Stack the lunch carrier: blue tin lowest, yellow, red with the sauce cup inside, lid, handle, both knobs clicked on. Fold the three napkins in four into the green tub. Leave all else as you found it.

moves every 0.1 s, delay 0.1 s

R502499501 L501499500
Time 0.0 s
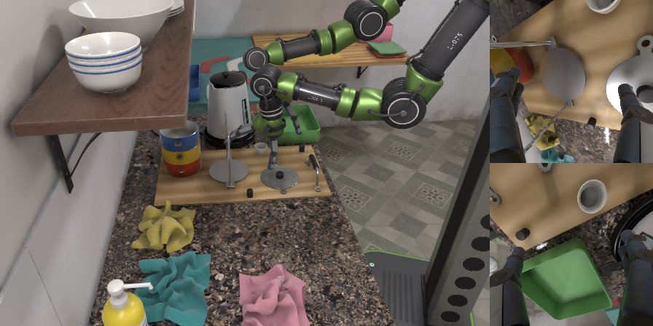C534 R524662543500600500404500529126t500425646i512574647m488574647e589582561 L502662505454588514584548474126t500575645i512426647m488426647e596609477

R501500499500500503500 L503493501500500502500
R501501497501500506500 L505483502501499504500
R504501495502500512500 L508470502502498507500
R508499495503498516500 L510458501502496509500
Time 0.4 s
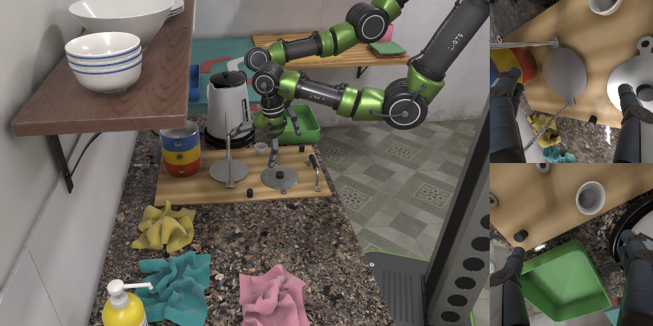C534 R523663542498600500404498529126t500425646i512574647m488574647e591584561 L502660505453587514583549475126t500575645i512426647m488426647e597609476

R514496495503497519500 L511452499503494511500
R519491497503496520500 L511451497503490511500
R522488498503495521500 L506459495504487510500
R522486499504495521500 L500469494505484506500
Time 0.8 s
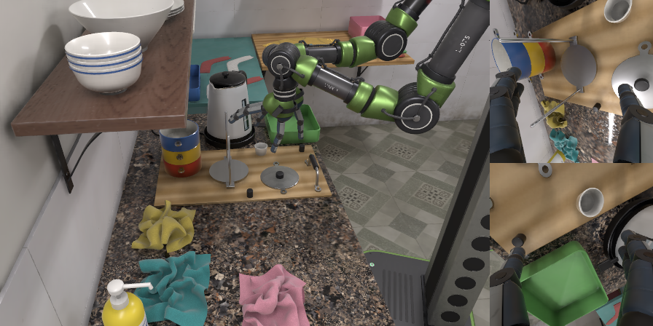C534 R526662540478597503406478526126t500425646i512574647m488574647e607597561 L505645505442580513578559482126t500575645i512426647m488426647e604611475

R520484500504494520500 L495478495507482503500
R519481500504493520500 L492482496509482502500
R516478503505492519500 L492484497511482501500
R512475505506491519500 L493485498512483500500
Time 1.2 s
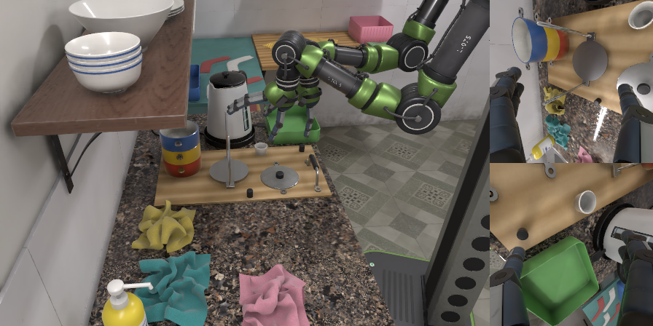C534 R533655540452588505414452517126t500425646i512574647m488574647e625608563 L503635503435576506576564505126t500575645i512426647m488426647e604611474

R505475509508490516500 L494485498512483499500
R498477511510488512500 L494485499512484498500
R492481511511485508500 L495486498513484498500
R490485510511483505500 L495487498513484497500
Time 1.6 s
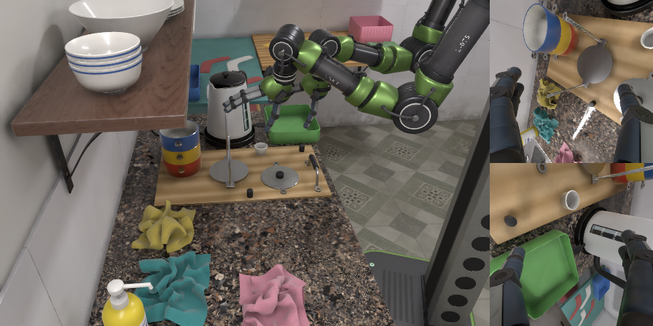C534 R534647543437577506423437501126t500425646i512574647m488574647e636611565 L501630502435576504574561529126t500575645i512426647m488426647e601611474

R492488508511482503500 L496487498513484497500
R495490506510482501500 L497487499513484496500
R498491504510481500500 L499487499512484495500
R499492503510481499500 L500488499512484495500
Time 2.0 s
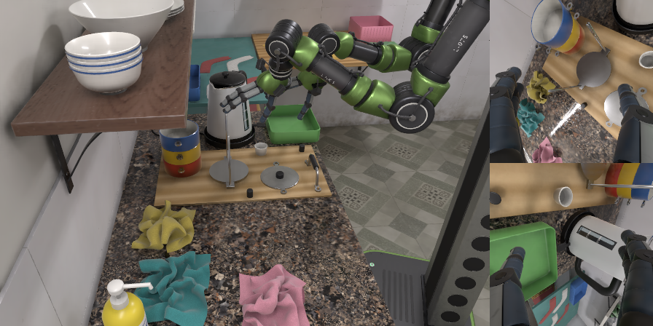C534 R531643545434575501427436477126t500425646i512574647m488574647e636611565 L499626501438578504568552552126t500575645i512426647m488426647e599610473

R500493503509481498500 L500489498512484494500
R501494503509481497500 L500490498512484494500
R502496502508481496500 L501491498511484493500
R503497502508481496500 L502492498510484492500
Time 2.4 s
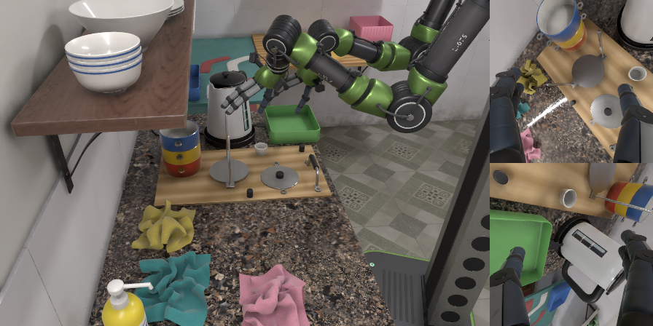C534 R530641546435576495433440457126t500425646i512574647m488574647e635611565 L499623501442582504561540568126t500575645i512426647m488426647e597609473

R505497501508481495500 L504493498509483492500
R506497501507481495500 L505495497508483491500
R508498501507481494500 L507497497507483491500
R509498501506481494500 L507499497506483491500
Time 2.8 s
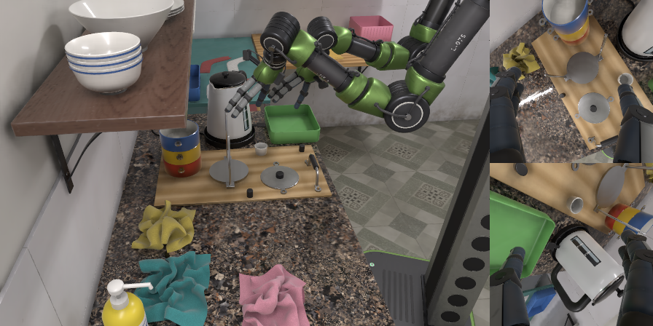C534 R532640546442580488442449437126t500425646i512574647m488574647e634611565 L500621500450587502549526583126t500575645i512426647m488426647e595609472

R509498500505480494500 L507500497505482491500
R510498499504480494500 L507501497504482491500
R510499498504480494500 L507501497504481492500
R509499498504480495500 L506501497504481493500
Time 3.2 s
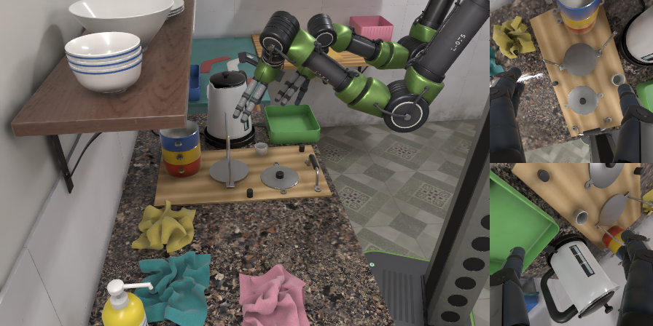C534 R535640546453586480457458420126t500425646i512574647m488574647e633610565 L502622499461592498531515594126t500575645i512426647m488426647e594608472

R507498498504480497500 L505501498504481493500
R506498498503479498500 L504501499504481493500
R504498499503479499500 L503500501504481494500
R503499499504479501500 L502500502504480495500
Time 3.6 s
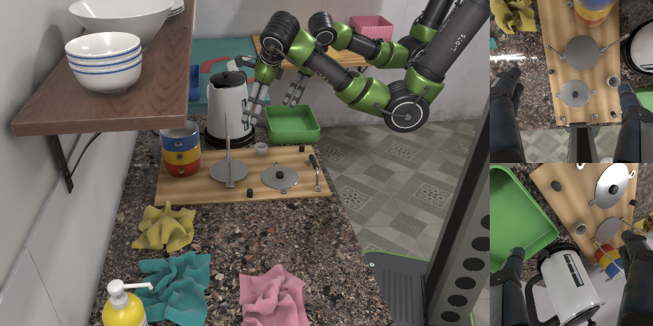C534 R537640545461588474473462411126t500425646i512574647m488574647e633610565 L504622498469595495512509599126t500575645i512426647m488426647e594608472

R501499500504479502500 L501500502504480496500
R500499500505480503500 L501499503504480496500
R499498501505480504500 L500499503505480497500
R498498501505480505500 L499499504505480497500
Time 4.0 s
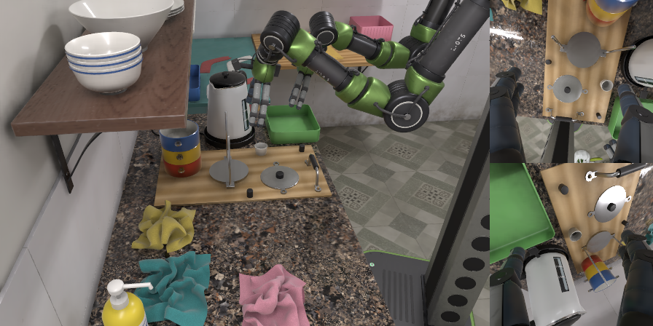C534 R537639545468590469499467405126t500425646i512574647m488574647e634611566 L504623498477597493486504599126t500575645i512426647m488426647e594608472

R497498502506480505500 L498499504505480498500
R496498503506480506500 L498499505505480498500
R496498503507481506500 L497498505505480499500
R496498504507481507500 L496498506506480500500
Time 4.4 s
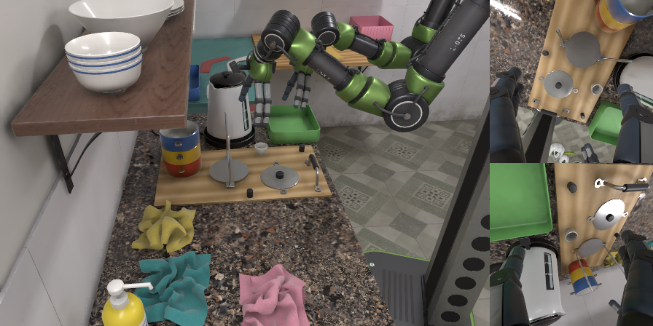C534 R536639545470590468524475406126t500425646i512574647m488574647e636611566 L503623500482598494463499593126t500575645i512426647m488426647e595608473

R496498504507482507500 L494498506506480501500
R495497504508482507500 L493498506506480501500
R495497504508482508500 L493497506505481502500
R494496504509482508500 L492497506505481503500
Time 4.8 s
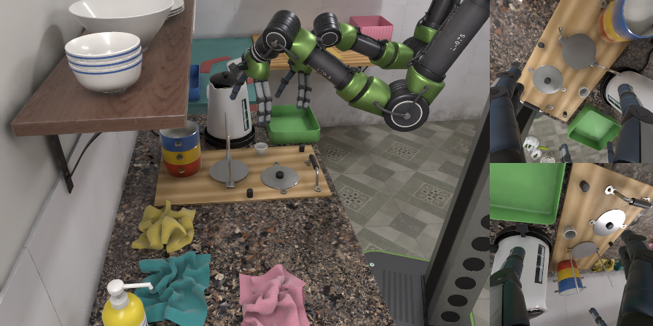C534 R534639546470590469543484411126t500425646i512574647m488574647e638612567 L501622501483598496445493583126t500575645i512426647m488426647e595609474

R495497504508484507500 L492497506505482503500
R496497504507487506500 L494497505504485503500
R498498503505491505500 L496497504503490502500
hold
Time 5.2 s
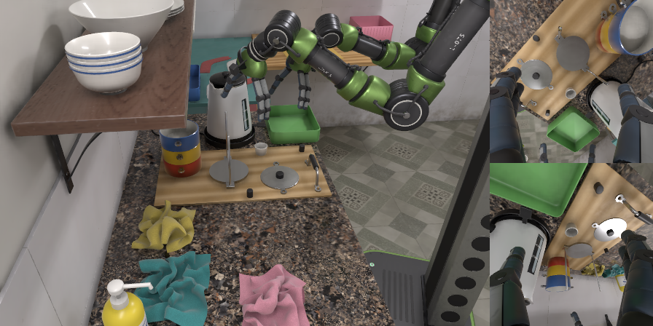C534 R532638548469591472562497421126t500425646i512574647m488574647e640612568 L497621503480598498427487568126t500575645i512426647m488426647e596609475

hold
L501499500500499501500
hold
hold
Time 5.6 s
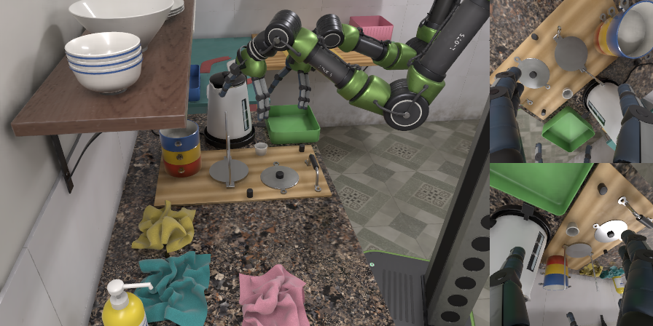C534 R531637548468591473564500423126t500425646i512574647m488574647e641613568 L497621504480598499426486565126t500575645i512426647m488426647e596609475

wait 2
R502499500 L502499500
L503499500
R502498500
R502499500
hold
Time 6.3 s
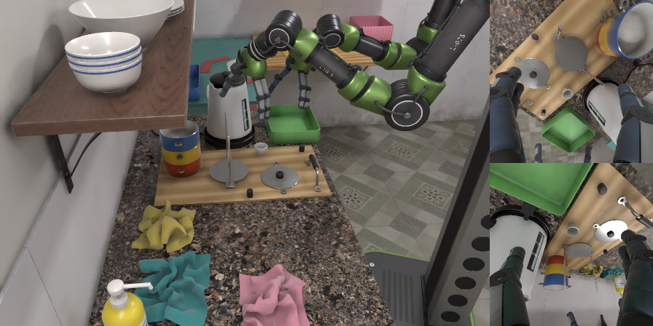C534 R532637548468591473564500423126t500425646i512574647m488574647e641613568 L497621504479598498425485565126t500575645i512426647m488426647e597609475

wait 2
R501499500 L501498500
Re497503499 Le496502501
R501498500e496507499 Le495505501
Re495511499 Le493509502
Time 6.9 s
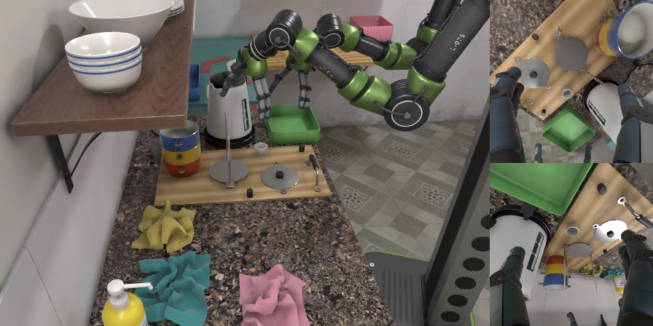C534 R532637548468591473564500423126t500425646i512574647m488574647e641613568 L497621504479598498425485565126t500575645i512426647m488426647e596609475

Re493514498 Le491512502
Re492517498 Le489515503
Re490520498 Le487517503
Re489522497 L501498501e486518503
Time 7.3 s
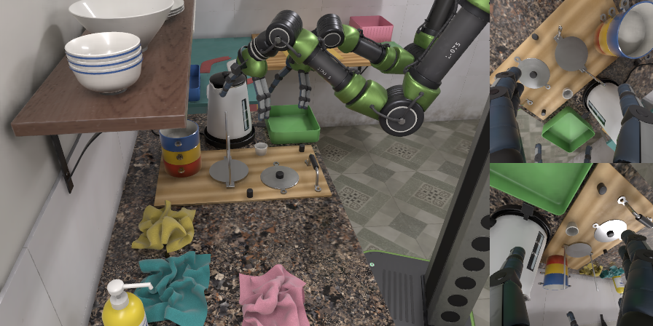C534 R532637548467591473564500423126t500425646i512574647m488574647e640617568 L497621504479598498426485565126t500575645i512426647m488426647e594613475

Re488523497 Le485519504
Re487523497 Le484519504
Re487523497 Le484519504
Re487522497 Le484518504
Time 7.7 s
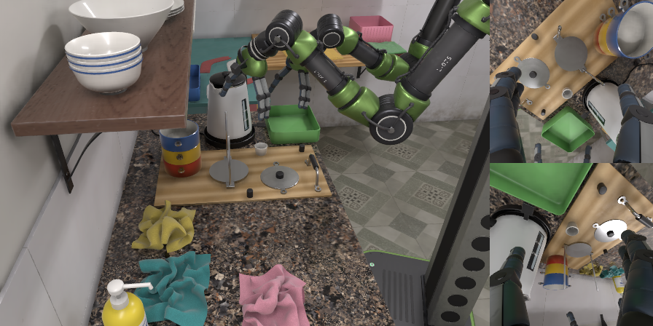C534 R532637548467591473564500423126t500425646i512574647m488574647e637625567 L497621504479598498426485565126t500575645i512426647m488426647e590620476

Re487520497 Le485516503
Re488517497 Le486514503
R502500501e489515498 L502499500e488512503
Re491512498 L502500500e490509502
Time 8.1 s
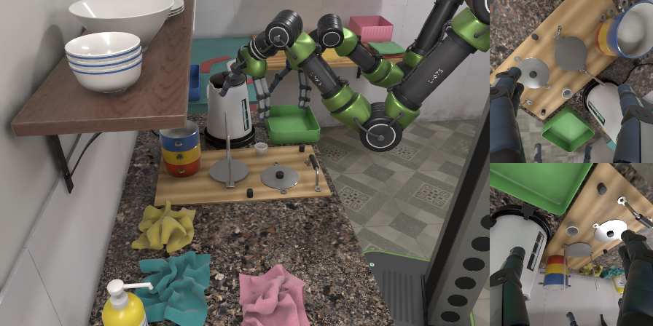C534 R532637548467591473564500423126t500425646i512574647m488574647e633632566 L497621504479598498426485565126t500575645i512426647m488426647e585626478

Le493507501
R501500500
hold
hold
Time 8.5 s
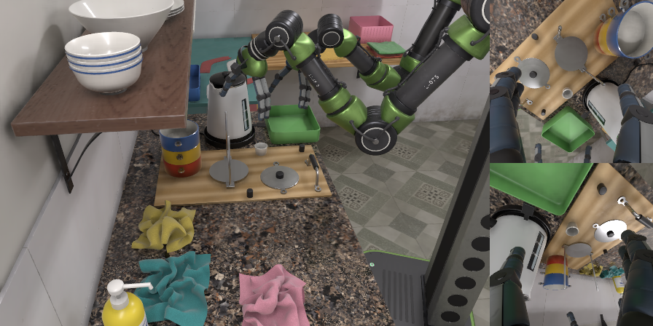C534 R532637548467591473564500423126t500425646i512574647m488574647e630636566 L497621504479598498425485565126t500575645i512426647m488426647e583629478

L500500501
L493502503500500501500
L484504507500500502500
L472507511500500503500
L464509514500500504500
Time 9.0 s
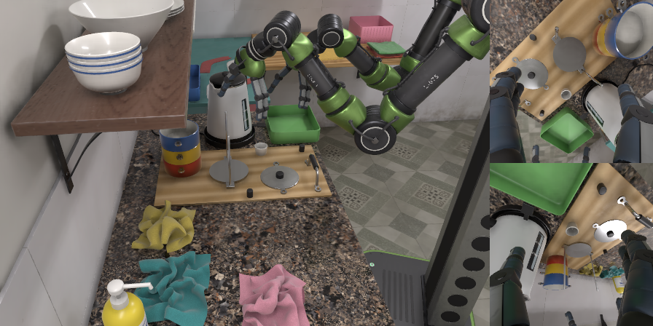C534 R532637548467591473564500423126t500425646i512574647m488574647e630636566 L496621504479598498426485565126t500575645i512426647m488426647e582628479

L458511515
L457513514500501503500
L456514513
L457516511
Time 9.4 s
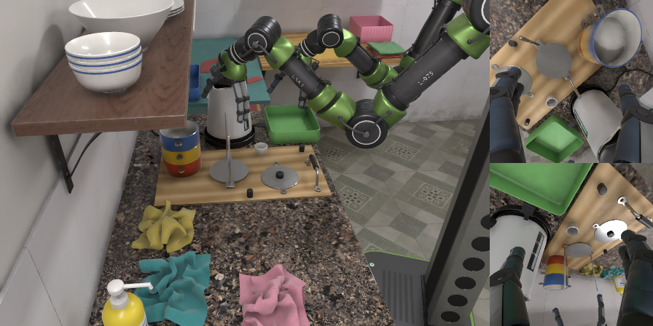C534 R532637548468591473564500423126t500425646i512574647m488574647e630636566 L483625509476597498426483565126t500575645i512426647m488426647e576624481

L457518508500500500500
L457519505
L457520503500500498500
L458521502501500497500
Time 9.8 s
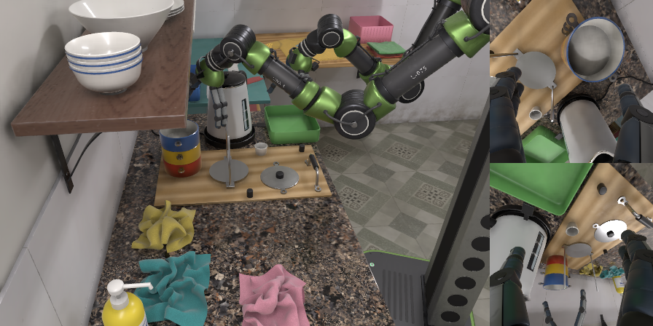C534 R532637548468591473564500423126t500425646i512574647m488574647e630636566 L466631512476597498426483566126t500575645i512426647m488426647e568618482

L463519501501500495500
L471515499501500495500
L483508499
L493503499
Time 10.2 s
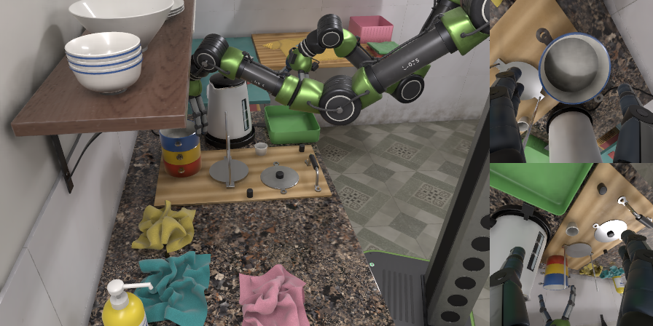C534 R532637548468591473564500423126t500425646i512574647m488574647e630636566 L453638513482598498426487566126t500575645i512426647m488426647e558608483

L499500500500500500500
hold
hold
hold
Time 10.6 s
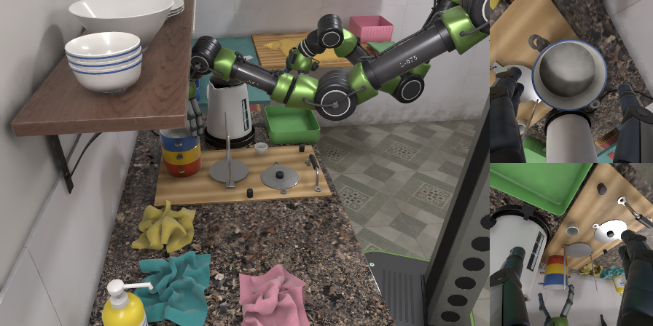C534 R532637548468591473564500423126t500425646i512574647m488574647e631636566 L451639513483599499425488566126t500575645i512426647m488426647e556606483

L501500501500500499500
L501500501501500497500
L500502501501499494500
L500505500501499493500
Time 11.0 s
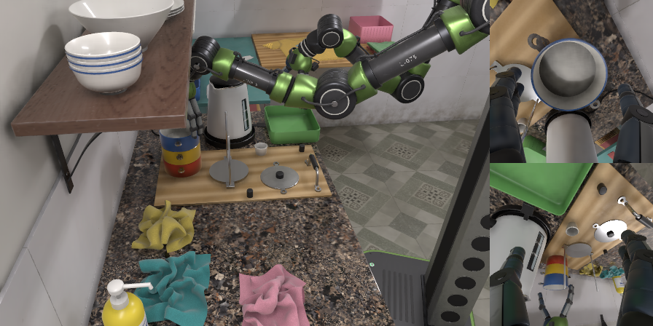C534 R532637548468591473564500423126t500425646i512574647m488574647e630636566 L451640513485599499425489565126t500575645i512426647m488426647e556605483

L500509500501500492500
L500512500501500492500
L500515500501500493500
L501517500500500494500
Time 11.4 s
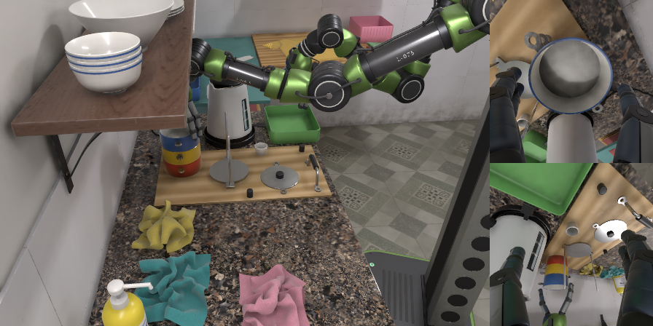C534 R532637548468591473564500423126t500425646i512574647m488574647e630636566 L450643513494600500424496565126t500575645i512426647m488426647e552600483

L502516500500500496500
L501512500500500497500
L502507500
L502503500
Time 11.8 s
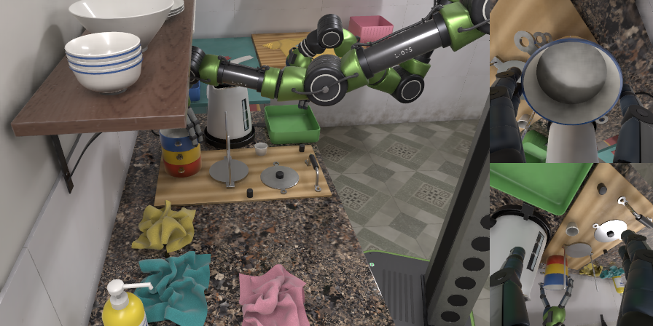C534 R532637548468591473564500423126t500425646i512574647m488574647e631636566 L450649513500600500424500565126t500575645i512426647m488426647e549596484

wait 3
Li500505500m500505500
hold
Li500505500m500505500
Li500504500m500504500
Li500505500m500505500
hold
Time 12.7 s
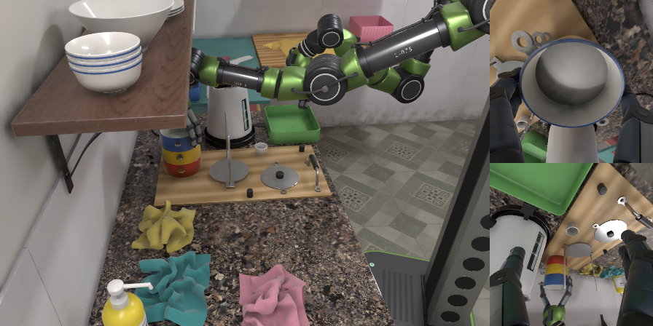C534 R532637548468591473564500423126t500425646i512574647m488574647e631636566 L450650513500600500424500565124t500575645i512434647m488434647e549596484

Li500504500m500504500
Li500504500m500504500
Li500504500m500504500
Li500499500m500504500
Lt500491503i500505501m500505501
Lt500481506i500512502m500511502
Lt500473507i500519502m500518502
Lt500477506i500520502m500519502
Lt500479505i500521502m500521502
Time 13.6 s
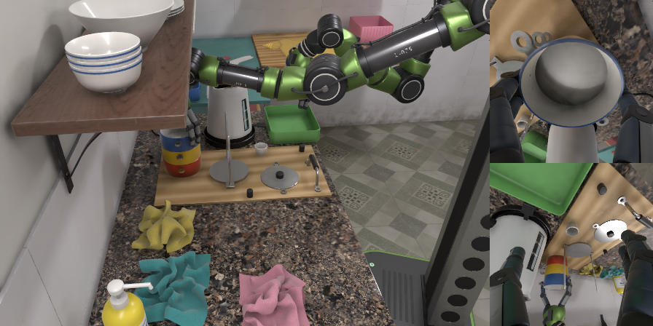C534 R532637548468591473564500423126t500425646i512574647m488574647e630636566 L450649513500600500424500565115t500570647i512438647m488438647e549595484

Lt500480504i500522502m500522502
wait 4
L501495500
L502491500
L503485499
L505482498
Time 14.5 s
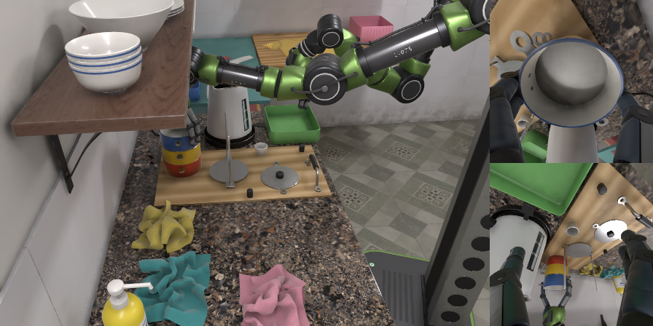C534 R532637548468591473564500423126t500425646i512574647m488574647e631636566 L450649513500600500424500565113t500568647i512438647m488439647e549595484

L510483495
L515488492
L519493490
L520496489
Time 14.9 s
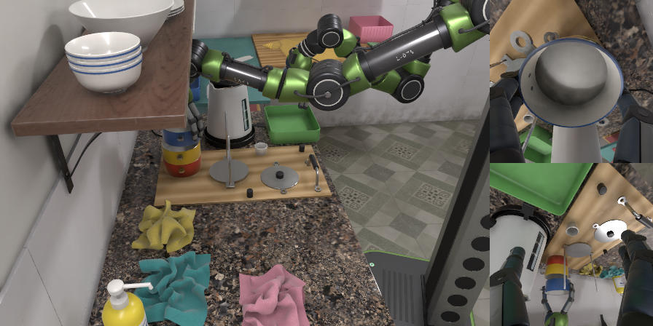C534 R532637548468591473564500423126t500425646i512574647m488574647e631636566 L452644511500600500424500565113t500568647i512438647m488439647e551599483

L521497489
L521496490500500500500
L521495491
L521493492
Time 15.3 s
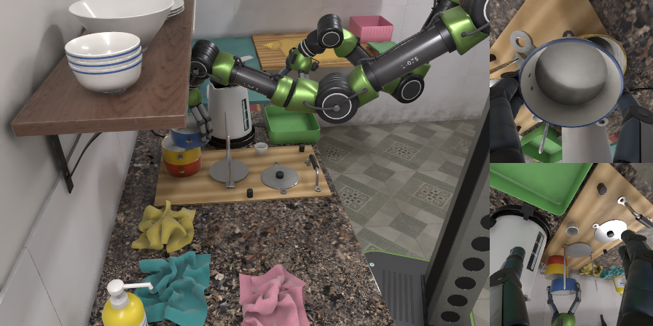C534 R532637548468591473564500423126t500425646i512574647m488574647e630636566 L460643507500600500424499565113t500568647i512438647m488439647e556606480

L521491492t500483504i500523502m500523502
L520489493
L518486494
L516483496
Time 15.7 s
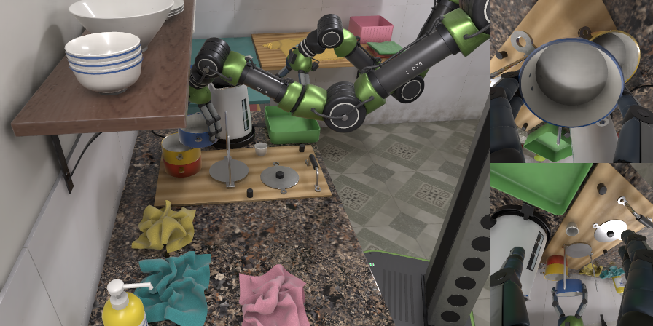C534 R532637548468591473564500423126t500425646i512574647m488574647e630636566 L466640504499600500424499565113t500569647i512438647m488439647e561612479

L514481498
L513480500
L513481501
L516484501
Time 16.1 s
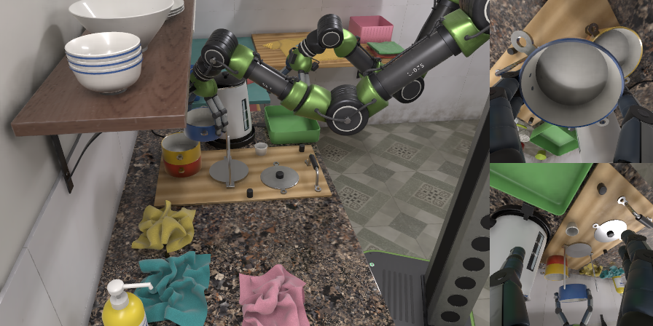C534 R532637548468591473564500423126t500425646i512574647m488574647e630636566 L471634503500600500424499565113t500569647i512439647m488439647e562614478

L519489501
L521493501
L523496501500501500500
L523498502
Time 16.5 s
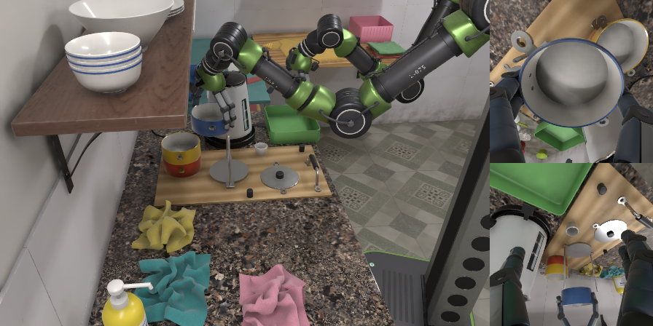C534 R532637548468591473564500423126t500425646i512574647m488574647e630636566 L476631503500600500424499565113t500569647i512439647m488439647e565616478

L523503502
L520506502
L517508501
L513507501
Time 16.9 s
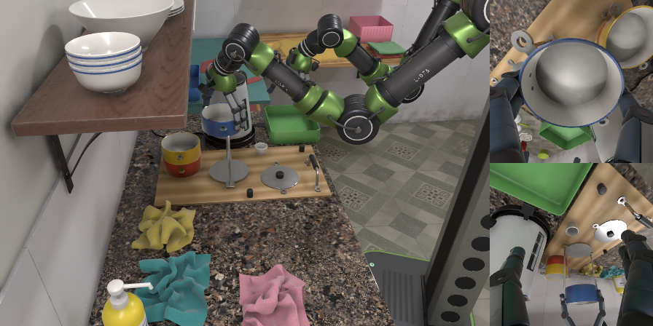C534 R532637548468591473564500423126t500425646i512574647m488574647e630636566 L483632504499600500424499566113t500569647i512439647m488439647e570620478

L508505501
hold
hold
hold
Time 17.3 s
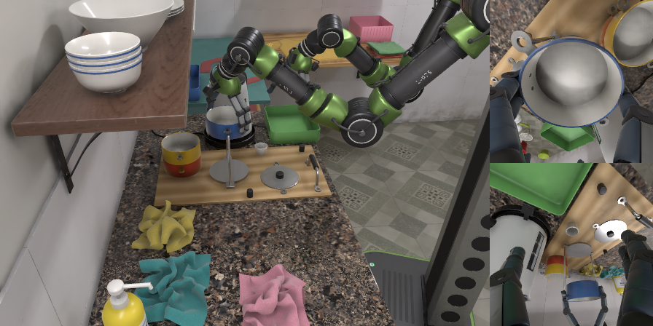C534 R532637548468591473564500423126t500425646i512574647m488574647e630636566 L486634504499600500424499566113t500569647i512439647m488439647e573622478

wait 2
L502501500
L502503500
L503505501
L502506501
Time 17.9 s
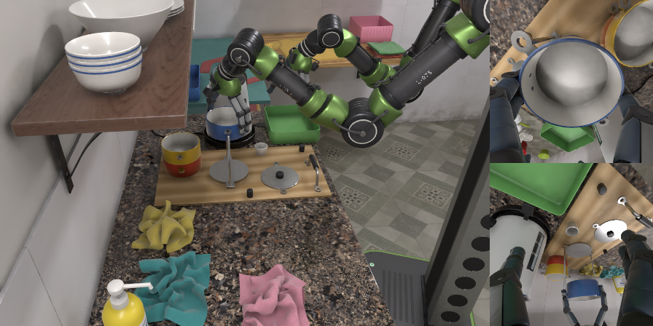C534 R532637548468591473564500423126t500425646i512574647m488574647e630636566 L486635504500600500425500566113t500569647i512439647m488439647e573623478

L502506501
L501506500
L501505500
L502505500
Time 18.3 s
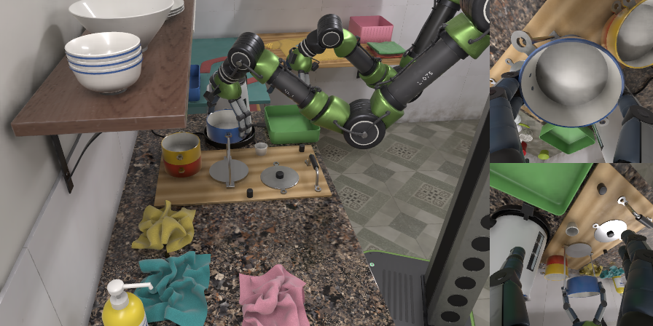C534 R532637548468591473564500423126t500425646i512574647m488574647e630636566 L486638504500600500425499566113t500569647i512439647m488439647e574623478

L502506501
L502506501t500483505
L501506501
L501506500
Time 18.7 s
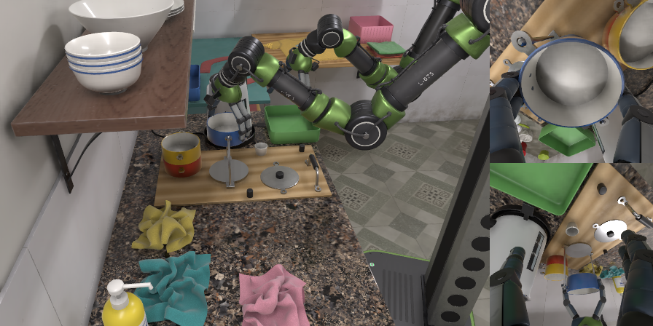C534 R532637548468591473564500423126t500425646i512574647m488574647e630636566 L486640504500600500424499566114t500570647i512439647m488440647e575624477

L501506500
L502506500
L502505500
L501505500
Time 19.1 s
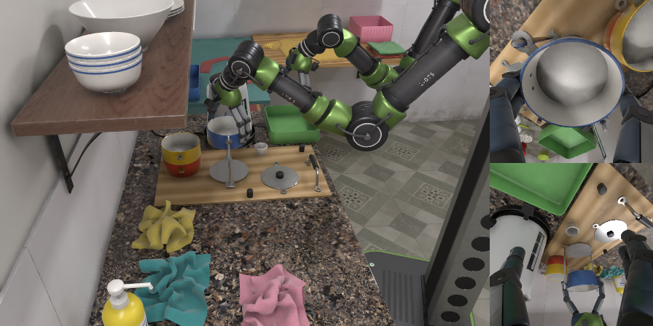C534 R532637548468591473564500423126t500425646i512574647m488574647e630636566 L486642504500600500424500566114t500571647i512439647m488440647e576625477

L501505500
L501506501
L502506501
L502506501
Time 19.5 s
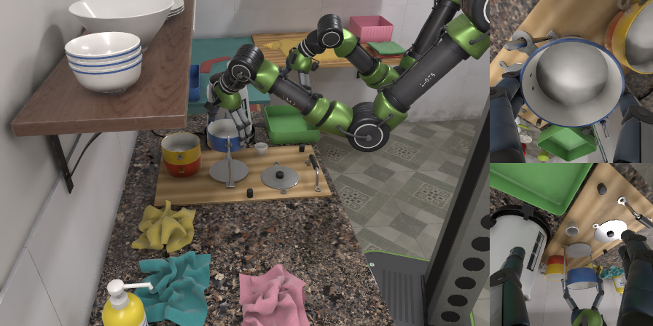C534 R532637548468591473564500423126t500425646i512574647m488574647e630636566 L486645504500600500424499566114t500571647i512439647m488440647e577625477

L502506500
L501506500
L501506500
L501506500
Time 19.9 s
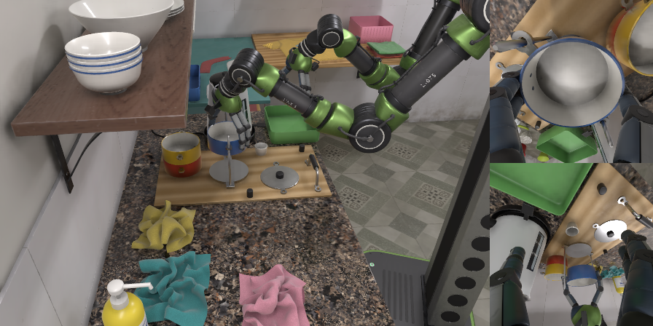C534 R532637548468591473564500423126t500425646i512574647m488574647e630636566 L486648504500600500425499566114t500571647i512439647m488440647e578626477

L502506500
L501506500t500482505i500521502
L501505501
L501505501499500500500
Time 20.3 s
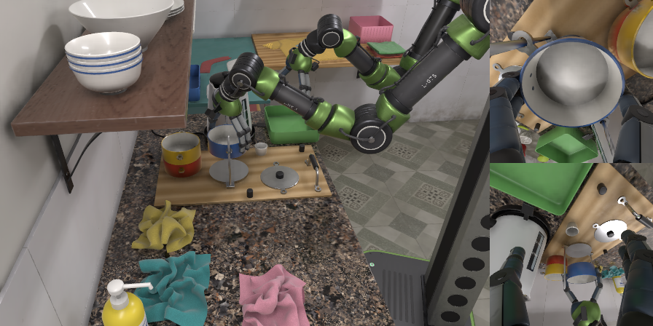C534 R532637548468591473564500423126t500425646i512574647m488574647e630636566 L486650504500600500424500566114t500571647i512439647m488440647e579626477

L502505501
L502506500
L502506500
L501506500
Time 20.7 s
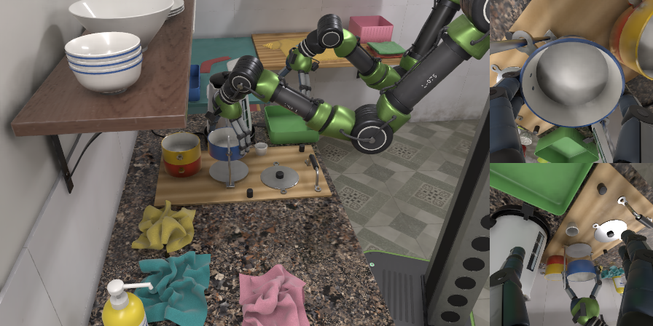C534 R532637548468591473564500423126t500425646i512574647m488574647e630636566 L486652504500600500424500566114t500571647i512439647m488440647e579627477

L501506500
L501506500
L502506500
L502506501
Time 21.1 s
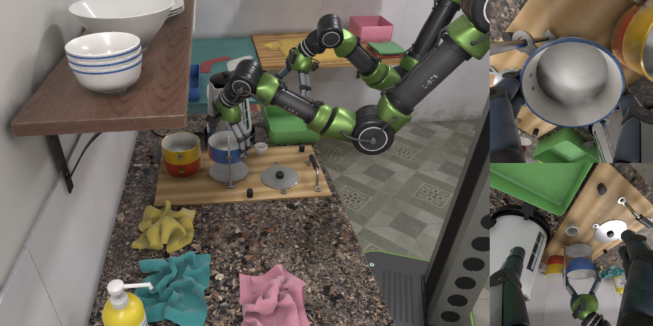C534 R532637548468591473564500423126t500425646i512574647m488574647e630636566 L486655504500600499425500566114t500571647i512439647m488440647e580627477

L501506501
L501505501
L501505500
L502506500
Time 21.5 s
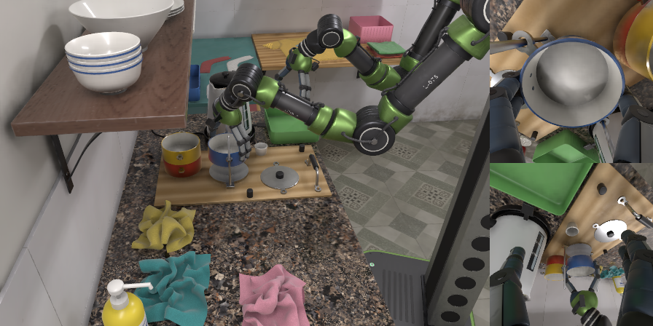C534 R532637548468591473564500423126t500425646i512574647m488574647e630636566 L486657504500600499425500566114t500571647i512439647m488440647e580628477

L501506500
L501506500
L501505500
L501505500
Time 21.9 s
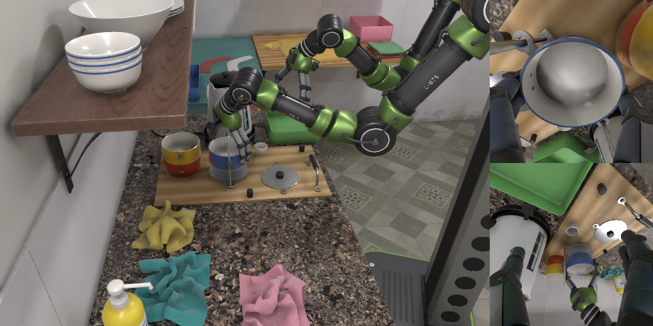C534 R532637548468591473564500423126t500425646i512574647m488574647e630636566 L486660504500600500424500566114t500571647i512439647m488440647e581628476

L501505501t500483504
L502506501
L502506501
L502506500
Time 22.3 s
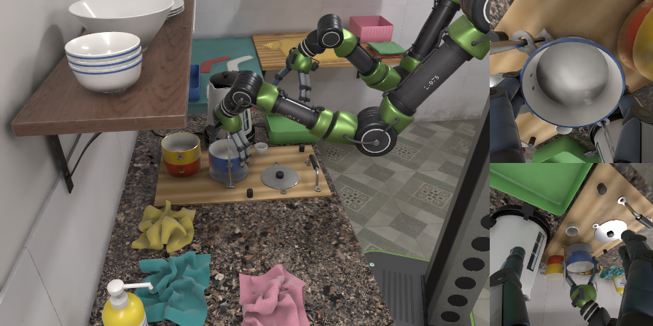C534 R532637548468591473564500423126t500425646i512574647m488574647e630636566 L486662504500600500424500566114t500571646i512440648m488440647e582628476

L501506500
L501506500
L501506500
L502506500
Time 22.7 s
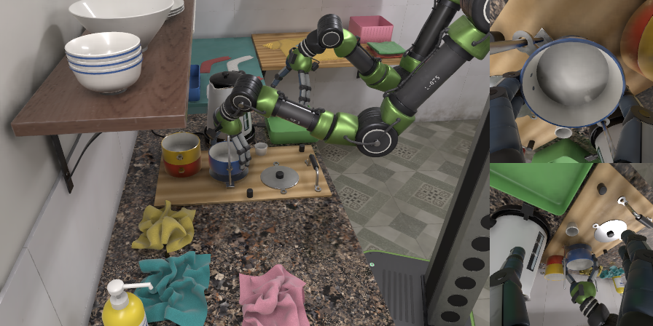C534 R532637548468591473564500423126t500425646i512574647m488574647e630636566 L486665504500600499425500566113t500571646i512440648m488440647e582629476

L502506500
L501506500
L501505501
L501505501
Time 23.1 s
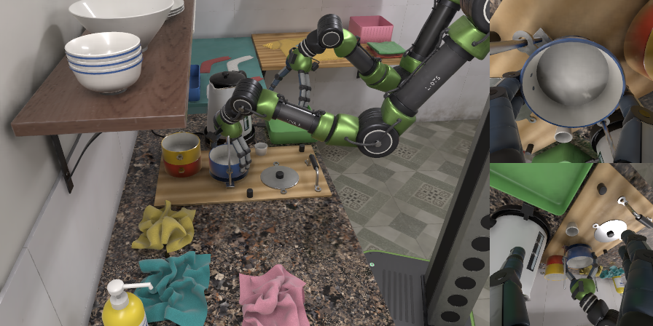C534 R532637548468591473564500423126t500425646i512574647m488574647e630636566 L486667504500600500424500566113t500571646i512440648m488440647e583629476

L501505501
L501506500
L501506500
L502506500
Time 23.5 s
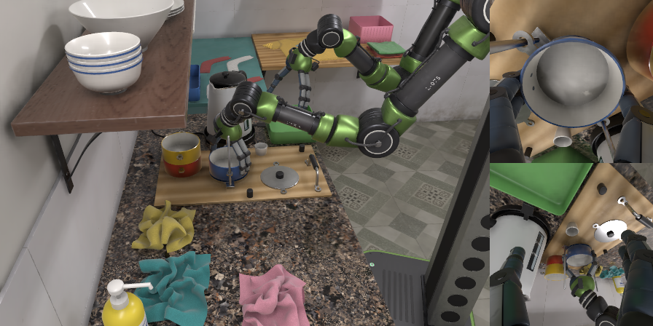C534 R532637548468591473564500423126t500425646i512574647m488574647e630636566 L486670504500600500424500566113t500571646i512440648m488440647e583629476

L502504500
L501499500
L501498500
hold
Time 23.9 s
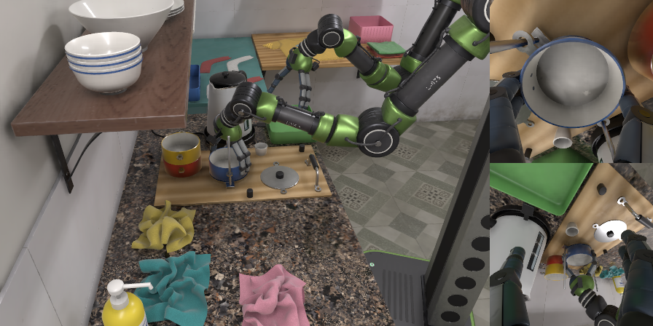C534 R532637548467591473564500423126t500425646i512574647m488574647e630636566 L486670504500600499425501566114t500571646i512440648m488440647e583629476

hold
hold
hold
Lt500487504i500515502m500516502
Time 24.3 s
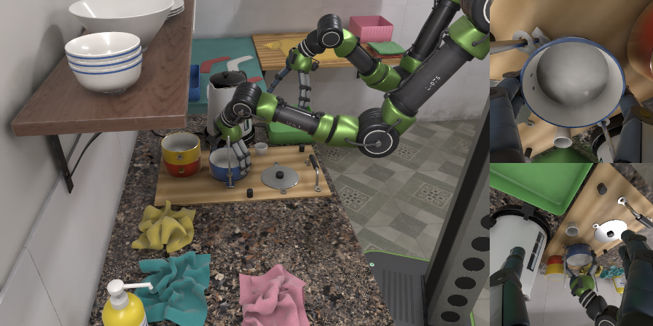C534 R532637548468591473564500423126t500425646i512574647m488574647e630636566 L486670504500600499424501566113t500571646i512440648m488440647e583629476

L501500500t500496502i500505501m500505501
Lt500501500i500499500m500499500
Lt500502500i500498500m500498500
Li500497500m500497500
L502499500i500496500m500496500
Lt500500501i500491500m500489500
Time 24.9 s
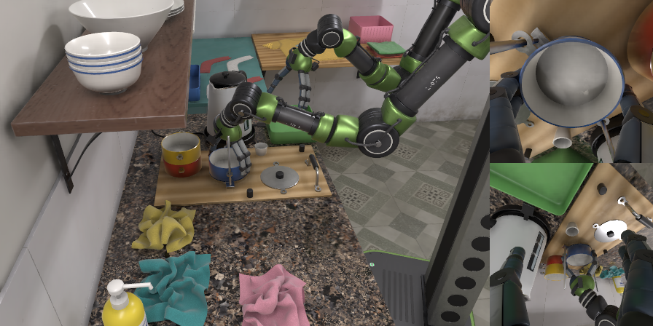C534 R532637548468591473564500423126t500425646i512574647m488574647e630636566 L486670504500600499424500566121t500574645i512436647m488437647e583629476

Li500491500
hold
Lt500499500i500498499
hold
Lm500500499
hold
Li500499500
Lm500499500
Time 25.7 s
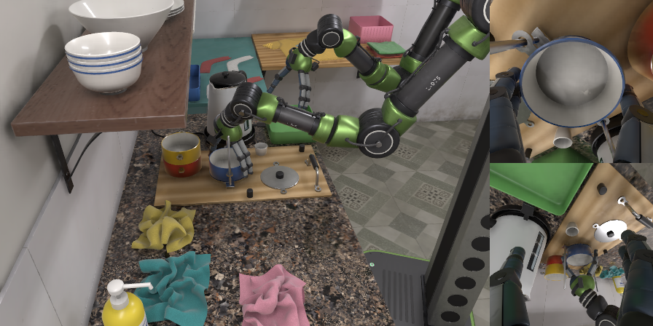C534 R532637548468591473564500423126t500425646i512574647m488574647e630636566 L486670504500600500424500566126t500576645i512427646m488427647e583629476

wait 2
L501488500501500500500t500499501
L501477500
L500467500t500498501
L500465501t500499500
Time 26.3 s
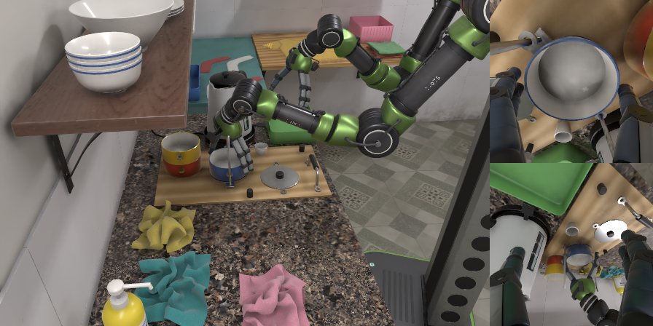C534 R532637548468591473564500423126t500425646i512574647m488574647e630636566 L486666504500600500425500566126t500575646i512426646m488426647e583629476

L500466503t500500499
L498467506t500501499
L494468510
L491472513
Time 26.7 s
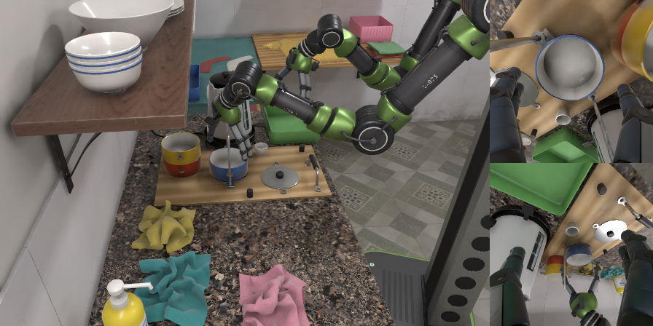C534 R532637548468591473564500423126t500425646i512574647m488574647e630636566 L486656505500600500424499566126t500574645i512426646m488426647e580627477

L484478515
L479485516
L474490516
L472494514500500500500
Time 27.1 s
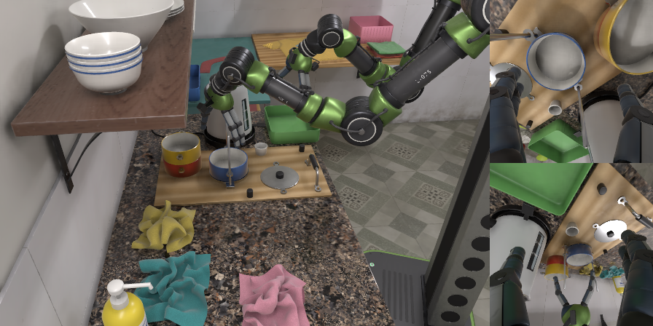C534 R532637548468591473564500423126t500425646i512574647m488574647e630636566 L479648510500600500424500566126t500575645i512426646m488426647e573622480

L470497511
L469498507
L468499504
L468499501
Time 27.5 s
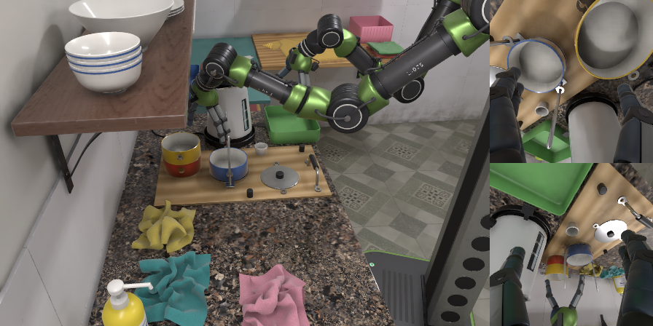C534 R532637548468591473564500423126t500425646i512574647m488574647e630636566 L470647514501600500425501566126t500575645i512426646m488426647e564615482

L468499499
L469500497
L476500497
L483500498
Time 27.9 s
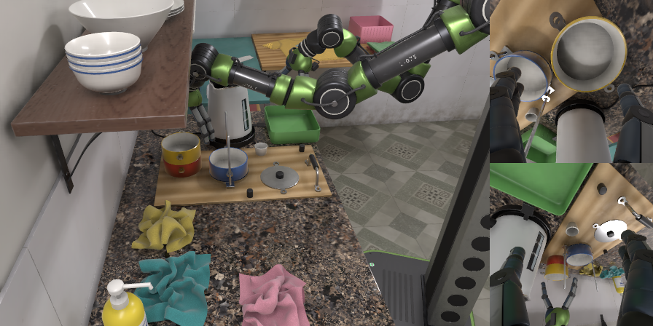C534 R532637548468591473564500423126t500425646i512574647m488574647e630636566 L457647513501600500425501566126t500575645i512426646m488426647e555605483

L489500499
L491501499
L492502499
L493504499
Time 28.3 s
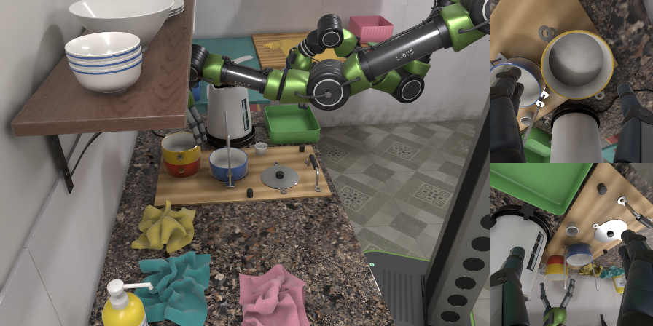C534 R532637548468591473564500423126t500425646i512574647m488574647e631636566 L453648513501600500424500566126t500575645i512426646m488426647e551599483

L494506499
L496508500
L499510500
L501512500
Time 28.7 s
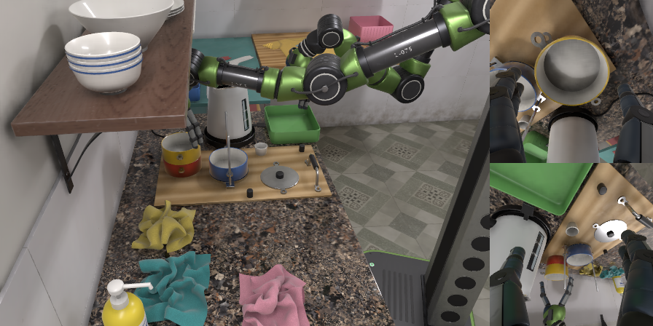C534 R532637548468591473564500423126t500425646i512574647m488574647e631636566 L450650513501600500424500566126t500575645i512426646m488426647e549595483

L502512500
L502513500
L502513500
L502513501
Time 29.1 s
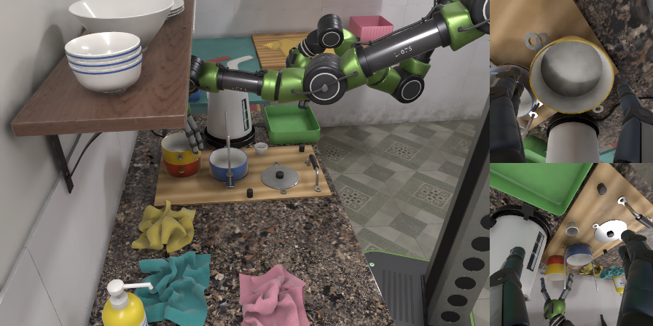C534 R532637548468591473564500423126t500425646i512574647m488574647e631636566 L450655513500600500424500566126t500575645i512426646m488426647e548595483

L502513501
L502513501
hold
L502504500
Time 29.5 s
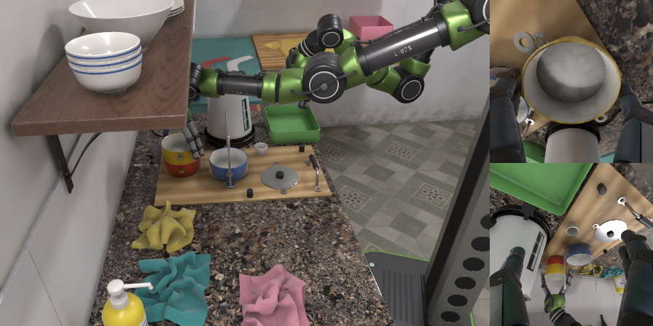C534 R532637548468591473564500423126t500425646i512574647m488574647e631636566 L450660513500600500424500566126t500575645i512426646m488426647e548594484

hold
hold
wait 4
L503498500
hold
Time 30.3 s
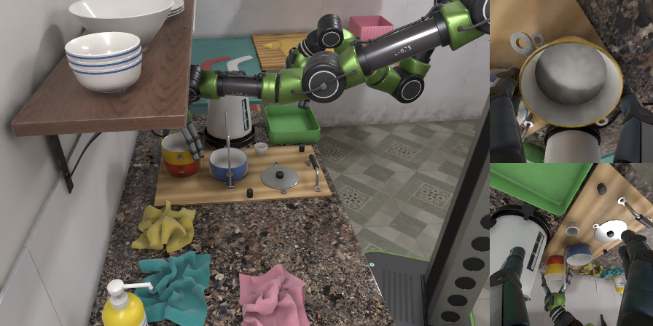C534 R532637548468591473564500423126t500425646i512574647m488574647e631636566 L450661513500600500424500566126t500575645i512426646m488426647e548594484

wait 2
Lt500495500i500504500m500504500
Li500505500m500505500
Lt500495500i500505500
Lt500502500i500505500m500504500
Li500505500m500504500
Li500504500m500504500
Li500504499m500504499
Li500504500m500504500
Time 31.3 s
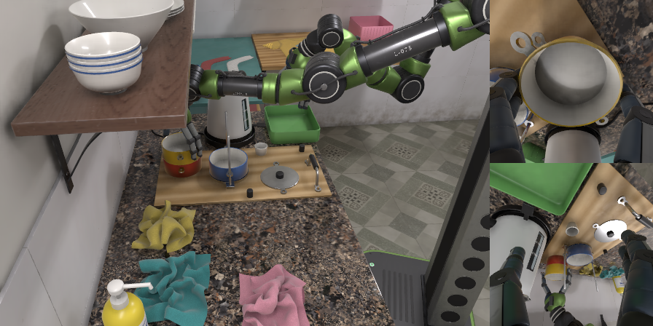C534 R532637548468591473564500423126t500425646i512574647m488574647e631636566 L450661513500600500424500566121t500573645i512436647m488435647e548594484

Li500499500m500504500
Li500499500m500505500
Li500501500m500499500
Lt500490503i500509501m500506501
Lt500480505i500516502m500513502
Lt500474505i500520502m500520502
Li500521502
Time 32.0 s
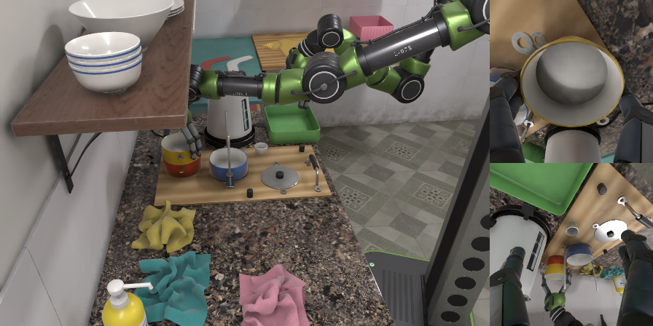C534 R532637548468591473564500423126t500425646i512574647m488574647e631636566 L450661513500600500424500566114t500570646i512438646m488439647e548594484

Li500523502m500522502
hold
Li500524502
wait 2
L502494500
L502489500
L503483499
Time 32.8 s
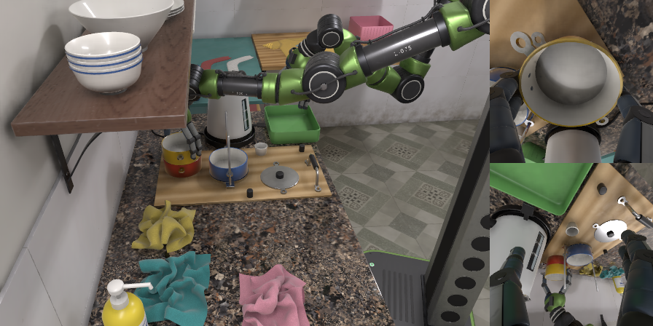C534 R532637548468591473564500423126t500425646i512574647m488574647e631636566 L450660513501600500424500566111t500566647i512438646m488438647e548594484

L506478498
L510477495
L514479493
L517482491
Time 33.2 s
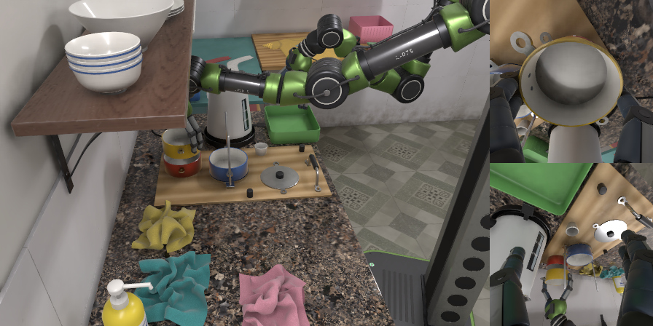C534 R532637548468591473564500423126t500425646i512574647m488574647e631636566 L452654512500600500424500565111t500566647i512438646m488438647e550598483

L519484491
L520485491
L520485491
L520485491
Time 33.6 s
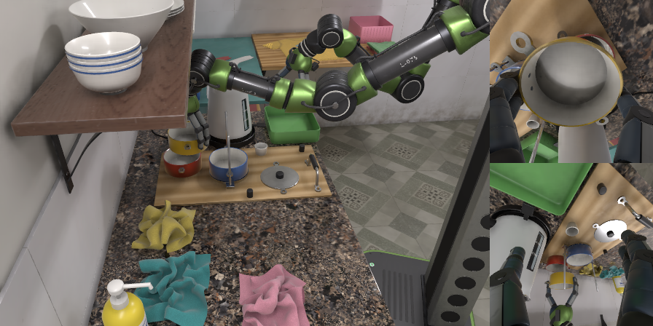C534 R532637548468591473564500423126t500425646i512574647m488574647e631636566 L458649508500600500424500566111t500566647i512438646m488438647e555605481

L519484492
L518483492
L518482493
L517481493t500482504m500523502
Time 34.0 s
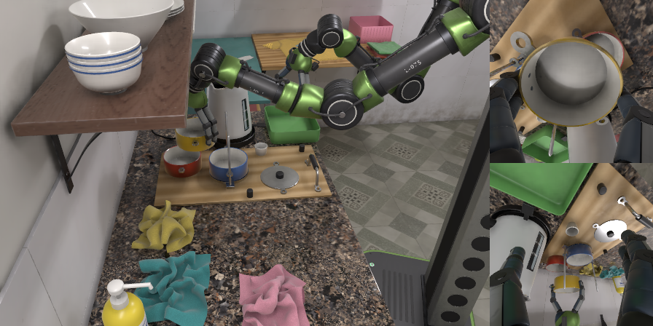C534 R532637548468591473564500423126t500425646i512574647m488574647e630636566 L463644506500600500424500566111t500566647i512438646m488438647e559610479

L517480495
L515479496
L515479498
L515479500
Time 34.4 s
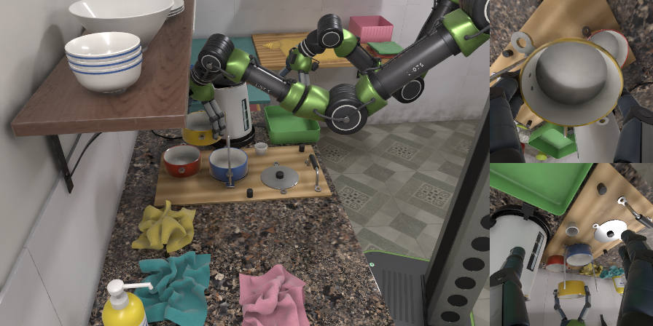C534 R532637548468591473564500423126t500425646i512574647m488574647e630636566 L469637503500600500424500566112t500567647i512438647m488439647e562613478

L516479501
L519484501
L522490501
L525495501
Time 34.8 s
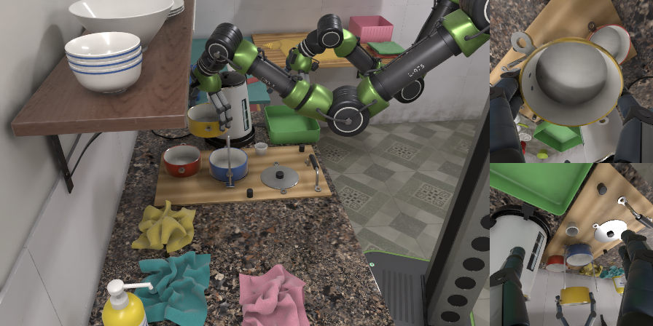C534 R532637548468591473564500423126t500425646i512574647m488574647e630636566 L474631503500600500424500566112t500567647i512438647m488439647e563614478

L526498502
L525502502
L523507502
L518509501
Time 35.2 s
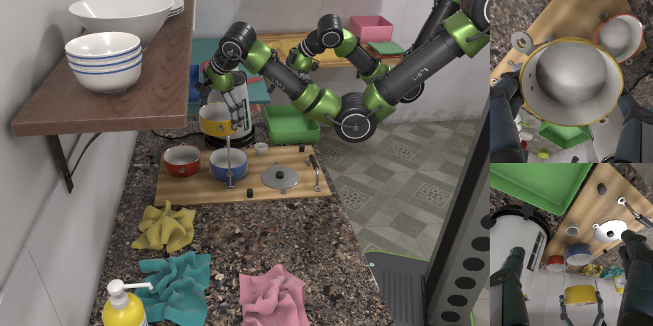C534 R532637548468591473564500423126t500425646i512574647m488574647e630636566 L482631504500600500424500565112t500567647i512438647m488439647e568619478

L513509501
L508506501
hold
hold
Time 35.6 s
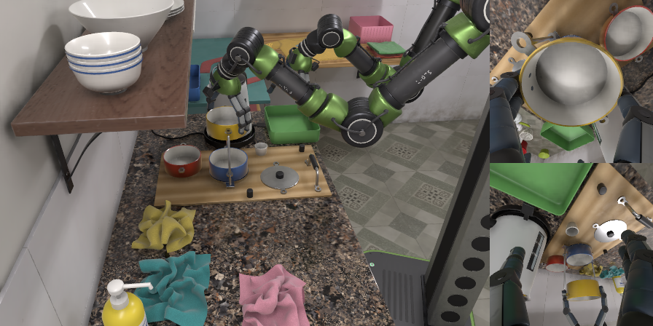C534 R532637548468591473564500423126t500425646i512574647m488574647e630636566 L486634504500600500424500565112t500567647i512438647m488439647e572622478

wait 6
L501500501
L500502501
L500505501500501500500
L501506500
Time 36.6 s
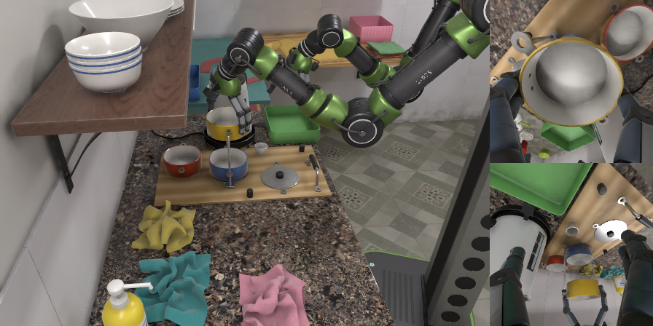C534 R532637548468591473564500423126t500425646i512574647m488574647e630636566 L486635504500600500424500566112t500567647i512438647m488439647e573622478

L501506500
L501505500
L501505501500500501500
L502506501
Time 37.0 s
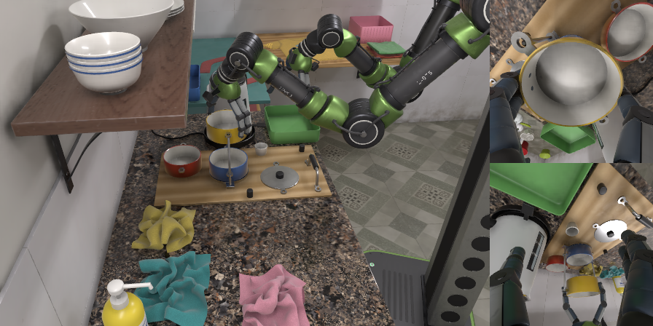C534 R532637548468591473564500423126t500425646i512574647m488574647e630636566 L486637504500600500425500566112t500567647i512438647m488439647e573623478

L502506500t500482504i500524502
L501506500
L501506500
L501506500
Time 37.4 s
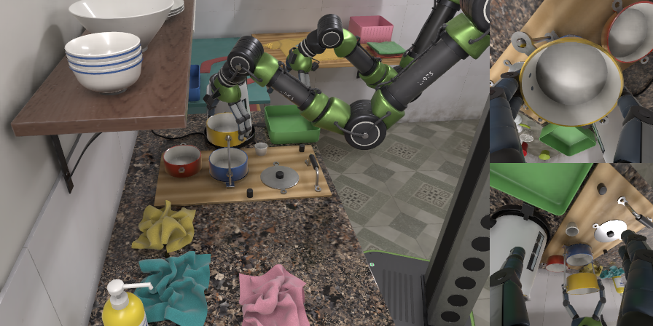C534 R532637548468591473564500423126t500425646i512574647m488574647e630636566 L486640504500600500425500566112t500567647i512438647m488439647e575624477

L502506500
L502506500
L501506501
L501506501
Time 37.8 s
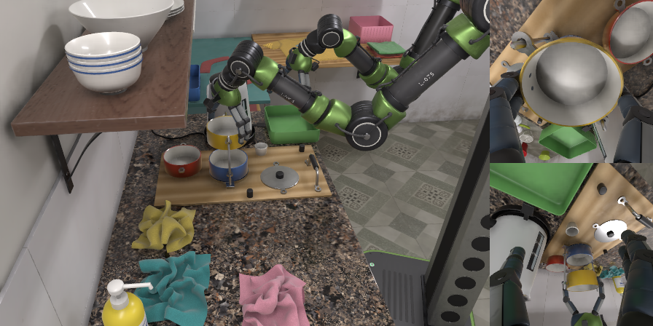C534 R532637548468591473564500423126t500425646i512574647m488574647e630636566 L486643504500600500425500566112t500568647i512439647m488439647e576624477

L501505501
L502506500
L502506500
L502506500
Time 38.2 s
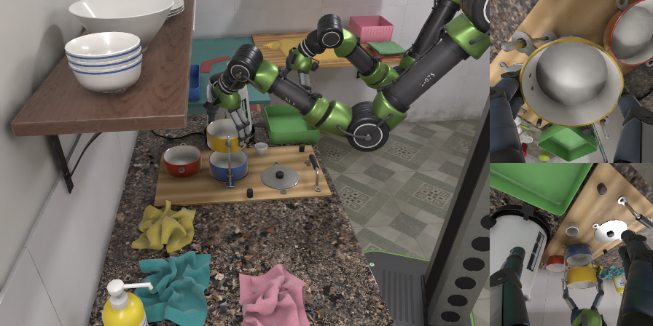C534 R532637548468591473564500423126t500425646i512574647m488574647e630636566 L486645504500600500425500566112t500568647i512439647m488439647e576625477

L501506500
L501506501
L501506501
L502506501
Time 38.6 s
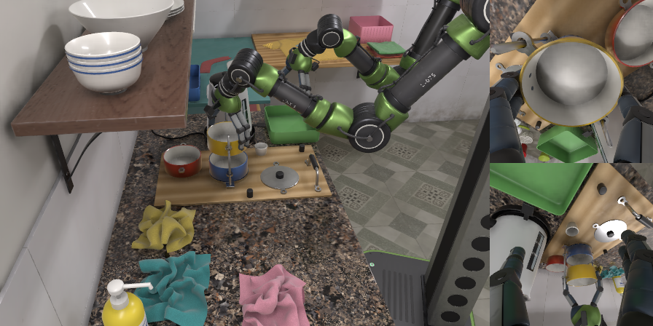C534 R532637548468591473564500423126t500425646i512574647m488574647e630636566 L486647504500600500425500566112t500568647i512439647m488439647e577626477

L502506500
L501506500
L501505500
L501505500t500483504
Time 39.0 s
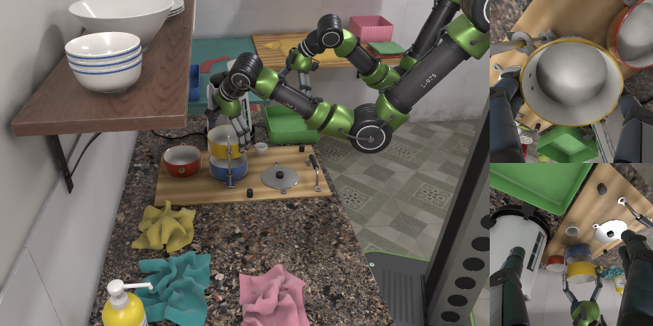C534 R532637548468591473564500423126t500425646i512574647m488574647e630636566 L486650504500600500425500566112t500568647i512439647m488439647e578626477

L501506500
L501506500
L501506500
L502506501
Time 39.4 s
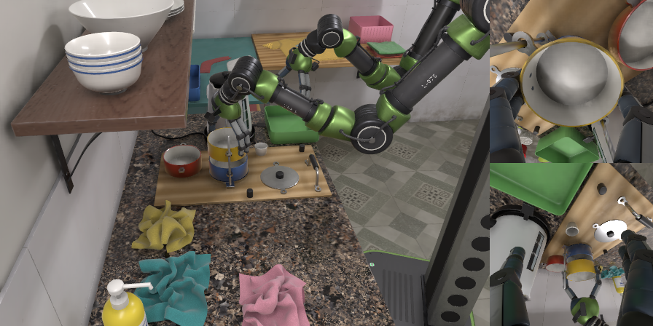C534 R532637548468591473564500423126t500425646i512574647m488574647e630636566 L486652504500600500425500566112t500568646i512439647m488440647e579627477

L502506501
L502506501
L501506500
L501506500
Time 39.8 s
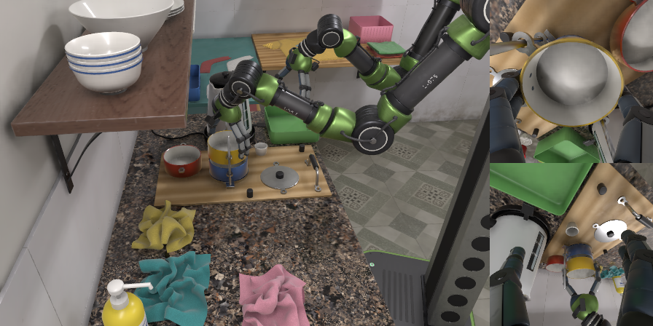C534 R532637548468591473564500423126t500425646i512574647m488574647e630636566 L486655504500600500425500566112t500568646i512439647m488440647e580627476

L501506500
L501506500
L501506500
L501506500
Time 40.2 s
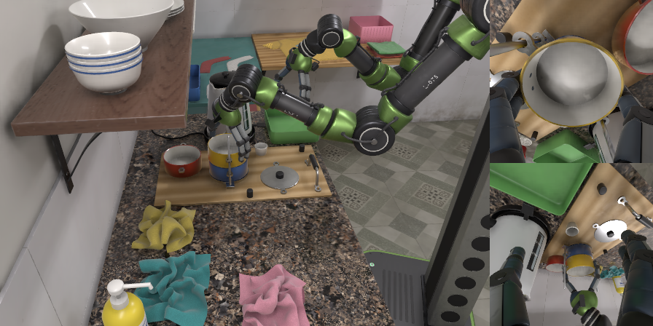C534 R532637548468591473564500423126t500425646i512574647m488574647e630636566 L486658504500600500425500566112t500568646i512439647m488440647e580627476

L501499500
hold
hold
hold
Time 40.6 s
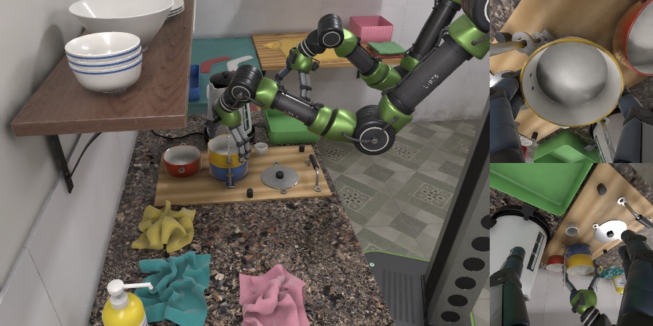C534 R532637548467591473564500423126t500425646i512574647m488574647e630636566 L486658504500600500425500566112t500568646i512439647m488440647e580627476

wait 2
Lt500483504i500522502m500521502
Lt500492502i500511501m500510501
Lt500501500i500499500m500499500
Lt500501500i500498500m500498500
Lt500502500i500497500m500497500
Lt500502501i500497501m500497501
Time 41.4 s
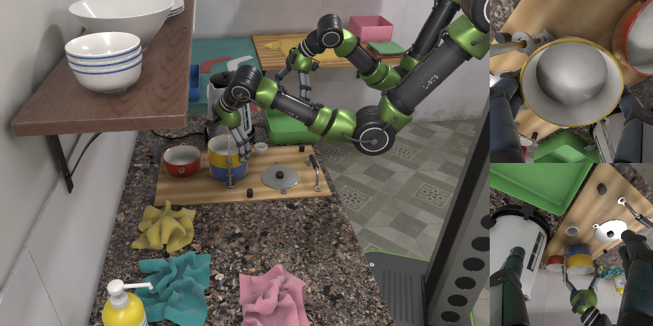C534 R532637548468591473564500423126t500425646i512574647m488574647e630636566 L486658504500600500425500566117t500571646i512437647m488438647e580627476

Lt500502500i500491500m500491500
Lt500503500
hold
Lt500502500
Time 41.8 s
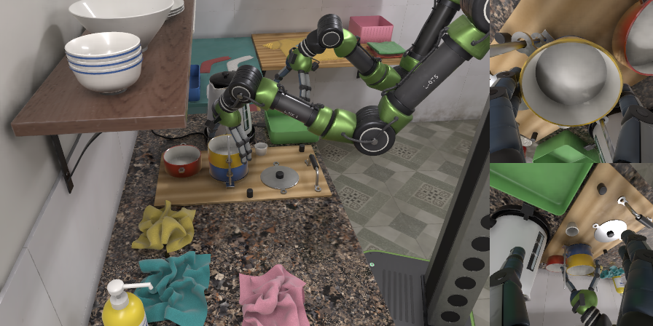C534 R532637548468591473564500423126t500425646i512574647m488574647e630636566 L486658504500600500425500566126t500574646i512429647m488429647e580627476

hold
Lt500499500
Lt500499500
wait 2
L502488501
L502478501499499500500
L501470503
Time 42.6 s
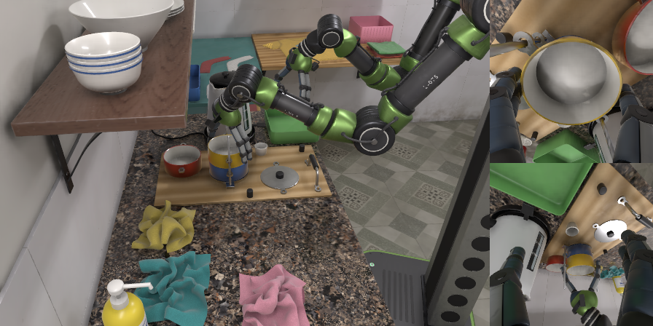C534 R532637548468591473564500423126t500425646i512574647m488574647e630636566 L486656504500600500425500566126t500575646i512427647m488428647e580627476

L499470505
L493475511t500499500
L487481516
L481488518t500499500
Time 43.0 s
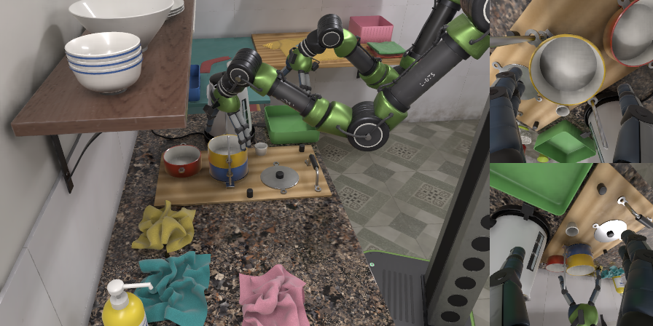C534 R532637548468591473564500423126t500425646i512574647m488574647e630636566 L484647506500600500424500566126t500575646i512427647m488428647e577625478

L477493517
L474496515
L472498512
L471498509
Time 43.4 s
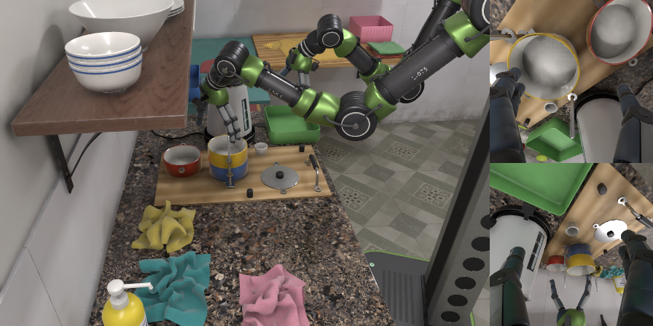C534 R532637548468591473564500423126t500425646i512574647m488574647e630636566 L476645512500600499424501566126t500574646i512427647m488428647e570619481

L470499506
L470499504
L470500501
L470500498
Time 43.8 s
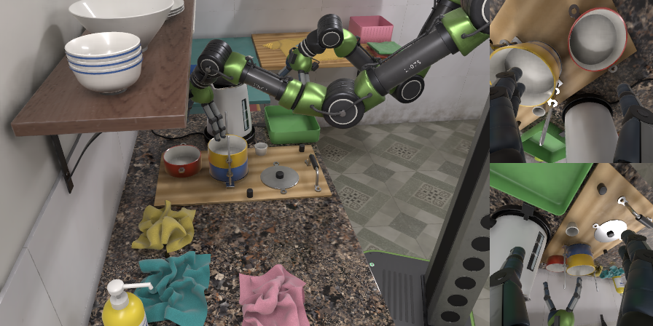C534 R532637548468591473564500423126t500425646i512574647m488574647e630636566 L467645514500600499424501566126t500574646i512427647m488428647e561612483

L471501496
L477500497
L484500498
L488501499
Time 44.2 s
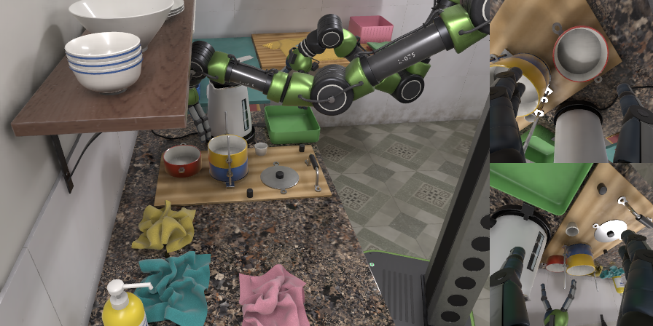C534 R532637548468591473564500423126t500425646i512574647m488574647e630636566 L456646513500600499424501566126t500574646i512427647m488428647e553602484

L490502499
L491504499
L493506499
L495508499
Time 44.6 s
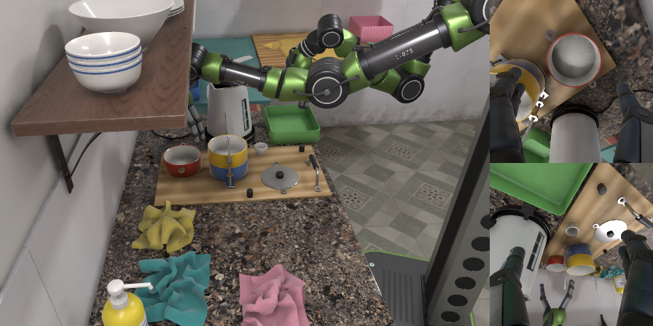C534 R532637548468591473564500423126t500425646i512574647m488574647e631636566 L452647513500600499424500566126t500574646i512427647m488428647e550598484

L497509500
L499513500
L501516501
L502519500
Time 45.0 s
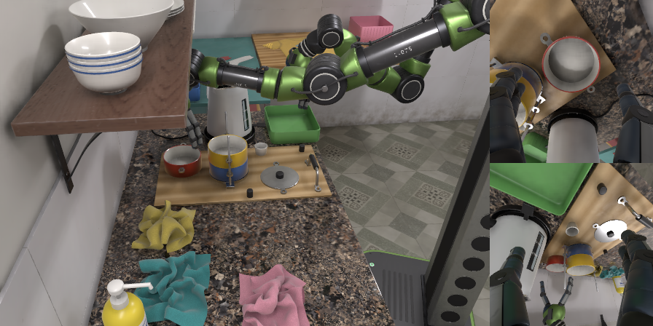C534 R532637548468591473564500423126t500425646i512574647m488574647e631636566 L450651513500600500424500566126t500574646i512427647m488428647e549595484

L502520500
L502521500
L502520500
L502518500
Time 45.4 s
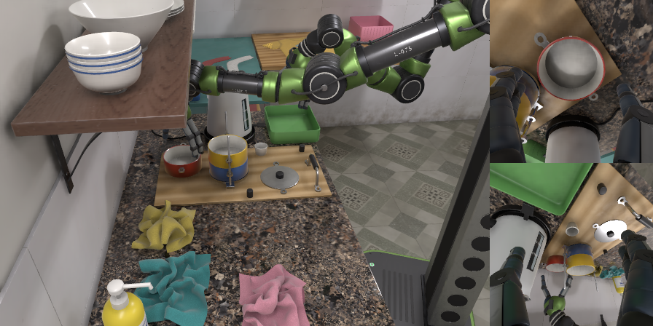C534 R532637548468591473564500423126t500425646i512574647m488574647e631636566 L450659513500600499424500566126t500574646i512427647m488428647e548595484

L502516500
L502515500
L502515500
L502515501
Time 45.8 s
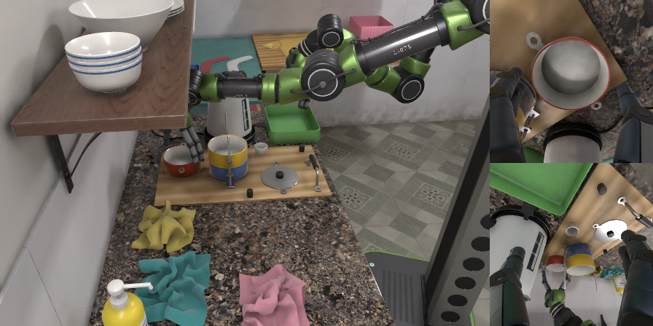C534 R532637548468591473564500423126t500425646i512574647m488574647e631636566 L450665513500600499424500566126t500574646i512427647m488428647e547593484

L502513501
L503511501e485468503
L504506499e484465503
L504502499e489473502
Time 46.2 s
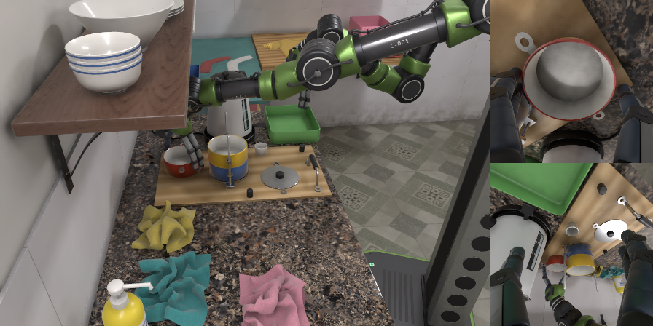C534 R532637548468591473564500423126t500425646i512574647m488574647e631636566 L450670513500600500424500566126t500574646i512427647m488428647e544586485

Le494486501
hold
L504498500
hold
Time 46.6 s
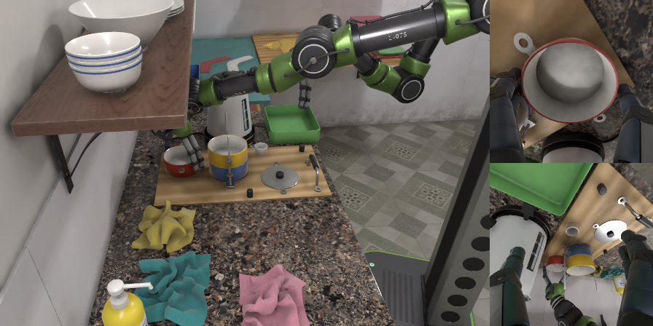C534 R532637548468591473564500423126t500425646i512574647m488574647e631636566 L450671513500600499424500566126t500574646i512427647m488428647e541579485

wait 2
Lt500495500i500505500m500504500
hold
Li500505500m500504500
Lt500496500i500504500m500504500
Lt500496500i500504500m500504500
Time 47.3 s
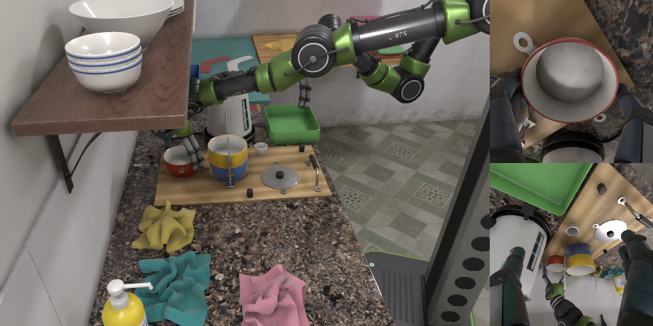C534 R532637548468591473564500423126t500425646i512574647m488574647e631636566 L450671513500600500424500566116t500567646i512434647m488434647e541578485

Lt500496500i500504500m500504500
Lt500496500i500501500m500503500
Li500502501m500501501
Lt500488502i500510502m500508502
Lt500480503i500518503m500516503
Lt500477502i500520502m500519502
Lt500477502i500521502m500520502
hold
Li500521502
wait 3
L502493500e510526498
L503487500
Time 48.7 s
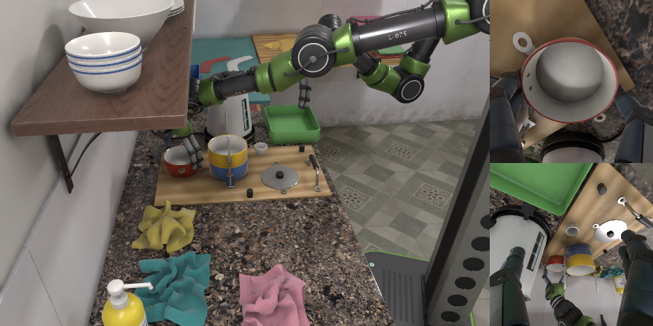C534 R532637548468591473564500423126t500425646i512574647m488574647e631636566 L450671513500600499424500566108t500562646i512436647m488437647e541578485

L504483499
L506481499501499500500
L504480499
L503480500
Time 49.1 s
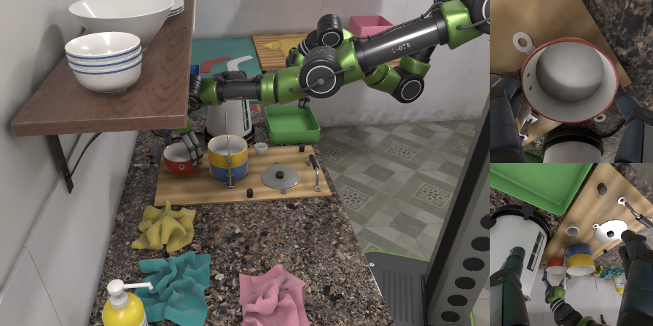C534 R532637548468591473564500423126t500425646i512574647m488574647e631636566 L450667513500600500424500565108t500562646i512436647m488437647e547592484

L502478500
L502476500
L502474500
L502473500
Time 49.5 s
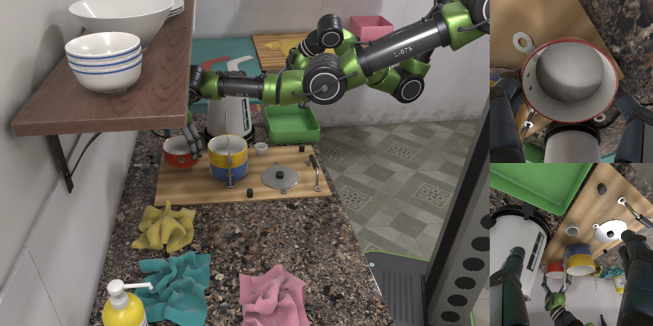C534 R532637548468591473564500423126t500425646i512574647m488574647e631636566 L450661513500600500424500565108t500562646i512436647m488437647e549595483

L503473501
L503473500
L504474500
L505475499
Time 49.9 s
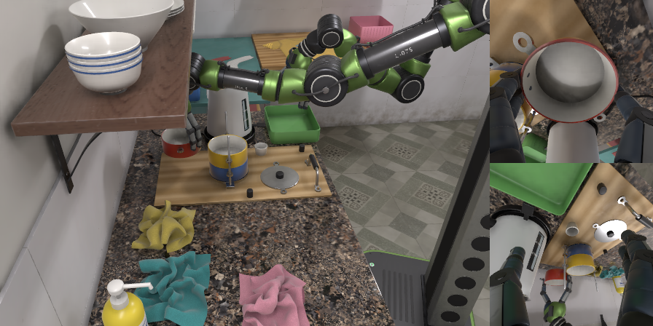C534 R532637548468591473564500423126t500425646i512574647m488574647e631636566 L450653513500600501424500565108t500562646i512436647m488437647e549596483

L508476497
L511478494
L516483492
L520489490
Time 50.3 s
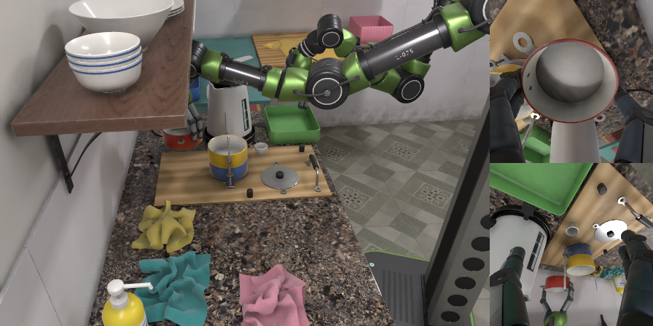C534 R532637548468591473564500423126t500425646i512574647m488574647e631636566 L452644512500600500424500565108t500562646i512436647m488437647e550598483

L523493490
L524494489
L523493490
L523492490
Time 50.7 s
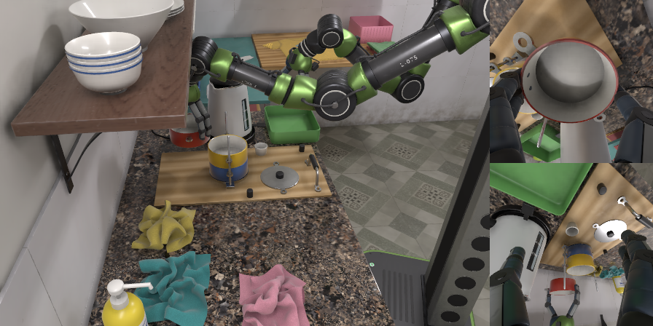C534 R532637548468591473564500423126t500425646i512574647m488574647e631636566 L459641508500600501424499565108t500562646i512436647m488437647e556606481

L522490491
L522488492
L520485494
L518482496
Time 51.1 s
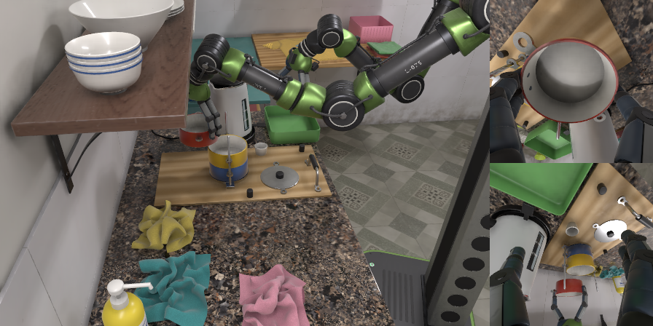C534 R532637548468591473564500423126t500425646i512574647m488574647e631636566 L466638505500600501424499565108t500562646i512436647m488437647e560611479

L516480498
L516479499
L518483500
L522488500
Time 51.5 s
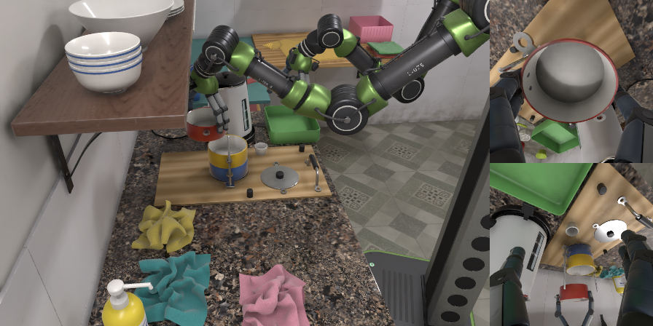C534 R532637548468591473564500423126t500425646i512574647m488574647e631636566 L472632503500600501424500565108t500562646i512436647m488437647e562613478

L525494501
L525497501500501500500
L521500502
L517503502
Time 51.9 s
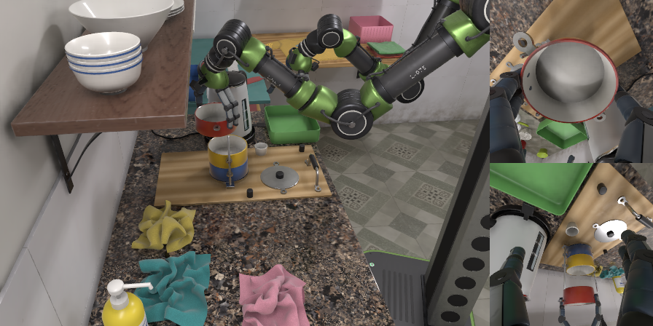C534 R532637548468591473564500423126t500425646i512574647m488574647e630636566 L479629503500600501424499565108t500562646i512436647m488437647e566617478

L513505502
L512506501
L511506501
L511506501
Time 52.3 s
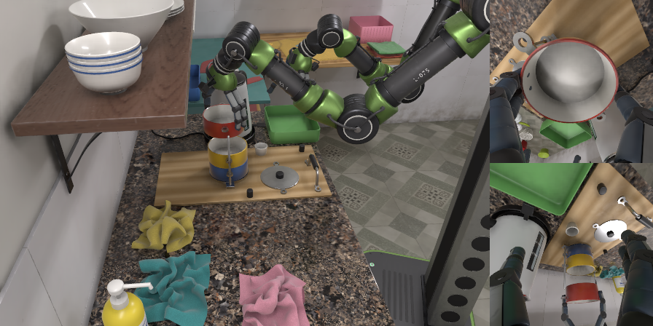C534 R532637548468591473564500423126t500425646i512574647m488574647e630636566 L484631504500600501424499566108t500562646i512436647m488437647e570620478

L508503501
L505501501
hold
hold
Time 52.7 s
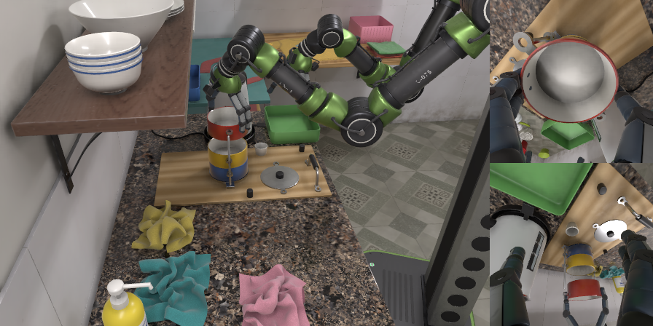C534 R532637548468591473564500423126t500425646i512574647m488574647e630636566 L486633504500600501424499566108t500562646i512436647m488437647e572622478

hold
hold
L501500501
L500503501
L499505501
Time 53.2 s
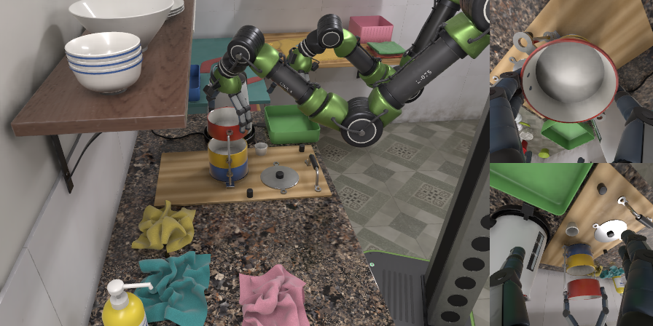C534 R532637548468591473564500423126t500425646i512574647m488574647e630636566 L486633504500600501424500566108t500562646i512436647m488437647e572622478

L499506501
L500506501500501500500
L501505501
L501505501
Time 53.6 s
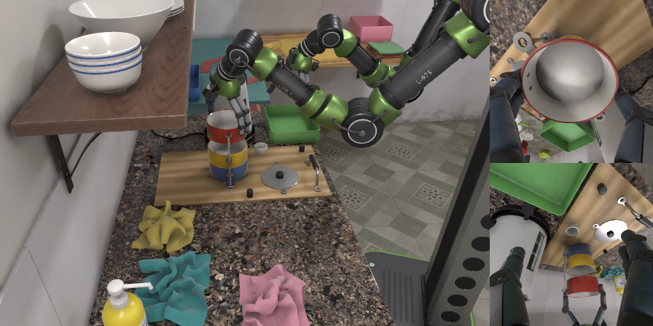C534 R532637548468591473564500423126t500425646i512574647m488574647e630636566 L485636504500600501425500566108t500562646i512436647m488437647e573622478

L501505500
L501506500
L501506500
L502506500
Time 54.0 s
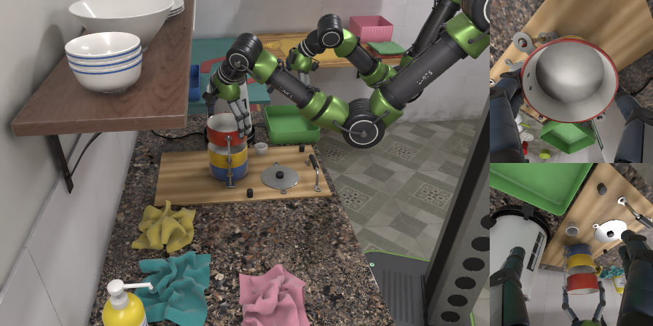C534 R532637548468591473564500423126t500425646i512574647m488574647e630636566 L485638504500600501425500566108t500562646i512436647m488437647e574623478

L502506501
L502506501
L501506501
L501506500
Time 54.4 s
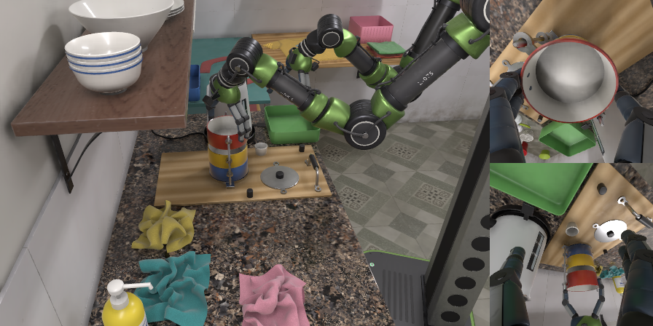C534 R532637548468591473564500423126t500425646i512574647m488574647e630636566 L485641504500600501425500566108t500562646i512436647m488437647e575624477

L501506500
L502506500
L502506500
L502506500
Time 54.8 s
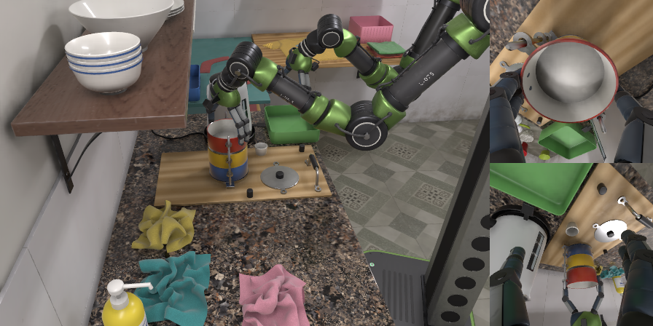C534 R532637548468591473564500423126t500425646i512574647m488574647e630636566 L485643504500600501425500566108t500562646i512436647m488437647e575624477

L501505500
L501505501
L501506501
L501507501
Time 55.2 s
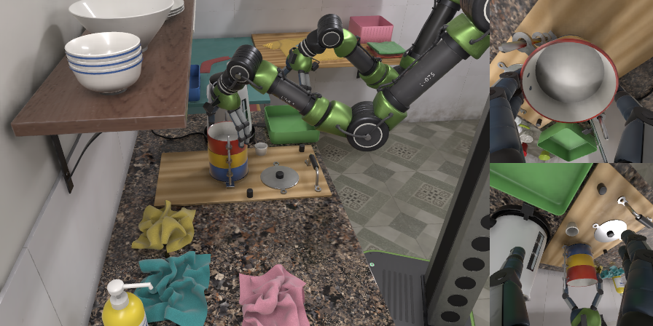C534 R532637548468591473564500423126t500425646i512574647m488574647e630636566 L485645504500600501425500566108t500562646i512436647m488437647e576625477

L501499500
hold
hold
hold
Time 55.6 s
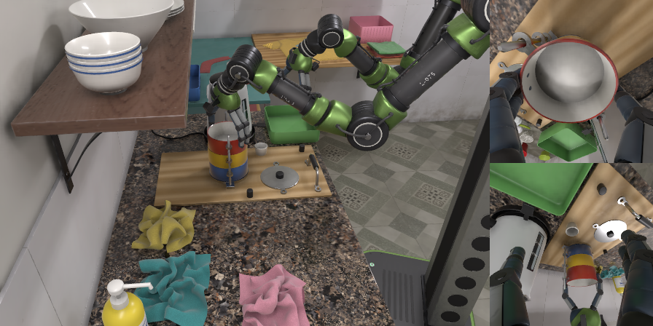C534 R532637548467591473564500423126t500425646i512574647m488574647e630636566 L485645504500600500425500566108t500561646i512436647m488436647e576625477

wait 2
Lt500483502i500518502m500516502
Lt500493501i500507501m500506501
Lt500501500i500499500m500499500
Lt500502500i500498500m500498500
Lt500503500i500497500m500497500
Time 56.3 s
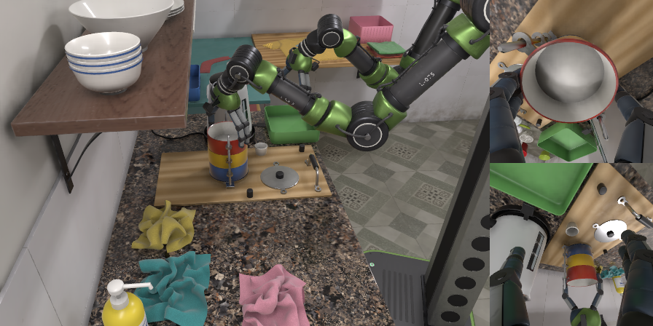C534 R532637548468591473564500423126t500425646i512574647m488574647e630636566 L485645504500600500425500566111t500563646i512434646m488435647e576625477

Lt500503500i500496500m500496500
Lt500508500i500495500m500495500
Lm500497500
hold
hold
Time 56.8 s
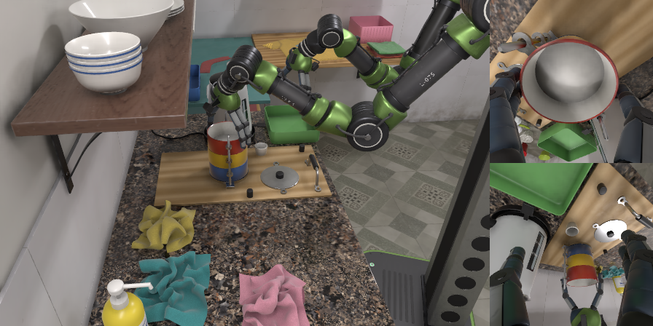C534 R532637548468591473564500423126t500425646i512574647m488574647e630636566 L485645504500600501425500566126t500572646i512428646m488429647e576625477

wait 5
L502494501
L502489501
L501481500
L501476500
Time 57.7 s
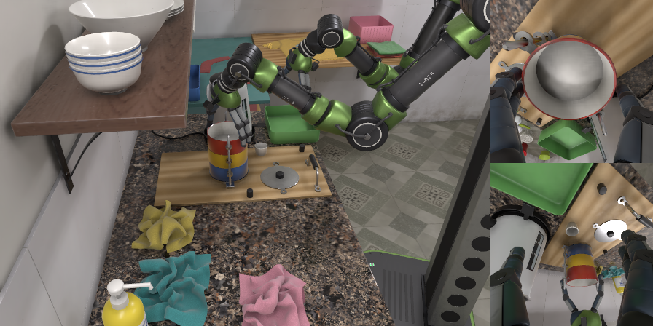C534 R532637548468591473564500423126t500425646i512574647m488574647e630636566 L485643504500600501425500566126t500573646i512428646m488429647e576625477

L502472500
L503472501
L504475502
L505479503
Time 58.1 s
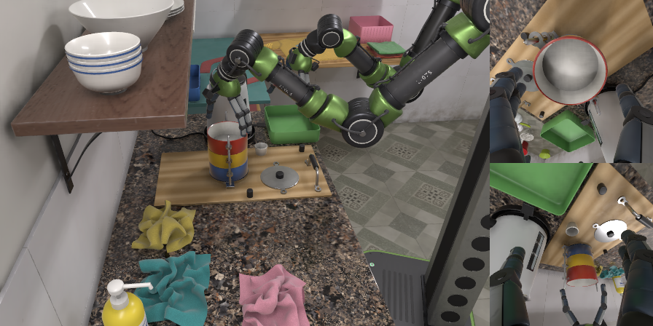C534 R532637548468591473564500423126t500425646i512574647m488574647e630636566 L486634504500600501425499566126t500573646i512428646m488429647e573622478

L505487502
hold
hold
hold
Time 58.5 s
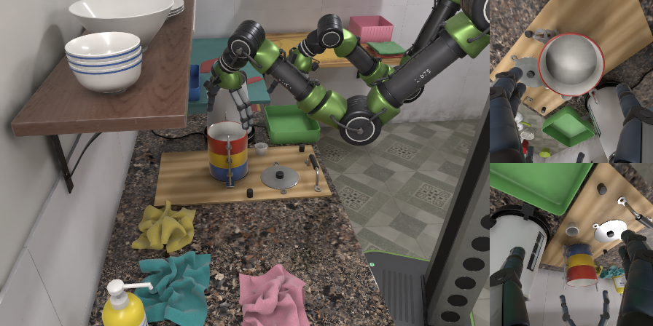C534 R532637548468591473564500423126t500425646i512574647m488574647e630636566 L487630505500600501425500566126t500573646i512428646m488429647e571621478

L510498506499505503500t500497500i500504500m500503500
L518497512498511506500t500488500i500513500m500511500
L526497518497516508500i500513500m500511500
L527497520497518508500t500489500i500512500m500511500
L527498521498518507500t500489500i500512500m500511500
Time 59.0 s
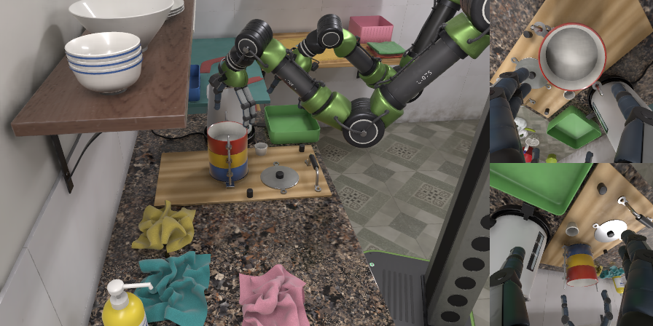C534 R531637548468591473564500423126t500425646i512574647m488574647e630636566 L490630507496600499430498572112t500565646i512436647m488436647e575624479

L525499521498518506500t500489500i500512500m500511500
L524502521498519505500t500489500i500512500m500511500
L523505522498519505500t500489500i500512500m500511500
L523509522497519504500t500489500i500505500m500511500
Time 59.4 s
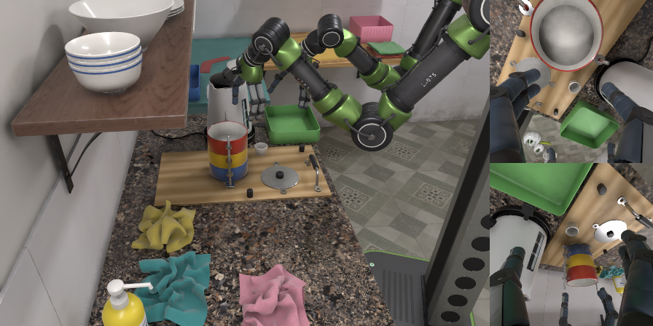C534 R532637548468591473564500423126t500425646i512574647m488574647e630636566 L499630515486599498450495586082t500551646i512452646m488450647e582628481

L522513522497518504500t500496500i500505500m500504500
L520517522497518503500t500496500i500503500m500504500
L518520521497517503500t500495499i500506500m500504499
L515523519497515502500t500498500i500502500m500502500
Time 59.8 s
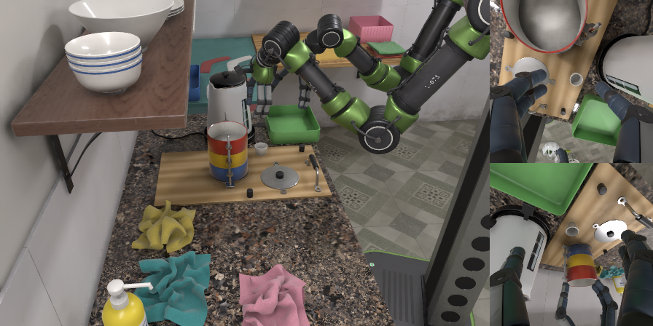C534 R532637548468591473564500423126t500425646i512574647m488574647e630636566 L506634522481598498470496595066t500542646i512459647m488459647e588630482

L512526517497512501500t500494499i500505499m500505499
L509529514498510500500t500501500i500499500m500499500
L506530511498508500500m500499500
L505532508499506500500
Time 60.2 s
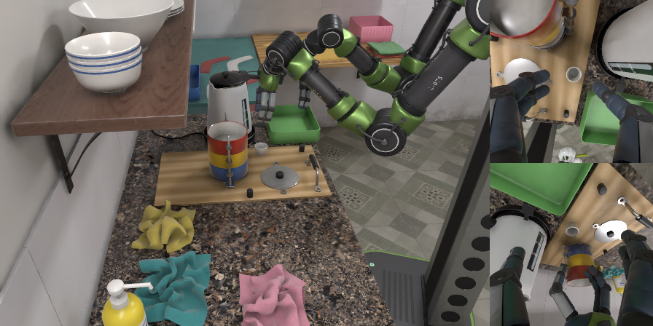C534 R532637548468591473564500423126t500425646i512574647m488574647e630636566 L510641528479598498484499599058t500538645i512463646m488463646e592632482

L504532506499504500500
L503529504
L502526502500501500500
L501523500
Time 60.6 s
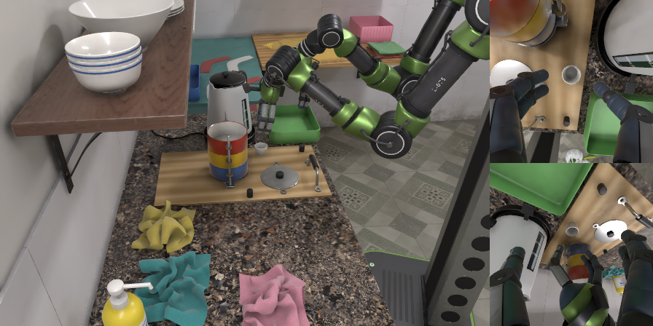C534 R532637548468591473564500423126t500425646i512574647m488574647e630636566 L511653531479598498491500600061t500540645i512462647m488461647e596634481

L501523500
L501523500
L501521500
L501515500
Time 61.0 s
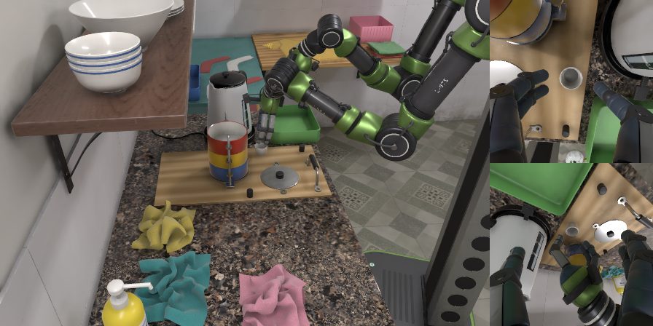C534 R532637548468591473564500423126t500425646i512574647m488574647e630636566 L511662531479598498492500600061t500540645i512461647m488461647e599635480

hold
hold
hold
hold
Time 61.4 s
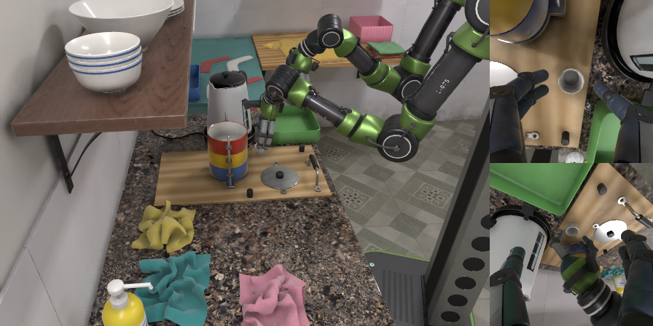C534 R532637548468591473564500423126t500425646i512574647m488574647e630636566 L511666531479598498492500600061t500540645i512461647m488461647e600635480

L501502500
L501505500
L501509500
L501512500
L501514500500501500500
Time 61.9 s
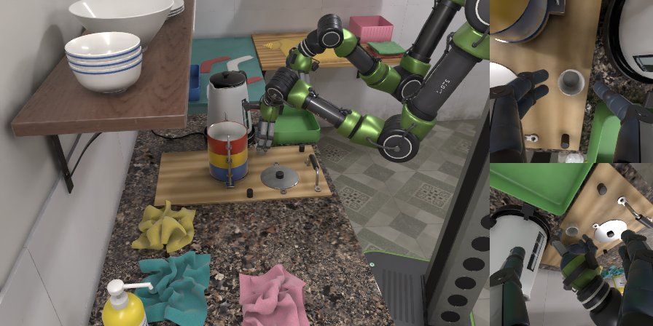C534 R532637548468591473564500423126t500425646i512574647m488574647e630636566 L511668531479598498492500600061t500540645i512461647m488461647e600636480

L501515500
L501513500
L501510499
hold
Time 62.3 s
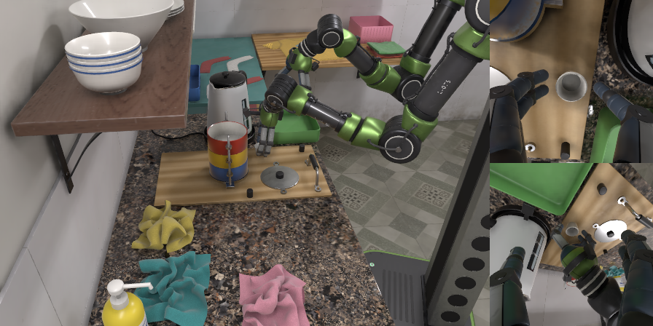C534 R532637548468591473564500423126t500425646i512574647m488574647e630636566 L511672531479598498493500600061t500540645i512461647m488461647e601636479

L501502500
hold
hold
hold
Lt500496500i500504500m500504500
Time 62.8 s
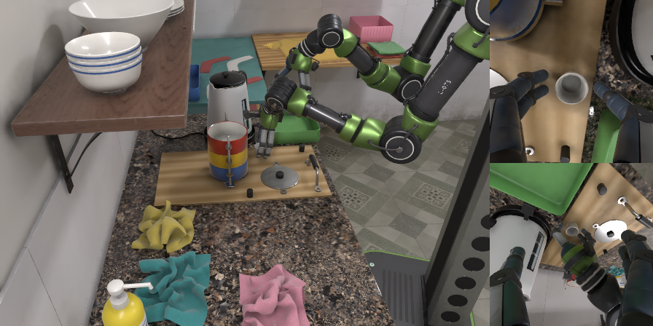C534 R532637548468591473564500423126t500425646i512574647m488574647e630636566 L511674531479598498493500600061t500540645i512461647m488461647e601636479

Lt500495500i500505500m500505500
Lt500495500i500505500m500505500
Lt500495500i500505500m500505500
Lt500495500i500505500m500505500
Lt500495500i500505500m500505500
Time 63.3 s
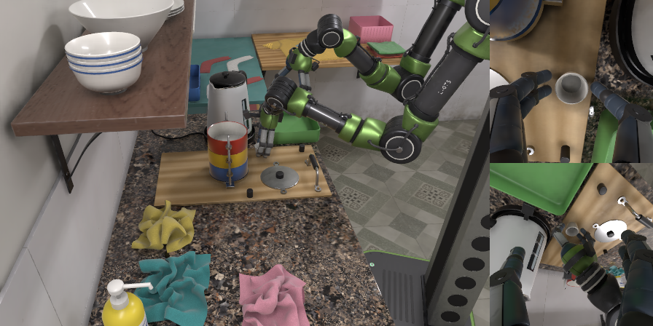C534 R532637548468591473564500423126t500425646i512574647m488574647e630636566 L511674531479598498493500600051t500535645i512466647m488466647e601636479

Lt500495500i500505500m500505500
Lt500495500i500505500m500505500
Lt500495500i500505500m500505500
Lt500495500i500505500m500505500
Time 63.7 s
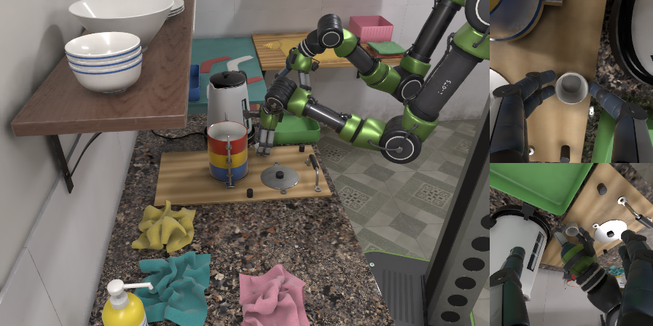C534 R532637548468591473564500423126t500425646i512574647m488574647e630636566 L511674531479598498493500600040t500529646i512472647m488472647e601636479

Lt500495500i500505500m500505500
Lt500499500i500501500m500501500
Lt500496499i500503499m500503499
Lt500491497i500506498m500506498
Lt500488496i500508497m500509497
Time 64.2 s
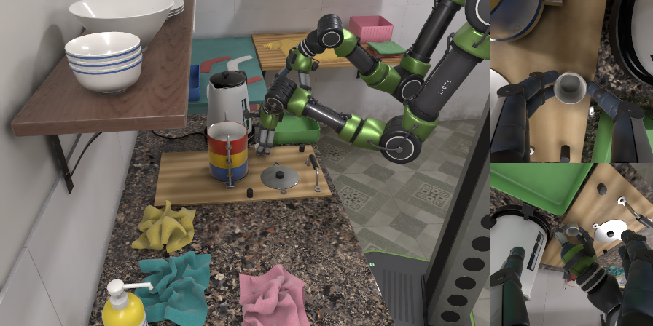C534 R532637548468591473564500423126t500425646i512574647m488574647e630636566 L511674531479598498493500600034t500526646i512475647m488474647e601636479

Li500508498
Li500508498m500509498
hold
hold
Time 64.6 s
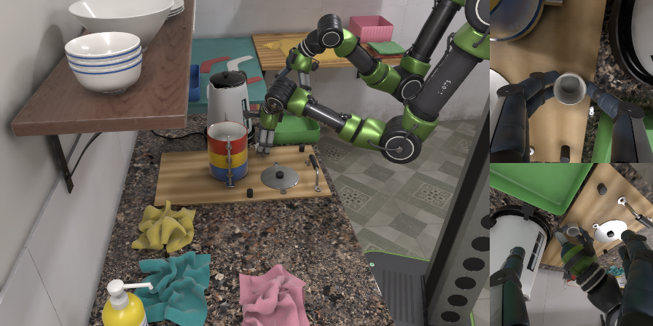C534 R532637548468591473564500423126t500425646i512574647m488574647e630636566 L511674531479598498493500600032t500524645i512476646m488475646e601636479

hold
L501487500
L501476500
L501466500
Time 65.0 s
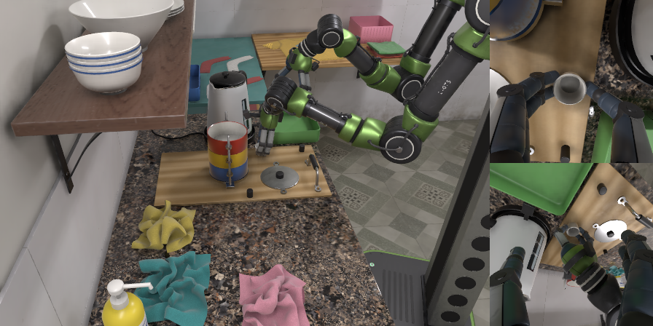C534 R532637548468591473564500423126t500425646i512574647m488574647e630636566 L511674531479598498493500600032t500524645i512476646m488475647e601636479

L502465499
L502464499
L501464498
L500464497
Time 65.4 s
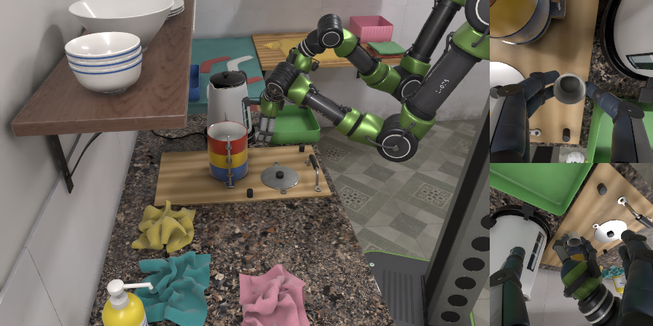C534 R532637548468591473564500423126t500425646i512574647m488574647e630636566 L511663531479598498493500600031t500524645i512476646m488475647e599635480

L500464494
L500465491
L499466488
L498468485
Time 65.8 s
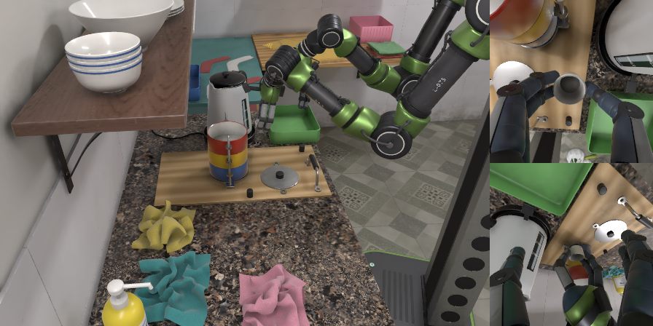C534 R532637548468591473564500423126t500425646i512574647m488574647e630636566 L511650529479598498493500600031t500524645i512476646m488475647e595634481

L497470483
L493472480
L490475478500500500500
L486478476
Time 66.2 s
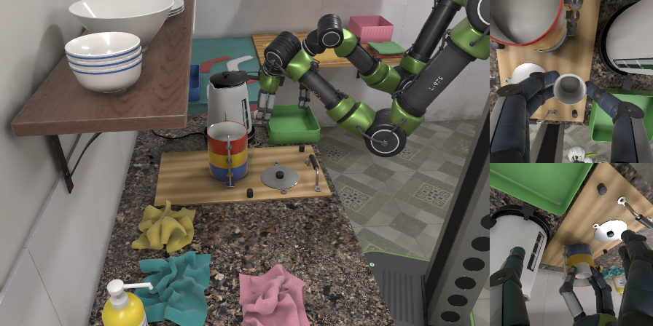C534 R532637548468591473564500423126t500425646i512574647m488574647e630636566 L510640524479598499493500600031t500524645i512476646m488475647e591632481

L484482475
L481487475
L479491475
L476495478
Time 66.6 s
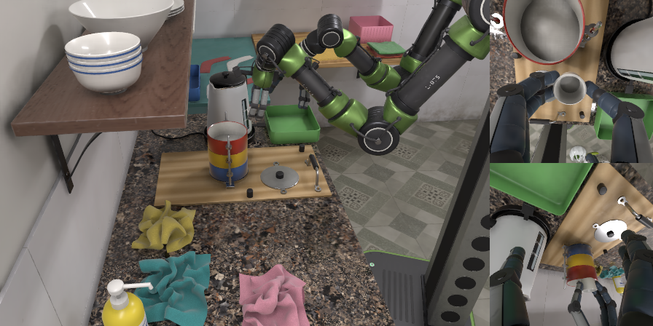C534 R532637548468591473564500423126t500425646i512574647m488574647e630636566 L505634516479598499493500600031t500524645i512476646m488475647e584629479

L473497480
L470499483
L470499486
L475501490
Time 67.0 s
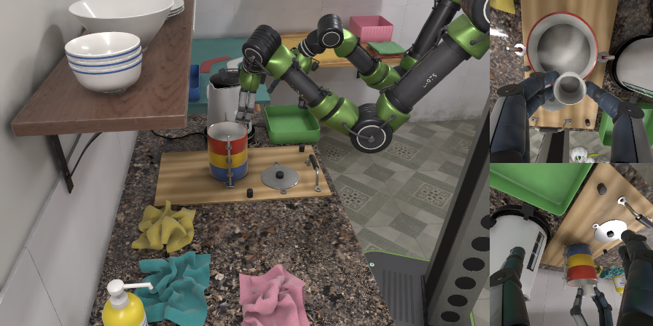C534 R532637548468591473564500423126t500425646i512574647m488574647e630636566 L495632508479598499493500600031t500524645i512476646m488475647e578626477

L482503494
L488507496
L493509498
L496511499
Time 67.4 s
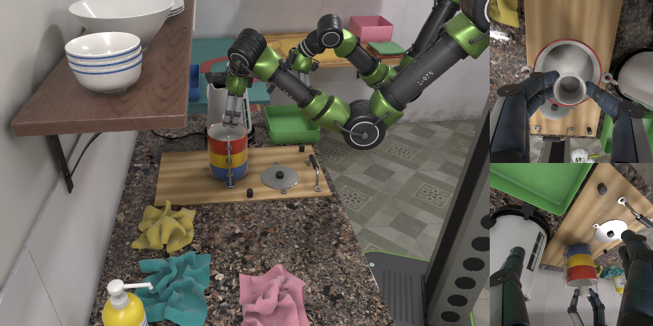C534 R532637548468591473564500423126t500425646i512574647m488574647e630636566 L487633505480598499493500600031t500524645i512476646m488475647e573623476

L499513500
L500514501
L501514501
L501515501
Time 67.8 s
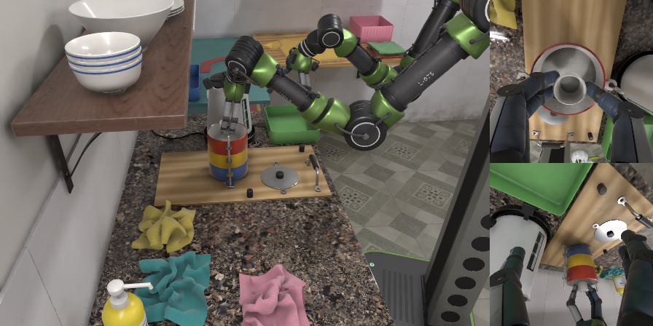C534 R532637548468591473564500423126t500425646i512574647m488574647e630636566 L485637505479598498493500600031t500524645i512476646m488475647e574624476

L501514500
L502509500m500510497
L502504500
hold
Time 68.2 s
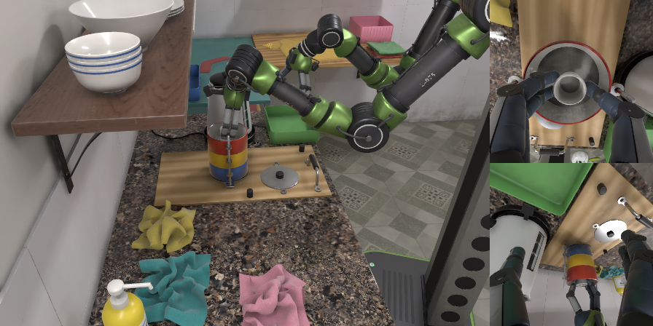C534 R532637548468591473564500423126t500425646i512574647m488574647e630636566 L485643505479598498493500600031t500524645i512476646m488475647e576625475

L501499501
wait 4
L501500500
L501502500
L501503500
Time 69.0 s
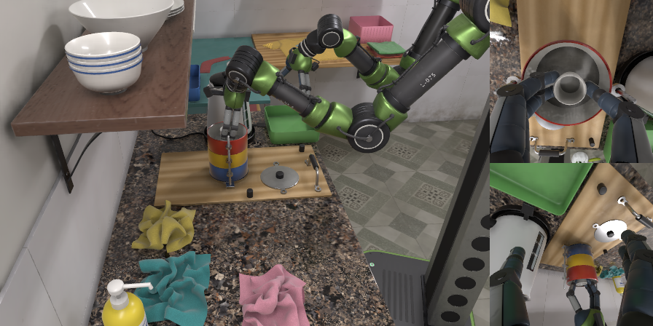C534 R532637548468591473564500423126t500425646i512574647m488574647e630636566 L485643505479598498493500600031t500524645i512476646m488475646e576625475

L502504501
L502504501
L502504501
L502504500
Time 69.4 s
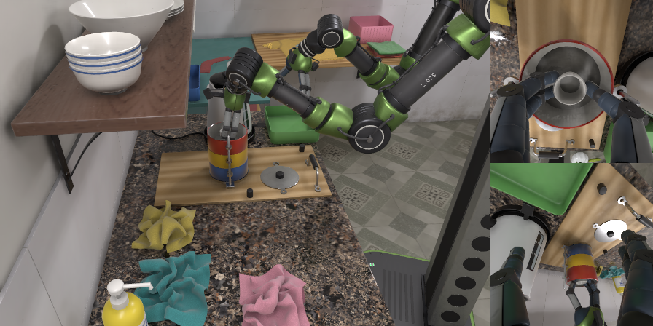C534 R532637548468591473564500423126t500425646i512574647m488574647e630636566 L485645505479598499493500600031t500524645i512476646m488475646e577625475

L501504500
L501504500
L501503500
L502503501
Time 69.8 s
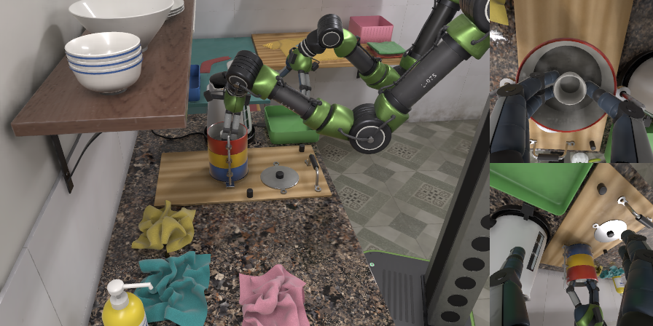C534 R532637548468591473564500423126t500425646i512574647m488574647e630636566 L485646505479598498493500600031t500524645i512476646m488475646e577626475

L502503501
L502504501
L501504501
L501499500
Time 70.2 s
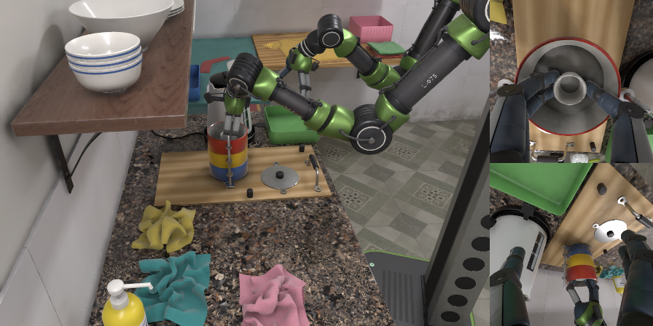C534 R532637548468591473564500423126t500425646i512574647m488574647e630636566 L486648505479598499493500600031t500524645i512476646m488475646e578626475

hold
hold
L501499501
hold
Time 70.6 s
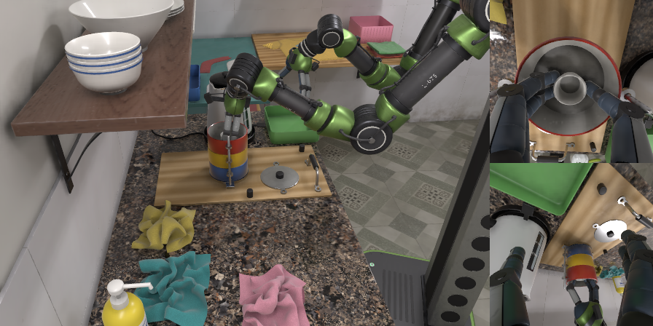C534 R532637548468591473564500423126t500425646i512574647m488574647e630636566 L485648505479598499493500600031t500524645i512476646m488475646e578626475

hold
Lt500492498i500507498m500508498
Lt500497499i500503499m500504499
Lt500501500i500499500m500499500
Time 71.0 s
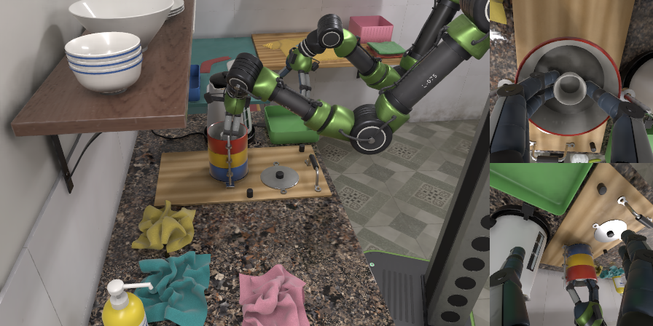C534 R532637548468591473564500423126t500425646i512574647m488574647e630636566 L486648505479598499493500600031t500524645i512476646m488475646e578626475

Lt500502500i500498500m500498500
Lt500503500i500497500m500497500
Lt500504500i500496500m500496500
Lt500507500i500495500m500494500
Lt500508500m500493500
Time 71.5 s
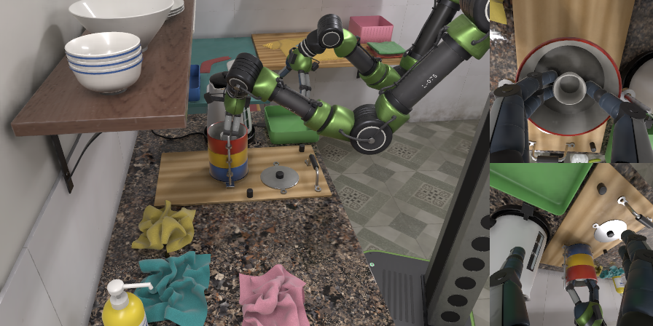C534 R532637548468591473564500423126t500425646i512574647m488574647e630636566 L485648505479598499493500600035t500526645i512473646m488473646e578626475

L501499501500500500500t500509501m500492500
Lt500510501m500491500
Lt500510501m500490501
Lt500511501m500489501
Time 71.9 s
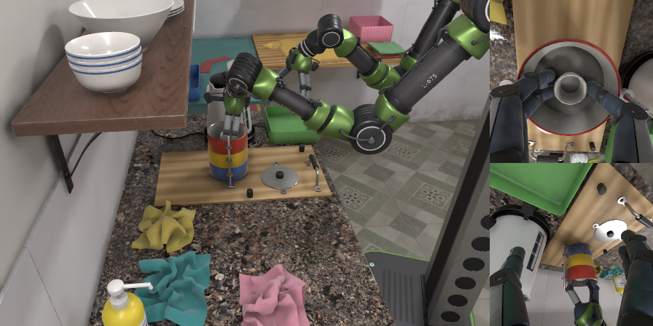C534 R532637548468591473564500423126t500425646i512574647m488574647e630636566 L485647505479598499492499600040t500529645i512470646m488473646e577626475

L502501501m500488501
Lt500511502m500488501
Lm500487501
Lt500512501i500498500
Li500498501m500486501
L502497501m500485500
L502491501t500513501m500485500
L502483501m500484499
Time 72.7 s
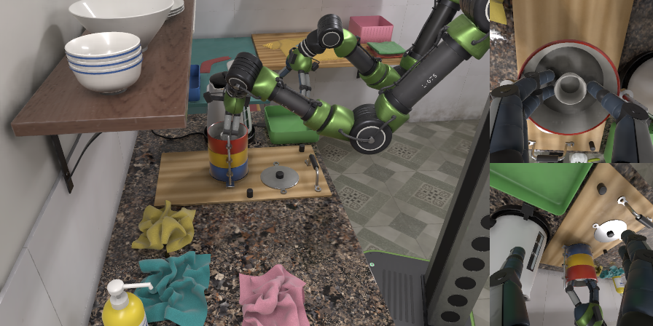C534 R532637548468591473564500423126t500425646i512574647m488574647e630636566 L485647505479598499492499600044t500531646i512469647m488471647e577626475

L502476501m500486500
L503471501t500506500i500501500m500492500
L503469500t500495499i500503499m500504500
L504472500t500486498i500506498m500513499
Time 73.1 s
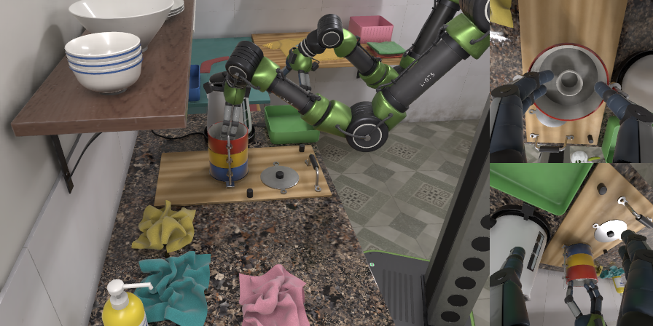C534 R532637548468591473564500423126t500425646i512574647m488574647e630636566 L486640505479598499493499600061t500541646i512468647m488458647e575624476

L504477499t500483497i500509498m500516498
L503485500t500497500i500498500m500503500
Lm500500501
L502497500
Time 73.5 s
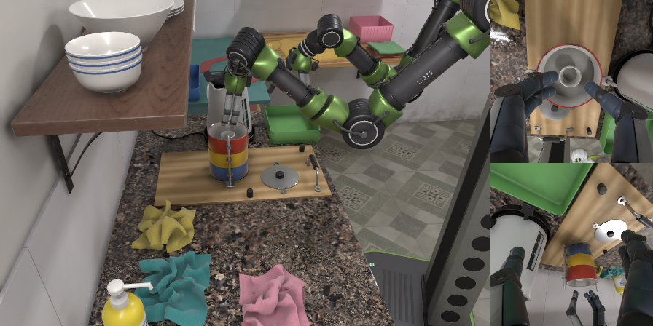C534 R532637548468591473564500423126t500425646i512574647m488574647e630636566 L486632505479598499493500600037t500527644i512475646m488471646e573622476

hold
hold
hold
L513498499501495499500
L524496497502491498500
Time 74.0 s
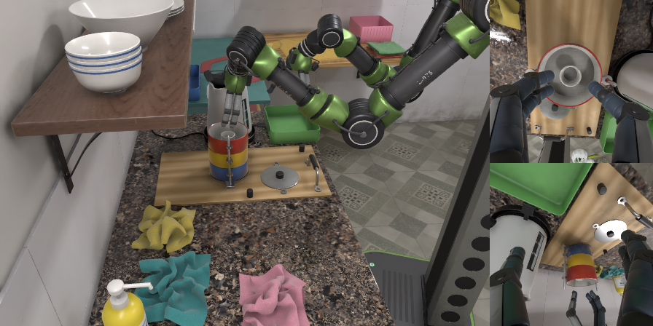C534 R532637548468591473564500423126t500425646i512574647m488574647e630636566 L487632505479598499492500600046t500532646i512469646m488469647e572622476

L534496495503487497500
L536496494503485496500
L537498493503483496500
L536500493503482495500
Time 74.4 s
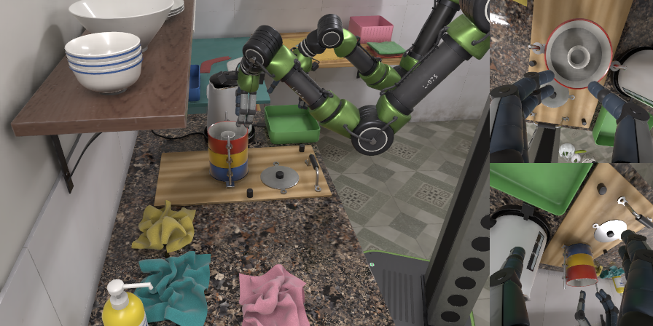C534 R532637548468591473564500423126t500425646i512574647m488574647e630636566 L497631503483599499477497597046t500532646i512469646m488469647e579627475

L534504493502481495500
L531508493502481494500
L529513493502481494500
L528517493502481495500
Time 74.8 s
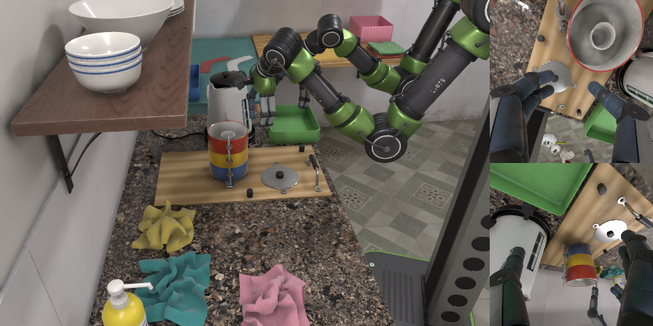C534 R532637548468591473564500423126t500425646i512574647m488574647e630636566 L508632500489599499456496590046t500532646i512469646m488469647e587631474

L526522494502481495500
L524525495501482495500
L522528496501484496500
L519530497501486496500
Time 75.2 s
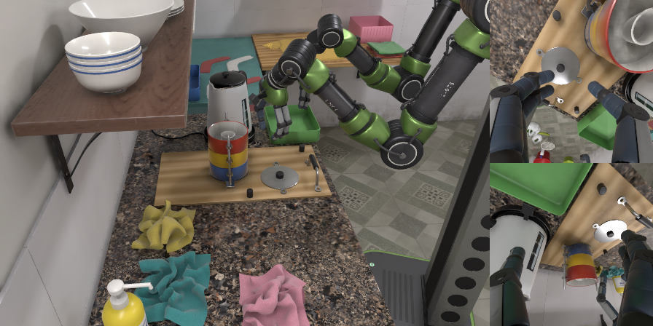C534 R532637548468591473564500423126t500425646i512574647m488574647e630636566 L516639498495600500439497579046t500532646i512469646m488469647e598636472

L517531497501488497500
L514532498500490498500
L511534499500492499500
L509534500500494499500
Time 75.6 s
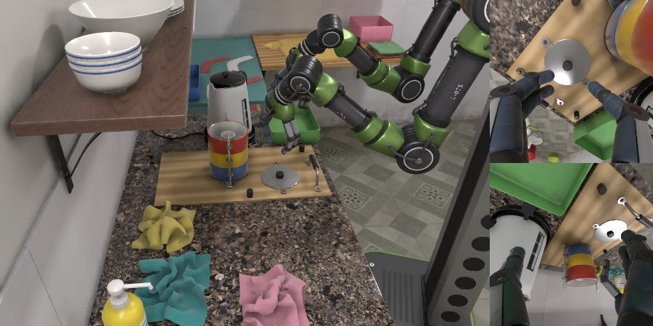C534 R532637548468591473564500423126t500425646i512574647m488574647e630636566 L522651497499600500427499568046t500532646i512469646m488469647e608638471

L506529500500496499500
L504524500
L502519500
L501518500
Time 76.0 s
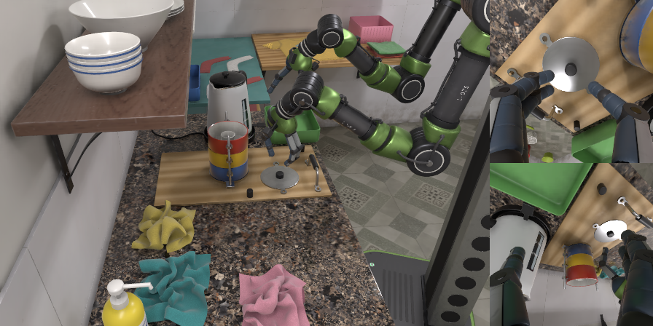C534 R532637548468591473564500423126t500425646i512574647m488574647e630636566 L524661497500600500424500565046t500532646i512469646m488469647e614640470

L501518500
L502517500
L502512500
hold
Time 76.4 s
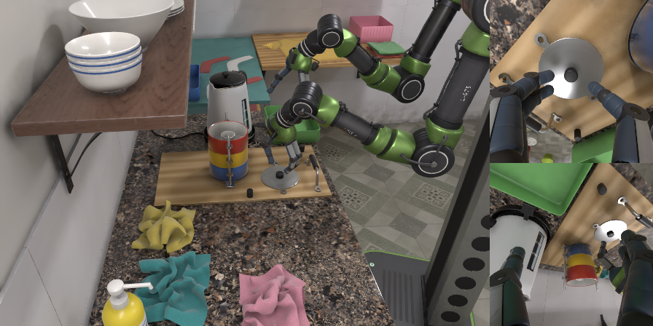C534 R532637548468591473564500423126t500425646i512574647m488574647e630636566 L524667497500600500424500565046t500532646i512469646m488469647e617640469

hold
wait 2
L501500501
L501502501
L501504500
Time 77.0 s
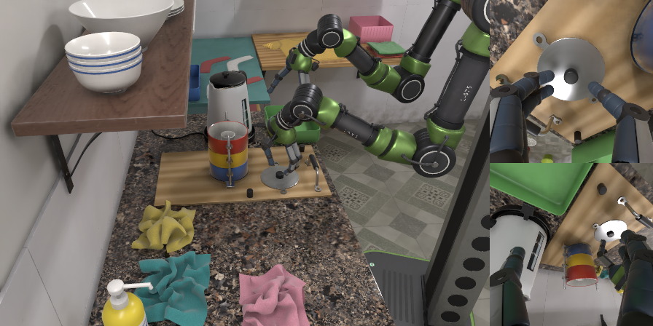C534 R532637548468591473564500423126t500425646i512574647m488574647e630636566 L524668497500600500424500565046t500532646i512469646m488469647e617640469

L501505500
L501506500
L501506500
L501506500
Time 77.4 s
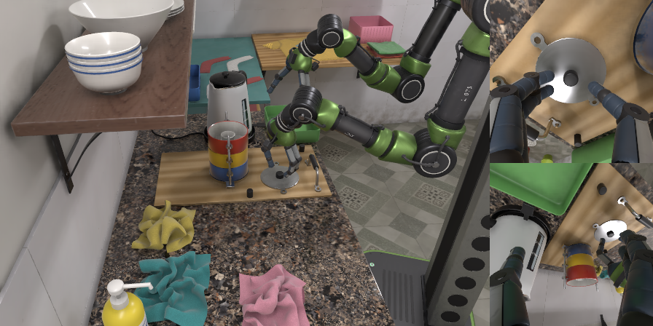C534 R532637548468591473564500423126t500425646i512574647m488574647e630636566 L524670497500600500424500565046t500532646i512469646m488469647e618640469

L501505500
L501505500
L502505500
L502505500
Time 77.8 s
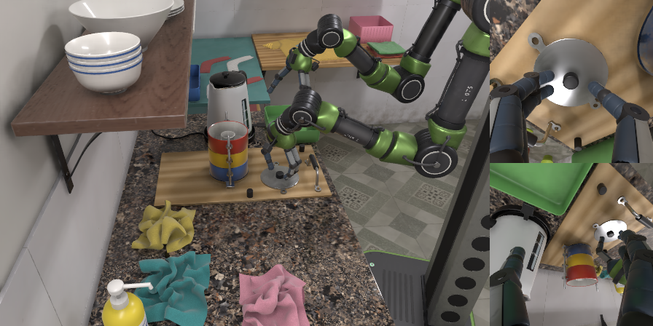C534 R532637548468591473564500423126t500425646i512574647m488574647e630636566 L524672497500600500424500565046t500532646i512469646m488469647e619640469

L501505501
L501504501
hold
hold
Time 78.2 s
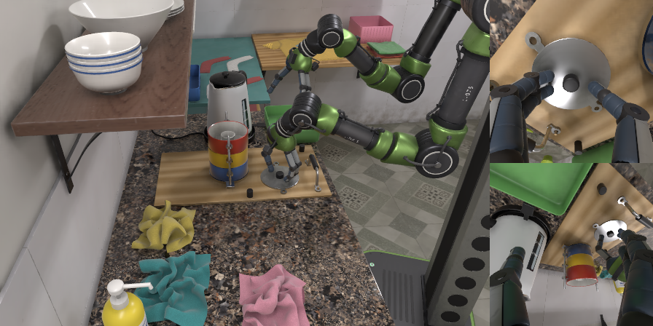C534 R532637548468591473564500423126t500425646i512574647m488574647e630636566 L524674497500600500424500565046t500532646i512469646m488469647e619640469

hold
Lt500496500i500504500m500505500
Lt500495500m500506500
Lt500495500i500505500
Lt500495500i500504500m500506500
Lt500495500i500504500m500506500
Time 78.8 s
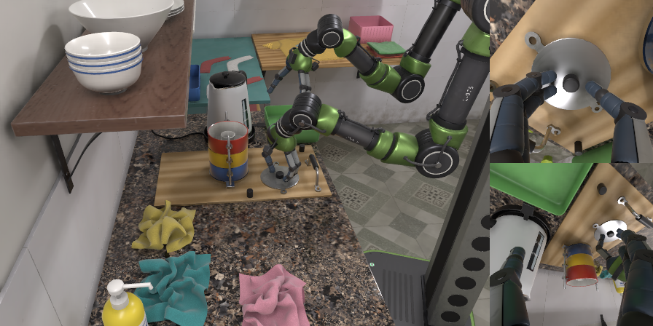C534 R532637548468591473564500423126t500425646i512574647m488574647e630636566 L524674497500600500424500565037t500528646i512473646m488474647e619640469

Lt500495500i500504500m500506500
Lt500495500i500504500m500506500
Lt500495500i500504500m500506500
Lt500495500i500504501m500506500
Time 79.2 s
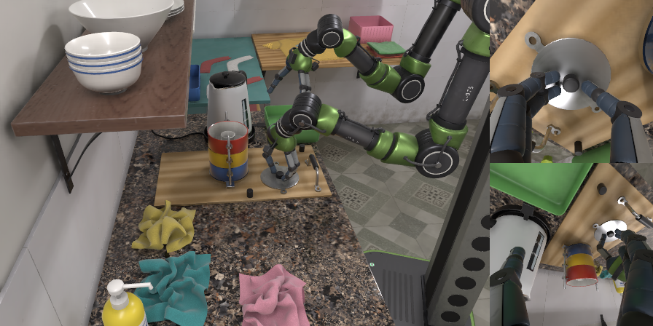C534 R532637548468591473564500423126t500425646i512574647m488574647e630636566 L524674497500600500424500565026t500522646i512477646m488480647e619640469

Lt500495500i500504501m500506500
Lt500495500i500505500m500506500
Lt500499500i500506500m500501500
Lt500500499i500506499m500501499
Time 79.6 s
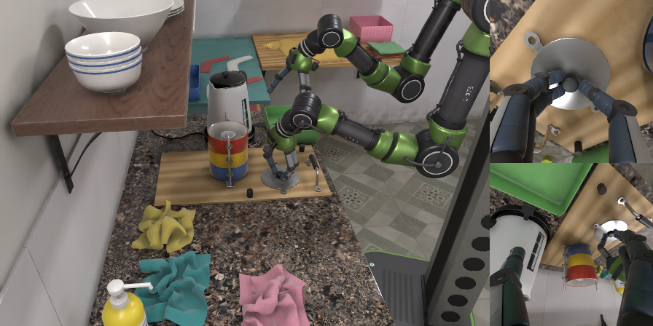C534 R532637548468591473564500423126t500425646i512574647m488574647e630636566 L524674497500600500424500565017t500517646i512482647m488485647e619640469

L501500500t500498499i500501500m500503499
Lt500488495i500507497m500511496
Lt500480492i500512495m500516494
Lt500479491i500514494m500516493
hold
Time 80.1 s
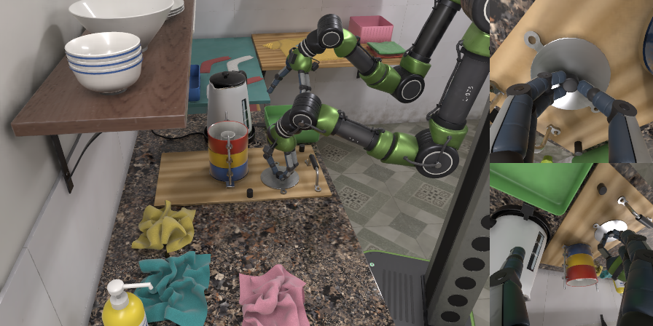C534 R532637548468591473564500423126t500425646i512574647m488574647e630636566 L524674497500600500424500565013t500516645i512485647m488487647e619640469

Li500514494m500516493
Lt500480491i500515494
Lm500517493
hold
Lt500479490i500516493
hold
Lt500478490i500517493m500518493
Lm500518492
hold
L501497500
L501493500
L501488500
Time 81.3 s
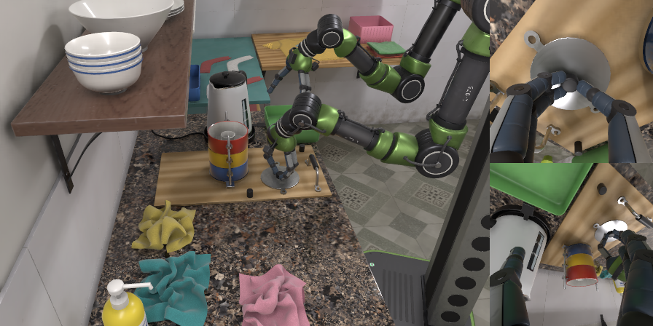C534 R532637548468591473564500423126t500425646i512574647m488574647e630636566 L524674497500600500424500565012t500515645i512485646m488487647e619640469

L501486500
L501482500
L501476500t500477489i500518492m500519492
L501469500t500475487i500520491m500521490
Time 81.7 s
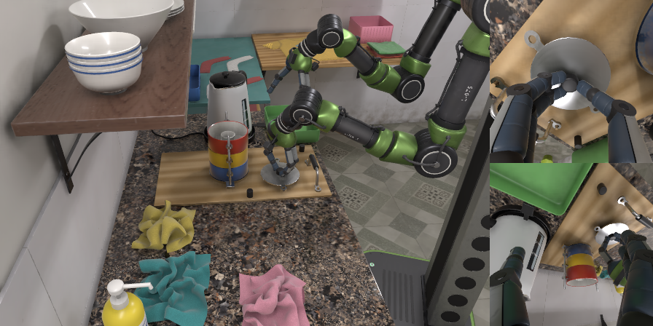C534 R532637548468591473564500423126t500425646i512574647m488574647e630636566 L524670497500600500424500565012t500515645i512485646m488487647e618640469

L500466500
L500465501
L499465501
L499466501
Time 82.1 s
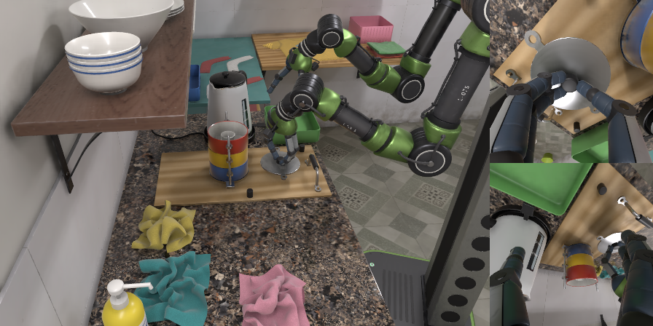C534 R532637548468591473564500423126t500425646i512574647m488574647e630636566 L524661497500600500424500565012t500515645i512485646m488487647e614640470

L499465501
L498466501
L496465502
L494466502
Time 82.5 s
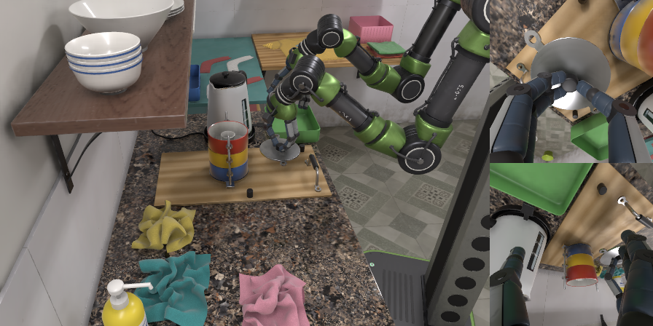C534 R532637548468591473564500423126t500425646i512574647m488574647e630636566 L523648497500600500424500565012t500515645i512485646m488487647e608638471

L491467503
L488468503
L486469504
L483472504
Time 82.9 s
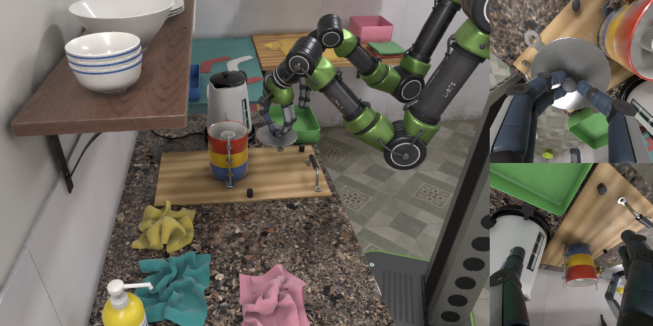C534 R532637548468591473564500423126t500425646i512574647m488574647e630636566 L520638498500600500424500565012t500515645i512485646m488487647e599636473

L479475505
L475480506
L472484506
L470488506
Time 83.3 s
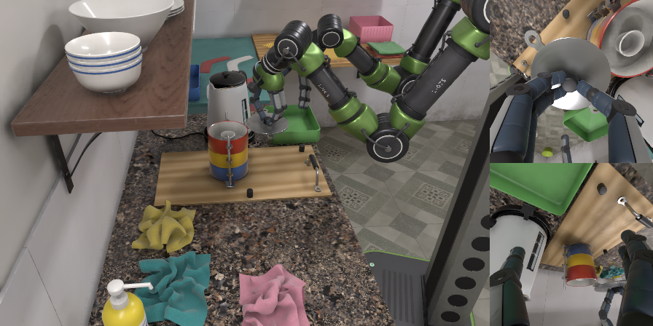C534 R532637548468591473564500423126t500425646i512574647m488574647e630636566 L513629500500600500424500565012t500515645i512485646m488487647e588631475

L469492506
L469495506
L469498506
L468499506t500476488i500521490
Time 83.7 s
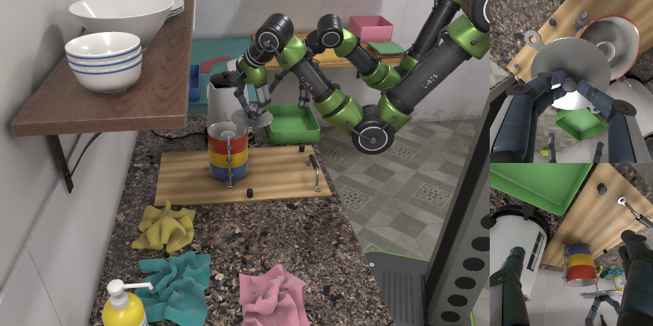C534 R532637548468591473564500423126t500425646i512574647m488574647e630636566 L503626502501600500424501565012t500515645i512485646m488487647e579626477

L468500505
L472501504
L480503503
L487504502
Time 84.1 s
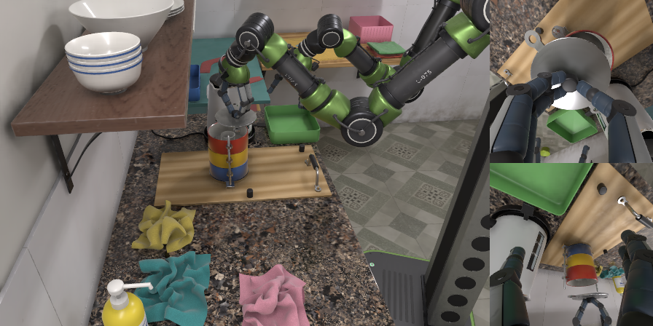C534 R532637548468591473564500423126t500425646i512574647m488574647e630636566 L492626503501600500424501565012t500515645i512485646m488487647e572622478

L491505501
L494504501
L497502501500500501500
hold
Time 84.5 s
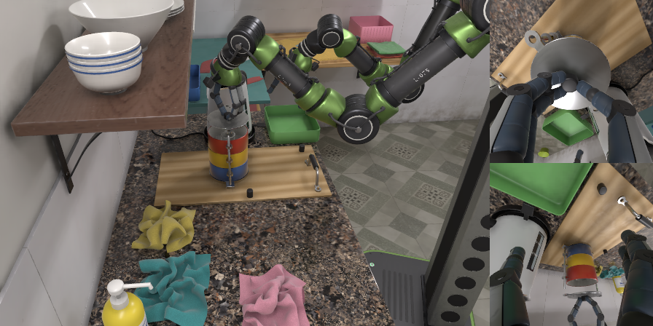C534 R532637548468591473564500423126t500425646i512574647m488574647e630636566 L486628504500600500424500565012t500515645i512485646m488487647e570620479

hold
hold
hold
L501501501500499500500
L500503501500498500500
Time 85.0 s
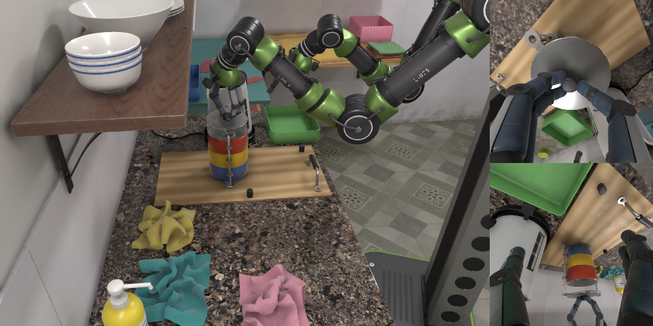C534 R532637548468591473564500423126t500425646i512574647m488574647e630636566 L486628504500600500424500565012t500515645i512485646m488487647e570620479

L501505501
L501505501
L502506500
L501505500
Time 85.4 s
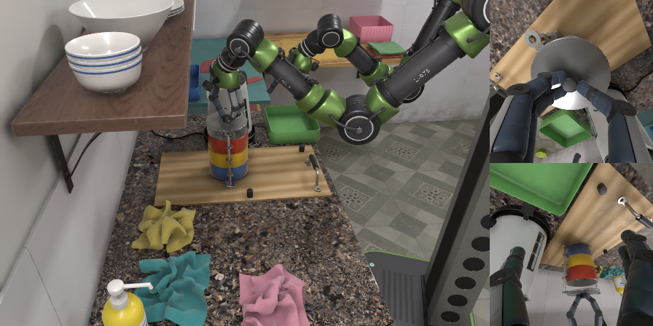C534 R532637548468591473564500423126t500425646i512574647m488574647e630636566 L485630504500600500423500564012t500515645i512485646m488487647e571621479

L501505500
L501505500
L501505500
L502506500
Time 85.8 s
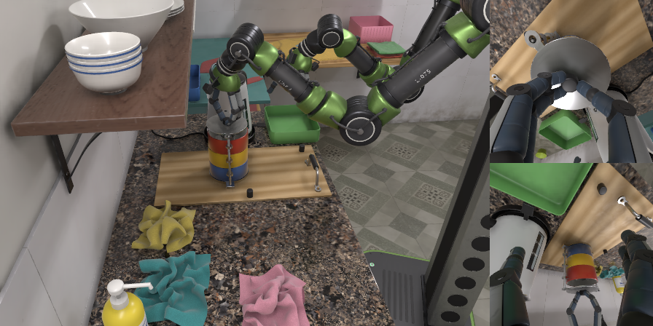C534 R532637548468591473564500423126t500425646i512574647m488574647e630636566 L485632504500600500423500564012t500515645i512485646m488487647e572621478

L502505500
L502506500
L501505500t500477489
L501506501
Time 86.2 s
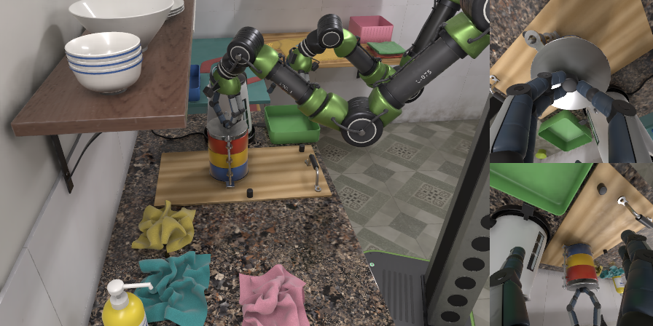C534 R532637548468591473564500423126t500425646i512574647m488574647e630636566 L486635504500600500423500564012t500515645i512485646m488487647e573622478

L501505501
L501505500
L501505500
L501505500
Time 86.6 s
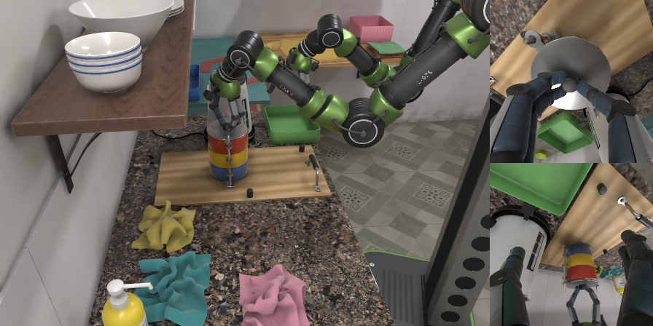C534 R532637548468591473564500423126t500425646i512574647m488574647e630636566 L485637504500600500423500564012t500515645i512485646m488487647e573623478

L502505500
L502505500
L501499500
hold
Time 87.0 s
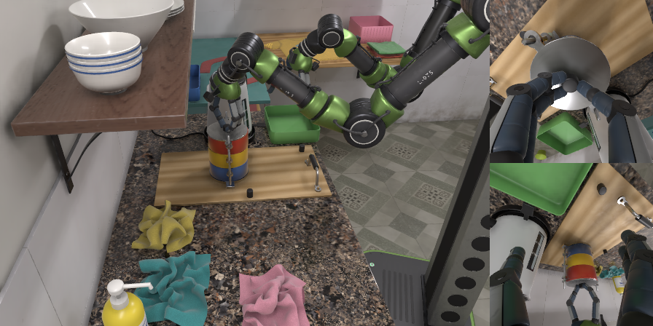C534 R532637548467591473564500423126t500425646i512574647m488574647e630636566 L485638504500600500423500564012t500515645i512485646m488488646e574623478

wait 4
Lt500486495i500512495m500512496
Lt500499500i500501500m500501500
Lt500501500i500499500m500499500
Lt500502500i500498500m500498500
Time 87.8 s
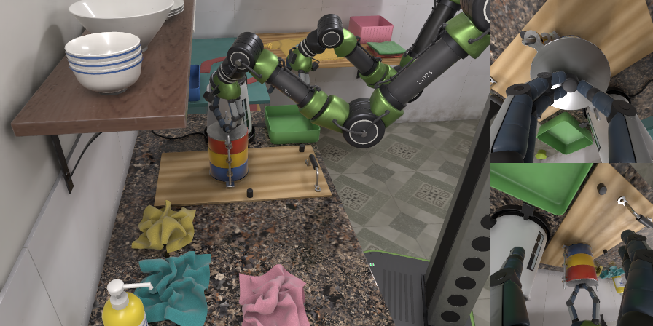C534 R532637548468591473564500423126t500425646i512574647m488574647e630636566 L485638504500600500423500564014t500517645i512484646m488487647e574623478

Lt500503499i500497499m500497499
Lt500507500i500493500m500490500
Lt500511500i500490500m500486500
Lt500508501i500493501m500486500
Lt500506500m500489499
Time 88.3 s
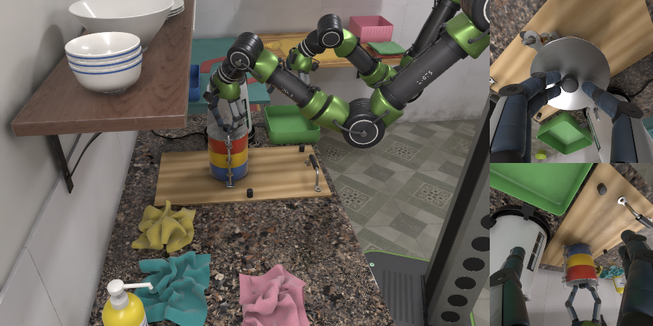C534 R532637548468591473564500423126t500425646i512574647m488574647e630636566 L485638504500600500423500564032t500525645i512476646m488477646e574623478

Lm500493500
Lm500501500
Lt500497499i500502499m500502500
Lt500490498i500507498m500508499
Lt500483496i500512497m500512498
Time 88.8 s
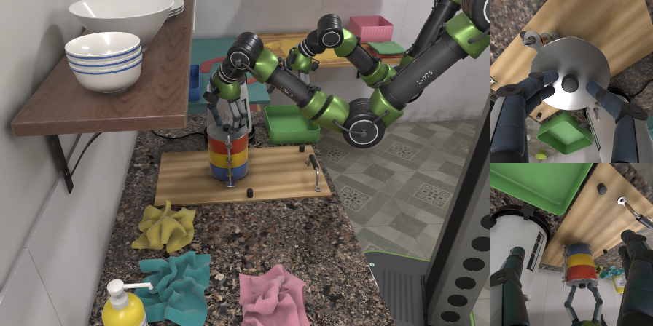C534 R532637548468591473564500423126t500425646i512574647m488574647e630636566 L485638504500600500423500564040t500529645i512475647m488470646e574623478

L502497501t500484495i500511497m500512497
L502493501t500507502i500494502m500499501
L502487500t500513503i500490502m500494502
L502480500t500515504i500489502
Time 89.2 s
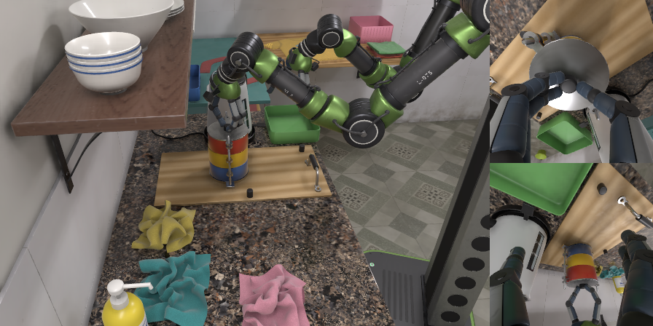C534 R532637548468591473564500423126t500425646i512574647m488574647e630636566 L485637504500600500423500564017t500516642i512482645m488481644e574623478

L503478499t500505502i500496501
L505481498
L506487497t500498500i500501500
hold
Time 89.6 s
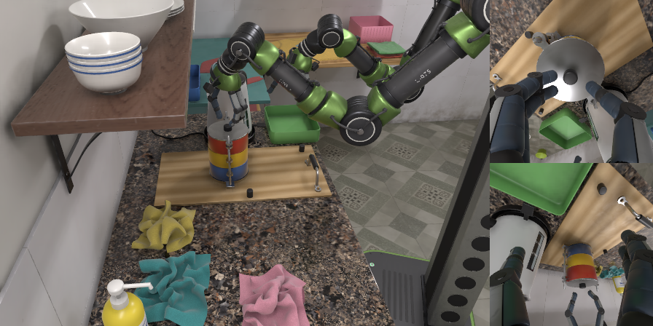C534 R532637548468591473564500423126t500425646i512574647m488574647e630636566 L486632504500600500423500564038t500529646i512473647m488475646e572621478

hold
hold
hold
R504499498502498500500t500507500i500493500m500493500 L506498497500501500500
R506499495504495499500t500512500i500488500m500488500 L511497492500502500500
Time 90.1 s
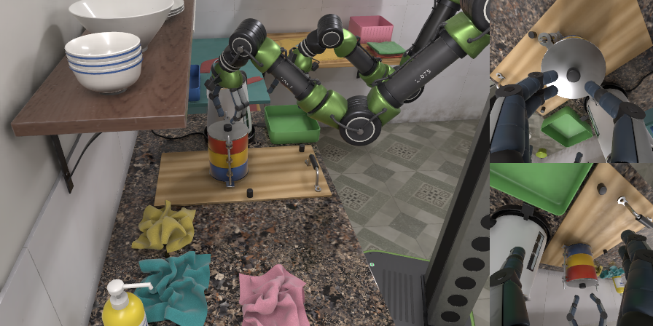C534 R532637548468591473564500423126t500425646i512574647m488574647e630636566 L487629503500600500423500564036t500527646i512474647m488474646e571621478

R510499490506491498500t500511500i500489500m500489500 L518496486500505500500
R512499487508488498500t500511499i500490499m500490499 L523496481500507500500
R513499484509487498500t500511500i500489500m500489500 L525497478500509500500
R513500482509486498500t500511500i500489500m500489500 L525498476500510500500
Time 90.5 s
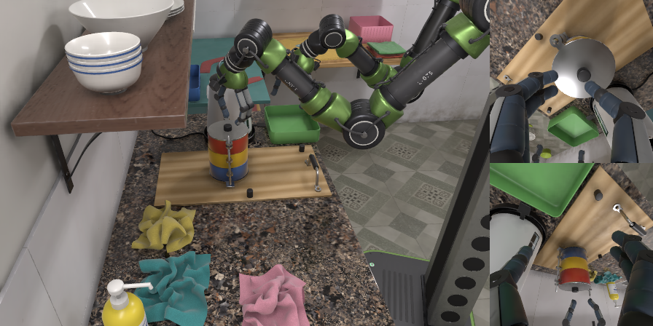C534 R534637545471593476570503429106t500438646i512561647m488561647e631636565 L491628500500600500426500567036t500527646i512474647m488474646e574623476

R513501481509486497500t500512500i500488500m500488500 L523500475500512500500
R513501480508485497500t500511500i500489500m500489500 L521501474500514500500
R512502479508485497500t500511500i500489500m500489500 L519504475500516499500
R511503478508485498500t500512500i500488500m500488500 L517507475500517499500
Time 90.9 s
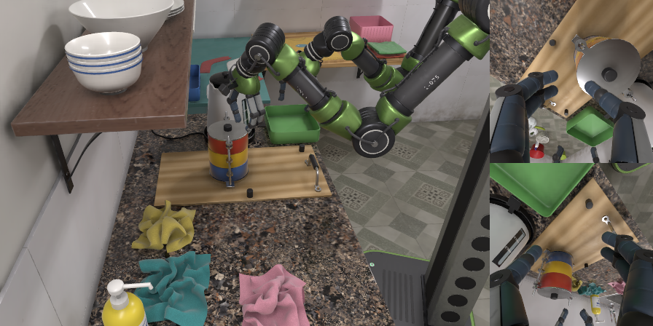C534 R538638539478596482581508442078t500452646i512547647m488547647e631636562 L499628491499600500435499576036t500527646i512474647m488474646e578627471

R510505476508485498500t500512500i500488500m500488500 L515510477500517499500
R510506475508486498500t500512500i500488500m500488500 L513513478500517500500
R510507474507486497500t500504499i500497499m500497499 L510515480500517500500
R510508473507485497500t500515497i500488498m500488498 L508518483500517500500
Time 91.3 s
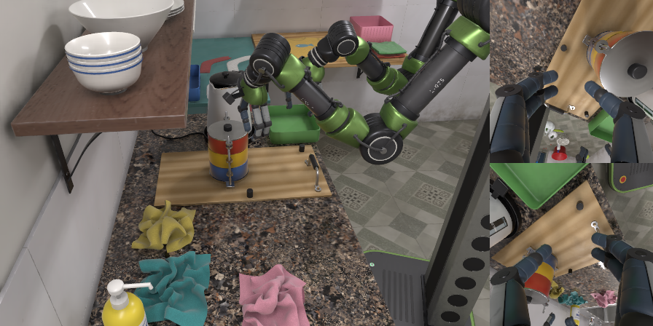C534 R542639531483598488590510458051t500466646i512534647m488534647e632635560 L504632483500600500452500588036t500527646i512474647m488474646e581628467

R509509472506485497500t500503500i500498500m500498500 L504520486500517500500
R509510471506485497500t500513497i500490498m500490498 L501523490500516500500
R509510471505485496500t500497501i500501501m500501501 L499527493500516500500
R509511470505485496500 L498530495500516500500
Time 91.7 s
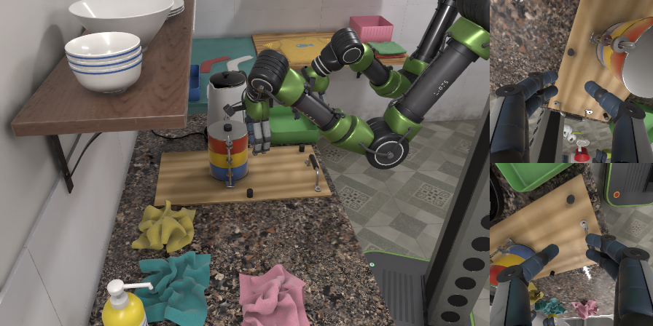C534 R544642523488599493596510473036t500474645i512527646m488527646e632635557 L505638477499600500468499595036t500527646i512474647m488474646e583630464

R508511470504485495500 L497532496500514500500
R507512470503486495500t500497501 L497532497500512500500
R506513470502487495500 L497532499500508500500
R506515472502488495500 L497532500500505500500
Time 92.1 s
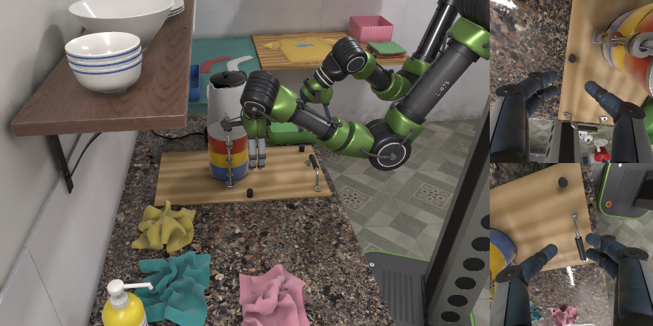C534 R547647511495600498600505493038t500472645i512527647m488527647e630634553 L504649475500600501487499599036t500527646i512474647m488474646e584630464

R506518474501490497500 L497532501
R505521478501492498500 L497531502
R504522485 L497527503
R503519490 L498521503
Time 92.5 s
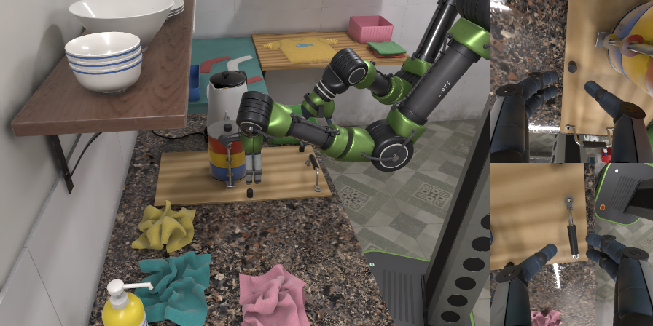C534 R548652503500600500600500504039t500471646i512528647m488528647e629633550 L503659475500600501492499600036t500527646i512474647m488474646e586631464

R502512496 L499513502
hold
hold
hold
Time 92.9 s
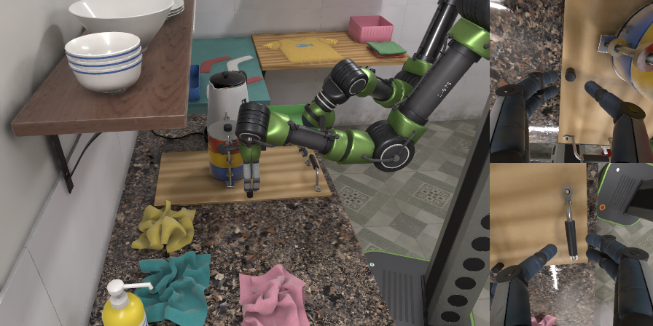C534 R549658499500600500600500507039t500471646i512528647m488528647e630633550 L501667476500600501492499600036t500527646i512474647m488474646e587631464

hold
R501501501 L501501500
R501504501 L501503500
R501507501500499500500 L502506500499501500500
R501508500 L502508500
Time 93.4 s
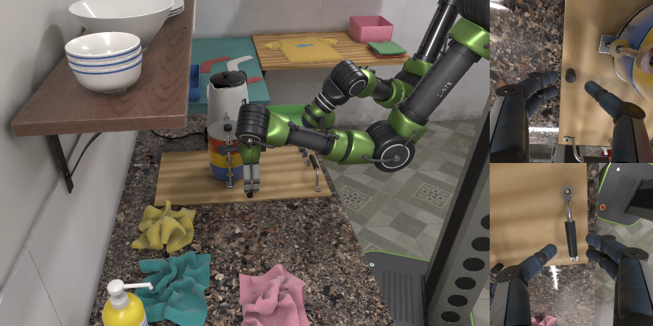C534 R549659499500600500600500507039t500471646i512528647m488528647e631633550 L501668476500600501492499600036t500527646i512474647m488474646e587631464

R502509500 L502510501
R502509501 L501510501
R501510501 L501510501
R501510501 L501509500
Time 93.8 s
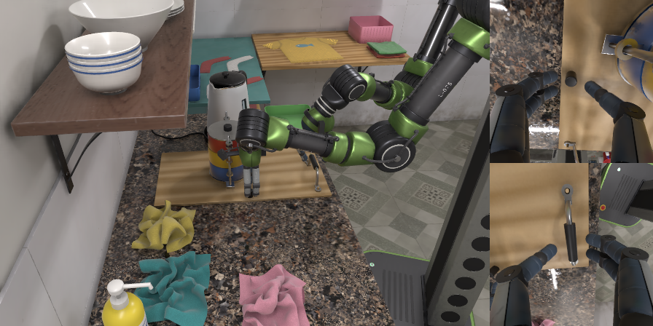C534 R549662499500600500600500508039t500471646i512528647m488528647e631633550 L501671476500600500493500600036t500527646i512474647m488474646e587632464

R501509501 L501508500
R501506501 L501506500
R501503501 L501504501
hold
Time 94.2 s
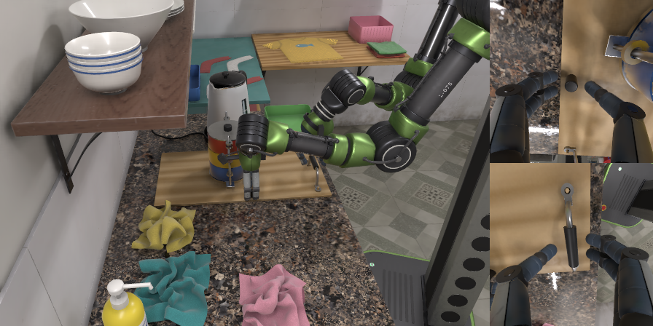C534 R549665499500600500600500508039t500471646i512528647m488528647e632634551 L501674476500600500493500600036t500527646i512474647m488474646e588632464

hold
hold
Rt500504500i500496500m500496500 Lt500495500i500505500m500504500
Rt500505500i500495500m500495500 Lt500494500m500505500
Rt500505500i500495500m500495500 Lt500494500i500505500
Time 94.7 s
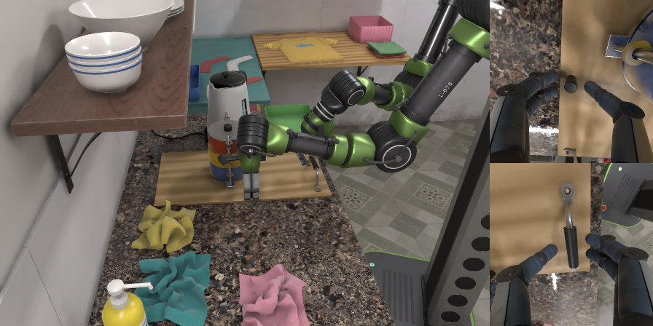C534 R549665499500600500600500508036t500473646i512526647m488526647e632634551 L501675476500600500493500600032t500525646i512476647m488476646e588632464

Rt500505500i500495500m500495500 Lt500494500i500505500m500505500
Rt500505500i500495500m500495500 Lt500494500i500505500m500505500
Rt500505500i500495500m500495500 Lt500494500i500505500
Rt500505500i500495500m500495500 Lt500494500i500505500m500505500
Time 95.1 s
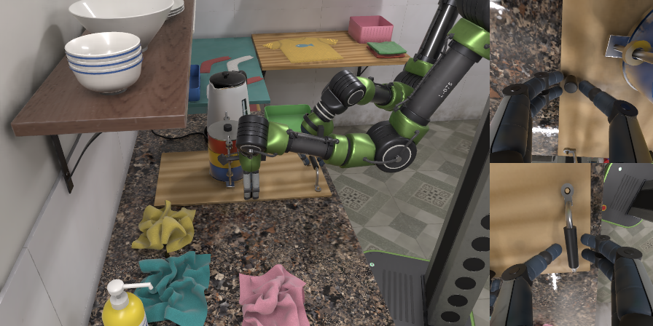C534 R549665499500600500600500508026t500478646i512521647m488521647e632634551 L501675476500600500493500600021t500519646i512481647m488481646e588632464

Rt500505500i500495500m500495500 Lt500494500i500505500m500505500
Rt500505500i500495500m500495500 Lt500494500i500505500
Rt500505500i500495500m500495500 Lt500499499i500501499m500505500
Rt500501500i500498500m500498500 Lt500497499i500502499m500501500
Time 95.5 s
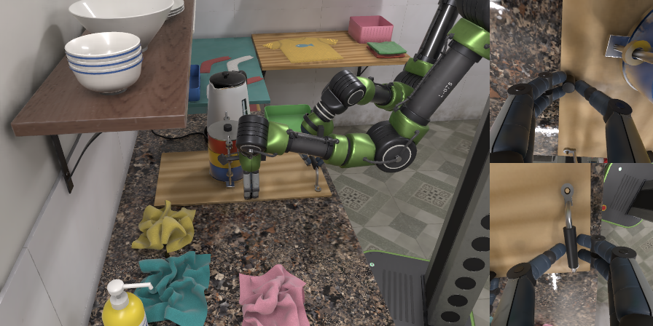C534 R549665499500600500600500508015t500484646i512516647m488516647e632634551 L501675476500600500493500600011t500513646i512485647m488486647e588632464

Rt500511495i500491496m500491496 Lt500486494i500511496m500509497
Rt500522488i500483492m500483492 Lt500475487i500519492m500516492
Rt500530482i500476488m500476488 Lt500475486i500520491m500518491
Lt500480489i500519492m500517492
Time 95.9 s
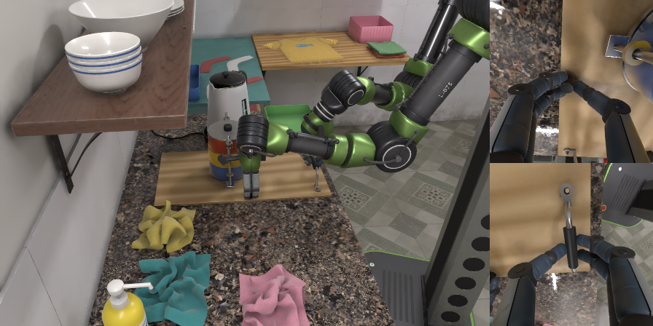C534 R549665499500600500600500508010t500487645i512514646m488514646e632634551 L501675476500600500493500600005t500509645i512486646m488487646e588632464

R502499500t500527484
Lt500482491
hold
hold
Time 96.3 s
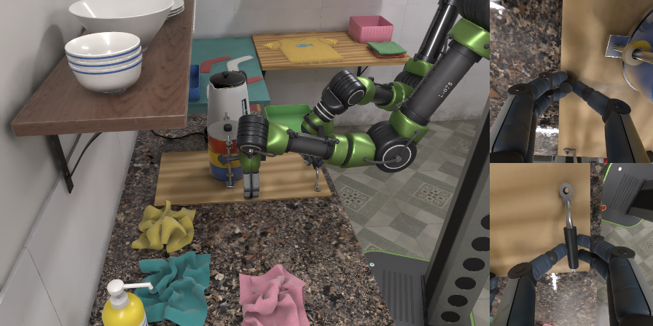C534 R549665499500600500600500508009t500487644i512514646m488514646e632634551 L501675476500600500493500600004t500508644i512486647m488488646e588632464

hold
R501496501
R501492501
R501489501
R501489501
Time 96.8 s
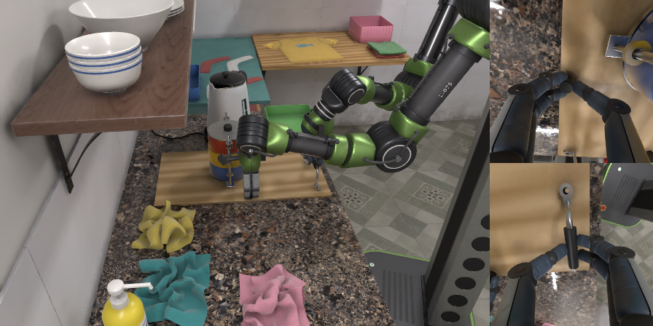C534 R549665499500600500600500508009t500487644i512514646m488514646e632634551 L501675476500600500493500600004t500508644i512486647m488488646e588632464

R501488500
R501487500
R500479501
R499471501
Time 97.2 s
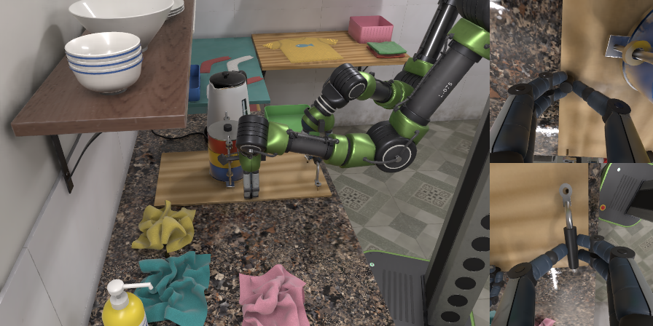C534 R549660499500600500600500508009t500487644i512514646m488514646e631633550 L501675476500600500493500600004t500508644i512486647m488488646e588632464

R497464502
R495463502
R493462502
R491463502
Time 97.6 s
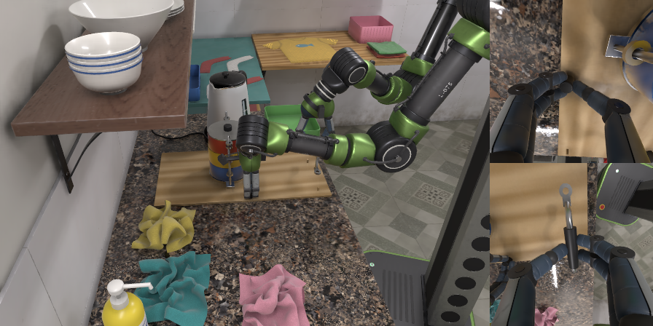C534 R547649499500600500600500508009t500488644i512514646m488514646e628631548 L501675476500600500493500600004t500508644i512486647m488488646e588632464

R488464502 Lt500482491i500520491
R484466503t500526486i500476488m500476488
R481467503
R478469504
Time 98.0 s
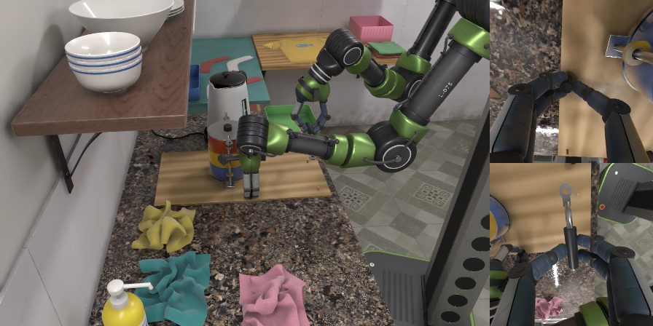C534 R542637500500600500600500508009t500487644i512514646m488514646e621627544 L501675476500600500493500600004t500509644i512486647m488488646e588632464

R476471504
R474473504
R472475504
R470478504
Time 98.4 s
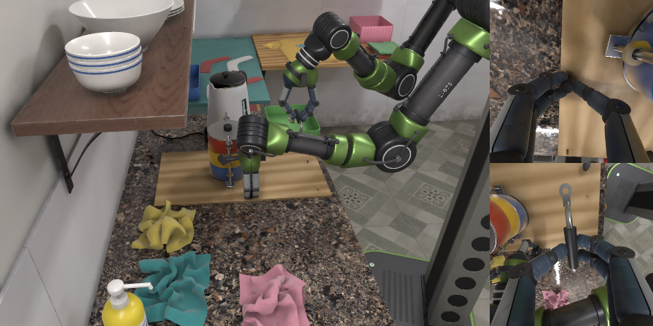C534 R533627501500600500600500508009t500487644i512514646m488514646e612621541 L501675476500600500493500600004t500509644i512486647m488488646e588632464

R469480504500500501500
R468482505
R467484504
R466486505
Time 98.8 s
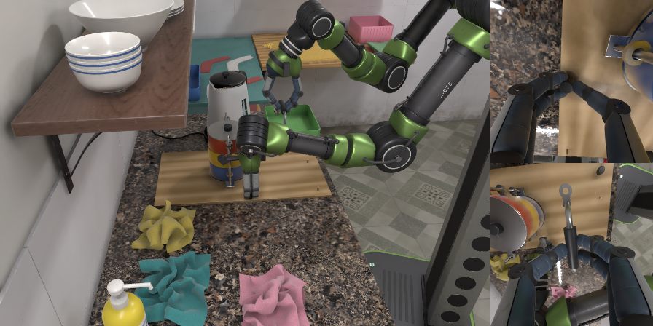C534 R522621502500600500600500508009t500487644i512514646m488514646e603614539 L501675476500600500493500600004t500509644i512486647m488488646e588632464

R466488504
R465489504
R465492504 Lt500483492i500521491
R464495503
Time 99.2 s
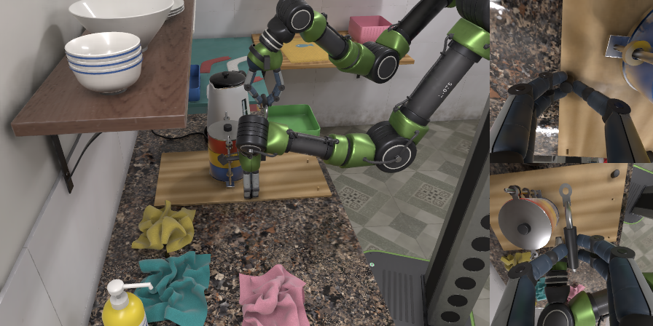C534 R510617503500600500600500508009t500487644i512514646m488514646e595606539 L501675476500600500493500600004t500509644i512486647m488488646e588632464

R464498503
R464499502
R464499501
R466500501
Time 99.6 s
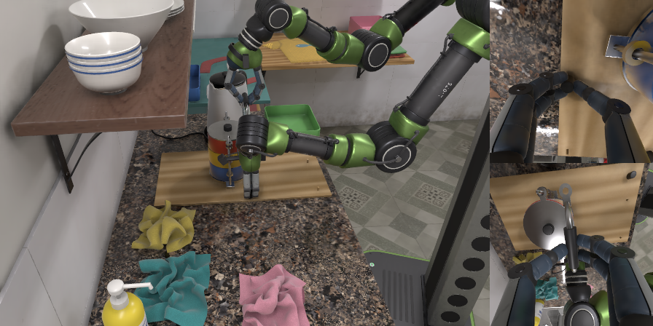C534 R497617504500600500600500508009t500487644i512514646m488514646e588597539 L501675476500600500493500600004t500509645i512487646m488489646e588632464

R473502501
R483504500
R489505500
R493505500
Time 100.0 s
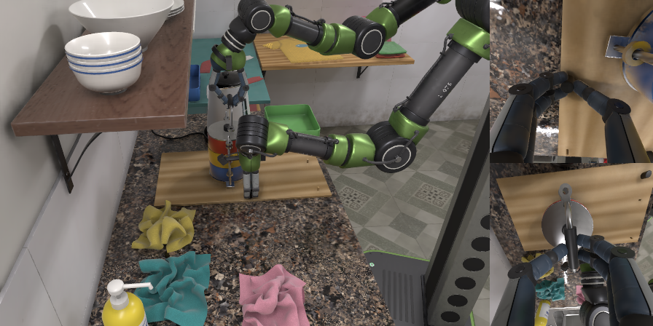C534 R488618504500600500600500508009t500487644i512514646m488514646e582587539 L501675476500600500493500600004t500509645i512487646m488489646e588632464

R496503501
R499501501
Rt500525486i500475487m500475487
hold
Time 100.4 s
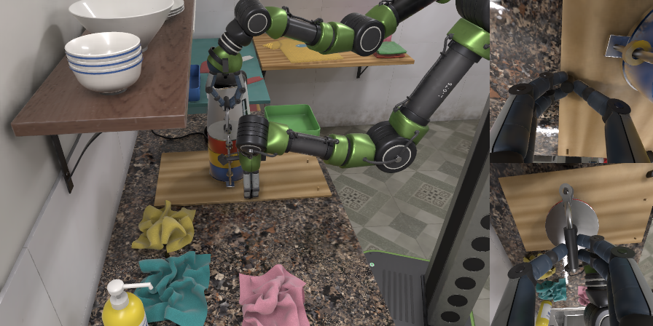C534 R486620504500600500600500508009t500487644i512514646m488514646e581585539 L501675476500600500493500600004t500509645i512487646m488489646e588632464

hold
R502499501
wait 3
R503499502
R504501502
R504503502
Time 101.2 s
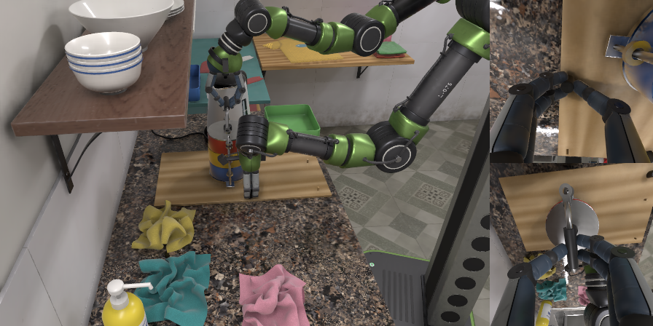C534 R486620504500600500600500508009t500487644i512514646m488514646e581585539 L501675476500600500493500600004t500509645i512487646m488489646e588632464

R503504501
R502504501
R502505501
R502505501
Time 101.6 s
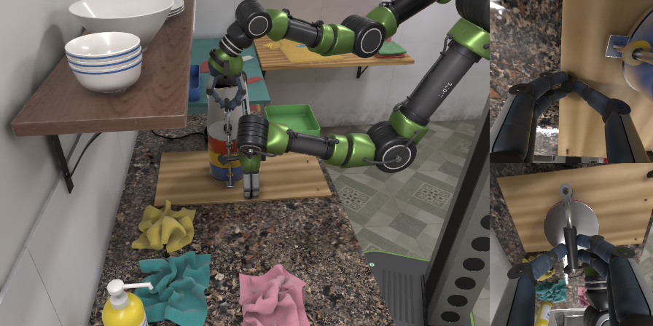C534 R486621504500600500600500508009t500487644i512514646m488514646e582587539 L501675476500600500493500600004t500509645i512487646m488489646e588632464

R502505501
R502505501
R502505501
R502505501
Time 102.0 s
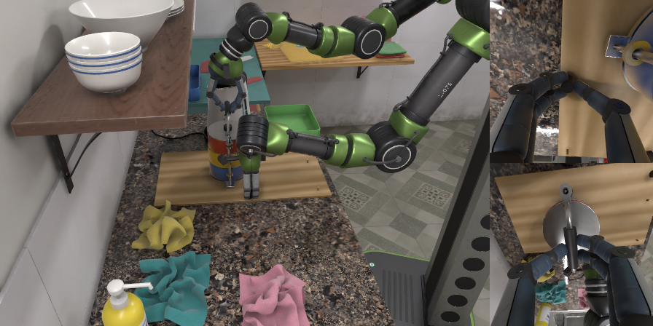C534 R486624504500600500600500508009t500487644i512514646m488514646e582588539 L501675476500600500493500600004t500509645i512487646m488489646e588632464

R502505501
R502505501
R502505501
R502505501
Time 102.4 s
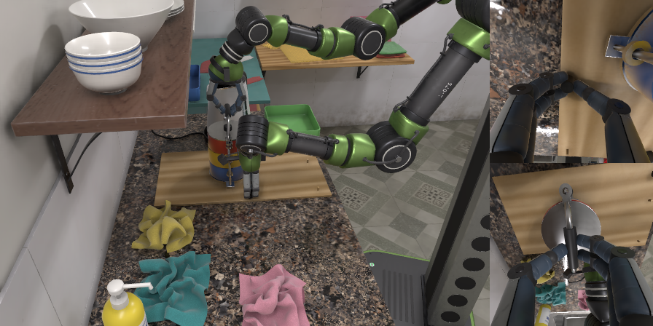C534 R486626504500600500600500508009t500487644i512514646m488514646e582588539 L501675476500600500493500600004t500509645i512487646m488489646e588632464

R502505501t500525487
R502505501
R502505501
R502504501
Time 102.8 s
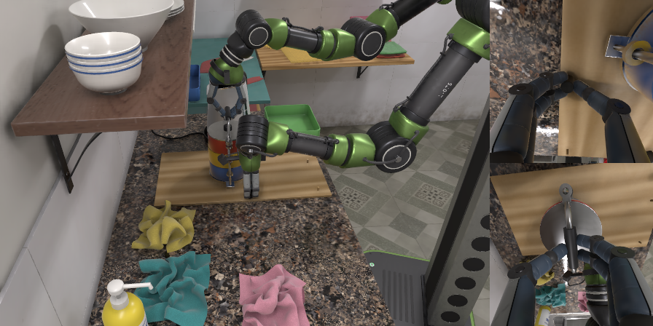C534 R486627504500600500600500508009t500487644i512514646m488514646e583589539 L501675476500600500493500600004t500509645i512487646m488489646e588632464

R502503501
R502499501
hold
hold
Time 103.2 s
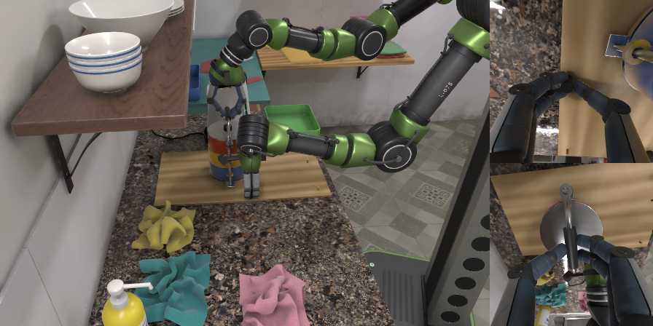C534 R486628504499600500600500508009t500487644i512513646m488513646e583589539 L502675476500600500493500600004t500509645i512487646m488489646e588632464

hold
Lt500483492i500521490
hold
Rt500515494i500486494m500486494
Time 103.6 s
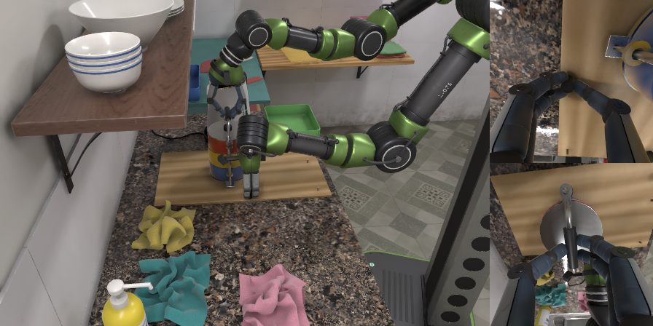C534 R486628504500600500600500508009t500487644i512513646m488513646e583589539 L501675476500600500493500600004t500509645i512487646m488489646e588632464

Rt500501500i500498500m500498500
Rt500499500i500501500m500501500
Rt500498500i500503500m500503500
Rt500497499i500504499m500504499
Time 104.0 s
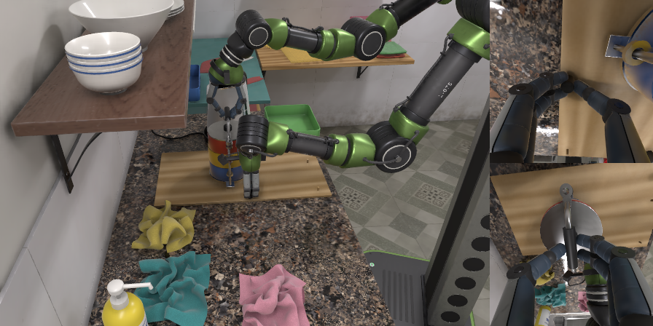C534 R486628504500600500600500508013t500484645i512515646m488515646e583589539 L501675476500600500493500600004t500510645i512487646m488489645e588632464

Rt500493500i500508500m500508500
Rt500489500i500510500m500510500
Rt500491501
hold
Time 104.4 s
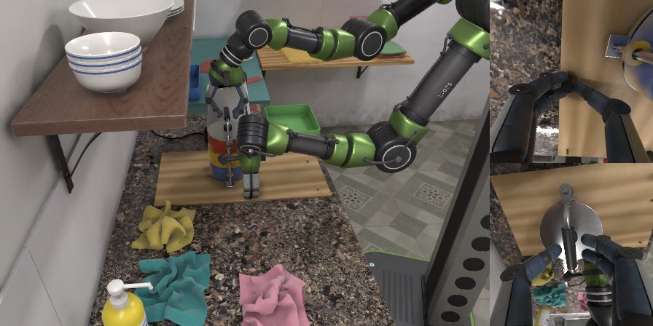C534 R486628504500600500600500508030t500476645i512523646m488523646e583589539 L501675476500600500493500600004t500510645i512487646m488489645e588632464

hold
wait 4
R502497501
R502495501
R502492501
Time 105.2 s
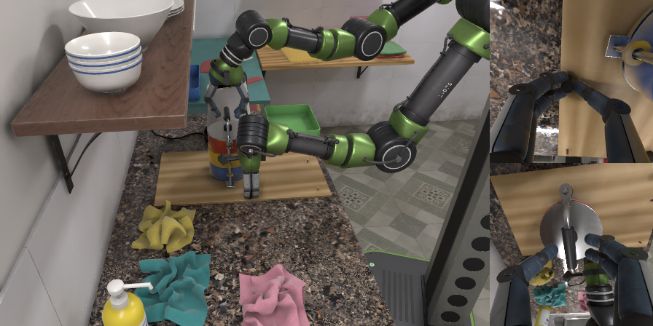C534 R486628504500600500600500508036t500473645i512526646m488526646e583589539 L501675476500600500493500600004t500510645i512487646m488489645e588632464

R502489501
R503486502
R504485503
R506487504
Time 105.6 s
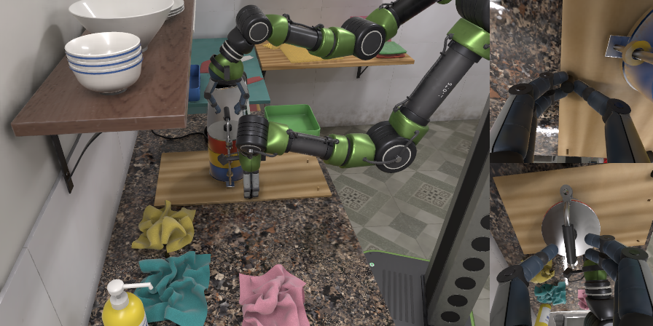C534 R487624504500600500600500508036t500473645i512526646m488526646e582588539 L501675476500600500493500600004t500510645i512487646m488489645e588632464

R506490504
R506493504
hold
hold
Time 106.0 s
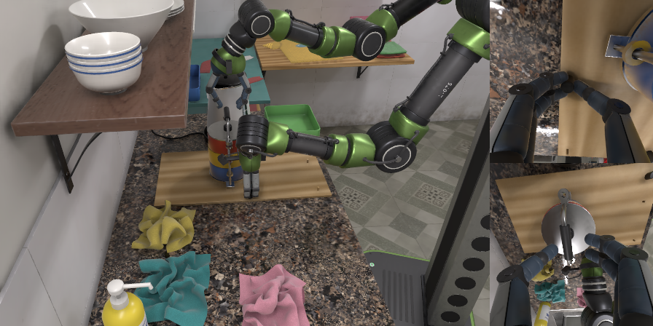C534 R488621505500600500600500508036t500473645i512526646m488526646e583589539 L501675476500600500493500600004t500510645i512487646m488489645e588632464

hold
R506499504 L502495500
R511499507 L503490499
R519499512500501500500 L504484498
R524499515 L504480497
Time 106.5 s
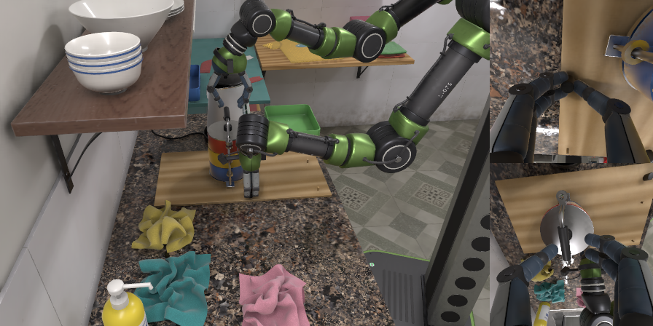C534 R489621506500600500600500508036t500473645i512526646m488526646e584591540 L502673475500600500493500600004t500510645i512487646m488489645e588632464

R527499517 L505478496500498500500
R527500517 L506477495500497500500
R527500517500500499500 L506477495500494500500
R527500516 L507477495500492500500
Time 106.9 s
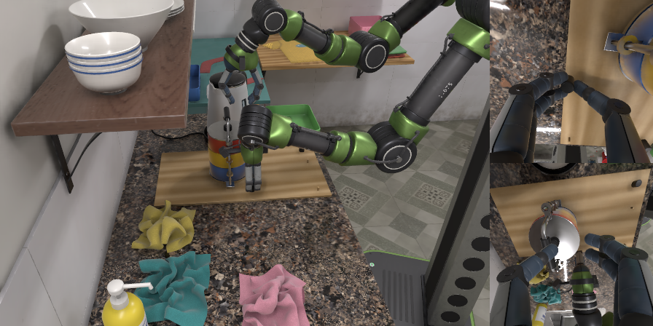C534 R496621511499600500600501507036t500473645i512526646m488526646e589600543 L503668474500600500491500600004t500510645i512487646m488489645e588632464

R528500516 L506477496500490500500
R528501516 L506477496500489500500
R528502516 L505477498500489500500
R527504516 L503477499500488500500
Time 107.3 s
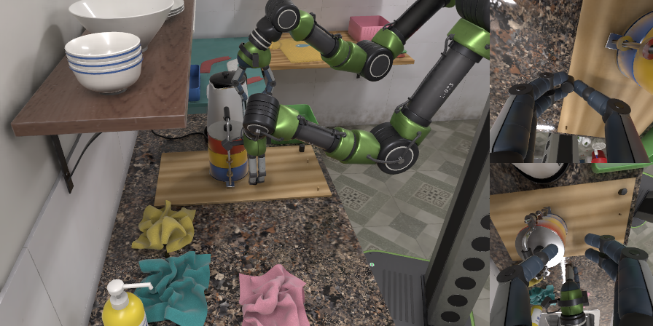C534 R506621517500600500600500507036t500473645i512526646m488526646e594608546 L504659472500600500481500598004t500510645i512487646m488489645e589632463

R527507515 L501477500500488500500
R526510514 L500477501500487500500
R526512514 L500478501500487500500
R525514513 L500479502500487500500
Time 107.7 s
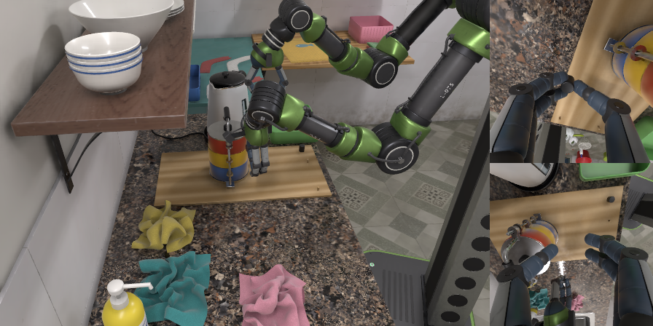C534 R515623521500600500600500507036t500473645i512526646m488526646e600615549 L505652472500600500467500594004t500510645i512487646m488489645e589632463

R525515513 L500480502500488500500
R524516512 L499480502500488500500
R523517512 L498480502499487500500
R523518511 L498480502500487500500
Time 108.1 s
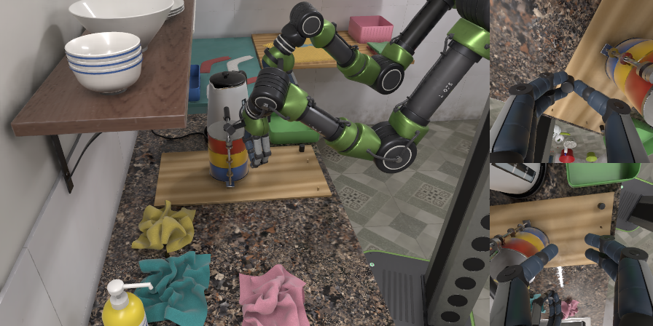C534 R522628525500600500600500507036t500473645i512526646m488526646e607622552 L504646472500600500455500589004t500510645i512487646m488489645e588632463

R522519511 L498481502500487500500
R522519510 L498481503500488500500
R522520510 L496480504499488500500
R522521509500500499500 L494480506499488501500
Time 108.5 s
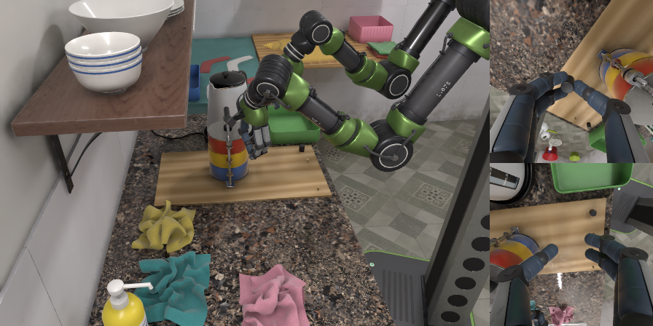C534 R530635529500600500600500507036t500473645i512526646m488526646e615628556 L503639473500600500440500580004t500510645i512487646m488489645e585631464

R521522508500500498500 L492480508500488501500
R520522507500500497500 L490482510500489500500
R518523506500500496500 L488483512500490500500
R517524506500500495500 L487485513500491500500
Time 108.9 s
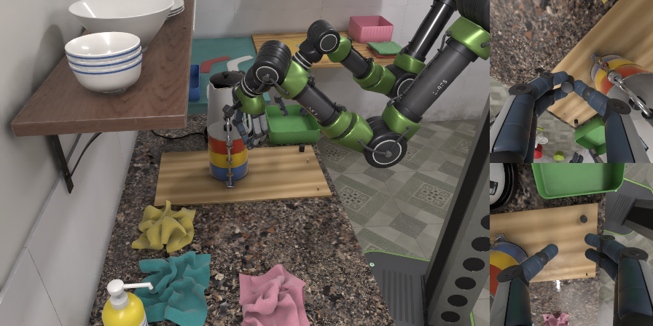C534 R537642532502600500600498507036t500473645i512526646m488526646e623632559 L500632475500600500430500571004t500510645i512487646m488489645e582629465

R515525506500500495500 L487487514500492501500
R514526505501500496500 L486490515500492500500
R512528504 L485493515499493499500
R509529503500500498500 L484495516497494498500
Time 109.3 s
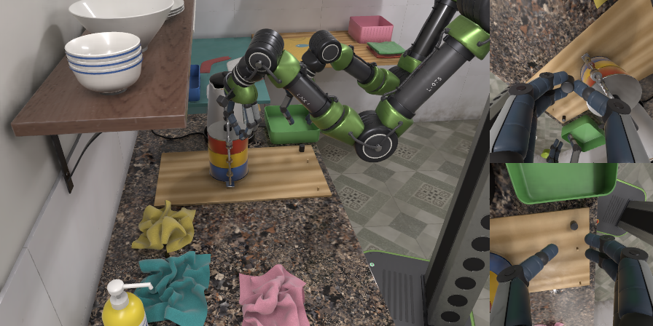C534 R542651533507600500599493507036t500473645i512526646m488526646e628634561 L495628479500600500423500563004t500510645i512487646m488489645e577626467

R507529502 L484498516497496496500
R505528502 L485499516496497496500
R503525501 L488502513
R502520501 L491504510
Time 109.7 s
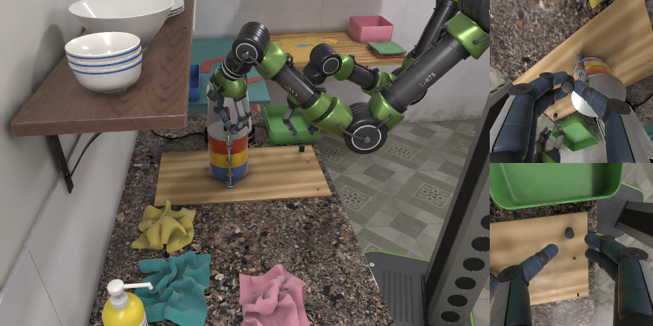C534 R544660534509600500599491507036t500473645i512526646m488526646e632636563 L490627484504600498419504559004t500510645i512487646m488489645e571622471

R502512500 L496504506
hold
hold
hold
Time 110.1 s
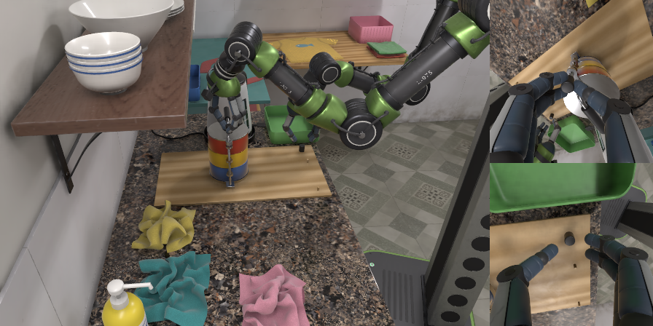C534 R545666534509600500599491507036t500473645i512526646m488526646e634637563 L487629487505600496419507558004t500510645i512487646m488489645e569620472

L501499501i500521489
hold
hold
hold
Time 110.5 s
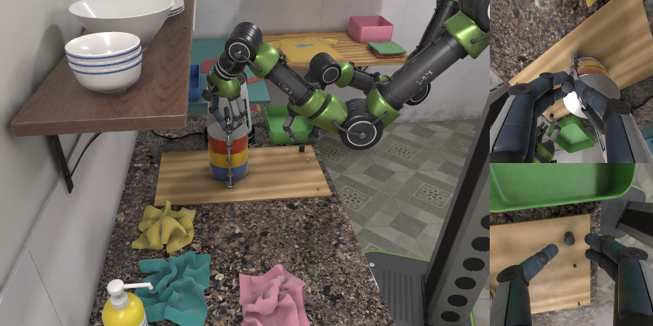C534 R545667534509600500599491507036t500473645i512526646m488526646e635637563 L487629487505600496419507558004t500510645i512488646m488489645e570620472

L501500501t500481491i500521489
L500501501t500480490i500522489m500516493
L499502502
L500503502t500479489i500523488m500516492
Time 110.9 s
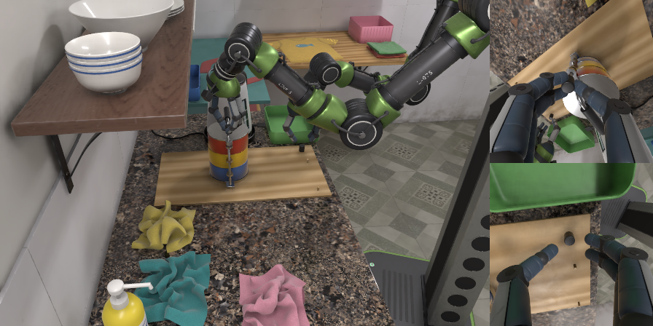C534 R545667534509600500599491507036t500473645i512526646m488526646e635637563 L487629487505600496419507558004t500510645i512488646m488490645e569620473

L500503501
L501503501t500478489m500517492
L501503500t500478488i500524487
L502503501t500477488
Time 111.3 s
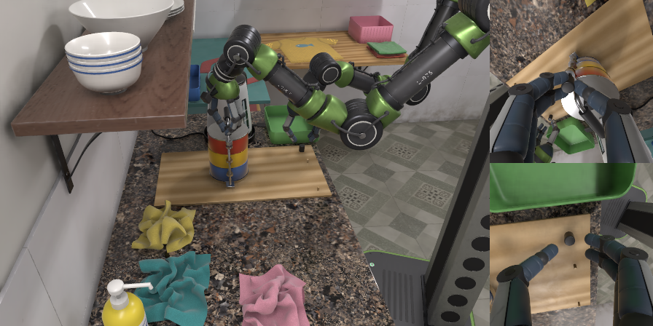C534 R545667534509600500599491507036t500473645i512526646m488526646e635637563 L486631487505600496419507558004t500510645i512488646m488490645e570621473

L502504501t500476487m500518491
L502504501
L501504500i500526486m500519490
L501503500t500475486
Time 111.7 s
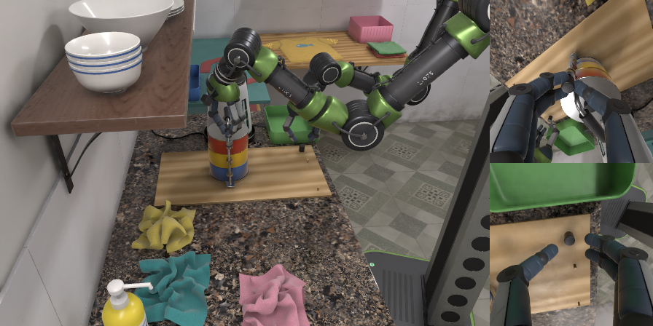C534 R545667534509600500599491507036t500473645i512526646m488526646e635637563 L486632487505600496419507558004t500510645i512488646m488490645e571621473

L501503500m500520490
L502503501t500474485i500526485
L502504501
L502504501
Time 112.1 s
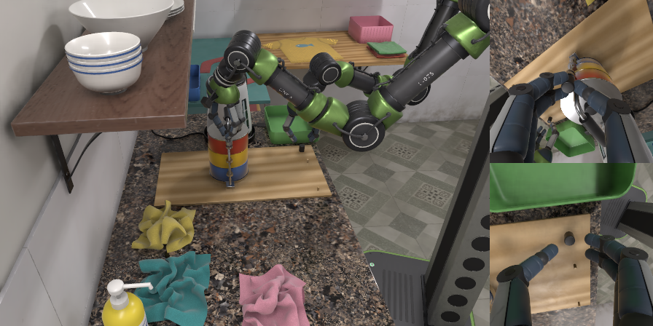C534 R545667534509600500599491507036t500473645i512526646m488526646e634637563 L486634487505600496419507558003t500510645i512488646m488490645e571622472

L501504501
L501504501
L501504501
L502504500
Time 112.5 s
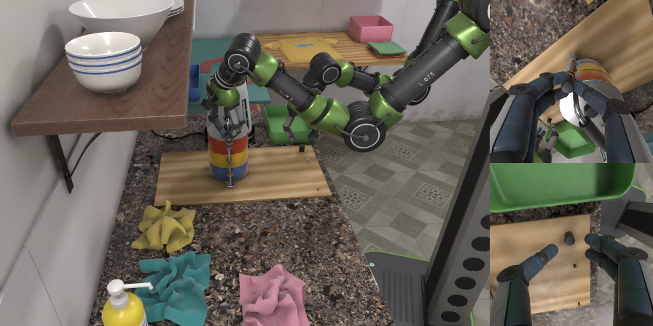C534 R545667534509600500599491507036t500473645i512526646m488526646e634637563 L486635487505600496419507558003t500509645i512488646m488490645e572622472

hold
L501499501
L501499500
hold
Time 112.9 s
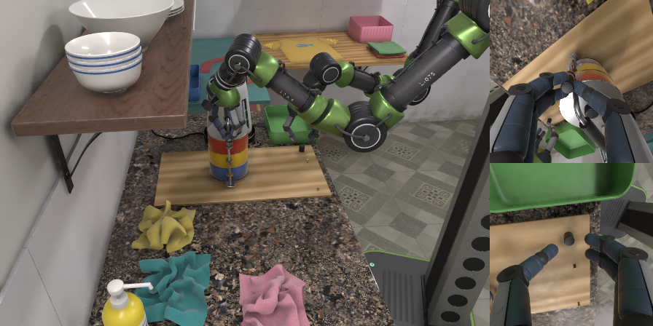C534 R545667534509600500599491507036t500473645i512526646m488526646e634637563 L486636487505600496419507558003t500509645i512488646m488490645e572622472

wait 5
L501498500
hold
hold
L501497500
hold
L501499500
hold
hold
hold
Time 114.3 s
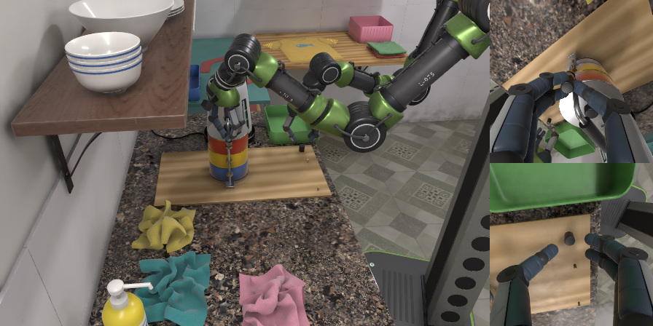C534 R545667534509600500599491507036t500473645i512526646m488526646e634637563 L486635487505600496419507558003t500509645i512488646m488490645e572622472

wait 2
Lt500478489i500523488m500517492
Lt500491496i500510496m500507497
Lt500501500i500499500m500499500
Lt500502500i500498500m500498500
Lt500503500i500498500m500497500
Lt500503500i500497500m500497500
Lt500512500i500490500m500490500
Li500488500m500488501
Lt500508500m500489501
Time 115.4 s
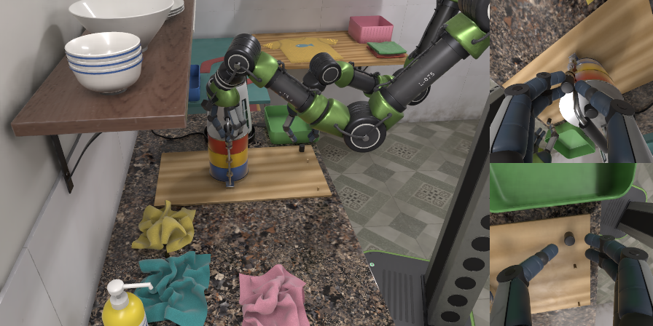C534 R545667534509600500599491507036t500473645i512526646m488526646e634637563 L486635487505600496419507558012t500514645i512484646m488486646e572622472

Li500499500m500497500
Lm500501500
Li500504500
hold
hold
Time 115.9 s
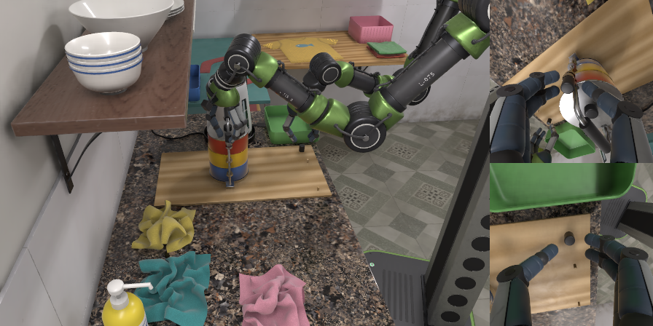C534 R545667534509600500599491507036t500473645i512526646m488526646e634637563 L486635487505600496419507558029t500523645i512477646m488477646e572622472

hold
L502494501
L502488501
L503479499
L505474496
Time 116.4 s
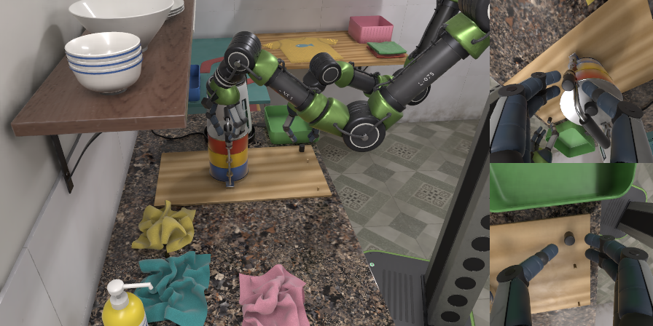C534 R545667534509600500599491507036t500473645i512526646m488526646e634637563 L486633487505600496419507558029t500523645i512478646m488478646e571622472

L509473490
L514477484500501500500
L519484479501503502500
L522489477502506504500
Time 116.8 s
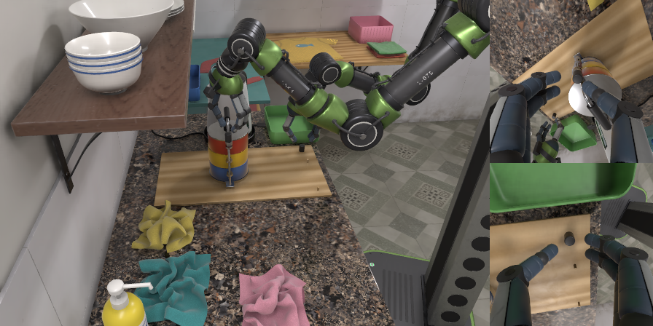C534 R545667534509600500599491507036t500473645i512526646m488526646e635637563 L489625483505600496419506558029t500523645i512478646m488478646e569620471

L523492476502509506500
L523494475502511508500
R501501501 L523496474501512508500
R501503501 L523497474501513508500
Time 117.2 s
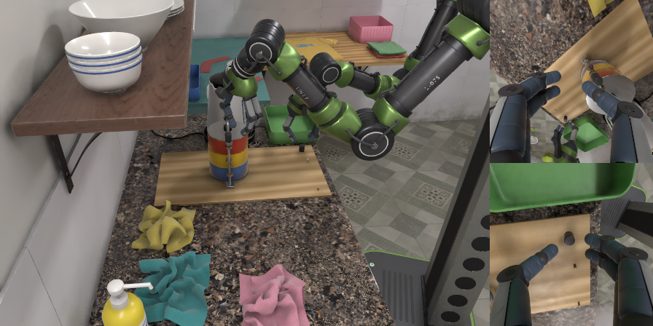C534 R545667534509600500599491507036t500473645i512526646m488526646e635637563 L496623475497600498425499567029t500523645i512478646m488478646e574624466

R501506501 L522498475500513508500
R501509500 L522499475499513507500
R501511500 L522500474497513507500
R501511500 L522500473497514507500
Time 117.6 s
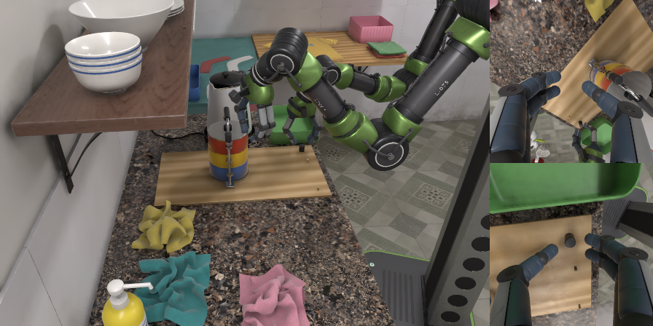C534 R545669534509600500599491507036t500473645i512526646m488526646e635637563 L503622466487599499437492577029t500523645i512478646m488478646e582629461

R501511501 L521501473497515507500
R501511501 L521502474496515507500
R501509501 L518502477496514506500
R501507500500499501500 L515502481497511505500
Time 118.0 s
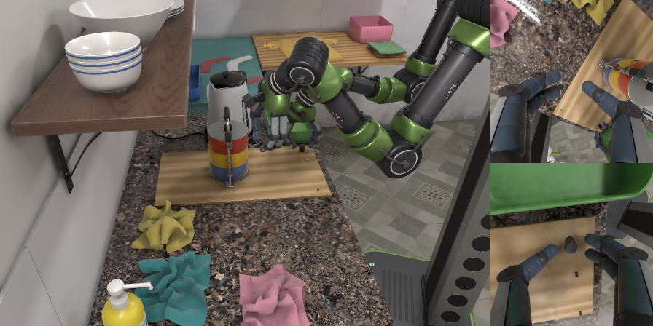C534 R545673534509600500599491507036t500473645i512526646m488526646e636637564 L509623458479598499450491586029t500523645i512478646m488478646e588631457

R501504501 L510501488498507503500
hold
hold
L501499500
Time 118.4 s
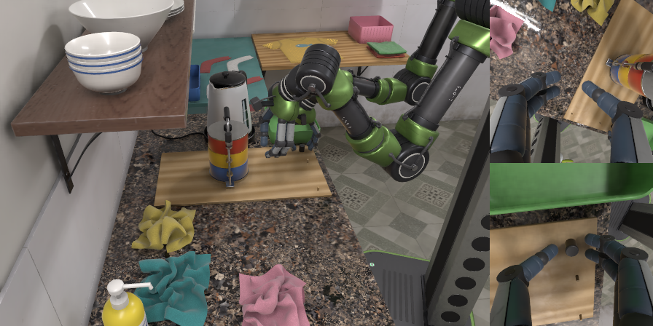C534 R545674534509600500599491508036t500473645i512526646m488526646e636637564 L512624452474597498460491591029t500523645i512478646m488478646e592633456

hold
hold
R502500500t500505500i500496500m500496500
hold
Rt500505500
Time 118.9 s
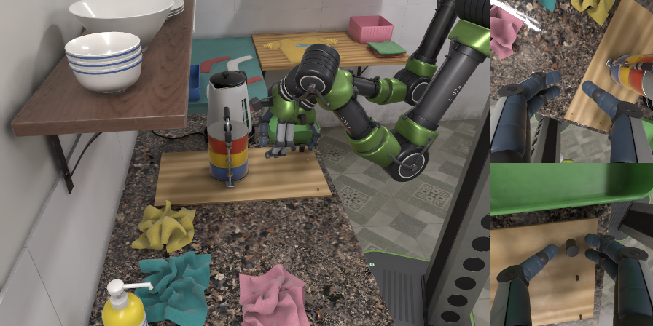C534 R545675534509600500599491508035t500474645i512526646m488526646e637637564 L512624452475597498460491591029t500523645i512478646m488478646e591633455

Rt500505500i500496500m500496500
Rt500505500i500496500m500496500
Rt500505500
Rt500505500i500496500m500496500
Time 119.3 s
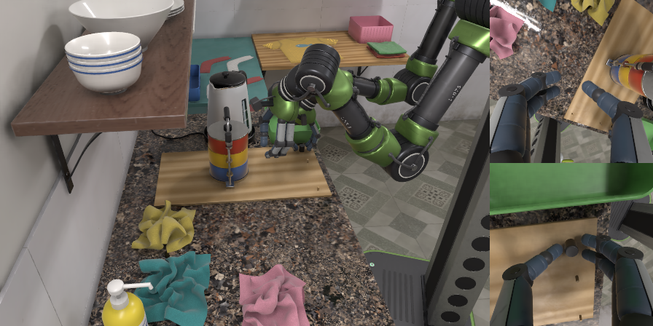C534 R545675534509600500599491508023t500480645i512521646m488521646e637637564 L512624452475597498460491591029t500523645i512478646m488478646e591633455

Rt500505500i500496500m500496500
Rt500505500
Rt500505500i500496500m500496500
Rt500505500i500496500m500496500
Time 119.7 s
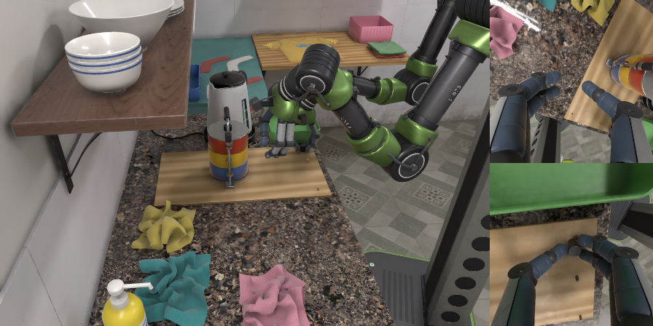C534 R545675534509600500599491508013t500486645i512516646m488516646e637637564 L512624452475597498460491591029t500523645i512478646m488478646e591633455

Rt500500499
Rt500508496i500495498m500495498
Rt500517491i500488495m500488495
Rt500526486i500482492m500482492
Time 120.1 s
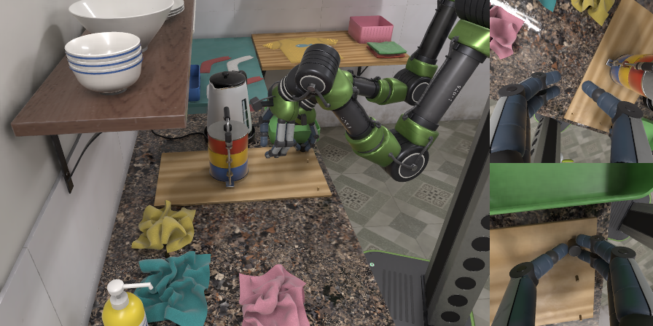C534 R545675534509600500599491508009t500488645i512514646m488514646e637637564 L512624452475597498460491591029t500523645i512478646m488478646e591633455

Rt500523487i500481491
Rt500522488
Rm500483492
Ri500482492
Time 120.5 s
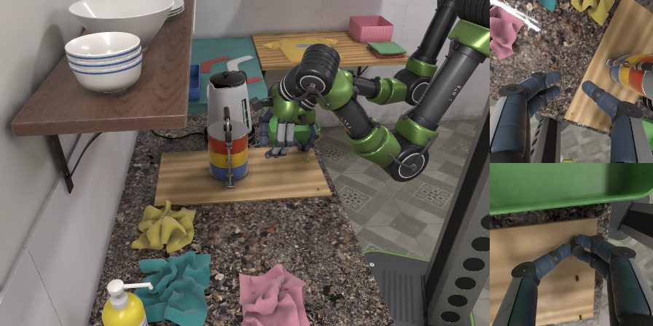C534 R545675534509600500599491508004t500492643i512514646m488514646e637637564 L512624452475597498460491591029t500523645i512478646m488478646e591633455

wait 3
R501496501
R501492501
R501490501
R501489500
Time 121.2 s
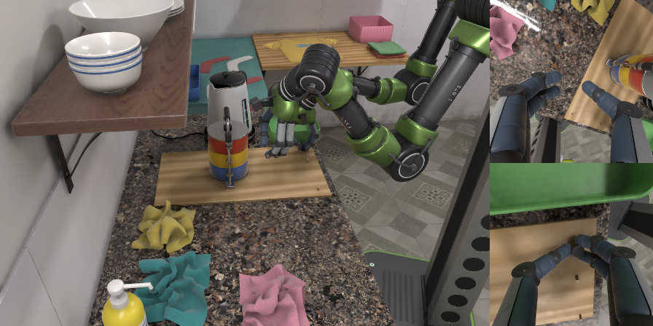C534 R545674534509600500599491508004t500492643i512514646m488514646e636637564 L512624452475597498460491591029t500523645i512478646m488478646e591633455

R501489500
R501488500
R499480500
R497472500
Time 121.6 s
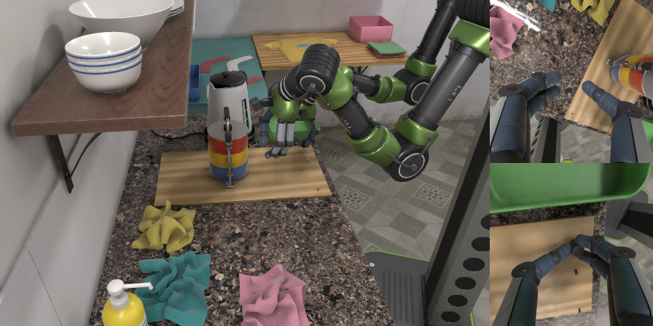C534 R545670534508600500599492508004t500492643i512514646m488514646e636637564 L512624452475597498460491591029t500523645i512478646m488478646e591633455

R495465499
R493464498
R491463497
R489464497
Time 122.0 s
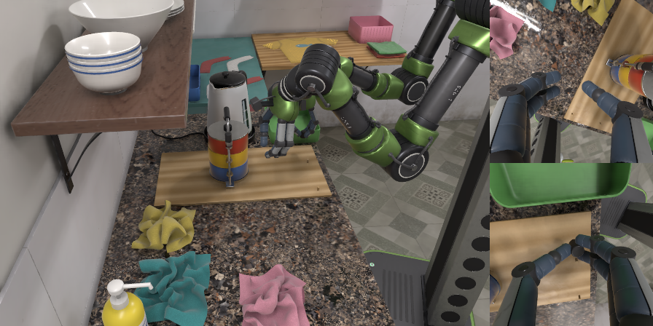C534 R543660533508600500599492508004t500492643i512514646m488514646e631635562 L512624452475597498460491591029t500523645i512478646m488478646e591633455

R487464497501500499500
R484465496501500498500
R482467496501499498500
R480469495500499498500
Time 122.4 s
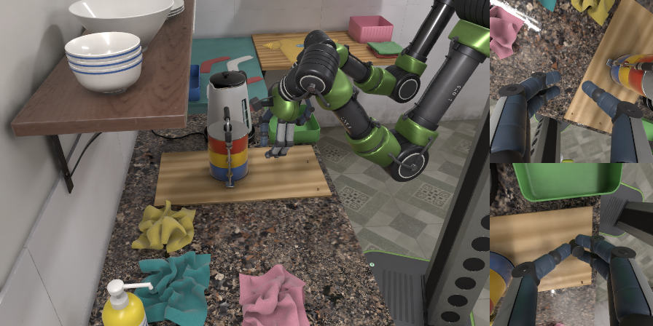C534 R539650532509600501599491508004t500492643i512514646m488514646e622632559 L512624452475597498460491591029t500523645i512478646m488478646e591633455

R478470495500498498500
R476471495500498498500
R474473495500499498500
R472476494500499498500
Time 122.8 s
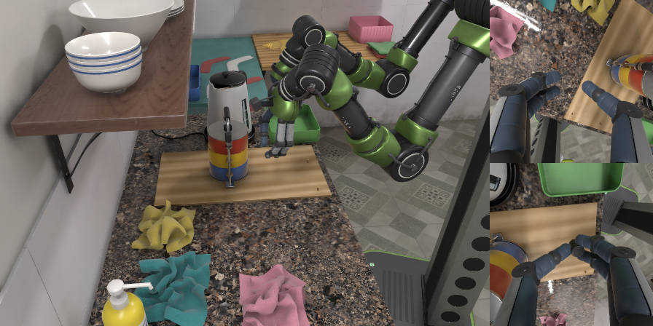C534 R530638530512599502599488510004t500492643i512514646m488514646e611625555 L512624452475597498460491591029t500523645i512478646m488478646e591633456

R470480494
R468483494
R467486495
R466487495
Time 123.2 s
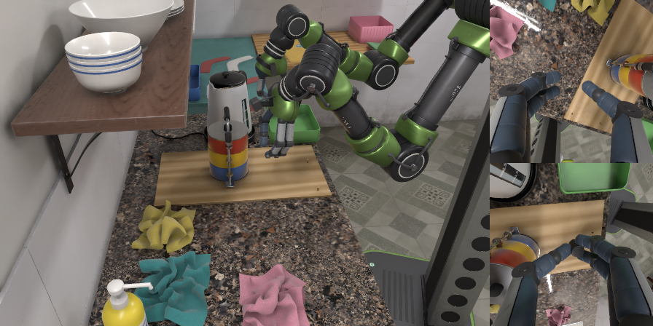C534 R521632528514599502598486511004t500492643i512514646m488514646e600617553 L512624452475597498460491591029t500523645i512478646m488478646e591633456

R465489495
R465491495
R465493495
R465494495
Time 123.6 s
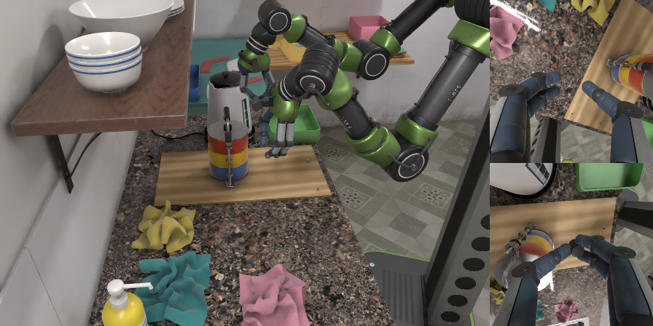C534 R508627526515599502598485511004t500492643i512514646m488514646e591607551 L512624452475597498460491591029t500523645i512478646m488478646e591633456

R464496495
R464498494
R465500493
R467501493
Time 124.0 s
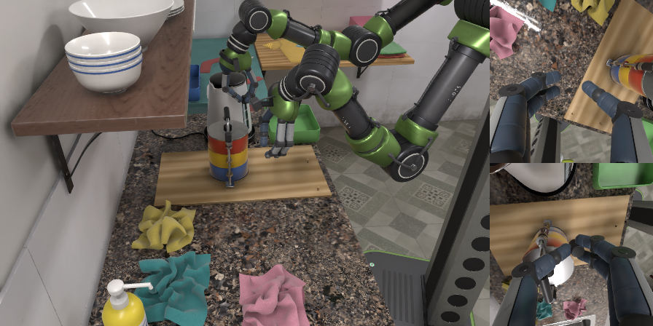C534 R496626524515599502598485511004t500492643i512514646m488514646e583595549 L512624452475597498460491591029t500523645i512478646m488478646e591633456

R475502495
R484503497
R490504498
R493504499
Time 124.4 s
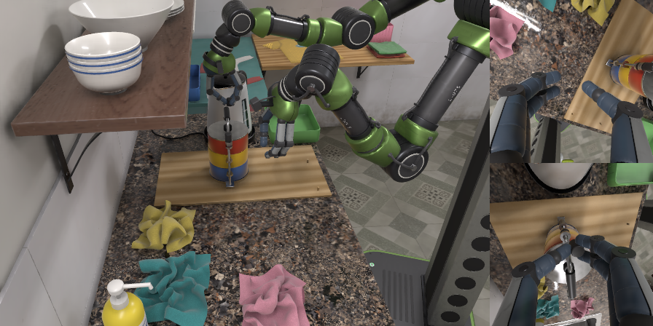C534 R485627522515599502598485511004t500492643i512514646m488514646e576583548 L512624452475597498460491591029t500523645i512478646m488478646e591633456

R496502500
hold
hold
hold
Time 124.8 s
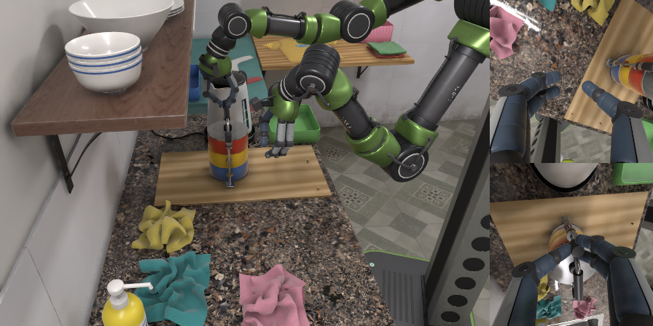C534 R482629521514599502598486511004t500492643i512514646m488514646e575579547 L512624452475597498460491591029t500523645i512478646m488478646e592633456

hold
hold
R502500501
R502502501
R502503501
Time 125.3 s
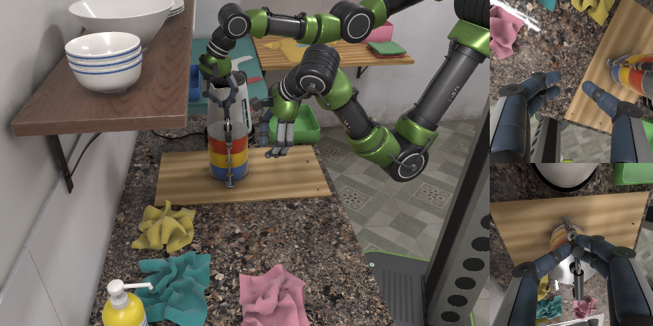C534 R482629521514599502598486511004t500492643i512514646m488514646e575579547 L512624452475597498460491591029t500523645i512478646m488478646e591633456

R503504501
R503504501
R503504501
R502503501
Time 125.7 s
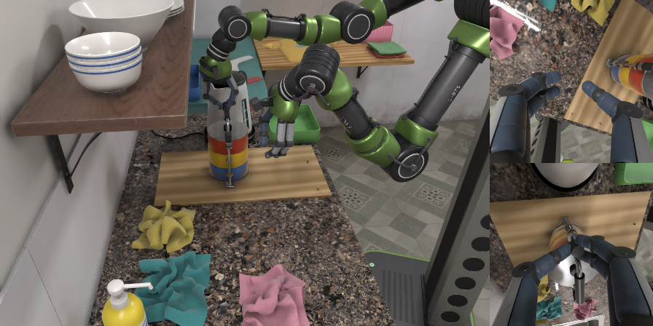C534 R482631521514599502598486511004t500492643i512514646m488514646e575579547 L512624452475597498460491591029t500523645i512478646m488478646e591633456

R502504501
R502504501
R502504501
R503503501
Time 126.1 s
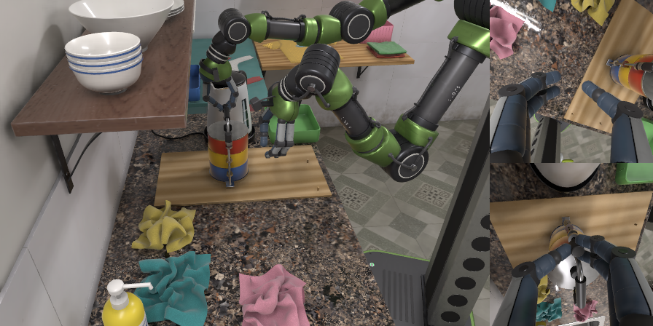C534 R482632521514599502598486511004t500492643i512514646m488514646e575579547 L512624452475597498460491591029t500523645i512478646m488478646e591633456

R503504501
R502504501
R502504501
R502504501
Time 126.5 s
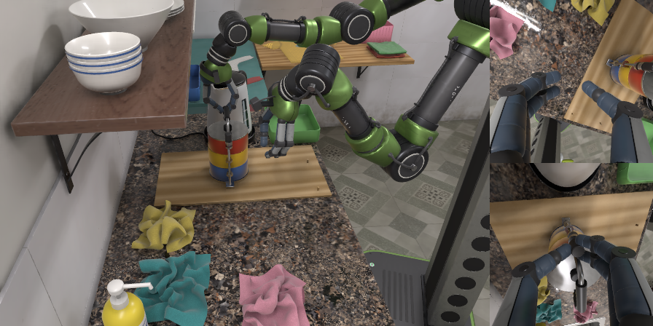C534 R482634521514599502598486511004t500493643i512514646m488514646e575580547 L512624452475597498460491591029t500523645i512478646m488478646e591633456

R502504501
R502504501
R502503501
R502503501
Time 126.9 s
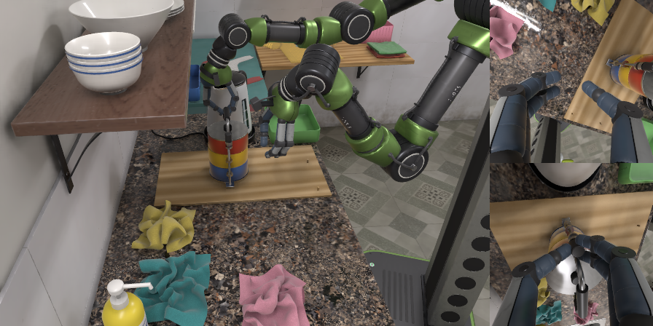C534 R482635522514599502598486511004t500493643i512514646m488514646e575580547 L512624452475597498460491591029t500523645i512478646m488478646e591633456

R502504501
R502504501
R502499501
hold
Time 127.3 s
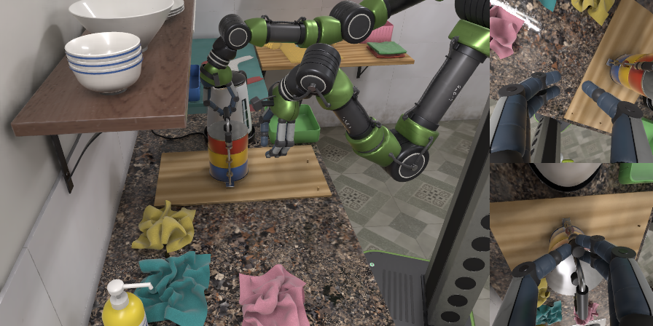C534 R482636522514599502598486511004t500493643i512514646m488514646e575579547 L512624452475597498460491591029t500523645i512478646m488478646e591633456

hold
hold
hold
hold
hold
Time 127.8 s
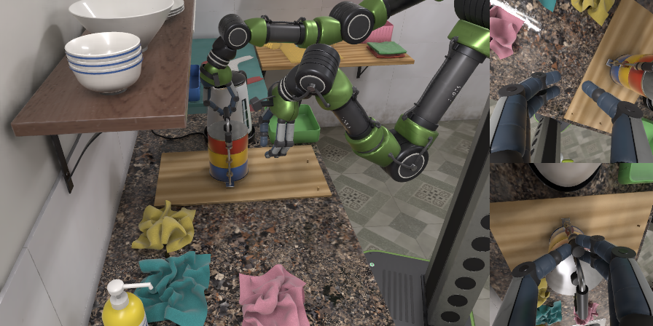C534 R482636522514599502598486511004t500493643i512514646m488514646e575580547 L512624452475597498460491591029t500523645i512478646m488478646e591633456

hold
hold
R502498501
hold
hold
R502497500
hold
hold
R502499501
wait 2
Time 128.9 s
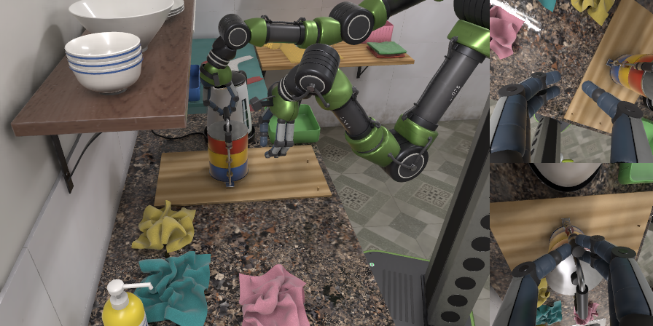C534 R482636522514599502598486511004t500493643i512514646m488514646e575580547 L512624452475597498460491591029t500523645i512478646m488478646e591633456

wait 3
Rt500519489
Rt500510494i500490496m500489496
Rt500494500i500502499m500501499
Rt500484502i500509501m500509501
Rt500482503i500510501m500510501
Rt500486502i500510501m500511501
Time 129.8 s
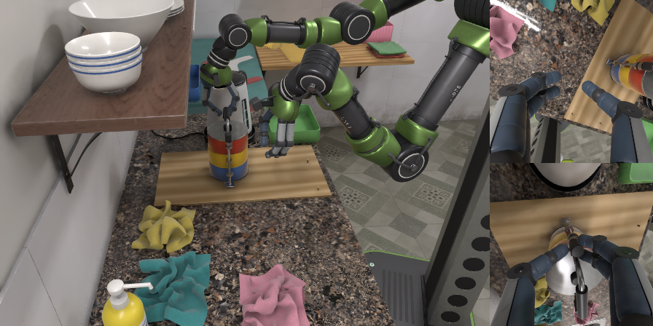C534 R482636522514599502598486511012t500487643i512517646m488516645e575580547 L512624452475597498460491591029t500523645i512478646m488478646e591633456

Rt500494501i500505501m500506501
Rt500499500i500501500m500501500
hold
hold
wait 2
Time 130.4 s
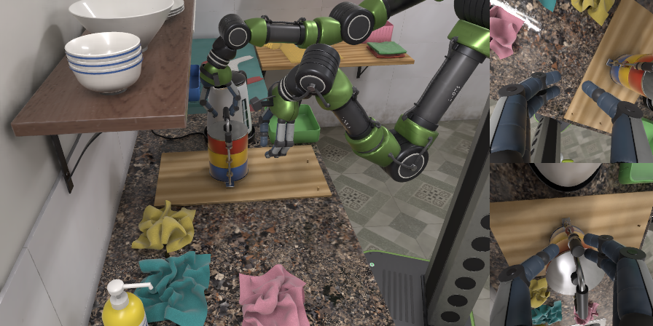C534 R482636522514599502598486511033t500474646i512525647m488525647e575580547 L512624452475597498460491591029t500523645i512478646m488478646e591633456

R502498501
R502493501
R503488501
R503481501
R504477501
R506474502
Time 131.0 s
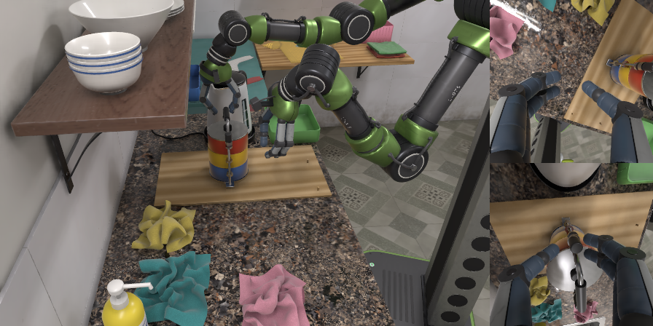C534 R482633522514599502598486511033t500474646i512524647m488524646e575580547 L512624452475597498460491591029t500523645i512478646m488478646e591633456

R510474504
R515478506500501501500
R519481507
R524486507500503503500
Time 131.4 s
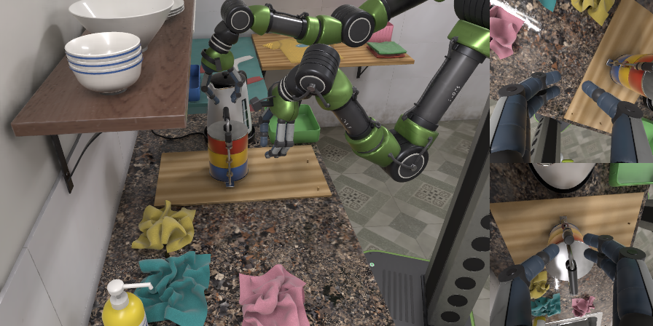C534 R484624522513599502599487511033t500474646i512524647m488524646e577583548 L512624452475597498460491591029t500523645i512478646m488478646e591633456

R526489506500505505500
R528493505500506507500
R528494505499507508500
R525497504499506507500
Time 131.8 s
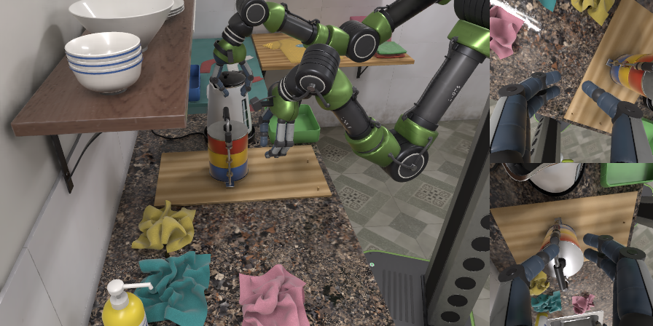C534 R492620524508600501600492506033t500474646i512524647m488524646e583595549 L512624452475597498460491591029t500523645i512478646m488478646e591633456

R520498504500505506500
R512499502500503503500
hold
R503499501500501500500
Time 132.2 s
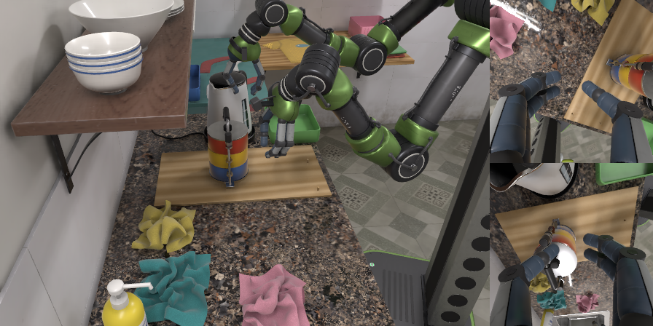C534 R498620525500600500600500500033t500474646i512524647m488524646e589604549 L512624452475597498460491591029t500523645i512478646m488478646e591633456

hold
hold
hold
R501500501
Re500497500 Le502497501
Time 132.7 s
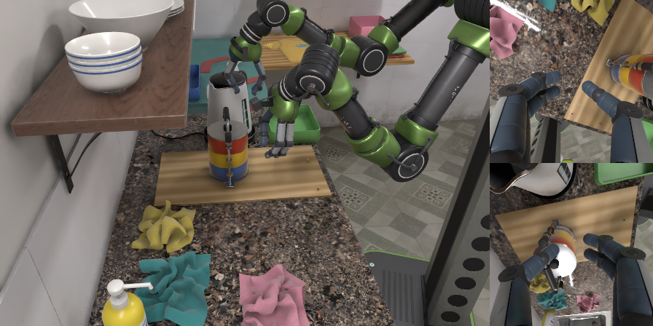C534 R499620525500600500600500499033t500474646i512524647m488524646e590605549 L512624452475597498460491591029t500523645i512478646m488478646e591633456

Re501494501 L501500501e504495502
Re503492501 Le507492503
Re504490502 Le510489503
Re505488502 Le512486504
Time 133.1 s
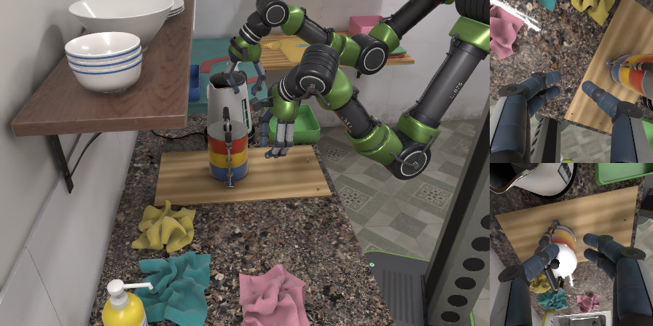C534 R499620525500600500600500499033t500474646i512524647m488524646e590603549 L512624452475597498460491591029t500523645i512478646m488478646e593631456

Re506485502 Le514484505
Re506484502 Le515482505
Re506482502 Le515480505
R502500500e506481502 Le515479505
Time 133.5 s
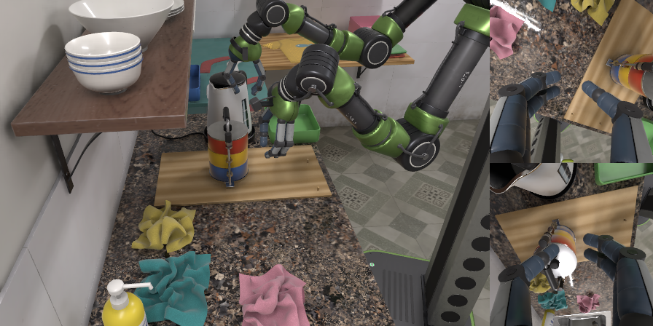C534 R499620525500600500600500499033t500474646i512524647m488524646e592599550 L512624452475597498460491591029t500523645i512478646m488478646e597626457

Re506481502 Le514478505
Re506481502 Le514478505
R502499501e505481502 Le513479504
Re505482502 Le511480504
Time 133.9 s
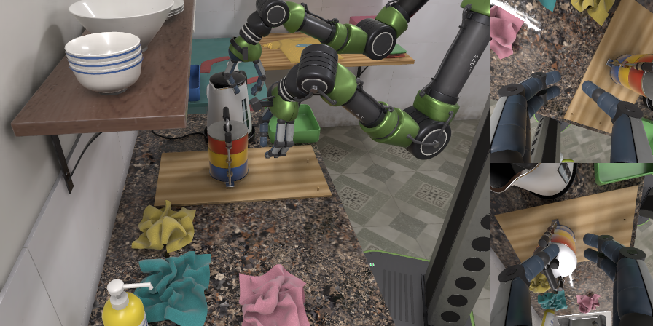C534 R499620525500600500600500499033t500474646i512524647m488524646e594593551 L512624452475597498460491591029t500523645i512478646m488478646e602619459

Re503484502 Le509482503
R501498501e502486501 L502499501e507485502
Re502488501 L502498501e505488502
Le503491501
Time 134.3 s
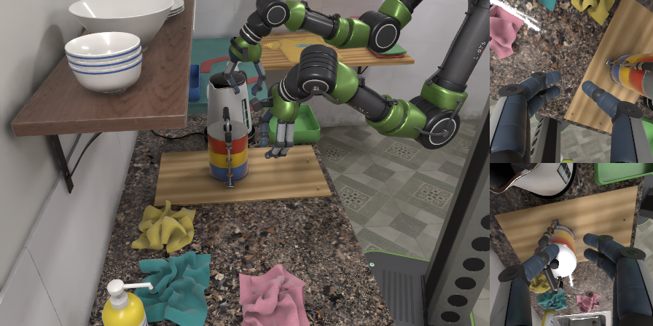C534 R499620525500600500600500499033t500474646i512524647m488524646e596587551 L512624452475597498460491591029t500523645i512478646m488478646e606613460

hold
hold
hold
R506499502501504500500t500497500i500503500m500503500
R510499503502509499500t500494500i500506500m500506500
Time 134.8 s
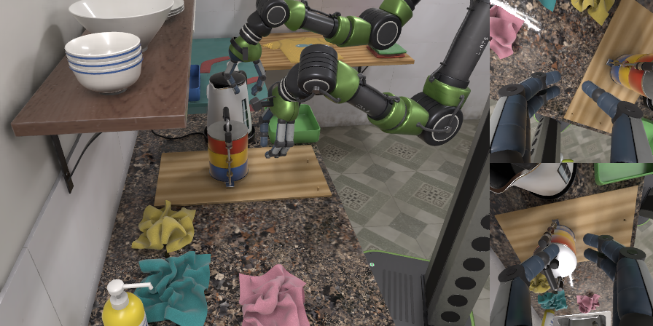C534 R499620525500600500600500499033t500474646i512524647m488524646e597586551 L512624452475597498460491591029t500523645i512478646m488478646e607611461

R516500504502515498500
R518500504502519498500
R520500504502522499500
R520500503501524500500
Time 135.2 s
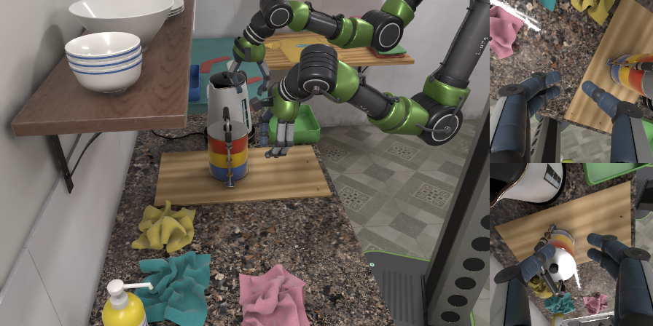C534 R503620526502600502599499484044t500469646i512530647m488530647e598587550 L512624452475597498460491591029t500523645i512478646m488478646e607611461

R519500502501524500500
R518500501500524501500
R516499501499524502500
R515500500498524503500
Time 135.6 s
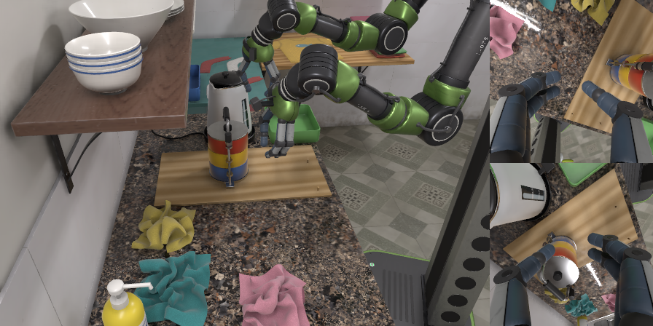C534 R509621527502600502591499458045t500469646i512530647m488530647e601589549 L512624452475597498460491591029t500523645i512478646m488478646e607611461

R514499500498523504500
R513499500497523504500
R511499500497522505500
R510500499496522506500
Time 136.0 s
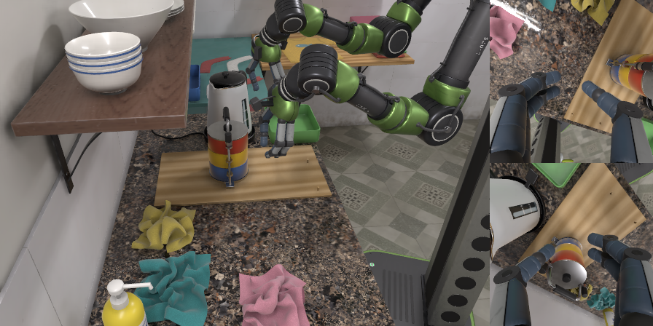C534 R513621526498600499575501434045t500469646i512530647m488530647e604591548 L512624452475597498460491591029t500523645i512478646m488478646e607611461

R508500499496522507500
R507500499495522507500
R504500500494522508500
R503500500493521509500
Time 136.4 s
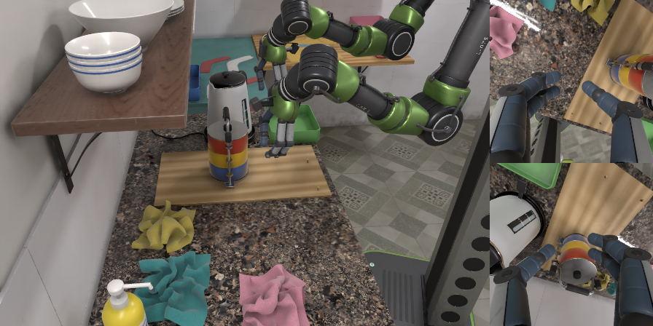C534 R516621526491600496558502419045t500469646i512530647m488530647e606592548 L512624452475597498460491591029t500523645i512478646m488478646e607611461

R502500500493520510500
R501500500492520510500
R500499501491520510500
R499500501491519510500
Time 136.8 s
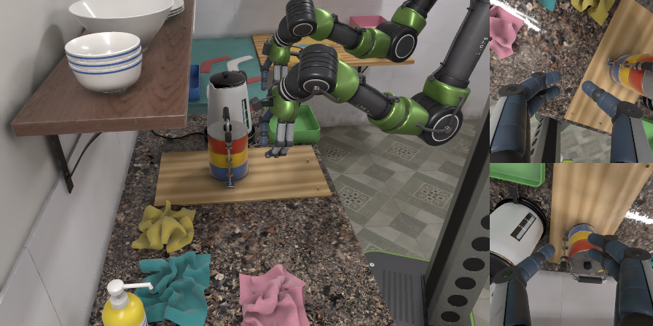C534 R516621525477597492533500406045t500469646i512530647m488530647e609594548 L512624452475597498460491591029t500523645i512478646m488478646e607611461

R499501500489519510500
R500502499488518509500
R501503499487518508500
R502503499486517507500
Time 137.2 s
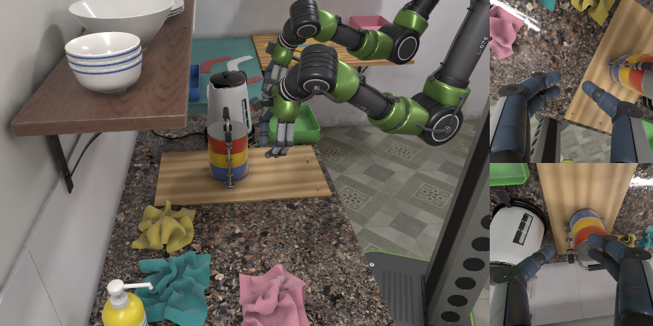C534 R515621525465593488514492401045t500469646i512530647m488530647e611596550 L512624452475597498460491591029t500523645i512478646m488478646e607611461

R503504498485517506500
R504504497484517505500
R505505496483517504500
R505505496483516503500
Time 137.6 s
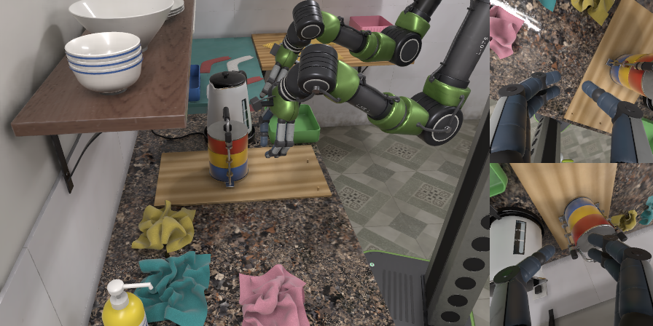C534 R515623524454587481495476403045t500469646i512530647m488530647e614599552 L512624452475597498460491591029t500523645i512478646m488478646e607611461

R505504496482516502500
R506505496482516501500
R507504496482516501500
R507503496483516500500
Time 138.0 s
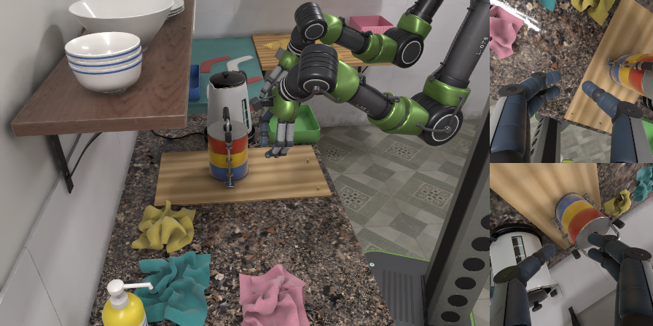C534 R516625522446580473476455414045t500469646i512530647m488530647e617601554 L512624452475597498460491591029t500523645i512478646m488478646e607611461

R507503496483516499500
R506502496483516499500
R506502496483516498500
R505501496483517497500
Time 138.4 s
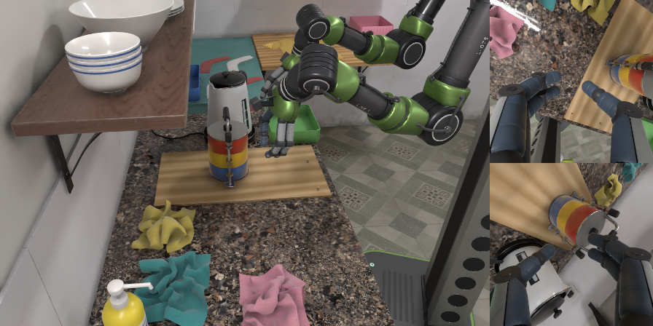C534 R517626520441574469463441429045t500469646i512530647m488530647e620603556 L512624452475597498460491591029t500523645i512478646m488478646e607611461

R504500496483517496500
R503499497484517496500
R503499497485517496500
R503499497485518495500
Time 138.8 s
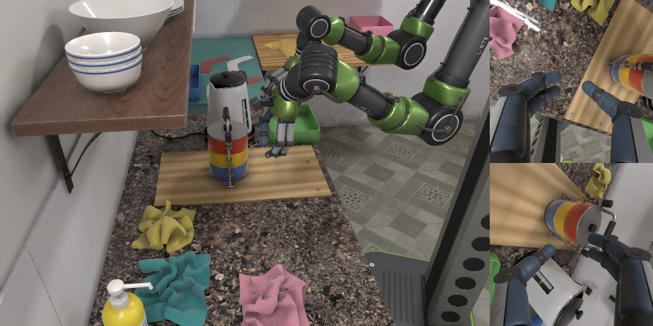C534 R518626518436570467447429454045t500469646i512530647m488530647e621603558 L512624452475597498460491591029t500523645i512478646m488478646e607611461

R503500496485518494500
R503500495484517494500
R503500493484516493500
R504499492484515492500
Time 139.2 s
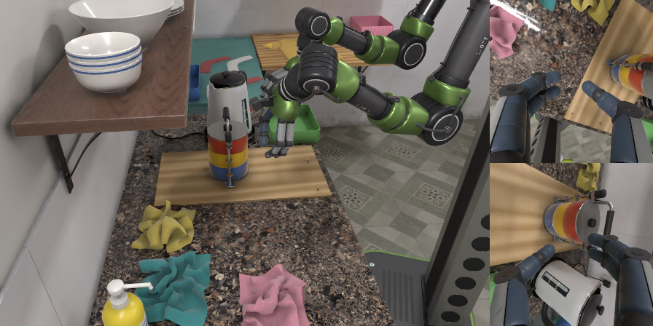C534 R519626517434568469436427476045t500469646i512530647m488530647e621604559 L512624452475597498460491591029t500523645i512478646m488478646e607611461

R504499491484515492500
R505500491484515491500
R505500491484515491500
R506500492484514490500
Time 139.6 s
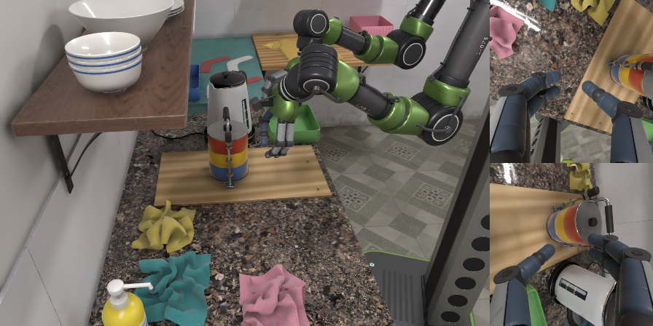C534 R520626514434568468427432505045t500469646i512530647m488530647e621604559 L512624452475597498460491591029t500523645i512478646m488478646e607611461

R506500492484514489500
R506501494485515489500
R506502495487516488500
R505503497488516488500
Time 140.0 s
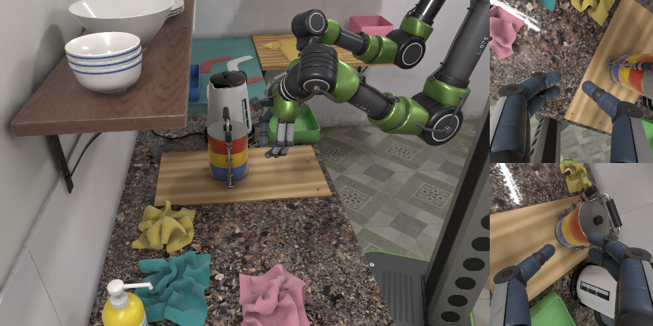C534 R521627511437570467422445530045t500469646i512530647m488530647e621604560 L512624452475597498460491591029t500523645i512478646m488478646e607611461

R504504499490517487500
R504505501492518487500
R503506504494519488500
R504508506496520488500
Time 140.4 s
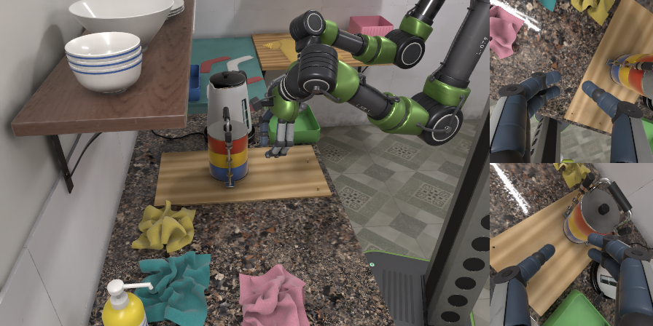C534 R522628510442575470424461552045t500469646i512530647m488530647e621604560 L512624452475597498460491591029t500523645i512478646m488478646e607611461

R503509508497520488500
R503508508498520488500
R502507506498520489500
R502506503498521489500
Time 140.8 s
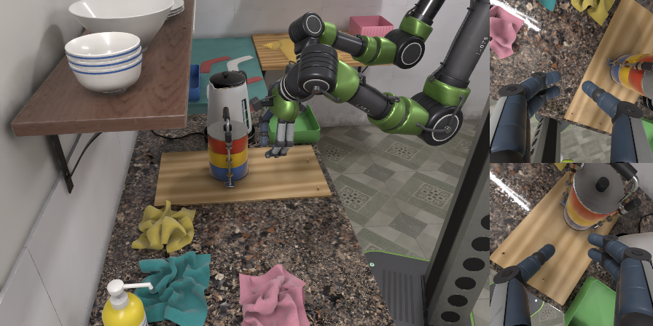C534 R523632512447583480434474570045t500469646i512530647m488530647e621604560 L512624452475597498460491591029t500523645i512478646m488478646e607611461

R503505501497521489500
R503503499496521489500
R503501496496521489500
R503500494496520489500
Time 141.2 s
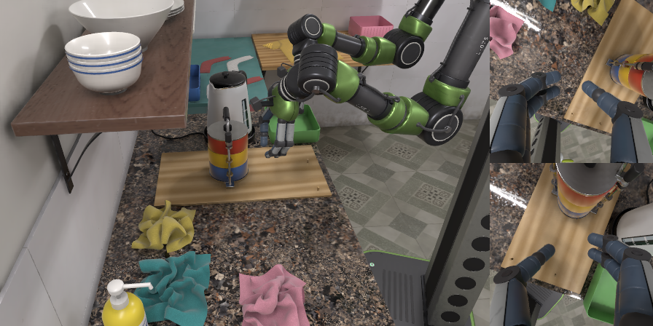C534 R524634513455589490450485585045t500469646i512530647m488530647e620603560 L512624452475597498460491591029t500523645i512478646m488478646e607611461

R503499491495520489500
R503499488495520489500
R504499485494520489500
R504498484494520490500
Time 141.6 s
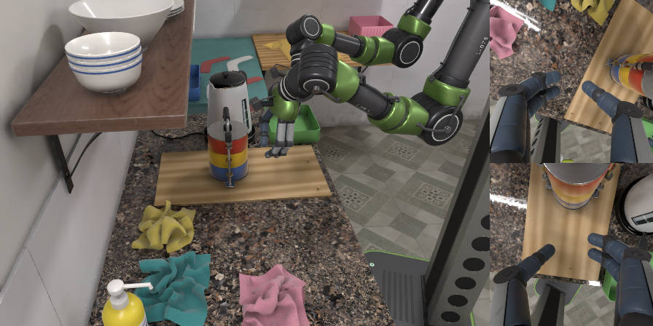C534 R524634510465594494471495596045t500469646i512530647m488530647e618602558 L512624452475597498460491591029t500523645i512478646m488478646e607611461

R504497485494517491500
R504497487495513493500
R504497491496508496500
R503498496498504498500
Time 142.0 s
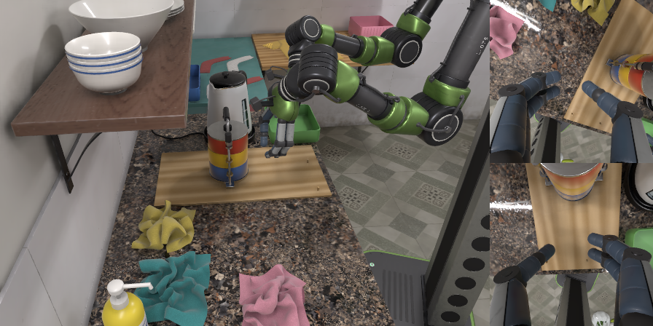C534 R525634505474597495490503599045t500469646i512530647m488530647e616601556 L512624452475597498460491591029t500523645i512478646m488478646e607611461

hold
hold
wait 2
R501499502 L501499502
R501499504 L501499504 B500502501
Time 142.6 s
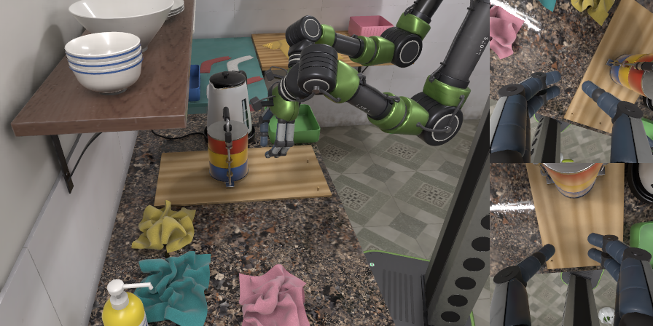C534 R526633503477597494495505600045t500469646i512530647m488530647e616601555 L512624452475597498460491591029t500523645i512478646m488478646e607611461

R502499506 L501499506 B500503502
R502500507500501500500 L501499507500501500500 B499504503
R502500509 L501499508 B499504503
R502499511 L501499511 B499505503
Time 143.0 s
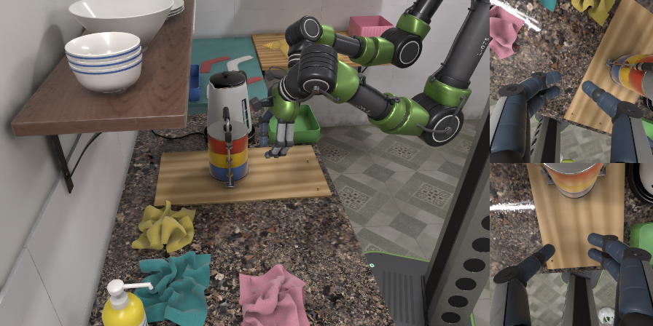C534 R526634503477597494495505600045t500469646i512530647m488530647e616601555 L512624452475597498459491591029t500523645i512478646m488478646e607611460

R503499513500501500500 L501499513500501500500 B500506504
R503499515 L500499516 B499507505
R502500516500501500500 L500499517500502500500 B499508505
R502499517500502500500 L500499518 B499508506
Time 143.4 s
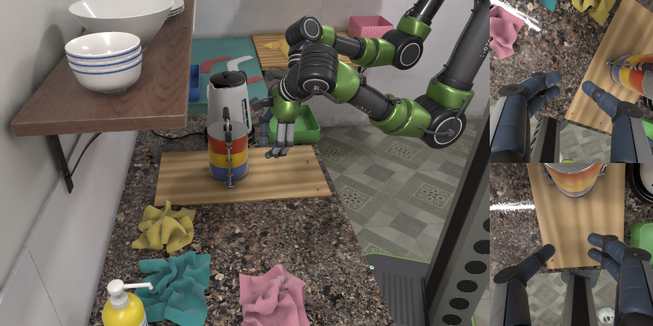C534 R526634503477597493495505600045t500469646i512530647m488530647e617602554 L512624452475597498459491591029t500523645i512478646m488478646e608611457

R503499518 L500499519 B499509507
R503499521500502500500 L500499521500502501500 B499510507
R503499523 L500498523 B499511507
R503500524500502500500 L500499525500502500500 B498511508
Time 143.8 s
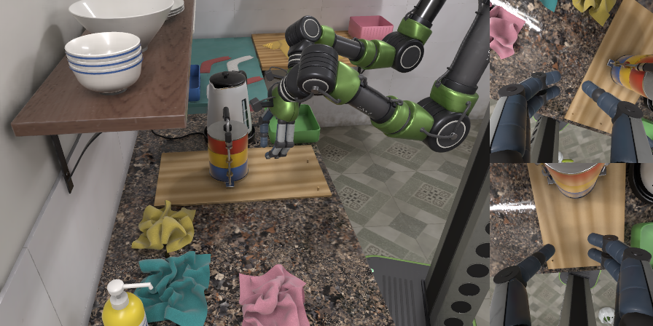C534 R526633503477597493495506600045t500469646i512530647m488530647e617603551 L512624451475597498459491591029t500523645i512478646m488478646e608611454

R503499525500502500500 L499499526500502500500 B498512508
R504499526500503500500 L500499527500502500500 B498513508
R504499527 L499499529500503500500 B499513509
R503500528500502500500 L499499530 B498514510
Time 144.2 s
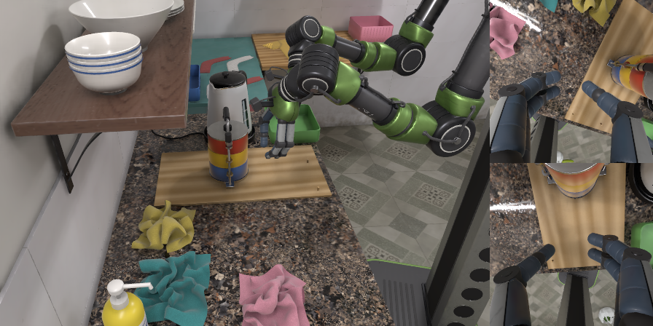C534 R526633503477597493495506600045t500469646i512530647m488530647e617605549 L512624451475597498459492591029t500523645i512478646m488478646e609611449

R503500530501502500500 L499499531500503500500 B498515510
R503500531501503500500 L499499532 B498515510
R504499532500503500500 L499499533501503501500 B498515510
R504499533500503500500 L499499534 B498516511
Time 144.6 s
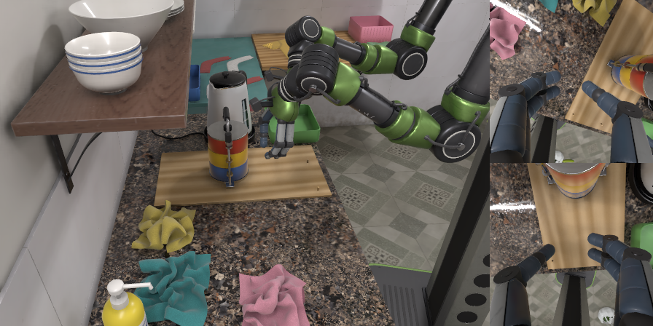C534 R526634503477597494495505600045t500469646i512530647m488530647e618606545 L512624451475597497459492591029t500523645i512478646m488478646e610611444

R505499534500503500500 L499499535500503500500 B498516511
R504499534500503500500 L499499536500503500500 B498516512
R504500535500503500500 L499499537500504500500 B498517512
R504500536500503500500 L499499537 B498517512
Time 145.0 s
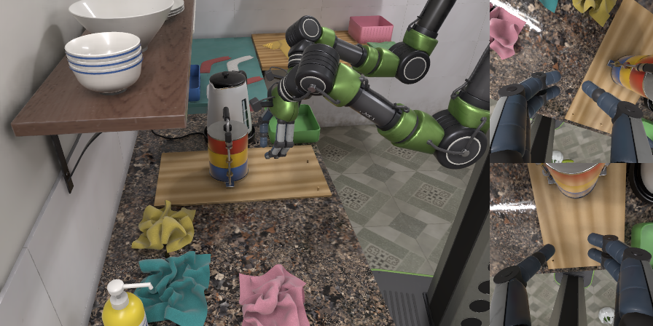C534 R526633503477597493495506600045t500469646i512530647m488530647e618607540 L512624451475597497459492591029t500523645i512478646m488478646e610611438

R504499535501503500500 L499499537501503500500 B498517511
R504499536501503500500 L499499537500503500500 B497518512
R505499537500503500500 L499499538500503500500 B497518512
R505500536500503500500 L499499538500503501500 B497518512
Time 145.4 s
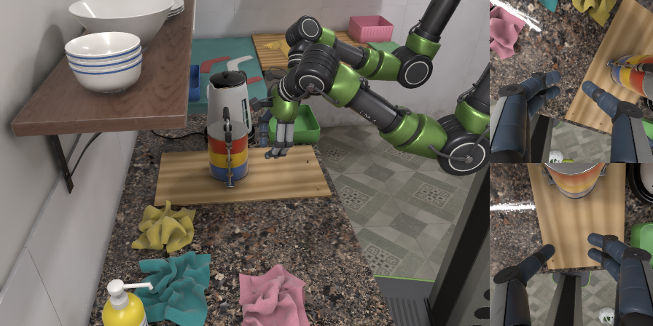C534 R526633503477597493495505600045t500469646i512530647m488530647e619609535 L512624451475597498459492591029t500523645i512478646m488478646e610610431

R504499536500503500500 L499499538501503501500 B498518512
R504499537501503500500 L499499539501504500500 B498518512
R504500537501504500500 L498500538501504500500 B498517512
R504500537 L498500538500503500500 B498517512
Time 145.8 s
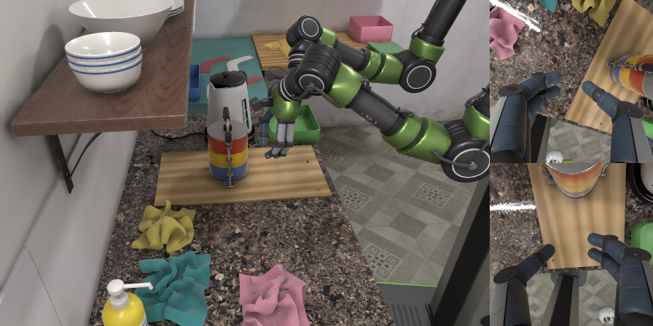C534 R526633503477597493495506600045t500469646i512530647m488530647e619609529 L512624451475597498460491591029t500523645i512478646m488478646e610610425

R504499536500503500500 L499499538500503500500 B498518512
R504499536500503500500 L499499538500503500500 B497518512
R504499535500503500500 L500499536500503500500 B497517512
R505499534500503500500 L500499536500503501500 B498517512
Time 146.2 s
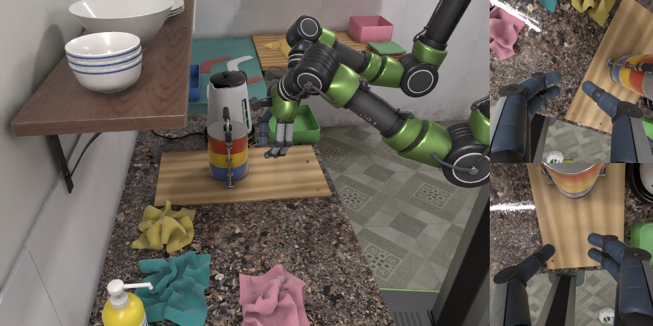C534 R526633503477597493495506600045t500469646i512530647m488530647e619610523 L512624452475597498460492591029t500523645i512478646m488478646e609609419

R505499534500503500500 L499498536500503501500 B498517512
R503500534501503500500 L498499536501503500500 B498516511
R503500533501503500500 L499500534501503500500 B498515511
R504500532501503500500 L499499533501503500500 B498515511
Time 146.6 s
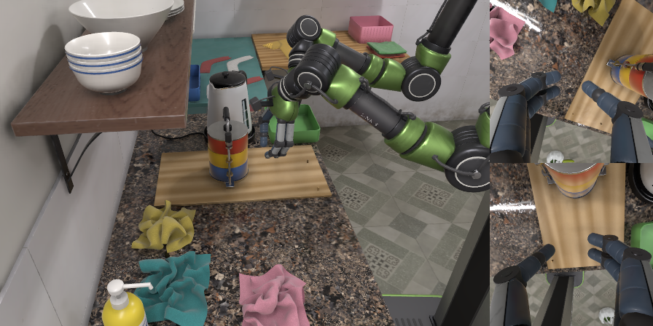C534 R526633503477597493495506600045t500469646i512530647m488530647e619610517 L512624452475597498460492591029t500523645i512478646m488478646e608608414

R504499531500503500500 L500500532500503500500 B498515510
R504499529500503500500 L500499531500503500500 B498515510
R504499528500503500500 L499499530 B498514509
R503499527 L499499528500502501500 B498514509
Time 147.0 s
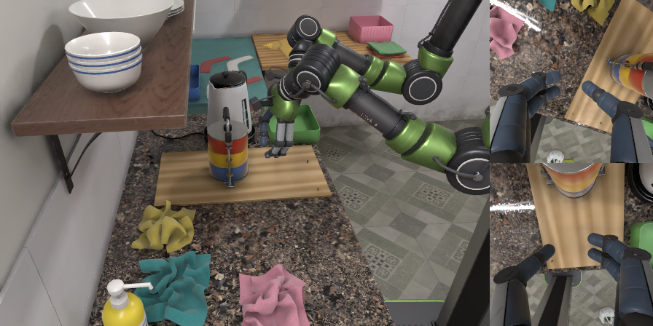C534 R526633503477597493495506600045t500469646i512530647m488530647e618610512 L512624452475597498460492591029t500523645i512478646m488478646e607606410

R503499527500502500500 L499499527500502501500 B499513509
R503499525500502500500 L500499526501503500500 B499512509
R503500524501502500500 L500499525 B499511508
R503500522501502500500 L499499523500502500500 B498511507
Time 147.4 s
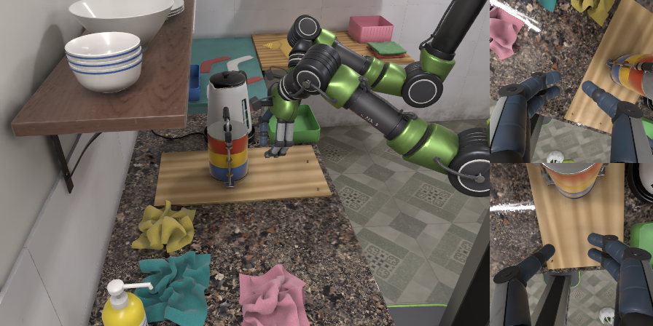C534 R526633503477597493495506600045t500469646i512530647m488530647e617610507 L512624452475597498460492591029t500523645i512478646m488478646e607605407

R503499521501502500500 L500499522500502501500 B498510507
R503499519500502500500 L500499520 B499509506
R503499517500502500500 L501499518500502500500 B499509506
R503500516 L500499517 B499508505
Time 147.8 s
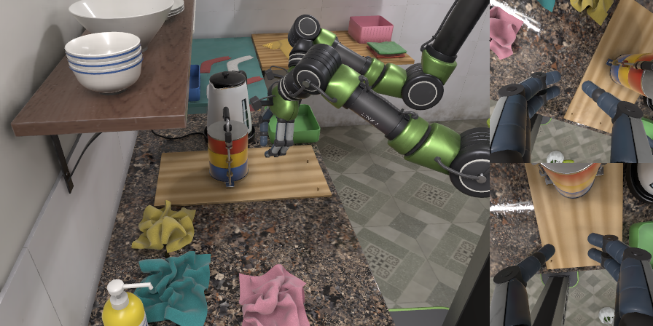C534 R526633504477597494496505600045t500469646i512530647m488530647e617610504 L512624453474597498460491591029t500523645i512478646m488478646e606603404

R502499514 L500499514 B499507505
R502499513500501500500 L501500513501501500500 B500506504
R502499511 L500499512 B499506504
R502499509 L500499509 B499505503
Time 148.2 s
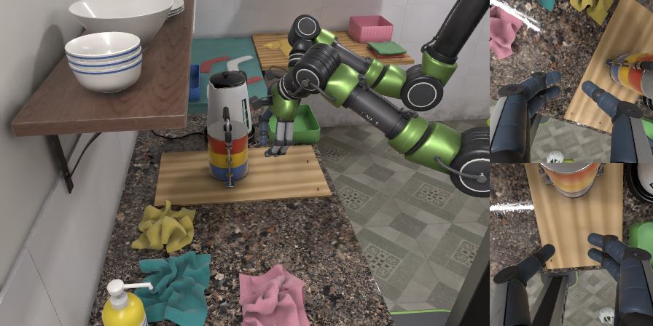C534 R526634504477597493496506600045t500469646i512530647m488530647e616610501 L512624453475597498460491591029t500523645i512478646m488478646e606602403

R502499507500501500500 L501499507500501500500 B499503503
R502499505 L501499505 B500502502
R501499504 L501499504 B500502501
R501499503 L501499503
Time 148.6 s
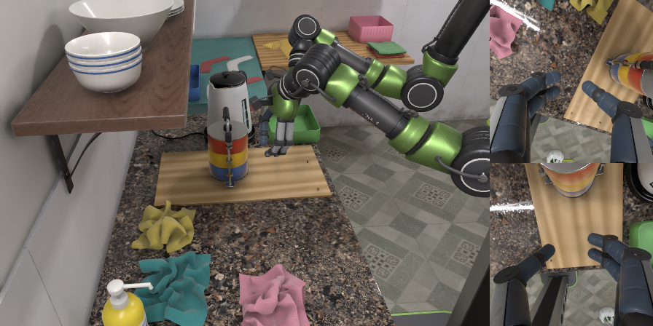C534 R526634505477597493496506600045t500469646i512530647m488530647e616610500 L512624453475597498460491591029t500523645i512478646m488478646e606601402

hold
hold
R502499499
hold
hold
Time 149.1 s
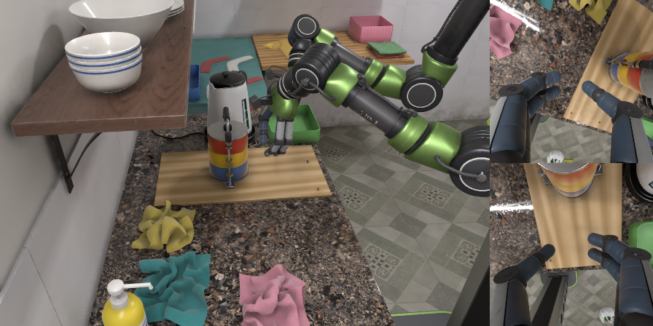C534 R526634505477597493496506600045t500469646i512530647m488530647e615610500 L512624454475597498460492591029t500523645i512478646m488478646e606601402

hold
R501500491 L502501490500501499500t500505500i500495500m500495500
R501500481501501500500 L504502481500502498500t500508500i500492500m500492500
R502501468 L505504469499504497500
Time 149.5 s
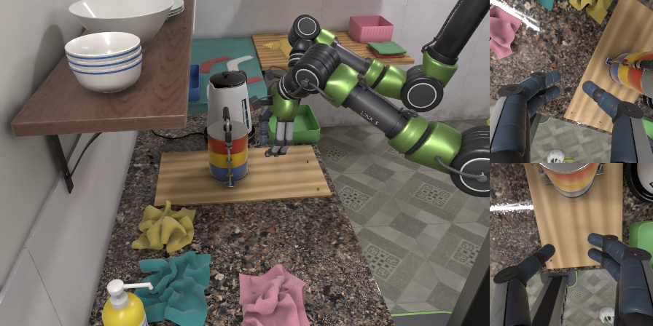C534 R526634504477597493496506600045t500469646i512530647m488530647e616610500 L512624453476597498461492592033t500526645i512476646m488476646e606601402

R502502459502502499500 L507506460499505496500
R502503454502502498500 L507507455499505496500
R501504453 L508509453500505496500
R501505453501502498500 L508509454500505496500
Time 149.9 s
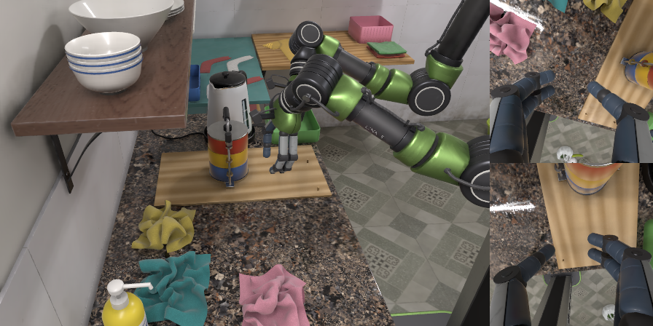C534 R526635491479598496498503600045t500469646i512530647m488530647e618610496 L514626440479598498466494594044t500531645i512470646m488470646e607603397

R502506454501502498500 L508511454499505495500
R502506454501502498500 L508511454499504495500
R502507455501501498500 L508512454499504495500
R501507455501501498500 L509513455499504496500
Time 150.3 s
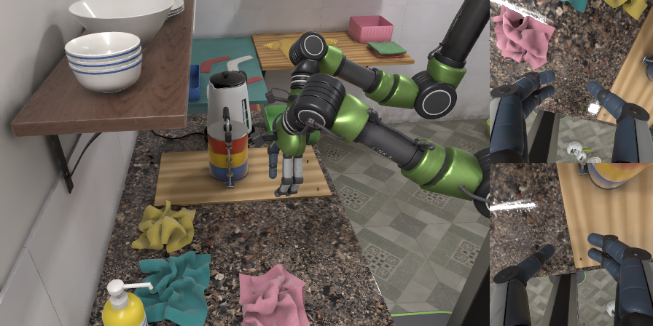C534 R526637477481598498500502600045t500469646i512530647m488530647e619611492 L516629426484599499470496595044t500531645i512470646m488470646e609605391

R500508454501500497500 L509513455500504496500
R500509454500500497500 L509514456500504496500
R500510455500500496500 L509515456500504495500
R500511456500500496500 L509516457499504495500
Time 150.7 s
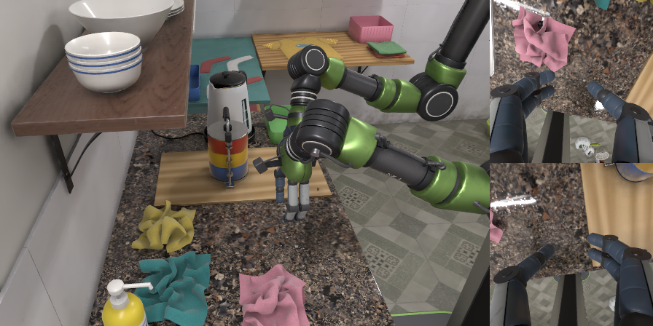C534 R526640462484599500501500600045t500469646i512530647m488530647e617610489 L519634411489599500474497597044t500531645i512470646m488470646e611606385

R500512456500500495500 L509516457499504496500
R501513456500500495500 L509517457500504496500
R500514457500500494500 L510518457500504496500
R500515457500500494500 L510518458500503496500
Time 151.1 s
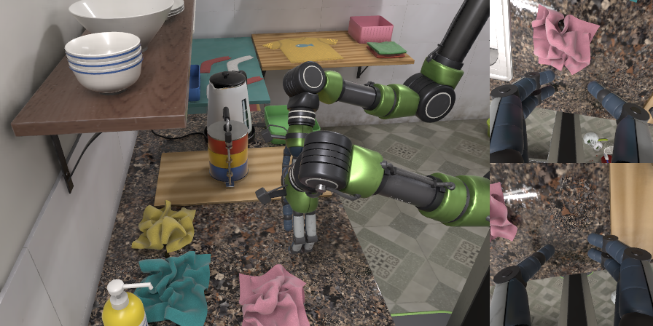C534 R526645445491600500501500600045t500469646i512530647m488530647e613609485 L522641394494600500480499598044t500531645i512470646m488470646e612607381

R499515459500500494500 L510519460500503496500
R500513464500500494500 L508517465500502497500
R500511472499500495500 L507513473500502497500
R501506483 L504507484
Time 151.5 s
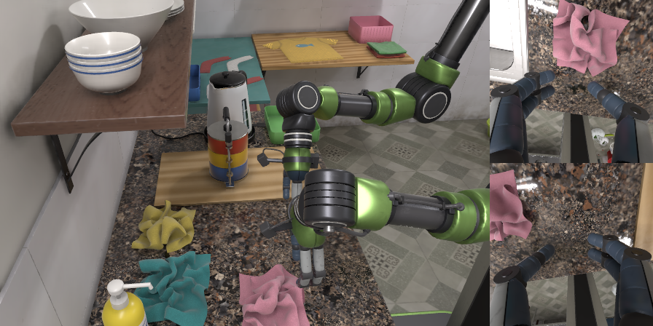C534 R525649432498600501501499600045t500469646i512530647m488530647e607606480 L524647382498600500483499598044t500531645i512470646m488470646e613607377

L503503493
hold
R501499501
hold
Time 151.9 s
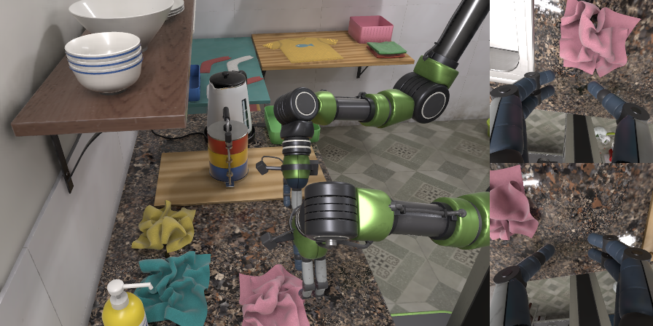C534 R525651428500600500501500600045t500469646i512530647m488530647e605606478 L525649378500600500484500599044t500531645i512470646m488470646e613606375

hold
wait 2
R500500500 L501499500
hold
hold
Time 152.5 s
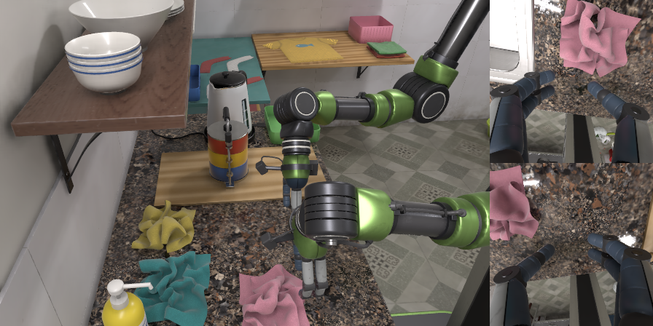C534 R525651428500600500501500600045t500469646i512530647m488530647e605605478 L525649377500600500484500599044t500531645i512470646m488470646e613606375

hold
R502500497501503500500t500504500i500496500m500496500 L501500499
R502501493501506500500t500505500i500495500m500495500 L502500496
R502502488501510500500t500505500i500495500m500495500 L503500493
R502504485501513500500t500505500i500495500m500495500 L504500491
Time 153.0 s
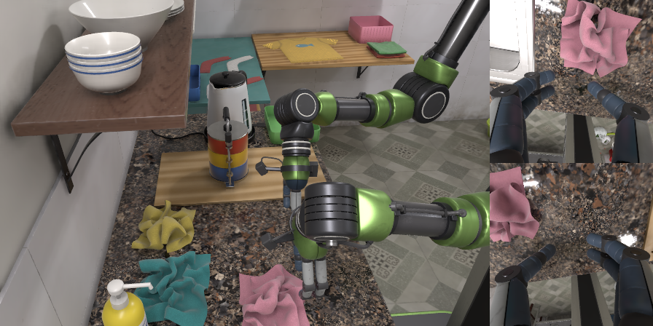C534 R525651427500600501504499600039t500471646i512528647m488528647e605605477 L525649377500600500484500599044t500531645i512470646m488470646e612606375

R503506482501515500500t500505500i500495500m500495500 L505500491
R503507481501516500500t500507498i500495499m500495499 L505500491
R502508480501516500500t500502500i500498500m500498500 L505500490
R502509480501516501500t500507498i500495499m500495499 L505499490
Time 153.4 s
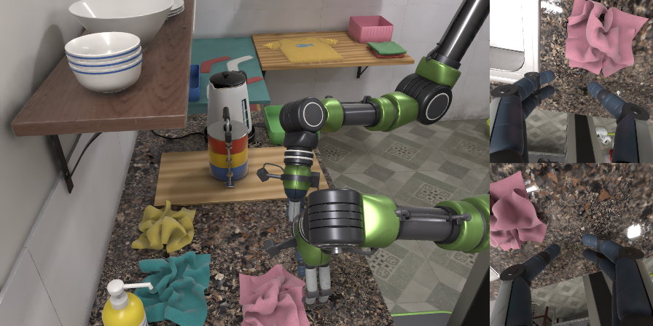C534 R525653421501600502520498598028t500477645i512522646m488522646e606605475 L526649374500600500484500599044t500531645i512470646m488470646e613607374

R502511479501516501500t500499500i500501500m500501500 L505499490
R502512479500516501500t500498501i500500501m500500501 L505500490
R502512478500516500500 L505500490
R502512478500515500500t500498501 L505500490
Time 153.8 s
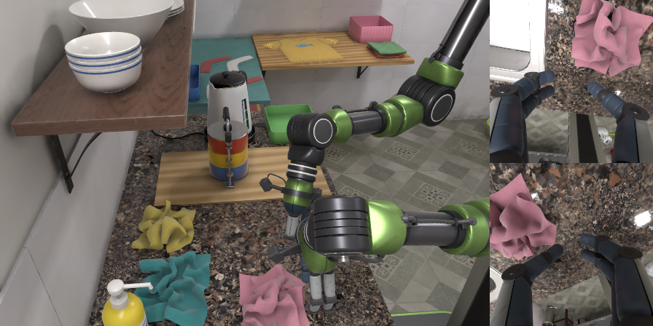C534 R526657414501600503539497592024t500479645i512521646m488521646e606605472 L528649370500600500484500599044t500531645i512470646m488470646e614607373

R501513478500515501500 L505500491
R501515478499515501500 L505500491
R500517479499514501500 L505500490
R500519480500512500500 L505500490499500500500
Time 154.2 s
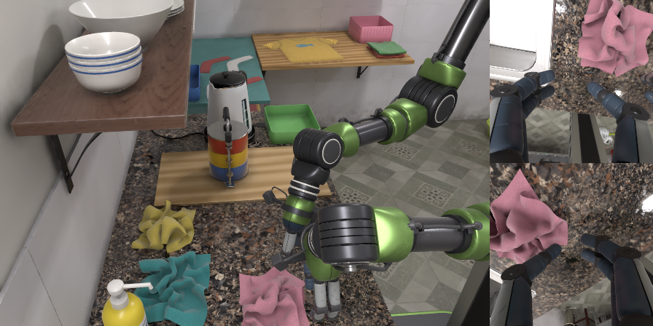C534 R526662406502600503555497584026t500478646i512521647m488521647e606604468 L529650366500600500484500599044t500531645i512470646m488470646e614607372

R499521484500508500500 L505500490
R498523488500505500500 L505500491
R498521492499503501500 L504499492
R498517496 L503499494
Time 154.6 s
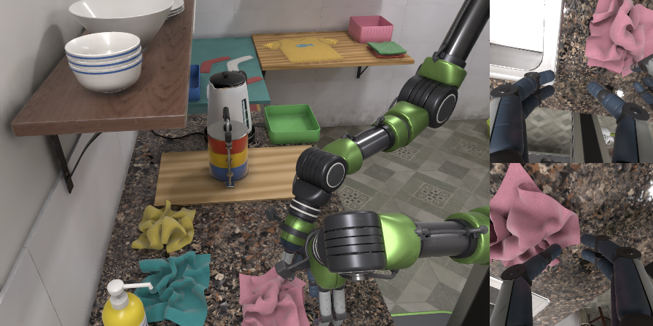C534 R525668400503600503563496577026t500478646i512521647m488521647e603601464 L530650363500600500484500599044t500531645i512470646m488470646e615607371

R499511499 L503499497
R500505500
hold
hold
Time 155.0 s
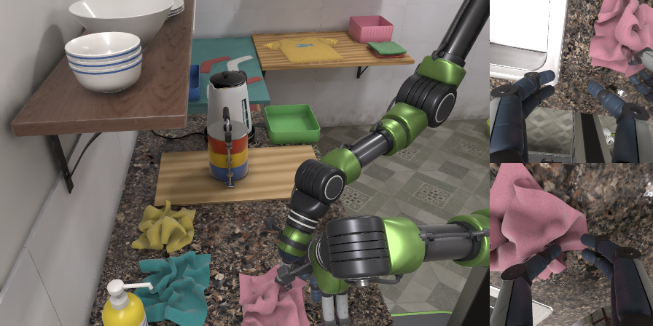C534 R524674398502600502565497576026t500478646i512521647m488521647e602600462 L531650361500600500484500599044t500531645i512470646m488470646e615607371

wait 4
L501499502
hold
hold
hold
R501501501
R501502501
R501503501
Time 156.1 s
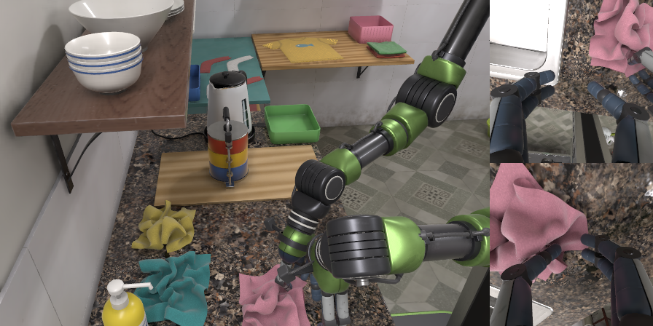C534 R524674398502600502565497576026t500478646i512521647m488521647e602600462 L531650361500600500484500599044t500531645i512470646m488470646e615607371

R501503501
R501504502
R501504502
R501504502
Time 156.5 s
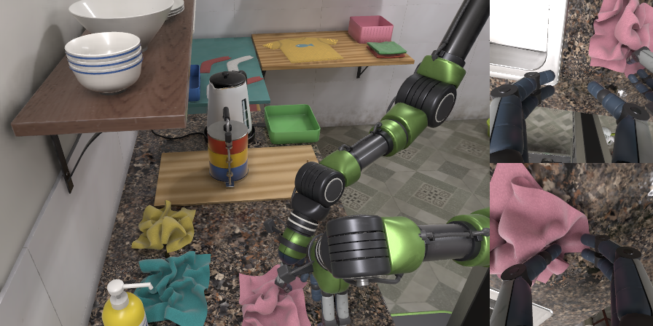C534 R524676398502600502565497576026t500478646i512521647m488521647e602600462 L531650361500600500484500599044t500531645i512470646m488470646e615607371

R501503501
R501503501
R501503501
R501504501
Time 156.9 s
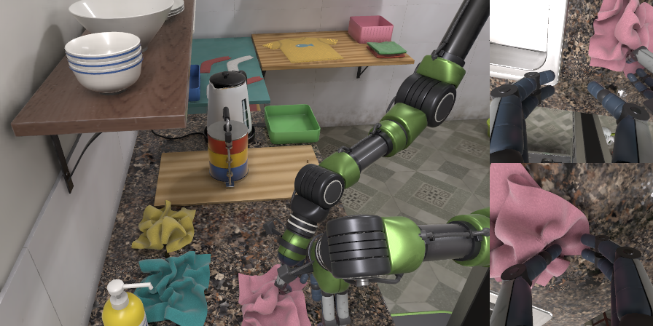C534 R524677398502600502565497576026t500478645i512521647m488521647e601600462 L531650361500600500484500599044t500531645i512470646m488470646e615607371

R501505502
R501499501
R502499502
Rt500498501
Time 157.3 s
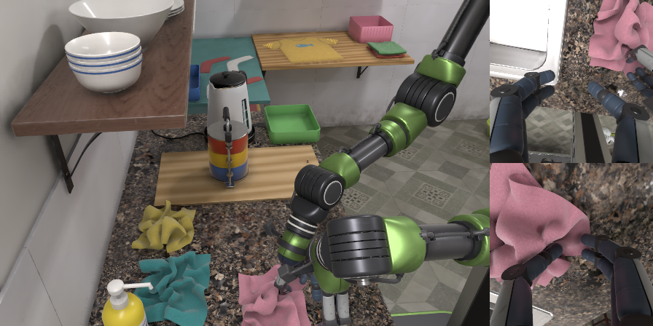C534 R524677398501600502565498576025t500479645i512521647m488521647e601599462 L531650361500600500484500599044t500531645i512470646m488470646e615607371

Rt500498501
hold
Rt500498501
Rt500504500i500494499m500494499
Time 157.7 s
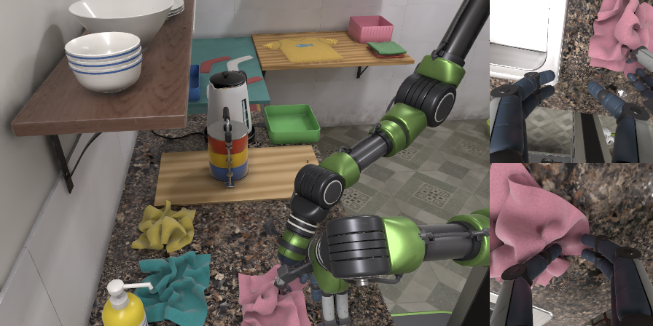C534 R524677398502600502565498576026t500478646i512521647m488521647e601600462 L531650361500600500484500599044t500531645i512470646m488470646e615607371

Rt500505500
R501502501t500506500i500494500m500494500
Rt500505500i500495500m500495500
R502502502t500505500i500495500m500495500
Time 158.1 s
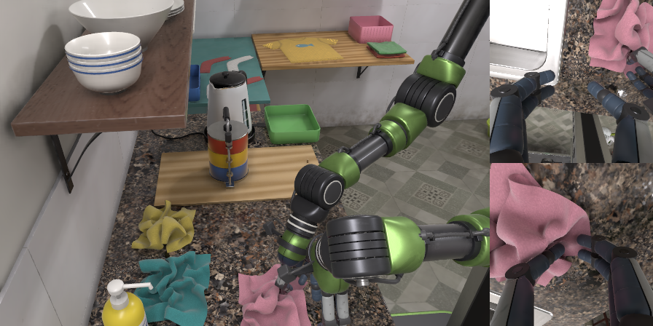C534 R524677398501600502565498576016t500482646i512516647m488516646e601600462 L531650361500600500484500599044t500531645i512470646m488470646e615607371

Rt500505500i500494500m500495500
Rt500505500i500495500m500495500
Rt500504500i500495500m500495500
Rt500504501i500494500m500495500
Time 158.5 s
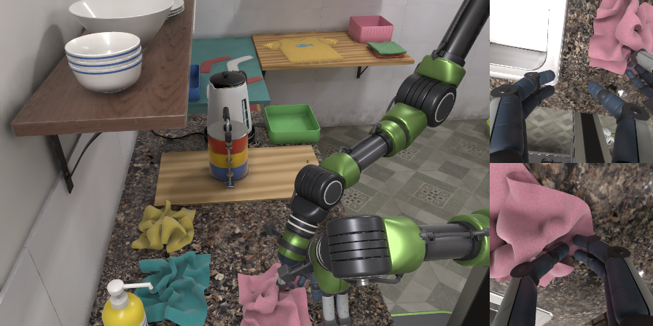C534 R524677398501600502565498576004t500489645i512510647m488510647e601600462 L531650361500600500484500599044t500531645i512470646m488470646e615607371

Rt500504501i500494500m500495500
R502502502t500504501i500494500m500495500
R502503502t500505500i500494500m500494500
Rt500502499i500498499m500498499
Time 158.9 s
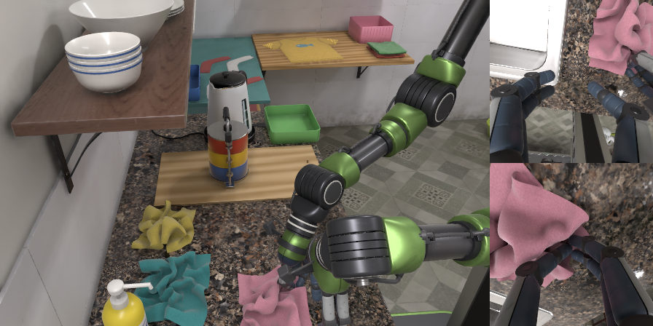C534 R524677398501600502565498576000t500493647i512505648m488505648e601600462 L531650361500600500484500599044t500531645i512470646m488470646e615607371

R502503502t500511495i500490495m500491496
Rt500519490i500484492m500485493
R502502502t500524487i500480490m500482491
Rt500523487
hold
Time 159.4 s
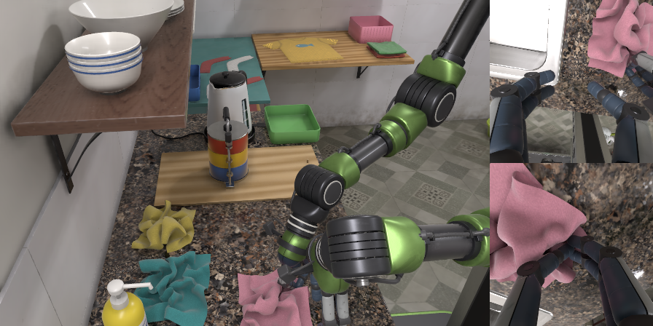C534 R524677398501600502565498576000t500496645i512503647m488503646e601600462 L531650361500600500484500599044t500531645i512470646m488470646e615607371

hold
hold
hold
R501502502
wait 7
R502501502
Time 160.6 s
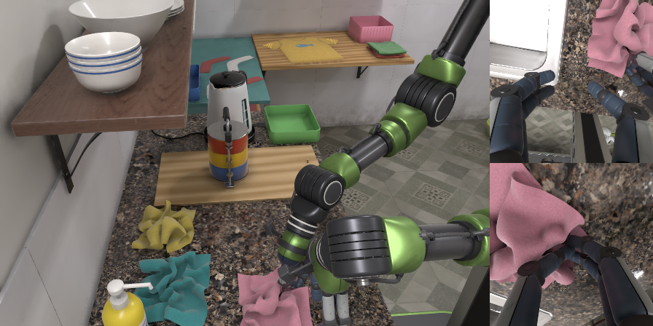C534 R524677398502600502565497576000t500497645i512503647m488501646e601599462 L531650361500600500484500599044t500531645i512470646m488470646e615607371

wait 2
R501499501
R501498502
R502497502
R502495503t500519489
R502493504
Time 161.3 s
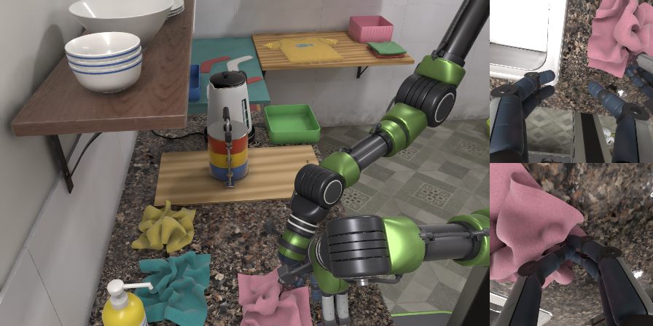C534 R524677398502600502565497576000t500497644i512503647m488501646e601600462 L531650361500600500484500599044t500531645i512470646m488470646e615607371

R502491505
R503490506
R503490506500499500500
R503491507500497500500
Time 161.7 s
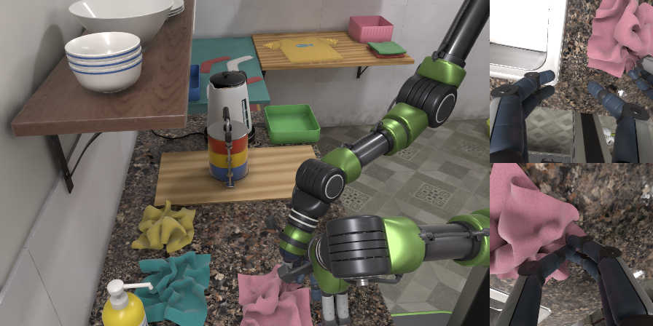C534 R525675400502600502565497576000t500498644i512503647m488501646e603601463 L531650361500600500484500599044t500531645i512470646m488470646e615607371

R503492508500496500500
R503493508500495500500
R503494509500495500500
R503494509500494500500
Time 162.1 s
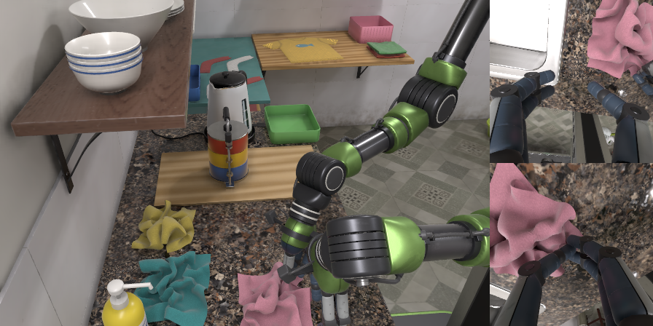C534 R525672402501600502561497579000t500498644i512503647m488501646e604602465 L531650361500600500484500599044t500531645i512470646m488470646e615607371

R503495509500495500500
R502496507500495500500
hold
hold
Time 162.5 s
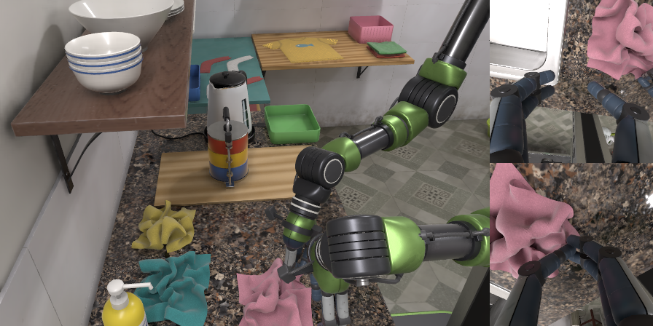C534 R526670404501600502556497583000t500498644i512503647m488501646e606603467 L531650361500600500484500599044t500531645i512470646m488470646e615607371

hold
R501499501
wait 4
R502499502
hold
hold
hold
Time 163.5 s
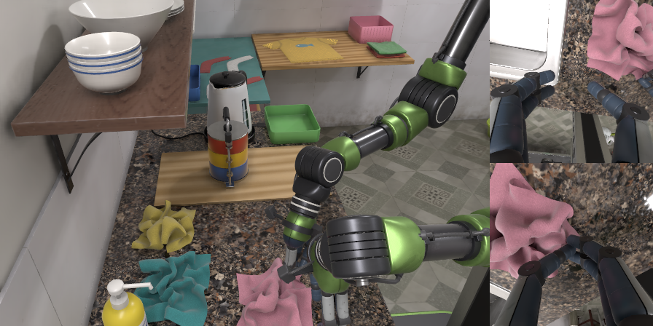C534 R526670405501600502556497583000t500498644i512503647m488501646e606604468 L531650361500600500484500599044t500531645i512470646m488470646e615607371

hold
hold
hold
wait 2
Ri500484491
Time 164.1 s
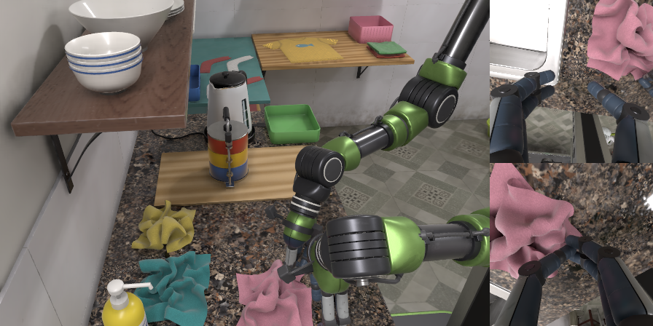C534 R526670405501600502556497583000t500498644i512501647m488501646e606604468 L531650361500600500484500599044t500531645i512470646m488470646e615607371

hold
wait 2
Rt500497502i500503500m500503501
hold
hold
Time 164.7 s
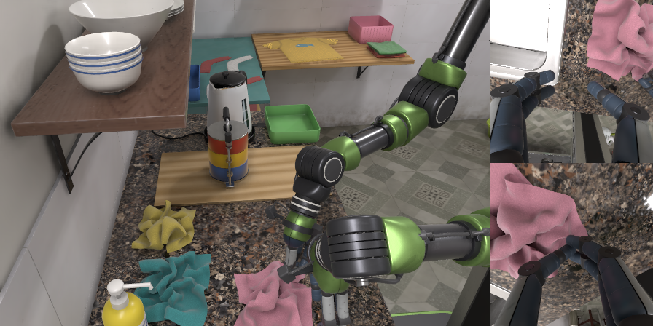C534 R526670405501600502556497583000t500497645i512503647m488503647e606604468 L531650361500600500484500599044t500531645i512470646m488470646e615607371

Rt500500499i500500499m500499499
Rt500500499i500499499
hold
Rt500501500i500498500
Rt500502499i500498499m500498499
Rt500502499
Rt500501500i500499499m500499500
Rt500501500i500498499m500498500
hold
Ri500499500m500499500
Rt500501500m500499499
hold
Rt500501500
Rt500501500
R501499503500499500500t500500499m500499500
R501498507500497500500t500499500i500499499
R502498513500495500500t500499500
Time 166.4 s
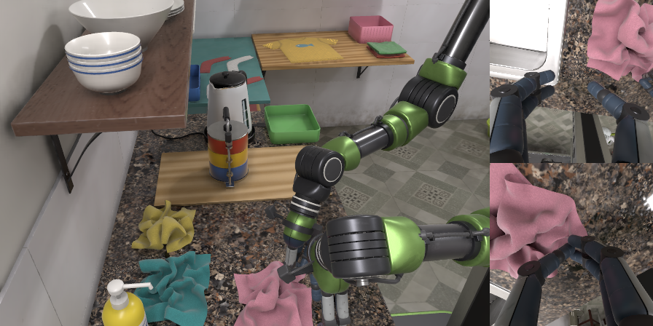C534 R526670405501600503555497583000t500496645i512504647m488504647e606604468 L531650361500600500484500599044t500531645i512470646m488470646e615607371

R503497518500492500500t500501500i500499499
R503497522500490500500i500499499
R503497523499489500500m500499499
R502498523499489500500
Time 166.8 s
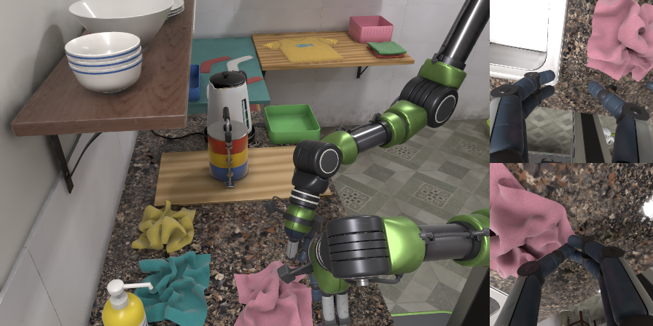C534 R527669411501600503547497588000t500496645i512504646m488504647e607605471 L531650361500600500484500599044t500531645i512470646m488470646e615607371

R503499523500488500500
R502498523500488500500
R502499523500488500500
R501499524500489500500
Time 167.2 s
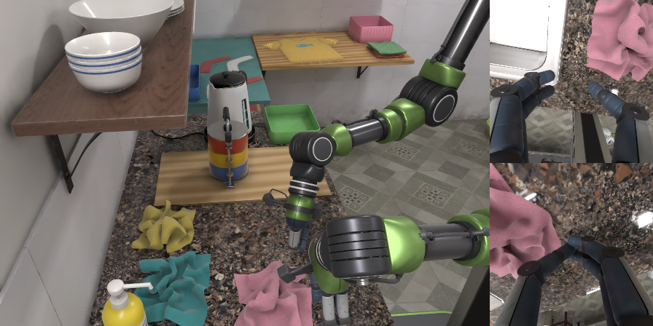C534 R527669418501600502534498594000t500496645i512504646m488504646e609606475 L531650361500600500484500599044t500531645i512470646m488470646e615607371

R501500524500488500500
R501500524500488499500
R501501523500488499500
R501501521500489500500
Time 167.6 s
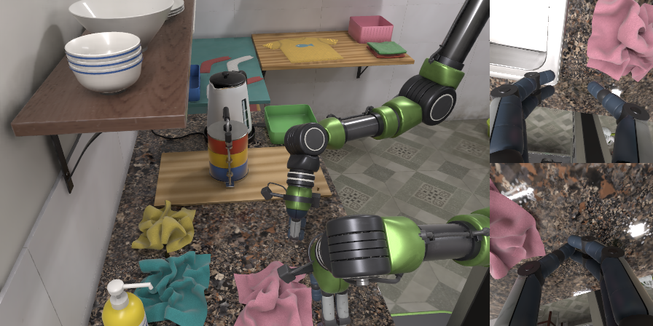C534 R527669426501600502521498598000t500496645i512504646m488504646e610607478 L531650361500600500484500599044t500531645i512470646m488470646e615607371

R501501518500491500500
R501501513500493500500
hold
hold
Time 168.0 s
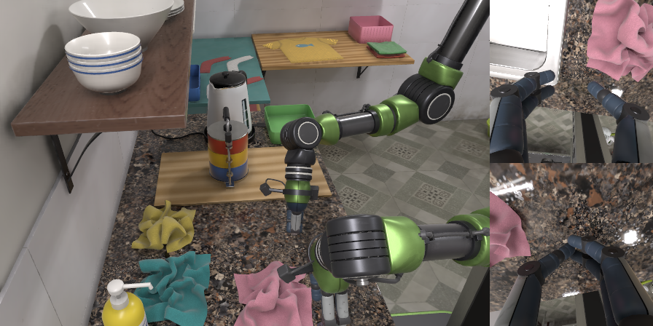C534 R527670432500600502511498599000t500496645i512504646m488504646e610607480 L531650361500600500484500599044t500531645i512470646m488470646e615607371

hold
hold
hold
R501499501
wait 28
R501498497t500497500i500502500m500502500
R500497493500501500500t500486501i500513501m500513501
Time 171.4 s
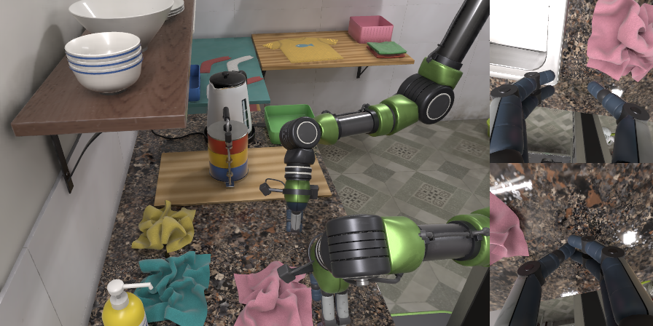C534 R527670432501600502510498599000t500496645i512504646m488504646e610607480 L531650361500600500484500599044t500531645i512470646m488470646e615607371

R500495487t500474501i500523501m500523501
R500494483501501500500t500472500i500525500m500525500
R500494480501502500500i500520500m500520500
R500494479t500491499i500511499m500511499
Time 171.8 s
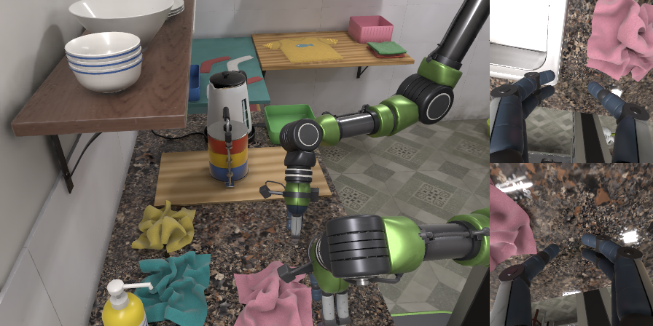C534 R527669428501600503511497599038t500471646i512526647m488526647e608607478 L531650361500600500484500599044t500531645i512470646m488470646e615607371

R501496479500502501500
R501497479
R501498478500502500500
R500498478500502500500
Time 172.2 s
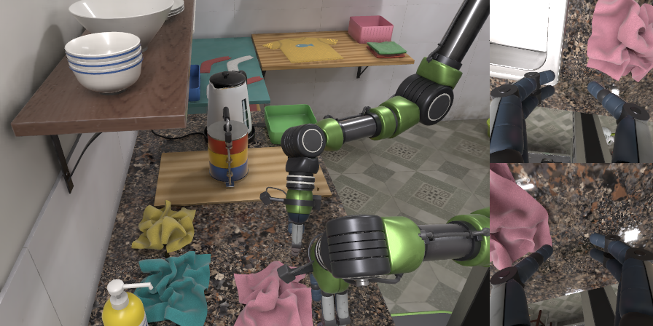C534 R527668421500600504513496599050t500466645i512533646m488533646e607606475 L531650361500600500484500599044t500531645i512470646m488470646e615607371

R501500479500503500500
R501500479
R501501479500503500500
R501501479
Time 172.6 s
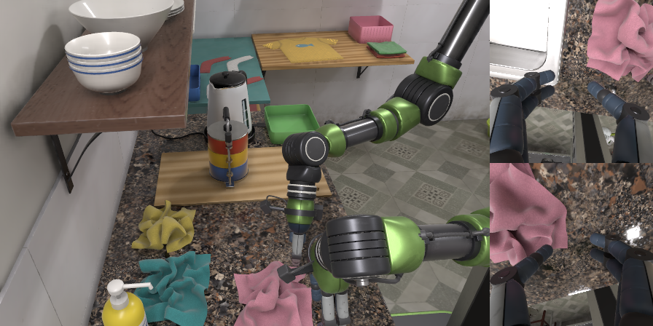C534 R527668413501600504516496599050t500466645i512533646m488533646e604604472 L531650361500600500484500599044t500531645i512470646m488470646e615607371

R501502479500502500500
R500502479
R500507482
R500511486
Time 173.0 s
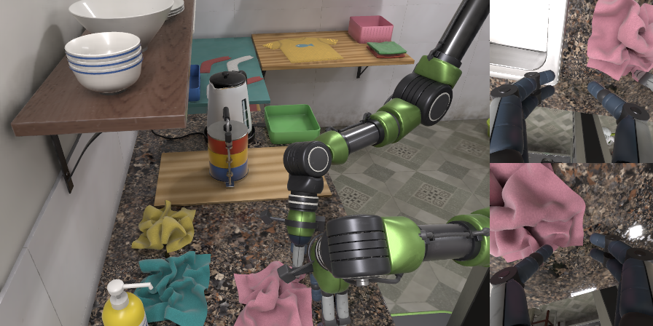C534 R527669405501600504518496598050t500466645i512533646m488533646e602602468 L531650361500600500484500599044t500531645i512470646m488470646e615607371

R501513491
R501512494
R501507497
hold
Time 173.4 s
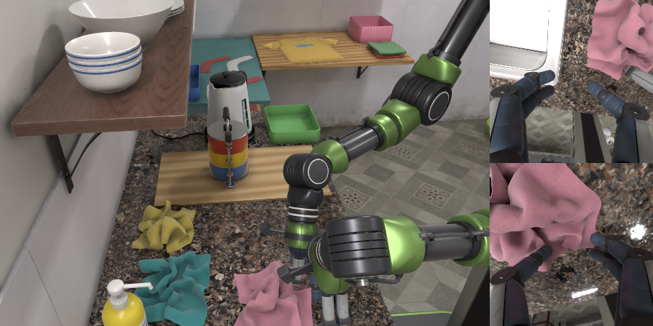C534 R526673401501600504518496598050t500466645i512533646m488533646e600600465 L531650361500600500484500599044t500531645i512470646m488470646e615607371

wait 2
R501500501
R501502501500501500500
R501503501
R501504501
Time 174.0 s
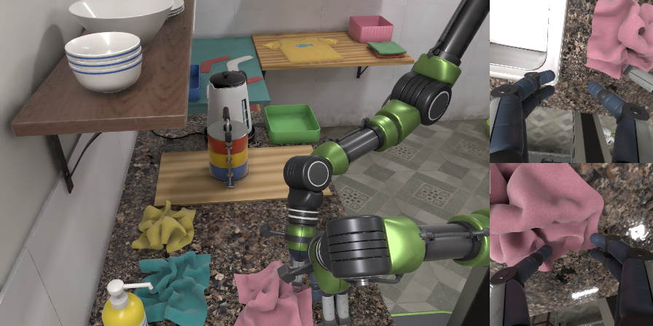C534 R526674401501600504518496598050t500466645i512533646m488533646e599600464 L531650361500600500484500599044t500531645i512470646m488470646e615607371

R501504501
R501504501499500501500
R501504501
R501504502
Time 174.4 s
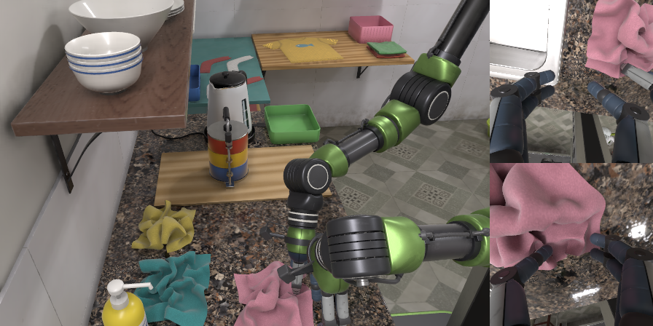C534 R526676401501600504519496598050t500466645i512533646m488533646e599599464 L531650361500600500484500599044t500531645i512470646m488470646e615607371

R501504501
R501504501
R502504501
R502504501
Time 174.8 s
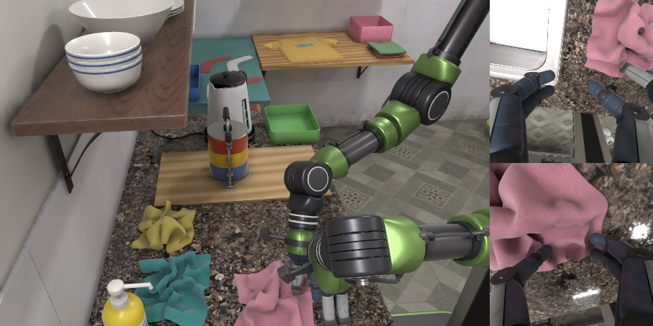C534 R526677401500600503519497598050t500466645i512533646m488533646e599599464 L531650361500600500484500599044t500531645i512470646m488470646e615607371

R502505502t500500501
R501499502t500499501
hold
Rt500499501
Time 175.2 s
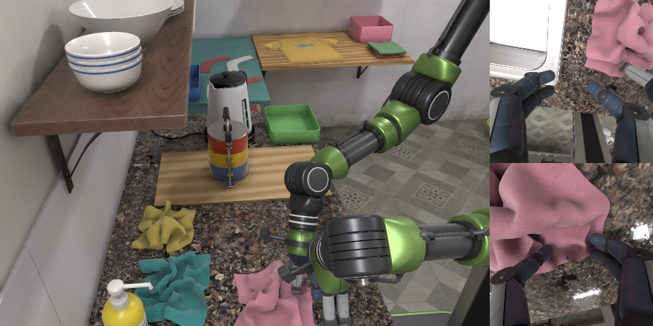C534 R526677401500600502519498598049t500467645i512533646m488533646e599599464 L531650361500600500484500599044t500531645i512470646m488470646e615607371

hold
Rt500499501
R502500501
hold
R502502501
Rt500499500
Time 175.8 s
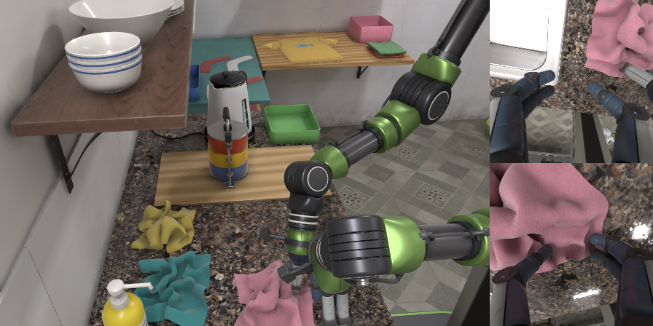C534 R526677401500600503519497598050t500466646i512533646m488533646e599599464 L531650361500600500484500599044t500531645i512470646m488470646e615607371

R502503502
R502503502
hold
hold
R502503502
Rt500498500
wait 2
Rt500504500i500495500m500495500
R502503501
Rt500505500
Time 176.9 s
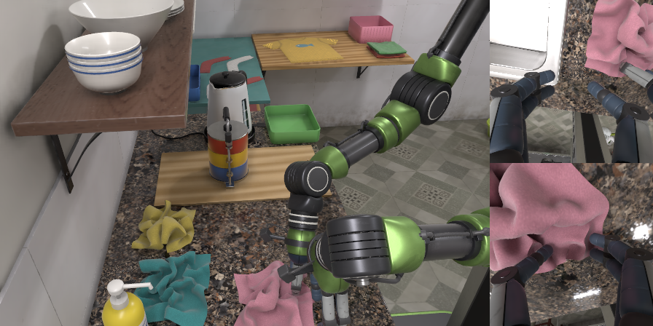C534 R526677401500600502519498598048t500467645i512531646m488531646e599599464 L531650361500600500484500599044t500531645i512470646m488470646e615607371

R502504502t500504500i500495500m500495500
Rt500504500
R502503503t500504500i500496500m500496500
Ri500496500m500496500
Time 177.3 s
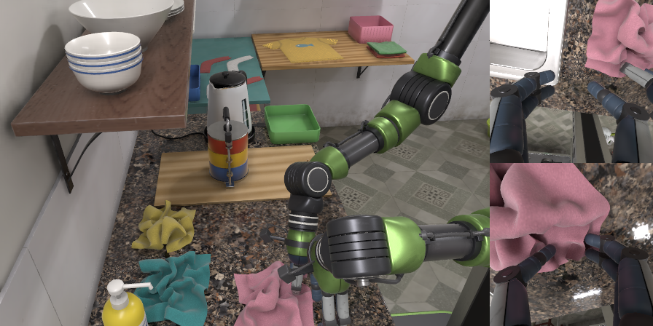C534 R526677401500600502519498598038t500471645i512526646m488526646e599599464 L531650361500600500484500599044t500531645i512470646m488470646e615607371

Rt500504500i500496500m500496500
Ri500496500m500496500
R502504503t500503500i500496500m500496500
Rt500503501i500496500m500496500
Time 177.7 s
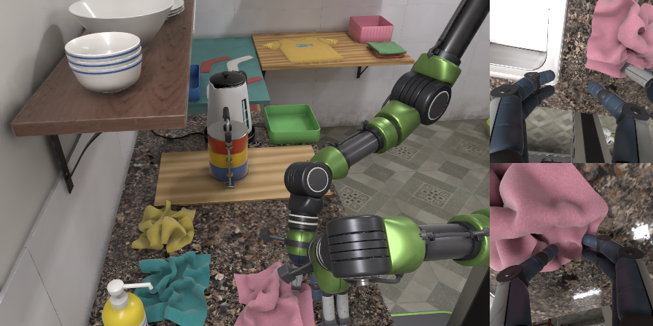C534 R526678401500600502519498598031t500474645i512522646m488522646e599599464 L531650361500600500484500599044t500531645i512470646m488470646e615607371

R502503503t500503501i500496500m500496500
Rt500503501i500496500m500496500
Rt500504500i500496500m500496500
Rt500504500i500496500m500496500
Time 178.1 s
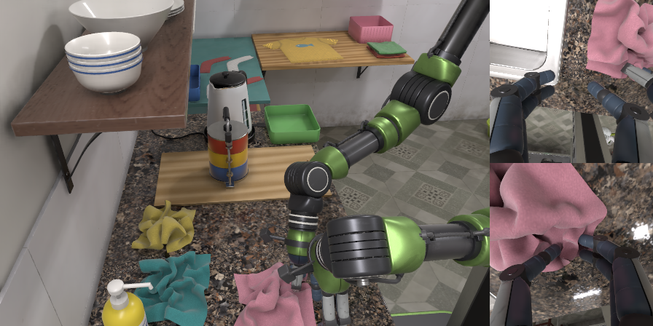C534 R526677401500600502519498598023t500477645i512518646m488517646e599599464 L531650361500600500484500599044t500531645i512470646m488470646e615607371

Rt500504500i500496500m500496500
Rt500503501i500496500m500496500
Rt500503501i500496500m500496500
Rt500503501i500496500m500496500
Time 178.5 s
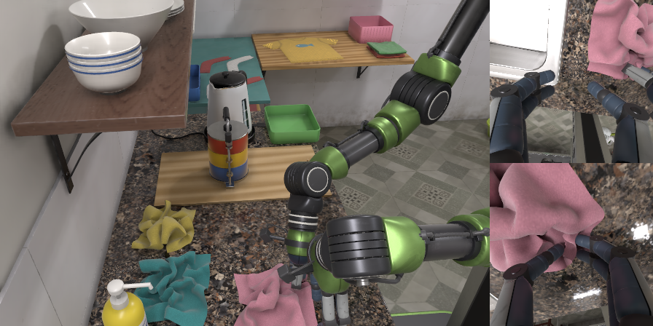C534 R526677401500600503519498598014t500482645i512513646m488513646e599599464 L531650361500600500484500599044t500531645i512470646m488470646e615607371

Rt500504500i500495500m500496500
Rt500504500i500495500m500496500
Ri500495500m500496500
Rt500503501i500495500m500496500
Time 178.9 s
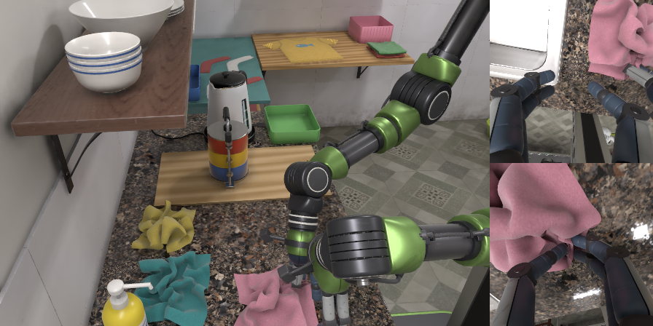C534 R526678401500600503519497598005t500487645i512508646m488508646e599599464 L531650361500600500484500599044t500531645i512470646m488470646e615607371

Rt500503501i500495500m500496500
Rt500503501i500495500m500495500
Rt500499500i500494500m500495500
Rm500494499
Rt500504498i500496498m500497498
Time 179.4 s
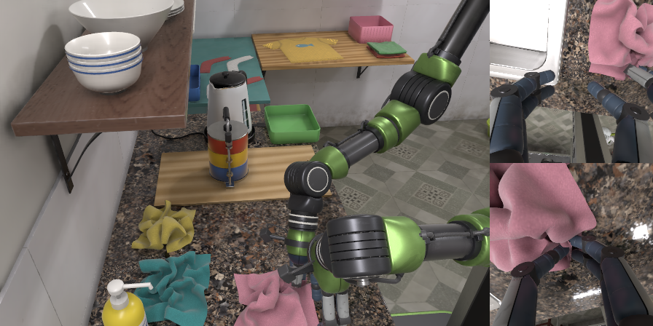C534 R526677401500600503519497598000t500488646i512505648m488506647e599599464 L531650361500600500484500599044t500531645i512470646m488470646e615607371

R502503501t500508497i500495497m500496497
Rt500511497i500494497m500495497
Rt500510497i500494497
R502503502
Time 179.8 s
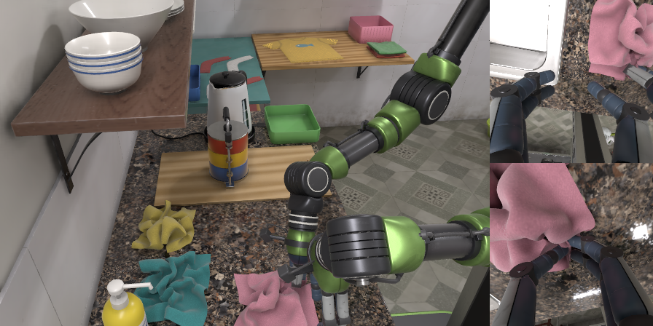C534 R526677401500600503519497598000t500488645i512504647m488505647e599599464 L531650361500600500484500599044t500531645i512470646m488470646e615607371

hold
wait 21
R502499502t500510496i500492496m500492497
R502498503t500511495i500491495m500491496
R502494504t500512495
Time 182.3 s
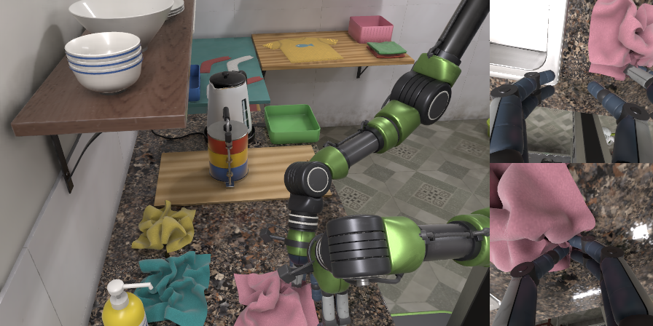C534 R526677401500600503519497598000t500489645i512504647m488505647e599599464 L531650361500600500484500599044t500531645i512470646m488470646e615607371

R502490504
R503488506
R503488507i500490496
R503489509
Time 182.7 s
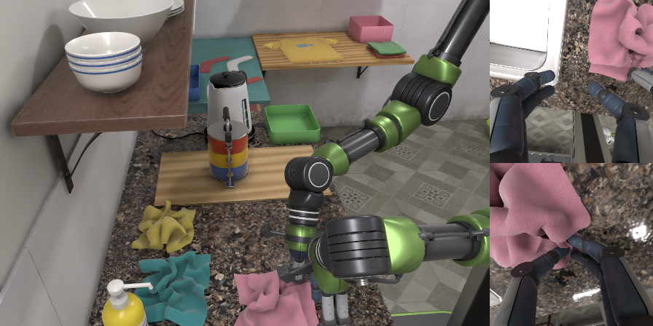C534 R527675402500600503519497598000t500489645i512504646m488505647e600600465 L531650361500600500484500599044t500531645i512470646m488470646e615607371

R503490510
R503492511
R503493512
R503494513
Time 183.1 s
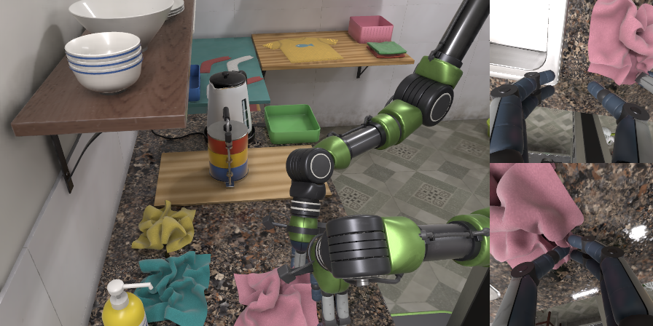C534 R527672405500600503519497598000t500489645i512504647m488505647e603602467 L531650361500600500484500599044t500531645i512470646m488470646e615607371

R504495513
R504496513500499500500
R503496513500498500500
R503498514500497499500
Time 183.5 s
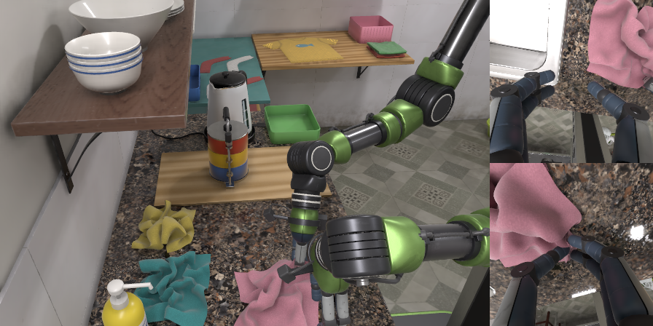C534 R528670409500600503518497598000t500489645i512504647m488505647e605604470 L531650361500600500484500599044t500531645i512470646m488470646e615607371

R502498514500496499500
R502498514500495499500
R502498514500495500500
R503498514500495500500
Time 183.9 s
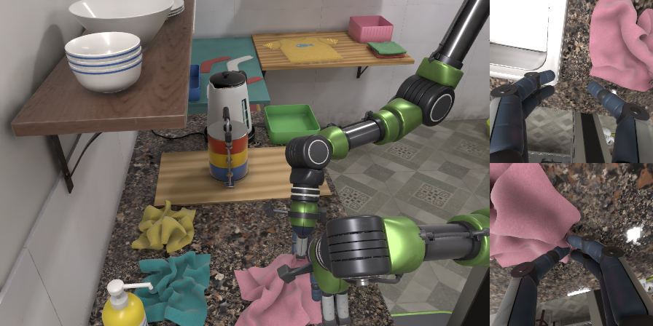C534 R529670413501600503514497599000t500489645i512504647m488505647e606605472 L531650361500600500484500599044t500531645i512470646m488470646e615607371

R503498514500495500500
R503499512500495500500
R502499509500496500500
R501499506
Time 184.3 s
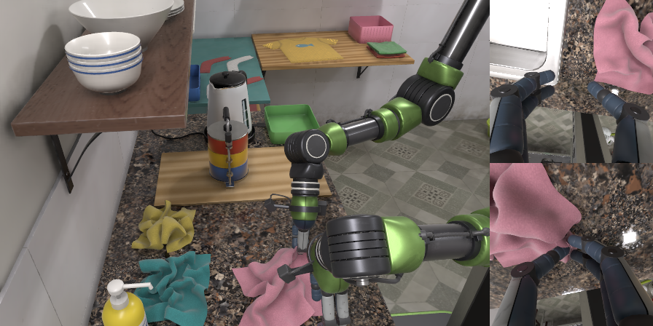C534 R530669418500600503508497600000t500489645i512504647m488505647e607606474 L531650361500600500484500599044t500531645i512470646m488470646e615607371

hold
hold
hold
R501500501496500500500 L502501504t500501500i500499500m500499500
R501501502492500500500 L504502507499501500500
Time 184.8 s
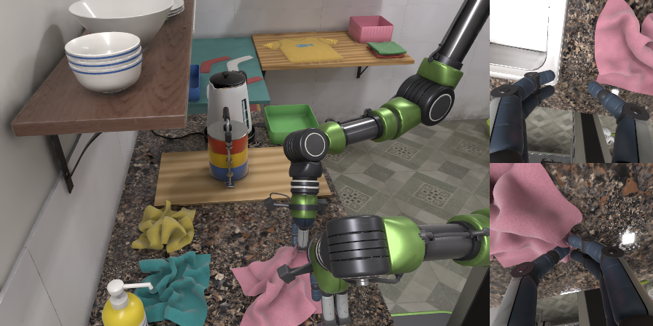C534 R529669419501600503506497600000t500489645i512504647m488505647e607606475 L531650361500600500484500599044t500531645i512470646m488470646e615607371

R501501503487500501500 L506505511
R501501503483500501500 L507506513499501500500
R502502504481500501500 L508508514499501500500
R501502503480500502500 L508508515498502500500
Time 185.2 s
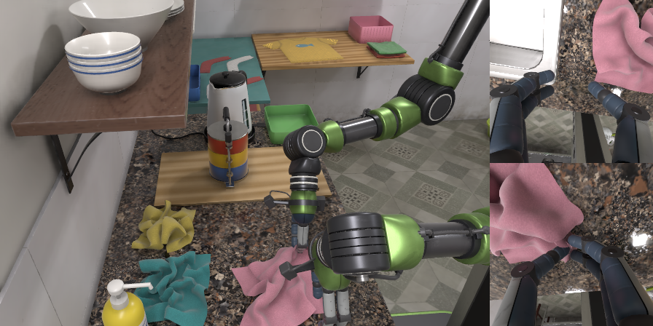C534 R529670419500600491506509599000t500489645i512504647m488505647e609607478 L532652364500600499485501599046t500532645i512469646m488469646e617608372

R501502503480500502500 L508509515
R501502503480500502500 L507509515
R501502502482500501500 L507509515499501500500
R501502502486500501500 L507510515
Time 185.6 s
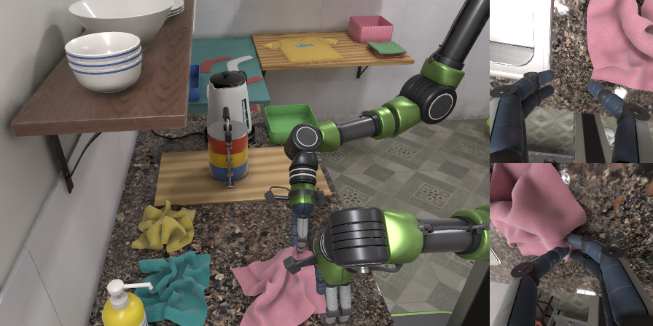C534 R529670419498596471506529595000t500489645i512504647m488504646e612609482 L534654368500600497486503599046t500532645i512469646m488469646e620609375

R500500501491500501500 L507510515
R501500501 L506510515
L506510515
L506510515
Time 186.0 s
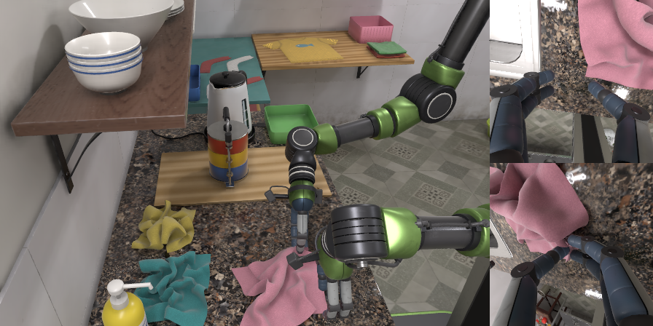C534 R529671419497590456505544590000t500489645i512504647m488504646e613609484 L537658374500600496487504599046t500532645i512469646m488469646e623610376

L506509515
L505509515
L505510515
L505510515
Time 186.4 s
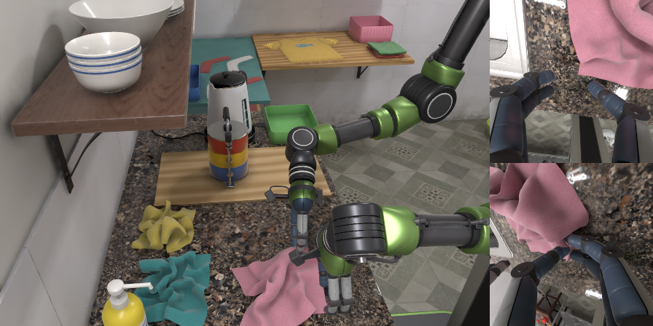C534 R529671419497590456505544590000t500489645i512504647m488504646e613609484 L538662378500600496487504599046t500532645i512469646m488469646e626611378

L506510515
L506510514
L505511514
L505512513
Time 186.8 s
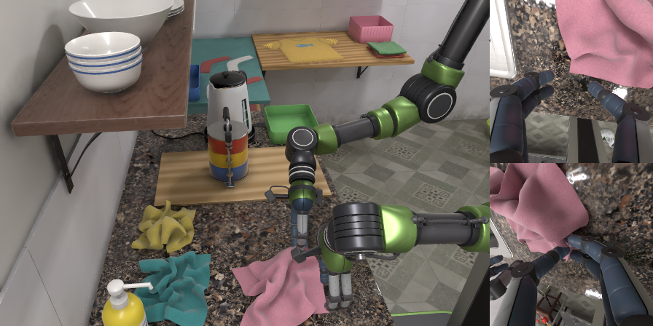C534 R529671419497590456505544590000t500489645i512504647m488504646e613609484 L540665383500600496487504599046t500532645i512469646m488469646e628611379

L504513512
L504514511
L503515511
L501515510
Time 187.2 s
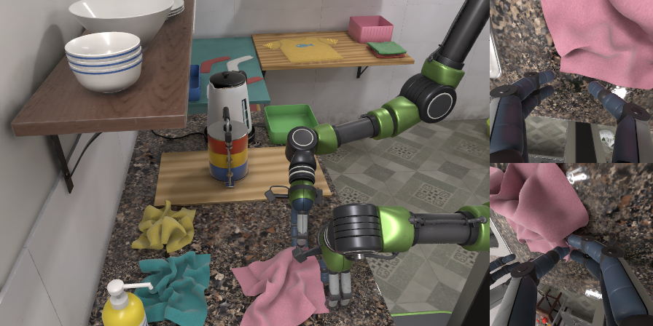C534 R529671419497590456505544590000t500489645i512504647m488504646e613609484 L541670387500600496487504599046t500532645i512469646m488469646e629611380

L497513508
L493510505
L490506503
L491503501
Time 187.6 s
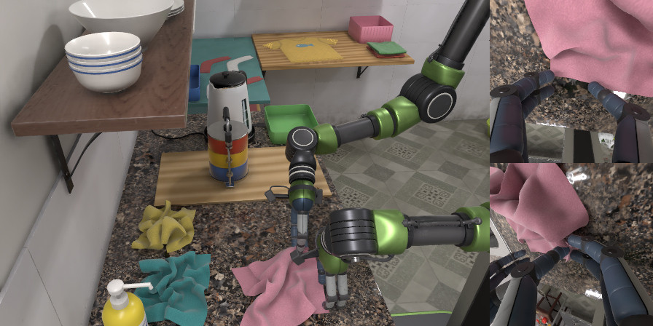C534 R529671419497590456505544590000t500489645i512504647m488504646e613609484 L541674390500600496487504599046t500532645i512469646m488469646e628611380

L494501500
hold
L500499500
hold
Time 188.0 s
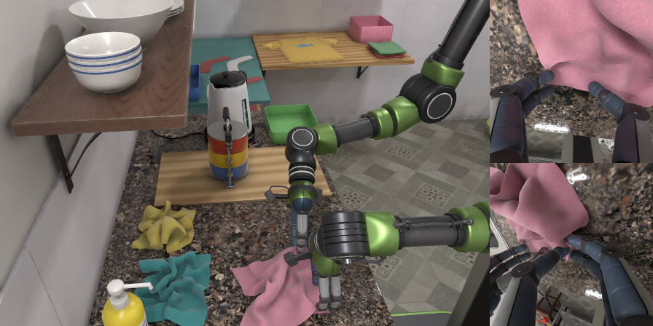C534 R529671419497590456505544590000t500489645i512504647m488504646e613609484 L537676390500600496487504599046t500532645i512469646m488469646e626611380

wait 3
L501500500
hold
R501499500
hold
hold
L501500500
L501501500
L501503500
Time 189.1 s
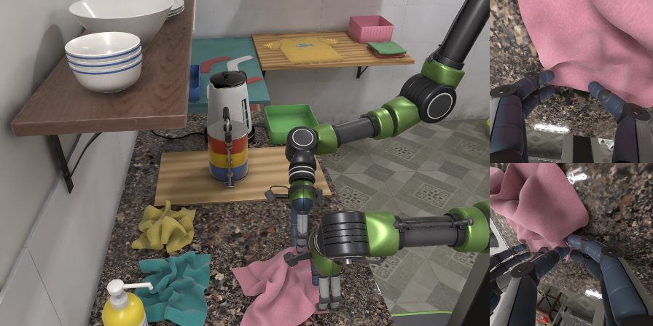C534 R529671419497590456505544590000t500489645i512504647m488504646e613609484 L537676390500600496487504599046t500532645i512469646m488469646e626611380

L501503500
L501503500
L501503500
L501504500
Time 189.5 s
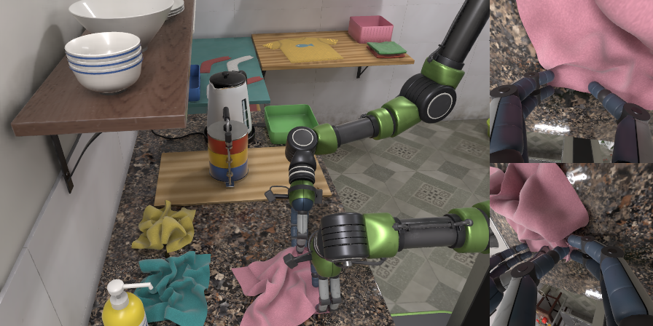C534 R529671419497590456505544590000t500489645i512504647m488504646e613609484 L537677390500600496487504599046t500532645i512469646m488469646e625611380

L501505500
L501499500
Lt500501501
hold
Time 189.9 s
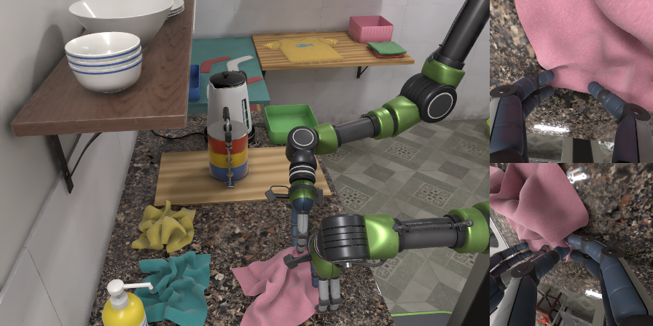C534 R530671419497590456505544590000t500489645i512504647m488504646e613609484 L537677390500600497487503599045t500531645i512469646m488469646e625611380

hold
hold
hold
hold
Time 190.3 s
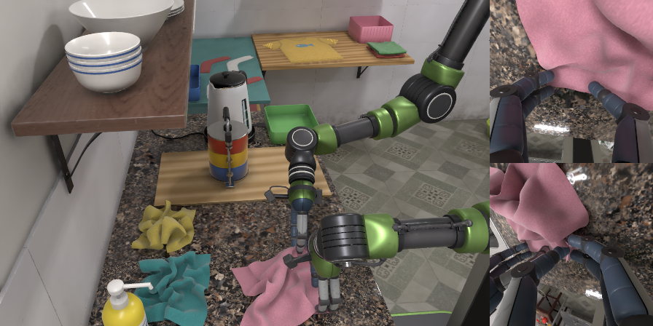C534 R529671419497590456505544590000t500489645i512504647m488504646e613609484 L537677390500600497487503599046t500532646i512469646m488469646e625611380

L501501500
L501502500
hold
L501503500
hold
L501502500
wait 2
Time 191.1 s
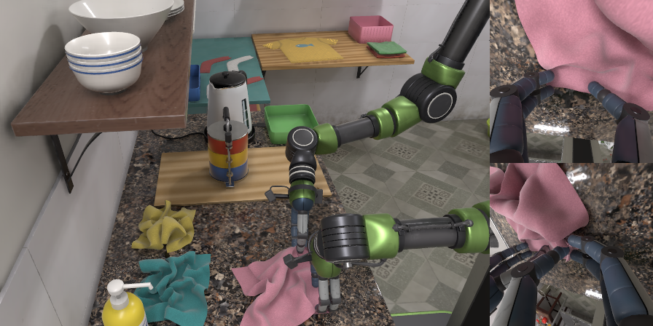C534 R530671419497590456505544590000t500489645i512504647m488504646e613609484 L537677390500600497487503599046t500532645i512469646m488469646e625611380

Lt500501500
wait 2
Lt500496500i500504500m500504500
L501502500
Lm500504500
L502503500t500496500i500504500m500504500
Lt500496500i500504500m500504500
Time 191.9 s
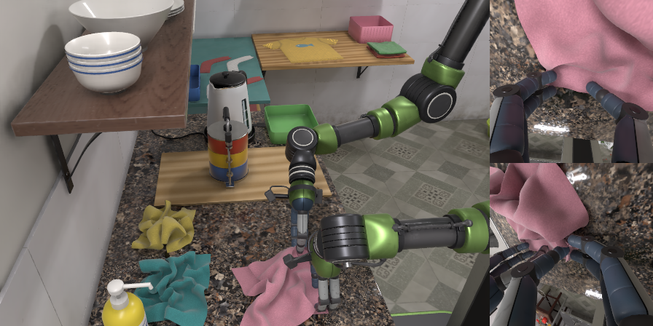C534 R529671419497590456505544590000t500489645i512504647m488504646e613609484 L537677390500600497487503599039t500529645i512473646m488473646e625611380

Lm500504500
L502502499t500496501i500504501m500504501
Li500504501m500504501
Lt500496500i500504500m500504500
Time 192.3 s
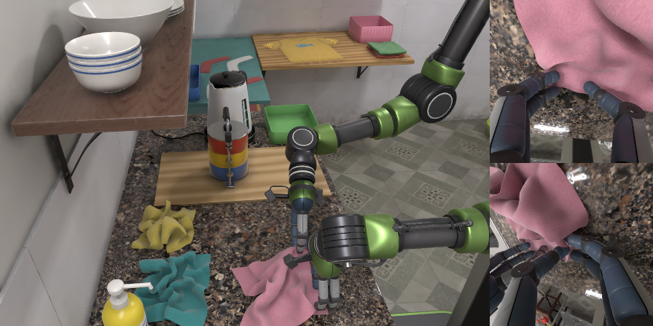C534 R530671419497590456505544590000t500489645i512504647m488504646e613609484 L537677390500600497487503599031t500525645i512477647m488477647e625611380

L501503499t500496500i500505500m500506500
Lt500496500i500506500m500506500
Lt500496501m500505500
Lt500497501i500505500m500506500
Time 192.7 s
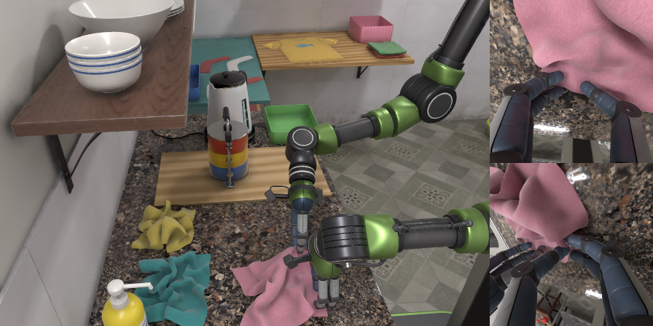C534 R529671419497590456505544590000t500489645i512504647m488504646e613609484 L537677390500600497487503599022t500521645i512482647m488482647e625611380

Lt500497501i500506500m500506500
Lt500496501i500506500m500506500
Lt500496501i500506500m500506500
Lt500496500i500506499m500506499
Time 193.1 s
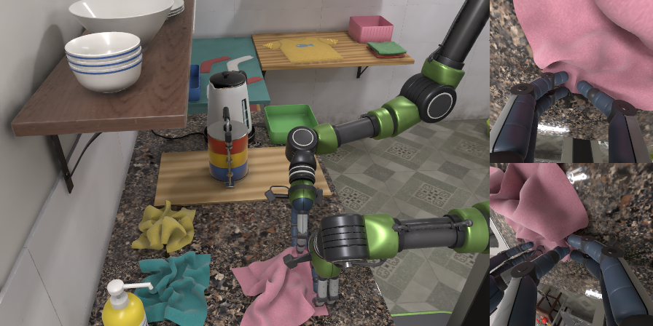C534 R530671419497590456505544590000t500489645i512504647m488504646e613609484 L537677390500600497487503599010t500516645i512489647m488489647e625611380

Lt500495500i500506500m500506500
Lt500495500i500505500m500506500
L502502499t500501500i500505500m500505500
Li500506500m500505500
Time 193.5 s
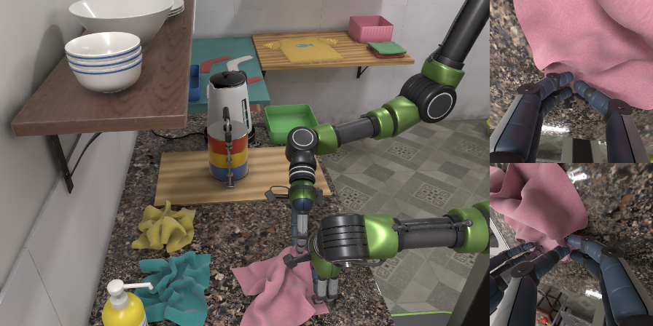C534 R530671419497590456505544590000t500489645i512504647m488504646e613609484 L537677390500600497487503599000t500512645i512494647m488495647e625611380

Lt500496499i500503499m500502499
Lt500492498i500503498m500504498
L502503500t500490497i500503497m500504497
hold
L502502499
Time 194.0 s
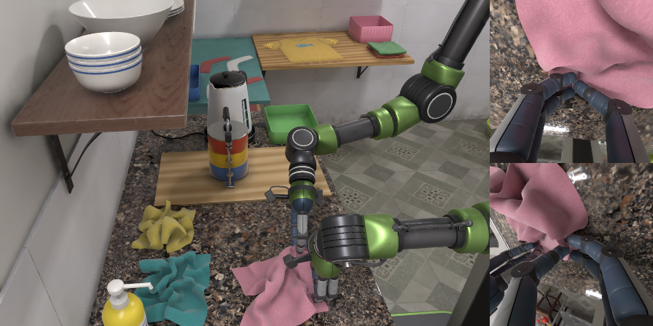C534 R529671419497590456505544590000t500489645i512504647m488504646e613609484 L537677390500600497487503599000t500511645i512498646m488499646e625611380

hold
L502502499
hold
L502503499
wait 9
L502502499
hold
hold
L501503499
hold
hold
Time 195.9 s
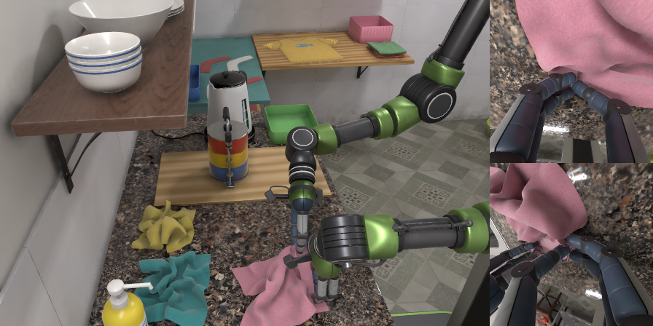C534 R529671419497590456505544590000t500489645i512503647m488503646e613609484 L537678390500600497487503599000t500510644i512498646m488498646e625611380

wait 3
L502501500t500491496i500506497m500507497
R501499500 L502500500
R502499500 L501497501
R503498500 L501494501
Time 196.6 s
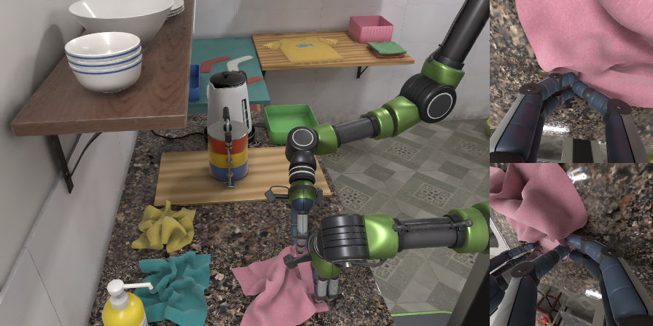C534 R529671419497590456505544590000t500489645i512503647m488503646e613609484 L537678390500600497487503599000t500509644i512498645m488498646e625611380

R503498500 L501492501
R503498500 L502491501
R503499500 L501491501
R503499499 L501491501
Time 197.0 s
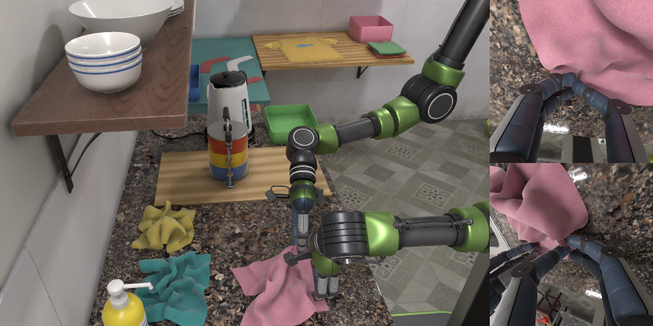C534 R530670419497590456505544590000t500489645i512503647m488503646e613609484 L537676391500600496487504599000t500509644i512498645m488498646e626611380

R503499499 L500492501
R503499499 L500492501
L501492500
L501493500
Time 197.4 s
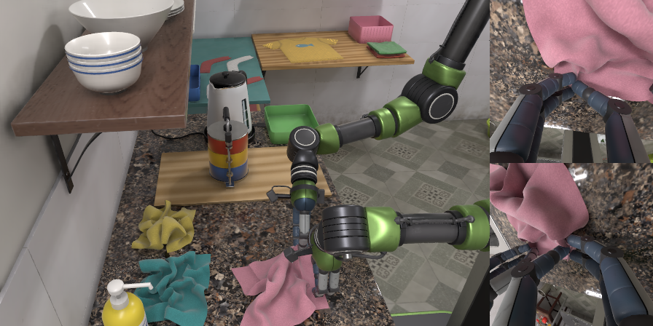C534 R531670419497590456505544590000t500489645i512503647m488503646e614609484 L537673391500600496487504599000t500509644i512498645m488498646e626611380

R502499500
hold
hold
hold
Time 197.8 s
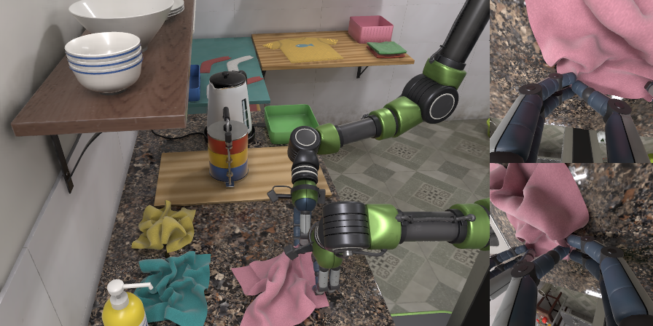C534 R531670418497590456505544590000t500489645i512503647m488503646e614609484 L537671391500600496487504599000t500509644i512498645m488498646e626611380

hold
hold
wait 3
R501498501502500500500 L501498500502500500500
R502496501504499499500 L500497500504500500500
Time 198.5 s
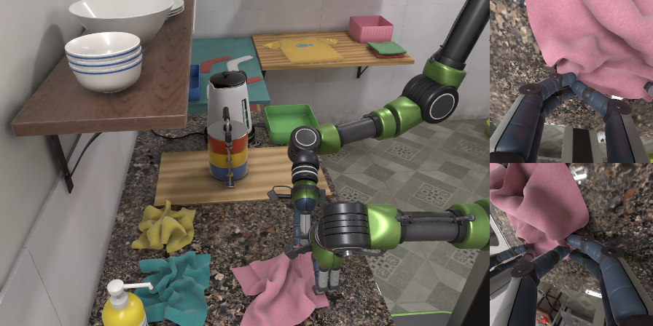C534 R531670418497590456505544590000t500489645i512503647m488503646e614609484 L537671391500600496487504599000t500509644i512498645m488498646e626611380

R502494502506498499500 L500496500507500500500
R502492502508498499500 L499495500509499500500
R503490502509497499500 L499494500511499500500
R503488502510497499500 L499492500512499500500
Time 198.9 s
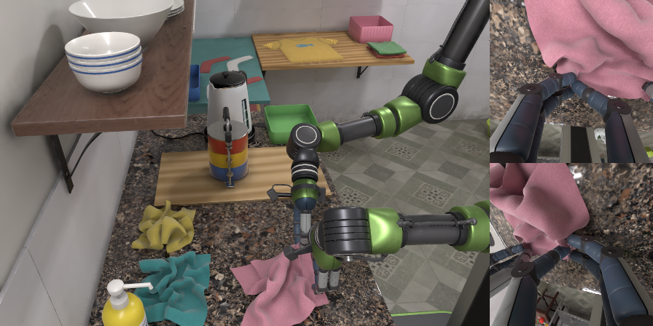C534 R531669419499592460505540592000t500489645i512503647m488503646e614609483 L537671391500600502487498599000t500509644i512498645m488498646e625611380

R502486503509498499500 L498491500512499500500t500491497
R502483504509498499500 L497489501511498501500
R501480505 L496486501510498501500
R500478505 L495482502509499502500i500507497
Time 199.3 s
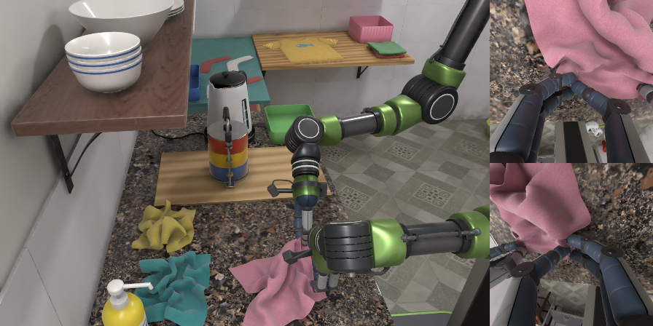C534 R532665420501596472502528596000t500490645i512504647m488503646e613609482 L536668391500599517485483597000t500508644i512498645m488498646e624610378

R498478506501499501500 L494479503507499502500
R496478506 L494477504504500502500
R495478506500500502500 L494476505502500502500
R494478506500500502500 L493476506500500503500
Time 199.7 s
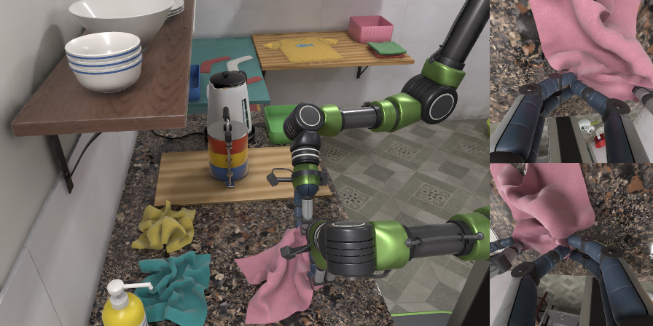C534 R531658422501597474501526597000t500490645i512504647m488503646e613609482 L534662392498597525484475596000t500508644i512497646m488498646e623610377

R493479506500500503500 L493476507
R492479506499500503500 L493477507500500503500
R493479506499500503500 L494476507500500503500
R494479507500500503500 L494476507500500503500
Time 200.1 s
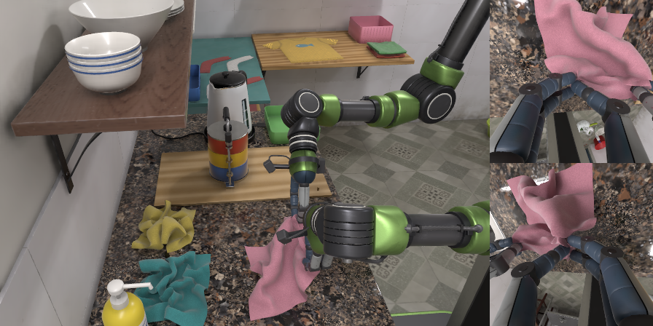C534 R528650424498597474500526597000t500490645i512504647m488504646e612608482 L531653394495597526485474595000t500508644i512497646m488498646e622610377

R494478507500500503500 L494476507500500503500
R495478507500500503500 L495476507500500503500
R495478506500500503500 L495476507500500503500
R496479507500500503500 L496476508500500503500
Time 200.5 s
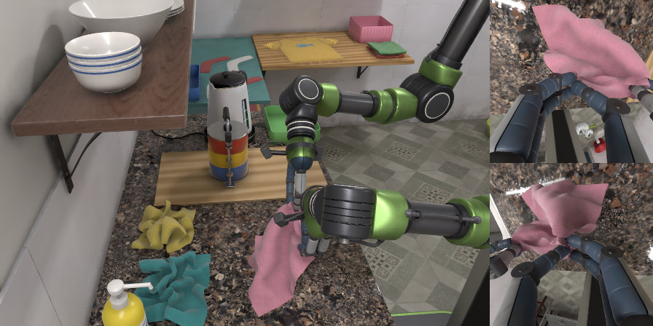C534 R526643426494596474499526596000t500490645i512504647m488504646e611608483 L529645396492596526486473595000t500508644i512497646m488498646e621609378

R497478507500500503500 L496476508500500503500
R497478508499500503500 L497476509500500503500
R498478507499500504500 L497476509499500504500
R498478508500500504500 L497476509499500504500
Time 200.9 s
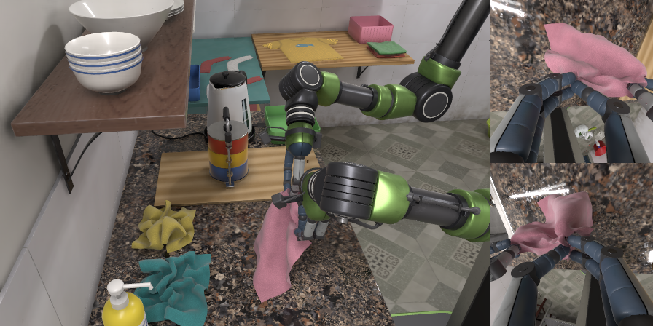C534 R524636428491596473498526596000t500490645i512504647m488504646e610608483 L527637399488596525487473595000t500508644i512497646m488498646e619609378

R498478508500500504500 L497476509500500504500
R498478509500500504500 L498476509500500504500
R499479509500500504500 L499476509500500504500
R499479508500500504500 L499476509500500505500
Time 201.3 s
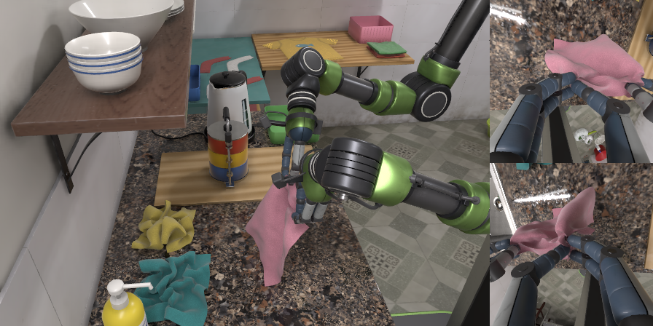C534 R523629431486595473497527596000t500490645i512504647m488504646e609608484 L525630402484596525488473596000t500508644i512497646m488498646e618609379

R500482507500500503500 L499479508500500504500
R500485506499500502500 L500483507500500503500
L500490504500500502500
R501495502500500501500 L501495502
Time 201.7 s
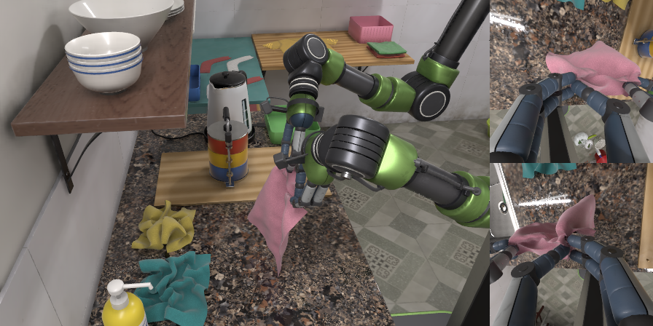C534 R522622433483595473496527596000t500490645i512504647m488504646e609608484 L525622405479595525489473596000t500508644i512497646m488498646e617608379

R501498501
hold
hold
hold
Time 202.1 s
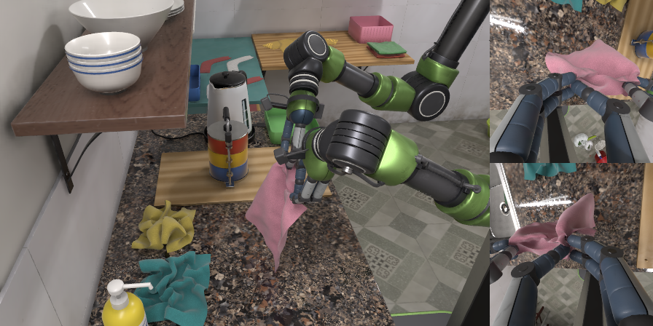C534 R522621434482595473496527596000t500490645i512504647m488504646e609608484 L524621405478594525490473596000t500508644i512497646m488498646e617608380

hold
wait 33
R500499500 L500499500
R496499500 L496499500499500501500
R491499500500500501500 L491499500499501501500
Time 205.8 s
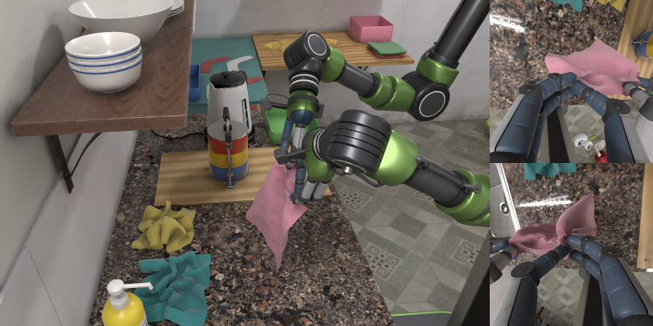C534 R522621434482595473496527596000t500490645i512504647m488504646e609608484 L524621405478594525490473596000t500508644i512497646m488498646e617608380

R485500500501499502500 L485500500498501502500
R480501501 L479501500498501502500
R476501501502499502500 L476501500498501502500
R475501501502499502500 L475501500498501502500
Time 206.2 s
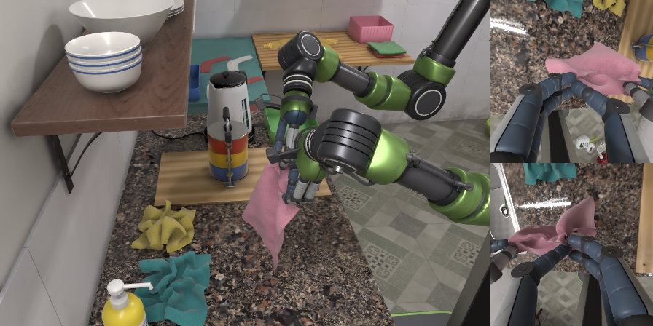C534 R518621434481595473495526596000t500490645i512504647m488504646e605606484 L520621405477595523491474596000t500508644i512497646m488498646e614607380

R475501500501499503500 L476501500498501502500
R476502500501499503500 L476502500498501502500
R476503500 L476503500
R477504500 L476504500499500502500
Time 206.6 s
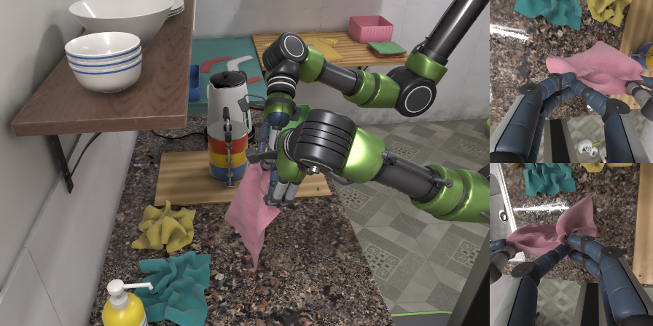C534 R508622434479594475493524597000t500490645i512504647m488504646e599603483 L511622405476595521493476597000t500508644i512497646m488498646e607604380

R477506501 L477507500499500501500
R478508501 L478509500
R479512501 L480512500
R482515501 L482515501
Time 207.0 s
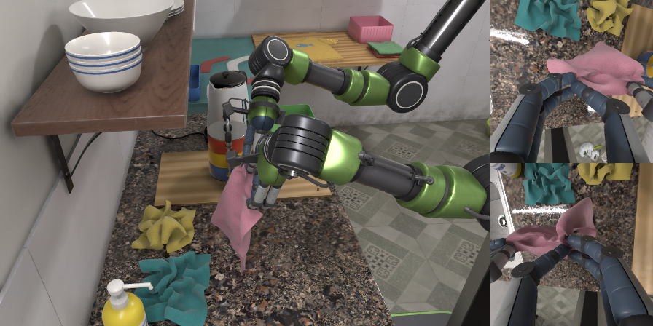C534 R500625434478594475492524597000t500490645i512504647m488504646e593600482 L502625405475595520493477597000t500508644i512497646m488498646e601601380

R486519501 L486519501
R490521501 L491521501
R497523501501500500500 L498523500500500500500
R504523501501500499500 L504523500500500499500
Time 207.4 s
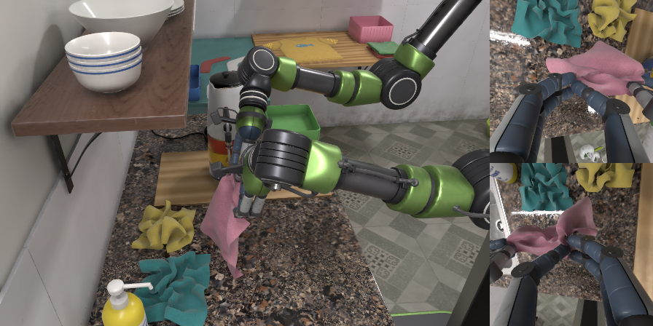C534 R494631434479594475492524597000t500490645i512504647m488504646e589598482 L497631405475595520493477597000t500508644i512497646m488498646e597599380

R510522501501500498500 L509522501500500498500
R514521501500500497500 L513521501500500497500
R516521501500500496500 L516521502500500496500
R517520501500500496500 L517520502500500496500
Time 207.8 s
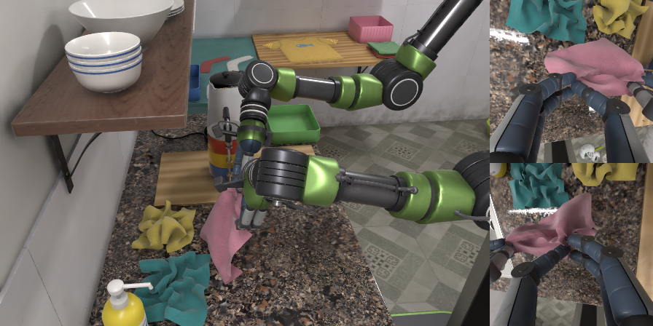C534 R495638434480595476493523597000t500490645i512504647m488504646e591599482 L498638405477595520493477597000t500508644i512497646m488498646e599600380

R517520501500500496500 L517519502501500496500
R518519502500500496500 L518519501501500496500
R518518502500500497500 L519518501
R519517502500500497500 L519517502500500497500
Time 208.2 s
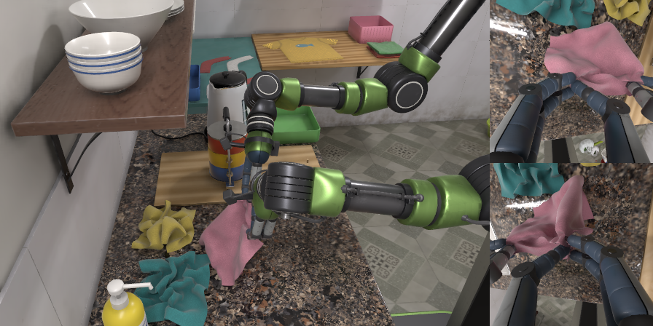C534 R502646435485596476494523597000t500490645i512504647m488504646e594601482 L504646405482596521492477597000t500508644i512497646m488498646e602602380

R520517502501500497500 L520517502500500497500
R521516502501500497500 L521516502500500497500
R522516502500500497500 L522516502500500497500
R522515502500500497500 L521515502500500497500
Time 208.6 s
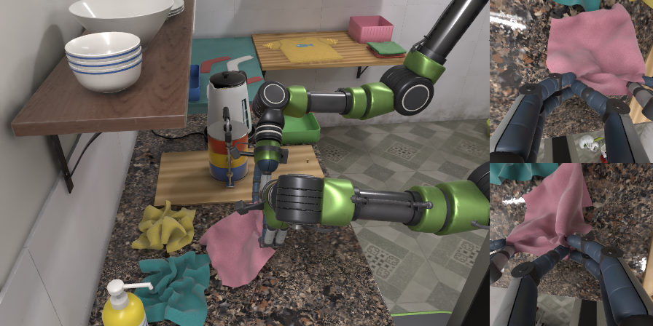C534 R507651435488596476495523597000t500490645i512504647m488504646e599603483 L509651406485597521491477597000t500508644i512497646m488498646e607604380

R522514502500500497500 L521514502500500497500
R521514502500500497500 L522514502500500497500
R522515502500500497500 L522514502500500497500
R522515502500500497500 L522515502501500497500
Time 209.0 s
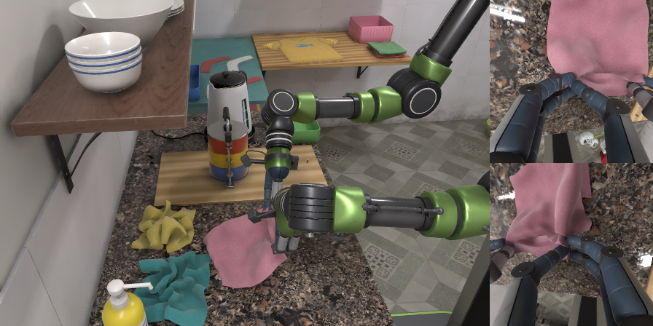C534 R515657436492597477496523597000t500490645i512504647m488504646e604606484 L517657406488597521490478597000t500508644i512497646m488498646e612607380

R522514502500500497500 L522514502501500497500
R522514501500500497500 L522515502500500497500
R522514501501500497500 L522514502500500497500
R522514502501500497500 L522514502500500497500
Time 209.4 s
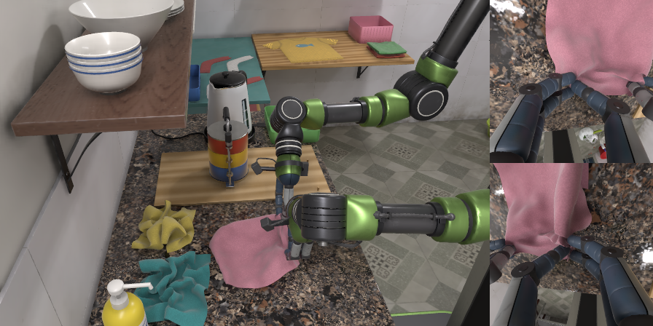C534 R522662436495597477497523597000t500490645i512504647m488504646e609608485 L525662407492597522489477597000t500508644i512497646m488498646e618609381

R522514502501500497500 L522514502500500497500
R523514502500500497500 L523514502500500497500
R523513502500500497500 L523513502500500497500
R523513502 L523513502
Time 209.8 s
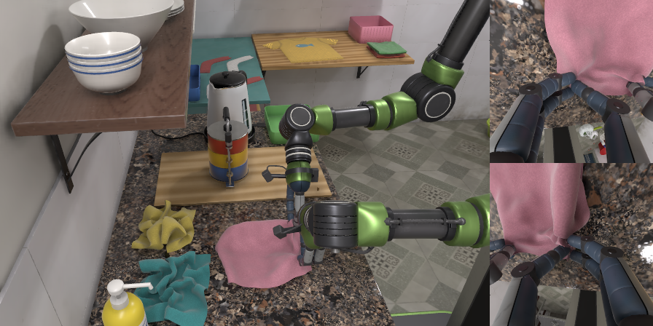C534 R529667437499597478497522597000t500490645i512504647m488504646e614609486 L531667408495597522488478597000t500508644i512497646m488498646e623610381

R523512502500500498500 L523512502500500498500
R524512502 L524513502
R524511502 L524511502
R524511502 L524511502
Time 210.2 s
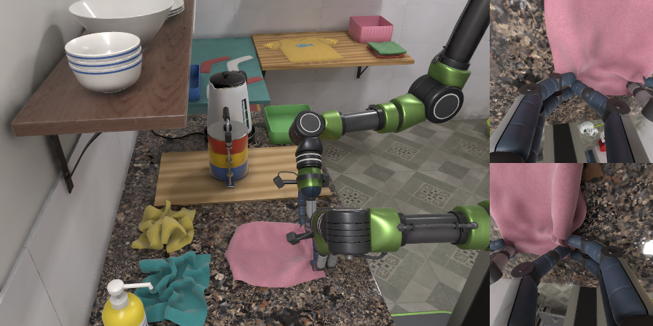C534 R536671437501597477498523597000t500490645i512504647m488504646e620611487 L539671408498598522488478597000t500508644i512497646m488498646e629611381

R521509502 L521508502
R517507502 L517507501
R511504501 L511504501
hold
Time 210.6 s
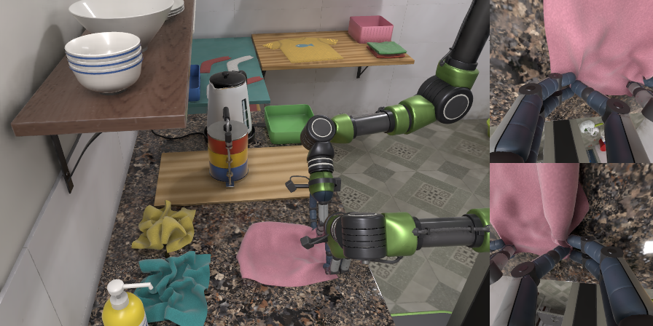C534 R544675438502597477498523597000t500490645i512504647m488504646e626612488 L546675409498598522488478597000t500508644i512497646m488498646e636612381

hold
hold
hold
hold
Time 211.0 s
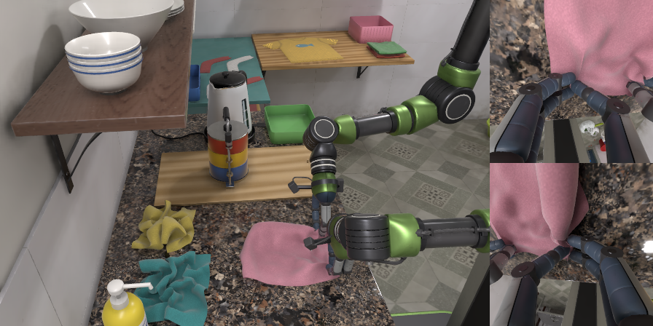C534 R546676438502597477498523597000t500490645i512504647m488504646e627612489 L548676409498598522488478597000t500508644i512497646m488498646e637613381

hold
R501500503501500500500t500508496i500494496m500495497
R501500505503500500500t500497499i500506499m500507500
R500500506504500501500t500483501i500522501m500522501
R500499506504500501500t500478501i500527501m500525501
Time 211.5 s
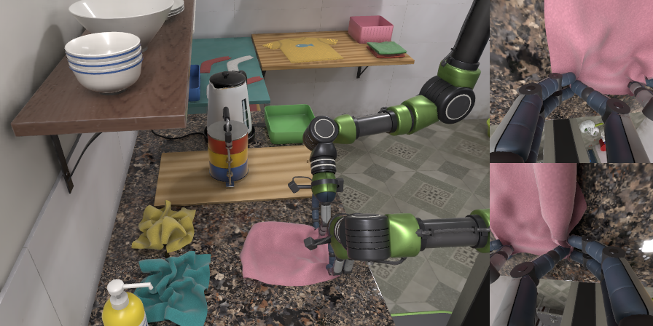C534 R546676439502598479498521598000t500489644i512506646m488506646e628612489 L548676409498598522488478597000t500508644i512497646m488498646e637613381

R500500506504500501500t500481501m500522501
R501500506504499500500
R501500506504499500500
R500499506504500500500
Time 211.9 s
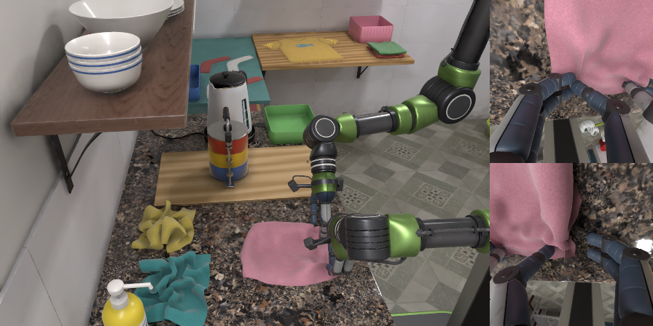C534 R546676441501599484498516599045t500468646i512530647m488530647e628612489 L548676409498598522488478597000t500508644i512497646m488498646e637613381

R500500506504500500500
R500500506505500501500
R501498507504499501500
R501496508504499501500
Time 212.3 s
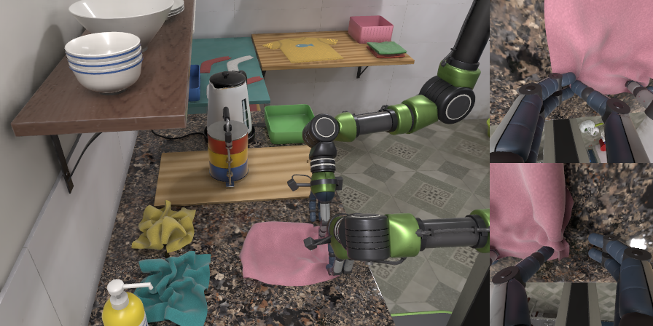C534 R545676443501599489497511599047t500467646i512531647m488531647e627612489 L548676409498598522488478597000t500508644i512497646m488498646e637613381

R500492510505499500500
R499489511506499500500
R498486511506499501500
R498484510505499501500
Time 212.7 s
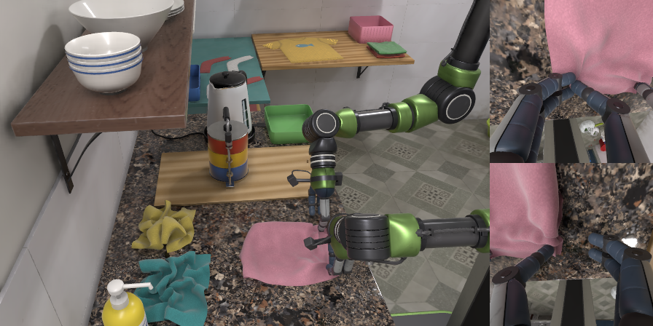C534 R545674446501600494496506600047t500467646i512531647m488531647e628612489 L548676409498598522488478597000t500508644i512497646m488498646e637613381

R497483508505500500500
R497482507505500500500
R496482505504500500500
R496482504503500500500
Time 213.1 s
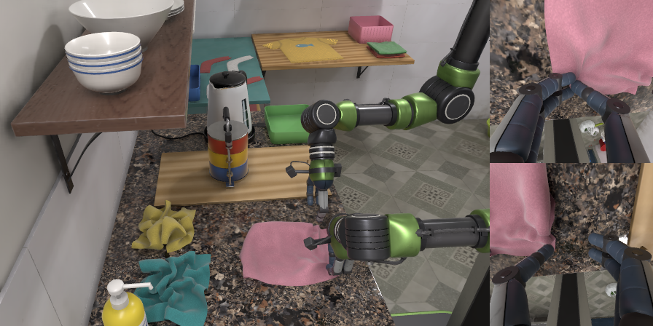C534 R544668450500600500496500600047t500467646i512531647m488531647e627612489 L548676409498598522488478597000t500508644i512497646m488498646e637613381

R497484503503500500500
R498487502
R499491501
hold
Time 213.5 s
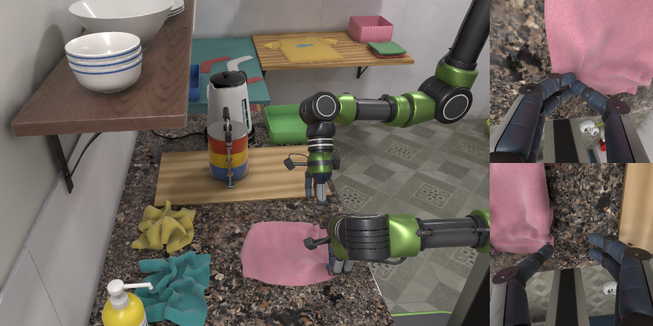C534 R543664451500600503496497600047t500467646i512531647m488531647e626612488 L548676409498598522488478597000t500508644i512497646m488498646e637613381

hold
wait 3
R503500498498500500500 L501499500501500500500
R506501496496499500500 L501499500502500500500
R509503494492499500500 L501499499503500500500
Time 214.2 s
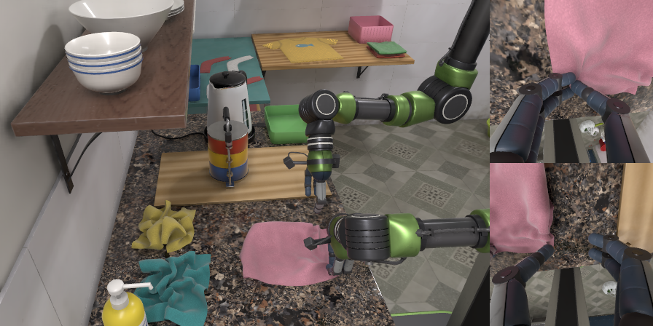C534 R542663451500600503496497600047t500467646i512531647m488531647e625612488 L548676409498598522488478597000t500508644i512497646m488498646e637613381

R512504491490498500500 L501500499504500501500
R513505490489498500500 L501500499505500501500
R513506488490498499500 L501499500505500501500
R513507488491499499500 L501499500505500500500
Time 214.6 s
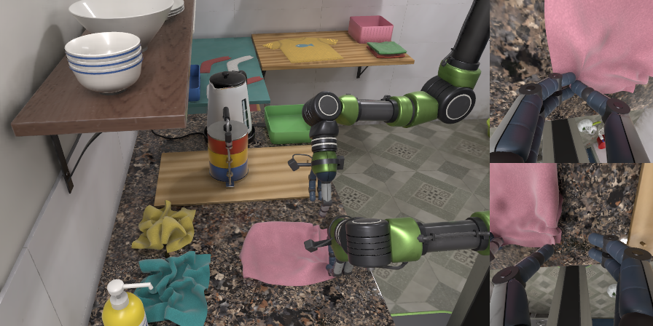C534 R546664448500600493494507600047t500467646i512531647m488531647e628612489 L548676409498596526488474596000t500508644i512497646m488498646e637613381

R512508487492499499500 L501499500505500500500
R512509486 L501500500505500500500
R511509485497500500500 L501500500504500500500
R510508484 L501499500504500501500
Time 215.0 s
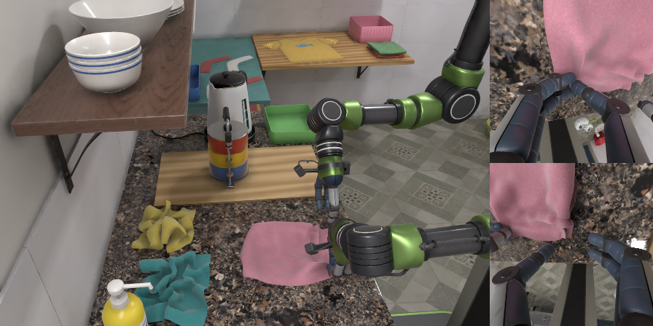C534 R549666444501599484492516598047t500467646i512531647m488531647e631613490 L548676409498595531488469594000t500508644i512497646m488498646e636613381

R510508484 L501499499505500501500
R508510486 L501499499505500500500
R507512488 L501500499505500500500
R504512492 L500500500504500500500
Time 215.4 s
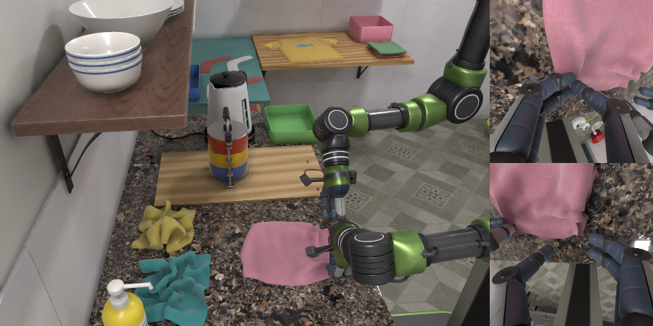C534 R552670438501599483493517598047t500467646i512531647m488531647e633613490 L548676409497593537488463592000t500508644i512497646m488498646e636612380

R502511496
R502507498
L501499500501500500500
R501500500
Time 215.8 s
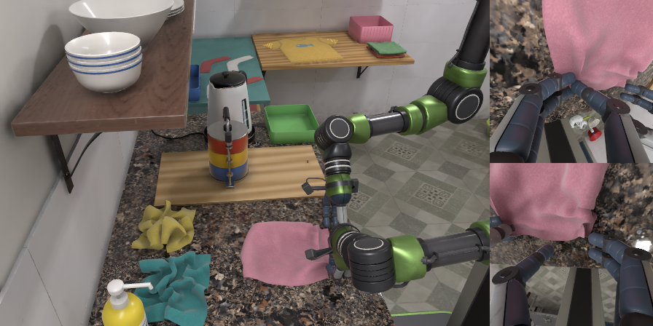C534 R553674435502599483493517598047t500467646i512531647m488531647e633613489 L548676409497591540488460591000t500508644i512497646m488498646e635612380

hold
hold
hold
R501501501
R501503501
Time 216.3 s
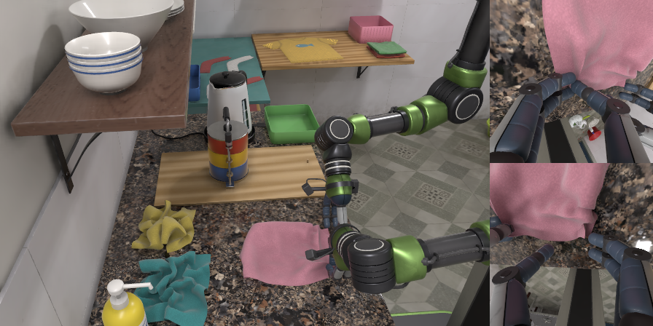C534 R553674435501599483493517598047t500467646i512531647m488531647e633613489 L548676409497591541488459590000t500508644i512497646m488498646e635612380

R501504501
R501504500
R500503500500499500500
R501504500
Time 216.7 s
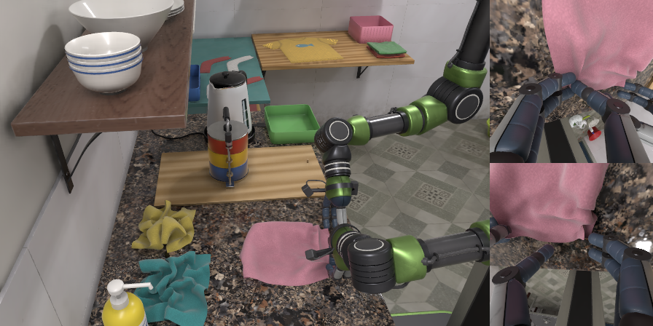C534 R553675436501598483493517598047t500467646i512531647m488531647e633613489 L548676409497591541488459590000t500508644i512497646m488498646e635612380

R501504501
R501503501
R501499500
R501499500i500501500m500501500
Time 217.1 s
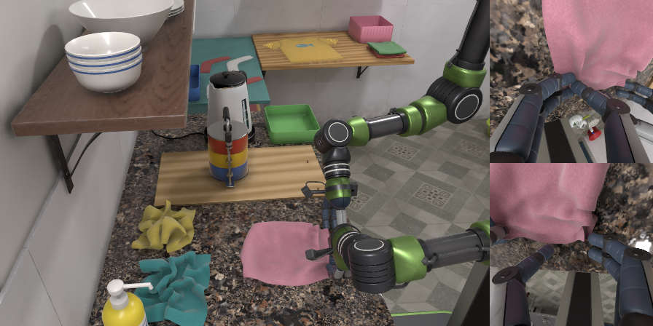C534 R553676436501599483492517598046t500467646i512531647m488531647e632613489 L548676409497591541488459590000t500508644i512497646m488498646e635612380

Ri500502500
Ri500501500
hold
hold
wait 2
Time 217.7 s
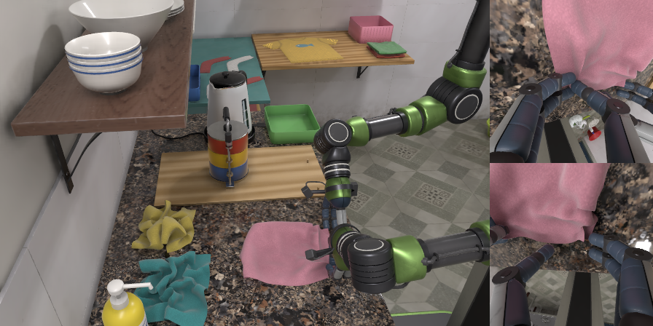C534 R553676436502599483492517598047t500467646i512532647m488532647e632613489 L548676409497591541488459590000t500508644i512497646m488498646e635612380

hold
R501500501
R501501504
R501502507
R502503509
R502504509
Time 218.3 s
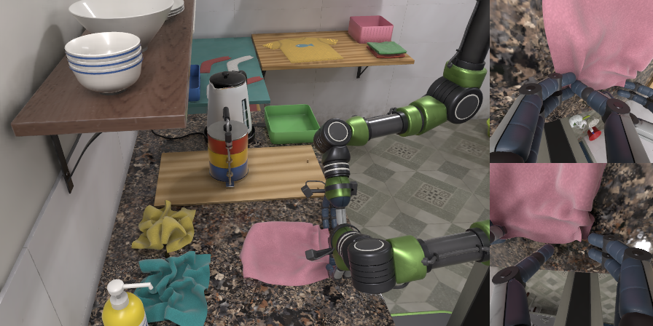C534 R553676436501598483492517598047t500467646i512531646m488531646e633613489 L548676409497591541488459590000t500508644i512497646m488498646e635612380

R503503509
R503502510i500504501m500504501
R503502510i500505501
R503502510i500506501m500506501
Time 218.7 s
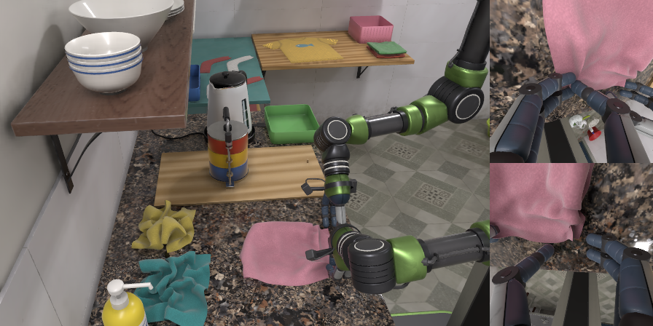C534 R553677439501599483492517598044t500467646i512528646m488528646e634613490 L548676408497591541488459590000t500508644i512497646m488498646e635612380

R503502510i500506501
R503503510i500507501m500507501
R502503510
R502503510i500507501m500507501
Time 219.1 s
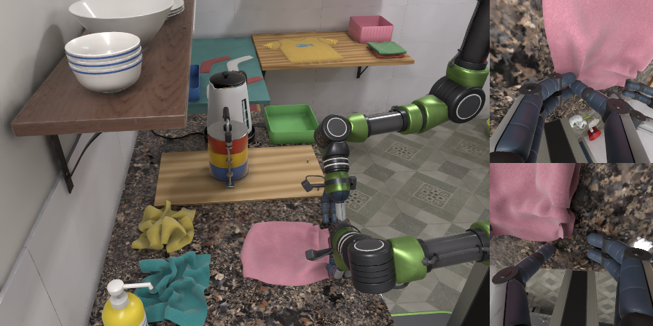C534 R554677442501599483492517598045t500467646i512530646m488530646e635613490 L548676408497591541488459590000t500508644i512497646m488498646e635612380

R503502510
R503503510i500507502m500507502
R503503510i500507502m500507502
R503503510
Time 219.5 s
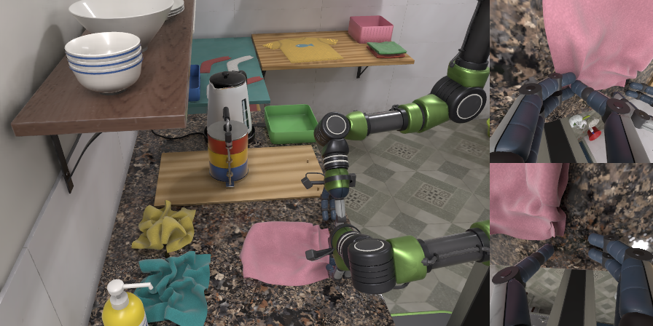C534 R554676445501599483492517598047t500467646i512531646m488531646e636613491 L548676408497591541488459590000t500508644i512497646m488498646e635612380

R503503511i500507501
R503503511i500507501m500507501
R503503511
R503503509
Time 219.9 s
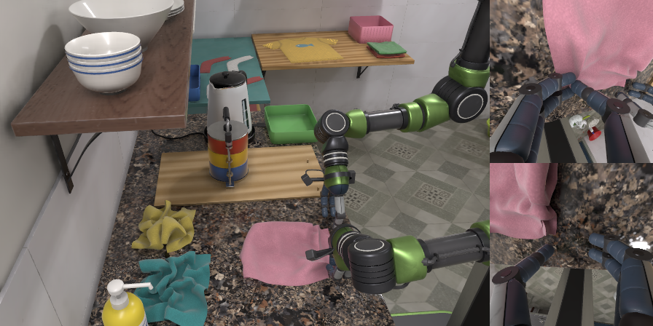C534 R554676448501599483492517598048t500467646i512532647m488532647e636613491 L548676408497591541488459590000t500508644i512497646m488498646e635612380

hold
R502503504
hold
hold
hold
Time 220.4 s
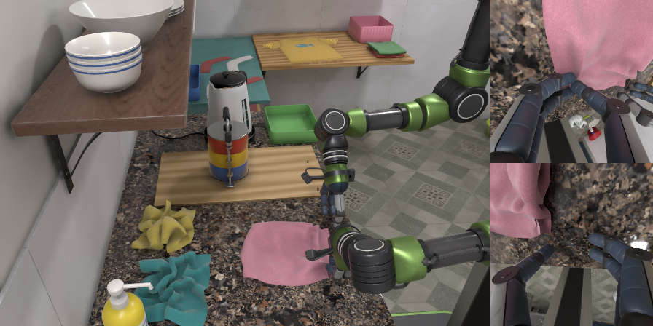C534 R555676450501599483492517598048t500467646i512532647m488532647e637613491 L548676408497591541488459590000t500508644i512497646m488498646e635612380

R501502499499500498500
R500500497500501496500
R499499494500501493500
R498498491500501492500i500504501
R497498488500500492500i500502501m500500501
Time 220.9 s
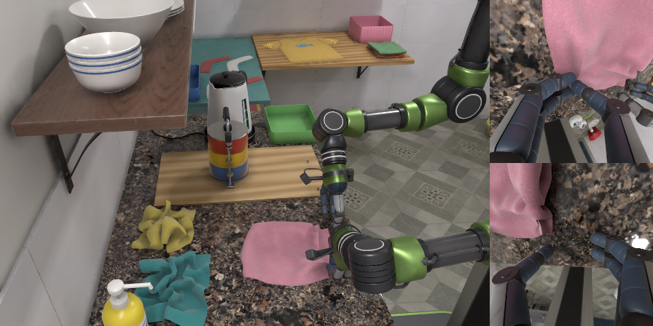C534 R554676449505598483493517598051t500467646i512535647m488536647e635613491 L548676409497591541488459590000t500508644i512497646m488498646e635612380

R497497487500500494500i500499500m500496499
R498498486500500496500i500497500m500495499
R499498487i500496500m500495499
R499498487499500499500i500496500
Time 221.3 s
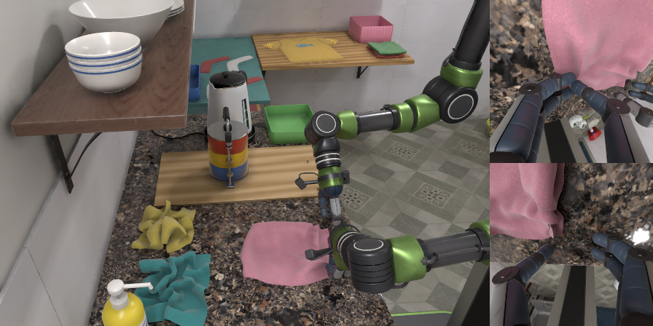C534 R553675445512598484495517598051t500467646i512537647m488534647e630613490 L548676409497591541488459590000t500508644i512497646m488498646e635612380

R499497487i500496499
R499498487
R500499486
R500499486
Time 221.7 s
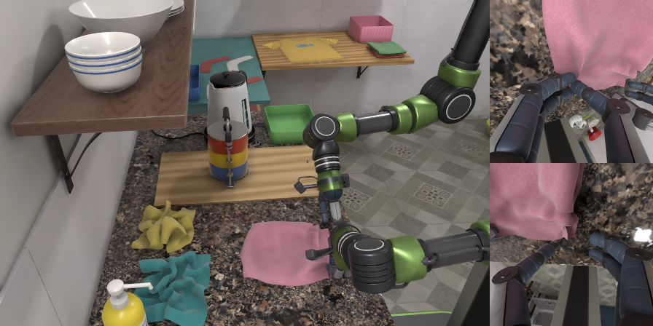C534 R553675441513598483495518598048t500467646i512533647m488532647e628612489 L548676409497591541488459590000t500508644i512497646m488498646e635612380

R500499487
R500500487
R501501487
R501501489
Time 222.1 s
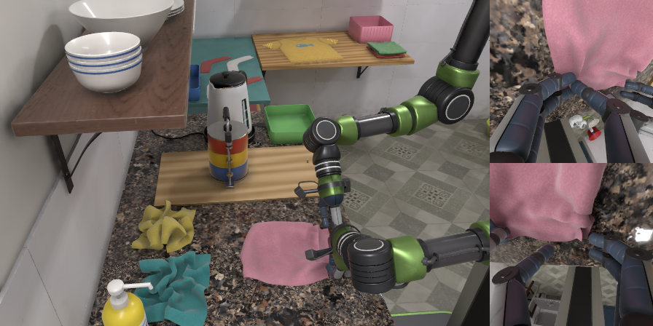C534 R552675436513598483495518598048t500467646i512532646m488532647e626612488 L548676409497591541488459590000t500508644i512497646m488498646e635612380

R501501491
hold
hold
hold
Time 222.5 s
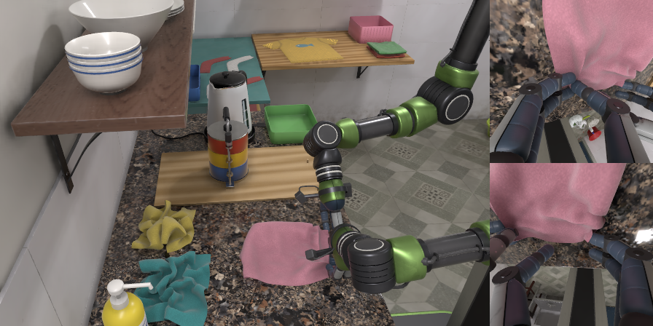C534 R552675432513598483495518598048t500467646i512532646m488532647e625612487 L548676409497591541488459590000t500508644i512497646m488498646e635612380

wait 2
R502501500
hold
R501502500
R501502501
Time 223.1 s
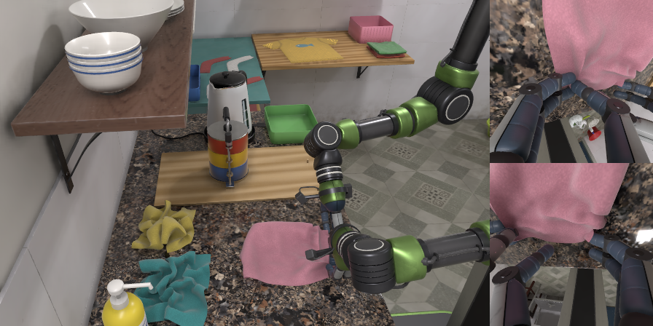C534 R552676432513598483495518598048t500467646i512532646m488532647e625612487 L548676409497591541488459590000t500508644i512497646m488498646e635612380

hold
R501502501
R501503500
R501503500i500501501
R501499500i500502501
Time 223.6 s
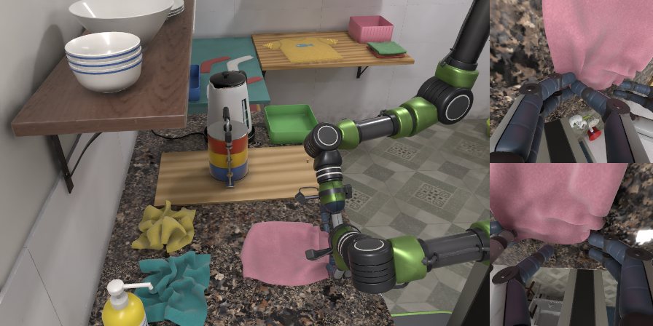C534 R552676432513598483495518598047t500467646i512531646m488532647e625612487 L548676409497591541488459590000t500508644i512497646m488498646e635612380

hold
hold
Ri500502501
Ri500502501
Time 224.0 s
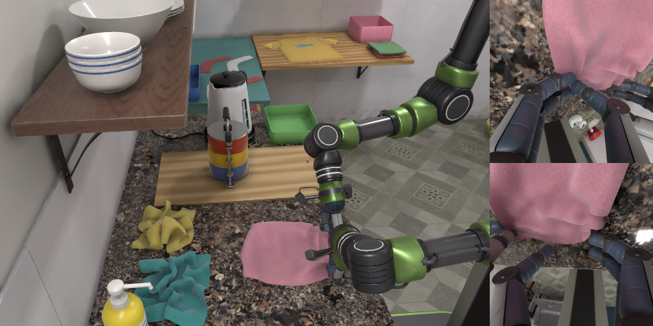C534 R552676432513598483495518598047t500467646i512531646m488532647e625612487 L548676408497591541488459590000t500508644i512497646m488498646e635612380

hold
Rt500505500i500496501m500495500
R500500502500500501500i500495500
R499500503501500502500t500505500i500495500m500495500
R499500503t500505500i500494500m500495500
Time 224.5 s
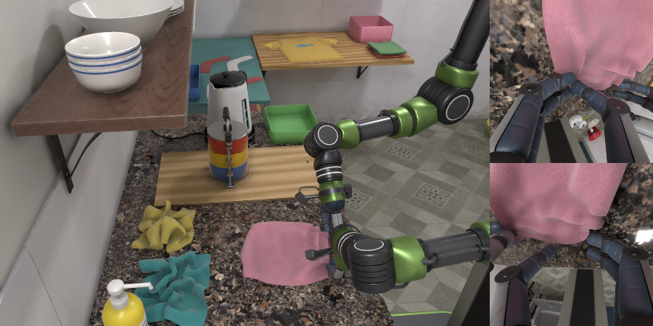C534 R552676432513598483495518598042t500470646i512529647m488529647e625612487 L548676409497591541488459590000t500508644i512497646m488498646e635612380

R499499504501501503500t500505500i500495500m500495500
R499499504501501503500t500505500i500494500m500495500
R499499504501501503500t500505500i500494500m500495500
R499499504501500502500t500505500i500494500m500495500
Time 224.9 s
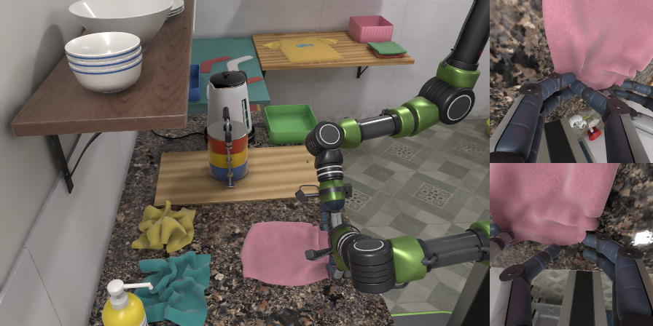C534 R552676434509598485495516599029t500477646i512522647m488523647e627612487 L548676409497591541488459590000t500508644i512497646m488498646e635612380

R499499504501500502500t500505500i500494500m500495500
R500500504502500503500t500505500i500494500m500495500
R500500504t500505500i500494500m500495500
R501500504502500503500t500505500i500494500m500495500
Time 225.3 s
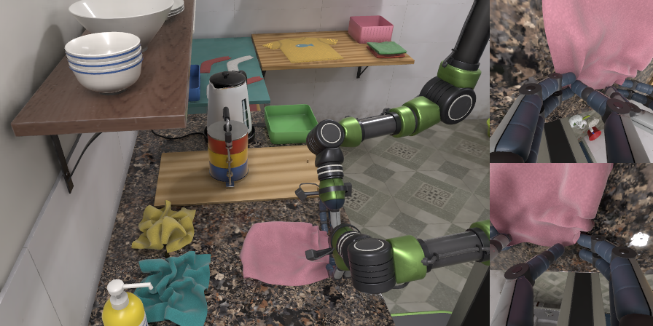C534 R551676435507599486495514599017t500482646i512515647m488517647e627612488 L548676409497591541488459590000t500508644i512497646m488498646e635612380

R500500504t500505500i500494500m500495500
R500500504502500502500t500505500i500494500m500495500
R500500504502500502500t500505500i500494500m500495500
R500500504502500503500t500505500i500494500m500494500
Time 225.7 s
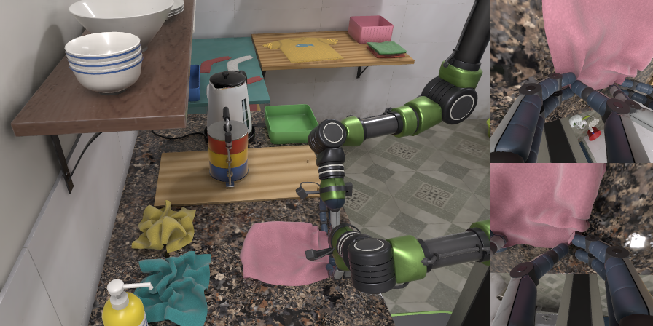C534 R551676436504599488494512599005t500488646i512508647m488511647e629612488 L548676409497591541488459590000t500508644i512497646m488498646e635612380

R501500503t500505500i500494500m500494500
R501500503502500502500t500505500i500494500m500494500
R501500503502500502500t500505500m500494500
Rt500506500i500497499m500494500
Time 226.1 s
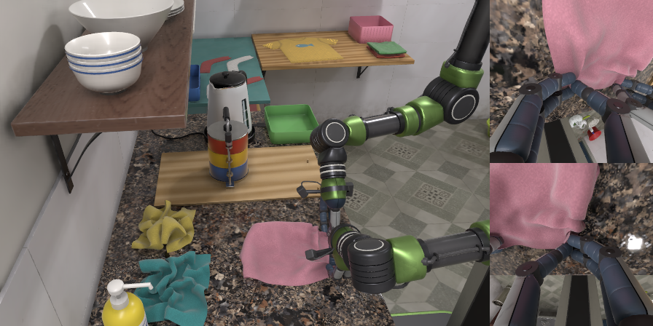C534 R551676437502600490494510599000t500493646i512503648m488505647e630613488 L548676409497591541488459590000t500508644i512497646m488498646e635612380

Rt500504498i500495497m500497498
Rt500509496i500492496m500493497
Rt500513493i500489495m500490495
Ri500489495
hold
Rm500491496
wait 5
R501498500 L501497500
R501495500 L501495500
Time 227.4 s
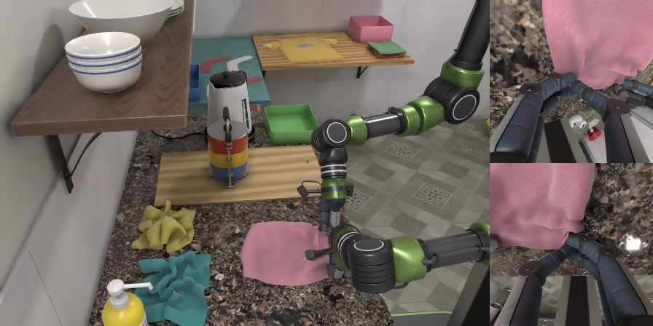C534 R550676438501600491494509599000t500496645i512502647m488502647e630613488 L548676409497591541488459590000t500508644i512497646m488498646e635612380

R501492501 L501493500
R501489501 L501491500
R500488501 L501490501
R500488501499500500500 L501489501499500500500
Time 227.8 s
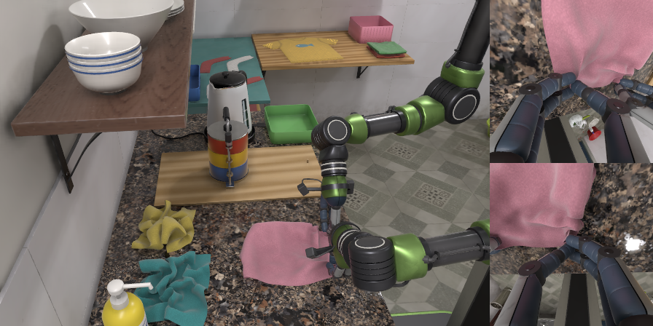C534 R550674438501600491494509599000t500496645i512502647m488502647e631613489 L548674408497591541488459590000t500508644i512497646m488498646e636612380

R499488501 L501489501498500500500
R498488502498500500500 L501488501496500500500
R497488502497501500500 L501489501495500500500
R496488503496501500500t500499500i500502499m500502500 L501489502494500500500
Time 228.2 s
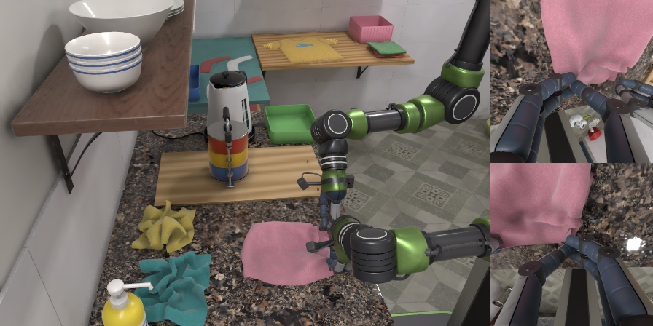C534 R550671438501600490494510599000t500496645i512502647m488502647e631613489 L548671409497592540488460591000t500508644i512497646m488498646e637613380

R495489503496501500500 L501489502493500499500
R495490503496501499500t500498500i500503500m500502500 L501488502492500499500
R495492503497501499500i500501500 L501490501492500500500
R496493502497501500500t500501499i500499499m500499499 L501492501493500500500
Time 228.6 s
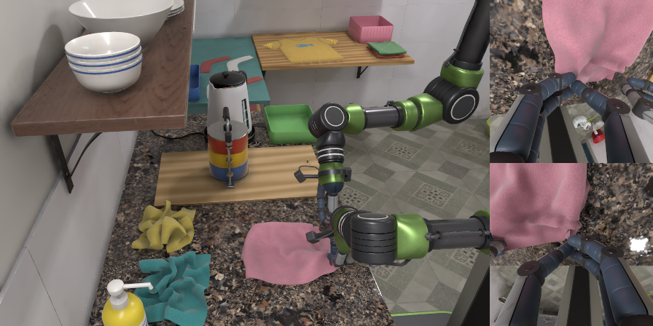C534 R548667439501599486495514599000t500495646i512504647m488504647e630613489 L548667409498595532488468594000t500508644i512497646m488498646e637613381

R498496501498500500500t500502499i500498499m500498499
Rt500503499
Ri500498499
hold
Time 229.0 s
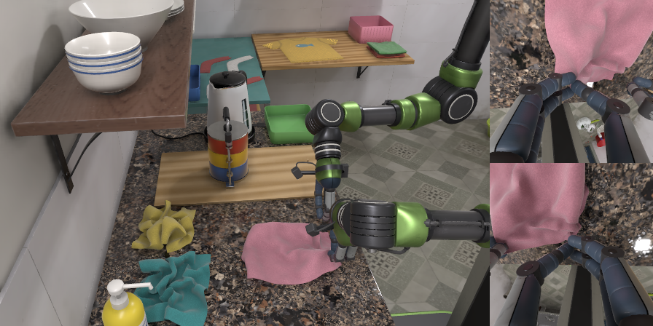C534 R547665439501599483496517598000t500495645i512504646m488504647e629612489 L548665409498597526488474596000t500508644i512497646m488498646e638613381

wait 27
R502499499500500499500t500499500i500501500m500501500 L501500500
R502499498500500498500t500490501i500510501m500510501 L501502500501500500500
R503499496499499497500t500478501i500522501m500522501 L501503500502500500500
R504500494499499496500t500474500i500524500m500524500 L501504499503500500500
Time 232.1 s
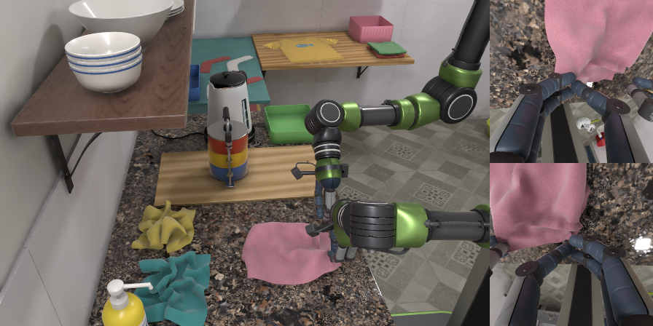C534 R547665439503598483496517598001t500491646i512508647m488508647e629612489 L548665409498596526488474596000t500508644i512497646m488498646e638613381

R505500493499499495500i500519499m500519499 L501504498503500500500
R506500492499499495500i500511499 L502505498503500501500
R506500491499499495500 L502505499503500501500
R506501491499499495500t500499500m500502500 L502505499503500500500
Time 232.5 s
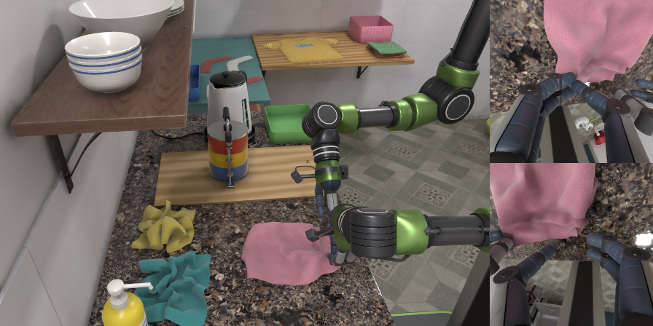C534 R548665437508598482496519598043t500469645i512529646m488529647e627612488 L548667408498596529488471595000t500508644i512497646m488498646e637613381

R506501490499499496500 L501505499503500500500
R505502491 L501505499504500500500
R505503491499499499500 L502505499
R505503491 L502505498503500501500
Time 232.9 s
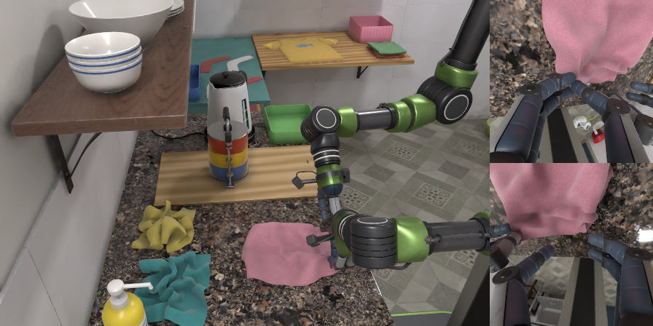C534 R550666433513597481496520598046t500468645i512531646m488531646e625612487 L548669408498594533488467594000t500508644i512497646m488498646e637613381

R505504492 L502505498503500501500
R504506493 L502505498504500500500
R503508496 L501505499504500500500
R502509498 L501505499
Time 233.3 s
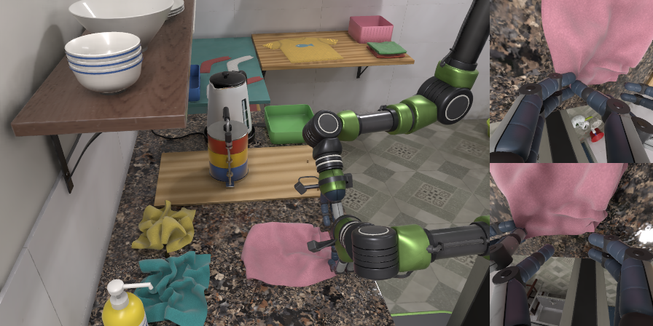C534 R551668430513597480495520598046t500468645i512531646m488531646e625612487 L548671408497593538488462592000t500508644i512497646m488498646e637613380

R501509499 L501504499502500500500
R501507500 L501503500502500500500
R501504500
hold
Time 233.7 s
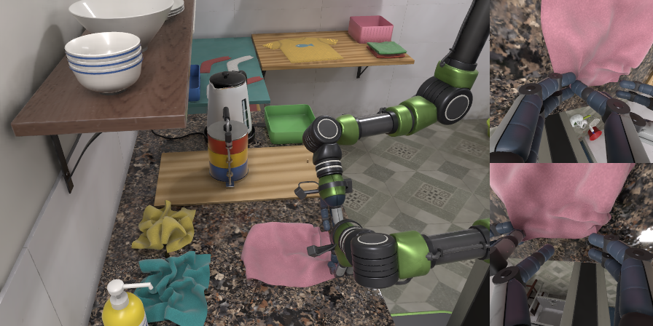C534 R552671430513597480495520598046t500468645i512531646m488531646e625612486 L548672407498592540488460591000t500508644i512497646m488498646e636613380

L501499500
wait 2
R501500501
R501502501
R501503500
R501504500
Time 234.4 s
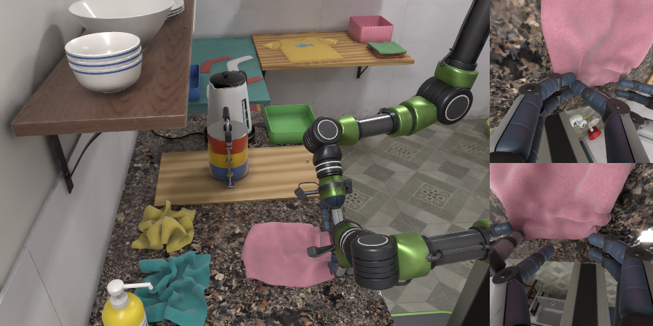C534 R552671430513597480495521598046t500468645i512531646m488531646e625612487 L548672407498591540488460591000t500508644i512497646m488498646e636612380

R501504500
R501504500
R501504500
R501504500
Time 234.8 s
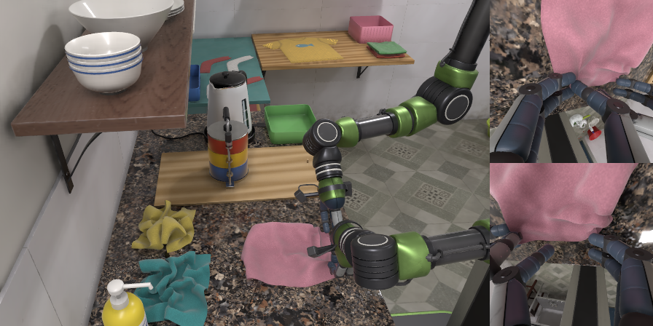C534 R552673430513597480495521598046t500468645i512531646m488531646e625612486 L548672407498591540488460591000t500508644i512497646m488498646e636612380

R501505501
R501504501
R501504501
R501504500
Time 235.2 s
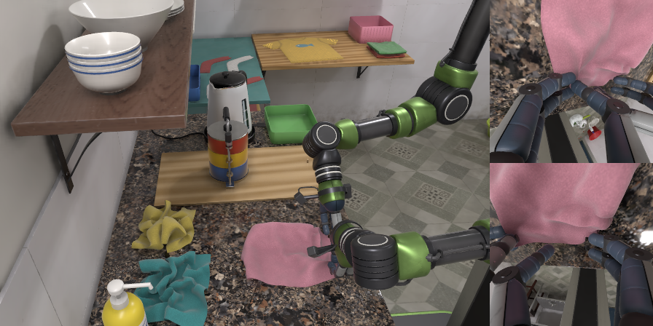C534 R552675430513597480495521598046t500468645i512531646m488531646e624612486 L548672407498591540488460591000t500508644i512497646m488498646e636612380

R501504500
hold
hold
Ri500501501
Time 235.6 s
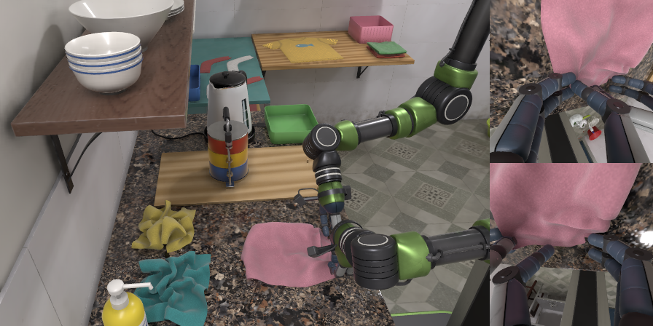C534 R552676430513597480495520598046t500468645i512530646m488531646e624612486 L549672407498591540488460591000t500508644i512497646m488498646e636612380

hold
R501500500
hold
R501500500
Ri500502501
hold
hold
hold
Ri500502501
hold
hold
hold
R501502500
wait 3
L501500499
R501501501 L501500497499500500500
Ri500503501 L501500495498500500500
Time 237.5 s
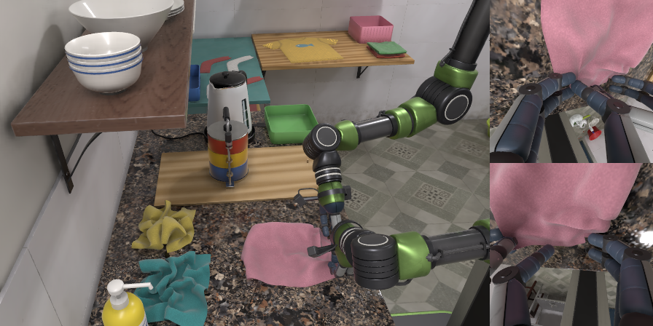C534 R551676430513597481495520598046t500468645i512531647m488531646e624612486 L549672407497591540488460591000t500508644i512497646m488498646e636612380

L501500494
L501501493498500500500
L502501493497500500500
L501501493
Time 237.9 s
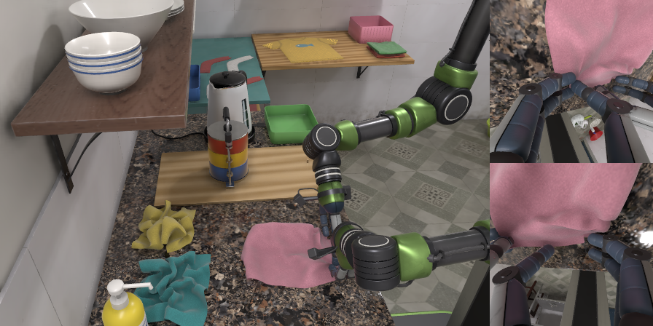C534 R551676430513597481495520598046t500468645i512530647m488531646e624612486 L549673405498592539488461591000t500508644i512497646m488498646e636612380

L501500494497500500500
L501500494
Ri500504501 L502500494498500500500
L502501494498500500500
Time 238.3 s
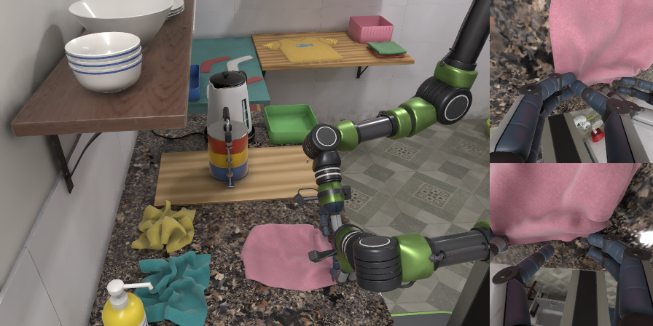C534 R551676430513597480495520598046t500468645i512530647m488531646e624612486 L549673403498593536488464593000t500508644i512497646m488498646e636612380

L502501494497500500500
L501501494
L501500493497500500500
Ri500506500 L501500493
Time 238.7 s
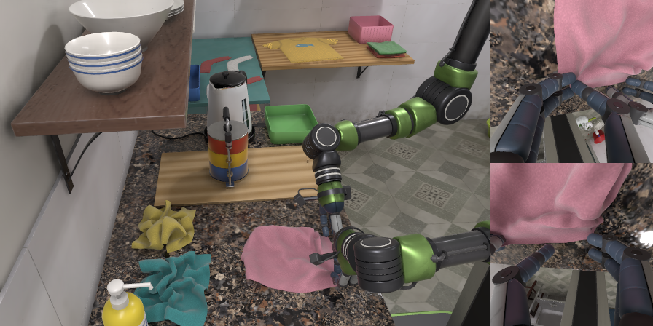C534 R551676430513597480495520598046t500468645i512530647m488531646e624612486 L549674401498594533488467593000t500508645i512497646m488498646e637613380

L502500493497500500500
L502501493t500491496
Ri500504501 L502500494498500500500
R502501500 L501500494498500500500m500508496
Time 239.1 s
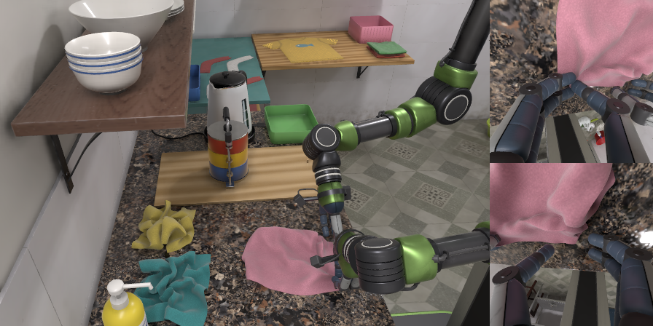C534 R551676430513597480495520598046t500468645i512531646m488531646e624612486 L549674398498595531488469594000t500508645i512497646m488498646e637613380

L501500494498500500500
L501501494497500500500
L501501494
L502501494497500500500
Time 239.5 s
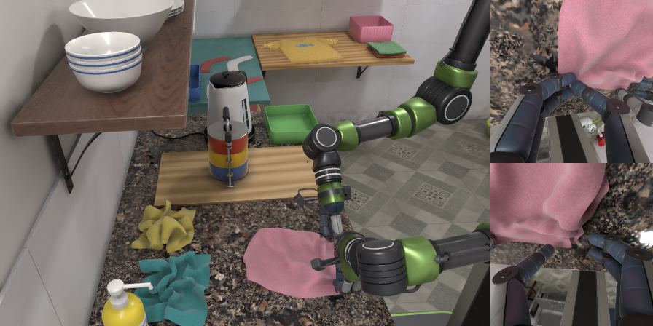C534 R551676430513597480495520598047t500468645i512532646m488531646e624612486 L549674396498596529488471595000t500508645i512497646m488498646e637613380

L502500494
L502500496
L501500498499500500500
hold
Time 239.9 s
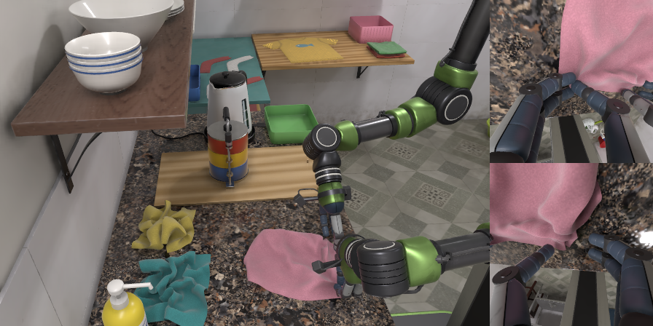C534 R551676430513597481495520598047t500468645i512532646m488531646e624612486 L550675394498596526488474596000t500508645i512497646m488498646e637613379

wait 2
L501499500
hold
Ri500502502
hold
R501500501t500505500i500496501m500495500 L501498501
R501498503i500495500 L500493501
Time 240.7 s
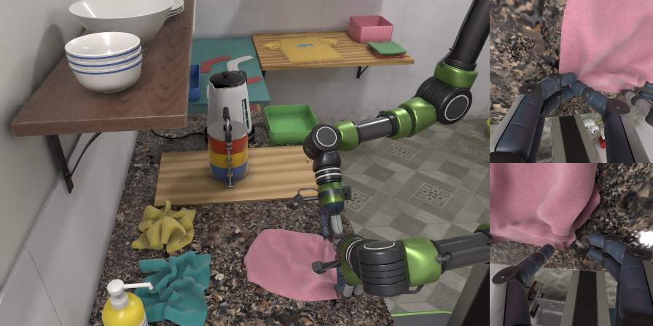C534 R551676430513597481495520598046t500468645i512531647m488531646e624612486 L550675393498597526488474596000t500508645i512497646m488498646e637613379

R501493506t500505500i500494499 L500486502500499501500
R501487509i500497499 L499478503499498501500
R500483512t500506498i500494498m500496499 L499473504499498502500
R500483515t500501500i500499500m500499500 L498470505499498502500
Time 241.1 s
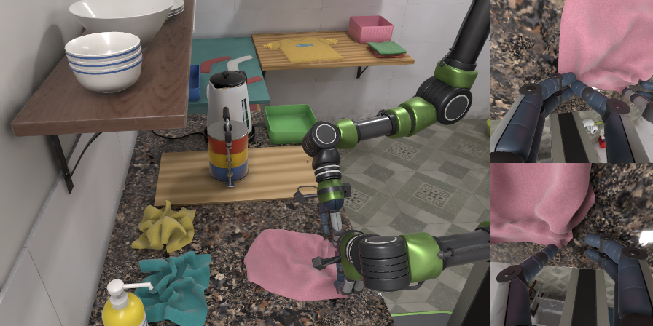C534 R551675431513597480495520598037t500472645i512527647m488526646e625612487 L549672394497597526487474596000t500508645i512497646m488498646e638613380

R499485517500501500500 L497470505499498502500
R498487519500502501500 L496470505499498502500
R497488520499502501500 L496471506499498502500
R497489520499503502500 L496471507499498503500
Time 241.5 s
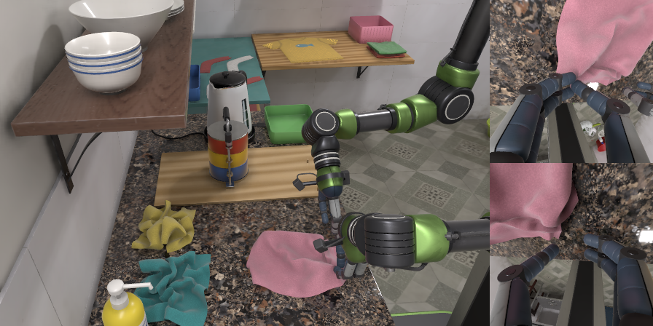C534 R551669437512597480496521598034t500474645i512525646m488525646e626612488 L548661395494597524485475596000t500508645i512497646m488498646e639613380

R496490521499503502500 L496471508499498503500
R496491521499504502500 L495471508499498504500
R496491521499504502500 L495471509499498504500
R495491520499505503500 L494472509499498504500
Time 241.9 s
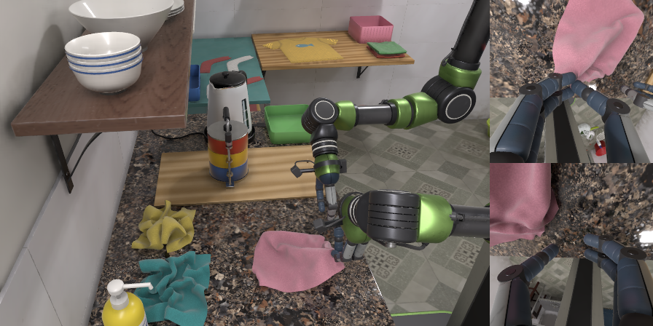C534 R549665444510597478499522598034t500474645i512525646m488525646e629612490 L546651398490597522484476596000t500508645i512497646m488498646e639613380

R495491520499505503500 L494472509499498504500
R494491520498506502500 L494472509499497504500
R493490519498506502500 L494471509499497504500
R491488517498507501500 L494471509499498504500
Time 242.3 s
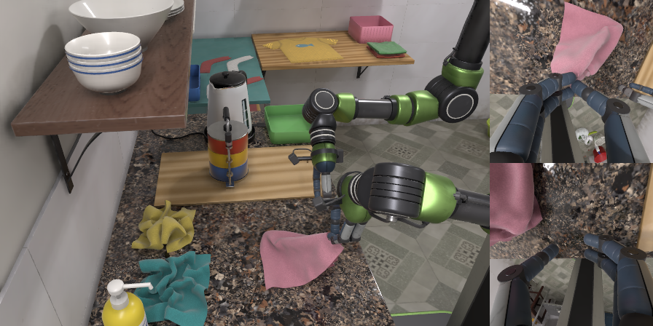C534 R547662450505597476504524597034t500474645i512525646m488525646e631613491 L544642401485597521482477596000t500508645i512497646m488498646e639613381

R490486514498508500500 L495471508500498504500
R489486511498509499500 L496471507500498504500
R490487508498510499500 L496471506500497504500
R491487507498510498500 L497471505500497504500
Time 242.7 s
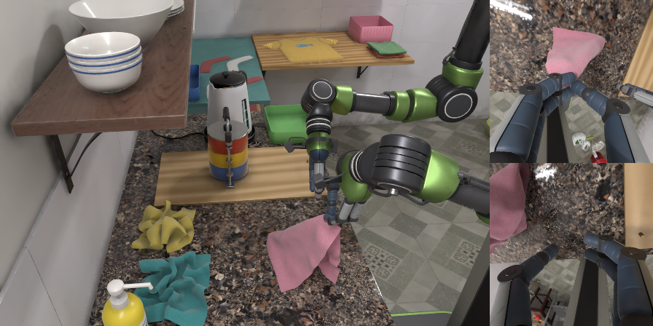C534 R544658456503596473513527596034t500474645i512525646m488525646e631613491 L542632404480596520481477595000t500508645i512497646m488498646e637613381

R493488506498510498500 L497470504501497504500
R493489505498510497500 L498470504501497504500
R494490504498510497500 L498470504501497505500
R494491504497509497500 L498470503500497505500
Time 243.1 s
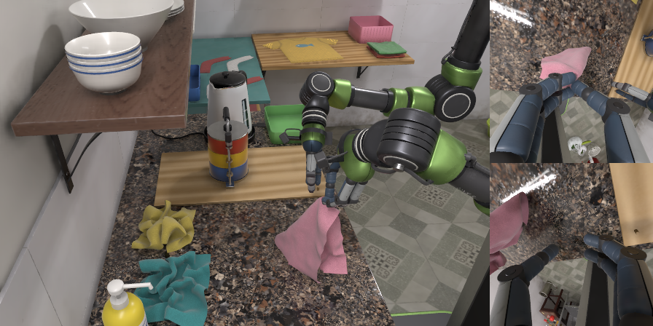C534 R540654458502595470525528593034t500474645i512525646m488525646e630613492 L540622405475595519478475594000t500508645i512497646m488498646e635612381

R494491504497509497500 L498470503500497505500
R494491503498509496500 L499470502500497504500
R495492502498509496500 L499472502501497504500
R496493502499508497500 L499475501501498504500
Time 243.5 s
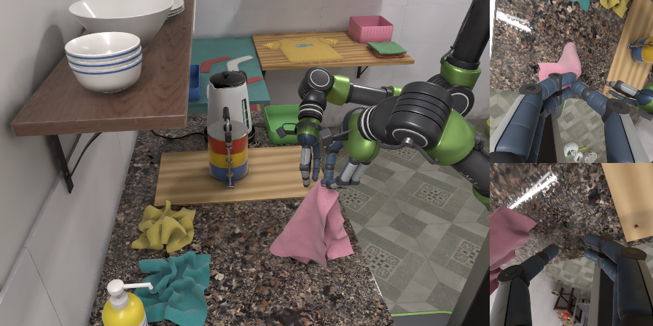C534 R538651459502594467536530588034t500474645i512525646m488525646e629613492 L539612406469593518476474594000t500508645i512497646m488498646e633612381

R498495502499506498500 L500482501
L501489501500499502500
hold
R501499500
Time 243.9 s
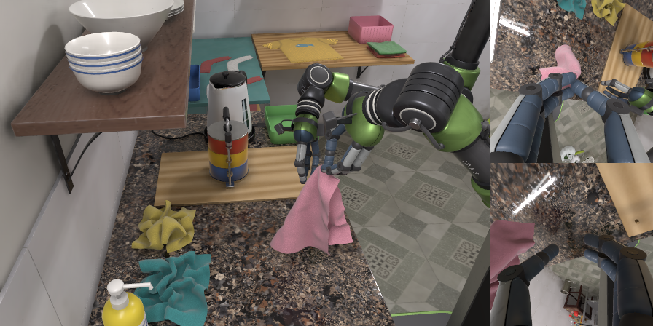C534 R537649460503594466544530585034t500474645i512525646m488525646e629612492 L538605407466592518475472593000t500508645i512497646m488498646e630612381

hold
hold
hold
hold
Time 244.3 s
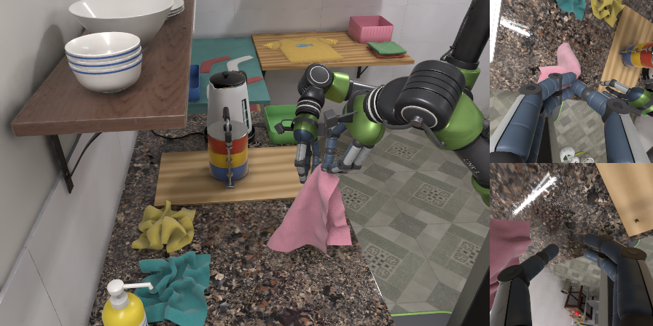C534 R537649460503594466544530585034t500474645i512525646m488525646e629612492 L538605407465592518475472593000t500508645i512497646m488498646e630612381

hold
hold
hold
hold
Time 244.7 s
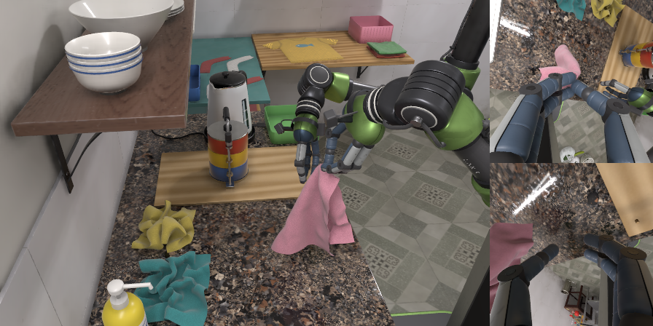C534 R537649460503594466544530585034t500474645i512525646m488525646e629612492 L538605407465592518475472593000t500508645i512497646m488498646e630612381

hold
hold
hold
hold
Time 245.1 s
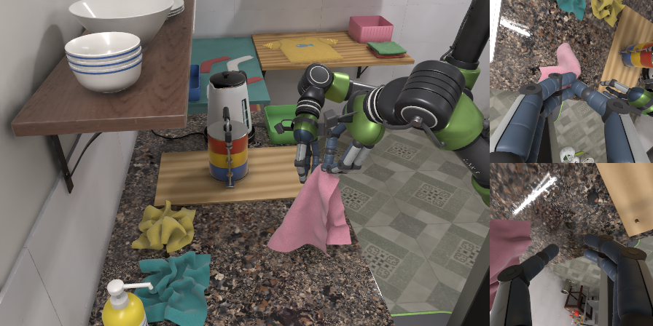C534 R537649460503594466544530585034t500474645i512525646m488525646e629612492 L538605407465592518475472593000t500508645i512497646m488498646e630612381

hold
hold
hold
hold
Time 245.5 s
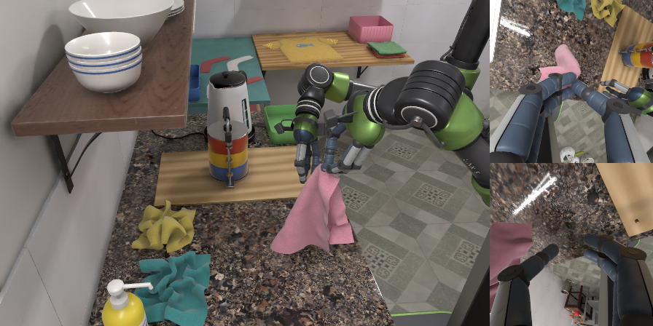C534 R537649460503594466544530585034t500474645i512525646m488525646e629612492 L538605407465592518475472593000t500508645i512497646m488498646e630612381

hold
hold
hold
hold
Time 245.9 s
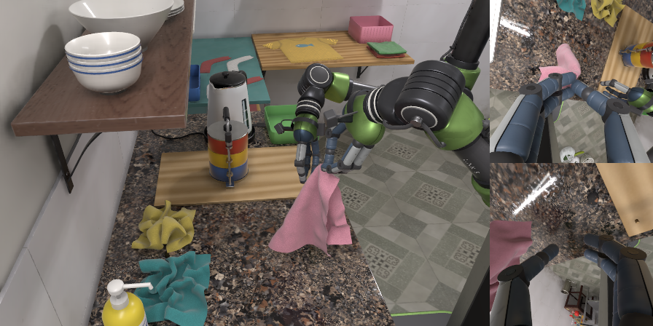C534 R537649460503594466544530585034t500474645i512525646m488525646e629612492 L538605407465592518475472593000t500508645i512497646m488498646e630612381

hold
hold
hold
hold
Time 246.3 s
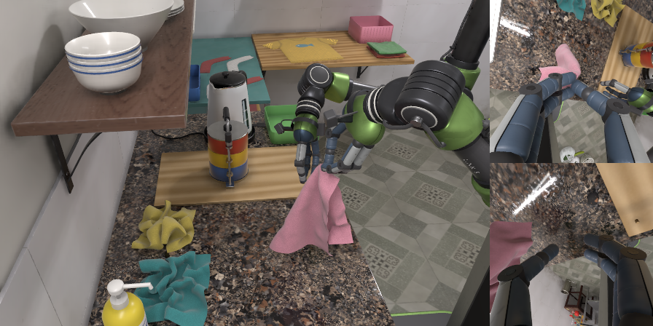C534 R537649460503594466544530585034t500474645i512525646m488525646e629612492 L538605407465592518475472593000t500508645i512497646m488498646e630612381

hold
R504499499500498502500t500495500i500505500m500505500 L500499501
R507499497501497504500t500494500i500506500m500506500 L498499502
R512499495502494507500 L496499504
R514498493503493509500 L495499505
R516498492503492511500 L495499506
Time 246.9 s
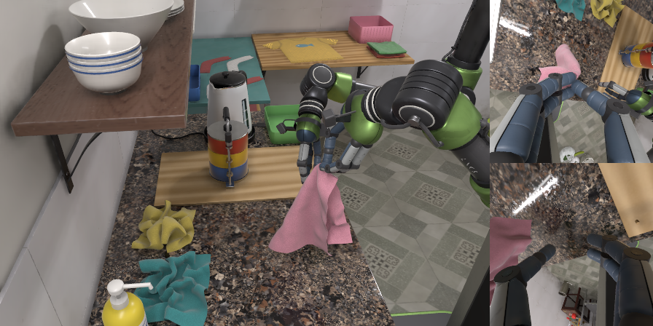C534 R538649459500594467540530586044t500469645i512530647m488530646e631613492 L537605407465592518475472593000t500508645i512497646m488498646e630611381

R516498490503492511500 L494500506
R516498489503492512500 L494500506
R515498488504492512500 L494500506
R514498486504492512500 L494499506
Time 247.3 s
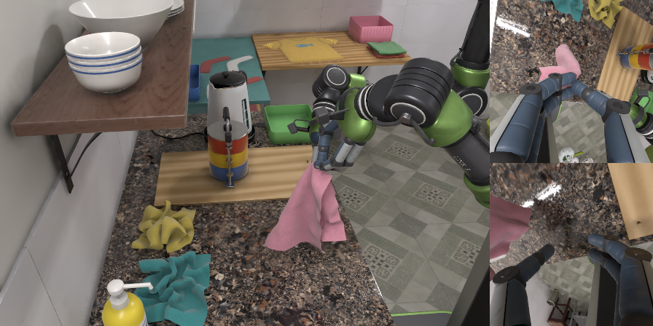C534 R542649456492595470529531590046t500468645i512531646m488531646e639613492 L535605409465592518475472593000t500508645i512497646m488498646e627611382

R514498485504492512500 L494499506
R514498484503493512500 L494499506
R514498483503493512500 L494499506
R513498482503494512500 L494499506
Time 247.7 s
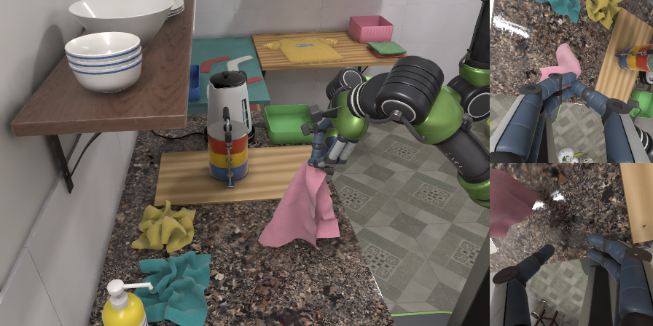C534 R547648451480594474515530594046t500468645i512531646m488531646e646613492 L533605411465592518475472593000t500508645i512497646m488498646e625611382

R513498481504494512500 L494499506
R512498480504495513500 L494499506
R512497478504495513500 L494499507
R511497476505495513500 L495499507
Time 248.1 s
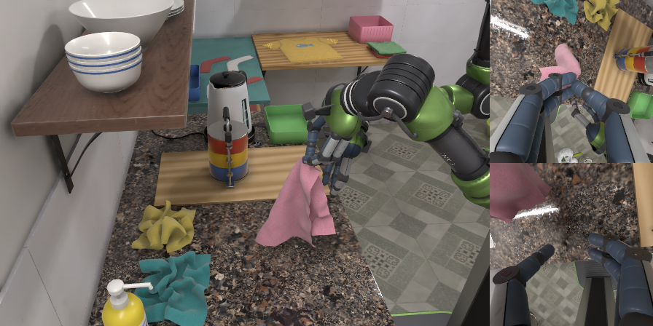C534 R550648445470592476505527596046t500468645i512531646m488531646e653612495 L530605413465592518475472593000t500508645i512497646m488498646e623610383

R510497474506496512500 L495500506
R508497473506497512500 L494500506
R507498472506497511500 L494499506
R505498471506498511500 L494499506
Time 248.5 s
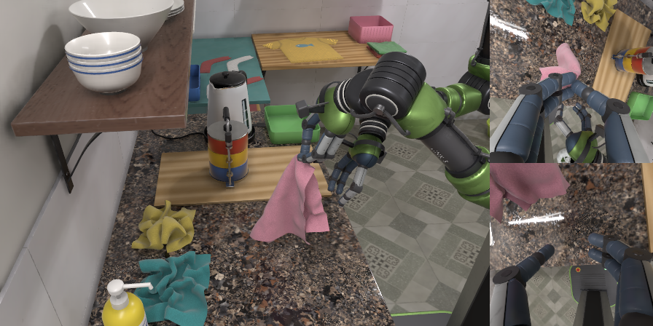C534 R554647436456588481496519598046t500468645i512531646m488531646e656611499 L528605416465592518475472593000t500508645i512497646m488498646e621610384

R503498471507498510500 L494499506
R502497470507499509500 L494500506
R500497470506500508500 L494499506
R499497470506500507500 L494499506
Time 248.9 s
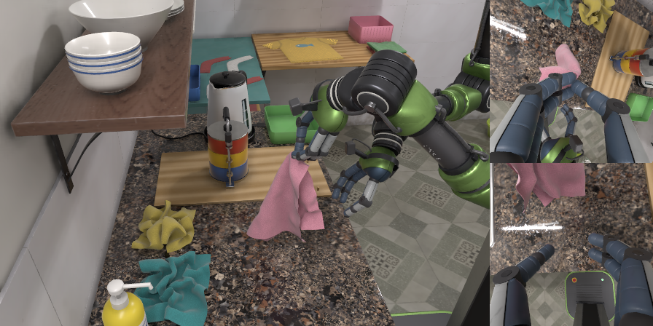C534 R554646426446583487492510599046t500468645i512531646m488531646e653612501 L525605418465592518475472593000t500508645i512497646m488498646e619609384

R498497472506500506500 L494499506
R497497476505501505500 L495499505
R497497481504501504500 L497499504
R498498488 L499499503
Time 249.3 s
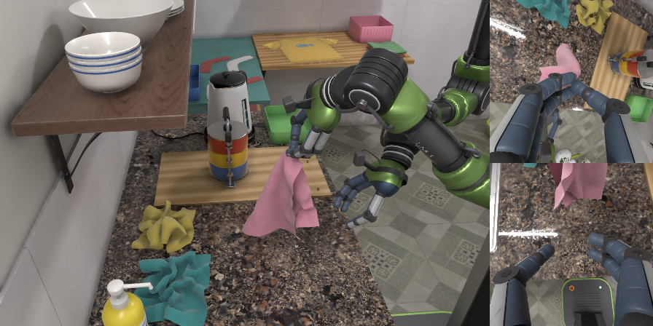C534 R553645418441580492492503600046t500468645i512531646m488531646e646613498 L523605419465592518475472593000t500508645i512497646m488498646e617608385

hold
hold
hold
hold
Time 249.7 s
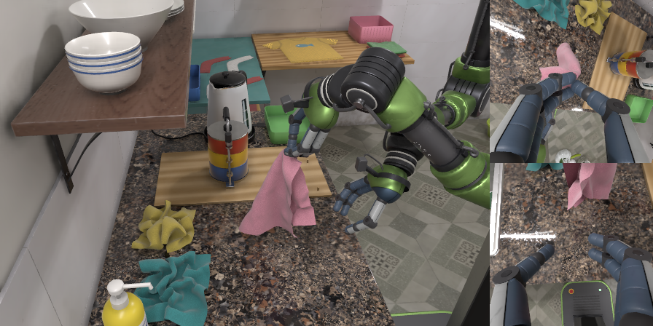C534 R552645414439579495492500600046t500468645i512531646m488531646e644613496 L522605420465592518475472593000t500508645i512497646m488498646e616608385

R501499500
hold
hold
hold
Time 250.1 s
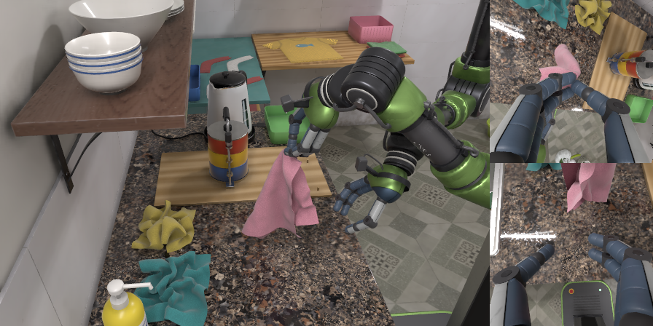C534 R552645414439579495492500600046t500468645i512531646m488531646e644613496 L522605420465592518475472593000t500508645i512497646m488498646e616608385

hold
hold
hold
hold
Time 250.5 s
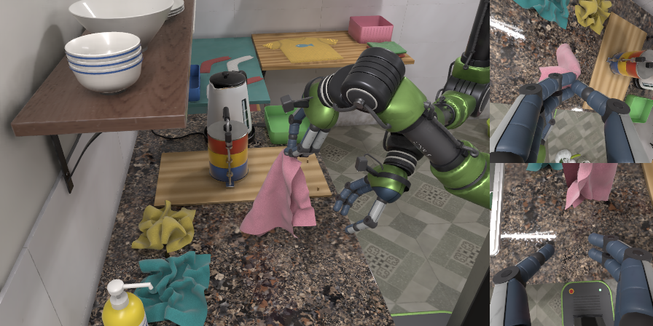C534 R552645414439579495492500600046t500468645i512531646m488531646e644613496 L522605420465592518475472593000t500508645i512497646m488498646e616608385

hold
hold
hold
hold
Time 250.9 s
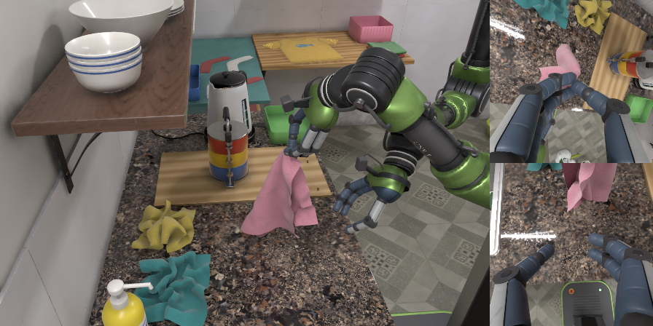C534 R552645414439579495492500600046t500468645i512531646m488531646e644613496 L522605420465592518475472593000t500508645i512497646m488498646e616608385

hold
hold
hold
hold
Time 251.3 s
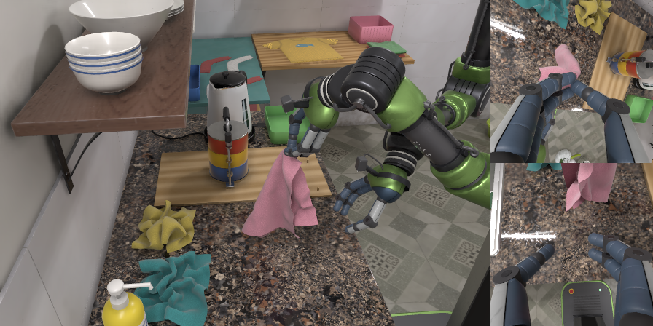C534 R552645414439579495492500600046t500468645i512531646m488531646e644613496 L522605420465592518475472593000t500508645i512497646m488498646e616608385

hold
hold
hold
hold
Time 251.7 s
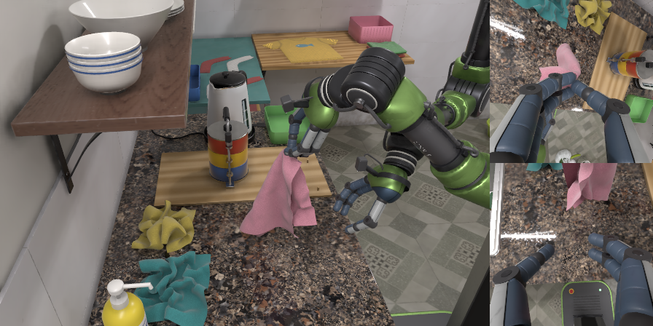C534 R552645414439579495492500600046t500468645i512531646m488531646e644613496 L522605420465592518475472593000t500508645i512497646m488498646e616608385

hold
hold
hold
hold
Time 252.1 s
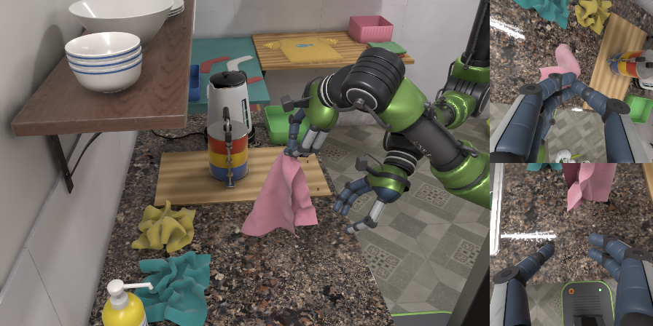C534 R552645414439579495492500600046t500468645i512531646m488531646e644613496 L522605420465592518475472593000t500508645i512497646m488498646e616608385

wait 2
R500499501499499500500
R499499501497498500500
R497499502495496499500
R495499502493494499500
R493498503492493499500
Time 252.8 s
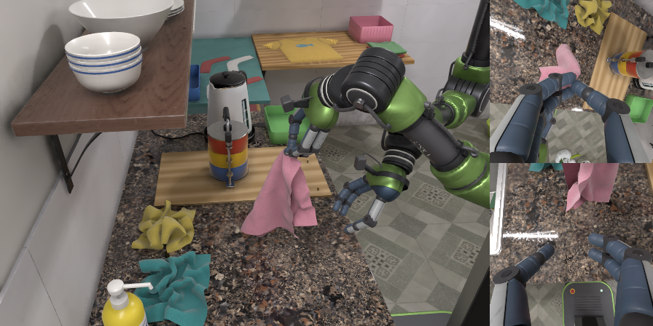C534 R552645414439579492490503599046t500468645i512531646m488531646e645613497 L522605420465592518475472593000t500508645i512497646m488498646e616608385

R492498503491493500500
R491498503491493500500
R490498503491493500500
R488498502492494499500
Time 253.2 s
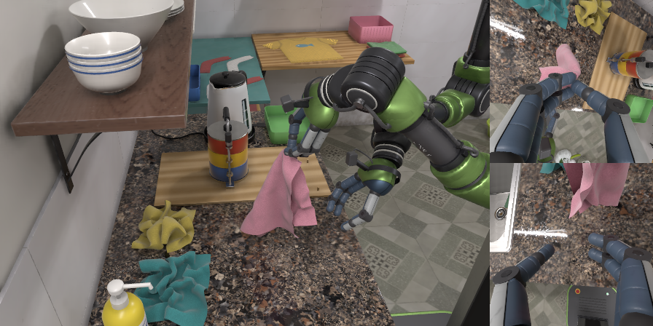C534 R549644414441578480483512598046t500468645i512531646m488531646e646613497 L522605420465592518475472593000t500508645i512497646m488498646e616608385

R486498502492494499500
R483498501494495500500
R482498501495496500500
R482499500
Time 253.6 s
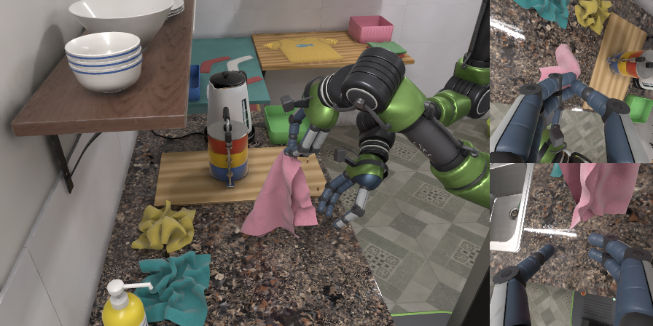C534 R544644415444576467475522594046t500468645i512531646m488531646e645613495 L522605420465592518475472593000t500508645i512497646m488498646e616608385

R482499500
R482499499
R483499499
R485499498
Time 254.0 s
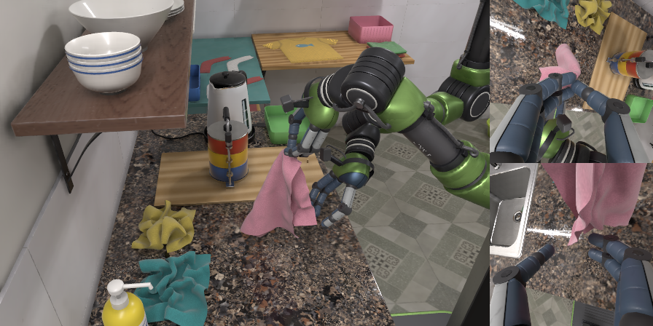C534 R538644415444575465474524593046t500468645i512531646m488531646e640613492 L522605420465592518475472593000t500508645i512497646m488498646e616608385

R488500499
hold
hold
R500499500
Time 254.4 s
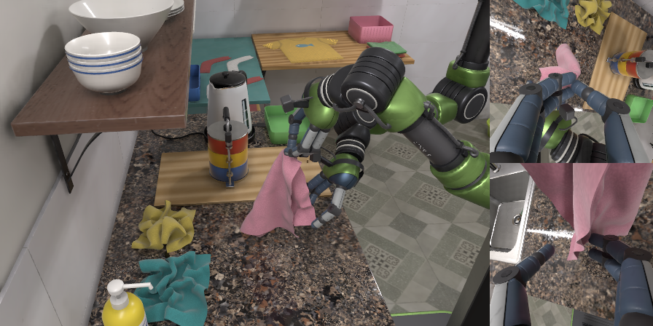C534 R533644414444575465474524593046t500468645i512531646m488531646e636613490 L522605420465592518475472593000t500508645i512497646m488498646e617608385

hold
R501499500
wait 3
Rt500505500i500495500m500495500
hold
Rt500505500i500495500
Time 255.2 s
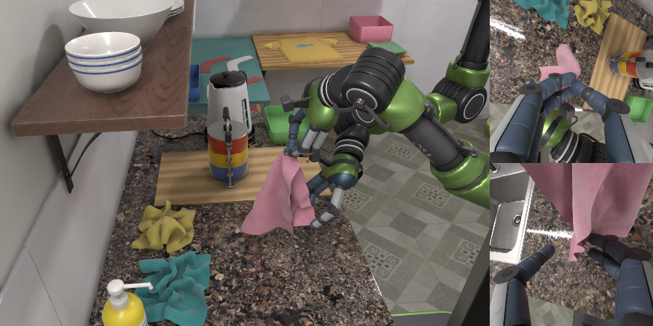C534 R532644414444575465474524593045t500469645i512530646m488530646e636613490 L522605420465592518475472593000t500508645i512497646m488498646e617608385

Rt500505500i500495500m500495500
Rt500505500i500495500m500496500
Rt500505500i500495500m500496500
Rt500505500i500495500m500496500
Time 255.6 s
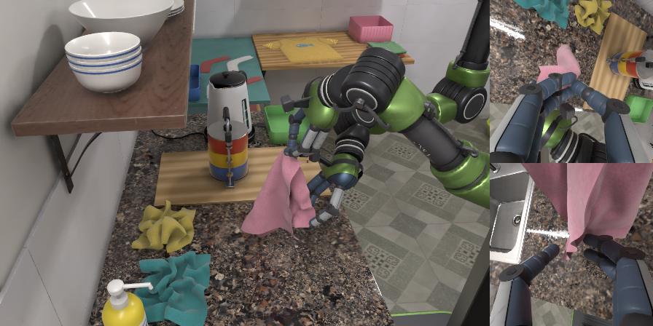C534 R532644414444575465474524593030t500476645i512523646m488524646e636613490 L522605420465592518475472593000t500508645i512497646m488498646e617608385

Rt500505500i500495500m500496500
Rt500505500i500495500m500496500
Rt500505500i500495500m500496500
Rt500505500i500495500m500496500
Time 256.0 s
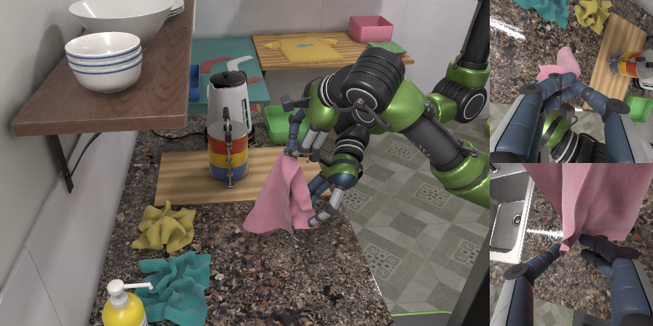C534 R532644414444575465474524593019t500482645i512518646m488519646e636613490 L522605420465592518475472593000t500508645i512497646m488498646e617608385

Rt500505500i500495500m500496500
Rt500505500i500495500m500496500
Rt500505500i500495500m500496500
Rt500505500i500495500m500496500
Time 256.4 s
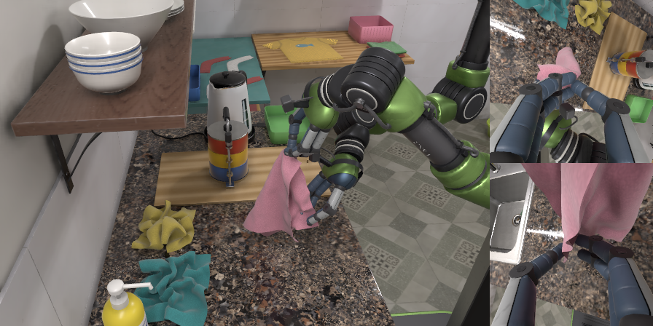C534 R532644414444575465474524593010t500487645i512513647m488515646e636613490 L522605420465592518475472593000t500508645i512497646m488498646e617608385

Rt500505500i500495500m500496500
Rt500505500i500495500m500496500
Rt500505500i500495500m500495500
Rt500505500i500495500m500495500
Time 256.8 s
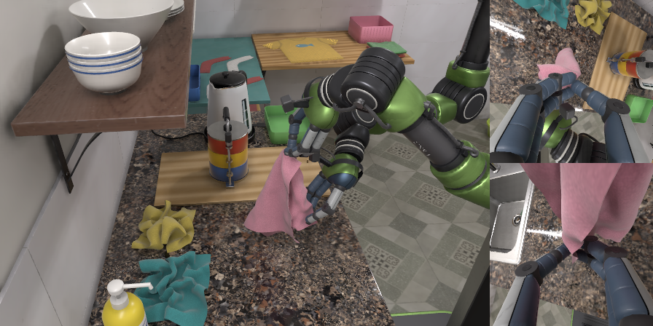C534 R532644414444575465474524593000t500493645i512507647m488511646e636613490 L522605420465592518475472593000t500508645i512497646m488498646e617608385

Rt500505500i500494500m500495500
Ri500493499m500495500
Rt500503499i500496499m500495500
Ri500497498m500494499
Rt500507497i500493497m500497498
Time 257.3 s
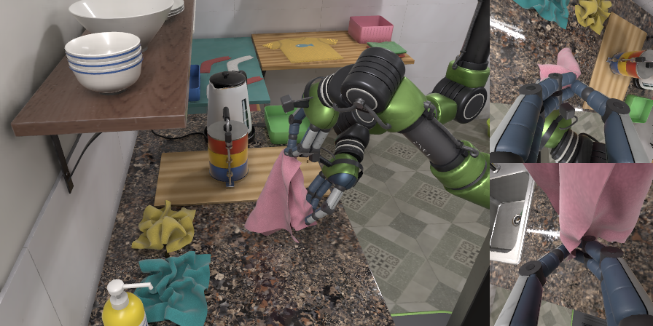C534 R532644414444575465474524593000t500494648i512506649m488507648e636613490 L522605420465592518475472593000t500508645i512497646m488498646e617608385

Rt500511495i500490496m500494497
Rt500515493i500487495m500491496
Rt500516492i500486494m500490495
hold
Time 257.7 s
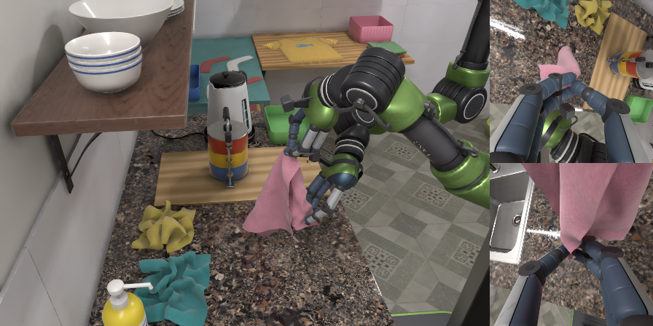C534 R532644414444575465474524593000t500494647i512506648m488506647e636613490 L522605420465592518475472593000t500508645i512497646m488498646e617608385

hold
hold
hold
hold
hold
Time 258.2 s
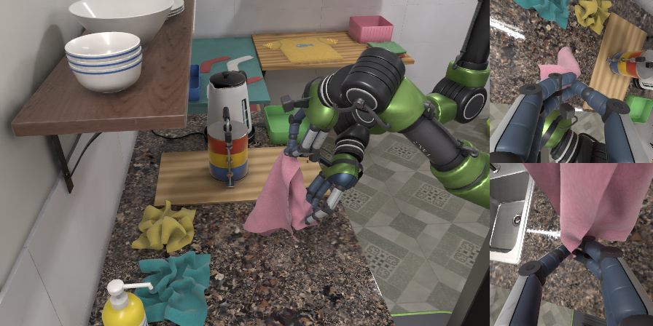C534 R532644414444575465474524593000t500494647i512506648m488506647e636613490 L522605420465592518475472593000t500508645i512497646m488498646e617608385

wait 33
R500498503501500500500 L501499498
R500497507501500499500 L500498496500501500500
R498496512502500499500 L500497492
R498495515503500498500 L500497490499501500500
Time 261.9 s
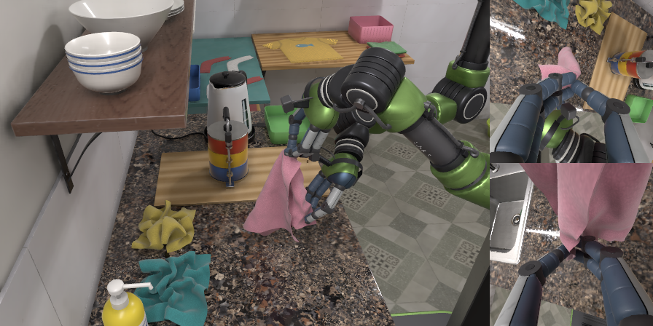C534 R532643415444576465474524594000t500494647i512506648m488506647e636613490 L522605420465592518475472593000t500508645i512497646m488498646e616608385

R497493516504499498500 L501497489499501500500
R497492516504499497500 L501497488499502500500
R496491516504499497500 L501497488499502500500
R496491516 L501498488499502499500
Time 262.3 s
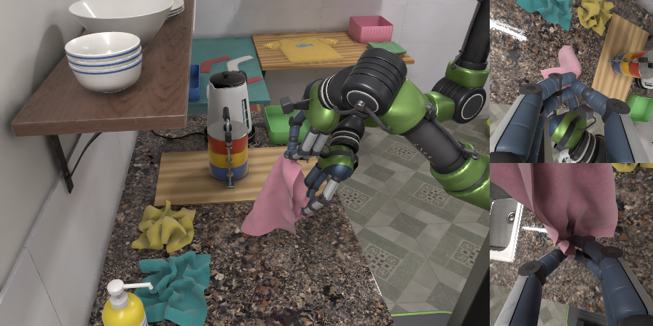C534 R531642420446578467474521594000t500494647i512506648m488506647e635613490 L522604417466592518476473593000t500508645i512497646m488498646e615608384

R496490516503499498500 L501499488499502499500
R496490516504499498500 L501499488
R496488515504500498500 L501500488498502500500
R495488514504500498500 L502501488
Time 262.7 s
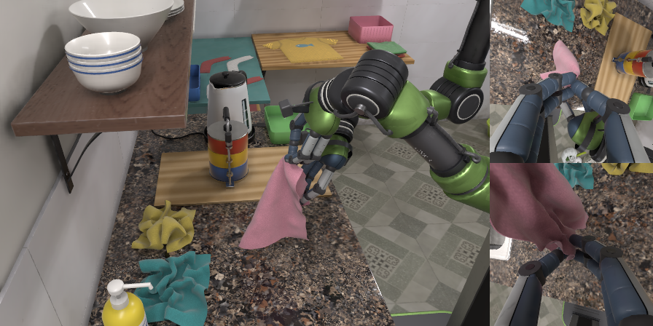C534 R530639425449580469473519594000t500494647i512506648m488506647e633613489 L522604412467593518479474594000t500508645i512497646m488498646e614607383

R495487513503500497500 L502502489499502500500
R495486512503499497500 L502502489499502499500
R496486512503499497500 L502503489
R495485511504499498500 L502503489498502500500
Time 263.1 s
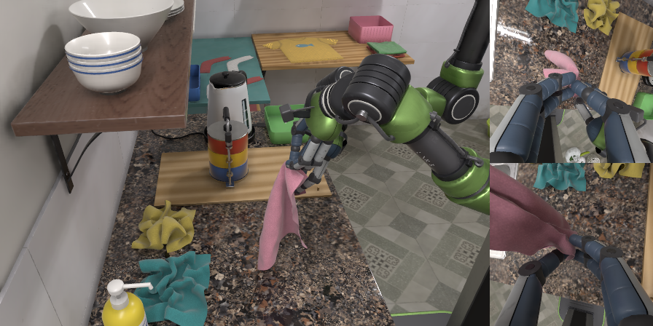C534 R528635430452583473473515595000t500494647i512506648m488506647e629612488 L522604408467593517481475595000t500508645i512497646m488498646e614607382

R495485510504499498500 L502505490
R496484510503500498500 L503505490499502500500
R496483509503500498500 L503506490499502499500
R495483508503500498500 L503507491499502499500
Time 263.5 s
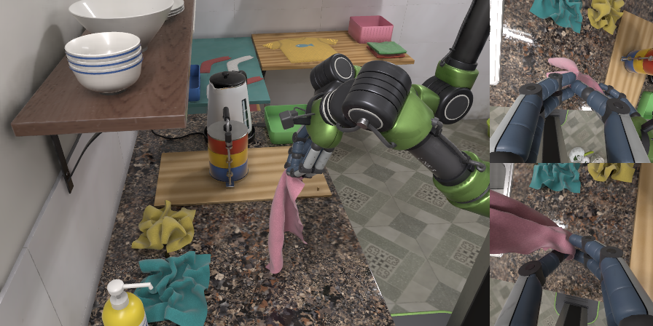C534 R526630434454586476473512595000t500494647i512506648m488506647e625612487 L522606404468593517483477596000t500508645i512497646m488498646e614607380

R495483506504499498500 L502509493498502500500
R494482505504499498500 L502510494498503500500
R495482504503499497500 L503510495
R495481504503499497500 L503510496499503500500
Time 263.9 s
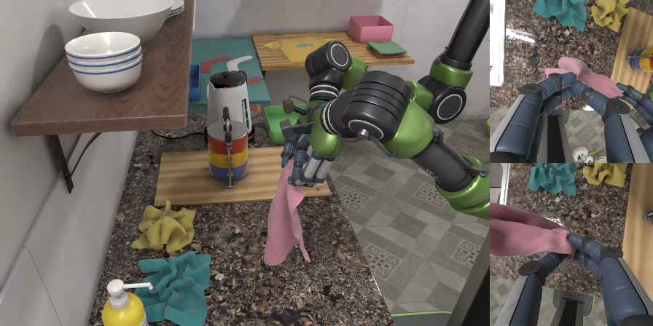C534 R524625436456587479472510596000t500494647i512506648m488506647e620611486 L523609402469594516485478596000t500508645i512497646m488498646e615608380

R496482503503499497500 L503510498499502500500
R496482503503500498500 L503511499499502499500
R496484502503500499500 L503510499499502499500
R497487502502500499500 L502508499
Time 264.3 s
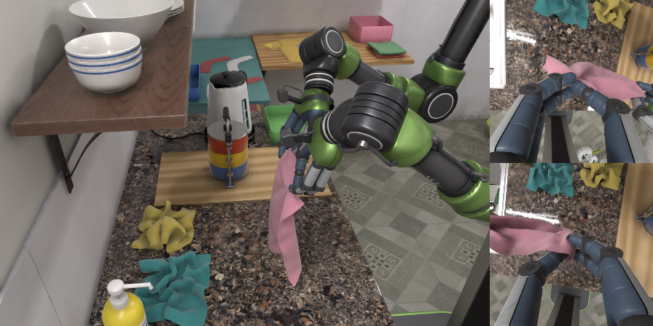C534 R522618438460590482472507596000t500494647i512506648m488506647e614609485 L523613400470594516488480597000t500508645i512497646m488498646e617608379

L502504500499501500500
R500496501
hold
hold
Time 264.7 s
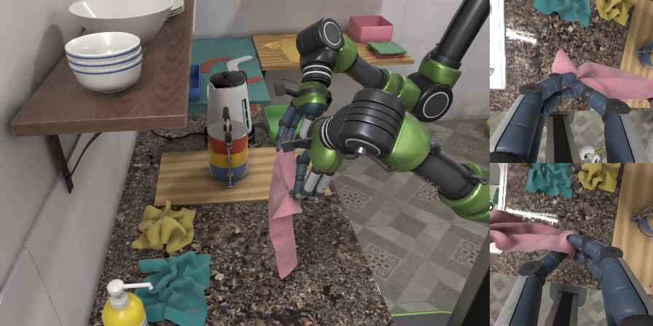C534 R521615438461590483472505596000t500494647i512506648m488506647e611608484 L524615400470594515489481598000t500508645i512498646m488498646e617608380

hold
hold
R501499500
hold
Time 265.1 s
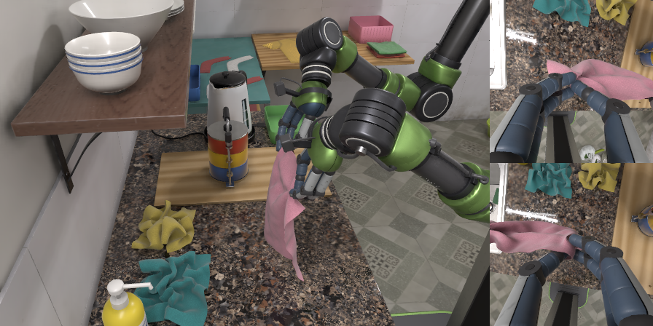C534 R521615438461590483472505596000t500494647i512506648m488506647e611608484 L524615400470594515489481598000t500508645i512498646m488498646e617608380

hold
hold
hold
hold
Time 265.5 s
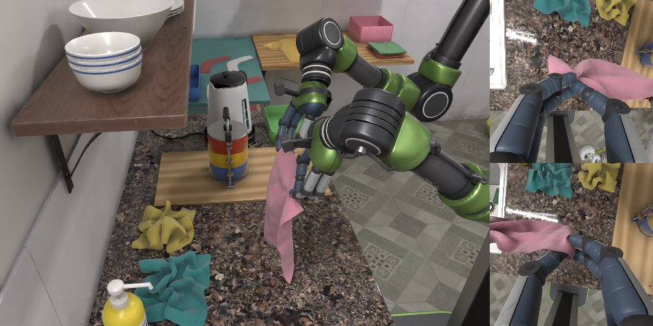C534 R521615438461590483472505596000t500494647i512506648m488506647e611608484 L524615400470594515489481598000t500508645i512498646m488498646e617608380

hold
hold
R505499502 L505499501500500501500
R510499504 L510499502
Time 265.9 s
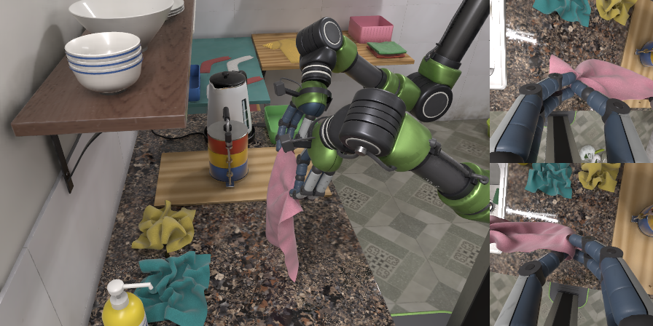C534 R521615438461590483472505596000t500494647i512506648m488506647e611608484 L524615400470594515489481598000t500508645i512498646m488498646e617608380

R516500507 L517500504500500502500
R521500509500499500500 L522500506500500502500
R523501510 L525501506500500502500
R524501509 L525501506500500502500
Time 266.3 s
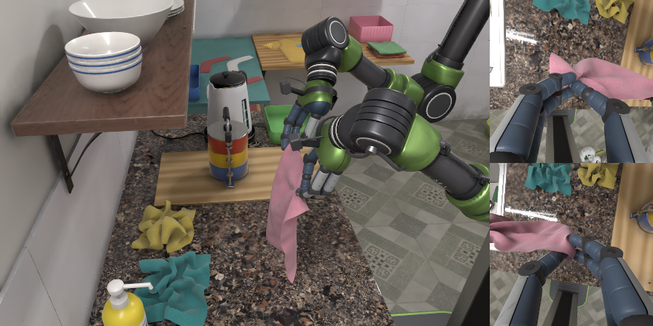C534 R525615440460590483471505596000t500494647i512506648m488506647e614609485 L528615401469594515489481598000t500508645i512498646m488498646e622610380

R524502508 L525502506
R524502508 L525503506500500501500
R524503508 L525503506
R524503507 L524503505
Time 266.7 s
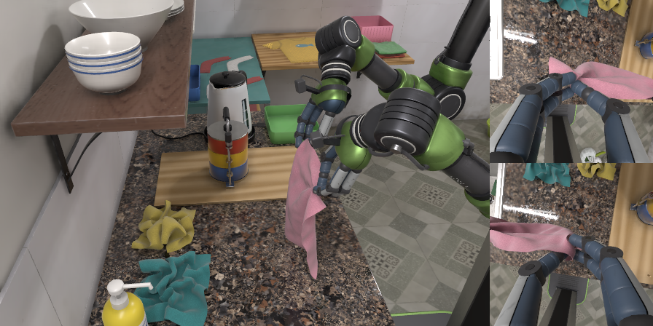C534 R532616442461590483471505595000t500494647i512506648m488506647e621611487 L535616403467593515490481598000t500508645i512498646m488498646e630612381

R524504507 L524504505
R525505506 L524505505
R524507505 L524507505
R523509504 L522509505
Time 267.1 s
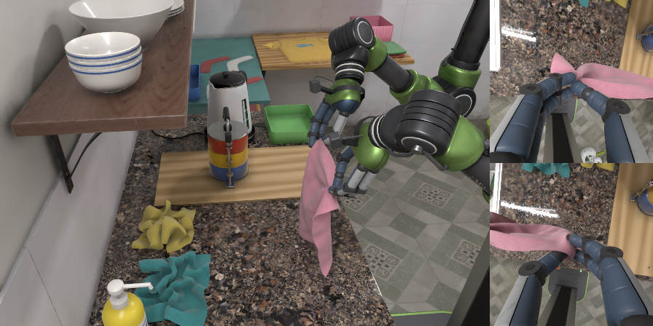C534 R541617445461590483471505595000t500494647i512506648m488506647e629612489 L544617405467593515490481598000t500508645i512498646m488498646e639613381

R517512503500500499500 L516513504
R510516502 L508516502
R499517501500500498500 L498517500500500499500
R491518500 L490518499500500498500
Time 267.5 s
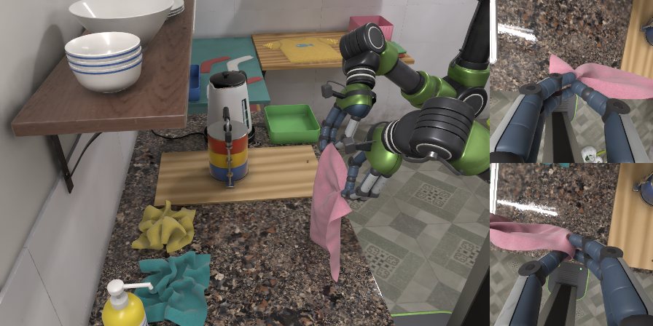C534 R547621446461591483471506595000t500494647i512506648m488506647e637613491 L550621406467593515490481598000t500508645i512498646m488498646e646613381

R484517499500500498500 L484517499500500497500
R483516499501500497500 L482516499500500497500
R483516499501500497500 L482515499500500497500
R483514499500500497500 L483514499500500498500
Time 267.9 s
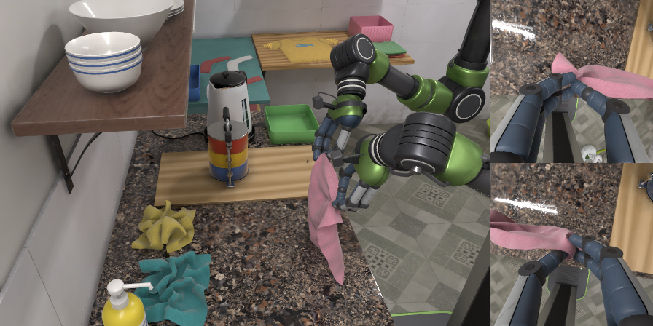C534 R542627446464592483471506595000t500494647i512506648m488506647e634613490 L545628406470594515489481598000t500508645i512498646m488498646e643613381

R482514499500500498500 L483514498500500498500
R481513498500500498500 L482513498500500498500
R481514498500500498500 L481513498501500497500
R480513498500500497500 L480512499
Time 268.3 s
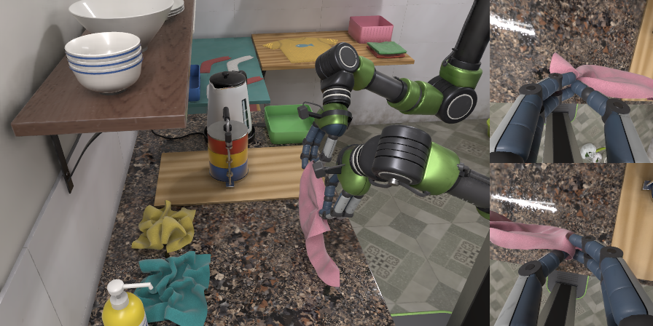C534 R536633446467593483471507595000t500494647i512506648m488506647e628612489 L539633405473595515489481598000t500508645i512498646m488498646e637613381

R481513499 L480512499500500497500
R480512499500500498500 L481512498500500498500
R481512499501500498500 L481512498500500498500
R481512499501500498500 L481513498500500498500
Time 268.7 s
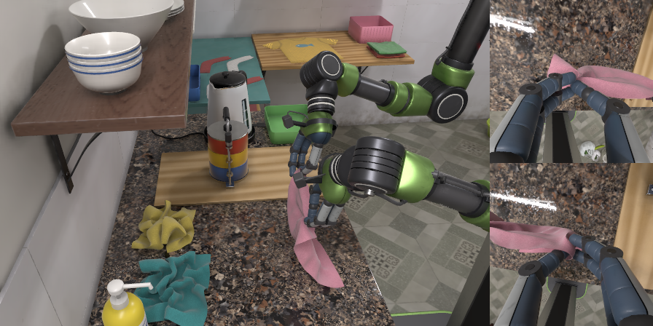C534 R529637445470594483471508595000t500494647i512506648m488506647e622611488 L532637405476596516488481597000t500508645i512497646m488498646e630612381

R481512499500500498500 L481512499500500498500
R481512499500500498500 L481512499500500498500
R480512498500500498500 L481512499500500498500
R480512498500500498500 L480512498500500498500
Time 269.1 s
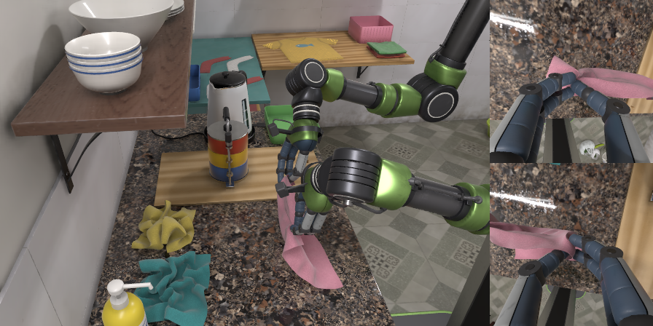C534 R523641445472595484471508595000t500494647i512506648m488506647e615610487 L526641404478596516488481597000t500508645i512497646m488498646e624610381

R480512498500500498500 L481513498500500498500
R481512499500500498500 L480512498
R481512499500500498500 L481512499500500499500
R481512498 L481512499500500498500
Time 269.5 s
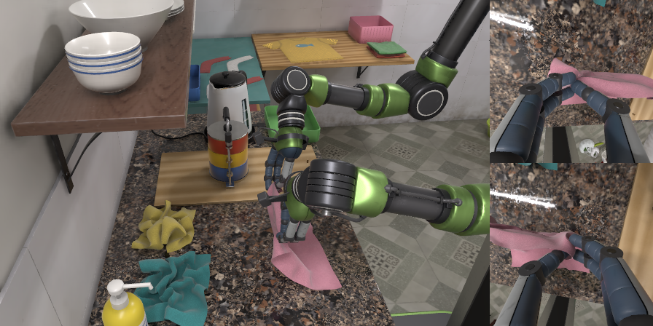C534 R516646444475595484471509595000t500494647i512506648m488506647e608607486 L519646404481597516487481597000t500508645i512497646m488498646e616608380

R480512498500500498500 L481512498
R480512498 L480512498500500498500
R480511499501501498500 L480511498
R480511499 L479510499500500498500
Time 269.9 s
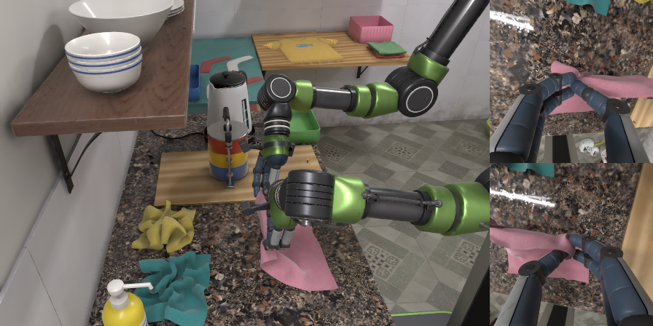C534 R508651443478596484472509595000t500494647i512506648m488506647e600604485 L511651403484597516487482597000t500508645i512497646m488498646e609605380

R480511499500500498500 L480510499
R480510498500500498500 L480510498500500498500
R479509498 L480510498
R480509498500500498500 L480509498500500498500
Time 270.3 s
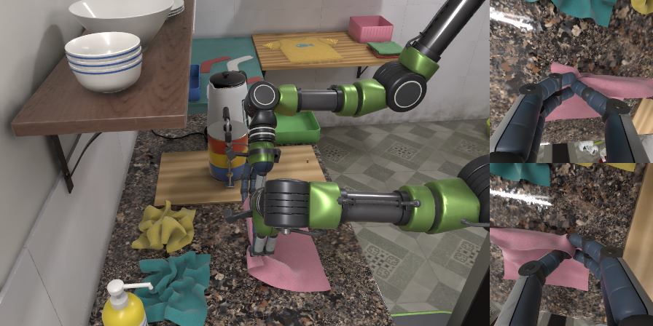C534 R500655443480597484472510596000t500494647i512506648m488506647e592600483 L503655403486598516487482597000t500508645i512497646m488498646e600601380

R482508499 L483508499
R487506500 L487506499500500499500
R492503500 L493503500
L497500500
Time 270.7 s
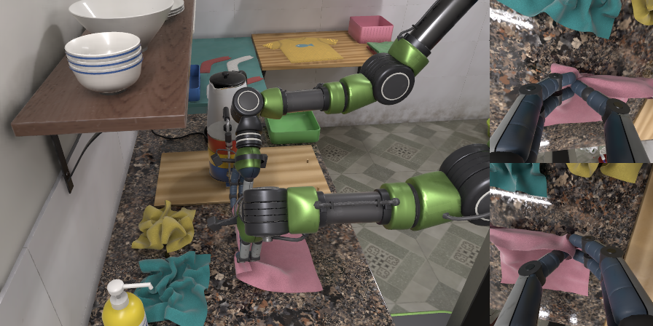C534 R494658442482597484472510596000t500494647i512506648m488506647e584594482 L497658402488598516486482597000t500508645i512497646m488498646e592596379

hold
hold
hold
hold
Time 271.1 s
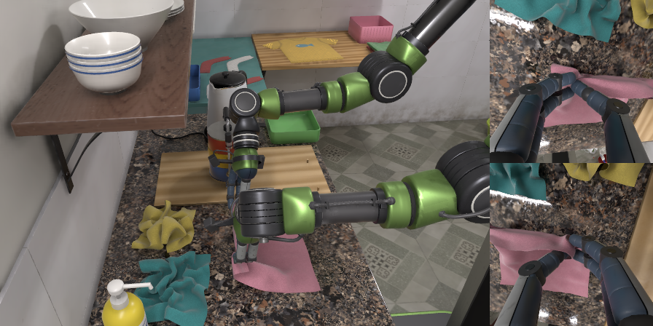C534 R493659442482597484472510596000t500494647i512506649m488506647e583594482 L496659402488598516486482597000t500508645i512497646m488498646e591595379

hold
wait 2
L502499500
hold
hold
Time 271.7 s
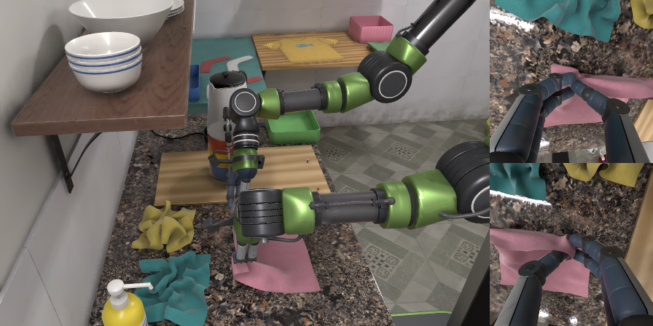C534 R493659442482597484472510596000t500494647i512506649m488506647e583594482 L496659402488598516486482597000t500508645i512497646m488498646e591595379

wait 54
R504497501 L504497501
R506494502501501501500 L506494502500500499500
R509491504501501502500 L510492503
R512488504501501503500 L513490504499500498500
R515490505501501504500 L516490505
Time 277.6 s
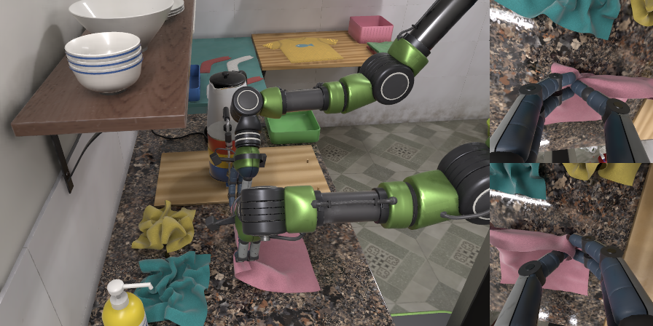C534 R494657443481597485473509596000t500494647i512506649m488506647e585595482 L497657402489598516486482597000t500508645i512497646m488498646e592596379

R516491506501501504500 L518491505499501498500
R518496506501501504500 L518494505499501498500
R518499505500501504500 L519497505499501498500
R519502505500501503500 L518500505499501498500
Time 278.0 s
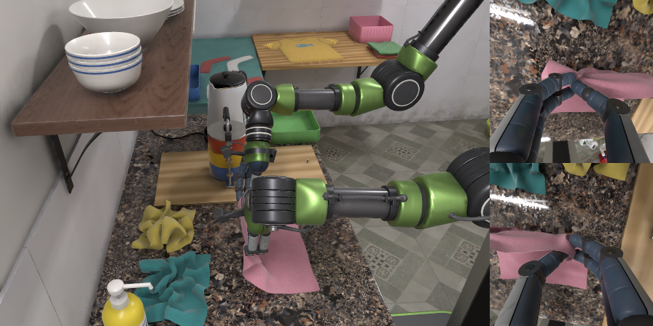C534 R499654444476596487474507596000t500494647i512506649m488506647e593600484 L503655404491598515486484598000t500508645i512497646m488498646e597599380

R518503504500501503500 L519502505499501498500
R518503505501501502500 L518503505499501498500
R518504504501501502500 L519504505
R518505504501501502500 L518505504499500498500
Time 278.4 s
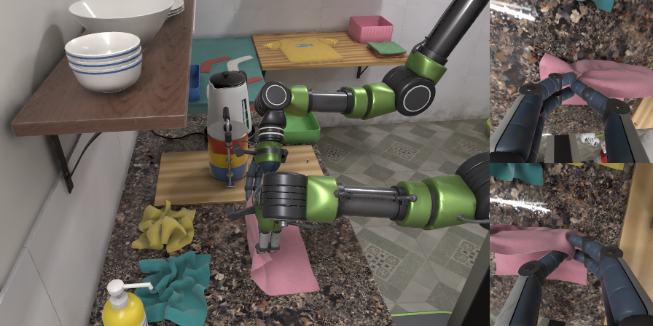C534 R504655446473595487475506597000t500494647i512506649m488506647e601605485 L509655405493599514487485598000t500508645i512497646m488498646e602602381

R518506504 L518506504
R517507504500500502500 L518506504499501498500
R517508504500500502500 L518507504
R516509503500501503500 L517508504499501499500
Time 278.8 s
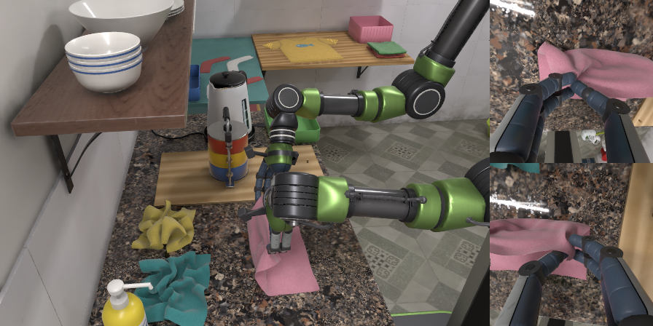C534 R510657447471595488475504597000t500494647i512506649m488506647e608607486 L514657407495599513487486598000t500508645i512497646m488498646e606604382

R516510503 L516510503499500499500
R515511503501501502500 L515511503499500499500
R514511503 L515512503
R514512503501500502500 L514512503500501499500
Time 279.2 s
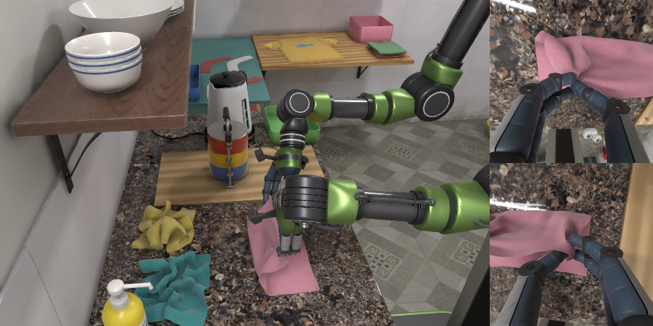C534 R515661448468594489476504597000t500494647i512506649m488506647e614610487 L520661408496599512487488598000t500508645i512497646m488498646e611606382

R514512503 L514513503
R514513502500500502500 L514512503499501499500
R513512502 L514513503499500499500
R514512502500501501500 L514512503
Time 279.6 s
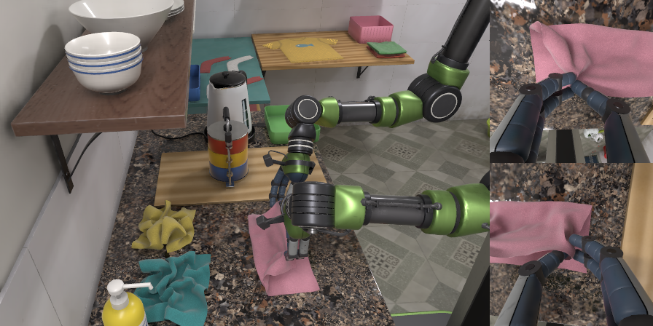C534 R519665449466594490476502597000t500494647i512506649m488506647e619611488 L524665409498599512488488599000t500508645i512498646m488498646e614607382

R514511502500501501500 L514512502
R514512502 L514512502
R514512502500500502500 L515513502500500499500
R514512502 L514513502
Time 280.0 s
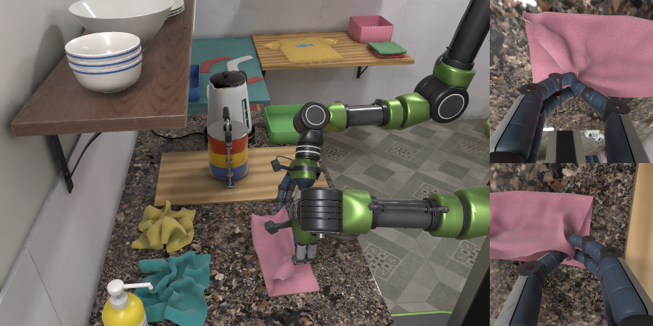C534 R524670450465593490477502597000t500494647i512506649m488506647e624612489 L529669410498599511488489599000t500508645i512497646m488498646e618609383

R514512502 L514512502
R511510502 L512511502499501500500
R509509502 L510508501
R506505501 L506505501
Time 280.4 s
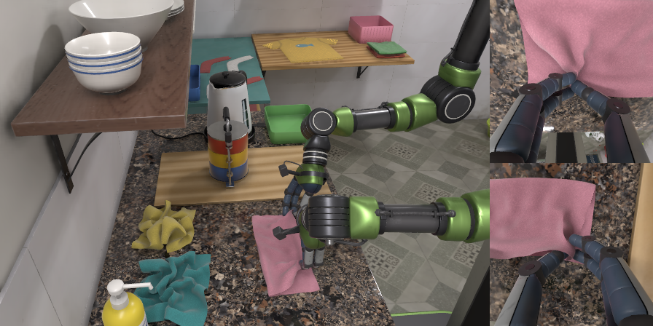C534 R528674451464593490477502597000t500494647i512506649m488506647e629612490 L533674410499599511488489599000t500508645i512498646m488498646e622610383

L504502500500500500500
hold
L501500500
hold
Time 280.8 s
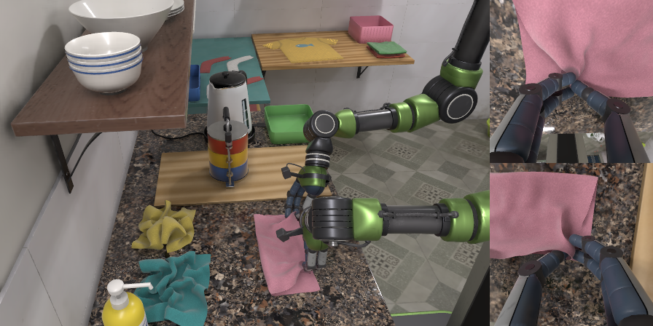C534 R529675451464593490477502597000t500494647i512506649m488506647e630613490 L535675410499599510489490599000t500508645i512497646m488498646e623610383

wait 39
L501500500499500499500
L501501500498500499500
L500502501497500499500
L500503501497500499500
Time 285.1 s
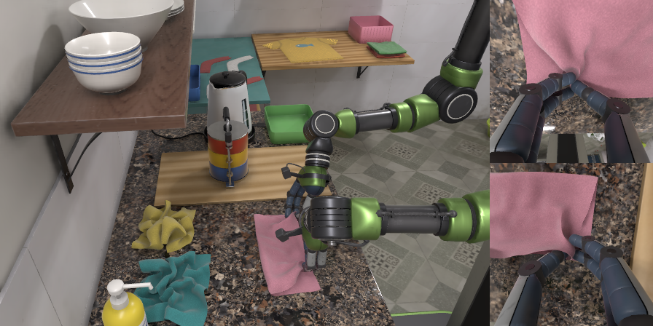C534 R529675451464593490477502597000t500494647i512506649m488506647e630613490 L535676410500600509489491599000t500508645i512498646m488498646e622610383

L500503500497500499500
L501502500497500499500
L501502500497500499500
L501502500497500499500
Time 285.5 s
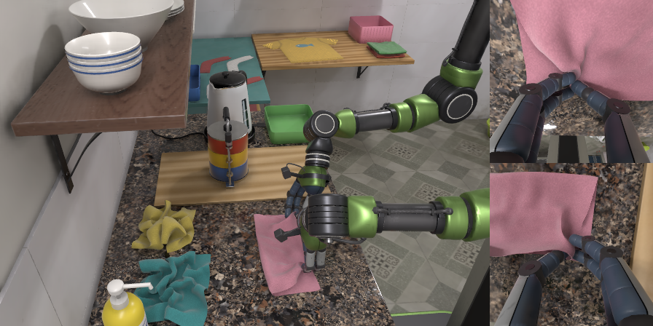C534 R529675451464593490477502597000t500494647i512506649m488506647e630613490 L534677410501600506488494599000t500508645i512498646m488498646e621610383

L500502500497500498500
L500502500
hold
hold
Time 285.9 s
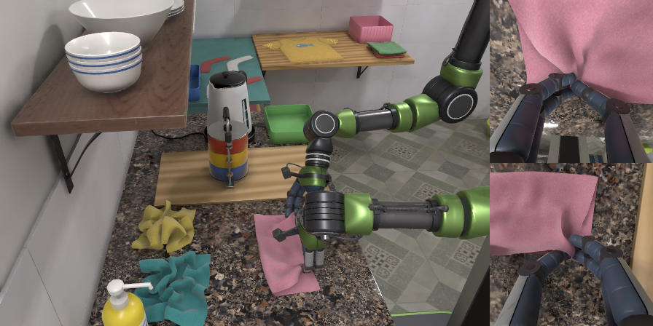C534 R529675451464593490477502597000t500494647i512506649m488506647e630613490 L534677410503600503488498599000t500508645i512498646m488498646e620609384

L501499500
L502499500501500501500
hold
hold
L501500500500500500500
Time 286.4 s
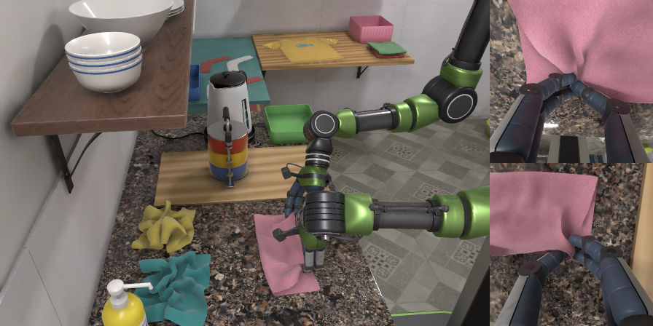C534 R529675451464593490477502597000t500494647i512506649m488506647e630613490 L534677410503600503488497599000t500508645i512498646m488498646e620609384

hold
L501500499t500494497i500505498m500505497
L502500498t500504499i500493500m500493500
L502500497t500517501i500479501m500479501
L502500496t500522501i500476501m500473501
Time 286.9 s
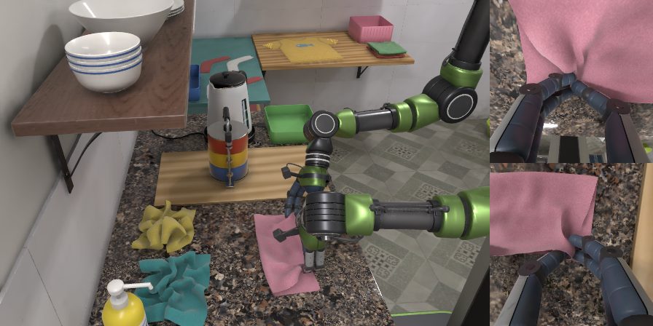C534 R529675451464593490477502597000t500494647i512506649m488506647e630613490 L534677410503600503488497599000t500509644i512497646m488497646e620609384

L501499496t500519501i500474501
L501500496t500510500i500478500
L501500496i500482500
L501500496i500486500
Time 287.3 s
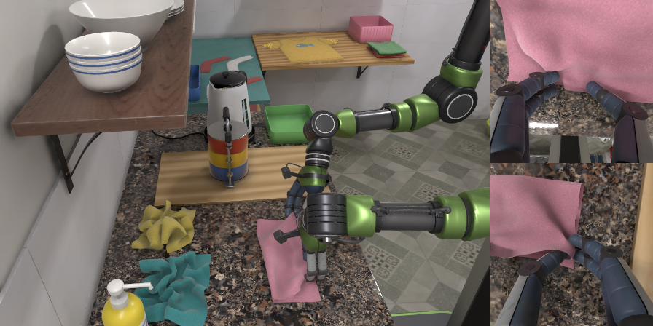C534 R529675451464593490477502597000t500494647i512506649m488506647e630613490 L534677409503600503488497599041t500530645i512473646m488472647e620609383

L501500495
L501500495m500501500
L501500496t500496499i500504501m500504499
L502500496t500491498i500509500m500507498
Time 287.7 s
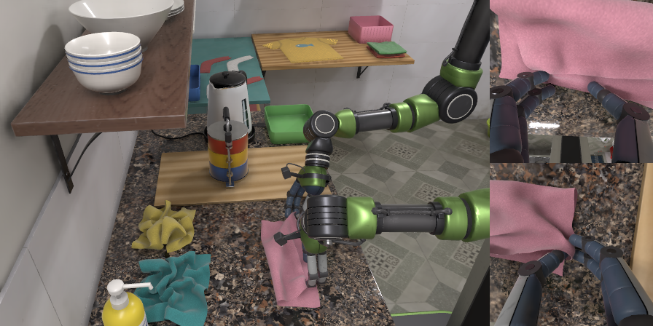C534 R529675451464593490477502597000t500494647i512506649m488506647e630613490 L534677408503600503488497599048t500531645i512462645m488470647e621609383

L502501496t500489498i500511500m500509498
L502501496
L501500496t500494499
L501500495t500496500m500501501
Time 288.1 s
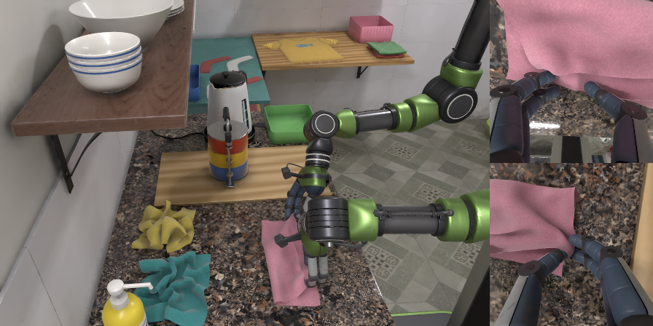C534 R529675450464593490477502597000t500494647i512506649m488506647e630613490 L535677406503600503488497599034t500526644i512472645m488478645e621609383

L501500495t500497500i500500501m500499501
L502501495t500497500
L502501495i500498501
Lm500499501
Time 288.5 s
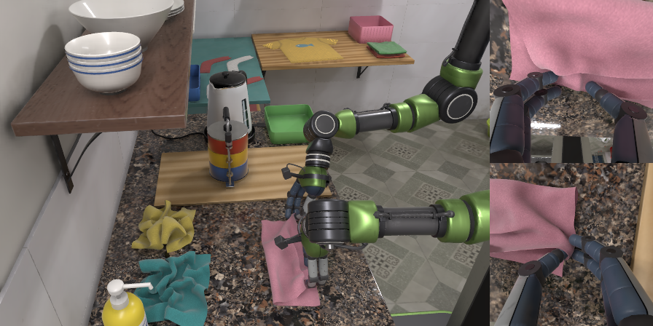C534 R529675450464593490477502597000t500494647i512505649m488506647e630613490 L535677405503600504488497599035t500529646i512474645m488479646e621609383

Lt500495499i500497501
Lt500495499m500499500
Lt500495499m500499500
hold
Li500496501
Lt500495499
L501499500500500500500
L501496500m500499500
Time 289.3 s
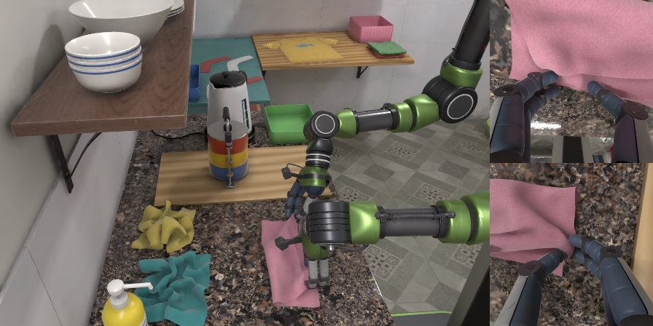C534 R530675450464593490477502597000t500494647i512505649m488506647e630613490 L535677405503600504488497599038t500531646i512474645m488477646e621609382

L502492499
L503487497
L505482496500500500500t500500499m500493500
L506481492501499501500
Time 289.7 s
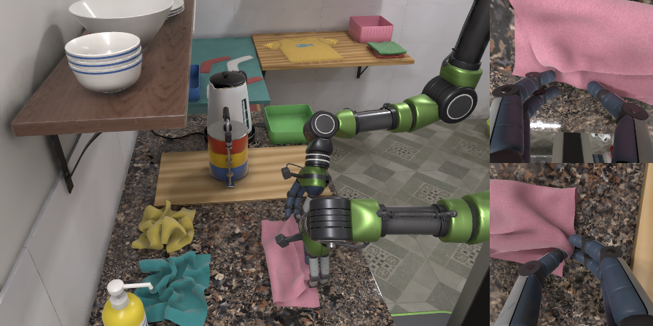C534 R529675450464593490477502597000t500494647i512505649m488506647e630613490 L535675404502600504488496599040t500531646i512471646m488476646e622610382

L507482487
L507485483502498501500m500498500
L506487480502498501500t500494499
L505488479503497502500t500495500
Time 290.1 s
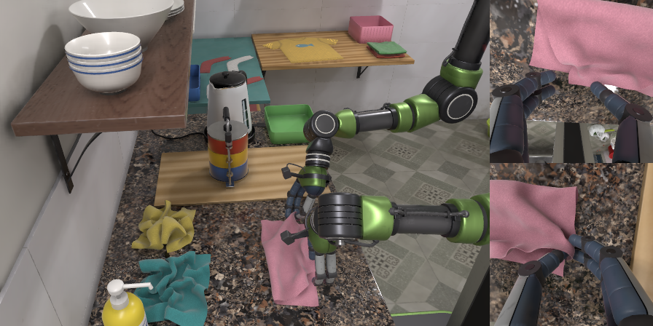C534 R529675451464593490477502597000t500494647i512505648m488506647e630613490 L537669401501600505487495599048t500535645i512471646m488470647e625610381

L504488479
L503488480502497501500
L502487480502497500500
L502488480502497500500
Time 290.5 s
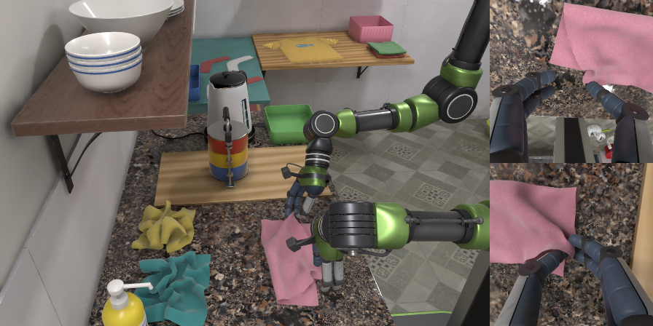C534 R529675451464593490477502597000t500494647i512505648m488506647e630613490 L538665394499600508484492598043t500530645i512471646m488470647e627611380

L501487480502497500500t500501500
L500488480502497500500
L499488480502497499500
L499488480502497499500
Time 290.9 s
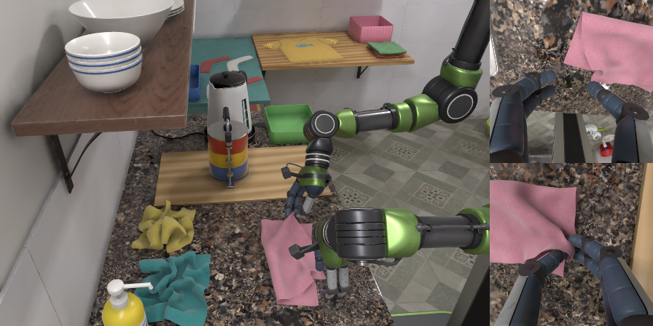C534 R529675451464593490477502597000t500494647i512505648m488506647e630613490 L538661386499599511480489597043t500531645i512471646m488470647e627611378

L498488480502497500500
L499490483501497500500
L499492486501497500500
L500495492
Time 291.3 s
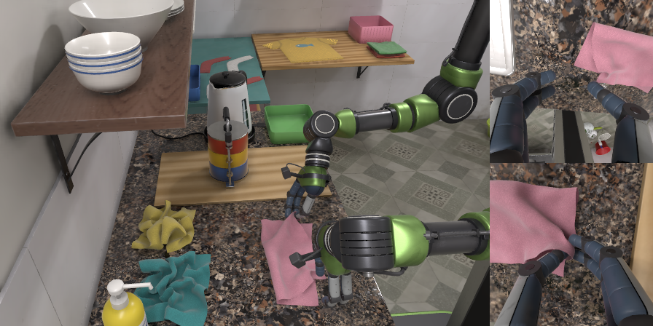C534 R529675451464593490477502597000t500494647i512505648m488506647e630613490 L537658381499599514477487596043t500531645i512471646m488470647e626611376

L500497496
hold
hold
hold
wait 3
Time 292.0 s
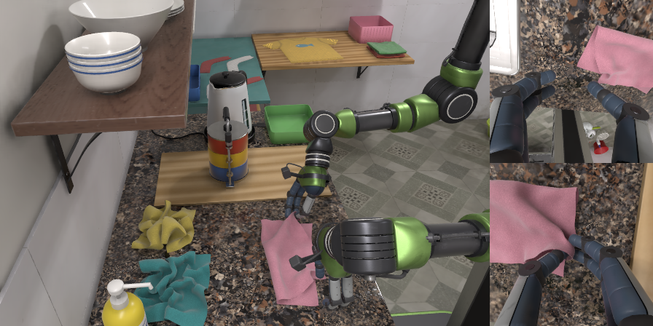C534 R529675451464593490477502597000t500494647i512505648m488506647e630613490 L536657378499599514476486596043t500531645i512471646m488470647e625610376

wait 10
R501494499 L503498500499500502500t500501500i500498500m500499500
R500488497500500501500 L504497500499500504500
R500480495 L506496500499501507500
R499475493499500502500 L507495499498501509500m500499500
R499471492499500502500 L508495500498502510500
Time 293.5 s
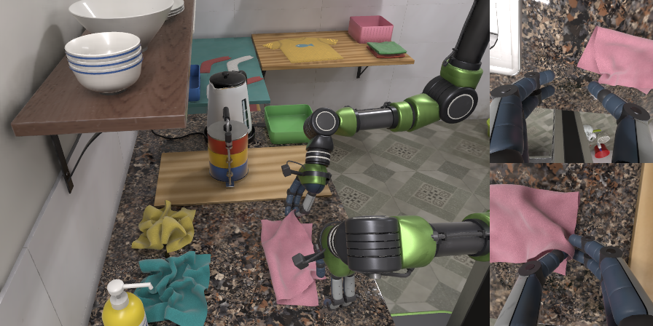C534 R529673450464593490477502597000t500494647i512505648m488506647e630613490 L537656378496599513476486596045t500532645i512469646m488470647e627611376

R498470492499500503500 L508494500498501511500
R498469492 L508494501498501511500
R498470491499499502500 L508495501497501511500
R497470491 L508495501497501511500
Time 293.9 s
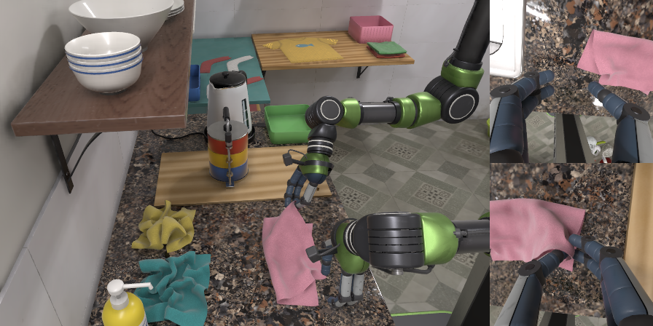C534 R528662447461591489477502597000t500494647i512505648m488506647e630613490 L539654378483598511479486597046t500532645i512469646m488469647e635612378

R496471491499499502500 L508495501497501511500
R495470491498500502500 L507495502498501511500
R495470491 L507496502498502510500
R495470491498500501500 L506496503497502510500
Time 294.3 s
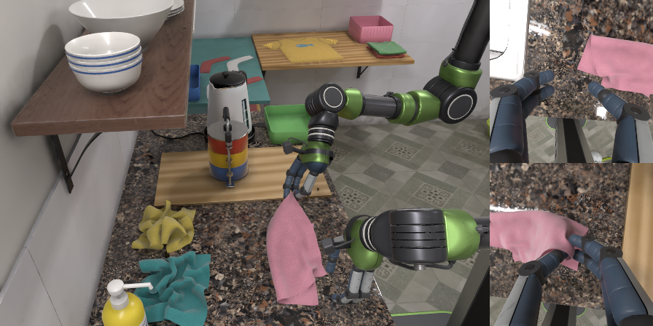C534 R527654444459591488476502597000t500494647i512505648m488506647e629612489 L541653378473596508482486597046t500532645i512469646m488469647e643613380

R494470491499499502500 L506497503497501510500
R494471492 L506497504497501511500
R493471492499499502500 L505497504497501511500
R493471492 L505497504497501511500
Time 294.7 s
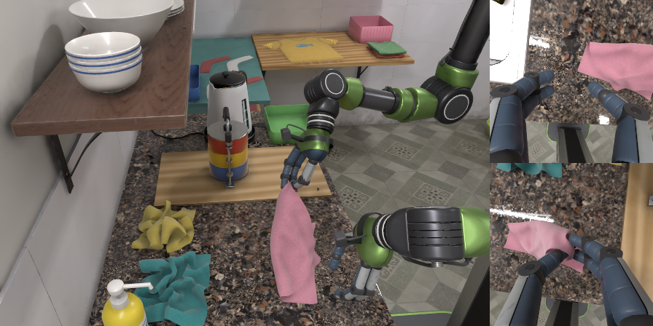C534 R524642441458589486475503597000t500494647i512505648m488506647e625612488 L543651379460591506486487598046t500532645i512469646m488469647e650613382

R492471492498499501500 L505497505497501511500
R492471492498499501500 L505498506497501511500
R492471492498499502500 L506498507497501511500
R492470492 L506498508497501511500
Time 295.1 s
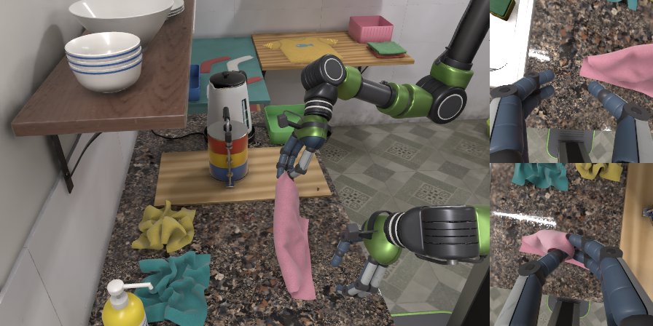C534 R522634438457589484474504597000t500494647i512505648m488506647e620611486 L544651380450587504488489599046t500532645i512469646m488469647e657612384

R492471492499500502500 L506498509497500511500
R492471492499500502500 L506498510497500510500
R491471493499500503500 L506498510496500510500
R491471494498499503500 L506498511496501511500
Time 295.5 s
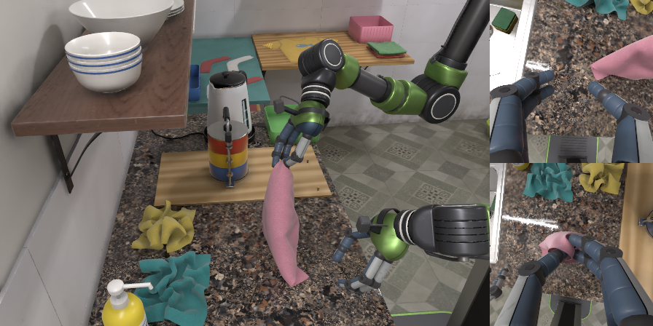C534 R518623435455587483474505596000t500494647i512505648m488506647e615610484 L545650383438579501490491599046t500532645i512469646m488469647e665611386

R490471494 L507499512496501511500
R490471494499499503500 L507499512497500511500
R489471494499500503500 L506498513497500511500
R489472495499500503500 L506499513497500511500
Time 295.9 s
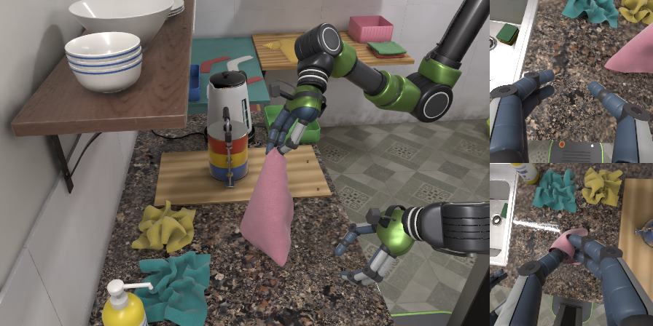C534 R514613433452586481473506596000t500494647i512505648m488506647e609607482 L547649387429570498492495600046t500532645i512469646m488469647e673609386

R489472495499500503500 L506499513497500511500
R488472495499499504500 L506499513497500511500
R488473495499499504500 L506500513496500510500
R490476496499499503500 L506500512497500509500
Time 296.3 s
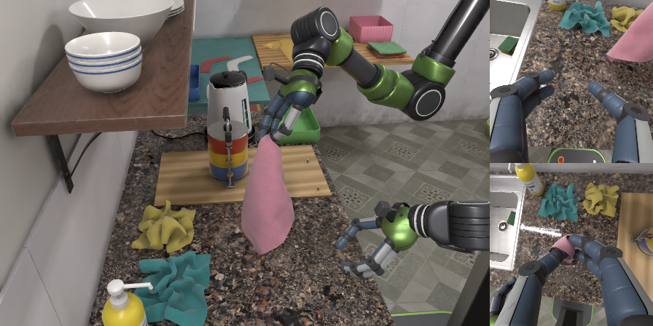C534 R511605431450584480473506596000t500494647i512505648m488506647e603605480 L548649391422562496492497600046t500532645i512469646m488469647e679607385

R492481497499500502500 L505500510497500507500
R496488499 L503500507
hold
hold
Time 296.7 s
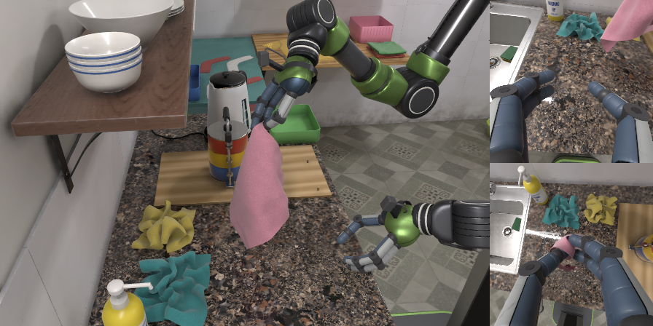C534 R507597429447582479472506596000t500494647i512505648m488506647e598603479 L549649395416553493492500600046t500532645i512469646m488469647e683606382

R501499500
L502499500
R501499500
hold
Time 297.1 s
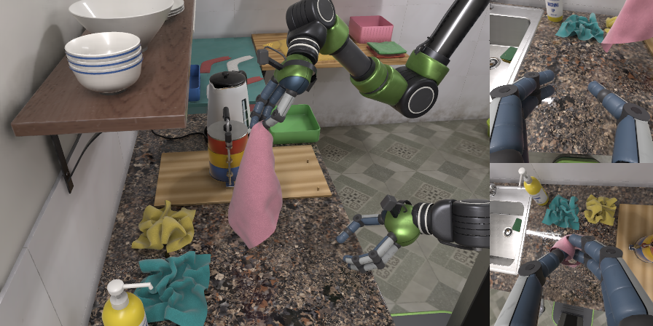C534 R507596429447582479472506596000t500494647i512505648m488506647e598602479 L549649395416553493492500600046t500532645i512469646m488469647e683606382

hold
hold
hold
hold
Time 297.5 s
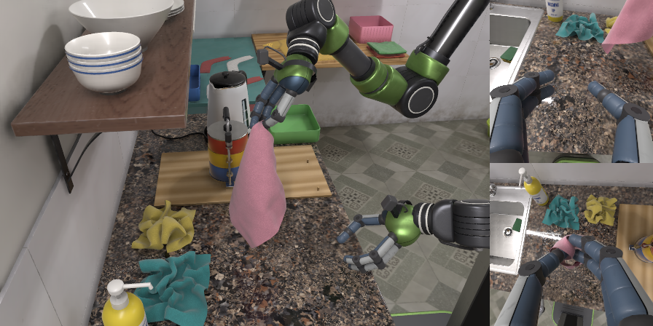C534 R507596429447582479472506596000t500494647i512505648m488506647e598602479 L550649395416553493492500600046t500532645i512469646m488469647e684606382

hold
hold
hold
hold
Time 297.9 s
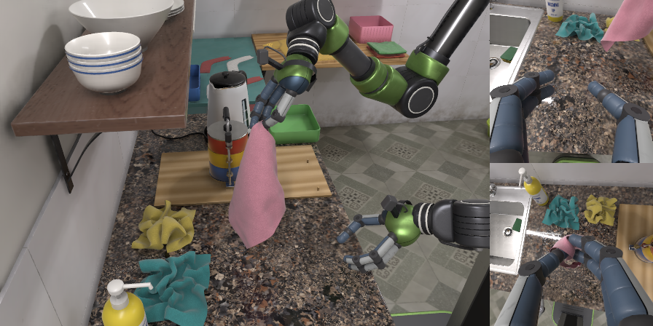C534 R507596429447582479472506596000t500494647i512505648m488506647e598602479 L550649395416553493492500600046t500532645i512469646m488469647e684606382

hold
hold
hold
hold
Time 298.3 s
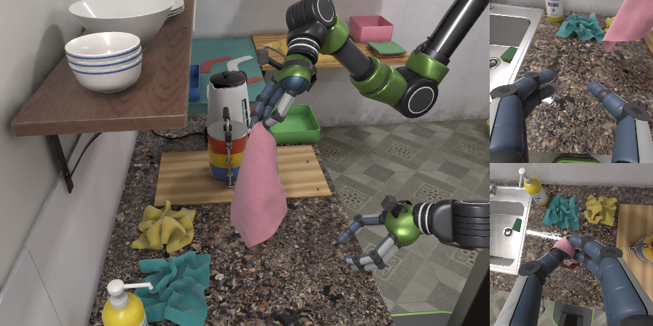C534 R507596429447582479472506596000t500494647i512505648m488506647e598602479 L550649395416553493492500600046t500532645i512469646m488469647e684606382

hold
hold
hold
hold
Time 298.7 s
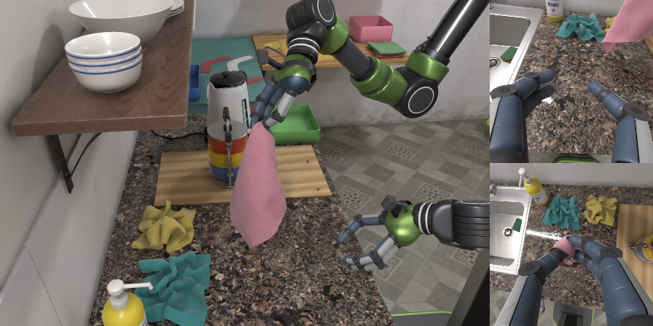C534 R507596429447582479472506596000t500494647i512505648m488506647e598602479 L550649395416553493492500600046t500532645i512469646m488469647e684606382

hold
hold
hold
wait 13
R501499501499503500500
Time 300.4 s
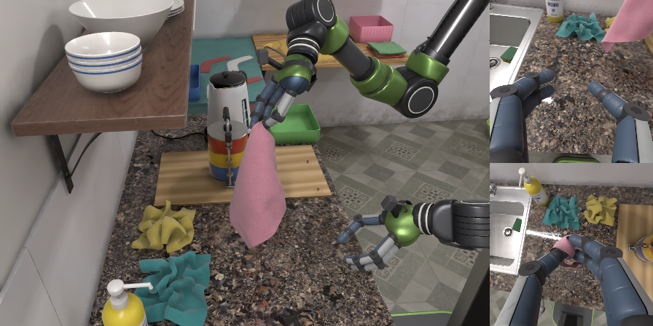C534 R507596429447582479472506596000t500494647i512505648m488506647e598602479 L550649395416553493492500600046t500532645i512469646m488469647e684606382

R501499501499506498500
R501499502498510497500
R501499502498513495500
R501499502498515495500
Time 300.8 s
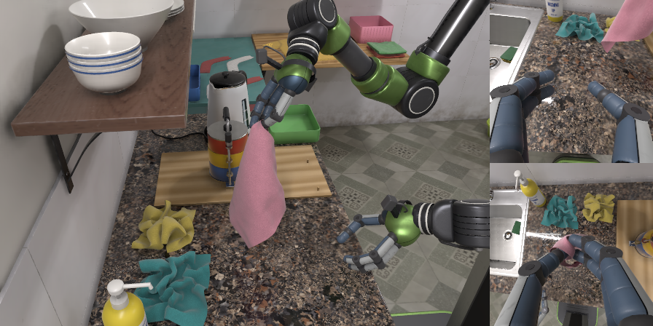C534 R506596430447583482479508597000t500494647i512505648m488506647e598603479 L550649395416553493492500600046t500532645i512469646m488469647e684606382

R501499502498515494500
R501499502497515494500
R501499502497516494500
R501499502497516495500
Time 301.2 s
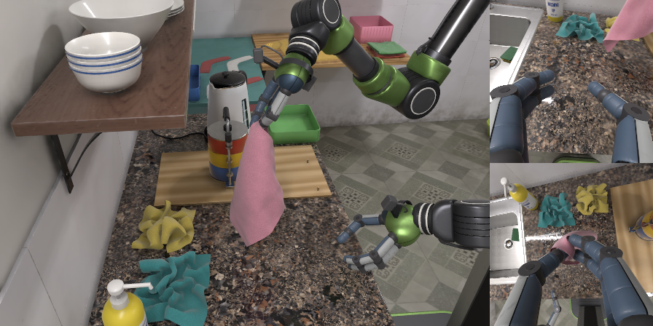C534 R506596430451586488498512599000t500494647i512505648m488506647e598602477 L550649395416553493492500600046t500532645i512469646m488469647e684606382

R501498502497516495500
R501499502497515495500
R501499503497515494500
R500499503496515494500
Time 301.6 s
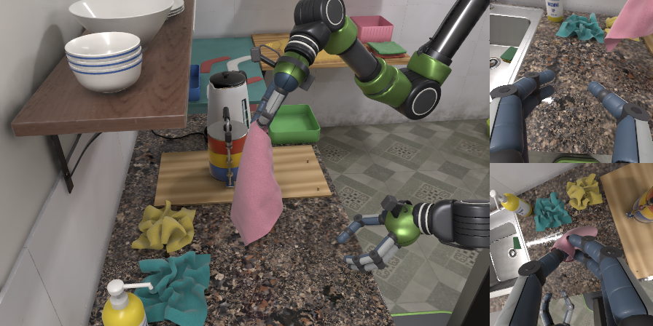C534 R506596431454589493515515598000t500494647i512505648m488506647e598602476 L550649395416553493492500600046t500532645i512469646m488469647e683606382

R500499503496516495500
R500499502496516495500
R501499502496516495500
R501498502496515495500
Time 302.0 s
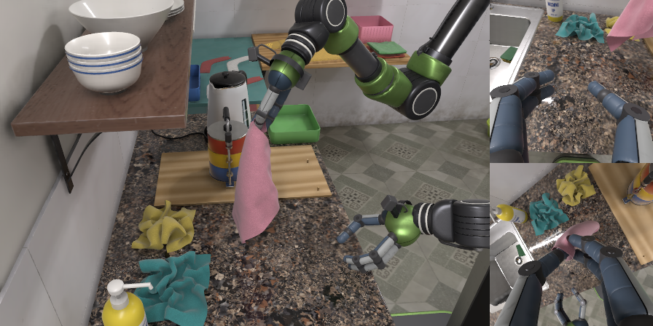C534 R506596432460592498536518592000t500494647i512505648m488506647e598602475 L549649395416553493492500600046t500532645i512469646m488469647e683606382

R501499503496515495500
R500499503496515495500
R500499503496516495500
R500499503496516495500
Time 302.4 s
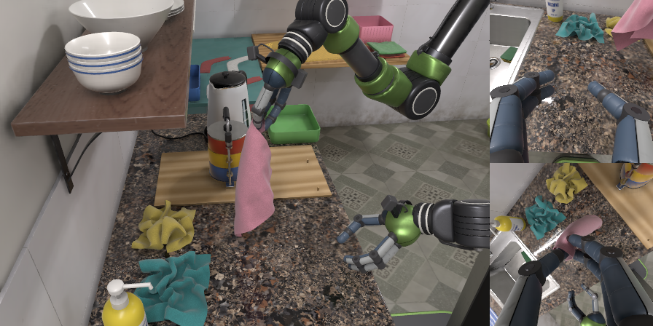C534 R506596433466594500553519583000t500494647i512505648m488506647e597601474 L550649395416553493492500600046t500532645i512469646m488469647e684606382

R501499502495515495500
R501499502495515495500
R501499502495515495500
R501499503496515495500
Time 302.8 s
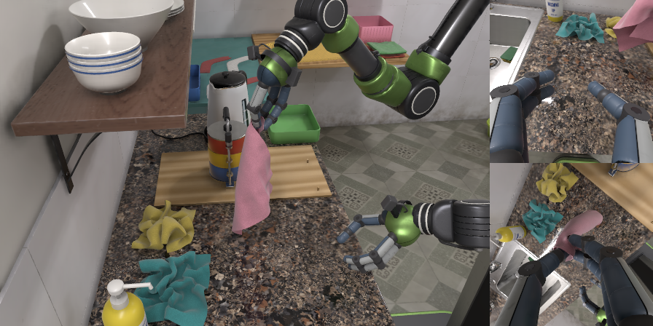C534 R506596433471596500566520572000t500494647i512505648m488506647e596600473 L550649395416553493492500600046t500532645i512469646m488469647e684606382

R501499503496515495500
R501499502496513495500
R501499502496511496500
hold
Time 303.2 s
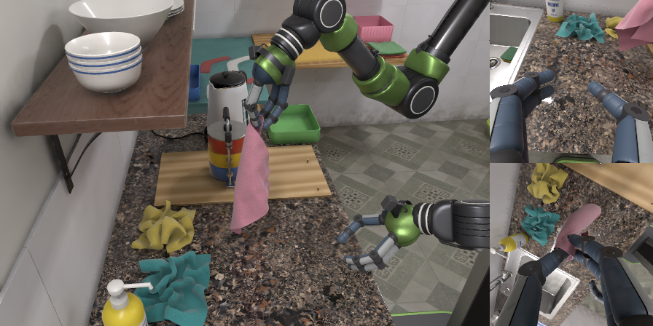C534 R506596434477597500579519559000t500494647i512505648m488506647e595599472 L550649395416553493492500600046t500532645i512469646m488469647e684606382

hold
hold
R501499501
hold
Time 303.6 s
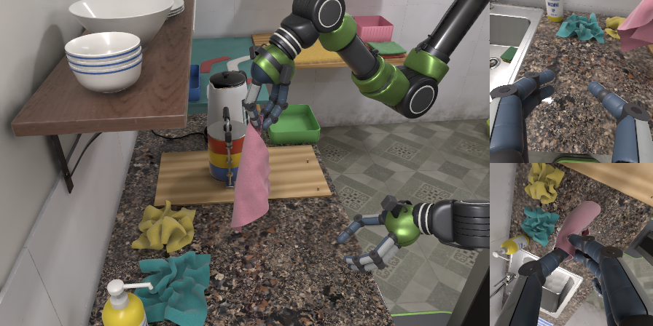C534 R506596434479598499582518554000t500494647i512505648m488506647e594599472 L550649395416553493492500600046t500532645i512469646m488469647e684606382

hold
hold
hold
hold
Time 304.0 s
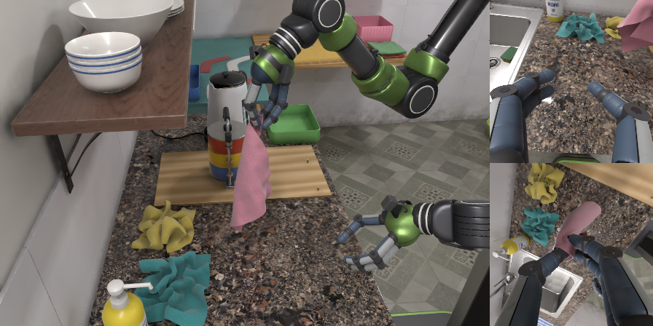C534 R506596434479598499582518554000t500494647i512505648m488506647e594599472 L550649395416553493492500600046t500532645i512469646m488469647e684606382

hold
hold
hold
hold
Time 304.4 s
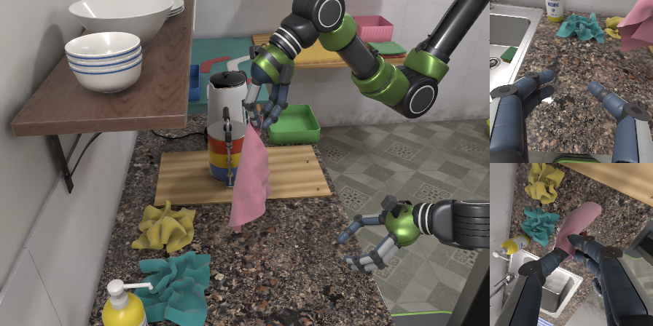C534 R506596434479598499582518554000t500494647i512505648m488506647e594599472 L550649395416553493492500600046t500532645i512469646m488469647e684606382

hold
hold
hold
hold
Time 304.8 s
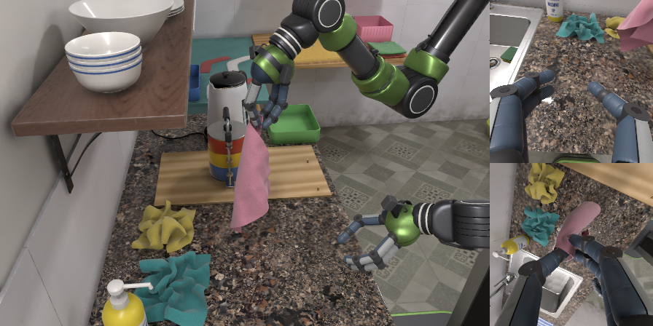C534 R506596434479598499582518554000t500494647i512505648m488506647e594599472 L550649395416553493492500600046t500532645i512469646m488469647e684606382

hold
hold
hold
hold
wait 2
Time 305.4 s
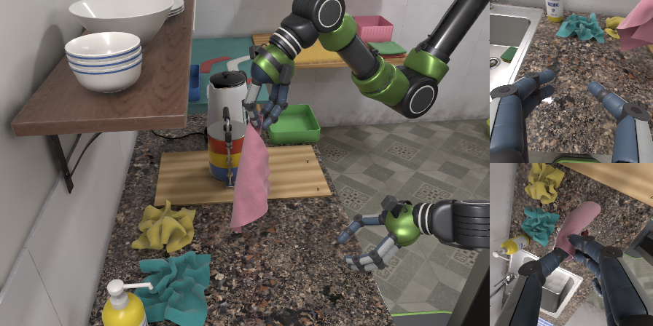C534 R506596434479598499582518554000t500494647i512505648m488506647e594599472 L550649395416553493492500600046t500532645i512469646m488469647e684606382

hold
hold
hold
hold
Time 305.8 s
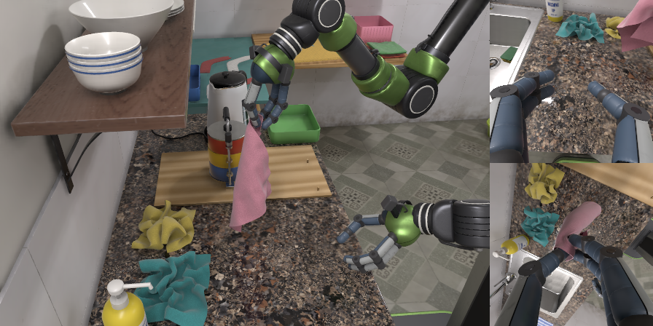C534 R506596434479598499582518554000t500494647i512505648m488506647e594599472 L550649395416553493492500600046t500532645i512469646m488469647e684606382

hold
hold
hold
hold
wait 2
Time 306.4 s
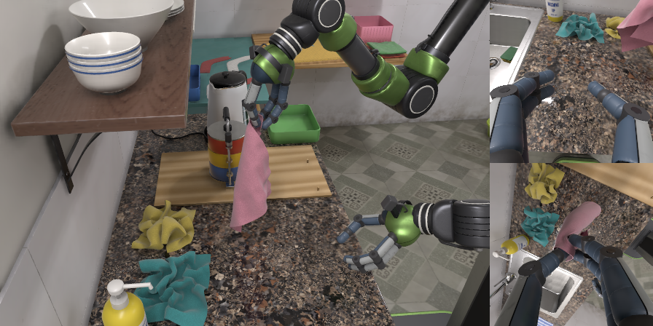C534 R506596434479598499582518554000t500494647i512505648m488506647e594599472 L550649395416553493492500600046t500532645i512469646m488469647e684606382

hold
hold
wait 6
L499499504500502502500
L497499508501504504500
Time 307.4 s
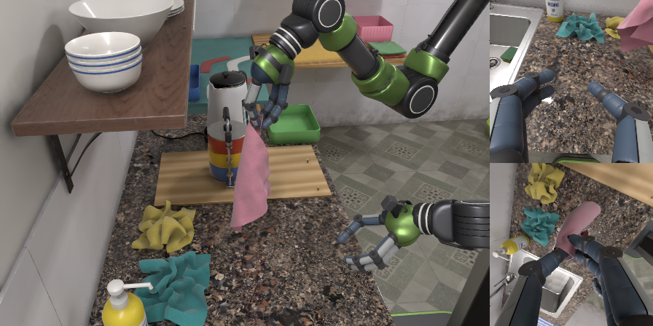C534 R506596434479598499582518554000t500494647i512505648m488506647e594599472 L550649395416553493492500600046t500532645i512469646m488469647e684606382

L495499514501507507500
L493498517501509509500
L492498520501510510500
L491498520502510510500
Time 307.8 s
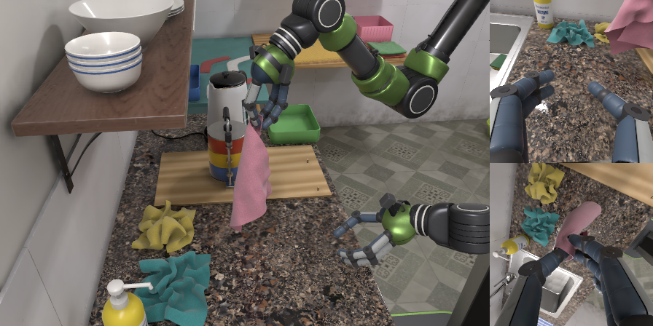C534 R506596434479598499582518554000t500494647i512505648m488506647e594599472 L547649400411546501500499600046t500532645i512469646m488469647e682606381

L491498520502510510500
L491498520502510510500
L491498520501511510500
L491498520501511510500
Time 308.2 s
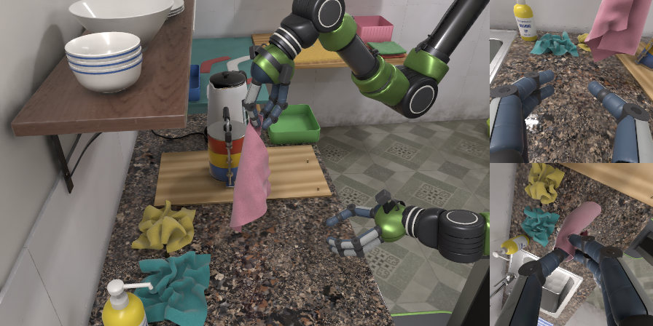C534 R506596434479598499582518554000t500494647i512505648m488506647e594599472 L544648407407536512512497599046t500532645i512469646m488469647e678608381

L492499521501511510500
L491498521502510510500
L491499521502510510500
L491498520502510510500
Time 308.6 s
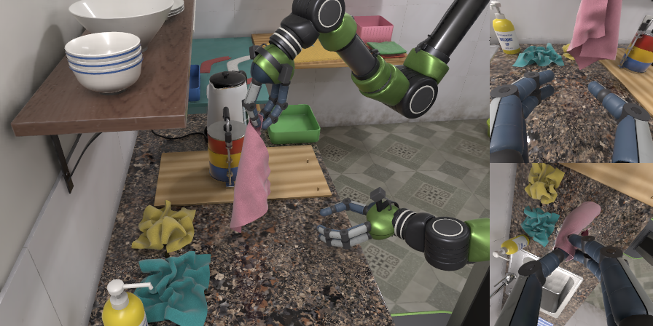C534 R506596434479598499582518554000t500494647i512505648m488506647e594599472 L540647414406524524524498597046t500532645i512469646m488469647e673609381

L493498517501509509500
L495498513501507507500
L497499508500505504500
hold
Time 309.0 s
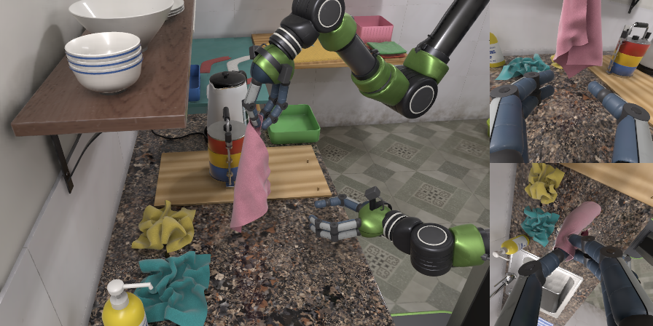C534 R506596434479598499582518554000t500494647i512505648m488506647e594599472 L538647419407515534534499594046t500532645i512469646m488469647e666611381

hold
L501499501
hold
hold
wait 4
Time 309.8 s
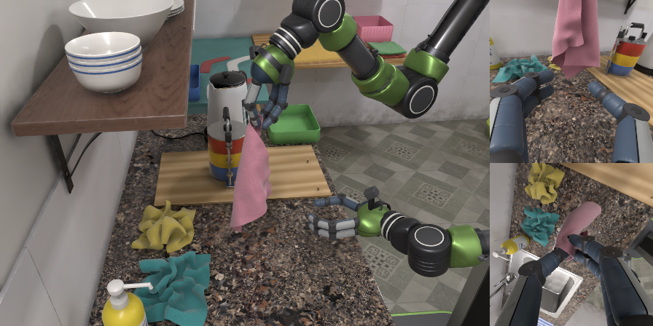C534 R506596434479598499582518554000t500494647i512505648m488506647e594599472 L538647420407514535535500593046t500532645i512469646m488469647e665611381

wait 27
R501498501500498501500 L501500500500500501500
R502496501499495502500 L500500500
R502494501499491504500 L500500500501500502500
R503493501499489505500 L500499501501499503500
R503492501499487506500 L500499501501499503500
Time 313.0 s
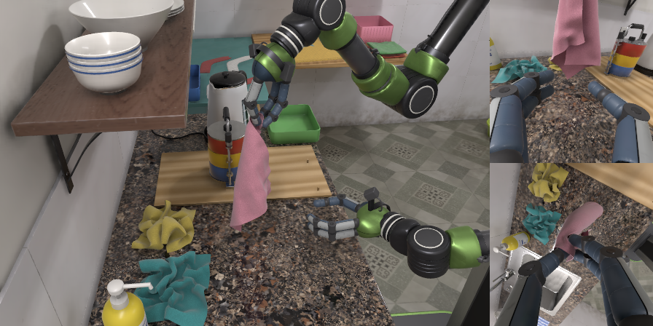C534 R506595434477597497579520557000t500494647i512505648m488506647e594599472 L537647420407513535535500593046t500532645i512469646m488469647e665611381

R503492501499487506500 L500499501501499503500
R503491501499487506500 L500499500501500503500
R502491501500487506500 L500499500501500503500
R502491501500487507500 L500499500501499503500
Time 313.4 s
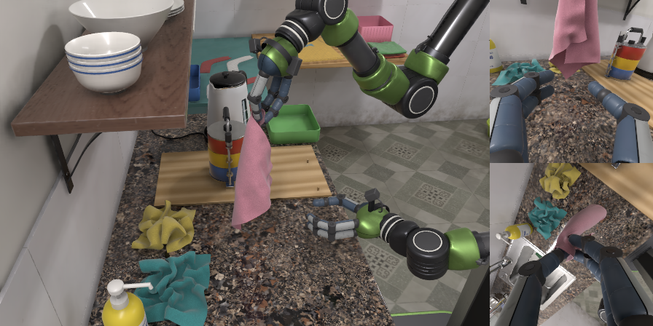C534 R507592434470595492567527570000t500494647i512505648m488507647e596600474 L537646420407509535535500594046t500532645i512469646m488469647e664611381

R502491501500487507500 L500499501501499503500
R503491501500488507500 L500500501501499503500
R503490501501488507500 L500500501501500503500
R503490501502488507500 L500500500501500503500
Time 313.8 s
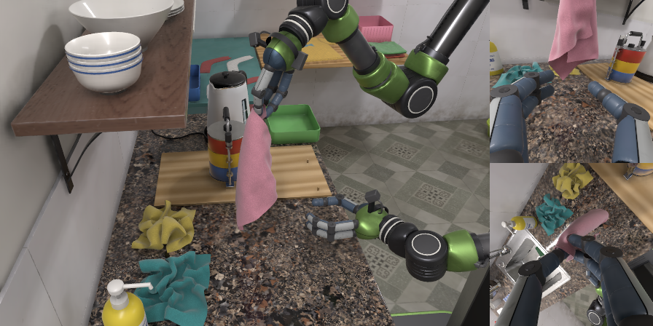C534 R507590434464593488553531579000t500494647i512505648m488507647e596601476 L537646420406505534534500594046t500532645i512469646m488469647e664612381

R503490501503488508500 L500499500501499503500
R503490500503488508500 L499499500501499503500
R503490500503488508500 L499499500501499503500
R503489500504488508500 L500499500501500503500
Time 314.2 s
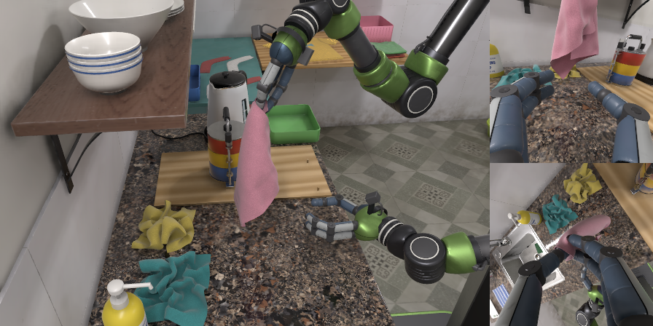C534 R507586434458589485538532586000t500495647i512505648m488507647e597602477 L536646420406501533533500594046t500532645i512469646m488469647e663612381

R503490501505489508500 L500499501501500503500
R503489501505490508500 L500499501501499503500
R503489500505490509500 L500499501501499503500
R503489500505490509500 L500499500501499503500
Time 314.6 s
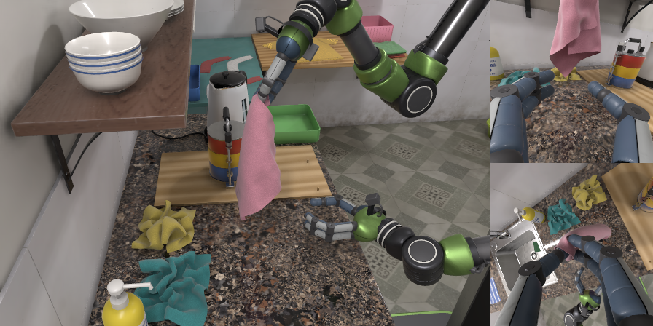C534 R508583434451586484524530592000t500494647i512505648m488507647e597602478 L536646420405498533533500595046t500532645i512469646m488469647e662612381

R503490500505491510500 L500499500501500503500
R502491501505491510500 L500500500501500503500
R502491501505492511500 L500500500501500503500
R503491501505492511500 L500499500501499503500
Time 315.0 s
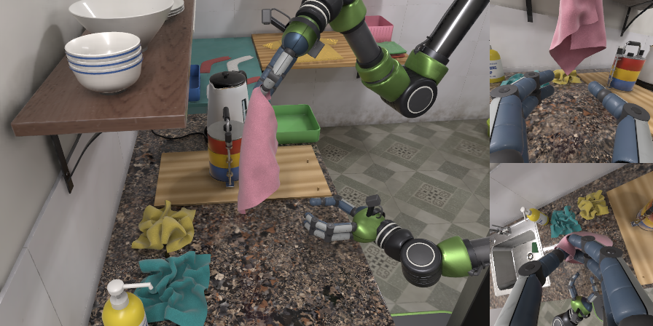C534 R508580434445582484512527596000t500494647i512505648m488507647e597602478 L535646420405495532532500595046t500532645i512469646m488469647e660612381

R503491500505492511500 L499499500501499503500
R503491500505492511500 L500499500501499503500
R503491500505493512500 L500499500501500503500
R503491501505493512500 L500499501501500503500
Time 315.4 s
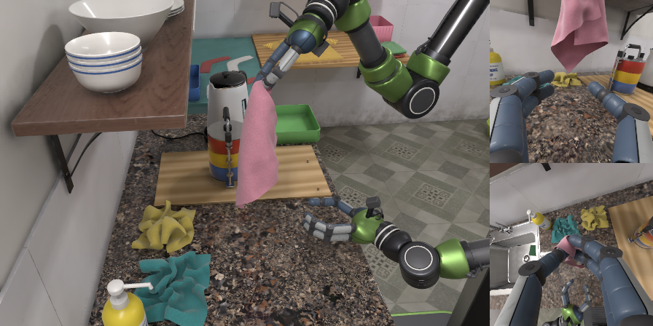C534 R508576434435574483498521598000t500494647i512505648m488507647e599603479 L535646420405490531531500595046t500532645i512469646m488469647e659612381

R503491501505494512500 L499499501501499503500
R503491501505494512500 L499500500501499503500
R503492500505494512500 L500499500501499503500
R503492500505494513500 L500499500501500503500
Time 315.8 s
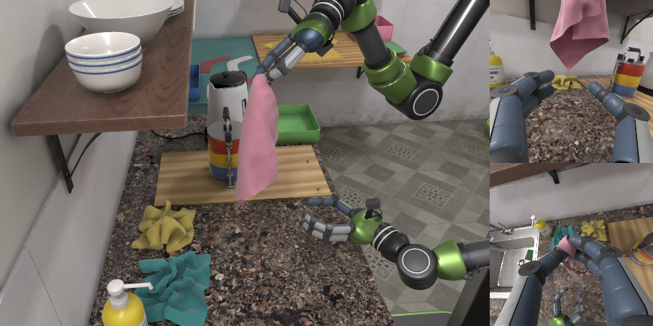C534 R508574435427566482489515598000t500494647i512505648m488507647e601604479 L534646420406487530531500595046t500532645i512469646m488469647e658612381

R502492500504494513500 L500499500501500503500
R502493501504496511500 L500499500500500503500
R502494501503497509500 L500499501500499502500
hold
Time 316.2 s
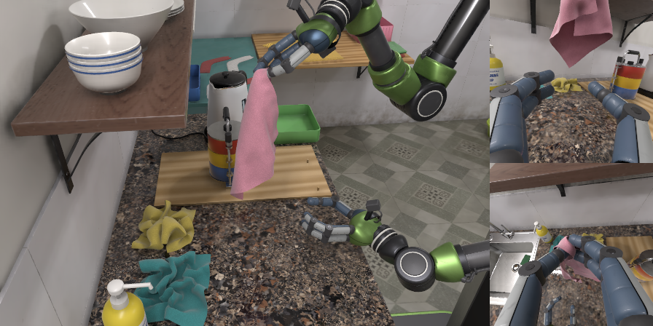C534 R509571435419555480481507598000t500494647i512505648m488507647e605606480 L534646420406483530531500595046t500532645i512469646m488469647e656613381

R502498500501499503500
L501500500
hold
hold
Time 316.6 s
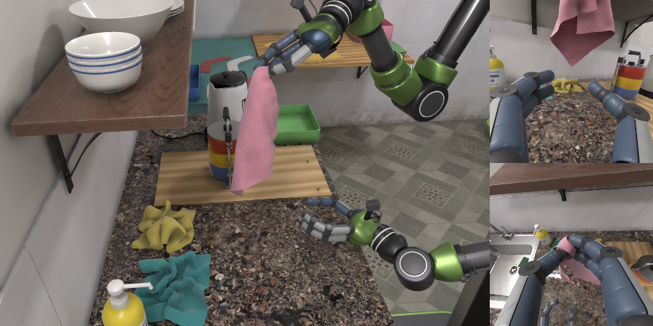C534 R509570434417552480479505598000t500494647i512505648m488507647e606606481 L534646420406483529530500595046t500532645i512469646m488469647e656613381

hold
hold
hold
hold
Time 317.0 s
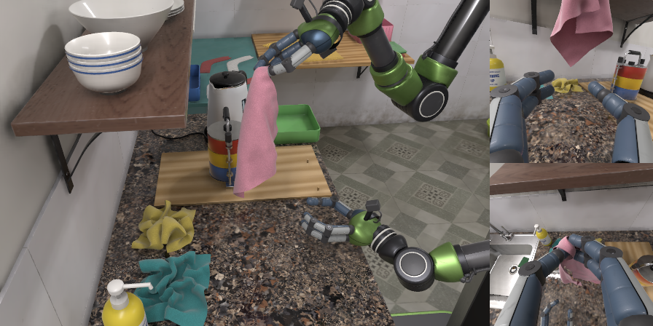C534 R509570434417552480479505598000t500494647i512505648m488507647e606606481 L534646420406483529530500595046t500532645i512469646m488469647e656613381

hold
hold
hold
hold
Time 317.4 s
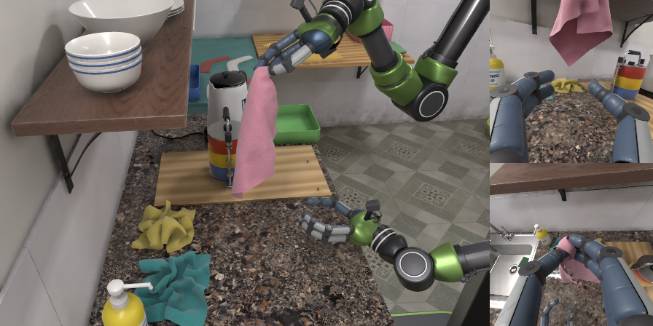C534 R509570434417552480479505598000t500494647i512505648m488507647e606606481 L534646420406483529530500595046t500532645i512469646m488469647e656613381

hold
hold
hold
hold
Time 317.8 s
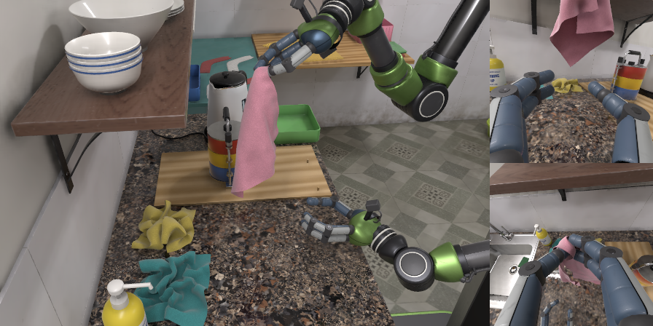C534 R509570434417552480479505598000t500494647i512505648m488507647e606606481 L534646420406483529530500595046t500532645i512469646m488469647e656613381

hold
hold
hold
hold
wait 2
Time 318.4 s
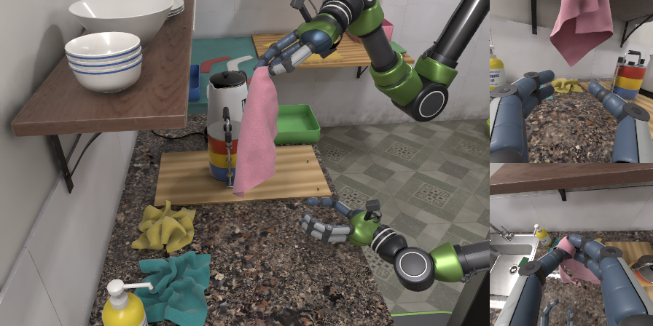C534 R509570434417552480479505598000t500494647i512505648m488507647e606606481 L534646420406483529530500595046t500532645i512469646m488469647e656613381

hold
hold
hold
hold
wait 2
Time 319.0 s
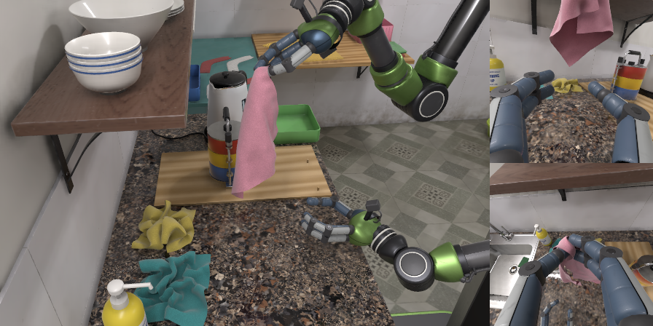C534 R509570434417552480479505598000t500494647i512505648m488507647e606606481 L534646420406483529530500595046t500532645i512469646m488469647e656613381

hold
hold
hold
hold
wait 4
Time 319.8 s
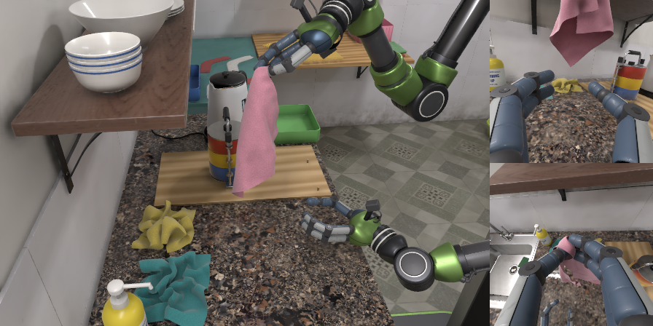C534 R509570434417552480479505598000t500494647i512505648m488507647e606606481 L534646420406483529530500595046t500532645i512469646m488469647e656613381

hold
hold
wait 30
L500499501497500500500t500509500i500491500m500491500
L499498501493499500500
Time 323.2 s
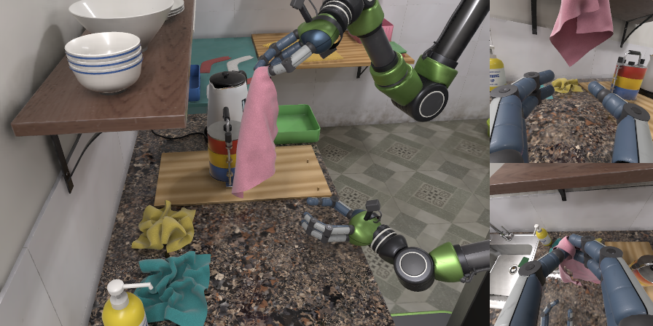C534 R509570434417552480479505598000t500494647i512505648m488507647e606606481 L534646420406483529530500595046t500532645i512469646m488469647e656613381

L497498501488498500500
L496498502484496500500
L495498502482495501500
L495498502481495501500
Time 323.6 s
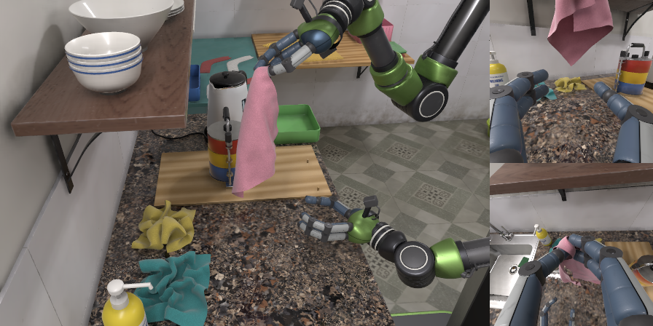C534 R509570434417552480479505598000t500494647i512505648m488507647e606606481 L533645420405486529528511595063t500540645i512461646m488461647e658612381

L495498502481495502500
L494497502481495502500
L494498502481494503500
L494498502482494503500
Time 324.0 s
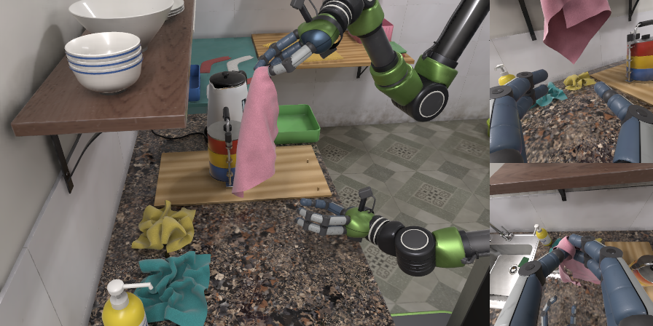C534 R509570434417552480479505598000t500494647i512505648m488507647e606606481 L530645421404490526522533592063t500541645i512460646m488461647e660612380

L495498502482493504500
L495498502482493504500
L495498502482493506500
L494498502483494506500
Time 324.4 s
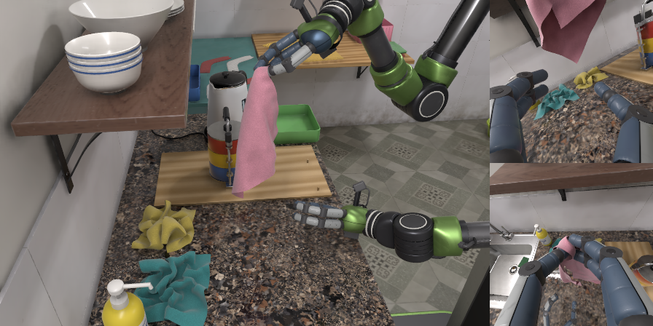C534 R509570434417553480479505598000t500494647i512505648m488507647e606606481 L528645421403491521513553584063t500541645i512460646m488461647e660612379

L494498502483494507500
L494498503484493508500
L494499503484493509500
L494499503484494510500
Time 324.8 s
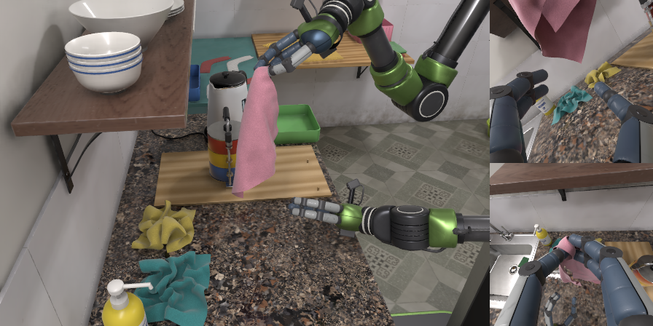C534 R509570434417552480479505598000t500494647i512505648m488507647e606606481 L526644422402487515502569572063t500541645i512460646m488461647e659612378

L493499502484494510500
L493499502485494511500
L493499502486494511500
L493499502486495512500
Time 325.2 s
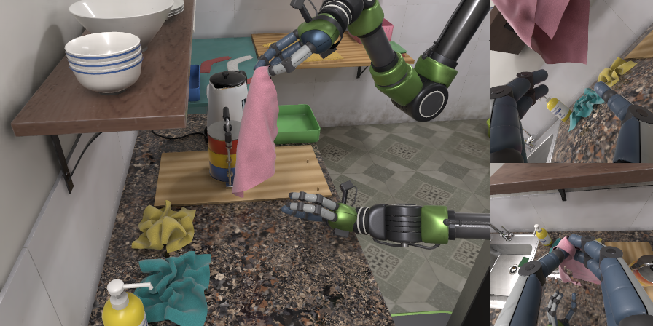C534 R509570434417552480479505598000t500494647i512505648m488507647e606606481 L523644423403477511488581558063t500541645i512460646m488460647e656613378

L494499502486495513500
L494499501486496513500
L493499501487497514500
L493500502487497514500
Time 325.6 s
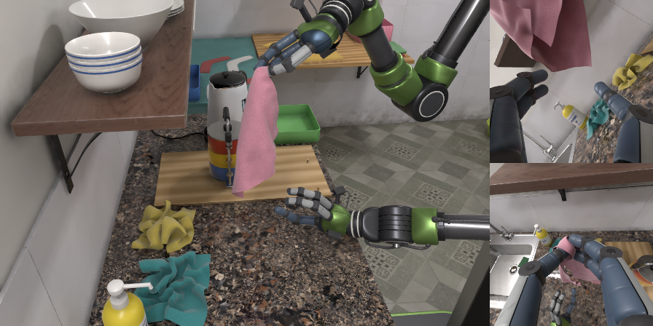C534 R509570434417553480479505598000t500494647i512505648m488507647e606606481 L521643423407465510472586543063t500541645i512460646m488460647e651613380

L492499502488498515500
L492499502488499515500
L492499501488500515500
L492499501488501515500
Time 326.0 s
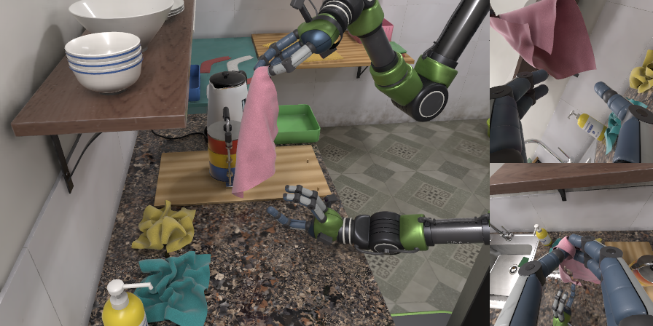C534 R509570434417553480479505598000t500494647i512505648m488507647e606606481 L518643424414451514457585529063t500541645i512460646m488460647e644613383

L493499501490502513500
L495499501492503511500
L497499501
hold
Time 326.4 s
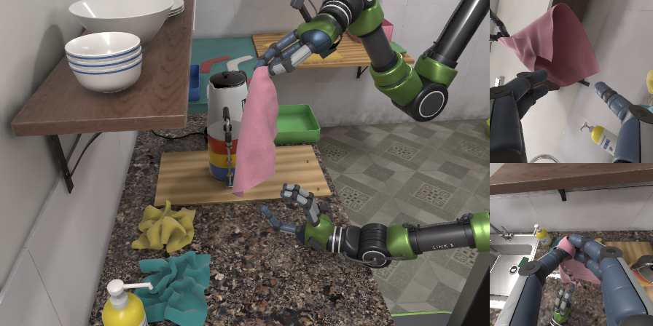C534 R509570435417553480479505598000t500494647i512505648m488507647e606606481 L515643424423440523444580520063t500541645i512460646m488460647e635612385

hold
hold
hold
hold
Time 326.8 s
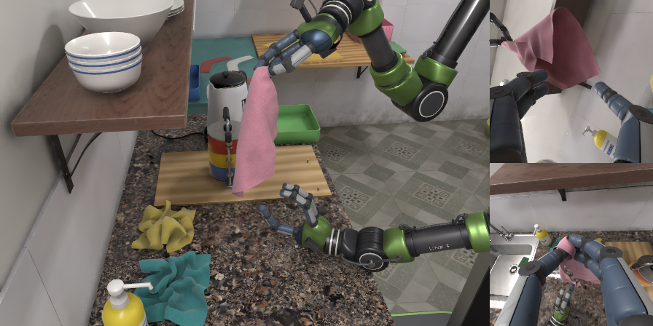C534 R509570434417552480479505598000t500494647i512505648m488507647e606606481 L515642425425439524442579519063t500541645i512460646m488460647e634612386

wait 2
L498500501
L496500503
L492501504
L490501506
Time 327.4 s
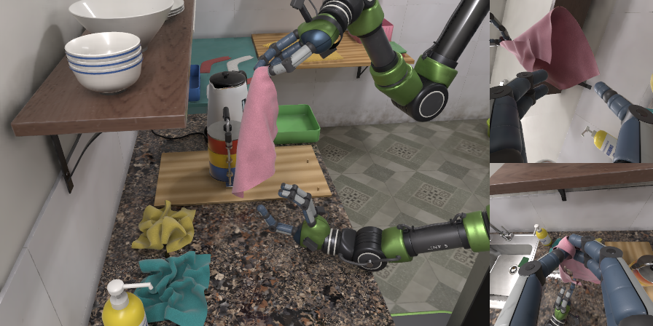C534 R509570434417552480479505598000t500495647i512505648m488507647e606606481 L514643425425439524442579519063t500541645i512460646m488460647e633612386

L488501506
L487500506500499501500
L486500506
L486499506
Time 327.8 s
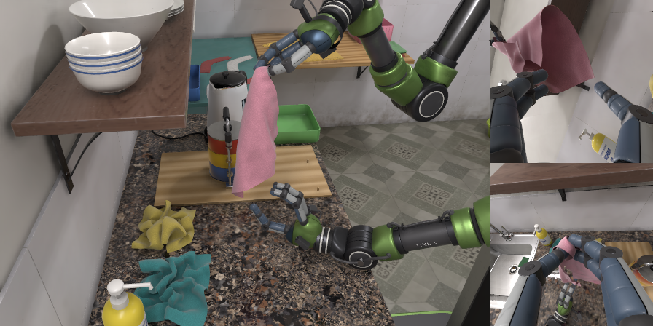C534 R509570435417553480479505598000t500495647i512505648m488507647e606606481 L509643427425438524441579519063t500541645i512460646m488460647e627611388

L486500505
L487499505
L486499505
L486498505
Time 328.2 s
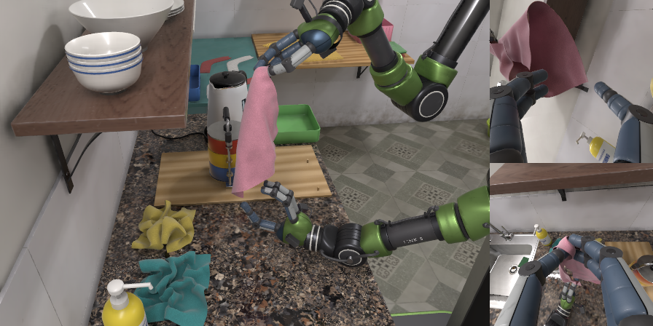C534 R509570435417552480479505598000t500495647i512505648m488507647e606606481 L504643429425438524441578518063t500541645i512460646m488460647e620609391

L487496504
L488494504
L491493503
L493493502
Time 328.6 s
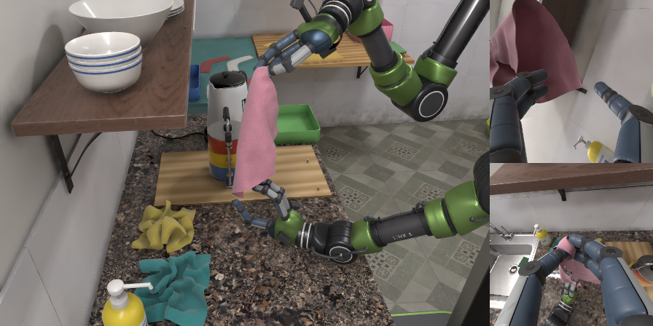C534 R509570435417553480479505598000t500495647i512505648m488507647e606606481 L499642430425438524441578518063t500541645i512460646m488460647e614607393

L497495501
hold
hold
hold
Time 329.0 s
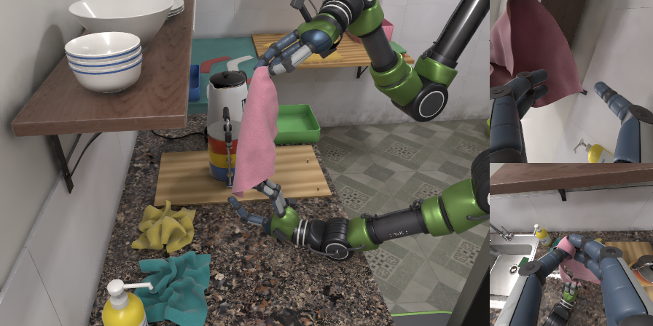C534 R509570435417552480479505598000t500495647i512505648m488507647e606606481 L498641431425438524441579518063t500541645i512460646m488460647e613606393

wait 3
Lt500495500i500505500m500505500
hold
Lt500495500i500505500m500505500
Lt500495500i500505500m500505500
Lt500495500i500505500m500505500
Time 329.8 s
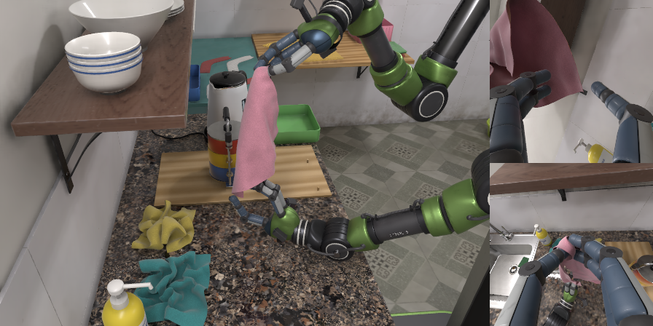C534 R509570435417552480479505598000t500495647i512505648m488507647e606606481 L498641431425438524441579518054t500536645i512465646m488465647e613606393

Lt500495500i500505500m500505500
Lt500495500i500505500m500505500
Lt500495500i500505500m500505500
Lt500495500i500505500m500505500
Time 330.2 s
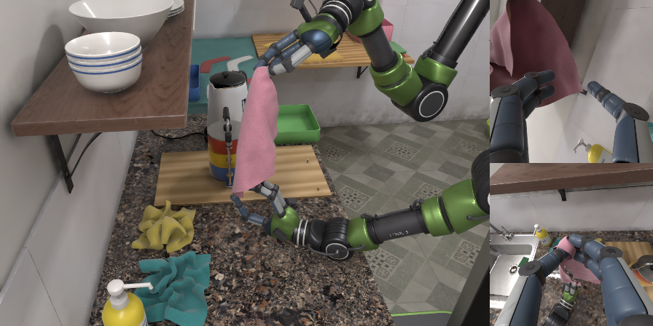C534 R509570435417552480479505598000t500495647i512505648m488507647e606606481 L498641431425438524441579518043t500530646i512470646m488471647e613606393

Lt500495500i500505500m500505500
Lt500495500i500505500m500505500
Lt500495500i500505500m500505500
Lt500495500i500505500m500505500
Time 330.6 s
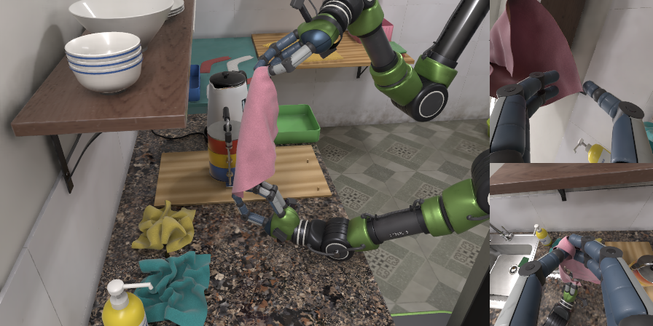C534 R509570435417552480479505598000t500495647i512505648m488507647e606606481 L498641431425438524441579518032t500525645i512476646m488476647e613606393

Lt500495500i500505500m500505500
Lt500495500i500505500m500505500
Lt500495500i500505500m500505500
Lt500495500i500505500m500505500
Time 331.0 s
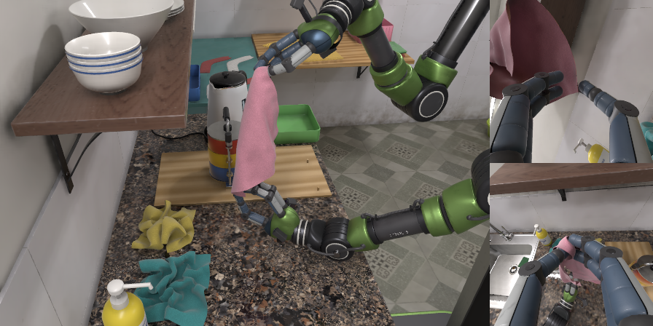C534 R509570435417552480479505598000t500495647i512505648m488507647e606606481 L498641431425438524441579518019t500518645i512482646m488482647e613606393

Lt500495500i500505500m500505500
Lt500495500i500505500m500505500
Lt500495500i500505500m500505500
Lt500495500i500505500m500505500
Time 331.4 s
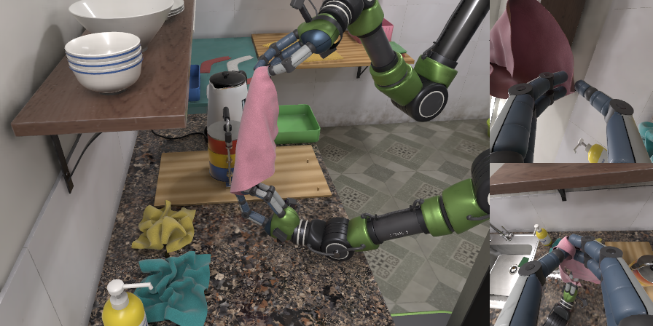C534 R509570435417552480479505598000t500495647i512505648m488507647e606606481 L498641431425438524441579518008t500512645i512487647m488488647e613606393

Lt500495500i500505500m500505500
Lt500495500i500505500m500505500
Lt500495500i500505500m500505500
Lt500495500i500505500m500506500
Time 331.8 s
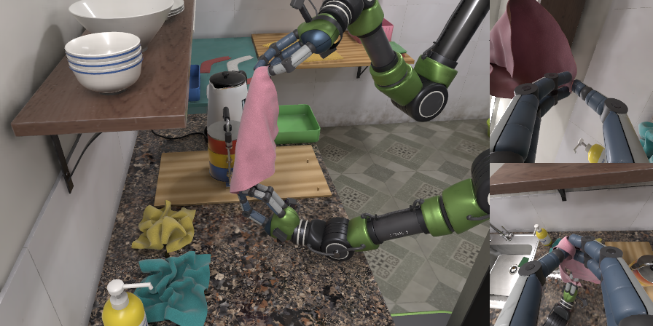C534 R509570435417552480479505598000t500495647i512505648m488507647e606606481 L498641431425438524441579518000t500507646i512493647m488493647e613606393

Lt500495500i500506500m500506500
Lt500497499i500504499m500504499
Lt500492496i500506497m500507497
Lt500487494i500510495m500510495
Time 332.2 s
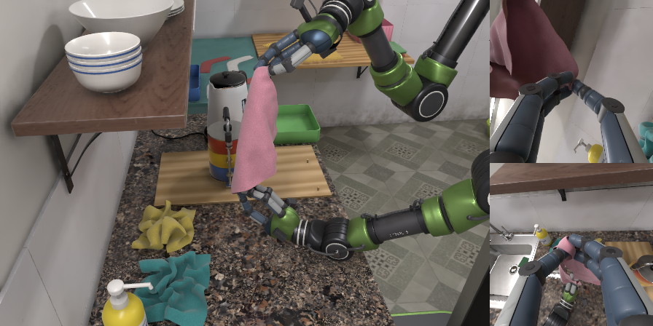C534 R509570435417552480479505598000t500495647i512505648m488507647e606606481 L498641431425438524441579518000t500506647i512495648m488494648e613606393

Lt500485493i500511495m500512495
Lm500512495
hold
hold
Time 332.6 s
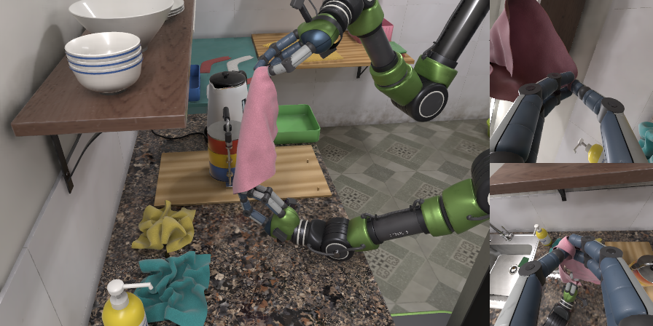C534 R509570435417552480479505598000t500495647i512505648m488507647e606606481 L498641431425438524441579518000t500505646i512495647m488495648e613606393

hold
hold
hold
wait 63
R500501505 L503498497499500499500
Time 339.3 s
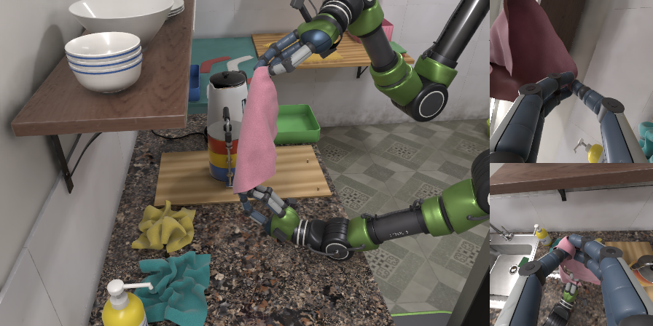C534 R509570435417552480479505598000t500495647i512505648m488507647e606606481 L498641431425438524441579518000t500505646i512495647m488495648e613606393

R499504510500499499500 L506496493499499497500
R497508516500499498500 L509494488499499495500
R496511520500499497500 L511491485499498494500
R495513522499499497500 L512490483498498493500
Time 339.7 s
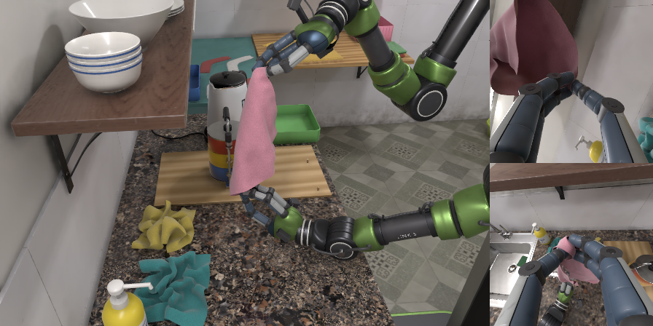C534 R508572437418553479478505598000t500495647i512505648m488507647e606606482 L499640429423441524443580517000t500505646i512495647m488495648e619608391

R495514523499499497500 L512490482498498492500
R495515522500499497500 L512489482498498491500
R496517521500499497500 L512489482498498491500
R497518520500499497500 L512488483498498490500
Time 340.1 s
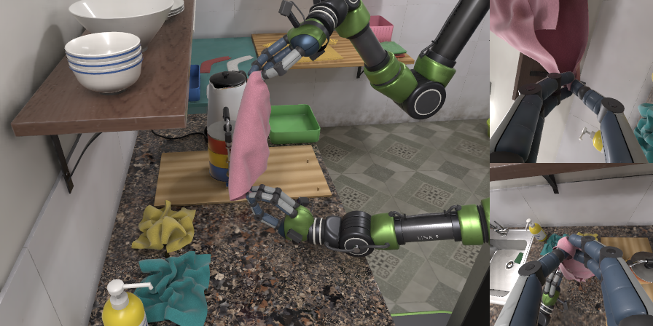C534 R506577446421556478477506597000t500495647i512505648m488507647e607607486 L503637422417450523452587514000t500505646i512495647m488495648e631612386

R498519519500499496500 L512488484497498490500
R499521517500499496500 L512488485497498490500
R501522515500500496500 L511488485497498490500
R503524512500500496500 L510488486498498490500
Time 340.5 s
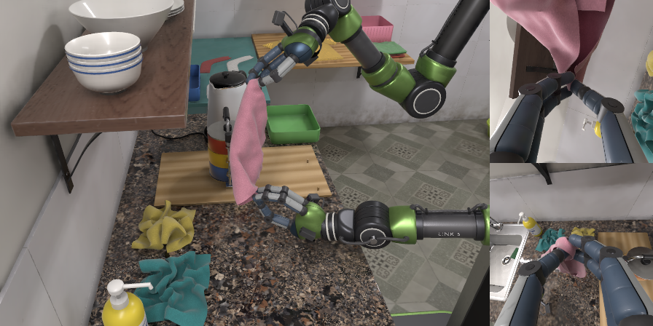C534 R505584452423560477476508597000t500495647i512505648m488507647e609608488 L506634417411461523463592510000t500505646i512495647m488495648e642613383

R504525511500500496500 L510487487498498490500
R504525510500500496500 L509487487498498489500
R503525509501500496500 L509486488498498489500
R503526508501500495500 L508485489498498489500
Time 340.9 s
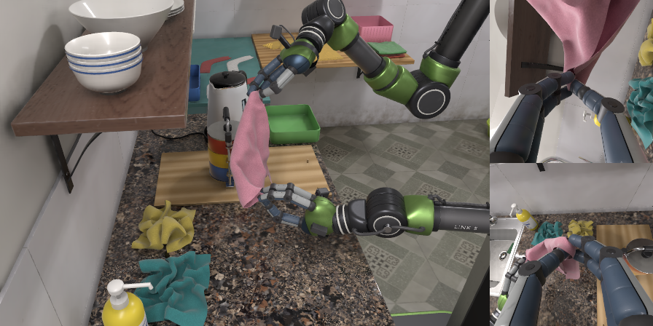C534 R506593456426563476477509597000t500495647i512505648m488507647e613609490 L509630412406474522474596506000t500504646i512495647m488495648e649613381

R503526507501500495500 L508485490498498490500
R503526507500500496500 L507484491498498490500
R503526506500500496500 L508484492498498490500
R503527505 L507482492498498489500
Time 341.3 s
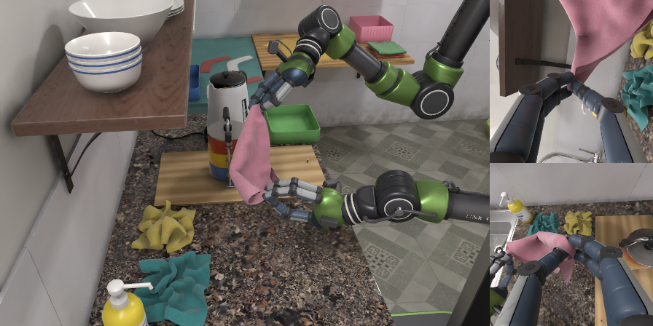C534 R506602458430567477477510597000t500495647i512505648m488507647e615610491 L511625409403486520487599504000t500504646i512495647m488495648e653613380

R502527504501500498500 L507482493498499489500
R502527502 L506481494498499489500
R502527501500500499500 L506480495498499490500
R503527500500500499500 L505479496497499490500
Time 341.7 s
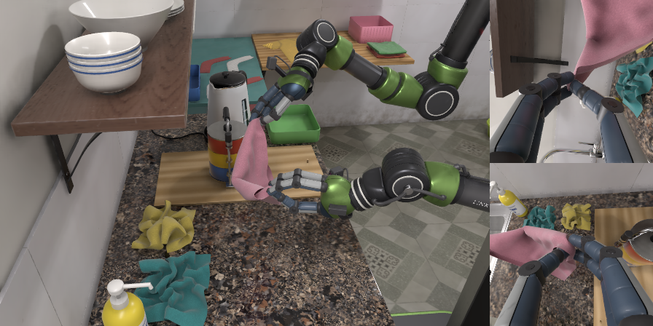C534 R507612459432569477477509597000t500495647i512505648m488507647e619611491 L513620407402500519500600501000t500504646i512495647m488495648e653613380

R504527500 L505478497498499489500
R506526499 L504478498498500489500
R508527498 L504477499498500489500
R509526497 L504476499498500489500
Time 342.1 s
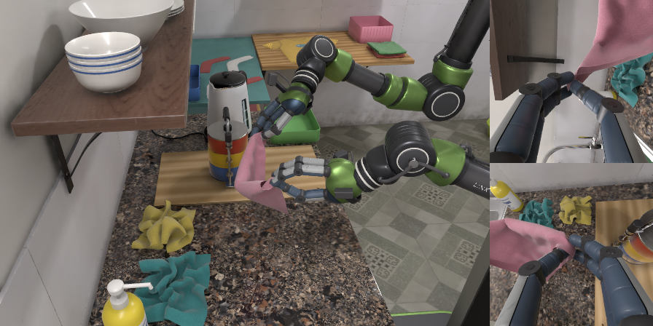C534 R508621459432570477477510597000t500495647i512505648m488507647e623612491 L515613405402513518513599498000t500504646i512495647m488495648e649613381

R510526496 L503476500498500489500
R510525495 L503476500498500489500i500511495
R511525495 L502476501498500490500
R511525494 L502476501498500490500
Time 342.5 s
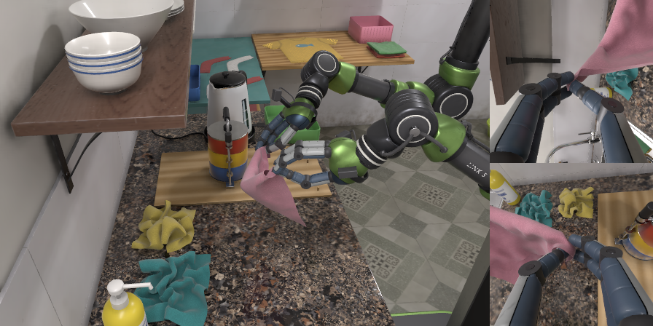C534 R511630458432570477477510597000t500495647i512505648m488507647e628612491 L516605405405526517525597496000t500504646i512495647m488495648e641613382

R511523494 L502477502498500490500
R511520494 L502479502498500491500
R509516495 L502483502498500492500
R506510496
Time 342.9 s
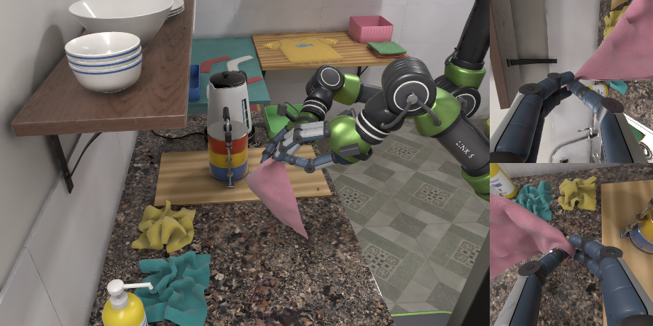C534 R514638456432570477477510597000t500495647i512505648m488507647e633613491 L516598406408536517536593494000t500504646i512495647m488495648e631612384

L501495500
hold
hold
hold
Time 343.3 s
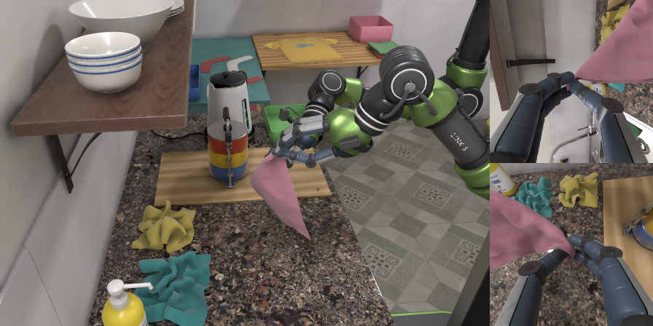C534 R515640455432570477477510597000t500495647i512505648m488507647e634613491 L516597406410540516539592493000t500504646i512495647m488495648e627611385

hold
hold
hold
hold
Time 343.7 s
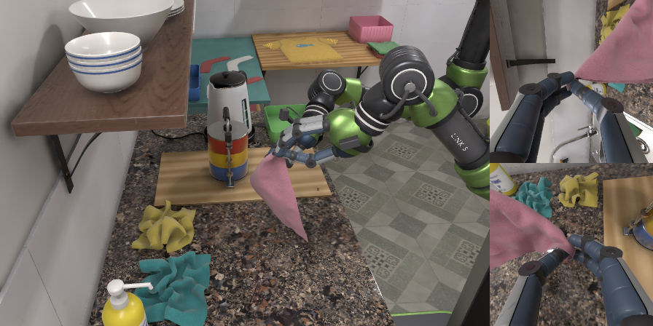C534 R515640455432570477477510597000t500495647i512505648m488507647e634613491 L516597406410539516539592493000t500504646i512495647m488495648e627611385

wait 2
Rt500511494i500491495m500493497
Rt500496498i500505498m500505499
Rt500481499i500515498m500519500
Rt500474500i500522499m500524500
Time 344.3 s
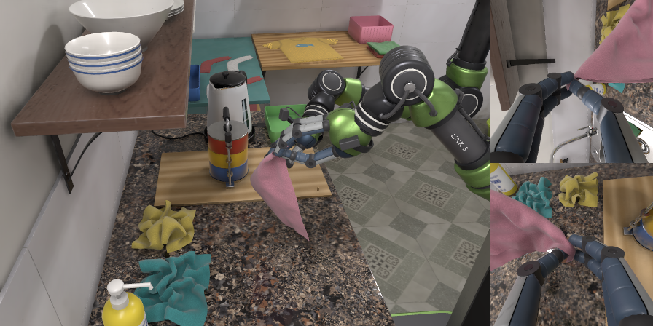C534 R515640455432570477477510597000t500493645i512507647m488508646e634613491 L516597406410539516539592493000t500504646i512495647m488495648e627611385

Rt500476500i500523500m500521500
Rt500487500m500511500
Ri500508500
Rt500499500
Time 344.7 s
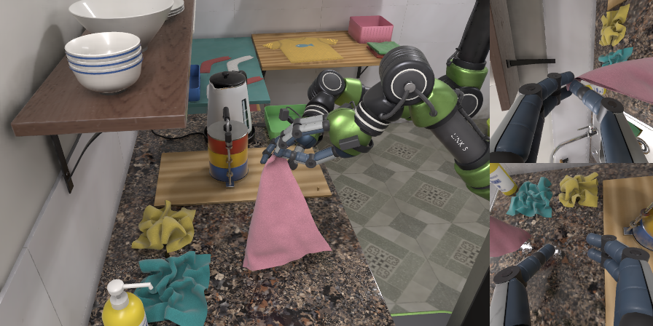C534 R515640455432570477477510597044t500469646i512528647m488530646e634613491 L516597406410539516539592493000t500504646i512495647m488495648e627611385

hold
hold
R503500501
R506502504
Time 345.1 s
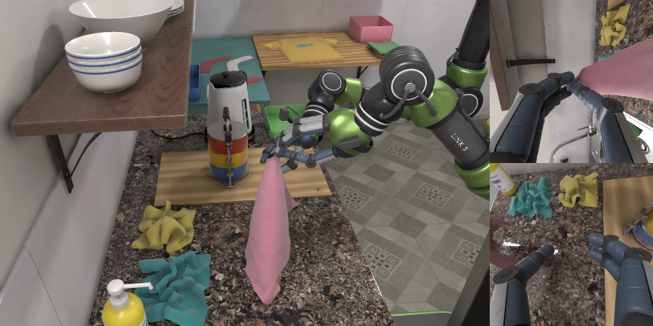C534 R515640455432570477477510597046t500468646i512531647m488531647e634613491 L516597406410539516539592493000t500504646i512495647m488495648e627611385

R510504506
R513506509
R517507508
R519507507500499501500
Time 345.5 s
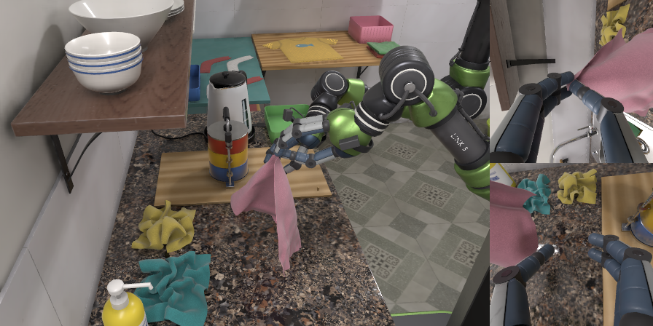C534 R518642457432570477477510597046t500468646i512531647m488531647e637613492 L516597406410539516539592493000t500504646i512495647m488495648e627611385

R521507504500497502500
R522507503501494504500
R522506501501492506500
R521506500501490507500
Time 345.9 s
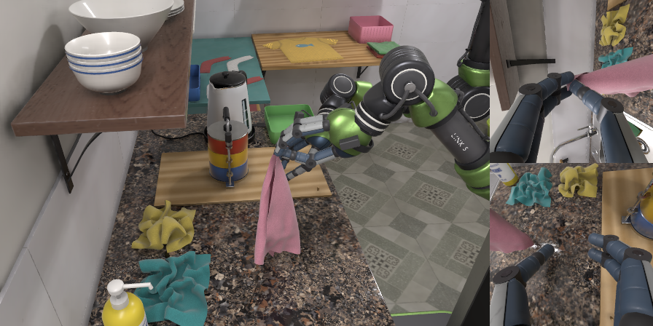C534 R524644459431569475474509596046t500468646i512531647m488531647e644613492 L516597406410539516539592493000t500504646i512495647m488495648e627611385

R520506499501489508500
R518505499501489509500
R519505498501490509500
R519504497500490509500
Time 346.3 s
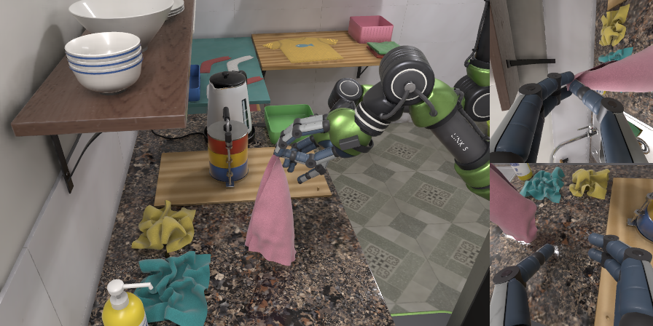C534 R531646458429562467461504592046t500468646i512531647m488531647e650613492 L516597406410539516539592493000t500504646i512495647m488495648e627611385

R520504496499491509500
R520504494497492510500
R520504491496494510500
R518504488495496510500
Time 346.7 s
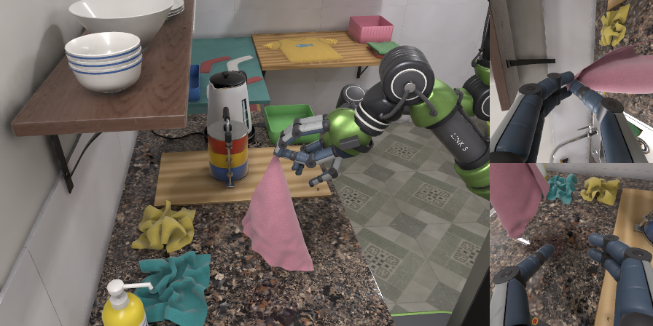C534 R537648457426553458451501587046t500468646i512531647m488531647e655612491 L516597406410539516539592493000t500504646i512495647m488495648e627611385

R515504485495497509500
R512503482495497508500
R509502482496497507500
R507501484496498506500
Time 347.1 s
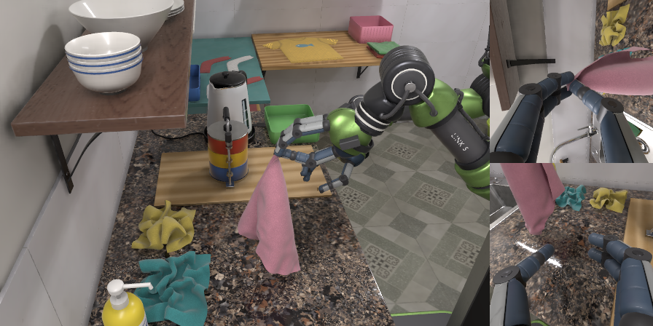C534 R542649451423542453448500585046t500468646i512531647m488531647e660611491 L516597406410539516539592493000t500504646i512495647m488495648e627611385

R505501489
hold
hold
hold
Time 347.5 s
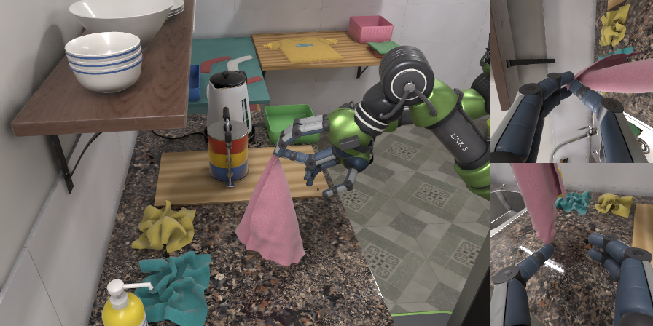C534 R543649448422538451447500585046t500468646i512531647m488531647e662610492 L516597406410539516539592493000t500504646i512495647m488495648e627611385

hold
hold
hold
hold
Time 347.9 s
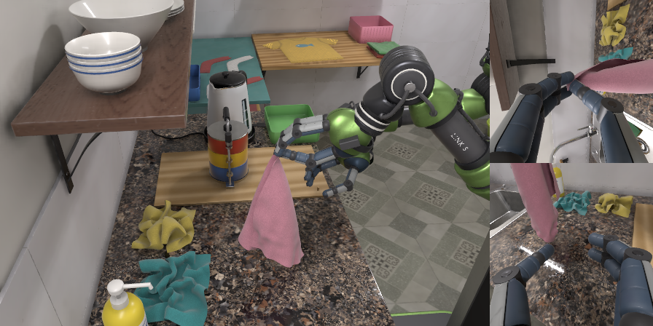C534 R543649448422538450447500585046t500468646i512531647m488531647e662610492 L516597406410539516539592493000t500504646i512495647m488495648e627611385

hold
hold
hold
hold
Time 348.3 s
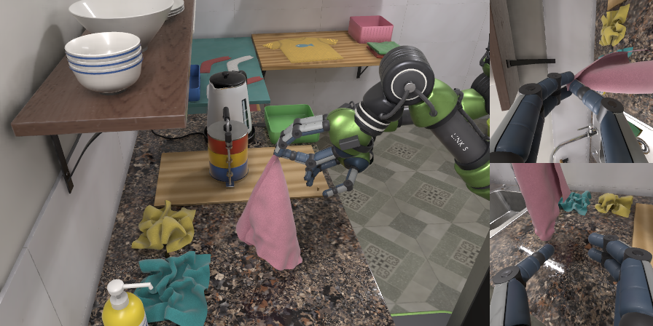C534 R543649448422538450447500585046t500468646i512531647m488531647e662610492 L516597406410539516539592493000t500504646i512495647m488495648e627611385

hold
hold
hold
hold
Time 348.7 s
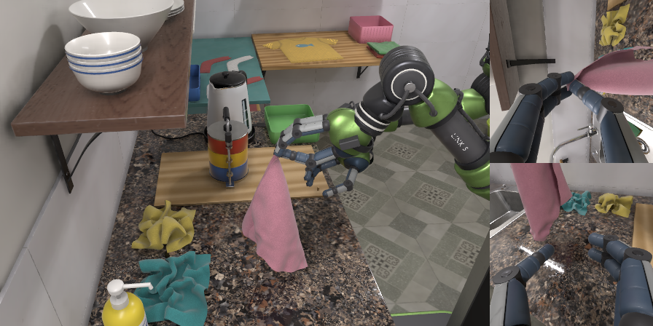C534 R543649448422538450447500585046t500468646i512531647m488531647e662610492 L516597406410539516539592493000t500504646i512495647m488495648e627611385

hold
hold
hold
hold
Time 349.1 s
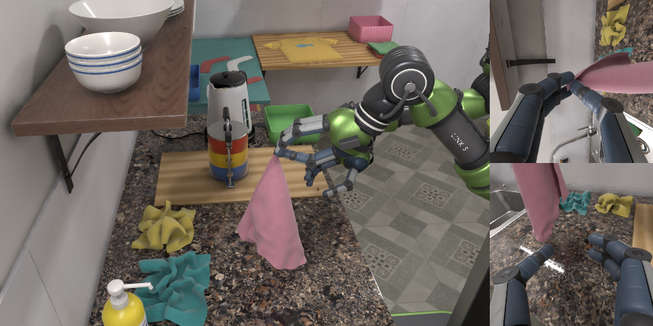C534 R543649448422538450447500585046t500468646i512531647m488531647e662610492 L516597406410539516539592493000t500504646i512495647m488495648e627611385

hold
hold
hold
hold
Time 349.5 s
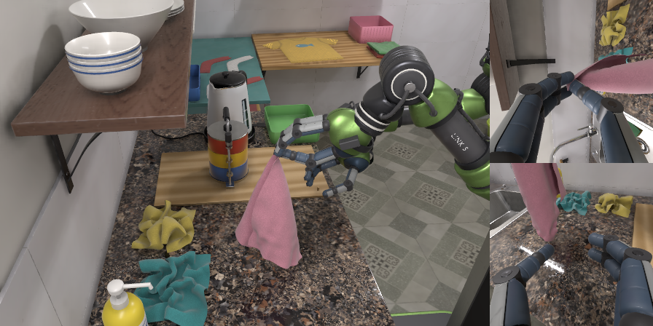C534 R543649448422538450447500585046t500468646i512531647m488531647e662610492 L516597406410539516539592493000t500504646i512495647m488495648e627611385

hold
hold
hold
hold
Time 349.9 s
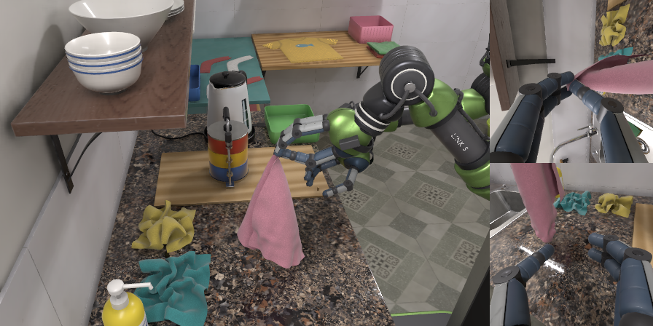C534 R543649448422538450447500585046t500468646i512531647m488531647e662610492 L516597406410539516539592493000t500504646i512495647m488495648e627611385

hold
hold
hold
hold
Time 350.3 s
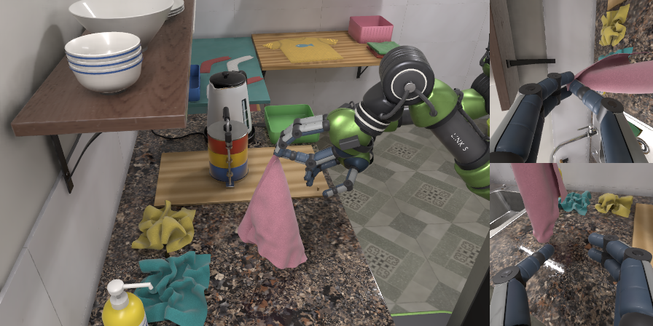C534 R543649448422538450447500585046t500468646i512531647m488531647e662610492 L516597406410539516539592493000t500504646i512495647m488495648e627611385

hold
hold
hold
hold
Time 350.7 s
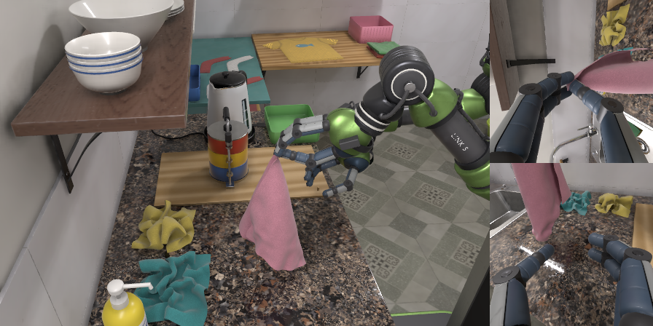C534 R543649448422538450447500585046t500468646i512531647m488531647e662610492 L516597406410539516539592493000t500504646i512495647m488495648e627611385

hold
hold
hold
hold
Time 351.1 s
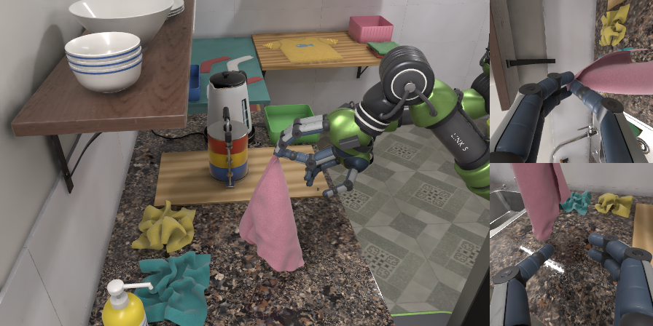C534 R543649448422538450447500585046t500468646i512531647m488531647e662610492 L516597406410539516539592493000t500504646i512495647m488495648e627611385

hold
hold
hold
hold
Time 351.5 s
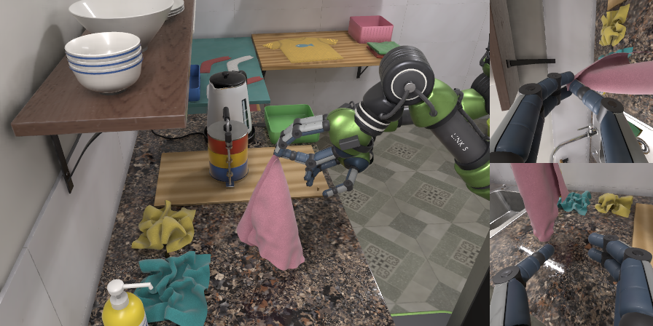C534 R543649448422538450447500585046t500468646i512531647m488531647e662610492 L516597406410539516539592493000t500504646i512495647m488495648e627611385

hold
hold
R501499499500500501500t500501500i500499500m500499500
R498500496499501503500t500505500i500495500m500495500
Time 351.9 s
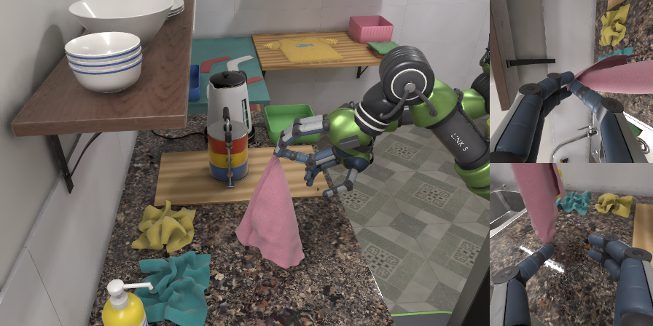C534 R543649448422538450447500585046t500468646i512531647m488531647e662610492 L516597406410539516539592493000t500504646i512495647m488495648e627611385

R496500493497502505500
R492501488496503507500t500506500i500495500m500495500
R488501485495504509500t500503499i500498499m500498499
R486502483494504510500t500507498i500495499m500495499
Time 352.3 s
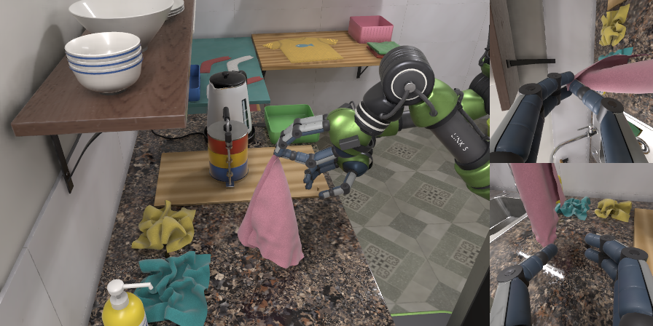C534 R541649446419533451448500586037t500472646i512527647m488526647e661611493 L516597406410539516539592493000t500504646i512495647m488495648e627611385

R485502482494504510500t500501500i500499500m500499500
R485502482495504510500
R485501482496503509500
R485501482496503507500
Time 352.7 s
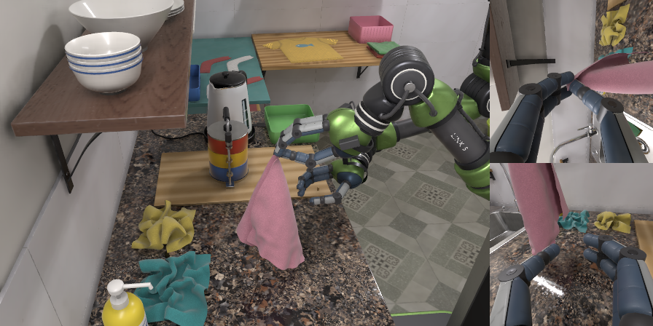C534 R535650439413518454453500588032t500475645i512524646m488524646e657611494 L516597406410539516539592493000t500504646i512495647m488495648e627611385

R485500483497502506500
R484500483498502504500
R484500483498501503500
R484500483
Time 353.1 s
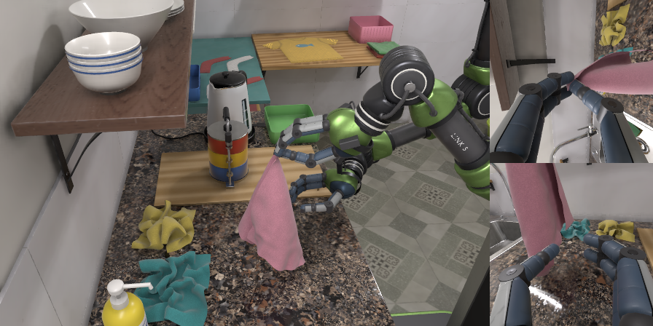C534 R530650434411512455455500589032t500475646i512525646m488524646e650612494 L516597406410539516539592493000t500504646i512495647m488495648e627611385

R483499483
R483499483
R483499483
R483499484
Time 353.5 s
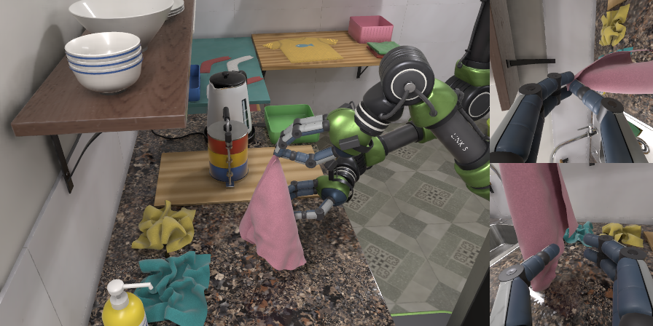C534 R523650427411510456456500590032t500475646i512525646m488524646e643613493 L516597406410539516539592493000t500504646i512495647m488495648e627611385

R483500485
R485499487
R488499489
hold
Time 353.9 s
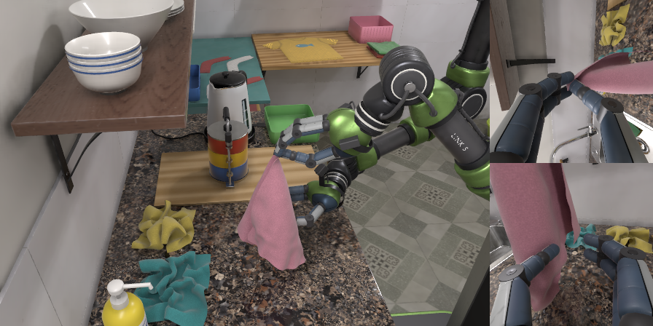C534 R517650422411510456456500590032t500475646i512525646m488524646e636613490 L516597406410539516539592493000t500504646i512495647m488495648e627611385

R497499497
hold
R501499500
hold
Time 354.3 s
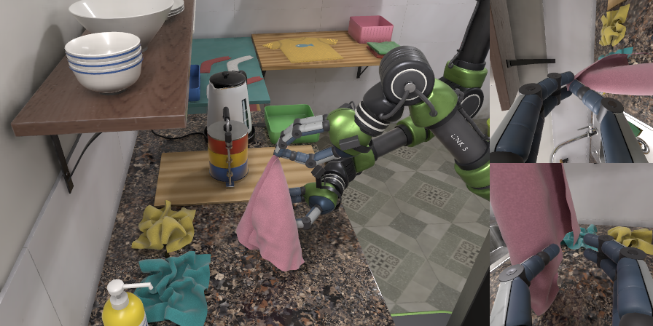C534 R516650421411510456455500590032t500475646i512525646m488524646e633613489 L516597406410539516539592493000t500504646i512495647m488495648e627611385

hold
hold
hold
hold
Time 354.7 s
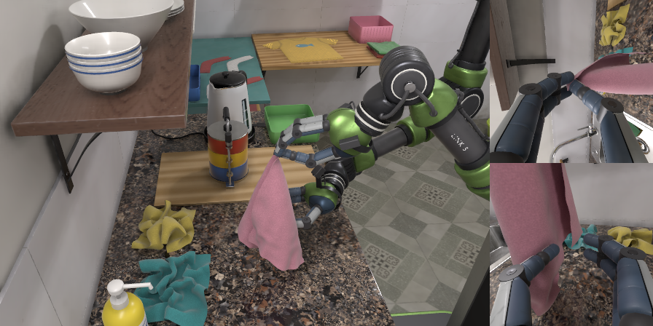C534 R516650421411510456455500590032t500475646i512525646m488524646e633613489 L516597406410539516539592493000t500504646i512495647m488495648e627611385

hold
hold
hold
hold
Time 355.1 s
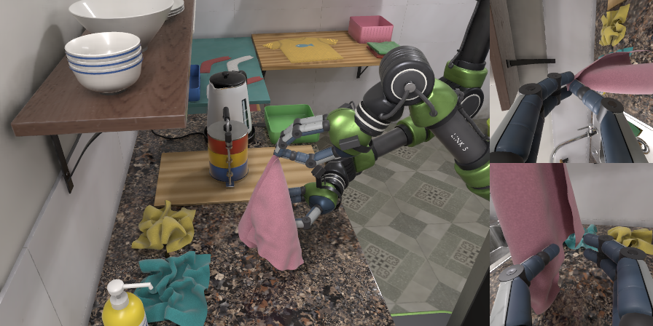C534 R516650421411510456455500590032t500475646i512525646m488524646e633613489 L516597406410539516539592493000t500504646i512495647m488495648e627611385

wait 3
R499500498
R497500497
R494500495
R491500494501500500500
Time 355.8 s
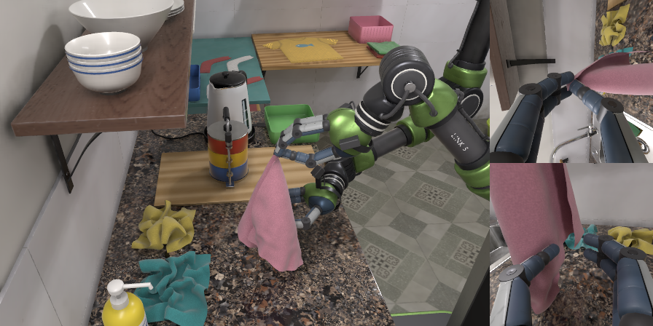C534 R515650420411510456455500590032t500475646i512525646m488524646e633613489 L516597406410539516539592493000t500504646i512495647m488495648e627611385

R489500493
R489500493
R489500495
R488499496
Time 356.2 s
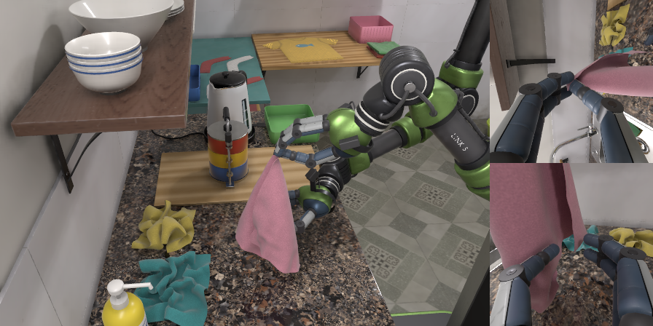C534 R512650418411510456455499590032t500475646i512525646m488524646e629612488 L516597406410539516539592493000t500504646i512495647m488495648e627611385

R488499498
R487498498
R489499500
R491499500
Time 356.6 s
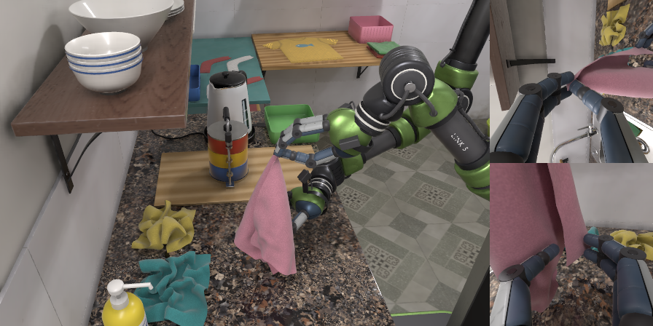C534 R507650417411510456455499590032t500475646i512525646m488524646e624612486 L516597406410539516539592493000t500504646i512495647m488495648e627611385

hold
hold
hold
hold
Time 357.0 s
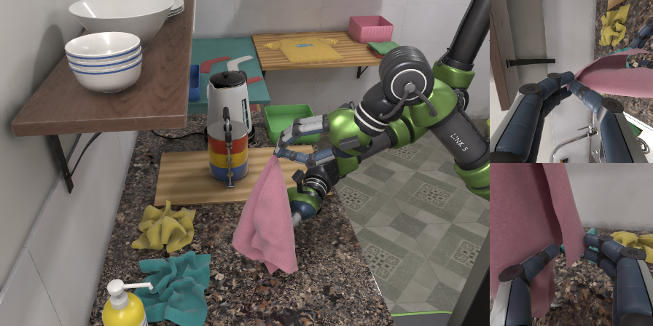C534 R505650417411510456455499590032t500475646i512525646m488524646e622611485 L516597406410539516539592493000t500504646i512495647m488495648e627611385

hold
hold
Rt500504500i500496500m500496500
Rt500505500m500495500
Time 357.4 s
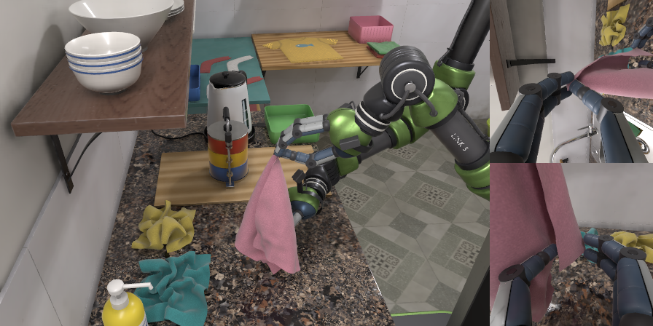C534 R505650417411510456455499590032t500475646i512525646m488524646e622611485 L516597406410539516539592493000t500504646i512495647m488495648e627611385

Rt500505500i500495500
Rt500505500i500495500m500495500
Rt500505500i500496500m500495500
Rt500505500i500495500
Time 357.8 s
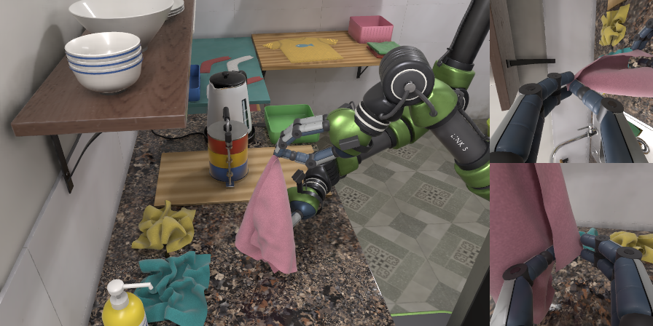C534 R505650417411510456455499590023t500480646i512520646m488520646e622611485 L516597406410539516539592493000t500504646i512495647m488495648e627611385

Rt500505500i500495500m500495500
Rt500505500m500495500
Rt500505500i500495500m500495500
Rt500505500i500495500m500495500
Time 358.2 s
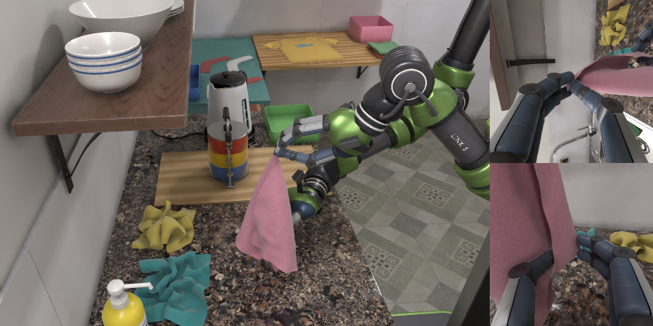C534 R505650417411510456455499590011t500486646i512514646m488514647e622611485 L516597406410539516539592493000t500504646i512495647m488495648e627611385

Rt500505500i500495500m500495500
Rt500505500i500495500m500495500
Rt500505500i500495500m500495500
Rt500505500i500495500m500495500
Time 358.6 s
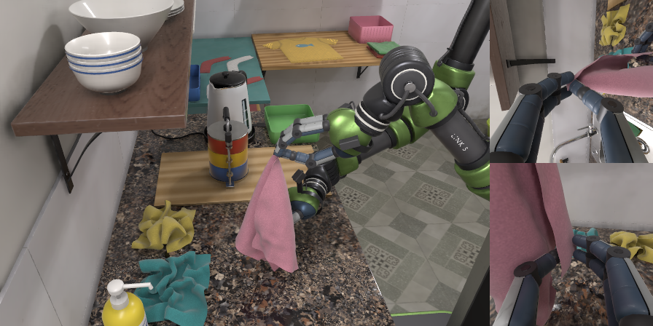C534 R505650417411510456455499590000t500492646i512509647m488508647e622611485 L516597406410539516539592493000t500504646i512495647m488495648e627611385

Rt500505500i500495500m500495500
Ri500494499m500494499
Rt500502499i500493499m500494499
Rt500508496i500494497m500494497
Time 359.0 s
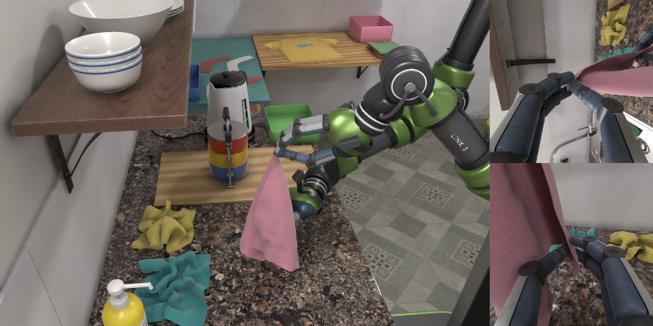C534 R505650417411510456455499590000t500494647i512507648m488506648e622611485 L516597406410539516539592493000t500504646i512495647m488495648e627611385

Rt500513494i500491496m500491496
Rt500516493i500490495m500489495
Rt500515493m500489495
Ri500489495
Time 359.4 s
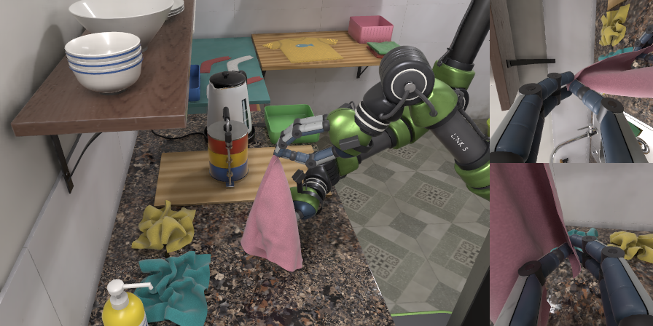C534 R505650417411510456455499590000t500495647i512506648m488505648e622611485 L516597406410539516539592493000t500504646i512495647m488495648e627611385

hold
hold
hold
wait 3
R502498503502500500500 L502499499
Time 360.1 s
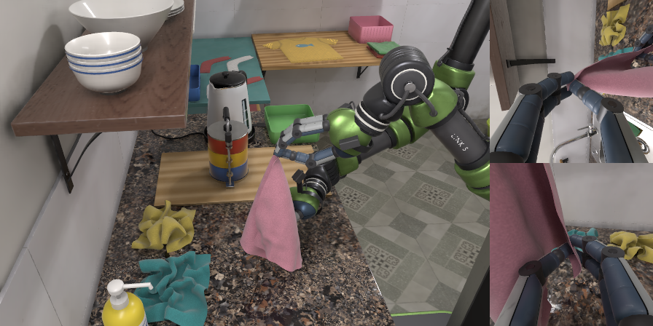C534 R505650417411510456455499590000t500495647i512506648m488504648e622611485 L516597406410539516539592493000t500504646i512495647m488495648e627611385

R503497506505499501500 L503499498
R505495510509498502500 L505500496
R507493512512498502500 L507501495500501500500
R508492514513498502500 L507501495
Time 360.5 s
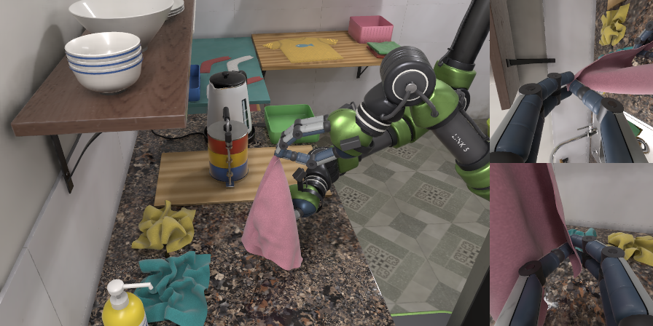C534 R505650419411512455455495589000t500495647i512506648m488504648e623611486 L517597405410539516539592493000t500504646i512495647m488495648e628611385

R508491515514498503500 L507501494
R507492515514498503500 L507502494500501500500
R507491514514498503500 L507502494500502500500
R507491514514498502500 L507502495
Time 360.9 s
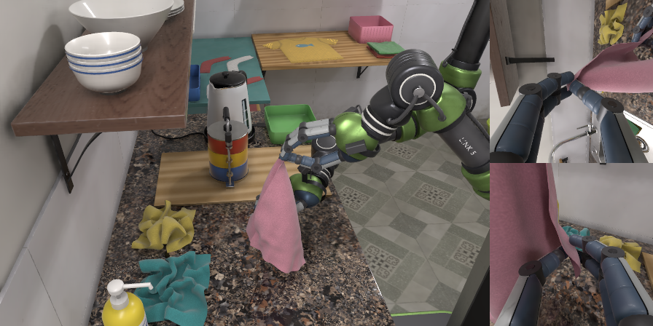C534 R508647423412516455453479586000t500495647i512506648m488504648e628612488 L519597403410540517539592492000t500504646i512495647m488495648e630611384

R507490514514498503500 L507502495
R508490513514497503500 L507503495500501500500
R508490513514497503500 L507503495
R508489512514498502500 L507504495500501500500
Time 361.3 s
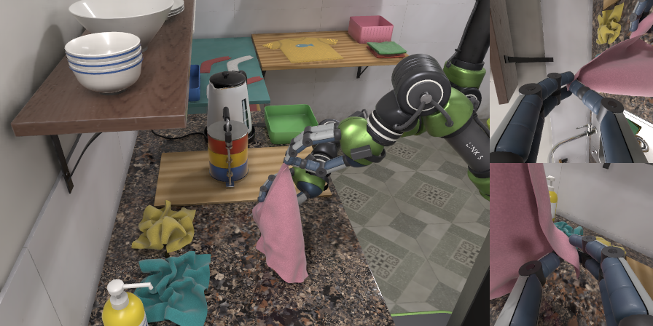C534 R510644428413521456451464580000t500495647i512506648m488504647e632613490 L521598401410540519539592492000t500504646i512495647m488495648e632612383

R508490513514498502500 L506504495500501500500
R508489512514498502500 L506504496
R508489512514498503500 L506504496500502500500
R508489512514498503500 L507504496
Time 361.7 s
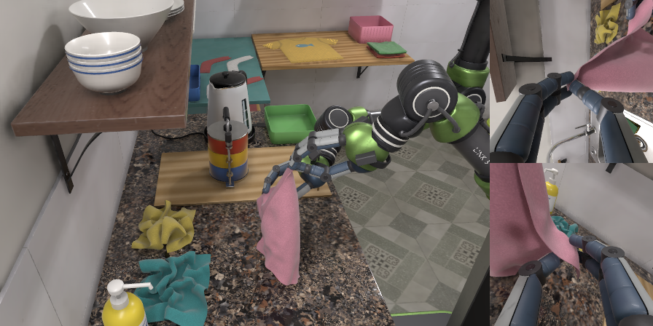C534 R512641432413526457450450571000t500495646i512506647m488504647e635613491 L522600400410540520539592491000t500504646i512495647m488495648e635612383

R508489512514498503500 L507505496
R508489511514497503500 L507505496500501500500
R508488510514497503500 L507505497
R508488510514497502500 L506505497500501500500
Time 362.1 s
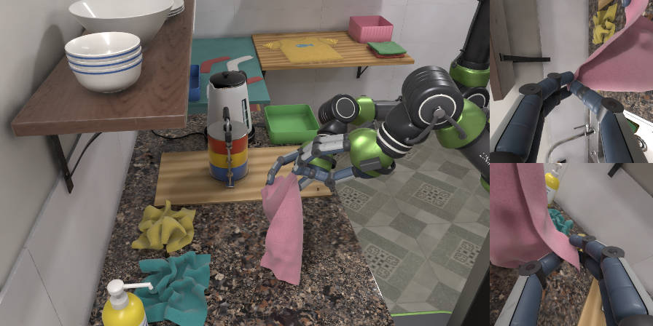C534 R515638436414530460450438560000t500495646i512505647m488504647e638613491 L524602398411540522539592491000t500504646i512495647m488495648e638613382

R509488510514498502500 L506505498500501500500
R509488511514498502500 L506505498500501500500
R509488510514498503500 L506506498500502500500
R508488510514498503500 L507506498
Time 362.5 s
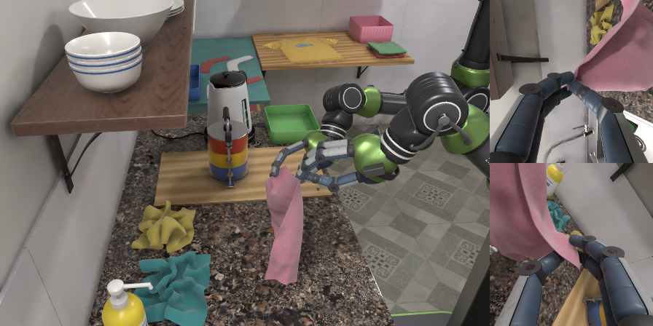C534 R517634439414534462450429549000t500495646i512505647m488504647e639613492 L526603398411540523539592490000t500504646i512495647m488495648e641613382

R508488509514498503500 L506506498
R508487509514498503500 L506506499500501500500
R509487509514498503500 L506506499
R509487509514497502500 L506507499500501499500
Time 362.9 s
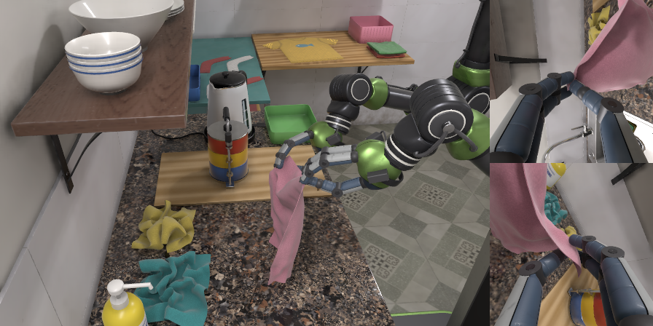C534 R520630443414537466452419533000t500496646i512505647m488504647e641613492 L528606397412540524539592490000t500504646i512495647m488495648e643613382

R509487509514498502500 L506506499500501500500
R509487508514498502500 L506506500500502500500
R509487508514498503500 L506507500
R509487507514497503500 L505507500
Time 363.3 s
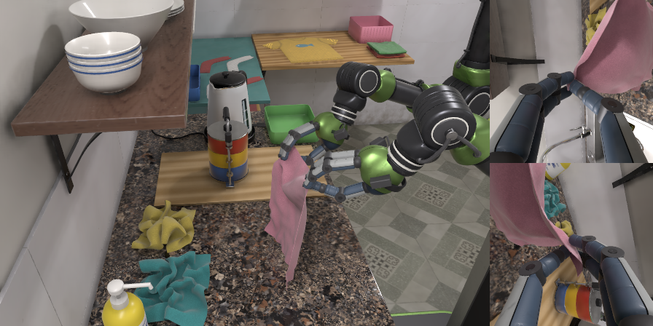C534 R523626446414541470453414518000t500496646i512505647m488504647e641613492 L529608397412540526539592489000t500504646i512495647m488495648e646613382

R509487507514497503500 L505507500500501500500
R509487507514498503500 L505506501
R509487506514498502500 L505506501
R508488506512498502500 L505506502500501500500
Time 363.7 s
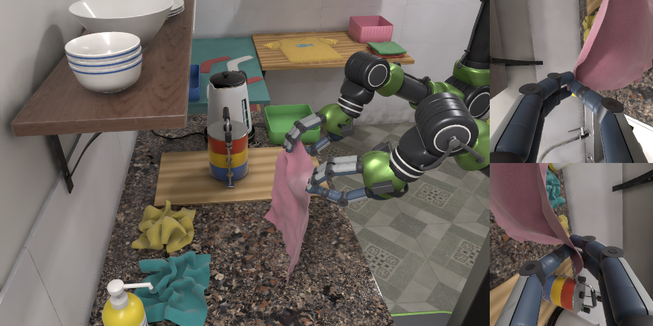C534 R526622449413542474456410502000t500496646i512505647m488504647e642613492 L531611397412540527539592489000t500504646i512495647m488495648e649613381

R507490504509498502500 L504505501
R504494503506499501500
hold
hold
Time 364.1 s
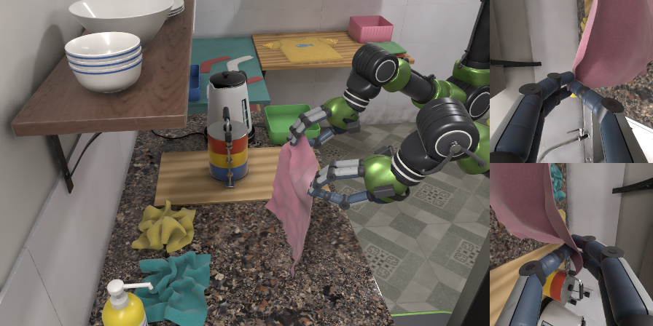C534 R528618451413544477458410490000t500496646i512505647m488504647e641613493 L532613397413540528539592488000t500504646i512495647m488495648e651613381

hold
L501499501
R502499500
hold
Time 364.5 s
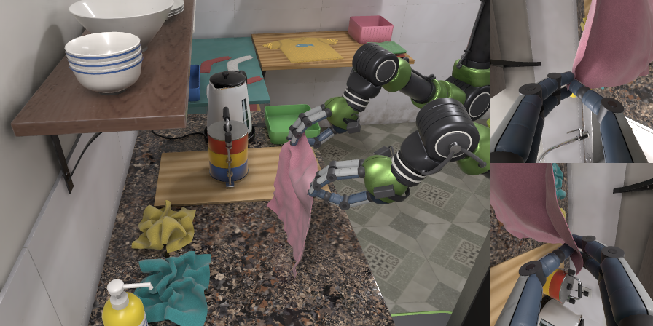C534 R527618451413544478457410489000t500496646i512505647m488504647e641613492 L532613397413540528539591488000t500504646i512495647m488495648e651613381

hold
hold
hold
hold
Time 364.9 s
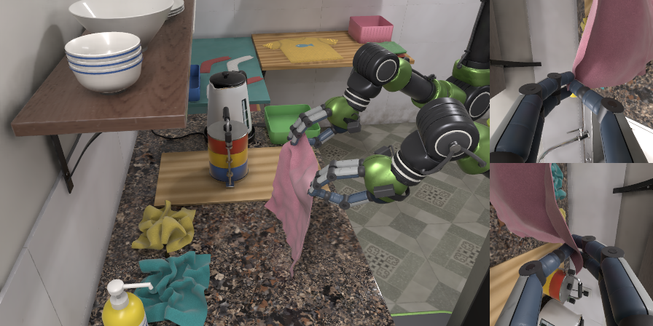C534 R528618451413544478457410489000t500496646i512505647m488504647e641613492 L532613397413540528539592488000t500504646i512495647m488495648e651613381

hold
hold
hold
hold
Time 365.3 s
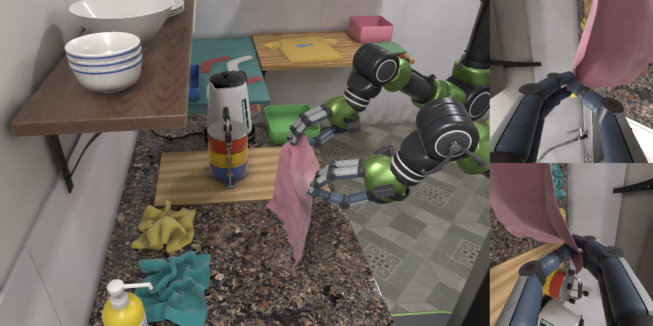C534 R528618451413544478457410489000t500496646i512505647m488504647e641613492 L532613397413540528539592488000t500504646i512495647m488495648e651613381

L502499500
R505499501 L506500501
R510499501 L511500501
R517500502 L517500502499500499500
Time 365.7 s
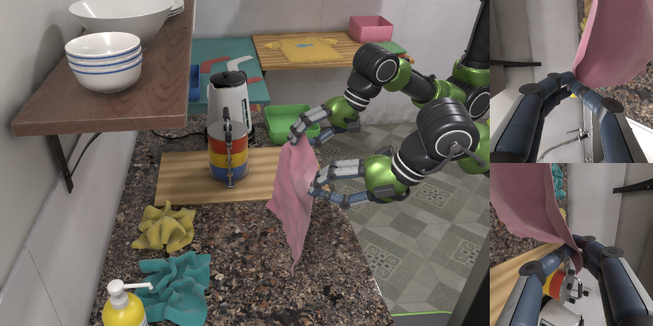C534 R528618451413544478457410489000t500496646i512505647m488504647e641613492 L532613397413540528539591488000t500504646i512495647m488495648e651613381

R522500503 L522499503
R525499504500500501500 L525499504
R526499504 L526500504500501499500
R526500504 L525501503500501498500
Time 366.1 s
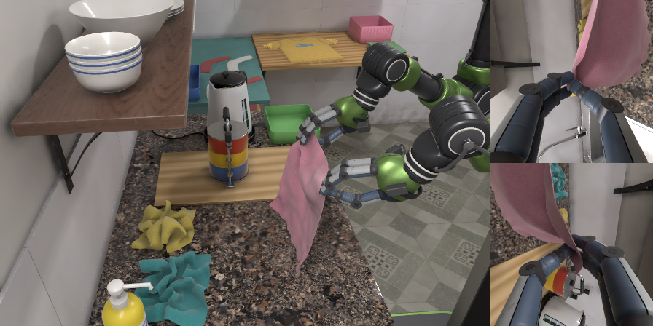C534 R533618451413544478457410489000t500496646i512505647m488504647e647613495 L537613398413541527539591488000t500504646i512495647m488495648e657613381

R525500503 L525501503499501498500
R524501503 L524502503499500498500
R525501503 L525502503499500498500
R524503503500500499500 L524504502499500498500
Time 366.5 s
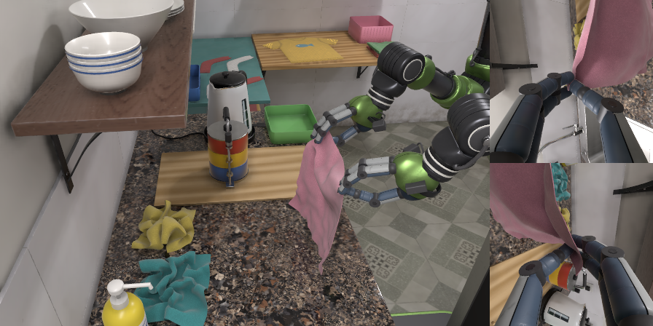C534 R542618452413543478458410489000t500496646i512505647m488504647e655612499 L546613399414543528541590487000t500504646i512495647m488495648e664611380

R522506502501500497500 L523507502499500497500
R514510501501500496500 L514510501499500497500
R503513500501500496500 L504513500499500497500
R491514499501500497500 L491513499499500497500
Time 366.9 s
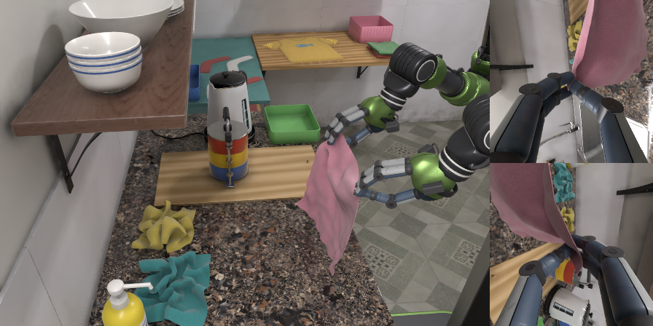C534 R550620453414546478456411489000t500496646i512505647m488504647e660610503 L554615400416546527544589486000t500504646i512495647m488495648e671610379

R483512499 L483512499
R479510498501500498500 L478510498500500498500
R477508498 L477509498500500498500
R478509498500500498500 L478509498499500498500
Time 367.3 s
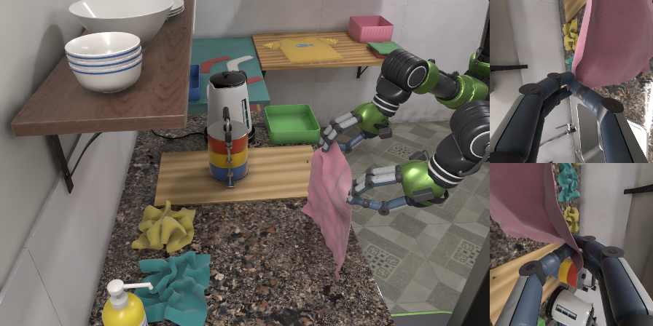C534 R545625453415548478453412488000t500496646i512505647m488504647e656611501 L550620399417549527547587485000t500504646i512495647m488495648e667611380

R479510499500500498500 L479509499499500498500
R480510499500500498500 L480510499499500498500
R480511499501500498500 L480511499
R480511498501500498500 L480511498499500498500
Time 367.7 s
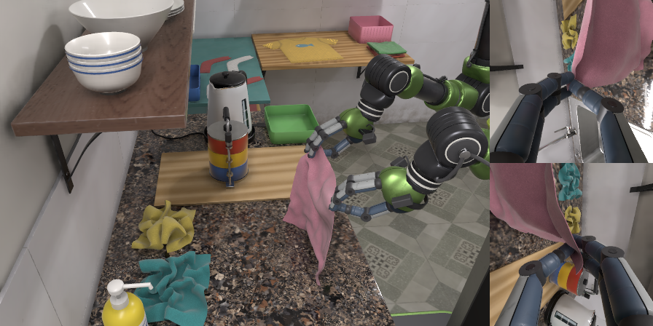C534 R538628452416551479451414488000t500496646i512505647m488504647e650612496 L542623399418551526549586484000t500504646i512495647m488495648e659612381

R480512498501500498500 L481512498499500498500
R481512498501500498500 L481511498499500498500
R481512498501500498500 L481512498499500498500
R481512499501500498500 L481512498499500498500
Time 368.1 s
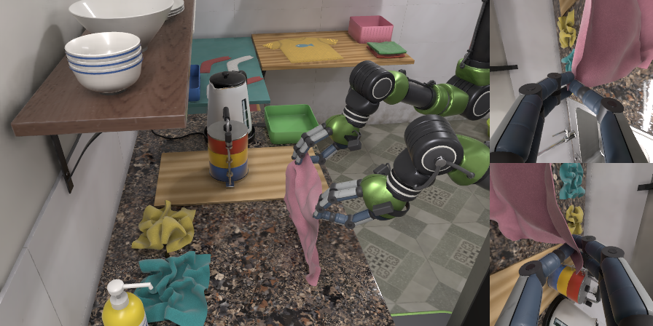C534 R530633452418553479449415487000t500496646i512505647m488505647e643613493 L535628398419553526551585483000t500504646i512495647m488495648e652613381

R481512499500500497500 L480512499499500497500
R481512499500500497500 L481512499
R481512498500500497500 L480512499499500497500
R480512498501500498500 L481513498
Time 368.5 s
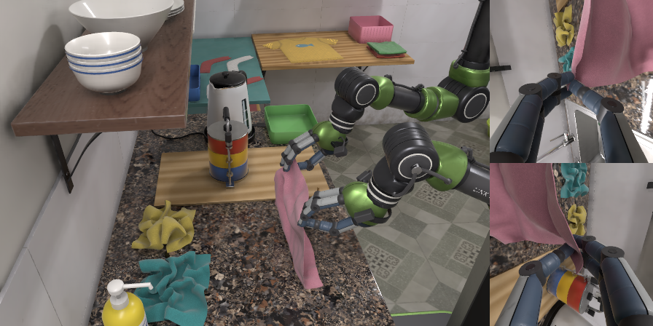C534 R524637451419555479447416486000t500496646i512505647m488505647e637613491 L528631398421556525553583483000t500504646i512495647m488495648e644613382

R481513498501500497500 L481513498499500497500
R481513499501500497500 L481513499499500497500
R481513499501500497500 L481513499499500497500
R481513499501500497500 L481513499499500497500
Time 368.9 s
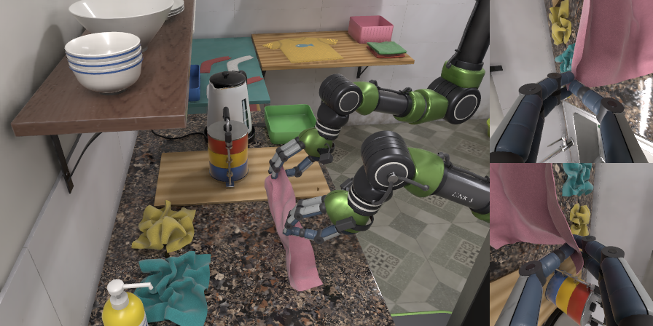C534 R516642450421558480443419486000t500496646i512505647m488505648e630613488 L521637397423559525556581482000t500504646i512495647m488495648e637613382

R481513498501500497500 L482513499499500496500
R482513498501500496500 L482513498499500496500
R482513499501500496500 L482513498499500496500
R481513499501500496500 L481513498499500497500
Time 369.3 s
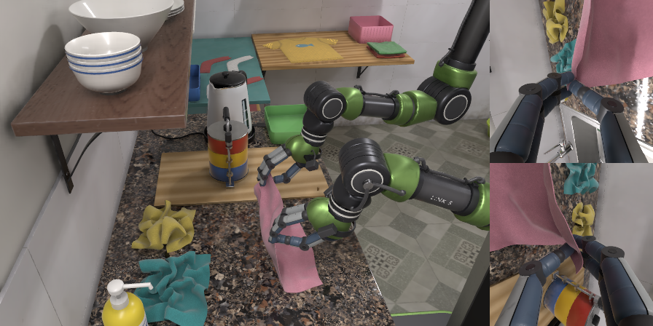C534 R510647450424562480440421485000t500496646i512505647m488505648e623611486 L514642397426562524559578481000t500504646i512495647m488495648e630611382

R481513499501500496500 L481513499499500496500
R482513499501500496500 L481513499498499497500
R482513498501500497500 L482513499498499496500
R482514498501500497500 L483514499499500497500
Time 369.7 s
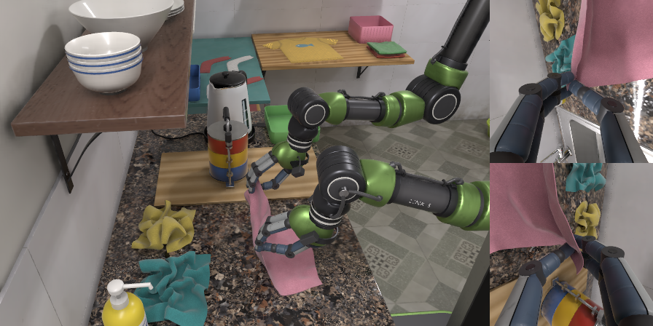C534 R504651450426565481437424484000t500496646i512505647m488505648e615609484 L508646396428565524562576480000t500504646i512495647m488495648e622610383

R482514498501500497500 L482513499499500497500
R482514499501500497500 L482514498499500497500
R482513499501500497500 L482514498499500497500
R485512499501500497500 L485512499499500497500
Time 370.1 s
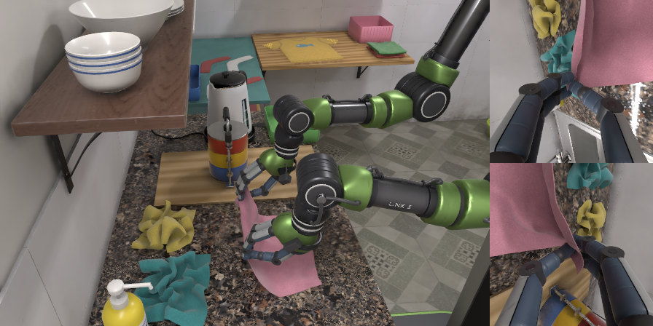C534 R496657449429568482434427483000t500496646i512505647m488505648e607607482 L501652395431569522565573479000t500504646i512495647m488495648e614607383

R489509500 L488509499
R494505500 L494505500
hold
hold
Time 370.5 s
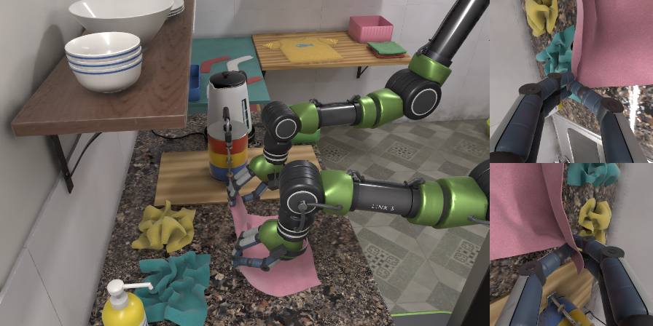C534 R491661449431570482432429482000t500496646i512505647m488505648e601604480 L496656395433571522567571478000t500504646i512495647m488495648e608605383

hold
R501499500
hold
hold
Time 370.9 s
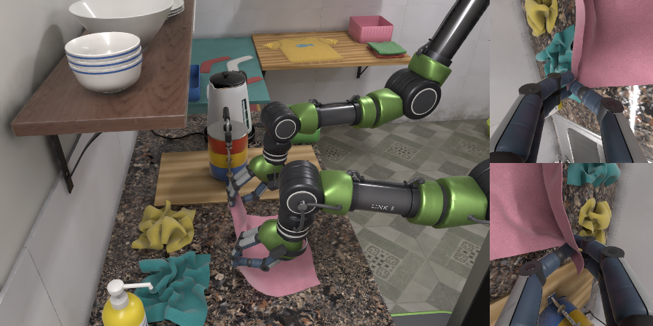C534 R492661449431570482432429482000t500496646i512505647m488505648e601604480 L496656395433571521567571478000t500504646i512495647m488495648e608605383

hold
hold
hold
R503496500 L504497500
R504493501 L506495500
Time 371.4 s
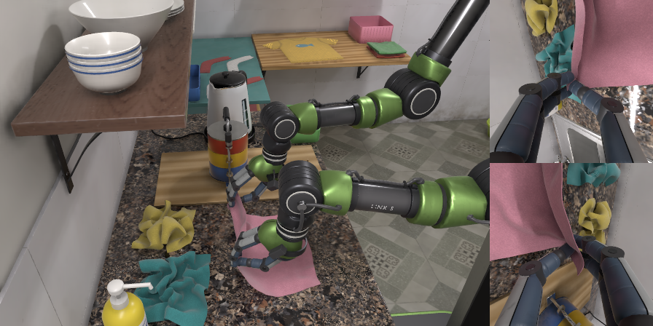C534 R491661449431570482432429482000t500496646i512505647m488505648e601604480 L496656395433571521567571478000t500504646i512495647m488495648e608605383

R506489501 L510492501
R508487501 L513490501
R510486501500500499500 L515490502
R513488501 L516492502
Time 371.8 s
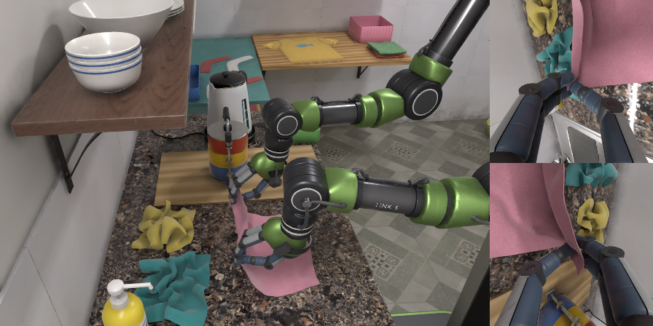C534 R493658449431570482432429482000t500496646i512505647m488505648e602605480 L498654395433571521567571478000t500504646i512495647m488495648e611606383

R515492501 L517495502
R517496502 L518497502
R517499502 L519500502500500499500
R518502502500500499500 L518502502
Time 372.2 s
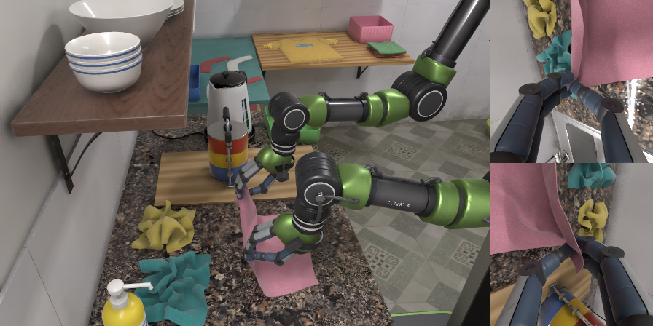C534 R497655449432571482431430482000t500496646i512505647m488505648e606606481 L503652396433571521567571478000t500504646i512495647m488495648e615608383

R517503501 L518503501
R517504501 L518503501500500499500
R517504501 L518504501
R517504501500500499500 L517504502
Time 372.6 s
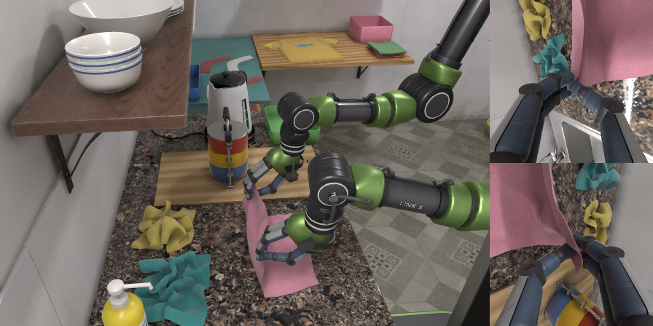C534 R503656450432572482431430482000t500496646i512505647m488505648e611608482 L509653396433571521568570478000t500504646i512495647m488495648e621609383

R518505502 L517505502499500499500
R517506502 L517506502
R516507502501500499500 L516507501
R515508501 L516509501500500499500
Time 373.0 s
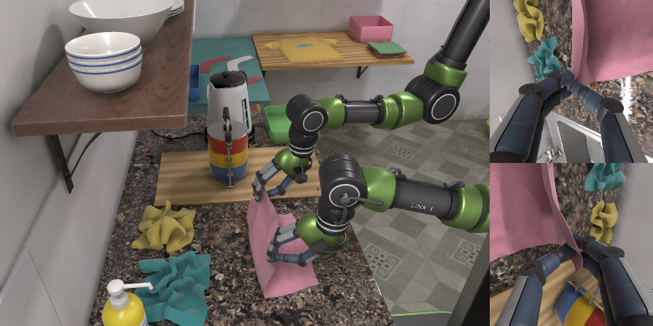C534 R508658450433572483430431482000t500496646i512505647m488505648e616610484 L514654397434572521569569478000t500504646i512495647m488495648e626611383

R514509501501500499500 L515509501500500499500
R514510501500500499500 L514510501500500498500
R513511501500500498500 L514511501
R513512501 L512511502
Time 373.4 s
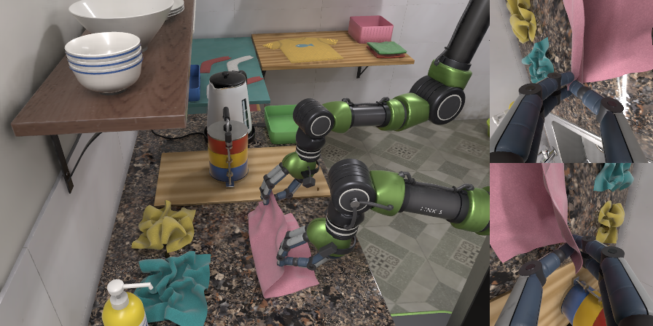C534 R513661450434573483429432482000t500496646i512505647m488505648e619611485 L520658397435573521570568478000t500504646i512495647m488495648e630612383

R511511501 L511511502499500499500
R509508501500500499500 L509509501
hold
R503502500
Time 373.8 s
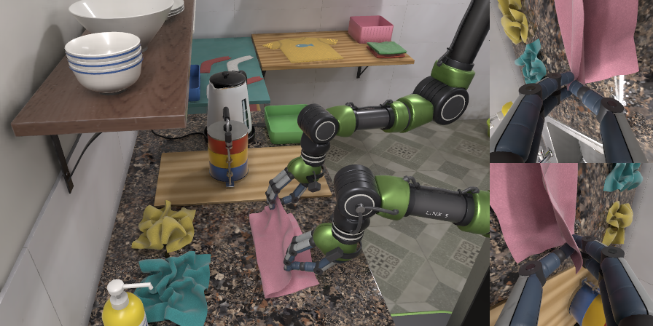C534 R516665451435574483428433482000t500496646i512505647m488505648e622611485 L523662397436574520571567478000t500504646i512495647m488495648e633612383

hold
hold
hold
hold
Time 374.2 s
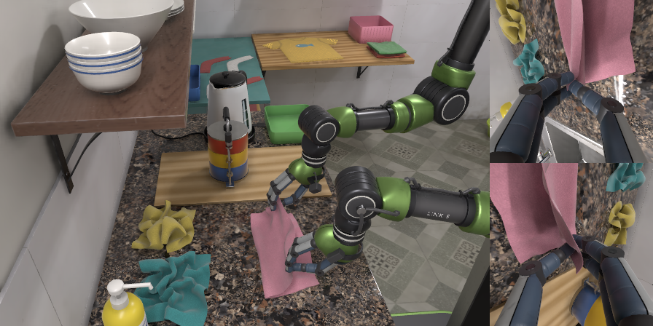C534 R517666451436575483428433482000t500496646i512505647m488505648e622611486 L524663397436574520571567477000t500504646i512495647m488495648e633612383

R502500501 L503501501
R503502502 L506503502500499499500
R505504503501499500500 L509506503
R506506503 L511508504500498499500
R506507503501498499500 L512509504
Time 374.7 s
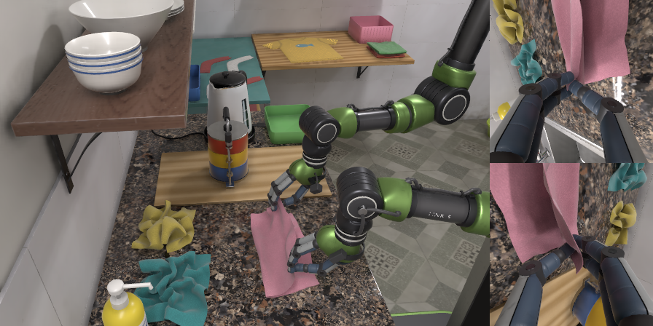C534 R518667451436575483428434481000t500496646i512505647m488505648e623611486 L526664398437575519572566478000t500504646i512495647m488495648e634612383

R505508503500498499500 L512510504500498499500
R504508504500498499500 L512510504
R504508503500498499500 L512511505500498499500
R504508503500498499500 L511512505
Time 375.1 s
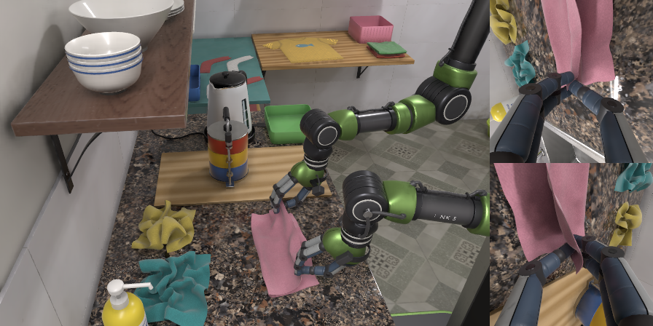C534 R520670452437575482427434479000t500496646i512505647m488505648e624612486 L529668399437576518573565479000t500504646i512495647m488495648e637613383

R503509503 L510512505500498499500
R503509503501498500500 L510512504500498499500
R502509502501498500500 L509512503500498499500
R502507502501498499500 L508511503
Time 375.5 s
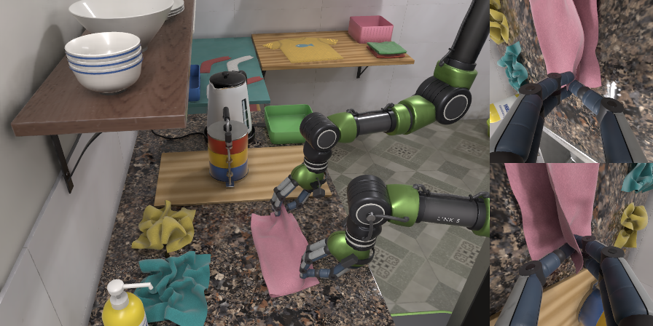C534 R520673453438576481428435477000t500496646i512505647m488505648e624612487 L533672401437576516574565481000t500504646i512495647m488495648e640613382

R502506501 L506509503500499500500
L504505502500499500500
hold
hold
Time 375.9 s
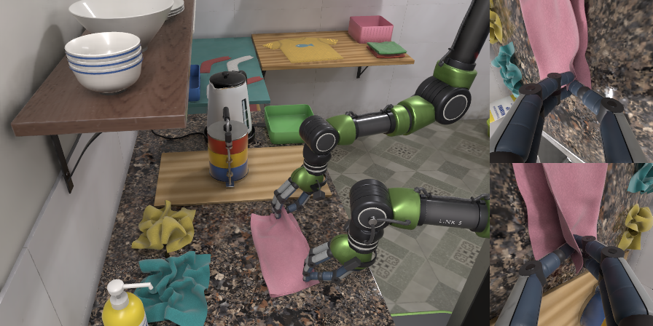C534 R521675453439577481427436476000t500496646i512505647m488505648e624612487 L534675401438577516574564482000t500504646i512495647m488495648e641613382

hold
Rt500511495i500492496m500491496 L501499500t500490495i500509496m500509495
R501498500t500500498i500501498m500501498 L501498500t500501498i500499498m500500497
R501497500t500488499i500510499m500511499 L501497500t500512499i500489499m500490498
Rt500484499i500513499m500514499 L501497500t500516500i500486499m500486499
R501497501t500484500i500513500m500514500 L501497500t500516501i500486500m500486500
R502497501t500492500i500508500m500508500 L502497500t500509500i500492500m500492500
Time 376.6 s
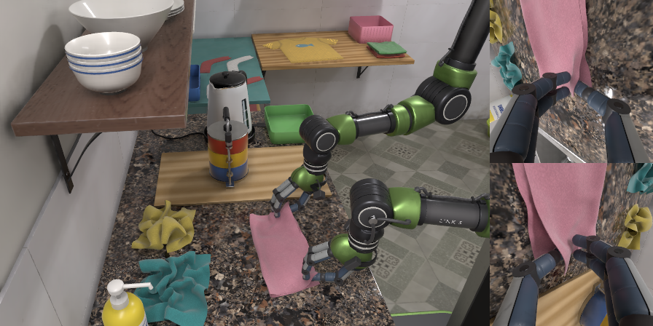C534 R521675453439577481427436476002t500491645i512510646m488509646e624612487 L534675401438577516575564482001t500509645i512491646m488491646e641613382

R503497501i500503500m500503500 L503497500t500503500i500497500m500497500
R504497500 L504497501
R505497500 L505497501
R507498500 L507498501
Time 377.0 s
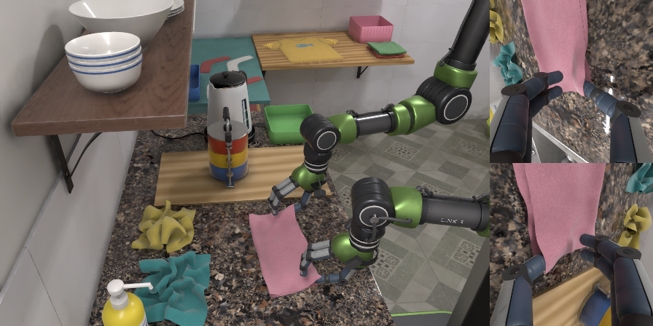C534 R521674453439577481427436476023t500479645i512520646m488519646e624612487 L535674401438577516575564482023t500521645i512480646m488481646e642613382

R509498501 L509498500
R511498501 L511498501
R513497501 L513498501
R515498501 L515498501
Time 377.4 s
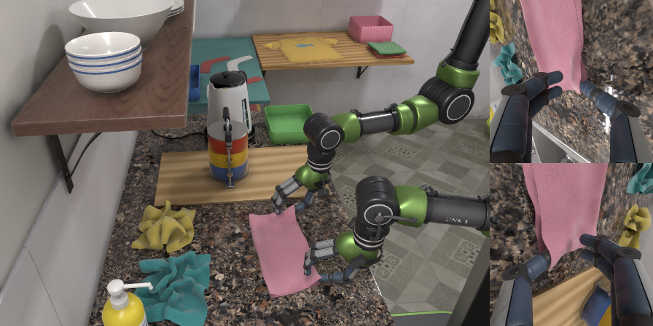C534 R524673454439577481427436476023t500479645i512520646m488519646e627612487 L537673401438577516575564482023t500521645i512480646m488481646e644613382

R517497502 L516497501
R518497502 L518497502
R518495502 L518495502
R518494502 L519494502
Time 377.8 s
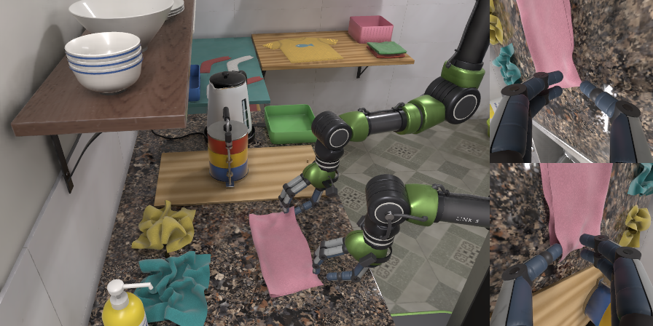C534 R529672454439577481427436476023t500479645i512520646m488519646e632613489 L542672402438577515575564482023t500521645i512480646m488481646e649613381

R517489501 L517489501
R516485501 L516485501
R513481501 L513480501
R511479501 L511479501
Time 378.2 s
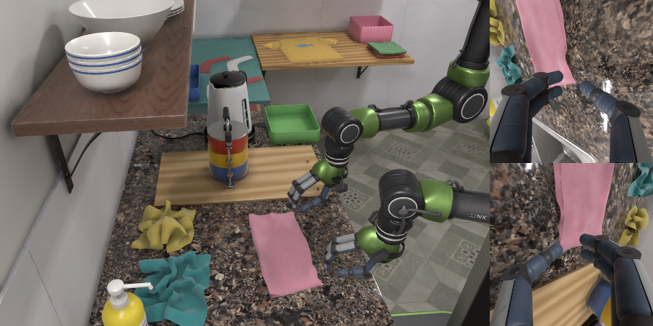C534 R534669454439577481427436476023t500479645i512520646m488519646e637613491 L548669402438577516574564482023t500521645i512480646m488481646e654613380

R507484501 L507484501
R504491500
hold
R501499500
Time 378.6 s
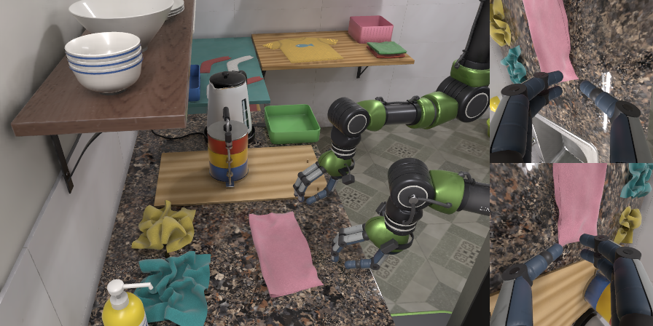C534 R537664455439577481427436476023t500479645i512520646m488519646e639613492 L551664402438577516575564482023t500521645i512480646m488481646e657612379

hold
hold
R499499498503498500500t500491500i500509500m500509500 L500498496t500505500i500495500m500495500
R496498496507495500500t500484500i500516500m500516500 L499497491500499500500
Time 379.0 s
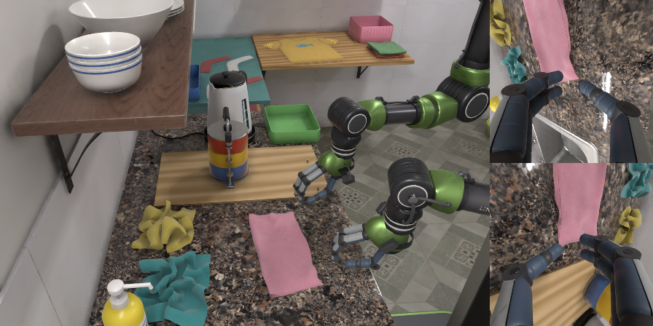C534 R537664455439577481427436476023t500479645i512520646m488520646e639613492 L551664402438577516575564482023t500521645i512480646m488481646e657612379

R492496493512492500500 L496496484
R490496491515490500500t500491500 L493496480500498501500
R488496489517489499500 L491495478500498501500
R488496488517488499500 L491495477500497501500
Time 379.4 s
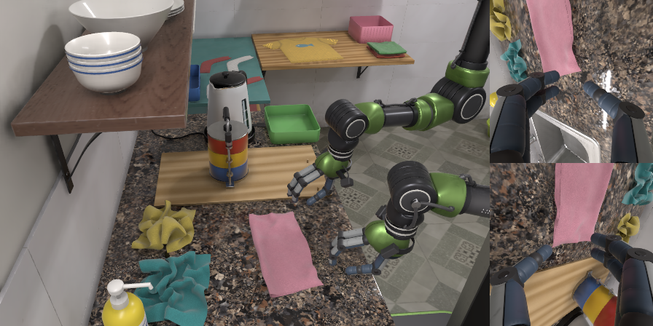C534 R535663453440579485429439463052t500465645i512534646m488534647e635613490 L549663398438577515575564483032t500525645i512476646m488476646e656613380

R489496488517487498500 L490495477
R490497488516486498500 L490495478
R490497487515485497500 L489495479499498501500
R490498486514485497500 L489496479
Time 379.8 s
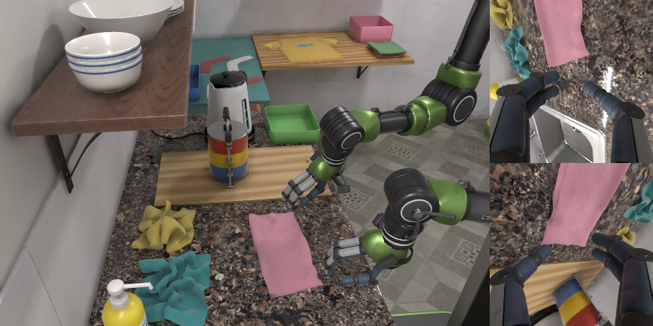C534 R531662449444582492436450442055t500464645i512535646m488535646e627612485 L546661390437576514575565485033t500525645i512476646m488476646e654613381

R491498486514484497500 L488497479499497501500
R493499486512483497500 L487497479
R493500486511482496500 L487498480500498500500
R494501486509481495500 L486498480
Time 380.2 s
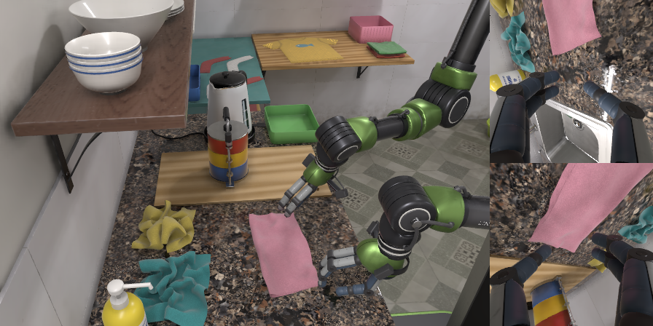C534 R527662444449586495449465422055t500464645i512535646m488535646e620610479 L541660382436576512574565487033t500525645i512476646m488476646e650613382

R494502486508481494500 L485499482500498501500
R494502486507481493500 L483499483
R494502487506482492500 L481499484500498501500
R494503487506482491500 L480499485
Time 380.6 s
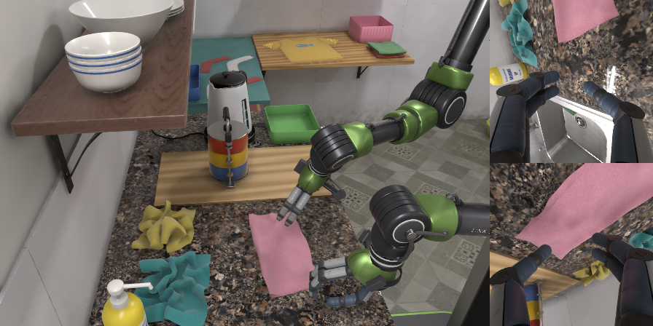C534 R525663439457590493466476409055t500464645i512535646m488535646e615608475 L535660376435575511574566488033t500525645i512476646m488476646e645613381

R494503487505482491500 L479499487
R495504487505481490500 L479500489500499501500
R495504487505482490500 L478500490
R496506487505482489500 L478500491
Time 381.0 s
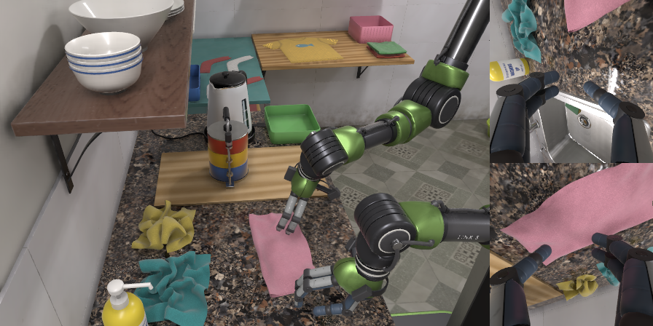C534 R523664434469595491484485402055t500464645i512535646m488535646e609606471 L527660371434575510574566489033t500525645i512476646m488476646e637613380

R496508487505483489500 L477500492500499500500
R495510488505483488500 L477501493
R495513488505484487500 L476501494
R496516489505485486500 L477500495499499501500
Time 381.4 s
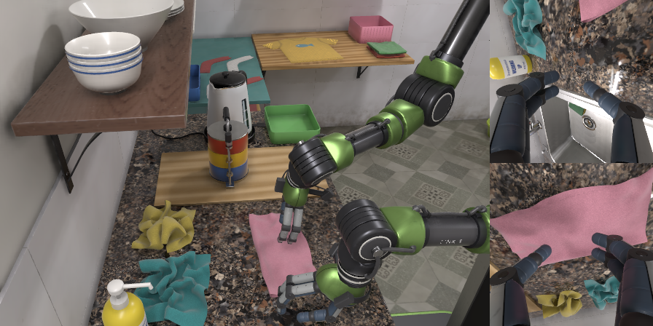C534 R521668429484598492503492400055t500464645i512535646m488535646e602601466 L519661368434575510574566490033t500525645i512476646m488476646e629611379

R497516491505488487500 L480500497
R499513494504491490500 L485500498
R500508497502495494500 L491500499
hold
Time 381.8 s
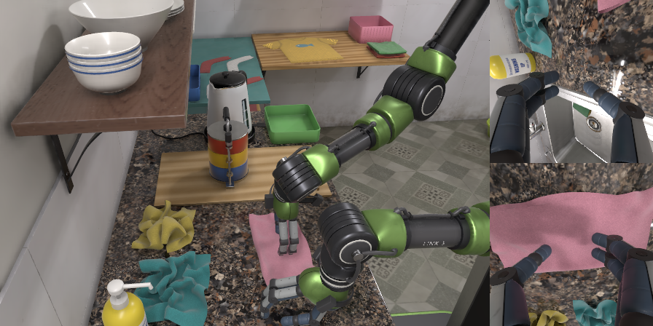C534 R520673426500600497516497401055t500464645i512535646m488535646e592594459 L512661367434574509574567490033t500525645i512476646m488476646e622610378

hold
hold
hold
hold
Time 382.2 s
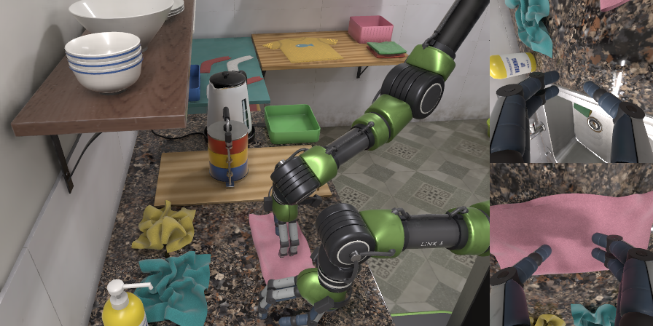C534 R520674426501600497517496401055t500464645i512535646m488535646e591592458 L512661367434574509574567490033t500526645i512476646m488476646e621609377

hold
R501501501
R501503501
R501504501
R501503501
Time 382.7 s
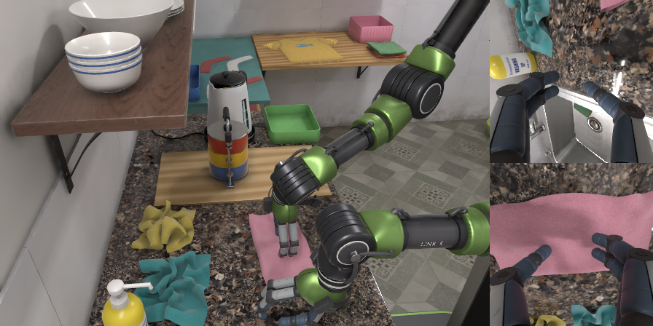C534 R520674426501600497517497401055t500464645i512535646m488535646e591592458 L511661367434574509574567490033t500525645i512476646m488476646e621609377

R501503501
R501504501500499500500
R501504501
R501504501
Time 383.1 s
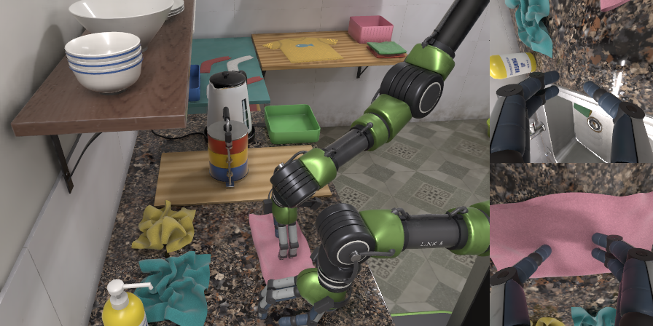C534 R520676426501600497517496402055t500464645i512535646m488535646e590591457 L512661367434574509574567490033t500525645i512476646m488476646e621609377

R501504501
R501504501
R501503501
R502499501
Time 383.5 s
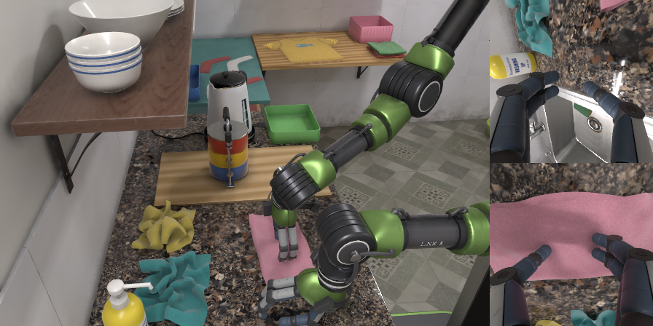C534 R520677426501600497518497402055t500464645i512535646m488535646e589590457 L512661367434574509574567490033t500525645i512476646m488476646e621609377

Rt500499501
hold
hold
hold
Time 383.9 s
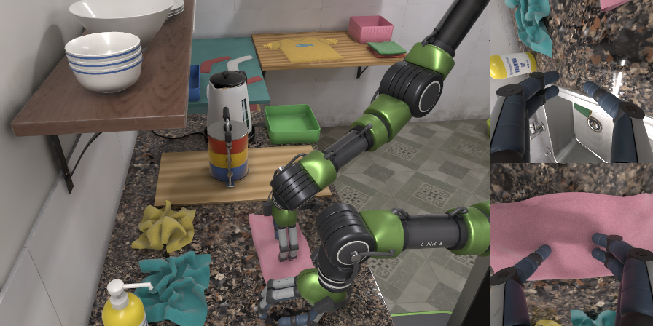C534 R520677426501600497518497402055t500463645i512535646m488535646e589590457 L512662367434574509574567490033t500525645i512476646m488476646e621609377

hold
hold
R501501501
R501502501
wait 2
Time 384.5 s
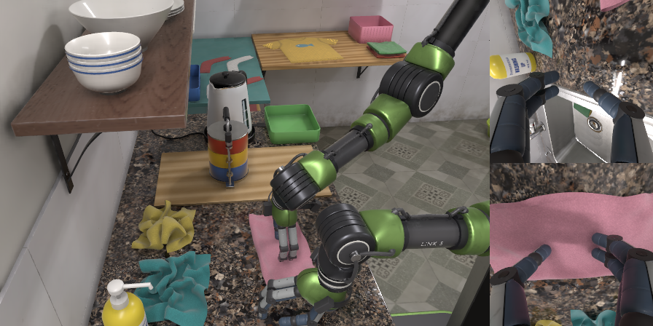C534 R520677426501600497518497402055t500463646i512535646m488535646e589590456 L512661367434574509574567490033t500525645i512476646m488476646e621609377

Rt500499500
hold
hold
R501502501
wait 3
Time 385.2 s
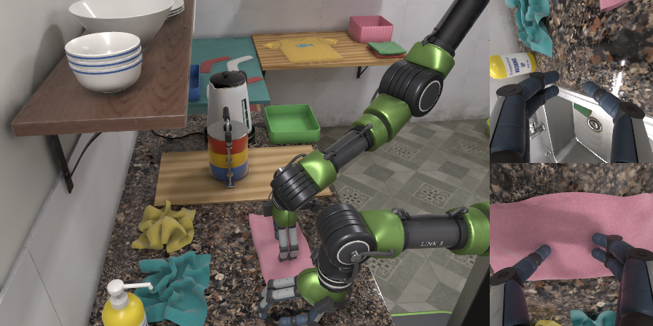C534 R520677426501600497517497402055t500463645i512535646m488535646e589590456 L512661367434574509574567490033t500525645i512476646m488476646e621609377

Rt500505500i500495500m500495500
hold
Rm500495500
Rt500505500i500495500m500495500
Ri500495500m500495500
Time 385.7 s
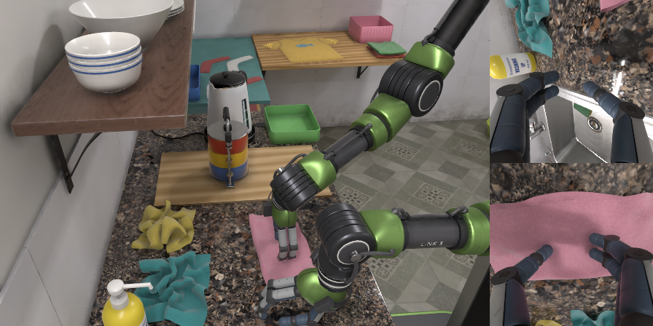C534 R520677426501600498517497402049t500466645i512532646m488532647e589590456 L512661367434574509574567490033t500525645i512476646m488476646e621609377

Rt500505500i500495500m500495500
Ri500495500m500495500
R502502501t500504500i500495500m500495500
Rt500504500i500495500m500495500
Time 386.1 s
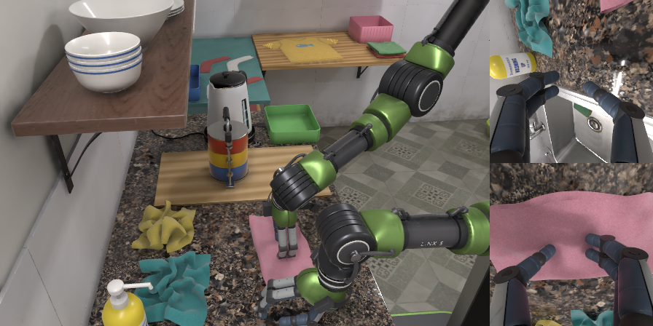C534 R520677426501600497518497402039t500470645i512526646m488526647e589590456 L512661367434574509574567490033t500525645i512476646m488476646e621609377

Ri500495500m500495500
Rt500504501i500495500m500495500
Ri500495500m500495500
R502502501499500500500t500504501i500495500m500495500
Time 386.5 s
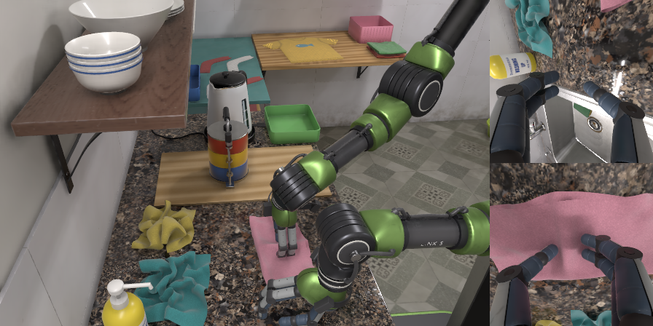C534 R520677426501600497518497402030t500474645i512520646m488520647e589590456 L512661367434574509574567490033t500525645i512476646m488476646e621609377

Rt500504500i500495500m500495500
Rt500505500i500495500m500495500
Rt500505500i500495500m500495500
Ri500495500m500495500
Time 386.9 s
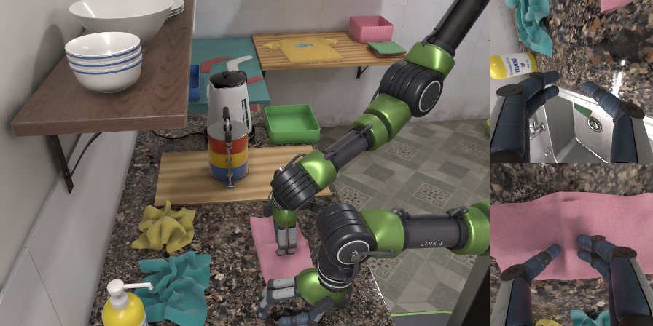C534 R520677426501600497518497402020t500478645i512515647m488515647e589590456 L512661367434574509574567490033t500525645i512476646m488476646e621609377

Rt500504501i500495500m500495500
Rt500504501i500495500m500495500
Ri500495500m500495500
Rt500504500i500495500m500495500
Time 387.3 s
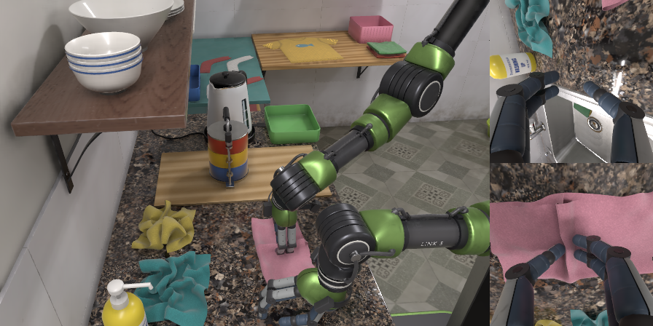C534 R520677426501600497518497402009t500484645i512509647m488510647e589590456 L512661367434574509574567490033t500525645i512476646m488476646e621609377

Rt500505500i500495500m500495500
Ri500495500m500495500
Rt500505500i500494500m500494500
R502502502t500503499i500497499m500496499
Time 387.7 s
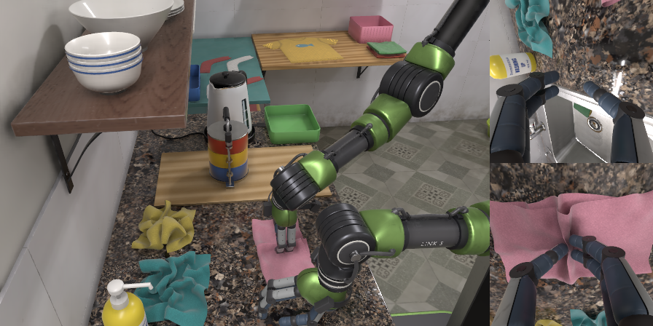C534 R520677426501600497518497402001t500487646i512505647m488505647e589590456 L512661367434574509574567490033t500525645i512476646m488476646e621609377

Rt500509497i500493497m500493497
Rt500513494i500490495m500489495
Rt500513494
Rt500513495i500490495
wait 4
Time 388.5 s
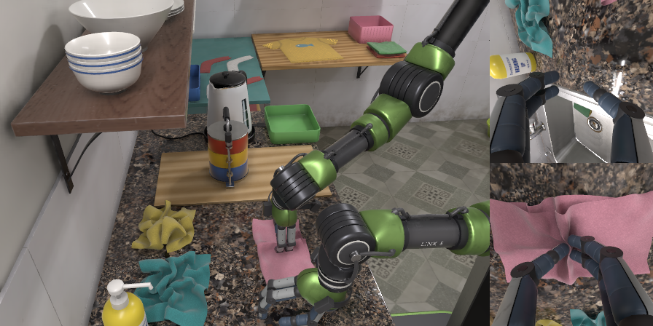C534 R520677426501600496518496402000t500489645i512504647m488504647e589590457 L512661367434574509574567490033t500525645i512476646m488476646e621609377

hold
hold
R502503502
hold
R502502502
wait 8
R502503502
hold
R502502502
hold
hold
hold
hold
hold
hold
hold
R501499501
R501498501
R502497501499500500500
R502493502498500500500
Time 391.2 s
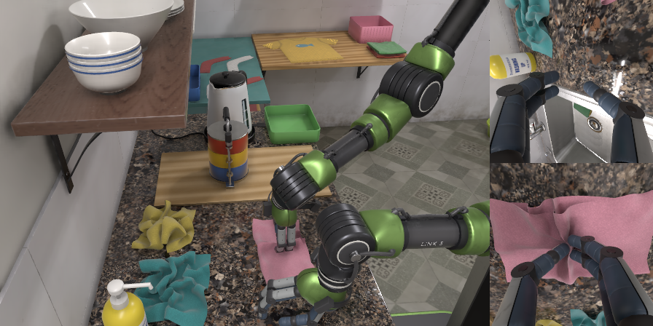C534 R520677426501600496518496402000t500489645i512504647m488504647e589590457 L512661367434574509574567490033t500525645i512476646m488476646e621609377

R502489502
R502486502498500500500
R502485501498500500500
R502485501497500500500
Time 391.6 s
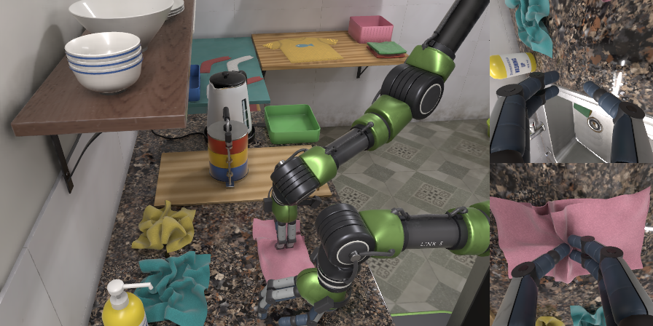C534 R520674426501600495518494402000t500490645i512504647m488503647e591593459 L511661367434574509574567490033t500525645i512476646m488476646e621610377

R501485501
R500485501498501500500
R501486501498501500500
R501488501
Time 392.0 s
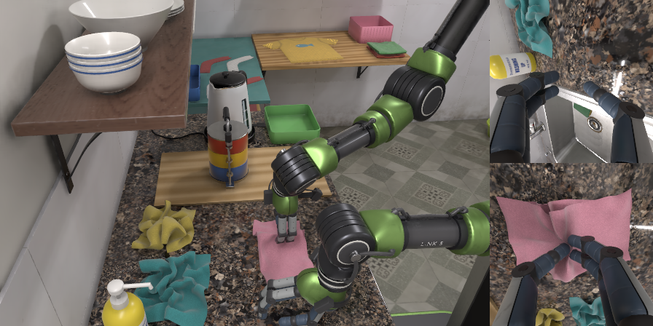C534 R520669426501600492517492402000t500490645i512504647m488503647e593595460 L512661367434574509574567490033t500525645i512476646m488476646e621609377

R502490501498500500500
R501493501
hold
hold
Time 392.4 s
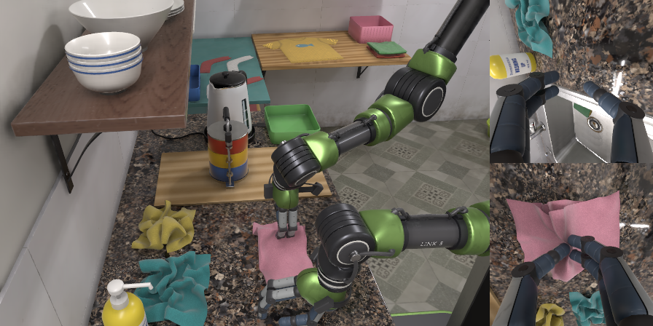C534 R520666426501599490517490402000t500490645i512504647m488503647e594596462 L512661367434574509574567490033t500525645i512476646m488476646e621609377

hold
hold
R501496501
R501492501
R501487501499500501500
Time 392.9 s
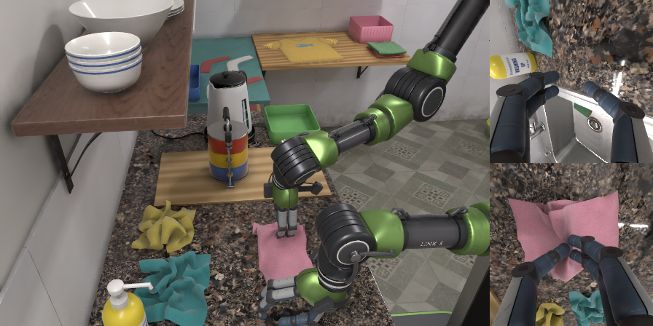C534 R520666426501599490517490402000t500490645i512504647m488503647e594596462 L511661367434574509574567490033t500525645i512476646m488476646e621609377

R501484501498500501500
R501482501497500501500
R501481501497500501500
R501481502497500502500
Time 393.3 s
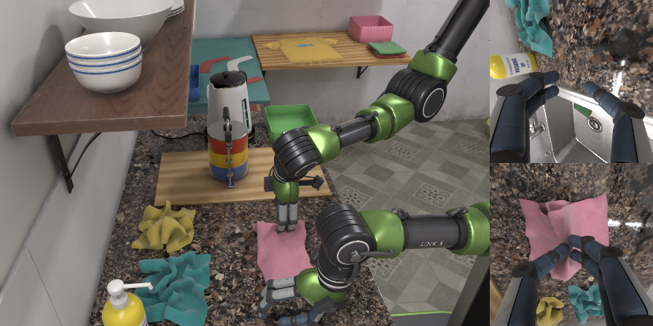C534 R520662426500599488517488402000t500490645i512504647m488503647e595597463 L511661367434574509574567490033t500525645i512476646m488476646e621609377

R501481502
R501481502497501501500
R501481503497501500500
R500482505496501500500
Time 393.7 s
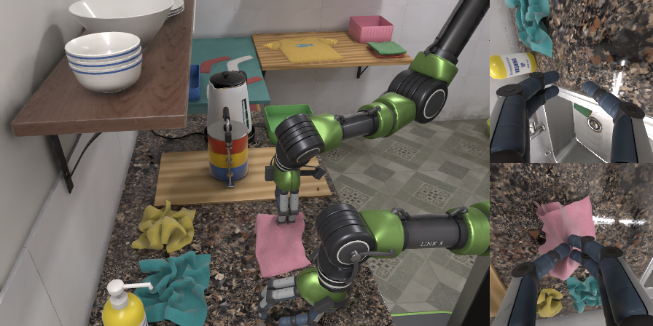C534 R520655426498599485517485403000t500490645i512504647m488503647e597598464 L512661367434574509574567490033t500526645i512476646m488476646e621609377

R501482507496500501500
R501483509496500501500
R502484510496501501500
R502487510497501500500
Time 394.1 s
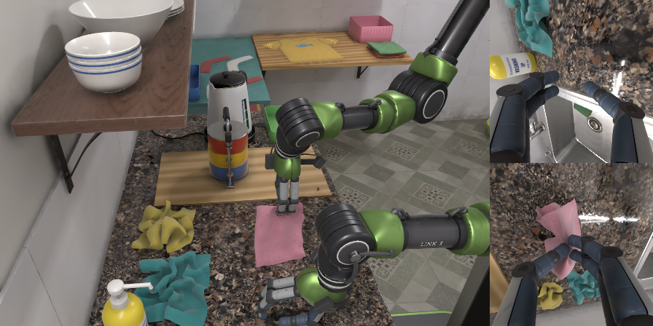C534 R520649428497598480516481403000t500490645i512504647m488503647e598600466 L511661367434574509574567490033t500526645i512476646m488476646e621609377

R502489509
R501493505499500500500
R501496503499500500500
hold
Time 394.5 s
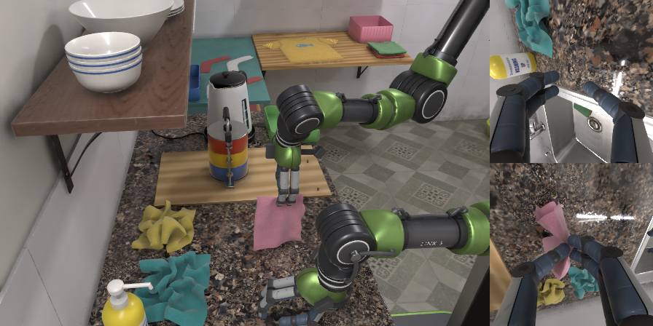C534 R520645430497597478516478404000t500490645i512504647m488503647e599601468 L512661367434574509574567490033t500525645i512476646m488476646e621609377

R501499501
hold
hold
hold
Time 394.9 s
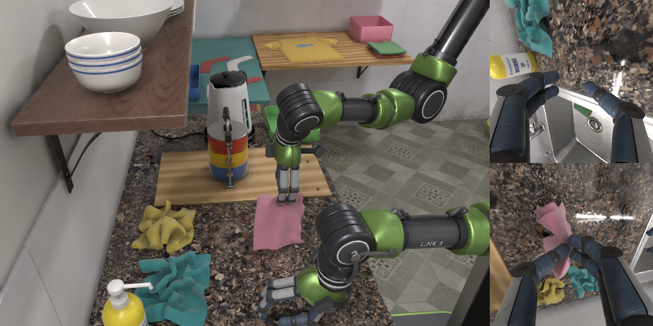C534 R520645430497597477516478404000t500490645i512504647m488503647e599601469 L511661367434574509574567490033t500525645i512476646m488476646e621609377

hold
hold
hold
hold
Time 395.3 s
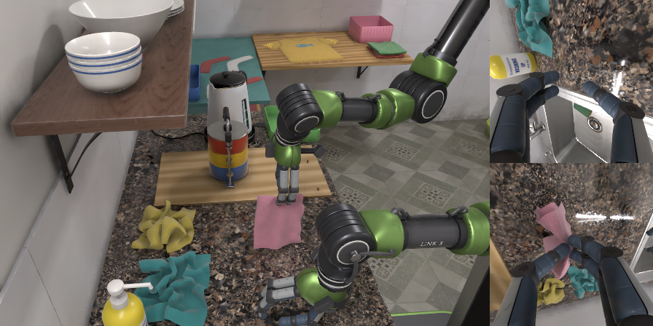C534 R520645430497597477516478404000t500490645i512504647m488503647e599601468 L512661367434574509574567490033t500525645i512476646m488476646e621609377

hold
hold
hold
hold
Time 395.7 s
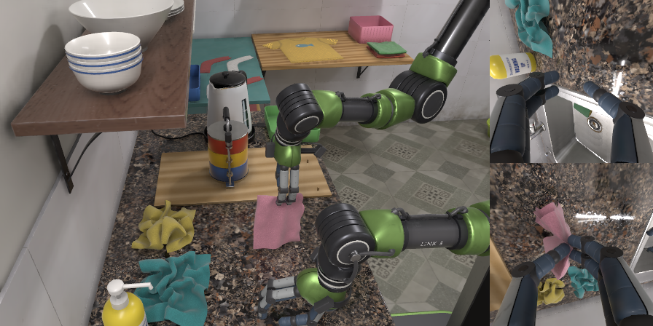C534 R520645430497597477516478404000t500490645i512504647m488503647e599601468 L512661367434574509574567490033t500525645i512476646m488476646e621609377

hold
hold
hold
hold
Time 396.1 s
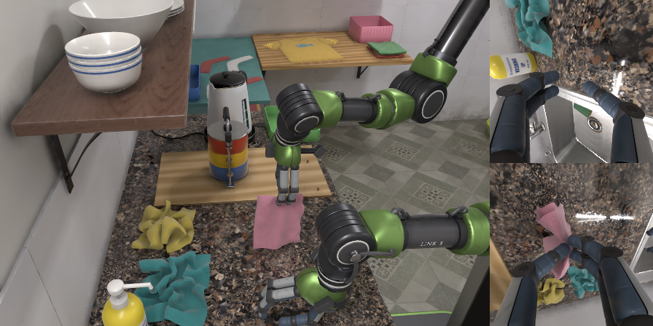C534 R520645430497597477516478404000t500490645i512504647m488503647e599601468 L512661367434574509574567490033t500525645i512476646m488476646e621609377

hold
hold
R502499509500500501500
R503498517500501501500
R504498524500501502500
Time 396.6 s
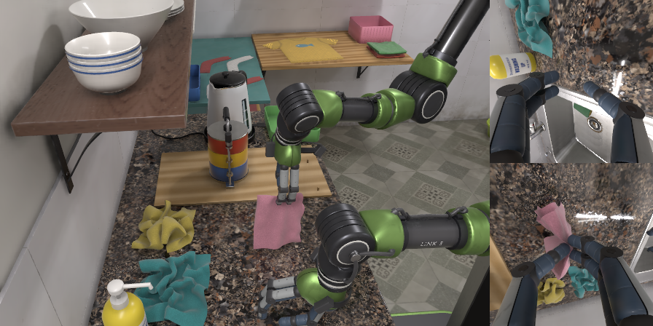C534 R520645432497597477516478404000t500490645i512504647m488503647e599601469 L511661367434574509574567490033t500526645i512476646m488476646e621609377

R505498526500501502500
R505498526500501502500
R504498527500501502500
R505497532500501503500
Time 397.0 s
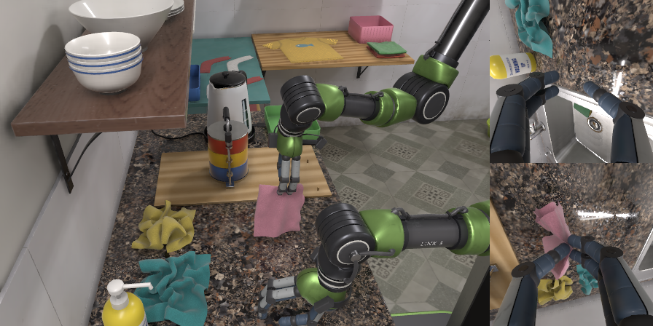C534 R521644440494597477515478404000t500490645i512504647m488503647e603604473 L512661367434574509574567490033t500525645i512476646m488476646e621609377

R506497540500501503500
R507496545500501503500
R507496548501501503500
R508497548501501503500
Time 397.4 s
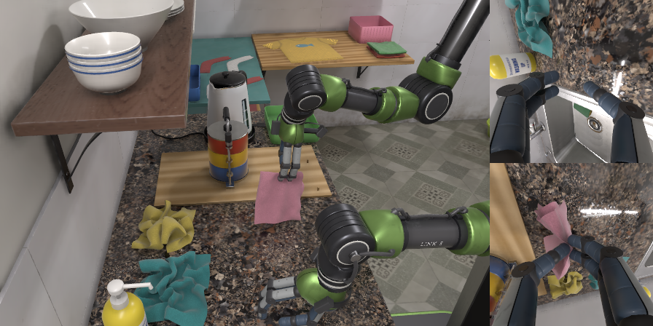C534 R523643453491597477514478403000t500490645i512504647m488503647e608607479 L511661367434574509574567490033t500525645i512476646m488476646e621609377

R509497547501501502500
R509498547501501501500
R509498547
R510498547501501500500
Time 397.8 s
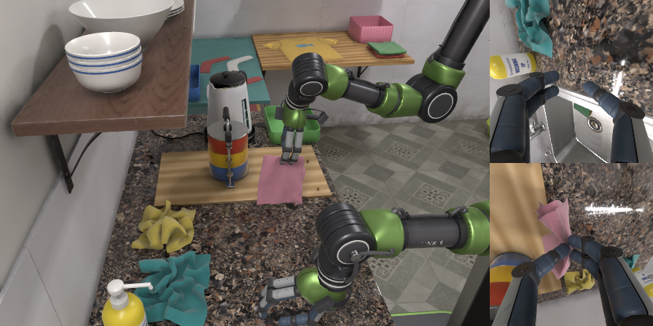C534 R525642467488597478514479403000t500490645i512504647m488503647e614609485 L512661367434574509574567490033t500525645i512476646m488476646e621609377

R510498546502502500500
R511498546502502499500
R510498547502502498500
R511498547502502498500
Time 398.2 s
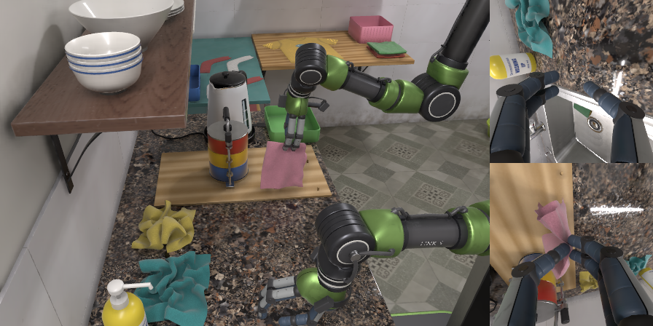C534 R528642485489597479512481403000t500490645i512504647m488503647e618611489 L512661367434574509574567490033t500525645i512476646m488476646e621609377

R511499547502502498500
R512499546
R513499546502501498500
R515499545502501498500
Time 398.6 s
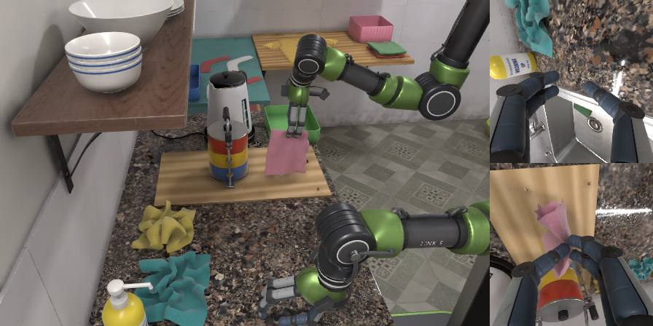C534 R532642499490598481510482402000t500490645i512504647m488503647e621611492 L511661367434574509574567490033t500525645i512476646m488476646e621609377

R515499545501501497500
R515500545501500497500
R515500545501500496500
R516500545501500496500
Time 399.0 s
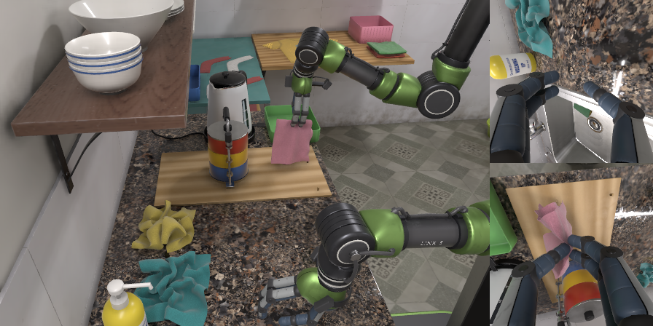C534 R537642517494598482509482402000t500490645i512504647m488503647e623612494 L512661367434574509574567490033t500525645i512476646m488476646e621609377

R515500544501500496500
R512501541500500497500
R508502536499500497500
R505503533
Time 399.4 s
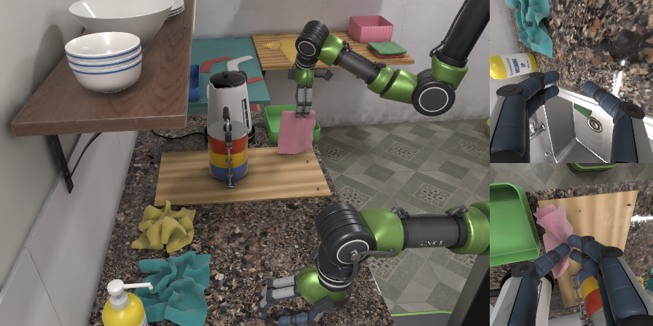C534 R542642531498598482508482402000t500490645i512504647m488503647e622611497 L512661367434574509574567490033t500525645i512476646m488476646e621609377

R504503532499500498500
R504503532499500498500
R504503532498500498500
R502504530498500499500
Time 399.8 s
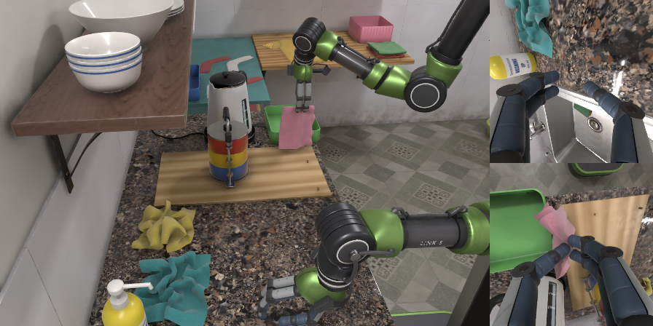C534 R543643542501598480507480402000t500490645i512504647m488503647e619610501 L511661367434574509574567490033t500525645i512476646m488476646e621609377

R501506528497500499500
R500508525496500499500
R500508525495500500500
R499509524495500500500
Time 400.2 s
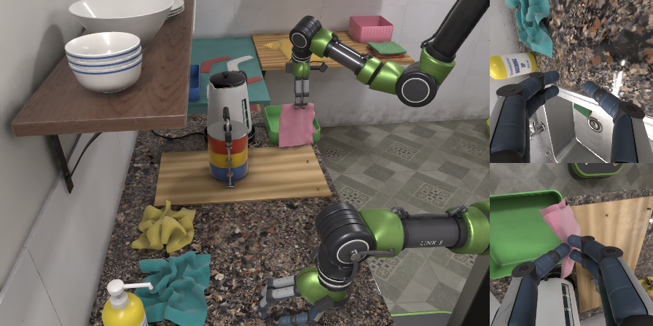C534 R543645551502597476507476403000t500490645i512504647m488503647e616609505 L512661367434574509574567490033t500525645i512476646m488476646e621609377

R499510524496500500500
R500511524496500500500
R500510523496500500500
R500507515
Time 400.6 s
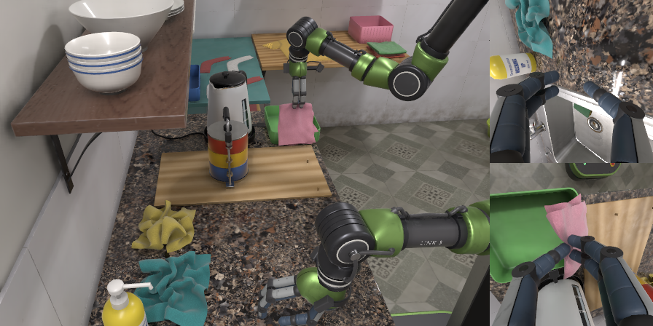C534 R542650560503595470507470405000t500490645i512504647m488503647e612607511 L511661367434574509574567490033t500525645i512476646m488476646e621609377

hold
hold
hold
hold
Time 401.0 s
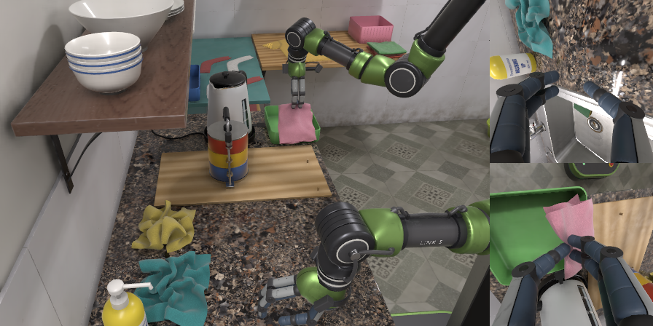C534 R542651563503595468507468406000t500490645i512504647m488503647e611606513 L511661367434574509574567490033t500525645i512476646m488476646e621609377

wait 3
R501499499
hold
hold
R501502504499500500500
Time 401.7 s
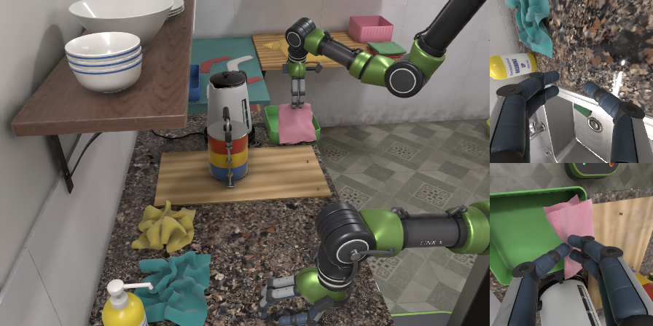C534 R542651563503595468507468405000t500490645i512504647m488503647e611606513 L511661367434574509574567490033t500525645i512476646m488476646e621609377

R500506509
R499508514498500500500
R498509516498500500500
R498509516497500500500
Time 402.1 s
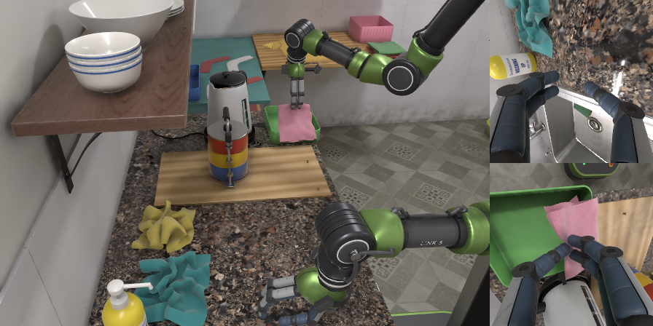C534 R542653566503594467507467406000t500490645i512504647m488503647e610605515 L512661367434574509574567490033t500526645i512476646m488476646e621609377

R498509515
R498509515498500501500
R498509514498500500500
R498509514
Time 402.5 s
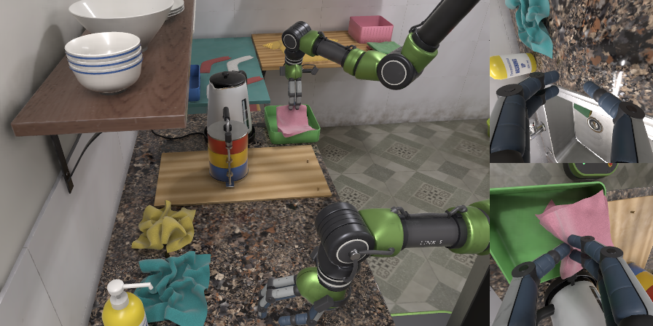C534 R541656571503593464507464407000t500490645i512504647m488503647e607603519 L511661367434574509574567490033t500525645i512476646m488476646e621609377

R499508513
R499508512
R499509511
R499509510
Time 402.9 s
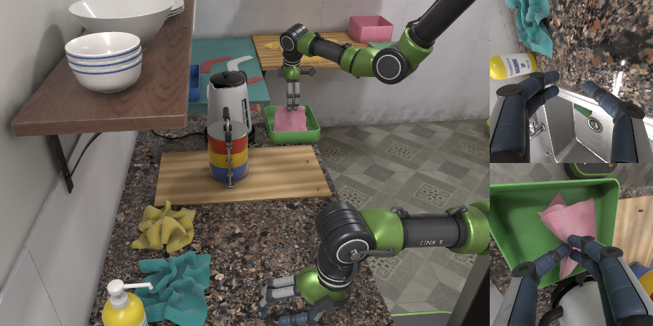C534 R540660576503593462507462408000t500490645i512504647m488503647e604600523 L511661367434574509574567490033t500525645i512476646m488476646e621609377

R499509510
R500510509
R500511509501500501500
R500511509
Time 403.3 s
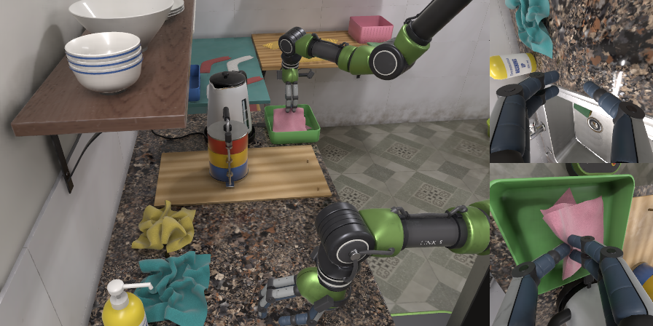C534 R539664580503593462507462408000t500490645i512504647m488503647e603599526 L511661367434574509574567490033t500525645i512476646m488476646e621609377

R501512508502500501500
R501512507503500500500
R501512505503500500500
R500507503
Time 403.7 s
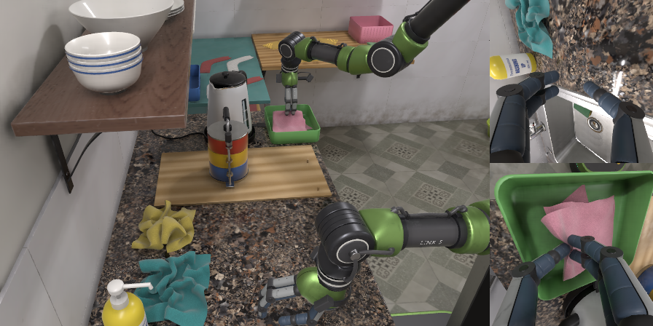C534 R539668583503593464507464407000t500490645i512504647m488503647e602597528 L511661367434574509574567490033t500525645i512476646m488476646e621609377

hold
R501500500
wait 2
R502494499502500501500
R501487500504500501500
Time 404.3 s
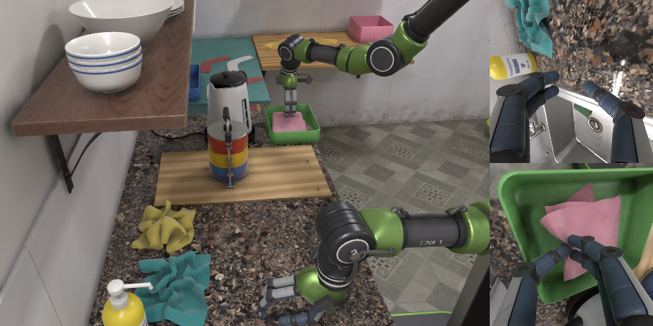C534 R539670584503594465507465406000t500490645i512504647m488503647e601597528 L511661367434574509574567490033t500525645i512476646m488476646e621609377

R501479501505500501500
R501473502506501500500
R501471503506501500500
R501470504507500500500
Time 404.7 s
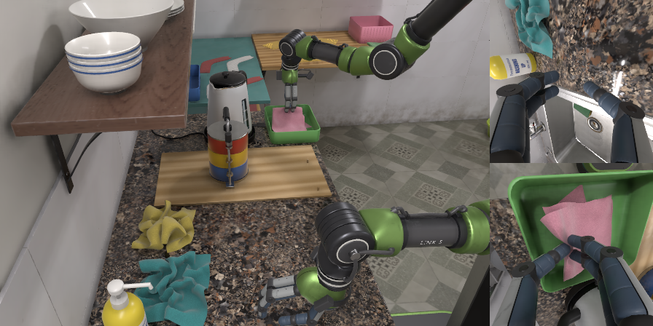C534 R539666584502595469508469405000t500490645i512504647m488503647e603599526 L511661367434574509574567490033t500525645i512476646m488476646e621609377

R500470505506500501500
R501470505506500501500
R501470505505500501500
R501470505505500500500
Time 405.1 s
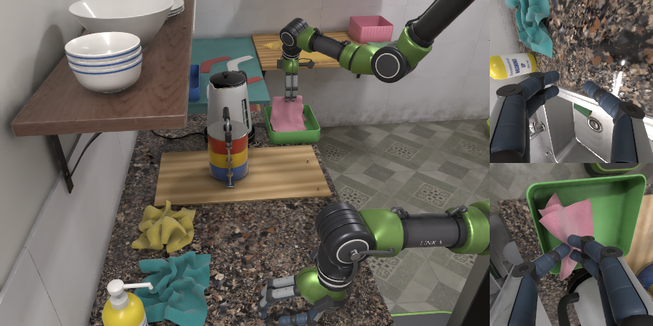C534 R539655586501597478507478403000t500490645i512504647m488503647e604600524 L511661367434574509574567490033t500526645i512476646m488476646e621609377

R500470507505500500500
R500470508505500500500
R500472510505500500500
R500473513505500500500
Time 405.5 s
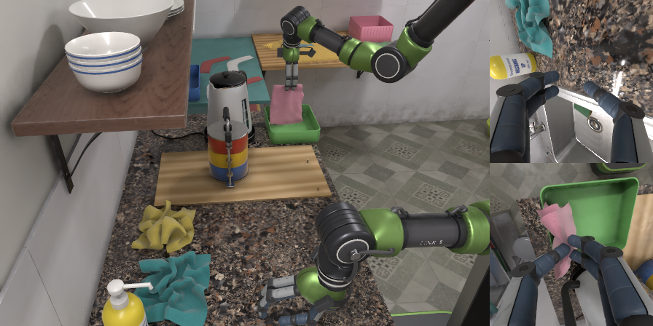C534 R538646589501599483507483402000t500490645i512504647m488503647e603600524 L512661367434574509574567490033t500525645i512476646m488476646e621609377

R500476517505500500500
R500479520505500501500
R500484523505500500500
R500489526505500500500
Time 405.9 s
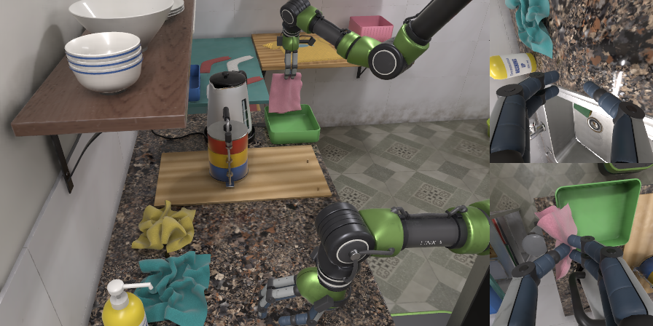C534 R538637595501599490507489401000t500490645i512504647m488503647e602598526 L511661367434574509574567490033t500525645i512476646m488476646e621609377

R499494527504500500500
R499500527503500501500
R499506526503500501500
R500511524504500501500
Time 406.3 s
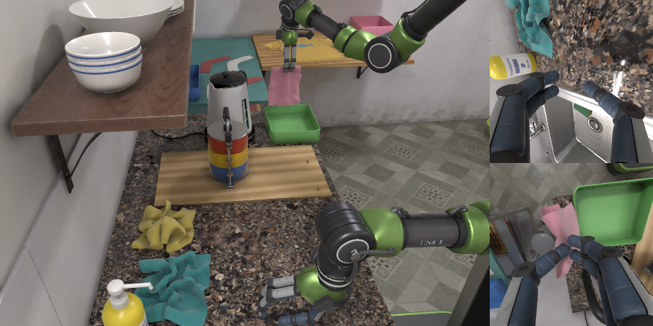C534 R537634604500600494507494400000t500490645i512504647m488503647e600595531 L511661367434574509574567490033t500525645i512476646m488476646e621609377

R500517515504500501500
R501522507504500500500
R502523500504500500500
R501519498
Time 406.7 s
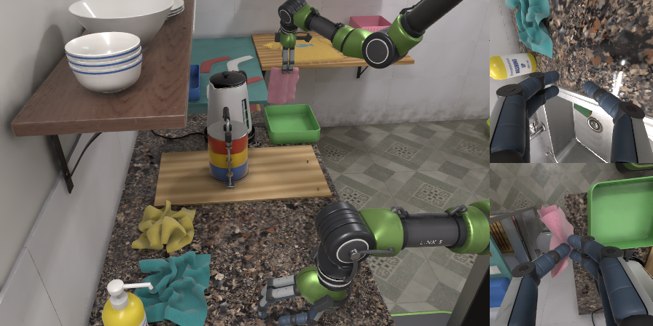C534 R537639610500600497507497400000t500490645i512504647m488503647e599593533 L511661367434574509574567490033t500525645i512476646m488476646e621609377

R501511498
hold
hold
hold
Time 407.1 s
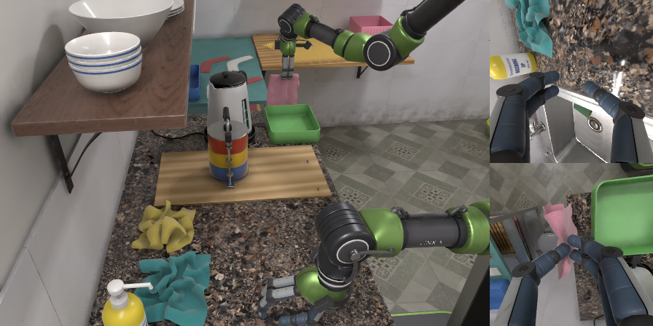C534 R537645611500600500507500400000t500490645i512504647m488503647e600594532 L511661367434574509574567490033t500525645i512476646m488476646e621609377

hold
hold
hold
hold
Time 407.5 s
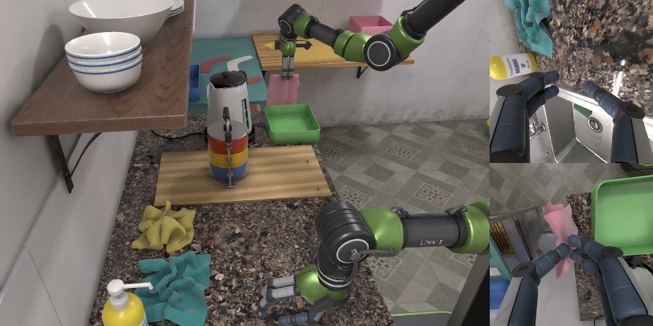C534 R537645611500600500507500400000t500490645i512504647m488503647e600594532 L511661367434574509574567490033t500525645i512476646m488476646e621609377

hold
hold
hold
hold
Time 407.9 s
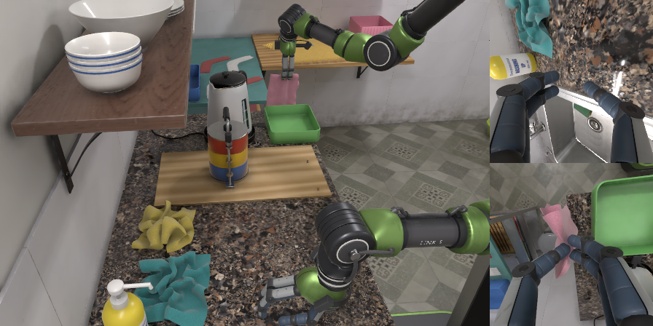C534 R537645611500600500507500400000t500490645i512504647m488503647e600594532 L511661367434574509574567490033t500525645i512476646m488476646e621609377

hold
hold
hold
hold
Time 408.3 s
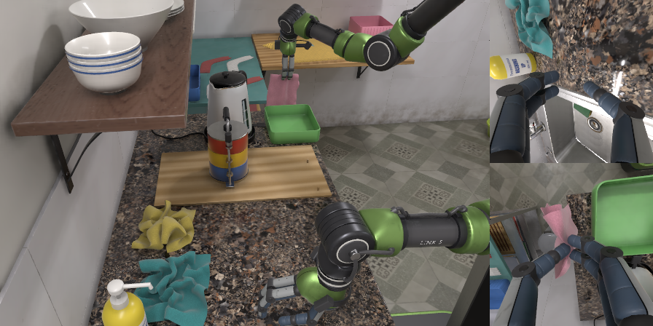C534 R537645611500600500507500400000t500490645i512504647m488503647e600594532 L511661367434574509574567490033t500525645i512476646m488476646e621609377

hold
hold
hold
hold
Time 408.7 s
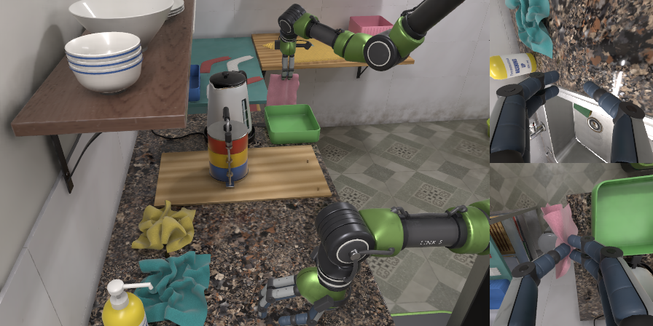C534 R537645611500600500507500400000t500490645i512504647m488503647e600594532 L511661367434574509574567490033t500525645i512476646m488476646e621609377

hold
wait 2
R502499495
R502500490
R502502484501500501500
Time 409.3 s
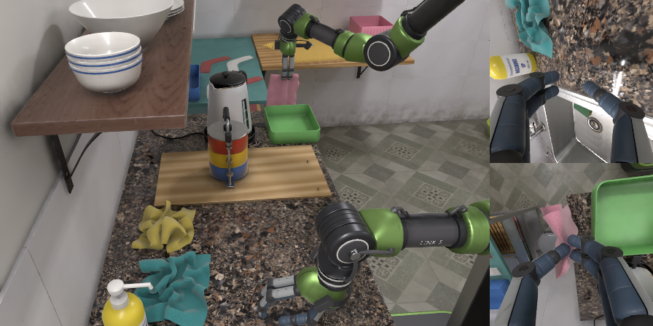C534 R537645611500600500507500400000t500490645i512504647m488503647e600594532 L511661367434574509574567490033t500525645i512476646m488476646e621609377

R503503479
R503503477502499501500
R504503476502500500500
R503504476502500500500
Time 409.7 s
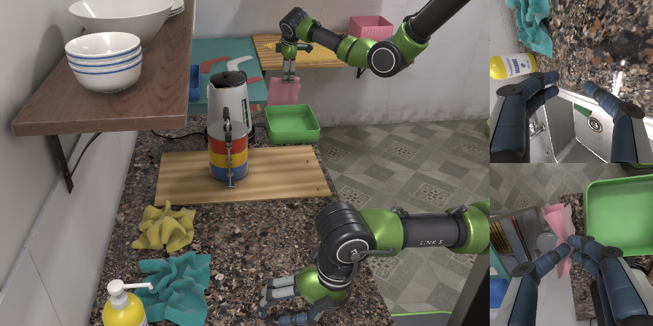C534 R538646604499600501508501400000t500490645i512504647m488503647e602598527 L511661367434574509574567490033t500525645i512476646m488476646e621609377

R504504476502500500500
R504505476503500500500
R504505476503500500500
R504506476504500500500
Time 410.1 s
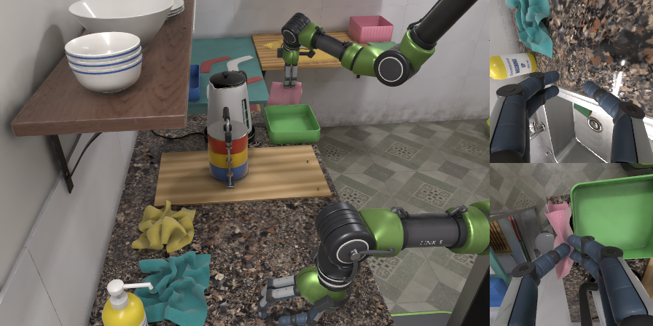C534 R538648597499600504508504400000t500490645i512504647m488503647e606602521 L511661367434574509574567490033t500525645i512476646m488476646e621609377

R504507477504500500500
R503508478504500501500
R503510479504500501500
R503513480504500501500
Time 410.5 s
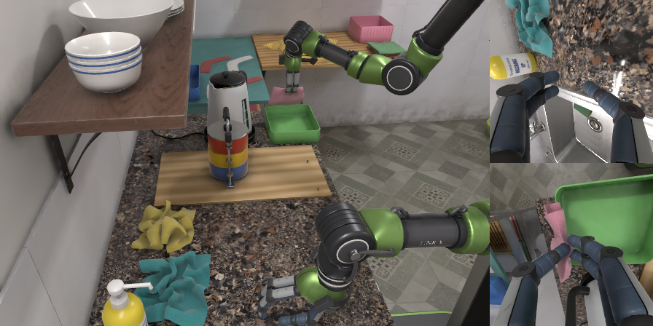C534 R539650590499600508508508401000t500490645i512504647m488503647e610605514 L511661367434574509574567490033t500525645i512476646m488476646e621609377

R502514481504500500500
R502516482
R502517484502500500500
R503518485
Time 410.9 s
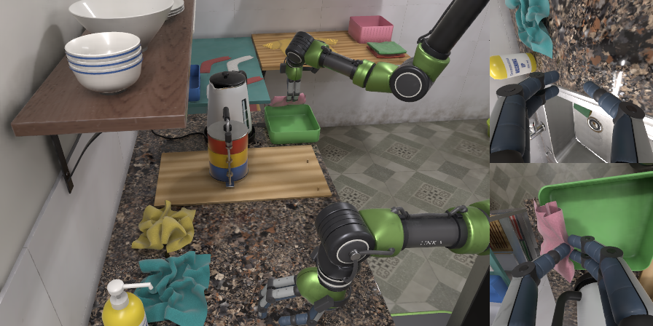C534 R540655584498599513507513401000t500490645i512504647m488503647e613608509 L512661367434574509574567490033t500525645i512476646m488476646e621609377

R503518487
R502516489
R501513491
R501508495
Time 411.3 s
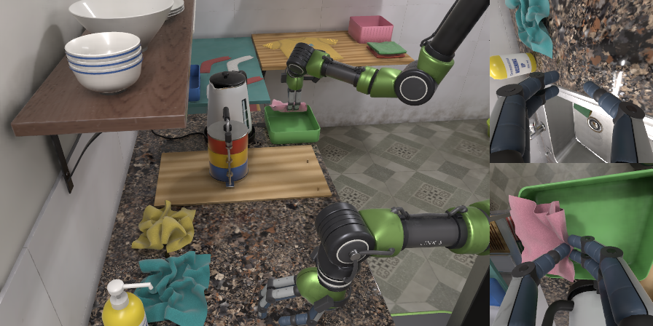C534 R540662578499599514508514401000t500490645i512504647m488503647e616609507 L511661367434574509574567490033t500525645i512476646m488476646e621609377

hold
hold
hold
hold
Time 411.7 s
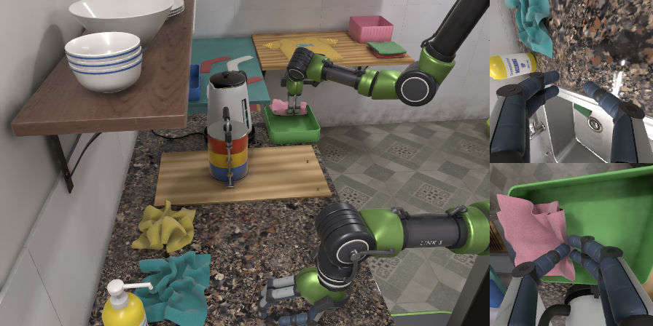C534 R540664577499599514508514401000t500490645i512504647m488503647e616609506 L511661367434574509574567490033t500525645i512476646m488476646e621609377

hold
hold
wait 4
R501501498
R501504497
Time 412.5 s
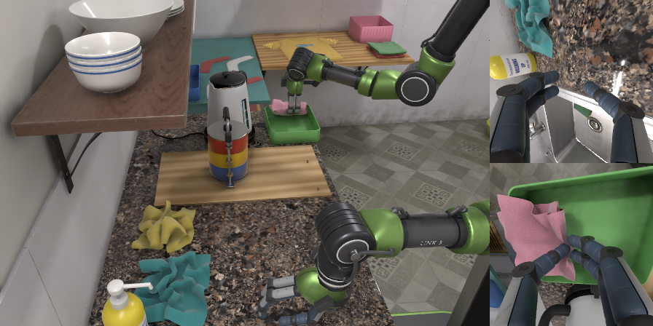C534 R540664577499599514508514401000t500490645i512504647m488503647e616609506 L511661367434574509574567490033t500526645i512476646m488476646e621609377

R501508495
R501511494
R501512492
R501512491
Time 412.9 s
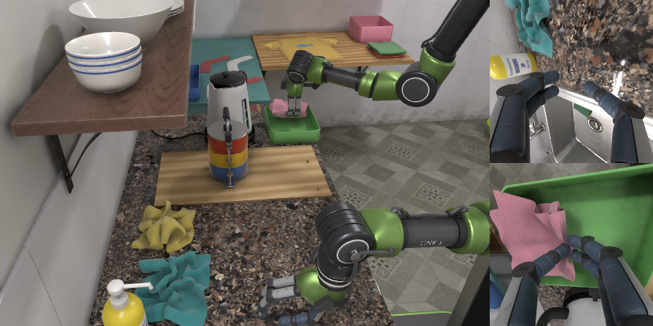C534 R540667576499599514508514401000t500490645i512504647m488503647e616609506 L511661367434574509574567490033t500525645i512476646m488476646e621609377

R502511490
R502511489
R502510488
R501508488
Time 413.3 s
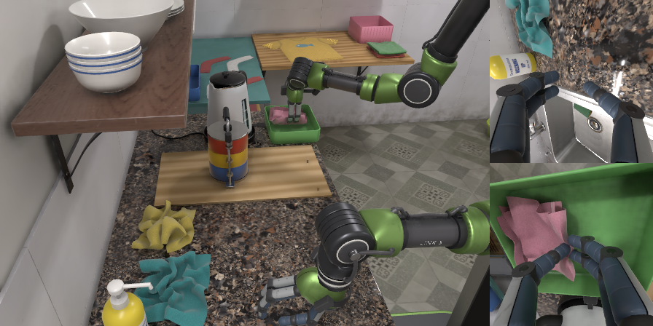C534 R540671573499599514507514401000t500490645i512504647m488503647e617609505 L511661367434574509574567490033t500525645i512476646m488476646e621609377

R501506487
R501504485
R502502484
R502501484
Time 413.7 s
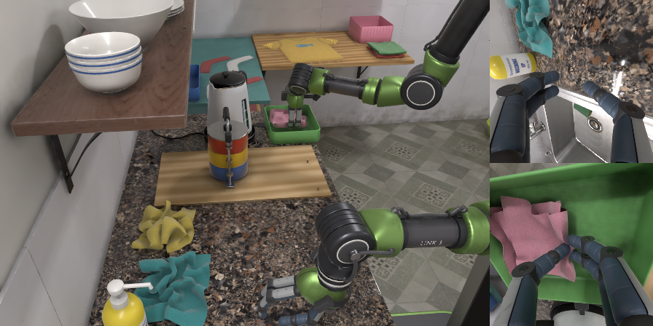C534 R540674569499599514508514401000t500490645i512504647m488503647e618610503 L511661367434574509574567490033t500525645i512476646m488476646e621609377

R503500485
R502499485
R502499487
R502500489
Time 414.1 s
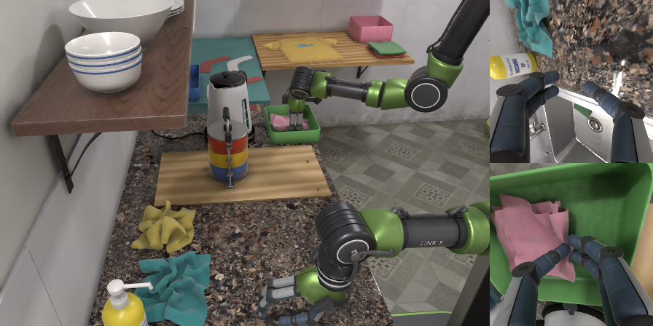C534 R541674563498599514508514401000t500490645i512504647m488503647e620611501 L512661367434574509574567490033t500525645i512476646m488476646e621609377

R502500493
hold
hold
hold
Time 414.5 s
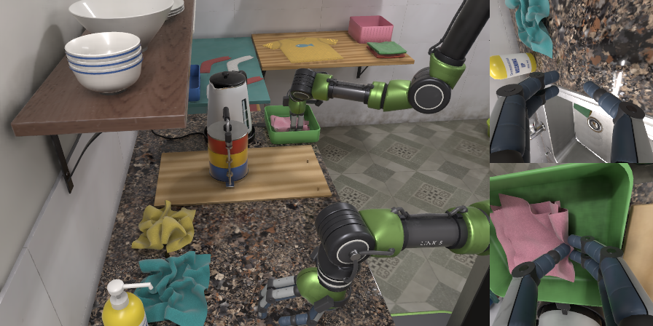C534 R541674561499599514508514401000t500490645i512504647m488503647e621611500 L511661367434574509574567490033t500525645i512476646m488476646e621609377

R500499500
R500499500499500499500t500506497i500495497m500496497
R500499500498500499500t500498499i500505499m500506499
R501498500497500499500t500493500i500512499m500512499
R501498500495500500500t500492501i500513500m500513500
R501498500493500500500
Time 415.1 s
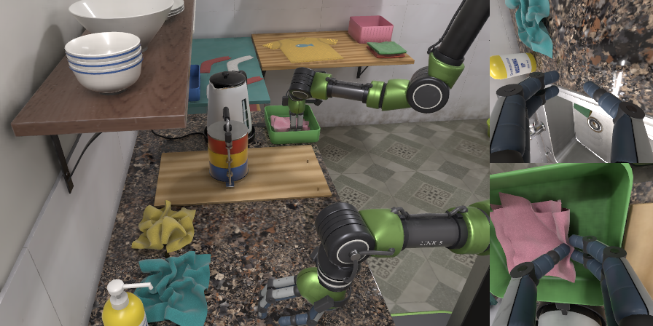C534 R541674561500599512508512401002t500488644i512507646m488507646e621611500 L511661367434574509574567490033t500525645i512476646m488476646e621609377

R501497499490500500500i500504501m500505501
R501496498488500499500t500499500m500501500
R501495497485500499500
R501494496484500499500
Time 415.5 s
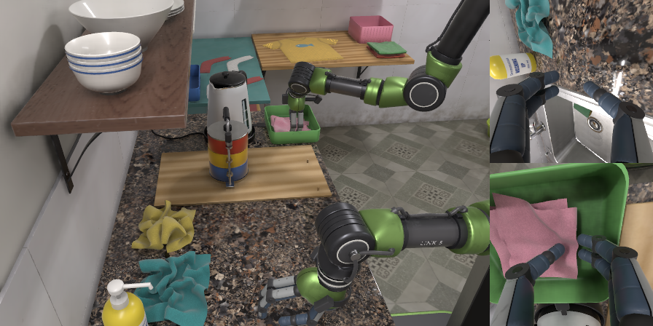C534 R541674560500600504508504400017t500482645i512517647m488516647e619610502 L512661367434574509574567490033t500525645i512476646m488476646e621609377

R502493494482500499500
R502491493482500498500
R502490494483500498500
R501489494485500499500
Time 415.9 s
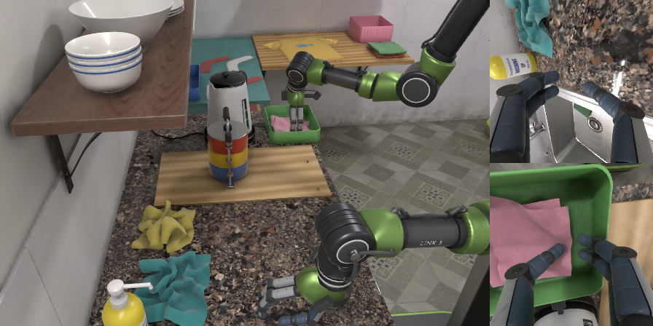C534 R541671558501598482507482402017t500482645i512516647m488516647e616609506 L511661367434574509574567490033t500525645i512476646m488476646e621609377

R501487494487500499500
R501485493489500499500
R502481491
R502478489
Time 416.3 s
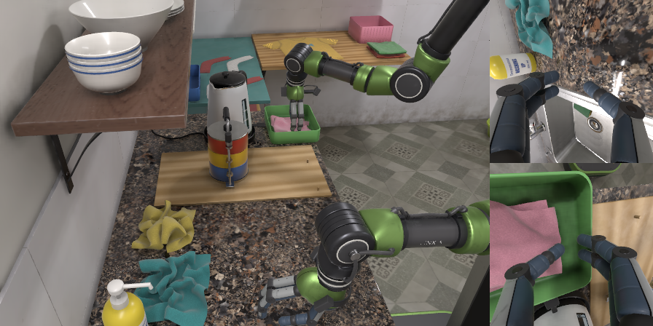C534 R541667556503594467507466406017t500482645i512516647m488516647e613607510 L511661367434574509574567490033t500525645i512476646m488476646e621609377

R501474486502500500500
R500470485505500501500
R499468484508500501500
R498469484508500501500
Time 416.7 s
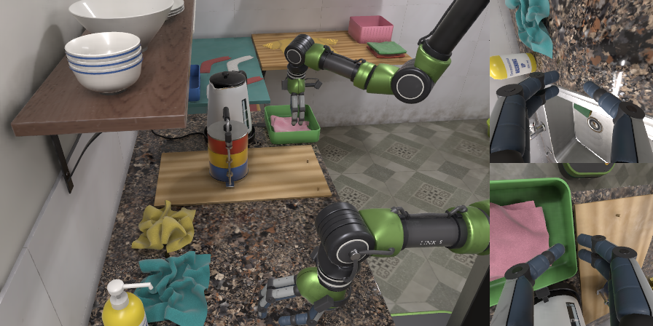C534 R541659552503594467507466406017t500482645i512516647m488516647e614608508 L511661367434574509574567490033t500525645i512476646m488476646e621609377

R499478489
R500488494
hold
hold
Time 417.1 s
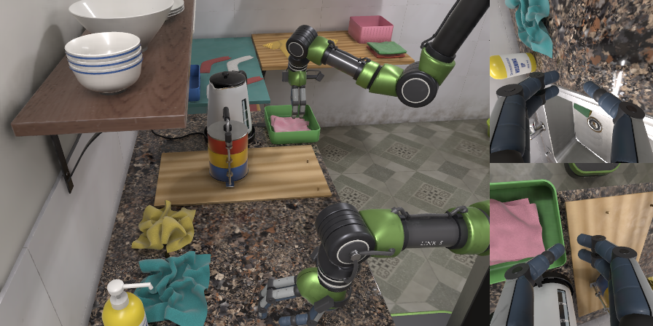C534 R540651548502596474507473404017t500482645i512516647m488516647e615609505 L512661367434574509574567490033t500525645i512476646m488476646e621609377

R501499500
hold
hold
R501499494499502503500t500492500i500508500m500508500 L499500501500501501500
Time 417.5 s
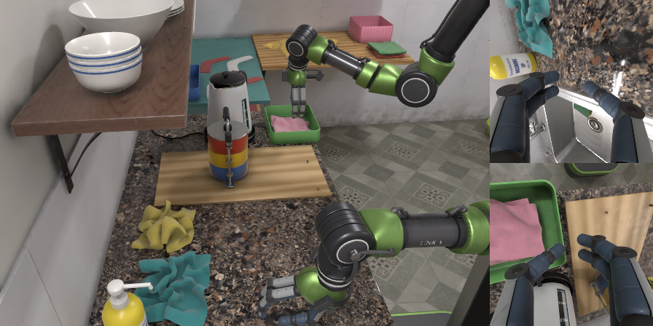C534 R540651548502596473507473404017t500482645i512516647m488516647e615609505 L511661367434574509574567490033t500525645i512476646m488476646e621609377

R501498489496504506500 L496501503500502501500
R501498481493508510500 L492502506501503502500
R502498475489510512500 L490502507501504503500
R502497471487512513500 L489503508501504503500
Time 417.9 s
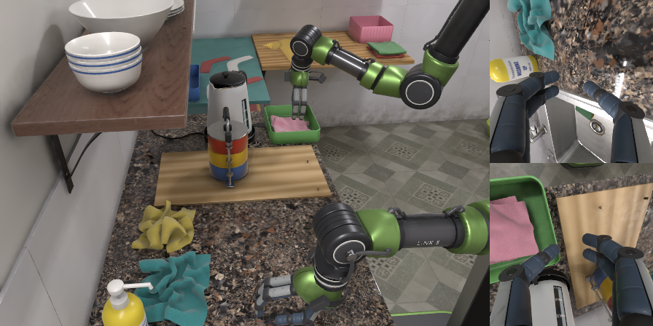C534 R540651544493595469504469405031t500475645i512524647m488523647e618610504 L509662368433573511572568488033t500525645i512476646m488476646e620609377

R502497470485512513500m500501500 L489504509500504503500
R502497470485513512500 L488504509501504503500
R502498469484513511500 L488504509501504503500
R502498469483513509500 L487503509501504504500
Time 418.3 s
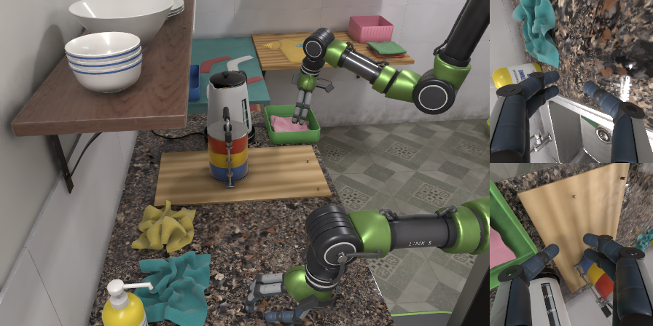C534 R540650533474586456496454411033t500474645i512524647m488524647e626612500 L505663371431571514569571486033t500526645i512476646m488476646e618608378

R502499469482513508500 L488503509501504503500
R501498470481513507500 L488504509501504503500
R501499470481512506500 L488503509501504503500
R502499470480512504500 L488504509501503503500
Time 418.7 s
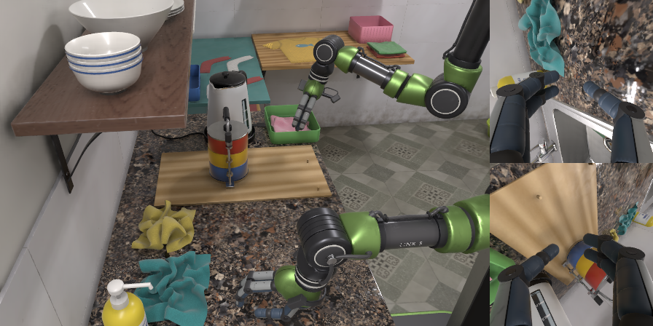C534 R539649524460574446489438422033t500474645i512524647m488524647e632613496 L501664374429568518566573484033t500525645i512476646m488476646e615607378

R502499470480512503500 L488504508500503503500
R502499470480512502500 L488504508500503503500
R502500470480511501500 L488504509501503503500
R502500470480511500500 L488504509501503503500
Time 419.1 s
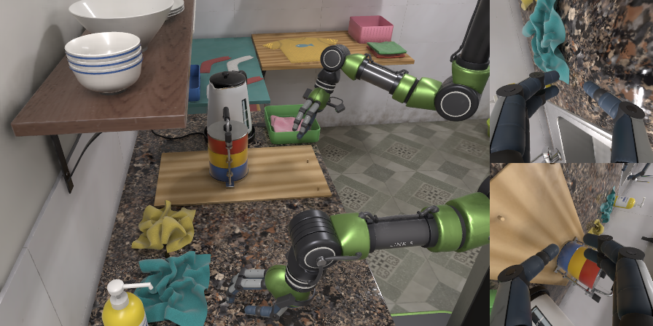C534 R539649512448557437481420443033t500474645i512524647m488524647e638613493 L496666378428566521563576481033t500526645i512476646m488476646e611606378

R502500470480511499500 L488504509501503503500
R502500470479510498500 L488504509501503503500
R502501470479510497500 L489505509501503503500
R503501470479509496500 L488504509501503503500
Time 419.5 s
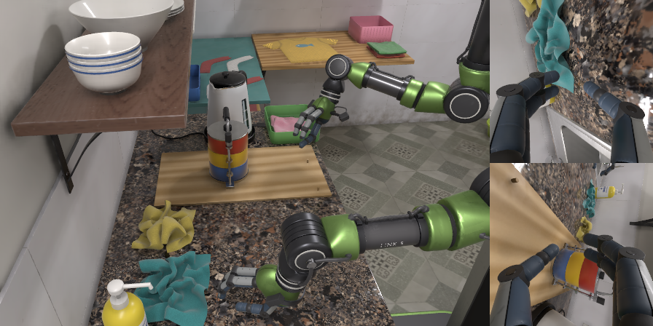C534 R539649502440542432474409467033t500474645i512524647m488524647e642613490 L491668381426563525559578480033t500526645i512476646m488476646e608604378

R503501471479509495500 L488504509501503503500
R503501471479508494500 L488504509501503502500
R503502471479508494500 L488504509501503502500
R503502471480507493500 L488505509501502503500
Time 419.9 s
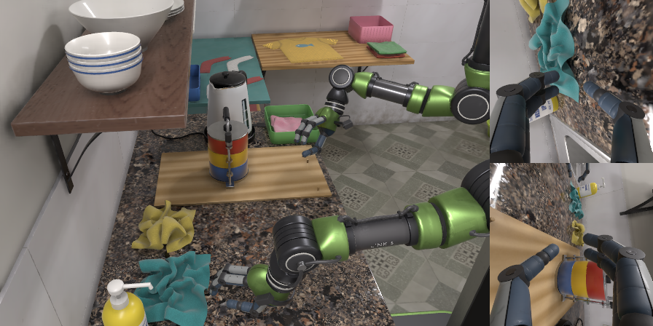C534 R539649491435528430466406493033t500474645i512524647m488524647e646613488 L487670384425560528556580479033t500526645i512476646m488476646e603602378

R503502471480507492500 L489505509501502503500
R503502471480506491500 L491504507501502502500
R503502471480505490500 L492503506
R503502471480505489500 L494502504500501501500
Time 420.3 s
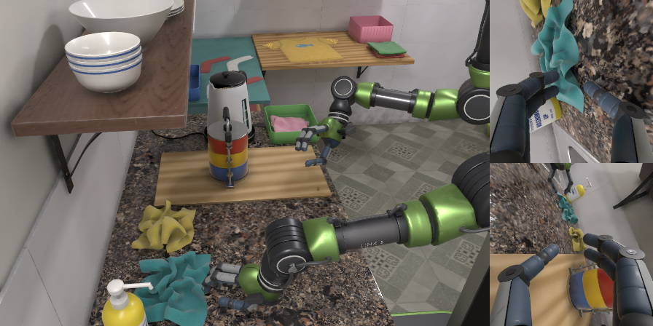C534 R540650483431519430459410515033t500474645i512524647m488524647e649613487 L483671387424558531554582478033t500526645i512476646m488476646e599600379

R504502471480504488500 L495501503
R504502471481504488500 L495500502
R504502472481503487500 L494499503
R504503472482502486500 L493499503
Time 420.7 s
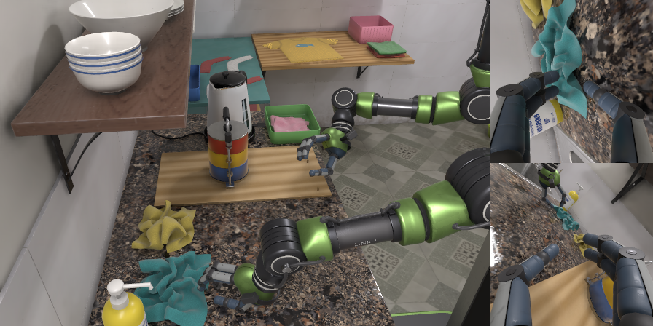C534 R540650471429512430448424540033t500474645i512524647m488524647e650612488 L480672388424557531553582478033t500526645i512476646m488476646e596598379

R504503472482502486500 L493499504
R504503471482501486500 L492499504
R504503471483501485500 L492500504
R504503472483500484500 L492500504
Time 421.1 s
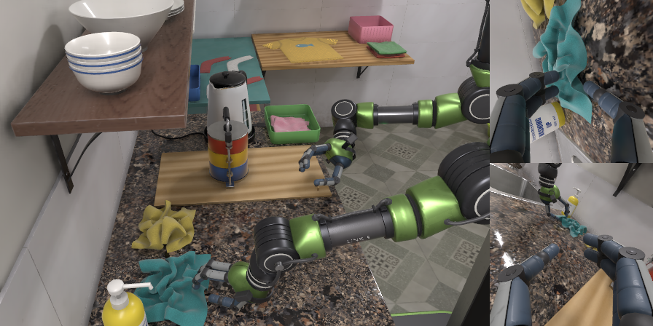C534 R541652462429509430438444556033t500474645i512524647m488524647e650612489 L478672390424557531553582478033t500526645i512476646m488476646e592596379

R504502472484499484500 L492499503
R504503473484499483500 L493499503
R504502472485499483500 L493499503
R504503473485498483500 L493500504
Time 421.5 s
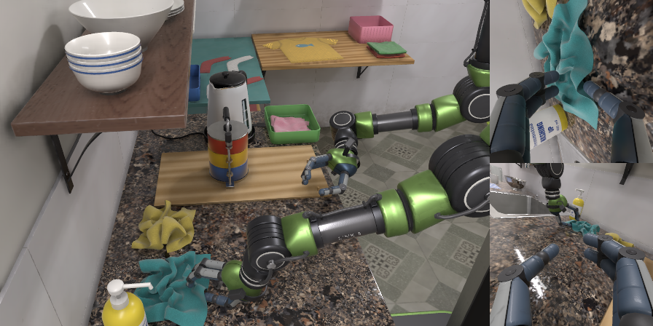C534 R542653452431509428430469564033t500474645i512524647m488524647e649613490 L475673391424557531553582478033t500526645i512476646m488476646e588592380

R504503473486498483500 L492499504
R503503477488498485500 L494499503
R502501482490498488500 L495499502
R502501489494498492500
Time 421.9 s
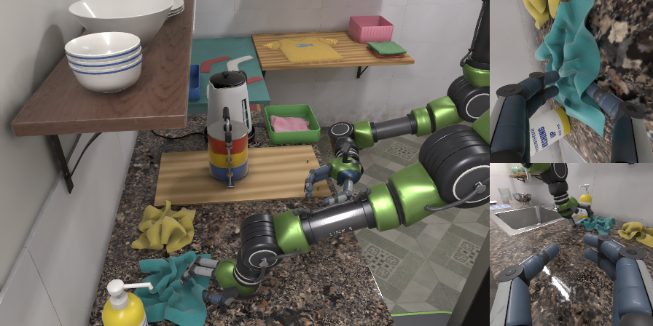C534 R543654443434510425425493565033t500474645i512524647m488524647e646613491 L472673392424557531553582478033t500526645i512476646m488476646e583588380

hold
hold
hold
R501499500
hold
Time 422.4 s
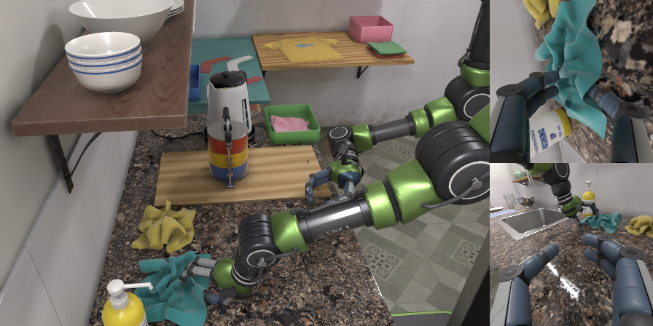C534 R543654441436511424424500564033t500474645i512524647m488524647e645613491 L471673392424557531553582478033t500526645i512476646m488476646e581586380

L502498500
R501499501
R501499501
hold
hold
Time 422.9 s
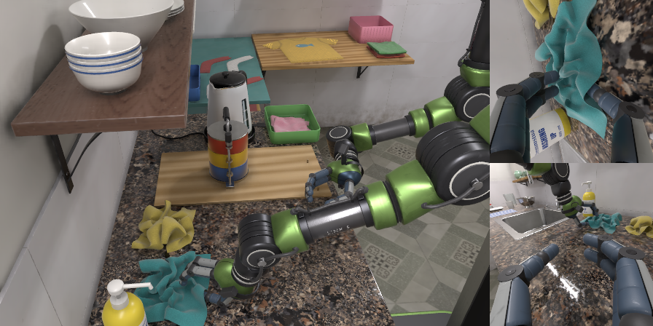C534 R543654441436511424424500564033t500474645i512524647m488524647e645613491 L471673392424557531553582478033t500526645i512476646m488476646e581587380

Lt500496500i500503500m500504500
Lt500495500i500504500
Lm500504500
Lt500495500i500504500m500504500
Lt500495500i500504500m500504500
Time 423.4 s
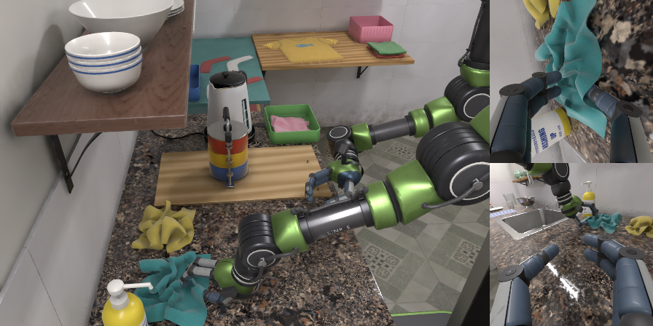C534 R543654441436511424424500564033t500474645i512524647m488524647e645613491 L471673392424557531553582478025t500521645i512479646m488479646e581587380

Lt500495500i500504500m500504500
Lt500495500i500504500m500504500
Lt500495500i500504500m500504500
Lt500495500i500504500m500504500
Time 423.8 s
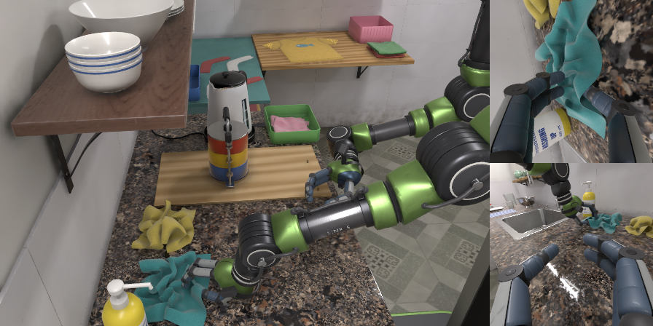C534 R543654441436511424424500564033t500474645i512524647m488524647e645613491 L471673392424557531553582478014t500515645i512483646m488484646e581587380

Lt500495500i500504500m500504500
Lt500495500i500504500m500504500
Lt500495500i500504500m500504500
Lt500495500i500504500m500505500
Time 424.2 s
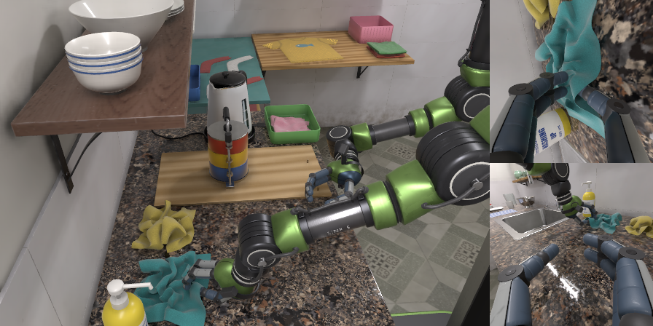C534 R543654441436511424424500564033t500474645i512524647m488524647e645613491 L471673392424557531553582478004t500509645i512488646m488488646e581587380

Lt500495500i500504500m500505500
Lt500495500i500504500m500505500
Lt500496500i500504500m500505500
Li500505500m500506500
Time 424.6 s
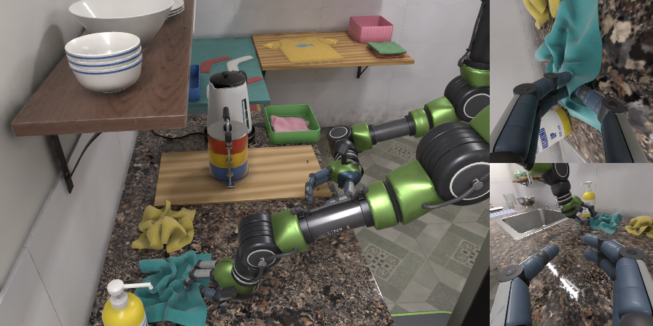C534 R543654441436511424424500564033t500474645i512524647m488524647e645613491 L471673392424557531553582478000t500505646i512492647m488492647e581587380

Li500505500m500507499
Li500506500m500507499
Li500504499m500504498
Lt500491496i500505497m500507497
Lt500487494i500508496m500510495
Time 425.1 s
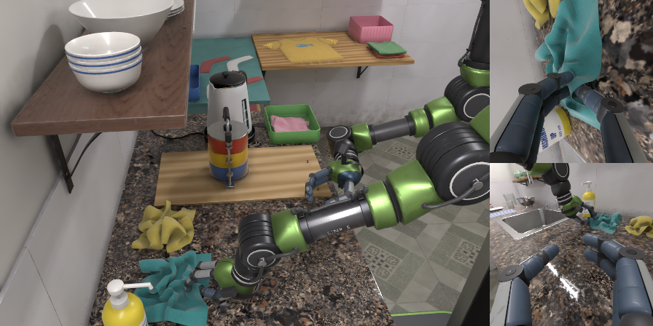C534 R543654441436511424424500564033t500474645i512524647m488524647e645613491 L471673392424557531553582478000t500505647i512494648m488494648e581587380

Lt500485492i500510495m500513494
hold
Lt500486493
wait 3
L506493499500499500500
L510486499
L517478499500497500500
L521472498500497500500
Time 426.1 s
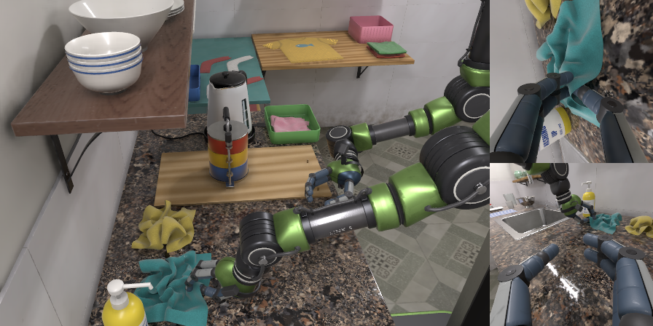C534 R543654441436511424424500564033t500474645i512524647m488524647e645613491 L472671392424558531553582478000t500504646i512494647m488495648e585590380

L525469499500496500500
L525468499501496501500
L525468500501496501500
L525468500501496502500
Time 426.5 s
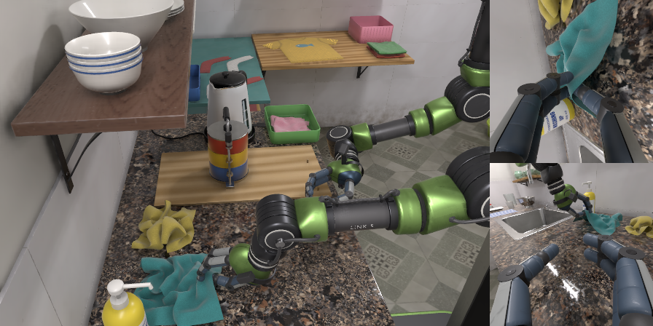C534 R543654441436511424424500564033t500474645i512524647m488524647e645613491 L480662391423558528554582481000t500504646i512494647m488495648e598600381

L526468501501497502500
L526469501501497502500
L526469502501497502500
L526469502500496502500
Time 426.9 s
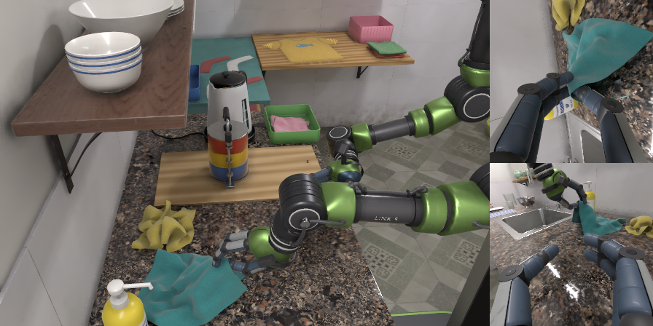C534 R543654441436511424424500564033t500474645i512524647m488524647e645613491 L487652391421556525554583483000t500504646i512494647m488495648e609605381

L526469502500496502500
L525469502500496503500
L525469502501496503500
L525469503501497503500
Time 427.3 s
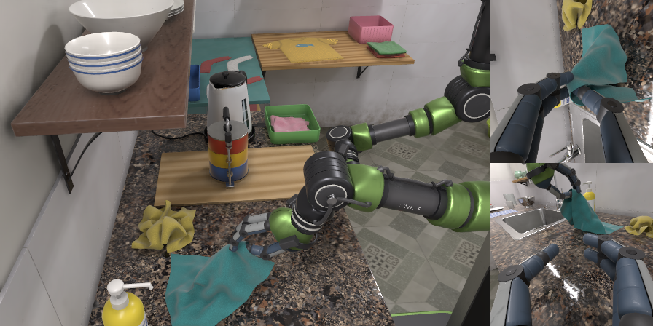C534 R543654441436511424424500564033t500474645i512524647m488524647e645613491 L496640392419554521553584486000t500504646i512494647m488495648e618609382

L525469504501497503500
L525469504501496504500
L525469504501496504500
L525469504501496504500
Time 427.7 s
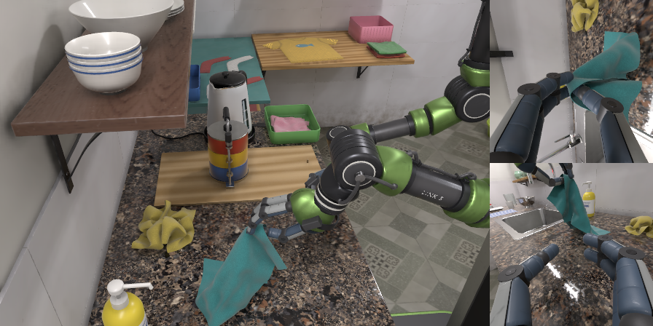C534 R543654441436511424424500564033t500474645i512524647m488524647e644613491 L504631393416552519550586489000t500504646i512494647m488495648e626611382

L525469504500496504500
L524470504500496505500
L521473504501496505500
L517479503501497504500
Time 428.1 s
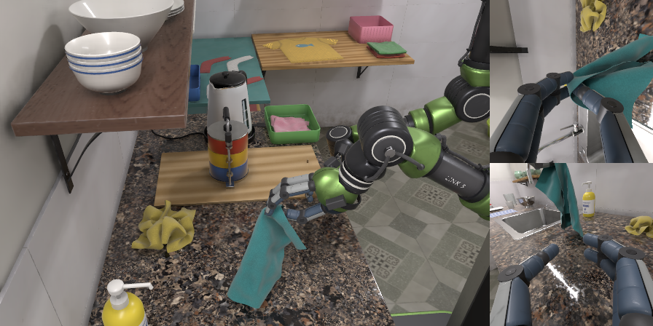C534 R543654441436511424424500564033t500474645i512524647m488524647e644613491 L512621394413548515547588492000t500504646i512494647m488495648e633612382

L511487502
hold
hold
L501499500
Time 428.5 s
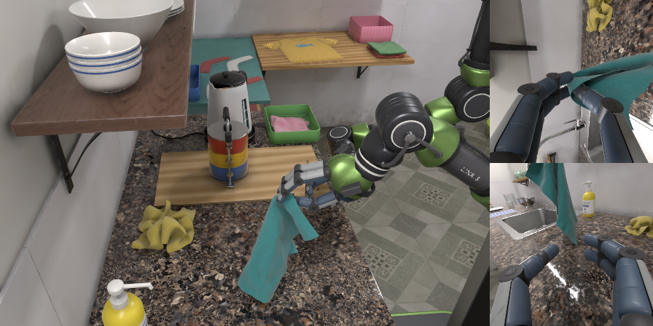C534 R543654441436511424424500564033t500474645i512524647m488524647e644613491 L517614395411544512543590494000t500504646i512494647m488495648e636612382

hold
hold
hold
hold
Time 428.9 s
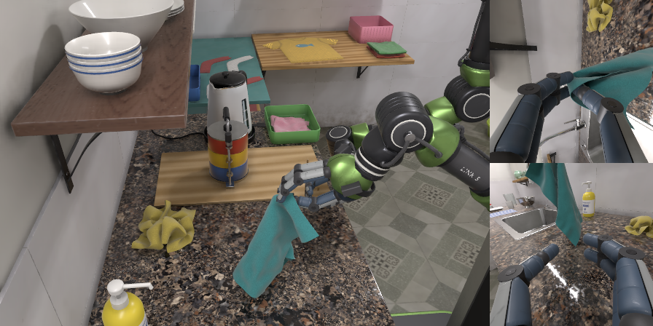C534 R543654441436511424424500564033t500474645i512524647m488524647e644613491 L517614395411544512543590494000t500504646i512494647m488495648e636612382

hold
hold
hold
hold
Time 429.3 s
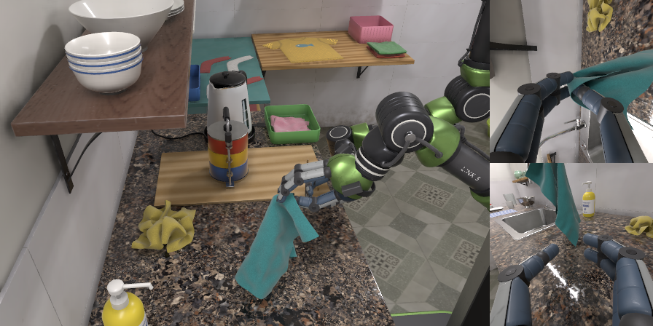C534 R543654441436511424424500564033t500474645i512524647m488524647e644613491 L517614395411544512543590494000t500504646i512494647m488495648e636612382

hold
hold
hold
hold
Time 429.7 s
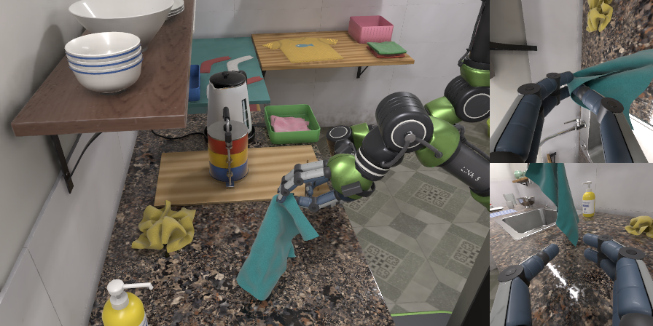C534 R543654441436511424424500564033t500474645i512524647m488524647e644613491 L517614395411544512543590494000t500504646i512494647m488495648e636612382

hold
hold
hold
hold
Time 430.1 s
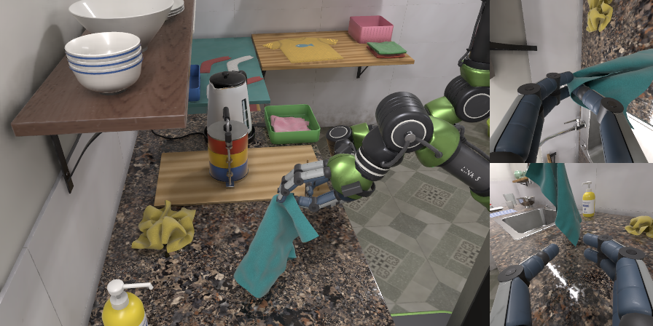C534 R543654441436511424424500564033t500474645i512524647m488524647e644613491 L517614395411544512543590494000t500504646i512494647m488495648e636612382

hold
hold
hold
hold
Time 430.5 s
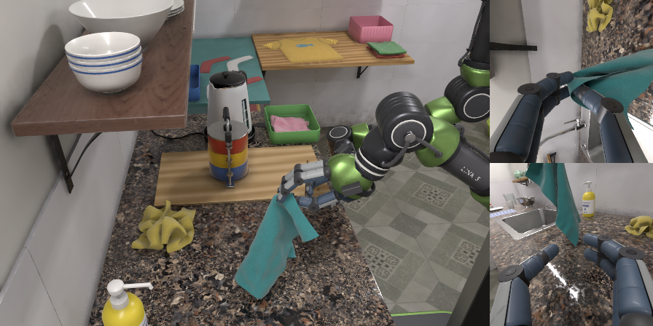C534 R543654441436511424424500564033t500474645i512524647m488524647e644613491 L517614395411544512543590494000t500504646i512494647m488495648e636612382

hold
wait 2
R503497497499501501500t500501500i500498500m500499500 L501499501500497500500
R505495493498502502500t500505499i500495499m500496499 L501498501500494501500
R507492487497503502500t500501500i500498500m500499500 L500498502500490501500
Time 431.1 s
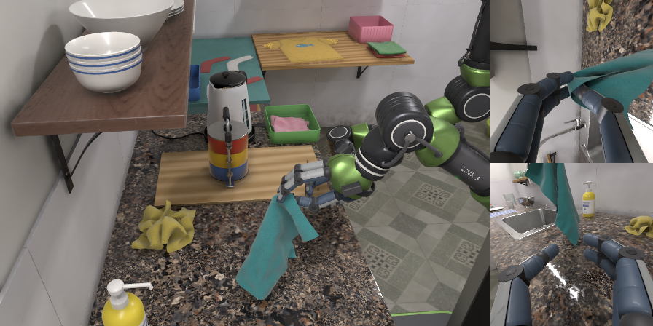C534 R543654441436510424424500565033t500474645i512524647m488524647e645613491 L517614395411544511543590495000t500504646i512494647m488495648e636612382

R509490484497504503500t500505499i500495499m500496499 L500497502500487501500
R509489482497504503500t500501500i500499500m500499500 L500497503500486501500
R510488481497504504500t500500501i500501500 L499497503499485501500m500512495
R508488480496504504500 L499497503499485501500
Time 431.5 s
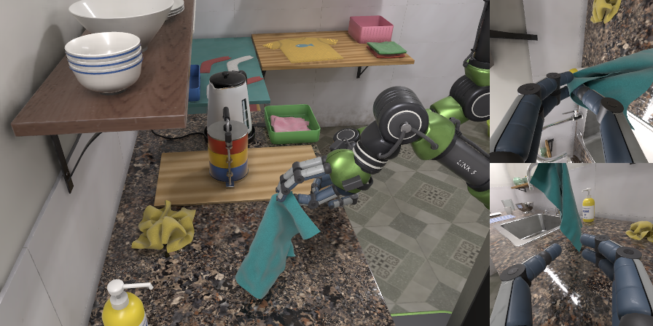C534 R545651436432506427426500568025t500478645i512520646m488521646e649613492 L517613395410543499543590500000t500504646i512494647m488495648e635612383

R507487480496505504500 L499498503500485501500
R506487480496505504500 L499498503500485501500
R505487481496505504500 L499498503500485501500
R503487481496505504500 L499497503500485501500
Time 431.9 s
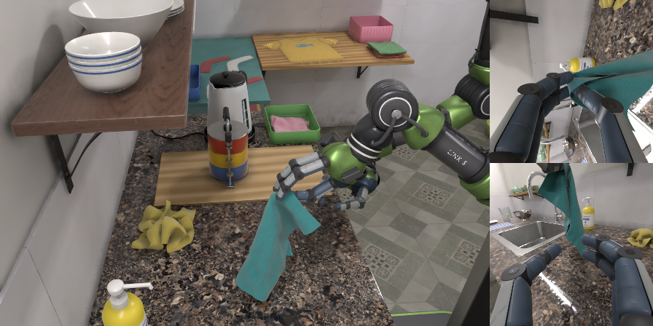C534 R547647430428500430430500572027t500477646i512522647m488521646e653612494 L516613396411542483541591507000t500504646i512494647m488495648e633612385

R501487481496506504500 L499497503500485501500
R498486480496506504500 L499497503500485501500
R497485481496506504500 L499497503499485501500
R496485481496506505500 L499497503500485501500
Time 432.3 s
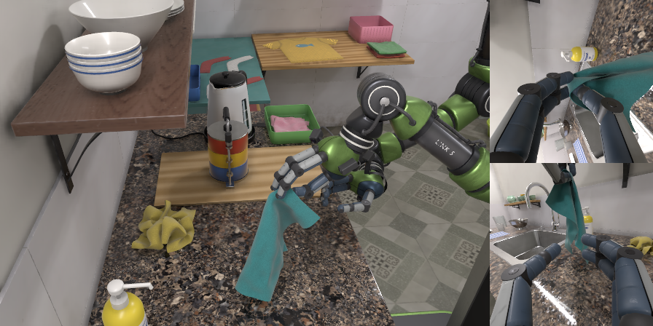C534 R547642423424493436435500576028t500477646i512522647m488521646e654612496 L515612396415541467538591514000t500504646i512494647m488495648e629611387

R496485481497507505500 L499497503500485501500
R496486481497507505500 L498497503500485501500
R496486481497507504500 L499498502499485500500
R496486481497507504500 L498497502500485501500
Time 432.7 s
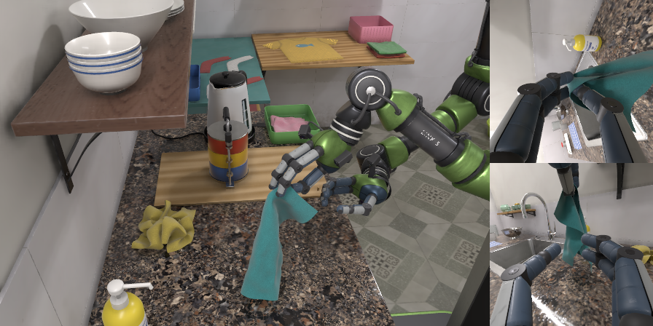C534 R546638417420487441441500581028t500477646i512522647m488521646e652612498 L515611397421540454535592520000t500504646i512494647m488496648e624610391

R495486481497507504500 L499497502500485501500
R496488484498506504500 L499497502500487501500
R497490487498505503500 L499498502500489500500
R499494492499503502500
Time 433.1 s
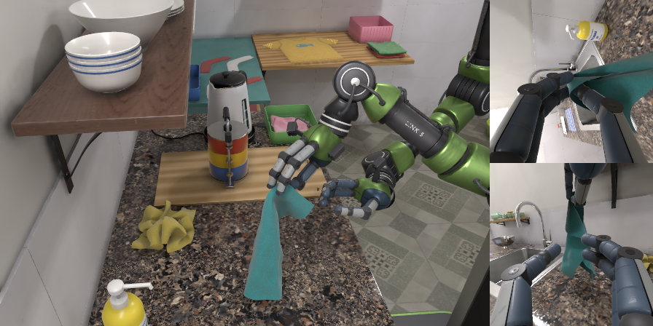C534 R543632411416481450449500586028t500477646i512522647m488521646e649612498 L514610397431539440529592526000t500504646i512494647m488496647e619608394

R500497496 L501498501500497500500
L502499500
hold
hold
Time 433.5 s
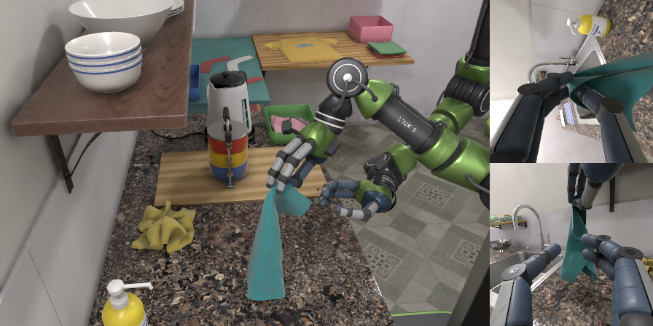C534 R543631409415479452451500587028t500477646i512522647m488521646e648613497 L514610398434539436528592527000t500504646i512494647m488496647e617607395

hold
hold
hold
hold
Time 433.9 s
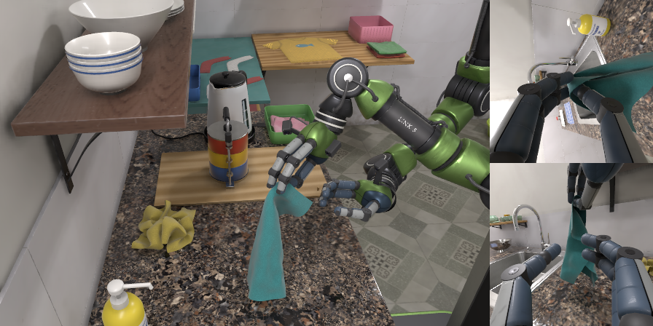C534 R543631409415479452451500587028t500477646i512522647m488521646e648613497 L514610398434539436528592527000t500504646i512494647m488496647e617607395

L500500499
hold
hold
hold
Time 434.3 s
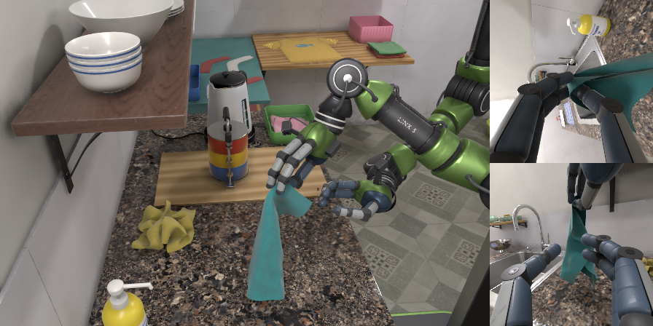C534 R542631409415479452451500587028t500477646i512522647m488521646e648613497 L513610397434539436528592527000t500504646i512494647m488496647e617607395

hold
hold
hold
hold
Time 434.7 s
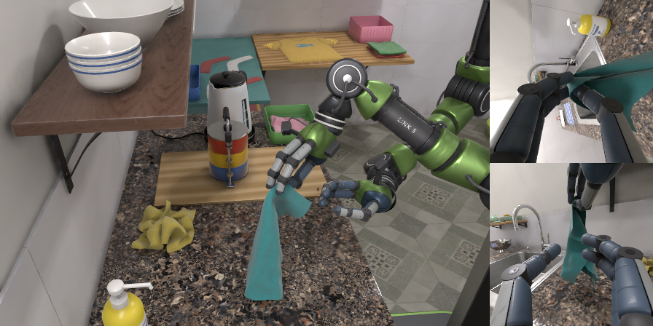C534 R542631409415479452451500587028t500477646i512522647m488521646e648613497 L513610397434539436528592527000t500504646i512494647m488496647e617607395

hold
R499498499
R496497497
R492496496500499500500
R489496494500498500500
R488495494
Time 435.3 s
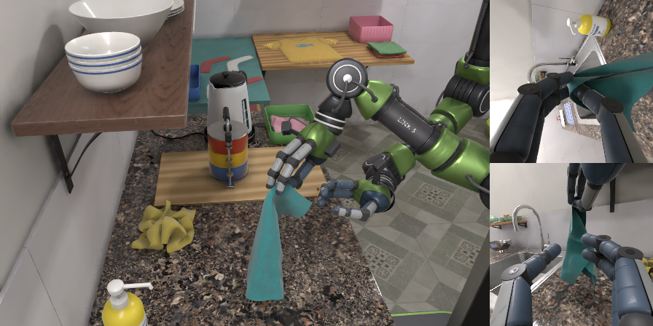C534 R541630408415479452451500587028t500477646i512522647m488521646e647613497 L513610397434539436528592527000t500504646i512494647m488496647e617607395

R488495493500498500500
R488494493
R488494493
R488494493
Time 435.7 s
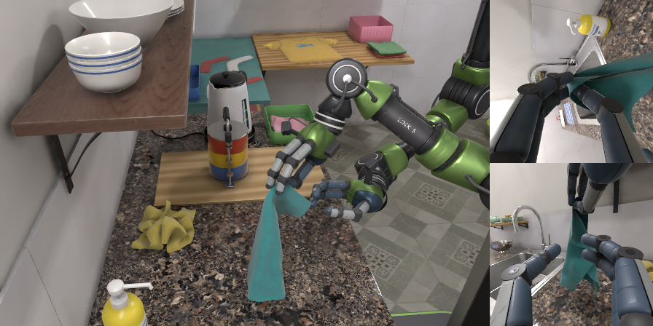C534 R537629406416479450449500586028t500477646i512522647m488521646e643613494 L513610397434539436528592527000t500504646i512494647m488496647e617607395

R488495493
R488495492
R488494492500499500500
R489494492
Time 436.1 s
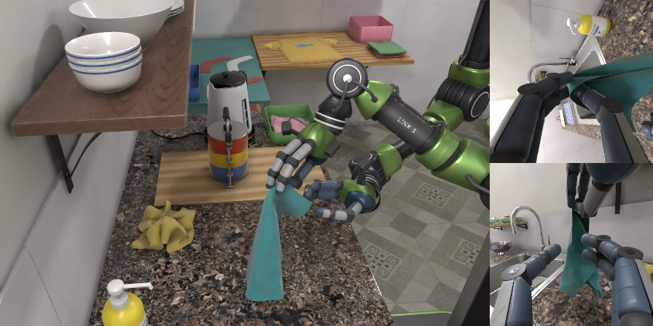C534 R532627403416479450449500586028t500477646i512522647m488521646e639613491 L513610397434539436528592527000t500504646i512494647m488496647e617607395

R489495492
R491495493
R493496495
R496497497
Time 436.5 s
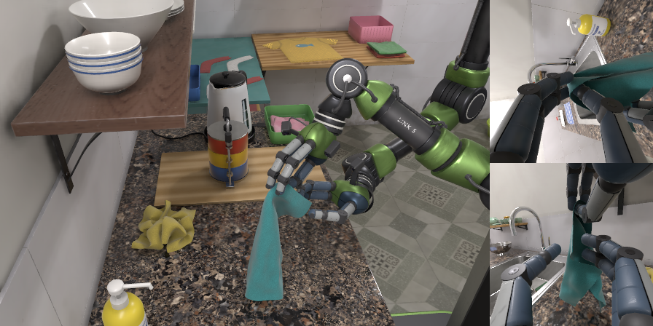C534 R528626401417479449448500585028t500477646i512522647m488521646e635613489 L513610397434539436528592527000t500504646i512494647m488496647e617607395

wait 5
R502500500
hold
hold
Rt500506499i500495500m500496500
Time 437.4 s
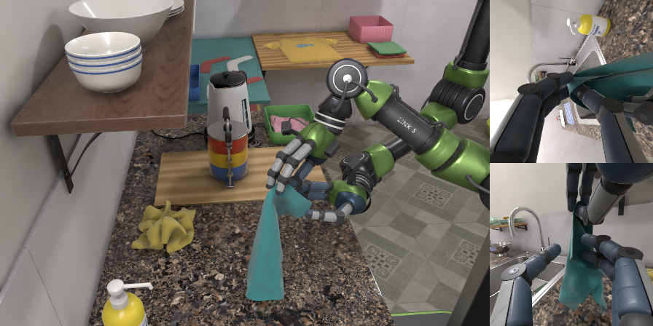C534 R527625400417479449448500585028t500477646i512522647m488521646e634613488 L513610397434539436528592527000t500504646i512494647m488496647e617607395

hold
Rt500506500i500495500
Rt500505500i500495500m500496500
Rt500504500i500495500m500496500
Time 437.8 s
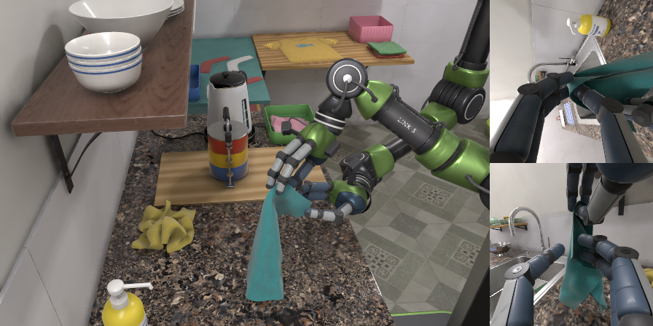C534 R527625400417479449448500585017t500483645i512517647m488518646e634613488 L513610397434539436528592527000t500504646i512494647m488496647e617607395

Rt500505500i500495500
Rt500505500i500495500m500496500
Rt500505500i500495500m500496500
Rt500505500i500495500m500496500
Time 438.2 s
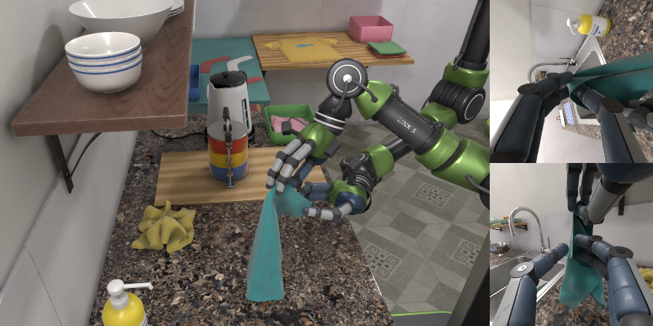C534 R527625400417479449448500585007t500489645i512511647m488514646e634613488 L513610397434539436528592527000t500504646i512494647m488496647e617607395

Rt500505500i500495500m500496500
Rt500504500i500495500m500496500
Rt500505500i500495500m500496500
Rt500505500i500494500m500496500
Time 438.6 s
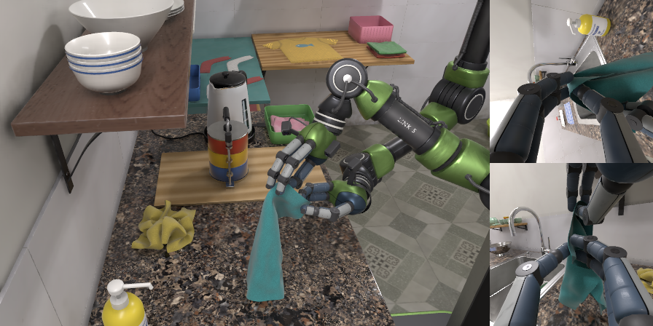C534 R527625400417479449448500585000t500493646i512507647m488510646e634613488 L513610397434539436528592527000t500504646i512494647m488496647e617607395

Ri500494499m500496500
Rt500503499m500495500
Rt500502499i500494498m500494500
Rm500494499
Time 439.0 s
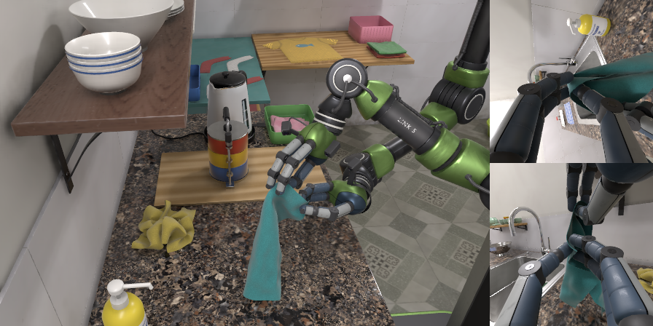C534 R527625400417479449448500585000t500494647i512506648m488507647e634613488 L513610397434539436528592527000t500504646i512494647m488496647e617607395

Rt500506498m500497499
Rt500511495i500492496m500495497
Rt500515494i500489495m500492496
Rt500516492i500488494m500490495
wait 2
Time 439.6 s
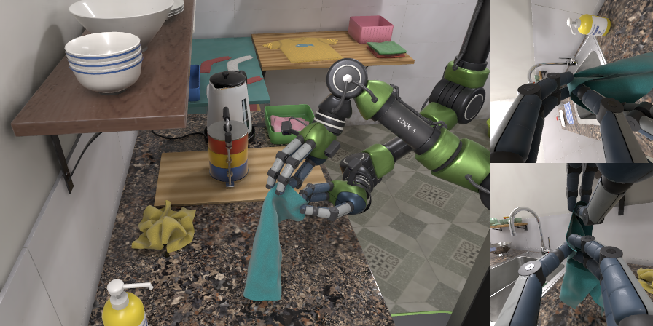C534 R527625400417479449448500585000t500494647i512505648m488506647e634613488 L513610397434539436528592527000t500504646i512494647m488496647e617607395

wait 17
L502498500t500490494i500507496m500508496
L502496500t500502497i500497498m500497498
L502495501499500501500t500515499i500487499m500486499
L503494502499501501500t500518500i500484500m500483500
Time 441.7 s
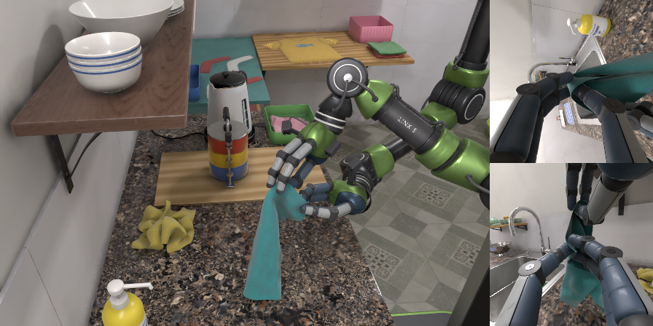C534 R527625400416479449448500585000t500494647i512505648m488506647e634613488 L514610397434539436528592527000t500506645i512493646m488495646e617607395

L504493503499502502500t500517501i500486501m500484501
L506492504498503502500t500508500m500491500
L509491507497503503500i500497500m500497500
L511490509496504504500
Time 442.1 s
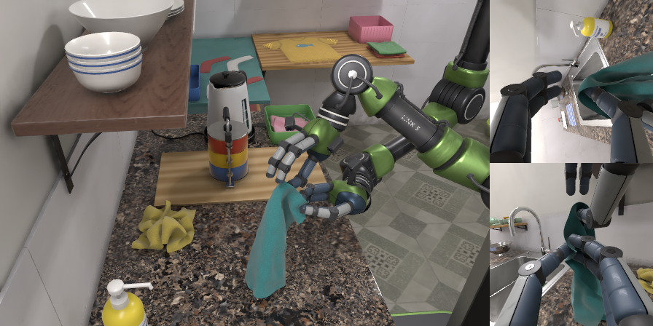C534 R527625400416479449448500585000t500494647i512505648m488506647e634613488 L514608398432537437527593526027t500523646i512479647m488479647e618607395

L514487509496505505500
L515485505496507505500
R501499501501501499500 L513487498496508504500
R500499503 L511490491496510503500
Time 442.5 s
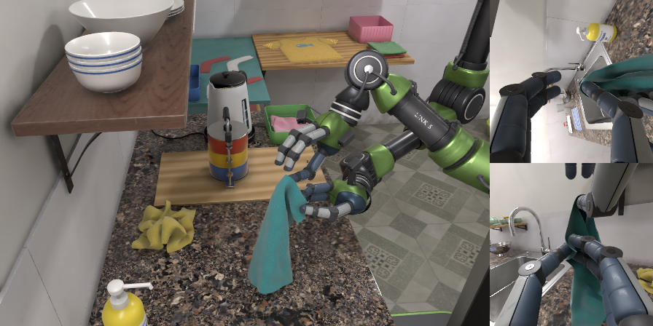C534 R527625400416479449448500585000t500494647i512505648m488506647e634613488 L519603401426530440523595519028t500523645i512478646m488478647e622609395

R499499505502501498500 L510493484496512503500
R498498507502502498500 L512493478496514504500
R498498507502502497500 L514494473497516505500
R498498508501502497500 L515495469499516507500
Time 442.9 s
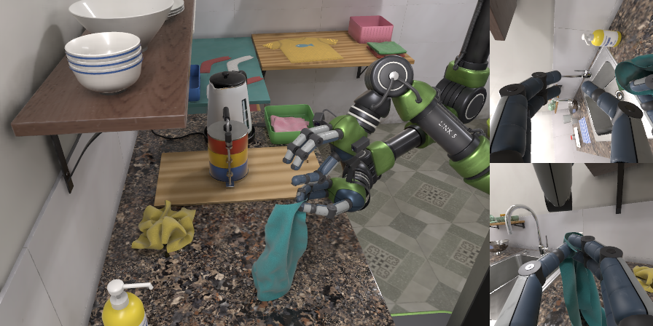C534 R526625402415482450449500586000t500494647i512505648m488506647e635613489 L521601397418526448522597513028t500523645i512478646m488478647e630611390

R498498507501502497500 L515499467504514508500
R499498506502501498500 L514502467508513508500
R499497505504502499500 L513506468511512507500
R499495506508502500500 L511508470512512506500
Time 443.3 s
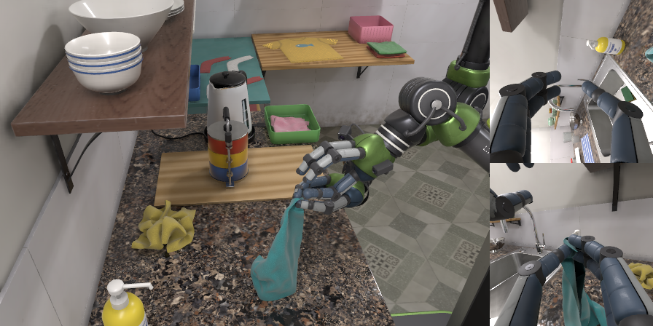C534 R525625404414486451451500587000t500494647i512505648m488506647e637613490 L525600387409520464517598512028t500523645i512478646m488478647e646613382

R498493507512503502500 L510510474513511506500
R497491509515504503500 L510511477513511505500
R497489510517504503500 L510512481514511504500
R496488511518505503500 L511513484514511503500
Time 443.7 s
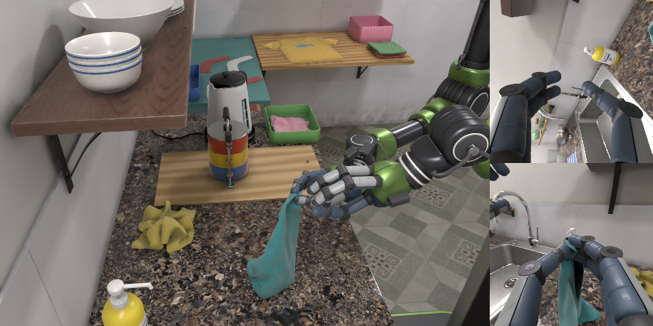C534 R524623406412491453454486588000t500494647i512505648m488506647e639613491 L529604377403518482513596526028t500523645i512478646m488478647e658612381

R497488511519505504500 L511514489515511502500
R496488510519505504500t500514493 L512515493515510502500
R497488509519504504500 L512516496516509502500
R497488509518504504500 L511517498517507501500
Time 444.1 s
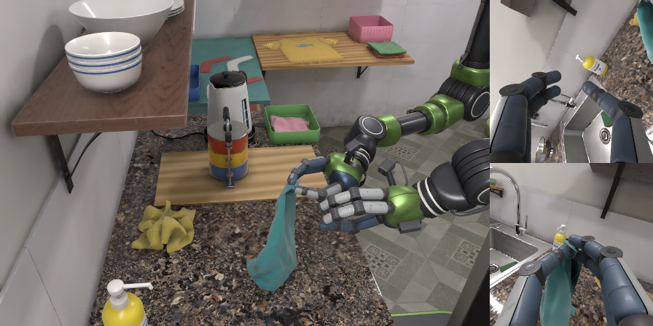C534 R523619410410497456460465585000t500495647i512504648m488506647e641613492 L532609373402517498515590541028t500523645i512478646m488478647e664611385

R497488509518504505500 L510516498517506501500
R497488508518504505500 L510517499517505500500
R497487507519503505500 L510518500517505500500
R498487507519503505500 L510518501518505500500
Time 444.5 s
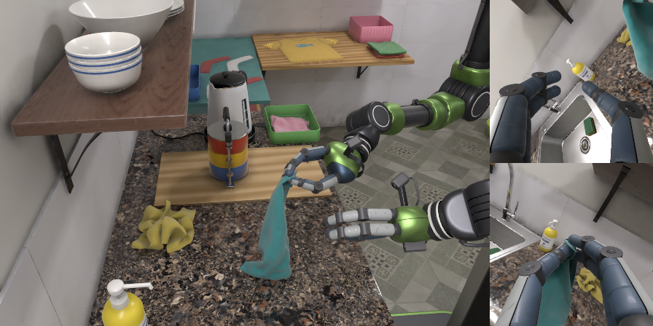C534 R521615413408501460466446577000t500495647i512504648m488506647e641613492 L535615373402516508518580557028t500523645i512478646m488478647e665611389

R498486506519503505500 L509519501518504499500
R498486506519503504500 L508519501518504499500
R498486506519503504500 L508520502518503498500
R498486506519502504500 L508520502518503498500
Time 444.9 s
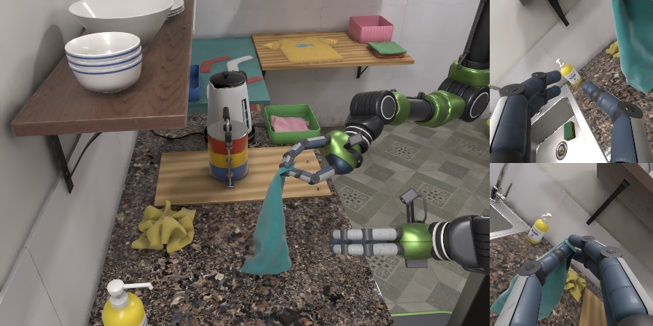C534 R520612414407505463471430565000t500495647i512504648m488506647e639613491 L538621373402515515521568570028t500523645i512478646m488478647e665611391

R499486505519502504500 L507521503518504497500
R499486505519502503500 L507522504518504497500
R499486505519502502500 L507523506517504497500
R498486505519501502500 L507524508517504496500
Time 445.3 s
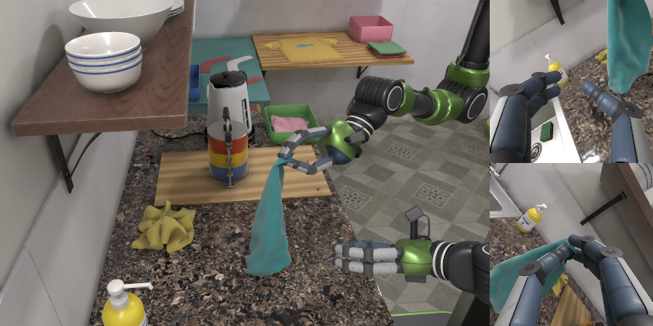C534 R519607416406508467475416548000t500495647i512504648m488506647e636613489 L540628374404514522526551582028t500523645i512478646m488478647e663611391

R498485504519501502500 L508524511517504496500
R499486504519501502500 L508524514517504496500
R499486503519501502500 L509525517517504496500
R500486503519500501500 L509525519518504496500
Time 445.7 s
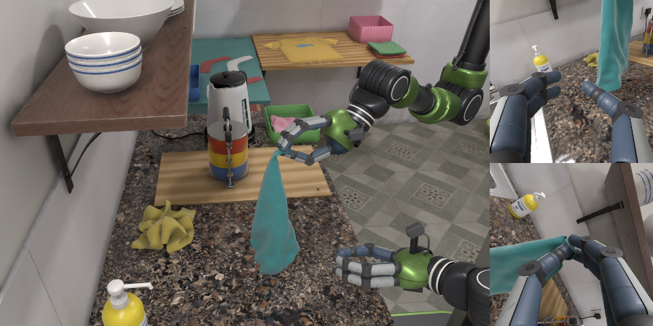C534 R518602418405514471478406526000t500495647i512504648m488506647e632613486 L542638378406513530533529590028t500523645i512478646m488478647e662611391

R500486502519500501500 L510525521518504495500
R500487502519500501500 L509525521517504495500
R500488501516500501500 L508522519514503495500
R500490501513500501500 L506518516511503496500
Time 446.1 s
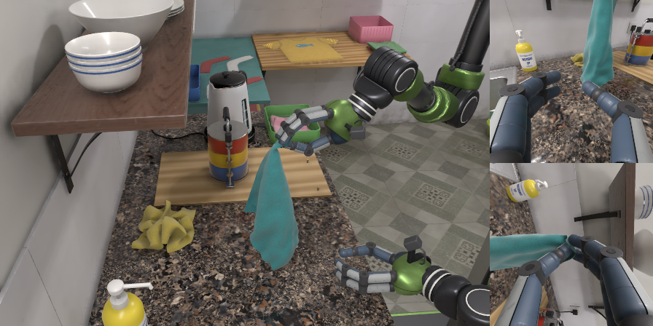C534 R518598418405519474479402504000t500495647i512504648m488506647e627612482 L545647385408511537538509592028t500523645i512478646m488478647e661612390

R500493501508500501500 L504511510507502498500
hold
hold
hold
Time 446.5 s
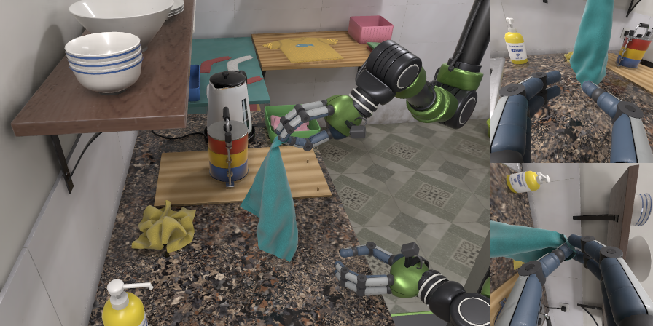C534 R518596419405521476480402495000t500495647i512504648m488506647e624611479 L546651388409510540540500592028t500523645i512478646m488478647e660612389

hold
hold
hold
hold
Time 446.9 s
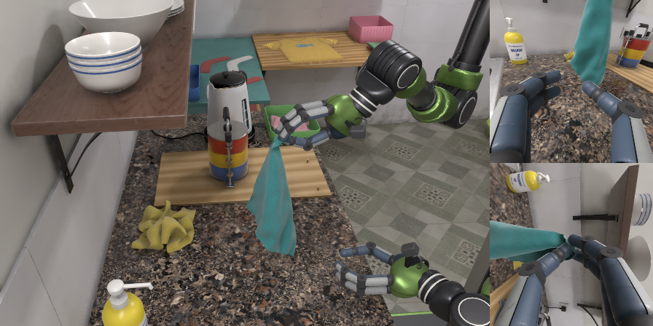C534 R518596419405521476480402495000t500495647i512504648m488506647e624611479 L546651388409510540540500592028t500523645i512478646m488478647e660612389

hold
hold
hold
L501499502
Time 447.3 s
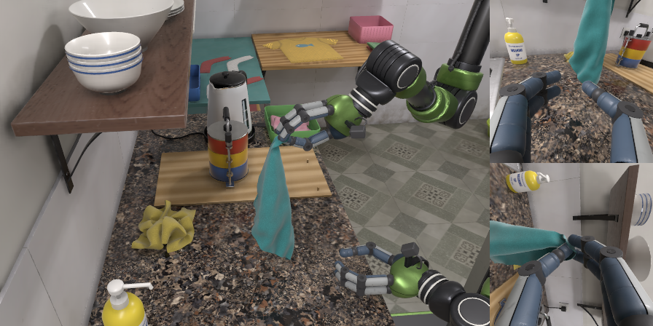C534 R518596419405521476480402495000t500495647i512504648m488506647e624611479 L546651388409510540540500592028t500523645i512478646m488478647e660612389

hold
hold
hold
hold
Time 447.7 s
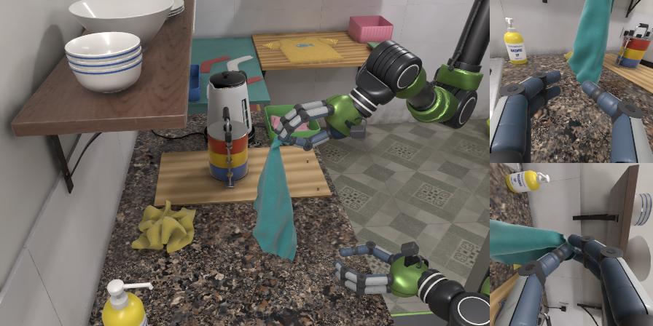C534 R518596419405521476480402495000t500495647i512504648m488506647e624611479 L546650388409510540540500592028t500523645i512478646m488478647e660612389

hold
hold
hold
hold
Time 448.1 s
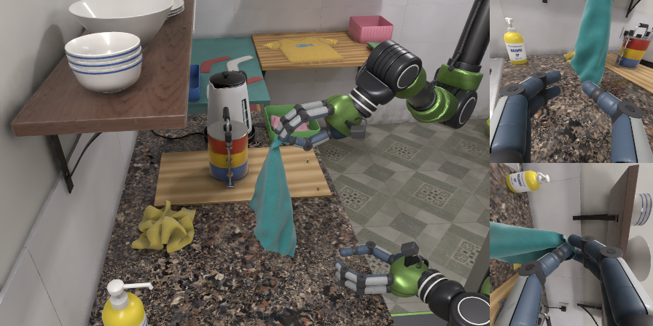C534 R518596419405521476480402495000t500495647i512504648m488506647e624611479 L546650388409510540540500592028t500523645i512478646m488478647e660612389

hold
hold
hold
hold
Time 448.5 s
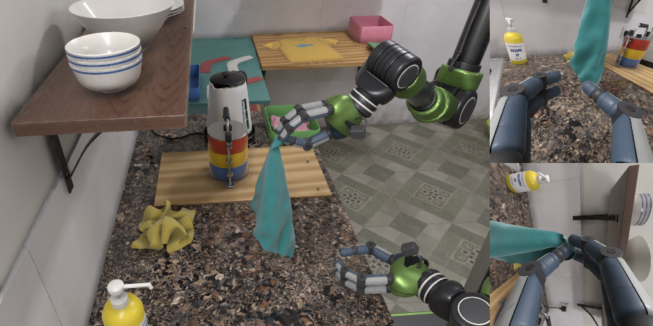C534 R518596419405521476480402495000t500495647i512504648m488506647e624611479 L546650388409510540540500592028t500523645i512478646m488478647e660612389

hold
hold
hold
hold
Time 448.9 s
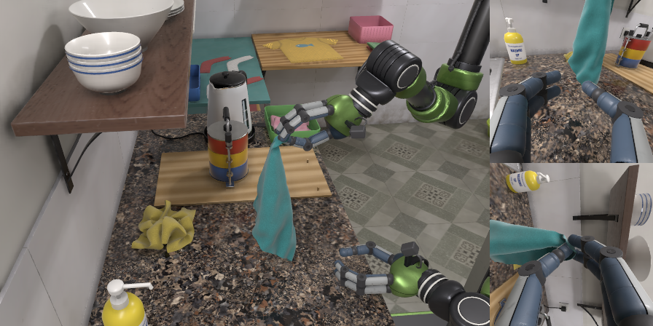C534 R518596419405521476480402495000t500495647i512504648m488506647e624611479 L546650388409510540540500592028t500523645i512478646m488478647e660612389

hold
hold
hold
hold
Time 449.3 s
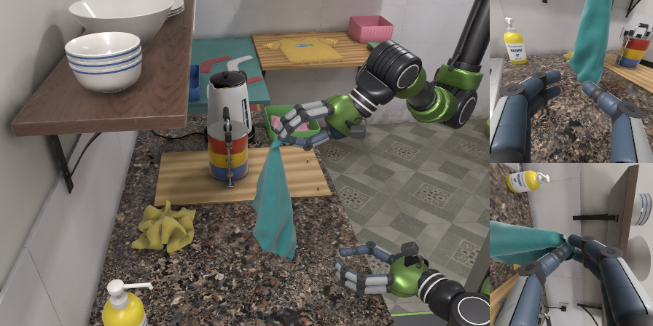C534 R518596419405521476480402495000t500495647i512504648m488506647e624611479 L546650388409510540540500592028t500523645i512478646m488478647e660612389

hold
hold
hold
R501499501496499499500
R501499501492499498500
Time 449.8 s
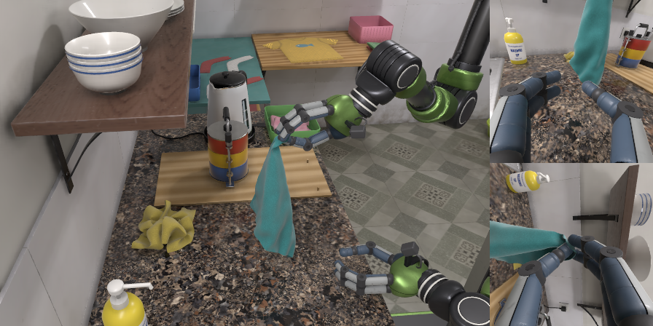C534 R518596419405521476480402495000t500495647i512504648m488506647e624611479 L546650388409510540540500592028t500523645i512478646m488478647e660612389

R500499502486498496500
R500499502482498495500
R500499503480498493500
R500499502479497493500
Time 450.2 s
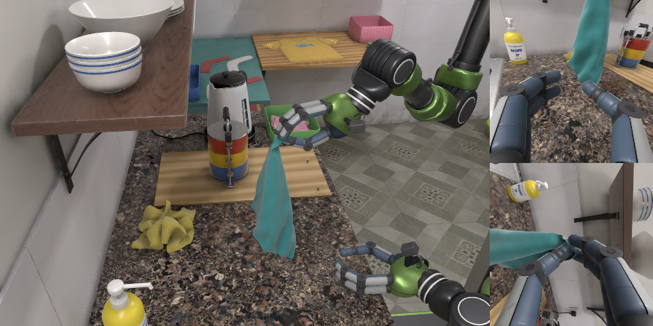C534 R517596419406521472477403505000t500495647i512504648m488506647e625611481 L546650388409510540540500592028t500523645i512478646m488478647e660612389

R500499502479497492500
R499498502479498492500
R499498502479498492500
R499499501479498492500
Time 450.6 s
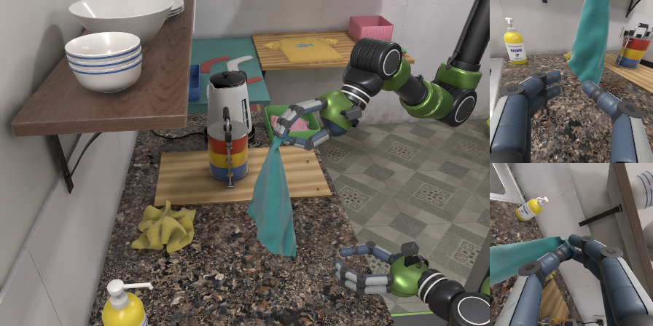C534 R517596419409521464467410530000t500495647i512505648m488506647e626612483 L546650388409510540540500592028t500523645i512478646m488478647e660612389

R500500501480498491500
R500499501480498490500
R500499502480498489500
R499499501480498489500
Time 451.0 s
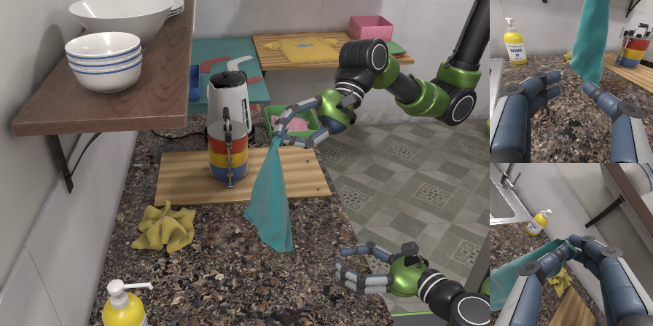C534 R516596419412521457458424549000t500495647i512505648m488506647e626612485 L546650388409510540540500592028t500523645i512478646m488478647e660612389

R499499501481498488500
R499498501481498488500
R500499501481498488500
R500499501481499488500
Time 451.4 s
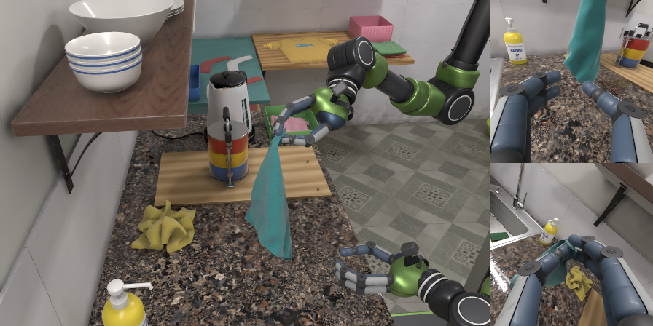C534 R516596419416522450447444564000t500495647i512505648m488506647e625612486 L546650388409510540540500592028t500523645i512478646m488478647e660612389

R500499502481499488500
R500499501481499488500
R499499501481499488500
R499500501481499488500
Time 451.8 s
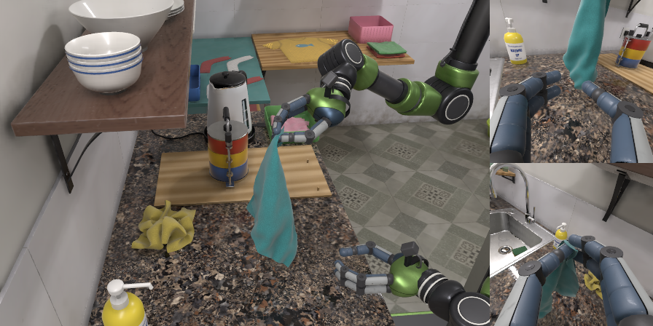C534 R516596419420522444440468573000t500495647i512505648m488506647e625612487 L546650388409510540540500592028t500523645i512478646m488478647e660612389

R499499501481500488500
R500499501482500487500
R500499501482500487500
R500499501483500486500
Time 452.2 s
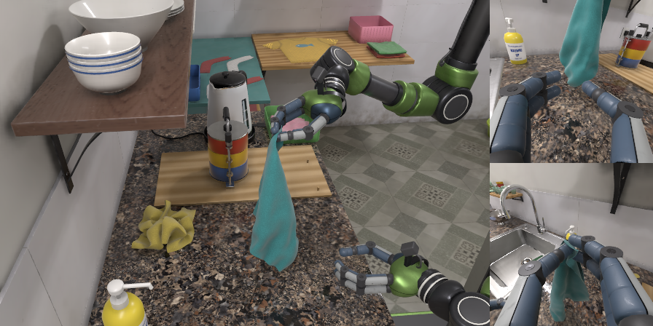C534 R515596419423521440437490577000t500495647i512505648m488505647e625612488 L546650388409510540540500592028t500523645i512478646m488478647e660612389

R499499501483500485500
R499499500483500485500
R499499500483501485500
R500499501484501485500
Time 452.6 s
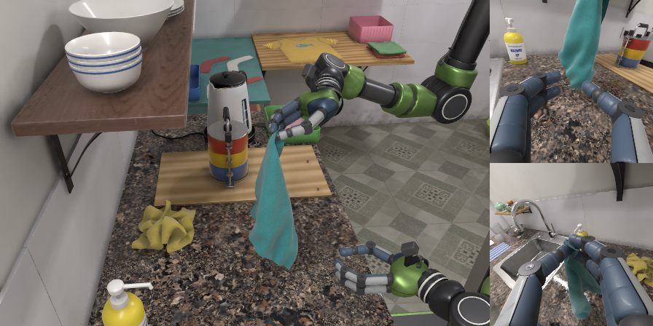C534 R514595419427521435438520576000t500495647i512505648m488505647e625612488 L546650388409510540540500592028t500523645i512478646m488478647e660612389

R500499501484501484500
R500499501484501484500
R500499501484501484500
R500500500484501485500
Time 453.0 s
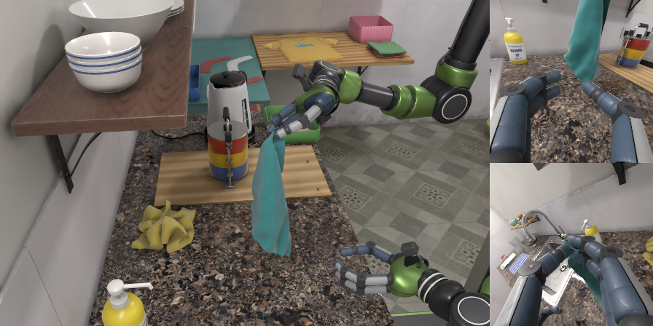C534 R514595419430521432445545570000t500495646i512505648m488505647e625612488 L546650388409510540540500592028t500523645i512478646m488478647e660612389

R500499500484502485500
R500500500484502485500
R500499501484503485500
R500499501484503485500
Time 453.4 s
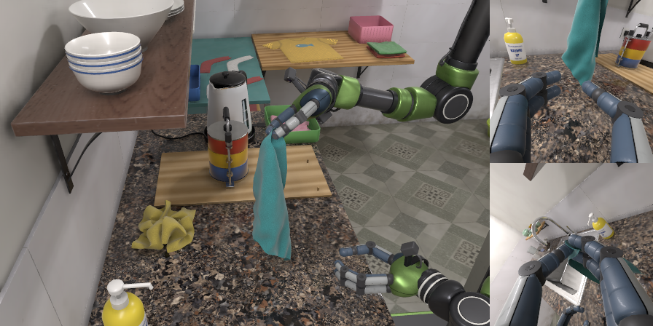C534 R514595419433521429456567560000t500495646i512505648m488505647e626612489 L546650388409510540540500592028t500523645i512478646m488478647e660612389

R501499501484503485500
R501500500484503484500
R501500500484503484500
R500500500485503483500
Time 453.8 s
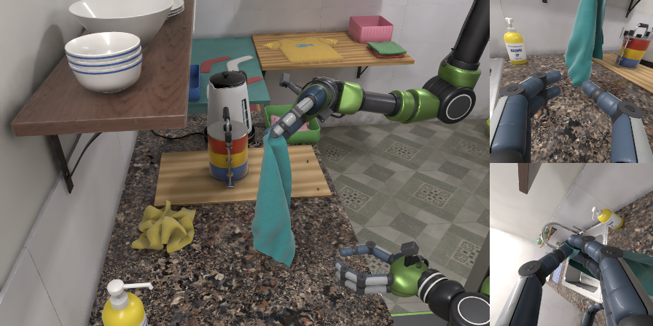C534 R513595419434519427472584547000t500495646i512505648m488505647e628612489 L546650388409510540540500592028t500523645i512478646m488478647e660612389

R500499500485503483500
R501499501486504483500
R501499501486504483500
R501499501487504483500
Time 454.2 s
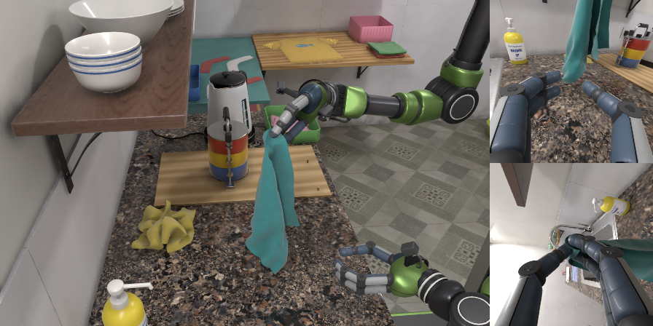C534 R513595419436519426489593534000t500495646i512505648m488505647e630613489 L546650388409510540540500592028t500523645i512478646m488478647e660612389

R501499500488503485500
R501499500491503488500
hold
hold
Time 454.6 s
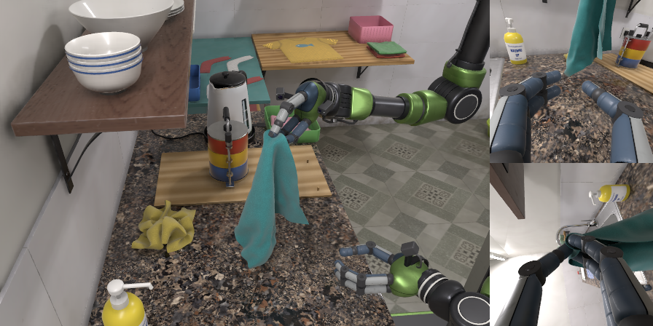C534 R513595419436521426510598518000t500495646i512505648m488505647e632613489 L546650388409510540540500592028t500523645i512478646m488478647e660612389

hold
hold
hold
hold
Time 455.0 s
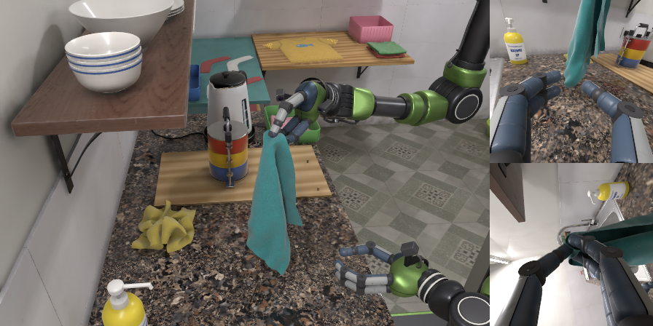C534 R513595419436521426513598516000t500495646i512505648m488505647e632613489 L546650388409510540540500592028t500523645i512478646m488478647e660612389

hold
hold
hold
hold
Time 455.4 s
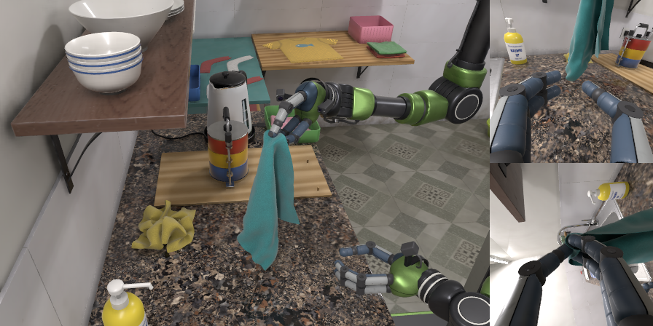C534 R513595419436521426513598516000t500495646i512505648m488505647e632613489 L546650388409510540540500592028t500523645i512478646m488478647e660612389

hold
hold
hold
hold
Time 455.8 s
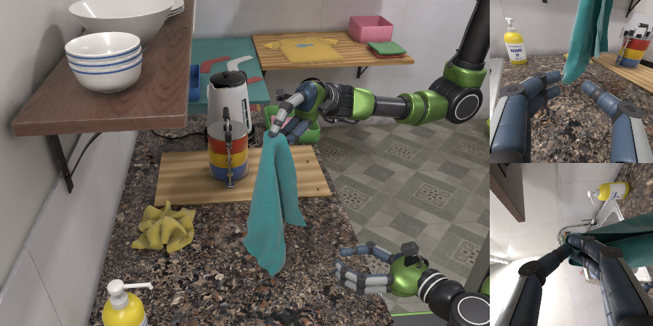C534 R513595419436521426513598516000t500495646i512505648m488505647e632613489 L546650388409510540540500592028t500523645i512478646m488478647e660612389

hold
hold
hold
hold
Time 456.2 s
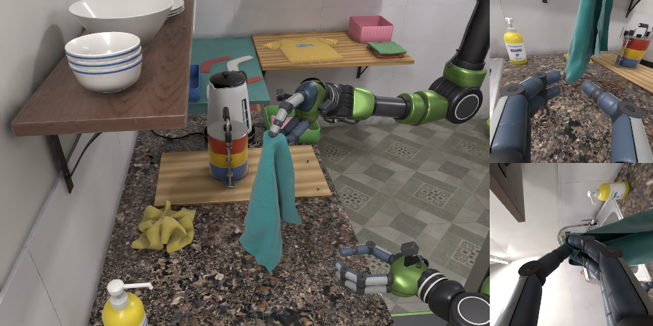C534 R513595419436521426513598516000t500495646i512505648m488505647e632613489 L546650388409510540540500592028t500523645i512478646m488478647e660612389

hold
hold
hold
hold
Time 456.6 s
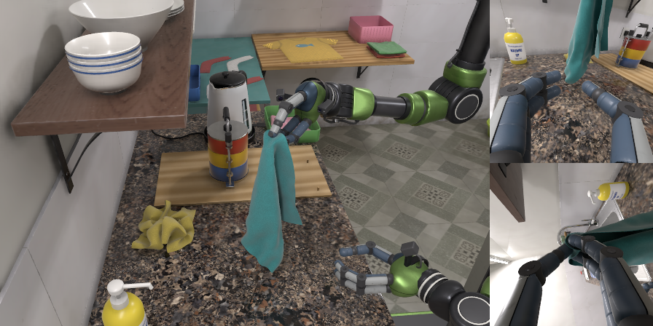C534 R513595419436521426513598516000t500495646i512505648m488505647e632613489 L546650388409510540540500592028t500523645i512478646m488478647e660612389

hold
hold
hold
hold
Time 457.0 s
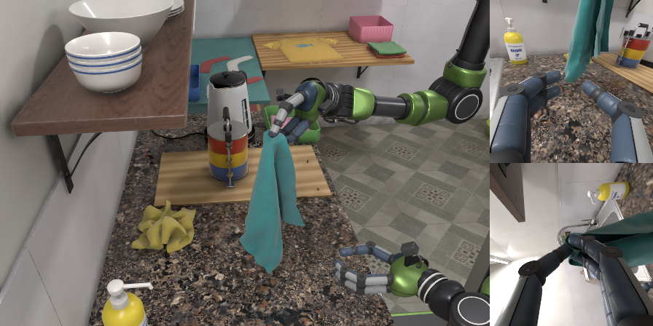C534 R513595419436521426513598516000t500495646i512505648m488505647e632613489 L546650388409510540540500592028t500523645i512478646m488478647e660612389

hold
hold
hold
hold
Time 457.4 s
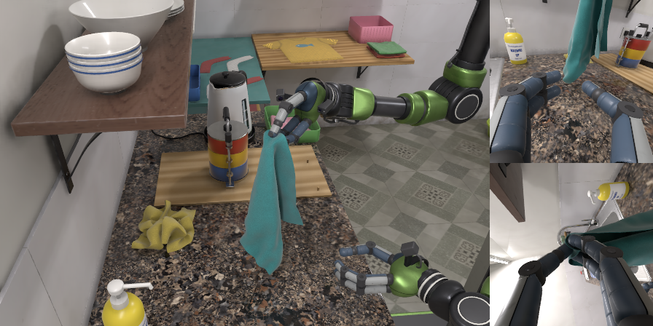C534 R513595419436521426513598516000t500495646i512505648m488505647e632613489 L546650388409510540540500592028t500523645i512478646m488478647e660612389

hold
hold
hold
hold
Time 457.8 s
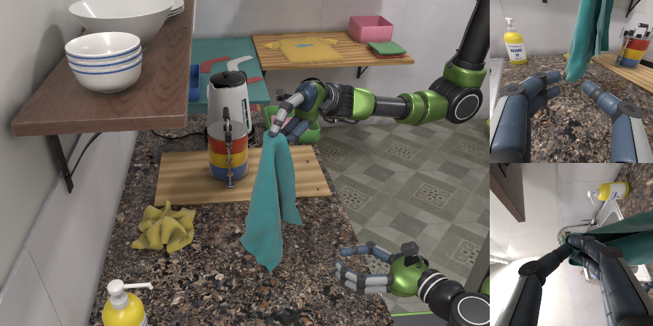C534 R513595419436521426513598516000t500495646i512505648m488505647e632613489 L546650388409510540540500592028t500523645i512478646m488478647e660612389

hold
hold
hold
hold
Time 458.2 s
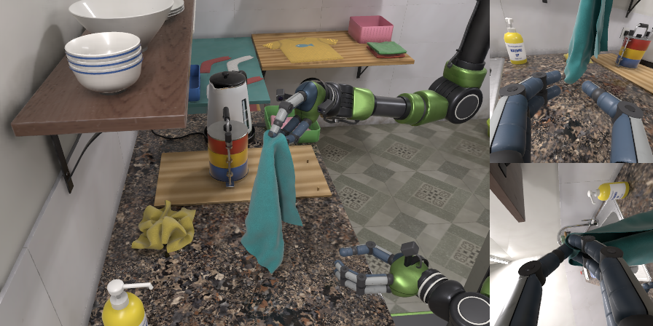C534 R513595419436521426513598516000t500495646i512505648m488505647e632613489 L546650388409510540540500592028t500523645i512478646m488478647e660612389

hold
hold
hold
hold
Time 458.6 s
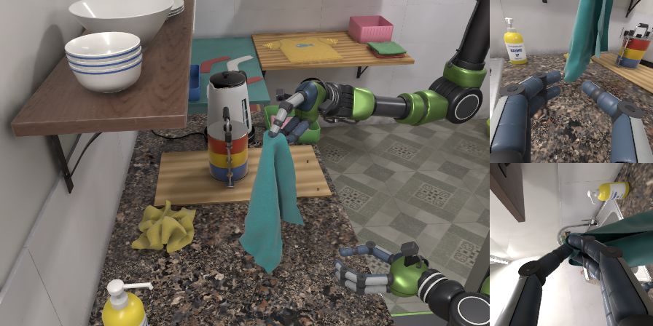C534 R513595419436521426513598516000t500495646i512505648m488505647e632613489 L546650388409510540540500592028t500523645i512478646m488478647e660612389

hold
hold
hold
hold
hold
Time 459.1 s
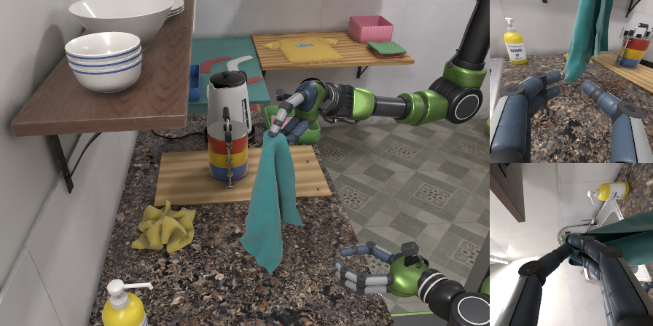C534 R513595419436521426513598516000t500495646i512505648m488505647e632613489 L546650388409510540540500592028t500523645i512478646m488478647e660612389

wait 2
L501499504501500501500
L500498508501500503500
L498497513502500505500
L497496516503500507500
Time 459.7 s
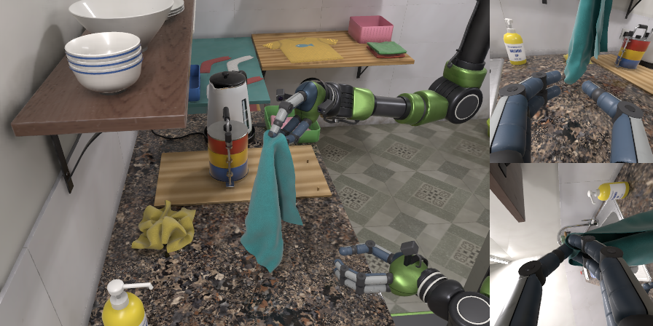C534 R513595419436521426513598516000t500495646i512505648m488505647e632613489 L546650389409510540540500592028t500523645i512478646m488478647e660612389

L496496518503500508500
L495497519503500508500
L493496518503500507500
L492496518503500507500
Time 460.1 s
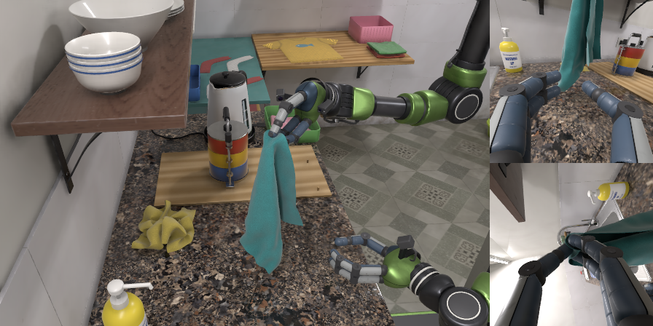C534 R513595419436521426513598516000t500495646i512505648m488505647e632613489 L545649395408500540540500592028t500523645i512478646m488478647e660612387

L492496517503500506500
L491497517503500505500
L490496516502500504500
L488496516501500504500
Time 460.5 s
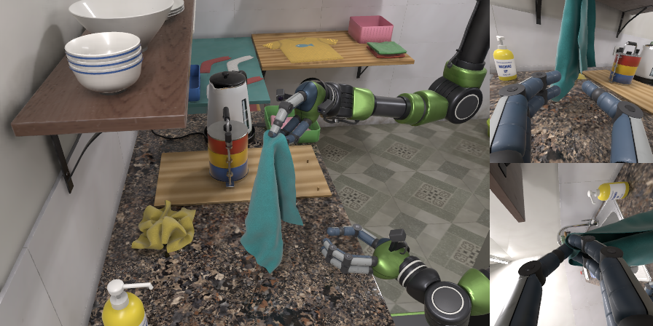C534 R513595419436521426513598516000t500495646i512505648m488505647e632613489 L542648400408493540540500592028t500523645i512478646m488478647e659612385

L487496515
L487497514
L486497512
L485496511
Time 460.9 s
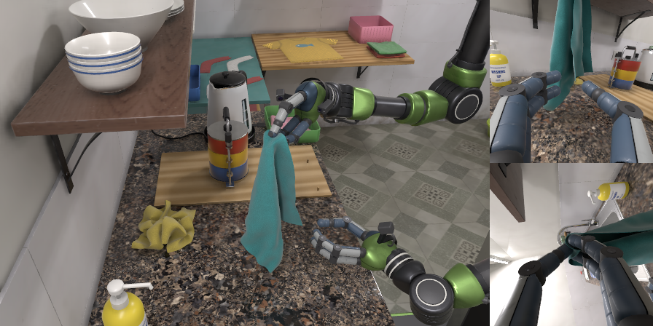C534 R513595419436521426513598516000t500495646i512505648m488505647e632613489 L537647406409488539540500592028t500523645i512478646m488478647e656613383

L484497510
L483497510
L483497509
L483497509
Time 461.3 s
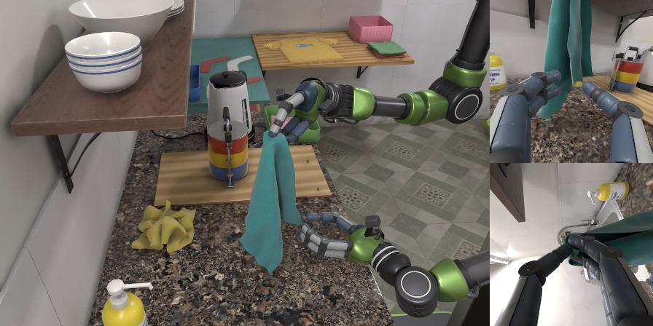C534 R513595419436521426513598516000t500495646i512505648m488505647e632613489 L531646410409488539540500592028t500523645i512478646m488478647e651613382

L485497507
L489498505
L494498503
hold
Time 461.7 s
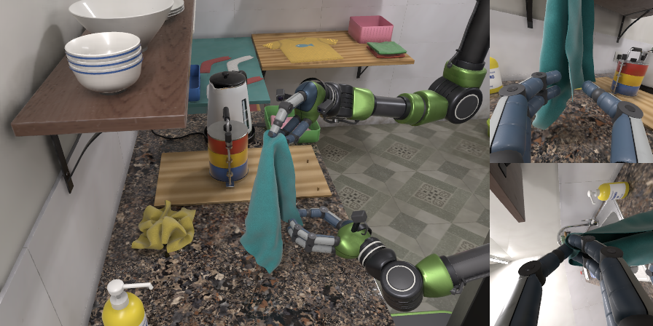C534 R513595419436521426513598516000t500495646i512505648m488505647e632613489 L526645412409488539540500592028t500523645i512478646m488478647e647613381

hold
hold
Lt500497500i500504500m500504500
Lt500496500i500505500m500505500
Lt500496500m500505500
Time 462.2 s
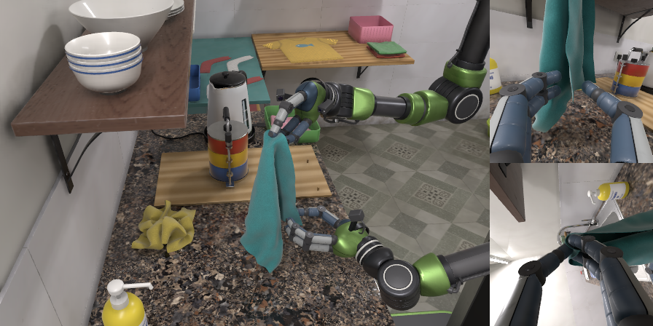C534 R513595419436521426513598516000t500495646i512505648m488505647e633613489 L525645413409488539540500592025t500522645i512479646m488480647e646613381

Lt500496500i500505500m500505500
Lt500496500i500505500m500505500
Lt500496500i500505500m500505500
Lt500496500i500505500m500505500
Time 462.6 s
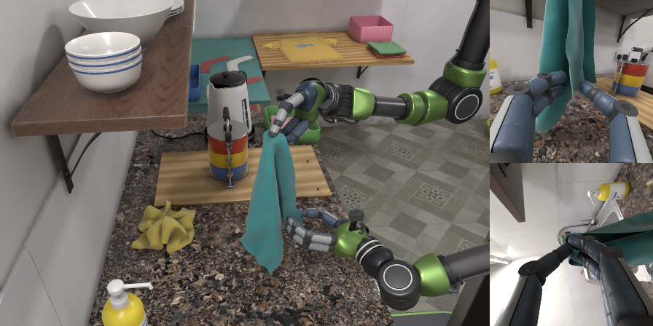C534 R513595419436521426513598516000t500495646i512505648m488505647e633613489 L525645412409488539540500592015t500517645i512485647m488486647e646613381

Lt500496500i500505500m500505500
Lt500496500i500505500m500505500
Lt500496500i500505500m500505500
Lt500496500i500505500m500506500
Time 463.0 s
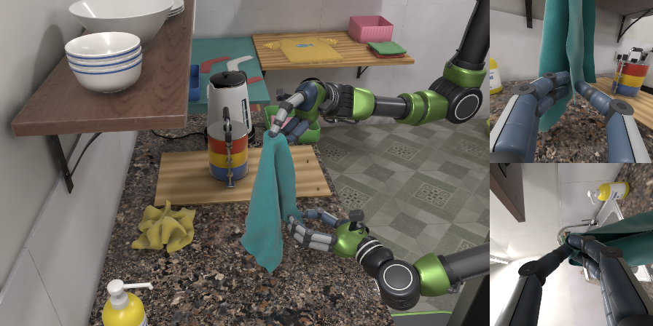C534 R513595419436521426513598516000t500495646i512505648m488505647e633613489 L525645412409488539540500592004t500512645i512491647m488491647e646613381

Lt500496500i500505500m500506500
Lt500496500i500505500m500506500
Lt500495500i500505499m500505499
Lt500495500i500505499m500504499
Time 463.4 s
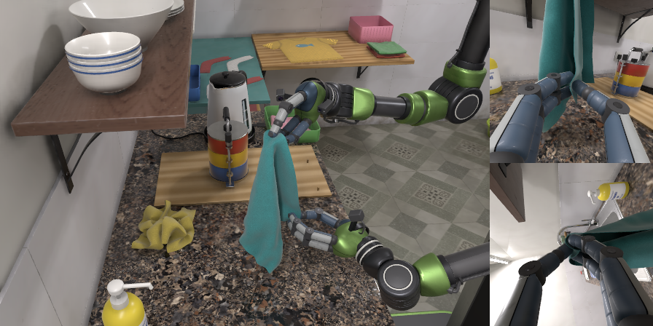C534 R513595419436521426513598516000t500495646i512505648m488505647e633613489 L525645412409488539540500592000t500509646i512495647m488496648e646613381

Lt500494499
Lt500496498m500505498
Lt500491496i500508497m500509497
R501499500499500499500 Lt500488494i500511495m500512495
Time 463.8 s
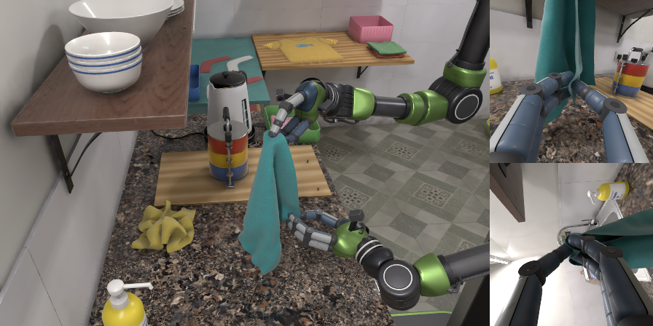C534 R513595419436521426513598516000t500495646i512505648m488505647e633613489 L525645412409488539540500592000t500508646i512495648m488497648e646613381

Lt500487494i500511495
hold
hold
hold
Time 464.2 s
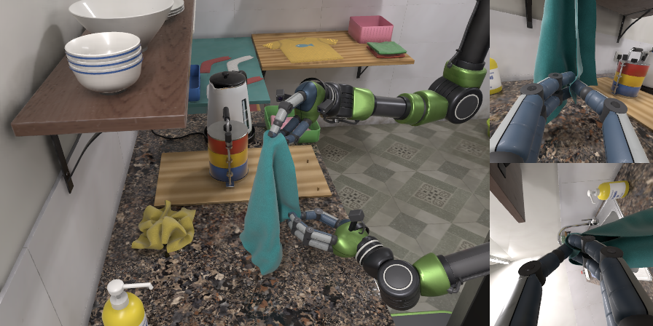C534 R513595419436521426514598516000t500495646i512505648m488505647e632613489 L525645412409488539540500592000t500507646i512497647m488498647e646613381

hold
hold
hold
hold
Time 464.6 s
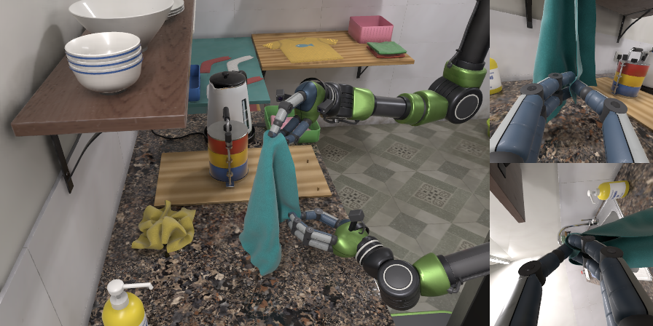C534 R513595419436521426514598516000t500495646i512505648m488505647e632613489 L525645412409488539540500592000t500507646i512497647m488498647e646613381

hold
hold
hold
hold
hold
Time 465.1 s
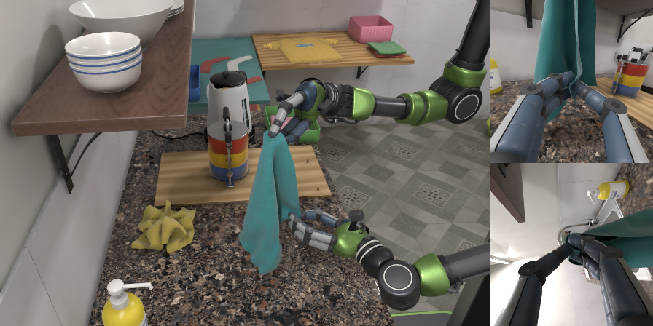C534 R513595419436521426514598516000t500495646i512505648m488505647e632613489 L525645412409488539540500592000t500507646i512497647m488498647e646613381

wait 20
R502499501
R504499504 L503498499497500500500
R506499508500501499500 L506497496493501501500
R508500512 L509494493489501501500
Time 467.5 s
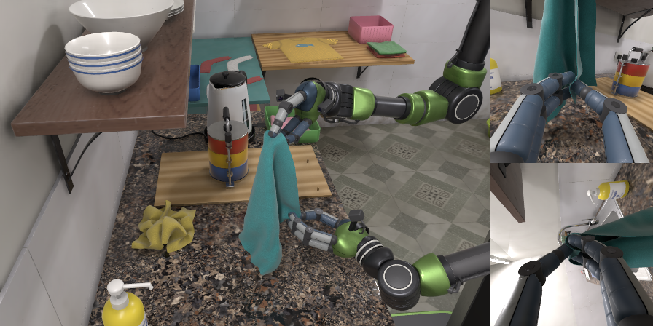C534 R513595419436521426514598516000t500495646i512505648m488505647e633613490 L525645412409489540540501592000t500507646i512497647m488498647e646613381

R510500516499502498500 L511492491485501501500
R512501518499501497500 L512491491483501501500
R513501519499502497500 L513491491482501501500
R513502518499502497500 L512490491482501501500
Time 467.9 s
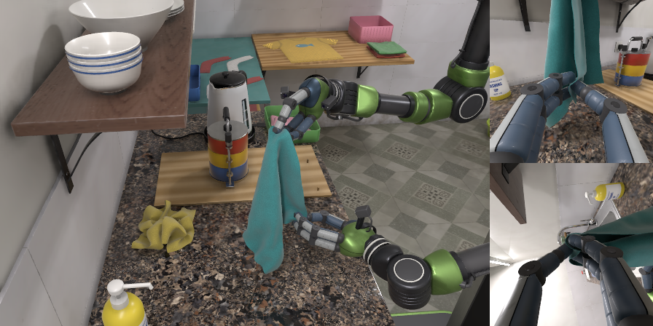C534 R516596424436522427516598515000t500495646i512505648m488505647e637613491 L528643410409494542541515590000t500507646i512497647m488498647e651613382

R513502518499502497500 L512490491482501501500
R513503517499502497500 L512489491482501501500
R513503517499502497500 L512488491483501501500
R513505517499502497500 L511487492483501501500
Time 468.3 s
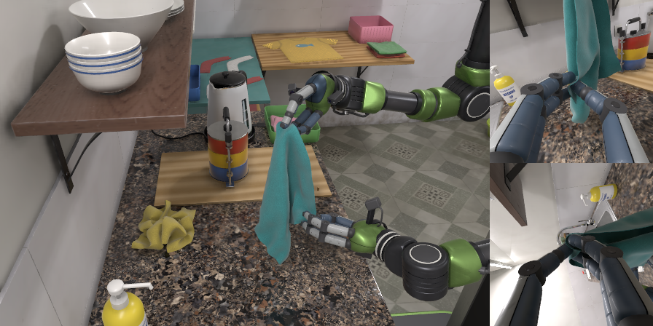C534 R520597430435524428520597513000t500495646i512505648m488505647e643613493 L532640407410502544542534584000t500507646i512497647m488498647e657612384

R513505517499501497500 L511487493482501501500
R514505516499501497500 L511486493482501501500
R514506516499502497500 L511486493482501501500
R514506515498502497500 L511486494482501501500
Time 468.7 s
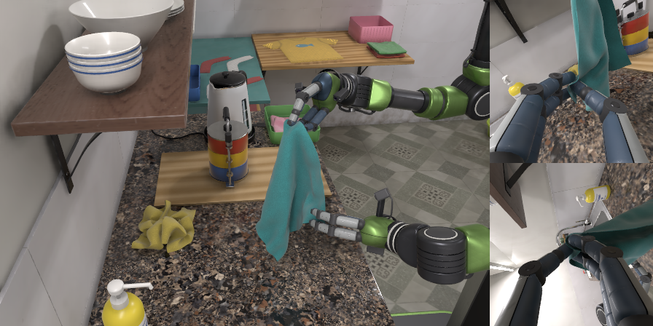C534 R524599436435525429524596512000t500495646i512505648m488505647e649613493 L535636404411510544542552575000t500507646i512497647m488498647e662612385

R514507515498502497500 L511485494482500501500
R514507515499502497500 L511485495482501501500
R515507515499502497500 L511484496483501501500
R515508514499502497500 L511484496483501501500
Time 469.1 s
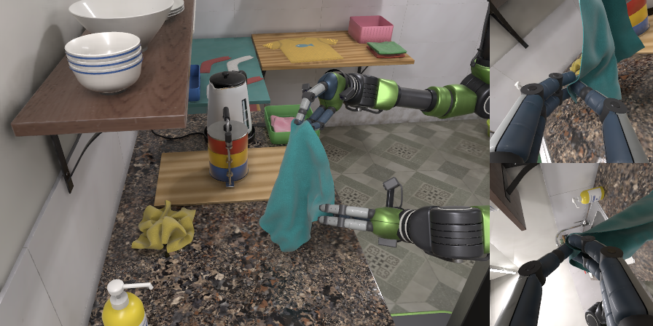C534 R528601440434526430527596510000t500495646i512505648m488505647e655612494 L538632402411517542542565563000t500507646i512497647m488498647e666611385

R515509514499502497500 L511484497483501501500
R515509513499502497500 L510483497482501501500
R515509513499502497500 L510483498482501501500
R516510512499501496500 L510483498482500501500
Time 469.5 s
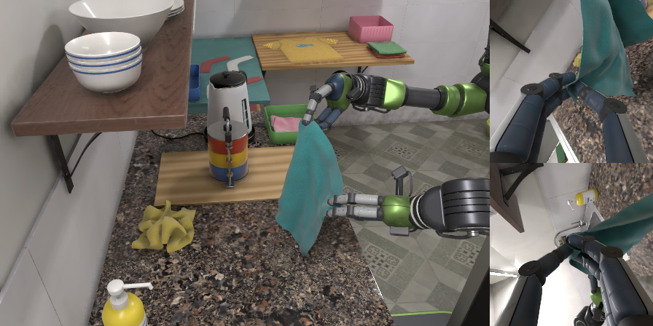C534 R533604446433528431531595508000t500495646i512505648m488505647e662610494 L542626400411525538542578546000t500507646i512497647m488498647e669610385

R516510511499501496500 L510483498482501501500
R516511510499502497500 L510482499482501501500
R516511509499502497500 L510482499482501500500
R516511509499502497500 L509481501482501501500
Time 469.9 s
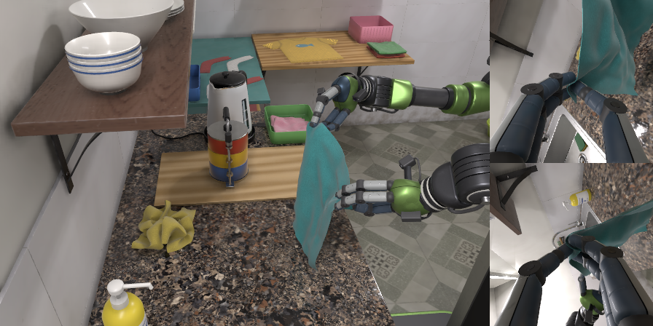C534 R539608449433530432536593506000t500495646i512505648m488505647e668609493 L545621400411532533542587528000t500507646i512497647m488498647e671610384

R515511509499502497500 L509482501483501501500
R513510508499502497500 L508484502485501501500
R511508505 L506487501488500500500
R507505503 L504491501493500500500
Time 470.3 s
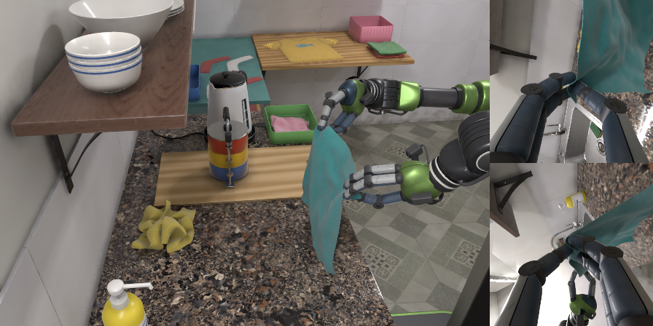C534 R543612453433531433539592504000t500495646i512505648m488505647e674607492 L548615400411537527541591509000t500507646i512497647m488498647e671610381

hold
hold
hold
hold
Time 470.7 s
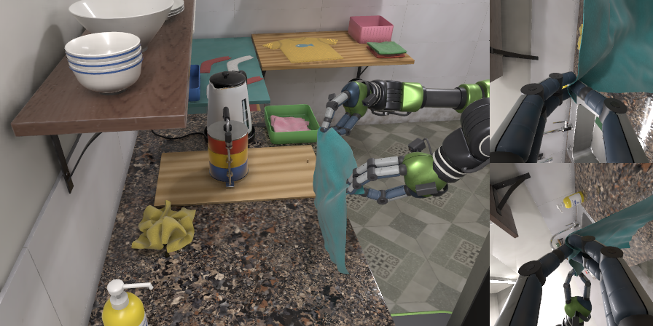C534 R545613453433532433540592504000t500495646i512505648m488505647e676606492 L549613400411539525541591504000t500507646i512497647m488498647e670610380

hold
hold
hold
hold
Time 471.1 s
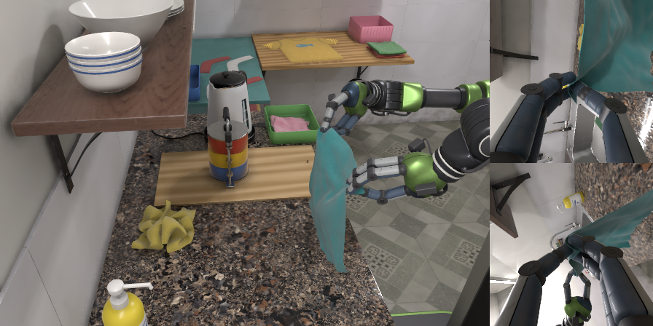C534 R545613453433532433540592504000t500495646i512505648m488505647e676606492 L549613400411539525541591504000t500507646i512497647m488498647e670610380

hold
hold
hold
hold
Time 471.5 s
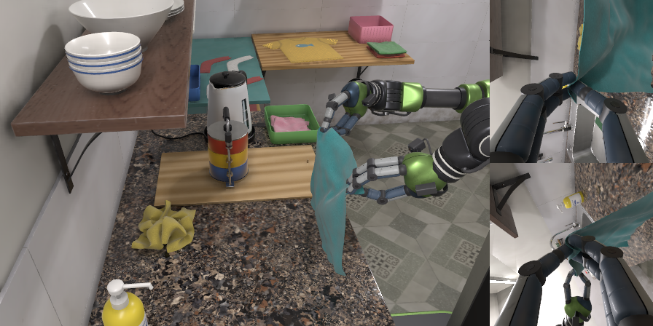C534 R545613453433532433540592504000t500495646i512505648m488505647e676606492 L549613400411539525541591504000t500507646i512497647m488498647e670610380

hold
hold
hold
hold
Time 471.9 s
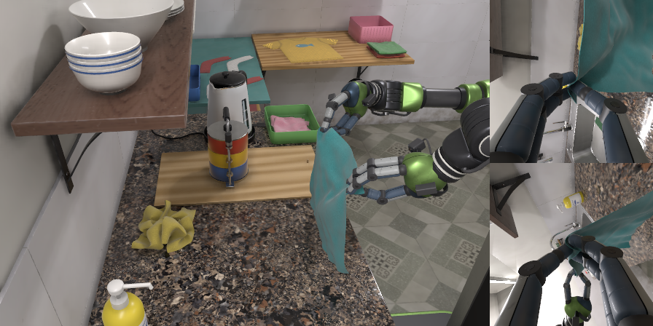C534 R545613453433532433540592504000t500495646i512505648m488505647e676606492 L549613400411539525541591504000t500507646i512497647m488498647e670610380

hold
hold
hold
hold
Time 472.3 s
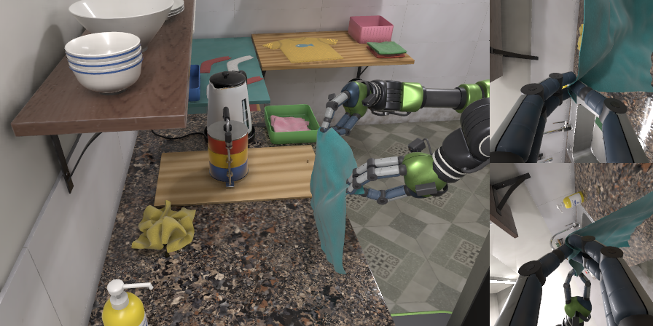C534 R545613453433532433540592504000t500495646i512505648m488505647e676606492 L549613400411539525541591504000t500507646i512497647m488498647e670610380

hold
hold
hold
hold
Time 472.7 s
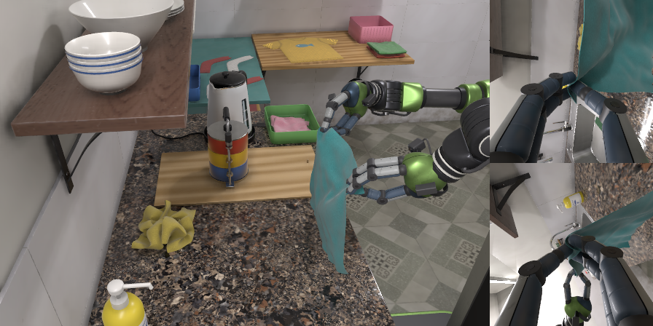C534 R545613453433532433540592504000t500495646i512505648m488505647e676606492 L549613400411539525541591504000t500507646i512497647m488498647e670610380

R499504501500500498500 L499505499499500499500
R497510501499500497500 L497510498499500498500
R493516501500500495500 L493516497499500497500
R489520501500500494500 L489519497500500496500
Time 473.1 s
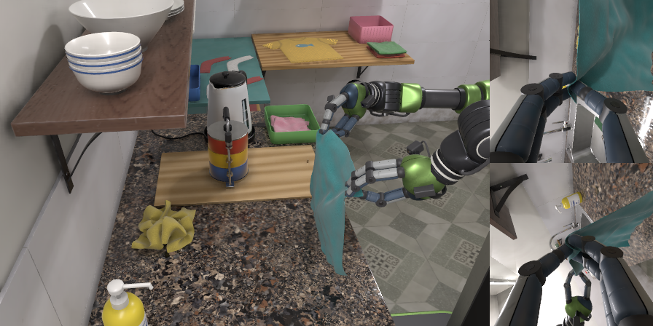C534 R544615453433533433542591503000t500495646i512505648m488505647e675606492 L549615399412540525542591503000t500507646i512497647m488498647e670610380

R484521500500500494500 L484520497500500495500
R481520499500500495500 L481520498500500495500
R479518498501500496500 L480519499500500495500
R479517498501500496500 L479517499500500496500
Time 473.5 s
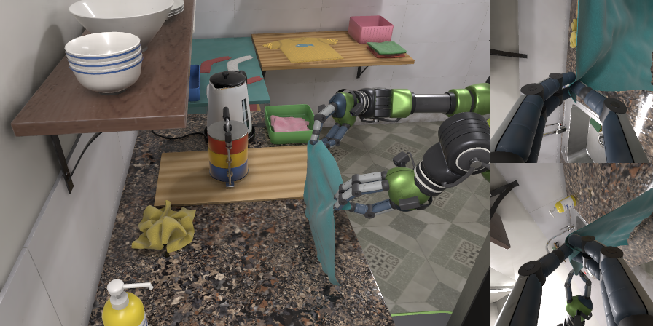C534 R540621453436537433547588503000t500495646i512505648m488505647e670608492 L544621399414544525546589503000t500507646i512497647m488498647e664611381

R479517498501500496500 L479516498500500496500
R479516498500500496500 L478516498501500496500
R478515498500500496500 L478515498501499496500
R478514498500501496500 L477515498500499496500
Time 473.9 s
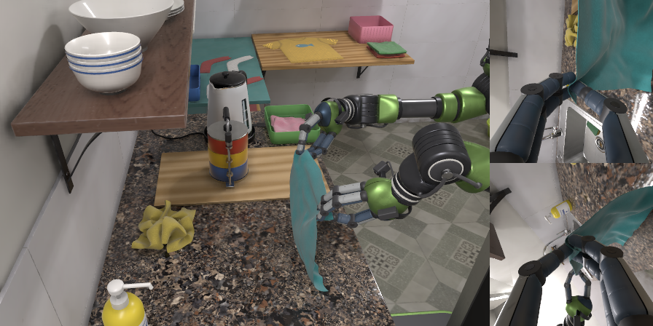C534 R531628453438540433552586504000t500495646i512505648m488505647e662610492 L535628398416549525551586503000t500507646i512497647m488498647e656613381

R477514498501501496500 L477514498500500496500
R477514498501500496500 L477514498500500497500
R477515498501500496500 L478514498500500497500
R478514498500500496500 L478514498500500496500
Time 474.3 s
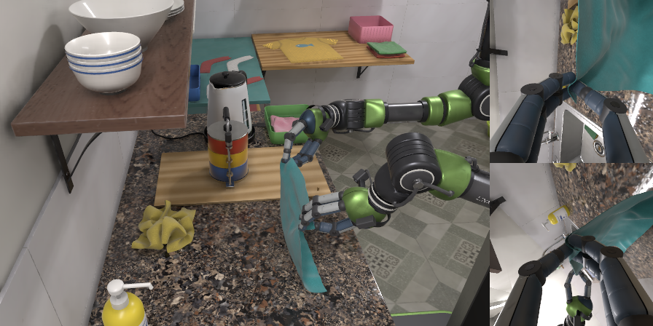C534 R523633452440544433556583504000t500495646i512505648m488505647e653612492 L527633397418552525555584504000t500507646i512497647m488498647e647613382

R478515498500500496500 L478514498500500496500
R478514498500500496500 L478514498500500496500
R478515498501500496500 L478515498500500496500
R478515498501500496500 L478515498501500496500
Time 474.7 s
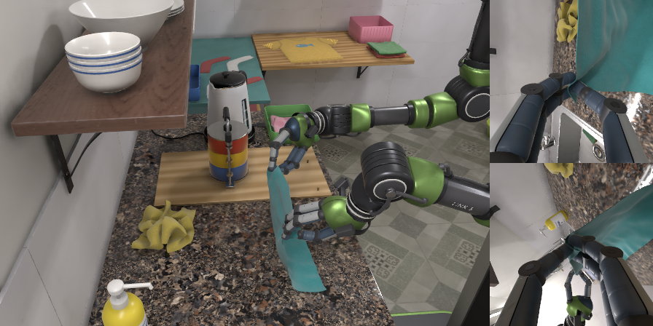C534 R516638451441546433559581504000t500495646i512505648m488505647e645613492 L520638397421556525558581504000t500507646i512497647m488498647e638613382

R478515498501500496500 L478515498501500496500
R478515498501500496500 L478514498500500496500
R478515499501500495500 L478514498500500495500
R478515499501501495500 L478514498500500495500
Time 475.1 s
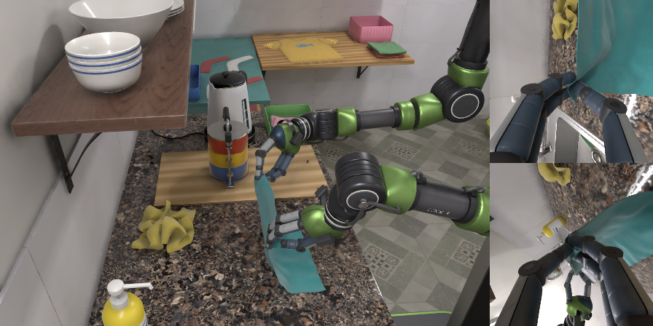C534 R508643451444549434563578505000t500495646i512505648m488505647e635613492 L512643396424559525562578504000t500507646i512497647m488498647e629611381

R478515499500501495500 L478515498500500495500
R478515498500500496500 L478516498500500496500
R479516498500500496500 L479516498500500496500
R479516498501500496500 L480515498501500496500
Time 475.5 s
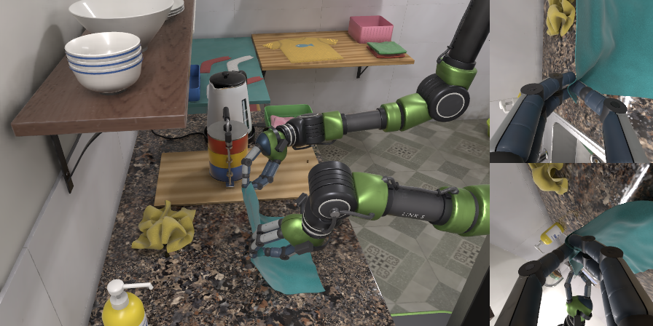C534 R499650450447553434567574505000t500495646i512505648m488505647e626612491 L503650396427564525567574504000t500506646i512497647m488498647e619609381

R483514499501500496500 L482513498501500496500
R487510499501500497500 L487510499
R496504500 L496504499500500498500
R504498500 L505498500
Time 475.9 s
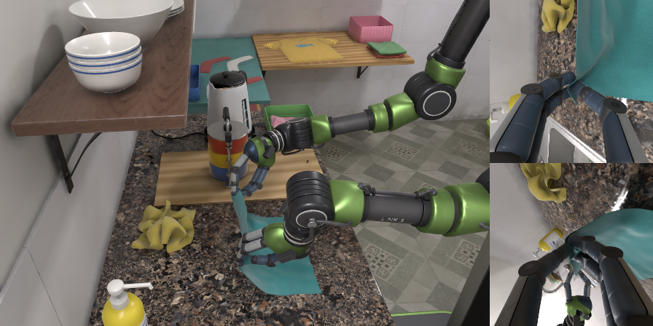C534 R493655450449556434570571505000t500495646i512505648m488505647e617610491 L497655395430567526570571505000t500506646i512497647m488498647e611606381

R513493501 L513493501
R519491502 L519492502
R522493502 L522494502
R522496502 L522497502
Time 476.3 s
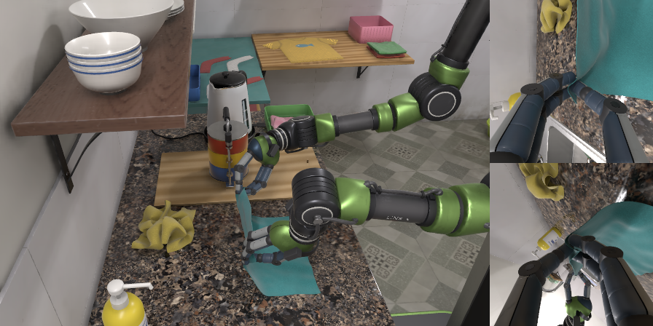C534 R497653450449556434571571506000t500495646i512505648m488505647e621611491 L501653395431567526570571505000t500506646i512497647m488498647e613607381

R522500501500500499500 L522500502
R522502502 L522502502500500499500
R523503502 L522504502
R523505502500500499500 L523505502
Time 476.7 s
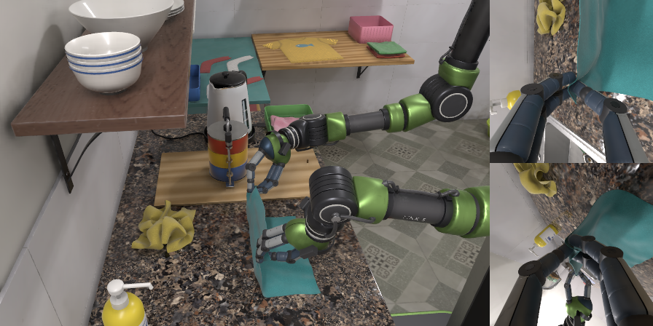C534 R504653451450556435571570506000t500495646i512505648m488505647e628612491 L508653396431568526571570505000t500506646i512497647m488498647e620609381

R522506502 L522506502500500499500
R522508501500500498500 L522507502
R521510501 L521510501500500498500
R519511501500500498500 L519511501500500498500
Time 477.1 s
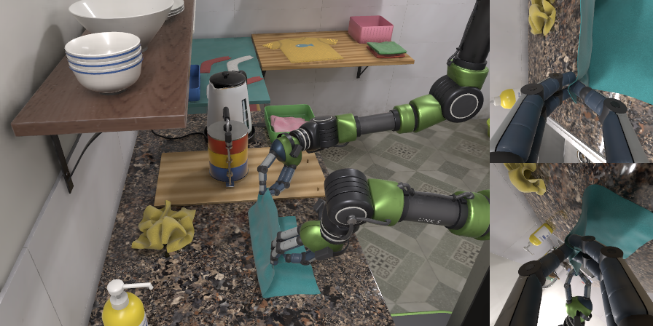C534 R511655451450557435572569506000t500495646i512505648m488505647e635613492 L515655397432568526572570505000t500506646i512497647m488498647e627611381

R518513501 L518514501500500498500
R516514501500500498500 L516514501500500498500
R514513501 L514513501
R511511501 L511511501
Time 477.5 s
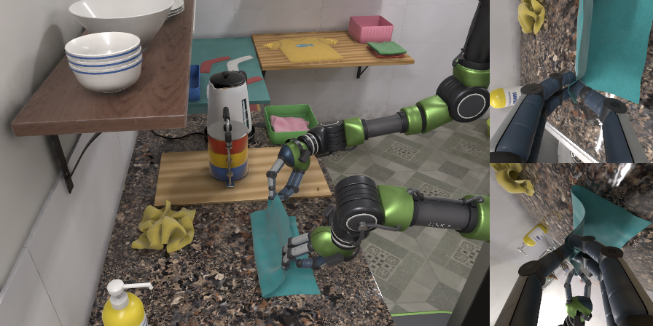C534 R517660451452558435574567505000t500495646i512505648m488505647e639613492 L521660397433570526573568505000t500506646i512497647m488498647e632612382

R507507501 L507506501500500499500
hold
hold
L501500500
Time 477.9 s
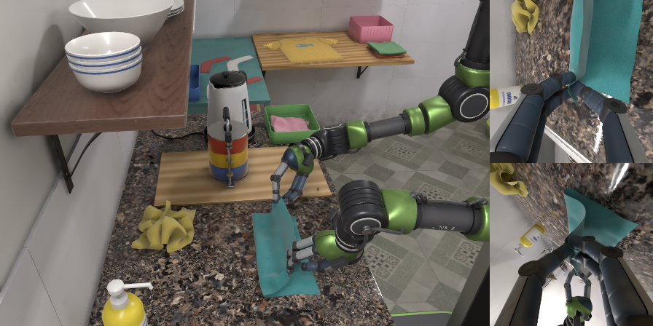C534 R519663452452558435574567505000t500495646i512505648m488505647e641613492 L524662397434571526574567505000t500506646i512497647m488498647e634612382

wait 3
R503501500500500499500 L503501500
R504503500 L505503499
R507506500500500498500 L508506499500499500500
R508507500500500497500 L510508499
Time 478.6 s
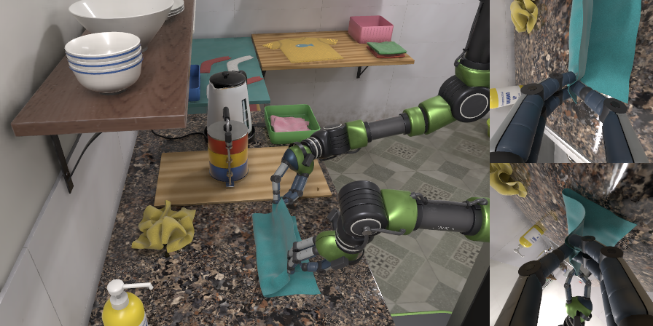C534 R520663452452559435575566506000t500495646i512505648m488505647e641613492 L524663397434571526574567505000t500506646i512497647m488498647e634612382

R509509501500500497500 L512509500500499499500
R509509501500500497500 L511510500
R509510501500500497500 L511511500500499499500
R509510500 L510512500500499499500
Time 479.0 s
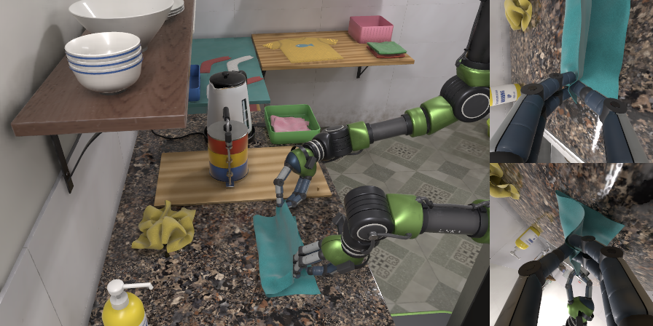C534 R522666452454560435577564506000t500495646i512505648m488505647e642613492 L527666397435571525575566506000t500506646i512497647m488498647e637613382

R508511500500500497500 L510511500
R508511500501500497500 L509511500499499499500
R507511501501500497500 L509512500
R507510501500500497500 L508512500499499499500
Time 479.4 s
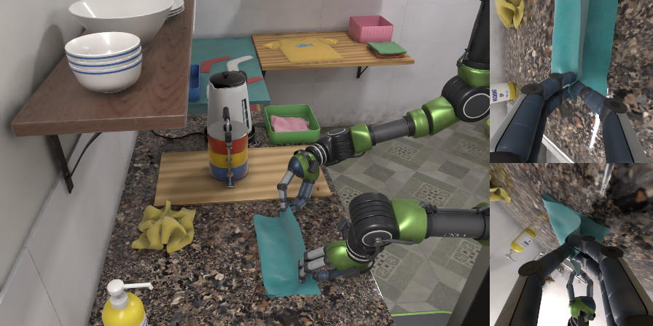C534 R525670452456562435579561506000t500495646i512505648m488505647e643613492 L530670397435572524575566506000t500506646i512497647m488498647e640613382

R506509501 L508511500
R504507501500500498500 L506508500500500499500
R503505500 L504505500
hold
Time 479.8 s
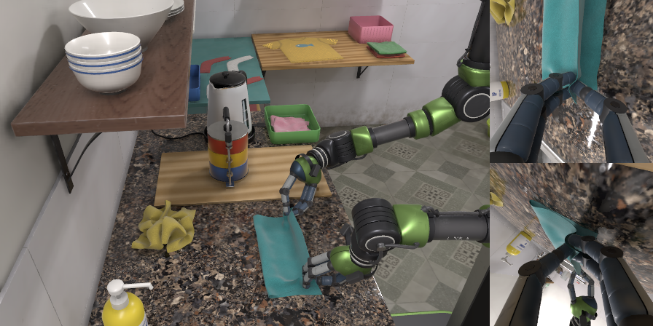C534 R527673452458563435581559506000t500495646i512505648m488505647e643613492 L533674397436573523576565506000t500506646i512497647m488498647e641613382

hold
hold
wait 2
R501498500t500511494i500490495m500493497 Lt500491496i500508496m500508496
Rt500501497i500500497m500502499 L501498500t500500498i500498498m500498498
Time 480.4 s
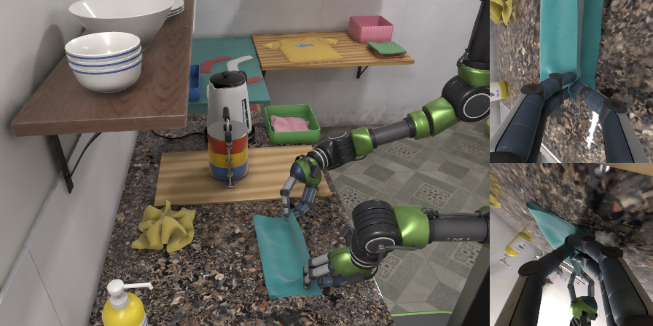C534 R527674452459564435581558506000t500495646i512505648m488505647e643613492 L533675397436573523576565506000t500506646i512497647m488498647e641613382

R501497500t500489499i500510499m500511500 L501497500t500510500i500488499m500487499
R501497501t500485499i500514499m500514500 L501497500t500514500i500485499m500484499
R501497501t500485500i500514500m500513500 L501497500t500514501i500485500m500483500
R502497501t500492500i500508500m500507500 L502497500t500507500i500492500m500491500
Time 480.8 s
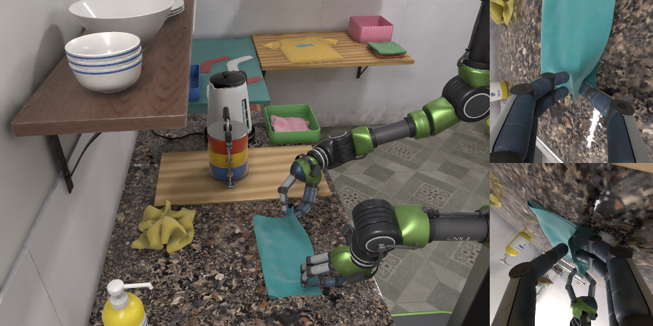C534 R527673452459564435581558506013t500484645i512514646m488515646e644613492 L533674397436573523576565506012t500516645i512486646m488487646e641613382

R502497501 L503497500
R503497502 L504497500
R504497503 L505498500
R506498504 L507498499
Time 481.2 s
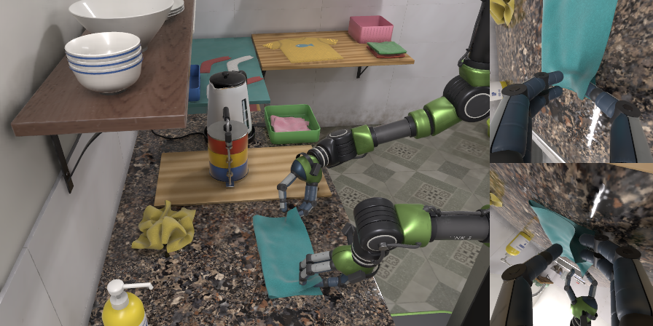C534 R528673453459564435581558506023t500479645i512519646m488519646e644613492 L534673397436573523576565506023t500521645i512481646m488481646e642613382

R507498506 L509498498
R508498507 L511498498
R509498509 L513498498
R511498509 L514498498
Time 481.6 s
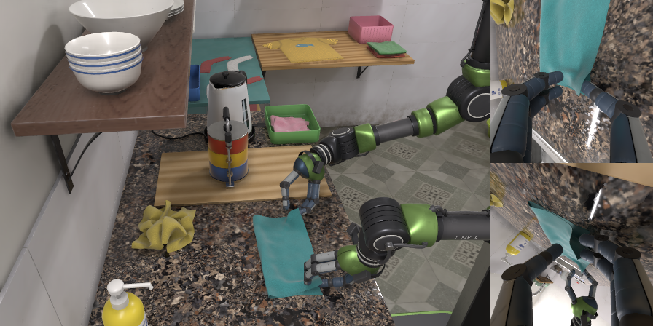C534 R529672454459564435581558506023t500479645i512519646m488519646e646613492 L536673396436573523576565506023t500520645i512481646m488481646e644613382

R512498511 L516497497
R513497512 L518497497
R513494512 L518494497
R513492512 L518493497
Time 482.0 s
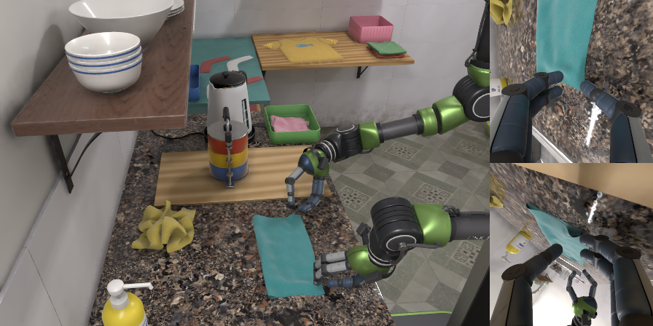C534 R533672458459564435581558506023t500479645i512519646m488519646e650613491 L541672395436573523576565506023t500520645i512481646m488481646e649613381

R513488511 L517488497
R511484511 L516484497
R510479509 L513479498
R508478508 L511478498
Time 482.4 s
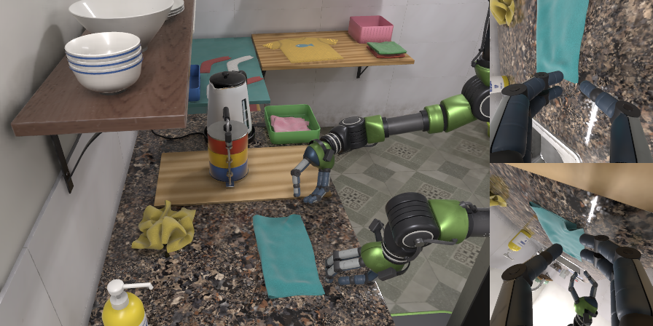C534 R537668462459564435581558506023t500479645i512519646m488519646e654612490 L546669394436573523576565506023t500521645i512481646m488481646e655613382

R505482505 L507483499
hold
hold
R501499500 L501499500
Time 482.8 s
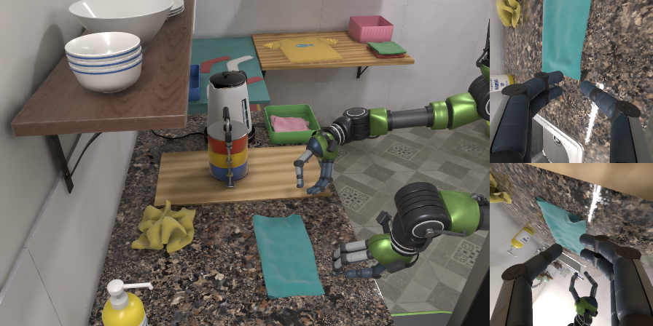C534 R539662464459564435581558506023t500479645i512519646m488519646e658611489 L549663394436573523576565506023t500521645i512481646m488481646e658612382

hold
hold
R501499499503498502500t500491500i500509500m500510500 L501498498502498501500t500502500i500497500m500497500
R500498498507495504500t500484500i500516500m500517500 L501496495504496503500
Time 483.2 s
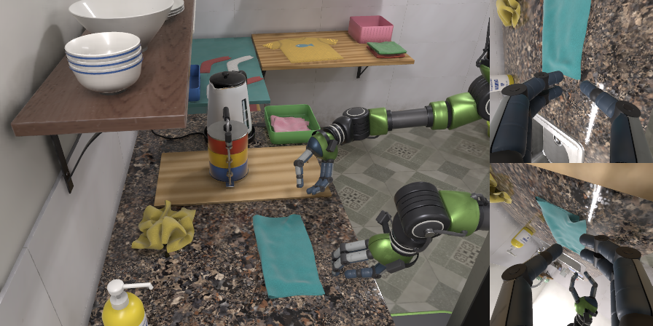C534 R539662464459564435581558506023t500479645i512519646m488519646e658611489 L549663394436573523576564506023t500521645i512481646m488481646e658612382

R499496497513493507500 L502493491508493504500t500502500
R499495496516491510500t500491500 L502492489510492506500
R499495496518490511500 L502491487512491506500
R499495496518489511500 L502491487512490507500
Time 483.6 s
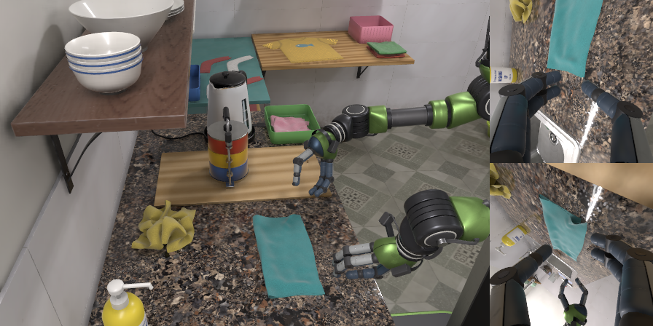C534 R538661463458570442575563521054t500464645i512535647m488535646e658611489 L549661391431568525572567518028t500523645i512478646m488478646e660612383

R498495496519489511500 L502491487513490507500
R498495496519488511500 L502491488513490507500
R499496495519488512500 L502492489513491507500
R499496496518488512500 L502492489512491507500
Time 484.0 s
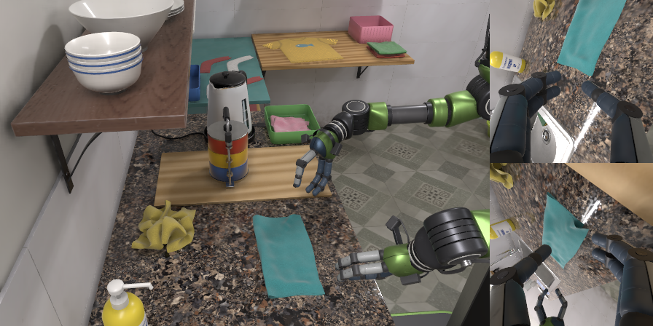C534 R537660462456576452562564545055t500463645i512535647m488536646e657611490 L549658387423558526564568536028t500523645i512478646m488478646e664611385

R499496495518488512500 L502492490512491507500
R499496495518488511500 L502493491513491507500
R498496495518488511500 L501493493513491508500
R499496495517488511500 L501494494513491508500
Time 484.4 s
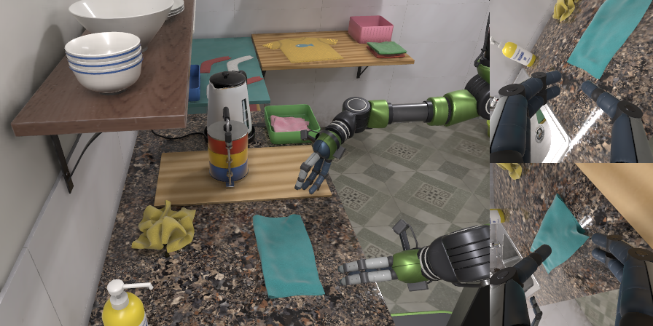C534 R537659460451579463545559567055t500463645i512535647m488536646e657611491 L549655383416548525554566553028t500523645i512478646m488478646e667611389

R498497496517488511500 L501494495513492508500
R499496496517488512500 L500494495514492507500
R499496496518487512500 L500494495515493506500
R499497495518487512500 L500494496515495506500
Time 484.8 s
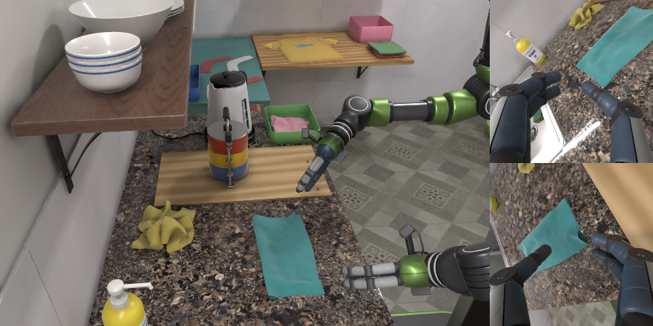C534 R536658459446579471530550581055t500463645i512535647m488536646e656612492 L549653382411538524544561566028t500523645i512478646m488478646e669610392

R499498495517487511500 L501495496516496505500
R498497495517487511500 L500495496516497505500
R498497495517487511500 L500496496516497504500
R498497495517487511500 L500496496516498504500
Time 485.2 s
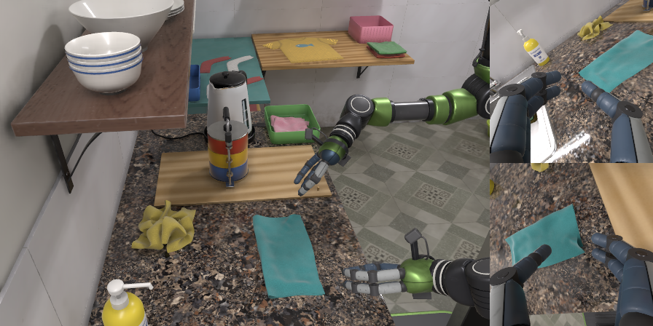C534 R535657458439576479508532594055t500463645i512535647m488536646e656612493 L549651380407527525536549580028t500523645i512478646m488478646e668610393

R499498494517486511500 L500496497517499504500
R499498494517486511500 L501496497517500503500
R499498495517486511500 L501496498517500503500
R499499495516486510500 L501496498517501503500
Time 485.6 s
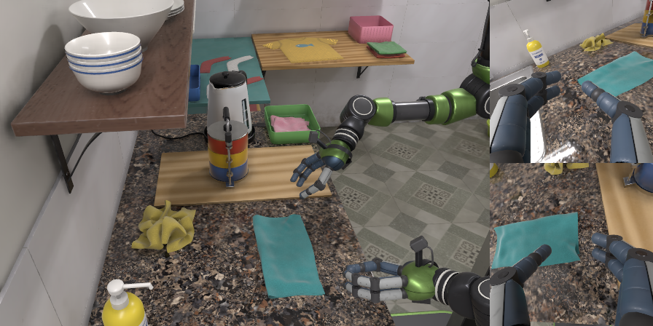C534 R534656456432571484489512599055t500463645i512535647m488536646e655612494 L549650379406518528533533588028t500523645i512478646m488478646e665610393

R498499495516486510500 L500497498517501503500
R498499494516485510500 L500497498517501503500
R498499494517485510500 L500498499517502503500
R499500494517485510500 L500498499516502503500
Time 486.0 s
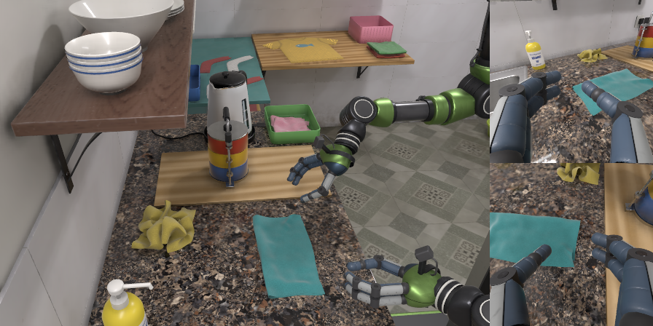C534 R533656454427566485475493597055t500463645i512535647m488536646e654612494 L548649379406511532533518593028t500523645i512478646m488478646e661611392

R499500494517485510500 L501499500514502503500
R499500494516485510500 L501499500511501502500
R499500495516485509500 L501499500507501501500
R498500494516485509500
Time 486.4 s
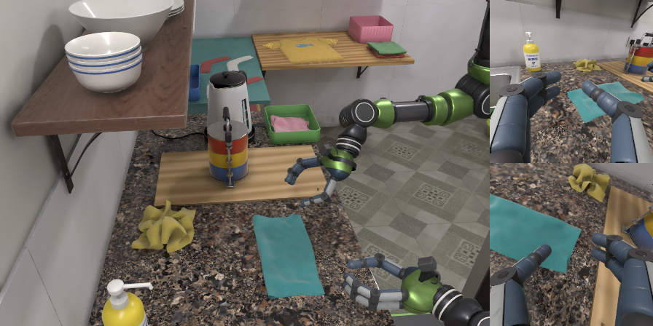C534 R532656452422560484460471587055t500463645i512535647m488536646e653612495 L548648378406502535535503594028t500523645i512478646m488478646e658612390

R498501494516484509500
R498501494516484509500
R499501493516484508500
R499501493516484508500
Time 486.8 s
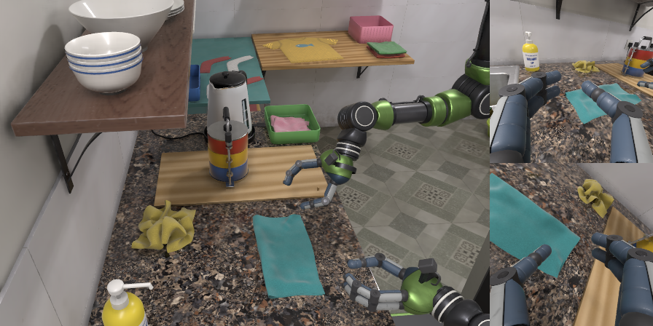C534 R531656450419555481450451571055t500463645i512535647m488536646e651612495 L548648378406501535535500594028t500523645i512478646m488478646e657612389

R498502493516483507500
R498502493516483507500
R498502493516483507500
R498503492516483507500
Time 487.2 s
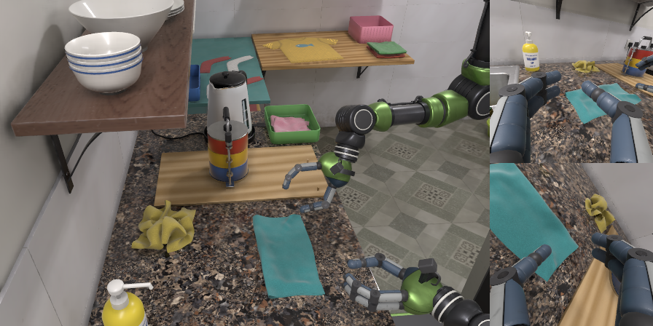C534 R530657447419552474442433546055t500463645i512535647m488536646e648613494 L548648378406501535535500594028t500523645i512478646m488478646e657612389

R498503493516483507500
R498503492516483506500
R498503492516482505500
R498504492516482505500
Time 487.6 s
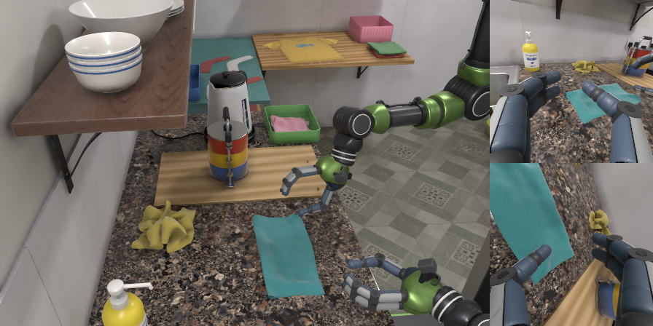C534 R529658444420551467441422520055t500463645i512535647m488536646e645613493 L548648378406501535535500594028t500523645i512478646m488478646e657612389

R497504492516482505500
R497504491516482505500
R498504491516482504500
R498504491516482503500
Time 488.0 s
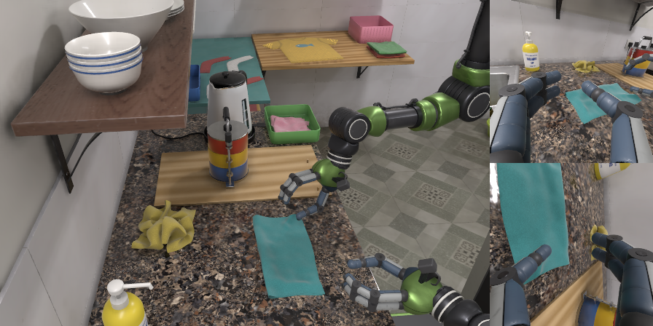C534 R528660441425553461444417496055t500463645i512535647m488536646e641613492 L548648378406501535535500594028t500523645i512478646m488478646e657612389

R497504491516482503500
R498505490516482502500
R497505490516482502500
R497506490516482501500
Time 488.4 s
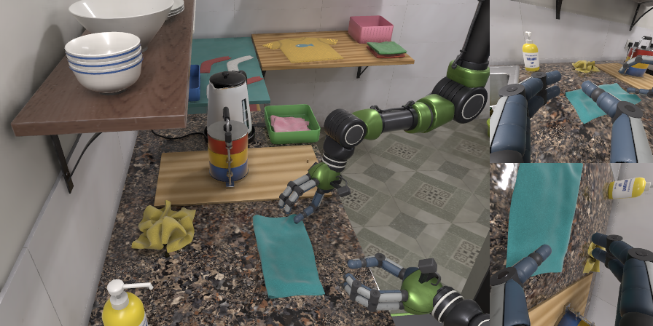C534 R527662438432558456451419469055t500463645i512535647m488536646e636613490 L548648378406501535535500594028t500523645i512478646m488478646e657612389

R497506490516482501500
R498506490516482500500
R498505490517482500500
R497506489517482499500
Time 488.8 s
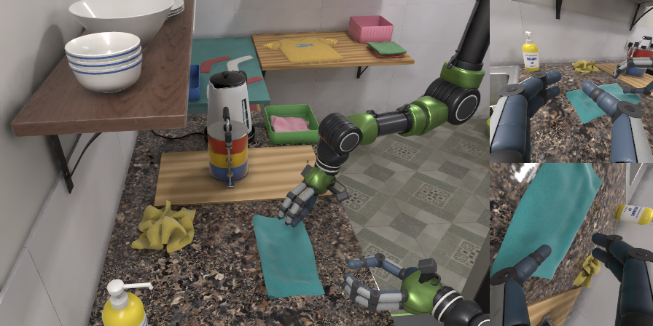C534 R526664434441566454461427444055t500463645i512535647m488536646e630612487 L548648378406501535535500594028t500523645i512478646m488478646e657612389

R497506489517482498500
R497506489516482497500
R497506489516482496500
R497506489517483496500
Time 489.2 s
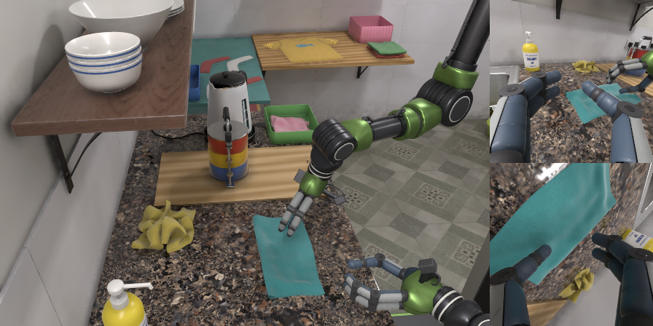C534 R525667431452576457474440424055t500463645i512535647m488536646e623611483 L548648378406501535535500594028t500523645i512478646m488478646e657612389

R497506489517483495500
R497506489517484495500
R497506489517484493500
R497506489517485492500
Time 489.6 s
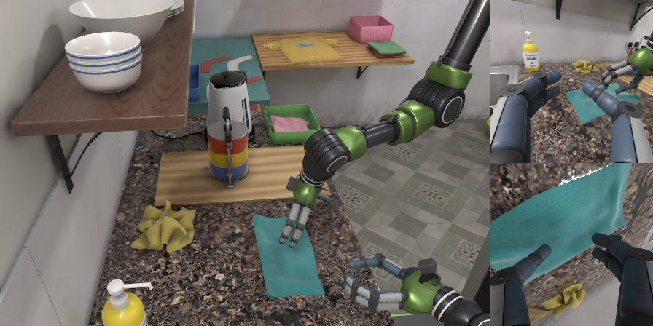C534 R523670426466588466490460409055t500463645i512535647m488536646e615608476 L548648378406501535535500594028t500523645i512478646m488478646e657612389

R498505490517486489500
R498504491517488488500
R498504492517489487500
R498504492516490486500
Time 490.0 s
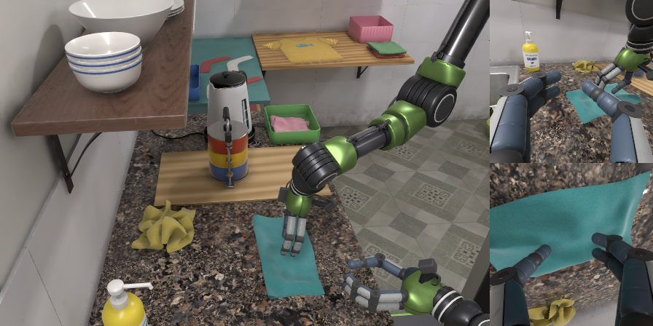C534 R523672423483596480502480402055t500463645i512535647m488536646e604603467 L548648378406501535535500594028t500523645i512478646m488478646e657612389

R498503494514492487500
R499501495511494489500
R500500498507497493500
hold
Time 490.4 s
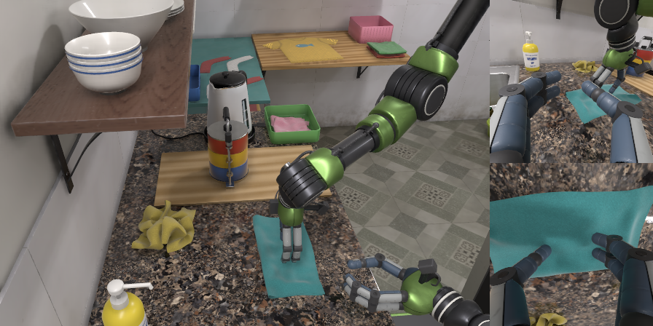C534 R522674421497600493509494401055t500463645i512535647m488536646e592593457 L548648378406501535535500594028t500523645i512478646m488478646e657612390

hold
hold
hold
R501499501
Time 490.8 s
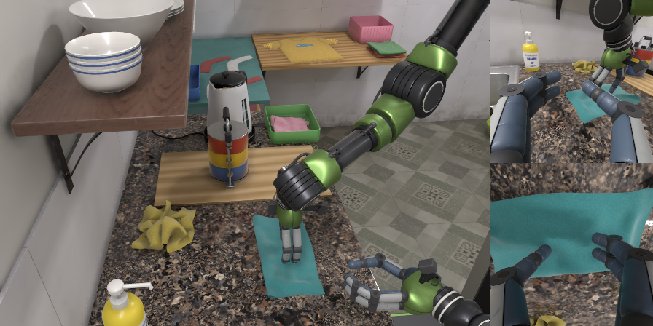C534 R522674421500600496510496401055t500463645i512535647m488536646e590590455 L548648378406501535535500594028t500523645i512478646m488478646e657612390

hold
hold
R501498502
hold
R501499502
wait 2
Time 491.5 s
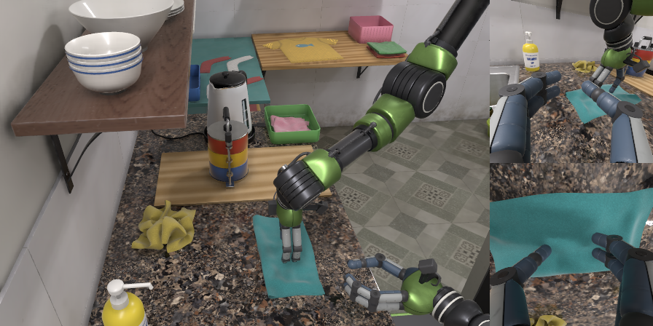C534 R522673421500600496509496401055t500463645i512535647m488536646e590590455 L548648378406501535535500594028t500523645i512478646m488478646e657612390

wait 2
R501500501
R501502501
R501503501
R501504501
R501504501
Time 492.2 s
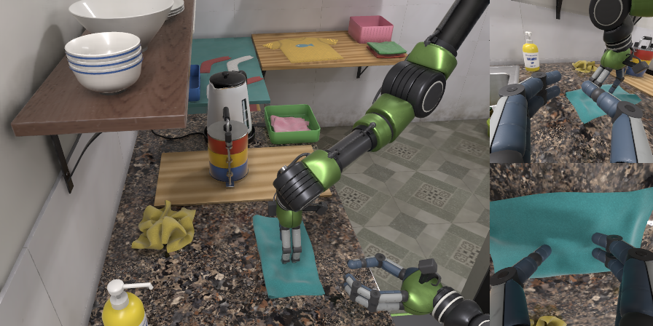C534 R522674421500600496509496401055t500463645i512535647m488536646e589589454 L548648378406501535535500594028t500523645i512478646m488478646e657612390

R501504502
R501504502
R501503502
R501503501
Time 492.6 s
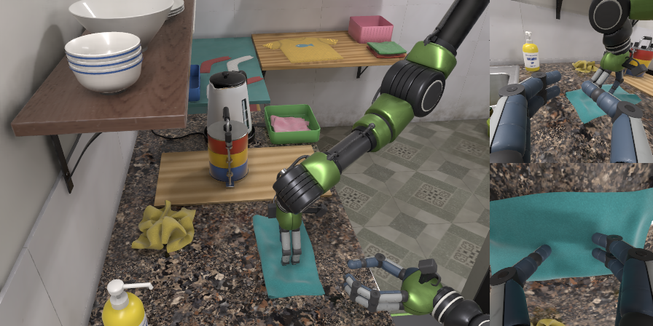C534 R522676421500600496509496401055t500463645i512535647m488536646e589589454 L548648378406501535535500594028t500523645i512478646m488478646e657612390

R501503501
R500503501
R500503501
R501504501
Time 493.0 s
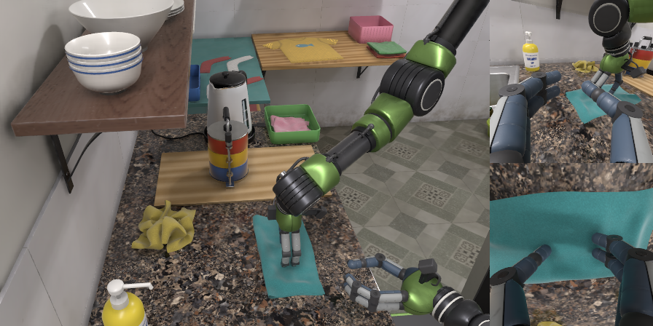C534 R522677421500600496509496401055t500463645i512535647m488536646e588588454 L548648378406501535535500594028t500523645i512478646m488478646e657612390

R501499501
hold
hold
hold
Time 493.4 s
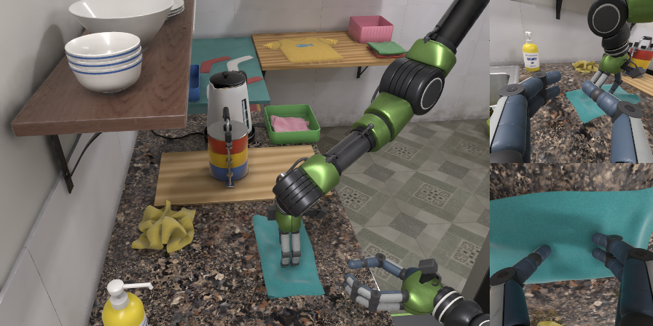C534 R522677421500600497509497401055t500463645i512535647m488536646e587587453 L548648378406501535535500594028t500523645i512478646m488478646e657612389

Rt500500501
hold
hold
R502500501
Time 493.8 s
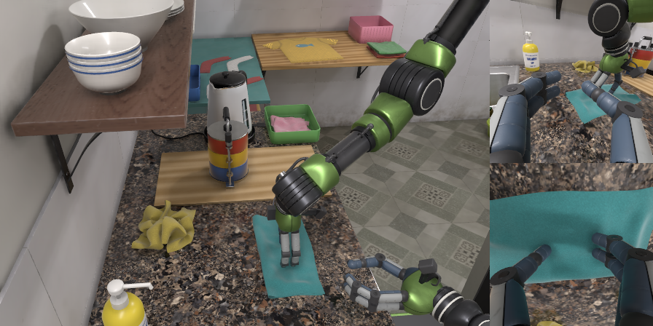C534 R522677421500600496509496401055t500463646i512535647m488536646e588588453 L548648378406501535535500594028t500523645i512478646m488478646e657612390

R502501501
R502502501500500500500t500499500
hold
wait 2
R501503502
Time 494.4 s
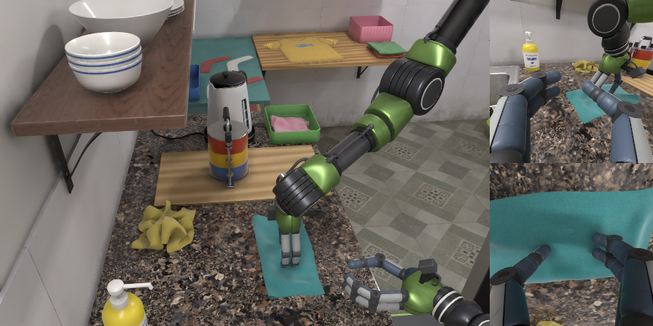C534 R522677421500600497510497401056t500463646i512535647m488536646e587587453 L548648378406501535535500594028t500523645i512478646m488478646e657612389

hold
hold
Rt500499500
R502502501
Rt500499500
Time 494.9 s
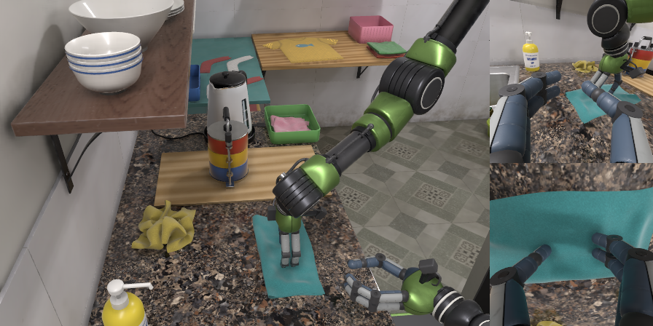C534 R522677421500600497509497400055t500463645i512535647m488536646e587587453 L548648378406501535535500594028t500523645i512478646m488478646e657612389

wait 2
Rt500505500i500495500m500495500
hold
Ri500495500
Rt500505500i500495500m500495500
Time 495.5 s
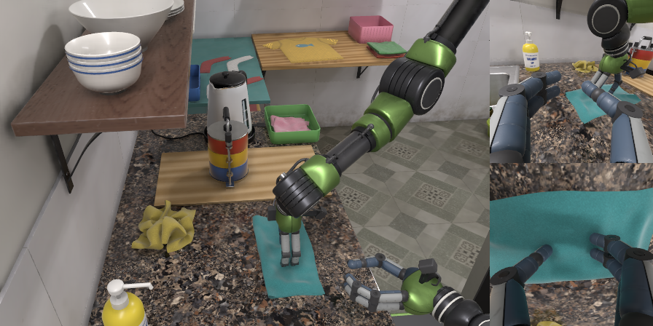C534 R522677421500600497510497400051t500465645i512533647m488533646e587587453 L548648378406501535535500594028t500523645i512478646m488478646e657612389

R501502501i500495500m500495500
Rt500504500i500495500
Rt500504500i500495500m500495500
R502503501t500504500i500495500m500496500
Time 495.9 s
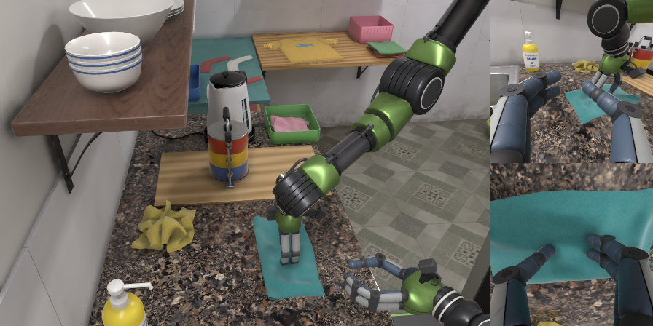C534 R522677421500600497509497400041t500469645i512526647m488528646e587587453 L548648378406501535535500594028t500523645i512478646m488478646e657612389

Rt500504500i500495500m500496500
R502502501t500504501i500495500m500496500
Ri500495500m500496500
Rt500503501i500495500m500496500
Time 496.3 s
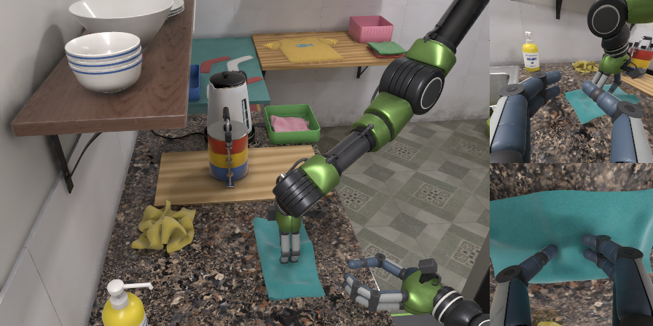C534 R522677421500600497509497400033t500473645i512522647m488523646e587587453 L548648378406501535535500594028t500523645i512478646m488478646e657612389

Rt500504500i500495500m500496500
Rt500505500i500495500m500496500
Ri500495500m500496500
Rt500504500i500495500m500496500
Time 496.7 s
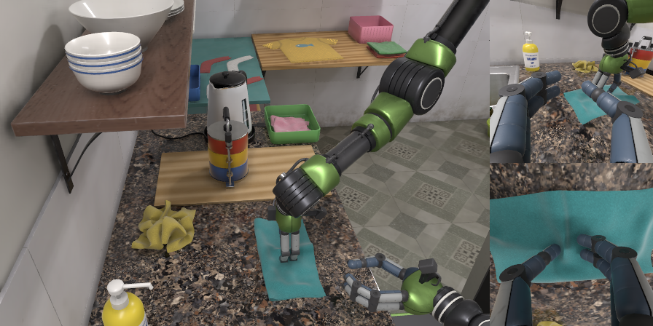C534 R522677421500600497509497400022t500478645i512515647m488518646e587587453 L548648378406501535535500594028t500523645i512478646m488478646e657612389

Rt500504500i500495500m500496500
Ri500495500m500496500
Rt500503501i500495500m500496500
R501503501t500503501i500495500m500496500
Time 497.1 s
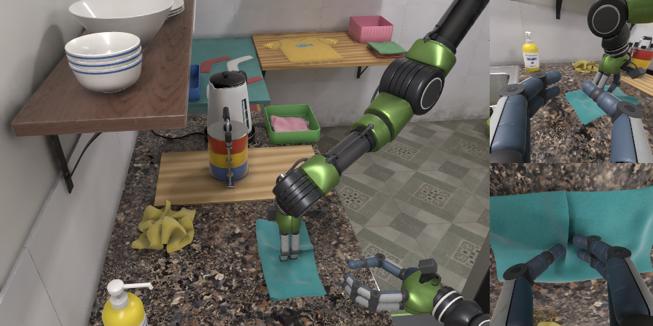C534 R522677421500600497509497400013t500482645i512510647m488514646e587587453 L548648378406501535535500594028t500523645i512478646m488478646e657612389

Rt500503501i500495500m500496500
R502502501t500504500i500495500m500496500
Rt500504500i500495500m500496500
Rt500504500i500494499m500495500
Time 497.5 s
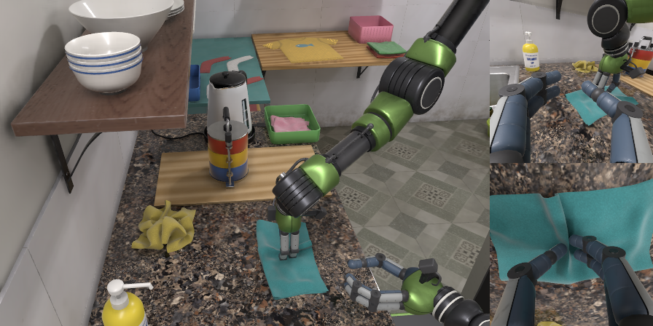C534 R522677421500600497509497400004t500486645i512505647m488510646e587587453 L548648378406501535535500594028t500523645i512478646m488478646e657612389

Rt500504500m500495500
R502503502t500499500m500495500
Rt500499500m500495500
Rm500494500
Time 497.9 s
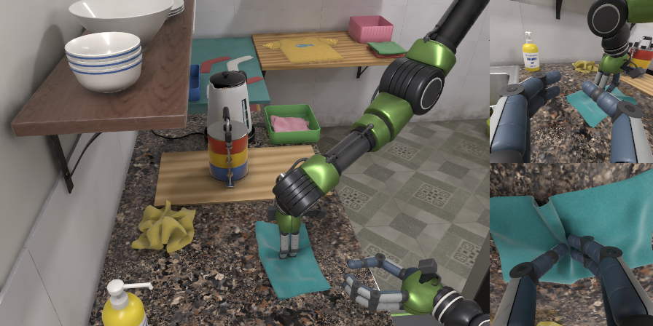C534 R522677421500600497509497401000t500486645i512503647m488505647e587587453 L548648378406501535535500594028t500523645i512478646m488478646e657612389

Rt500504499m500498498
Rt500508497i500494497m500496497
Rt500512496i500491496m500493496
hold
Rt500511496
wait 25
R501497501
R502495501499500499500
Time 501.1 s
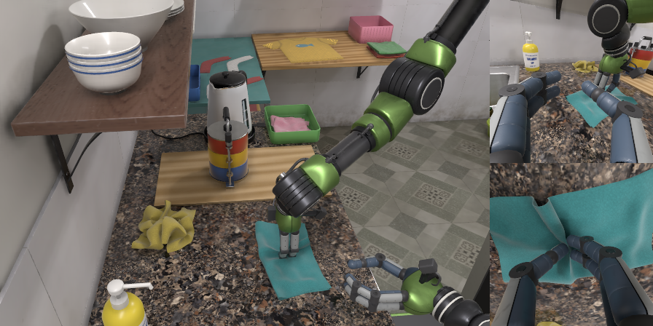C534 R522677421500600497509497400000t500487645i512502647m488504647e587587453 L548648378406501535535500594028t500523645i512478646m488478646e657612389

R501490501498500499500
R501485502497500499500
R501482502497500500500
R502481502497500500500
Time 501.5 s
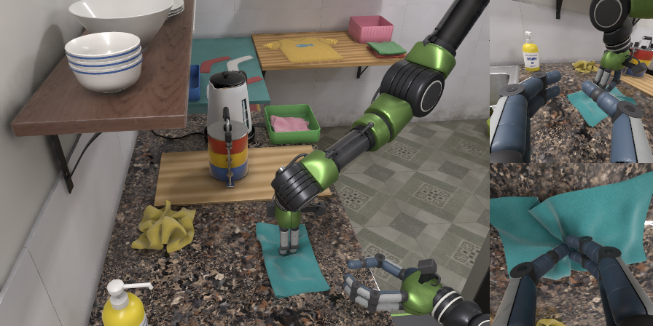C534 R522674421501600495509494401000t500489645i512501646m488503646e589589455 L548648378406501535535500594028t500523645i512478646m488478646e657612390

R501481501497500500500
R501482501497500500500
R501487501
hold
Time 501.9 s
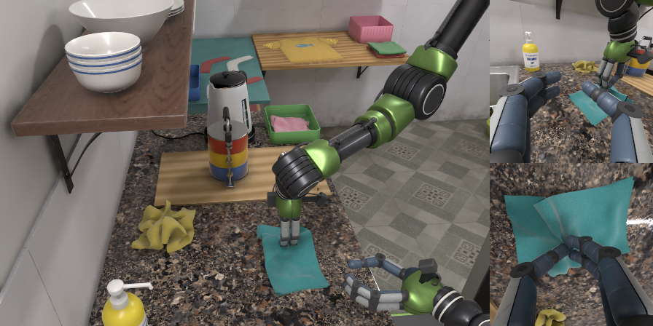C534 R522668421501600491509491401000t500489645i512501646m488503646e592593458 L548648378406501535535500594028t500523645i512478646m488478646e657612390

hold
hold
R501492501498500500500
R500485500
R500480501497500501500
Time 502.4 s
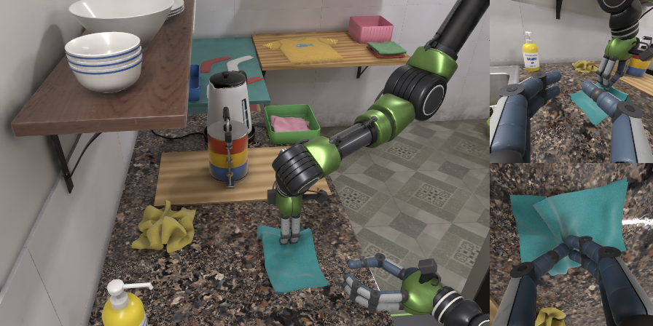C534 R522667421501600490509490401000t500489645i512501646m488503646e593593458 L548648378406501535535500594028t500523645i512478646m488478646e657612390

R500480501497500501500
R501481502497500502500
R501482502497500502500
R501482502
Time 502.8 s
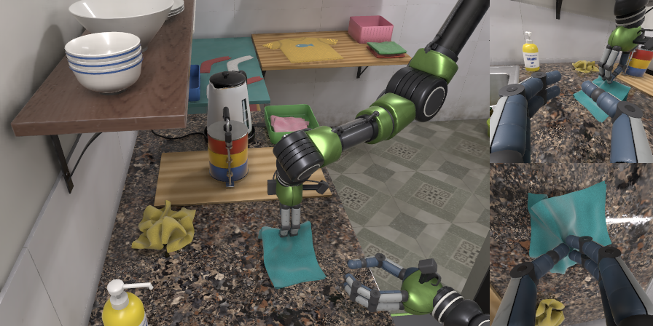C534 R522661421500599487509487401000t500489645i512501646m488503646e594595460 L548648378406501535535500594028t500523645i512478646m488478646e657612390

R500481502497500502500
R501481503497499501500
R501482504497499501500
R500482505497500501500
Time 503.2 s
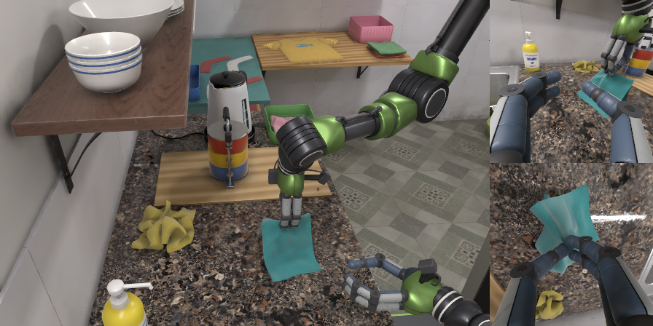C534 R521654422498599484510484402000t500489645i512501646m488503646e596597462 L548648378406501535535500594028t500523645i512478646m488478646e657612390

R500483507497500501500
R500483509496500500500
R501484510496500500500
R501487509497500500500
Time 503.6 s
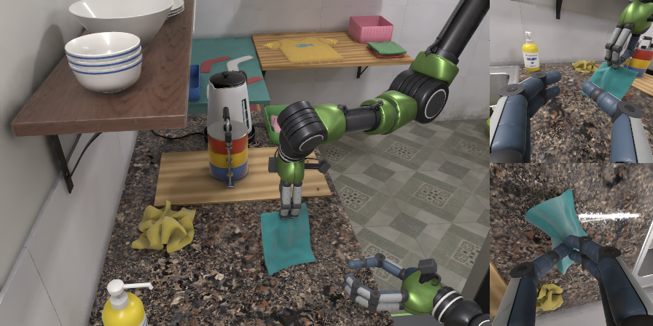C534 R521648423497598480511481402000t500489645i512501646m488503646e597598464 L548648378406501535535500594028t500523645i512478646m488478646e657612390

R501490508
R500493505499500500500
hold
hold
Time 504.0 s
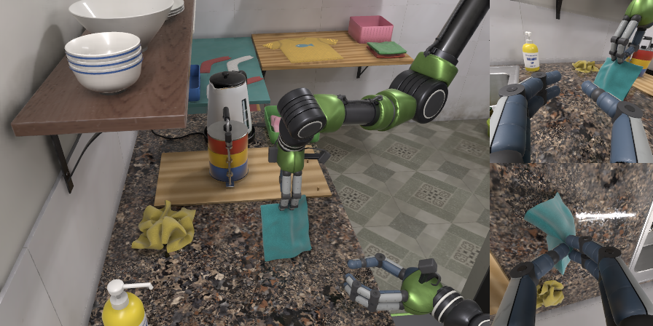C534 R521645426497597477511478403000t500489645i512501646m488503646e598599466 L548648378406501535535500594028t500523645i512478646m488478646e657612389

R501499501
hold
hold
hold
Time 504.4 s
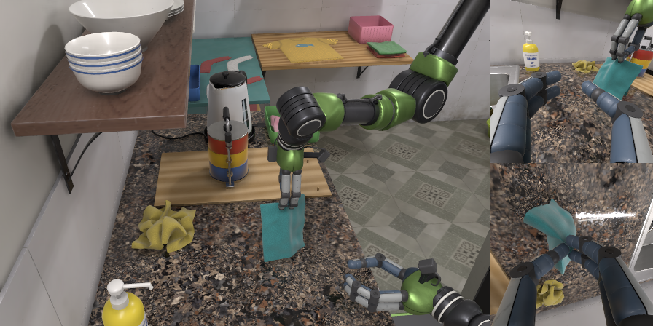C534 R521644426497597477510477403000t500489645i512501646m488503646e598599466 L548648378406501535535500594028t500523645i512478646m488478646e657612389

hold
hold
hold
hold
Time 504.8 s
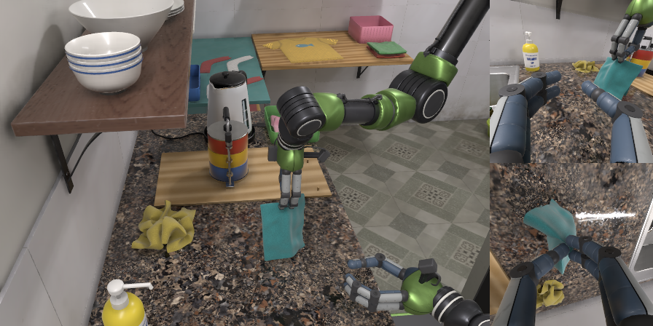C534 R521644426497597477510478403000t500489645i512501646m488503646e598599466 L548648378406501535535500594028t500523645i512478646m488478646e657612390

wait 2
R502498510499500502500
R502496518
R502495526499500503500
R502494527499500503500
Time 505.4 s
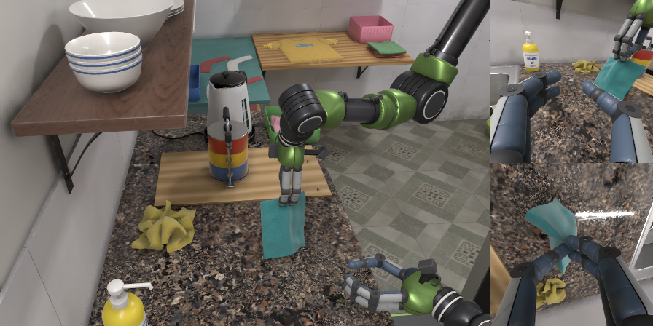C534 R521644429495597476511477403000t500489645i512501646m488503646e599600468 L548648378406501535535500594028t500523645i512478646m488478646e657612390

R503495528499500503500
R503495528499500503500
R504495534499500503500
R504493541500500504500
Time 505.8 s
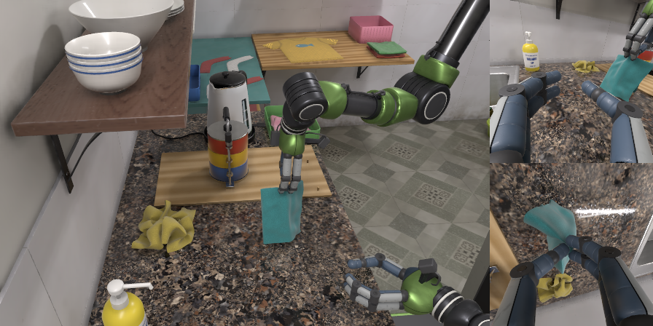C534 R522642439492597475511476404000t500489645i512501646m488503646e603604473 L548648378406501535535500594028t500523645i512478646m488478646e657612389

R505493548500501504500
R507493550
R508494551501501503500
R509495550
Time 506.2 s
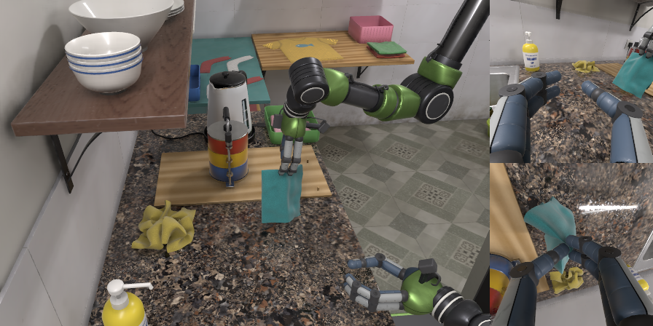C534 R523640454488596475512476404000t500489645i512501646m488503646e609607480 L548648378406501535535500594028t500523645i512478646m488478646e657612389

R511497549
R512497549501501500500
R514497548
R514498548502501499500
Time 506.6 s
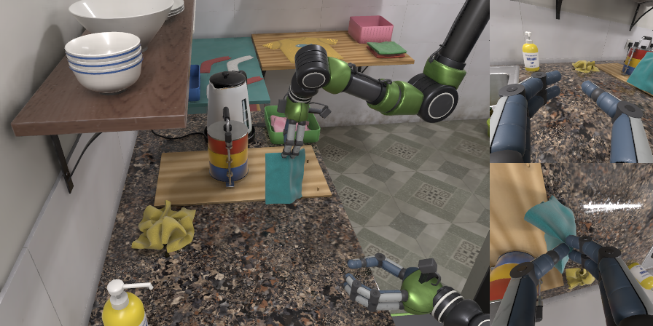C534 R527639471487596476511477403000t500489645i512501646m488503646e615610485 L548648378406501535535500594028t500523645i512478646m488478646e657612389

R515498548
R515498548503500499500
R515498548
R515499548503500498500
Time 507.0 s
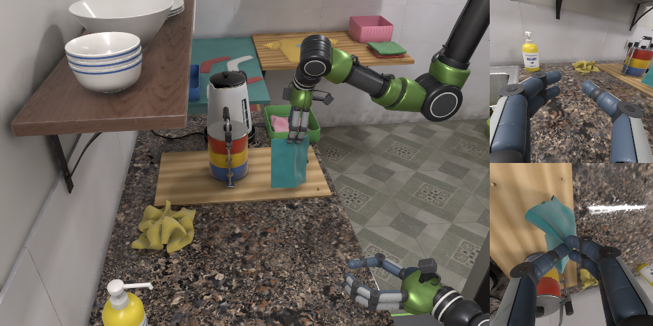C534 R531638488488597478511479403000t500489645i512501646m488503646e620611490 L548648378406501535535500594028t500523645i512478646m488478646e657612389

R514499548502500498500
R514500548502500497500
R514500548502500497500
R514501548502500496500
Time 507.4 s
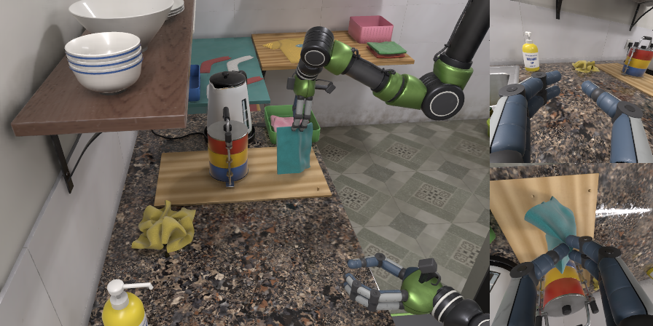C534 R536638504490597479510480402000t500489645i512501646m488503646e623612492 L548648378406501535535500594028t500523645i512478646m488478646e657612389

R514501549502500496500
R514502548502501495500
R511505543502500495500
R506509537502500495500
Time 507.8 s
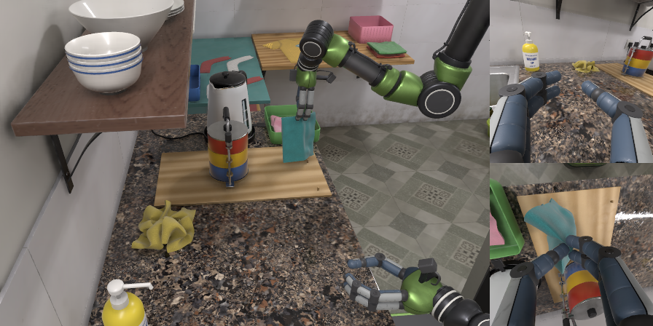C534 R540639518494598481509481402000t500489645i512501646m488503646e624612495 L548648378406501535535500594028t500523645i512478646m488478646e657612389

R503512532501500496500
R502513530501500497500
R501514530501500498500
R501515530
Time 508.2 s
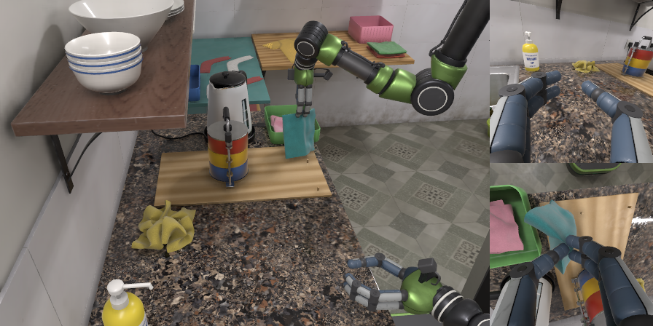C534 R542643532500598482508482402000t500489645i512501646m488503646e621611498 L548648378406501535535500594028t500523645i512478646m488478646e657612389

R500515530
R500516529
R500516528
R500517528
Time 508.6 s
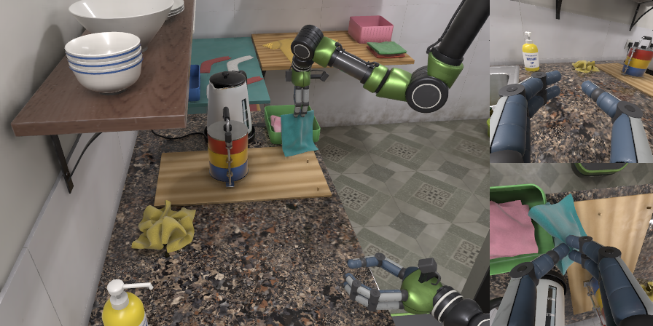C534 R541648541501598482508482402000t500489645i512501646m488503646e620611500 L548648378406501535535500594028t500523645i512478646m488478646e657612389

R499515525
R499514522500500500500
R499512519
R500512518
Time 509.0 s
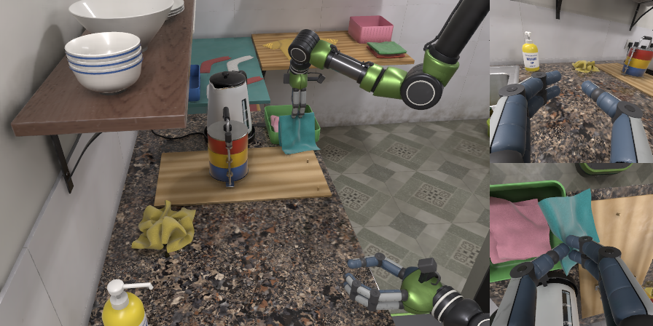C534 R541653550501598482508482402000t500489645i512501646m488503646e618610503 L548648378406501535535500594028t500523645i512478646m488478646e657612389

R499512518
R500513518
R500513518
R500512518
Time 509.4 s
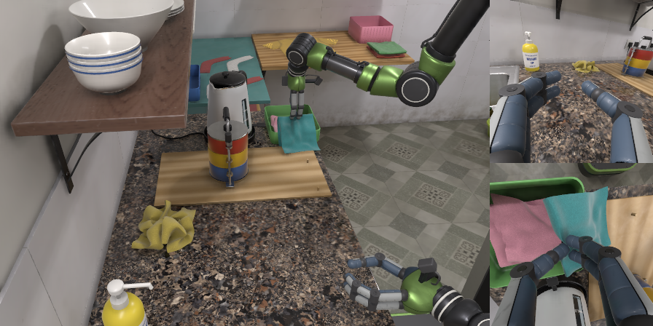C534 R540659557501598482508482402000t500489645i512501646m488503646e616609506 L548648378406501535535500594028t500523645i512478646m488478646e657612389

R499512518
R500512517
R500509511
hold
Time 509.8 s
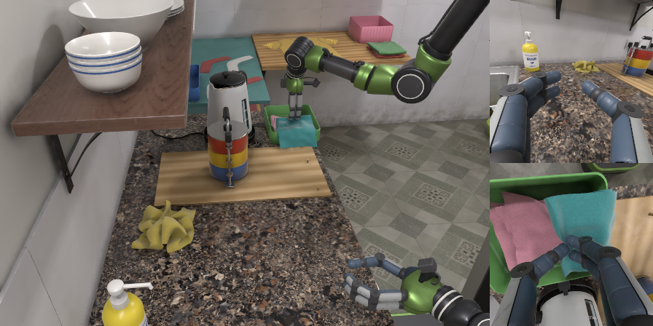C534 R540663563501598482508482402000t500489645i512501646m488503646e614608508 L548648378406501535535500594028t500523645i512478646m488478646e657612389

hold
hold
hold
hold
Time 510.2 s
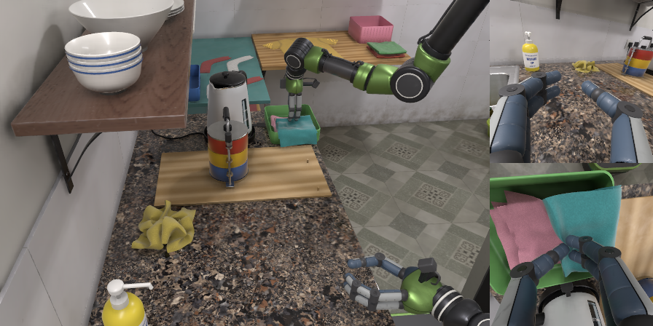C534 R540664564501598482508482402000t500489645i512501646m488503646e613608509 L548648378406501535535500594028t500523645i512478646m488478646e657612389

hold
R501499499
hold
hold
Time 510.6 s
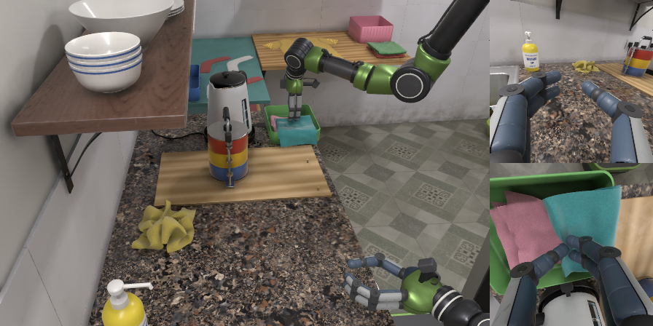C534 R540664564501598482508482402000t500489645i512501646m488503646e613608509 L548648378406501535535500594028t500523645i512478646m488478646e657612389

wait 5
R501501501
R501503503
R500506505501501500500
R500508507
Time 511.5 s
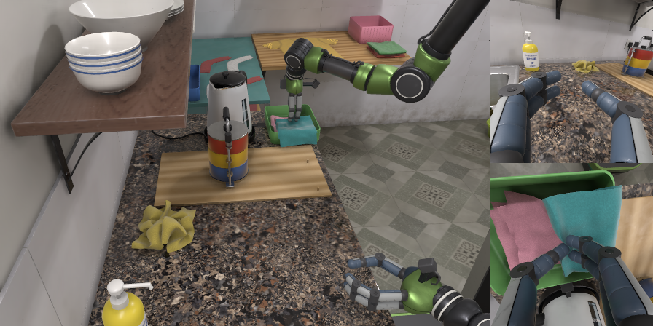C534 R540664564501598482508482402000t500489645i512501646m488503646e613608509 L548648378406501535535500594028t500523645i512478646m488478646e657612389

R500508509
R500509510
R500508510
R500508510500500500500
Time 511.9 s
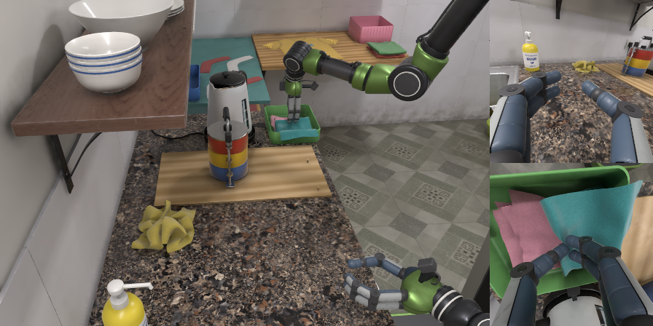C534 R540667567501598483507483402000t500489645i512501646m488503646e612607511 L548648378406501535535500594028t500523645i512478646m488478646e657612389

R500507511499500500500
R500506511498500500500
R500505510498500500500
R500503508498500500500
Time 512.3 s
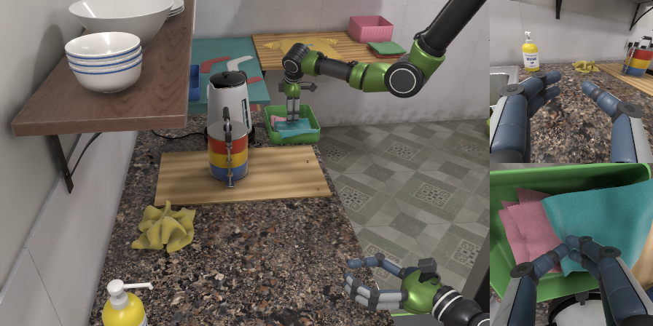C534 R539670571501598481507481402000t500489645i512501646m488503646e610606513 L548648378406501535535500594028t500523645i512478646m488478646e657612389

R501502504
hold
hold
hold
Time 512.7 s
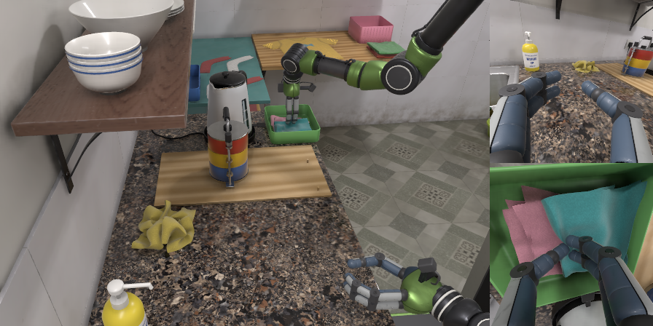C534 R539672573501598480507480402000t500489645i512501646m488503646e608605515 L548648379406501535535500594028t500523645i512478646m488478646e657612389

hold
R500499501501500500500
R500499501503500500500
R500499502505500500500
R501499503506500501500
R501500503507500501500
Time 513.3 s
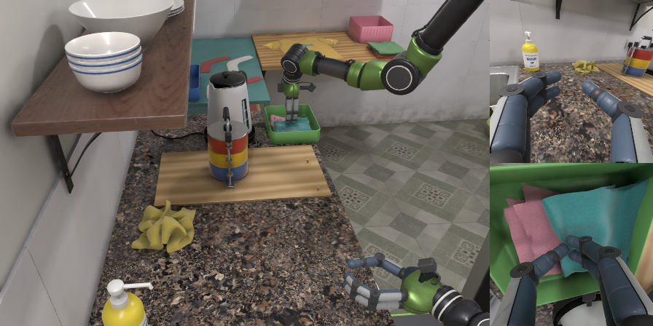C534 R539672573502598482507482402000t500489645i512501646m488503646e608605515 L548648379406501535535500594028t500523645i512478646m488478646e657612389

R501500503507500501500
R500500503506500500500
R500499503505500500500
hold
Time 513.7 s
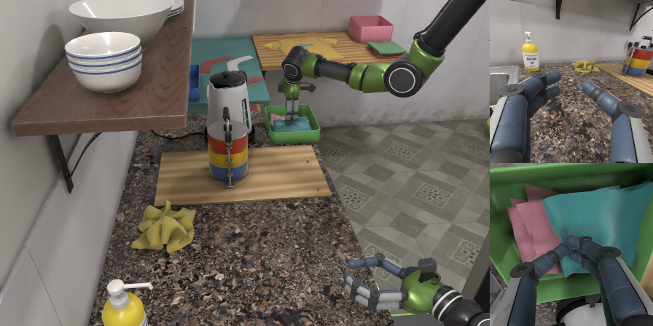C534 R539672575501599490507490401000t500489645i512501646m488503646e610606513 L548648378406501535535500594028t500523645i512478646m488478646e657612389

hold
hold
hold
R502500500503499501500t500508497i500494497m500496498
R502500501505499501500t500503499i500502499m500503499
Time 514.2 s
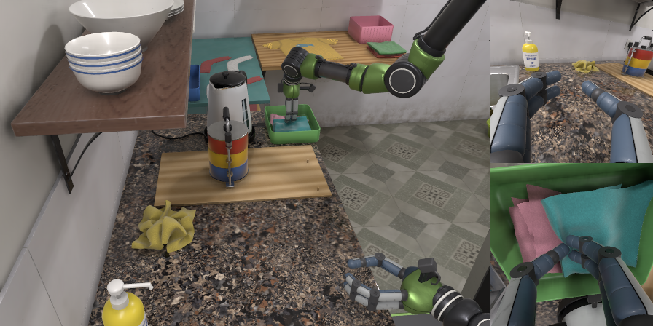C534 R539672575501600492507492401000t500489645i512501646m488503646e610606513 L548648378406501535535500594028t500523645i512478646m488478646e657612389

R502500501507499501500t500496500i500512500m500511500
R501500502508500501500t500494501i500515501m500513501
R501500502509500501500t500493501i500514501m500512501
R500499503509500501500i500507501m500506501
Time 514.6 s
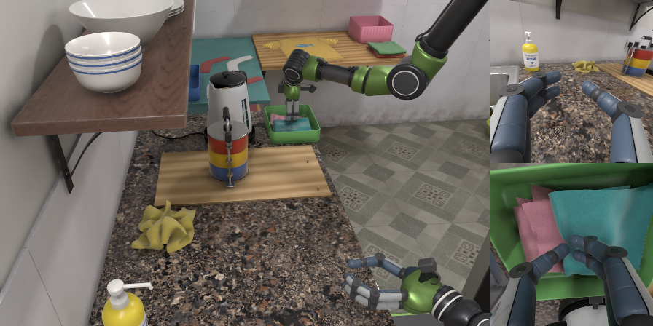C534 R539672576500600499508499400006t500487645i512509646m488510646e611607511 L548648378406501535535500594028t500523645i512478646m488478646e657612389

R500499502508500501500i500502500m500502500
R501499503507500501500
R501500503505500500500
R501499505504500500500
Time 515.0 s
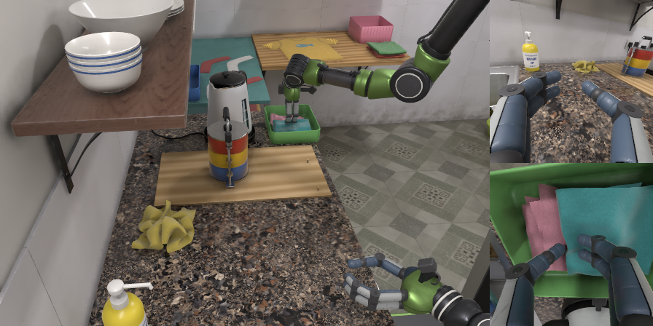C534 R538672578499600509508509401017t500482645i512516647m488516647e613608509 L548648378406501535535500594028t500523645i512478646m488478646e657612389

R500499506504500500500
R500499506
R501500504502500501500
R501499502
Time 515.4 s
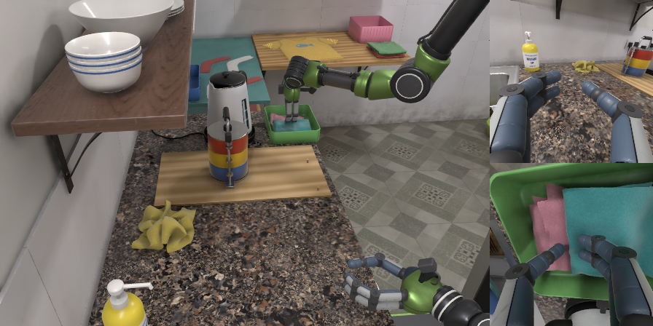C534 R538672579499599513508513401017t500482645i512516647m488516647e613608509 L548648378406501535535500594028t500523645i512478646m488478646e657612389

hold
hold
hold
R501500500500501499500
R500501501
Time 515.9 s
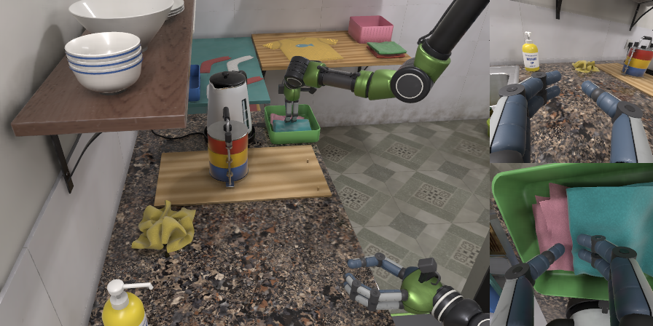C534 R538672580498599514508514401017t500482645i512516647m488516647e613608509 L548648378406501535535500594028t500523645i512478646m488478646e657612389

R500501504
R500501506
R501500507
R501500508
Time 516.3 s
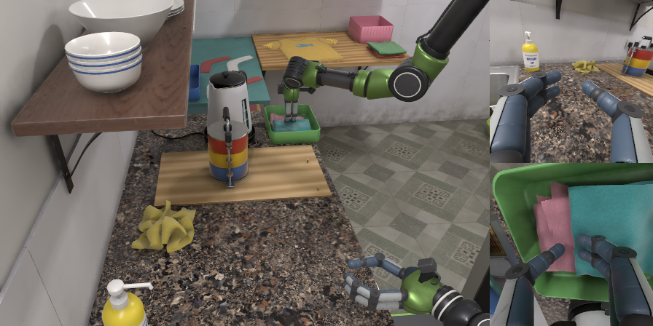C534 R538673581499599514507514401017t500482645i512516647m488516647e612607510 L548648378406501535535500594028t500523645i512478646m488478646e657612389

R500499508
R500499508
R500499508
R501499507
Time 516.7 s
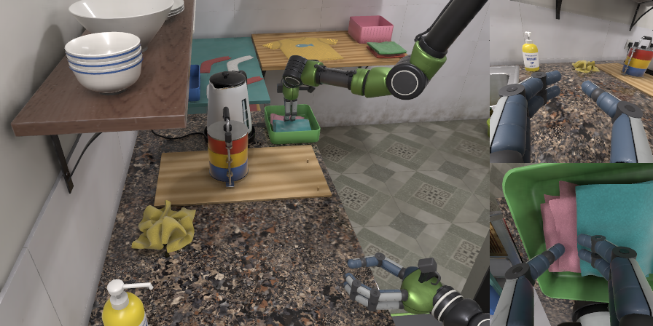C534 R538673584499599514507514401017t500482645i512516647m488516647e610606511 L548648378406501535535500594028t500523645i512478646m488478646e657612389

hold
hold
hold
hold
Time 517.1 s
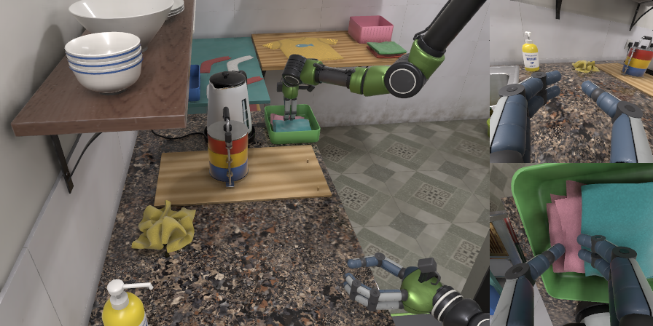C534 R538673586500599514507514401017t500482645i512516647m488516647e610606512 L548648379406501535535500594028t500523645i512478646m488478646e657612389

R501494499499500500500
R501489499498500500500
R501482497496500500500
R501478495495500500500
R501476493494499500500
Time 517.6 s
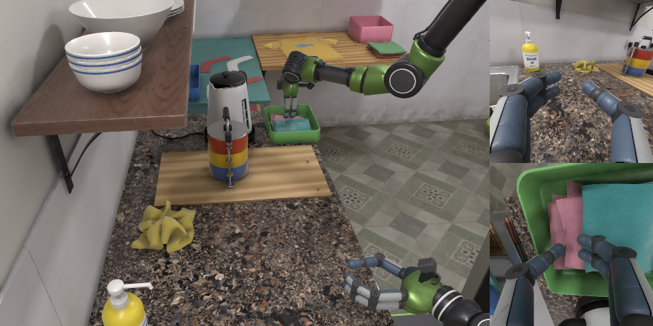C534 R538670586500599512507512401017t500482645i512516647m488516647e610606513 L548648378406501535535500594028t500523645i512478646m488478646e657612389

R501476490493499500500
R502477488493500500500
R502478485493500500500
R501480483493500499500
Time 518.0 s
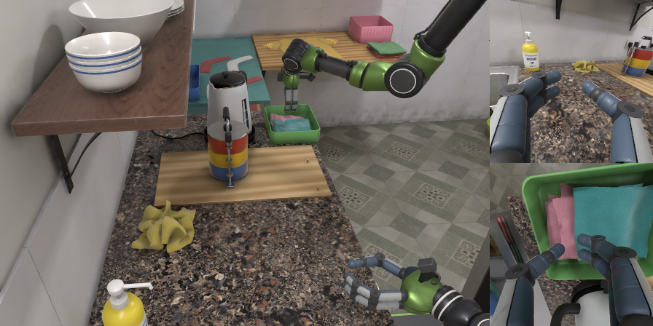C534 R538663583499600506508506400017t500482645i512516647m488516647e610606513 L548648379406501535535500594028t500523645i512478646m488478646e657612389

R501482482493500499500
R501483481494500499500
R502484480494500500500
R502486478495500500500
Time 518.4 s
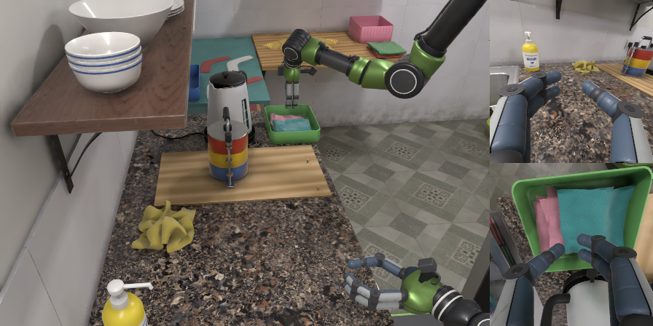C534 R538656577500600497508497400017t500482645i512516647m488516647e610606512 L548648378406501535535500594028t500523645i512478646m488478646e657612389

R502488477495500500500
R502490480496500499500
R501493484
R501496490
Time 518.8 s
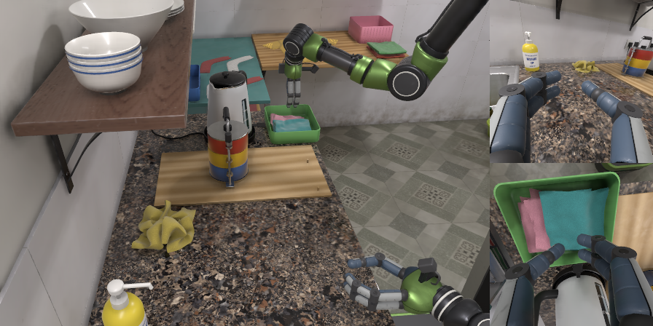C534 R538652570500600491508491401017t500482645i512516647m488516647e611607510 L548648378406501535535500594028t500523645i512478646m488478646e657612389

R501498495499500500500
R501498498
hold
hold
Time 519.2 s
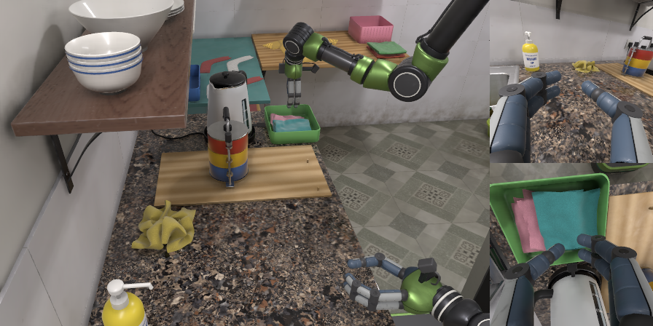C534 R538651567501599490508490401017t500482645i512516647m488516647e611607510 L548648378406501535535500594028t500523645i512478646m488478646e657612389

R501497489500503503500t500498500i500503500m500503500
R501494477501506506500
R501491460501511509500t500498500
R501489449501514512500
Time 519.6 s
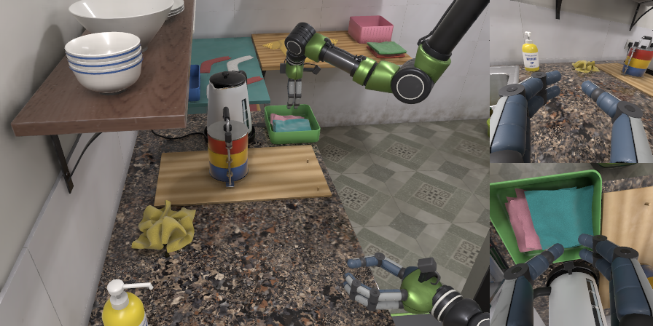C534 R538650563496599490504491401020t500481645i512518647m488518647e613608508 L548648379406501535535500594028t500523645i512478646m488478646e657612389

R500489442500516513500
R499491440499516513500
R497494440499516513500
R495497440498517512500
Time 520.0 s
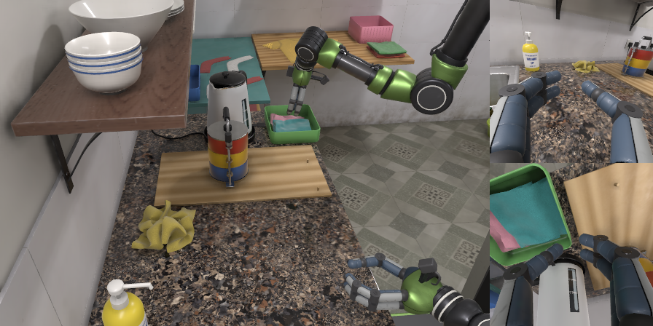C534 R537647544480598493487491401022t500480645i512519647m488519647e622611499 L548648378406501535535500594028t500523645i512478646m488478646e657612389

R494499440497517513500
R493499441496517513500
R494501442495516513500
R493501442494516513500
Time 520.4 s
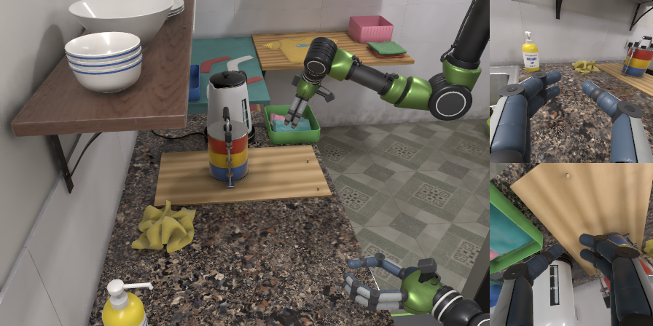C534 R535646526466594496471486405022t500480645i512519647m488519647e630613494 L548648378406501535535500594028t500523645i512478646m488478646e657612389

R492502443493515513500
R491502443491515513500
R489503443489515511500
R488503444487514510500
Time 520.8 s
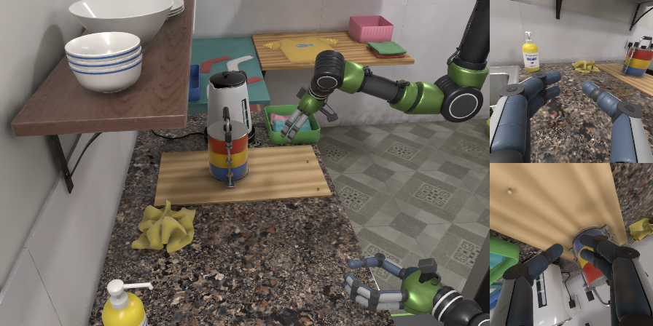C534 R531647504450586498456472415022t500480645i512519647m488519647e635613492 L548648378406501535535500594028t500523645i512478646m488478646e657612389

R486503448484512507500
R486503453482510505500
R486503460480508504500
R486504465479507503500
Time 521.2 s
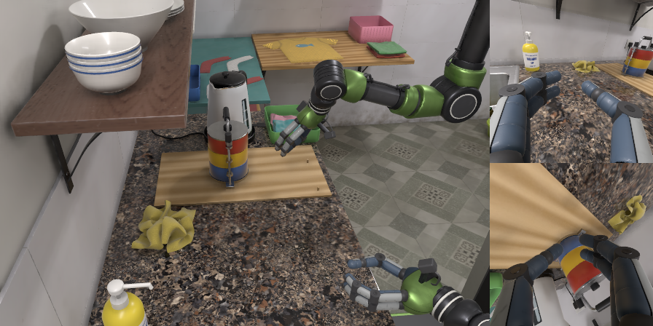C534 R525648486442581491447454428022t500480645i512519647m488519647e633613491 L548648378406501535535500594028t500523645i512478646m488478646e657612389

R486504469478505503500
R485504471478504503500
R485505472478504503500
R483506471478504503500
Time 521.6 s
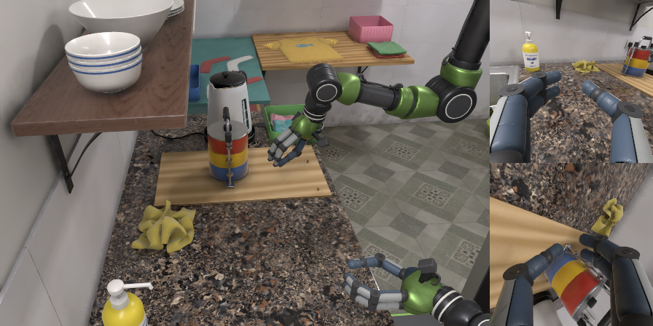C534 R520650475438575475445436446022t500480645i512519647m488519647e629613490 L548648378406501535535500594028t500523645i512478646m488478646e657612389

R480507469479504504500
R476509467480505506500
R469511467483506507500
R461513469486507509500
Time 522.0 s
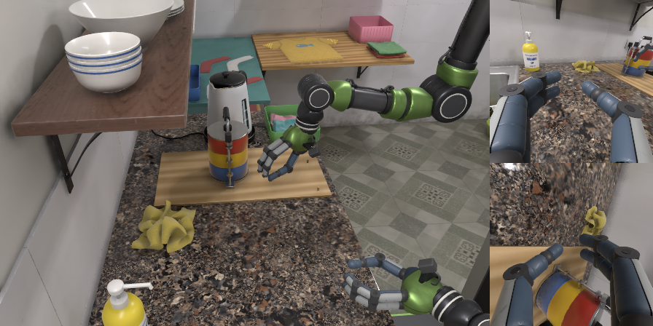C534 R512652464433563462446423466022t500480646i512519647m488519647e626612490 L548648378406501535535500594028t500523645i512478646m488478646e657612389

R453513474489508510500
R448514479492508511500
R445514484495508511500
R446513488498508510500
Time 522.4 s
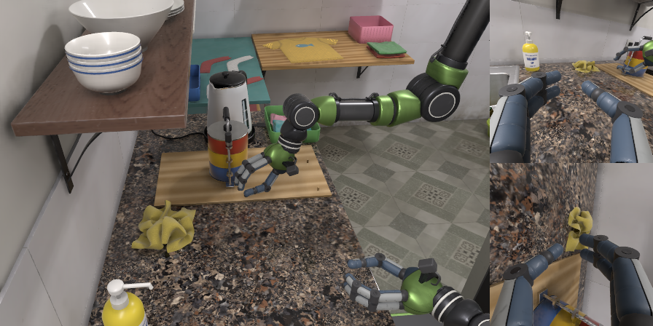C534 R498656456424552461452415480022t500480646i512519647m488519647e617610488 L548648378406501535535500594028t500523645i512478646m488478646e657612389

R453511491499507509500
R463508494500506507500
R478505496500503505500
hold
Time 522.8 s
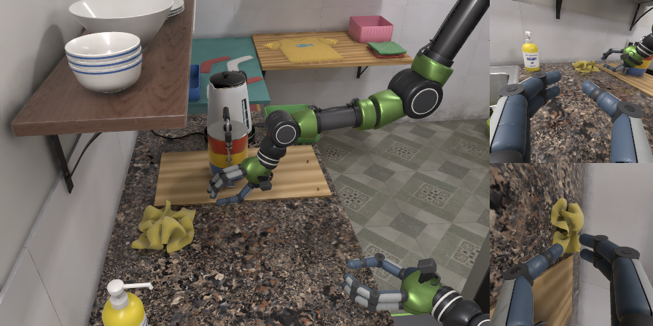C534 R481661452416543467460409486022t500480646i512519647m488519647e605606485 L548648378406501535535500594028t500523645i512478646m488478646e657612389

hold
hold
R501499501
hold
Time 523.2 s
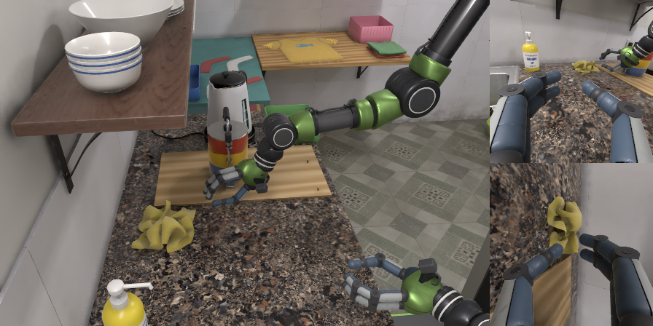C534 R478661452414541468462409486022t500480646i512519647m488519647e602605484 L548648378406501535535500594028t500523645i512478646m488478646e657612390

hold
hold
R500500501
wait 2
R501499501
hold
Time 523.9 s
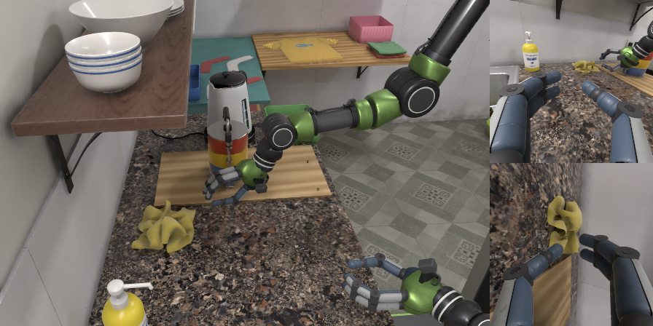C534 R478661452414541468462409486022t500480646i512519647m488519647e602605484 L548648378406501535535500594028t500523645i512478646m488478646e657612389

hold
R501502501 L501502500
R501508501e499508499 L501508500e499509499
R501516500e499517499 L501517500e500518500
R501522500e499525499 L501522500e500525500
R501522500e499524499 L501521501e500524500
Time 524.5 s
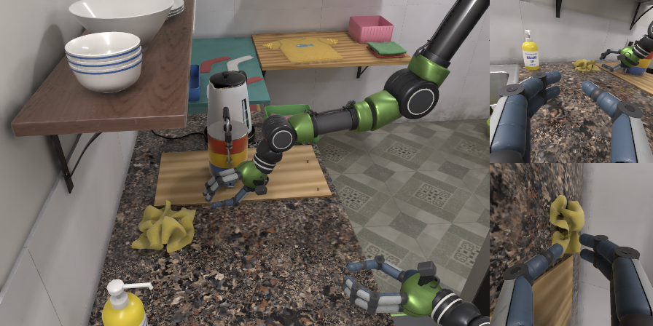C534 R478663452414541468462409486022t500480646i512519647m488519647e602607484 L548650378406501535535500594028t500523645i512478646m488478646e657614389

R501515500e499517500 L501515501e500517500
hold
hold
hold
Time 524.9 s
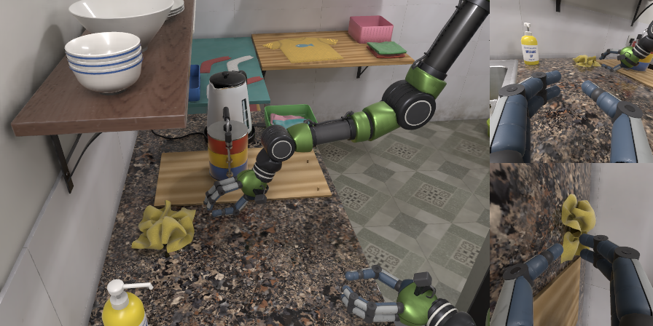C534 R478670452415541468462409486022t500480646i512519647m488519647e602614484 L548657378406501535535500594028t500523645i512478646m488478646e657621390

hold
R498499500
R495499498
R491499497
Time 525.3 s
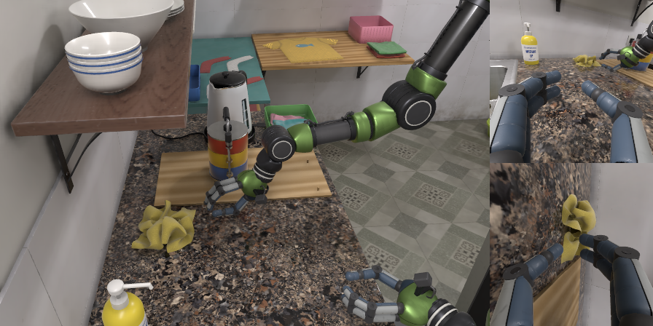C534 R478670452414541468462409486022t500480646i512519647m488519647e602614484 L548657378406501535535500594028t500523645i512478646m488478646e657621390

R489499495
R487499495501501500500 L501499500
R487499495
R486499495
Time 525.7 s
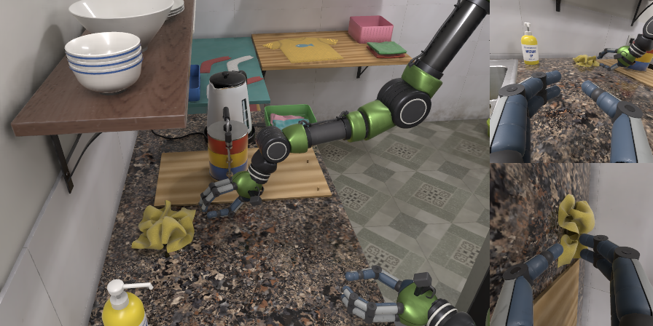C534 R475670451414541468462409486022t500480646i512519647m488519647e598612483 L548657378406501535535500594028t500523645i512478646m488478646e657621390

R487499495500500500500
R487499494
R487499494
R486499494
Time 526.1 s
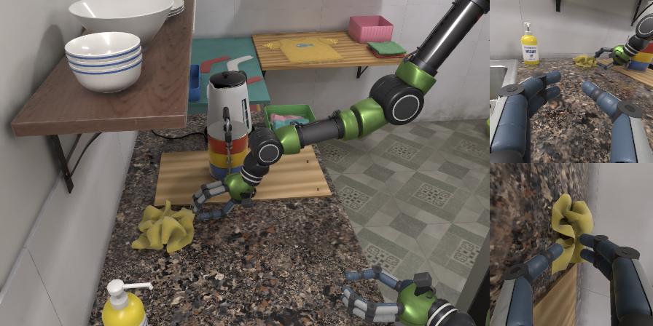C534 R469670449414541469462409486022t500480646i512519647m488519647e592608481 L548657378406501535535500594028t500523645i512478646m488478646e657621390

R486499495
R486499495
R487499495
R489498495
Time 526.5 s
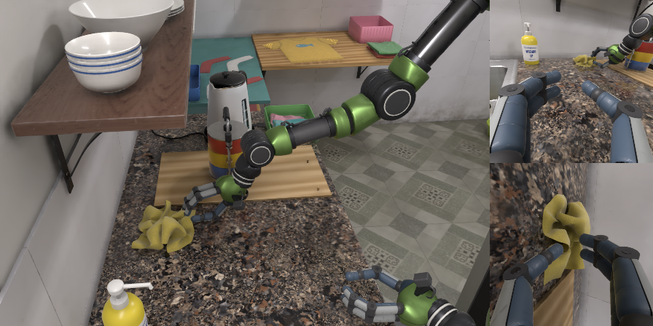C534 R464670447414541469462409486022t500480646i512519647m488519647e585604480 L548657378406501535535500594028t500523645i512478646m488478646e657621390

R492499497
R496499498
hold
hold
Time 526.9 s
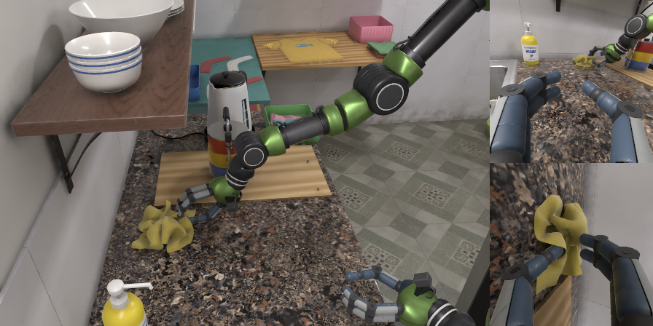C534 R460670445414541469462409486022t500480646i512519647m488519647e580600478 L548657378406501535535500594028t500523645i512478646m488478646e657621390

hold
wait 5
Rt500505500i500494500m500495500
hold
Rt500505500i500494500m500495500
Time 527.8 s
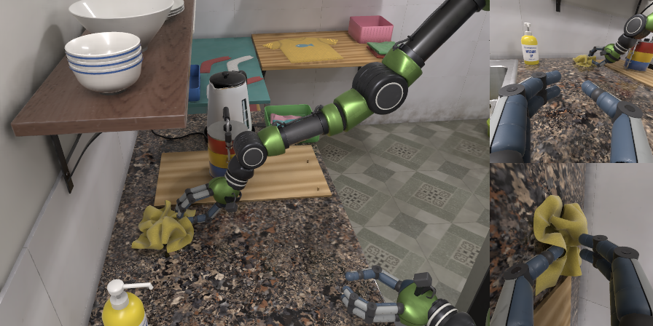C534 R460670445414541469462409486018t500482646i512517647m488517647e580599478 L548657378406501535535500594028t500523645i512478646m488478646e657621390

Rt500505500i500494500m500495500
Rt500505500i500494500m500495500
Rt500505500i500494500m500495500
Rt500505500i500494500m500495500
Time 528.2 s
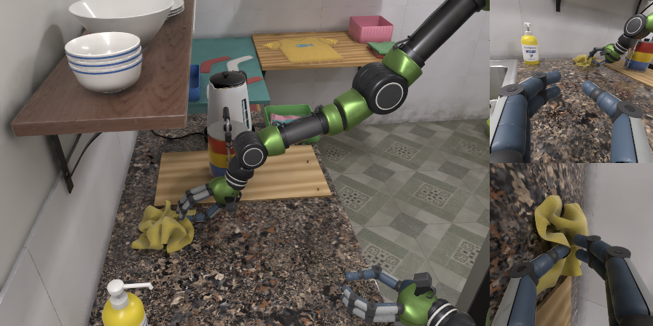C534 R460670445414541469462409486007t500487646i512511647m488512647e580599478 L548657378406501535535500594028t500523645i512478646m488478646e657621390

Rt500505500i500494500m500495500
Rt500505500i500494499m500495500
Rt500505500i500494499m500494500
Rt500506500m500494500
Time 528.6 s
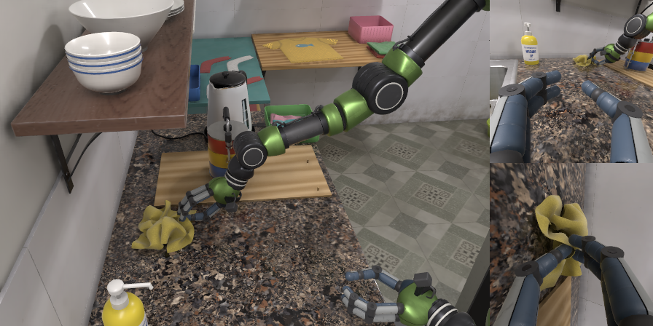C534 R460670445414541469462409486000t500492646i512505648m488507647e580599478 L548657378406501535535500594028t500523645i512478646m488478646e657621390

Rt500503499i500497499m500498499
Rt500508496i500492497m500494497
Rt500513494i500488495m500490495
Rt500515493i500487494m500488495
Rm500489495
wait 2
R501496501e499496500 L501497500
R501489501e499490500 L501490500e499491499
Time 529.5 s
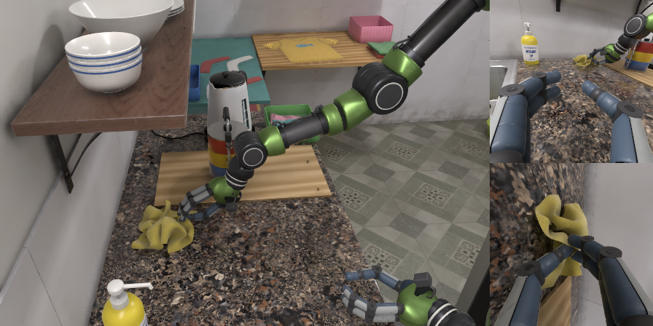C534 R460670445414541469462409486000t500494646i512504648m488505647e580599478 L548657378406501535535500594028t500523645i512478646m488478646e657621390

R501481501e499481500 L501482500e499483499
R502476500e498475500 L501476501e499477499
R502477500e498474499 L501477501e499476499
R502483500e498481499 L501484501e499483499
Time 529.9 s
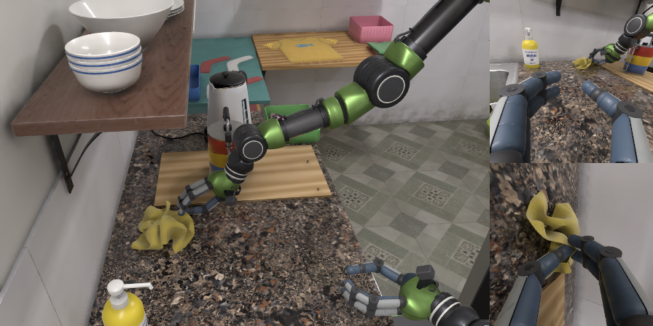C534 R460665445414541469462409486000t500494646i512504648m488505647e580595478 L548652378406501535535500594028t500523645i512478646m488478646e657616390

hold
hold
hold
hold
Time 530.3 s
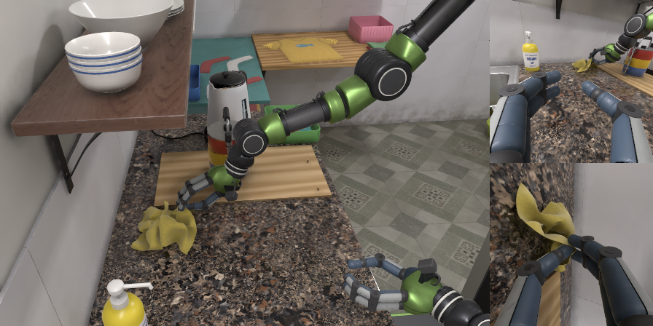C534 R460661445414541469462409486000t500494646i512504648m488505647e580590478 L548648378406501535535500594028t500523645i512478646m488478646e657612389

hold
R507495500
R513489499500501500500
R520483497
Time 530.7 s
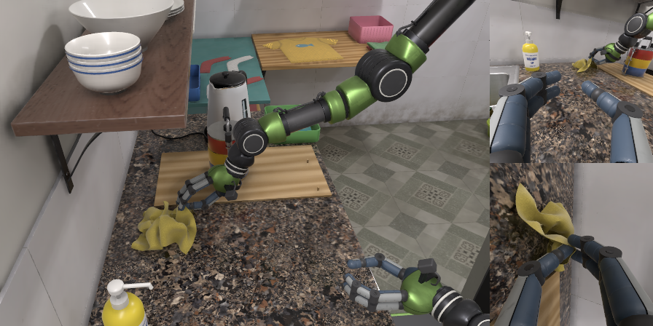C534 R461660445414541469462409486000t500494646i512504648m488505647e580591478 L548648378406501535535500594028t500523645i512478646m488478646e657612390

R524478495500502500500
R528476494500502500500
R529475494500503500500
R529476493500503499500
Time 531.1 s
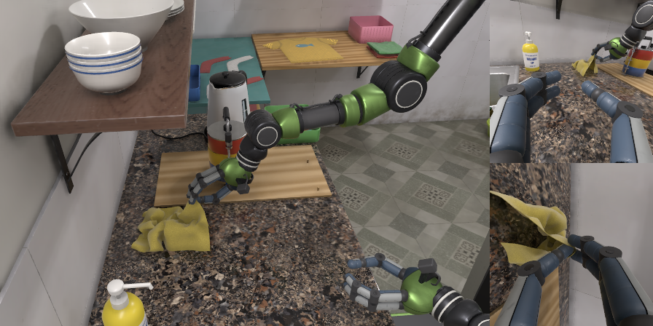C534 R469653443414542471461409486000t500494646i512504648m488505647e591599479 L548648378406501535535500594028t500523645i512478646m488478646e657612390

R529476493500503499500
R529476492500503499500
R529476492500503500500
R529476492500503500500
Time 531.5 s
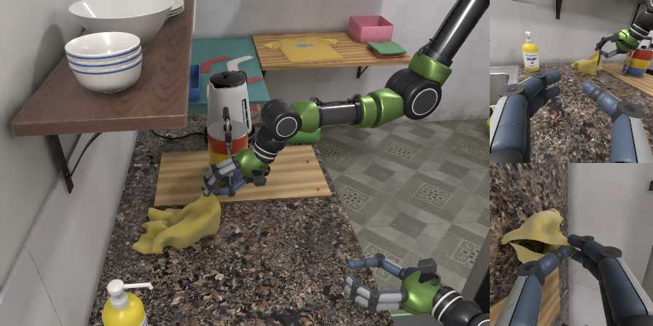C534 R478645441413543474459410488000t500494646i512504648m488505647e601604480 L548648378406501535535500594028t500523645i512478646m488478646e657612389

R529477492500503500500
R529477492500504500500
R530478492500504499500
R531479492500504500500
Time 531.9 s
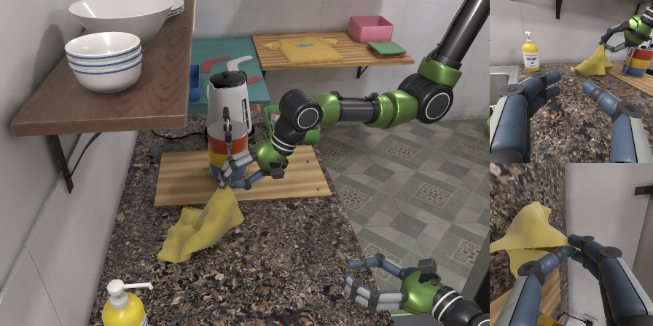C534 R488638438413543478458410489000t500494646i512504648m488505647e609607480 L548648378406501535535500594028t500523645i512478646m488478646e657612389

R532481491500503500500
R533483491500503500500
R533484492500503500500
R534486492500504500500
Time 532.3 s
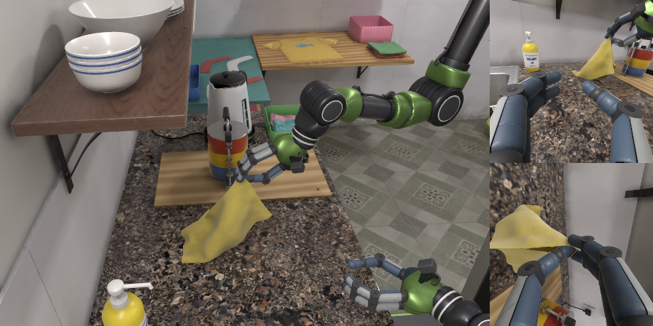C534 R499631435412544481457410491000t500494646i512504648m488505647e616609480 L548648378406501535535500594028t500523645i512478646m488478646e657612389

R534486492
R535488492500503500500
R535489492500503500500
R531491494500503500500
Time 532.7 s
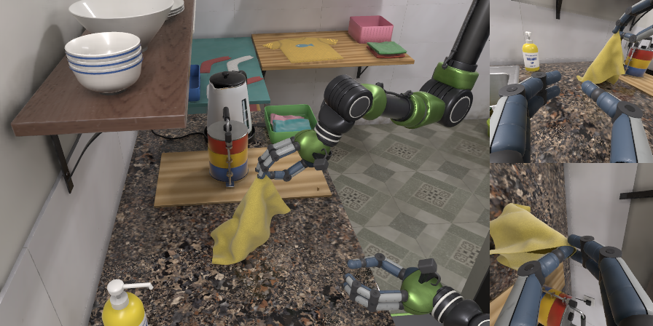C534 R510627432411544485457410492000t500494646i512504648m488505647e622611482 L548648378406501535535500594028t500523645i512478646m488478646e657612389

R525493495
R515496497
hold
R503499500
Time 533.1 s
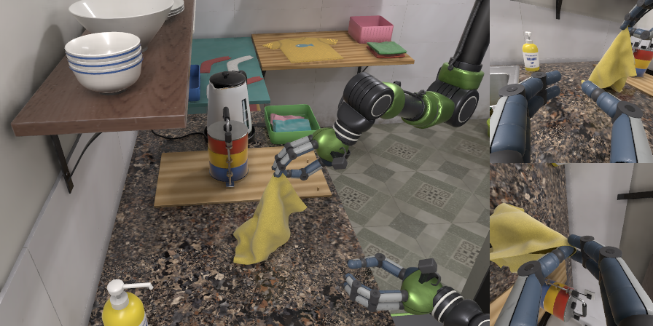C534 R518625430411544487457410493000t500494646i512504648m488505647e627612483 L548648378406501535535500594028t500523645i512478646m488478646e657612389

hold
hold
hold
hold
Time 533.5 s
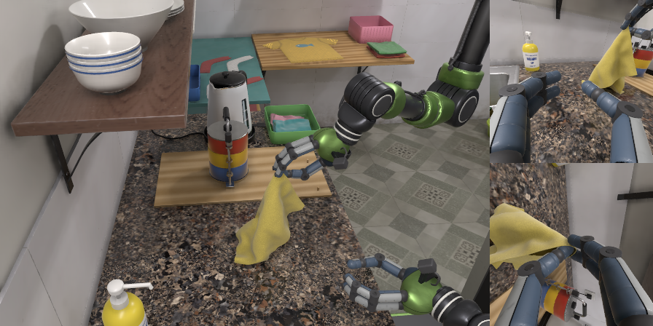C534 R518625430411544487457410493000t500494646i512504648m488505647e627612483 L548648378406501535535500594028t500523645i512478646m488478646e657612389

hold
hold
hold
hold
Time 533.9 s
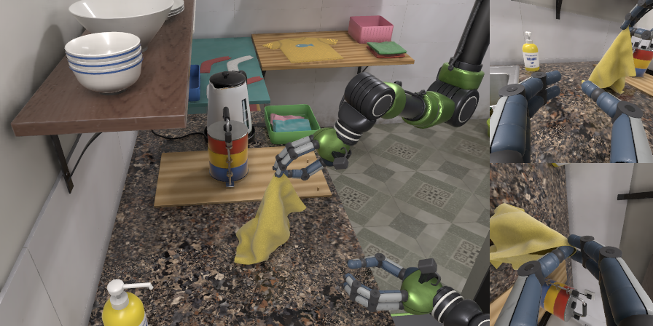C534 R518625430411544487457410493000t500494646i512504648m488505647e627612483 L548648378406501535535500594028t500523645i512478646m488478646e657612389

hold
hold
hold
R501499499500503500500 L502500505
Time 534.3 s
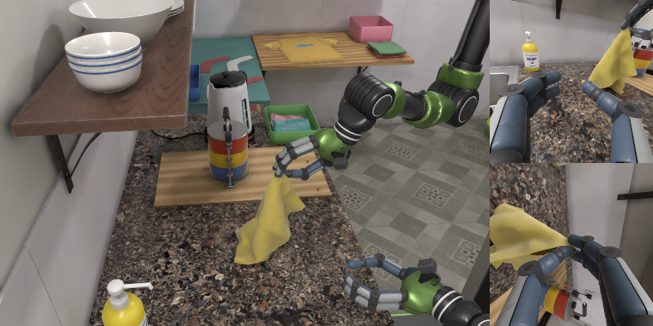C534 R518625430411544487457410493000t500494646i512504648m488505647e627612483 L548648378406501535535500594028t500523645i512478646m488478646e657612389

R502499496500506501500 L503500510500499499500
R503498492500509501500 L503501517
R503497490500511501500 L504501521499499498500
R503496489500512501500 L503501524499498498500
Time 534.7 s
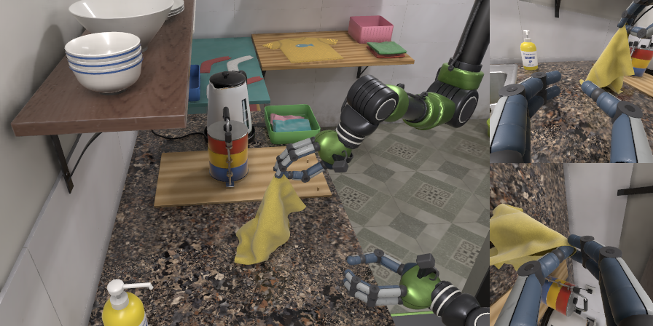C534 R518625428410543493457410496000t500494646i512504648m488505647e627612482 L549648382406502534534500594028t500523645i512478646m488478646e659612390

R503496488500513501500 L503501525499498498500
R503497488500513501500 L502501525499498498500
R503497488499514501500 L502501525
R503497488499514501500 L502500525499499498500
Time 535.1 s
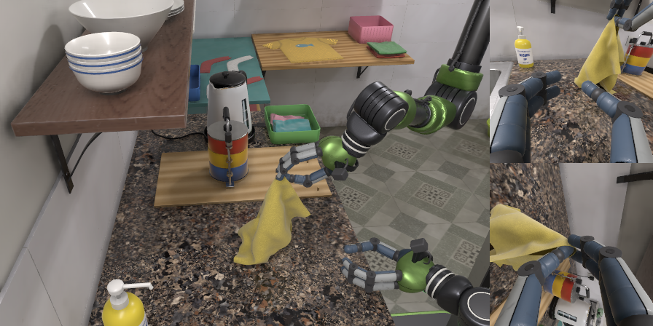C534 R519624425410542505458409502000t500495646i512504648m488504647e623611477 L549649389406504532532500595028t500523645i512478646m488478646e665611392

R503497488500513500500 L502500525499499498500
R503497488500513500500 L501499525499498498500
R503497489500513501500 L500499525499498498500
R503497489500513501500 L500499526
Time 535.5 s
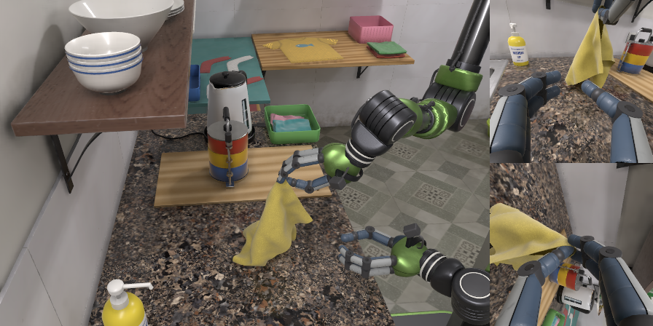C534 R519623421412542521459409509000t500495646i512504648m488504647e620609471 L549649398405507530530500595028t500523645i512478646m488478646e671610390

R503497489500513501500 L500499525500499498500
R503497490500511500500 L499499522500499498500
R502497492500509500500 L500500517
L500500511
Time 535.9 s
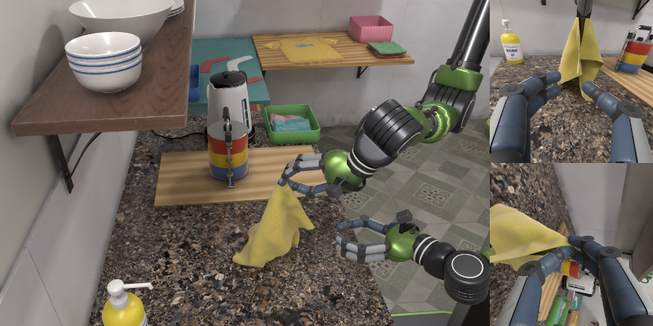C534 R520622417415541534462409515000t500495646i512504648m488504647e616606465 L549649406405510529529500596028t500523645i512478646m488478646e674609386

hold
R502499501500501500500 L501499503
hold
hold
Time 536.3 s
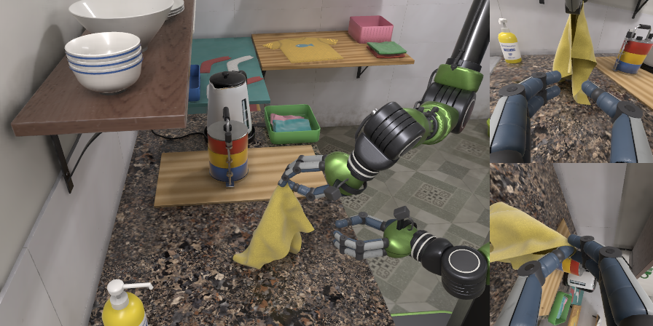C534 R520622416416541536463409516000t500495646i512504648m488504647e615605462 L548649408405510529529500596028t500523645i512478646m488478646e675609385

R501500501
hold
hold
hold
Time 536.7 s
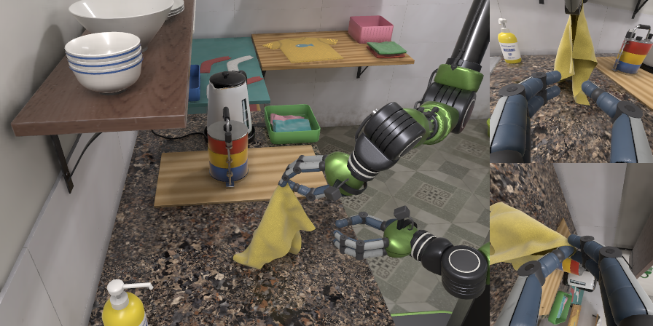C534 R520622416416541537463409516000t500495646i512504648m488504647e615605462 L549649408405510529529500596028t500523645i512478646m488478646e675609385

hold
hold
hold
R501500502
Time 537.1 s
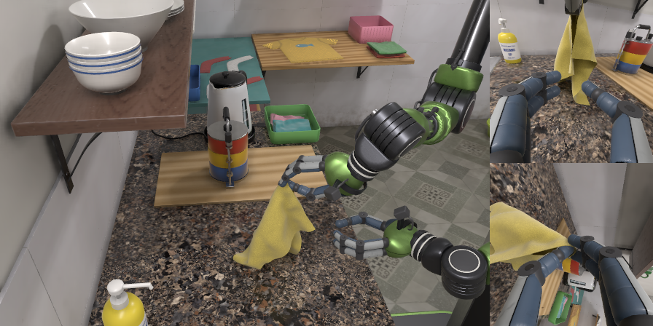C534 R520622416416541537463409516000t500495646i512504648m488504647e615605462 L549649408405510529529500596028t500523645i512478646m488478646e675609385

hold
hold
R501499501
hold
hold
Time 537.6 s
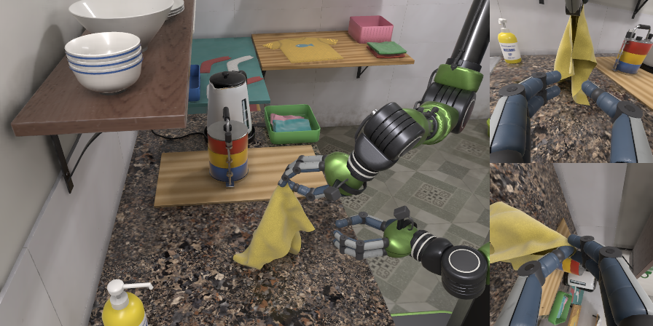C534 R520622417416541537463409516000t500495646i512504648m488504647e615605463 L549649408405510529529500596028t500523645i512478646m488478646e675609385

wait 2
L500499501
L498499502500499500500
L495499503500498500500
L491499504500496500500
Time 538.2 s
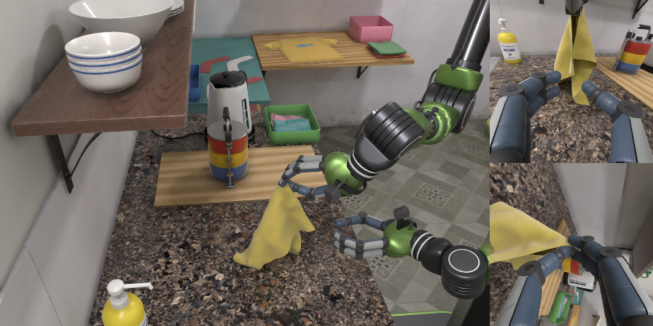C534 R520622416416541537463409516000t500495646i512504648m488504647e615605463 L548649408405510529529500596028t500523645i512478646m488478646e675609385

L488499504500495501500
L486499505
L485499505500496501500
L484499504
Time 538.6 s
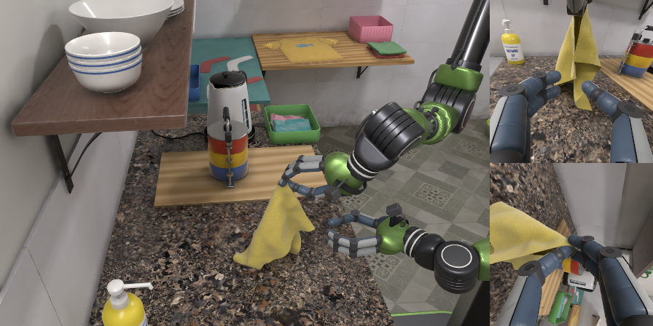C534 R520622416416541537463409516000t500495646i512504648m488504647e615605462 L544649409403509524524500597028t500523645i512478646m488478646e673609383

L485499505
L484499504
L485500505
L485500504
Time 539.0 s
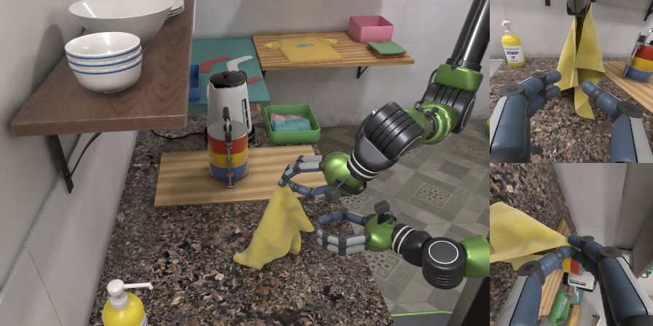C534 R520622416416541537463409516000t500495646i512504648m488504647e615605462 L539649410403509522522500598028t500523645i512478646m488478646e669611382

L485500504
L487501504
L490501503
L495500502
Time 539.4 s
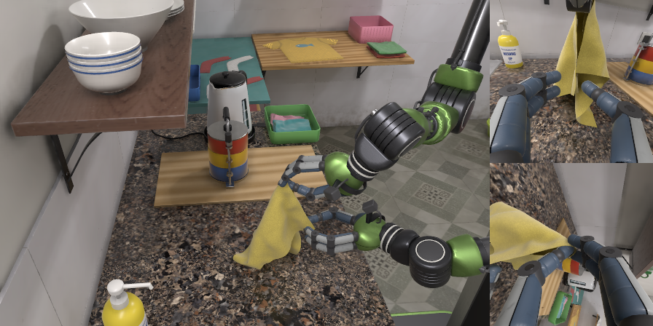C534 R520622416416541537463409516000t500495646i512504648m488504647e615605463 L533649411403509522522500598028t500523645i512478646m488478646e664612381

hold
L500499501
hold
hold
hold
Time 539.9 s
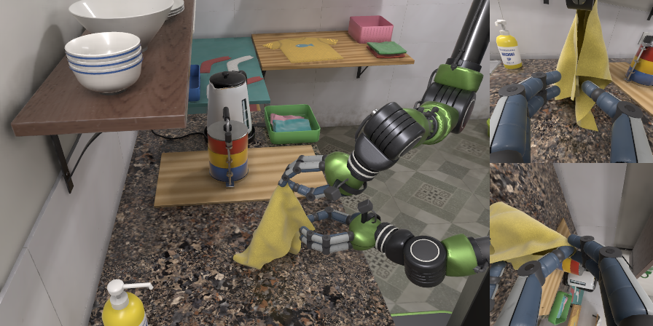C534 R520622416416541537463409516000t500495646i512504648m488504647e615605463 L532650412403509522522500598028t500523645i512478646m488478646e662612381

Lt500496500i500504500m500504500
hold
Lt500496500m500504500
Lt500496500i500504500m500504500
Lt500496500i500504500m500504500
Lt500496500m500504500
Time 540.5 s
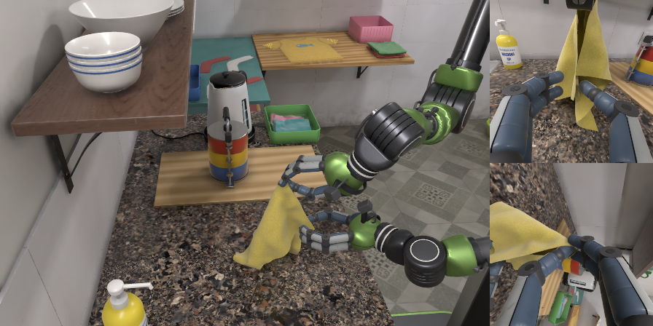C534 R520622416416541537463409516000t500495646i512504648m488504647e615605463 L531650412403509522522500598019t500518645i512482646m488482646e662612381

Lt500496500i500504500m500504500
Lt500496500i500504500m500504500
Lt500496500i500504500m500504500
Lt500496500i500504500m500504500
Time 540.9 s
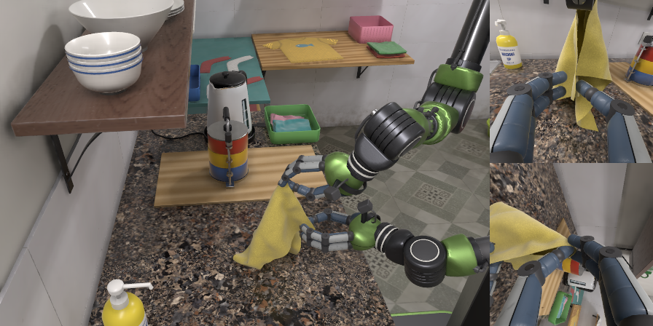C534 R520622416416541537463409516000t500495646i512504648m488504647e615605463 L532650412403509522522500598010t500513645i512486646m488487646e662612381

Lt500496500i500504500m500504500
Lt500496500i500504500m500504500
Lt500496500i500504500m500504500
Lt500496500i500504500m500504500
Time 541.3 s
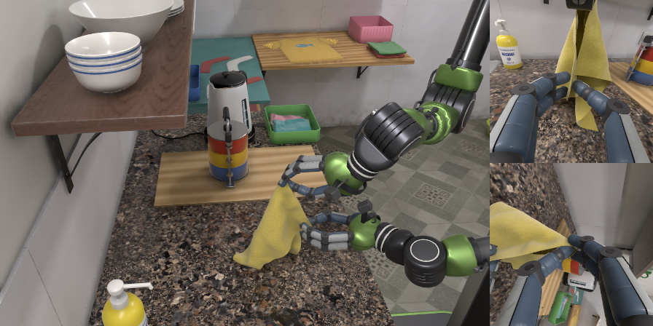C534 R520622416416541537463409516000t500495646i512504648m488504647e615605463 L532650412403509522522500598001t500509645i512491646m488491646e662612381

Lt500496500i500504500m500505500
Lt500495500i500504500m500505500
Li500505500m500505500
Lt500498499i500506499m500506499
Lt500494497i500504498m500505498
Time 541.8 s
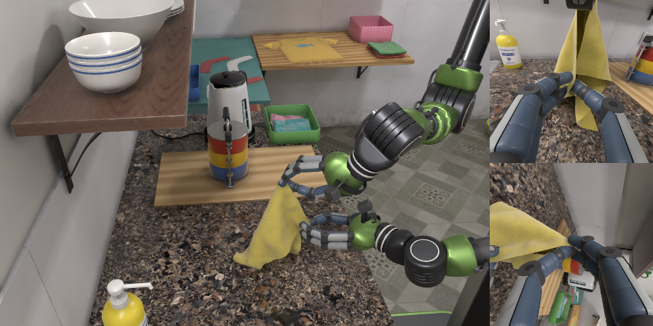C534 R520622416416541537463409516000t500495646i512504648m488504647e615605463 L532650412403509522522500598000t500506647i512494648m488494648e662612381

Lt500487494i500509495m500510495
Lt500482491i500512494m500513493
Lt500481491i500514494m500514493
hold
Lt500482491
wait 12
R501500501500497501500 L500499498498503501500
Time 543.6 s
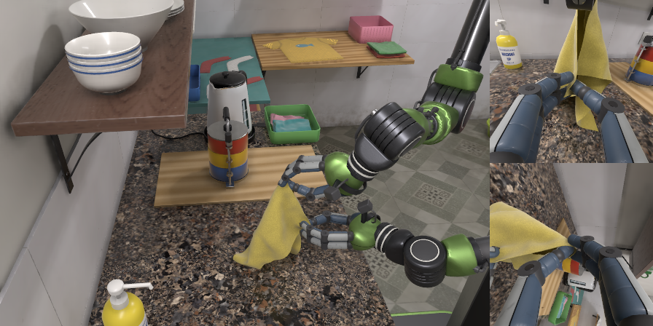C534 R520622416416541537463409516000t500495646i512504648m488504647e615605463 L532650412403509522522500598000t500505646i512495647m488496647e662612381

R502500502500494501500 L500498495496507501500
R502501503500490501500 L499497490493512502500
R502501504500487500500 L499496488491515502500
R502501504500485500500 L498496487490517503500
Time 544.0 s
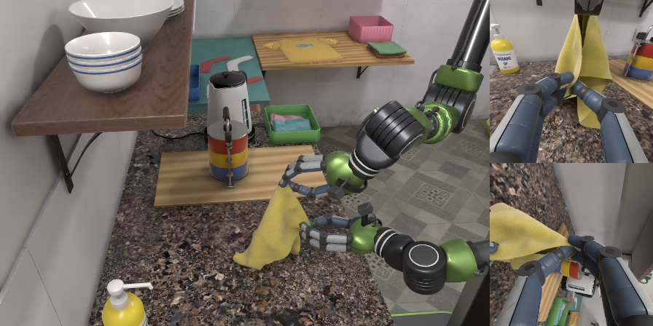C534 R520622417414540532462408514000t500495646i512504648m488504647e616606465 L531649410404509528528504596000t500505646i512495647m488496647e660612382

R502501505500484501500 L497496487488517503500
R502501504500483501500 L497496488487516504500
R502502505500483501500 L498495490486515504500
R502502505500484501500 L499495492485513505500
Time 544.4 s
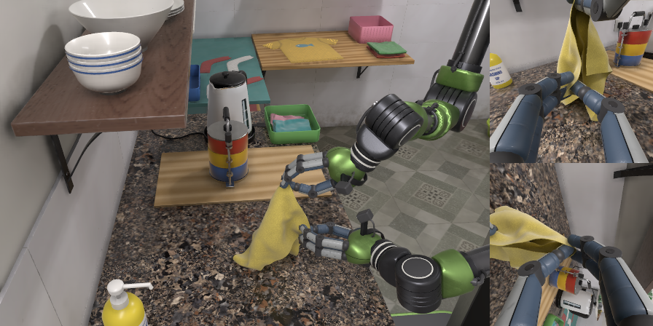C534 R521623417410540516461408507000t500495646i512504648m488504647e620609471 L530648406411510545546517587000t500505646i512495647m488496647e652613383

R502502505500484501500 L499495494484512506500
R502502505500484501500 L499495494483511508500
R502502506500484501500 L498495495483510509500
R502502506500484501500 L498494496483509509500
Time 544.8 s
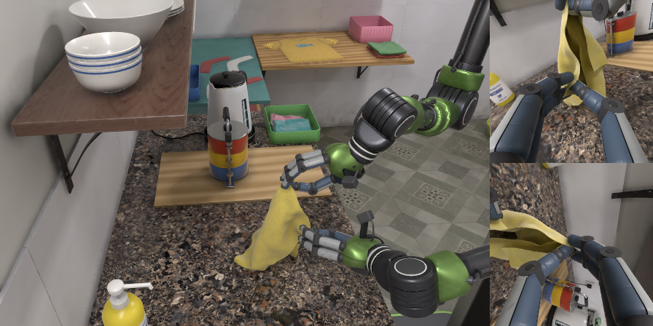C534 R521624418408539498461408499000t500495646i512503648m488504647e625611477 L530647404418513556556536575000t500505646i512495647m488496647e647613382

R501502506500484501500 L499494497483508509500
R501502505501484501500 L499493497482507509500
R501502505502484501500 L499493496482506510500
R501502506502484501500 L499492496482506510500
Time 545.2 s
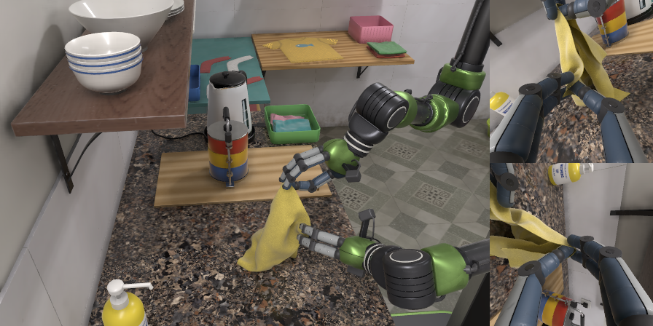C534 R521625420410539479463408490000t500495646i512503647m488505647e628612482 L529645402423517561558558557000t500505646i512495647m488496647e645613381

R501501506502484502500 L499492496482505510500
R501502506501484501500 L499489496482505510500
R501503507500484501500 L499487497482504510500
R501504508497485499500 L499482497482503510500
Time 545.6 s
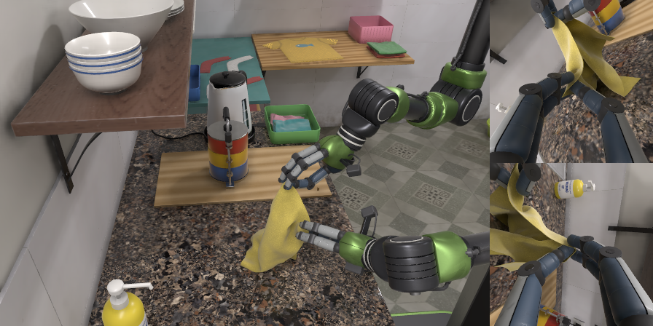C534 R521626421415538463467408482000t500495646i512503647m488505647e631612485 L528642400424520562553575540000t500505646i512495647m488496647e645613381

R502505509494486498500 L498479497481502510500
R502506509491489497500 L497475498482501510500
R502507509488492496500 L496473498483500509500
R502507509486495495500 L496471499484499508500
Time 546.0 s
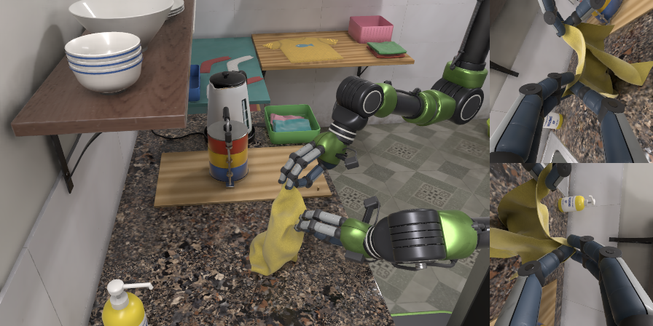C534 R521628423423537448467407483000t500495646i512503647m488505647e633613488 L527635399423524559544587521000t500505646i512496647m488496647e646613381

R502507509485497495500 L496472498485499508500
R502506508487499495500 L497475499487499507500
R502505506490500496500 L498480499490499506500
R502503504494500497500 L500487500
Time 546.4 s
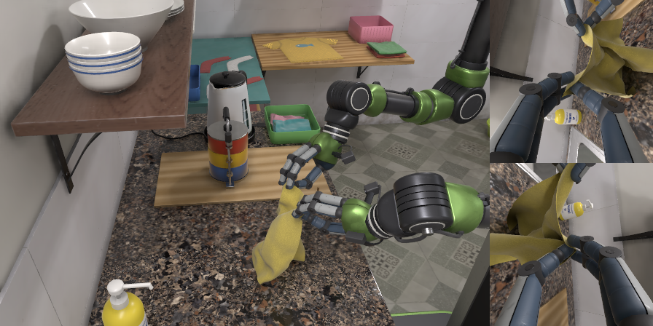C534 R522630426427532439462408497000t500495646i512503647m488504647e635613490 L526626398420527554536593506000t500505646i512496647m488496647e647613382

R501501502497500499500
hold
R501499500
hold
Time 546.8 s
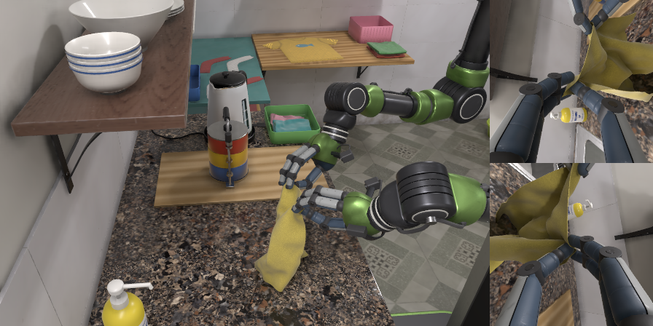C534 R522631427427531438460408501000t500495646i512503647m488504647e635613490 L525624398420527553534594503000t500505646i512496647m488496647e647613382

hold
hold
hold
R502500499
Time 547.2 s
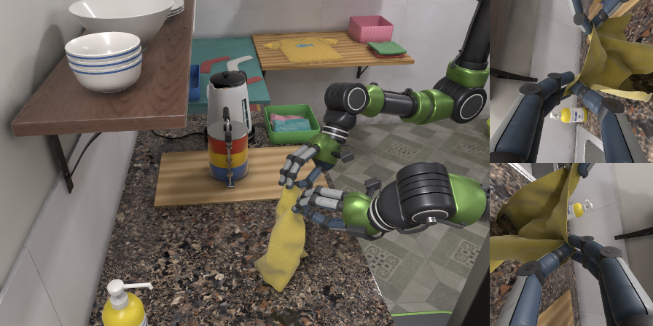C534 R522631426427531438461408501000t500495646i512503647m488504647e635613490 L525624398420527553534594503000t500505646i512496647m488496647e647613382

hold
hold
hold
hold
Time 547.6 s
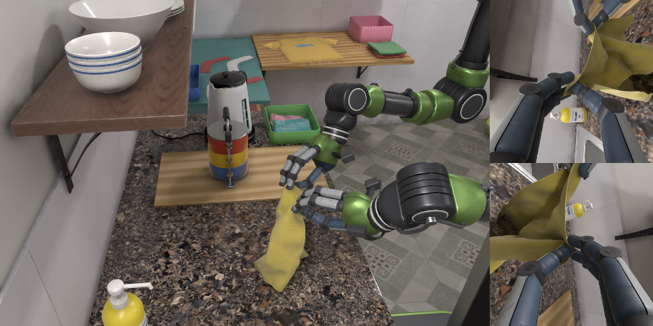C534 R522631426427531438461408501000t500495646i512503647m488504647e636613490 L525624398420527553534594503000t500505646i512496647m488496647e647613382

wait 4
L500499500
R500499501t500509495i500493496m500493496
R501499501t500496498i500505499m500505499
R502499502t500485499i500516499m500515499
R504498503t500482500i500517500m500517500
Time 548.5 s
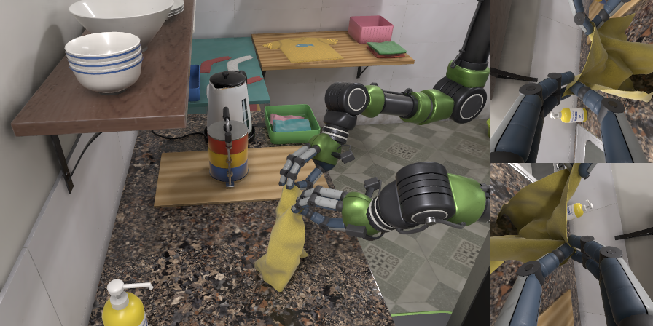C534 R522631426427531438461408501000t500494645i512504647m488505647e635613490 L525624398420527553534594503000t500505646i512496647m488496647e647613382

R506497504t500485500i500516500m500515500 L501499500499500500500
R508496506t500493500i500508500m500507500 L501497500498499500500
R510496508 L500494501497498501500
R513496511 L500490502496496502500
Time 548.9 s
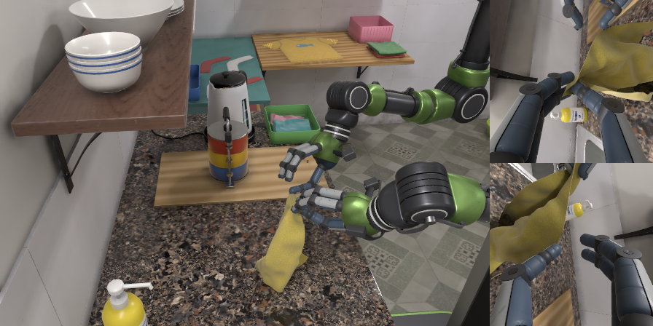C534 R523630427427531438461408501027t500477645i512521646m488521646e637613491 L525624398419528552534594502000t500505646i512496647m488496647e647613382

R514496512 L499487503495494503500
R514498510497501498500 L499486503495493503500
R511501508494503497500 L499485502495492503500
R511505506489504494500 L499485502495492503500
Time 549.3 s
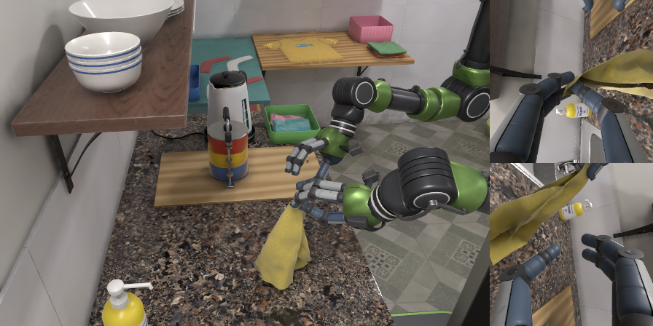C534 R528629431427531438460408501028t500477645i512522646m488522646e641613492 L524620399416528546531595499000t500505646i512496647m488496647e648613382

R512507506486505493500 L498485502495492503500
R513508506483506492500 L498486503495492503500
R513509506482506492500 L498485503495492503500
R513510505482506492500 L499485503496492503500
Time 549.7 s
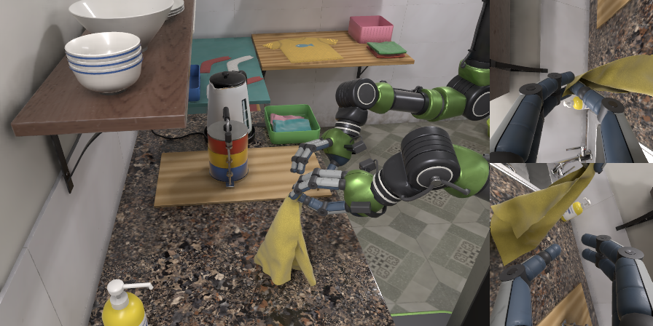C534 R531631433426527438454413517028t500477645i512522646m488522646e647613494 L523616399411528536528596496000t500505646i512496647m488496647e649613382

R513510504482505491500 L498485504496492503500
R512510503482505491500 L498486504496492503500
R511510503482504491500 L498486503496491503500
R510511501483504491500 L498486503497491502500
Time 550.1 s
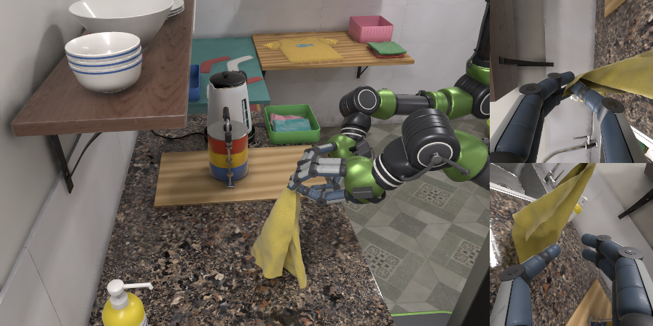C534 R535634434425522438448422535028t500477645i512522646m488522646e652612495 L522611400408527528526596494000t500505646i512496647m488496647e649613381

R509511500483504491500 L498486504498491502500
R509511499483503490500 L498486504498491502500
R508511499482503490500 L498486504499491502500
R507511498482503491500 L498487504499491502500
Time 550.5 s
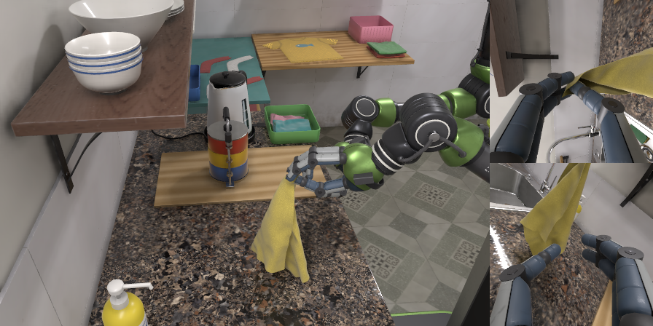C534 R538639434424517438442440555028t500477645i512522646m488522646e655612495 L521606401404525515524597494000t500505646i512496647m488496647e647613381

R507512498482503491500 L498488504499490502500
R507512498482503491500 L498489504500490502500
R507513499482502491500 L499489504500490501500
R506513499482502491500 L499490504501491501500
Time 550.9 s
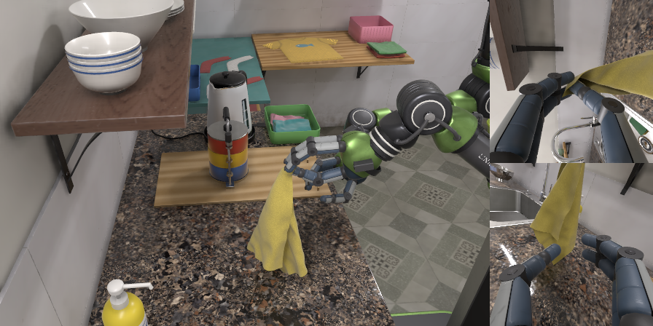C534 R540642434423513437439457566028t500477645i512522646m488522646e656612494 L520603402403523506523597495000t500505646i512496647m488496647e644613382

R506513498482502491500 L499490504501491501500
R505512498482502490500 L498490504502491502500
R505512498483501491500 L499490504502491502500
R504511498485500492500 L499492504502492501500
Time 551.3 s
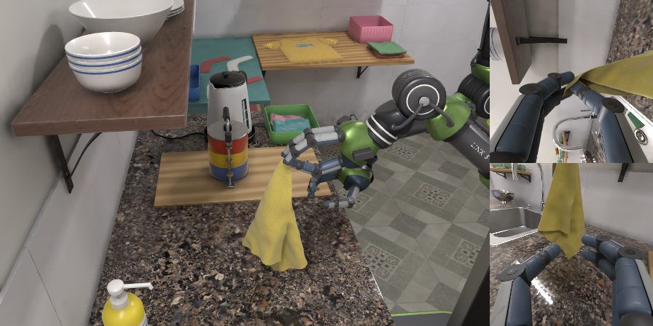C534 R542647433423507437437482575028t500477645i512522646m488522646e655612494 L519599403403522494522598499000t500505646i512495647m488496647e641613384

R504509498488500494500 L500494503501493501500
R503505499492500496500 L500496502
hold
hold
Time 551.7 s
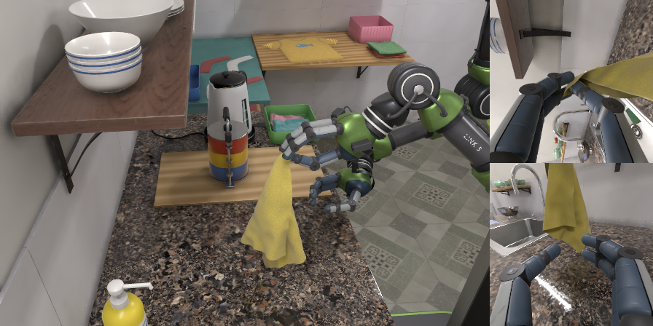C534 R543650433423504436436499577028t500477645i512522646m488522646e652612494 L519597404403521486521598502000t500505646i512495647m488496647e638613385

hold
hold
hold
hold
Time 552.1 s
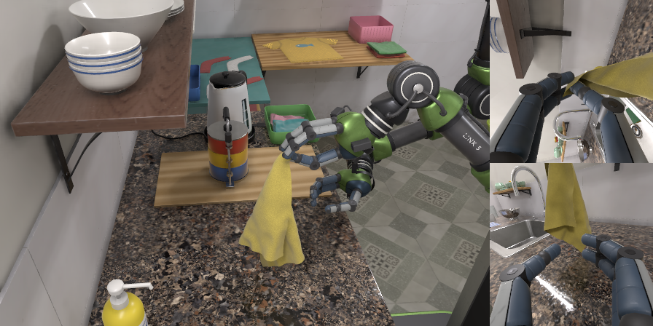C534 R543650433423504436436500577028t500477645i512522646m488522646e652612494 L519597404403521486520598503000t500505646i512495647m488496647e638613385

hold
hold
hold
hold
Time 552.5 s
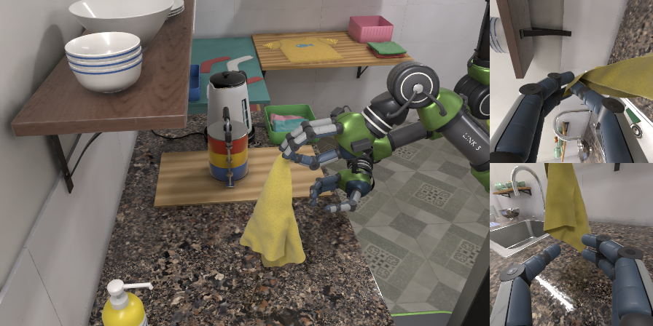C534 R543650433423504436436500577028t500477645i512522646m488522646e652612494 L519597404403521486520598503000t500505646i512495647m488496647e638613385

L502499499
hold
hold
hold
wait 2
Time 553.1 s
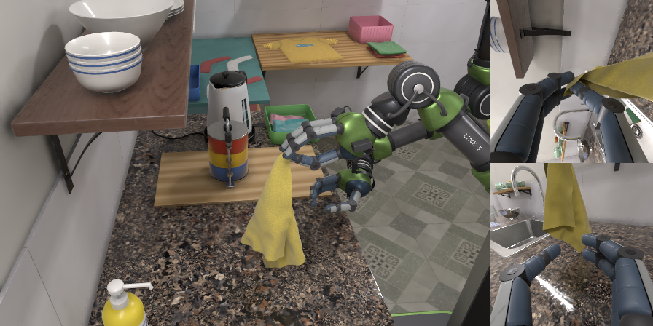C534 R543650433423504436436500577028t500477645i512522646m488522646e652612494 L519597404403521486520598503000t500505646i512495647m488496647e638613385

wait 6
L501499499500502500500
L501499499499505500500
L501499498499509500500
L500499498499512501500
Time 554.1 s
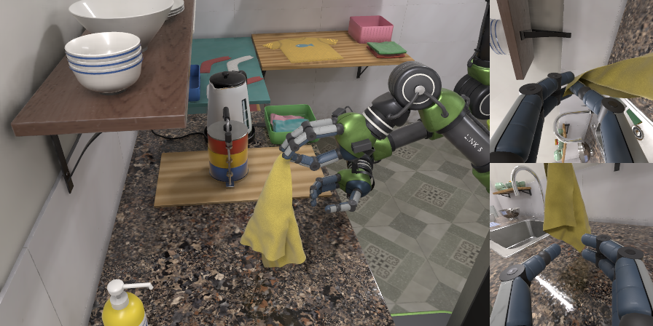C534 R543650433423504436436500577028t500477645i512522646m488522646e652612494 L519597404403521489521598501000t500505646i512495647m488496647e638613385

L500499497499514501500
L500499498498514501500
L500499498498514501500
L500498498498514501500
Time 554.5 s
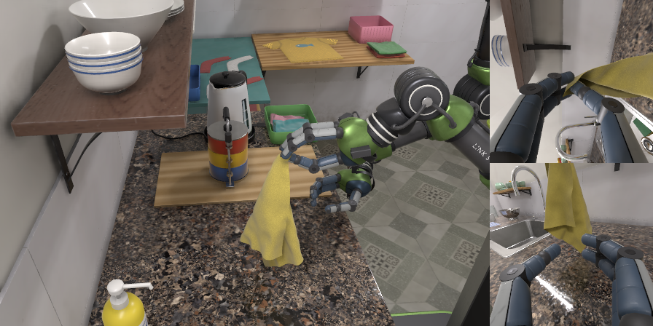C534 R543650433423504436436500577028t500477645i512522646m488522646e652612494 L518597403402520504520598497000t500505646i512495647m488496647e640613383

L500498498498514501500
L500498498498514501500
L500499498498514501500
L499499498498514501500
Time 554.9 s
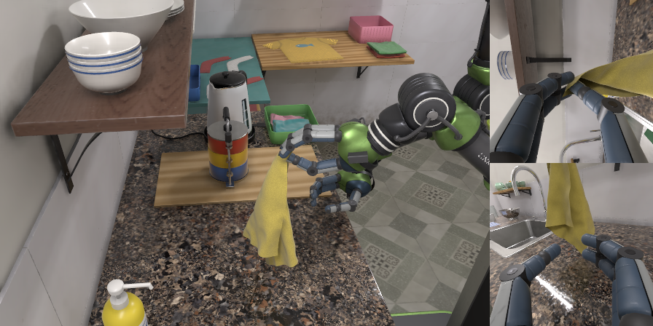C534 R543650433423504436436500577028t500477645i512522646m488522646e652612494 L518596403404519520518598491000t500505646i512496647m488496647e641613382

L499498498498514500500
L499498498498514500500
L500498497498514500500
L500499498498514501500
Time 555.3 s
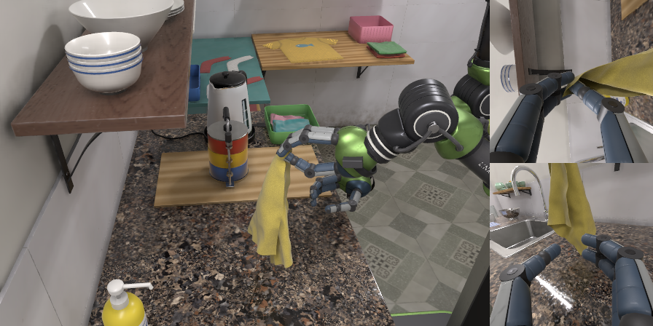C534 R543650433423504436436500577028t500477645i512522646m488522646e652612494 L517596403408520535516598486000t500505646i512496647m488496647e639613382

L499499498498514501500
L499499498498514501500
L499498498498514501500
L499498498499514501500
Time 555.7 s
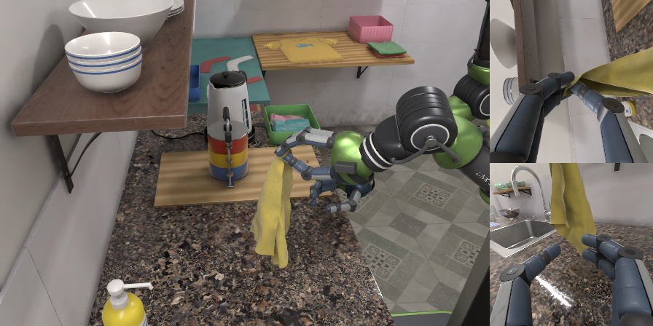C534 R543650433423504436436500577028t500477645i512522646m488522646e652612494 L517596402415520549512598482000t500505646i512496647m488496647e636613381

L499498499499514501500
L499499498498514500500
L499498498498514500500
L499498498498514500500
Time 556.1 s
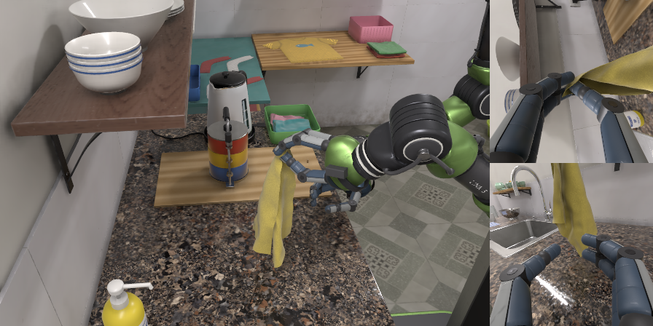C534 R543650433423504436436500577028t500477645i512522646m488522646e652612494 L516595402424520562508597478000t500505646i512496647m488496647e631612380

L499498499499512501500
L500499499499509501500
L500499499499506501500
L501499500
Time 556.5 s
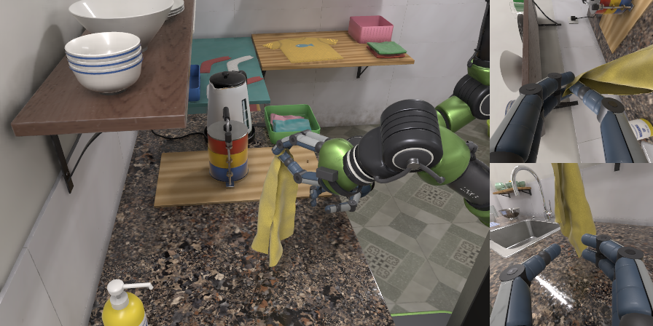C534 R543651432423504436436500577028t500477645i512522646m488522646e652612494 L516595402433521571504597476000t500505646i512496647m488496647e626611378

hold
hold
hold
hold
hold
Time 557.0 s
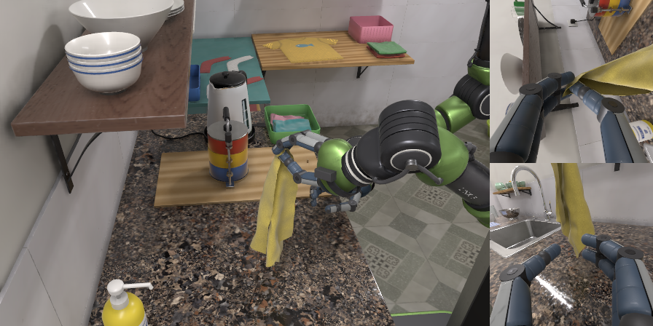C534 R543650432423504436436500577028t500477645i512522646m488522646e652612494 L516595402434521572504597475000t500505646i512496647m488496647e625611378

hold
hold
hold
hold
hold
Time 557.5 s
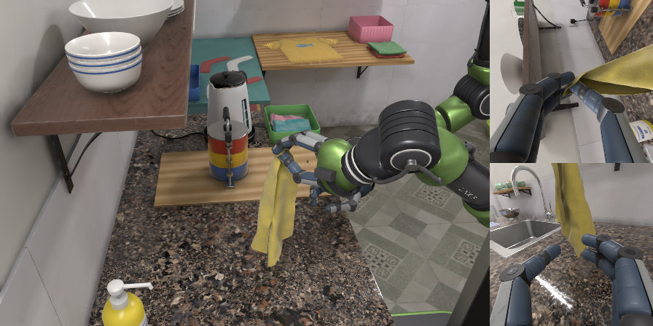C534 R543650432423504436436500577028t500477645i512522646m488522646e652612494 L516595402434521572504597475000t500505646i512496647m488496647e625611378

hold
hold
hold
hold
R500500496500501501500t500501500i500499500m500499500
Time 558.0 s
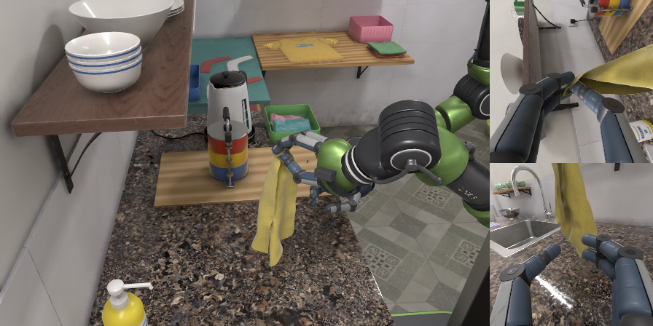C534 R543650432423504436436500577028t500477645i512522646m488522646e652612494 L516595402434521572504597475000t500505646i512496647m488496647e625611378

R499500492499502502500t500504499i500496499m500497499
R497500487498503503500t500501500i500499500m500499500
R495500485497504503500t500505499i500496499m500496499
R494500482497504504500t500501500i500499500m500500501
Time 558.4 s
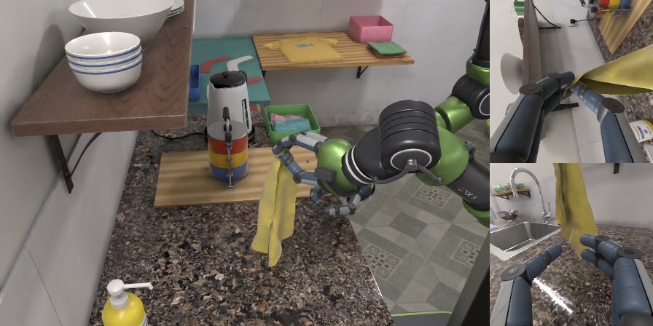C534 R542650430421501438438500579024t500479645i512520646m488520646e651612494 L516595402434521572504597475000t500505646i512496647m488496647e625611378

R494499482497504504500t500504499i500497499m500497499
R494499482498504504500t500498501i500502501m500502501
R493499482498504503500
R492499482498503503500t500497501m500502501
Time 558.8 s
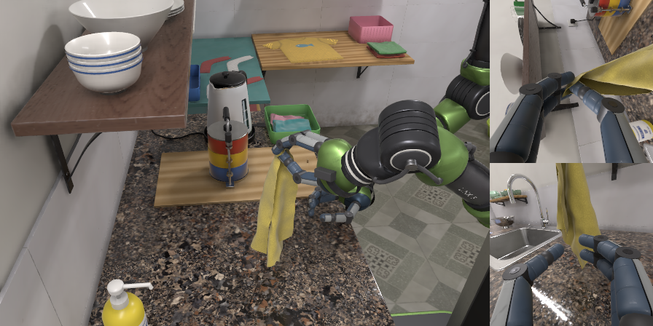C534 R539650423418495442442500582021t500481645i512519646m488519646e648613494 L516595402434521572504597475000t500505646i512496647m488496647e625611378

R491499483498503503500
R491498483
R491499484
R489498485
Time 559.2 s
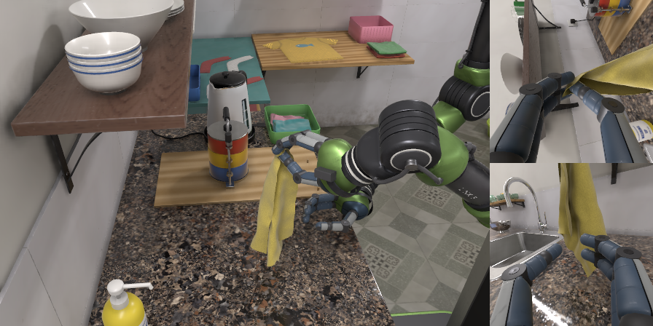C534 R536650418417492445445500583025t500479645i512520647m488520647e643613493 L516595402434521572504597475000t500505646i512496647m488496647e625611378

R488498486
R485497488
R484498489
R484497490
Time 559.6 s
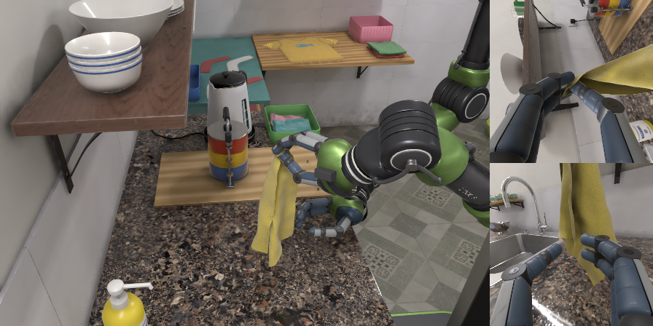C534 R531650413417492445445500583025t500479645i512520647m488520647e637613491 L516595402434521572504597475000t500505646i512496647m488496647e625611378

R484498490500500500500
R484497490
R485498490
R487497491
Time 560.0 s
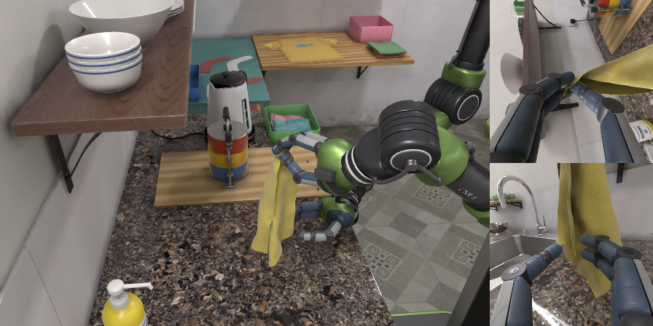C534 R525649409417491445445500583025t500479645i512520647m488520647e631613488 L516595402434521572504597475000t500505646i512496647m488496647e625611378

R490498493
hold
hold
R500499500
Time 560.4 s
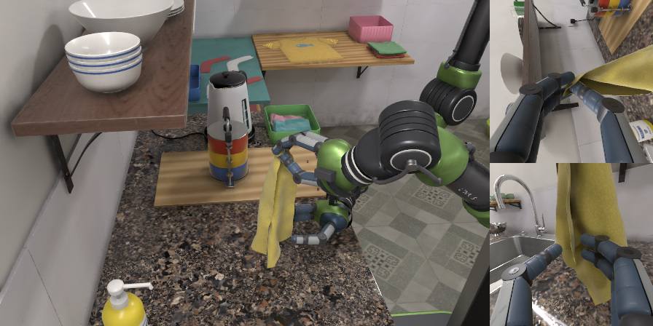C534 R522649407417492445445500583025t500479645i512520647m488520647e627612486 L516595402434521572504597475000t500505646i512496647m488496647e625611378

hold
hold
hold
hold
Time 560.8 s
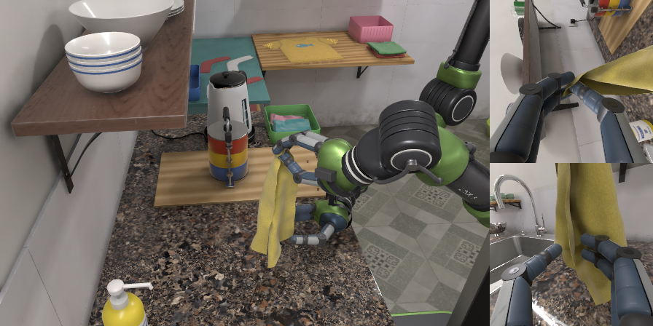C534 R522649407417492445445500583025t500479645i512520647m488520647e627612485 L516595402434521572504597475000t500505646i512496647m488496647e625611378

hold
hold
hold
hold
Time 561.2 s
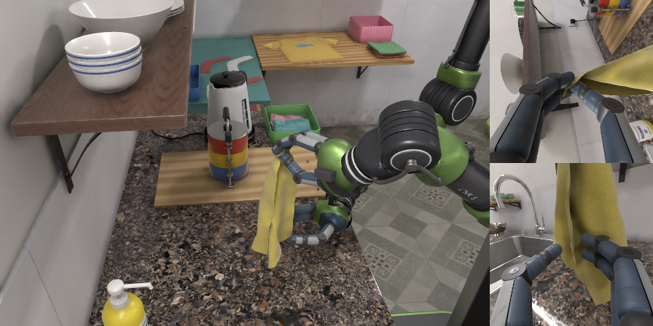C534 R521649407417492445445500583025t500479645i512520647m488520647e627612485 L516595402434521572504597475000t500505646i512496647m488496647e625611378

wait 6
Rt500504500i500495500m500495500
hold
Rt500504500i500495500m500495500
Rt500504500i500495500m500495500
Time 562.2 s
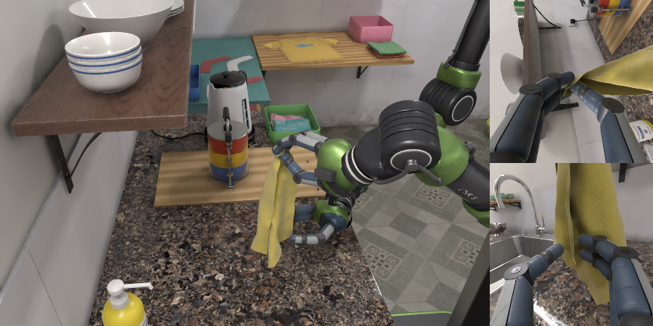C534 R521649407417492445445500583019t500481645i512517647m488518647e627612485 L516595402434521572504597475000t500505646i512496647m488496647e625611378

Rt500504500i500495500m500495500
Rt500504500i500495500m500495500
Rt500504500i500495500m500495500
Rt500504500i500495500m500495500
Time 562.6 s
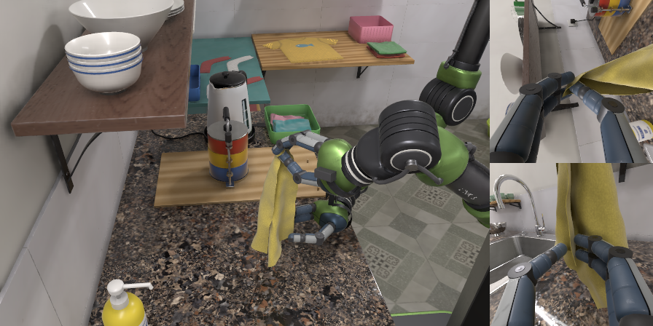C534 R521649407417492445445500583009t500486645i512512647m488512647e627612485 L516595402434521572504597475000t500505646i512496647m488496647e625611378

Rt500504500i500495500m500495500
Rt500504500i500495500m500495500
Rt500504500i500495500m500495500
Rt500504500i500494500m500494500
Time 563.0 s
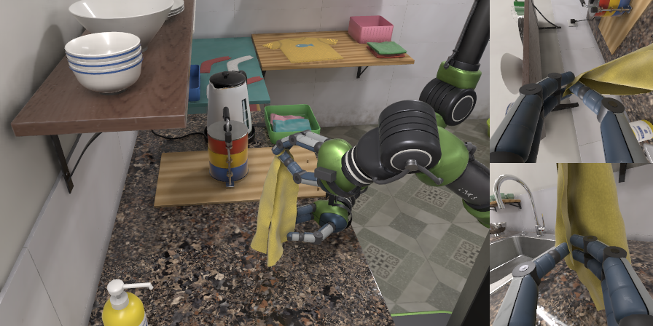C534 R521649407417492445445500583000t500490645i512507647m488507647e627612485 L516595402434521572504597475000t500505646i512496647m488496647e625611378

Rt500505500
Ri500495499m500495499
Rt500503498m500496498
Rt500508497i500492497m500492497
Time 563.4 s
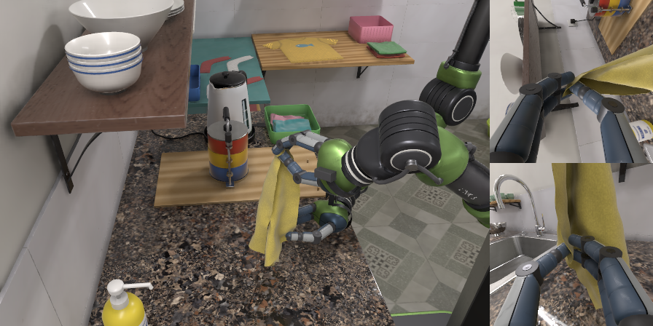C534 R521649407417492445445500583000t500492647i512505648m488504648e627612485 L516595402434521572504597475000t500505646i512496647m488496647e625611378

Rt500512494i500488495m500489495
Rt500514494i500488494m500489495
Rt500513494
hold
hold
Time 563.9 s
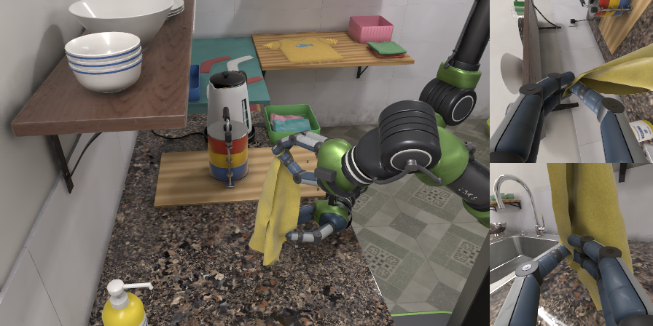C534 R521649407417492445445500583000t500492646i512504648m488502647e627612485 L516595402434521572504597475000t500505646i512496647m488496647e625611378

hold
hold
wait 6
R503498505503500501500 L504499499500499499500
R505496510506500502500 L507500497501497498500
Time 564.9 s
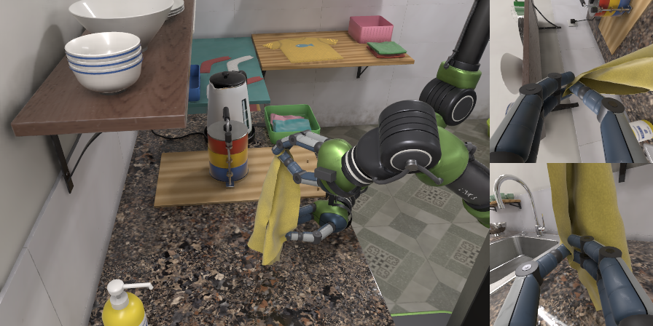C534 R521649407417492445445500583000t500492646i512504648m488502647e627612485 L516595402434521572504597475000t500505646i512496647m488496647e625611378

R508494517511500503500 L511500495501495497500
R510492522515500503500 L514500495502494497500
R511490524517500503500 L516500495502494496500
R511489525517500504500 L517501494502493496500
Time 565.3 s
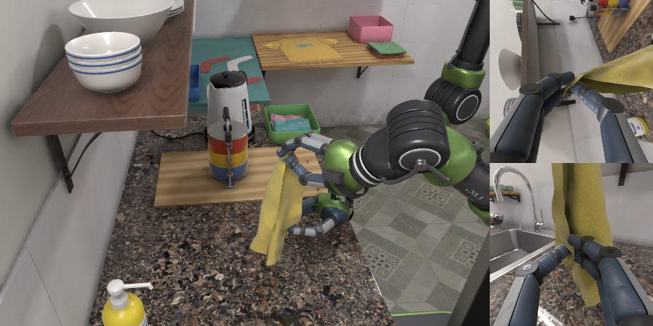C534 R523647411417496444445489583000t500492646i512503648m488502647e633613489 L518595400432522570507597477000t500505646i512496647m488496647e628611378

R510489525517500504500 L517502494502493496500
R510489524517500504500 L516502495502493496500
R510488524518500504500 L516504496502494496500
R510487523518500504500 L516504496502494496500
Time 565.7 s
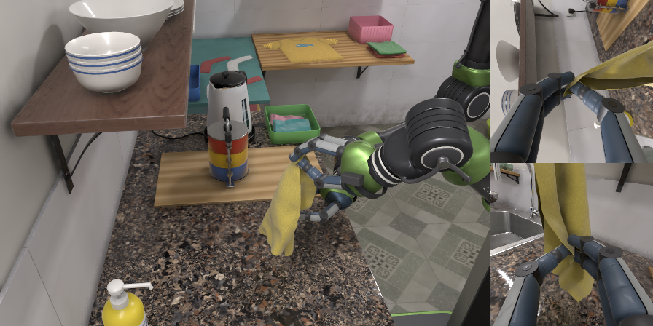C534 R527644420417504444445470578000t500493646i512503648m488502647e642613492 L524596398427524564514597480000t500505646i512496647m488496647e633612379

R510486523518499503500 L517506496502494496500
R510486522517499503500 L516505496503493496500
R510485522517500503500 L516506497503493496500
R510485521518500504500 L516506498502494496500
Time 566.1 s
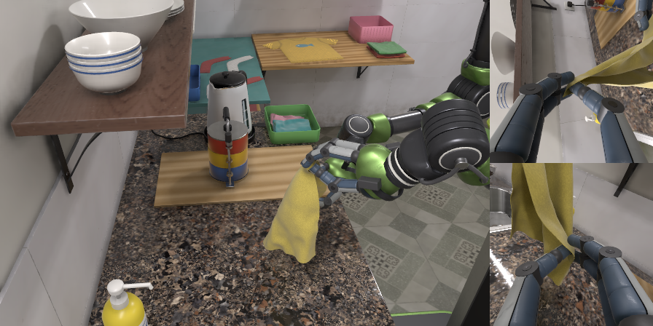C534 R530640426418511444446455571000t500493646i512503648m488501647e649613494 L528598397424526560519597483000t500505646i512496647m488496647e639613380

R510484521518500504500 L516508499502494496500
R510483520518500504500 L515508499502494496500
R510483519517500504500 L515508500502494496500
R510483519517500504500 L515508500502494496500
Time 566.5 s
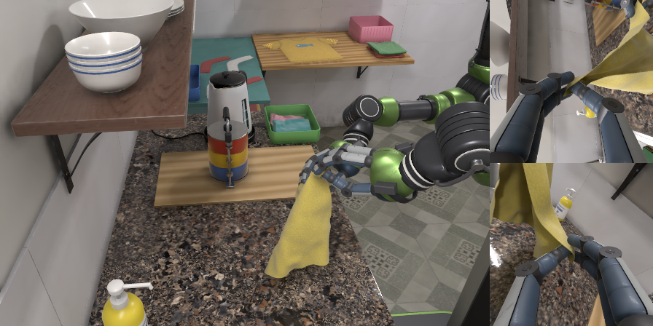C534 R533636434417519447448439559000t500493646i512503648m488501647e654612495 L533600396421528555525596488000t500505646i512496647m488496647e646613381

R510483518517500504500 L515509501502494496500
R510482518518500503500 L515509501502494496500
R510481517518500503500 L514510502502494497500
R510481516518500504500 L514509502502494497500
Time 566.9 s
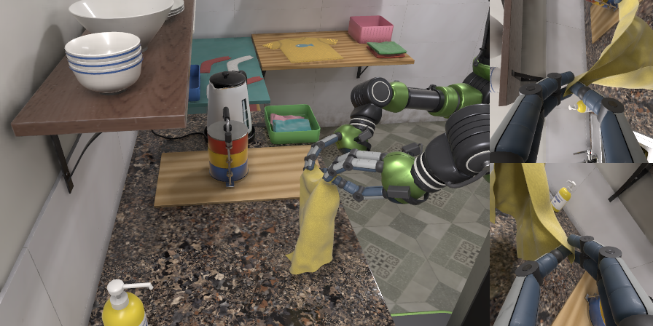C534 R537629441416527452451424543000t500493646i512503648m488501647e658611496 L538604395418531549531595493000t500505646i512495647m488496647e652613382

R510481515518499504500 L514510503502495497500
R511480515518500504500 L514510503502495496500
R510480515517500504500 L514510504502495496500
R511480514517500504500 L514510505501494496500
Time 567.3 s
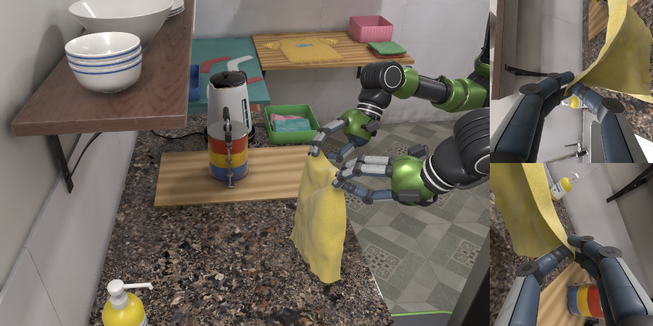C534 R540623446415533458454415526000t500493646i512503648m488501647e659611497 L542608396417533544535594497000t500505646i512495647m488496647e659612383

R510480513517500503500 L514510506501495497500
R510479511517500503500 L513509506501495497500
R509482509515500503500 L511508505502496498500
R507485507512500503500 L508507504502496498500
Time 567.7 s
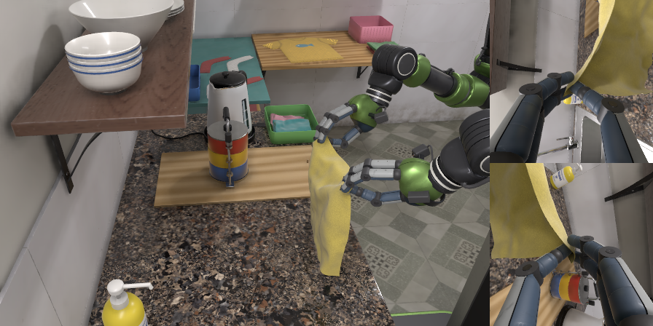C534 R543617451414537465458410508000t500493646i512503648m488501647e659611499 L547611398415536539539592500000t500505646i512495647m488496647e665611383

R504491504508500502500 L505504502
L503502501
hold
hold
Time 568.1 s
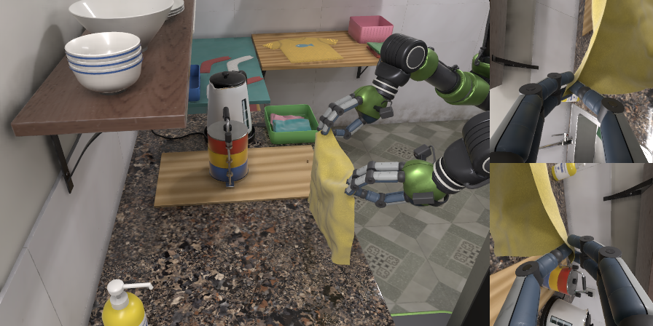C534 R545613453413539469460408497000t500493646i512503648m488501647e658611499 L549613399415537537541591503000t500505646i512495647m488496647e668611383

hold
hold
hold
hold
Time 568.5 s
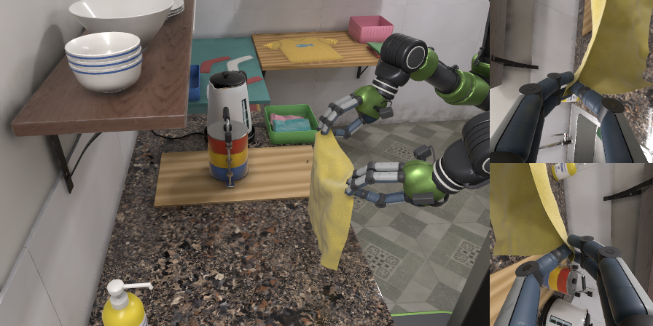C534 R544613453413539469460408497000t500493646i512503648m488501647e658611499 L549613399415537537541591503000t500505646i512495647m488496647e668611383

hold
hold
hold
hold
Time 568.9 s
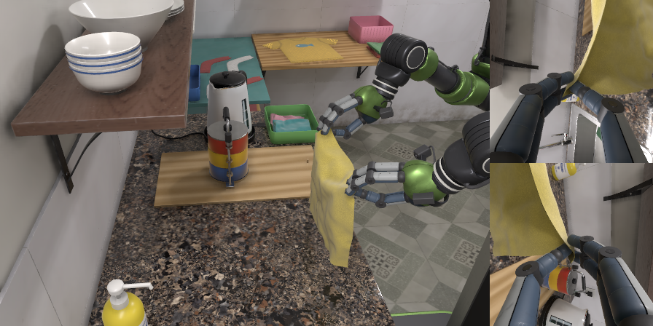C534 R544613453413539469460408497000t500493646i512503648m488501647e658611499 L549613399415537537541591503000t500505646i512495647m488496647e668611383

hold
hold
hold
hold
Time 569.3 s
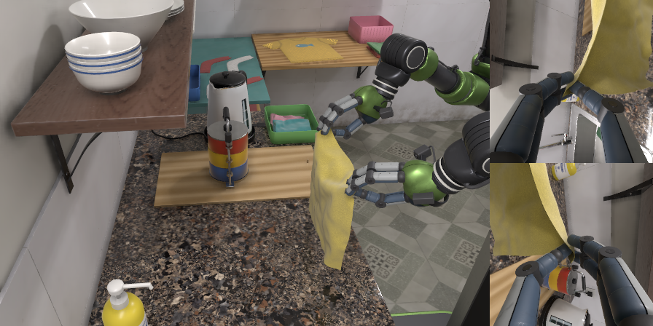C534 R544613453413539469460408497000t500493646i512503648m488501647e658611499 L549613399415537537541591503000t500505646i512495647m488496647e668611383

hold
hold
R500504501500500499500 L500504500500500499500
R499510502501500497500 L498509499500500497500
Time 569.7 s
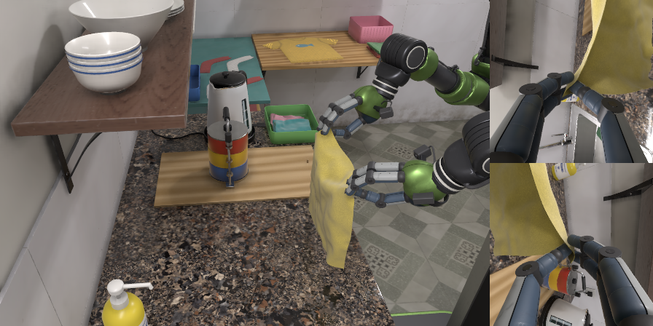C534 R544613453413539469460408497000t500493646i512503648m488501647e658611499 L549613399415537537541591503000t500505646i512495647m488496647e668611383

R495516502501500495500 L493515498500501496500
R490520502501500494500 L489519497500501495500
R485521500500500494500 L485521497500500495500
R482520499500500495500 L482520498500500495500
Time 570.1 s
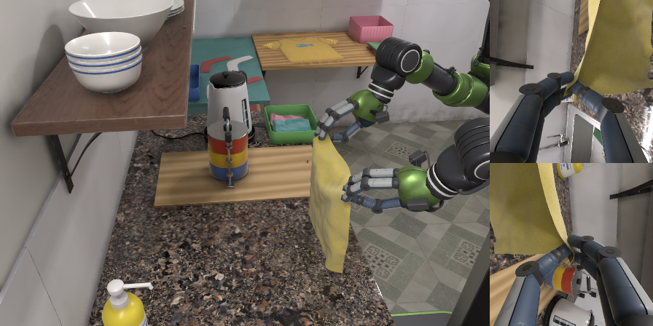C534 R543618453415543469456410496000t500493646i512503648m488501647e657611498 L547617398416540538544590503000t500505646i512495648m488496647e665611383

R480518498500500496500 L480519498500500495500
R480517498501499496500 L479517499500500496500
R479516498501500496500 L479516498500500496500
R479515498500500496500 L479515498500500496500
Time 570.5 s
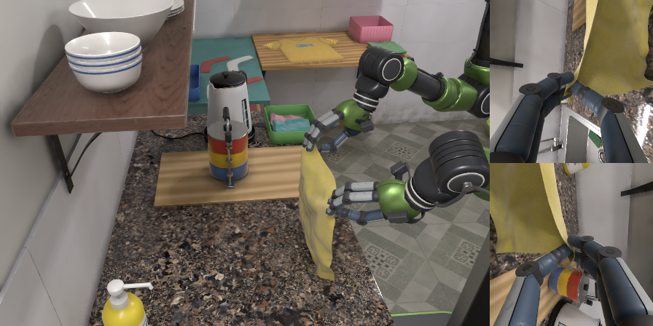C534 R536624453418548469451413496000t500493646i512503648m488502647e650612495 L540625397419545538549587503000t500505646i512495648m488496647e658612382

R478514498500500496500 L479515498501500496500
R478514498500500496500 L478515498501500496500
R477514499501500497500 L478514498500499496500
R477514499500500497500 L477513498500499497500
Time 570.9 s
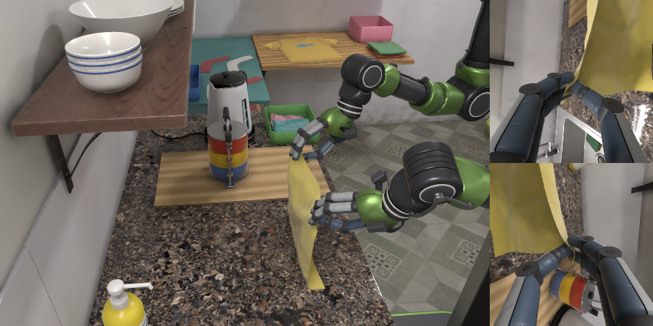C534 R528630452420552469447416496000t500493646i512503648m488502647e642613492 L532630397421548538553585504000t500504646i512495648m488496647e649613382

R477514498500500497500 L478514499500500497500
R478514498500500496500 L478514499500500496500
R478514498501500496500 L478514498500500496500
R478514499501500496500 L478514498500500496500
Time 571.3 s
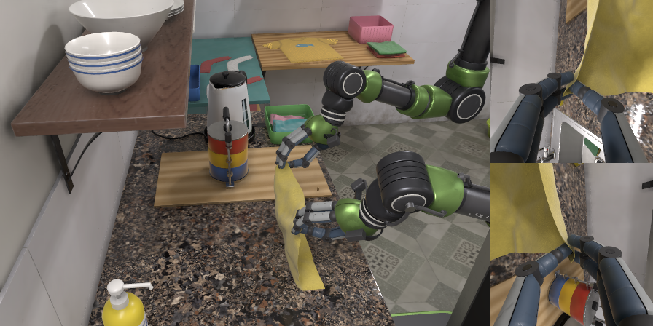C534 R520635452422555469443418496000t500493646i512503648m488502647e634613490 L524635396423551538557582504000t500504646i512495648m488496647e641613381

R478515499501500496500 L478515498500500496500
R478515499500500496500 L478514498501500496500
R478515498500500496500 L478514498501500496500
R478514498500500495500 L478514498500500496500
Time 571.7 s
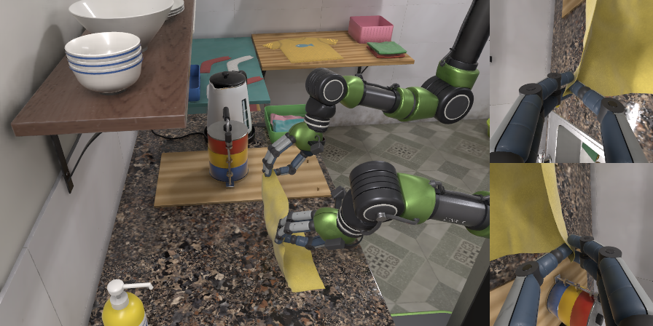C534 R512641451425559470439421495000t500493646i512503648m488502647e625612488 L516641396426555538561579504000t500504646i512495648m488496647e632612380

R478514498501500495500 L478515498500500495500
R478515498501500495500 L478515499500500495500
R478515499500500496500 L478515499500500495500
R479516499500500496500 L479515499500500496500
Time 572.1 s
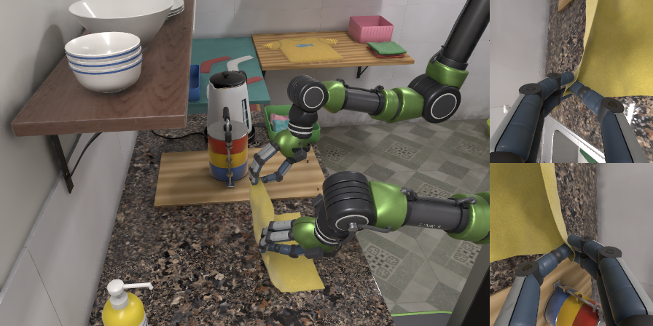C534 R504646450429563470435424495000t500493646i512503648m488502647e616610486 L508646395429559539565576505000t500504646i512495648m488496647e622610380

R479515499500500496500 L479515498500500496500i500513493
R480515498501500496500 L480515498500499496500
R483513499501500496500 L482514498500499496500
R487511499 L487511499
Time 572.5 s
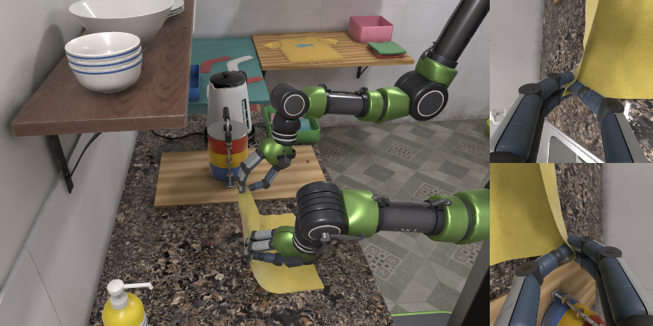C534 R497651450431566470432427495000t500493646i512503648m488502647e607607484 L502651395432562539568573505000t500504646i512495647m488496647e613607379

R495504500500500498500 L496504500500500498500
R504498500 L505497501
R513493501 L514493501
R519492502 L519492502
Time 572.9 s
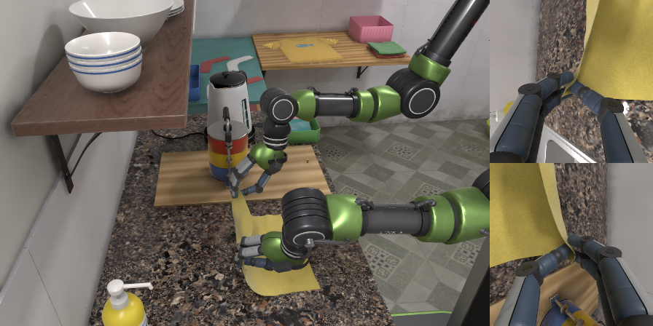C534 R493654450434569470429430494000t500493646i512503648m488502647e603605484 L498654394434564539571570505000t500504646i512495647m488496647e609605379

R522493502 L521494502
R523497502 L522497502
R522500502 L522500502
R522502502500500499500 L523502502
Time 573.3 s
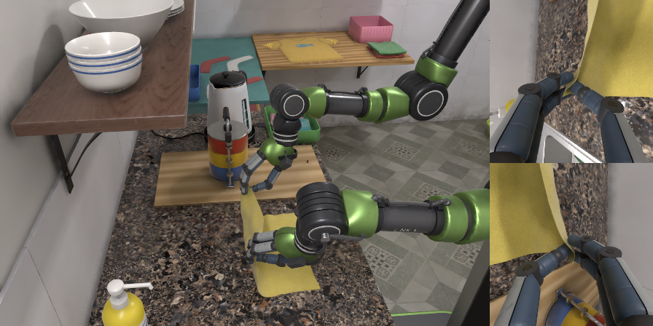C534 R500652450434569470429429494000t500493646i512503648m488502647e609608485 L504652395433564539571571505000t500504646i512495647m488496647e615608379

R522504502 L523503502500500499500
R523505502500500499500 L522504502
R523506502500500499500 L522506502501500498500
R522507502500500499500 L522508502
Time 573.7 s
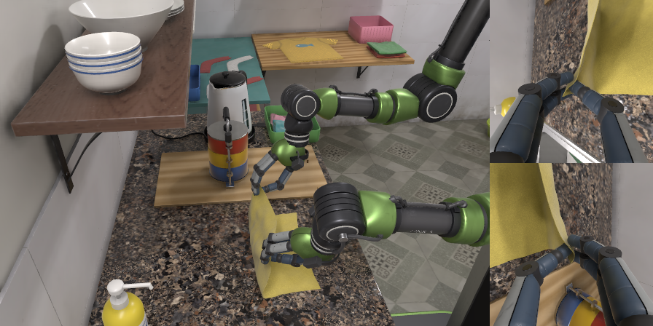C534 R506653451434569470429430494000t500493646i512503648m488502647e615610486 L511653395434564539571570505000t500504646i512495647m488496647e622610380

R520510502500500498500 L521510502
R519512502 L519512502500500499500
R518513502500500498500 L517513502500500498500
R517514502500500498500 L516514501
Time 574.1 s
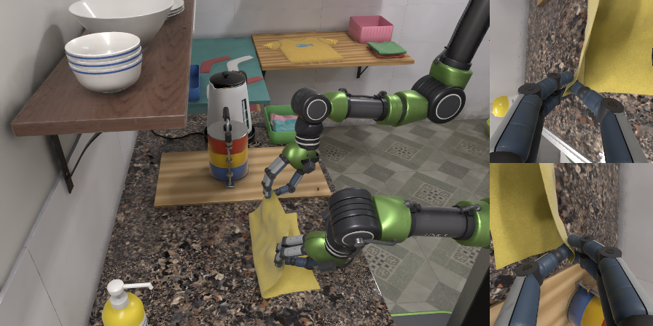C534 R513656451436570470428431494000t500493646i512503648m488502647e621611487 L518656396435565539572569506000t500504646i512495647m488496647e628611380

R514513501 L514513501500500498500
R510511501500500499500 L511511501
R507507500 L507507501
hold
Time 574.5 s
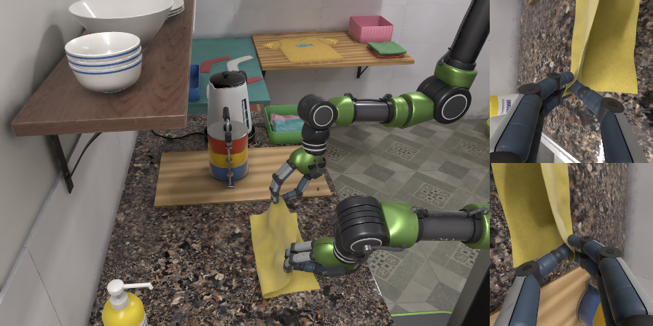C534 R519661452437572470426433494000t500493646i512503648m488502647e625612488 L523661396436567539574567506000t500504646i512495647m488496647e632612380

hold
L501499500
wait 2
R502501501 L503501501
R504503502500500499500 L505503502
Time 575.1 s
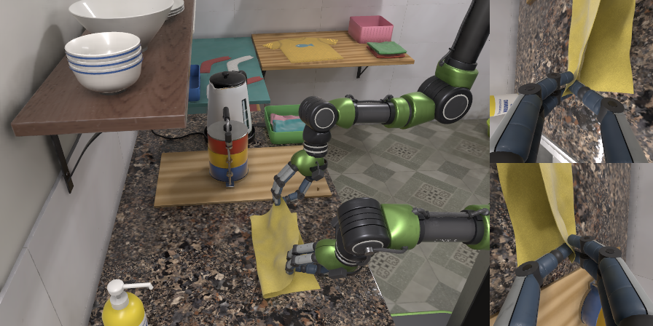C534 R520663452437572470426433494000t500493646i512503648m488502647e626612488 L524662396437567539574567505000t500504646i512495647m488496647e632612380

R506506504 L508506503499499499500
R508508504 L509508504
R508510504 L510509504499498499500
R508510504499500499500 L510510504499499499500
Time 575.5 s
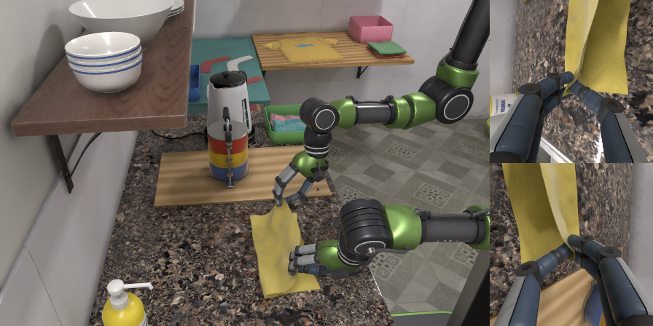C534 R521664452438573470425434494000t500493646i512503648m488502647e627612489 L525664397437568538575566505000t500504646i512495647m488496647e634612381

R508511504 L510511503499499499500
R508511504 L509511503499499499500
R508512503500499499500 L509512503499499499500
R507511503 L509512503499499499500
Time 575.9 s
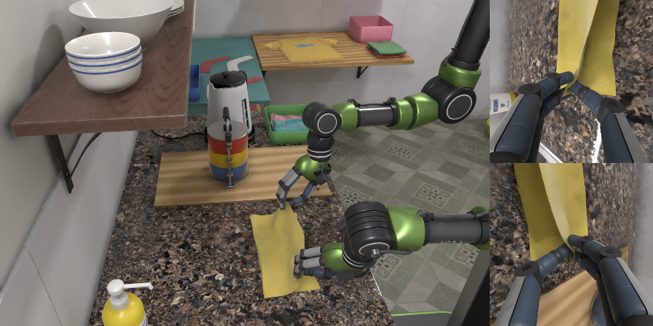C534 R524668454439573470425434495000t500493646i512503648m488502647e629612489 L528668398437569536575566506000t500504646i512495647m488496647e637613381

R507512503499499499500 L509512503499499499500
R507511503 L508512503
R506510502499499499500 L507510502
R505508502 L505508502500500499500
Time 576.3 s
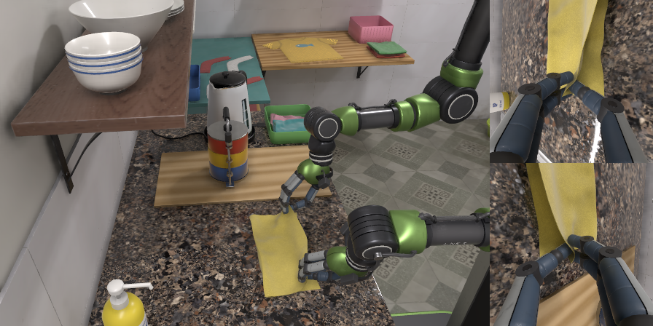C534 R526672455440573469424435494000t500493646i512503648m488502647e630613490 L531672399438570535576565506000t500504646i512495647m488496647e639613381

hold
L502502501
R501500500
hold
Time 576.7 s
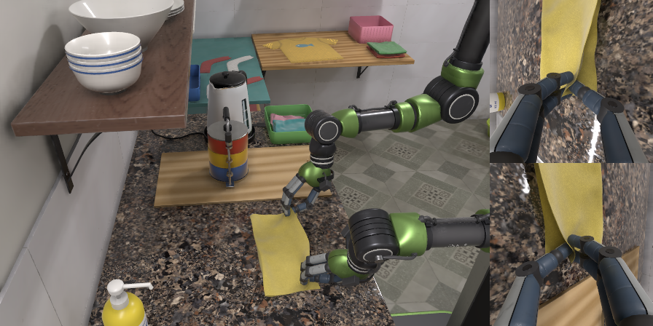C534 R527675455440574468424436494000t500493646i512503648m488502647e631613490 L532675399438570535576564506000t500504646i512495647m488496647e639613381

L501499500
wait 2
R501499500t500509495i500491495m500493496 Lt500487492i500511494m500511494
R501498500t500500498i500501498m500503499 L501498500t500498496i500501497m500500497
R501497500t500490500i500512499m500514500 L501497500t500512499i500490499m500489499
R501497500t500486501i500515500m500517500 L501497500t500516501i500487500m500485500
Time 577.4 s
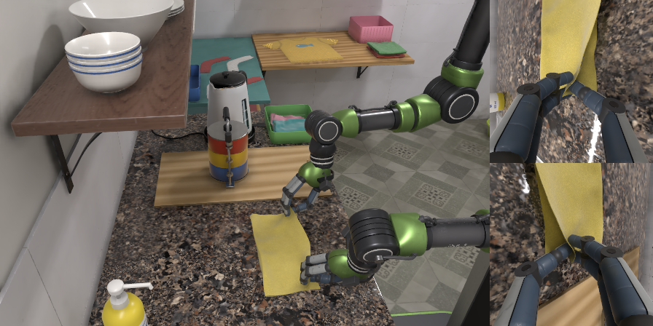C534 R527674455440574468424436494000t500493644i512504647m488503647e631613490 L532675399438570535576564506000t500505644i512494646m488495646e639613381

R502497500t500487501i500515500m500516500 L502497500t500517502i500486501m500485501
R502497501t500493500i500508500m500509500 L502497500t500509501i500492501m500492501
R503497501t500498500m500503500 L503497500t500503500i500497500
R503497501 L503497499
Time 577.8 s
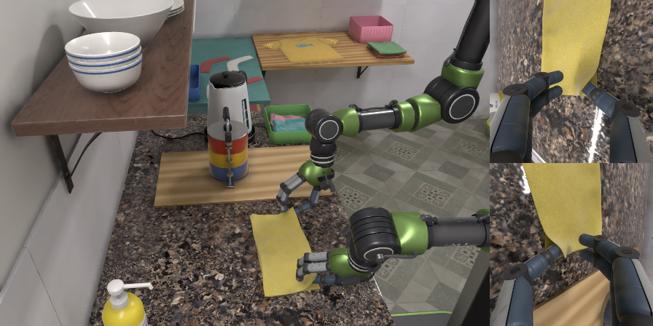C534 R527674455441574468424436494022t500480645i512519647m488519646e631613490 L532674399438570535576564506023t500521646i512481647m488481647e639613381

R505498502 L505498499t500499500
R506498502 L507498499
R509498503 L509498498
R511497503 L511497498
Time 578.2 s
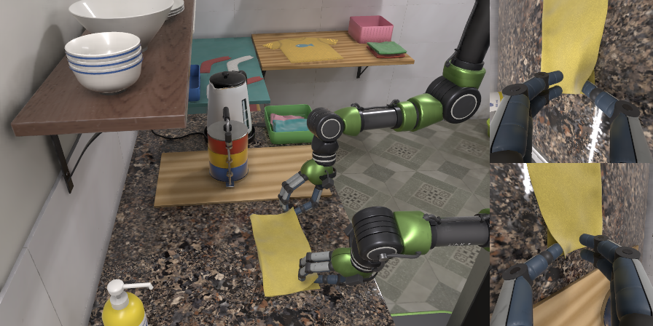C534 R528673455441574468424436494023t500480646i512519647m488519647e632613490 L534673399438571535577564506023t500520646i512481647m488480647e641613381

R513498504 L513497497
R514498505 L515498497
R515497505 L516498497
R517497506 L517497497
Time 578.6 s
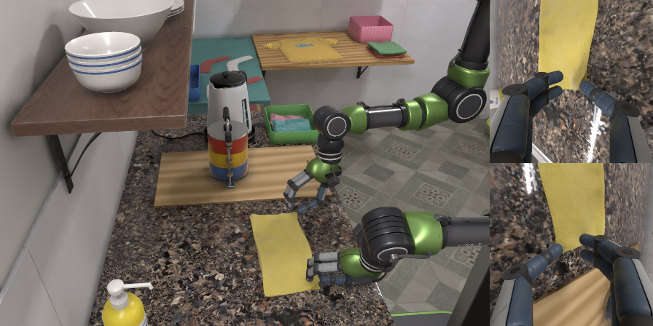C534 R532672457440574468424436494023t500480646i512519647m488519647e636613491 L538672398438570535576564506023t500520646i512481647m488480647e644613381

R517495506 L517495496
R517492506 L518492496
R516488505 L517488496
R515484505 L516484497
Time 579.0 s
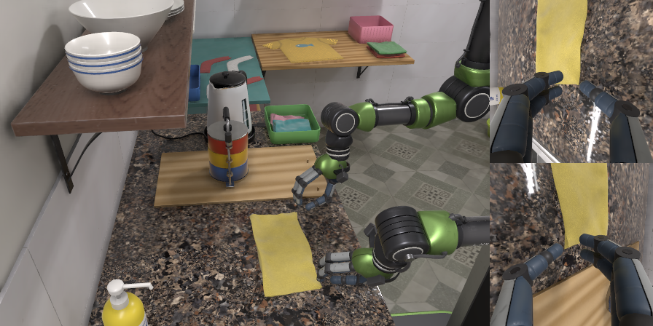C534 R538671459440574468424436494023t500480646i512519647m488519647e642613492 L544671396438571535577564506023t500520646i512481647m488480647e650613382

R514479504 L513479497
R511477503 L511478498
R507483502 L507483499
R503491501
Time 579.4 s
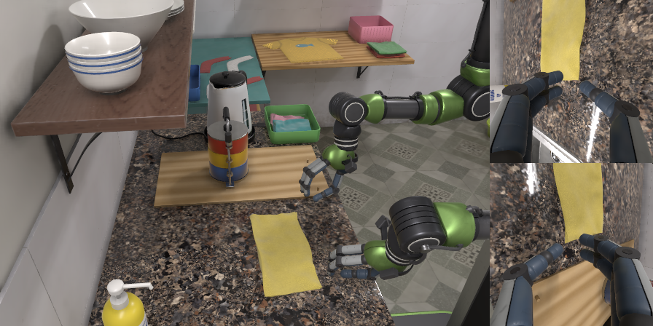C534 R542664460440574468424436494023t500480646i512519647m488519647e646613493 L548664395438570535576564506023t500520646i512481647m488480647e655613382

hold
hold
R501499500 L501499500
hold
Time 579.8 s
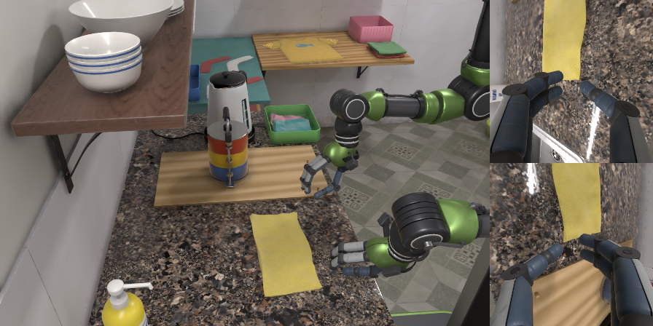C534 R542663460441574468424436494023t500480646i512519647m488519647e647613493 L548663395438571535577564506023t500520646i512481647m488480647e655613382

R501499499502500500500t500492500i500508500m500508500 L502498499t500508500i500492500m500492500
R499499498505498500500t500484500i500517500m500516500 L502498496499499501500t500517500i500484500m500484500
R496498495510496501500t500485500i500515500 L502497493498499501500i500485500
R493497493514494502500 L503497490498498502500
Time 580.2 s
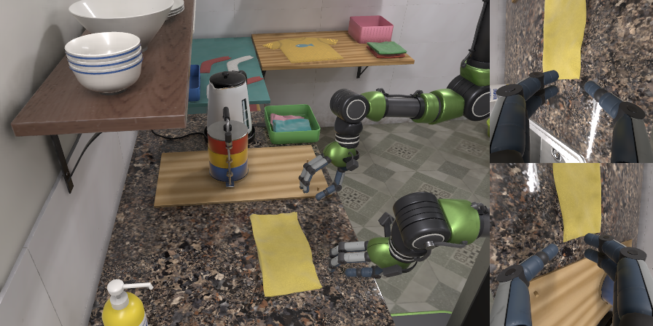C534 R542663460441574469424436492035t500473646i512525647m488525647e646613493 L549662395438570535576564506035t500527646i512475647m488474647e656613382

R491496491517493502500 L503496488498498502500
R491496490518492502500m500502500 L504496488497498502500
R491496489518491501500i500501500 L504495488497498502500
R491497489518490501500 L504495488497498502500
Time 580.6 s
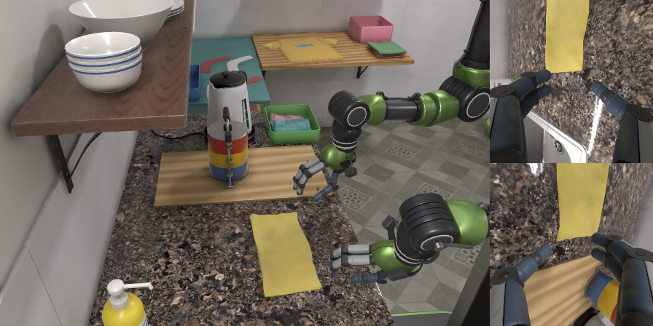C534 R539662457441578480427438472054t500464646i512535647m488535647e641613492 L549661391436570531575566506055t500537646i512465647m488465647e657613383

R490498488518489501500 L504495487498498502500
R490498488518489500500 L504495487498498502500
R490498487517488500500 L504495487498498502500
R490498486516487499500 L504495488497498502500
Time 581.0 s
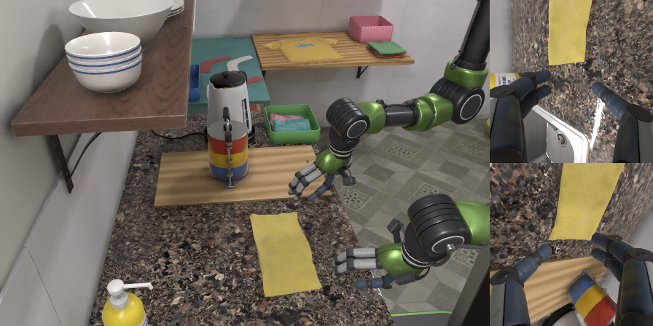C534 R535661453443581489432446451055t500464646i512536647m488535647e633613489 L550660386433569528573568506055t500537646i512465647m488465647e660612384

R491499485515486499500 L504495488497498502500
R491499484514486498500 L504495488497498502500
R492499484513485498500 L504494488498498502500
R491499483512484497500 L504494488498498503500
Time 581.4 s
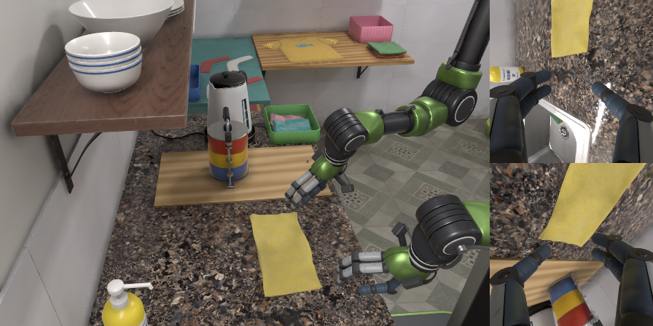C534 R532661448446584495441457432055t500464646i512536647m488535647e626612484 L551658382431569524571570505055t500537646i512465647m488465647e661612384

R492500483511483496500 L503494488498498503500
R492501483509482495500 L503494488497497503500
R492501483508482494500 L503494488
R492502483507482493500 L504494488497498502500
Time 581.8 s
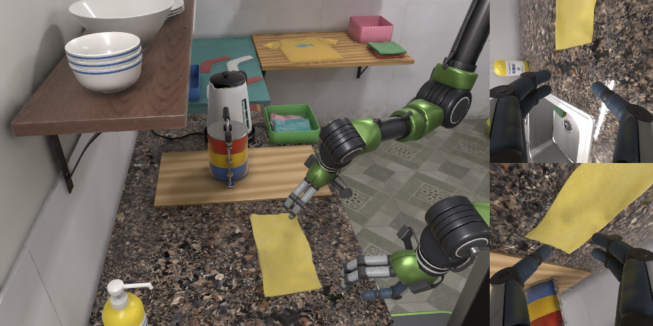C534 R529662442451587495454470416055t500464646i512536647m488535647e620610479 L552656377428567520569572505055t500537646i512465647m488465647e663612385

R492503483506482492500 L504494488498498502500
R492503483505482491500 L504494488498497502500
R492503483505483491500 L503493489498497503500
R493504483505483491500 L503493488497498503500
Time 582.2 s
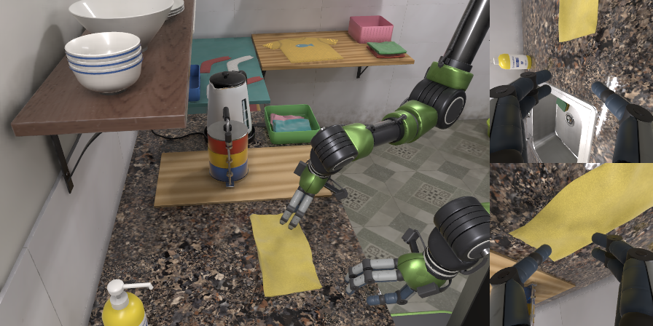C534 R526663436461592492471480406055t500464646i512536647m488535647e614608474 L553654373427566517567574505055t500537646i512465647m488465647e665611387

R494505483505483490500 L503493489497498503500
R494506483505483489500 L503493489498498502500
R494507483505483489500 L504493489498497502500
R494509483505484489500 L503493488498497502500
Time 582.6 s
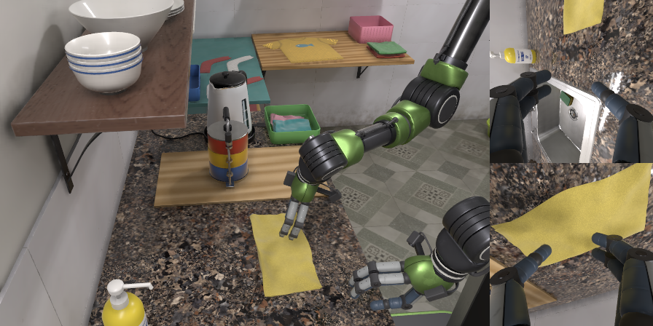C534 R523665430475596491488488401055t500464646i512536647m488535647e607604468 L553652369424564513565576505055t500537646i512465647m488465647e666611388

R495512483505485488500 L503493489497498503500
R495515484505486487500 L503493489498498503500
R496516486504487487500 L503493490498498503500
R498514489503490488500 L503494491498498502500
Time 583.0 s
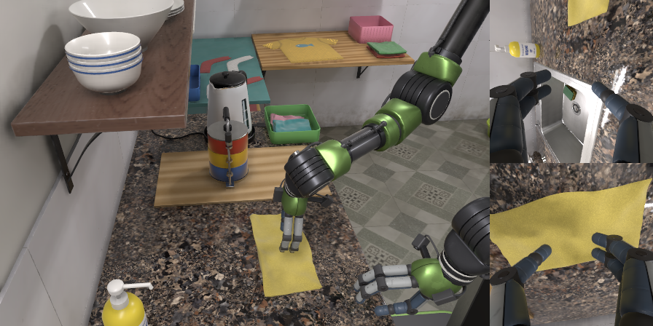C534 R522670424490599494505495400055t500464646i512536647m488535647e598598461 L554650365422562510563578505055t500537646i512465647m488465647e667611389

R499510493502493492500 L502496494
hold
hold
hold
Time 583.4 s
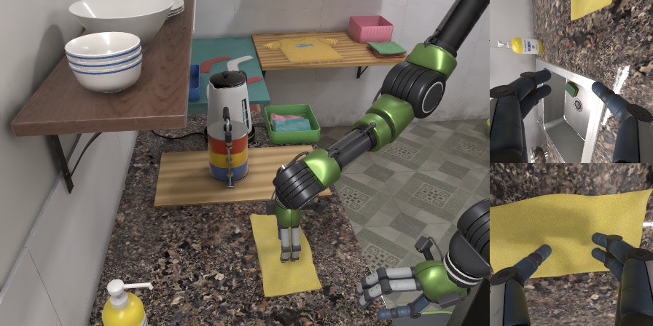C534 R521673422500600496512496401055t500464646i512536647m488535647e590590455 L554649362421561508562579504055t500537646i512465647m488465647e667610390

R501499501500500500500
L501499501
hold
hold
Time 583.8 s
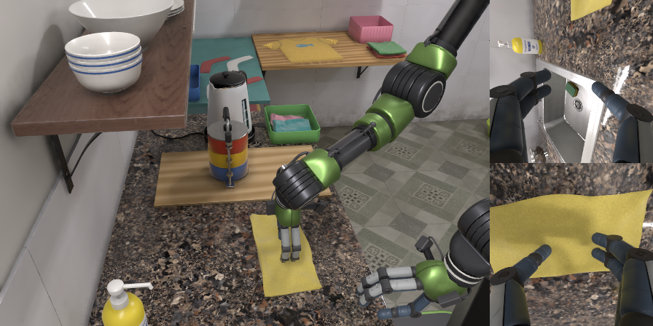C534 R521673422500600496513496401055t500464646i512536647m488535647e590590455 L554649362421561508561579504055t500537646i512465647m488465647e667610390

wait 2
L501499502
R501498502
L501499502
hold
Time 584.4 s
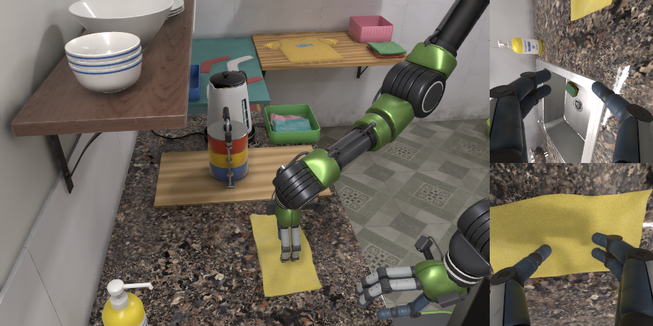C534 R521673422500600497513497401055t500464646i512536647m488535647e590590455 L554649362421561508561579504055t500537646i512465647m488465647e667610390

hold
R501500501
R501501501
R501502501
R501503501
R501504501
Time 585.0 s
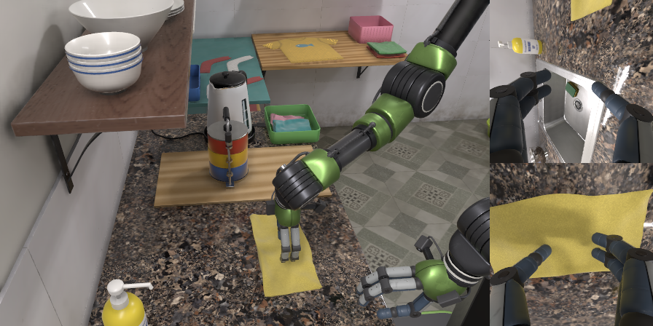C534 R521674422500600497513497401055t500464646i512536647m488535647e589590455 L554649363421561508561579504055t500537646i512465647m488465647e667610390

R501504501
R502504501
R502504501
R501504501
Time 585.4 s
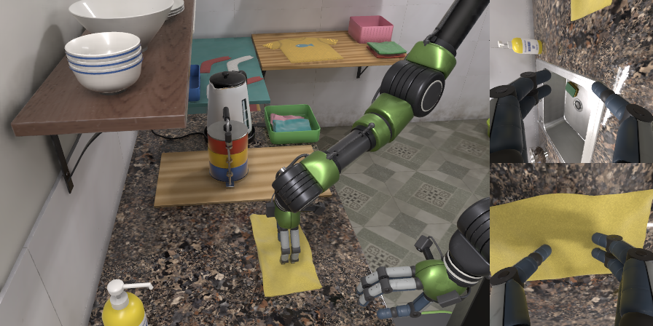C534 R521675422500600497513497401055t500464646i512536647m488535647e589589454 L554649363421561508561579504055t500537646i512465647m488465647e667610390

R501503501
R501503501
R501503501
R501504501
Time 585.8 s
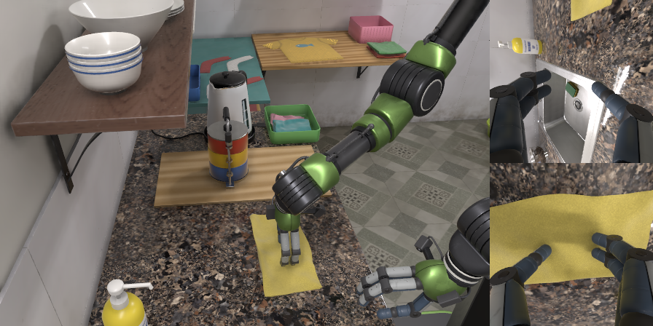C534 R521677422500600497513497401055t500464646i512536647m488535647e588588454 L554649363421561508561579504055t500537646i512465647m488465647e667610390

R501504501
R501499501
hold
hold
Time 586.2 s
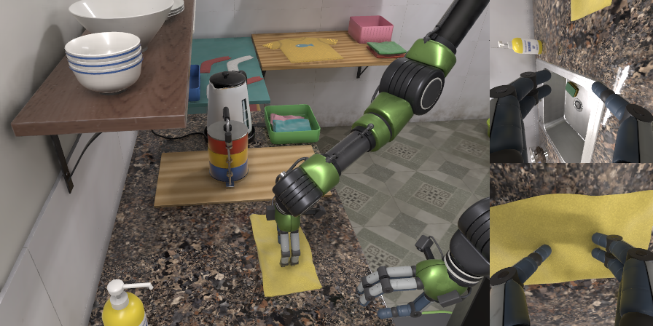C534 R521677422500600497512497401055t500463645i512536647m488535647e587587453 L555649363421561508561579504055t500537646i512465647m488465647e667610390

hold
hold
Rt500499500
R502500501
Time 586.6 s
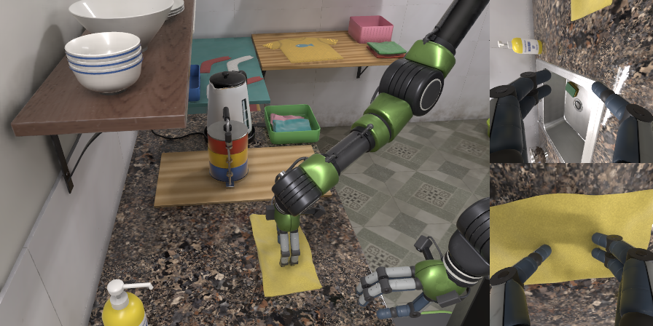C534 R521677422500600497512497401055t500463645i512536647m488535647e588588454 L554649363421561508562579504055t500537646i512465647m488465647e667610390

R501501501
R501502501
R501503501
hold
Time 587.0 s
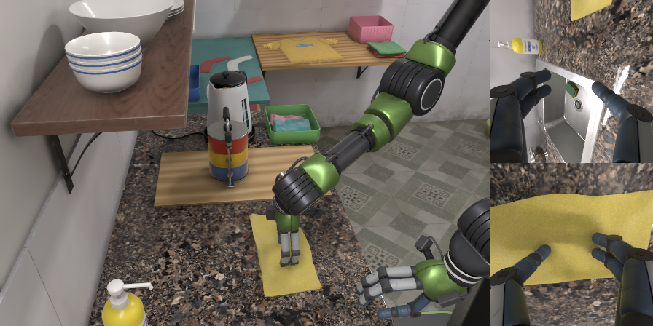C534 R521677422500600497513497401055t500463645i512536647m488535647e588588453 L554649363421561508561579504055t500537646i512465647m488465647e667610390

hold
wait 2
Rt500500501
hold
hold
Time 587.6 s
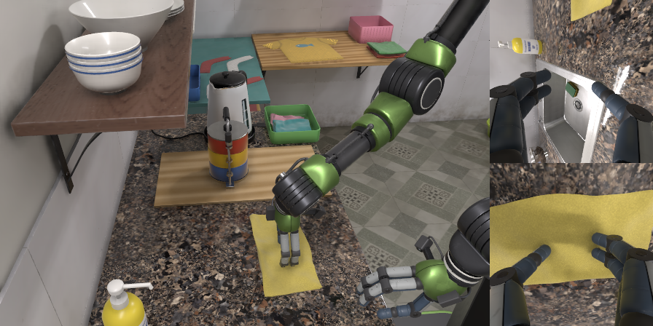C534 R521677422500600497512497401055t500463645i512536647m488535647e587587453 L554649363421561508561579504055t500537646i512465647m488465647e667610390

Rt500505500i500495500m500495500
hold
Ri500495500m500495500
Rt500505500i500495500m500495500
R502502501t500505500i500495500m500495500
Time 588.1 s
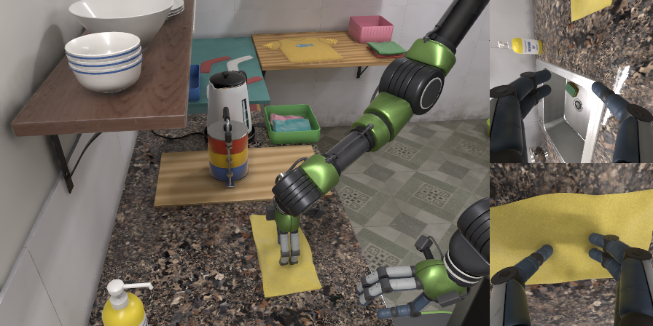C534 R521677422500600497512497401048t500466645i512531647m488531647e587587453 L554649363421561508561579504055t500537646i512465647m488465647e667611390

Ri500495500m500495500
Rt500504500i500495500m500495500
Rt500504500i500495500m500495500
Rt500504500i500495500m500495500
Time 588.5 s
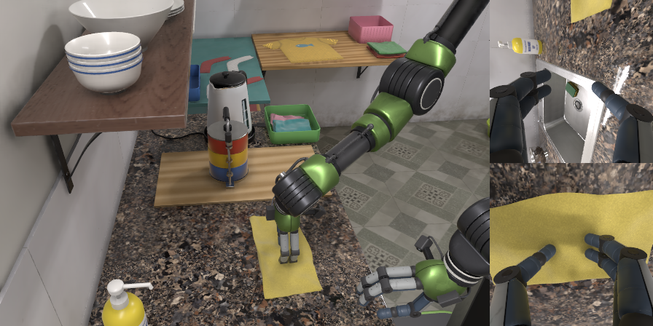C534 R521677422500600497513497401039t500470645i512526647m488526647e587587453 L554649363421561508561579504055t500537646i512465647m488465647e667611390

R502503501t500504501i500495500m500495500
Rt500504501i500495500m500495500
Rt500504501i500495500m500495500
Rt500505500i500495500m500495500
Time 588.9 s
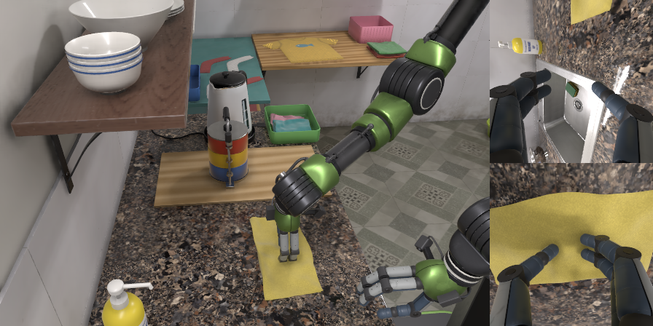C534 R521677422500600497512497401029t500474645i512520647m488520647e587587453 L554649363421561508561579504055t500537646i512465647m488465647e667610390

R502502501t500505500i500495500m500495500
Rt500505500i500495500m500495500
Rt500504500i500495500m500495500
R502503501t500504500i500494500m500495500
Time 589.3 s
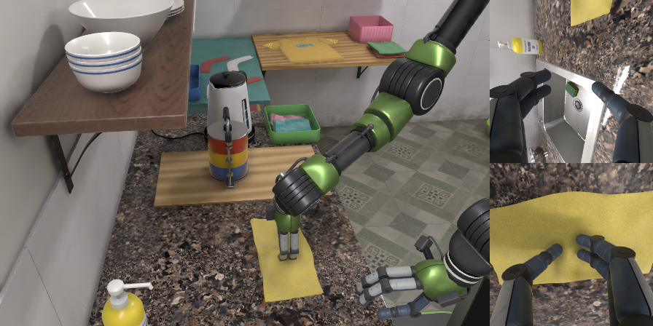C534 R521677422500600497513497401017t500480645i512514647m488514647e587587453 L554649363421561508561579504055t500537646i512465647m488465647e667611390

Rt500504501i500494500m500495500
R502502501i500494500m500495500
Rt500504501i500494500m500495500
Rt500505500i500494500m500494500
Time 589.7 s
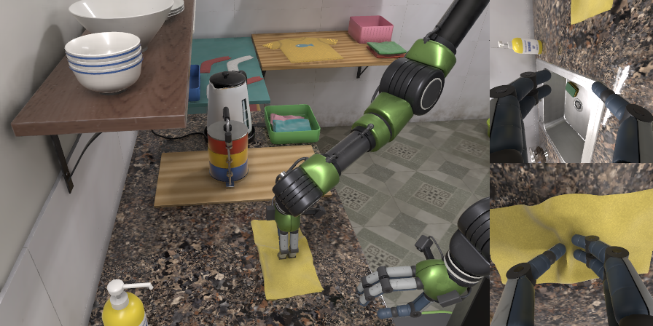C534 R521677422500600497513497401008t500484645i512509647m488509647e587587453 L554649363421561508561579504055t500537646i512465647m488465647e667610390

R501503501t500505500i500493500m500494500
Rt500505500m500494500
Rt500503499i500496499m500497499
R502503502t500509497i500493497m500493497
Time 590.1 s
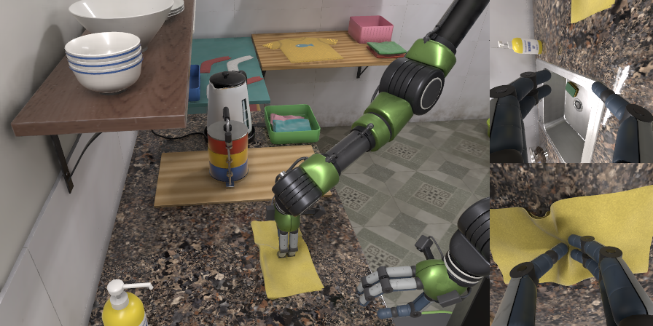C534 R521677422500600497513497401001t500486646i512504648m488505648e587587453 L555649363421561508561579504055t500537646i512465647m488465647e667610390

Rt500513495i500489495m500490495
Rt500514495i500489495m500489495
R502502502t500512495
R502502502
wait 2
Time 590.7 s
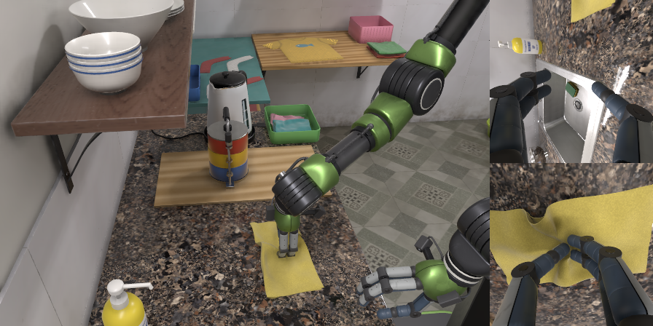C534 R521677422500600496513496401000t500489645i512503648m488504647e587587453 L554649363421561508561579504055t500537646i512465647m488465647e667611390

hold
hold
R502503502
hold
hold
R502502502
hold
hold
R502503502
hold
hold
R502502502
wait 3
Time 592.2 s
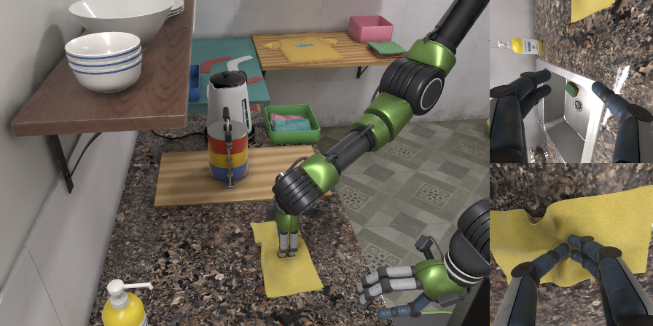C534 R521677421500600496513496401000t500489645i512503648m488504647e587587453 L554649363421561508561579504055t500537646i512465647m488465647e667611390

R502503502
hold
hold
R502502502
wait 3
R501497502
R502495502499499499500
R501490502498499499500
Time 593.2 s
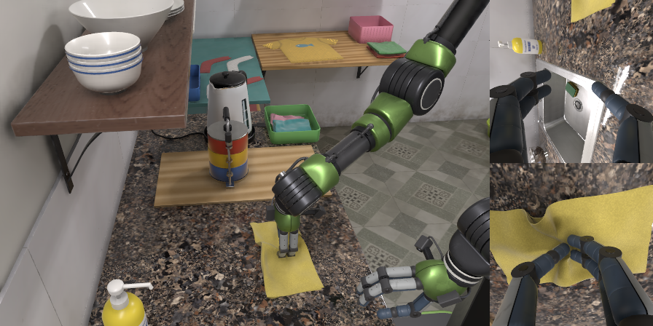C534 R521677422500600496513496401000t500489645i512503648m488504647e588588453 L554649363421561508561579504055t500537646i512465647m488465647e667611390

R501486502497499499500
R501482502497500499500
R502481502497500500500
R501481501497500500500
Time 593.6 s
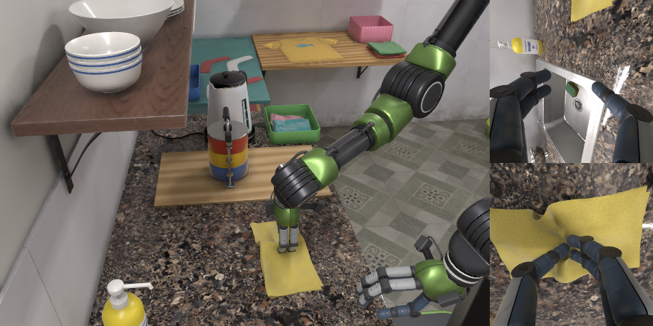C534 R521673422501600494513494401000t500489645i512503647m488503647e590591456 L554649363421561508562579504055t500537646i512465647m488465647e667611390

R501483502497500500500
R500487501
hold
hold
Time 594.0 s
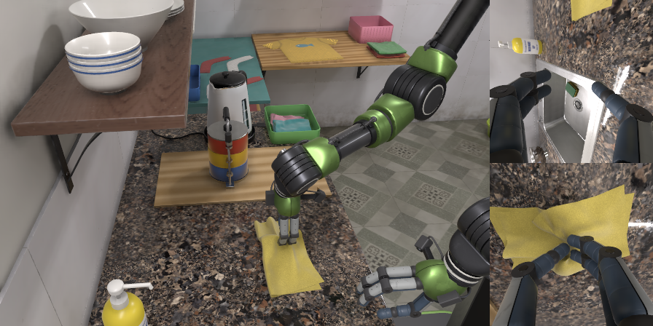C534 R521668422501600491513491401000t500489645i512503647m488503647e592593459 L554649363421561508561579504055t500537646i512465647m488465647e667610390

hold
R501501501
R501504501501500500500
R501507500502500500500
R502510500502500501500
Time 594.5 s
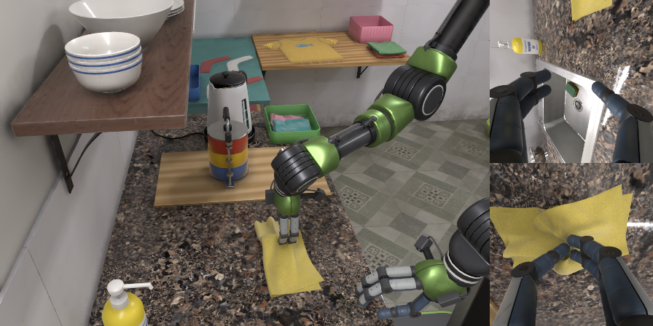C534 R521667422502600490513490401000t500489645i512503647m488503647e592593458 L554649363421561508561579504055t500537646i512465647m488465647e667610390

R502511500502500501500
R501511500502500501500
R501511500503500501500
R501511500
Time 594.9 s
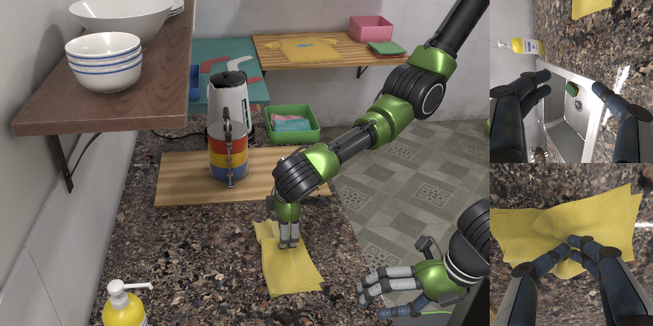C534 R521671422501600493513493401000t500489645i512503647m488503647e591592457 L554649363421561508561579504055t500537646i512465647m488465647e667610390

R502510500502500500500
R501507500
R501504501501501500500
hold
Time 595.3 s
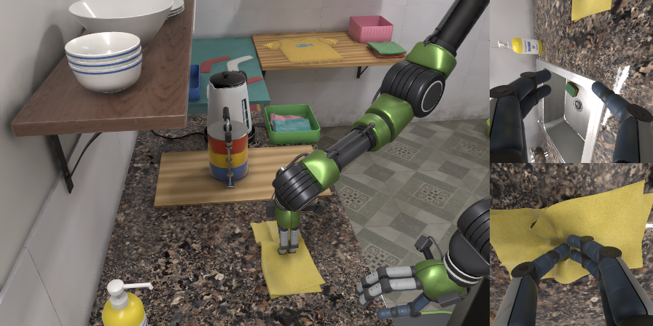C534 R521675421501600496513496401000t500489645i512503647m488503647e589589454 L554649363421561508561579504055t500537646i512465647m488465647e667610390

hold
R501499501
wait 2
R500499501t500508496i500493496m500494497
R500499501500499500500t500497499i500507499m500507500
R500498502t500484500i500522499m500522500
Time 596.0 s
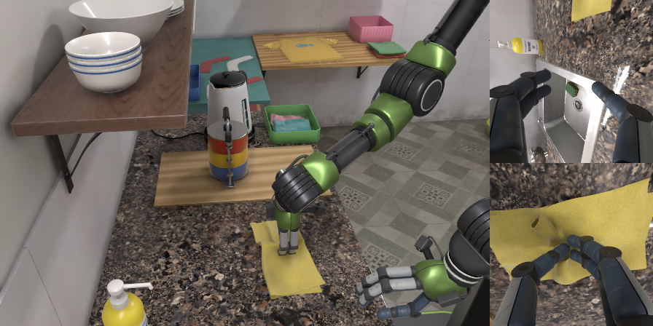C534 R521676422501600496512496401000t500489645i512503647m488503647e588588454 L554649363421561508561579504055t500537646i512465647m488465647e667610390

Rt500479501i500522500m500526500
Ri500522500m500522500
R501498502t500491500
Rm500505500
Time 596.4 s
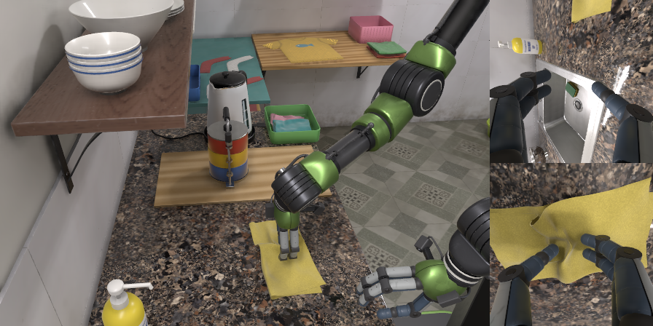C534 R521675422501600497513496401036t500471646i512524647m488526647e588589454 L554649363421561508561579504055t500537646i512465647m488465647e667610390

R501497502
hold
R501497501
hold
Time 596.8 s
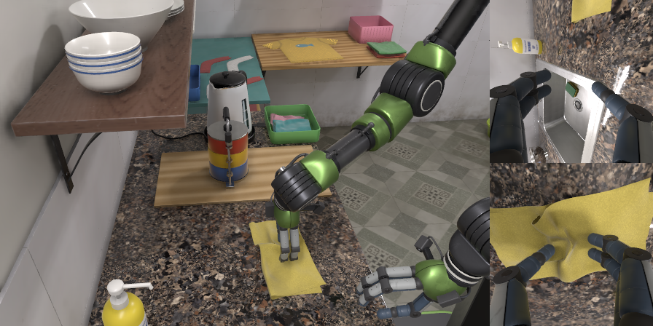C534 R521675422501600497513496401045t500468645i512530646m488530647e589589455 L554649363421561508561579504055t500537646i512465647m488465647e667610390

R502498501
hold
hold
R501499501
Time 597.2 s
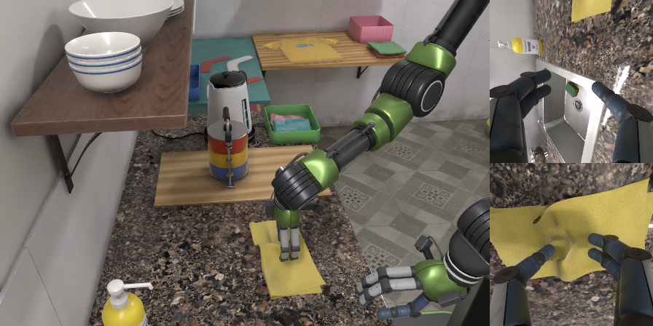C534 R521674422501600497513496401045t500468645i512530646m488530647e589589455 L554649363421561508561579504055t500537646i512465647m488465647e667610390

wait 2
R501498502t500492500i500508500m500508500
R502498504500501501500t500486500i500514500m500514500
R504498506
R505498507
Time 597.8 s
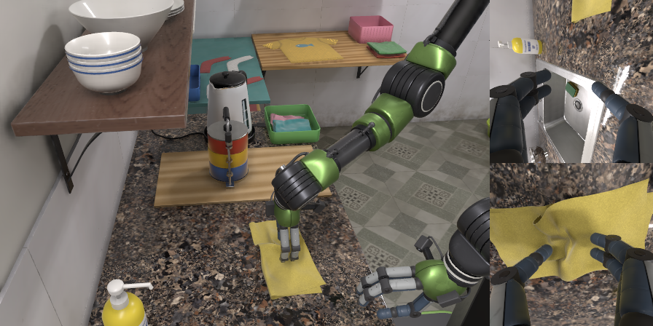C534 R521674422501600497513497401057t500462646i512536647m488536647e589590455 L554649363421561508561579504055t500537646i512465647m488465647e667610390

R505497507500501500500
R505498507
R505498507501501500500
R506499507
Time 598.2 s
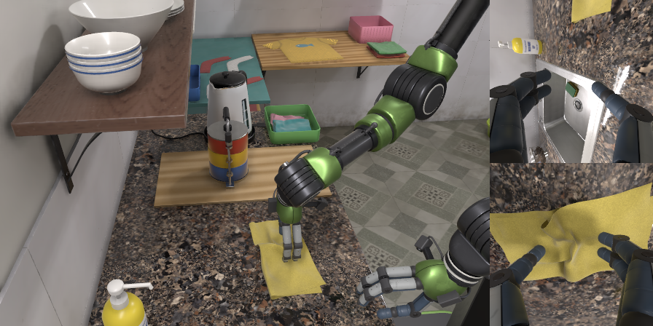C534 R522673424500600497512497401072t500455645i512544646m488544647e592592457 L554649363421561508561579504055t500537646i512465647m488465647e667610390

R506501506
R506503505
R504504504
R503504503
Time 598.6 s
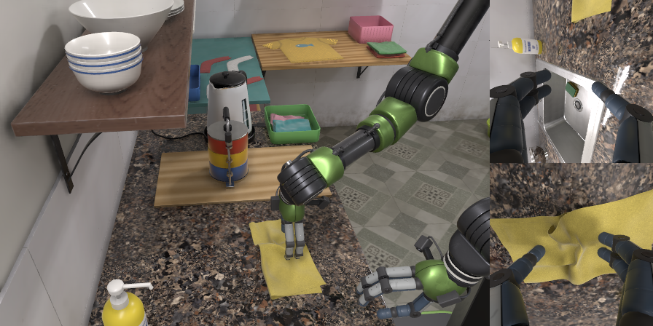C534 R524674426500600498511498401072t500455645i512544646m488544647e594594459 L554649363421561508561579504055t500537646i512465647m488465647e667610390

hold
hold
R501500501
hold
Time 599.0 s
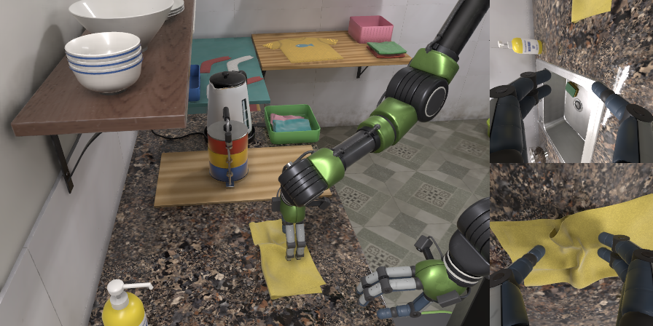C534 R524675427500600498511498401072t500455645i512544646m488544647e594595459 L554649363421561508561579504055t500537646i512465647m488465647e667610390

hold
R501500501
R501501501
R501502501
R501503501
R501503500
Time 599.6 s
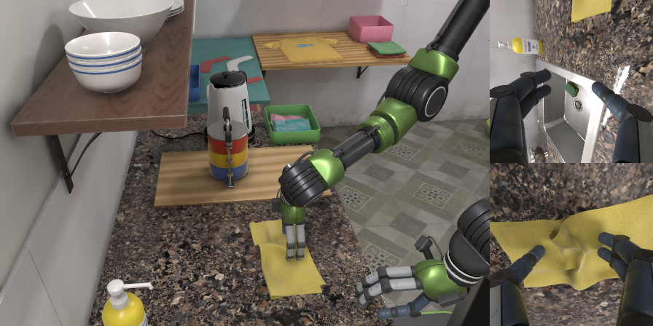C534 R524676427500600498511498401072t500455645i512544646m488544647e594594459 L554649363421561508561579504055t500537646i512465647m488465647e667610390

R501504500500501500500
R501503501
R501503501
R501503501
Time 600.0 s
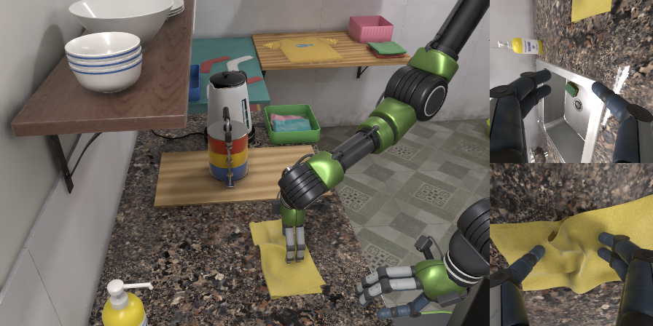C534 R524677427500600498511498401072t500455645i512544646m488544647e593594458 L554649363421561508561579504055t500537646i512465647m488465647e667610390

R501504501
R501499501
hold
hold
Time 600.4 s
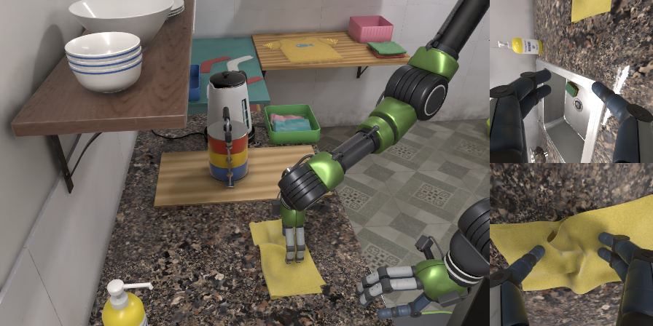C534 R524677427500600498510498401072t500455645i512544646m488544647e593593458 L555649363421561508561579504055t500537646i512465647m488465647e667610390

hold
hold
hold
hold
hold
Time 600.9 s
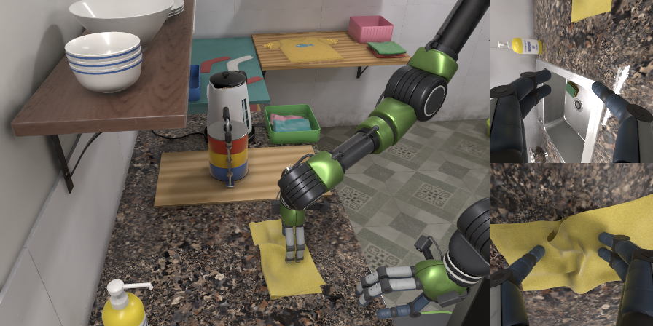C534 R524677427500600498511498401072t500455645i512544646m488544647e593594458 L554649363421561508561579504055t500537646i512465647m488465647e667610390

R501500501
Rt500500501
R501501501
hold
R501501501499500500500
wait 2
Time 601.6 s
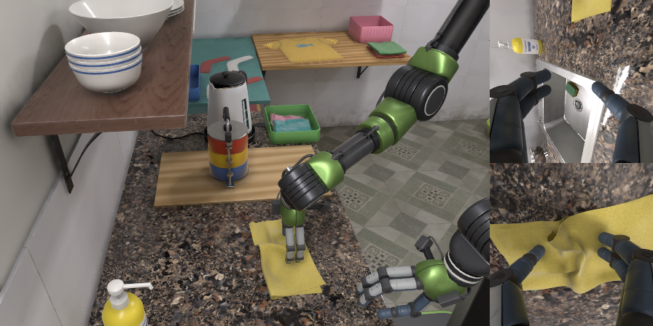C534 R524677427500600498511498401073t500454646i512544646m488544647e593593458 L554649363421561508561579504055t500537646i512465647m488465647e667610390

hold
Rt500490499i500509500m500509500
Rt500479499i500518500m500518500
R501500501t500473498i500520500m500520500
Rt500476497
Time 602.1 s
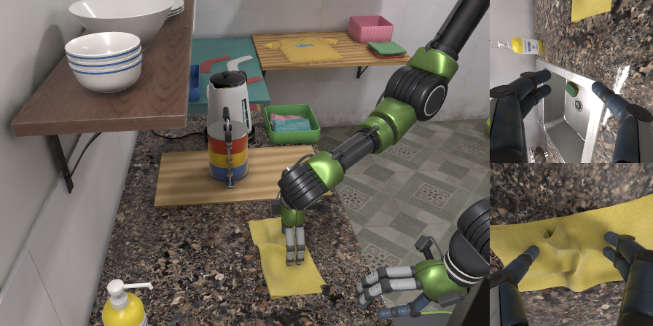C534 R524677427500600498511498401097t500442646i512555647m488555647e593594458 L554649363421561508561579504055t500537646i512465647m488465647e667611390

R501500501t500484496
Rt500496499
R501500501t500507502i500497500m500498500
R501500501t500514505i500494501m500495501
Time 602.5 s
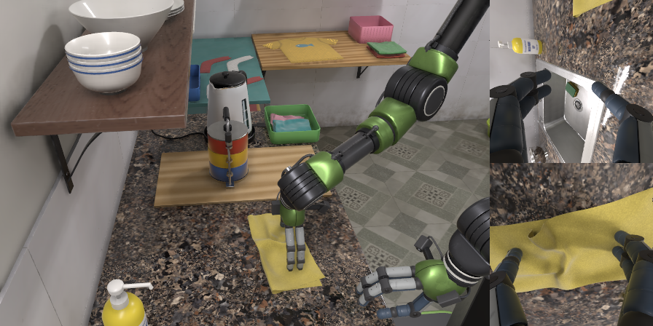C534 R524678427500600497511497401124t500424643i512565647m488565647e593594458 L554649363421561508561579504055t500537646i512465647m488465647e667611390

Rt500506502i500499500m500501500
R501501501t500508503i500497501m500497501
Rt500510503i500495501m500495501
hold
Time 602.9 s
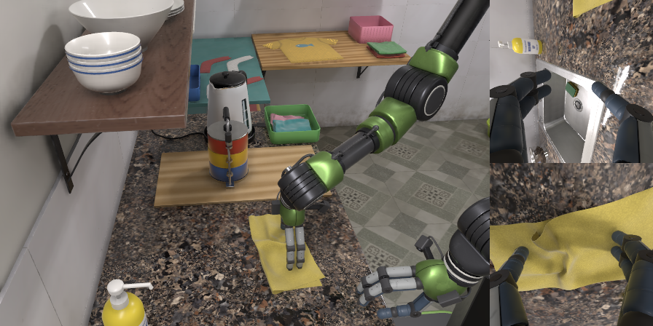C534 R524677427500600498511498401114t500431646i512561647m488563648e593594458 L554649363421561508561579504055t500537646i512465647m488465647e667610390

R502501500
R502501500t500505501i500499500m500499500
Rt500502500i500501499m500501499
Rt500500499i500502499m500502499
R502500501i500503499m500503499
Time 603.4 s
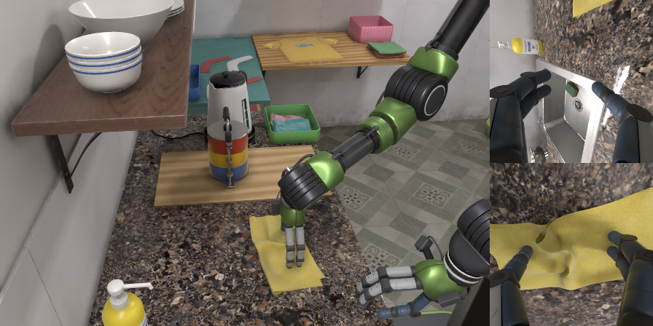C534 R524677427500600498511498401104t500436647i512557648m488558648e593593458 L554649363421561508561579504055t500537646i512465647m488465647e667611390

R502500501m500502499
Ri500501500
R501501501
hold
hold
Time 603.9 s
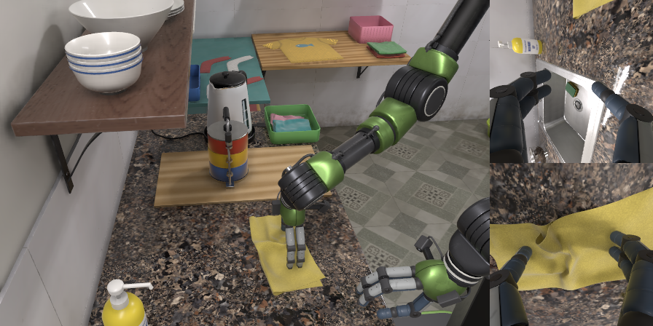C534 R524677427500600498511498401107t500435646i512559647m488560647e593594458 L554649363421561508561579504055t500537646i512465647m488465647e667610390

Rt500500499
hold
R501500501
hold
Rt500501501m500499500
Ri500499500
hold
R501501501501500500500
hold
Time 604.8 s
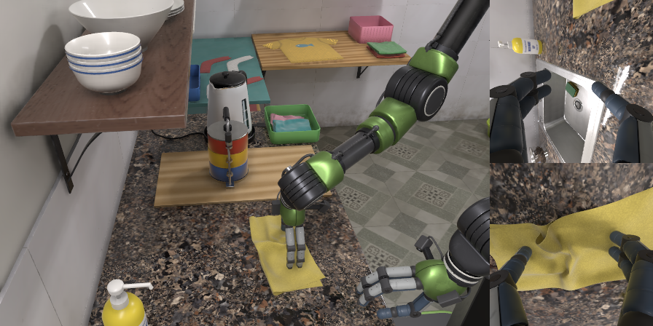C534 R524677427500600498511498401107t500435646i512559647m488560647e593594458 L554649363421561508561579504055t500537646i512465647m488465647e667610390

R501501500501500501500
hold
R501501501500500500500
R501501501
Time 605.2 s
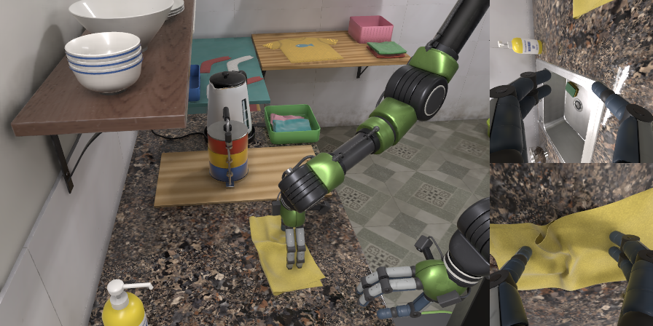C534 R524678427500600499511499401107t500435646i512559647m488560647e593593458 L554649363421561508561579504055t500537646i512465647m488465647e667610390

hold
hold
R501502501
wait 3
Rt500499500i500501500m500501500
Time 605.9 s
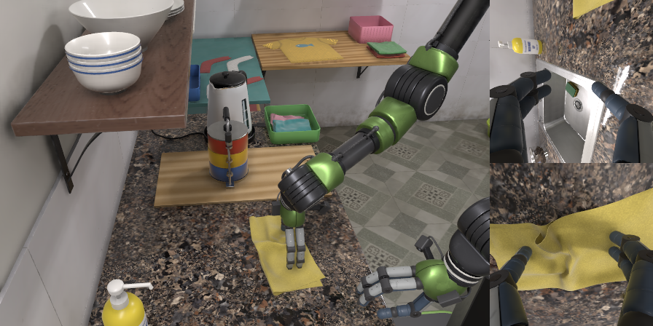C534 R524678427500600499511499401107t500435646i512559647m488560647e592593457 L554649363421561508561579504055t500537646i512465647m488465647e667610390

Rt500495500i500507500m500507500
Rt500491500i500513500m500512500
Rt500491500i500513500m500512500
Rt500493499i500511499m500510499
Rt500495499i500507499m500506499
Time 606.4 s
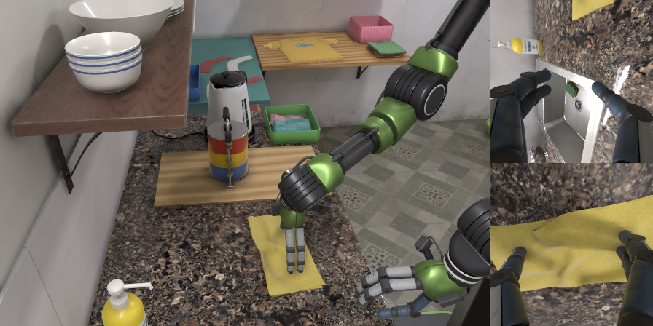C534 R524678426500600500511500401126t500427646i512572647m488572647e592593457 L554649363421561508561579504055t500537646i512465647m488465647e667611390

Rm500504499
hold
Ri500499500
Rm500498501
Rt500501500i500498500m500497501
Rt500501501
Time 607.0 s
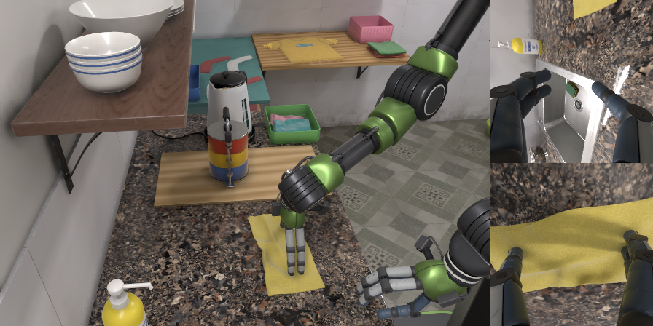C534 R524678427500600500511500401126t500423645i512577646m488577646e592593457 L554649363421561508561579504055t500537646i512465647m488465647e667610390

R501502501t500502501
Ri500498501m500498501
Rt500503501
R501501501m500497501
Rt500503501i500498501
Rt500504502
Rt500504501
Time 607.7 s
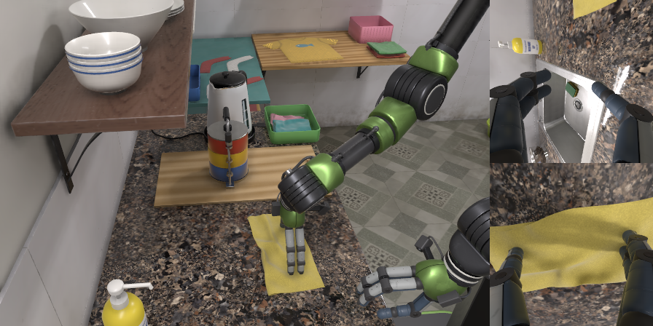C534 R524678427500600499511499401126t500423645i512575646m488574647e592593457 L554649363421561508561579504055t500537646i512465647m488465647e667610390

Ri500498500
Rt500504501
Ri500498500
hold
Ri500499501
R501499501500500500500
R501498501
R502497501
R502495501t500501501m500499500
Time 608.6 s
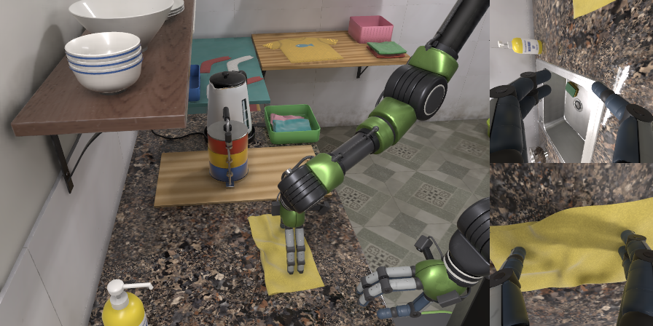C534 R524678427500600500511500401126t500427646i512573647m488573647e592593457 L554649363421561508561579504055t500537646i512465647m488465647e667611390

R502493501t500500501i500501500m500501500
R501492501t500498500
R501492501t500498499
hold
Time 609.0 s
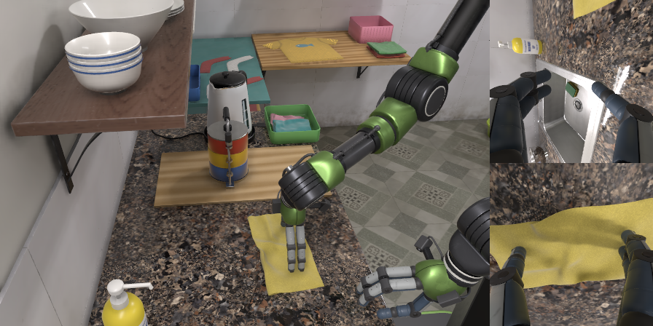C534 R525676427500600500511500401126t500426646i512574647m488574647e593594458 L554649363421561508561579504055t500537646i512465647m488465647e667610390

hold
hold
R500497501t500501500i500498500m500498500
R499496500t500510500i500490500m500490500
Rt500512500i500488500m500488500
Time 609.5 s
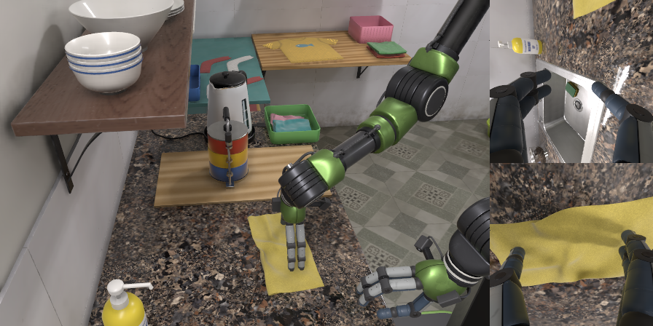C534 R524675427500600500511500401126t500425645i512574647m488574647e593594458 L554649363421561508561579504055t500537646i512465647m488465647e667610390

R499498500499499500500t500511499i500490499m500490499
R499499500t500511499i500491499m500490499
Rt500511500i500490500m500489500
R499499500500499500500t500513500i500489500m500488500
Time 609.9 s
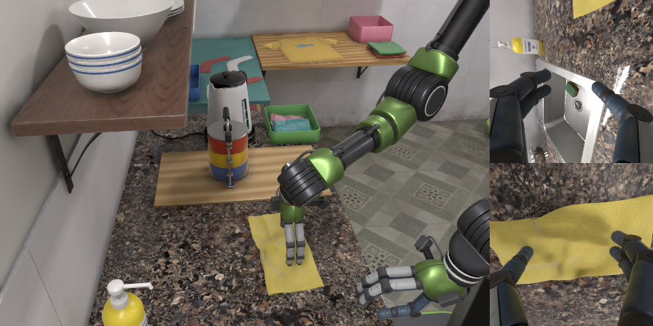C534 R524674426500600499511499401104t500439645i512560647m488560647e593594458 L554649363421561508561579504055t500537646i512465647m488465647e667610390

R499499501t500513500i500488500m500488500
R498499501500499501500t500512500i500489500m500489500
R499500501t500512500i500489500m500488500
R499500500500499500500t500511500i500488500m500488500
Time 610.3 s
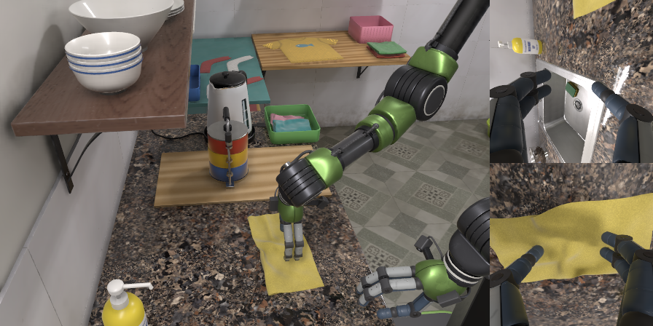C534 R523674426500600499512499401078t500453645i512548647m488547647e593593458 L554649363421561508561579504055t500537646i512465647m488465647e667610390

R499500500500499500500t500505500i500490500m500495500
Rt500504500i500495500m500495500
R499499500499499500500i500499500m500498500
R499499500t500506499i500497499m500495499
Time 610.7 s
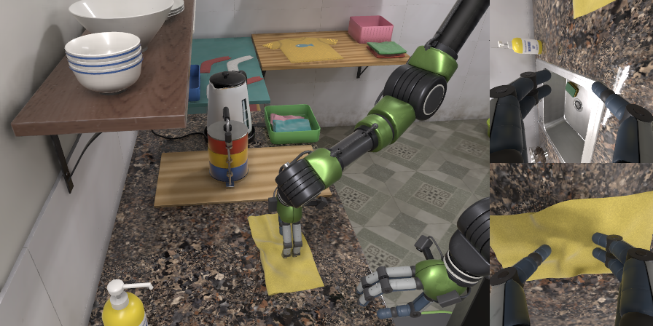C534 R522674426500600499513499401055t500463645i512535647m488537647e592593457 L554649363421561508561579504055t500537646i512465647m488465647e667610390

R498499501t500502500i500498500m500498500
R499499501500499500500t500499500i500499500
R499499501t500498500
R499499500
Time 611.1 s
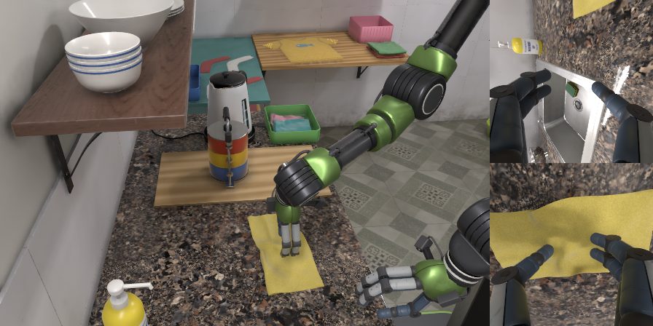C534 R521674426500600498514498401050t500467645i512534647m488533647e591592457 L554649363421561508561579504055t500537646i512465647m488465647e667610390

R498499500500499500500
hold
R499499500
R500499501500499500500
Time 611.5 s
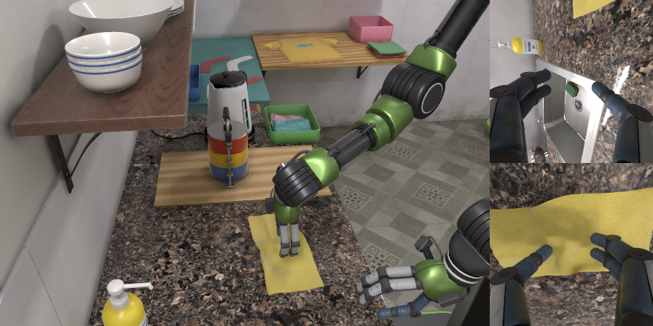C534 R521674426500600499515499401051t500465645i512534647m488534647e590591457 L554649363421561508561579504055t500537646i512465647m488465647e667610390

R500499501
hold
hold
hold
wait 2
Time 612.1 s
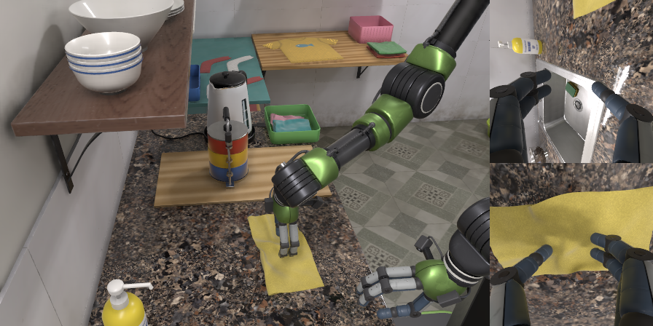C534 R520674426500600499516499401051t500465645i512534647m488534647e590591457 L554649363421561508561579504055t500537646i512465647m488465647e667610390

R501500501
R501502501
R501503501
R500504501
R500504501
R500504501
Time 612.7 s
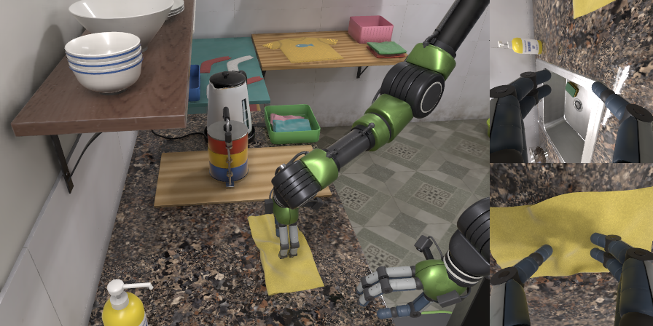C534 R520675426501600499516499401051t500465645i512534647m488534647e590591456 L554649363421561508561579504055t500537646i512465647m488465647e667610390

R501503500499500501500
R501503501
R502504501
R501504501
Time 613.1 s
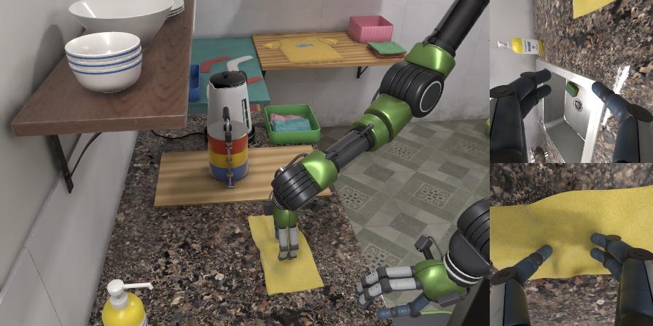C534 R520677425500600498516498401051t500465645i512534647m488534647e589590456 L554649363421561508561579504055t500537646i512465647m488465647e667610390

R501504501
R500504501
R501499501t500500501
hold
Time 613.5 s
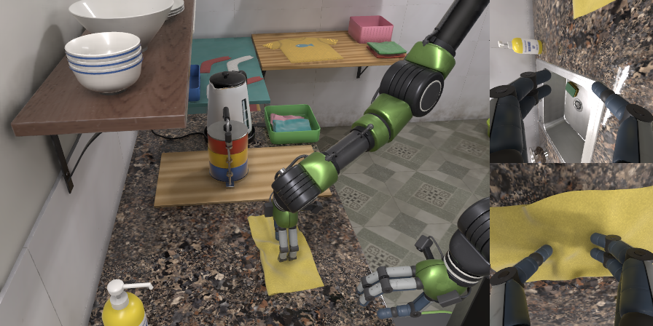C534 R520678425500600498516498401051t500465645i512534647m488533647e589589456 L555649363421561508561579504055t500537646i512465647m488465647e667610390

hold
hold
hold
Rt500499500
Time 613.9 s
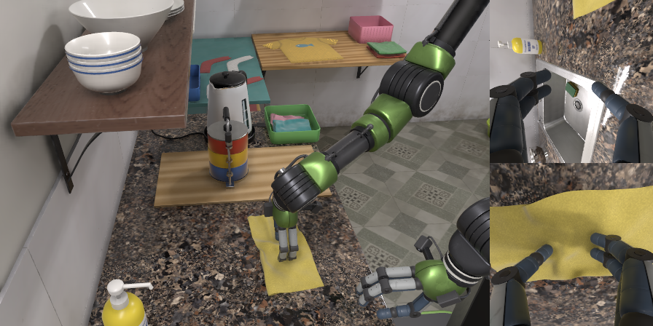C534 R520677426500600498516498401051t500466646i512534647m488534647e589590456 L554649363421561508561579504055t500537646i512465647m488465647e667611390

hold
R501501501
R501502501
hold
R501502501
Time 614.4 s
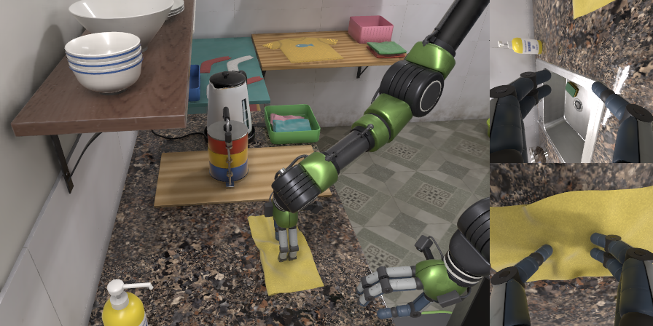C534 R520677425500600498516498401051t500465645i512534647m488534647e589590456 L554649363421561508561579504055t500537646i512465647m488465647e667610390

hold
R501503501
hold
hold
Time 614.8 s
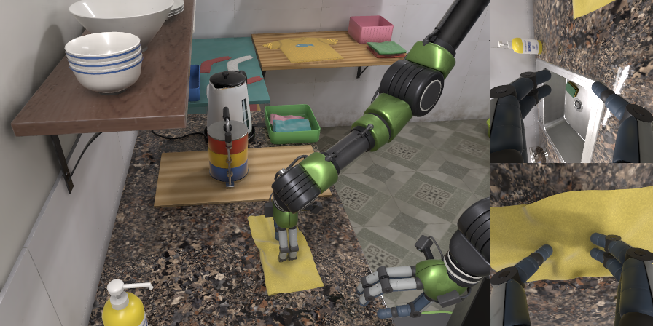C534 R520677425500600499516499401051t500465645i512534647m488533647e588589455 L554649363421561508561579504055t500537646i512465647m488465647e667610390

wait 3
R501502501500500500500
R501502501501500500500m500501500
hold
Rt500500501
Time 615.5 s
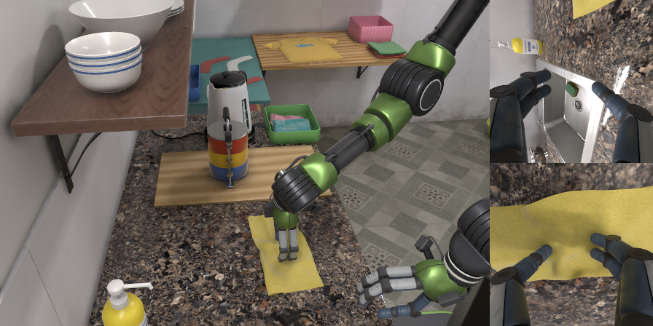C534 R520677425500600499516499401051t500465645i512534647m488533647e588589455 L554649363421561508561579504055t500537646i512465647m488465647e667611390

Rt500500501
R502503502
hold
R502502502
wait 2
Rt500499500
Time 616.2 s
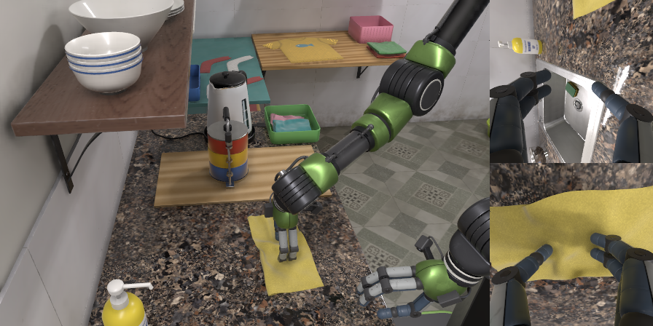C534 R520677425499600500516500401051t500465646i512534647m488534647e588589455 L554649363421561508561579504055t500537646i512465647m488465647e667611390

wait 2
Rt500505500i500495500m500495500
hold
R502503501t500506500m500495500
Rt500506500i500495500m500495500
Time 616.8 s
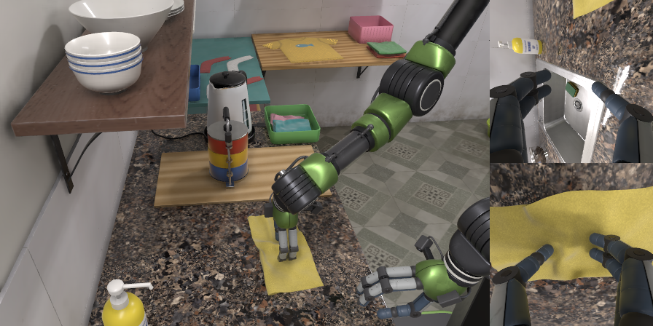C534 R520677425500600500516500401047t500468646i512531647m488531647e588589455 L554649363421561508561579504055t500537646i512465647m488465647e667610390

Rt500506500i500495500m500495500
Rt500506500i500495500m500495500
R502502502t500506500i500495500m500495500
Rt500506500i500495500m500495500
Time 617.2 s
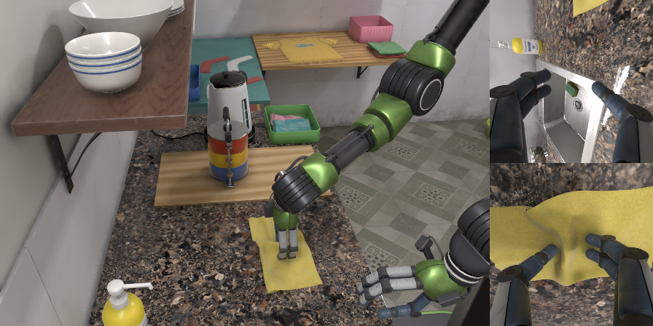C534 R520677425499600500516500401037t500472646i512527646m488527647e588589455 L554649363421561508561579504055t500537646i512465647m488465647e667610390

Rt500505500i500496500m500495500
R502503501t500505500i500496500m500495500
Rt500505500i500496500m500495500
Rt500505500i500496500m500495500
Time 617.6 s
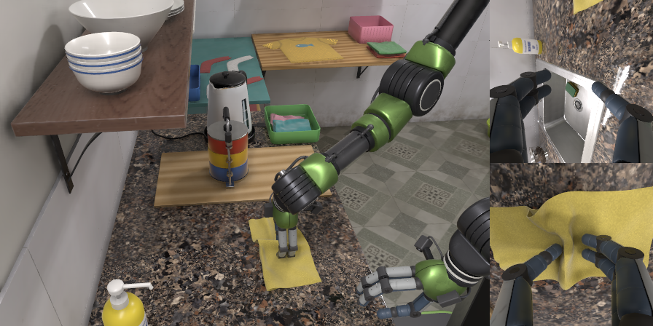C534 R520677425500600500516500401026t500479645i512522646m488521646e588589455 L554649363421561508561579504055t500537646i512465647m488465647e667611390

Rt500505500i500496500m500496500
Rt500504500i500496500m500496500
Rt500504500i500496500m500496500
Rt500504501i500496501m500496501
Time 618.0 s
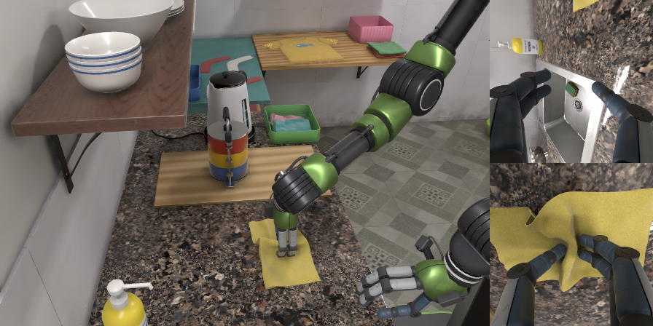C534 R520678425499600500516500401015t500485645i512518646m488516646e588589455 L554649363421561508561579504055t500537646i512465647m488465647e667610390

Rm500496501
Rt500504500i500496500m500496500
R502503502t500505500i500495500m500495500
Rt500505500i500495500m500495500
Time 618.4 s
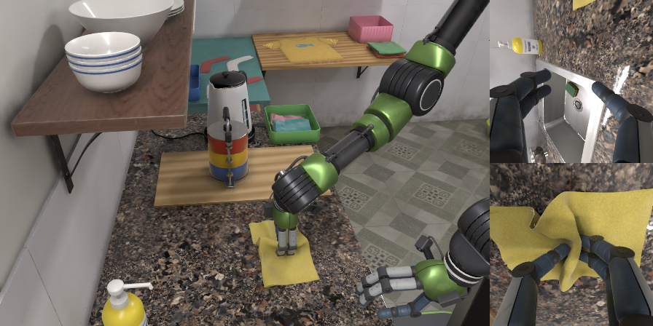C534 R520677425499600499516499401006t500489645i512514647m488512647e588589455 L554649363421561508561579504055t500537646i512465647m488465647e667610390

Rt500504500i500496500m500495500
Rt500499500i500495500m500494500
R502503502i500494500m500498500
Rm500499499
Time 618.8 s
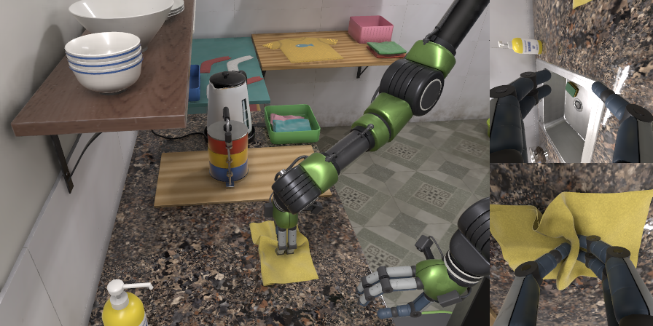C534 R520677425499600499516499401001t500491646i512510647m488508647e588589455 L555649363421561508561579504055t500537646i512465647m488465647e667610390

Ri500494499
R502502503i500496499
Rt500505498i500496498m500495498
Rt500509496i500494497m500492497
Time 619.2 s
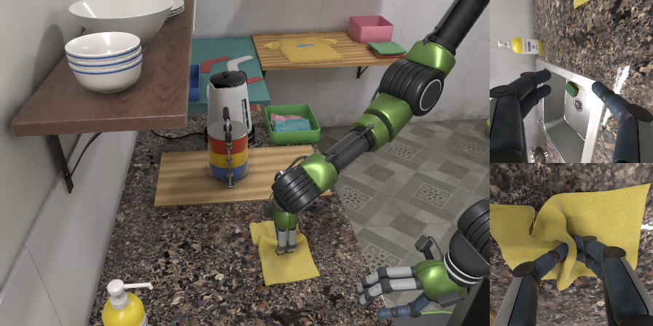C534 R520677425500600499516499401000t500490646i512506647m488508647e588589455 L554649363421561508561579504055t500537646i512465647m488465647e667611390

R502502502t500512495i500492496m500490496
hold
R502502501
hold
R502503501
hold
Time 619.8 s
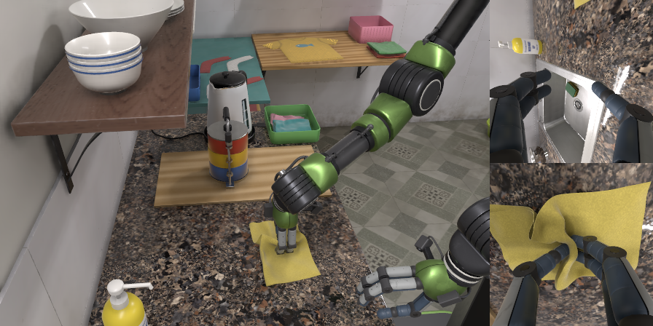C534 R520677425500600500516500401000t500491645i512506646m488506646e588589455 L554649363421561508561579504055t500537646i512465647m488465647e667610390

hold
R502502501
hold
hold
hold
R502503501
hold
R502502501
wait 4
R502503501
hold
R502502501
hold
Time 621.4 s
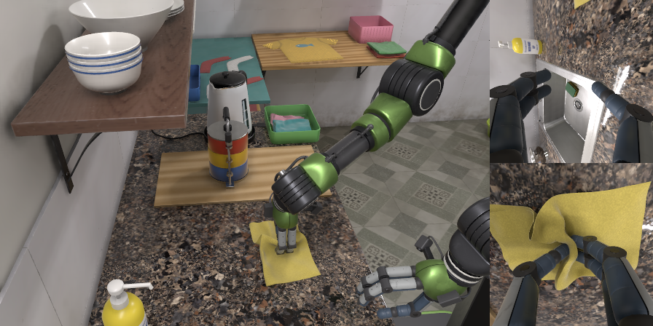C534 R520677425499600500516500401000t500491645i512506646m488506646e588589455 L554649363421561508561579504055t500537646i512465647m488465647e667610390

hold
hold
hold
R502503501
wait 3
R501498501
R502495501499500499500
R502490501
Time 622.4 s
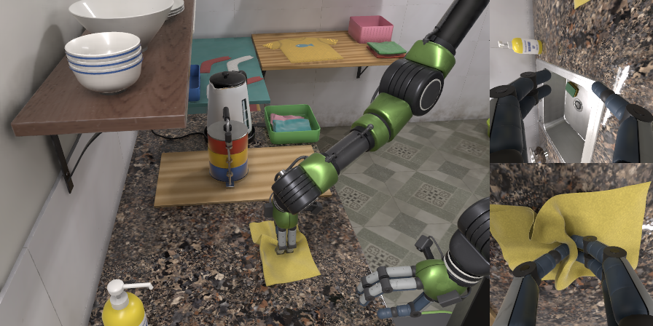C534 R520677425500600500516500401000t500491645i512506646m488506646e588589455 L554649363421561508561579504055t500537646i512465647m488465647e667611390

R502486501498500499500
R502483502497500500500
R501481502497500500500
R502481502497500500500
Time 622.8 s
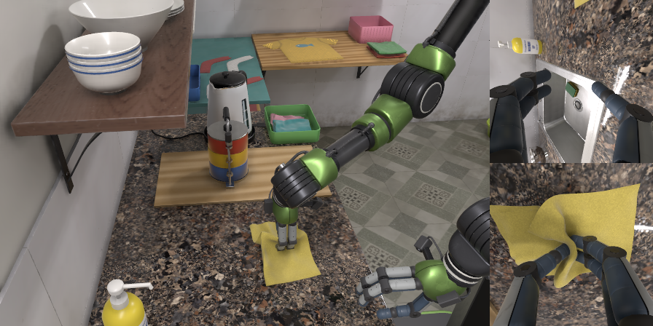C534 R520674425500600498516498401000t500492645i512506646m488506646e590591457 L554649363421561508562579504055t500537646i512465647m488465647e667611390

R501481501497500500500
R501482502497500500500
R501483502497500500500
R501487502
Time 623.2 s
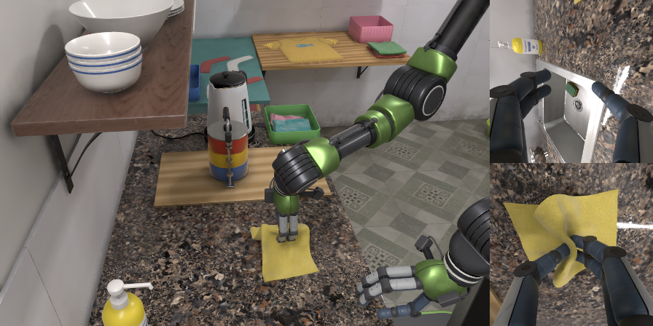C534 R520668426500600495516495401000t500492645i512506646m488506646e593594460 L554649363421561508561579504055t500537646i512465647m488465647e667610390

hold
hold
hold
hold
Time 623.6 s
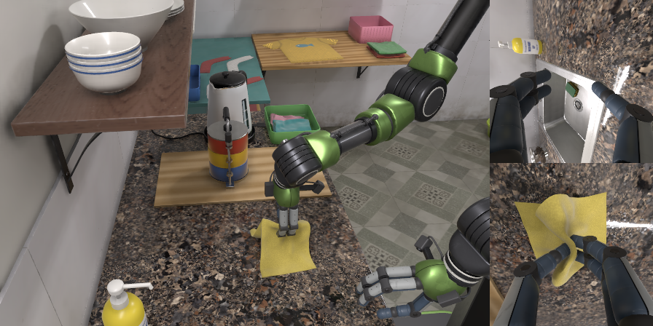C534 R520664426501600492516492402000t500492645i512506646m488506646e594595461 L554649363421561508561579504055t500537646i512465647m488465647e667610390

hold
R500492500498500500500
R500485500497500501500
R500480501495501501500
R501480501495502502500
R502481502495502501500
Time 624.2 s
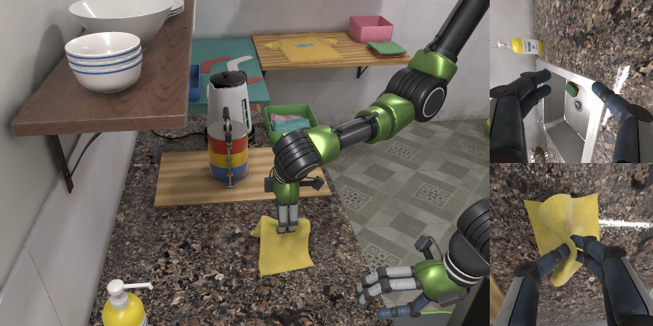C534 R520661425500599490516490402000t500492645i512506646m488506646e595596462 L554649363421561508561579504055t500537646i512465647m488465647e667610390

R501482502496502501500
R501482503496502501500
R501482503496502501500
R501482504496502500500
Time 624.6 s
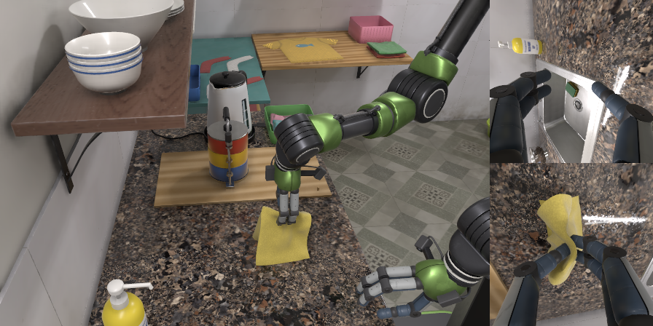C534 R520655426498599485514485402000t500492645i512506646m488506646e596598464 L554649363421561508561579504055t500537646i512465647m488465647e667610390

R501482505496501500500
R501483507496501500500
R502484508497501500500
R502486508497502500500
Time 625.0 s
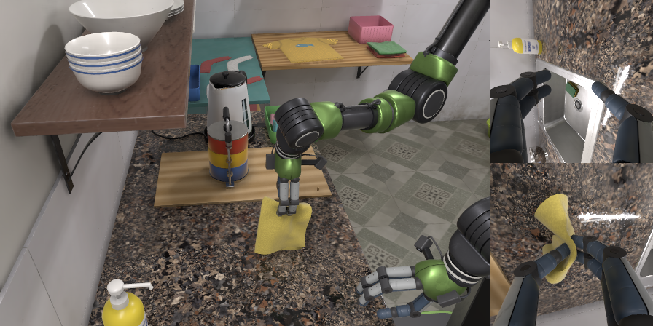C534 R520649427497598480512480403000t500492645i512506646m488506646e597599466 L554649363421561508561579504055t500537646i512465647m488465647e667610390

R502488506
R501493504
R501496502
hold
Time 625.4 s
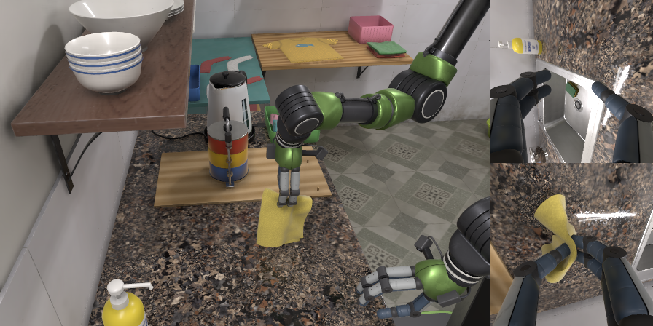C534 R520644429497597477510478403000t500492645i512506646m488506646e598600467 L554649363421561508561579504055t500537646i512465647m488465647e667610390

R501499501
hold
hold
hold
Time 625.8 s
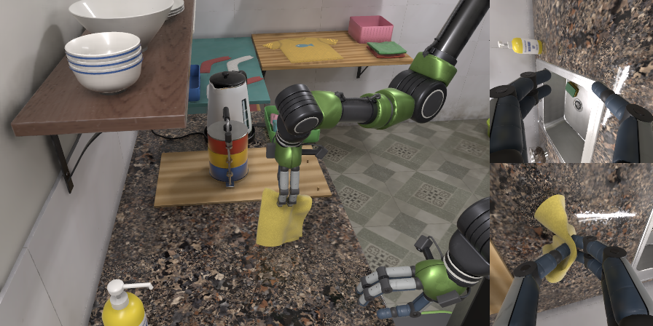C534 R520644429497597477510478403000t500492645i512506646m488506646e598600467 L554649363421561508561579504055t500537646i512465647m488465647e667610390

hold
hold
hold
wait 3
R503497511499500502500
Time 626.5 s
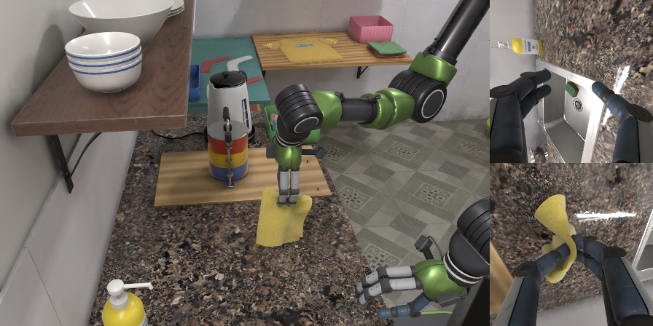C534 R520644429497597477510478403000t500492645i512506646m488506646e598600467 L554649363421561508561579504055t500537646i512465647m488465647e667610390

R504494521498500504500
R505492529498500505500
R505492532498500505500
R505492537499500504500
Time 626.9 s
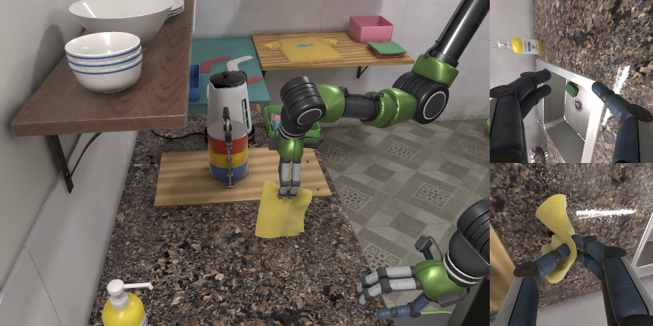C534 R521643435493597476511476403000t500492645i512506646m488506646e601602471 L554649363421561508561579504055t500537646i512465647m488465647e667610390

R505493544499501504500
R506493548500501503500
R507494550501501503500
R508494550501501502500
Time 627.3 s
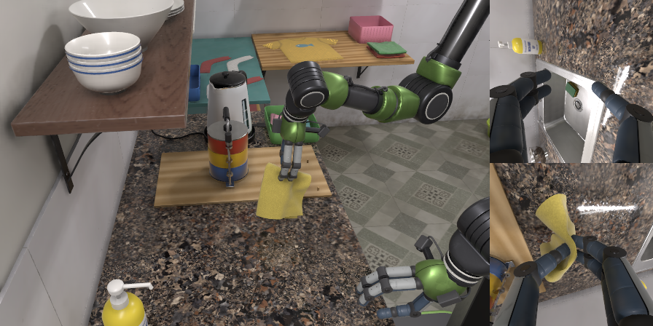C534 R523640450489596475512476404000t500492645i512506646m488506646e607606478 L554649363421561508561579504055t500537646i512465647m488465647e667610390

R509495550501501502500
R511496549
R513497549
R514497548502501500500
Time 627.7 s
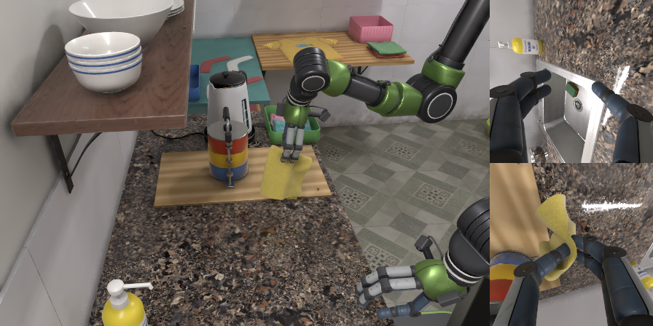C534 R525639465487596475511477403000t500492645i512506646m488506646e613609484 L554649363421561508561579504055t500537646i512465647m488465647e667610390

R514498548
R514498548502500499500
R514498548502500499500
R515499548503500498500
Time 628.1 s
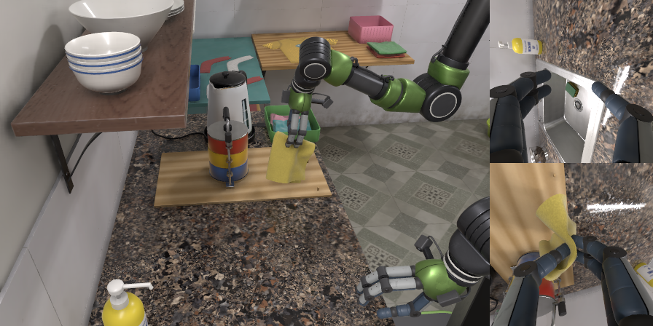C534 R530638483487596477511478403000t500492645i512506646m488506646e619611489 L554649363421561508561579504055t500537646i512465647m488465647e667611390

R515499548
R515499548502500498500
R515500548502500497500
R514500548502500497500
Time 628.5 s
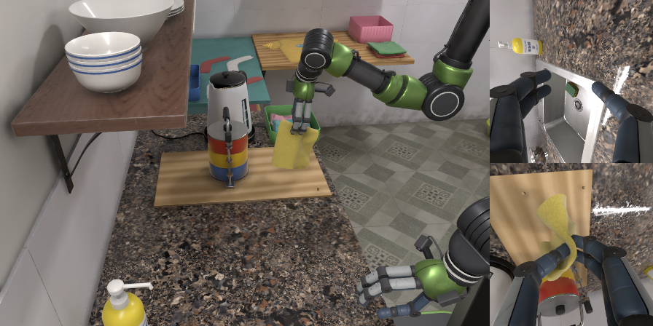C534 R534638498489597479510480403000t500492645i512506646m488506646e623612492 L554649363421561508561579504055t500537646i512465647m488465647e667611390

R514500548502500496500
R514501548502500496500
R513502547502501495500
R510505543502501495500
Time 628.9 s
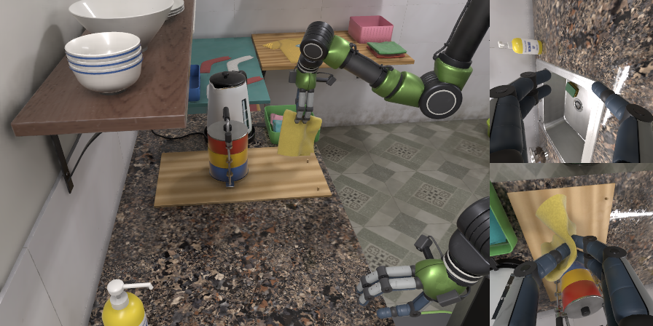C534 R540638516494598480509481402000t500492645i512506646m488506646e624612494 L554649363421561508561579504055t500537646i512465647m488465647e667611390

R506509537502500495500
R503512533501500496500
R502513530501500497500
R501514530501500498500
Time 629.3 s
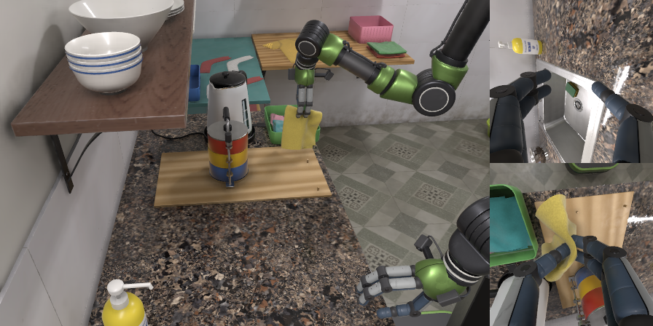C534 R541642529499598481508482402000t500492645i512506646m488506646e622611497 L554649363421561508561579504055t500537646i512465647m488465647e667611390

R501515530
R501515530
R501516529
R500516528
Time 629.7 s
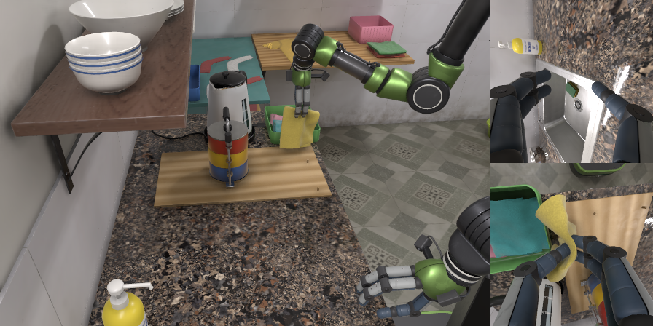C534 R542647539501598482508482402000t500492645i512506646m488506646e620611500 L554649363421561508561579504055t500537646i512465647m488465647e667611390

R499517528
R499515525
R499514522
R499512519
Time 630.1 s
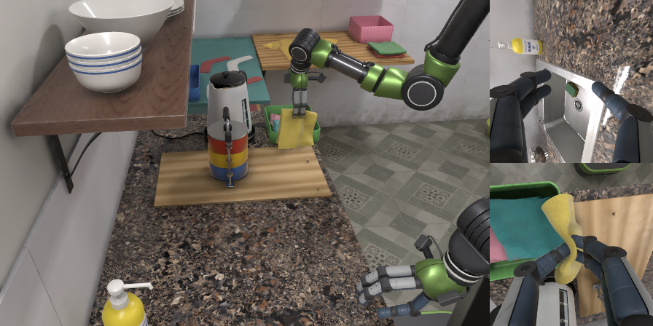C534 R541652548501598482508482402000t500492645i512506646m488506646e618610503 L554649363421561508561579504055t500537646i512465647m488465647e667611390

R499512518
R499512518
R500513518
R500513518
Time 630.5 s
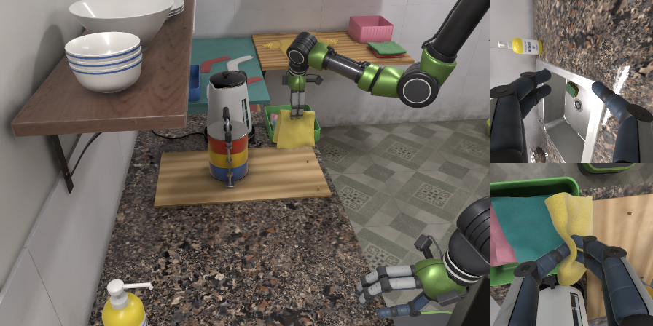C534 R540657555501598482508482402000t500492645i512506646m488506646e616609505 L554649363421561508561579504055t500537646i512465647m488465647e667611390

R500512518500500500500
R500512517
R500512516
R500509511
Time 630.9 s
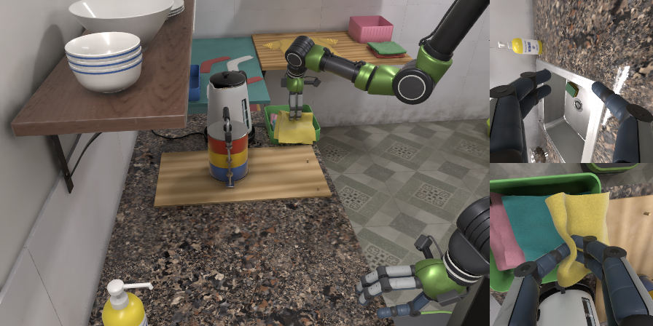C534 R540662561501598482508482402000t500492645i512506646m488506646e614608508 L554649363421561508561579504055t500537646i512465647m488465647e667611390

R500504506
hold
hold
hold
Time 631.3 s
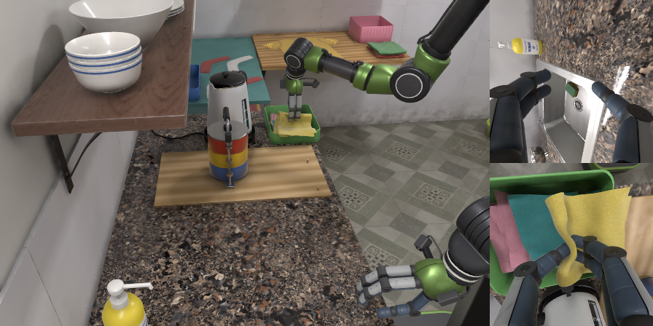C534 R540664564501598482508482402000t500492645i512506646m488506646e613608509 L554649363421561508561579504055t500537646i512465647m488465647e667611390

hold
hold
R501499498
hold
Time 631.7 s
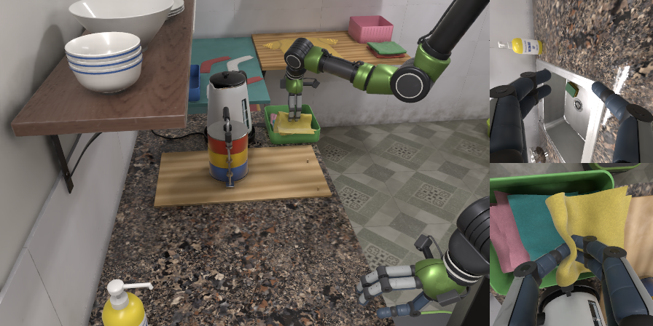C534 R540664564501598482508482402000t500492645i512506646m488506646e613608509 L554649363421561508561579504055t500537646i512465647m488465647e667611390

R501499498
hold
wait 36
R501500501
R501501503501500500500
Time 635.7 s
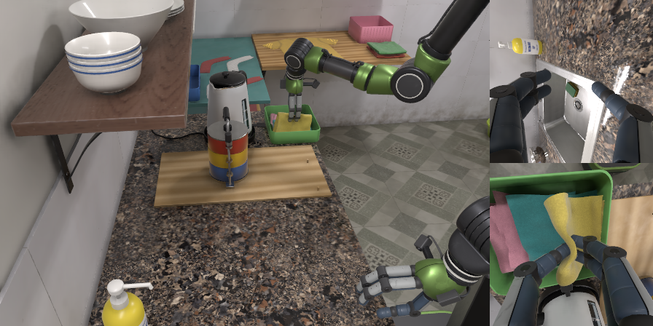C534 R540664563501598482508482402000t500492645i512506646m488506646e613608509 L554649363421561508561579504055t500537646i512465647m488465647e667611390

R501502505
R501503505
R501503506
R501503506501500500500
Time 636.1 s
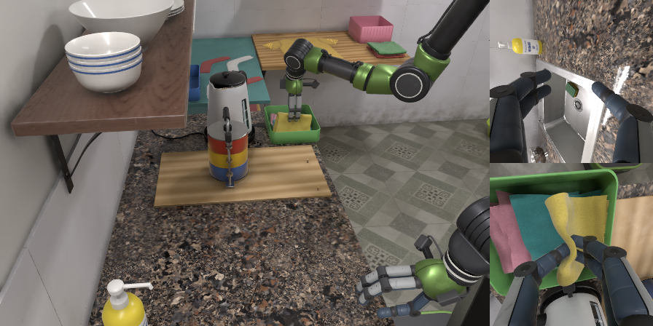C534 R540665565501598483508483402000t500492645i512506646m488506646e613607509 L554649363421561508561579504055t500537646i512465647m488465647e667611390

R501502506
R501502505
R501502506501500500500
R501502506502500500500
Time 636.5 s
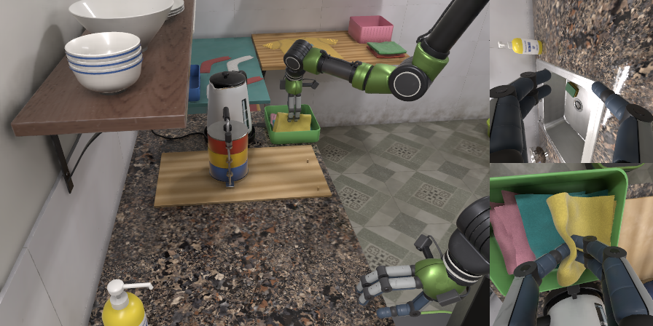C534 R540666567501599483508483402000t500492645i512506646m488506646e612607510 L554649363421561508561579504055t500537646i512465647m488465647e667611390

R501502506
R500502506502500500500
R500502506
R500501506502500500500
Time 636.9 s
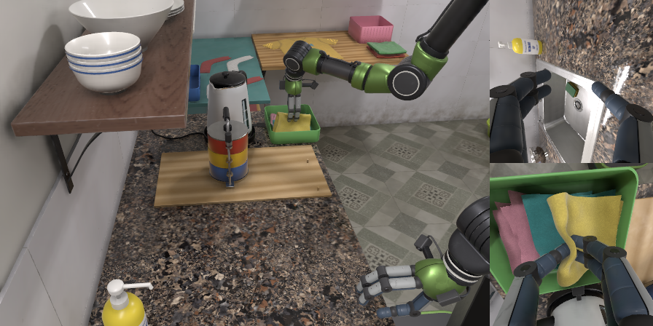C534 R540667569501599485508485401000t500492645i512506646m488506646e612607511 L554649363421561508561579504055t500537646i512465647m488465647e667611390

R501501506
R501502506502500500500
R501502506502500501500
R500502506502500501500
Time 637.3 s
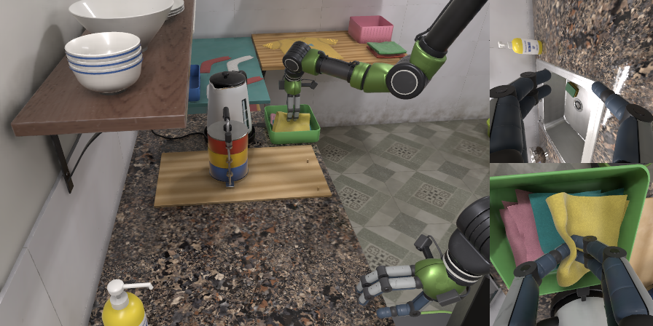C534 R539668571501599487508486401000t500492645i512506646m488506646e611606512 L554649363421561508561579504055t500537646i512465647m488465647e667611390

R500501506502500501500
R500501506502500500500
R501501506503500500500
R501501506503500500500
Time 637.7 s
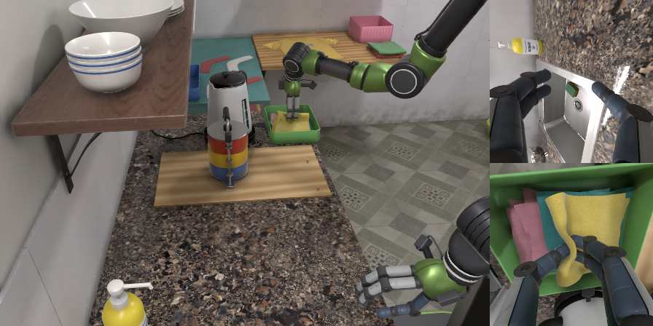C534 R539669574501599489508489401000t500492645i512506646m488506646e610606512 L554649363421561508561579504055t500537646i512465647m488465647e667611390

R501501506503500500500
R500501506503500501500
R500500507503500501500
R500500506503500501500
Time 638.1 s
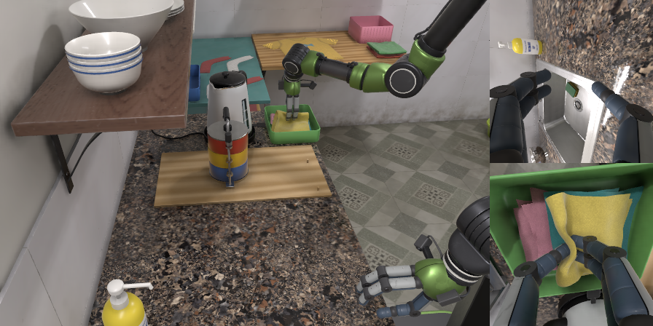C534 R539669576501600492508492401000t500492645i512506646m488506646e610606513 L554649363421561508561579504055t500537646i512465647m488465647e667611390

R501500506504500500500
R500500505
hold
hold
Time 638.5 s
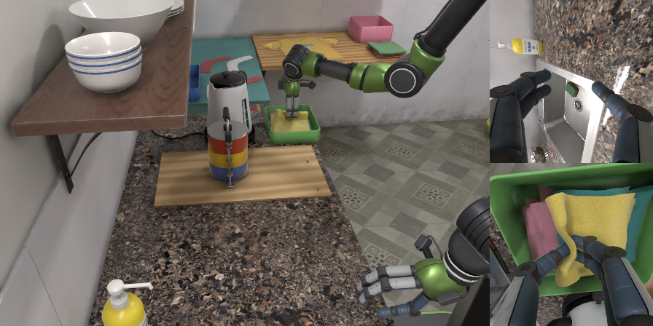C534 R539670579501600496508496400000t500492645i512506646m488506646e610606513 L554649363421561508561579504055t500537646i512465647m488465647e667611390

hold
hold
R502500500504500501500t500508496i500494497m500493497
R502502501507500501500t500501498i500500499m500500499
R502503501509500501500t500493500i500508500m500508500
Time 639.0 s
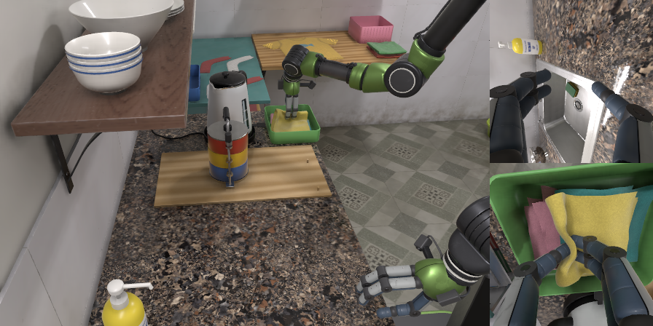C534 R539670579500600497508497400000t500492645i512506646m488506646e610606513 L554649363421561508561579504055t500537646i512465647m488465647e667611390

R501502502509500501500t500491501i500510501m500510501
R501501502508500501500t500490502i500510501m500510501
R501499503507500501500t500495501m500505501
R501499504505500501500i500502500m500502500
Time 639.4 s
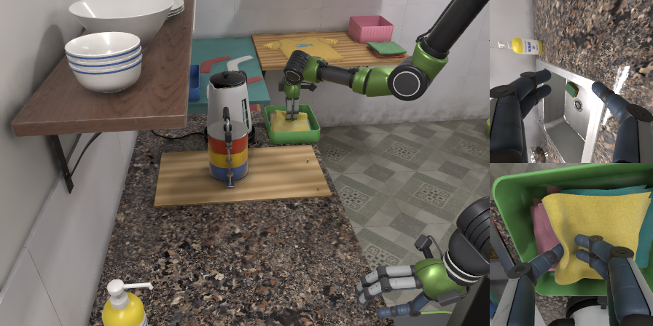C534 R539671580499600508508508401013t500484645i512514647m488514647e612607510 L554649363421561508561579504055t500537646i512465647m488465647e667611390

R501499504504500501500
R501499504503500500500
R501498504
R500496504
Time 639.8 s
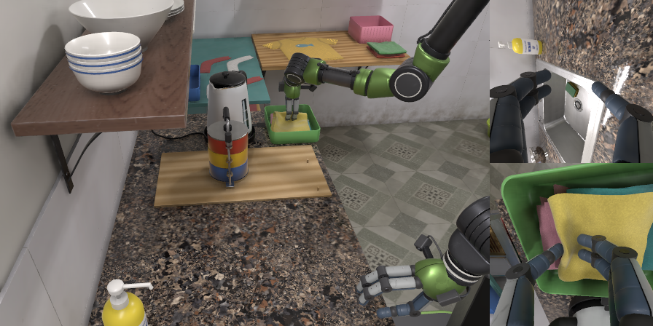C534 R539671582499599513508513401017t500482646i512516647m488516647e613607510 L554649363421561508561579504055t500537646i512465647m488465647e667611390

R500495504
R500493504
R501493504
R501492504
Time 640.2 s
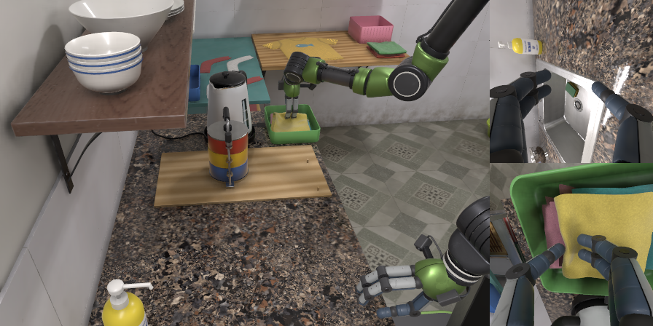C534 R539670583499599514508514401017t500482646i512516647m488516647e612607510 L554649363421561508561579504055t500537646i512465647m488465647e667611390

R501492503
R500492503
R500491503
R500486501499500500500
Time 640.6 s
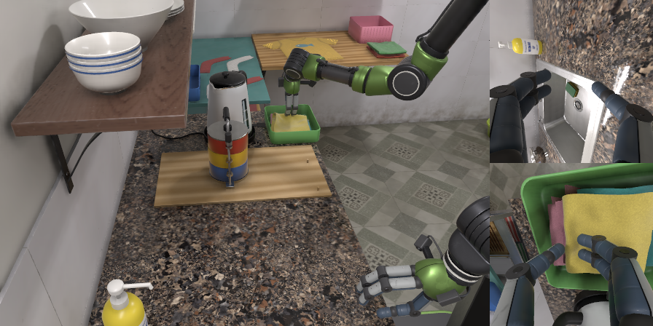C534 R539667585499599514508514401017t500482646i512516647m488516647e612607511 L554649363421561508561579504055t500537646i512465647m488465647e667611390

R500480498498500500500
R501477494496500500500
R501476492495500500500
R501477489495500500500
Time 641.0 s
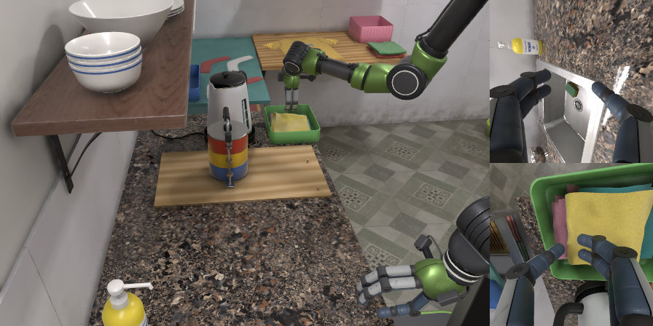C534 R538662585499599512508512401017t500482646i512516647m488516647e611607511 L554649363421561508561579504055t500537646i512465647m488465647e667611390

R501478487495500500500
R501480483495500499500
R502482481495500499500
R502484479495500499500
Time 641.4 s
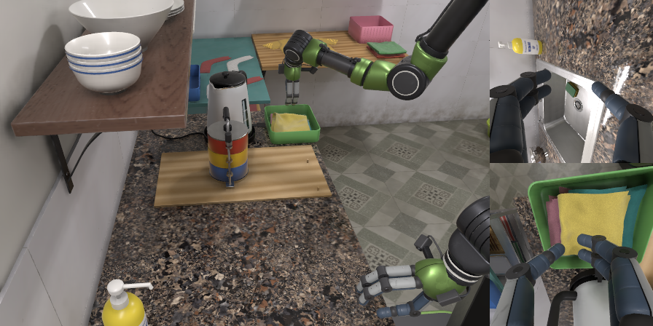C534 R538655581499600506508506400017t500482646i512516647m488516647e611607511 L554649363421561508561579504055t500537646i512465647m488465647e667611390

R502487480496500500500
R502491485497500500500
hold
hold
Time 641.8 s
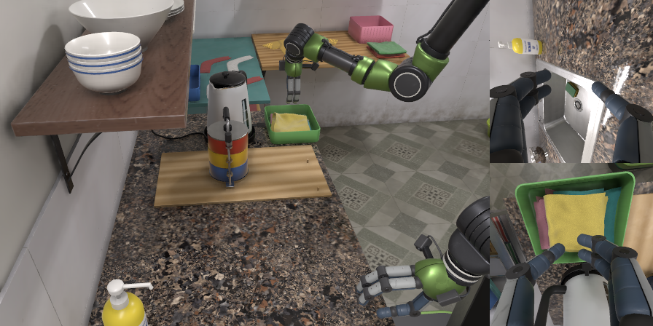C534 R538650574499600501508501400017t500482646i512516647m488516647e612607509 L554649363421561508561579504055t500537646i512465647m488465647e667611390

hold
hold
R502497499t500492500i500508500m500508500 Lt500508500i500492500m500492500
R503494499t500484500i500516500m500517500 Lt500516500i500483500m500483500
R505491498500501501500t500477500i500524500m500524500 Lt500523500i500476500m500476500
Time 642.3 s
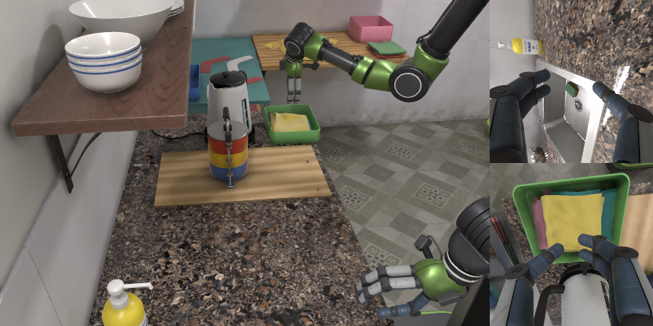C534 R539650573500600500508500400023t500479646i512520647m488519647e612607509 L554649363421561508561579504062t500541646i512461647m488461647e667611390

R507489497t500473500i500527500m500527500 Lt500524500i500473500m500476500
R508487497499500502500t500472500i500528500m500528500 Lt500524499i500476499m500476499
R508487497t500472499i500528499m500528499
R509486497500500502500t500473499i500524500m500528499
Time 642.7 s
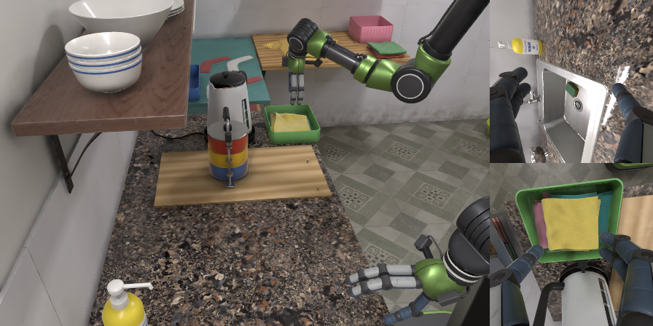C534 R541646573498600500507500400086t500447646i512551648m488551647e613608509 L554649363421561508561579504122t500570646i512430647m488431647e667611390

R509487497500501502500t500482499m500519499
R509487497500501502500i500511499
R509488497499501502500
R509488496499500502500
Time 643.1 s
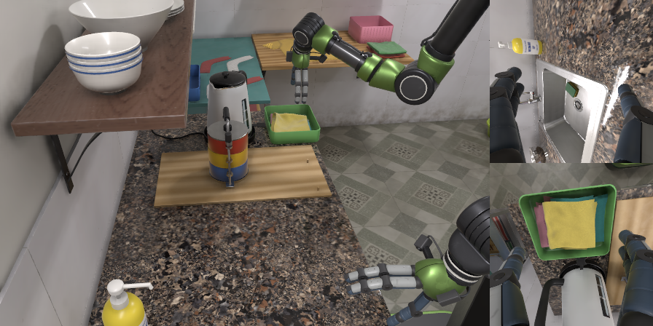C534 R543642572496600500507500400126t500426645i512571647m488574646e616609508 L554649363421561508561579504126t500575645i512426646m488426646e667611390

R510488496500500503500i500501500
R510488496500500503500
R510488497500501503500
R510488497499501503500
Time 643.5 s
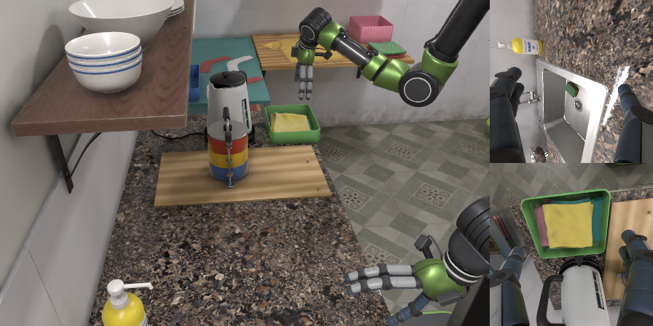C534 R546638570493600499506500400126t500425645i512574646m488574646e618609506 L554649363421561508561579504126t500575645i512426646m488426646e667611390

R510488497499501503500
R511489496499500503500
R511489496500500503500
R511489496500500504500
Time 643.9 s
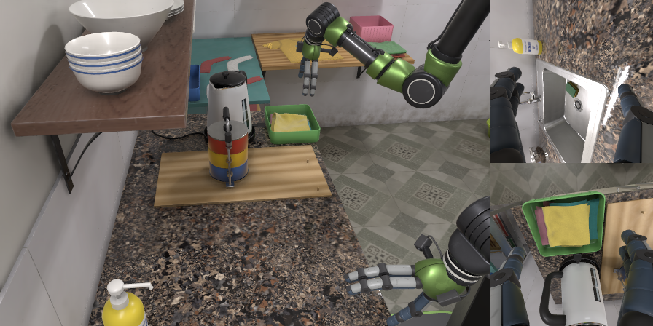C534 R549635570489599499505499400126t500425645i512574647m488574646e621610505 L554649363421561508561579504126t500575645i512426646m488426646e667611390

R511489496500500504500
R512490496499501504500
R512491496499501505500
R512490496499501505500
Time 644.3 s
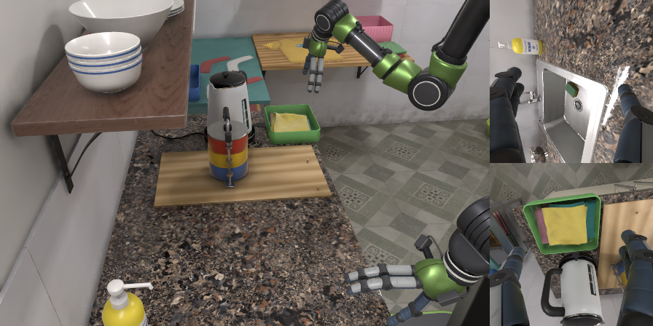C534 R552631568484599498505499400126t500425645i512574647m488574646e624611504 L554649363421561508561579504126t500575645i512426646m488426646e667611390

R512491495500500505500
R513491495500500505500
R512491496500500505500
R511492496499501505500
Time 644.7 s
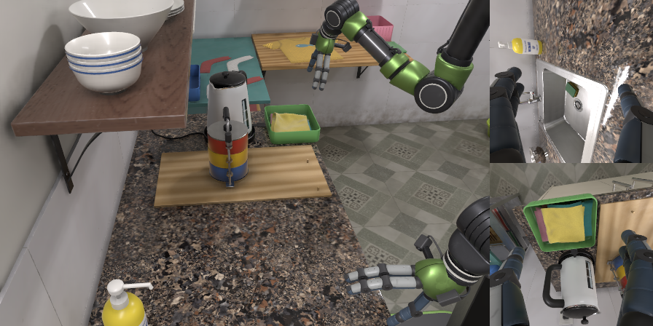C534 R556628567478598498505499400126t500425645i512574647m488574646e628612501 L554649363421561508561579504126t500575645i512426646m488426646e667611390

R509494497
R506496498
R503498499500500501500
hold
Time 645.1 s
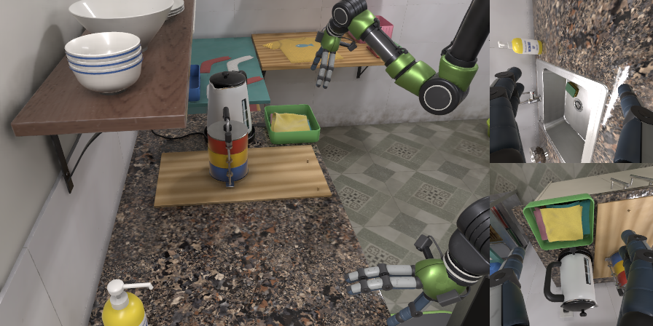C534 R558626566475597498504499400126t500425645i512574647m488574646e631612500 L554649363421561508561579504126t500575645i512426646m488426646e667611390

hold
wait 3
L502500498
hold
hold
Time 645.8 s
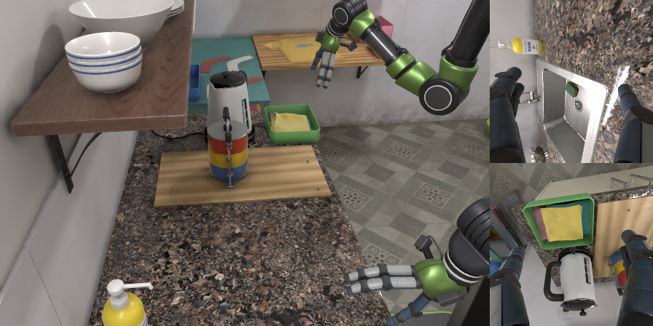C534 R558626566474597498504499400126t500425645i512574647m488574646e631612499 L554649363421561508561579504126t500575645i512426646m488426646e667611390

hold
hold
hold
hold
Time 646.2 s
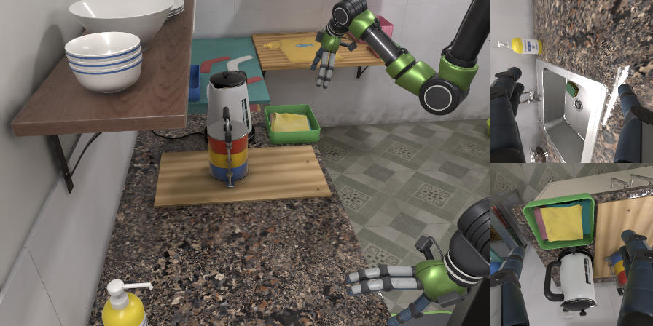C534 R558626566474597498504499400126t500425645i512574647m488574646e631612499 L554649363421561508561579504126t500575645i512426646m488426646e667611390

hold
hold
hold
hold
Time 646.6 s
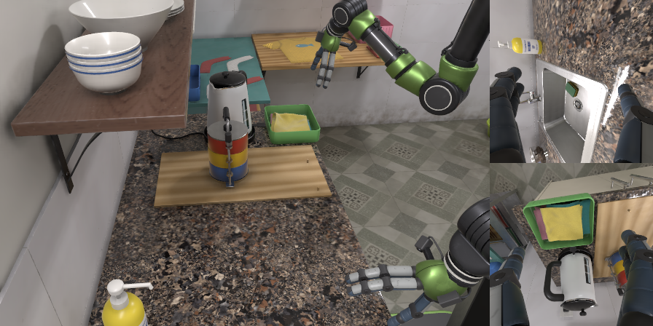C534 R558626566474597498504499400126t500425645i512574647m488574646e631612499 L554649363421561508561579504126t500575645i512426646m488426646e667611390

done
